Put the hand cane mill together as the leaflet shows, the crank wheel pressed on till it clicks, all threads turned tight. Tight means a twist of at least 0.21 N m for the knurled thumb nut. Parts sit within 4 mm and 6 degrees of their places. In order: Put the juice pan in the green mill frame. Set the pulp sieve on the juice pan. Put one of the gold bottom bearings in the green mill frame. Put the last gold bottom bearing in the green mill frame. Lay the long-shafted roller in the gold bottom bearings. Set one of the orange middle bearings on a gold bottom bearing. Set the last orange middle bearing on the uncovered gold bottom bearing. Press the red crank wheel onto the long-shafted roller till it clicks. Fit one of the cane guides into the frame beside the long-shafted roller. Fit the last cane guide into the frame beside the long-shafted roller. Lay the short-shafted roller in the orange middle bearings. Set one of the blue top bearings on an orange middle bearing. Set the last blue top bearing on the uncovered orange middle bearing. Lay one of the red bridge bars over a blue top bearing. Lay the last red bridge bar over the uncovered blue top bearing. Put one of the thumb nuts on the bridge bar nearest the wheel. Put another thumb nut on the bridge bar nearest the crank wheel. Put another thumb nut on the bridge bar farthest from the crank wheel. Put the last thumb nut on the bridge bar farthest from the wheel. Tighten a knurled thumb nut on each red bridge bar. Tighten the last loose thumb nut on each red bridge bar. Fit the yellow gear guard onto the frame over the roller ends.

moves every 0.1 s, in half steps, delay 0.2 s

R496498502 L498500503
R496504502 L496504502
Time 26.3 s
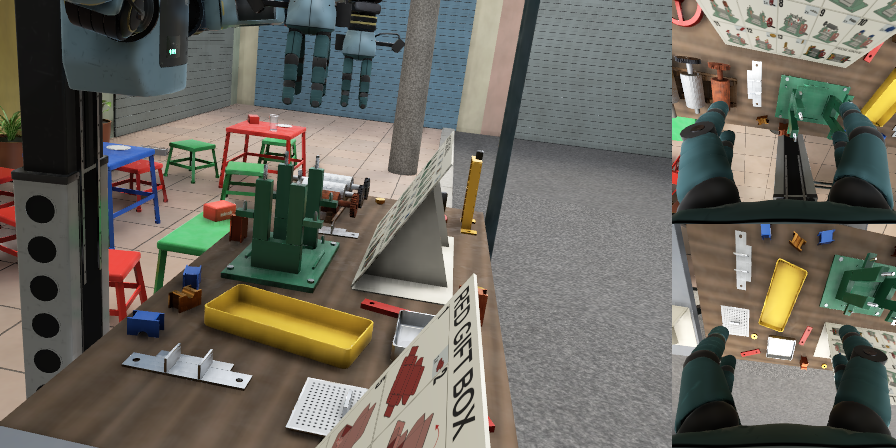C518 R487523471500600500502500600112t519434631i519566631m481566631r481434631e417471439 L508534572500600500498500400112t519566631i519434631m481434631r481566631e472490639

R499518502e503516502 L496520502e501520498
R499538502e503534502 L497538501e501538498
R499550502e503550502 L499552502e501552498
R499554502e502554501 L499554502e501556498
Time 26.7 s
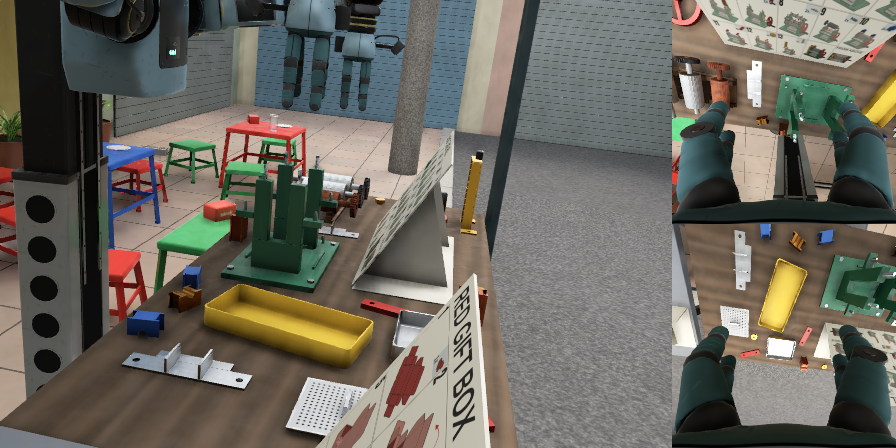C518 R487525471500600500502500600112t519434631i519566631m481566631r481434631e417472439 L507536572500600500498500400112t519566631i519434631m481434631r481566631e472491639

R496544502e502548501 L498544503e501550498
R496528502e502532501 L498528503e501534498
hold
hold
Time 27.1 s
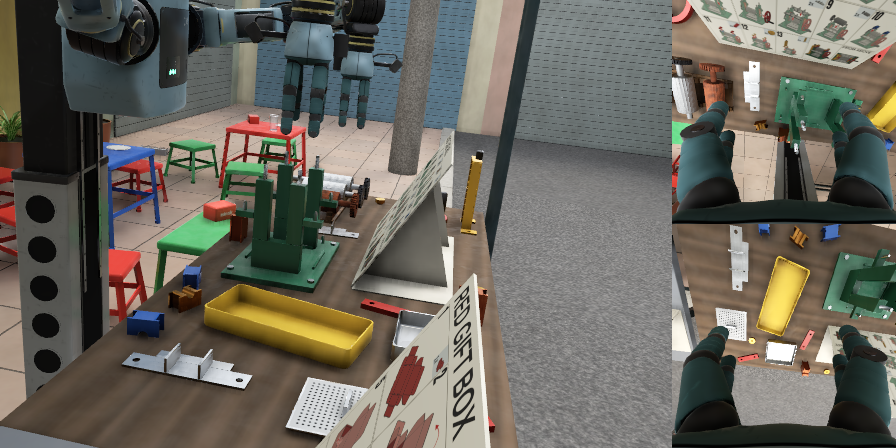C518 R487534471500600500502500600112t519434631i519566631m481566631r481434631e417482439 L508545572500600500498500400112t519566631i519434631m481434631r481566631e472501639

hold
hold
B502495495
B506486485
B512474473
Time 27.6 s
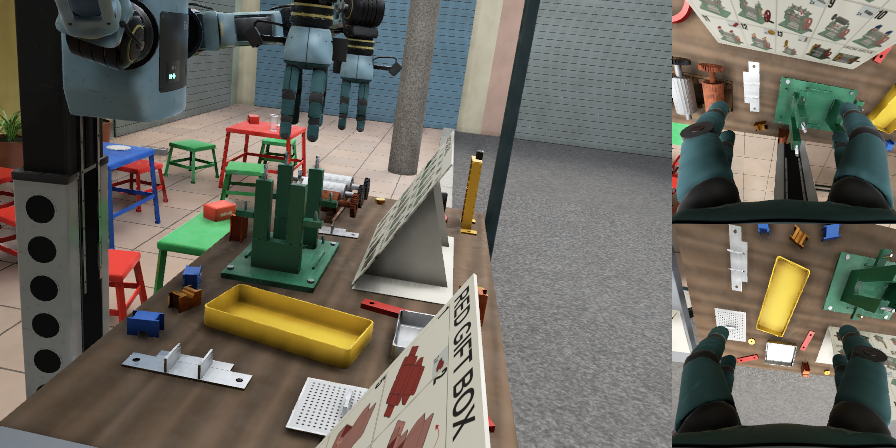C518 R487535471500600500502500600112t519434631i519566631m481566631r481434631e417483438 L508545572500600500498500400112t519566631i519434631m481434631r481566631e473502638

B516463462
B520454453
B522447446
B523442442
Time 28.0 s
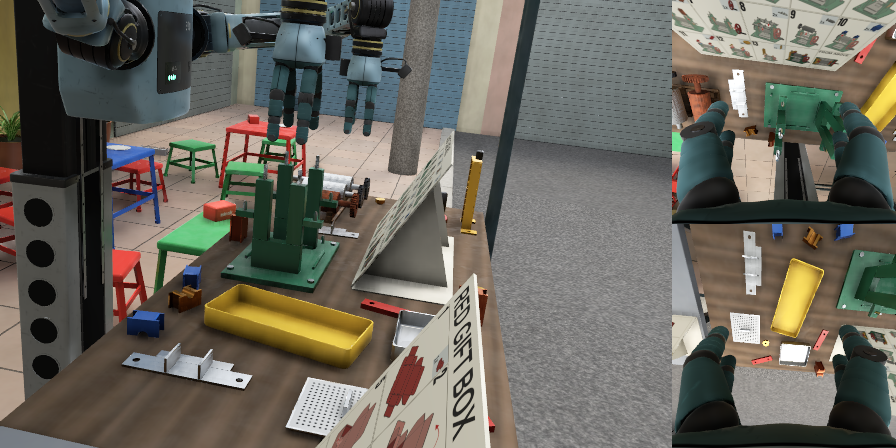C518 R484535451500600500511500599112t519434631i519566631m481566631r481434631e410483421 L514546549500600500489500401112t519566631i519434631m481434631r481566631e486502613

B524441440
B524442441
L496498502 B522446444
B519452451
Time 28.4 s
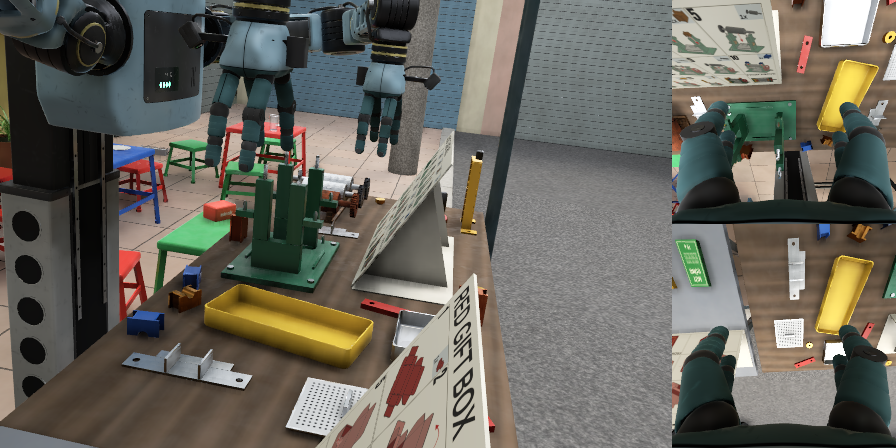C518 R474535415500600500526500597112t519434631i519566631m481566631r481434631e398483400 L518546508500600500474500403112t519566631i519434631m481434631r481566631e500502581

B517460459
B513470470
B508483482
hold
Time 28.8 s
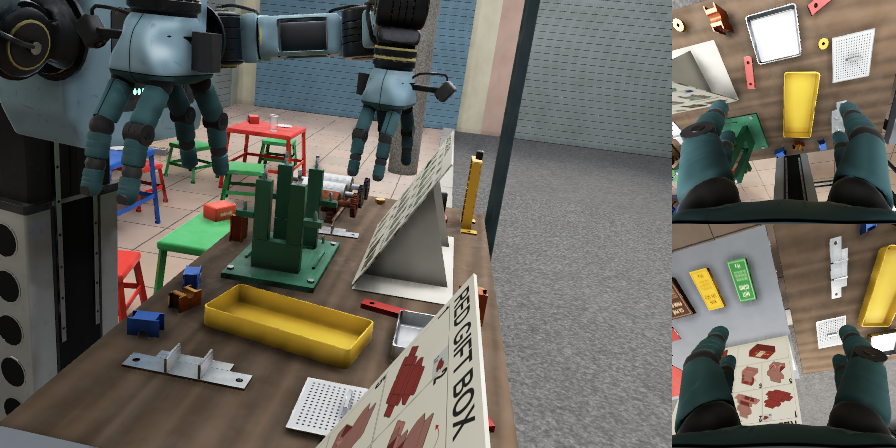C518 R459535382500600501540499592112t519434631i519566631m481566631r481434631e382483380 L516545467500600501460501408112t519566631i519434631m481434631r481566631e509502543

hold
hold
hold
hold
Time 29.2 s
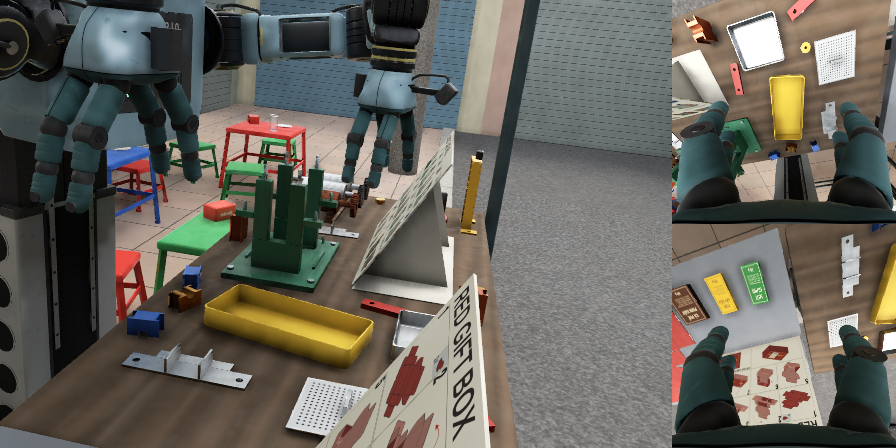C518 R455534377500600500543500590112t519434631i519566631m481566631r481434631e378482376 L516545460500600500457500410112t519566631i519434631m481434631r481566631e511502535

hold
hold
hold
hold
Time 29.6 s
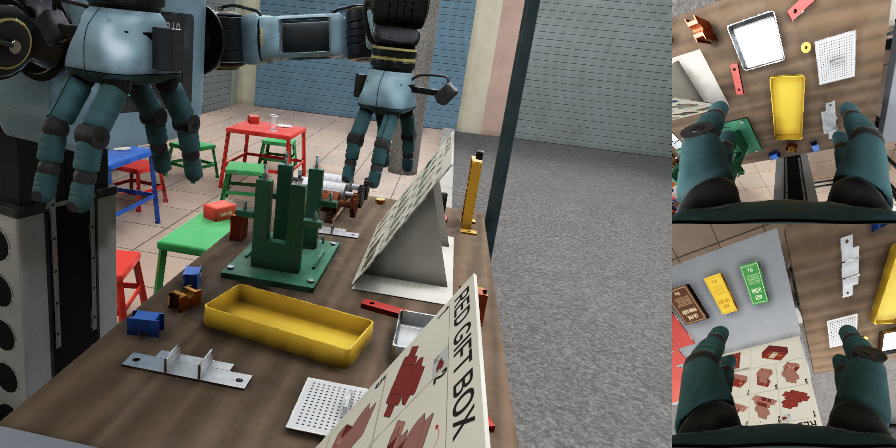C518 R455535375500600500543500590112t519434631i519566631m481566631r481434631e378483375 L515546459500600500457500410112t519566631i519434631m481434631r481566631e511502535

hold
hold
hold
hold
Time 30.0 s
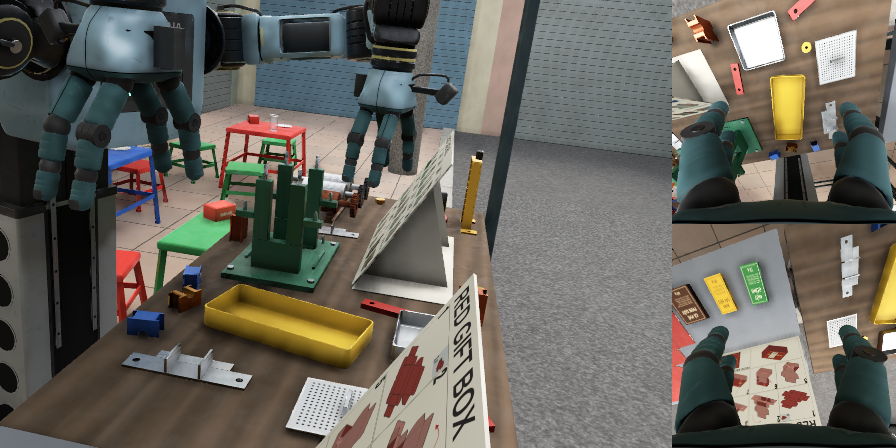C518 R455535376500600500543500590112t519434631i519566631m481566631r481434631e378483376 L515545459500600500457500410112t519566631i519434631m481434631r481566631e511502535

Lt500503499i500497499m500497499r500503499
Lt500511495i500489495m500489495r500511495
Lt500521488i500479488m500479488r500521488
Lt500524484i500476484m500476484r500524484
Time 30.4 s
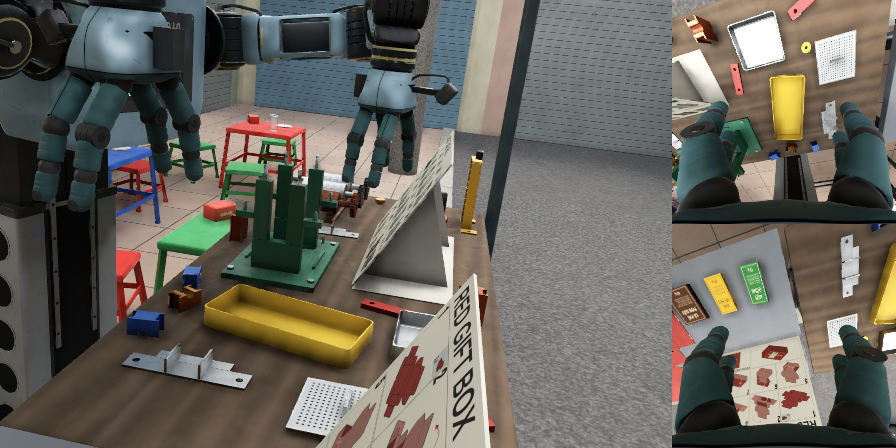C518 R455535376500600500543500590112t519434631i519566631m481566631r481434631e378483375 L515545459500600500457500410112t519570630i519431630m481431630r481569630e511502535

Lt500518487i500481486m500481486r500519486
Lt500509492
hold
hold
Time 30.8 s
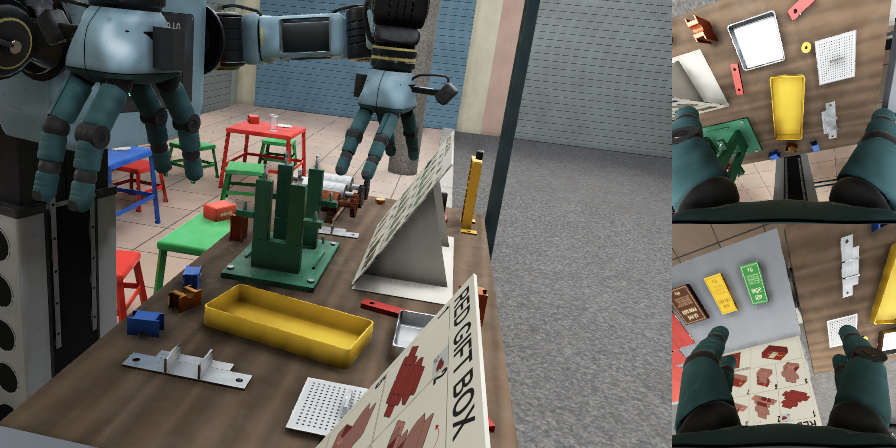C518 R455535376500600500543500590112t519434631i519566631m481566631r481434631e378483375 L515545459500600500457500410112t519593615i519409616m481409616r481591616e511502535

L513522506500498500500t500498502i500501501m500501501r500499501
L530548509500494500500t500487509i500513508m500513508r500487508
L551584512500490500500
L568608516498486499500t500489507i500512507m500512507r500489507
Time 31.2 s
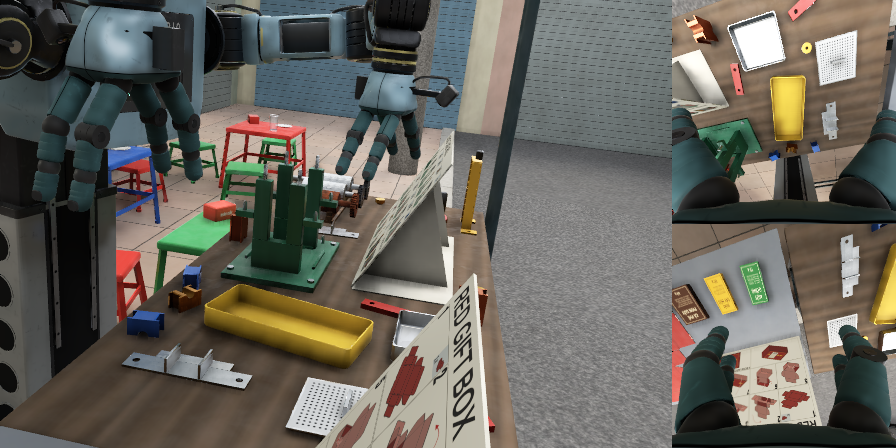C518 R455535376500600500543500590112t519434631i519566631m481566631r481434631e378483375 L517549460500600500458500409112t519591616i519409616m481409616r481591616e511503535

L576626518498482499500t500499500i500504502m500504502r500497502
L577634519498480499500t500489505i500518509m500518509r500482509
L577636519498478499500t500499500i500506503m500506503r500495502
L576636518499478497500t500487506i500520508m500520508r500480508
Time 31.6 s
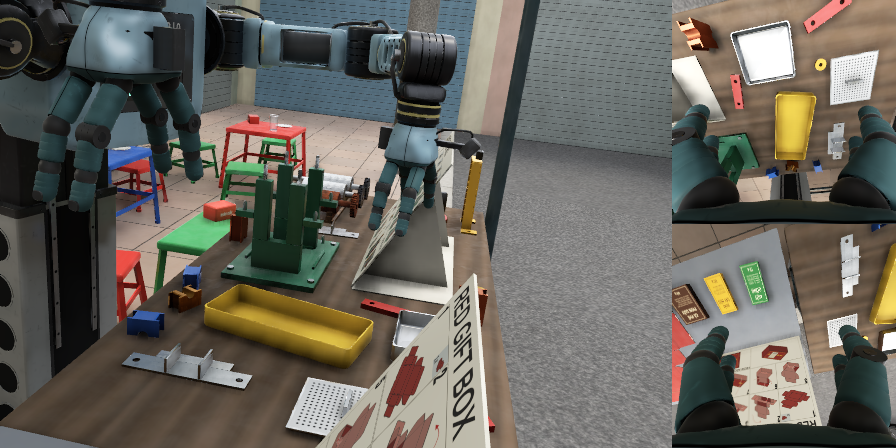C518 R455535376500600500543500590112t519434631i519566631m481566631r481434631e378483375 L530568462499600500467500406112t519580622i519421623m481421623r481579623e511512536

L568626516499482497500t500503498i500493496m500493496r500506496
L557614514499486497500
L540588511499490497500
L525564508498492496500
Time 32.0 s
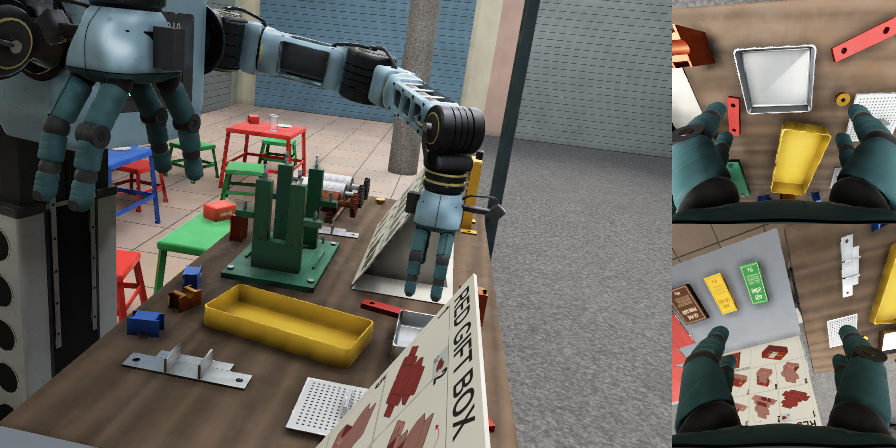C518 R455535376500600500543500590112t519434631i519566631m481566631r481434631e378483375 L540588464499600501477500403112t519575625i519430627m481430627r481571627e511520534

L511536505498496496500
Lt500501500
Lr500501500
hold
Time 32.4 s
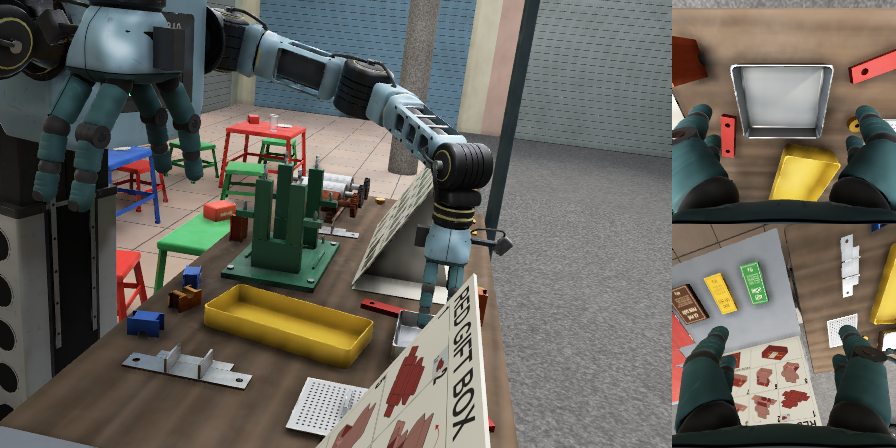C518 R455535376500600500543500590112t519434631i519566631m481566631r481434631e378483375 L545599465500600500481500402112t519579622i519421623m481421623r481579623e509526531

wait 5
L497498505
hold
hold
hold
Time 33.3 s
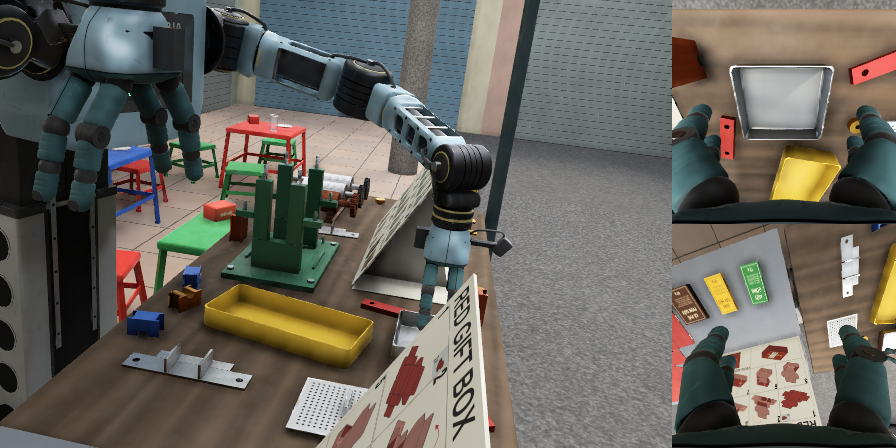C518 R455535376500600500543500590112t519434631i519566631m481566631r481434631e378483376 L545599465500600500481500402112t519580623i519421623m481421623r481580623e509526531

hold
L500520504
L499540506
L499558506
L499560506
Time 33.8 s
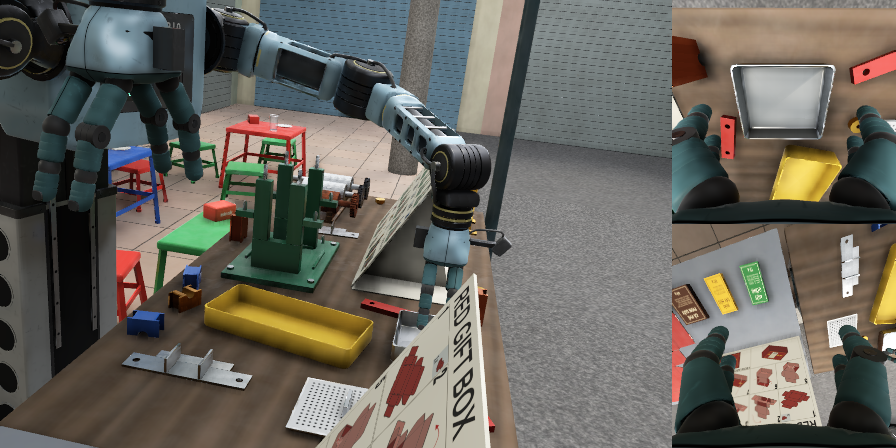C518 R455535376500600500543500590112t519434631i519566631m481566631r481434631e378483376 L545600465500600500481500402112t519580623i519421623m481421623r481580623e509527531

L498554503
L498540503
L498524503
hold
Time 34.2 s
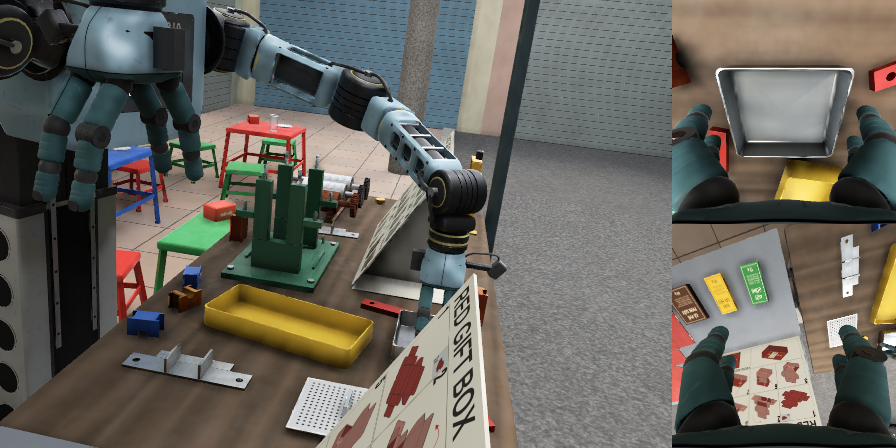C518 R455535376500600500543500590112t519434631i519566631m481566631r481434631e378483376 L545609466500600500481500402112t519580623i519421623m481421623r481580623e508531529

hold
L499500502t500494504i500505503m500505503r500494504
Lt500488508i500511507m500511507r500488508
Lt500488507r500488507
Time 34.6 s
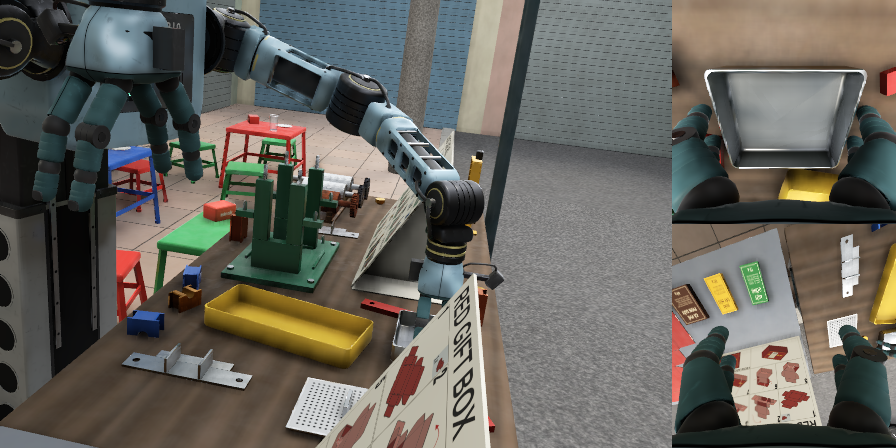C518 R455535376500600500543500590112t519434631i519566631m481566631r481434631e378483376 L545612466500600500481500402112t519580623i519421623m481421623r481580623e507532528

Lt500501499i500504503m500507505r500501499
Lt500495502i500507503m500506503r500493503
Lt500488504i500516506m500515505r500483506
Lt500482506i500523507m500522506r500474508
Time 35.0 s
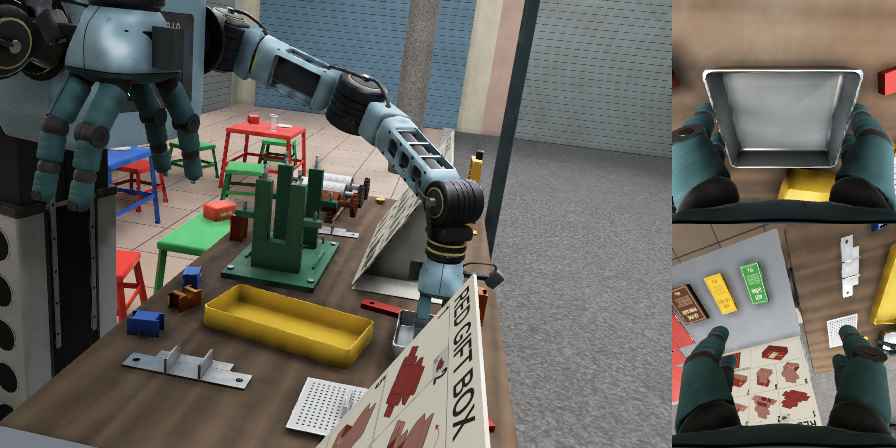C518 R455535376500600500543500590112t519434631i519566631m481566631r481434631e378483375 L545612466500600500481500402112t519574626i519425626m481425627r481575626e507532528

Lt500483506m500522507r500475508
Li500523507m500522507
Lm500523507
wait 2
L500478504
L500448504
L499406502
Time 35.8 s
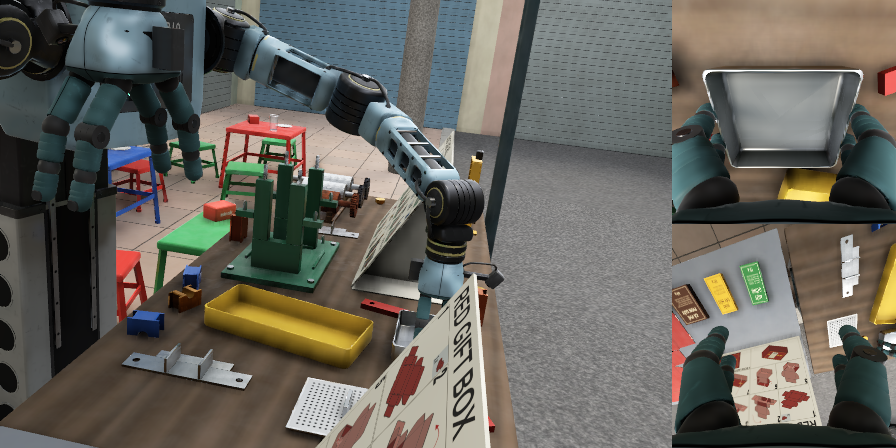C518 R455535376500600500543500590112t519434631i519566631m481566631r481434631e378483376 L545612466500600500481500402112t519572627i519426626m481426626r481572627e507532528

L499374502
L497352501
L499342502
L499338502
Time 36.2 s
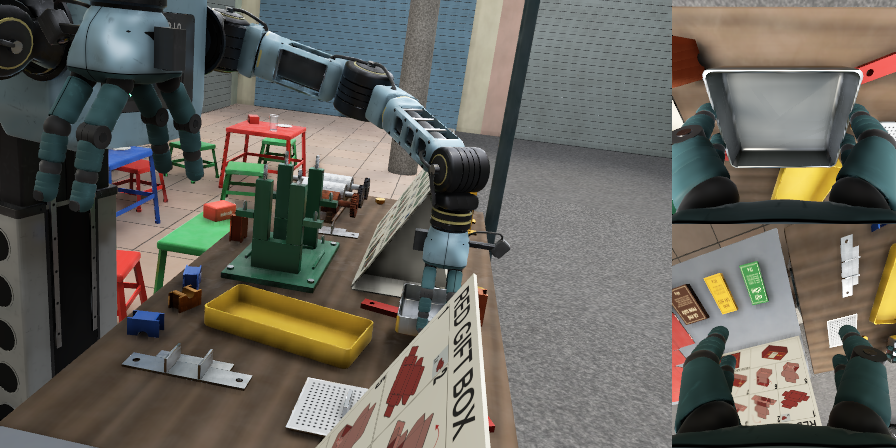C518 R455535376500600500543500590112t519434631i519566631m481566631r481434631e378483376 L545597466501600500481500402112t519572627i519426626m481426626r481572627e509526532

L499338502
L499338502
L499340502
L497352501
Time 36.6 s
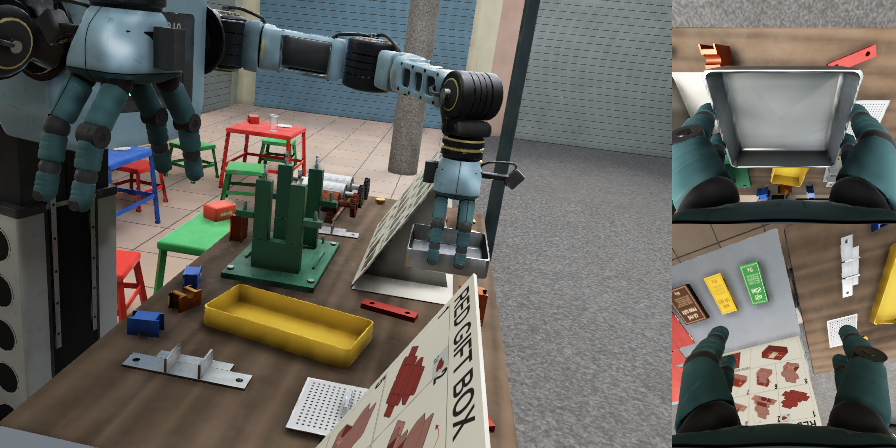C518 R455535376500600500543500590112t519434631i519566631m481566631r481434631e378483376 L545567466501600499481500402112t519572627i519426626m481426626r481572627e511512536

L497370501
L499400502502500501500
L499428502
L499458502
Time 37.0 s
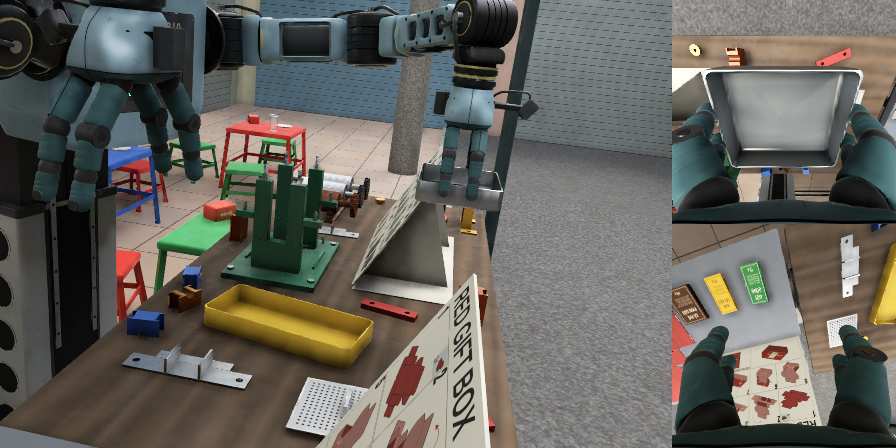C518 R455535376500600500543500590112t519434631i519566631m481566631r481434631e378483376 L545545466500600500481500402112t519572627i519426626m481426626r481572627e511503534

hold
L498492503
hold
Li500524508r500478507
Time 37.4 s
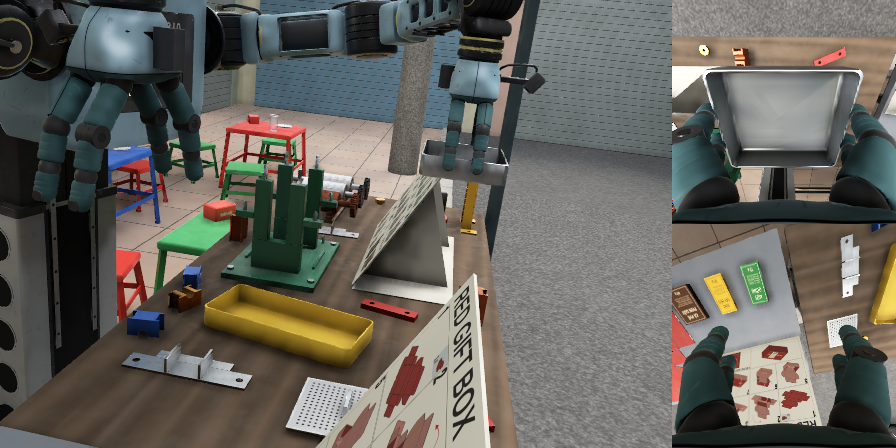C518 R455535376500600500543500590112t519434631i519566631m481566631r481434631e378483376 L545540465500600500481500402112t519572627i519426626m481426626r481572627e510500532

hold
B499501503
B495502514
B490504528
B486507543
B482509554
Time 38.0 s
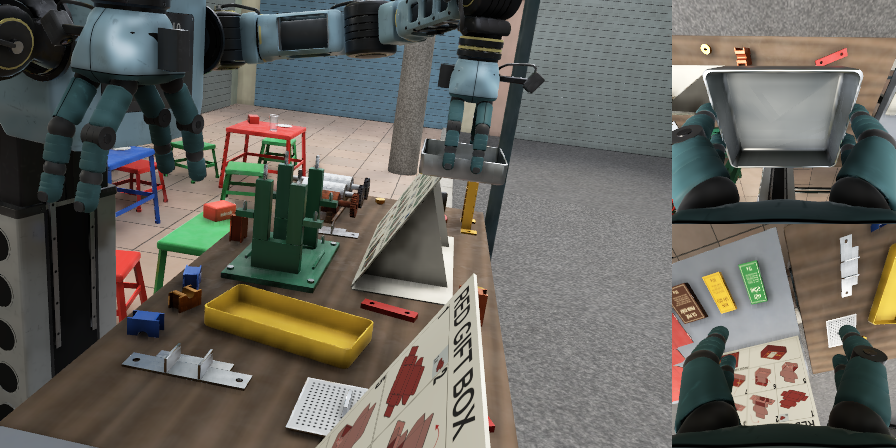C518 R457535377500600500541500591112t519434631i519566631m481566631r481434631e380483376 L545540468500600501483501402112t519572627i519426626m481427626r481572627e509500535

B478510564
B476511570
B475511573
B475511572
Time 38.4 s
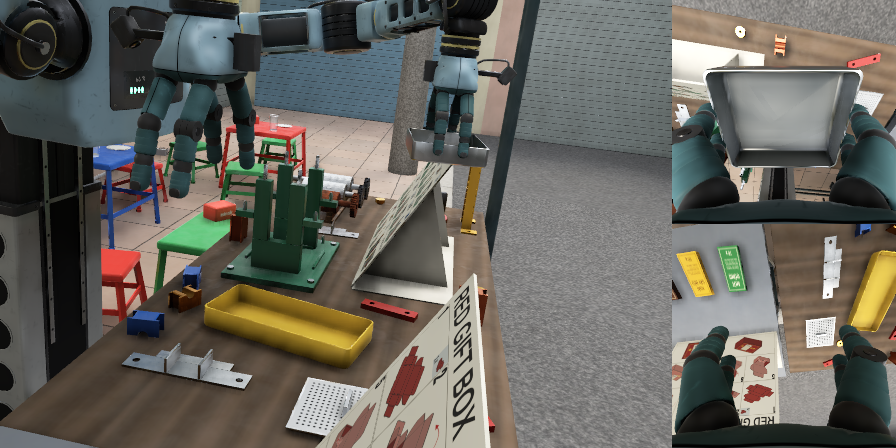C518 R471535397500600500524500597112t519434631i519566631m481566631r481434631e398483382 L541540502500600500501500400112t519572627i519426626m481427626r481572627e491500565

B477511569
B479510562
B482508552
B487506540
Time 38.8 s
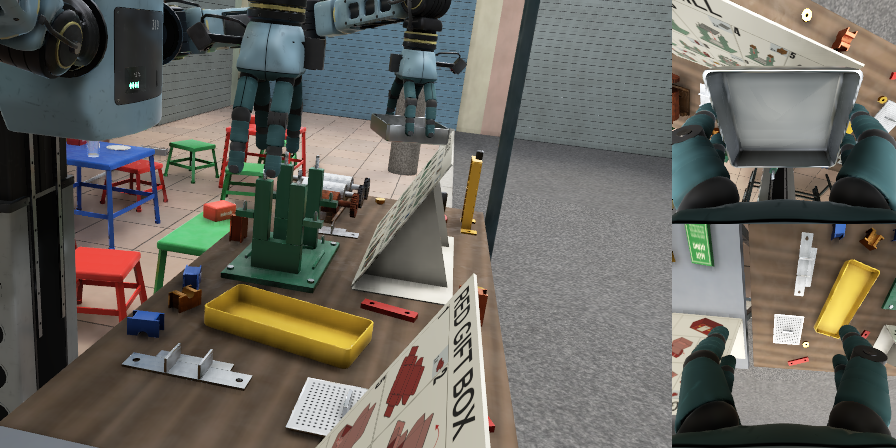C518 R481535419500600500505500600112t519434631i519566631m481566631r481434631e410483389 L531539536500600500519500402112t519572627i519426626m481427626r481572627e474500584

B492504525
B496502511
hold
hold
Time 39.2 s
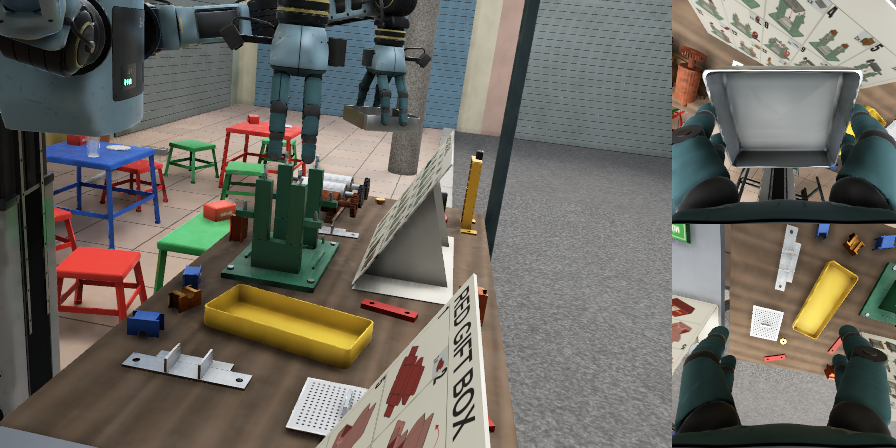C518 R486535435500600500493500600112t519434631i519566631m481566631r481434631e420483397 L520539557500600500532500405112t519572627i519426626m481427626r481572627e457500598

hold
hold
hold
L470504496500486500500
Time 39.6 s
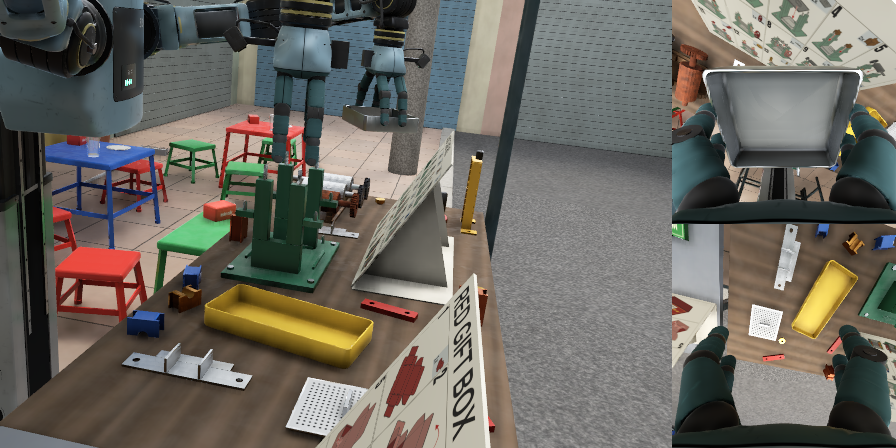C518 R487535435500600500493500600112t519434631i519566631m481566631r481434631e420483397 L521540557500600500532500405112t519572627i519426626m481427626r481572627e457500598

L443510486500468500500
L408518474500440500500
L383522469500418500500r500479507
L368528466500400500500
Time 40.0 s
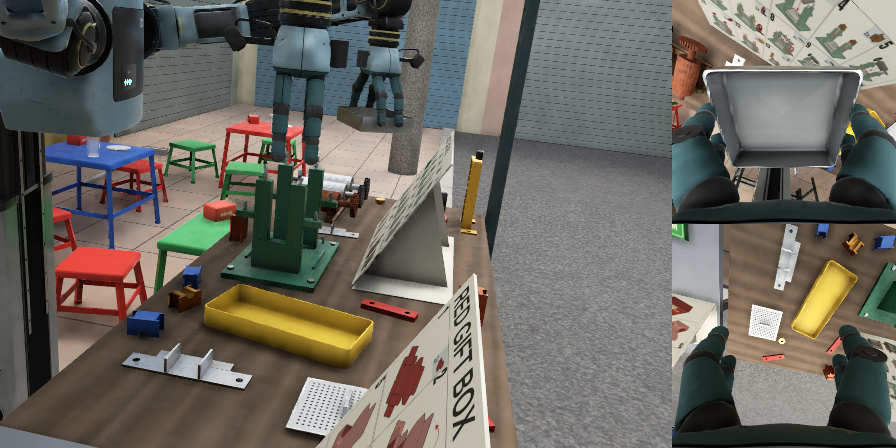C518 R487535435500600500493500600112t519434631i519566631m481566631r481434631e420483397 L515541555500600500542500409112t519572627i519426626m481427626r481572627e455501603

L366534465499394502500
L375538466498400503500
L389542470498414503500
L416540479498436503500
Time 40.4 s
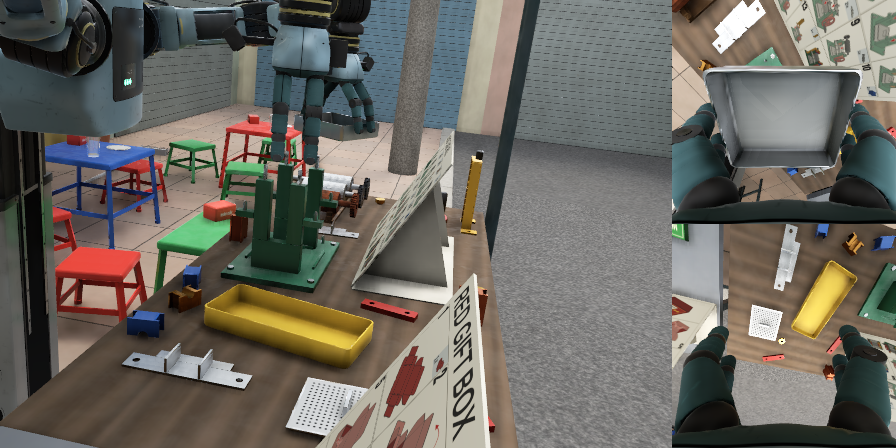C518 R486535435500600500493500600112t519434631i519566631m481566631r481434631e420483397 L494546549501600501584499446112t519572627i519426626m481427626r481572627e451504612

L443536486499458502500
L471524494499478502500
hold
L495502501
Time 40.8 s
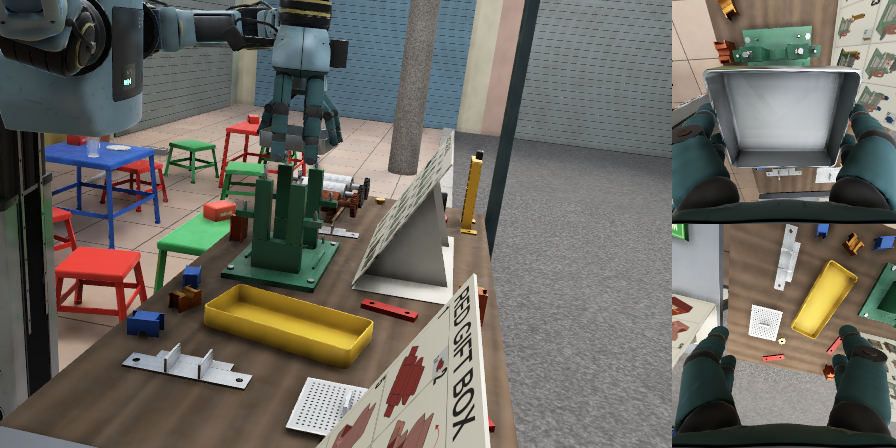C518 R486535435500600500493500600112t519434631i519566631m481566631r481434631e420483397 L481553545501600500598499480112t519572627i519426626m481427626r481572627e449506615

hold
hold
hold
hold
L496510502499500502500
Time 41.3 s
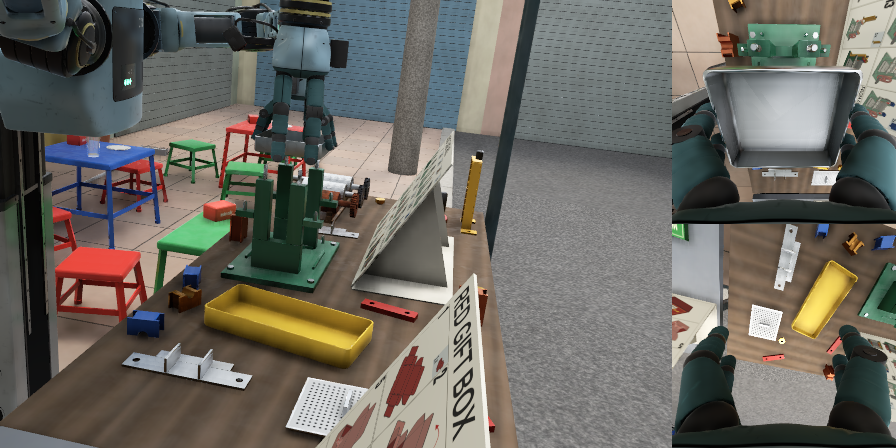C518 R486535435500600500493500600112t519434631i519566631m481566631r481434631e420483397 L481554545500600500598500482112t519572627i519426626m481427626r481572627e449506615

L496522502497502501500
L497540505
L498552503
L498560503
L496568502e499524502
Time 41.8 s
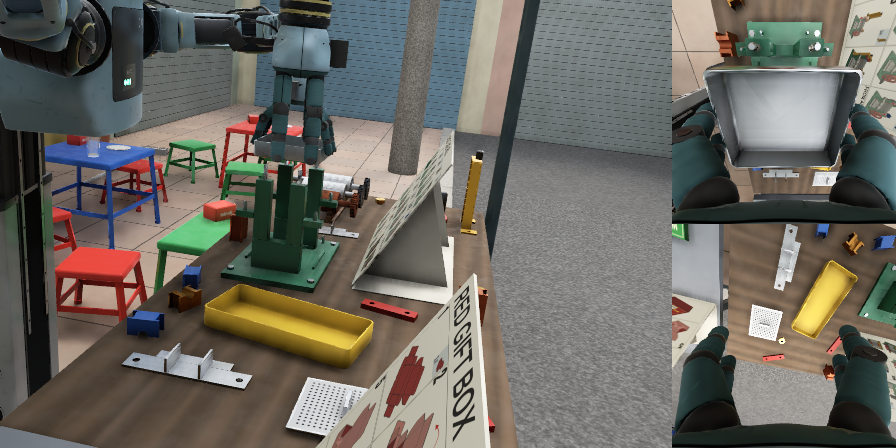C518 R486535435500600500493500600112t519434631i519566631m481566631r481434631e420483397 L480557545500600499598500481112t519572627i519426626m481427626r481572627e449508615

Re503498502 L496582502e500528500
L496596502
L497606501i500525508m500524508r500480507
L497612501
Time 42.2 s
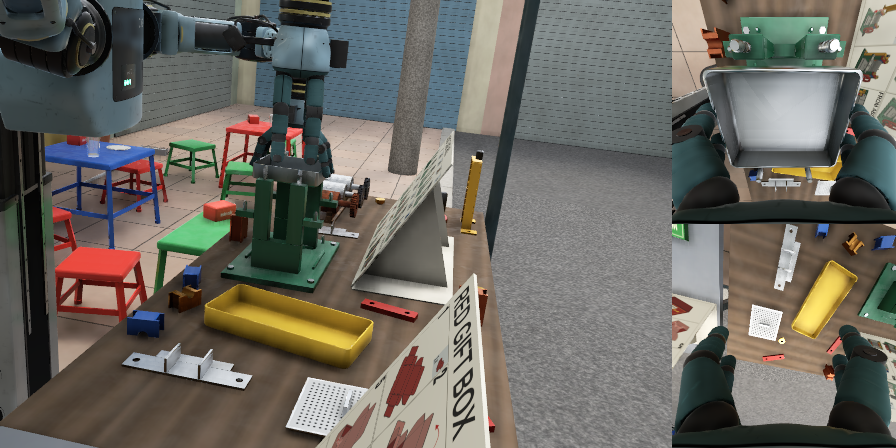C518 R486535435500600500493500600112t519434631i519566631m481566631r481434631e420483397 L480569545500600499598500481112t519572627i519426626m481427626r481572627e449513616

L496612502
L496610502
L496598502
L497584501
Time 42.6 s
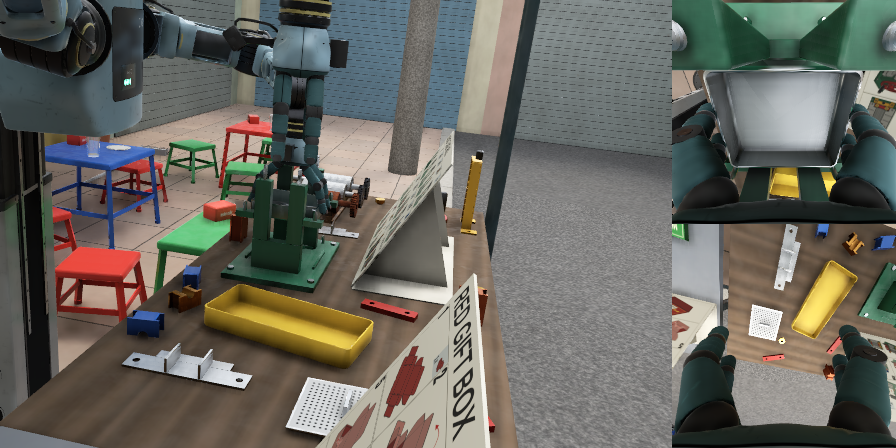C518 R486535435500600500493500600112t519434631i519566631m481566631r481434631e420483397 L481588545499600499598500481112t519572627i519426626m481427626r481573627e449520615

L497562501
L497544501
L497532501
L499526502
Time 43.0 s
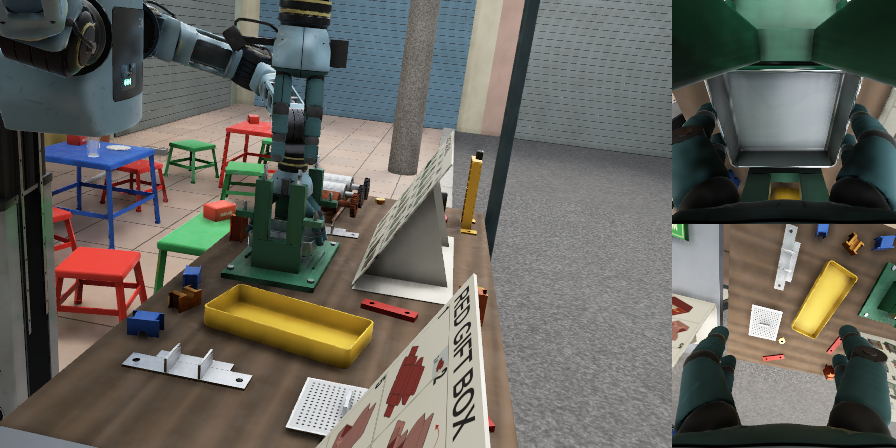C518 R486535435500600500493500600112t519434631i519566631m481566631r481434631e420483397 L480605545499600499598500481112t519572627i519426626m481427626r481573627e449528612

L497516501
hold
hold
Li500524507m500523507
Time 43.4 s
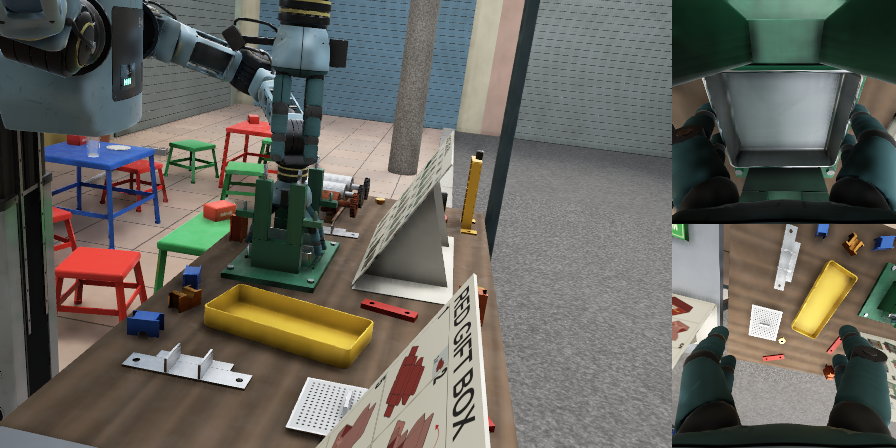C518 R486535435500600500493500600112t519434631i519566631m481566631r481434631e420483397 L480608545499600499598501481112t519572627i519426626m481427626r481573627e449529611

L496508502
hold
L496496502
L496474502
L496454502e500474512
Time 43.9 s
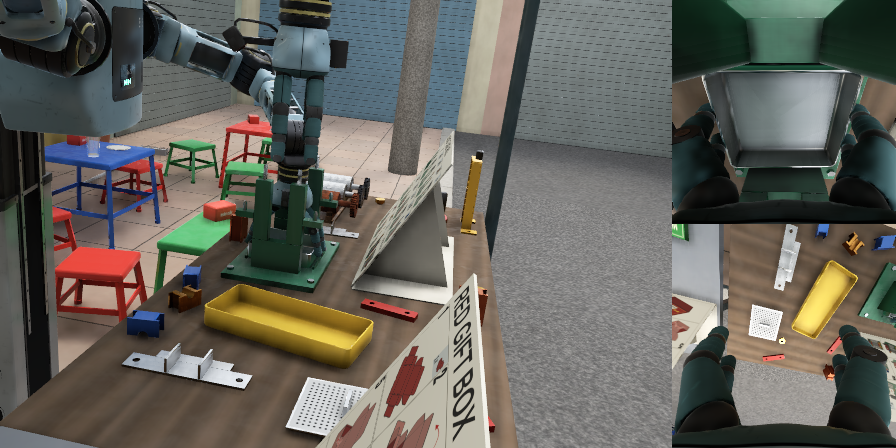C518 R486535435500600500493500600112t519434631i519566631m481566631r481434631e420483397 L480608545498600499598502481112t519572627i519426626m481427626r481573627e449529611

L496434502
L497428501
L497428501
L499428502
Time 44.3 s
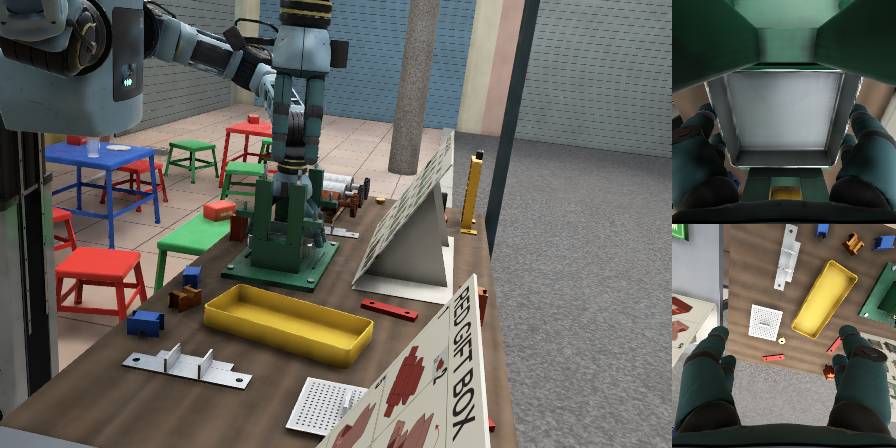C518 R486535435500600500493500600112t519434631i519566631m481566631r481434631e420483397 L480601546500600499598500481112t519572627i519426626m481427626r481573627e449525614

L499428502
L497428501
L496428502
L496428502i500525508r500481506
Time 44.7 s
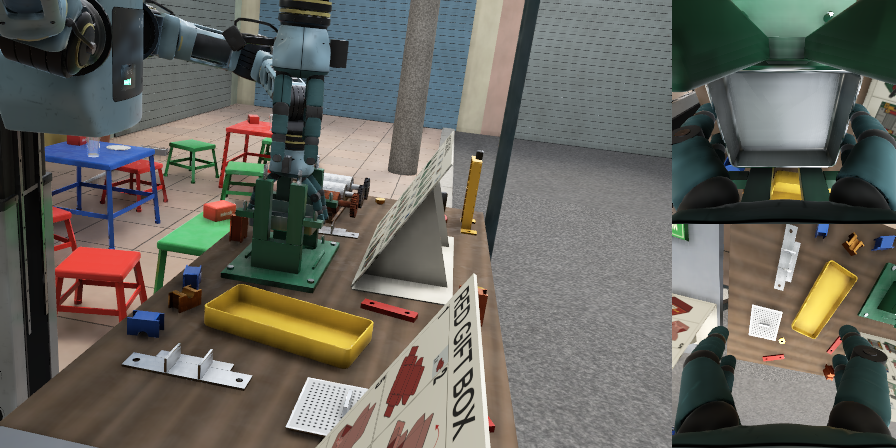C518 R486535435500600500493500600112t519434631i519566631m481566631r481434631e420483397 L480588546500600499598499481112t519572627i519427626m481427626r481573627e448520615

L496428502
L497428501
L497430501
L497430501
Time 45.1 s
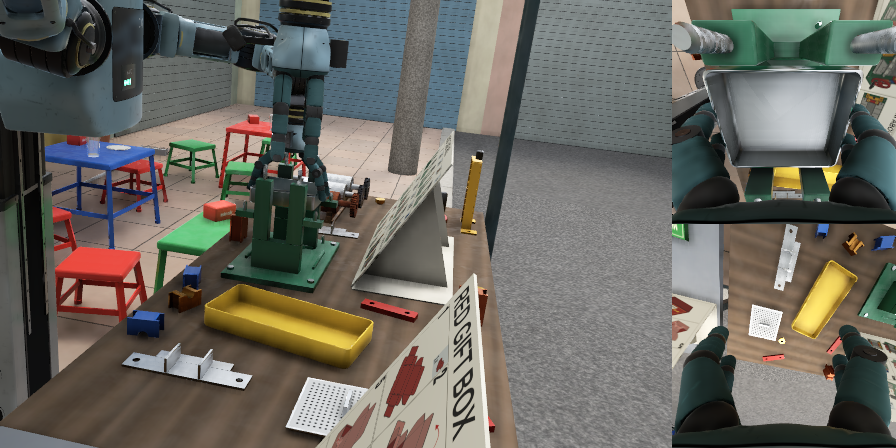C518 R486535435500600500493500600112t519434631i519566631m481566631r481434631e420483397 L480578546500600498598499481112t519572627i519427626m481427626r481573627e448516616

L497430501
L496430502
L497430501
L496442502e500468496
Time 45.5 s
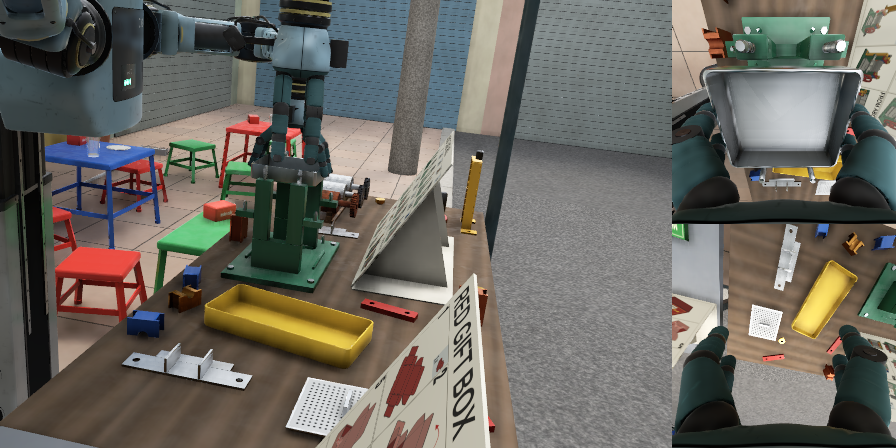C518 R486535435500600500493500600112t519434631i519566631m481566631r481434631e420483397 L480566546500600499598500481112t519572627i519427626m481427626r481573627e448512616

L499458502499500497500e498474499
L498476503498498496500e496484502
Le497498505
hold
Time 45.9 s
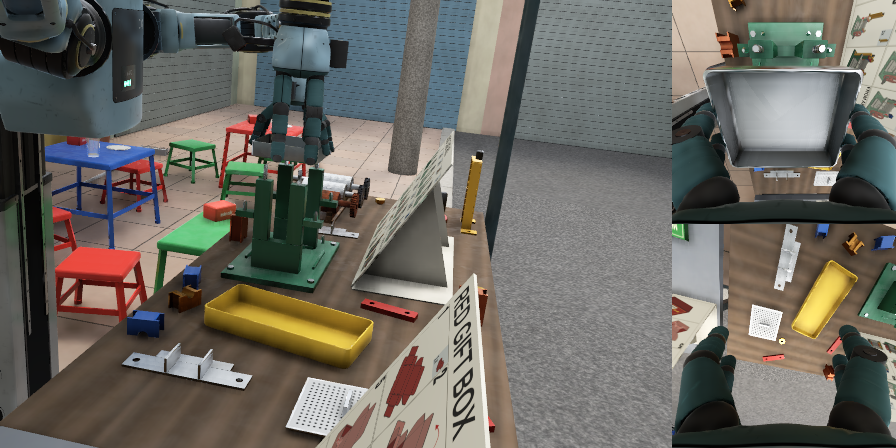C518 R486535435500600500493500600112t519434631i519566631m481566631r481434631e420483397 L479556546500600499598499481112t519572627i519427626m481427626r481573627e448507616

L497498501500500500500
hold
hold
hold
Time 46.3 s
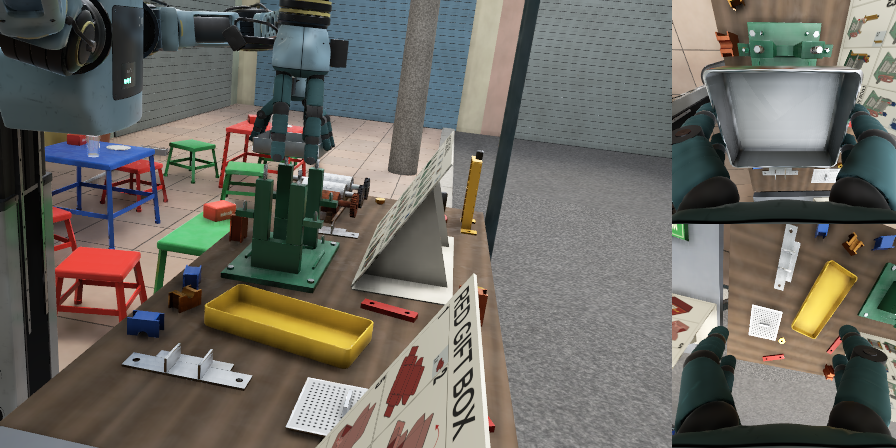C518 R486535435500600500493500600112t519434631i519566631m481566631r481434631e420482397 L479555546502600498598498482112t519572627i519427626m481427626r481573627e448506617

hold
L503510499
L507524497
L507544497
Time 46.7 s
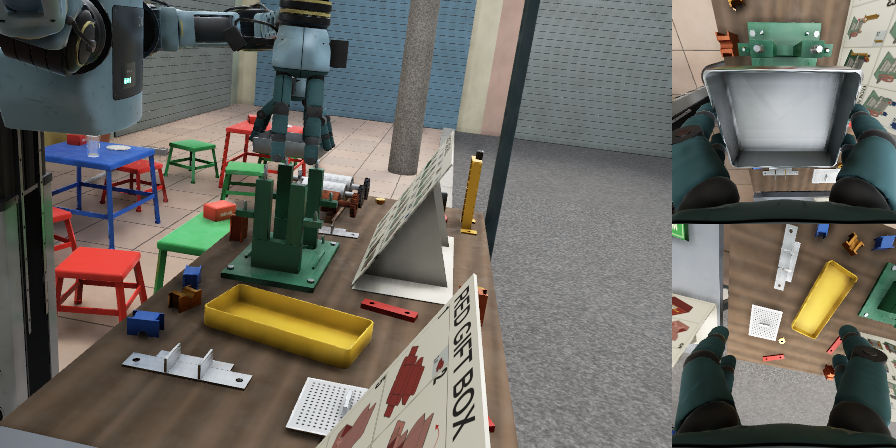C518 R486535435500600500493500600112t519434631i519566631m481566631r481434631e420482397 L480555546502600498598498481112t519572627i519427626m481427626r481573627e448507617

L503558499
L499576502
L498588503501500498500
L496604502
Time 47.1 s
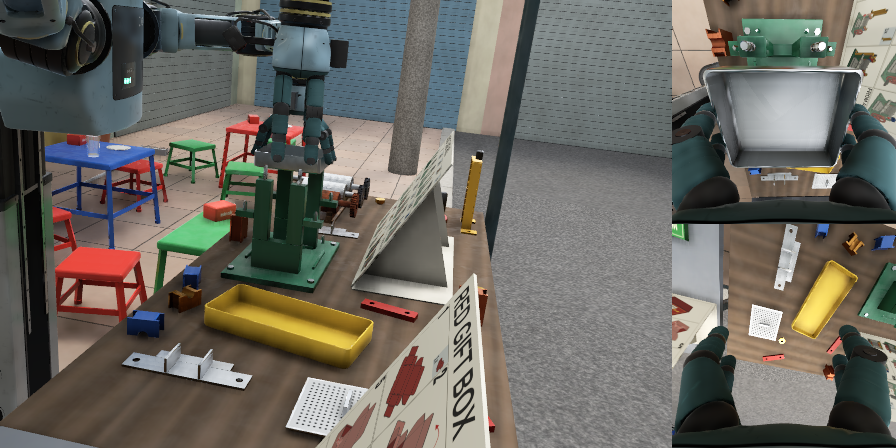C518 R486535435500600500493500600112t519434631i519566631m481566631r481434631e420482397 L481565545501600498598498481112t519572627i519427626m481427626r481573627e448511616

L496614502
L497622501500500500500
L497622501e502548489
L496616502e502546485
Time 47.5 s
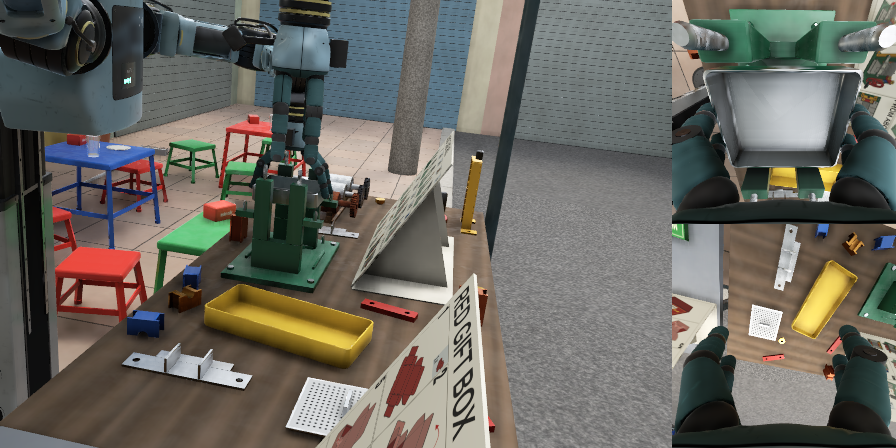C518 R486535435500600500493500600112t519434631i519566631m481566631r481434631e420482397 L481584545501600499598499481112t519572627i519427626m481427626r481573627e449519615

L496602502e501540487
L496578502
L497556501
L497540501
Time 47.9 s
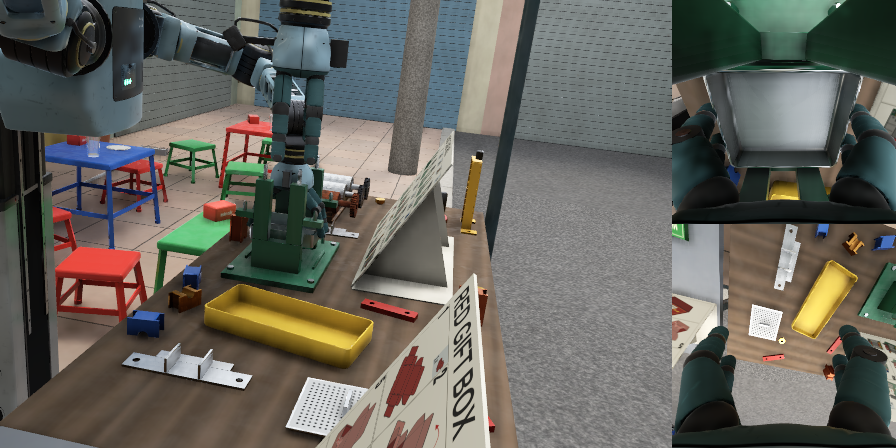C518 R486535435500600500493500600112t519434631i519566631m481566631r481434631e420483397 L481602545501600499598499481112t519572627i519427626m481427626r481573627e449526613

L499530502
L499520502
L499508502
hold
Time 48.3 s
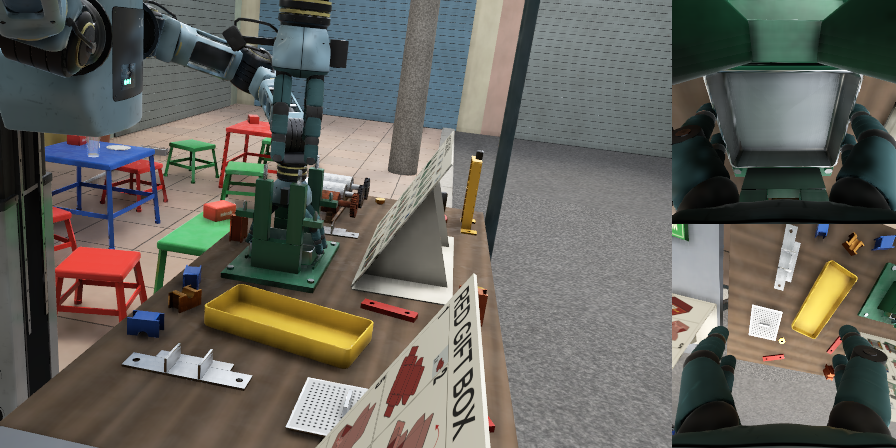C518 R486535435500600500493500600112t519434631i519566631m481566631r481434631e420483397 L481608545501600499598499481112t519572627i519427626m481427626r481573627e449529612

hold
L497500501t500488505i500519507m500517506r500486505
Lt500496502i500506503m500505503r500496502
L497498501t500501499i500499499m500499499r500501499
Lt500503498i500497498m500497498r500503498
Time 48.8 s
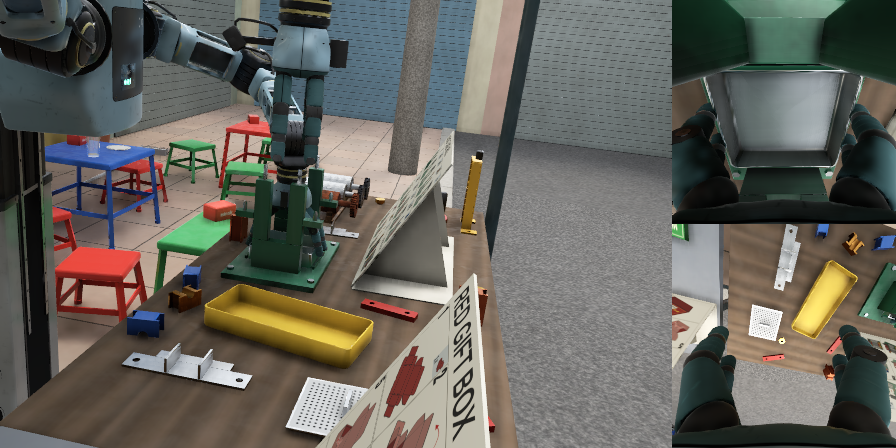C518 R486535435500600500493500600112t519434631i519566631m481566631r481434631e420483397 L481609545501600499598498481112t519573627i519426626m481426626r481573626e449529612

Li500497498
Lm500498498
Lt500503498i500499499m500498499r500503498
L499500502t500503498i500499499m500498499
Lt500503498i500498499m500498499r500503498
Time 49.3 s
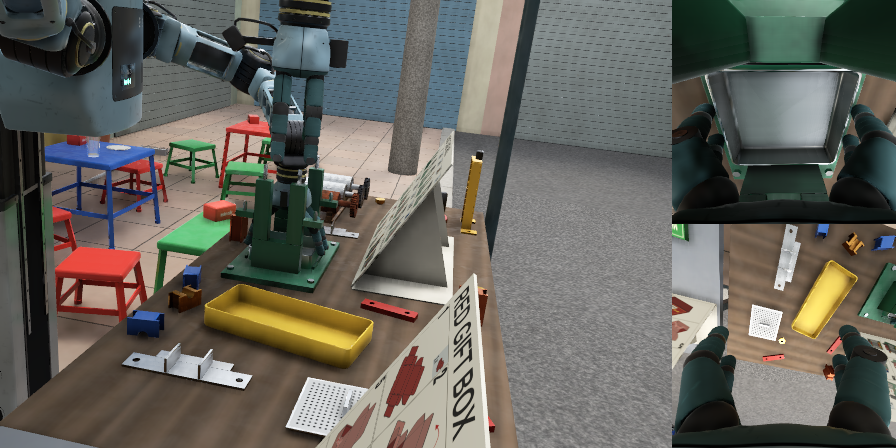C518 R486535435500600500493500600112t519434631i519566631m481566631r481434631e420483397 L481608545501600499598498481112t519576625i519423624m481424624r481576625e449529612

Lm500498499r500502499
L499494502
L499472502
L499444502
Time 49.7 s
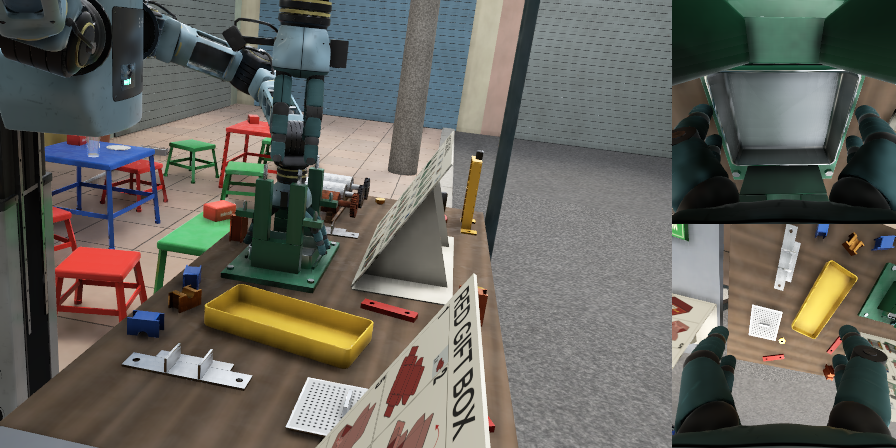C518 R486535435500600500493500600112t519434631i519566631m481566631r481434631e420483397 L481608545501600499598498481112t519579623i519421623m481421623r481579623e449529612

L499408502
L497382501
L497366501
L497362501
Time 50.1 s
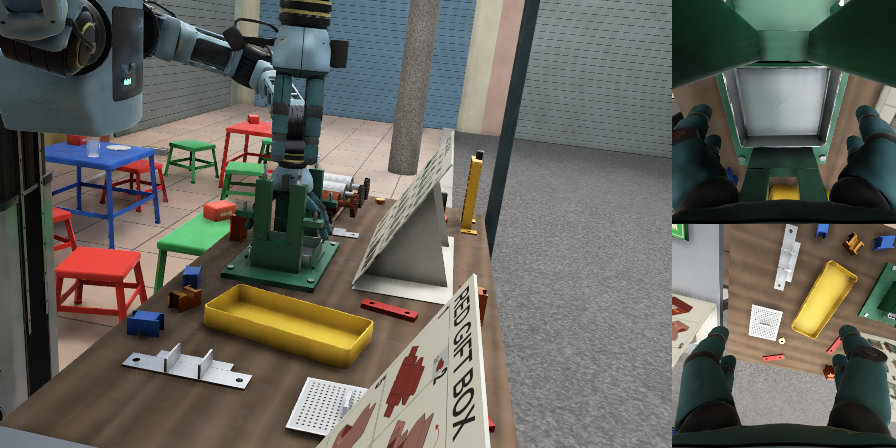C518 R486535435500600500493500600112t519434631i519566631m481566631r481434631e420483397 L481595545502600498598498481112t519579623i519421623m481421623r481580623e448524614

L497362501e501438510
L497368501
L496384502
L497404505t500495504i500505504m500505504r500494504
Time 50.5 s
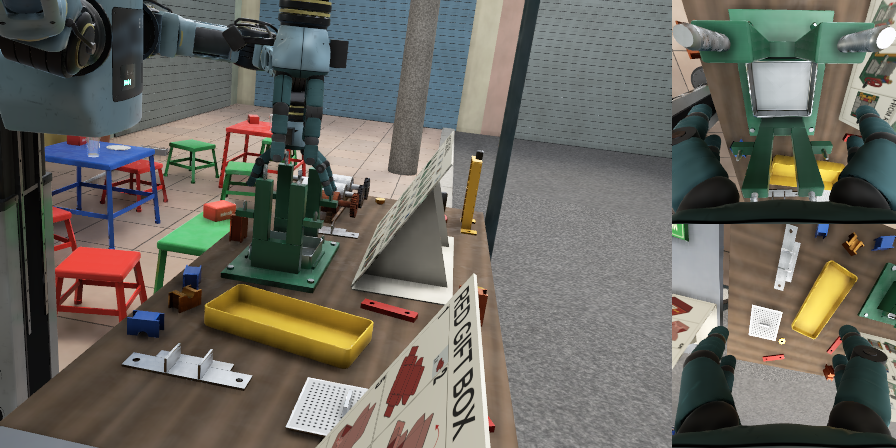C518 R486535435500600500493500600112t519434631i519566631m481566631r481434631e420483397 L481575545502600498598497481112t519579623i519421623m481421623r481580623e448516616

L492424525502506501500t500489507i500511507m500511507r500488507
L487436553502512501500t500489507i500511507m500512507r500488507
L478442585502520501500t500488505i500512506m500512506r500489506
L473446610502526501500t500489502i500511503m500511503r500490503
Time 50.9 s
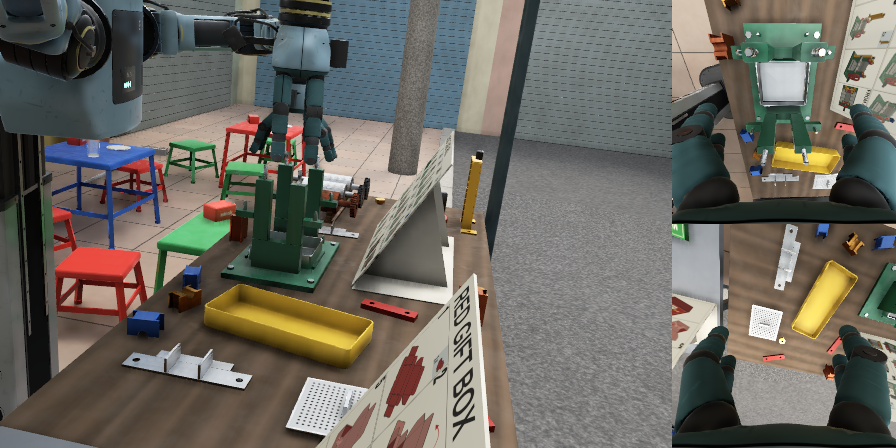C518 R487535435500600500493500600112t519434631i519566631m481566631r481434631e420483397 L480558549502600499598498479112t519570629i519429628m481429628r481571628e446508619

L469452624501532503500t500490501i500511501m500510501r500490501
L467456630501534503500t500487500i500513500m500513500r500487500e401490573
L468460633503534502500t500488500i500512500m500512500r500488500e400494563
L468462633503534502500t500488500i500512500m500512500r500488500
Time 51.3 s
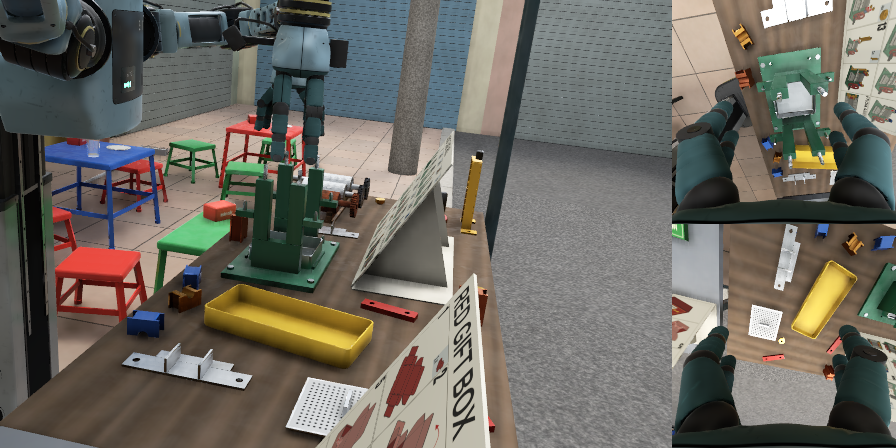C518 R486535435500600500493500600112t519434631i519566631m481566631r481434631e420483397 L475549568501600498593498462099t519557631i519442631m481442631r481559631e432507631

L469468624503530502500t500488500i500512500m500512500r500488500
L471472613502526501500t500488500i500512500m500512500r500488500
L477478591502518501500t500488500i500512500m500512500r500488500
L482482568502512501500t500488500i500512500m500512500r500488500
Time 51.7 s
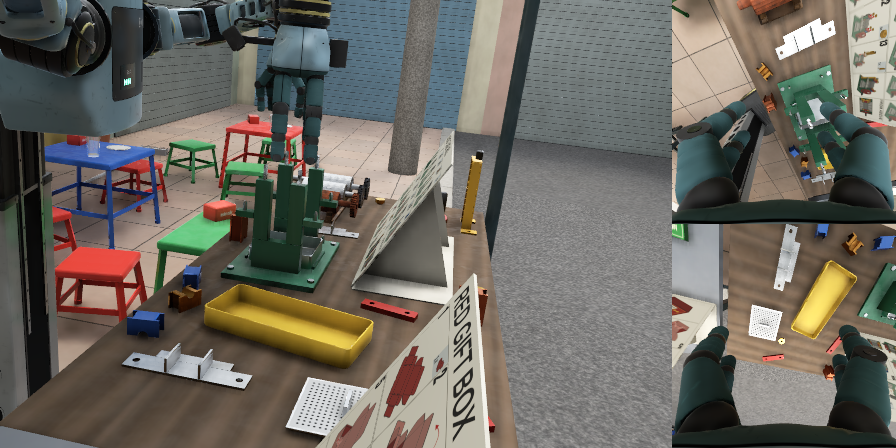C518 R486535435500600500493500600112t519434631i519566631m481566631r481434631e420483397 L470543589501600499584499446069t519541631i519456631m481456631r481544631e415507640

L489490540t500490500i500512500m500512500r500488500
Lt500495500i500510500m500511500r500489500
L497498505502502501500t500497500i500505500m500505500r500495500
Lt500499500i500501500m500501500r500499500
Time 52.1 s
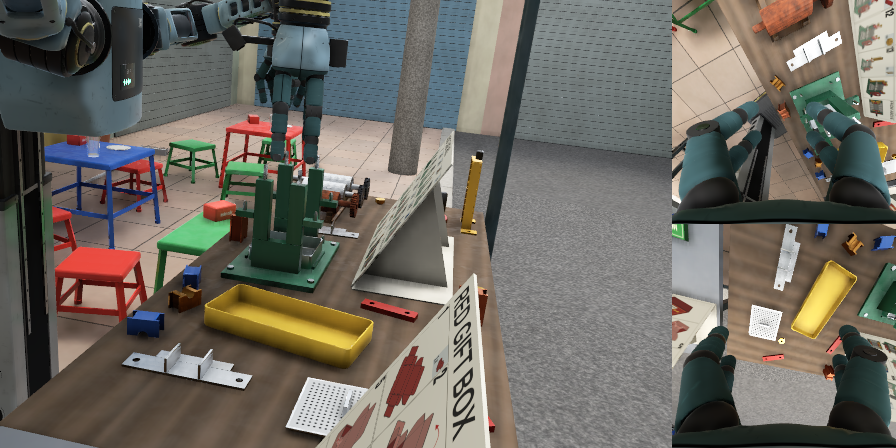C518 R486535435500600500493500600112t519434631i519566631m481566631r481434631e420483397 L468541598500600499581499442044t519529631i519469631m481469631r481531631e408507641

Lt500494499i500507499m500506499r500494499
Lt500499500i500501500m500501500r500499500
Lt500496499i500507499m500508499r500492499
R498500492501506498500 Lt500502500i500499500m500499500r500501500
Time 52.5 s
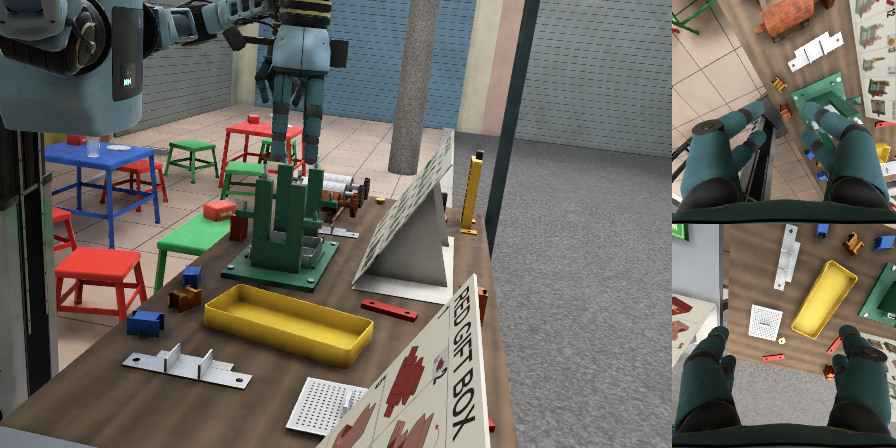C518 R486535435500600500493500600112t519434631i519566631m481566631r481434631e420483397 L468541598500600500581500441035t519525631i519474631m481473631r481527631e408507641

R499500478501516498500e490506494 Lm500499500r500501500
R501502461504530498500e482510491
R501506444507544497500e473516486
R502512431509556496500e467526482
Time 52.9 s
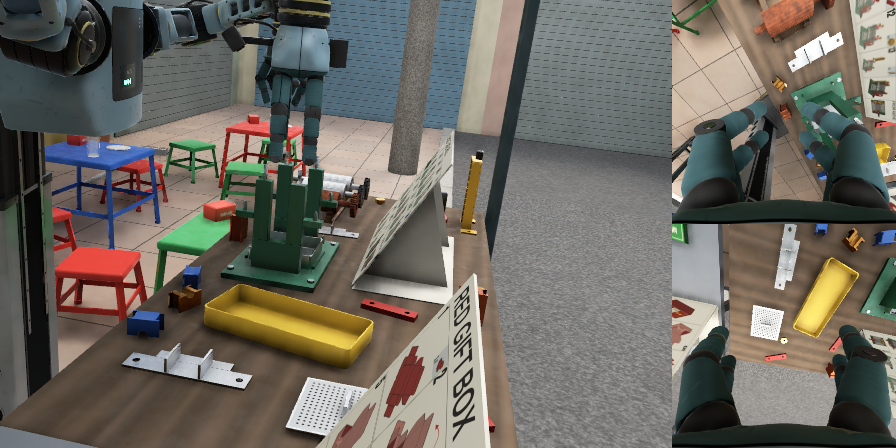C518 R487535432501600501501499600112t519434631i519566631m481566631r481434631e418484396 L468541598500600500581500441037t519527631i519474631m481474631r481527631e408507641

R500520423512566496500e466536479
R499532417515574498500e464546478
R500546420518580502500e467556477
R501560430520582505500e478568479
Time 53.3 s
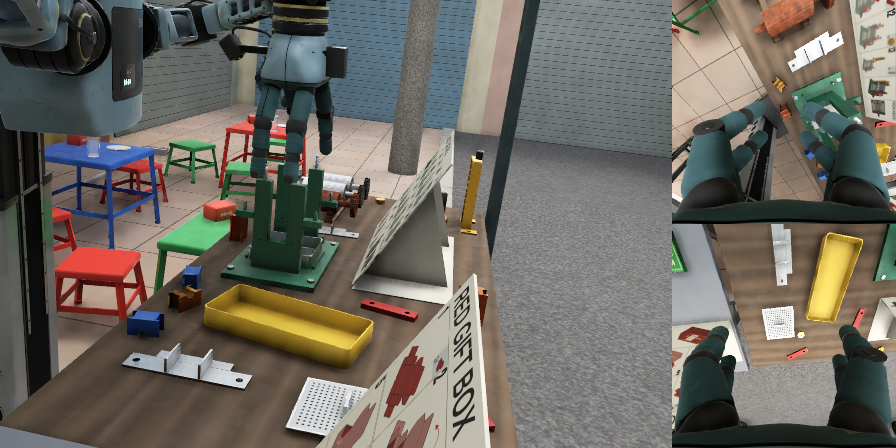C518 R488538420505600508536491593112t519434631i519566631m481566631r481434631e412490392 L468541598500600499581500441038t519527631i519473631m481473631r481527631e408507641

R504572444521582508500e492572483
R511582462520580513500e501576487
R519588484520576517500e521576492
R527588505516572519500
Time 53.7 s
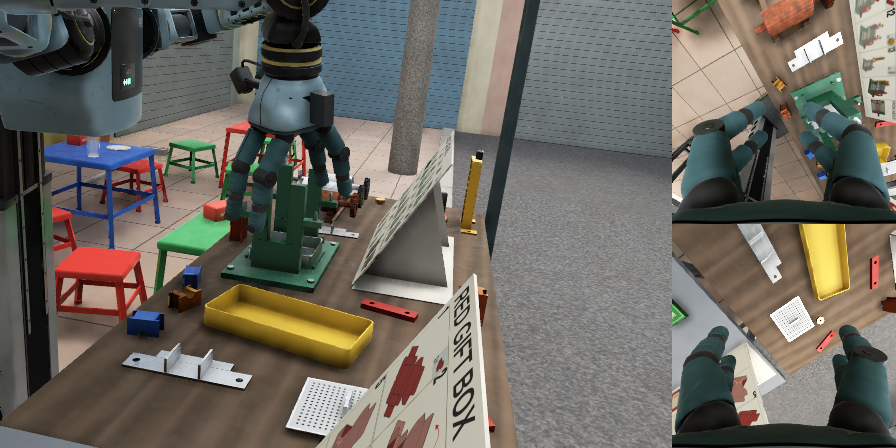C518 R488547410507598517571483568112t519434631i519566631m481566631r481434631e409499389 L468541598500600499581500441038t519527631i519473631m481473631r481527631e408507641

R536584522511564521500
R543574533504558521500e561574511
R546562540497552520500e567550517
R550548540491546518500e572520520
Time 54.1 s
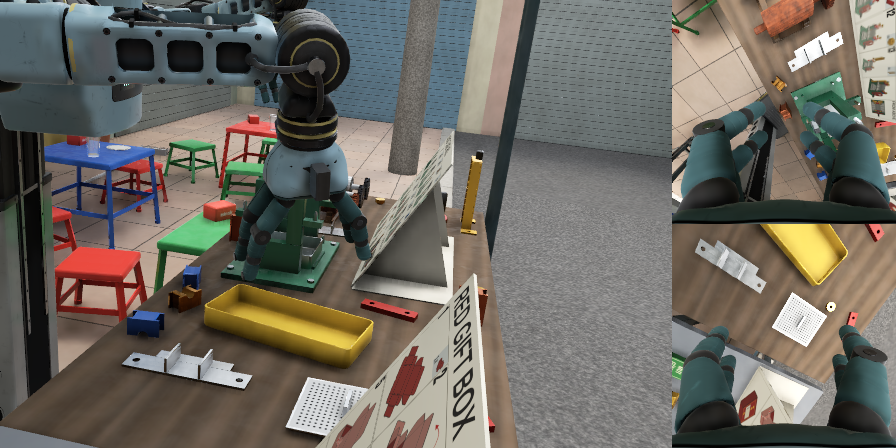C518 R494564411503597524595490528112t519434631i519566631m481566631r481434631e417515389 L468541598500600500581500441038t519527631i519473631m481473631r481527631e408508641

R549534535484542514500e567490520
R548520525479538511500e565474521
R543506514475534506500e556468520
R539498505475530503500e547470519
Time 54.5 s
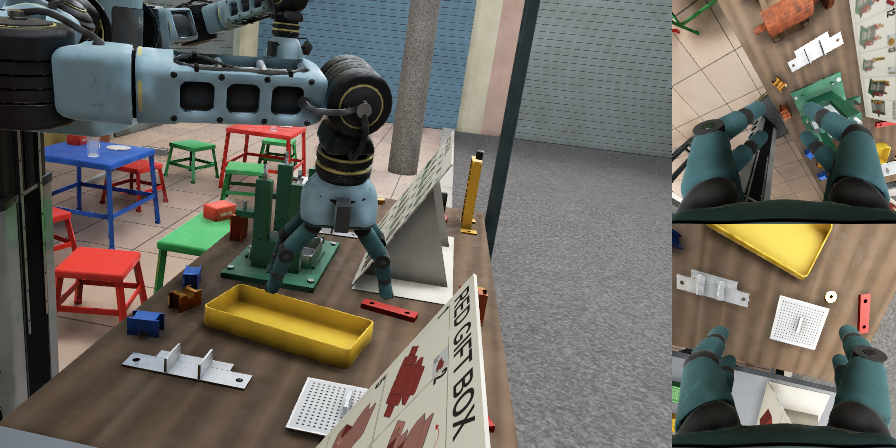C518 R502571417499598519600500505112t519434631i519566631m481566631r481434631e426518392 L468541598500600500581500441038t519527631i519473631m481473631r481527631e408507641

R532492498477526500500e539474517
R526490495479522499500e530476516 Le501498498
R518490494485516498500e520478513
R510492495489510498500
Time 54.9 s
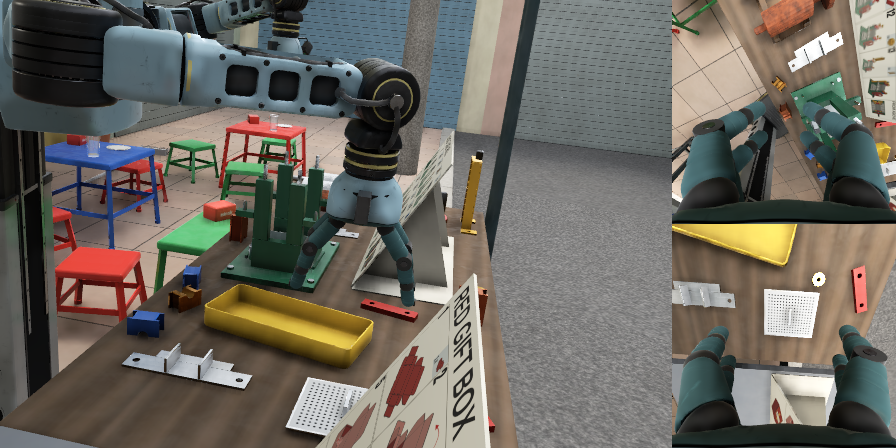C518 R509571418499600506599502488112t519434631i519566631m481566631r481434631e434513396 L468541598500600500581500441038t519527631i519473631m481473631r481527631e408507641

hold
hold
hold
hold
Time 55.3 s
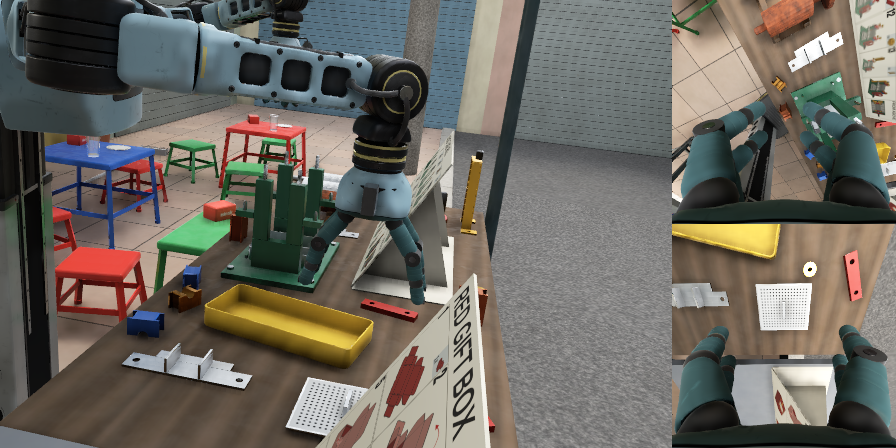C518 R511570417500600500598500482112t519434631i519566631m481566631r481434631e437510397 L468541598500600500581500441038t519527631i519473631m481473631r481527631e408507641

hold
hold
R497498501
hold
R496498500
hold
R497498501
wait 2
R497522501t500512500i500488500m500488500r500512500
R497550501
R497586501t500511500i500489500m500489500r500511500
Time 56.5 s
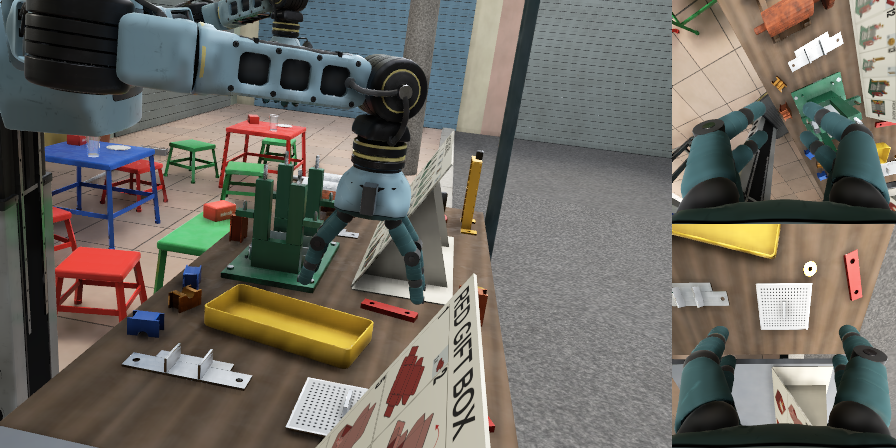C518 R511570417500600500598500482112t519434631i519566631m481566631r481434631e437510397 L468541598500600500581500441038t519527631i519473631m481473631r481527631e408507641

R499608502t500510499i500490499m500490499r500510499
R499614502t500511500i500490500m500489500r500511500
R497604501t500511500i500489500m500489500r500511500
R497582501t500512500i500489500m500489500r500511500
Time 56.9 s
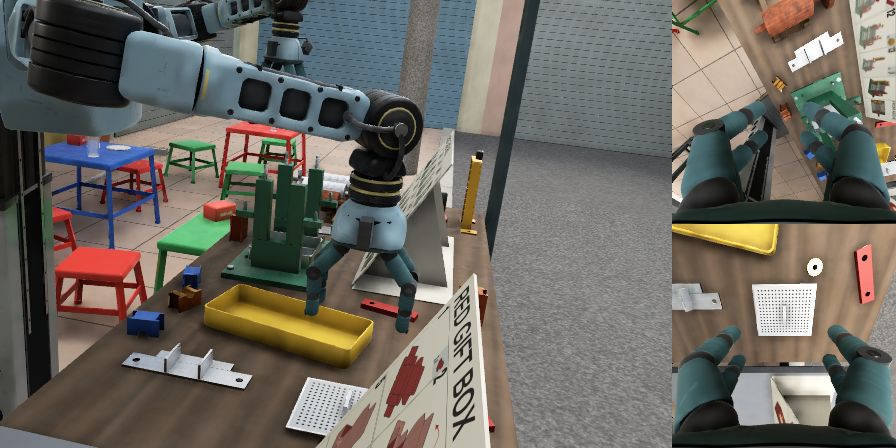C518 R511585417499600500598501482084t519450631i519551631m481551631r481449631e439514399 L468541598500600500581500441038t519527631i519473631m481473631r481527631e408507641

R497558501t500512500i500489500m500489500r500511500
R497532501t500512500i500489500m500489500r500511500
Rt500512500i500489500m500489500r500511500
Rt500512500i500488500m500488500r500512500
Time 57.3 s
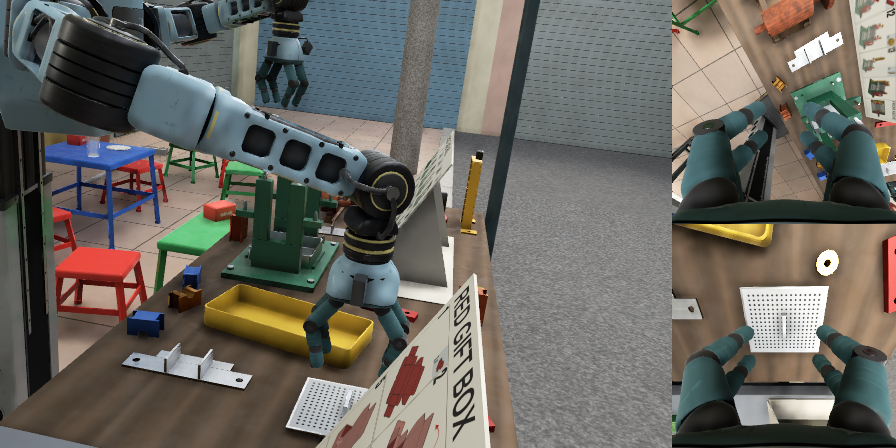C518 R511598417499600500598501482057t519465631i519539631m481538631r481462631e441518400 L468541598500600500581500441038t519527631i519473631m481473631r481527631e408507641

Rt500512500i500488500m500488500r500512500
Rt500506500i500487500m500487500r500513500
Rt500505500i500494500m500494500r500506500
Ri500494500m500494500r500506500
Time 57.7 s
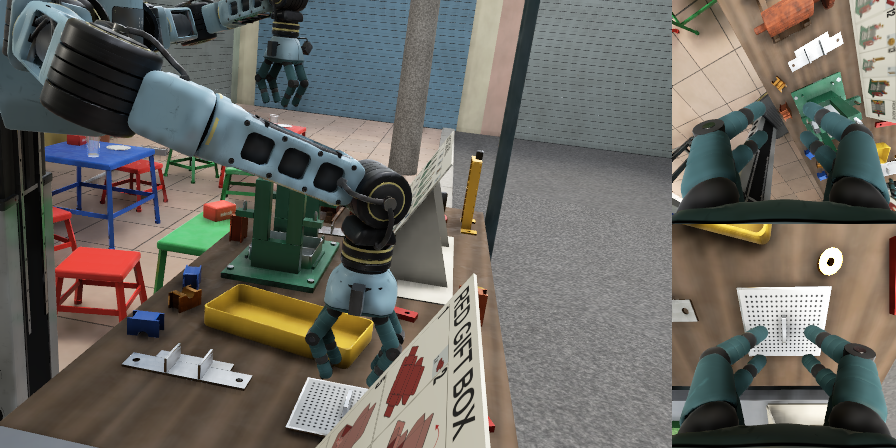C518 R511599417500600500598500482030t519479631i519526632m481525632r481475632e441518400 L468541598500600500581500441038t519527631i519473631m481473631r481527631e408507641

Rt500506499i500494498m500494498r500506498
Rt500501499i500498499m500498499r500502499
Rt500499500i500499500m500499500r500501500
hold
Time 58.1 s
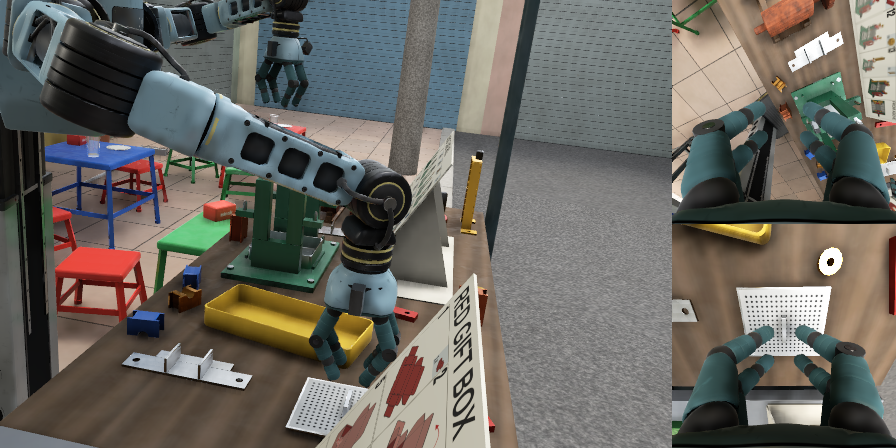C518 R511599417500600500598500482017t519484631i519518631m481517631r481483631e441518400 L468541598500600500581500441038t519527631i519473631m481473631r481527631e408507641

hold
R499518502
R499538502501500498500
R499554502e518514513
R497556501
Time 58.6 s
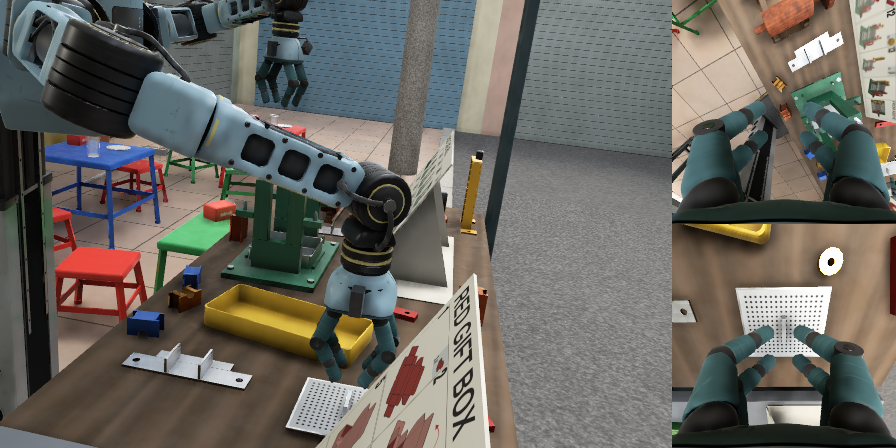C518 R511601417500600500598500482019t519482631i519518631m481518631r481482631e441518400 L468541598500600500581500441038t519527631i519473631m481473631r481527631e408507641

R498548499
R497536501
R497520501
hold
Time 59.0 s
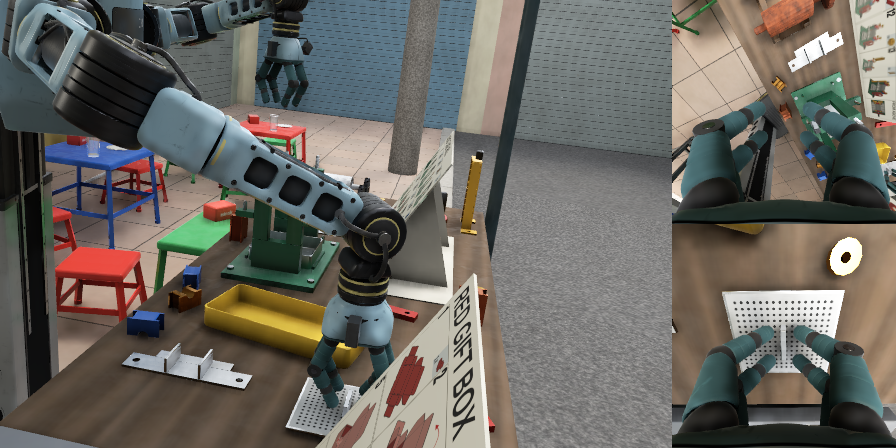C518 R511611417500600500598500482019t519482631i519518631m481518631r481482631e443522403 L468541598500600500581500441038t519527631i519473631m481473631r481527631e408507641

hold
Rt500505500i500495500m500495500r500505500
hold
Rt500505500i500494500m500494500r500506500
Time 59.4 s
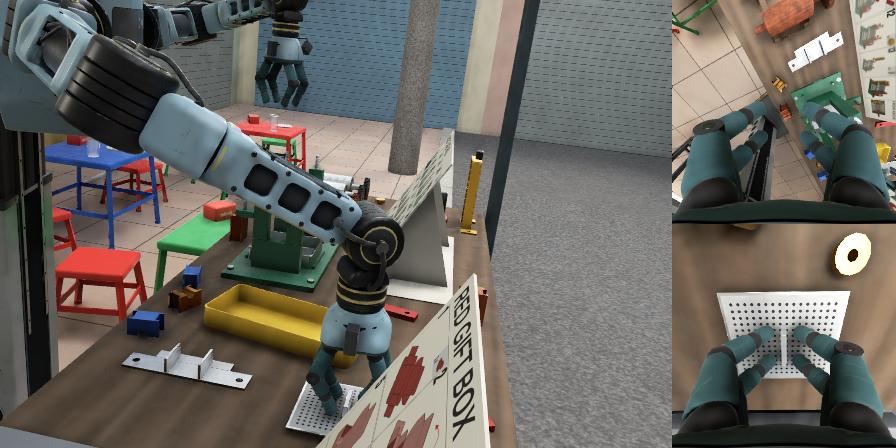C518 R511612417500600500598500482018t519483631i519517631m481517631r481483631e444522403 L468541598500600500581500441038t519527631i519473631m481473631r481527631e408507641

Rt500505500i500494500m500494500r500506500
Rt500505500i500494500m500494500r500506500
Rt500505500i500494500m500494500r500506500
Rt500501500i500497500m500499500r500501500
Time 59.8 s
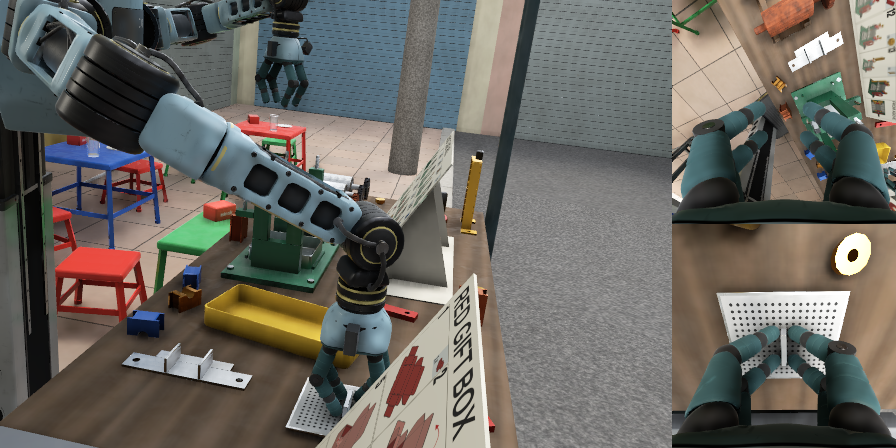C518 R511612417500600500598500482004t519490631i519510631m481510631r481490631e444522403 L468541598500600500581500441038t519527631i519473631m481473631r481527631e408507641

R498500499t500506497i500491496m500491496r500509496
Rt500511494i500483491m500483491r500517491
Rt500515492i500477487m500477487r500523487
hold
Ri500479488
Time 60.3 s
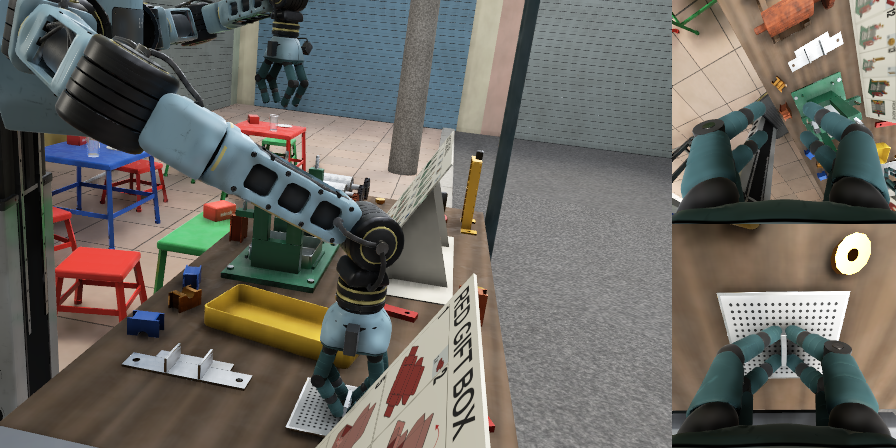C518 R511612417500600500598500482000t519492630i519508631m481508631r481492631e444522403 L468541598500600500581500441038t519527631i519473631m481473631r481527631e408507641

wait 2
R497476505
R496452514
R489424540
R482410571
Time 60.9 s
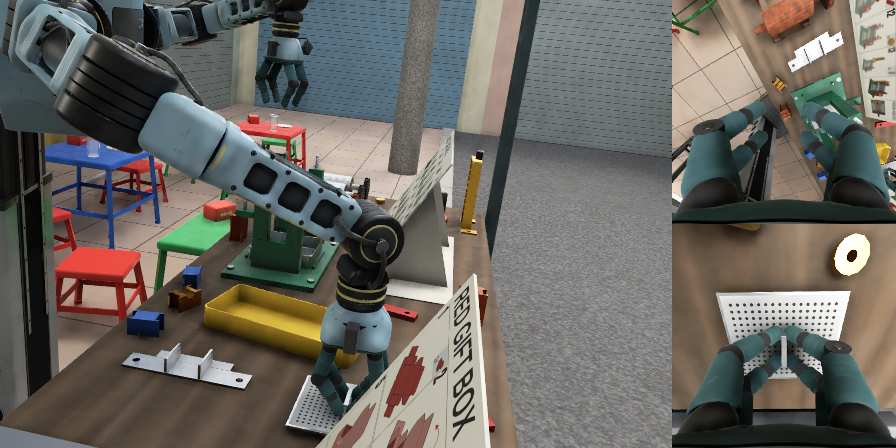C518 R511609418501600500598500482000t519492630i519508631m481508631r481492631e443521402 L468541598500600500581500441038t519527631i519473631m481473631r481527631e408507641

R475406602
R472406619e510470504
R470412629e520472513
R470414634e533476523
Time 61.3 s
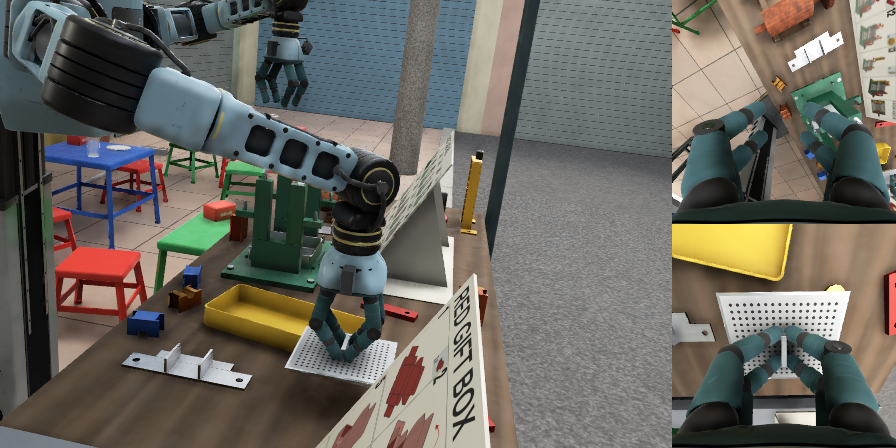C518 R507594432501600500598499482000t519492630i519508631m481508631r481492631e441516400 L468541598500600500581500441038t519527631i519473631m481473631r481527631e408507641

R468418637501502503500e541478529
R467420639e545478537
R467422639e552472546
R466424641
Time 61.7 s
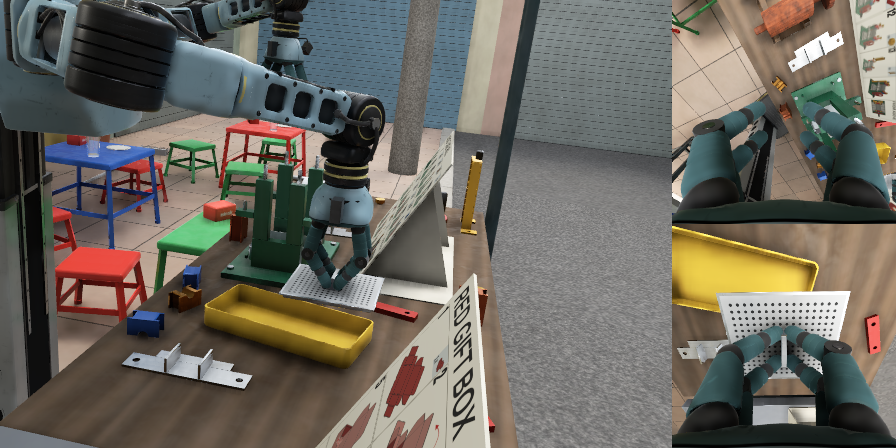C518 R503582452501600500598499481000t519492630i519508631m481508631r481492631e444513402 L468541598500600500581500441038t519527631i519473631m481473631r481527631e408507641

R466426641
R465426642
R465428642
R465430642e558466597
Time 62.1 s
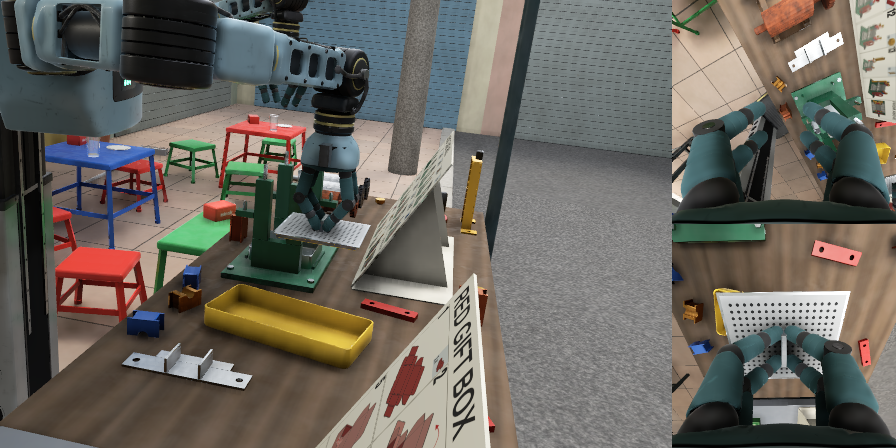C518 R498569476500600500598500481000t519492630i519508631m481508631r481492631e453508411 L468541598500600500581500441038t519527631i519473631m481473631r481527631e408507641

R465434642e553464605
R466436643t500513494e547462615
R465442645500500500500
R464448647
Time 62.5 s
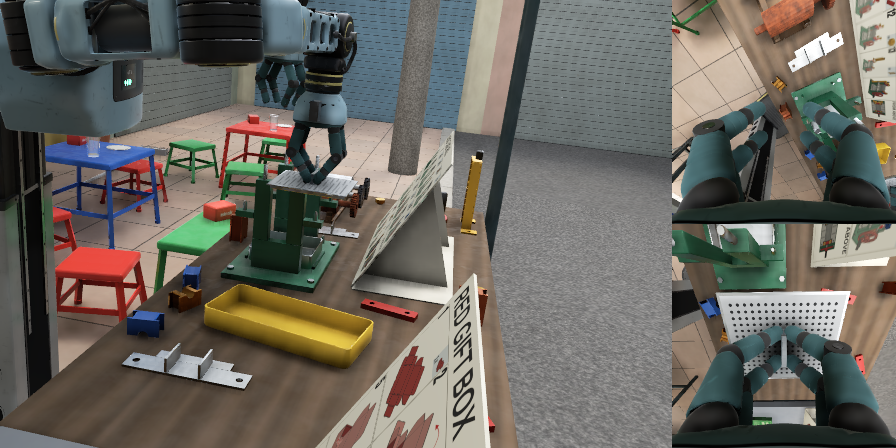C518 R492557500500600500598500481000t519492630i519508631m481508631r481492631e463503426 L468541598500600500581500441038t519527631i519473631m481473631r481527631e408507641

R463460649
R463474649
R466496636
R470518615e494504609
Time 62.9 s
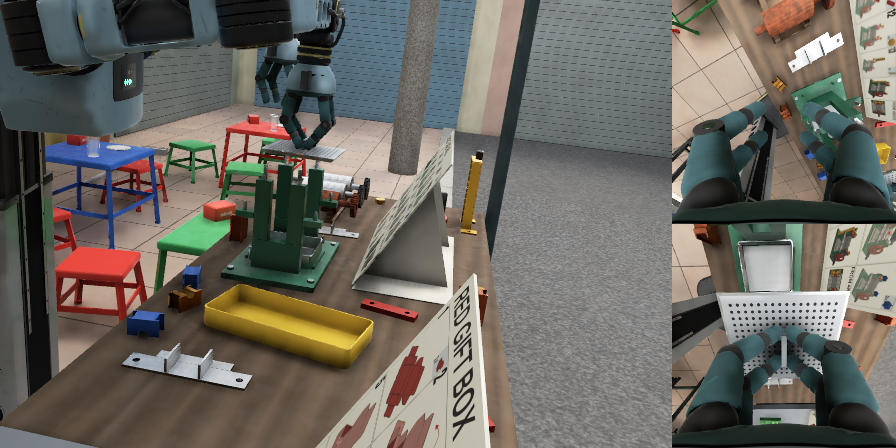C518 R485549529500600499598500481000t519492630i519508631m481508631r481492631e469497454 L468541598500600500581500441038t519527631i519473631m481473631r481527631e408507641

R478532578
R487536544
R497528517
hold
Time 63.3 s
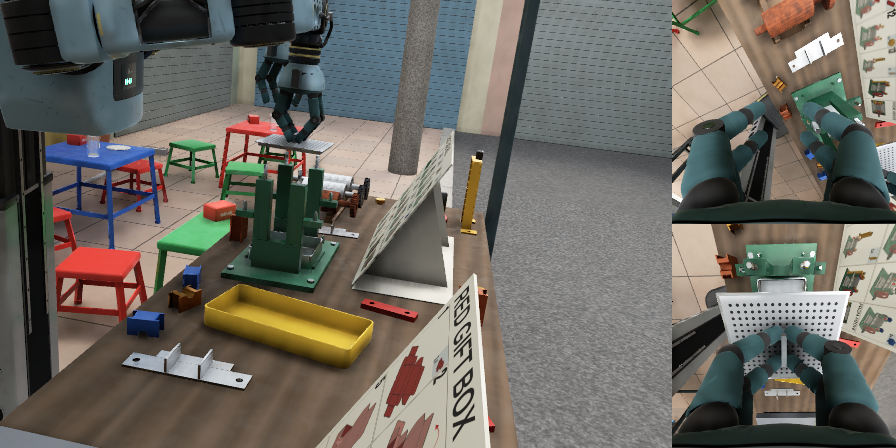C518 R481553545500600499598500481000t519492630i519508631m481508631r481492631e468499470 L468541599500600499581500441038t519527631i519473631m481473631r481527631e408507641

R498504499
hold
hold
hold
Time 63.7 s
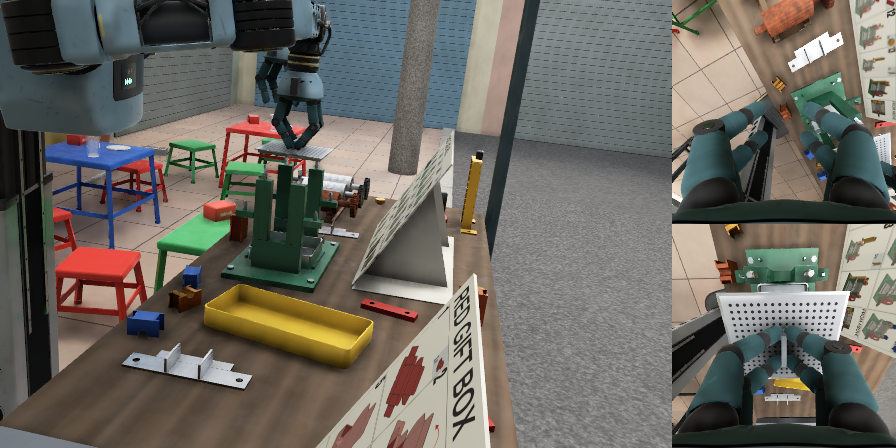C518 R481555546500600500598500481000t519492630i519508631m481508631r481492631e468500470 L468541598500600500581500441038t519527631i519473631m481473631r481527631e408507641

hold
Rt500512494i500478487
hold
R499498495
hold
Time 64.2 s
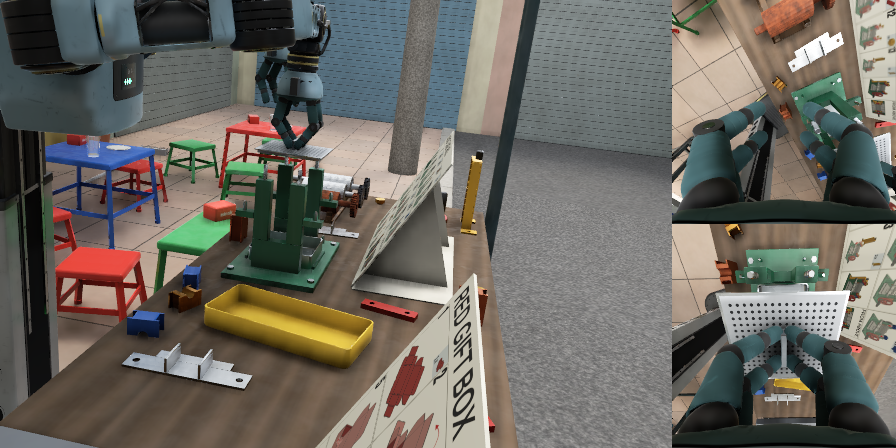C518 R481555546500600500598500481000t519492630i519508631m481508631r481492631e468500470 L468541598500600499581500441038t519527631i519473631m481473631r481527631e408507641

hold
hold
hold
R496512495501500498500
R493526496
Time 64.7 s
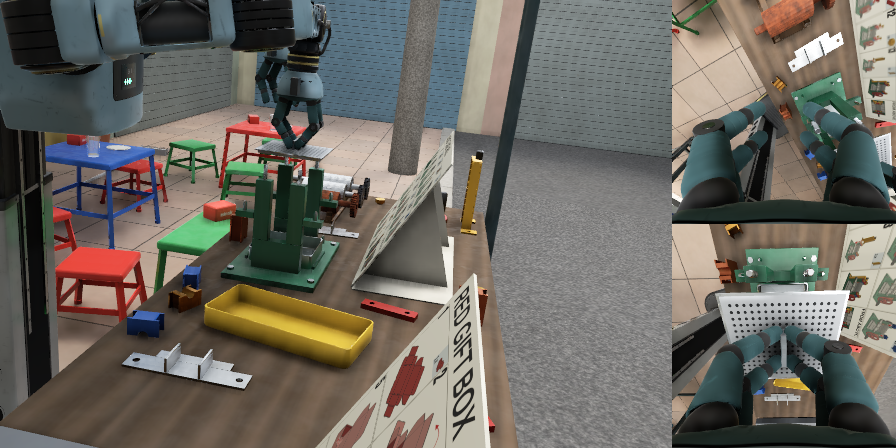C518 R481555545500600500598500481000t519491630i519508631m481508631r481492631e469500470 L468541598500600499581500441038t519527631i519473631m481473631r481527631e408507641

R493544496
R495556497501500498500
R495568497
R498578496
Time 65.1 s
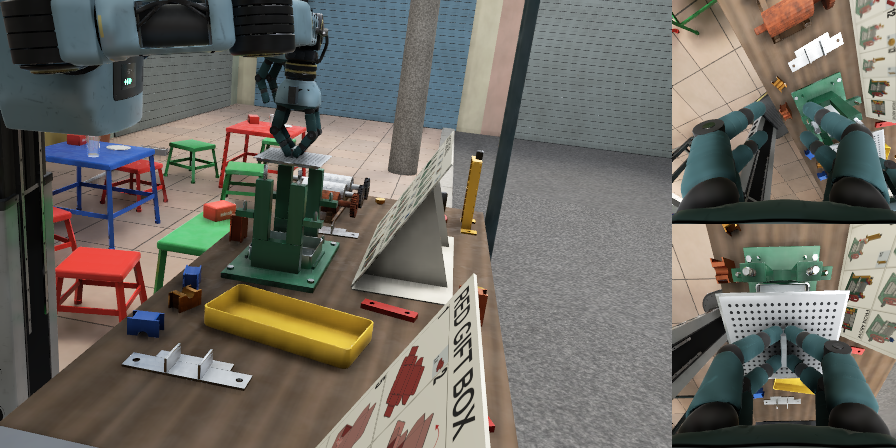C518 R481560545501600500598499481000t519491630i519508631m481508631r481492631e469501469 L468541598500600499581500441038t519527631i519473631m481473631r481527631e408507641

R498592496e502540508
R497604498e501546510
R498612499e498550515
R497612498
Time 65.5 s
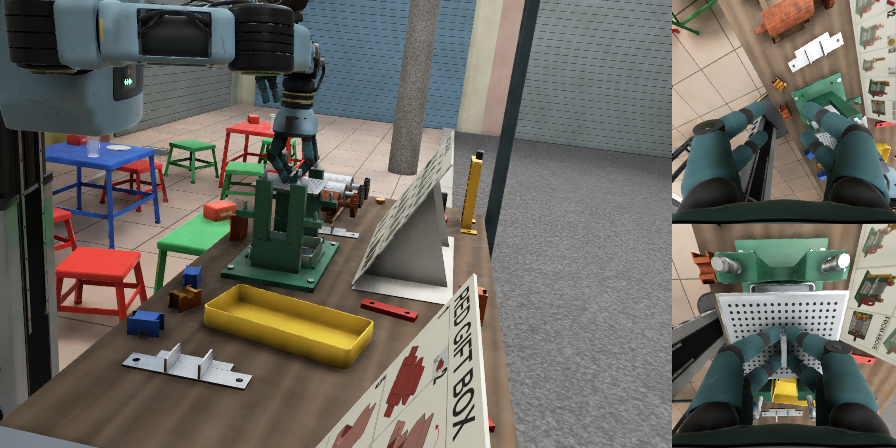C518 R481576545501600500598499481000t519491630i519508631m481508631r481492631e469509470 L468541598500600500581500441038t519527631i519473631m481473631r481527631e408507641

R497602498
R497588498
R499564497
R498546496
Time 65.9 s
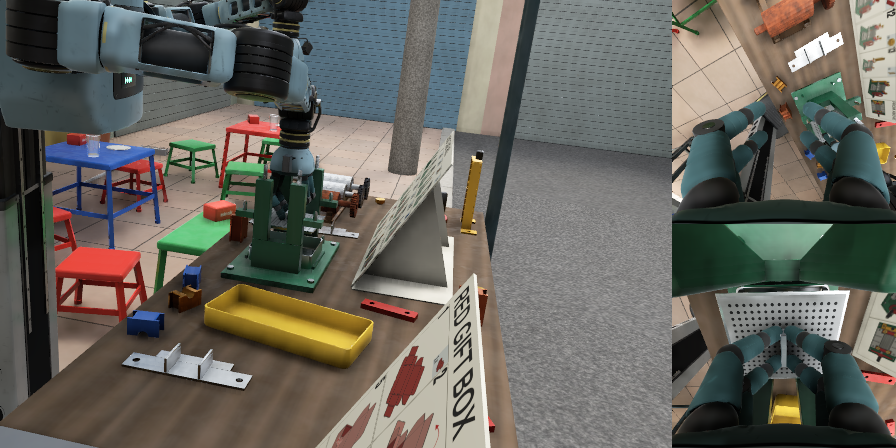C518 R481593545501600500598499481000t519491630i519508631m481508631r481492631e469516472 L468541598500600499581500441038t519527631i519473631m481473631r481527631e408506641

R497532498
R497526498
R498518499
hold
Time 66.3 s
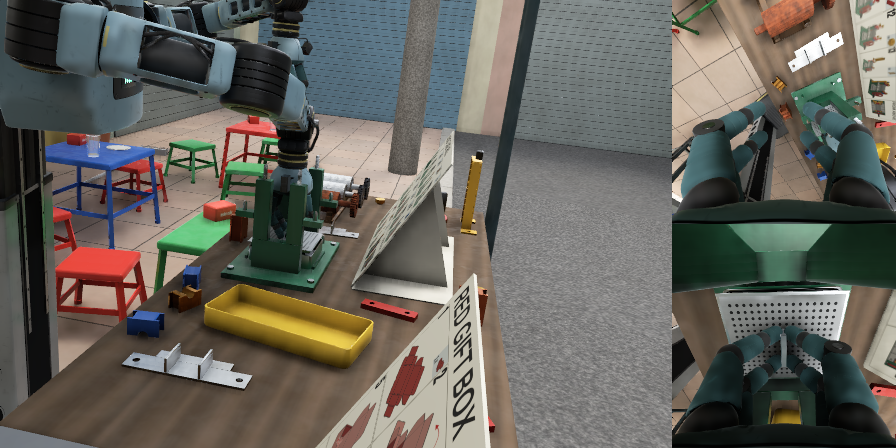C518 R480601545501600500598499481000t519491630i519508631m481508631r481492631e468522473 L468541598500600499581500441038t519527631i519473631m481473631r481527631e408506641

hold
hold
hold
Rt500506498i500489495m500488495r500512495 L495524497500492500500
Rt500501500i500501500m500499500r500499500 L491552495500484500500
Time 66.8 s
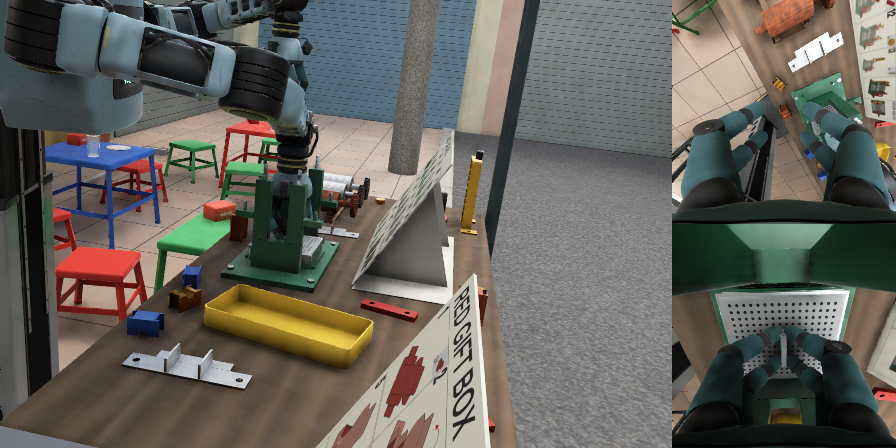C518 R481603545501600500598499481000t519491630i519508631m481508631r481492631e468523473 L468541598500600499581500441038t519527631i519473631m481473631r481527631e408506641

Rt500498500i500502500m500502500r500498500 L487592494500468500500
R499494497t500496500i500504500m500504500r500496500 L484618492501454498500
R499472497t500492499i500509499m500509499r500491499 L482636491501442498500
R498444499t500491500i500508500e507468493 L479644492501434498500
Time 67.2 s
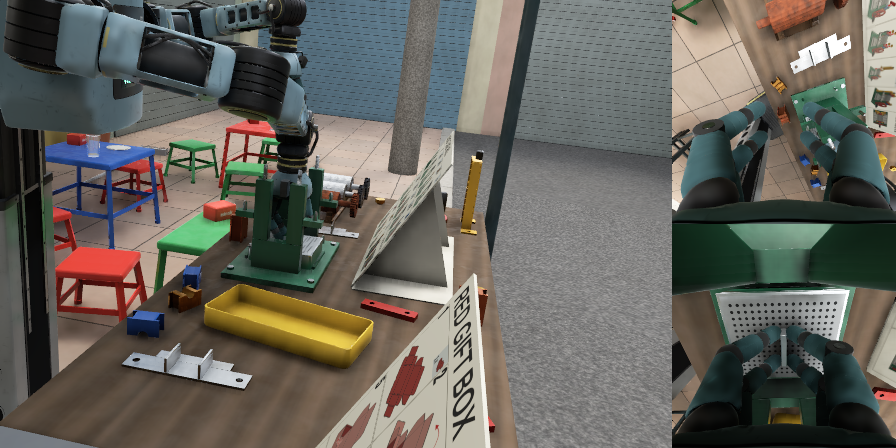C518 R481603545501600500598499481005t519489631i519510631m481511632r481489631e468523473 L467555598500600500589500455038t519527631i519473631m481473631r481527631e405509642

R498410499t500495500r500494500e509450489 L477648491500432500500
R498386499m500502500r500498500e508440491 L477646491500432500500
R499368497i500501500e506436490 L482632491501442498500
R499366497e502436492 L484616492501452498500
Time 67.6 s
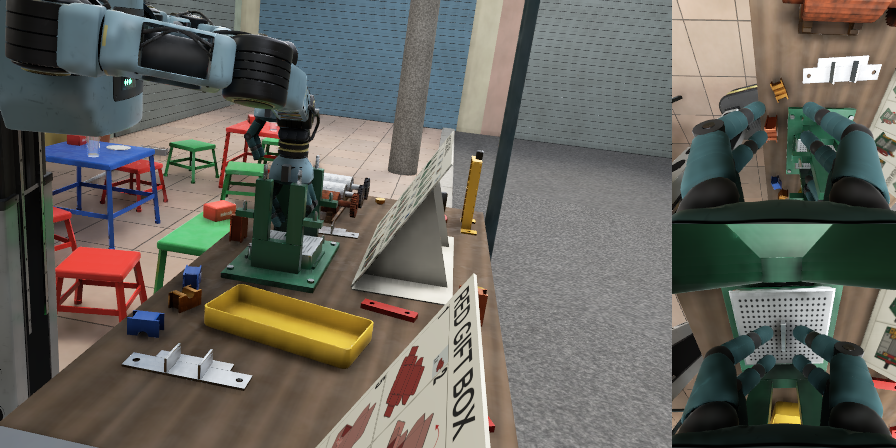C518 R481590545502600501598499481020t519481631i519518631m481518631r481482631e469516471 L464580597499600500600501492038t519527631i519473631m481473631r481527631e404514642

R498374496 L488588493501468498500
R498388496 L490562496501478498500
R500410493 L495534497
R502432485t500493500i500507500m500507500r500493500
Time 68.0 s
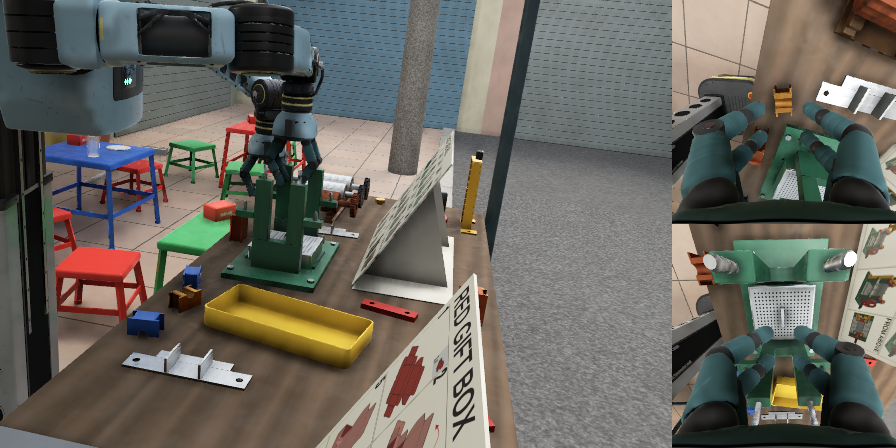C518 R481571545502600501598498481020t519482631i519518631m481518631r481482631e470508469 L462596596499600501599501514038t519527631i519473631m481473631r481527631e406517642

R514448457t500491500i500509500m500509500r500491500
R526456427
R538460399e501478414
R543462383499500502500
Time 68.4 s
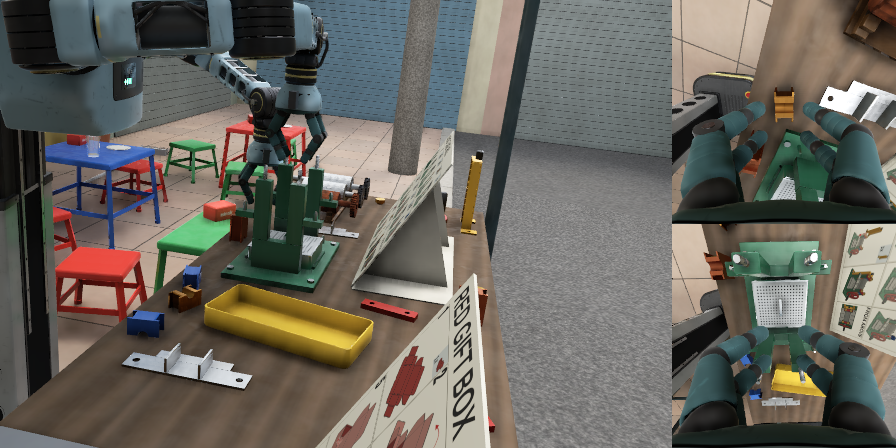C518 R482559541502600501598499481033t519475631i519524631m481524631r481476631e469502466 L461599596500600501599500517038t519527631i519473631m481473631r481527631e406518642

R546466376
R548468372
R548472372
R549474370
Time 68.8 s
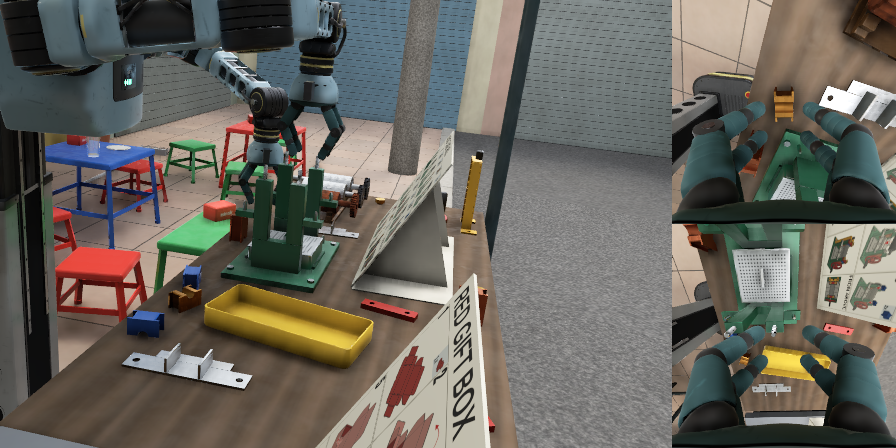C518 R491553520501600501598499481038t519473631i519527631m481527631r481473631e469499445 L461599596500600501599500517038t519527631i519473631m481473631r481527631e406518642

R549474370e470496414
R549474370e468494422
R547476369499500502500e465494427
R547476369
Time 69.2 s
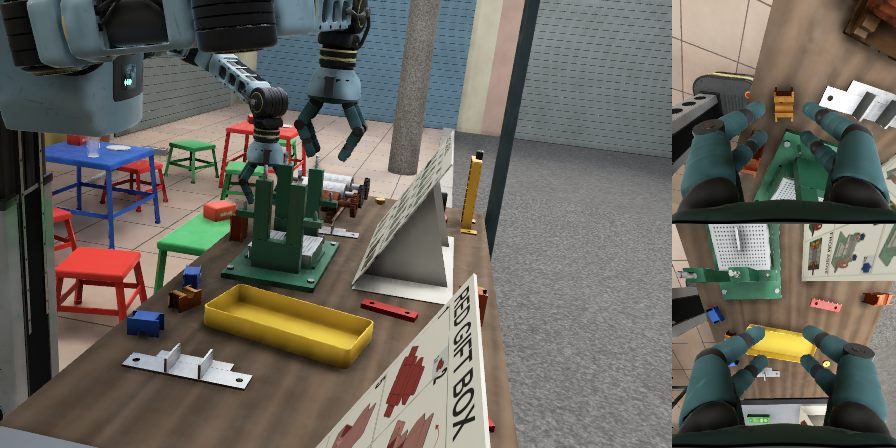C518 R499549501501600501598499481038t519473631i519527631m481527631r481473631e466499433 L461599596500600501599500517038t519527631i519473631m481473631r481527631e406518642

R547478369
R548478372
R545480380
R541482391
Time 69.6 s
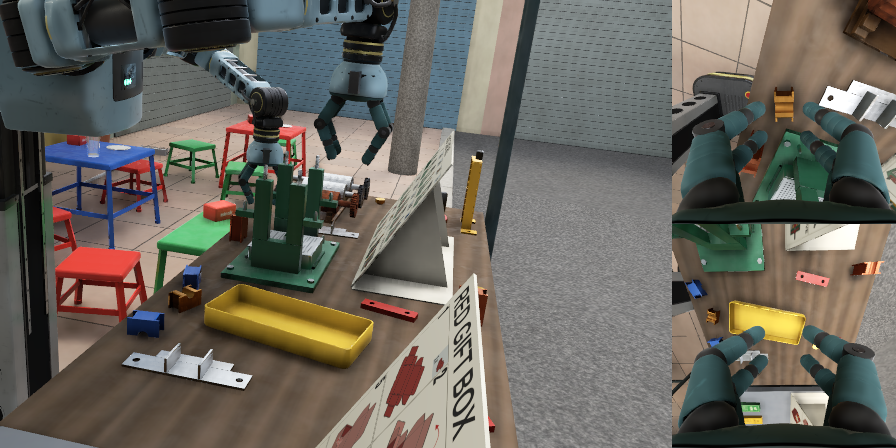C518 R507545479500600501598500481038t519473631i519527631m481527631r481473631e460499421 L461599596500600501599500517038t519527631i519473631m481473631r481527631e406518642

R533486412
R523488435
R512492461
R504496482
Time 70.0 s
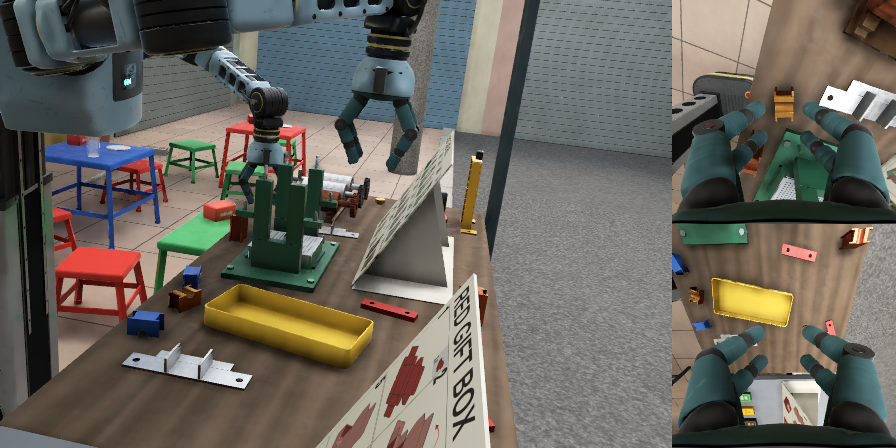C518 R515542461500600501598500481038t519473631i519527631m481527631r481473631e455500414 L461599596500600501599500517038t519527631i519473631m481473631r481527631e406518642

hold
hold
hold
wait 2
R499500502 L498500499
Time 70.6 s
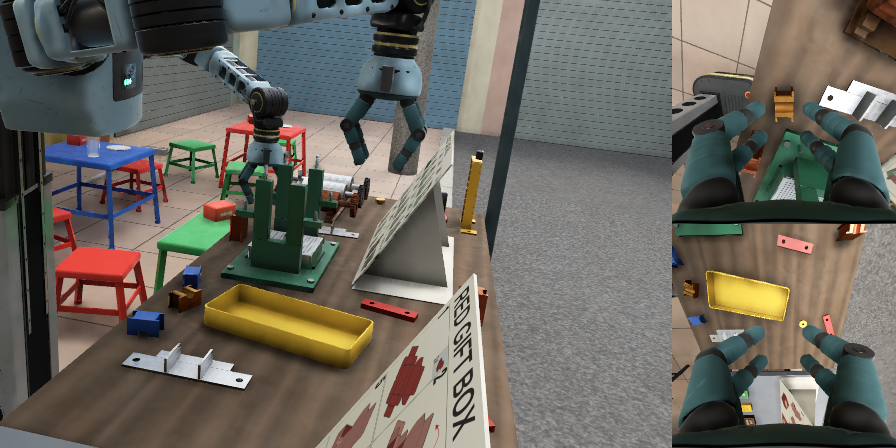C518 R515541459500600500598500481038t519473631i519527631m481527631r481473631e455500414 L461599596500600501599500517038t519527631i519473631m481473631r481527631e406518642

hold
hold
R497498501
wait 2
L498518499498498499500
L497536501498496499500
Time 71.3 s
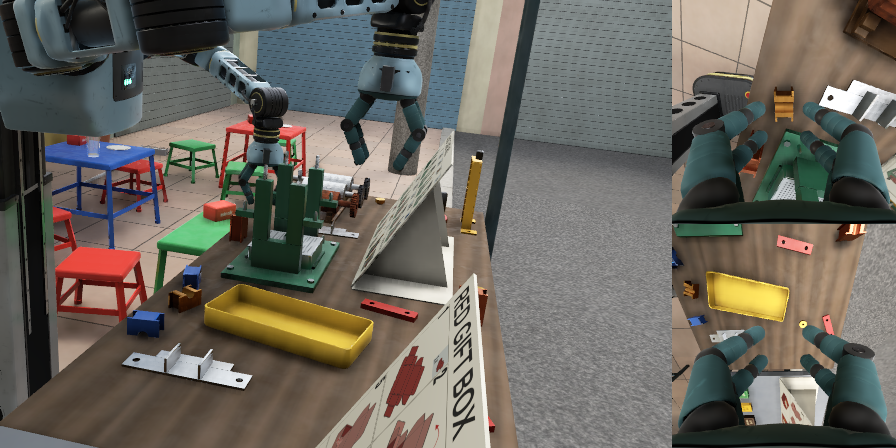C518 R515541459500600500598500481038t519473631i519527631m481527631r481473631e455500414 L461599596500600501599500517038t519527631i519473631m481473631r481527631e406518642

L497550501
L497552501
L498546499
L498536499
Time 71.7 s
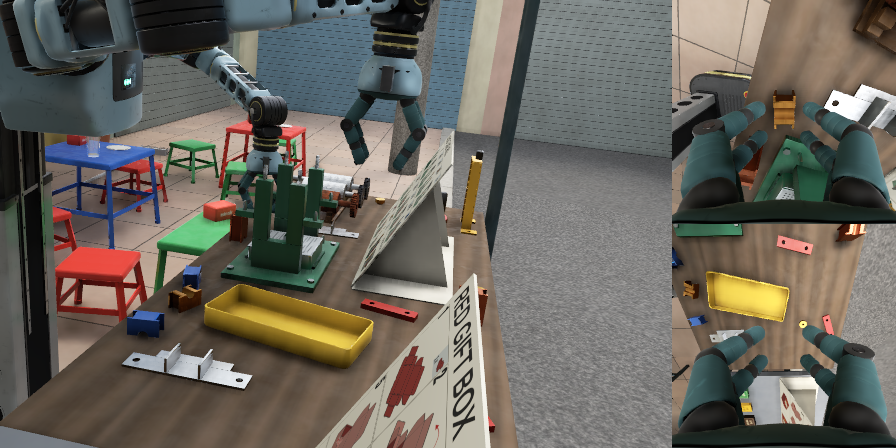C518 R515541459500600500598500481038t519473631i519527631m481527631r481473631e455500414 L462606596500600500598500518038t519527631i519473631m481473631r481527631e408520641

L498520499
L498508499
hold
Lt500495500i500505500m500505500r500495500
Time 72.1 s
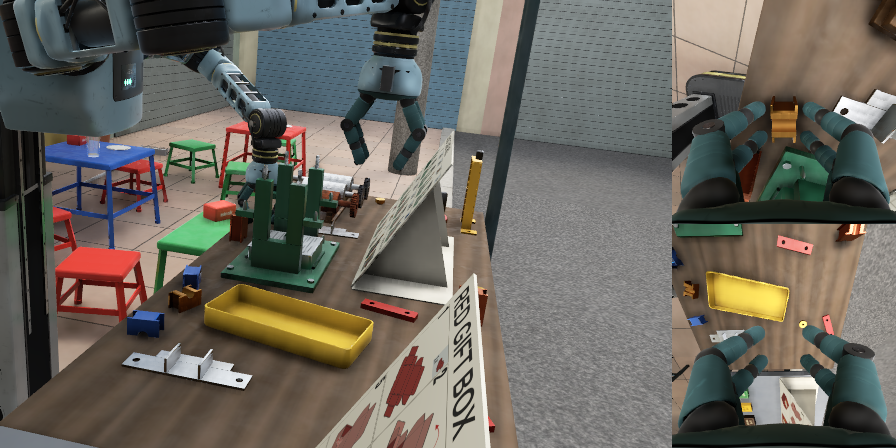C518 R515541459500600500598500481038t519473631i519527631m481527631r481473631e455500414 L461611596500600500598500518038t519527631i519473631m481473631r481527631e410521640

Lt500489500i500511500m500511500r500489500
Lt500489500i500511500m500511500r500489500
Lt500497500i500506499m500506499r500494499
Lt500493497i500514495m500513495r500487495
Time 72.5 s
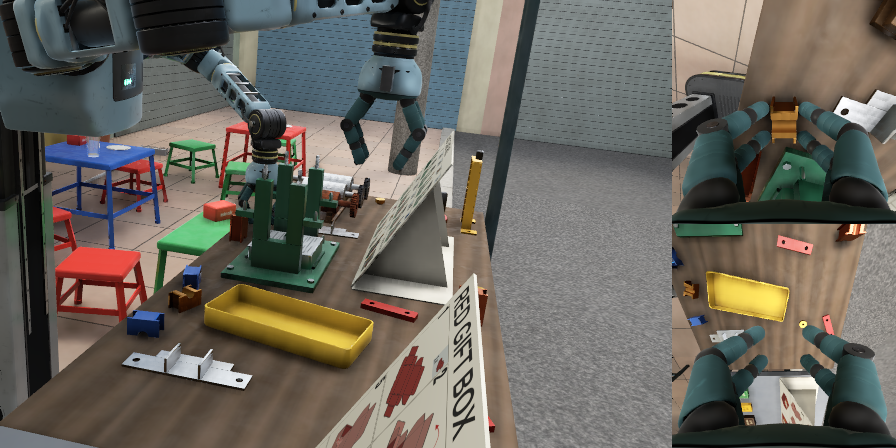C518 R515541459500600500598500481038t519473631i519527631m481527631r481473631e455500414 L461611596500600500598500518026t519521631i519479631m481479631r481521631e409521640

Lt500486494i500523490m500523490r500478490
Lt500485493i500524489m500524489r500476489
hold
hold
L498474499500496500500t500486495
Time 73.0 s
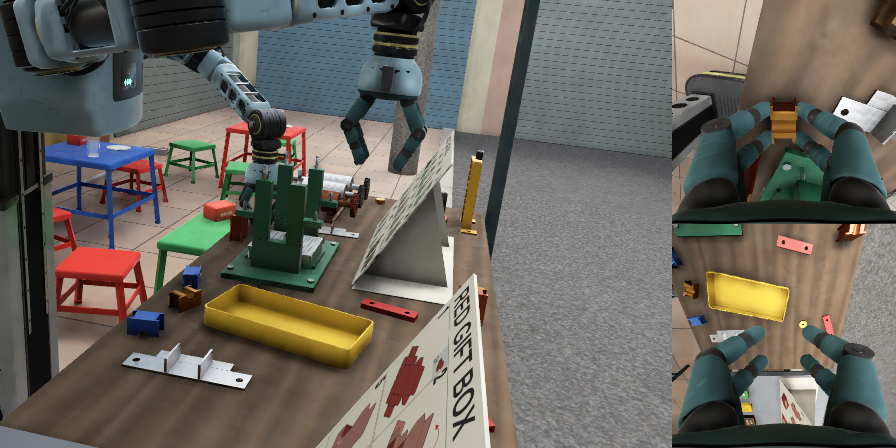C518 R515541459500600500598500481038t519473631i519527631m481527631r481473631e455500414 L461611596500600500598500518022t519519630i519481631m481481631r481519630e409521640

L502448497500490500500
L507410488500476500500
L514382478500462500500
L521364466500446500500
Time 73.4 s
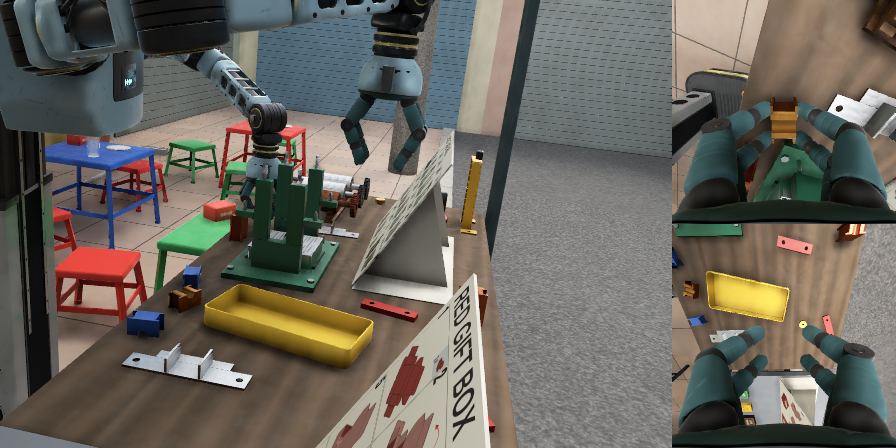C518 R516541459500600500598500481038t519473631i519527631m481527631r481473631e455500414 L462606595500600500598500522022t519519630i519481630m481481630r481519630e408520641

L526356457500436500500e532472494
L530356451499428502500
L535356446499422502500
L539360440499420502500
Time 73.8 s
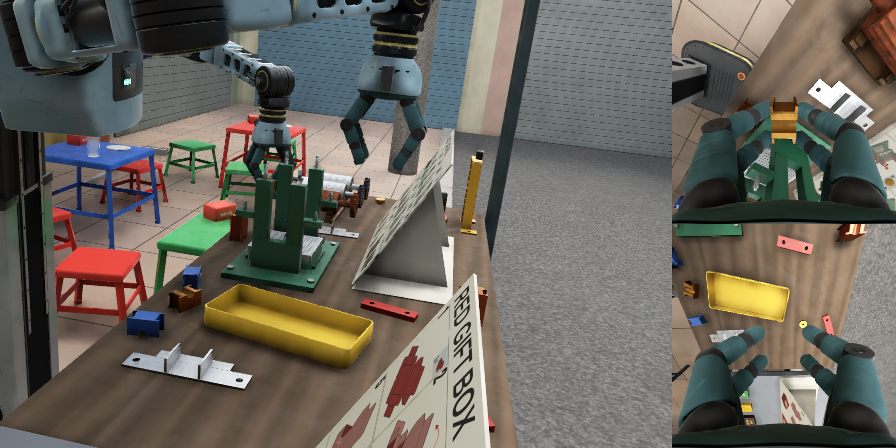C518 R515541459500600500598500481038t519473631i519527631m481527631r481473631e455500414 L466581589501600500583499556022t519519630i519481630m481481630r481519630e410515641

L543368433499422502500
L551384421499426502500
L555404414500434500500
L555438414500446500500
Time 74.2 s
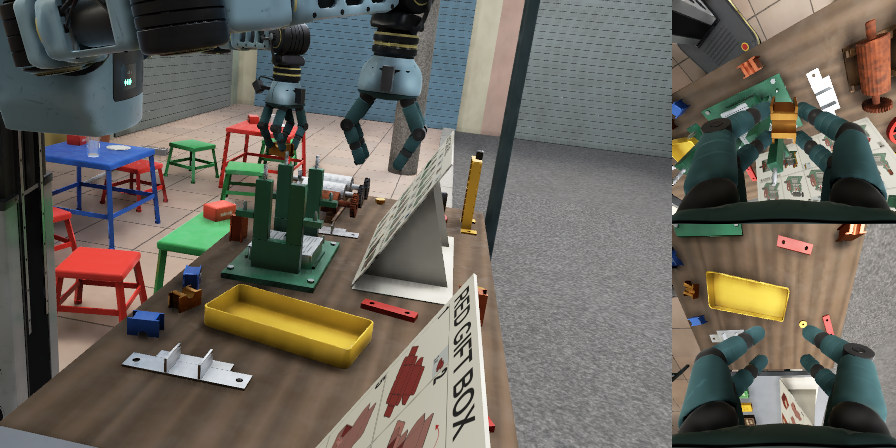C518 R515541459500600500598500481038t519473631i519527631m481527631r481473631e455500414 L473561580500600500554500584022t519519630i519481630m481481630r481519630e419511638

L548474421500458500500e577478444
Re501494503 L534516444500470500500e554496458
L521544466498478499500
L507556485
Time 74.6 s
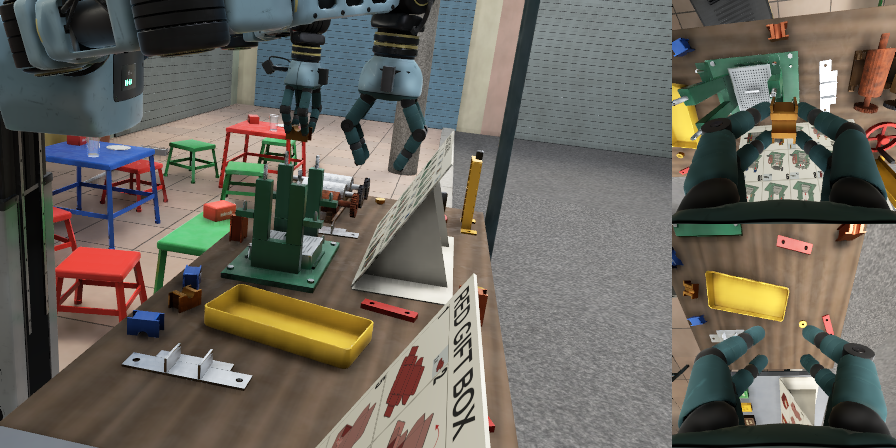C518 R516541459500600500598500481038t519473631i519527631m481527631r481473631e455500414 L483552565500600500524500597022t519519630i519481630m481481630r481519630e438507627

L500550496
L497534501
L497516501
hold
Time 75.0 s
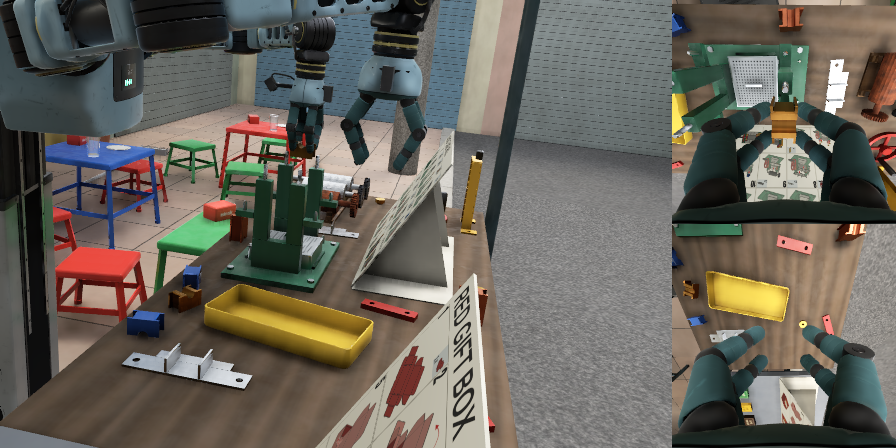C518 R515541459500600500598500481038t519473631i519527631m481527631r481473631e454499414 L484561563500600500518501598022t519519630i519481630m481481630r481519630e439510626

hold
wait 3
L497500501
L497504501
L497508501
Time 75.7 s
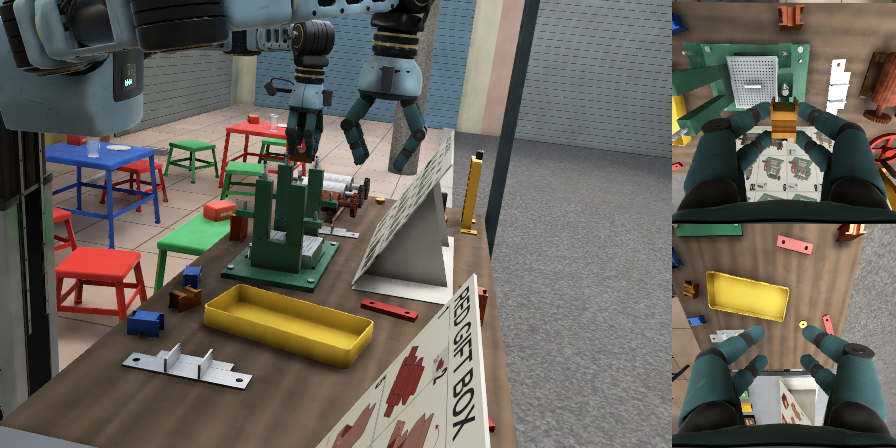C518 R515541459500600500598500481038t519473631i519527631m481527631r481473631e454499414 L484561563500600499519501598022t519519630i519481630m481481630r481519630e439510626

L497510501503500499500
L496512502
L497512501
L497512501500500500500
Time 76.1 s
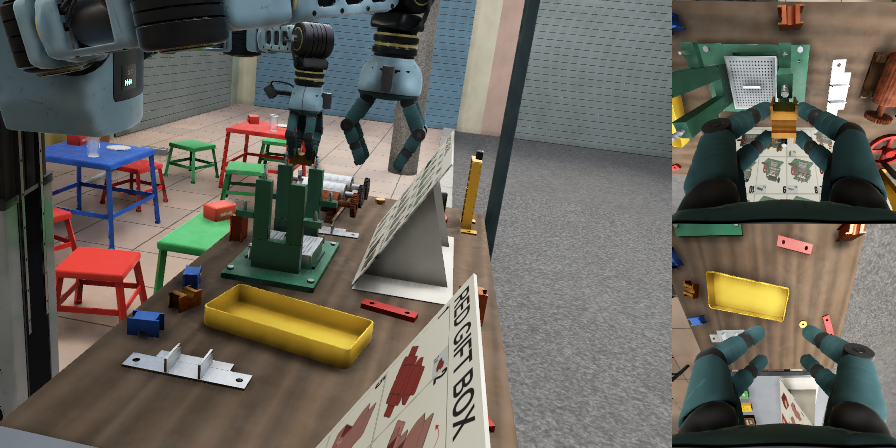C518 R515541459500600500598500481038t519473631i519527631m481527631r481473631e454499414 L484563564500600500519500598022t519519630i519481630m481481630r481519630e439511626

L497512501
L497510501
hold
hold
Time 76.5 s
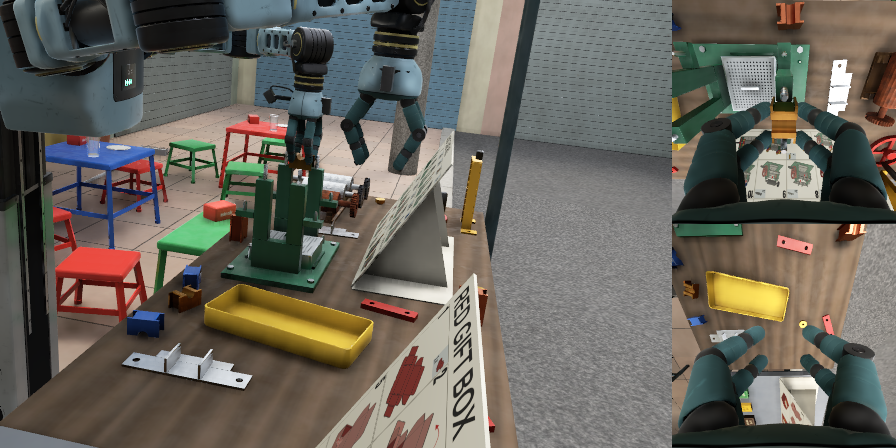C518 R515541459500600500598500481038t519473631i519527631m481527631r481473631e454499414 L484566564500600500519500598022t519519630i519481630m481481630r481519630e439512626

Lt500487495
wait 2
L497516501
L497536501
L497554501
L497562501
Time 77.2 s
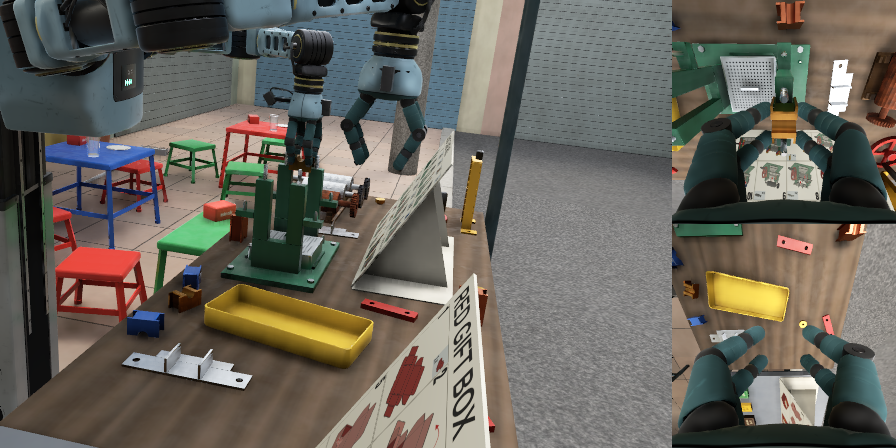C518 R515541459500600500598500481038t519473631i519527631m481527631r481473631e454499414 L484567564500600500519500598022t519519630i519481630m481481630r481519630e439513626

L498566499
L497566498
L496558500
L497546501
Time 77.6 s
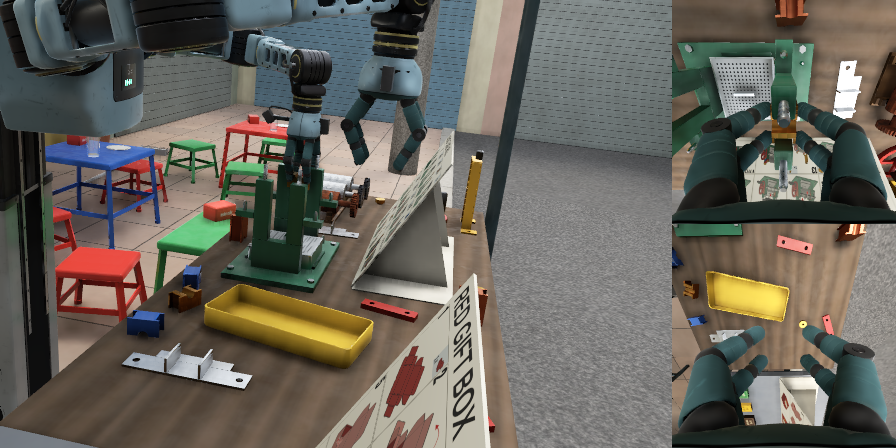C518 R516541459500600500598500481038t519473631i519527631m481527631r481473631e454499414 L484578564500600500519500598022t519519630i519481630m481481630r481519630e440517625

L497536501
L497530501t500490497i500518493m500518493r500483493
L497520501t500497499i500506498m500506498r500494498
Lt500501500i500499500m500499500r500501500
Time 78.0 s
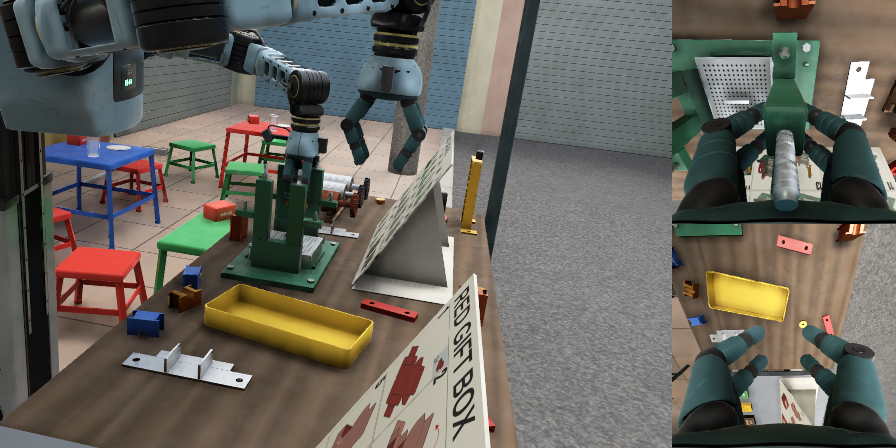C518 R515541459500600500598500481038t519473631i519527631m481527631r481473631e454499414 L484587563500600500519500598022t519519630i519481630m481481630r481519630e440520625

Lt500503500i500497500m500497500r500503500
Li500497500m500497500
hold
Lt500501500i500498500m500497500r500502500
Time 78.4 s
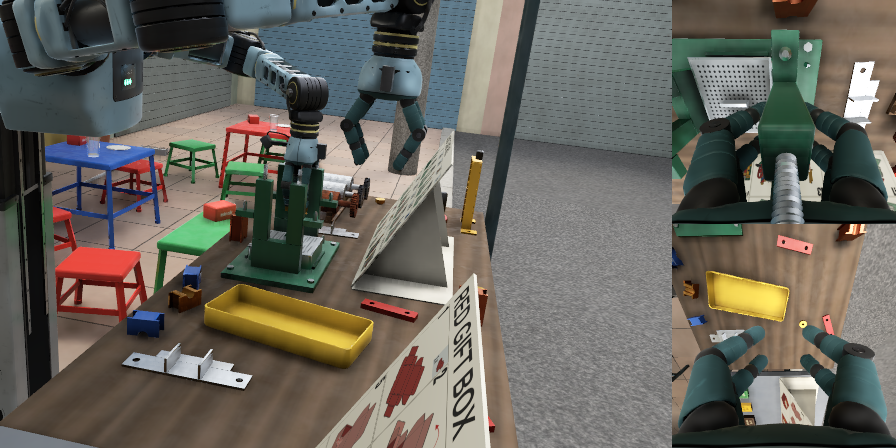C518 R515541459500600500598500481038t519473631i519527631m481527631r481473631e455499414 L484589564500600500519500598026t519521630i519479631m481479631r481521631e440521625

Lt500502500i500498500r500502500
L497496501t500502500r500502500
L497474501t500502501e502484501
L497446501i500499500
L500408500
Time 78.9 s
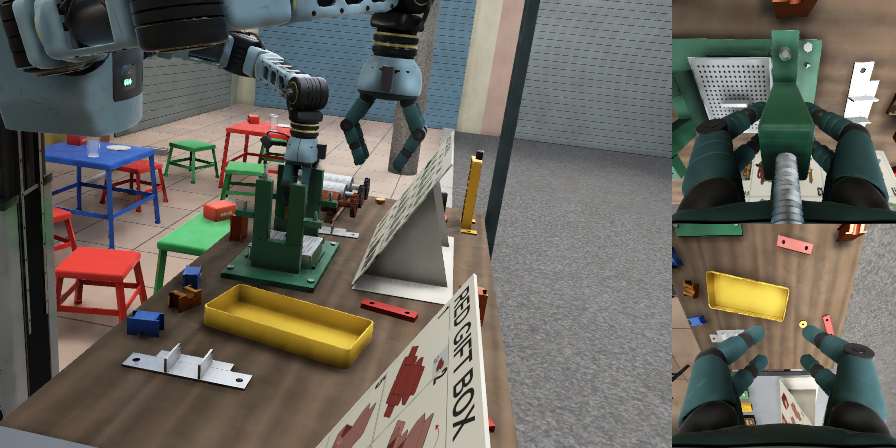C518 R515541459500600500598500481038t519473631i519527631m481527631r481473631e455499414 L484588564500600500519500598032t519524630i519476631m481476631r481524631e440520625

L497386501
L497378501500502500500
L494382499500504500500t500502500i500498500m500497500r500503500
L477398491502514501500
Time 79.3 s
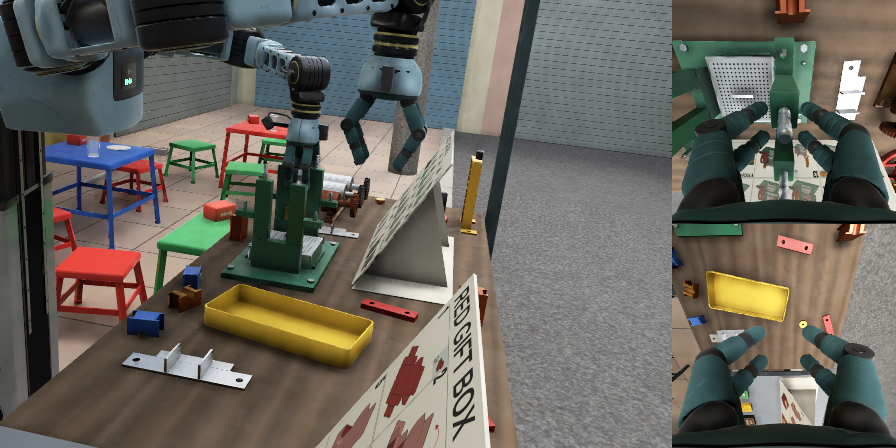C518 R515541459500600500598500481038t519473631i519527631m481527631r481473631e454499414 L484573564501600500519500598034t519525631i519475631m481475631r481524631e439514626

L452418478501526503500
L419442460501542503500
L392462443499556502500e504478493
L380488424500568500500
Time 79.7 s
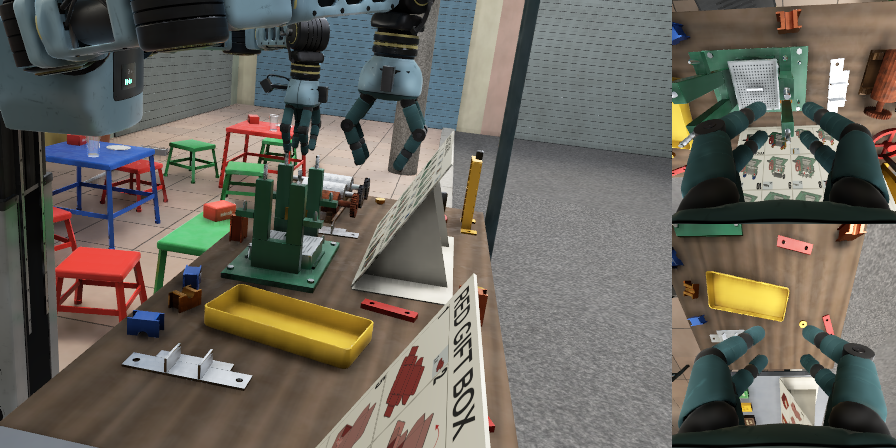C518 R516541459500600500598500481038t519473631i519527631m481527631r481473631e455499414 L481558562501600500525500597037t519527631i519474631m481473631r481527631e439509626

L383512407500576500500
L402534391501582503500
L419550380501586503500
L435560372500590504500
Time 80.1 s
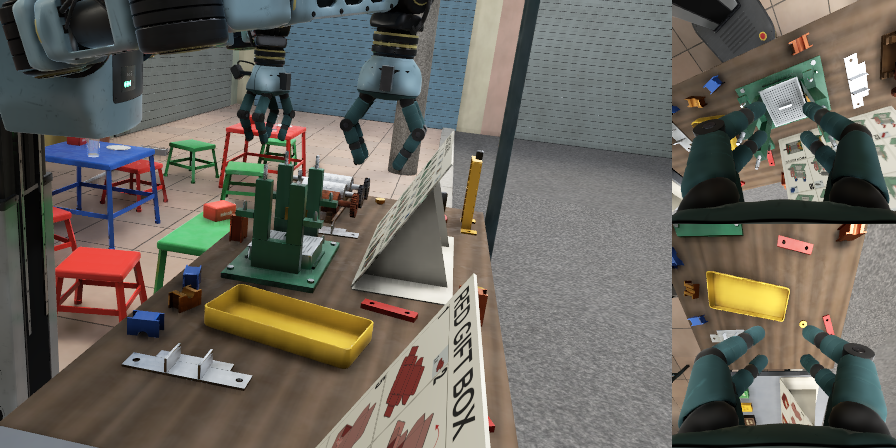C518 R515541459500600500598500481038t519473631i519527631m481527631r481473631e455499414 L461555548502600500563499578037t519527631i519474631m481473631r481527631e445507620

L448566367499592502500
L457572366497594501500
L462576367497592501500
L466578367497590501500
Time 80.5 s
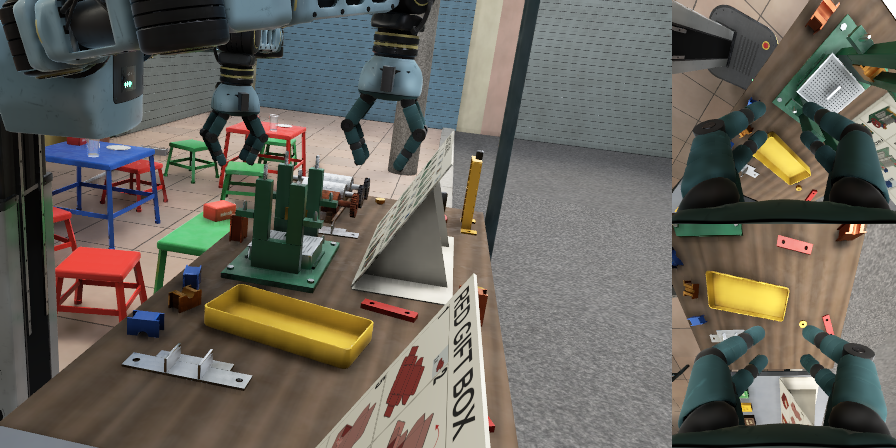C518 R516541459500600500598500481038t519473631i519527631m481527631r481473631e455499414 L451565527500600501593499536037t519527631i519473631m481473631r481527631e458512599

L470580369496586500500
L473584371496582500500
L475588377496576500500
L479586393497564498500
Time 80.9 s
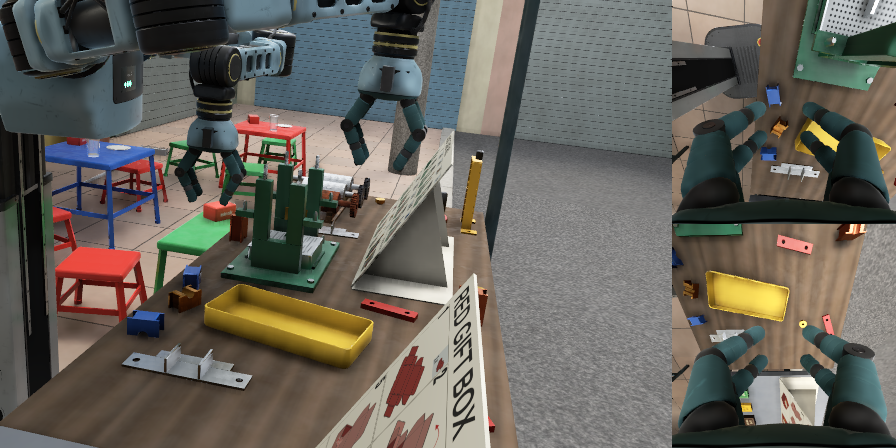C518 R515541459500600500598500481038t519473631i519527631m481527631r481473631e455499414 L447579504499600501599501485037t519527631i519473631m481473631r481527631e462519575

L480582413497552498500
L484570441497538498500
L490554466497526498500
L495532485
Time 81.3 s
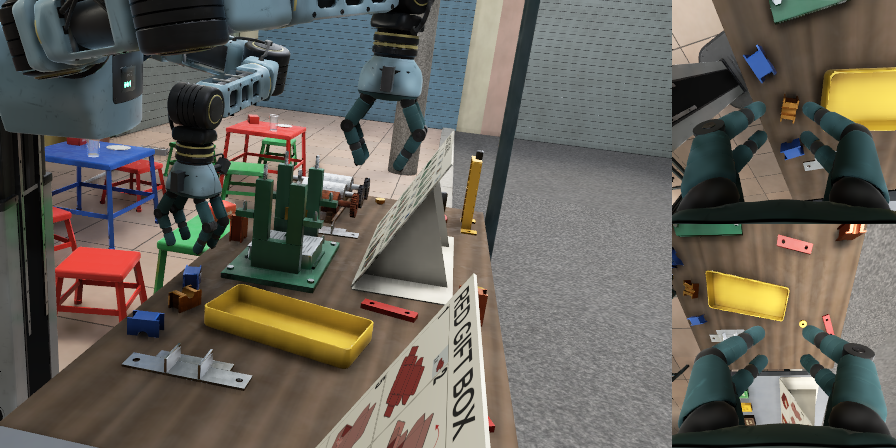C518 R515541459500600500598500481038t519473631i519527631m481527631r481473631e455499414 L444593487499600502587501451037t519527631i519473631m481473631r481527631e459525558

hold
hold
hold
L497500501
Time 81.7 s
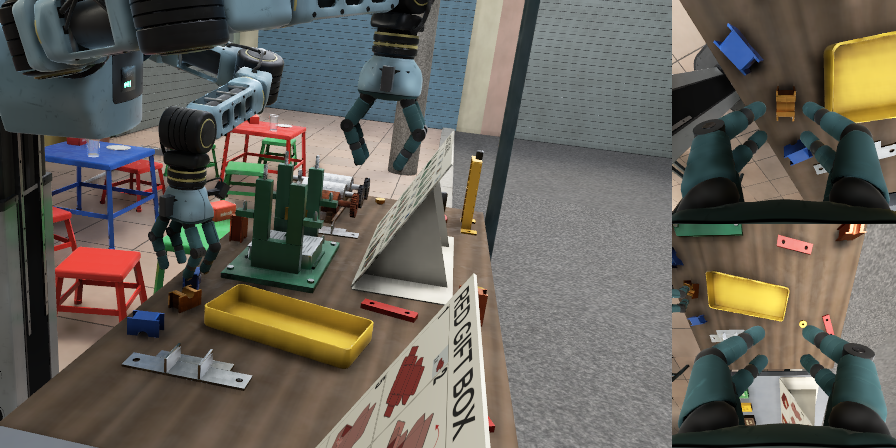C518 R515541459500600500598500481038t519473631i519527631m481527631r481473631e455499414 L443599483500600501583500444037t519527631i519473631m481473631r481527631e458527556

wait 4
L498500503
hold
hold
hold
L501518503
L502536504497502501500
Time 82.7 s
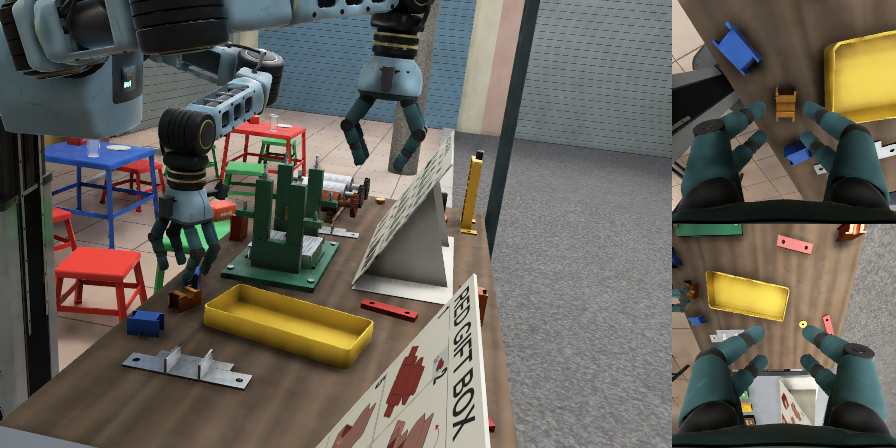C518 R515541459500600500598500481038t519473631i519527631m481527631r481473631e455499414 L443599483500600500583500444037t519527631i519473631m481473631r481527631e458527556

L502550504
L502552504
L499546502
L499536502
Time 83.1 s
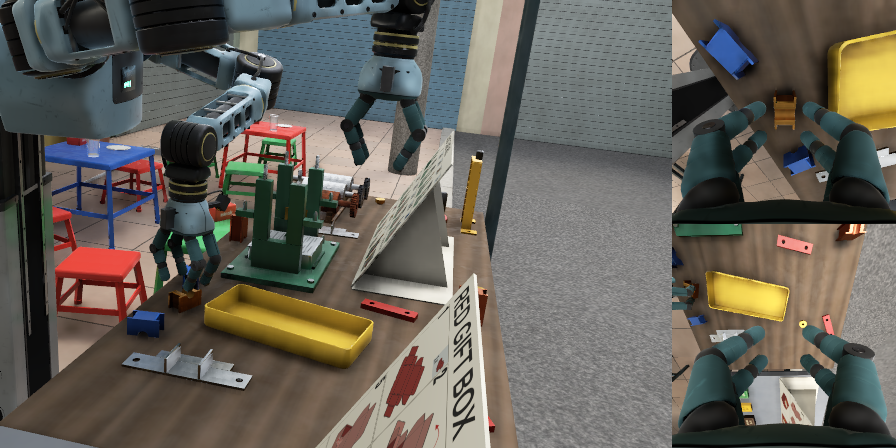C518 R515541459500600500598500481038t519473631i519527631m481527631r481473631e455499414 L443605484500600500582500443037t519527631i519473631m481473631r481527631e458529556

hold
hold
L497502501
Lt500494500i500505500m500505500r500495500
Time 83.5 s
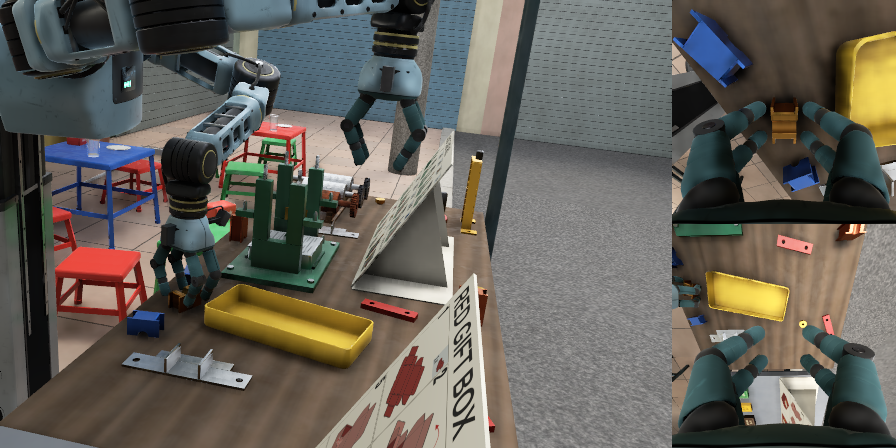C518 R515541459500600500598500481038t519473631i519527631m481527631r481473631e455499414 L444611484500600499582500443037t519527631i519473631m481473631r481527631e457532556

Lt500488500i500511500m500511500r500489500
Li500511500m500511500r500489500
Lt500498499i500503499m500503499r500497499
Lt500494496i500511495m500510496r500490496
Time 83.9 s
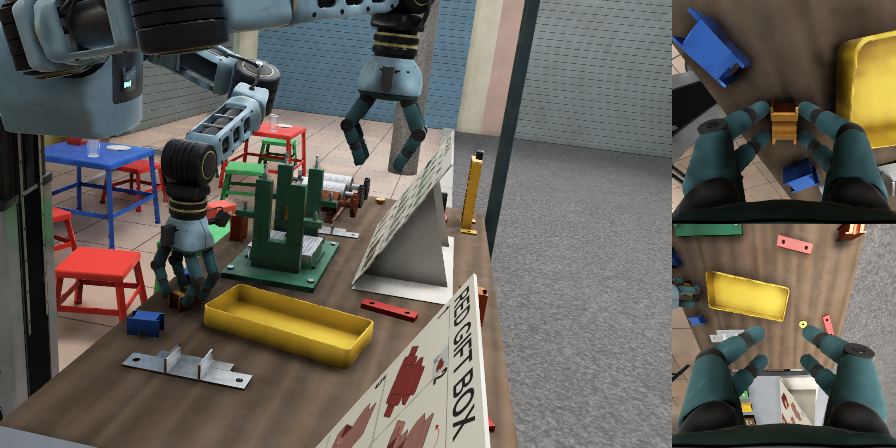C518 R515541459500600500598500481038t519473631i519527631m481527631r481473631e455499414 L444611484500600499582500443024t519519632i519479631m481480631r481520631e457533556

Lt500487494i500521491m500519492r500481492
Lt500485493i500524489m500522490r500477490
Lt500486495i500523490r500479491
Lm500521491
hold
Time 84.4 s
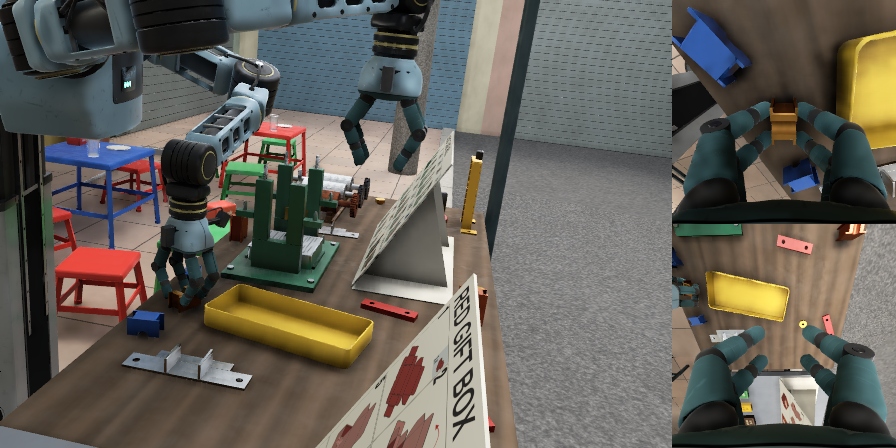C518 R515541459500600500598500481038t519473631i519527631m481527631r481473631e455499414 L444611484500600499582500443022t519518630i519481630m481481630r481519630e457533556

hold
L500472504500504500500
L505442510500510500500
L518406528500524500500
L533382546500540500500
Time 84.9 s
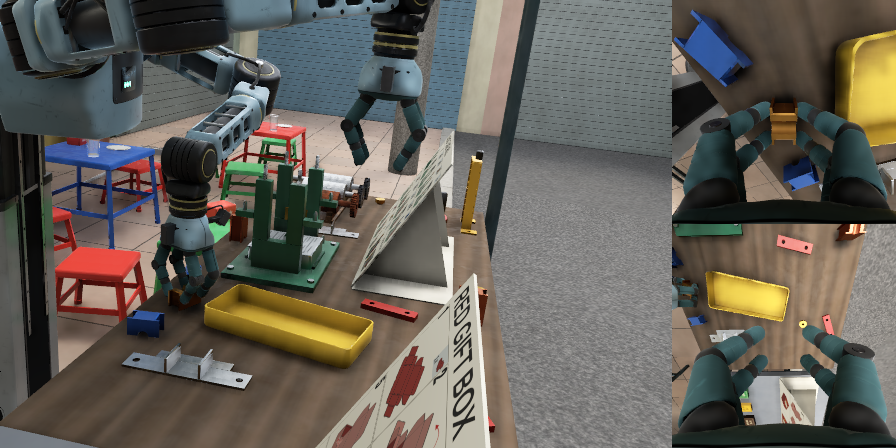C518 R516541459500600500598500481038t519473631i519527631m481527631r481473631e455499414 L444609484500600499582500442022t519519630i519481630m481481630r481519630e457532556

L548368564501554498500
L556366577501564498500
L564368584503570499500
L568372588502574501500
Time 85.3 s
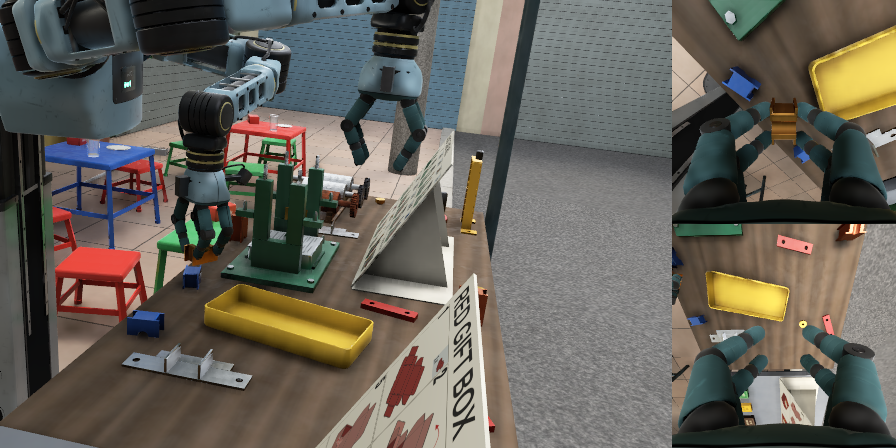C518 R516541459500600500598500481038t519473631i519527631m481527631r481473631e455499414 L451587493500600499562499422022t519519630i519481630m481481630r481519630e462519568

L569374591502576501500
L570378592502576501500
L569384594503572499500
L569396594503566499500
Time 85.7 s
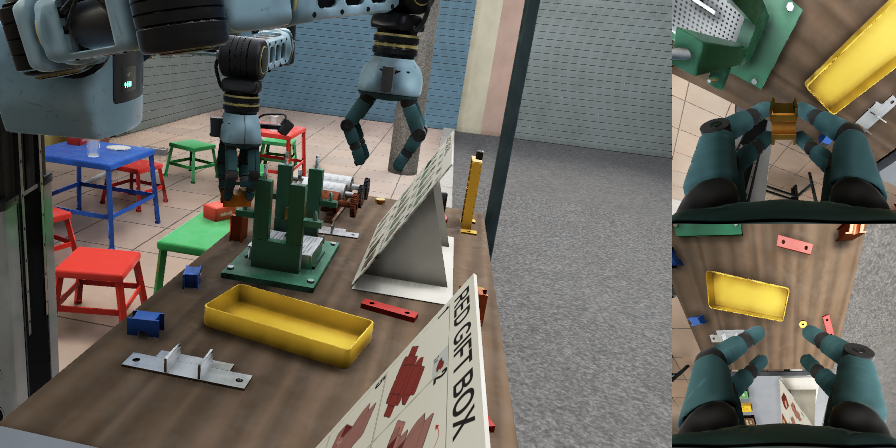C518 R516541459500600500598500481038t519473631i519527631m481527631r481473631e455499414 L463566508500600499524499403022t519519630i519481630m481481630r481519630e462508585

L563422585501552498500
L554454573500540500500
L539498555502528501500
L525536536503522499500
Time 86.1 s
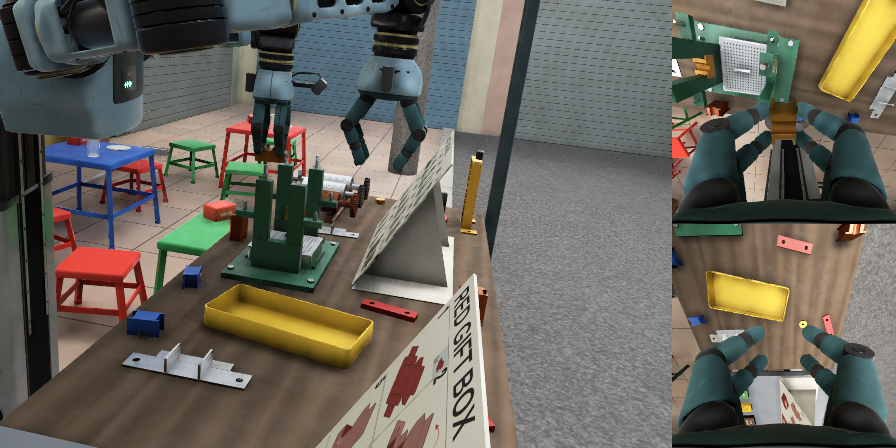C518 R515541459500600500598500481038t519473631i519527631m481527631r481473631e454499414 L473552522500600499491499400022t519519630i519481630m481481630r481519630e458503597

L512554519
L502552508
L498534503500502500500
hold
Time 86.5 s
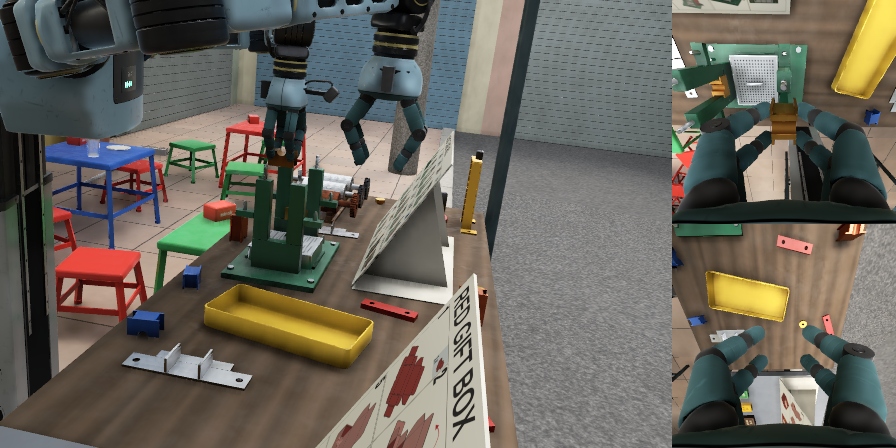C518 R516541459500600500598500481038t519473631i519527631m481527631r481473631e454499414 L477558527500600500481500402022t519519630i519481630m481481630r481519630e457506600

hold
hold
L499498502
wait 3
L497498501
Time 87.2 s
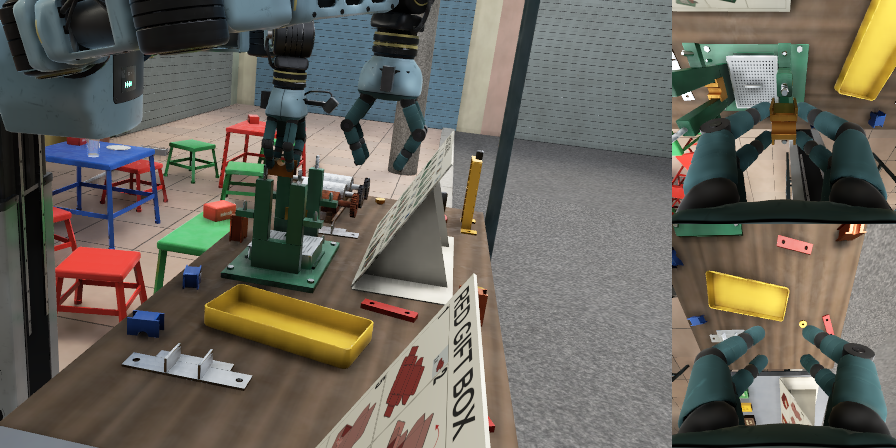C518 R516541459500600500598500481038t519473631i519527631m481527631r481473631e454499414 L477561527500600500481500402022t519519630i519481630m481481630r481519630e457508601

L497502501
L500506500499500502500
L500508500
L502510501501500503500
L500510500
L499510502
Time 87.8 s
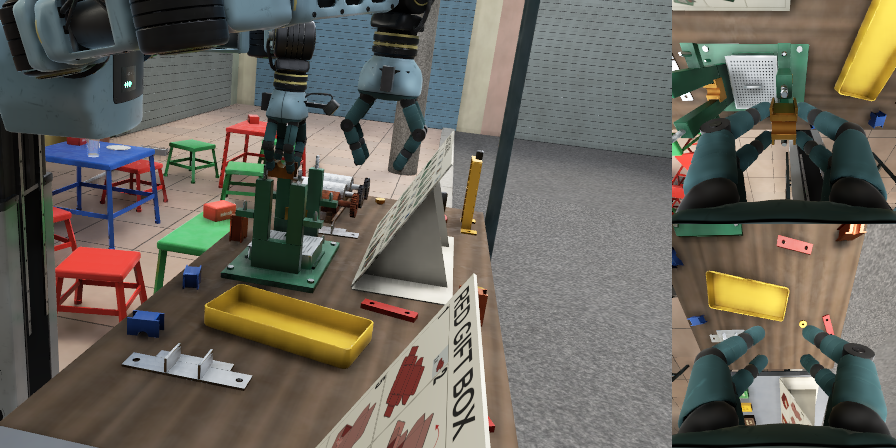C518 R516541459500600500598500481038t519473631i519527631m481527631r481473631e454499414 L477563527499600500481500402022t519519630i519481630m481481630r481519630e457509600

L497510501
L497510501
L497510501
L497510501
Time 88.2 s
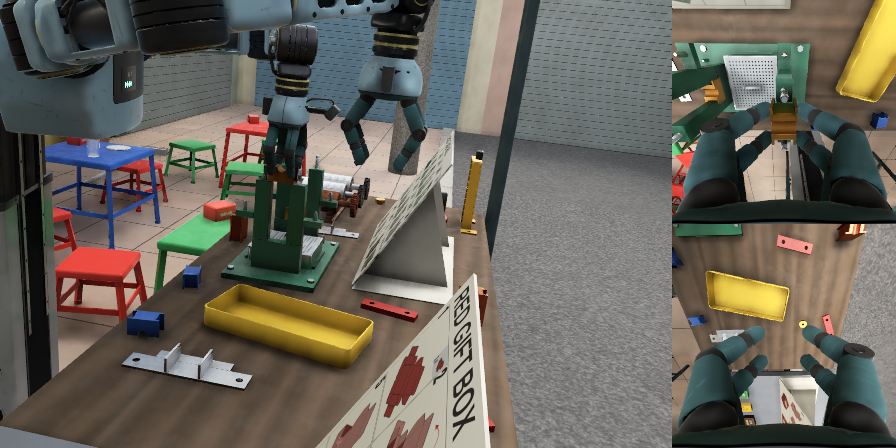C518 R516541459500600500598500481038t519473631i519527631m481527631r481473631e454499414 L478565527498600501481500402022t519519630i519481630m481481630r481519630e457510600

hold
hold
hold
hold
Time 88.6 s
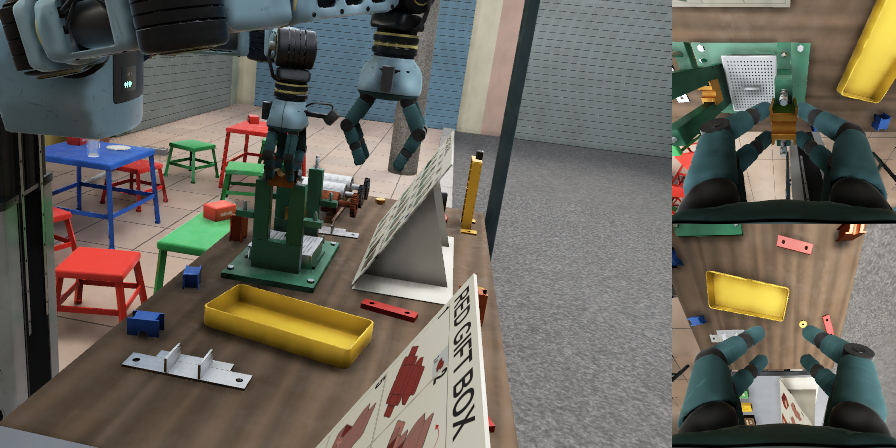C518 R515541459500600500598500481038t519473631i519527631m481527631r481473631e454499414 L477566527498600501481500402022t519519630i519481630m481481630r481519630e458511600

L499522502
L499546502e498518499
L499570502e500524500
L497578501
L497576501
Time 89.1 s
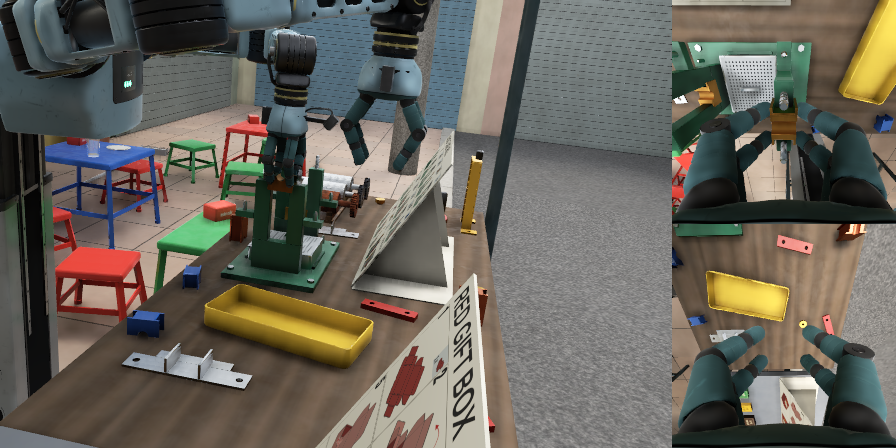C518 R515541459500600500598500481038t519473631i519527631m481527631r481473631e454499414 L477570527498600501481500402022t519519630i519481630m481481630r481519630e458512600

L497568501
L497556501
L497544501t500491497i500518493m500516494r500484494
L499526502t500497499i500506498m500506498r500494498
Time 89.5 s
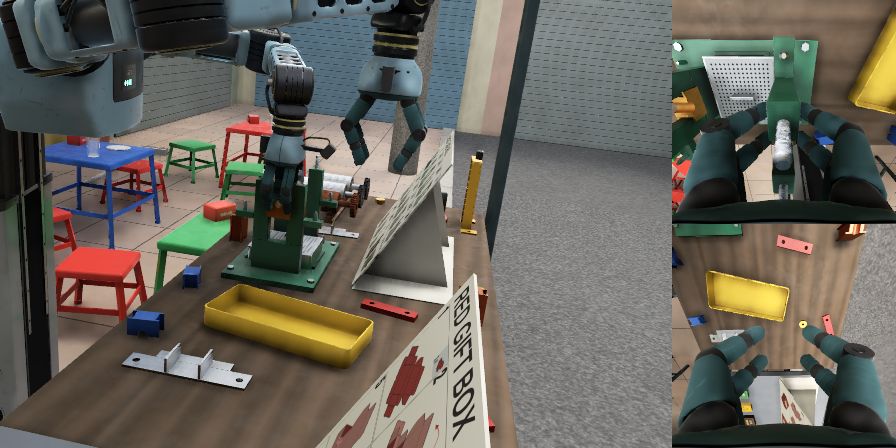C518 R516541459500600500598500481038t519473631i519527631m481527631r481473631e455499414 L477583527498600501481500402022t519519630i519481630m481481630r481519630e458517599

Lt500501500i500499500m500499500r500501500
L502506501498500503500t500503500i500497500m500497500r500503500
hold
hold
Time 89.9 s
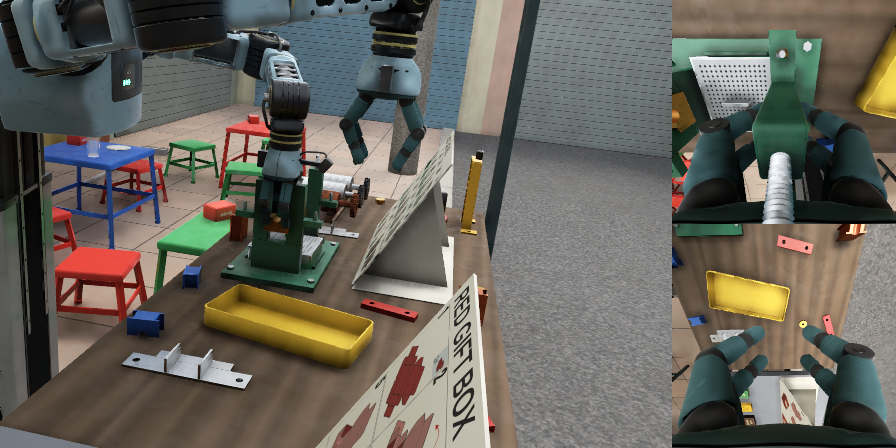C518 R515541459500600500598500481038t519473631i519527631m481527631r481473631e455499414 L477588526499600501481500402024t519520630i519479630m481480630r481520630e458520599

Lt500502500i500499500m500499500r500502500
Lt500502501i500498501m500498501r500502501
L501496503t500502501m500498501r500502501
L501478503t500502501m500498501r500502501
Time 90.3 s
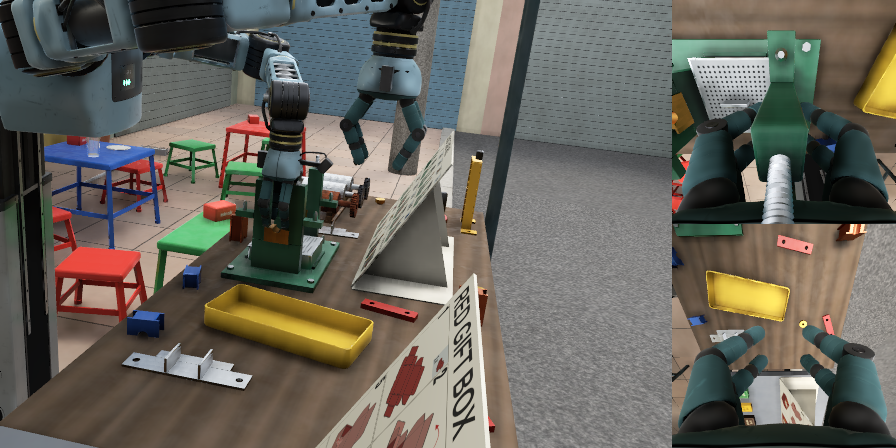C518 R515541459500600500598500481038t519473631i519527631m481527631r481473631e455499414 L477589526500600500481500402030t519523630i519477630m481477630r481523630e457520599

L501454503i500499500
L501422503m500499500
L501396503
L499382502
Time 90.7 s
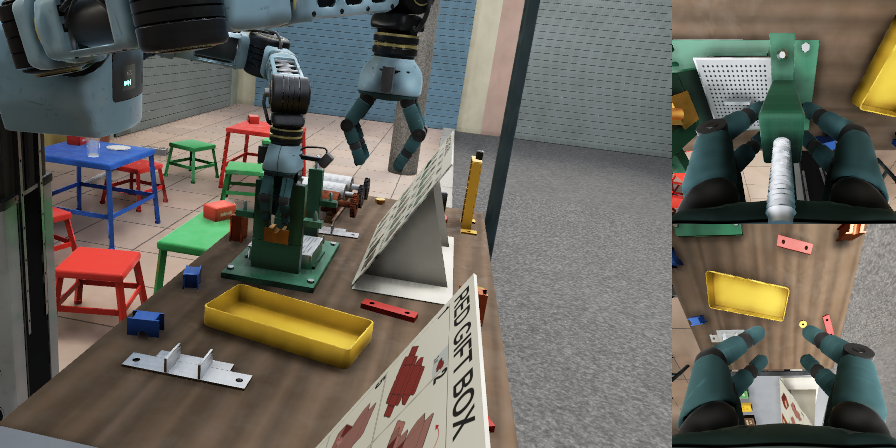C518 R516541459500600500598500481038t519473631i519527631m481527631r481473631e455499414 L477582527499600500481499402033t519525631i519476631m481476631r481524631e457517600

L496378502
L496386502
L496400502
L498422503502500501500
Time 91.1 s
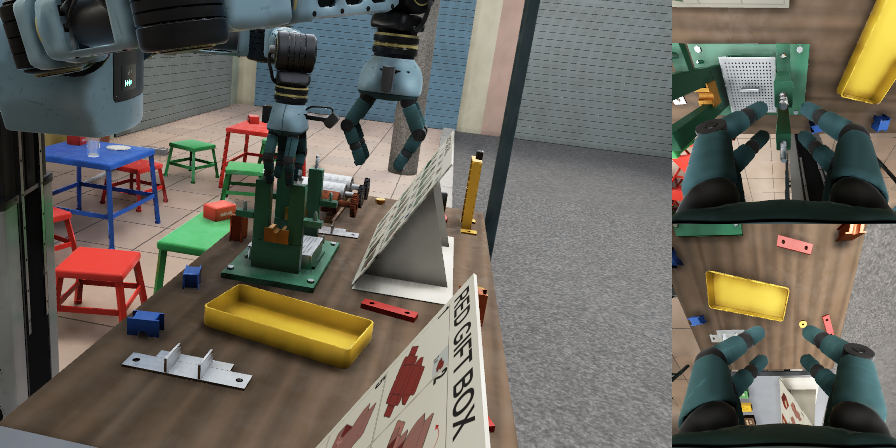C518 R515541459500600500598500481038t519473631i519527631m481527631r481473631e455499414 L478563527499600499481499402033t519525631i519475631m481475631r481525631e457509601

L498444503
L499466502
L497484501
hold
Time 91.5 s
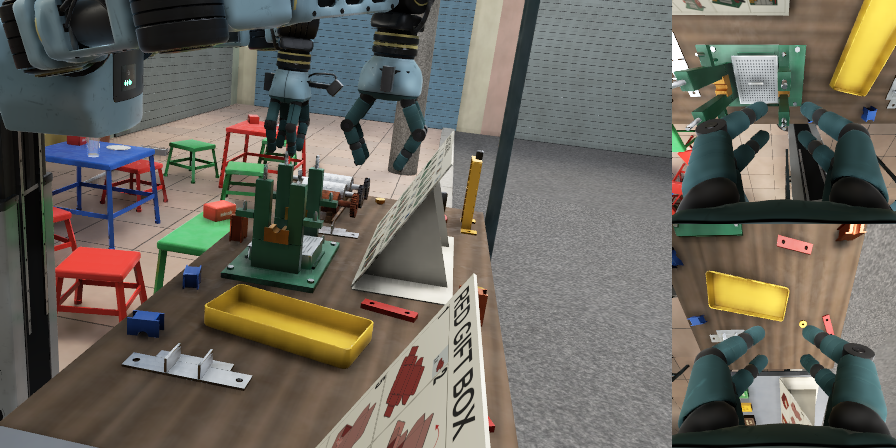C518 R516541459500600500598500481038t519473631i519527631m481527631r481473631e455499414 L478553527498600500481500402033t519525631i519475631m481475631r481525631e457505600

hold
hold
B502502500
B508510500
B517520500
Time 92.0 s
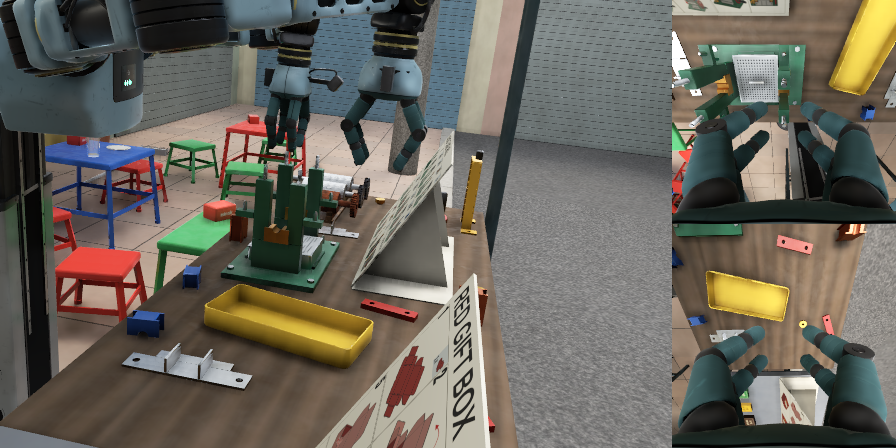C518 R515541459500600500598500481038t519473631i519527631m481527631r481473631e454499414 L478551527498600500481500402033t519525631i519475631m481475631r481525631e457504600

B526530500
B534537501
B539543501
B541546500
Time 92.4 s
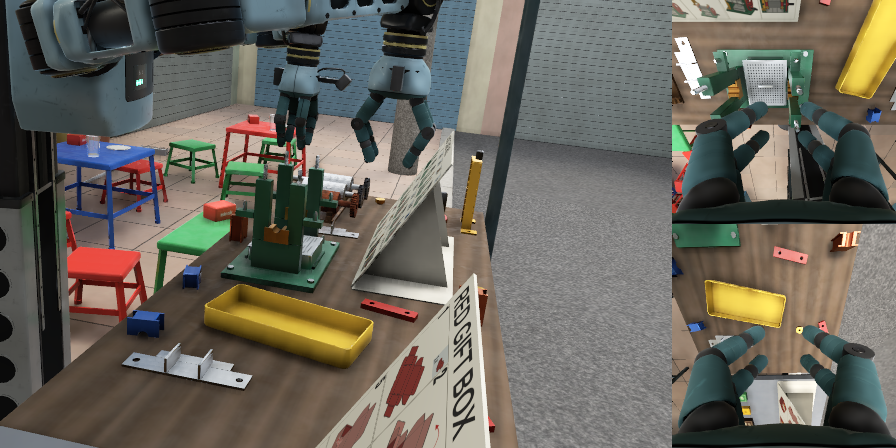C518 R523541469500600501598500481038t519473631i519527631m481527631r481473631e465499427 L485551537498600500481500402033t519525631i519475631m481475631r481525631e466504613

B540546500
B538543501
B533538501
B527531500
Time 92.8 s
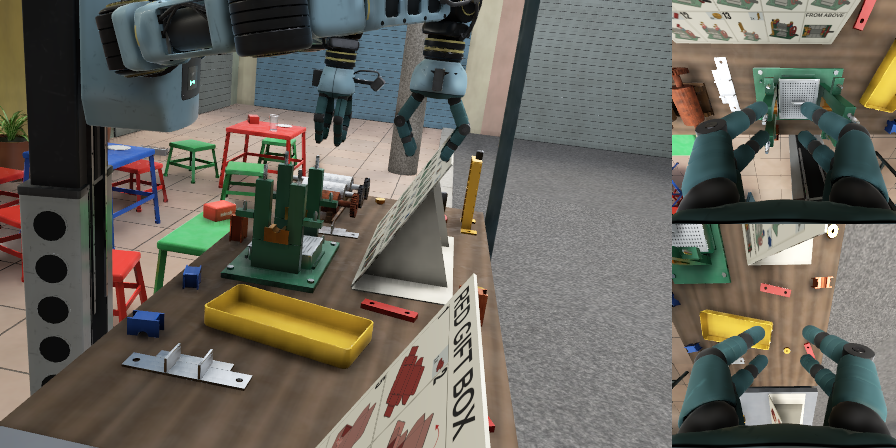C518 R540541490500600500598500481038t519473631i519527631m481527631r481473631e480499447 L501552558498600500481500402033t519525631i519475631m481475631r481525631e482504633

B519522500
B510512500
hold
hold
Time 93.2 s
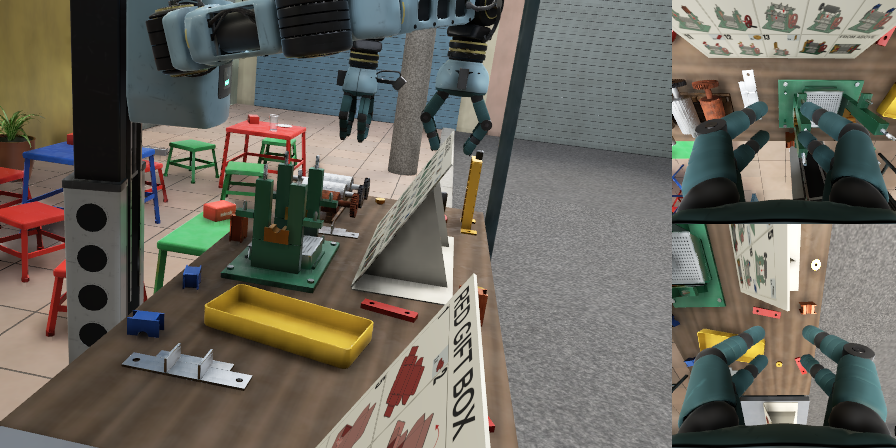C518 R549541503500600500598500481038t519473631i519527631m481527631r481473631e487499457 L511552571498600500481499402033t519525631i519475631m481475631r481525631e489504643

hold
hold
hold
hold
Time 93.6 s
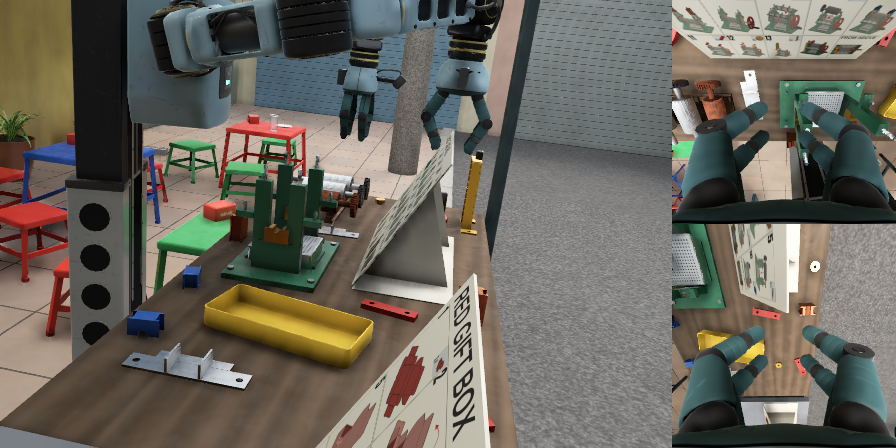C518 R548541502500600501598500481038t519473631i519527631m481527631r481473631e488499458 L510551570498600500481500402033t519525631i519475631m481475631r481525631e490504644

hold
hold
hold
hold
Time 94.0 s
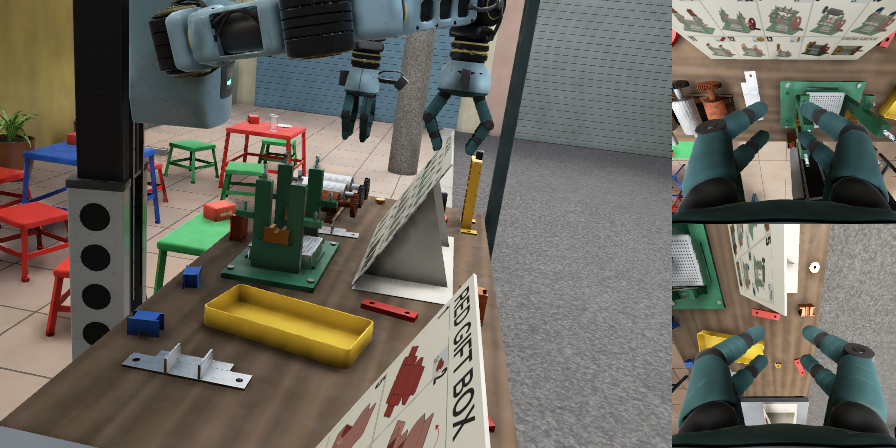C518 R549541503500600500598500481038t519473631i519527631m481527631r481473631e488499458 L511551571498600500481500402033t519525631i519475631m481475631r481525631e490504644

hold
hold
L495506527t500507500i500493500m500493500r500507500
L494516555t500517500i500483500m500483500r500517500
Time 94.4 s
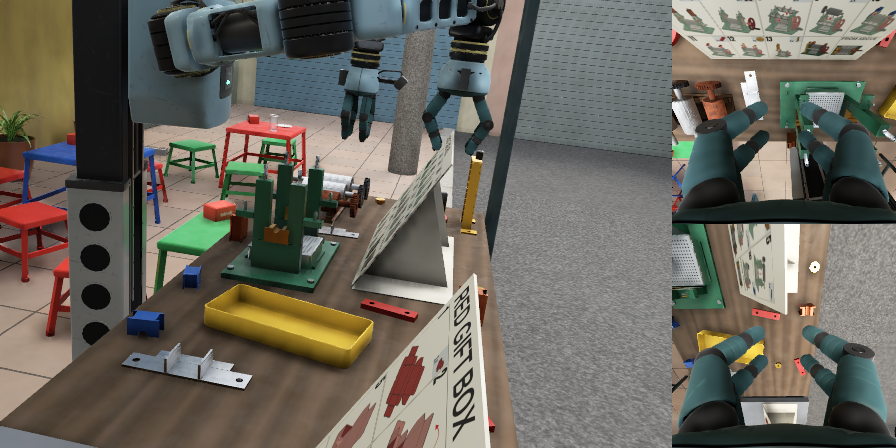C518 R549541503500600500598500481038t519473631i519527631m481527631r481473631e488499458 L511551571498600500481500402033t519525631i519475631m481475631r481525631e490504644

L492528594
L490536623
L489542641
L486546649m500498500
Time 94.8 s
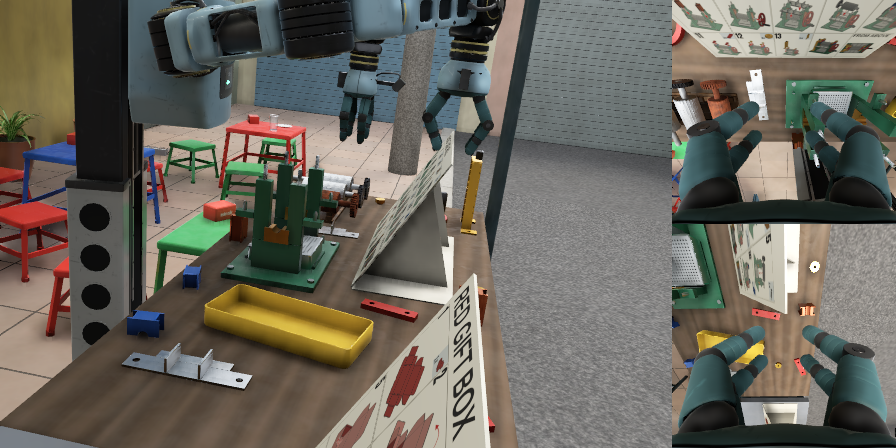C518 R549541503500600500598500481038t519473631i519527631m481527631r481473631e488499458 L510555581498600500481500402062t519540631i519462631m481461631r481538631e484507656

L485548650
L485548650503500499500
L488548650
L488548650501500498500
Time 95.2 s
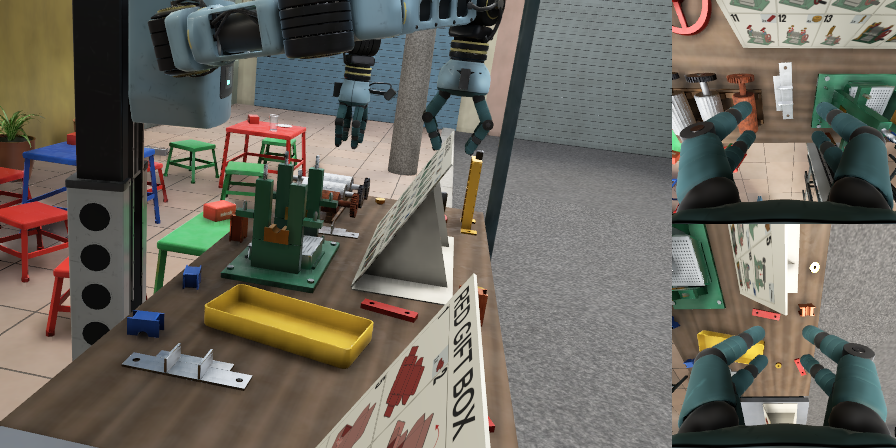C518 R549541503500600500598500481038t519473631i519527631m481527631r481473631e488499458 L508562606498600499481499402067t519541631i519459631m481459631r481541631e467511674

L488548650
L488550650
L488550650
L488552650
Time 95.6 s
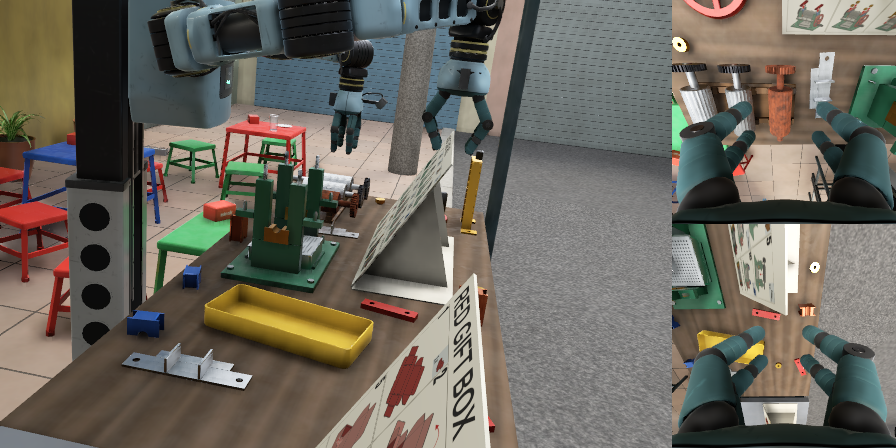C518 R549541503500600500598500481038t519473631i519527631m481527631r481473631e488499458 L506571631499600499481499402067t519542631i519459631m481458631r481541631e448514684

L488552647
L487554644
L488552631504500498500
L490550613
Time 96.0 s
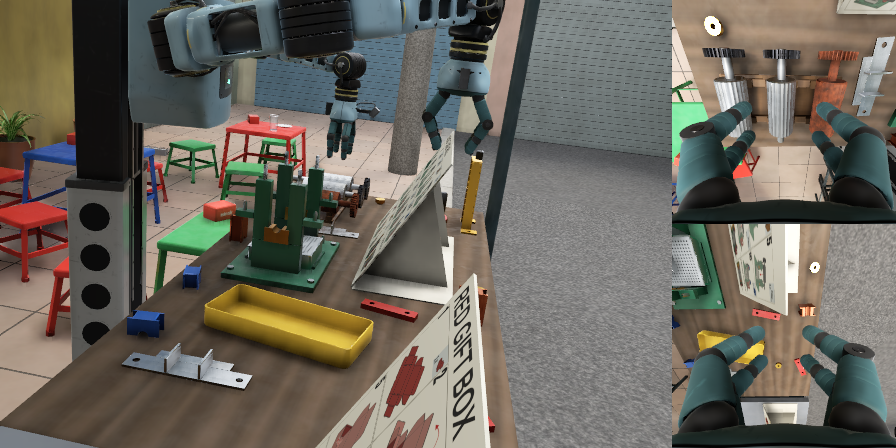C518 R549541503500600500598500481038t519473631i519527631m481527631r481473631e488499458 L505580656499600499481499402067t519542631i519459631m481458631r481541631e434514687

L494544583
L494536555
L497520528
L497510512
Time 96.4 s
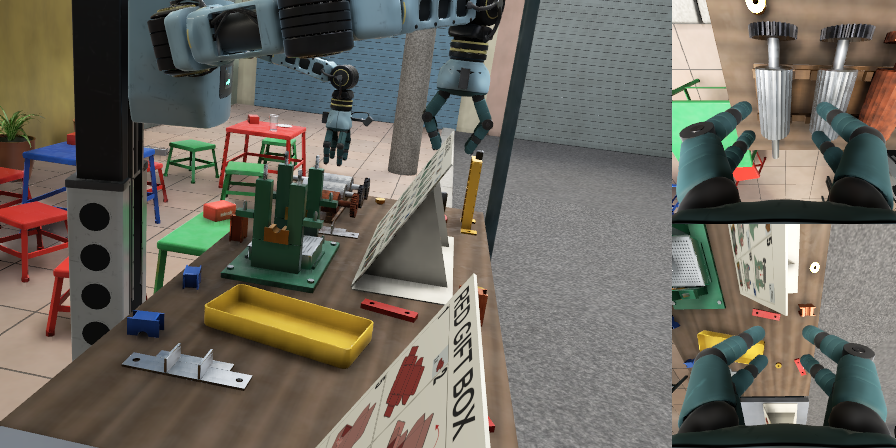C518 R549541504500600500598500481038t519473631i519527631m481527631r481473631e488499458 L503587673499600499481499402067t519542631i519459631m481458631r481541631e430514687

L499502502
hold
hold
hold
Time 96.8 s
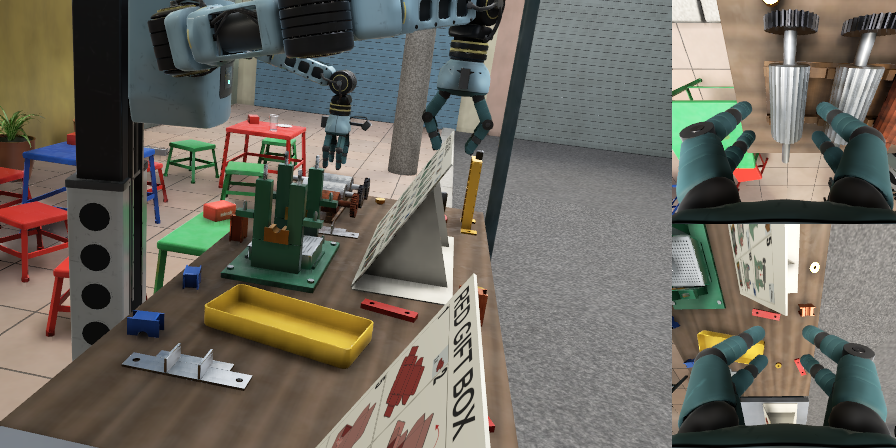C518 R549541503500600500598500481038t519473631i519527631m481527631r481473631e488499458 L503590677500600500481500402067t519542631i519459631m481458631r481541631e430514687

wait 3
L498498496
L499498495
hold
hold
L498498499
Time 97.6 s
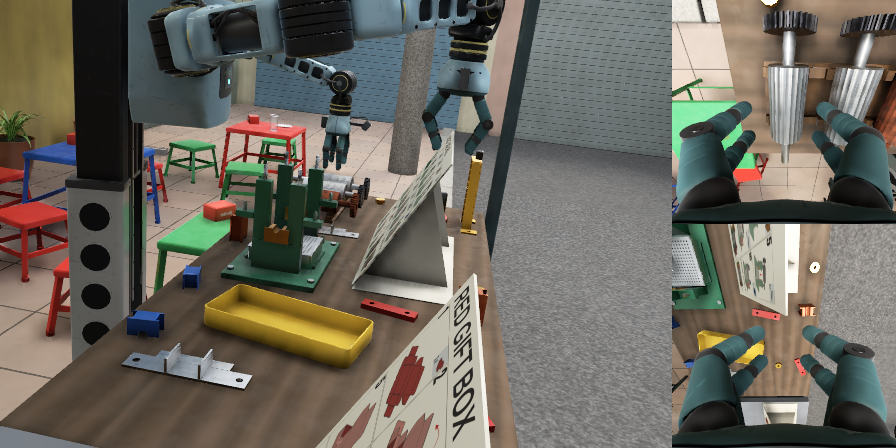C518 R549541503500600500598500481038t519473631i519527631m481527631r481473631e488499458 L503590676500600500481500402067t519542631i519459631m481458631r481541631e430514687

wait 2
L499512495498502499500
L498526492
L498542492
L497550493500502500500
L498554496
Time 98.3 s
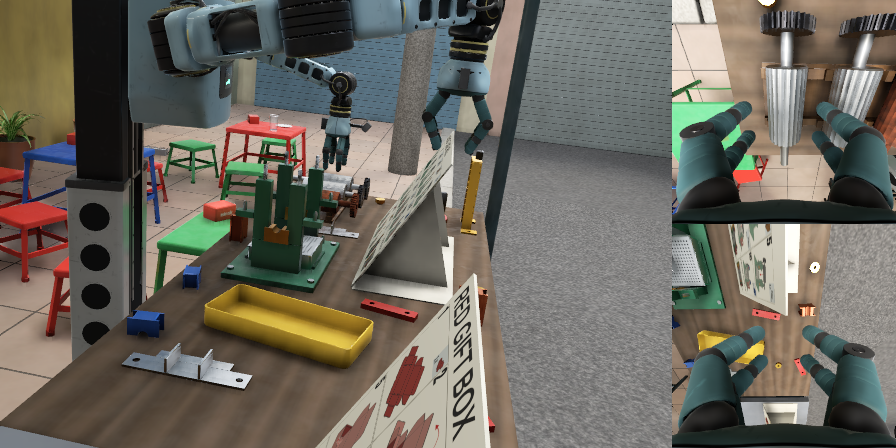C518 R549541503500600500598500481038t519473631i519527631m481527631r481473631e488499458 L503593676500600500480500402067t519542631i519459631m481458631r481541631e431515687

L498552499
L498544499
L498532499
L497518498
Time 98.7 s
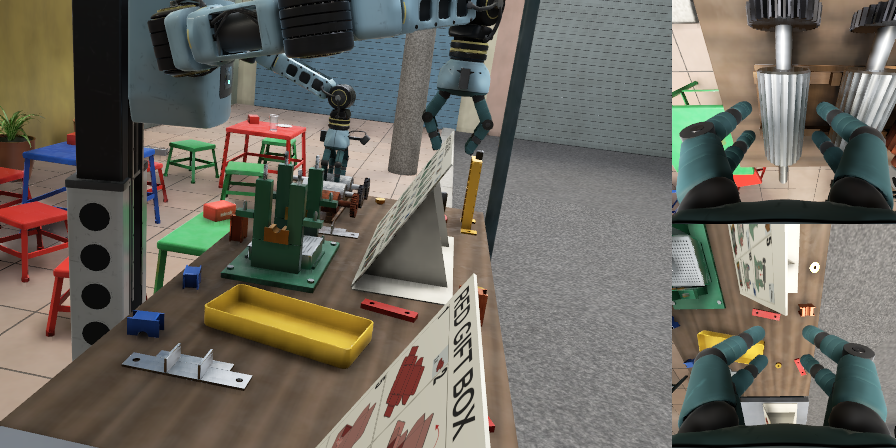C518 R549541503500600500598500481038t519473631i519527631m481527631r481473631e488499458 L503602675500600500480499402067t519542631i519459631m481458631r481541631e434517686

hold
hold
Lt500494500i500506500m500506500r500494500
Lt500488500i500512500m500512500r500488500
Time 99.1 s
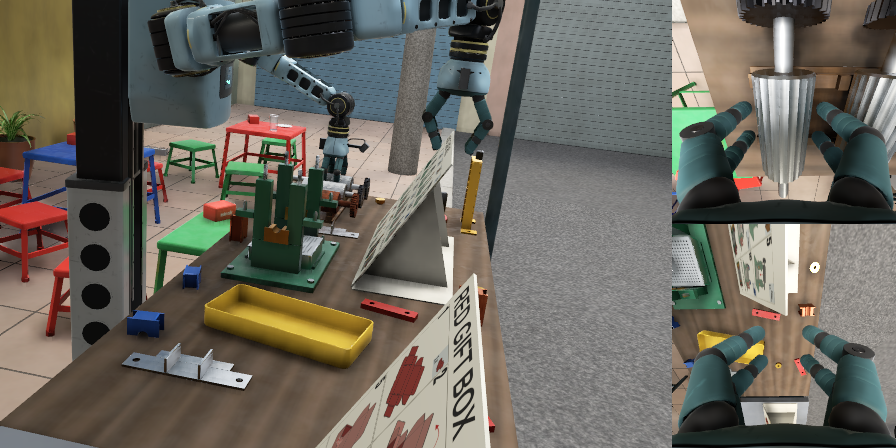C518 R549541503500600500598500481038t519473631i519527631m481527631r481473631e488499458 L503606675500600500480500402067t519542631i519459631m481458631r481541631e434517686

L498500499t500488500i500512500m500512500r500488500
Lt500497500i500506500m500506500r500494500
Lt500488498i500520496m500520496r500481496
Lt500476493i500537487m500537487r500464487
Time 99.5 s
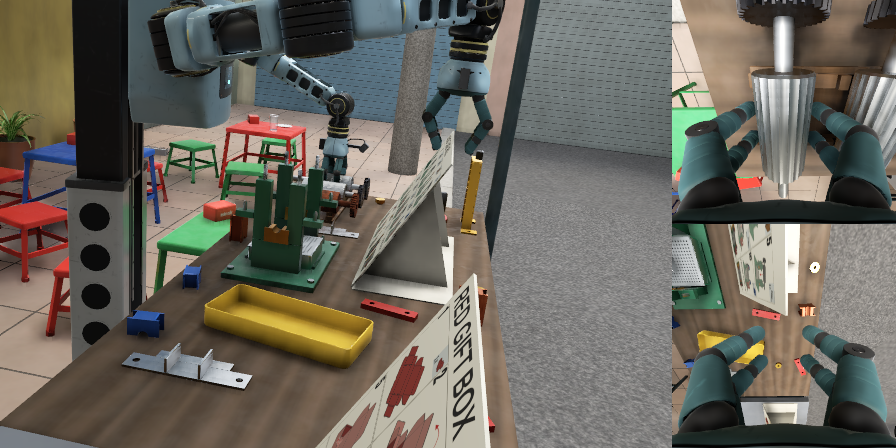C518 R549541503500600500598500481038t519473631i519527631m481527631r481473631e488499458 L503606675500600500480500402052t519533631i519465631m481465631r481534631e434517686

Lt500469488i500546479m500546479r500455479
Lt500470489r500456480
Lt500471490
Lt500472491i500545480r500458481
Lm500544480
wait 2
L498474499
L499450497500498500500
L498426487500490500500
L494412471501480498500
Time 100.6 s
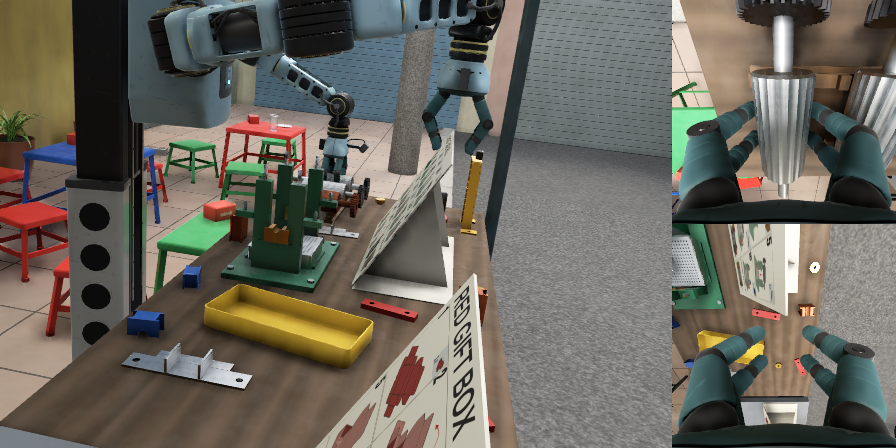C518 R549541504500600500598500481038t519473631i519527631m481527631r481473631e488499458 L503605675499600500480500402049t519531630i519467631m481467631r481532631e434517686

L487396433501458498500
L482394400500436500500
L478400372500416500500
L474412358500402500500
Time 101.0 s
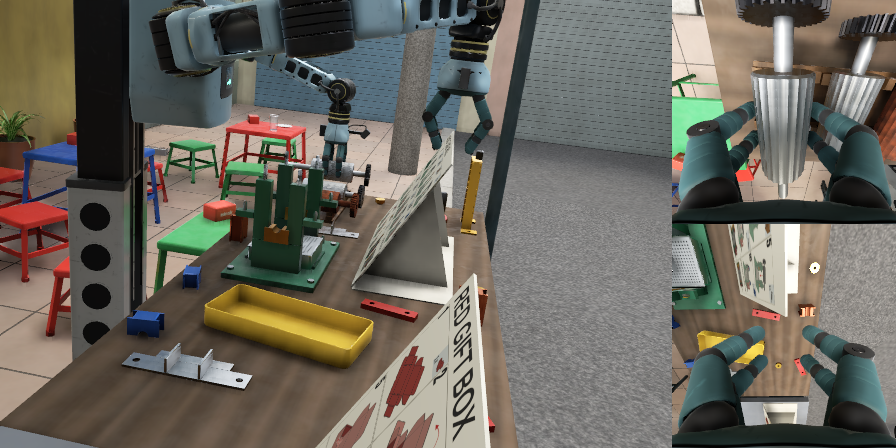C518 R549541504500600500598500481038t519473631i519527631m481527631r481473631e488499458 L502593671500600500490500400049t519531630i519467631m481467631r481532631e430515687

L472418350500394500500
L472422347498390499500
L470426346500392500500
L470430346500394500500e599504481
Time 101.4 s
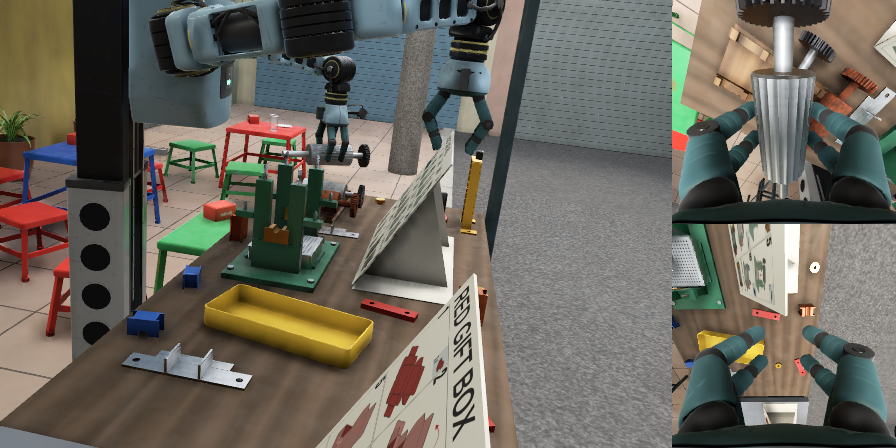C518 R549541504500600500598500481038t519473631i519527631m481527631r481473631e488499458 L499579649500600500543500410049t519531630i519467631m481467631r481532631e432514687

L470432346500402500500e620498465
L470434346500412500500e630496453
Re501498503 L468434345500434500500e639490433
L469434343498458499500e645478413
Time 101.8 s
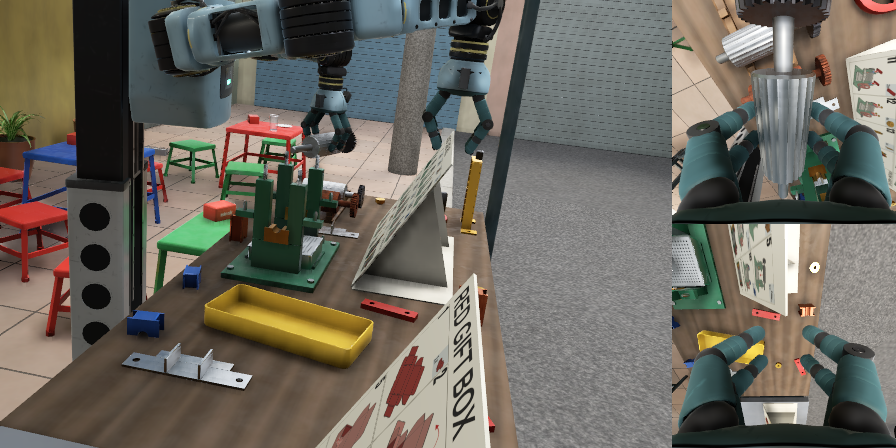C518 R549541504500600500598500481038t519473631i519527631m481527631r481473631e488499458 L494567620500600500591500458049t519531630i519467631m481467631r481532631e453515682

L469436343498478499500
L469438343
L468440342
L468444342
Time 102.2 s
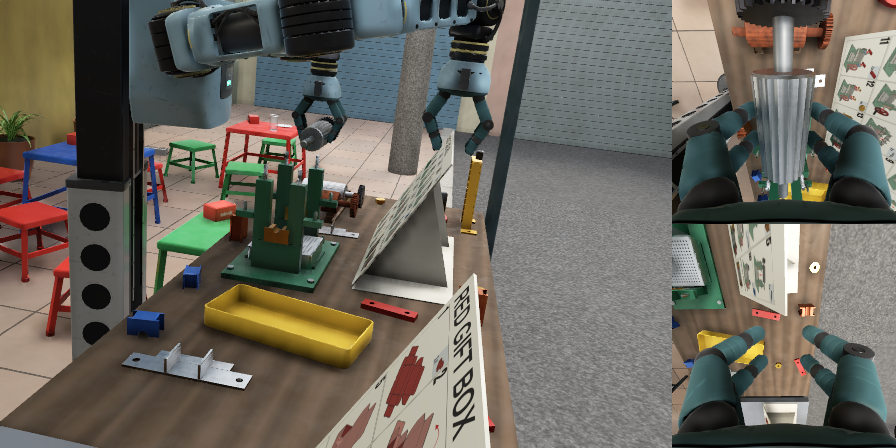C518 R549541503500600500598500481038t519473631i519527631m481527631r481473631e488499458 L490557594501600500598499482049t519531630i519467631m481467631r481532631e477511665

L466450341
L466460341
L469478355
L472498377
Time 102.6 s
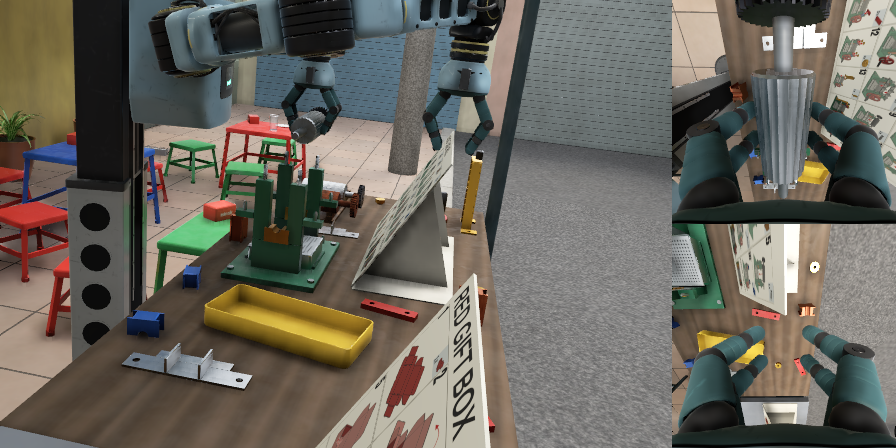C518 R549541503500600500598500481038t519473631i519527631m481527631r481473631e488498458 L486550571500600501598500482049t519531630i519467631m481467631r481532631e490507646

L479516415
L486524449
L492518479
L495508492497500501500
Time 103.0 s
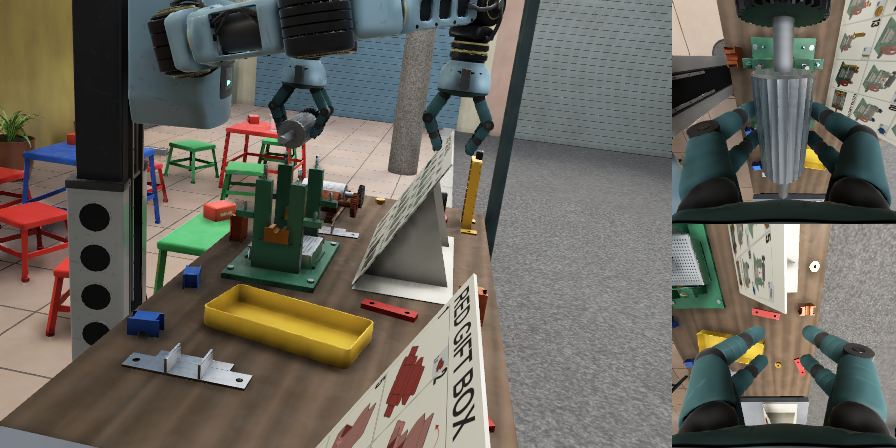C518 R549541503500600500598500481038t519473631i519527631m481527631r481473631e488498458 L482550548500600501598500482049t519531630i519467631m481467631r481532631e495504621

hold
hold
hold
hold
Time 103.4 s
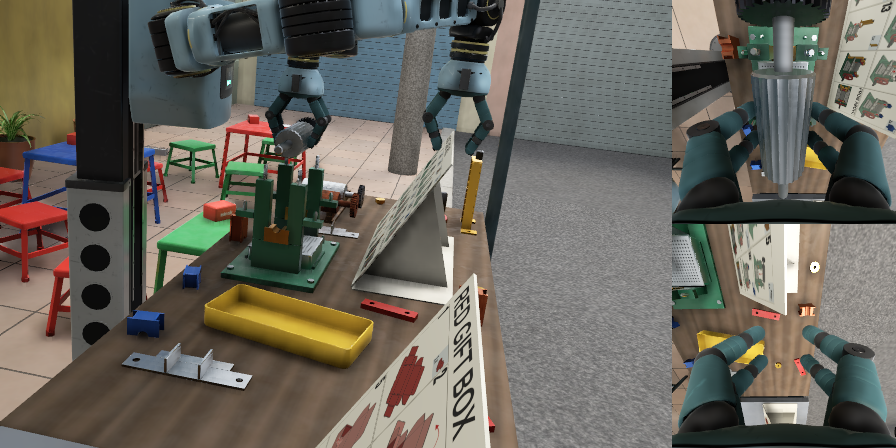C518 R549541503500600500598500481038t519473631i519527631m481527631r481473631e488498458 L481553546500600500598500482049t519531630i519467631m481467631r481532631e495505620

hold
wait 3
L496492507
hold
hold
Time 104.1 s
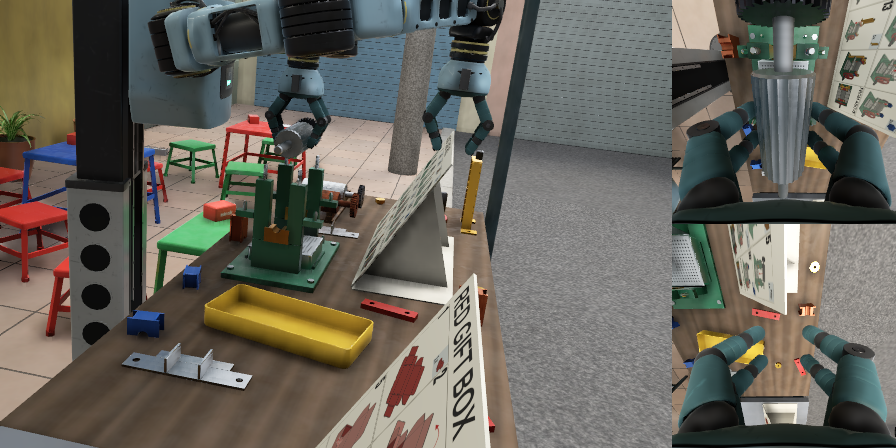C518 R549541503500600500598500481038t519473631i519527631m481527631r481473631e488499458 L481553546500600500598500482049t519531630i519467631m481467631r481532631e495505621

Lt500473491i500544480r500459482
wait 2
L496506500
L495524501503502499500
L495550501
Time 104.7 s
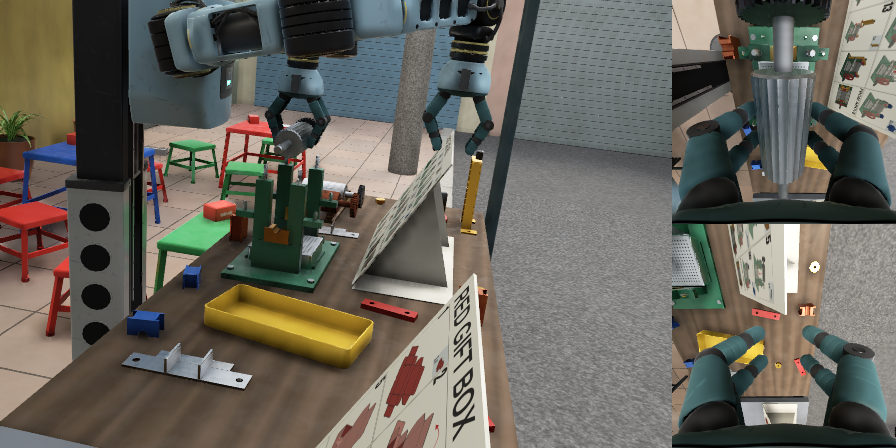C518 R549541503500600500598500481038t519473631i519527631m481527631r481473631e488499458 L481553546500600500598500482049t519531630i519467631m481467631r481532631e495506621

L496570502
L496588502
L496596502
L496594502
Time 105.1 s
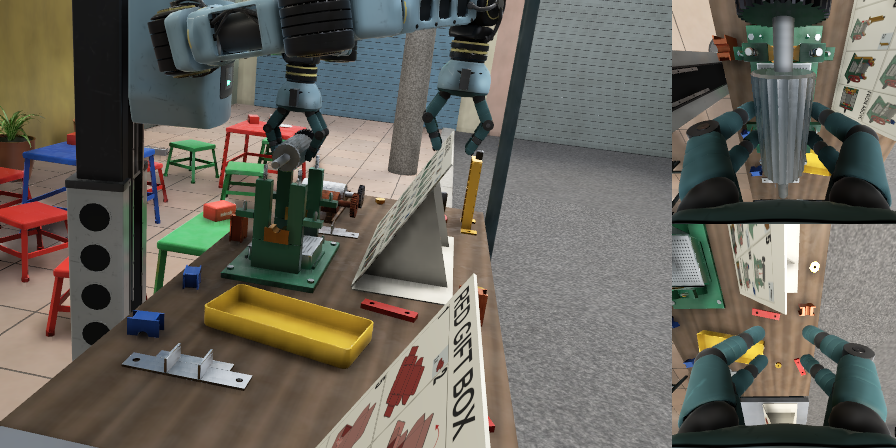C518 R549541503500600500598500481038t519473631i519527631m481527631r481473631e488499458 L481564546500600501598500481049t519531630i519467631m481467631r481532631e496511620

L496586502
L496568502
L496552502
L498542503
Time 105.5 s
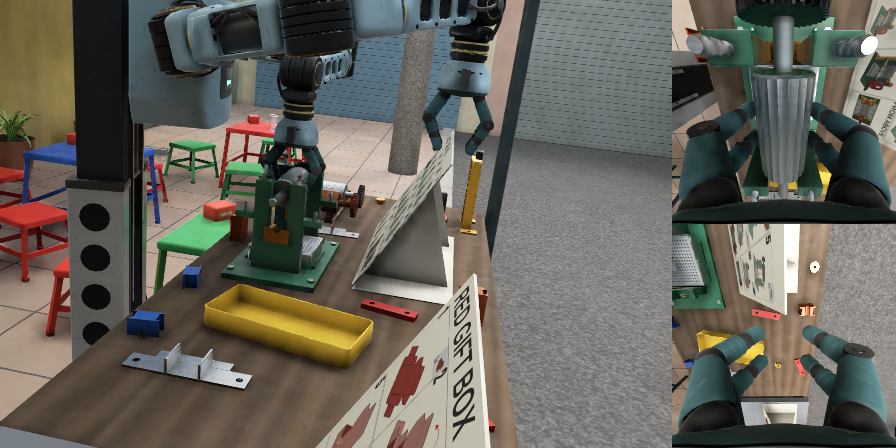C518 R549541503500600500598500481038t519473631i519527631m481527631r481473631e488499458 L481581546500600501598500481049t519531630i519467631m481467631r481532631e495518620

L498538503
L498532503
L496524502
L496512502
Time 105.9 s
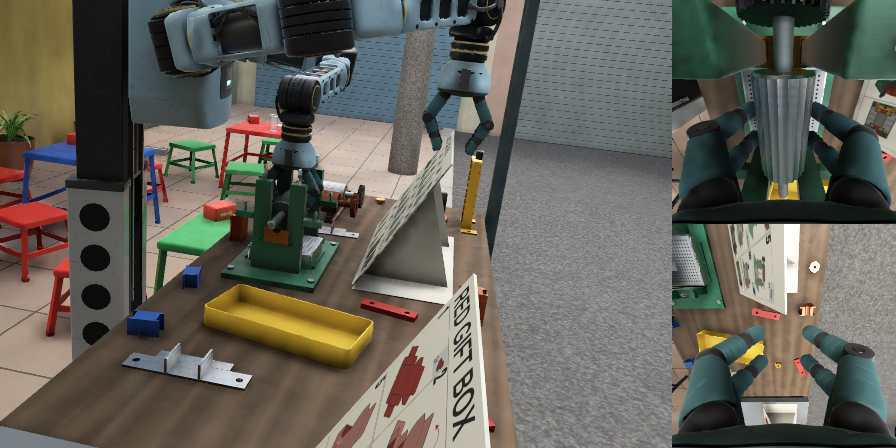C518 R549541503500600500598500481038t519473631i519527631m481527631r481473631e488499458 L481590546500600501598500481049t519531630i519467631m481467631r481532631e495522620

hold
hold
hold
R499516486500488500500 L497500501t500486497i500524494m500524494r500477494
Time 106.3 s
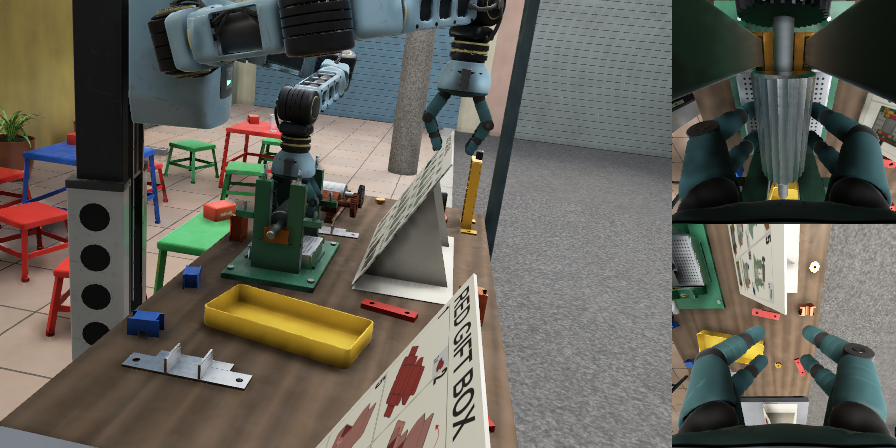C518 R549541503500600500598500481038t519473631i519527631m481527631r481473631e488498458 L481593546500600501598500481049t519531630i519467631m481467631r481532631e495523619

R502536466500470500500 Lt500500501i500499500m500499500r500499500
R507564443500444500500 Lt500502500i500498500m500498500r500502500
R513584428500424500500 L497494501500500500500t500504500i500496500m500496500r500504500
R519598427500408500500 L499472502t500506500i500494500m500494500r500506500
R522602436499400497500 L499442502t500506500r500506500
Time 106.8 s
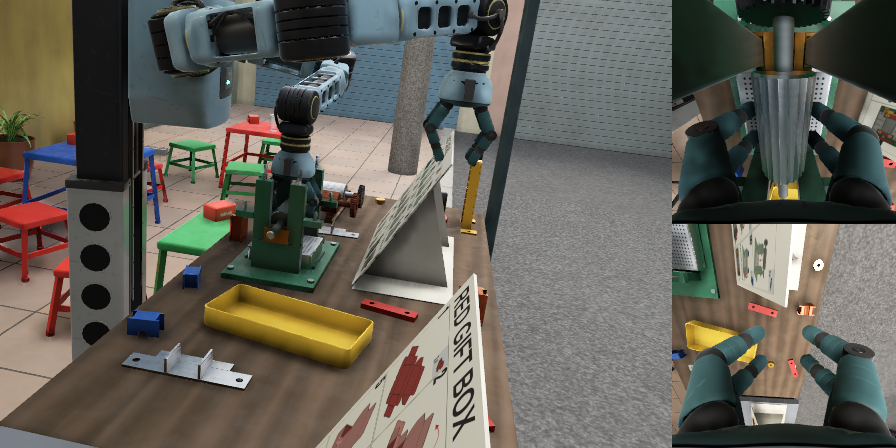C518 R550548497500600501600500502038t519473631i519527631m481527631r481473631e486503454 L481593546500600501598500481054t519534631i519464631m481465631r481534631e495523619

R530604455499394497500 L498408503t500504500i500497500m500497500r500504500
R537604478499394497500 L498384503t500501500
R546602509498394499500e541534544 L498376503i500501500
R551598536499398497500 L498384503
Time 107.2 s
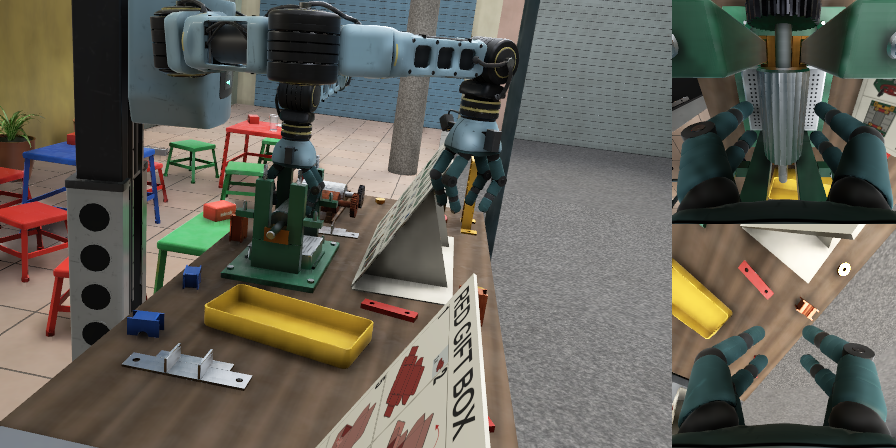C518 R554564487500600501587500550038t519473631i519527631m481527631r481473631e485508453 L481585546500600500598500481064t519540631i519460631m481460631r481539631e495519620

R551592547499408497500 L500406507
R542584547499422497500 L505430515t500499500i500502500m500501500r500498500
R528570536499444497500 L520446540500496500500i500501500r500499500
R514552523499462497500 L536456571500494500500
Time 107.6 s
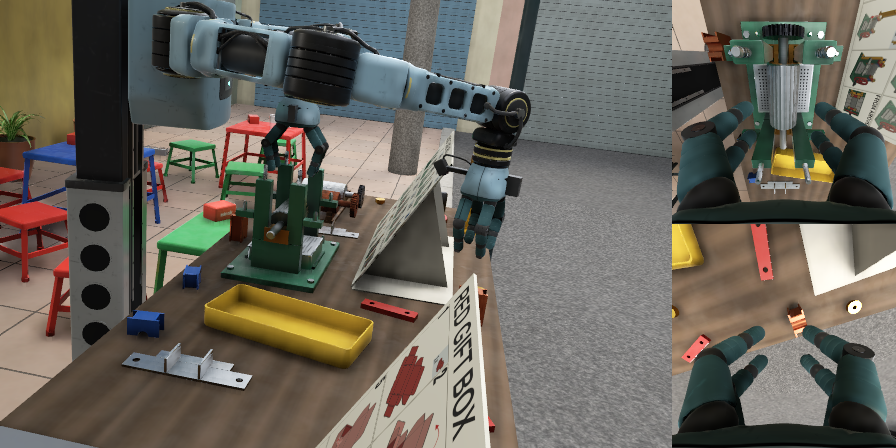C518 R563583491499600500538500593038t519473631i519527631m481527631r481473631e494517465 L481564547500600500598500481063t519540631i519460631m481460631r481540631e495510622

R506530513 L550460598500490500500
L559464614500488500500
L564468621502486501500
L565470624502486501500
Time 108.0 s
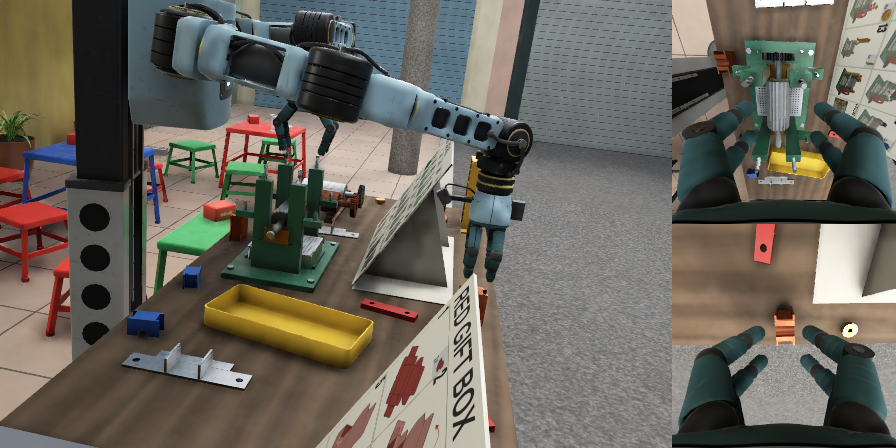C518 R566592494499600500517500599038t519473631i519527631m481527631r481473631e496520469 L488556558500600500599499485062t519539631i519461631m481461631r481539631e493507637

L567472625503486499500
L567474625503484499500
L567476625503484499500
L567476625500484500500
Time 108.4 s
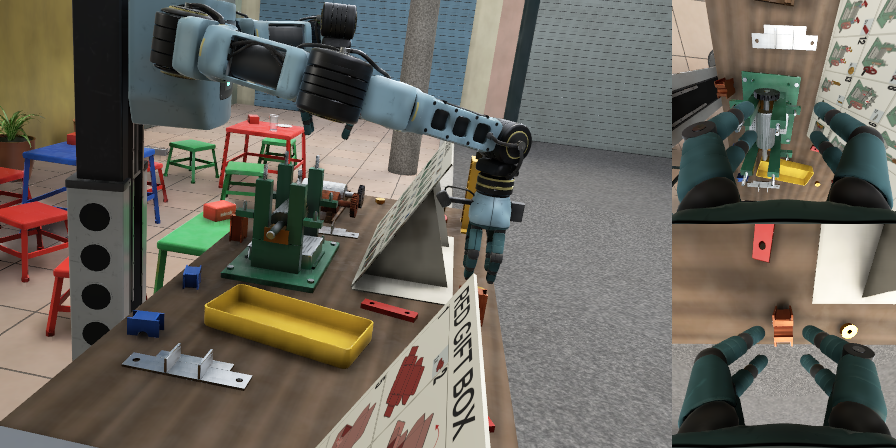C518 R566592494500600500517500599038t519473631i519527631m481527631r481473631e496520469 L499551579500600499600500493062t519539631i519461631m481461631r481539631e484507656

L567476625500484500500
L566478627503484499500
L566478627503484499500
L567480625503486499500e460494534
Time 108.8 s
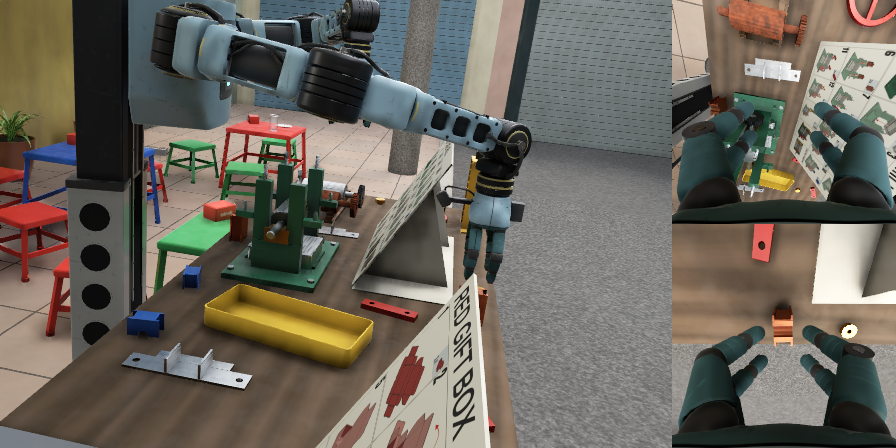C518 R566592494500600500517500599038t519473631i519527631m481527631r481473631e496520469 L509547597500600499600500501062t519539631i519461631m481461631r481539631e476507666

L564480618501488498500e468490525
L558482608501490498500
L546486586501492498500
L533490565503494499500
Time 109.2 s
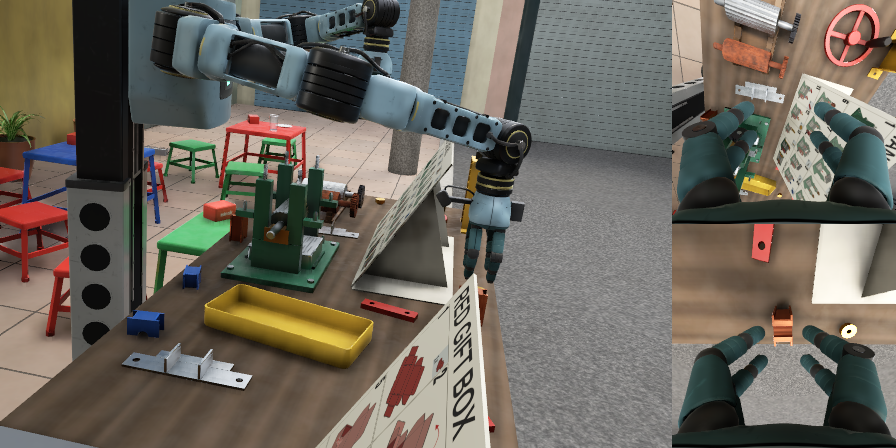C518 R567592495500600500517500599038t519473631i519527631m481527631r481473631e496520469 L521543621500600499599500510062t519539631i519461631m481461631r481539631e467506673

L519494538
hold
hold
hold
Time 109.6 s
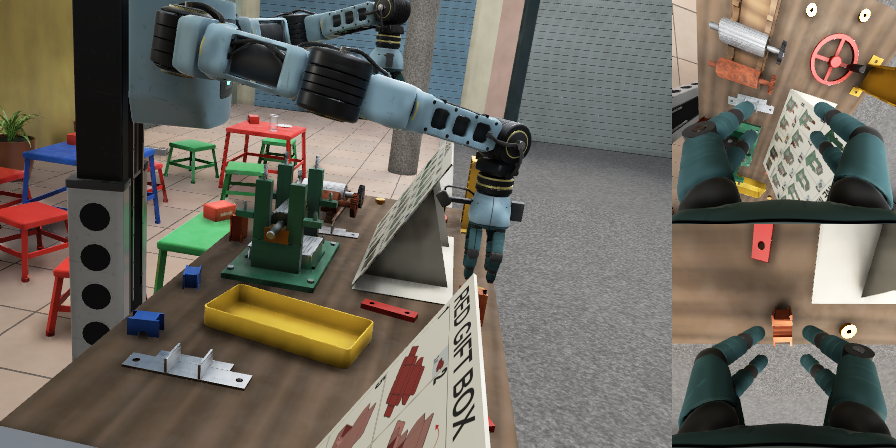C518 R566592495500600500517500599038t519473631i519527631m481527631r481473631e496520469 L527542631500600499599501513062t519539631i519461631m481461631r481539631e466506674

hold
hold
hold
L498500496
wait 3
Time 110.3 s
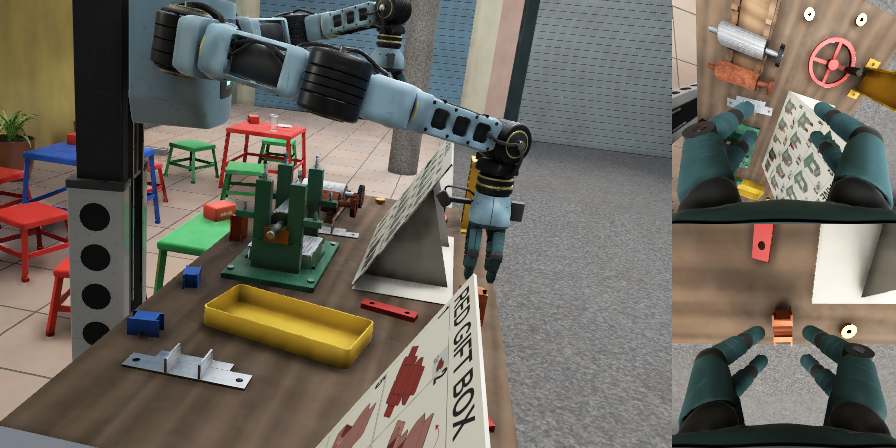C518 R566592495500600500517500599038t519473631i519527631m481527631r481473631e496520469 L527542631500600500599500513062t519539631i519461631m481461631r481539631e466506674

hold
R494516499500498500500
R492536498
R492550498
R494552499
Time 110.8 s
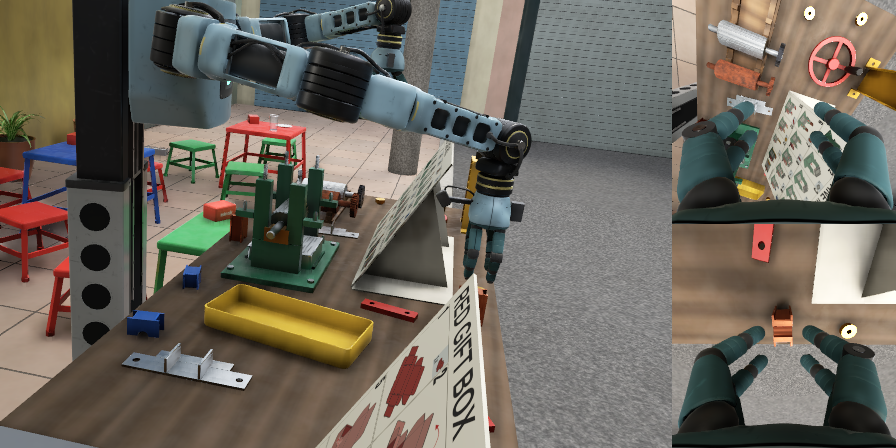C518 R566593495500600500517500599038t519473631i519527631m481527631r481473631e496520469 L527542631500600500599500513062t519539631i519461631m481461631r481539631e466506674

R496546500
R496536500
R497520501
R497508501
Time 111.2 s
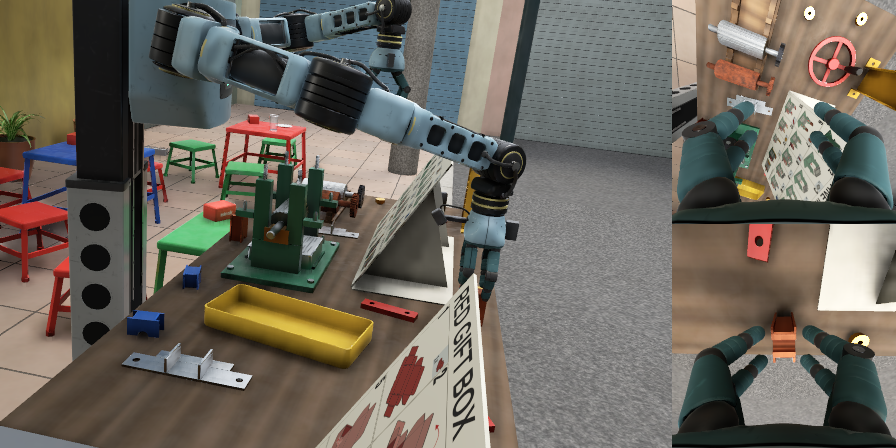C518 R566601494500600500516500599038t519473631i519527631m481527631r481473631e496524470 L527542631500600500599500513062t519539631i519461631m481461631r481539631e466506674

hold
Rt500505500i500494500m500494500r500506500
Rt500511500i500488500m500488500r500512500
Rt500511500
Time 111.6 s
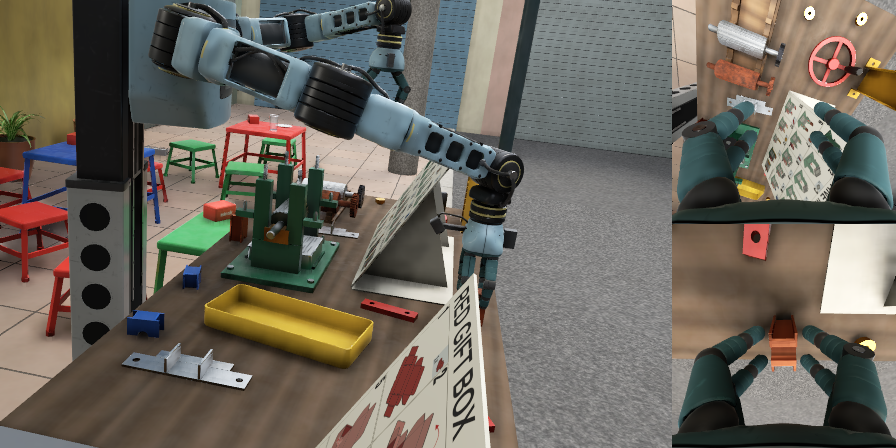C518 R566604494500600500516500599038t519473631i519527631m481527631r481473631e496526471 L527542631500600500599500513062t519539631i519461631m481461631r481539631e466506674

Rt500503499i500493498m500494498r500506498
Rt500508496i500486494m500486494r500514494
Rt500514494i500477489m500476489r500523489
Rt500515494i500476489m500476489r500524489
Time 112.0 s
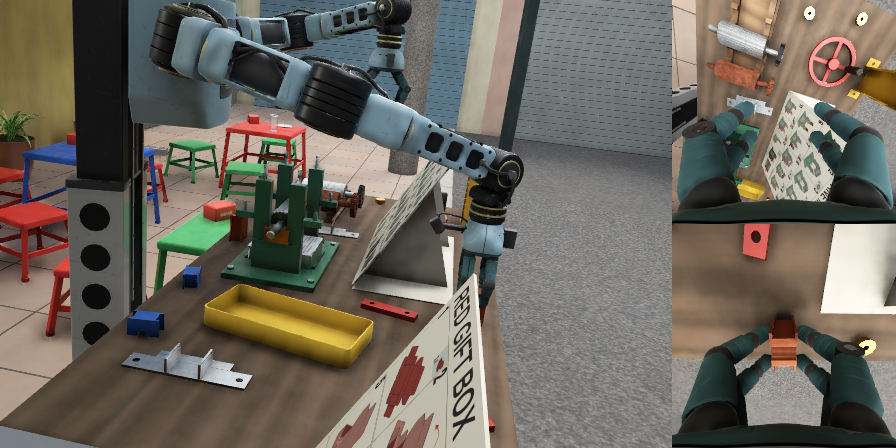C518 R566604494500600500516500599024t519479631i519520631m481520631r481480631e496526471 L527542631500600500599500513062t519539631i519461631m481461631r481539631e466506674

Ri500477490
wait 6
R497478501
R496460500
R497440501e500472488
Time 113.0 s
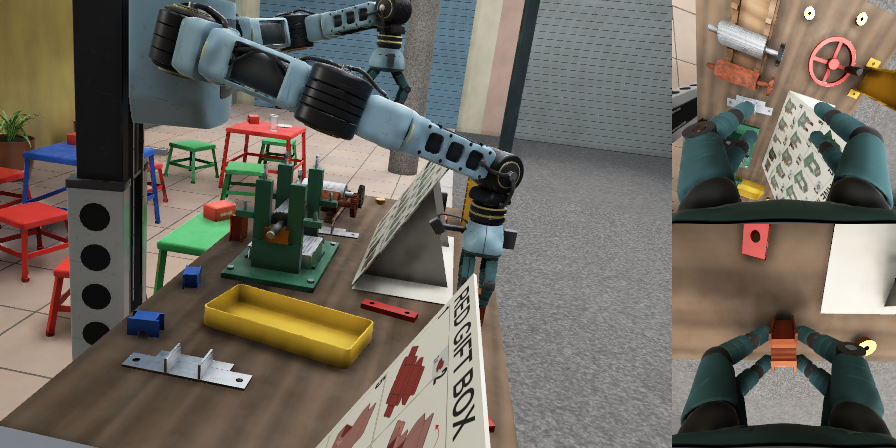C518 R566604494500600500516500599021t519481630i519518630m481519630r481481630e496526471 L527542631500600500599500513062t519539631i519461631m481461631r481539631e466506674

R496430500e500466488
R497436501e500470493
R497450501e501480498
R498470499e502490501
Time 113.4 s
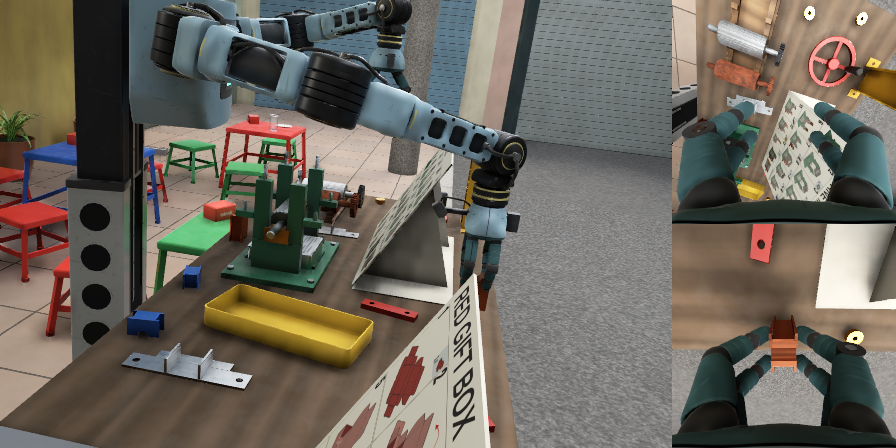C518 R566595494500600500516500599021t519481630i519518630m481519630r481481630e496522468 L527542631500600500599500513062t519539631i519461631m481461631r481539631e466506674

Re502496504
hold
L497498501
hold
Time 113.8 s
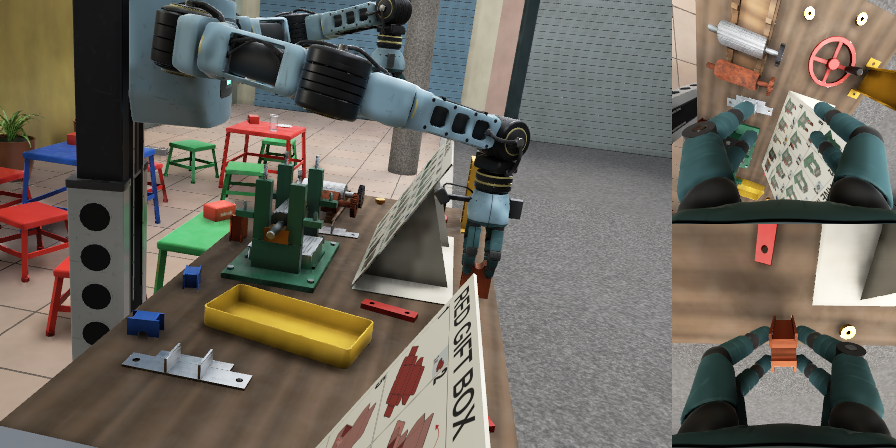C518 R566591494500600500516500599021t519481630i519518630m481519630r481481630e495519467 L527542631500600500599500513062t519539631i519461631m481461631r481539631e466506674

hold
hold
hold
R497498501
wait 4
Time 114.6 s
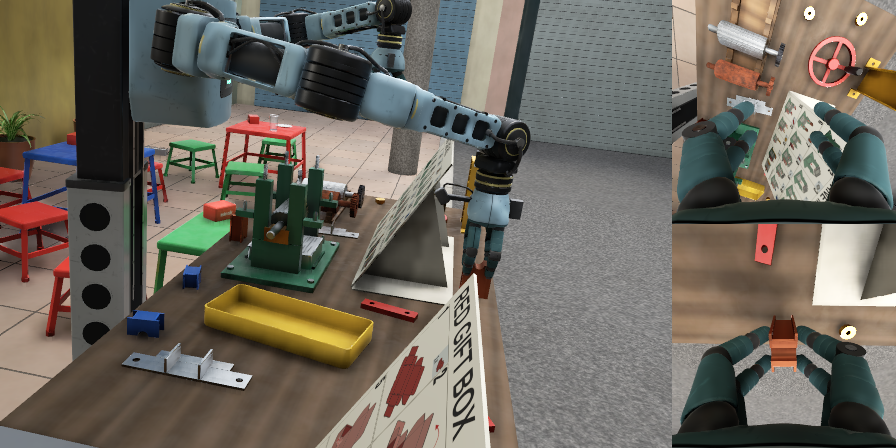C518 R566591494500600500516500599021t519481630i519518630m481519630r481481630e495519467 L527542631500600500599500513062t519539631i519461631m481461631r481539631e466506674

B497505494
B491515483
B485526470
B481535460
B477543451
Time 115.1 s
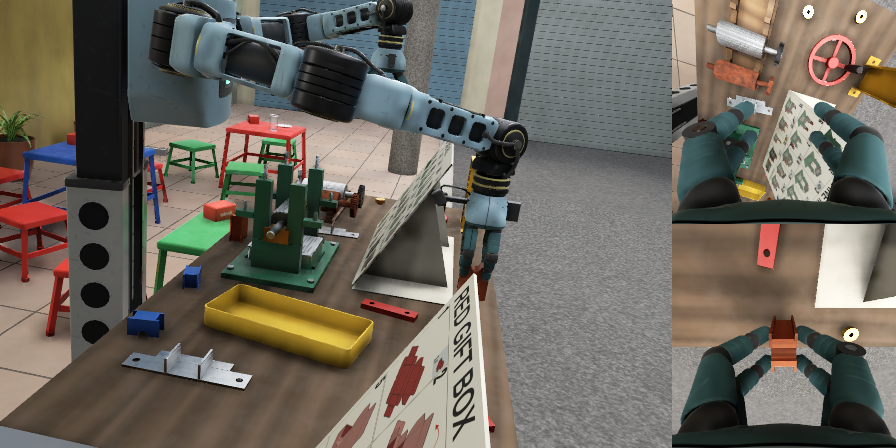C518 R561592492500600500519500598021t519481630i519518630m481519630r481481630e487519469 L528542630500600500600500510062t519539631i519461631m481461631r481539631e468506677

R497494505 B473550443
B471555438
B470558435
B469558434
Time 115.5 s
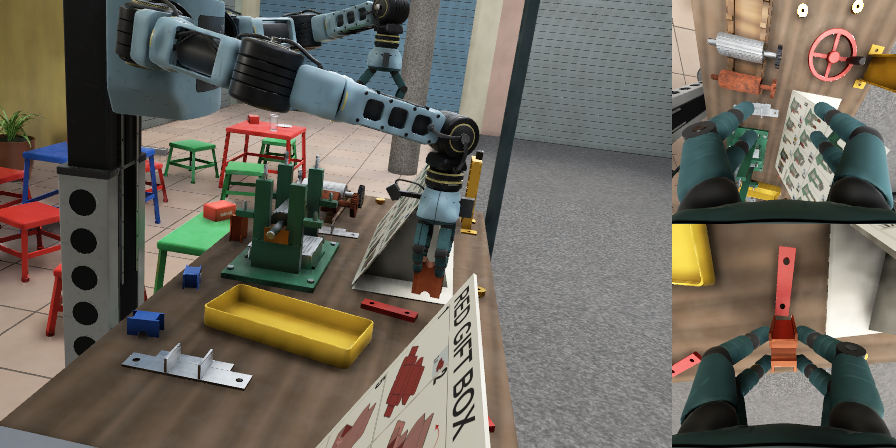C518 R538591490500600500534500594021t519481630i519518630m481519630r481481630e460519479 L525542631500600500600500494062t519539631i519461631m481461631r481539631e475506687

B470556436
B472553441
B475547447
B479539455
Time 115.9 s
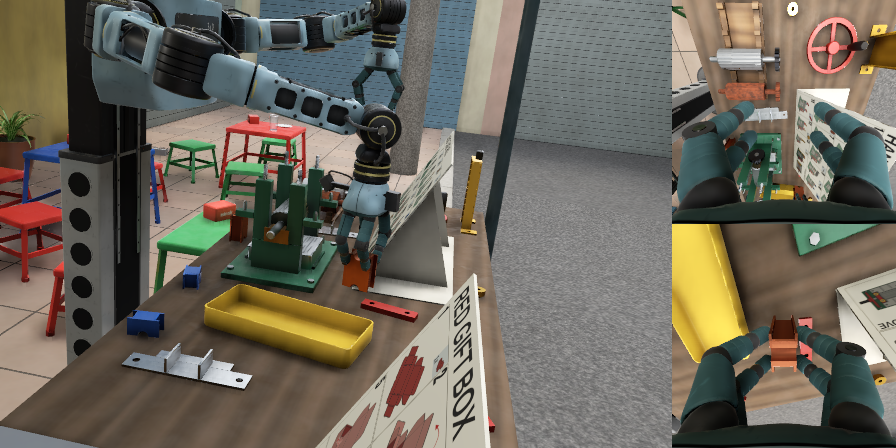C518 R512591491500600500550500587021t519481630i519518630m481519630r481481630e437519491 L524542633500600500597500478062t519539631i519461631m481461631r481539631e482506694

B484530465
B489519477
B495509490
hold
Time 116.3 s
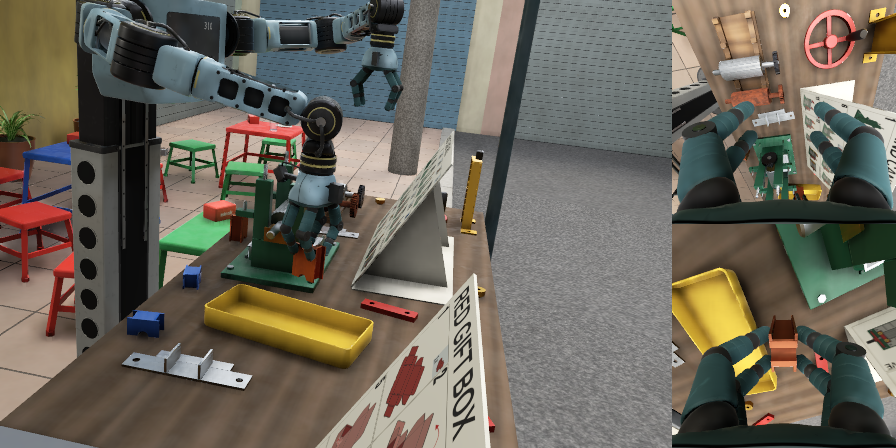C518 R492591496500600500561500579021t519481630i519518630m481519630r481481630e417519506 L523542635500600500593500464062t519539631i519461631m481461631r481539631e490506700

hold
hold
hold
hold
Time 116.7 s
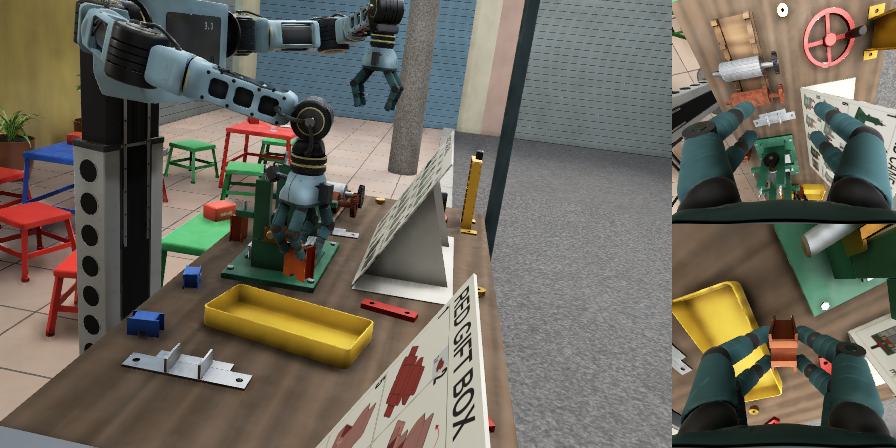C518 R489592496500600500563500578021t519481630i519518630m481519630r481481630e415519508 L523542634500600500593500463062t519539631i519461631m481461631r481539631e492506701

hold
hold
hold
R496468502500498500500
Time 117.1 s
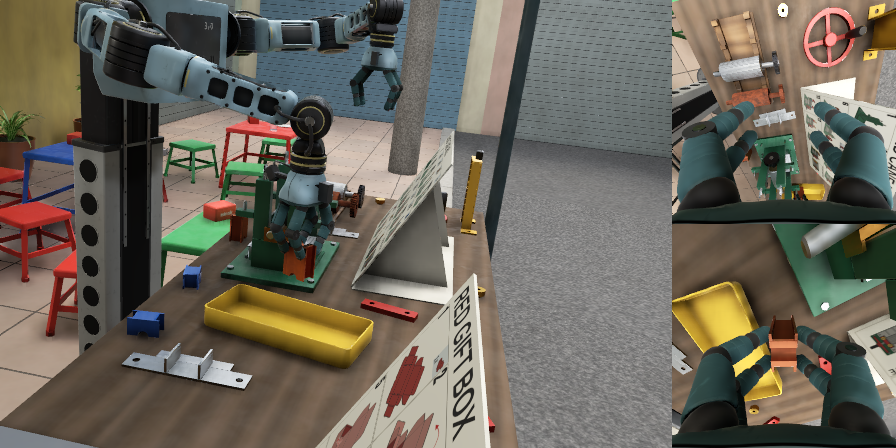C518 R489591496500600500563500578021t519481630i519518630m481519630r481481630e415519507 L523542634500600500593500463062t519539631i519461631m481461631r481539631e491506702

R497436505500494500500
R496396510500490500500
R496368518500486500500
R495352532500482500500
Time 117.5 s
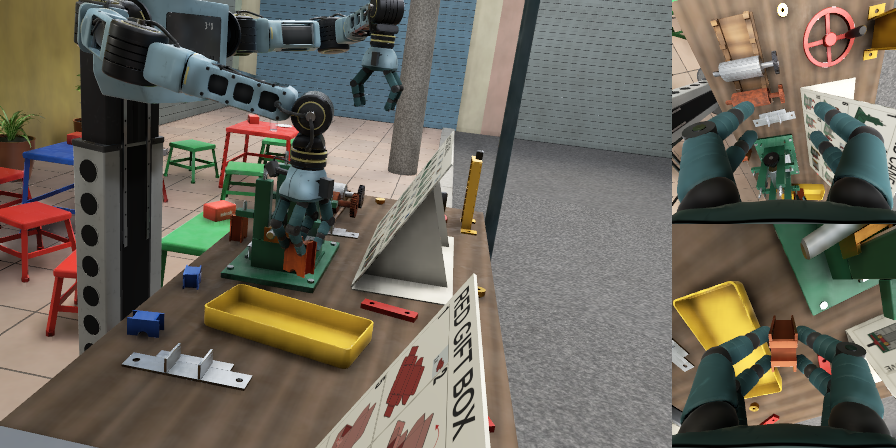C518 R489586496500600500561500579021t519481630i519518630m481519630r481481630e413516506 L523542634500600500593500463062t519539631i519461631m481461631r481539631e491506702

R494346548500478500500e494440499
R492354570500476500500e501440503
R491368591500474500500e503448507
R490392616502474501500e512456512
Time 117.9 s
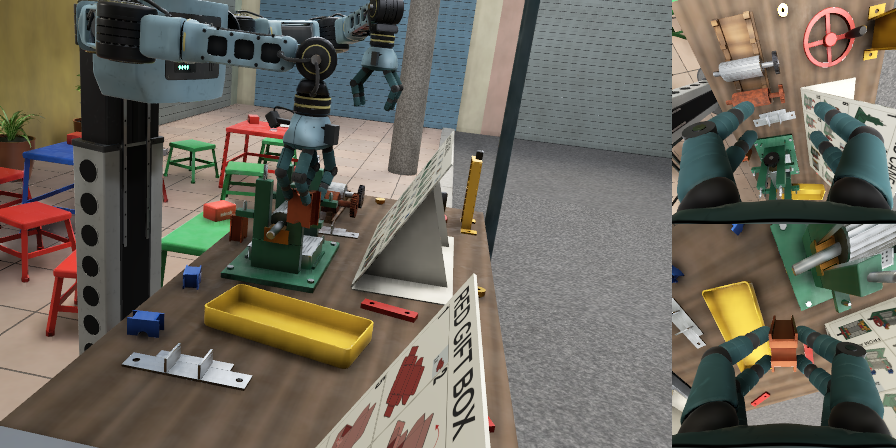C518 R489562502500600500552500585021t519481630i519518630m481519630r481481630e411507505 L523542634500600500593500463062t519539631i519461631m481461631r481539631e491506702

R489418634502474501500e517464515
R486444649502474501500
R487466656501476503500
R486484660501476503500
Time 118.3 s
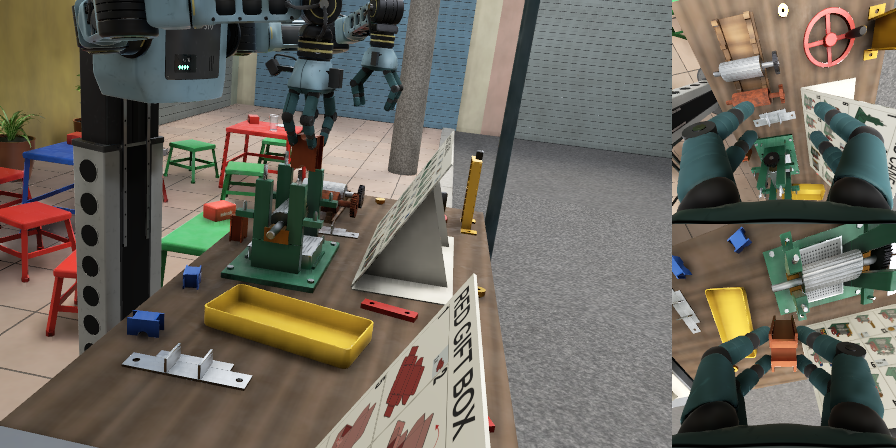C518 R487545521501600500539500592021t519481630i519518630m481519630r481481630e413500507 L523542634500600500593500463062t519539631i519461631m481461631r481539631e491506702

R486496660502478501500
R485508650502480501500e548494536
R487518633502484501500e545500534
R488532596502488501500e538504530
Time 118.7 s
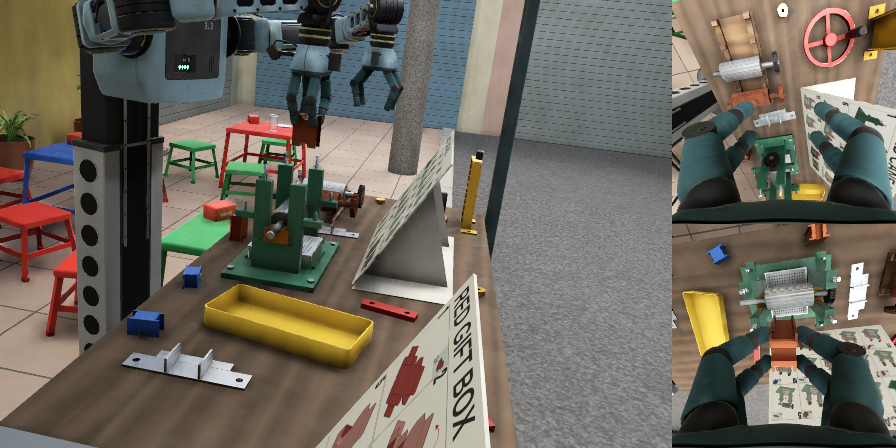C518 R486543544500600499528501596021t519481630i519518630m481519630r481481630e418499510 L523542634500600500593500463062t519539631i519461631m481461631r481539631e491506701

R492546563503492499500
R493552531
R494546513
R495530504
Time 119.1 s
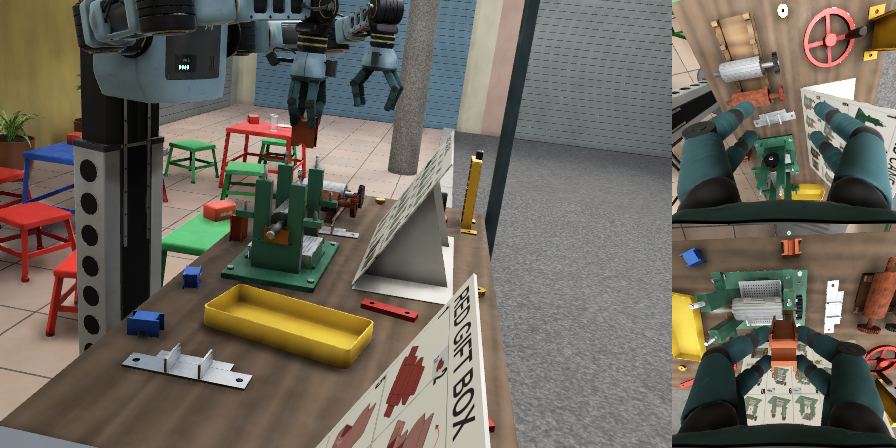C518 R484549563500600499520501598021t519481630i519518630m481519630r481481630e425501515 L523542634500600500593500463062t519539631i519461631m481461631r481539631e491506701

hold
hold
hold
hold
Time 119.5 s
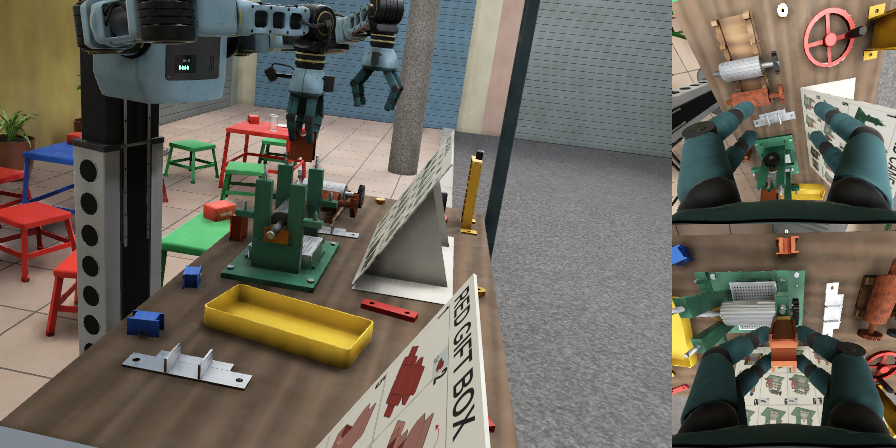C518 R484555564500600500519500598021t519481630i519518630m481519630r481481630e425503515 L523542634500600500593500463062t519539631i519461631m481461631r481539631e491506701

hold
hold
hold
hold
R497496498
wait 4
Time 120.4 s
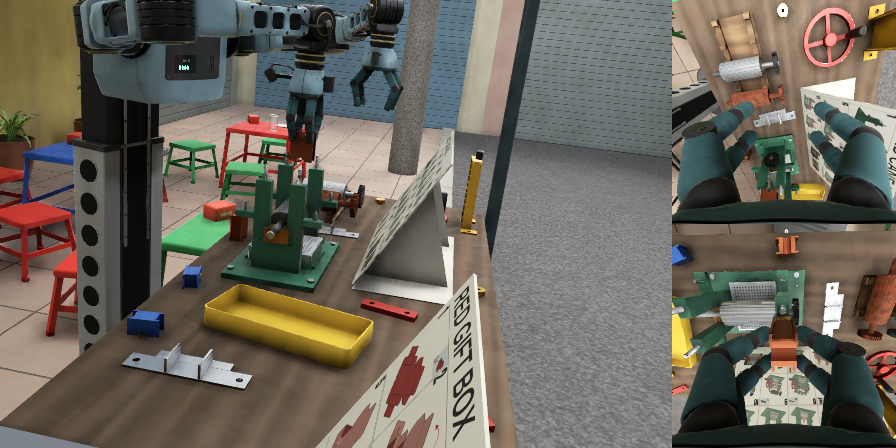C518 R484555564500600500519500598021t519481630i519518630m481519630r481481630e424503515 L523542634500600500593500463062t519539631i519461631m481461631r481539631e491506701

R497498501
R497502498498498499500
R497506498
R497508498
R497510498
R497510501
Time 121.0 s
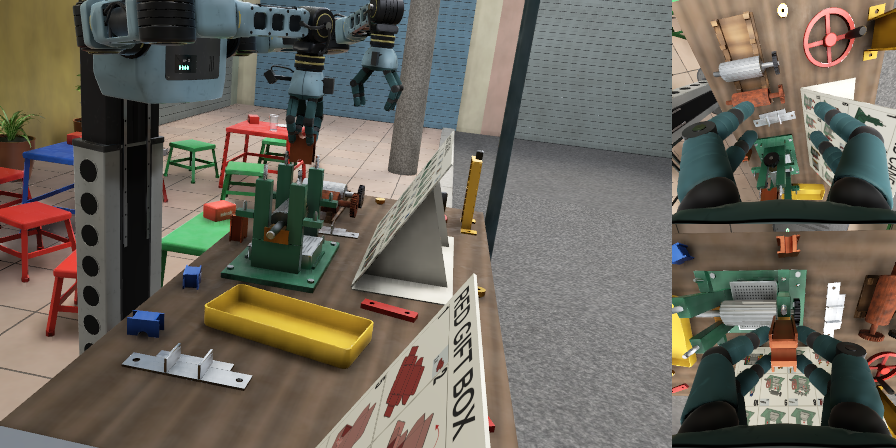C518 R484556564500600500519500598021t519481630i519518630m481519630r481481630e424503515 L523542634500600500593500463062t519539631i519461631m481461631r481539631e491506701

R497510501
R497510501
R497508501
hold
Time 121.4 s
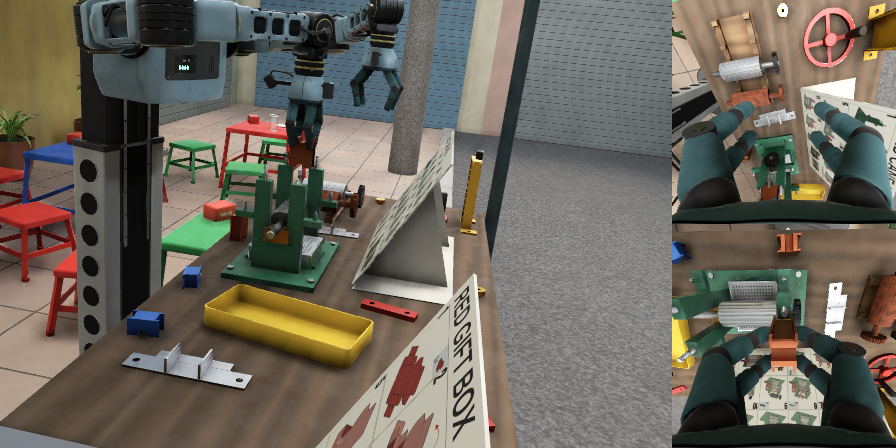C518 R484558564500600500518500598021t519481630i519518630m481519630r481481630e425504515 L523542634500600500593500463062t519539631i519461631m481461631r481539631e491506701

hold
Rt500513495r500524489
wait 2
R497520498
R497544498
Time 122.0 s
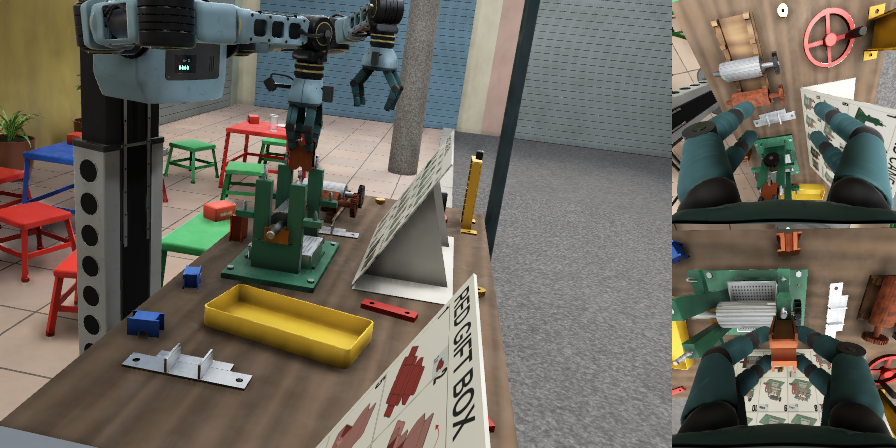C518 R484559564500600500518500598021t519481630i519518630m481519630r481481630e425505515 L523542634500600500593500463062t519539631i519461631m481461631r481539631e491506701

R496568500
R496574500e507528504
R496568500
R497558501
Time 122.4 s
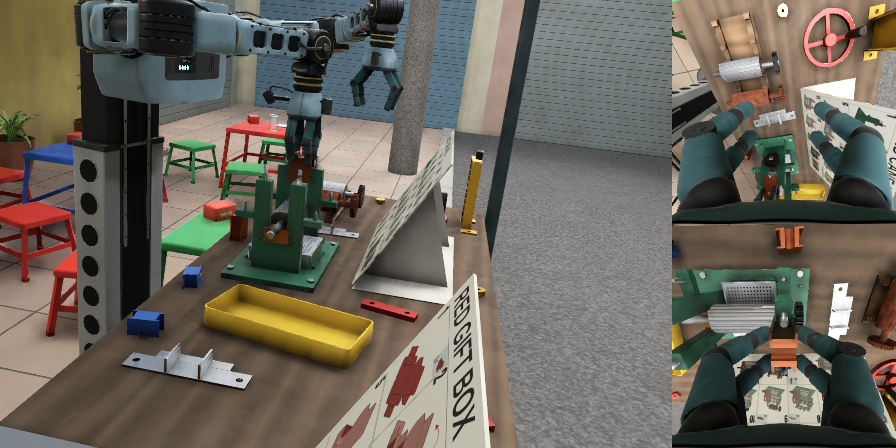C518 R484567564500600500518500598021t519481630i519518630m481519630r481481630e425508514 L523542634500600500593500463062t519539631i519461631m481461631r481539631e491506701

R498544499
R497536498t500510497i500482493m500482493r500518493
R497522498t500503499i500494498m500494498r500506498
Rt500499500i500501500m500501500r500499500
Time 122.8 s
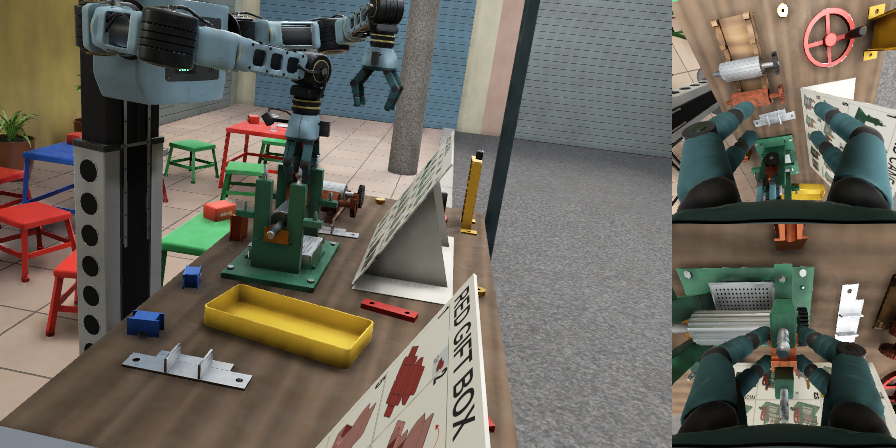C518 R484578564500600500518500598022t519481630i519518630m481519630r481481630e425512515 L523542634500600500593500463062t519539631i519461631m481461631r481539631e491506701

Rt500497500i500503500m500503500r500497500
hold
hold
R497498501
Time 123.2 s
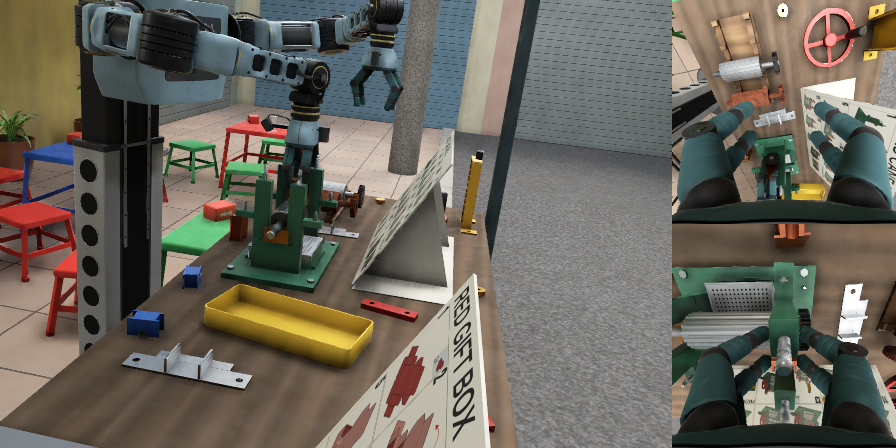C518 R484580563501600500518500598028t519478630i519522631m481522631r481478631e425513515 L523542634500600500593500463062t519539631i519461631m481461631r481539631e491506701

hold
R497494501t500501500
R497470501t500499500i500502500m500502500r500498500
R497442501t500498500i500503500
R498406499500496500500t500498501m500502500
R496384500500486500500t500496501i500504500m500504500r500496500e497448501
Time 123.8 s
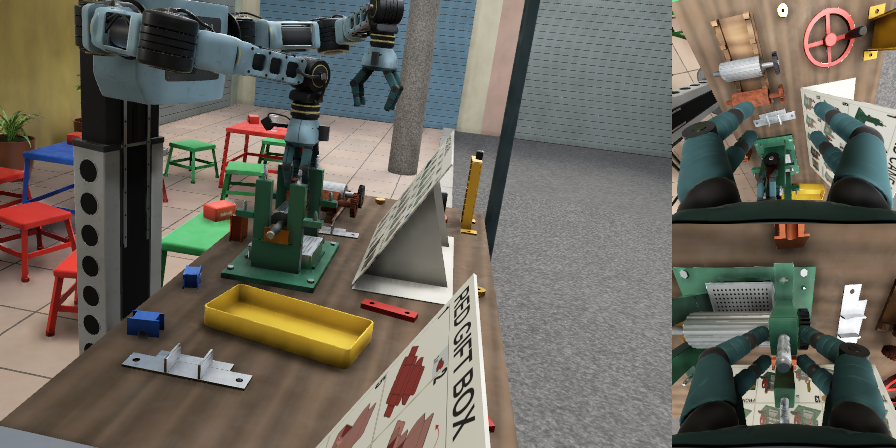C518 R484578564501600500518500598028t519478630i519522631m481522631r481477631e425513515 L523542634500600500593500463062t519539631i519461631m481461631r481539631e491506701

R483386508499456502500e494450499
R468404518499422502500e492458498
R451434526499398502500e488478493
R441462532501386503500e490488494
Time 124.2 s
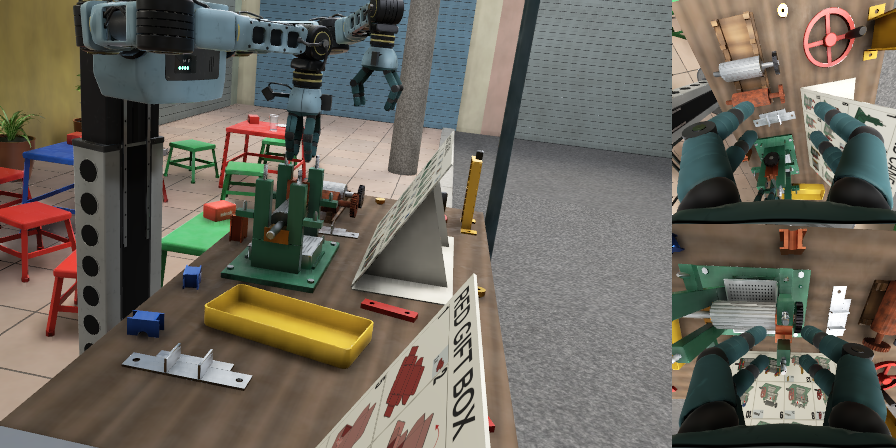C518 R483561564501600500510500600036t519474631i519526631m481526631r481474631e424505514 L523542634500600500593500463062t519539631i519461631m481461631r481539631e491506701

R435488533501384503500e489502491
R434504535501382503500e493508493
R437522534499384502500e492514490
R438538532500384500500e496522495
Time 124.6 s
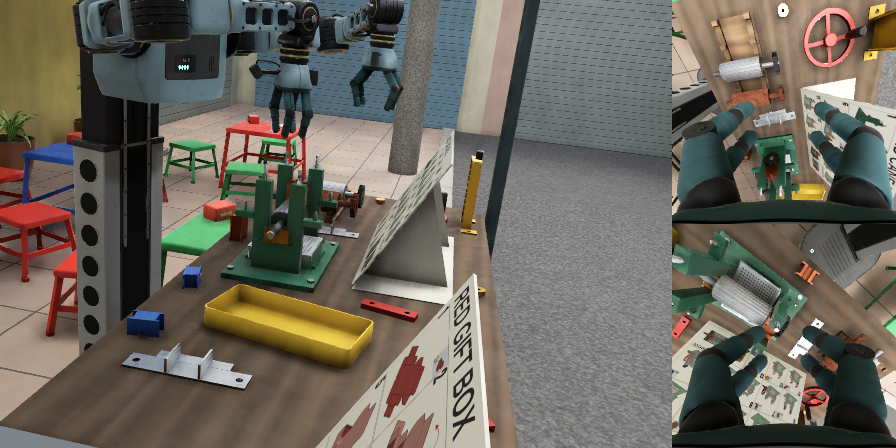C518 R474553569501600500450501587038t519473631i519527631m481527631r481473631e422502513 L523542634500600500593500463062t519539631i519461631m481461631r481539631e491506701

R441558532502390501500e495534492
R442578530502402501500e498538496
R442604530501434503500
R445624529
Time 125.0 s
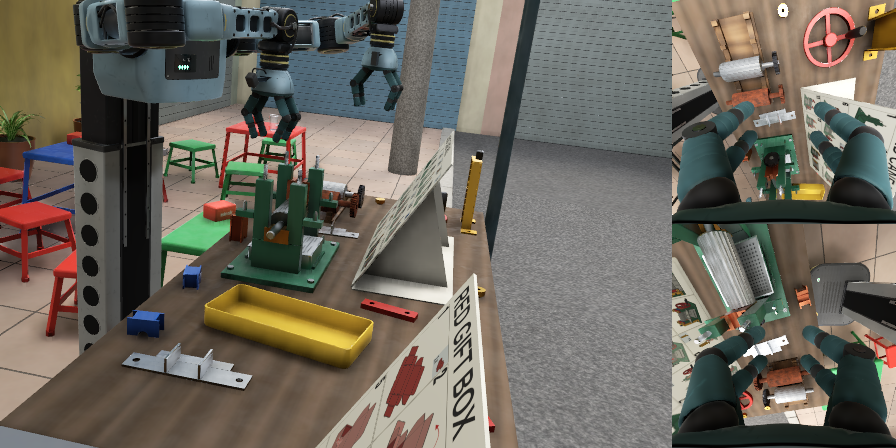C518 R464558574501600499407501536038t519473631i519527631m481527631r481473631e421506511 L523542634500600500593500463062t519539631i519461631m481461631r481539631e491506701

R451628526
R461620521
R473596514
R484570507501500498500
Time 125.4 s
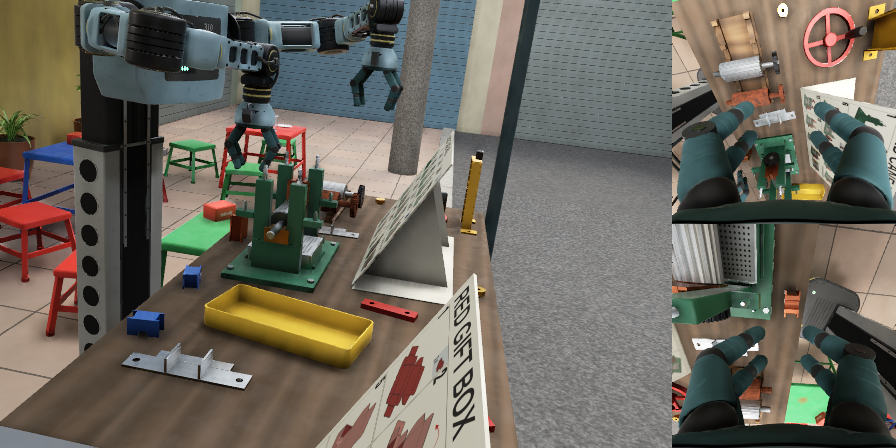C518 R455578579500600499400500508038t519473631i519527631m481527631r481473631e422515512 L523542634500600500593500463062t519539631i519461631m481461631r481539631e491506701

R492540502
hold
hold
hold
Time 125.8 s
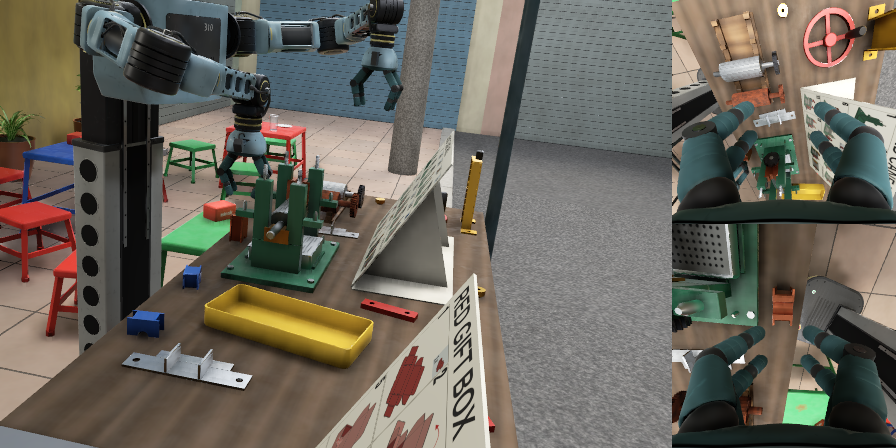C518 R452592581500600500400500507038t519473631i519527631m481527631r481473631e422522513 L523542634500600500593500463062t519539631i519461631m481461631r481539631e491506701

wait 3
R501516498500506500500
R503534499500512500500
R503550499
R503554499
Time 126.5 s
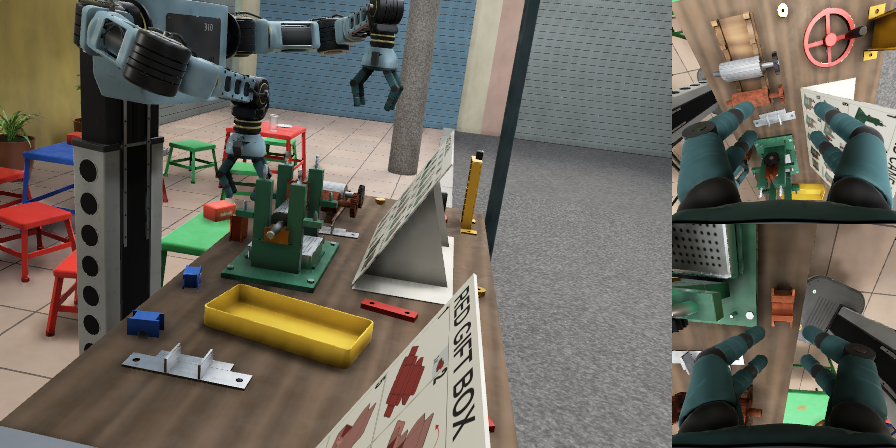C518 R452594581500600500400500509038t519473631i519527631m481527631r481473631e422523513 L523542634500600500593500463062t519539631i519461631m481461631r481539631e491506701

R500548500
R497536501501502498500
R497522501
hold
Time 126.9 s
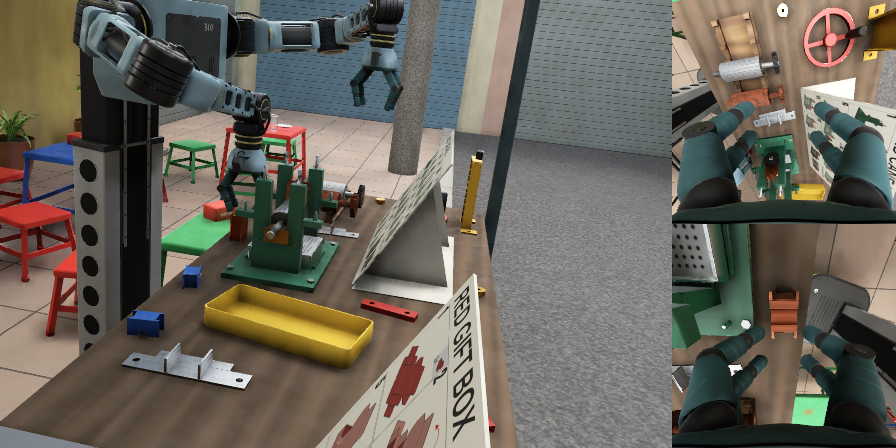C518 R453602581499600500401499513038t519473631i519527631m481527631r481473631e422527514 L523542634500600500593500463062t519539631i519461631m481461631r481539631e491506701

R498502499
Rt500506500i500495500m500495500r500505500
Rt500512500i500489500m500489500r500511500
Rt500512500i500489500m500489500
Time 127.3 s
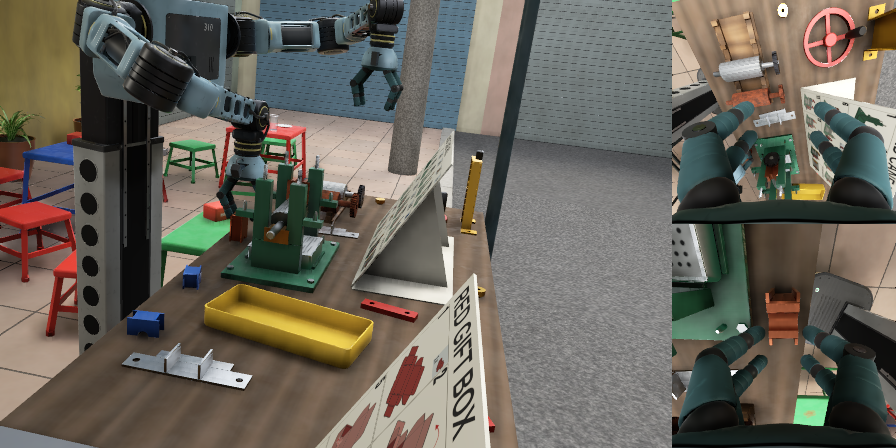C518 R453605581500600500401500513038t519473631i519527631m481527631r481473631e422528514 L523542634500600500593500463062t519539631i519461631m481461631r481539631e491506701

Rt500501500i500498500m500498500r500502500
Rt500504498i500493497m500495498r500505498
Rt500509495i500484493m500488494r500513494
Rt500514494i500479491m500482492r500518492
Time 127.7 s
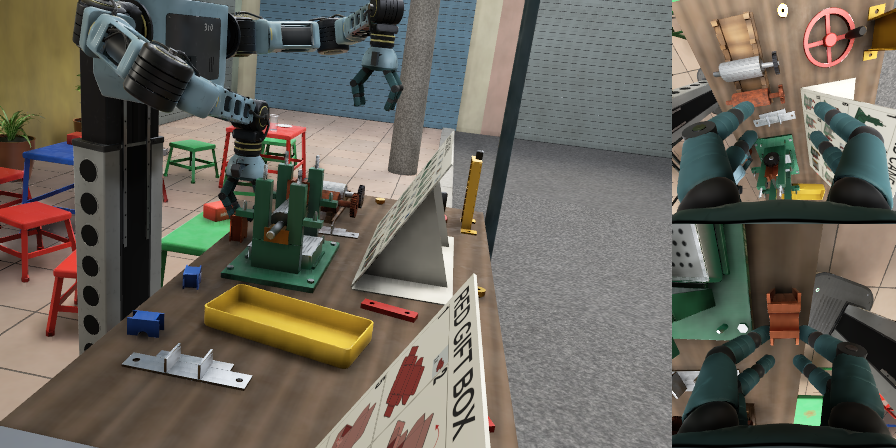C518 R453604581500600500401500513025t519480632i519521631m481519631r481481631e422528514 L523542634500600500593500463062t519539631i519461631m481461631r481539631e491506701

hold
Rt500515495i500478491m500490496r500510496
Rm500493498r500507498
hold
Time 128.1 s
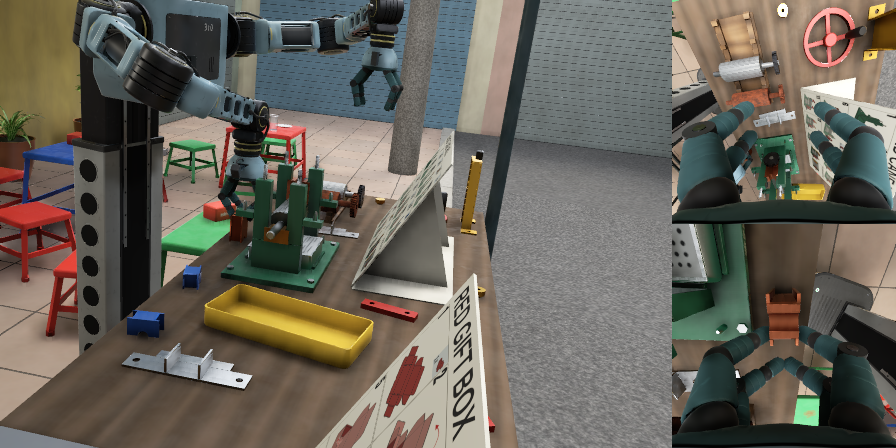C518 R453605581500600500401500513022t519481630i519519630m481506625r481494625e422528514 L523542634500600500593500463062t519539631i519461631m481461631r481539631e491506701

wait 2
R497494501500494500500
R496490502500486500500
R495490509500466500500
R491492515500446500500e515482509
R489496519500432500500
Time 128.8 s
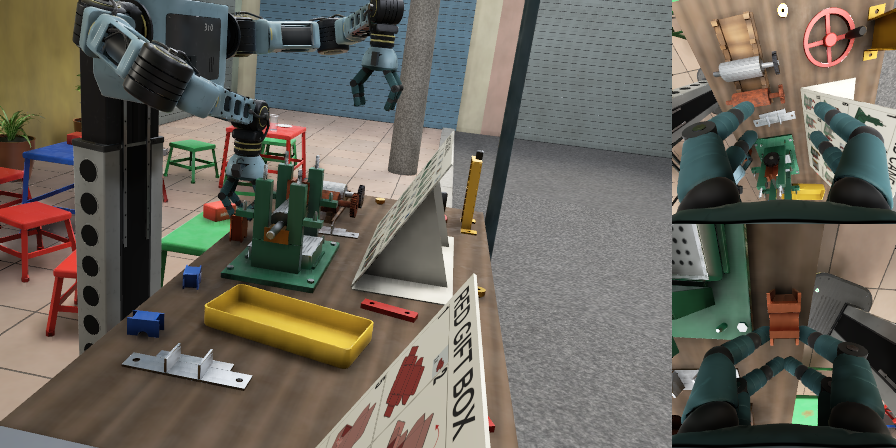C518 R453604581500600500400500509022t519482630i519520630m481506626r481494626e422528514 L523542634500600500593500463062t519539631i519461631m481461631r481539631e491506701

R490496517500432500500
R493500512498448499500
R493504507498468499500
R495504504500484500500
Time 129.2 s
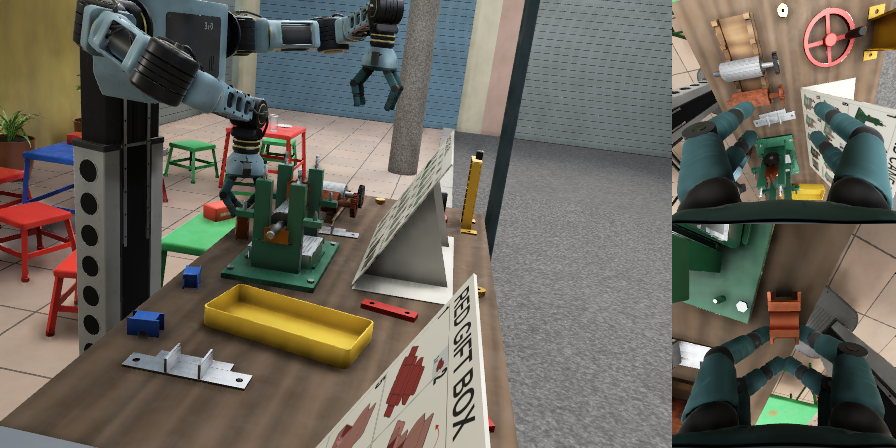C518 R452604584500600501404500472022t519482630i519520630m481506626r481494626e425525516 L523542634500600500593500463062t519539631i519461631m481461631r481539631e491506701

hold
R498500499500498500500
hold
R498498499
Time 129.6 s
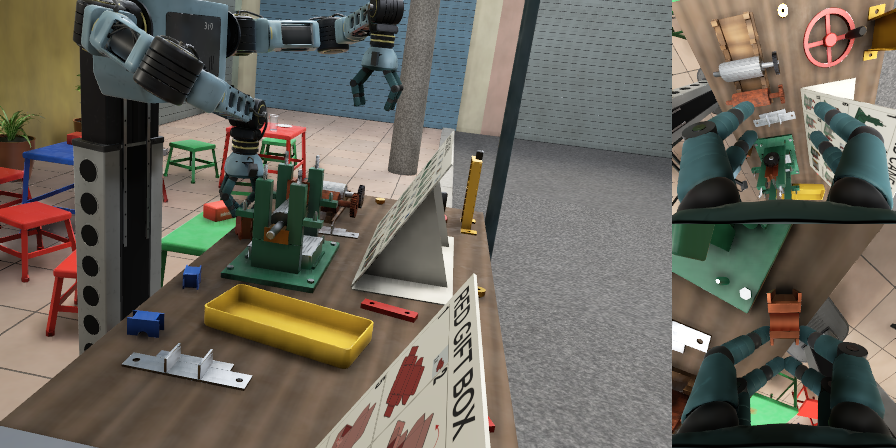C518 R451604585500600500407500462021t519482630i519520630m481506626r481494626e425525517 L523542634500600500593500463062t519539631i519461631m481461631r481539631e491506701

hold
R498500499t500507497i500488496m500496498r500503498
Rt499500500i500499500m500501500r500501500
Rt500498500i500502500m500502500r500498500
Rt500496500i500504500m500504500r500496500
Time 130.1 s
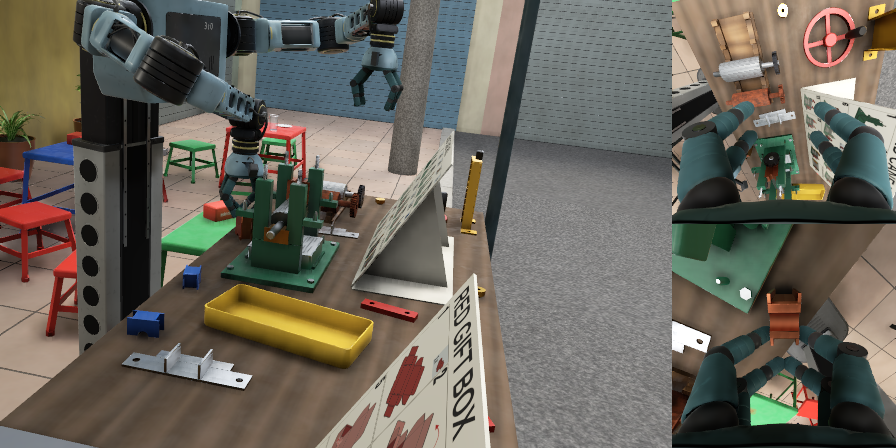C518 R451605585500600500408500462022t519481630i519520630m481506626r481493626e425525517 L523542634500600500593500463062t519539631i519461631m481461631r481539631e491506701

R497488501t500493500i500508500m500512502r500488502
R497468501t500492500i500508500m500515503r500485503
R499448497t500496500i500503500m500514503r500486503
R501436491m500510503r500490503
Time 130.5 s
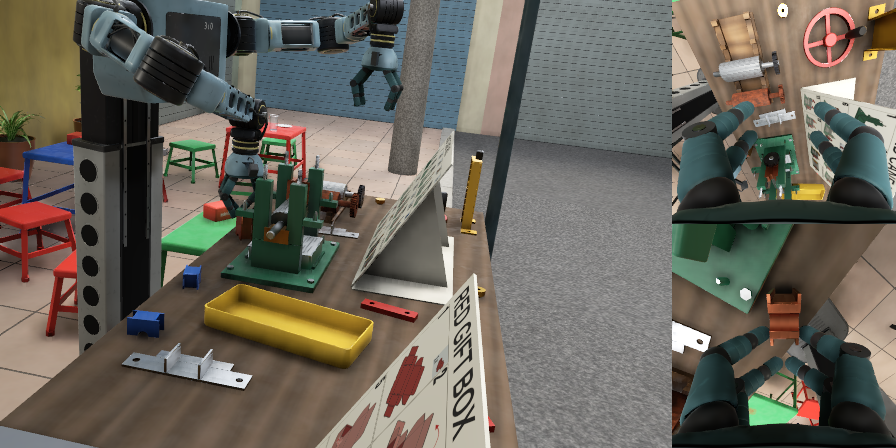C518 R451604585500600500408500462034t518476631i519525631m481513628r481487627e425524517 L523542634500600500593500463062t519539631i519461631m481461631r481539631e491506701

R505438480m500506502r500494502
R512448461m500504501r500496501
R515456456
R511462462
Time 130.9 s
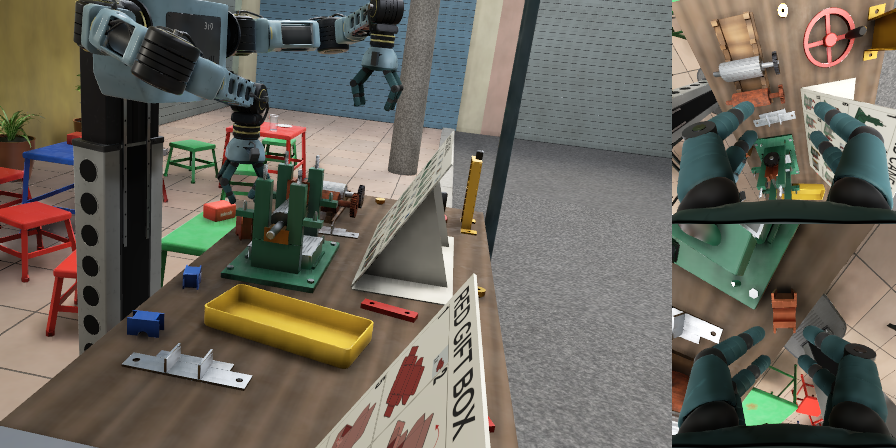C518 R452595583500600500408500462038t518473630i519527631m481525631r481476630e424520515 L523542634500600500593500463062t519539631i519461631m481461631r481539631e491506701

R506474478
R502494489
R500514496
R498528499
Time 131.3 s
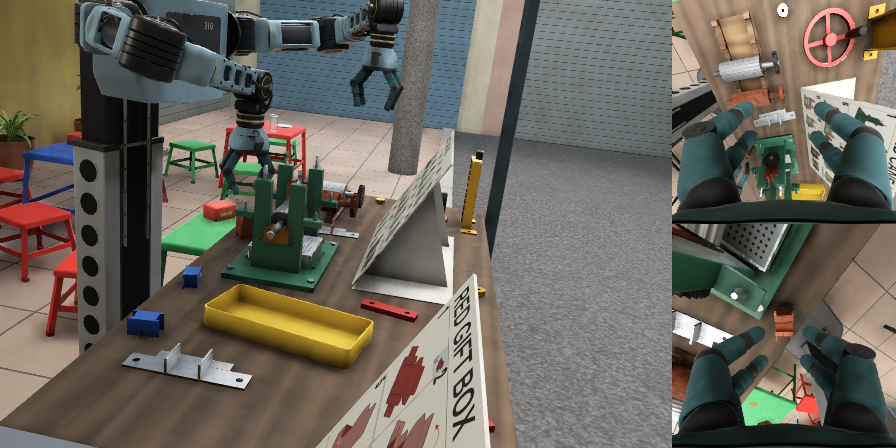C518 R454588577500600500408500462038t518473630i519527631m481527631r481474631e420516510 L523542634500600500593500463062t519539631i519461631m481461631r481539631e491506701

R498528499
R497518501
hold
hold
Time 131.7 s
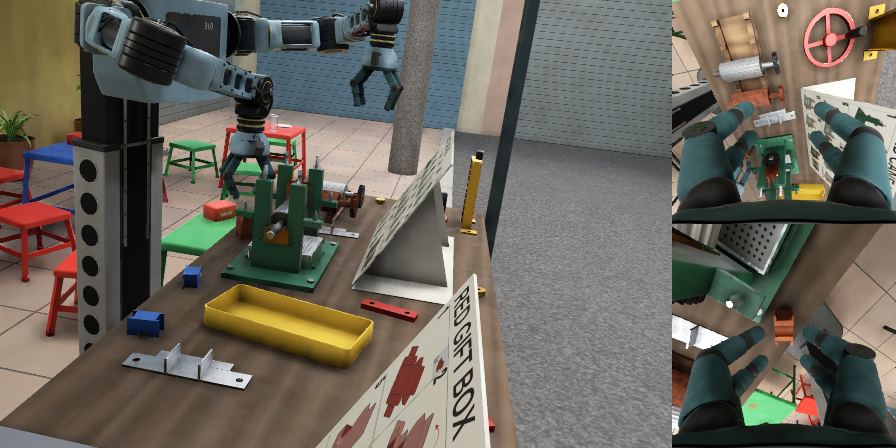C518 R454591577500600500408500462038t518473630i519527631m481527631r481473631e420518511 L523542634500600500593500463062t519539631i519461631m481461631r481539631e491506701

hold
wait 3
R498518499
R498536499498502499500
R497550498
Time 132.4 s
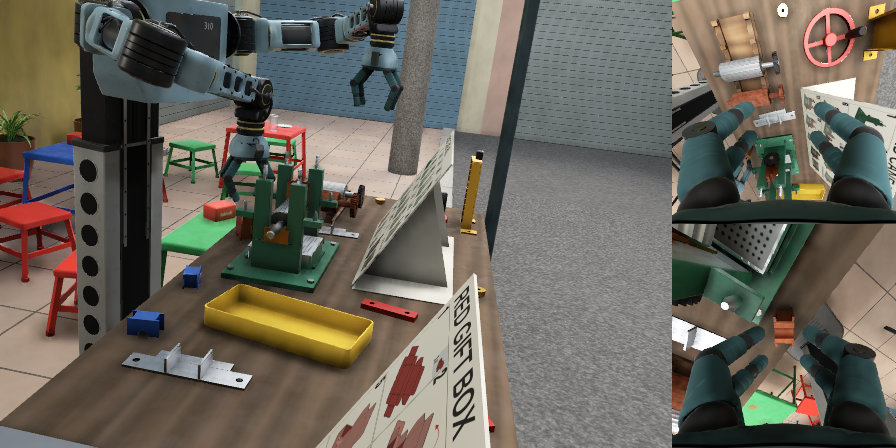C518 R454592577500600500408500462038t518473630i519527631m481527631r481473631e420519511 L523542634500600500593500463062t519539631i519461631m481461631r481539631e491506701

R498552499
R498546499
R497536501
hold
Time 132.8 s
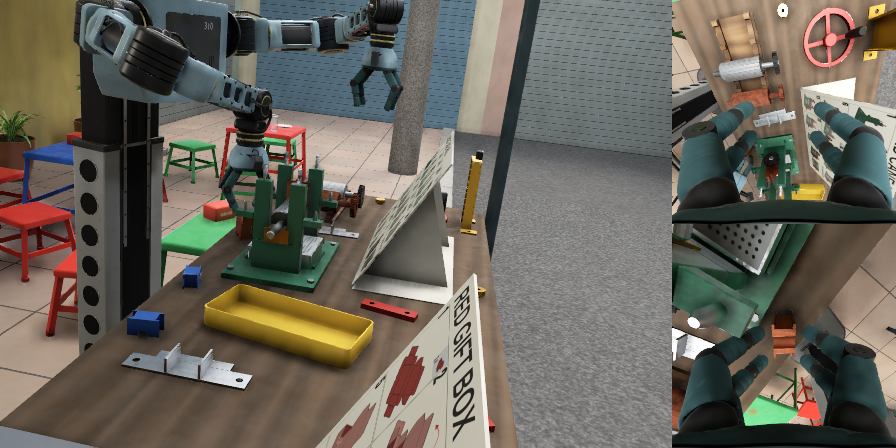C518 R455599576500600499407500463038t518473630i519527631m481527631r481473631e421522512 L523542634500600500593500463062t519539631i519461631m481461631r481539631e491506701

R497508501
hold
Rt500505500i500495500m500495500r500505500
R498500499t500511500i500489500m500488500r500511500
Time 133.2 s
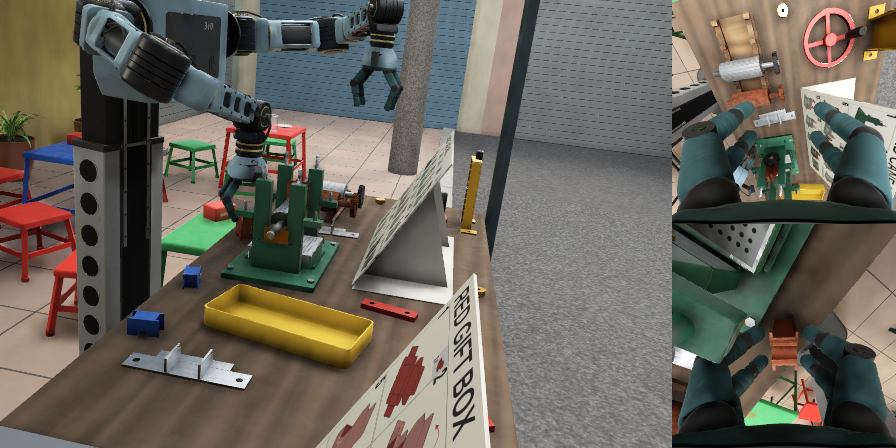C518 R454604577500600499407500463038t518473630i519527631m481527631r481473631e421524513 L523542634500600500593500463062t519539631i519461631m481461631r481539631e491506701

Ri500489500
Rt500502500i500496499m500496499r500504499
Rt500506497i500489496m500487495r500511496
Rt500512495i500479491m500478490r500520491
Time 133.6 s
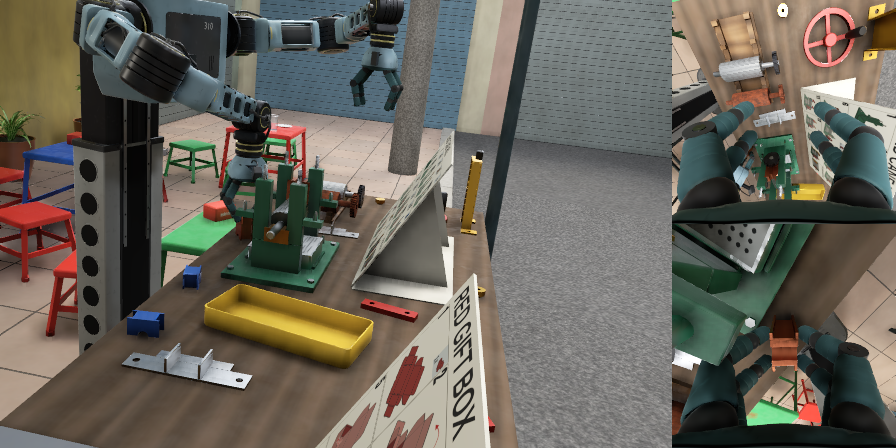C518 R454604577500600499407500463024t518480631i519520631m481521632r481480631e421524513 L523542634500600500593500463062t519539631i519461631m481461631r481539631e491506701

Rt500515494i500477490m500475489r500523490
Rr500523490
Rm500477490
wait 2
R498472499
R498440499
R498398499e493444484
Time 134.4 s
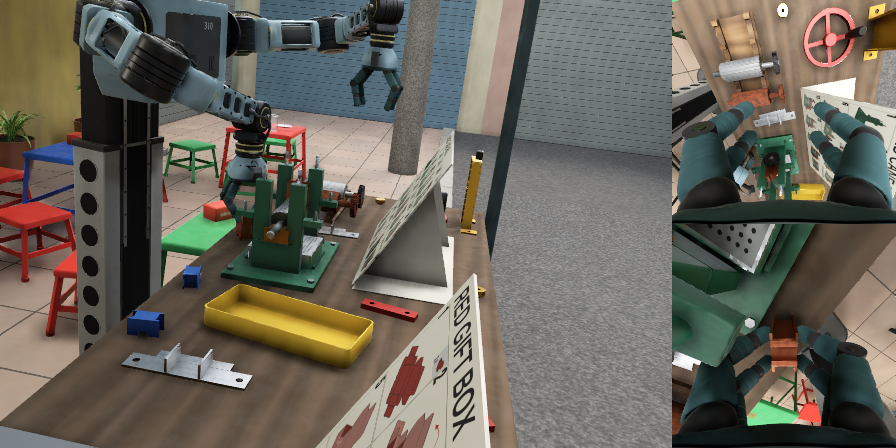C518 R454604576500600499407500463022t518481630i519519630m481519630r481481630e421524513 L523542634500600500593500463062t519539631i519461631m481461631r481539631e491506701

R497364501
R497342501
R497332501
R497332501
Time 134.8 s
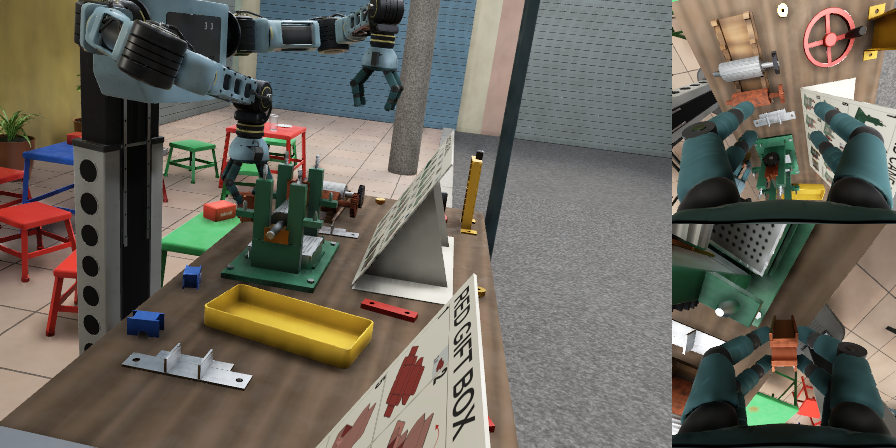C518 R455591576501600499407500463022t518481630i519519630m481519630r481481630e420517511 L523542634500600500593500463062t519539631i519461631m481461631r481539631e491506701

R496330500e490424501
R496332500e489424503
R496332500e490426508
R497346501e493432512
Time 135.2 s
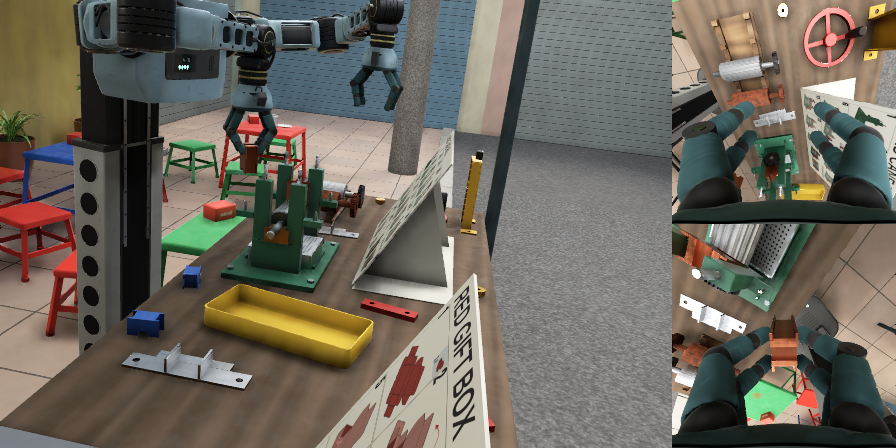C518 R455559576501600499407501463022t518481630i519519630m481519630r481481630e417501509 L523542634500600500593500463062t519539631i519461631m481461631r481539631e491506701

R498364499502502501500e493440515
R504396486502512501500
R512426465500528500500
R528458428500552500500
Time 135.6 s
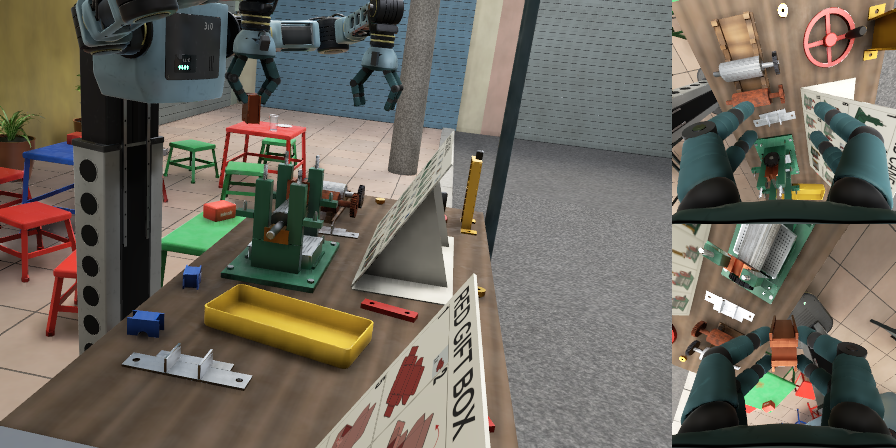C518 R455534576501600500407501464022t518481630i519519630m481519630r481481630e416491511 L523542634500600500593500463062t519539631i519461631m481461631r481539631e491506701

R542478397500576500500
R553492375500596500500
R555498367500608500500e461506479
R554500369500614500500e470504484
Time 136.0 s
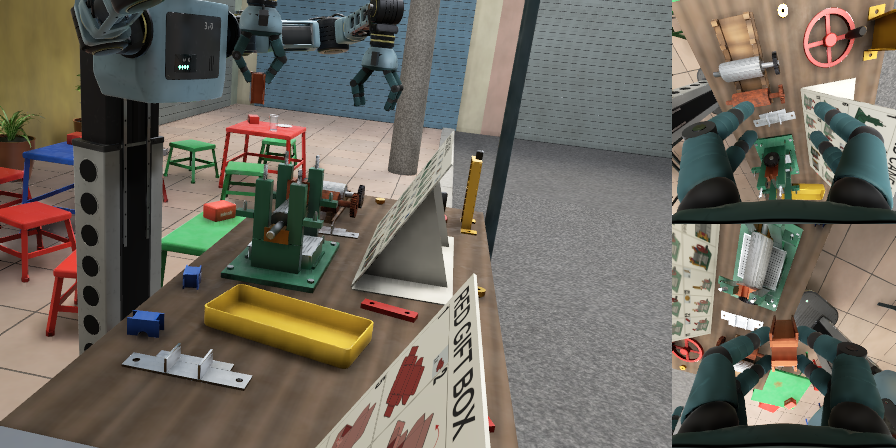C518 R460527564500600500400500495022t518481630i519519630m481519630r481481630e410491507 L523542634500600500593500463062t519539631i519461631m481461631r481539631e491506701

R552498372498616499500e480502490
R553496375498616499500e490498496
R551498379498614499500
R546500390498602499500
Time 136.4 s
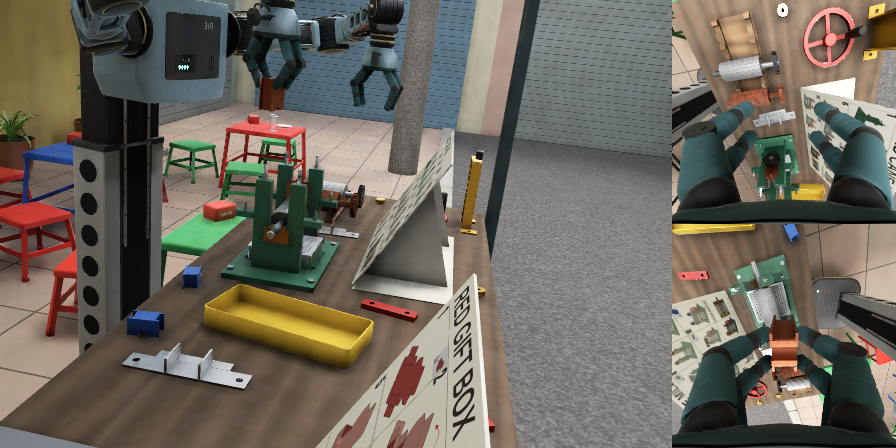C518 R470528541500600501418499557022t518481630i519519630m481519630r481481630e405492505 L523542634500600500593500463062t519539631i519461631m481461631r481539631e491506702

R537508408498588499500
R526532438497578501500
R512556470497572501500
R498568503498566499500e495520492
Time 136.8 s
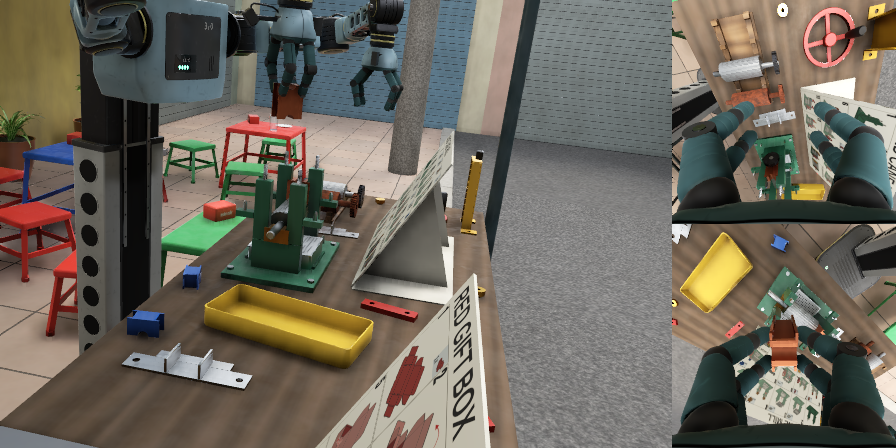C518 R478528525500600501458499591022t518481630i519519630m481519630r481481630e406492505 L523542634500600500593500463062t519539631i519461631m481461631r481539631e491506702

R485570528498560499500e487518490
R484576535498554499500e489520491
R486582527500546500500e494526491
R491578515500530500500e497524493
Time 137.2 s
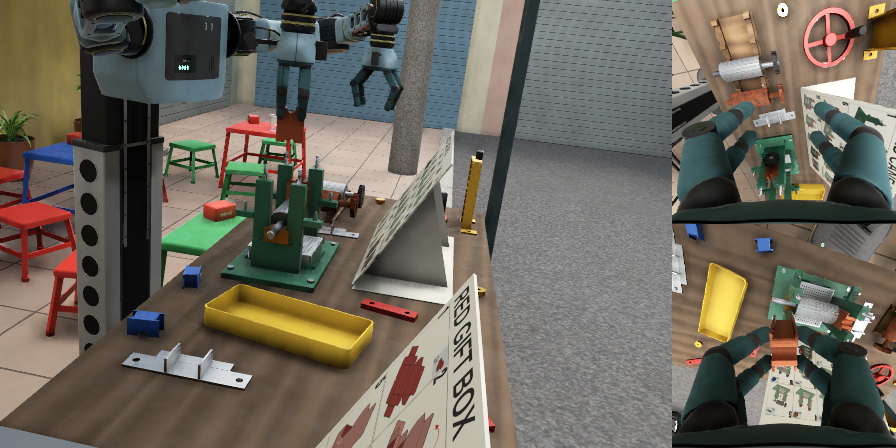C518 R478541524500600500501500600022t518481630i519519630m481519630r481481630e404496503 L523542634500600500593500463062t519539631i519461631m481461631r481539631e491506702

R496562507
R496536502
R496514502
hold
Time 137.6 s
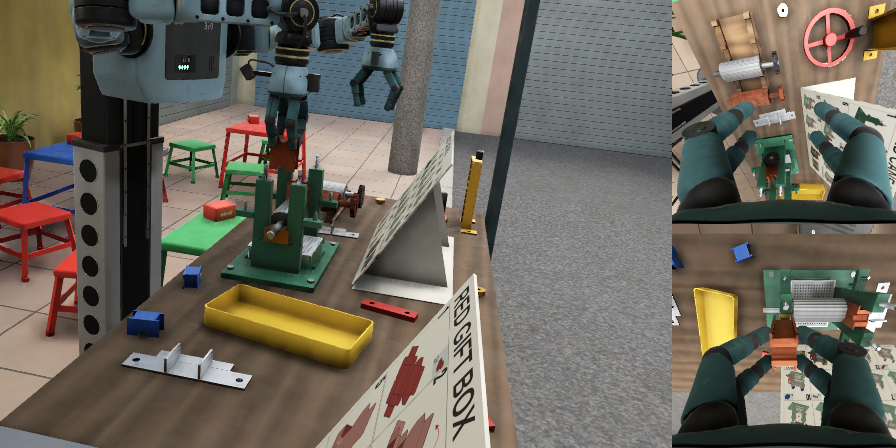C518 R477553526500600500518500598022t518481630i519519630m481519630r481481630e404499503 L523542634500600500593500463062t519539631i519461631m481461631r481539631e491506701

hold
hold
hold
hold
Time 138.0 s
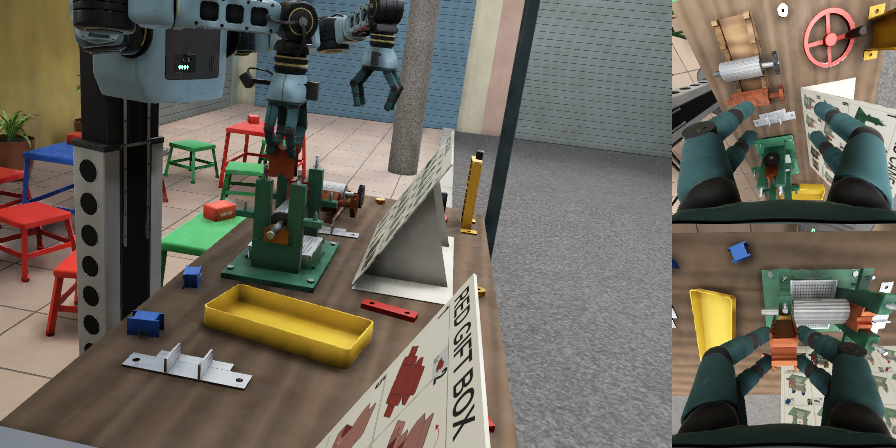C518 R477555526500600500518500598022t518481630i519519630m481519630r481481630e404500502 L523542634500600500593500463062t519539631i519461631m481461631r481539631e491506702

R498498503
R497500505502502501500
R497504505
R496506502
R496508502
R496508502
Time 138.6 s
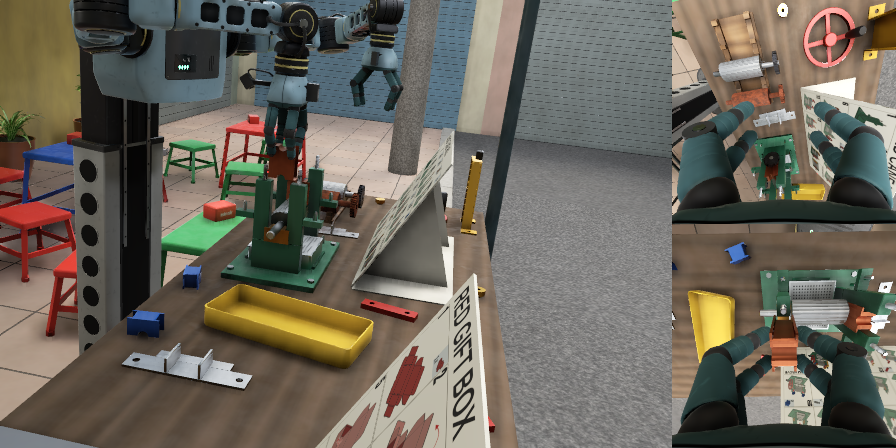C518 R477556527500600501519499598022t518481630i519519630m481519630r481481630e404501502 L523542634500600500593500463062t519539631i519461631m481461631r481539631e491506702

R496508502
R497508501
R499506502
R499502502
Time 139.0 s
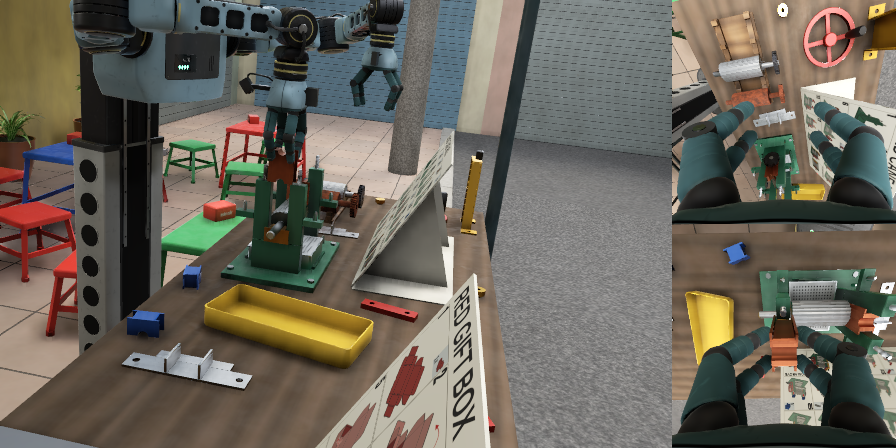C518 R477558527499600501519499598022t518481630i519519630m481519630r481481630e404501502 L523542634500600500593500463062t519539631i519461631m481461631r481539631e491506702

hold
hold
hold
R497520501
R497546501
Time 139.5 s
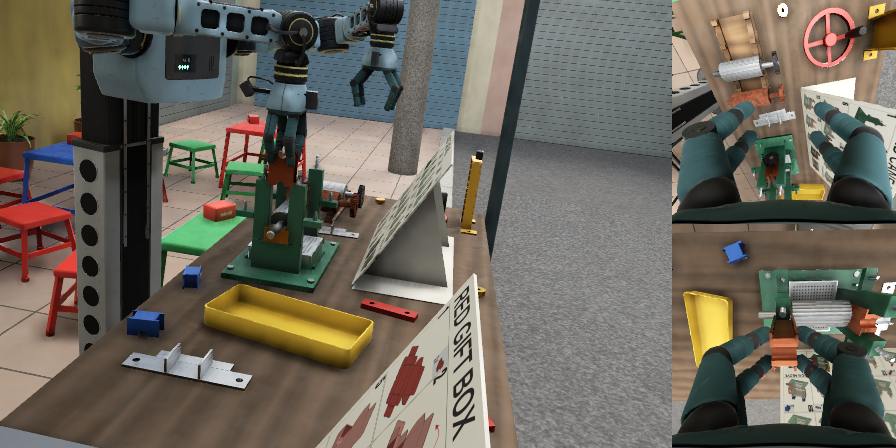C518 R477559527499600501519499598022t518481630i519519630m481519630r481481630e404502502 L523542634500600500593500463062t519539631i519461631m481461631r481539631e491506702

R497568501
R497574501
R497568501
R496558500
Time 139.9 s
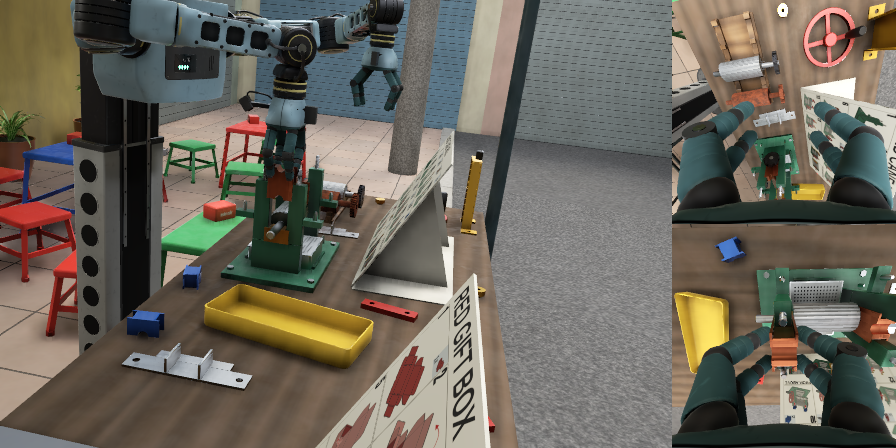C518 R477567527499600501519499598022t518481630i519519630m481519630r481481630e405504502 L523542634500600500593500463062t519539631i519461631m481461631r481539631e491506702

R497544501e508514502
R496536502t500510497i500483493m500482493r500517493e510508504
R497520501t500503499i500494498m500494498r500506498
Rt500499500i500501500m500501500r500499500
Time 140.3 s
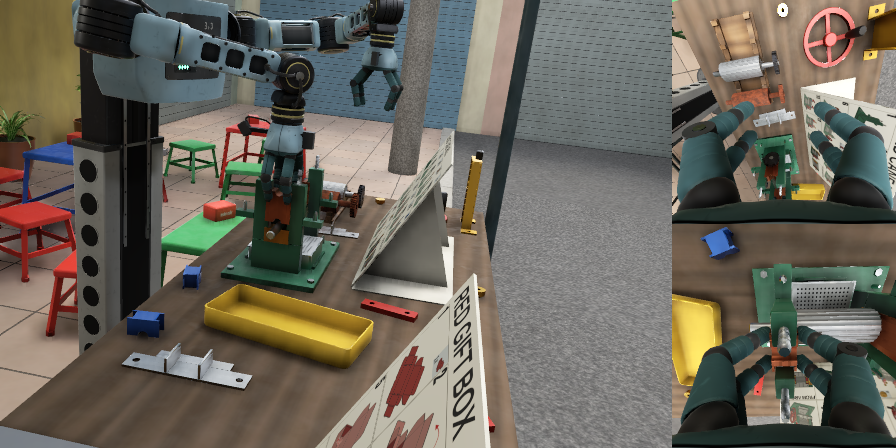C518 R477578527499600501519499598022t518481630i519519630m481519630r481481630e406509502 L523542634500600500593500463062t519539631i519461631m481461631r481539631e491506702

R497498501t500497500i500503500m500503500r500497500
hold
hold
Ri500501500m500501500
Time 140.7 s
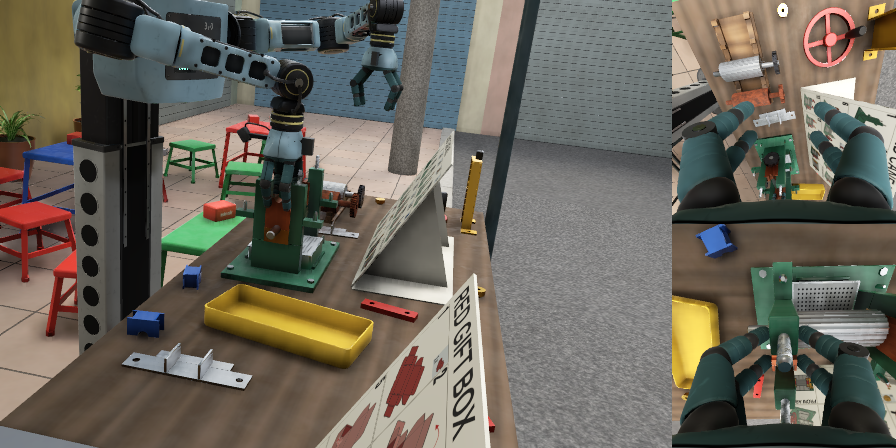C518 R477579527500600501519499598027t518478630i519522630m481522631r481478630e406509502 L523542634500600500593500463062t519539631i519461631m481461631r481539631e491506701

Rt500499500i500502500m500502500r500498500
R497496501
R497476501t500498501i500502501r500498501
R497450501r500498501
R497418501m500501501
R499398502i500501500m500501500r500499500
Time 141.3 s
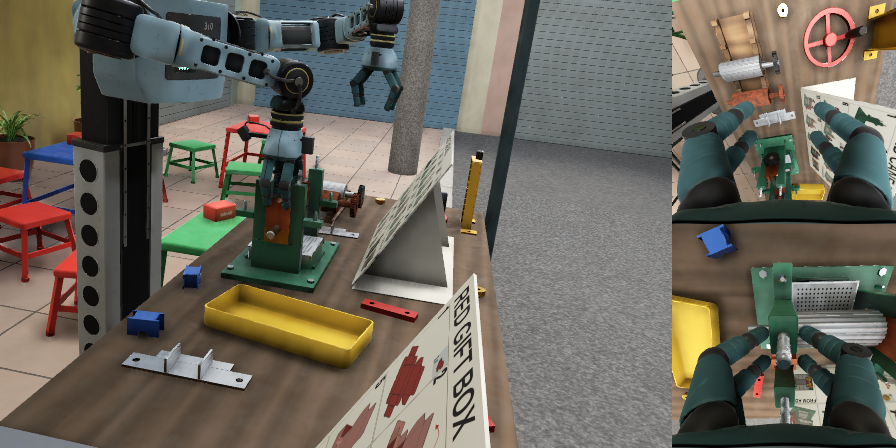C518 R477577527500600501519499598031t518476631i519524631m481524631r481476631e405508502 L523542634500600500593500463062t519539631i519461631m481461631r481539631e491506701

R499390502
R499396502499500502500e503460507
R499418502
R499440502
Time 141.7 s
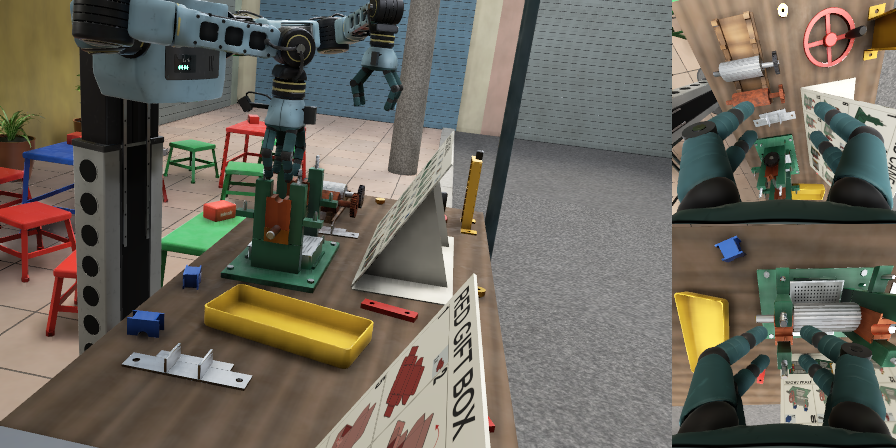C518 R477561527500600501519499598033t518475631i519525631m481525631r481475631e404502502 L523542634500600500593500463062t519539631i519461631m481461631r481539631e491506701

R497466501
hold
R497494501
hold
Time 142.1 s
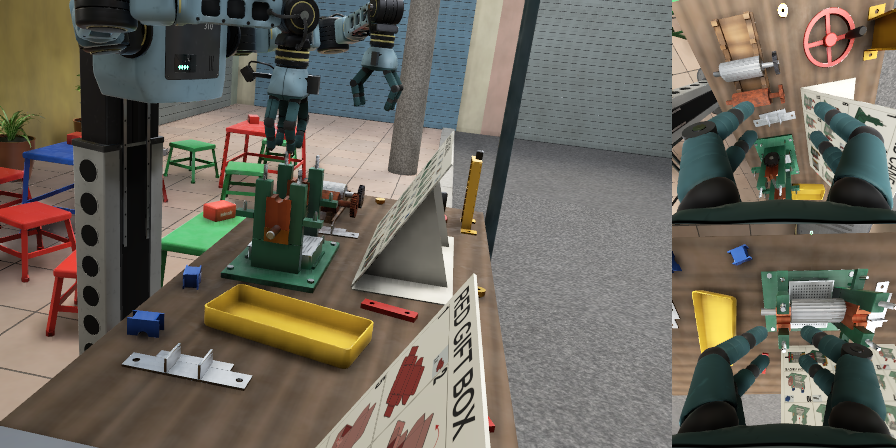C518 R477552527499600500519500598033t518475631i519525631m481525631r481475631e404499503 L523542634500600500593500463062t519539631i519461631m481461631r481539631e491506701

hold
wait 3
B501500506
B504501516
B507503528
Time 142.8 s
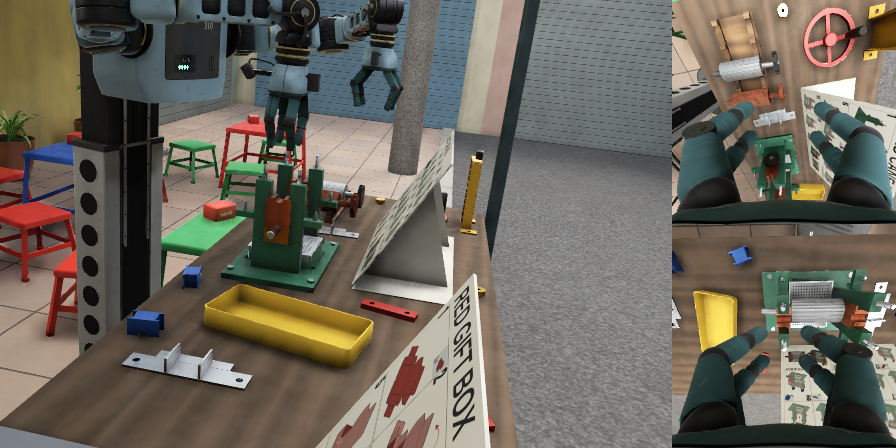C518 R477551527499600500519500598033t518475631i519525631m481525631r481475631e405499503 L523542634500600500593500463062t519539631i519461631m481461631r481539631e491506702

B510504539
B512505549
B514506558
B516507566
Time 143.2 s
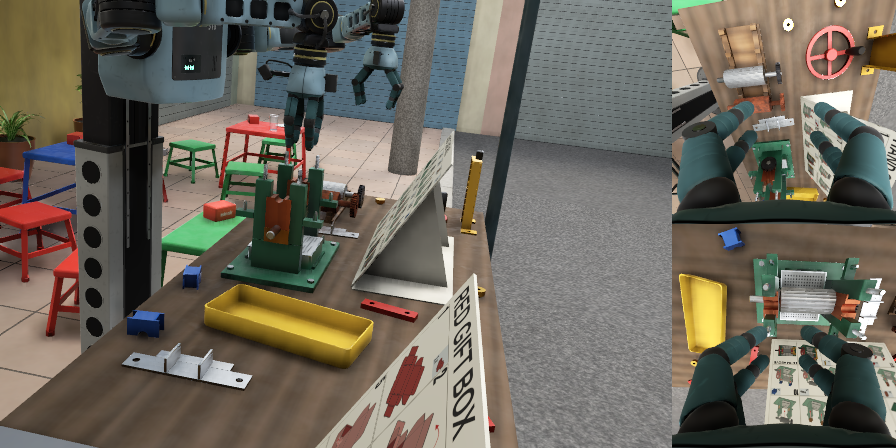C518 R490551535499600501510500600033t518475631i519525631m481525631r481475631e423499505 L525542646500600500596500472062t519539631i519461631m481461631r481539631e486506712

R496498502 B517507572
B518507576
B519508578
B519508579
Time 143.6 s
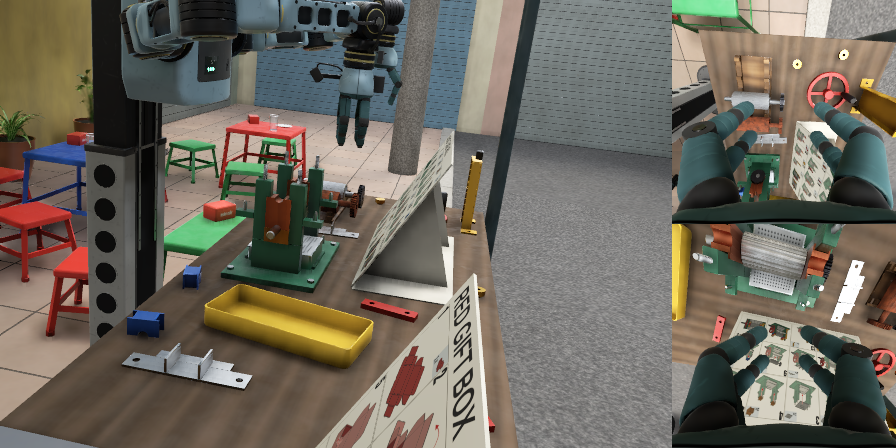C518 R510551554499600500492500600033t518475631i519525631m481525631r481475631e447499512 L526542670500600500599500489062t519539631i519461631m481461631r481539631e478506726

B518508578
B518508575
B517507570
B515506564
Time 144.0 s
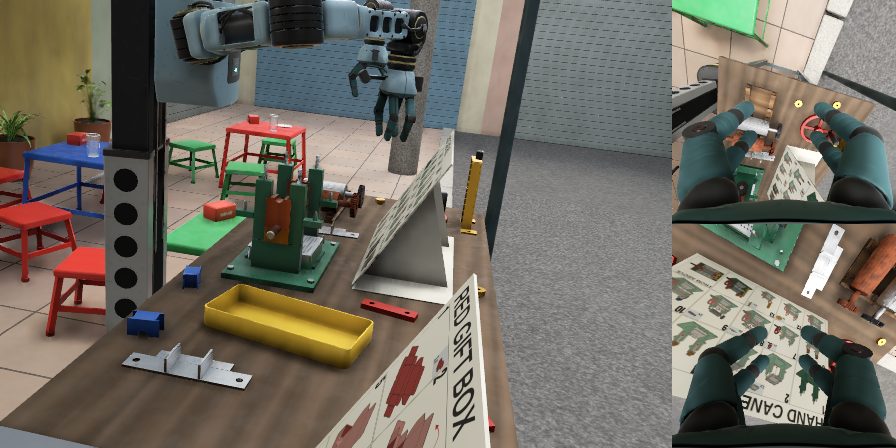C518 R533551585499600500469500595033t518475631i519525631m481525631r481475631e481499529 L521542701500600500599500512062t519539631i519461631m481461631r481539631e461506745

B513506556
B511505547
B509503536
B506502525
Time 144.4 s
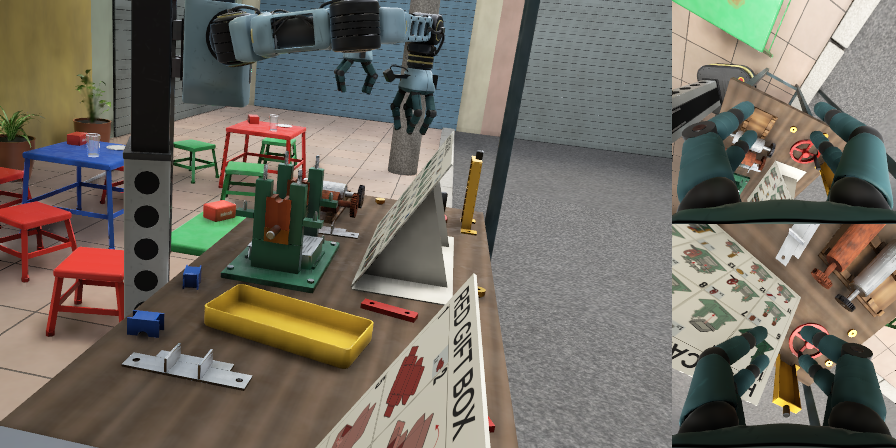C518 R546551616499600500450500587033t518475631i519525631m481525631r481475631e509499552 L510542727500600500594500533062t519539631i519461631m481461631r481539631e440506758

B503501514
hold
hold
hold
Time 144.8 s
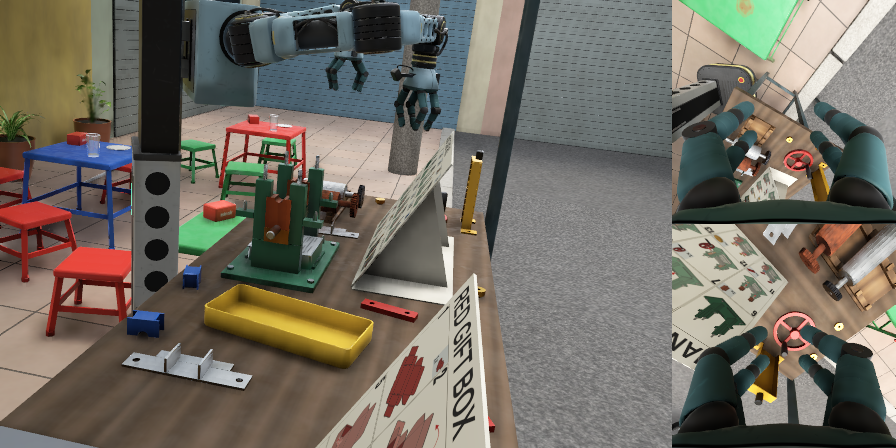C518 R549551626499600499444500583033t518475631i519525631m481525631r481475631e514499558 L506542735500600500592500539062t519539631i519461631m481461631r481539631e435506760

hold
hold
hold
hold
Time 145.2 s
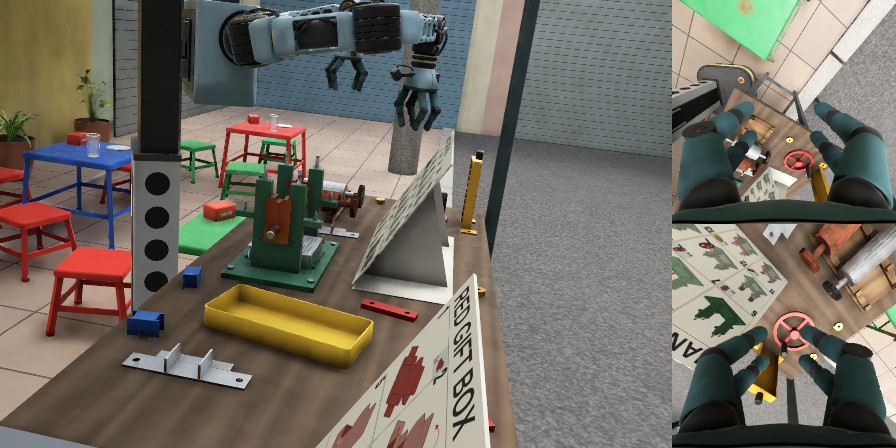C518 R549551626499600500444500583033t518475631i519525631m481525631r481475631e514499558 L506542735500600500592500539062t519539631i519461631m481461631r481539631e436506760

hold
R504520512499510497500t500496500i500504500m500504500r500496500
R514546527500520493500
R523580547499540486500t500496500
R531604561501558479500
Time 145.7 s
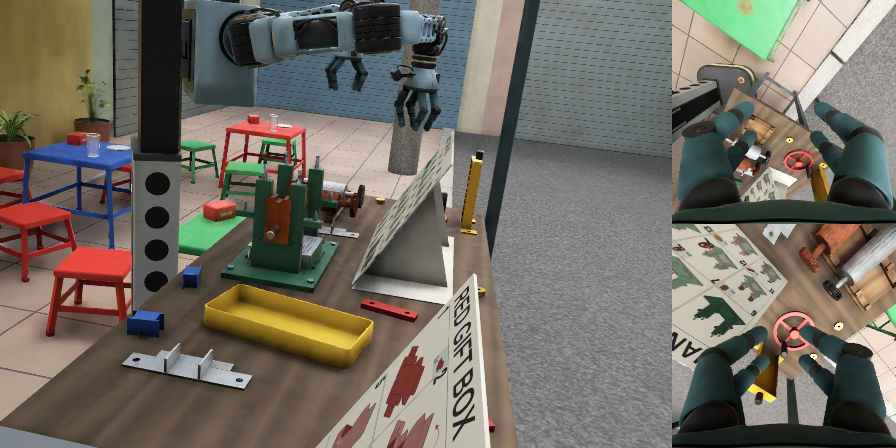C518 R549552626499600500445500584035t518475631i519526631m481525631r481474631e514499558 L506542735500600500592500539062t519539631i519461631m481461631r481539631e436506760

R534620570502572473500
R534626570506578471500e524540580
R530620563508570472500
R524606552508558475500
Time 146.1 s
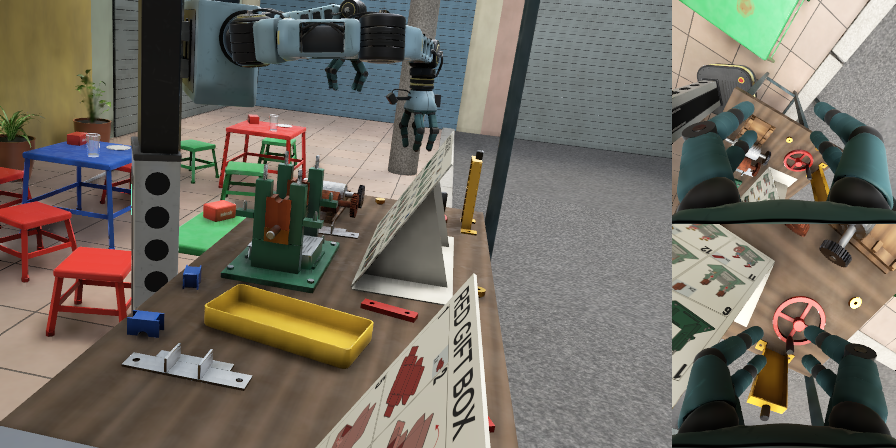C518 R554568636508600498472504596041t518471631i519529631m481529631r481471631e518504567 L506542735500600500592500539062t519539631i519461631m481461631r481539631e436506760

R515584537508542479500
R508562521507528485500
R504536509
hold
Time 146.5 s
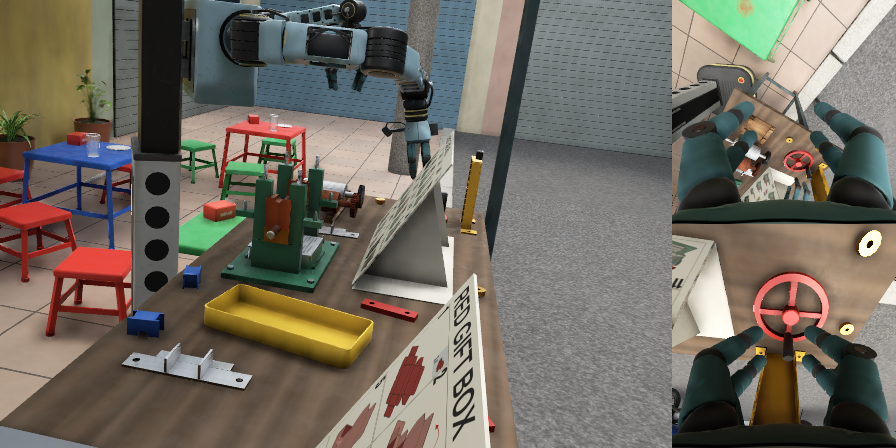C518 R559588646522598496511502599042t518471631i519529631m481529631r481471631e520513580 L506542735500600500592500539062t519539631i519461631m481461631r481539631e436506760

hold
hold
hold
hold
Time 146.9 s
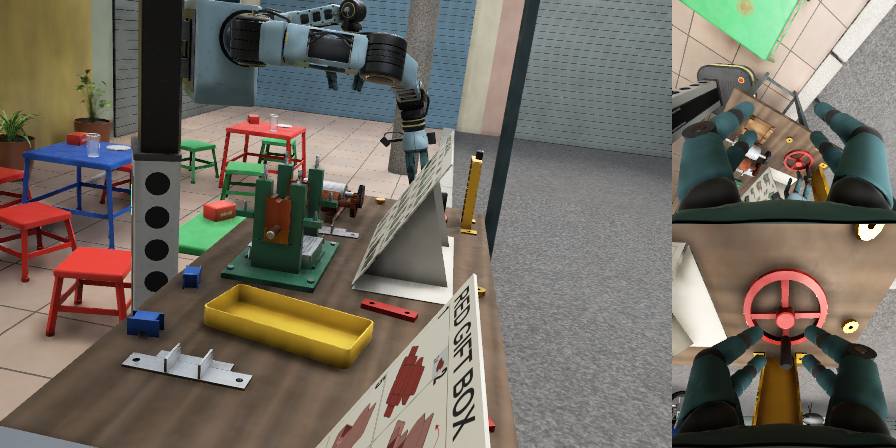C518 R560591647524597496515500599042t518471631i519529631m481529631r481471631e520514581 L506542735500600500592500539062t519539631i519461631m481461631r481539631e436506760

hold
R513514498
R528532496
R541546494
R545552495
R541548494
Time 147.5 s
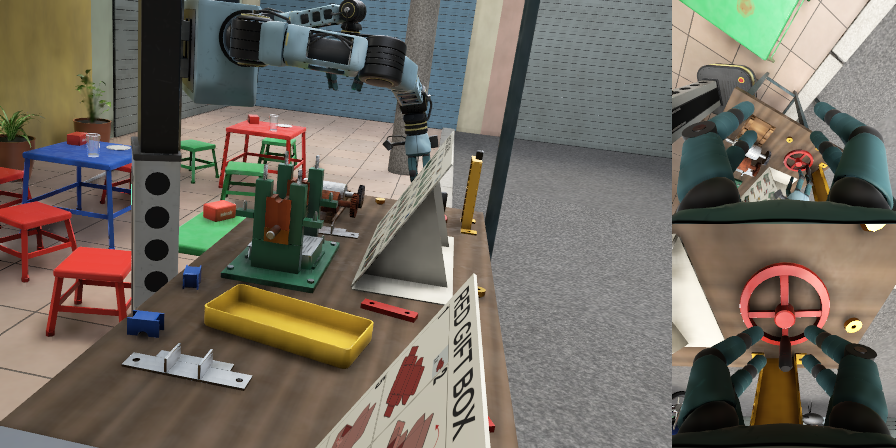C518 R564595647524597496515500599042t518471631i519529631m481529631r481471631e520516583 L506542735500600500592500539062t519539631i519461631m481461631r481539631e436506760

R534544495501498498500
R521544496
R511546497
R504544498
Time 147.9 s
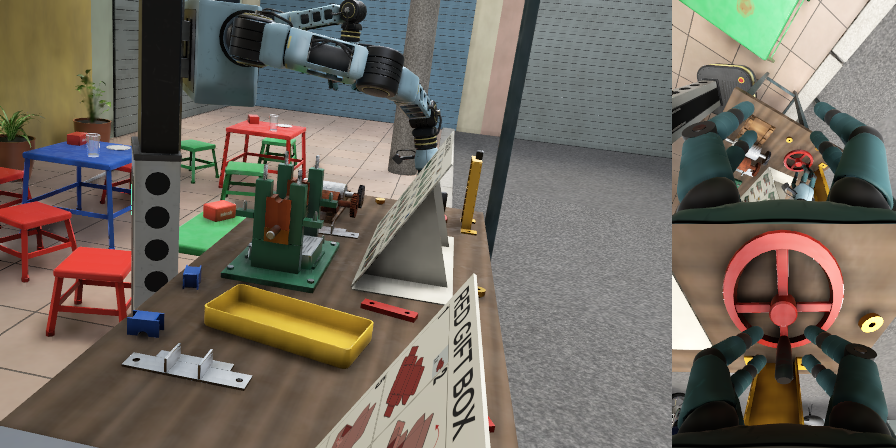C518 R570603646524597496514500599042t518471631i519529631m481529631r481471631e520522587 L506542735500600500592500539062t519539631i519461631m481461631r481539631e436506760

R501536498
R498522499
hold
hold
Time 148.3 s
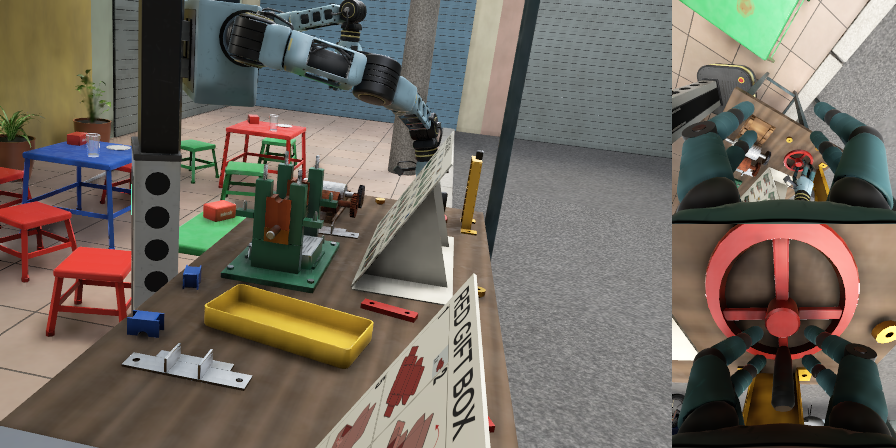C518 R571610646524597497514500599042t518471631i519529631m481529631r481471631e519526589 L506542735500600500592500539062t519539631i519461631m481461631r481539631e436506760

Rt500505500i500495500m500496500r500505500
hold
R498500499t500505500i500495500m500496500r500505500
Rt500505500i500495500m500496500r500505500
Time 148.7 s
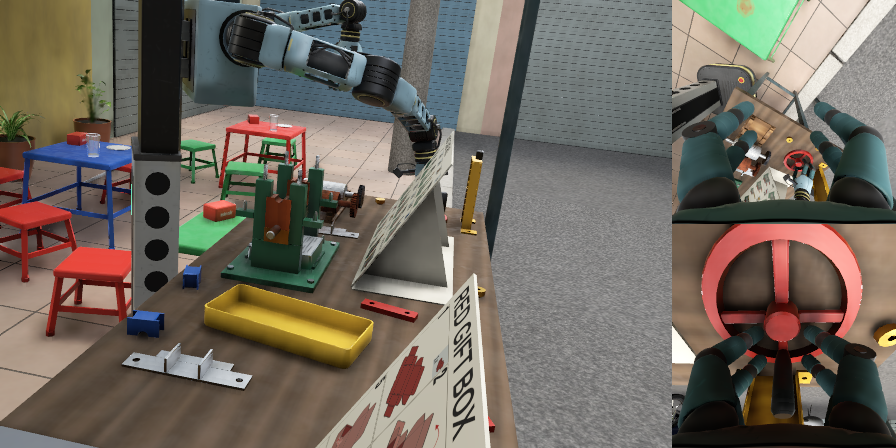C518 R571610646524597497514500599035t518474631i519526631m481526631r481474631e519526589 L506542735500600500592500539062t519539631i519461631m481461631r481539631e436506760

Rt500505500i500495500m500496500r500505500
Rt500505500i500495500m500496500r500505500
Rt500499500i500495500m500496500r500505500
Ri500495500m500496500r500505500
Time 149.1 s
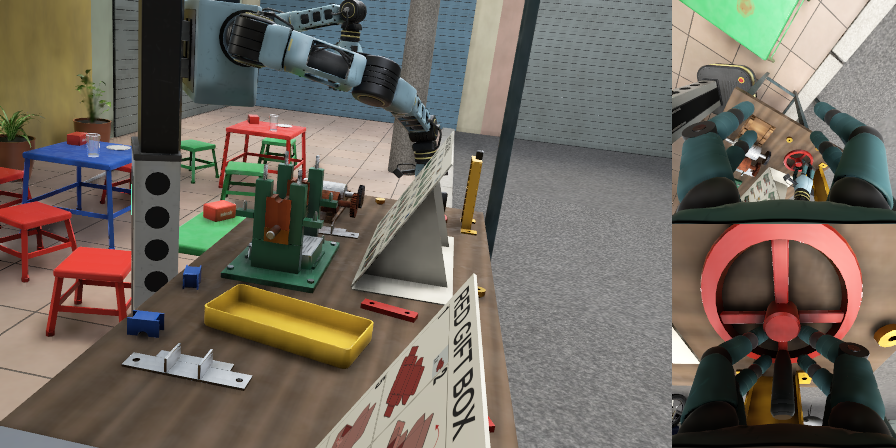C518 R571611646524597497514500599027t518478631i519521631m481523631r481479631e519526589 L506542735500600500592500539062t519539631i519461631m481461631r481539631e436506760

Ri500500499m500496500r500505500
Ri500501500m500496500r500501500
Rm500496501
Rm500496500r500500499
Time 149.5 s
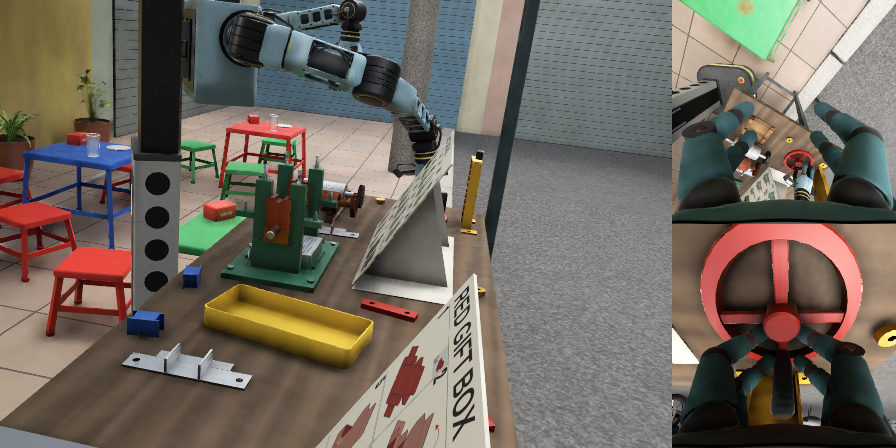C518 R571611646524597497514500599026t518477631i519519631m481518631r481482632e519526589 L506542735500600500592500539062t519539631i519461631m481461631r481539631e436506760

Rm500496500
Rm500495500
Rt500509497i500487495m500487495r500514495
Rt500515495i500478491m500479490r500523491
Rt500516494i500477490m500478488r500524489
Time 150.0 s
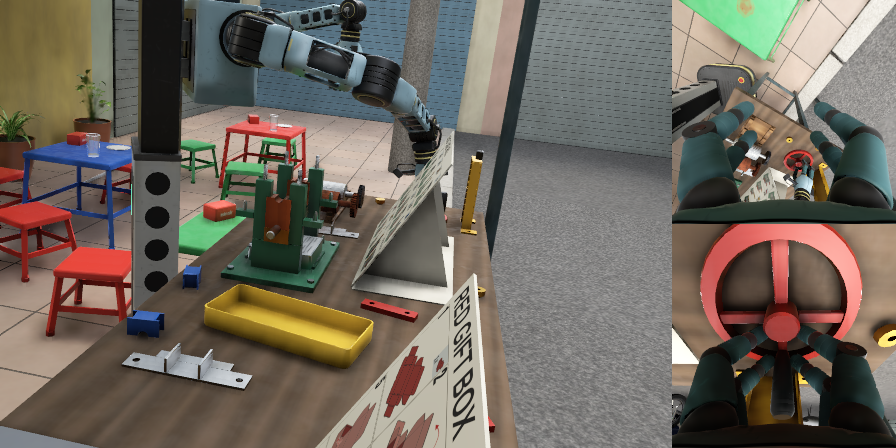C518 R571611646524597497514500599025t518478631i519519631m481514631r481482631e519526589 L506542735500600500592500539062t519539631i519461631m481461631r481539631e436506760

Rt500517493i500474488m500474485r500527486
Rt501519492i500471485m500470482r500531483
hold
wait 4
R497496498
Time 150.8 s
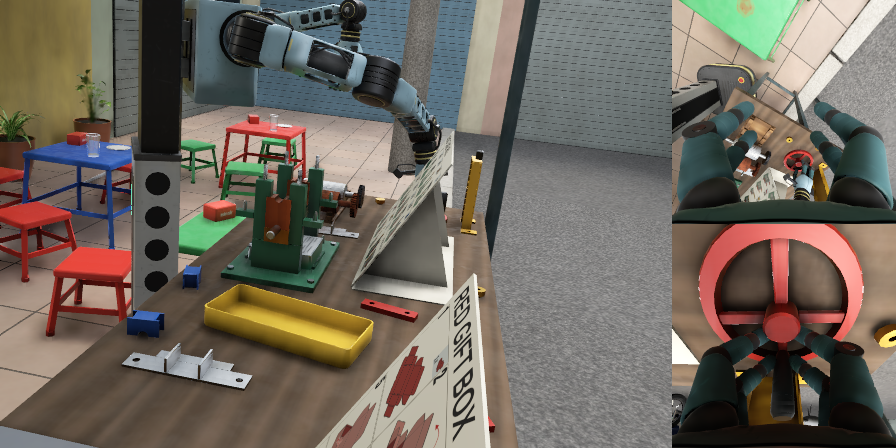C518 R571611646525597497514500599019t518480630i519516630m481512631r481484630e519526589 L506542735500600500592500539062t519539631i519461631m481461631r481539631e436506760

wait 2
R497470498e503480495
R498442499e506466490
R498402499t501520492i500470484m500469481r500532482e510446483
R498372499t501522490i500467480m500466477r500536478
R499350497501500503500t501525488i500463477m500462473r500539474
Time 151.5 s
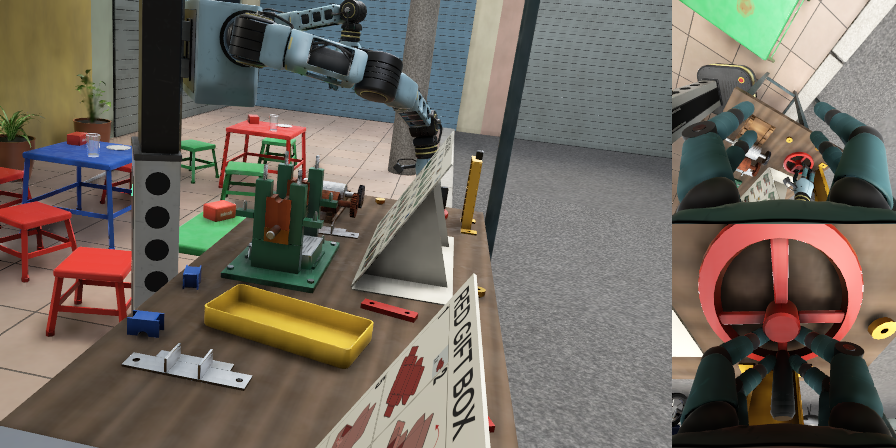C518 R571603646525597497514500599019t518481630i519516630m481512631r481484630e520521587 L506542735500600500592500539062t519539631i519461631m481461631r481539631e436506760

R499340497t501526487i500462475m500461471r500540472
R498338499e500430488
R498338499e497432493
R498338499e495430501
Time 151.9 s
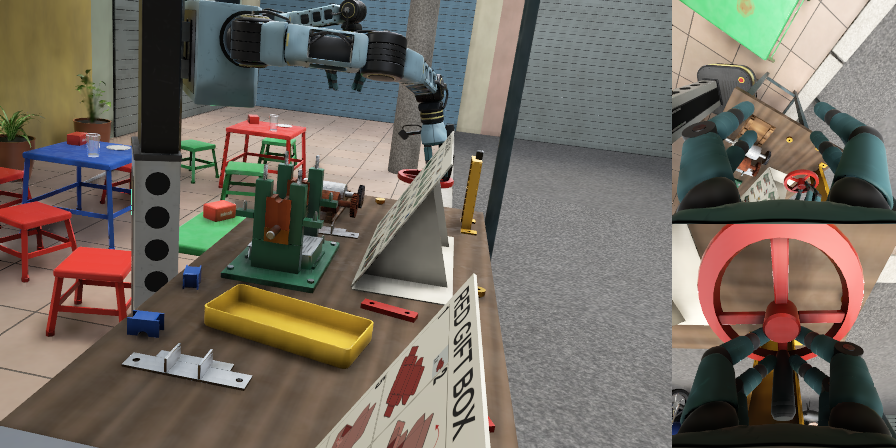C518 R571578646524597497514499599018t518481629i519516630m481512631r481485630e520509582 L506542735500600500592500539062t519539631i519461631m481461631r481539631e436506760

R498340499e491436504
R497352498e490442508
R497370498e490450513
R497398498
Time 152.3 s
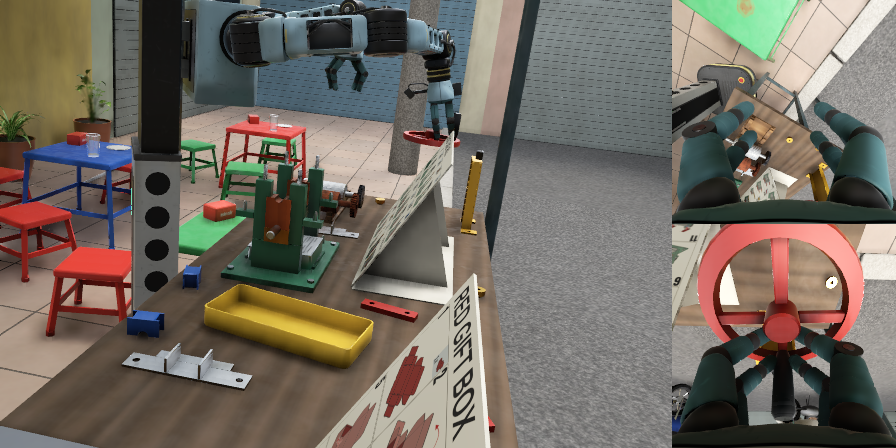C518 R571552646524597497514499599018t518481629i519516630m481512631r481485630e519498581 L506542735500600500592500539062t519539631i519461631m481461631r481539631e436506760

R498426499
R498456499
hold
hold
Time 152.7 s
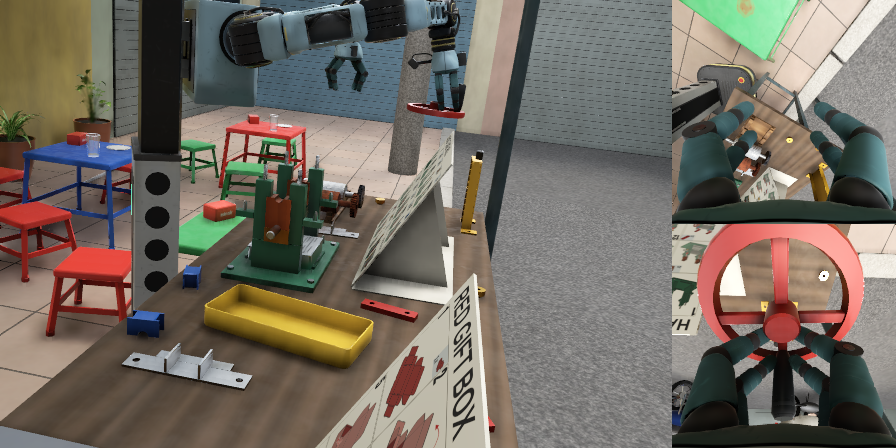C518 R571539646524597497514500599018t518481629i519516630m481512631r481485630e518493582 L506542735500600500592500539062t519539631i519461631m481461631r481539631e436506760

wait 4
R497498498
hold
hold
R498498496 B498498497
B492493489
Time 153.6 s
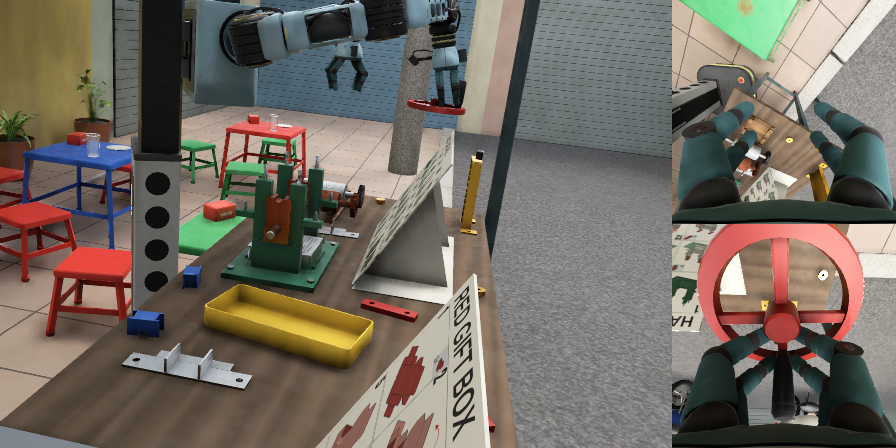C518 R571538646524597497514500599018t518481629i519516630m481512631r481485630e518493583 L506542735500600500592500539062t519539631i519461631m481461631r481539631e436506760

B483485477
B474477464
R492494486 B466470453
B460465445
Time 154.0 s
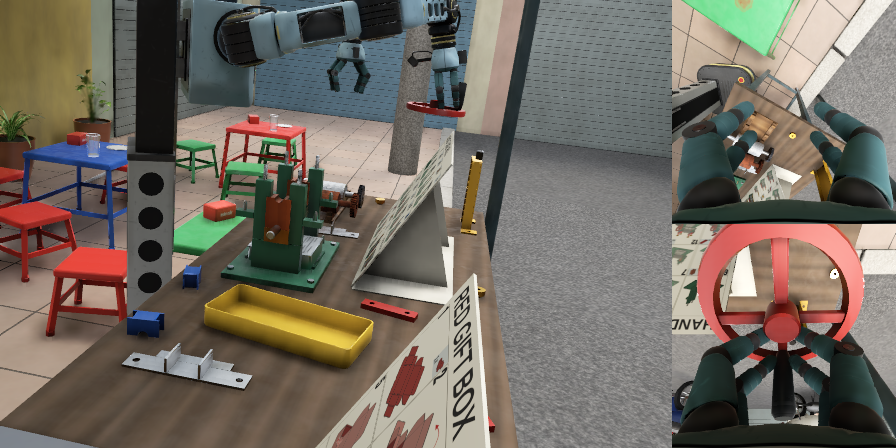C518 R568538629523597495521500598018t518481629i519516630m481512631r481485630e510493568 L508543722500600499594500533062t519539631i519461631m481461631r481539631e439506751

Rt501525489 B455461439
B451459434
B449458432
B450458432
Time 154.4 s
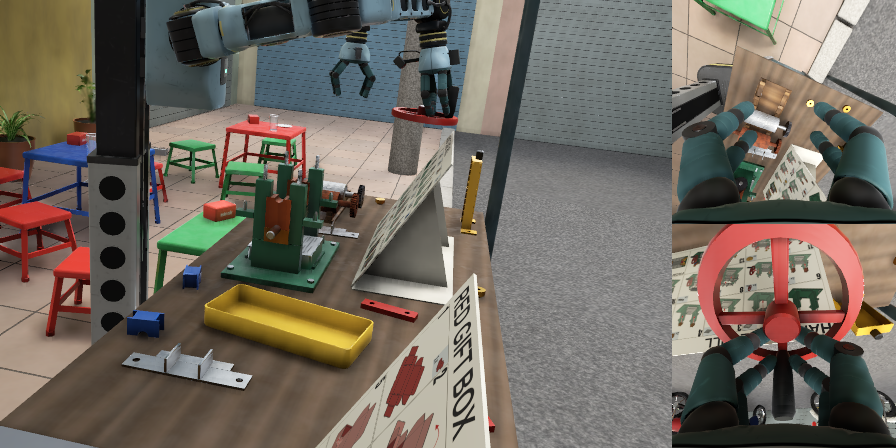C518 R551538580522597491538500593018t518481630i519516630m481512631r481485630e483493531 L509542682500600500599500516062t519539631i519461631m481461631r481539631e446506724

B453460436
B457463442
B463468449
B470474459
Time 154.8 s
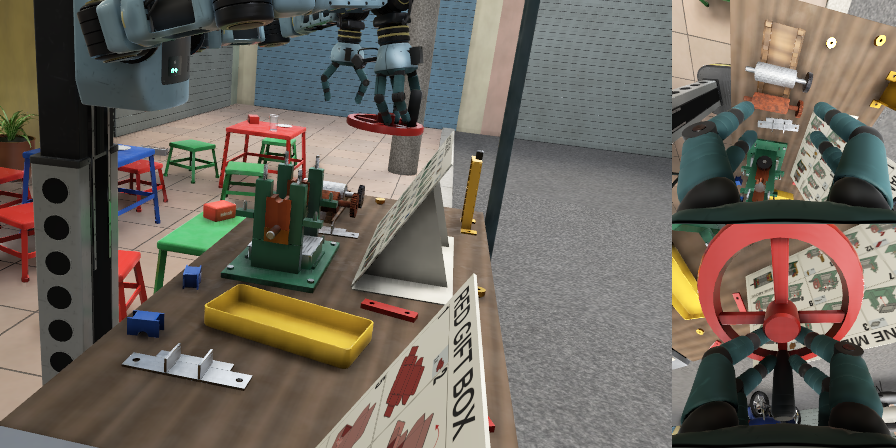C518 R523538532520597488555499584018t518481630i519516630m481512631r481485630e448493498 L501542640500600500600500496062t519539631i519461631m481461631r481539631e449506693

B479482470
B488489483
R503498507
hold
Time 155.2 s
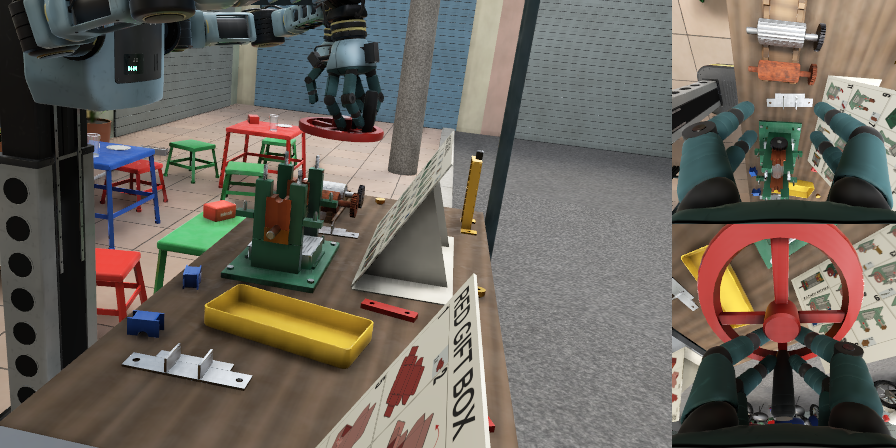C518 R506538511519597486562499578018t518481630i519516630m481512631r481485630e429493484 L495542621500600500599500487062t519539631i519461631m481461631r481539631e448506679

hold
hold
hold
hold
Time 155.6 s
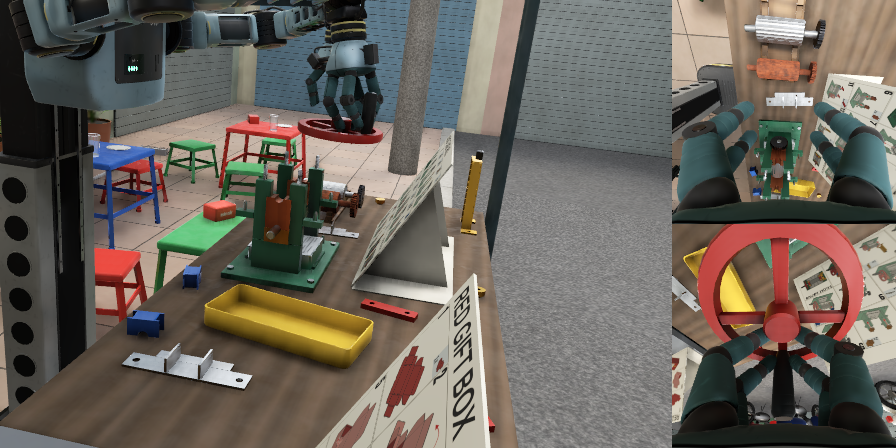C518 R507538512519597485562500578018t518481630i519516630m481512631r481485630e429493484 L496542622500600500599500487062t519539631i519461631m481461631r481539631e448506679

hold
hold
R484518492513508498500
R467542482528516496500
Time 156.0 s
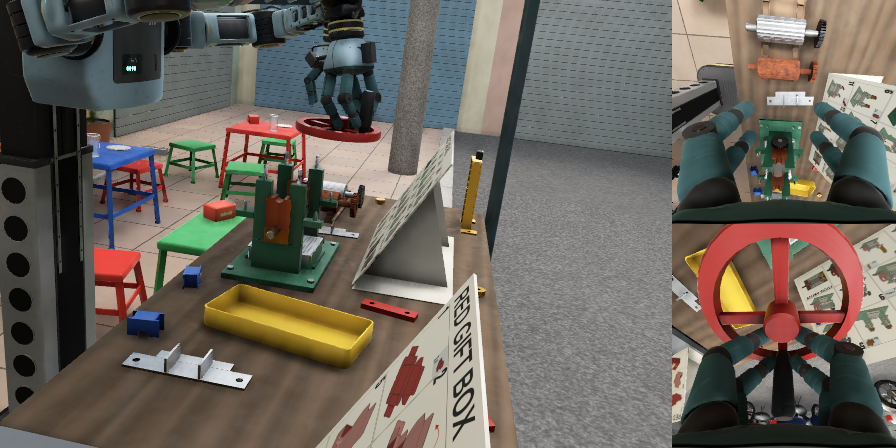C518 R507538512519597485562500578018t518481630i519516630m481512631r481485630e429493484 L495542621500600500599500487062t519539631i519461631m481461631r481539631e448506679

R444572468552530492500r500540471
R431594460572540493500
R424604456587548499500
R426604457596550507500e383586407
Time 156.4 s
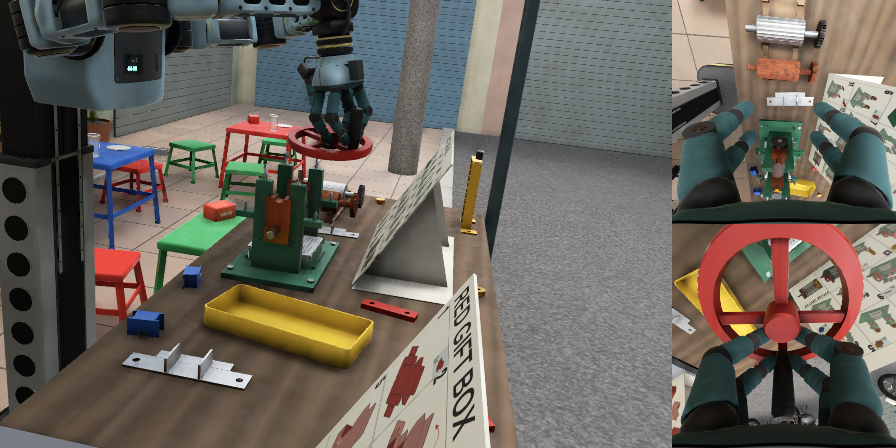C518 R500549508522597506572479566018t518481630i519516630m481512631r481485630e420501470 L495542621500600500599500487062t519539631i519461631m481461631r481539631e448506679

R428600461600550517500e391576433
R431600463601548522500
R433600464599544530500
R433604464599538537500
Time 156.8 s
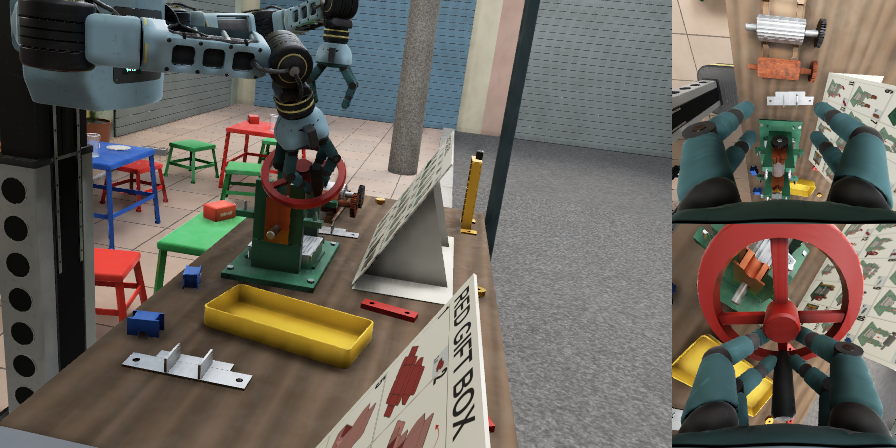C518 R489564503523585547587460530018t518481630i519516630m481512631r481485630e405512458 L495542621500600500599500487062t519539631i519461631m481461631r481539631e448506679

R434610467596530542500
R435614472593524543500e498608527
R443606486578516538500e510614541
R452590499558510531500e513606548
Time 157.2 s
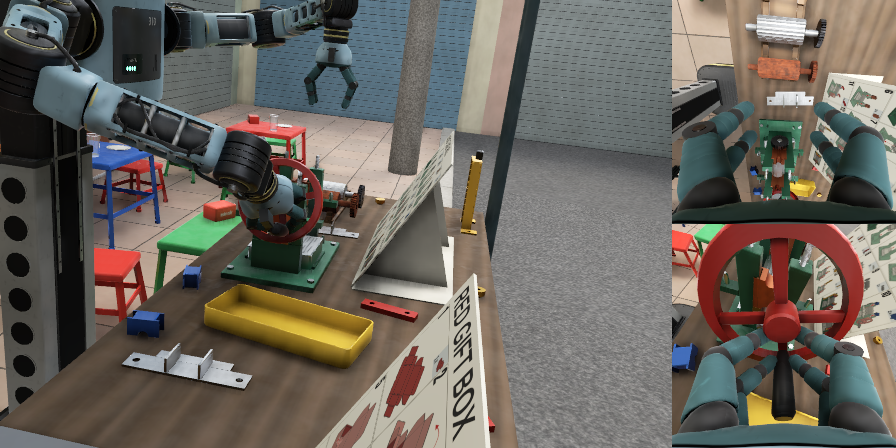C518 R478582498521553583597476491018t518481630i519516630m481512631r481485630e395524455 L495542621500600500599500487062t519539631i519461631m481461631r481539631e448506679

R467564515537504520500e512578542
R484540526520502513500e508554533
R494518525
hold
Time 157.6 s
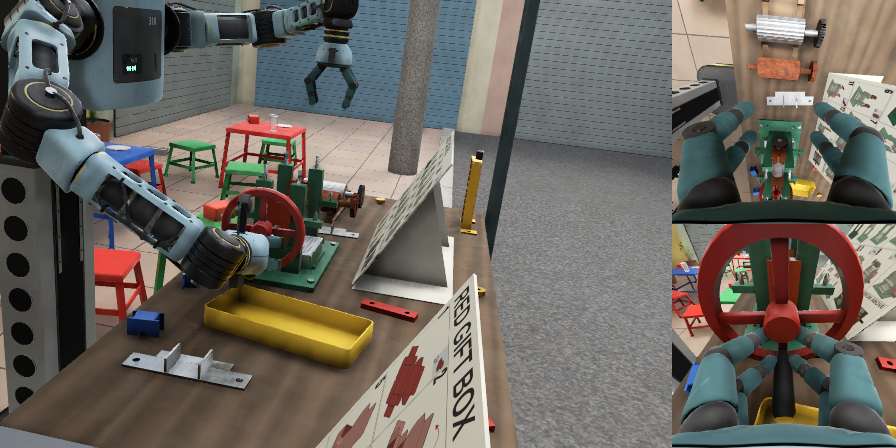C518 R471596499519525595598499481018t518481630i519516630m481512631r481485630e396544463 L495542621500600500599500487062t519539631i519461631m481461631r481539631e448506679

hold
R497498501
hold
hold
hold
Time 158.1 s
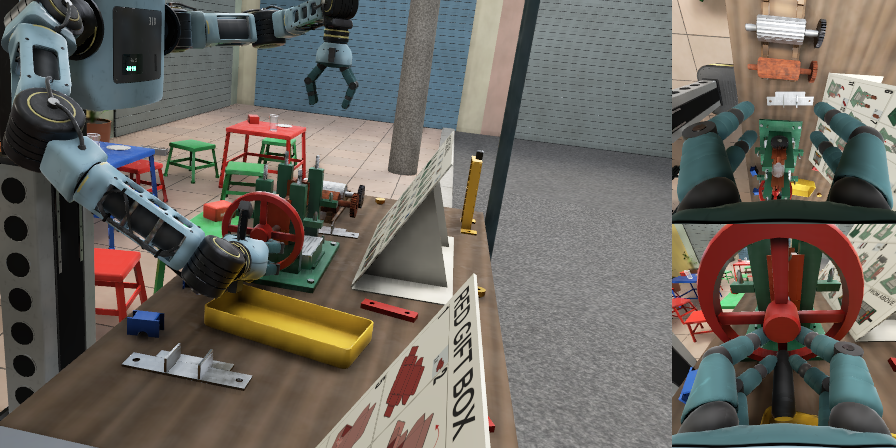C518 R471597500519524595598500481018t518481630i519516630m481512631r481485630e396545464 L495542621500600500599500487062t519539631i519461631m481461631r481539631e448506679

hold
hold
R499496502
hold
R498496503
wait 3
R501498503t501526486i500462474m500462471r500539473
R501502505
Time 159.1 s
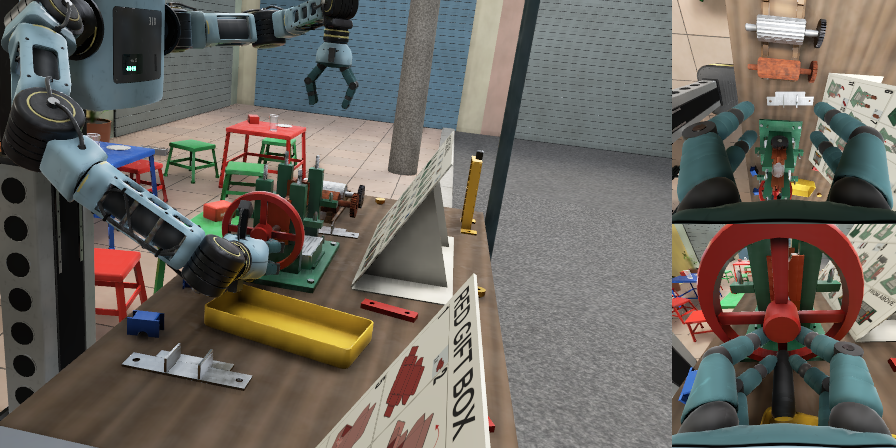C518 R471597501519524595598500481018t518481630i519516630m481512631r481485630e396545464 L495542621500600500599500487062t519539631i519461631m481461631r481539631e448506679

R502504508
R501506510
R503506511500502500500
R502506513
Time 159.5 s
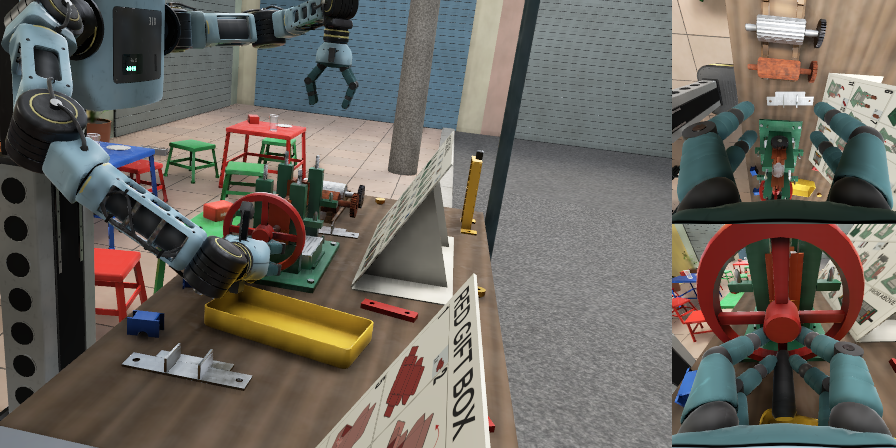C518 R472598501519524595598500481018t518482629i519516630m481512631r481485630e397545464 L495542621500600500599500487062t519539631i519461631m481461631r481539631e448506679

R503506511
R503506511
R503506511
R503504511
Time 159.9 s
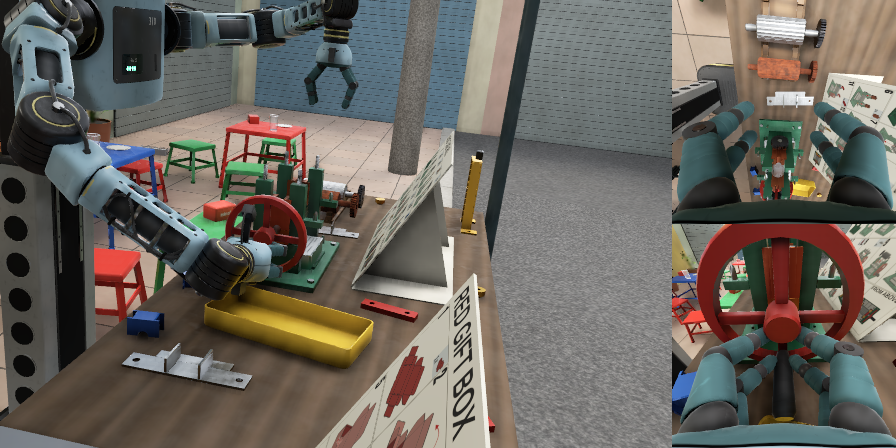C518 R472600503519524595598500480018t518482629i519516630m481512631r481485630e397546465 L495542621500600500599500487062t519539631i519461631m481461631r481539631e448506679

R502502513
R502500513
R501498514
R501498514
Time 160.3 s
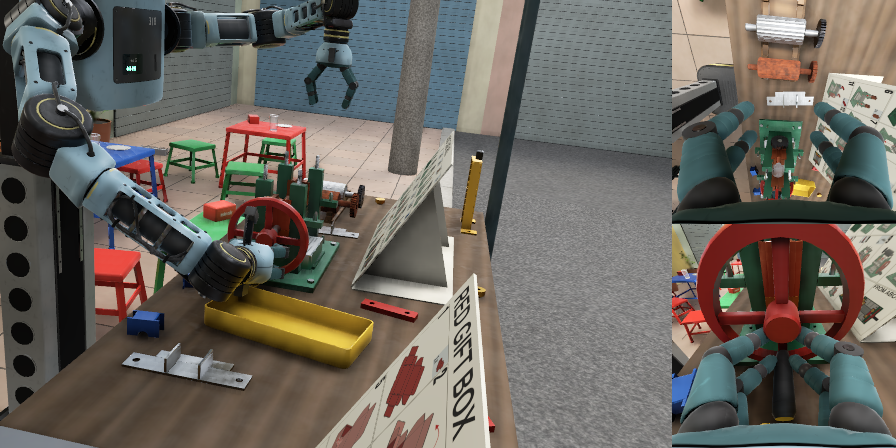C518 R473601505519524595598500480018t518482629i519516630m481512631r481485630e398547466 L495542621500600500599500487062t519539631i519461631m481461631r481539631e448506679

R501498514
R501498514
R501496514
R501496514
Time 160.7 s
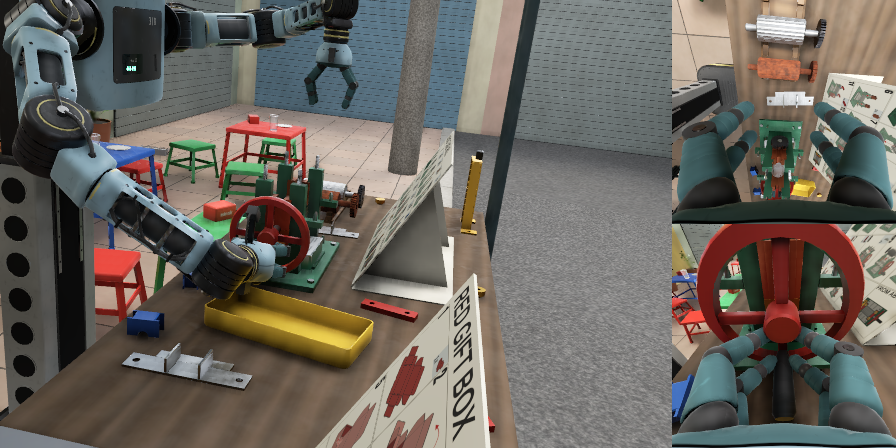C518 R474601508519524595598500480018t518482629i519516630m481512631r481485630e398548466 L495542621500600500599500487062t519539631i519461631m481461631r481539631e448506679

R501496514
R501496514
R501496514
R500496516
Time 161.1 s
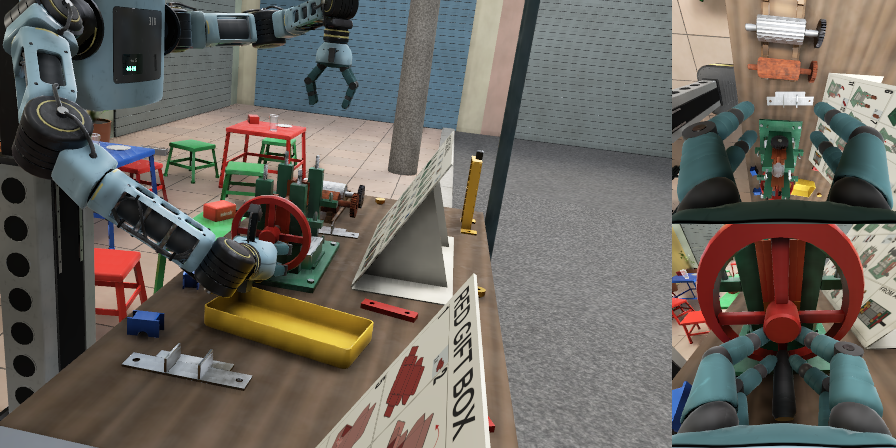C518 R474601510519525595598500480018t518482629i519516630m481512630r481485630e398548467 L495542621500600500599500487062t519539631i519461631m481461631r481539631e448506679

R500496516
R501496514
R501496517
R502496520
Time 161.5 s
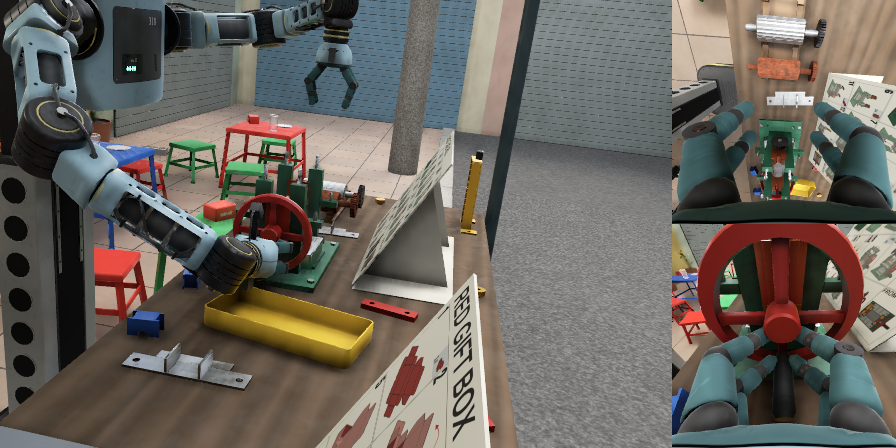C518 R474601511519525595598500480018t518482629i519516630m481512630r481485630e398548466 L495542621500600500599500487062t519539631i519461631m481461631r481539631e448506679

R501496522
R502496524
R502496527
R504494533
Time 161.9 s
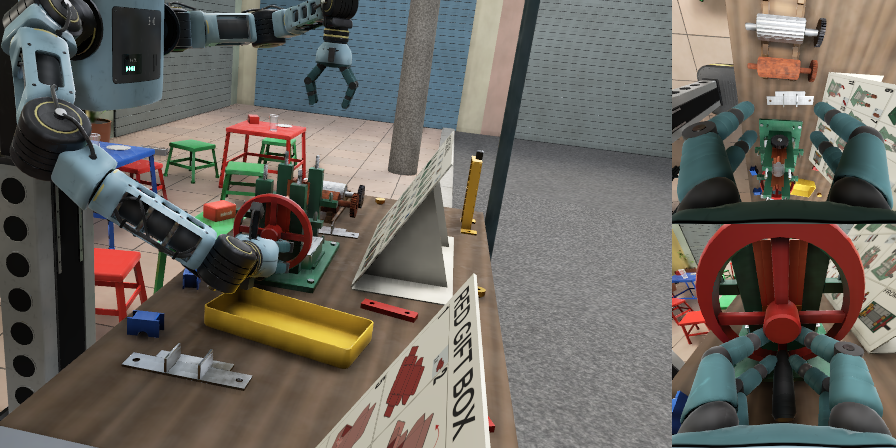C518 R475601512520525595598500480017t518482629i519515630m481512630r481485630e398548467 L495542620500600500599500487062t519539631i519461631m481461631r481539631e448506678

R504494535500500500500
R497496505t501524489i500463475m500462472
hold
R499496506
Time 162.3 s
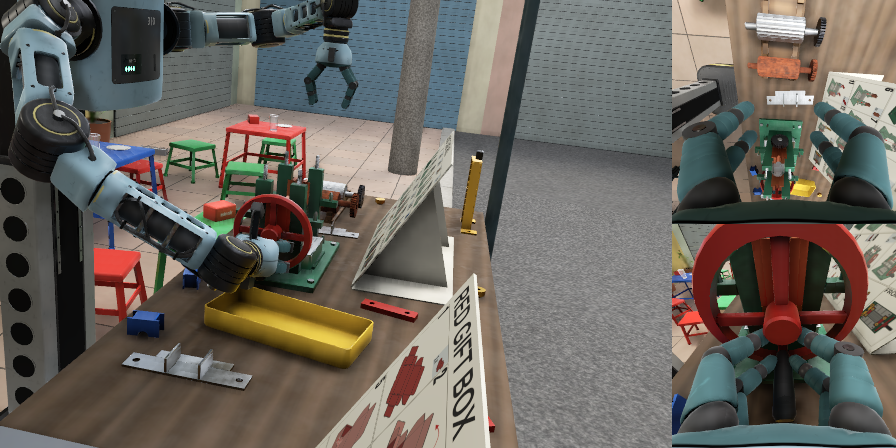C518 R475601513520525595598500479016t518483628i519515630m481513630r481485630e397548466 L495542620500600500599500487062t519539631i519461631m481461631r481539631e448506679

hold
hold
R499496506
R499496502
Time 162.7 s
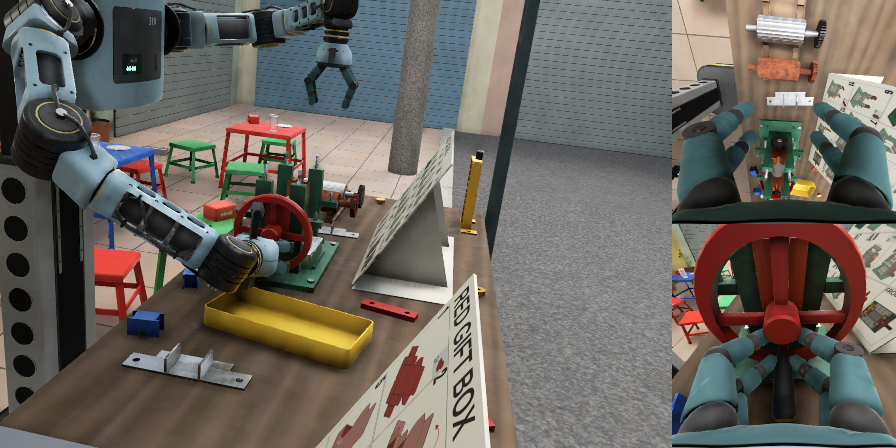C518 R475601513520525595598500480016t517482629i519515630m481513630r481485630e398548467 L495542621500600500599500487062t519539631i519461631m481461631r481539631e448506679

R497496498
R497496493e499510506
R495496490e498512508
R494496487e498512508
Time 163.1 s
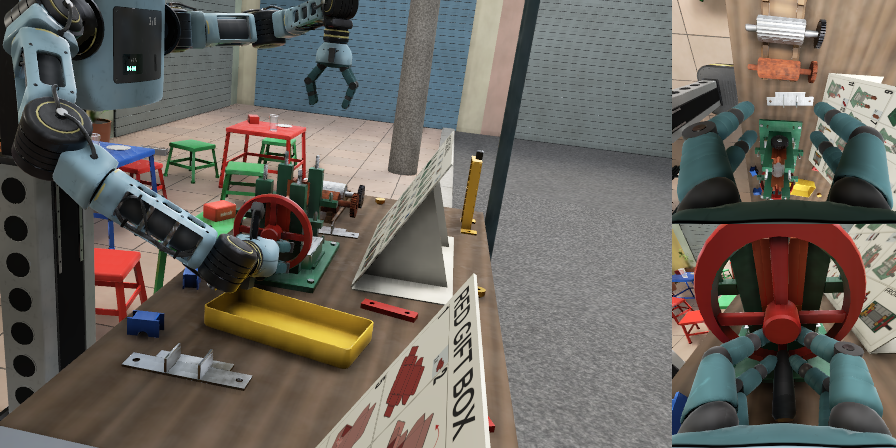C518 R475601512519525595598500480016t517482629i519515630m481513630r481485630e398548467 L495542621500600500599500487062t519539631i519461631m481461631r481539631e448506679

hold
hold
hold
hold
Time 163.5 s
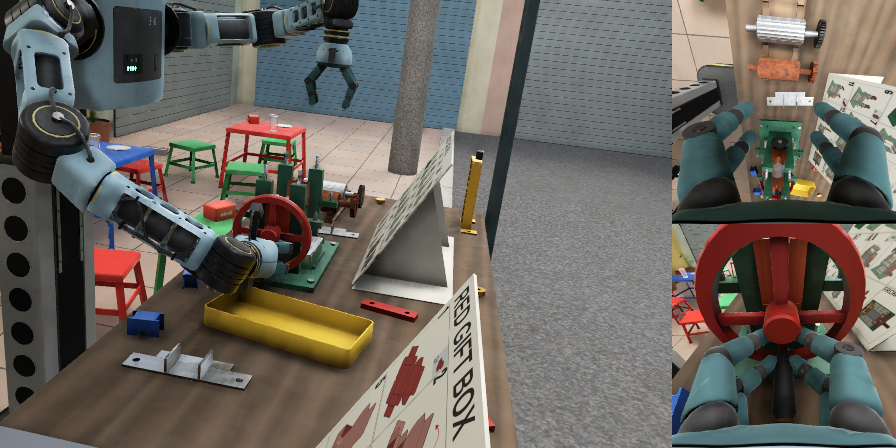C518 R474601511520525595598500480017t517482629i519515630m481513630r481485630e397550467 L495542621500600500599500487062t519539631i519461631m481461631r481539631e448506679

R498496503
R499496509
R500496512
hold
Re502510508
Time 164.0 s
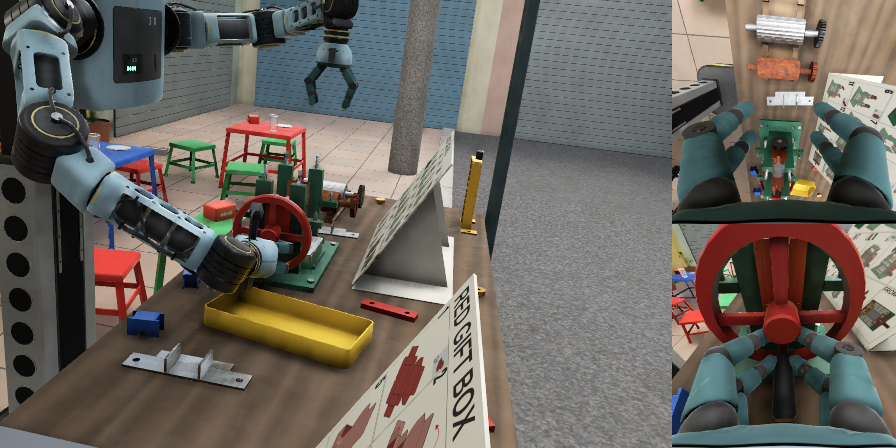C518 R474601511520526595598500480017t517482629i519515630m481513630r481485630e396550467 L495542621500600500599500487062t519539631i519461631m481461631r481539631e448506679

R499498506t501519491i500470483m500469481r500531482
R498498503t500507498i500489496m500489496r500511496
Rt500499500i500501500m500501500r500499500
Rt500497500i500503500m500503500r500497500
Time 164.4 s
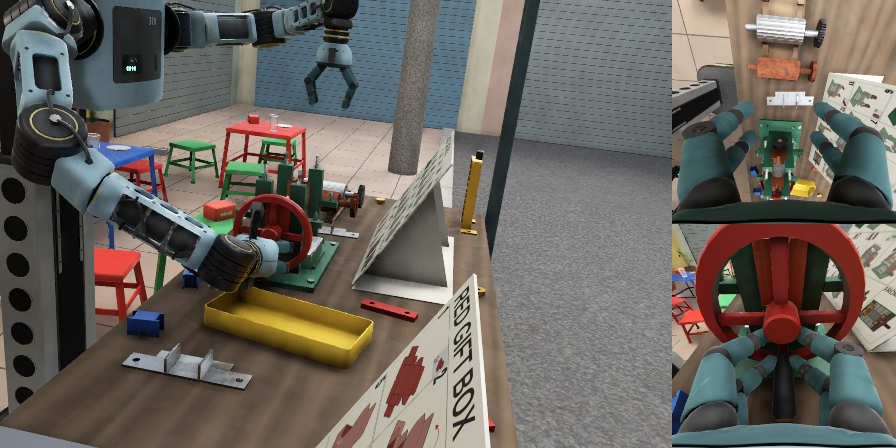C518 R475601512520526595598500480017t517482629i519515630m481513630r481485630e396551468 L495542621500600500599500487062t519539631i519461631m481461631r481539631e448506679

Rt500495500i500504500m500504500r500495500
Rt501490501i500510500m500514500r500489501
Rt501489501i500511500m500514500r500488501
Rt501495501i500508500m500510500r500492501
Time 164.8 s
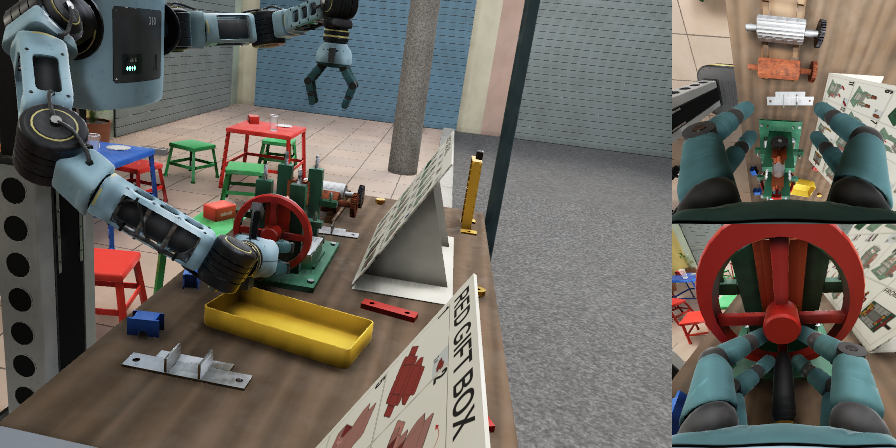C518 R475601512520525595598500480029t517476630i519521630m481519631r481479630e396551468 L495542621500600500599500487062t519539631i519461631m481461631r481539631e448506679

Rt501500500m500503500
Rt501500500i500499500m500499500r500501500
Rt500504500i500492499m500491499r500508499
Rt500508499i500485497m500485497r500515497
Rt500510498i500485496m500485496r500515496
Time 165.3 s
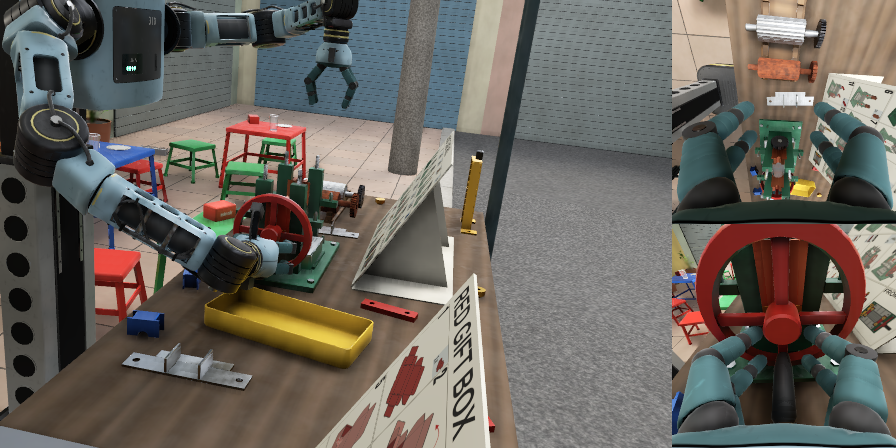C518 R475601512520525595598500480041t519471630i519528630m481528631r481472631e396551468 L495542621500600500599500487062t519539631i519461631m481461631r481539631e448506679

R498498499t500506499i500495499m500495499r500505499
R496498495t500495501i500511502m500512502r500488502
R491498476t500492502i500513503m500515503r500485503
R488498451497500501500t500492502i500512502m500512502
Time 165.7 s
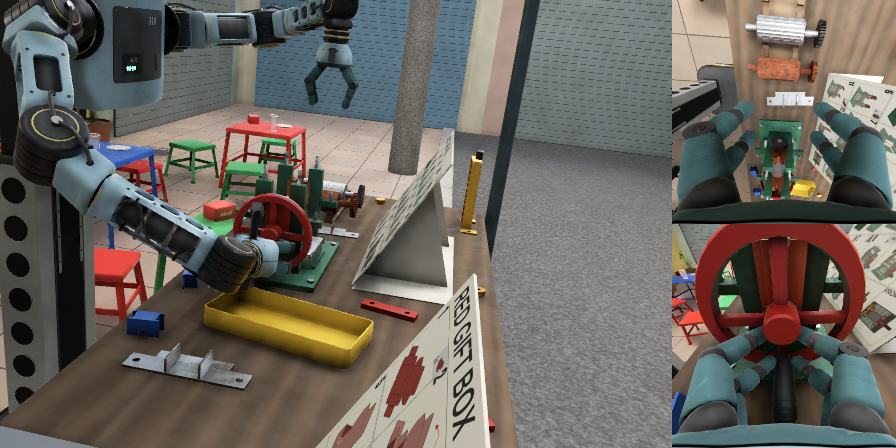C518 R475601512520525595598500480024t518478629i519518629m481516629r481483629e396551468 L495542621500600500599500487062t519539631i519461631m481461631r481539631e448506679

R480494418485500502500t500497501i500504501m500505501r500496501
R473486390468500506500t500495500i500505500m500506500r500495500
R466474371449500511500t500491500i500509500m500510500r500491500
R463466365433498513500
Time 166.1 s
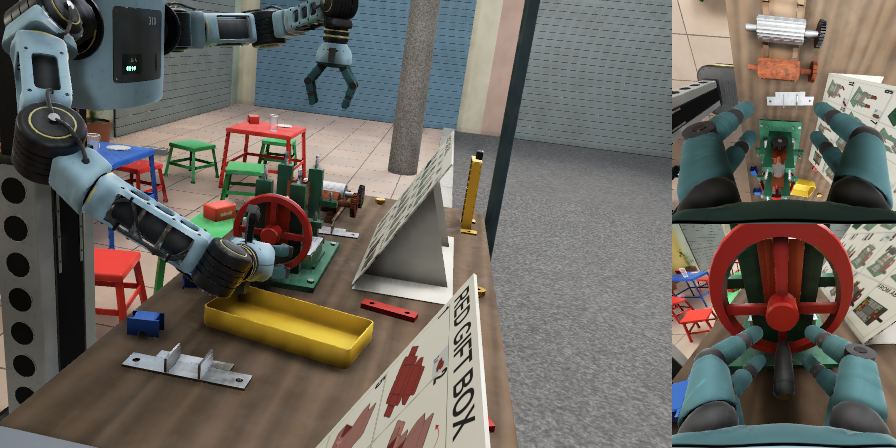C518 R473601503520529594598500480043t518470631i519530631m481529631r481470632e395548465 L495542621500600500599500487062t519539631i519461631m481461631r481539631e448506679

R461464364422498516500m500507500
R461470364417500517500
R462476362411500519500
R462484362411500519500
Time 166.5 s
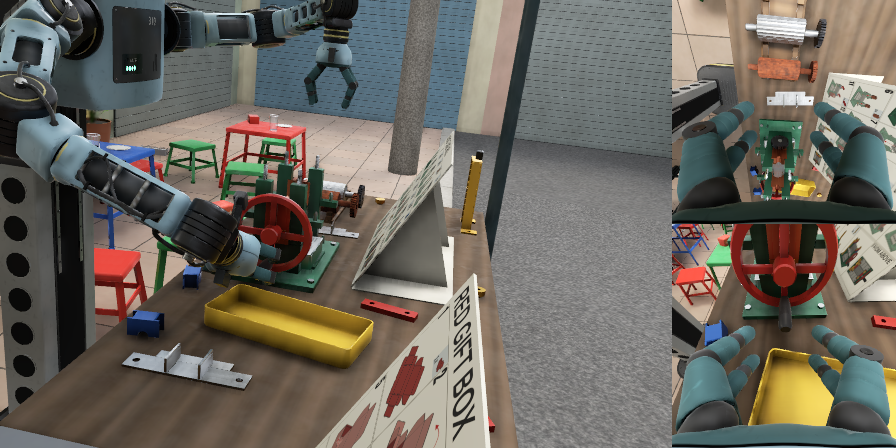C518 R467597479516564576598499480060t518462631i519538631m481538631r481462632e387534456 L495542621500600500599500487062t519539631i519461631m481461631r481539631e448506679

R464490363413498520500
R465498366419498518500
R468506380430498516500
R474514397443500512500
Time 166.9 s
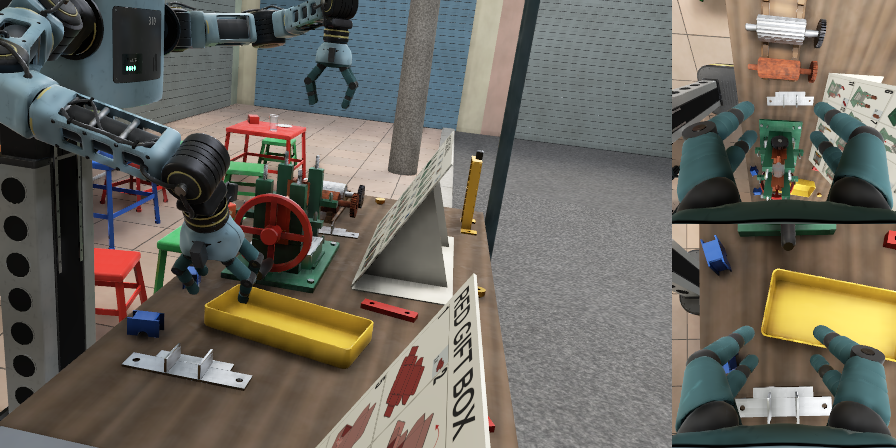C518 R461595458509591541598499480061t518461631i519538631m481539631r481462632e384527453 L495542621500600500599500487062t519539631i519461631m481461631r481539631e448506679

R481520427460500508500
R486526454474500505500
R492520479485500502500
hold
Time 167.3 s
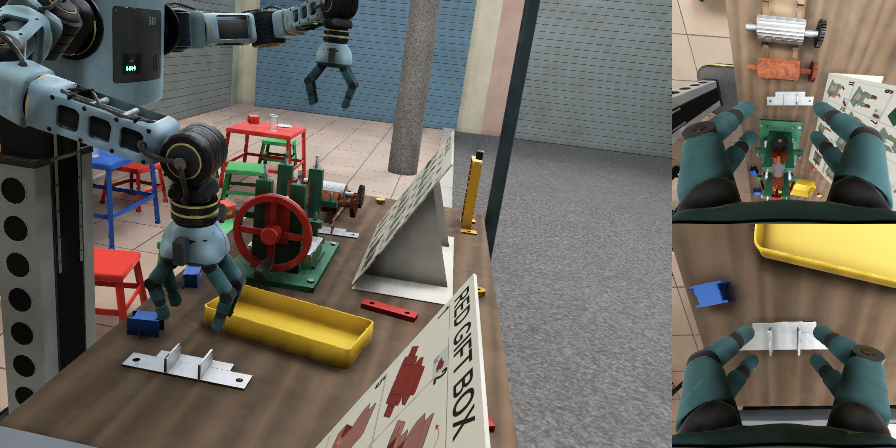C518 R457597438501600507598500481061t518461631i519538631m481539631r481462632e383525452 L495542621500600500599500487062t519539631i519461631m481461631r481539631e448506679

hold
R499500502
hold
hold
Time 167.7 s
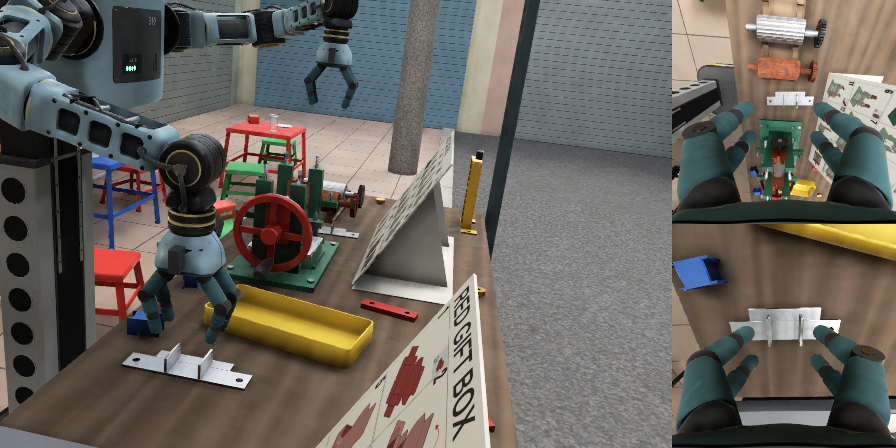C518 R456600435500600500598500481061t518461631i519538631m481539631r481462632e383526453 L495542621500600500599500487062t519539631i519461631m481461631r481539631e448506679

hold
R500516500500498500500
R501536498e516508505
R501550498
R500552500
R499546502
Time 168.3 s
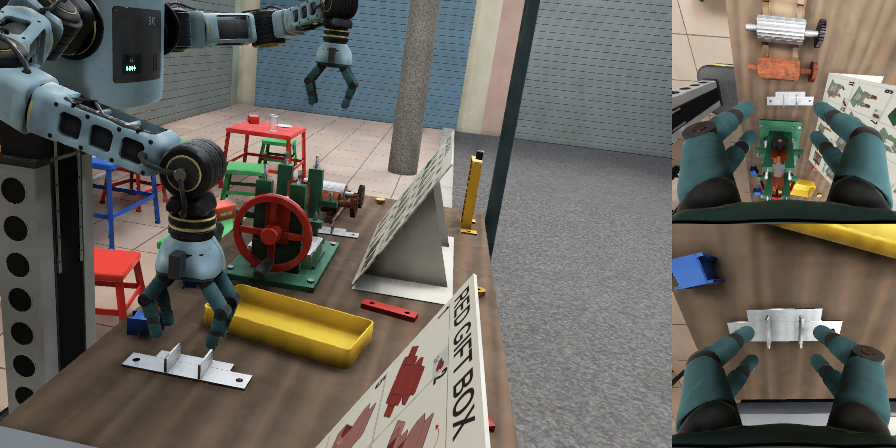C518 R456603435500600501598500482061t518461631i519538631m481539631r481462632e385526453 L495542621500600500599500487062t519539631i519461631m481461631r481539631e448506679

R499534502
R497520501
hold
hold
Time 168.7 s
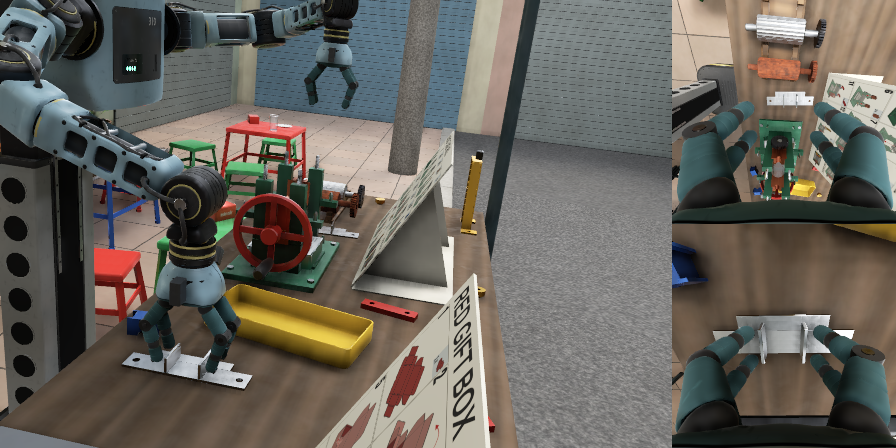C518 R457611435500600501598500482061t518461631i519538631m481539631r481461632e387529454 L495542621500600500599500487062t519539631i519461631m481461631r481539631e448506679

Rt500506500i500494500m500494500r500505500
Rt500501500i500498500m500497500r500502500
Rt500507499i500488499m500488499r500511499
Rt500505500i500495500m500495500r500505500
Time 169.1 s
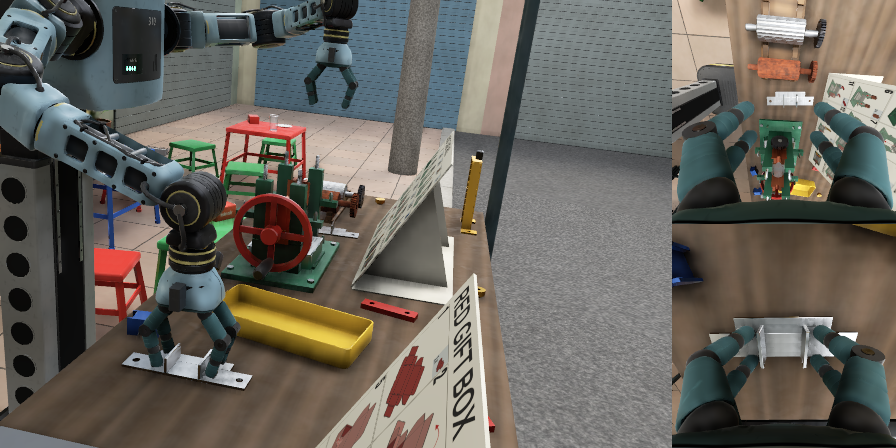C518 R457612435500600500598500482056t518464631i519536631m481537631r481463632e387530454 L495542621500600500599500487062t519539631i519461631m481461631r481539631e448506679

Rt500505500i500495500m500495500r500505500
Rt500504499i500494499m500494499r500507498
Rt500510498i500483496m500483496r500518496
R499500502t500517496i500473492m500473492r500527492
Rt500517496i500472492m500472492r500528492
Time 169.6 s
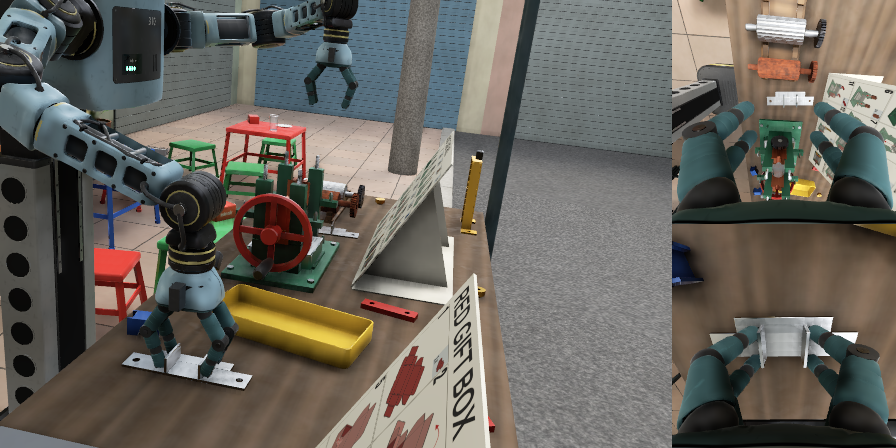C518 R457612435500600500598500482046t518468631i519531631m481531631r481468631e387530454 L495542621500600500599500487062t519539631i519461631m481461631r481539631e448506679

Ri500473492m500473492
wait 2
R500474504499498502500
R502444508499494502500
R507406523500488500500
R513378541500480500500
R521362557500472500500
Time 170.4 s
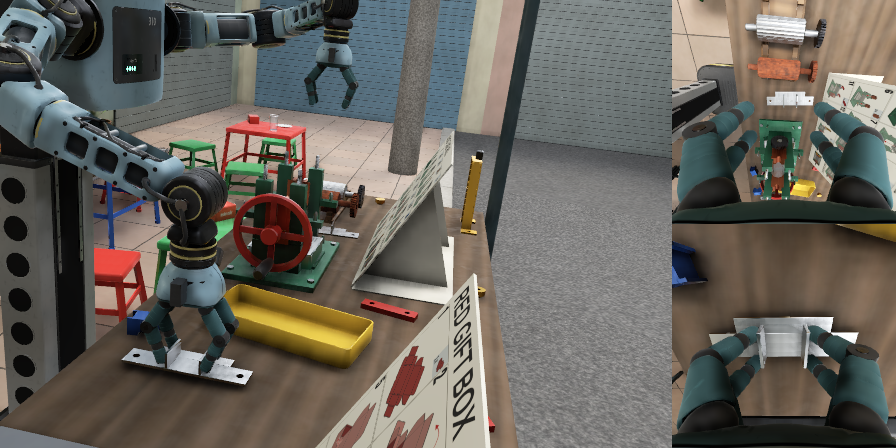C518 R457607435500600500599500484046t518468631i519531631m481531631r481468631e386527453 L495542621500600500599500487062t519539631i519461631m481461631r481539631e448506679

R525358567500468500500
R530358574500464500500
R530360577500462500500
R531360580500458500500
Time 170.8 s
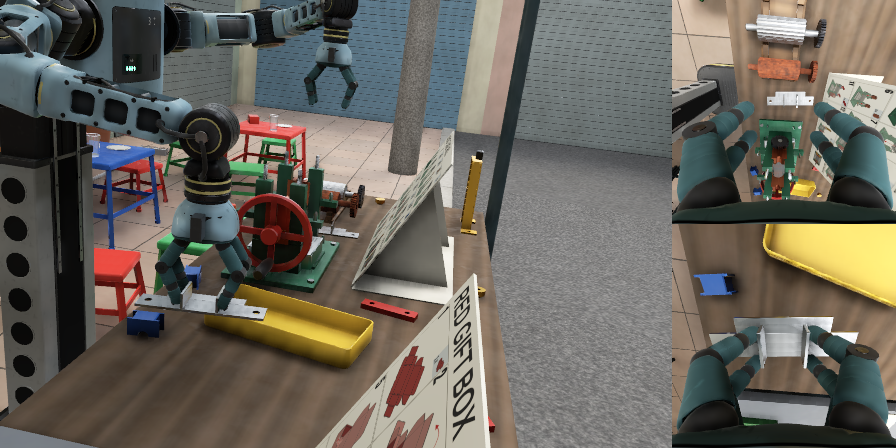C518 R460585445500600500600500499046t518468631i519531631m481531631r481468631e384522452 L495542621500600500599500487062t519539631i519461631m481461631r481539631e448506679

R532362583502456501500e549478509
R535366589502456501500
R536370595501454503500
R541378602500454500500
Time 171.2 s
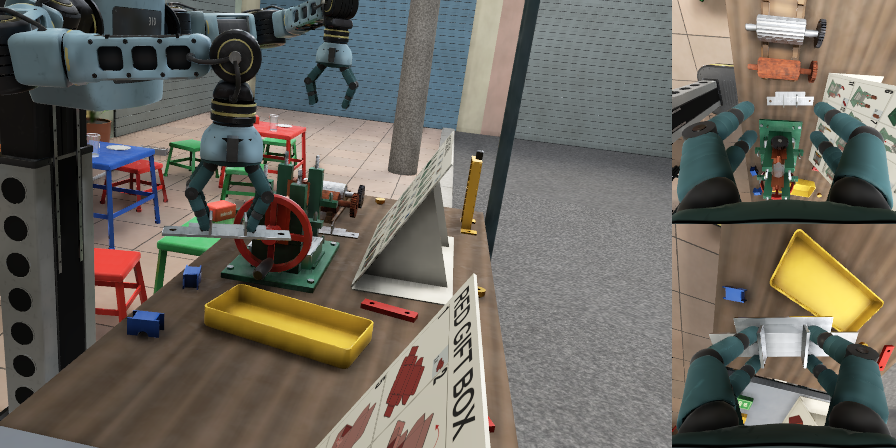C518 R465565456500600500598500520046t518468631i519531631m481531631r481468631e389519453 L495542621500600500599500487062t519539631i519461631m481461631r481539631e448506679

R543386610500452500500e583454532 Le501498498
R546398620500450500500e582432538 Le502498497
R547410627500450500500e580416546
R550426633500452500500e578416557
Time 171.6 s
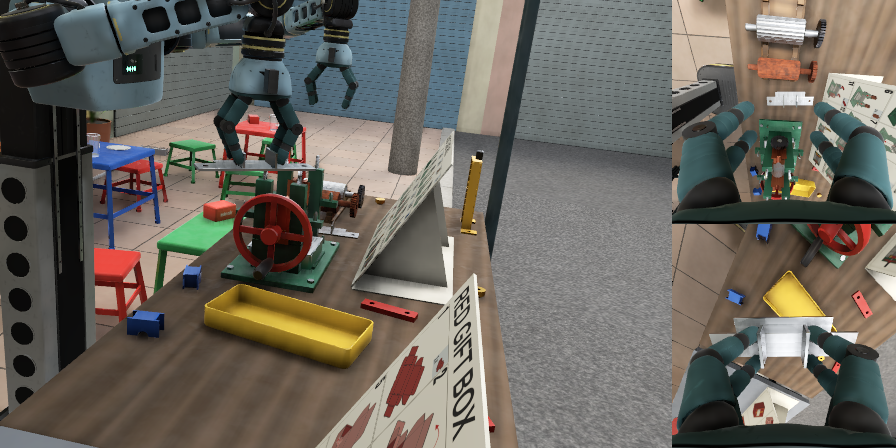C518 R472545473500600500589500546046t518468631i519531631m481531631r481468631e401515456 L495542621500600500599500487062t519539631i519461631m481461631r481539631e448506679

R551442639500454500500e576420567
R556462642500454500500e579440578
R557478645501454498500e581458589
R557500648501454498500e580482596
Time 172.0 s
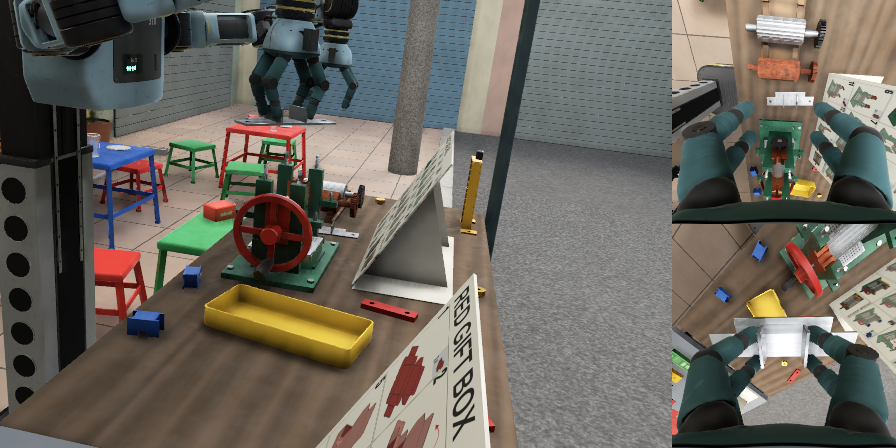C518 R482531498499600499570501571046t518468631i519531631m481531631r481468631e418498469 L495542621500600500599500487062t519539631i519461631m481461631r481539631e448506679

R556520647501456498500e575498600
R551546639501458498500e569514598
R547572627503460499500e557530591
R538602603503462499500e544546574
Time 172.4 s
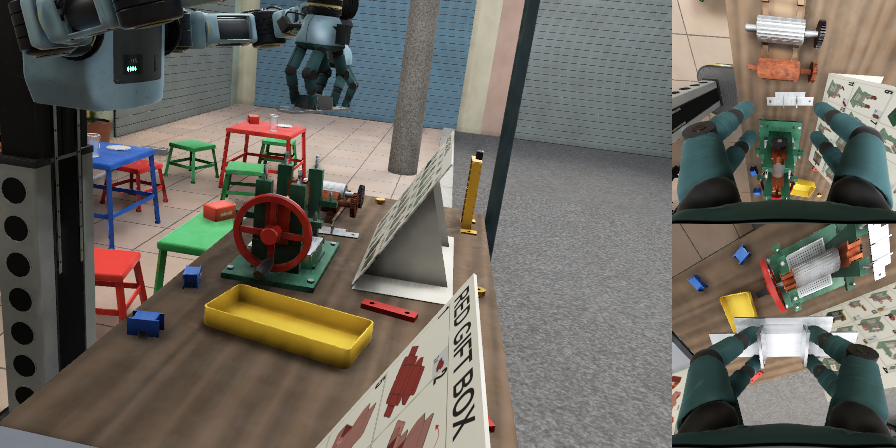C518 R492531522499600499549502587046t518468631i519531631m481531631r481468631e431496485 L495542621500600500599500487062t519539631i519461631m481461631r481539631e448506679

R529624579501466498500e535554559
R518634551502470497500e523558535
R507630530502474497500e515566518
R502616513
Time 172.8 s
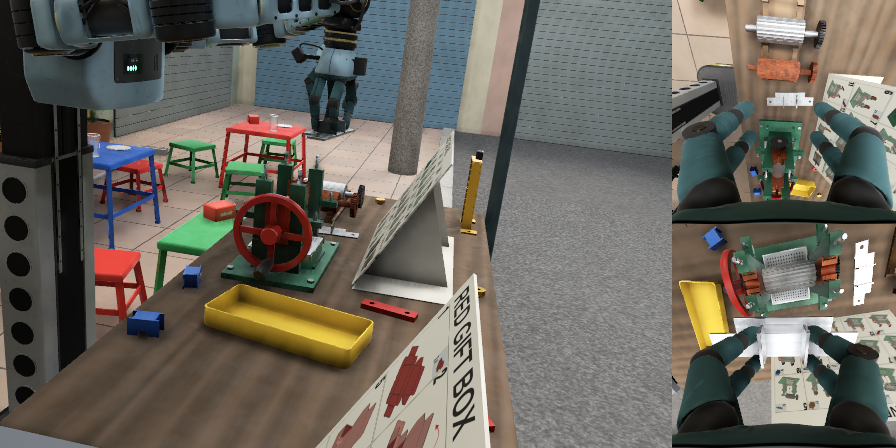C518 R498546538498600499531502595046t518468631i519531631m481531631r481468631e436501495 L495542622500600500599500487062t519539631i519461631m481461631r481539631e448506679

R498598503501490498500
R496578500
R496560500
R497536498
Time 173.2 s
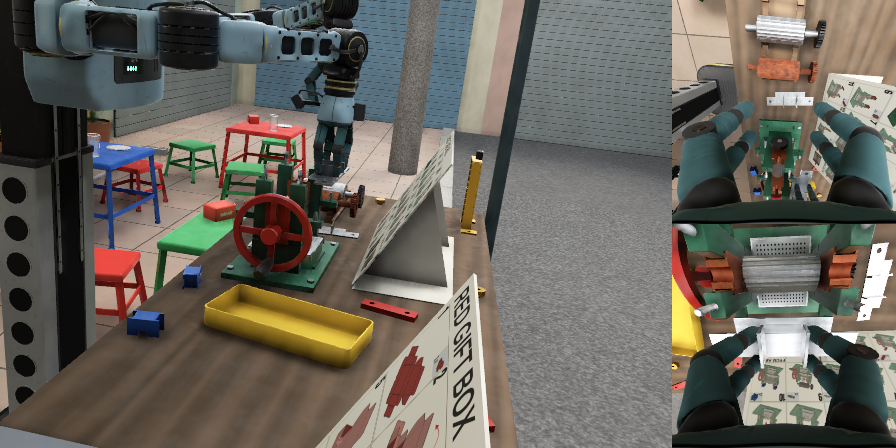C518 R499566542499600499520501598046t518468631i519531631m481531631r481468631e438511497 L495542621500600500599500487062t519539631i519461631m481461631r481539631e448506679

hold
hold
hold
hold
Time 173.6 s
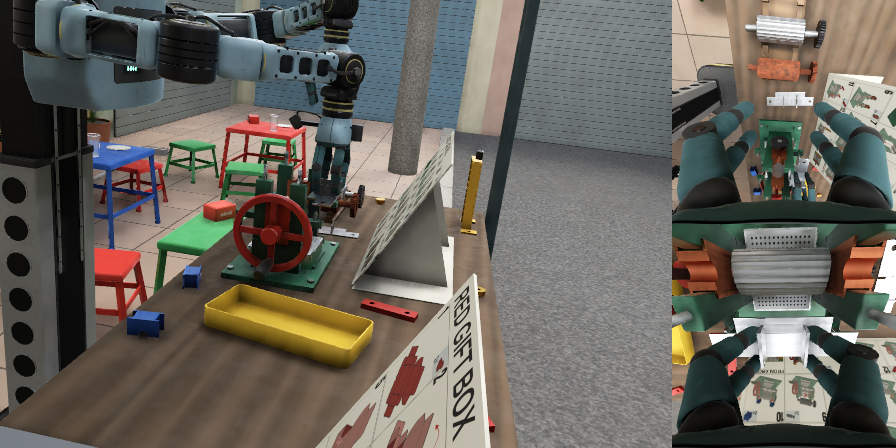C518 R499574542500600499519501598046t518468631i519531631m481531631r481468631e438515497 L495542621500600500599500487062t519539631i519461631m481461631r481539631e448506679

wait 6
R496498495
hold
hold
hold
hold
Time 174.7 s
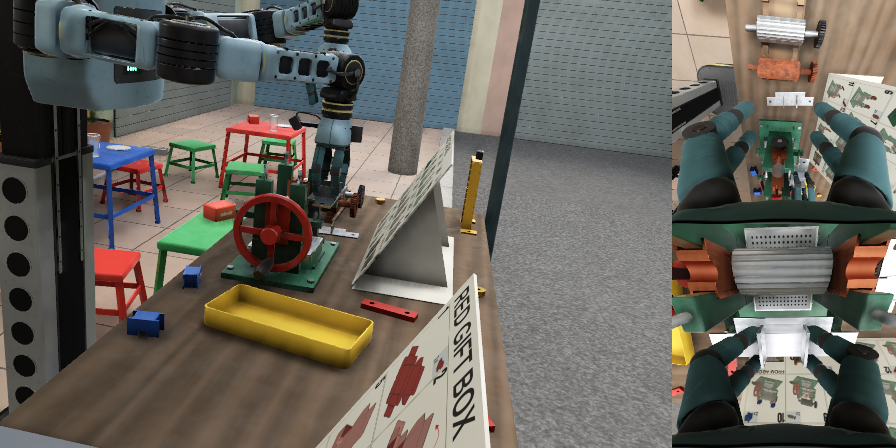C518 R499574542500600499519501598046t518468631i519531631m481531631r481468631e438515497 L495542621500600500599500487062t519539631i519461631m481461631r481539631e448506679

R494498499
R491498499
R487500499503500499500
R484500500
R484502500
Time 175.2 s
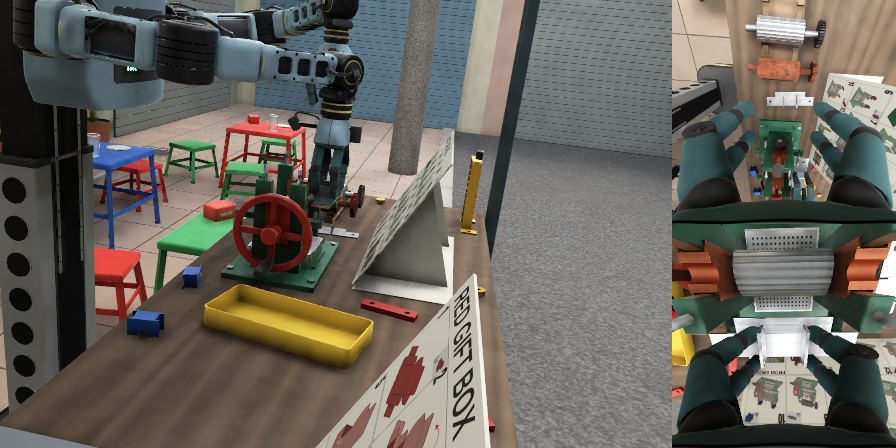C518 R498575542500600499519501598046t518468631i519531631m481531631r481468631e437516496 L495542621500600500599500487062t519539631i519461631m481461631r481539631e448506679

R486504501
R490506501
R493508500
R496508500
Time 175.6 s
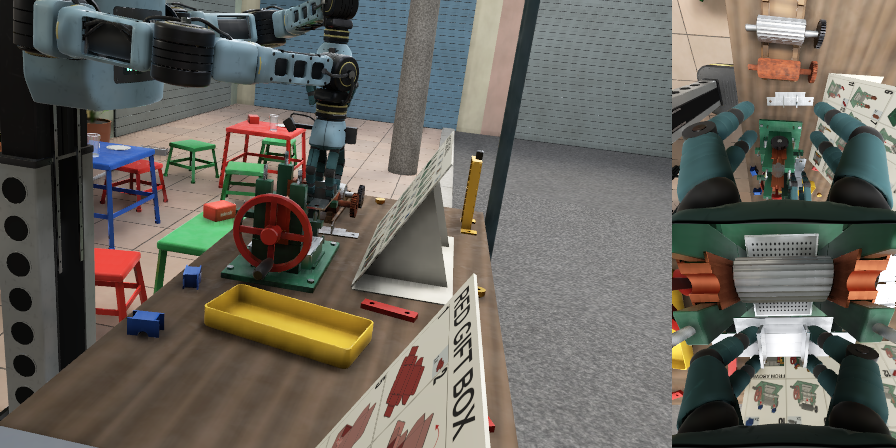C518 R496576542500600500519500598046t518468631i519531631m481531631r481468631e437516494 L495542621500600500599500487062t519539631i519461631m481461631r481539631e448506679

R496510500
R497510498
R497512498
R497512498
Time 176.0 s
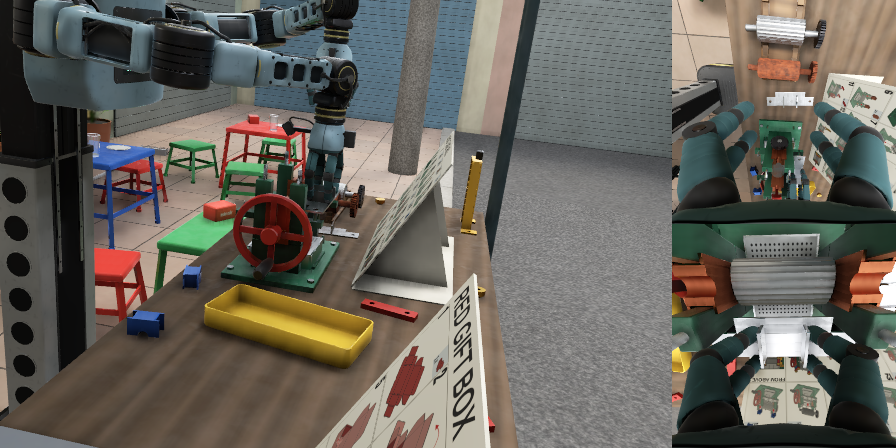C518 R496577542500600500519500598046t518468631i519531631m481531631r481468631e436517494 L495542621500600500599500487062t519539631i519461631m481461631r481539631e448506679

R497512501
R497510501
R498510499
R497508498
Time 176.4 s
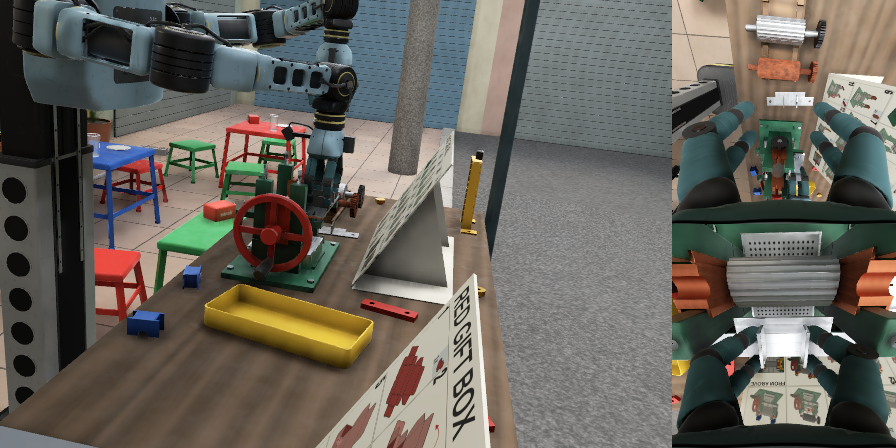C518 R496580542500600500519500598046t518468631i519531631m481531631r481468631e436519494 L495542621500600500599500487062t519539631i519461631m481461631r481539631e448506679

hold
hold
hold
Rt500514497i500478494m500478494r500522494 L498524487
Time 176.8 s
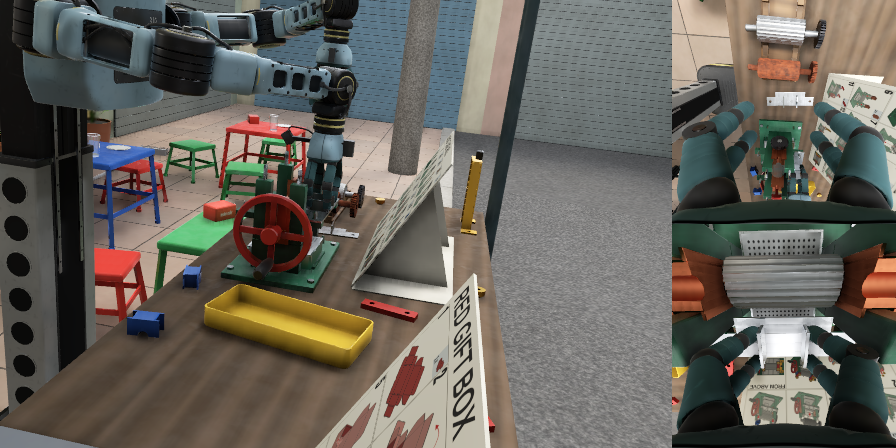C518 R496582542500600500519500598046t518468631i519531631m481531631r481468631e436519494 L495542621500600500599500487062t519539631i519461631m481461631r481539631e448506679

R498498499t500505500i500492499m500492499r500509499 L500552477
Rt500499500i500501500m500501500r500499500 L502590459
R498494499t500497500i500503500m500503500r500497500 L503616448
R498470499t500495500i500505500m500505500r500495500 L505636442
R497442498t500495500i500506500m500506500r500495500 L504644439
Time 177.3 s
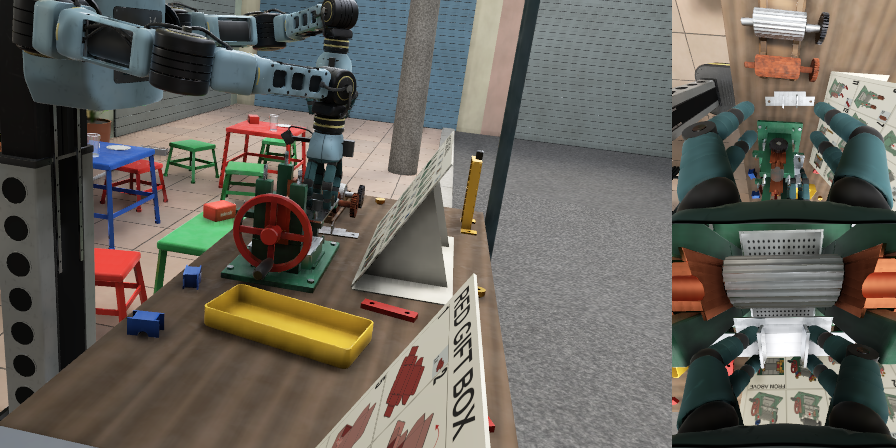C518 R496582542500600500519500598048t518467631i519532631m481532631r481467631e436519494 L496550618500600500599500487062t519539631i519461631m481461631r481539631e449508677

R495414497 L503646441
R493400493t500505500i500495500m500495500r500505500 L502646443
R480394471500498500500t500511500i500494500r500510500 L503634448
R463398445500494500500t500502500i500496500m500496500r500504500e474456447 L501620456
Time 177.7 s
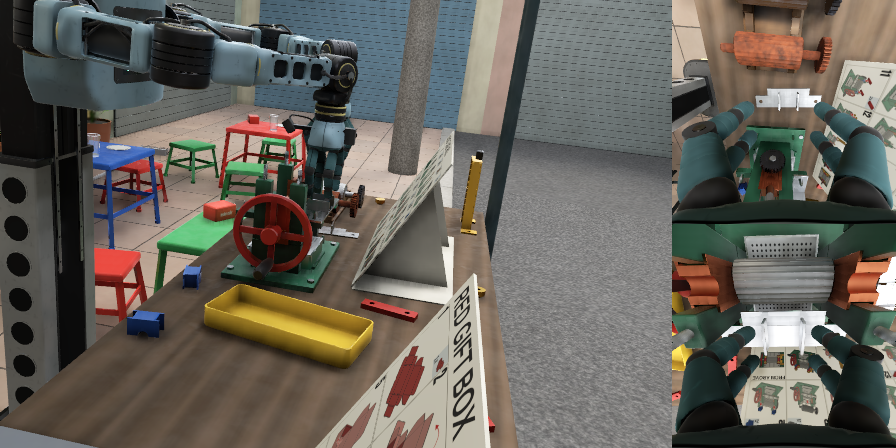C518 R496572542500600500519499598059t518462631i519537631m481538631r481462631e436514493 L498576607499600500599501487062t519539631i519461631m481461631r481539631e454519669

R447408418499492502500t500508499i500487498m500487498r500513498e459462426 L501594468
R437420400501490503500t500503500i500495500m500495500r500504500e446466416 L499566478
R431432390501490503500t500502500i500497500m500498500r500503500 L497538489
R427442385501488503500t500508499i500489498m500489498r500512498
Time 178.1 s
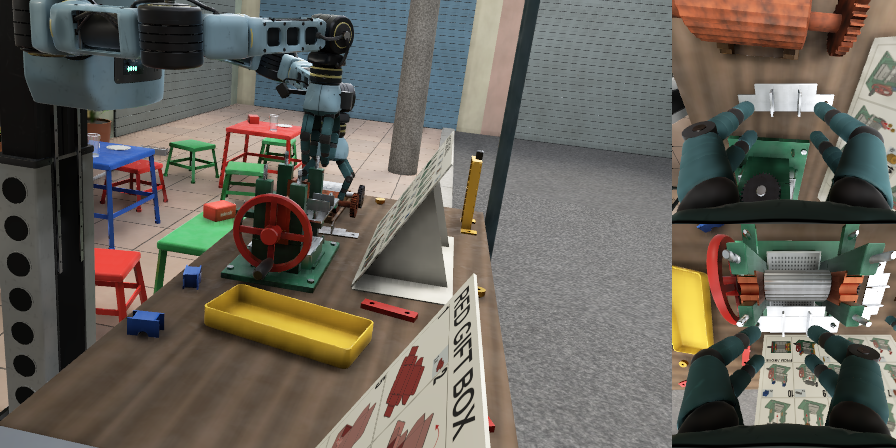C518 R490555533501600500516499599041t518471631i519528631m481528630r481472631e430508481 L498596600499600500599501487062t519539631i519461631m481461631r481539631e456527662

R425452381499488502500t500501500i500500501m500500501r500499500
R423462380499488502500i500501500
R422472378499488502500i500505501m500505501
R421480377498488503500e400498437
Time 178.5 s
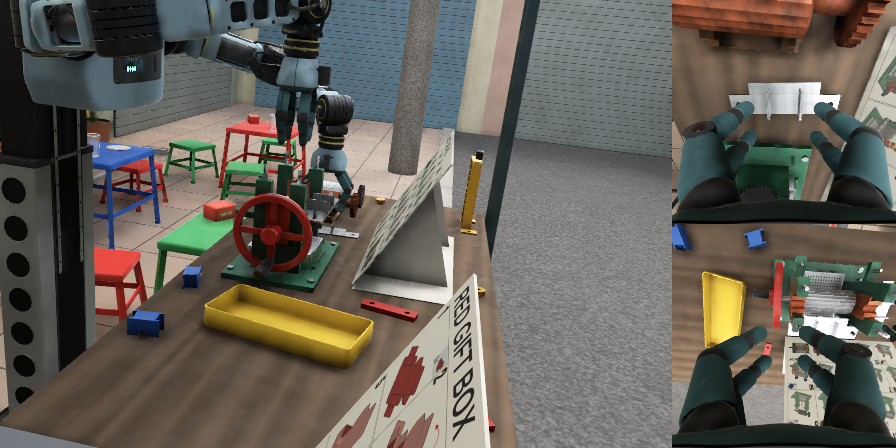C518 R480546516501600501510499599030t518476630i519522630m481522630r481479630e420506469 L498600599500600500599500487062t519539631i519461631m481461631r481539631e456528661

R421486377498490503500 Le502494497
R422490378498490503500
R425494384501490503500
R430498392
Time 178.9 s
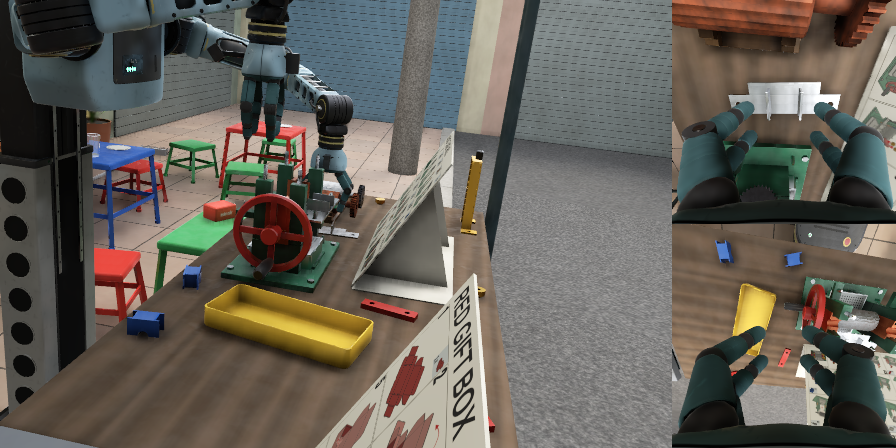C518 R468542495501600500503499600037t518473631i519526631m481527631r481473631e403506457 L498600599500600500599500487062t519539631i519461631m481461631r481539631e456528662

R443500413499494502500
R457500436
R474500465
R488500485
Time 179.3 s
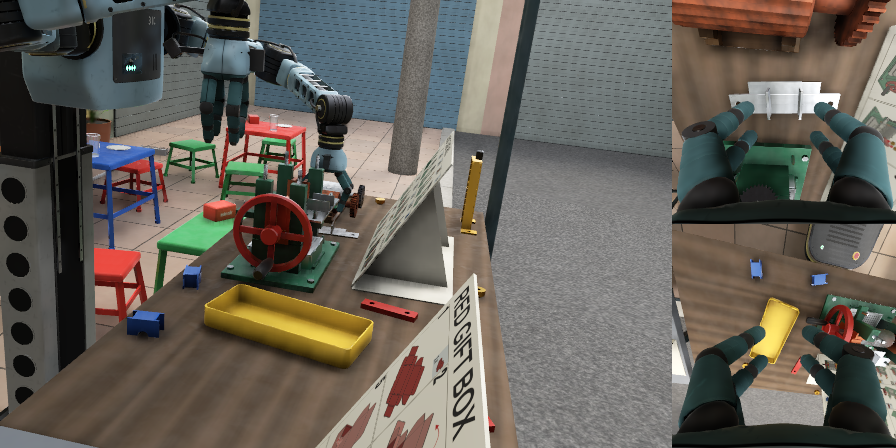C518 R456542475501600501498499600037t518473631i519527631m481527631r481473631e384507451 L498599599500600500599500487062t519539631i519461631m481461631r481539631e457527661

hold
hold
hold
hold
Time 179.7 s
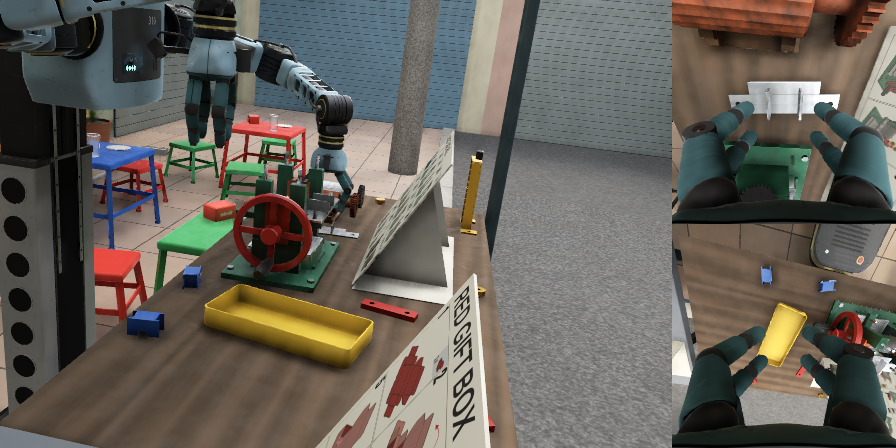C518 R454542472500600500498500600037t518473631i519527631m481527631r481473631e383507451 L498599599500600500599500487062t519539631i519461631m481461631r481539631e457527661

hold
R497498505
hold
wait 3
R499500502 L501518503
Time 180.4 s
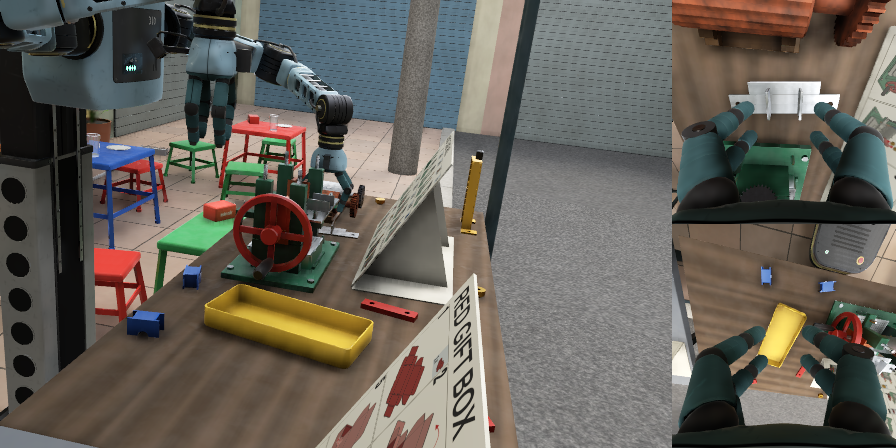C518 R454542472500600500498500600037t518473631i519527631m481527631r481473631e383507451 L498599599500600500599500487062t519539631i519461631m481461631r481539631e457527661

L500538504500498500500
L500554504
L500556504
L499548502
L499536502
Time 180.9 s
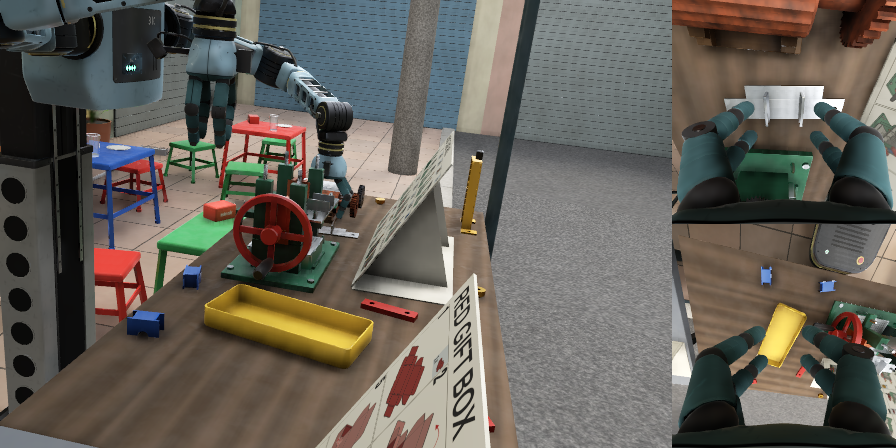C518 R454542472500600500498500600037t518473631i519527631m481527631r481473631e383507451 L499606600499600500599501488062t519539631i519461631m481461631r481539631e456530660

L498520503
L496510502
L497502501
Lt500494500i500506500m500506500r500494500
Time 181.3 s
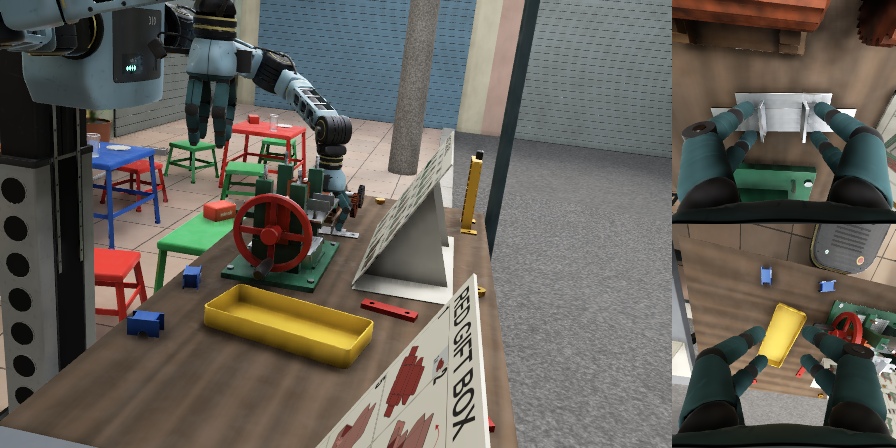C518 R454542472500600500498500600037t518473631i519527631m481527631r481473631e383507451 L499612600500600500599500488062t519539631i519461631m481461631r481539631e456532659

Lt500488500i500512500m500512500r500488500
Lt500499500i500502500m500501500r500498500
Lt500494500i500509499m500509499r500491499
Lt500489498i500518496m500517496r500483496
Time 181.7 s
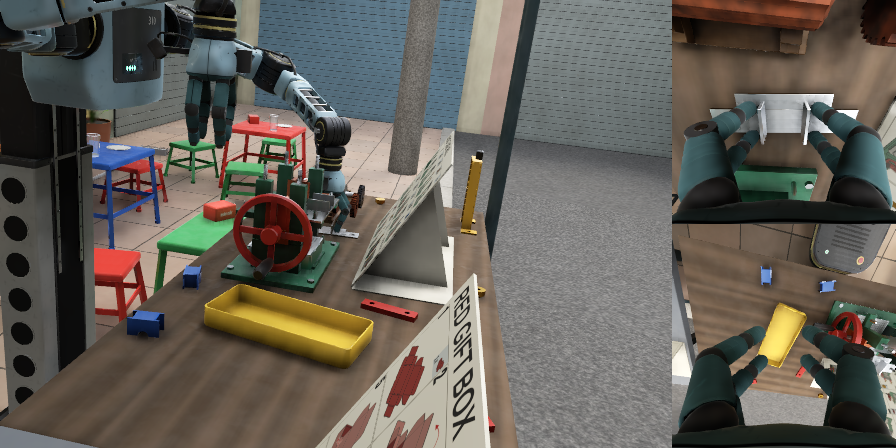C518 R454542472500600500498500600037t518473631i519527631m481527631r481473631e383507451 L499612600500600500599500488049t519532631i519467631m481467631r481533631e456532659

Lt500481495i500528492m500528492r500472492
hold
Lt500484496
L499498502
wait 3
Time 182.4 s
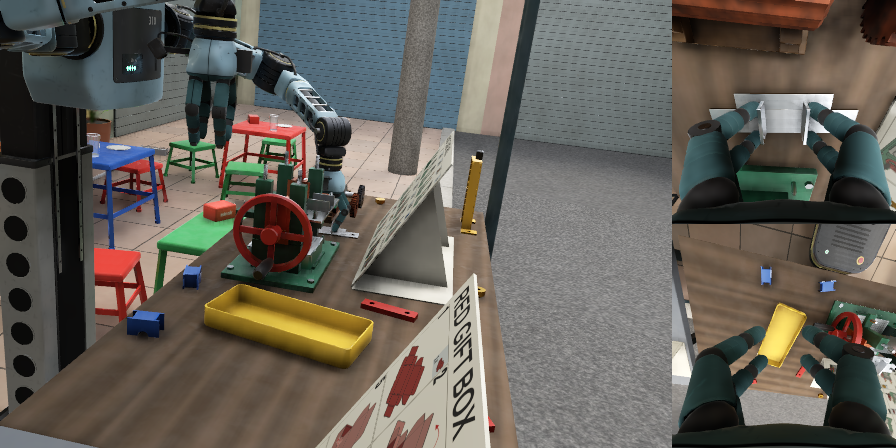C518 R454542472500600500498500600037t518473631i519527631m481527631r481473631e383507451 L499612600500600500599500488046t519530630i519468631m481468631r481531631e456532659

L497472501501504498500
L496442500501508498500
L493402493498520499500
L488372488500534500500
L484350481500546500500
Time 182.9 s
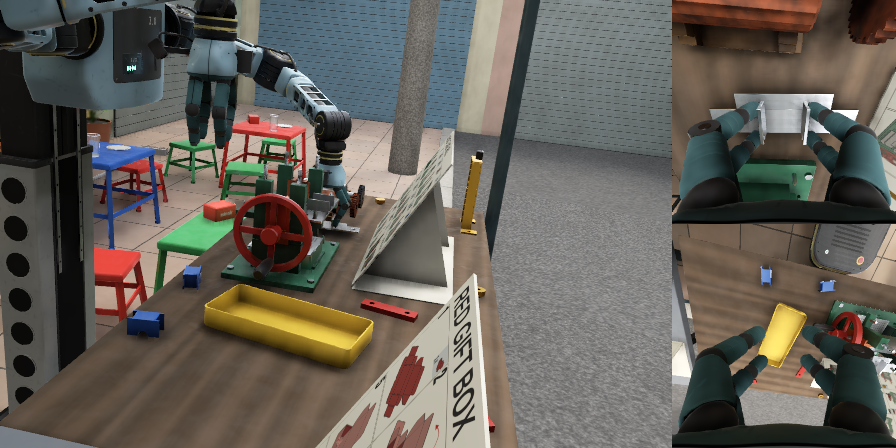C518 R454542472500600500498500600037t518473631i519527631m481527631r481473631e383508451 L498605599500600500599500483046t519530630i519468631m481468631r481531631e456529661

L480342476500556500500
L476340471500562500500
L471342466502566501500
L462348455502570501500
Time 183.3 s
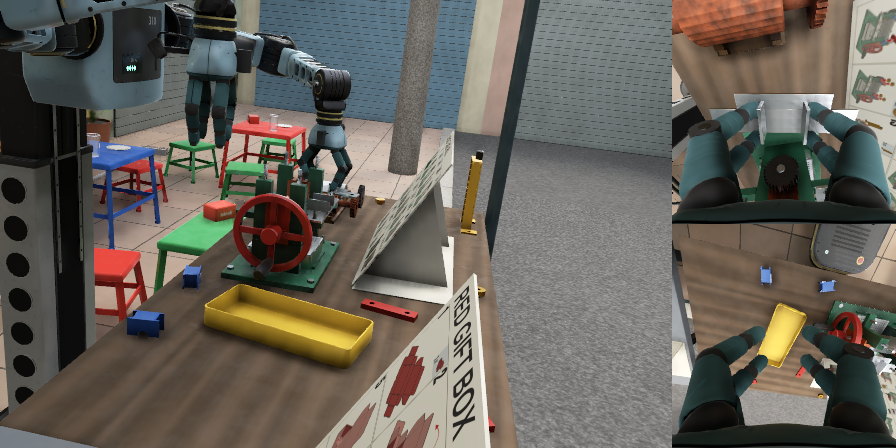C518 R454542472500600500498500600037t518473631i519527631m481527631r481473631e383507451 L496579595501600500589499455046t519530630i519468631m481468631r481531631e457519663

L452358440502572501500
L437382419501574503500e519448441
L423410399501576503500e521458424
L411446385502576501500e521472405
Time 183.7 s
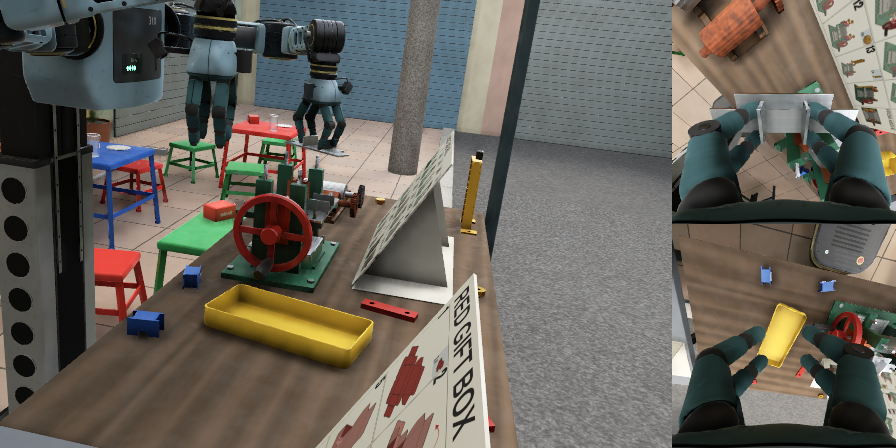C518 R454542472500600500498500600037t518473631i519527631m481527631r481473631e383507451 L490558588501600500568499427046t519530630i519468631m481468631r481531631e459512659

L407474375500572500500e516480397
L404490373500568500500e510492391
L406496377499564502500e503494384
L416500392497556501500
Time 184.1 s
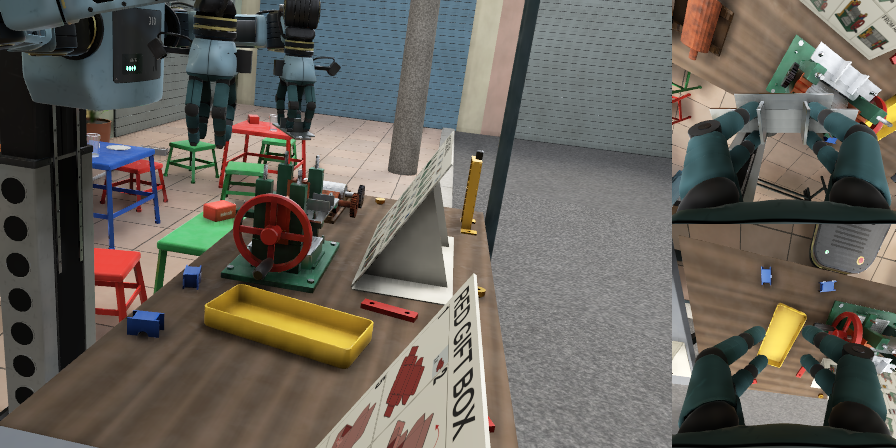C518 R454542472500600500498500600037t518473631i519527631m481527631r481473631e383508451 L476549568501600501530500405046t519530630i519468631m481468631r481531631e463506645

L429506412497544501500
L451516442497532501500
L474530470498524499500
L493556496498524499500
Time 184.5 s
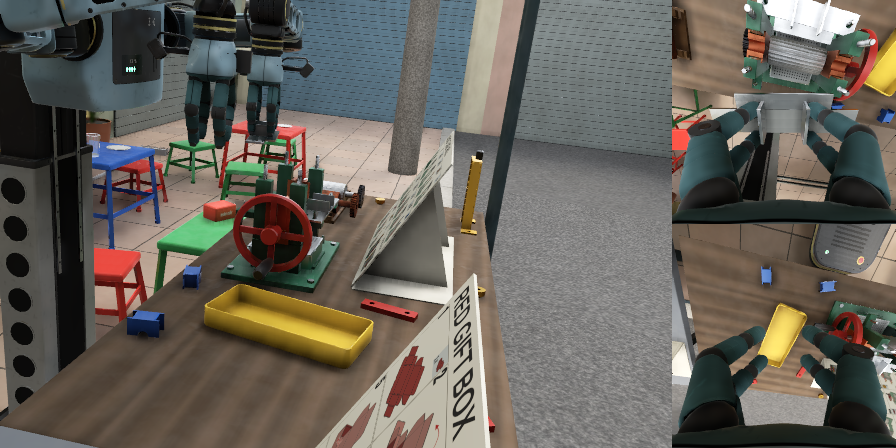C518 R454542472500600500498500600037t518473631i519527631m481527631r481473631e383508451 L463550550501600501500501400046t519530630i519468631m481468631r481531631e463505627

L505580510500526500500
L506590513499520502500
L504588509499512502500
L499574506
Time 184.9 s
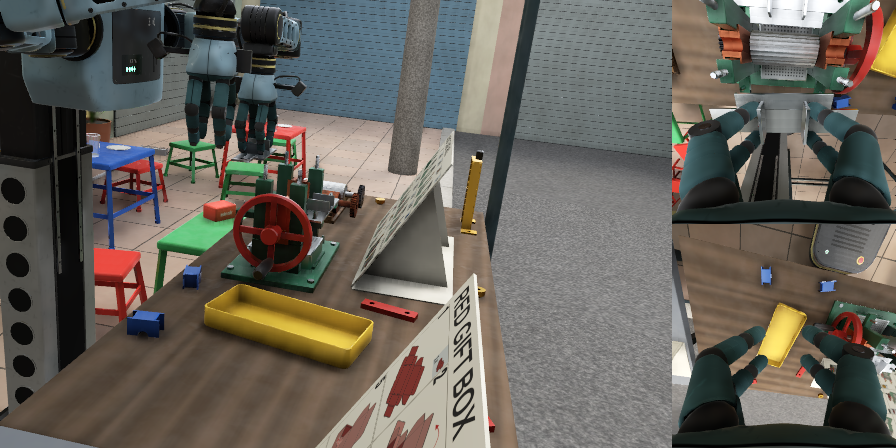C518 R454542472500600500498500600037t518473631i519527631m481527631r481473631e383508451 L462560548501600501485501401046t519530630i519468631m481468631r481531631e463509624

L498556503498502499500
L498532503
L498514503
hold
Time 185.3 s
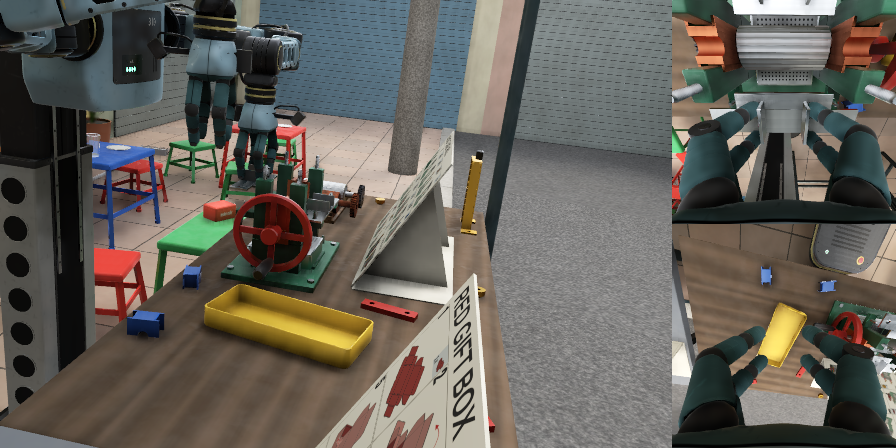C518 R454542472500600500498500600037t518473631i519527631m481527631r481473631e383508451 L462573549500600500481500402046t519530630i519468631m481468631r481531631e463516625

hold
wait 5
L501498503
L504500500
L507502500
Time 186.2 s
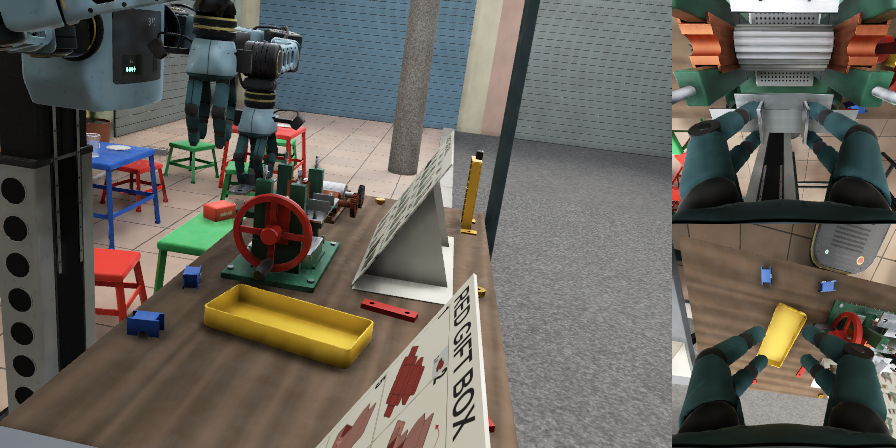C518 R454542472500600500498500600037t518473631i519527631m481527631r481473631e383508451 L462574549500600500481500402046t519530630i519468631m481468631r481531631e463517625

L510504499502500501500
L510504499
L510504499
L507506500
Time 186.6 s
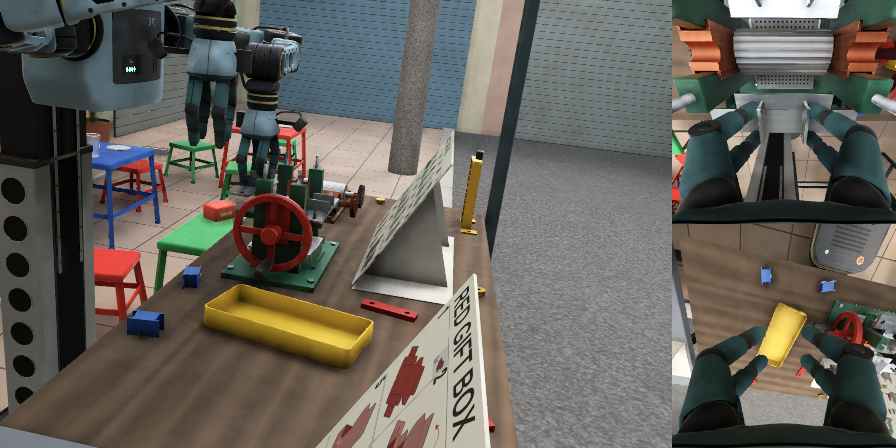C518 R454542472500600500498500600037t518473631i519527631m481527631r481473631e383508451 L464575548500600501481501402046t519530630i519468631m481468631r481531631e463517625

L503508502
L501510503
L498512503
L498512503
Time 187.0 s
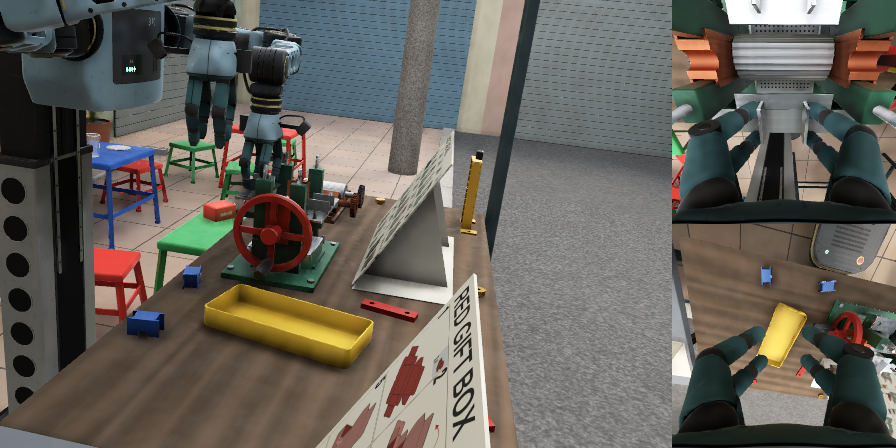C518 R454542472500600500498500600037t518473631i519527631m481527631r481473631e383508451 L465576548500600501481501402046t519530630i519468631m481468631r481531631e463517624

L498512503
L499512502
L499512502
L499512502
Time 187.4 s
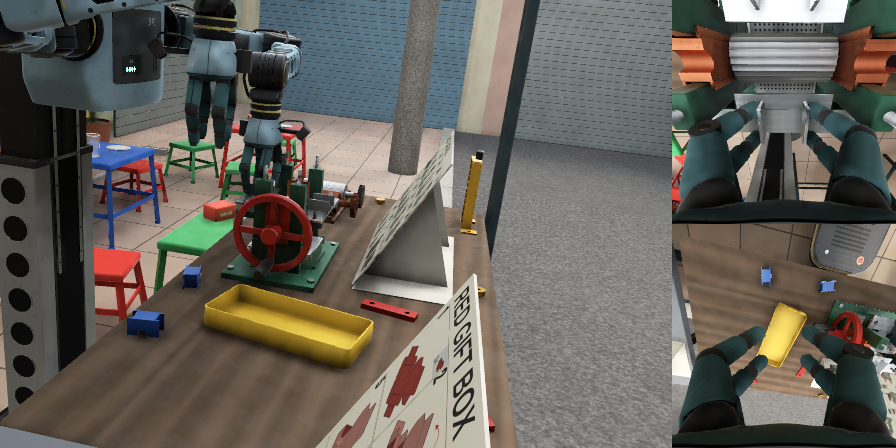C518 R454542472500600500498500600037t518473631i519527631m481527631r481473631e383508451 L465579548500600501481501402046t519530630i519468631m481468631r481531631e463519624

L498512503
L498508503
L498504503
hold
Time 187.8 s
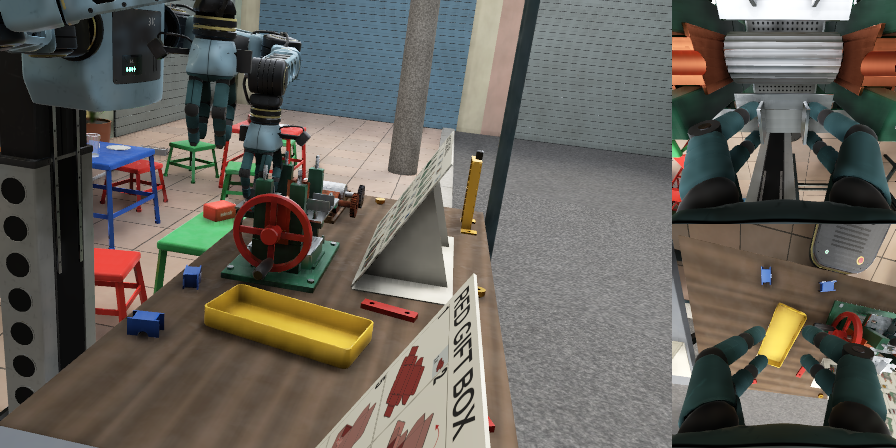C518 R454542472500600500498500600037t518473631i519527631m481527631r481473631e383508451 L465581548500600501481501402046t519530630i519468631m481468631r481531631e462520624

hold
L496500502t500488497i500520495m500519495r500481495
Lt500496499i500507499m500507499r500493499
Lt500501500i500499500m500499500r500501500
Lt500503500i500497500m500497500r500503500
L499500502t500505500i500495500m500495500r500505500
Lt500506500i500494500m500495500r500506500
Li500496500
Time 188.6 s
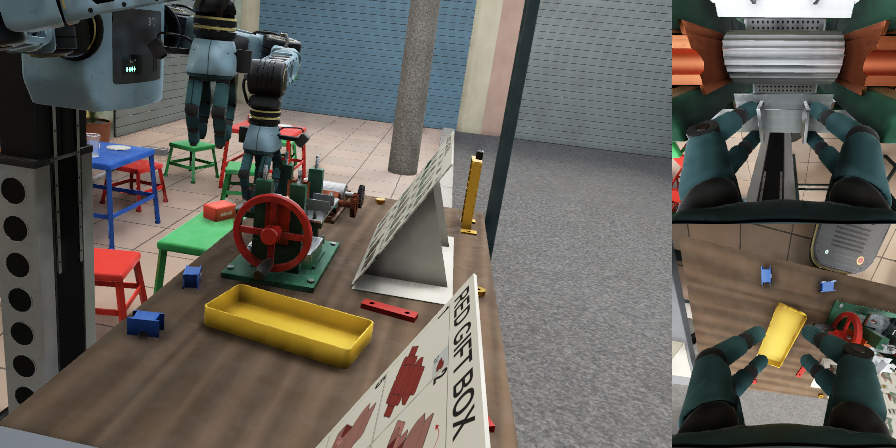C518 R454542472500600500498500600037t518473631i519527631m481527631r481473631e383508451 L465582548500600501481501402053t519534630i519465631m481465631r481534631e462520624

Li500498500m500498500r500503500
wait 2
L498492503
L498470503
L498442503
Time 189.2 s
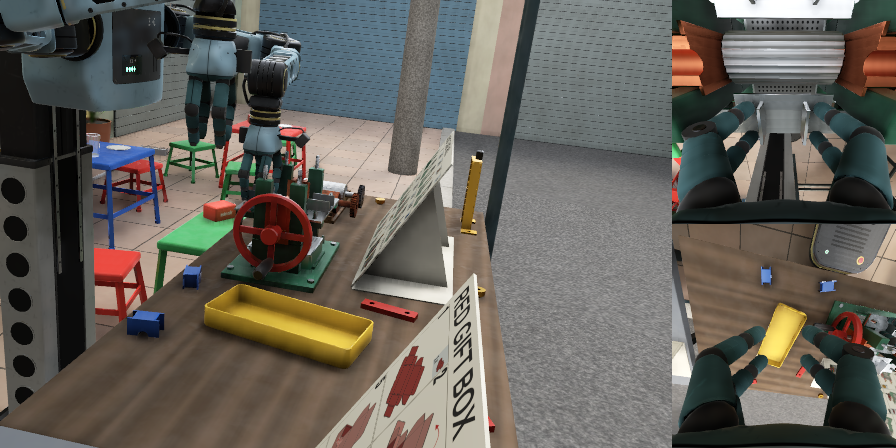C518 R454542472500600500498500600037t518473631i519527631m481527631r481473631e383508451 L465582548500600501481501402061t519538630i519462631m481462631r481538631e462520624

L499416502
L498406508t500503500i500497500m500496500r500503500
L492420528
L485444559m500497500
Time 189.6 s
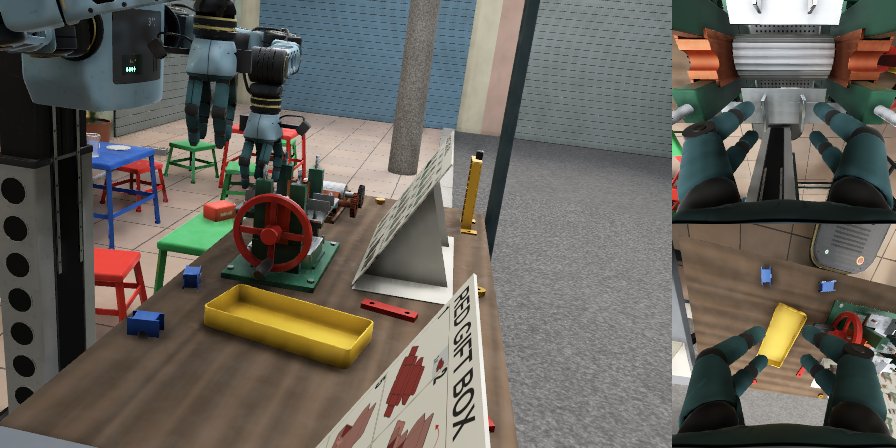C518 R454542472500600500498500600037t518473631i519527631m481527631r481473631e383508451 L465572548500600500481500402061t519538630i519462631m481462631r481538631e463515625

L477478599
L475506630
L480526652502502501500
L492536659
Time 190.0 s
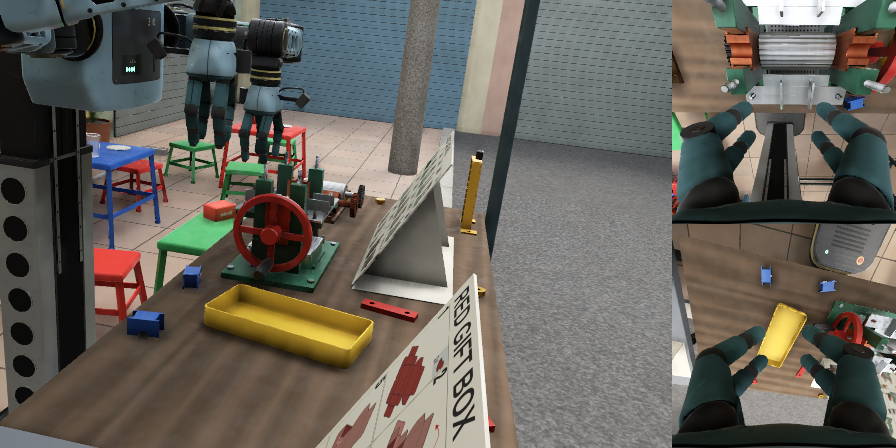C518 R454542472500600501498499600037t518473631i519527631m481527631r481473631e383508451 L463563558501600500481500402066t519541630i519459631m481459631r481541631e464512638

L511538662
L530536659
L548534656
L561530654502502501500
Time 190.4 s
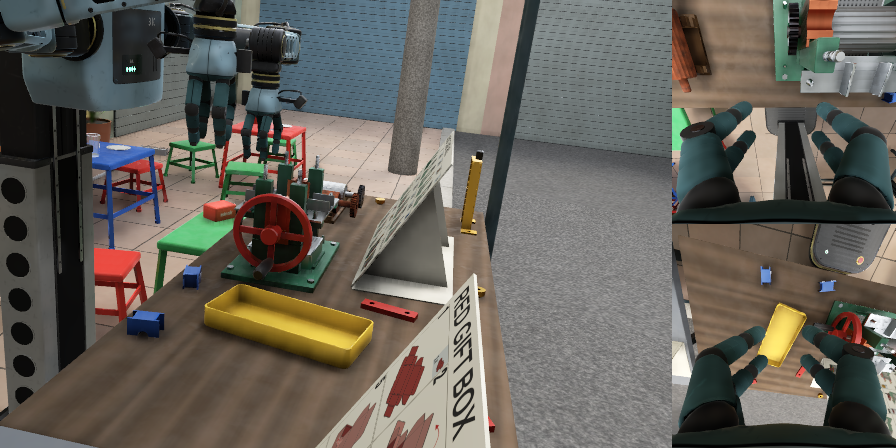C518 R454542472500600500498500600037t518473631i519527631m481527631r481473631e383508451 L462569585501600500480500402066t519541630i519459631m481459631r481541631e457515664

L572528651
L579526647e427492584
L583526644
L587528642
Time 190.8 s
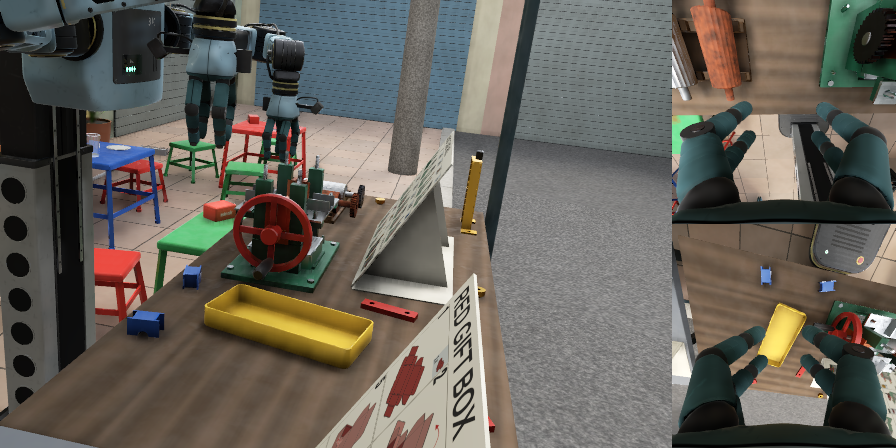C518 R454542472500600500498500600037t518473631i519527631m481527631r481473631e383508451 L473574610500600500479500402066t519541630i519459631m481459631r481541631e444516683

L588532640
L585538637
L578544625501502498500
L565550608
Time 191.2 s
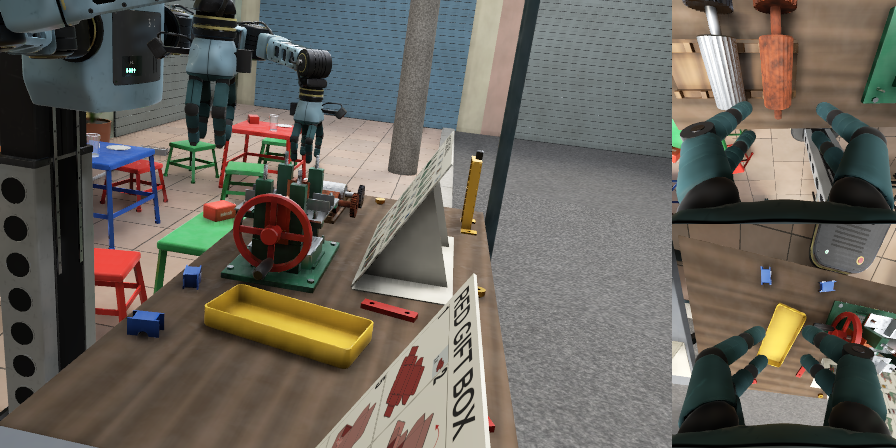C518 R454542472500600500498500600037t518473631i519527631m481527631r481473631e383508451 L487579633499600500479500402066t519541630i519459631m481459631r481541631e436516690

L545550579
L528546550
L513532524
hold
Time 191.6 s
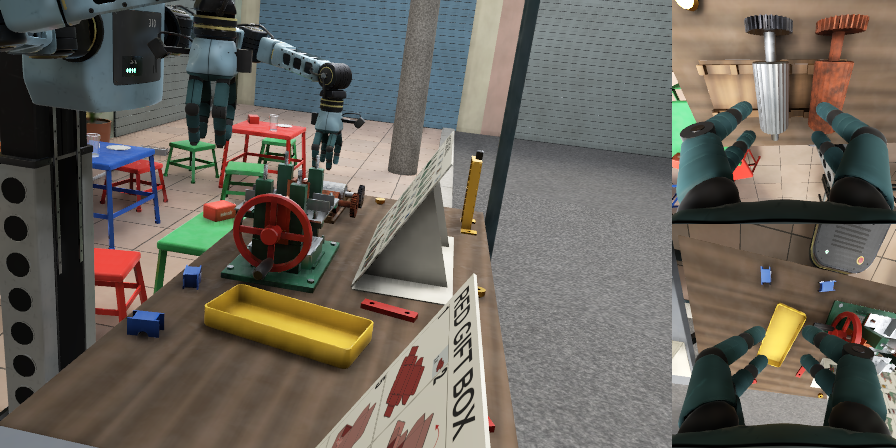C518 R454542472500600500498500600037t518473631i519527631m481527631r481473631e383508451 L498587650499600499478499402066t519541630i519459631m481459631r481541631e435517691

hold
hold
hold
hold
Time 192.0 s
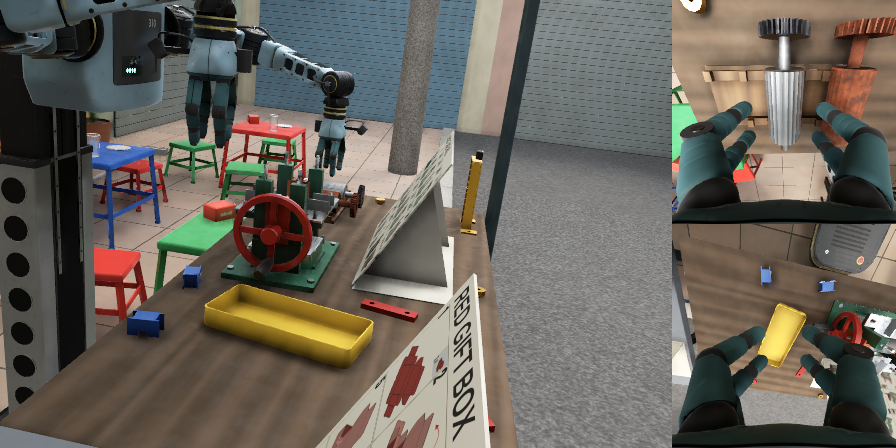C518 R454542472500600500498500600037t518473631i519527631m481527631r481473631e383508451 L499590652500600500478500402066t519541630i519459631m481459631r481541631e435518691

hold
L496522500500498500500
L496544500
L496564500500498500500
L498570499
L497562501e513512487
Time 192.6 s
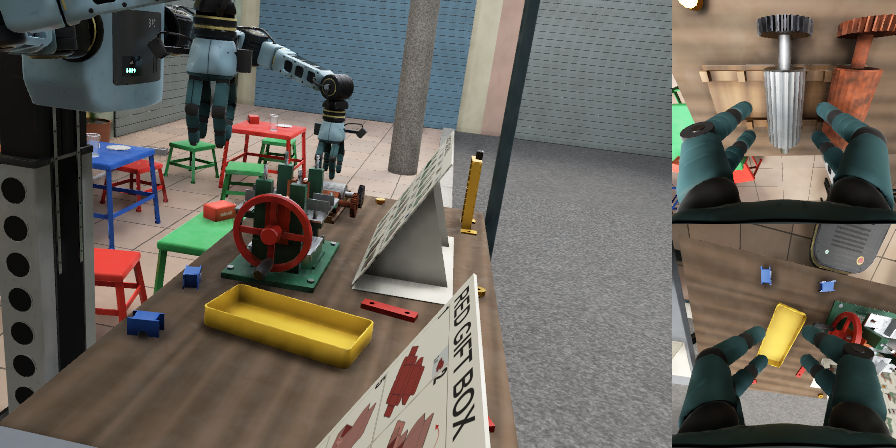C518 R454542472500600500498500600037t518473631i519527631m481527631r481473631e383508451 L499593652500600500479500402066t519541630i519459631m481459631r481541631e435519690

L497548501
L497526501
hold
L498502499
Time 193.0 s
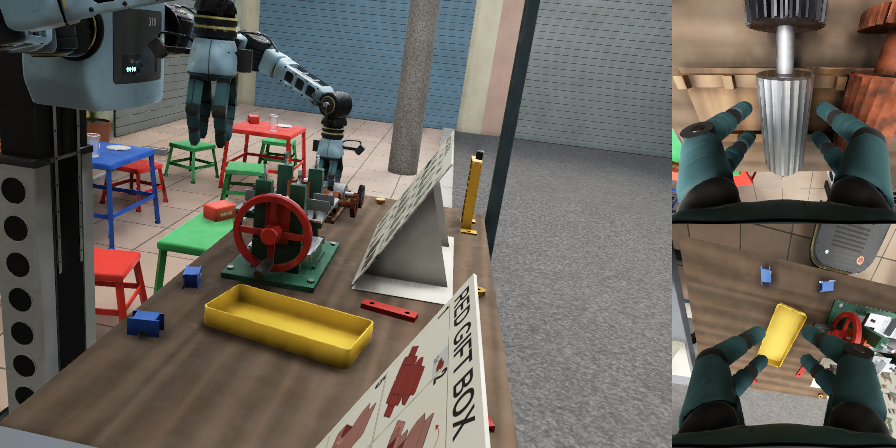C518 R454542472500600500498500600037t518473631i519527631m481527631r481473631e383508451 L499604652500600500480500402066t519541630i519459631m481459631r481541631e437521688

Lt500493500i500506500m500506500r500493500
Lt500487500i500512500m500512500r500487500
Li500512500m500512500
Lt500496500i500506499m500506499r500494499
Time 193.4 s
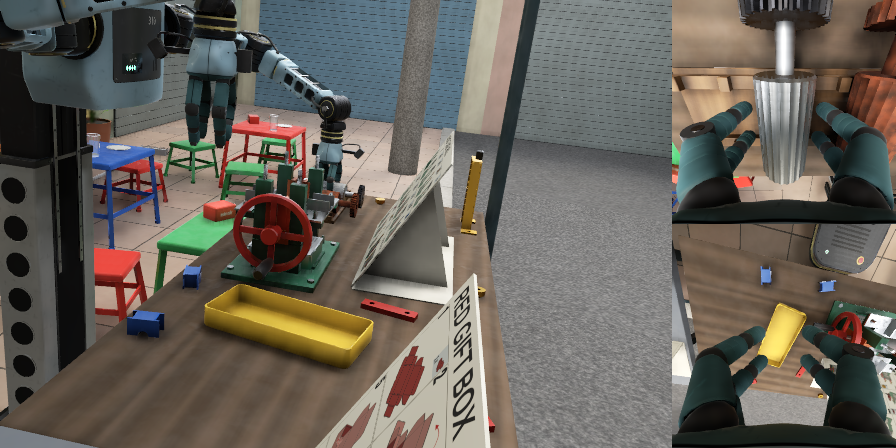C518 R454542472500600500498500600037t518473631i519527631m481527631r481473631e383507451 L499605652500600500480500402061t519538630i519461631m481461631r481538631e437522688

Lt500487497i500523495m500522495r500478495
Lt500475493i500539486m500539486r500462486
Lt500470489i500545480m500545480r500455480
R497498501 Lm500544481
Lt500471490
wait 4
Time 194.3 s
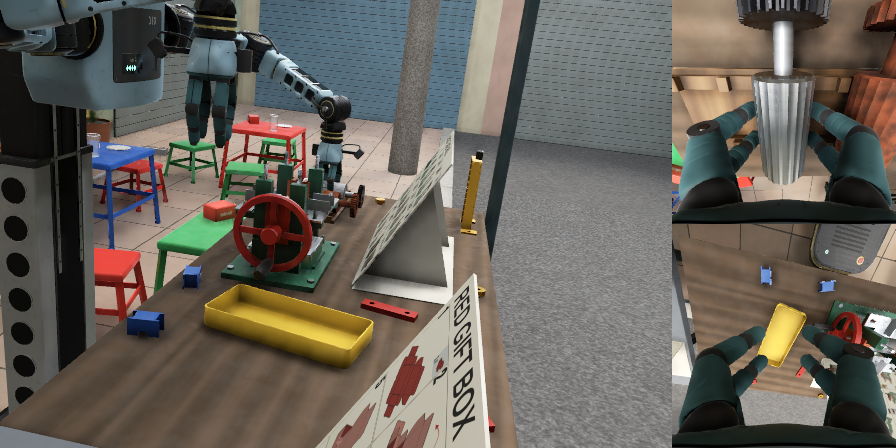C518 R454542472500600500498500600037t518473631i519527631m481527631r481473631e383507451 L499605652500600500479500402049t519532630i519467631m481467631r481532631e437522688

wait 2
L499476502
L498452499500498500500
L499422495498494499500
L494402482498488499500
L489378456501476498500
L486368431501464498500
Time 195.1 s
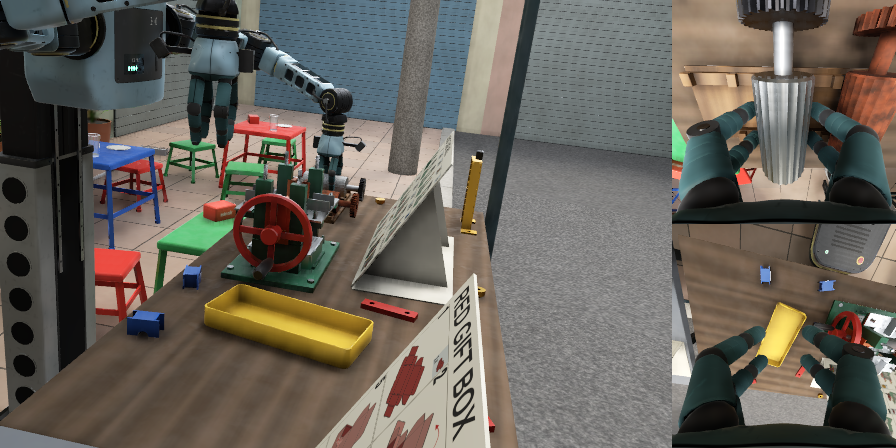C518 R454542473500600500498500600037t518473631i519527631m481527631r481473631e383507451 L499597651500600500482500402049t519531630i519467631m481467631r481532631e436519690

L483366405500454500500
L481374392500448500500
L478380383500442500500
L476386378500440500500e556470450
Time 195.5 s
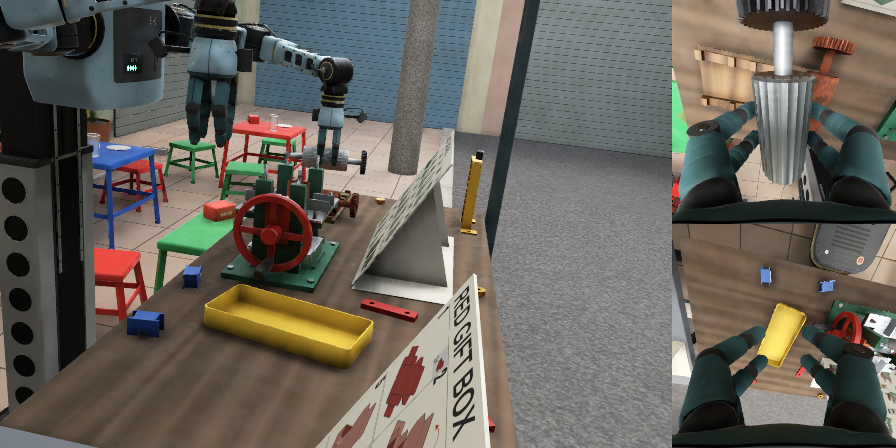C518 R454542472500600500498500600037t518473631i519527631m481527631r481473631e383507451 L497576638500600500507500400049t519531630i519467631m481467631r481532631e438515688

L473396371500436500500e558468439
L472408366500434500500e566470423
L472422358500432500500e565472413
L471434351498432499500e564472399
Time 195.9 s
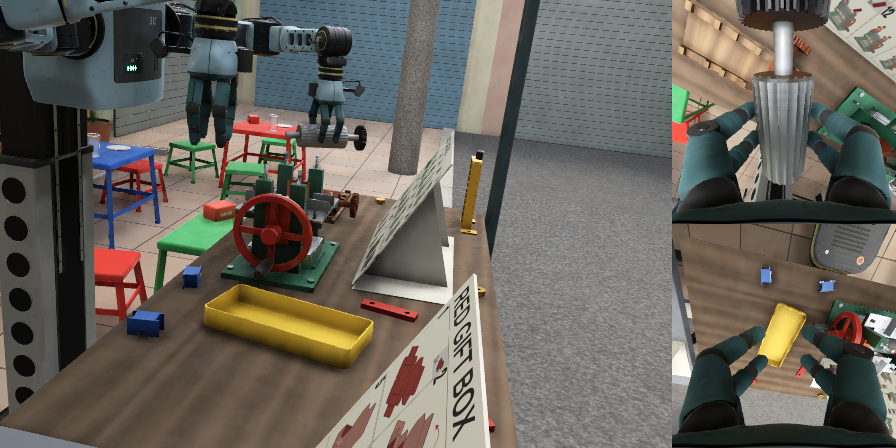C518 R454542472500600500498500600037t518473631i519527631m481527631r481473631e383507451 L494561620500600500538500407049t519531630i519467631m481467631r481532631e445512682

L469450347498434499500e558478393
L469460347498434499500e552476380
L467472346500436500500e544482374
L468482345500438500500e534486368
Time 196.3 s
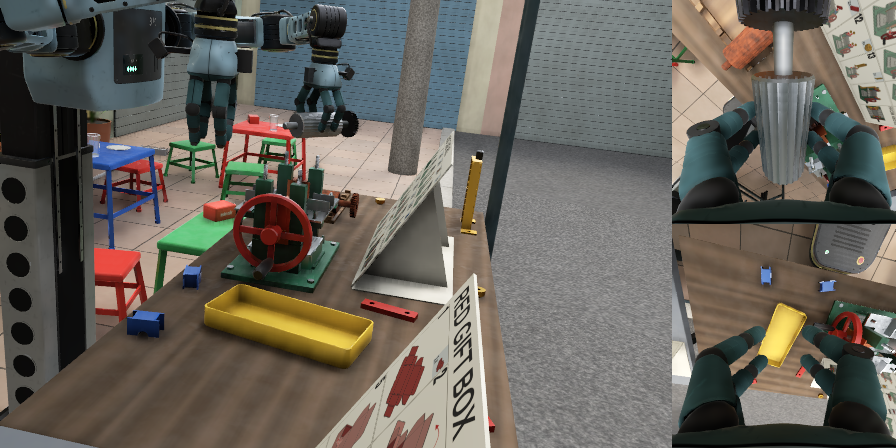C518 R454542472500600500498500600037t518473631i519527631m481527631r481473631e383508451 L490552595500600500571500430049t519531630i519467631m481467631r481532631e456507666

L468488345498442499500e523488362
L469494347499448497500e511490359
L471496363499456497500e500494369
L473498383498464499500e492494387
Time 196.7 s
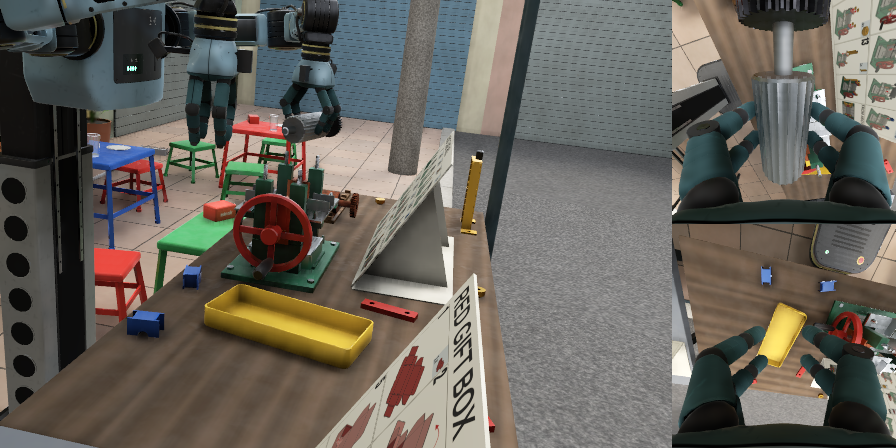C518 R454542472500600500498500600037t518473631i519527631m481527631r481473631e383508451 L485551565499600501593501463049t519531630i519467631m481467631r481532631e463504638

L480500413497476498500e489496414
L486502442497484498500e489500444
L492500471e494498468
L495496490
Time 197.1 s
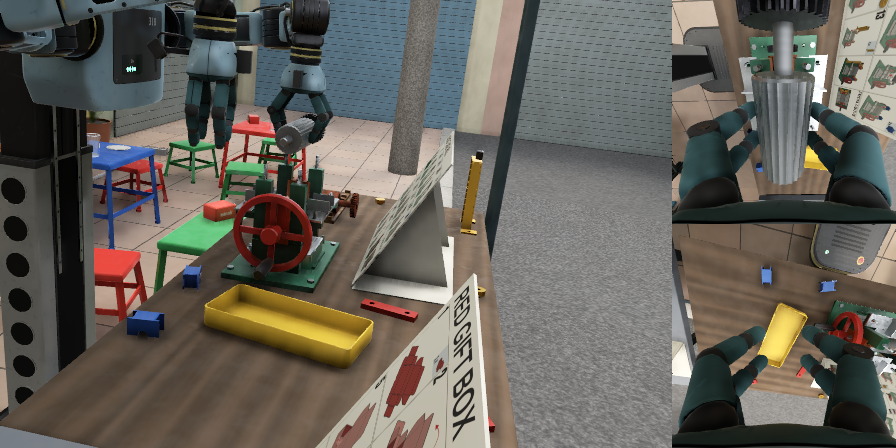C518 R454542472500600500498500600037t518473631i519527631m481527631r481473631e383508451 L482552549500600500598501479049t519531630i519467631m481467631r481532631e463504624

hold
hold
hold
hold
hold
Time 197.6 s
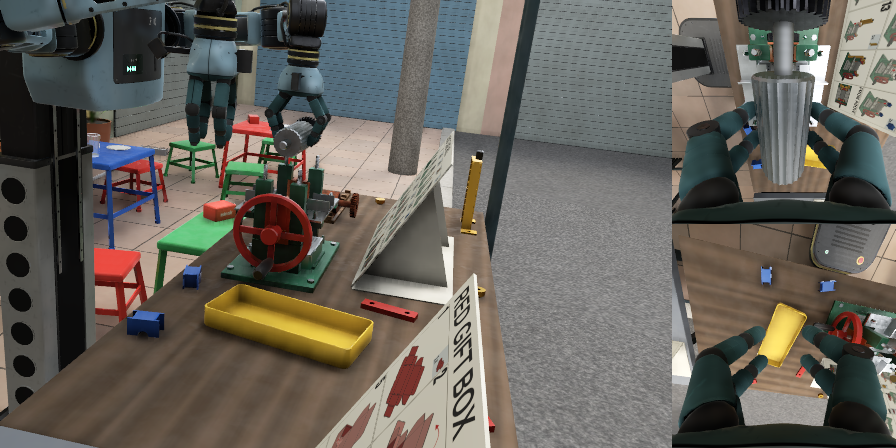C518 R454542472500600500498500600037t518473631i519527631m481527631r481473631e383508451 L481552546500600500598500481049t519531630i519467631m481467631r481532631e462504621

hold
hold
L496492507
hold
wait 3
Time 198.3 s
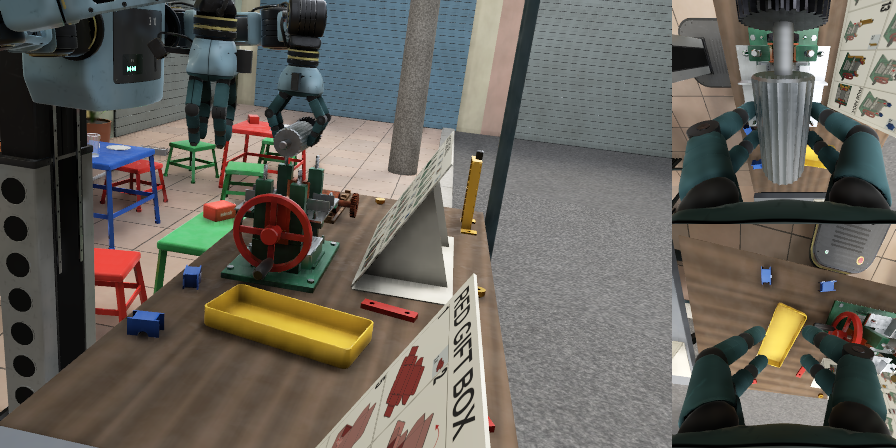C518 R454542472500600500498500600037t518473631i519527631m481527631r481473631e383508451 L481553546500600499598500481049t519531630i519467631m481467631r481532631e462504621

L495504504
L494520506
L496540507
L496554507
L497560505
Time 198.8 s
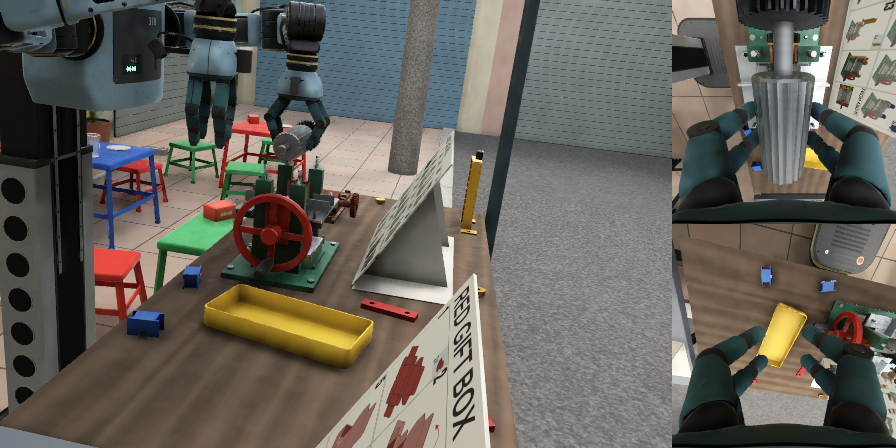C518 R454542472500600500498500600037t518473631i519527631m481527631r481473631e383508451 L481557547500600499598500481049t519531630i519467631m481467631r481532631e462506622

L497558505
L495550504
L495542504
L496536502
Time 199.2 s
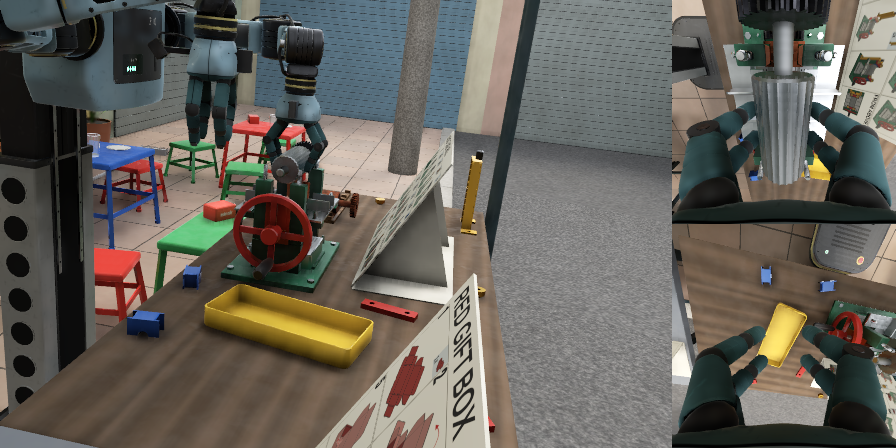C518 R454542472500600500498500600037t518473631i519527631m481527631r481473631e383508451 L481568547500600500598500481049t519531630i519467631m481467631r481532631e463511622

L498534503
L498530503
L498522503
L496510502
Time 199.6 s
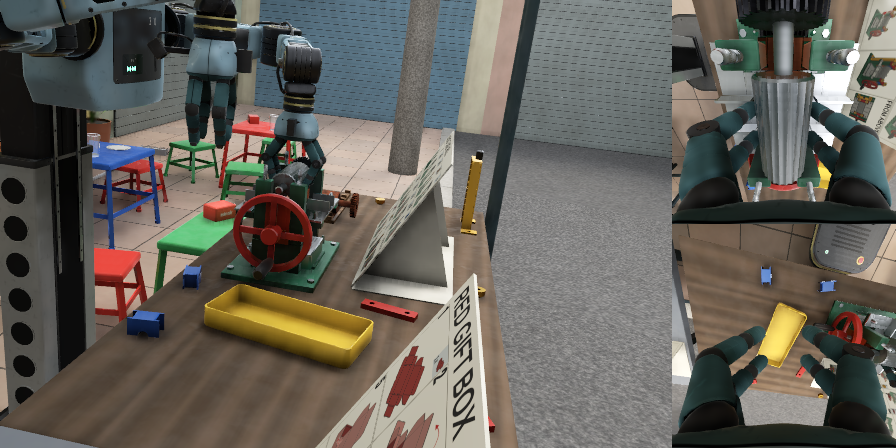C518 R454542472500600500498500600037t518473631i519527631m481527631r481473631e383508451 L481575547500600500598500481049t519531630i519467631m481467631r481532631e463514622

hold
hold
L496492502
hold
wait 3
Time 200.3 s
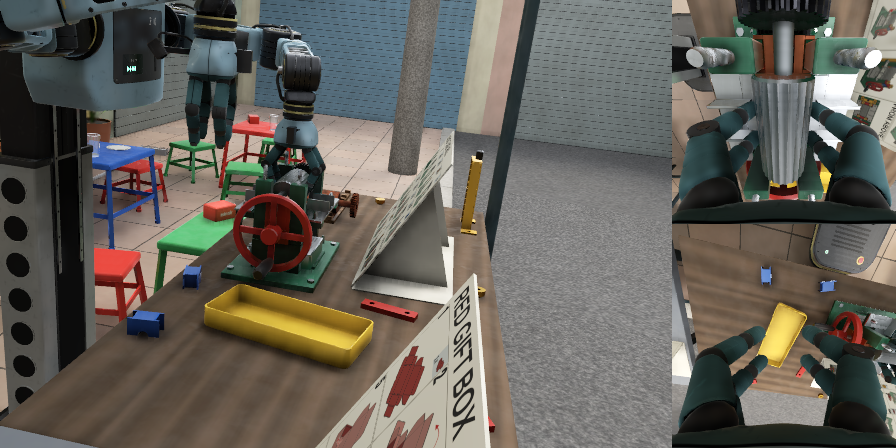C518 R454542472500600500498500600037t518473631i519527631m481527631r481473631e383508451 L481577547500600500598500481049t519531630i519467631m481467631r481532631e462515622

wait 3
R495500504500502500500 Lt500473492i500543482m500542482r500459482
R491518515500510500500 L496500502t500487498i500522495m500522495r500479495
R486540531500524500500 Lt500501500i500499500m500499500r500501500
R479570550500546500500 Lt500502500i500498500m500498500r500502500
R474592566500566500500 L496496502t500504500i500496500m500495500r500504500
R470608576500584500500 L496474502t500505500i500494500m500494500r500505500
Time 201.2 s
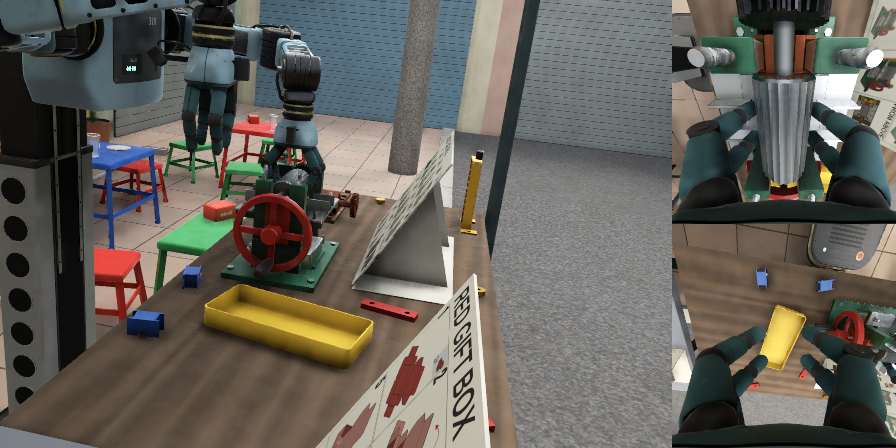C518 R452546475500600500506500600037t518473631i519527631m481527631r481473631e382508451 L481577547500600500598500481052t519534630i519466631m481466631r481534631e462516622

R467614581500596500500 L498446503t500505500i500495500m500496500r500505500
R467616581500602500500 L499422502i500498500r500503500
R467616581501604498500 L500416504t500501501r500501500
R470618580501602498500 L501428514500498500500
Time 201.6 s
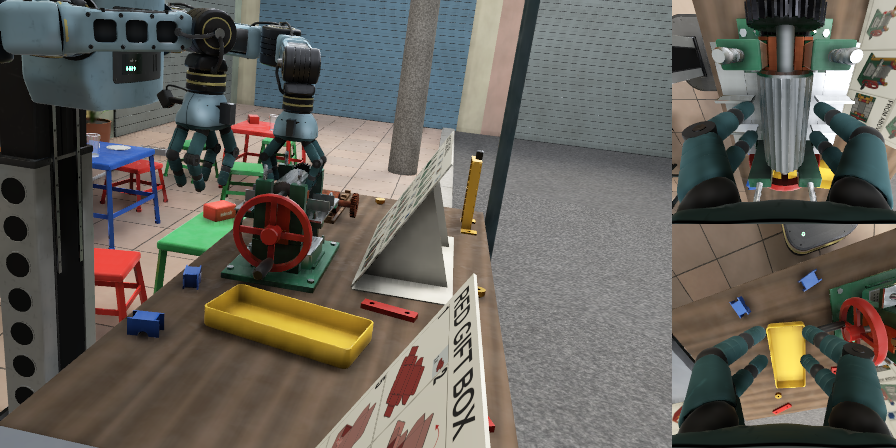C518 R447567488499600499559501581037t518473631i519527631m481527631r481473631e381513451 L481570547500600499598500481063t519539630i519461631m481461631r481539631e463512622

R469618577501598498500e533532508 L503446530500492500500t500493500i500506500m500506500r500494500
R472610569501584498500e536532510 L507458565502480501500t500488500i500512500m500512500r500488500
R476596558501568498500e533532511 L511466598501468503500t500495500i500504500m500504500r500496500
R483576543501548498500e527528509 L513470625499458502500t500492499i500514498m500514498r500486498
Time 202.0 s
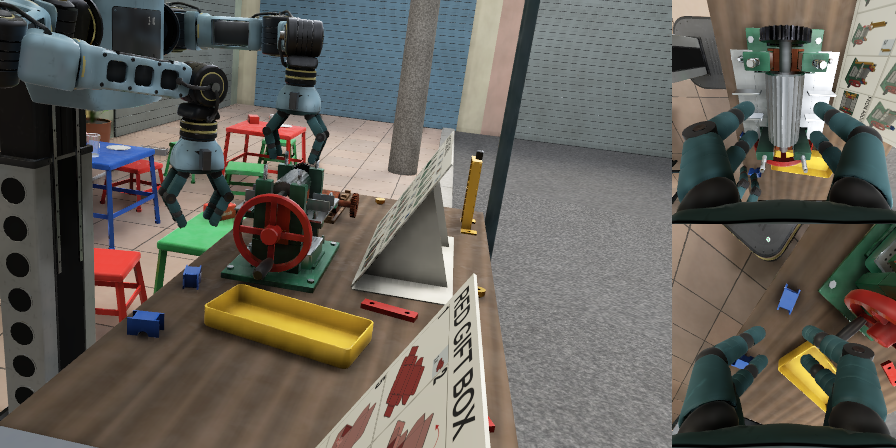C518 R442587501500600499593501536037t518473631i519527631m481527631r481473631e386518452 L481560551501600499599499485053t519534631i519465631m481465631r481535631e463507626

R489554529501532498500 L516472639500450500500t500496500i500505500m500505500r500496500
R493530515 L516476643502444501500t500490498i500514497m500514497r500486497
R496514507 L515478645503440502500t500480494i500527490m500527490r500473490
L515480645502436504500t500501501i500498501m500498501r500502501
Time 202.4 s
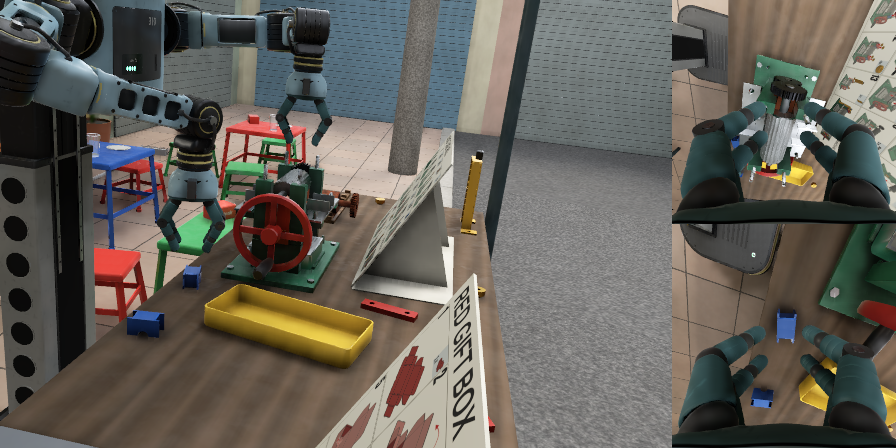C518 R440598507500600500599500514037t518473631i519527631m481527631r481473631e390522453 L484555573501600499599499513035t519526631i519475630m481475630r481526630e462506647

L516480646502434501500t500507502r500509503
L516482646502430501500
L516484646502428501500
L516484646501426503500
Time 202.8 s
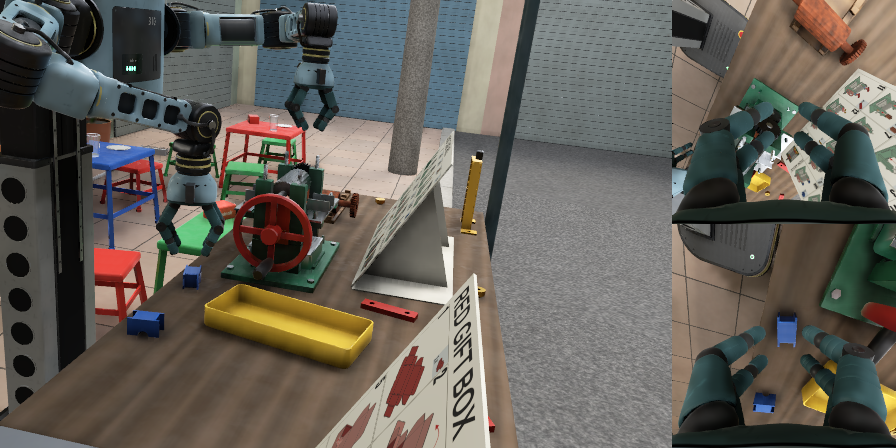C518 R440599507500600500599500513037t518473631i519527631m481527631r481473631e390522453 L487552597501600499587500549034t519526631i519476631m481476631r481524631e455506667

L516484646501426503500
L516484646503426502500
L515484645503426502500
L515486645502426501500
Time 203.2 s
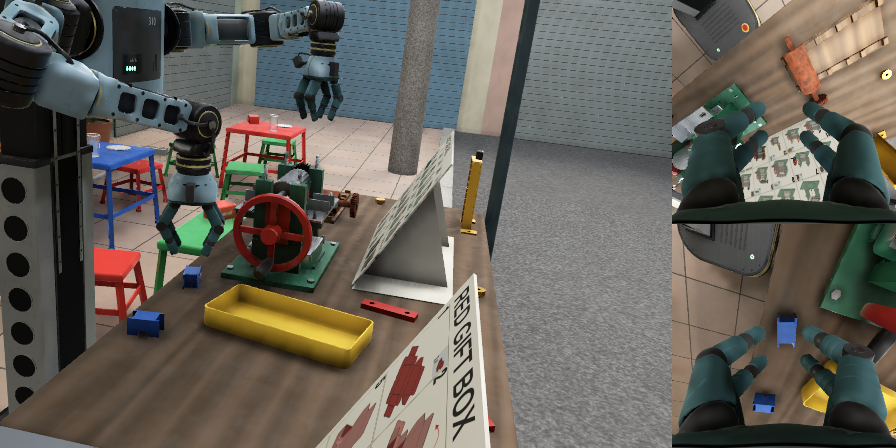C518 R440599507500600500599500513037t518473631i519527631m481527631r481473631e390522453 L489549618500600498563501577037t519527631i519473631m481474631r481527631e447506680

L515486645502426501500
L516486646503428499500
L516484646503430499500
L516484646502432501500
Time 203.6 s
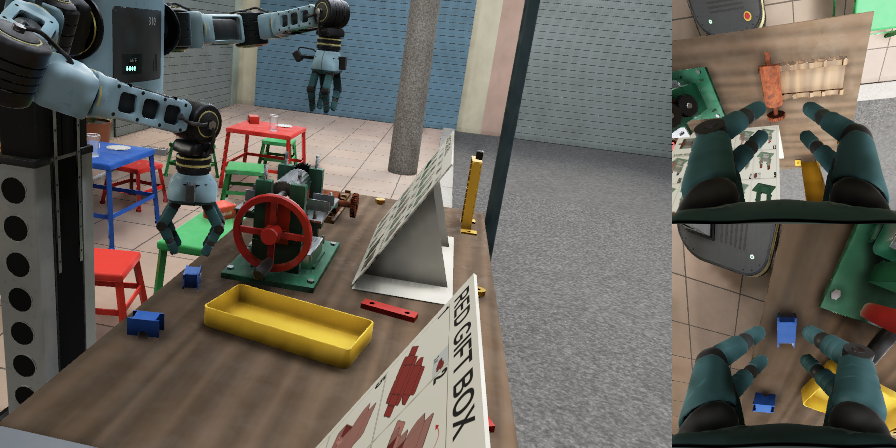C518 R440599507500600500599500513037t518473631i519527631m481527631r481473631e390522453 L492547643500600499525501597038t519527631i519473631m481473631r481527631e435507691

L516486646502434501500
L516486646502438501500
L516486643503442499500
L514488638504450500500
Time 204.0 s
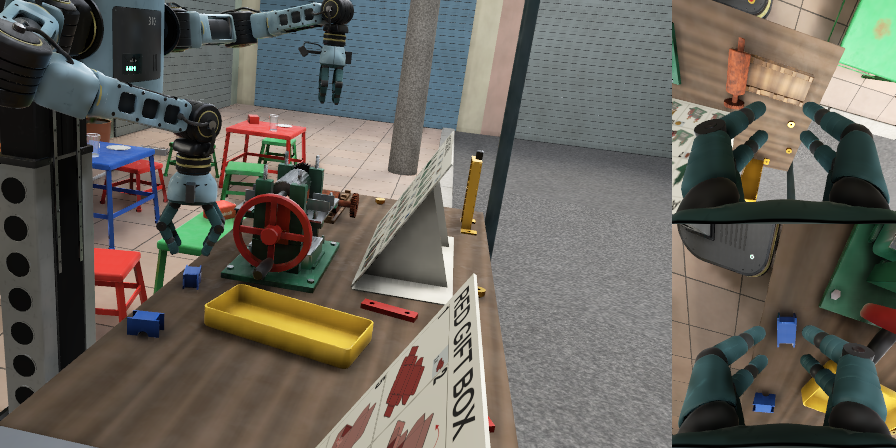C518 R440599507500600500599500513037t518473631i519527631m481527631r481473631e390522453 L495544670500600499482501598038t519527631i519473631m481473631r481527631e425508696

L513488625504458500500
L508490601503468499500
L506492574503476499500
L502496543
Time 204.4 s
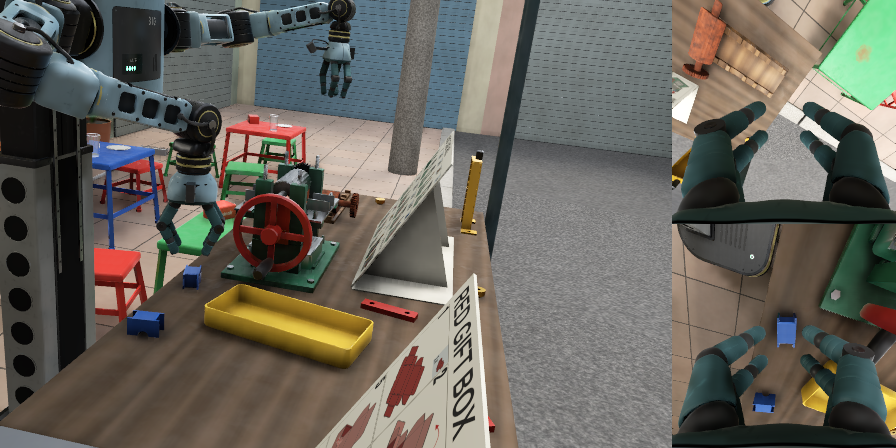C518 R440599507500600500599500513037t518473631i519527631m481527631r481473631e390522453 L497542692499600499457501590038t519527631i519473631m481473631r481527631e424508697

hold
hold
hold
hold
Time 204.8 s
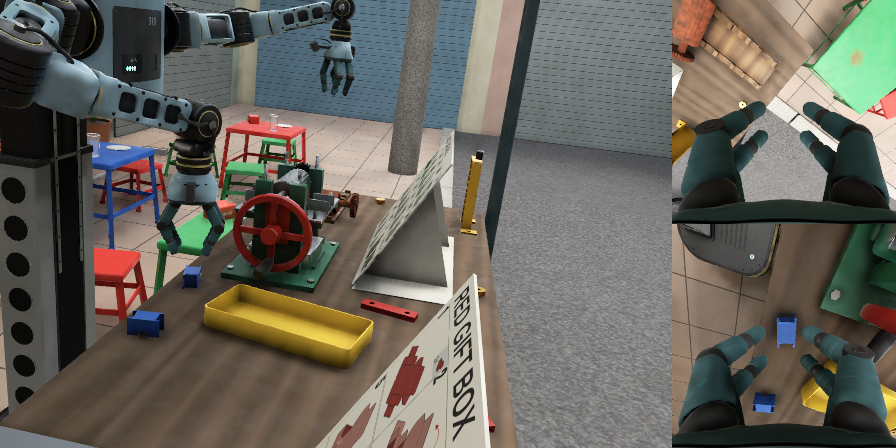C518 R440599507500600500599500513037t518473631i519527631m481527631r481473631e390522453 L498542697500600500452500588038t519527631i519473631m481473631r481527631e424508697

hold
L498498499
R499500497 L500498496
hold
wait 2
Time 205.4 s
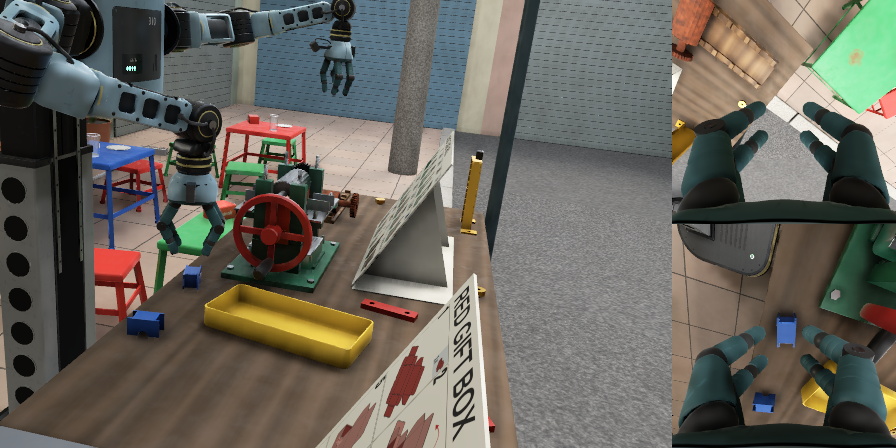C518 R440599507500600500599500513037t518473631i519527631m481527631r481473631e390522453 L498542697500600500452500588038t519527631i519473631m481473631r481527631e425508697

hold
R499518497500504500500
R503536495
R503550495500506500500
R502552497
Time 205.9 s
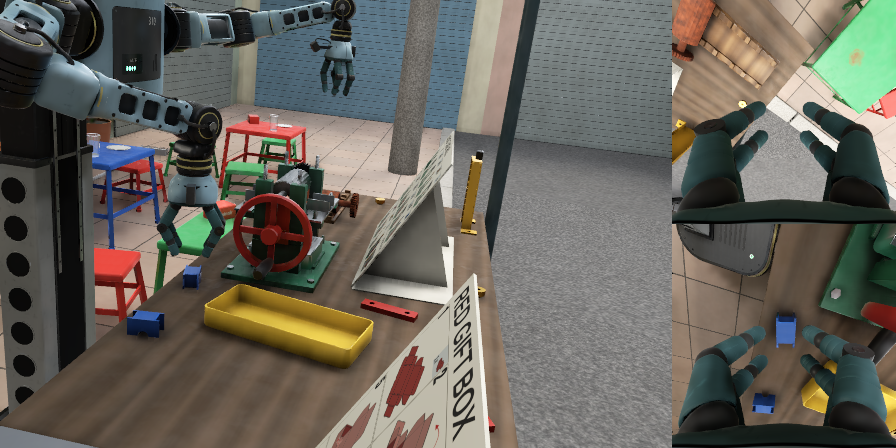C518 R441600506500600500599500512037t518473631i519527631m481527631r481473631e390522453 L498542697500600500452500588038t519527631i519473631m481473631r481527631e425508697

R499546497
R498536499
R498522499
hold
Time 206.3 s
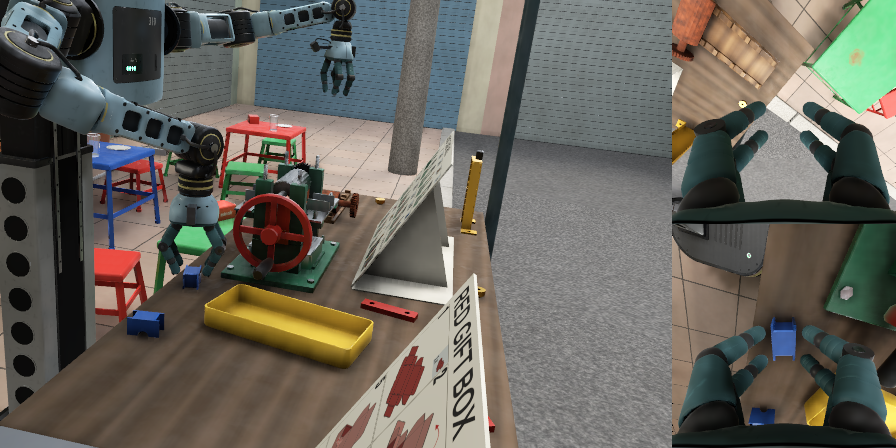C518 R441609506500600500599500510037t518473631i519527631m481527631r481473631e392526455 L498542697500600500452500588038t519527631i519473631m481473631r481527631e425508697

R498502499
Rt500505500i500494500m500494500r500505500
Rt500511500i500488500m500488500r500512500
Rt500509500i500492500m500491500r500509500
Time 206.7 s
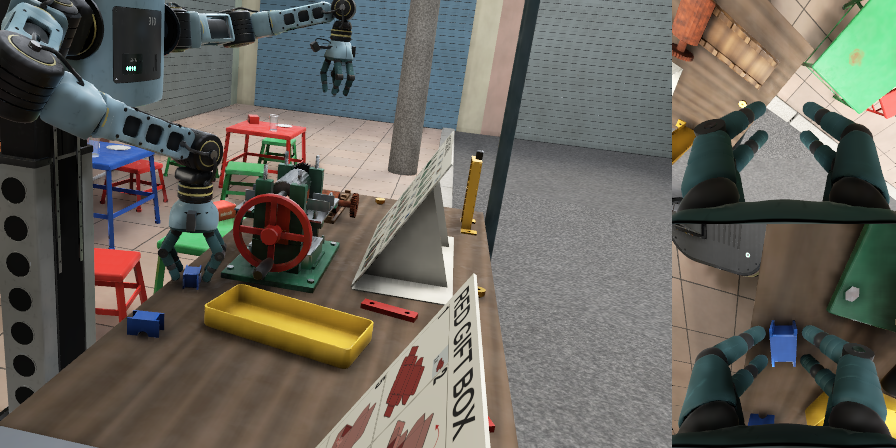C518 R441611506500600500599500510037t518473631i519527631m481527631r481473631e392527455 L498542697500600500452500588038t519527631i519473631m481473631r481527631e425508697

Rt500504499i500492498m500493498r500507498
Rt500509496i500485494m500485494r500514494
Rt500515494i500475489m500476489r500523490
Rt500515494i500476489r500523490
hold
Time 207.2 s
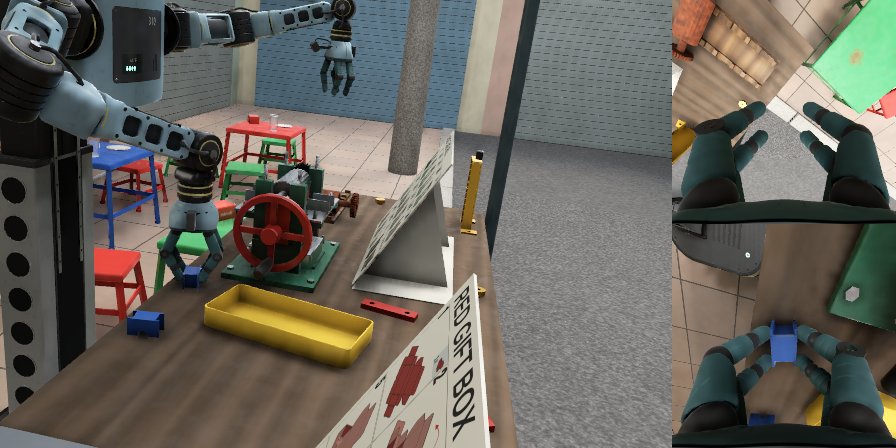C518 R441611506500600500599500510022t518480630i519519631m481519631r481480630e392527455 L498542697500600500452500588038t519527631i519473631m481473631r481527631e425508697

hold
R498474499500494500500
R501444503500486500500
R506406509500464500500
R512378519500442500500
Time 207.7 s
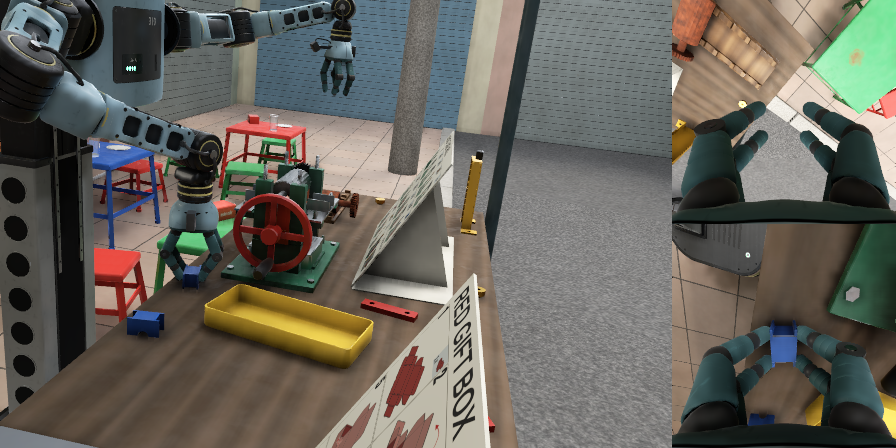C518 R441609506500600500599500512021t518481630i519519631m481519630r481481630e392525454 L498542697500600500452500588038t519527631i519473631m481473631r481527631e425508697

R519358526500418500500
R524350533500404500500e533452504
R528348538501394503500
R531350545499392502500
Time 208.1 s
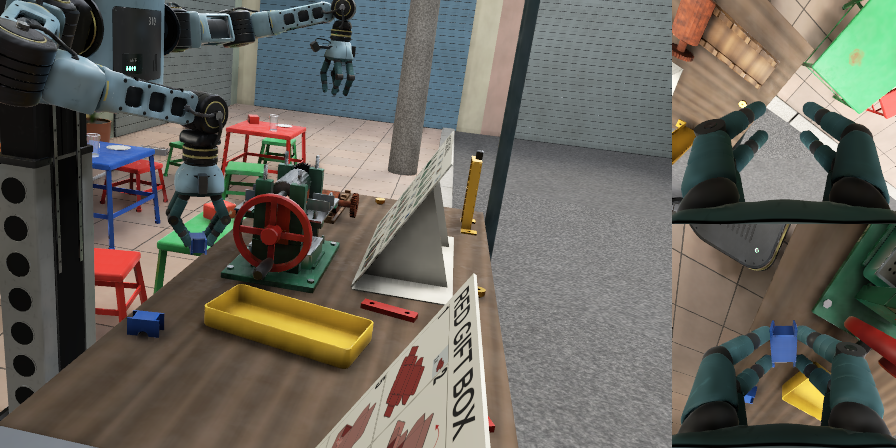C518 R444588509501600500589499545021t518481630i519519631m481519630r481481630e393519454 L498542697500600500452500588038t519527631i519473631m481473631r481527631e425508697

R541358556499396502500
R549368570500404500500
R563386585502426501500
R572406600502450501500e616460583
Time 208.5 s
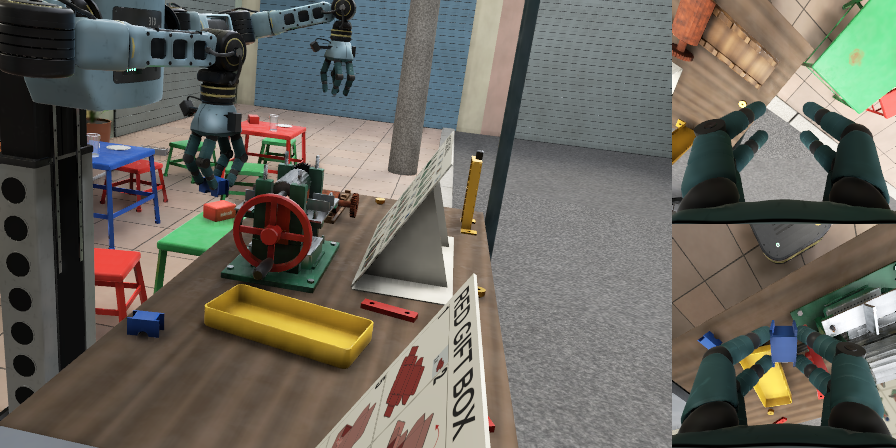C518 R449567516500600500553500585021t518481630i519519631m481519630r481481630e401513456 L498542697500600500452500588038t519527631i519473631m481473631r481527631e425508697

R581434613500474500500e616462599
R586458620
R590480625
R590496625
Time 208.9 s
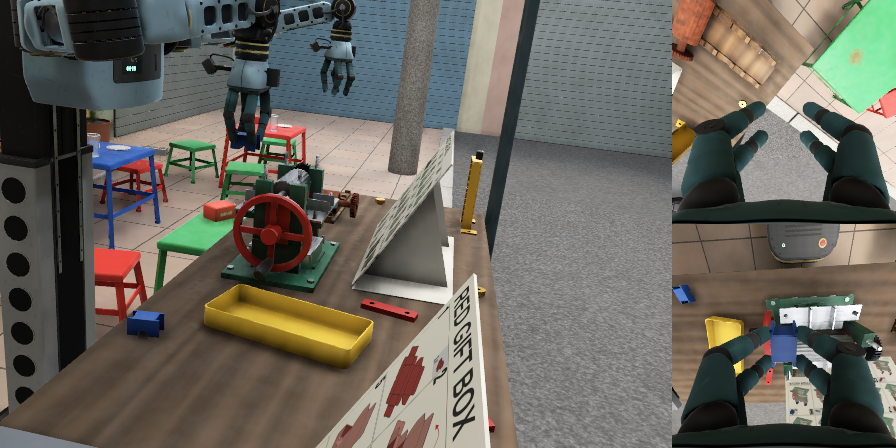C518 R461550532499600500521500598021t518481630i519519631m481519630r481481630e419507469 L498542697500600500452500588038t519527631i519473631m481473631r481527631e425508697

R585512618
R575526604
R555542576
R532554548e519516554
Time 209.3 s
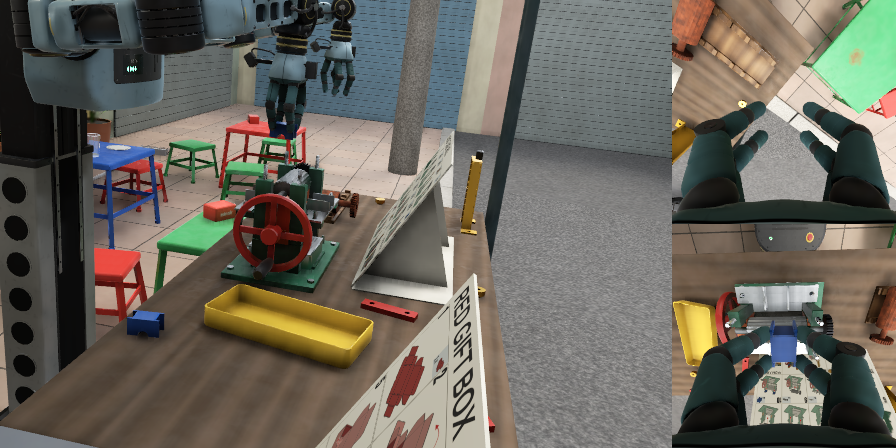C518 R478549555498600499519501598021t518481630i519519631m481519630r481481630e437505495 L498542697500600500452500588038t519527631i519473631m481473631r481527631e424508697

R515558521
R503552507
R500534500
R498516499
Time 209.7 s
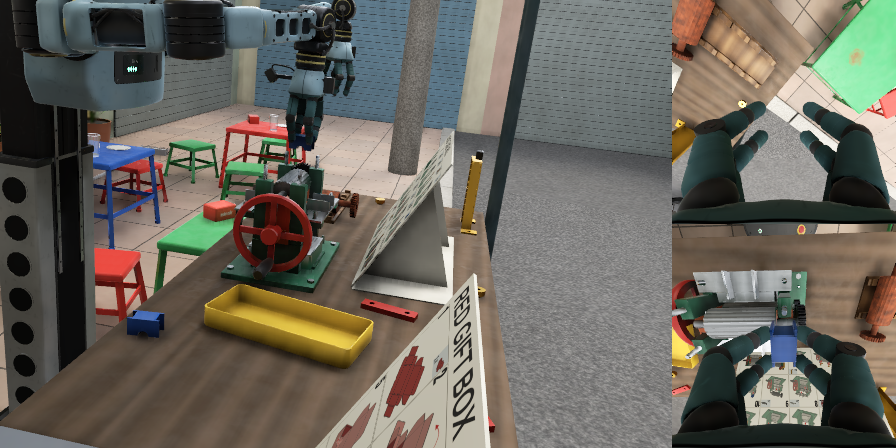C518 R484556564499600499519501598021t518481630i519519631m481519630r481481630e439507502 L498542697500600500452500588038t519527631i519473631m481473631r481527631e424508697

hold
hold
hold
hold
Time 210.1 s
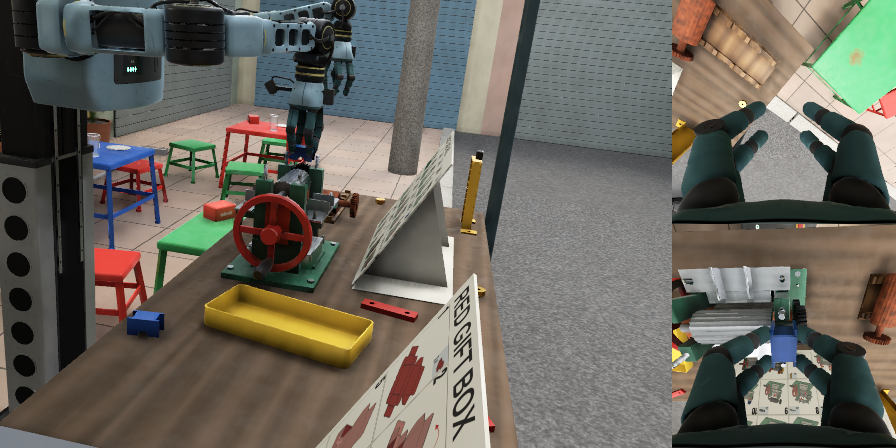C518 R484561564500600500520500598021t518481630i519519631m481519630r481481630e439509502 L498542697500600500452500588038t519527631i519473631m481473631r481527631e425509697

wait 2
R497498498
R498502496501498498500
R496506495
R496510495
R497512498 L497498498
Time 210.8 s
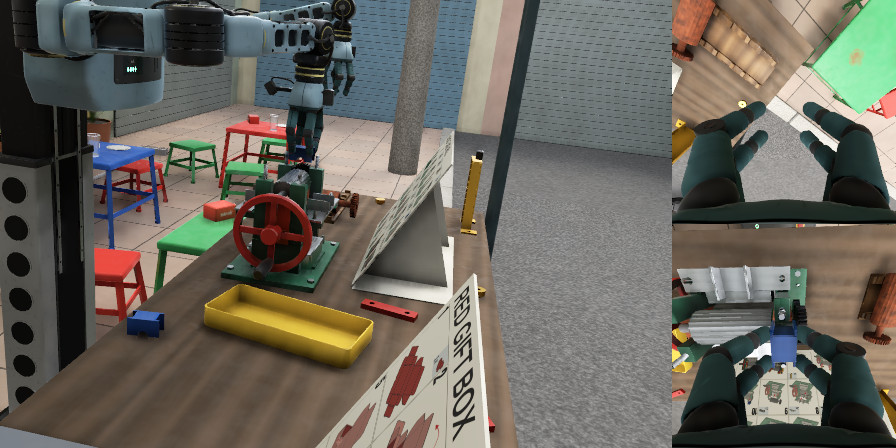C518 R484561564500600500519500598021t518481630i519519631m481519630r481481630e439509501 L498542697500600500452500588038t519527631i519473631m481473631r481527631e425509697

R497512498
R497512498
R497512498
R497512498
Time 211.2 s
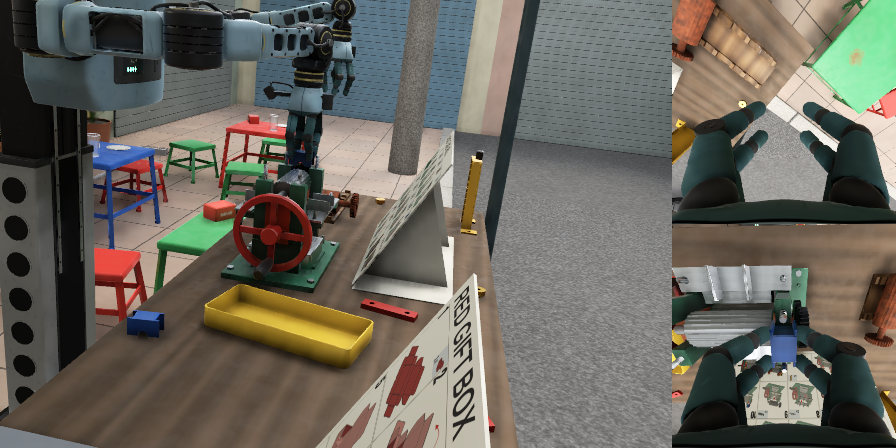C518 R484564564501600500519500598021t518481630i519519631m481519630r481481630e439510501 L498542697500600500452500588038t519527631i519473631m481473631r481527631e425509697

R498512499
R498512499
R497512498
R497512498
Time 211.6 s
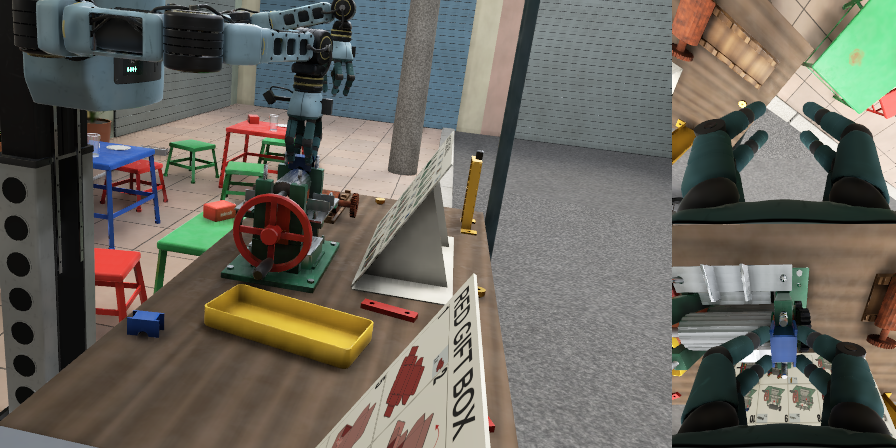C518 R484566564501600500519500598021t518481630i519519631m481519630r481481630e439512501 L498542697500600500452500588038t519527631i519473631m481473631r481527631e424509697

R497506498501500498500
hold
hold
hold
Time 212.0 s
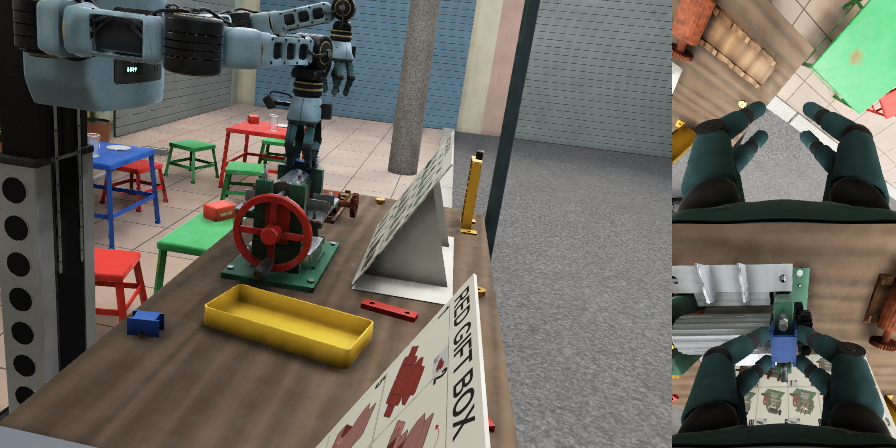C518 R484568564501600500519499598021t518481630i519519631m481519630r481481630e439513501 L498542697500600500452500588038t519527631i519473631m481473631r481527631e424509697

R498498499
R498500499t500511496i500482492m500482493r500517493
Rt500504499i500494498m500494498r500506498
R497498498t500499500i500501500m500501500r500499500
Rt500497500i500503500m500503500r500497500
Rt500497500i500503500m500503500r500497500
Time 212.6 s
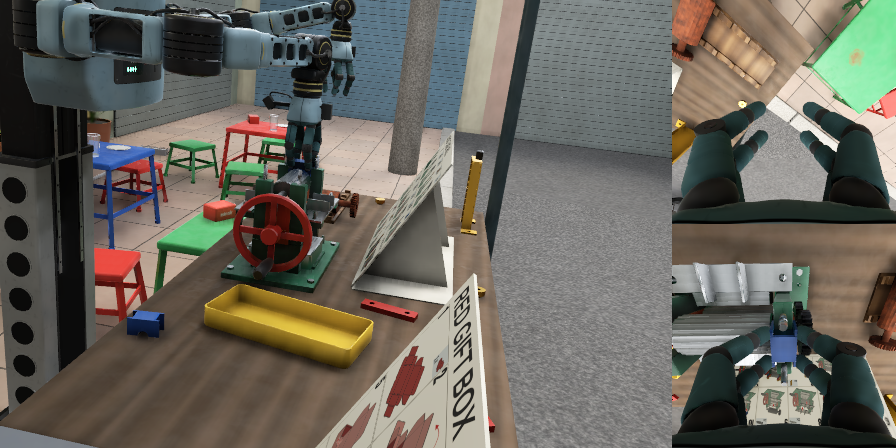C518 R484568564501600501519499598023t518480630i519520631m481520631r481480630e439513501 L498542697500600500452500588038t519527631i519473631m481473631r481527631e424509697

hold
Ri500503500m500503500r500498500
Rt500498500
Rr500498500
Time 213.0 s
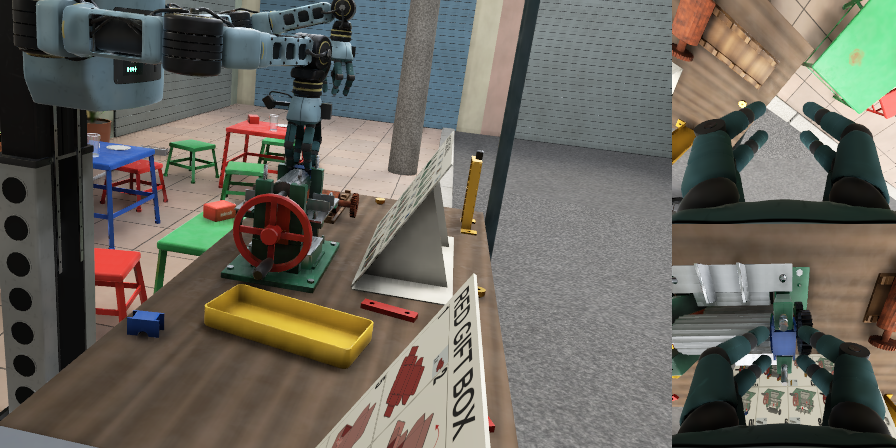C518 R484568564501600501519499598031t518476630i519524631m481524631r481476630e439513500 L498542697500600500452500588038t519527631i519473631m481473631r481527631e425509697

Ri500501500
R498494499
R498474499
R496450495t500500501
R488436481500498500500
R478434459t500498500i500502500m500503500r500498500
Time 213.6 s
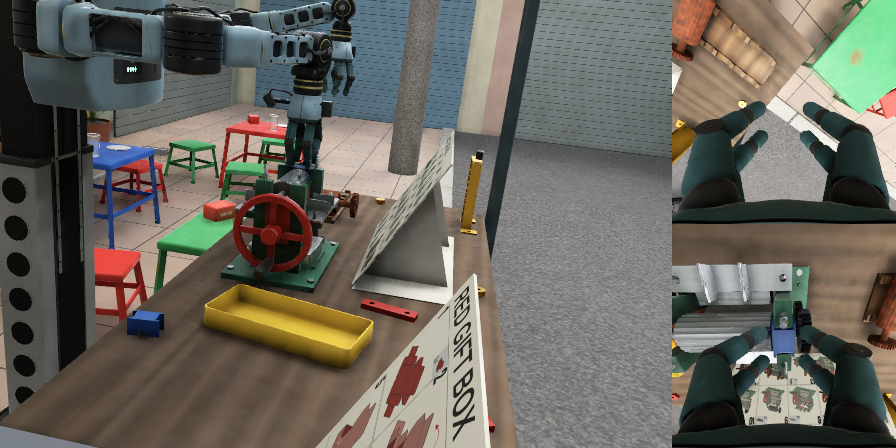C518 R484566564501600501519499598033t518475630i519525631m481525631r481475630e439512501 L498542697500600500452500588038t519527631i519473631m481473631r481527631e425509697

R461444422500496500500t500498500e473474429
R445458387500496500500t500498500i500502500r500498501e451482395
R432472362499494502500m500501500e431490376
R427484350499492502500e416500376
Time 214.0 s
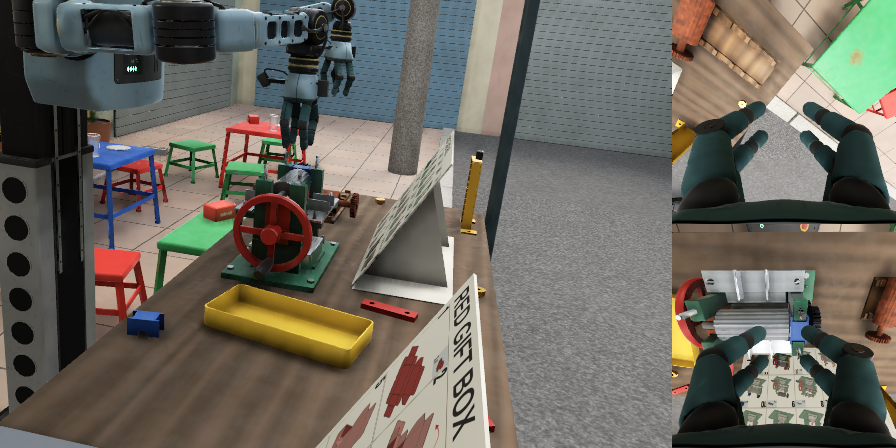C518 R480556556502600501517499598036t518474631i519526631m481527631r481474631e437508494 L498542697500600500452500588038t519527631i519473631m481473631r481527631e424508697

R424498348498492503500e403508382
R425510351500492504500e392512392
R425522351500492504500
R426534352498490503500
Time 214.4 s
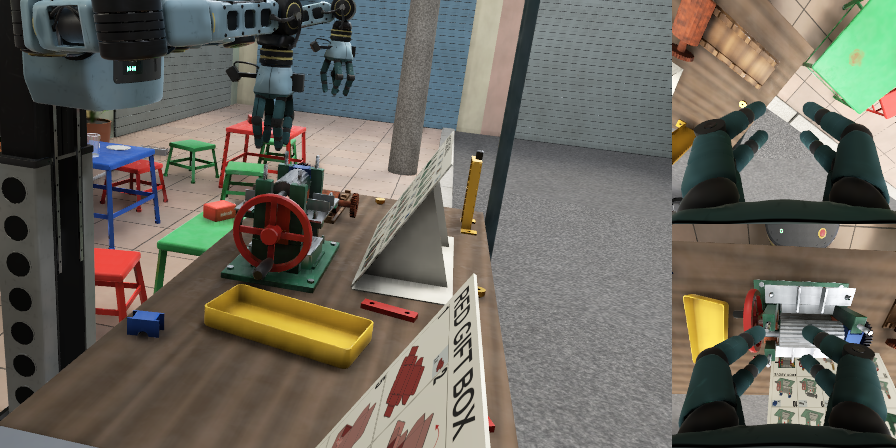C518 R468553528502600501513499599037t518473631i519527631m481527631r481473631e419508468 L498542697500600500452500588038t519527631i519473631m481473631r481527631e425508697

R427546355498490503500
R428556357498490503500
R430568361498492503500
R432576365499492502500
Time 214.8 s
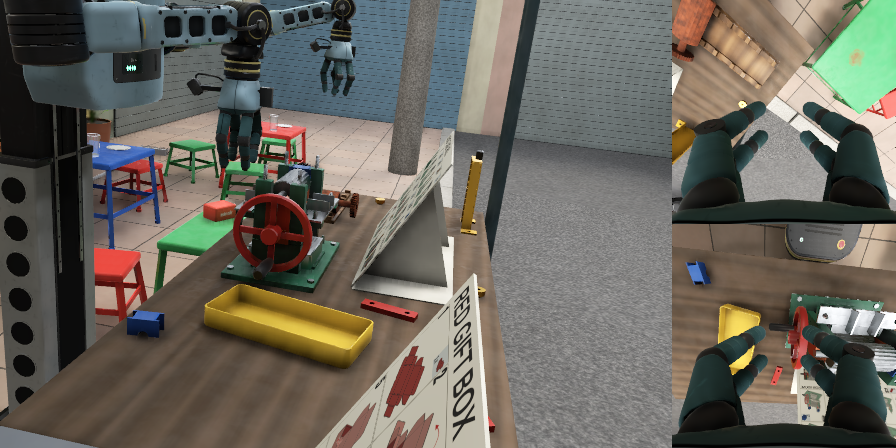C518 R458559506501600501508499600037t518473631i519527631m481527631r481473631e402510457 L498542697500600500452500588038t519527631i519473631m481473631r481527631e424508697

R433584368499492502500
R434590373497492501500
R437596377497492501500
R440598384497492501500
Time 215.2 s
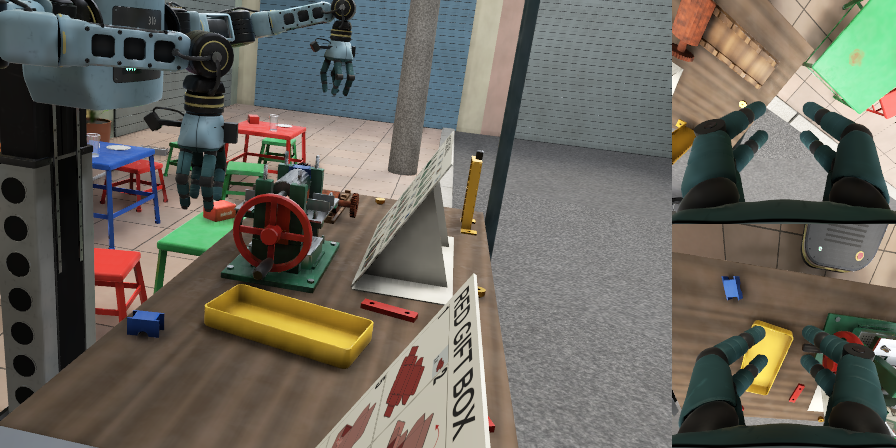C518 R447572484500600501503499600037t518473631i519527631m481527631r481473631e380513451 L498542697500600500452500588038t519527631i519473631m481473631r481527631e425508697

R447598395497494501500
R454594414497494501500
R468578441
R480560464
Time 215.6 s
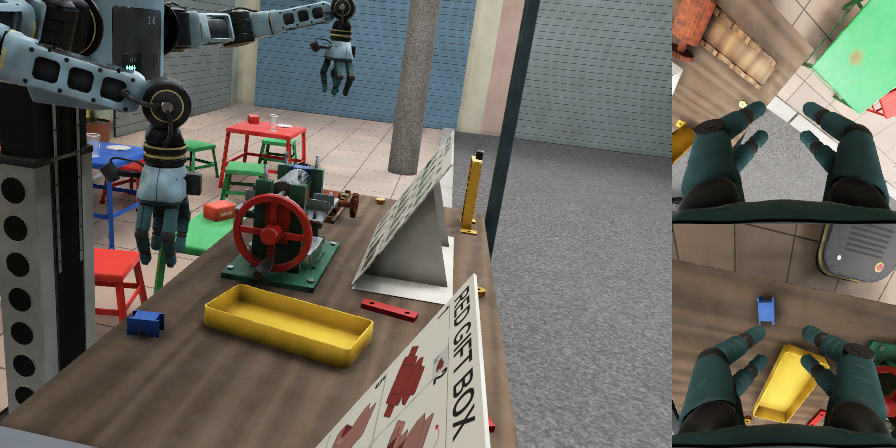C518 R437591463500600501498499600037t518473631i519527631m481527631r481473631e365513451 L498542697500600500452500588038t519527631i519473631m481473631r481527631e425508697

R489536484
R494518494
hold
hold
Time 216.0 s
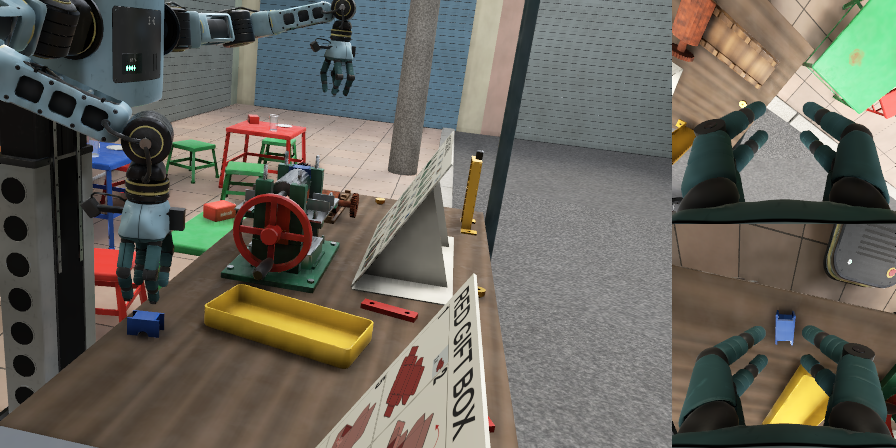C518 R435599458500600500497500600037t518473631i519527631m481527631r481473631e365514451 L498542697500600500452500588038t519527631i519473631m481473631r481527631e425508697

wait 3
R499518502501504498500
R501536503501508498500
R500550504500510500500
R498552503500508500500
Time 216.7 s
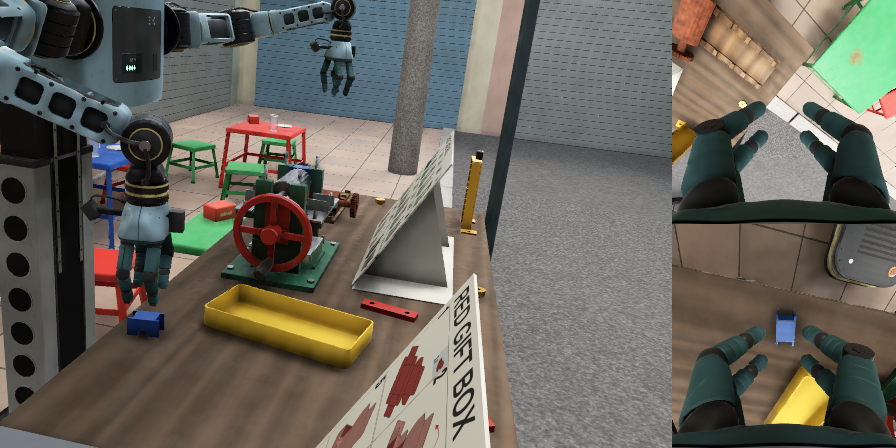C518 R435600458500600500498500600037t518473631i519527631m481527631r481473631e366514451 L498542697500600500452500588038t519527631i519473631m481473631r481527631e425508697

R499544502
R497534501
R498520499
R497510501
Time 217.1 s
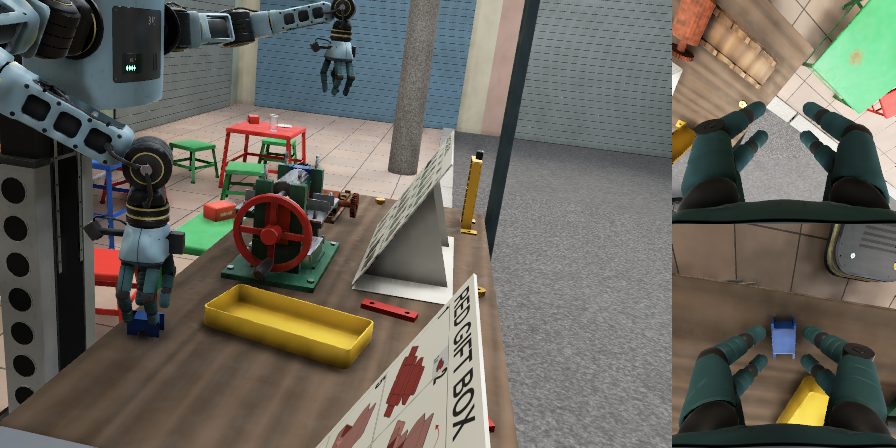C518 R435608459500600500503500600037t518473631i519527631m481527631r481473631e368516450 L498542697500600500452500588038t519527631i519473631m481473631r481527631e425508697

hold
Rt500506500i500494500m500495500r500507500
Rt500512500i500488500m500489500r500512500
Ri500489500m500489500
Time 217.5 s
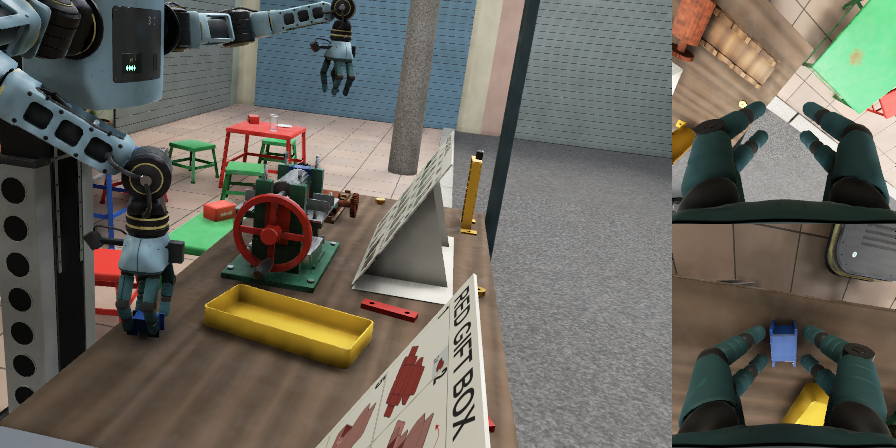C518 R435611459500600500503500600037t518473631i519527631m481527631r481473631e369517451 L498542697500600500452500588038t519527631i519473631m481473631r481527631e425508697

Rt500504499i500494499m500494499r500507498
Rt500508496i500485494m500487495r500514494
Rt500514493i500476489m500478490r500523489
Rt500515493i500476488m500477489r500524488
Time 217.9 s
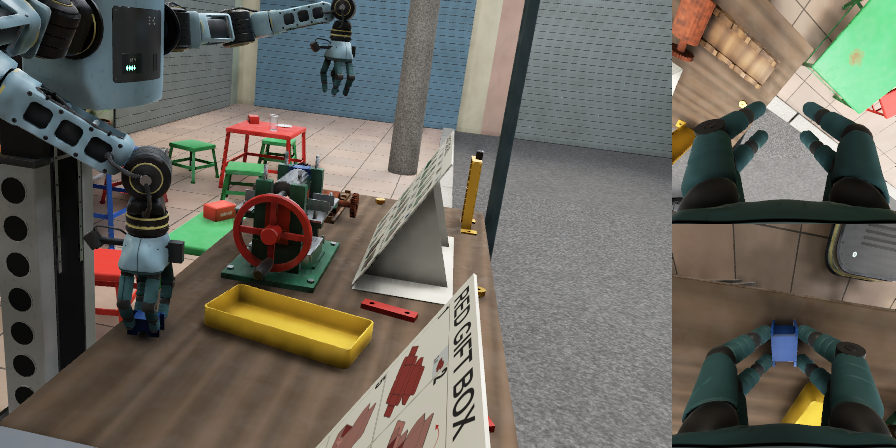C518 R435611459500600500503500600024t518480632i519521632m481521631r481480632e369517450 L498542697500600500452500588038t519527631i519473631m481473631r481527631e425508697

Ri500477489m500478490r500523489
hold
Rr500522490
hold
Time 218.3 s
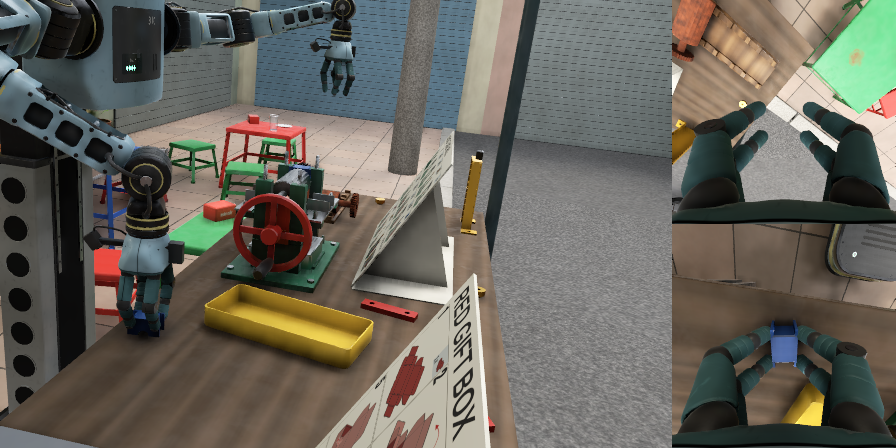C518 R435611459500600500503500600021t518481630i519519631m481519630r481482631e369517451 L498542697500600500452500588038t519527631i519473631m481473631r481527631e425508697

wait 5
R501474503
R504448509
R519420530500502500500
R532404555500504500500
R548398579500506500500
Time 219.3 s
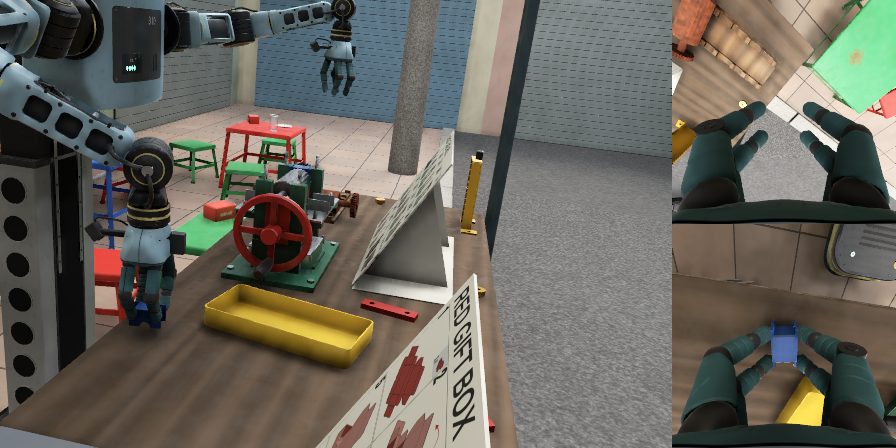C518 R435606460500600500503500600021t518481630i519519631m481519630r481482631e368516450 L498542697500600500452500588038t519527631i519473631m481473631r481527631e425508697

R558398594500506500500t500513495
R564404602500508500500e574500498
R568410607502508501500e591496504
R569412610502508501500
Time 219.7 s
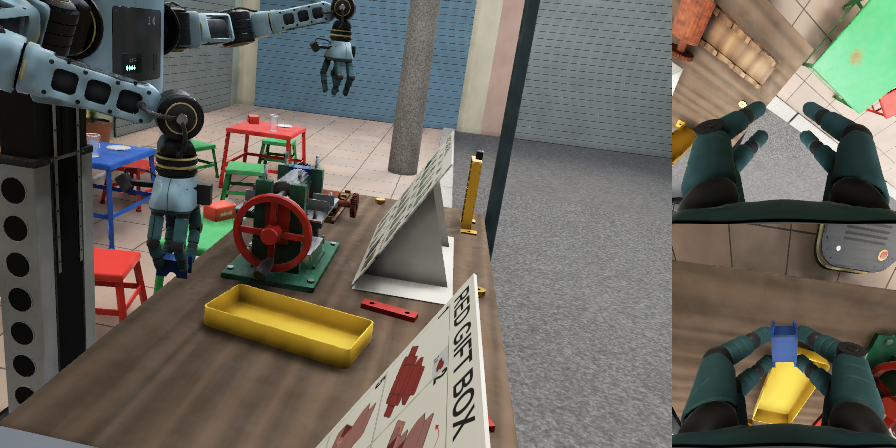C518 R443589473500600500506500600021t518481630i519519630m481519630r481482631e371515450 L498542697500600500452500588038t519527631i519473631m481473631r481527631e425508697

R566414611500508500500
R566414611500508500500
R567416609500508500500
R567416609501508498500e617478546
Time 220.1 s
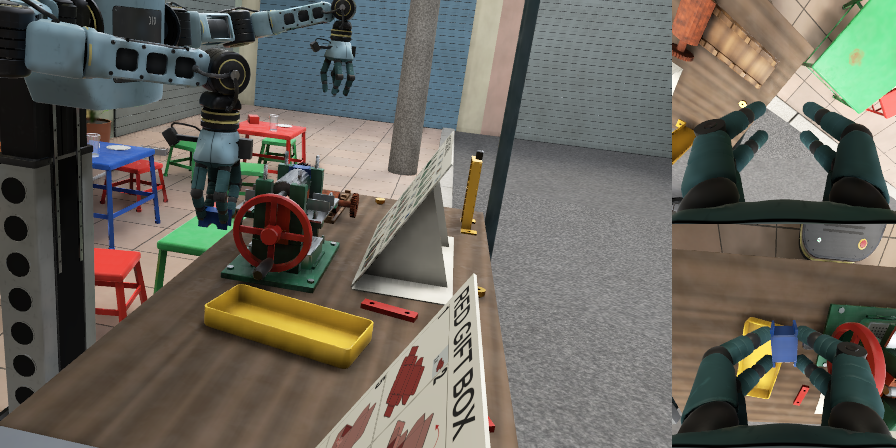C518 R455574491500600500511500599021t518481630i519519630m481519630r481482631e387514452 L498542697500600500452500588038t519527631i519473631m481473631r481527631e425508697

R567416609501508498500e611470556
R563418604501506498500
R557424598501506498500
R549442584
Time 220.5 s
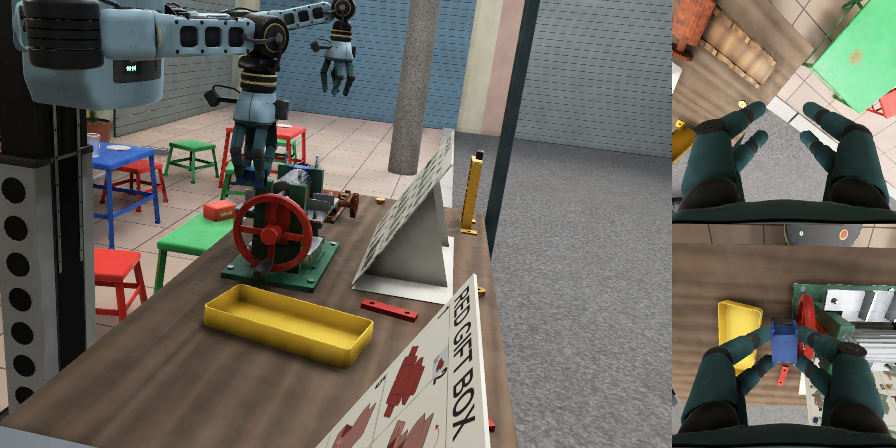C518 R467560510500600499516501599021t518481630i519519630m481519630r481482631e407511459 L498542697500600500452500588038t519527631i519473631m481473631r481527631e424508697

R540468569
R528504546501502498500
R517534527
R505550510
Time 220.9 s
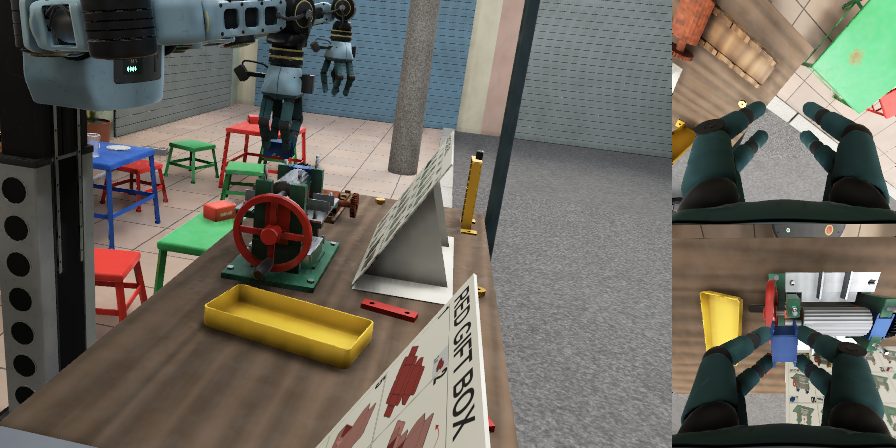C518 R476552525500600500518500598021t518481630i519519630m481519630r481482631e422507472 L498542697500600500452500588038t519527631i519473631m481473631r481527631e424508697

R500548504
R497532501
hold
R497502498
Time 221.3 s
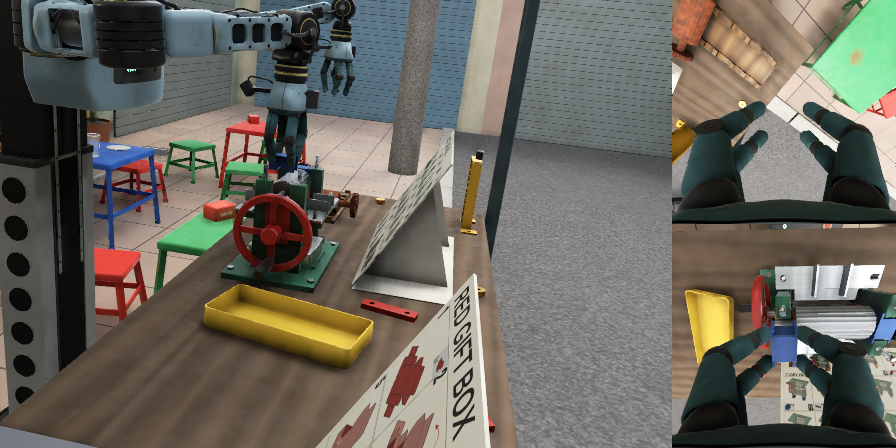C518 R477560527500600500519500598021t518481630i519519630m481519630r481482631e423511473 L498542697500600500452500588038t519527631i519473631m481473631r481527631e424508697

hold
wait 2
Rt500513496m500477489
hold
hold
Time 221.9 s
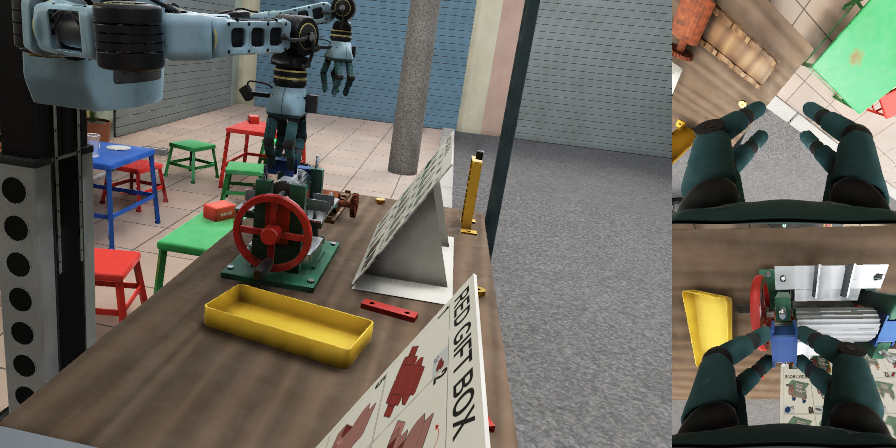C518 R477561527500600500519500598021t518481630i519519630m481519630r481482631e423511472 L498542697500600500452500588038t519527631i519473631m481473631r481527631e424508697

hold
hold
R497498498
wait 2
R497502498
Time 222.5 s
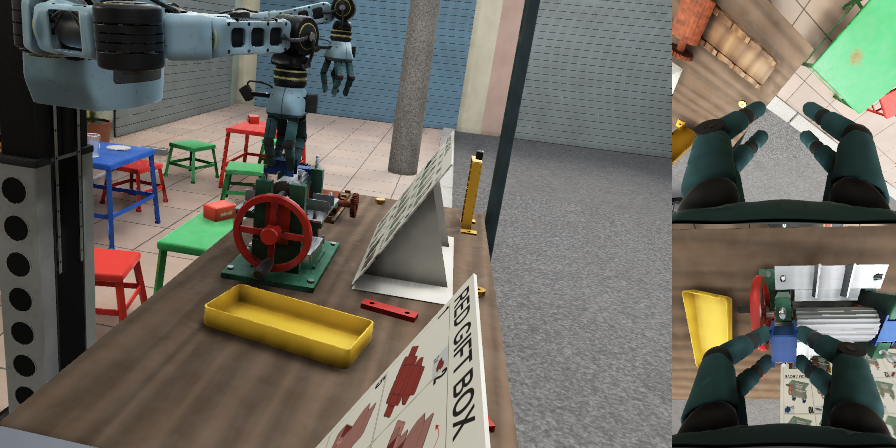C518 R477561527500600500519500598022t518481630i519519630m481519630r481481631e423511472 L498542697500600500452500588038t519527631i519473631m481473631r481527631e424508697

R497506498
R497510498
R497512498501500498500
R497512498
R497512498
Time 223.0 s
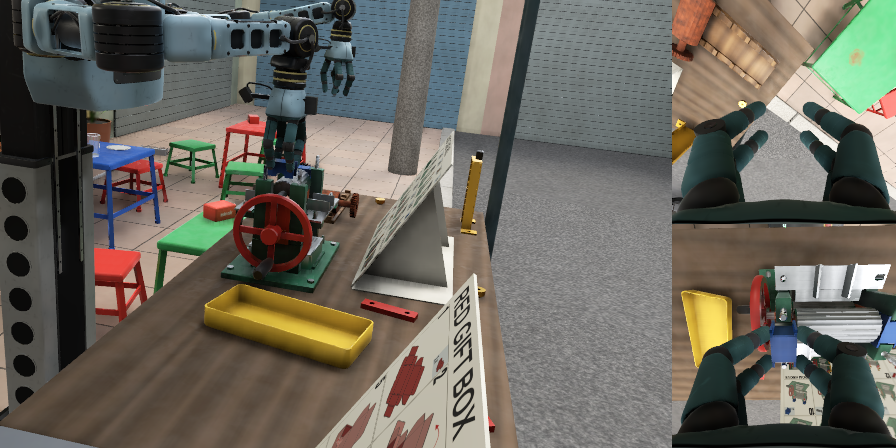C518 R477562527500600500519500598022t518481630i519519630m481519630r481481631e423511472 L498542697500600500452500588038t519527631i519473631m481473631r481527631e424508697

R497512498e502498501
R497512498
R497512498
R497510498
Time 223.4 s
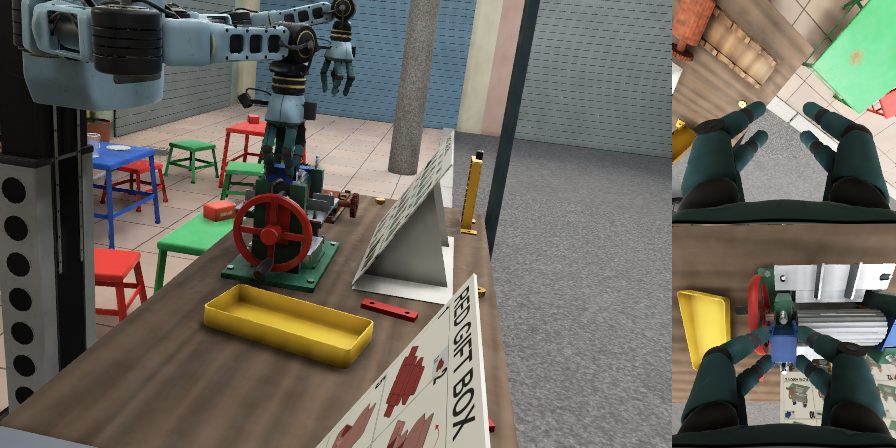C518 R477564527501600500519500598022t518481630i519519630m481519630r481481631e423512472 L498542697500600500452500588038t519527631i519473631m481473631r481527631e424508697

R497510498
R497512498
R496510500
hold
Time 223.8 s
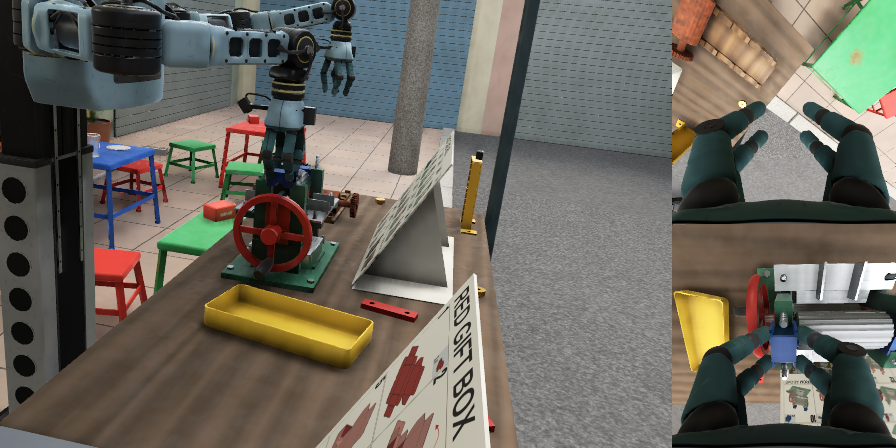C518 R477567527501600500519500598022t518481630i519519630m481519630r481481631e423513472 L498542697500600500452500588038t519527631i519473631m481473631r481527631e424508697

hold
hold
hold
R497500498t500507498i500488496m500489496r500512496
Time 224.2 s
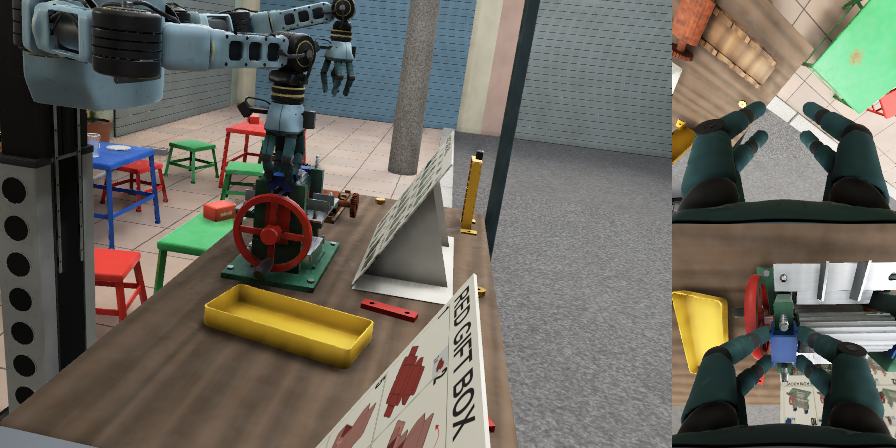C518 R477568527501600500519500598022t518481630i519519630m481519630r481481631e423513472 L498542697500600500452500588038t519527631i519473631m481473631r481527631e424508697

Rt500501500i500501500m500501500r500501500
Rt500498500i500502500m500502500r500498500
Rt500496500i500503500m500503500r500497500
hold
Rt500498500i500502500r500497500
R498498499t500499500i500502500m500502500
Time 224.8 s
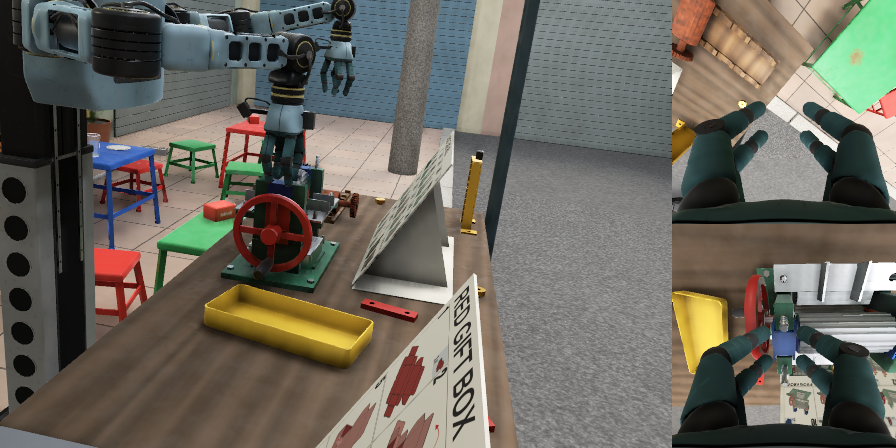C518 R477568527501600500519500598027t518478631i519522631m481522630r481478631e422513472 L498542697500600500452500588038t519527631i519473631m481473631r481527631e424508697

Rt500499500i500502500r500498500
Rm500502501
Rr500499500
R497486498
R497466498i500501500
R498442499
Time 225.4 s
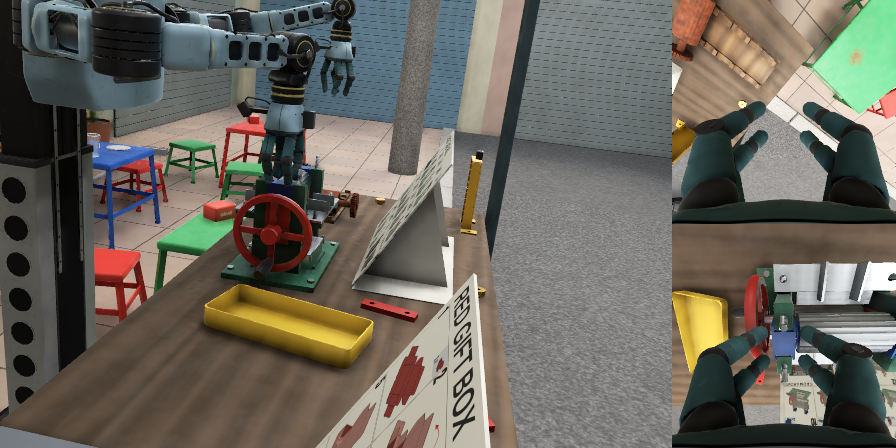C518 R477568527501600500519500598032t518476631i519524631m481525631r481476631e423513472 L498542697500600500452500588038t519527631i519473631m481473631r481527631e424508697

R498424499
R498422499
R497434498
R497454498
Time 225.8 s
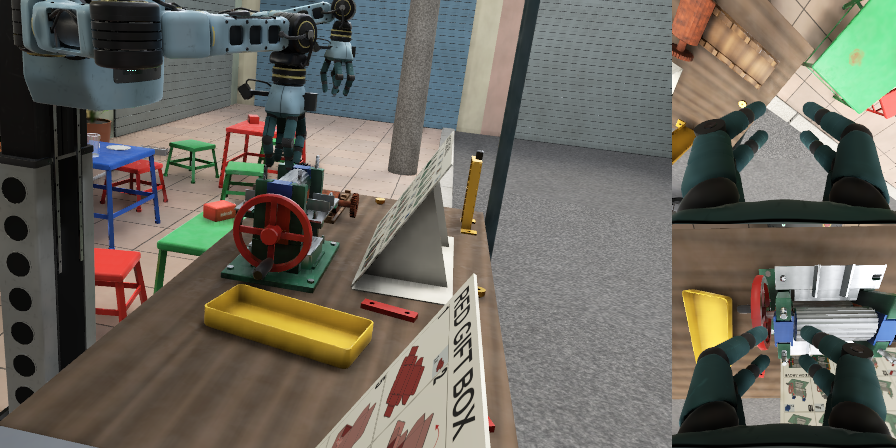C518 R477556527501600500519499598033t518476631i519525631m481525631r481475631e423509472 L498542697500600500452500588038t519527631i519473631m481473631r481527631e424508697

hold
R498490499
hold
hold
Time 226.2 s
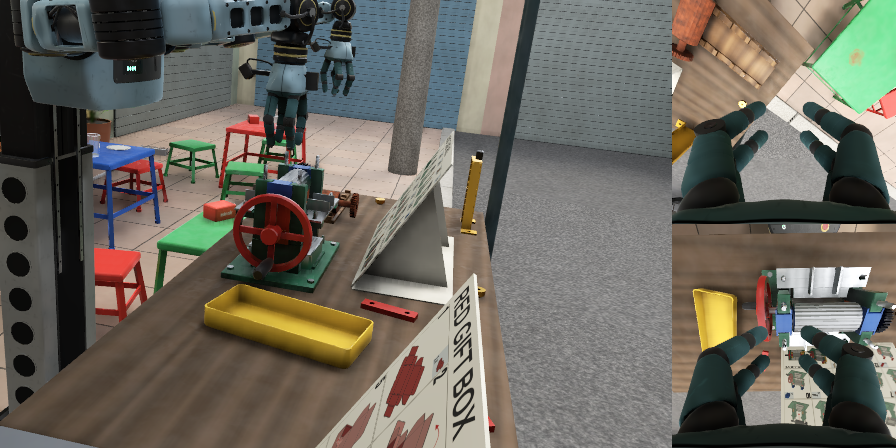C518 R477551527501600500519499598033t518476631i519525631m481525631r481475631e423507472 L498542697500600500452500588038t519527631i519473631m481473631r481527631e424508697

hold
B500498503
B500491510
B501481521
B502471532
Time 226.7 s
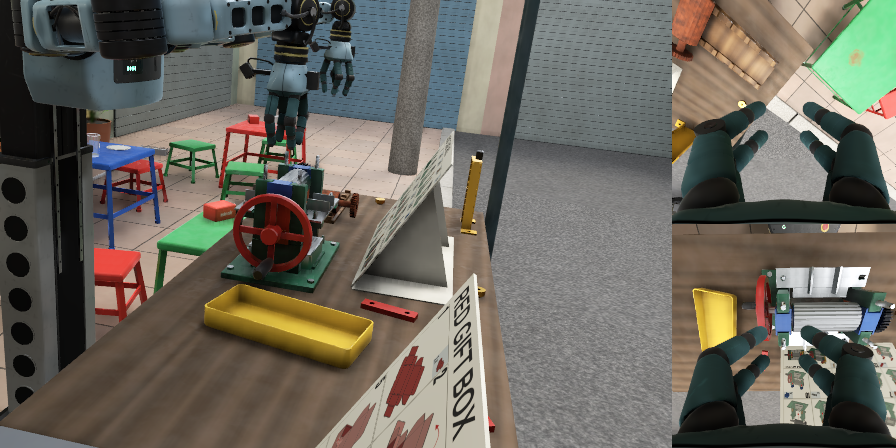C518 R478551527501600500517500598033t518476631i519525631m481525631r481475631e424507472 L497542698500600500451500587038t519527631i519473631m481473631r481527631e423508696

B502462543
B503454552
B504447560
B505441567
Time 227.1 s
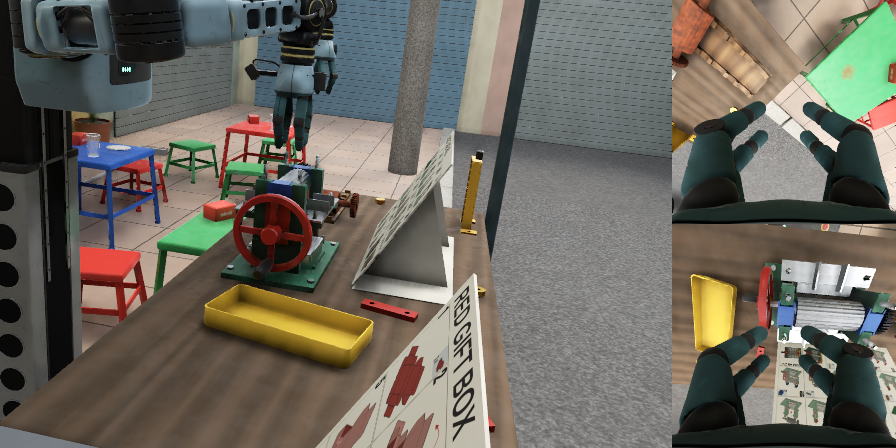C518 R481551525501600500505499600033t518476631i519525631m481525631r481475631e435507464 L480542697500600500441500581038t519527631i519473631m481473631r481527631e407508687

B506437572
B506433576
B506431578
B506431578
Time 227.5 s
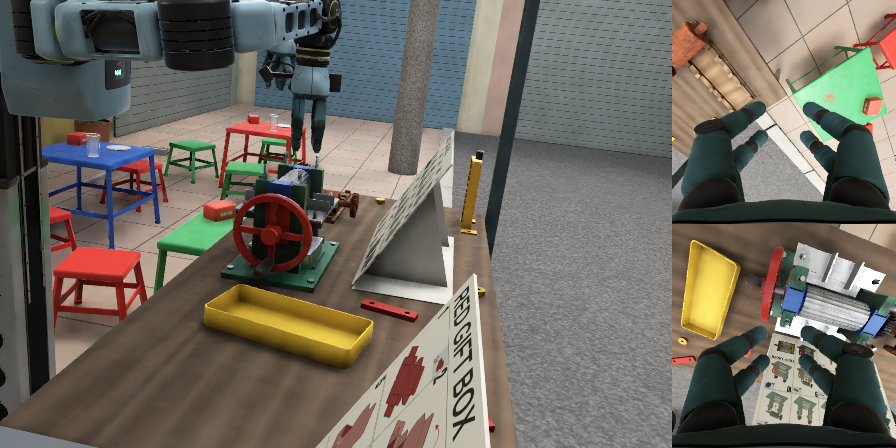C518 R488551524501600501487500599033t518476631i519525631m481525631r481475631e451507456 L455542692500600500427500568038t519527631i519473631m481473631r481527631e388508672

B507433576
B506436573
B505440568
B504446562
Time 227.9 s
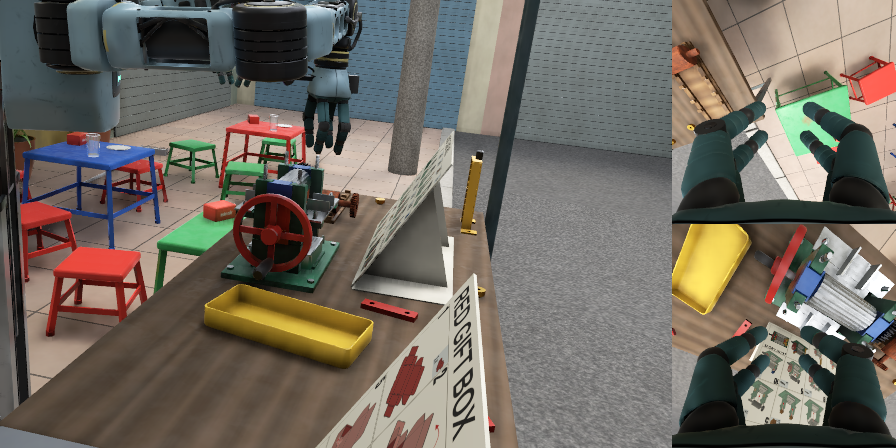C518 R496551523501600501465499594033t518476631i519525631m481525631r481475631e475507450 L425542680500600500413500550038t519527631i519473631m481473631r481527631e365508645

B504453554
B503460545
B502469535
B501479525
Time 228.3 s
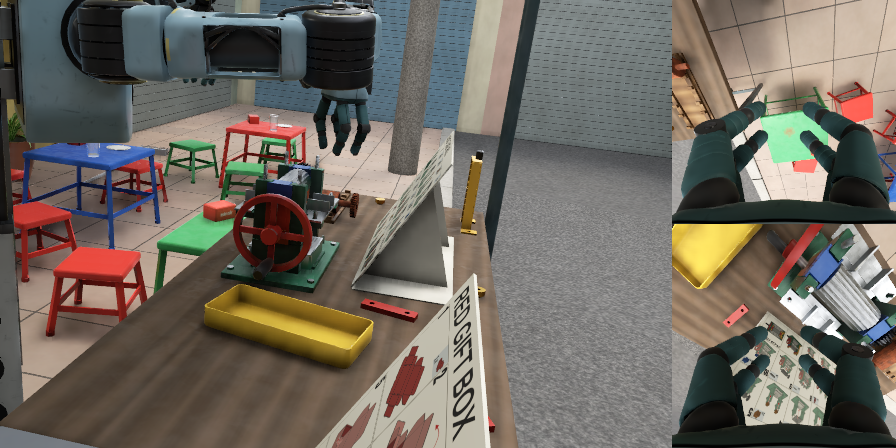C518 R502551525500600501449499586033t518476631i519525631m481525631r481475631e496507449 L405542666500600500406500534038t519527631i519473631m481473631r481527631e351508620

B500489513
hold
hold
hold
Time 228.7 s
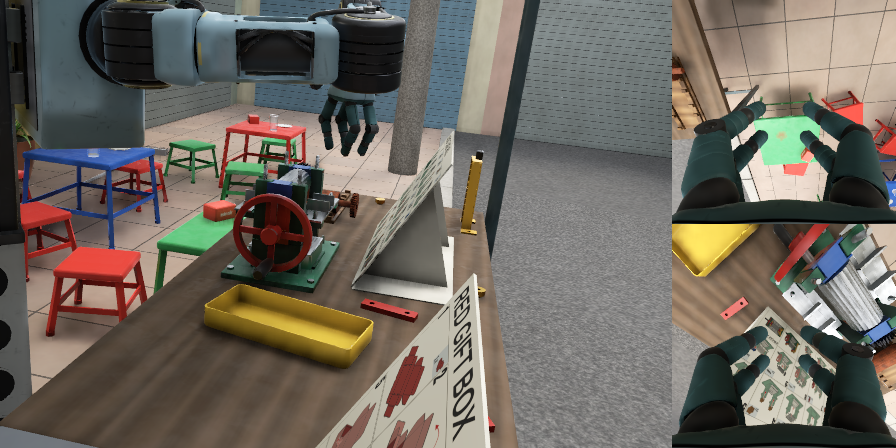C518 R505551526500600501443499582033t518476631i519525631m481525631r481475631e505507449 L398542660500600500404500528038t519527631i519473631m481473631r481527631e346508608

hold
hold
R502514473500508500500t500499500m500501500r500499500
R504530451500518500500
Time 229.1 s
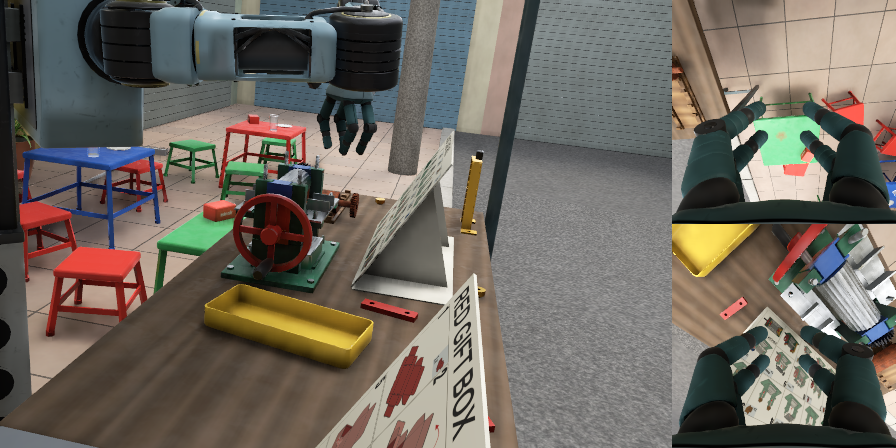C518 R504551526500600501443500582033t518476631i519525631m481525631r481475631e505507449 L398542661500600500404500528038t519527631i519473631m481473631r481527631e346508608

R511554420500534500500
R517570396500548500500
R526584380499562502500
R534588380499570502500
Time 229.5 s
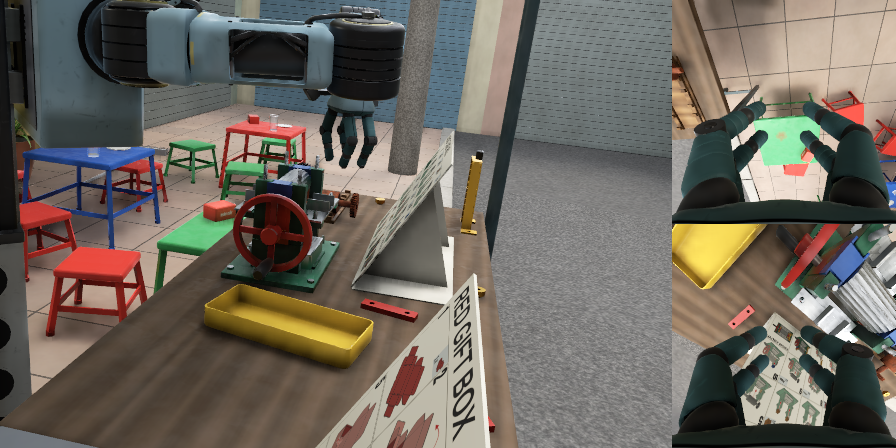C518 R506558515501600501458499591034t518475631i519525631m481526631r481475631e505511438 L398542661500600500404500528038t519527631i519473631m481473631r481527631e346508608

R547590393499572502500
R559588412499572502500
R577578444499566502500
R588572474500560500500e502514508
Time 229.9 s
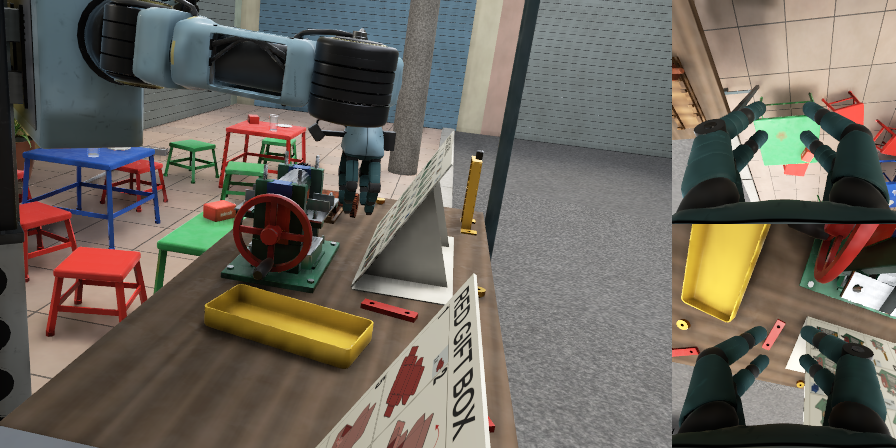C518 R514574497500600501498499600034t518475631i519525631m481526631r481475631e500516421 L398542661500600500404500528038t519527631i519473631m481473631r481527631e346508608

R586578497498554499500
R576588506499546497500
R550592507499534497500
R526586504501520498500
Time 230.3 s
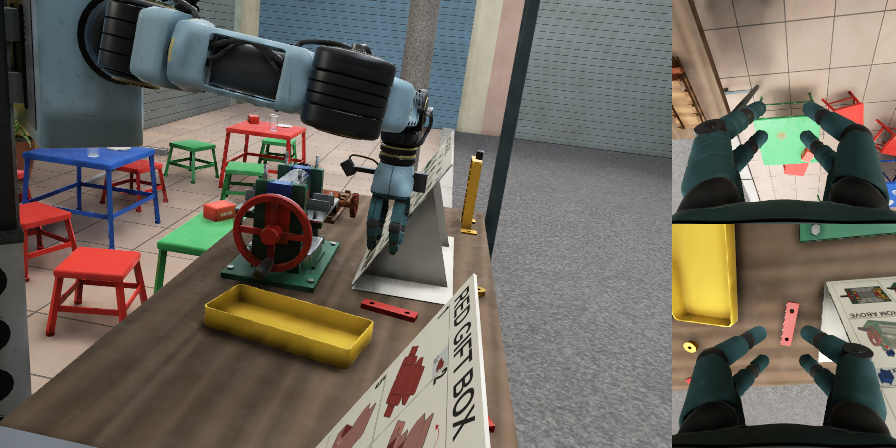C518 R528587494499600500531501595034t518475631i519525631m481526631r481475631e501519424 L398542661500600500404500528038t519527631i519473631m481473631r481527631e346508608

R509572501
R503554499
R499534502
R497516501
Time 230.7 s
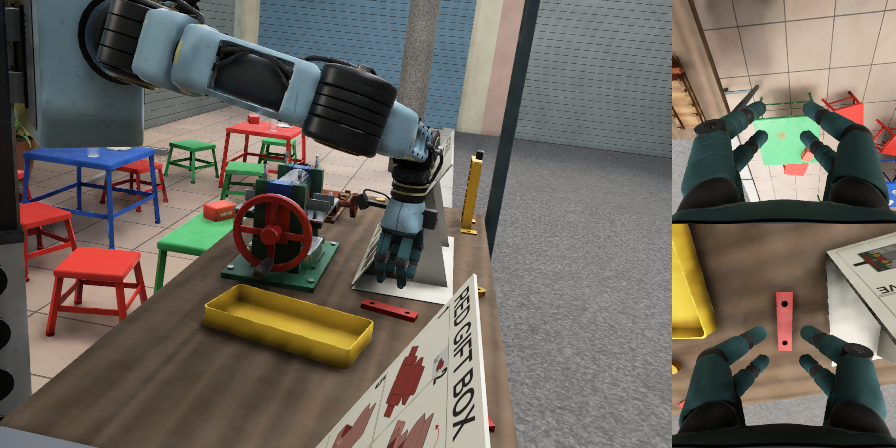C518 R532601495499600500540501592034t518475631i519525631m481526631r481474631e501524428 L398542661500600500404500528038t519527631i519473631m481473631r481527631e346508608

hold
hold
hold
hold
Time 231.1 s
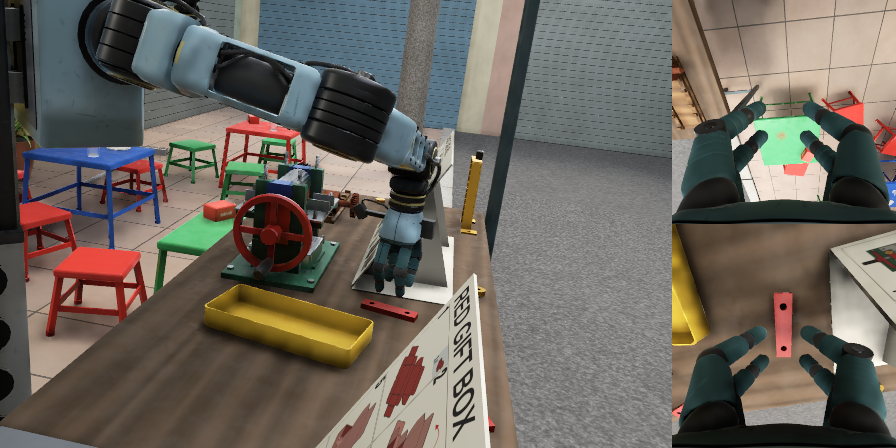C518 R531603495500600500539500592034t518475631i519525631m481526631r481474631e501525428 L398542661500600500404500528038t519527631i519473631m481473631r481527631e346508608

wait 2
R497516498
R497534498
R494550499499500497500
R496552500
R496546500
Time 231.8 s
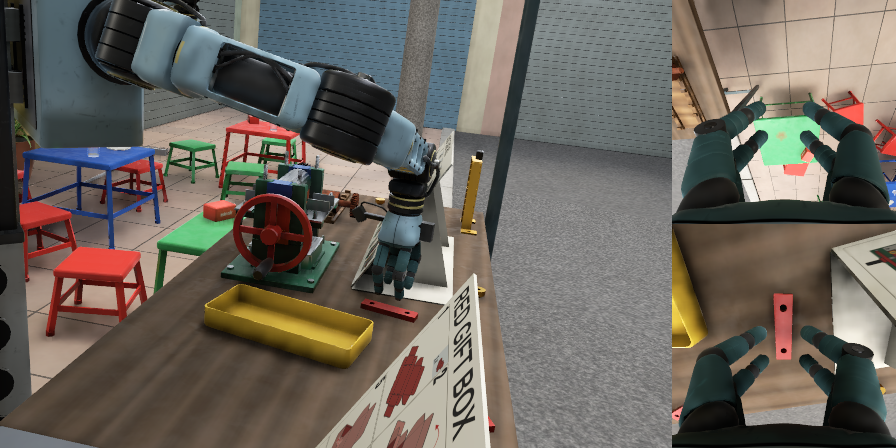C518 R531606495500600500539500592034t518475631i519525631m481526631r481474631e501527429 L398542661500600500404500528038t519527631i519473631m481473631r481527631e346508608

R499534497
R499520497
hold
hold
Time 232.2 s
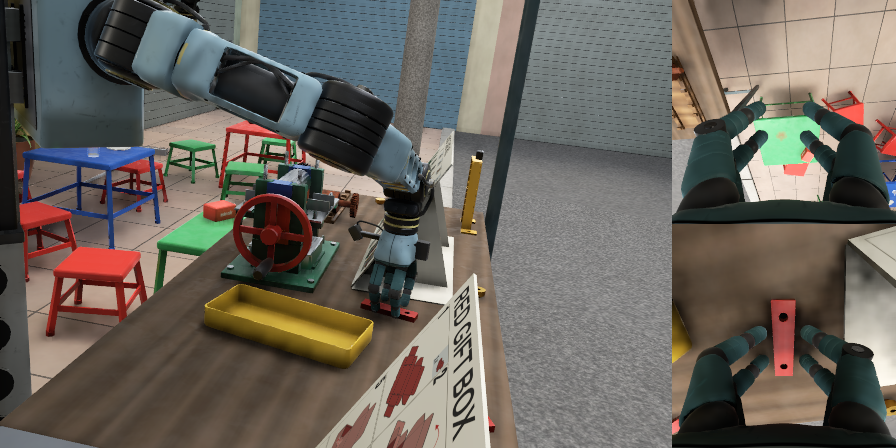C518 R531613495501600500539500592034t518475631i519525631m481526631r481474631e501529431 L398542661500600500404500528038t519527631i519473631m481473631r481527631e346508608

Rt500505500i500495500m500494500r500506500
Rt500511500i500489500m500488500r500511500
Rt500502500i500499500m500497499r500502499
Rt500506498i500490497m500489497r500511497
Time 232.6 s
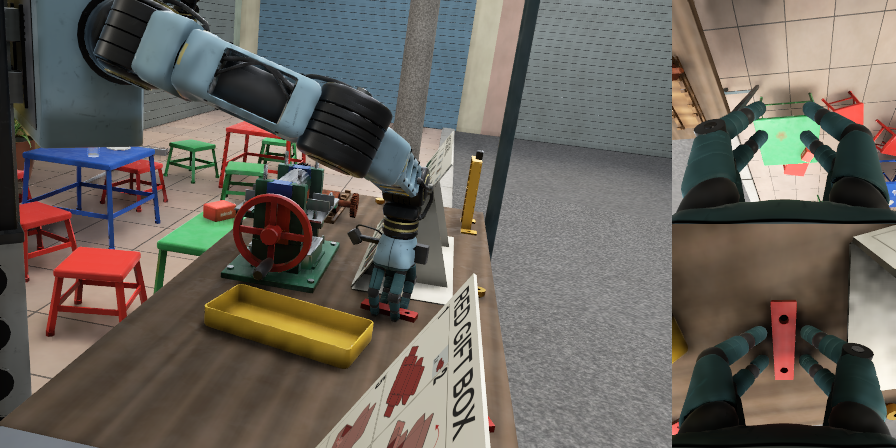C518 R531614495501600500539500592030t518477631i519523631m481524631r481477631e501530431 L398542661500600500404500528038t519527631i519473631m481473631r481527631e346508608

R498502499t500511495i500481492m500481492r500519492
Rt500516494i500475489m500475489r500525489
Ri500477490
hold
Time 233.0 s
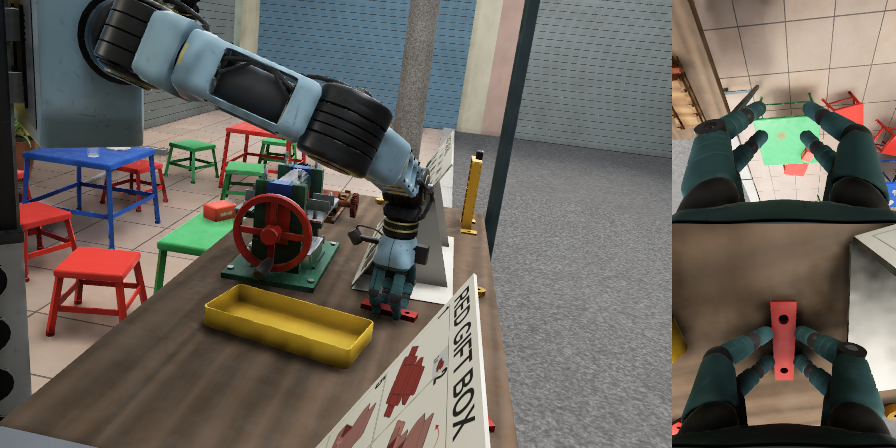C518 R531614495501600500539500592019t518482630i519518630m481518630r481482630e501530431 L398542661500600500404500528038t519527631i519473631m481473631r481527631e346508608

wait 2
R497472498e503484495
R489444495e503472483
R465408493500498500500e500458465
R437386488499496502500
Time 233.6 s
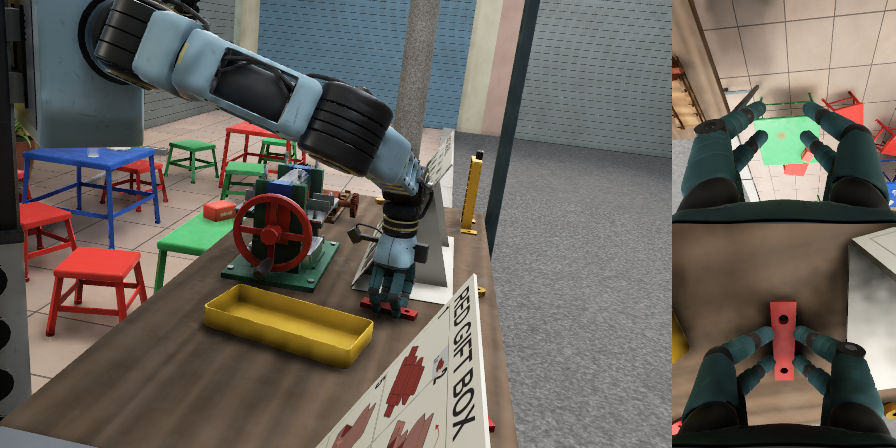C518 R531612495501600500539500592018t518483630i519517630m481517630r481483630e501529431 L398542661500600500404500528038t519527631i519473631m481473631r481527631e346508608

R412374486501494503500
R398372482499492502500
R387378482499492502500
R383382485499492502500
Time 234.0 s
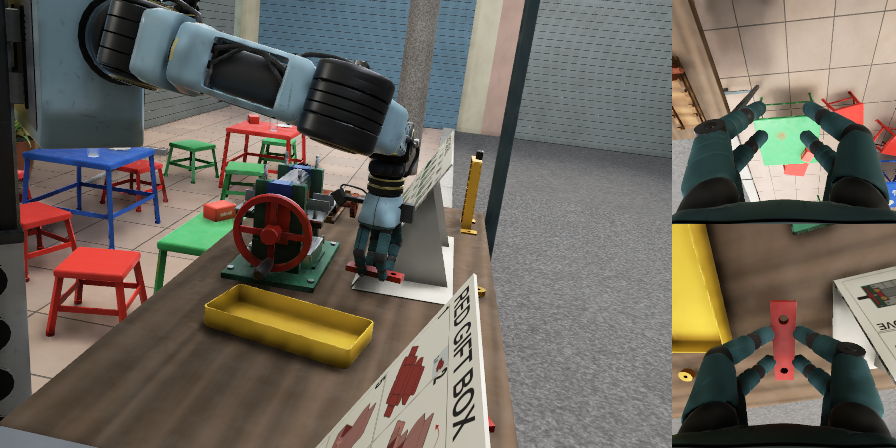C518 R520594494501600501537499593018t518483630i519517630m481517630r481483630e500522423 L398542661500600500404500528038t519527631i519473631m481473631r481527631e346508608

R382384498499492502500
R385386516498490503500
R394392548498490503500e529466560
R407402579498490503500
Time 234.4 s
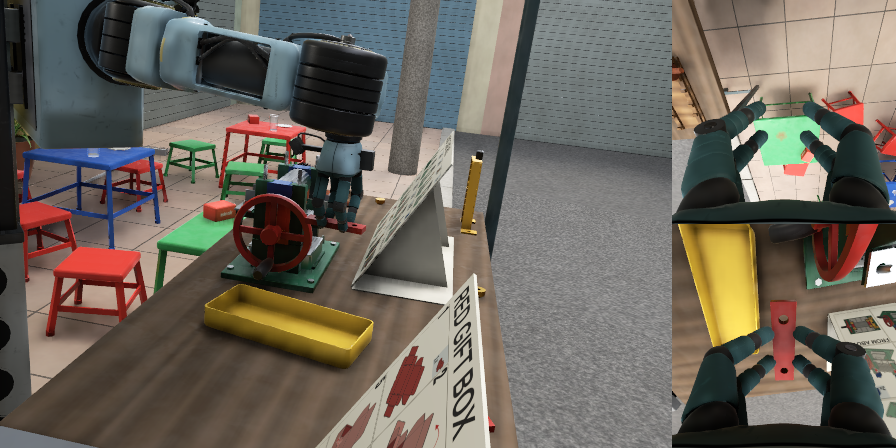C518 R498571493501600501532499595018t518483630i519517630m481517630r481483630e498515416 L398542661500600500404500528038t519527631i519473631m481473631r481527631e346508608

R428418613498490503500
R450434636499490502500
R470452653501490503500
R483466658502490501500
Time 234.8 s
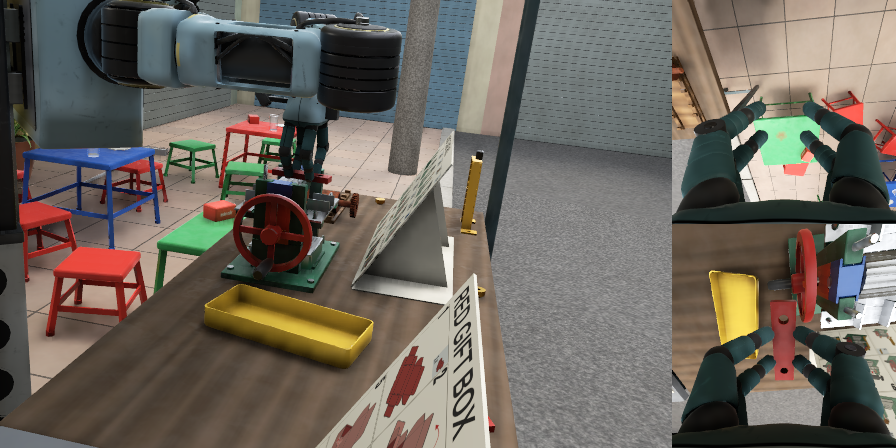C518 R485557510500600499527500596018t518483630i519517630m481517630r481483630e504510436 L398542661500600500404500528038t519527631i519473631m481473631r481527631e347508609

R492476664502492501500e484480661
R495484661503492499500
R498496649503494499500
R498508630504494498500
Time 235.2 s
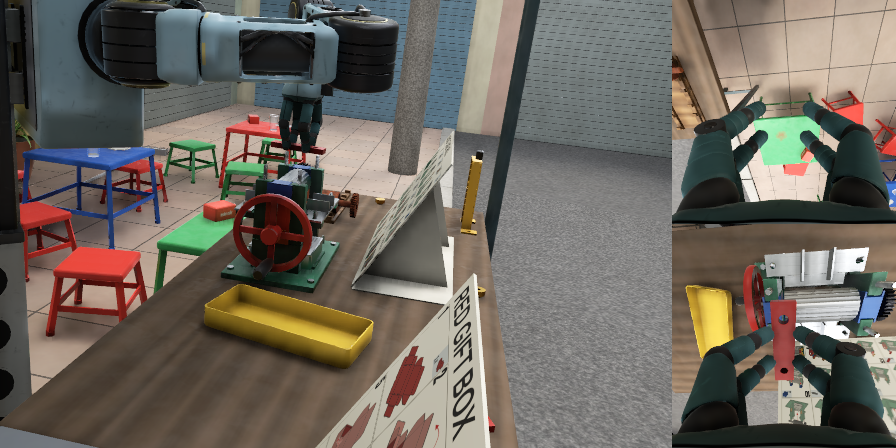C518 R483552537499600498522502598018t518483630i519517630m481517630r481483630e503507464 L398542661500600500404500528038t519527631i519473631m481473631r481527631e346508608

R498520595
R498526560505496499500
R499522528
hold
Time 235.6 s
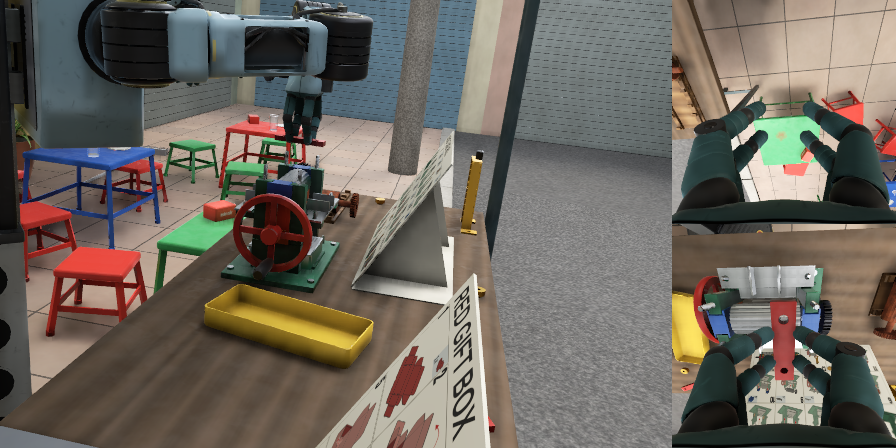C518 R483554555499600498519502598018t518483630i519517630m481517630r481483630e497507479 L398542661500600500404500528038t519527631i519473631m481473631r481527631e346508608

hold
hold
hold
hold
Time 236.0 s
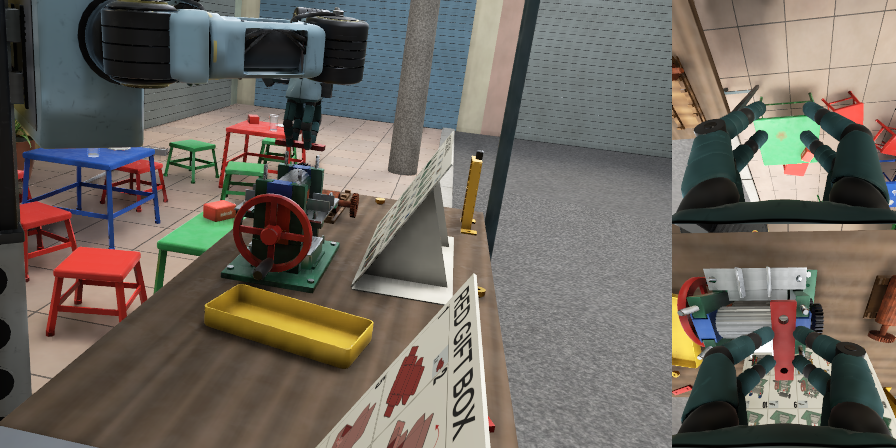C518 R483556557499600500518500598018t518483630i519517630m481517630r481483630e495508482 L398542661500600500404500528038t519527631i519473631m481473631r481527631e346508608

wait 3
R500498500
R501500503
R502502508
R501504510
R503504511
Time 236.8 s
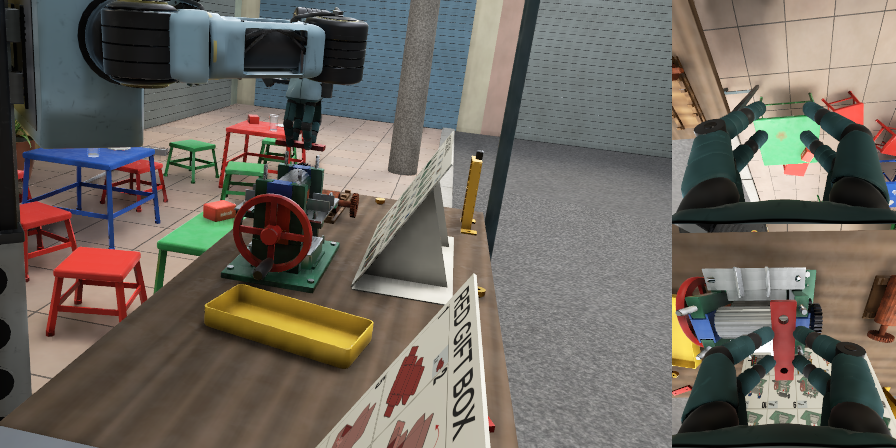C518 R483557558499600500519500598018t518483630i519517630m481517630r481483630e495508482 L398542661500600500404500528038t519527631i519473631m481473631r481527631e346508608

R502502508
R502502508499502497500
R501502510
R501504510
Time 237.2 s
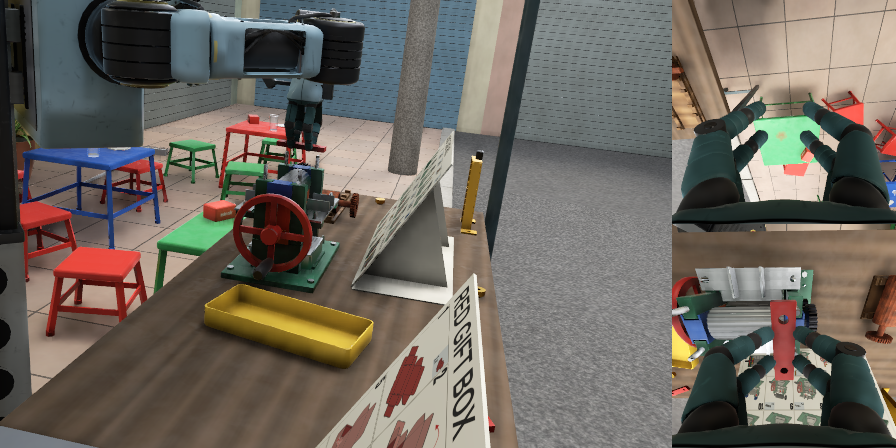C518 R484558560499600500519500598018t518483630i519517630m481517630r481483630e494509484 L398542661500600500404500528038t519527631i519473631m481473631r481527631e346508608

R503504511
R502504508
R502504508
R501506505
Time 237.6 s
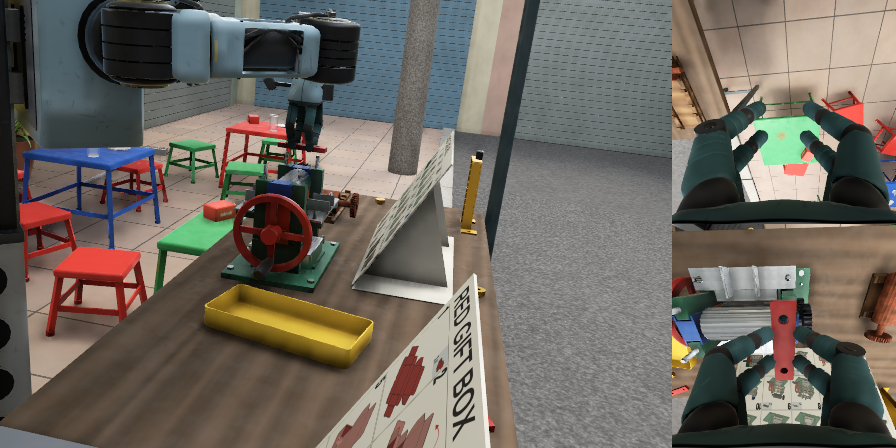C518 R484559562500600500519500598018t518483630i519517630m481517630r481483630e492509486 L398542661500600500404500528038t519527631i519473631m481473631r481527631e346508608

R501508503
R499510497
R499512497
R499512497
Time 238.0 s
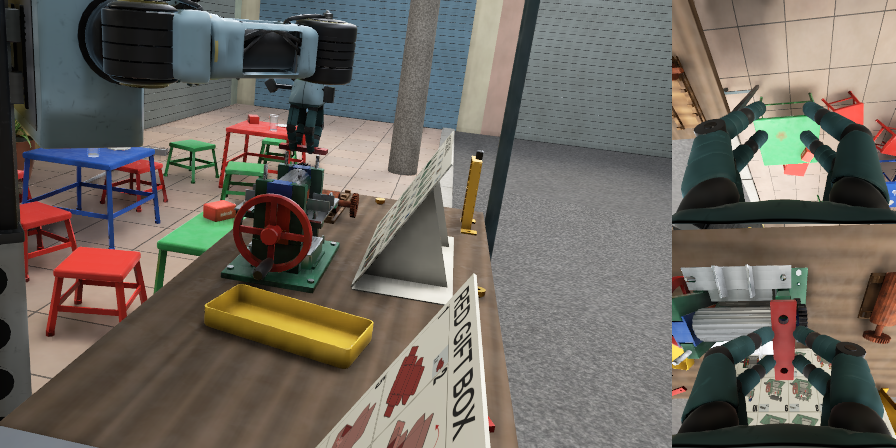C518 R484560564500600500519500598018t518483630i519517630m481517630r481483630e491510488 L398542661500600500404500528038t519527631i519473631m481473631r481527631e346508608

R499512497
R499512497
R499512497
R499512497
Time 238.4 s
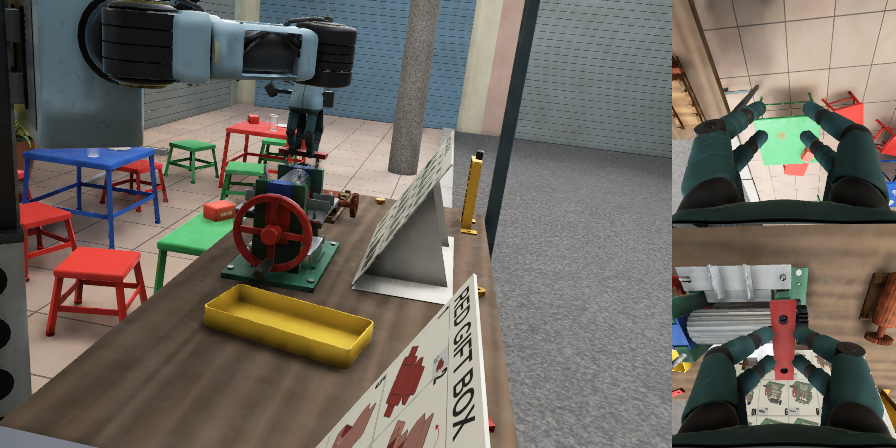C518 R484562564500600500519500598018t518483630i519517630m481517630r481483630e491511487 L398542661500600500404500528038t519527631i519473631m481473631r481527631e346508608

R499512497
R498512496
R499512497
R499512497
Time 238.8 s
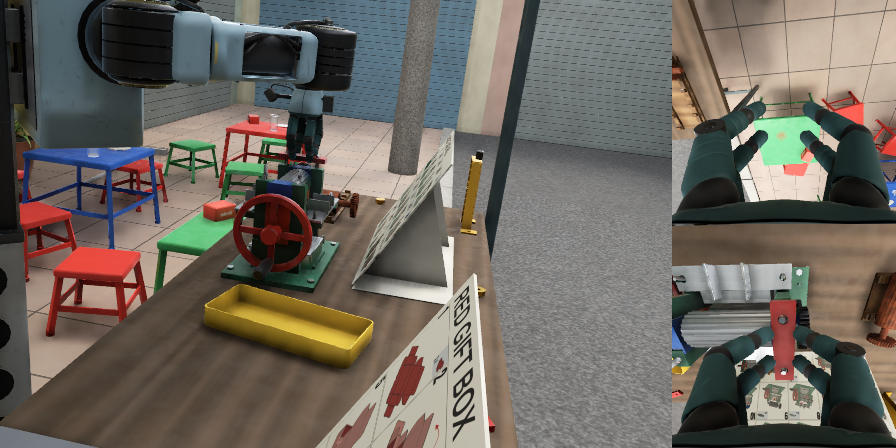C518 R484565564501600500519500598018t518483630i519517630m481517630r481483630e491512487 L398542661500600500404500528038t519527631i519473631m481473631r481527631e346508608

R500512496
R499510497
hold
hold
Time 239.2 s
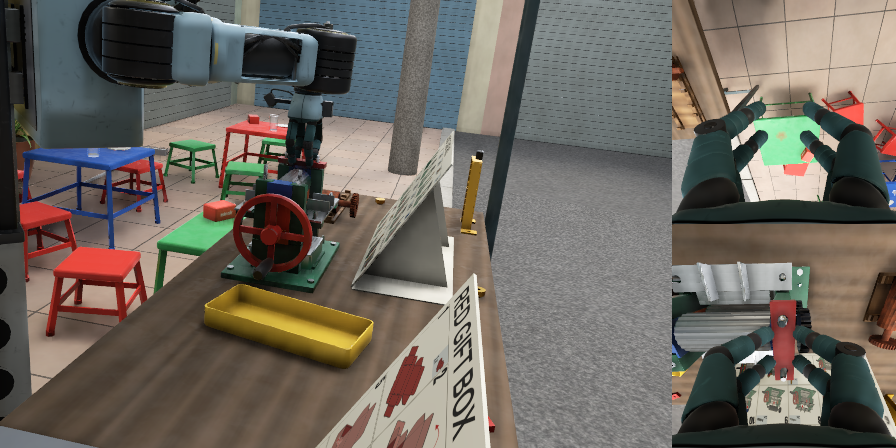C518 R484567564501600500519500598018t518483630i519517630m481517630r481483630e492513487 L398542661500600500404500528038t519527631i519473631m481473631r481527631e346508608

hold
Rt500507498i500488496m500488496r500512496
Rt500499500i500500501m500501500r500499500
Rt500498500i500502500m500502500r500498500
Rt500497500i500503500m500503500r500497500
hold
Rm500502500
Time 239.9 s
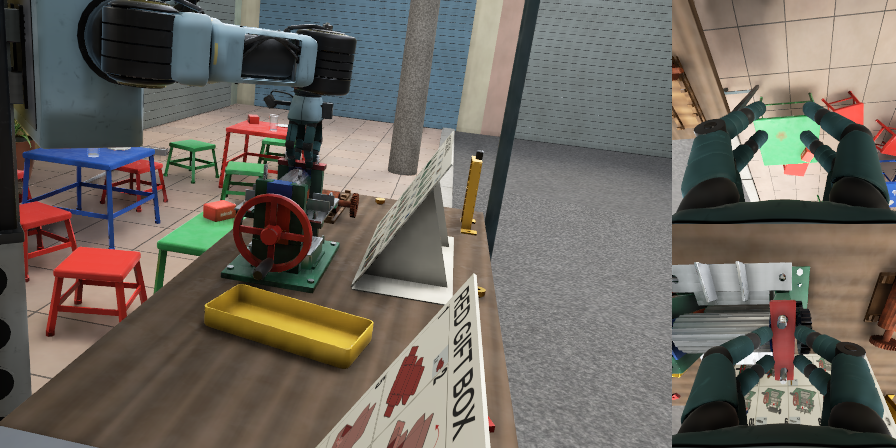C518 R484568564501600500519500598022t518480630i519519630m481519630r481480630e491514487 L398542661500600500404500528038t519527631i519473631m481473631r481527631e346508608

Rt500499500i500502500m500502500r500498500
R499498495t500498500i500503500m500503500r500497500
Rt500498501i500503501
Rt500498501i500503501m500502501r500498501
R499486497t500498501m500502501
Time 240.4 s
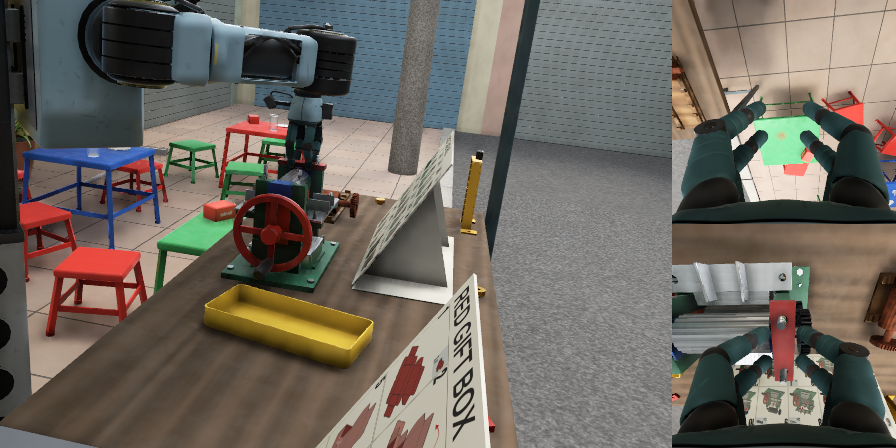C518 R484568564501600500519500598027t518478630i519521630m481522630r481478630e492514487 L398542661500600500404500528038t519527631i519473631m481473631r481527631e346508608

R499464497
R502450492
R507446481
R521460454t500499500i500502500m500501500r500498500
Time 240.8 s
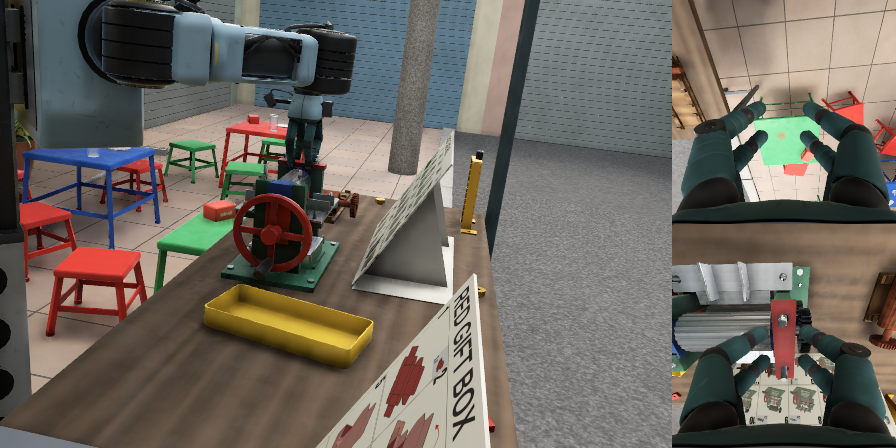C518 R484565564501600500519500598032t518476631i519524631m481524631r481476631e492512487 L398542661500600500404500528038t519527631i519473631m481473631r481527631e346508608

R536480421
R552500391e552502400
R560518370e552508380
R567530360499504502500e543512372
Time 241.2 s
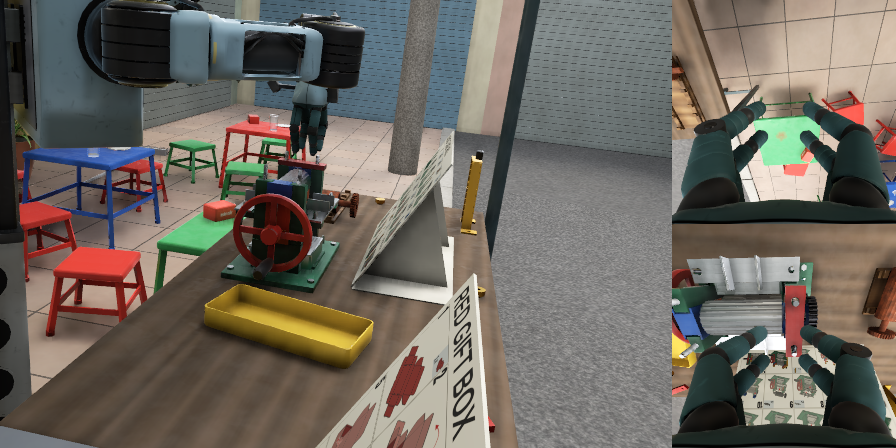C518 R487559558501600500519500598034t518475631i519525631m481525631r481475631e496510481 L398542661500600500404500528038t519527631i519473631m481473631r481527631e346508608

R566538357497514501500
R565542359497526501500
R565544359497538501500
R565544359499548502500
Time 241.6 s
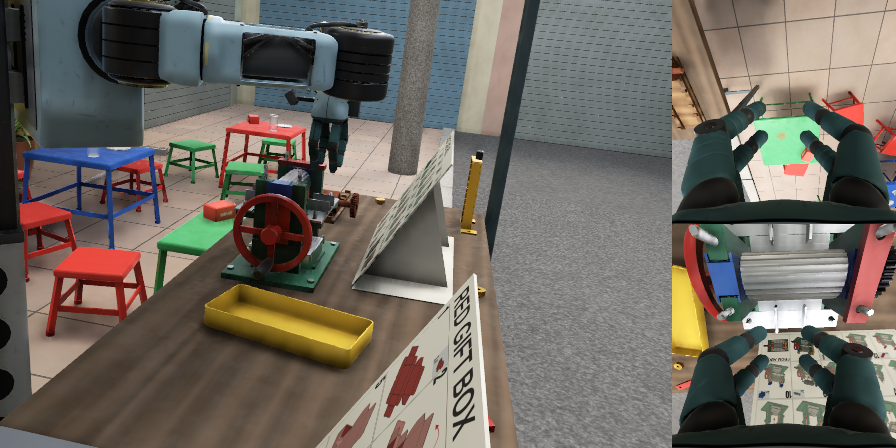C518 R498563536501600501522499598035t518475631i519526631m481525631r481474631e504512459 L398542661500600500404500528038t519527631i519473631m481473631r481527631e346508608

R566544357499554502500
R566544357499560502500e476504378
R565542359497562501500
R567540360498564499500
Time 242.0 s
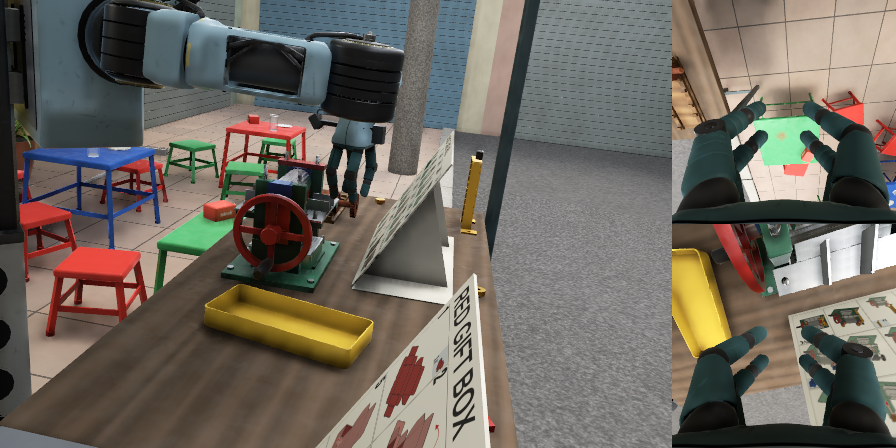C518 R510570513501600501545499589035t518475631i519526631m481525631r481474631e504516436 L398542661500600500404500528038t519527631i519473631m481473631r481527631e346508608

R567540360498564499500
R567538360500562500500
R565538359499560502500
R565536359500558500500
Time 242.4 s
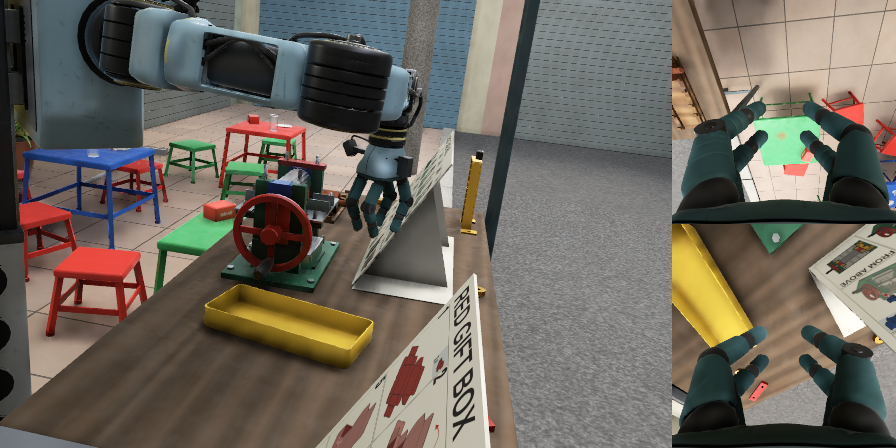C518 R523578487500600500578499563035t518475631i519526631m481525631r481474631e496516413 L398542661500600500404500528038t519527631i519473631m481473631r481527631e346509608

R565536359498554499500
R567536360498546499500
R566538362498534499500
R566542362498522499500
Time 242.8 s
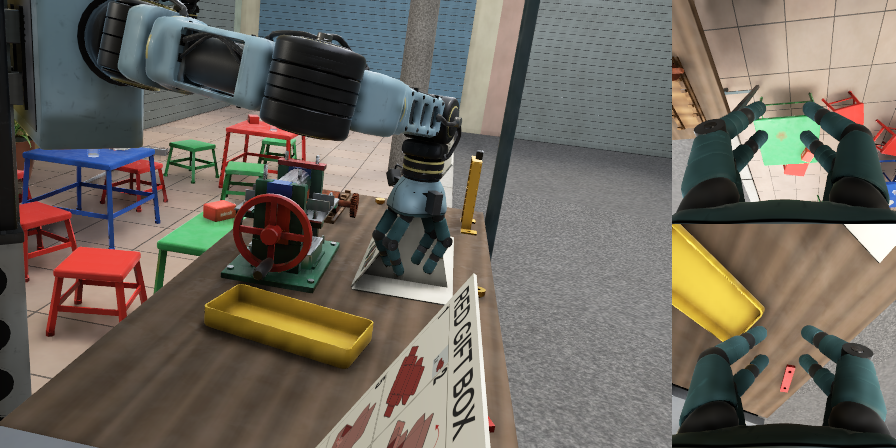C518 R535585463500600501594500534035t518475631i519526631m481525631r481474631e489516402 L398542661500600500404500528038t519527631i519473631m481473631r481527631e347508609

R565546364498512499500
R558550374
R551554390
R539554416
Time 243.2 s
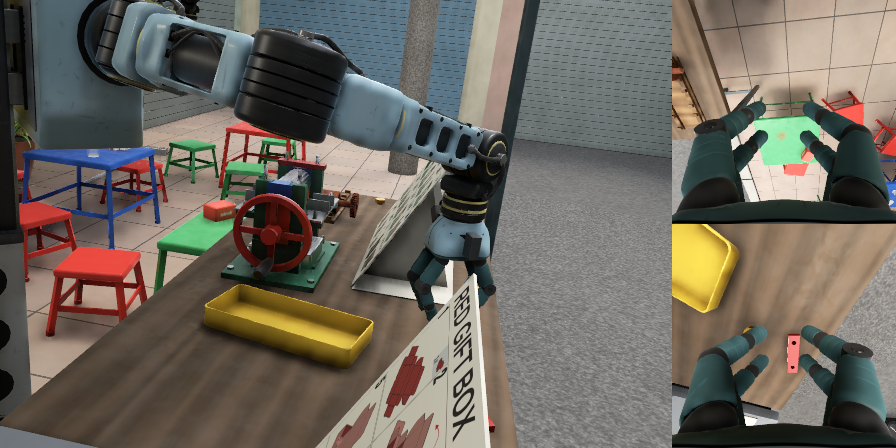C518 R546592440499600500598501521035t518475631i519526631m481525631r481474631e486516399 L398542661500600500404500528038t519527631i519473631m481473631r481527631e347508609

R523550446
R512538472
hold
hold
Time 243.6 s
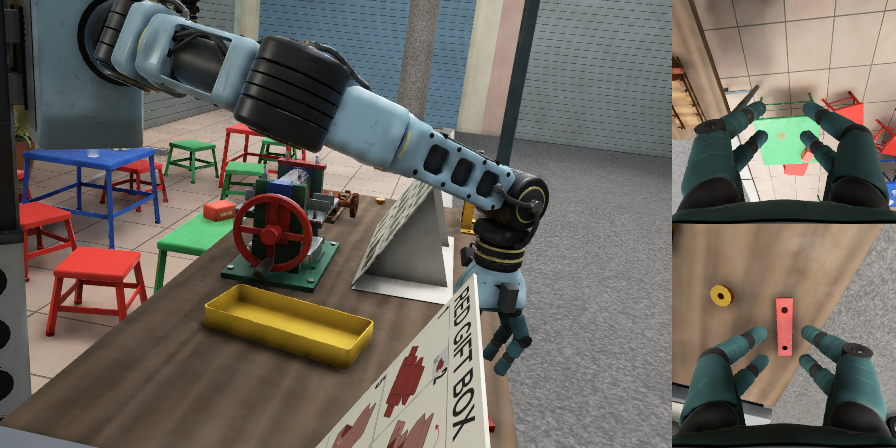C518 R553601426499600500598501521035t518475631i519526631m481525631r481474631e487518400 L398542661500600500404500528038t519527631i519473631m481473631r481527631e347508609

hold
hold
hold
hold
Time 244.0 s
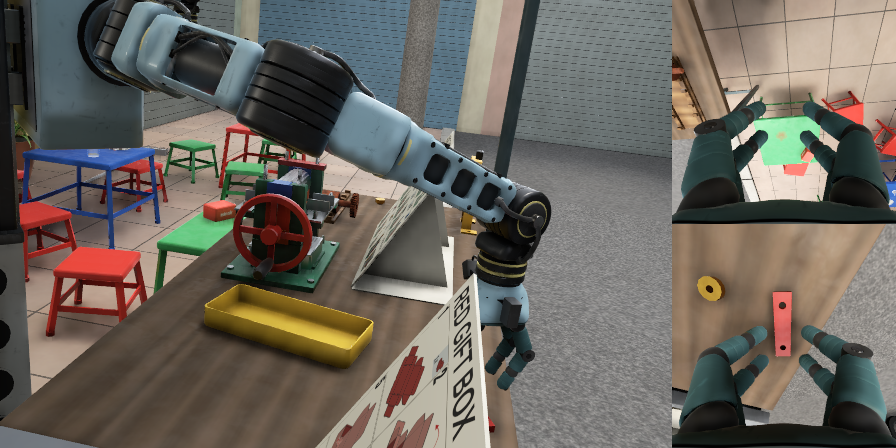C518 R553603426500600500598500521035t518475631i519526631m481525631r481474631e487519401 L398542661500600500404500528038t519527631i519473631m481473631r481527631e347508609

hold
hold
hold
R499500502
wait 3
R496516502e507498507
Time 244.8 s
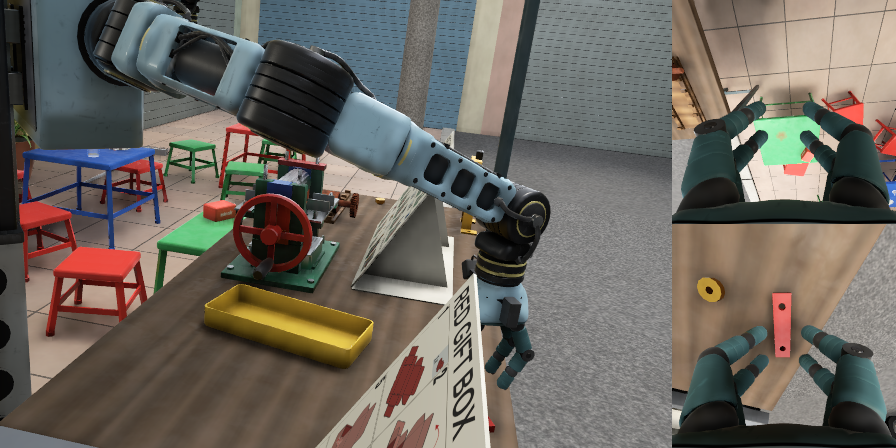C518 R553603426500600500598500521035t518475631i519526631m481525631r481474631e487519401 L398542661500600500404500528038t519527631i519473631m481473631r481527631e347508609

R495534504
R495548504
R495550501501502498500
R496544500
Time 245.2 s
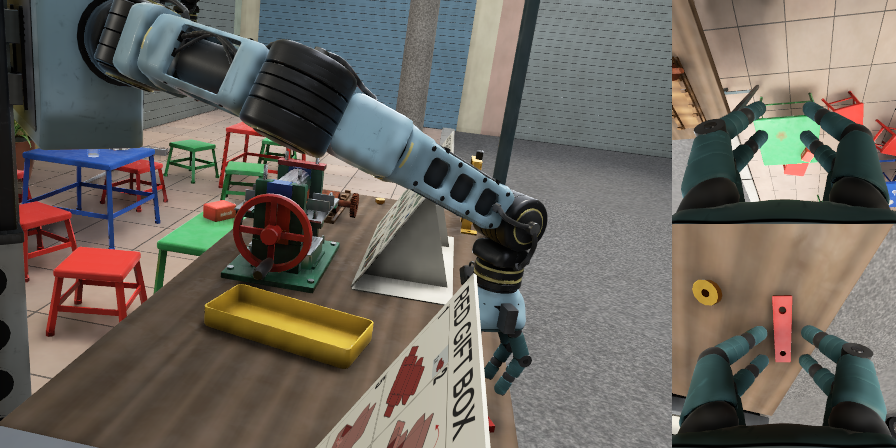C518 R553606427500600500598500521035t518475631i519526631m481525631r481474631e488519402 L398542661500600500404500528038t519527631i519473631m481473631r481527631e347509609

R496534500
R498520499
hold
hold
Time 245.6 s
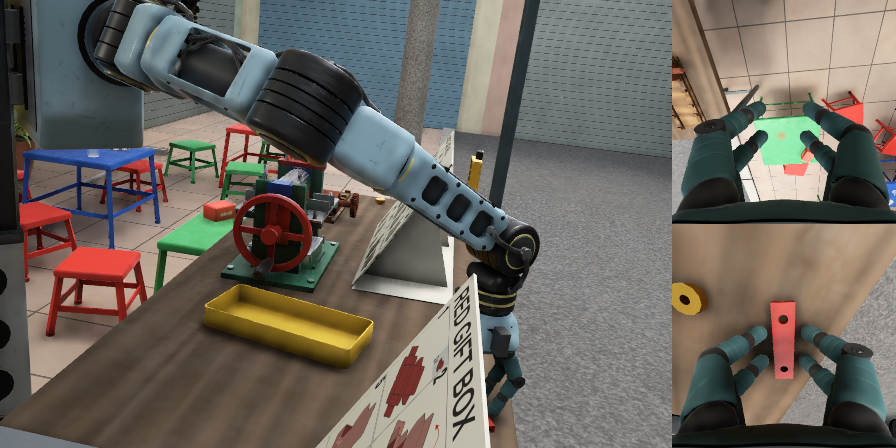C518 R552614427500600500598500520035t518475631i519526631m481525631r481474631e490521404 L398542661500600500404500528038t519527631i519473631m481473631r481527631e347509609

Rt500506500i500494500m500494500r500506500
Rt500504499i500495499m500496499r500505499
R498502499t500509498i500485496m500485496r500515496
Rt500515495i500476491m500476491r500525491
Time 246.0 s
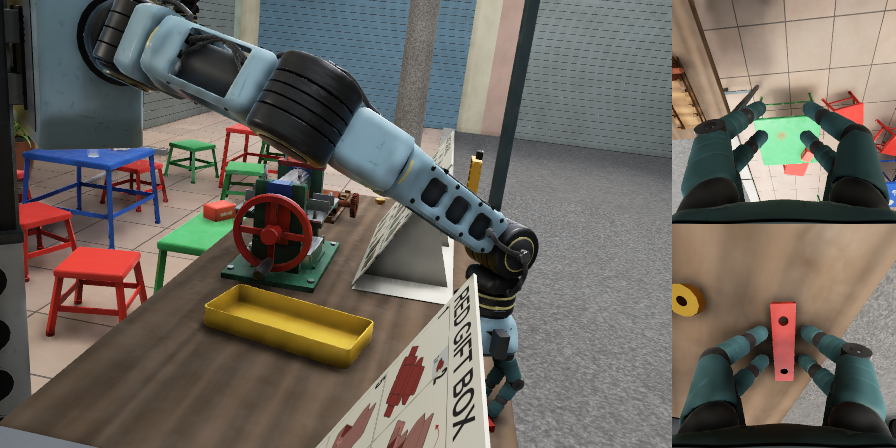C518 R553614427500600500598500520028t518478631i519523631m481522631r481476631e490521404 L398542661500600500404500528038t519527631i519473631m481473631r481527631e347509609

Rt500516494i500476490m500475490r500525490
Rm500478490
Ri500480491
hold
hold
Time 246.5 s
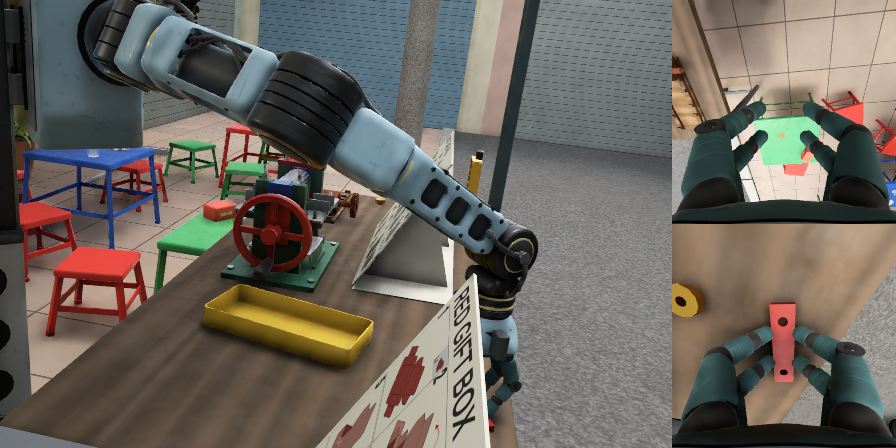C518 R552614427501600500598500520018t518482630i519517629m481517630r481482630e490521404 L398542661500600500404500528038t519527631i519473631m481473631r481527631e347509609

R496478502502498501500
R492456509502496501500
R474432531500488500500
R452420555500482500500
R432414580500474500500
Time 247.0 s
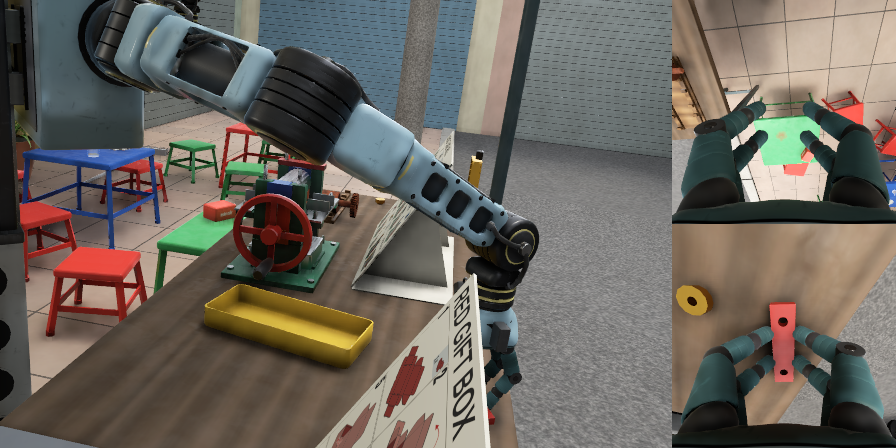C518 R551609429500600500597500523018t518482630i519517630m481517630r481482630e488519402 L399542661500600500404500528038t519527631i519473631m481473631r481527631e347509609

R421416595500468500500
R413420604499462502500
R411424607501460503500
R409426611501458503500
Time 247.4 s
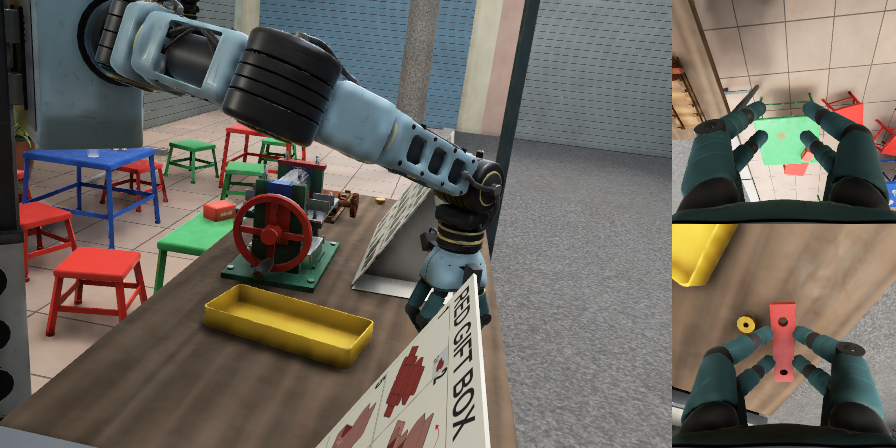C518 R541597441501600500593499537018t518482630i519517629m481517630r481482630e484516397 L398542661500600500404500528038t519527631i519473631m481473631r481527631e347509609

R406430611501456503500
R406432611501454503500
R405434613501452503500
R405434613501452503500e545496546
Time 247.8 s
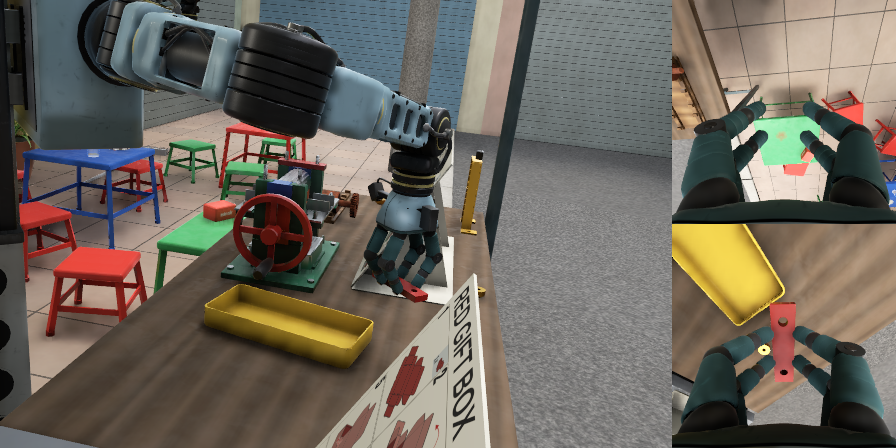C518 R524583462501600500579499561018t518482630i519517629m481517630r481482630e485515397 L398542661500600500404500528038t519527631i519473631m481473631r481527631e347509609

R405436613502452501500
R405436613502452501500
R403438612500454500500
R403438612499456502500
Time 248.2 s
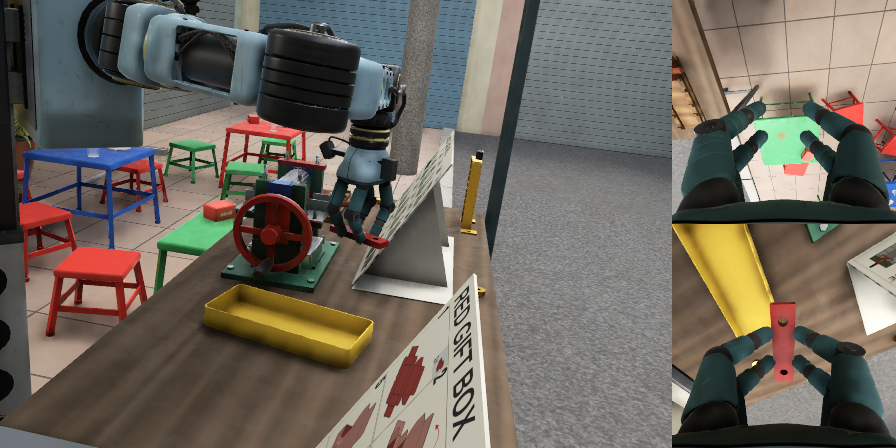C518 R510574479501600500562499578018t518482630i519517629m481517630r481482630e490514403 L398542661500600500404500528038t519527631i519473631m481473631r481527631e347508609

R402440614499456502500
R404440615501458503500e552482630
R405444613502462501500
R412452601502468501500
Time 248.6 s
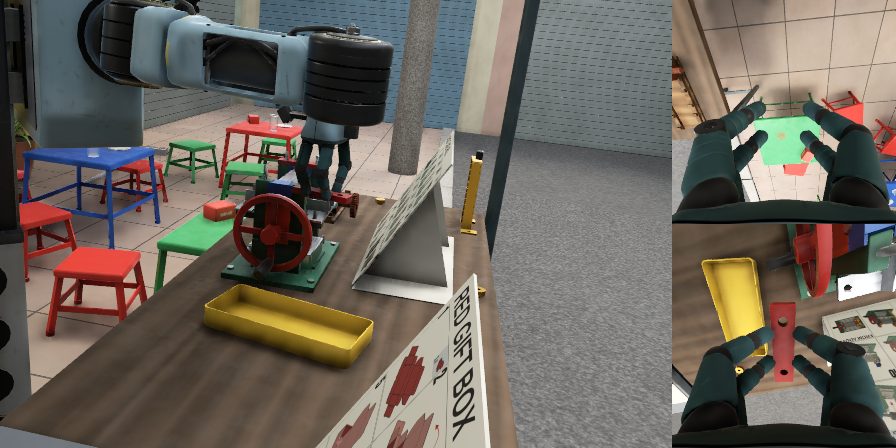C518 R492562501500600500537500593018t518482630i519517629m481517630r481482630e502513425 L398542661500600500404500528038t519527631i519473631m481473631r481527631e346508608

R422464589502474501500
R440480567502482501500
R458494545502488501500
R476502523
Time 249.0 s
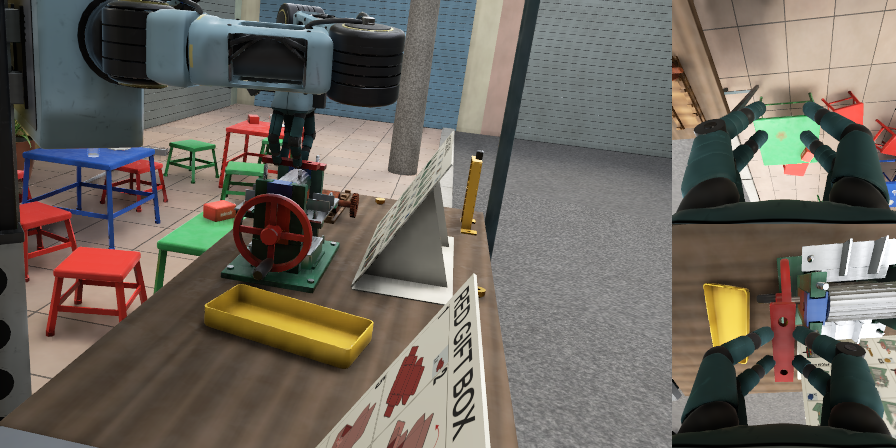C518 R480556515500600500522500597018t518482630i519517630m481517630r481482630e505511442 L398542661500600500404500528038t519527631i519473631m481473631r481527631e346508608

hold
hold
hold
hold
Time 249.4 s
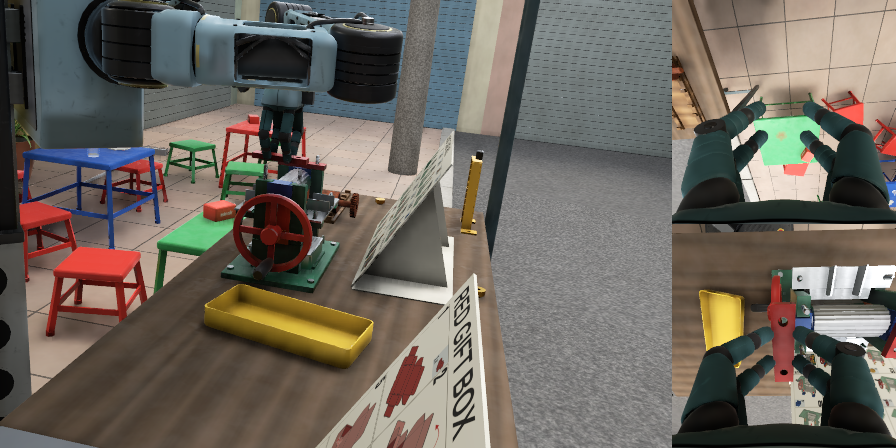C518 R476556520500600500519500598018t518482630i519517630m481517630r481482630e505510450 L398542661500600500404500528038t519527631i519473631m481473631r481527631e346508608

hold
hold
hold
R499498497
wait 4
R500498496
hold
hold
R499498495
hold
hold
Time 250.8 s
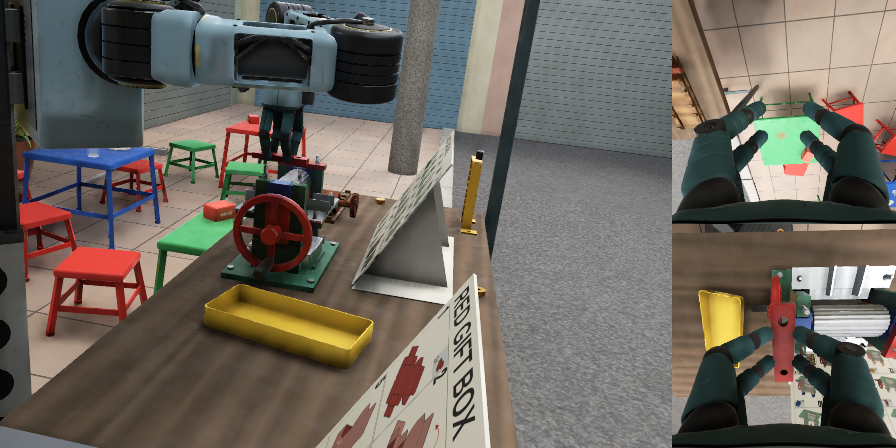C518 R476556520500600500519500598018t518482630i519517630m481517630r481482630e505511449 L398542661500600500404500528038t519527631i519473631m481473631r481527631e346508608

hold
R500500500
R500500504
R500502507
R501502510
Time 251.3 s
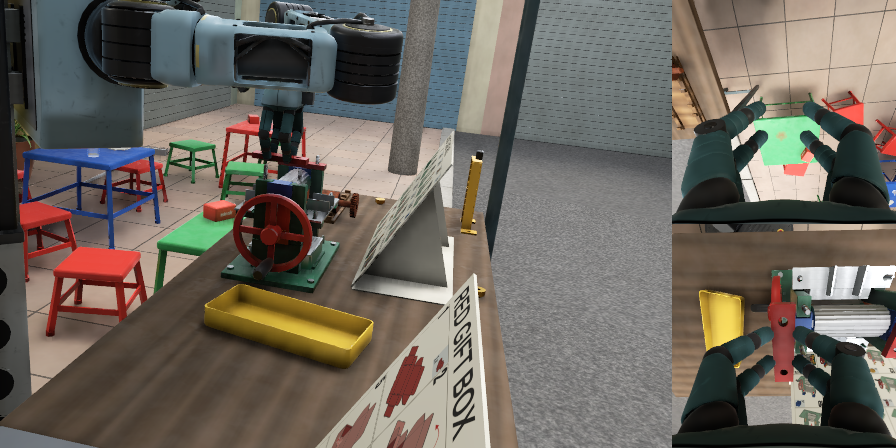C518 R476556520500600500519500598018t518482630i519517630m481517630r481482630e505511450 L398542661500600500404500528038t519527631i519473631m481473631r481527631e346508608

R501504510
R501502510
R501502510
R501502510
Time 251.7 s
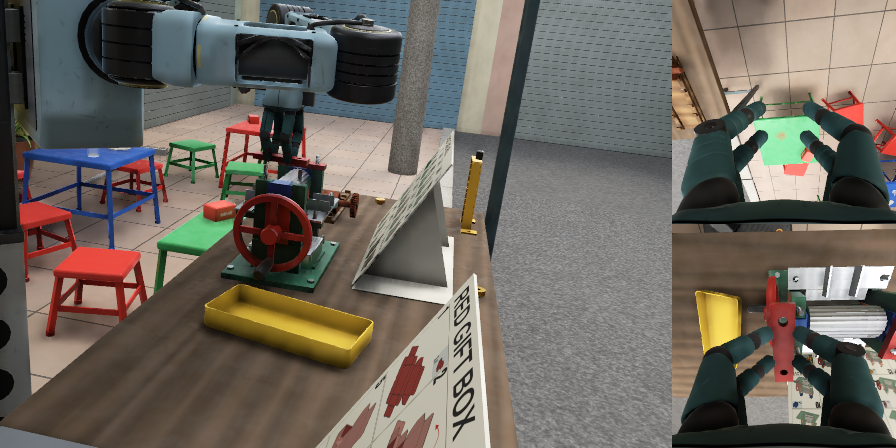C518 R476557522500600500519500598018t518482630i519517630m481517630r481482630e505511452 L398542661500600500404500528038t519527631i519473631m481473631r481527631e346508608

R501502510
R501502510
R501502510
R501504510500498500500
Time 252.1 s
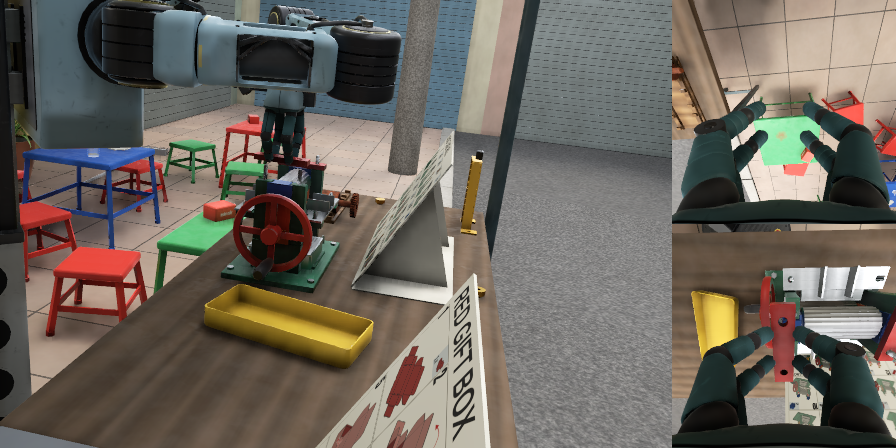C518 R476558524500600500519500598018t518482630i519517630m481517630r481482630e505511453 L398542661500600500404500528038t519527631i519473631m481473631r481527631e346508608

R502504508
R501506505
R501508503
R500510500
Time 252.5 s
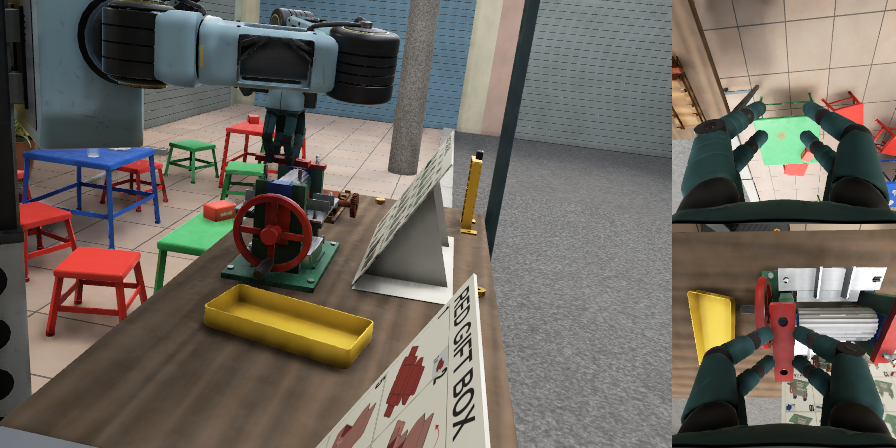C518 R477559526500600500518500598018t518482630i519517630m481517630r481482630e504512455 L398542661500600500404500528038t519527631i519473631m481473631r481527631e346508608

R498510499
R499512497
R499512497
R499512497
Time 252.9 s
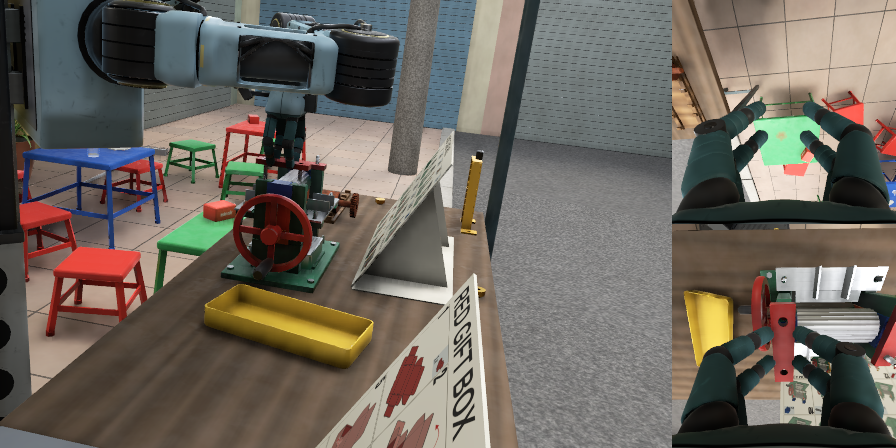C518 R477561527500600500518500598018t518482630i519517630m481517630r481482630e504513456 L398542661500600500404500528038t519527631i519473631m481473631r481527631e346508608

R499512497
R499512497
R498512496
R498512496
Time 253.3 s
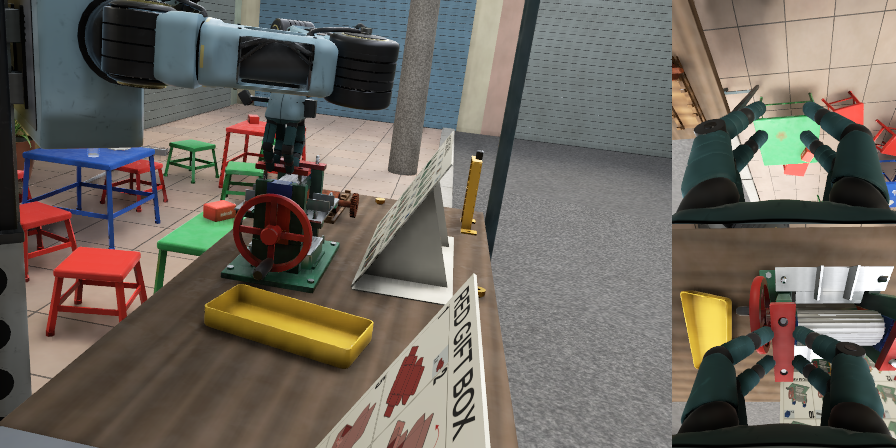C518 R477563527500600500518500598018t518482630i519517630m481517630r481482630e504514456 L398542661500600500404500528038t519527631i519473631m481473631r481527631e346508608

R499512497
R499512497
R499512497
R499510497
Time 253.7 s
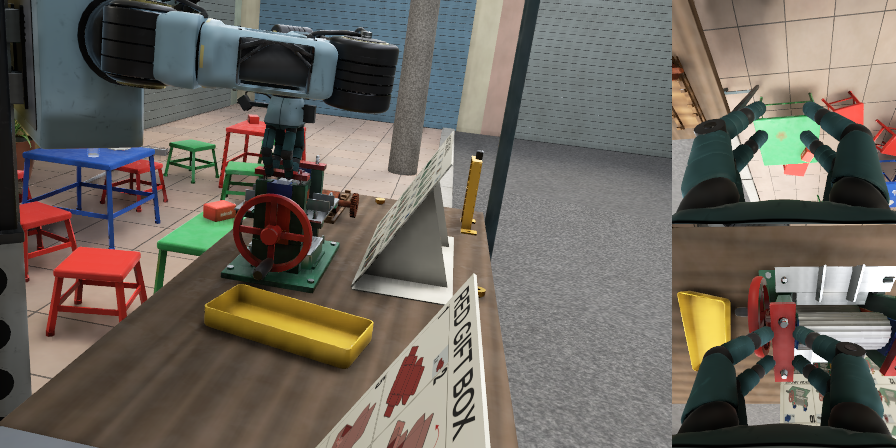C518 R477565527500600500518500598018t518482630i519517630m481517630r481482630e504515456 L398542661500600500404500528038t519527631i519473631m481473631r481527631e346508608

R499508497
hold
hold
hold
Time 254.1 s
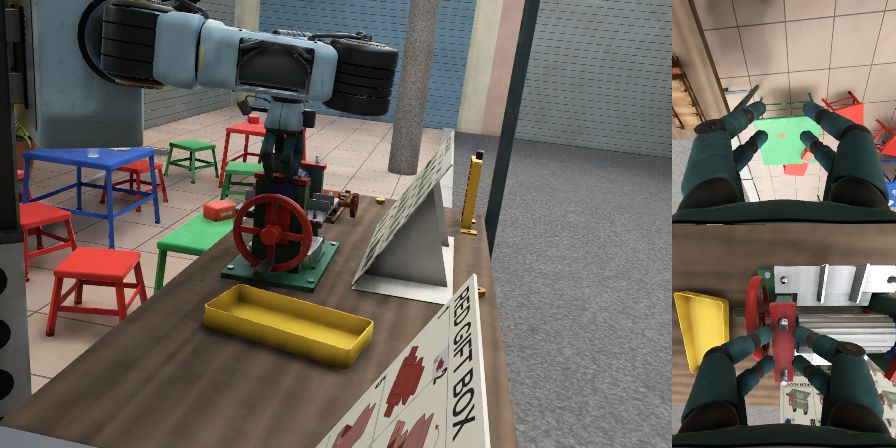C518 R477568527500600500518500598018t518482630i519517630m481517630r481482630e504516456 L398542661500600500404500528038t519527631i519473631m481473631r481527631e346508608

R499500497t500510497i500484494m500484494r500516494
Rt500503499i500495498m500494498r500506498
Rt500499500i500501500m500501500r500499500
R499498497t500497500i500503500m500503500r500497500
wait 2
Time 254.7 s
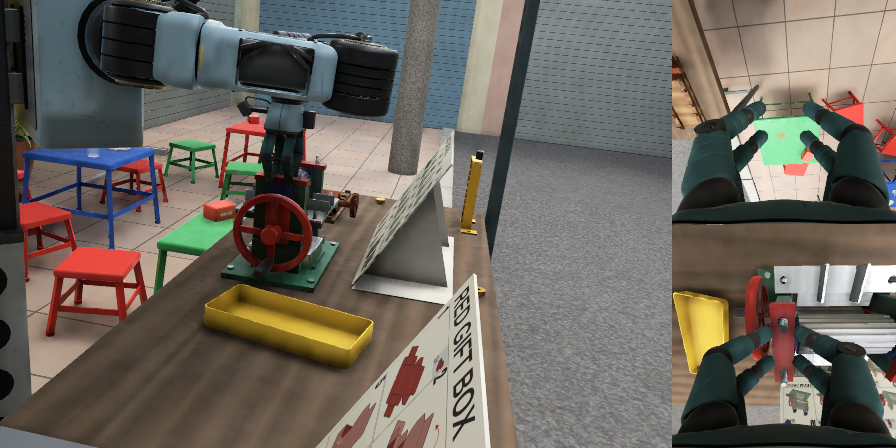C518 R477568527500600500518500598021t518481630i519518630m481518630r481481630e504516456 L398542661500600500404500528038t519527631i519473631m481473631r481527631e346508608

Ri500502500m500502500r500499500
Rt500498501i500503501m500503501r500498501
R499494497i500504501m500503501r500497501
R499474497t500497501m500503501
R500450496
R503436488m500502500
R510436476t500497500i500504500m500504500r500496500
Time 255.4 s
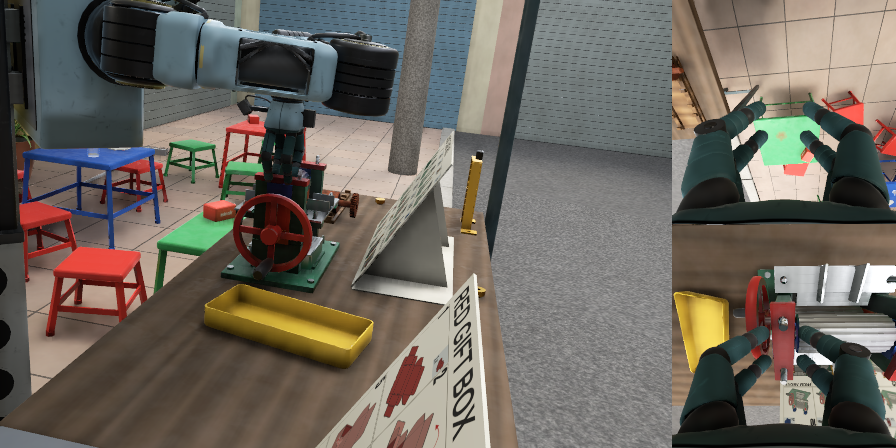C518 R477566527500600500518500598029t518477631i519523631m481523631r481477631e504515456 L398542661500600500404500528038t519527631i519473631m481473631r481527631e346508608

R529460449500498500500
R546488420500496500500
R563518393
R571538379500494500500e484510361
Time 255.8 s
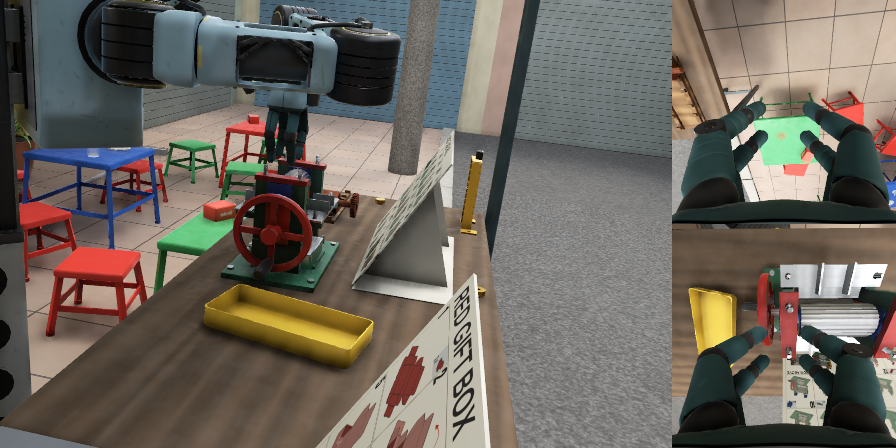C518 R480556522500600500517500598036t518474631i519526631m481526631r481474631e505512448 L398542661500600500404500528038t519527631i519473631m481473631r481527631e346508608

R575550373
R576554371498494499500
R575556370497494501500
R575556370498492499500
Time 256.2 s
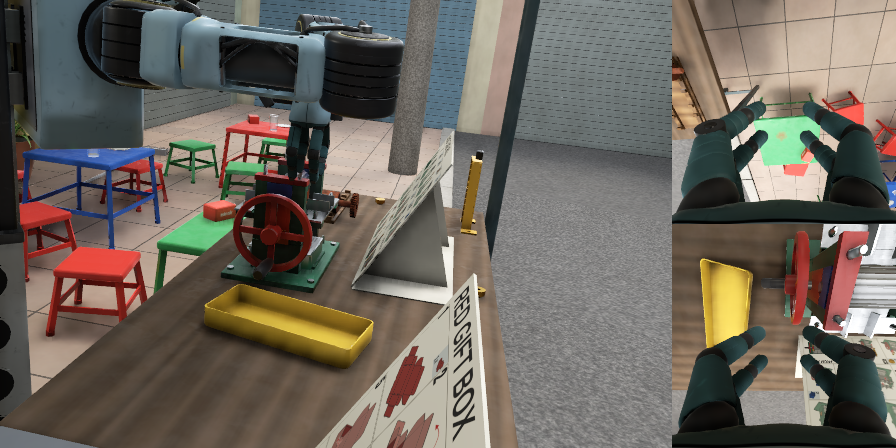C518 R492562503500600501515499599038t518473631i519527631m481527631r481473631e501514423 L398542661500600500404500528038t519527631i519473631m481473631r481527631e347509608

R575558370498492499500
R576558371498492499500
R576558371498492499500
R576556371498492499500
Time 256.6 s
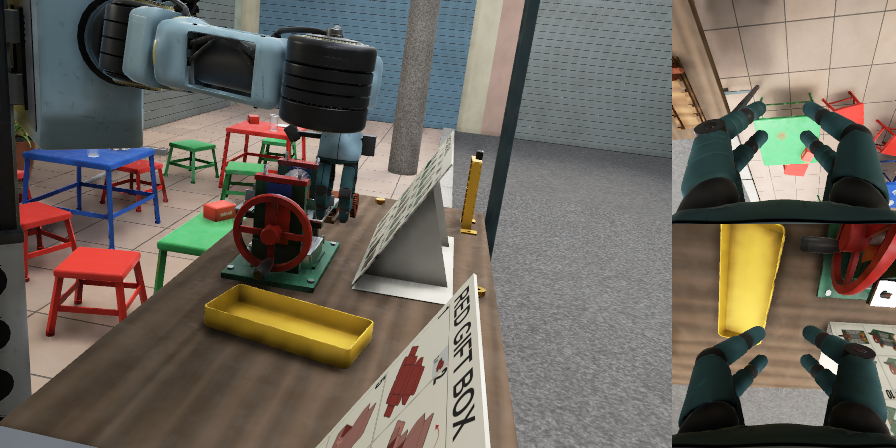C518 R505572481500600501510499599038t518473631i519527631m481527631r481473631e490515404 L398542661500600500404500528038t519527631i519473631m481473631r481527631e347509609

R576558371
R575562373498494499500
R574566374498494499500
R571570379499494497500
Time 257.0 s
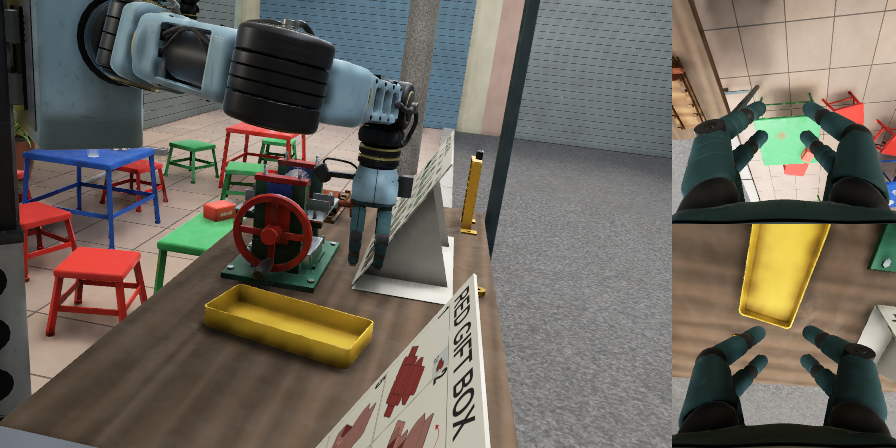C518 R518582460499600501506499600038t518473631i519527631m481527631r481473631e480513394 L398542661500600500404500528038t519527631i519473631m481473631r481527631e347509609

R561572392499494497500
R551570409
R536562438
R521550461
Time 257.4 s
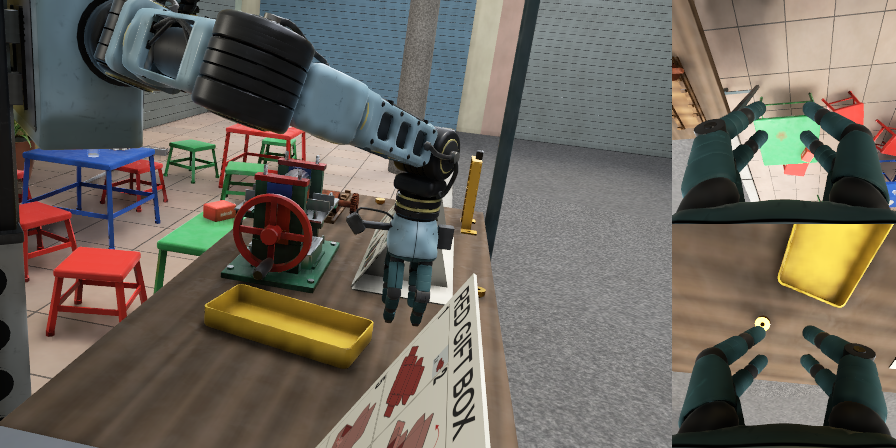C518 R530594441499600501502499600038t518473631i519527631m481527631r481473631e478513392 L398542661500600500404500528038t519527631i519473631m481473631r481527631e347509609

R510532483
hold
hold
R498500499
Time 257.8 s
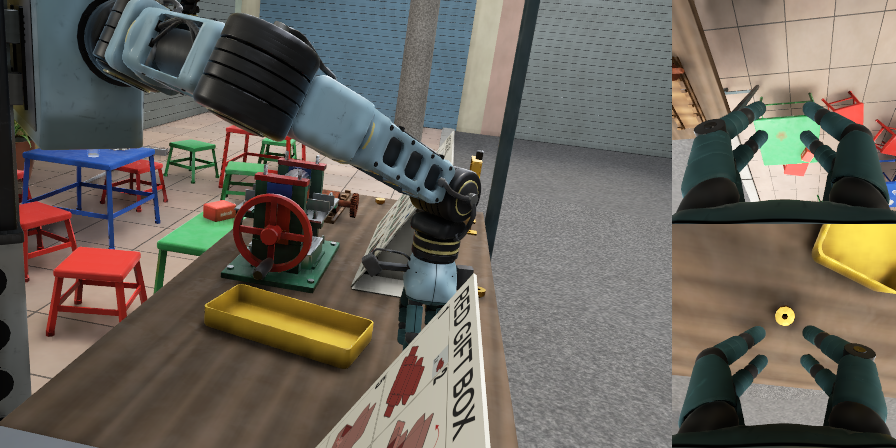C518 R534602435500600501502499600038t518473631i519527631m481527631r481473631e479514393 L398542661500600500404500528038t519527631i519473631m481473631r481527631e347509609

hold
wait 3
R498500499500498500500
R499500502
hold
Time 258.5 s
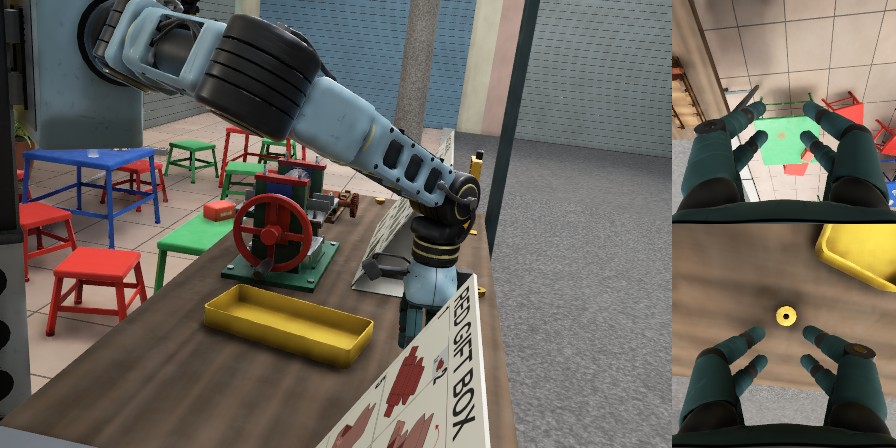C518 R534602435500600500502500600038t518473631i519527631m481527631r481473631e479514392 L398542661500600500404500528038t519527631i519473631m481473631r481527631e347509609

hold
hold
R495516501
R492536505
R492550505
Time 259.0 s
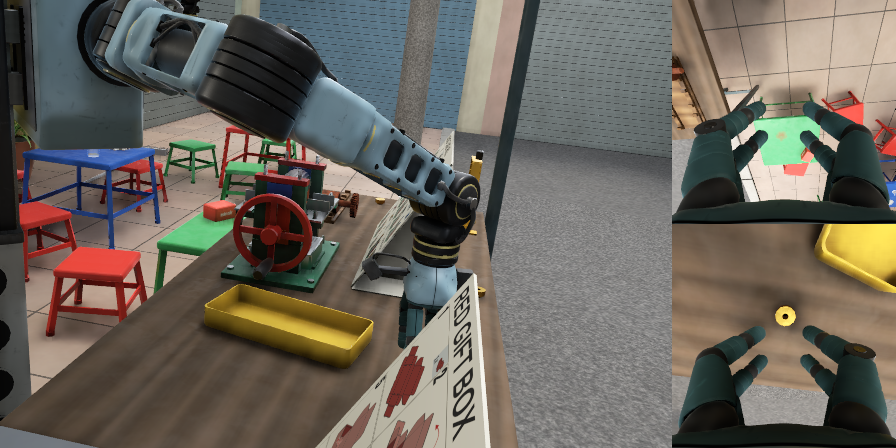C518 R534602435500600500501500600038t518473631i519527631m481527631r481473631e479514393 L398542661500600500404500528038t519527631i519473631m481473631r481527631e347509609

R493552503
R496546500
R497536498
R498520499
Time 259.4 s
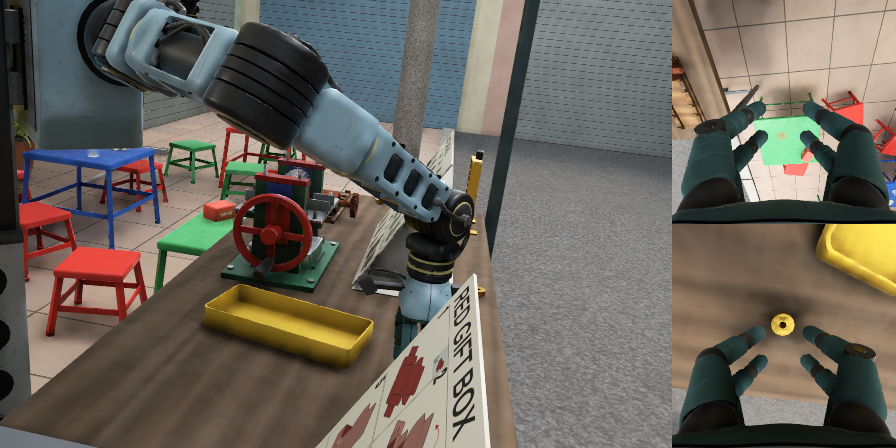C518 R533609436500600500501500600038t518473631i519527631m481527631r481473631e481516394 L398542661500600500404500528038t519527631i519473631m481473631r481527631e347509609

hold
hold
Rt500506500i500495500m500494500r500505500
R500500500t500502500i500498500m500498500r500502500
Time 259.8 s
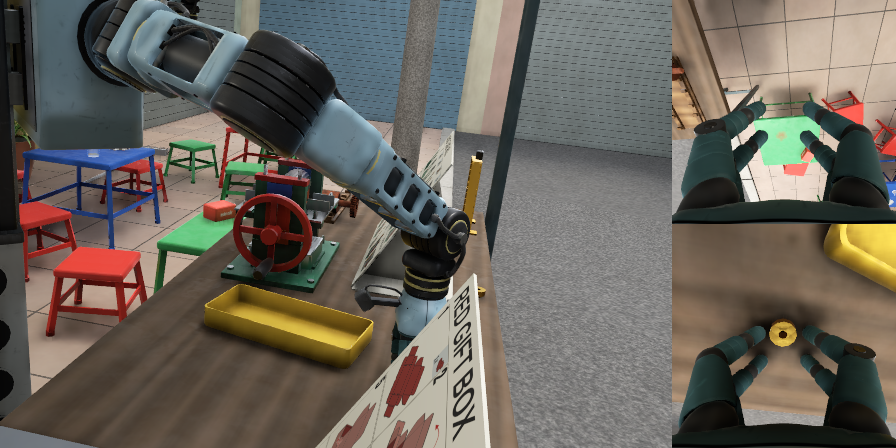C518 R533614436500600500501500600038t518473631i519527631m481527631r481473631e482518396 L398542661500600500404500528038t519527631i519473631m481473631r481527631e347509609

Rt500506499i500491498m500490498r500510498
Rt500505500i500496500m500495500r500504500
Rt500504500r500504500
Rt500499501i500501501m500497501r500503501
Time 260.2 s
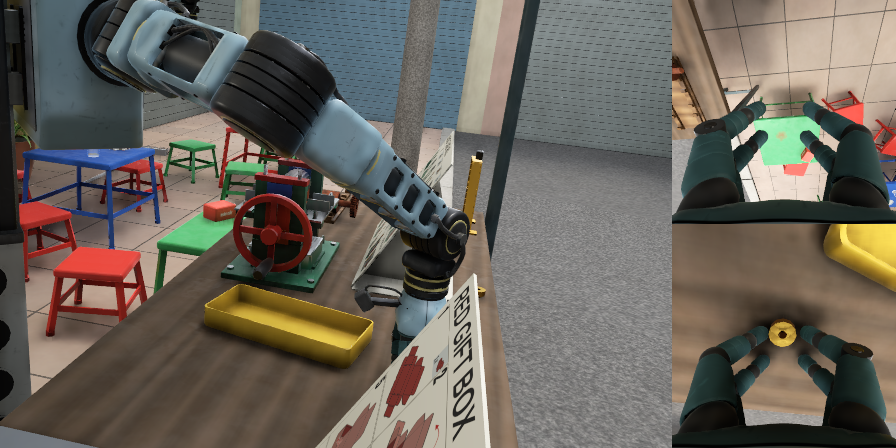C518 R533614436500600500501500600028t518478631i519522630m481521630r481478630e482518396 L398542661500600500404500528038t519527631i519473631m481473631r481527631e347509609

Ri500502501m500497501r500503501
Rm500497500r500504500
Rt500507498i500491498m500492497r500507498
Rt500514496i500482494m500484494r500515494
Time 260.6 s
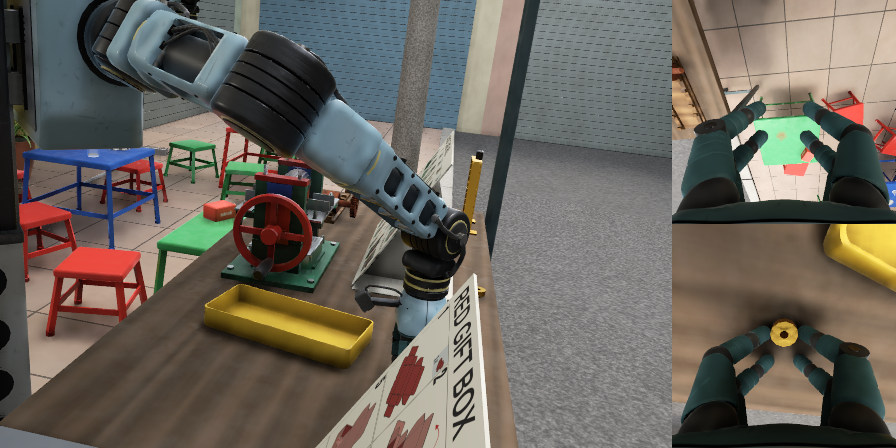C518 R533614436500600500501500600027t518479631i519522631m481518631r481481631e482518396 L398542661500600500404500528038t519527631i519473631m481473631r481527631e347509609

Rt500502500i500495500m500501500r500500501
Rt500503499i500493498m500497499r500503499
Rt500509496i500485494m500493497r500507497
Rt500514494i500478491m500484492r500516492
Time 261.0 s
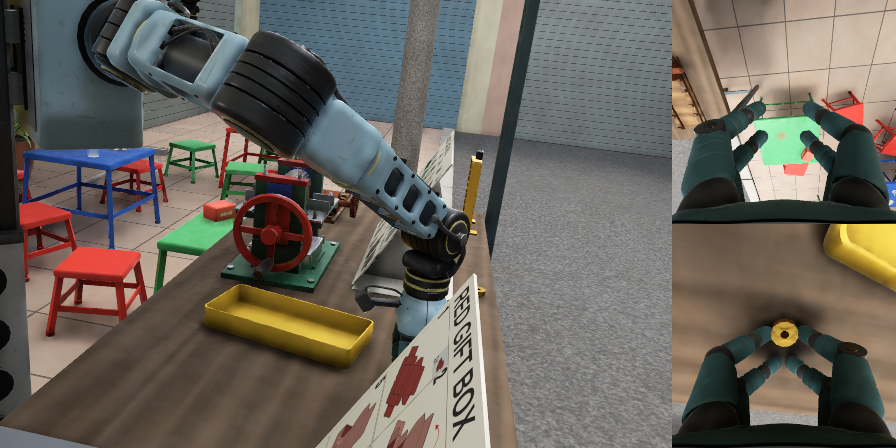C518 R533614436500600500501500600022t518482631i519520631m481508628r481491628e482518396 L398542661500600500404500528038t519527631i519473631m481473631r481527631e347509609

Rm500486494
Rt500514495i500478491m500488494r500512494
hold
hold
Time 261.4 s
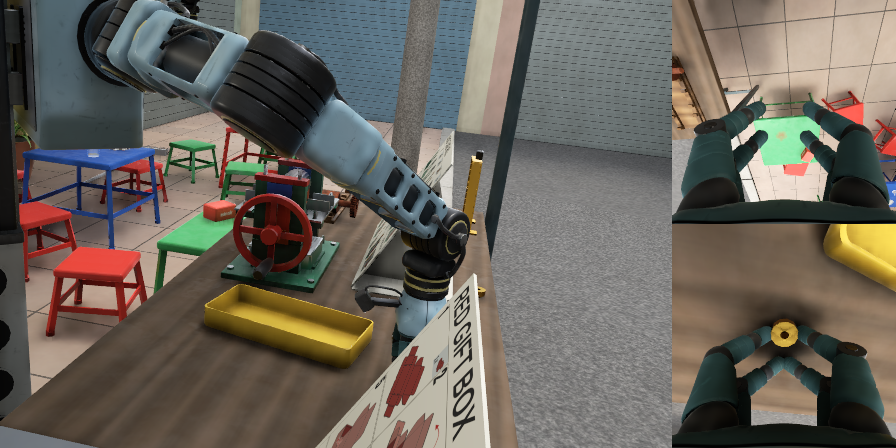C518 R533614436500600500501500600020t518482630i519519631m481505627r481494627e482518396 L398542661500600500404500528038t519527631i519473631m481473631r481527631e347509609

R497474501
R492448509t500513496m500490495r500511495
R479418534
R462402561
R450398586i500480492r500510495
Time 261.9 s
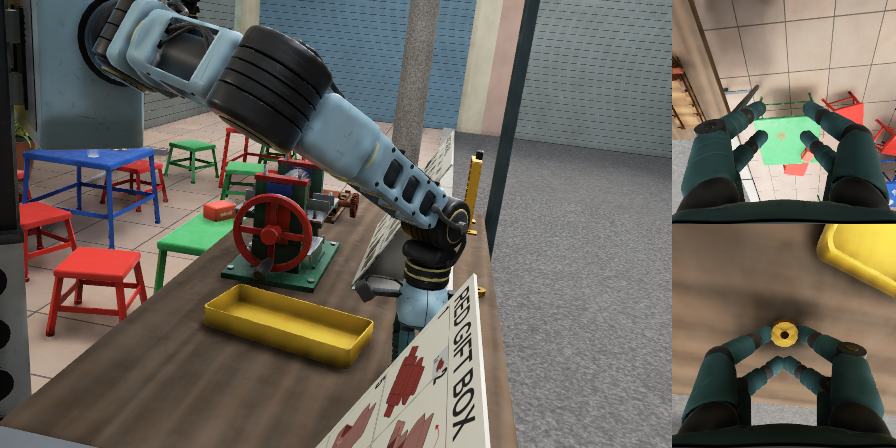C518 R533609437500600500501500600020t518482630i519519631m481505627r481494627e481517395 L398542661500600500404500528038t519527631i519473631m481473631r481527631e347509609

R440404602t500512496i500481493m500491496r500509496
R434412612499502502500t500511496i500482493m500492496r500508496
R430418619t500510497m500493497r500507497
R426422621i500483494e547504543
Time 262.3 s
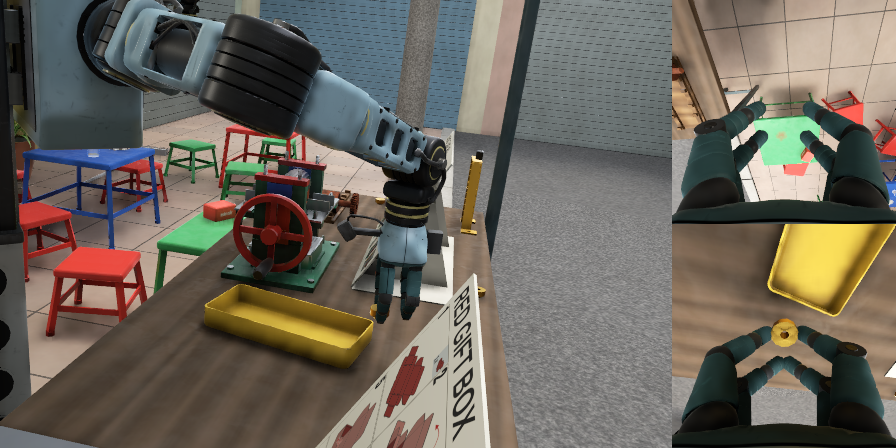C518 R524592451501600500501500600021t518482630i519519631m481505627r481494628e479514393 L398542661500600500404500528038t519527631i519473631m481473631r481527631e347509609

R427426624m500494497e557502556
R427428624i500484494r500506497e563502569
R426430626t500509497i500485495m500495498e568500584
R424432625r500505498e569498598
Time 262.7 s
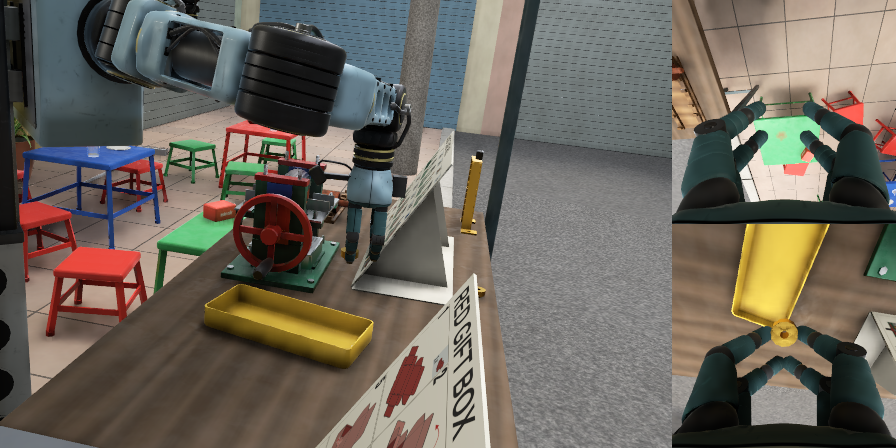C518 R511578475501600500502500600021t518482631i519519631m481506628r481494628e489515402 L398542661500600500404500528038t519527631i519473631m481473631r481527631e346508608

R426434626e566496611
R424436625i500486495m500495498
R425438627
R422442628t500508497m500496498r500504498
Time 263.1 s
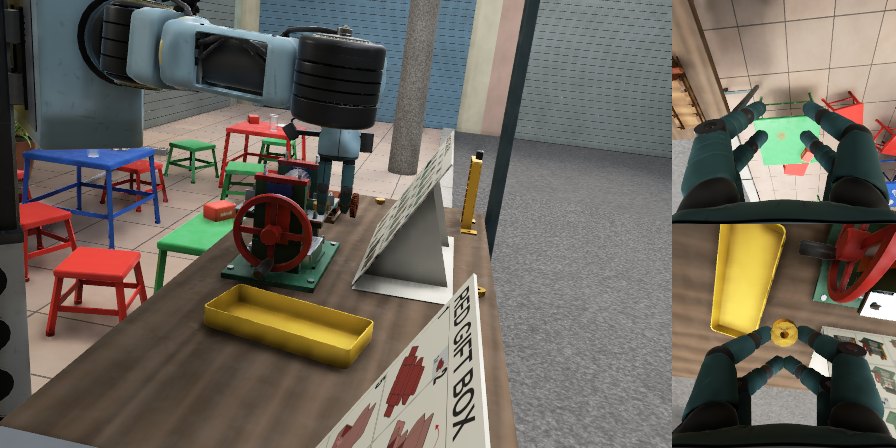C518 R500568493501600500502500600021t518482631i519519631m481506628r481493628e497514414 L398542661500600500404500528038t519527631i519473631m481473631r481527631e347509609

R425444627
R429456616
R437468600e500482622
R452488574t500509497i500485494m500495497r500506497e496488587
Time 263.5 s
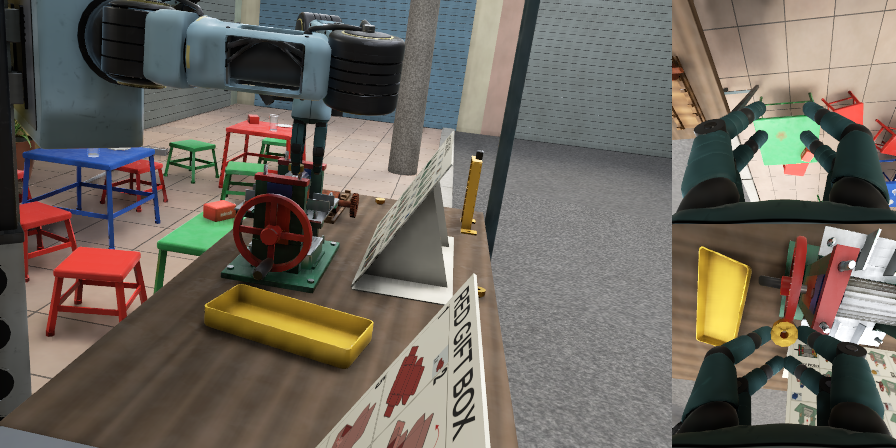C518 R485557518500600499502501600021t518482630i519519631m481506628r481493628e505512445 L398542661500600500404500528038t519527631i519473631m481473631r481527631e346508608

R468504548i500484494m500494497
R485510524t500510497r500507497
R495506509i500483494m500493497
hold
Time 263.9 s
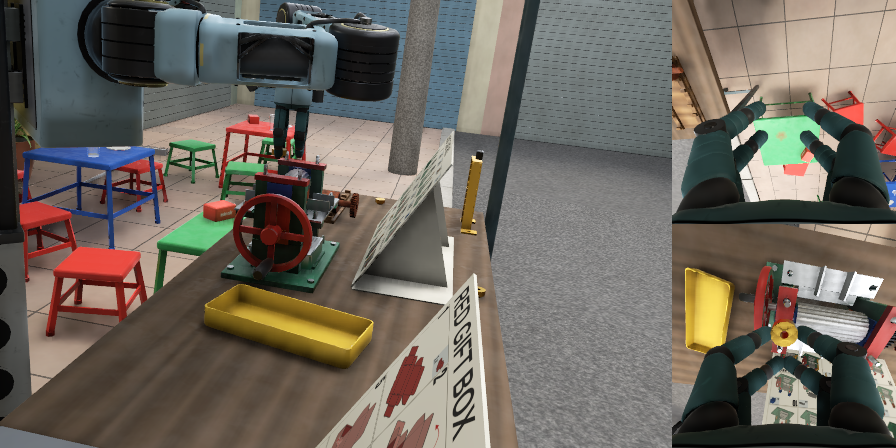C518 R479557528500600499502501600021t518482630i519519631m481506628r481493628e504511457 L398542661500600500404500528038t519527631i519473631m481473631r481527631e346508608

hold
hold
hold
Rt500509497i500485494m500494497r500506497
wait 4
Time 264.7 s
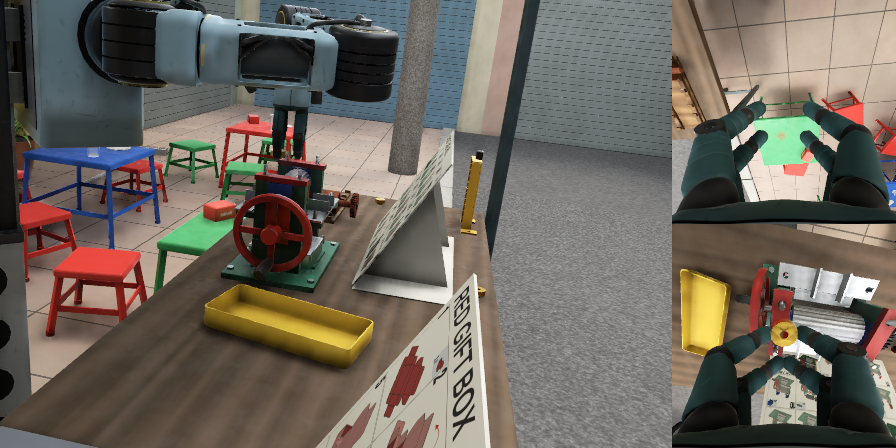C518 R479557529500600500502500600021t518482631i519519630m481506628r481493628e504511457 L398542661500600500404500528038t519527631i519473631m481473631r481527631e346508608

R499498495
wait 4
R498500496
R492500498
R489502498
R488502497
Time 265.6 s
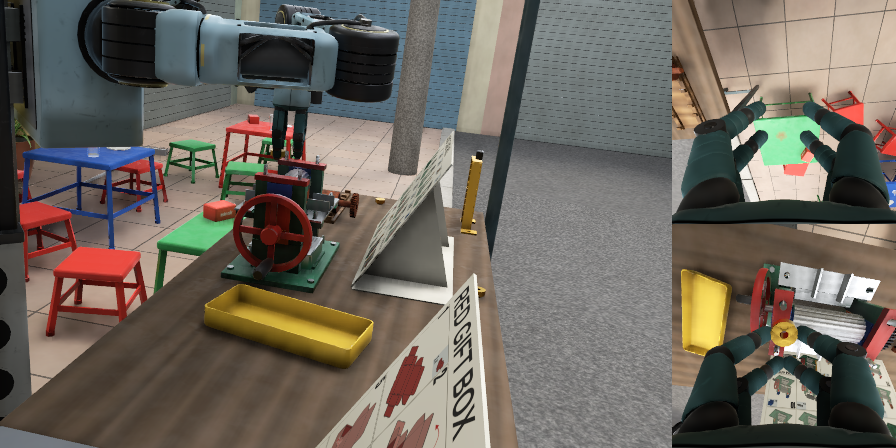C518 R479557528500600500502500600021t518482631i519519630m481506628r481493628e504511456 L398542661500600500404500528038t519527631i519473631m481473631r481527631e346508608

R486502496
R486502496
R486502496
R486502496
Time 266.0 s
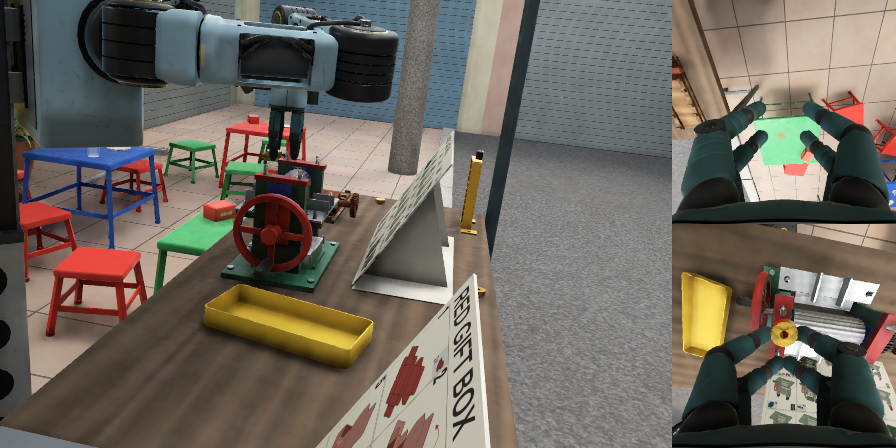C518 R477557528500600500502500600021t518482631i519519630m481506628r481493628e504511457 L398542661500600500404500528038t519527631i519473631m481473631r481527631e346508608

R486502496
R488504497
R490506496
R495508497
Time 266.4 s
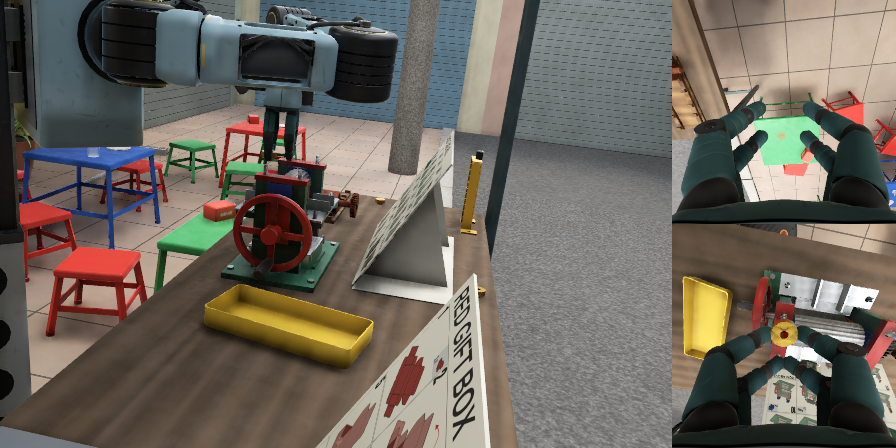C518 R474558528500600500502500600021t518482631i519519630m481506628r481493628e504511458 L398542661500600500404500528038t519527631i519473631m481473631r481527631e346508608

R497510498
R498512496
R498514496
R499514497
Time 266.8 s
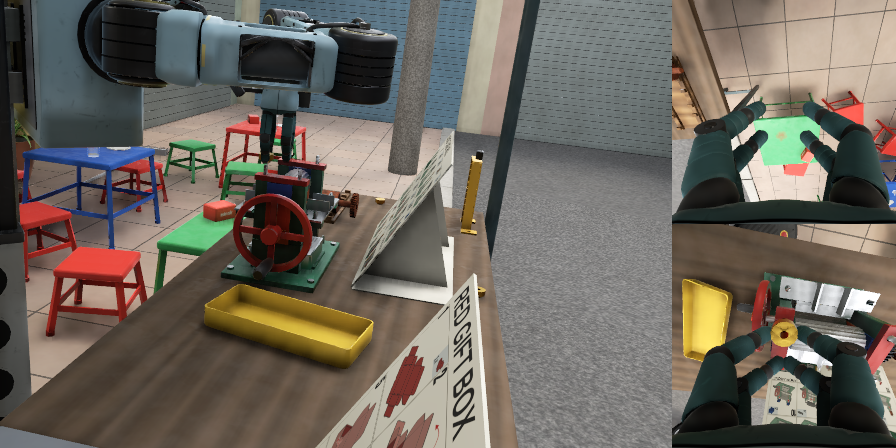C518 R474559528500600500502500600021t518482631i519519630m481506628r481493628e504512458 L398542661500600500404500528038t519527631i519473631m481473631r481527631e346508608

R499512497
R499512497
R499510497
hold
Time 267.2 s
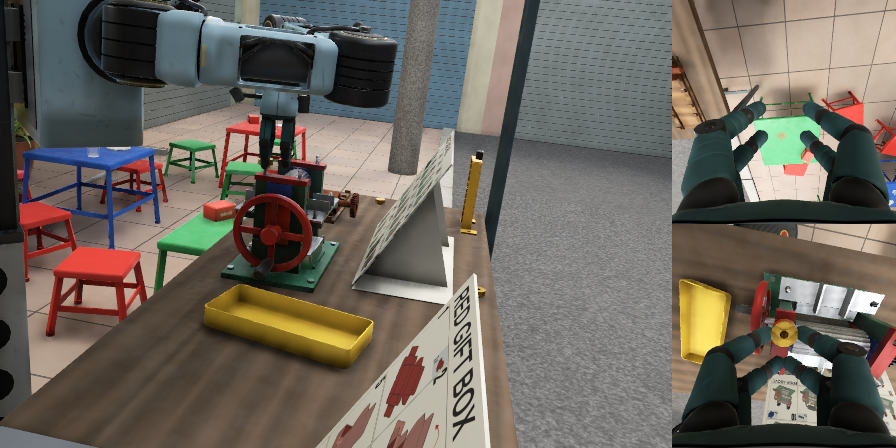C518 R473562528500600500502500600021t518482631i519519630m481506628r481493628e504513458 L398542661500600500404500528038t519527631i519473631m481473631r481527631e346508608

hold
hold
hold
Rt500505499i500492498m500497499r500503499
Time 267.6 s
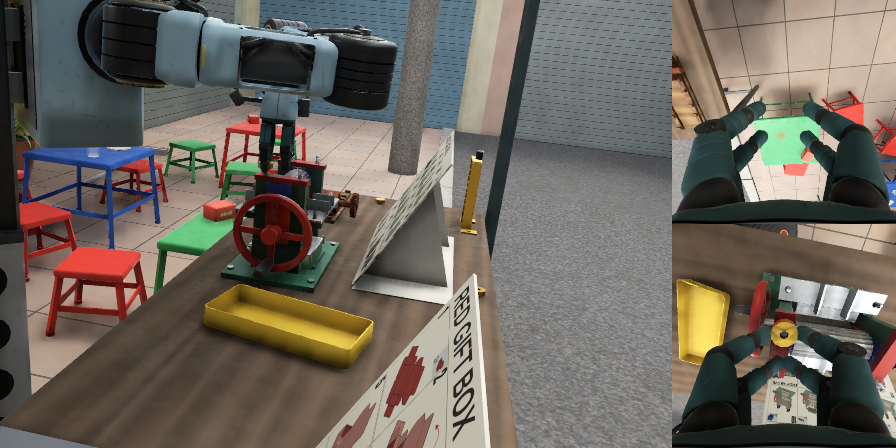C518 R473563528500600500502500600021t518482631i519519630m481506628r481493628e504514458 L398542661500600500404500528038t519527631i519473631m481473631r481527631e346508608

Rt501500500i500501500m500499500r500499500
Rt500498500i500502500m500502500r500498500
Rt500496500i500504500m500504500r500496500
Rt500492500i500507500m500514501r500488501
Ri500506500m500515502r500486502
Rt500497500i500502500m500514502r500487502
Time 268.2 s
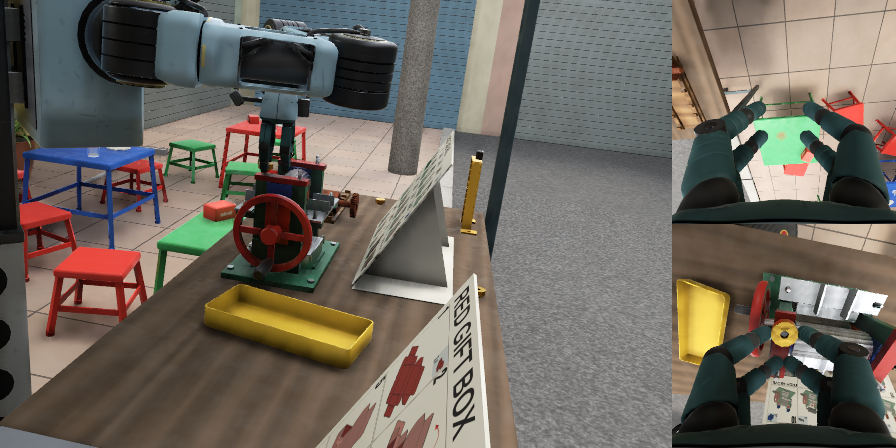C518 R473563528500600500502500600027t519478631i519522631m481508628r481490628e504514458 L398542661500600500404500528038t519527631i519473631m481473631r481527631e346508608

Rm500509502
Rr500495501
Rt500501500m500503501
R499488497
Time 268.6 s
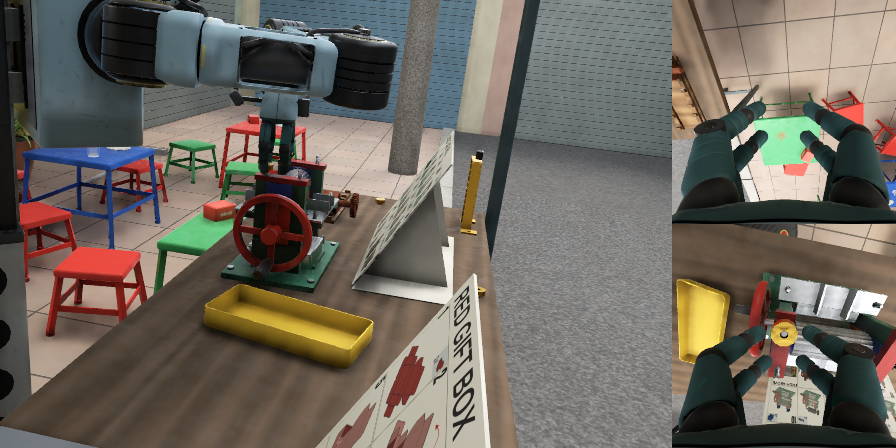C518 R473563528500600500502500600036t519474631i519526631m481523630r481477630e504514458 L398542661500600500404500528038t519527631i519473631m481473631r481527631e346508608

R499470497
R499454497
R499448497
R498456496
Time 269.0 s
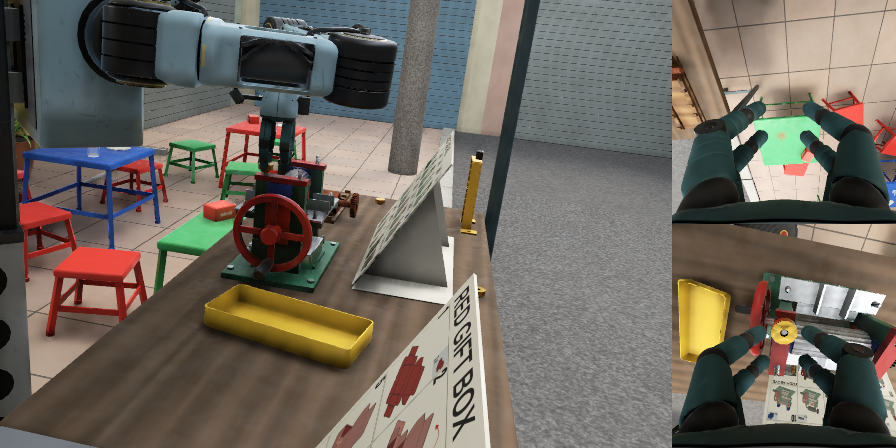C518 R473560528500600500502500600035t519474631i519526631m481525631r481475631e504512458 L398542661500600500404500528038t519527631i519473631m481473631r481527631e346508608

R499468497498500499500
R499482497
hold
R499496497
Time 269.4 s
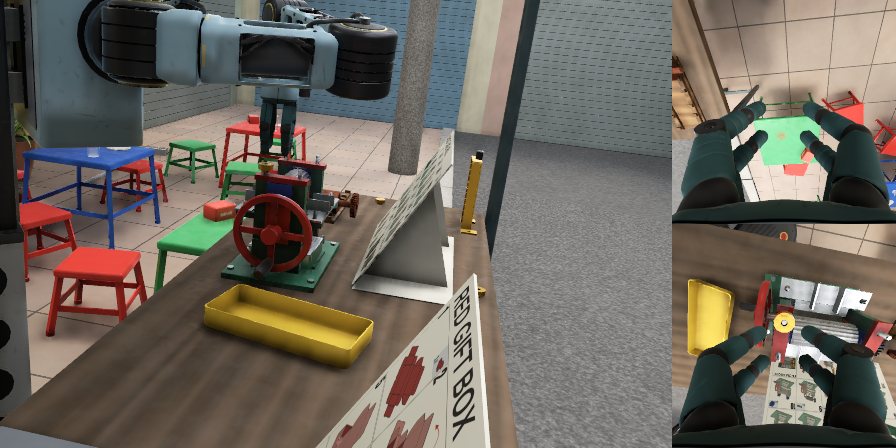C518 R473553528500600500502500600035t519474631i519526631m481525631r481475631e504510459 L398542661500600500404500528038t519527631i519473631m481473631r481527631e346508608

hold
hold
hold
B503502500
B512507500
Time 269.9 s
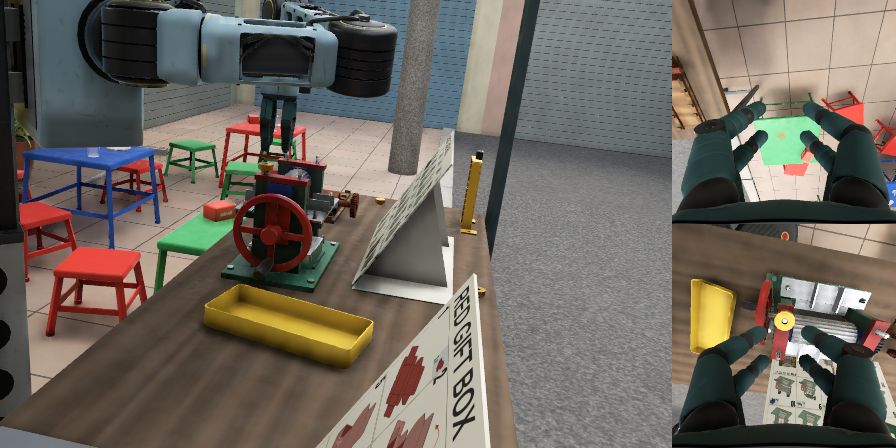C518 R473553528500600499502501600035t519474631i519526631m481525631r481475631e504509459 L398542661500600500404500528038t519527631i519473631m481473631r481527631e346508608

B524515499
B536522499
B544526499
B547528499
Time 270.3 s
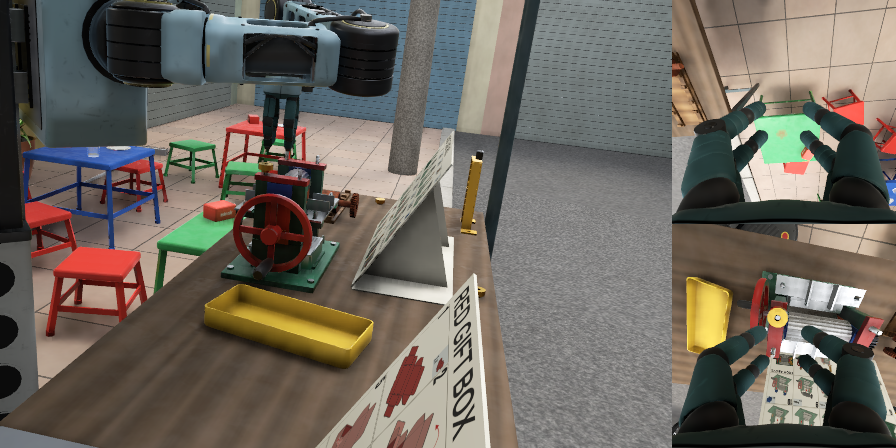C518 R476552534500600500502500600035t519474631i519526631m481525631r481475631e508509469 L401541667500600500404500528038t519527631i519473631m481473631r481527631e351508619

B546528499
B541525499
B532519499
B521512500
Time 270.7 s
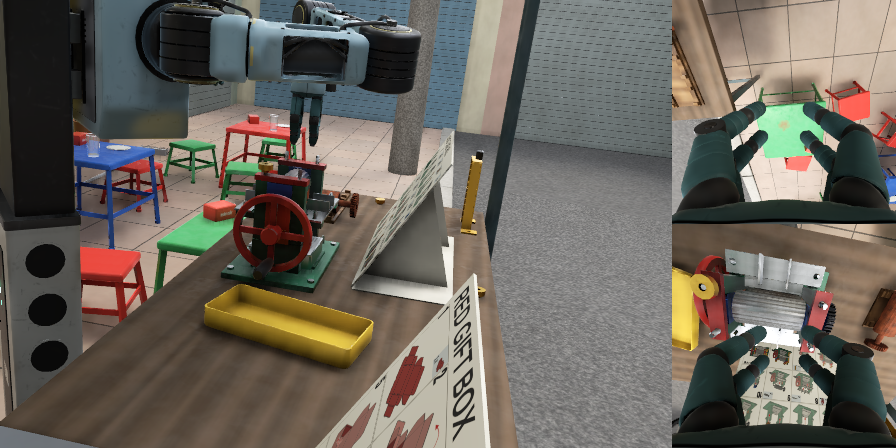C518 R486553555500600499502501600035t519474631i519526631m481525631r481475631e516509485 L411543688499600499404500528038t519527631i519473631m481473631r481527631e359508635

hold
hold
hold
hold
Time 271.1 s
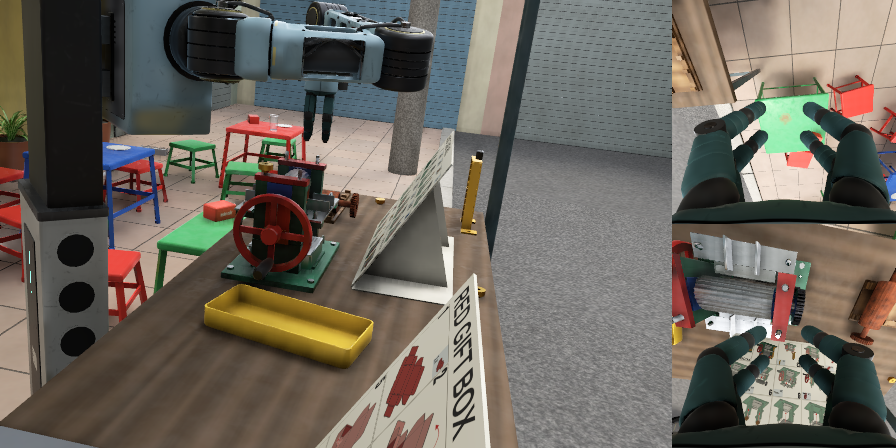C518 R491553564500600499502501600035t519474631i519526631m481525631r481475631e521509494 L416542698500600500404500528038t519527631i519473631m481473631r481527631e363508644

hold
hold
hold
hold
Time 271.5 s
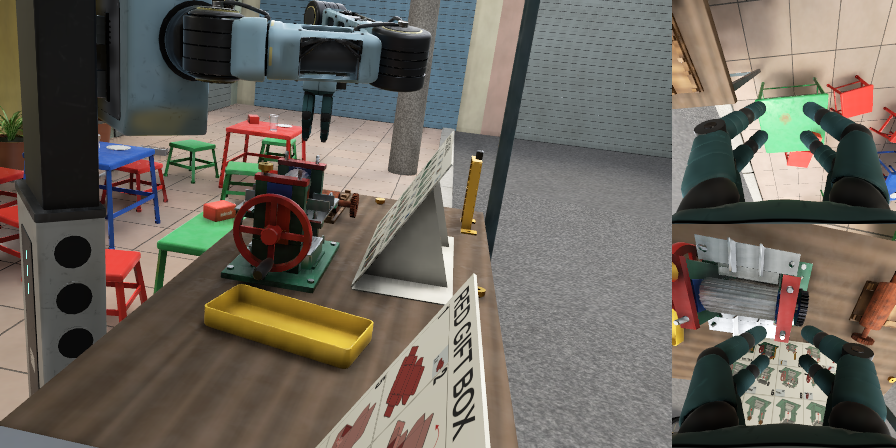C518 R490553563500600499502501600035t519474631i519526631m481525631r481475631e520509495 L415542697500600500404500528038t519527631i519473631m481473631r481527631e364508645

hold
hold
hold
hold
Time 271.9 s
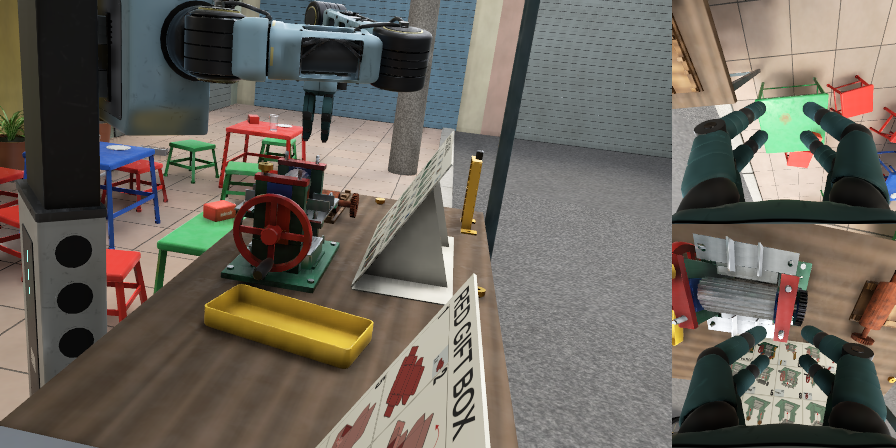C518 R490553563500600499502501600035t519474631i519526631m481525631r481475631e520509495 L416542697500600500404500528038t519527631i519473631m481473631r481527631e364508645

R503498495t500499500i500501500m500502500r500498500
R521488485503496499500
R546476472504490500500
R578460456507482500500t500499500i500501500
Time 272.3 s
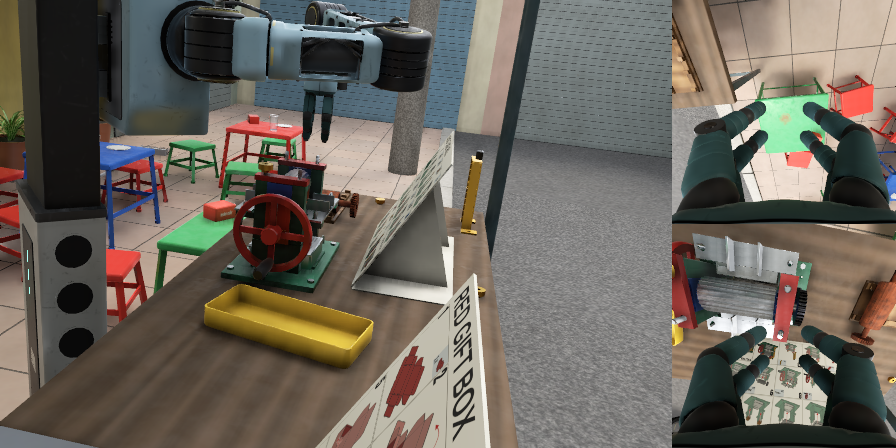C518 R490553564500600499502501600035t519474631i519526631m481525631r481475631e520509494 L416542697500600500404500528038t519527631i519473631m481473631r481527631e364508645

R604450441508474498500
R621446433510468495500
R629448427513464494500
R634452427514462492500
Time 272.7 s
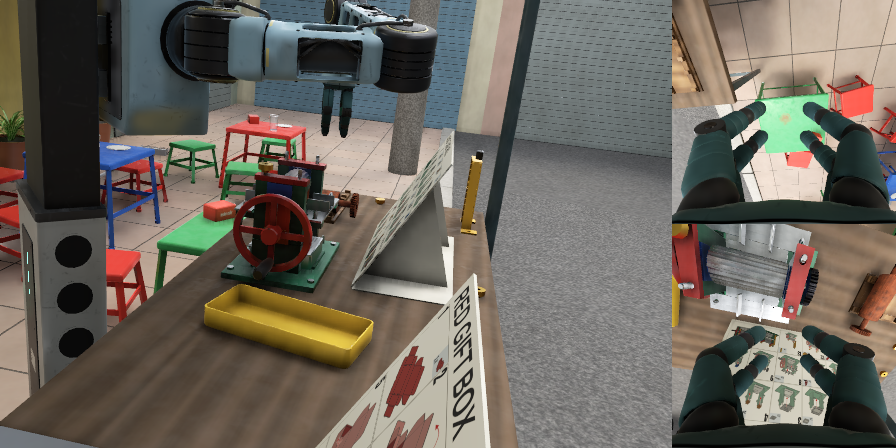C518 R504546557500600504491496600037t519473631i519527631m481527631r481473631e521508480 L416542697500600500404500528038t519527631i519473631m481473631r481527631e364508645

R636456426514458492500e484496415
R637464425513456489500e482494426
R638470423515456488500
R641480422516454486500
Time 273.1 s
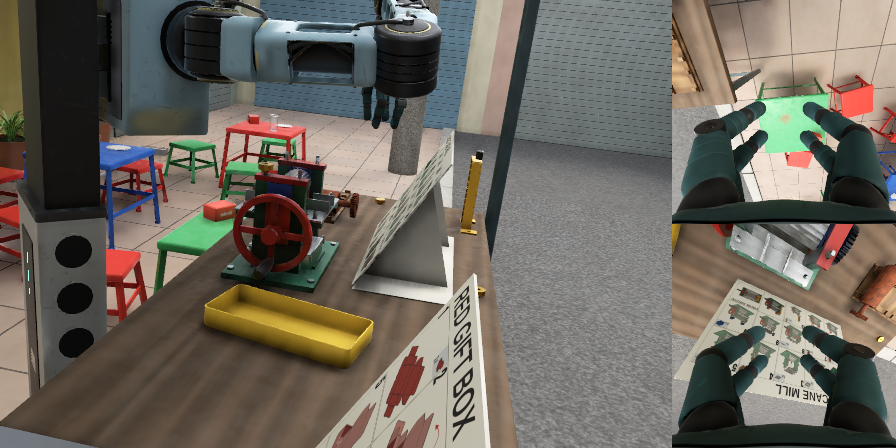C518 R527538545502599513468488594037t519473631i519527631m481527631r481473631e519508464 L416542697500600500404500528038t519527631i519473631m481473631r481527631e364508645

R642492421517454484500
R640510421515452483500
R634532423516454482500
R621562429515454479500
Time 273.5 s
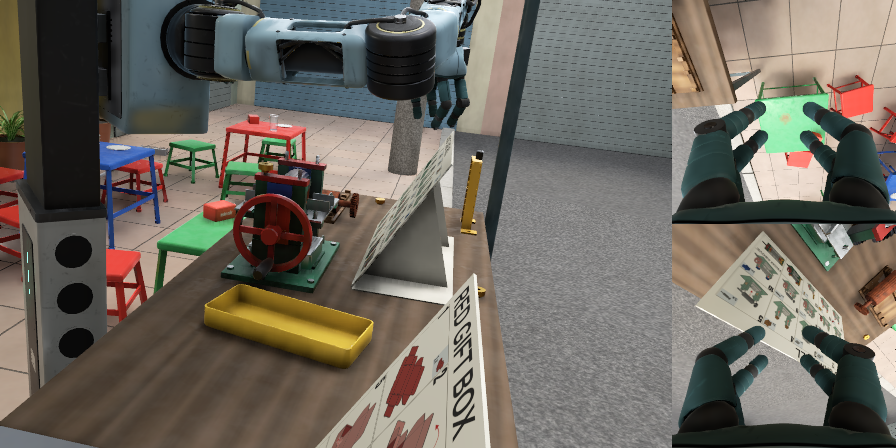C518 R548535535503598522446483583038t519473631i519527631m481527631r481473631e517508457 L416542697500600500404500528038t519527631i519473631m481473631r481527631e363508645

R603590434515454479500
R577620446514456478500
R551640459514458478500
R526654469512460477500e481536470
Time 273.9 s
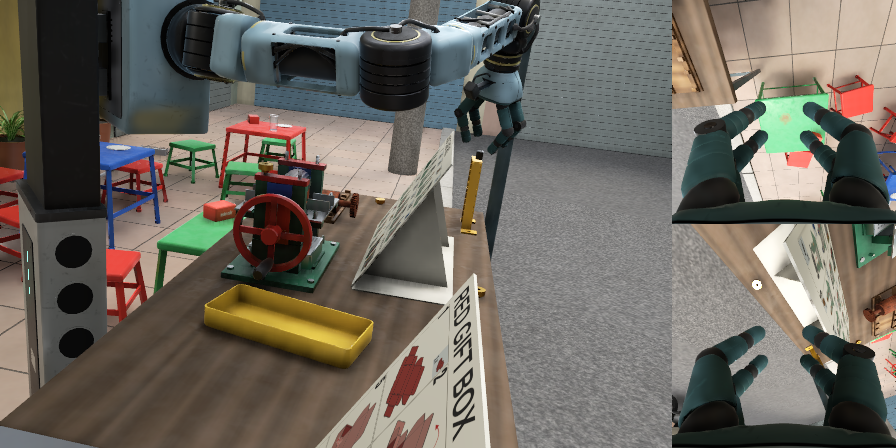C518 R569543523505595532424483563038t519473631i519527631m481527631r481473631e515512453 L416542697500600500404500528038t519527631i519473631m481473631r481527631e363508645

R508658479512462477500e480536471
R501660487512464477500e484536481
R497658493513468480500
R497646501510474483500
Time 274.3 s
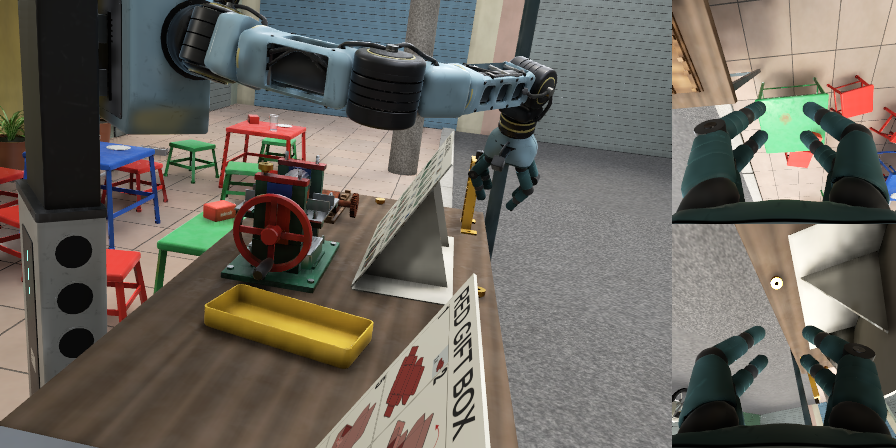C518 R576568518507591540410489541038t519473631i519527631m481527631r481473631e512518448 L416542697500600500404500528038t519527631i519473631m481473631r481527631e363508645

R498630508508478484500
R499600513506484487500
R499572513504490490500
R498540511
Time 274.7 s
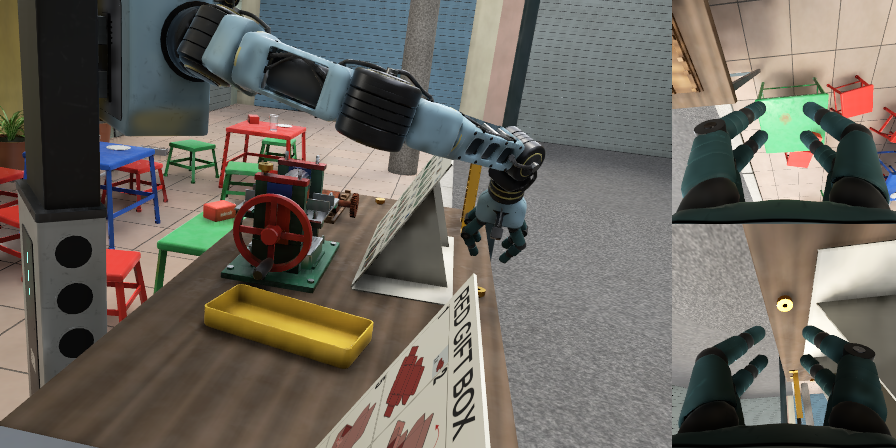C518 R577595518509587548403497523038t519473631i519527631m481527631r481473631e511527450 L416542697500600500404500528038t519527631i519473631m481473631r481527631e364508645

R497518505501498498500
hold
hold
hold
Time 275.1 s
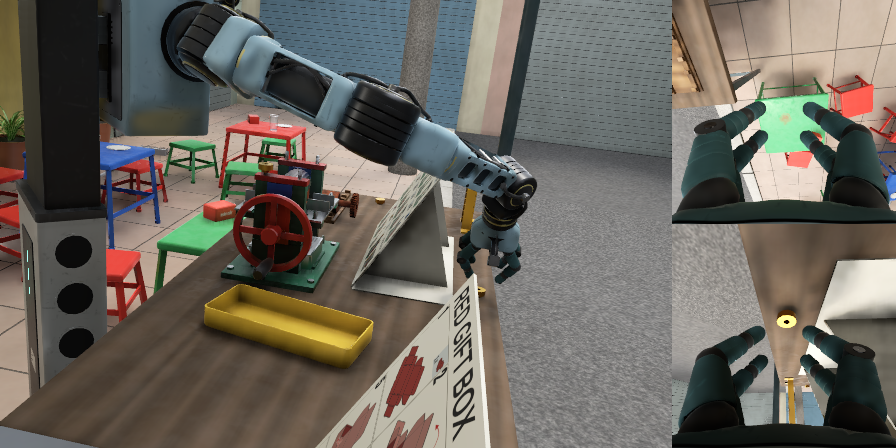C518 R577602520509587549402500520038t519473631i519527631m481527631r481473631e511530451 L416542697500600500404500528038t519527631i519473631m481473631r481527631e364508645

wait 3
R498500499
R499500502
hold
hold
R498498499
hold
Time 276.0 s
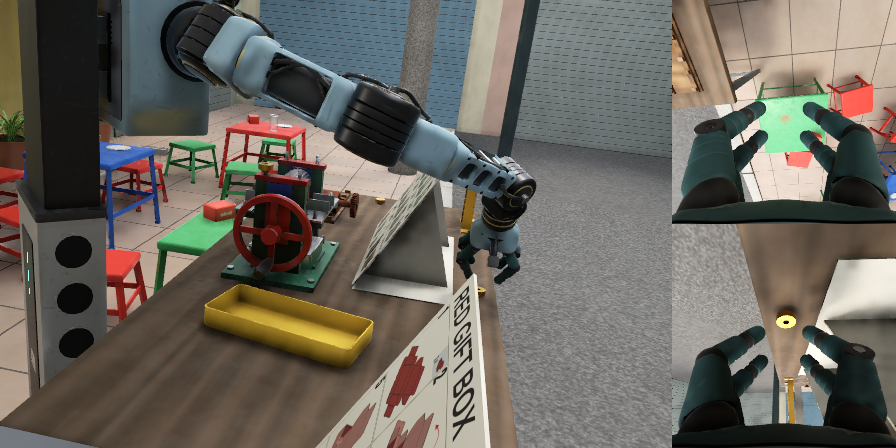C518 R577602520509587549402500520038t519473631i519527631m481527631r481473631e512530452 L416542697500600500404500528038t519527631i519473631m481473631r481527631e364508645

hold
R498514508
R498528518
R499540525
R499544525498500499500
R499538521
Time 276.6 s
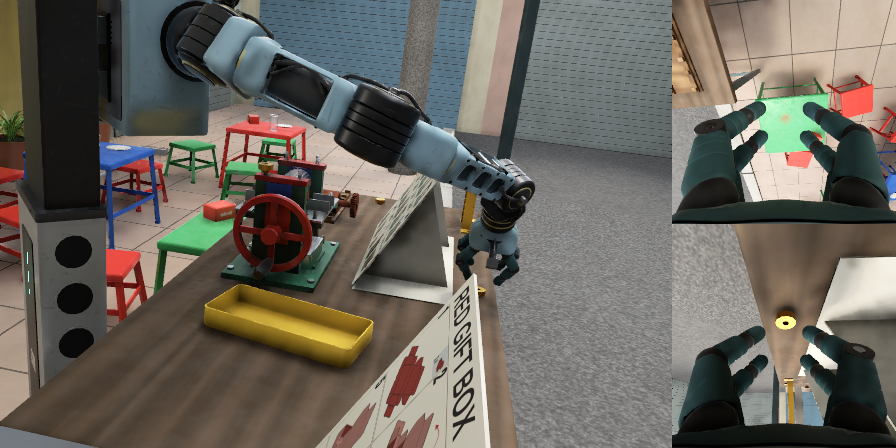C518 R577604522509586549402500519038t519473631i519527631m481527631r481473631e512531453 L416542697500600500404500528038t519527631i519473631m481473631r481527631e364508645

R500528516
R500516507
hold
hold
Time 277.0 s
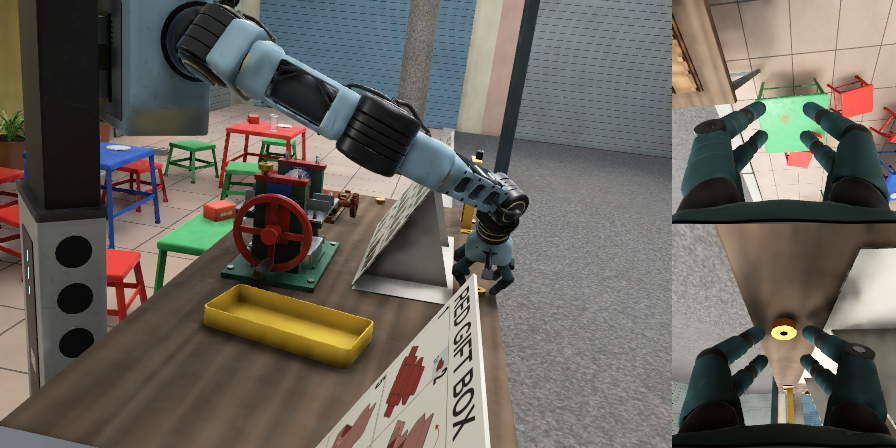C518 R577611526510587549402500519038t519473631i519527631m481527631r481473631e513535458 L416542697500600500404500528038t519527631i519473631m481473631r481527631e364508645

R498500499t500506500i500494500m500494500r500505500
Rt500502500i500498500m500498500r500502500
Rt500506499i500491498m500490498r500509498
Rt500505500i500495500m500495500r500504500
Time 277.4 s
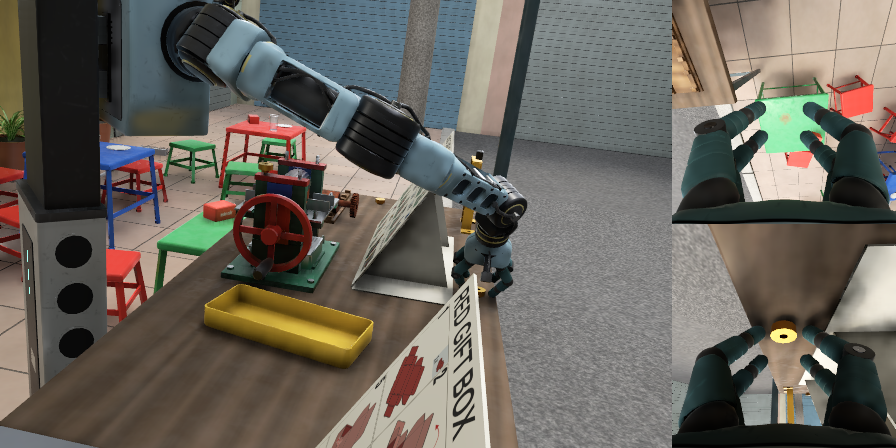C518 R577611526510587549402500519033t519476631i519525631m481525631r481475631e513535459 L416542697500600500404500528038t519527631i519473631m481473631r481527631e364508645

hold
Rt500499501i500500501m500497501r500502501
Rt500498500i500502501m500497501r500503501
Ri500502500m500497500r500504501
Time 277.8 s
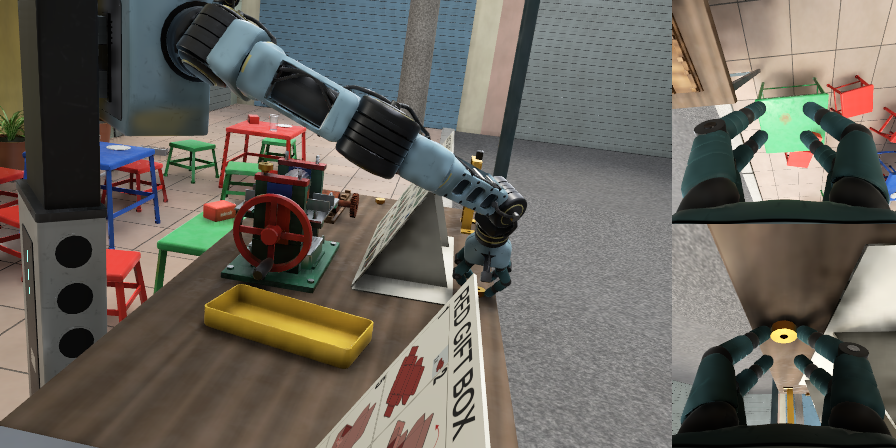C518 R577611526510587549402500519025t519480631i519521631m481519631r481480630e513535459 L416542697500600500404500528038t519527631i519473631m481473631r481527631e364508645

Rt500506498i500494498m500495498r500505498
Rt500512497i500484495m500487495r500512495
Rt500504500i500496500m500500501r500501500
Rt500502499i500493498m500496499r500505499
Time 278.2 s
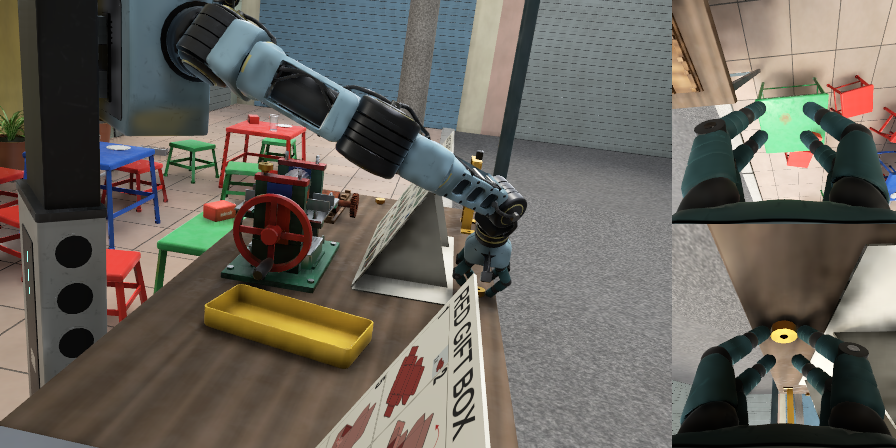C518 R577611526510587549402500519024t519480631i519520631m481515630r481484630e513535459 L416542697500600500404500528038t519527631i519473631m481473631r481527631e364508645

Rt500508497i500485494m500491496r500510496
Rt500513495i500477491m500482491r500518492
Rt500513495
Rt500514495i500478491m500487494r500513494
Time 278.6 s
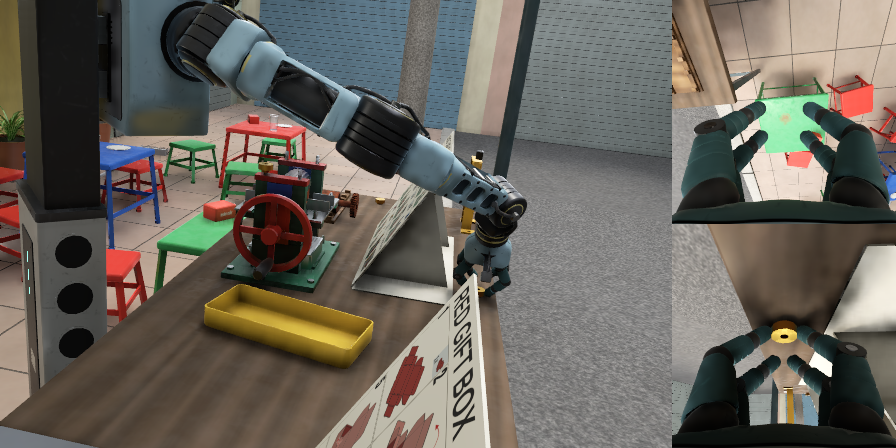C518 R577611526510587549402500519022t519481630i519519630m481507628r481493628e513535459 L416542697500600500404500528038t519527631i519473631m481473631r481527631e364508645

hold
hold
R497482489r500512494 L506498483
R494462475 L514496469
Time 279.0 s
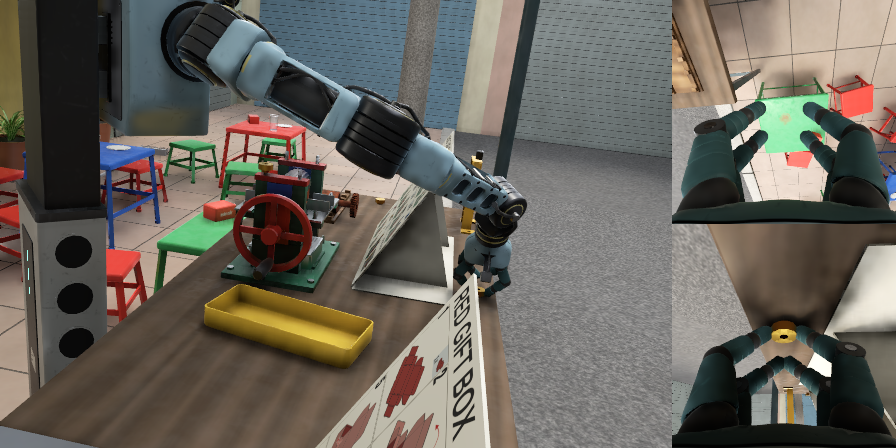C518 R577612526510587549402500519020t519481630i519518631m481505628r481494627e513535459 L416542697500600500404500528038t519527631i519473631m481473631r481527631e364508645

R490440452t500513496i500480492m500489494r500511495 L521494454
R485428432 L522494448
R483430424t500512496m500490495r500510495 L519494453
R484438427i500481492 L516496463
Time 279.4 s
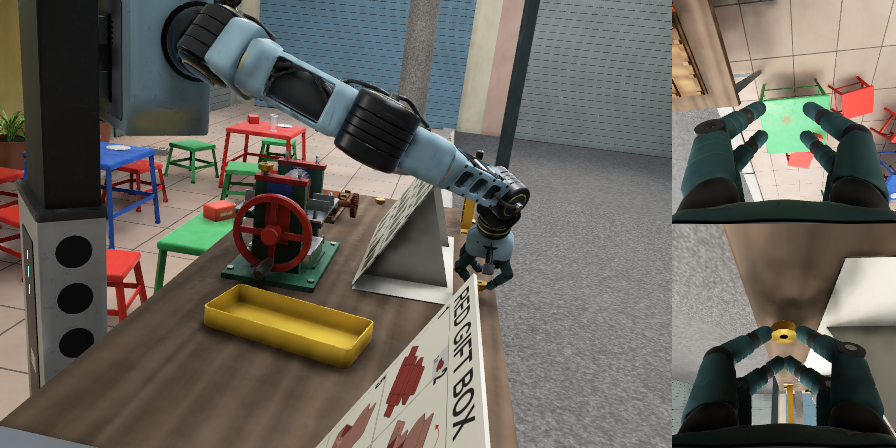C518 R576604520510587548402501520020t519482630i519518631m481505628r481494628e511530451 L419541691500600500404499528038t519527631i519473631m481473631r481527631e362509644

R487454441t500511496i500482493m500491496r500509496
R490468454i500483493m500492496r500508496 L504498490
R493482473
Rt500510497i500483494m500492496r500507497
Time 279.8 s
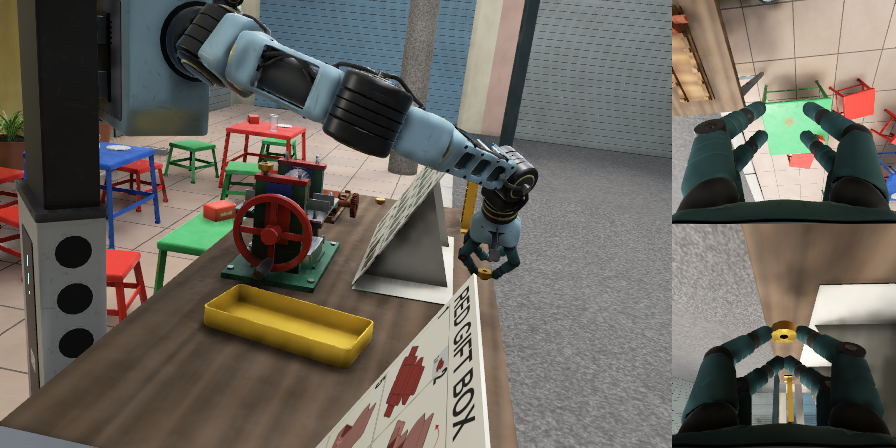C518 R574595509510587549402501520021t519482630i519519631m481506628r481494628e507525442 L421541686500600500404500528038t519527631i519473631m481473631r481527631e361509644

Rm500493496
L498500499
hold
Rt500509497i500484494m500493497
Rr500506497
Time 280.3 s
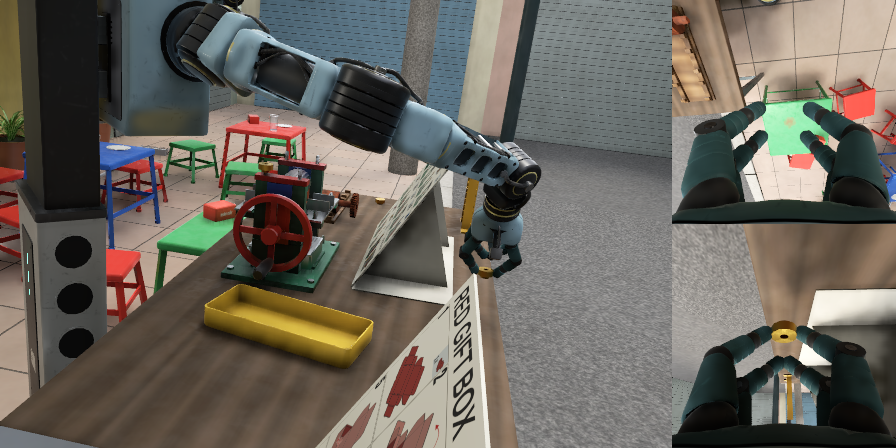C518 R573594507510587549402500519021t519481630i519519631m481506628r481494628e506524441 L421541686500600500404500528038t519527631i519473631m481473631r481527631e362509644

hold
B500502495
B501507487
B502512477
B503517468
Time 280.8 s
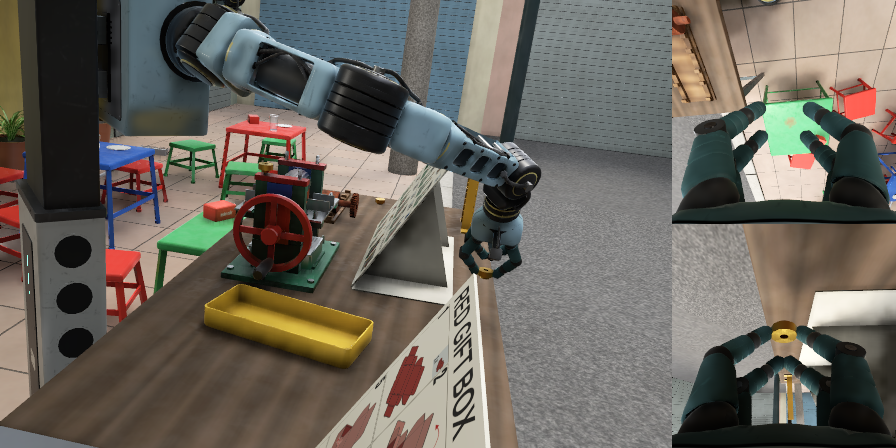C518 R573594505511587549402500521021t519481630i519519631m481506628r481494628e504524440 L424541686500600500405500530038t519527631i519473631m481473631r481527631e363509646

B503522460
B504526452
B505529444
B506533437
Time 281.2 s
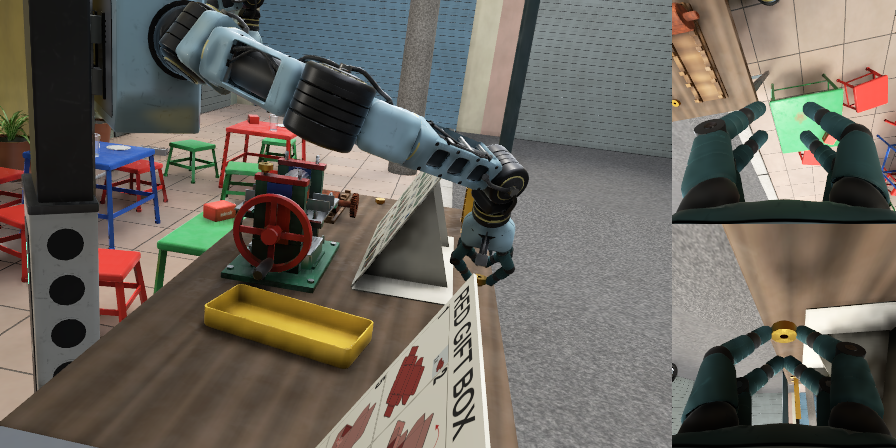C518 R566594495516587547405500532021t519481630i519519631m481506628r481494628e491524437 L439541692500600500409500541038t519527631i519473631m481473631r481527631e374509658

B506536431
B507539427
B508541423
B509542420
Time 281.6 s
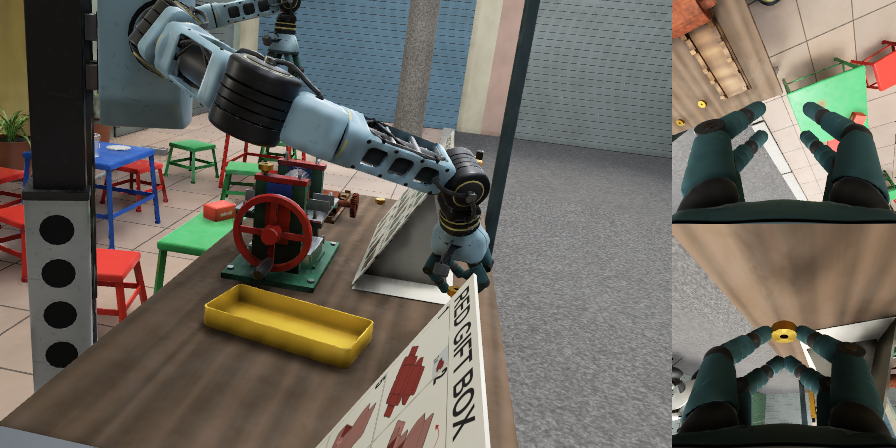C518 R551594477525587543414500551021t519481630i519519631m481506628r481494628e466524436 L467541696500600500419500558038t519527631i519473631m481473631r481527631e397509676

B509542418
B508543418
B508543419
B508542421
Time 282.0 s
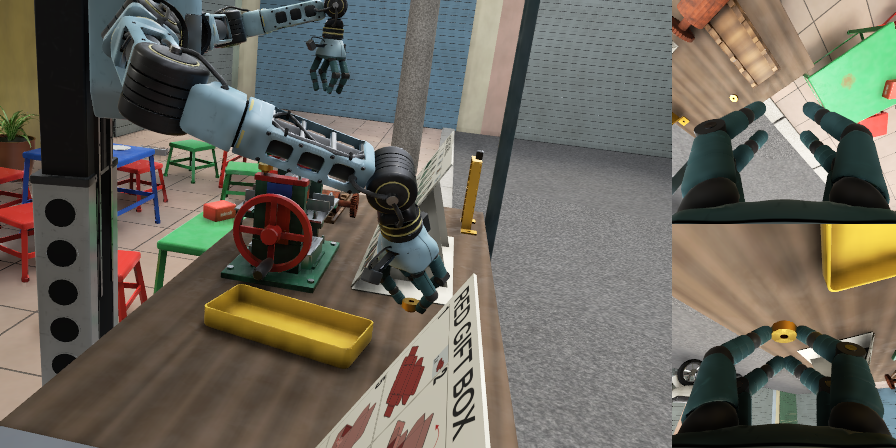C518 R530594461535587535429500570021t519481630i519519631m481506628r481494628e438524442 L501541693500600500435500576038t519527631i519473631m481473631r481527631e428509691

B508540423
B507538427
B507535432
B506532439
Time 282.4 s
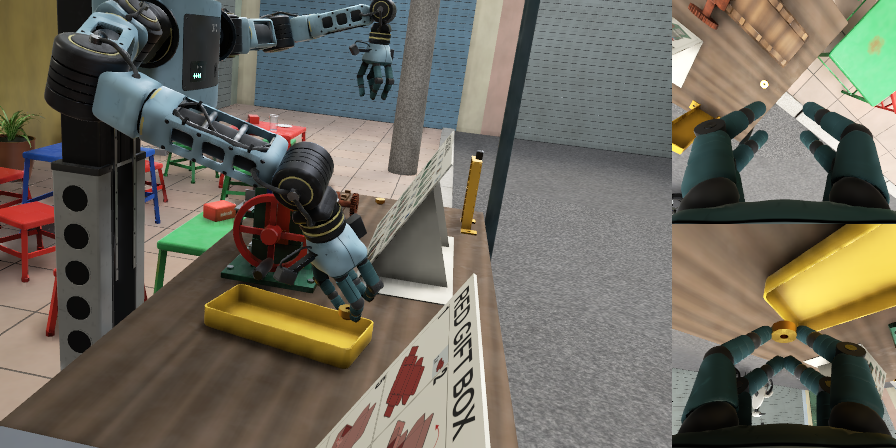C518 R509594451541587527444500583021t519481630i519519631m481506628r481494628e418524450 L528541685500600500452500588038t519527631i519473631m481473631r481527631e453509697

B505529445
B504525453
B503521461
B502516470
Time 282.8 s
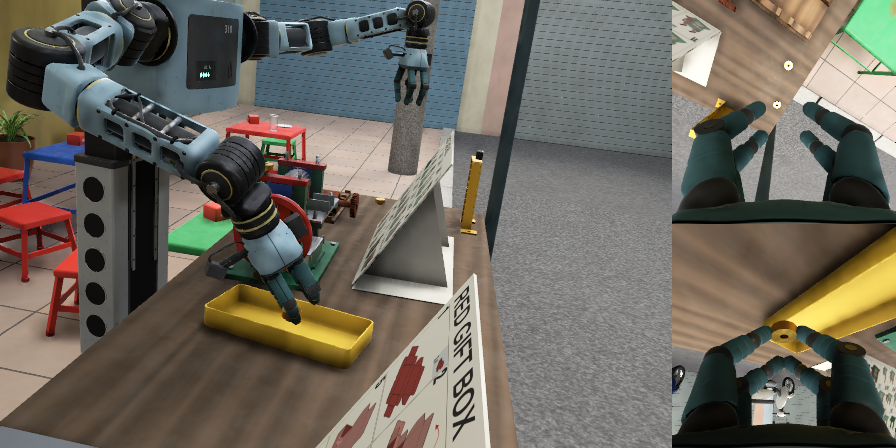C518 R488594446546587519462500592021t519481630i519519631m481506628r481494628e396524465 L553541672500600500470500595038t519527631i519473631m481473631r481527631e484509698

B502511478
B501506488
hold
hold
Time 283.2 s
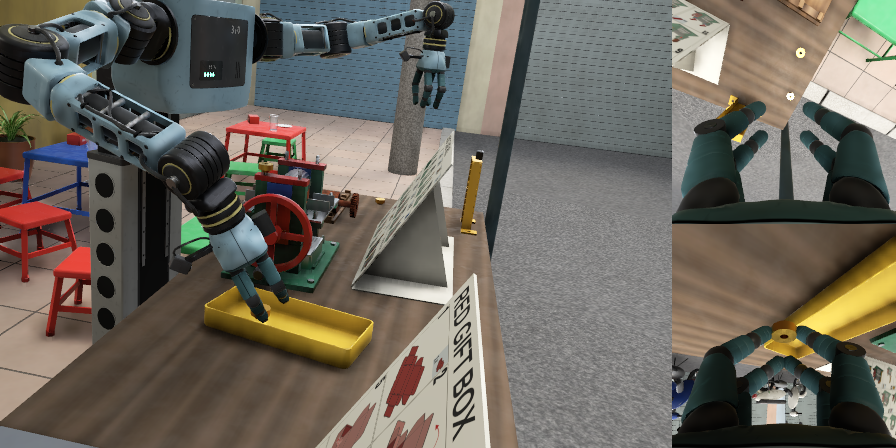C518 R481594445547587516468500595021t519481630i519519631m481506628r481494628e389524470 L560541666500600500477500597038t519527631i519473631m481473631r481527631e494509697

hold
hold
hold
R503486523
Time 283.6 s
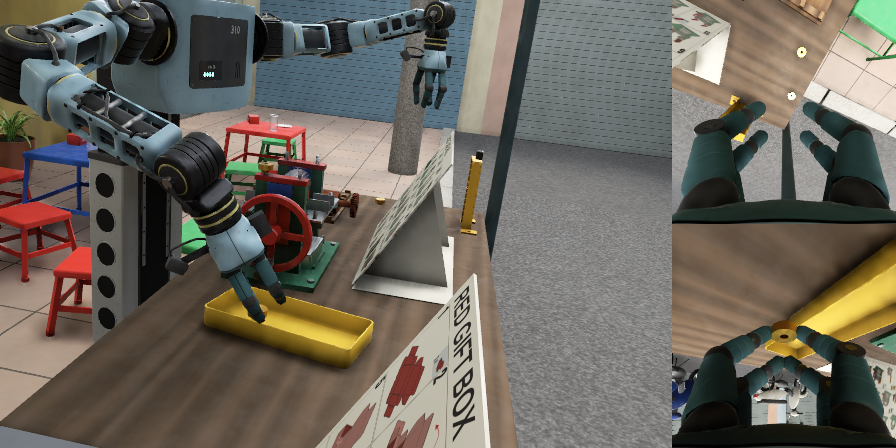C518 R481594445547587516468500595021t519481630i519519631m481506628r481494628e389524470 L560541666500600500477500597038t519527631i519473631m481473631r481527631e494509697

R504472547
R509452578
R512438603
R516428620500498500500
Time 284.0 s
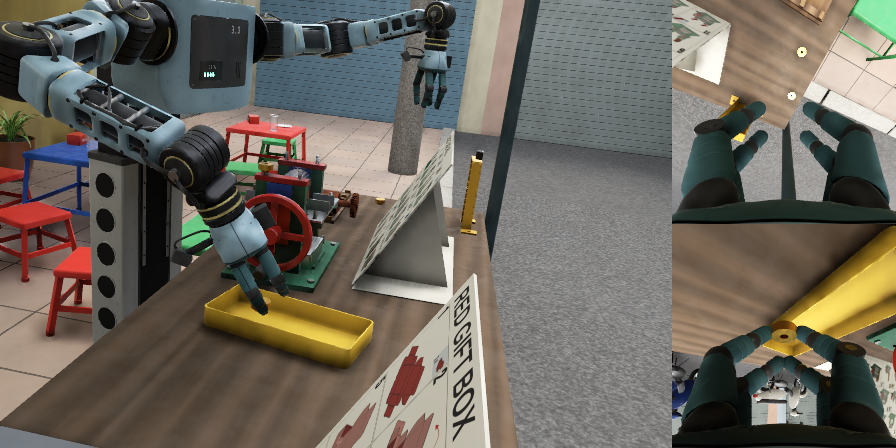C518 R481591450547587515468500595021t519481630i519519631m481506628r481494628e388523470 L560541666500600500477500597038t519527631i519473631m481473631r481527631e494509697

R516424627
R517422630
R517424630503496499500
R516422631
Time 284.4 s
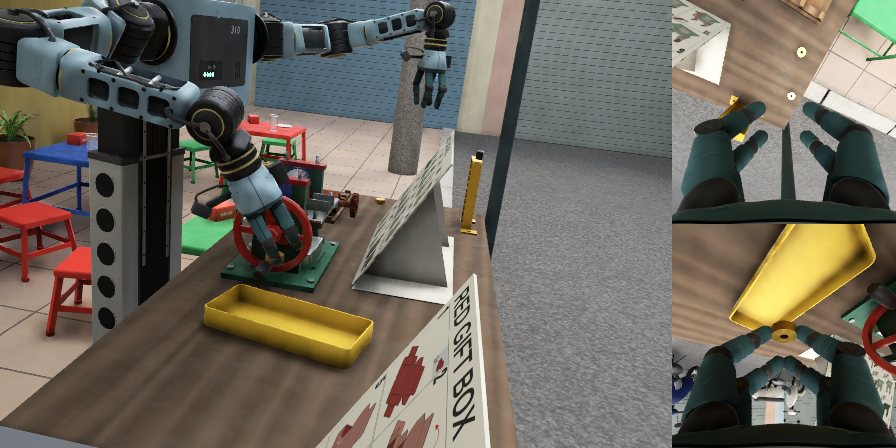C518 R484580469547587515468501595021t519481630i519519631m481506628r481494628e383519471 L560541666500600500477500597038t519527631i519473631m481473631r481527631e494509697

R516424631
R517424633
R517428633502498501500
R517430633e573508491
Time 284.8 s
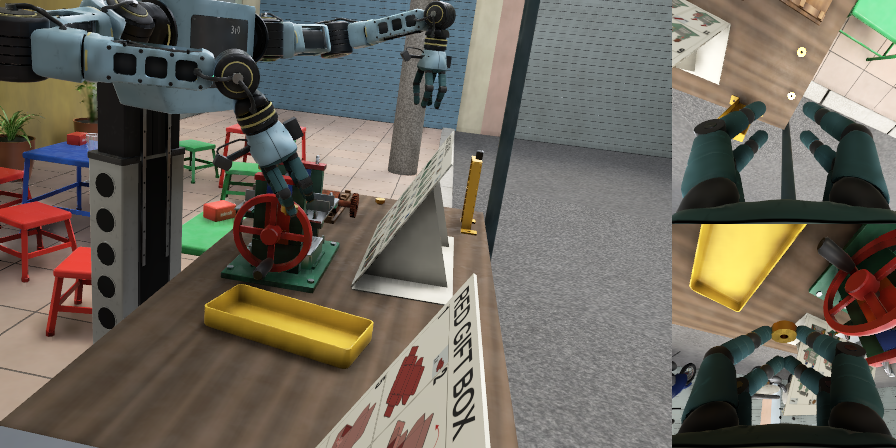C518 R487565494547587516467501594021t519481630i519519631m481506628r481494628e386518470 L560541666500600500477500597038t519527631i519473631m481473631r481527631e494509697

R517434630
R514446619
R513458602501498498500
R508478575
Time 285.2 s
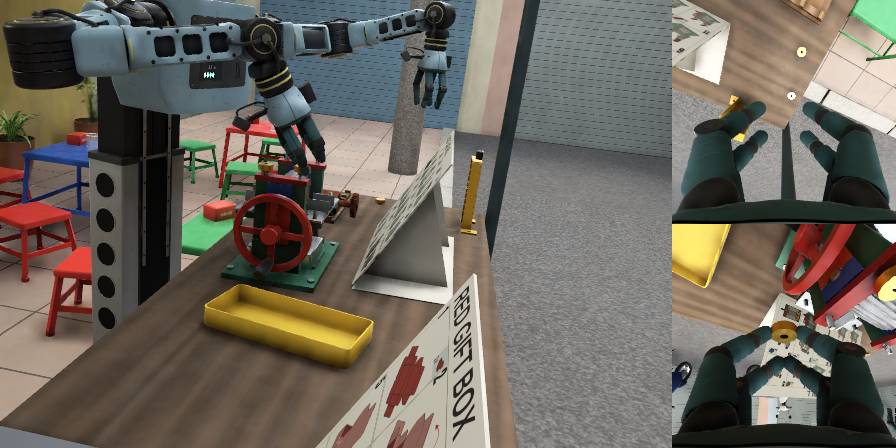C518 R490554516547587516467500594021t519481630i519519631m481506628r481494628e400519469 L560541666500600500477500597038t519527631i519473631m481473631r481527631e494509697

R505492550
R499500528
hold
hold
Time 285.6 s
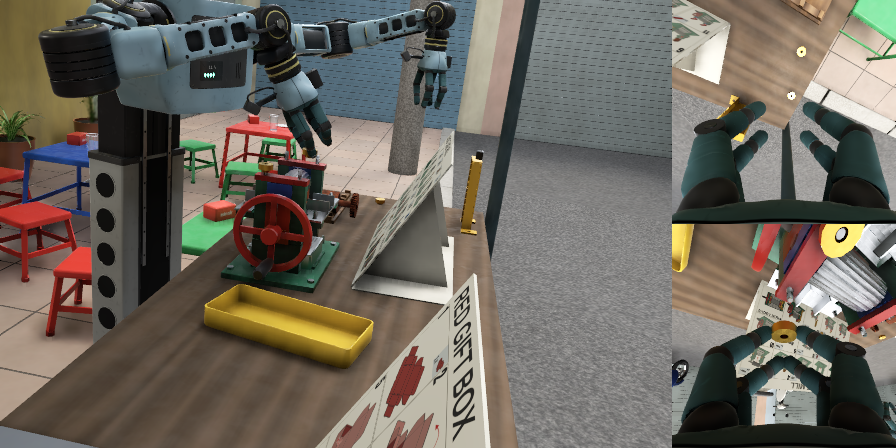C518 R492552527547587517466500594021t519481630i519519631m481506628r481494628e408521470 L560541666500600500477500597038t519527631i519473631m481473631r481527631e494509697

hold
R498500499
hold
hold
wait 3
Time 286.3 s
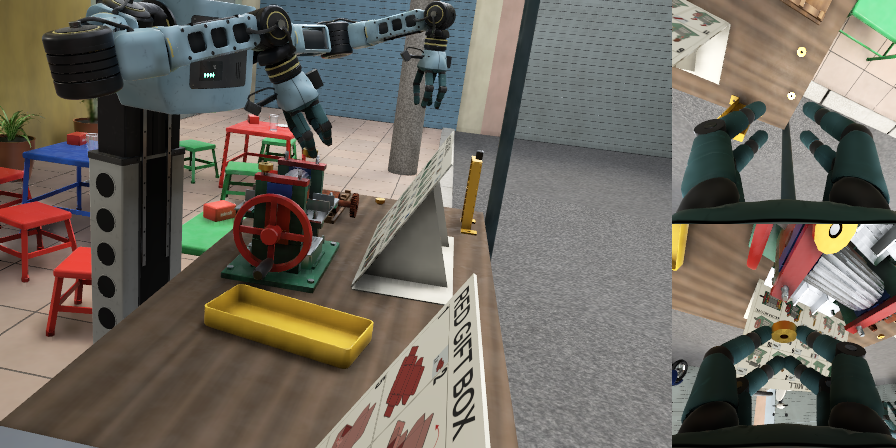C518 R492552527547587517466500594021t519481630i519519631m481506628r481494628e409521470 L560541666500600500477500597038t519527631i519473631m481473631r481527631e494509697

hold
R497500498
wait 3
R496500500
R494502499
R491506499
R489508498
R488510497
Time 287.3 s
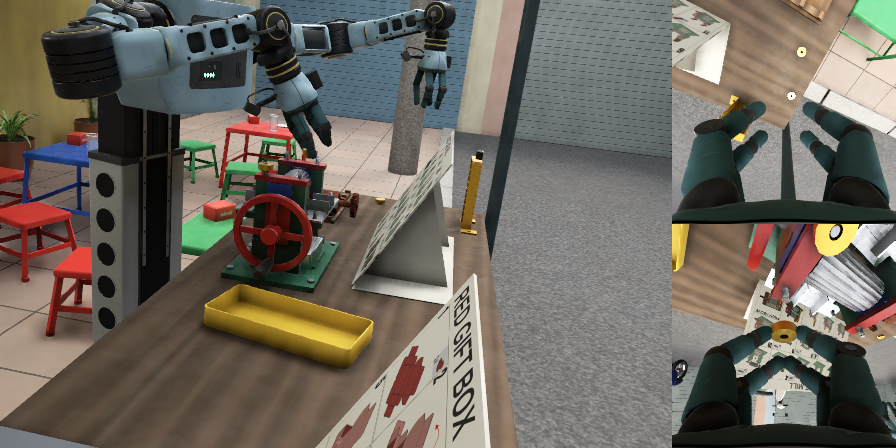C518 R491552527547587517466500594021t519481630i519519631m481506628r481494628e408521470 L560541666500600500477500597038t519527631i519473631m481473631r481527631e494509697

R488510497
R488510497
R488508497
R488508497
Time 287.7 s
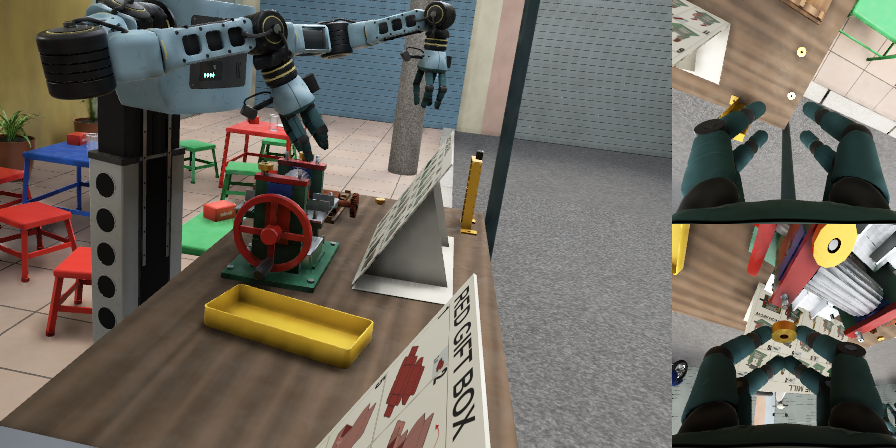C518 R490554527547587517466500594021t519481630i519519631m481506628r481494628e406521469 L560541666500600500477500597038t519527631i519473631m481473631r481527631e494509697

R487510499
R488510497
R489512498
R494512499
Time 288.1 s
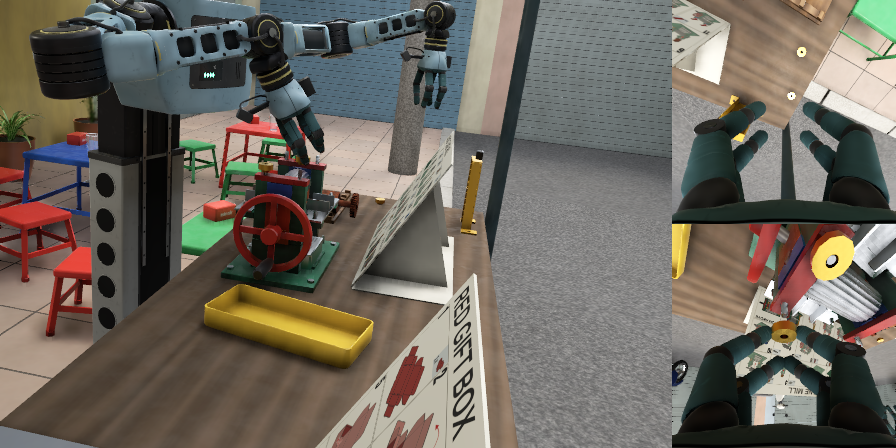C518 R488556526547586517466500594021t519481630i519519631m481506628r481494628e404521469 L560541666500600500477500597038t519527631i519473631m481473631r481527631e494509697

R497512501
R498512499
R498514499
R497514498
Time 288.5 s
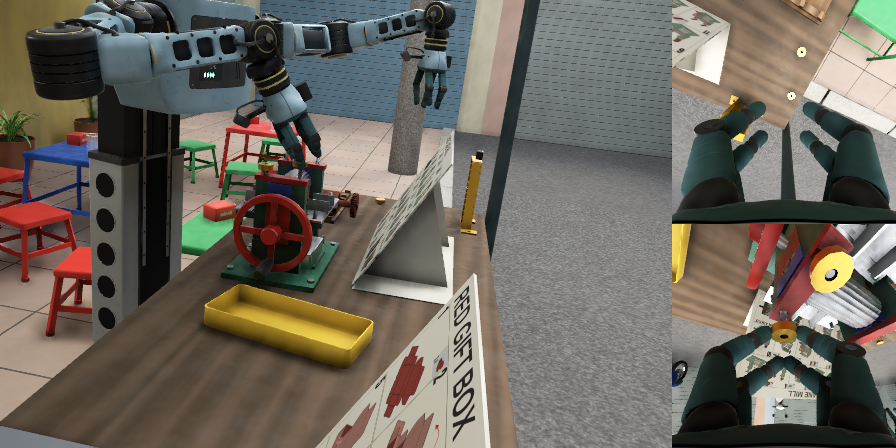C518 R488558526547586517466500594021t519481630i519519631m481506628r481494628e403522469 L560541666500600500477500597038t519527631i519473631m481473631r481527631e494509697

R496514500
R496512500
hold
R496504500
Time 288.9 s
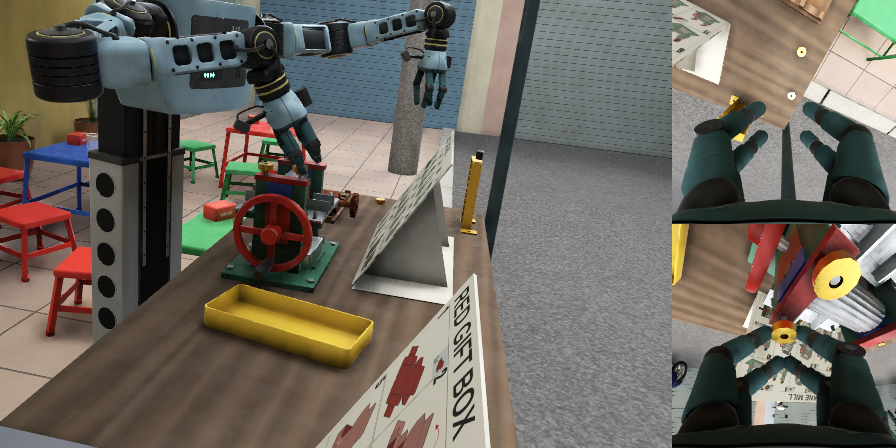C518 R488560526547586517466500594021t519481630i519519631m481506628r481494628e402523469 L560541666500600500477500597038t519527631i519473631m481473631r481527631e494509697

hold
hold
Rt500505499i500492498m500497499r500503499 L514502508500512500500
R496500500t500501500i500501500m500499500r500499500 L535508519500526500500
Rt500498500i500502500m500502500r500498500 L561518530500550500500
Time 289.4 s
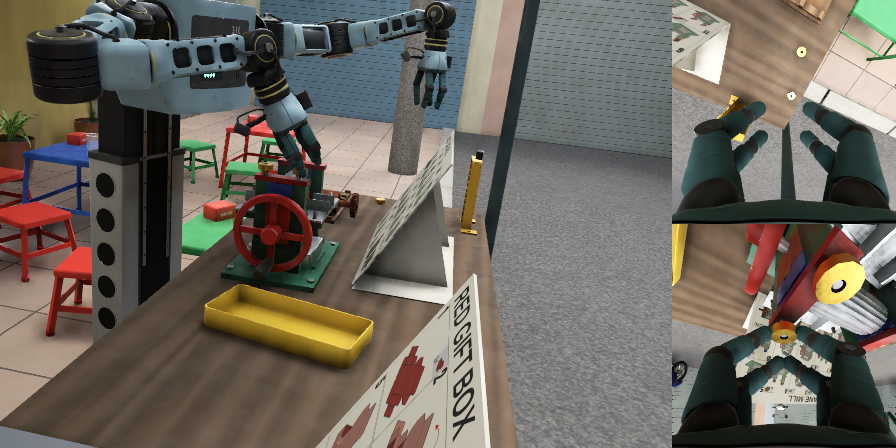C518 R488561526547586517466500594021t519481630i519519631m481506628r481494628e402523469 L560541666500600500477500597038t519527631i519473631m481473631r481527631e494509697

R497496498t500496500i500504500m500504500r500496500 L576526537501568498500
R495480497499500502500t500492500i500507500m500514501r500487501 L578534538499572497500
R493460489499500506500t500492500i500505500m500515502r500486502 L567540536502566497500
R485444460494500517500t500498500i500503500m500514502r500487502 L547538526502550497500
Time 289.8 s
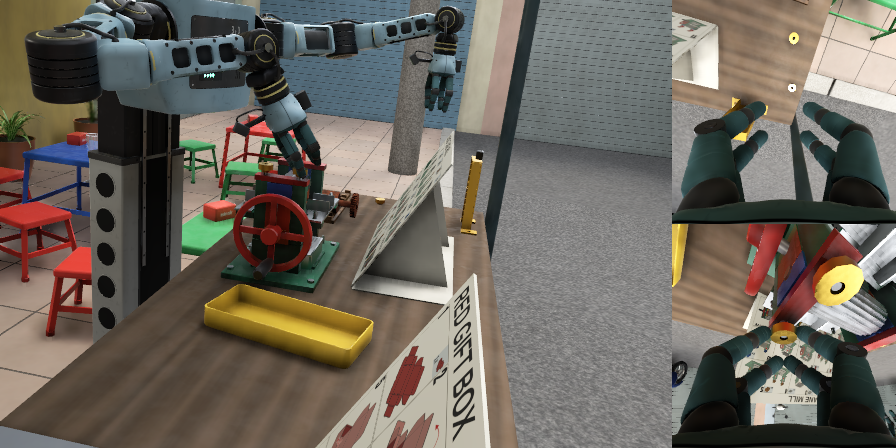C518 R487561526547587517466500594027t519478631i519522631m481509628r481491628e402523469 L571545671499600500506500600038t519527631i519473631m481473631r481527631e501509690

R474436431490500531500 L527532517502534497500
R465436404485500544500m500505501r500495501 L510520506502518497500
R458440388481498554500 L502510501
R457448387481498554500 L498502499501504498500
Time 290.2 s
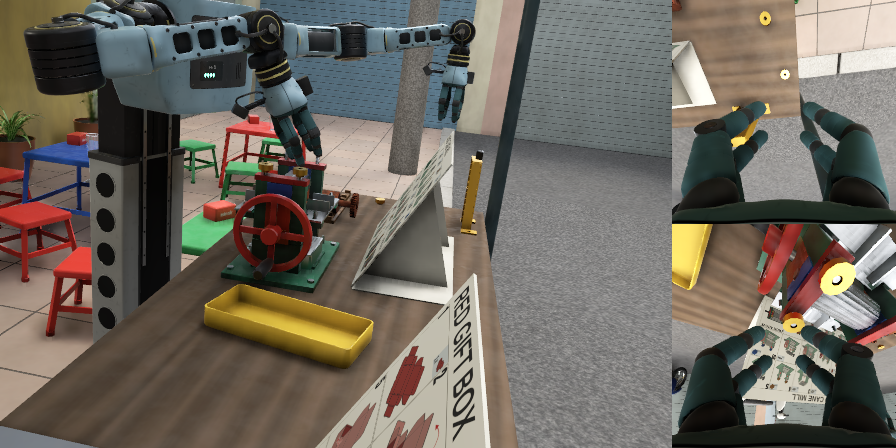C518 R486554520540591514466500594036t519473631i519526631m481523630r481478630e403519469 L579550676499600500532501595038t519527631i519473631m481473631r481527631e504509686

R459456395483498551500
R466466414486500538500
R473476437489500526500 L497498501
R483486462
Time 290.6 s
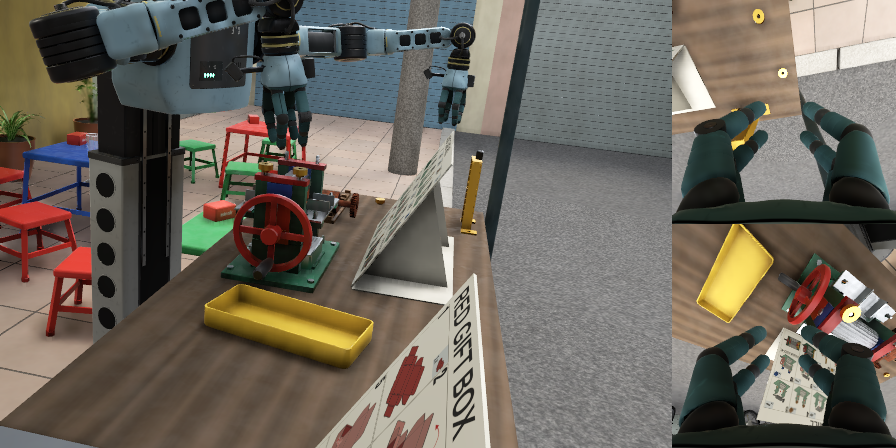C518 R479545502512599505465499594035t519474631i519526631m481525631r481475631e406515469 L579552676500600500536500593038t519527631i519473631m481473631r481527631e504510686

R490494482
hold
hold
hold
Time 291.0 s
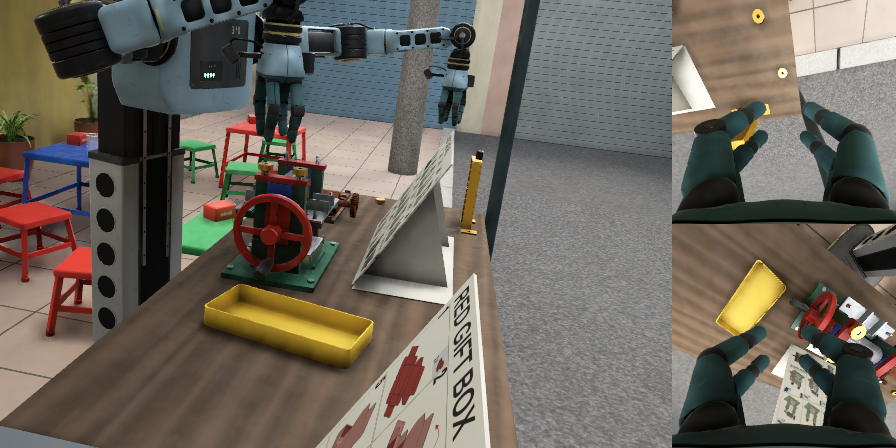C518 R475542493500600500465500594035t519474631i519526631m481525631r481475631e408514469 L579552676500600500536500593038t519527631i519473631m481473631r481527631e504510686

L498522499
L497548498
L497572498
L496582500
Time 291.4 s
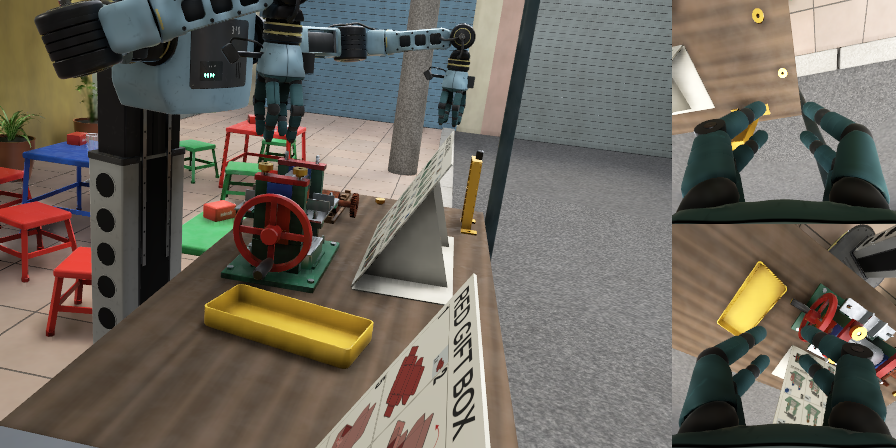C518 R475542493500600500465500594035t519474631i519526631m481525631r481475631e408514469 L579555676500600500536500593038t519527631i519473631m481473631r481527631e504511687

L496584500
L496584500
L497584498
L497586498498498499500
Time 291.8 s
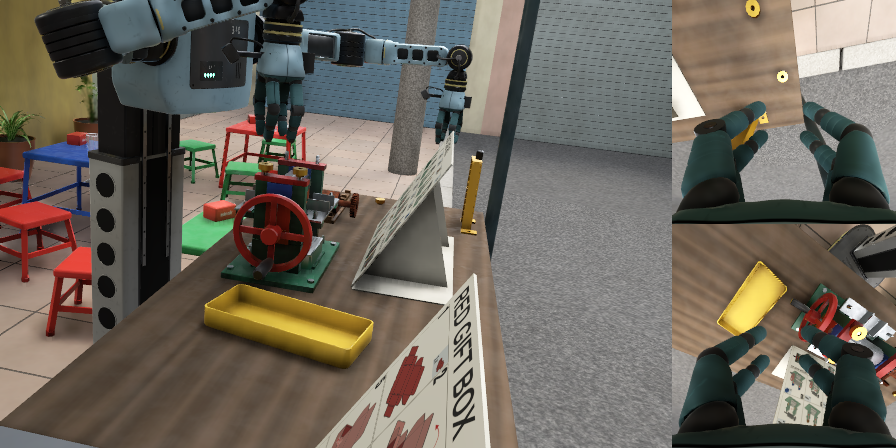C518 R475542493500600500465500594035t519474631i519526631m481525631r481475631e408514469 L579570676500600501536500593038t519527631i519473631m481473631r481527631e503514687

L497586498
L497586498
L497586498
L497586498
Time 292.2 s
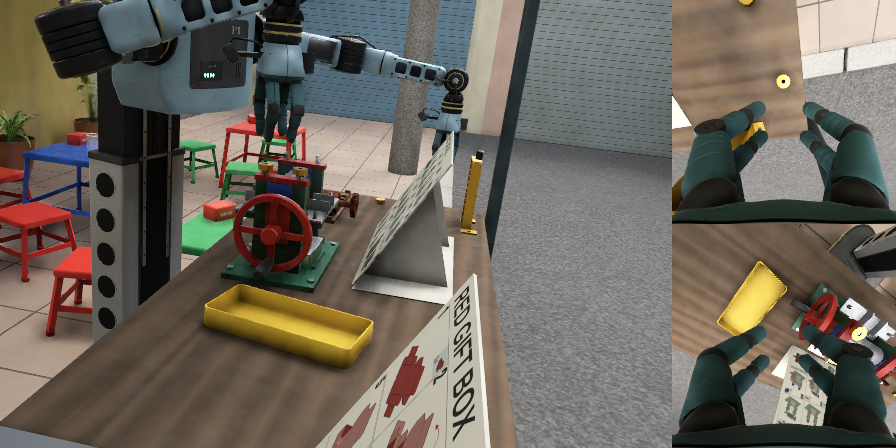C518 R475542493500600500465500594035t519474631i519526631m481525631r481475631e408514469 L579585675500600500535500594038t519527631i519473631m481473631r481527631e504519686

L496584500e514524478
L497584498
L496582500
L497580498
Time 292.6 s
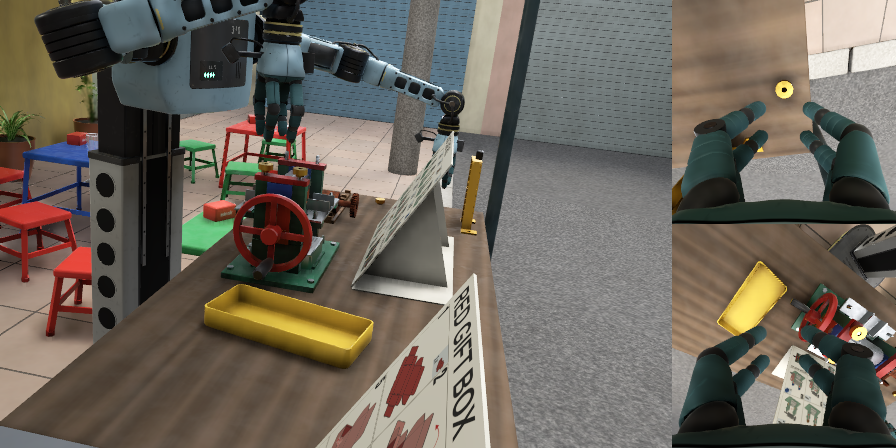C518 R475542493500600500465500594035t519474631i519526631m481525631r481475631e408513469 L579600675500600500535500594038t519527631i519473631m481473631r481527631e506523683

L497568498
L497552501
L497530501
hold
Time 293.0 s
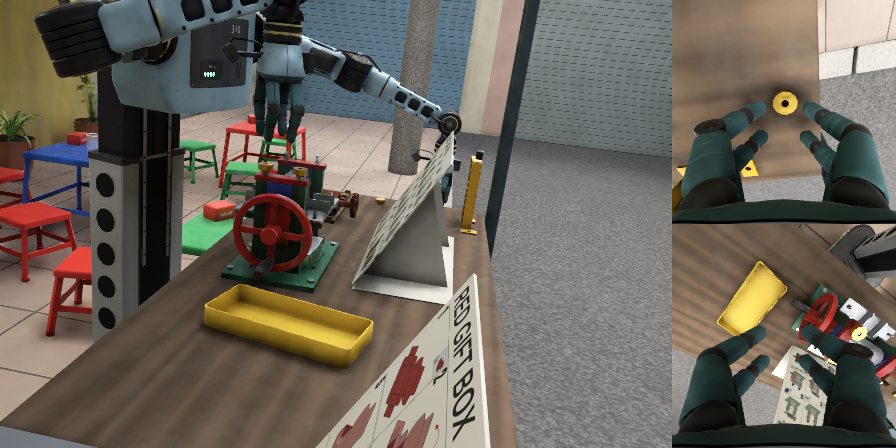C518 R475542493500600500465500594035t519474631i519526631m481525631r481475631e408513469 L579612675500600500535501594038t519527631i519473631m481473631r481527631e508529678

hold
Lt500494500i500506500m500506500r500494500
Lt500498500i500503499m500503499r500497499
Lt500494498i500511497m500510497r500489497
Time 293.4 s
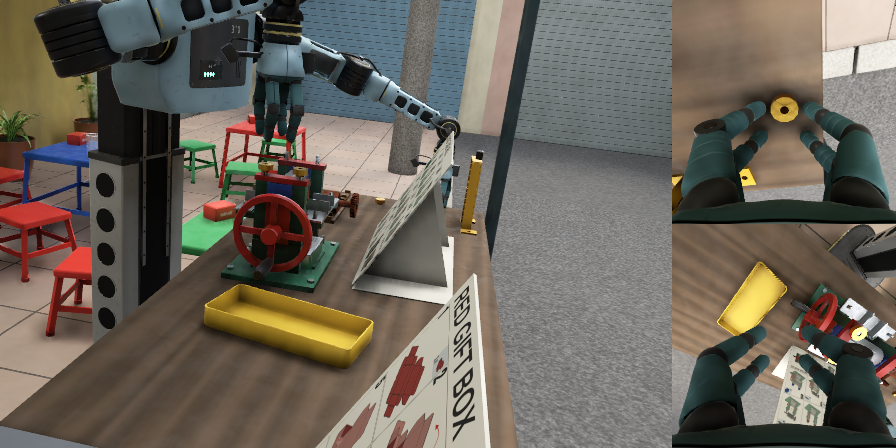C518 R475542493500600500465500594035t519474631i519526631m481525631r481475631e407513469 L579614675500600500535500594036t519526631i519474631m481474631r481526631e508529677

Lt500489497i500519494m500518494r500481494
Lt500485496i500523492m500523492r500477492
Lt500488496
Lt500486496i500520493m500512496r500489496
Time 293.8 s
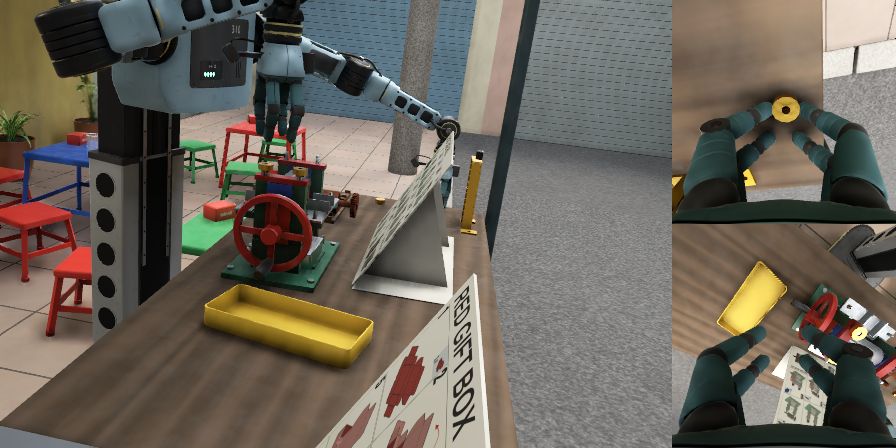C518 R475542493500600500465500594035t519474631i519526631m481525631r481475631e408513469 L579614675500600500535500594021t519520630i519483629m481490627r481510627e508529677

Lt500485495i500520492
hold
Li500521491
hold
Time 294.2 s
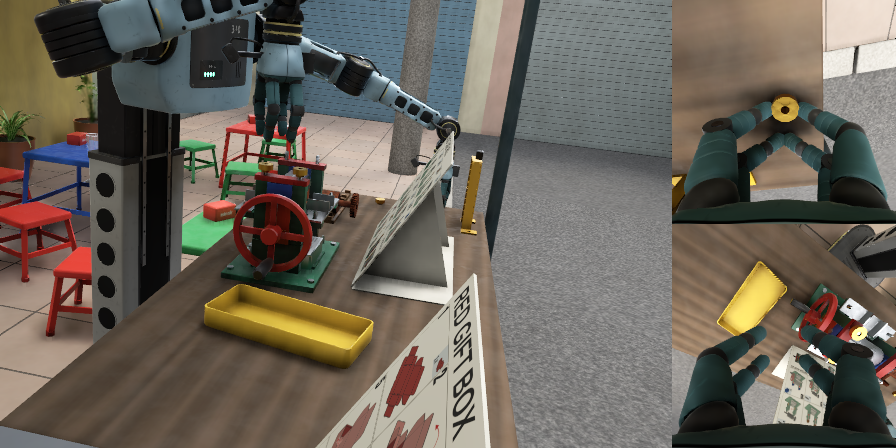C518 R475542493500600500465500594035t519474631i519526631m481525631r481475631e408513469 L579614675500600500535500594020t519519630i519482630m481495626r481506626e508529677

hold
L497476501
L497452501
L497432501
L497424501
L496420500
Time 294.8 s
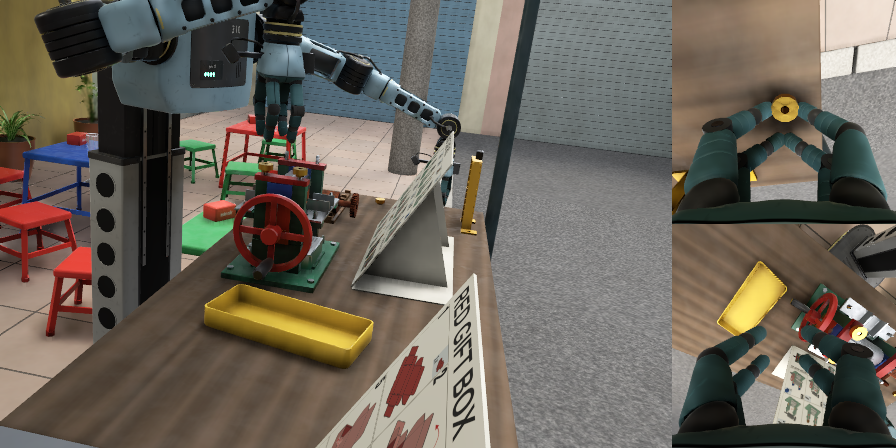C518 R476542493500600500465500594035t519474631i519526631m481525631r481475631e408513469 L579611675500600500535500594020t519519630i519482630m481495626r481506626e507528679

L498418499
L498418499
L498420499
L496420500
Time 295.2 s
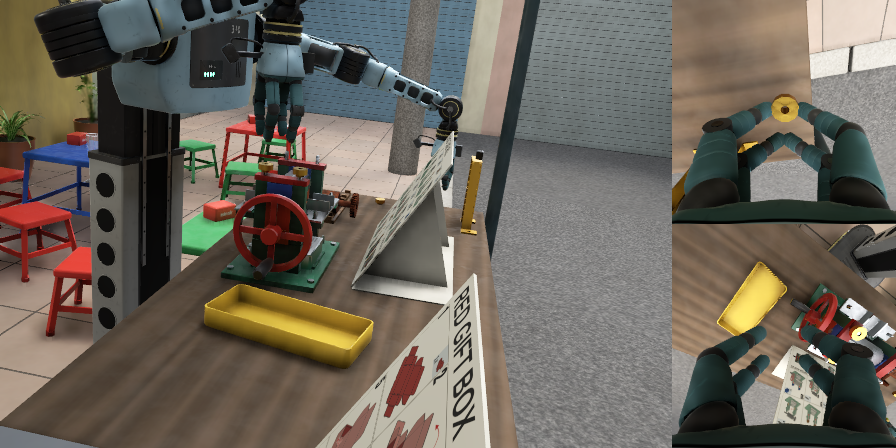C518 R475542493500600500465500594035t519474631i519526631m481525631r481475631e408513469 L579597675501600500535500594020t519519630i519482630m481495626r481506626e505521685

L497420501
L497420498
L494420494
L479420473500502500500
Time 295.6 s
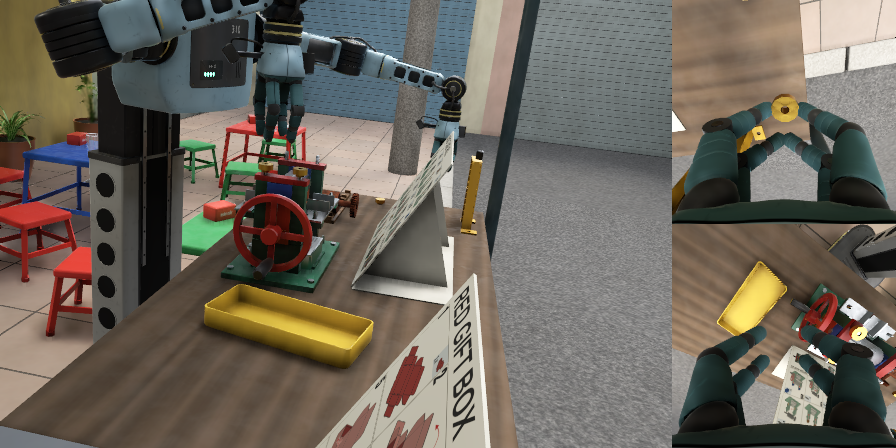C518 R475542493500600500465500594035t519474631i519526631m481525631r481475631e408513469 L579585675501600500535500594020t519519630i519482630m481495626r481506626e503518687

L462420447500506500500
L441428417499508502500
L424438395499508502500
L412450379501510503500
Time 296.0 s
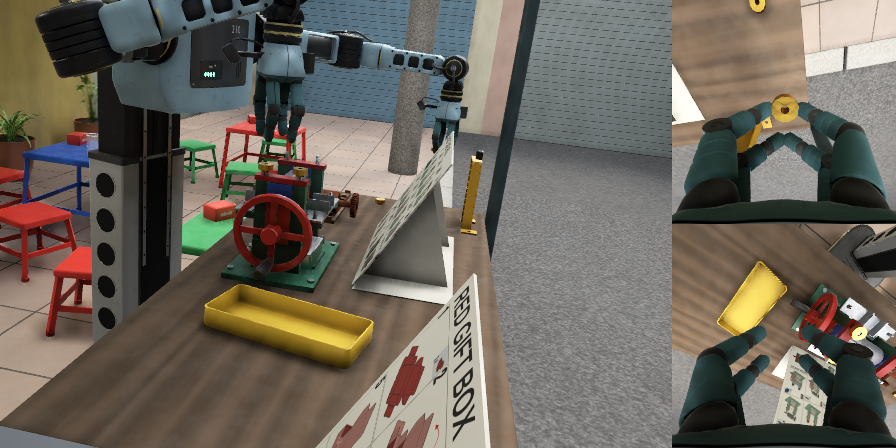C518 R475542493500600500465500594035t519474631i519526631m481525631r481475631e408513469 L575570670501600500537500593020t519519630i519482630m481495626r481506626e500514691

L409460372501510503500
L407468368499512502500
L408474367499512502500e516494486
L405480367498514503500e524494477
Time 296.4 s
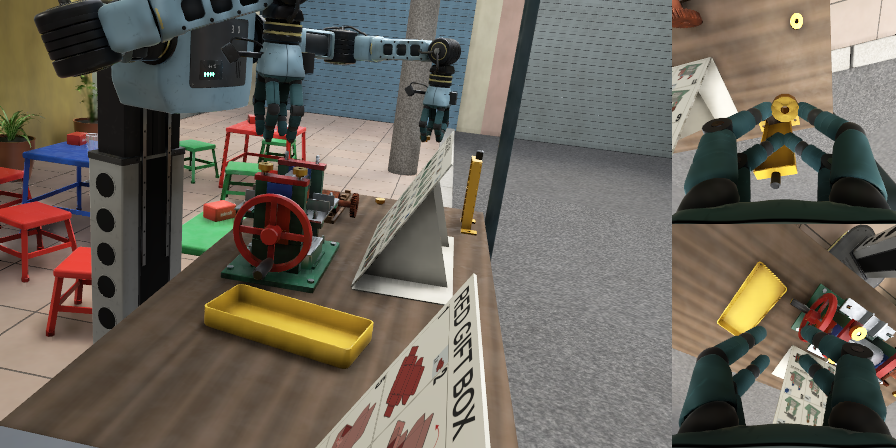C518 R475542493500600500465500594035t519474631i519526631m481525631r481475631e408513469 L562561650501600501542499591020t519519630i519482630m481495626r481506626e498513693

L406482365498514503500e535496465
L405486367498514503500e540498454
L406488365499512502500e547500442
L404492366499512502500e550500430
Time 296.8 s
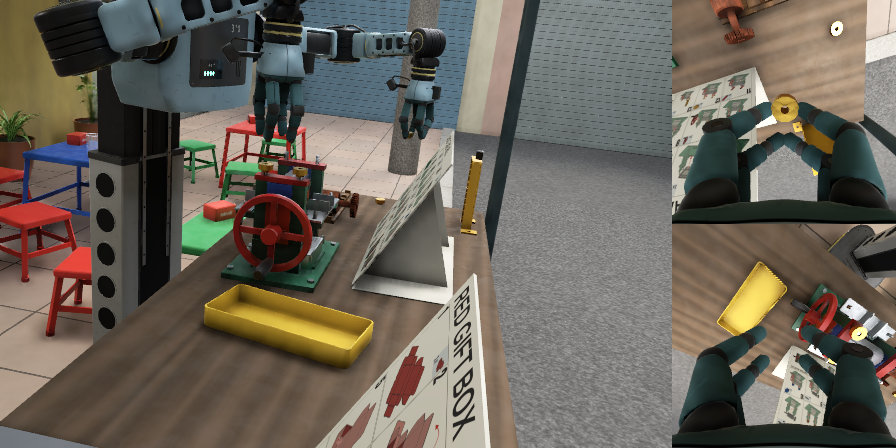C518 R475542493500600500465500594035t519474631i519526631m481525631r481475631e408513469 L549558630501600501548499588020t519519630i519482630m481495626r481506626e501512690

L404494366499514502500e553500417
L404496366498514503500e553500406
L405496367498514503500e550500395
L404498366498512503500t500487496i500522491e545500380
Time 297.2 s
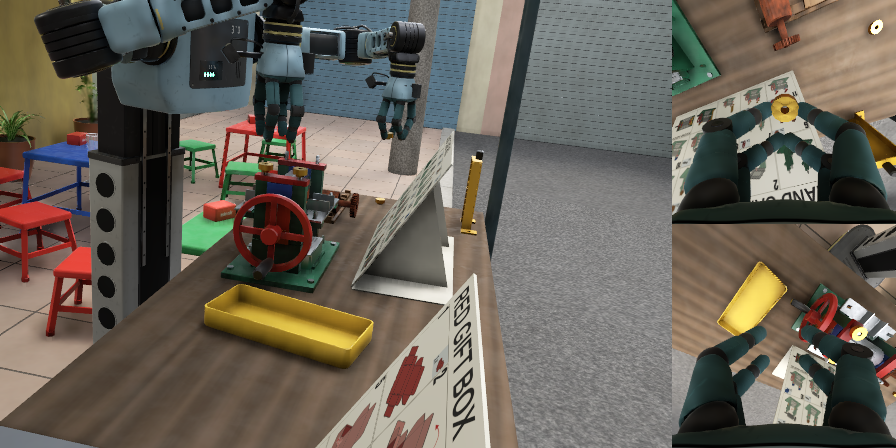C518 R475542493500600500465500594035t518474631i519526631m481525631r481475631e408513469 L534557607501600501554498584020t519519630i519482630m481495626r481506626e509512679

L404500366497512501500e536500372
L404502366497512501500e525498363
L407502368497510501500e516498359
L414500380497508501500e504496371
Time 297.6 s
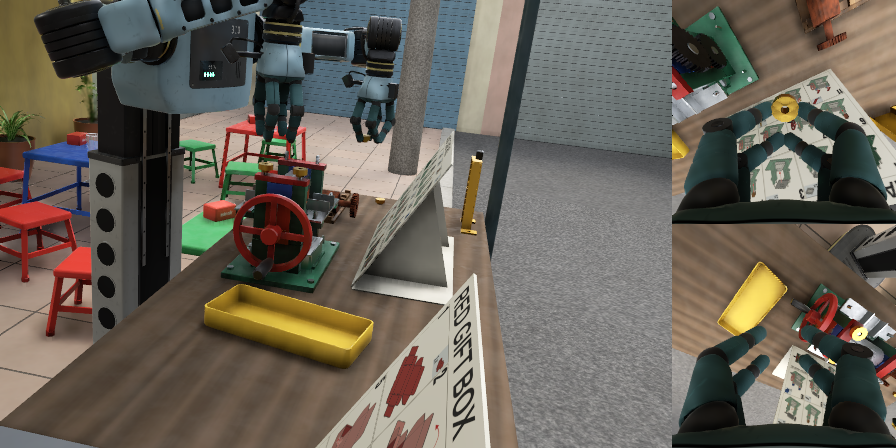C518 R475542493500600500465500594035t519474631i519526631m481525631r481475631e408513469 L517556582501600501561499579020t519519630i519483630m481495626r481506626e519511654

L422500394497508501500
L440500419
L456500442
L473502467
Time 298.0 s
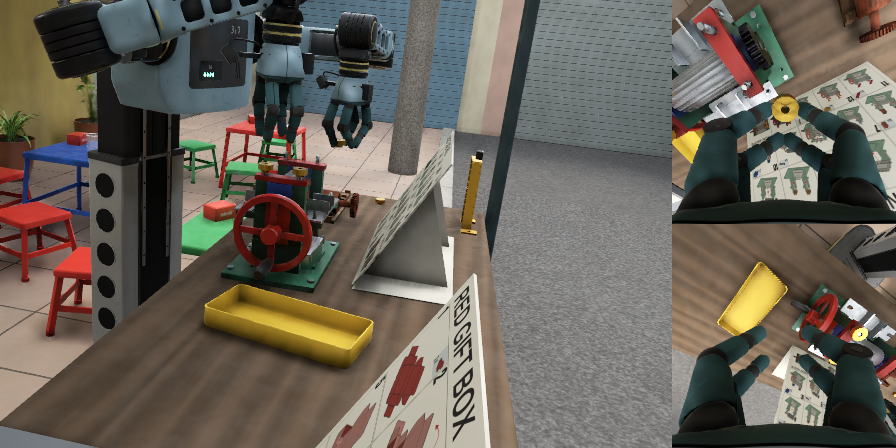C518 R475542493500600500465500594035t519474631i519526631m481525631r481475631e408514469 L505556563501600501564499577020t519519630i519483630m481495626r481506626e519510638

hold
hold
hold
L498498503499502502500
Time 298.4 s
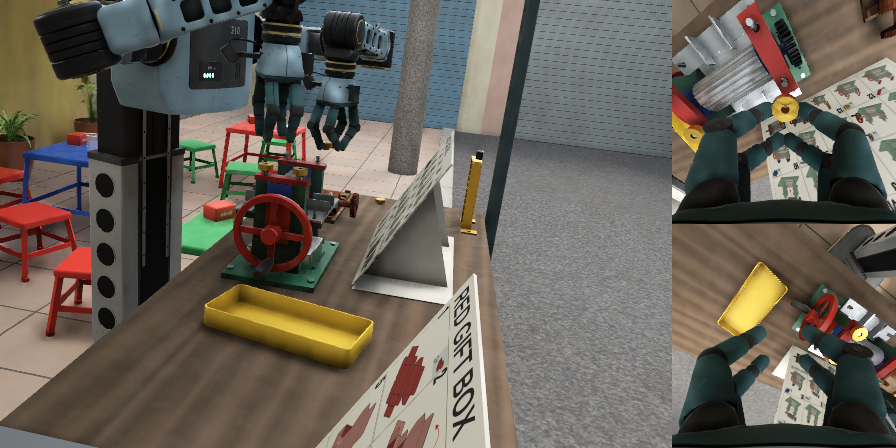C518 R475542493500600500465500594035t519474631i519526631m481525631r481475631e408514469 L499556555501600500565499576020t519519630i519483630m481495626r481506626e518510629

hold
hold
hold
hold
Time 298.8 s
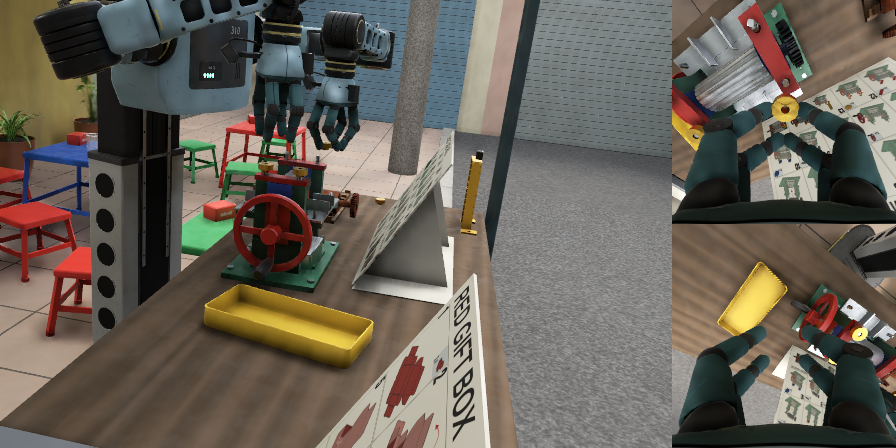C518 R475542493500600500465500594035t519474631i519526631m481525631r481475631e408514469 L499556556500600500566500575020t519519630i519483630m481495626r481506626e518510629

hold
hold
L500500504
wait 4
L497500505
L495502509
L491504511
L491506511
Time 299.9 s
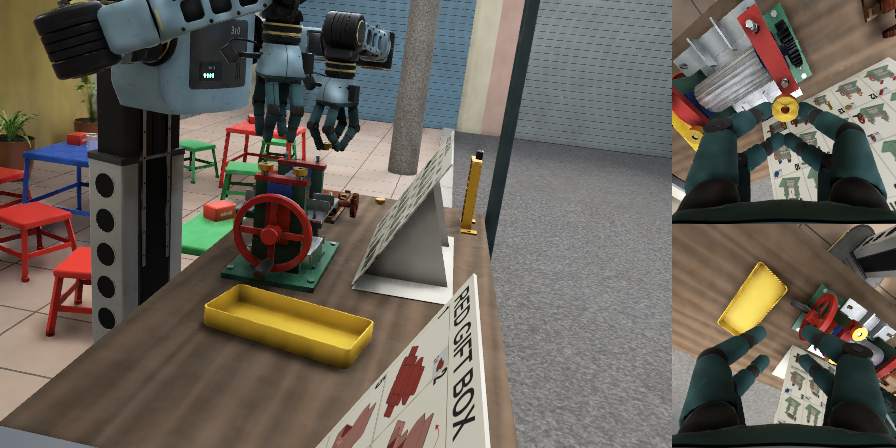C518 R475542493500600500465500594035t519474631i519526631m481525631r481475631e408514469 L499557556500600500566500575020t519519630i519483630m481495626r481506626e518510630

L491506511
L491506511
L489504510
L489504510
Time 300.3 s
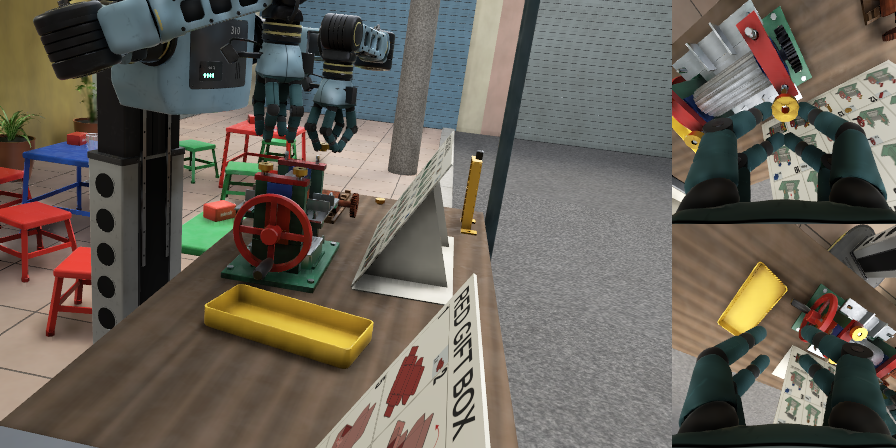C518 R475542493500600500465500594035t519474631i519526631m481525631r481475631e408514469 L498558557500600500566500575020t519519630i519483630m481495626r481506626e518511631

L492506509
L492508509
L496510507
L497510505
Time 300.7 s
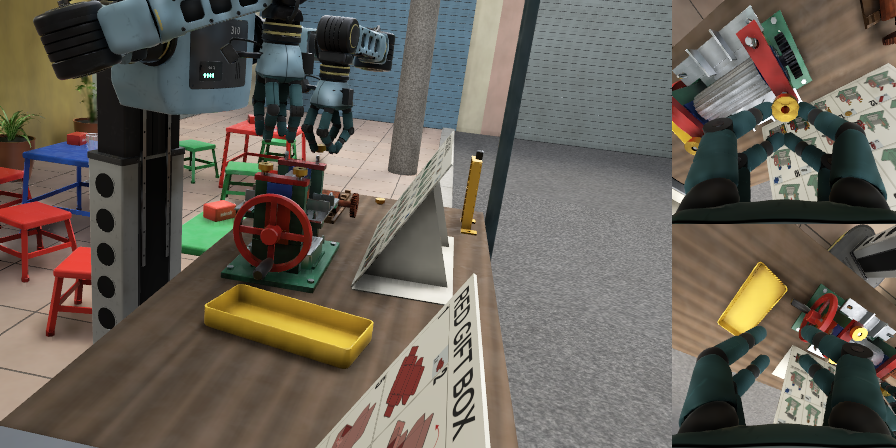C518 R475542493500600500465500594035t519474631i519526631m481525631r481475631e408514469 L496559559500600500566500575020t519519630i519483630m481495626r481506626e519512632

L501510503
L501512503
L499512502
L499498502
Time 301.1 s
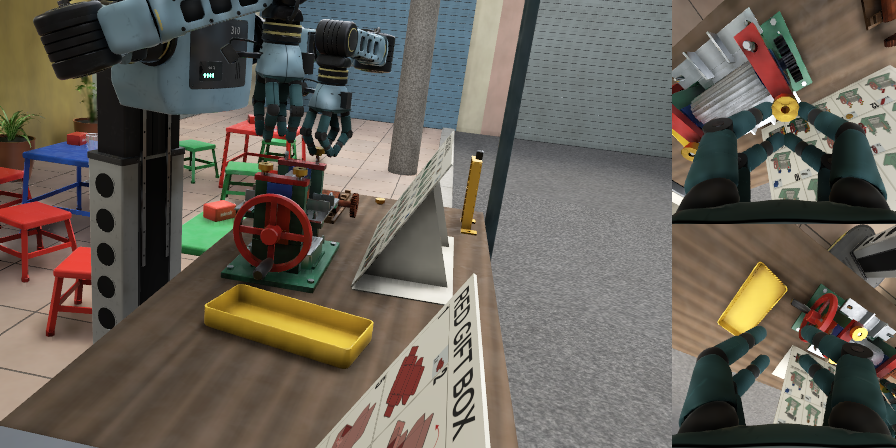C518 R475542493500600500465500594035t519474631i519526631m481525631r481475631e408514469 L496561559500600500566500575020t519519630i519483630m481495626r481506626e519512632

hold
hold
hold
hold
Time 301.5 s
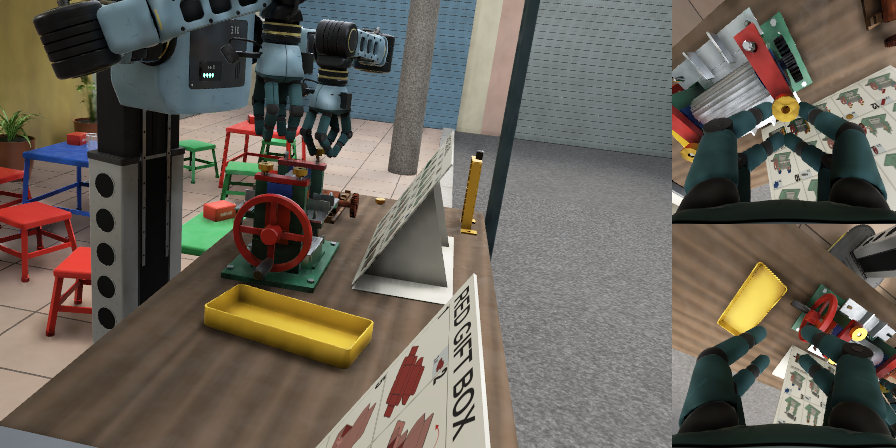C518 R475542493500600500465500594035t519474631i519526631m481525631r481475631e408514469 L496561559500600500566500575020t519519630i519483630m481495626r481506626e519512632

L498488503
L501476503
L505474499
L511482493
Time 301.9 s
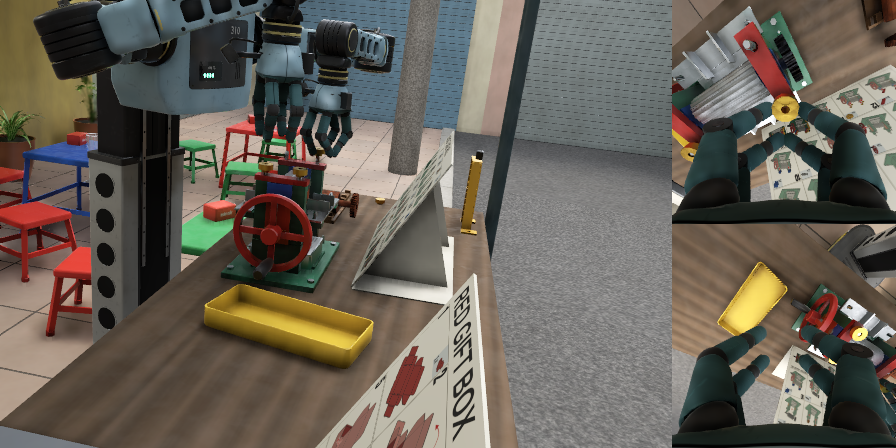C518 R475542493500600500465500594035t519474631i519526631m481525631r481475631e408514469 L496560559500600500566500575020t519519630i519483630m481495626r481506626e519512632

L516490486
L519496484
L515498488
hold
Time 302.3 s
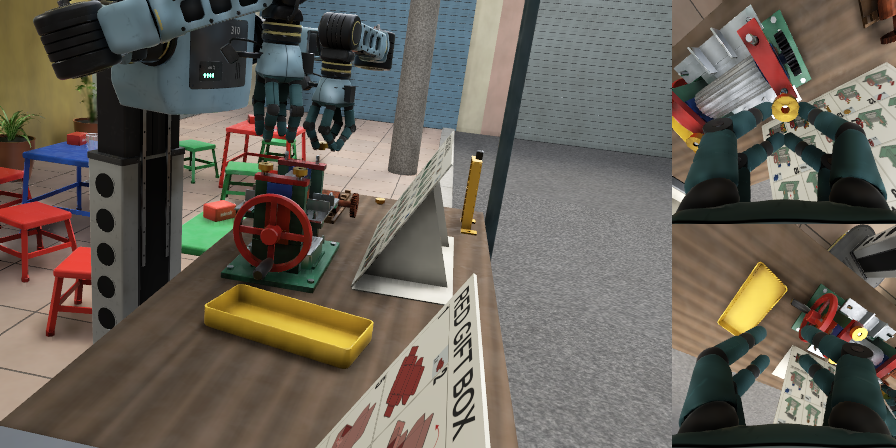C518 R475542493500600500465500594035t519474631i519526631m481525631r481475631e408514469 L498557557500600500566500575020t519519630i519483630m481495626r481506626e518511630

hold
hold
hold
hold
hold
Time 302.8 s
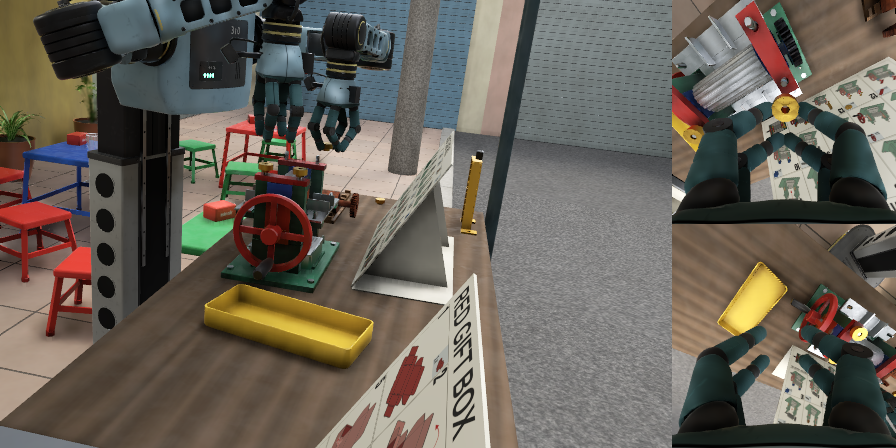C518 R475542493500600500465500594035t519474631i519526631m481525631r481475631e408514469 L500557556500600500566500575020t519519630i519483630m481495626r481506626e518511630

L497500505
L493502507
L492502509
L489504510
L489504510
L489504510
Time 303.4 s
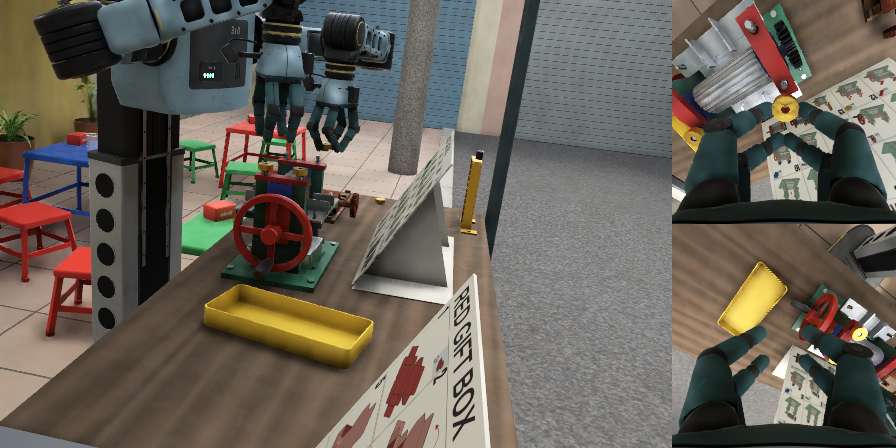C518 R475542493500600500465500594035t519474631i519526631m481525631r481475631e408514469 L499557556500600500566500575020t519519630i519483630m481495626r481506626e518511630

L489504510
L489504510
L489504510
L490504508
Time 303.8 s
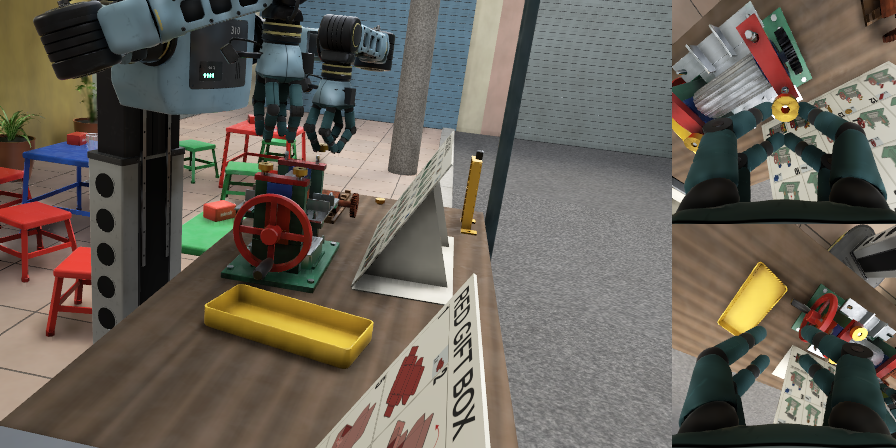C518 R475542493500600500465500594035t519474631i519526631m481525631r481475631e408514469 L497558558500600500566500575020t519519630i519483630m481495626r481506626e518511631

L493506507
L497510505
L498512503
L499512502
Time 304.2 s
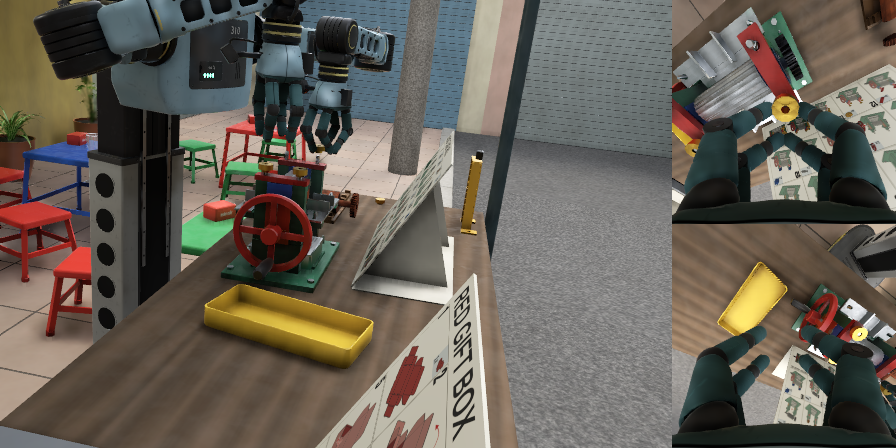C518 R475542493500600500465500594035t519474631i519526631m481525631r481475631e408514469 L496559559500600500566500575020t519519630i519483630m481495626r481506626e518512631

L499512502
L498512503
L498512503
L500512504
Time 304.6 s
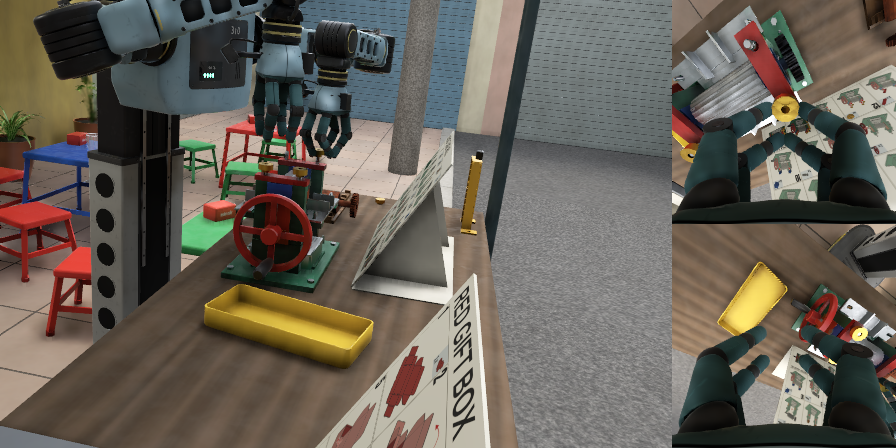C518 R475542493500600500465500594035t519474631i519526631m481525631r481475631e408514469 L496561559500600500566500575020t519519630i519483630m481495626r481506626e518513631

L500510504
hold
hold
hold
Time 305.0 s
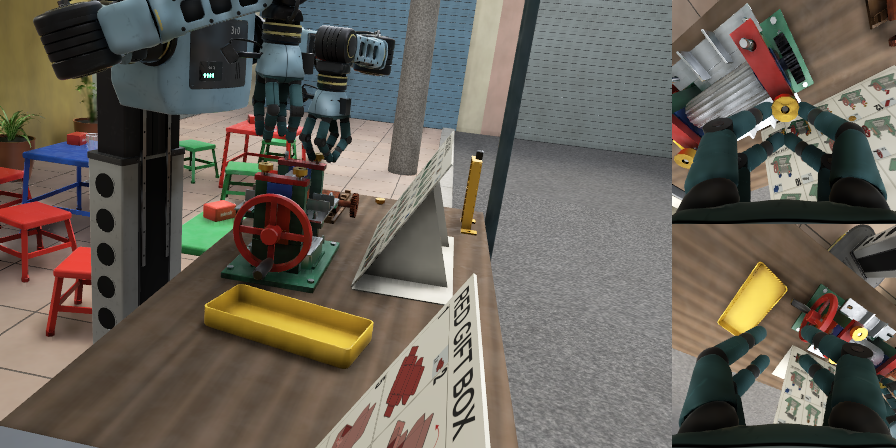C518 R475542493500600500465500594035t519474631i519526631m481525631r481475631e408514469 L496564559500600500566500575020t519519630i519483630m481495626r481506626e518514632

Lt500493498i500511496m500504498r500496498
Lt501500500i500501500m500499500r500500501
L498498503t500502500i500498500m500498500r500502500
Lt500504500i500496500m500496500r500504500
Lt500506500i500494500m500489502r500511501
Lt500507500i500494500m500486503r500513503
Lt500502500i500496500m500487503r500513503
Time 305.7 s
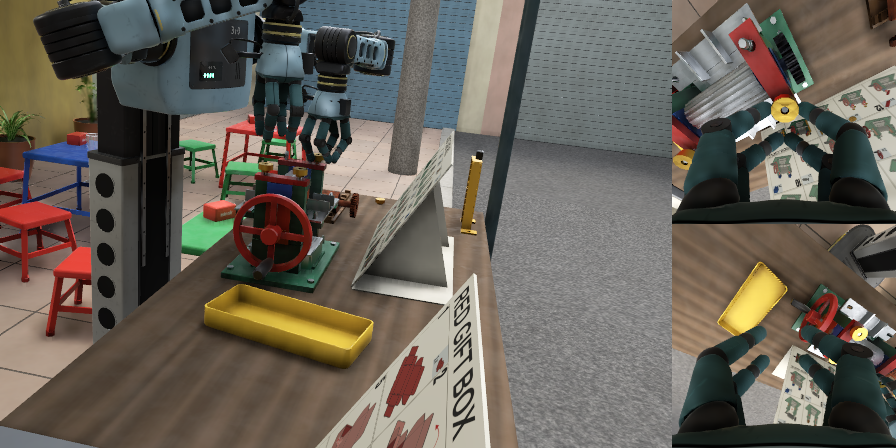C518 R475542493500600500465500594035t519474631i519526631m481525631r481475631e408514469 L496564559500600500566500575027t519522630i519479631m481491627r481509627e518514632

Lt500500501m500490503r500509503
Lr500506502
hold
L499488502m500498500
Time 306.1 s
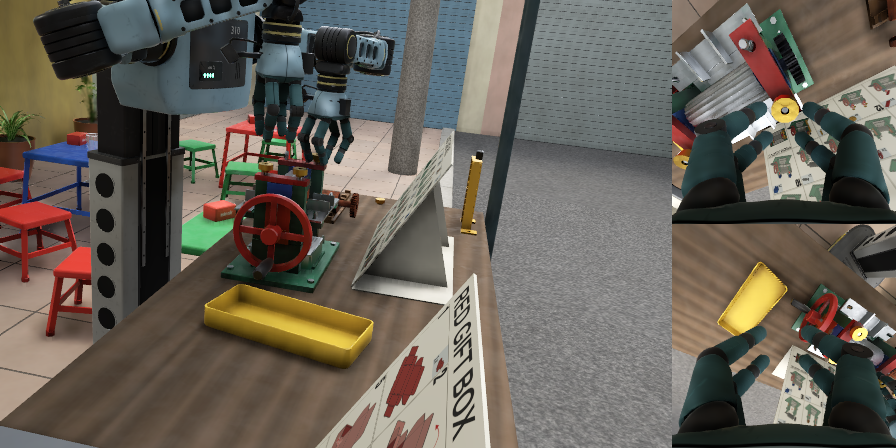C518 R475542493500600500465500594035t519474631i519526631m481525631r481475631e408514469 L496564559500600500566500575035t519526631i519475631m481477630r481523630e518514632

L499468502
L503456511500502500500m500499500r500501500
L509458527
L521474557500506500500t500501500i500498500m500498500r500502500
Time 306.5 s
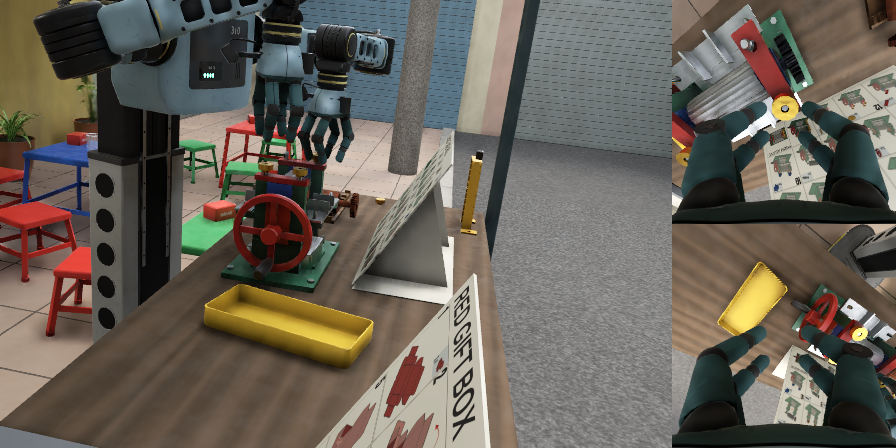C518 R475542493500600500465500594035t519474631i519526631m481525631r481475631e408514469 L496561559500600500566500575035t519526631i519474631m481475631r481525631e519512632

L535496592500512500500r500502500
L547518622500518500500i500499500
L554534641502520501500
L556544649502524501500
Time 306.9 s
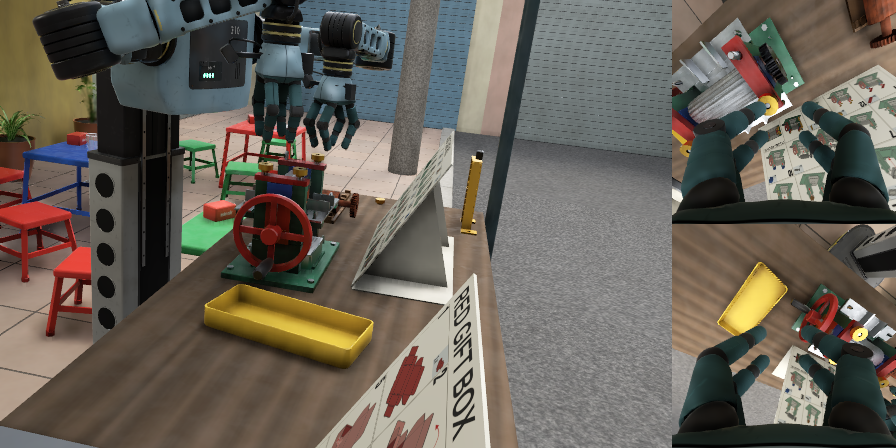C518 R475542493500600500465500594035t519474631i519526631m481525631r481475631e408514469 L500557569500600499569500572037t519526631i519473631m481473631r481526631e519512646

L556550649503526499500
L556552649503528499500
L555554648503528499500
L555556648503530499500
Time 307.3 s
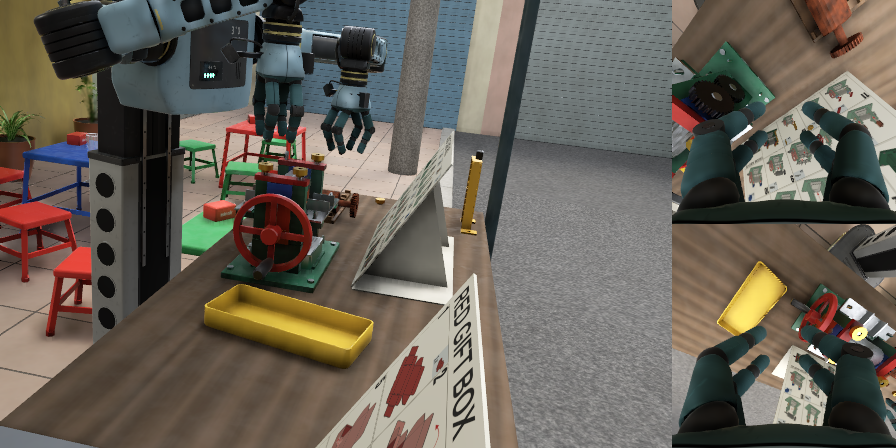C518 R475542493500600500465500594035t519474631i519526631m481525631r481475631e408514469 L508563590500600499577501563038t519527631i519473631m481473631r481527631e515515667

L555558648503530499500
L556560647503530499500
L556560647503530499500
L556560647501528498500
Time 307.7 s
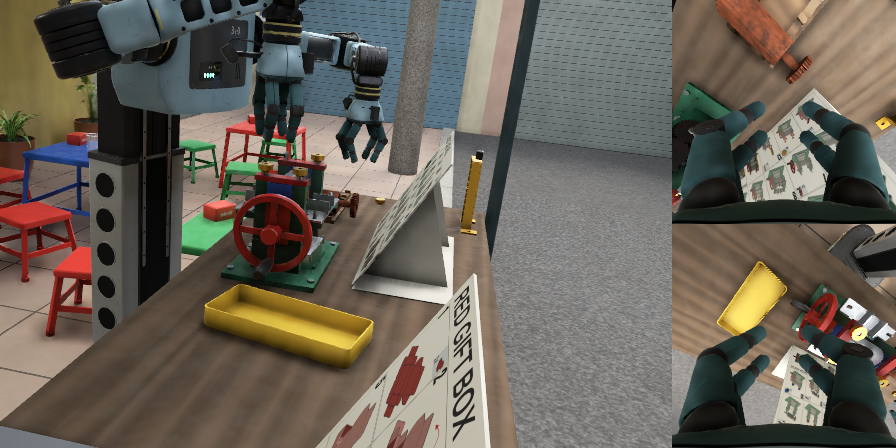C518 R475542493500600500465500594035t519474631i519526631m481525631r481475631e408514469 L519574618499600499588501547038t519527631i519473631m481473631r481527631e497515694

L556560647501528498500
L556562647501526498500
L554566646501526498500
L550566636502522497500
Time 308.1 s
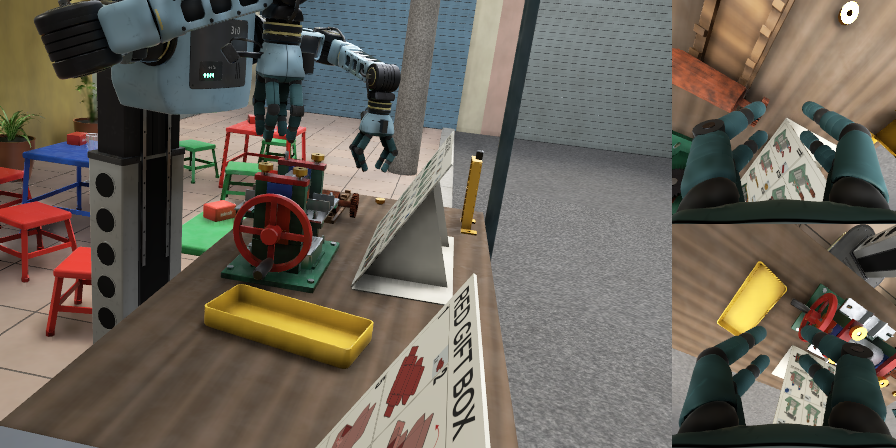C518 R475542493500600500465500594035t519474631i519526631m481525631r481475631e408514469 L527583639499600499594501534038t519527631i519473631m481473631r481527631e486513702

L546566624502520497500
L536558599504514498500
L526550569503510499500
L513536541501506498500
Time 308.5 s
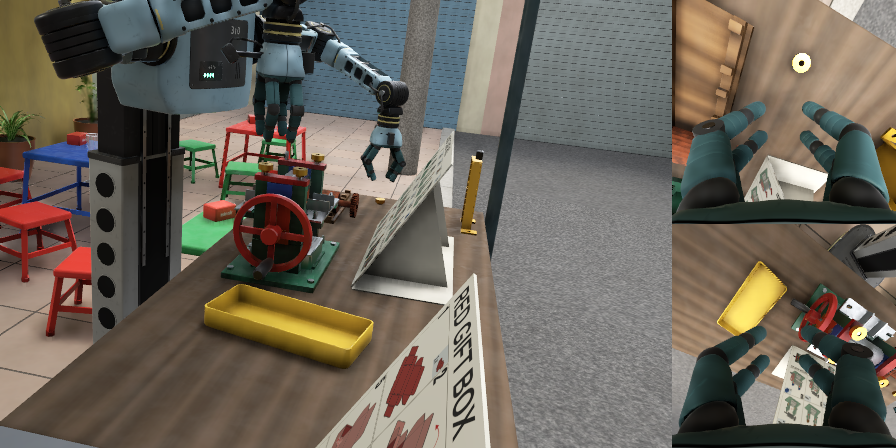C518 R475542493500600500465500594035t519474631i519526631m481525631r481475631e408514469 L537596664499600499598501519038t519527631i519473631m481473631r481527631e480511706

L505522519501504498500
hold
L499500502
hold
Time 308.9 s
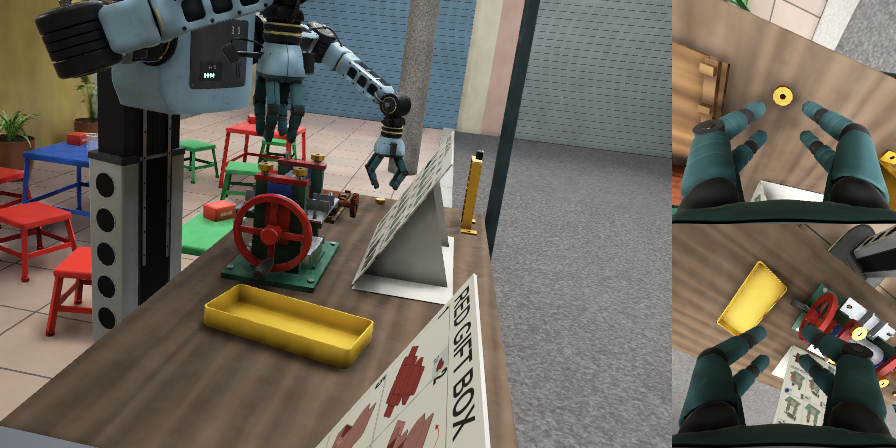C518 R475542493500600500465500594035t519474631i519526631m481525631r481475631e408514469 L540602671499600500599501516038t519527631i519473631m481473631r481527631e480512705

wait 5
L498498496
hold
hold
hold
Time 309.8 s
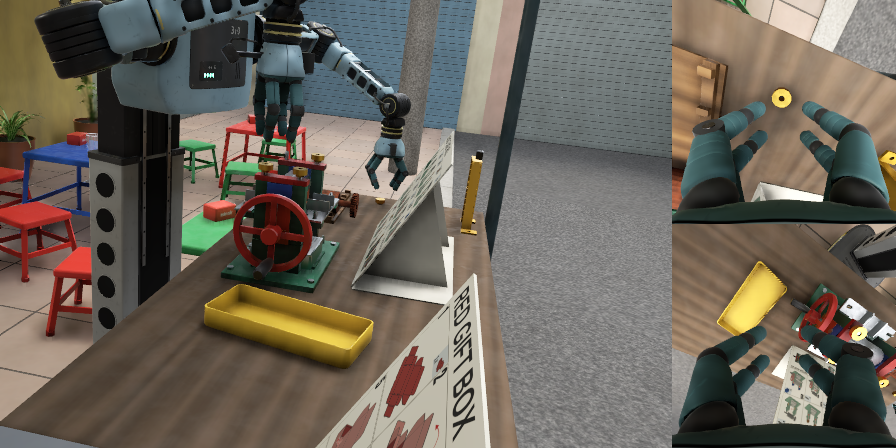C518 R475542493500600500465500594035t519474631i519526631m481525631r481475631e408514469 L540602671500600500599500516038t519527631i519473631m481473631r481527631e480512705

hold
L496518495
L494538491
L494552491
L495554492
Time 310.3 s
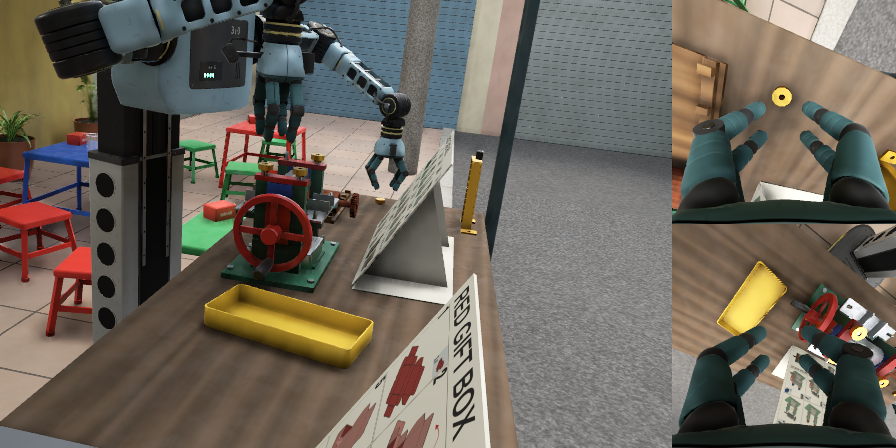C518 R475542493500600500465500594035t519474631i519526631m481525631r481475631e408514469 L540603671500600500599500516038t519527631i519473631m481473631r481527631e482512705

L497546498
L497538498
L497522501
hold
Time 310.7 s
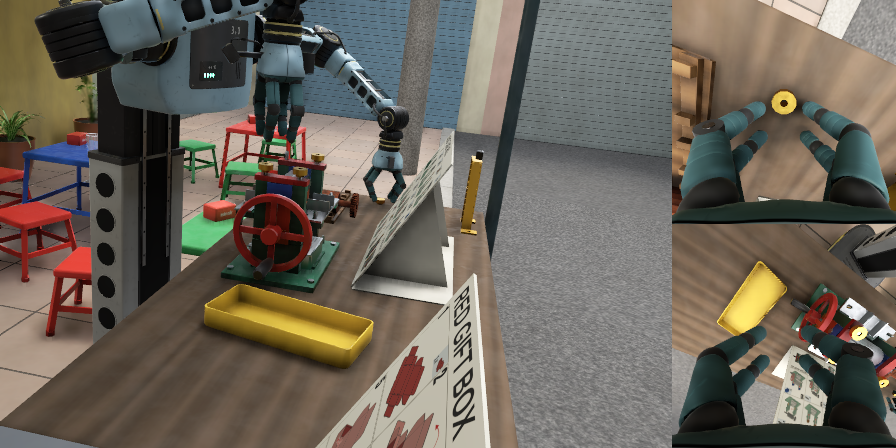C518 R475542493500600500465500594035t519474631i519526631m481525631r481475631e408514469 L539612670499600500599500516038t519527631i519473631m481473631r481527631e485515703

hold
Lt500494500i500505500m500506500r500494500
Li500511500m500511500r500489500
L498500499
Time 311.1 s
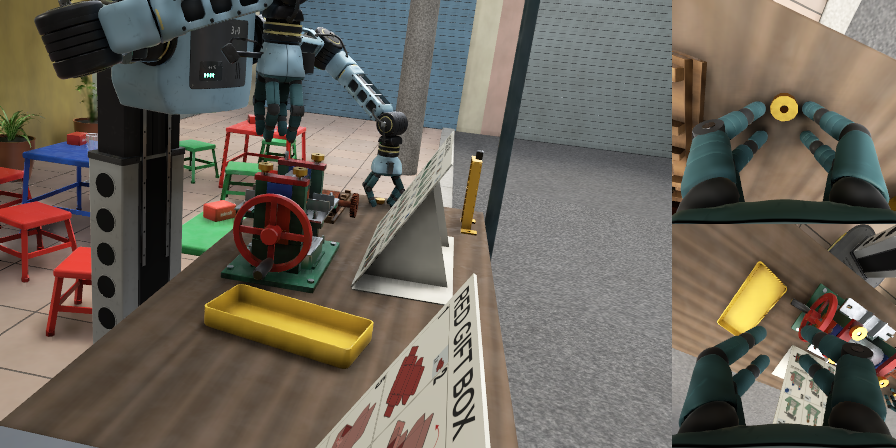C518 R475542493500600500465500594035t519474631i519526631m481525631r481475631e408514469 L539614670500600500599500515038t519527631i519473631m481473631r481527631e485515703

Lt500494500i500504500m500505500r500495500
Lt500497499i500502499m500502499r500497499
Lt500491497i500511496m500509496r500490496
Lt500487495i500520492m500518493r500482492
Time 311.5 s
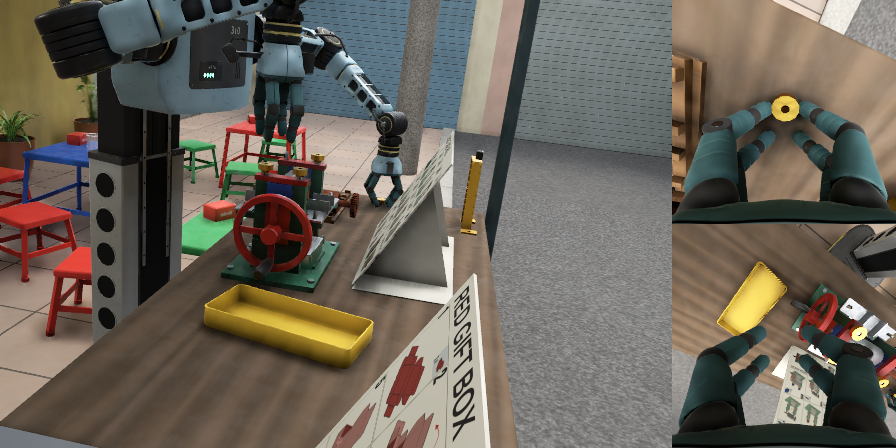C518 R475542493500600500465500594035t519474631i519526631m481525631r481475631e408514469 L539614670500600500599500516025t519521632i519480631m481483631r481517631e485515702

Lm500516493
Lt500493498i500512496m500503499r500497499
Lt500495498i500509497m500496501r500504501
hold
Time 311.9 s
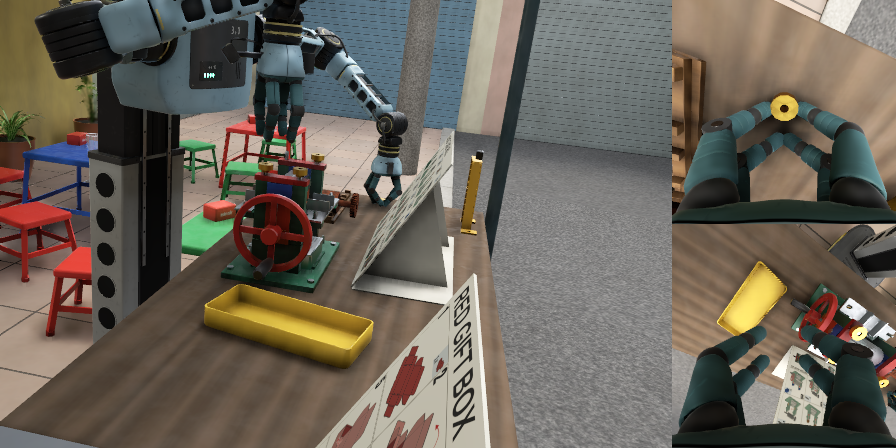C518 R475542493500600500465500594035t519474631i519526631m481525631r481475631e408514469 L539614670500600500599500515021t519519630i519481631m481493627r481506626e485515702

Lm500498501r500502501
Lt500494499
hold
hold
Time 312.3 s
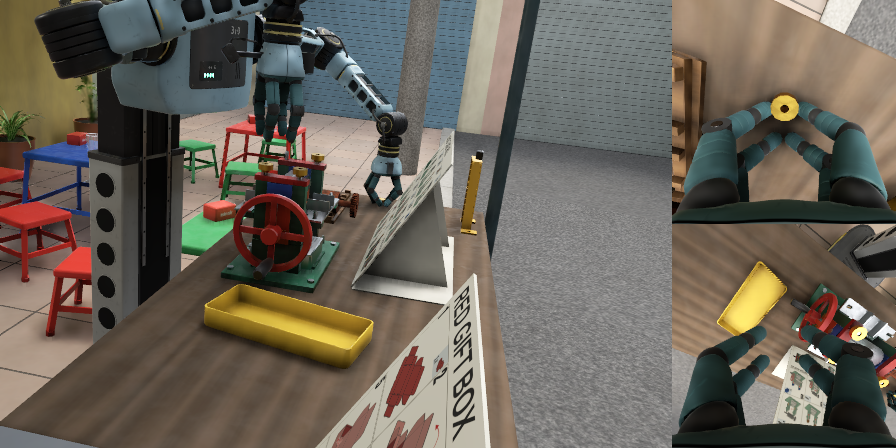C518 R475542493500600500465500594035t519474631i519526631m481525631r481475631e408514469 L539614670500600500599500516022t519520630i519481631m481490628r481509628e485515702

L495474497
L489446487
L474418458
L458404427t500492497i500512496m500503499r500498499
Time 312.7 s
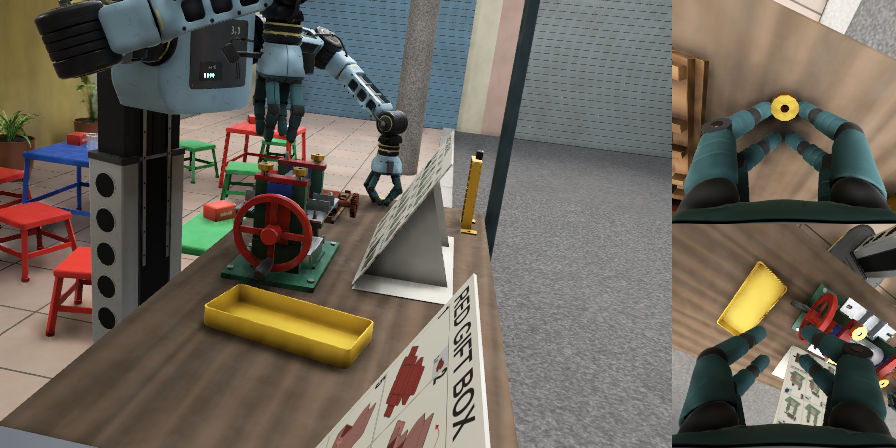C518 R475542493500600500465500594035t519474631i519526631m481525631r481475631e408514469 L539612669500600500599500516022t519520631i519481631m481490628r481509628e485515703

L442402399t500491497i500514495m500505498r500495498
L434408382500500500500t500490496i500516494m500507497r500494497
L429416375t500489496i500519493m500507497r500493497
L427422371t500487495i500521491m500508496r500492496
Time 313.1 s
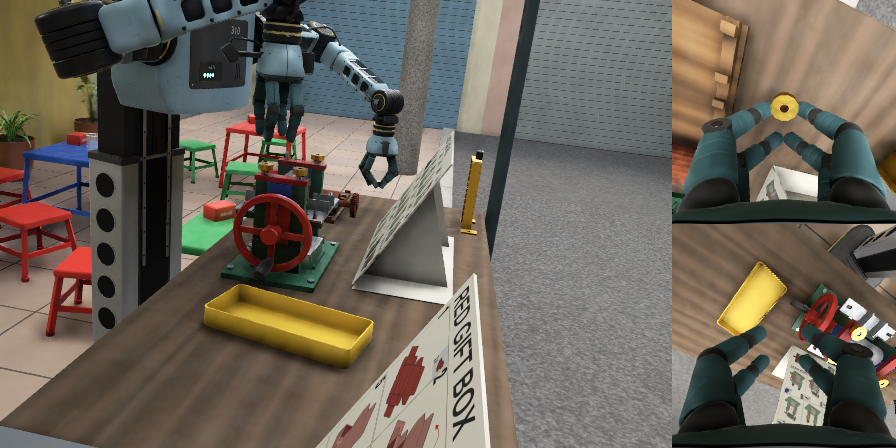C518 R475542493500600500465500594035t519474631i519526631m481525631r481475631e408514469 L531595654501600500599499516022t519519631i519481631m481493627r481507627e481511705

L424426367i500522491m500508496r500491496
L423428366t500485495i500523490m500510495r500490495
L421430365
L421432365e596530416
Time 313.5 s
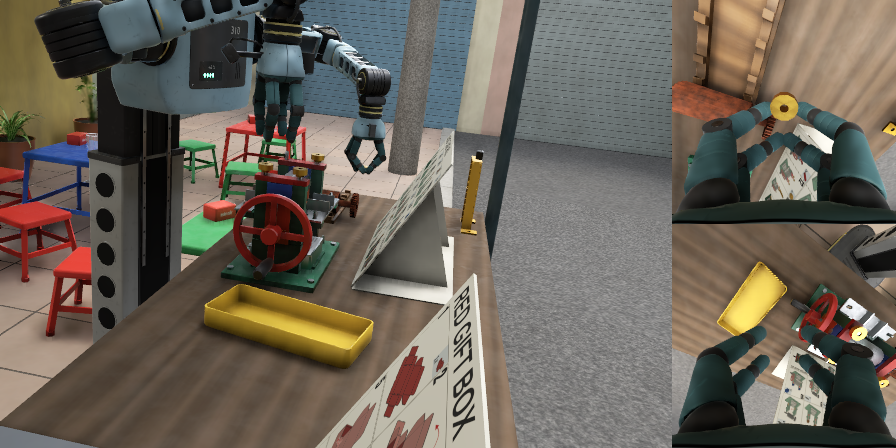C518 R475542493500600500465500594035t519474631i519526631m481525631r481475631e408514469 L520584635501600501599499516021t519518630i519482630m481494627r481506626e485513703

L422434363e604524395
L422434363e605514374
L422436363e598512351
L420438362e585508334
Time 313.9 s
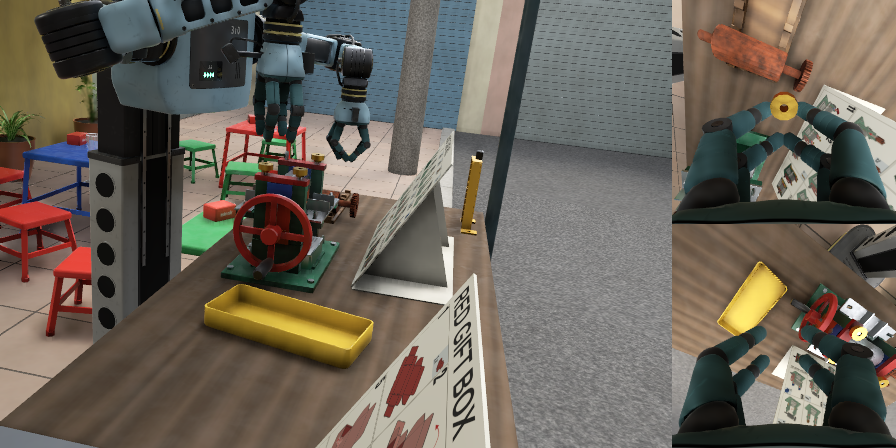C518 R475542493500600500465500594035t519474631i519526631m481525631r481475631e408514469 L508572612501600500599499516020t519518630i519482630m481494627r481505626e500518690

L419442359e568500324
L417444360e546488313
L417448360e528462320
L418454361e505450323
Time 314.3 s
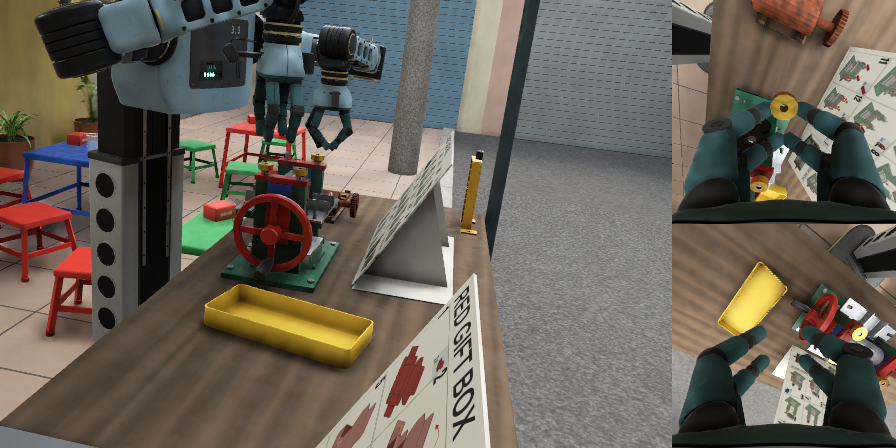C518 R475542493500600500465500594035t519474631i519526631m481525631r481475631e408513469 L495562588501600501599499516020t519518630i519482631m481494627r481505626e516519664

L424466371e490458344
L433478387e476472366
L450500418
L467514447t500487495m500509496r500491496
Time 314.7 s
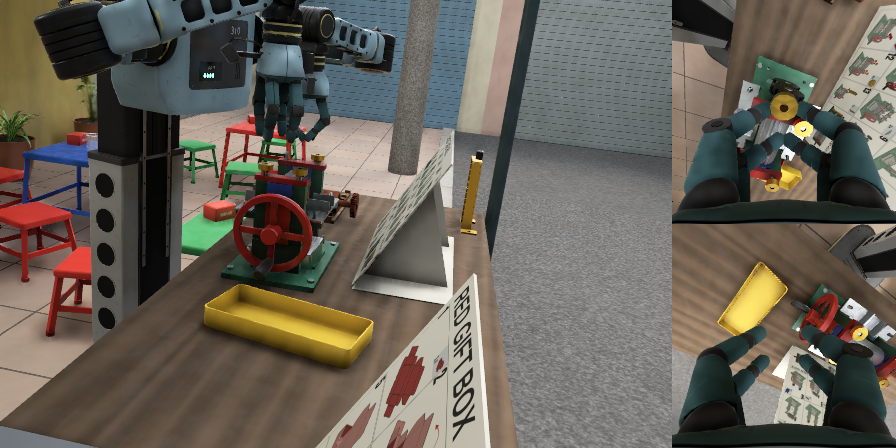C518 R475542493500600500465500594035t519474631i519526631m481525631r481475631e408514469 L483555565501600502599499516020t519518630i519482631m481494627r481505626e519512634

L482516475
hold
L497504498t500489496i500520492m500506497r500494497
Lt500493498i500513495m500499500r500500501
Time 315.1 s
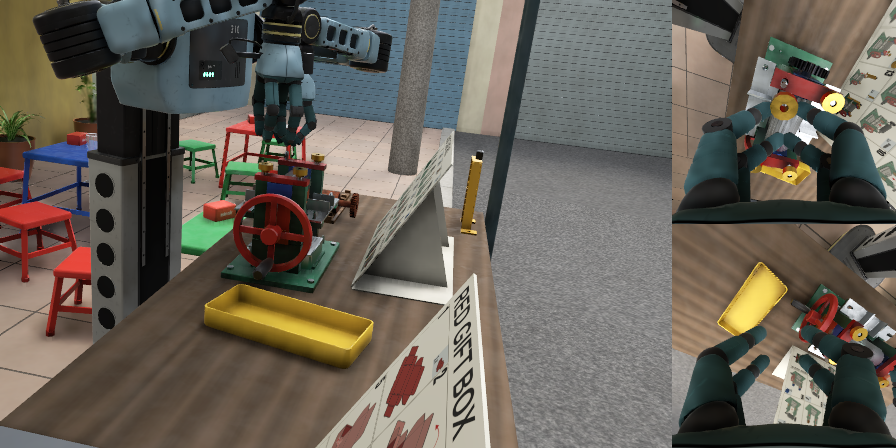C518 R475542493500600500465500594035t519474631i519526631m481525631r481475631e408513469 L477557556500600501599499516020t519518630i519482630m481494627r481505627e516512621

Lt500495499i500511497m500498501r500503501
Lm500498501r500502501
Lt500493498
hold
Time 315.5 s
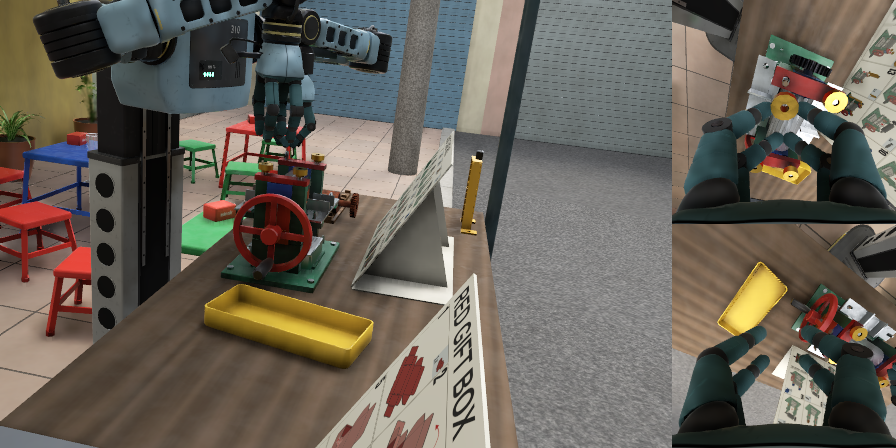C518 R475542493500600500465500594035t519474631i519526631m481525631r481475631e408513469 L477557555500600500599500516022t519519631i519482631m481492628r481507628e516512620

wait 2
L500498504
Lt500494498i500510496r500501500
L500500507
hold
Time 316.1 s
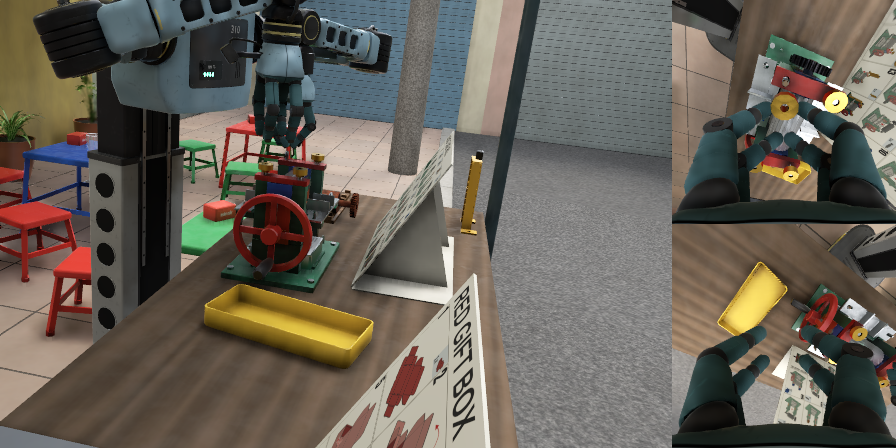C518 R475542493500600500465500594035t519474631i519526631m481525631r481475631e408513469 L477557555500600500599500516022t519519631i519481631m481492628r481508628e516512621

L500500504
hold
Lt500493498i500511496r500499500
hold
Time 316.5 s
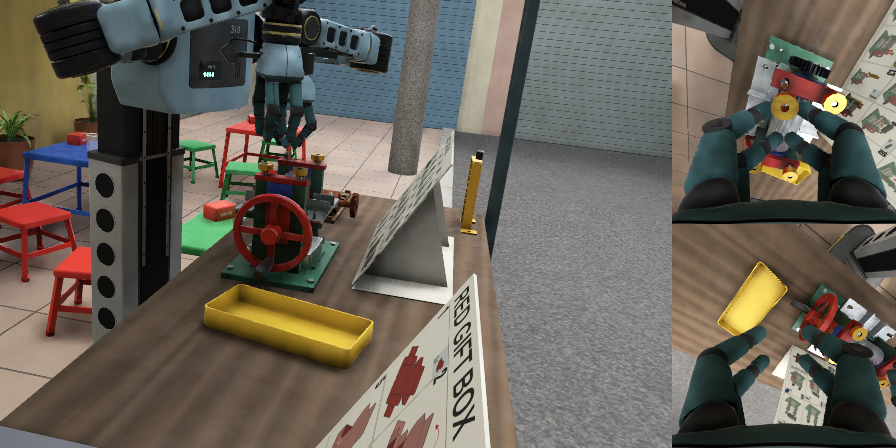C518 R475542493500600500465500594035t519474631i519526631m481525631r481475631e408513469 L477557556500600500599500516022t519519631i519482631m481492628r481508628e516512621

L497500505
L496502510
L497502512
L498504515
L498504515
L498504515
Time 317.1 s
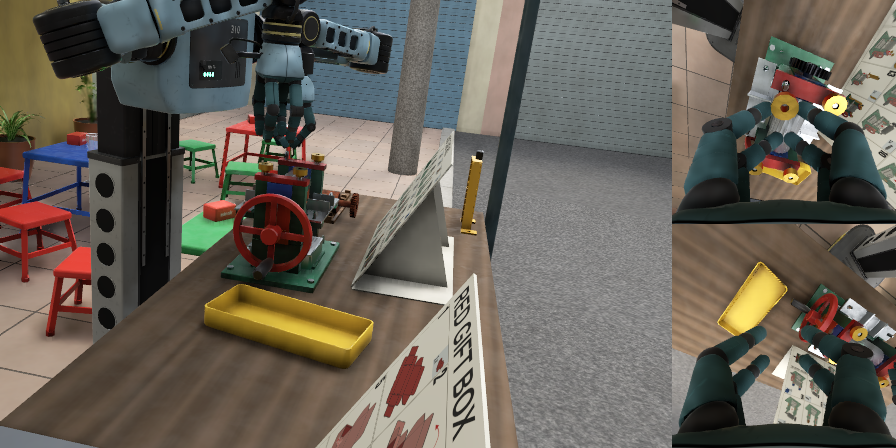C518 R475542493500600500465500594035t519474631i519526631m481525631r481475631e408513469 L477557557500600500599500516022t519519631i519482631m481492628r481508628e516512622

L498504515
L498506515
L497508512
L498510508
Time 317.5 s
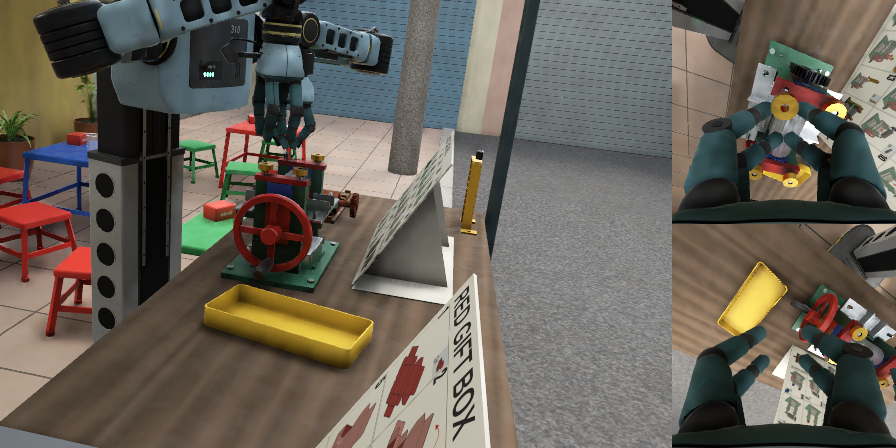C518 R475542493500600500465500594035t519474631i519526631m481525631r481475631e408513469 L477558559500600500599500516022t519519631i519482631m481492628r481508628e517513624

L500512504
L501512503
L499512502
L498512503
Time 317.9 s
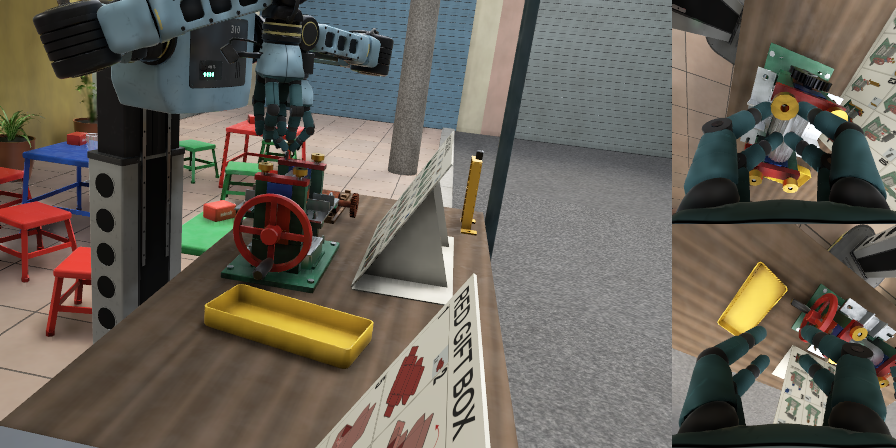C518 R475542493500600500465500594035t519474631i519526631m481525631r481475631e408513469 L477560560500600500599500516022t519519631i519482631m481492628r481508628e517514624

L498512503
L498512503
L501510503
hold
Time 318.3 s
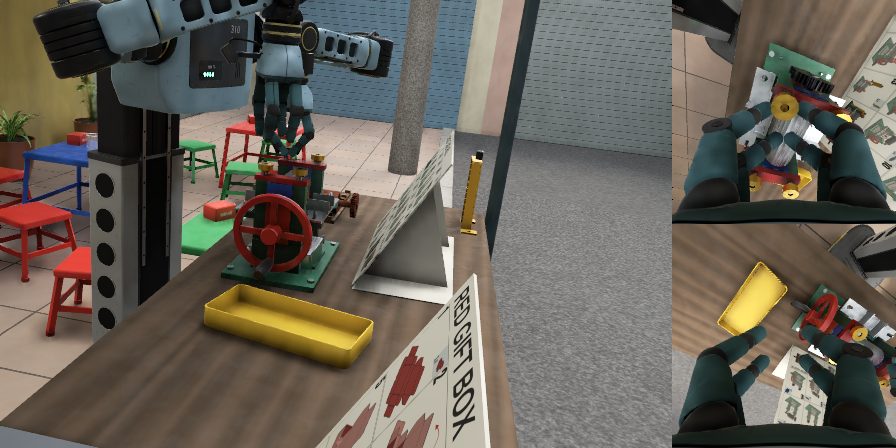C518 R475542493500600500465500594035t519474631i519526631m481525631r481475631e408513469 L477562560500600500599500516022t519519631i519482631m481492628r481508628e517515624

L500502504
L498500503
Lt500492498m500501500r500499500
Lt500490497i500514496m500503499r500497499
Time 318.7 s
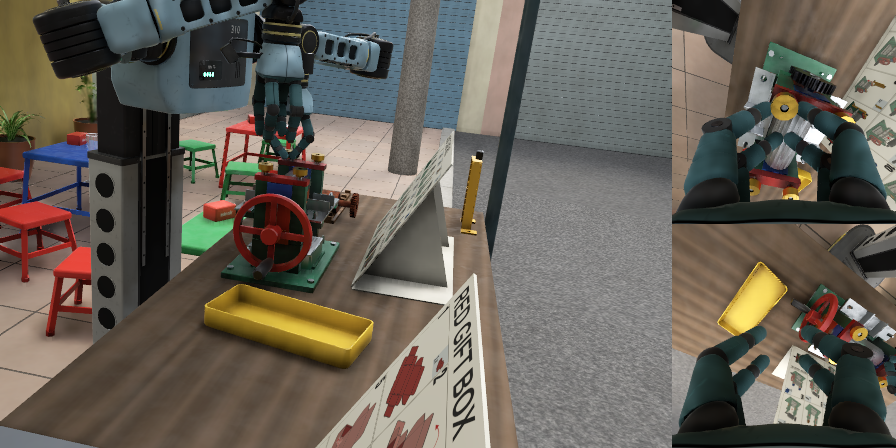C518 R475542493500600500465500594035t519474631i519526631m481525631r481475631e408513469 L477564560500600500599500516022t519519631i519481631m481492628r481508628e517515624

Lt500492498i500511497
Lt500498499i500504499m500501499r500499499
Lt500501500i500499500m500498500r500502500
Lt500504500i500497500m500496501r500504501
Lt500505500i500495500m500494501r500506501
Lt500507500i500492500m500487502r500514502
Lt500503500i500496500m500487502r500514502
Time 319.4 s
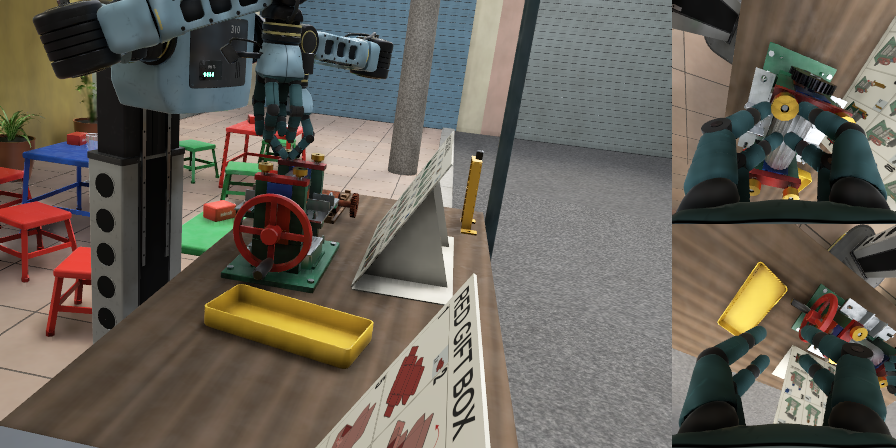C518 R475542493500600500465500594035t519474631i519526631m481525631r481475631e408513469 L477564560500600500599500516027t519522631i519479631m481490628r481509628e517515624

Lm500489502r500512502
Lt500499500
Lm500496501
L500496504
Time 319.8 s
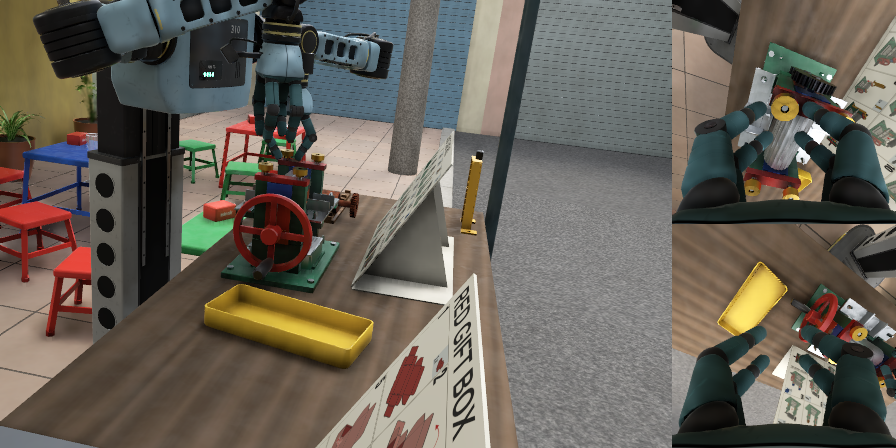C518 R475542493500600500465500594035t519474631i519526631m481525631r481475631e408513469 L477564560500600500599500516036t519526631i519474631m481478630r481523630e517515624

L500480504
L501462503r500501500
L499450502
L499450502
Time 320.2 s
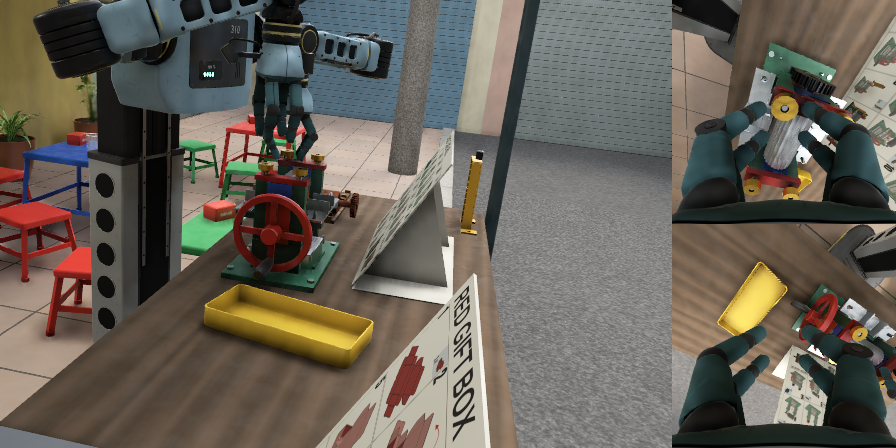C518 R475542493500600500465500594035t519474631i519526631m481525631r481475631e408513469 L477562560500600500599500516035t519526631i519474631m481475631r481525631e517514624

L499460502
L498474503
hold
hold
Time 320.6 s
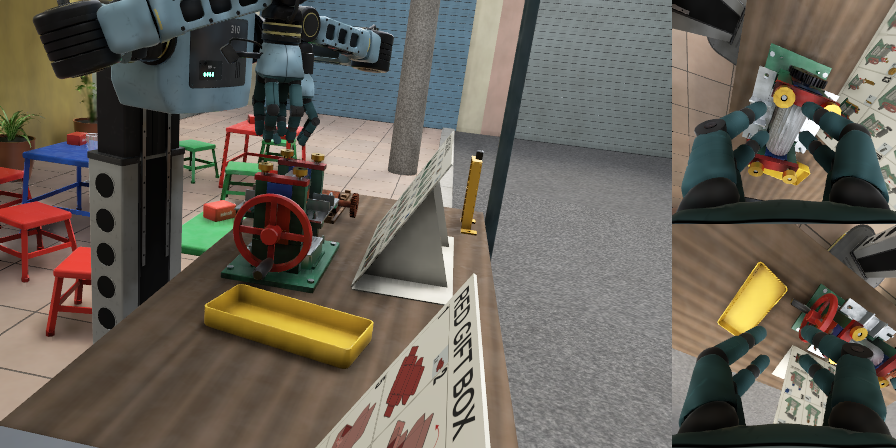C518 R475542493500600500465500594035t519474631i519526631m481525631r481475631e408513469 L477555560500600500599500516035t519526631i519474631m481475631r481525631e517511624

hold
L499498502
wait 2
B498497504
B492487516
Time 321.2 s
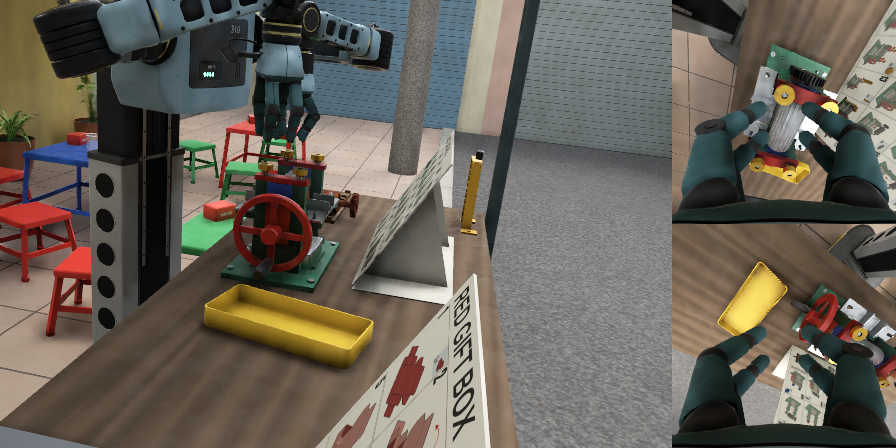C518 R475542493500600500465500594035t519474631i519526631m481525631r481475631e408513469 L477553560500600500599500516035t519526631i519474631m481475631r481525631e517510624

B485473532
B479461545
B475454553
B473452556
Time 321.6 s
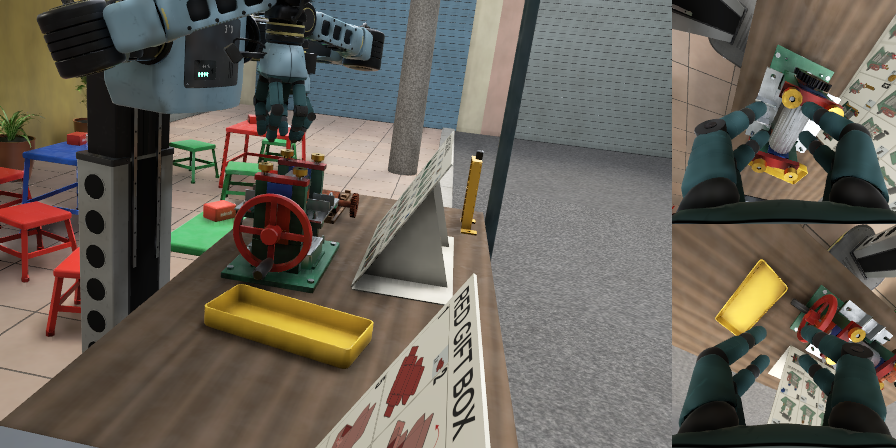C518 R475542493500600500457500591035t519474631i519526631m481525631r481475631e409513463 L471553560500600500597500524035t519526631i519474631m481475631r481525631e505510626

B475455554
B479463545
B486474531
B494488514
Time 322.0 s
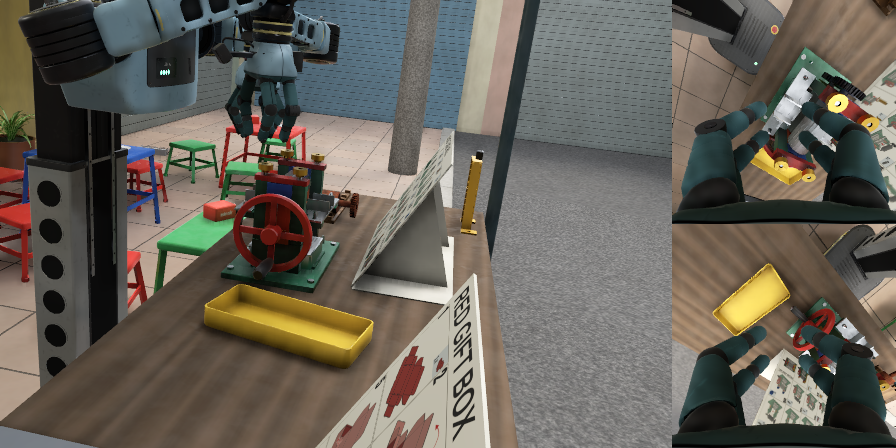C518 R472542490500600500444500583035t519474631i519526631m481525631r481475631e413513451 L457553555500600501592499539035t519526631i519474631m481475631r481525631e482510628

hold
hold
hold
hold
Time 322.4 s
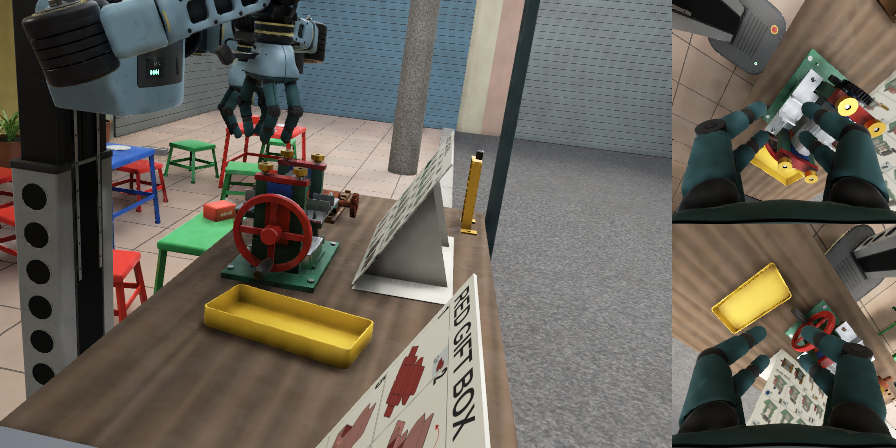C518 R473542491500600500442500581035t519474631i519526631m481525631r481475631e414513450 L457553556500600500591500541035t519526631i519474631m481475631r481525631e478511628

hold
hold
hold
L501500505
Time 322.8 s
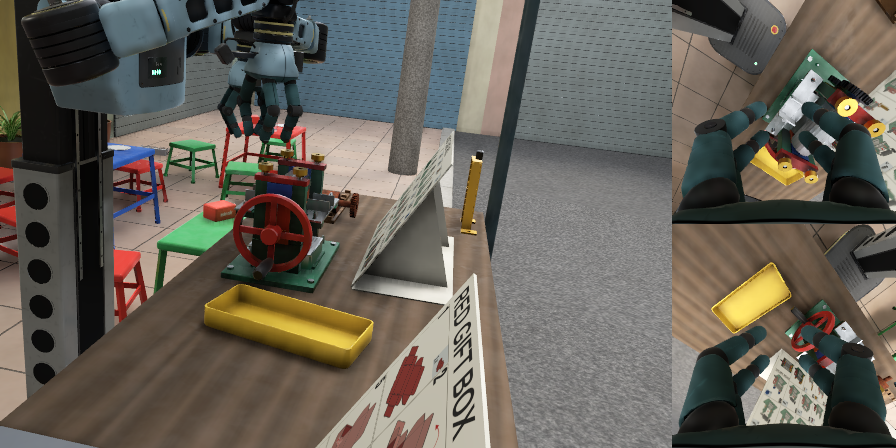C518 R472542490500600500442500581035t519474631i519526631m481525631r481475631e413513449 L456553555500600500591500541035t519526631i519474631m481475631r481525631e478510627

hold
hold
hold
R505504526500478500500m500501500r500499500e516492505 L520496510500482500500m500499500r500501500
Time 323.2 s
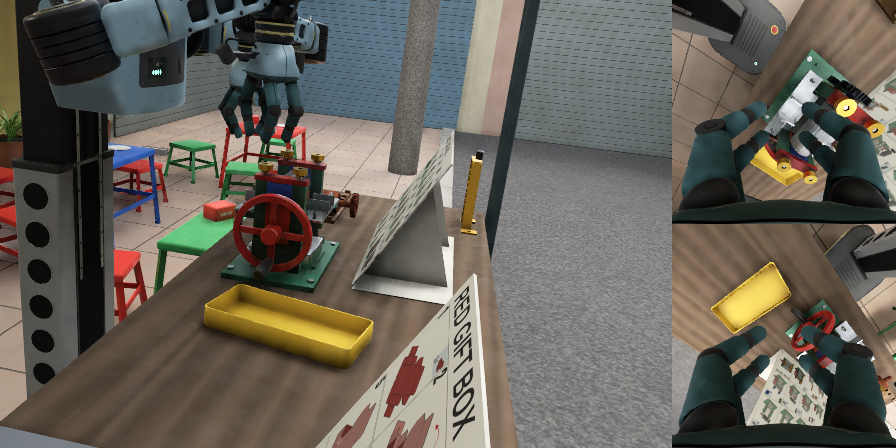C518 R473542490500600500442500581035t519474631i519526631m481525631r481475631e413513449 L456553555500600500591500541035t519526631i519474631m481475631r481525631e478510627

R512508554500452500500e532488513 L545492518500460500500
R518514579500418500500e552486522 L574490529500430500500
R522516591500396500500e559490529 L591490535498406499500
R521518592500382500500e562496533 L593498536498398499500
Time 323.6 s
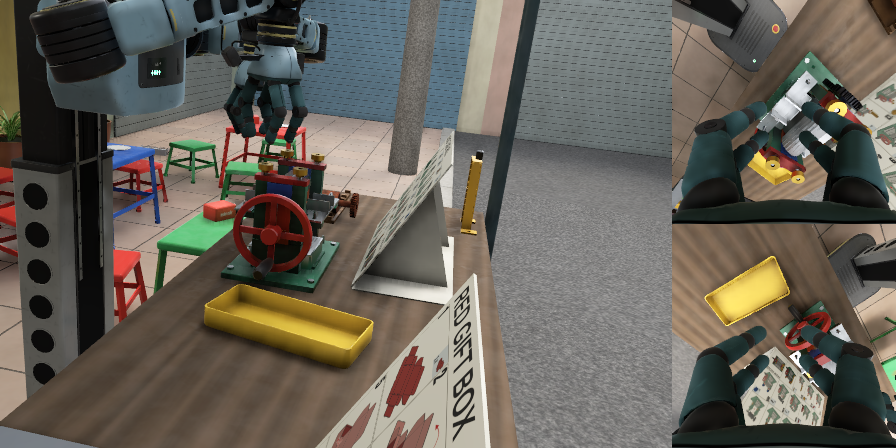C518 R474543495500600500429500571035t519474631i519526631m481525631r481475631e416512450 L461553557500600500585500553035t519526631i519474631m481474631r481526631e478510629

R520520590500376500500e561502538 L588506533500404500500
R519522589501374498500e562506545 L566516526500426500500
R520524587501376498500e559508545 L543520517501450498500
R518528586501380498500 L520516510501472498500
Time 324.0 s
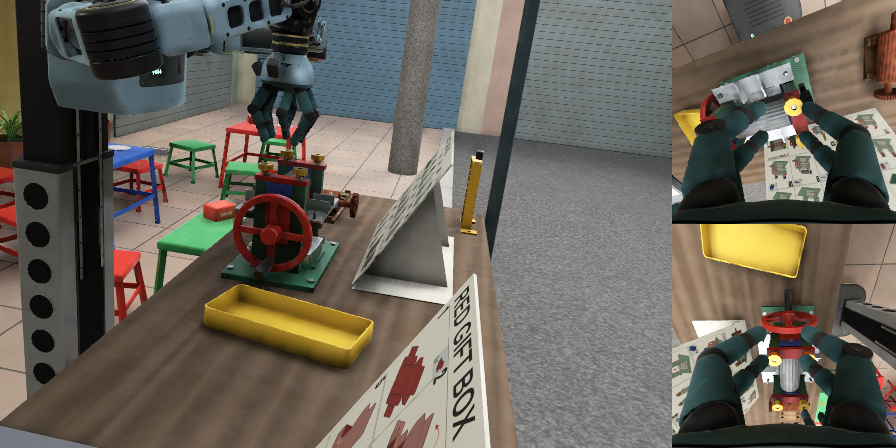C518 R478546510500600500400500510035t519474631i519526631m481526631r481474631e426511456 L476553562499600500543500590035t519526631i519474631m481474631r481526631e478510637

R517532583501390498500
R513536567501414498500
R508534545501440498500 L497500501
R504524524503468499500
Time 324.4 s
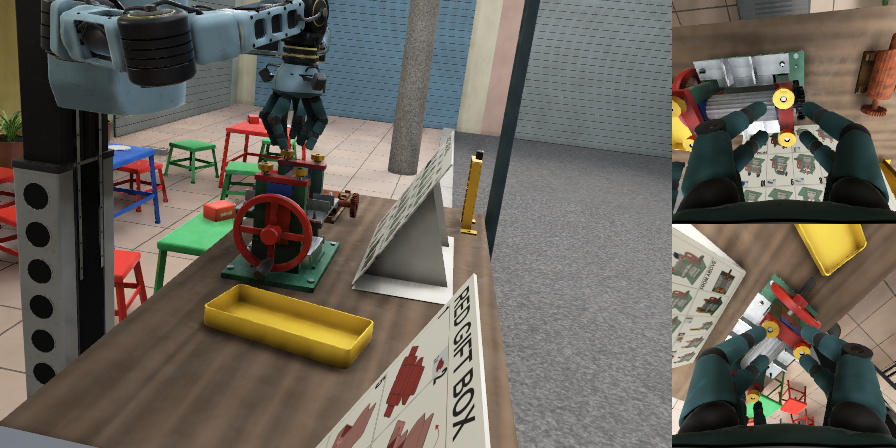C518 R481552526500600499420500440035t519474631i519526631m481526631r481474631e437514466 L480555564500600500527500596035t519526631i519474631m481474631r481526631e477511639

hold
R498504503500496500500
R497500501
hold
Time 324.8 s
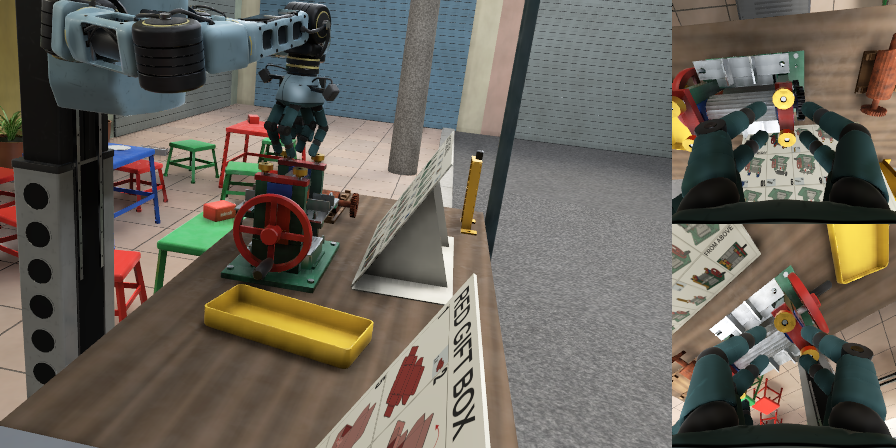C518 R482555529500600500430500429035t519474631i519526631m481526631r481474631e439515468 L480555564500600500527500596035t519526631i519474631m481474631r481526631e477511639

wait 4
R498498503
L498500499
hold
hold
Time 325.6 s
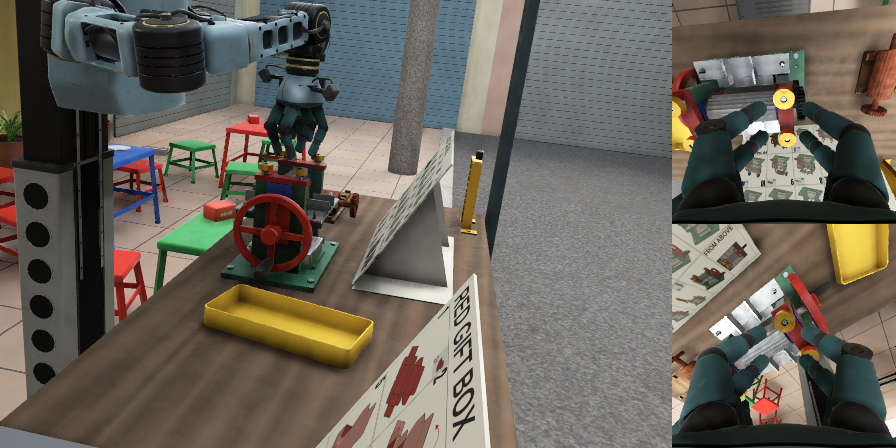C518 R482555529500600500430500429035t519474631i519526631m481526631r481474631e439515468 L480555564500600500527500596035t519526631i519474631m481474631r481526631e477511639

hold
R497518498 L497516501498500499500r500499500
R497536498 L498534499
R497548498 L500546500
R497544501t500505500i500495500m500495500r500505500 L500544500t500495500i500505500m500505500r500496500
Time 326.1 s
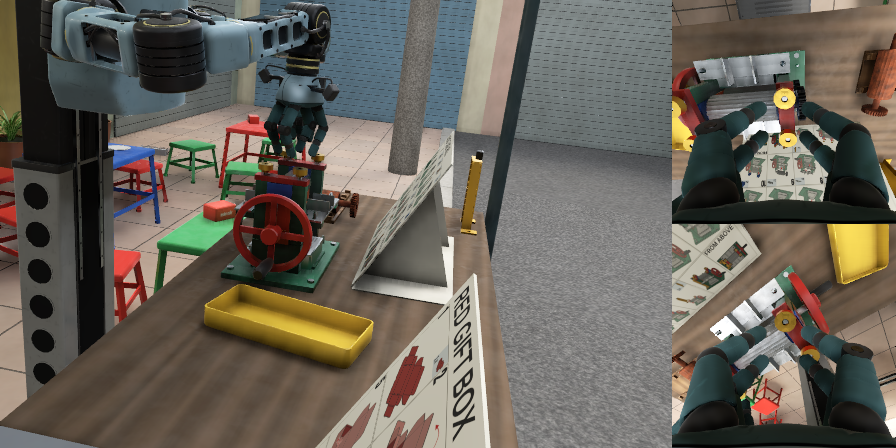C518 R482556529500600500430500429035t519474631i519526631m481526631r481474631e439515468 L480556564500600500527500596035t519526631i519474631m481474631r481526631e477511639

R497530501501502498500 L499530502500502500500
R497514501501504498500i500495500m500496500 L497514501500504500500t500495500i500505500r500496500
R497504501500506500500t500504500i500495500m500496500r500504500 L497502501500506500500t500495500i500505500m500505500r500496500
R499500502500514500500t500504500m500496500r500504500 L496500500498514499500t500499500i500504500m500505500r500496500
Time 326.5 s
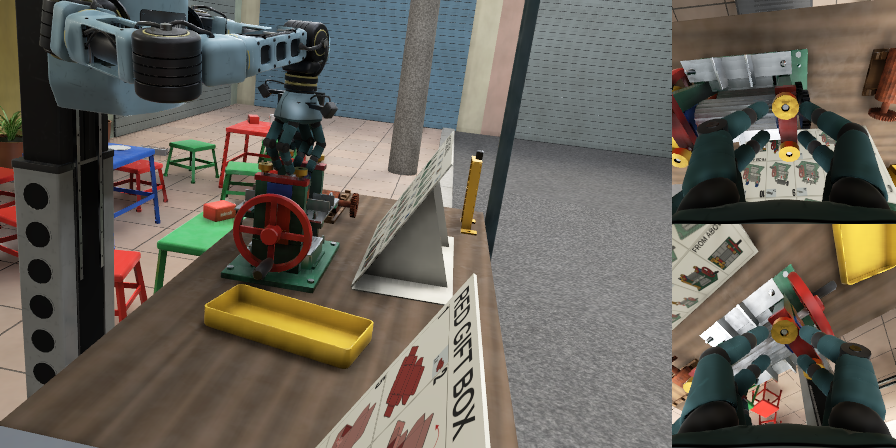C518 R482563529500600500430500429028t519478631i519523631m481522631r481477631e438519467 L481563563500600500527500596029t519522631i519477631m481477631r481523631e477515640

R506500506500552500500t500505499i500492498m500493498r500507498 L493500493498552499500r500496500
R512500507500596500500t500510496i500484494m500486494r500515494 L489500487500598500500t500494498i500507497m500506498r500494498
R518500509500630500500t500514494i500478490m500481491r500520491e512502515 L484498483501632498500t500488496i500516494m500513495r500486495
R520498505500644500500t500513495i500479491m500485493r500515493e512500515 L481498486501646498500t500483494i500523490m500519491r500481492
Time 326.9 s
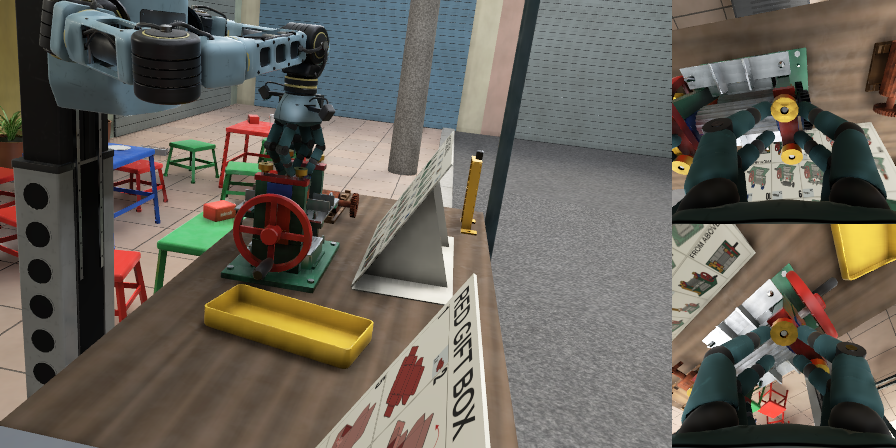C518 R482564529500600500422500437023t518480631i519520631m481517631r481482631e438519467 L480564563500600499538501593024t519521631i519480631m481482631r481519631e477515640

R521498501500648500500t500514495i500478491m500490496r500510496e508500510 L477498491498650499500t500485494
R521498496500648500500m500492497r500507497e508500510 L475498494500650500500t500485495m500509496r500491496
R520498491500648500500i500479492m500493498r500507498 L475498499500650500500t500487495i500520492m500505498r500495498
R516498486498650499500t500513496i500480492m500494498r500506498 L475498503501650498500t500488496i500519493m500503499r500497499
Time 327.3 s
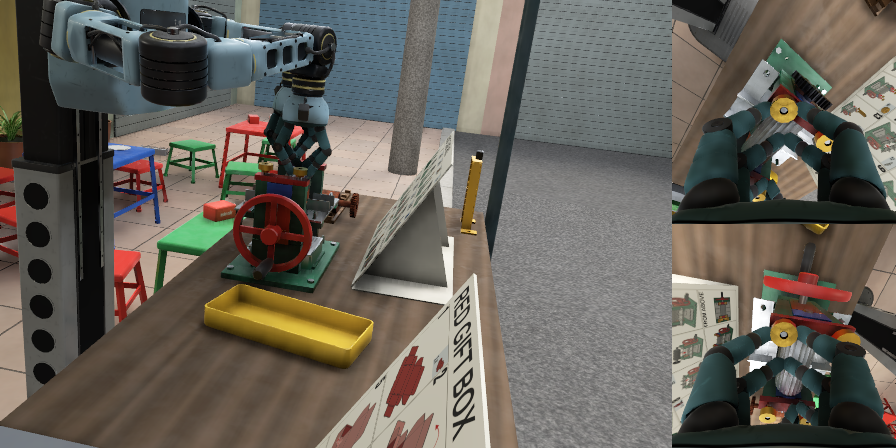C518 R486564530500600500401500511020t518482630i519518631m481506626r481494626e440519470 L478564561500600500593500537021t519518631i519481631m481494626r481506626e478515637

R512498484498650499500t500512496i500481492r500505498 L476498509500650500500t500490497i500517494m500502500r500498500
R510498480500650500500t501511496i500482493m500496498r500504498 L479498515500652500500m500501500r500499500
R504498479500648500500t501511497i500484494m500497499r500503499 L483498520500652500500t499491498i500516495m500501500
R497498477500648500500t500510497i500485495m500498499r500502499e490502489 L486498522498650499500t499492498i500514495m500499500r500501500
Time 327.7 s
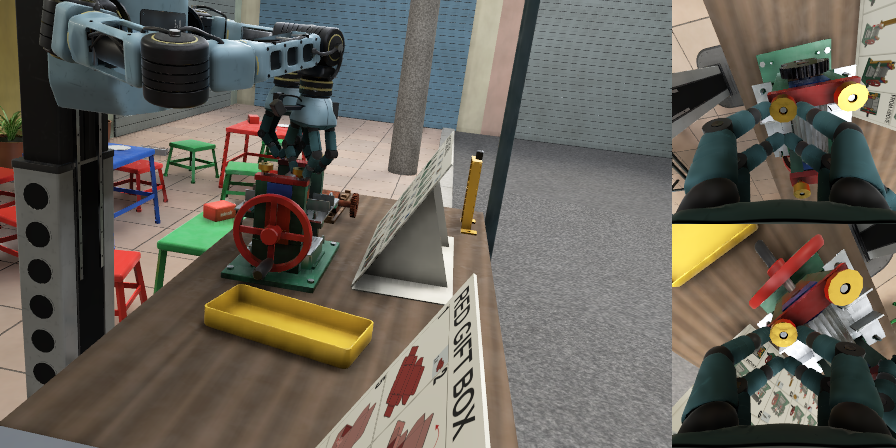C518 R489564528500600500445500583020t518481630i519518631m481506627r481494627e440520470 L474564561500600500588500452021t519518631i519481631m481494627r481507627e478514637

R492498479499648502500t500509497i500486495m500499499r500501499 L493498524498650499500t500494498i500512496m500498501r500503501
R489498479499650502500i500487496m500499500r500501500 L497498524498650499500t500495499i500510497m500496502r500505502
R483498482500650500500t500508498i500488496m500501500r500499500 L503498525501652498500t500496499i500509498m500495502r500505502
R481498486500650500500 L507498523501652498500t500497499i500508498m500495502r500505502
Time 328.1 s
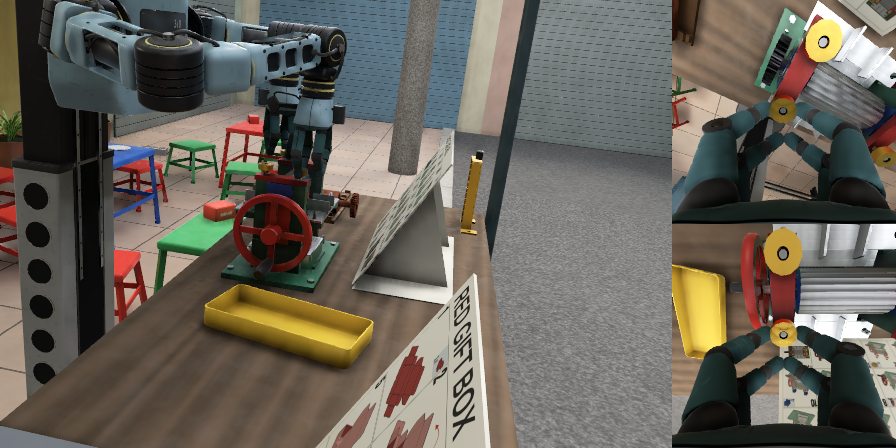C518 R490564524500600500528500596021t518481631i519518631m481506627r481493627e438521468 L471564564500600499518499402022t518518631i519480631m481493627r481508627e477514640

R477498491500648500500e487506487 L514498520501650498500i500507498m500495501r500504501
R475498494500648500500e487504487 L517498518500650500500t500497499r500504501
R474498500500648500500 L520498513500650500500r500502500
R474498505500650500500t501507498i499489497m500501501r500499501 L524498507498650499500t500495498i500511496m500502499r500498499
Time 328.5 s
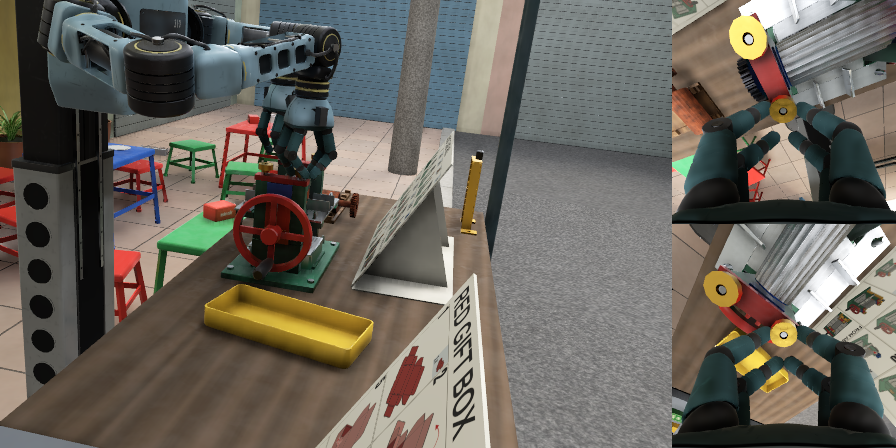C518 R487564521500600500592500539021t518481631i519518631m481507627r481492627e436523466 L472564568500600500435500424023t518519631i519480632m481488629r481513629e477514644

R475498510502650501500 L522498502498650499500t500492497i500514495m500506498r500494498
R479498515502650501500i499489496 L523498497498650499500t500491497i500516494m500508497r500492497
R481498519502648501500t500506498i499489496m500501500r500499500e506498506 L521498492498652499500t500489497i500517494m500508497r500492497
R486498522500648500500t500505499i499490497m500502501r500498501e510484506 L520498486499652497500t500490497i500516494r500495498
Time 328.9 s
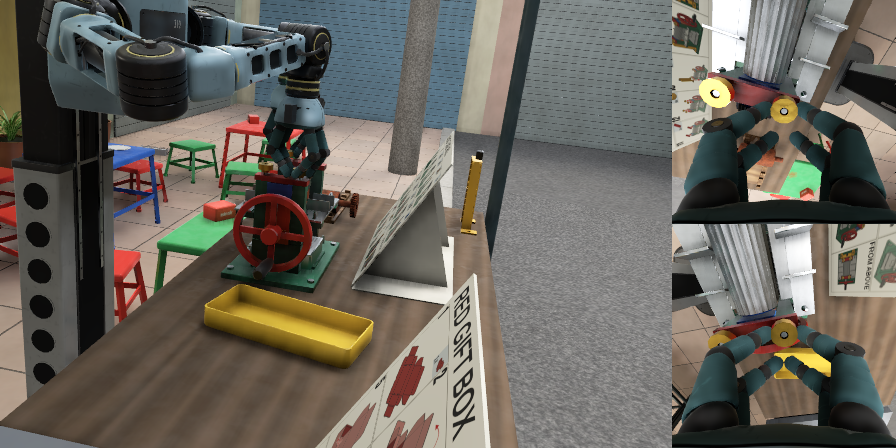C518 R483564521501600500583500445021t518482631i519519631m481508628r481491628e434525464 L477564570500600500401500513022t518519631i519481631m481489629r481512629e476514646

R491498523499648502500i499491497e512486507 L516498482501650498500i500514495m500501500r500499500
R495498523500640500500t500503499i499493498e513496513 L511498481501642498500t500493498i500510497
R497498517500598500500t500501500i500498500m500499500r500501500 L507498485500598500500t500498499i500503499
R498500508500540500500t500499500i500501500m500500499r500500499 L501498494498540499500t500501500i500499500m500499500r500501500
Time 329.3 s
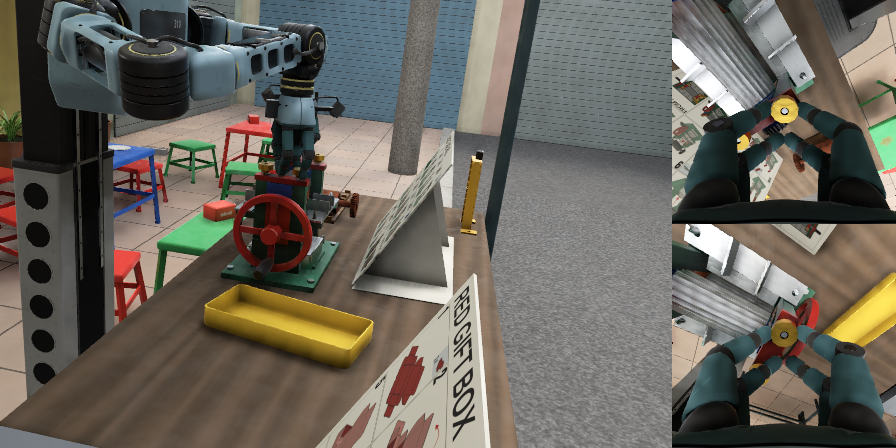C518 R481564525500600500512500401021t518481631i519519631m481510629r481490629e435524465 L480564567500600500447500585021t518519631i519482631m481493627r481508627e477514643

R500500496500464500500t500497500i500503500m500502500r500498500 L493500503498464499500t500503500i500497500m500497500r500503500
R506500487500406500500t500495500i500505500m500505500r500495500 L487500511500404500500t500504500i500495500m500495500r500505500
R509500485500370500500t500493500i500507500m500512502r500489502 L482500510499368502500t500506500i500493500m500487502r500512502e498498511
R513498487500356500500t500496500i500506499m500512502r500488502 L479500508499356502500i500495500m500486503r500513503
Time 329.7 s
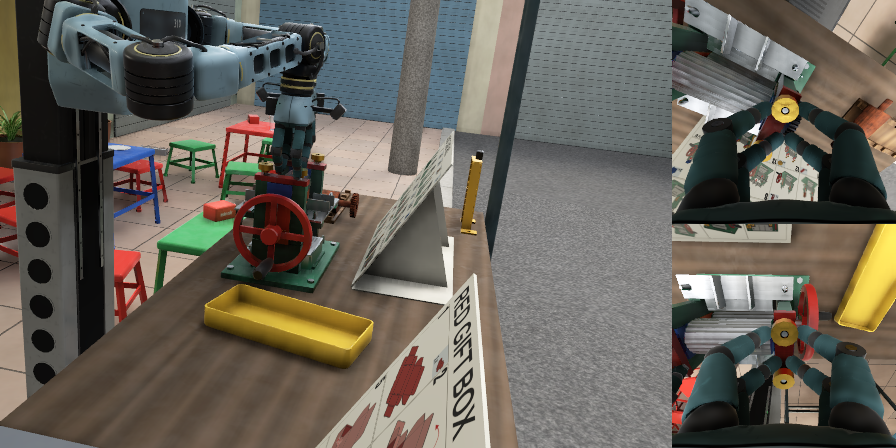C518 R481564526500600500488500401025t518480631i519521632m481510628r481489628e436524466 L480564566500600500469501595025t518522632i519480631m481492627r481509627e477514643

R513498489501352498500i500502499m500510502r500490502 L479498504500352500500t500501500m500488503r500511503
R513498494501352498500i500499499m500507501e501490498 L480498502500352500500m500492502r500507502
R512500496500352500500i500498500r500496501e503486499 L484498500500350500500r500504501
R511498497500350500500 L485500498499350502500r500503501
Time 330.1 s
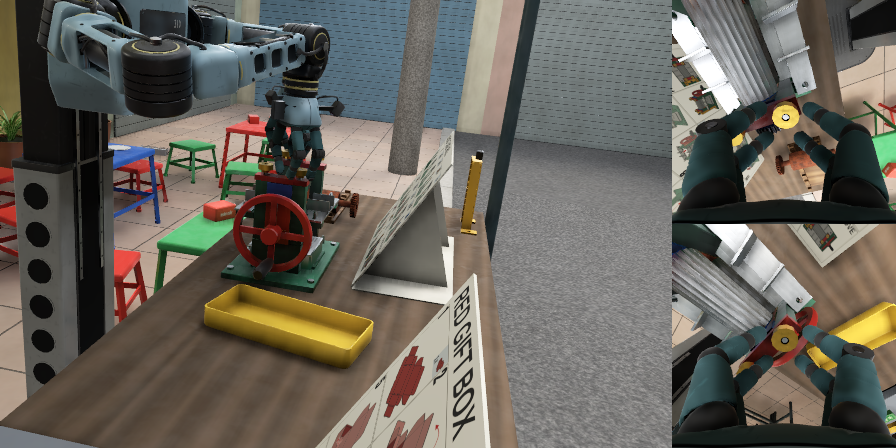C518 R483564523500600500571500429036t518474631i519527631m481522630r481477630e435523465 L477564567500600500406500534036t518527632i519474631m481478630r481522630e477514644

R510498499500350500500 L486500496499350502500
R511498502500350500500 L486500496499352502500
R510498504501352498500 L488498493500352500500
R509498508501352498500 L491498492500352500500
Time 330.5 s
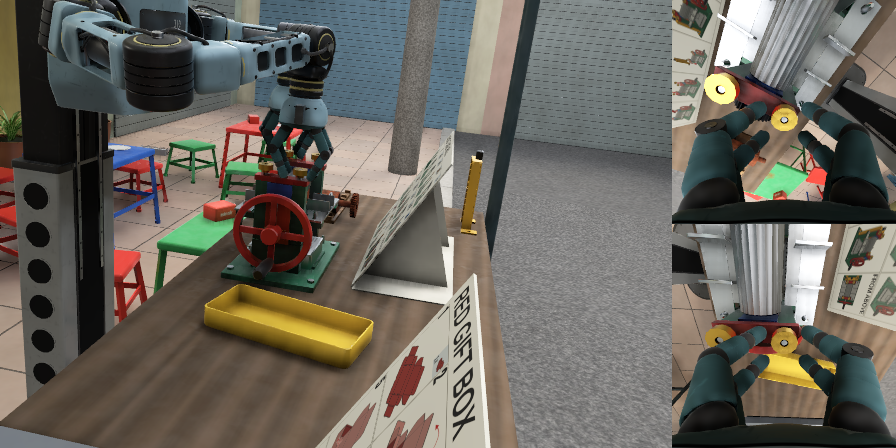C518 R485564523500600500600500509035t518474631i519526631m481525631r481475631e436521466 L475564567500600499414500449035t518526632i519474631m481475631r481525631e477514643

R508500510500352500500e509492508 L493498489500352500500
R505500510500352500500e511488509 L496500488500352500500
R502500513500352500500 L499500490500352500500e502496485
R499498513501352498500 L502500489499350502500
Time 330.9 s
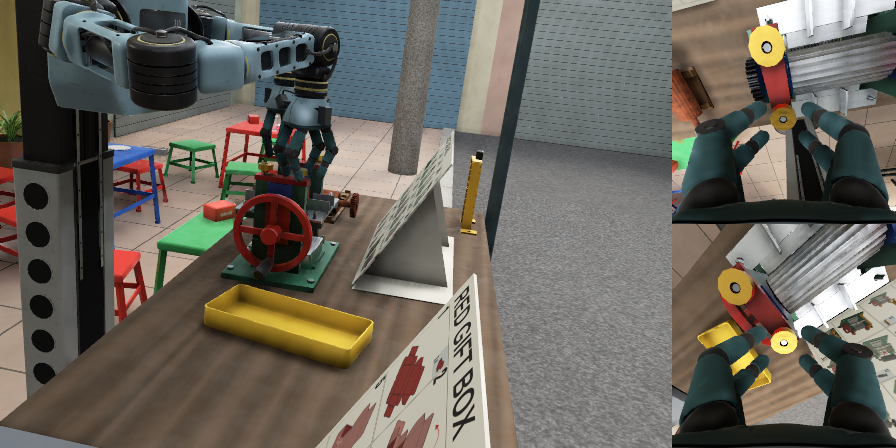C518 R487564524500600500557500582035t518474631i519526631m481525631r481475631e438520467 L474564565500600500483500401035t518526632i519474631m481475631r481525631e477515641

R497498512501350498500 L504498490499350502500
R494498513501350498500 L505498491499350502500
R493498512500350500500 L506498494500352500500
R491498511498352499500 L509500496500352500500
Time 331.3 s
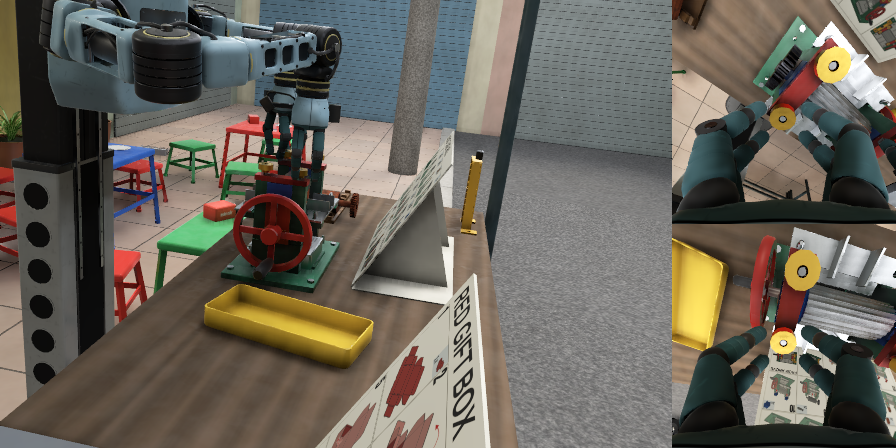C518 R487564526500600501473499596035t518474631i519526631m481525631r481475631e438519468 L474564563500600499565499424035t518526632i519474631m481475631r481525631e477515640

R488500512498352499500 L511500497500352500500
R487500511501352498500e503490502 L512500496500352500500
R484500511500352500500 L514498497500352500500e501498498
R481498507500352500500 L516498500500352500500
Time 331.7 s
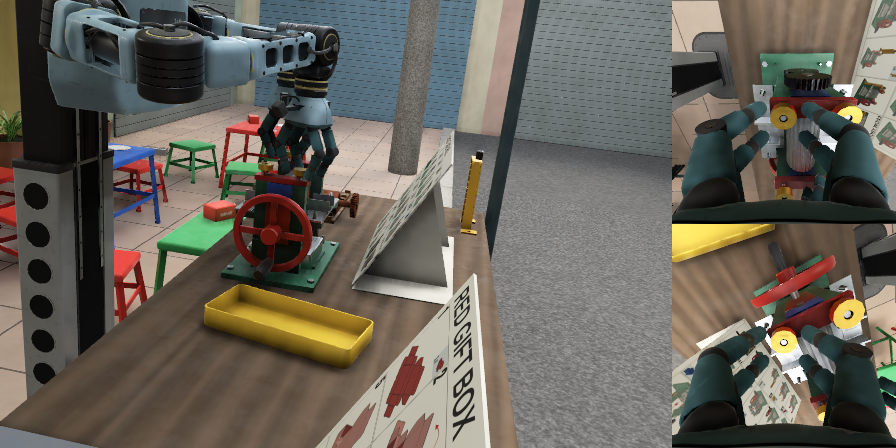C518 R486564528500600500409500541035t518474631i519526631m481525631r481475631e439518468 L476564562500600499600500502035t518526632i519474631m481475631r481525631e477515639

R478498505500352500500 L517498506499350502500
R477498503501358498500 L517500510499358502500
R483498501501400498500 L513500510500400500500
R491498499500446500500 L506498506500446500500
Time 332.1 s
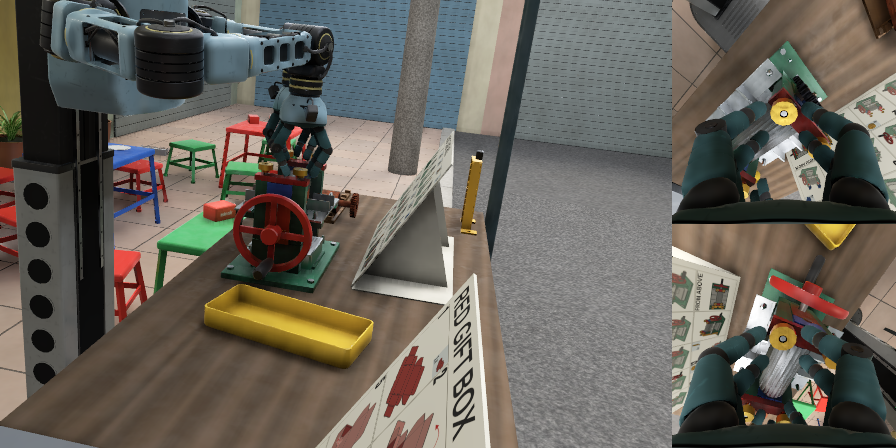C518 R484564529500600500406500466035t518474631i519526631m481525631r481475631e439517468 L479564562500600500571500570035t518526632i519474631m481475631r481525631e477515639

R494500499m500503501
Rm500505502
hold
Rm500507502
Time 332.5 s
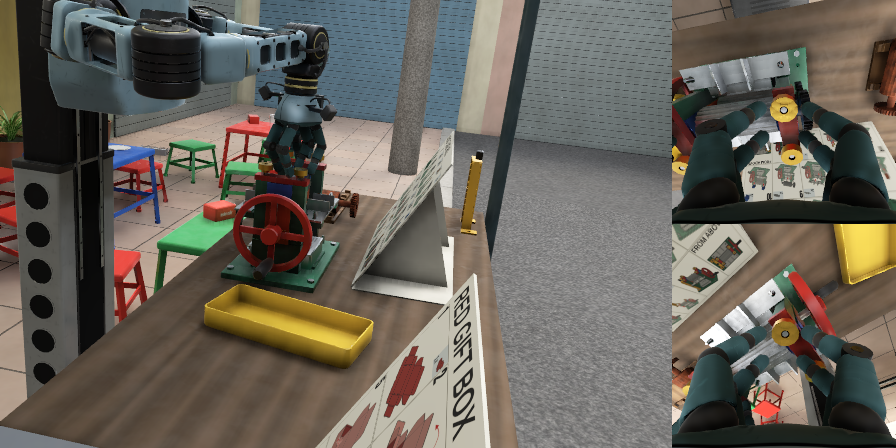C518 R482564529500600500430500429035t518474631i519526631m481522630r481475631e438517467 L481564563500600500533500594035t518526632i519474631m481475631r481525631e477515640

R496500500500502500500t500506500i500495500m500497501r500505500 L498500499500502500500t500494500i500505500m500504501r500494500
R496502500500504500500 L498500499500506500500
R496502500501508498500t500506500i500495500m500496500r500505500 L497500498502508501500t500494500i500505500m500505500
R497502501501508498500t500504500i500495500r500505500 Lt500496500i500505500m500506500r500495500
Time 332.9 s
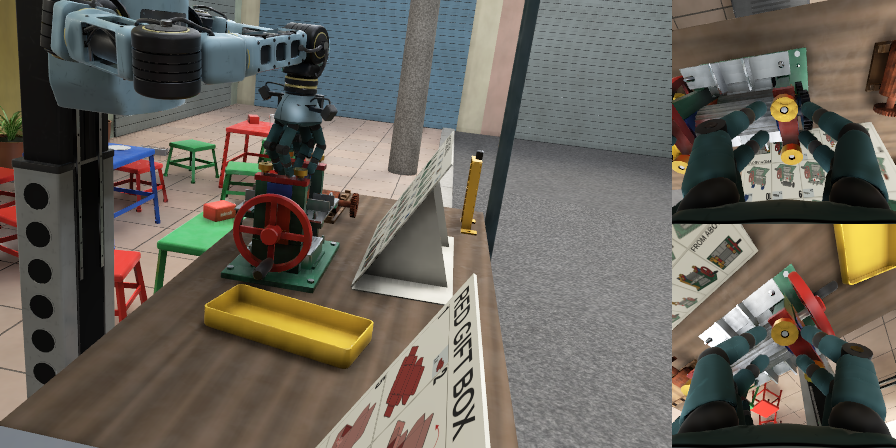C518 R482564529500600500430500429030t518477631i519524631m481521631r481476631e438517467 L481564563500600499534500594031t518523632i519476631m481476631r481523631e477515640

R502500504500532500500t500503499i500496499m500497499r500504499 L496500495500532500500t500497499i500504499m500504499r500496499
R509500505500576500500t500508497i500490496m500489496r500510496 L490500489500576500500t500492497i500510497m500510497r500490497
R515500507500616500500t501513495i500482493m500482493r500517493 L486500484498616499500t500489496i500514495m500513495r500487495
R520498505500640500500t501514494i500481492m500482492r500517492e514496516 L482498484500638500500t500490496i500513495
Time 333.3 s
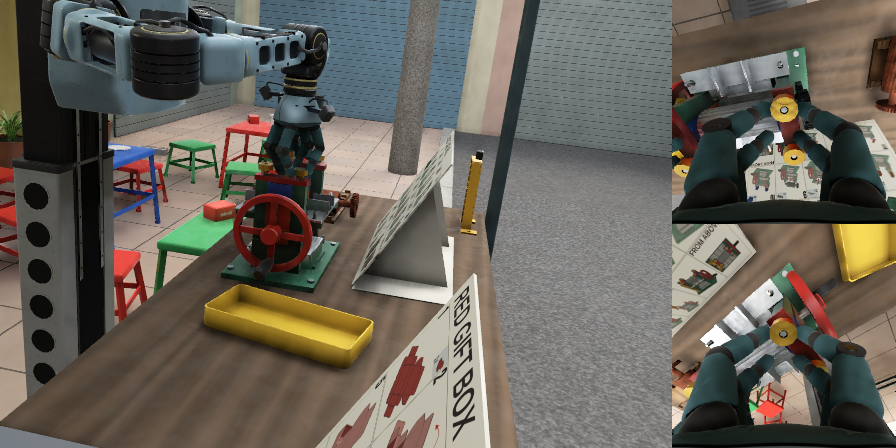C518 R482564529500600500422500437023t518480631i519519631m481517631r481482631e438518467 L480564563500600500545500590023t518520632i519480631m481482631r481517631e477515639

R521498501500648500500t501515494i500480492m500487494r500513494 L477498488500646500500t500489497i500514495m500508497r500492497
R521498496500650500500t500514495i500482493m500493497r500507497 L475498492500648500500t500491497i500513495m500502499r500497499
R520498491498650499500t500513496i500483493m500495498r500506498 L473498498498650499500t500492498i500512496r500499500
R516498486498648499500t500512497i500484494r500505499 L473498502498650499500t500493498i500511497m500498501r500502501
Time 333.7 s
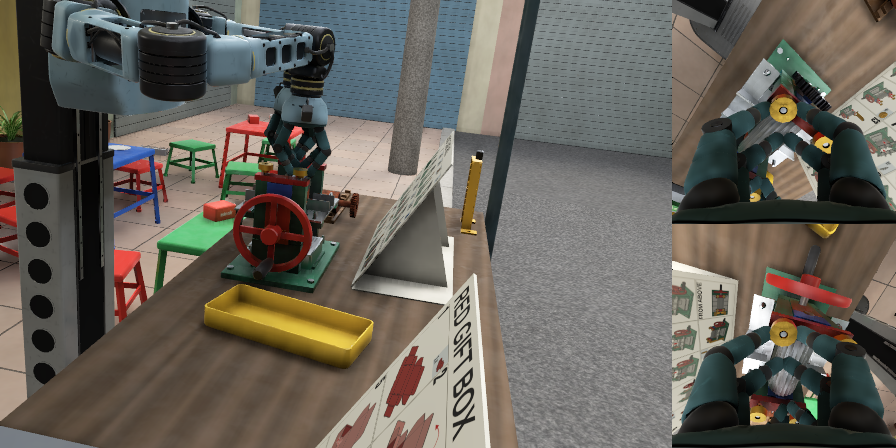C518 R485564530500600501400500501020t519482630i519518630m481505626r481493626e440518469 L478564561500600500591500541021t518518631i519481631m481493627r481507627e478515637

R513498482500648500500m500496499r500504499 L474498508498648499500t500494498i500509497m500497501r500503501
R508498479500650500500t500511497i500485495m500497499r500503499e496502495 L476498513500648500500t500495499i500508498m500496502r500504502
R505498477499650502500t500509497i500488496m500499500r500501500e496500495 L481498516500648500500t500496499i500507498m500496502
R498498476499650502500t501507498i500490497m500501501r500499501e492500490 L485498521500650500500r500503501
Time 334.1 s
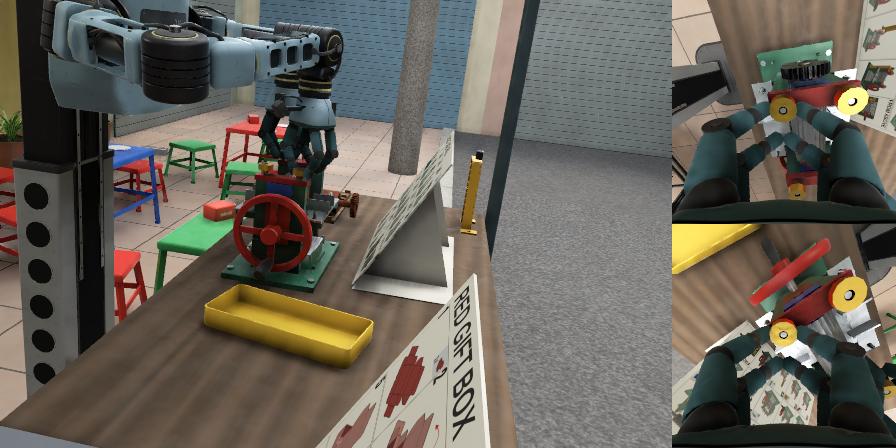C518 R489564528500600500436500577020t518481631i519518630m481505627r481493627e440519470 L474564561500600500590500456021t518518631i519480631m481491628r481508628e478515637

R493498477500650500500t501506498i500492498m500503501r500497501 L490498524500650500500i500507498m500497501r500503501
R487498478500650500500t501505498i500494498m500504501r500495501 L494498525500648500500t500497499i500506498
R484498481500648500500t500503499i500495499m500505502r500495502 L502498524500648500500m500498500r500503500
R480498483499648502500m500505501r500495501 L507498523498648499500r500502500
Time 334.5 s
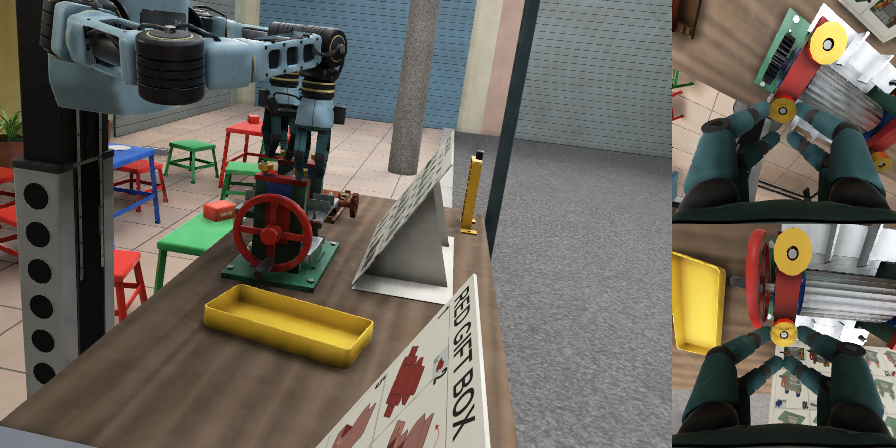C518 R490564524500600500530500595021t518482631i519519631m481507628r481491628e438520467 L471564564500600500513500401022t518518631i519480631m481487629r481512629e477515641

R478498486499648502500t500504499i500492497m500501500r500499500e487504487 L511498521498650499500i500508498m500501500r500499500
R477500491499650502500t500505498i500489496m500498499r500502499e487502487 L516498519498650499500t500495498i500511497m500503499r500496499
R476500497500650500500t500506498i500487495m500495498r500505498 L519498514500648500500t500493498i500513496m500506498r500494498
R474498500500648500500t500508498i500486495m500494498r500506498 L523498509500648500500i500512496m500504498
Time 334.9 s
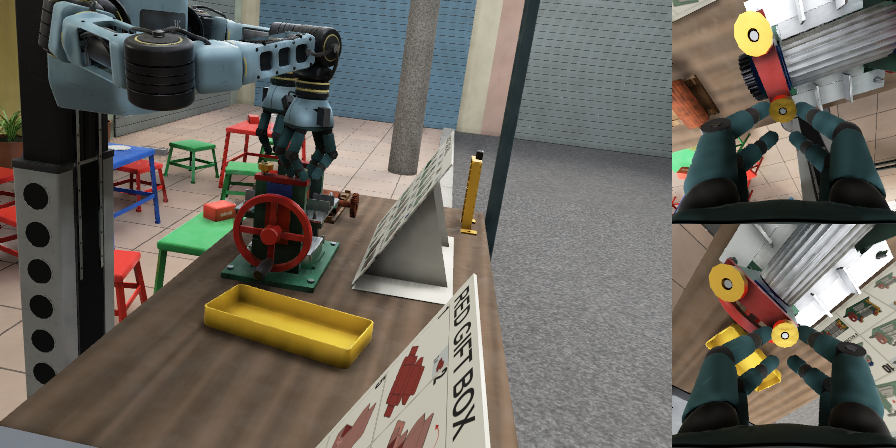C518 R487564521500600500587500548022t518482631i519520631m481511629r481486629e436521465 L472564568500600500441500419023t518518631i519480631m481486630r481513629e477515644

R475498506500648500500t501509497i500485495m500494498r500506498 L522498502500648500500i500510497m500502499r500498499
R477498511500648500500i500486495 L523498497498650499500t500494498i500509497m500499500r500501500e500492496
R479498515500650500500t500507498i500488496m500499500r500501500 L521498492498650499500i500507497m500498501r500503501
R482498517500650500500t500506499i500489497m500501501r500499501 L520498486498648499500t500495498i500507498m500497501
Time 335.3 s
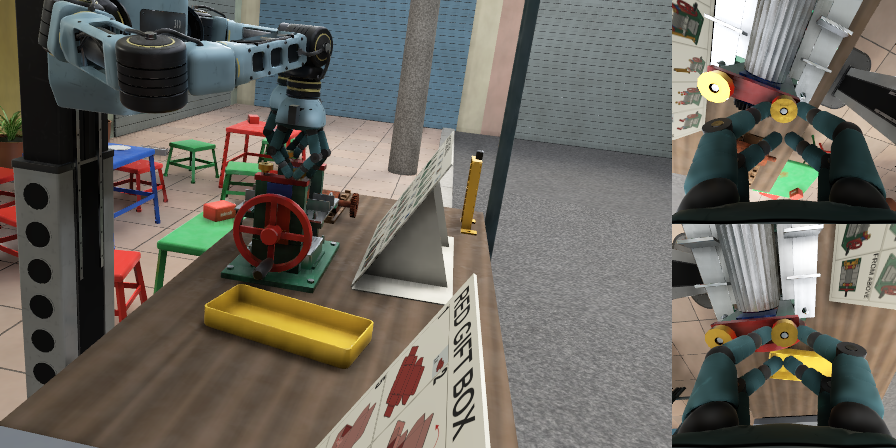C518 R483564521500600500589500454021t518482631i519519631m481506627r481492627e434522464 L476564570499600500400499504022t518519631i519481631m481491628r481508628e476515646

R487498520500650500500t500505499i500491497m500502501r500498501 L518498483498648499500
R491498523500648500500t500504499i500492498m500503501r500497501e513506513 L513498480498648499500t500493498i500508497m500500501r500499500
R496498518500620500500t500502499i500496499m500501500r500499500 L509498482500620500500t500496499i500504499m500501500r500499500
R495500511t500501500i500500499m500499500r500501500 Lt500499500i500499500
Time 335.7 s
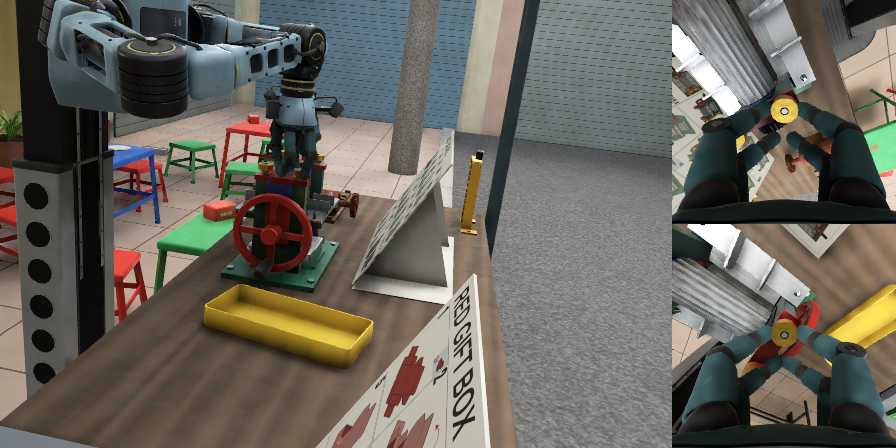C518 R481564524500600500521500402021t519482631i519519631m481507628r481491628e435524465 L480564568500600500439500579022t518519631i519481631m481488629r481511629e477514644

R498500499500502500500t500498500i500502500m500501500r500499500 L497498498500500500500t500502500i500497500m500498500r500503500
R502500489500432500500t500496500i500504500m500503500r500497500 L489498507498432499500t500504500i500495500m500496500r500505500
R508500484500384500500t500493499i500508500m500513501r500489501 L482500510500384500500t500506500i500493500m500490501r500511501
R511500486500360500500t500493500i500506500m500514502r500488502 L480500509500362500500t500506499i500496500m500489501r500511501
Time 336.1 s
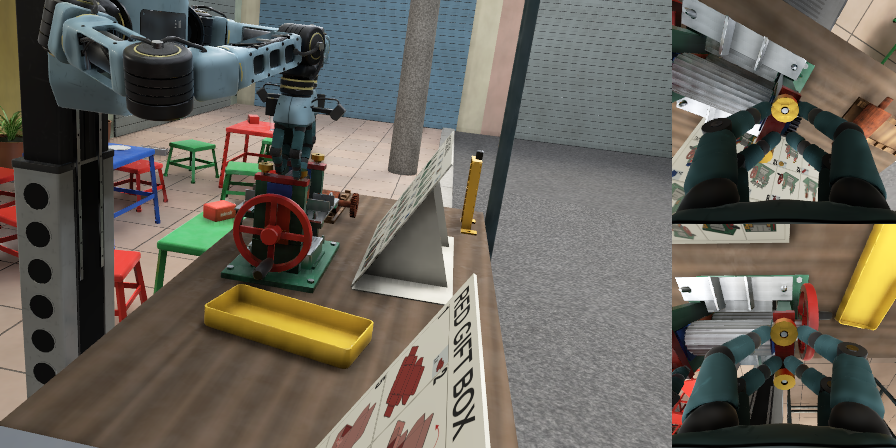C518 R480564526500600500488500401025t519480631i519521631m481508628r481490628e435524466 L480564566500600500469500595026t518521632i519480631m481488629r481511629e477514643

R512500488500354500500t500497500i500502500m500513502r500489502e499488497 L480500506500354500500t500502500m500491502r500510502e501496503
R512498491501352498500m500508502e501486498 L480500502500352500500m500494501
R512498496501352498500m500505501r500496501e505488503 L481500500500350500500t500499500m500496501r500504501
R511498497501352498500r500497501e505492503 L484498500500350500500
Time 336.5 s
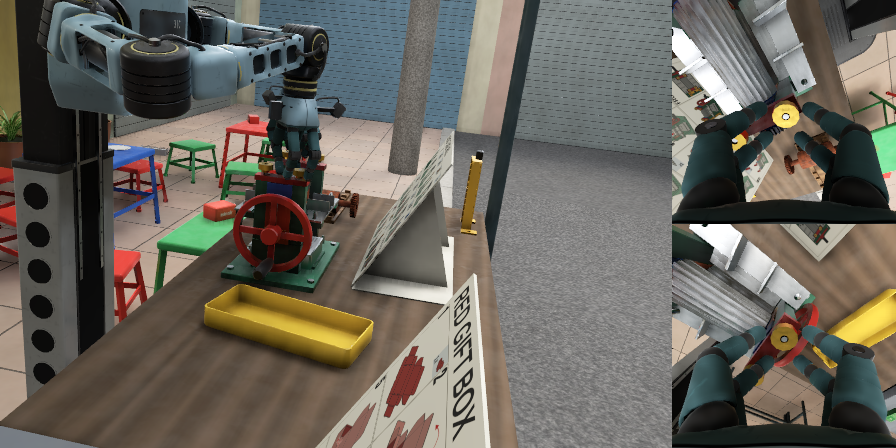C518 R482564523500600500553500415037t519474631i519527631m481520630r481479630e435523465 L478564567500600500416500554036t518527631i519475631m481479630r481521630e477514644

R510500499500350500500e505492503 L487498499500350500500
R512500500500350500500m500501500 L488498497500352500500
R512498503500352500500 L488500493500352500500
R510498506500352500500 L489500491500352500500
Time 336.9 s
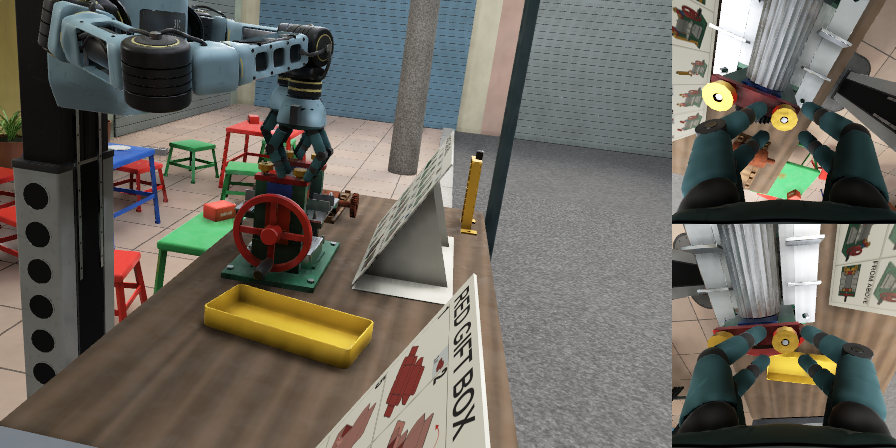C518 R484564523500600500599500487035t519474631i519526631m481524631r481475631e435521465 L475564567500600500405500470035t518526631i519475631m481475631r481525631e477514643

R507498507501352498500 L492500490500352500500
R505498510501350498500 L495498490500352500500
R504498512501350498500e509490508 L497498489500350500500
R502498513500352500500 L497498489500350500500
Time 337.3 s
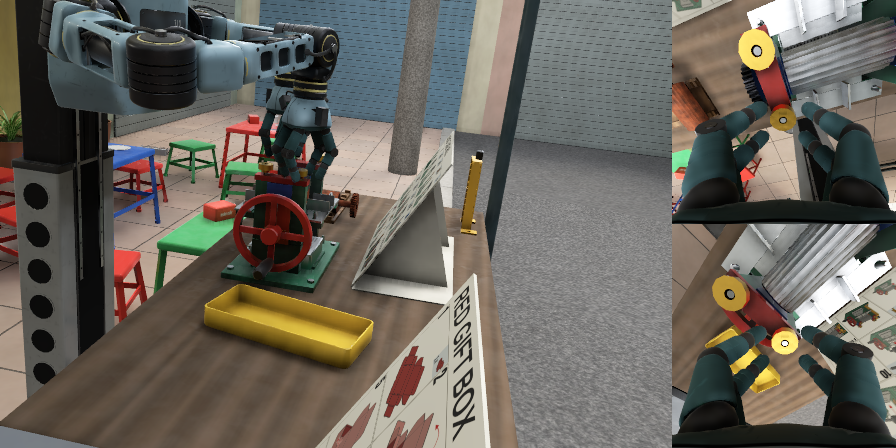C518 R487564523500600501566500575035t519474631i519526631m481525631r481475631e437520466 L474564565500600500472500404035t518526631i519475631m481475631r481525631e477515641

R499500513498352499500 L502500489500350500500
R497498512500352500500 L504500490500352500500
R493500512500352500500 L507500493500352500500
R491498511500352500500e503492502 L508498495500352500500e501496491
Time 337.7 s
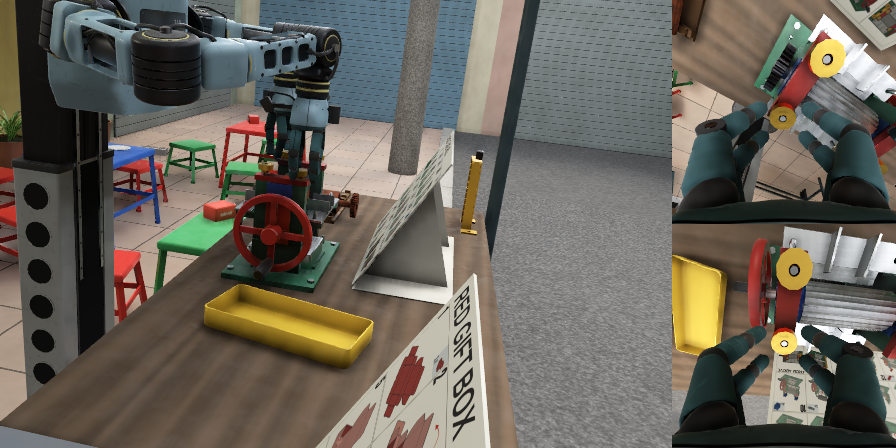C518 R487564525500600500484500599035t519474631i519526631m481525631r481475631e438519468 L474564563500600500556500417035t518526631i519475631m481475631r481525631e477515639

R488500512501350498500e502494501 L509498496500352500500
R488498512501350498500e502494501 L511498497500352500500
R487498511501352498500e502492501 L514500497500352500500
R483498508501352498500 L515500498500350500500
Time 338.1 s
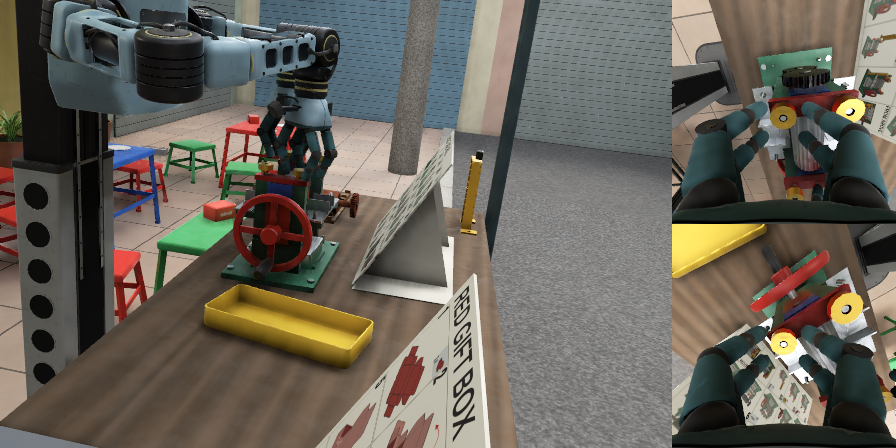C518 R486564527500600500420500560035t519474631i519526631m481525631r481475631e439518468 L476564562500600500598500479035t518526631i519475631m481475631r481525631e477515639

R480498506500352500500 L517500503500350500500
R476500504500352500500 L518498509500352500500
R478500501500378500500 L515498509500378500500
R486500501500424500500 L509498508500424500500
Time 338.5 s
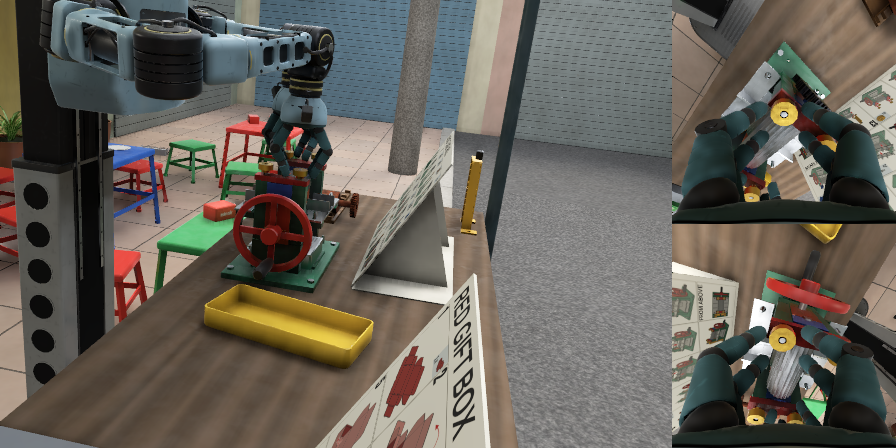C518 R484564528500600500406500467035t519474631i519526631m481525631r481475631e438518467 L479564562500600500571500570035t518526631i519475631m481475631r481525631e477515639

R491500499500466500500m500504501 L502500504
hold
Rm500507502
Rm500508502
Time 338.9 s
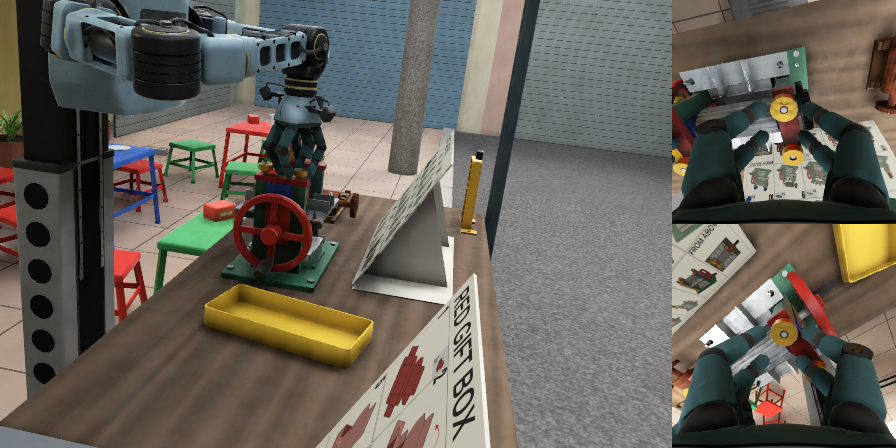C518 R482564529500600500429500430035t519474631i519526631m481520630r481475631e438518467 L481564563500600500535500594035t518526631i519475631m481475631r481525631e477516639

Rm500510502
Rt500505500i500495500m500500502r500506500 Lt500495500i500505500m500505500r500496500
R496498500500504500500m500498501 L496498500
Rt500505500i500495500m500497501r500506500 L497496498500502500500t500495500
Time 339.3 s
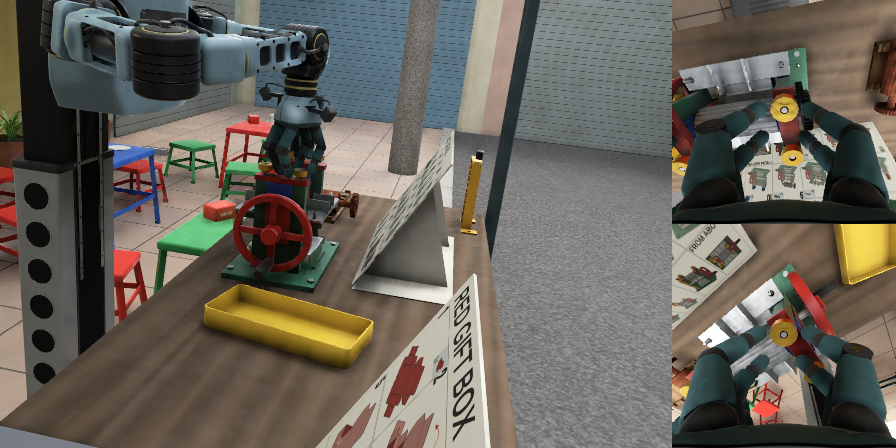C518 R482564529500600500429500429035t519474631i519526631m481521630r481475631e438518467 L481564563500600500534500594035t518526631i519475631m481475631r481525631e477516639

R499500502499506497500t500505500i500495500m500497500r500505500 L497498498500504500500t500495500i500504500m500505500r500496500
R500500504499518497500t500502499i500499499r500502499 L497498498500516500500t500499500i500504500r500496500
R506500506498558499500t500505498i500493498m500493497r500508497 L493498493500558500500i500501500m500501500r500499500
R512498507500602500500t500509496i500486495m500486494r500514494e510500511 L487498487500602500500t500495498i500506498m500506498r500495498
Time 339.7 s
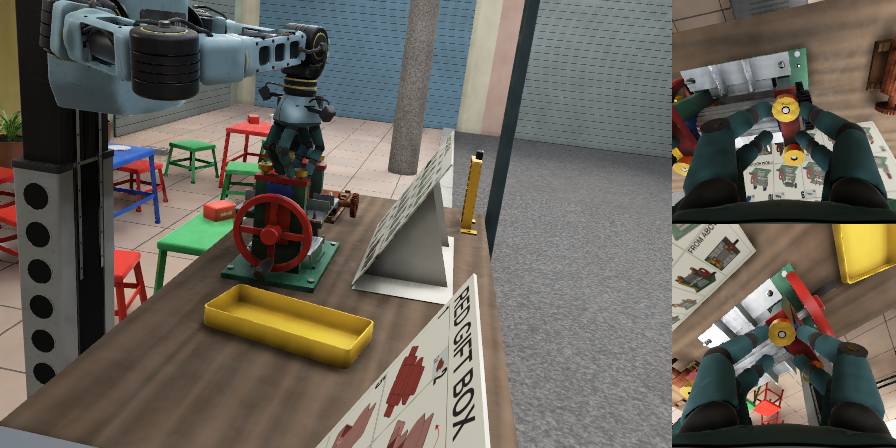C518 R482564528500600500428500431024t519479631i519520631m481518631r481482631e438518467 L480564563500600500536500593024t518521631i519480631m481481631r481520631e477516639

R519498507500634500500t500514495i500480492m500480491r500520491e514500516 L483500485501632498500t500489496i500515494m500514494r500487495
R521498504500646500500t500514495i500481492e510498511 L480500487500644500500t500484494i500522491m500521491r500480492
R522498499500648500500t500515495i500480492 L476498490500648500500m500516492
R520498494500648500500m500491496r500509496 L475498494500650500500t500485495i500523491m500510496
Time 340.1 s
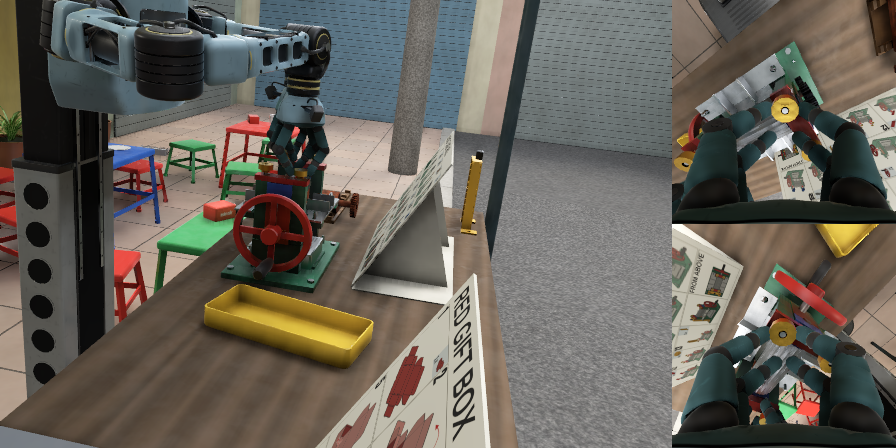C518 R484564530500600500402500482020t518481630i519518630m481506626r481494626e439518469 L479564561500600500581500559021t519519631i519482630m481489628r481512628e478515637

R519498488498650499500 L474498500500648500500i500522491m500507497r500493497
R515498483498650499500t501513496i500481492m500492497r500508497 L474498505500648500500t500487496i500521492m500506498
R510498480498650499500e496502495 L475498510500648500500t500488496i500520492m500505498r500495498
R506498478500648500500t501512496i500482493m500494497r500507497e492500490 L479498515500650500500t500489497i500518493m500503499r500496499
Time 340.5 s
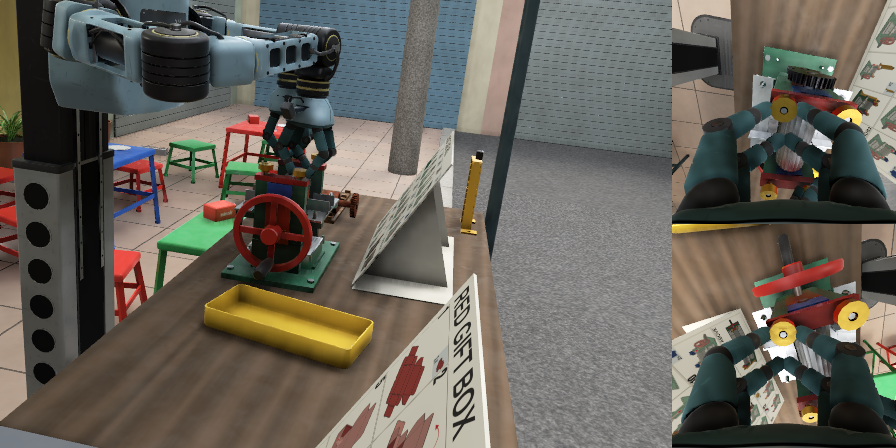C518 R488564529500600500423500564020t518482630i519518630m481506626r481494626e440519470 L475564560500600500597500476021t519518630i519482631m481495626r481507626e478515636

R501498475500648500500t500511496i500484494m500495498r500505498 L482498517500650500500t500490497i500516494m500502499r500498499
R496498476500648500500t500510497i500486495m500497499r500503499 L487498520500650500500t500491498i500515495m500501500r500499500
R490498475500650500500t500509497i500487495m500498499r500502499 L494498522500648500500t500493497i500514495m500499500r500501500
R486498477500650500500t500508498i500488496m500499500 L497498524500648500500t500494498i500512496m500498501r500502501
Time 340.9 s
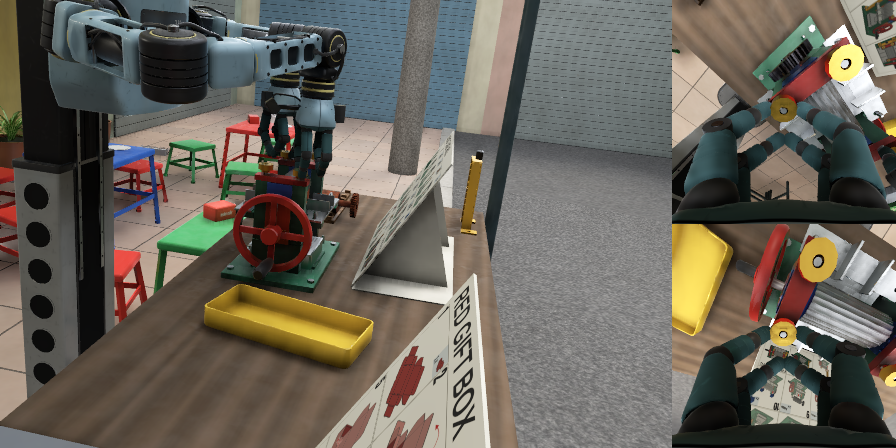C518 R490564526500600500488500599020t519481630i519518630m481506627r481494627e439519469 L472564562500600500553500415021t519518631i519481631m481494627r481507627e478515638

R481498481500650500500t500507498r500501500 L503498523500648500500t500495498i500511496m500497501r500503501
R476498485500648500500i500489496m500499500e487504487 L508498521500650500500t500496499i500510497m500497501r500503501
R476498490500648500500m500500499r500501500e487502487 L513498517500650500500t500495499i500511497m500498501r500502501
R473498495500648500500t501506499i500490497m500501500r500499500e487502487 L517498515500650500500t500494498i500513495m500501500r500499500
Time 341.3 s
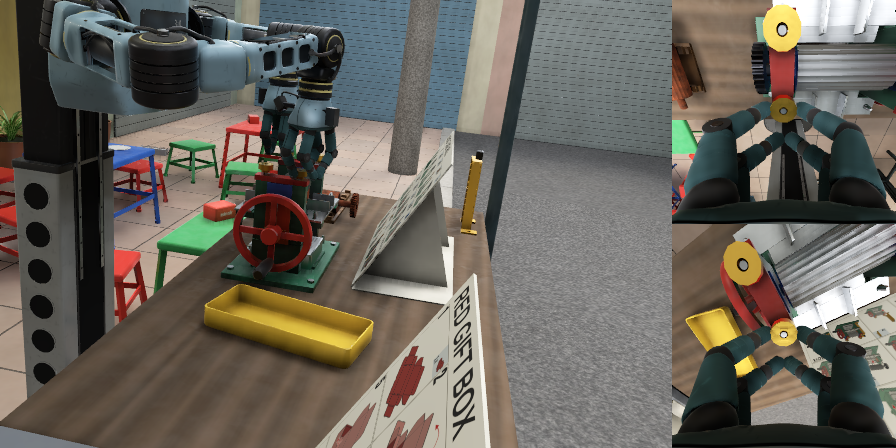C518 R488564522501600500577499564021t518482631i519519631m481507628r481493628e436521466 L472564567500600500459500409022t519518631i519480631m481492628r481510628e477515643

R472498499502648501500t501505499i500490497e491504492 L520498510500648500500t500493498i500515495r500498499
R474498505502648501500i500491497 L522498506500648500500i500513495
R475498510502650501500t500504499m500501501r500498501 L522498499500648500500t500494498i500512496
R477498514500650500500t500503499i499492498m500502501r500498501 L522498495500650500500i500511496m500499500r500501500
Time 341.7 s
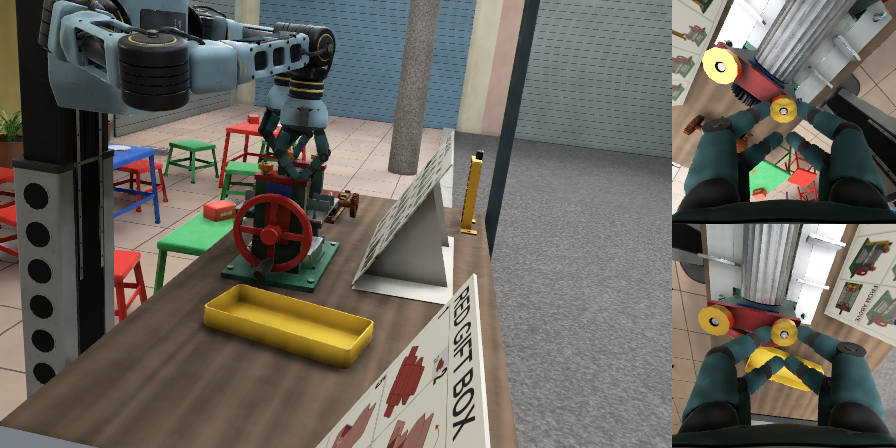C518 R485564520501600500600499494021t518482631i519519631m481508628r481492628e434521464 L474564569500600500407500463022t519518631i519481631m481492628r481510628e476514645

R481498519500650500500i500493498m500503501r500497501 L521498489500650500500m500498501r500502501
R486498522500648500500 L518498485500650500500t500494498
R491498523500648500500t500503499i499494498m500503501r500498501e510506511 L514498481500648500500t500493498i500512496m500499500r500500501
R494498522500636500500t500502499i500495498m500501500r500499500 L510498480500636500500t500495499i500509498m500501500r500499500
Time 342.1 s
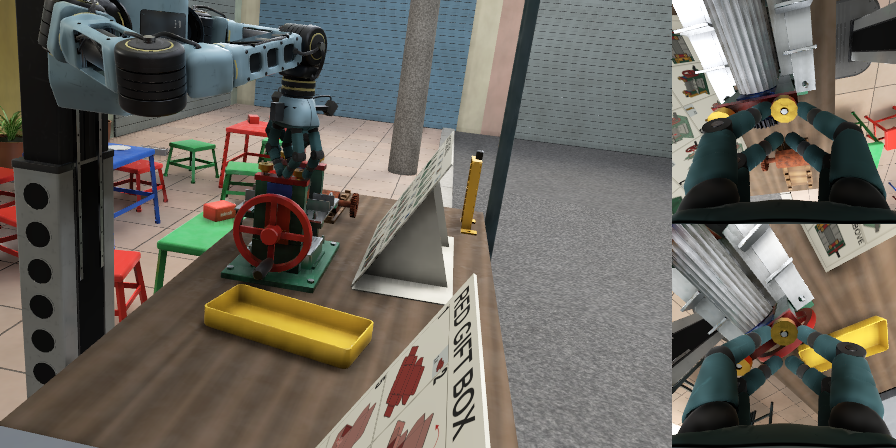C518 R481564522501600500559500419022t518481631i519519631m481509628r481490629e434523464 L478564569500600500412500548022t519519631i519481631m481492628r481510628e476514645

R498500515500592500500t500501500i500499500m500499500r500501500 L504498486500590500500t500498500i500502500
R499500506500532500500t500499500i500502500m500500499r500500499 L499500495500532500500t500501500i500498500m500499500r500501500
R501500494500458500500t500497500i500504500m500502500r500497500 L491500504498458499500t500503500i500496500m500496500r500504500
R504500486500402500500t500495500i500506500m500507500r500493500 L485500509498402499500t500505499i500494499m500492500r500508500
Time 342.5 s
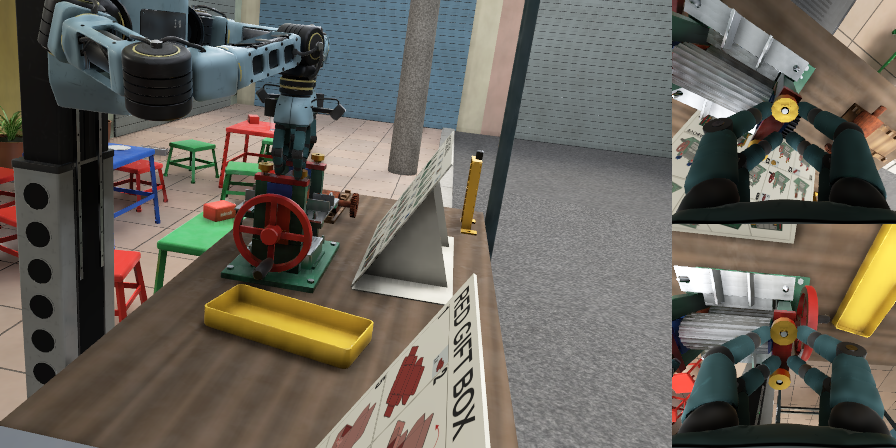C518 R480564526500600500482500402023t518480631i519520631m481511629r481489629e436524466 L481564566500600501474499596023t519520632i519481631m481492628r481510628e477514642

R510500483500368500500t500494500i500506500m500512502r500489502 L482500510500366500500t500506499i500494500m500487502r500511502e498498511
R513498487500356500500t500496500i500503500m500511502r500489502 L480500509500354500500t500503499i500496500m500488502r500511502e499498506
R513498489500352500500m500509502 L481498505500352500500t500501500m500491502r500508502e500494500
R513498494500350500500r500495501 L481498500500352500500m500494501r500505501
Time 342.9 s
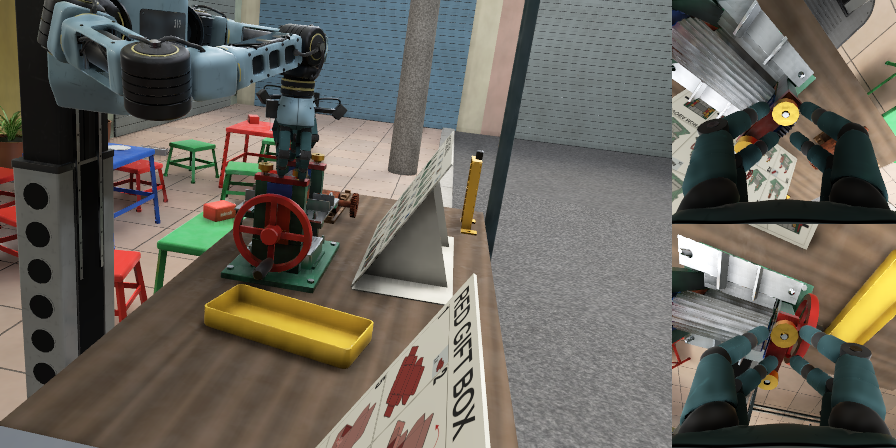C518 R482564524500600500536500407034t518475631i519526631m481518629r481482630e435523465 L478564567500600500428500569034t519526631i519476631m481483629r481518629e477514643

R512500496500350500500e503490499 L482498498498352499500r500503501
R511498497500350500500m500502500r500498500 L485498498498350499500m500498501r500502501
R509498501500352500500 L486500496498350499500
R510498504500352500500r500499500 L487500494500350500500
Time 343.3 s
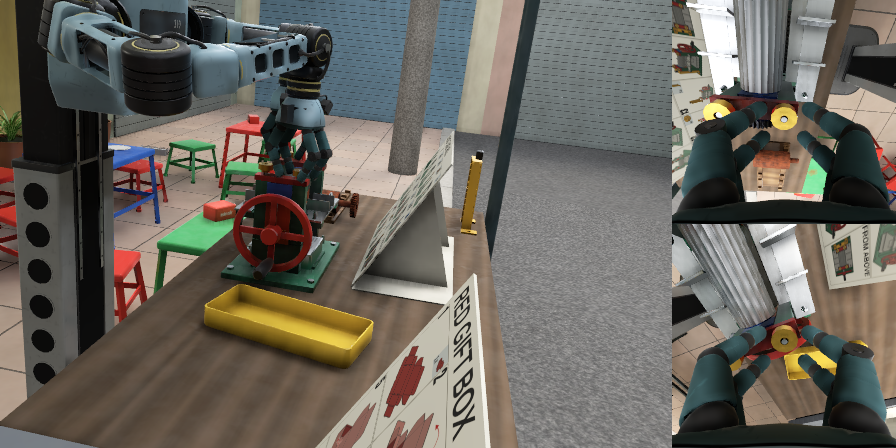C518 R484564523500600500595500468036t518474631i519526631m481524631r481476631e436521465 L476564567500600500401500489035t519526631i519475631m481476630r481524631e477514643

R509498505500352500500 L488500493500352500500
R510498506500352500500e509492508 L491498492500352500500
R506500509500350500500e509490508 L495498490500352500500
R505500510500350500500e509490508 L497498489500352500500
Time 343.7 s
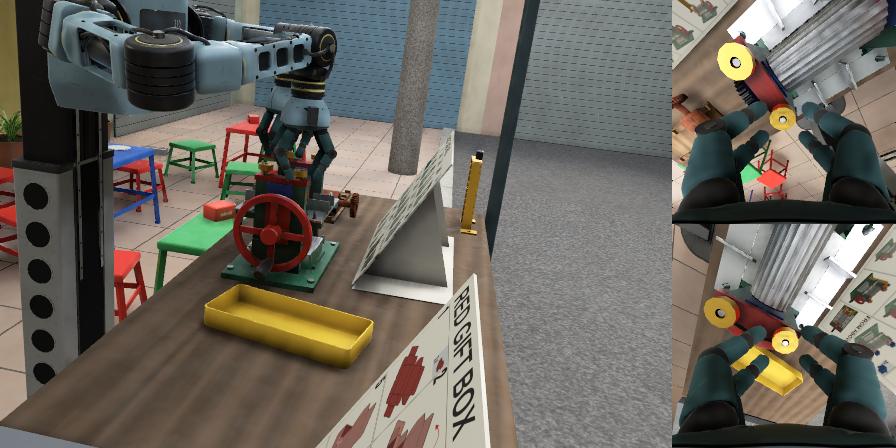C518 R486564523500600500586500552036t518474631i519526631m481526631r481475631e437521466 L474564566500600500445500416035t519526631i519475631m481475631r481525631e477514642

R502500513500350500500e509490508 L497500489500352500500
R502498513500352500500 L500500488500350500500
R497498512500352500500 L504500490500350500500
R494498513500352500500 L507500493500352500500
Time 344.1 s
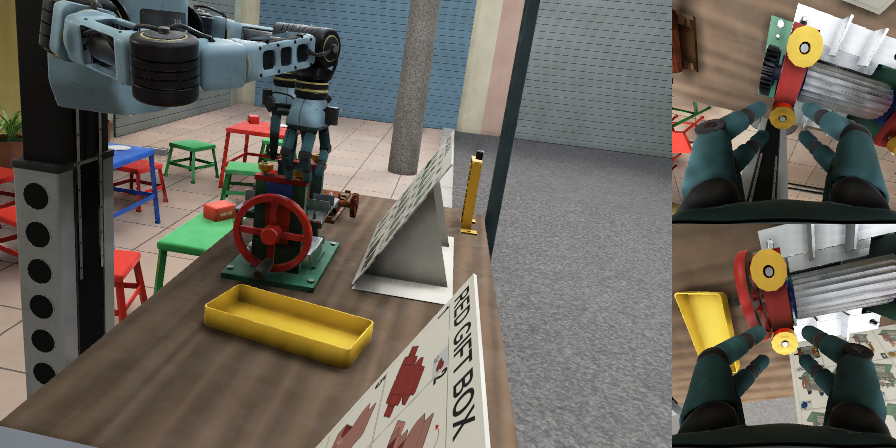C518 R487564524500600500525500597036t518474631i519526631m481526631r481475631e438519467 L474564564500600500518500402035t519526631i519475631m481475631r481525631e477515640

R492498514500352500500 L508500495501352498500
R490498513500352500500 L509498496501352498500
R488498512500352500500e502494501 L509498496501352498500
R487500511500350500500e502494501 L512498496498352499500
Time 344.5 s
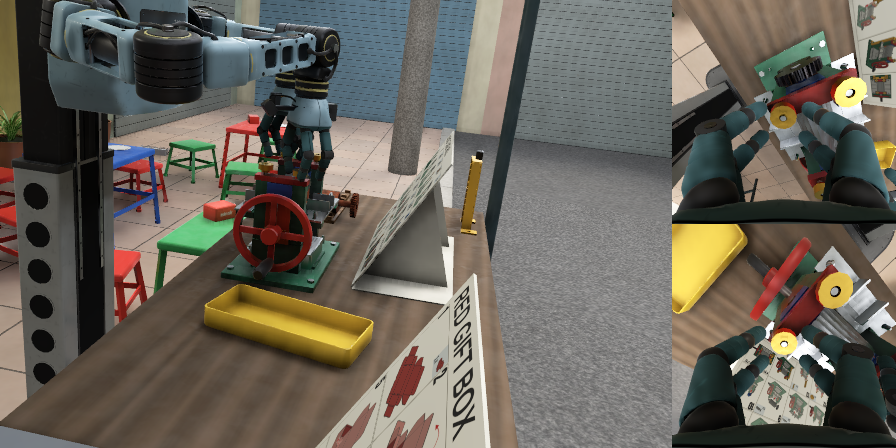C518 R487564527500600500434500575036t518474631i519526631m481526631r481475631e439519468 L475564563500600500592500461035t519526631i519475631m481475631r481525631e477515638

R485500509500350500500e498494496 L515500498498350499500
R481500507500352500500e498494496 L518500502500350500500
R478498505501352498500 L519498507500350500500
R477498503500362500500 L515498509500362500500
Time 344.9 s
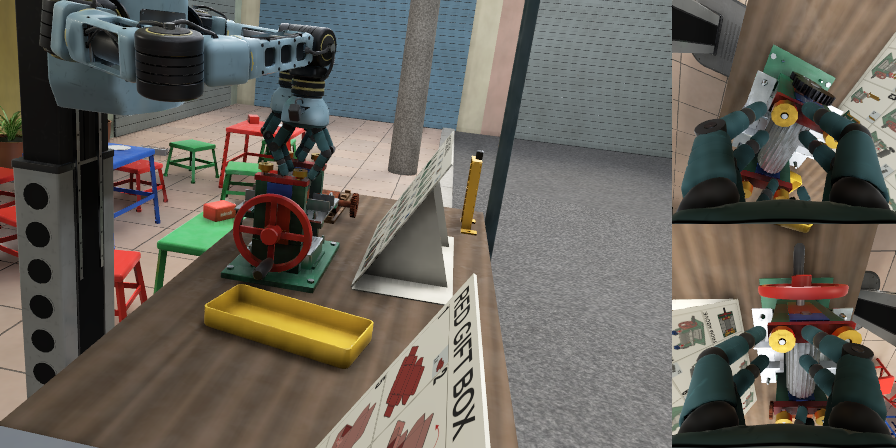C518 R485564528500600500400500497036t518474631i519526631m481526631r481475631e439518468 L477564562500600500589500546035t519526631i519475631m481475631r481525631e477516638

R484498500500404500500 L511498509500404500500r500501500
L504500505
Rm500505501
R494500499
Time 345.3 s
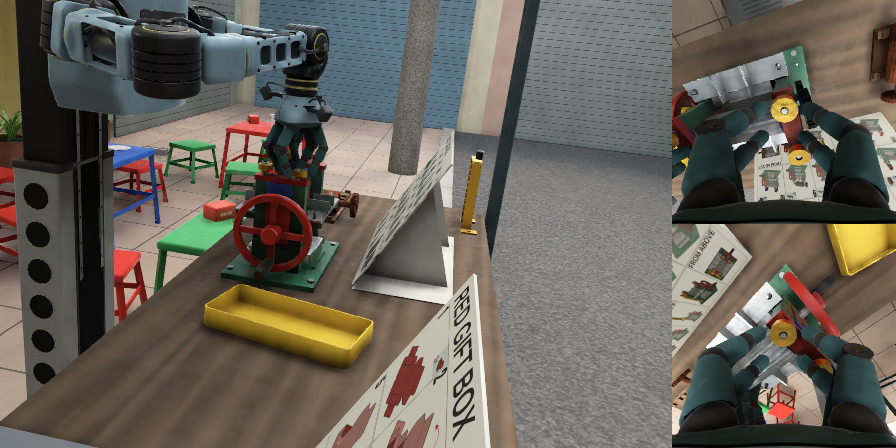C518 R482564529500600500427500432036t518474631i519526631m481522630r481475631e438517467 L480564563500600500537500593035t519526631i519475631m481475631r481525631e477516639

R494500499500500500500m500506502
Rm500507502
Rt500504500i500496500m500502502r500503500 Lt500497500i500503500m500504500r500496500
R495500501500502500500t500505500i500495500m500498501r500504500 Lt500495500i500504500m500505500r500495500
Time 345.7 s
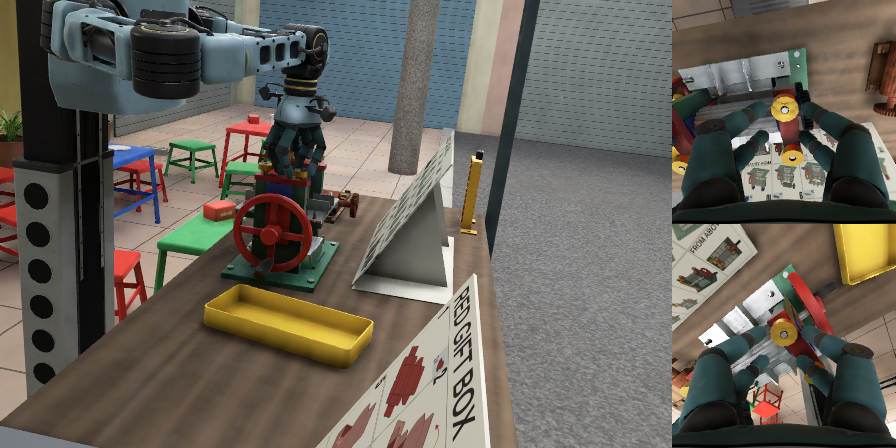C518 R482564528500600500429500429036t518474631i519526631m481521630r481475631e438517467 L481564563500600500534500594035t519526631i519475631m481475631r481525631e477516639

R495502501500504500500t500505500i500495500m500497501r500504500 L496498500499504497500i500504500m500505500r500495500
R496502502500506500500t500505500i500495500m500497500r500504500 L497500501498506499500t500495500i500504500m500505500r500495500
R498502503500510500500t500501500i500495500r500504500 L497500501498510499500t500495500i500504500m500504500r500496500
R503500507500546500500t500501500i500499500r500502500 L494500494500544500500t500499500i500502500m500501500r500499500
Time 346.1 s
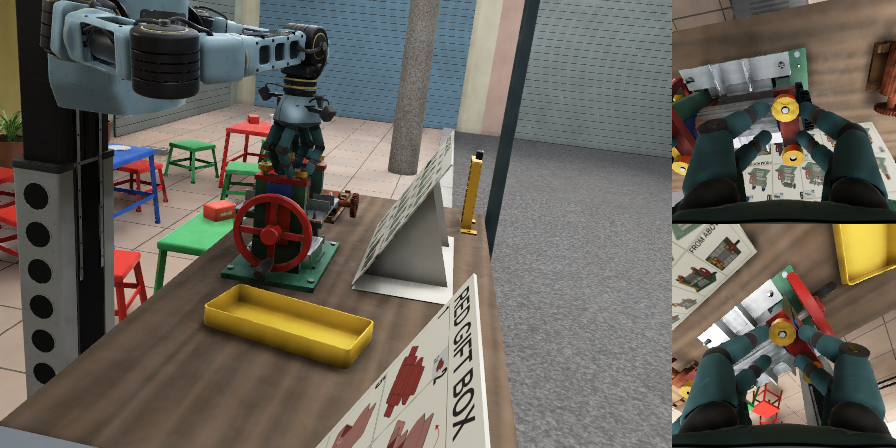C518 R482564528500600500429500430027t518478631i519521631m481519631r481478631e438517467 L480564563500600500535500594028t519522631i519478631m481479631r481521631e477516639

R509500508500590500500t500505498i500495498m500494498r500505498 L488498488500588500500t500497499i500505499m500505498r500495498
R516500508500628500500t500511496i500487495m500486495r500512495e514498516 L484498483501624498500t500492497i500512496m500513495r500488495
R520500505500644500500t500516494i500479491m500479491r500520492 L481500486500642500500t500486494i500520492m500520491r500480491
R522498499500648500500 L478498489501648498500t500485494i500520491m500518492r500482492
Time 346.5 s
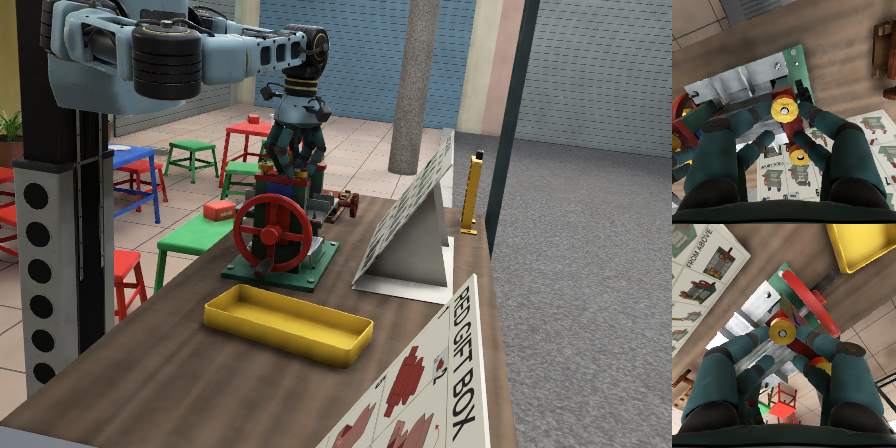C518 R482564529500600500415500447024t518479631i519519631m481517631r481481631e438518467 L480564562500600500555500584024t519521631i519480631m481482631r481518631e477516638

R520498494500650500500t500516495i500479492m500489495 L474498493500650500500t500485495i500521491
R519498488498650499500t500515495i500481492m500492497r500507497 L473498498501648498500t500486495m500509496r500491496
R517498484498650499500t501514496i500482493m500494498r500506498 L475498503500648500500t500487496i500520492m500508497r500492497
R511498481498650499500t501512496i500483494m500495498r500505499e500500500 L476498509501648498500t500488496m500507497r500493497
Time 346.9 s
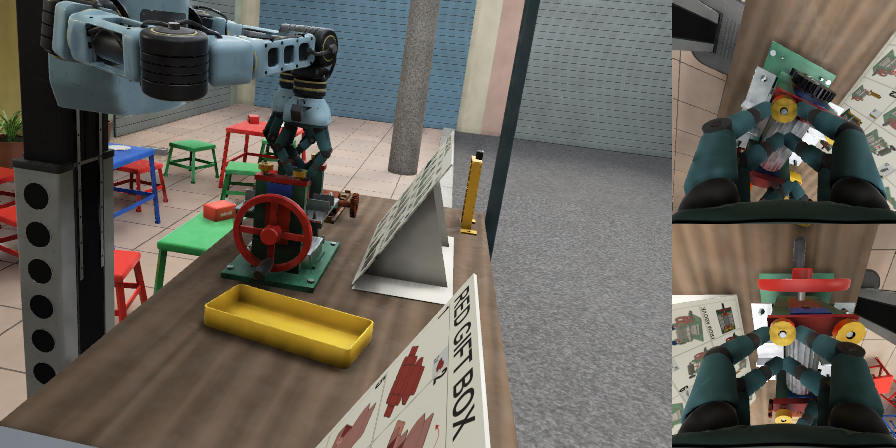C518 R487564530500600501408499539020t518481631i519517630m481504626r481493626e440519470 L476564560500600500600500503021t519518630i519482630m481494626r481506626e478516636

R506498478500650500500t501511497i500485495m500497499r500503499 L478498513500650500500i500518493r500494498
R501498475500650500500t500510497i500487495m500499499r500501499 L482498517501650498500t500490497i500517494m500505498r500495498
R497498475500650500500t500508497i500489496m500501500r500499500 L486498519500648500500i500516495m500504499r500496499
R490498475499650502500t500507498i500491497m500502501r500498501 L491498523501648498500t500492498i500515495m500503499r500497499
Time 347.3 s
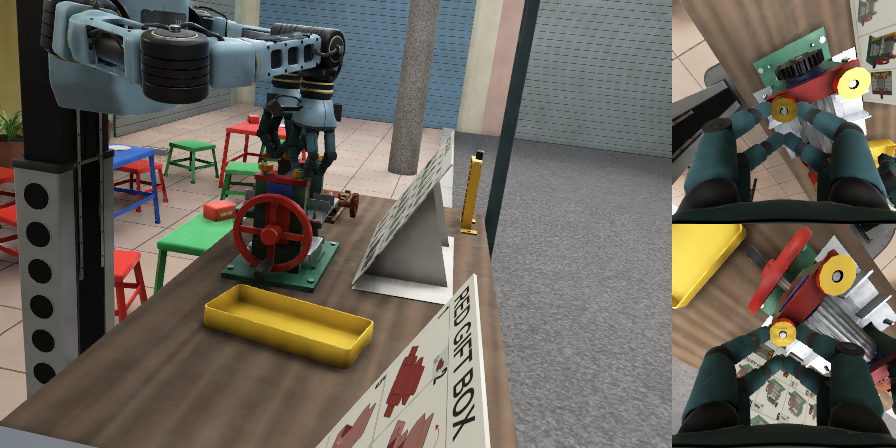C518 R490564527500600500471500596021t518481631i519518631m481505627r481492627e439519469 L473564562500600500567500426021t519518630i519481631m481494627r481506627e478516638

R486498477499650502500i500491497m500502501r500498501e487504487 L495498523500648500500t500493498i500514495m500502499r500498499e498492522
R481498481499648502500i500490497m500501500r500499500e484500483 L502498524500650500500t500494498i500512496m500500499r500500499
R477498484500648500500t501506498 L505498522500650500500t500495499i500510497m500499501r500502501
R474498489500648500500 L511498521500650500500t500496499m500498501r500502501
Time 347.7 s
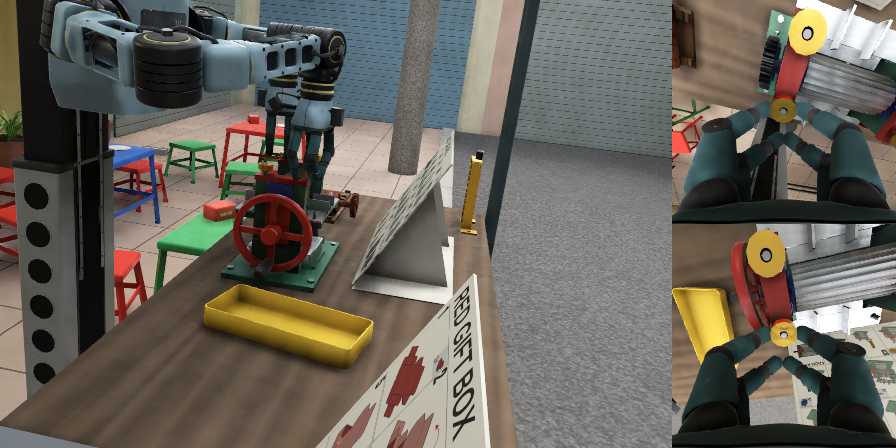C518 R489564523500600500555500583021t518481631i519519631m481507628r481490628e437520466 L471564566500600500486500401021t519518631i519481631m481494627r481507627e477515642

R474498493500650500500 L516498517500648500500
R472498499499650502500 L519498511500648500500i500509497m500498501r500502501
R472498504499650502500i499488496m500499500r500501500 L521498508500648500500t500496499i501508498r500502501
R473498509499648502500t500506498i499486495e497506498 L522498502500650500500t500497499m500498501r500502501
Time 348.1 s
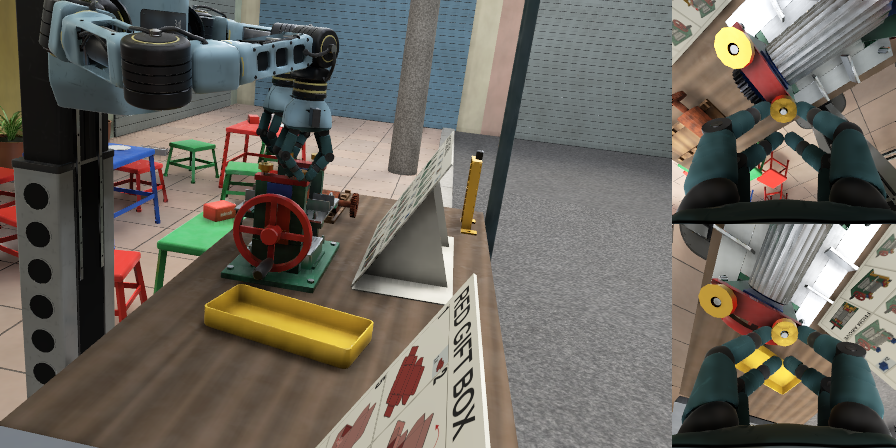C518 R486564520500600500599500511021t518482631i519520631m481507627r481490628e434521464 L473564569500600500415500448022t519519631i519480631m481492628r481509628e476514645

R476498513500648500500i499487496e498504499 L523498497500650500500i501507498
R480498518500648500500i499488496e502506504 L521498492498650499500i501507498m500498501r500502501
R483498520500650500500e506510509 L517498487498648499500i501507498m500499500r500501500
R488498523500650500500e508510510 L515498483498648499500t500495499i501507498
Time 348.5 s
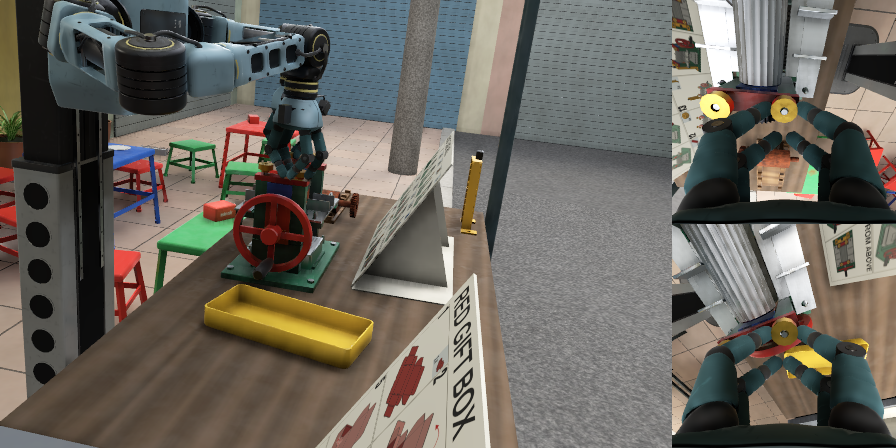C518 R482564522500600500572500431021t518482631i519519631m481506627r481491628e434522464 L478564569500600500405500532023t519520631i519481631m481490629r481510629e476514645

R493498524500646500500t500505499i499491497m500501500r500499500e512508515 L510498480501646498500t500495499i501506498r500499500
R496498518500606500500t500502499i500496499m500501500r500499500 L507498485501606498500t500498499i500502499
R496500510500552500500t500499500i500501500 L501500491501552498500t500501500i500499500r500501500
R499500497500478500500t500498500i500503500m500503500r500497500 L495500501500478500500t500503500i500497500m500497500r500503500
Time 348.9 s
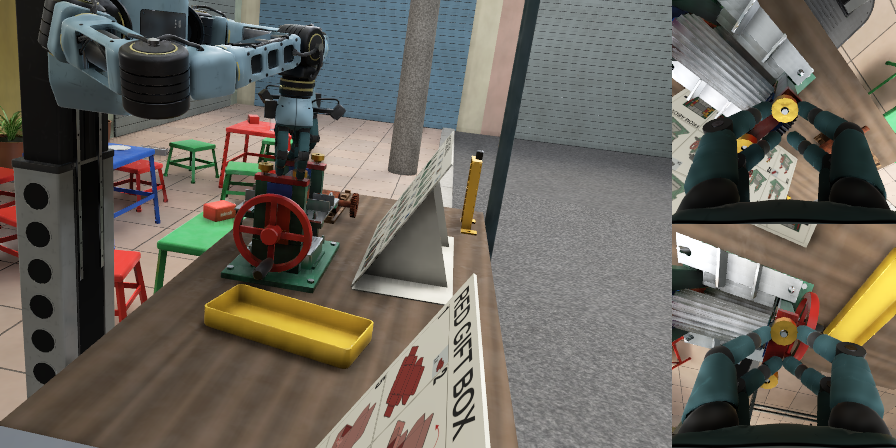C518 R480564525500600500495500400022t518481631i519519631m481506627r481490628e435524466 L480564567500600500462500593023t519520631i519481631m481489629r481511629e477514643

R503500488500416500500t500496500i500505500m500505500r500495500 L487500511500416500500t500504500i500495500m500495500r500506500
R508498484501374498500t500493500i500507500m500513502r500490502 L481500512500374500500t500506500i500494500m500488501r500512501
R512498484501358498500t500496500i500504500m500514503r500489503 L480500509498356499500t500503500m500488502r500511502
R513498489500352500500t500498500m500512503r500490503e503488499 L481498505498352499500r500509502
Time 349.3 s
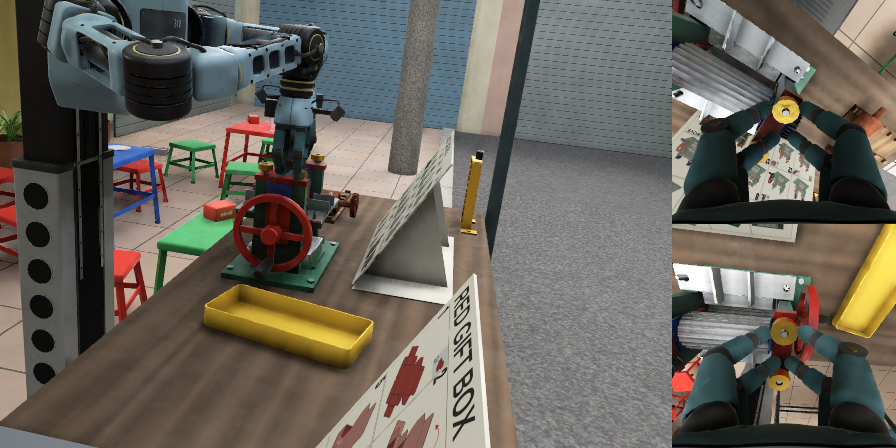C518 R481565525500600500509500400029t518478631i519523631m481510628r481487628e435524465 L479564567501600500449500586030t519524631i519478631m481486629r481514629e477514643

R513500494500352500500m500508502e504486500 L481498500497352501500r500505501
R514500497500350500500m500505501r500496501 L484498500499352502500m500497500e500498496
R513498498501352498500 L484500500499352502500m500498500e501496498
R510498499500350500500 L485500498500350500500r500501500
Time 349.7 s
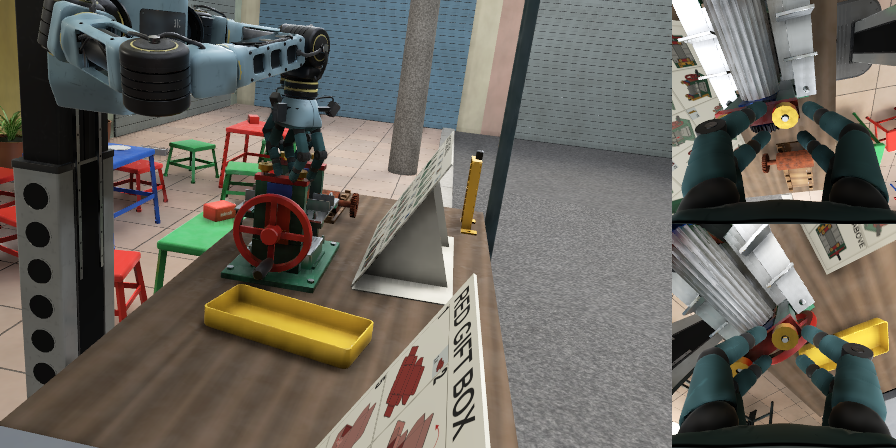C518 R483565523500600500582500442035t518475631i519526631m481523631r481477631e435522465 L476564567501600500402501517036t519526631i519474631m481476631r481524631e477515644

R509498501500352500500r500499500 L486500496500350500500
R510498504500352500500e507492507 L488498493500352500500
R510500506500352500500e507490507 L491498492500352500500
R508500510500350500500e507492507 L492498490500352500500
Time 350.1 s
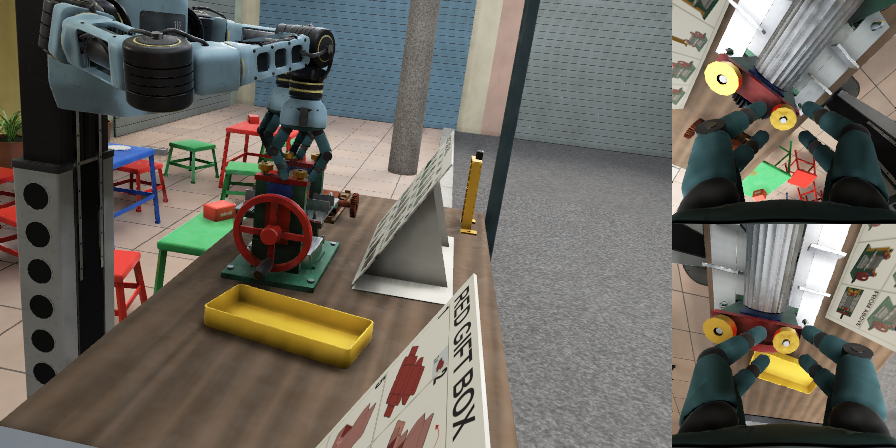C518 R485565523500600500599500515035t518475631i519526631m481525631r481475631e436521465 L475565567500600500417500444036t519526631i519474631m481475631r481525631e477514643

R505500510500350500500e507496507 L495500490500350500500
R503498511500352500500e507496507 L497500489498350499500
R502498513500352500500e507494507 L500500488498352499500
R499498513500352500500e507494507 L504498490500352500500
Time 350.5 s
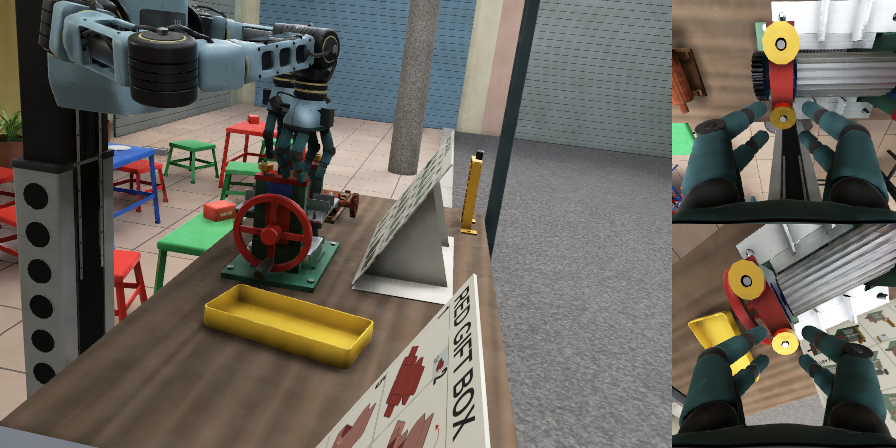C518 R487565524500600500542500591035t518475631i519526631m481525631r481475631e438520467 L473564565500600500501500400036t519526631i519474631m481475631r481525631e477514641

R496498514500350500500e507492507 L505498491500352500500
R493498512500350500500 L507498493500350500500
R491498511500352500500 L509500494500350500500
R488498512500352500500 L509500496500352500500
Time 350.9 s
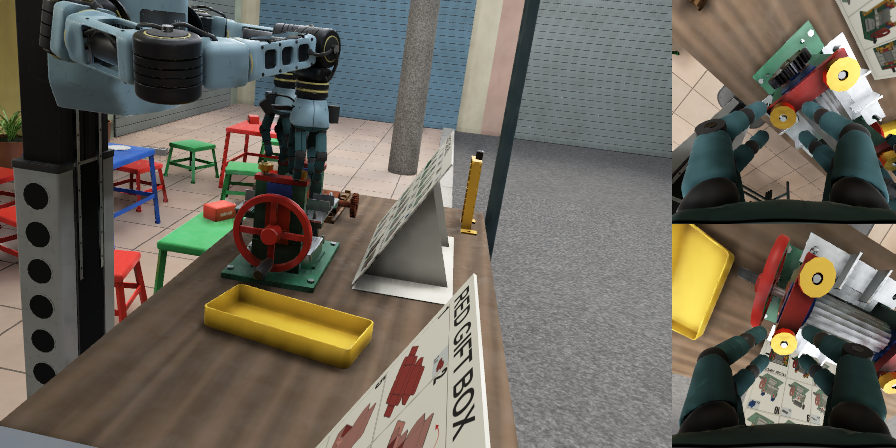C518 R487565526500600500457500590035t518475631i519526631m481525631r481475631e439518468 L474564563500600500577500436036t519526631i519474631m481475631r481525631e477514639

R487500511500352500500 L511500497498352499500
R485500509502352501500 L514498499498352499500
R483500508502352501500e498494496 L516498500498352499500
R480498506501352498500e494490491 L518500504500352500500
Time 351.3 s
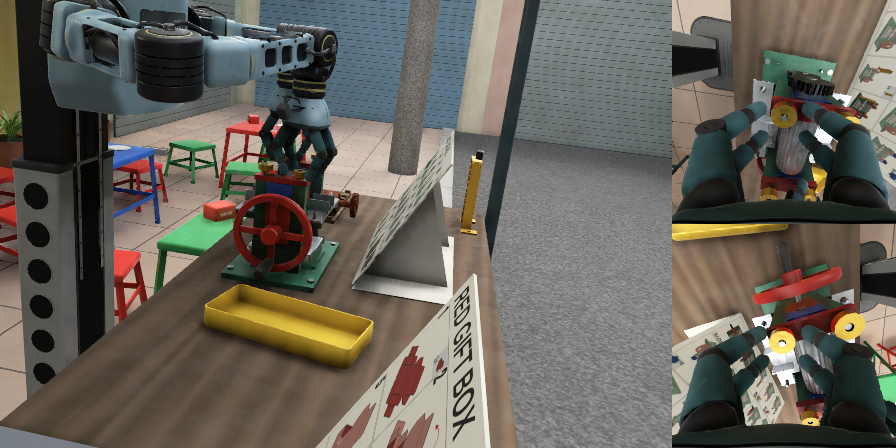C518 R486565528500600500406500535035t518475631i519526631m481525631r481475631e439518468 L476564562500600500600500508036t519526631i519474631m481475631r481525631e478515638

R477498503501354498500 L518500509500354500500
R481498500500390500500 L514500508500390500500
R487500499500438500500 L507498507500438500500
R491500499500476500500m500506501 L501498503
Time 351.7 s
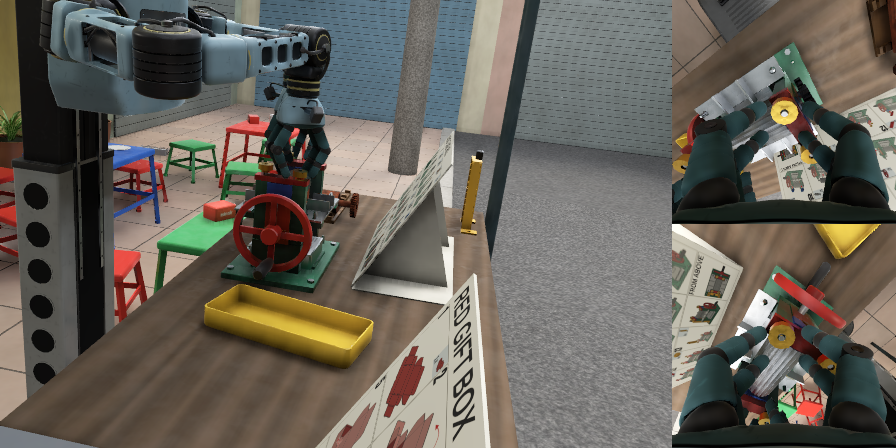C518 R483564529500600500413500451035t518475631i519526631m481523630r481475631e438517467 L479564563501600500558499581036t519526631i519474631m481475631r481525631e477515639

L497498501498494499500
Rm500508502
Rm500509502
Rm500510502 L497498501500500500500
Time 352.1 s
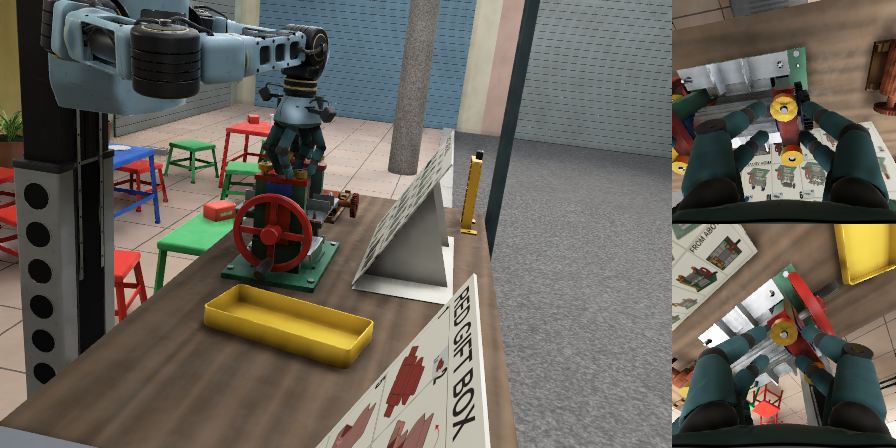C518 R482564529500600500429500429035t518475631i519526631m481520630r481475631e437517466 L481564563500600500534500594036t519526631i519474631m481475631r481525631e477516639

Rt500509500i500490500m500499502r500510500 Lt500490500i500510500m500509500r500491500
R495500501500504500500t500511500i500488500m500498501r500511500 L496498500502502501500t500494498i500508498m500508498r500492498
R495500501500506500500t500507500m500497501r500507500 L497498498502504501500t500497500i500502500m500502500r500498500
R496502502500508500500t500499500m500495500r500505500 L497498498500506500500t500499500i500505500m500504500r500495500
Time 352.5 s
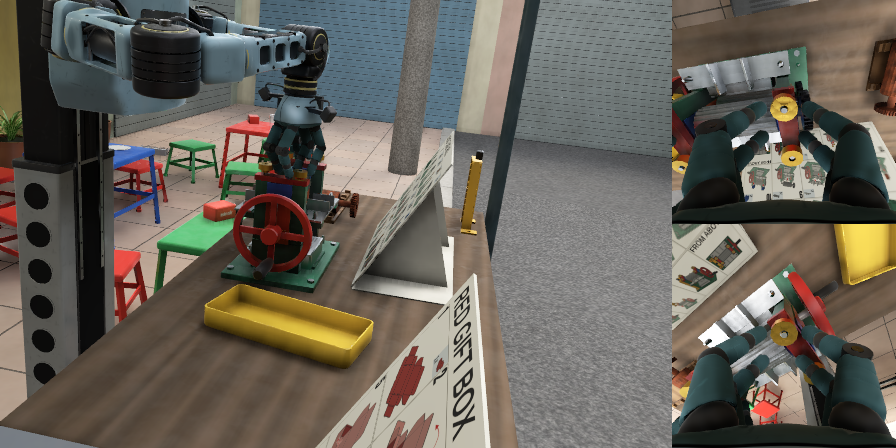C518 R482564528500600500430500429027t518479631i519522631m481520631r481478631e437517466 L481564563501600500534500594028t519522632i519478631m481478631r481522631e477516640

R498502503499524502500t500502499i500498499m500498500r500501500 L495498497500522500500t500501500i500499501r500497501
R503502507499560502500t500512496i500485494m500488496r500514495 L493498493500560500500
R511500509500596500500t500523491i500470485m500476488r500527486 L488500488500596500500i500498500m500504500r500497500
R516500508500620500500t500530485i500462476m500466478r500535477 L485500486500618500500t500488497i500517494m500514495r500485494
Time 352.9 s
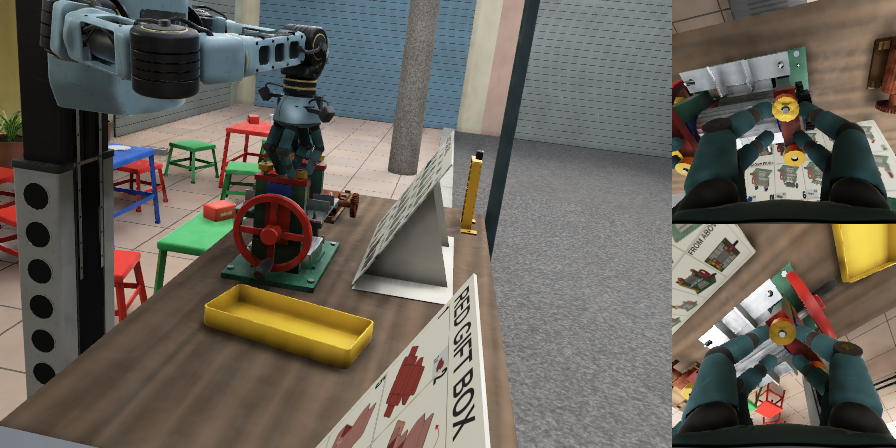C518 R482564529500600500426500433023t518479632i519518632m481516631r481484631e438517467 L480564563500600500538500592024t519521631i519481631m481482631r481517631e477516639

R517500503500628500500t500527487i500464478m500476484r500523484e512500515 L481500489500626500500t500477491i500533484m500529485r500470484
R517498499498632499500t501524489i500466481m500480488r500519488 L479498492500628500500t500470485i500543472m500537474r500463473
R516498496498632499500i500467482m500481489r500518489 L477498495500630500500t499473486i500541473m500527480r500473480
R517498492498632499500t501523490i500468482m500482489r500517489 L477498500500630500500i500541474m500526481r500474481
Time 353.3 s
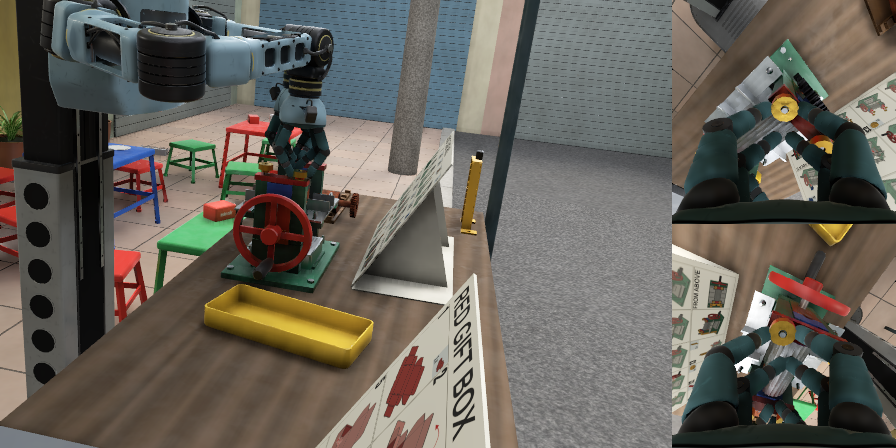C518 R484565530499600500401499487019t518482631i519517631m481506627r481497626e439518469 L478564561500600500584500553021t519519630i519482631m481494627r481505627e478515637

R515498488498632499500 L476498502500630500500t499475488i500540475m500526482r500475482
R509498485500632500500t500522491i500469483m500482490r500516490 L477498507500628500500t500475488
R507498481500632500500m500483490e496502495 L479498511500628500500m500525483r500475483
R504498479500632500500e496500495 L481496512500630500500
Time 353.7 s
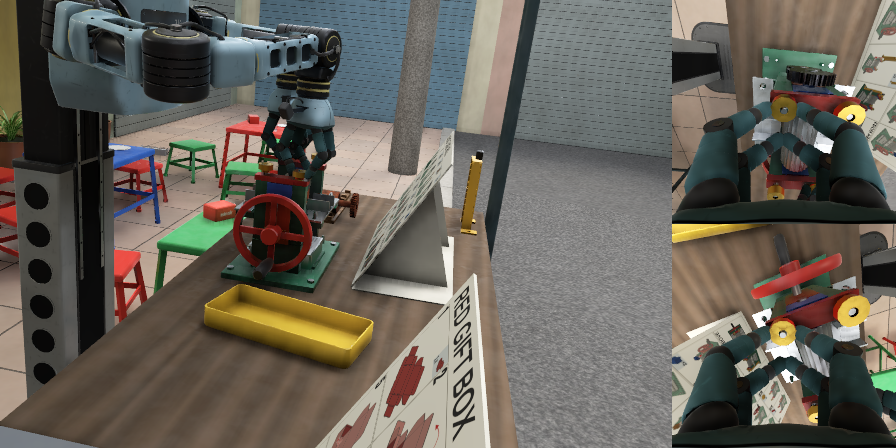C518 R488565529500600500419500559019t518481631i519517631m481507627r481496626e440519470 L475565560500600500598500480020t518518630i519482631m481494627r481504626e478515636

R499498478497632501500e494496491 L483496516500630500500i500539476r500476483
R495498478497632501500 L487496518500630500500
R490498478499632502500t501521491i500470484r500515491 L490498520498630499500t500476489m500524484
R487498478500632500500 L495496520498630499500
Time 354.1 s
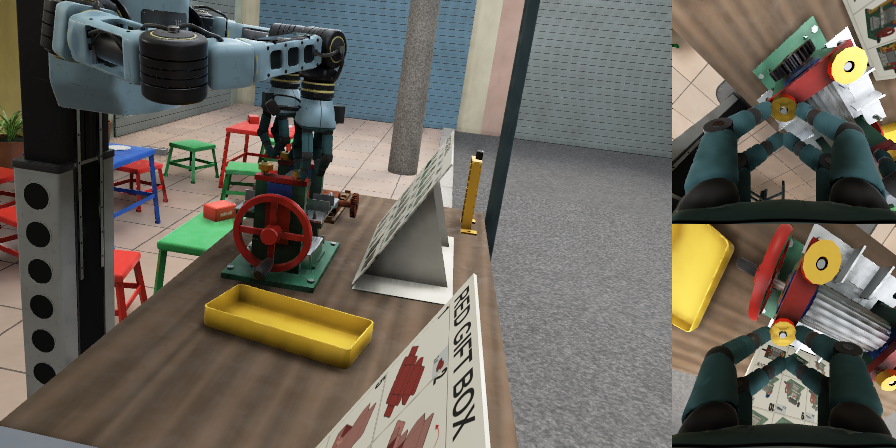C518 R490565526500600500492500600019t518481631i519517631m481507627r481496626e439519468 L472565563500600500549501413020t519518630i519482631m481494627r481504627e477515639

R484498481500622500500 L497496520498622499500
R483498485500602500500 L501496514500602500500
R485498491499584502500 L503496511500582500500
R485498493499572502500m500484491 L504496509500570500500i500538477r500477484
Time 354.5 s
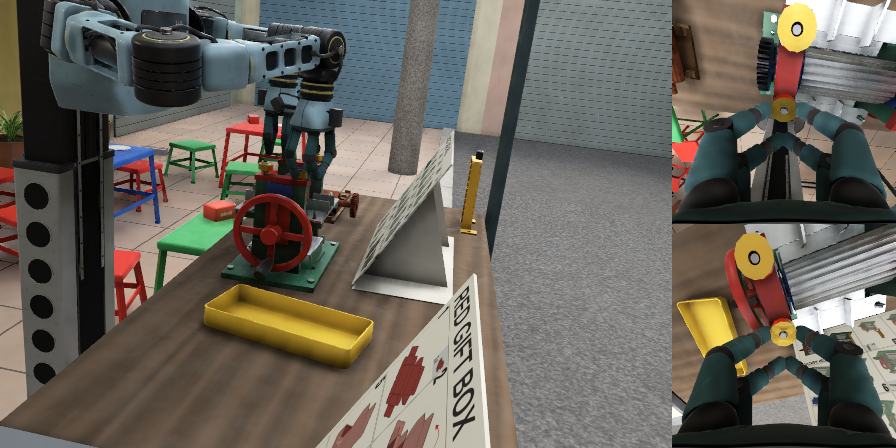C518 R489565523500600500555500584019t518482631i519518631m481507627r481496627e437520467 L471565566500600500486500401020t519518630i519482631m481494627r481504627e477515642

R484498495499566502500 L504496509498564499500
R483498497500564500500 L505498508498564499500
R483498497500564500500e494498494 L505498508498564499500
R485498498500566500500t500519492 L506496506500564500500
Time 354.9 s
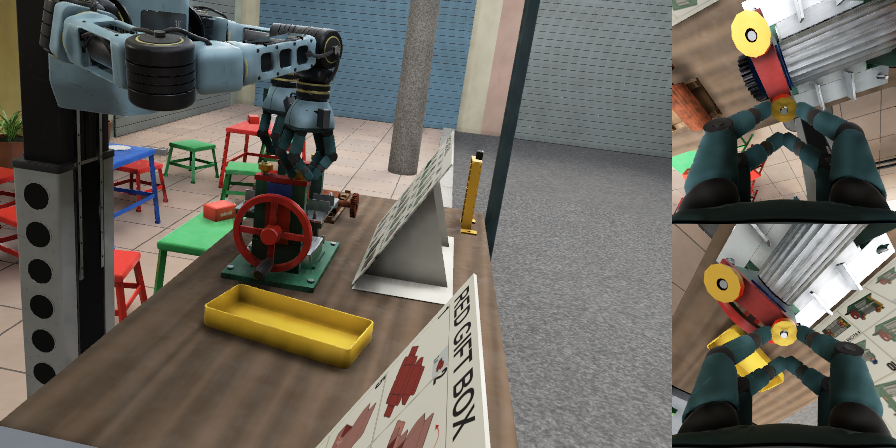C518 R487565521500600500588500547019t518483631i519518631m481507627r481496627e436521465 L472565568500600500440500420020t519518630i519482631m481494627r481504627e476515644

R484498500499566502500r500514491 L506496506500564500500
R484498500499564502500i500469484 L507496504500564500500
R485498502500564500500t500518492m500485491 L507496504497564501500
R485498502500564500500 L508496502497562501500
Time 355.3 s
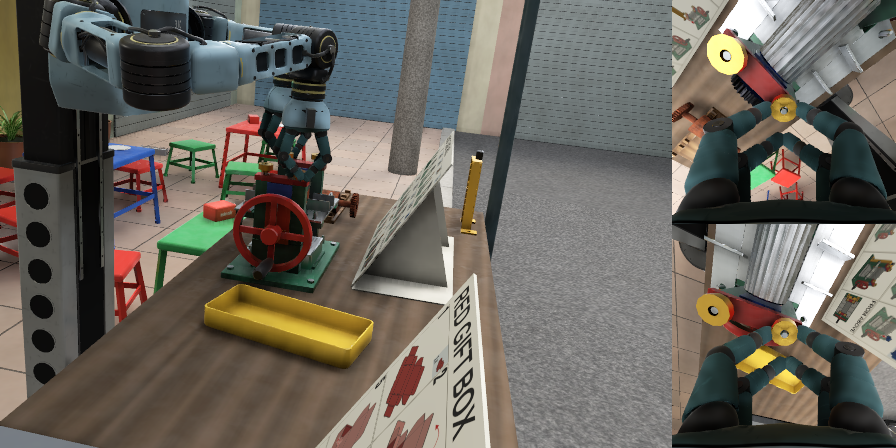C518 R486565520500600500599500511019t518483630i519519631m481507627r481496627e435521464 L473565569500600501414500448020t519518630i519482631m481494627r481504627e476515645

R485498502500566500500 L508496502498562499500
R484498504500566500500 L507496500500564500500
R485498505500566500500 L507496500500564500500
R485498505499564502500 L508496498500564500500t500477490i499538477m500523485
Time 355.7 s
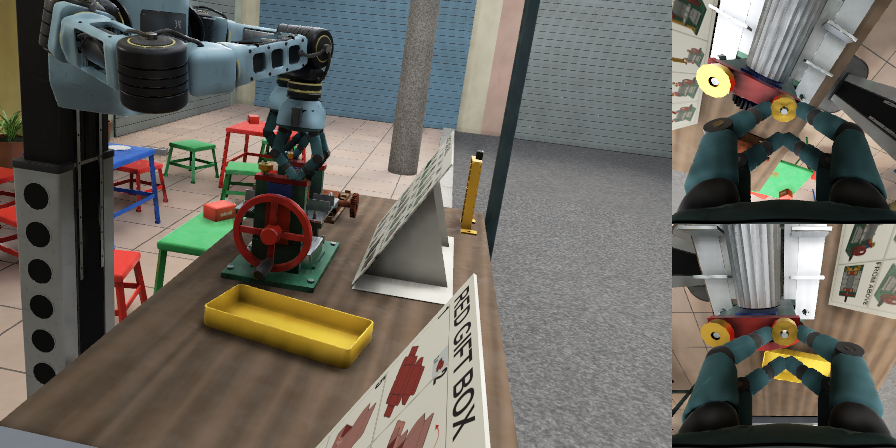C518 R484565520500600500596500474019t518483630i519519631m481507627r481496626e434522463 L475565570500600500401500483020t519518630i519482631m481494627r481504627e476515646

R487496506501564503500i500468483m500484491r500515491e502498501 L508496498498564499500
R486498508502566501500 L507496497497564501500
R486498508500566500500 L507498497499564502500
R488498509500566500500 L507498497500564500500i499536478r500478485
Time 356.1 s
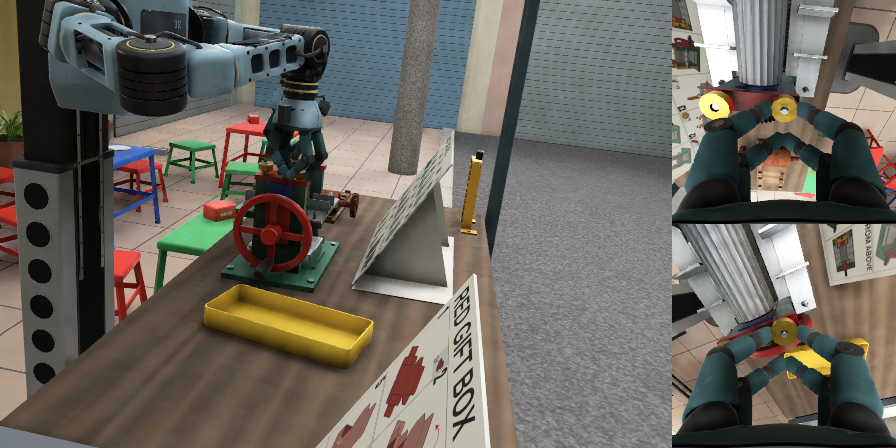C518 R482565521500600500580500440019t517483630i519519631m481507627r481496626e434522463 L477565570500600500402500520019t519518630i519483631m481494627r481504627e476515646

R489498507500560500500 L505496496500560500500i499536479m500522486r500478486
R491498506500548500500 L502496497500546500500i499535479
R496496507500536500500i499467482 L501498498500534500500t499477490i499535479
R499496509500528500500 L500498500498526499500
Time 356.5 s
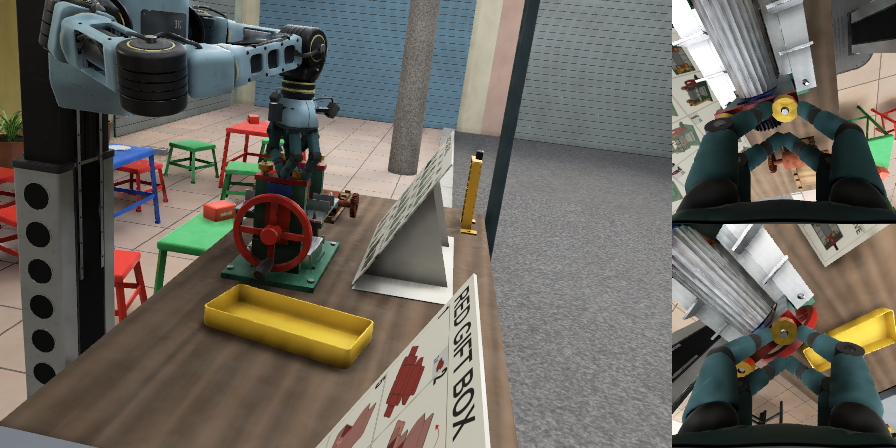C518 R480565522500600500554500416018t517483630i519518631m481507627r481496626e433523464 L478565569500600500415500553019t520518630i519483631m481494627r481504627e476515645

R499500502500494500500 L498500503500494500500
Rt502518493i499469484
hold
R501498503
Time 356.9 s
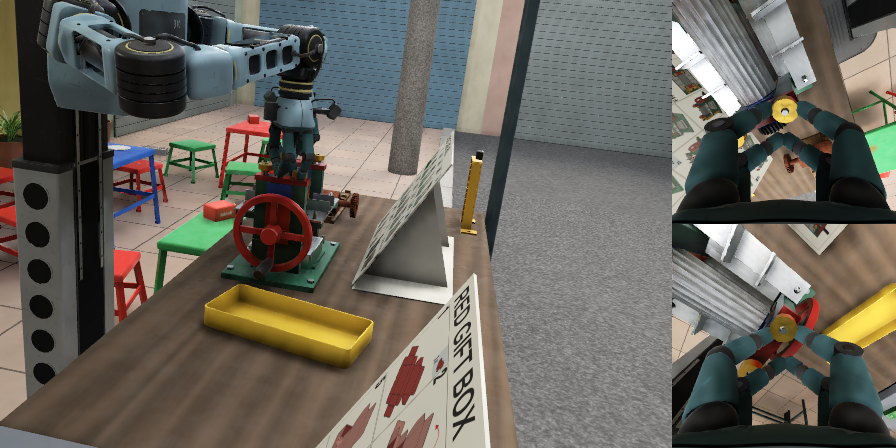C518 R480565522499600499545500411017t517483630i519517631m481507627r481496626e434523464 L479565568500600500421500562019t520518630i519483631m481494627r481504627e476515645

Ri499469484
R501498505500506500500i499470484
R504496512501526498500
R508496517501546498500
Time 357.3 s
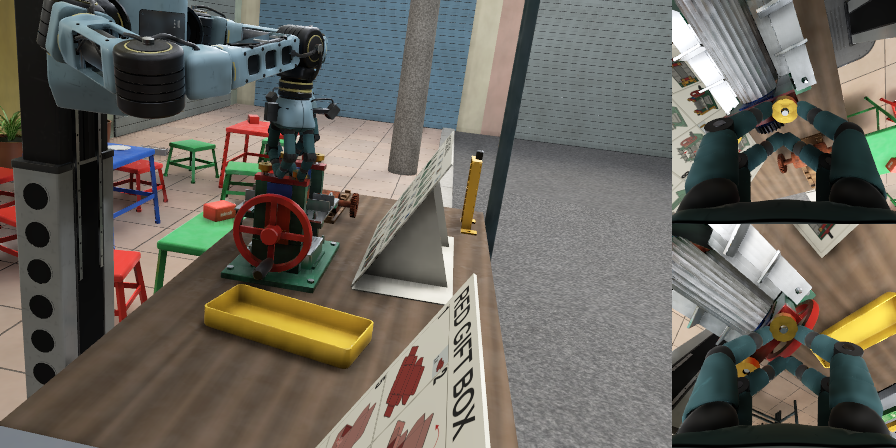C518 R480565522499600499550500413017t518483630i519516631m481507627r481496626e434523464 L479565569500600501418500557019t520518630i519483631m481494627r481504627e476515645

R507496519501558498500 Li500535480m500521487r500479486
R507496519501564498500i499470484
R502500504500500500500t502519492i500471486r500514492 L502500504500500500500
R503500499
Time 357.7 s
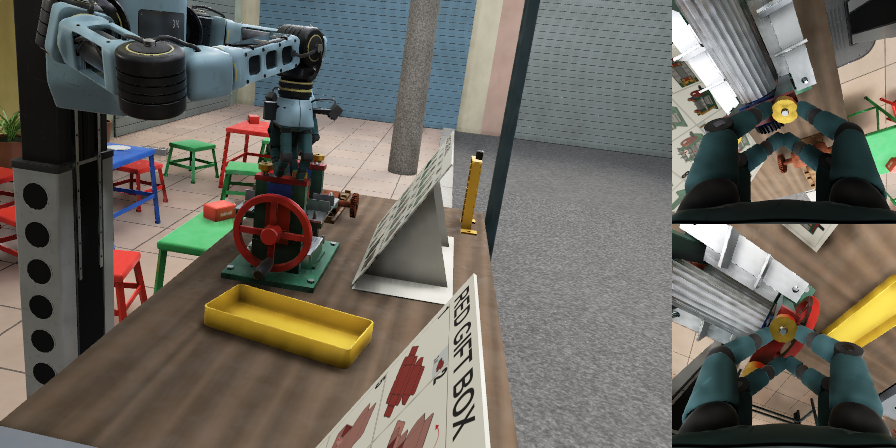C518 R480565523499600500528500404017t517483630i519517631m481507627r481496626e435524465 L478565569500600501418500557019t519518630i519483631m481494627r481504627e476515645

hold
hold
hold
Rt501517493i500472487m500485492 Lt499479491i500533482m500520488r500480488
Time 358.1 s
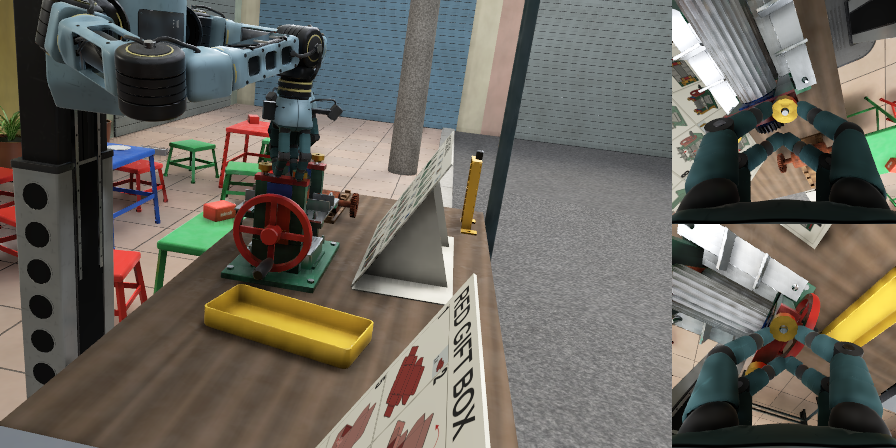C518 R479565523499600500533500406017t517484630i519517631m481507627r481496627e434524464 L479565569500600501417500556019t520518630i519483631m481494627r481504627e476515645

R509498508501500498500t500508497i500486495m500493497r500507497 L500500507497498501500t499489496i500517493m500510495r500490495
R514498508499498497500t500499500i500501500m500501500r500499500 L501500510t500501500i500499500m500499500r500501500
R515498509t500498500i500502500m500502500r500498500 L501500510497498501500t500502500i500498500m500498500r500502500
Rt501496500i500504500m500504500r500496500 Lt500504500i500496500m500496500r500504500
Rt501493500i500507500m500511502r500487502 L501500505t500508501i500494500m500488502r500513502
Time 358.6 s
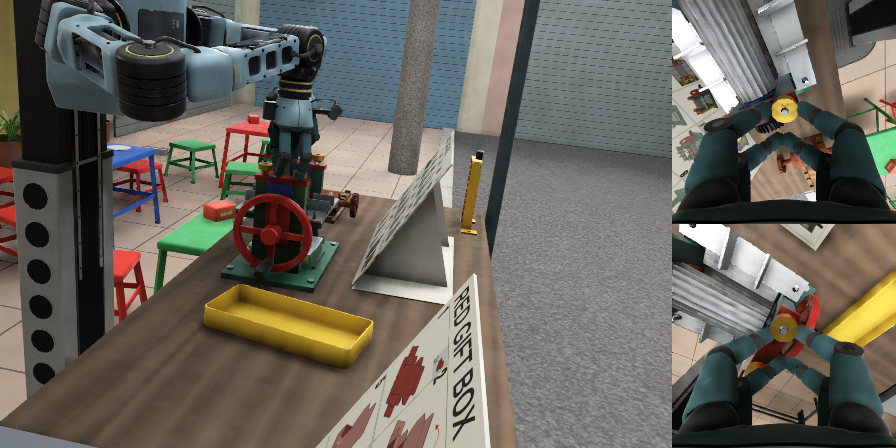C518 R480565523500600500534500406020t517482631i519519631m481508628r481495627e435524465 L479565569500600500417500555022t520519630i519481631m481493628r481506627e476515646

Rt501492500i500507499m500513502r500484503 Lt499508501i500494500m500486503r500515503
Rt501496500i500505499m500512502r500485503 Lt499503501i500496500m500487503r500514503
Ri500501500m500508502r500490502 Lt499499500m500491502r500509502
Ri500499500m500505501 Lr500506501
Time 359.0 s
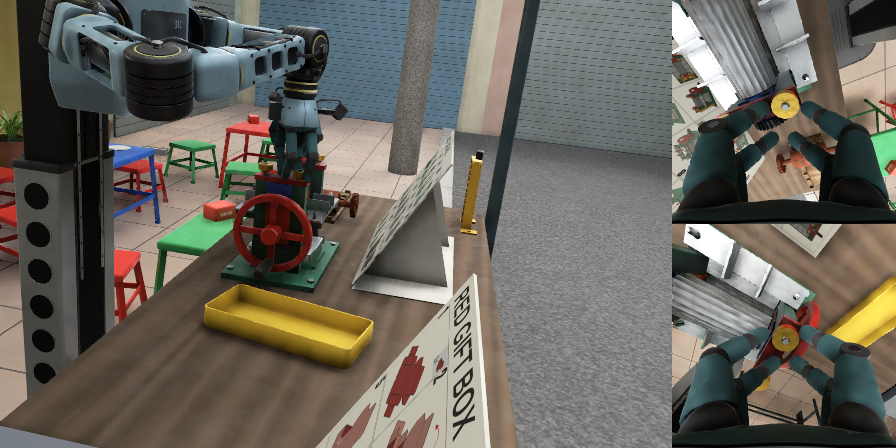C518 R482565524500600499534500406036t518474631i519526631m481518629r481483629e435524466 L479565570500600499417500555036t519527631i519475631m481482630r481517629e476515646

Rm500503501r500497501
Lm500498500
hold
R498498499500478500500m500501500r500499500 L497498501
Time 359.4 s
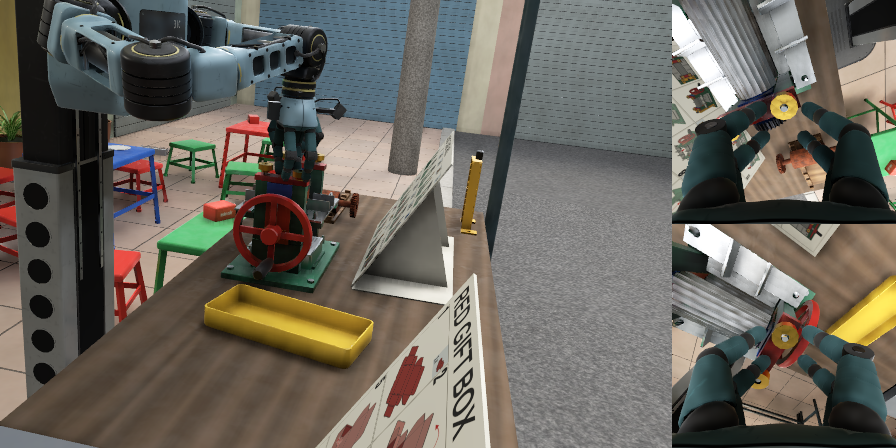C518 R482565524500600500534500406036t518474631i519526631m481524631r481476631e435524465 L479565570500600500417500555035t518526631i519474631m481476631r481524631e476515646

R501498494502442501500
R504496490502406501500
R507498488502384501500e497486493
R507498488501378498500e497486493
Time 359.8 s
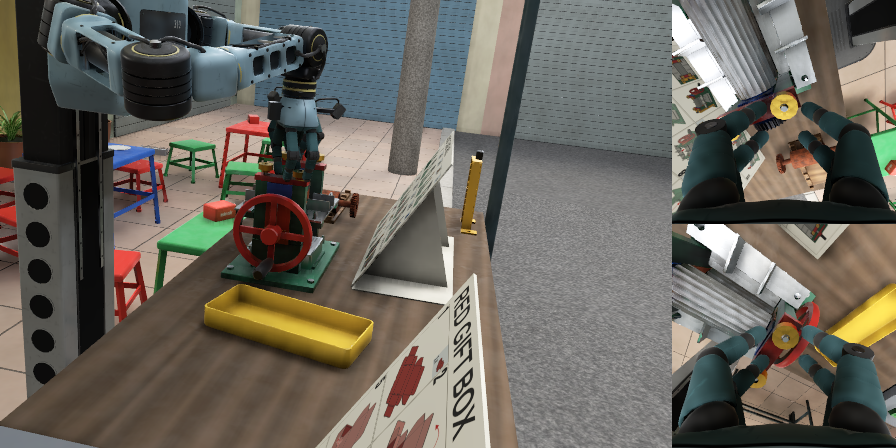C518 R482565524500600500551500414035t518474631i519526631m481525631r481475631e435524465 L479565570500600500417500555035t518526631i519474631m481475631r481525631e476515646

R508498486501382498500
R507498488501408498500t500511500i500488500m500489500r500511500
hold
Rt500502499i500496499m500496499r500504499
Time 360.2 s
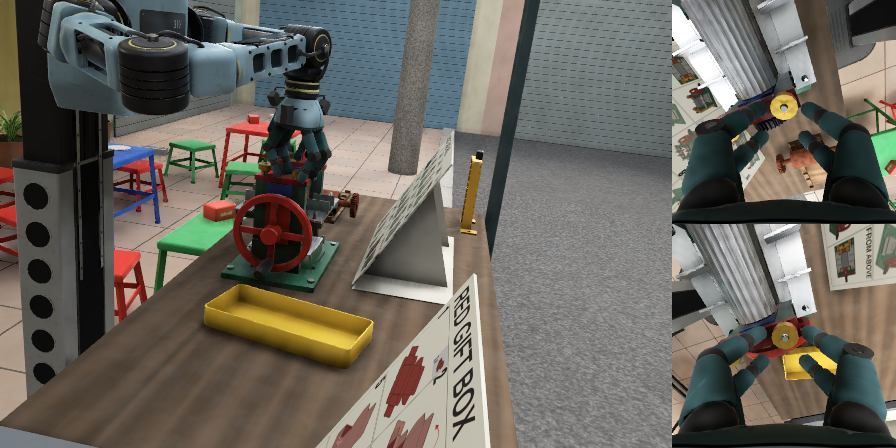C518 R484564521500600500594500466035t518475631i519526631m481525631r481475631e434522464 L479565570500600500417500555035t518526631i519474631m481474631r481525631e476515646

R497500501500498500500t500509496i500482493m500484494r500516494
R497500501500504500500t500520490i500467482m500471484r500529484
Rt500527486i500459474m500464476r500536476
Rm500475482r500525482
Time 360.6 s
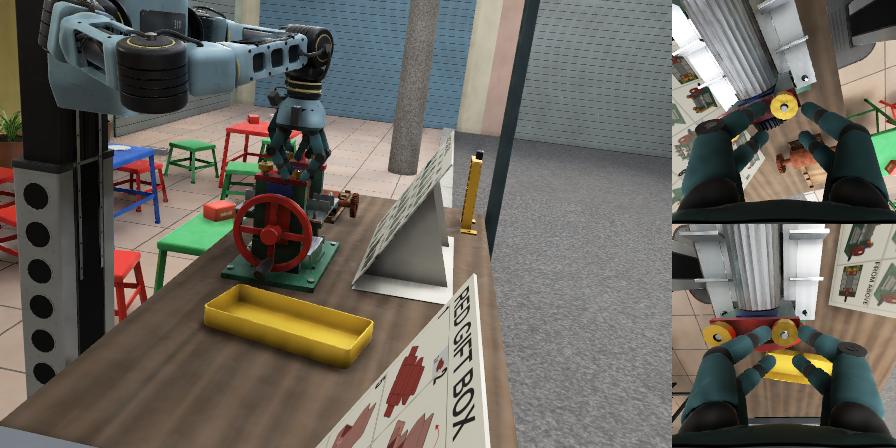C518 R484565521500600501598500480022t518481630i519520631m481512628r481488628e434522464 L479565570500600500417500555035t518526631i519474631m481474631r481525631e476515646

Rt500528486i500458473m500474481r500526481
Rm500474482r500526482
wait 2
R497496498499514502500
R494496499497528501500
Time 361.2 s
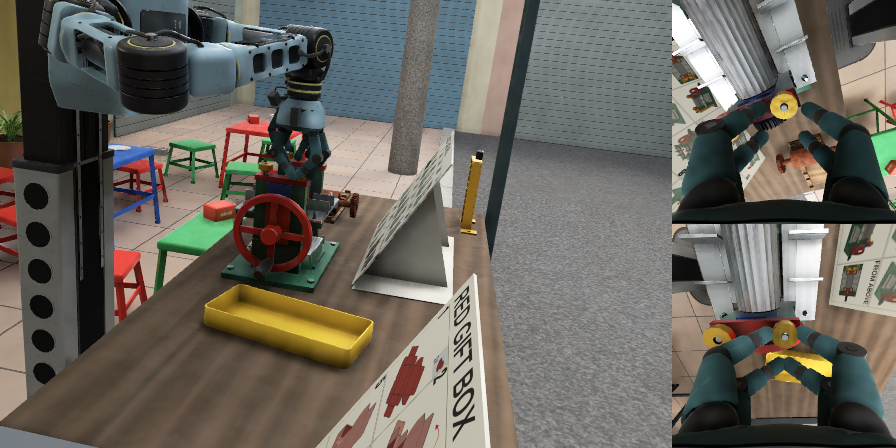C518 R484565521500600501598500479020t518483629i519519630m481505626r481495626e434522464 L479565570500600500417500555035t518526631i519474631m481474631r481525631e476515646

R492496498497540501500
R490496496500542500500
R490496496500544500500
R489496495500544500500
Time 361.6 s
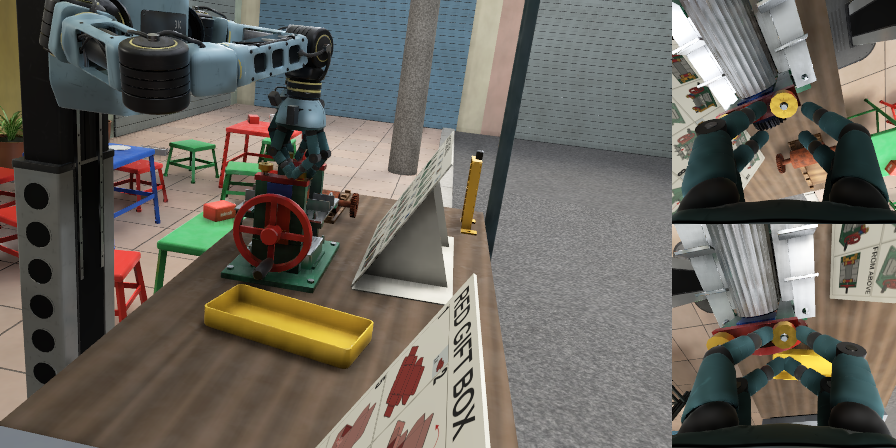C518 R484565522500600499593500462019t518483629i519519630m481505626r481495626e434522464 L479565570500600499417500555035t518526631i519474631m481474631r481525631e476515646

R489496498500544500500
R490498501501544498500
R492498502500542500500
R492498502500542500500
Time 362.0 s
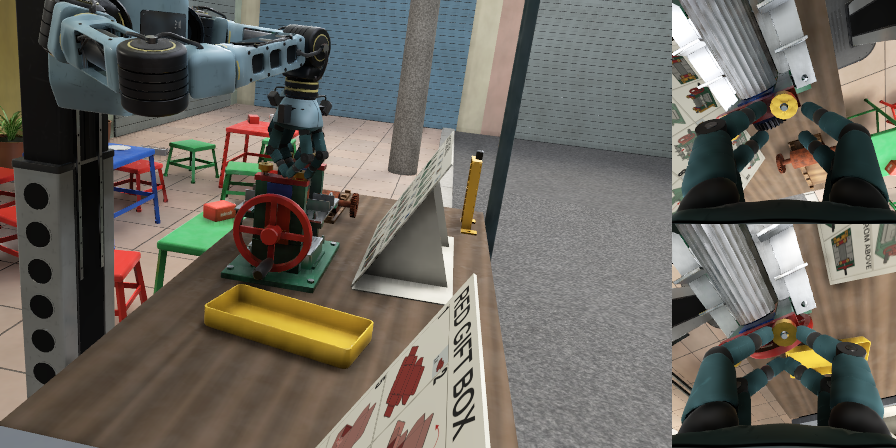C518 R482564522500600500580500441019t518483629i519518630m481505626r481495626e434523464 L479565570500600500417500555035t518526631i519474631m481474631r481525631e476515646

R492498502500544500500
R493498503500542500500
R493498503500536500500
R498498499500498500500
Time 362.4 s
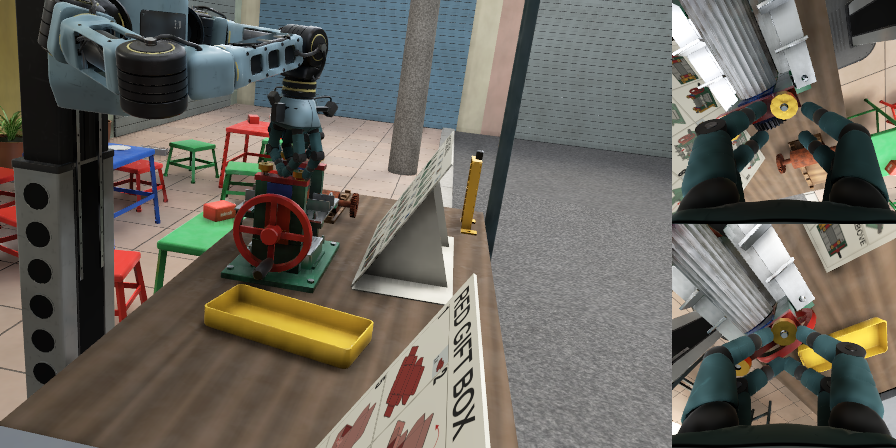C518 R482564522500600500566500425019t517483629i519518630m481505626r481495626e434523464 L479565570500600500417500555035t518526631i519474631m481474631r481525631e476515646

hold
hold
hold
hold
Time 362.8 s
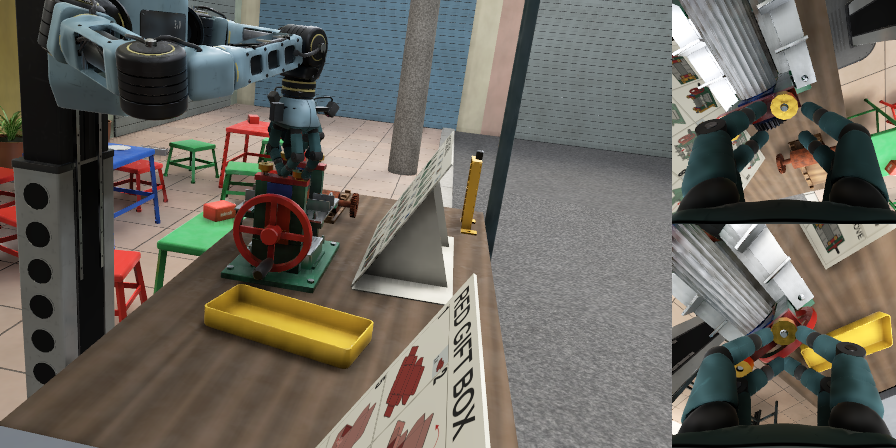C518 R481564522500600500565500424019t517483629i519518630m481505626r481495626e434524464 L479565570500600500417500555035t518526631i519474631m481474631r481525631e476515646

R499498502500500500500t501523490i499463478m500478485r500523485 L494500499500476500500
R499498502501498498500t501510497i500483494m500490495r500510495 L488500497500454500500
Rt500499500i500501500m500501500r500499500 L486498501501434498500
Rt500497500i500503500m500503500r500497500 L485498505501432498500t500494500i500506500m500505500r500495500
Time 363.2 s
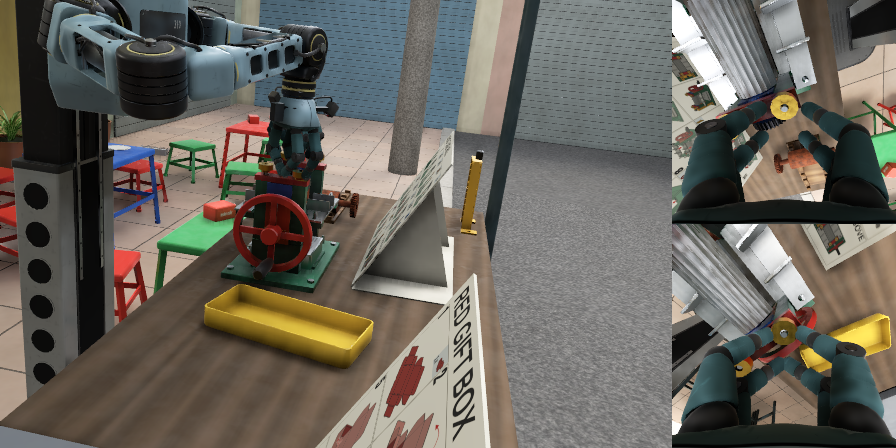C518 R482564522500600500566500425019t517483630i519518630m481505626r481495626e434524464 L478565569500600500411500546035t518526631i519474631m481474631r481525631e476515646

R499498502500500500500t500496500i500504500m500504500r500496500 L491498506500452500500t500496499i500504499m500504499r500496499
Rt501493500i500506500m500512502r500488502 Lt500488496i500519494m500518494r500482494
Rt501493501m500514504r500486504 L499500502500496500500t500495500i500505500m500504500r500496500
Rt501497501i500503500m500513504r500487504 Lt500502501i500498501m500502502r500498502
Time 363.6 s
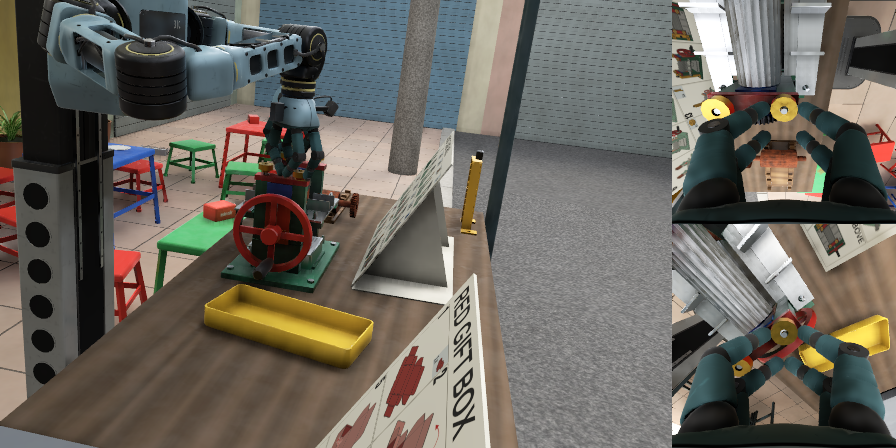C518 R482564522500600500566500425029t517478630i519523631m481510627r481490627e434524464 L477564570500600500401500517025t518520630i519480630m481480630r481519630e476516646

Rm500509503r500491503 L497498501500504500500m500499503r500501503
Rm500506501r500494501 Lm500502501r500498501
Lt500492498i500512497m500509497r500491497
Rm500502500r500498500 Lt500480492i500529487m500525487r500475487
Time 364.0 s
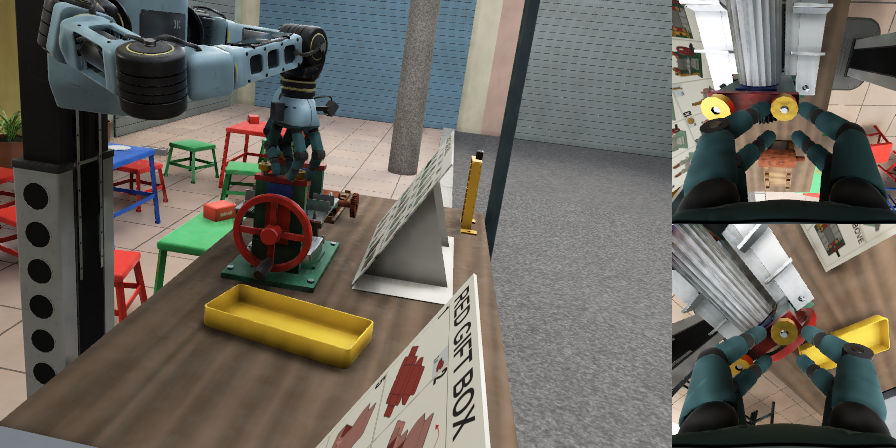C518 R482564522500600500566500425035t518475631i519526631m481523631r481477631e434524464 L477564570500600500402500518028t518522631i519478631m481484631r481516631e476516646

Lt500471486i500541476m500536476r500464476
Lt500472485i500541473m500531478r500470478
Lt500472486m500527480r500473480
Lt500473487i500541474m500527481
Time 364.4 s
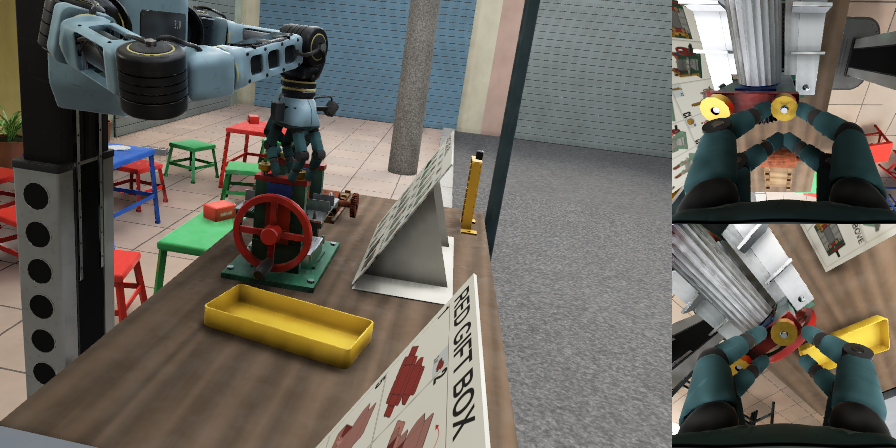C518 R482564522500600500566500425035t518475631i519526631m481525631r481475631e434524464 L477565570500600500402500518020t518518630i519482631m481495626r481505626e476516646

R497500501 L498498499500508500500t500476489i500538478m500524484r500476484
L501498498500520500500t501481493i500530485m500516491r500483491
L504498498500532500500t501487496i500522491m500508496r500492496
L504498498500538500500t500488497i500521492m500507497
L504498498500540500500t500486495i500523491m500510495r500490495
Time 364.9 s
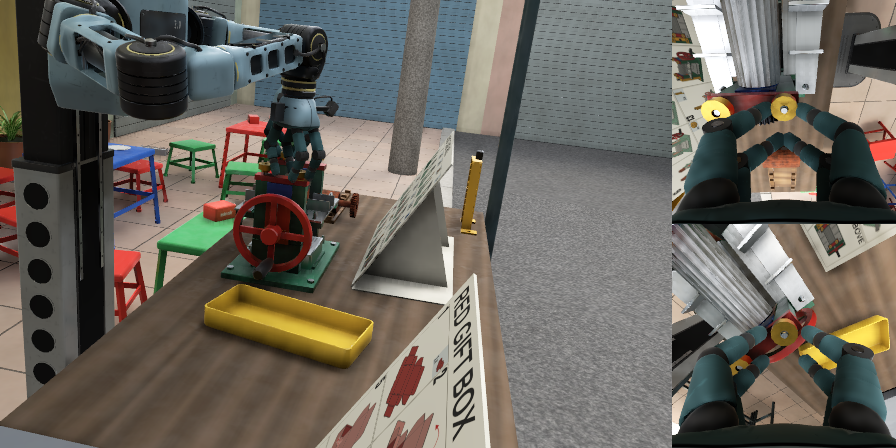C518 R482564522500600500566500425035t518475631i519526631m481525631r481475631e434524464 L477565570500600500404500527021t519518630i519481631m481494627r481505627e476516646

L505498496500542500500t500488496i500519493m500507497r500493497
Rr500499500 L504498498500542500500t500486495i500522491m500510495r500490495
L504498498500542500500t499484494i500524489m500513493r500487493
L504498498500542500500t499482492i500527487m500515491r500485491
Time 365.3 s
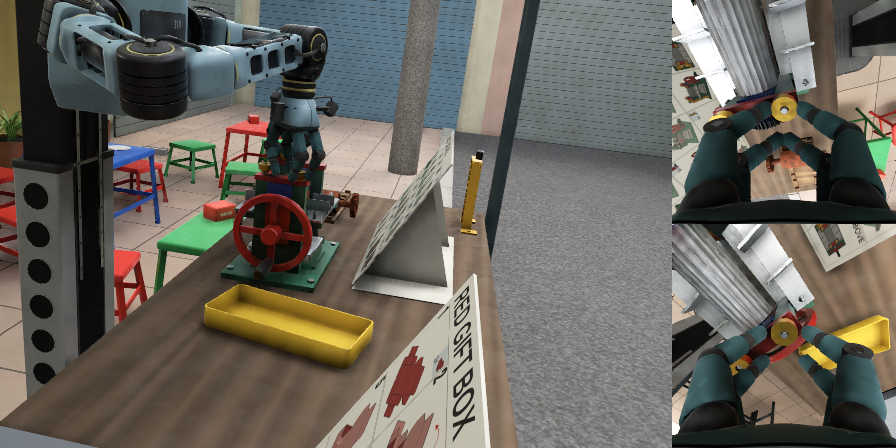C518 R482564522500600500566500425035t518475631i519526631m481525631r481475631e434524464 L478564569500600500413500549020t520518631i519482631m481494627r481506627e476515645

Rr500498501 L503498495500542500500t499480492i500529485m500517490r500483490
L502498497500538500500t499479491i500532483m500519488r500481488
L501498498500530500500t499478490i500533482m500520487r500480487
L501498498500522500500t498478490
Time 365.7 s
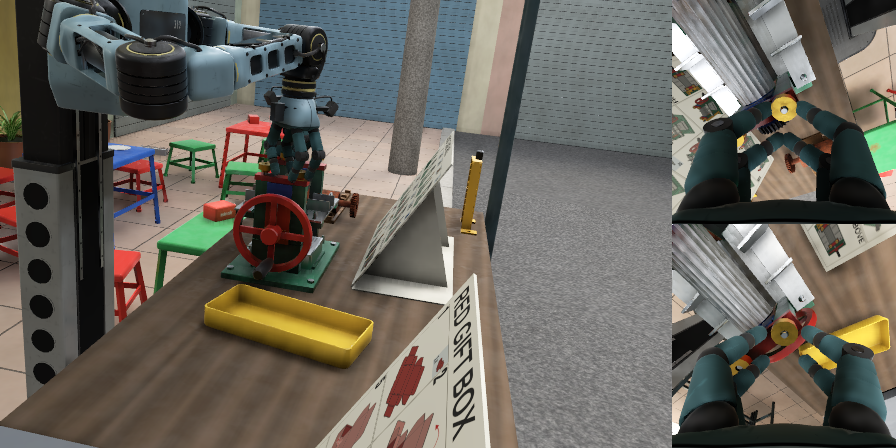C518 R482564522500600500566500425035t518475631i519526631m481525631r481475631e434524464 L479564569500600500425500566020t520518630i519482631m481494627r481505627e476515645

L496500502500492500500i501533482
Li501533482
Rr500498500 L496498502
hold
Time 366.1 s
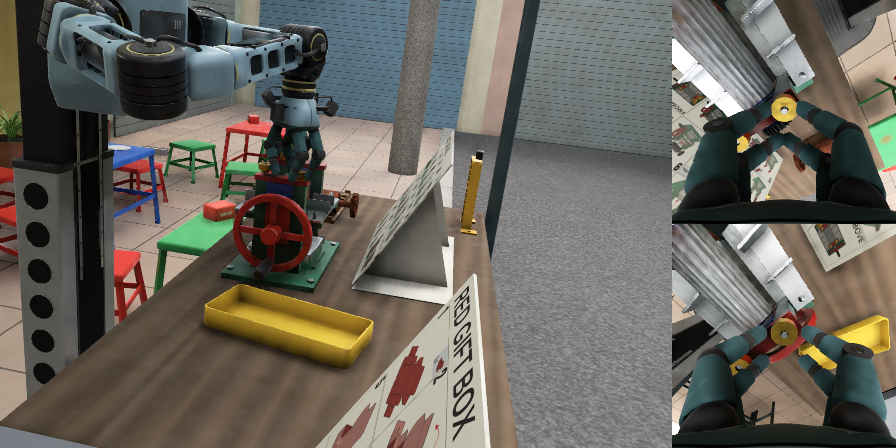C518 R482564522500600500566500425035t518475631i519526631m481525631r481475631e434524464 L479565569500600500428500569020t520518630i519482631m481495627r481505627e476515644

hold
R497478501500492500500 L499498502500500500500t500489496i501518493m500511495r500490495
R496458502500478500500t500499500m500501500r500497500e508474502 L500498504498498499500t501500500i500499500m500501500r500501500
R495452504500442500500r500498500e505470499 Lt500502500i500498500m500498500r500502500
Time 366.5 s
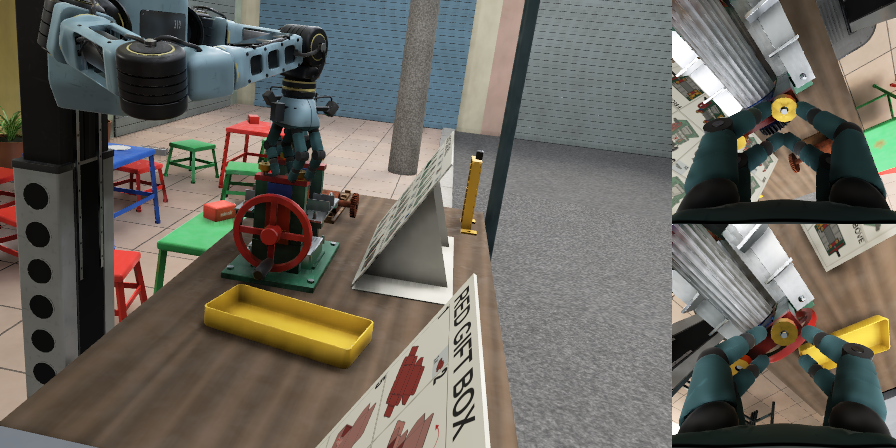C518 R482564522500600500567500426035t518475631i519526631m481525631r481474631e434524464 L479564569500600500427500568020t519518630i519482631m481494627r481505627e476515645

R492460505500406500500r500501500e506474501 L498494503500498500500t499504500i500496500m500496500r500504500
R489472507500380500500r500501500e503482499 L499478502500490500500t499507500i500493500m500488501r500512501
R486480508500370500500e503472499 L498460499500476500500t499502500i500498500m500492502r500509502
R483486508500368500500e501472498 L501456498500440500500t500503500i500496500m500487503r500513503
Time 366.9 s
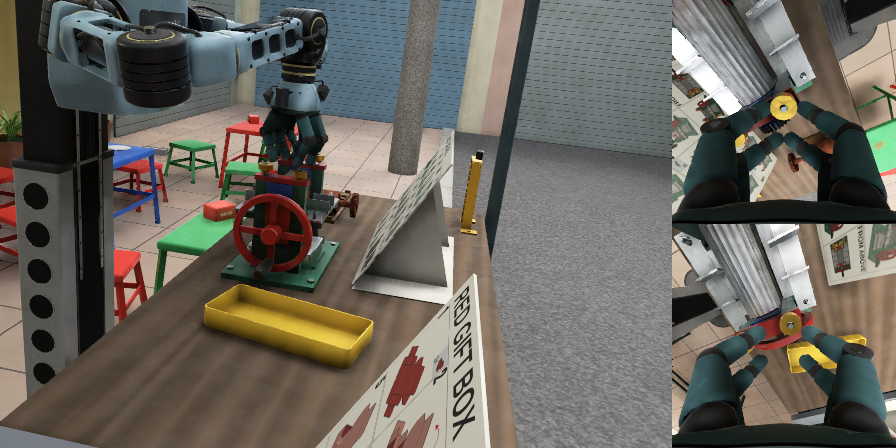C518 R481557523500600500589500454035t518474631i519526631m481526631r481473631e435520464 L479564569500600500426500567027t519521631i519479631m481491627r481508627e476515645

R483490508500368500500e499482497 L504464498500404500500i500498500m500490502r500510502
R482492510500366500500e500494500 L508474498500378500500m500491502r500508502
R485492509500366500500e500498500 L511482497500368500500t500501500r500505501
R484494511499366502500e502500501 L512486496500366500500r500503501
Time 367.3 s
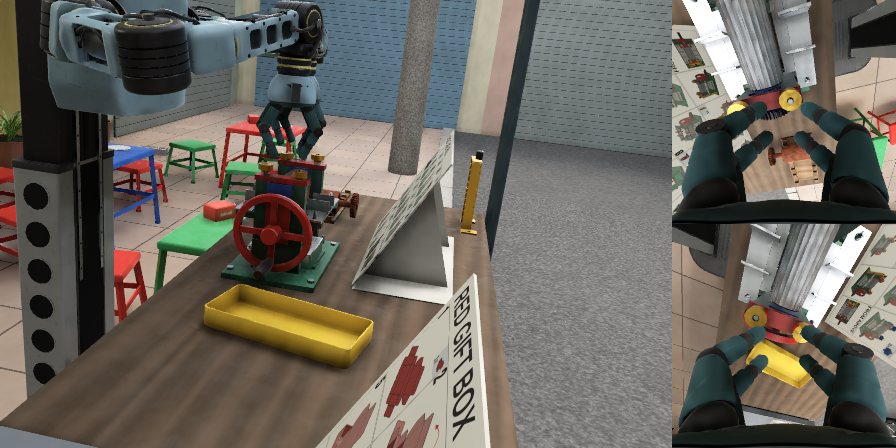C518 R478555524501600500592499539036t518474631i519526631m481526631r481473631e435516463 L480557569500600500403500525035t519525631i519474631m481477630r481523630e477512644

R482496510499368502500e502498501 L512490496500364500500m500498500r500502500
R482496510499368502500e502502501 L512490496500364500500
R483496508500366500500 L513492494500364500500
R482496510500366500500 L513494494501364498500
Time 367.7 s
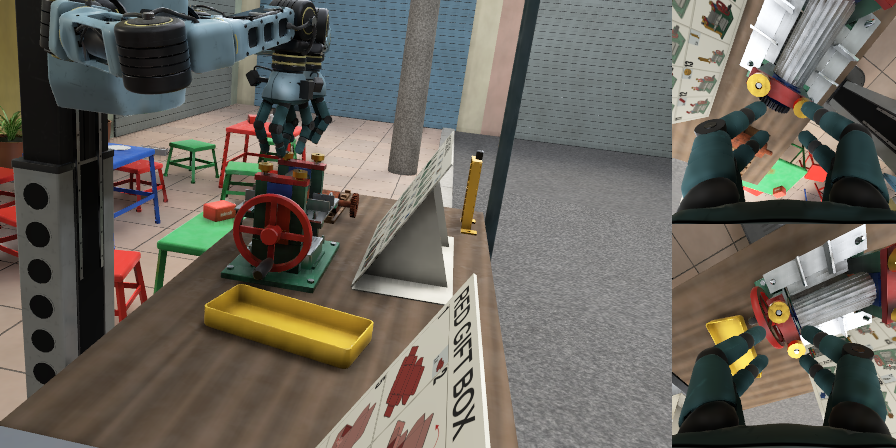C518 R476554526500600500537500593036t518474631i519526631m481526631r481473631e435515463 L483555568500600500414500448036t519526631i519474631m481474631r481525631e477511643

R482498510500366500500 L513496494501364498500
R482498510500368500500e500500500 L512496496501364498500
R482498510500368500500e500498500 L512496496500364500500
R482498510500366500500e500498500 L512496496500364500500
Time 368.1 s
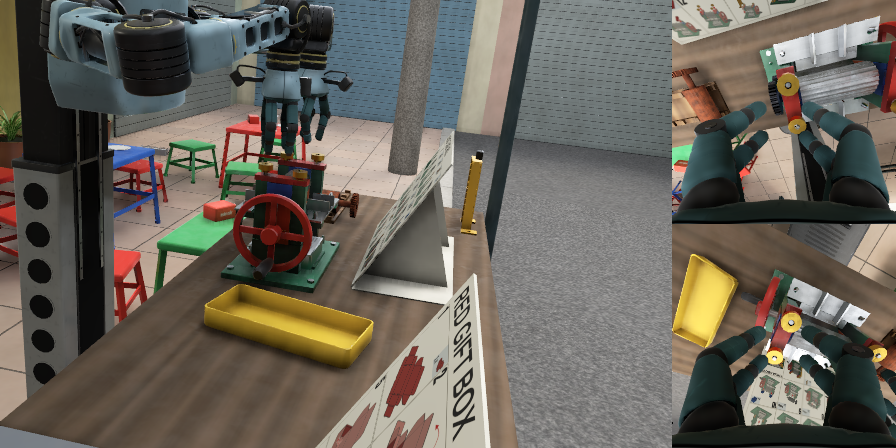C518 R473554527500600500460500592036t518474631i519526631m481526631r481473631e435516463 L485554567500600500478500403036t519526631i519474631m481474631r481526631e477510642

R482498510500366500500e502502501 L513498494500364500500
R482498510500366500500e502502501 L513498494501364498500
R482500510499368502500e503502502 L513498494501362498500
R481500512500366500500e502500501 L512496496501362498500
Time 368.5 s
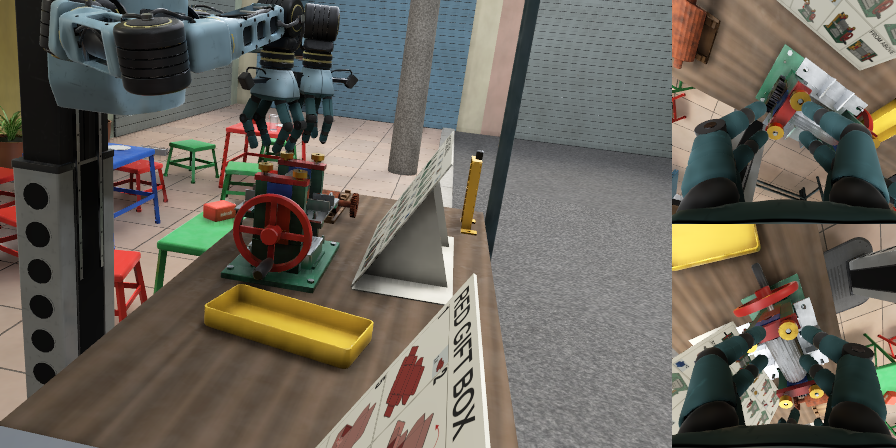C518 R470554529500600500407500537036t518474631i519526631m481526631r481473631e434516463 L488554566500600500555500416036t519526631i519474631m481474631r481526631e477509641

R481500512500368500500e500484500 L512498496500364500500
R478502513500372500500e500482500 L514498497500364500500
R479504511500382500500e498488496 L515500495500364500500
R483508508500404500500 L515500495500364500500
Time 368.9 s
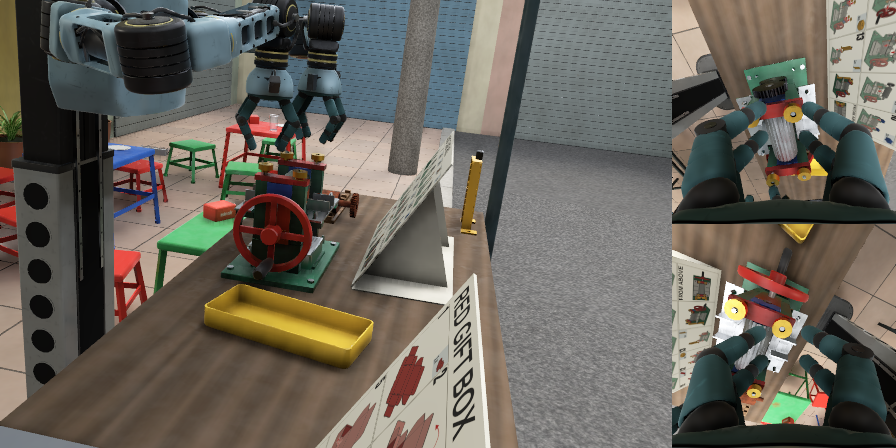C518 R467554530500600500408500461036t518474631i519526631m481526631r481473631e435514463 L490553565500600500598500481036t519526631i519474631m481474631r481526631e477508639

R490506505500428500500 L516498493500364500500
R493506503500458500500 L516498493501364498500
L516500493501364498500
L516502493501370498500
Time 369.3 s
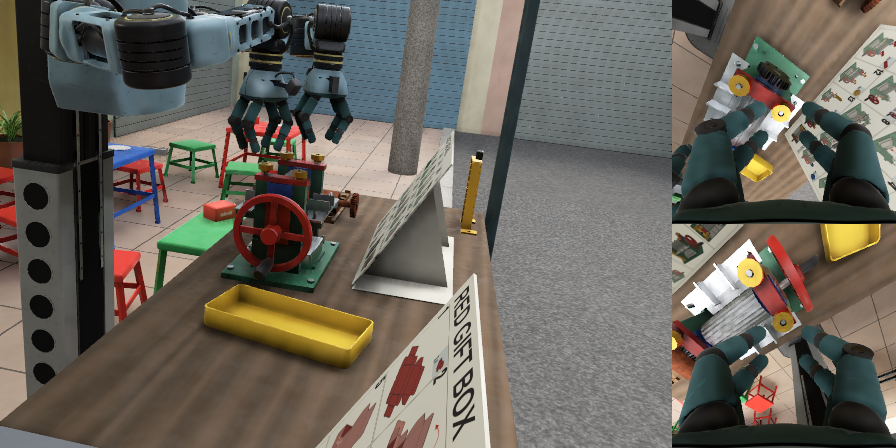C518 R465555531500600500434500425036t518474631i519526631m481526631r481473631e435514463 L493554564499600500587500549036t519526631i519474631m481474631r481526631e478508638

L516504493498378499500
L512506496498400499500
L508508498498426499500
L504506500500456500500
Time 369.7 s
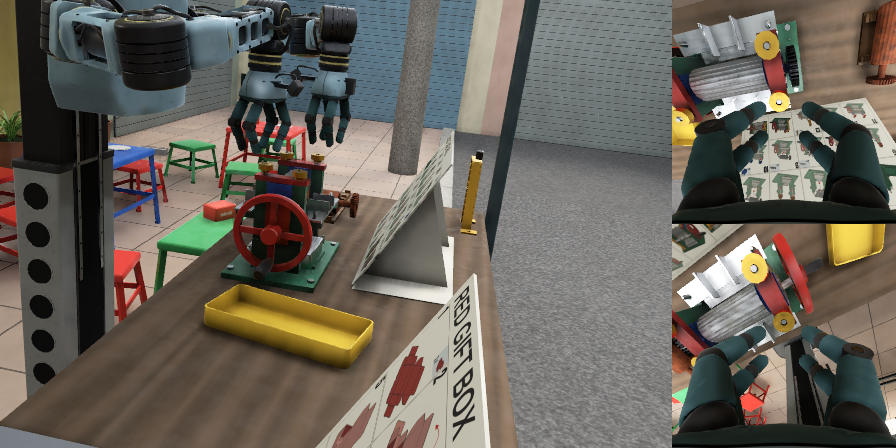C518 R465555531500600500438500422036t518474631i519526631m481526631r481473631e435514463 L496554562500600500523500597036t519526631i519474631m481474631r481526631e478508636

hold
hold
L497498501
hold
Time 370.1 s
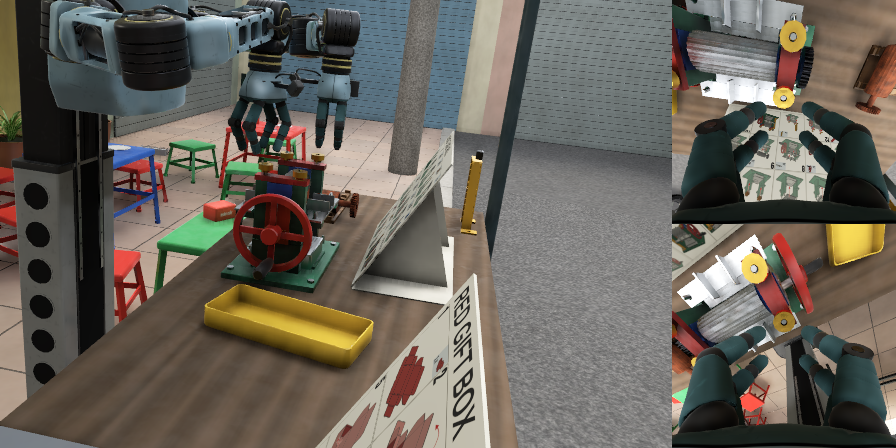C518 R465555531500600500438500422036t518474631i519526631m481526631r481473631e435514463 L497555562500600500504500600036t519526631i519474631m481474631r481526631e478508636

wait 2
R499516502i500499500m500499500r500502500 L497518501i500502500m500501500r500499500
R500534500t500504500i500494499m500494499r500507499 L496536502i500501500r500500501e500508504
R500546500t500500501i500499500m500499500r500501500 L496548502r500500501e501516503
R498544499502500501500t500504500i500496500m500496500r500505500 L497544501t500496500i500505500m500505500r500495500
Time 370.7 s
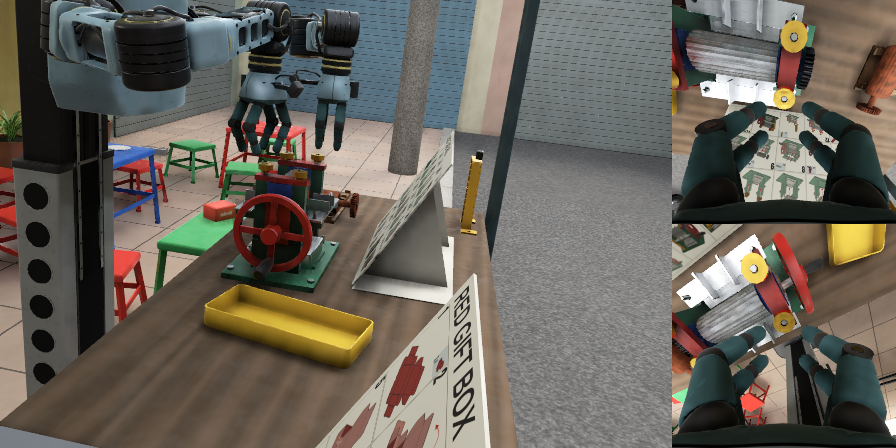C518 R465557531500600500438500422035t518474631i519525631m481525631r481474631e435515463 L497557562500600500504500600035t519526631i519474631m481474631r481526631e478508636

R497528501t500505500i500496501m500497501r500504500 L497530501498502499500
R497514501500504500500 L497514501498504499500t500496500i500505500r500494499
Rt500505500i500499500m500496500r500504500 L497504501t500496500i500505500m500505500r500494500
R501500503500514500500t500502499i500495498m500496499r500504499 L496500500500514500500t500496500
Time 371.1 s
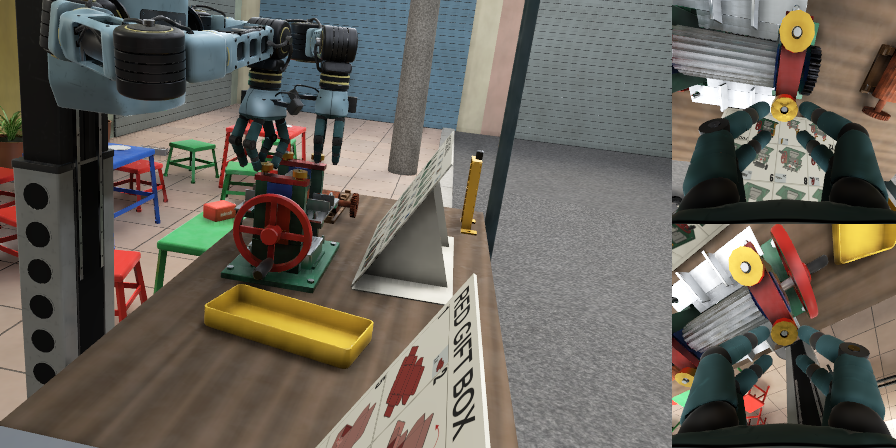C518 R465563531499600500438500422026t518479631i519521631m481521631r481479631e434518463 L497563562500600500505500600028t519523631i519479631m481478631r481522631e478510636

R506500506500552500500t500508497i500487495m500488496r500512496 L495500492500554500500t500496500i500501500
R511500509500596500500t500513495i500478491m500481492r500519492 L492500486500600500500t500496499i500509497m500507498r500493497
R514500511498628499500t500514495i500477491m500482492r500518492 L488498481500632500500t500491496i500518493m500514494r500486493
R520498510498642499500t500515495i500477491m500487494r500513494 L485498482500646500500t499488495i500523490m500518492r500481491
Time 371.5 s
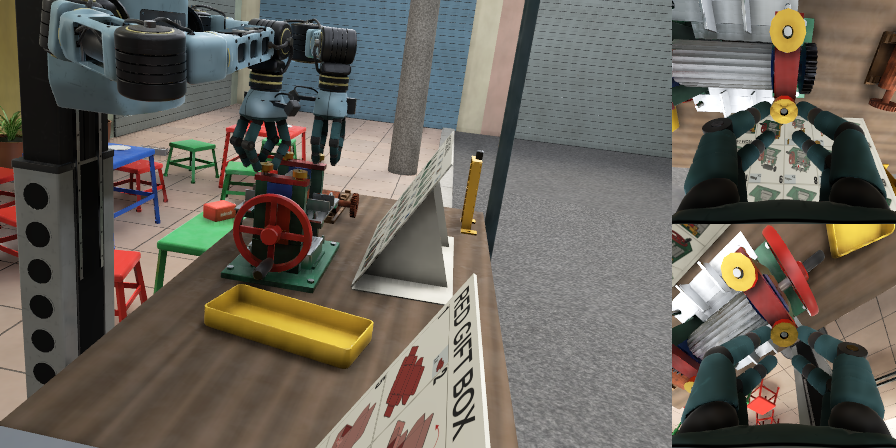C518 R466564532500600500420500440021t518481630i519519630m481510628r481490628e434518463 L496564561500600500531500595023t519519631i519480631m481483631r481516631e478511635

R520498505498646499500e511496509 L481498486501650498500i500521491m500513494r500487494
R522498499500648500500m500492497r500508497 L477498491498650499500t499487496i500521492m500509497r500492497
R519498495500646500500t500512496i500479492m500493498r500506498 L475498494498650499500t500487496m500507497
R518498490500646500500i500480493m500494498 L475498499500652500500
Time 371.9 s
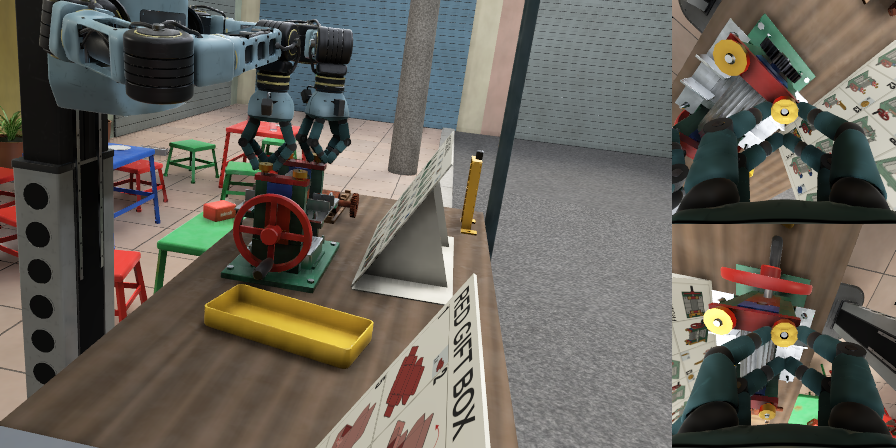C518 R470564533500600500402500520020t518482630i519519631m481506626r481495626e436518465 L494564558500600500592500538021t518519630i519482631m481493626r481505626e478511633

R516498486498646499500t500511496i500482493m500496498r500504498 L475498503500652500500t500488496i500520492m500506497r500494497
R512498484498648499500t500510497i500483494m500497499r500503499 L476498509500652500500t500489496i500518493m500504498r500496498
R507498481498648499500t500509497i500485495m500499499r500501499 L477498514500650500500t500491497i500517494m500503499r500497499
R504498479500648500500t500508498i500486496m500499500r500501500e487500487 L480498518500650500500i500515494m500502499r500498499e501494517
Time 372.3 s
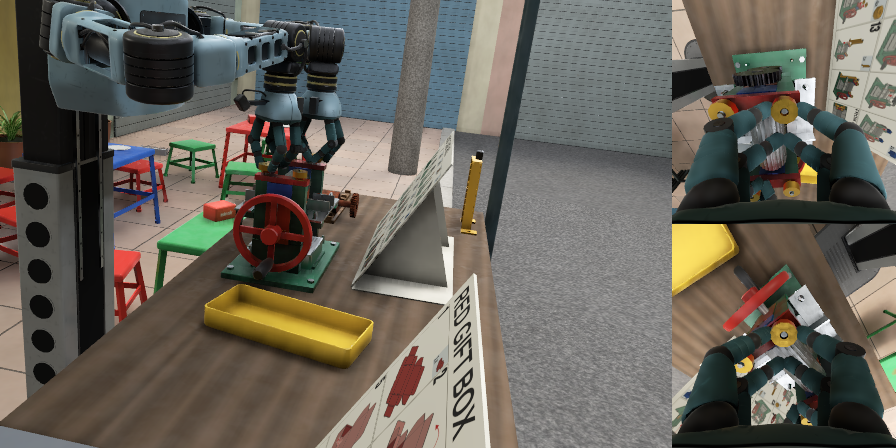C518 R473564530500600500452500588021t518482630i519519631m481507627r481494627e436519465 L490564558500600500588500452021t519519630i519482631m481493627r481506626e478512634

R496498479500646500500i500487496m500501500r500499500e485500486 L485498521500652500500t500492498i500515495m500501500r500499500
R494498480500646500500i500488496e485496486 L490498524500652500500i500514495
R488498481499646502500t501507498i500489496m500501500r500499500 L494498525500652500500r500499500
R484498483499648502500i500490497m500501501r500499501 L500498523500652500500t500492498i500513495m500501500r500499500
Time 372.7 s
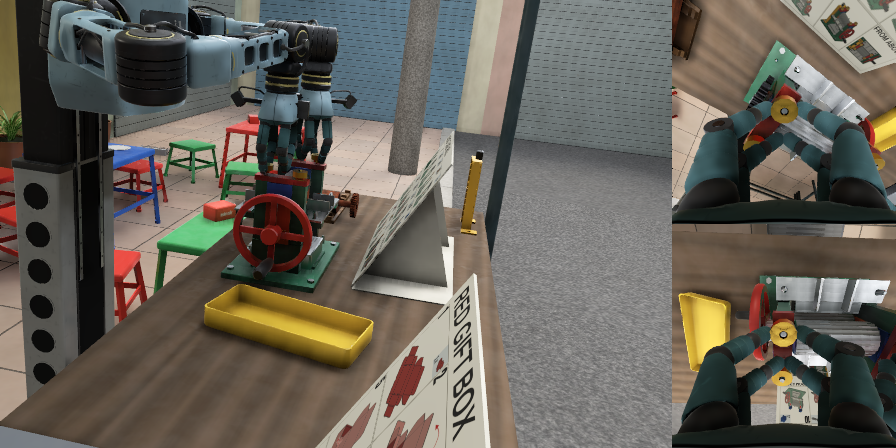C518 R473564527500600500535500594021t518481631i519518631m481508628r481493627e433519463 L488564561500600500518500402021t519519631i519482631m481492627r481506627e478511637

R480498487500648500500i500491497m500502501 L505498522500650500500t499493498i500513496m500499500r500501500
R477498491498648499500t500507498 L511498521500652500500t499494498i500512496
R474498496498646499500r500499500 L515498518500652500500t500496499i500511497m500498501r500502501
R474500500499646502500e493500496 L517498515500652500500t500496499i500510497m500498501r500503501
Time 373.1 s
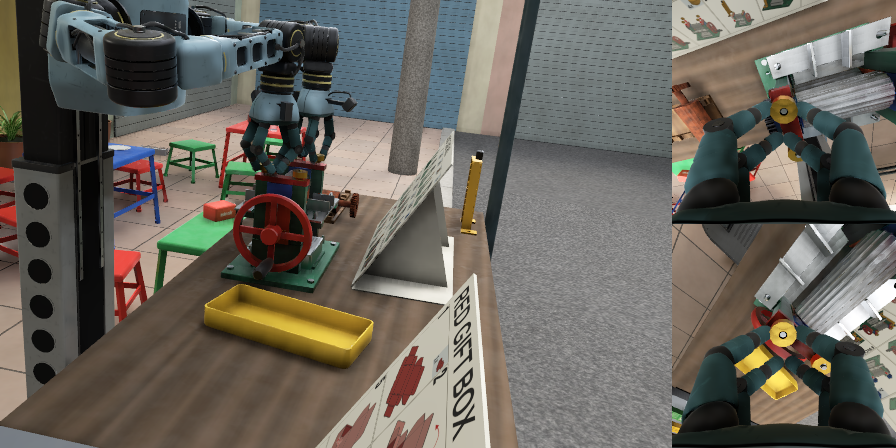C518 R471564524500600500590500544021t519480631i519518631m481509628r481492628e431520461 L488564565500600500444500417021t519518631i519481631m481492628r481507627e477511640

R475498506500646500500t500506498i500492497m500501500r500499500e493498493 L520498510500650500500
R478498510500648500500t500507498i500491497 L520498505500650500500
R479498515500648500500i500490497m500500499 L522498499500652500500
R481498519500648500500t500508497i500489496m500498499r500501499 L520498494498652499500
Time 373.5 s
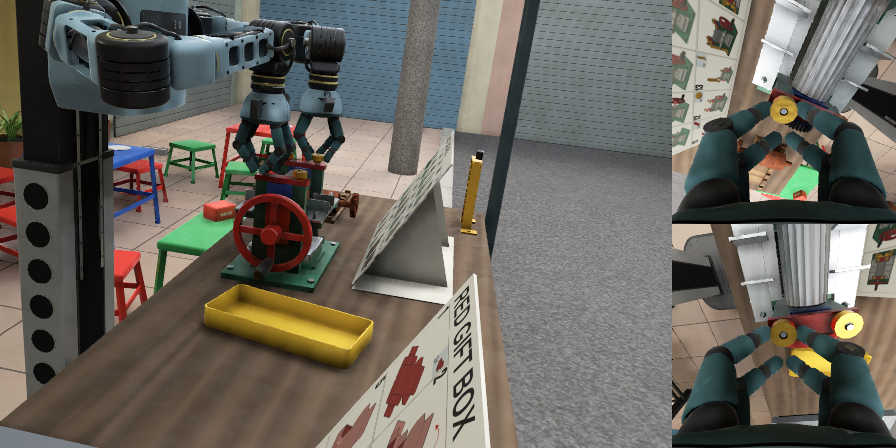C518 R467564524500600500587500451022t518481631i519519631m481510628r481491628e429520459 L492564567500600500400500502022t519519631i519481632m481490629r481510628e477512642

R486498522500646500500r500502499 L518498490498652499500
R491498523499638502500t500506498i500491497e514502511 L513498487498642499500t500497499i500508498
R495498516499594502500t500502500i500497499m500501500r500500501 L508498491500598500500t500499500i500503499
R498500508500538500500t500498500i500501500m500502500r500498501 L502500497500540500500t500501500i500499500m500499500r500501500
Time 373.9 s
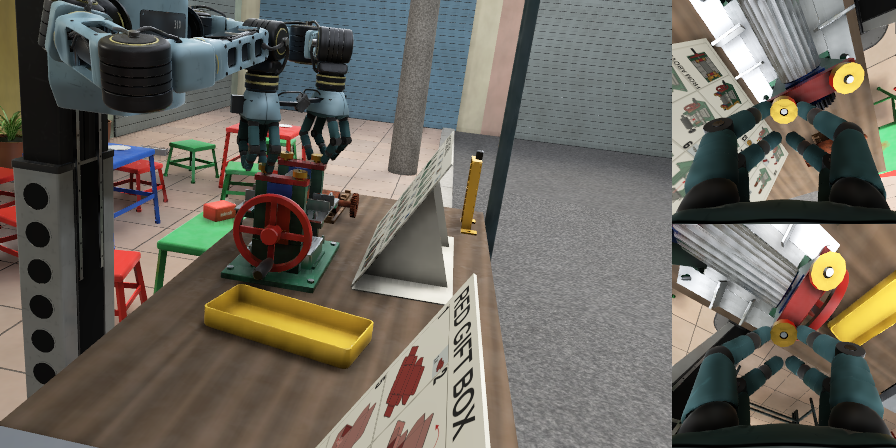C518 R465564527500600500520500402021t518481631i519519631m481509628r481492627e430522460 L496564565500600500438500578022t519519631i519481632m481490629r481510628e477512640

R502500497500464500500t500496500i500503500m500505501r500495501 L492500505501466498500t500503500i500497500m500497500r500503500
R506500490501406498500t500494500i500505500m500506501r500493501 L483500508501406498500t500505500i500495500m500494501r500506501
R512500488500370500500t500494500i500506500m500511502r500488502 L480498506500370500500t500507500i500493500m500488502r500511502e499496509
R515500491500356500500t500497500m500511502r500488502 L479498504500356500500t500504500i500496499m500489502r500511502e500494504
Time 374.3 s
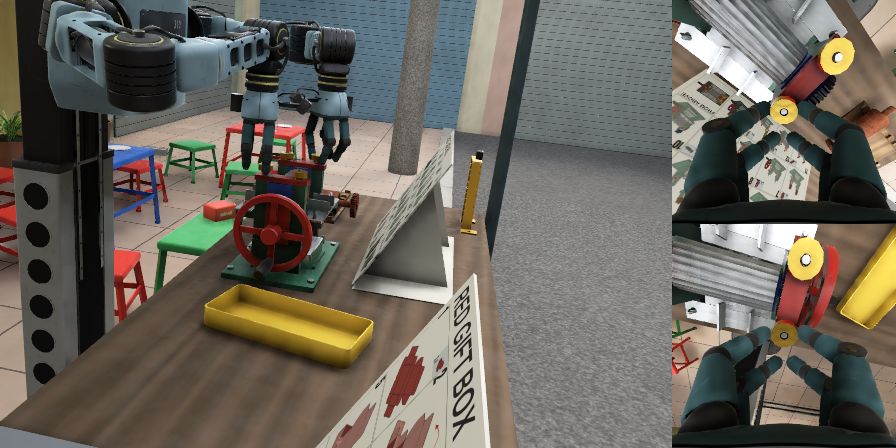C518 R465564528500600500515500401027t518478631i519522631m481511628r481490628e431521461 L496564565500600500443500582026t519521631i519479632m481488629r481511628e478512639

R516498493500352500500i500502500m500510502r500490502 L481498500500352500500m500491501r500509502
R514498497503352499500 L482500498500350500500m500494501r500506501
R513498498503350499500m500504501r500496501 L483500497500350500500
R512500500501352498500e505492503 L486500496498352499500
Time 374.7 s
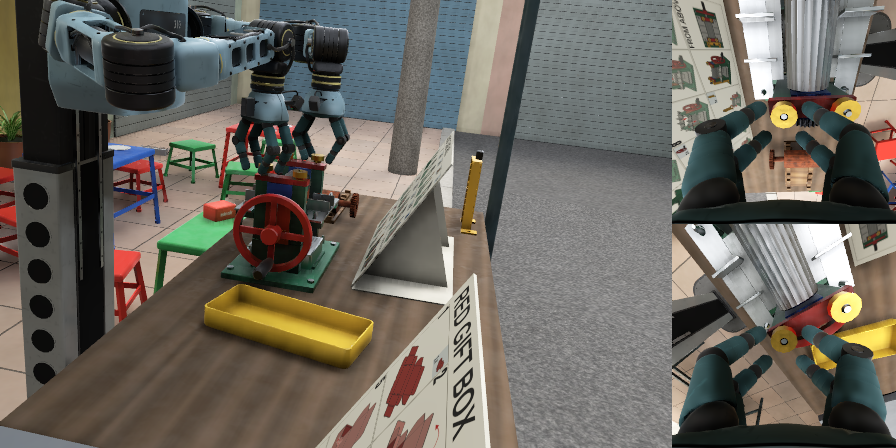C518 R468564526500600500589500454036t518474631i519526631m481523630r481477631e431521461 L492564565500600500400500502036t519526631i519474631m481477631r481523631e477511640

R511500502500350500500 L487498494498352499500r500502500
R510498504500352500500 L488498493500352500500
R509498508500352500500 L491498492500350500500
R508498510501352498500 L492500490500350500500
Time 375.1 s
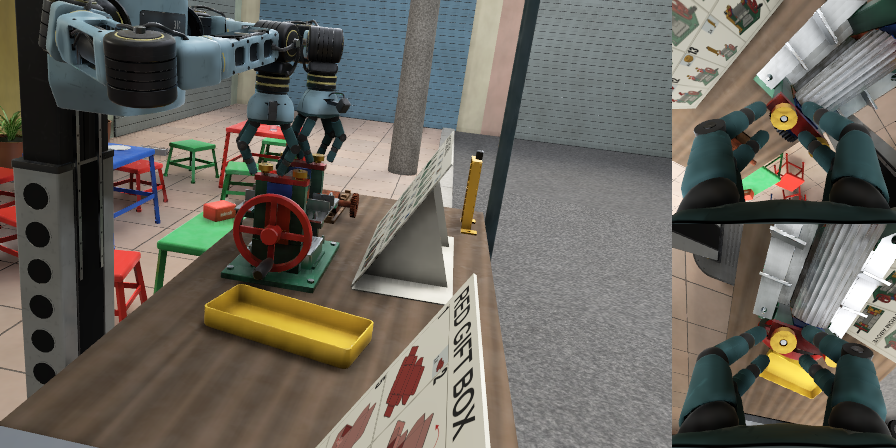C518 R470564526500600500596500528036t518474631i519526631m481525631r481475631e431520461 L490564564501600500427500432036t519526631i519474631m481475631r481525631e477512640

R505500510501350498500e509494508 L496500488500352500500
R503500511500350500500 L497498489500352500500
R500498512500352500500 L502498489500352500500
R499498513500352500500 L504498490498350499500
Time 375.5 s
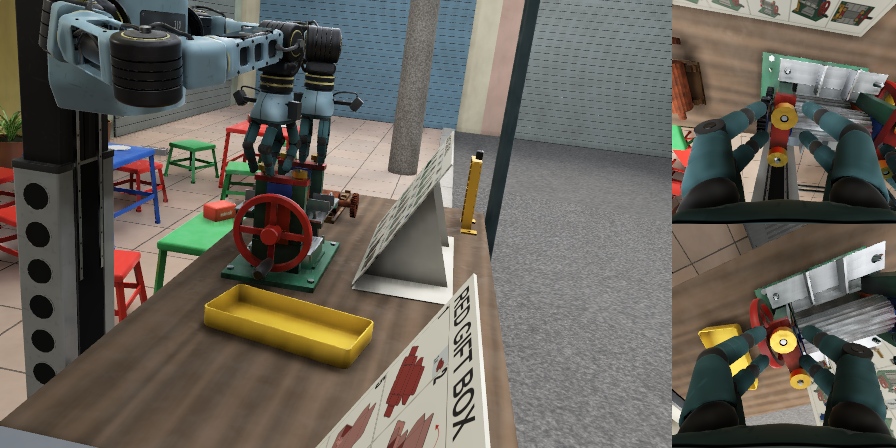C518 R471564528500600500529500596036t518474631i519526631m481525631r481475631e433519462 L490564562500600500516500401036t519526631i519474631m481475631r481526631e478512637

R496498514500352500500 L505500491498352499500e502496489
R493500512500350500500 L507500493500352500500e501494491
R488500512500350500500 L509498496500352500500
R488498509503352499500 L510498499500350500500
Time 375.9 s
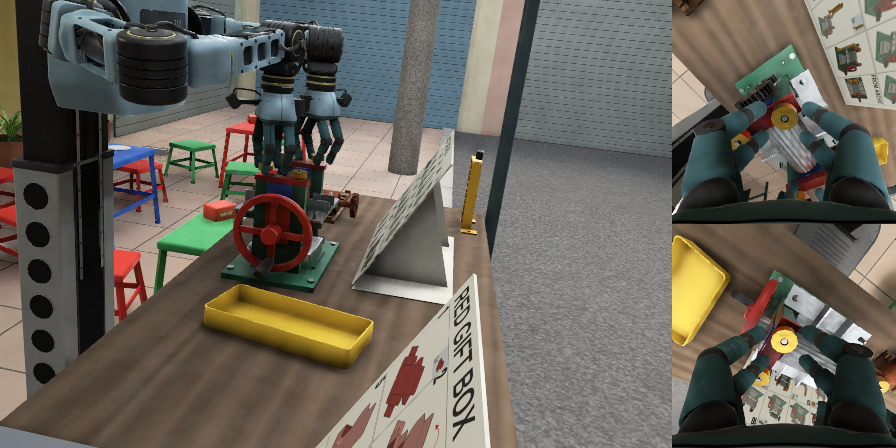C518 R471564530500600500446500584036t518474631i519526631m481525631r481475631e434519464 L491564560500600500586500449036t519526631i519474631m481475631r481526631e478511636

R488498509503352499500e502492501 L512498500500350500500
R486498508500352500500 L512500500500352500500
R483500508500352500500 L515500502500352500500
R480498506500352500500 L516500505500352500500
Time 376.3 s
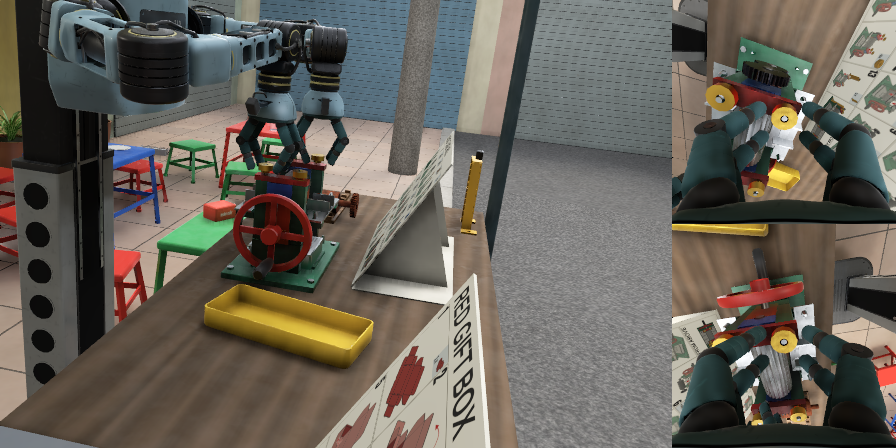C518 R469564531500600500401500512036t518474631i519526631m481525631r481475631e435518464 L493564560500600500594500534036t519526631i519474631m481475631r481526631e478511635

R478500501500352500500 L517498510500352500500
R478498498501360498500 L515498514500360500500
R483500497502400501500 L509498512500400500500
R489498498502446501500 L503500507498446499500
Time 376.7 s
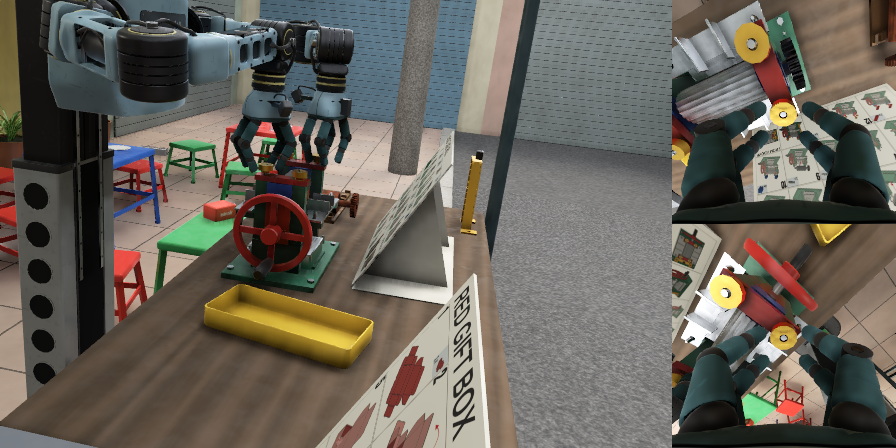C518 R466564531500600500426500432036t518474631i519526631m481525631r481475631e434518463 L496564561500600500536500593036t519526631i519474631m481475631r481526631e478512635

hold
hold
L499498502500500500500
hold
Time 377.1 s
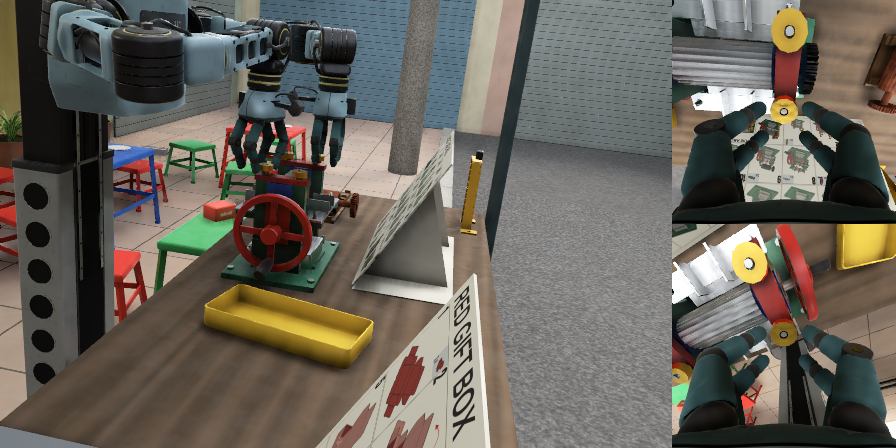C518 R465564531499600500444500417036t518474631i519526631m481525631r481475631e433519462 L497564562500600500513500599036t519526631i519474631m481475631r481526631e478512636

hold
R499500502498502499500t500505500i500494500m500496500r500505500 L497498501500502500500t500495500i500505500m500505500r500496500
R499500502499504497500 L497498501500504500500
R499500502499506497500i500494500m500496500r500505500 L498498499500506500500t500495500m500505500r500496500
R499500502498514499500t500505500i500494500m500496500r500505500 L497498498500514500500t500495500i500504500m500505500r500496500
R505500508500554500500m500496500e507496507 L495500492500552500500t500496500i500504500r500496500
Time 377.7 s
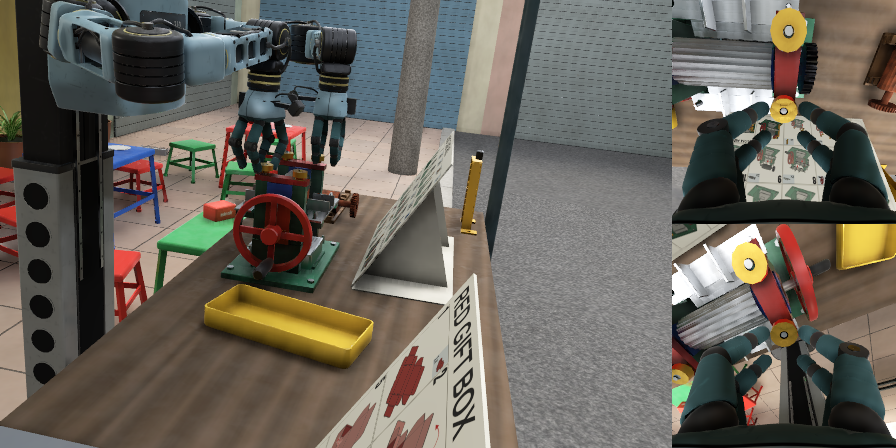C518 R465564531500600500443500418027t518478631i519522631m481522631r481478631e433519462 L497564562500600500514500599028t519522631i519478631m481478631r481523631e478512636

R512500512500598500500t500502499i500495498m500497499r500504498e513498513 L491500488500598500500t500499500i500504500r500496500
R516500512500630500500t500507497i500487495m500489496r500511495e515496514 L487500483500630500500t500496499i500505499m500505499r500496499
R520500510500644500500t501512495i500479491m500482493r500518492 L483500482500644500500t500491496i500513495m500513495r500489496
R522498506500648500500t501513495i500478490m500482492r500518492 L480498487500648500500t500485494i500520491m500519491r500482492
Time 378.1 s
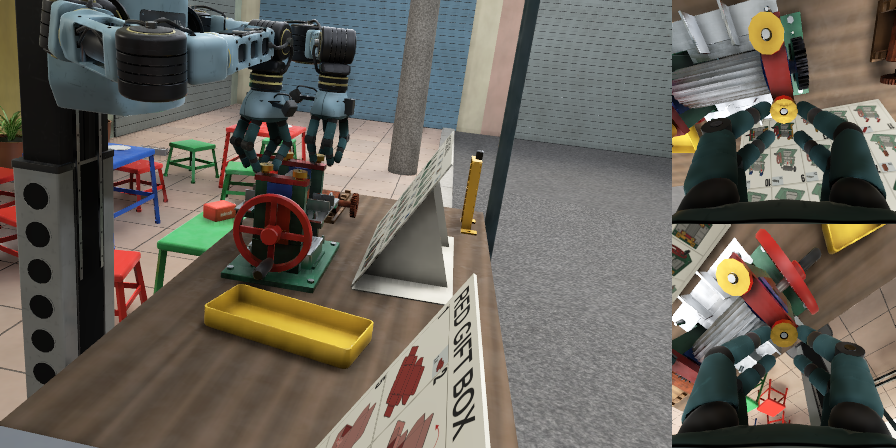C518 R467564532500600500413500452022t518481631i519519631m481517630r481485630e435518464 L496564560500600500557500582023t519520631i519480631m481483631r481518631e478511634

R522498502499648497500t500514495i500477490m500487494r500514494 L477498491500648500500t499487495i500518493m500515493r500485494
R521498496499648497500m500492497r500508497 L474498496500648500500t499487495i500518493m500509496
R520498491498648499500t500512496i500477491m500493497 L474498500500648500500t500488496i500517494m500504499r500496499
R517498487500648500500i500478491r500506497 L474498505499650502500i500516494m500503499r500497499
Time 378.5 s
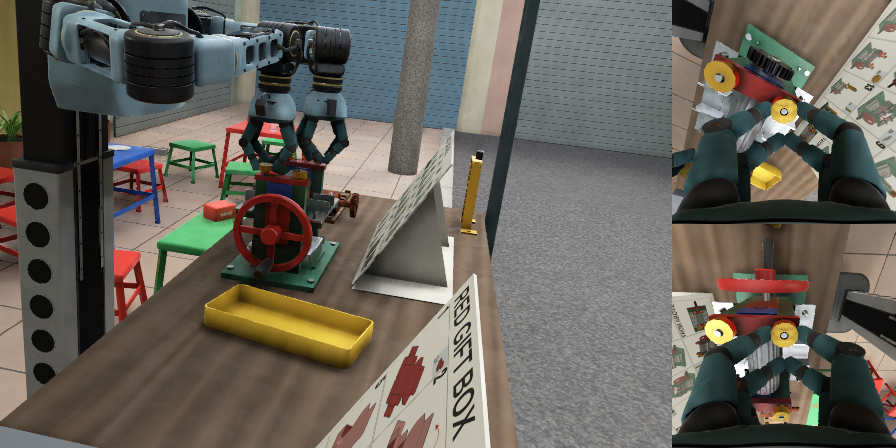C518 R471564532500600500407500536020t518482630i519519631m481507626r481495626e436519465 L493564558500600500599500510021t519518631i519482631m481495626r481507626e478512633

R513498482500648500500t500511497i500480492m500494498r500505498e494496494 L475498510499650502500t500489496i500515494r500498499
R508498479499650497500t500510497i500481493m500496499r500504499e491498492 L479498515499648502500t500490497i500514495m500502499r500498499
R505496477498650499500i500482493r500503499e488498488 L481498519500648500500i500513496m500501500r500499500
R499498478498650499500t500509497i500483494m500498499r500502499e487502487 L486498522500648500500t499491497r500499500
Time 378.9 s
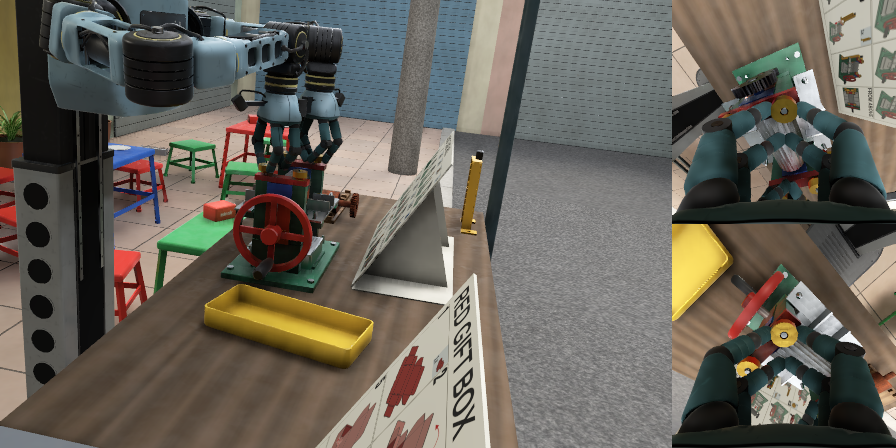C518 R473564530500600500457500590020t519482630i519518631m481507627r481495626e436520465 L489564558500600500578500438021t519518631i519481631m481495627r481508627e478512634

R495498478500648500500t500508498i500485495m500499500r500501500 L490498524500650500500i500512496m500500501r500500501
R489498479500648500500t500507498i500486495m500501500r500499500 L496498526499648502500t499492498
R485498482500648500500i500488496 L500498526499648502500t500492498i500511496m500499500r500501500
R481498486500650500500t500507498i501489496m500502500r500498500 L506498525500648500500i500510497m500499500
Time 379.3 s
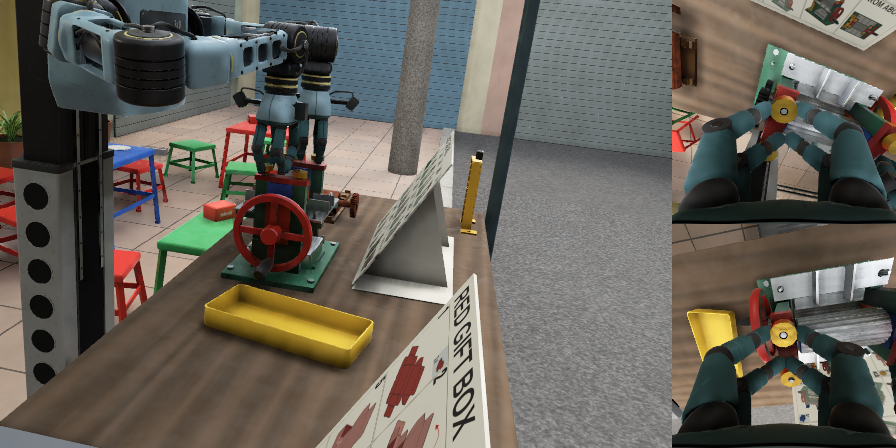C518 R473564526500600500552500586021t519481631i519518631m481508628r481494627e433520462 L488564562500600500492500400021t519518631i519481631m481494628r481509628e478512638

R477498488498650499500t500506498i501490497r500498501 L511498521498650499500t500493498i500509497m500498500r500502500
R475498494498650499500t500507498r500499501e485500486 L515498518498650499500t500494498i500508497m500497501r500503501
R475498499498648499500t500508498i501488496m500499500r500501500e491498492 L517498515500648500500m500497501r500503501
R475498503500648500500t500508497i501487495m500498499r500502499e491500492 L520498510500648500500t500495499i500508498
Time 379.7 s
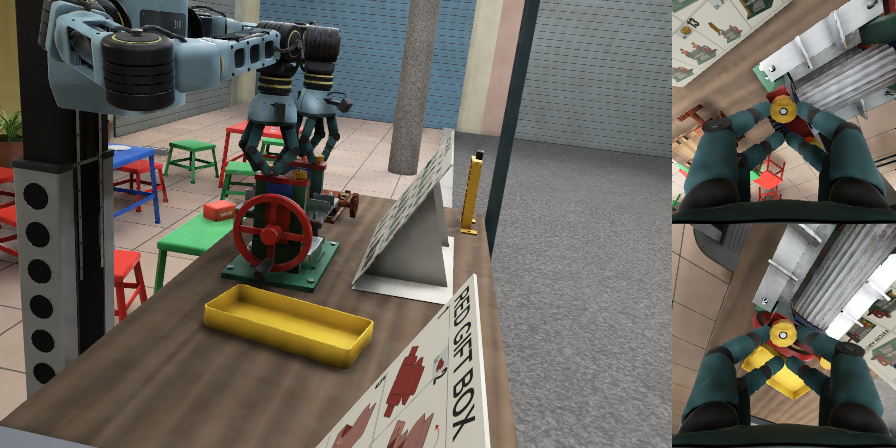C518 R470564524500600500597500526021t519481631i519518631m481510628r481492628e430521460 L489564565500600500425500434022t519518631i519480631m481493628r481510628e477512641

R476498509501648498500e495506497 L521498504500648500500i500510497m500499500r500501500
R477498514501650498500i501488496m500499500e501508503 L522498499500650500500t500494498i500512496m500501499r500498499
R481498519500650500500t500508498i501488496e507506507 L520498494500650500500i500511497
R486498522500650500500t500509497i501486495m500498499r500502499e513504510 L518498490500650500500i500510497m500501500r500499500
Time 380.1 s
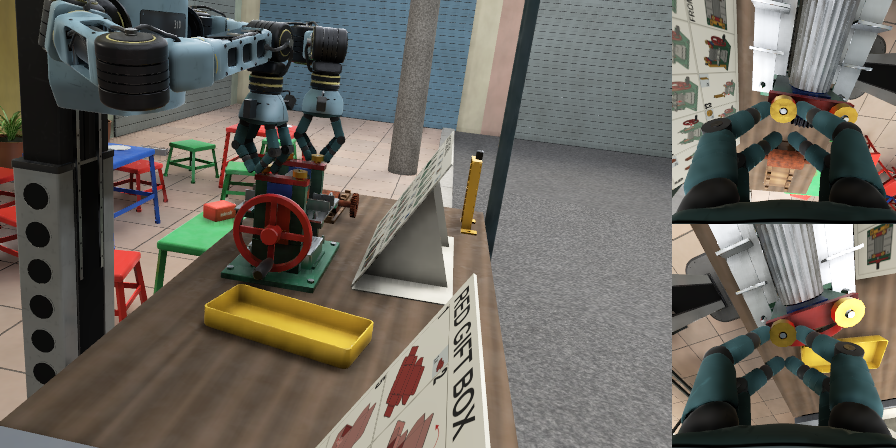C518 R467564524500600500582499443021t519481631i519518631m481508627r481493627e429521459 L493564567500600500401500515022t519518631i519480631m481490628r481512629e477512642

R491498523500640500500t500507498i501489496m500498499 L516498486498640499500t500496499i500507498
R492498516500596500500t500502499i500496499m500499500r500501500 L508498491498596499500t500498499i500502499
R498498508500538500500t500499500i500501500m500502500r500499500 L502498497498538499500t500501500i500499500m500498500r500502500
R502498497500464500500t500496500i500503500m500504501r500496501 L493498503500464500500t500503500i500497500m500496500r500504500
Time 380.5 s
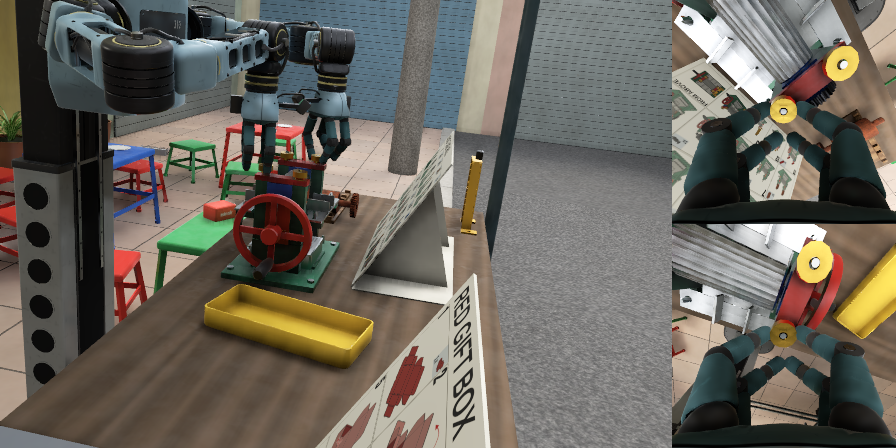C518 R465564528500600500511500401021t518481631i519518631m481508627r481494627e430522461 L496564565500600500445500584022t519518631i519480631m481491628r481511628e477512639

R506498490500406500500t500495500i500505500m500506501r500494501 L484498507500406500500t500505500i500495500m500494500r500506500
R512500488500370500500t500493500i500506499m500512502r500486502 L480500506500370500500t499507500i500494500m500488502r500510502
R513500489500356500500t500497501i500505500m500512503r500486503 L478500505500356500500t499504500i500497500m500488502r500510502e500494507
R516500493500352500500t500499500m500510502r500488502 L480500502500352500500m500490502r500508502
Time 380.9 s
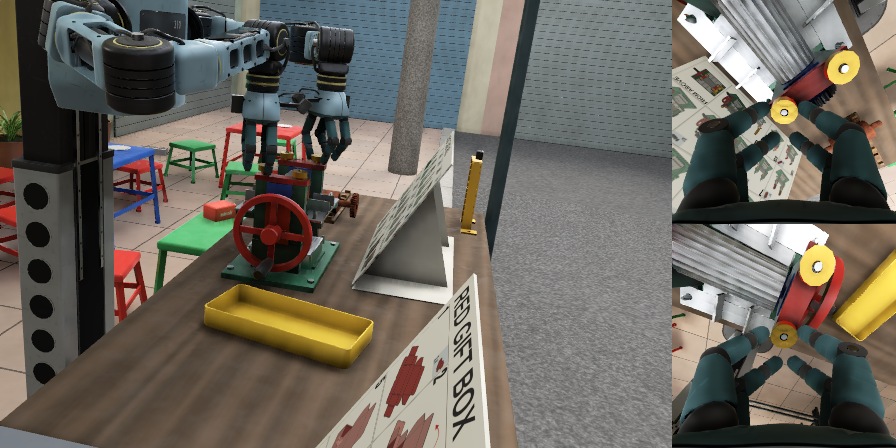C518 R465564527500600500532500405029t518476631i519522631m481512628r481490628e431522461 L495564565500600500429500570030t519523631i519477631m481487628r481515628e478512639

R514498497500352500500i500501500m500507502r500493502e505490503 L482498498500352500500m500494501r500505501
R513498498500352500500r500496501e505492503 L483498497500352500500m500496501r500503501
R512498500500352500500e505492503 L484498495500352500500
R511500502500350500500r500498500e505496503 L487500494500350500500
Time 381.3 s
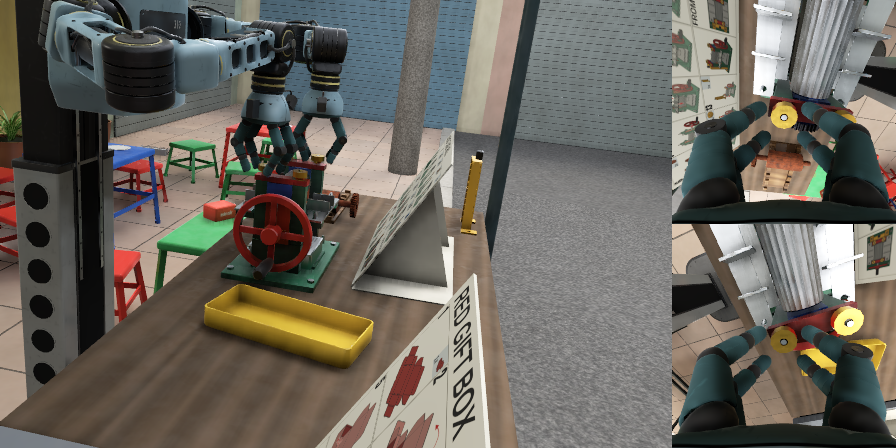C518 R468564526500600500593500463035t518474631i519526631m481523631r481477630e431522461 L492564565500600500400500491035t518526631i519474631m481477630r481524630e477512640

R510500504500350500500m500501500e509494508 L488500493500350500500
R510500506500350500500e511496509 L491500492500350500500
R508498510500352500500e511496509 L492498490500352500500
R504498512500352500500e511496509 L496498488500352500500
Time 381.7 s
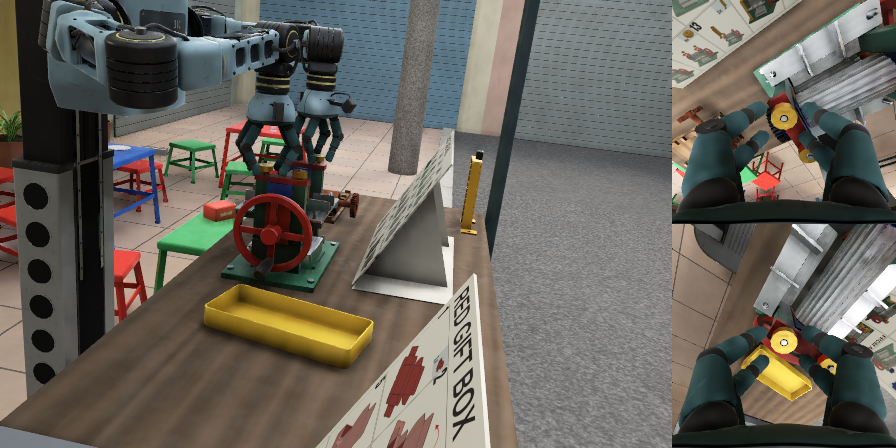C518 R470564526500600500582500557035t518474631i519526631m481525631r481475631e432520461 L490564563500600500453500412035t518526631i519474631m481475631r481525631e478512639

R502498513500352500500e509498508 L497498489500352500500
R500498512500352500500e509494508 L502498489500350500500
R499498513500352500500 L504498490500350500500
R497500512500352500500 L505500491502352501500
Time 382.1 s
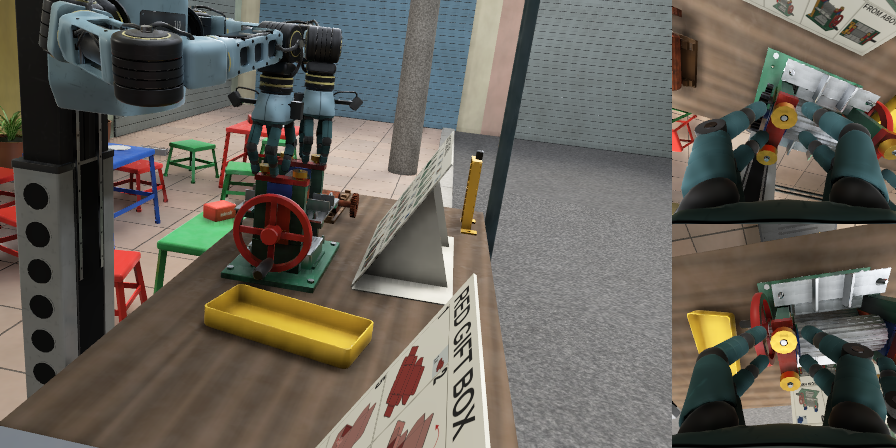C518 R471564528500600500509500600035t518474631i519526631m481525631r481474631e433519463 L490564561500600500537500407035t518526631i519474631m481475631r481525631e478511637

R493500512500350500500 L507500493502352501500
R491500511500350500500 L509500496500352500500
R489498510500350500500 L510498499501352498500
R488498509498352499500e503494502 L512498500501352498500
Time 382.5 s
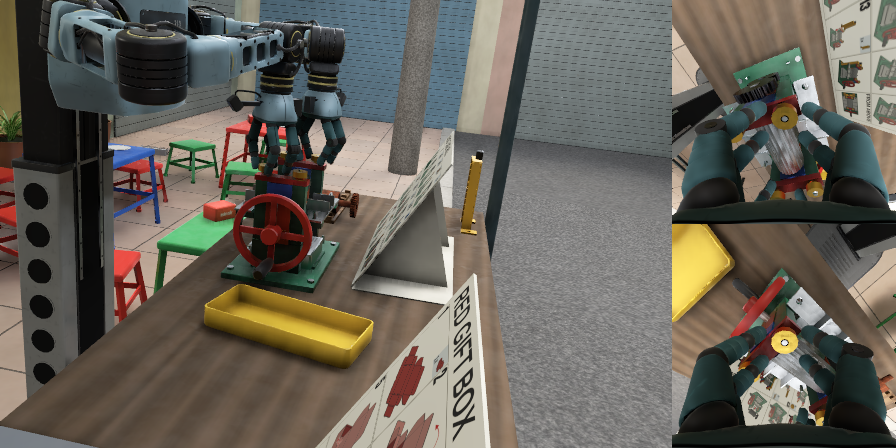C518 R471564530500600500437500578035t518474631i519526631m481525631r481474631e434519463 L491564560499600500591501459035t518526631i519474631m481475631r481525631e478512635

R485498509498352499500e503490502 L512498500500350500500
R481498507500352500500 L513500501500350500500
R480500506500352500500 L516500505500352500500
R478500501500352500500 L517500510500352500500
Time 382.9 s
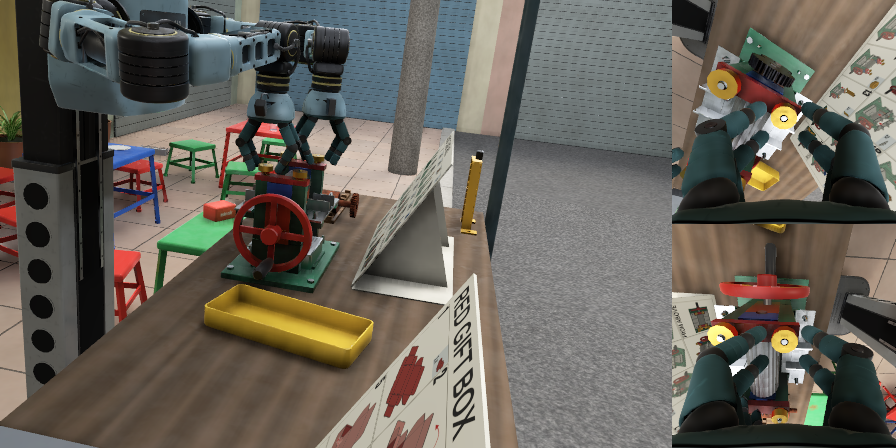C518 R469564531500600500400500501035t518474631i519526631m481525631r481474631e435519464 L493564560500600500590500544035t518526631i519474631m481475631r481525631e478512635

R478500498500360500500 L515498514500360500500
R483498497500400500500 L510498511500400500500
R489498498500446500500 L505498508500446500500
hold
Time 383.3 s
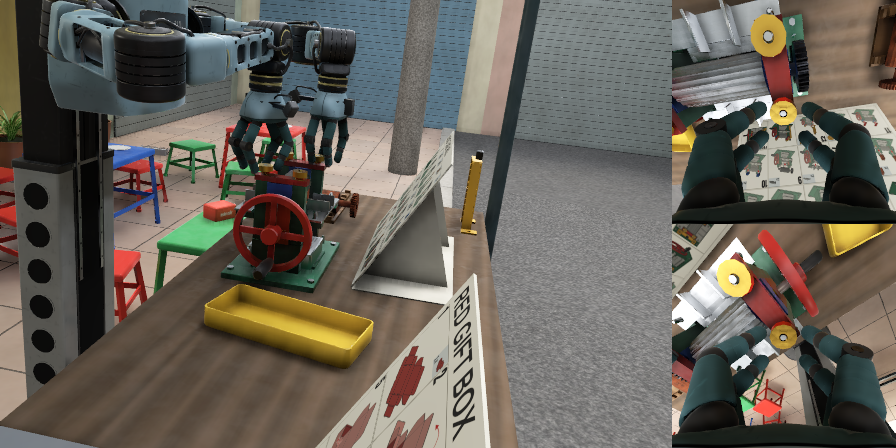C518 R466564531500600500432500426035t518474631i519526631m481525631r481474631e434518463 L496564561500600500527500596035t518526631i519474631m481475631r481525631e478512635

hold
hold
hold
R499500502500502500500t500504500i500495500m500495500r500504500 L497500501501504498500t500495500i500505500m500504500r500495500
R499500502499504502500 L497500498
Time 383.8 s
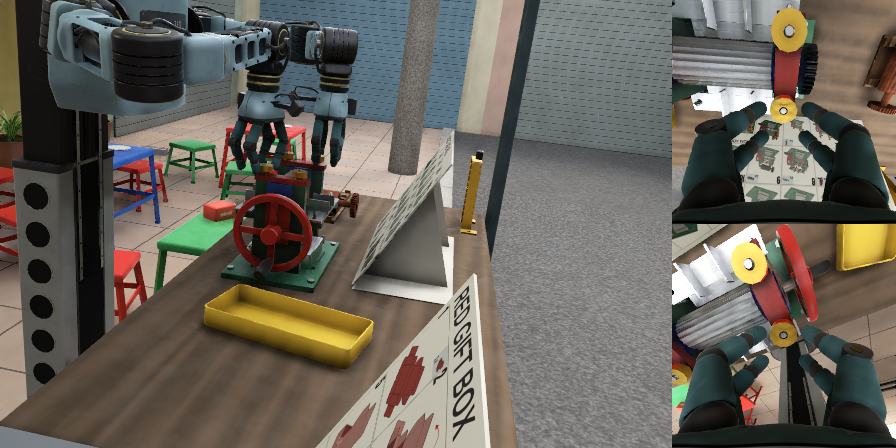C518 R465564531500600500444500417035t518474631i519526631m481525631r481474631e433519462 L497564562499600500513500599035t518526631i519474631m481475631r481525631e478512636

R499500502499506502500t500504500i500495500m500495500r500504500 L497500498501506498500t500495500i500505500m500504500r500495500
R501498503500514500500t500504500i500495500m500495500r500504500 L497498498500514500500t500495500i500505500m500504500r500495500
R505498508500552500500t500504500i500495500m500496500r500504500 L495498492500554500500i500504500m500504500
R509498512500598500500t500504500r500504500e511496509 L492498486500598500500t500497499i500504499m500503499r500496499
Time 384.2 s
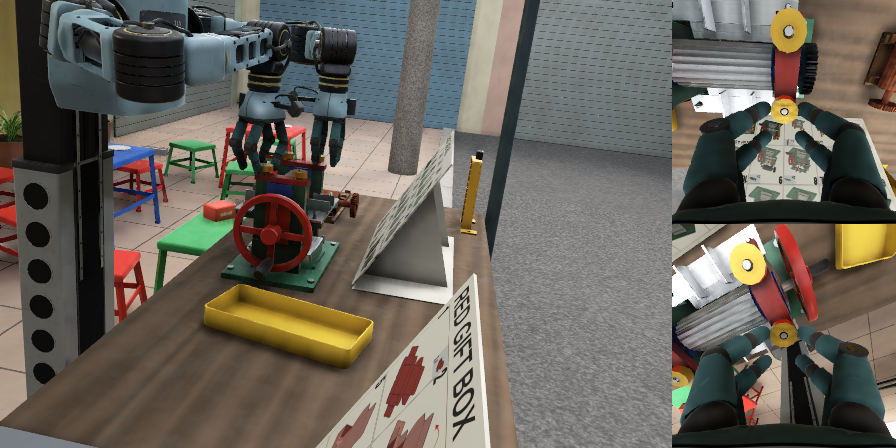C518 R465564531500600500442500418026t518479631i519521631m481521631r481478631e433519463 L497564561500600501515499599026t518521631i519479631m481479631r481520631e478512635

R516500512500630500500t500502499i500495498m500496498r500503499 L487500483500630500500t500492497i500512496m500511497r500489496
R520500510498644499500t500507497i500486495m500488495r500511496 L483500482500644500500t500487495i500520492m500517493r500482493
R520500505498648499500t500513495i500478491m500481492r500518493 L478498486500648500500t500487495r500484493
R521498501498648499500t500513495i500477490m500482492r500518492 L476498490500648500500t500486495i500519492m500511495
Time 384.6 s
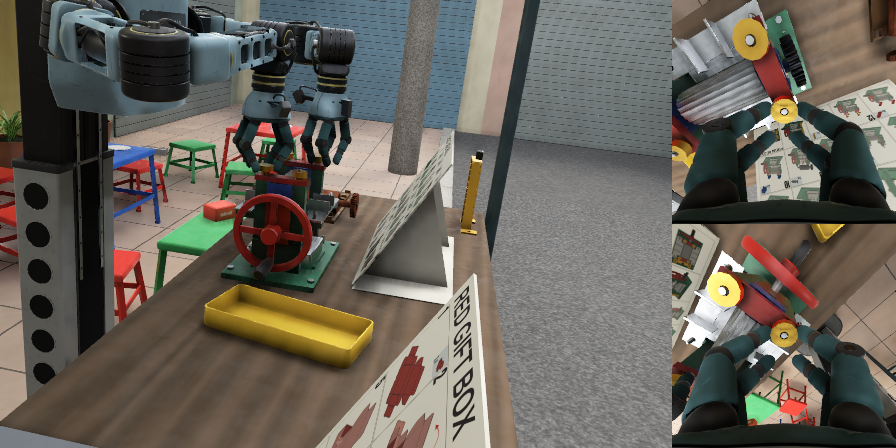C518 R467564532499600500408499461023t518481631i519520631m481516630r481482630e435518464 L495564559500600501565499576022t519519631i519481631m481485629r481513629e478512634

R521498496498648499500t500514495i500476489m500487494r500513494 L474498496500648500500t500488496i500516494m500504499r500497499
R520498491498650499500t500513496i500477491m500492497r500508497e502498501 L474498500500648500500t500489497i500514495m500502500r500499500
R517498487499650497500t500512496i500479492m500494498r500506498 L475498506499650502500t500490497i500513495m500500501r500500501
R513498482499650497500t500511496i500480492m500495498r500505498 L475498510499650502500t500491497i500512496m500499500r500501500
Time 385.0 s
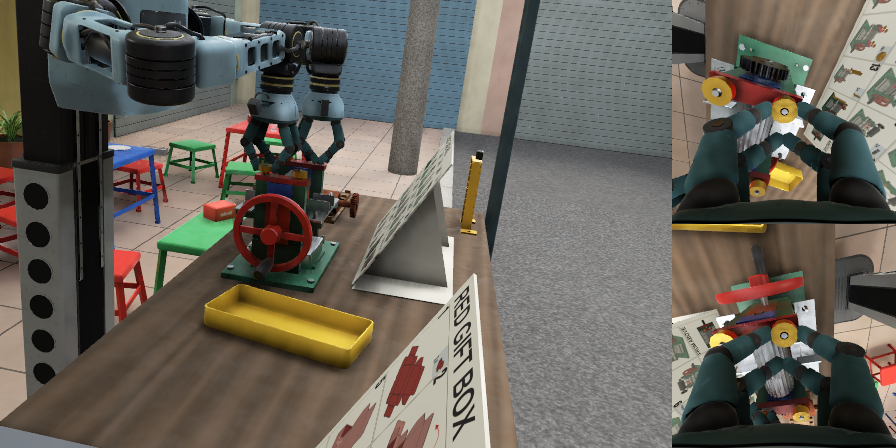C518 R471564532499600500411500545020t518482630i519519631m481505626r481493626e436519466 L492564558501600501600499499021t519519631i519482631m481493627r481505627e478512633

R508498479500648500500t500510497i500482493m500497499r500504499 L479498515500648500500t500492498i500510497m500498501r500502501
R505498477500648500500t500509497i500484494m500498499r500502499 L481498519500648500500t500494498i500509497m500497501r500503501
R499498478500648500500t500508498i500485495m500499500r500501500e487498487 L486498522500648500500i500508497m500496501r500504501
R495498478498648499500i500486495m500499500 L490498524502648501500i500507497m500496501r500504501e500496523
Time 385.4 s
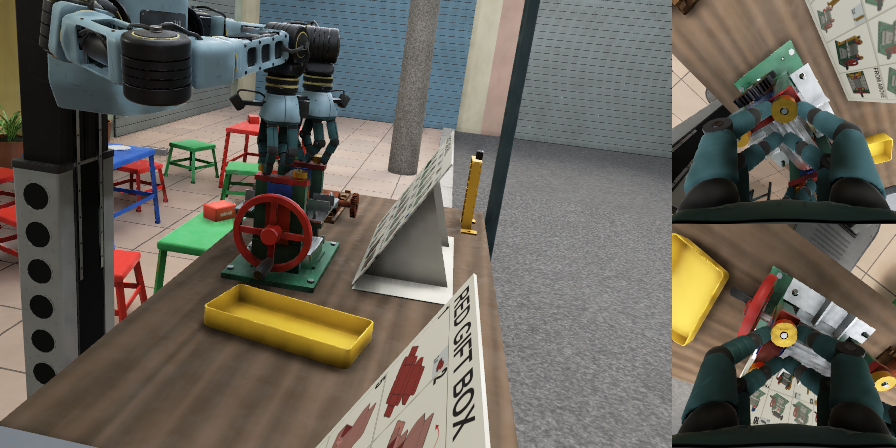C518 R474564529499600500489500599020t518482630i519518631m481505627r481492627e435520464 L488564560501600500554500416021t519519631i519481631m481491628r481508628e478512635

R489498479498650499500t500507498i500487495m500501500r500500499 L496498526502650501500t499495499i500507498r500503501e498496522
R485498482498650499500i500488496m500501500r500499500 L502498524500650500500t499493498i501510497m500501500r500499500e498496518
R481498486500650500500t500507498i500489496m500502500r500498500 L507498523500650500500t499491497i501514495m500505498r500495498e497498520
R477498488500648500500i500490497 L511498521500648500500i501514495
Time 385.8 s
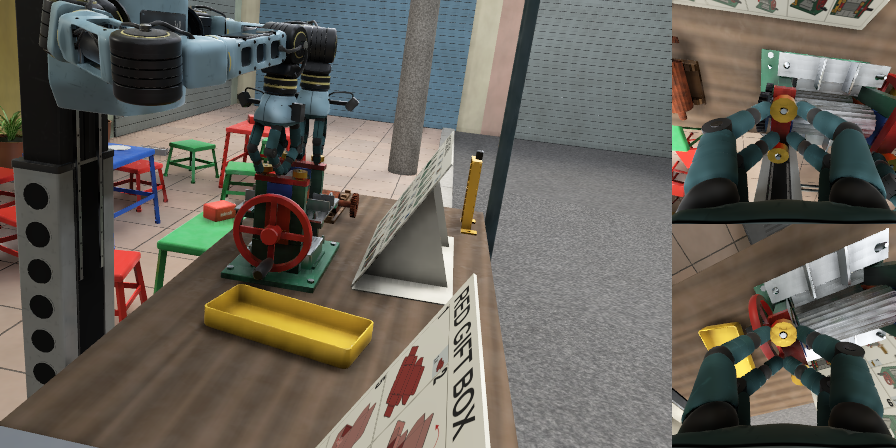C518 R473564525500600500561500579021t518481631i519518631m481506627r481492627e433519462 L488564563500600500481500402022t519519631i519481631m481487629r481511629e478512638

R475498494500648500500i500489496r500500501 L515498518500648500500i501513496m500503499r500497499
R475498499500648500500t500509498i500488496m500498500r500502500 L518498513500648500500t500493498i501512496m500500501r500500501
R475498503499650502500t500509497i500486495m500497499r500503499 L520498510500648500500t500494498i501511497m500498501r500502501
R476498509499650502500i500487495 L521498504500650500500t500495498i501510497m500497501r500503501
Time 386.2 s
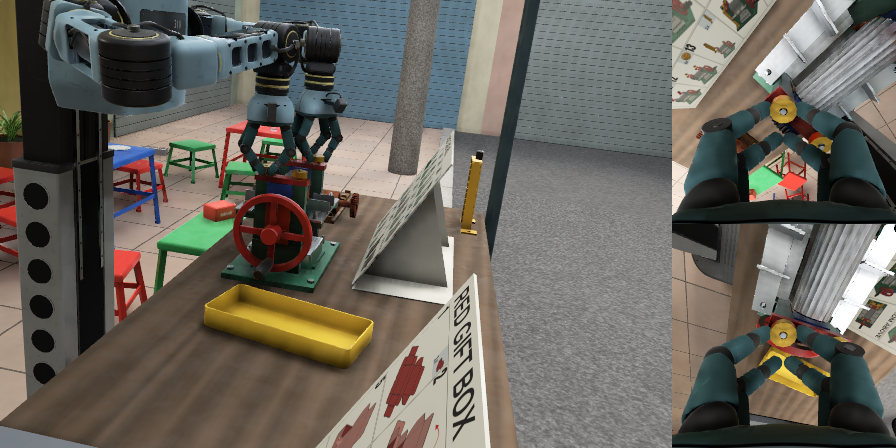C518 R469564524500600500600500493021t518481631i519518631m481507627r481491628e429520459 L490564566500600500408500462021t518518631i519480631m481491628r481507627e477512642

R479498515500650500500t500508497i500488496m500500501r500500499 L522498499500650500500t500496499i501509498m500497501r500503501
R481498519498648499500t500507498i500490497m500502501r500498501 L520498494500650500500i501508498m500497501r500503501
R486498522498648499500e513502510 L517498487500648500500t500495499i501509498m500499501
R489498522498640499500t500505499i500492498m500501500e514500511 L514498485500640500500t500496499i501508498r500501500
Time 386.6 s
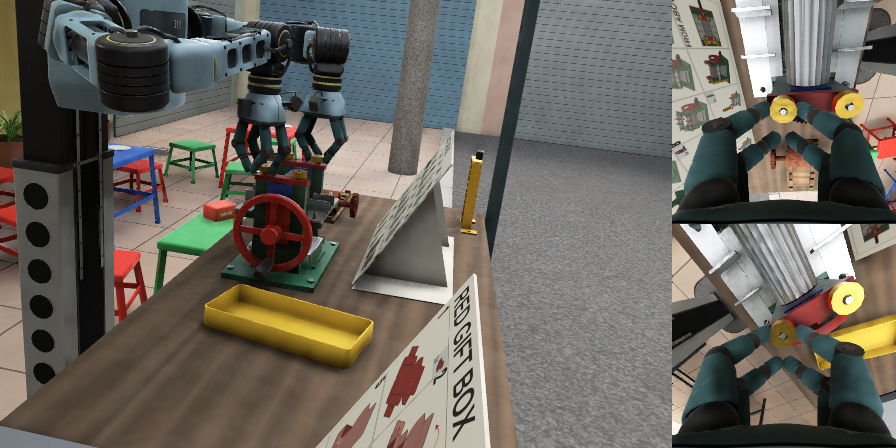C518 R465564526500600500559500419021t518481631i519518631m481507628r481491627e429522460 L494564566500600500411500546022t519519631i519480631m481488629r481510629e477512641

R493498515500598500500t500502500i500497499m500499500r500501500 L508498491498596499500t500498500i500502500m500501500r500499500
R496498507500540500500t500499500i500501500m500500499r500500499 L502498497498540499500t500501500i500499500m500500499r500500499
R502500497500464500500t500497500i500503500m500502500r500498500 L492498505499464497500t500503500i500496500m500497500r500502500
R506500490500406500500t500495500i500505500m500505501r500495500 L484500507501406498500t500505499i500495499m500495500r500505500
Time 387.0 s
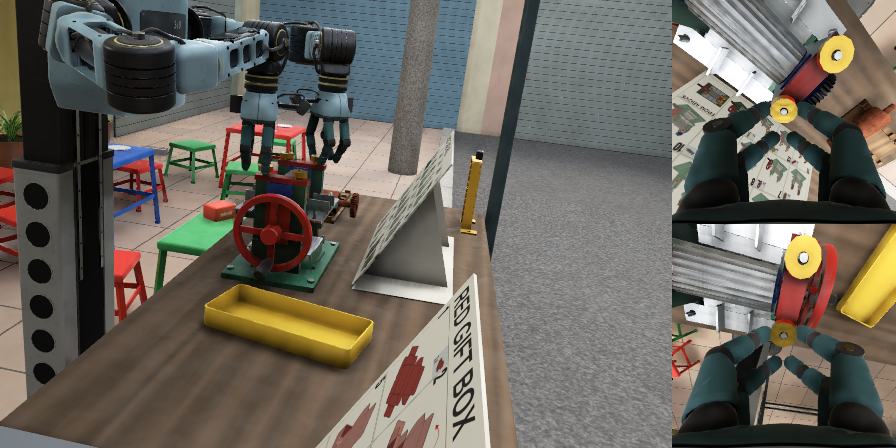C518 R464564528500600500501500400023t518480631i519519632m481507628r481491628e431522461 L496564564500600500454500589024t519519632i519480632m481488629r481510629e478512639

R512500488500370500500t500493500i500507500m500514503r500489502 L480500506500370500500t500507499i500493499m500490501r500512501e500496504
R515498491502356501500t500497500i500504500m500514503r500488503 L477500503500356500500t500504500i500497500m500490502r500512502
R516498493502352501500m500512502r500490502 L481498500500352500500m500492502r500510502
R514500497500350500500m500508501r500493502e505490503 L482500498500350500500m500495501
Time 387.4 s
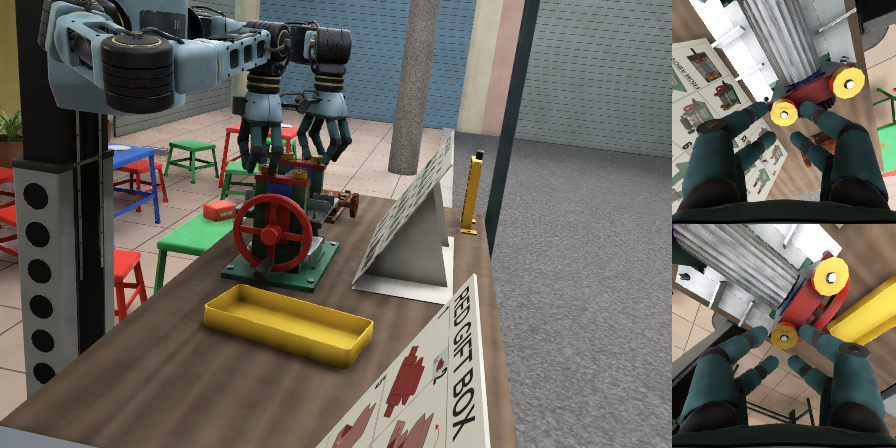C518 R466564527500600500551500414034t518474631i519525632m481515629r481484629e430522460 L494564565500600500416500554035t519525631i519475631m481482629r481517629e477512639

R513500498501350498500 L483500497500350500500m500497501r500503501
R512500500501352498500 L483500497498352499500
R511498502502352501500 L487498494498352499500
R510498504500352500500r500499500 L490498494498352499500m500499500r500501500
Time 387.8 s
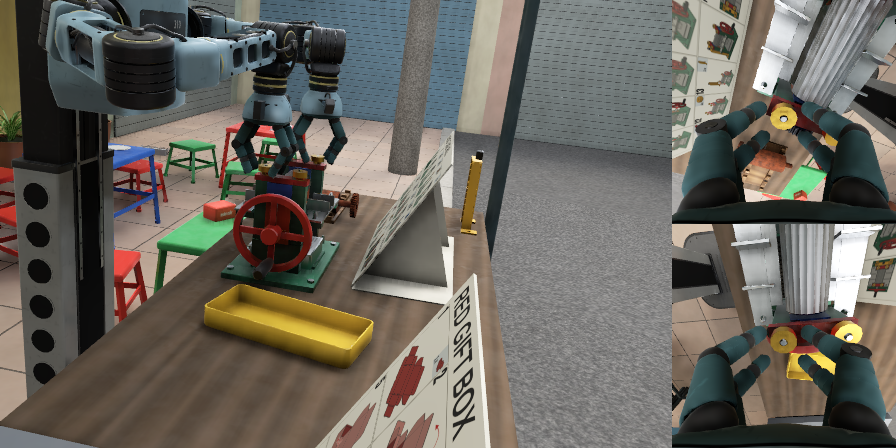C518 R469564526500600500600500495035t518475631i519525632m481525631r481476631e431520461 L491564564500600500409500460035t519526631i519474631m481475631r481525631e477512639

R510498506500350500500 L491498492500352500500
R508498510500350500500e510492506 L492500490500352500500
R505498510500350500500 L496500488500350500500
R502498513500352500500 L497498489500350500500e502496485
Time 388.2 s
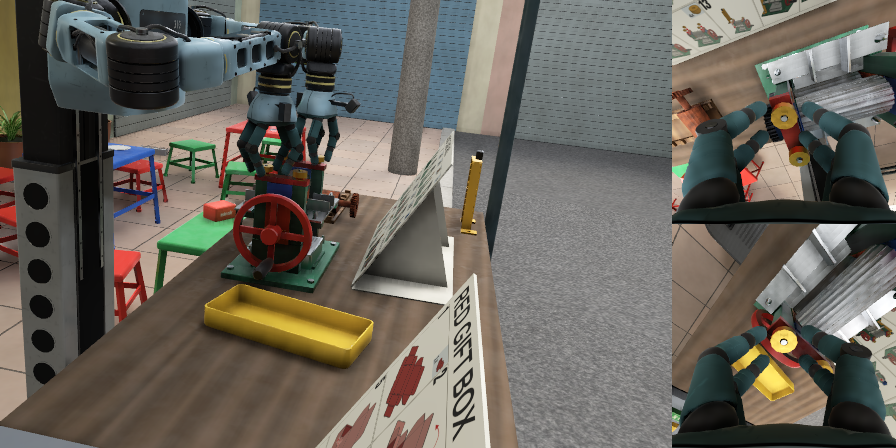C518 R471564526500600500568500574034t518475631i519525632m481525631r481475631e432520462 L490564563500600500472500404035t519526631i519474631m481475631r481525631e478512638

R502500513500352500500 L502498489500350500500e503494488
R499500513500352500500 L504498490500352500500
R496500514500352500500 L505500491500352500500
R493498512502352501500 L507500493500352500500
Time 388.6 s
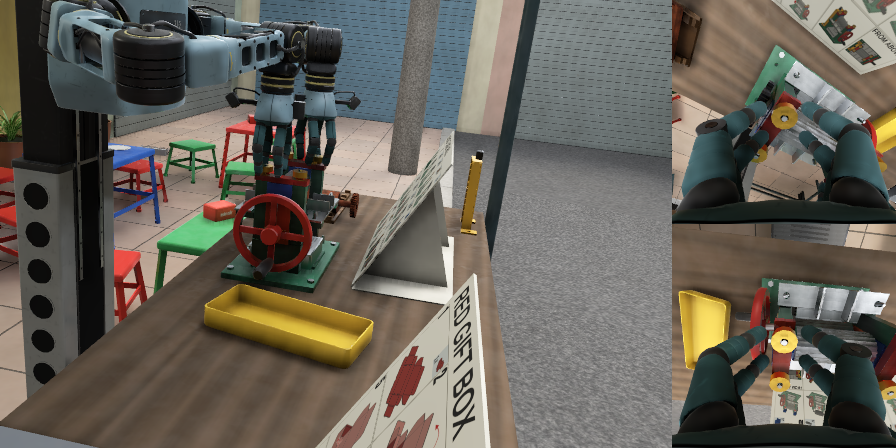C518 R472564528500600500498500600034t518475631i519525632m481525631r481475631e434519463 L490564561500600500547500412035t519526631i519474631m481474631r481526631e478512637

R489498510502352501500 L509500496500352500500
R488498509500352500500e502496501 L510498499501352498500
R488500509501350498500e502492501 L512498500501350498500
R485500509501350498500 L512498500501350498500
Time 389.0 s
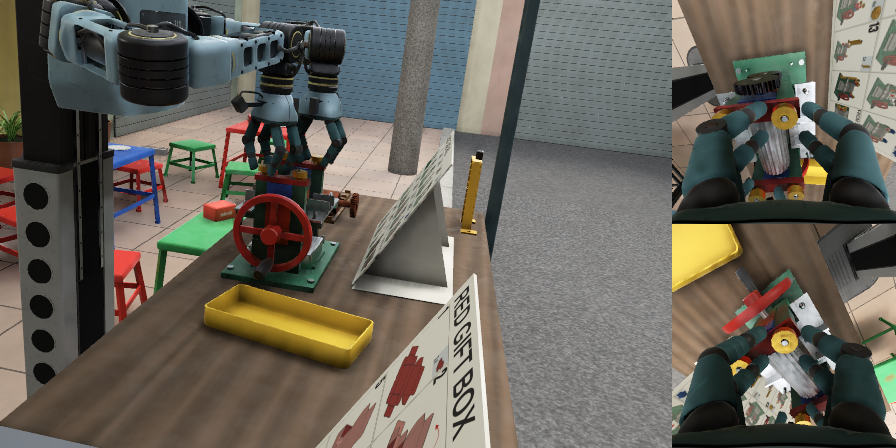C518 R471564530499600500422499563034t518475631i519525632m481525631r481475631e434519464 L491564560500600500598500479035t519526631i519474631m481474631r481526631e478512635

R483500508500352500500 L513500501498352499500
R480498506500352500500 L516498505498352499500
R478498501500352500500 L517498510498352499500
R478498498502360501500 L515498514500358500500
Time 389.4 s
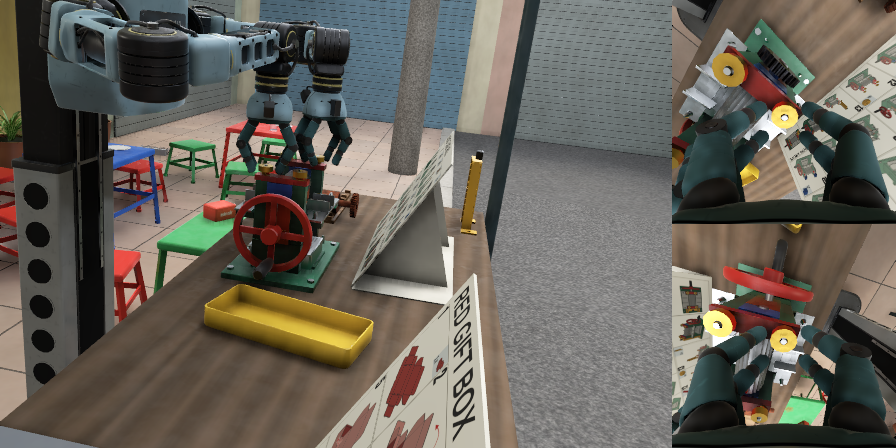C518 R468564531500600500402500480034t518475631i519525632m481525631r481475631e434518464 L494564560500600500579500562035t519526631i519474631m481474631r481526631e478512634

R483500497500400500500 L510500511500400500500
R489500498500446500500 L503500507500446500500
hold
L499498502
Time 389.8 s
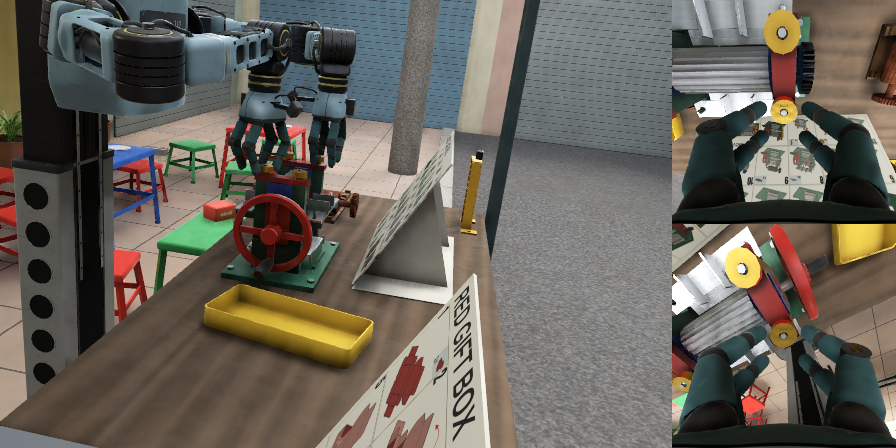C518 R465564531500600500440500420034t518475631i519525632m481525631r481475631e433519463 L496564561500600500517500598035t519526631i519474631m481474631r481526631e478512635

hold
hold
R499498502500502500500t500505500i500494500m500496501r500506500 L499498502500502500500t500495500i500506500m500505500r500495500
R499498502500504500500 L499498502500504500500
R499498502500506500500t500505500i500494499m500495500 L500498500500506500500t500494500i500506500m500505500
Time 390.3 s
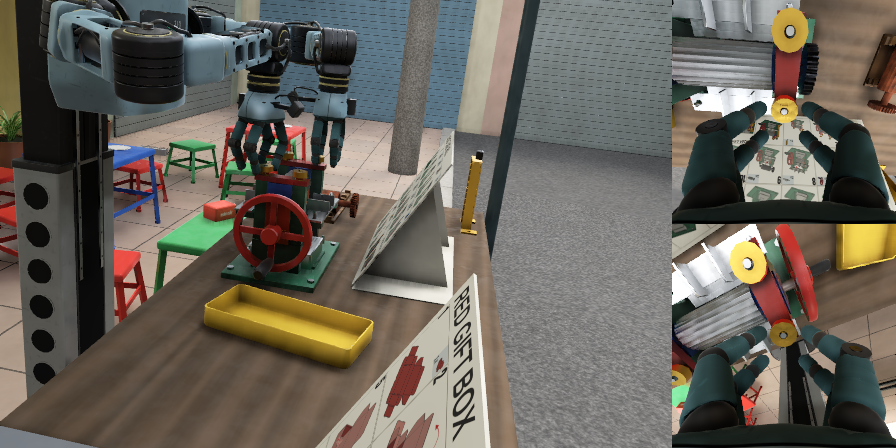C518 R465564531500600500444500417033t518476631i519525632m481525631r481475631e433519462 L497564561500600500513500599034t519525631i519475631m481475631r481525631e478512636

R501498503500514500500t500505500i500495500m500494500r500505500e501492498 L498500499498514499500t500495500i500505500m500505500r500495500
R505498508500552500500t500505499i500492498m500492498r500507498 L495500492498552499500t500498499i500503499m500502499r500498499
R512498512500598500500t500510496i500484494m500485494r500515494 L491500488500598500500t500494498i500511496m500510497r500491497
R516498512500630500500t500514494i500478490m500481491r500519491 L487500483500630500500t500489495i500519492m500517493r500484493
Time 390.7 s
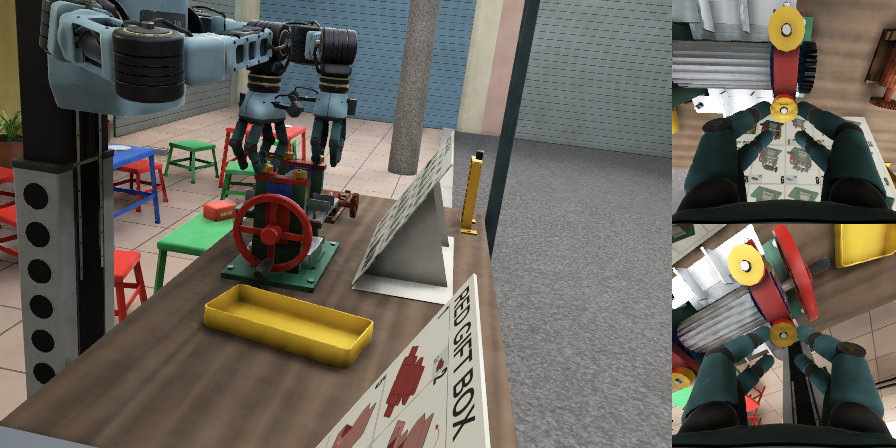C518 R465564531500600500439500421023t518480632i519520632m481519631r481481631e433519462 L497564561500600500519500598023t519520631i519480632m481481631r481520631e478512635

R520498510498644499500t501511496i500481493m500488495r500512495 L483498482500644500500t500486495i500523490m500520492r500481492
R520498505498648499500t501509497i500483494m500496499r500504499 L480498487500648500500t500487495m500514494e502494489
R522498502498648499500t501508497i500485494m500499500r500501500 L476498493500650500500t500486495i500523491r500492497e501494494
R522498495498648499500t500507497i500486494m500500501r500500501 L474498496500650500500t500487495i500521491m500506497r500494498e501494498
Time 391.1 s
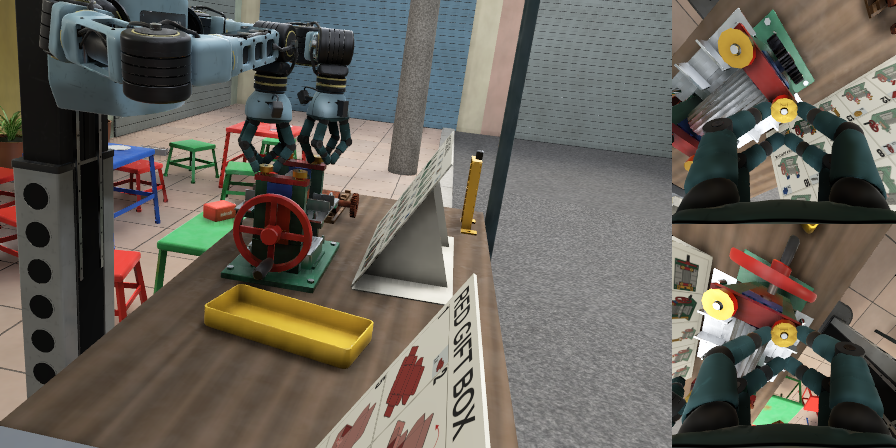C518 R468564533499600500402499482020t518482630i519519631m481507626r481494626e435519464 L495564558500600500580500560020t519518630i519482631m481495626r481507626e478513633

R520498491498648499500t500506498i500487495m500501500r500499500 L474498500500648500500t500488496i500520492m500505498r500495499
R516498486498650499500m500501500r500499500 L474498508500648500500i500519493m500504499r500496499
R513496482498650499500i500487496m500501500r500499500e494500494 L477498511500648500500t499489496i500518493m500503499r500497499
R508496479500648500500i500486495r500501500e490496489 L478498517500650500500t499490497i500517494m500502499r500498499
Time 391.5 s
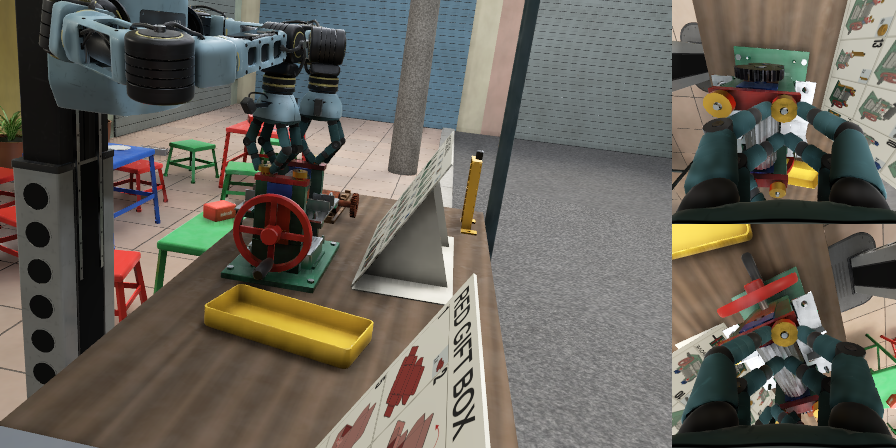C518 R472564531500600500431500572021t519482630i519519631m481508627r481492627e436519465 L491564558500600500594500467020t519518630i519482631m481494627r481507627e478512633

R504496479500648500500t500507497i500485494m500498499r500502499 L483498520500650500500i500516494m500501499r500499499
R499496478498648499500 L486498522500648500500t500491498i500515495m500501500r500499500
R495496478498648499500 L493498524500648500500i500514495r500499500
R489496479498648499500t500509497i500484494m500498499r500502499 L497498524500648500500m500501500r500500501
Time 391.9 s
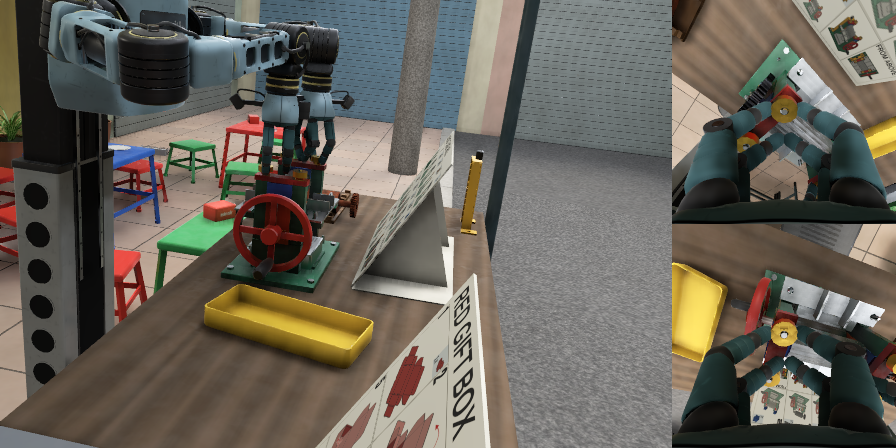C518 R474564528500600500500500600021t519482630i519519631m481508627r481493627e435519464 L488564560500600500544500410021t518519631i519482631m481493627r481507627e478512636

R484496481500650500500t500511497i500482493m500495498r500504498 L502498524500650500500t500492497i500513496m500499500r500501500
R481496486500650500500t500512496i500481492m500494497r500505497e482500484 L507498523500650500500t500494498i500511497m500497501r500503501
R478496489500650500500r500505498e486498489 L511498521500650500500t500495498i500509497m500496501r500504501
R475496494500648500500t500511496i501482493m500496498r500504498e487498490 L516498517500648500500m500496502r500504502
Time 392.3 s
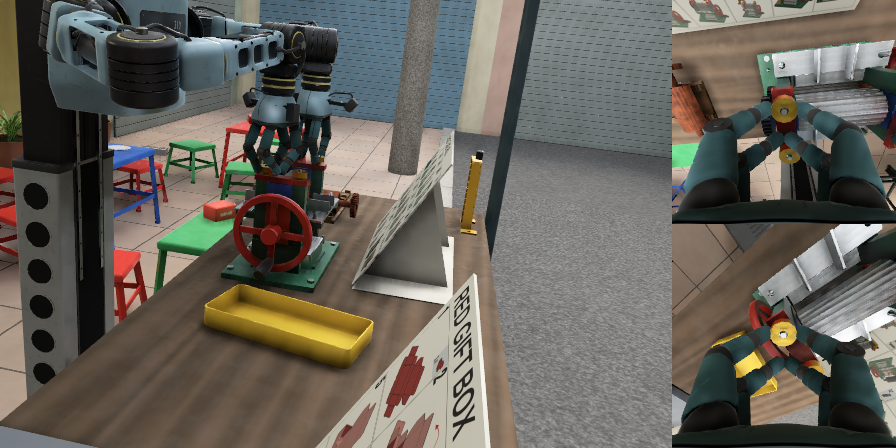C518 R472564525500600500577500564020t519481630i519518631m481507627r481494626e432520461 L488564564500600500460500408021t519519631i519481631m481493627r481508628e477512639

R475496499500648500500i501483494m500497499r500503499e491502495 L518498513500648500500m500497501r500503501
R476496504500648500500e495504497 L521498508500648500500t500493498i500512496m500501500r500499500
R476496509500650500500t500510497i501484494e497506498 L521498504498648499500t500492498i500513496m500503499r500497499
R479496515500650500500e503502502 L522498499498650499500i500514495m500504498r500496498
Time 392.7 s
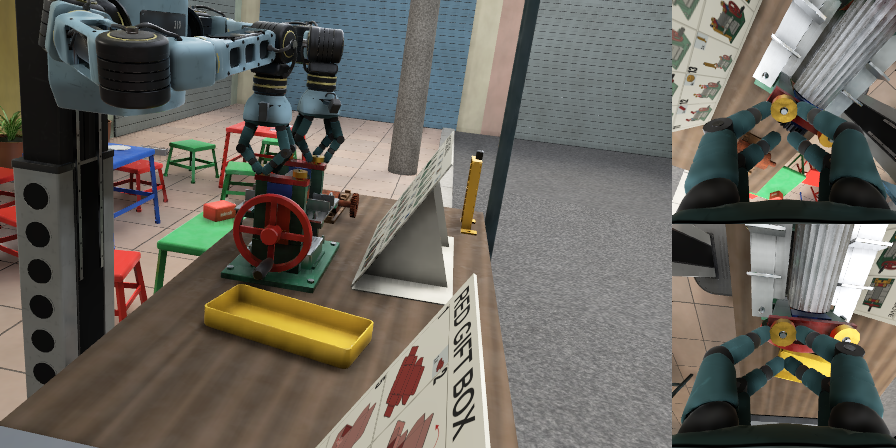C518 R468564524500600500596500472020t519481631i519517631m481507627r481494627e429521459 L491564567500600500402500482022t519519631i519481631m481489629r481512629e477512642

R481496519500650500500i501486494m500498499r500502499 L520498494498650499500
R486496522500648500500i501486494 L519498488500650500500t500493498i500513496m500501500r500499500
R491496523500640500500t500507498i501490496m500499500r500501500 L514498485500640500500t500495498i500509497m500499500r500501500
R494498517500596500500t500502499i500496499 L508498491500596500500t500498499i500503499
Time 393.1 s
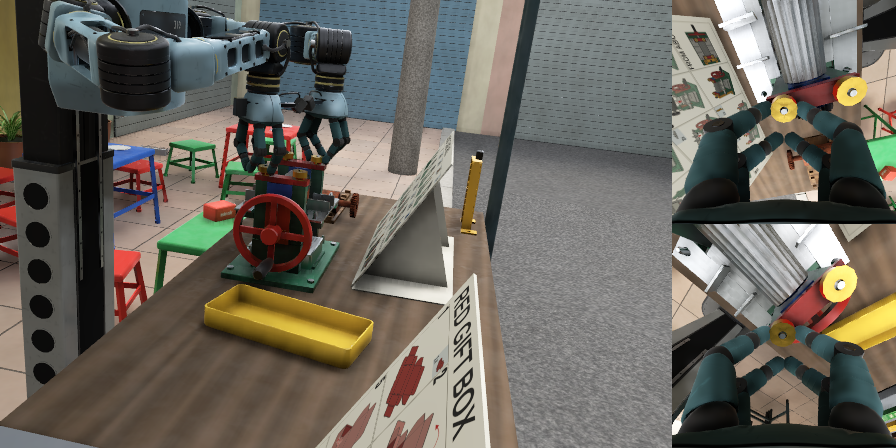C518 R465564526500600500540500408020t519480631i519517631m481507627r481494627e430521460 L495564566500600500424500565021t519519631i519481631m481492627r481508627e477512640

R498498508501540498500t500499500i500501500m500501500r500499500 L502498497498538499500t500501500i500499500
R502498497501464498500t500496500i500503500m500503500r500497500 L492498505499464497500t500503500i500497500m500497500r500503500
R506498490501406498500t500495500i500504500m500505500r500495500 L483498508501406498500t500505500i500495500m500495501r500505501
R512498488500370500500t500493500i500507499m500512502r500487502e496492495 L479500508500370500500t500507500i500493500m500488502r500512502
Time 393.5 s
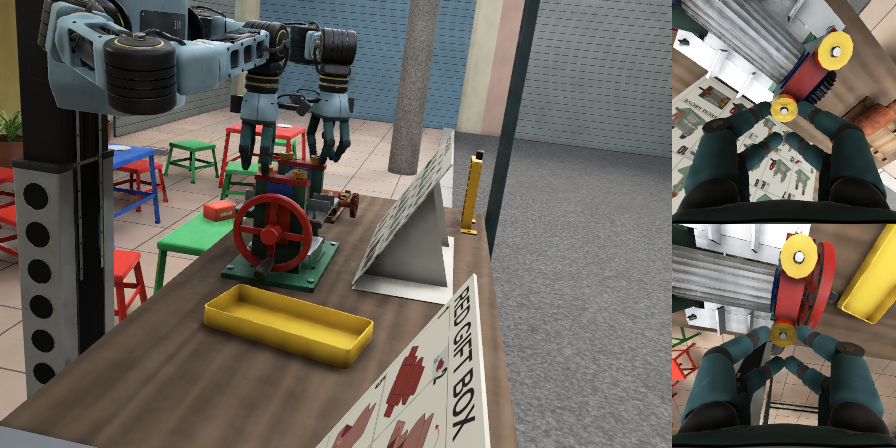C518 R465564528500600500507500400025t518479631i519520631m481508627r481492627e431522461 L496564564500600500449500586025t519521631i519480632m481491628r481510628e478512639

R513500489500356500500t500497500i500505500m500513503r500486503e498492496 L479500504500356500500t500504500i500496500m500487503r500512503
R516500493500352500500m500512503r500488503e503492502 L481500500500352500500m500489502r500511502
R514500497500350500500t500501500m500508502r500492502e505494503 L482500498500352500500m500493502r500507502
R512498500500350500500 L483498497500352500500m500496501r500504501e501496498
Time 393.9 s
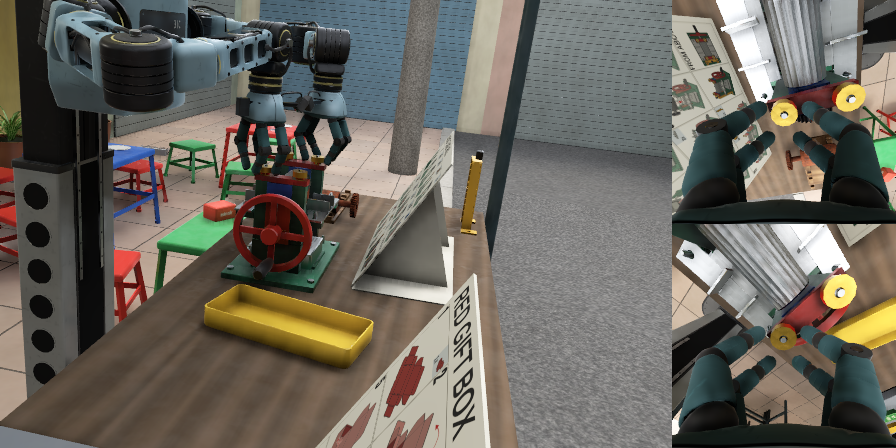C518 R467564526500600500568500427035t518473631i519525631m481519629r481481629e430521460 L493564565500600500406500534036t519526631i519474632m481480630r481520630e477512640

R512498500500350500500m500503501r500497501 L484498495500352500500e501492498
R511498502500352500500 L487498494500350500500e502494497
R510500504500352500500 L488498493500350500500m500499500
R509500508500352500500 L491500492500350500500
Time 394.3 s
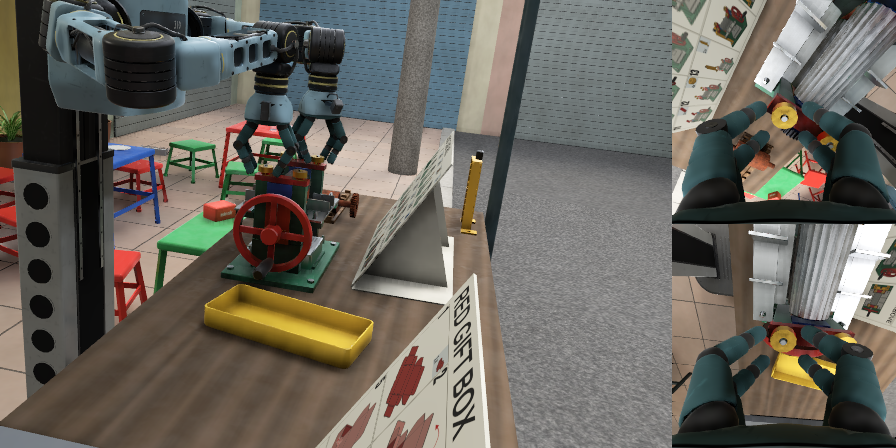C518 R470564526500600500599500517035t518474631i519526631m481525631r481475631e431520461 L491564564500600500419500441036t519526631i519474632m481475631r481525631e477512639

R508498510502352501500 L492500490500352500500
R505498510502352501500 L495498490500352500500
R503498511500350500500e511492509 L497498489500352500500
R499500513501350498500 L502498489500352500500
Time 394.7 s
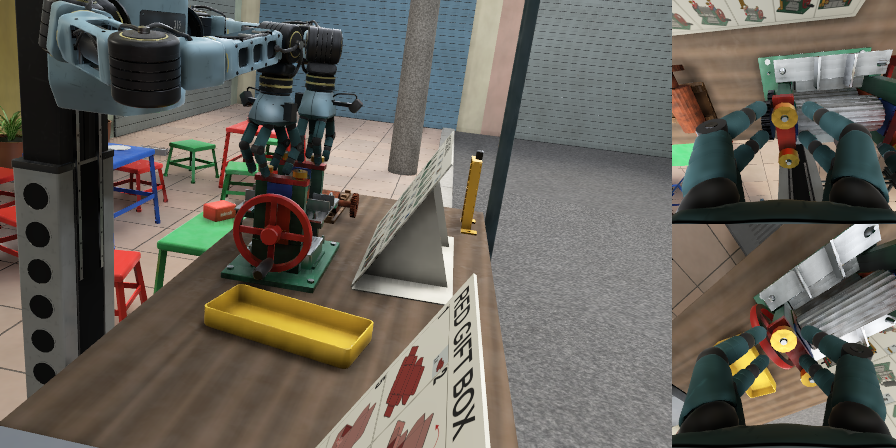C518 R471564527499600500550500586035t518474631i519526631m481525631r481475631e433520462 L490564562500600500494500400036t519526631i519474632m481475631r481525631e478512638

R499498513501352498500 L504500490500352500500
R496498514500352500500 L505498491500352500500
R494498513500352500500 L507498493500350500500
R491500511500350500500 L509498496500350500500
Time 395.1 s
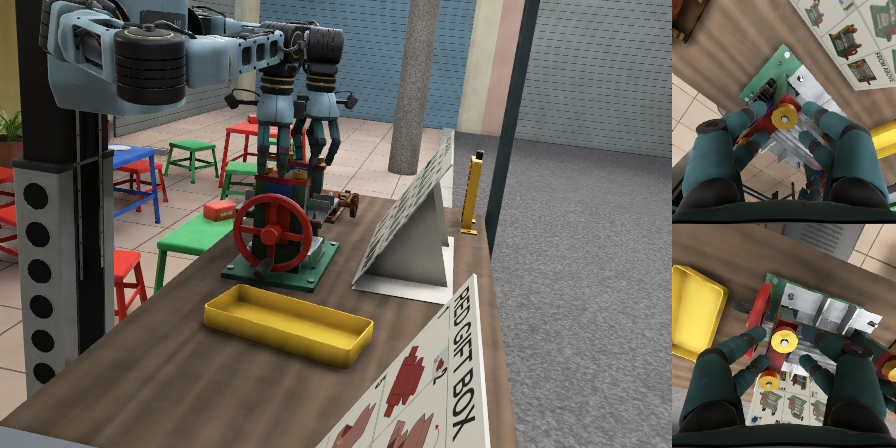C518 R471564529500600500466500594035t518474631i519526631m481525631r481475631e434519463 L490564561500600500572500431036t519526631i519474632m481475631r481525631e478512636

R488500509500352500500e502496501 L511500497500350500500
R486498508500352500500e502494501 L512500500500352500500
R486498508500352500500e502494501 L512500500500352500500
R483500508500350500500e499496497 L515500502500352500500
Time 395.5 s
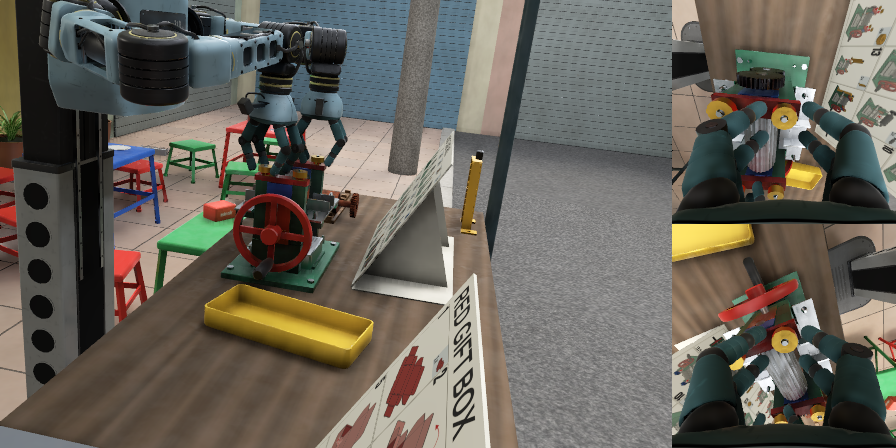C518 R470564530500600500406500534035t518474631i519526631m481525631r481475631e435519464 L492564560500600500599500512036t519526631i519474632m481475631r481525631e478512635

R480500506500350500500e498496496 L516498505500352500500
R478498501502352501500e494494494 L517498510500352500500
R478498498502360501500 L515498514500360500500
R483498497502400501500 L510498511500400500500
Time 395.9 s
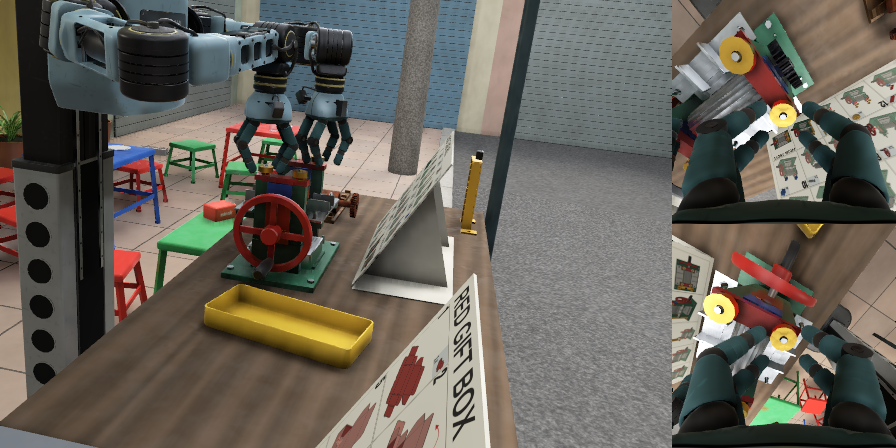C518 R467564531500600500414500449035t518474631i519526631m481525631r481475631e434518463 L495564560500600500555500584036t519526631i519474632m481475631r481525631e478512635

L503500507500446500500
R496498500500482500500
L499500502
hold
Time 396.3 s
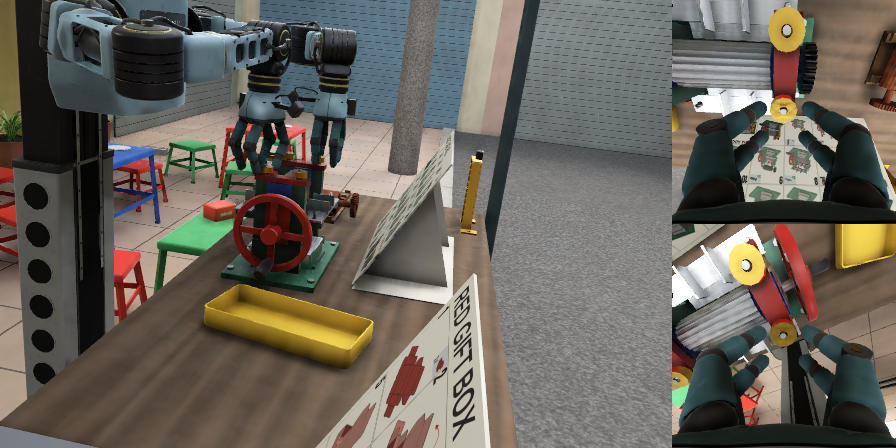C518 R465564531499600500444500417035t518474631i519526631m481525631r481475631e433518462 L497564562500600500513500599036t519526631i519474632m481475631r481525631e478513636

hold
R498500503501502498500t500511500i500488500m500489500r500511500 L497498501500502500500t500488500i500512499m500511500r500489500
Lt500493498i500512496m500511497r500489497
R498502503501504498500t500503500i500495499m500495499r500505499 L498498499500504500500t500497500i500505500m500504500r500496500
R498500503500512500500t500511496i500481492m500482493r500518493 L498498499500512500500t499500500i500499500m500504500r500496500
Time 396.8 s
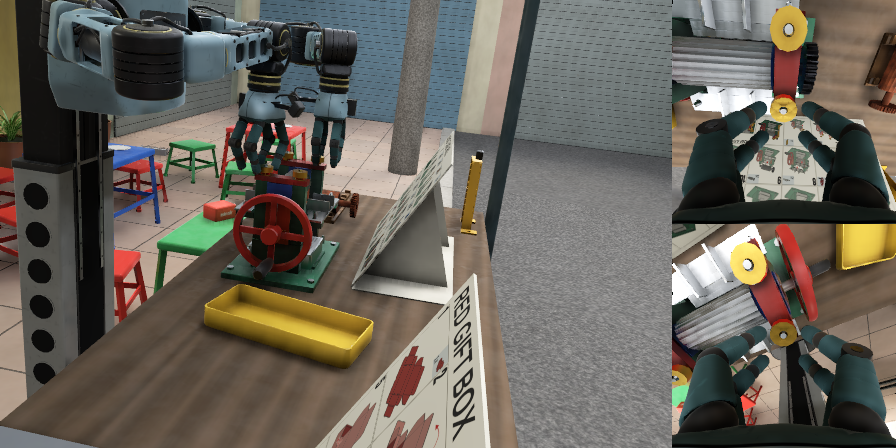C518 R465564531500600500444500417026t518479631i519521631m481521631r481479631e433518462 L497564562500600500514500599026t519521631i519479631m481479631r481521631e478513636

R503500507500546500500t500521489i500466481m500469482r500530483 L496498495500546500500t500501500i500499500
R508500510500584500500t500527485i500460474m500464476r500536476 L493498489500586500500t500501500m500503501
R513498513498614499500m500475482r500525482 L488498485500614500500t500491497i500515495m500512495r500488495
R515498509498626499500t500527486i500459474m500474482r500526482 L486498484500624500500t500479491i500532485m500527485r500473485
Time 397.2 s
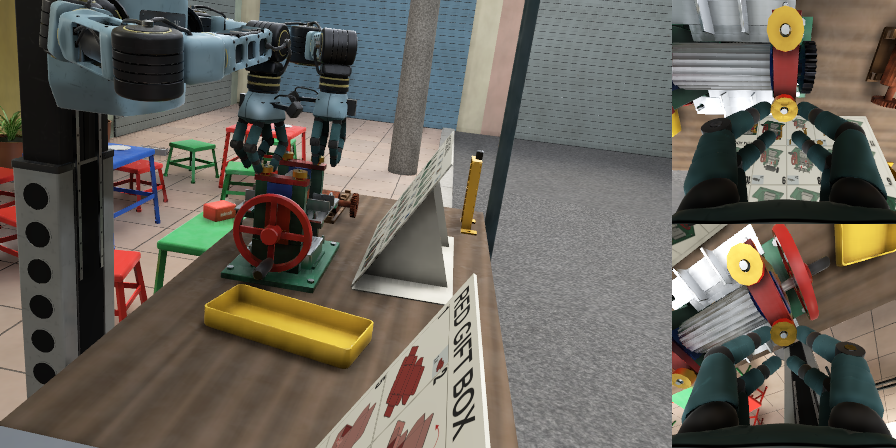C518 R466565531500600500432500427019t518482630i519518631m481505626r481495626e434518463 L497564561500600500528500596025t519521631i519479631m481484631r481516631e478512635

R516498508500628500500i500458473m500474481r500526481 L482498487500628500500t500470485i500543473m500537474r500463474
R518498504501628498500t501527486i500458472m500473481r500527481e507498507 L480498490500628500500m500528479r500471479
R519498500500628500500 L478498494500628500500i500542473m500528480
R516498496498628499500 L478498498498628499500m500527480r500473480
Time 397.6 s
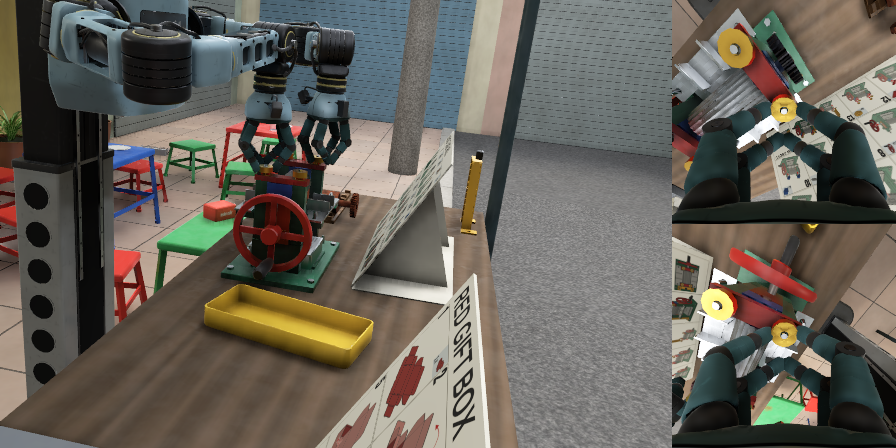C518 R468565533500600500402500481019t518483630i519518631m481505626r481495626e435519465 L495564558500600500579500561020t519518630i519482631m481495626r481505626e478513633

R516498493498628499500 L477498503498630499500t500473487m500527481r500474481
R513498489498628499500i500459473m500474481r500526481 L478498505500630500500i500541474m500526481
R511496486500630500500 L478498510500628500500
R508496484500630500500t499526487i500460474m500475482r500525482e494498494 L480498514500628500500
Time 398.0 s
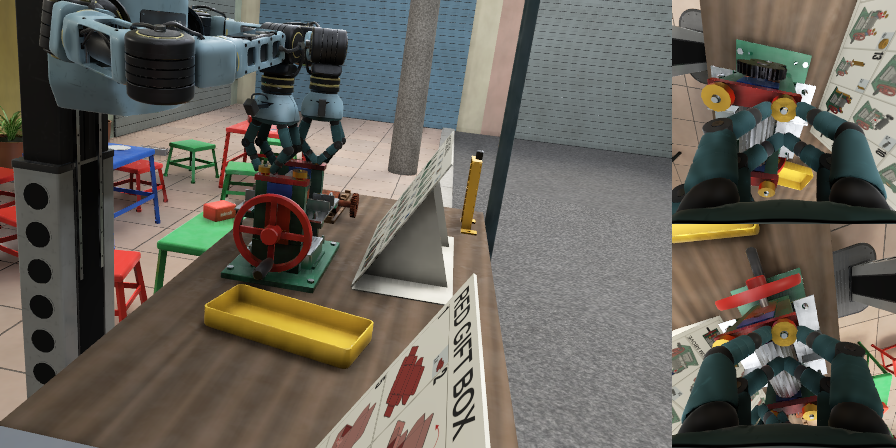C518 R472565532500600500421500561019t519483630i519518631m481505626r481495626e436519465 L491564557500600500598500480020t519518630i519482631m481495626r481505626e478513633

R503496483500630500500 L483498516500628500500t499474487i500540475m500526482r500475482e500494516
R502496482498628499500 L486498519500628500500
R497496482498628499500 L489498522500628500500
R494498482500624500500 L492498521500624500500
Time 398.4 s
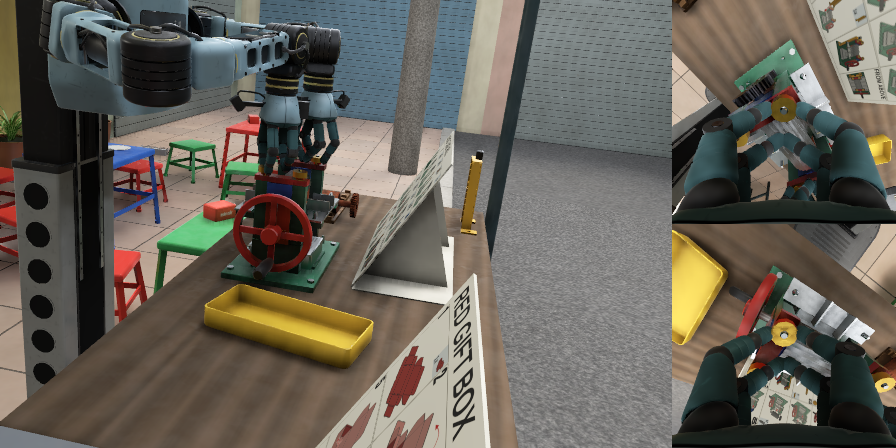C518 R474565529500600500485500599019t518483630i519518631m481505626r481495626e434519464 L488565559500600500558500418020t519518630i519482631m481495626r481505626e478512636

R494498487500604500500 L496498518500604500500
R494496491500580500500 L498498515500582500500
R494496494500564500500 L499498513500564500500
R493496496500556500500 L500498512500556500500
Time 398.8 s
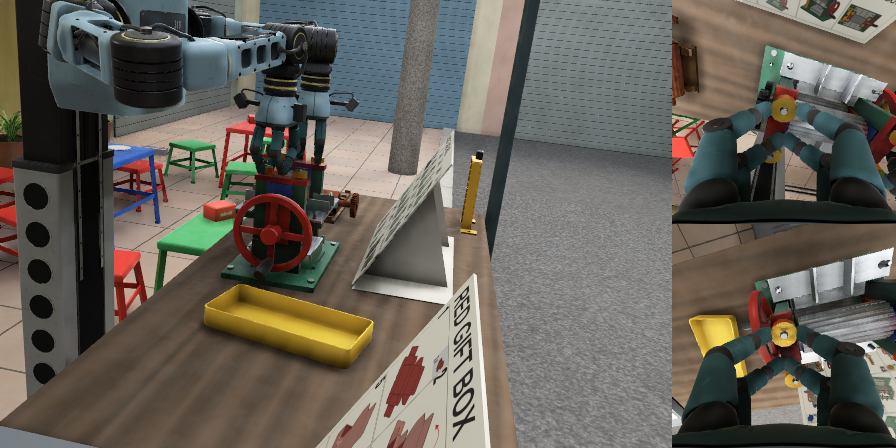C518 R473565526500600501545499589019t518483630i519518631m481505626r481495626e432520462 L487565562500600500499500400020t518518630i519482631m481495626r481505626e478512638

R493496496500554500500 L501498510500552500500
R493496496499552502500 L501496510499552502500
R493496496499552502500 L501496510497552501500t501477489i500537478m500523485r500478485
R492496498500552500500 L501498510498552499500t501483493i499529485m500515491r500485491
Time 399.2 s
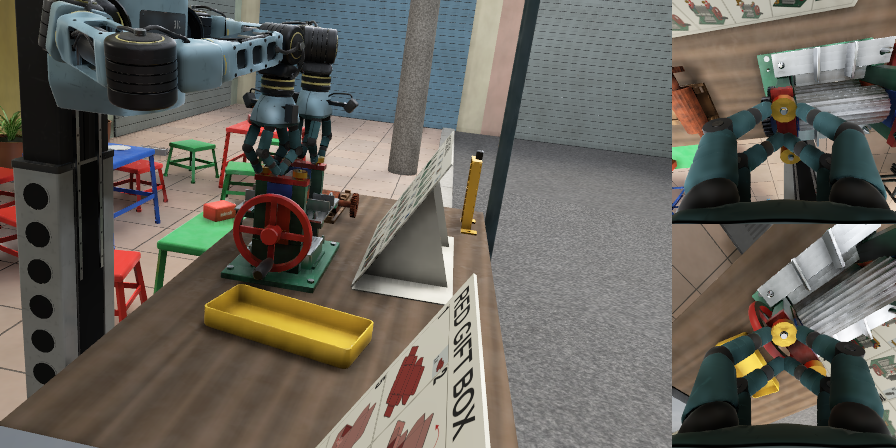C518 R472565525501600501576499565019t518483630i519518631m481505626r481495626e431521461 L488565564500600501461501408020t518518630i519482631m481495626r481505626e477512640

R492496498500554500500e494496494 L502498508498552499500t501487496i499523490m500509496r500491496
R491496499500554500500e496494495 L504498509500552500500t500489497i499521492m500507497r500493497
R491496499500554500500 L505498508500554500500i499521492
R491496499500552500500 L505498508500554500500i499521492
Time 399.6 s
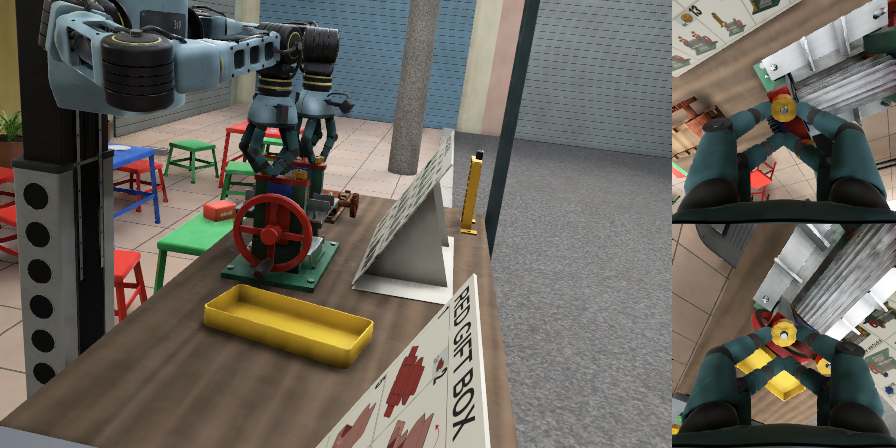C518 R471565524500600500591499542019t518483630i519518631m481505626r481495626e430521460 L488565565500600500437500422020t519518630i519482631m481494627r481505627e477512641

R491496499500552500500t501526488i500461475m500476483r500525483 L505498508500554500500
R490496501500552500500 L506498506500552500500i499520492m500507497r500493497
R490496501500554500500 L506498506500552500500
R490498501500554500500 L506498506500552500500
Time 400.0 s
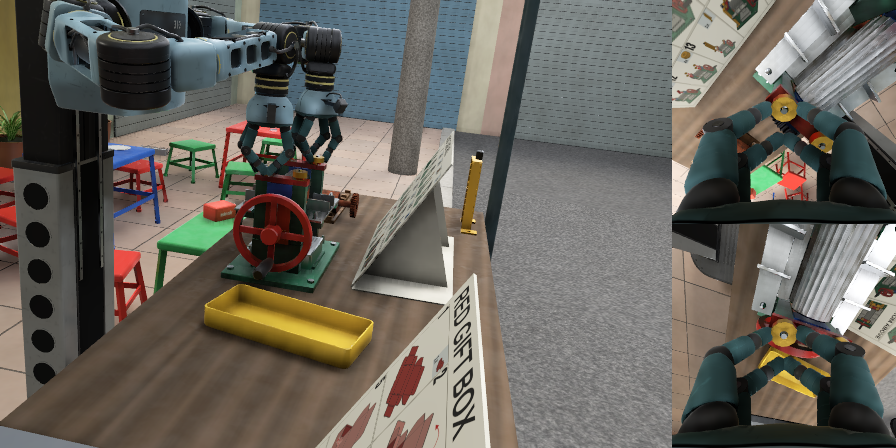C518 R470565524501600500599499512019t518483630i519518631m481505626r481495626e429521459 L490564566500600500416500445021t519519631i519482631m481494627r481506627e477512642

R489498503500554500500t501525488i499461476m500476484r500524484 L507498504498554499500t499486495i499523490m500510495r500490495
R489496503500554500500 L505498503498554499500t499483494i500526488m500513493r500487493
R491496504500554500500 L506498501500554500500t499481492i500529486m500516491r500484491
R491498504500552500500i499462477m500477484r500523484 L506498501500552500500t499479491i500532483m500518489r500482489
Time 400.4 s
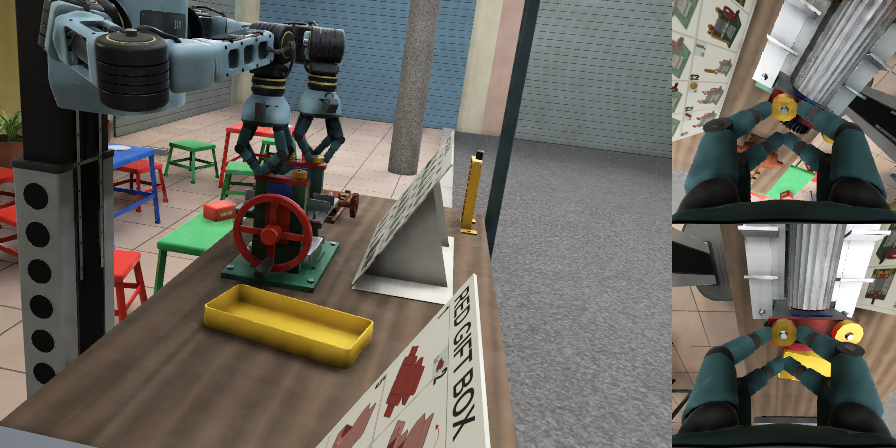C518 R468565524501600500597499477019t518482630i519518631m481505626r481495626e429521459 L491564567500600500403500477022t519519631i519481631m481494627r481505627e477512642

R491498504500542500500 L504498500500542500500t499477489i500535480m500521486r500479486
R493498503500532500500 L503498499498530499500t500477489i500536479m500522485
R495498501502524501500 L501498498500522500500t500478490m500522486r500479486
R495498501500520500500 L499498497500518500500t500477490
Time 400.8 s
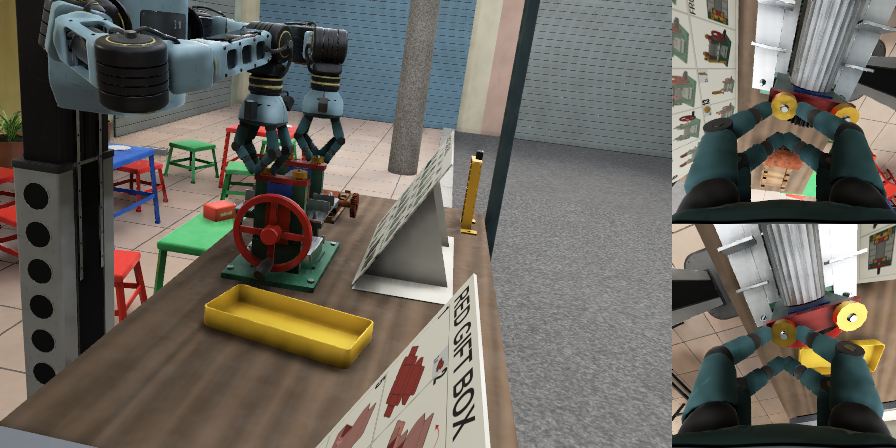C518 R467565524500600500588499452019t518482630i519518631m481505626r481495626e429522459 L492564567500600500400500505020t519518630i519482631m481495627r481505627e477512642

R498500499500498500500 L497498501500498500500i500536478m500522485r500478485
hold
hold
hold
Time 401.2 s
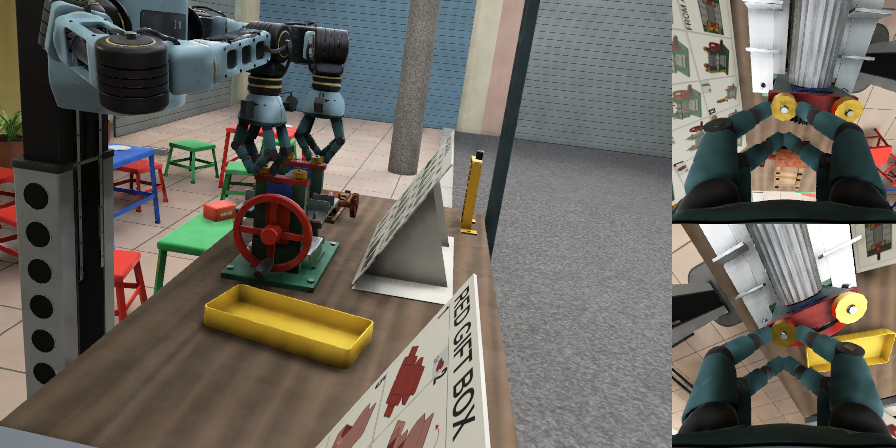C518 R467565524500600500585500447019t518482630i519518631m481505626r481495626e429522459 L493564567500600500401500511020t519518630i519482631m481495627r481505627e477513642

R497498501
L497498501500502500500t500480491i500533482m500519488r500482488
Rt501524489i499462477m500477485r500523485 L499498497500516500500t500486495i500524489m500511494r500490494
L502500497498532499500t500490498i500518493m500505498r500496498
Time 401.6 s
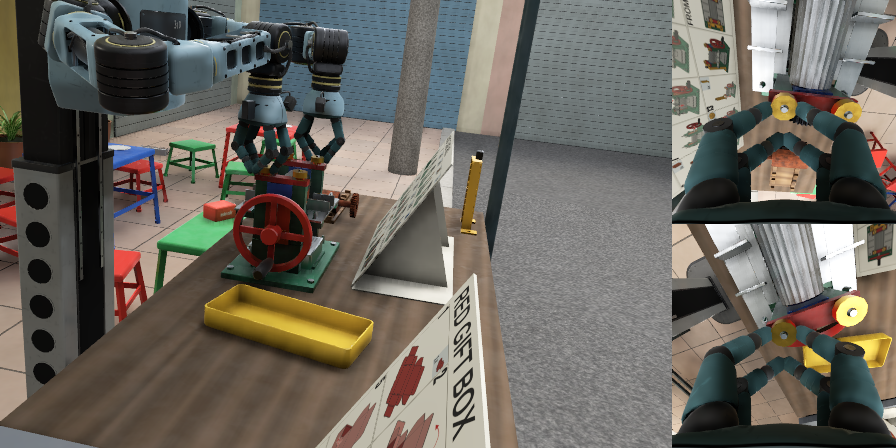C518 R467565524500600500586500449019t518482630i519518631m481505626r481495626e429522459 L493564567500600500400500509020t519518630i519482631m481495627r481505627e477513642

L503500495498544499500t500490497
Ri499462477 L505500496500550500500t499487495i500522490m500509495r500491495
Ri499462477 L505500496500552500500t499485494i500525488m500512493r500487493
Ri499462477 L504500498500552500500t499483493i500528486m500515491r500485491
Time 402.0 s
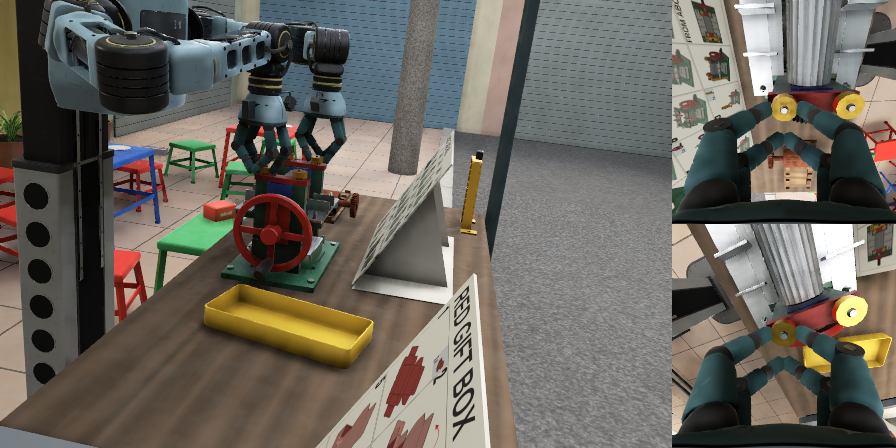C518 R467565524500600500586500449019t518482630i519518631m481505626r481495626e429522459 L494564567500600500405500530020t519518631i519482631m481494627r481506627e477513641

Ri499462477 L504498498500552500500t499481492i500531484m500517490r500482490
Ri499462477 L504498498500550500500t499479490i500534481m500520487r500479487
Ri499462477 L502498497500542500500t499478490i500536479m500522486r500478486
Ri499462477 L501500498498530499500
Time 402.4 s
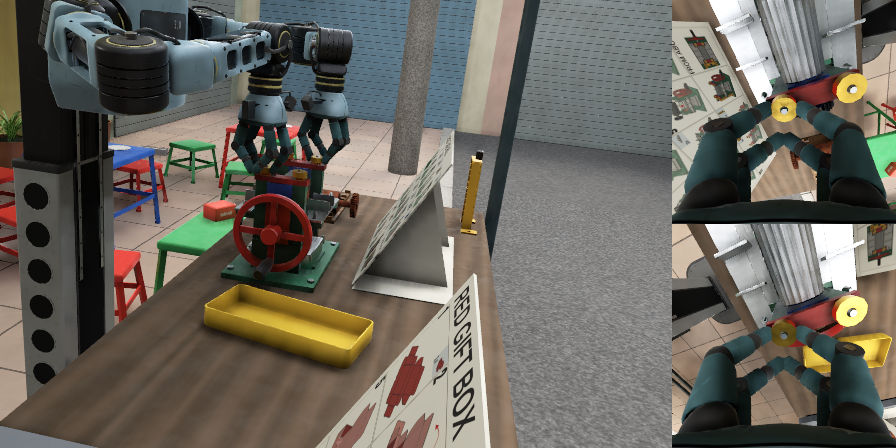C518 R467565524500600500586500449019t518482630i519518631m481505626r481495626e429522459 L495564566500600500416500554020t519518630i519482631m481495627r481505627e477513641

R497498501500500500500i498462477 L496498502500496500500
Ri498462477
Ri498462477
Ri498462477
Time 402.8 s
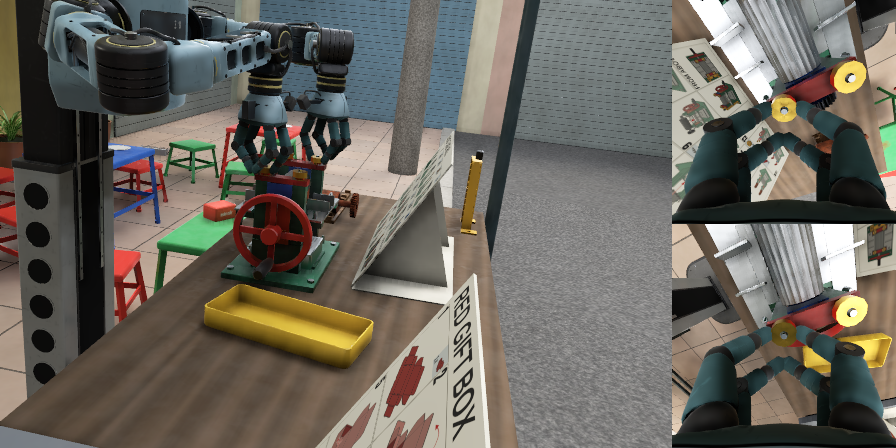C518 R467565524500600500586500450019t518482630i519518631m481505626r481495626e429522459 L495564566500600500420500561020t520518630i519482631m481495627r481505627e477513640

Ri498462477
Rt501519492i499470484m500483489r500517489 Lt499483493i500528486m500517490r500483490
R497498501500500500500t500506498i499489496m500494497r500506497 L496498502500498500500t500494498i500510496m500506497r500494497
R498496499t500499500i500501500m500501500r500499500 L496498502499498497500t500501500i500499500m500499500r500501500
Rt500497500i500503500m500503500r500497500 Lt500503500i500497500m500497500r500503500
R498494499t500495500i500505500m500505500r500495500 L497496501t500505500i500496500m500495500r500505500
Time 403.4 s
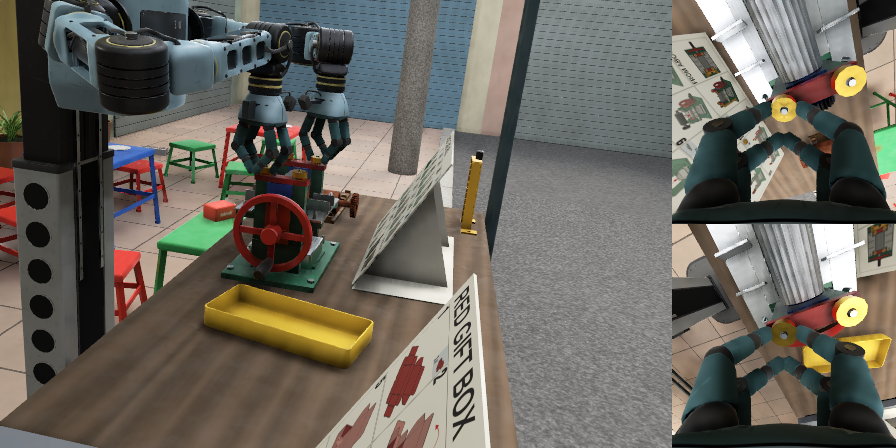C518 R467565524500600500587500450020t518482630i519518631m481505627r481494626e429522459 L495564566499600500419499559020t520518630i519482631m481494627r481505627e477513640

R497476501500502500500t501492500i500507500m500513502r500487502 L497480501500500500500t499508500i500493500m500487502r500513502
R497456498500508500500i500505500m500515503r500486503 L497464501t499505501m500486503r500515503
R494438482500534500500t501498500i500502500m500513503r500487503 L499452502i500497500m500487503r500513503
R490432466500564500500m500509502r500492502e479460480 L499450502r500509502
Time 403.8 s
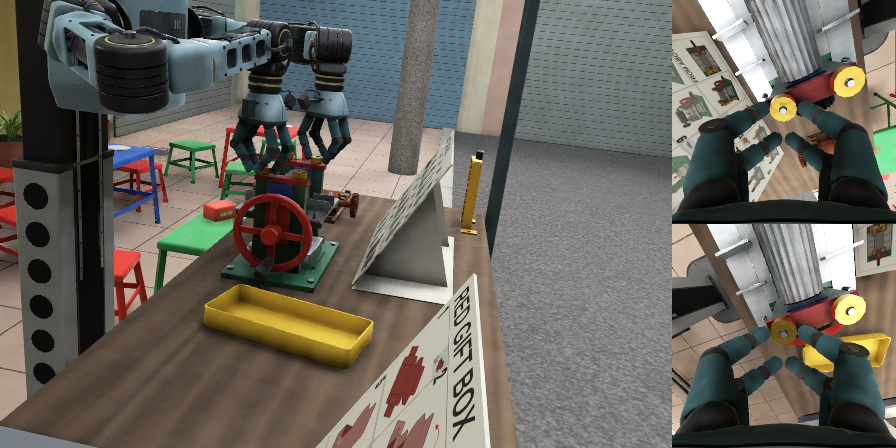C518 R467562524500600500586500449033t518475630i519524631m481513628r481486628e429521459 L495563566500600500419500558033t519525630i519475631m481486628r481513628e477512641

R488434451500590500500t500502501r500495502e466452472 L497460501i500501500m500495501
R484440441500602500500m500503501e456454468 L497474501
R485444437500606500500
R485448437500602500500
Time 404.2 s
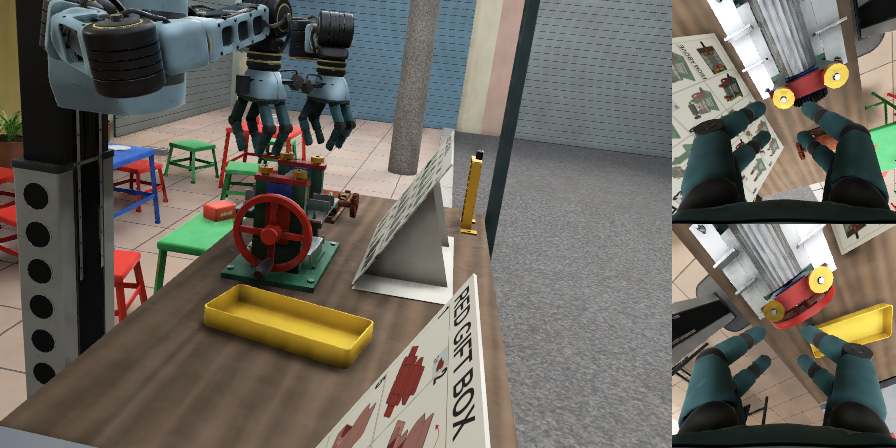C518 R466553519500600500567500426035t519474631i519526631m481524630r481476630e426516456 L495556566500600500419500558036t519526631i519473631m481476631r481524630e477509640

R487456445499584502500
R487466457499560502500
R491478473499534502500
hold
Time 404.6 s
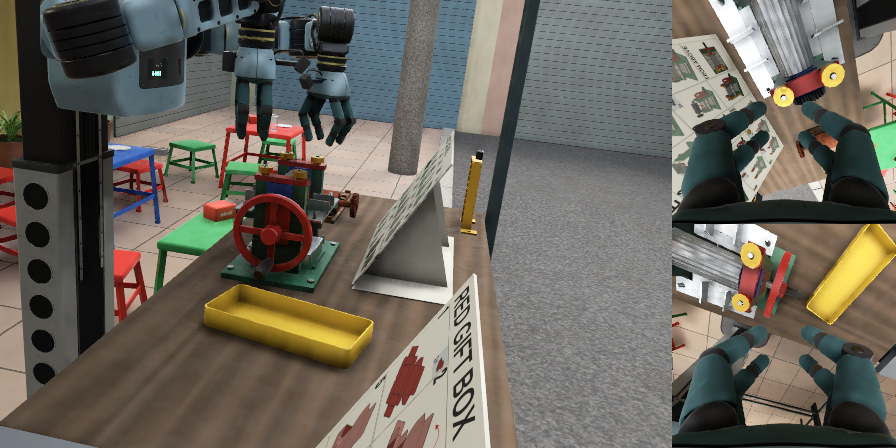C518 R463544509501600501515501401034t519475631i519526631m481525631r481475631e417511451 L495554566500600500419500558036t519526631i519474631m481475631r481525631e477509640

hold
hold
hold
hold
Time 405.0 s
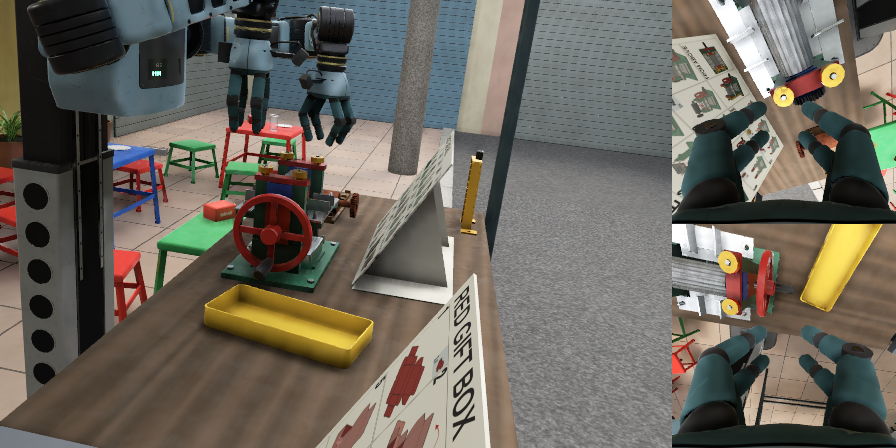C518 R463541505500600500500500400034t519475631i519526631m481525631r481475631e415510450 L495554566500600500419500558036t519526631i519474631m481475631r481525631e477509640

hold
B503506496
B508517489
B514529481
B519539475
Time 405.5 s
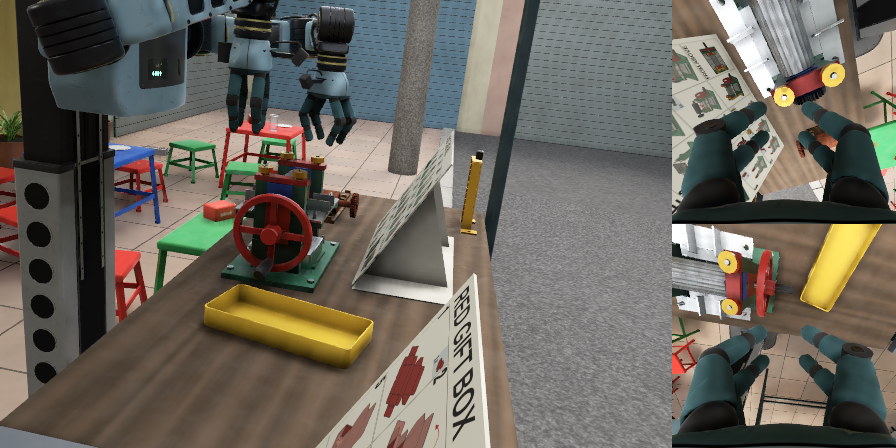C518 R463541505500600501499501400034t519475631i519526631m481525631r481475631e415510452 L496554566501600500420500560036t519526631i519474631m481475631r481525631e480509642

B524547470
B527552466
B528556464
B529557463
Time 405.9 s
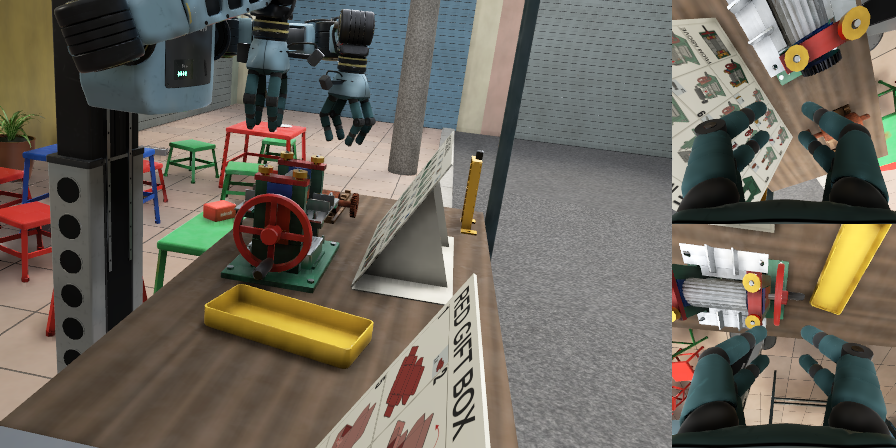C518 R471541517500600500490500401034t519475631i519526631m481525631r481475631e418510467 L509555574500600500425500566036t519526631i519474631m481475631r481525631e499509650

B528554464
B526550467
B522543472
B517534478
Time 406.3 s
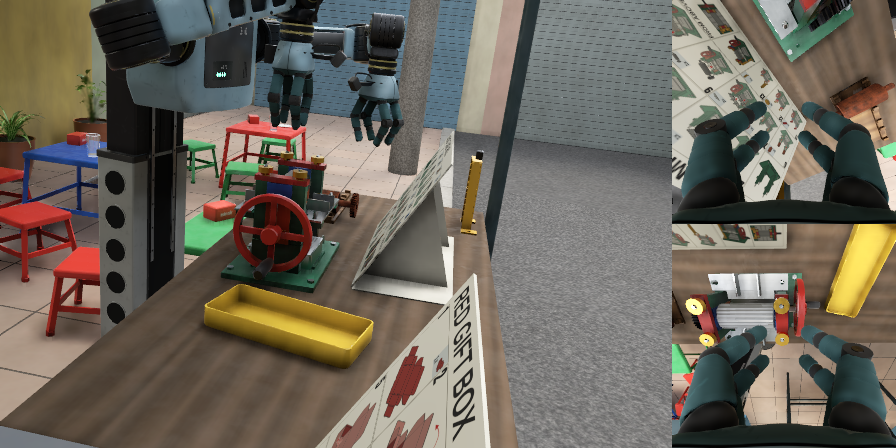C518 R481541528500600500479500402034t519475631i519526631m481525631r481475631e423510484 L525555581500600500433500574036t519526631i519474631m481475631r481525631e523509657

B511523485
B505512493
hold
hold
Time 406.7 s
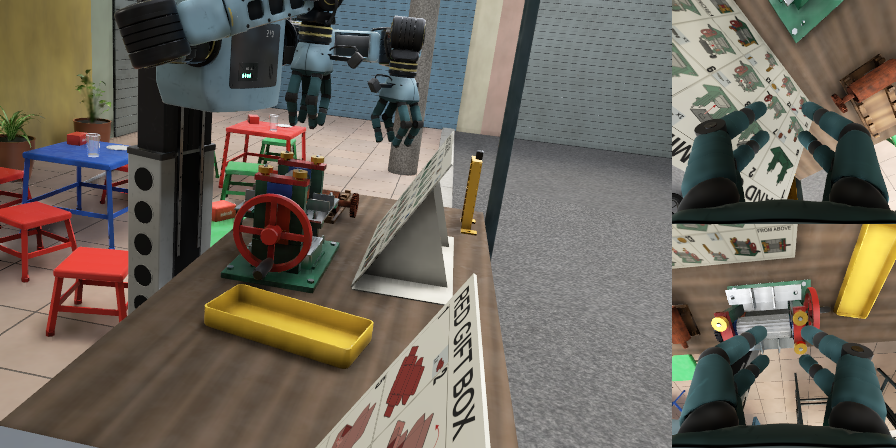C518 R486541533500600500475500403034t519475631i519526631m481525631r481475631e425510491 L533555584500600500436500577036t519526631i519474631m481475631r481525631e534509659

hold
hold
hold
hold
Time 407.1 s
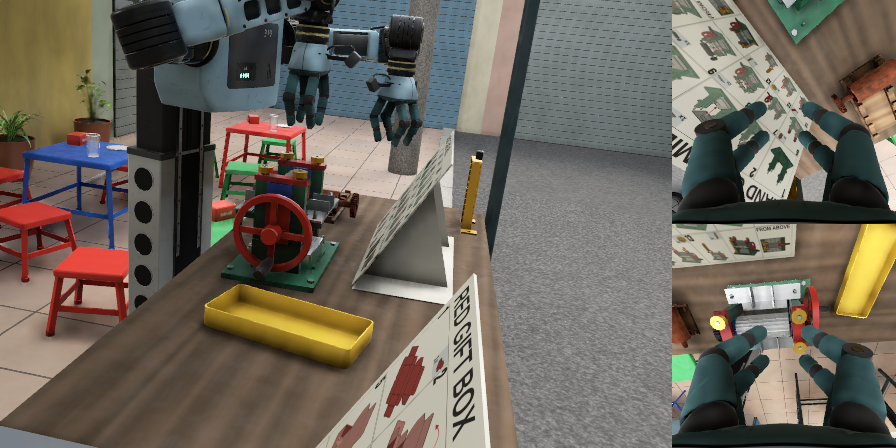C518 R485541532500600500475500403034t519475631i519526631m481525631r481475631e426510491 L532554583500600500436500577036t519526631i519474631m481475631r481525631e534509659

hold
hold
hold
hold
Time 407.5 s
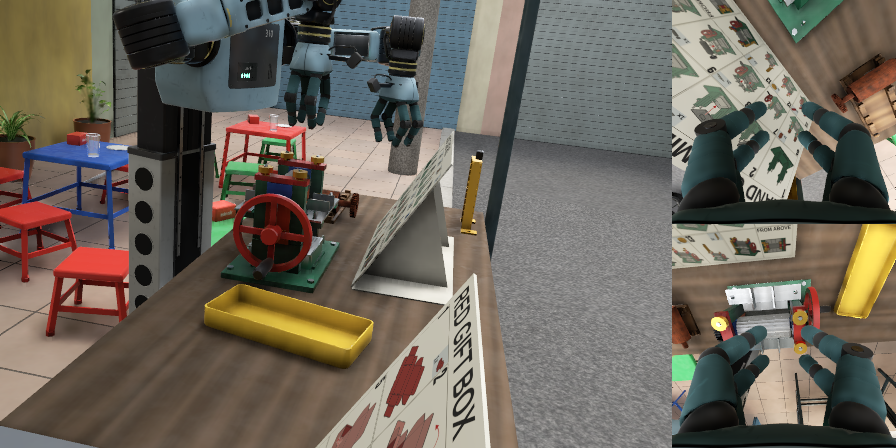C518 R486541532500600500475500403034t519475631i519526631m481525631r481475631e426510491 L532554583500600500436500577036t519526631i519474631m481475631r481525631e534509660

L517488518500488500500t500502500i500498500m500497500r500503500
L539474536500472500500t500514500i500486500m500485500r500515500
L570458559500448500500t500526500i500474500m500473500r500527500
L591448577500428500500t500527500i500472500m500472500r500528500
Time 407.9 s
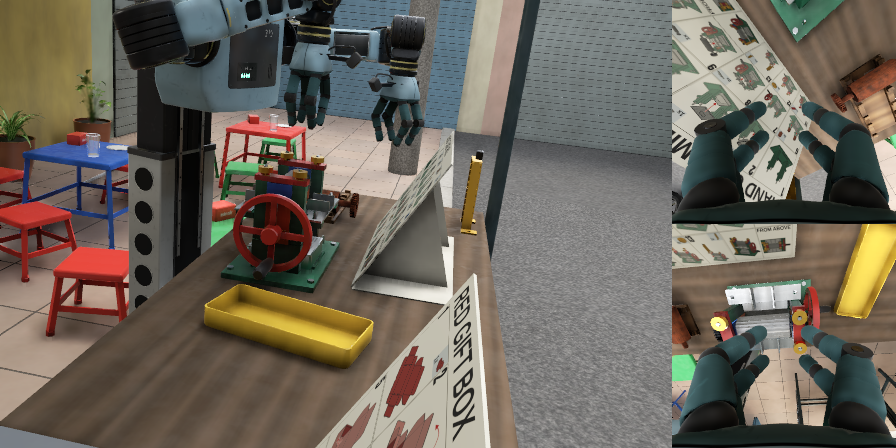C518 R486541532500600500475500403034t519475631i519526631m481525631r481475631e426510491 L535553585500600500432500573042t519529631i519471631m481472631r481528631e534508662

L606444588500410500500
L611448591500398500500i500490499
L611454591500390500500
L609464590501388498500
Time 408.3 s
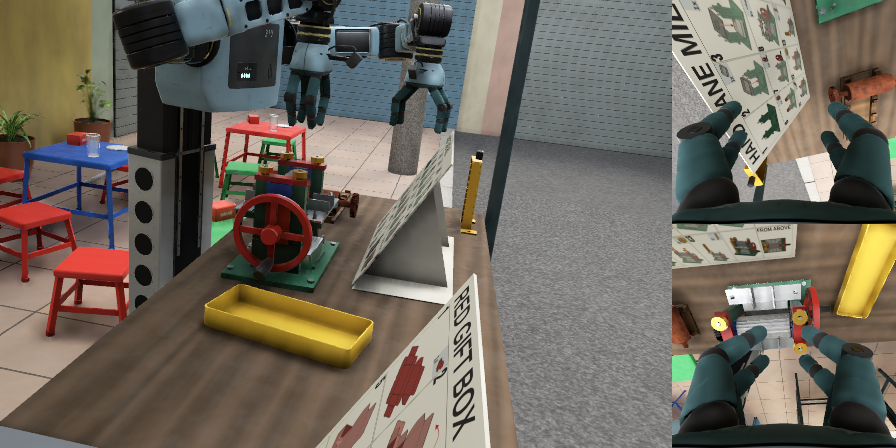C518 R486541532500600500475500403034t519475631i519526631m481525631r481475631e426510491 L551544599500600500406500533094t519556632i519445631m481445631r481555631e534505672

L609476590501388498500
L609488590501386498500
L611506591501386498500
L609524590503388499500
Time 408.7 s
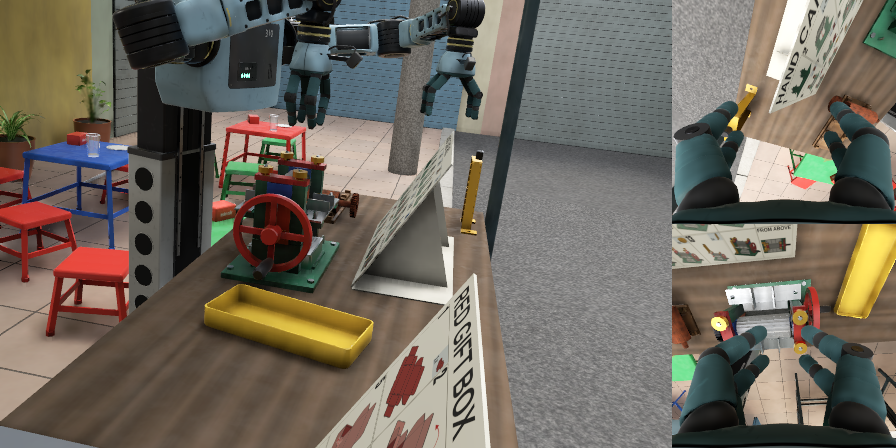C518 R486541532500600500475500403034t519475631i519526631m481525631r481475631e426510491 L570539614500600499405499468096t519556631i519444631m481444631r481556631e533504679

L609544590503390499500
L606560588501394498500
L593572578502408497500
L575576565502424497500
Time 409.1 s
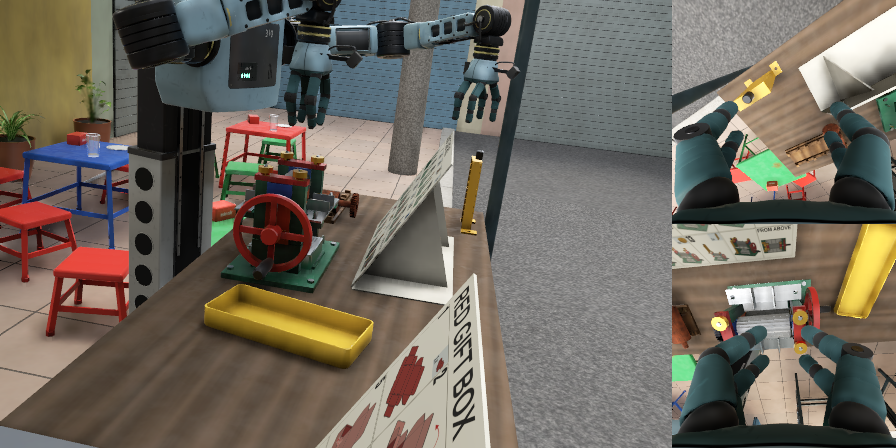C518 R486541533500600500475500403034t519475631i519526631m481525631r481475631e426510491 L589545629499600499444499417096t519556631i519444631m481444631r481556631e533505679

L550568545502446497500
L528556524502464497500
L510534511
hold
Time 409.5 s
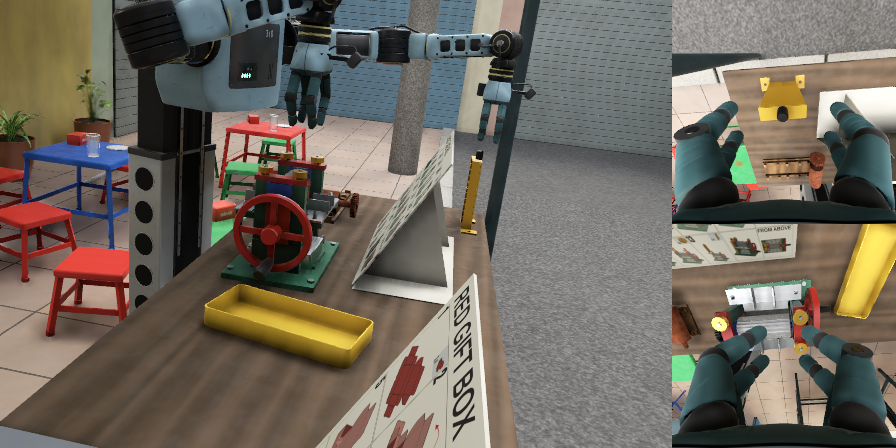C518 R486541533500600500475500403034t519475631i519526631m481525631r481475631e426510491 L599557638499600500478499402096t519556631i519444631m481444631r481556631e533509677

hold
L497500501
hold
hold
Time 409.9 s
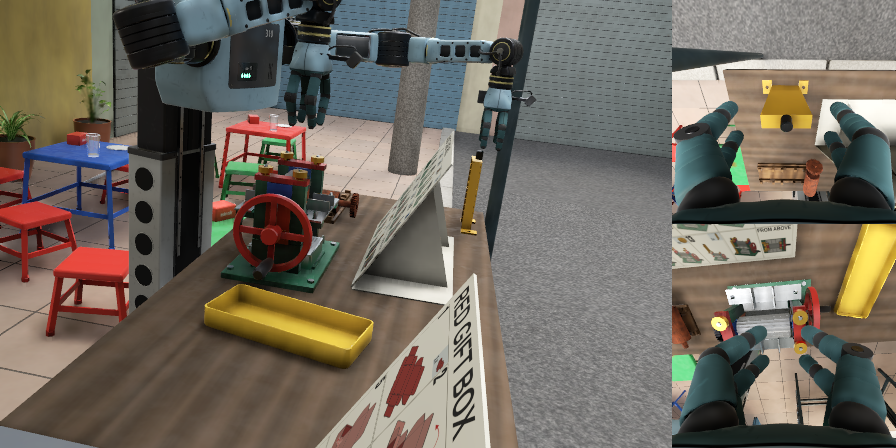C518 R486541533500600500475500403034t519475631i519526631m481525631r481475631e426510491 L600559639500600500481500402096t519556631i519444631m481444631r481556631e533510677

hold
L495520497
L493542496
L493558496
L495562497
L496554500
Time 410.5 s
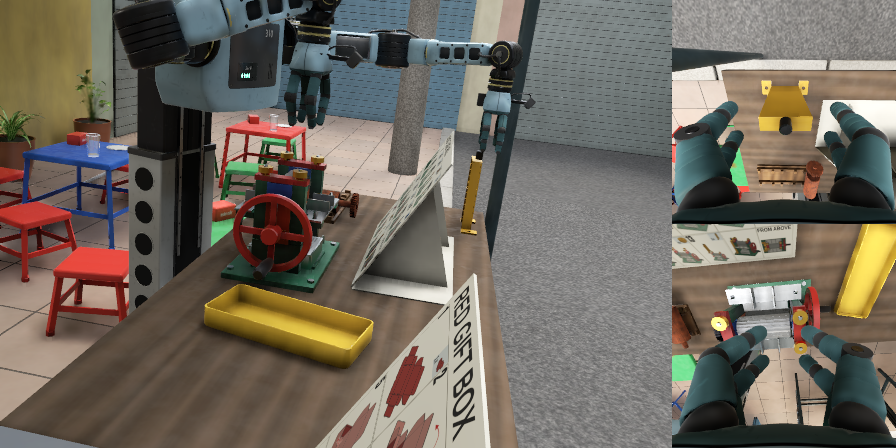C518 R486541533500600500475500403034t519475631i519526631m481525631r481475631e426510491 L600563638500600500481500402096t519556631i519444631m481444631r481556631e533513677

L496542500498500499500
L497524501
L497510501
hold
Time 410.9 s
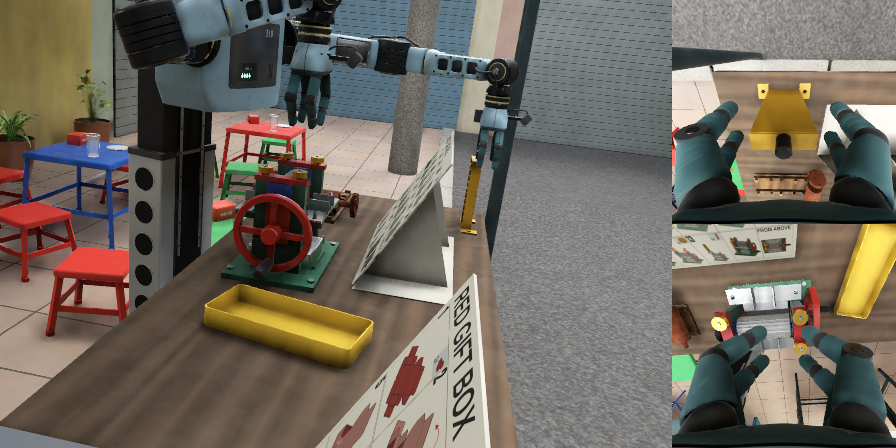C518 R486541533500600500475500403034t519475631i519526631m481525631r481475631e426510491 L599572638500600500481500402096t519556631i519444631m481444631r481556631e533515677

Lt500495499i500506500m500506500r500493500
Lt500489499i500512500m500512500r500487500
Lt500489500i500512500m500512500
Lt500487500i500512500m500512500r500488500
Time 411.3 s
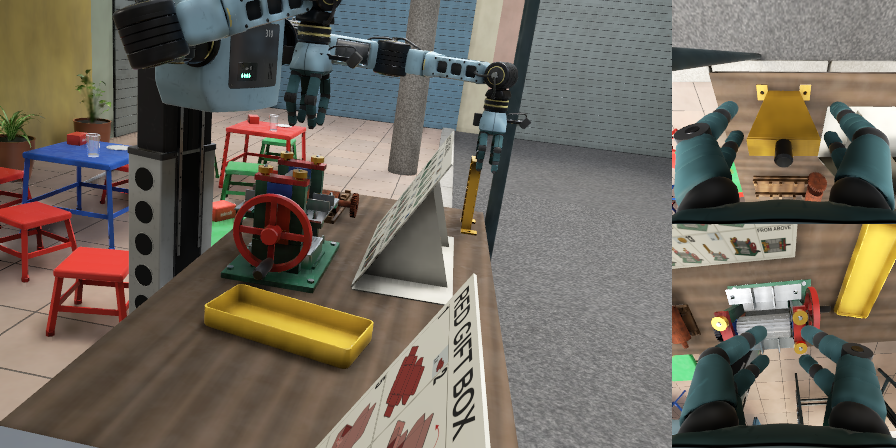C518 R486541533500600500475500403034t519475631i519526631m481525631r481475631e426510491 L599573638500600500481500402091t519553631i519446631m481446631r481553631e533516678

Lt500487500i500512500m500500501r500499500
Lt500488500i500512500m500499500
Lt500488500i500512500
Lt500497500i500508500
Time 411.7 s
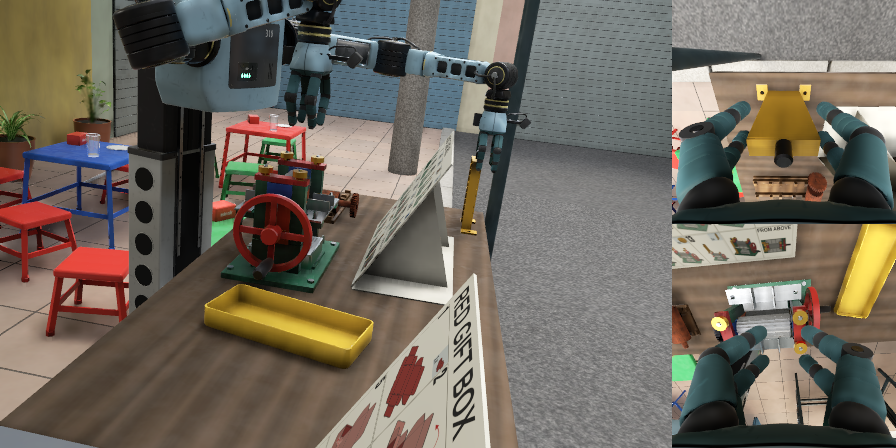C518 R486541533500600500475500403034t519475631i519526631m481525631r481475631e426510491 L599573638500600500481500402064t519539631i519459631m481453631r481546631e533516678

Lt500497499i500506499m500510500r500489500
Lt500492498i500515497m500522500r500477499
Lt500483495i500526492m500534496r500465495
Lt500484495i500525491m500536494r500463493
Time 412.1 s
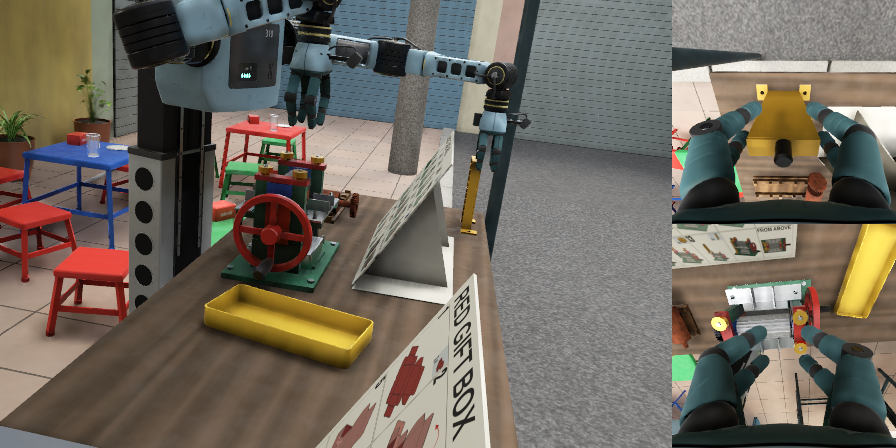C518 R486541533500600500475500403034t519475631i519526631m481525631r481475631e426510491 L599573638500600500481500402045t519531631i519470631m481453631r481546631e533516678

Li500516493m500536494
Lt500497499i500505498
Lt500500501i500499501
Li500498502
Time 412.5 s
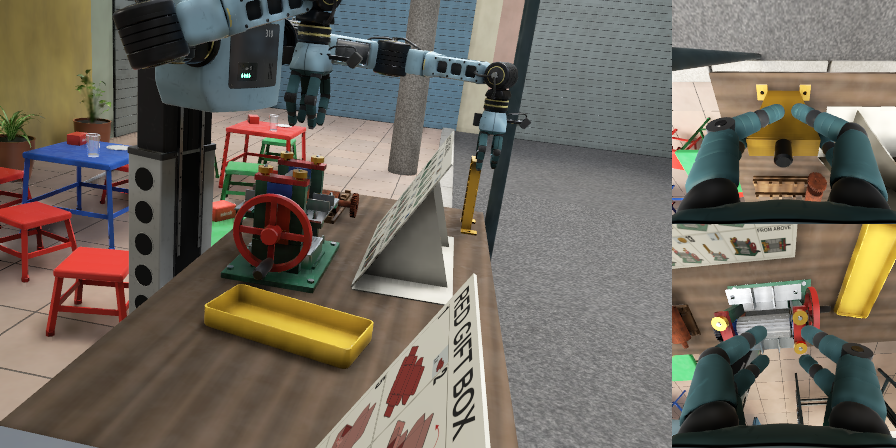C518 R486541533500600500475500403034t519475631i519526631m481525631r481475631e426510491 L599573637500600500481500402002t519513626i519495623m481455631r481544631e533516678

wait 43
L493474503500498500500
L488446504500494500500
L468408513500486500500
L444384522500478500500i500501499e484452561
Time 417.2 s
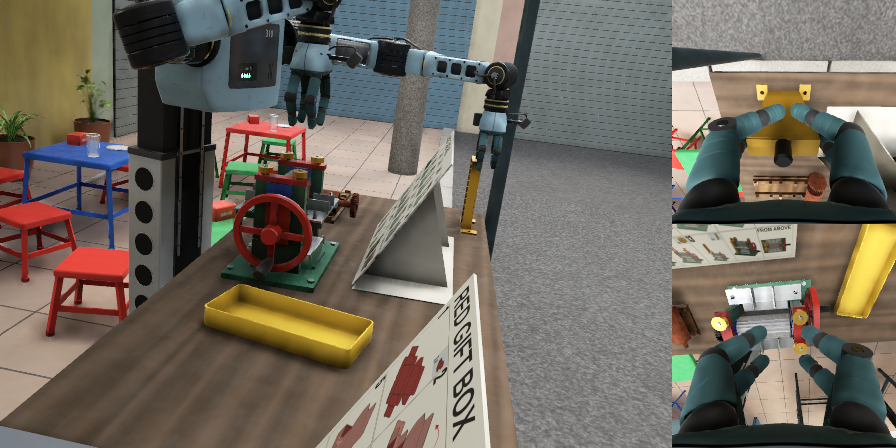C518 R486541533500600500475500403034t519475631i519526631m481525631r481475631e426510491 L599572638500600500482500402004t519514627i519494624m481455631r481544631e533515679

L422372532499472502500
L408372540501468503500
L401374543501464503500
L397376542501462503500i500500501
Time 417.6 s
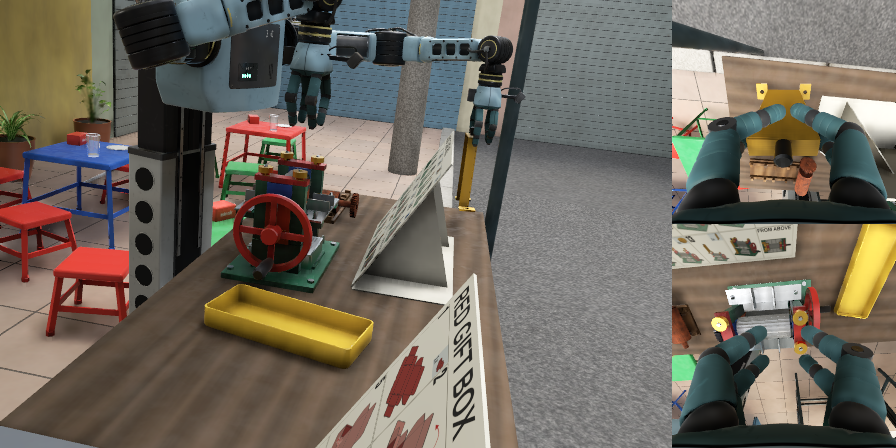C518 R486541533500600500475500403034t519475631i519526631m481525631r481475631e426510491 L590553641501600499494499400004t519514627i519494624m481455631r481544631e529507691

L393380540501458503500
L387384536500456504500
L377394525500454504500e466470545
L365408509500454504500e465462537
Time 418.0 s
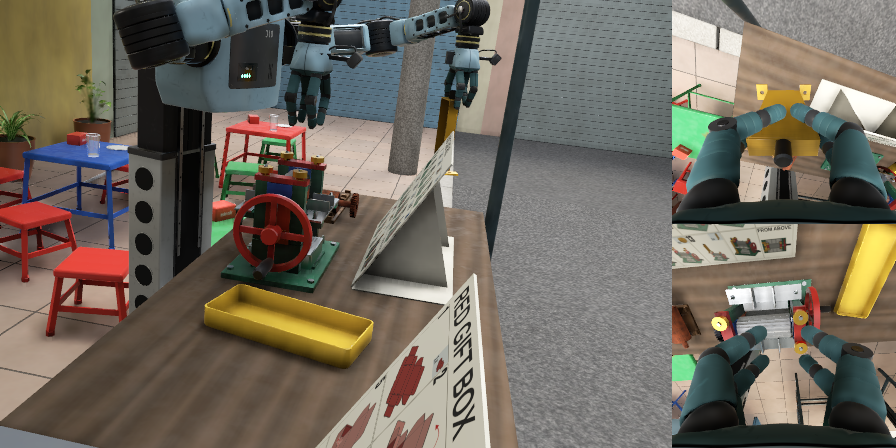C518 R486541533500600500475500403034t519475631i519526631m481525631r481475631e426510491 L575535647502600500514499401004t519514627i519494624m481455631r481544631e524504701

L358434483502454504500r500464494e472464527
L354462460501452505500m500535495e484472511
L356492436501452505500i500499500e499478495
L364518419500452504500
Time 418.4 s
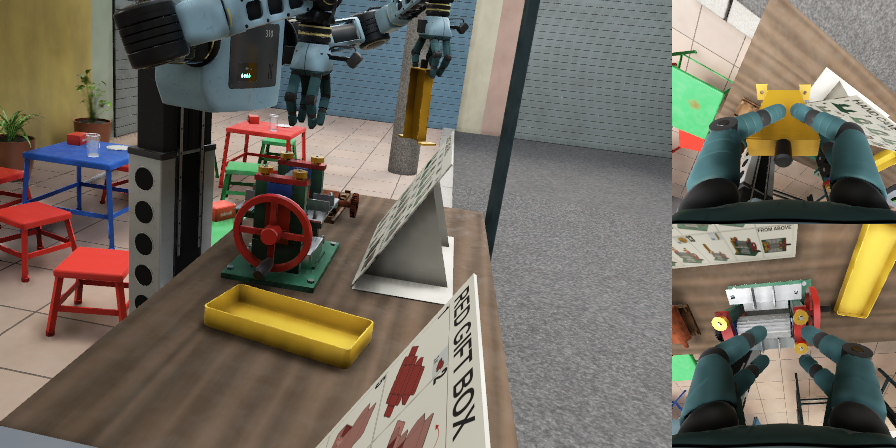C518 R486541533500600500475500403034t519475631i519526631m481525631r481475631e426510491 L554520649502600499540499408004t519514627i519494625m481455631r481544631e518499708

L374540407500452504500
L383554400500452504500i500500499
L392564397498452503500m500536494r500464493
L399572394498452503500e538472415
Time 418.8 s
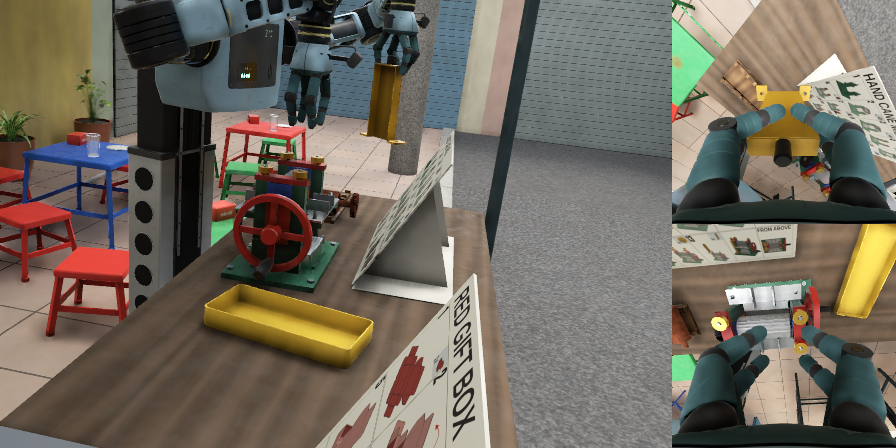C518 R486541533500600500475500403034t519475631i519526631m481525631r481475631e426510491 L529522634502600500566499425004t519514627i519493625m481454631r481544631e520494704

L402576391498454503500
L404578392498456503500
L407580392498458503500
L409580393496460502500
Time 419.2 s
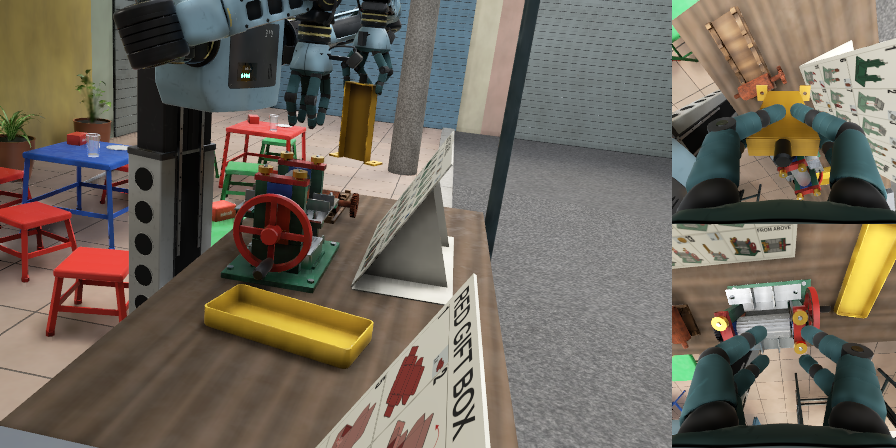C518 R486541533500600500475500403034t519475631i519526631m481525631r481475631e426510491 L515533618501600501582500443004t519514627i519494624m481454631r481544631e525490692

L410582391496462502500
L413584393496464502500
L421580403496470502500e491508365
L434574415496476502500
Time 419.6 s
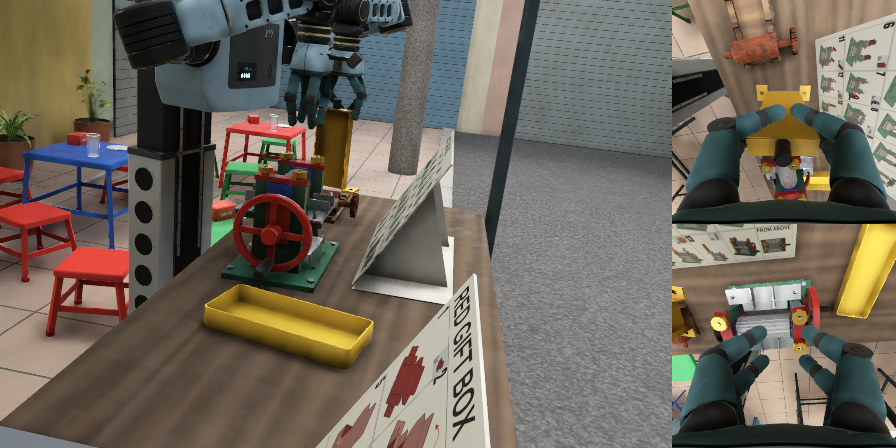C518 R486541532500600500475500403034t519475631i519526631m481525631r481475631e426510491 L500547600501600502593500465004t519514627i519494624m481454631r481544631e530488669

L454560434496484500500
L472546454496490500500
L487526476
hold
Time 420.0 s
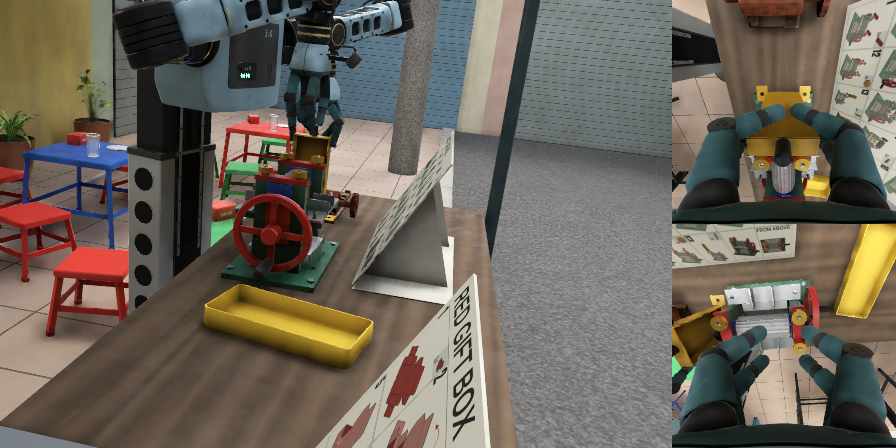C518 R486541532500600500475500403034t519475631i519526631m481525631r481475631e426510491 L488561583500600502598500480004t519514627i519494624m481454631r481544631e528490645

L498502499
hold
hold
hold
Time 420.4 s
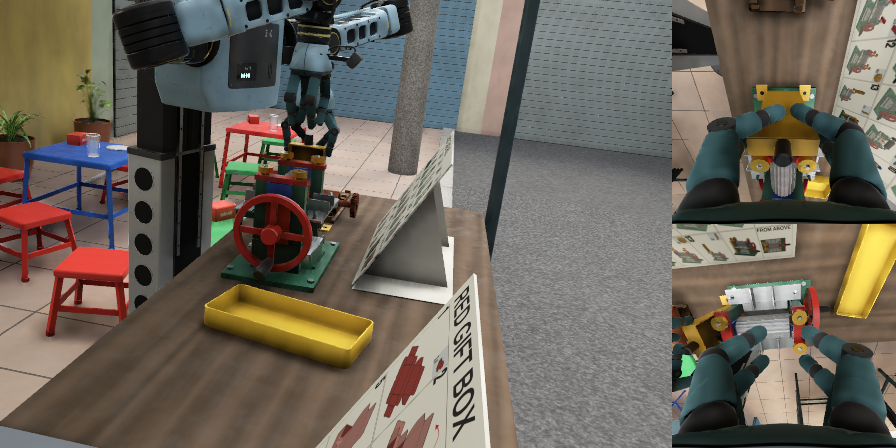C518 R486541532500600500475500403034t519475631i519526631m481525631r481475631e426510491 L487563581500600500598500481004t519514627i519494624m481454631r481544631e527491644

hold
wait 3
L499498502
L498498499
L499500495
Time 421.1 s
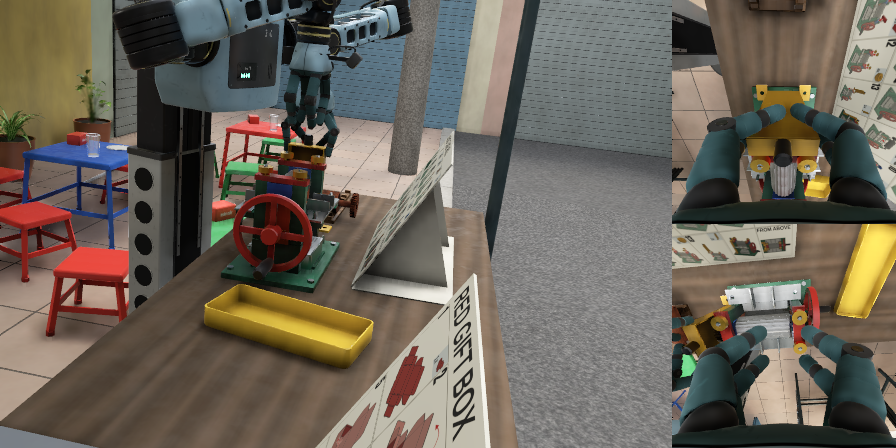C518 R486541532500600500475500403034t519475631i519526631m481525631r481475631e426510491 L487564581500600500598500481004t519514627i519494624m481454631r481544631e527491644

L496500491
L496502491500500500500
L496500491
L497500489
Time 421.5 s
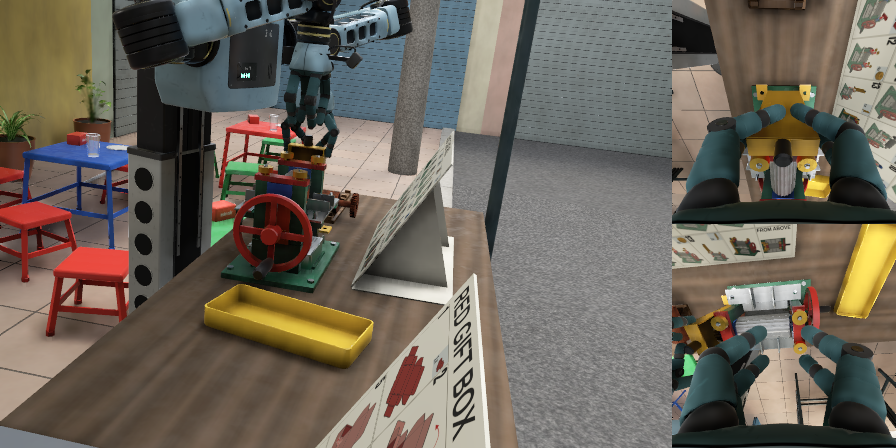C518 R486541532500600500475500403034t519475631i519526631m481525631r481475631e426510491 L487564580500600500598500481004t519514627i519494624m481454631r481544631e527491643

L497500489500500500500
L496502491
L497504493
L498506499
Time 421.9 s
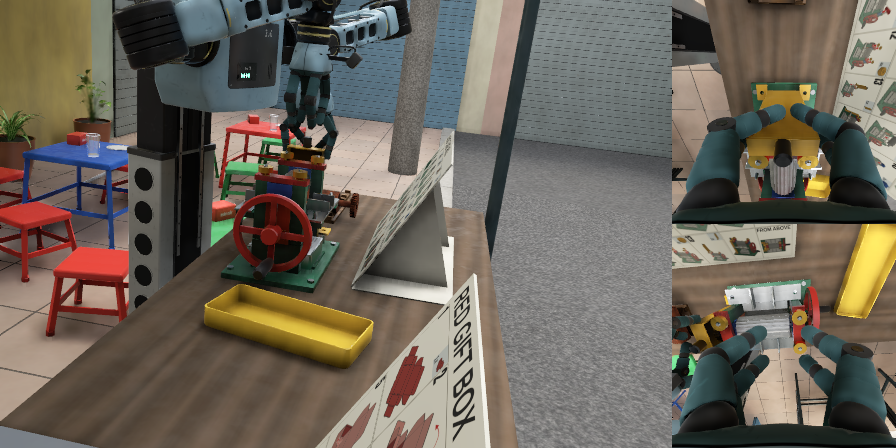C518 R486541532500600500475500403034t519475631i519526631m481525631r481475631e426510491 L487564577500600501598500481004t519514627i519494624m481454631r481544631e526492640

L499510502
L499510502
L499512502
L499510502
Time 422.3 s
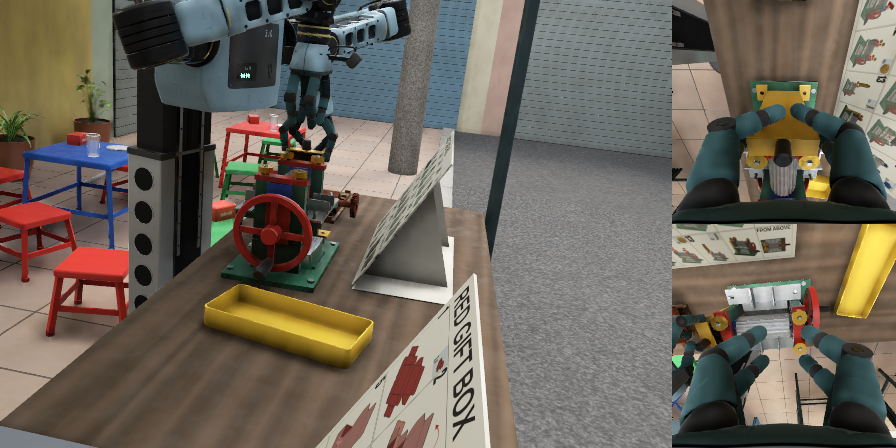C518 R486541532500600500475500403034t519475631i519526631m481525631r481475631e426510491 L487566576500600501598500481004t519514627i519494624m481454631r481544631e526493639

L498510503
L498510503
L498512503
L498512503
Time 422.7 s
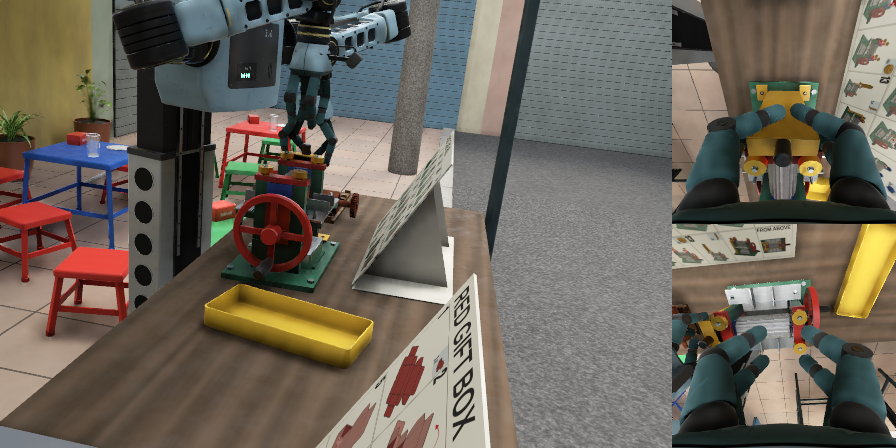C518 R486541532500600500475500403034t519475631i519526631m481525631r481475631e426510491 L487568576500600501598500481004t519514627i519494624m481454631r481544631e526494639

L501508503
hold
hold
hold
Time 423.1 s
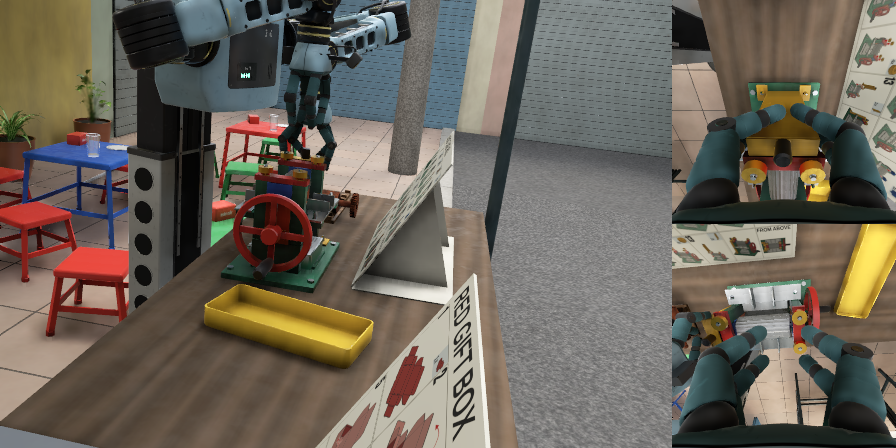C518 R486541532500600500475500403034t519475631i519526631m481525631r481475631e426510491 L487570576500600501598500481004t519514627i519494624m481454631r481544631e526495638

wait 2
Lt500501500i500498501m500535495r500466494
L498498503t500513504i500485506m500522499r500479499
Lt500531505i500463508m500502501r500500501
Lt500536503i500454506m500491500r500511500
Lt500529501i500463502m500489500r500513500
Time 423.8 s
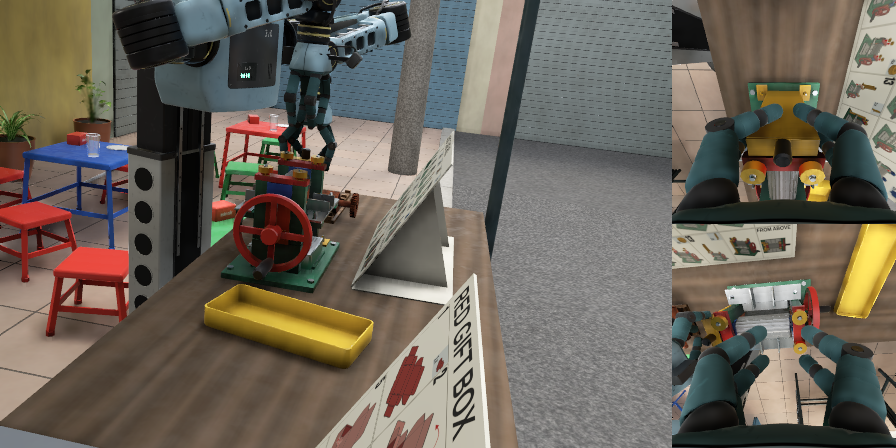C518 R486541532500600500475500403034t519475631i519526631m481525631r481475631e426510491 L487570576500600501598500481018t519521629i519487627m481454631r481544631e526495638

Lt500516499i500478499m500489499r500512499
Lm500495499r500505499
hold
Lm500501500r500499500
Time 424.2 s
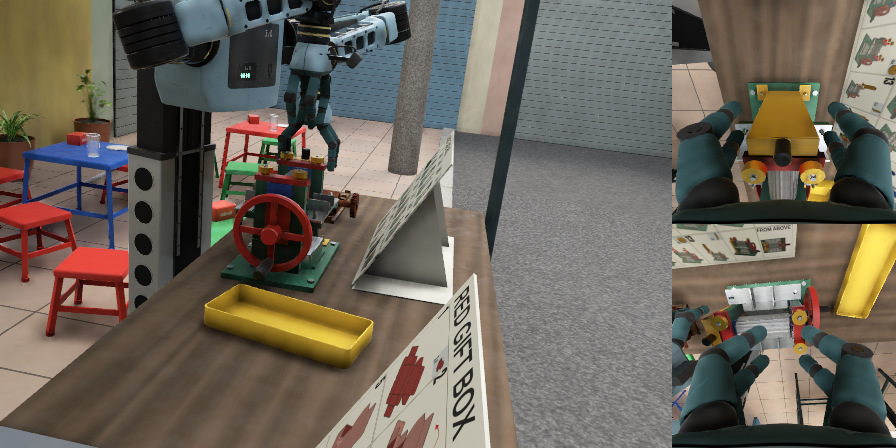C518 R486541532500600500475500403034t519475631i519526631m481525631r481475631e426510491 L487570576500600501598500481092t519555631i519446631m481444631r481556631e526495638

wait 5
L500500504
hold
hold
hold
L499470502
L499438502
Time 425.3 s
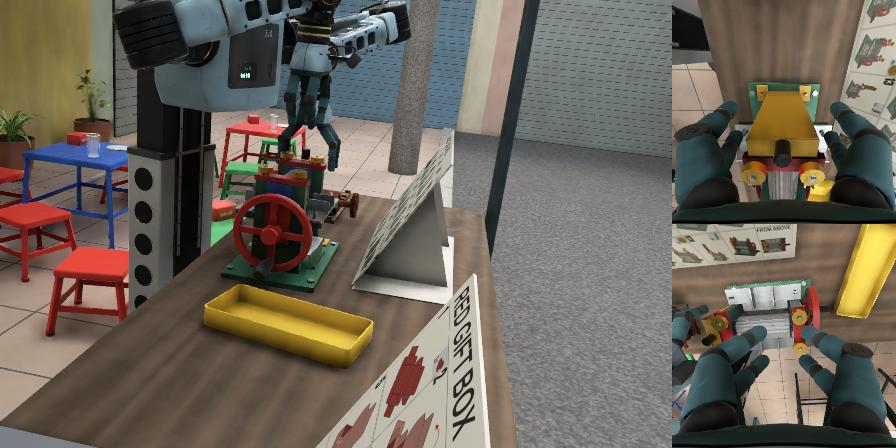C518 R486541532500600500475500403034t519475631i519526631m481525631r481475631e426510491 L487570577500600501598500481096t519556631i519444631m481444631r481556631e526495638

L499410506
L501398514
L506400536
L510410560
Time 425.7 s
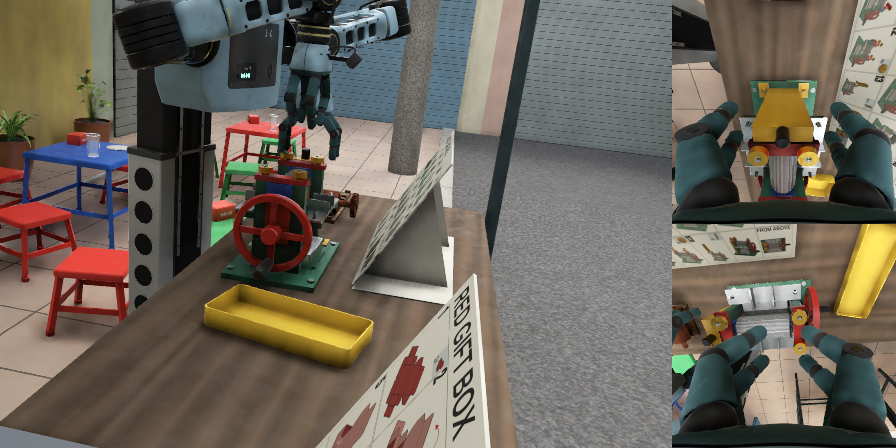C518 R486541532500600500475500403034t519475631i519526631m481525631r481475631e426510491 L487560577500600500598500481096t519556631i519444631m481444631r481556631e526489641

L512434568
L510456560
L507476539
hold
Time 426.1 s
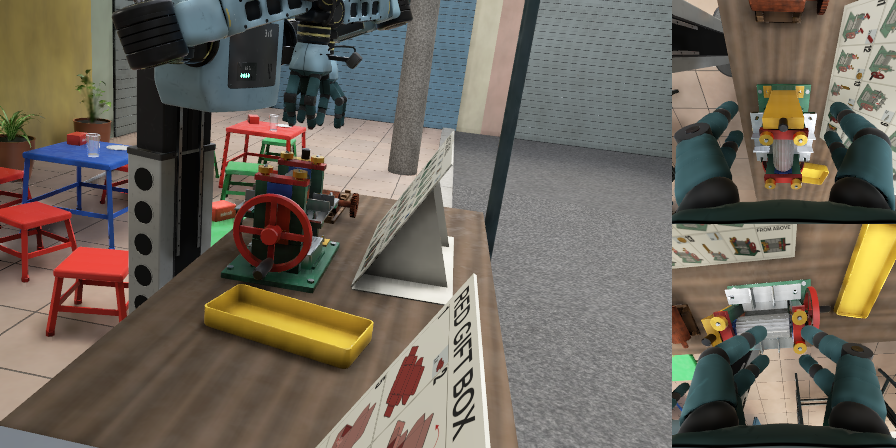C518 R486541532500600500475500403034t519475631i519526631m481525631r481475631e426510491 L488546585500600500598500481096t519556631i519444631m481444631r481556631e527485652

L500496507
hold
hold
hold
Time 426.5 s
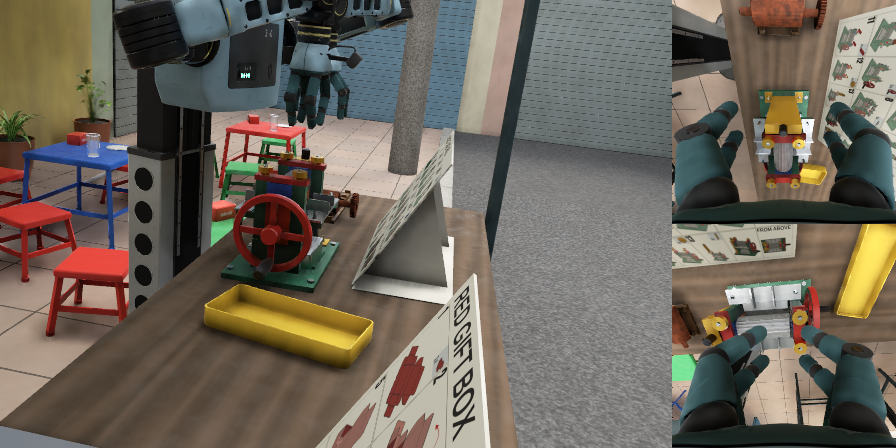C518 R486541532500600500475500403034t519475631i519526631m481525631r481475631e426510491 L489544589500600500598500481096t519556631i519444631m481444631r481556631e528484654

hold
hold
hold
hold
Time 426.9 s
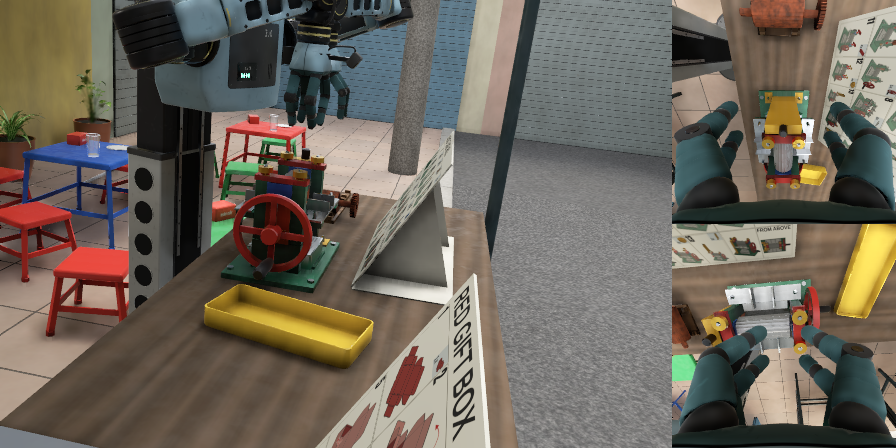C518 R486541532500600500475500403034t519475631i519526631m481525631r481475631e426510491 L489544589500600501598500481096t519556631i519444631m481444631r481556631e528484654

hold
hold
hold
hold
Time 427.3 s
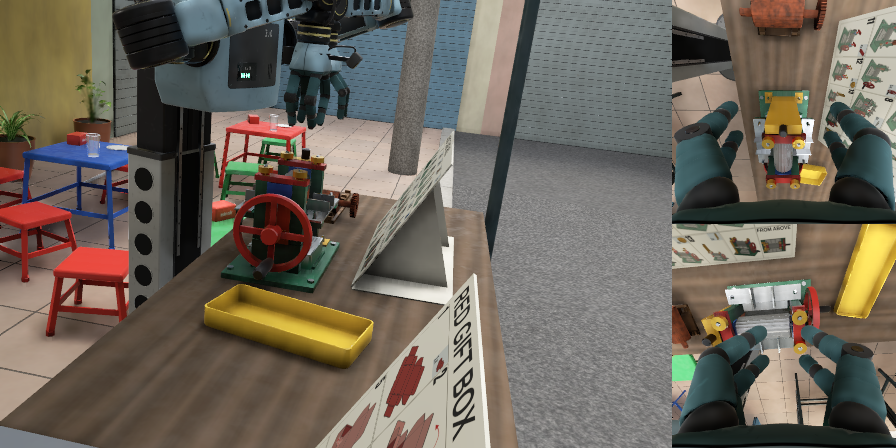C518 R486541532500600500475500403034t519475631i519526631m481525631r481475631e426510491 L489544589500600501598500481096t519556631i519444631m481444631r481556631e528484654

done
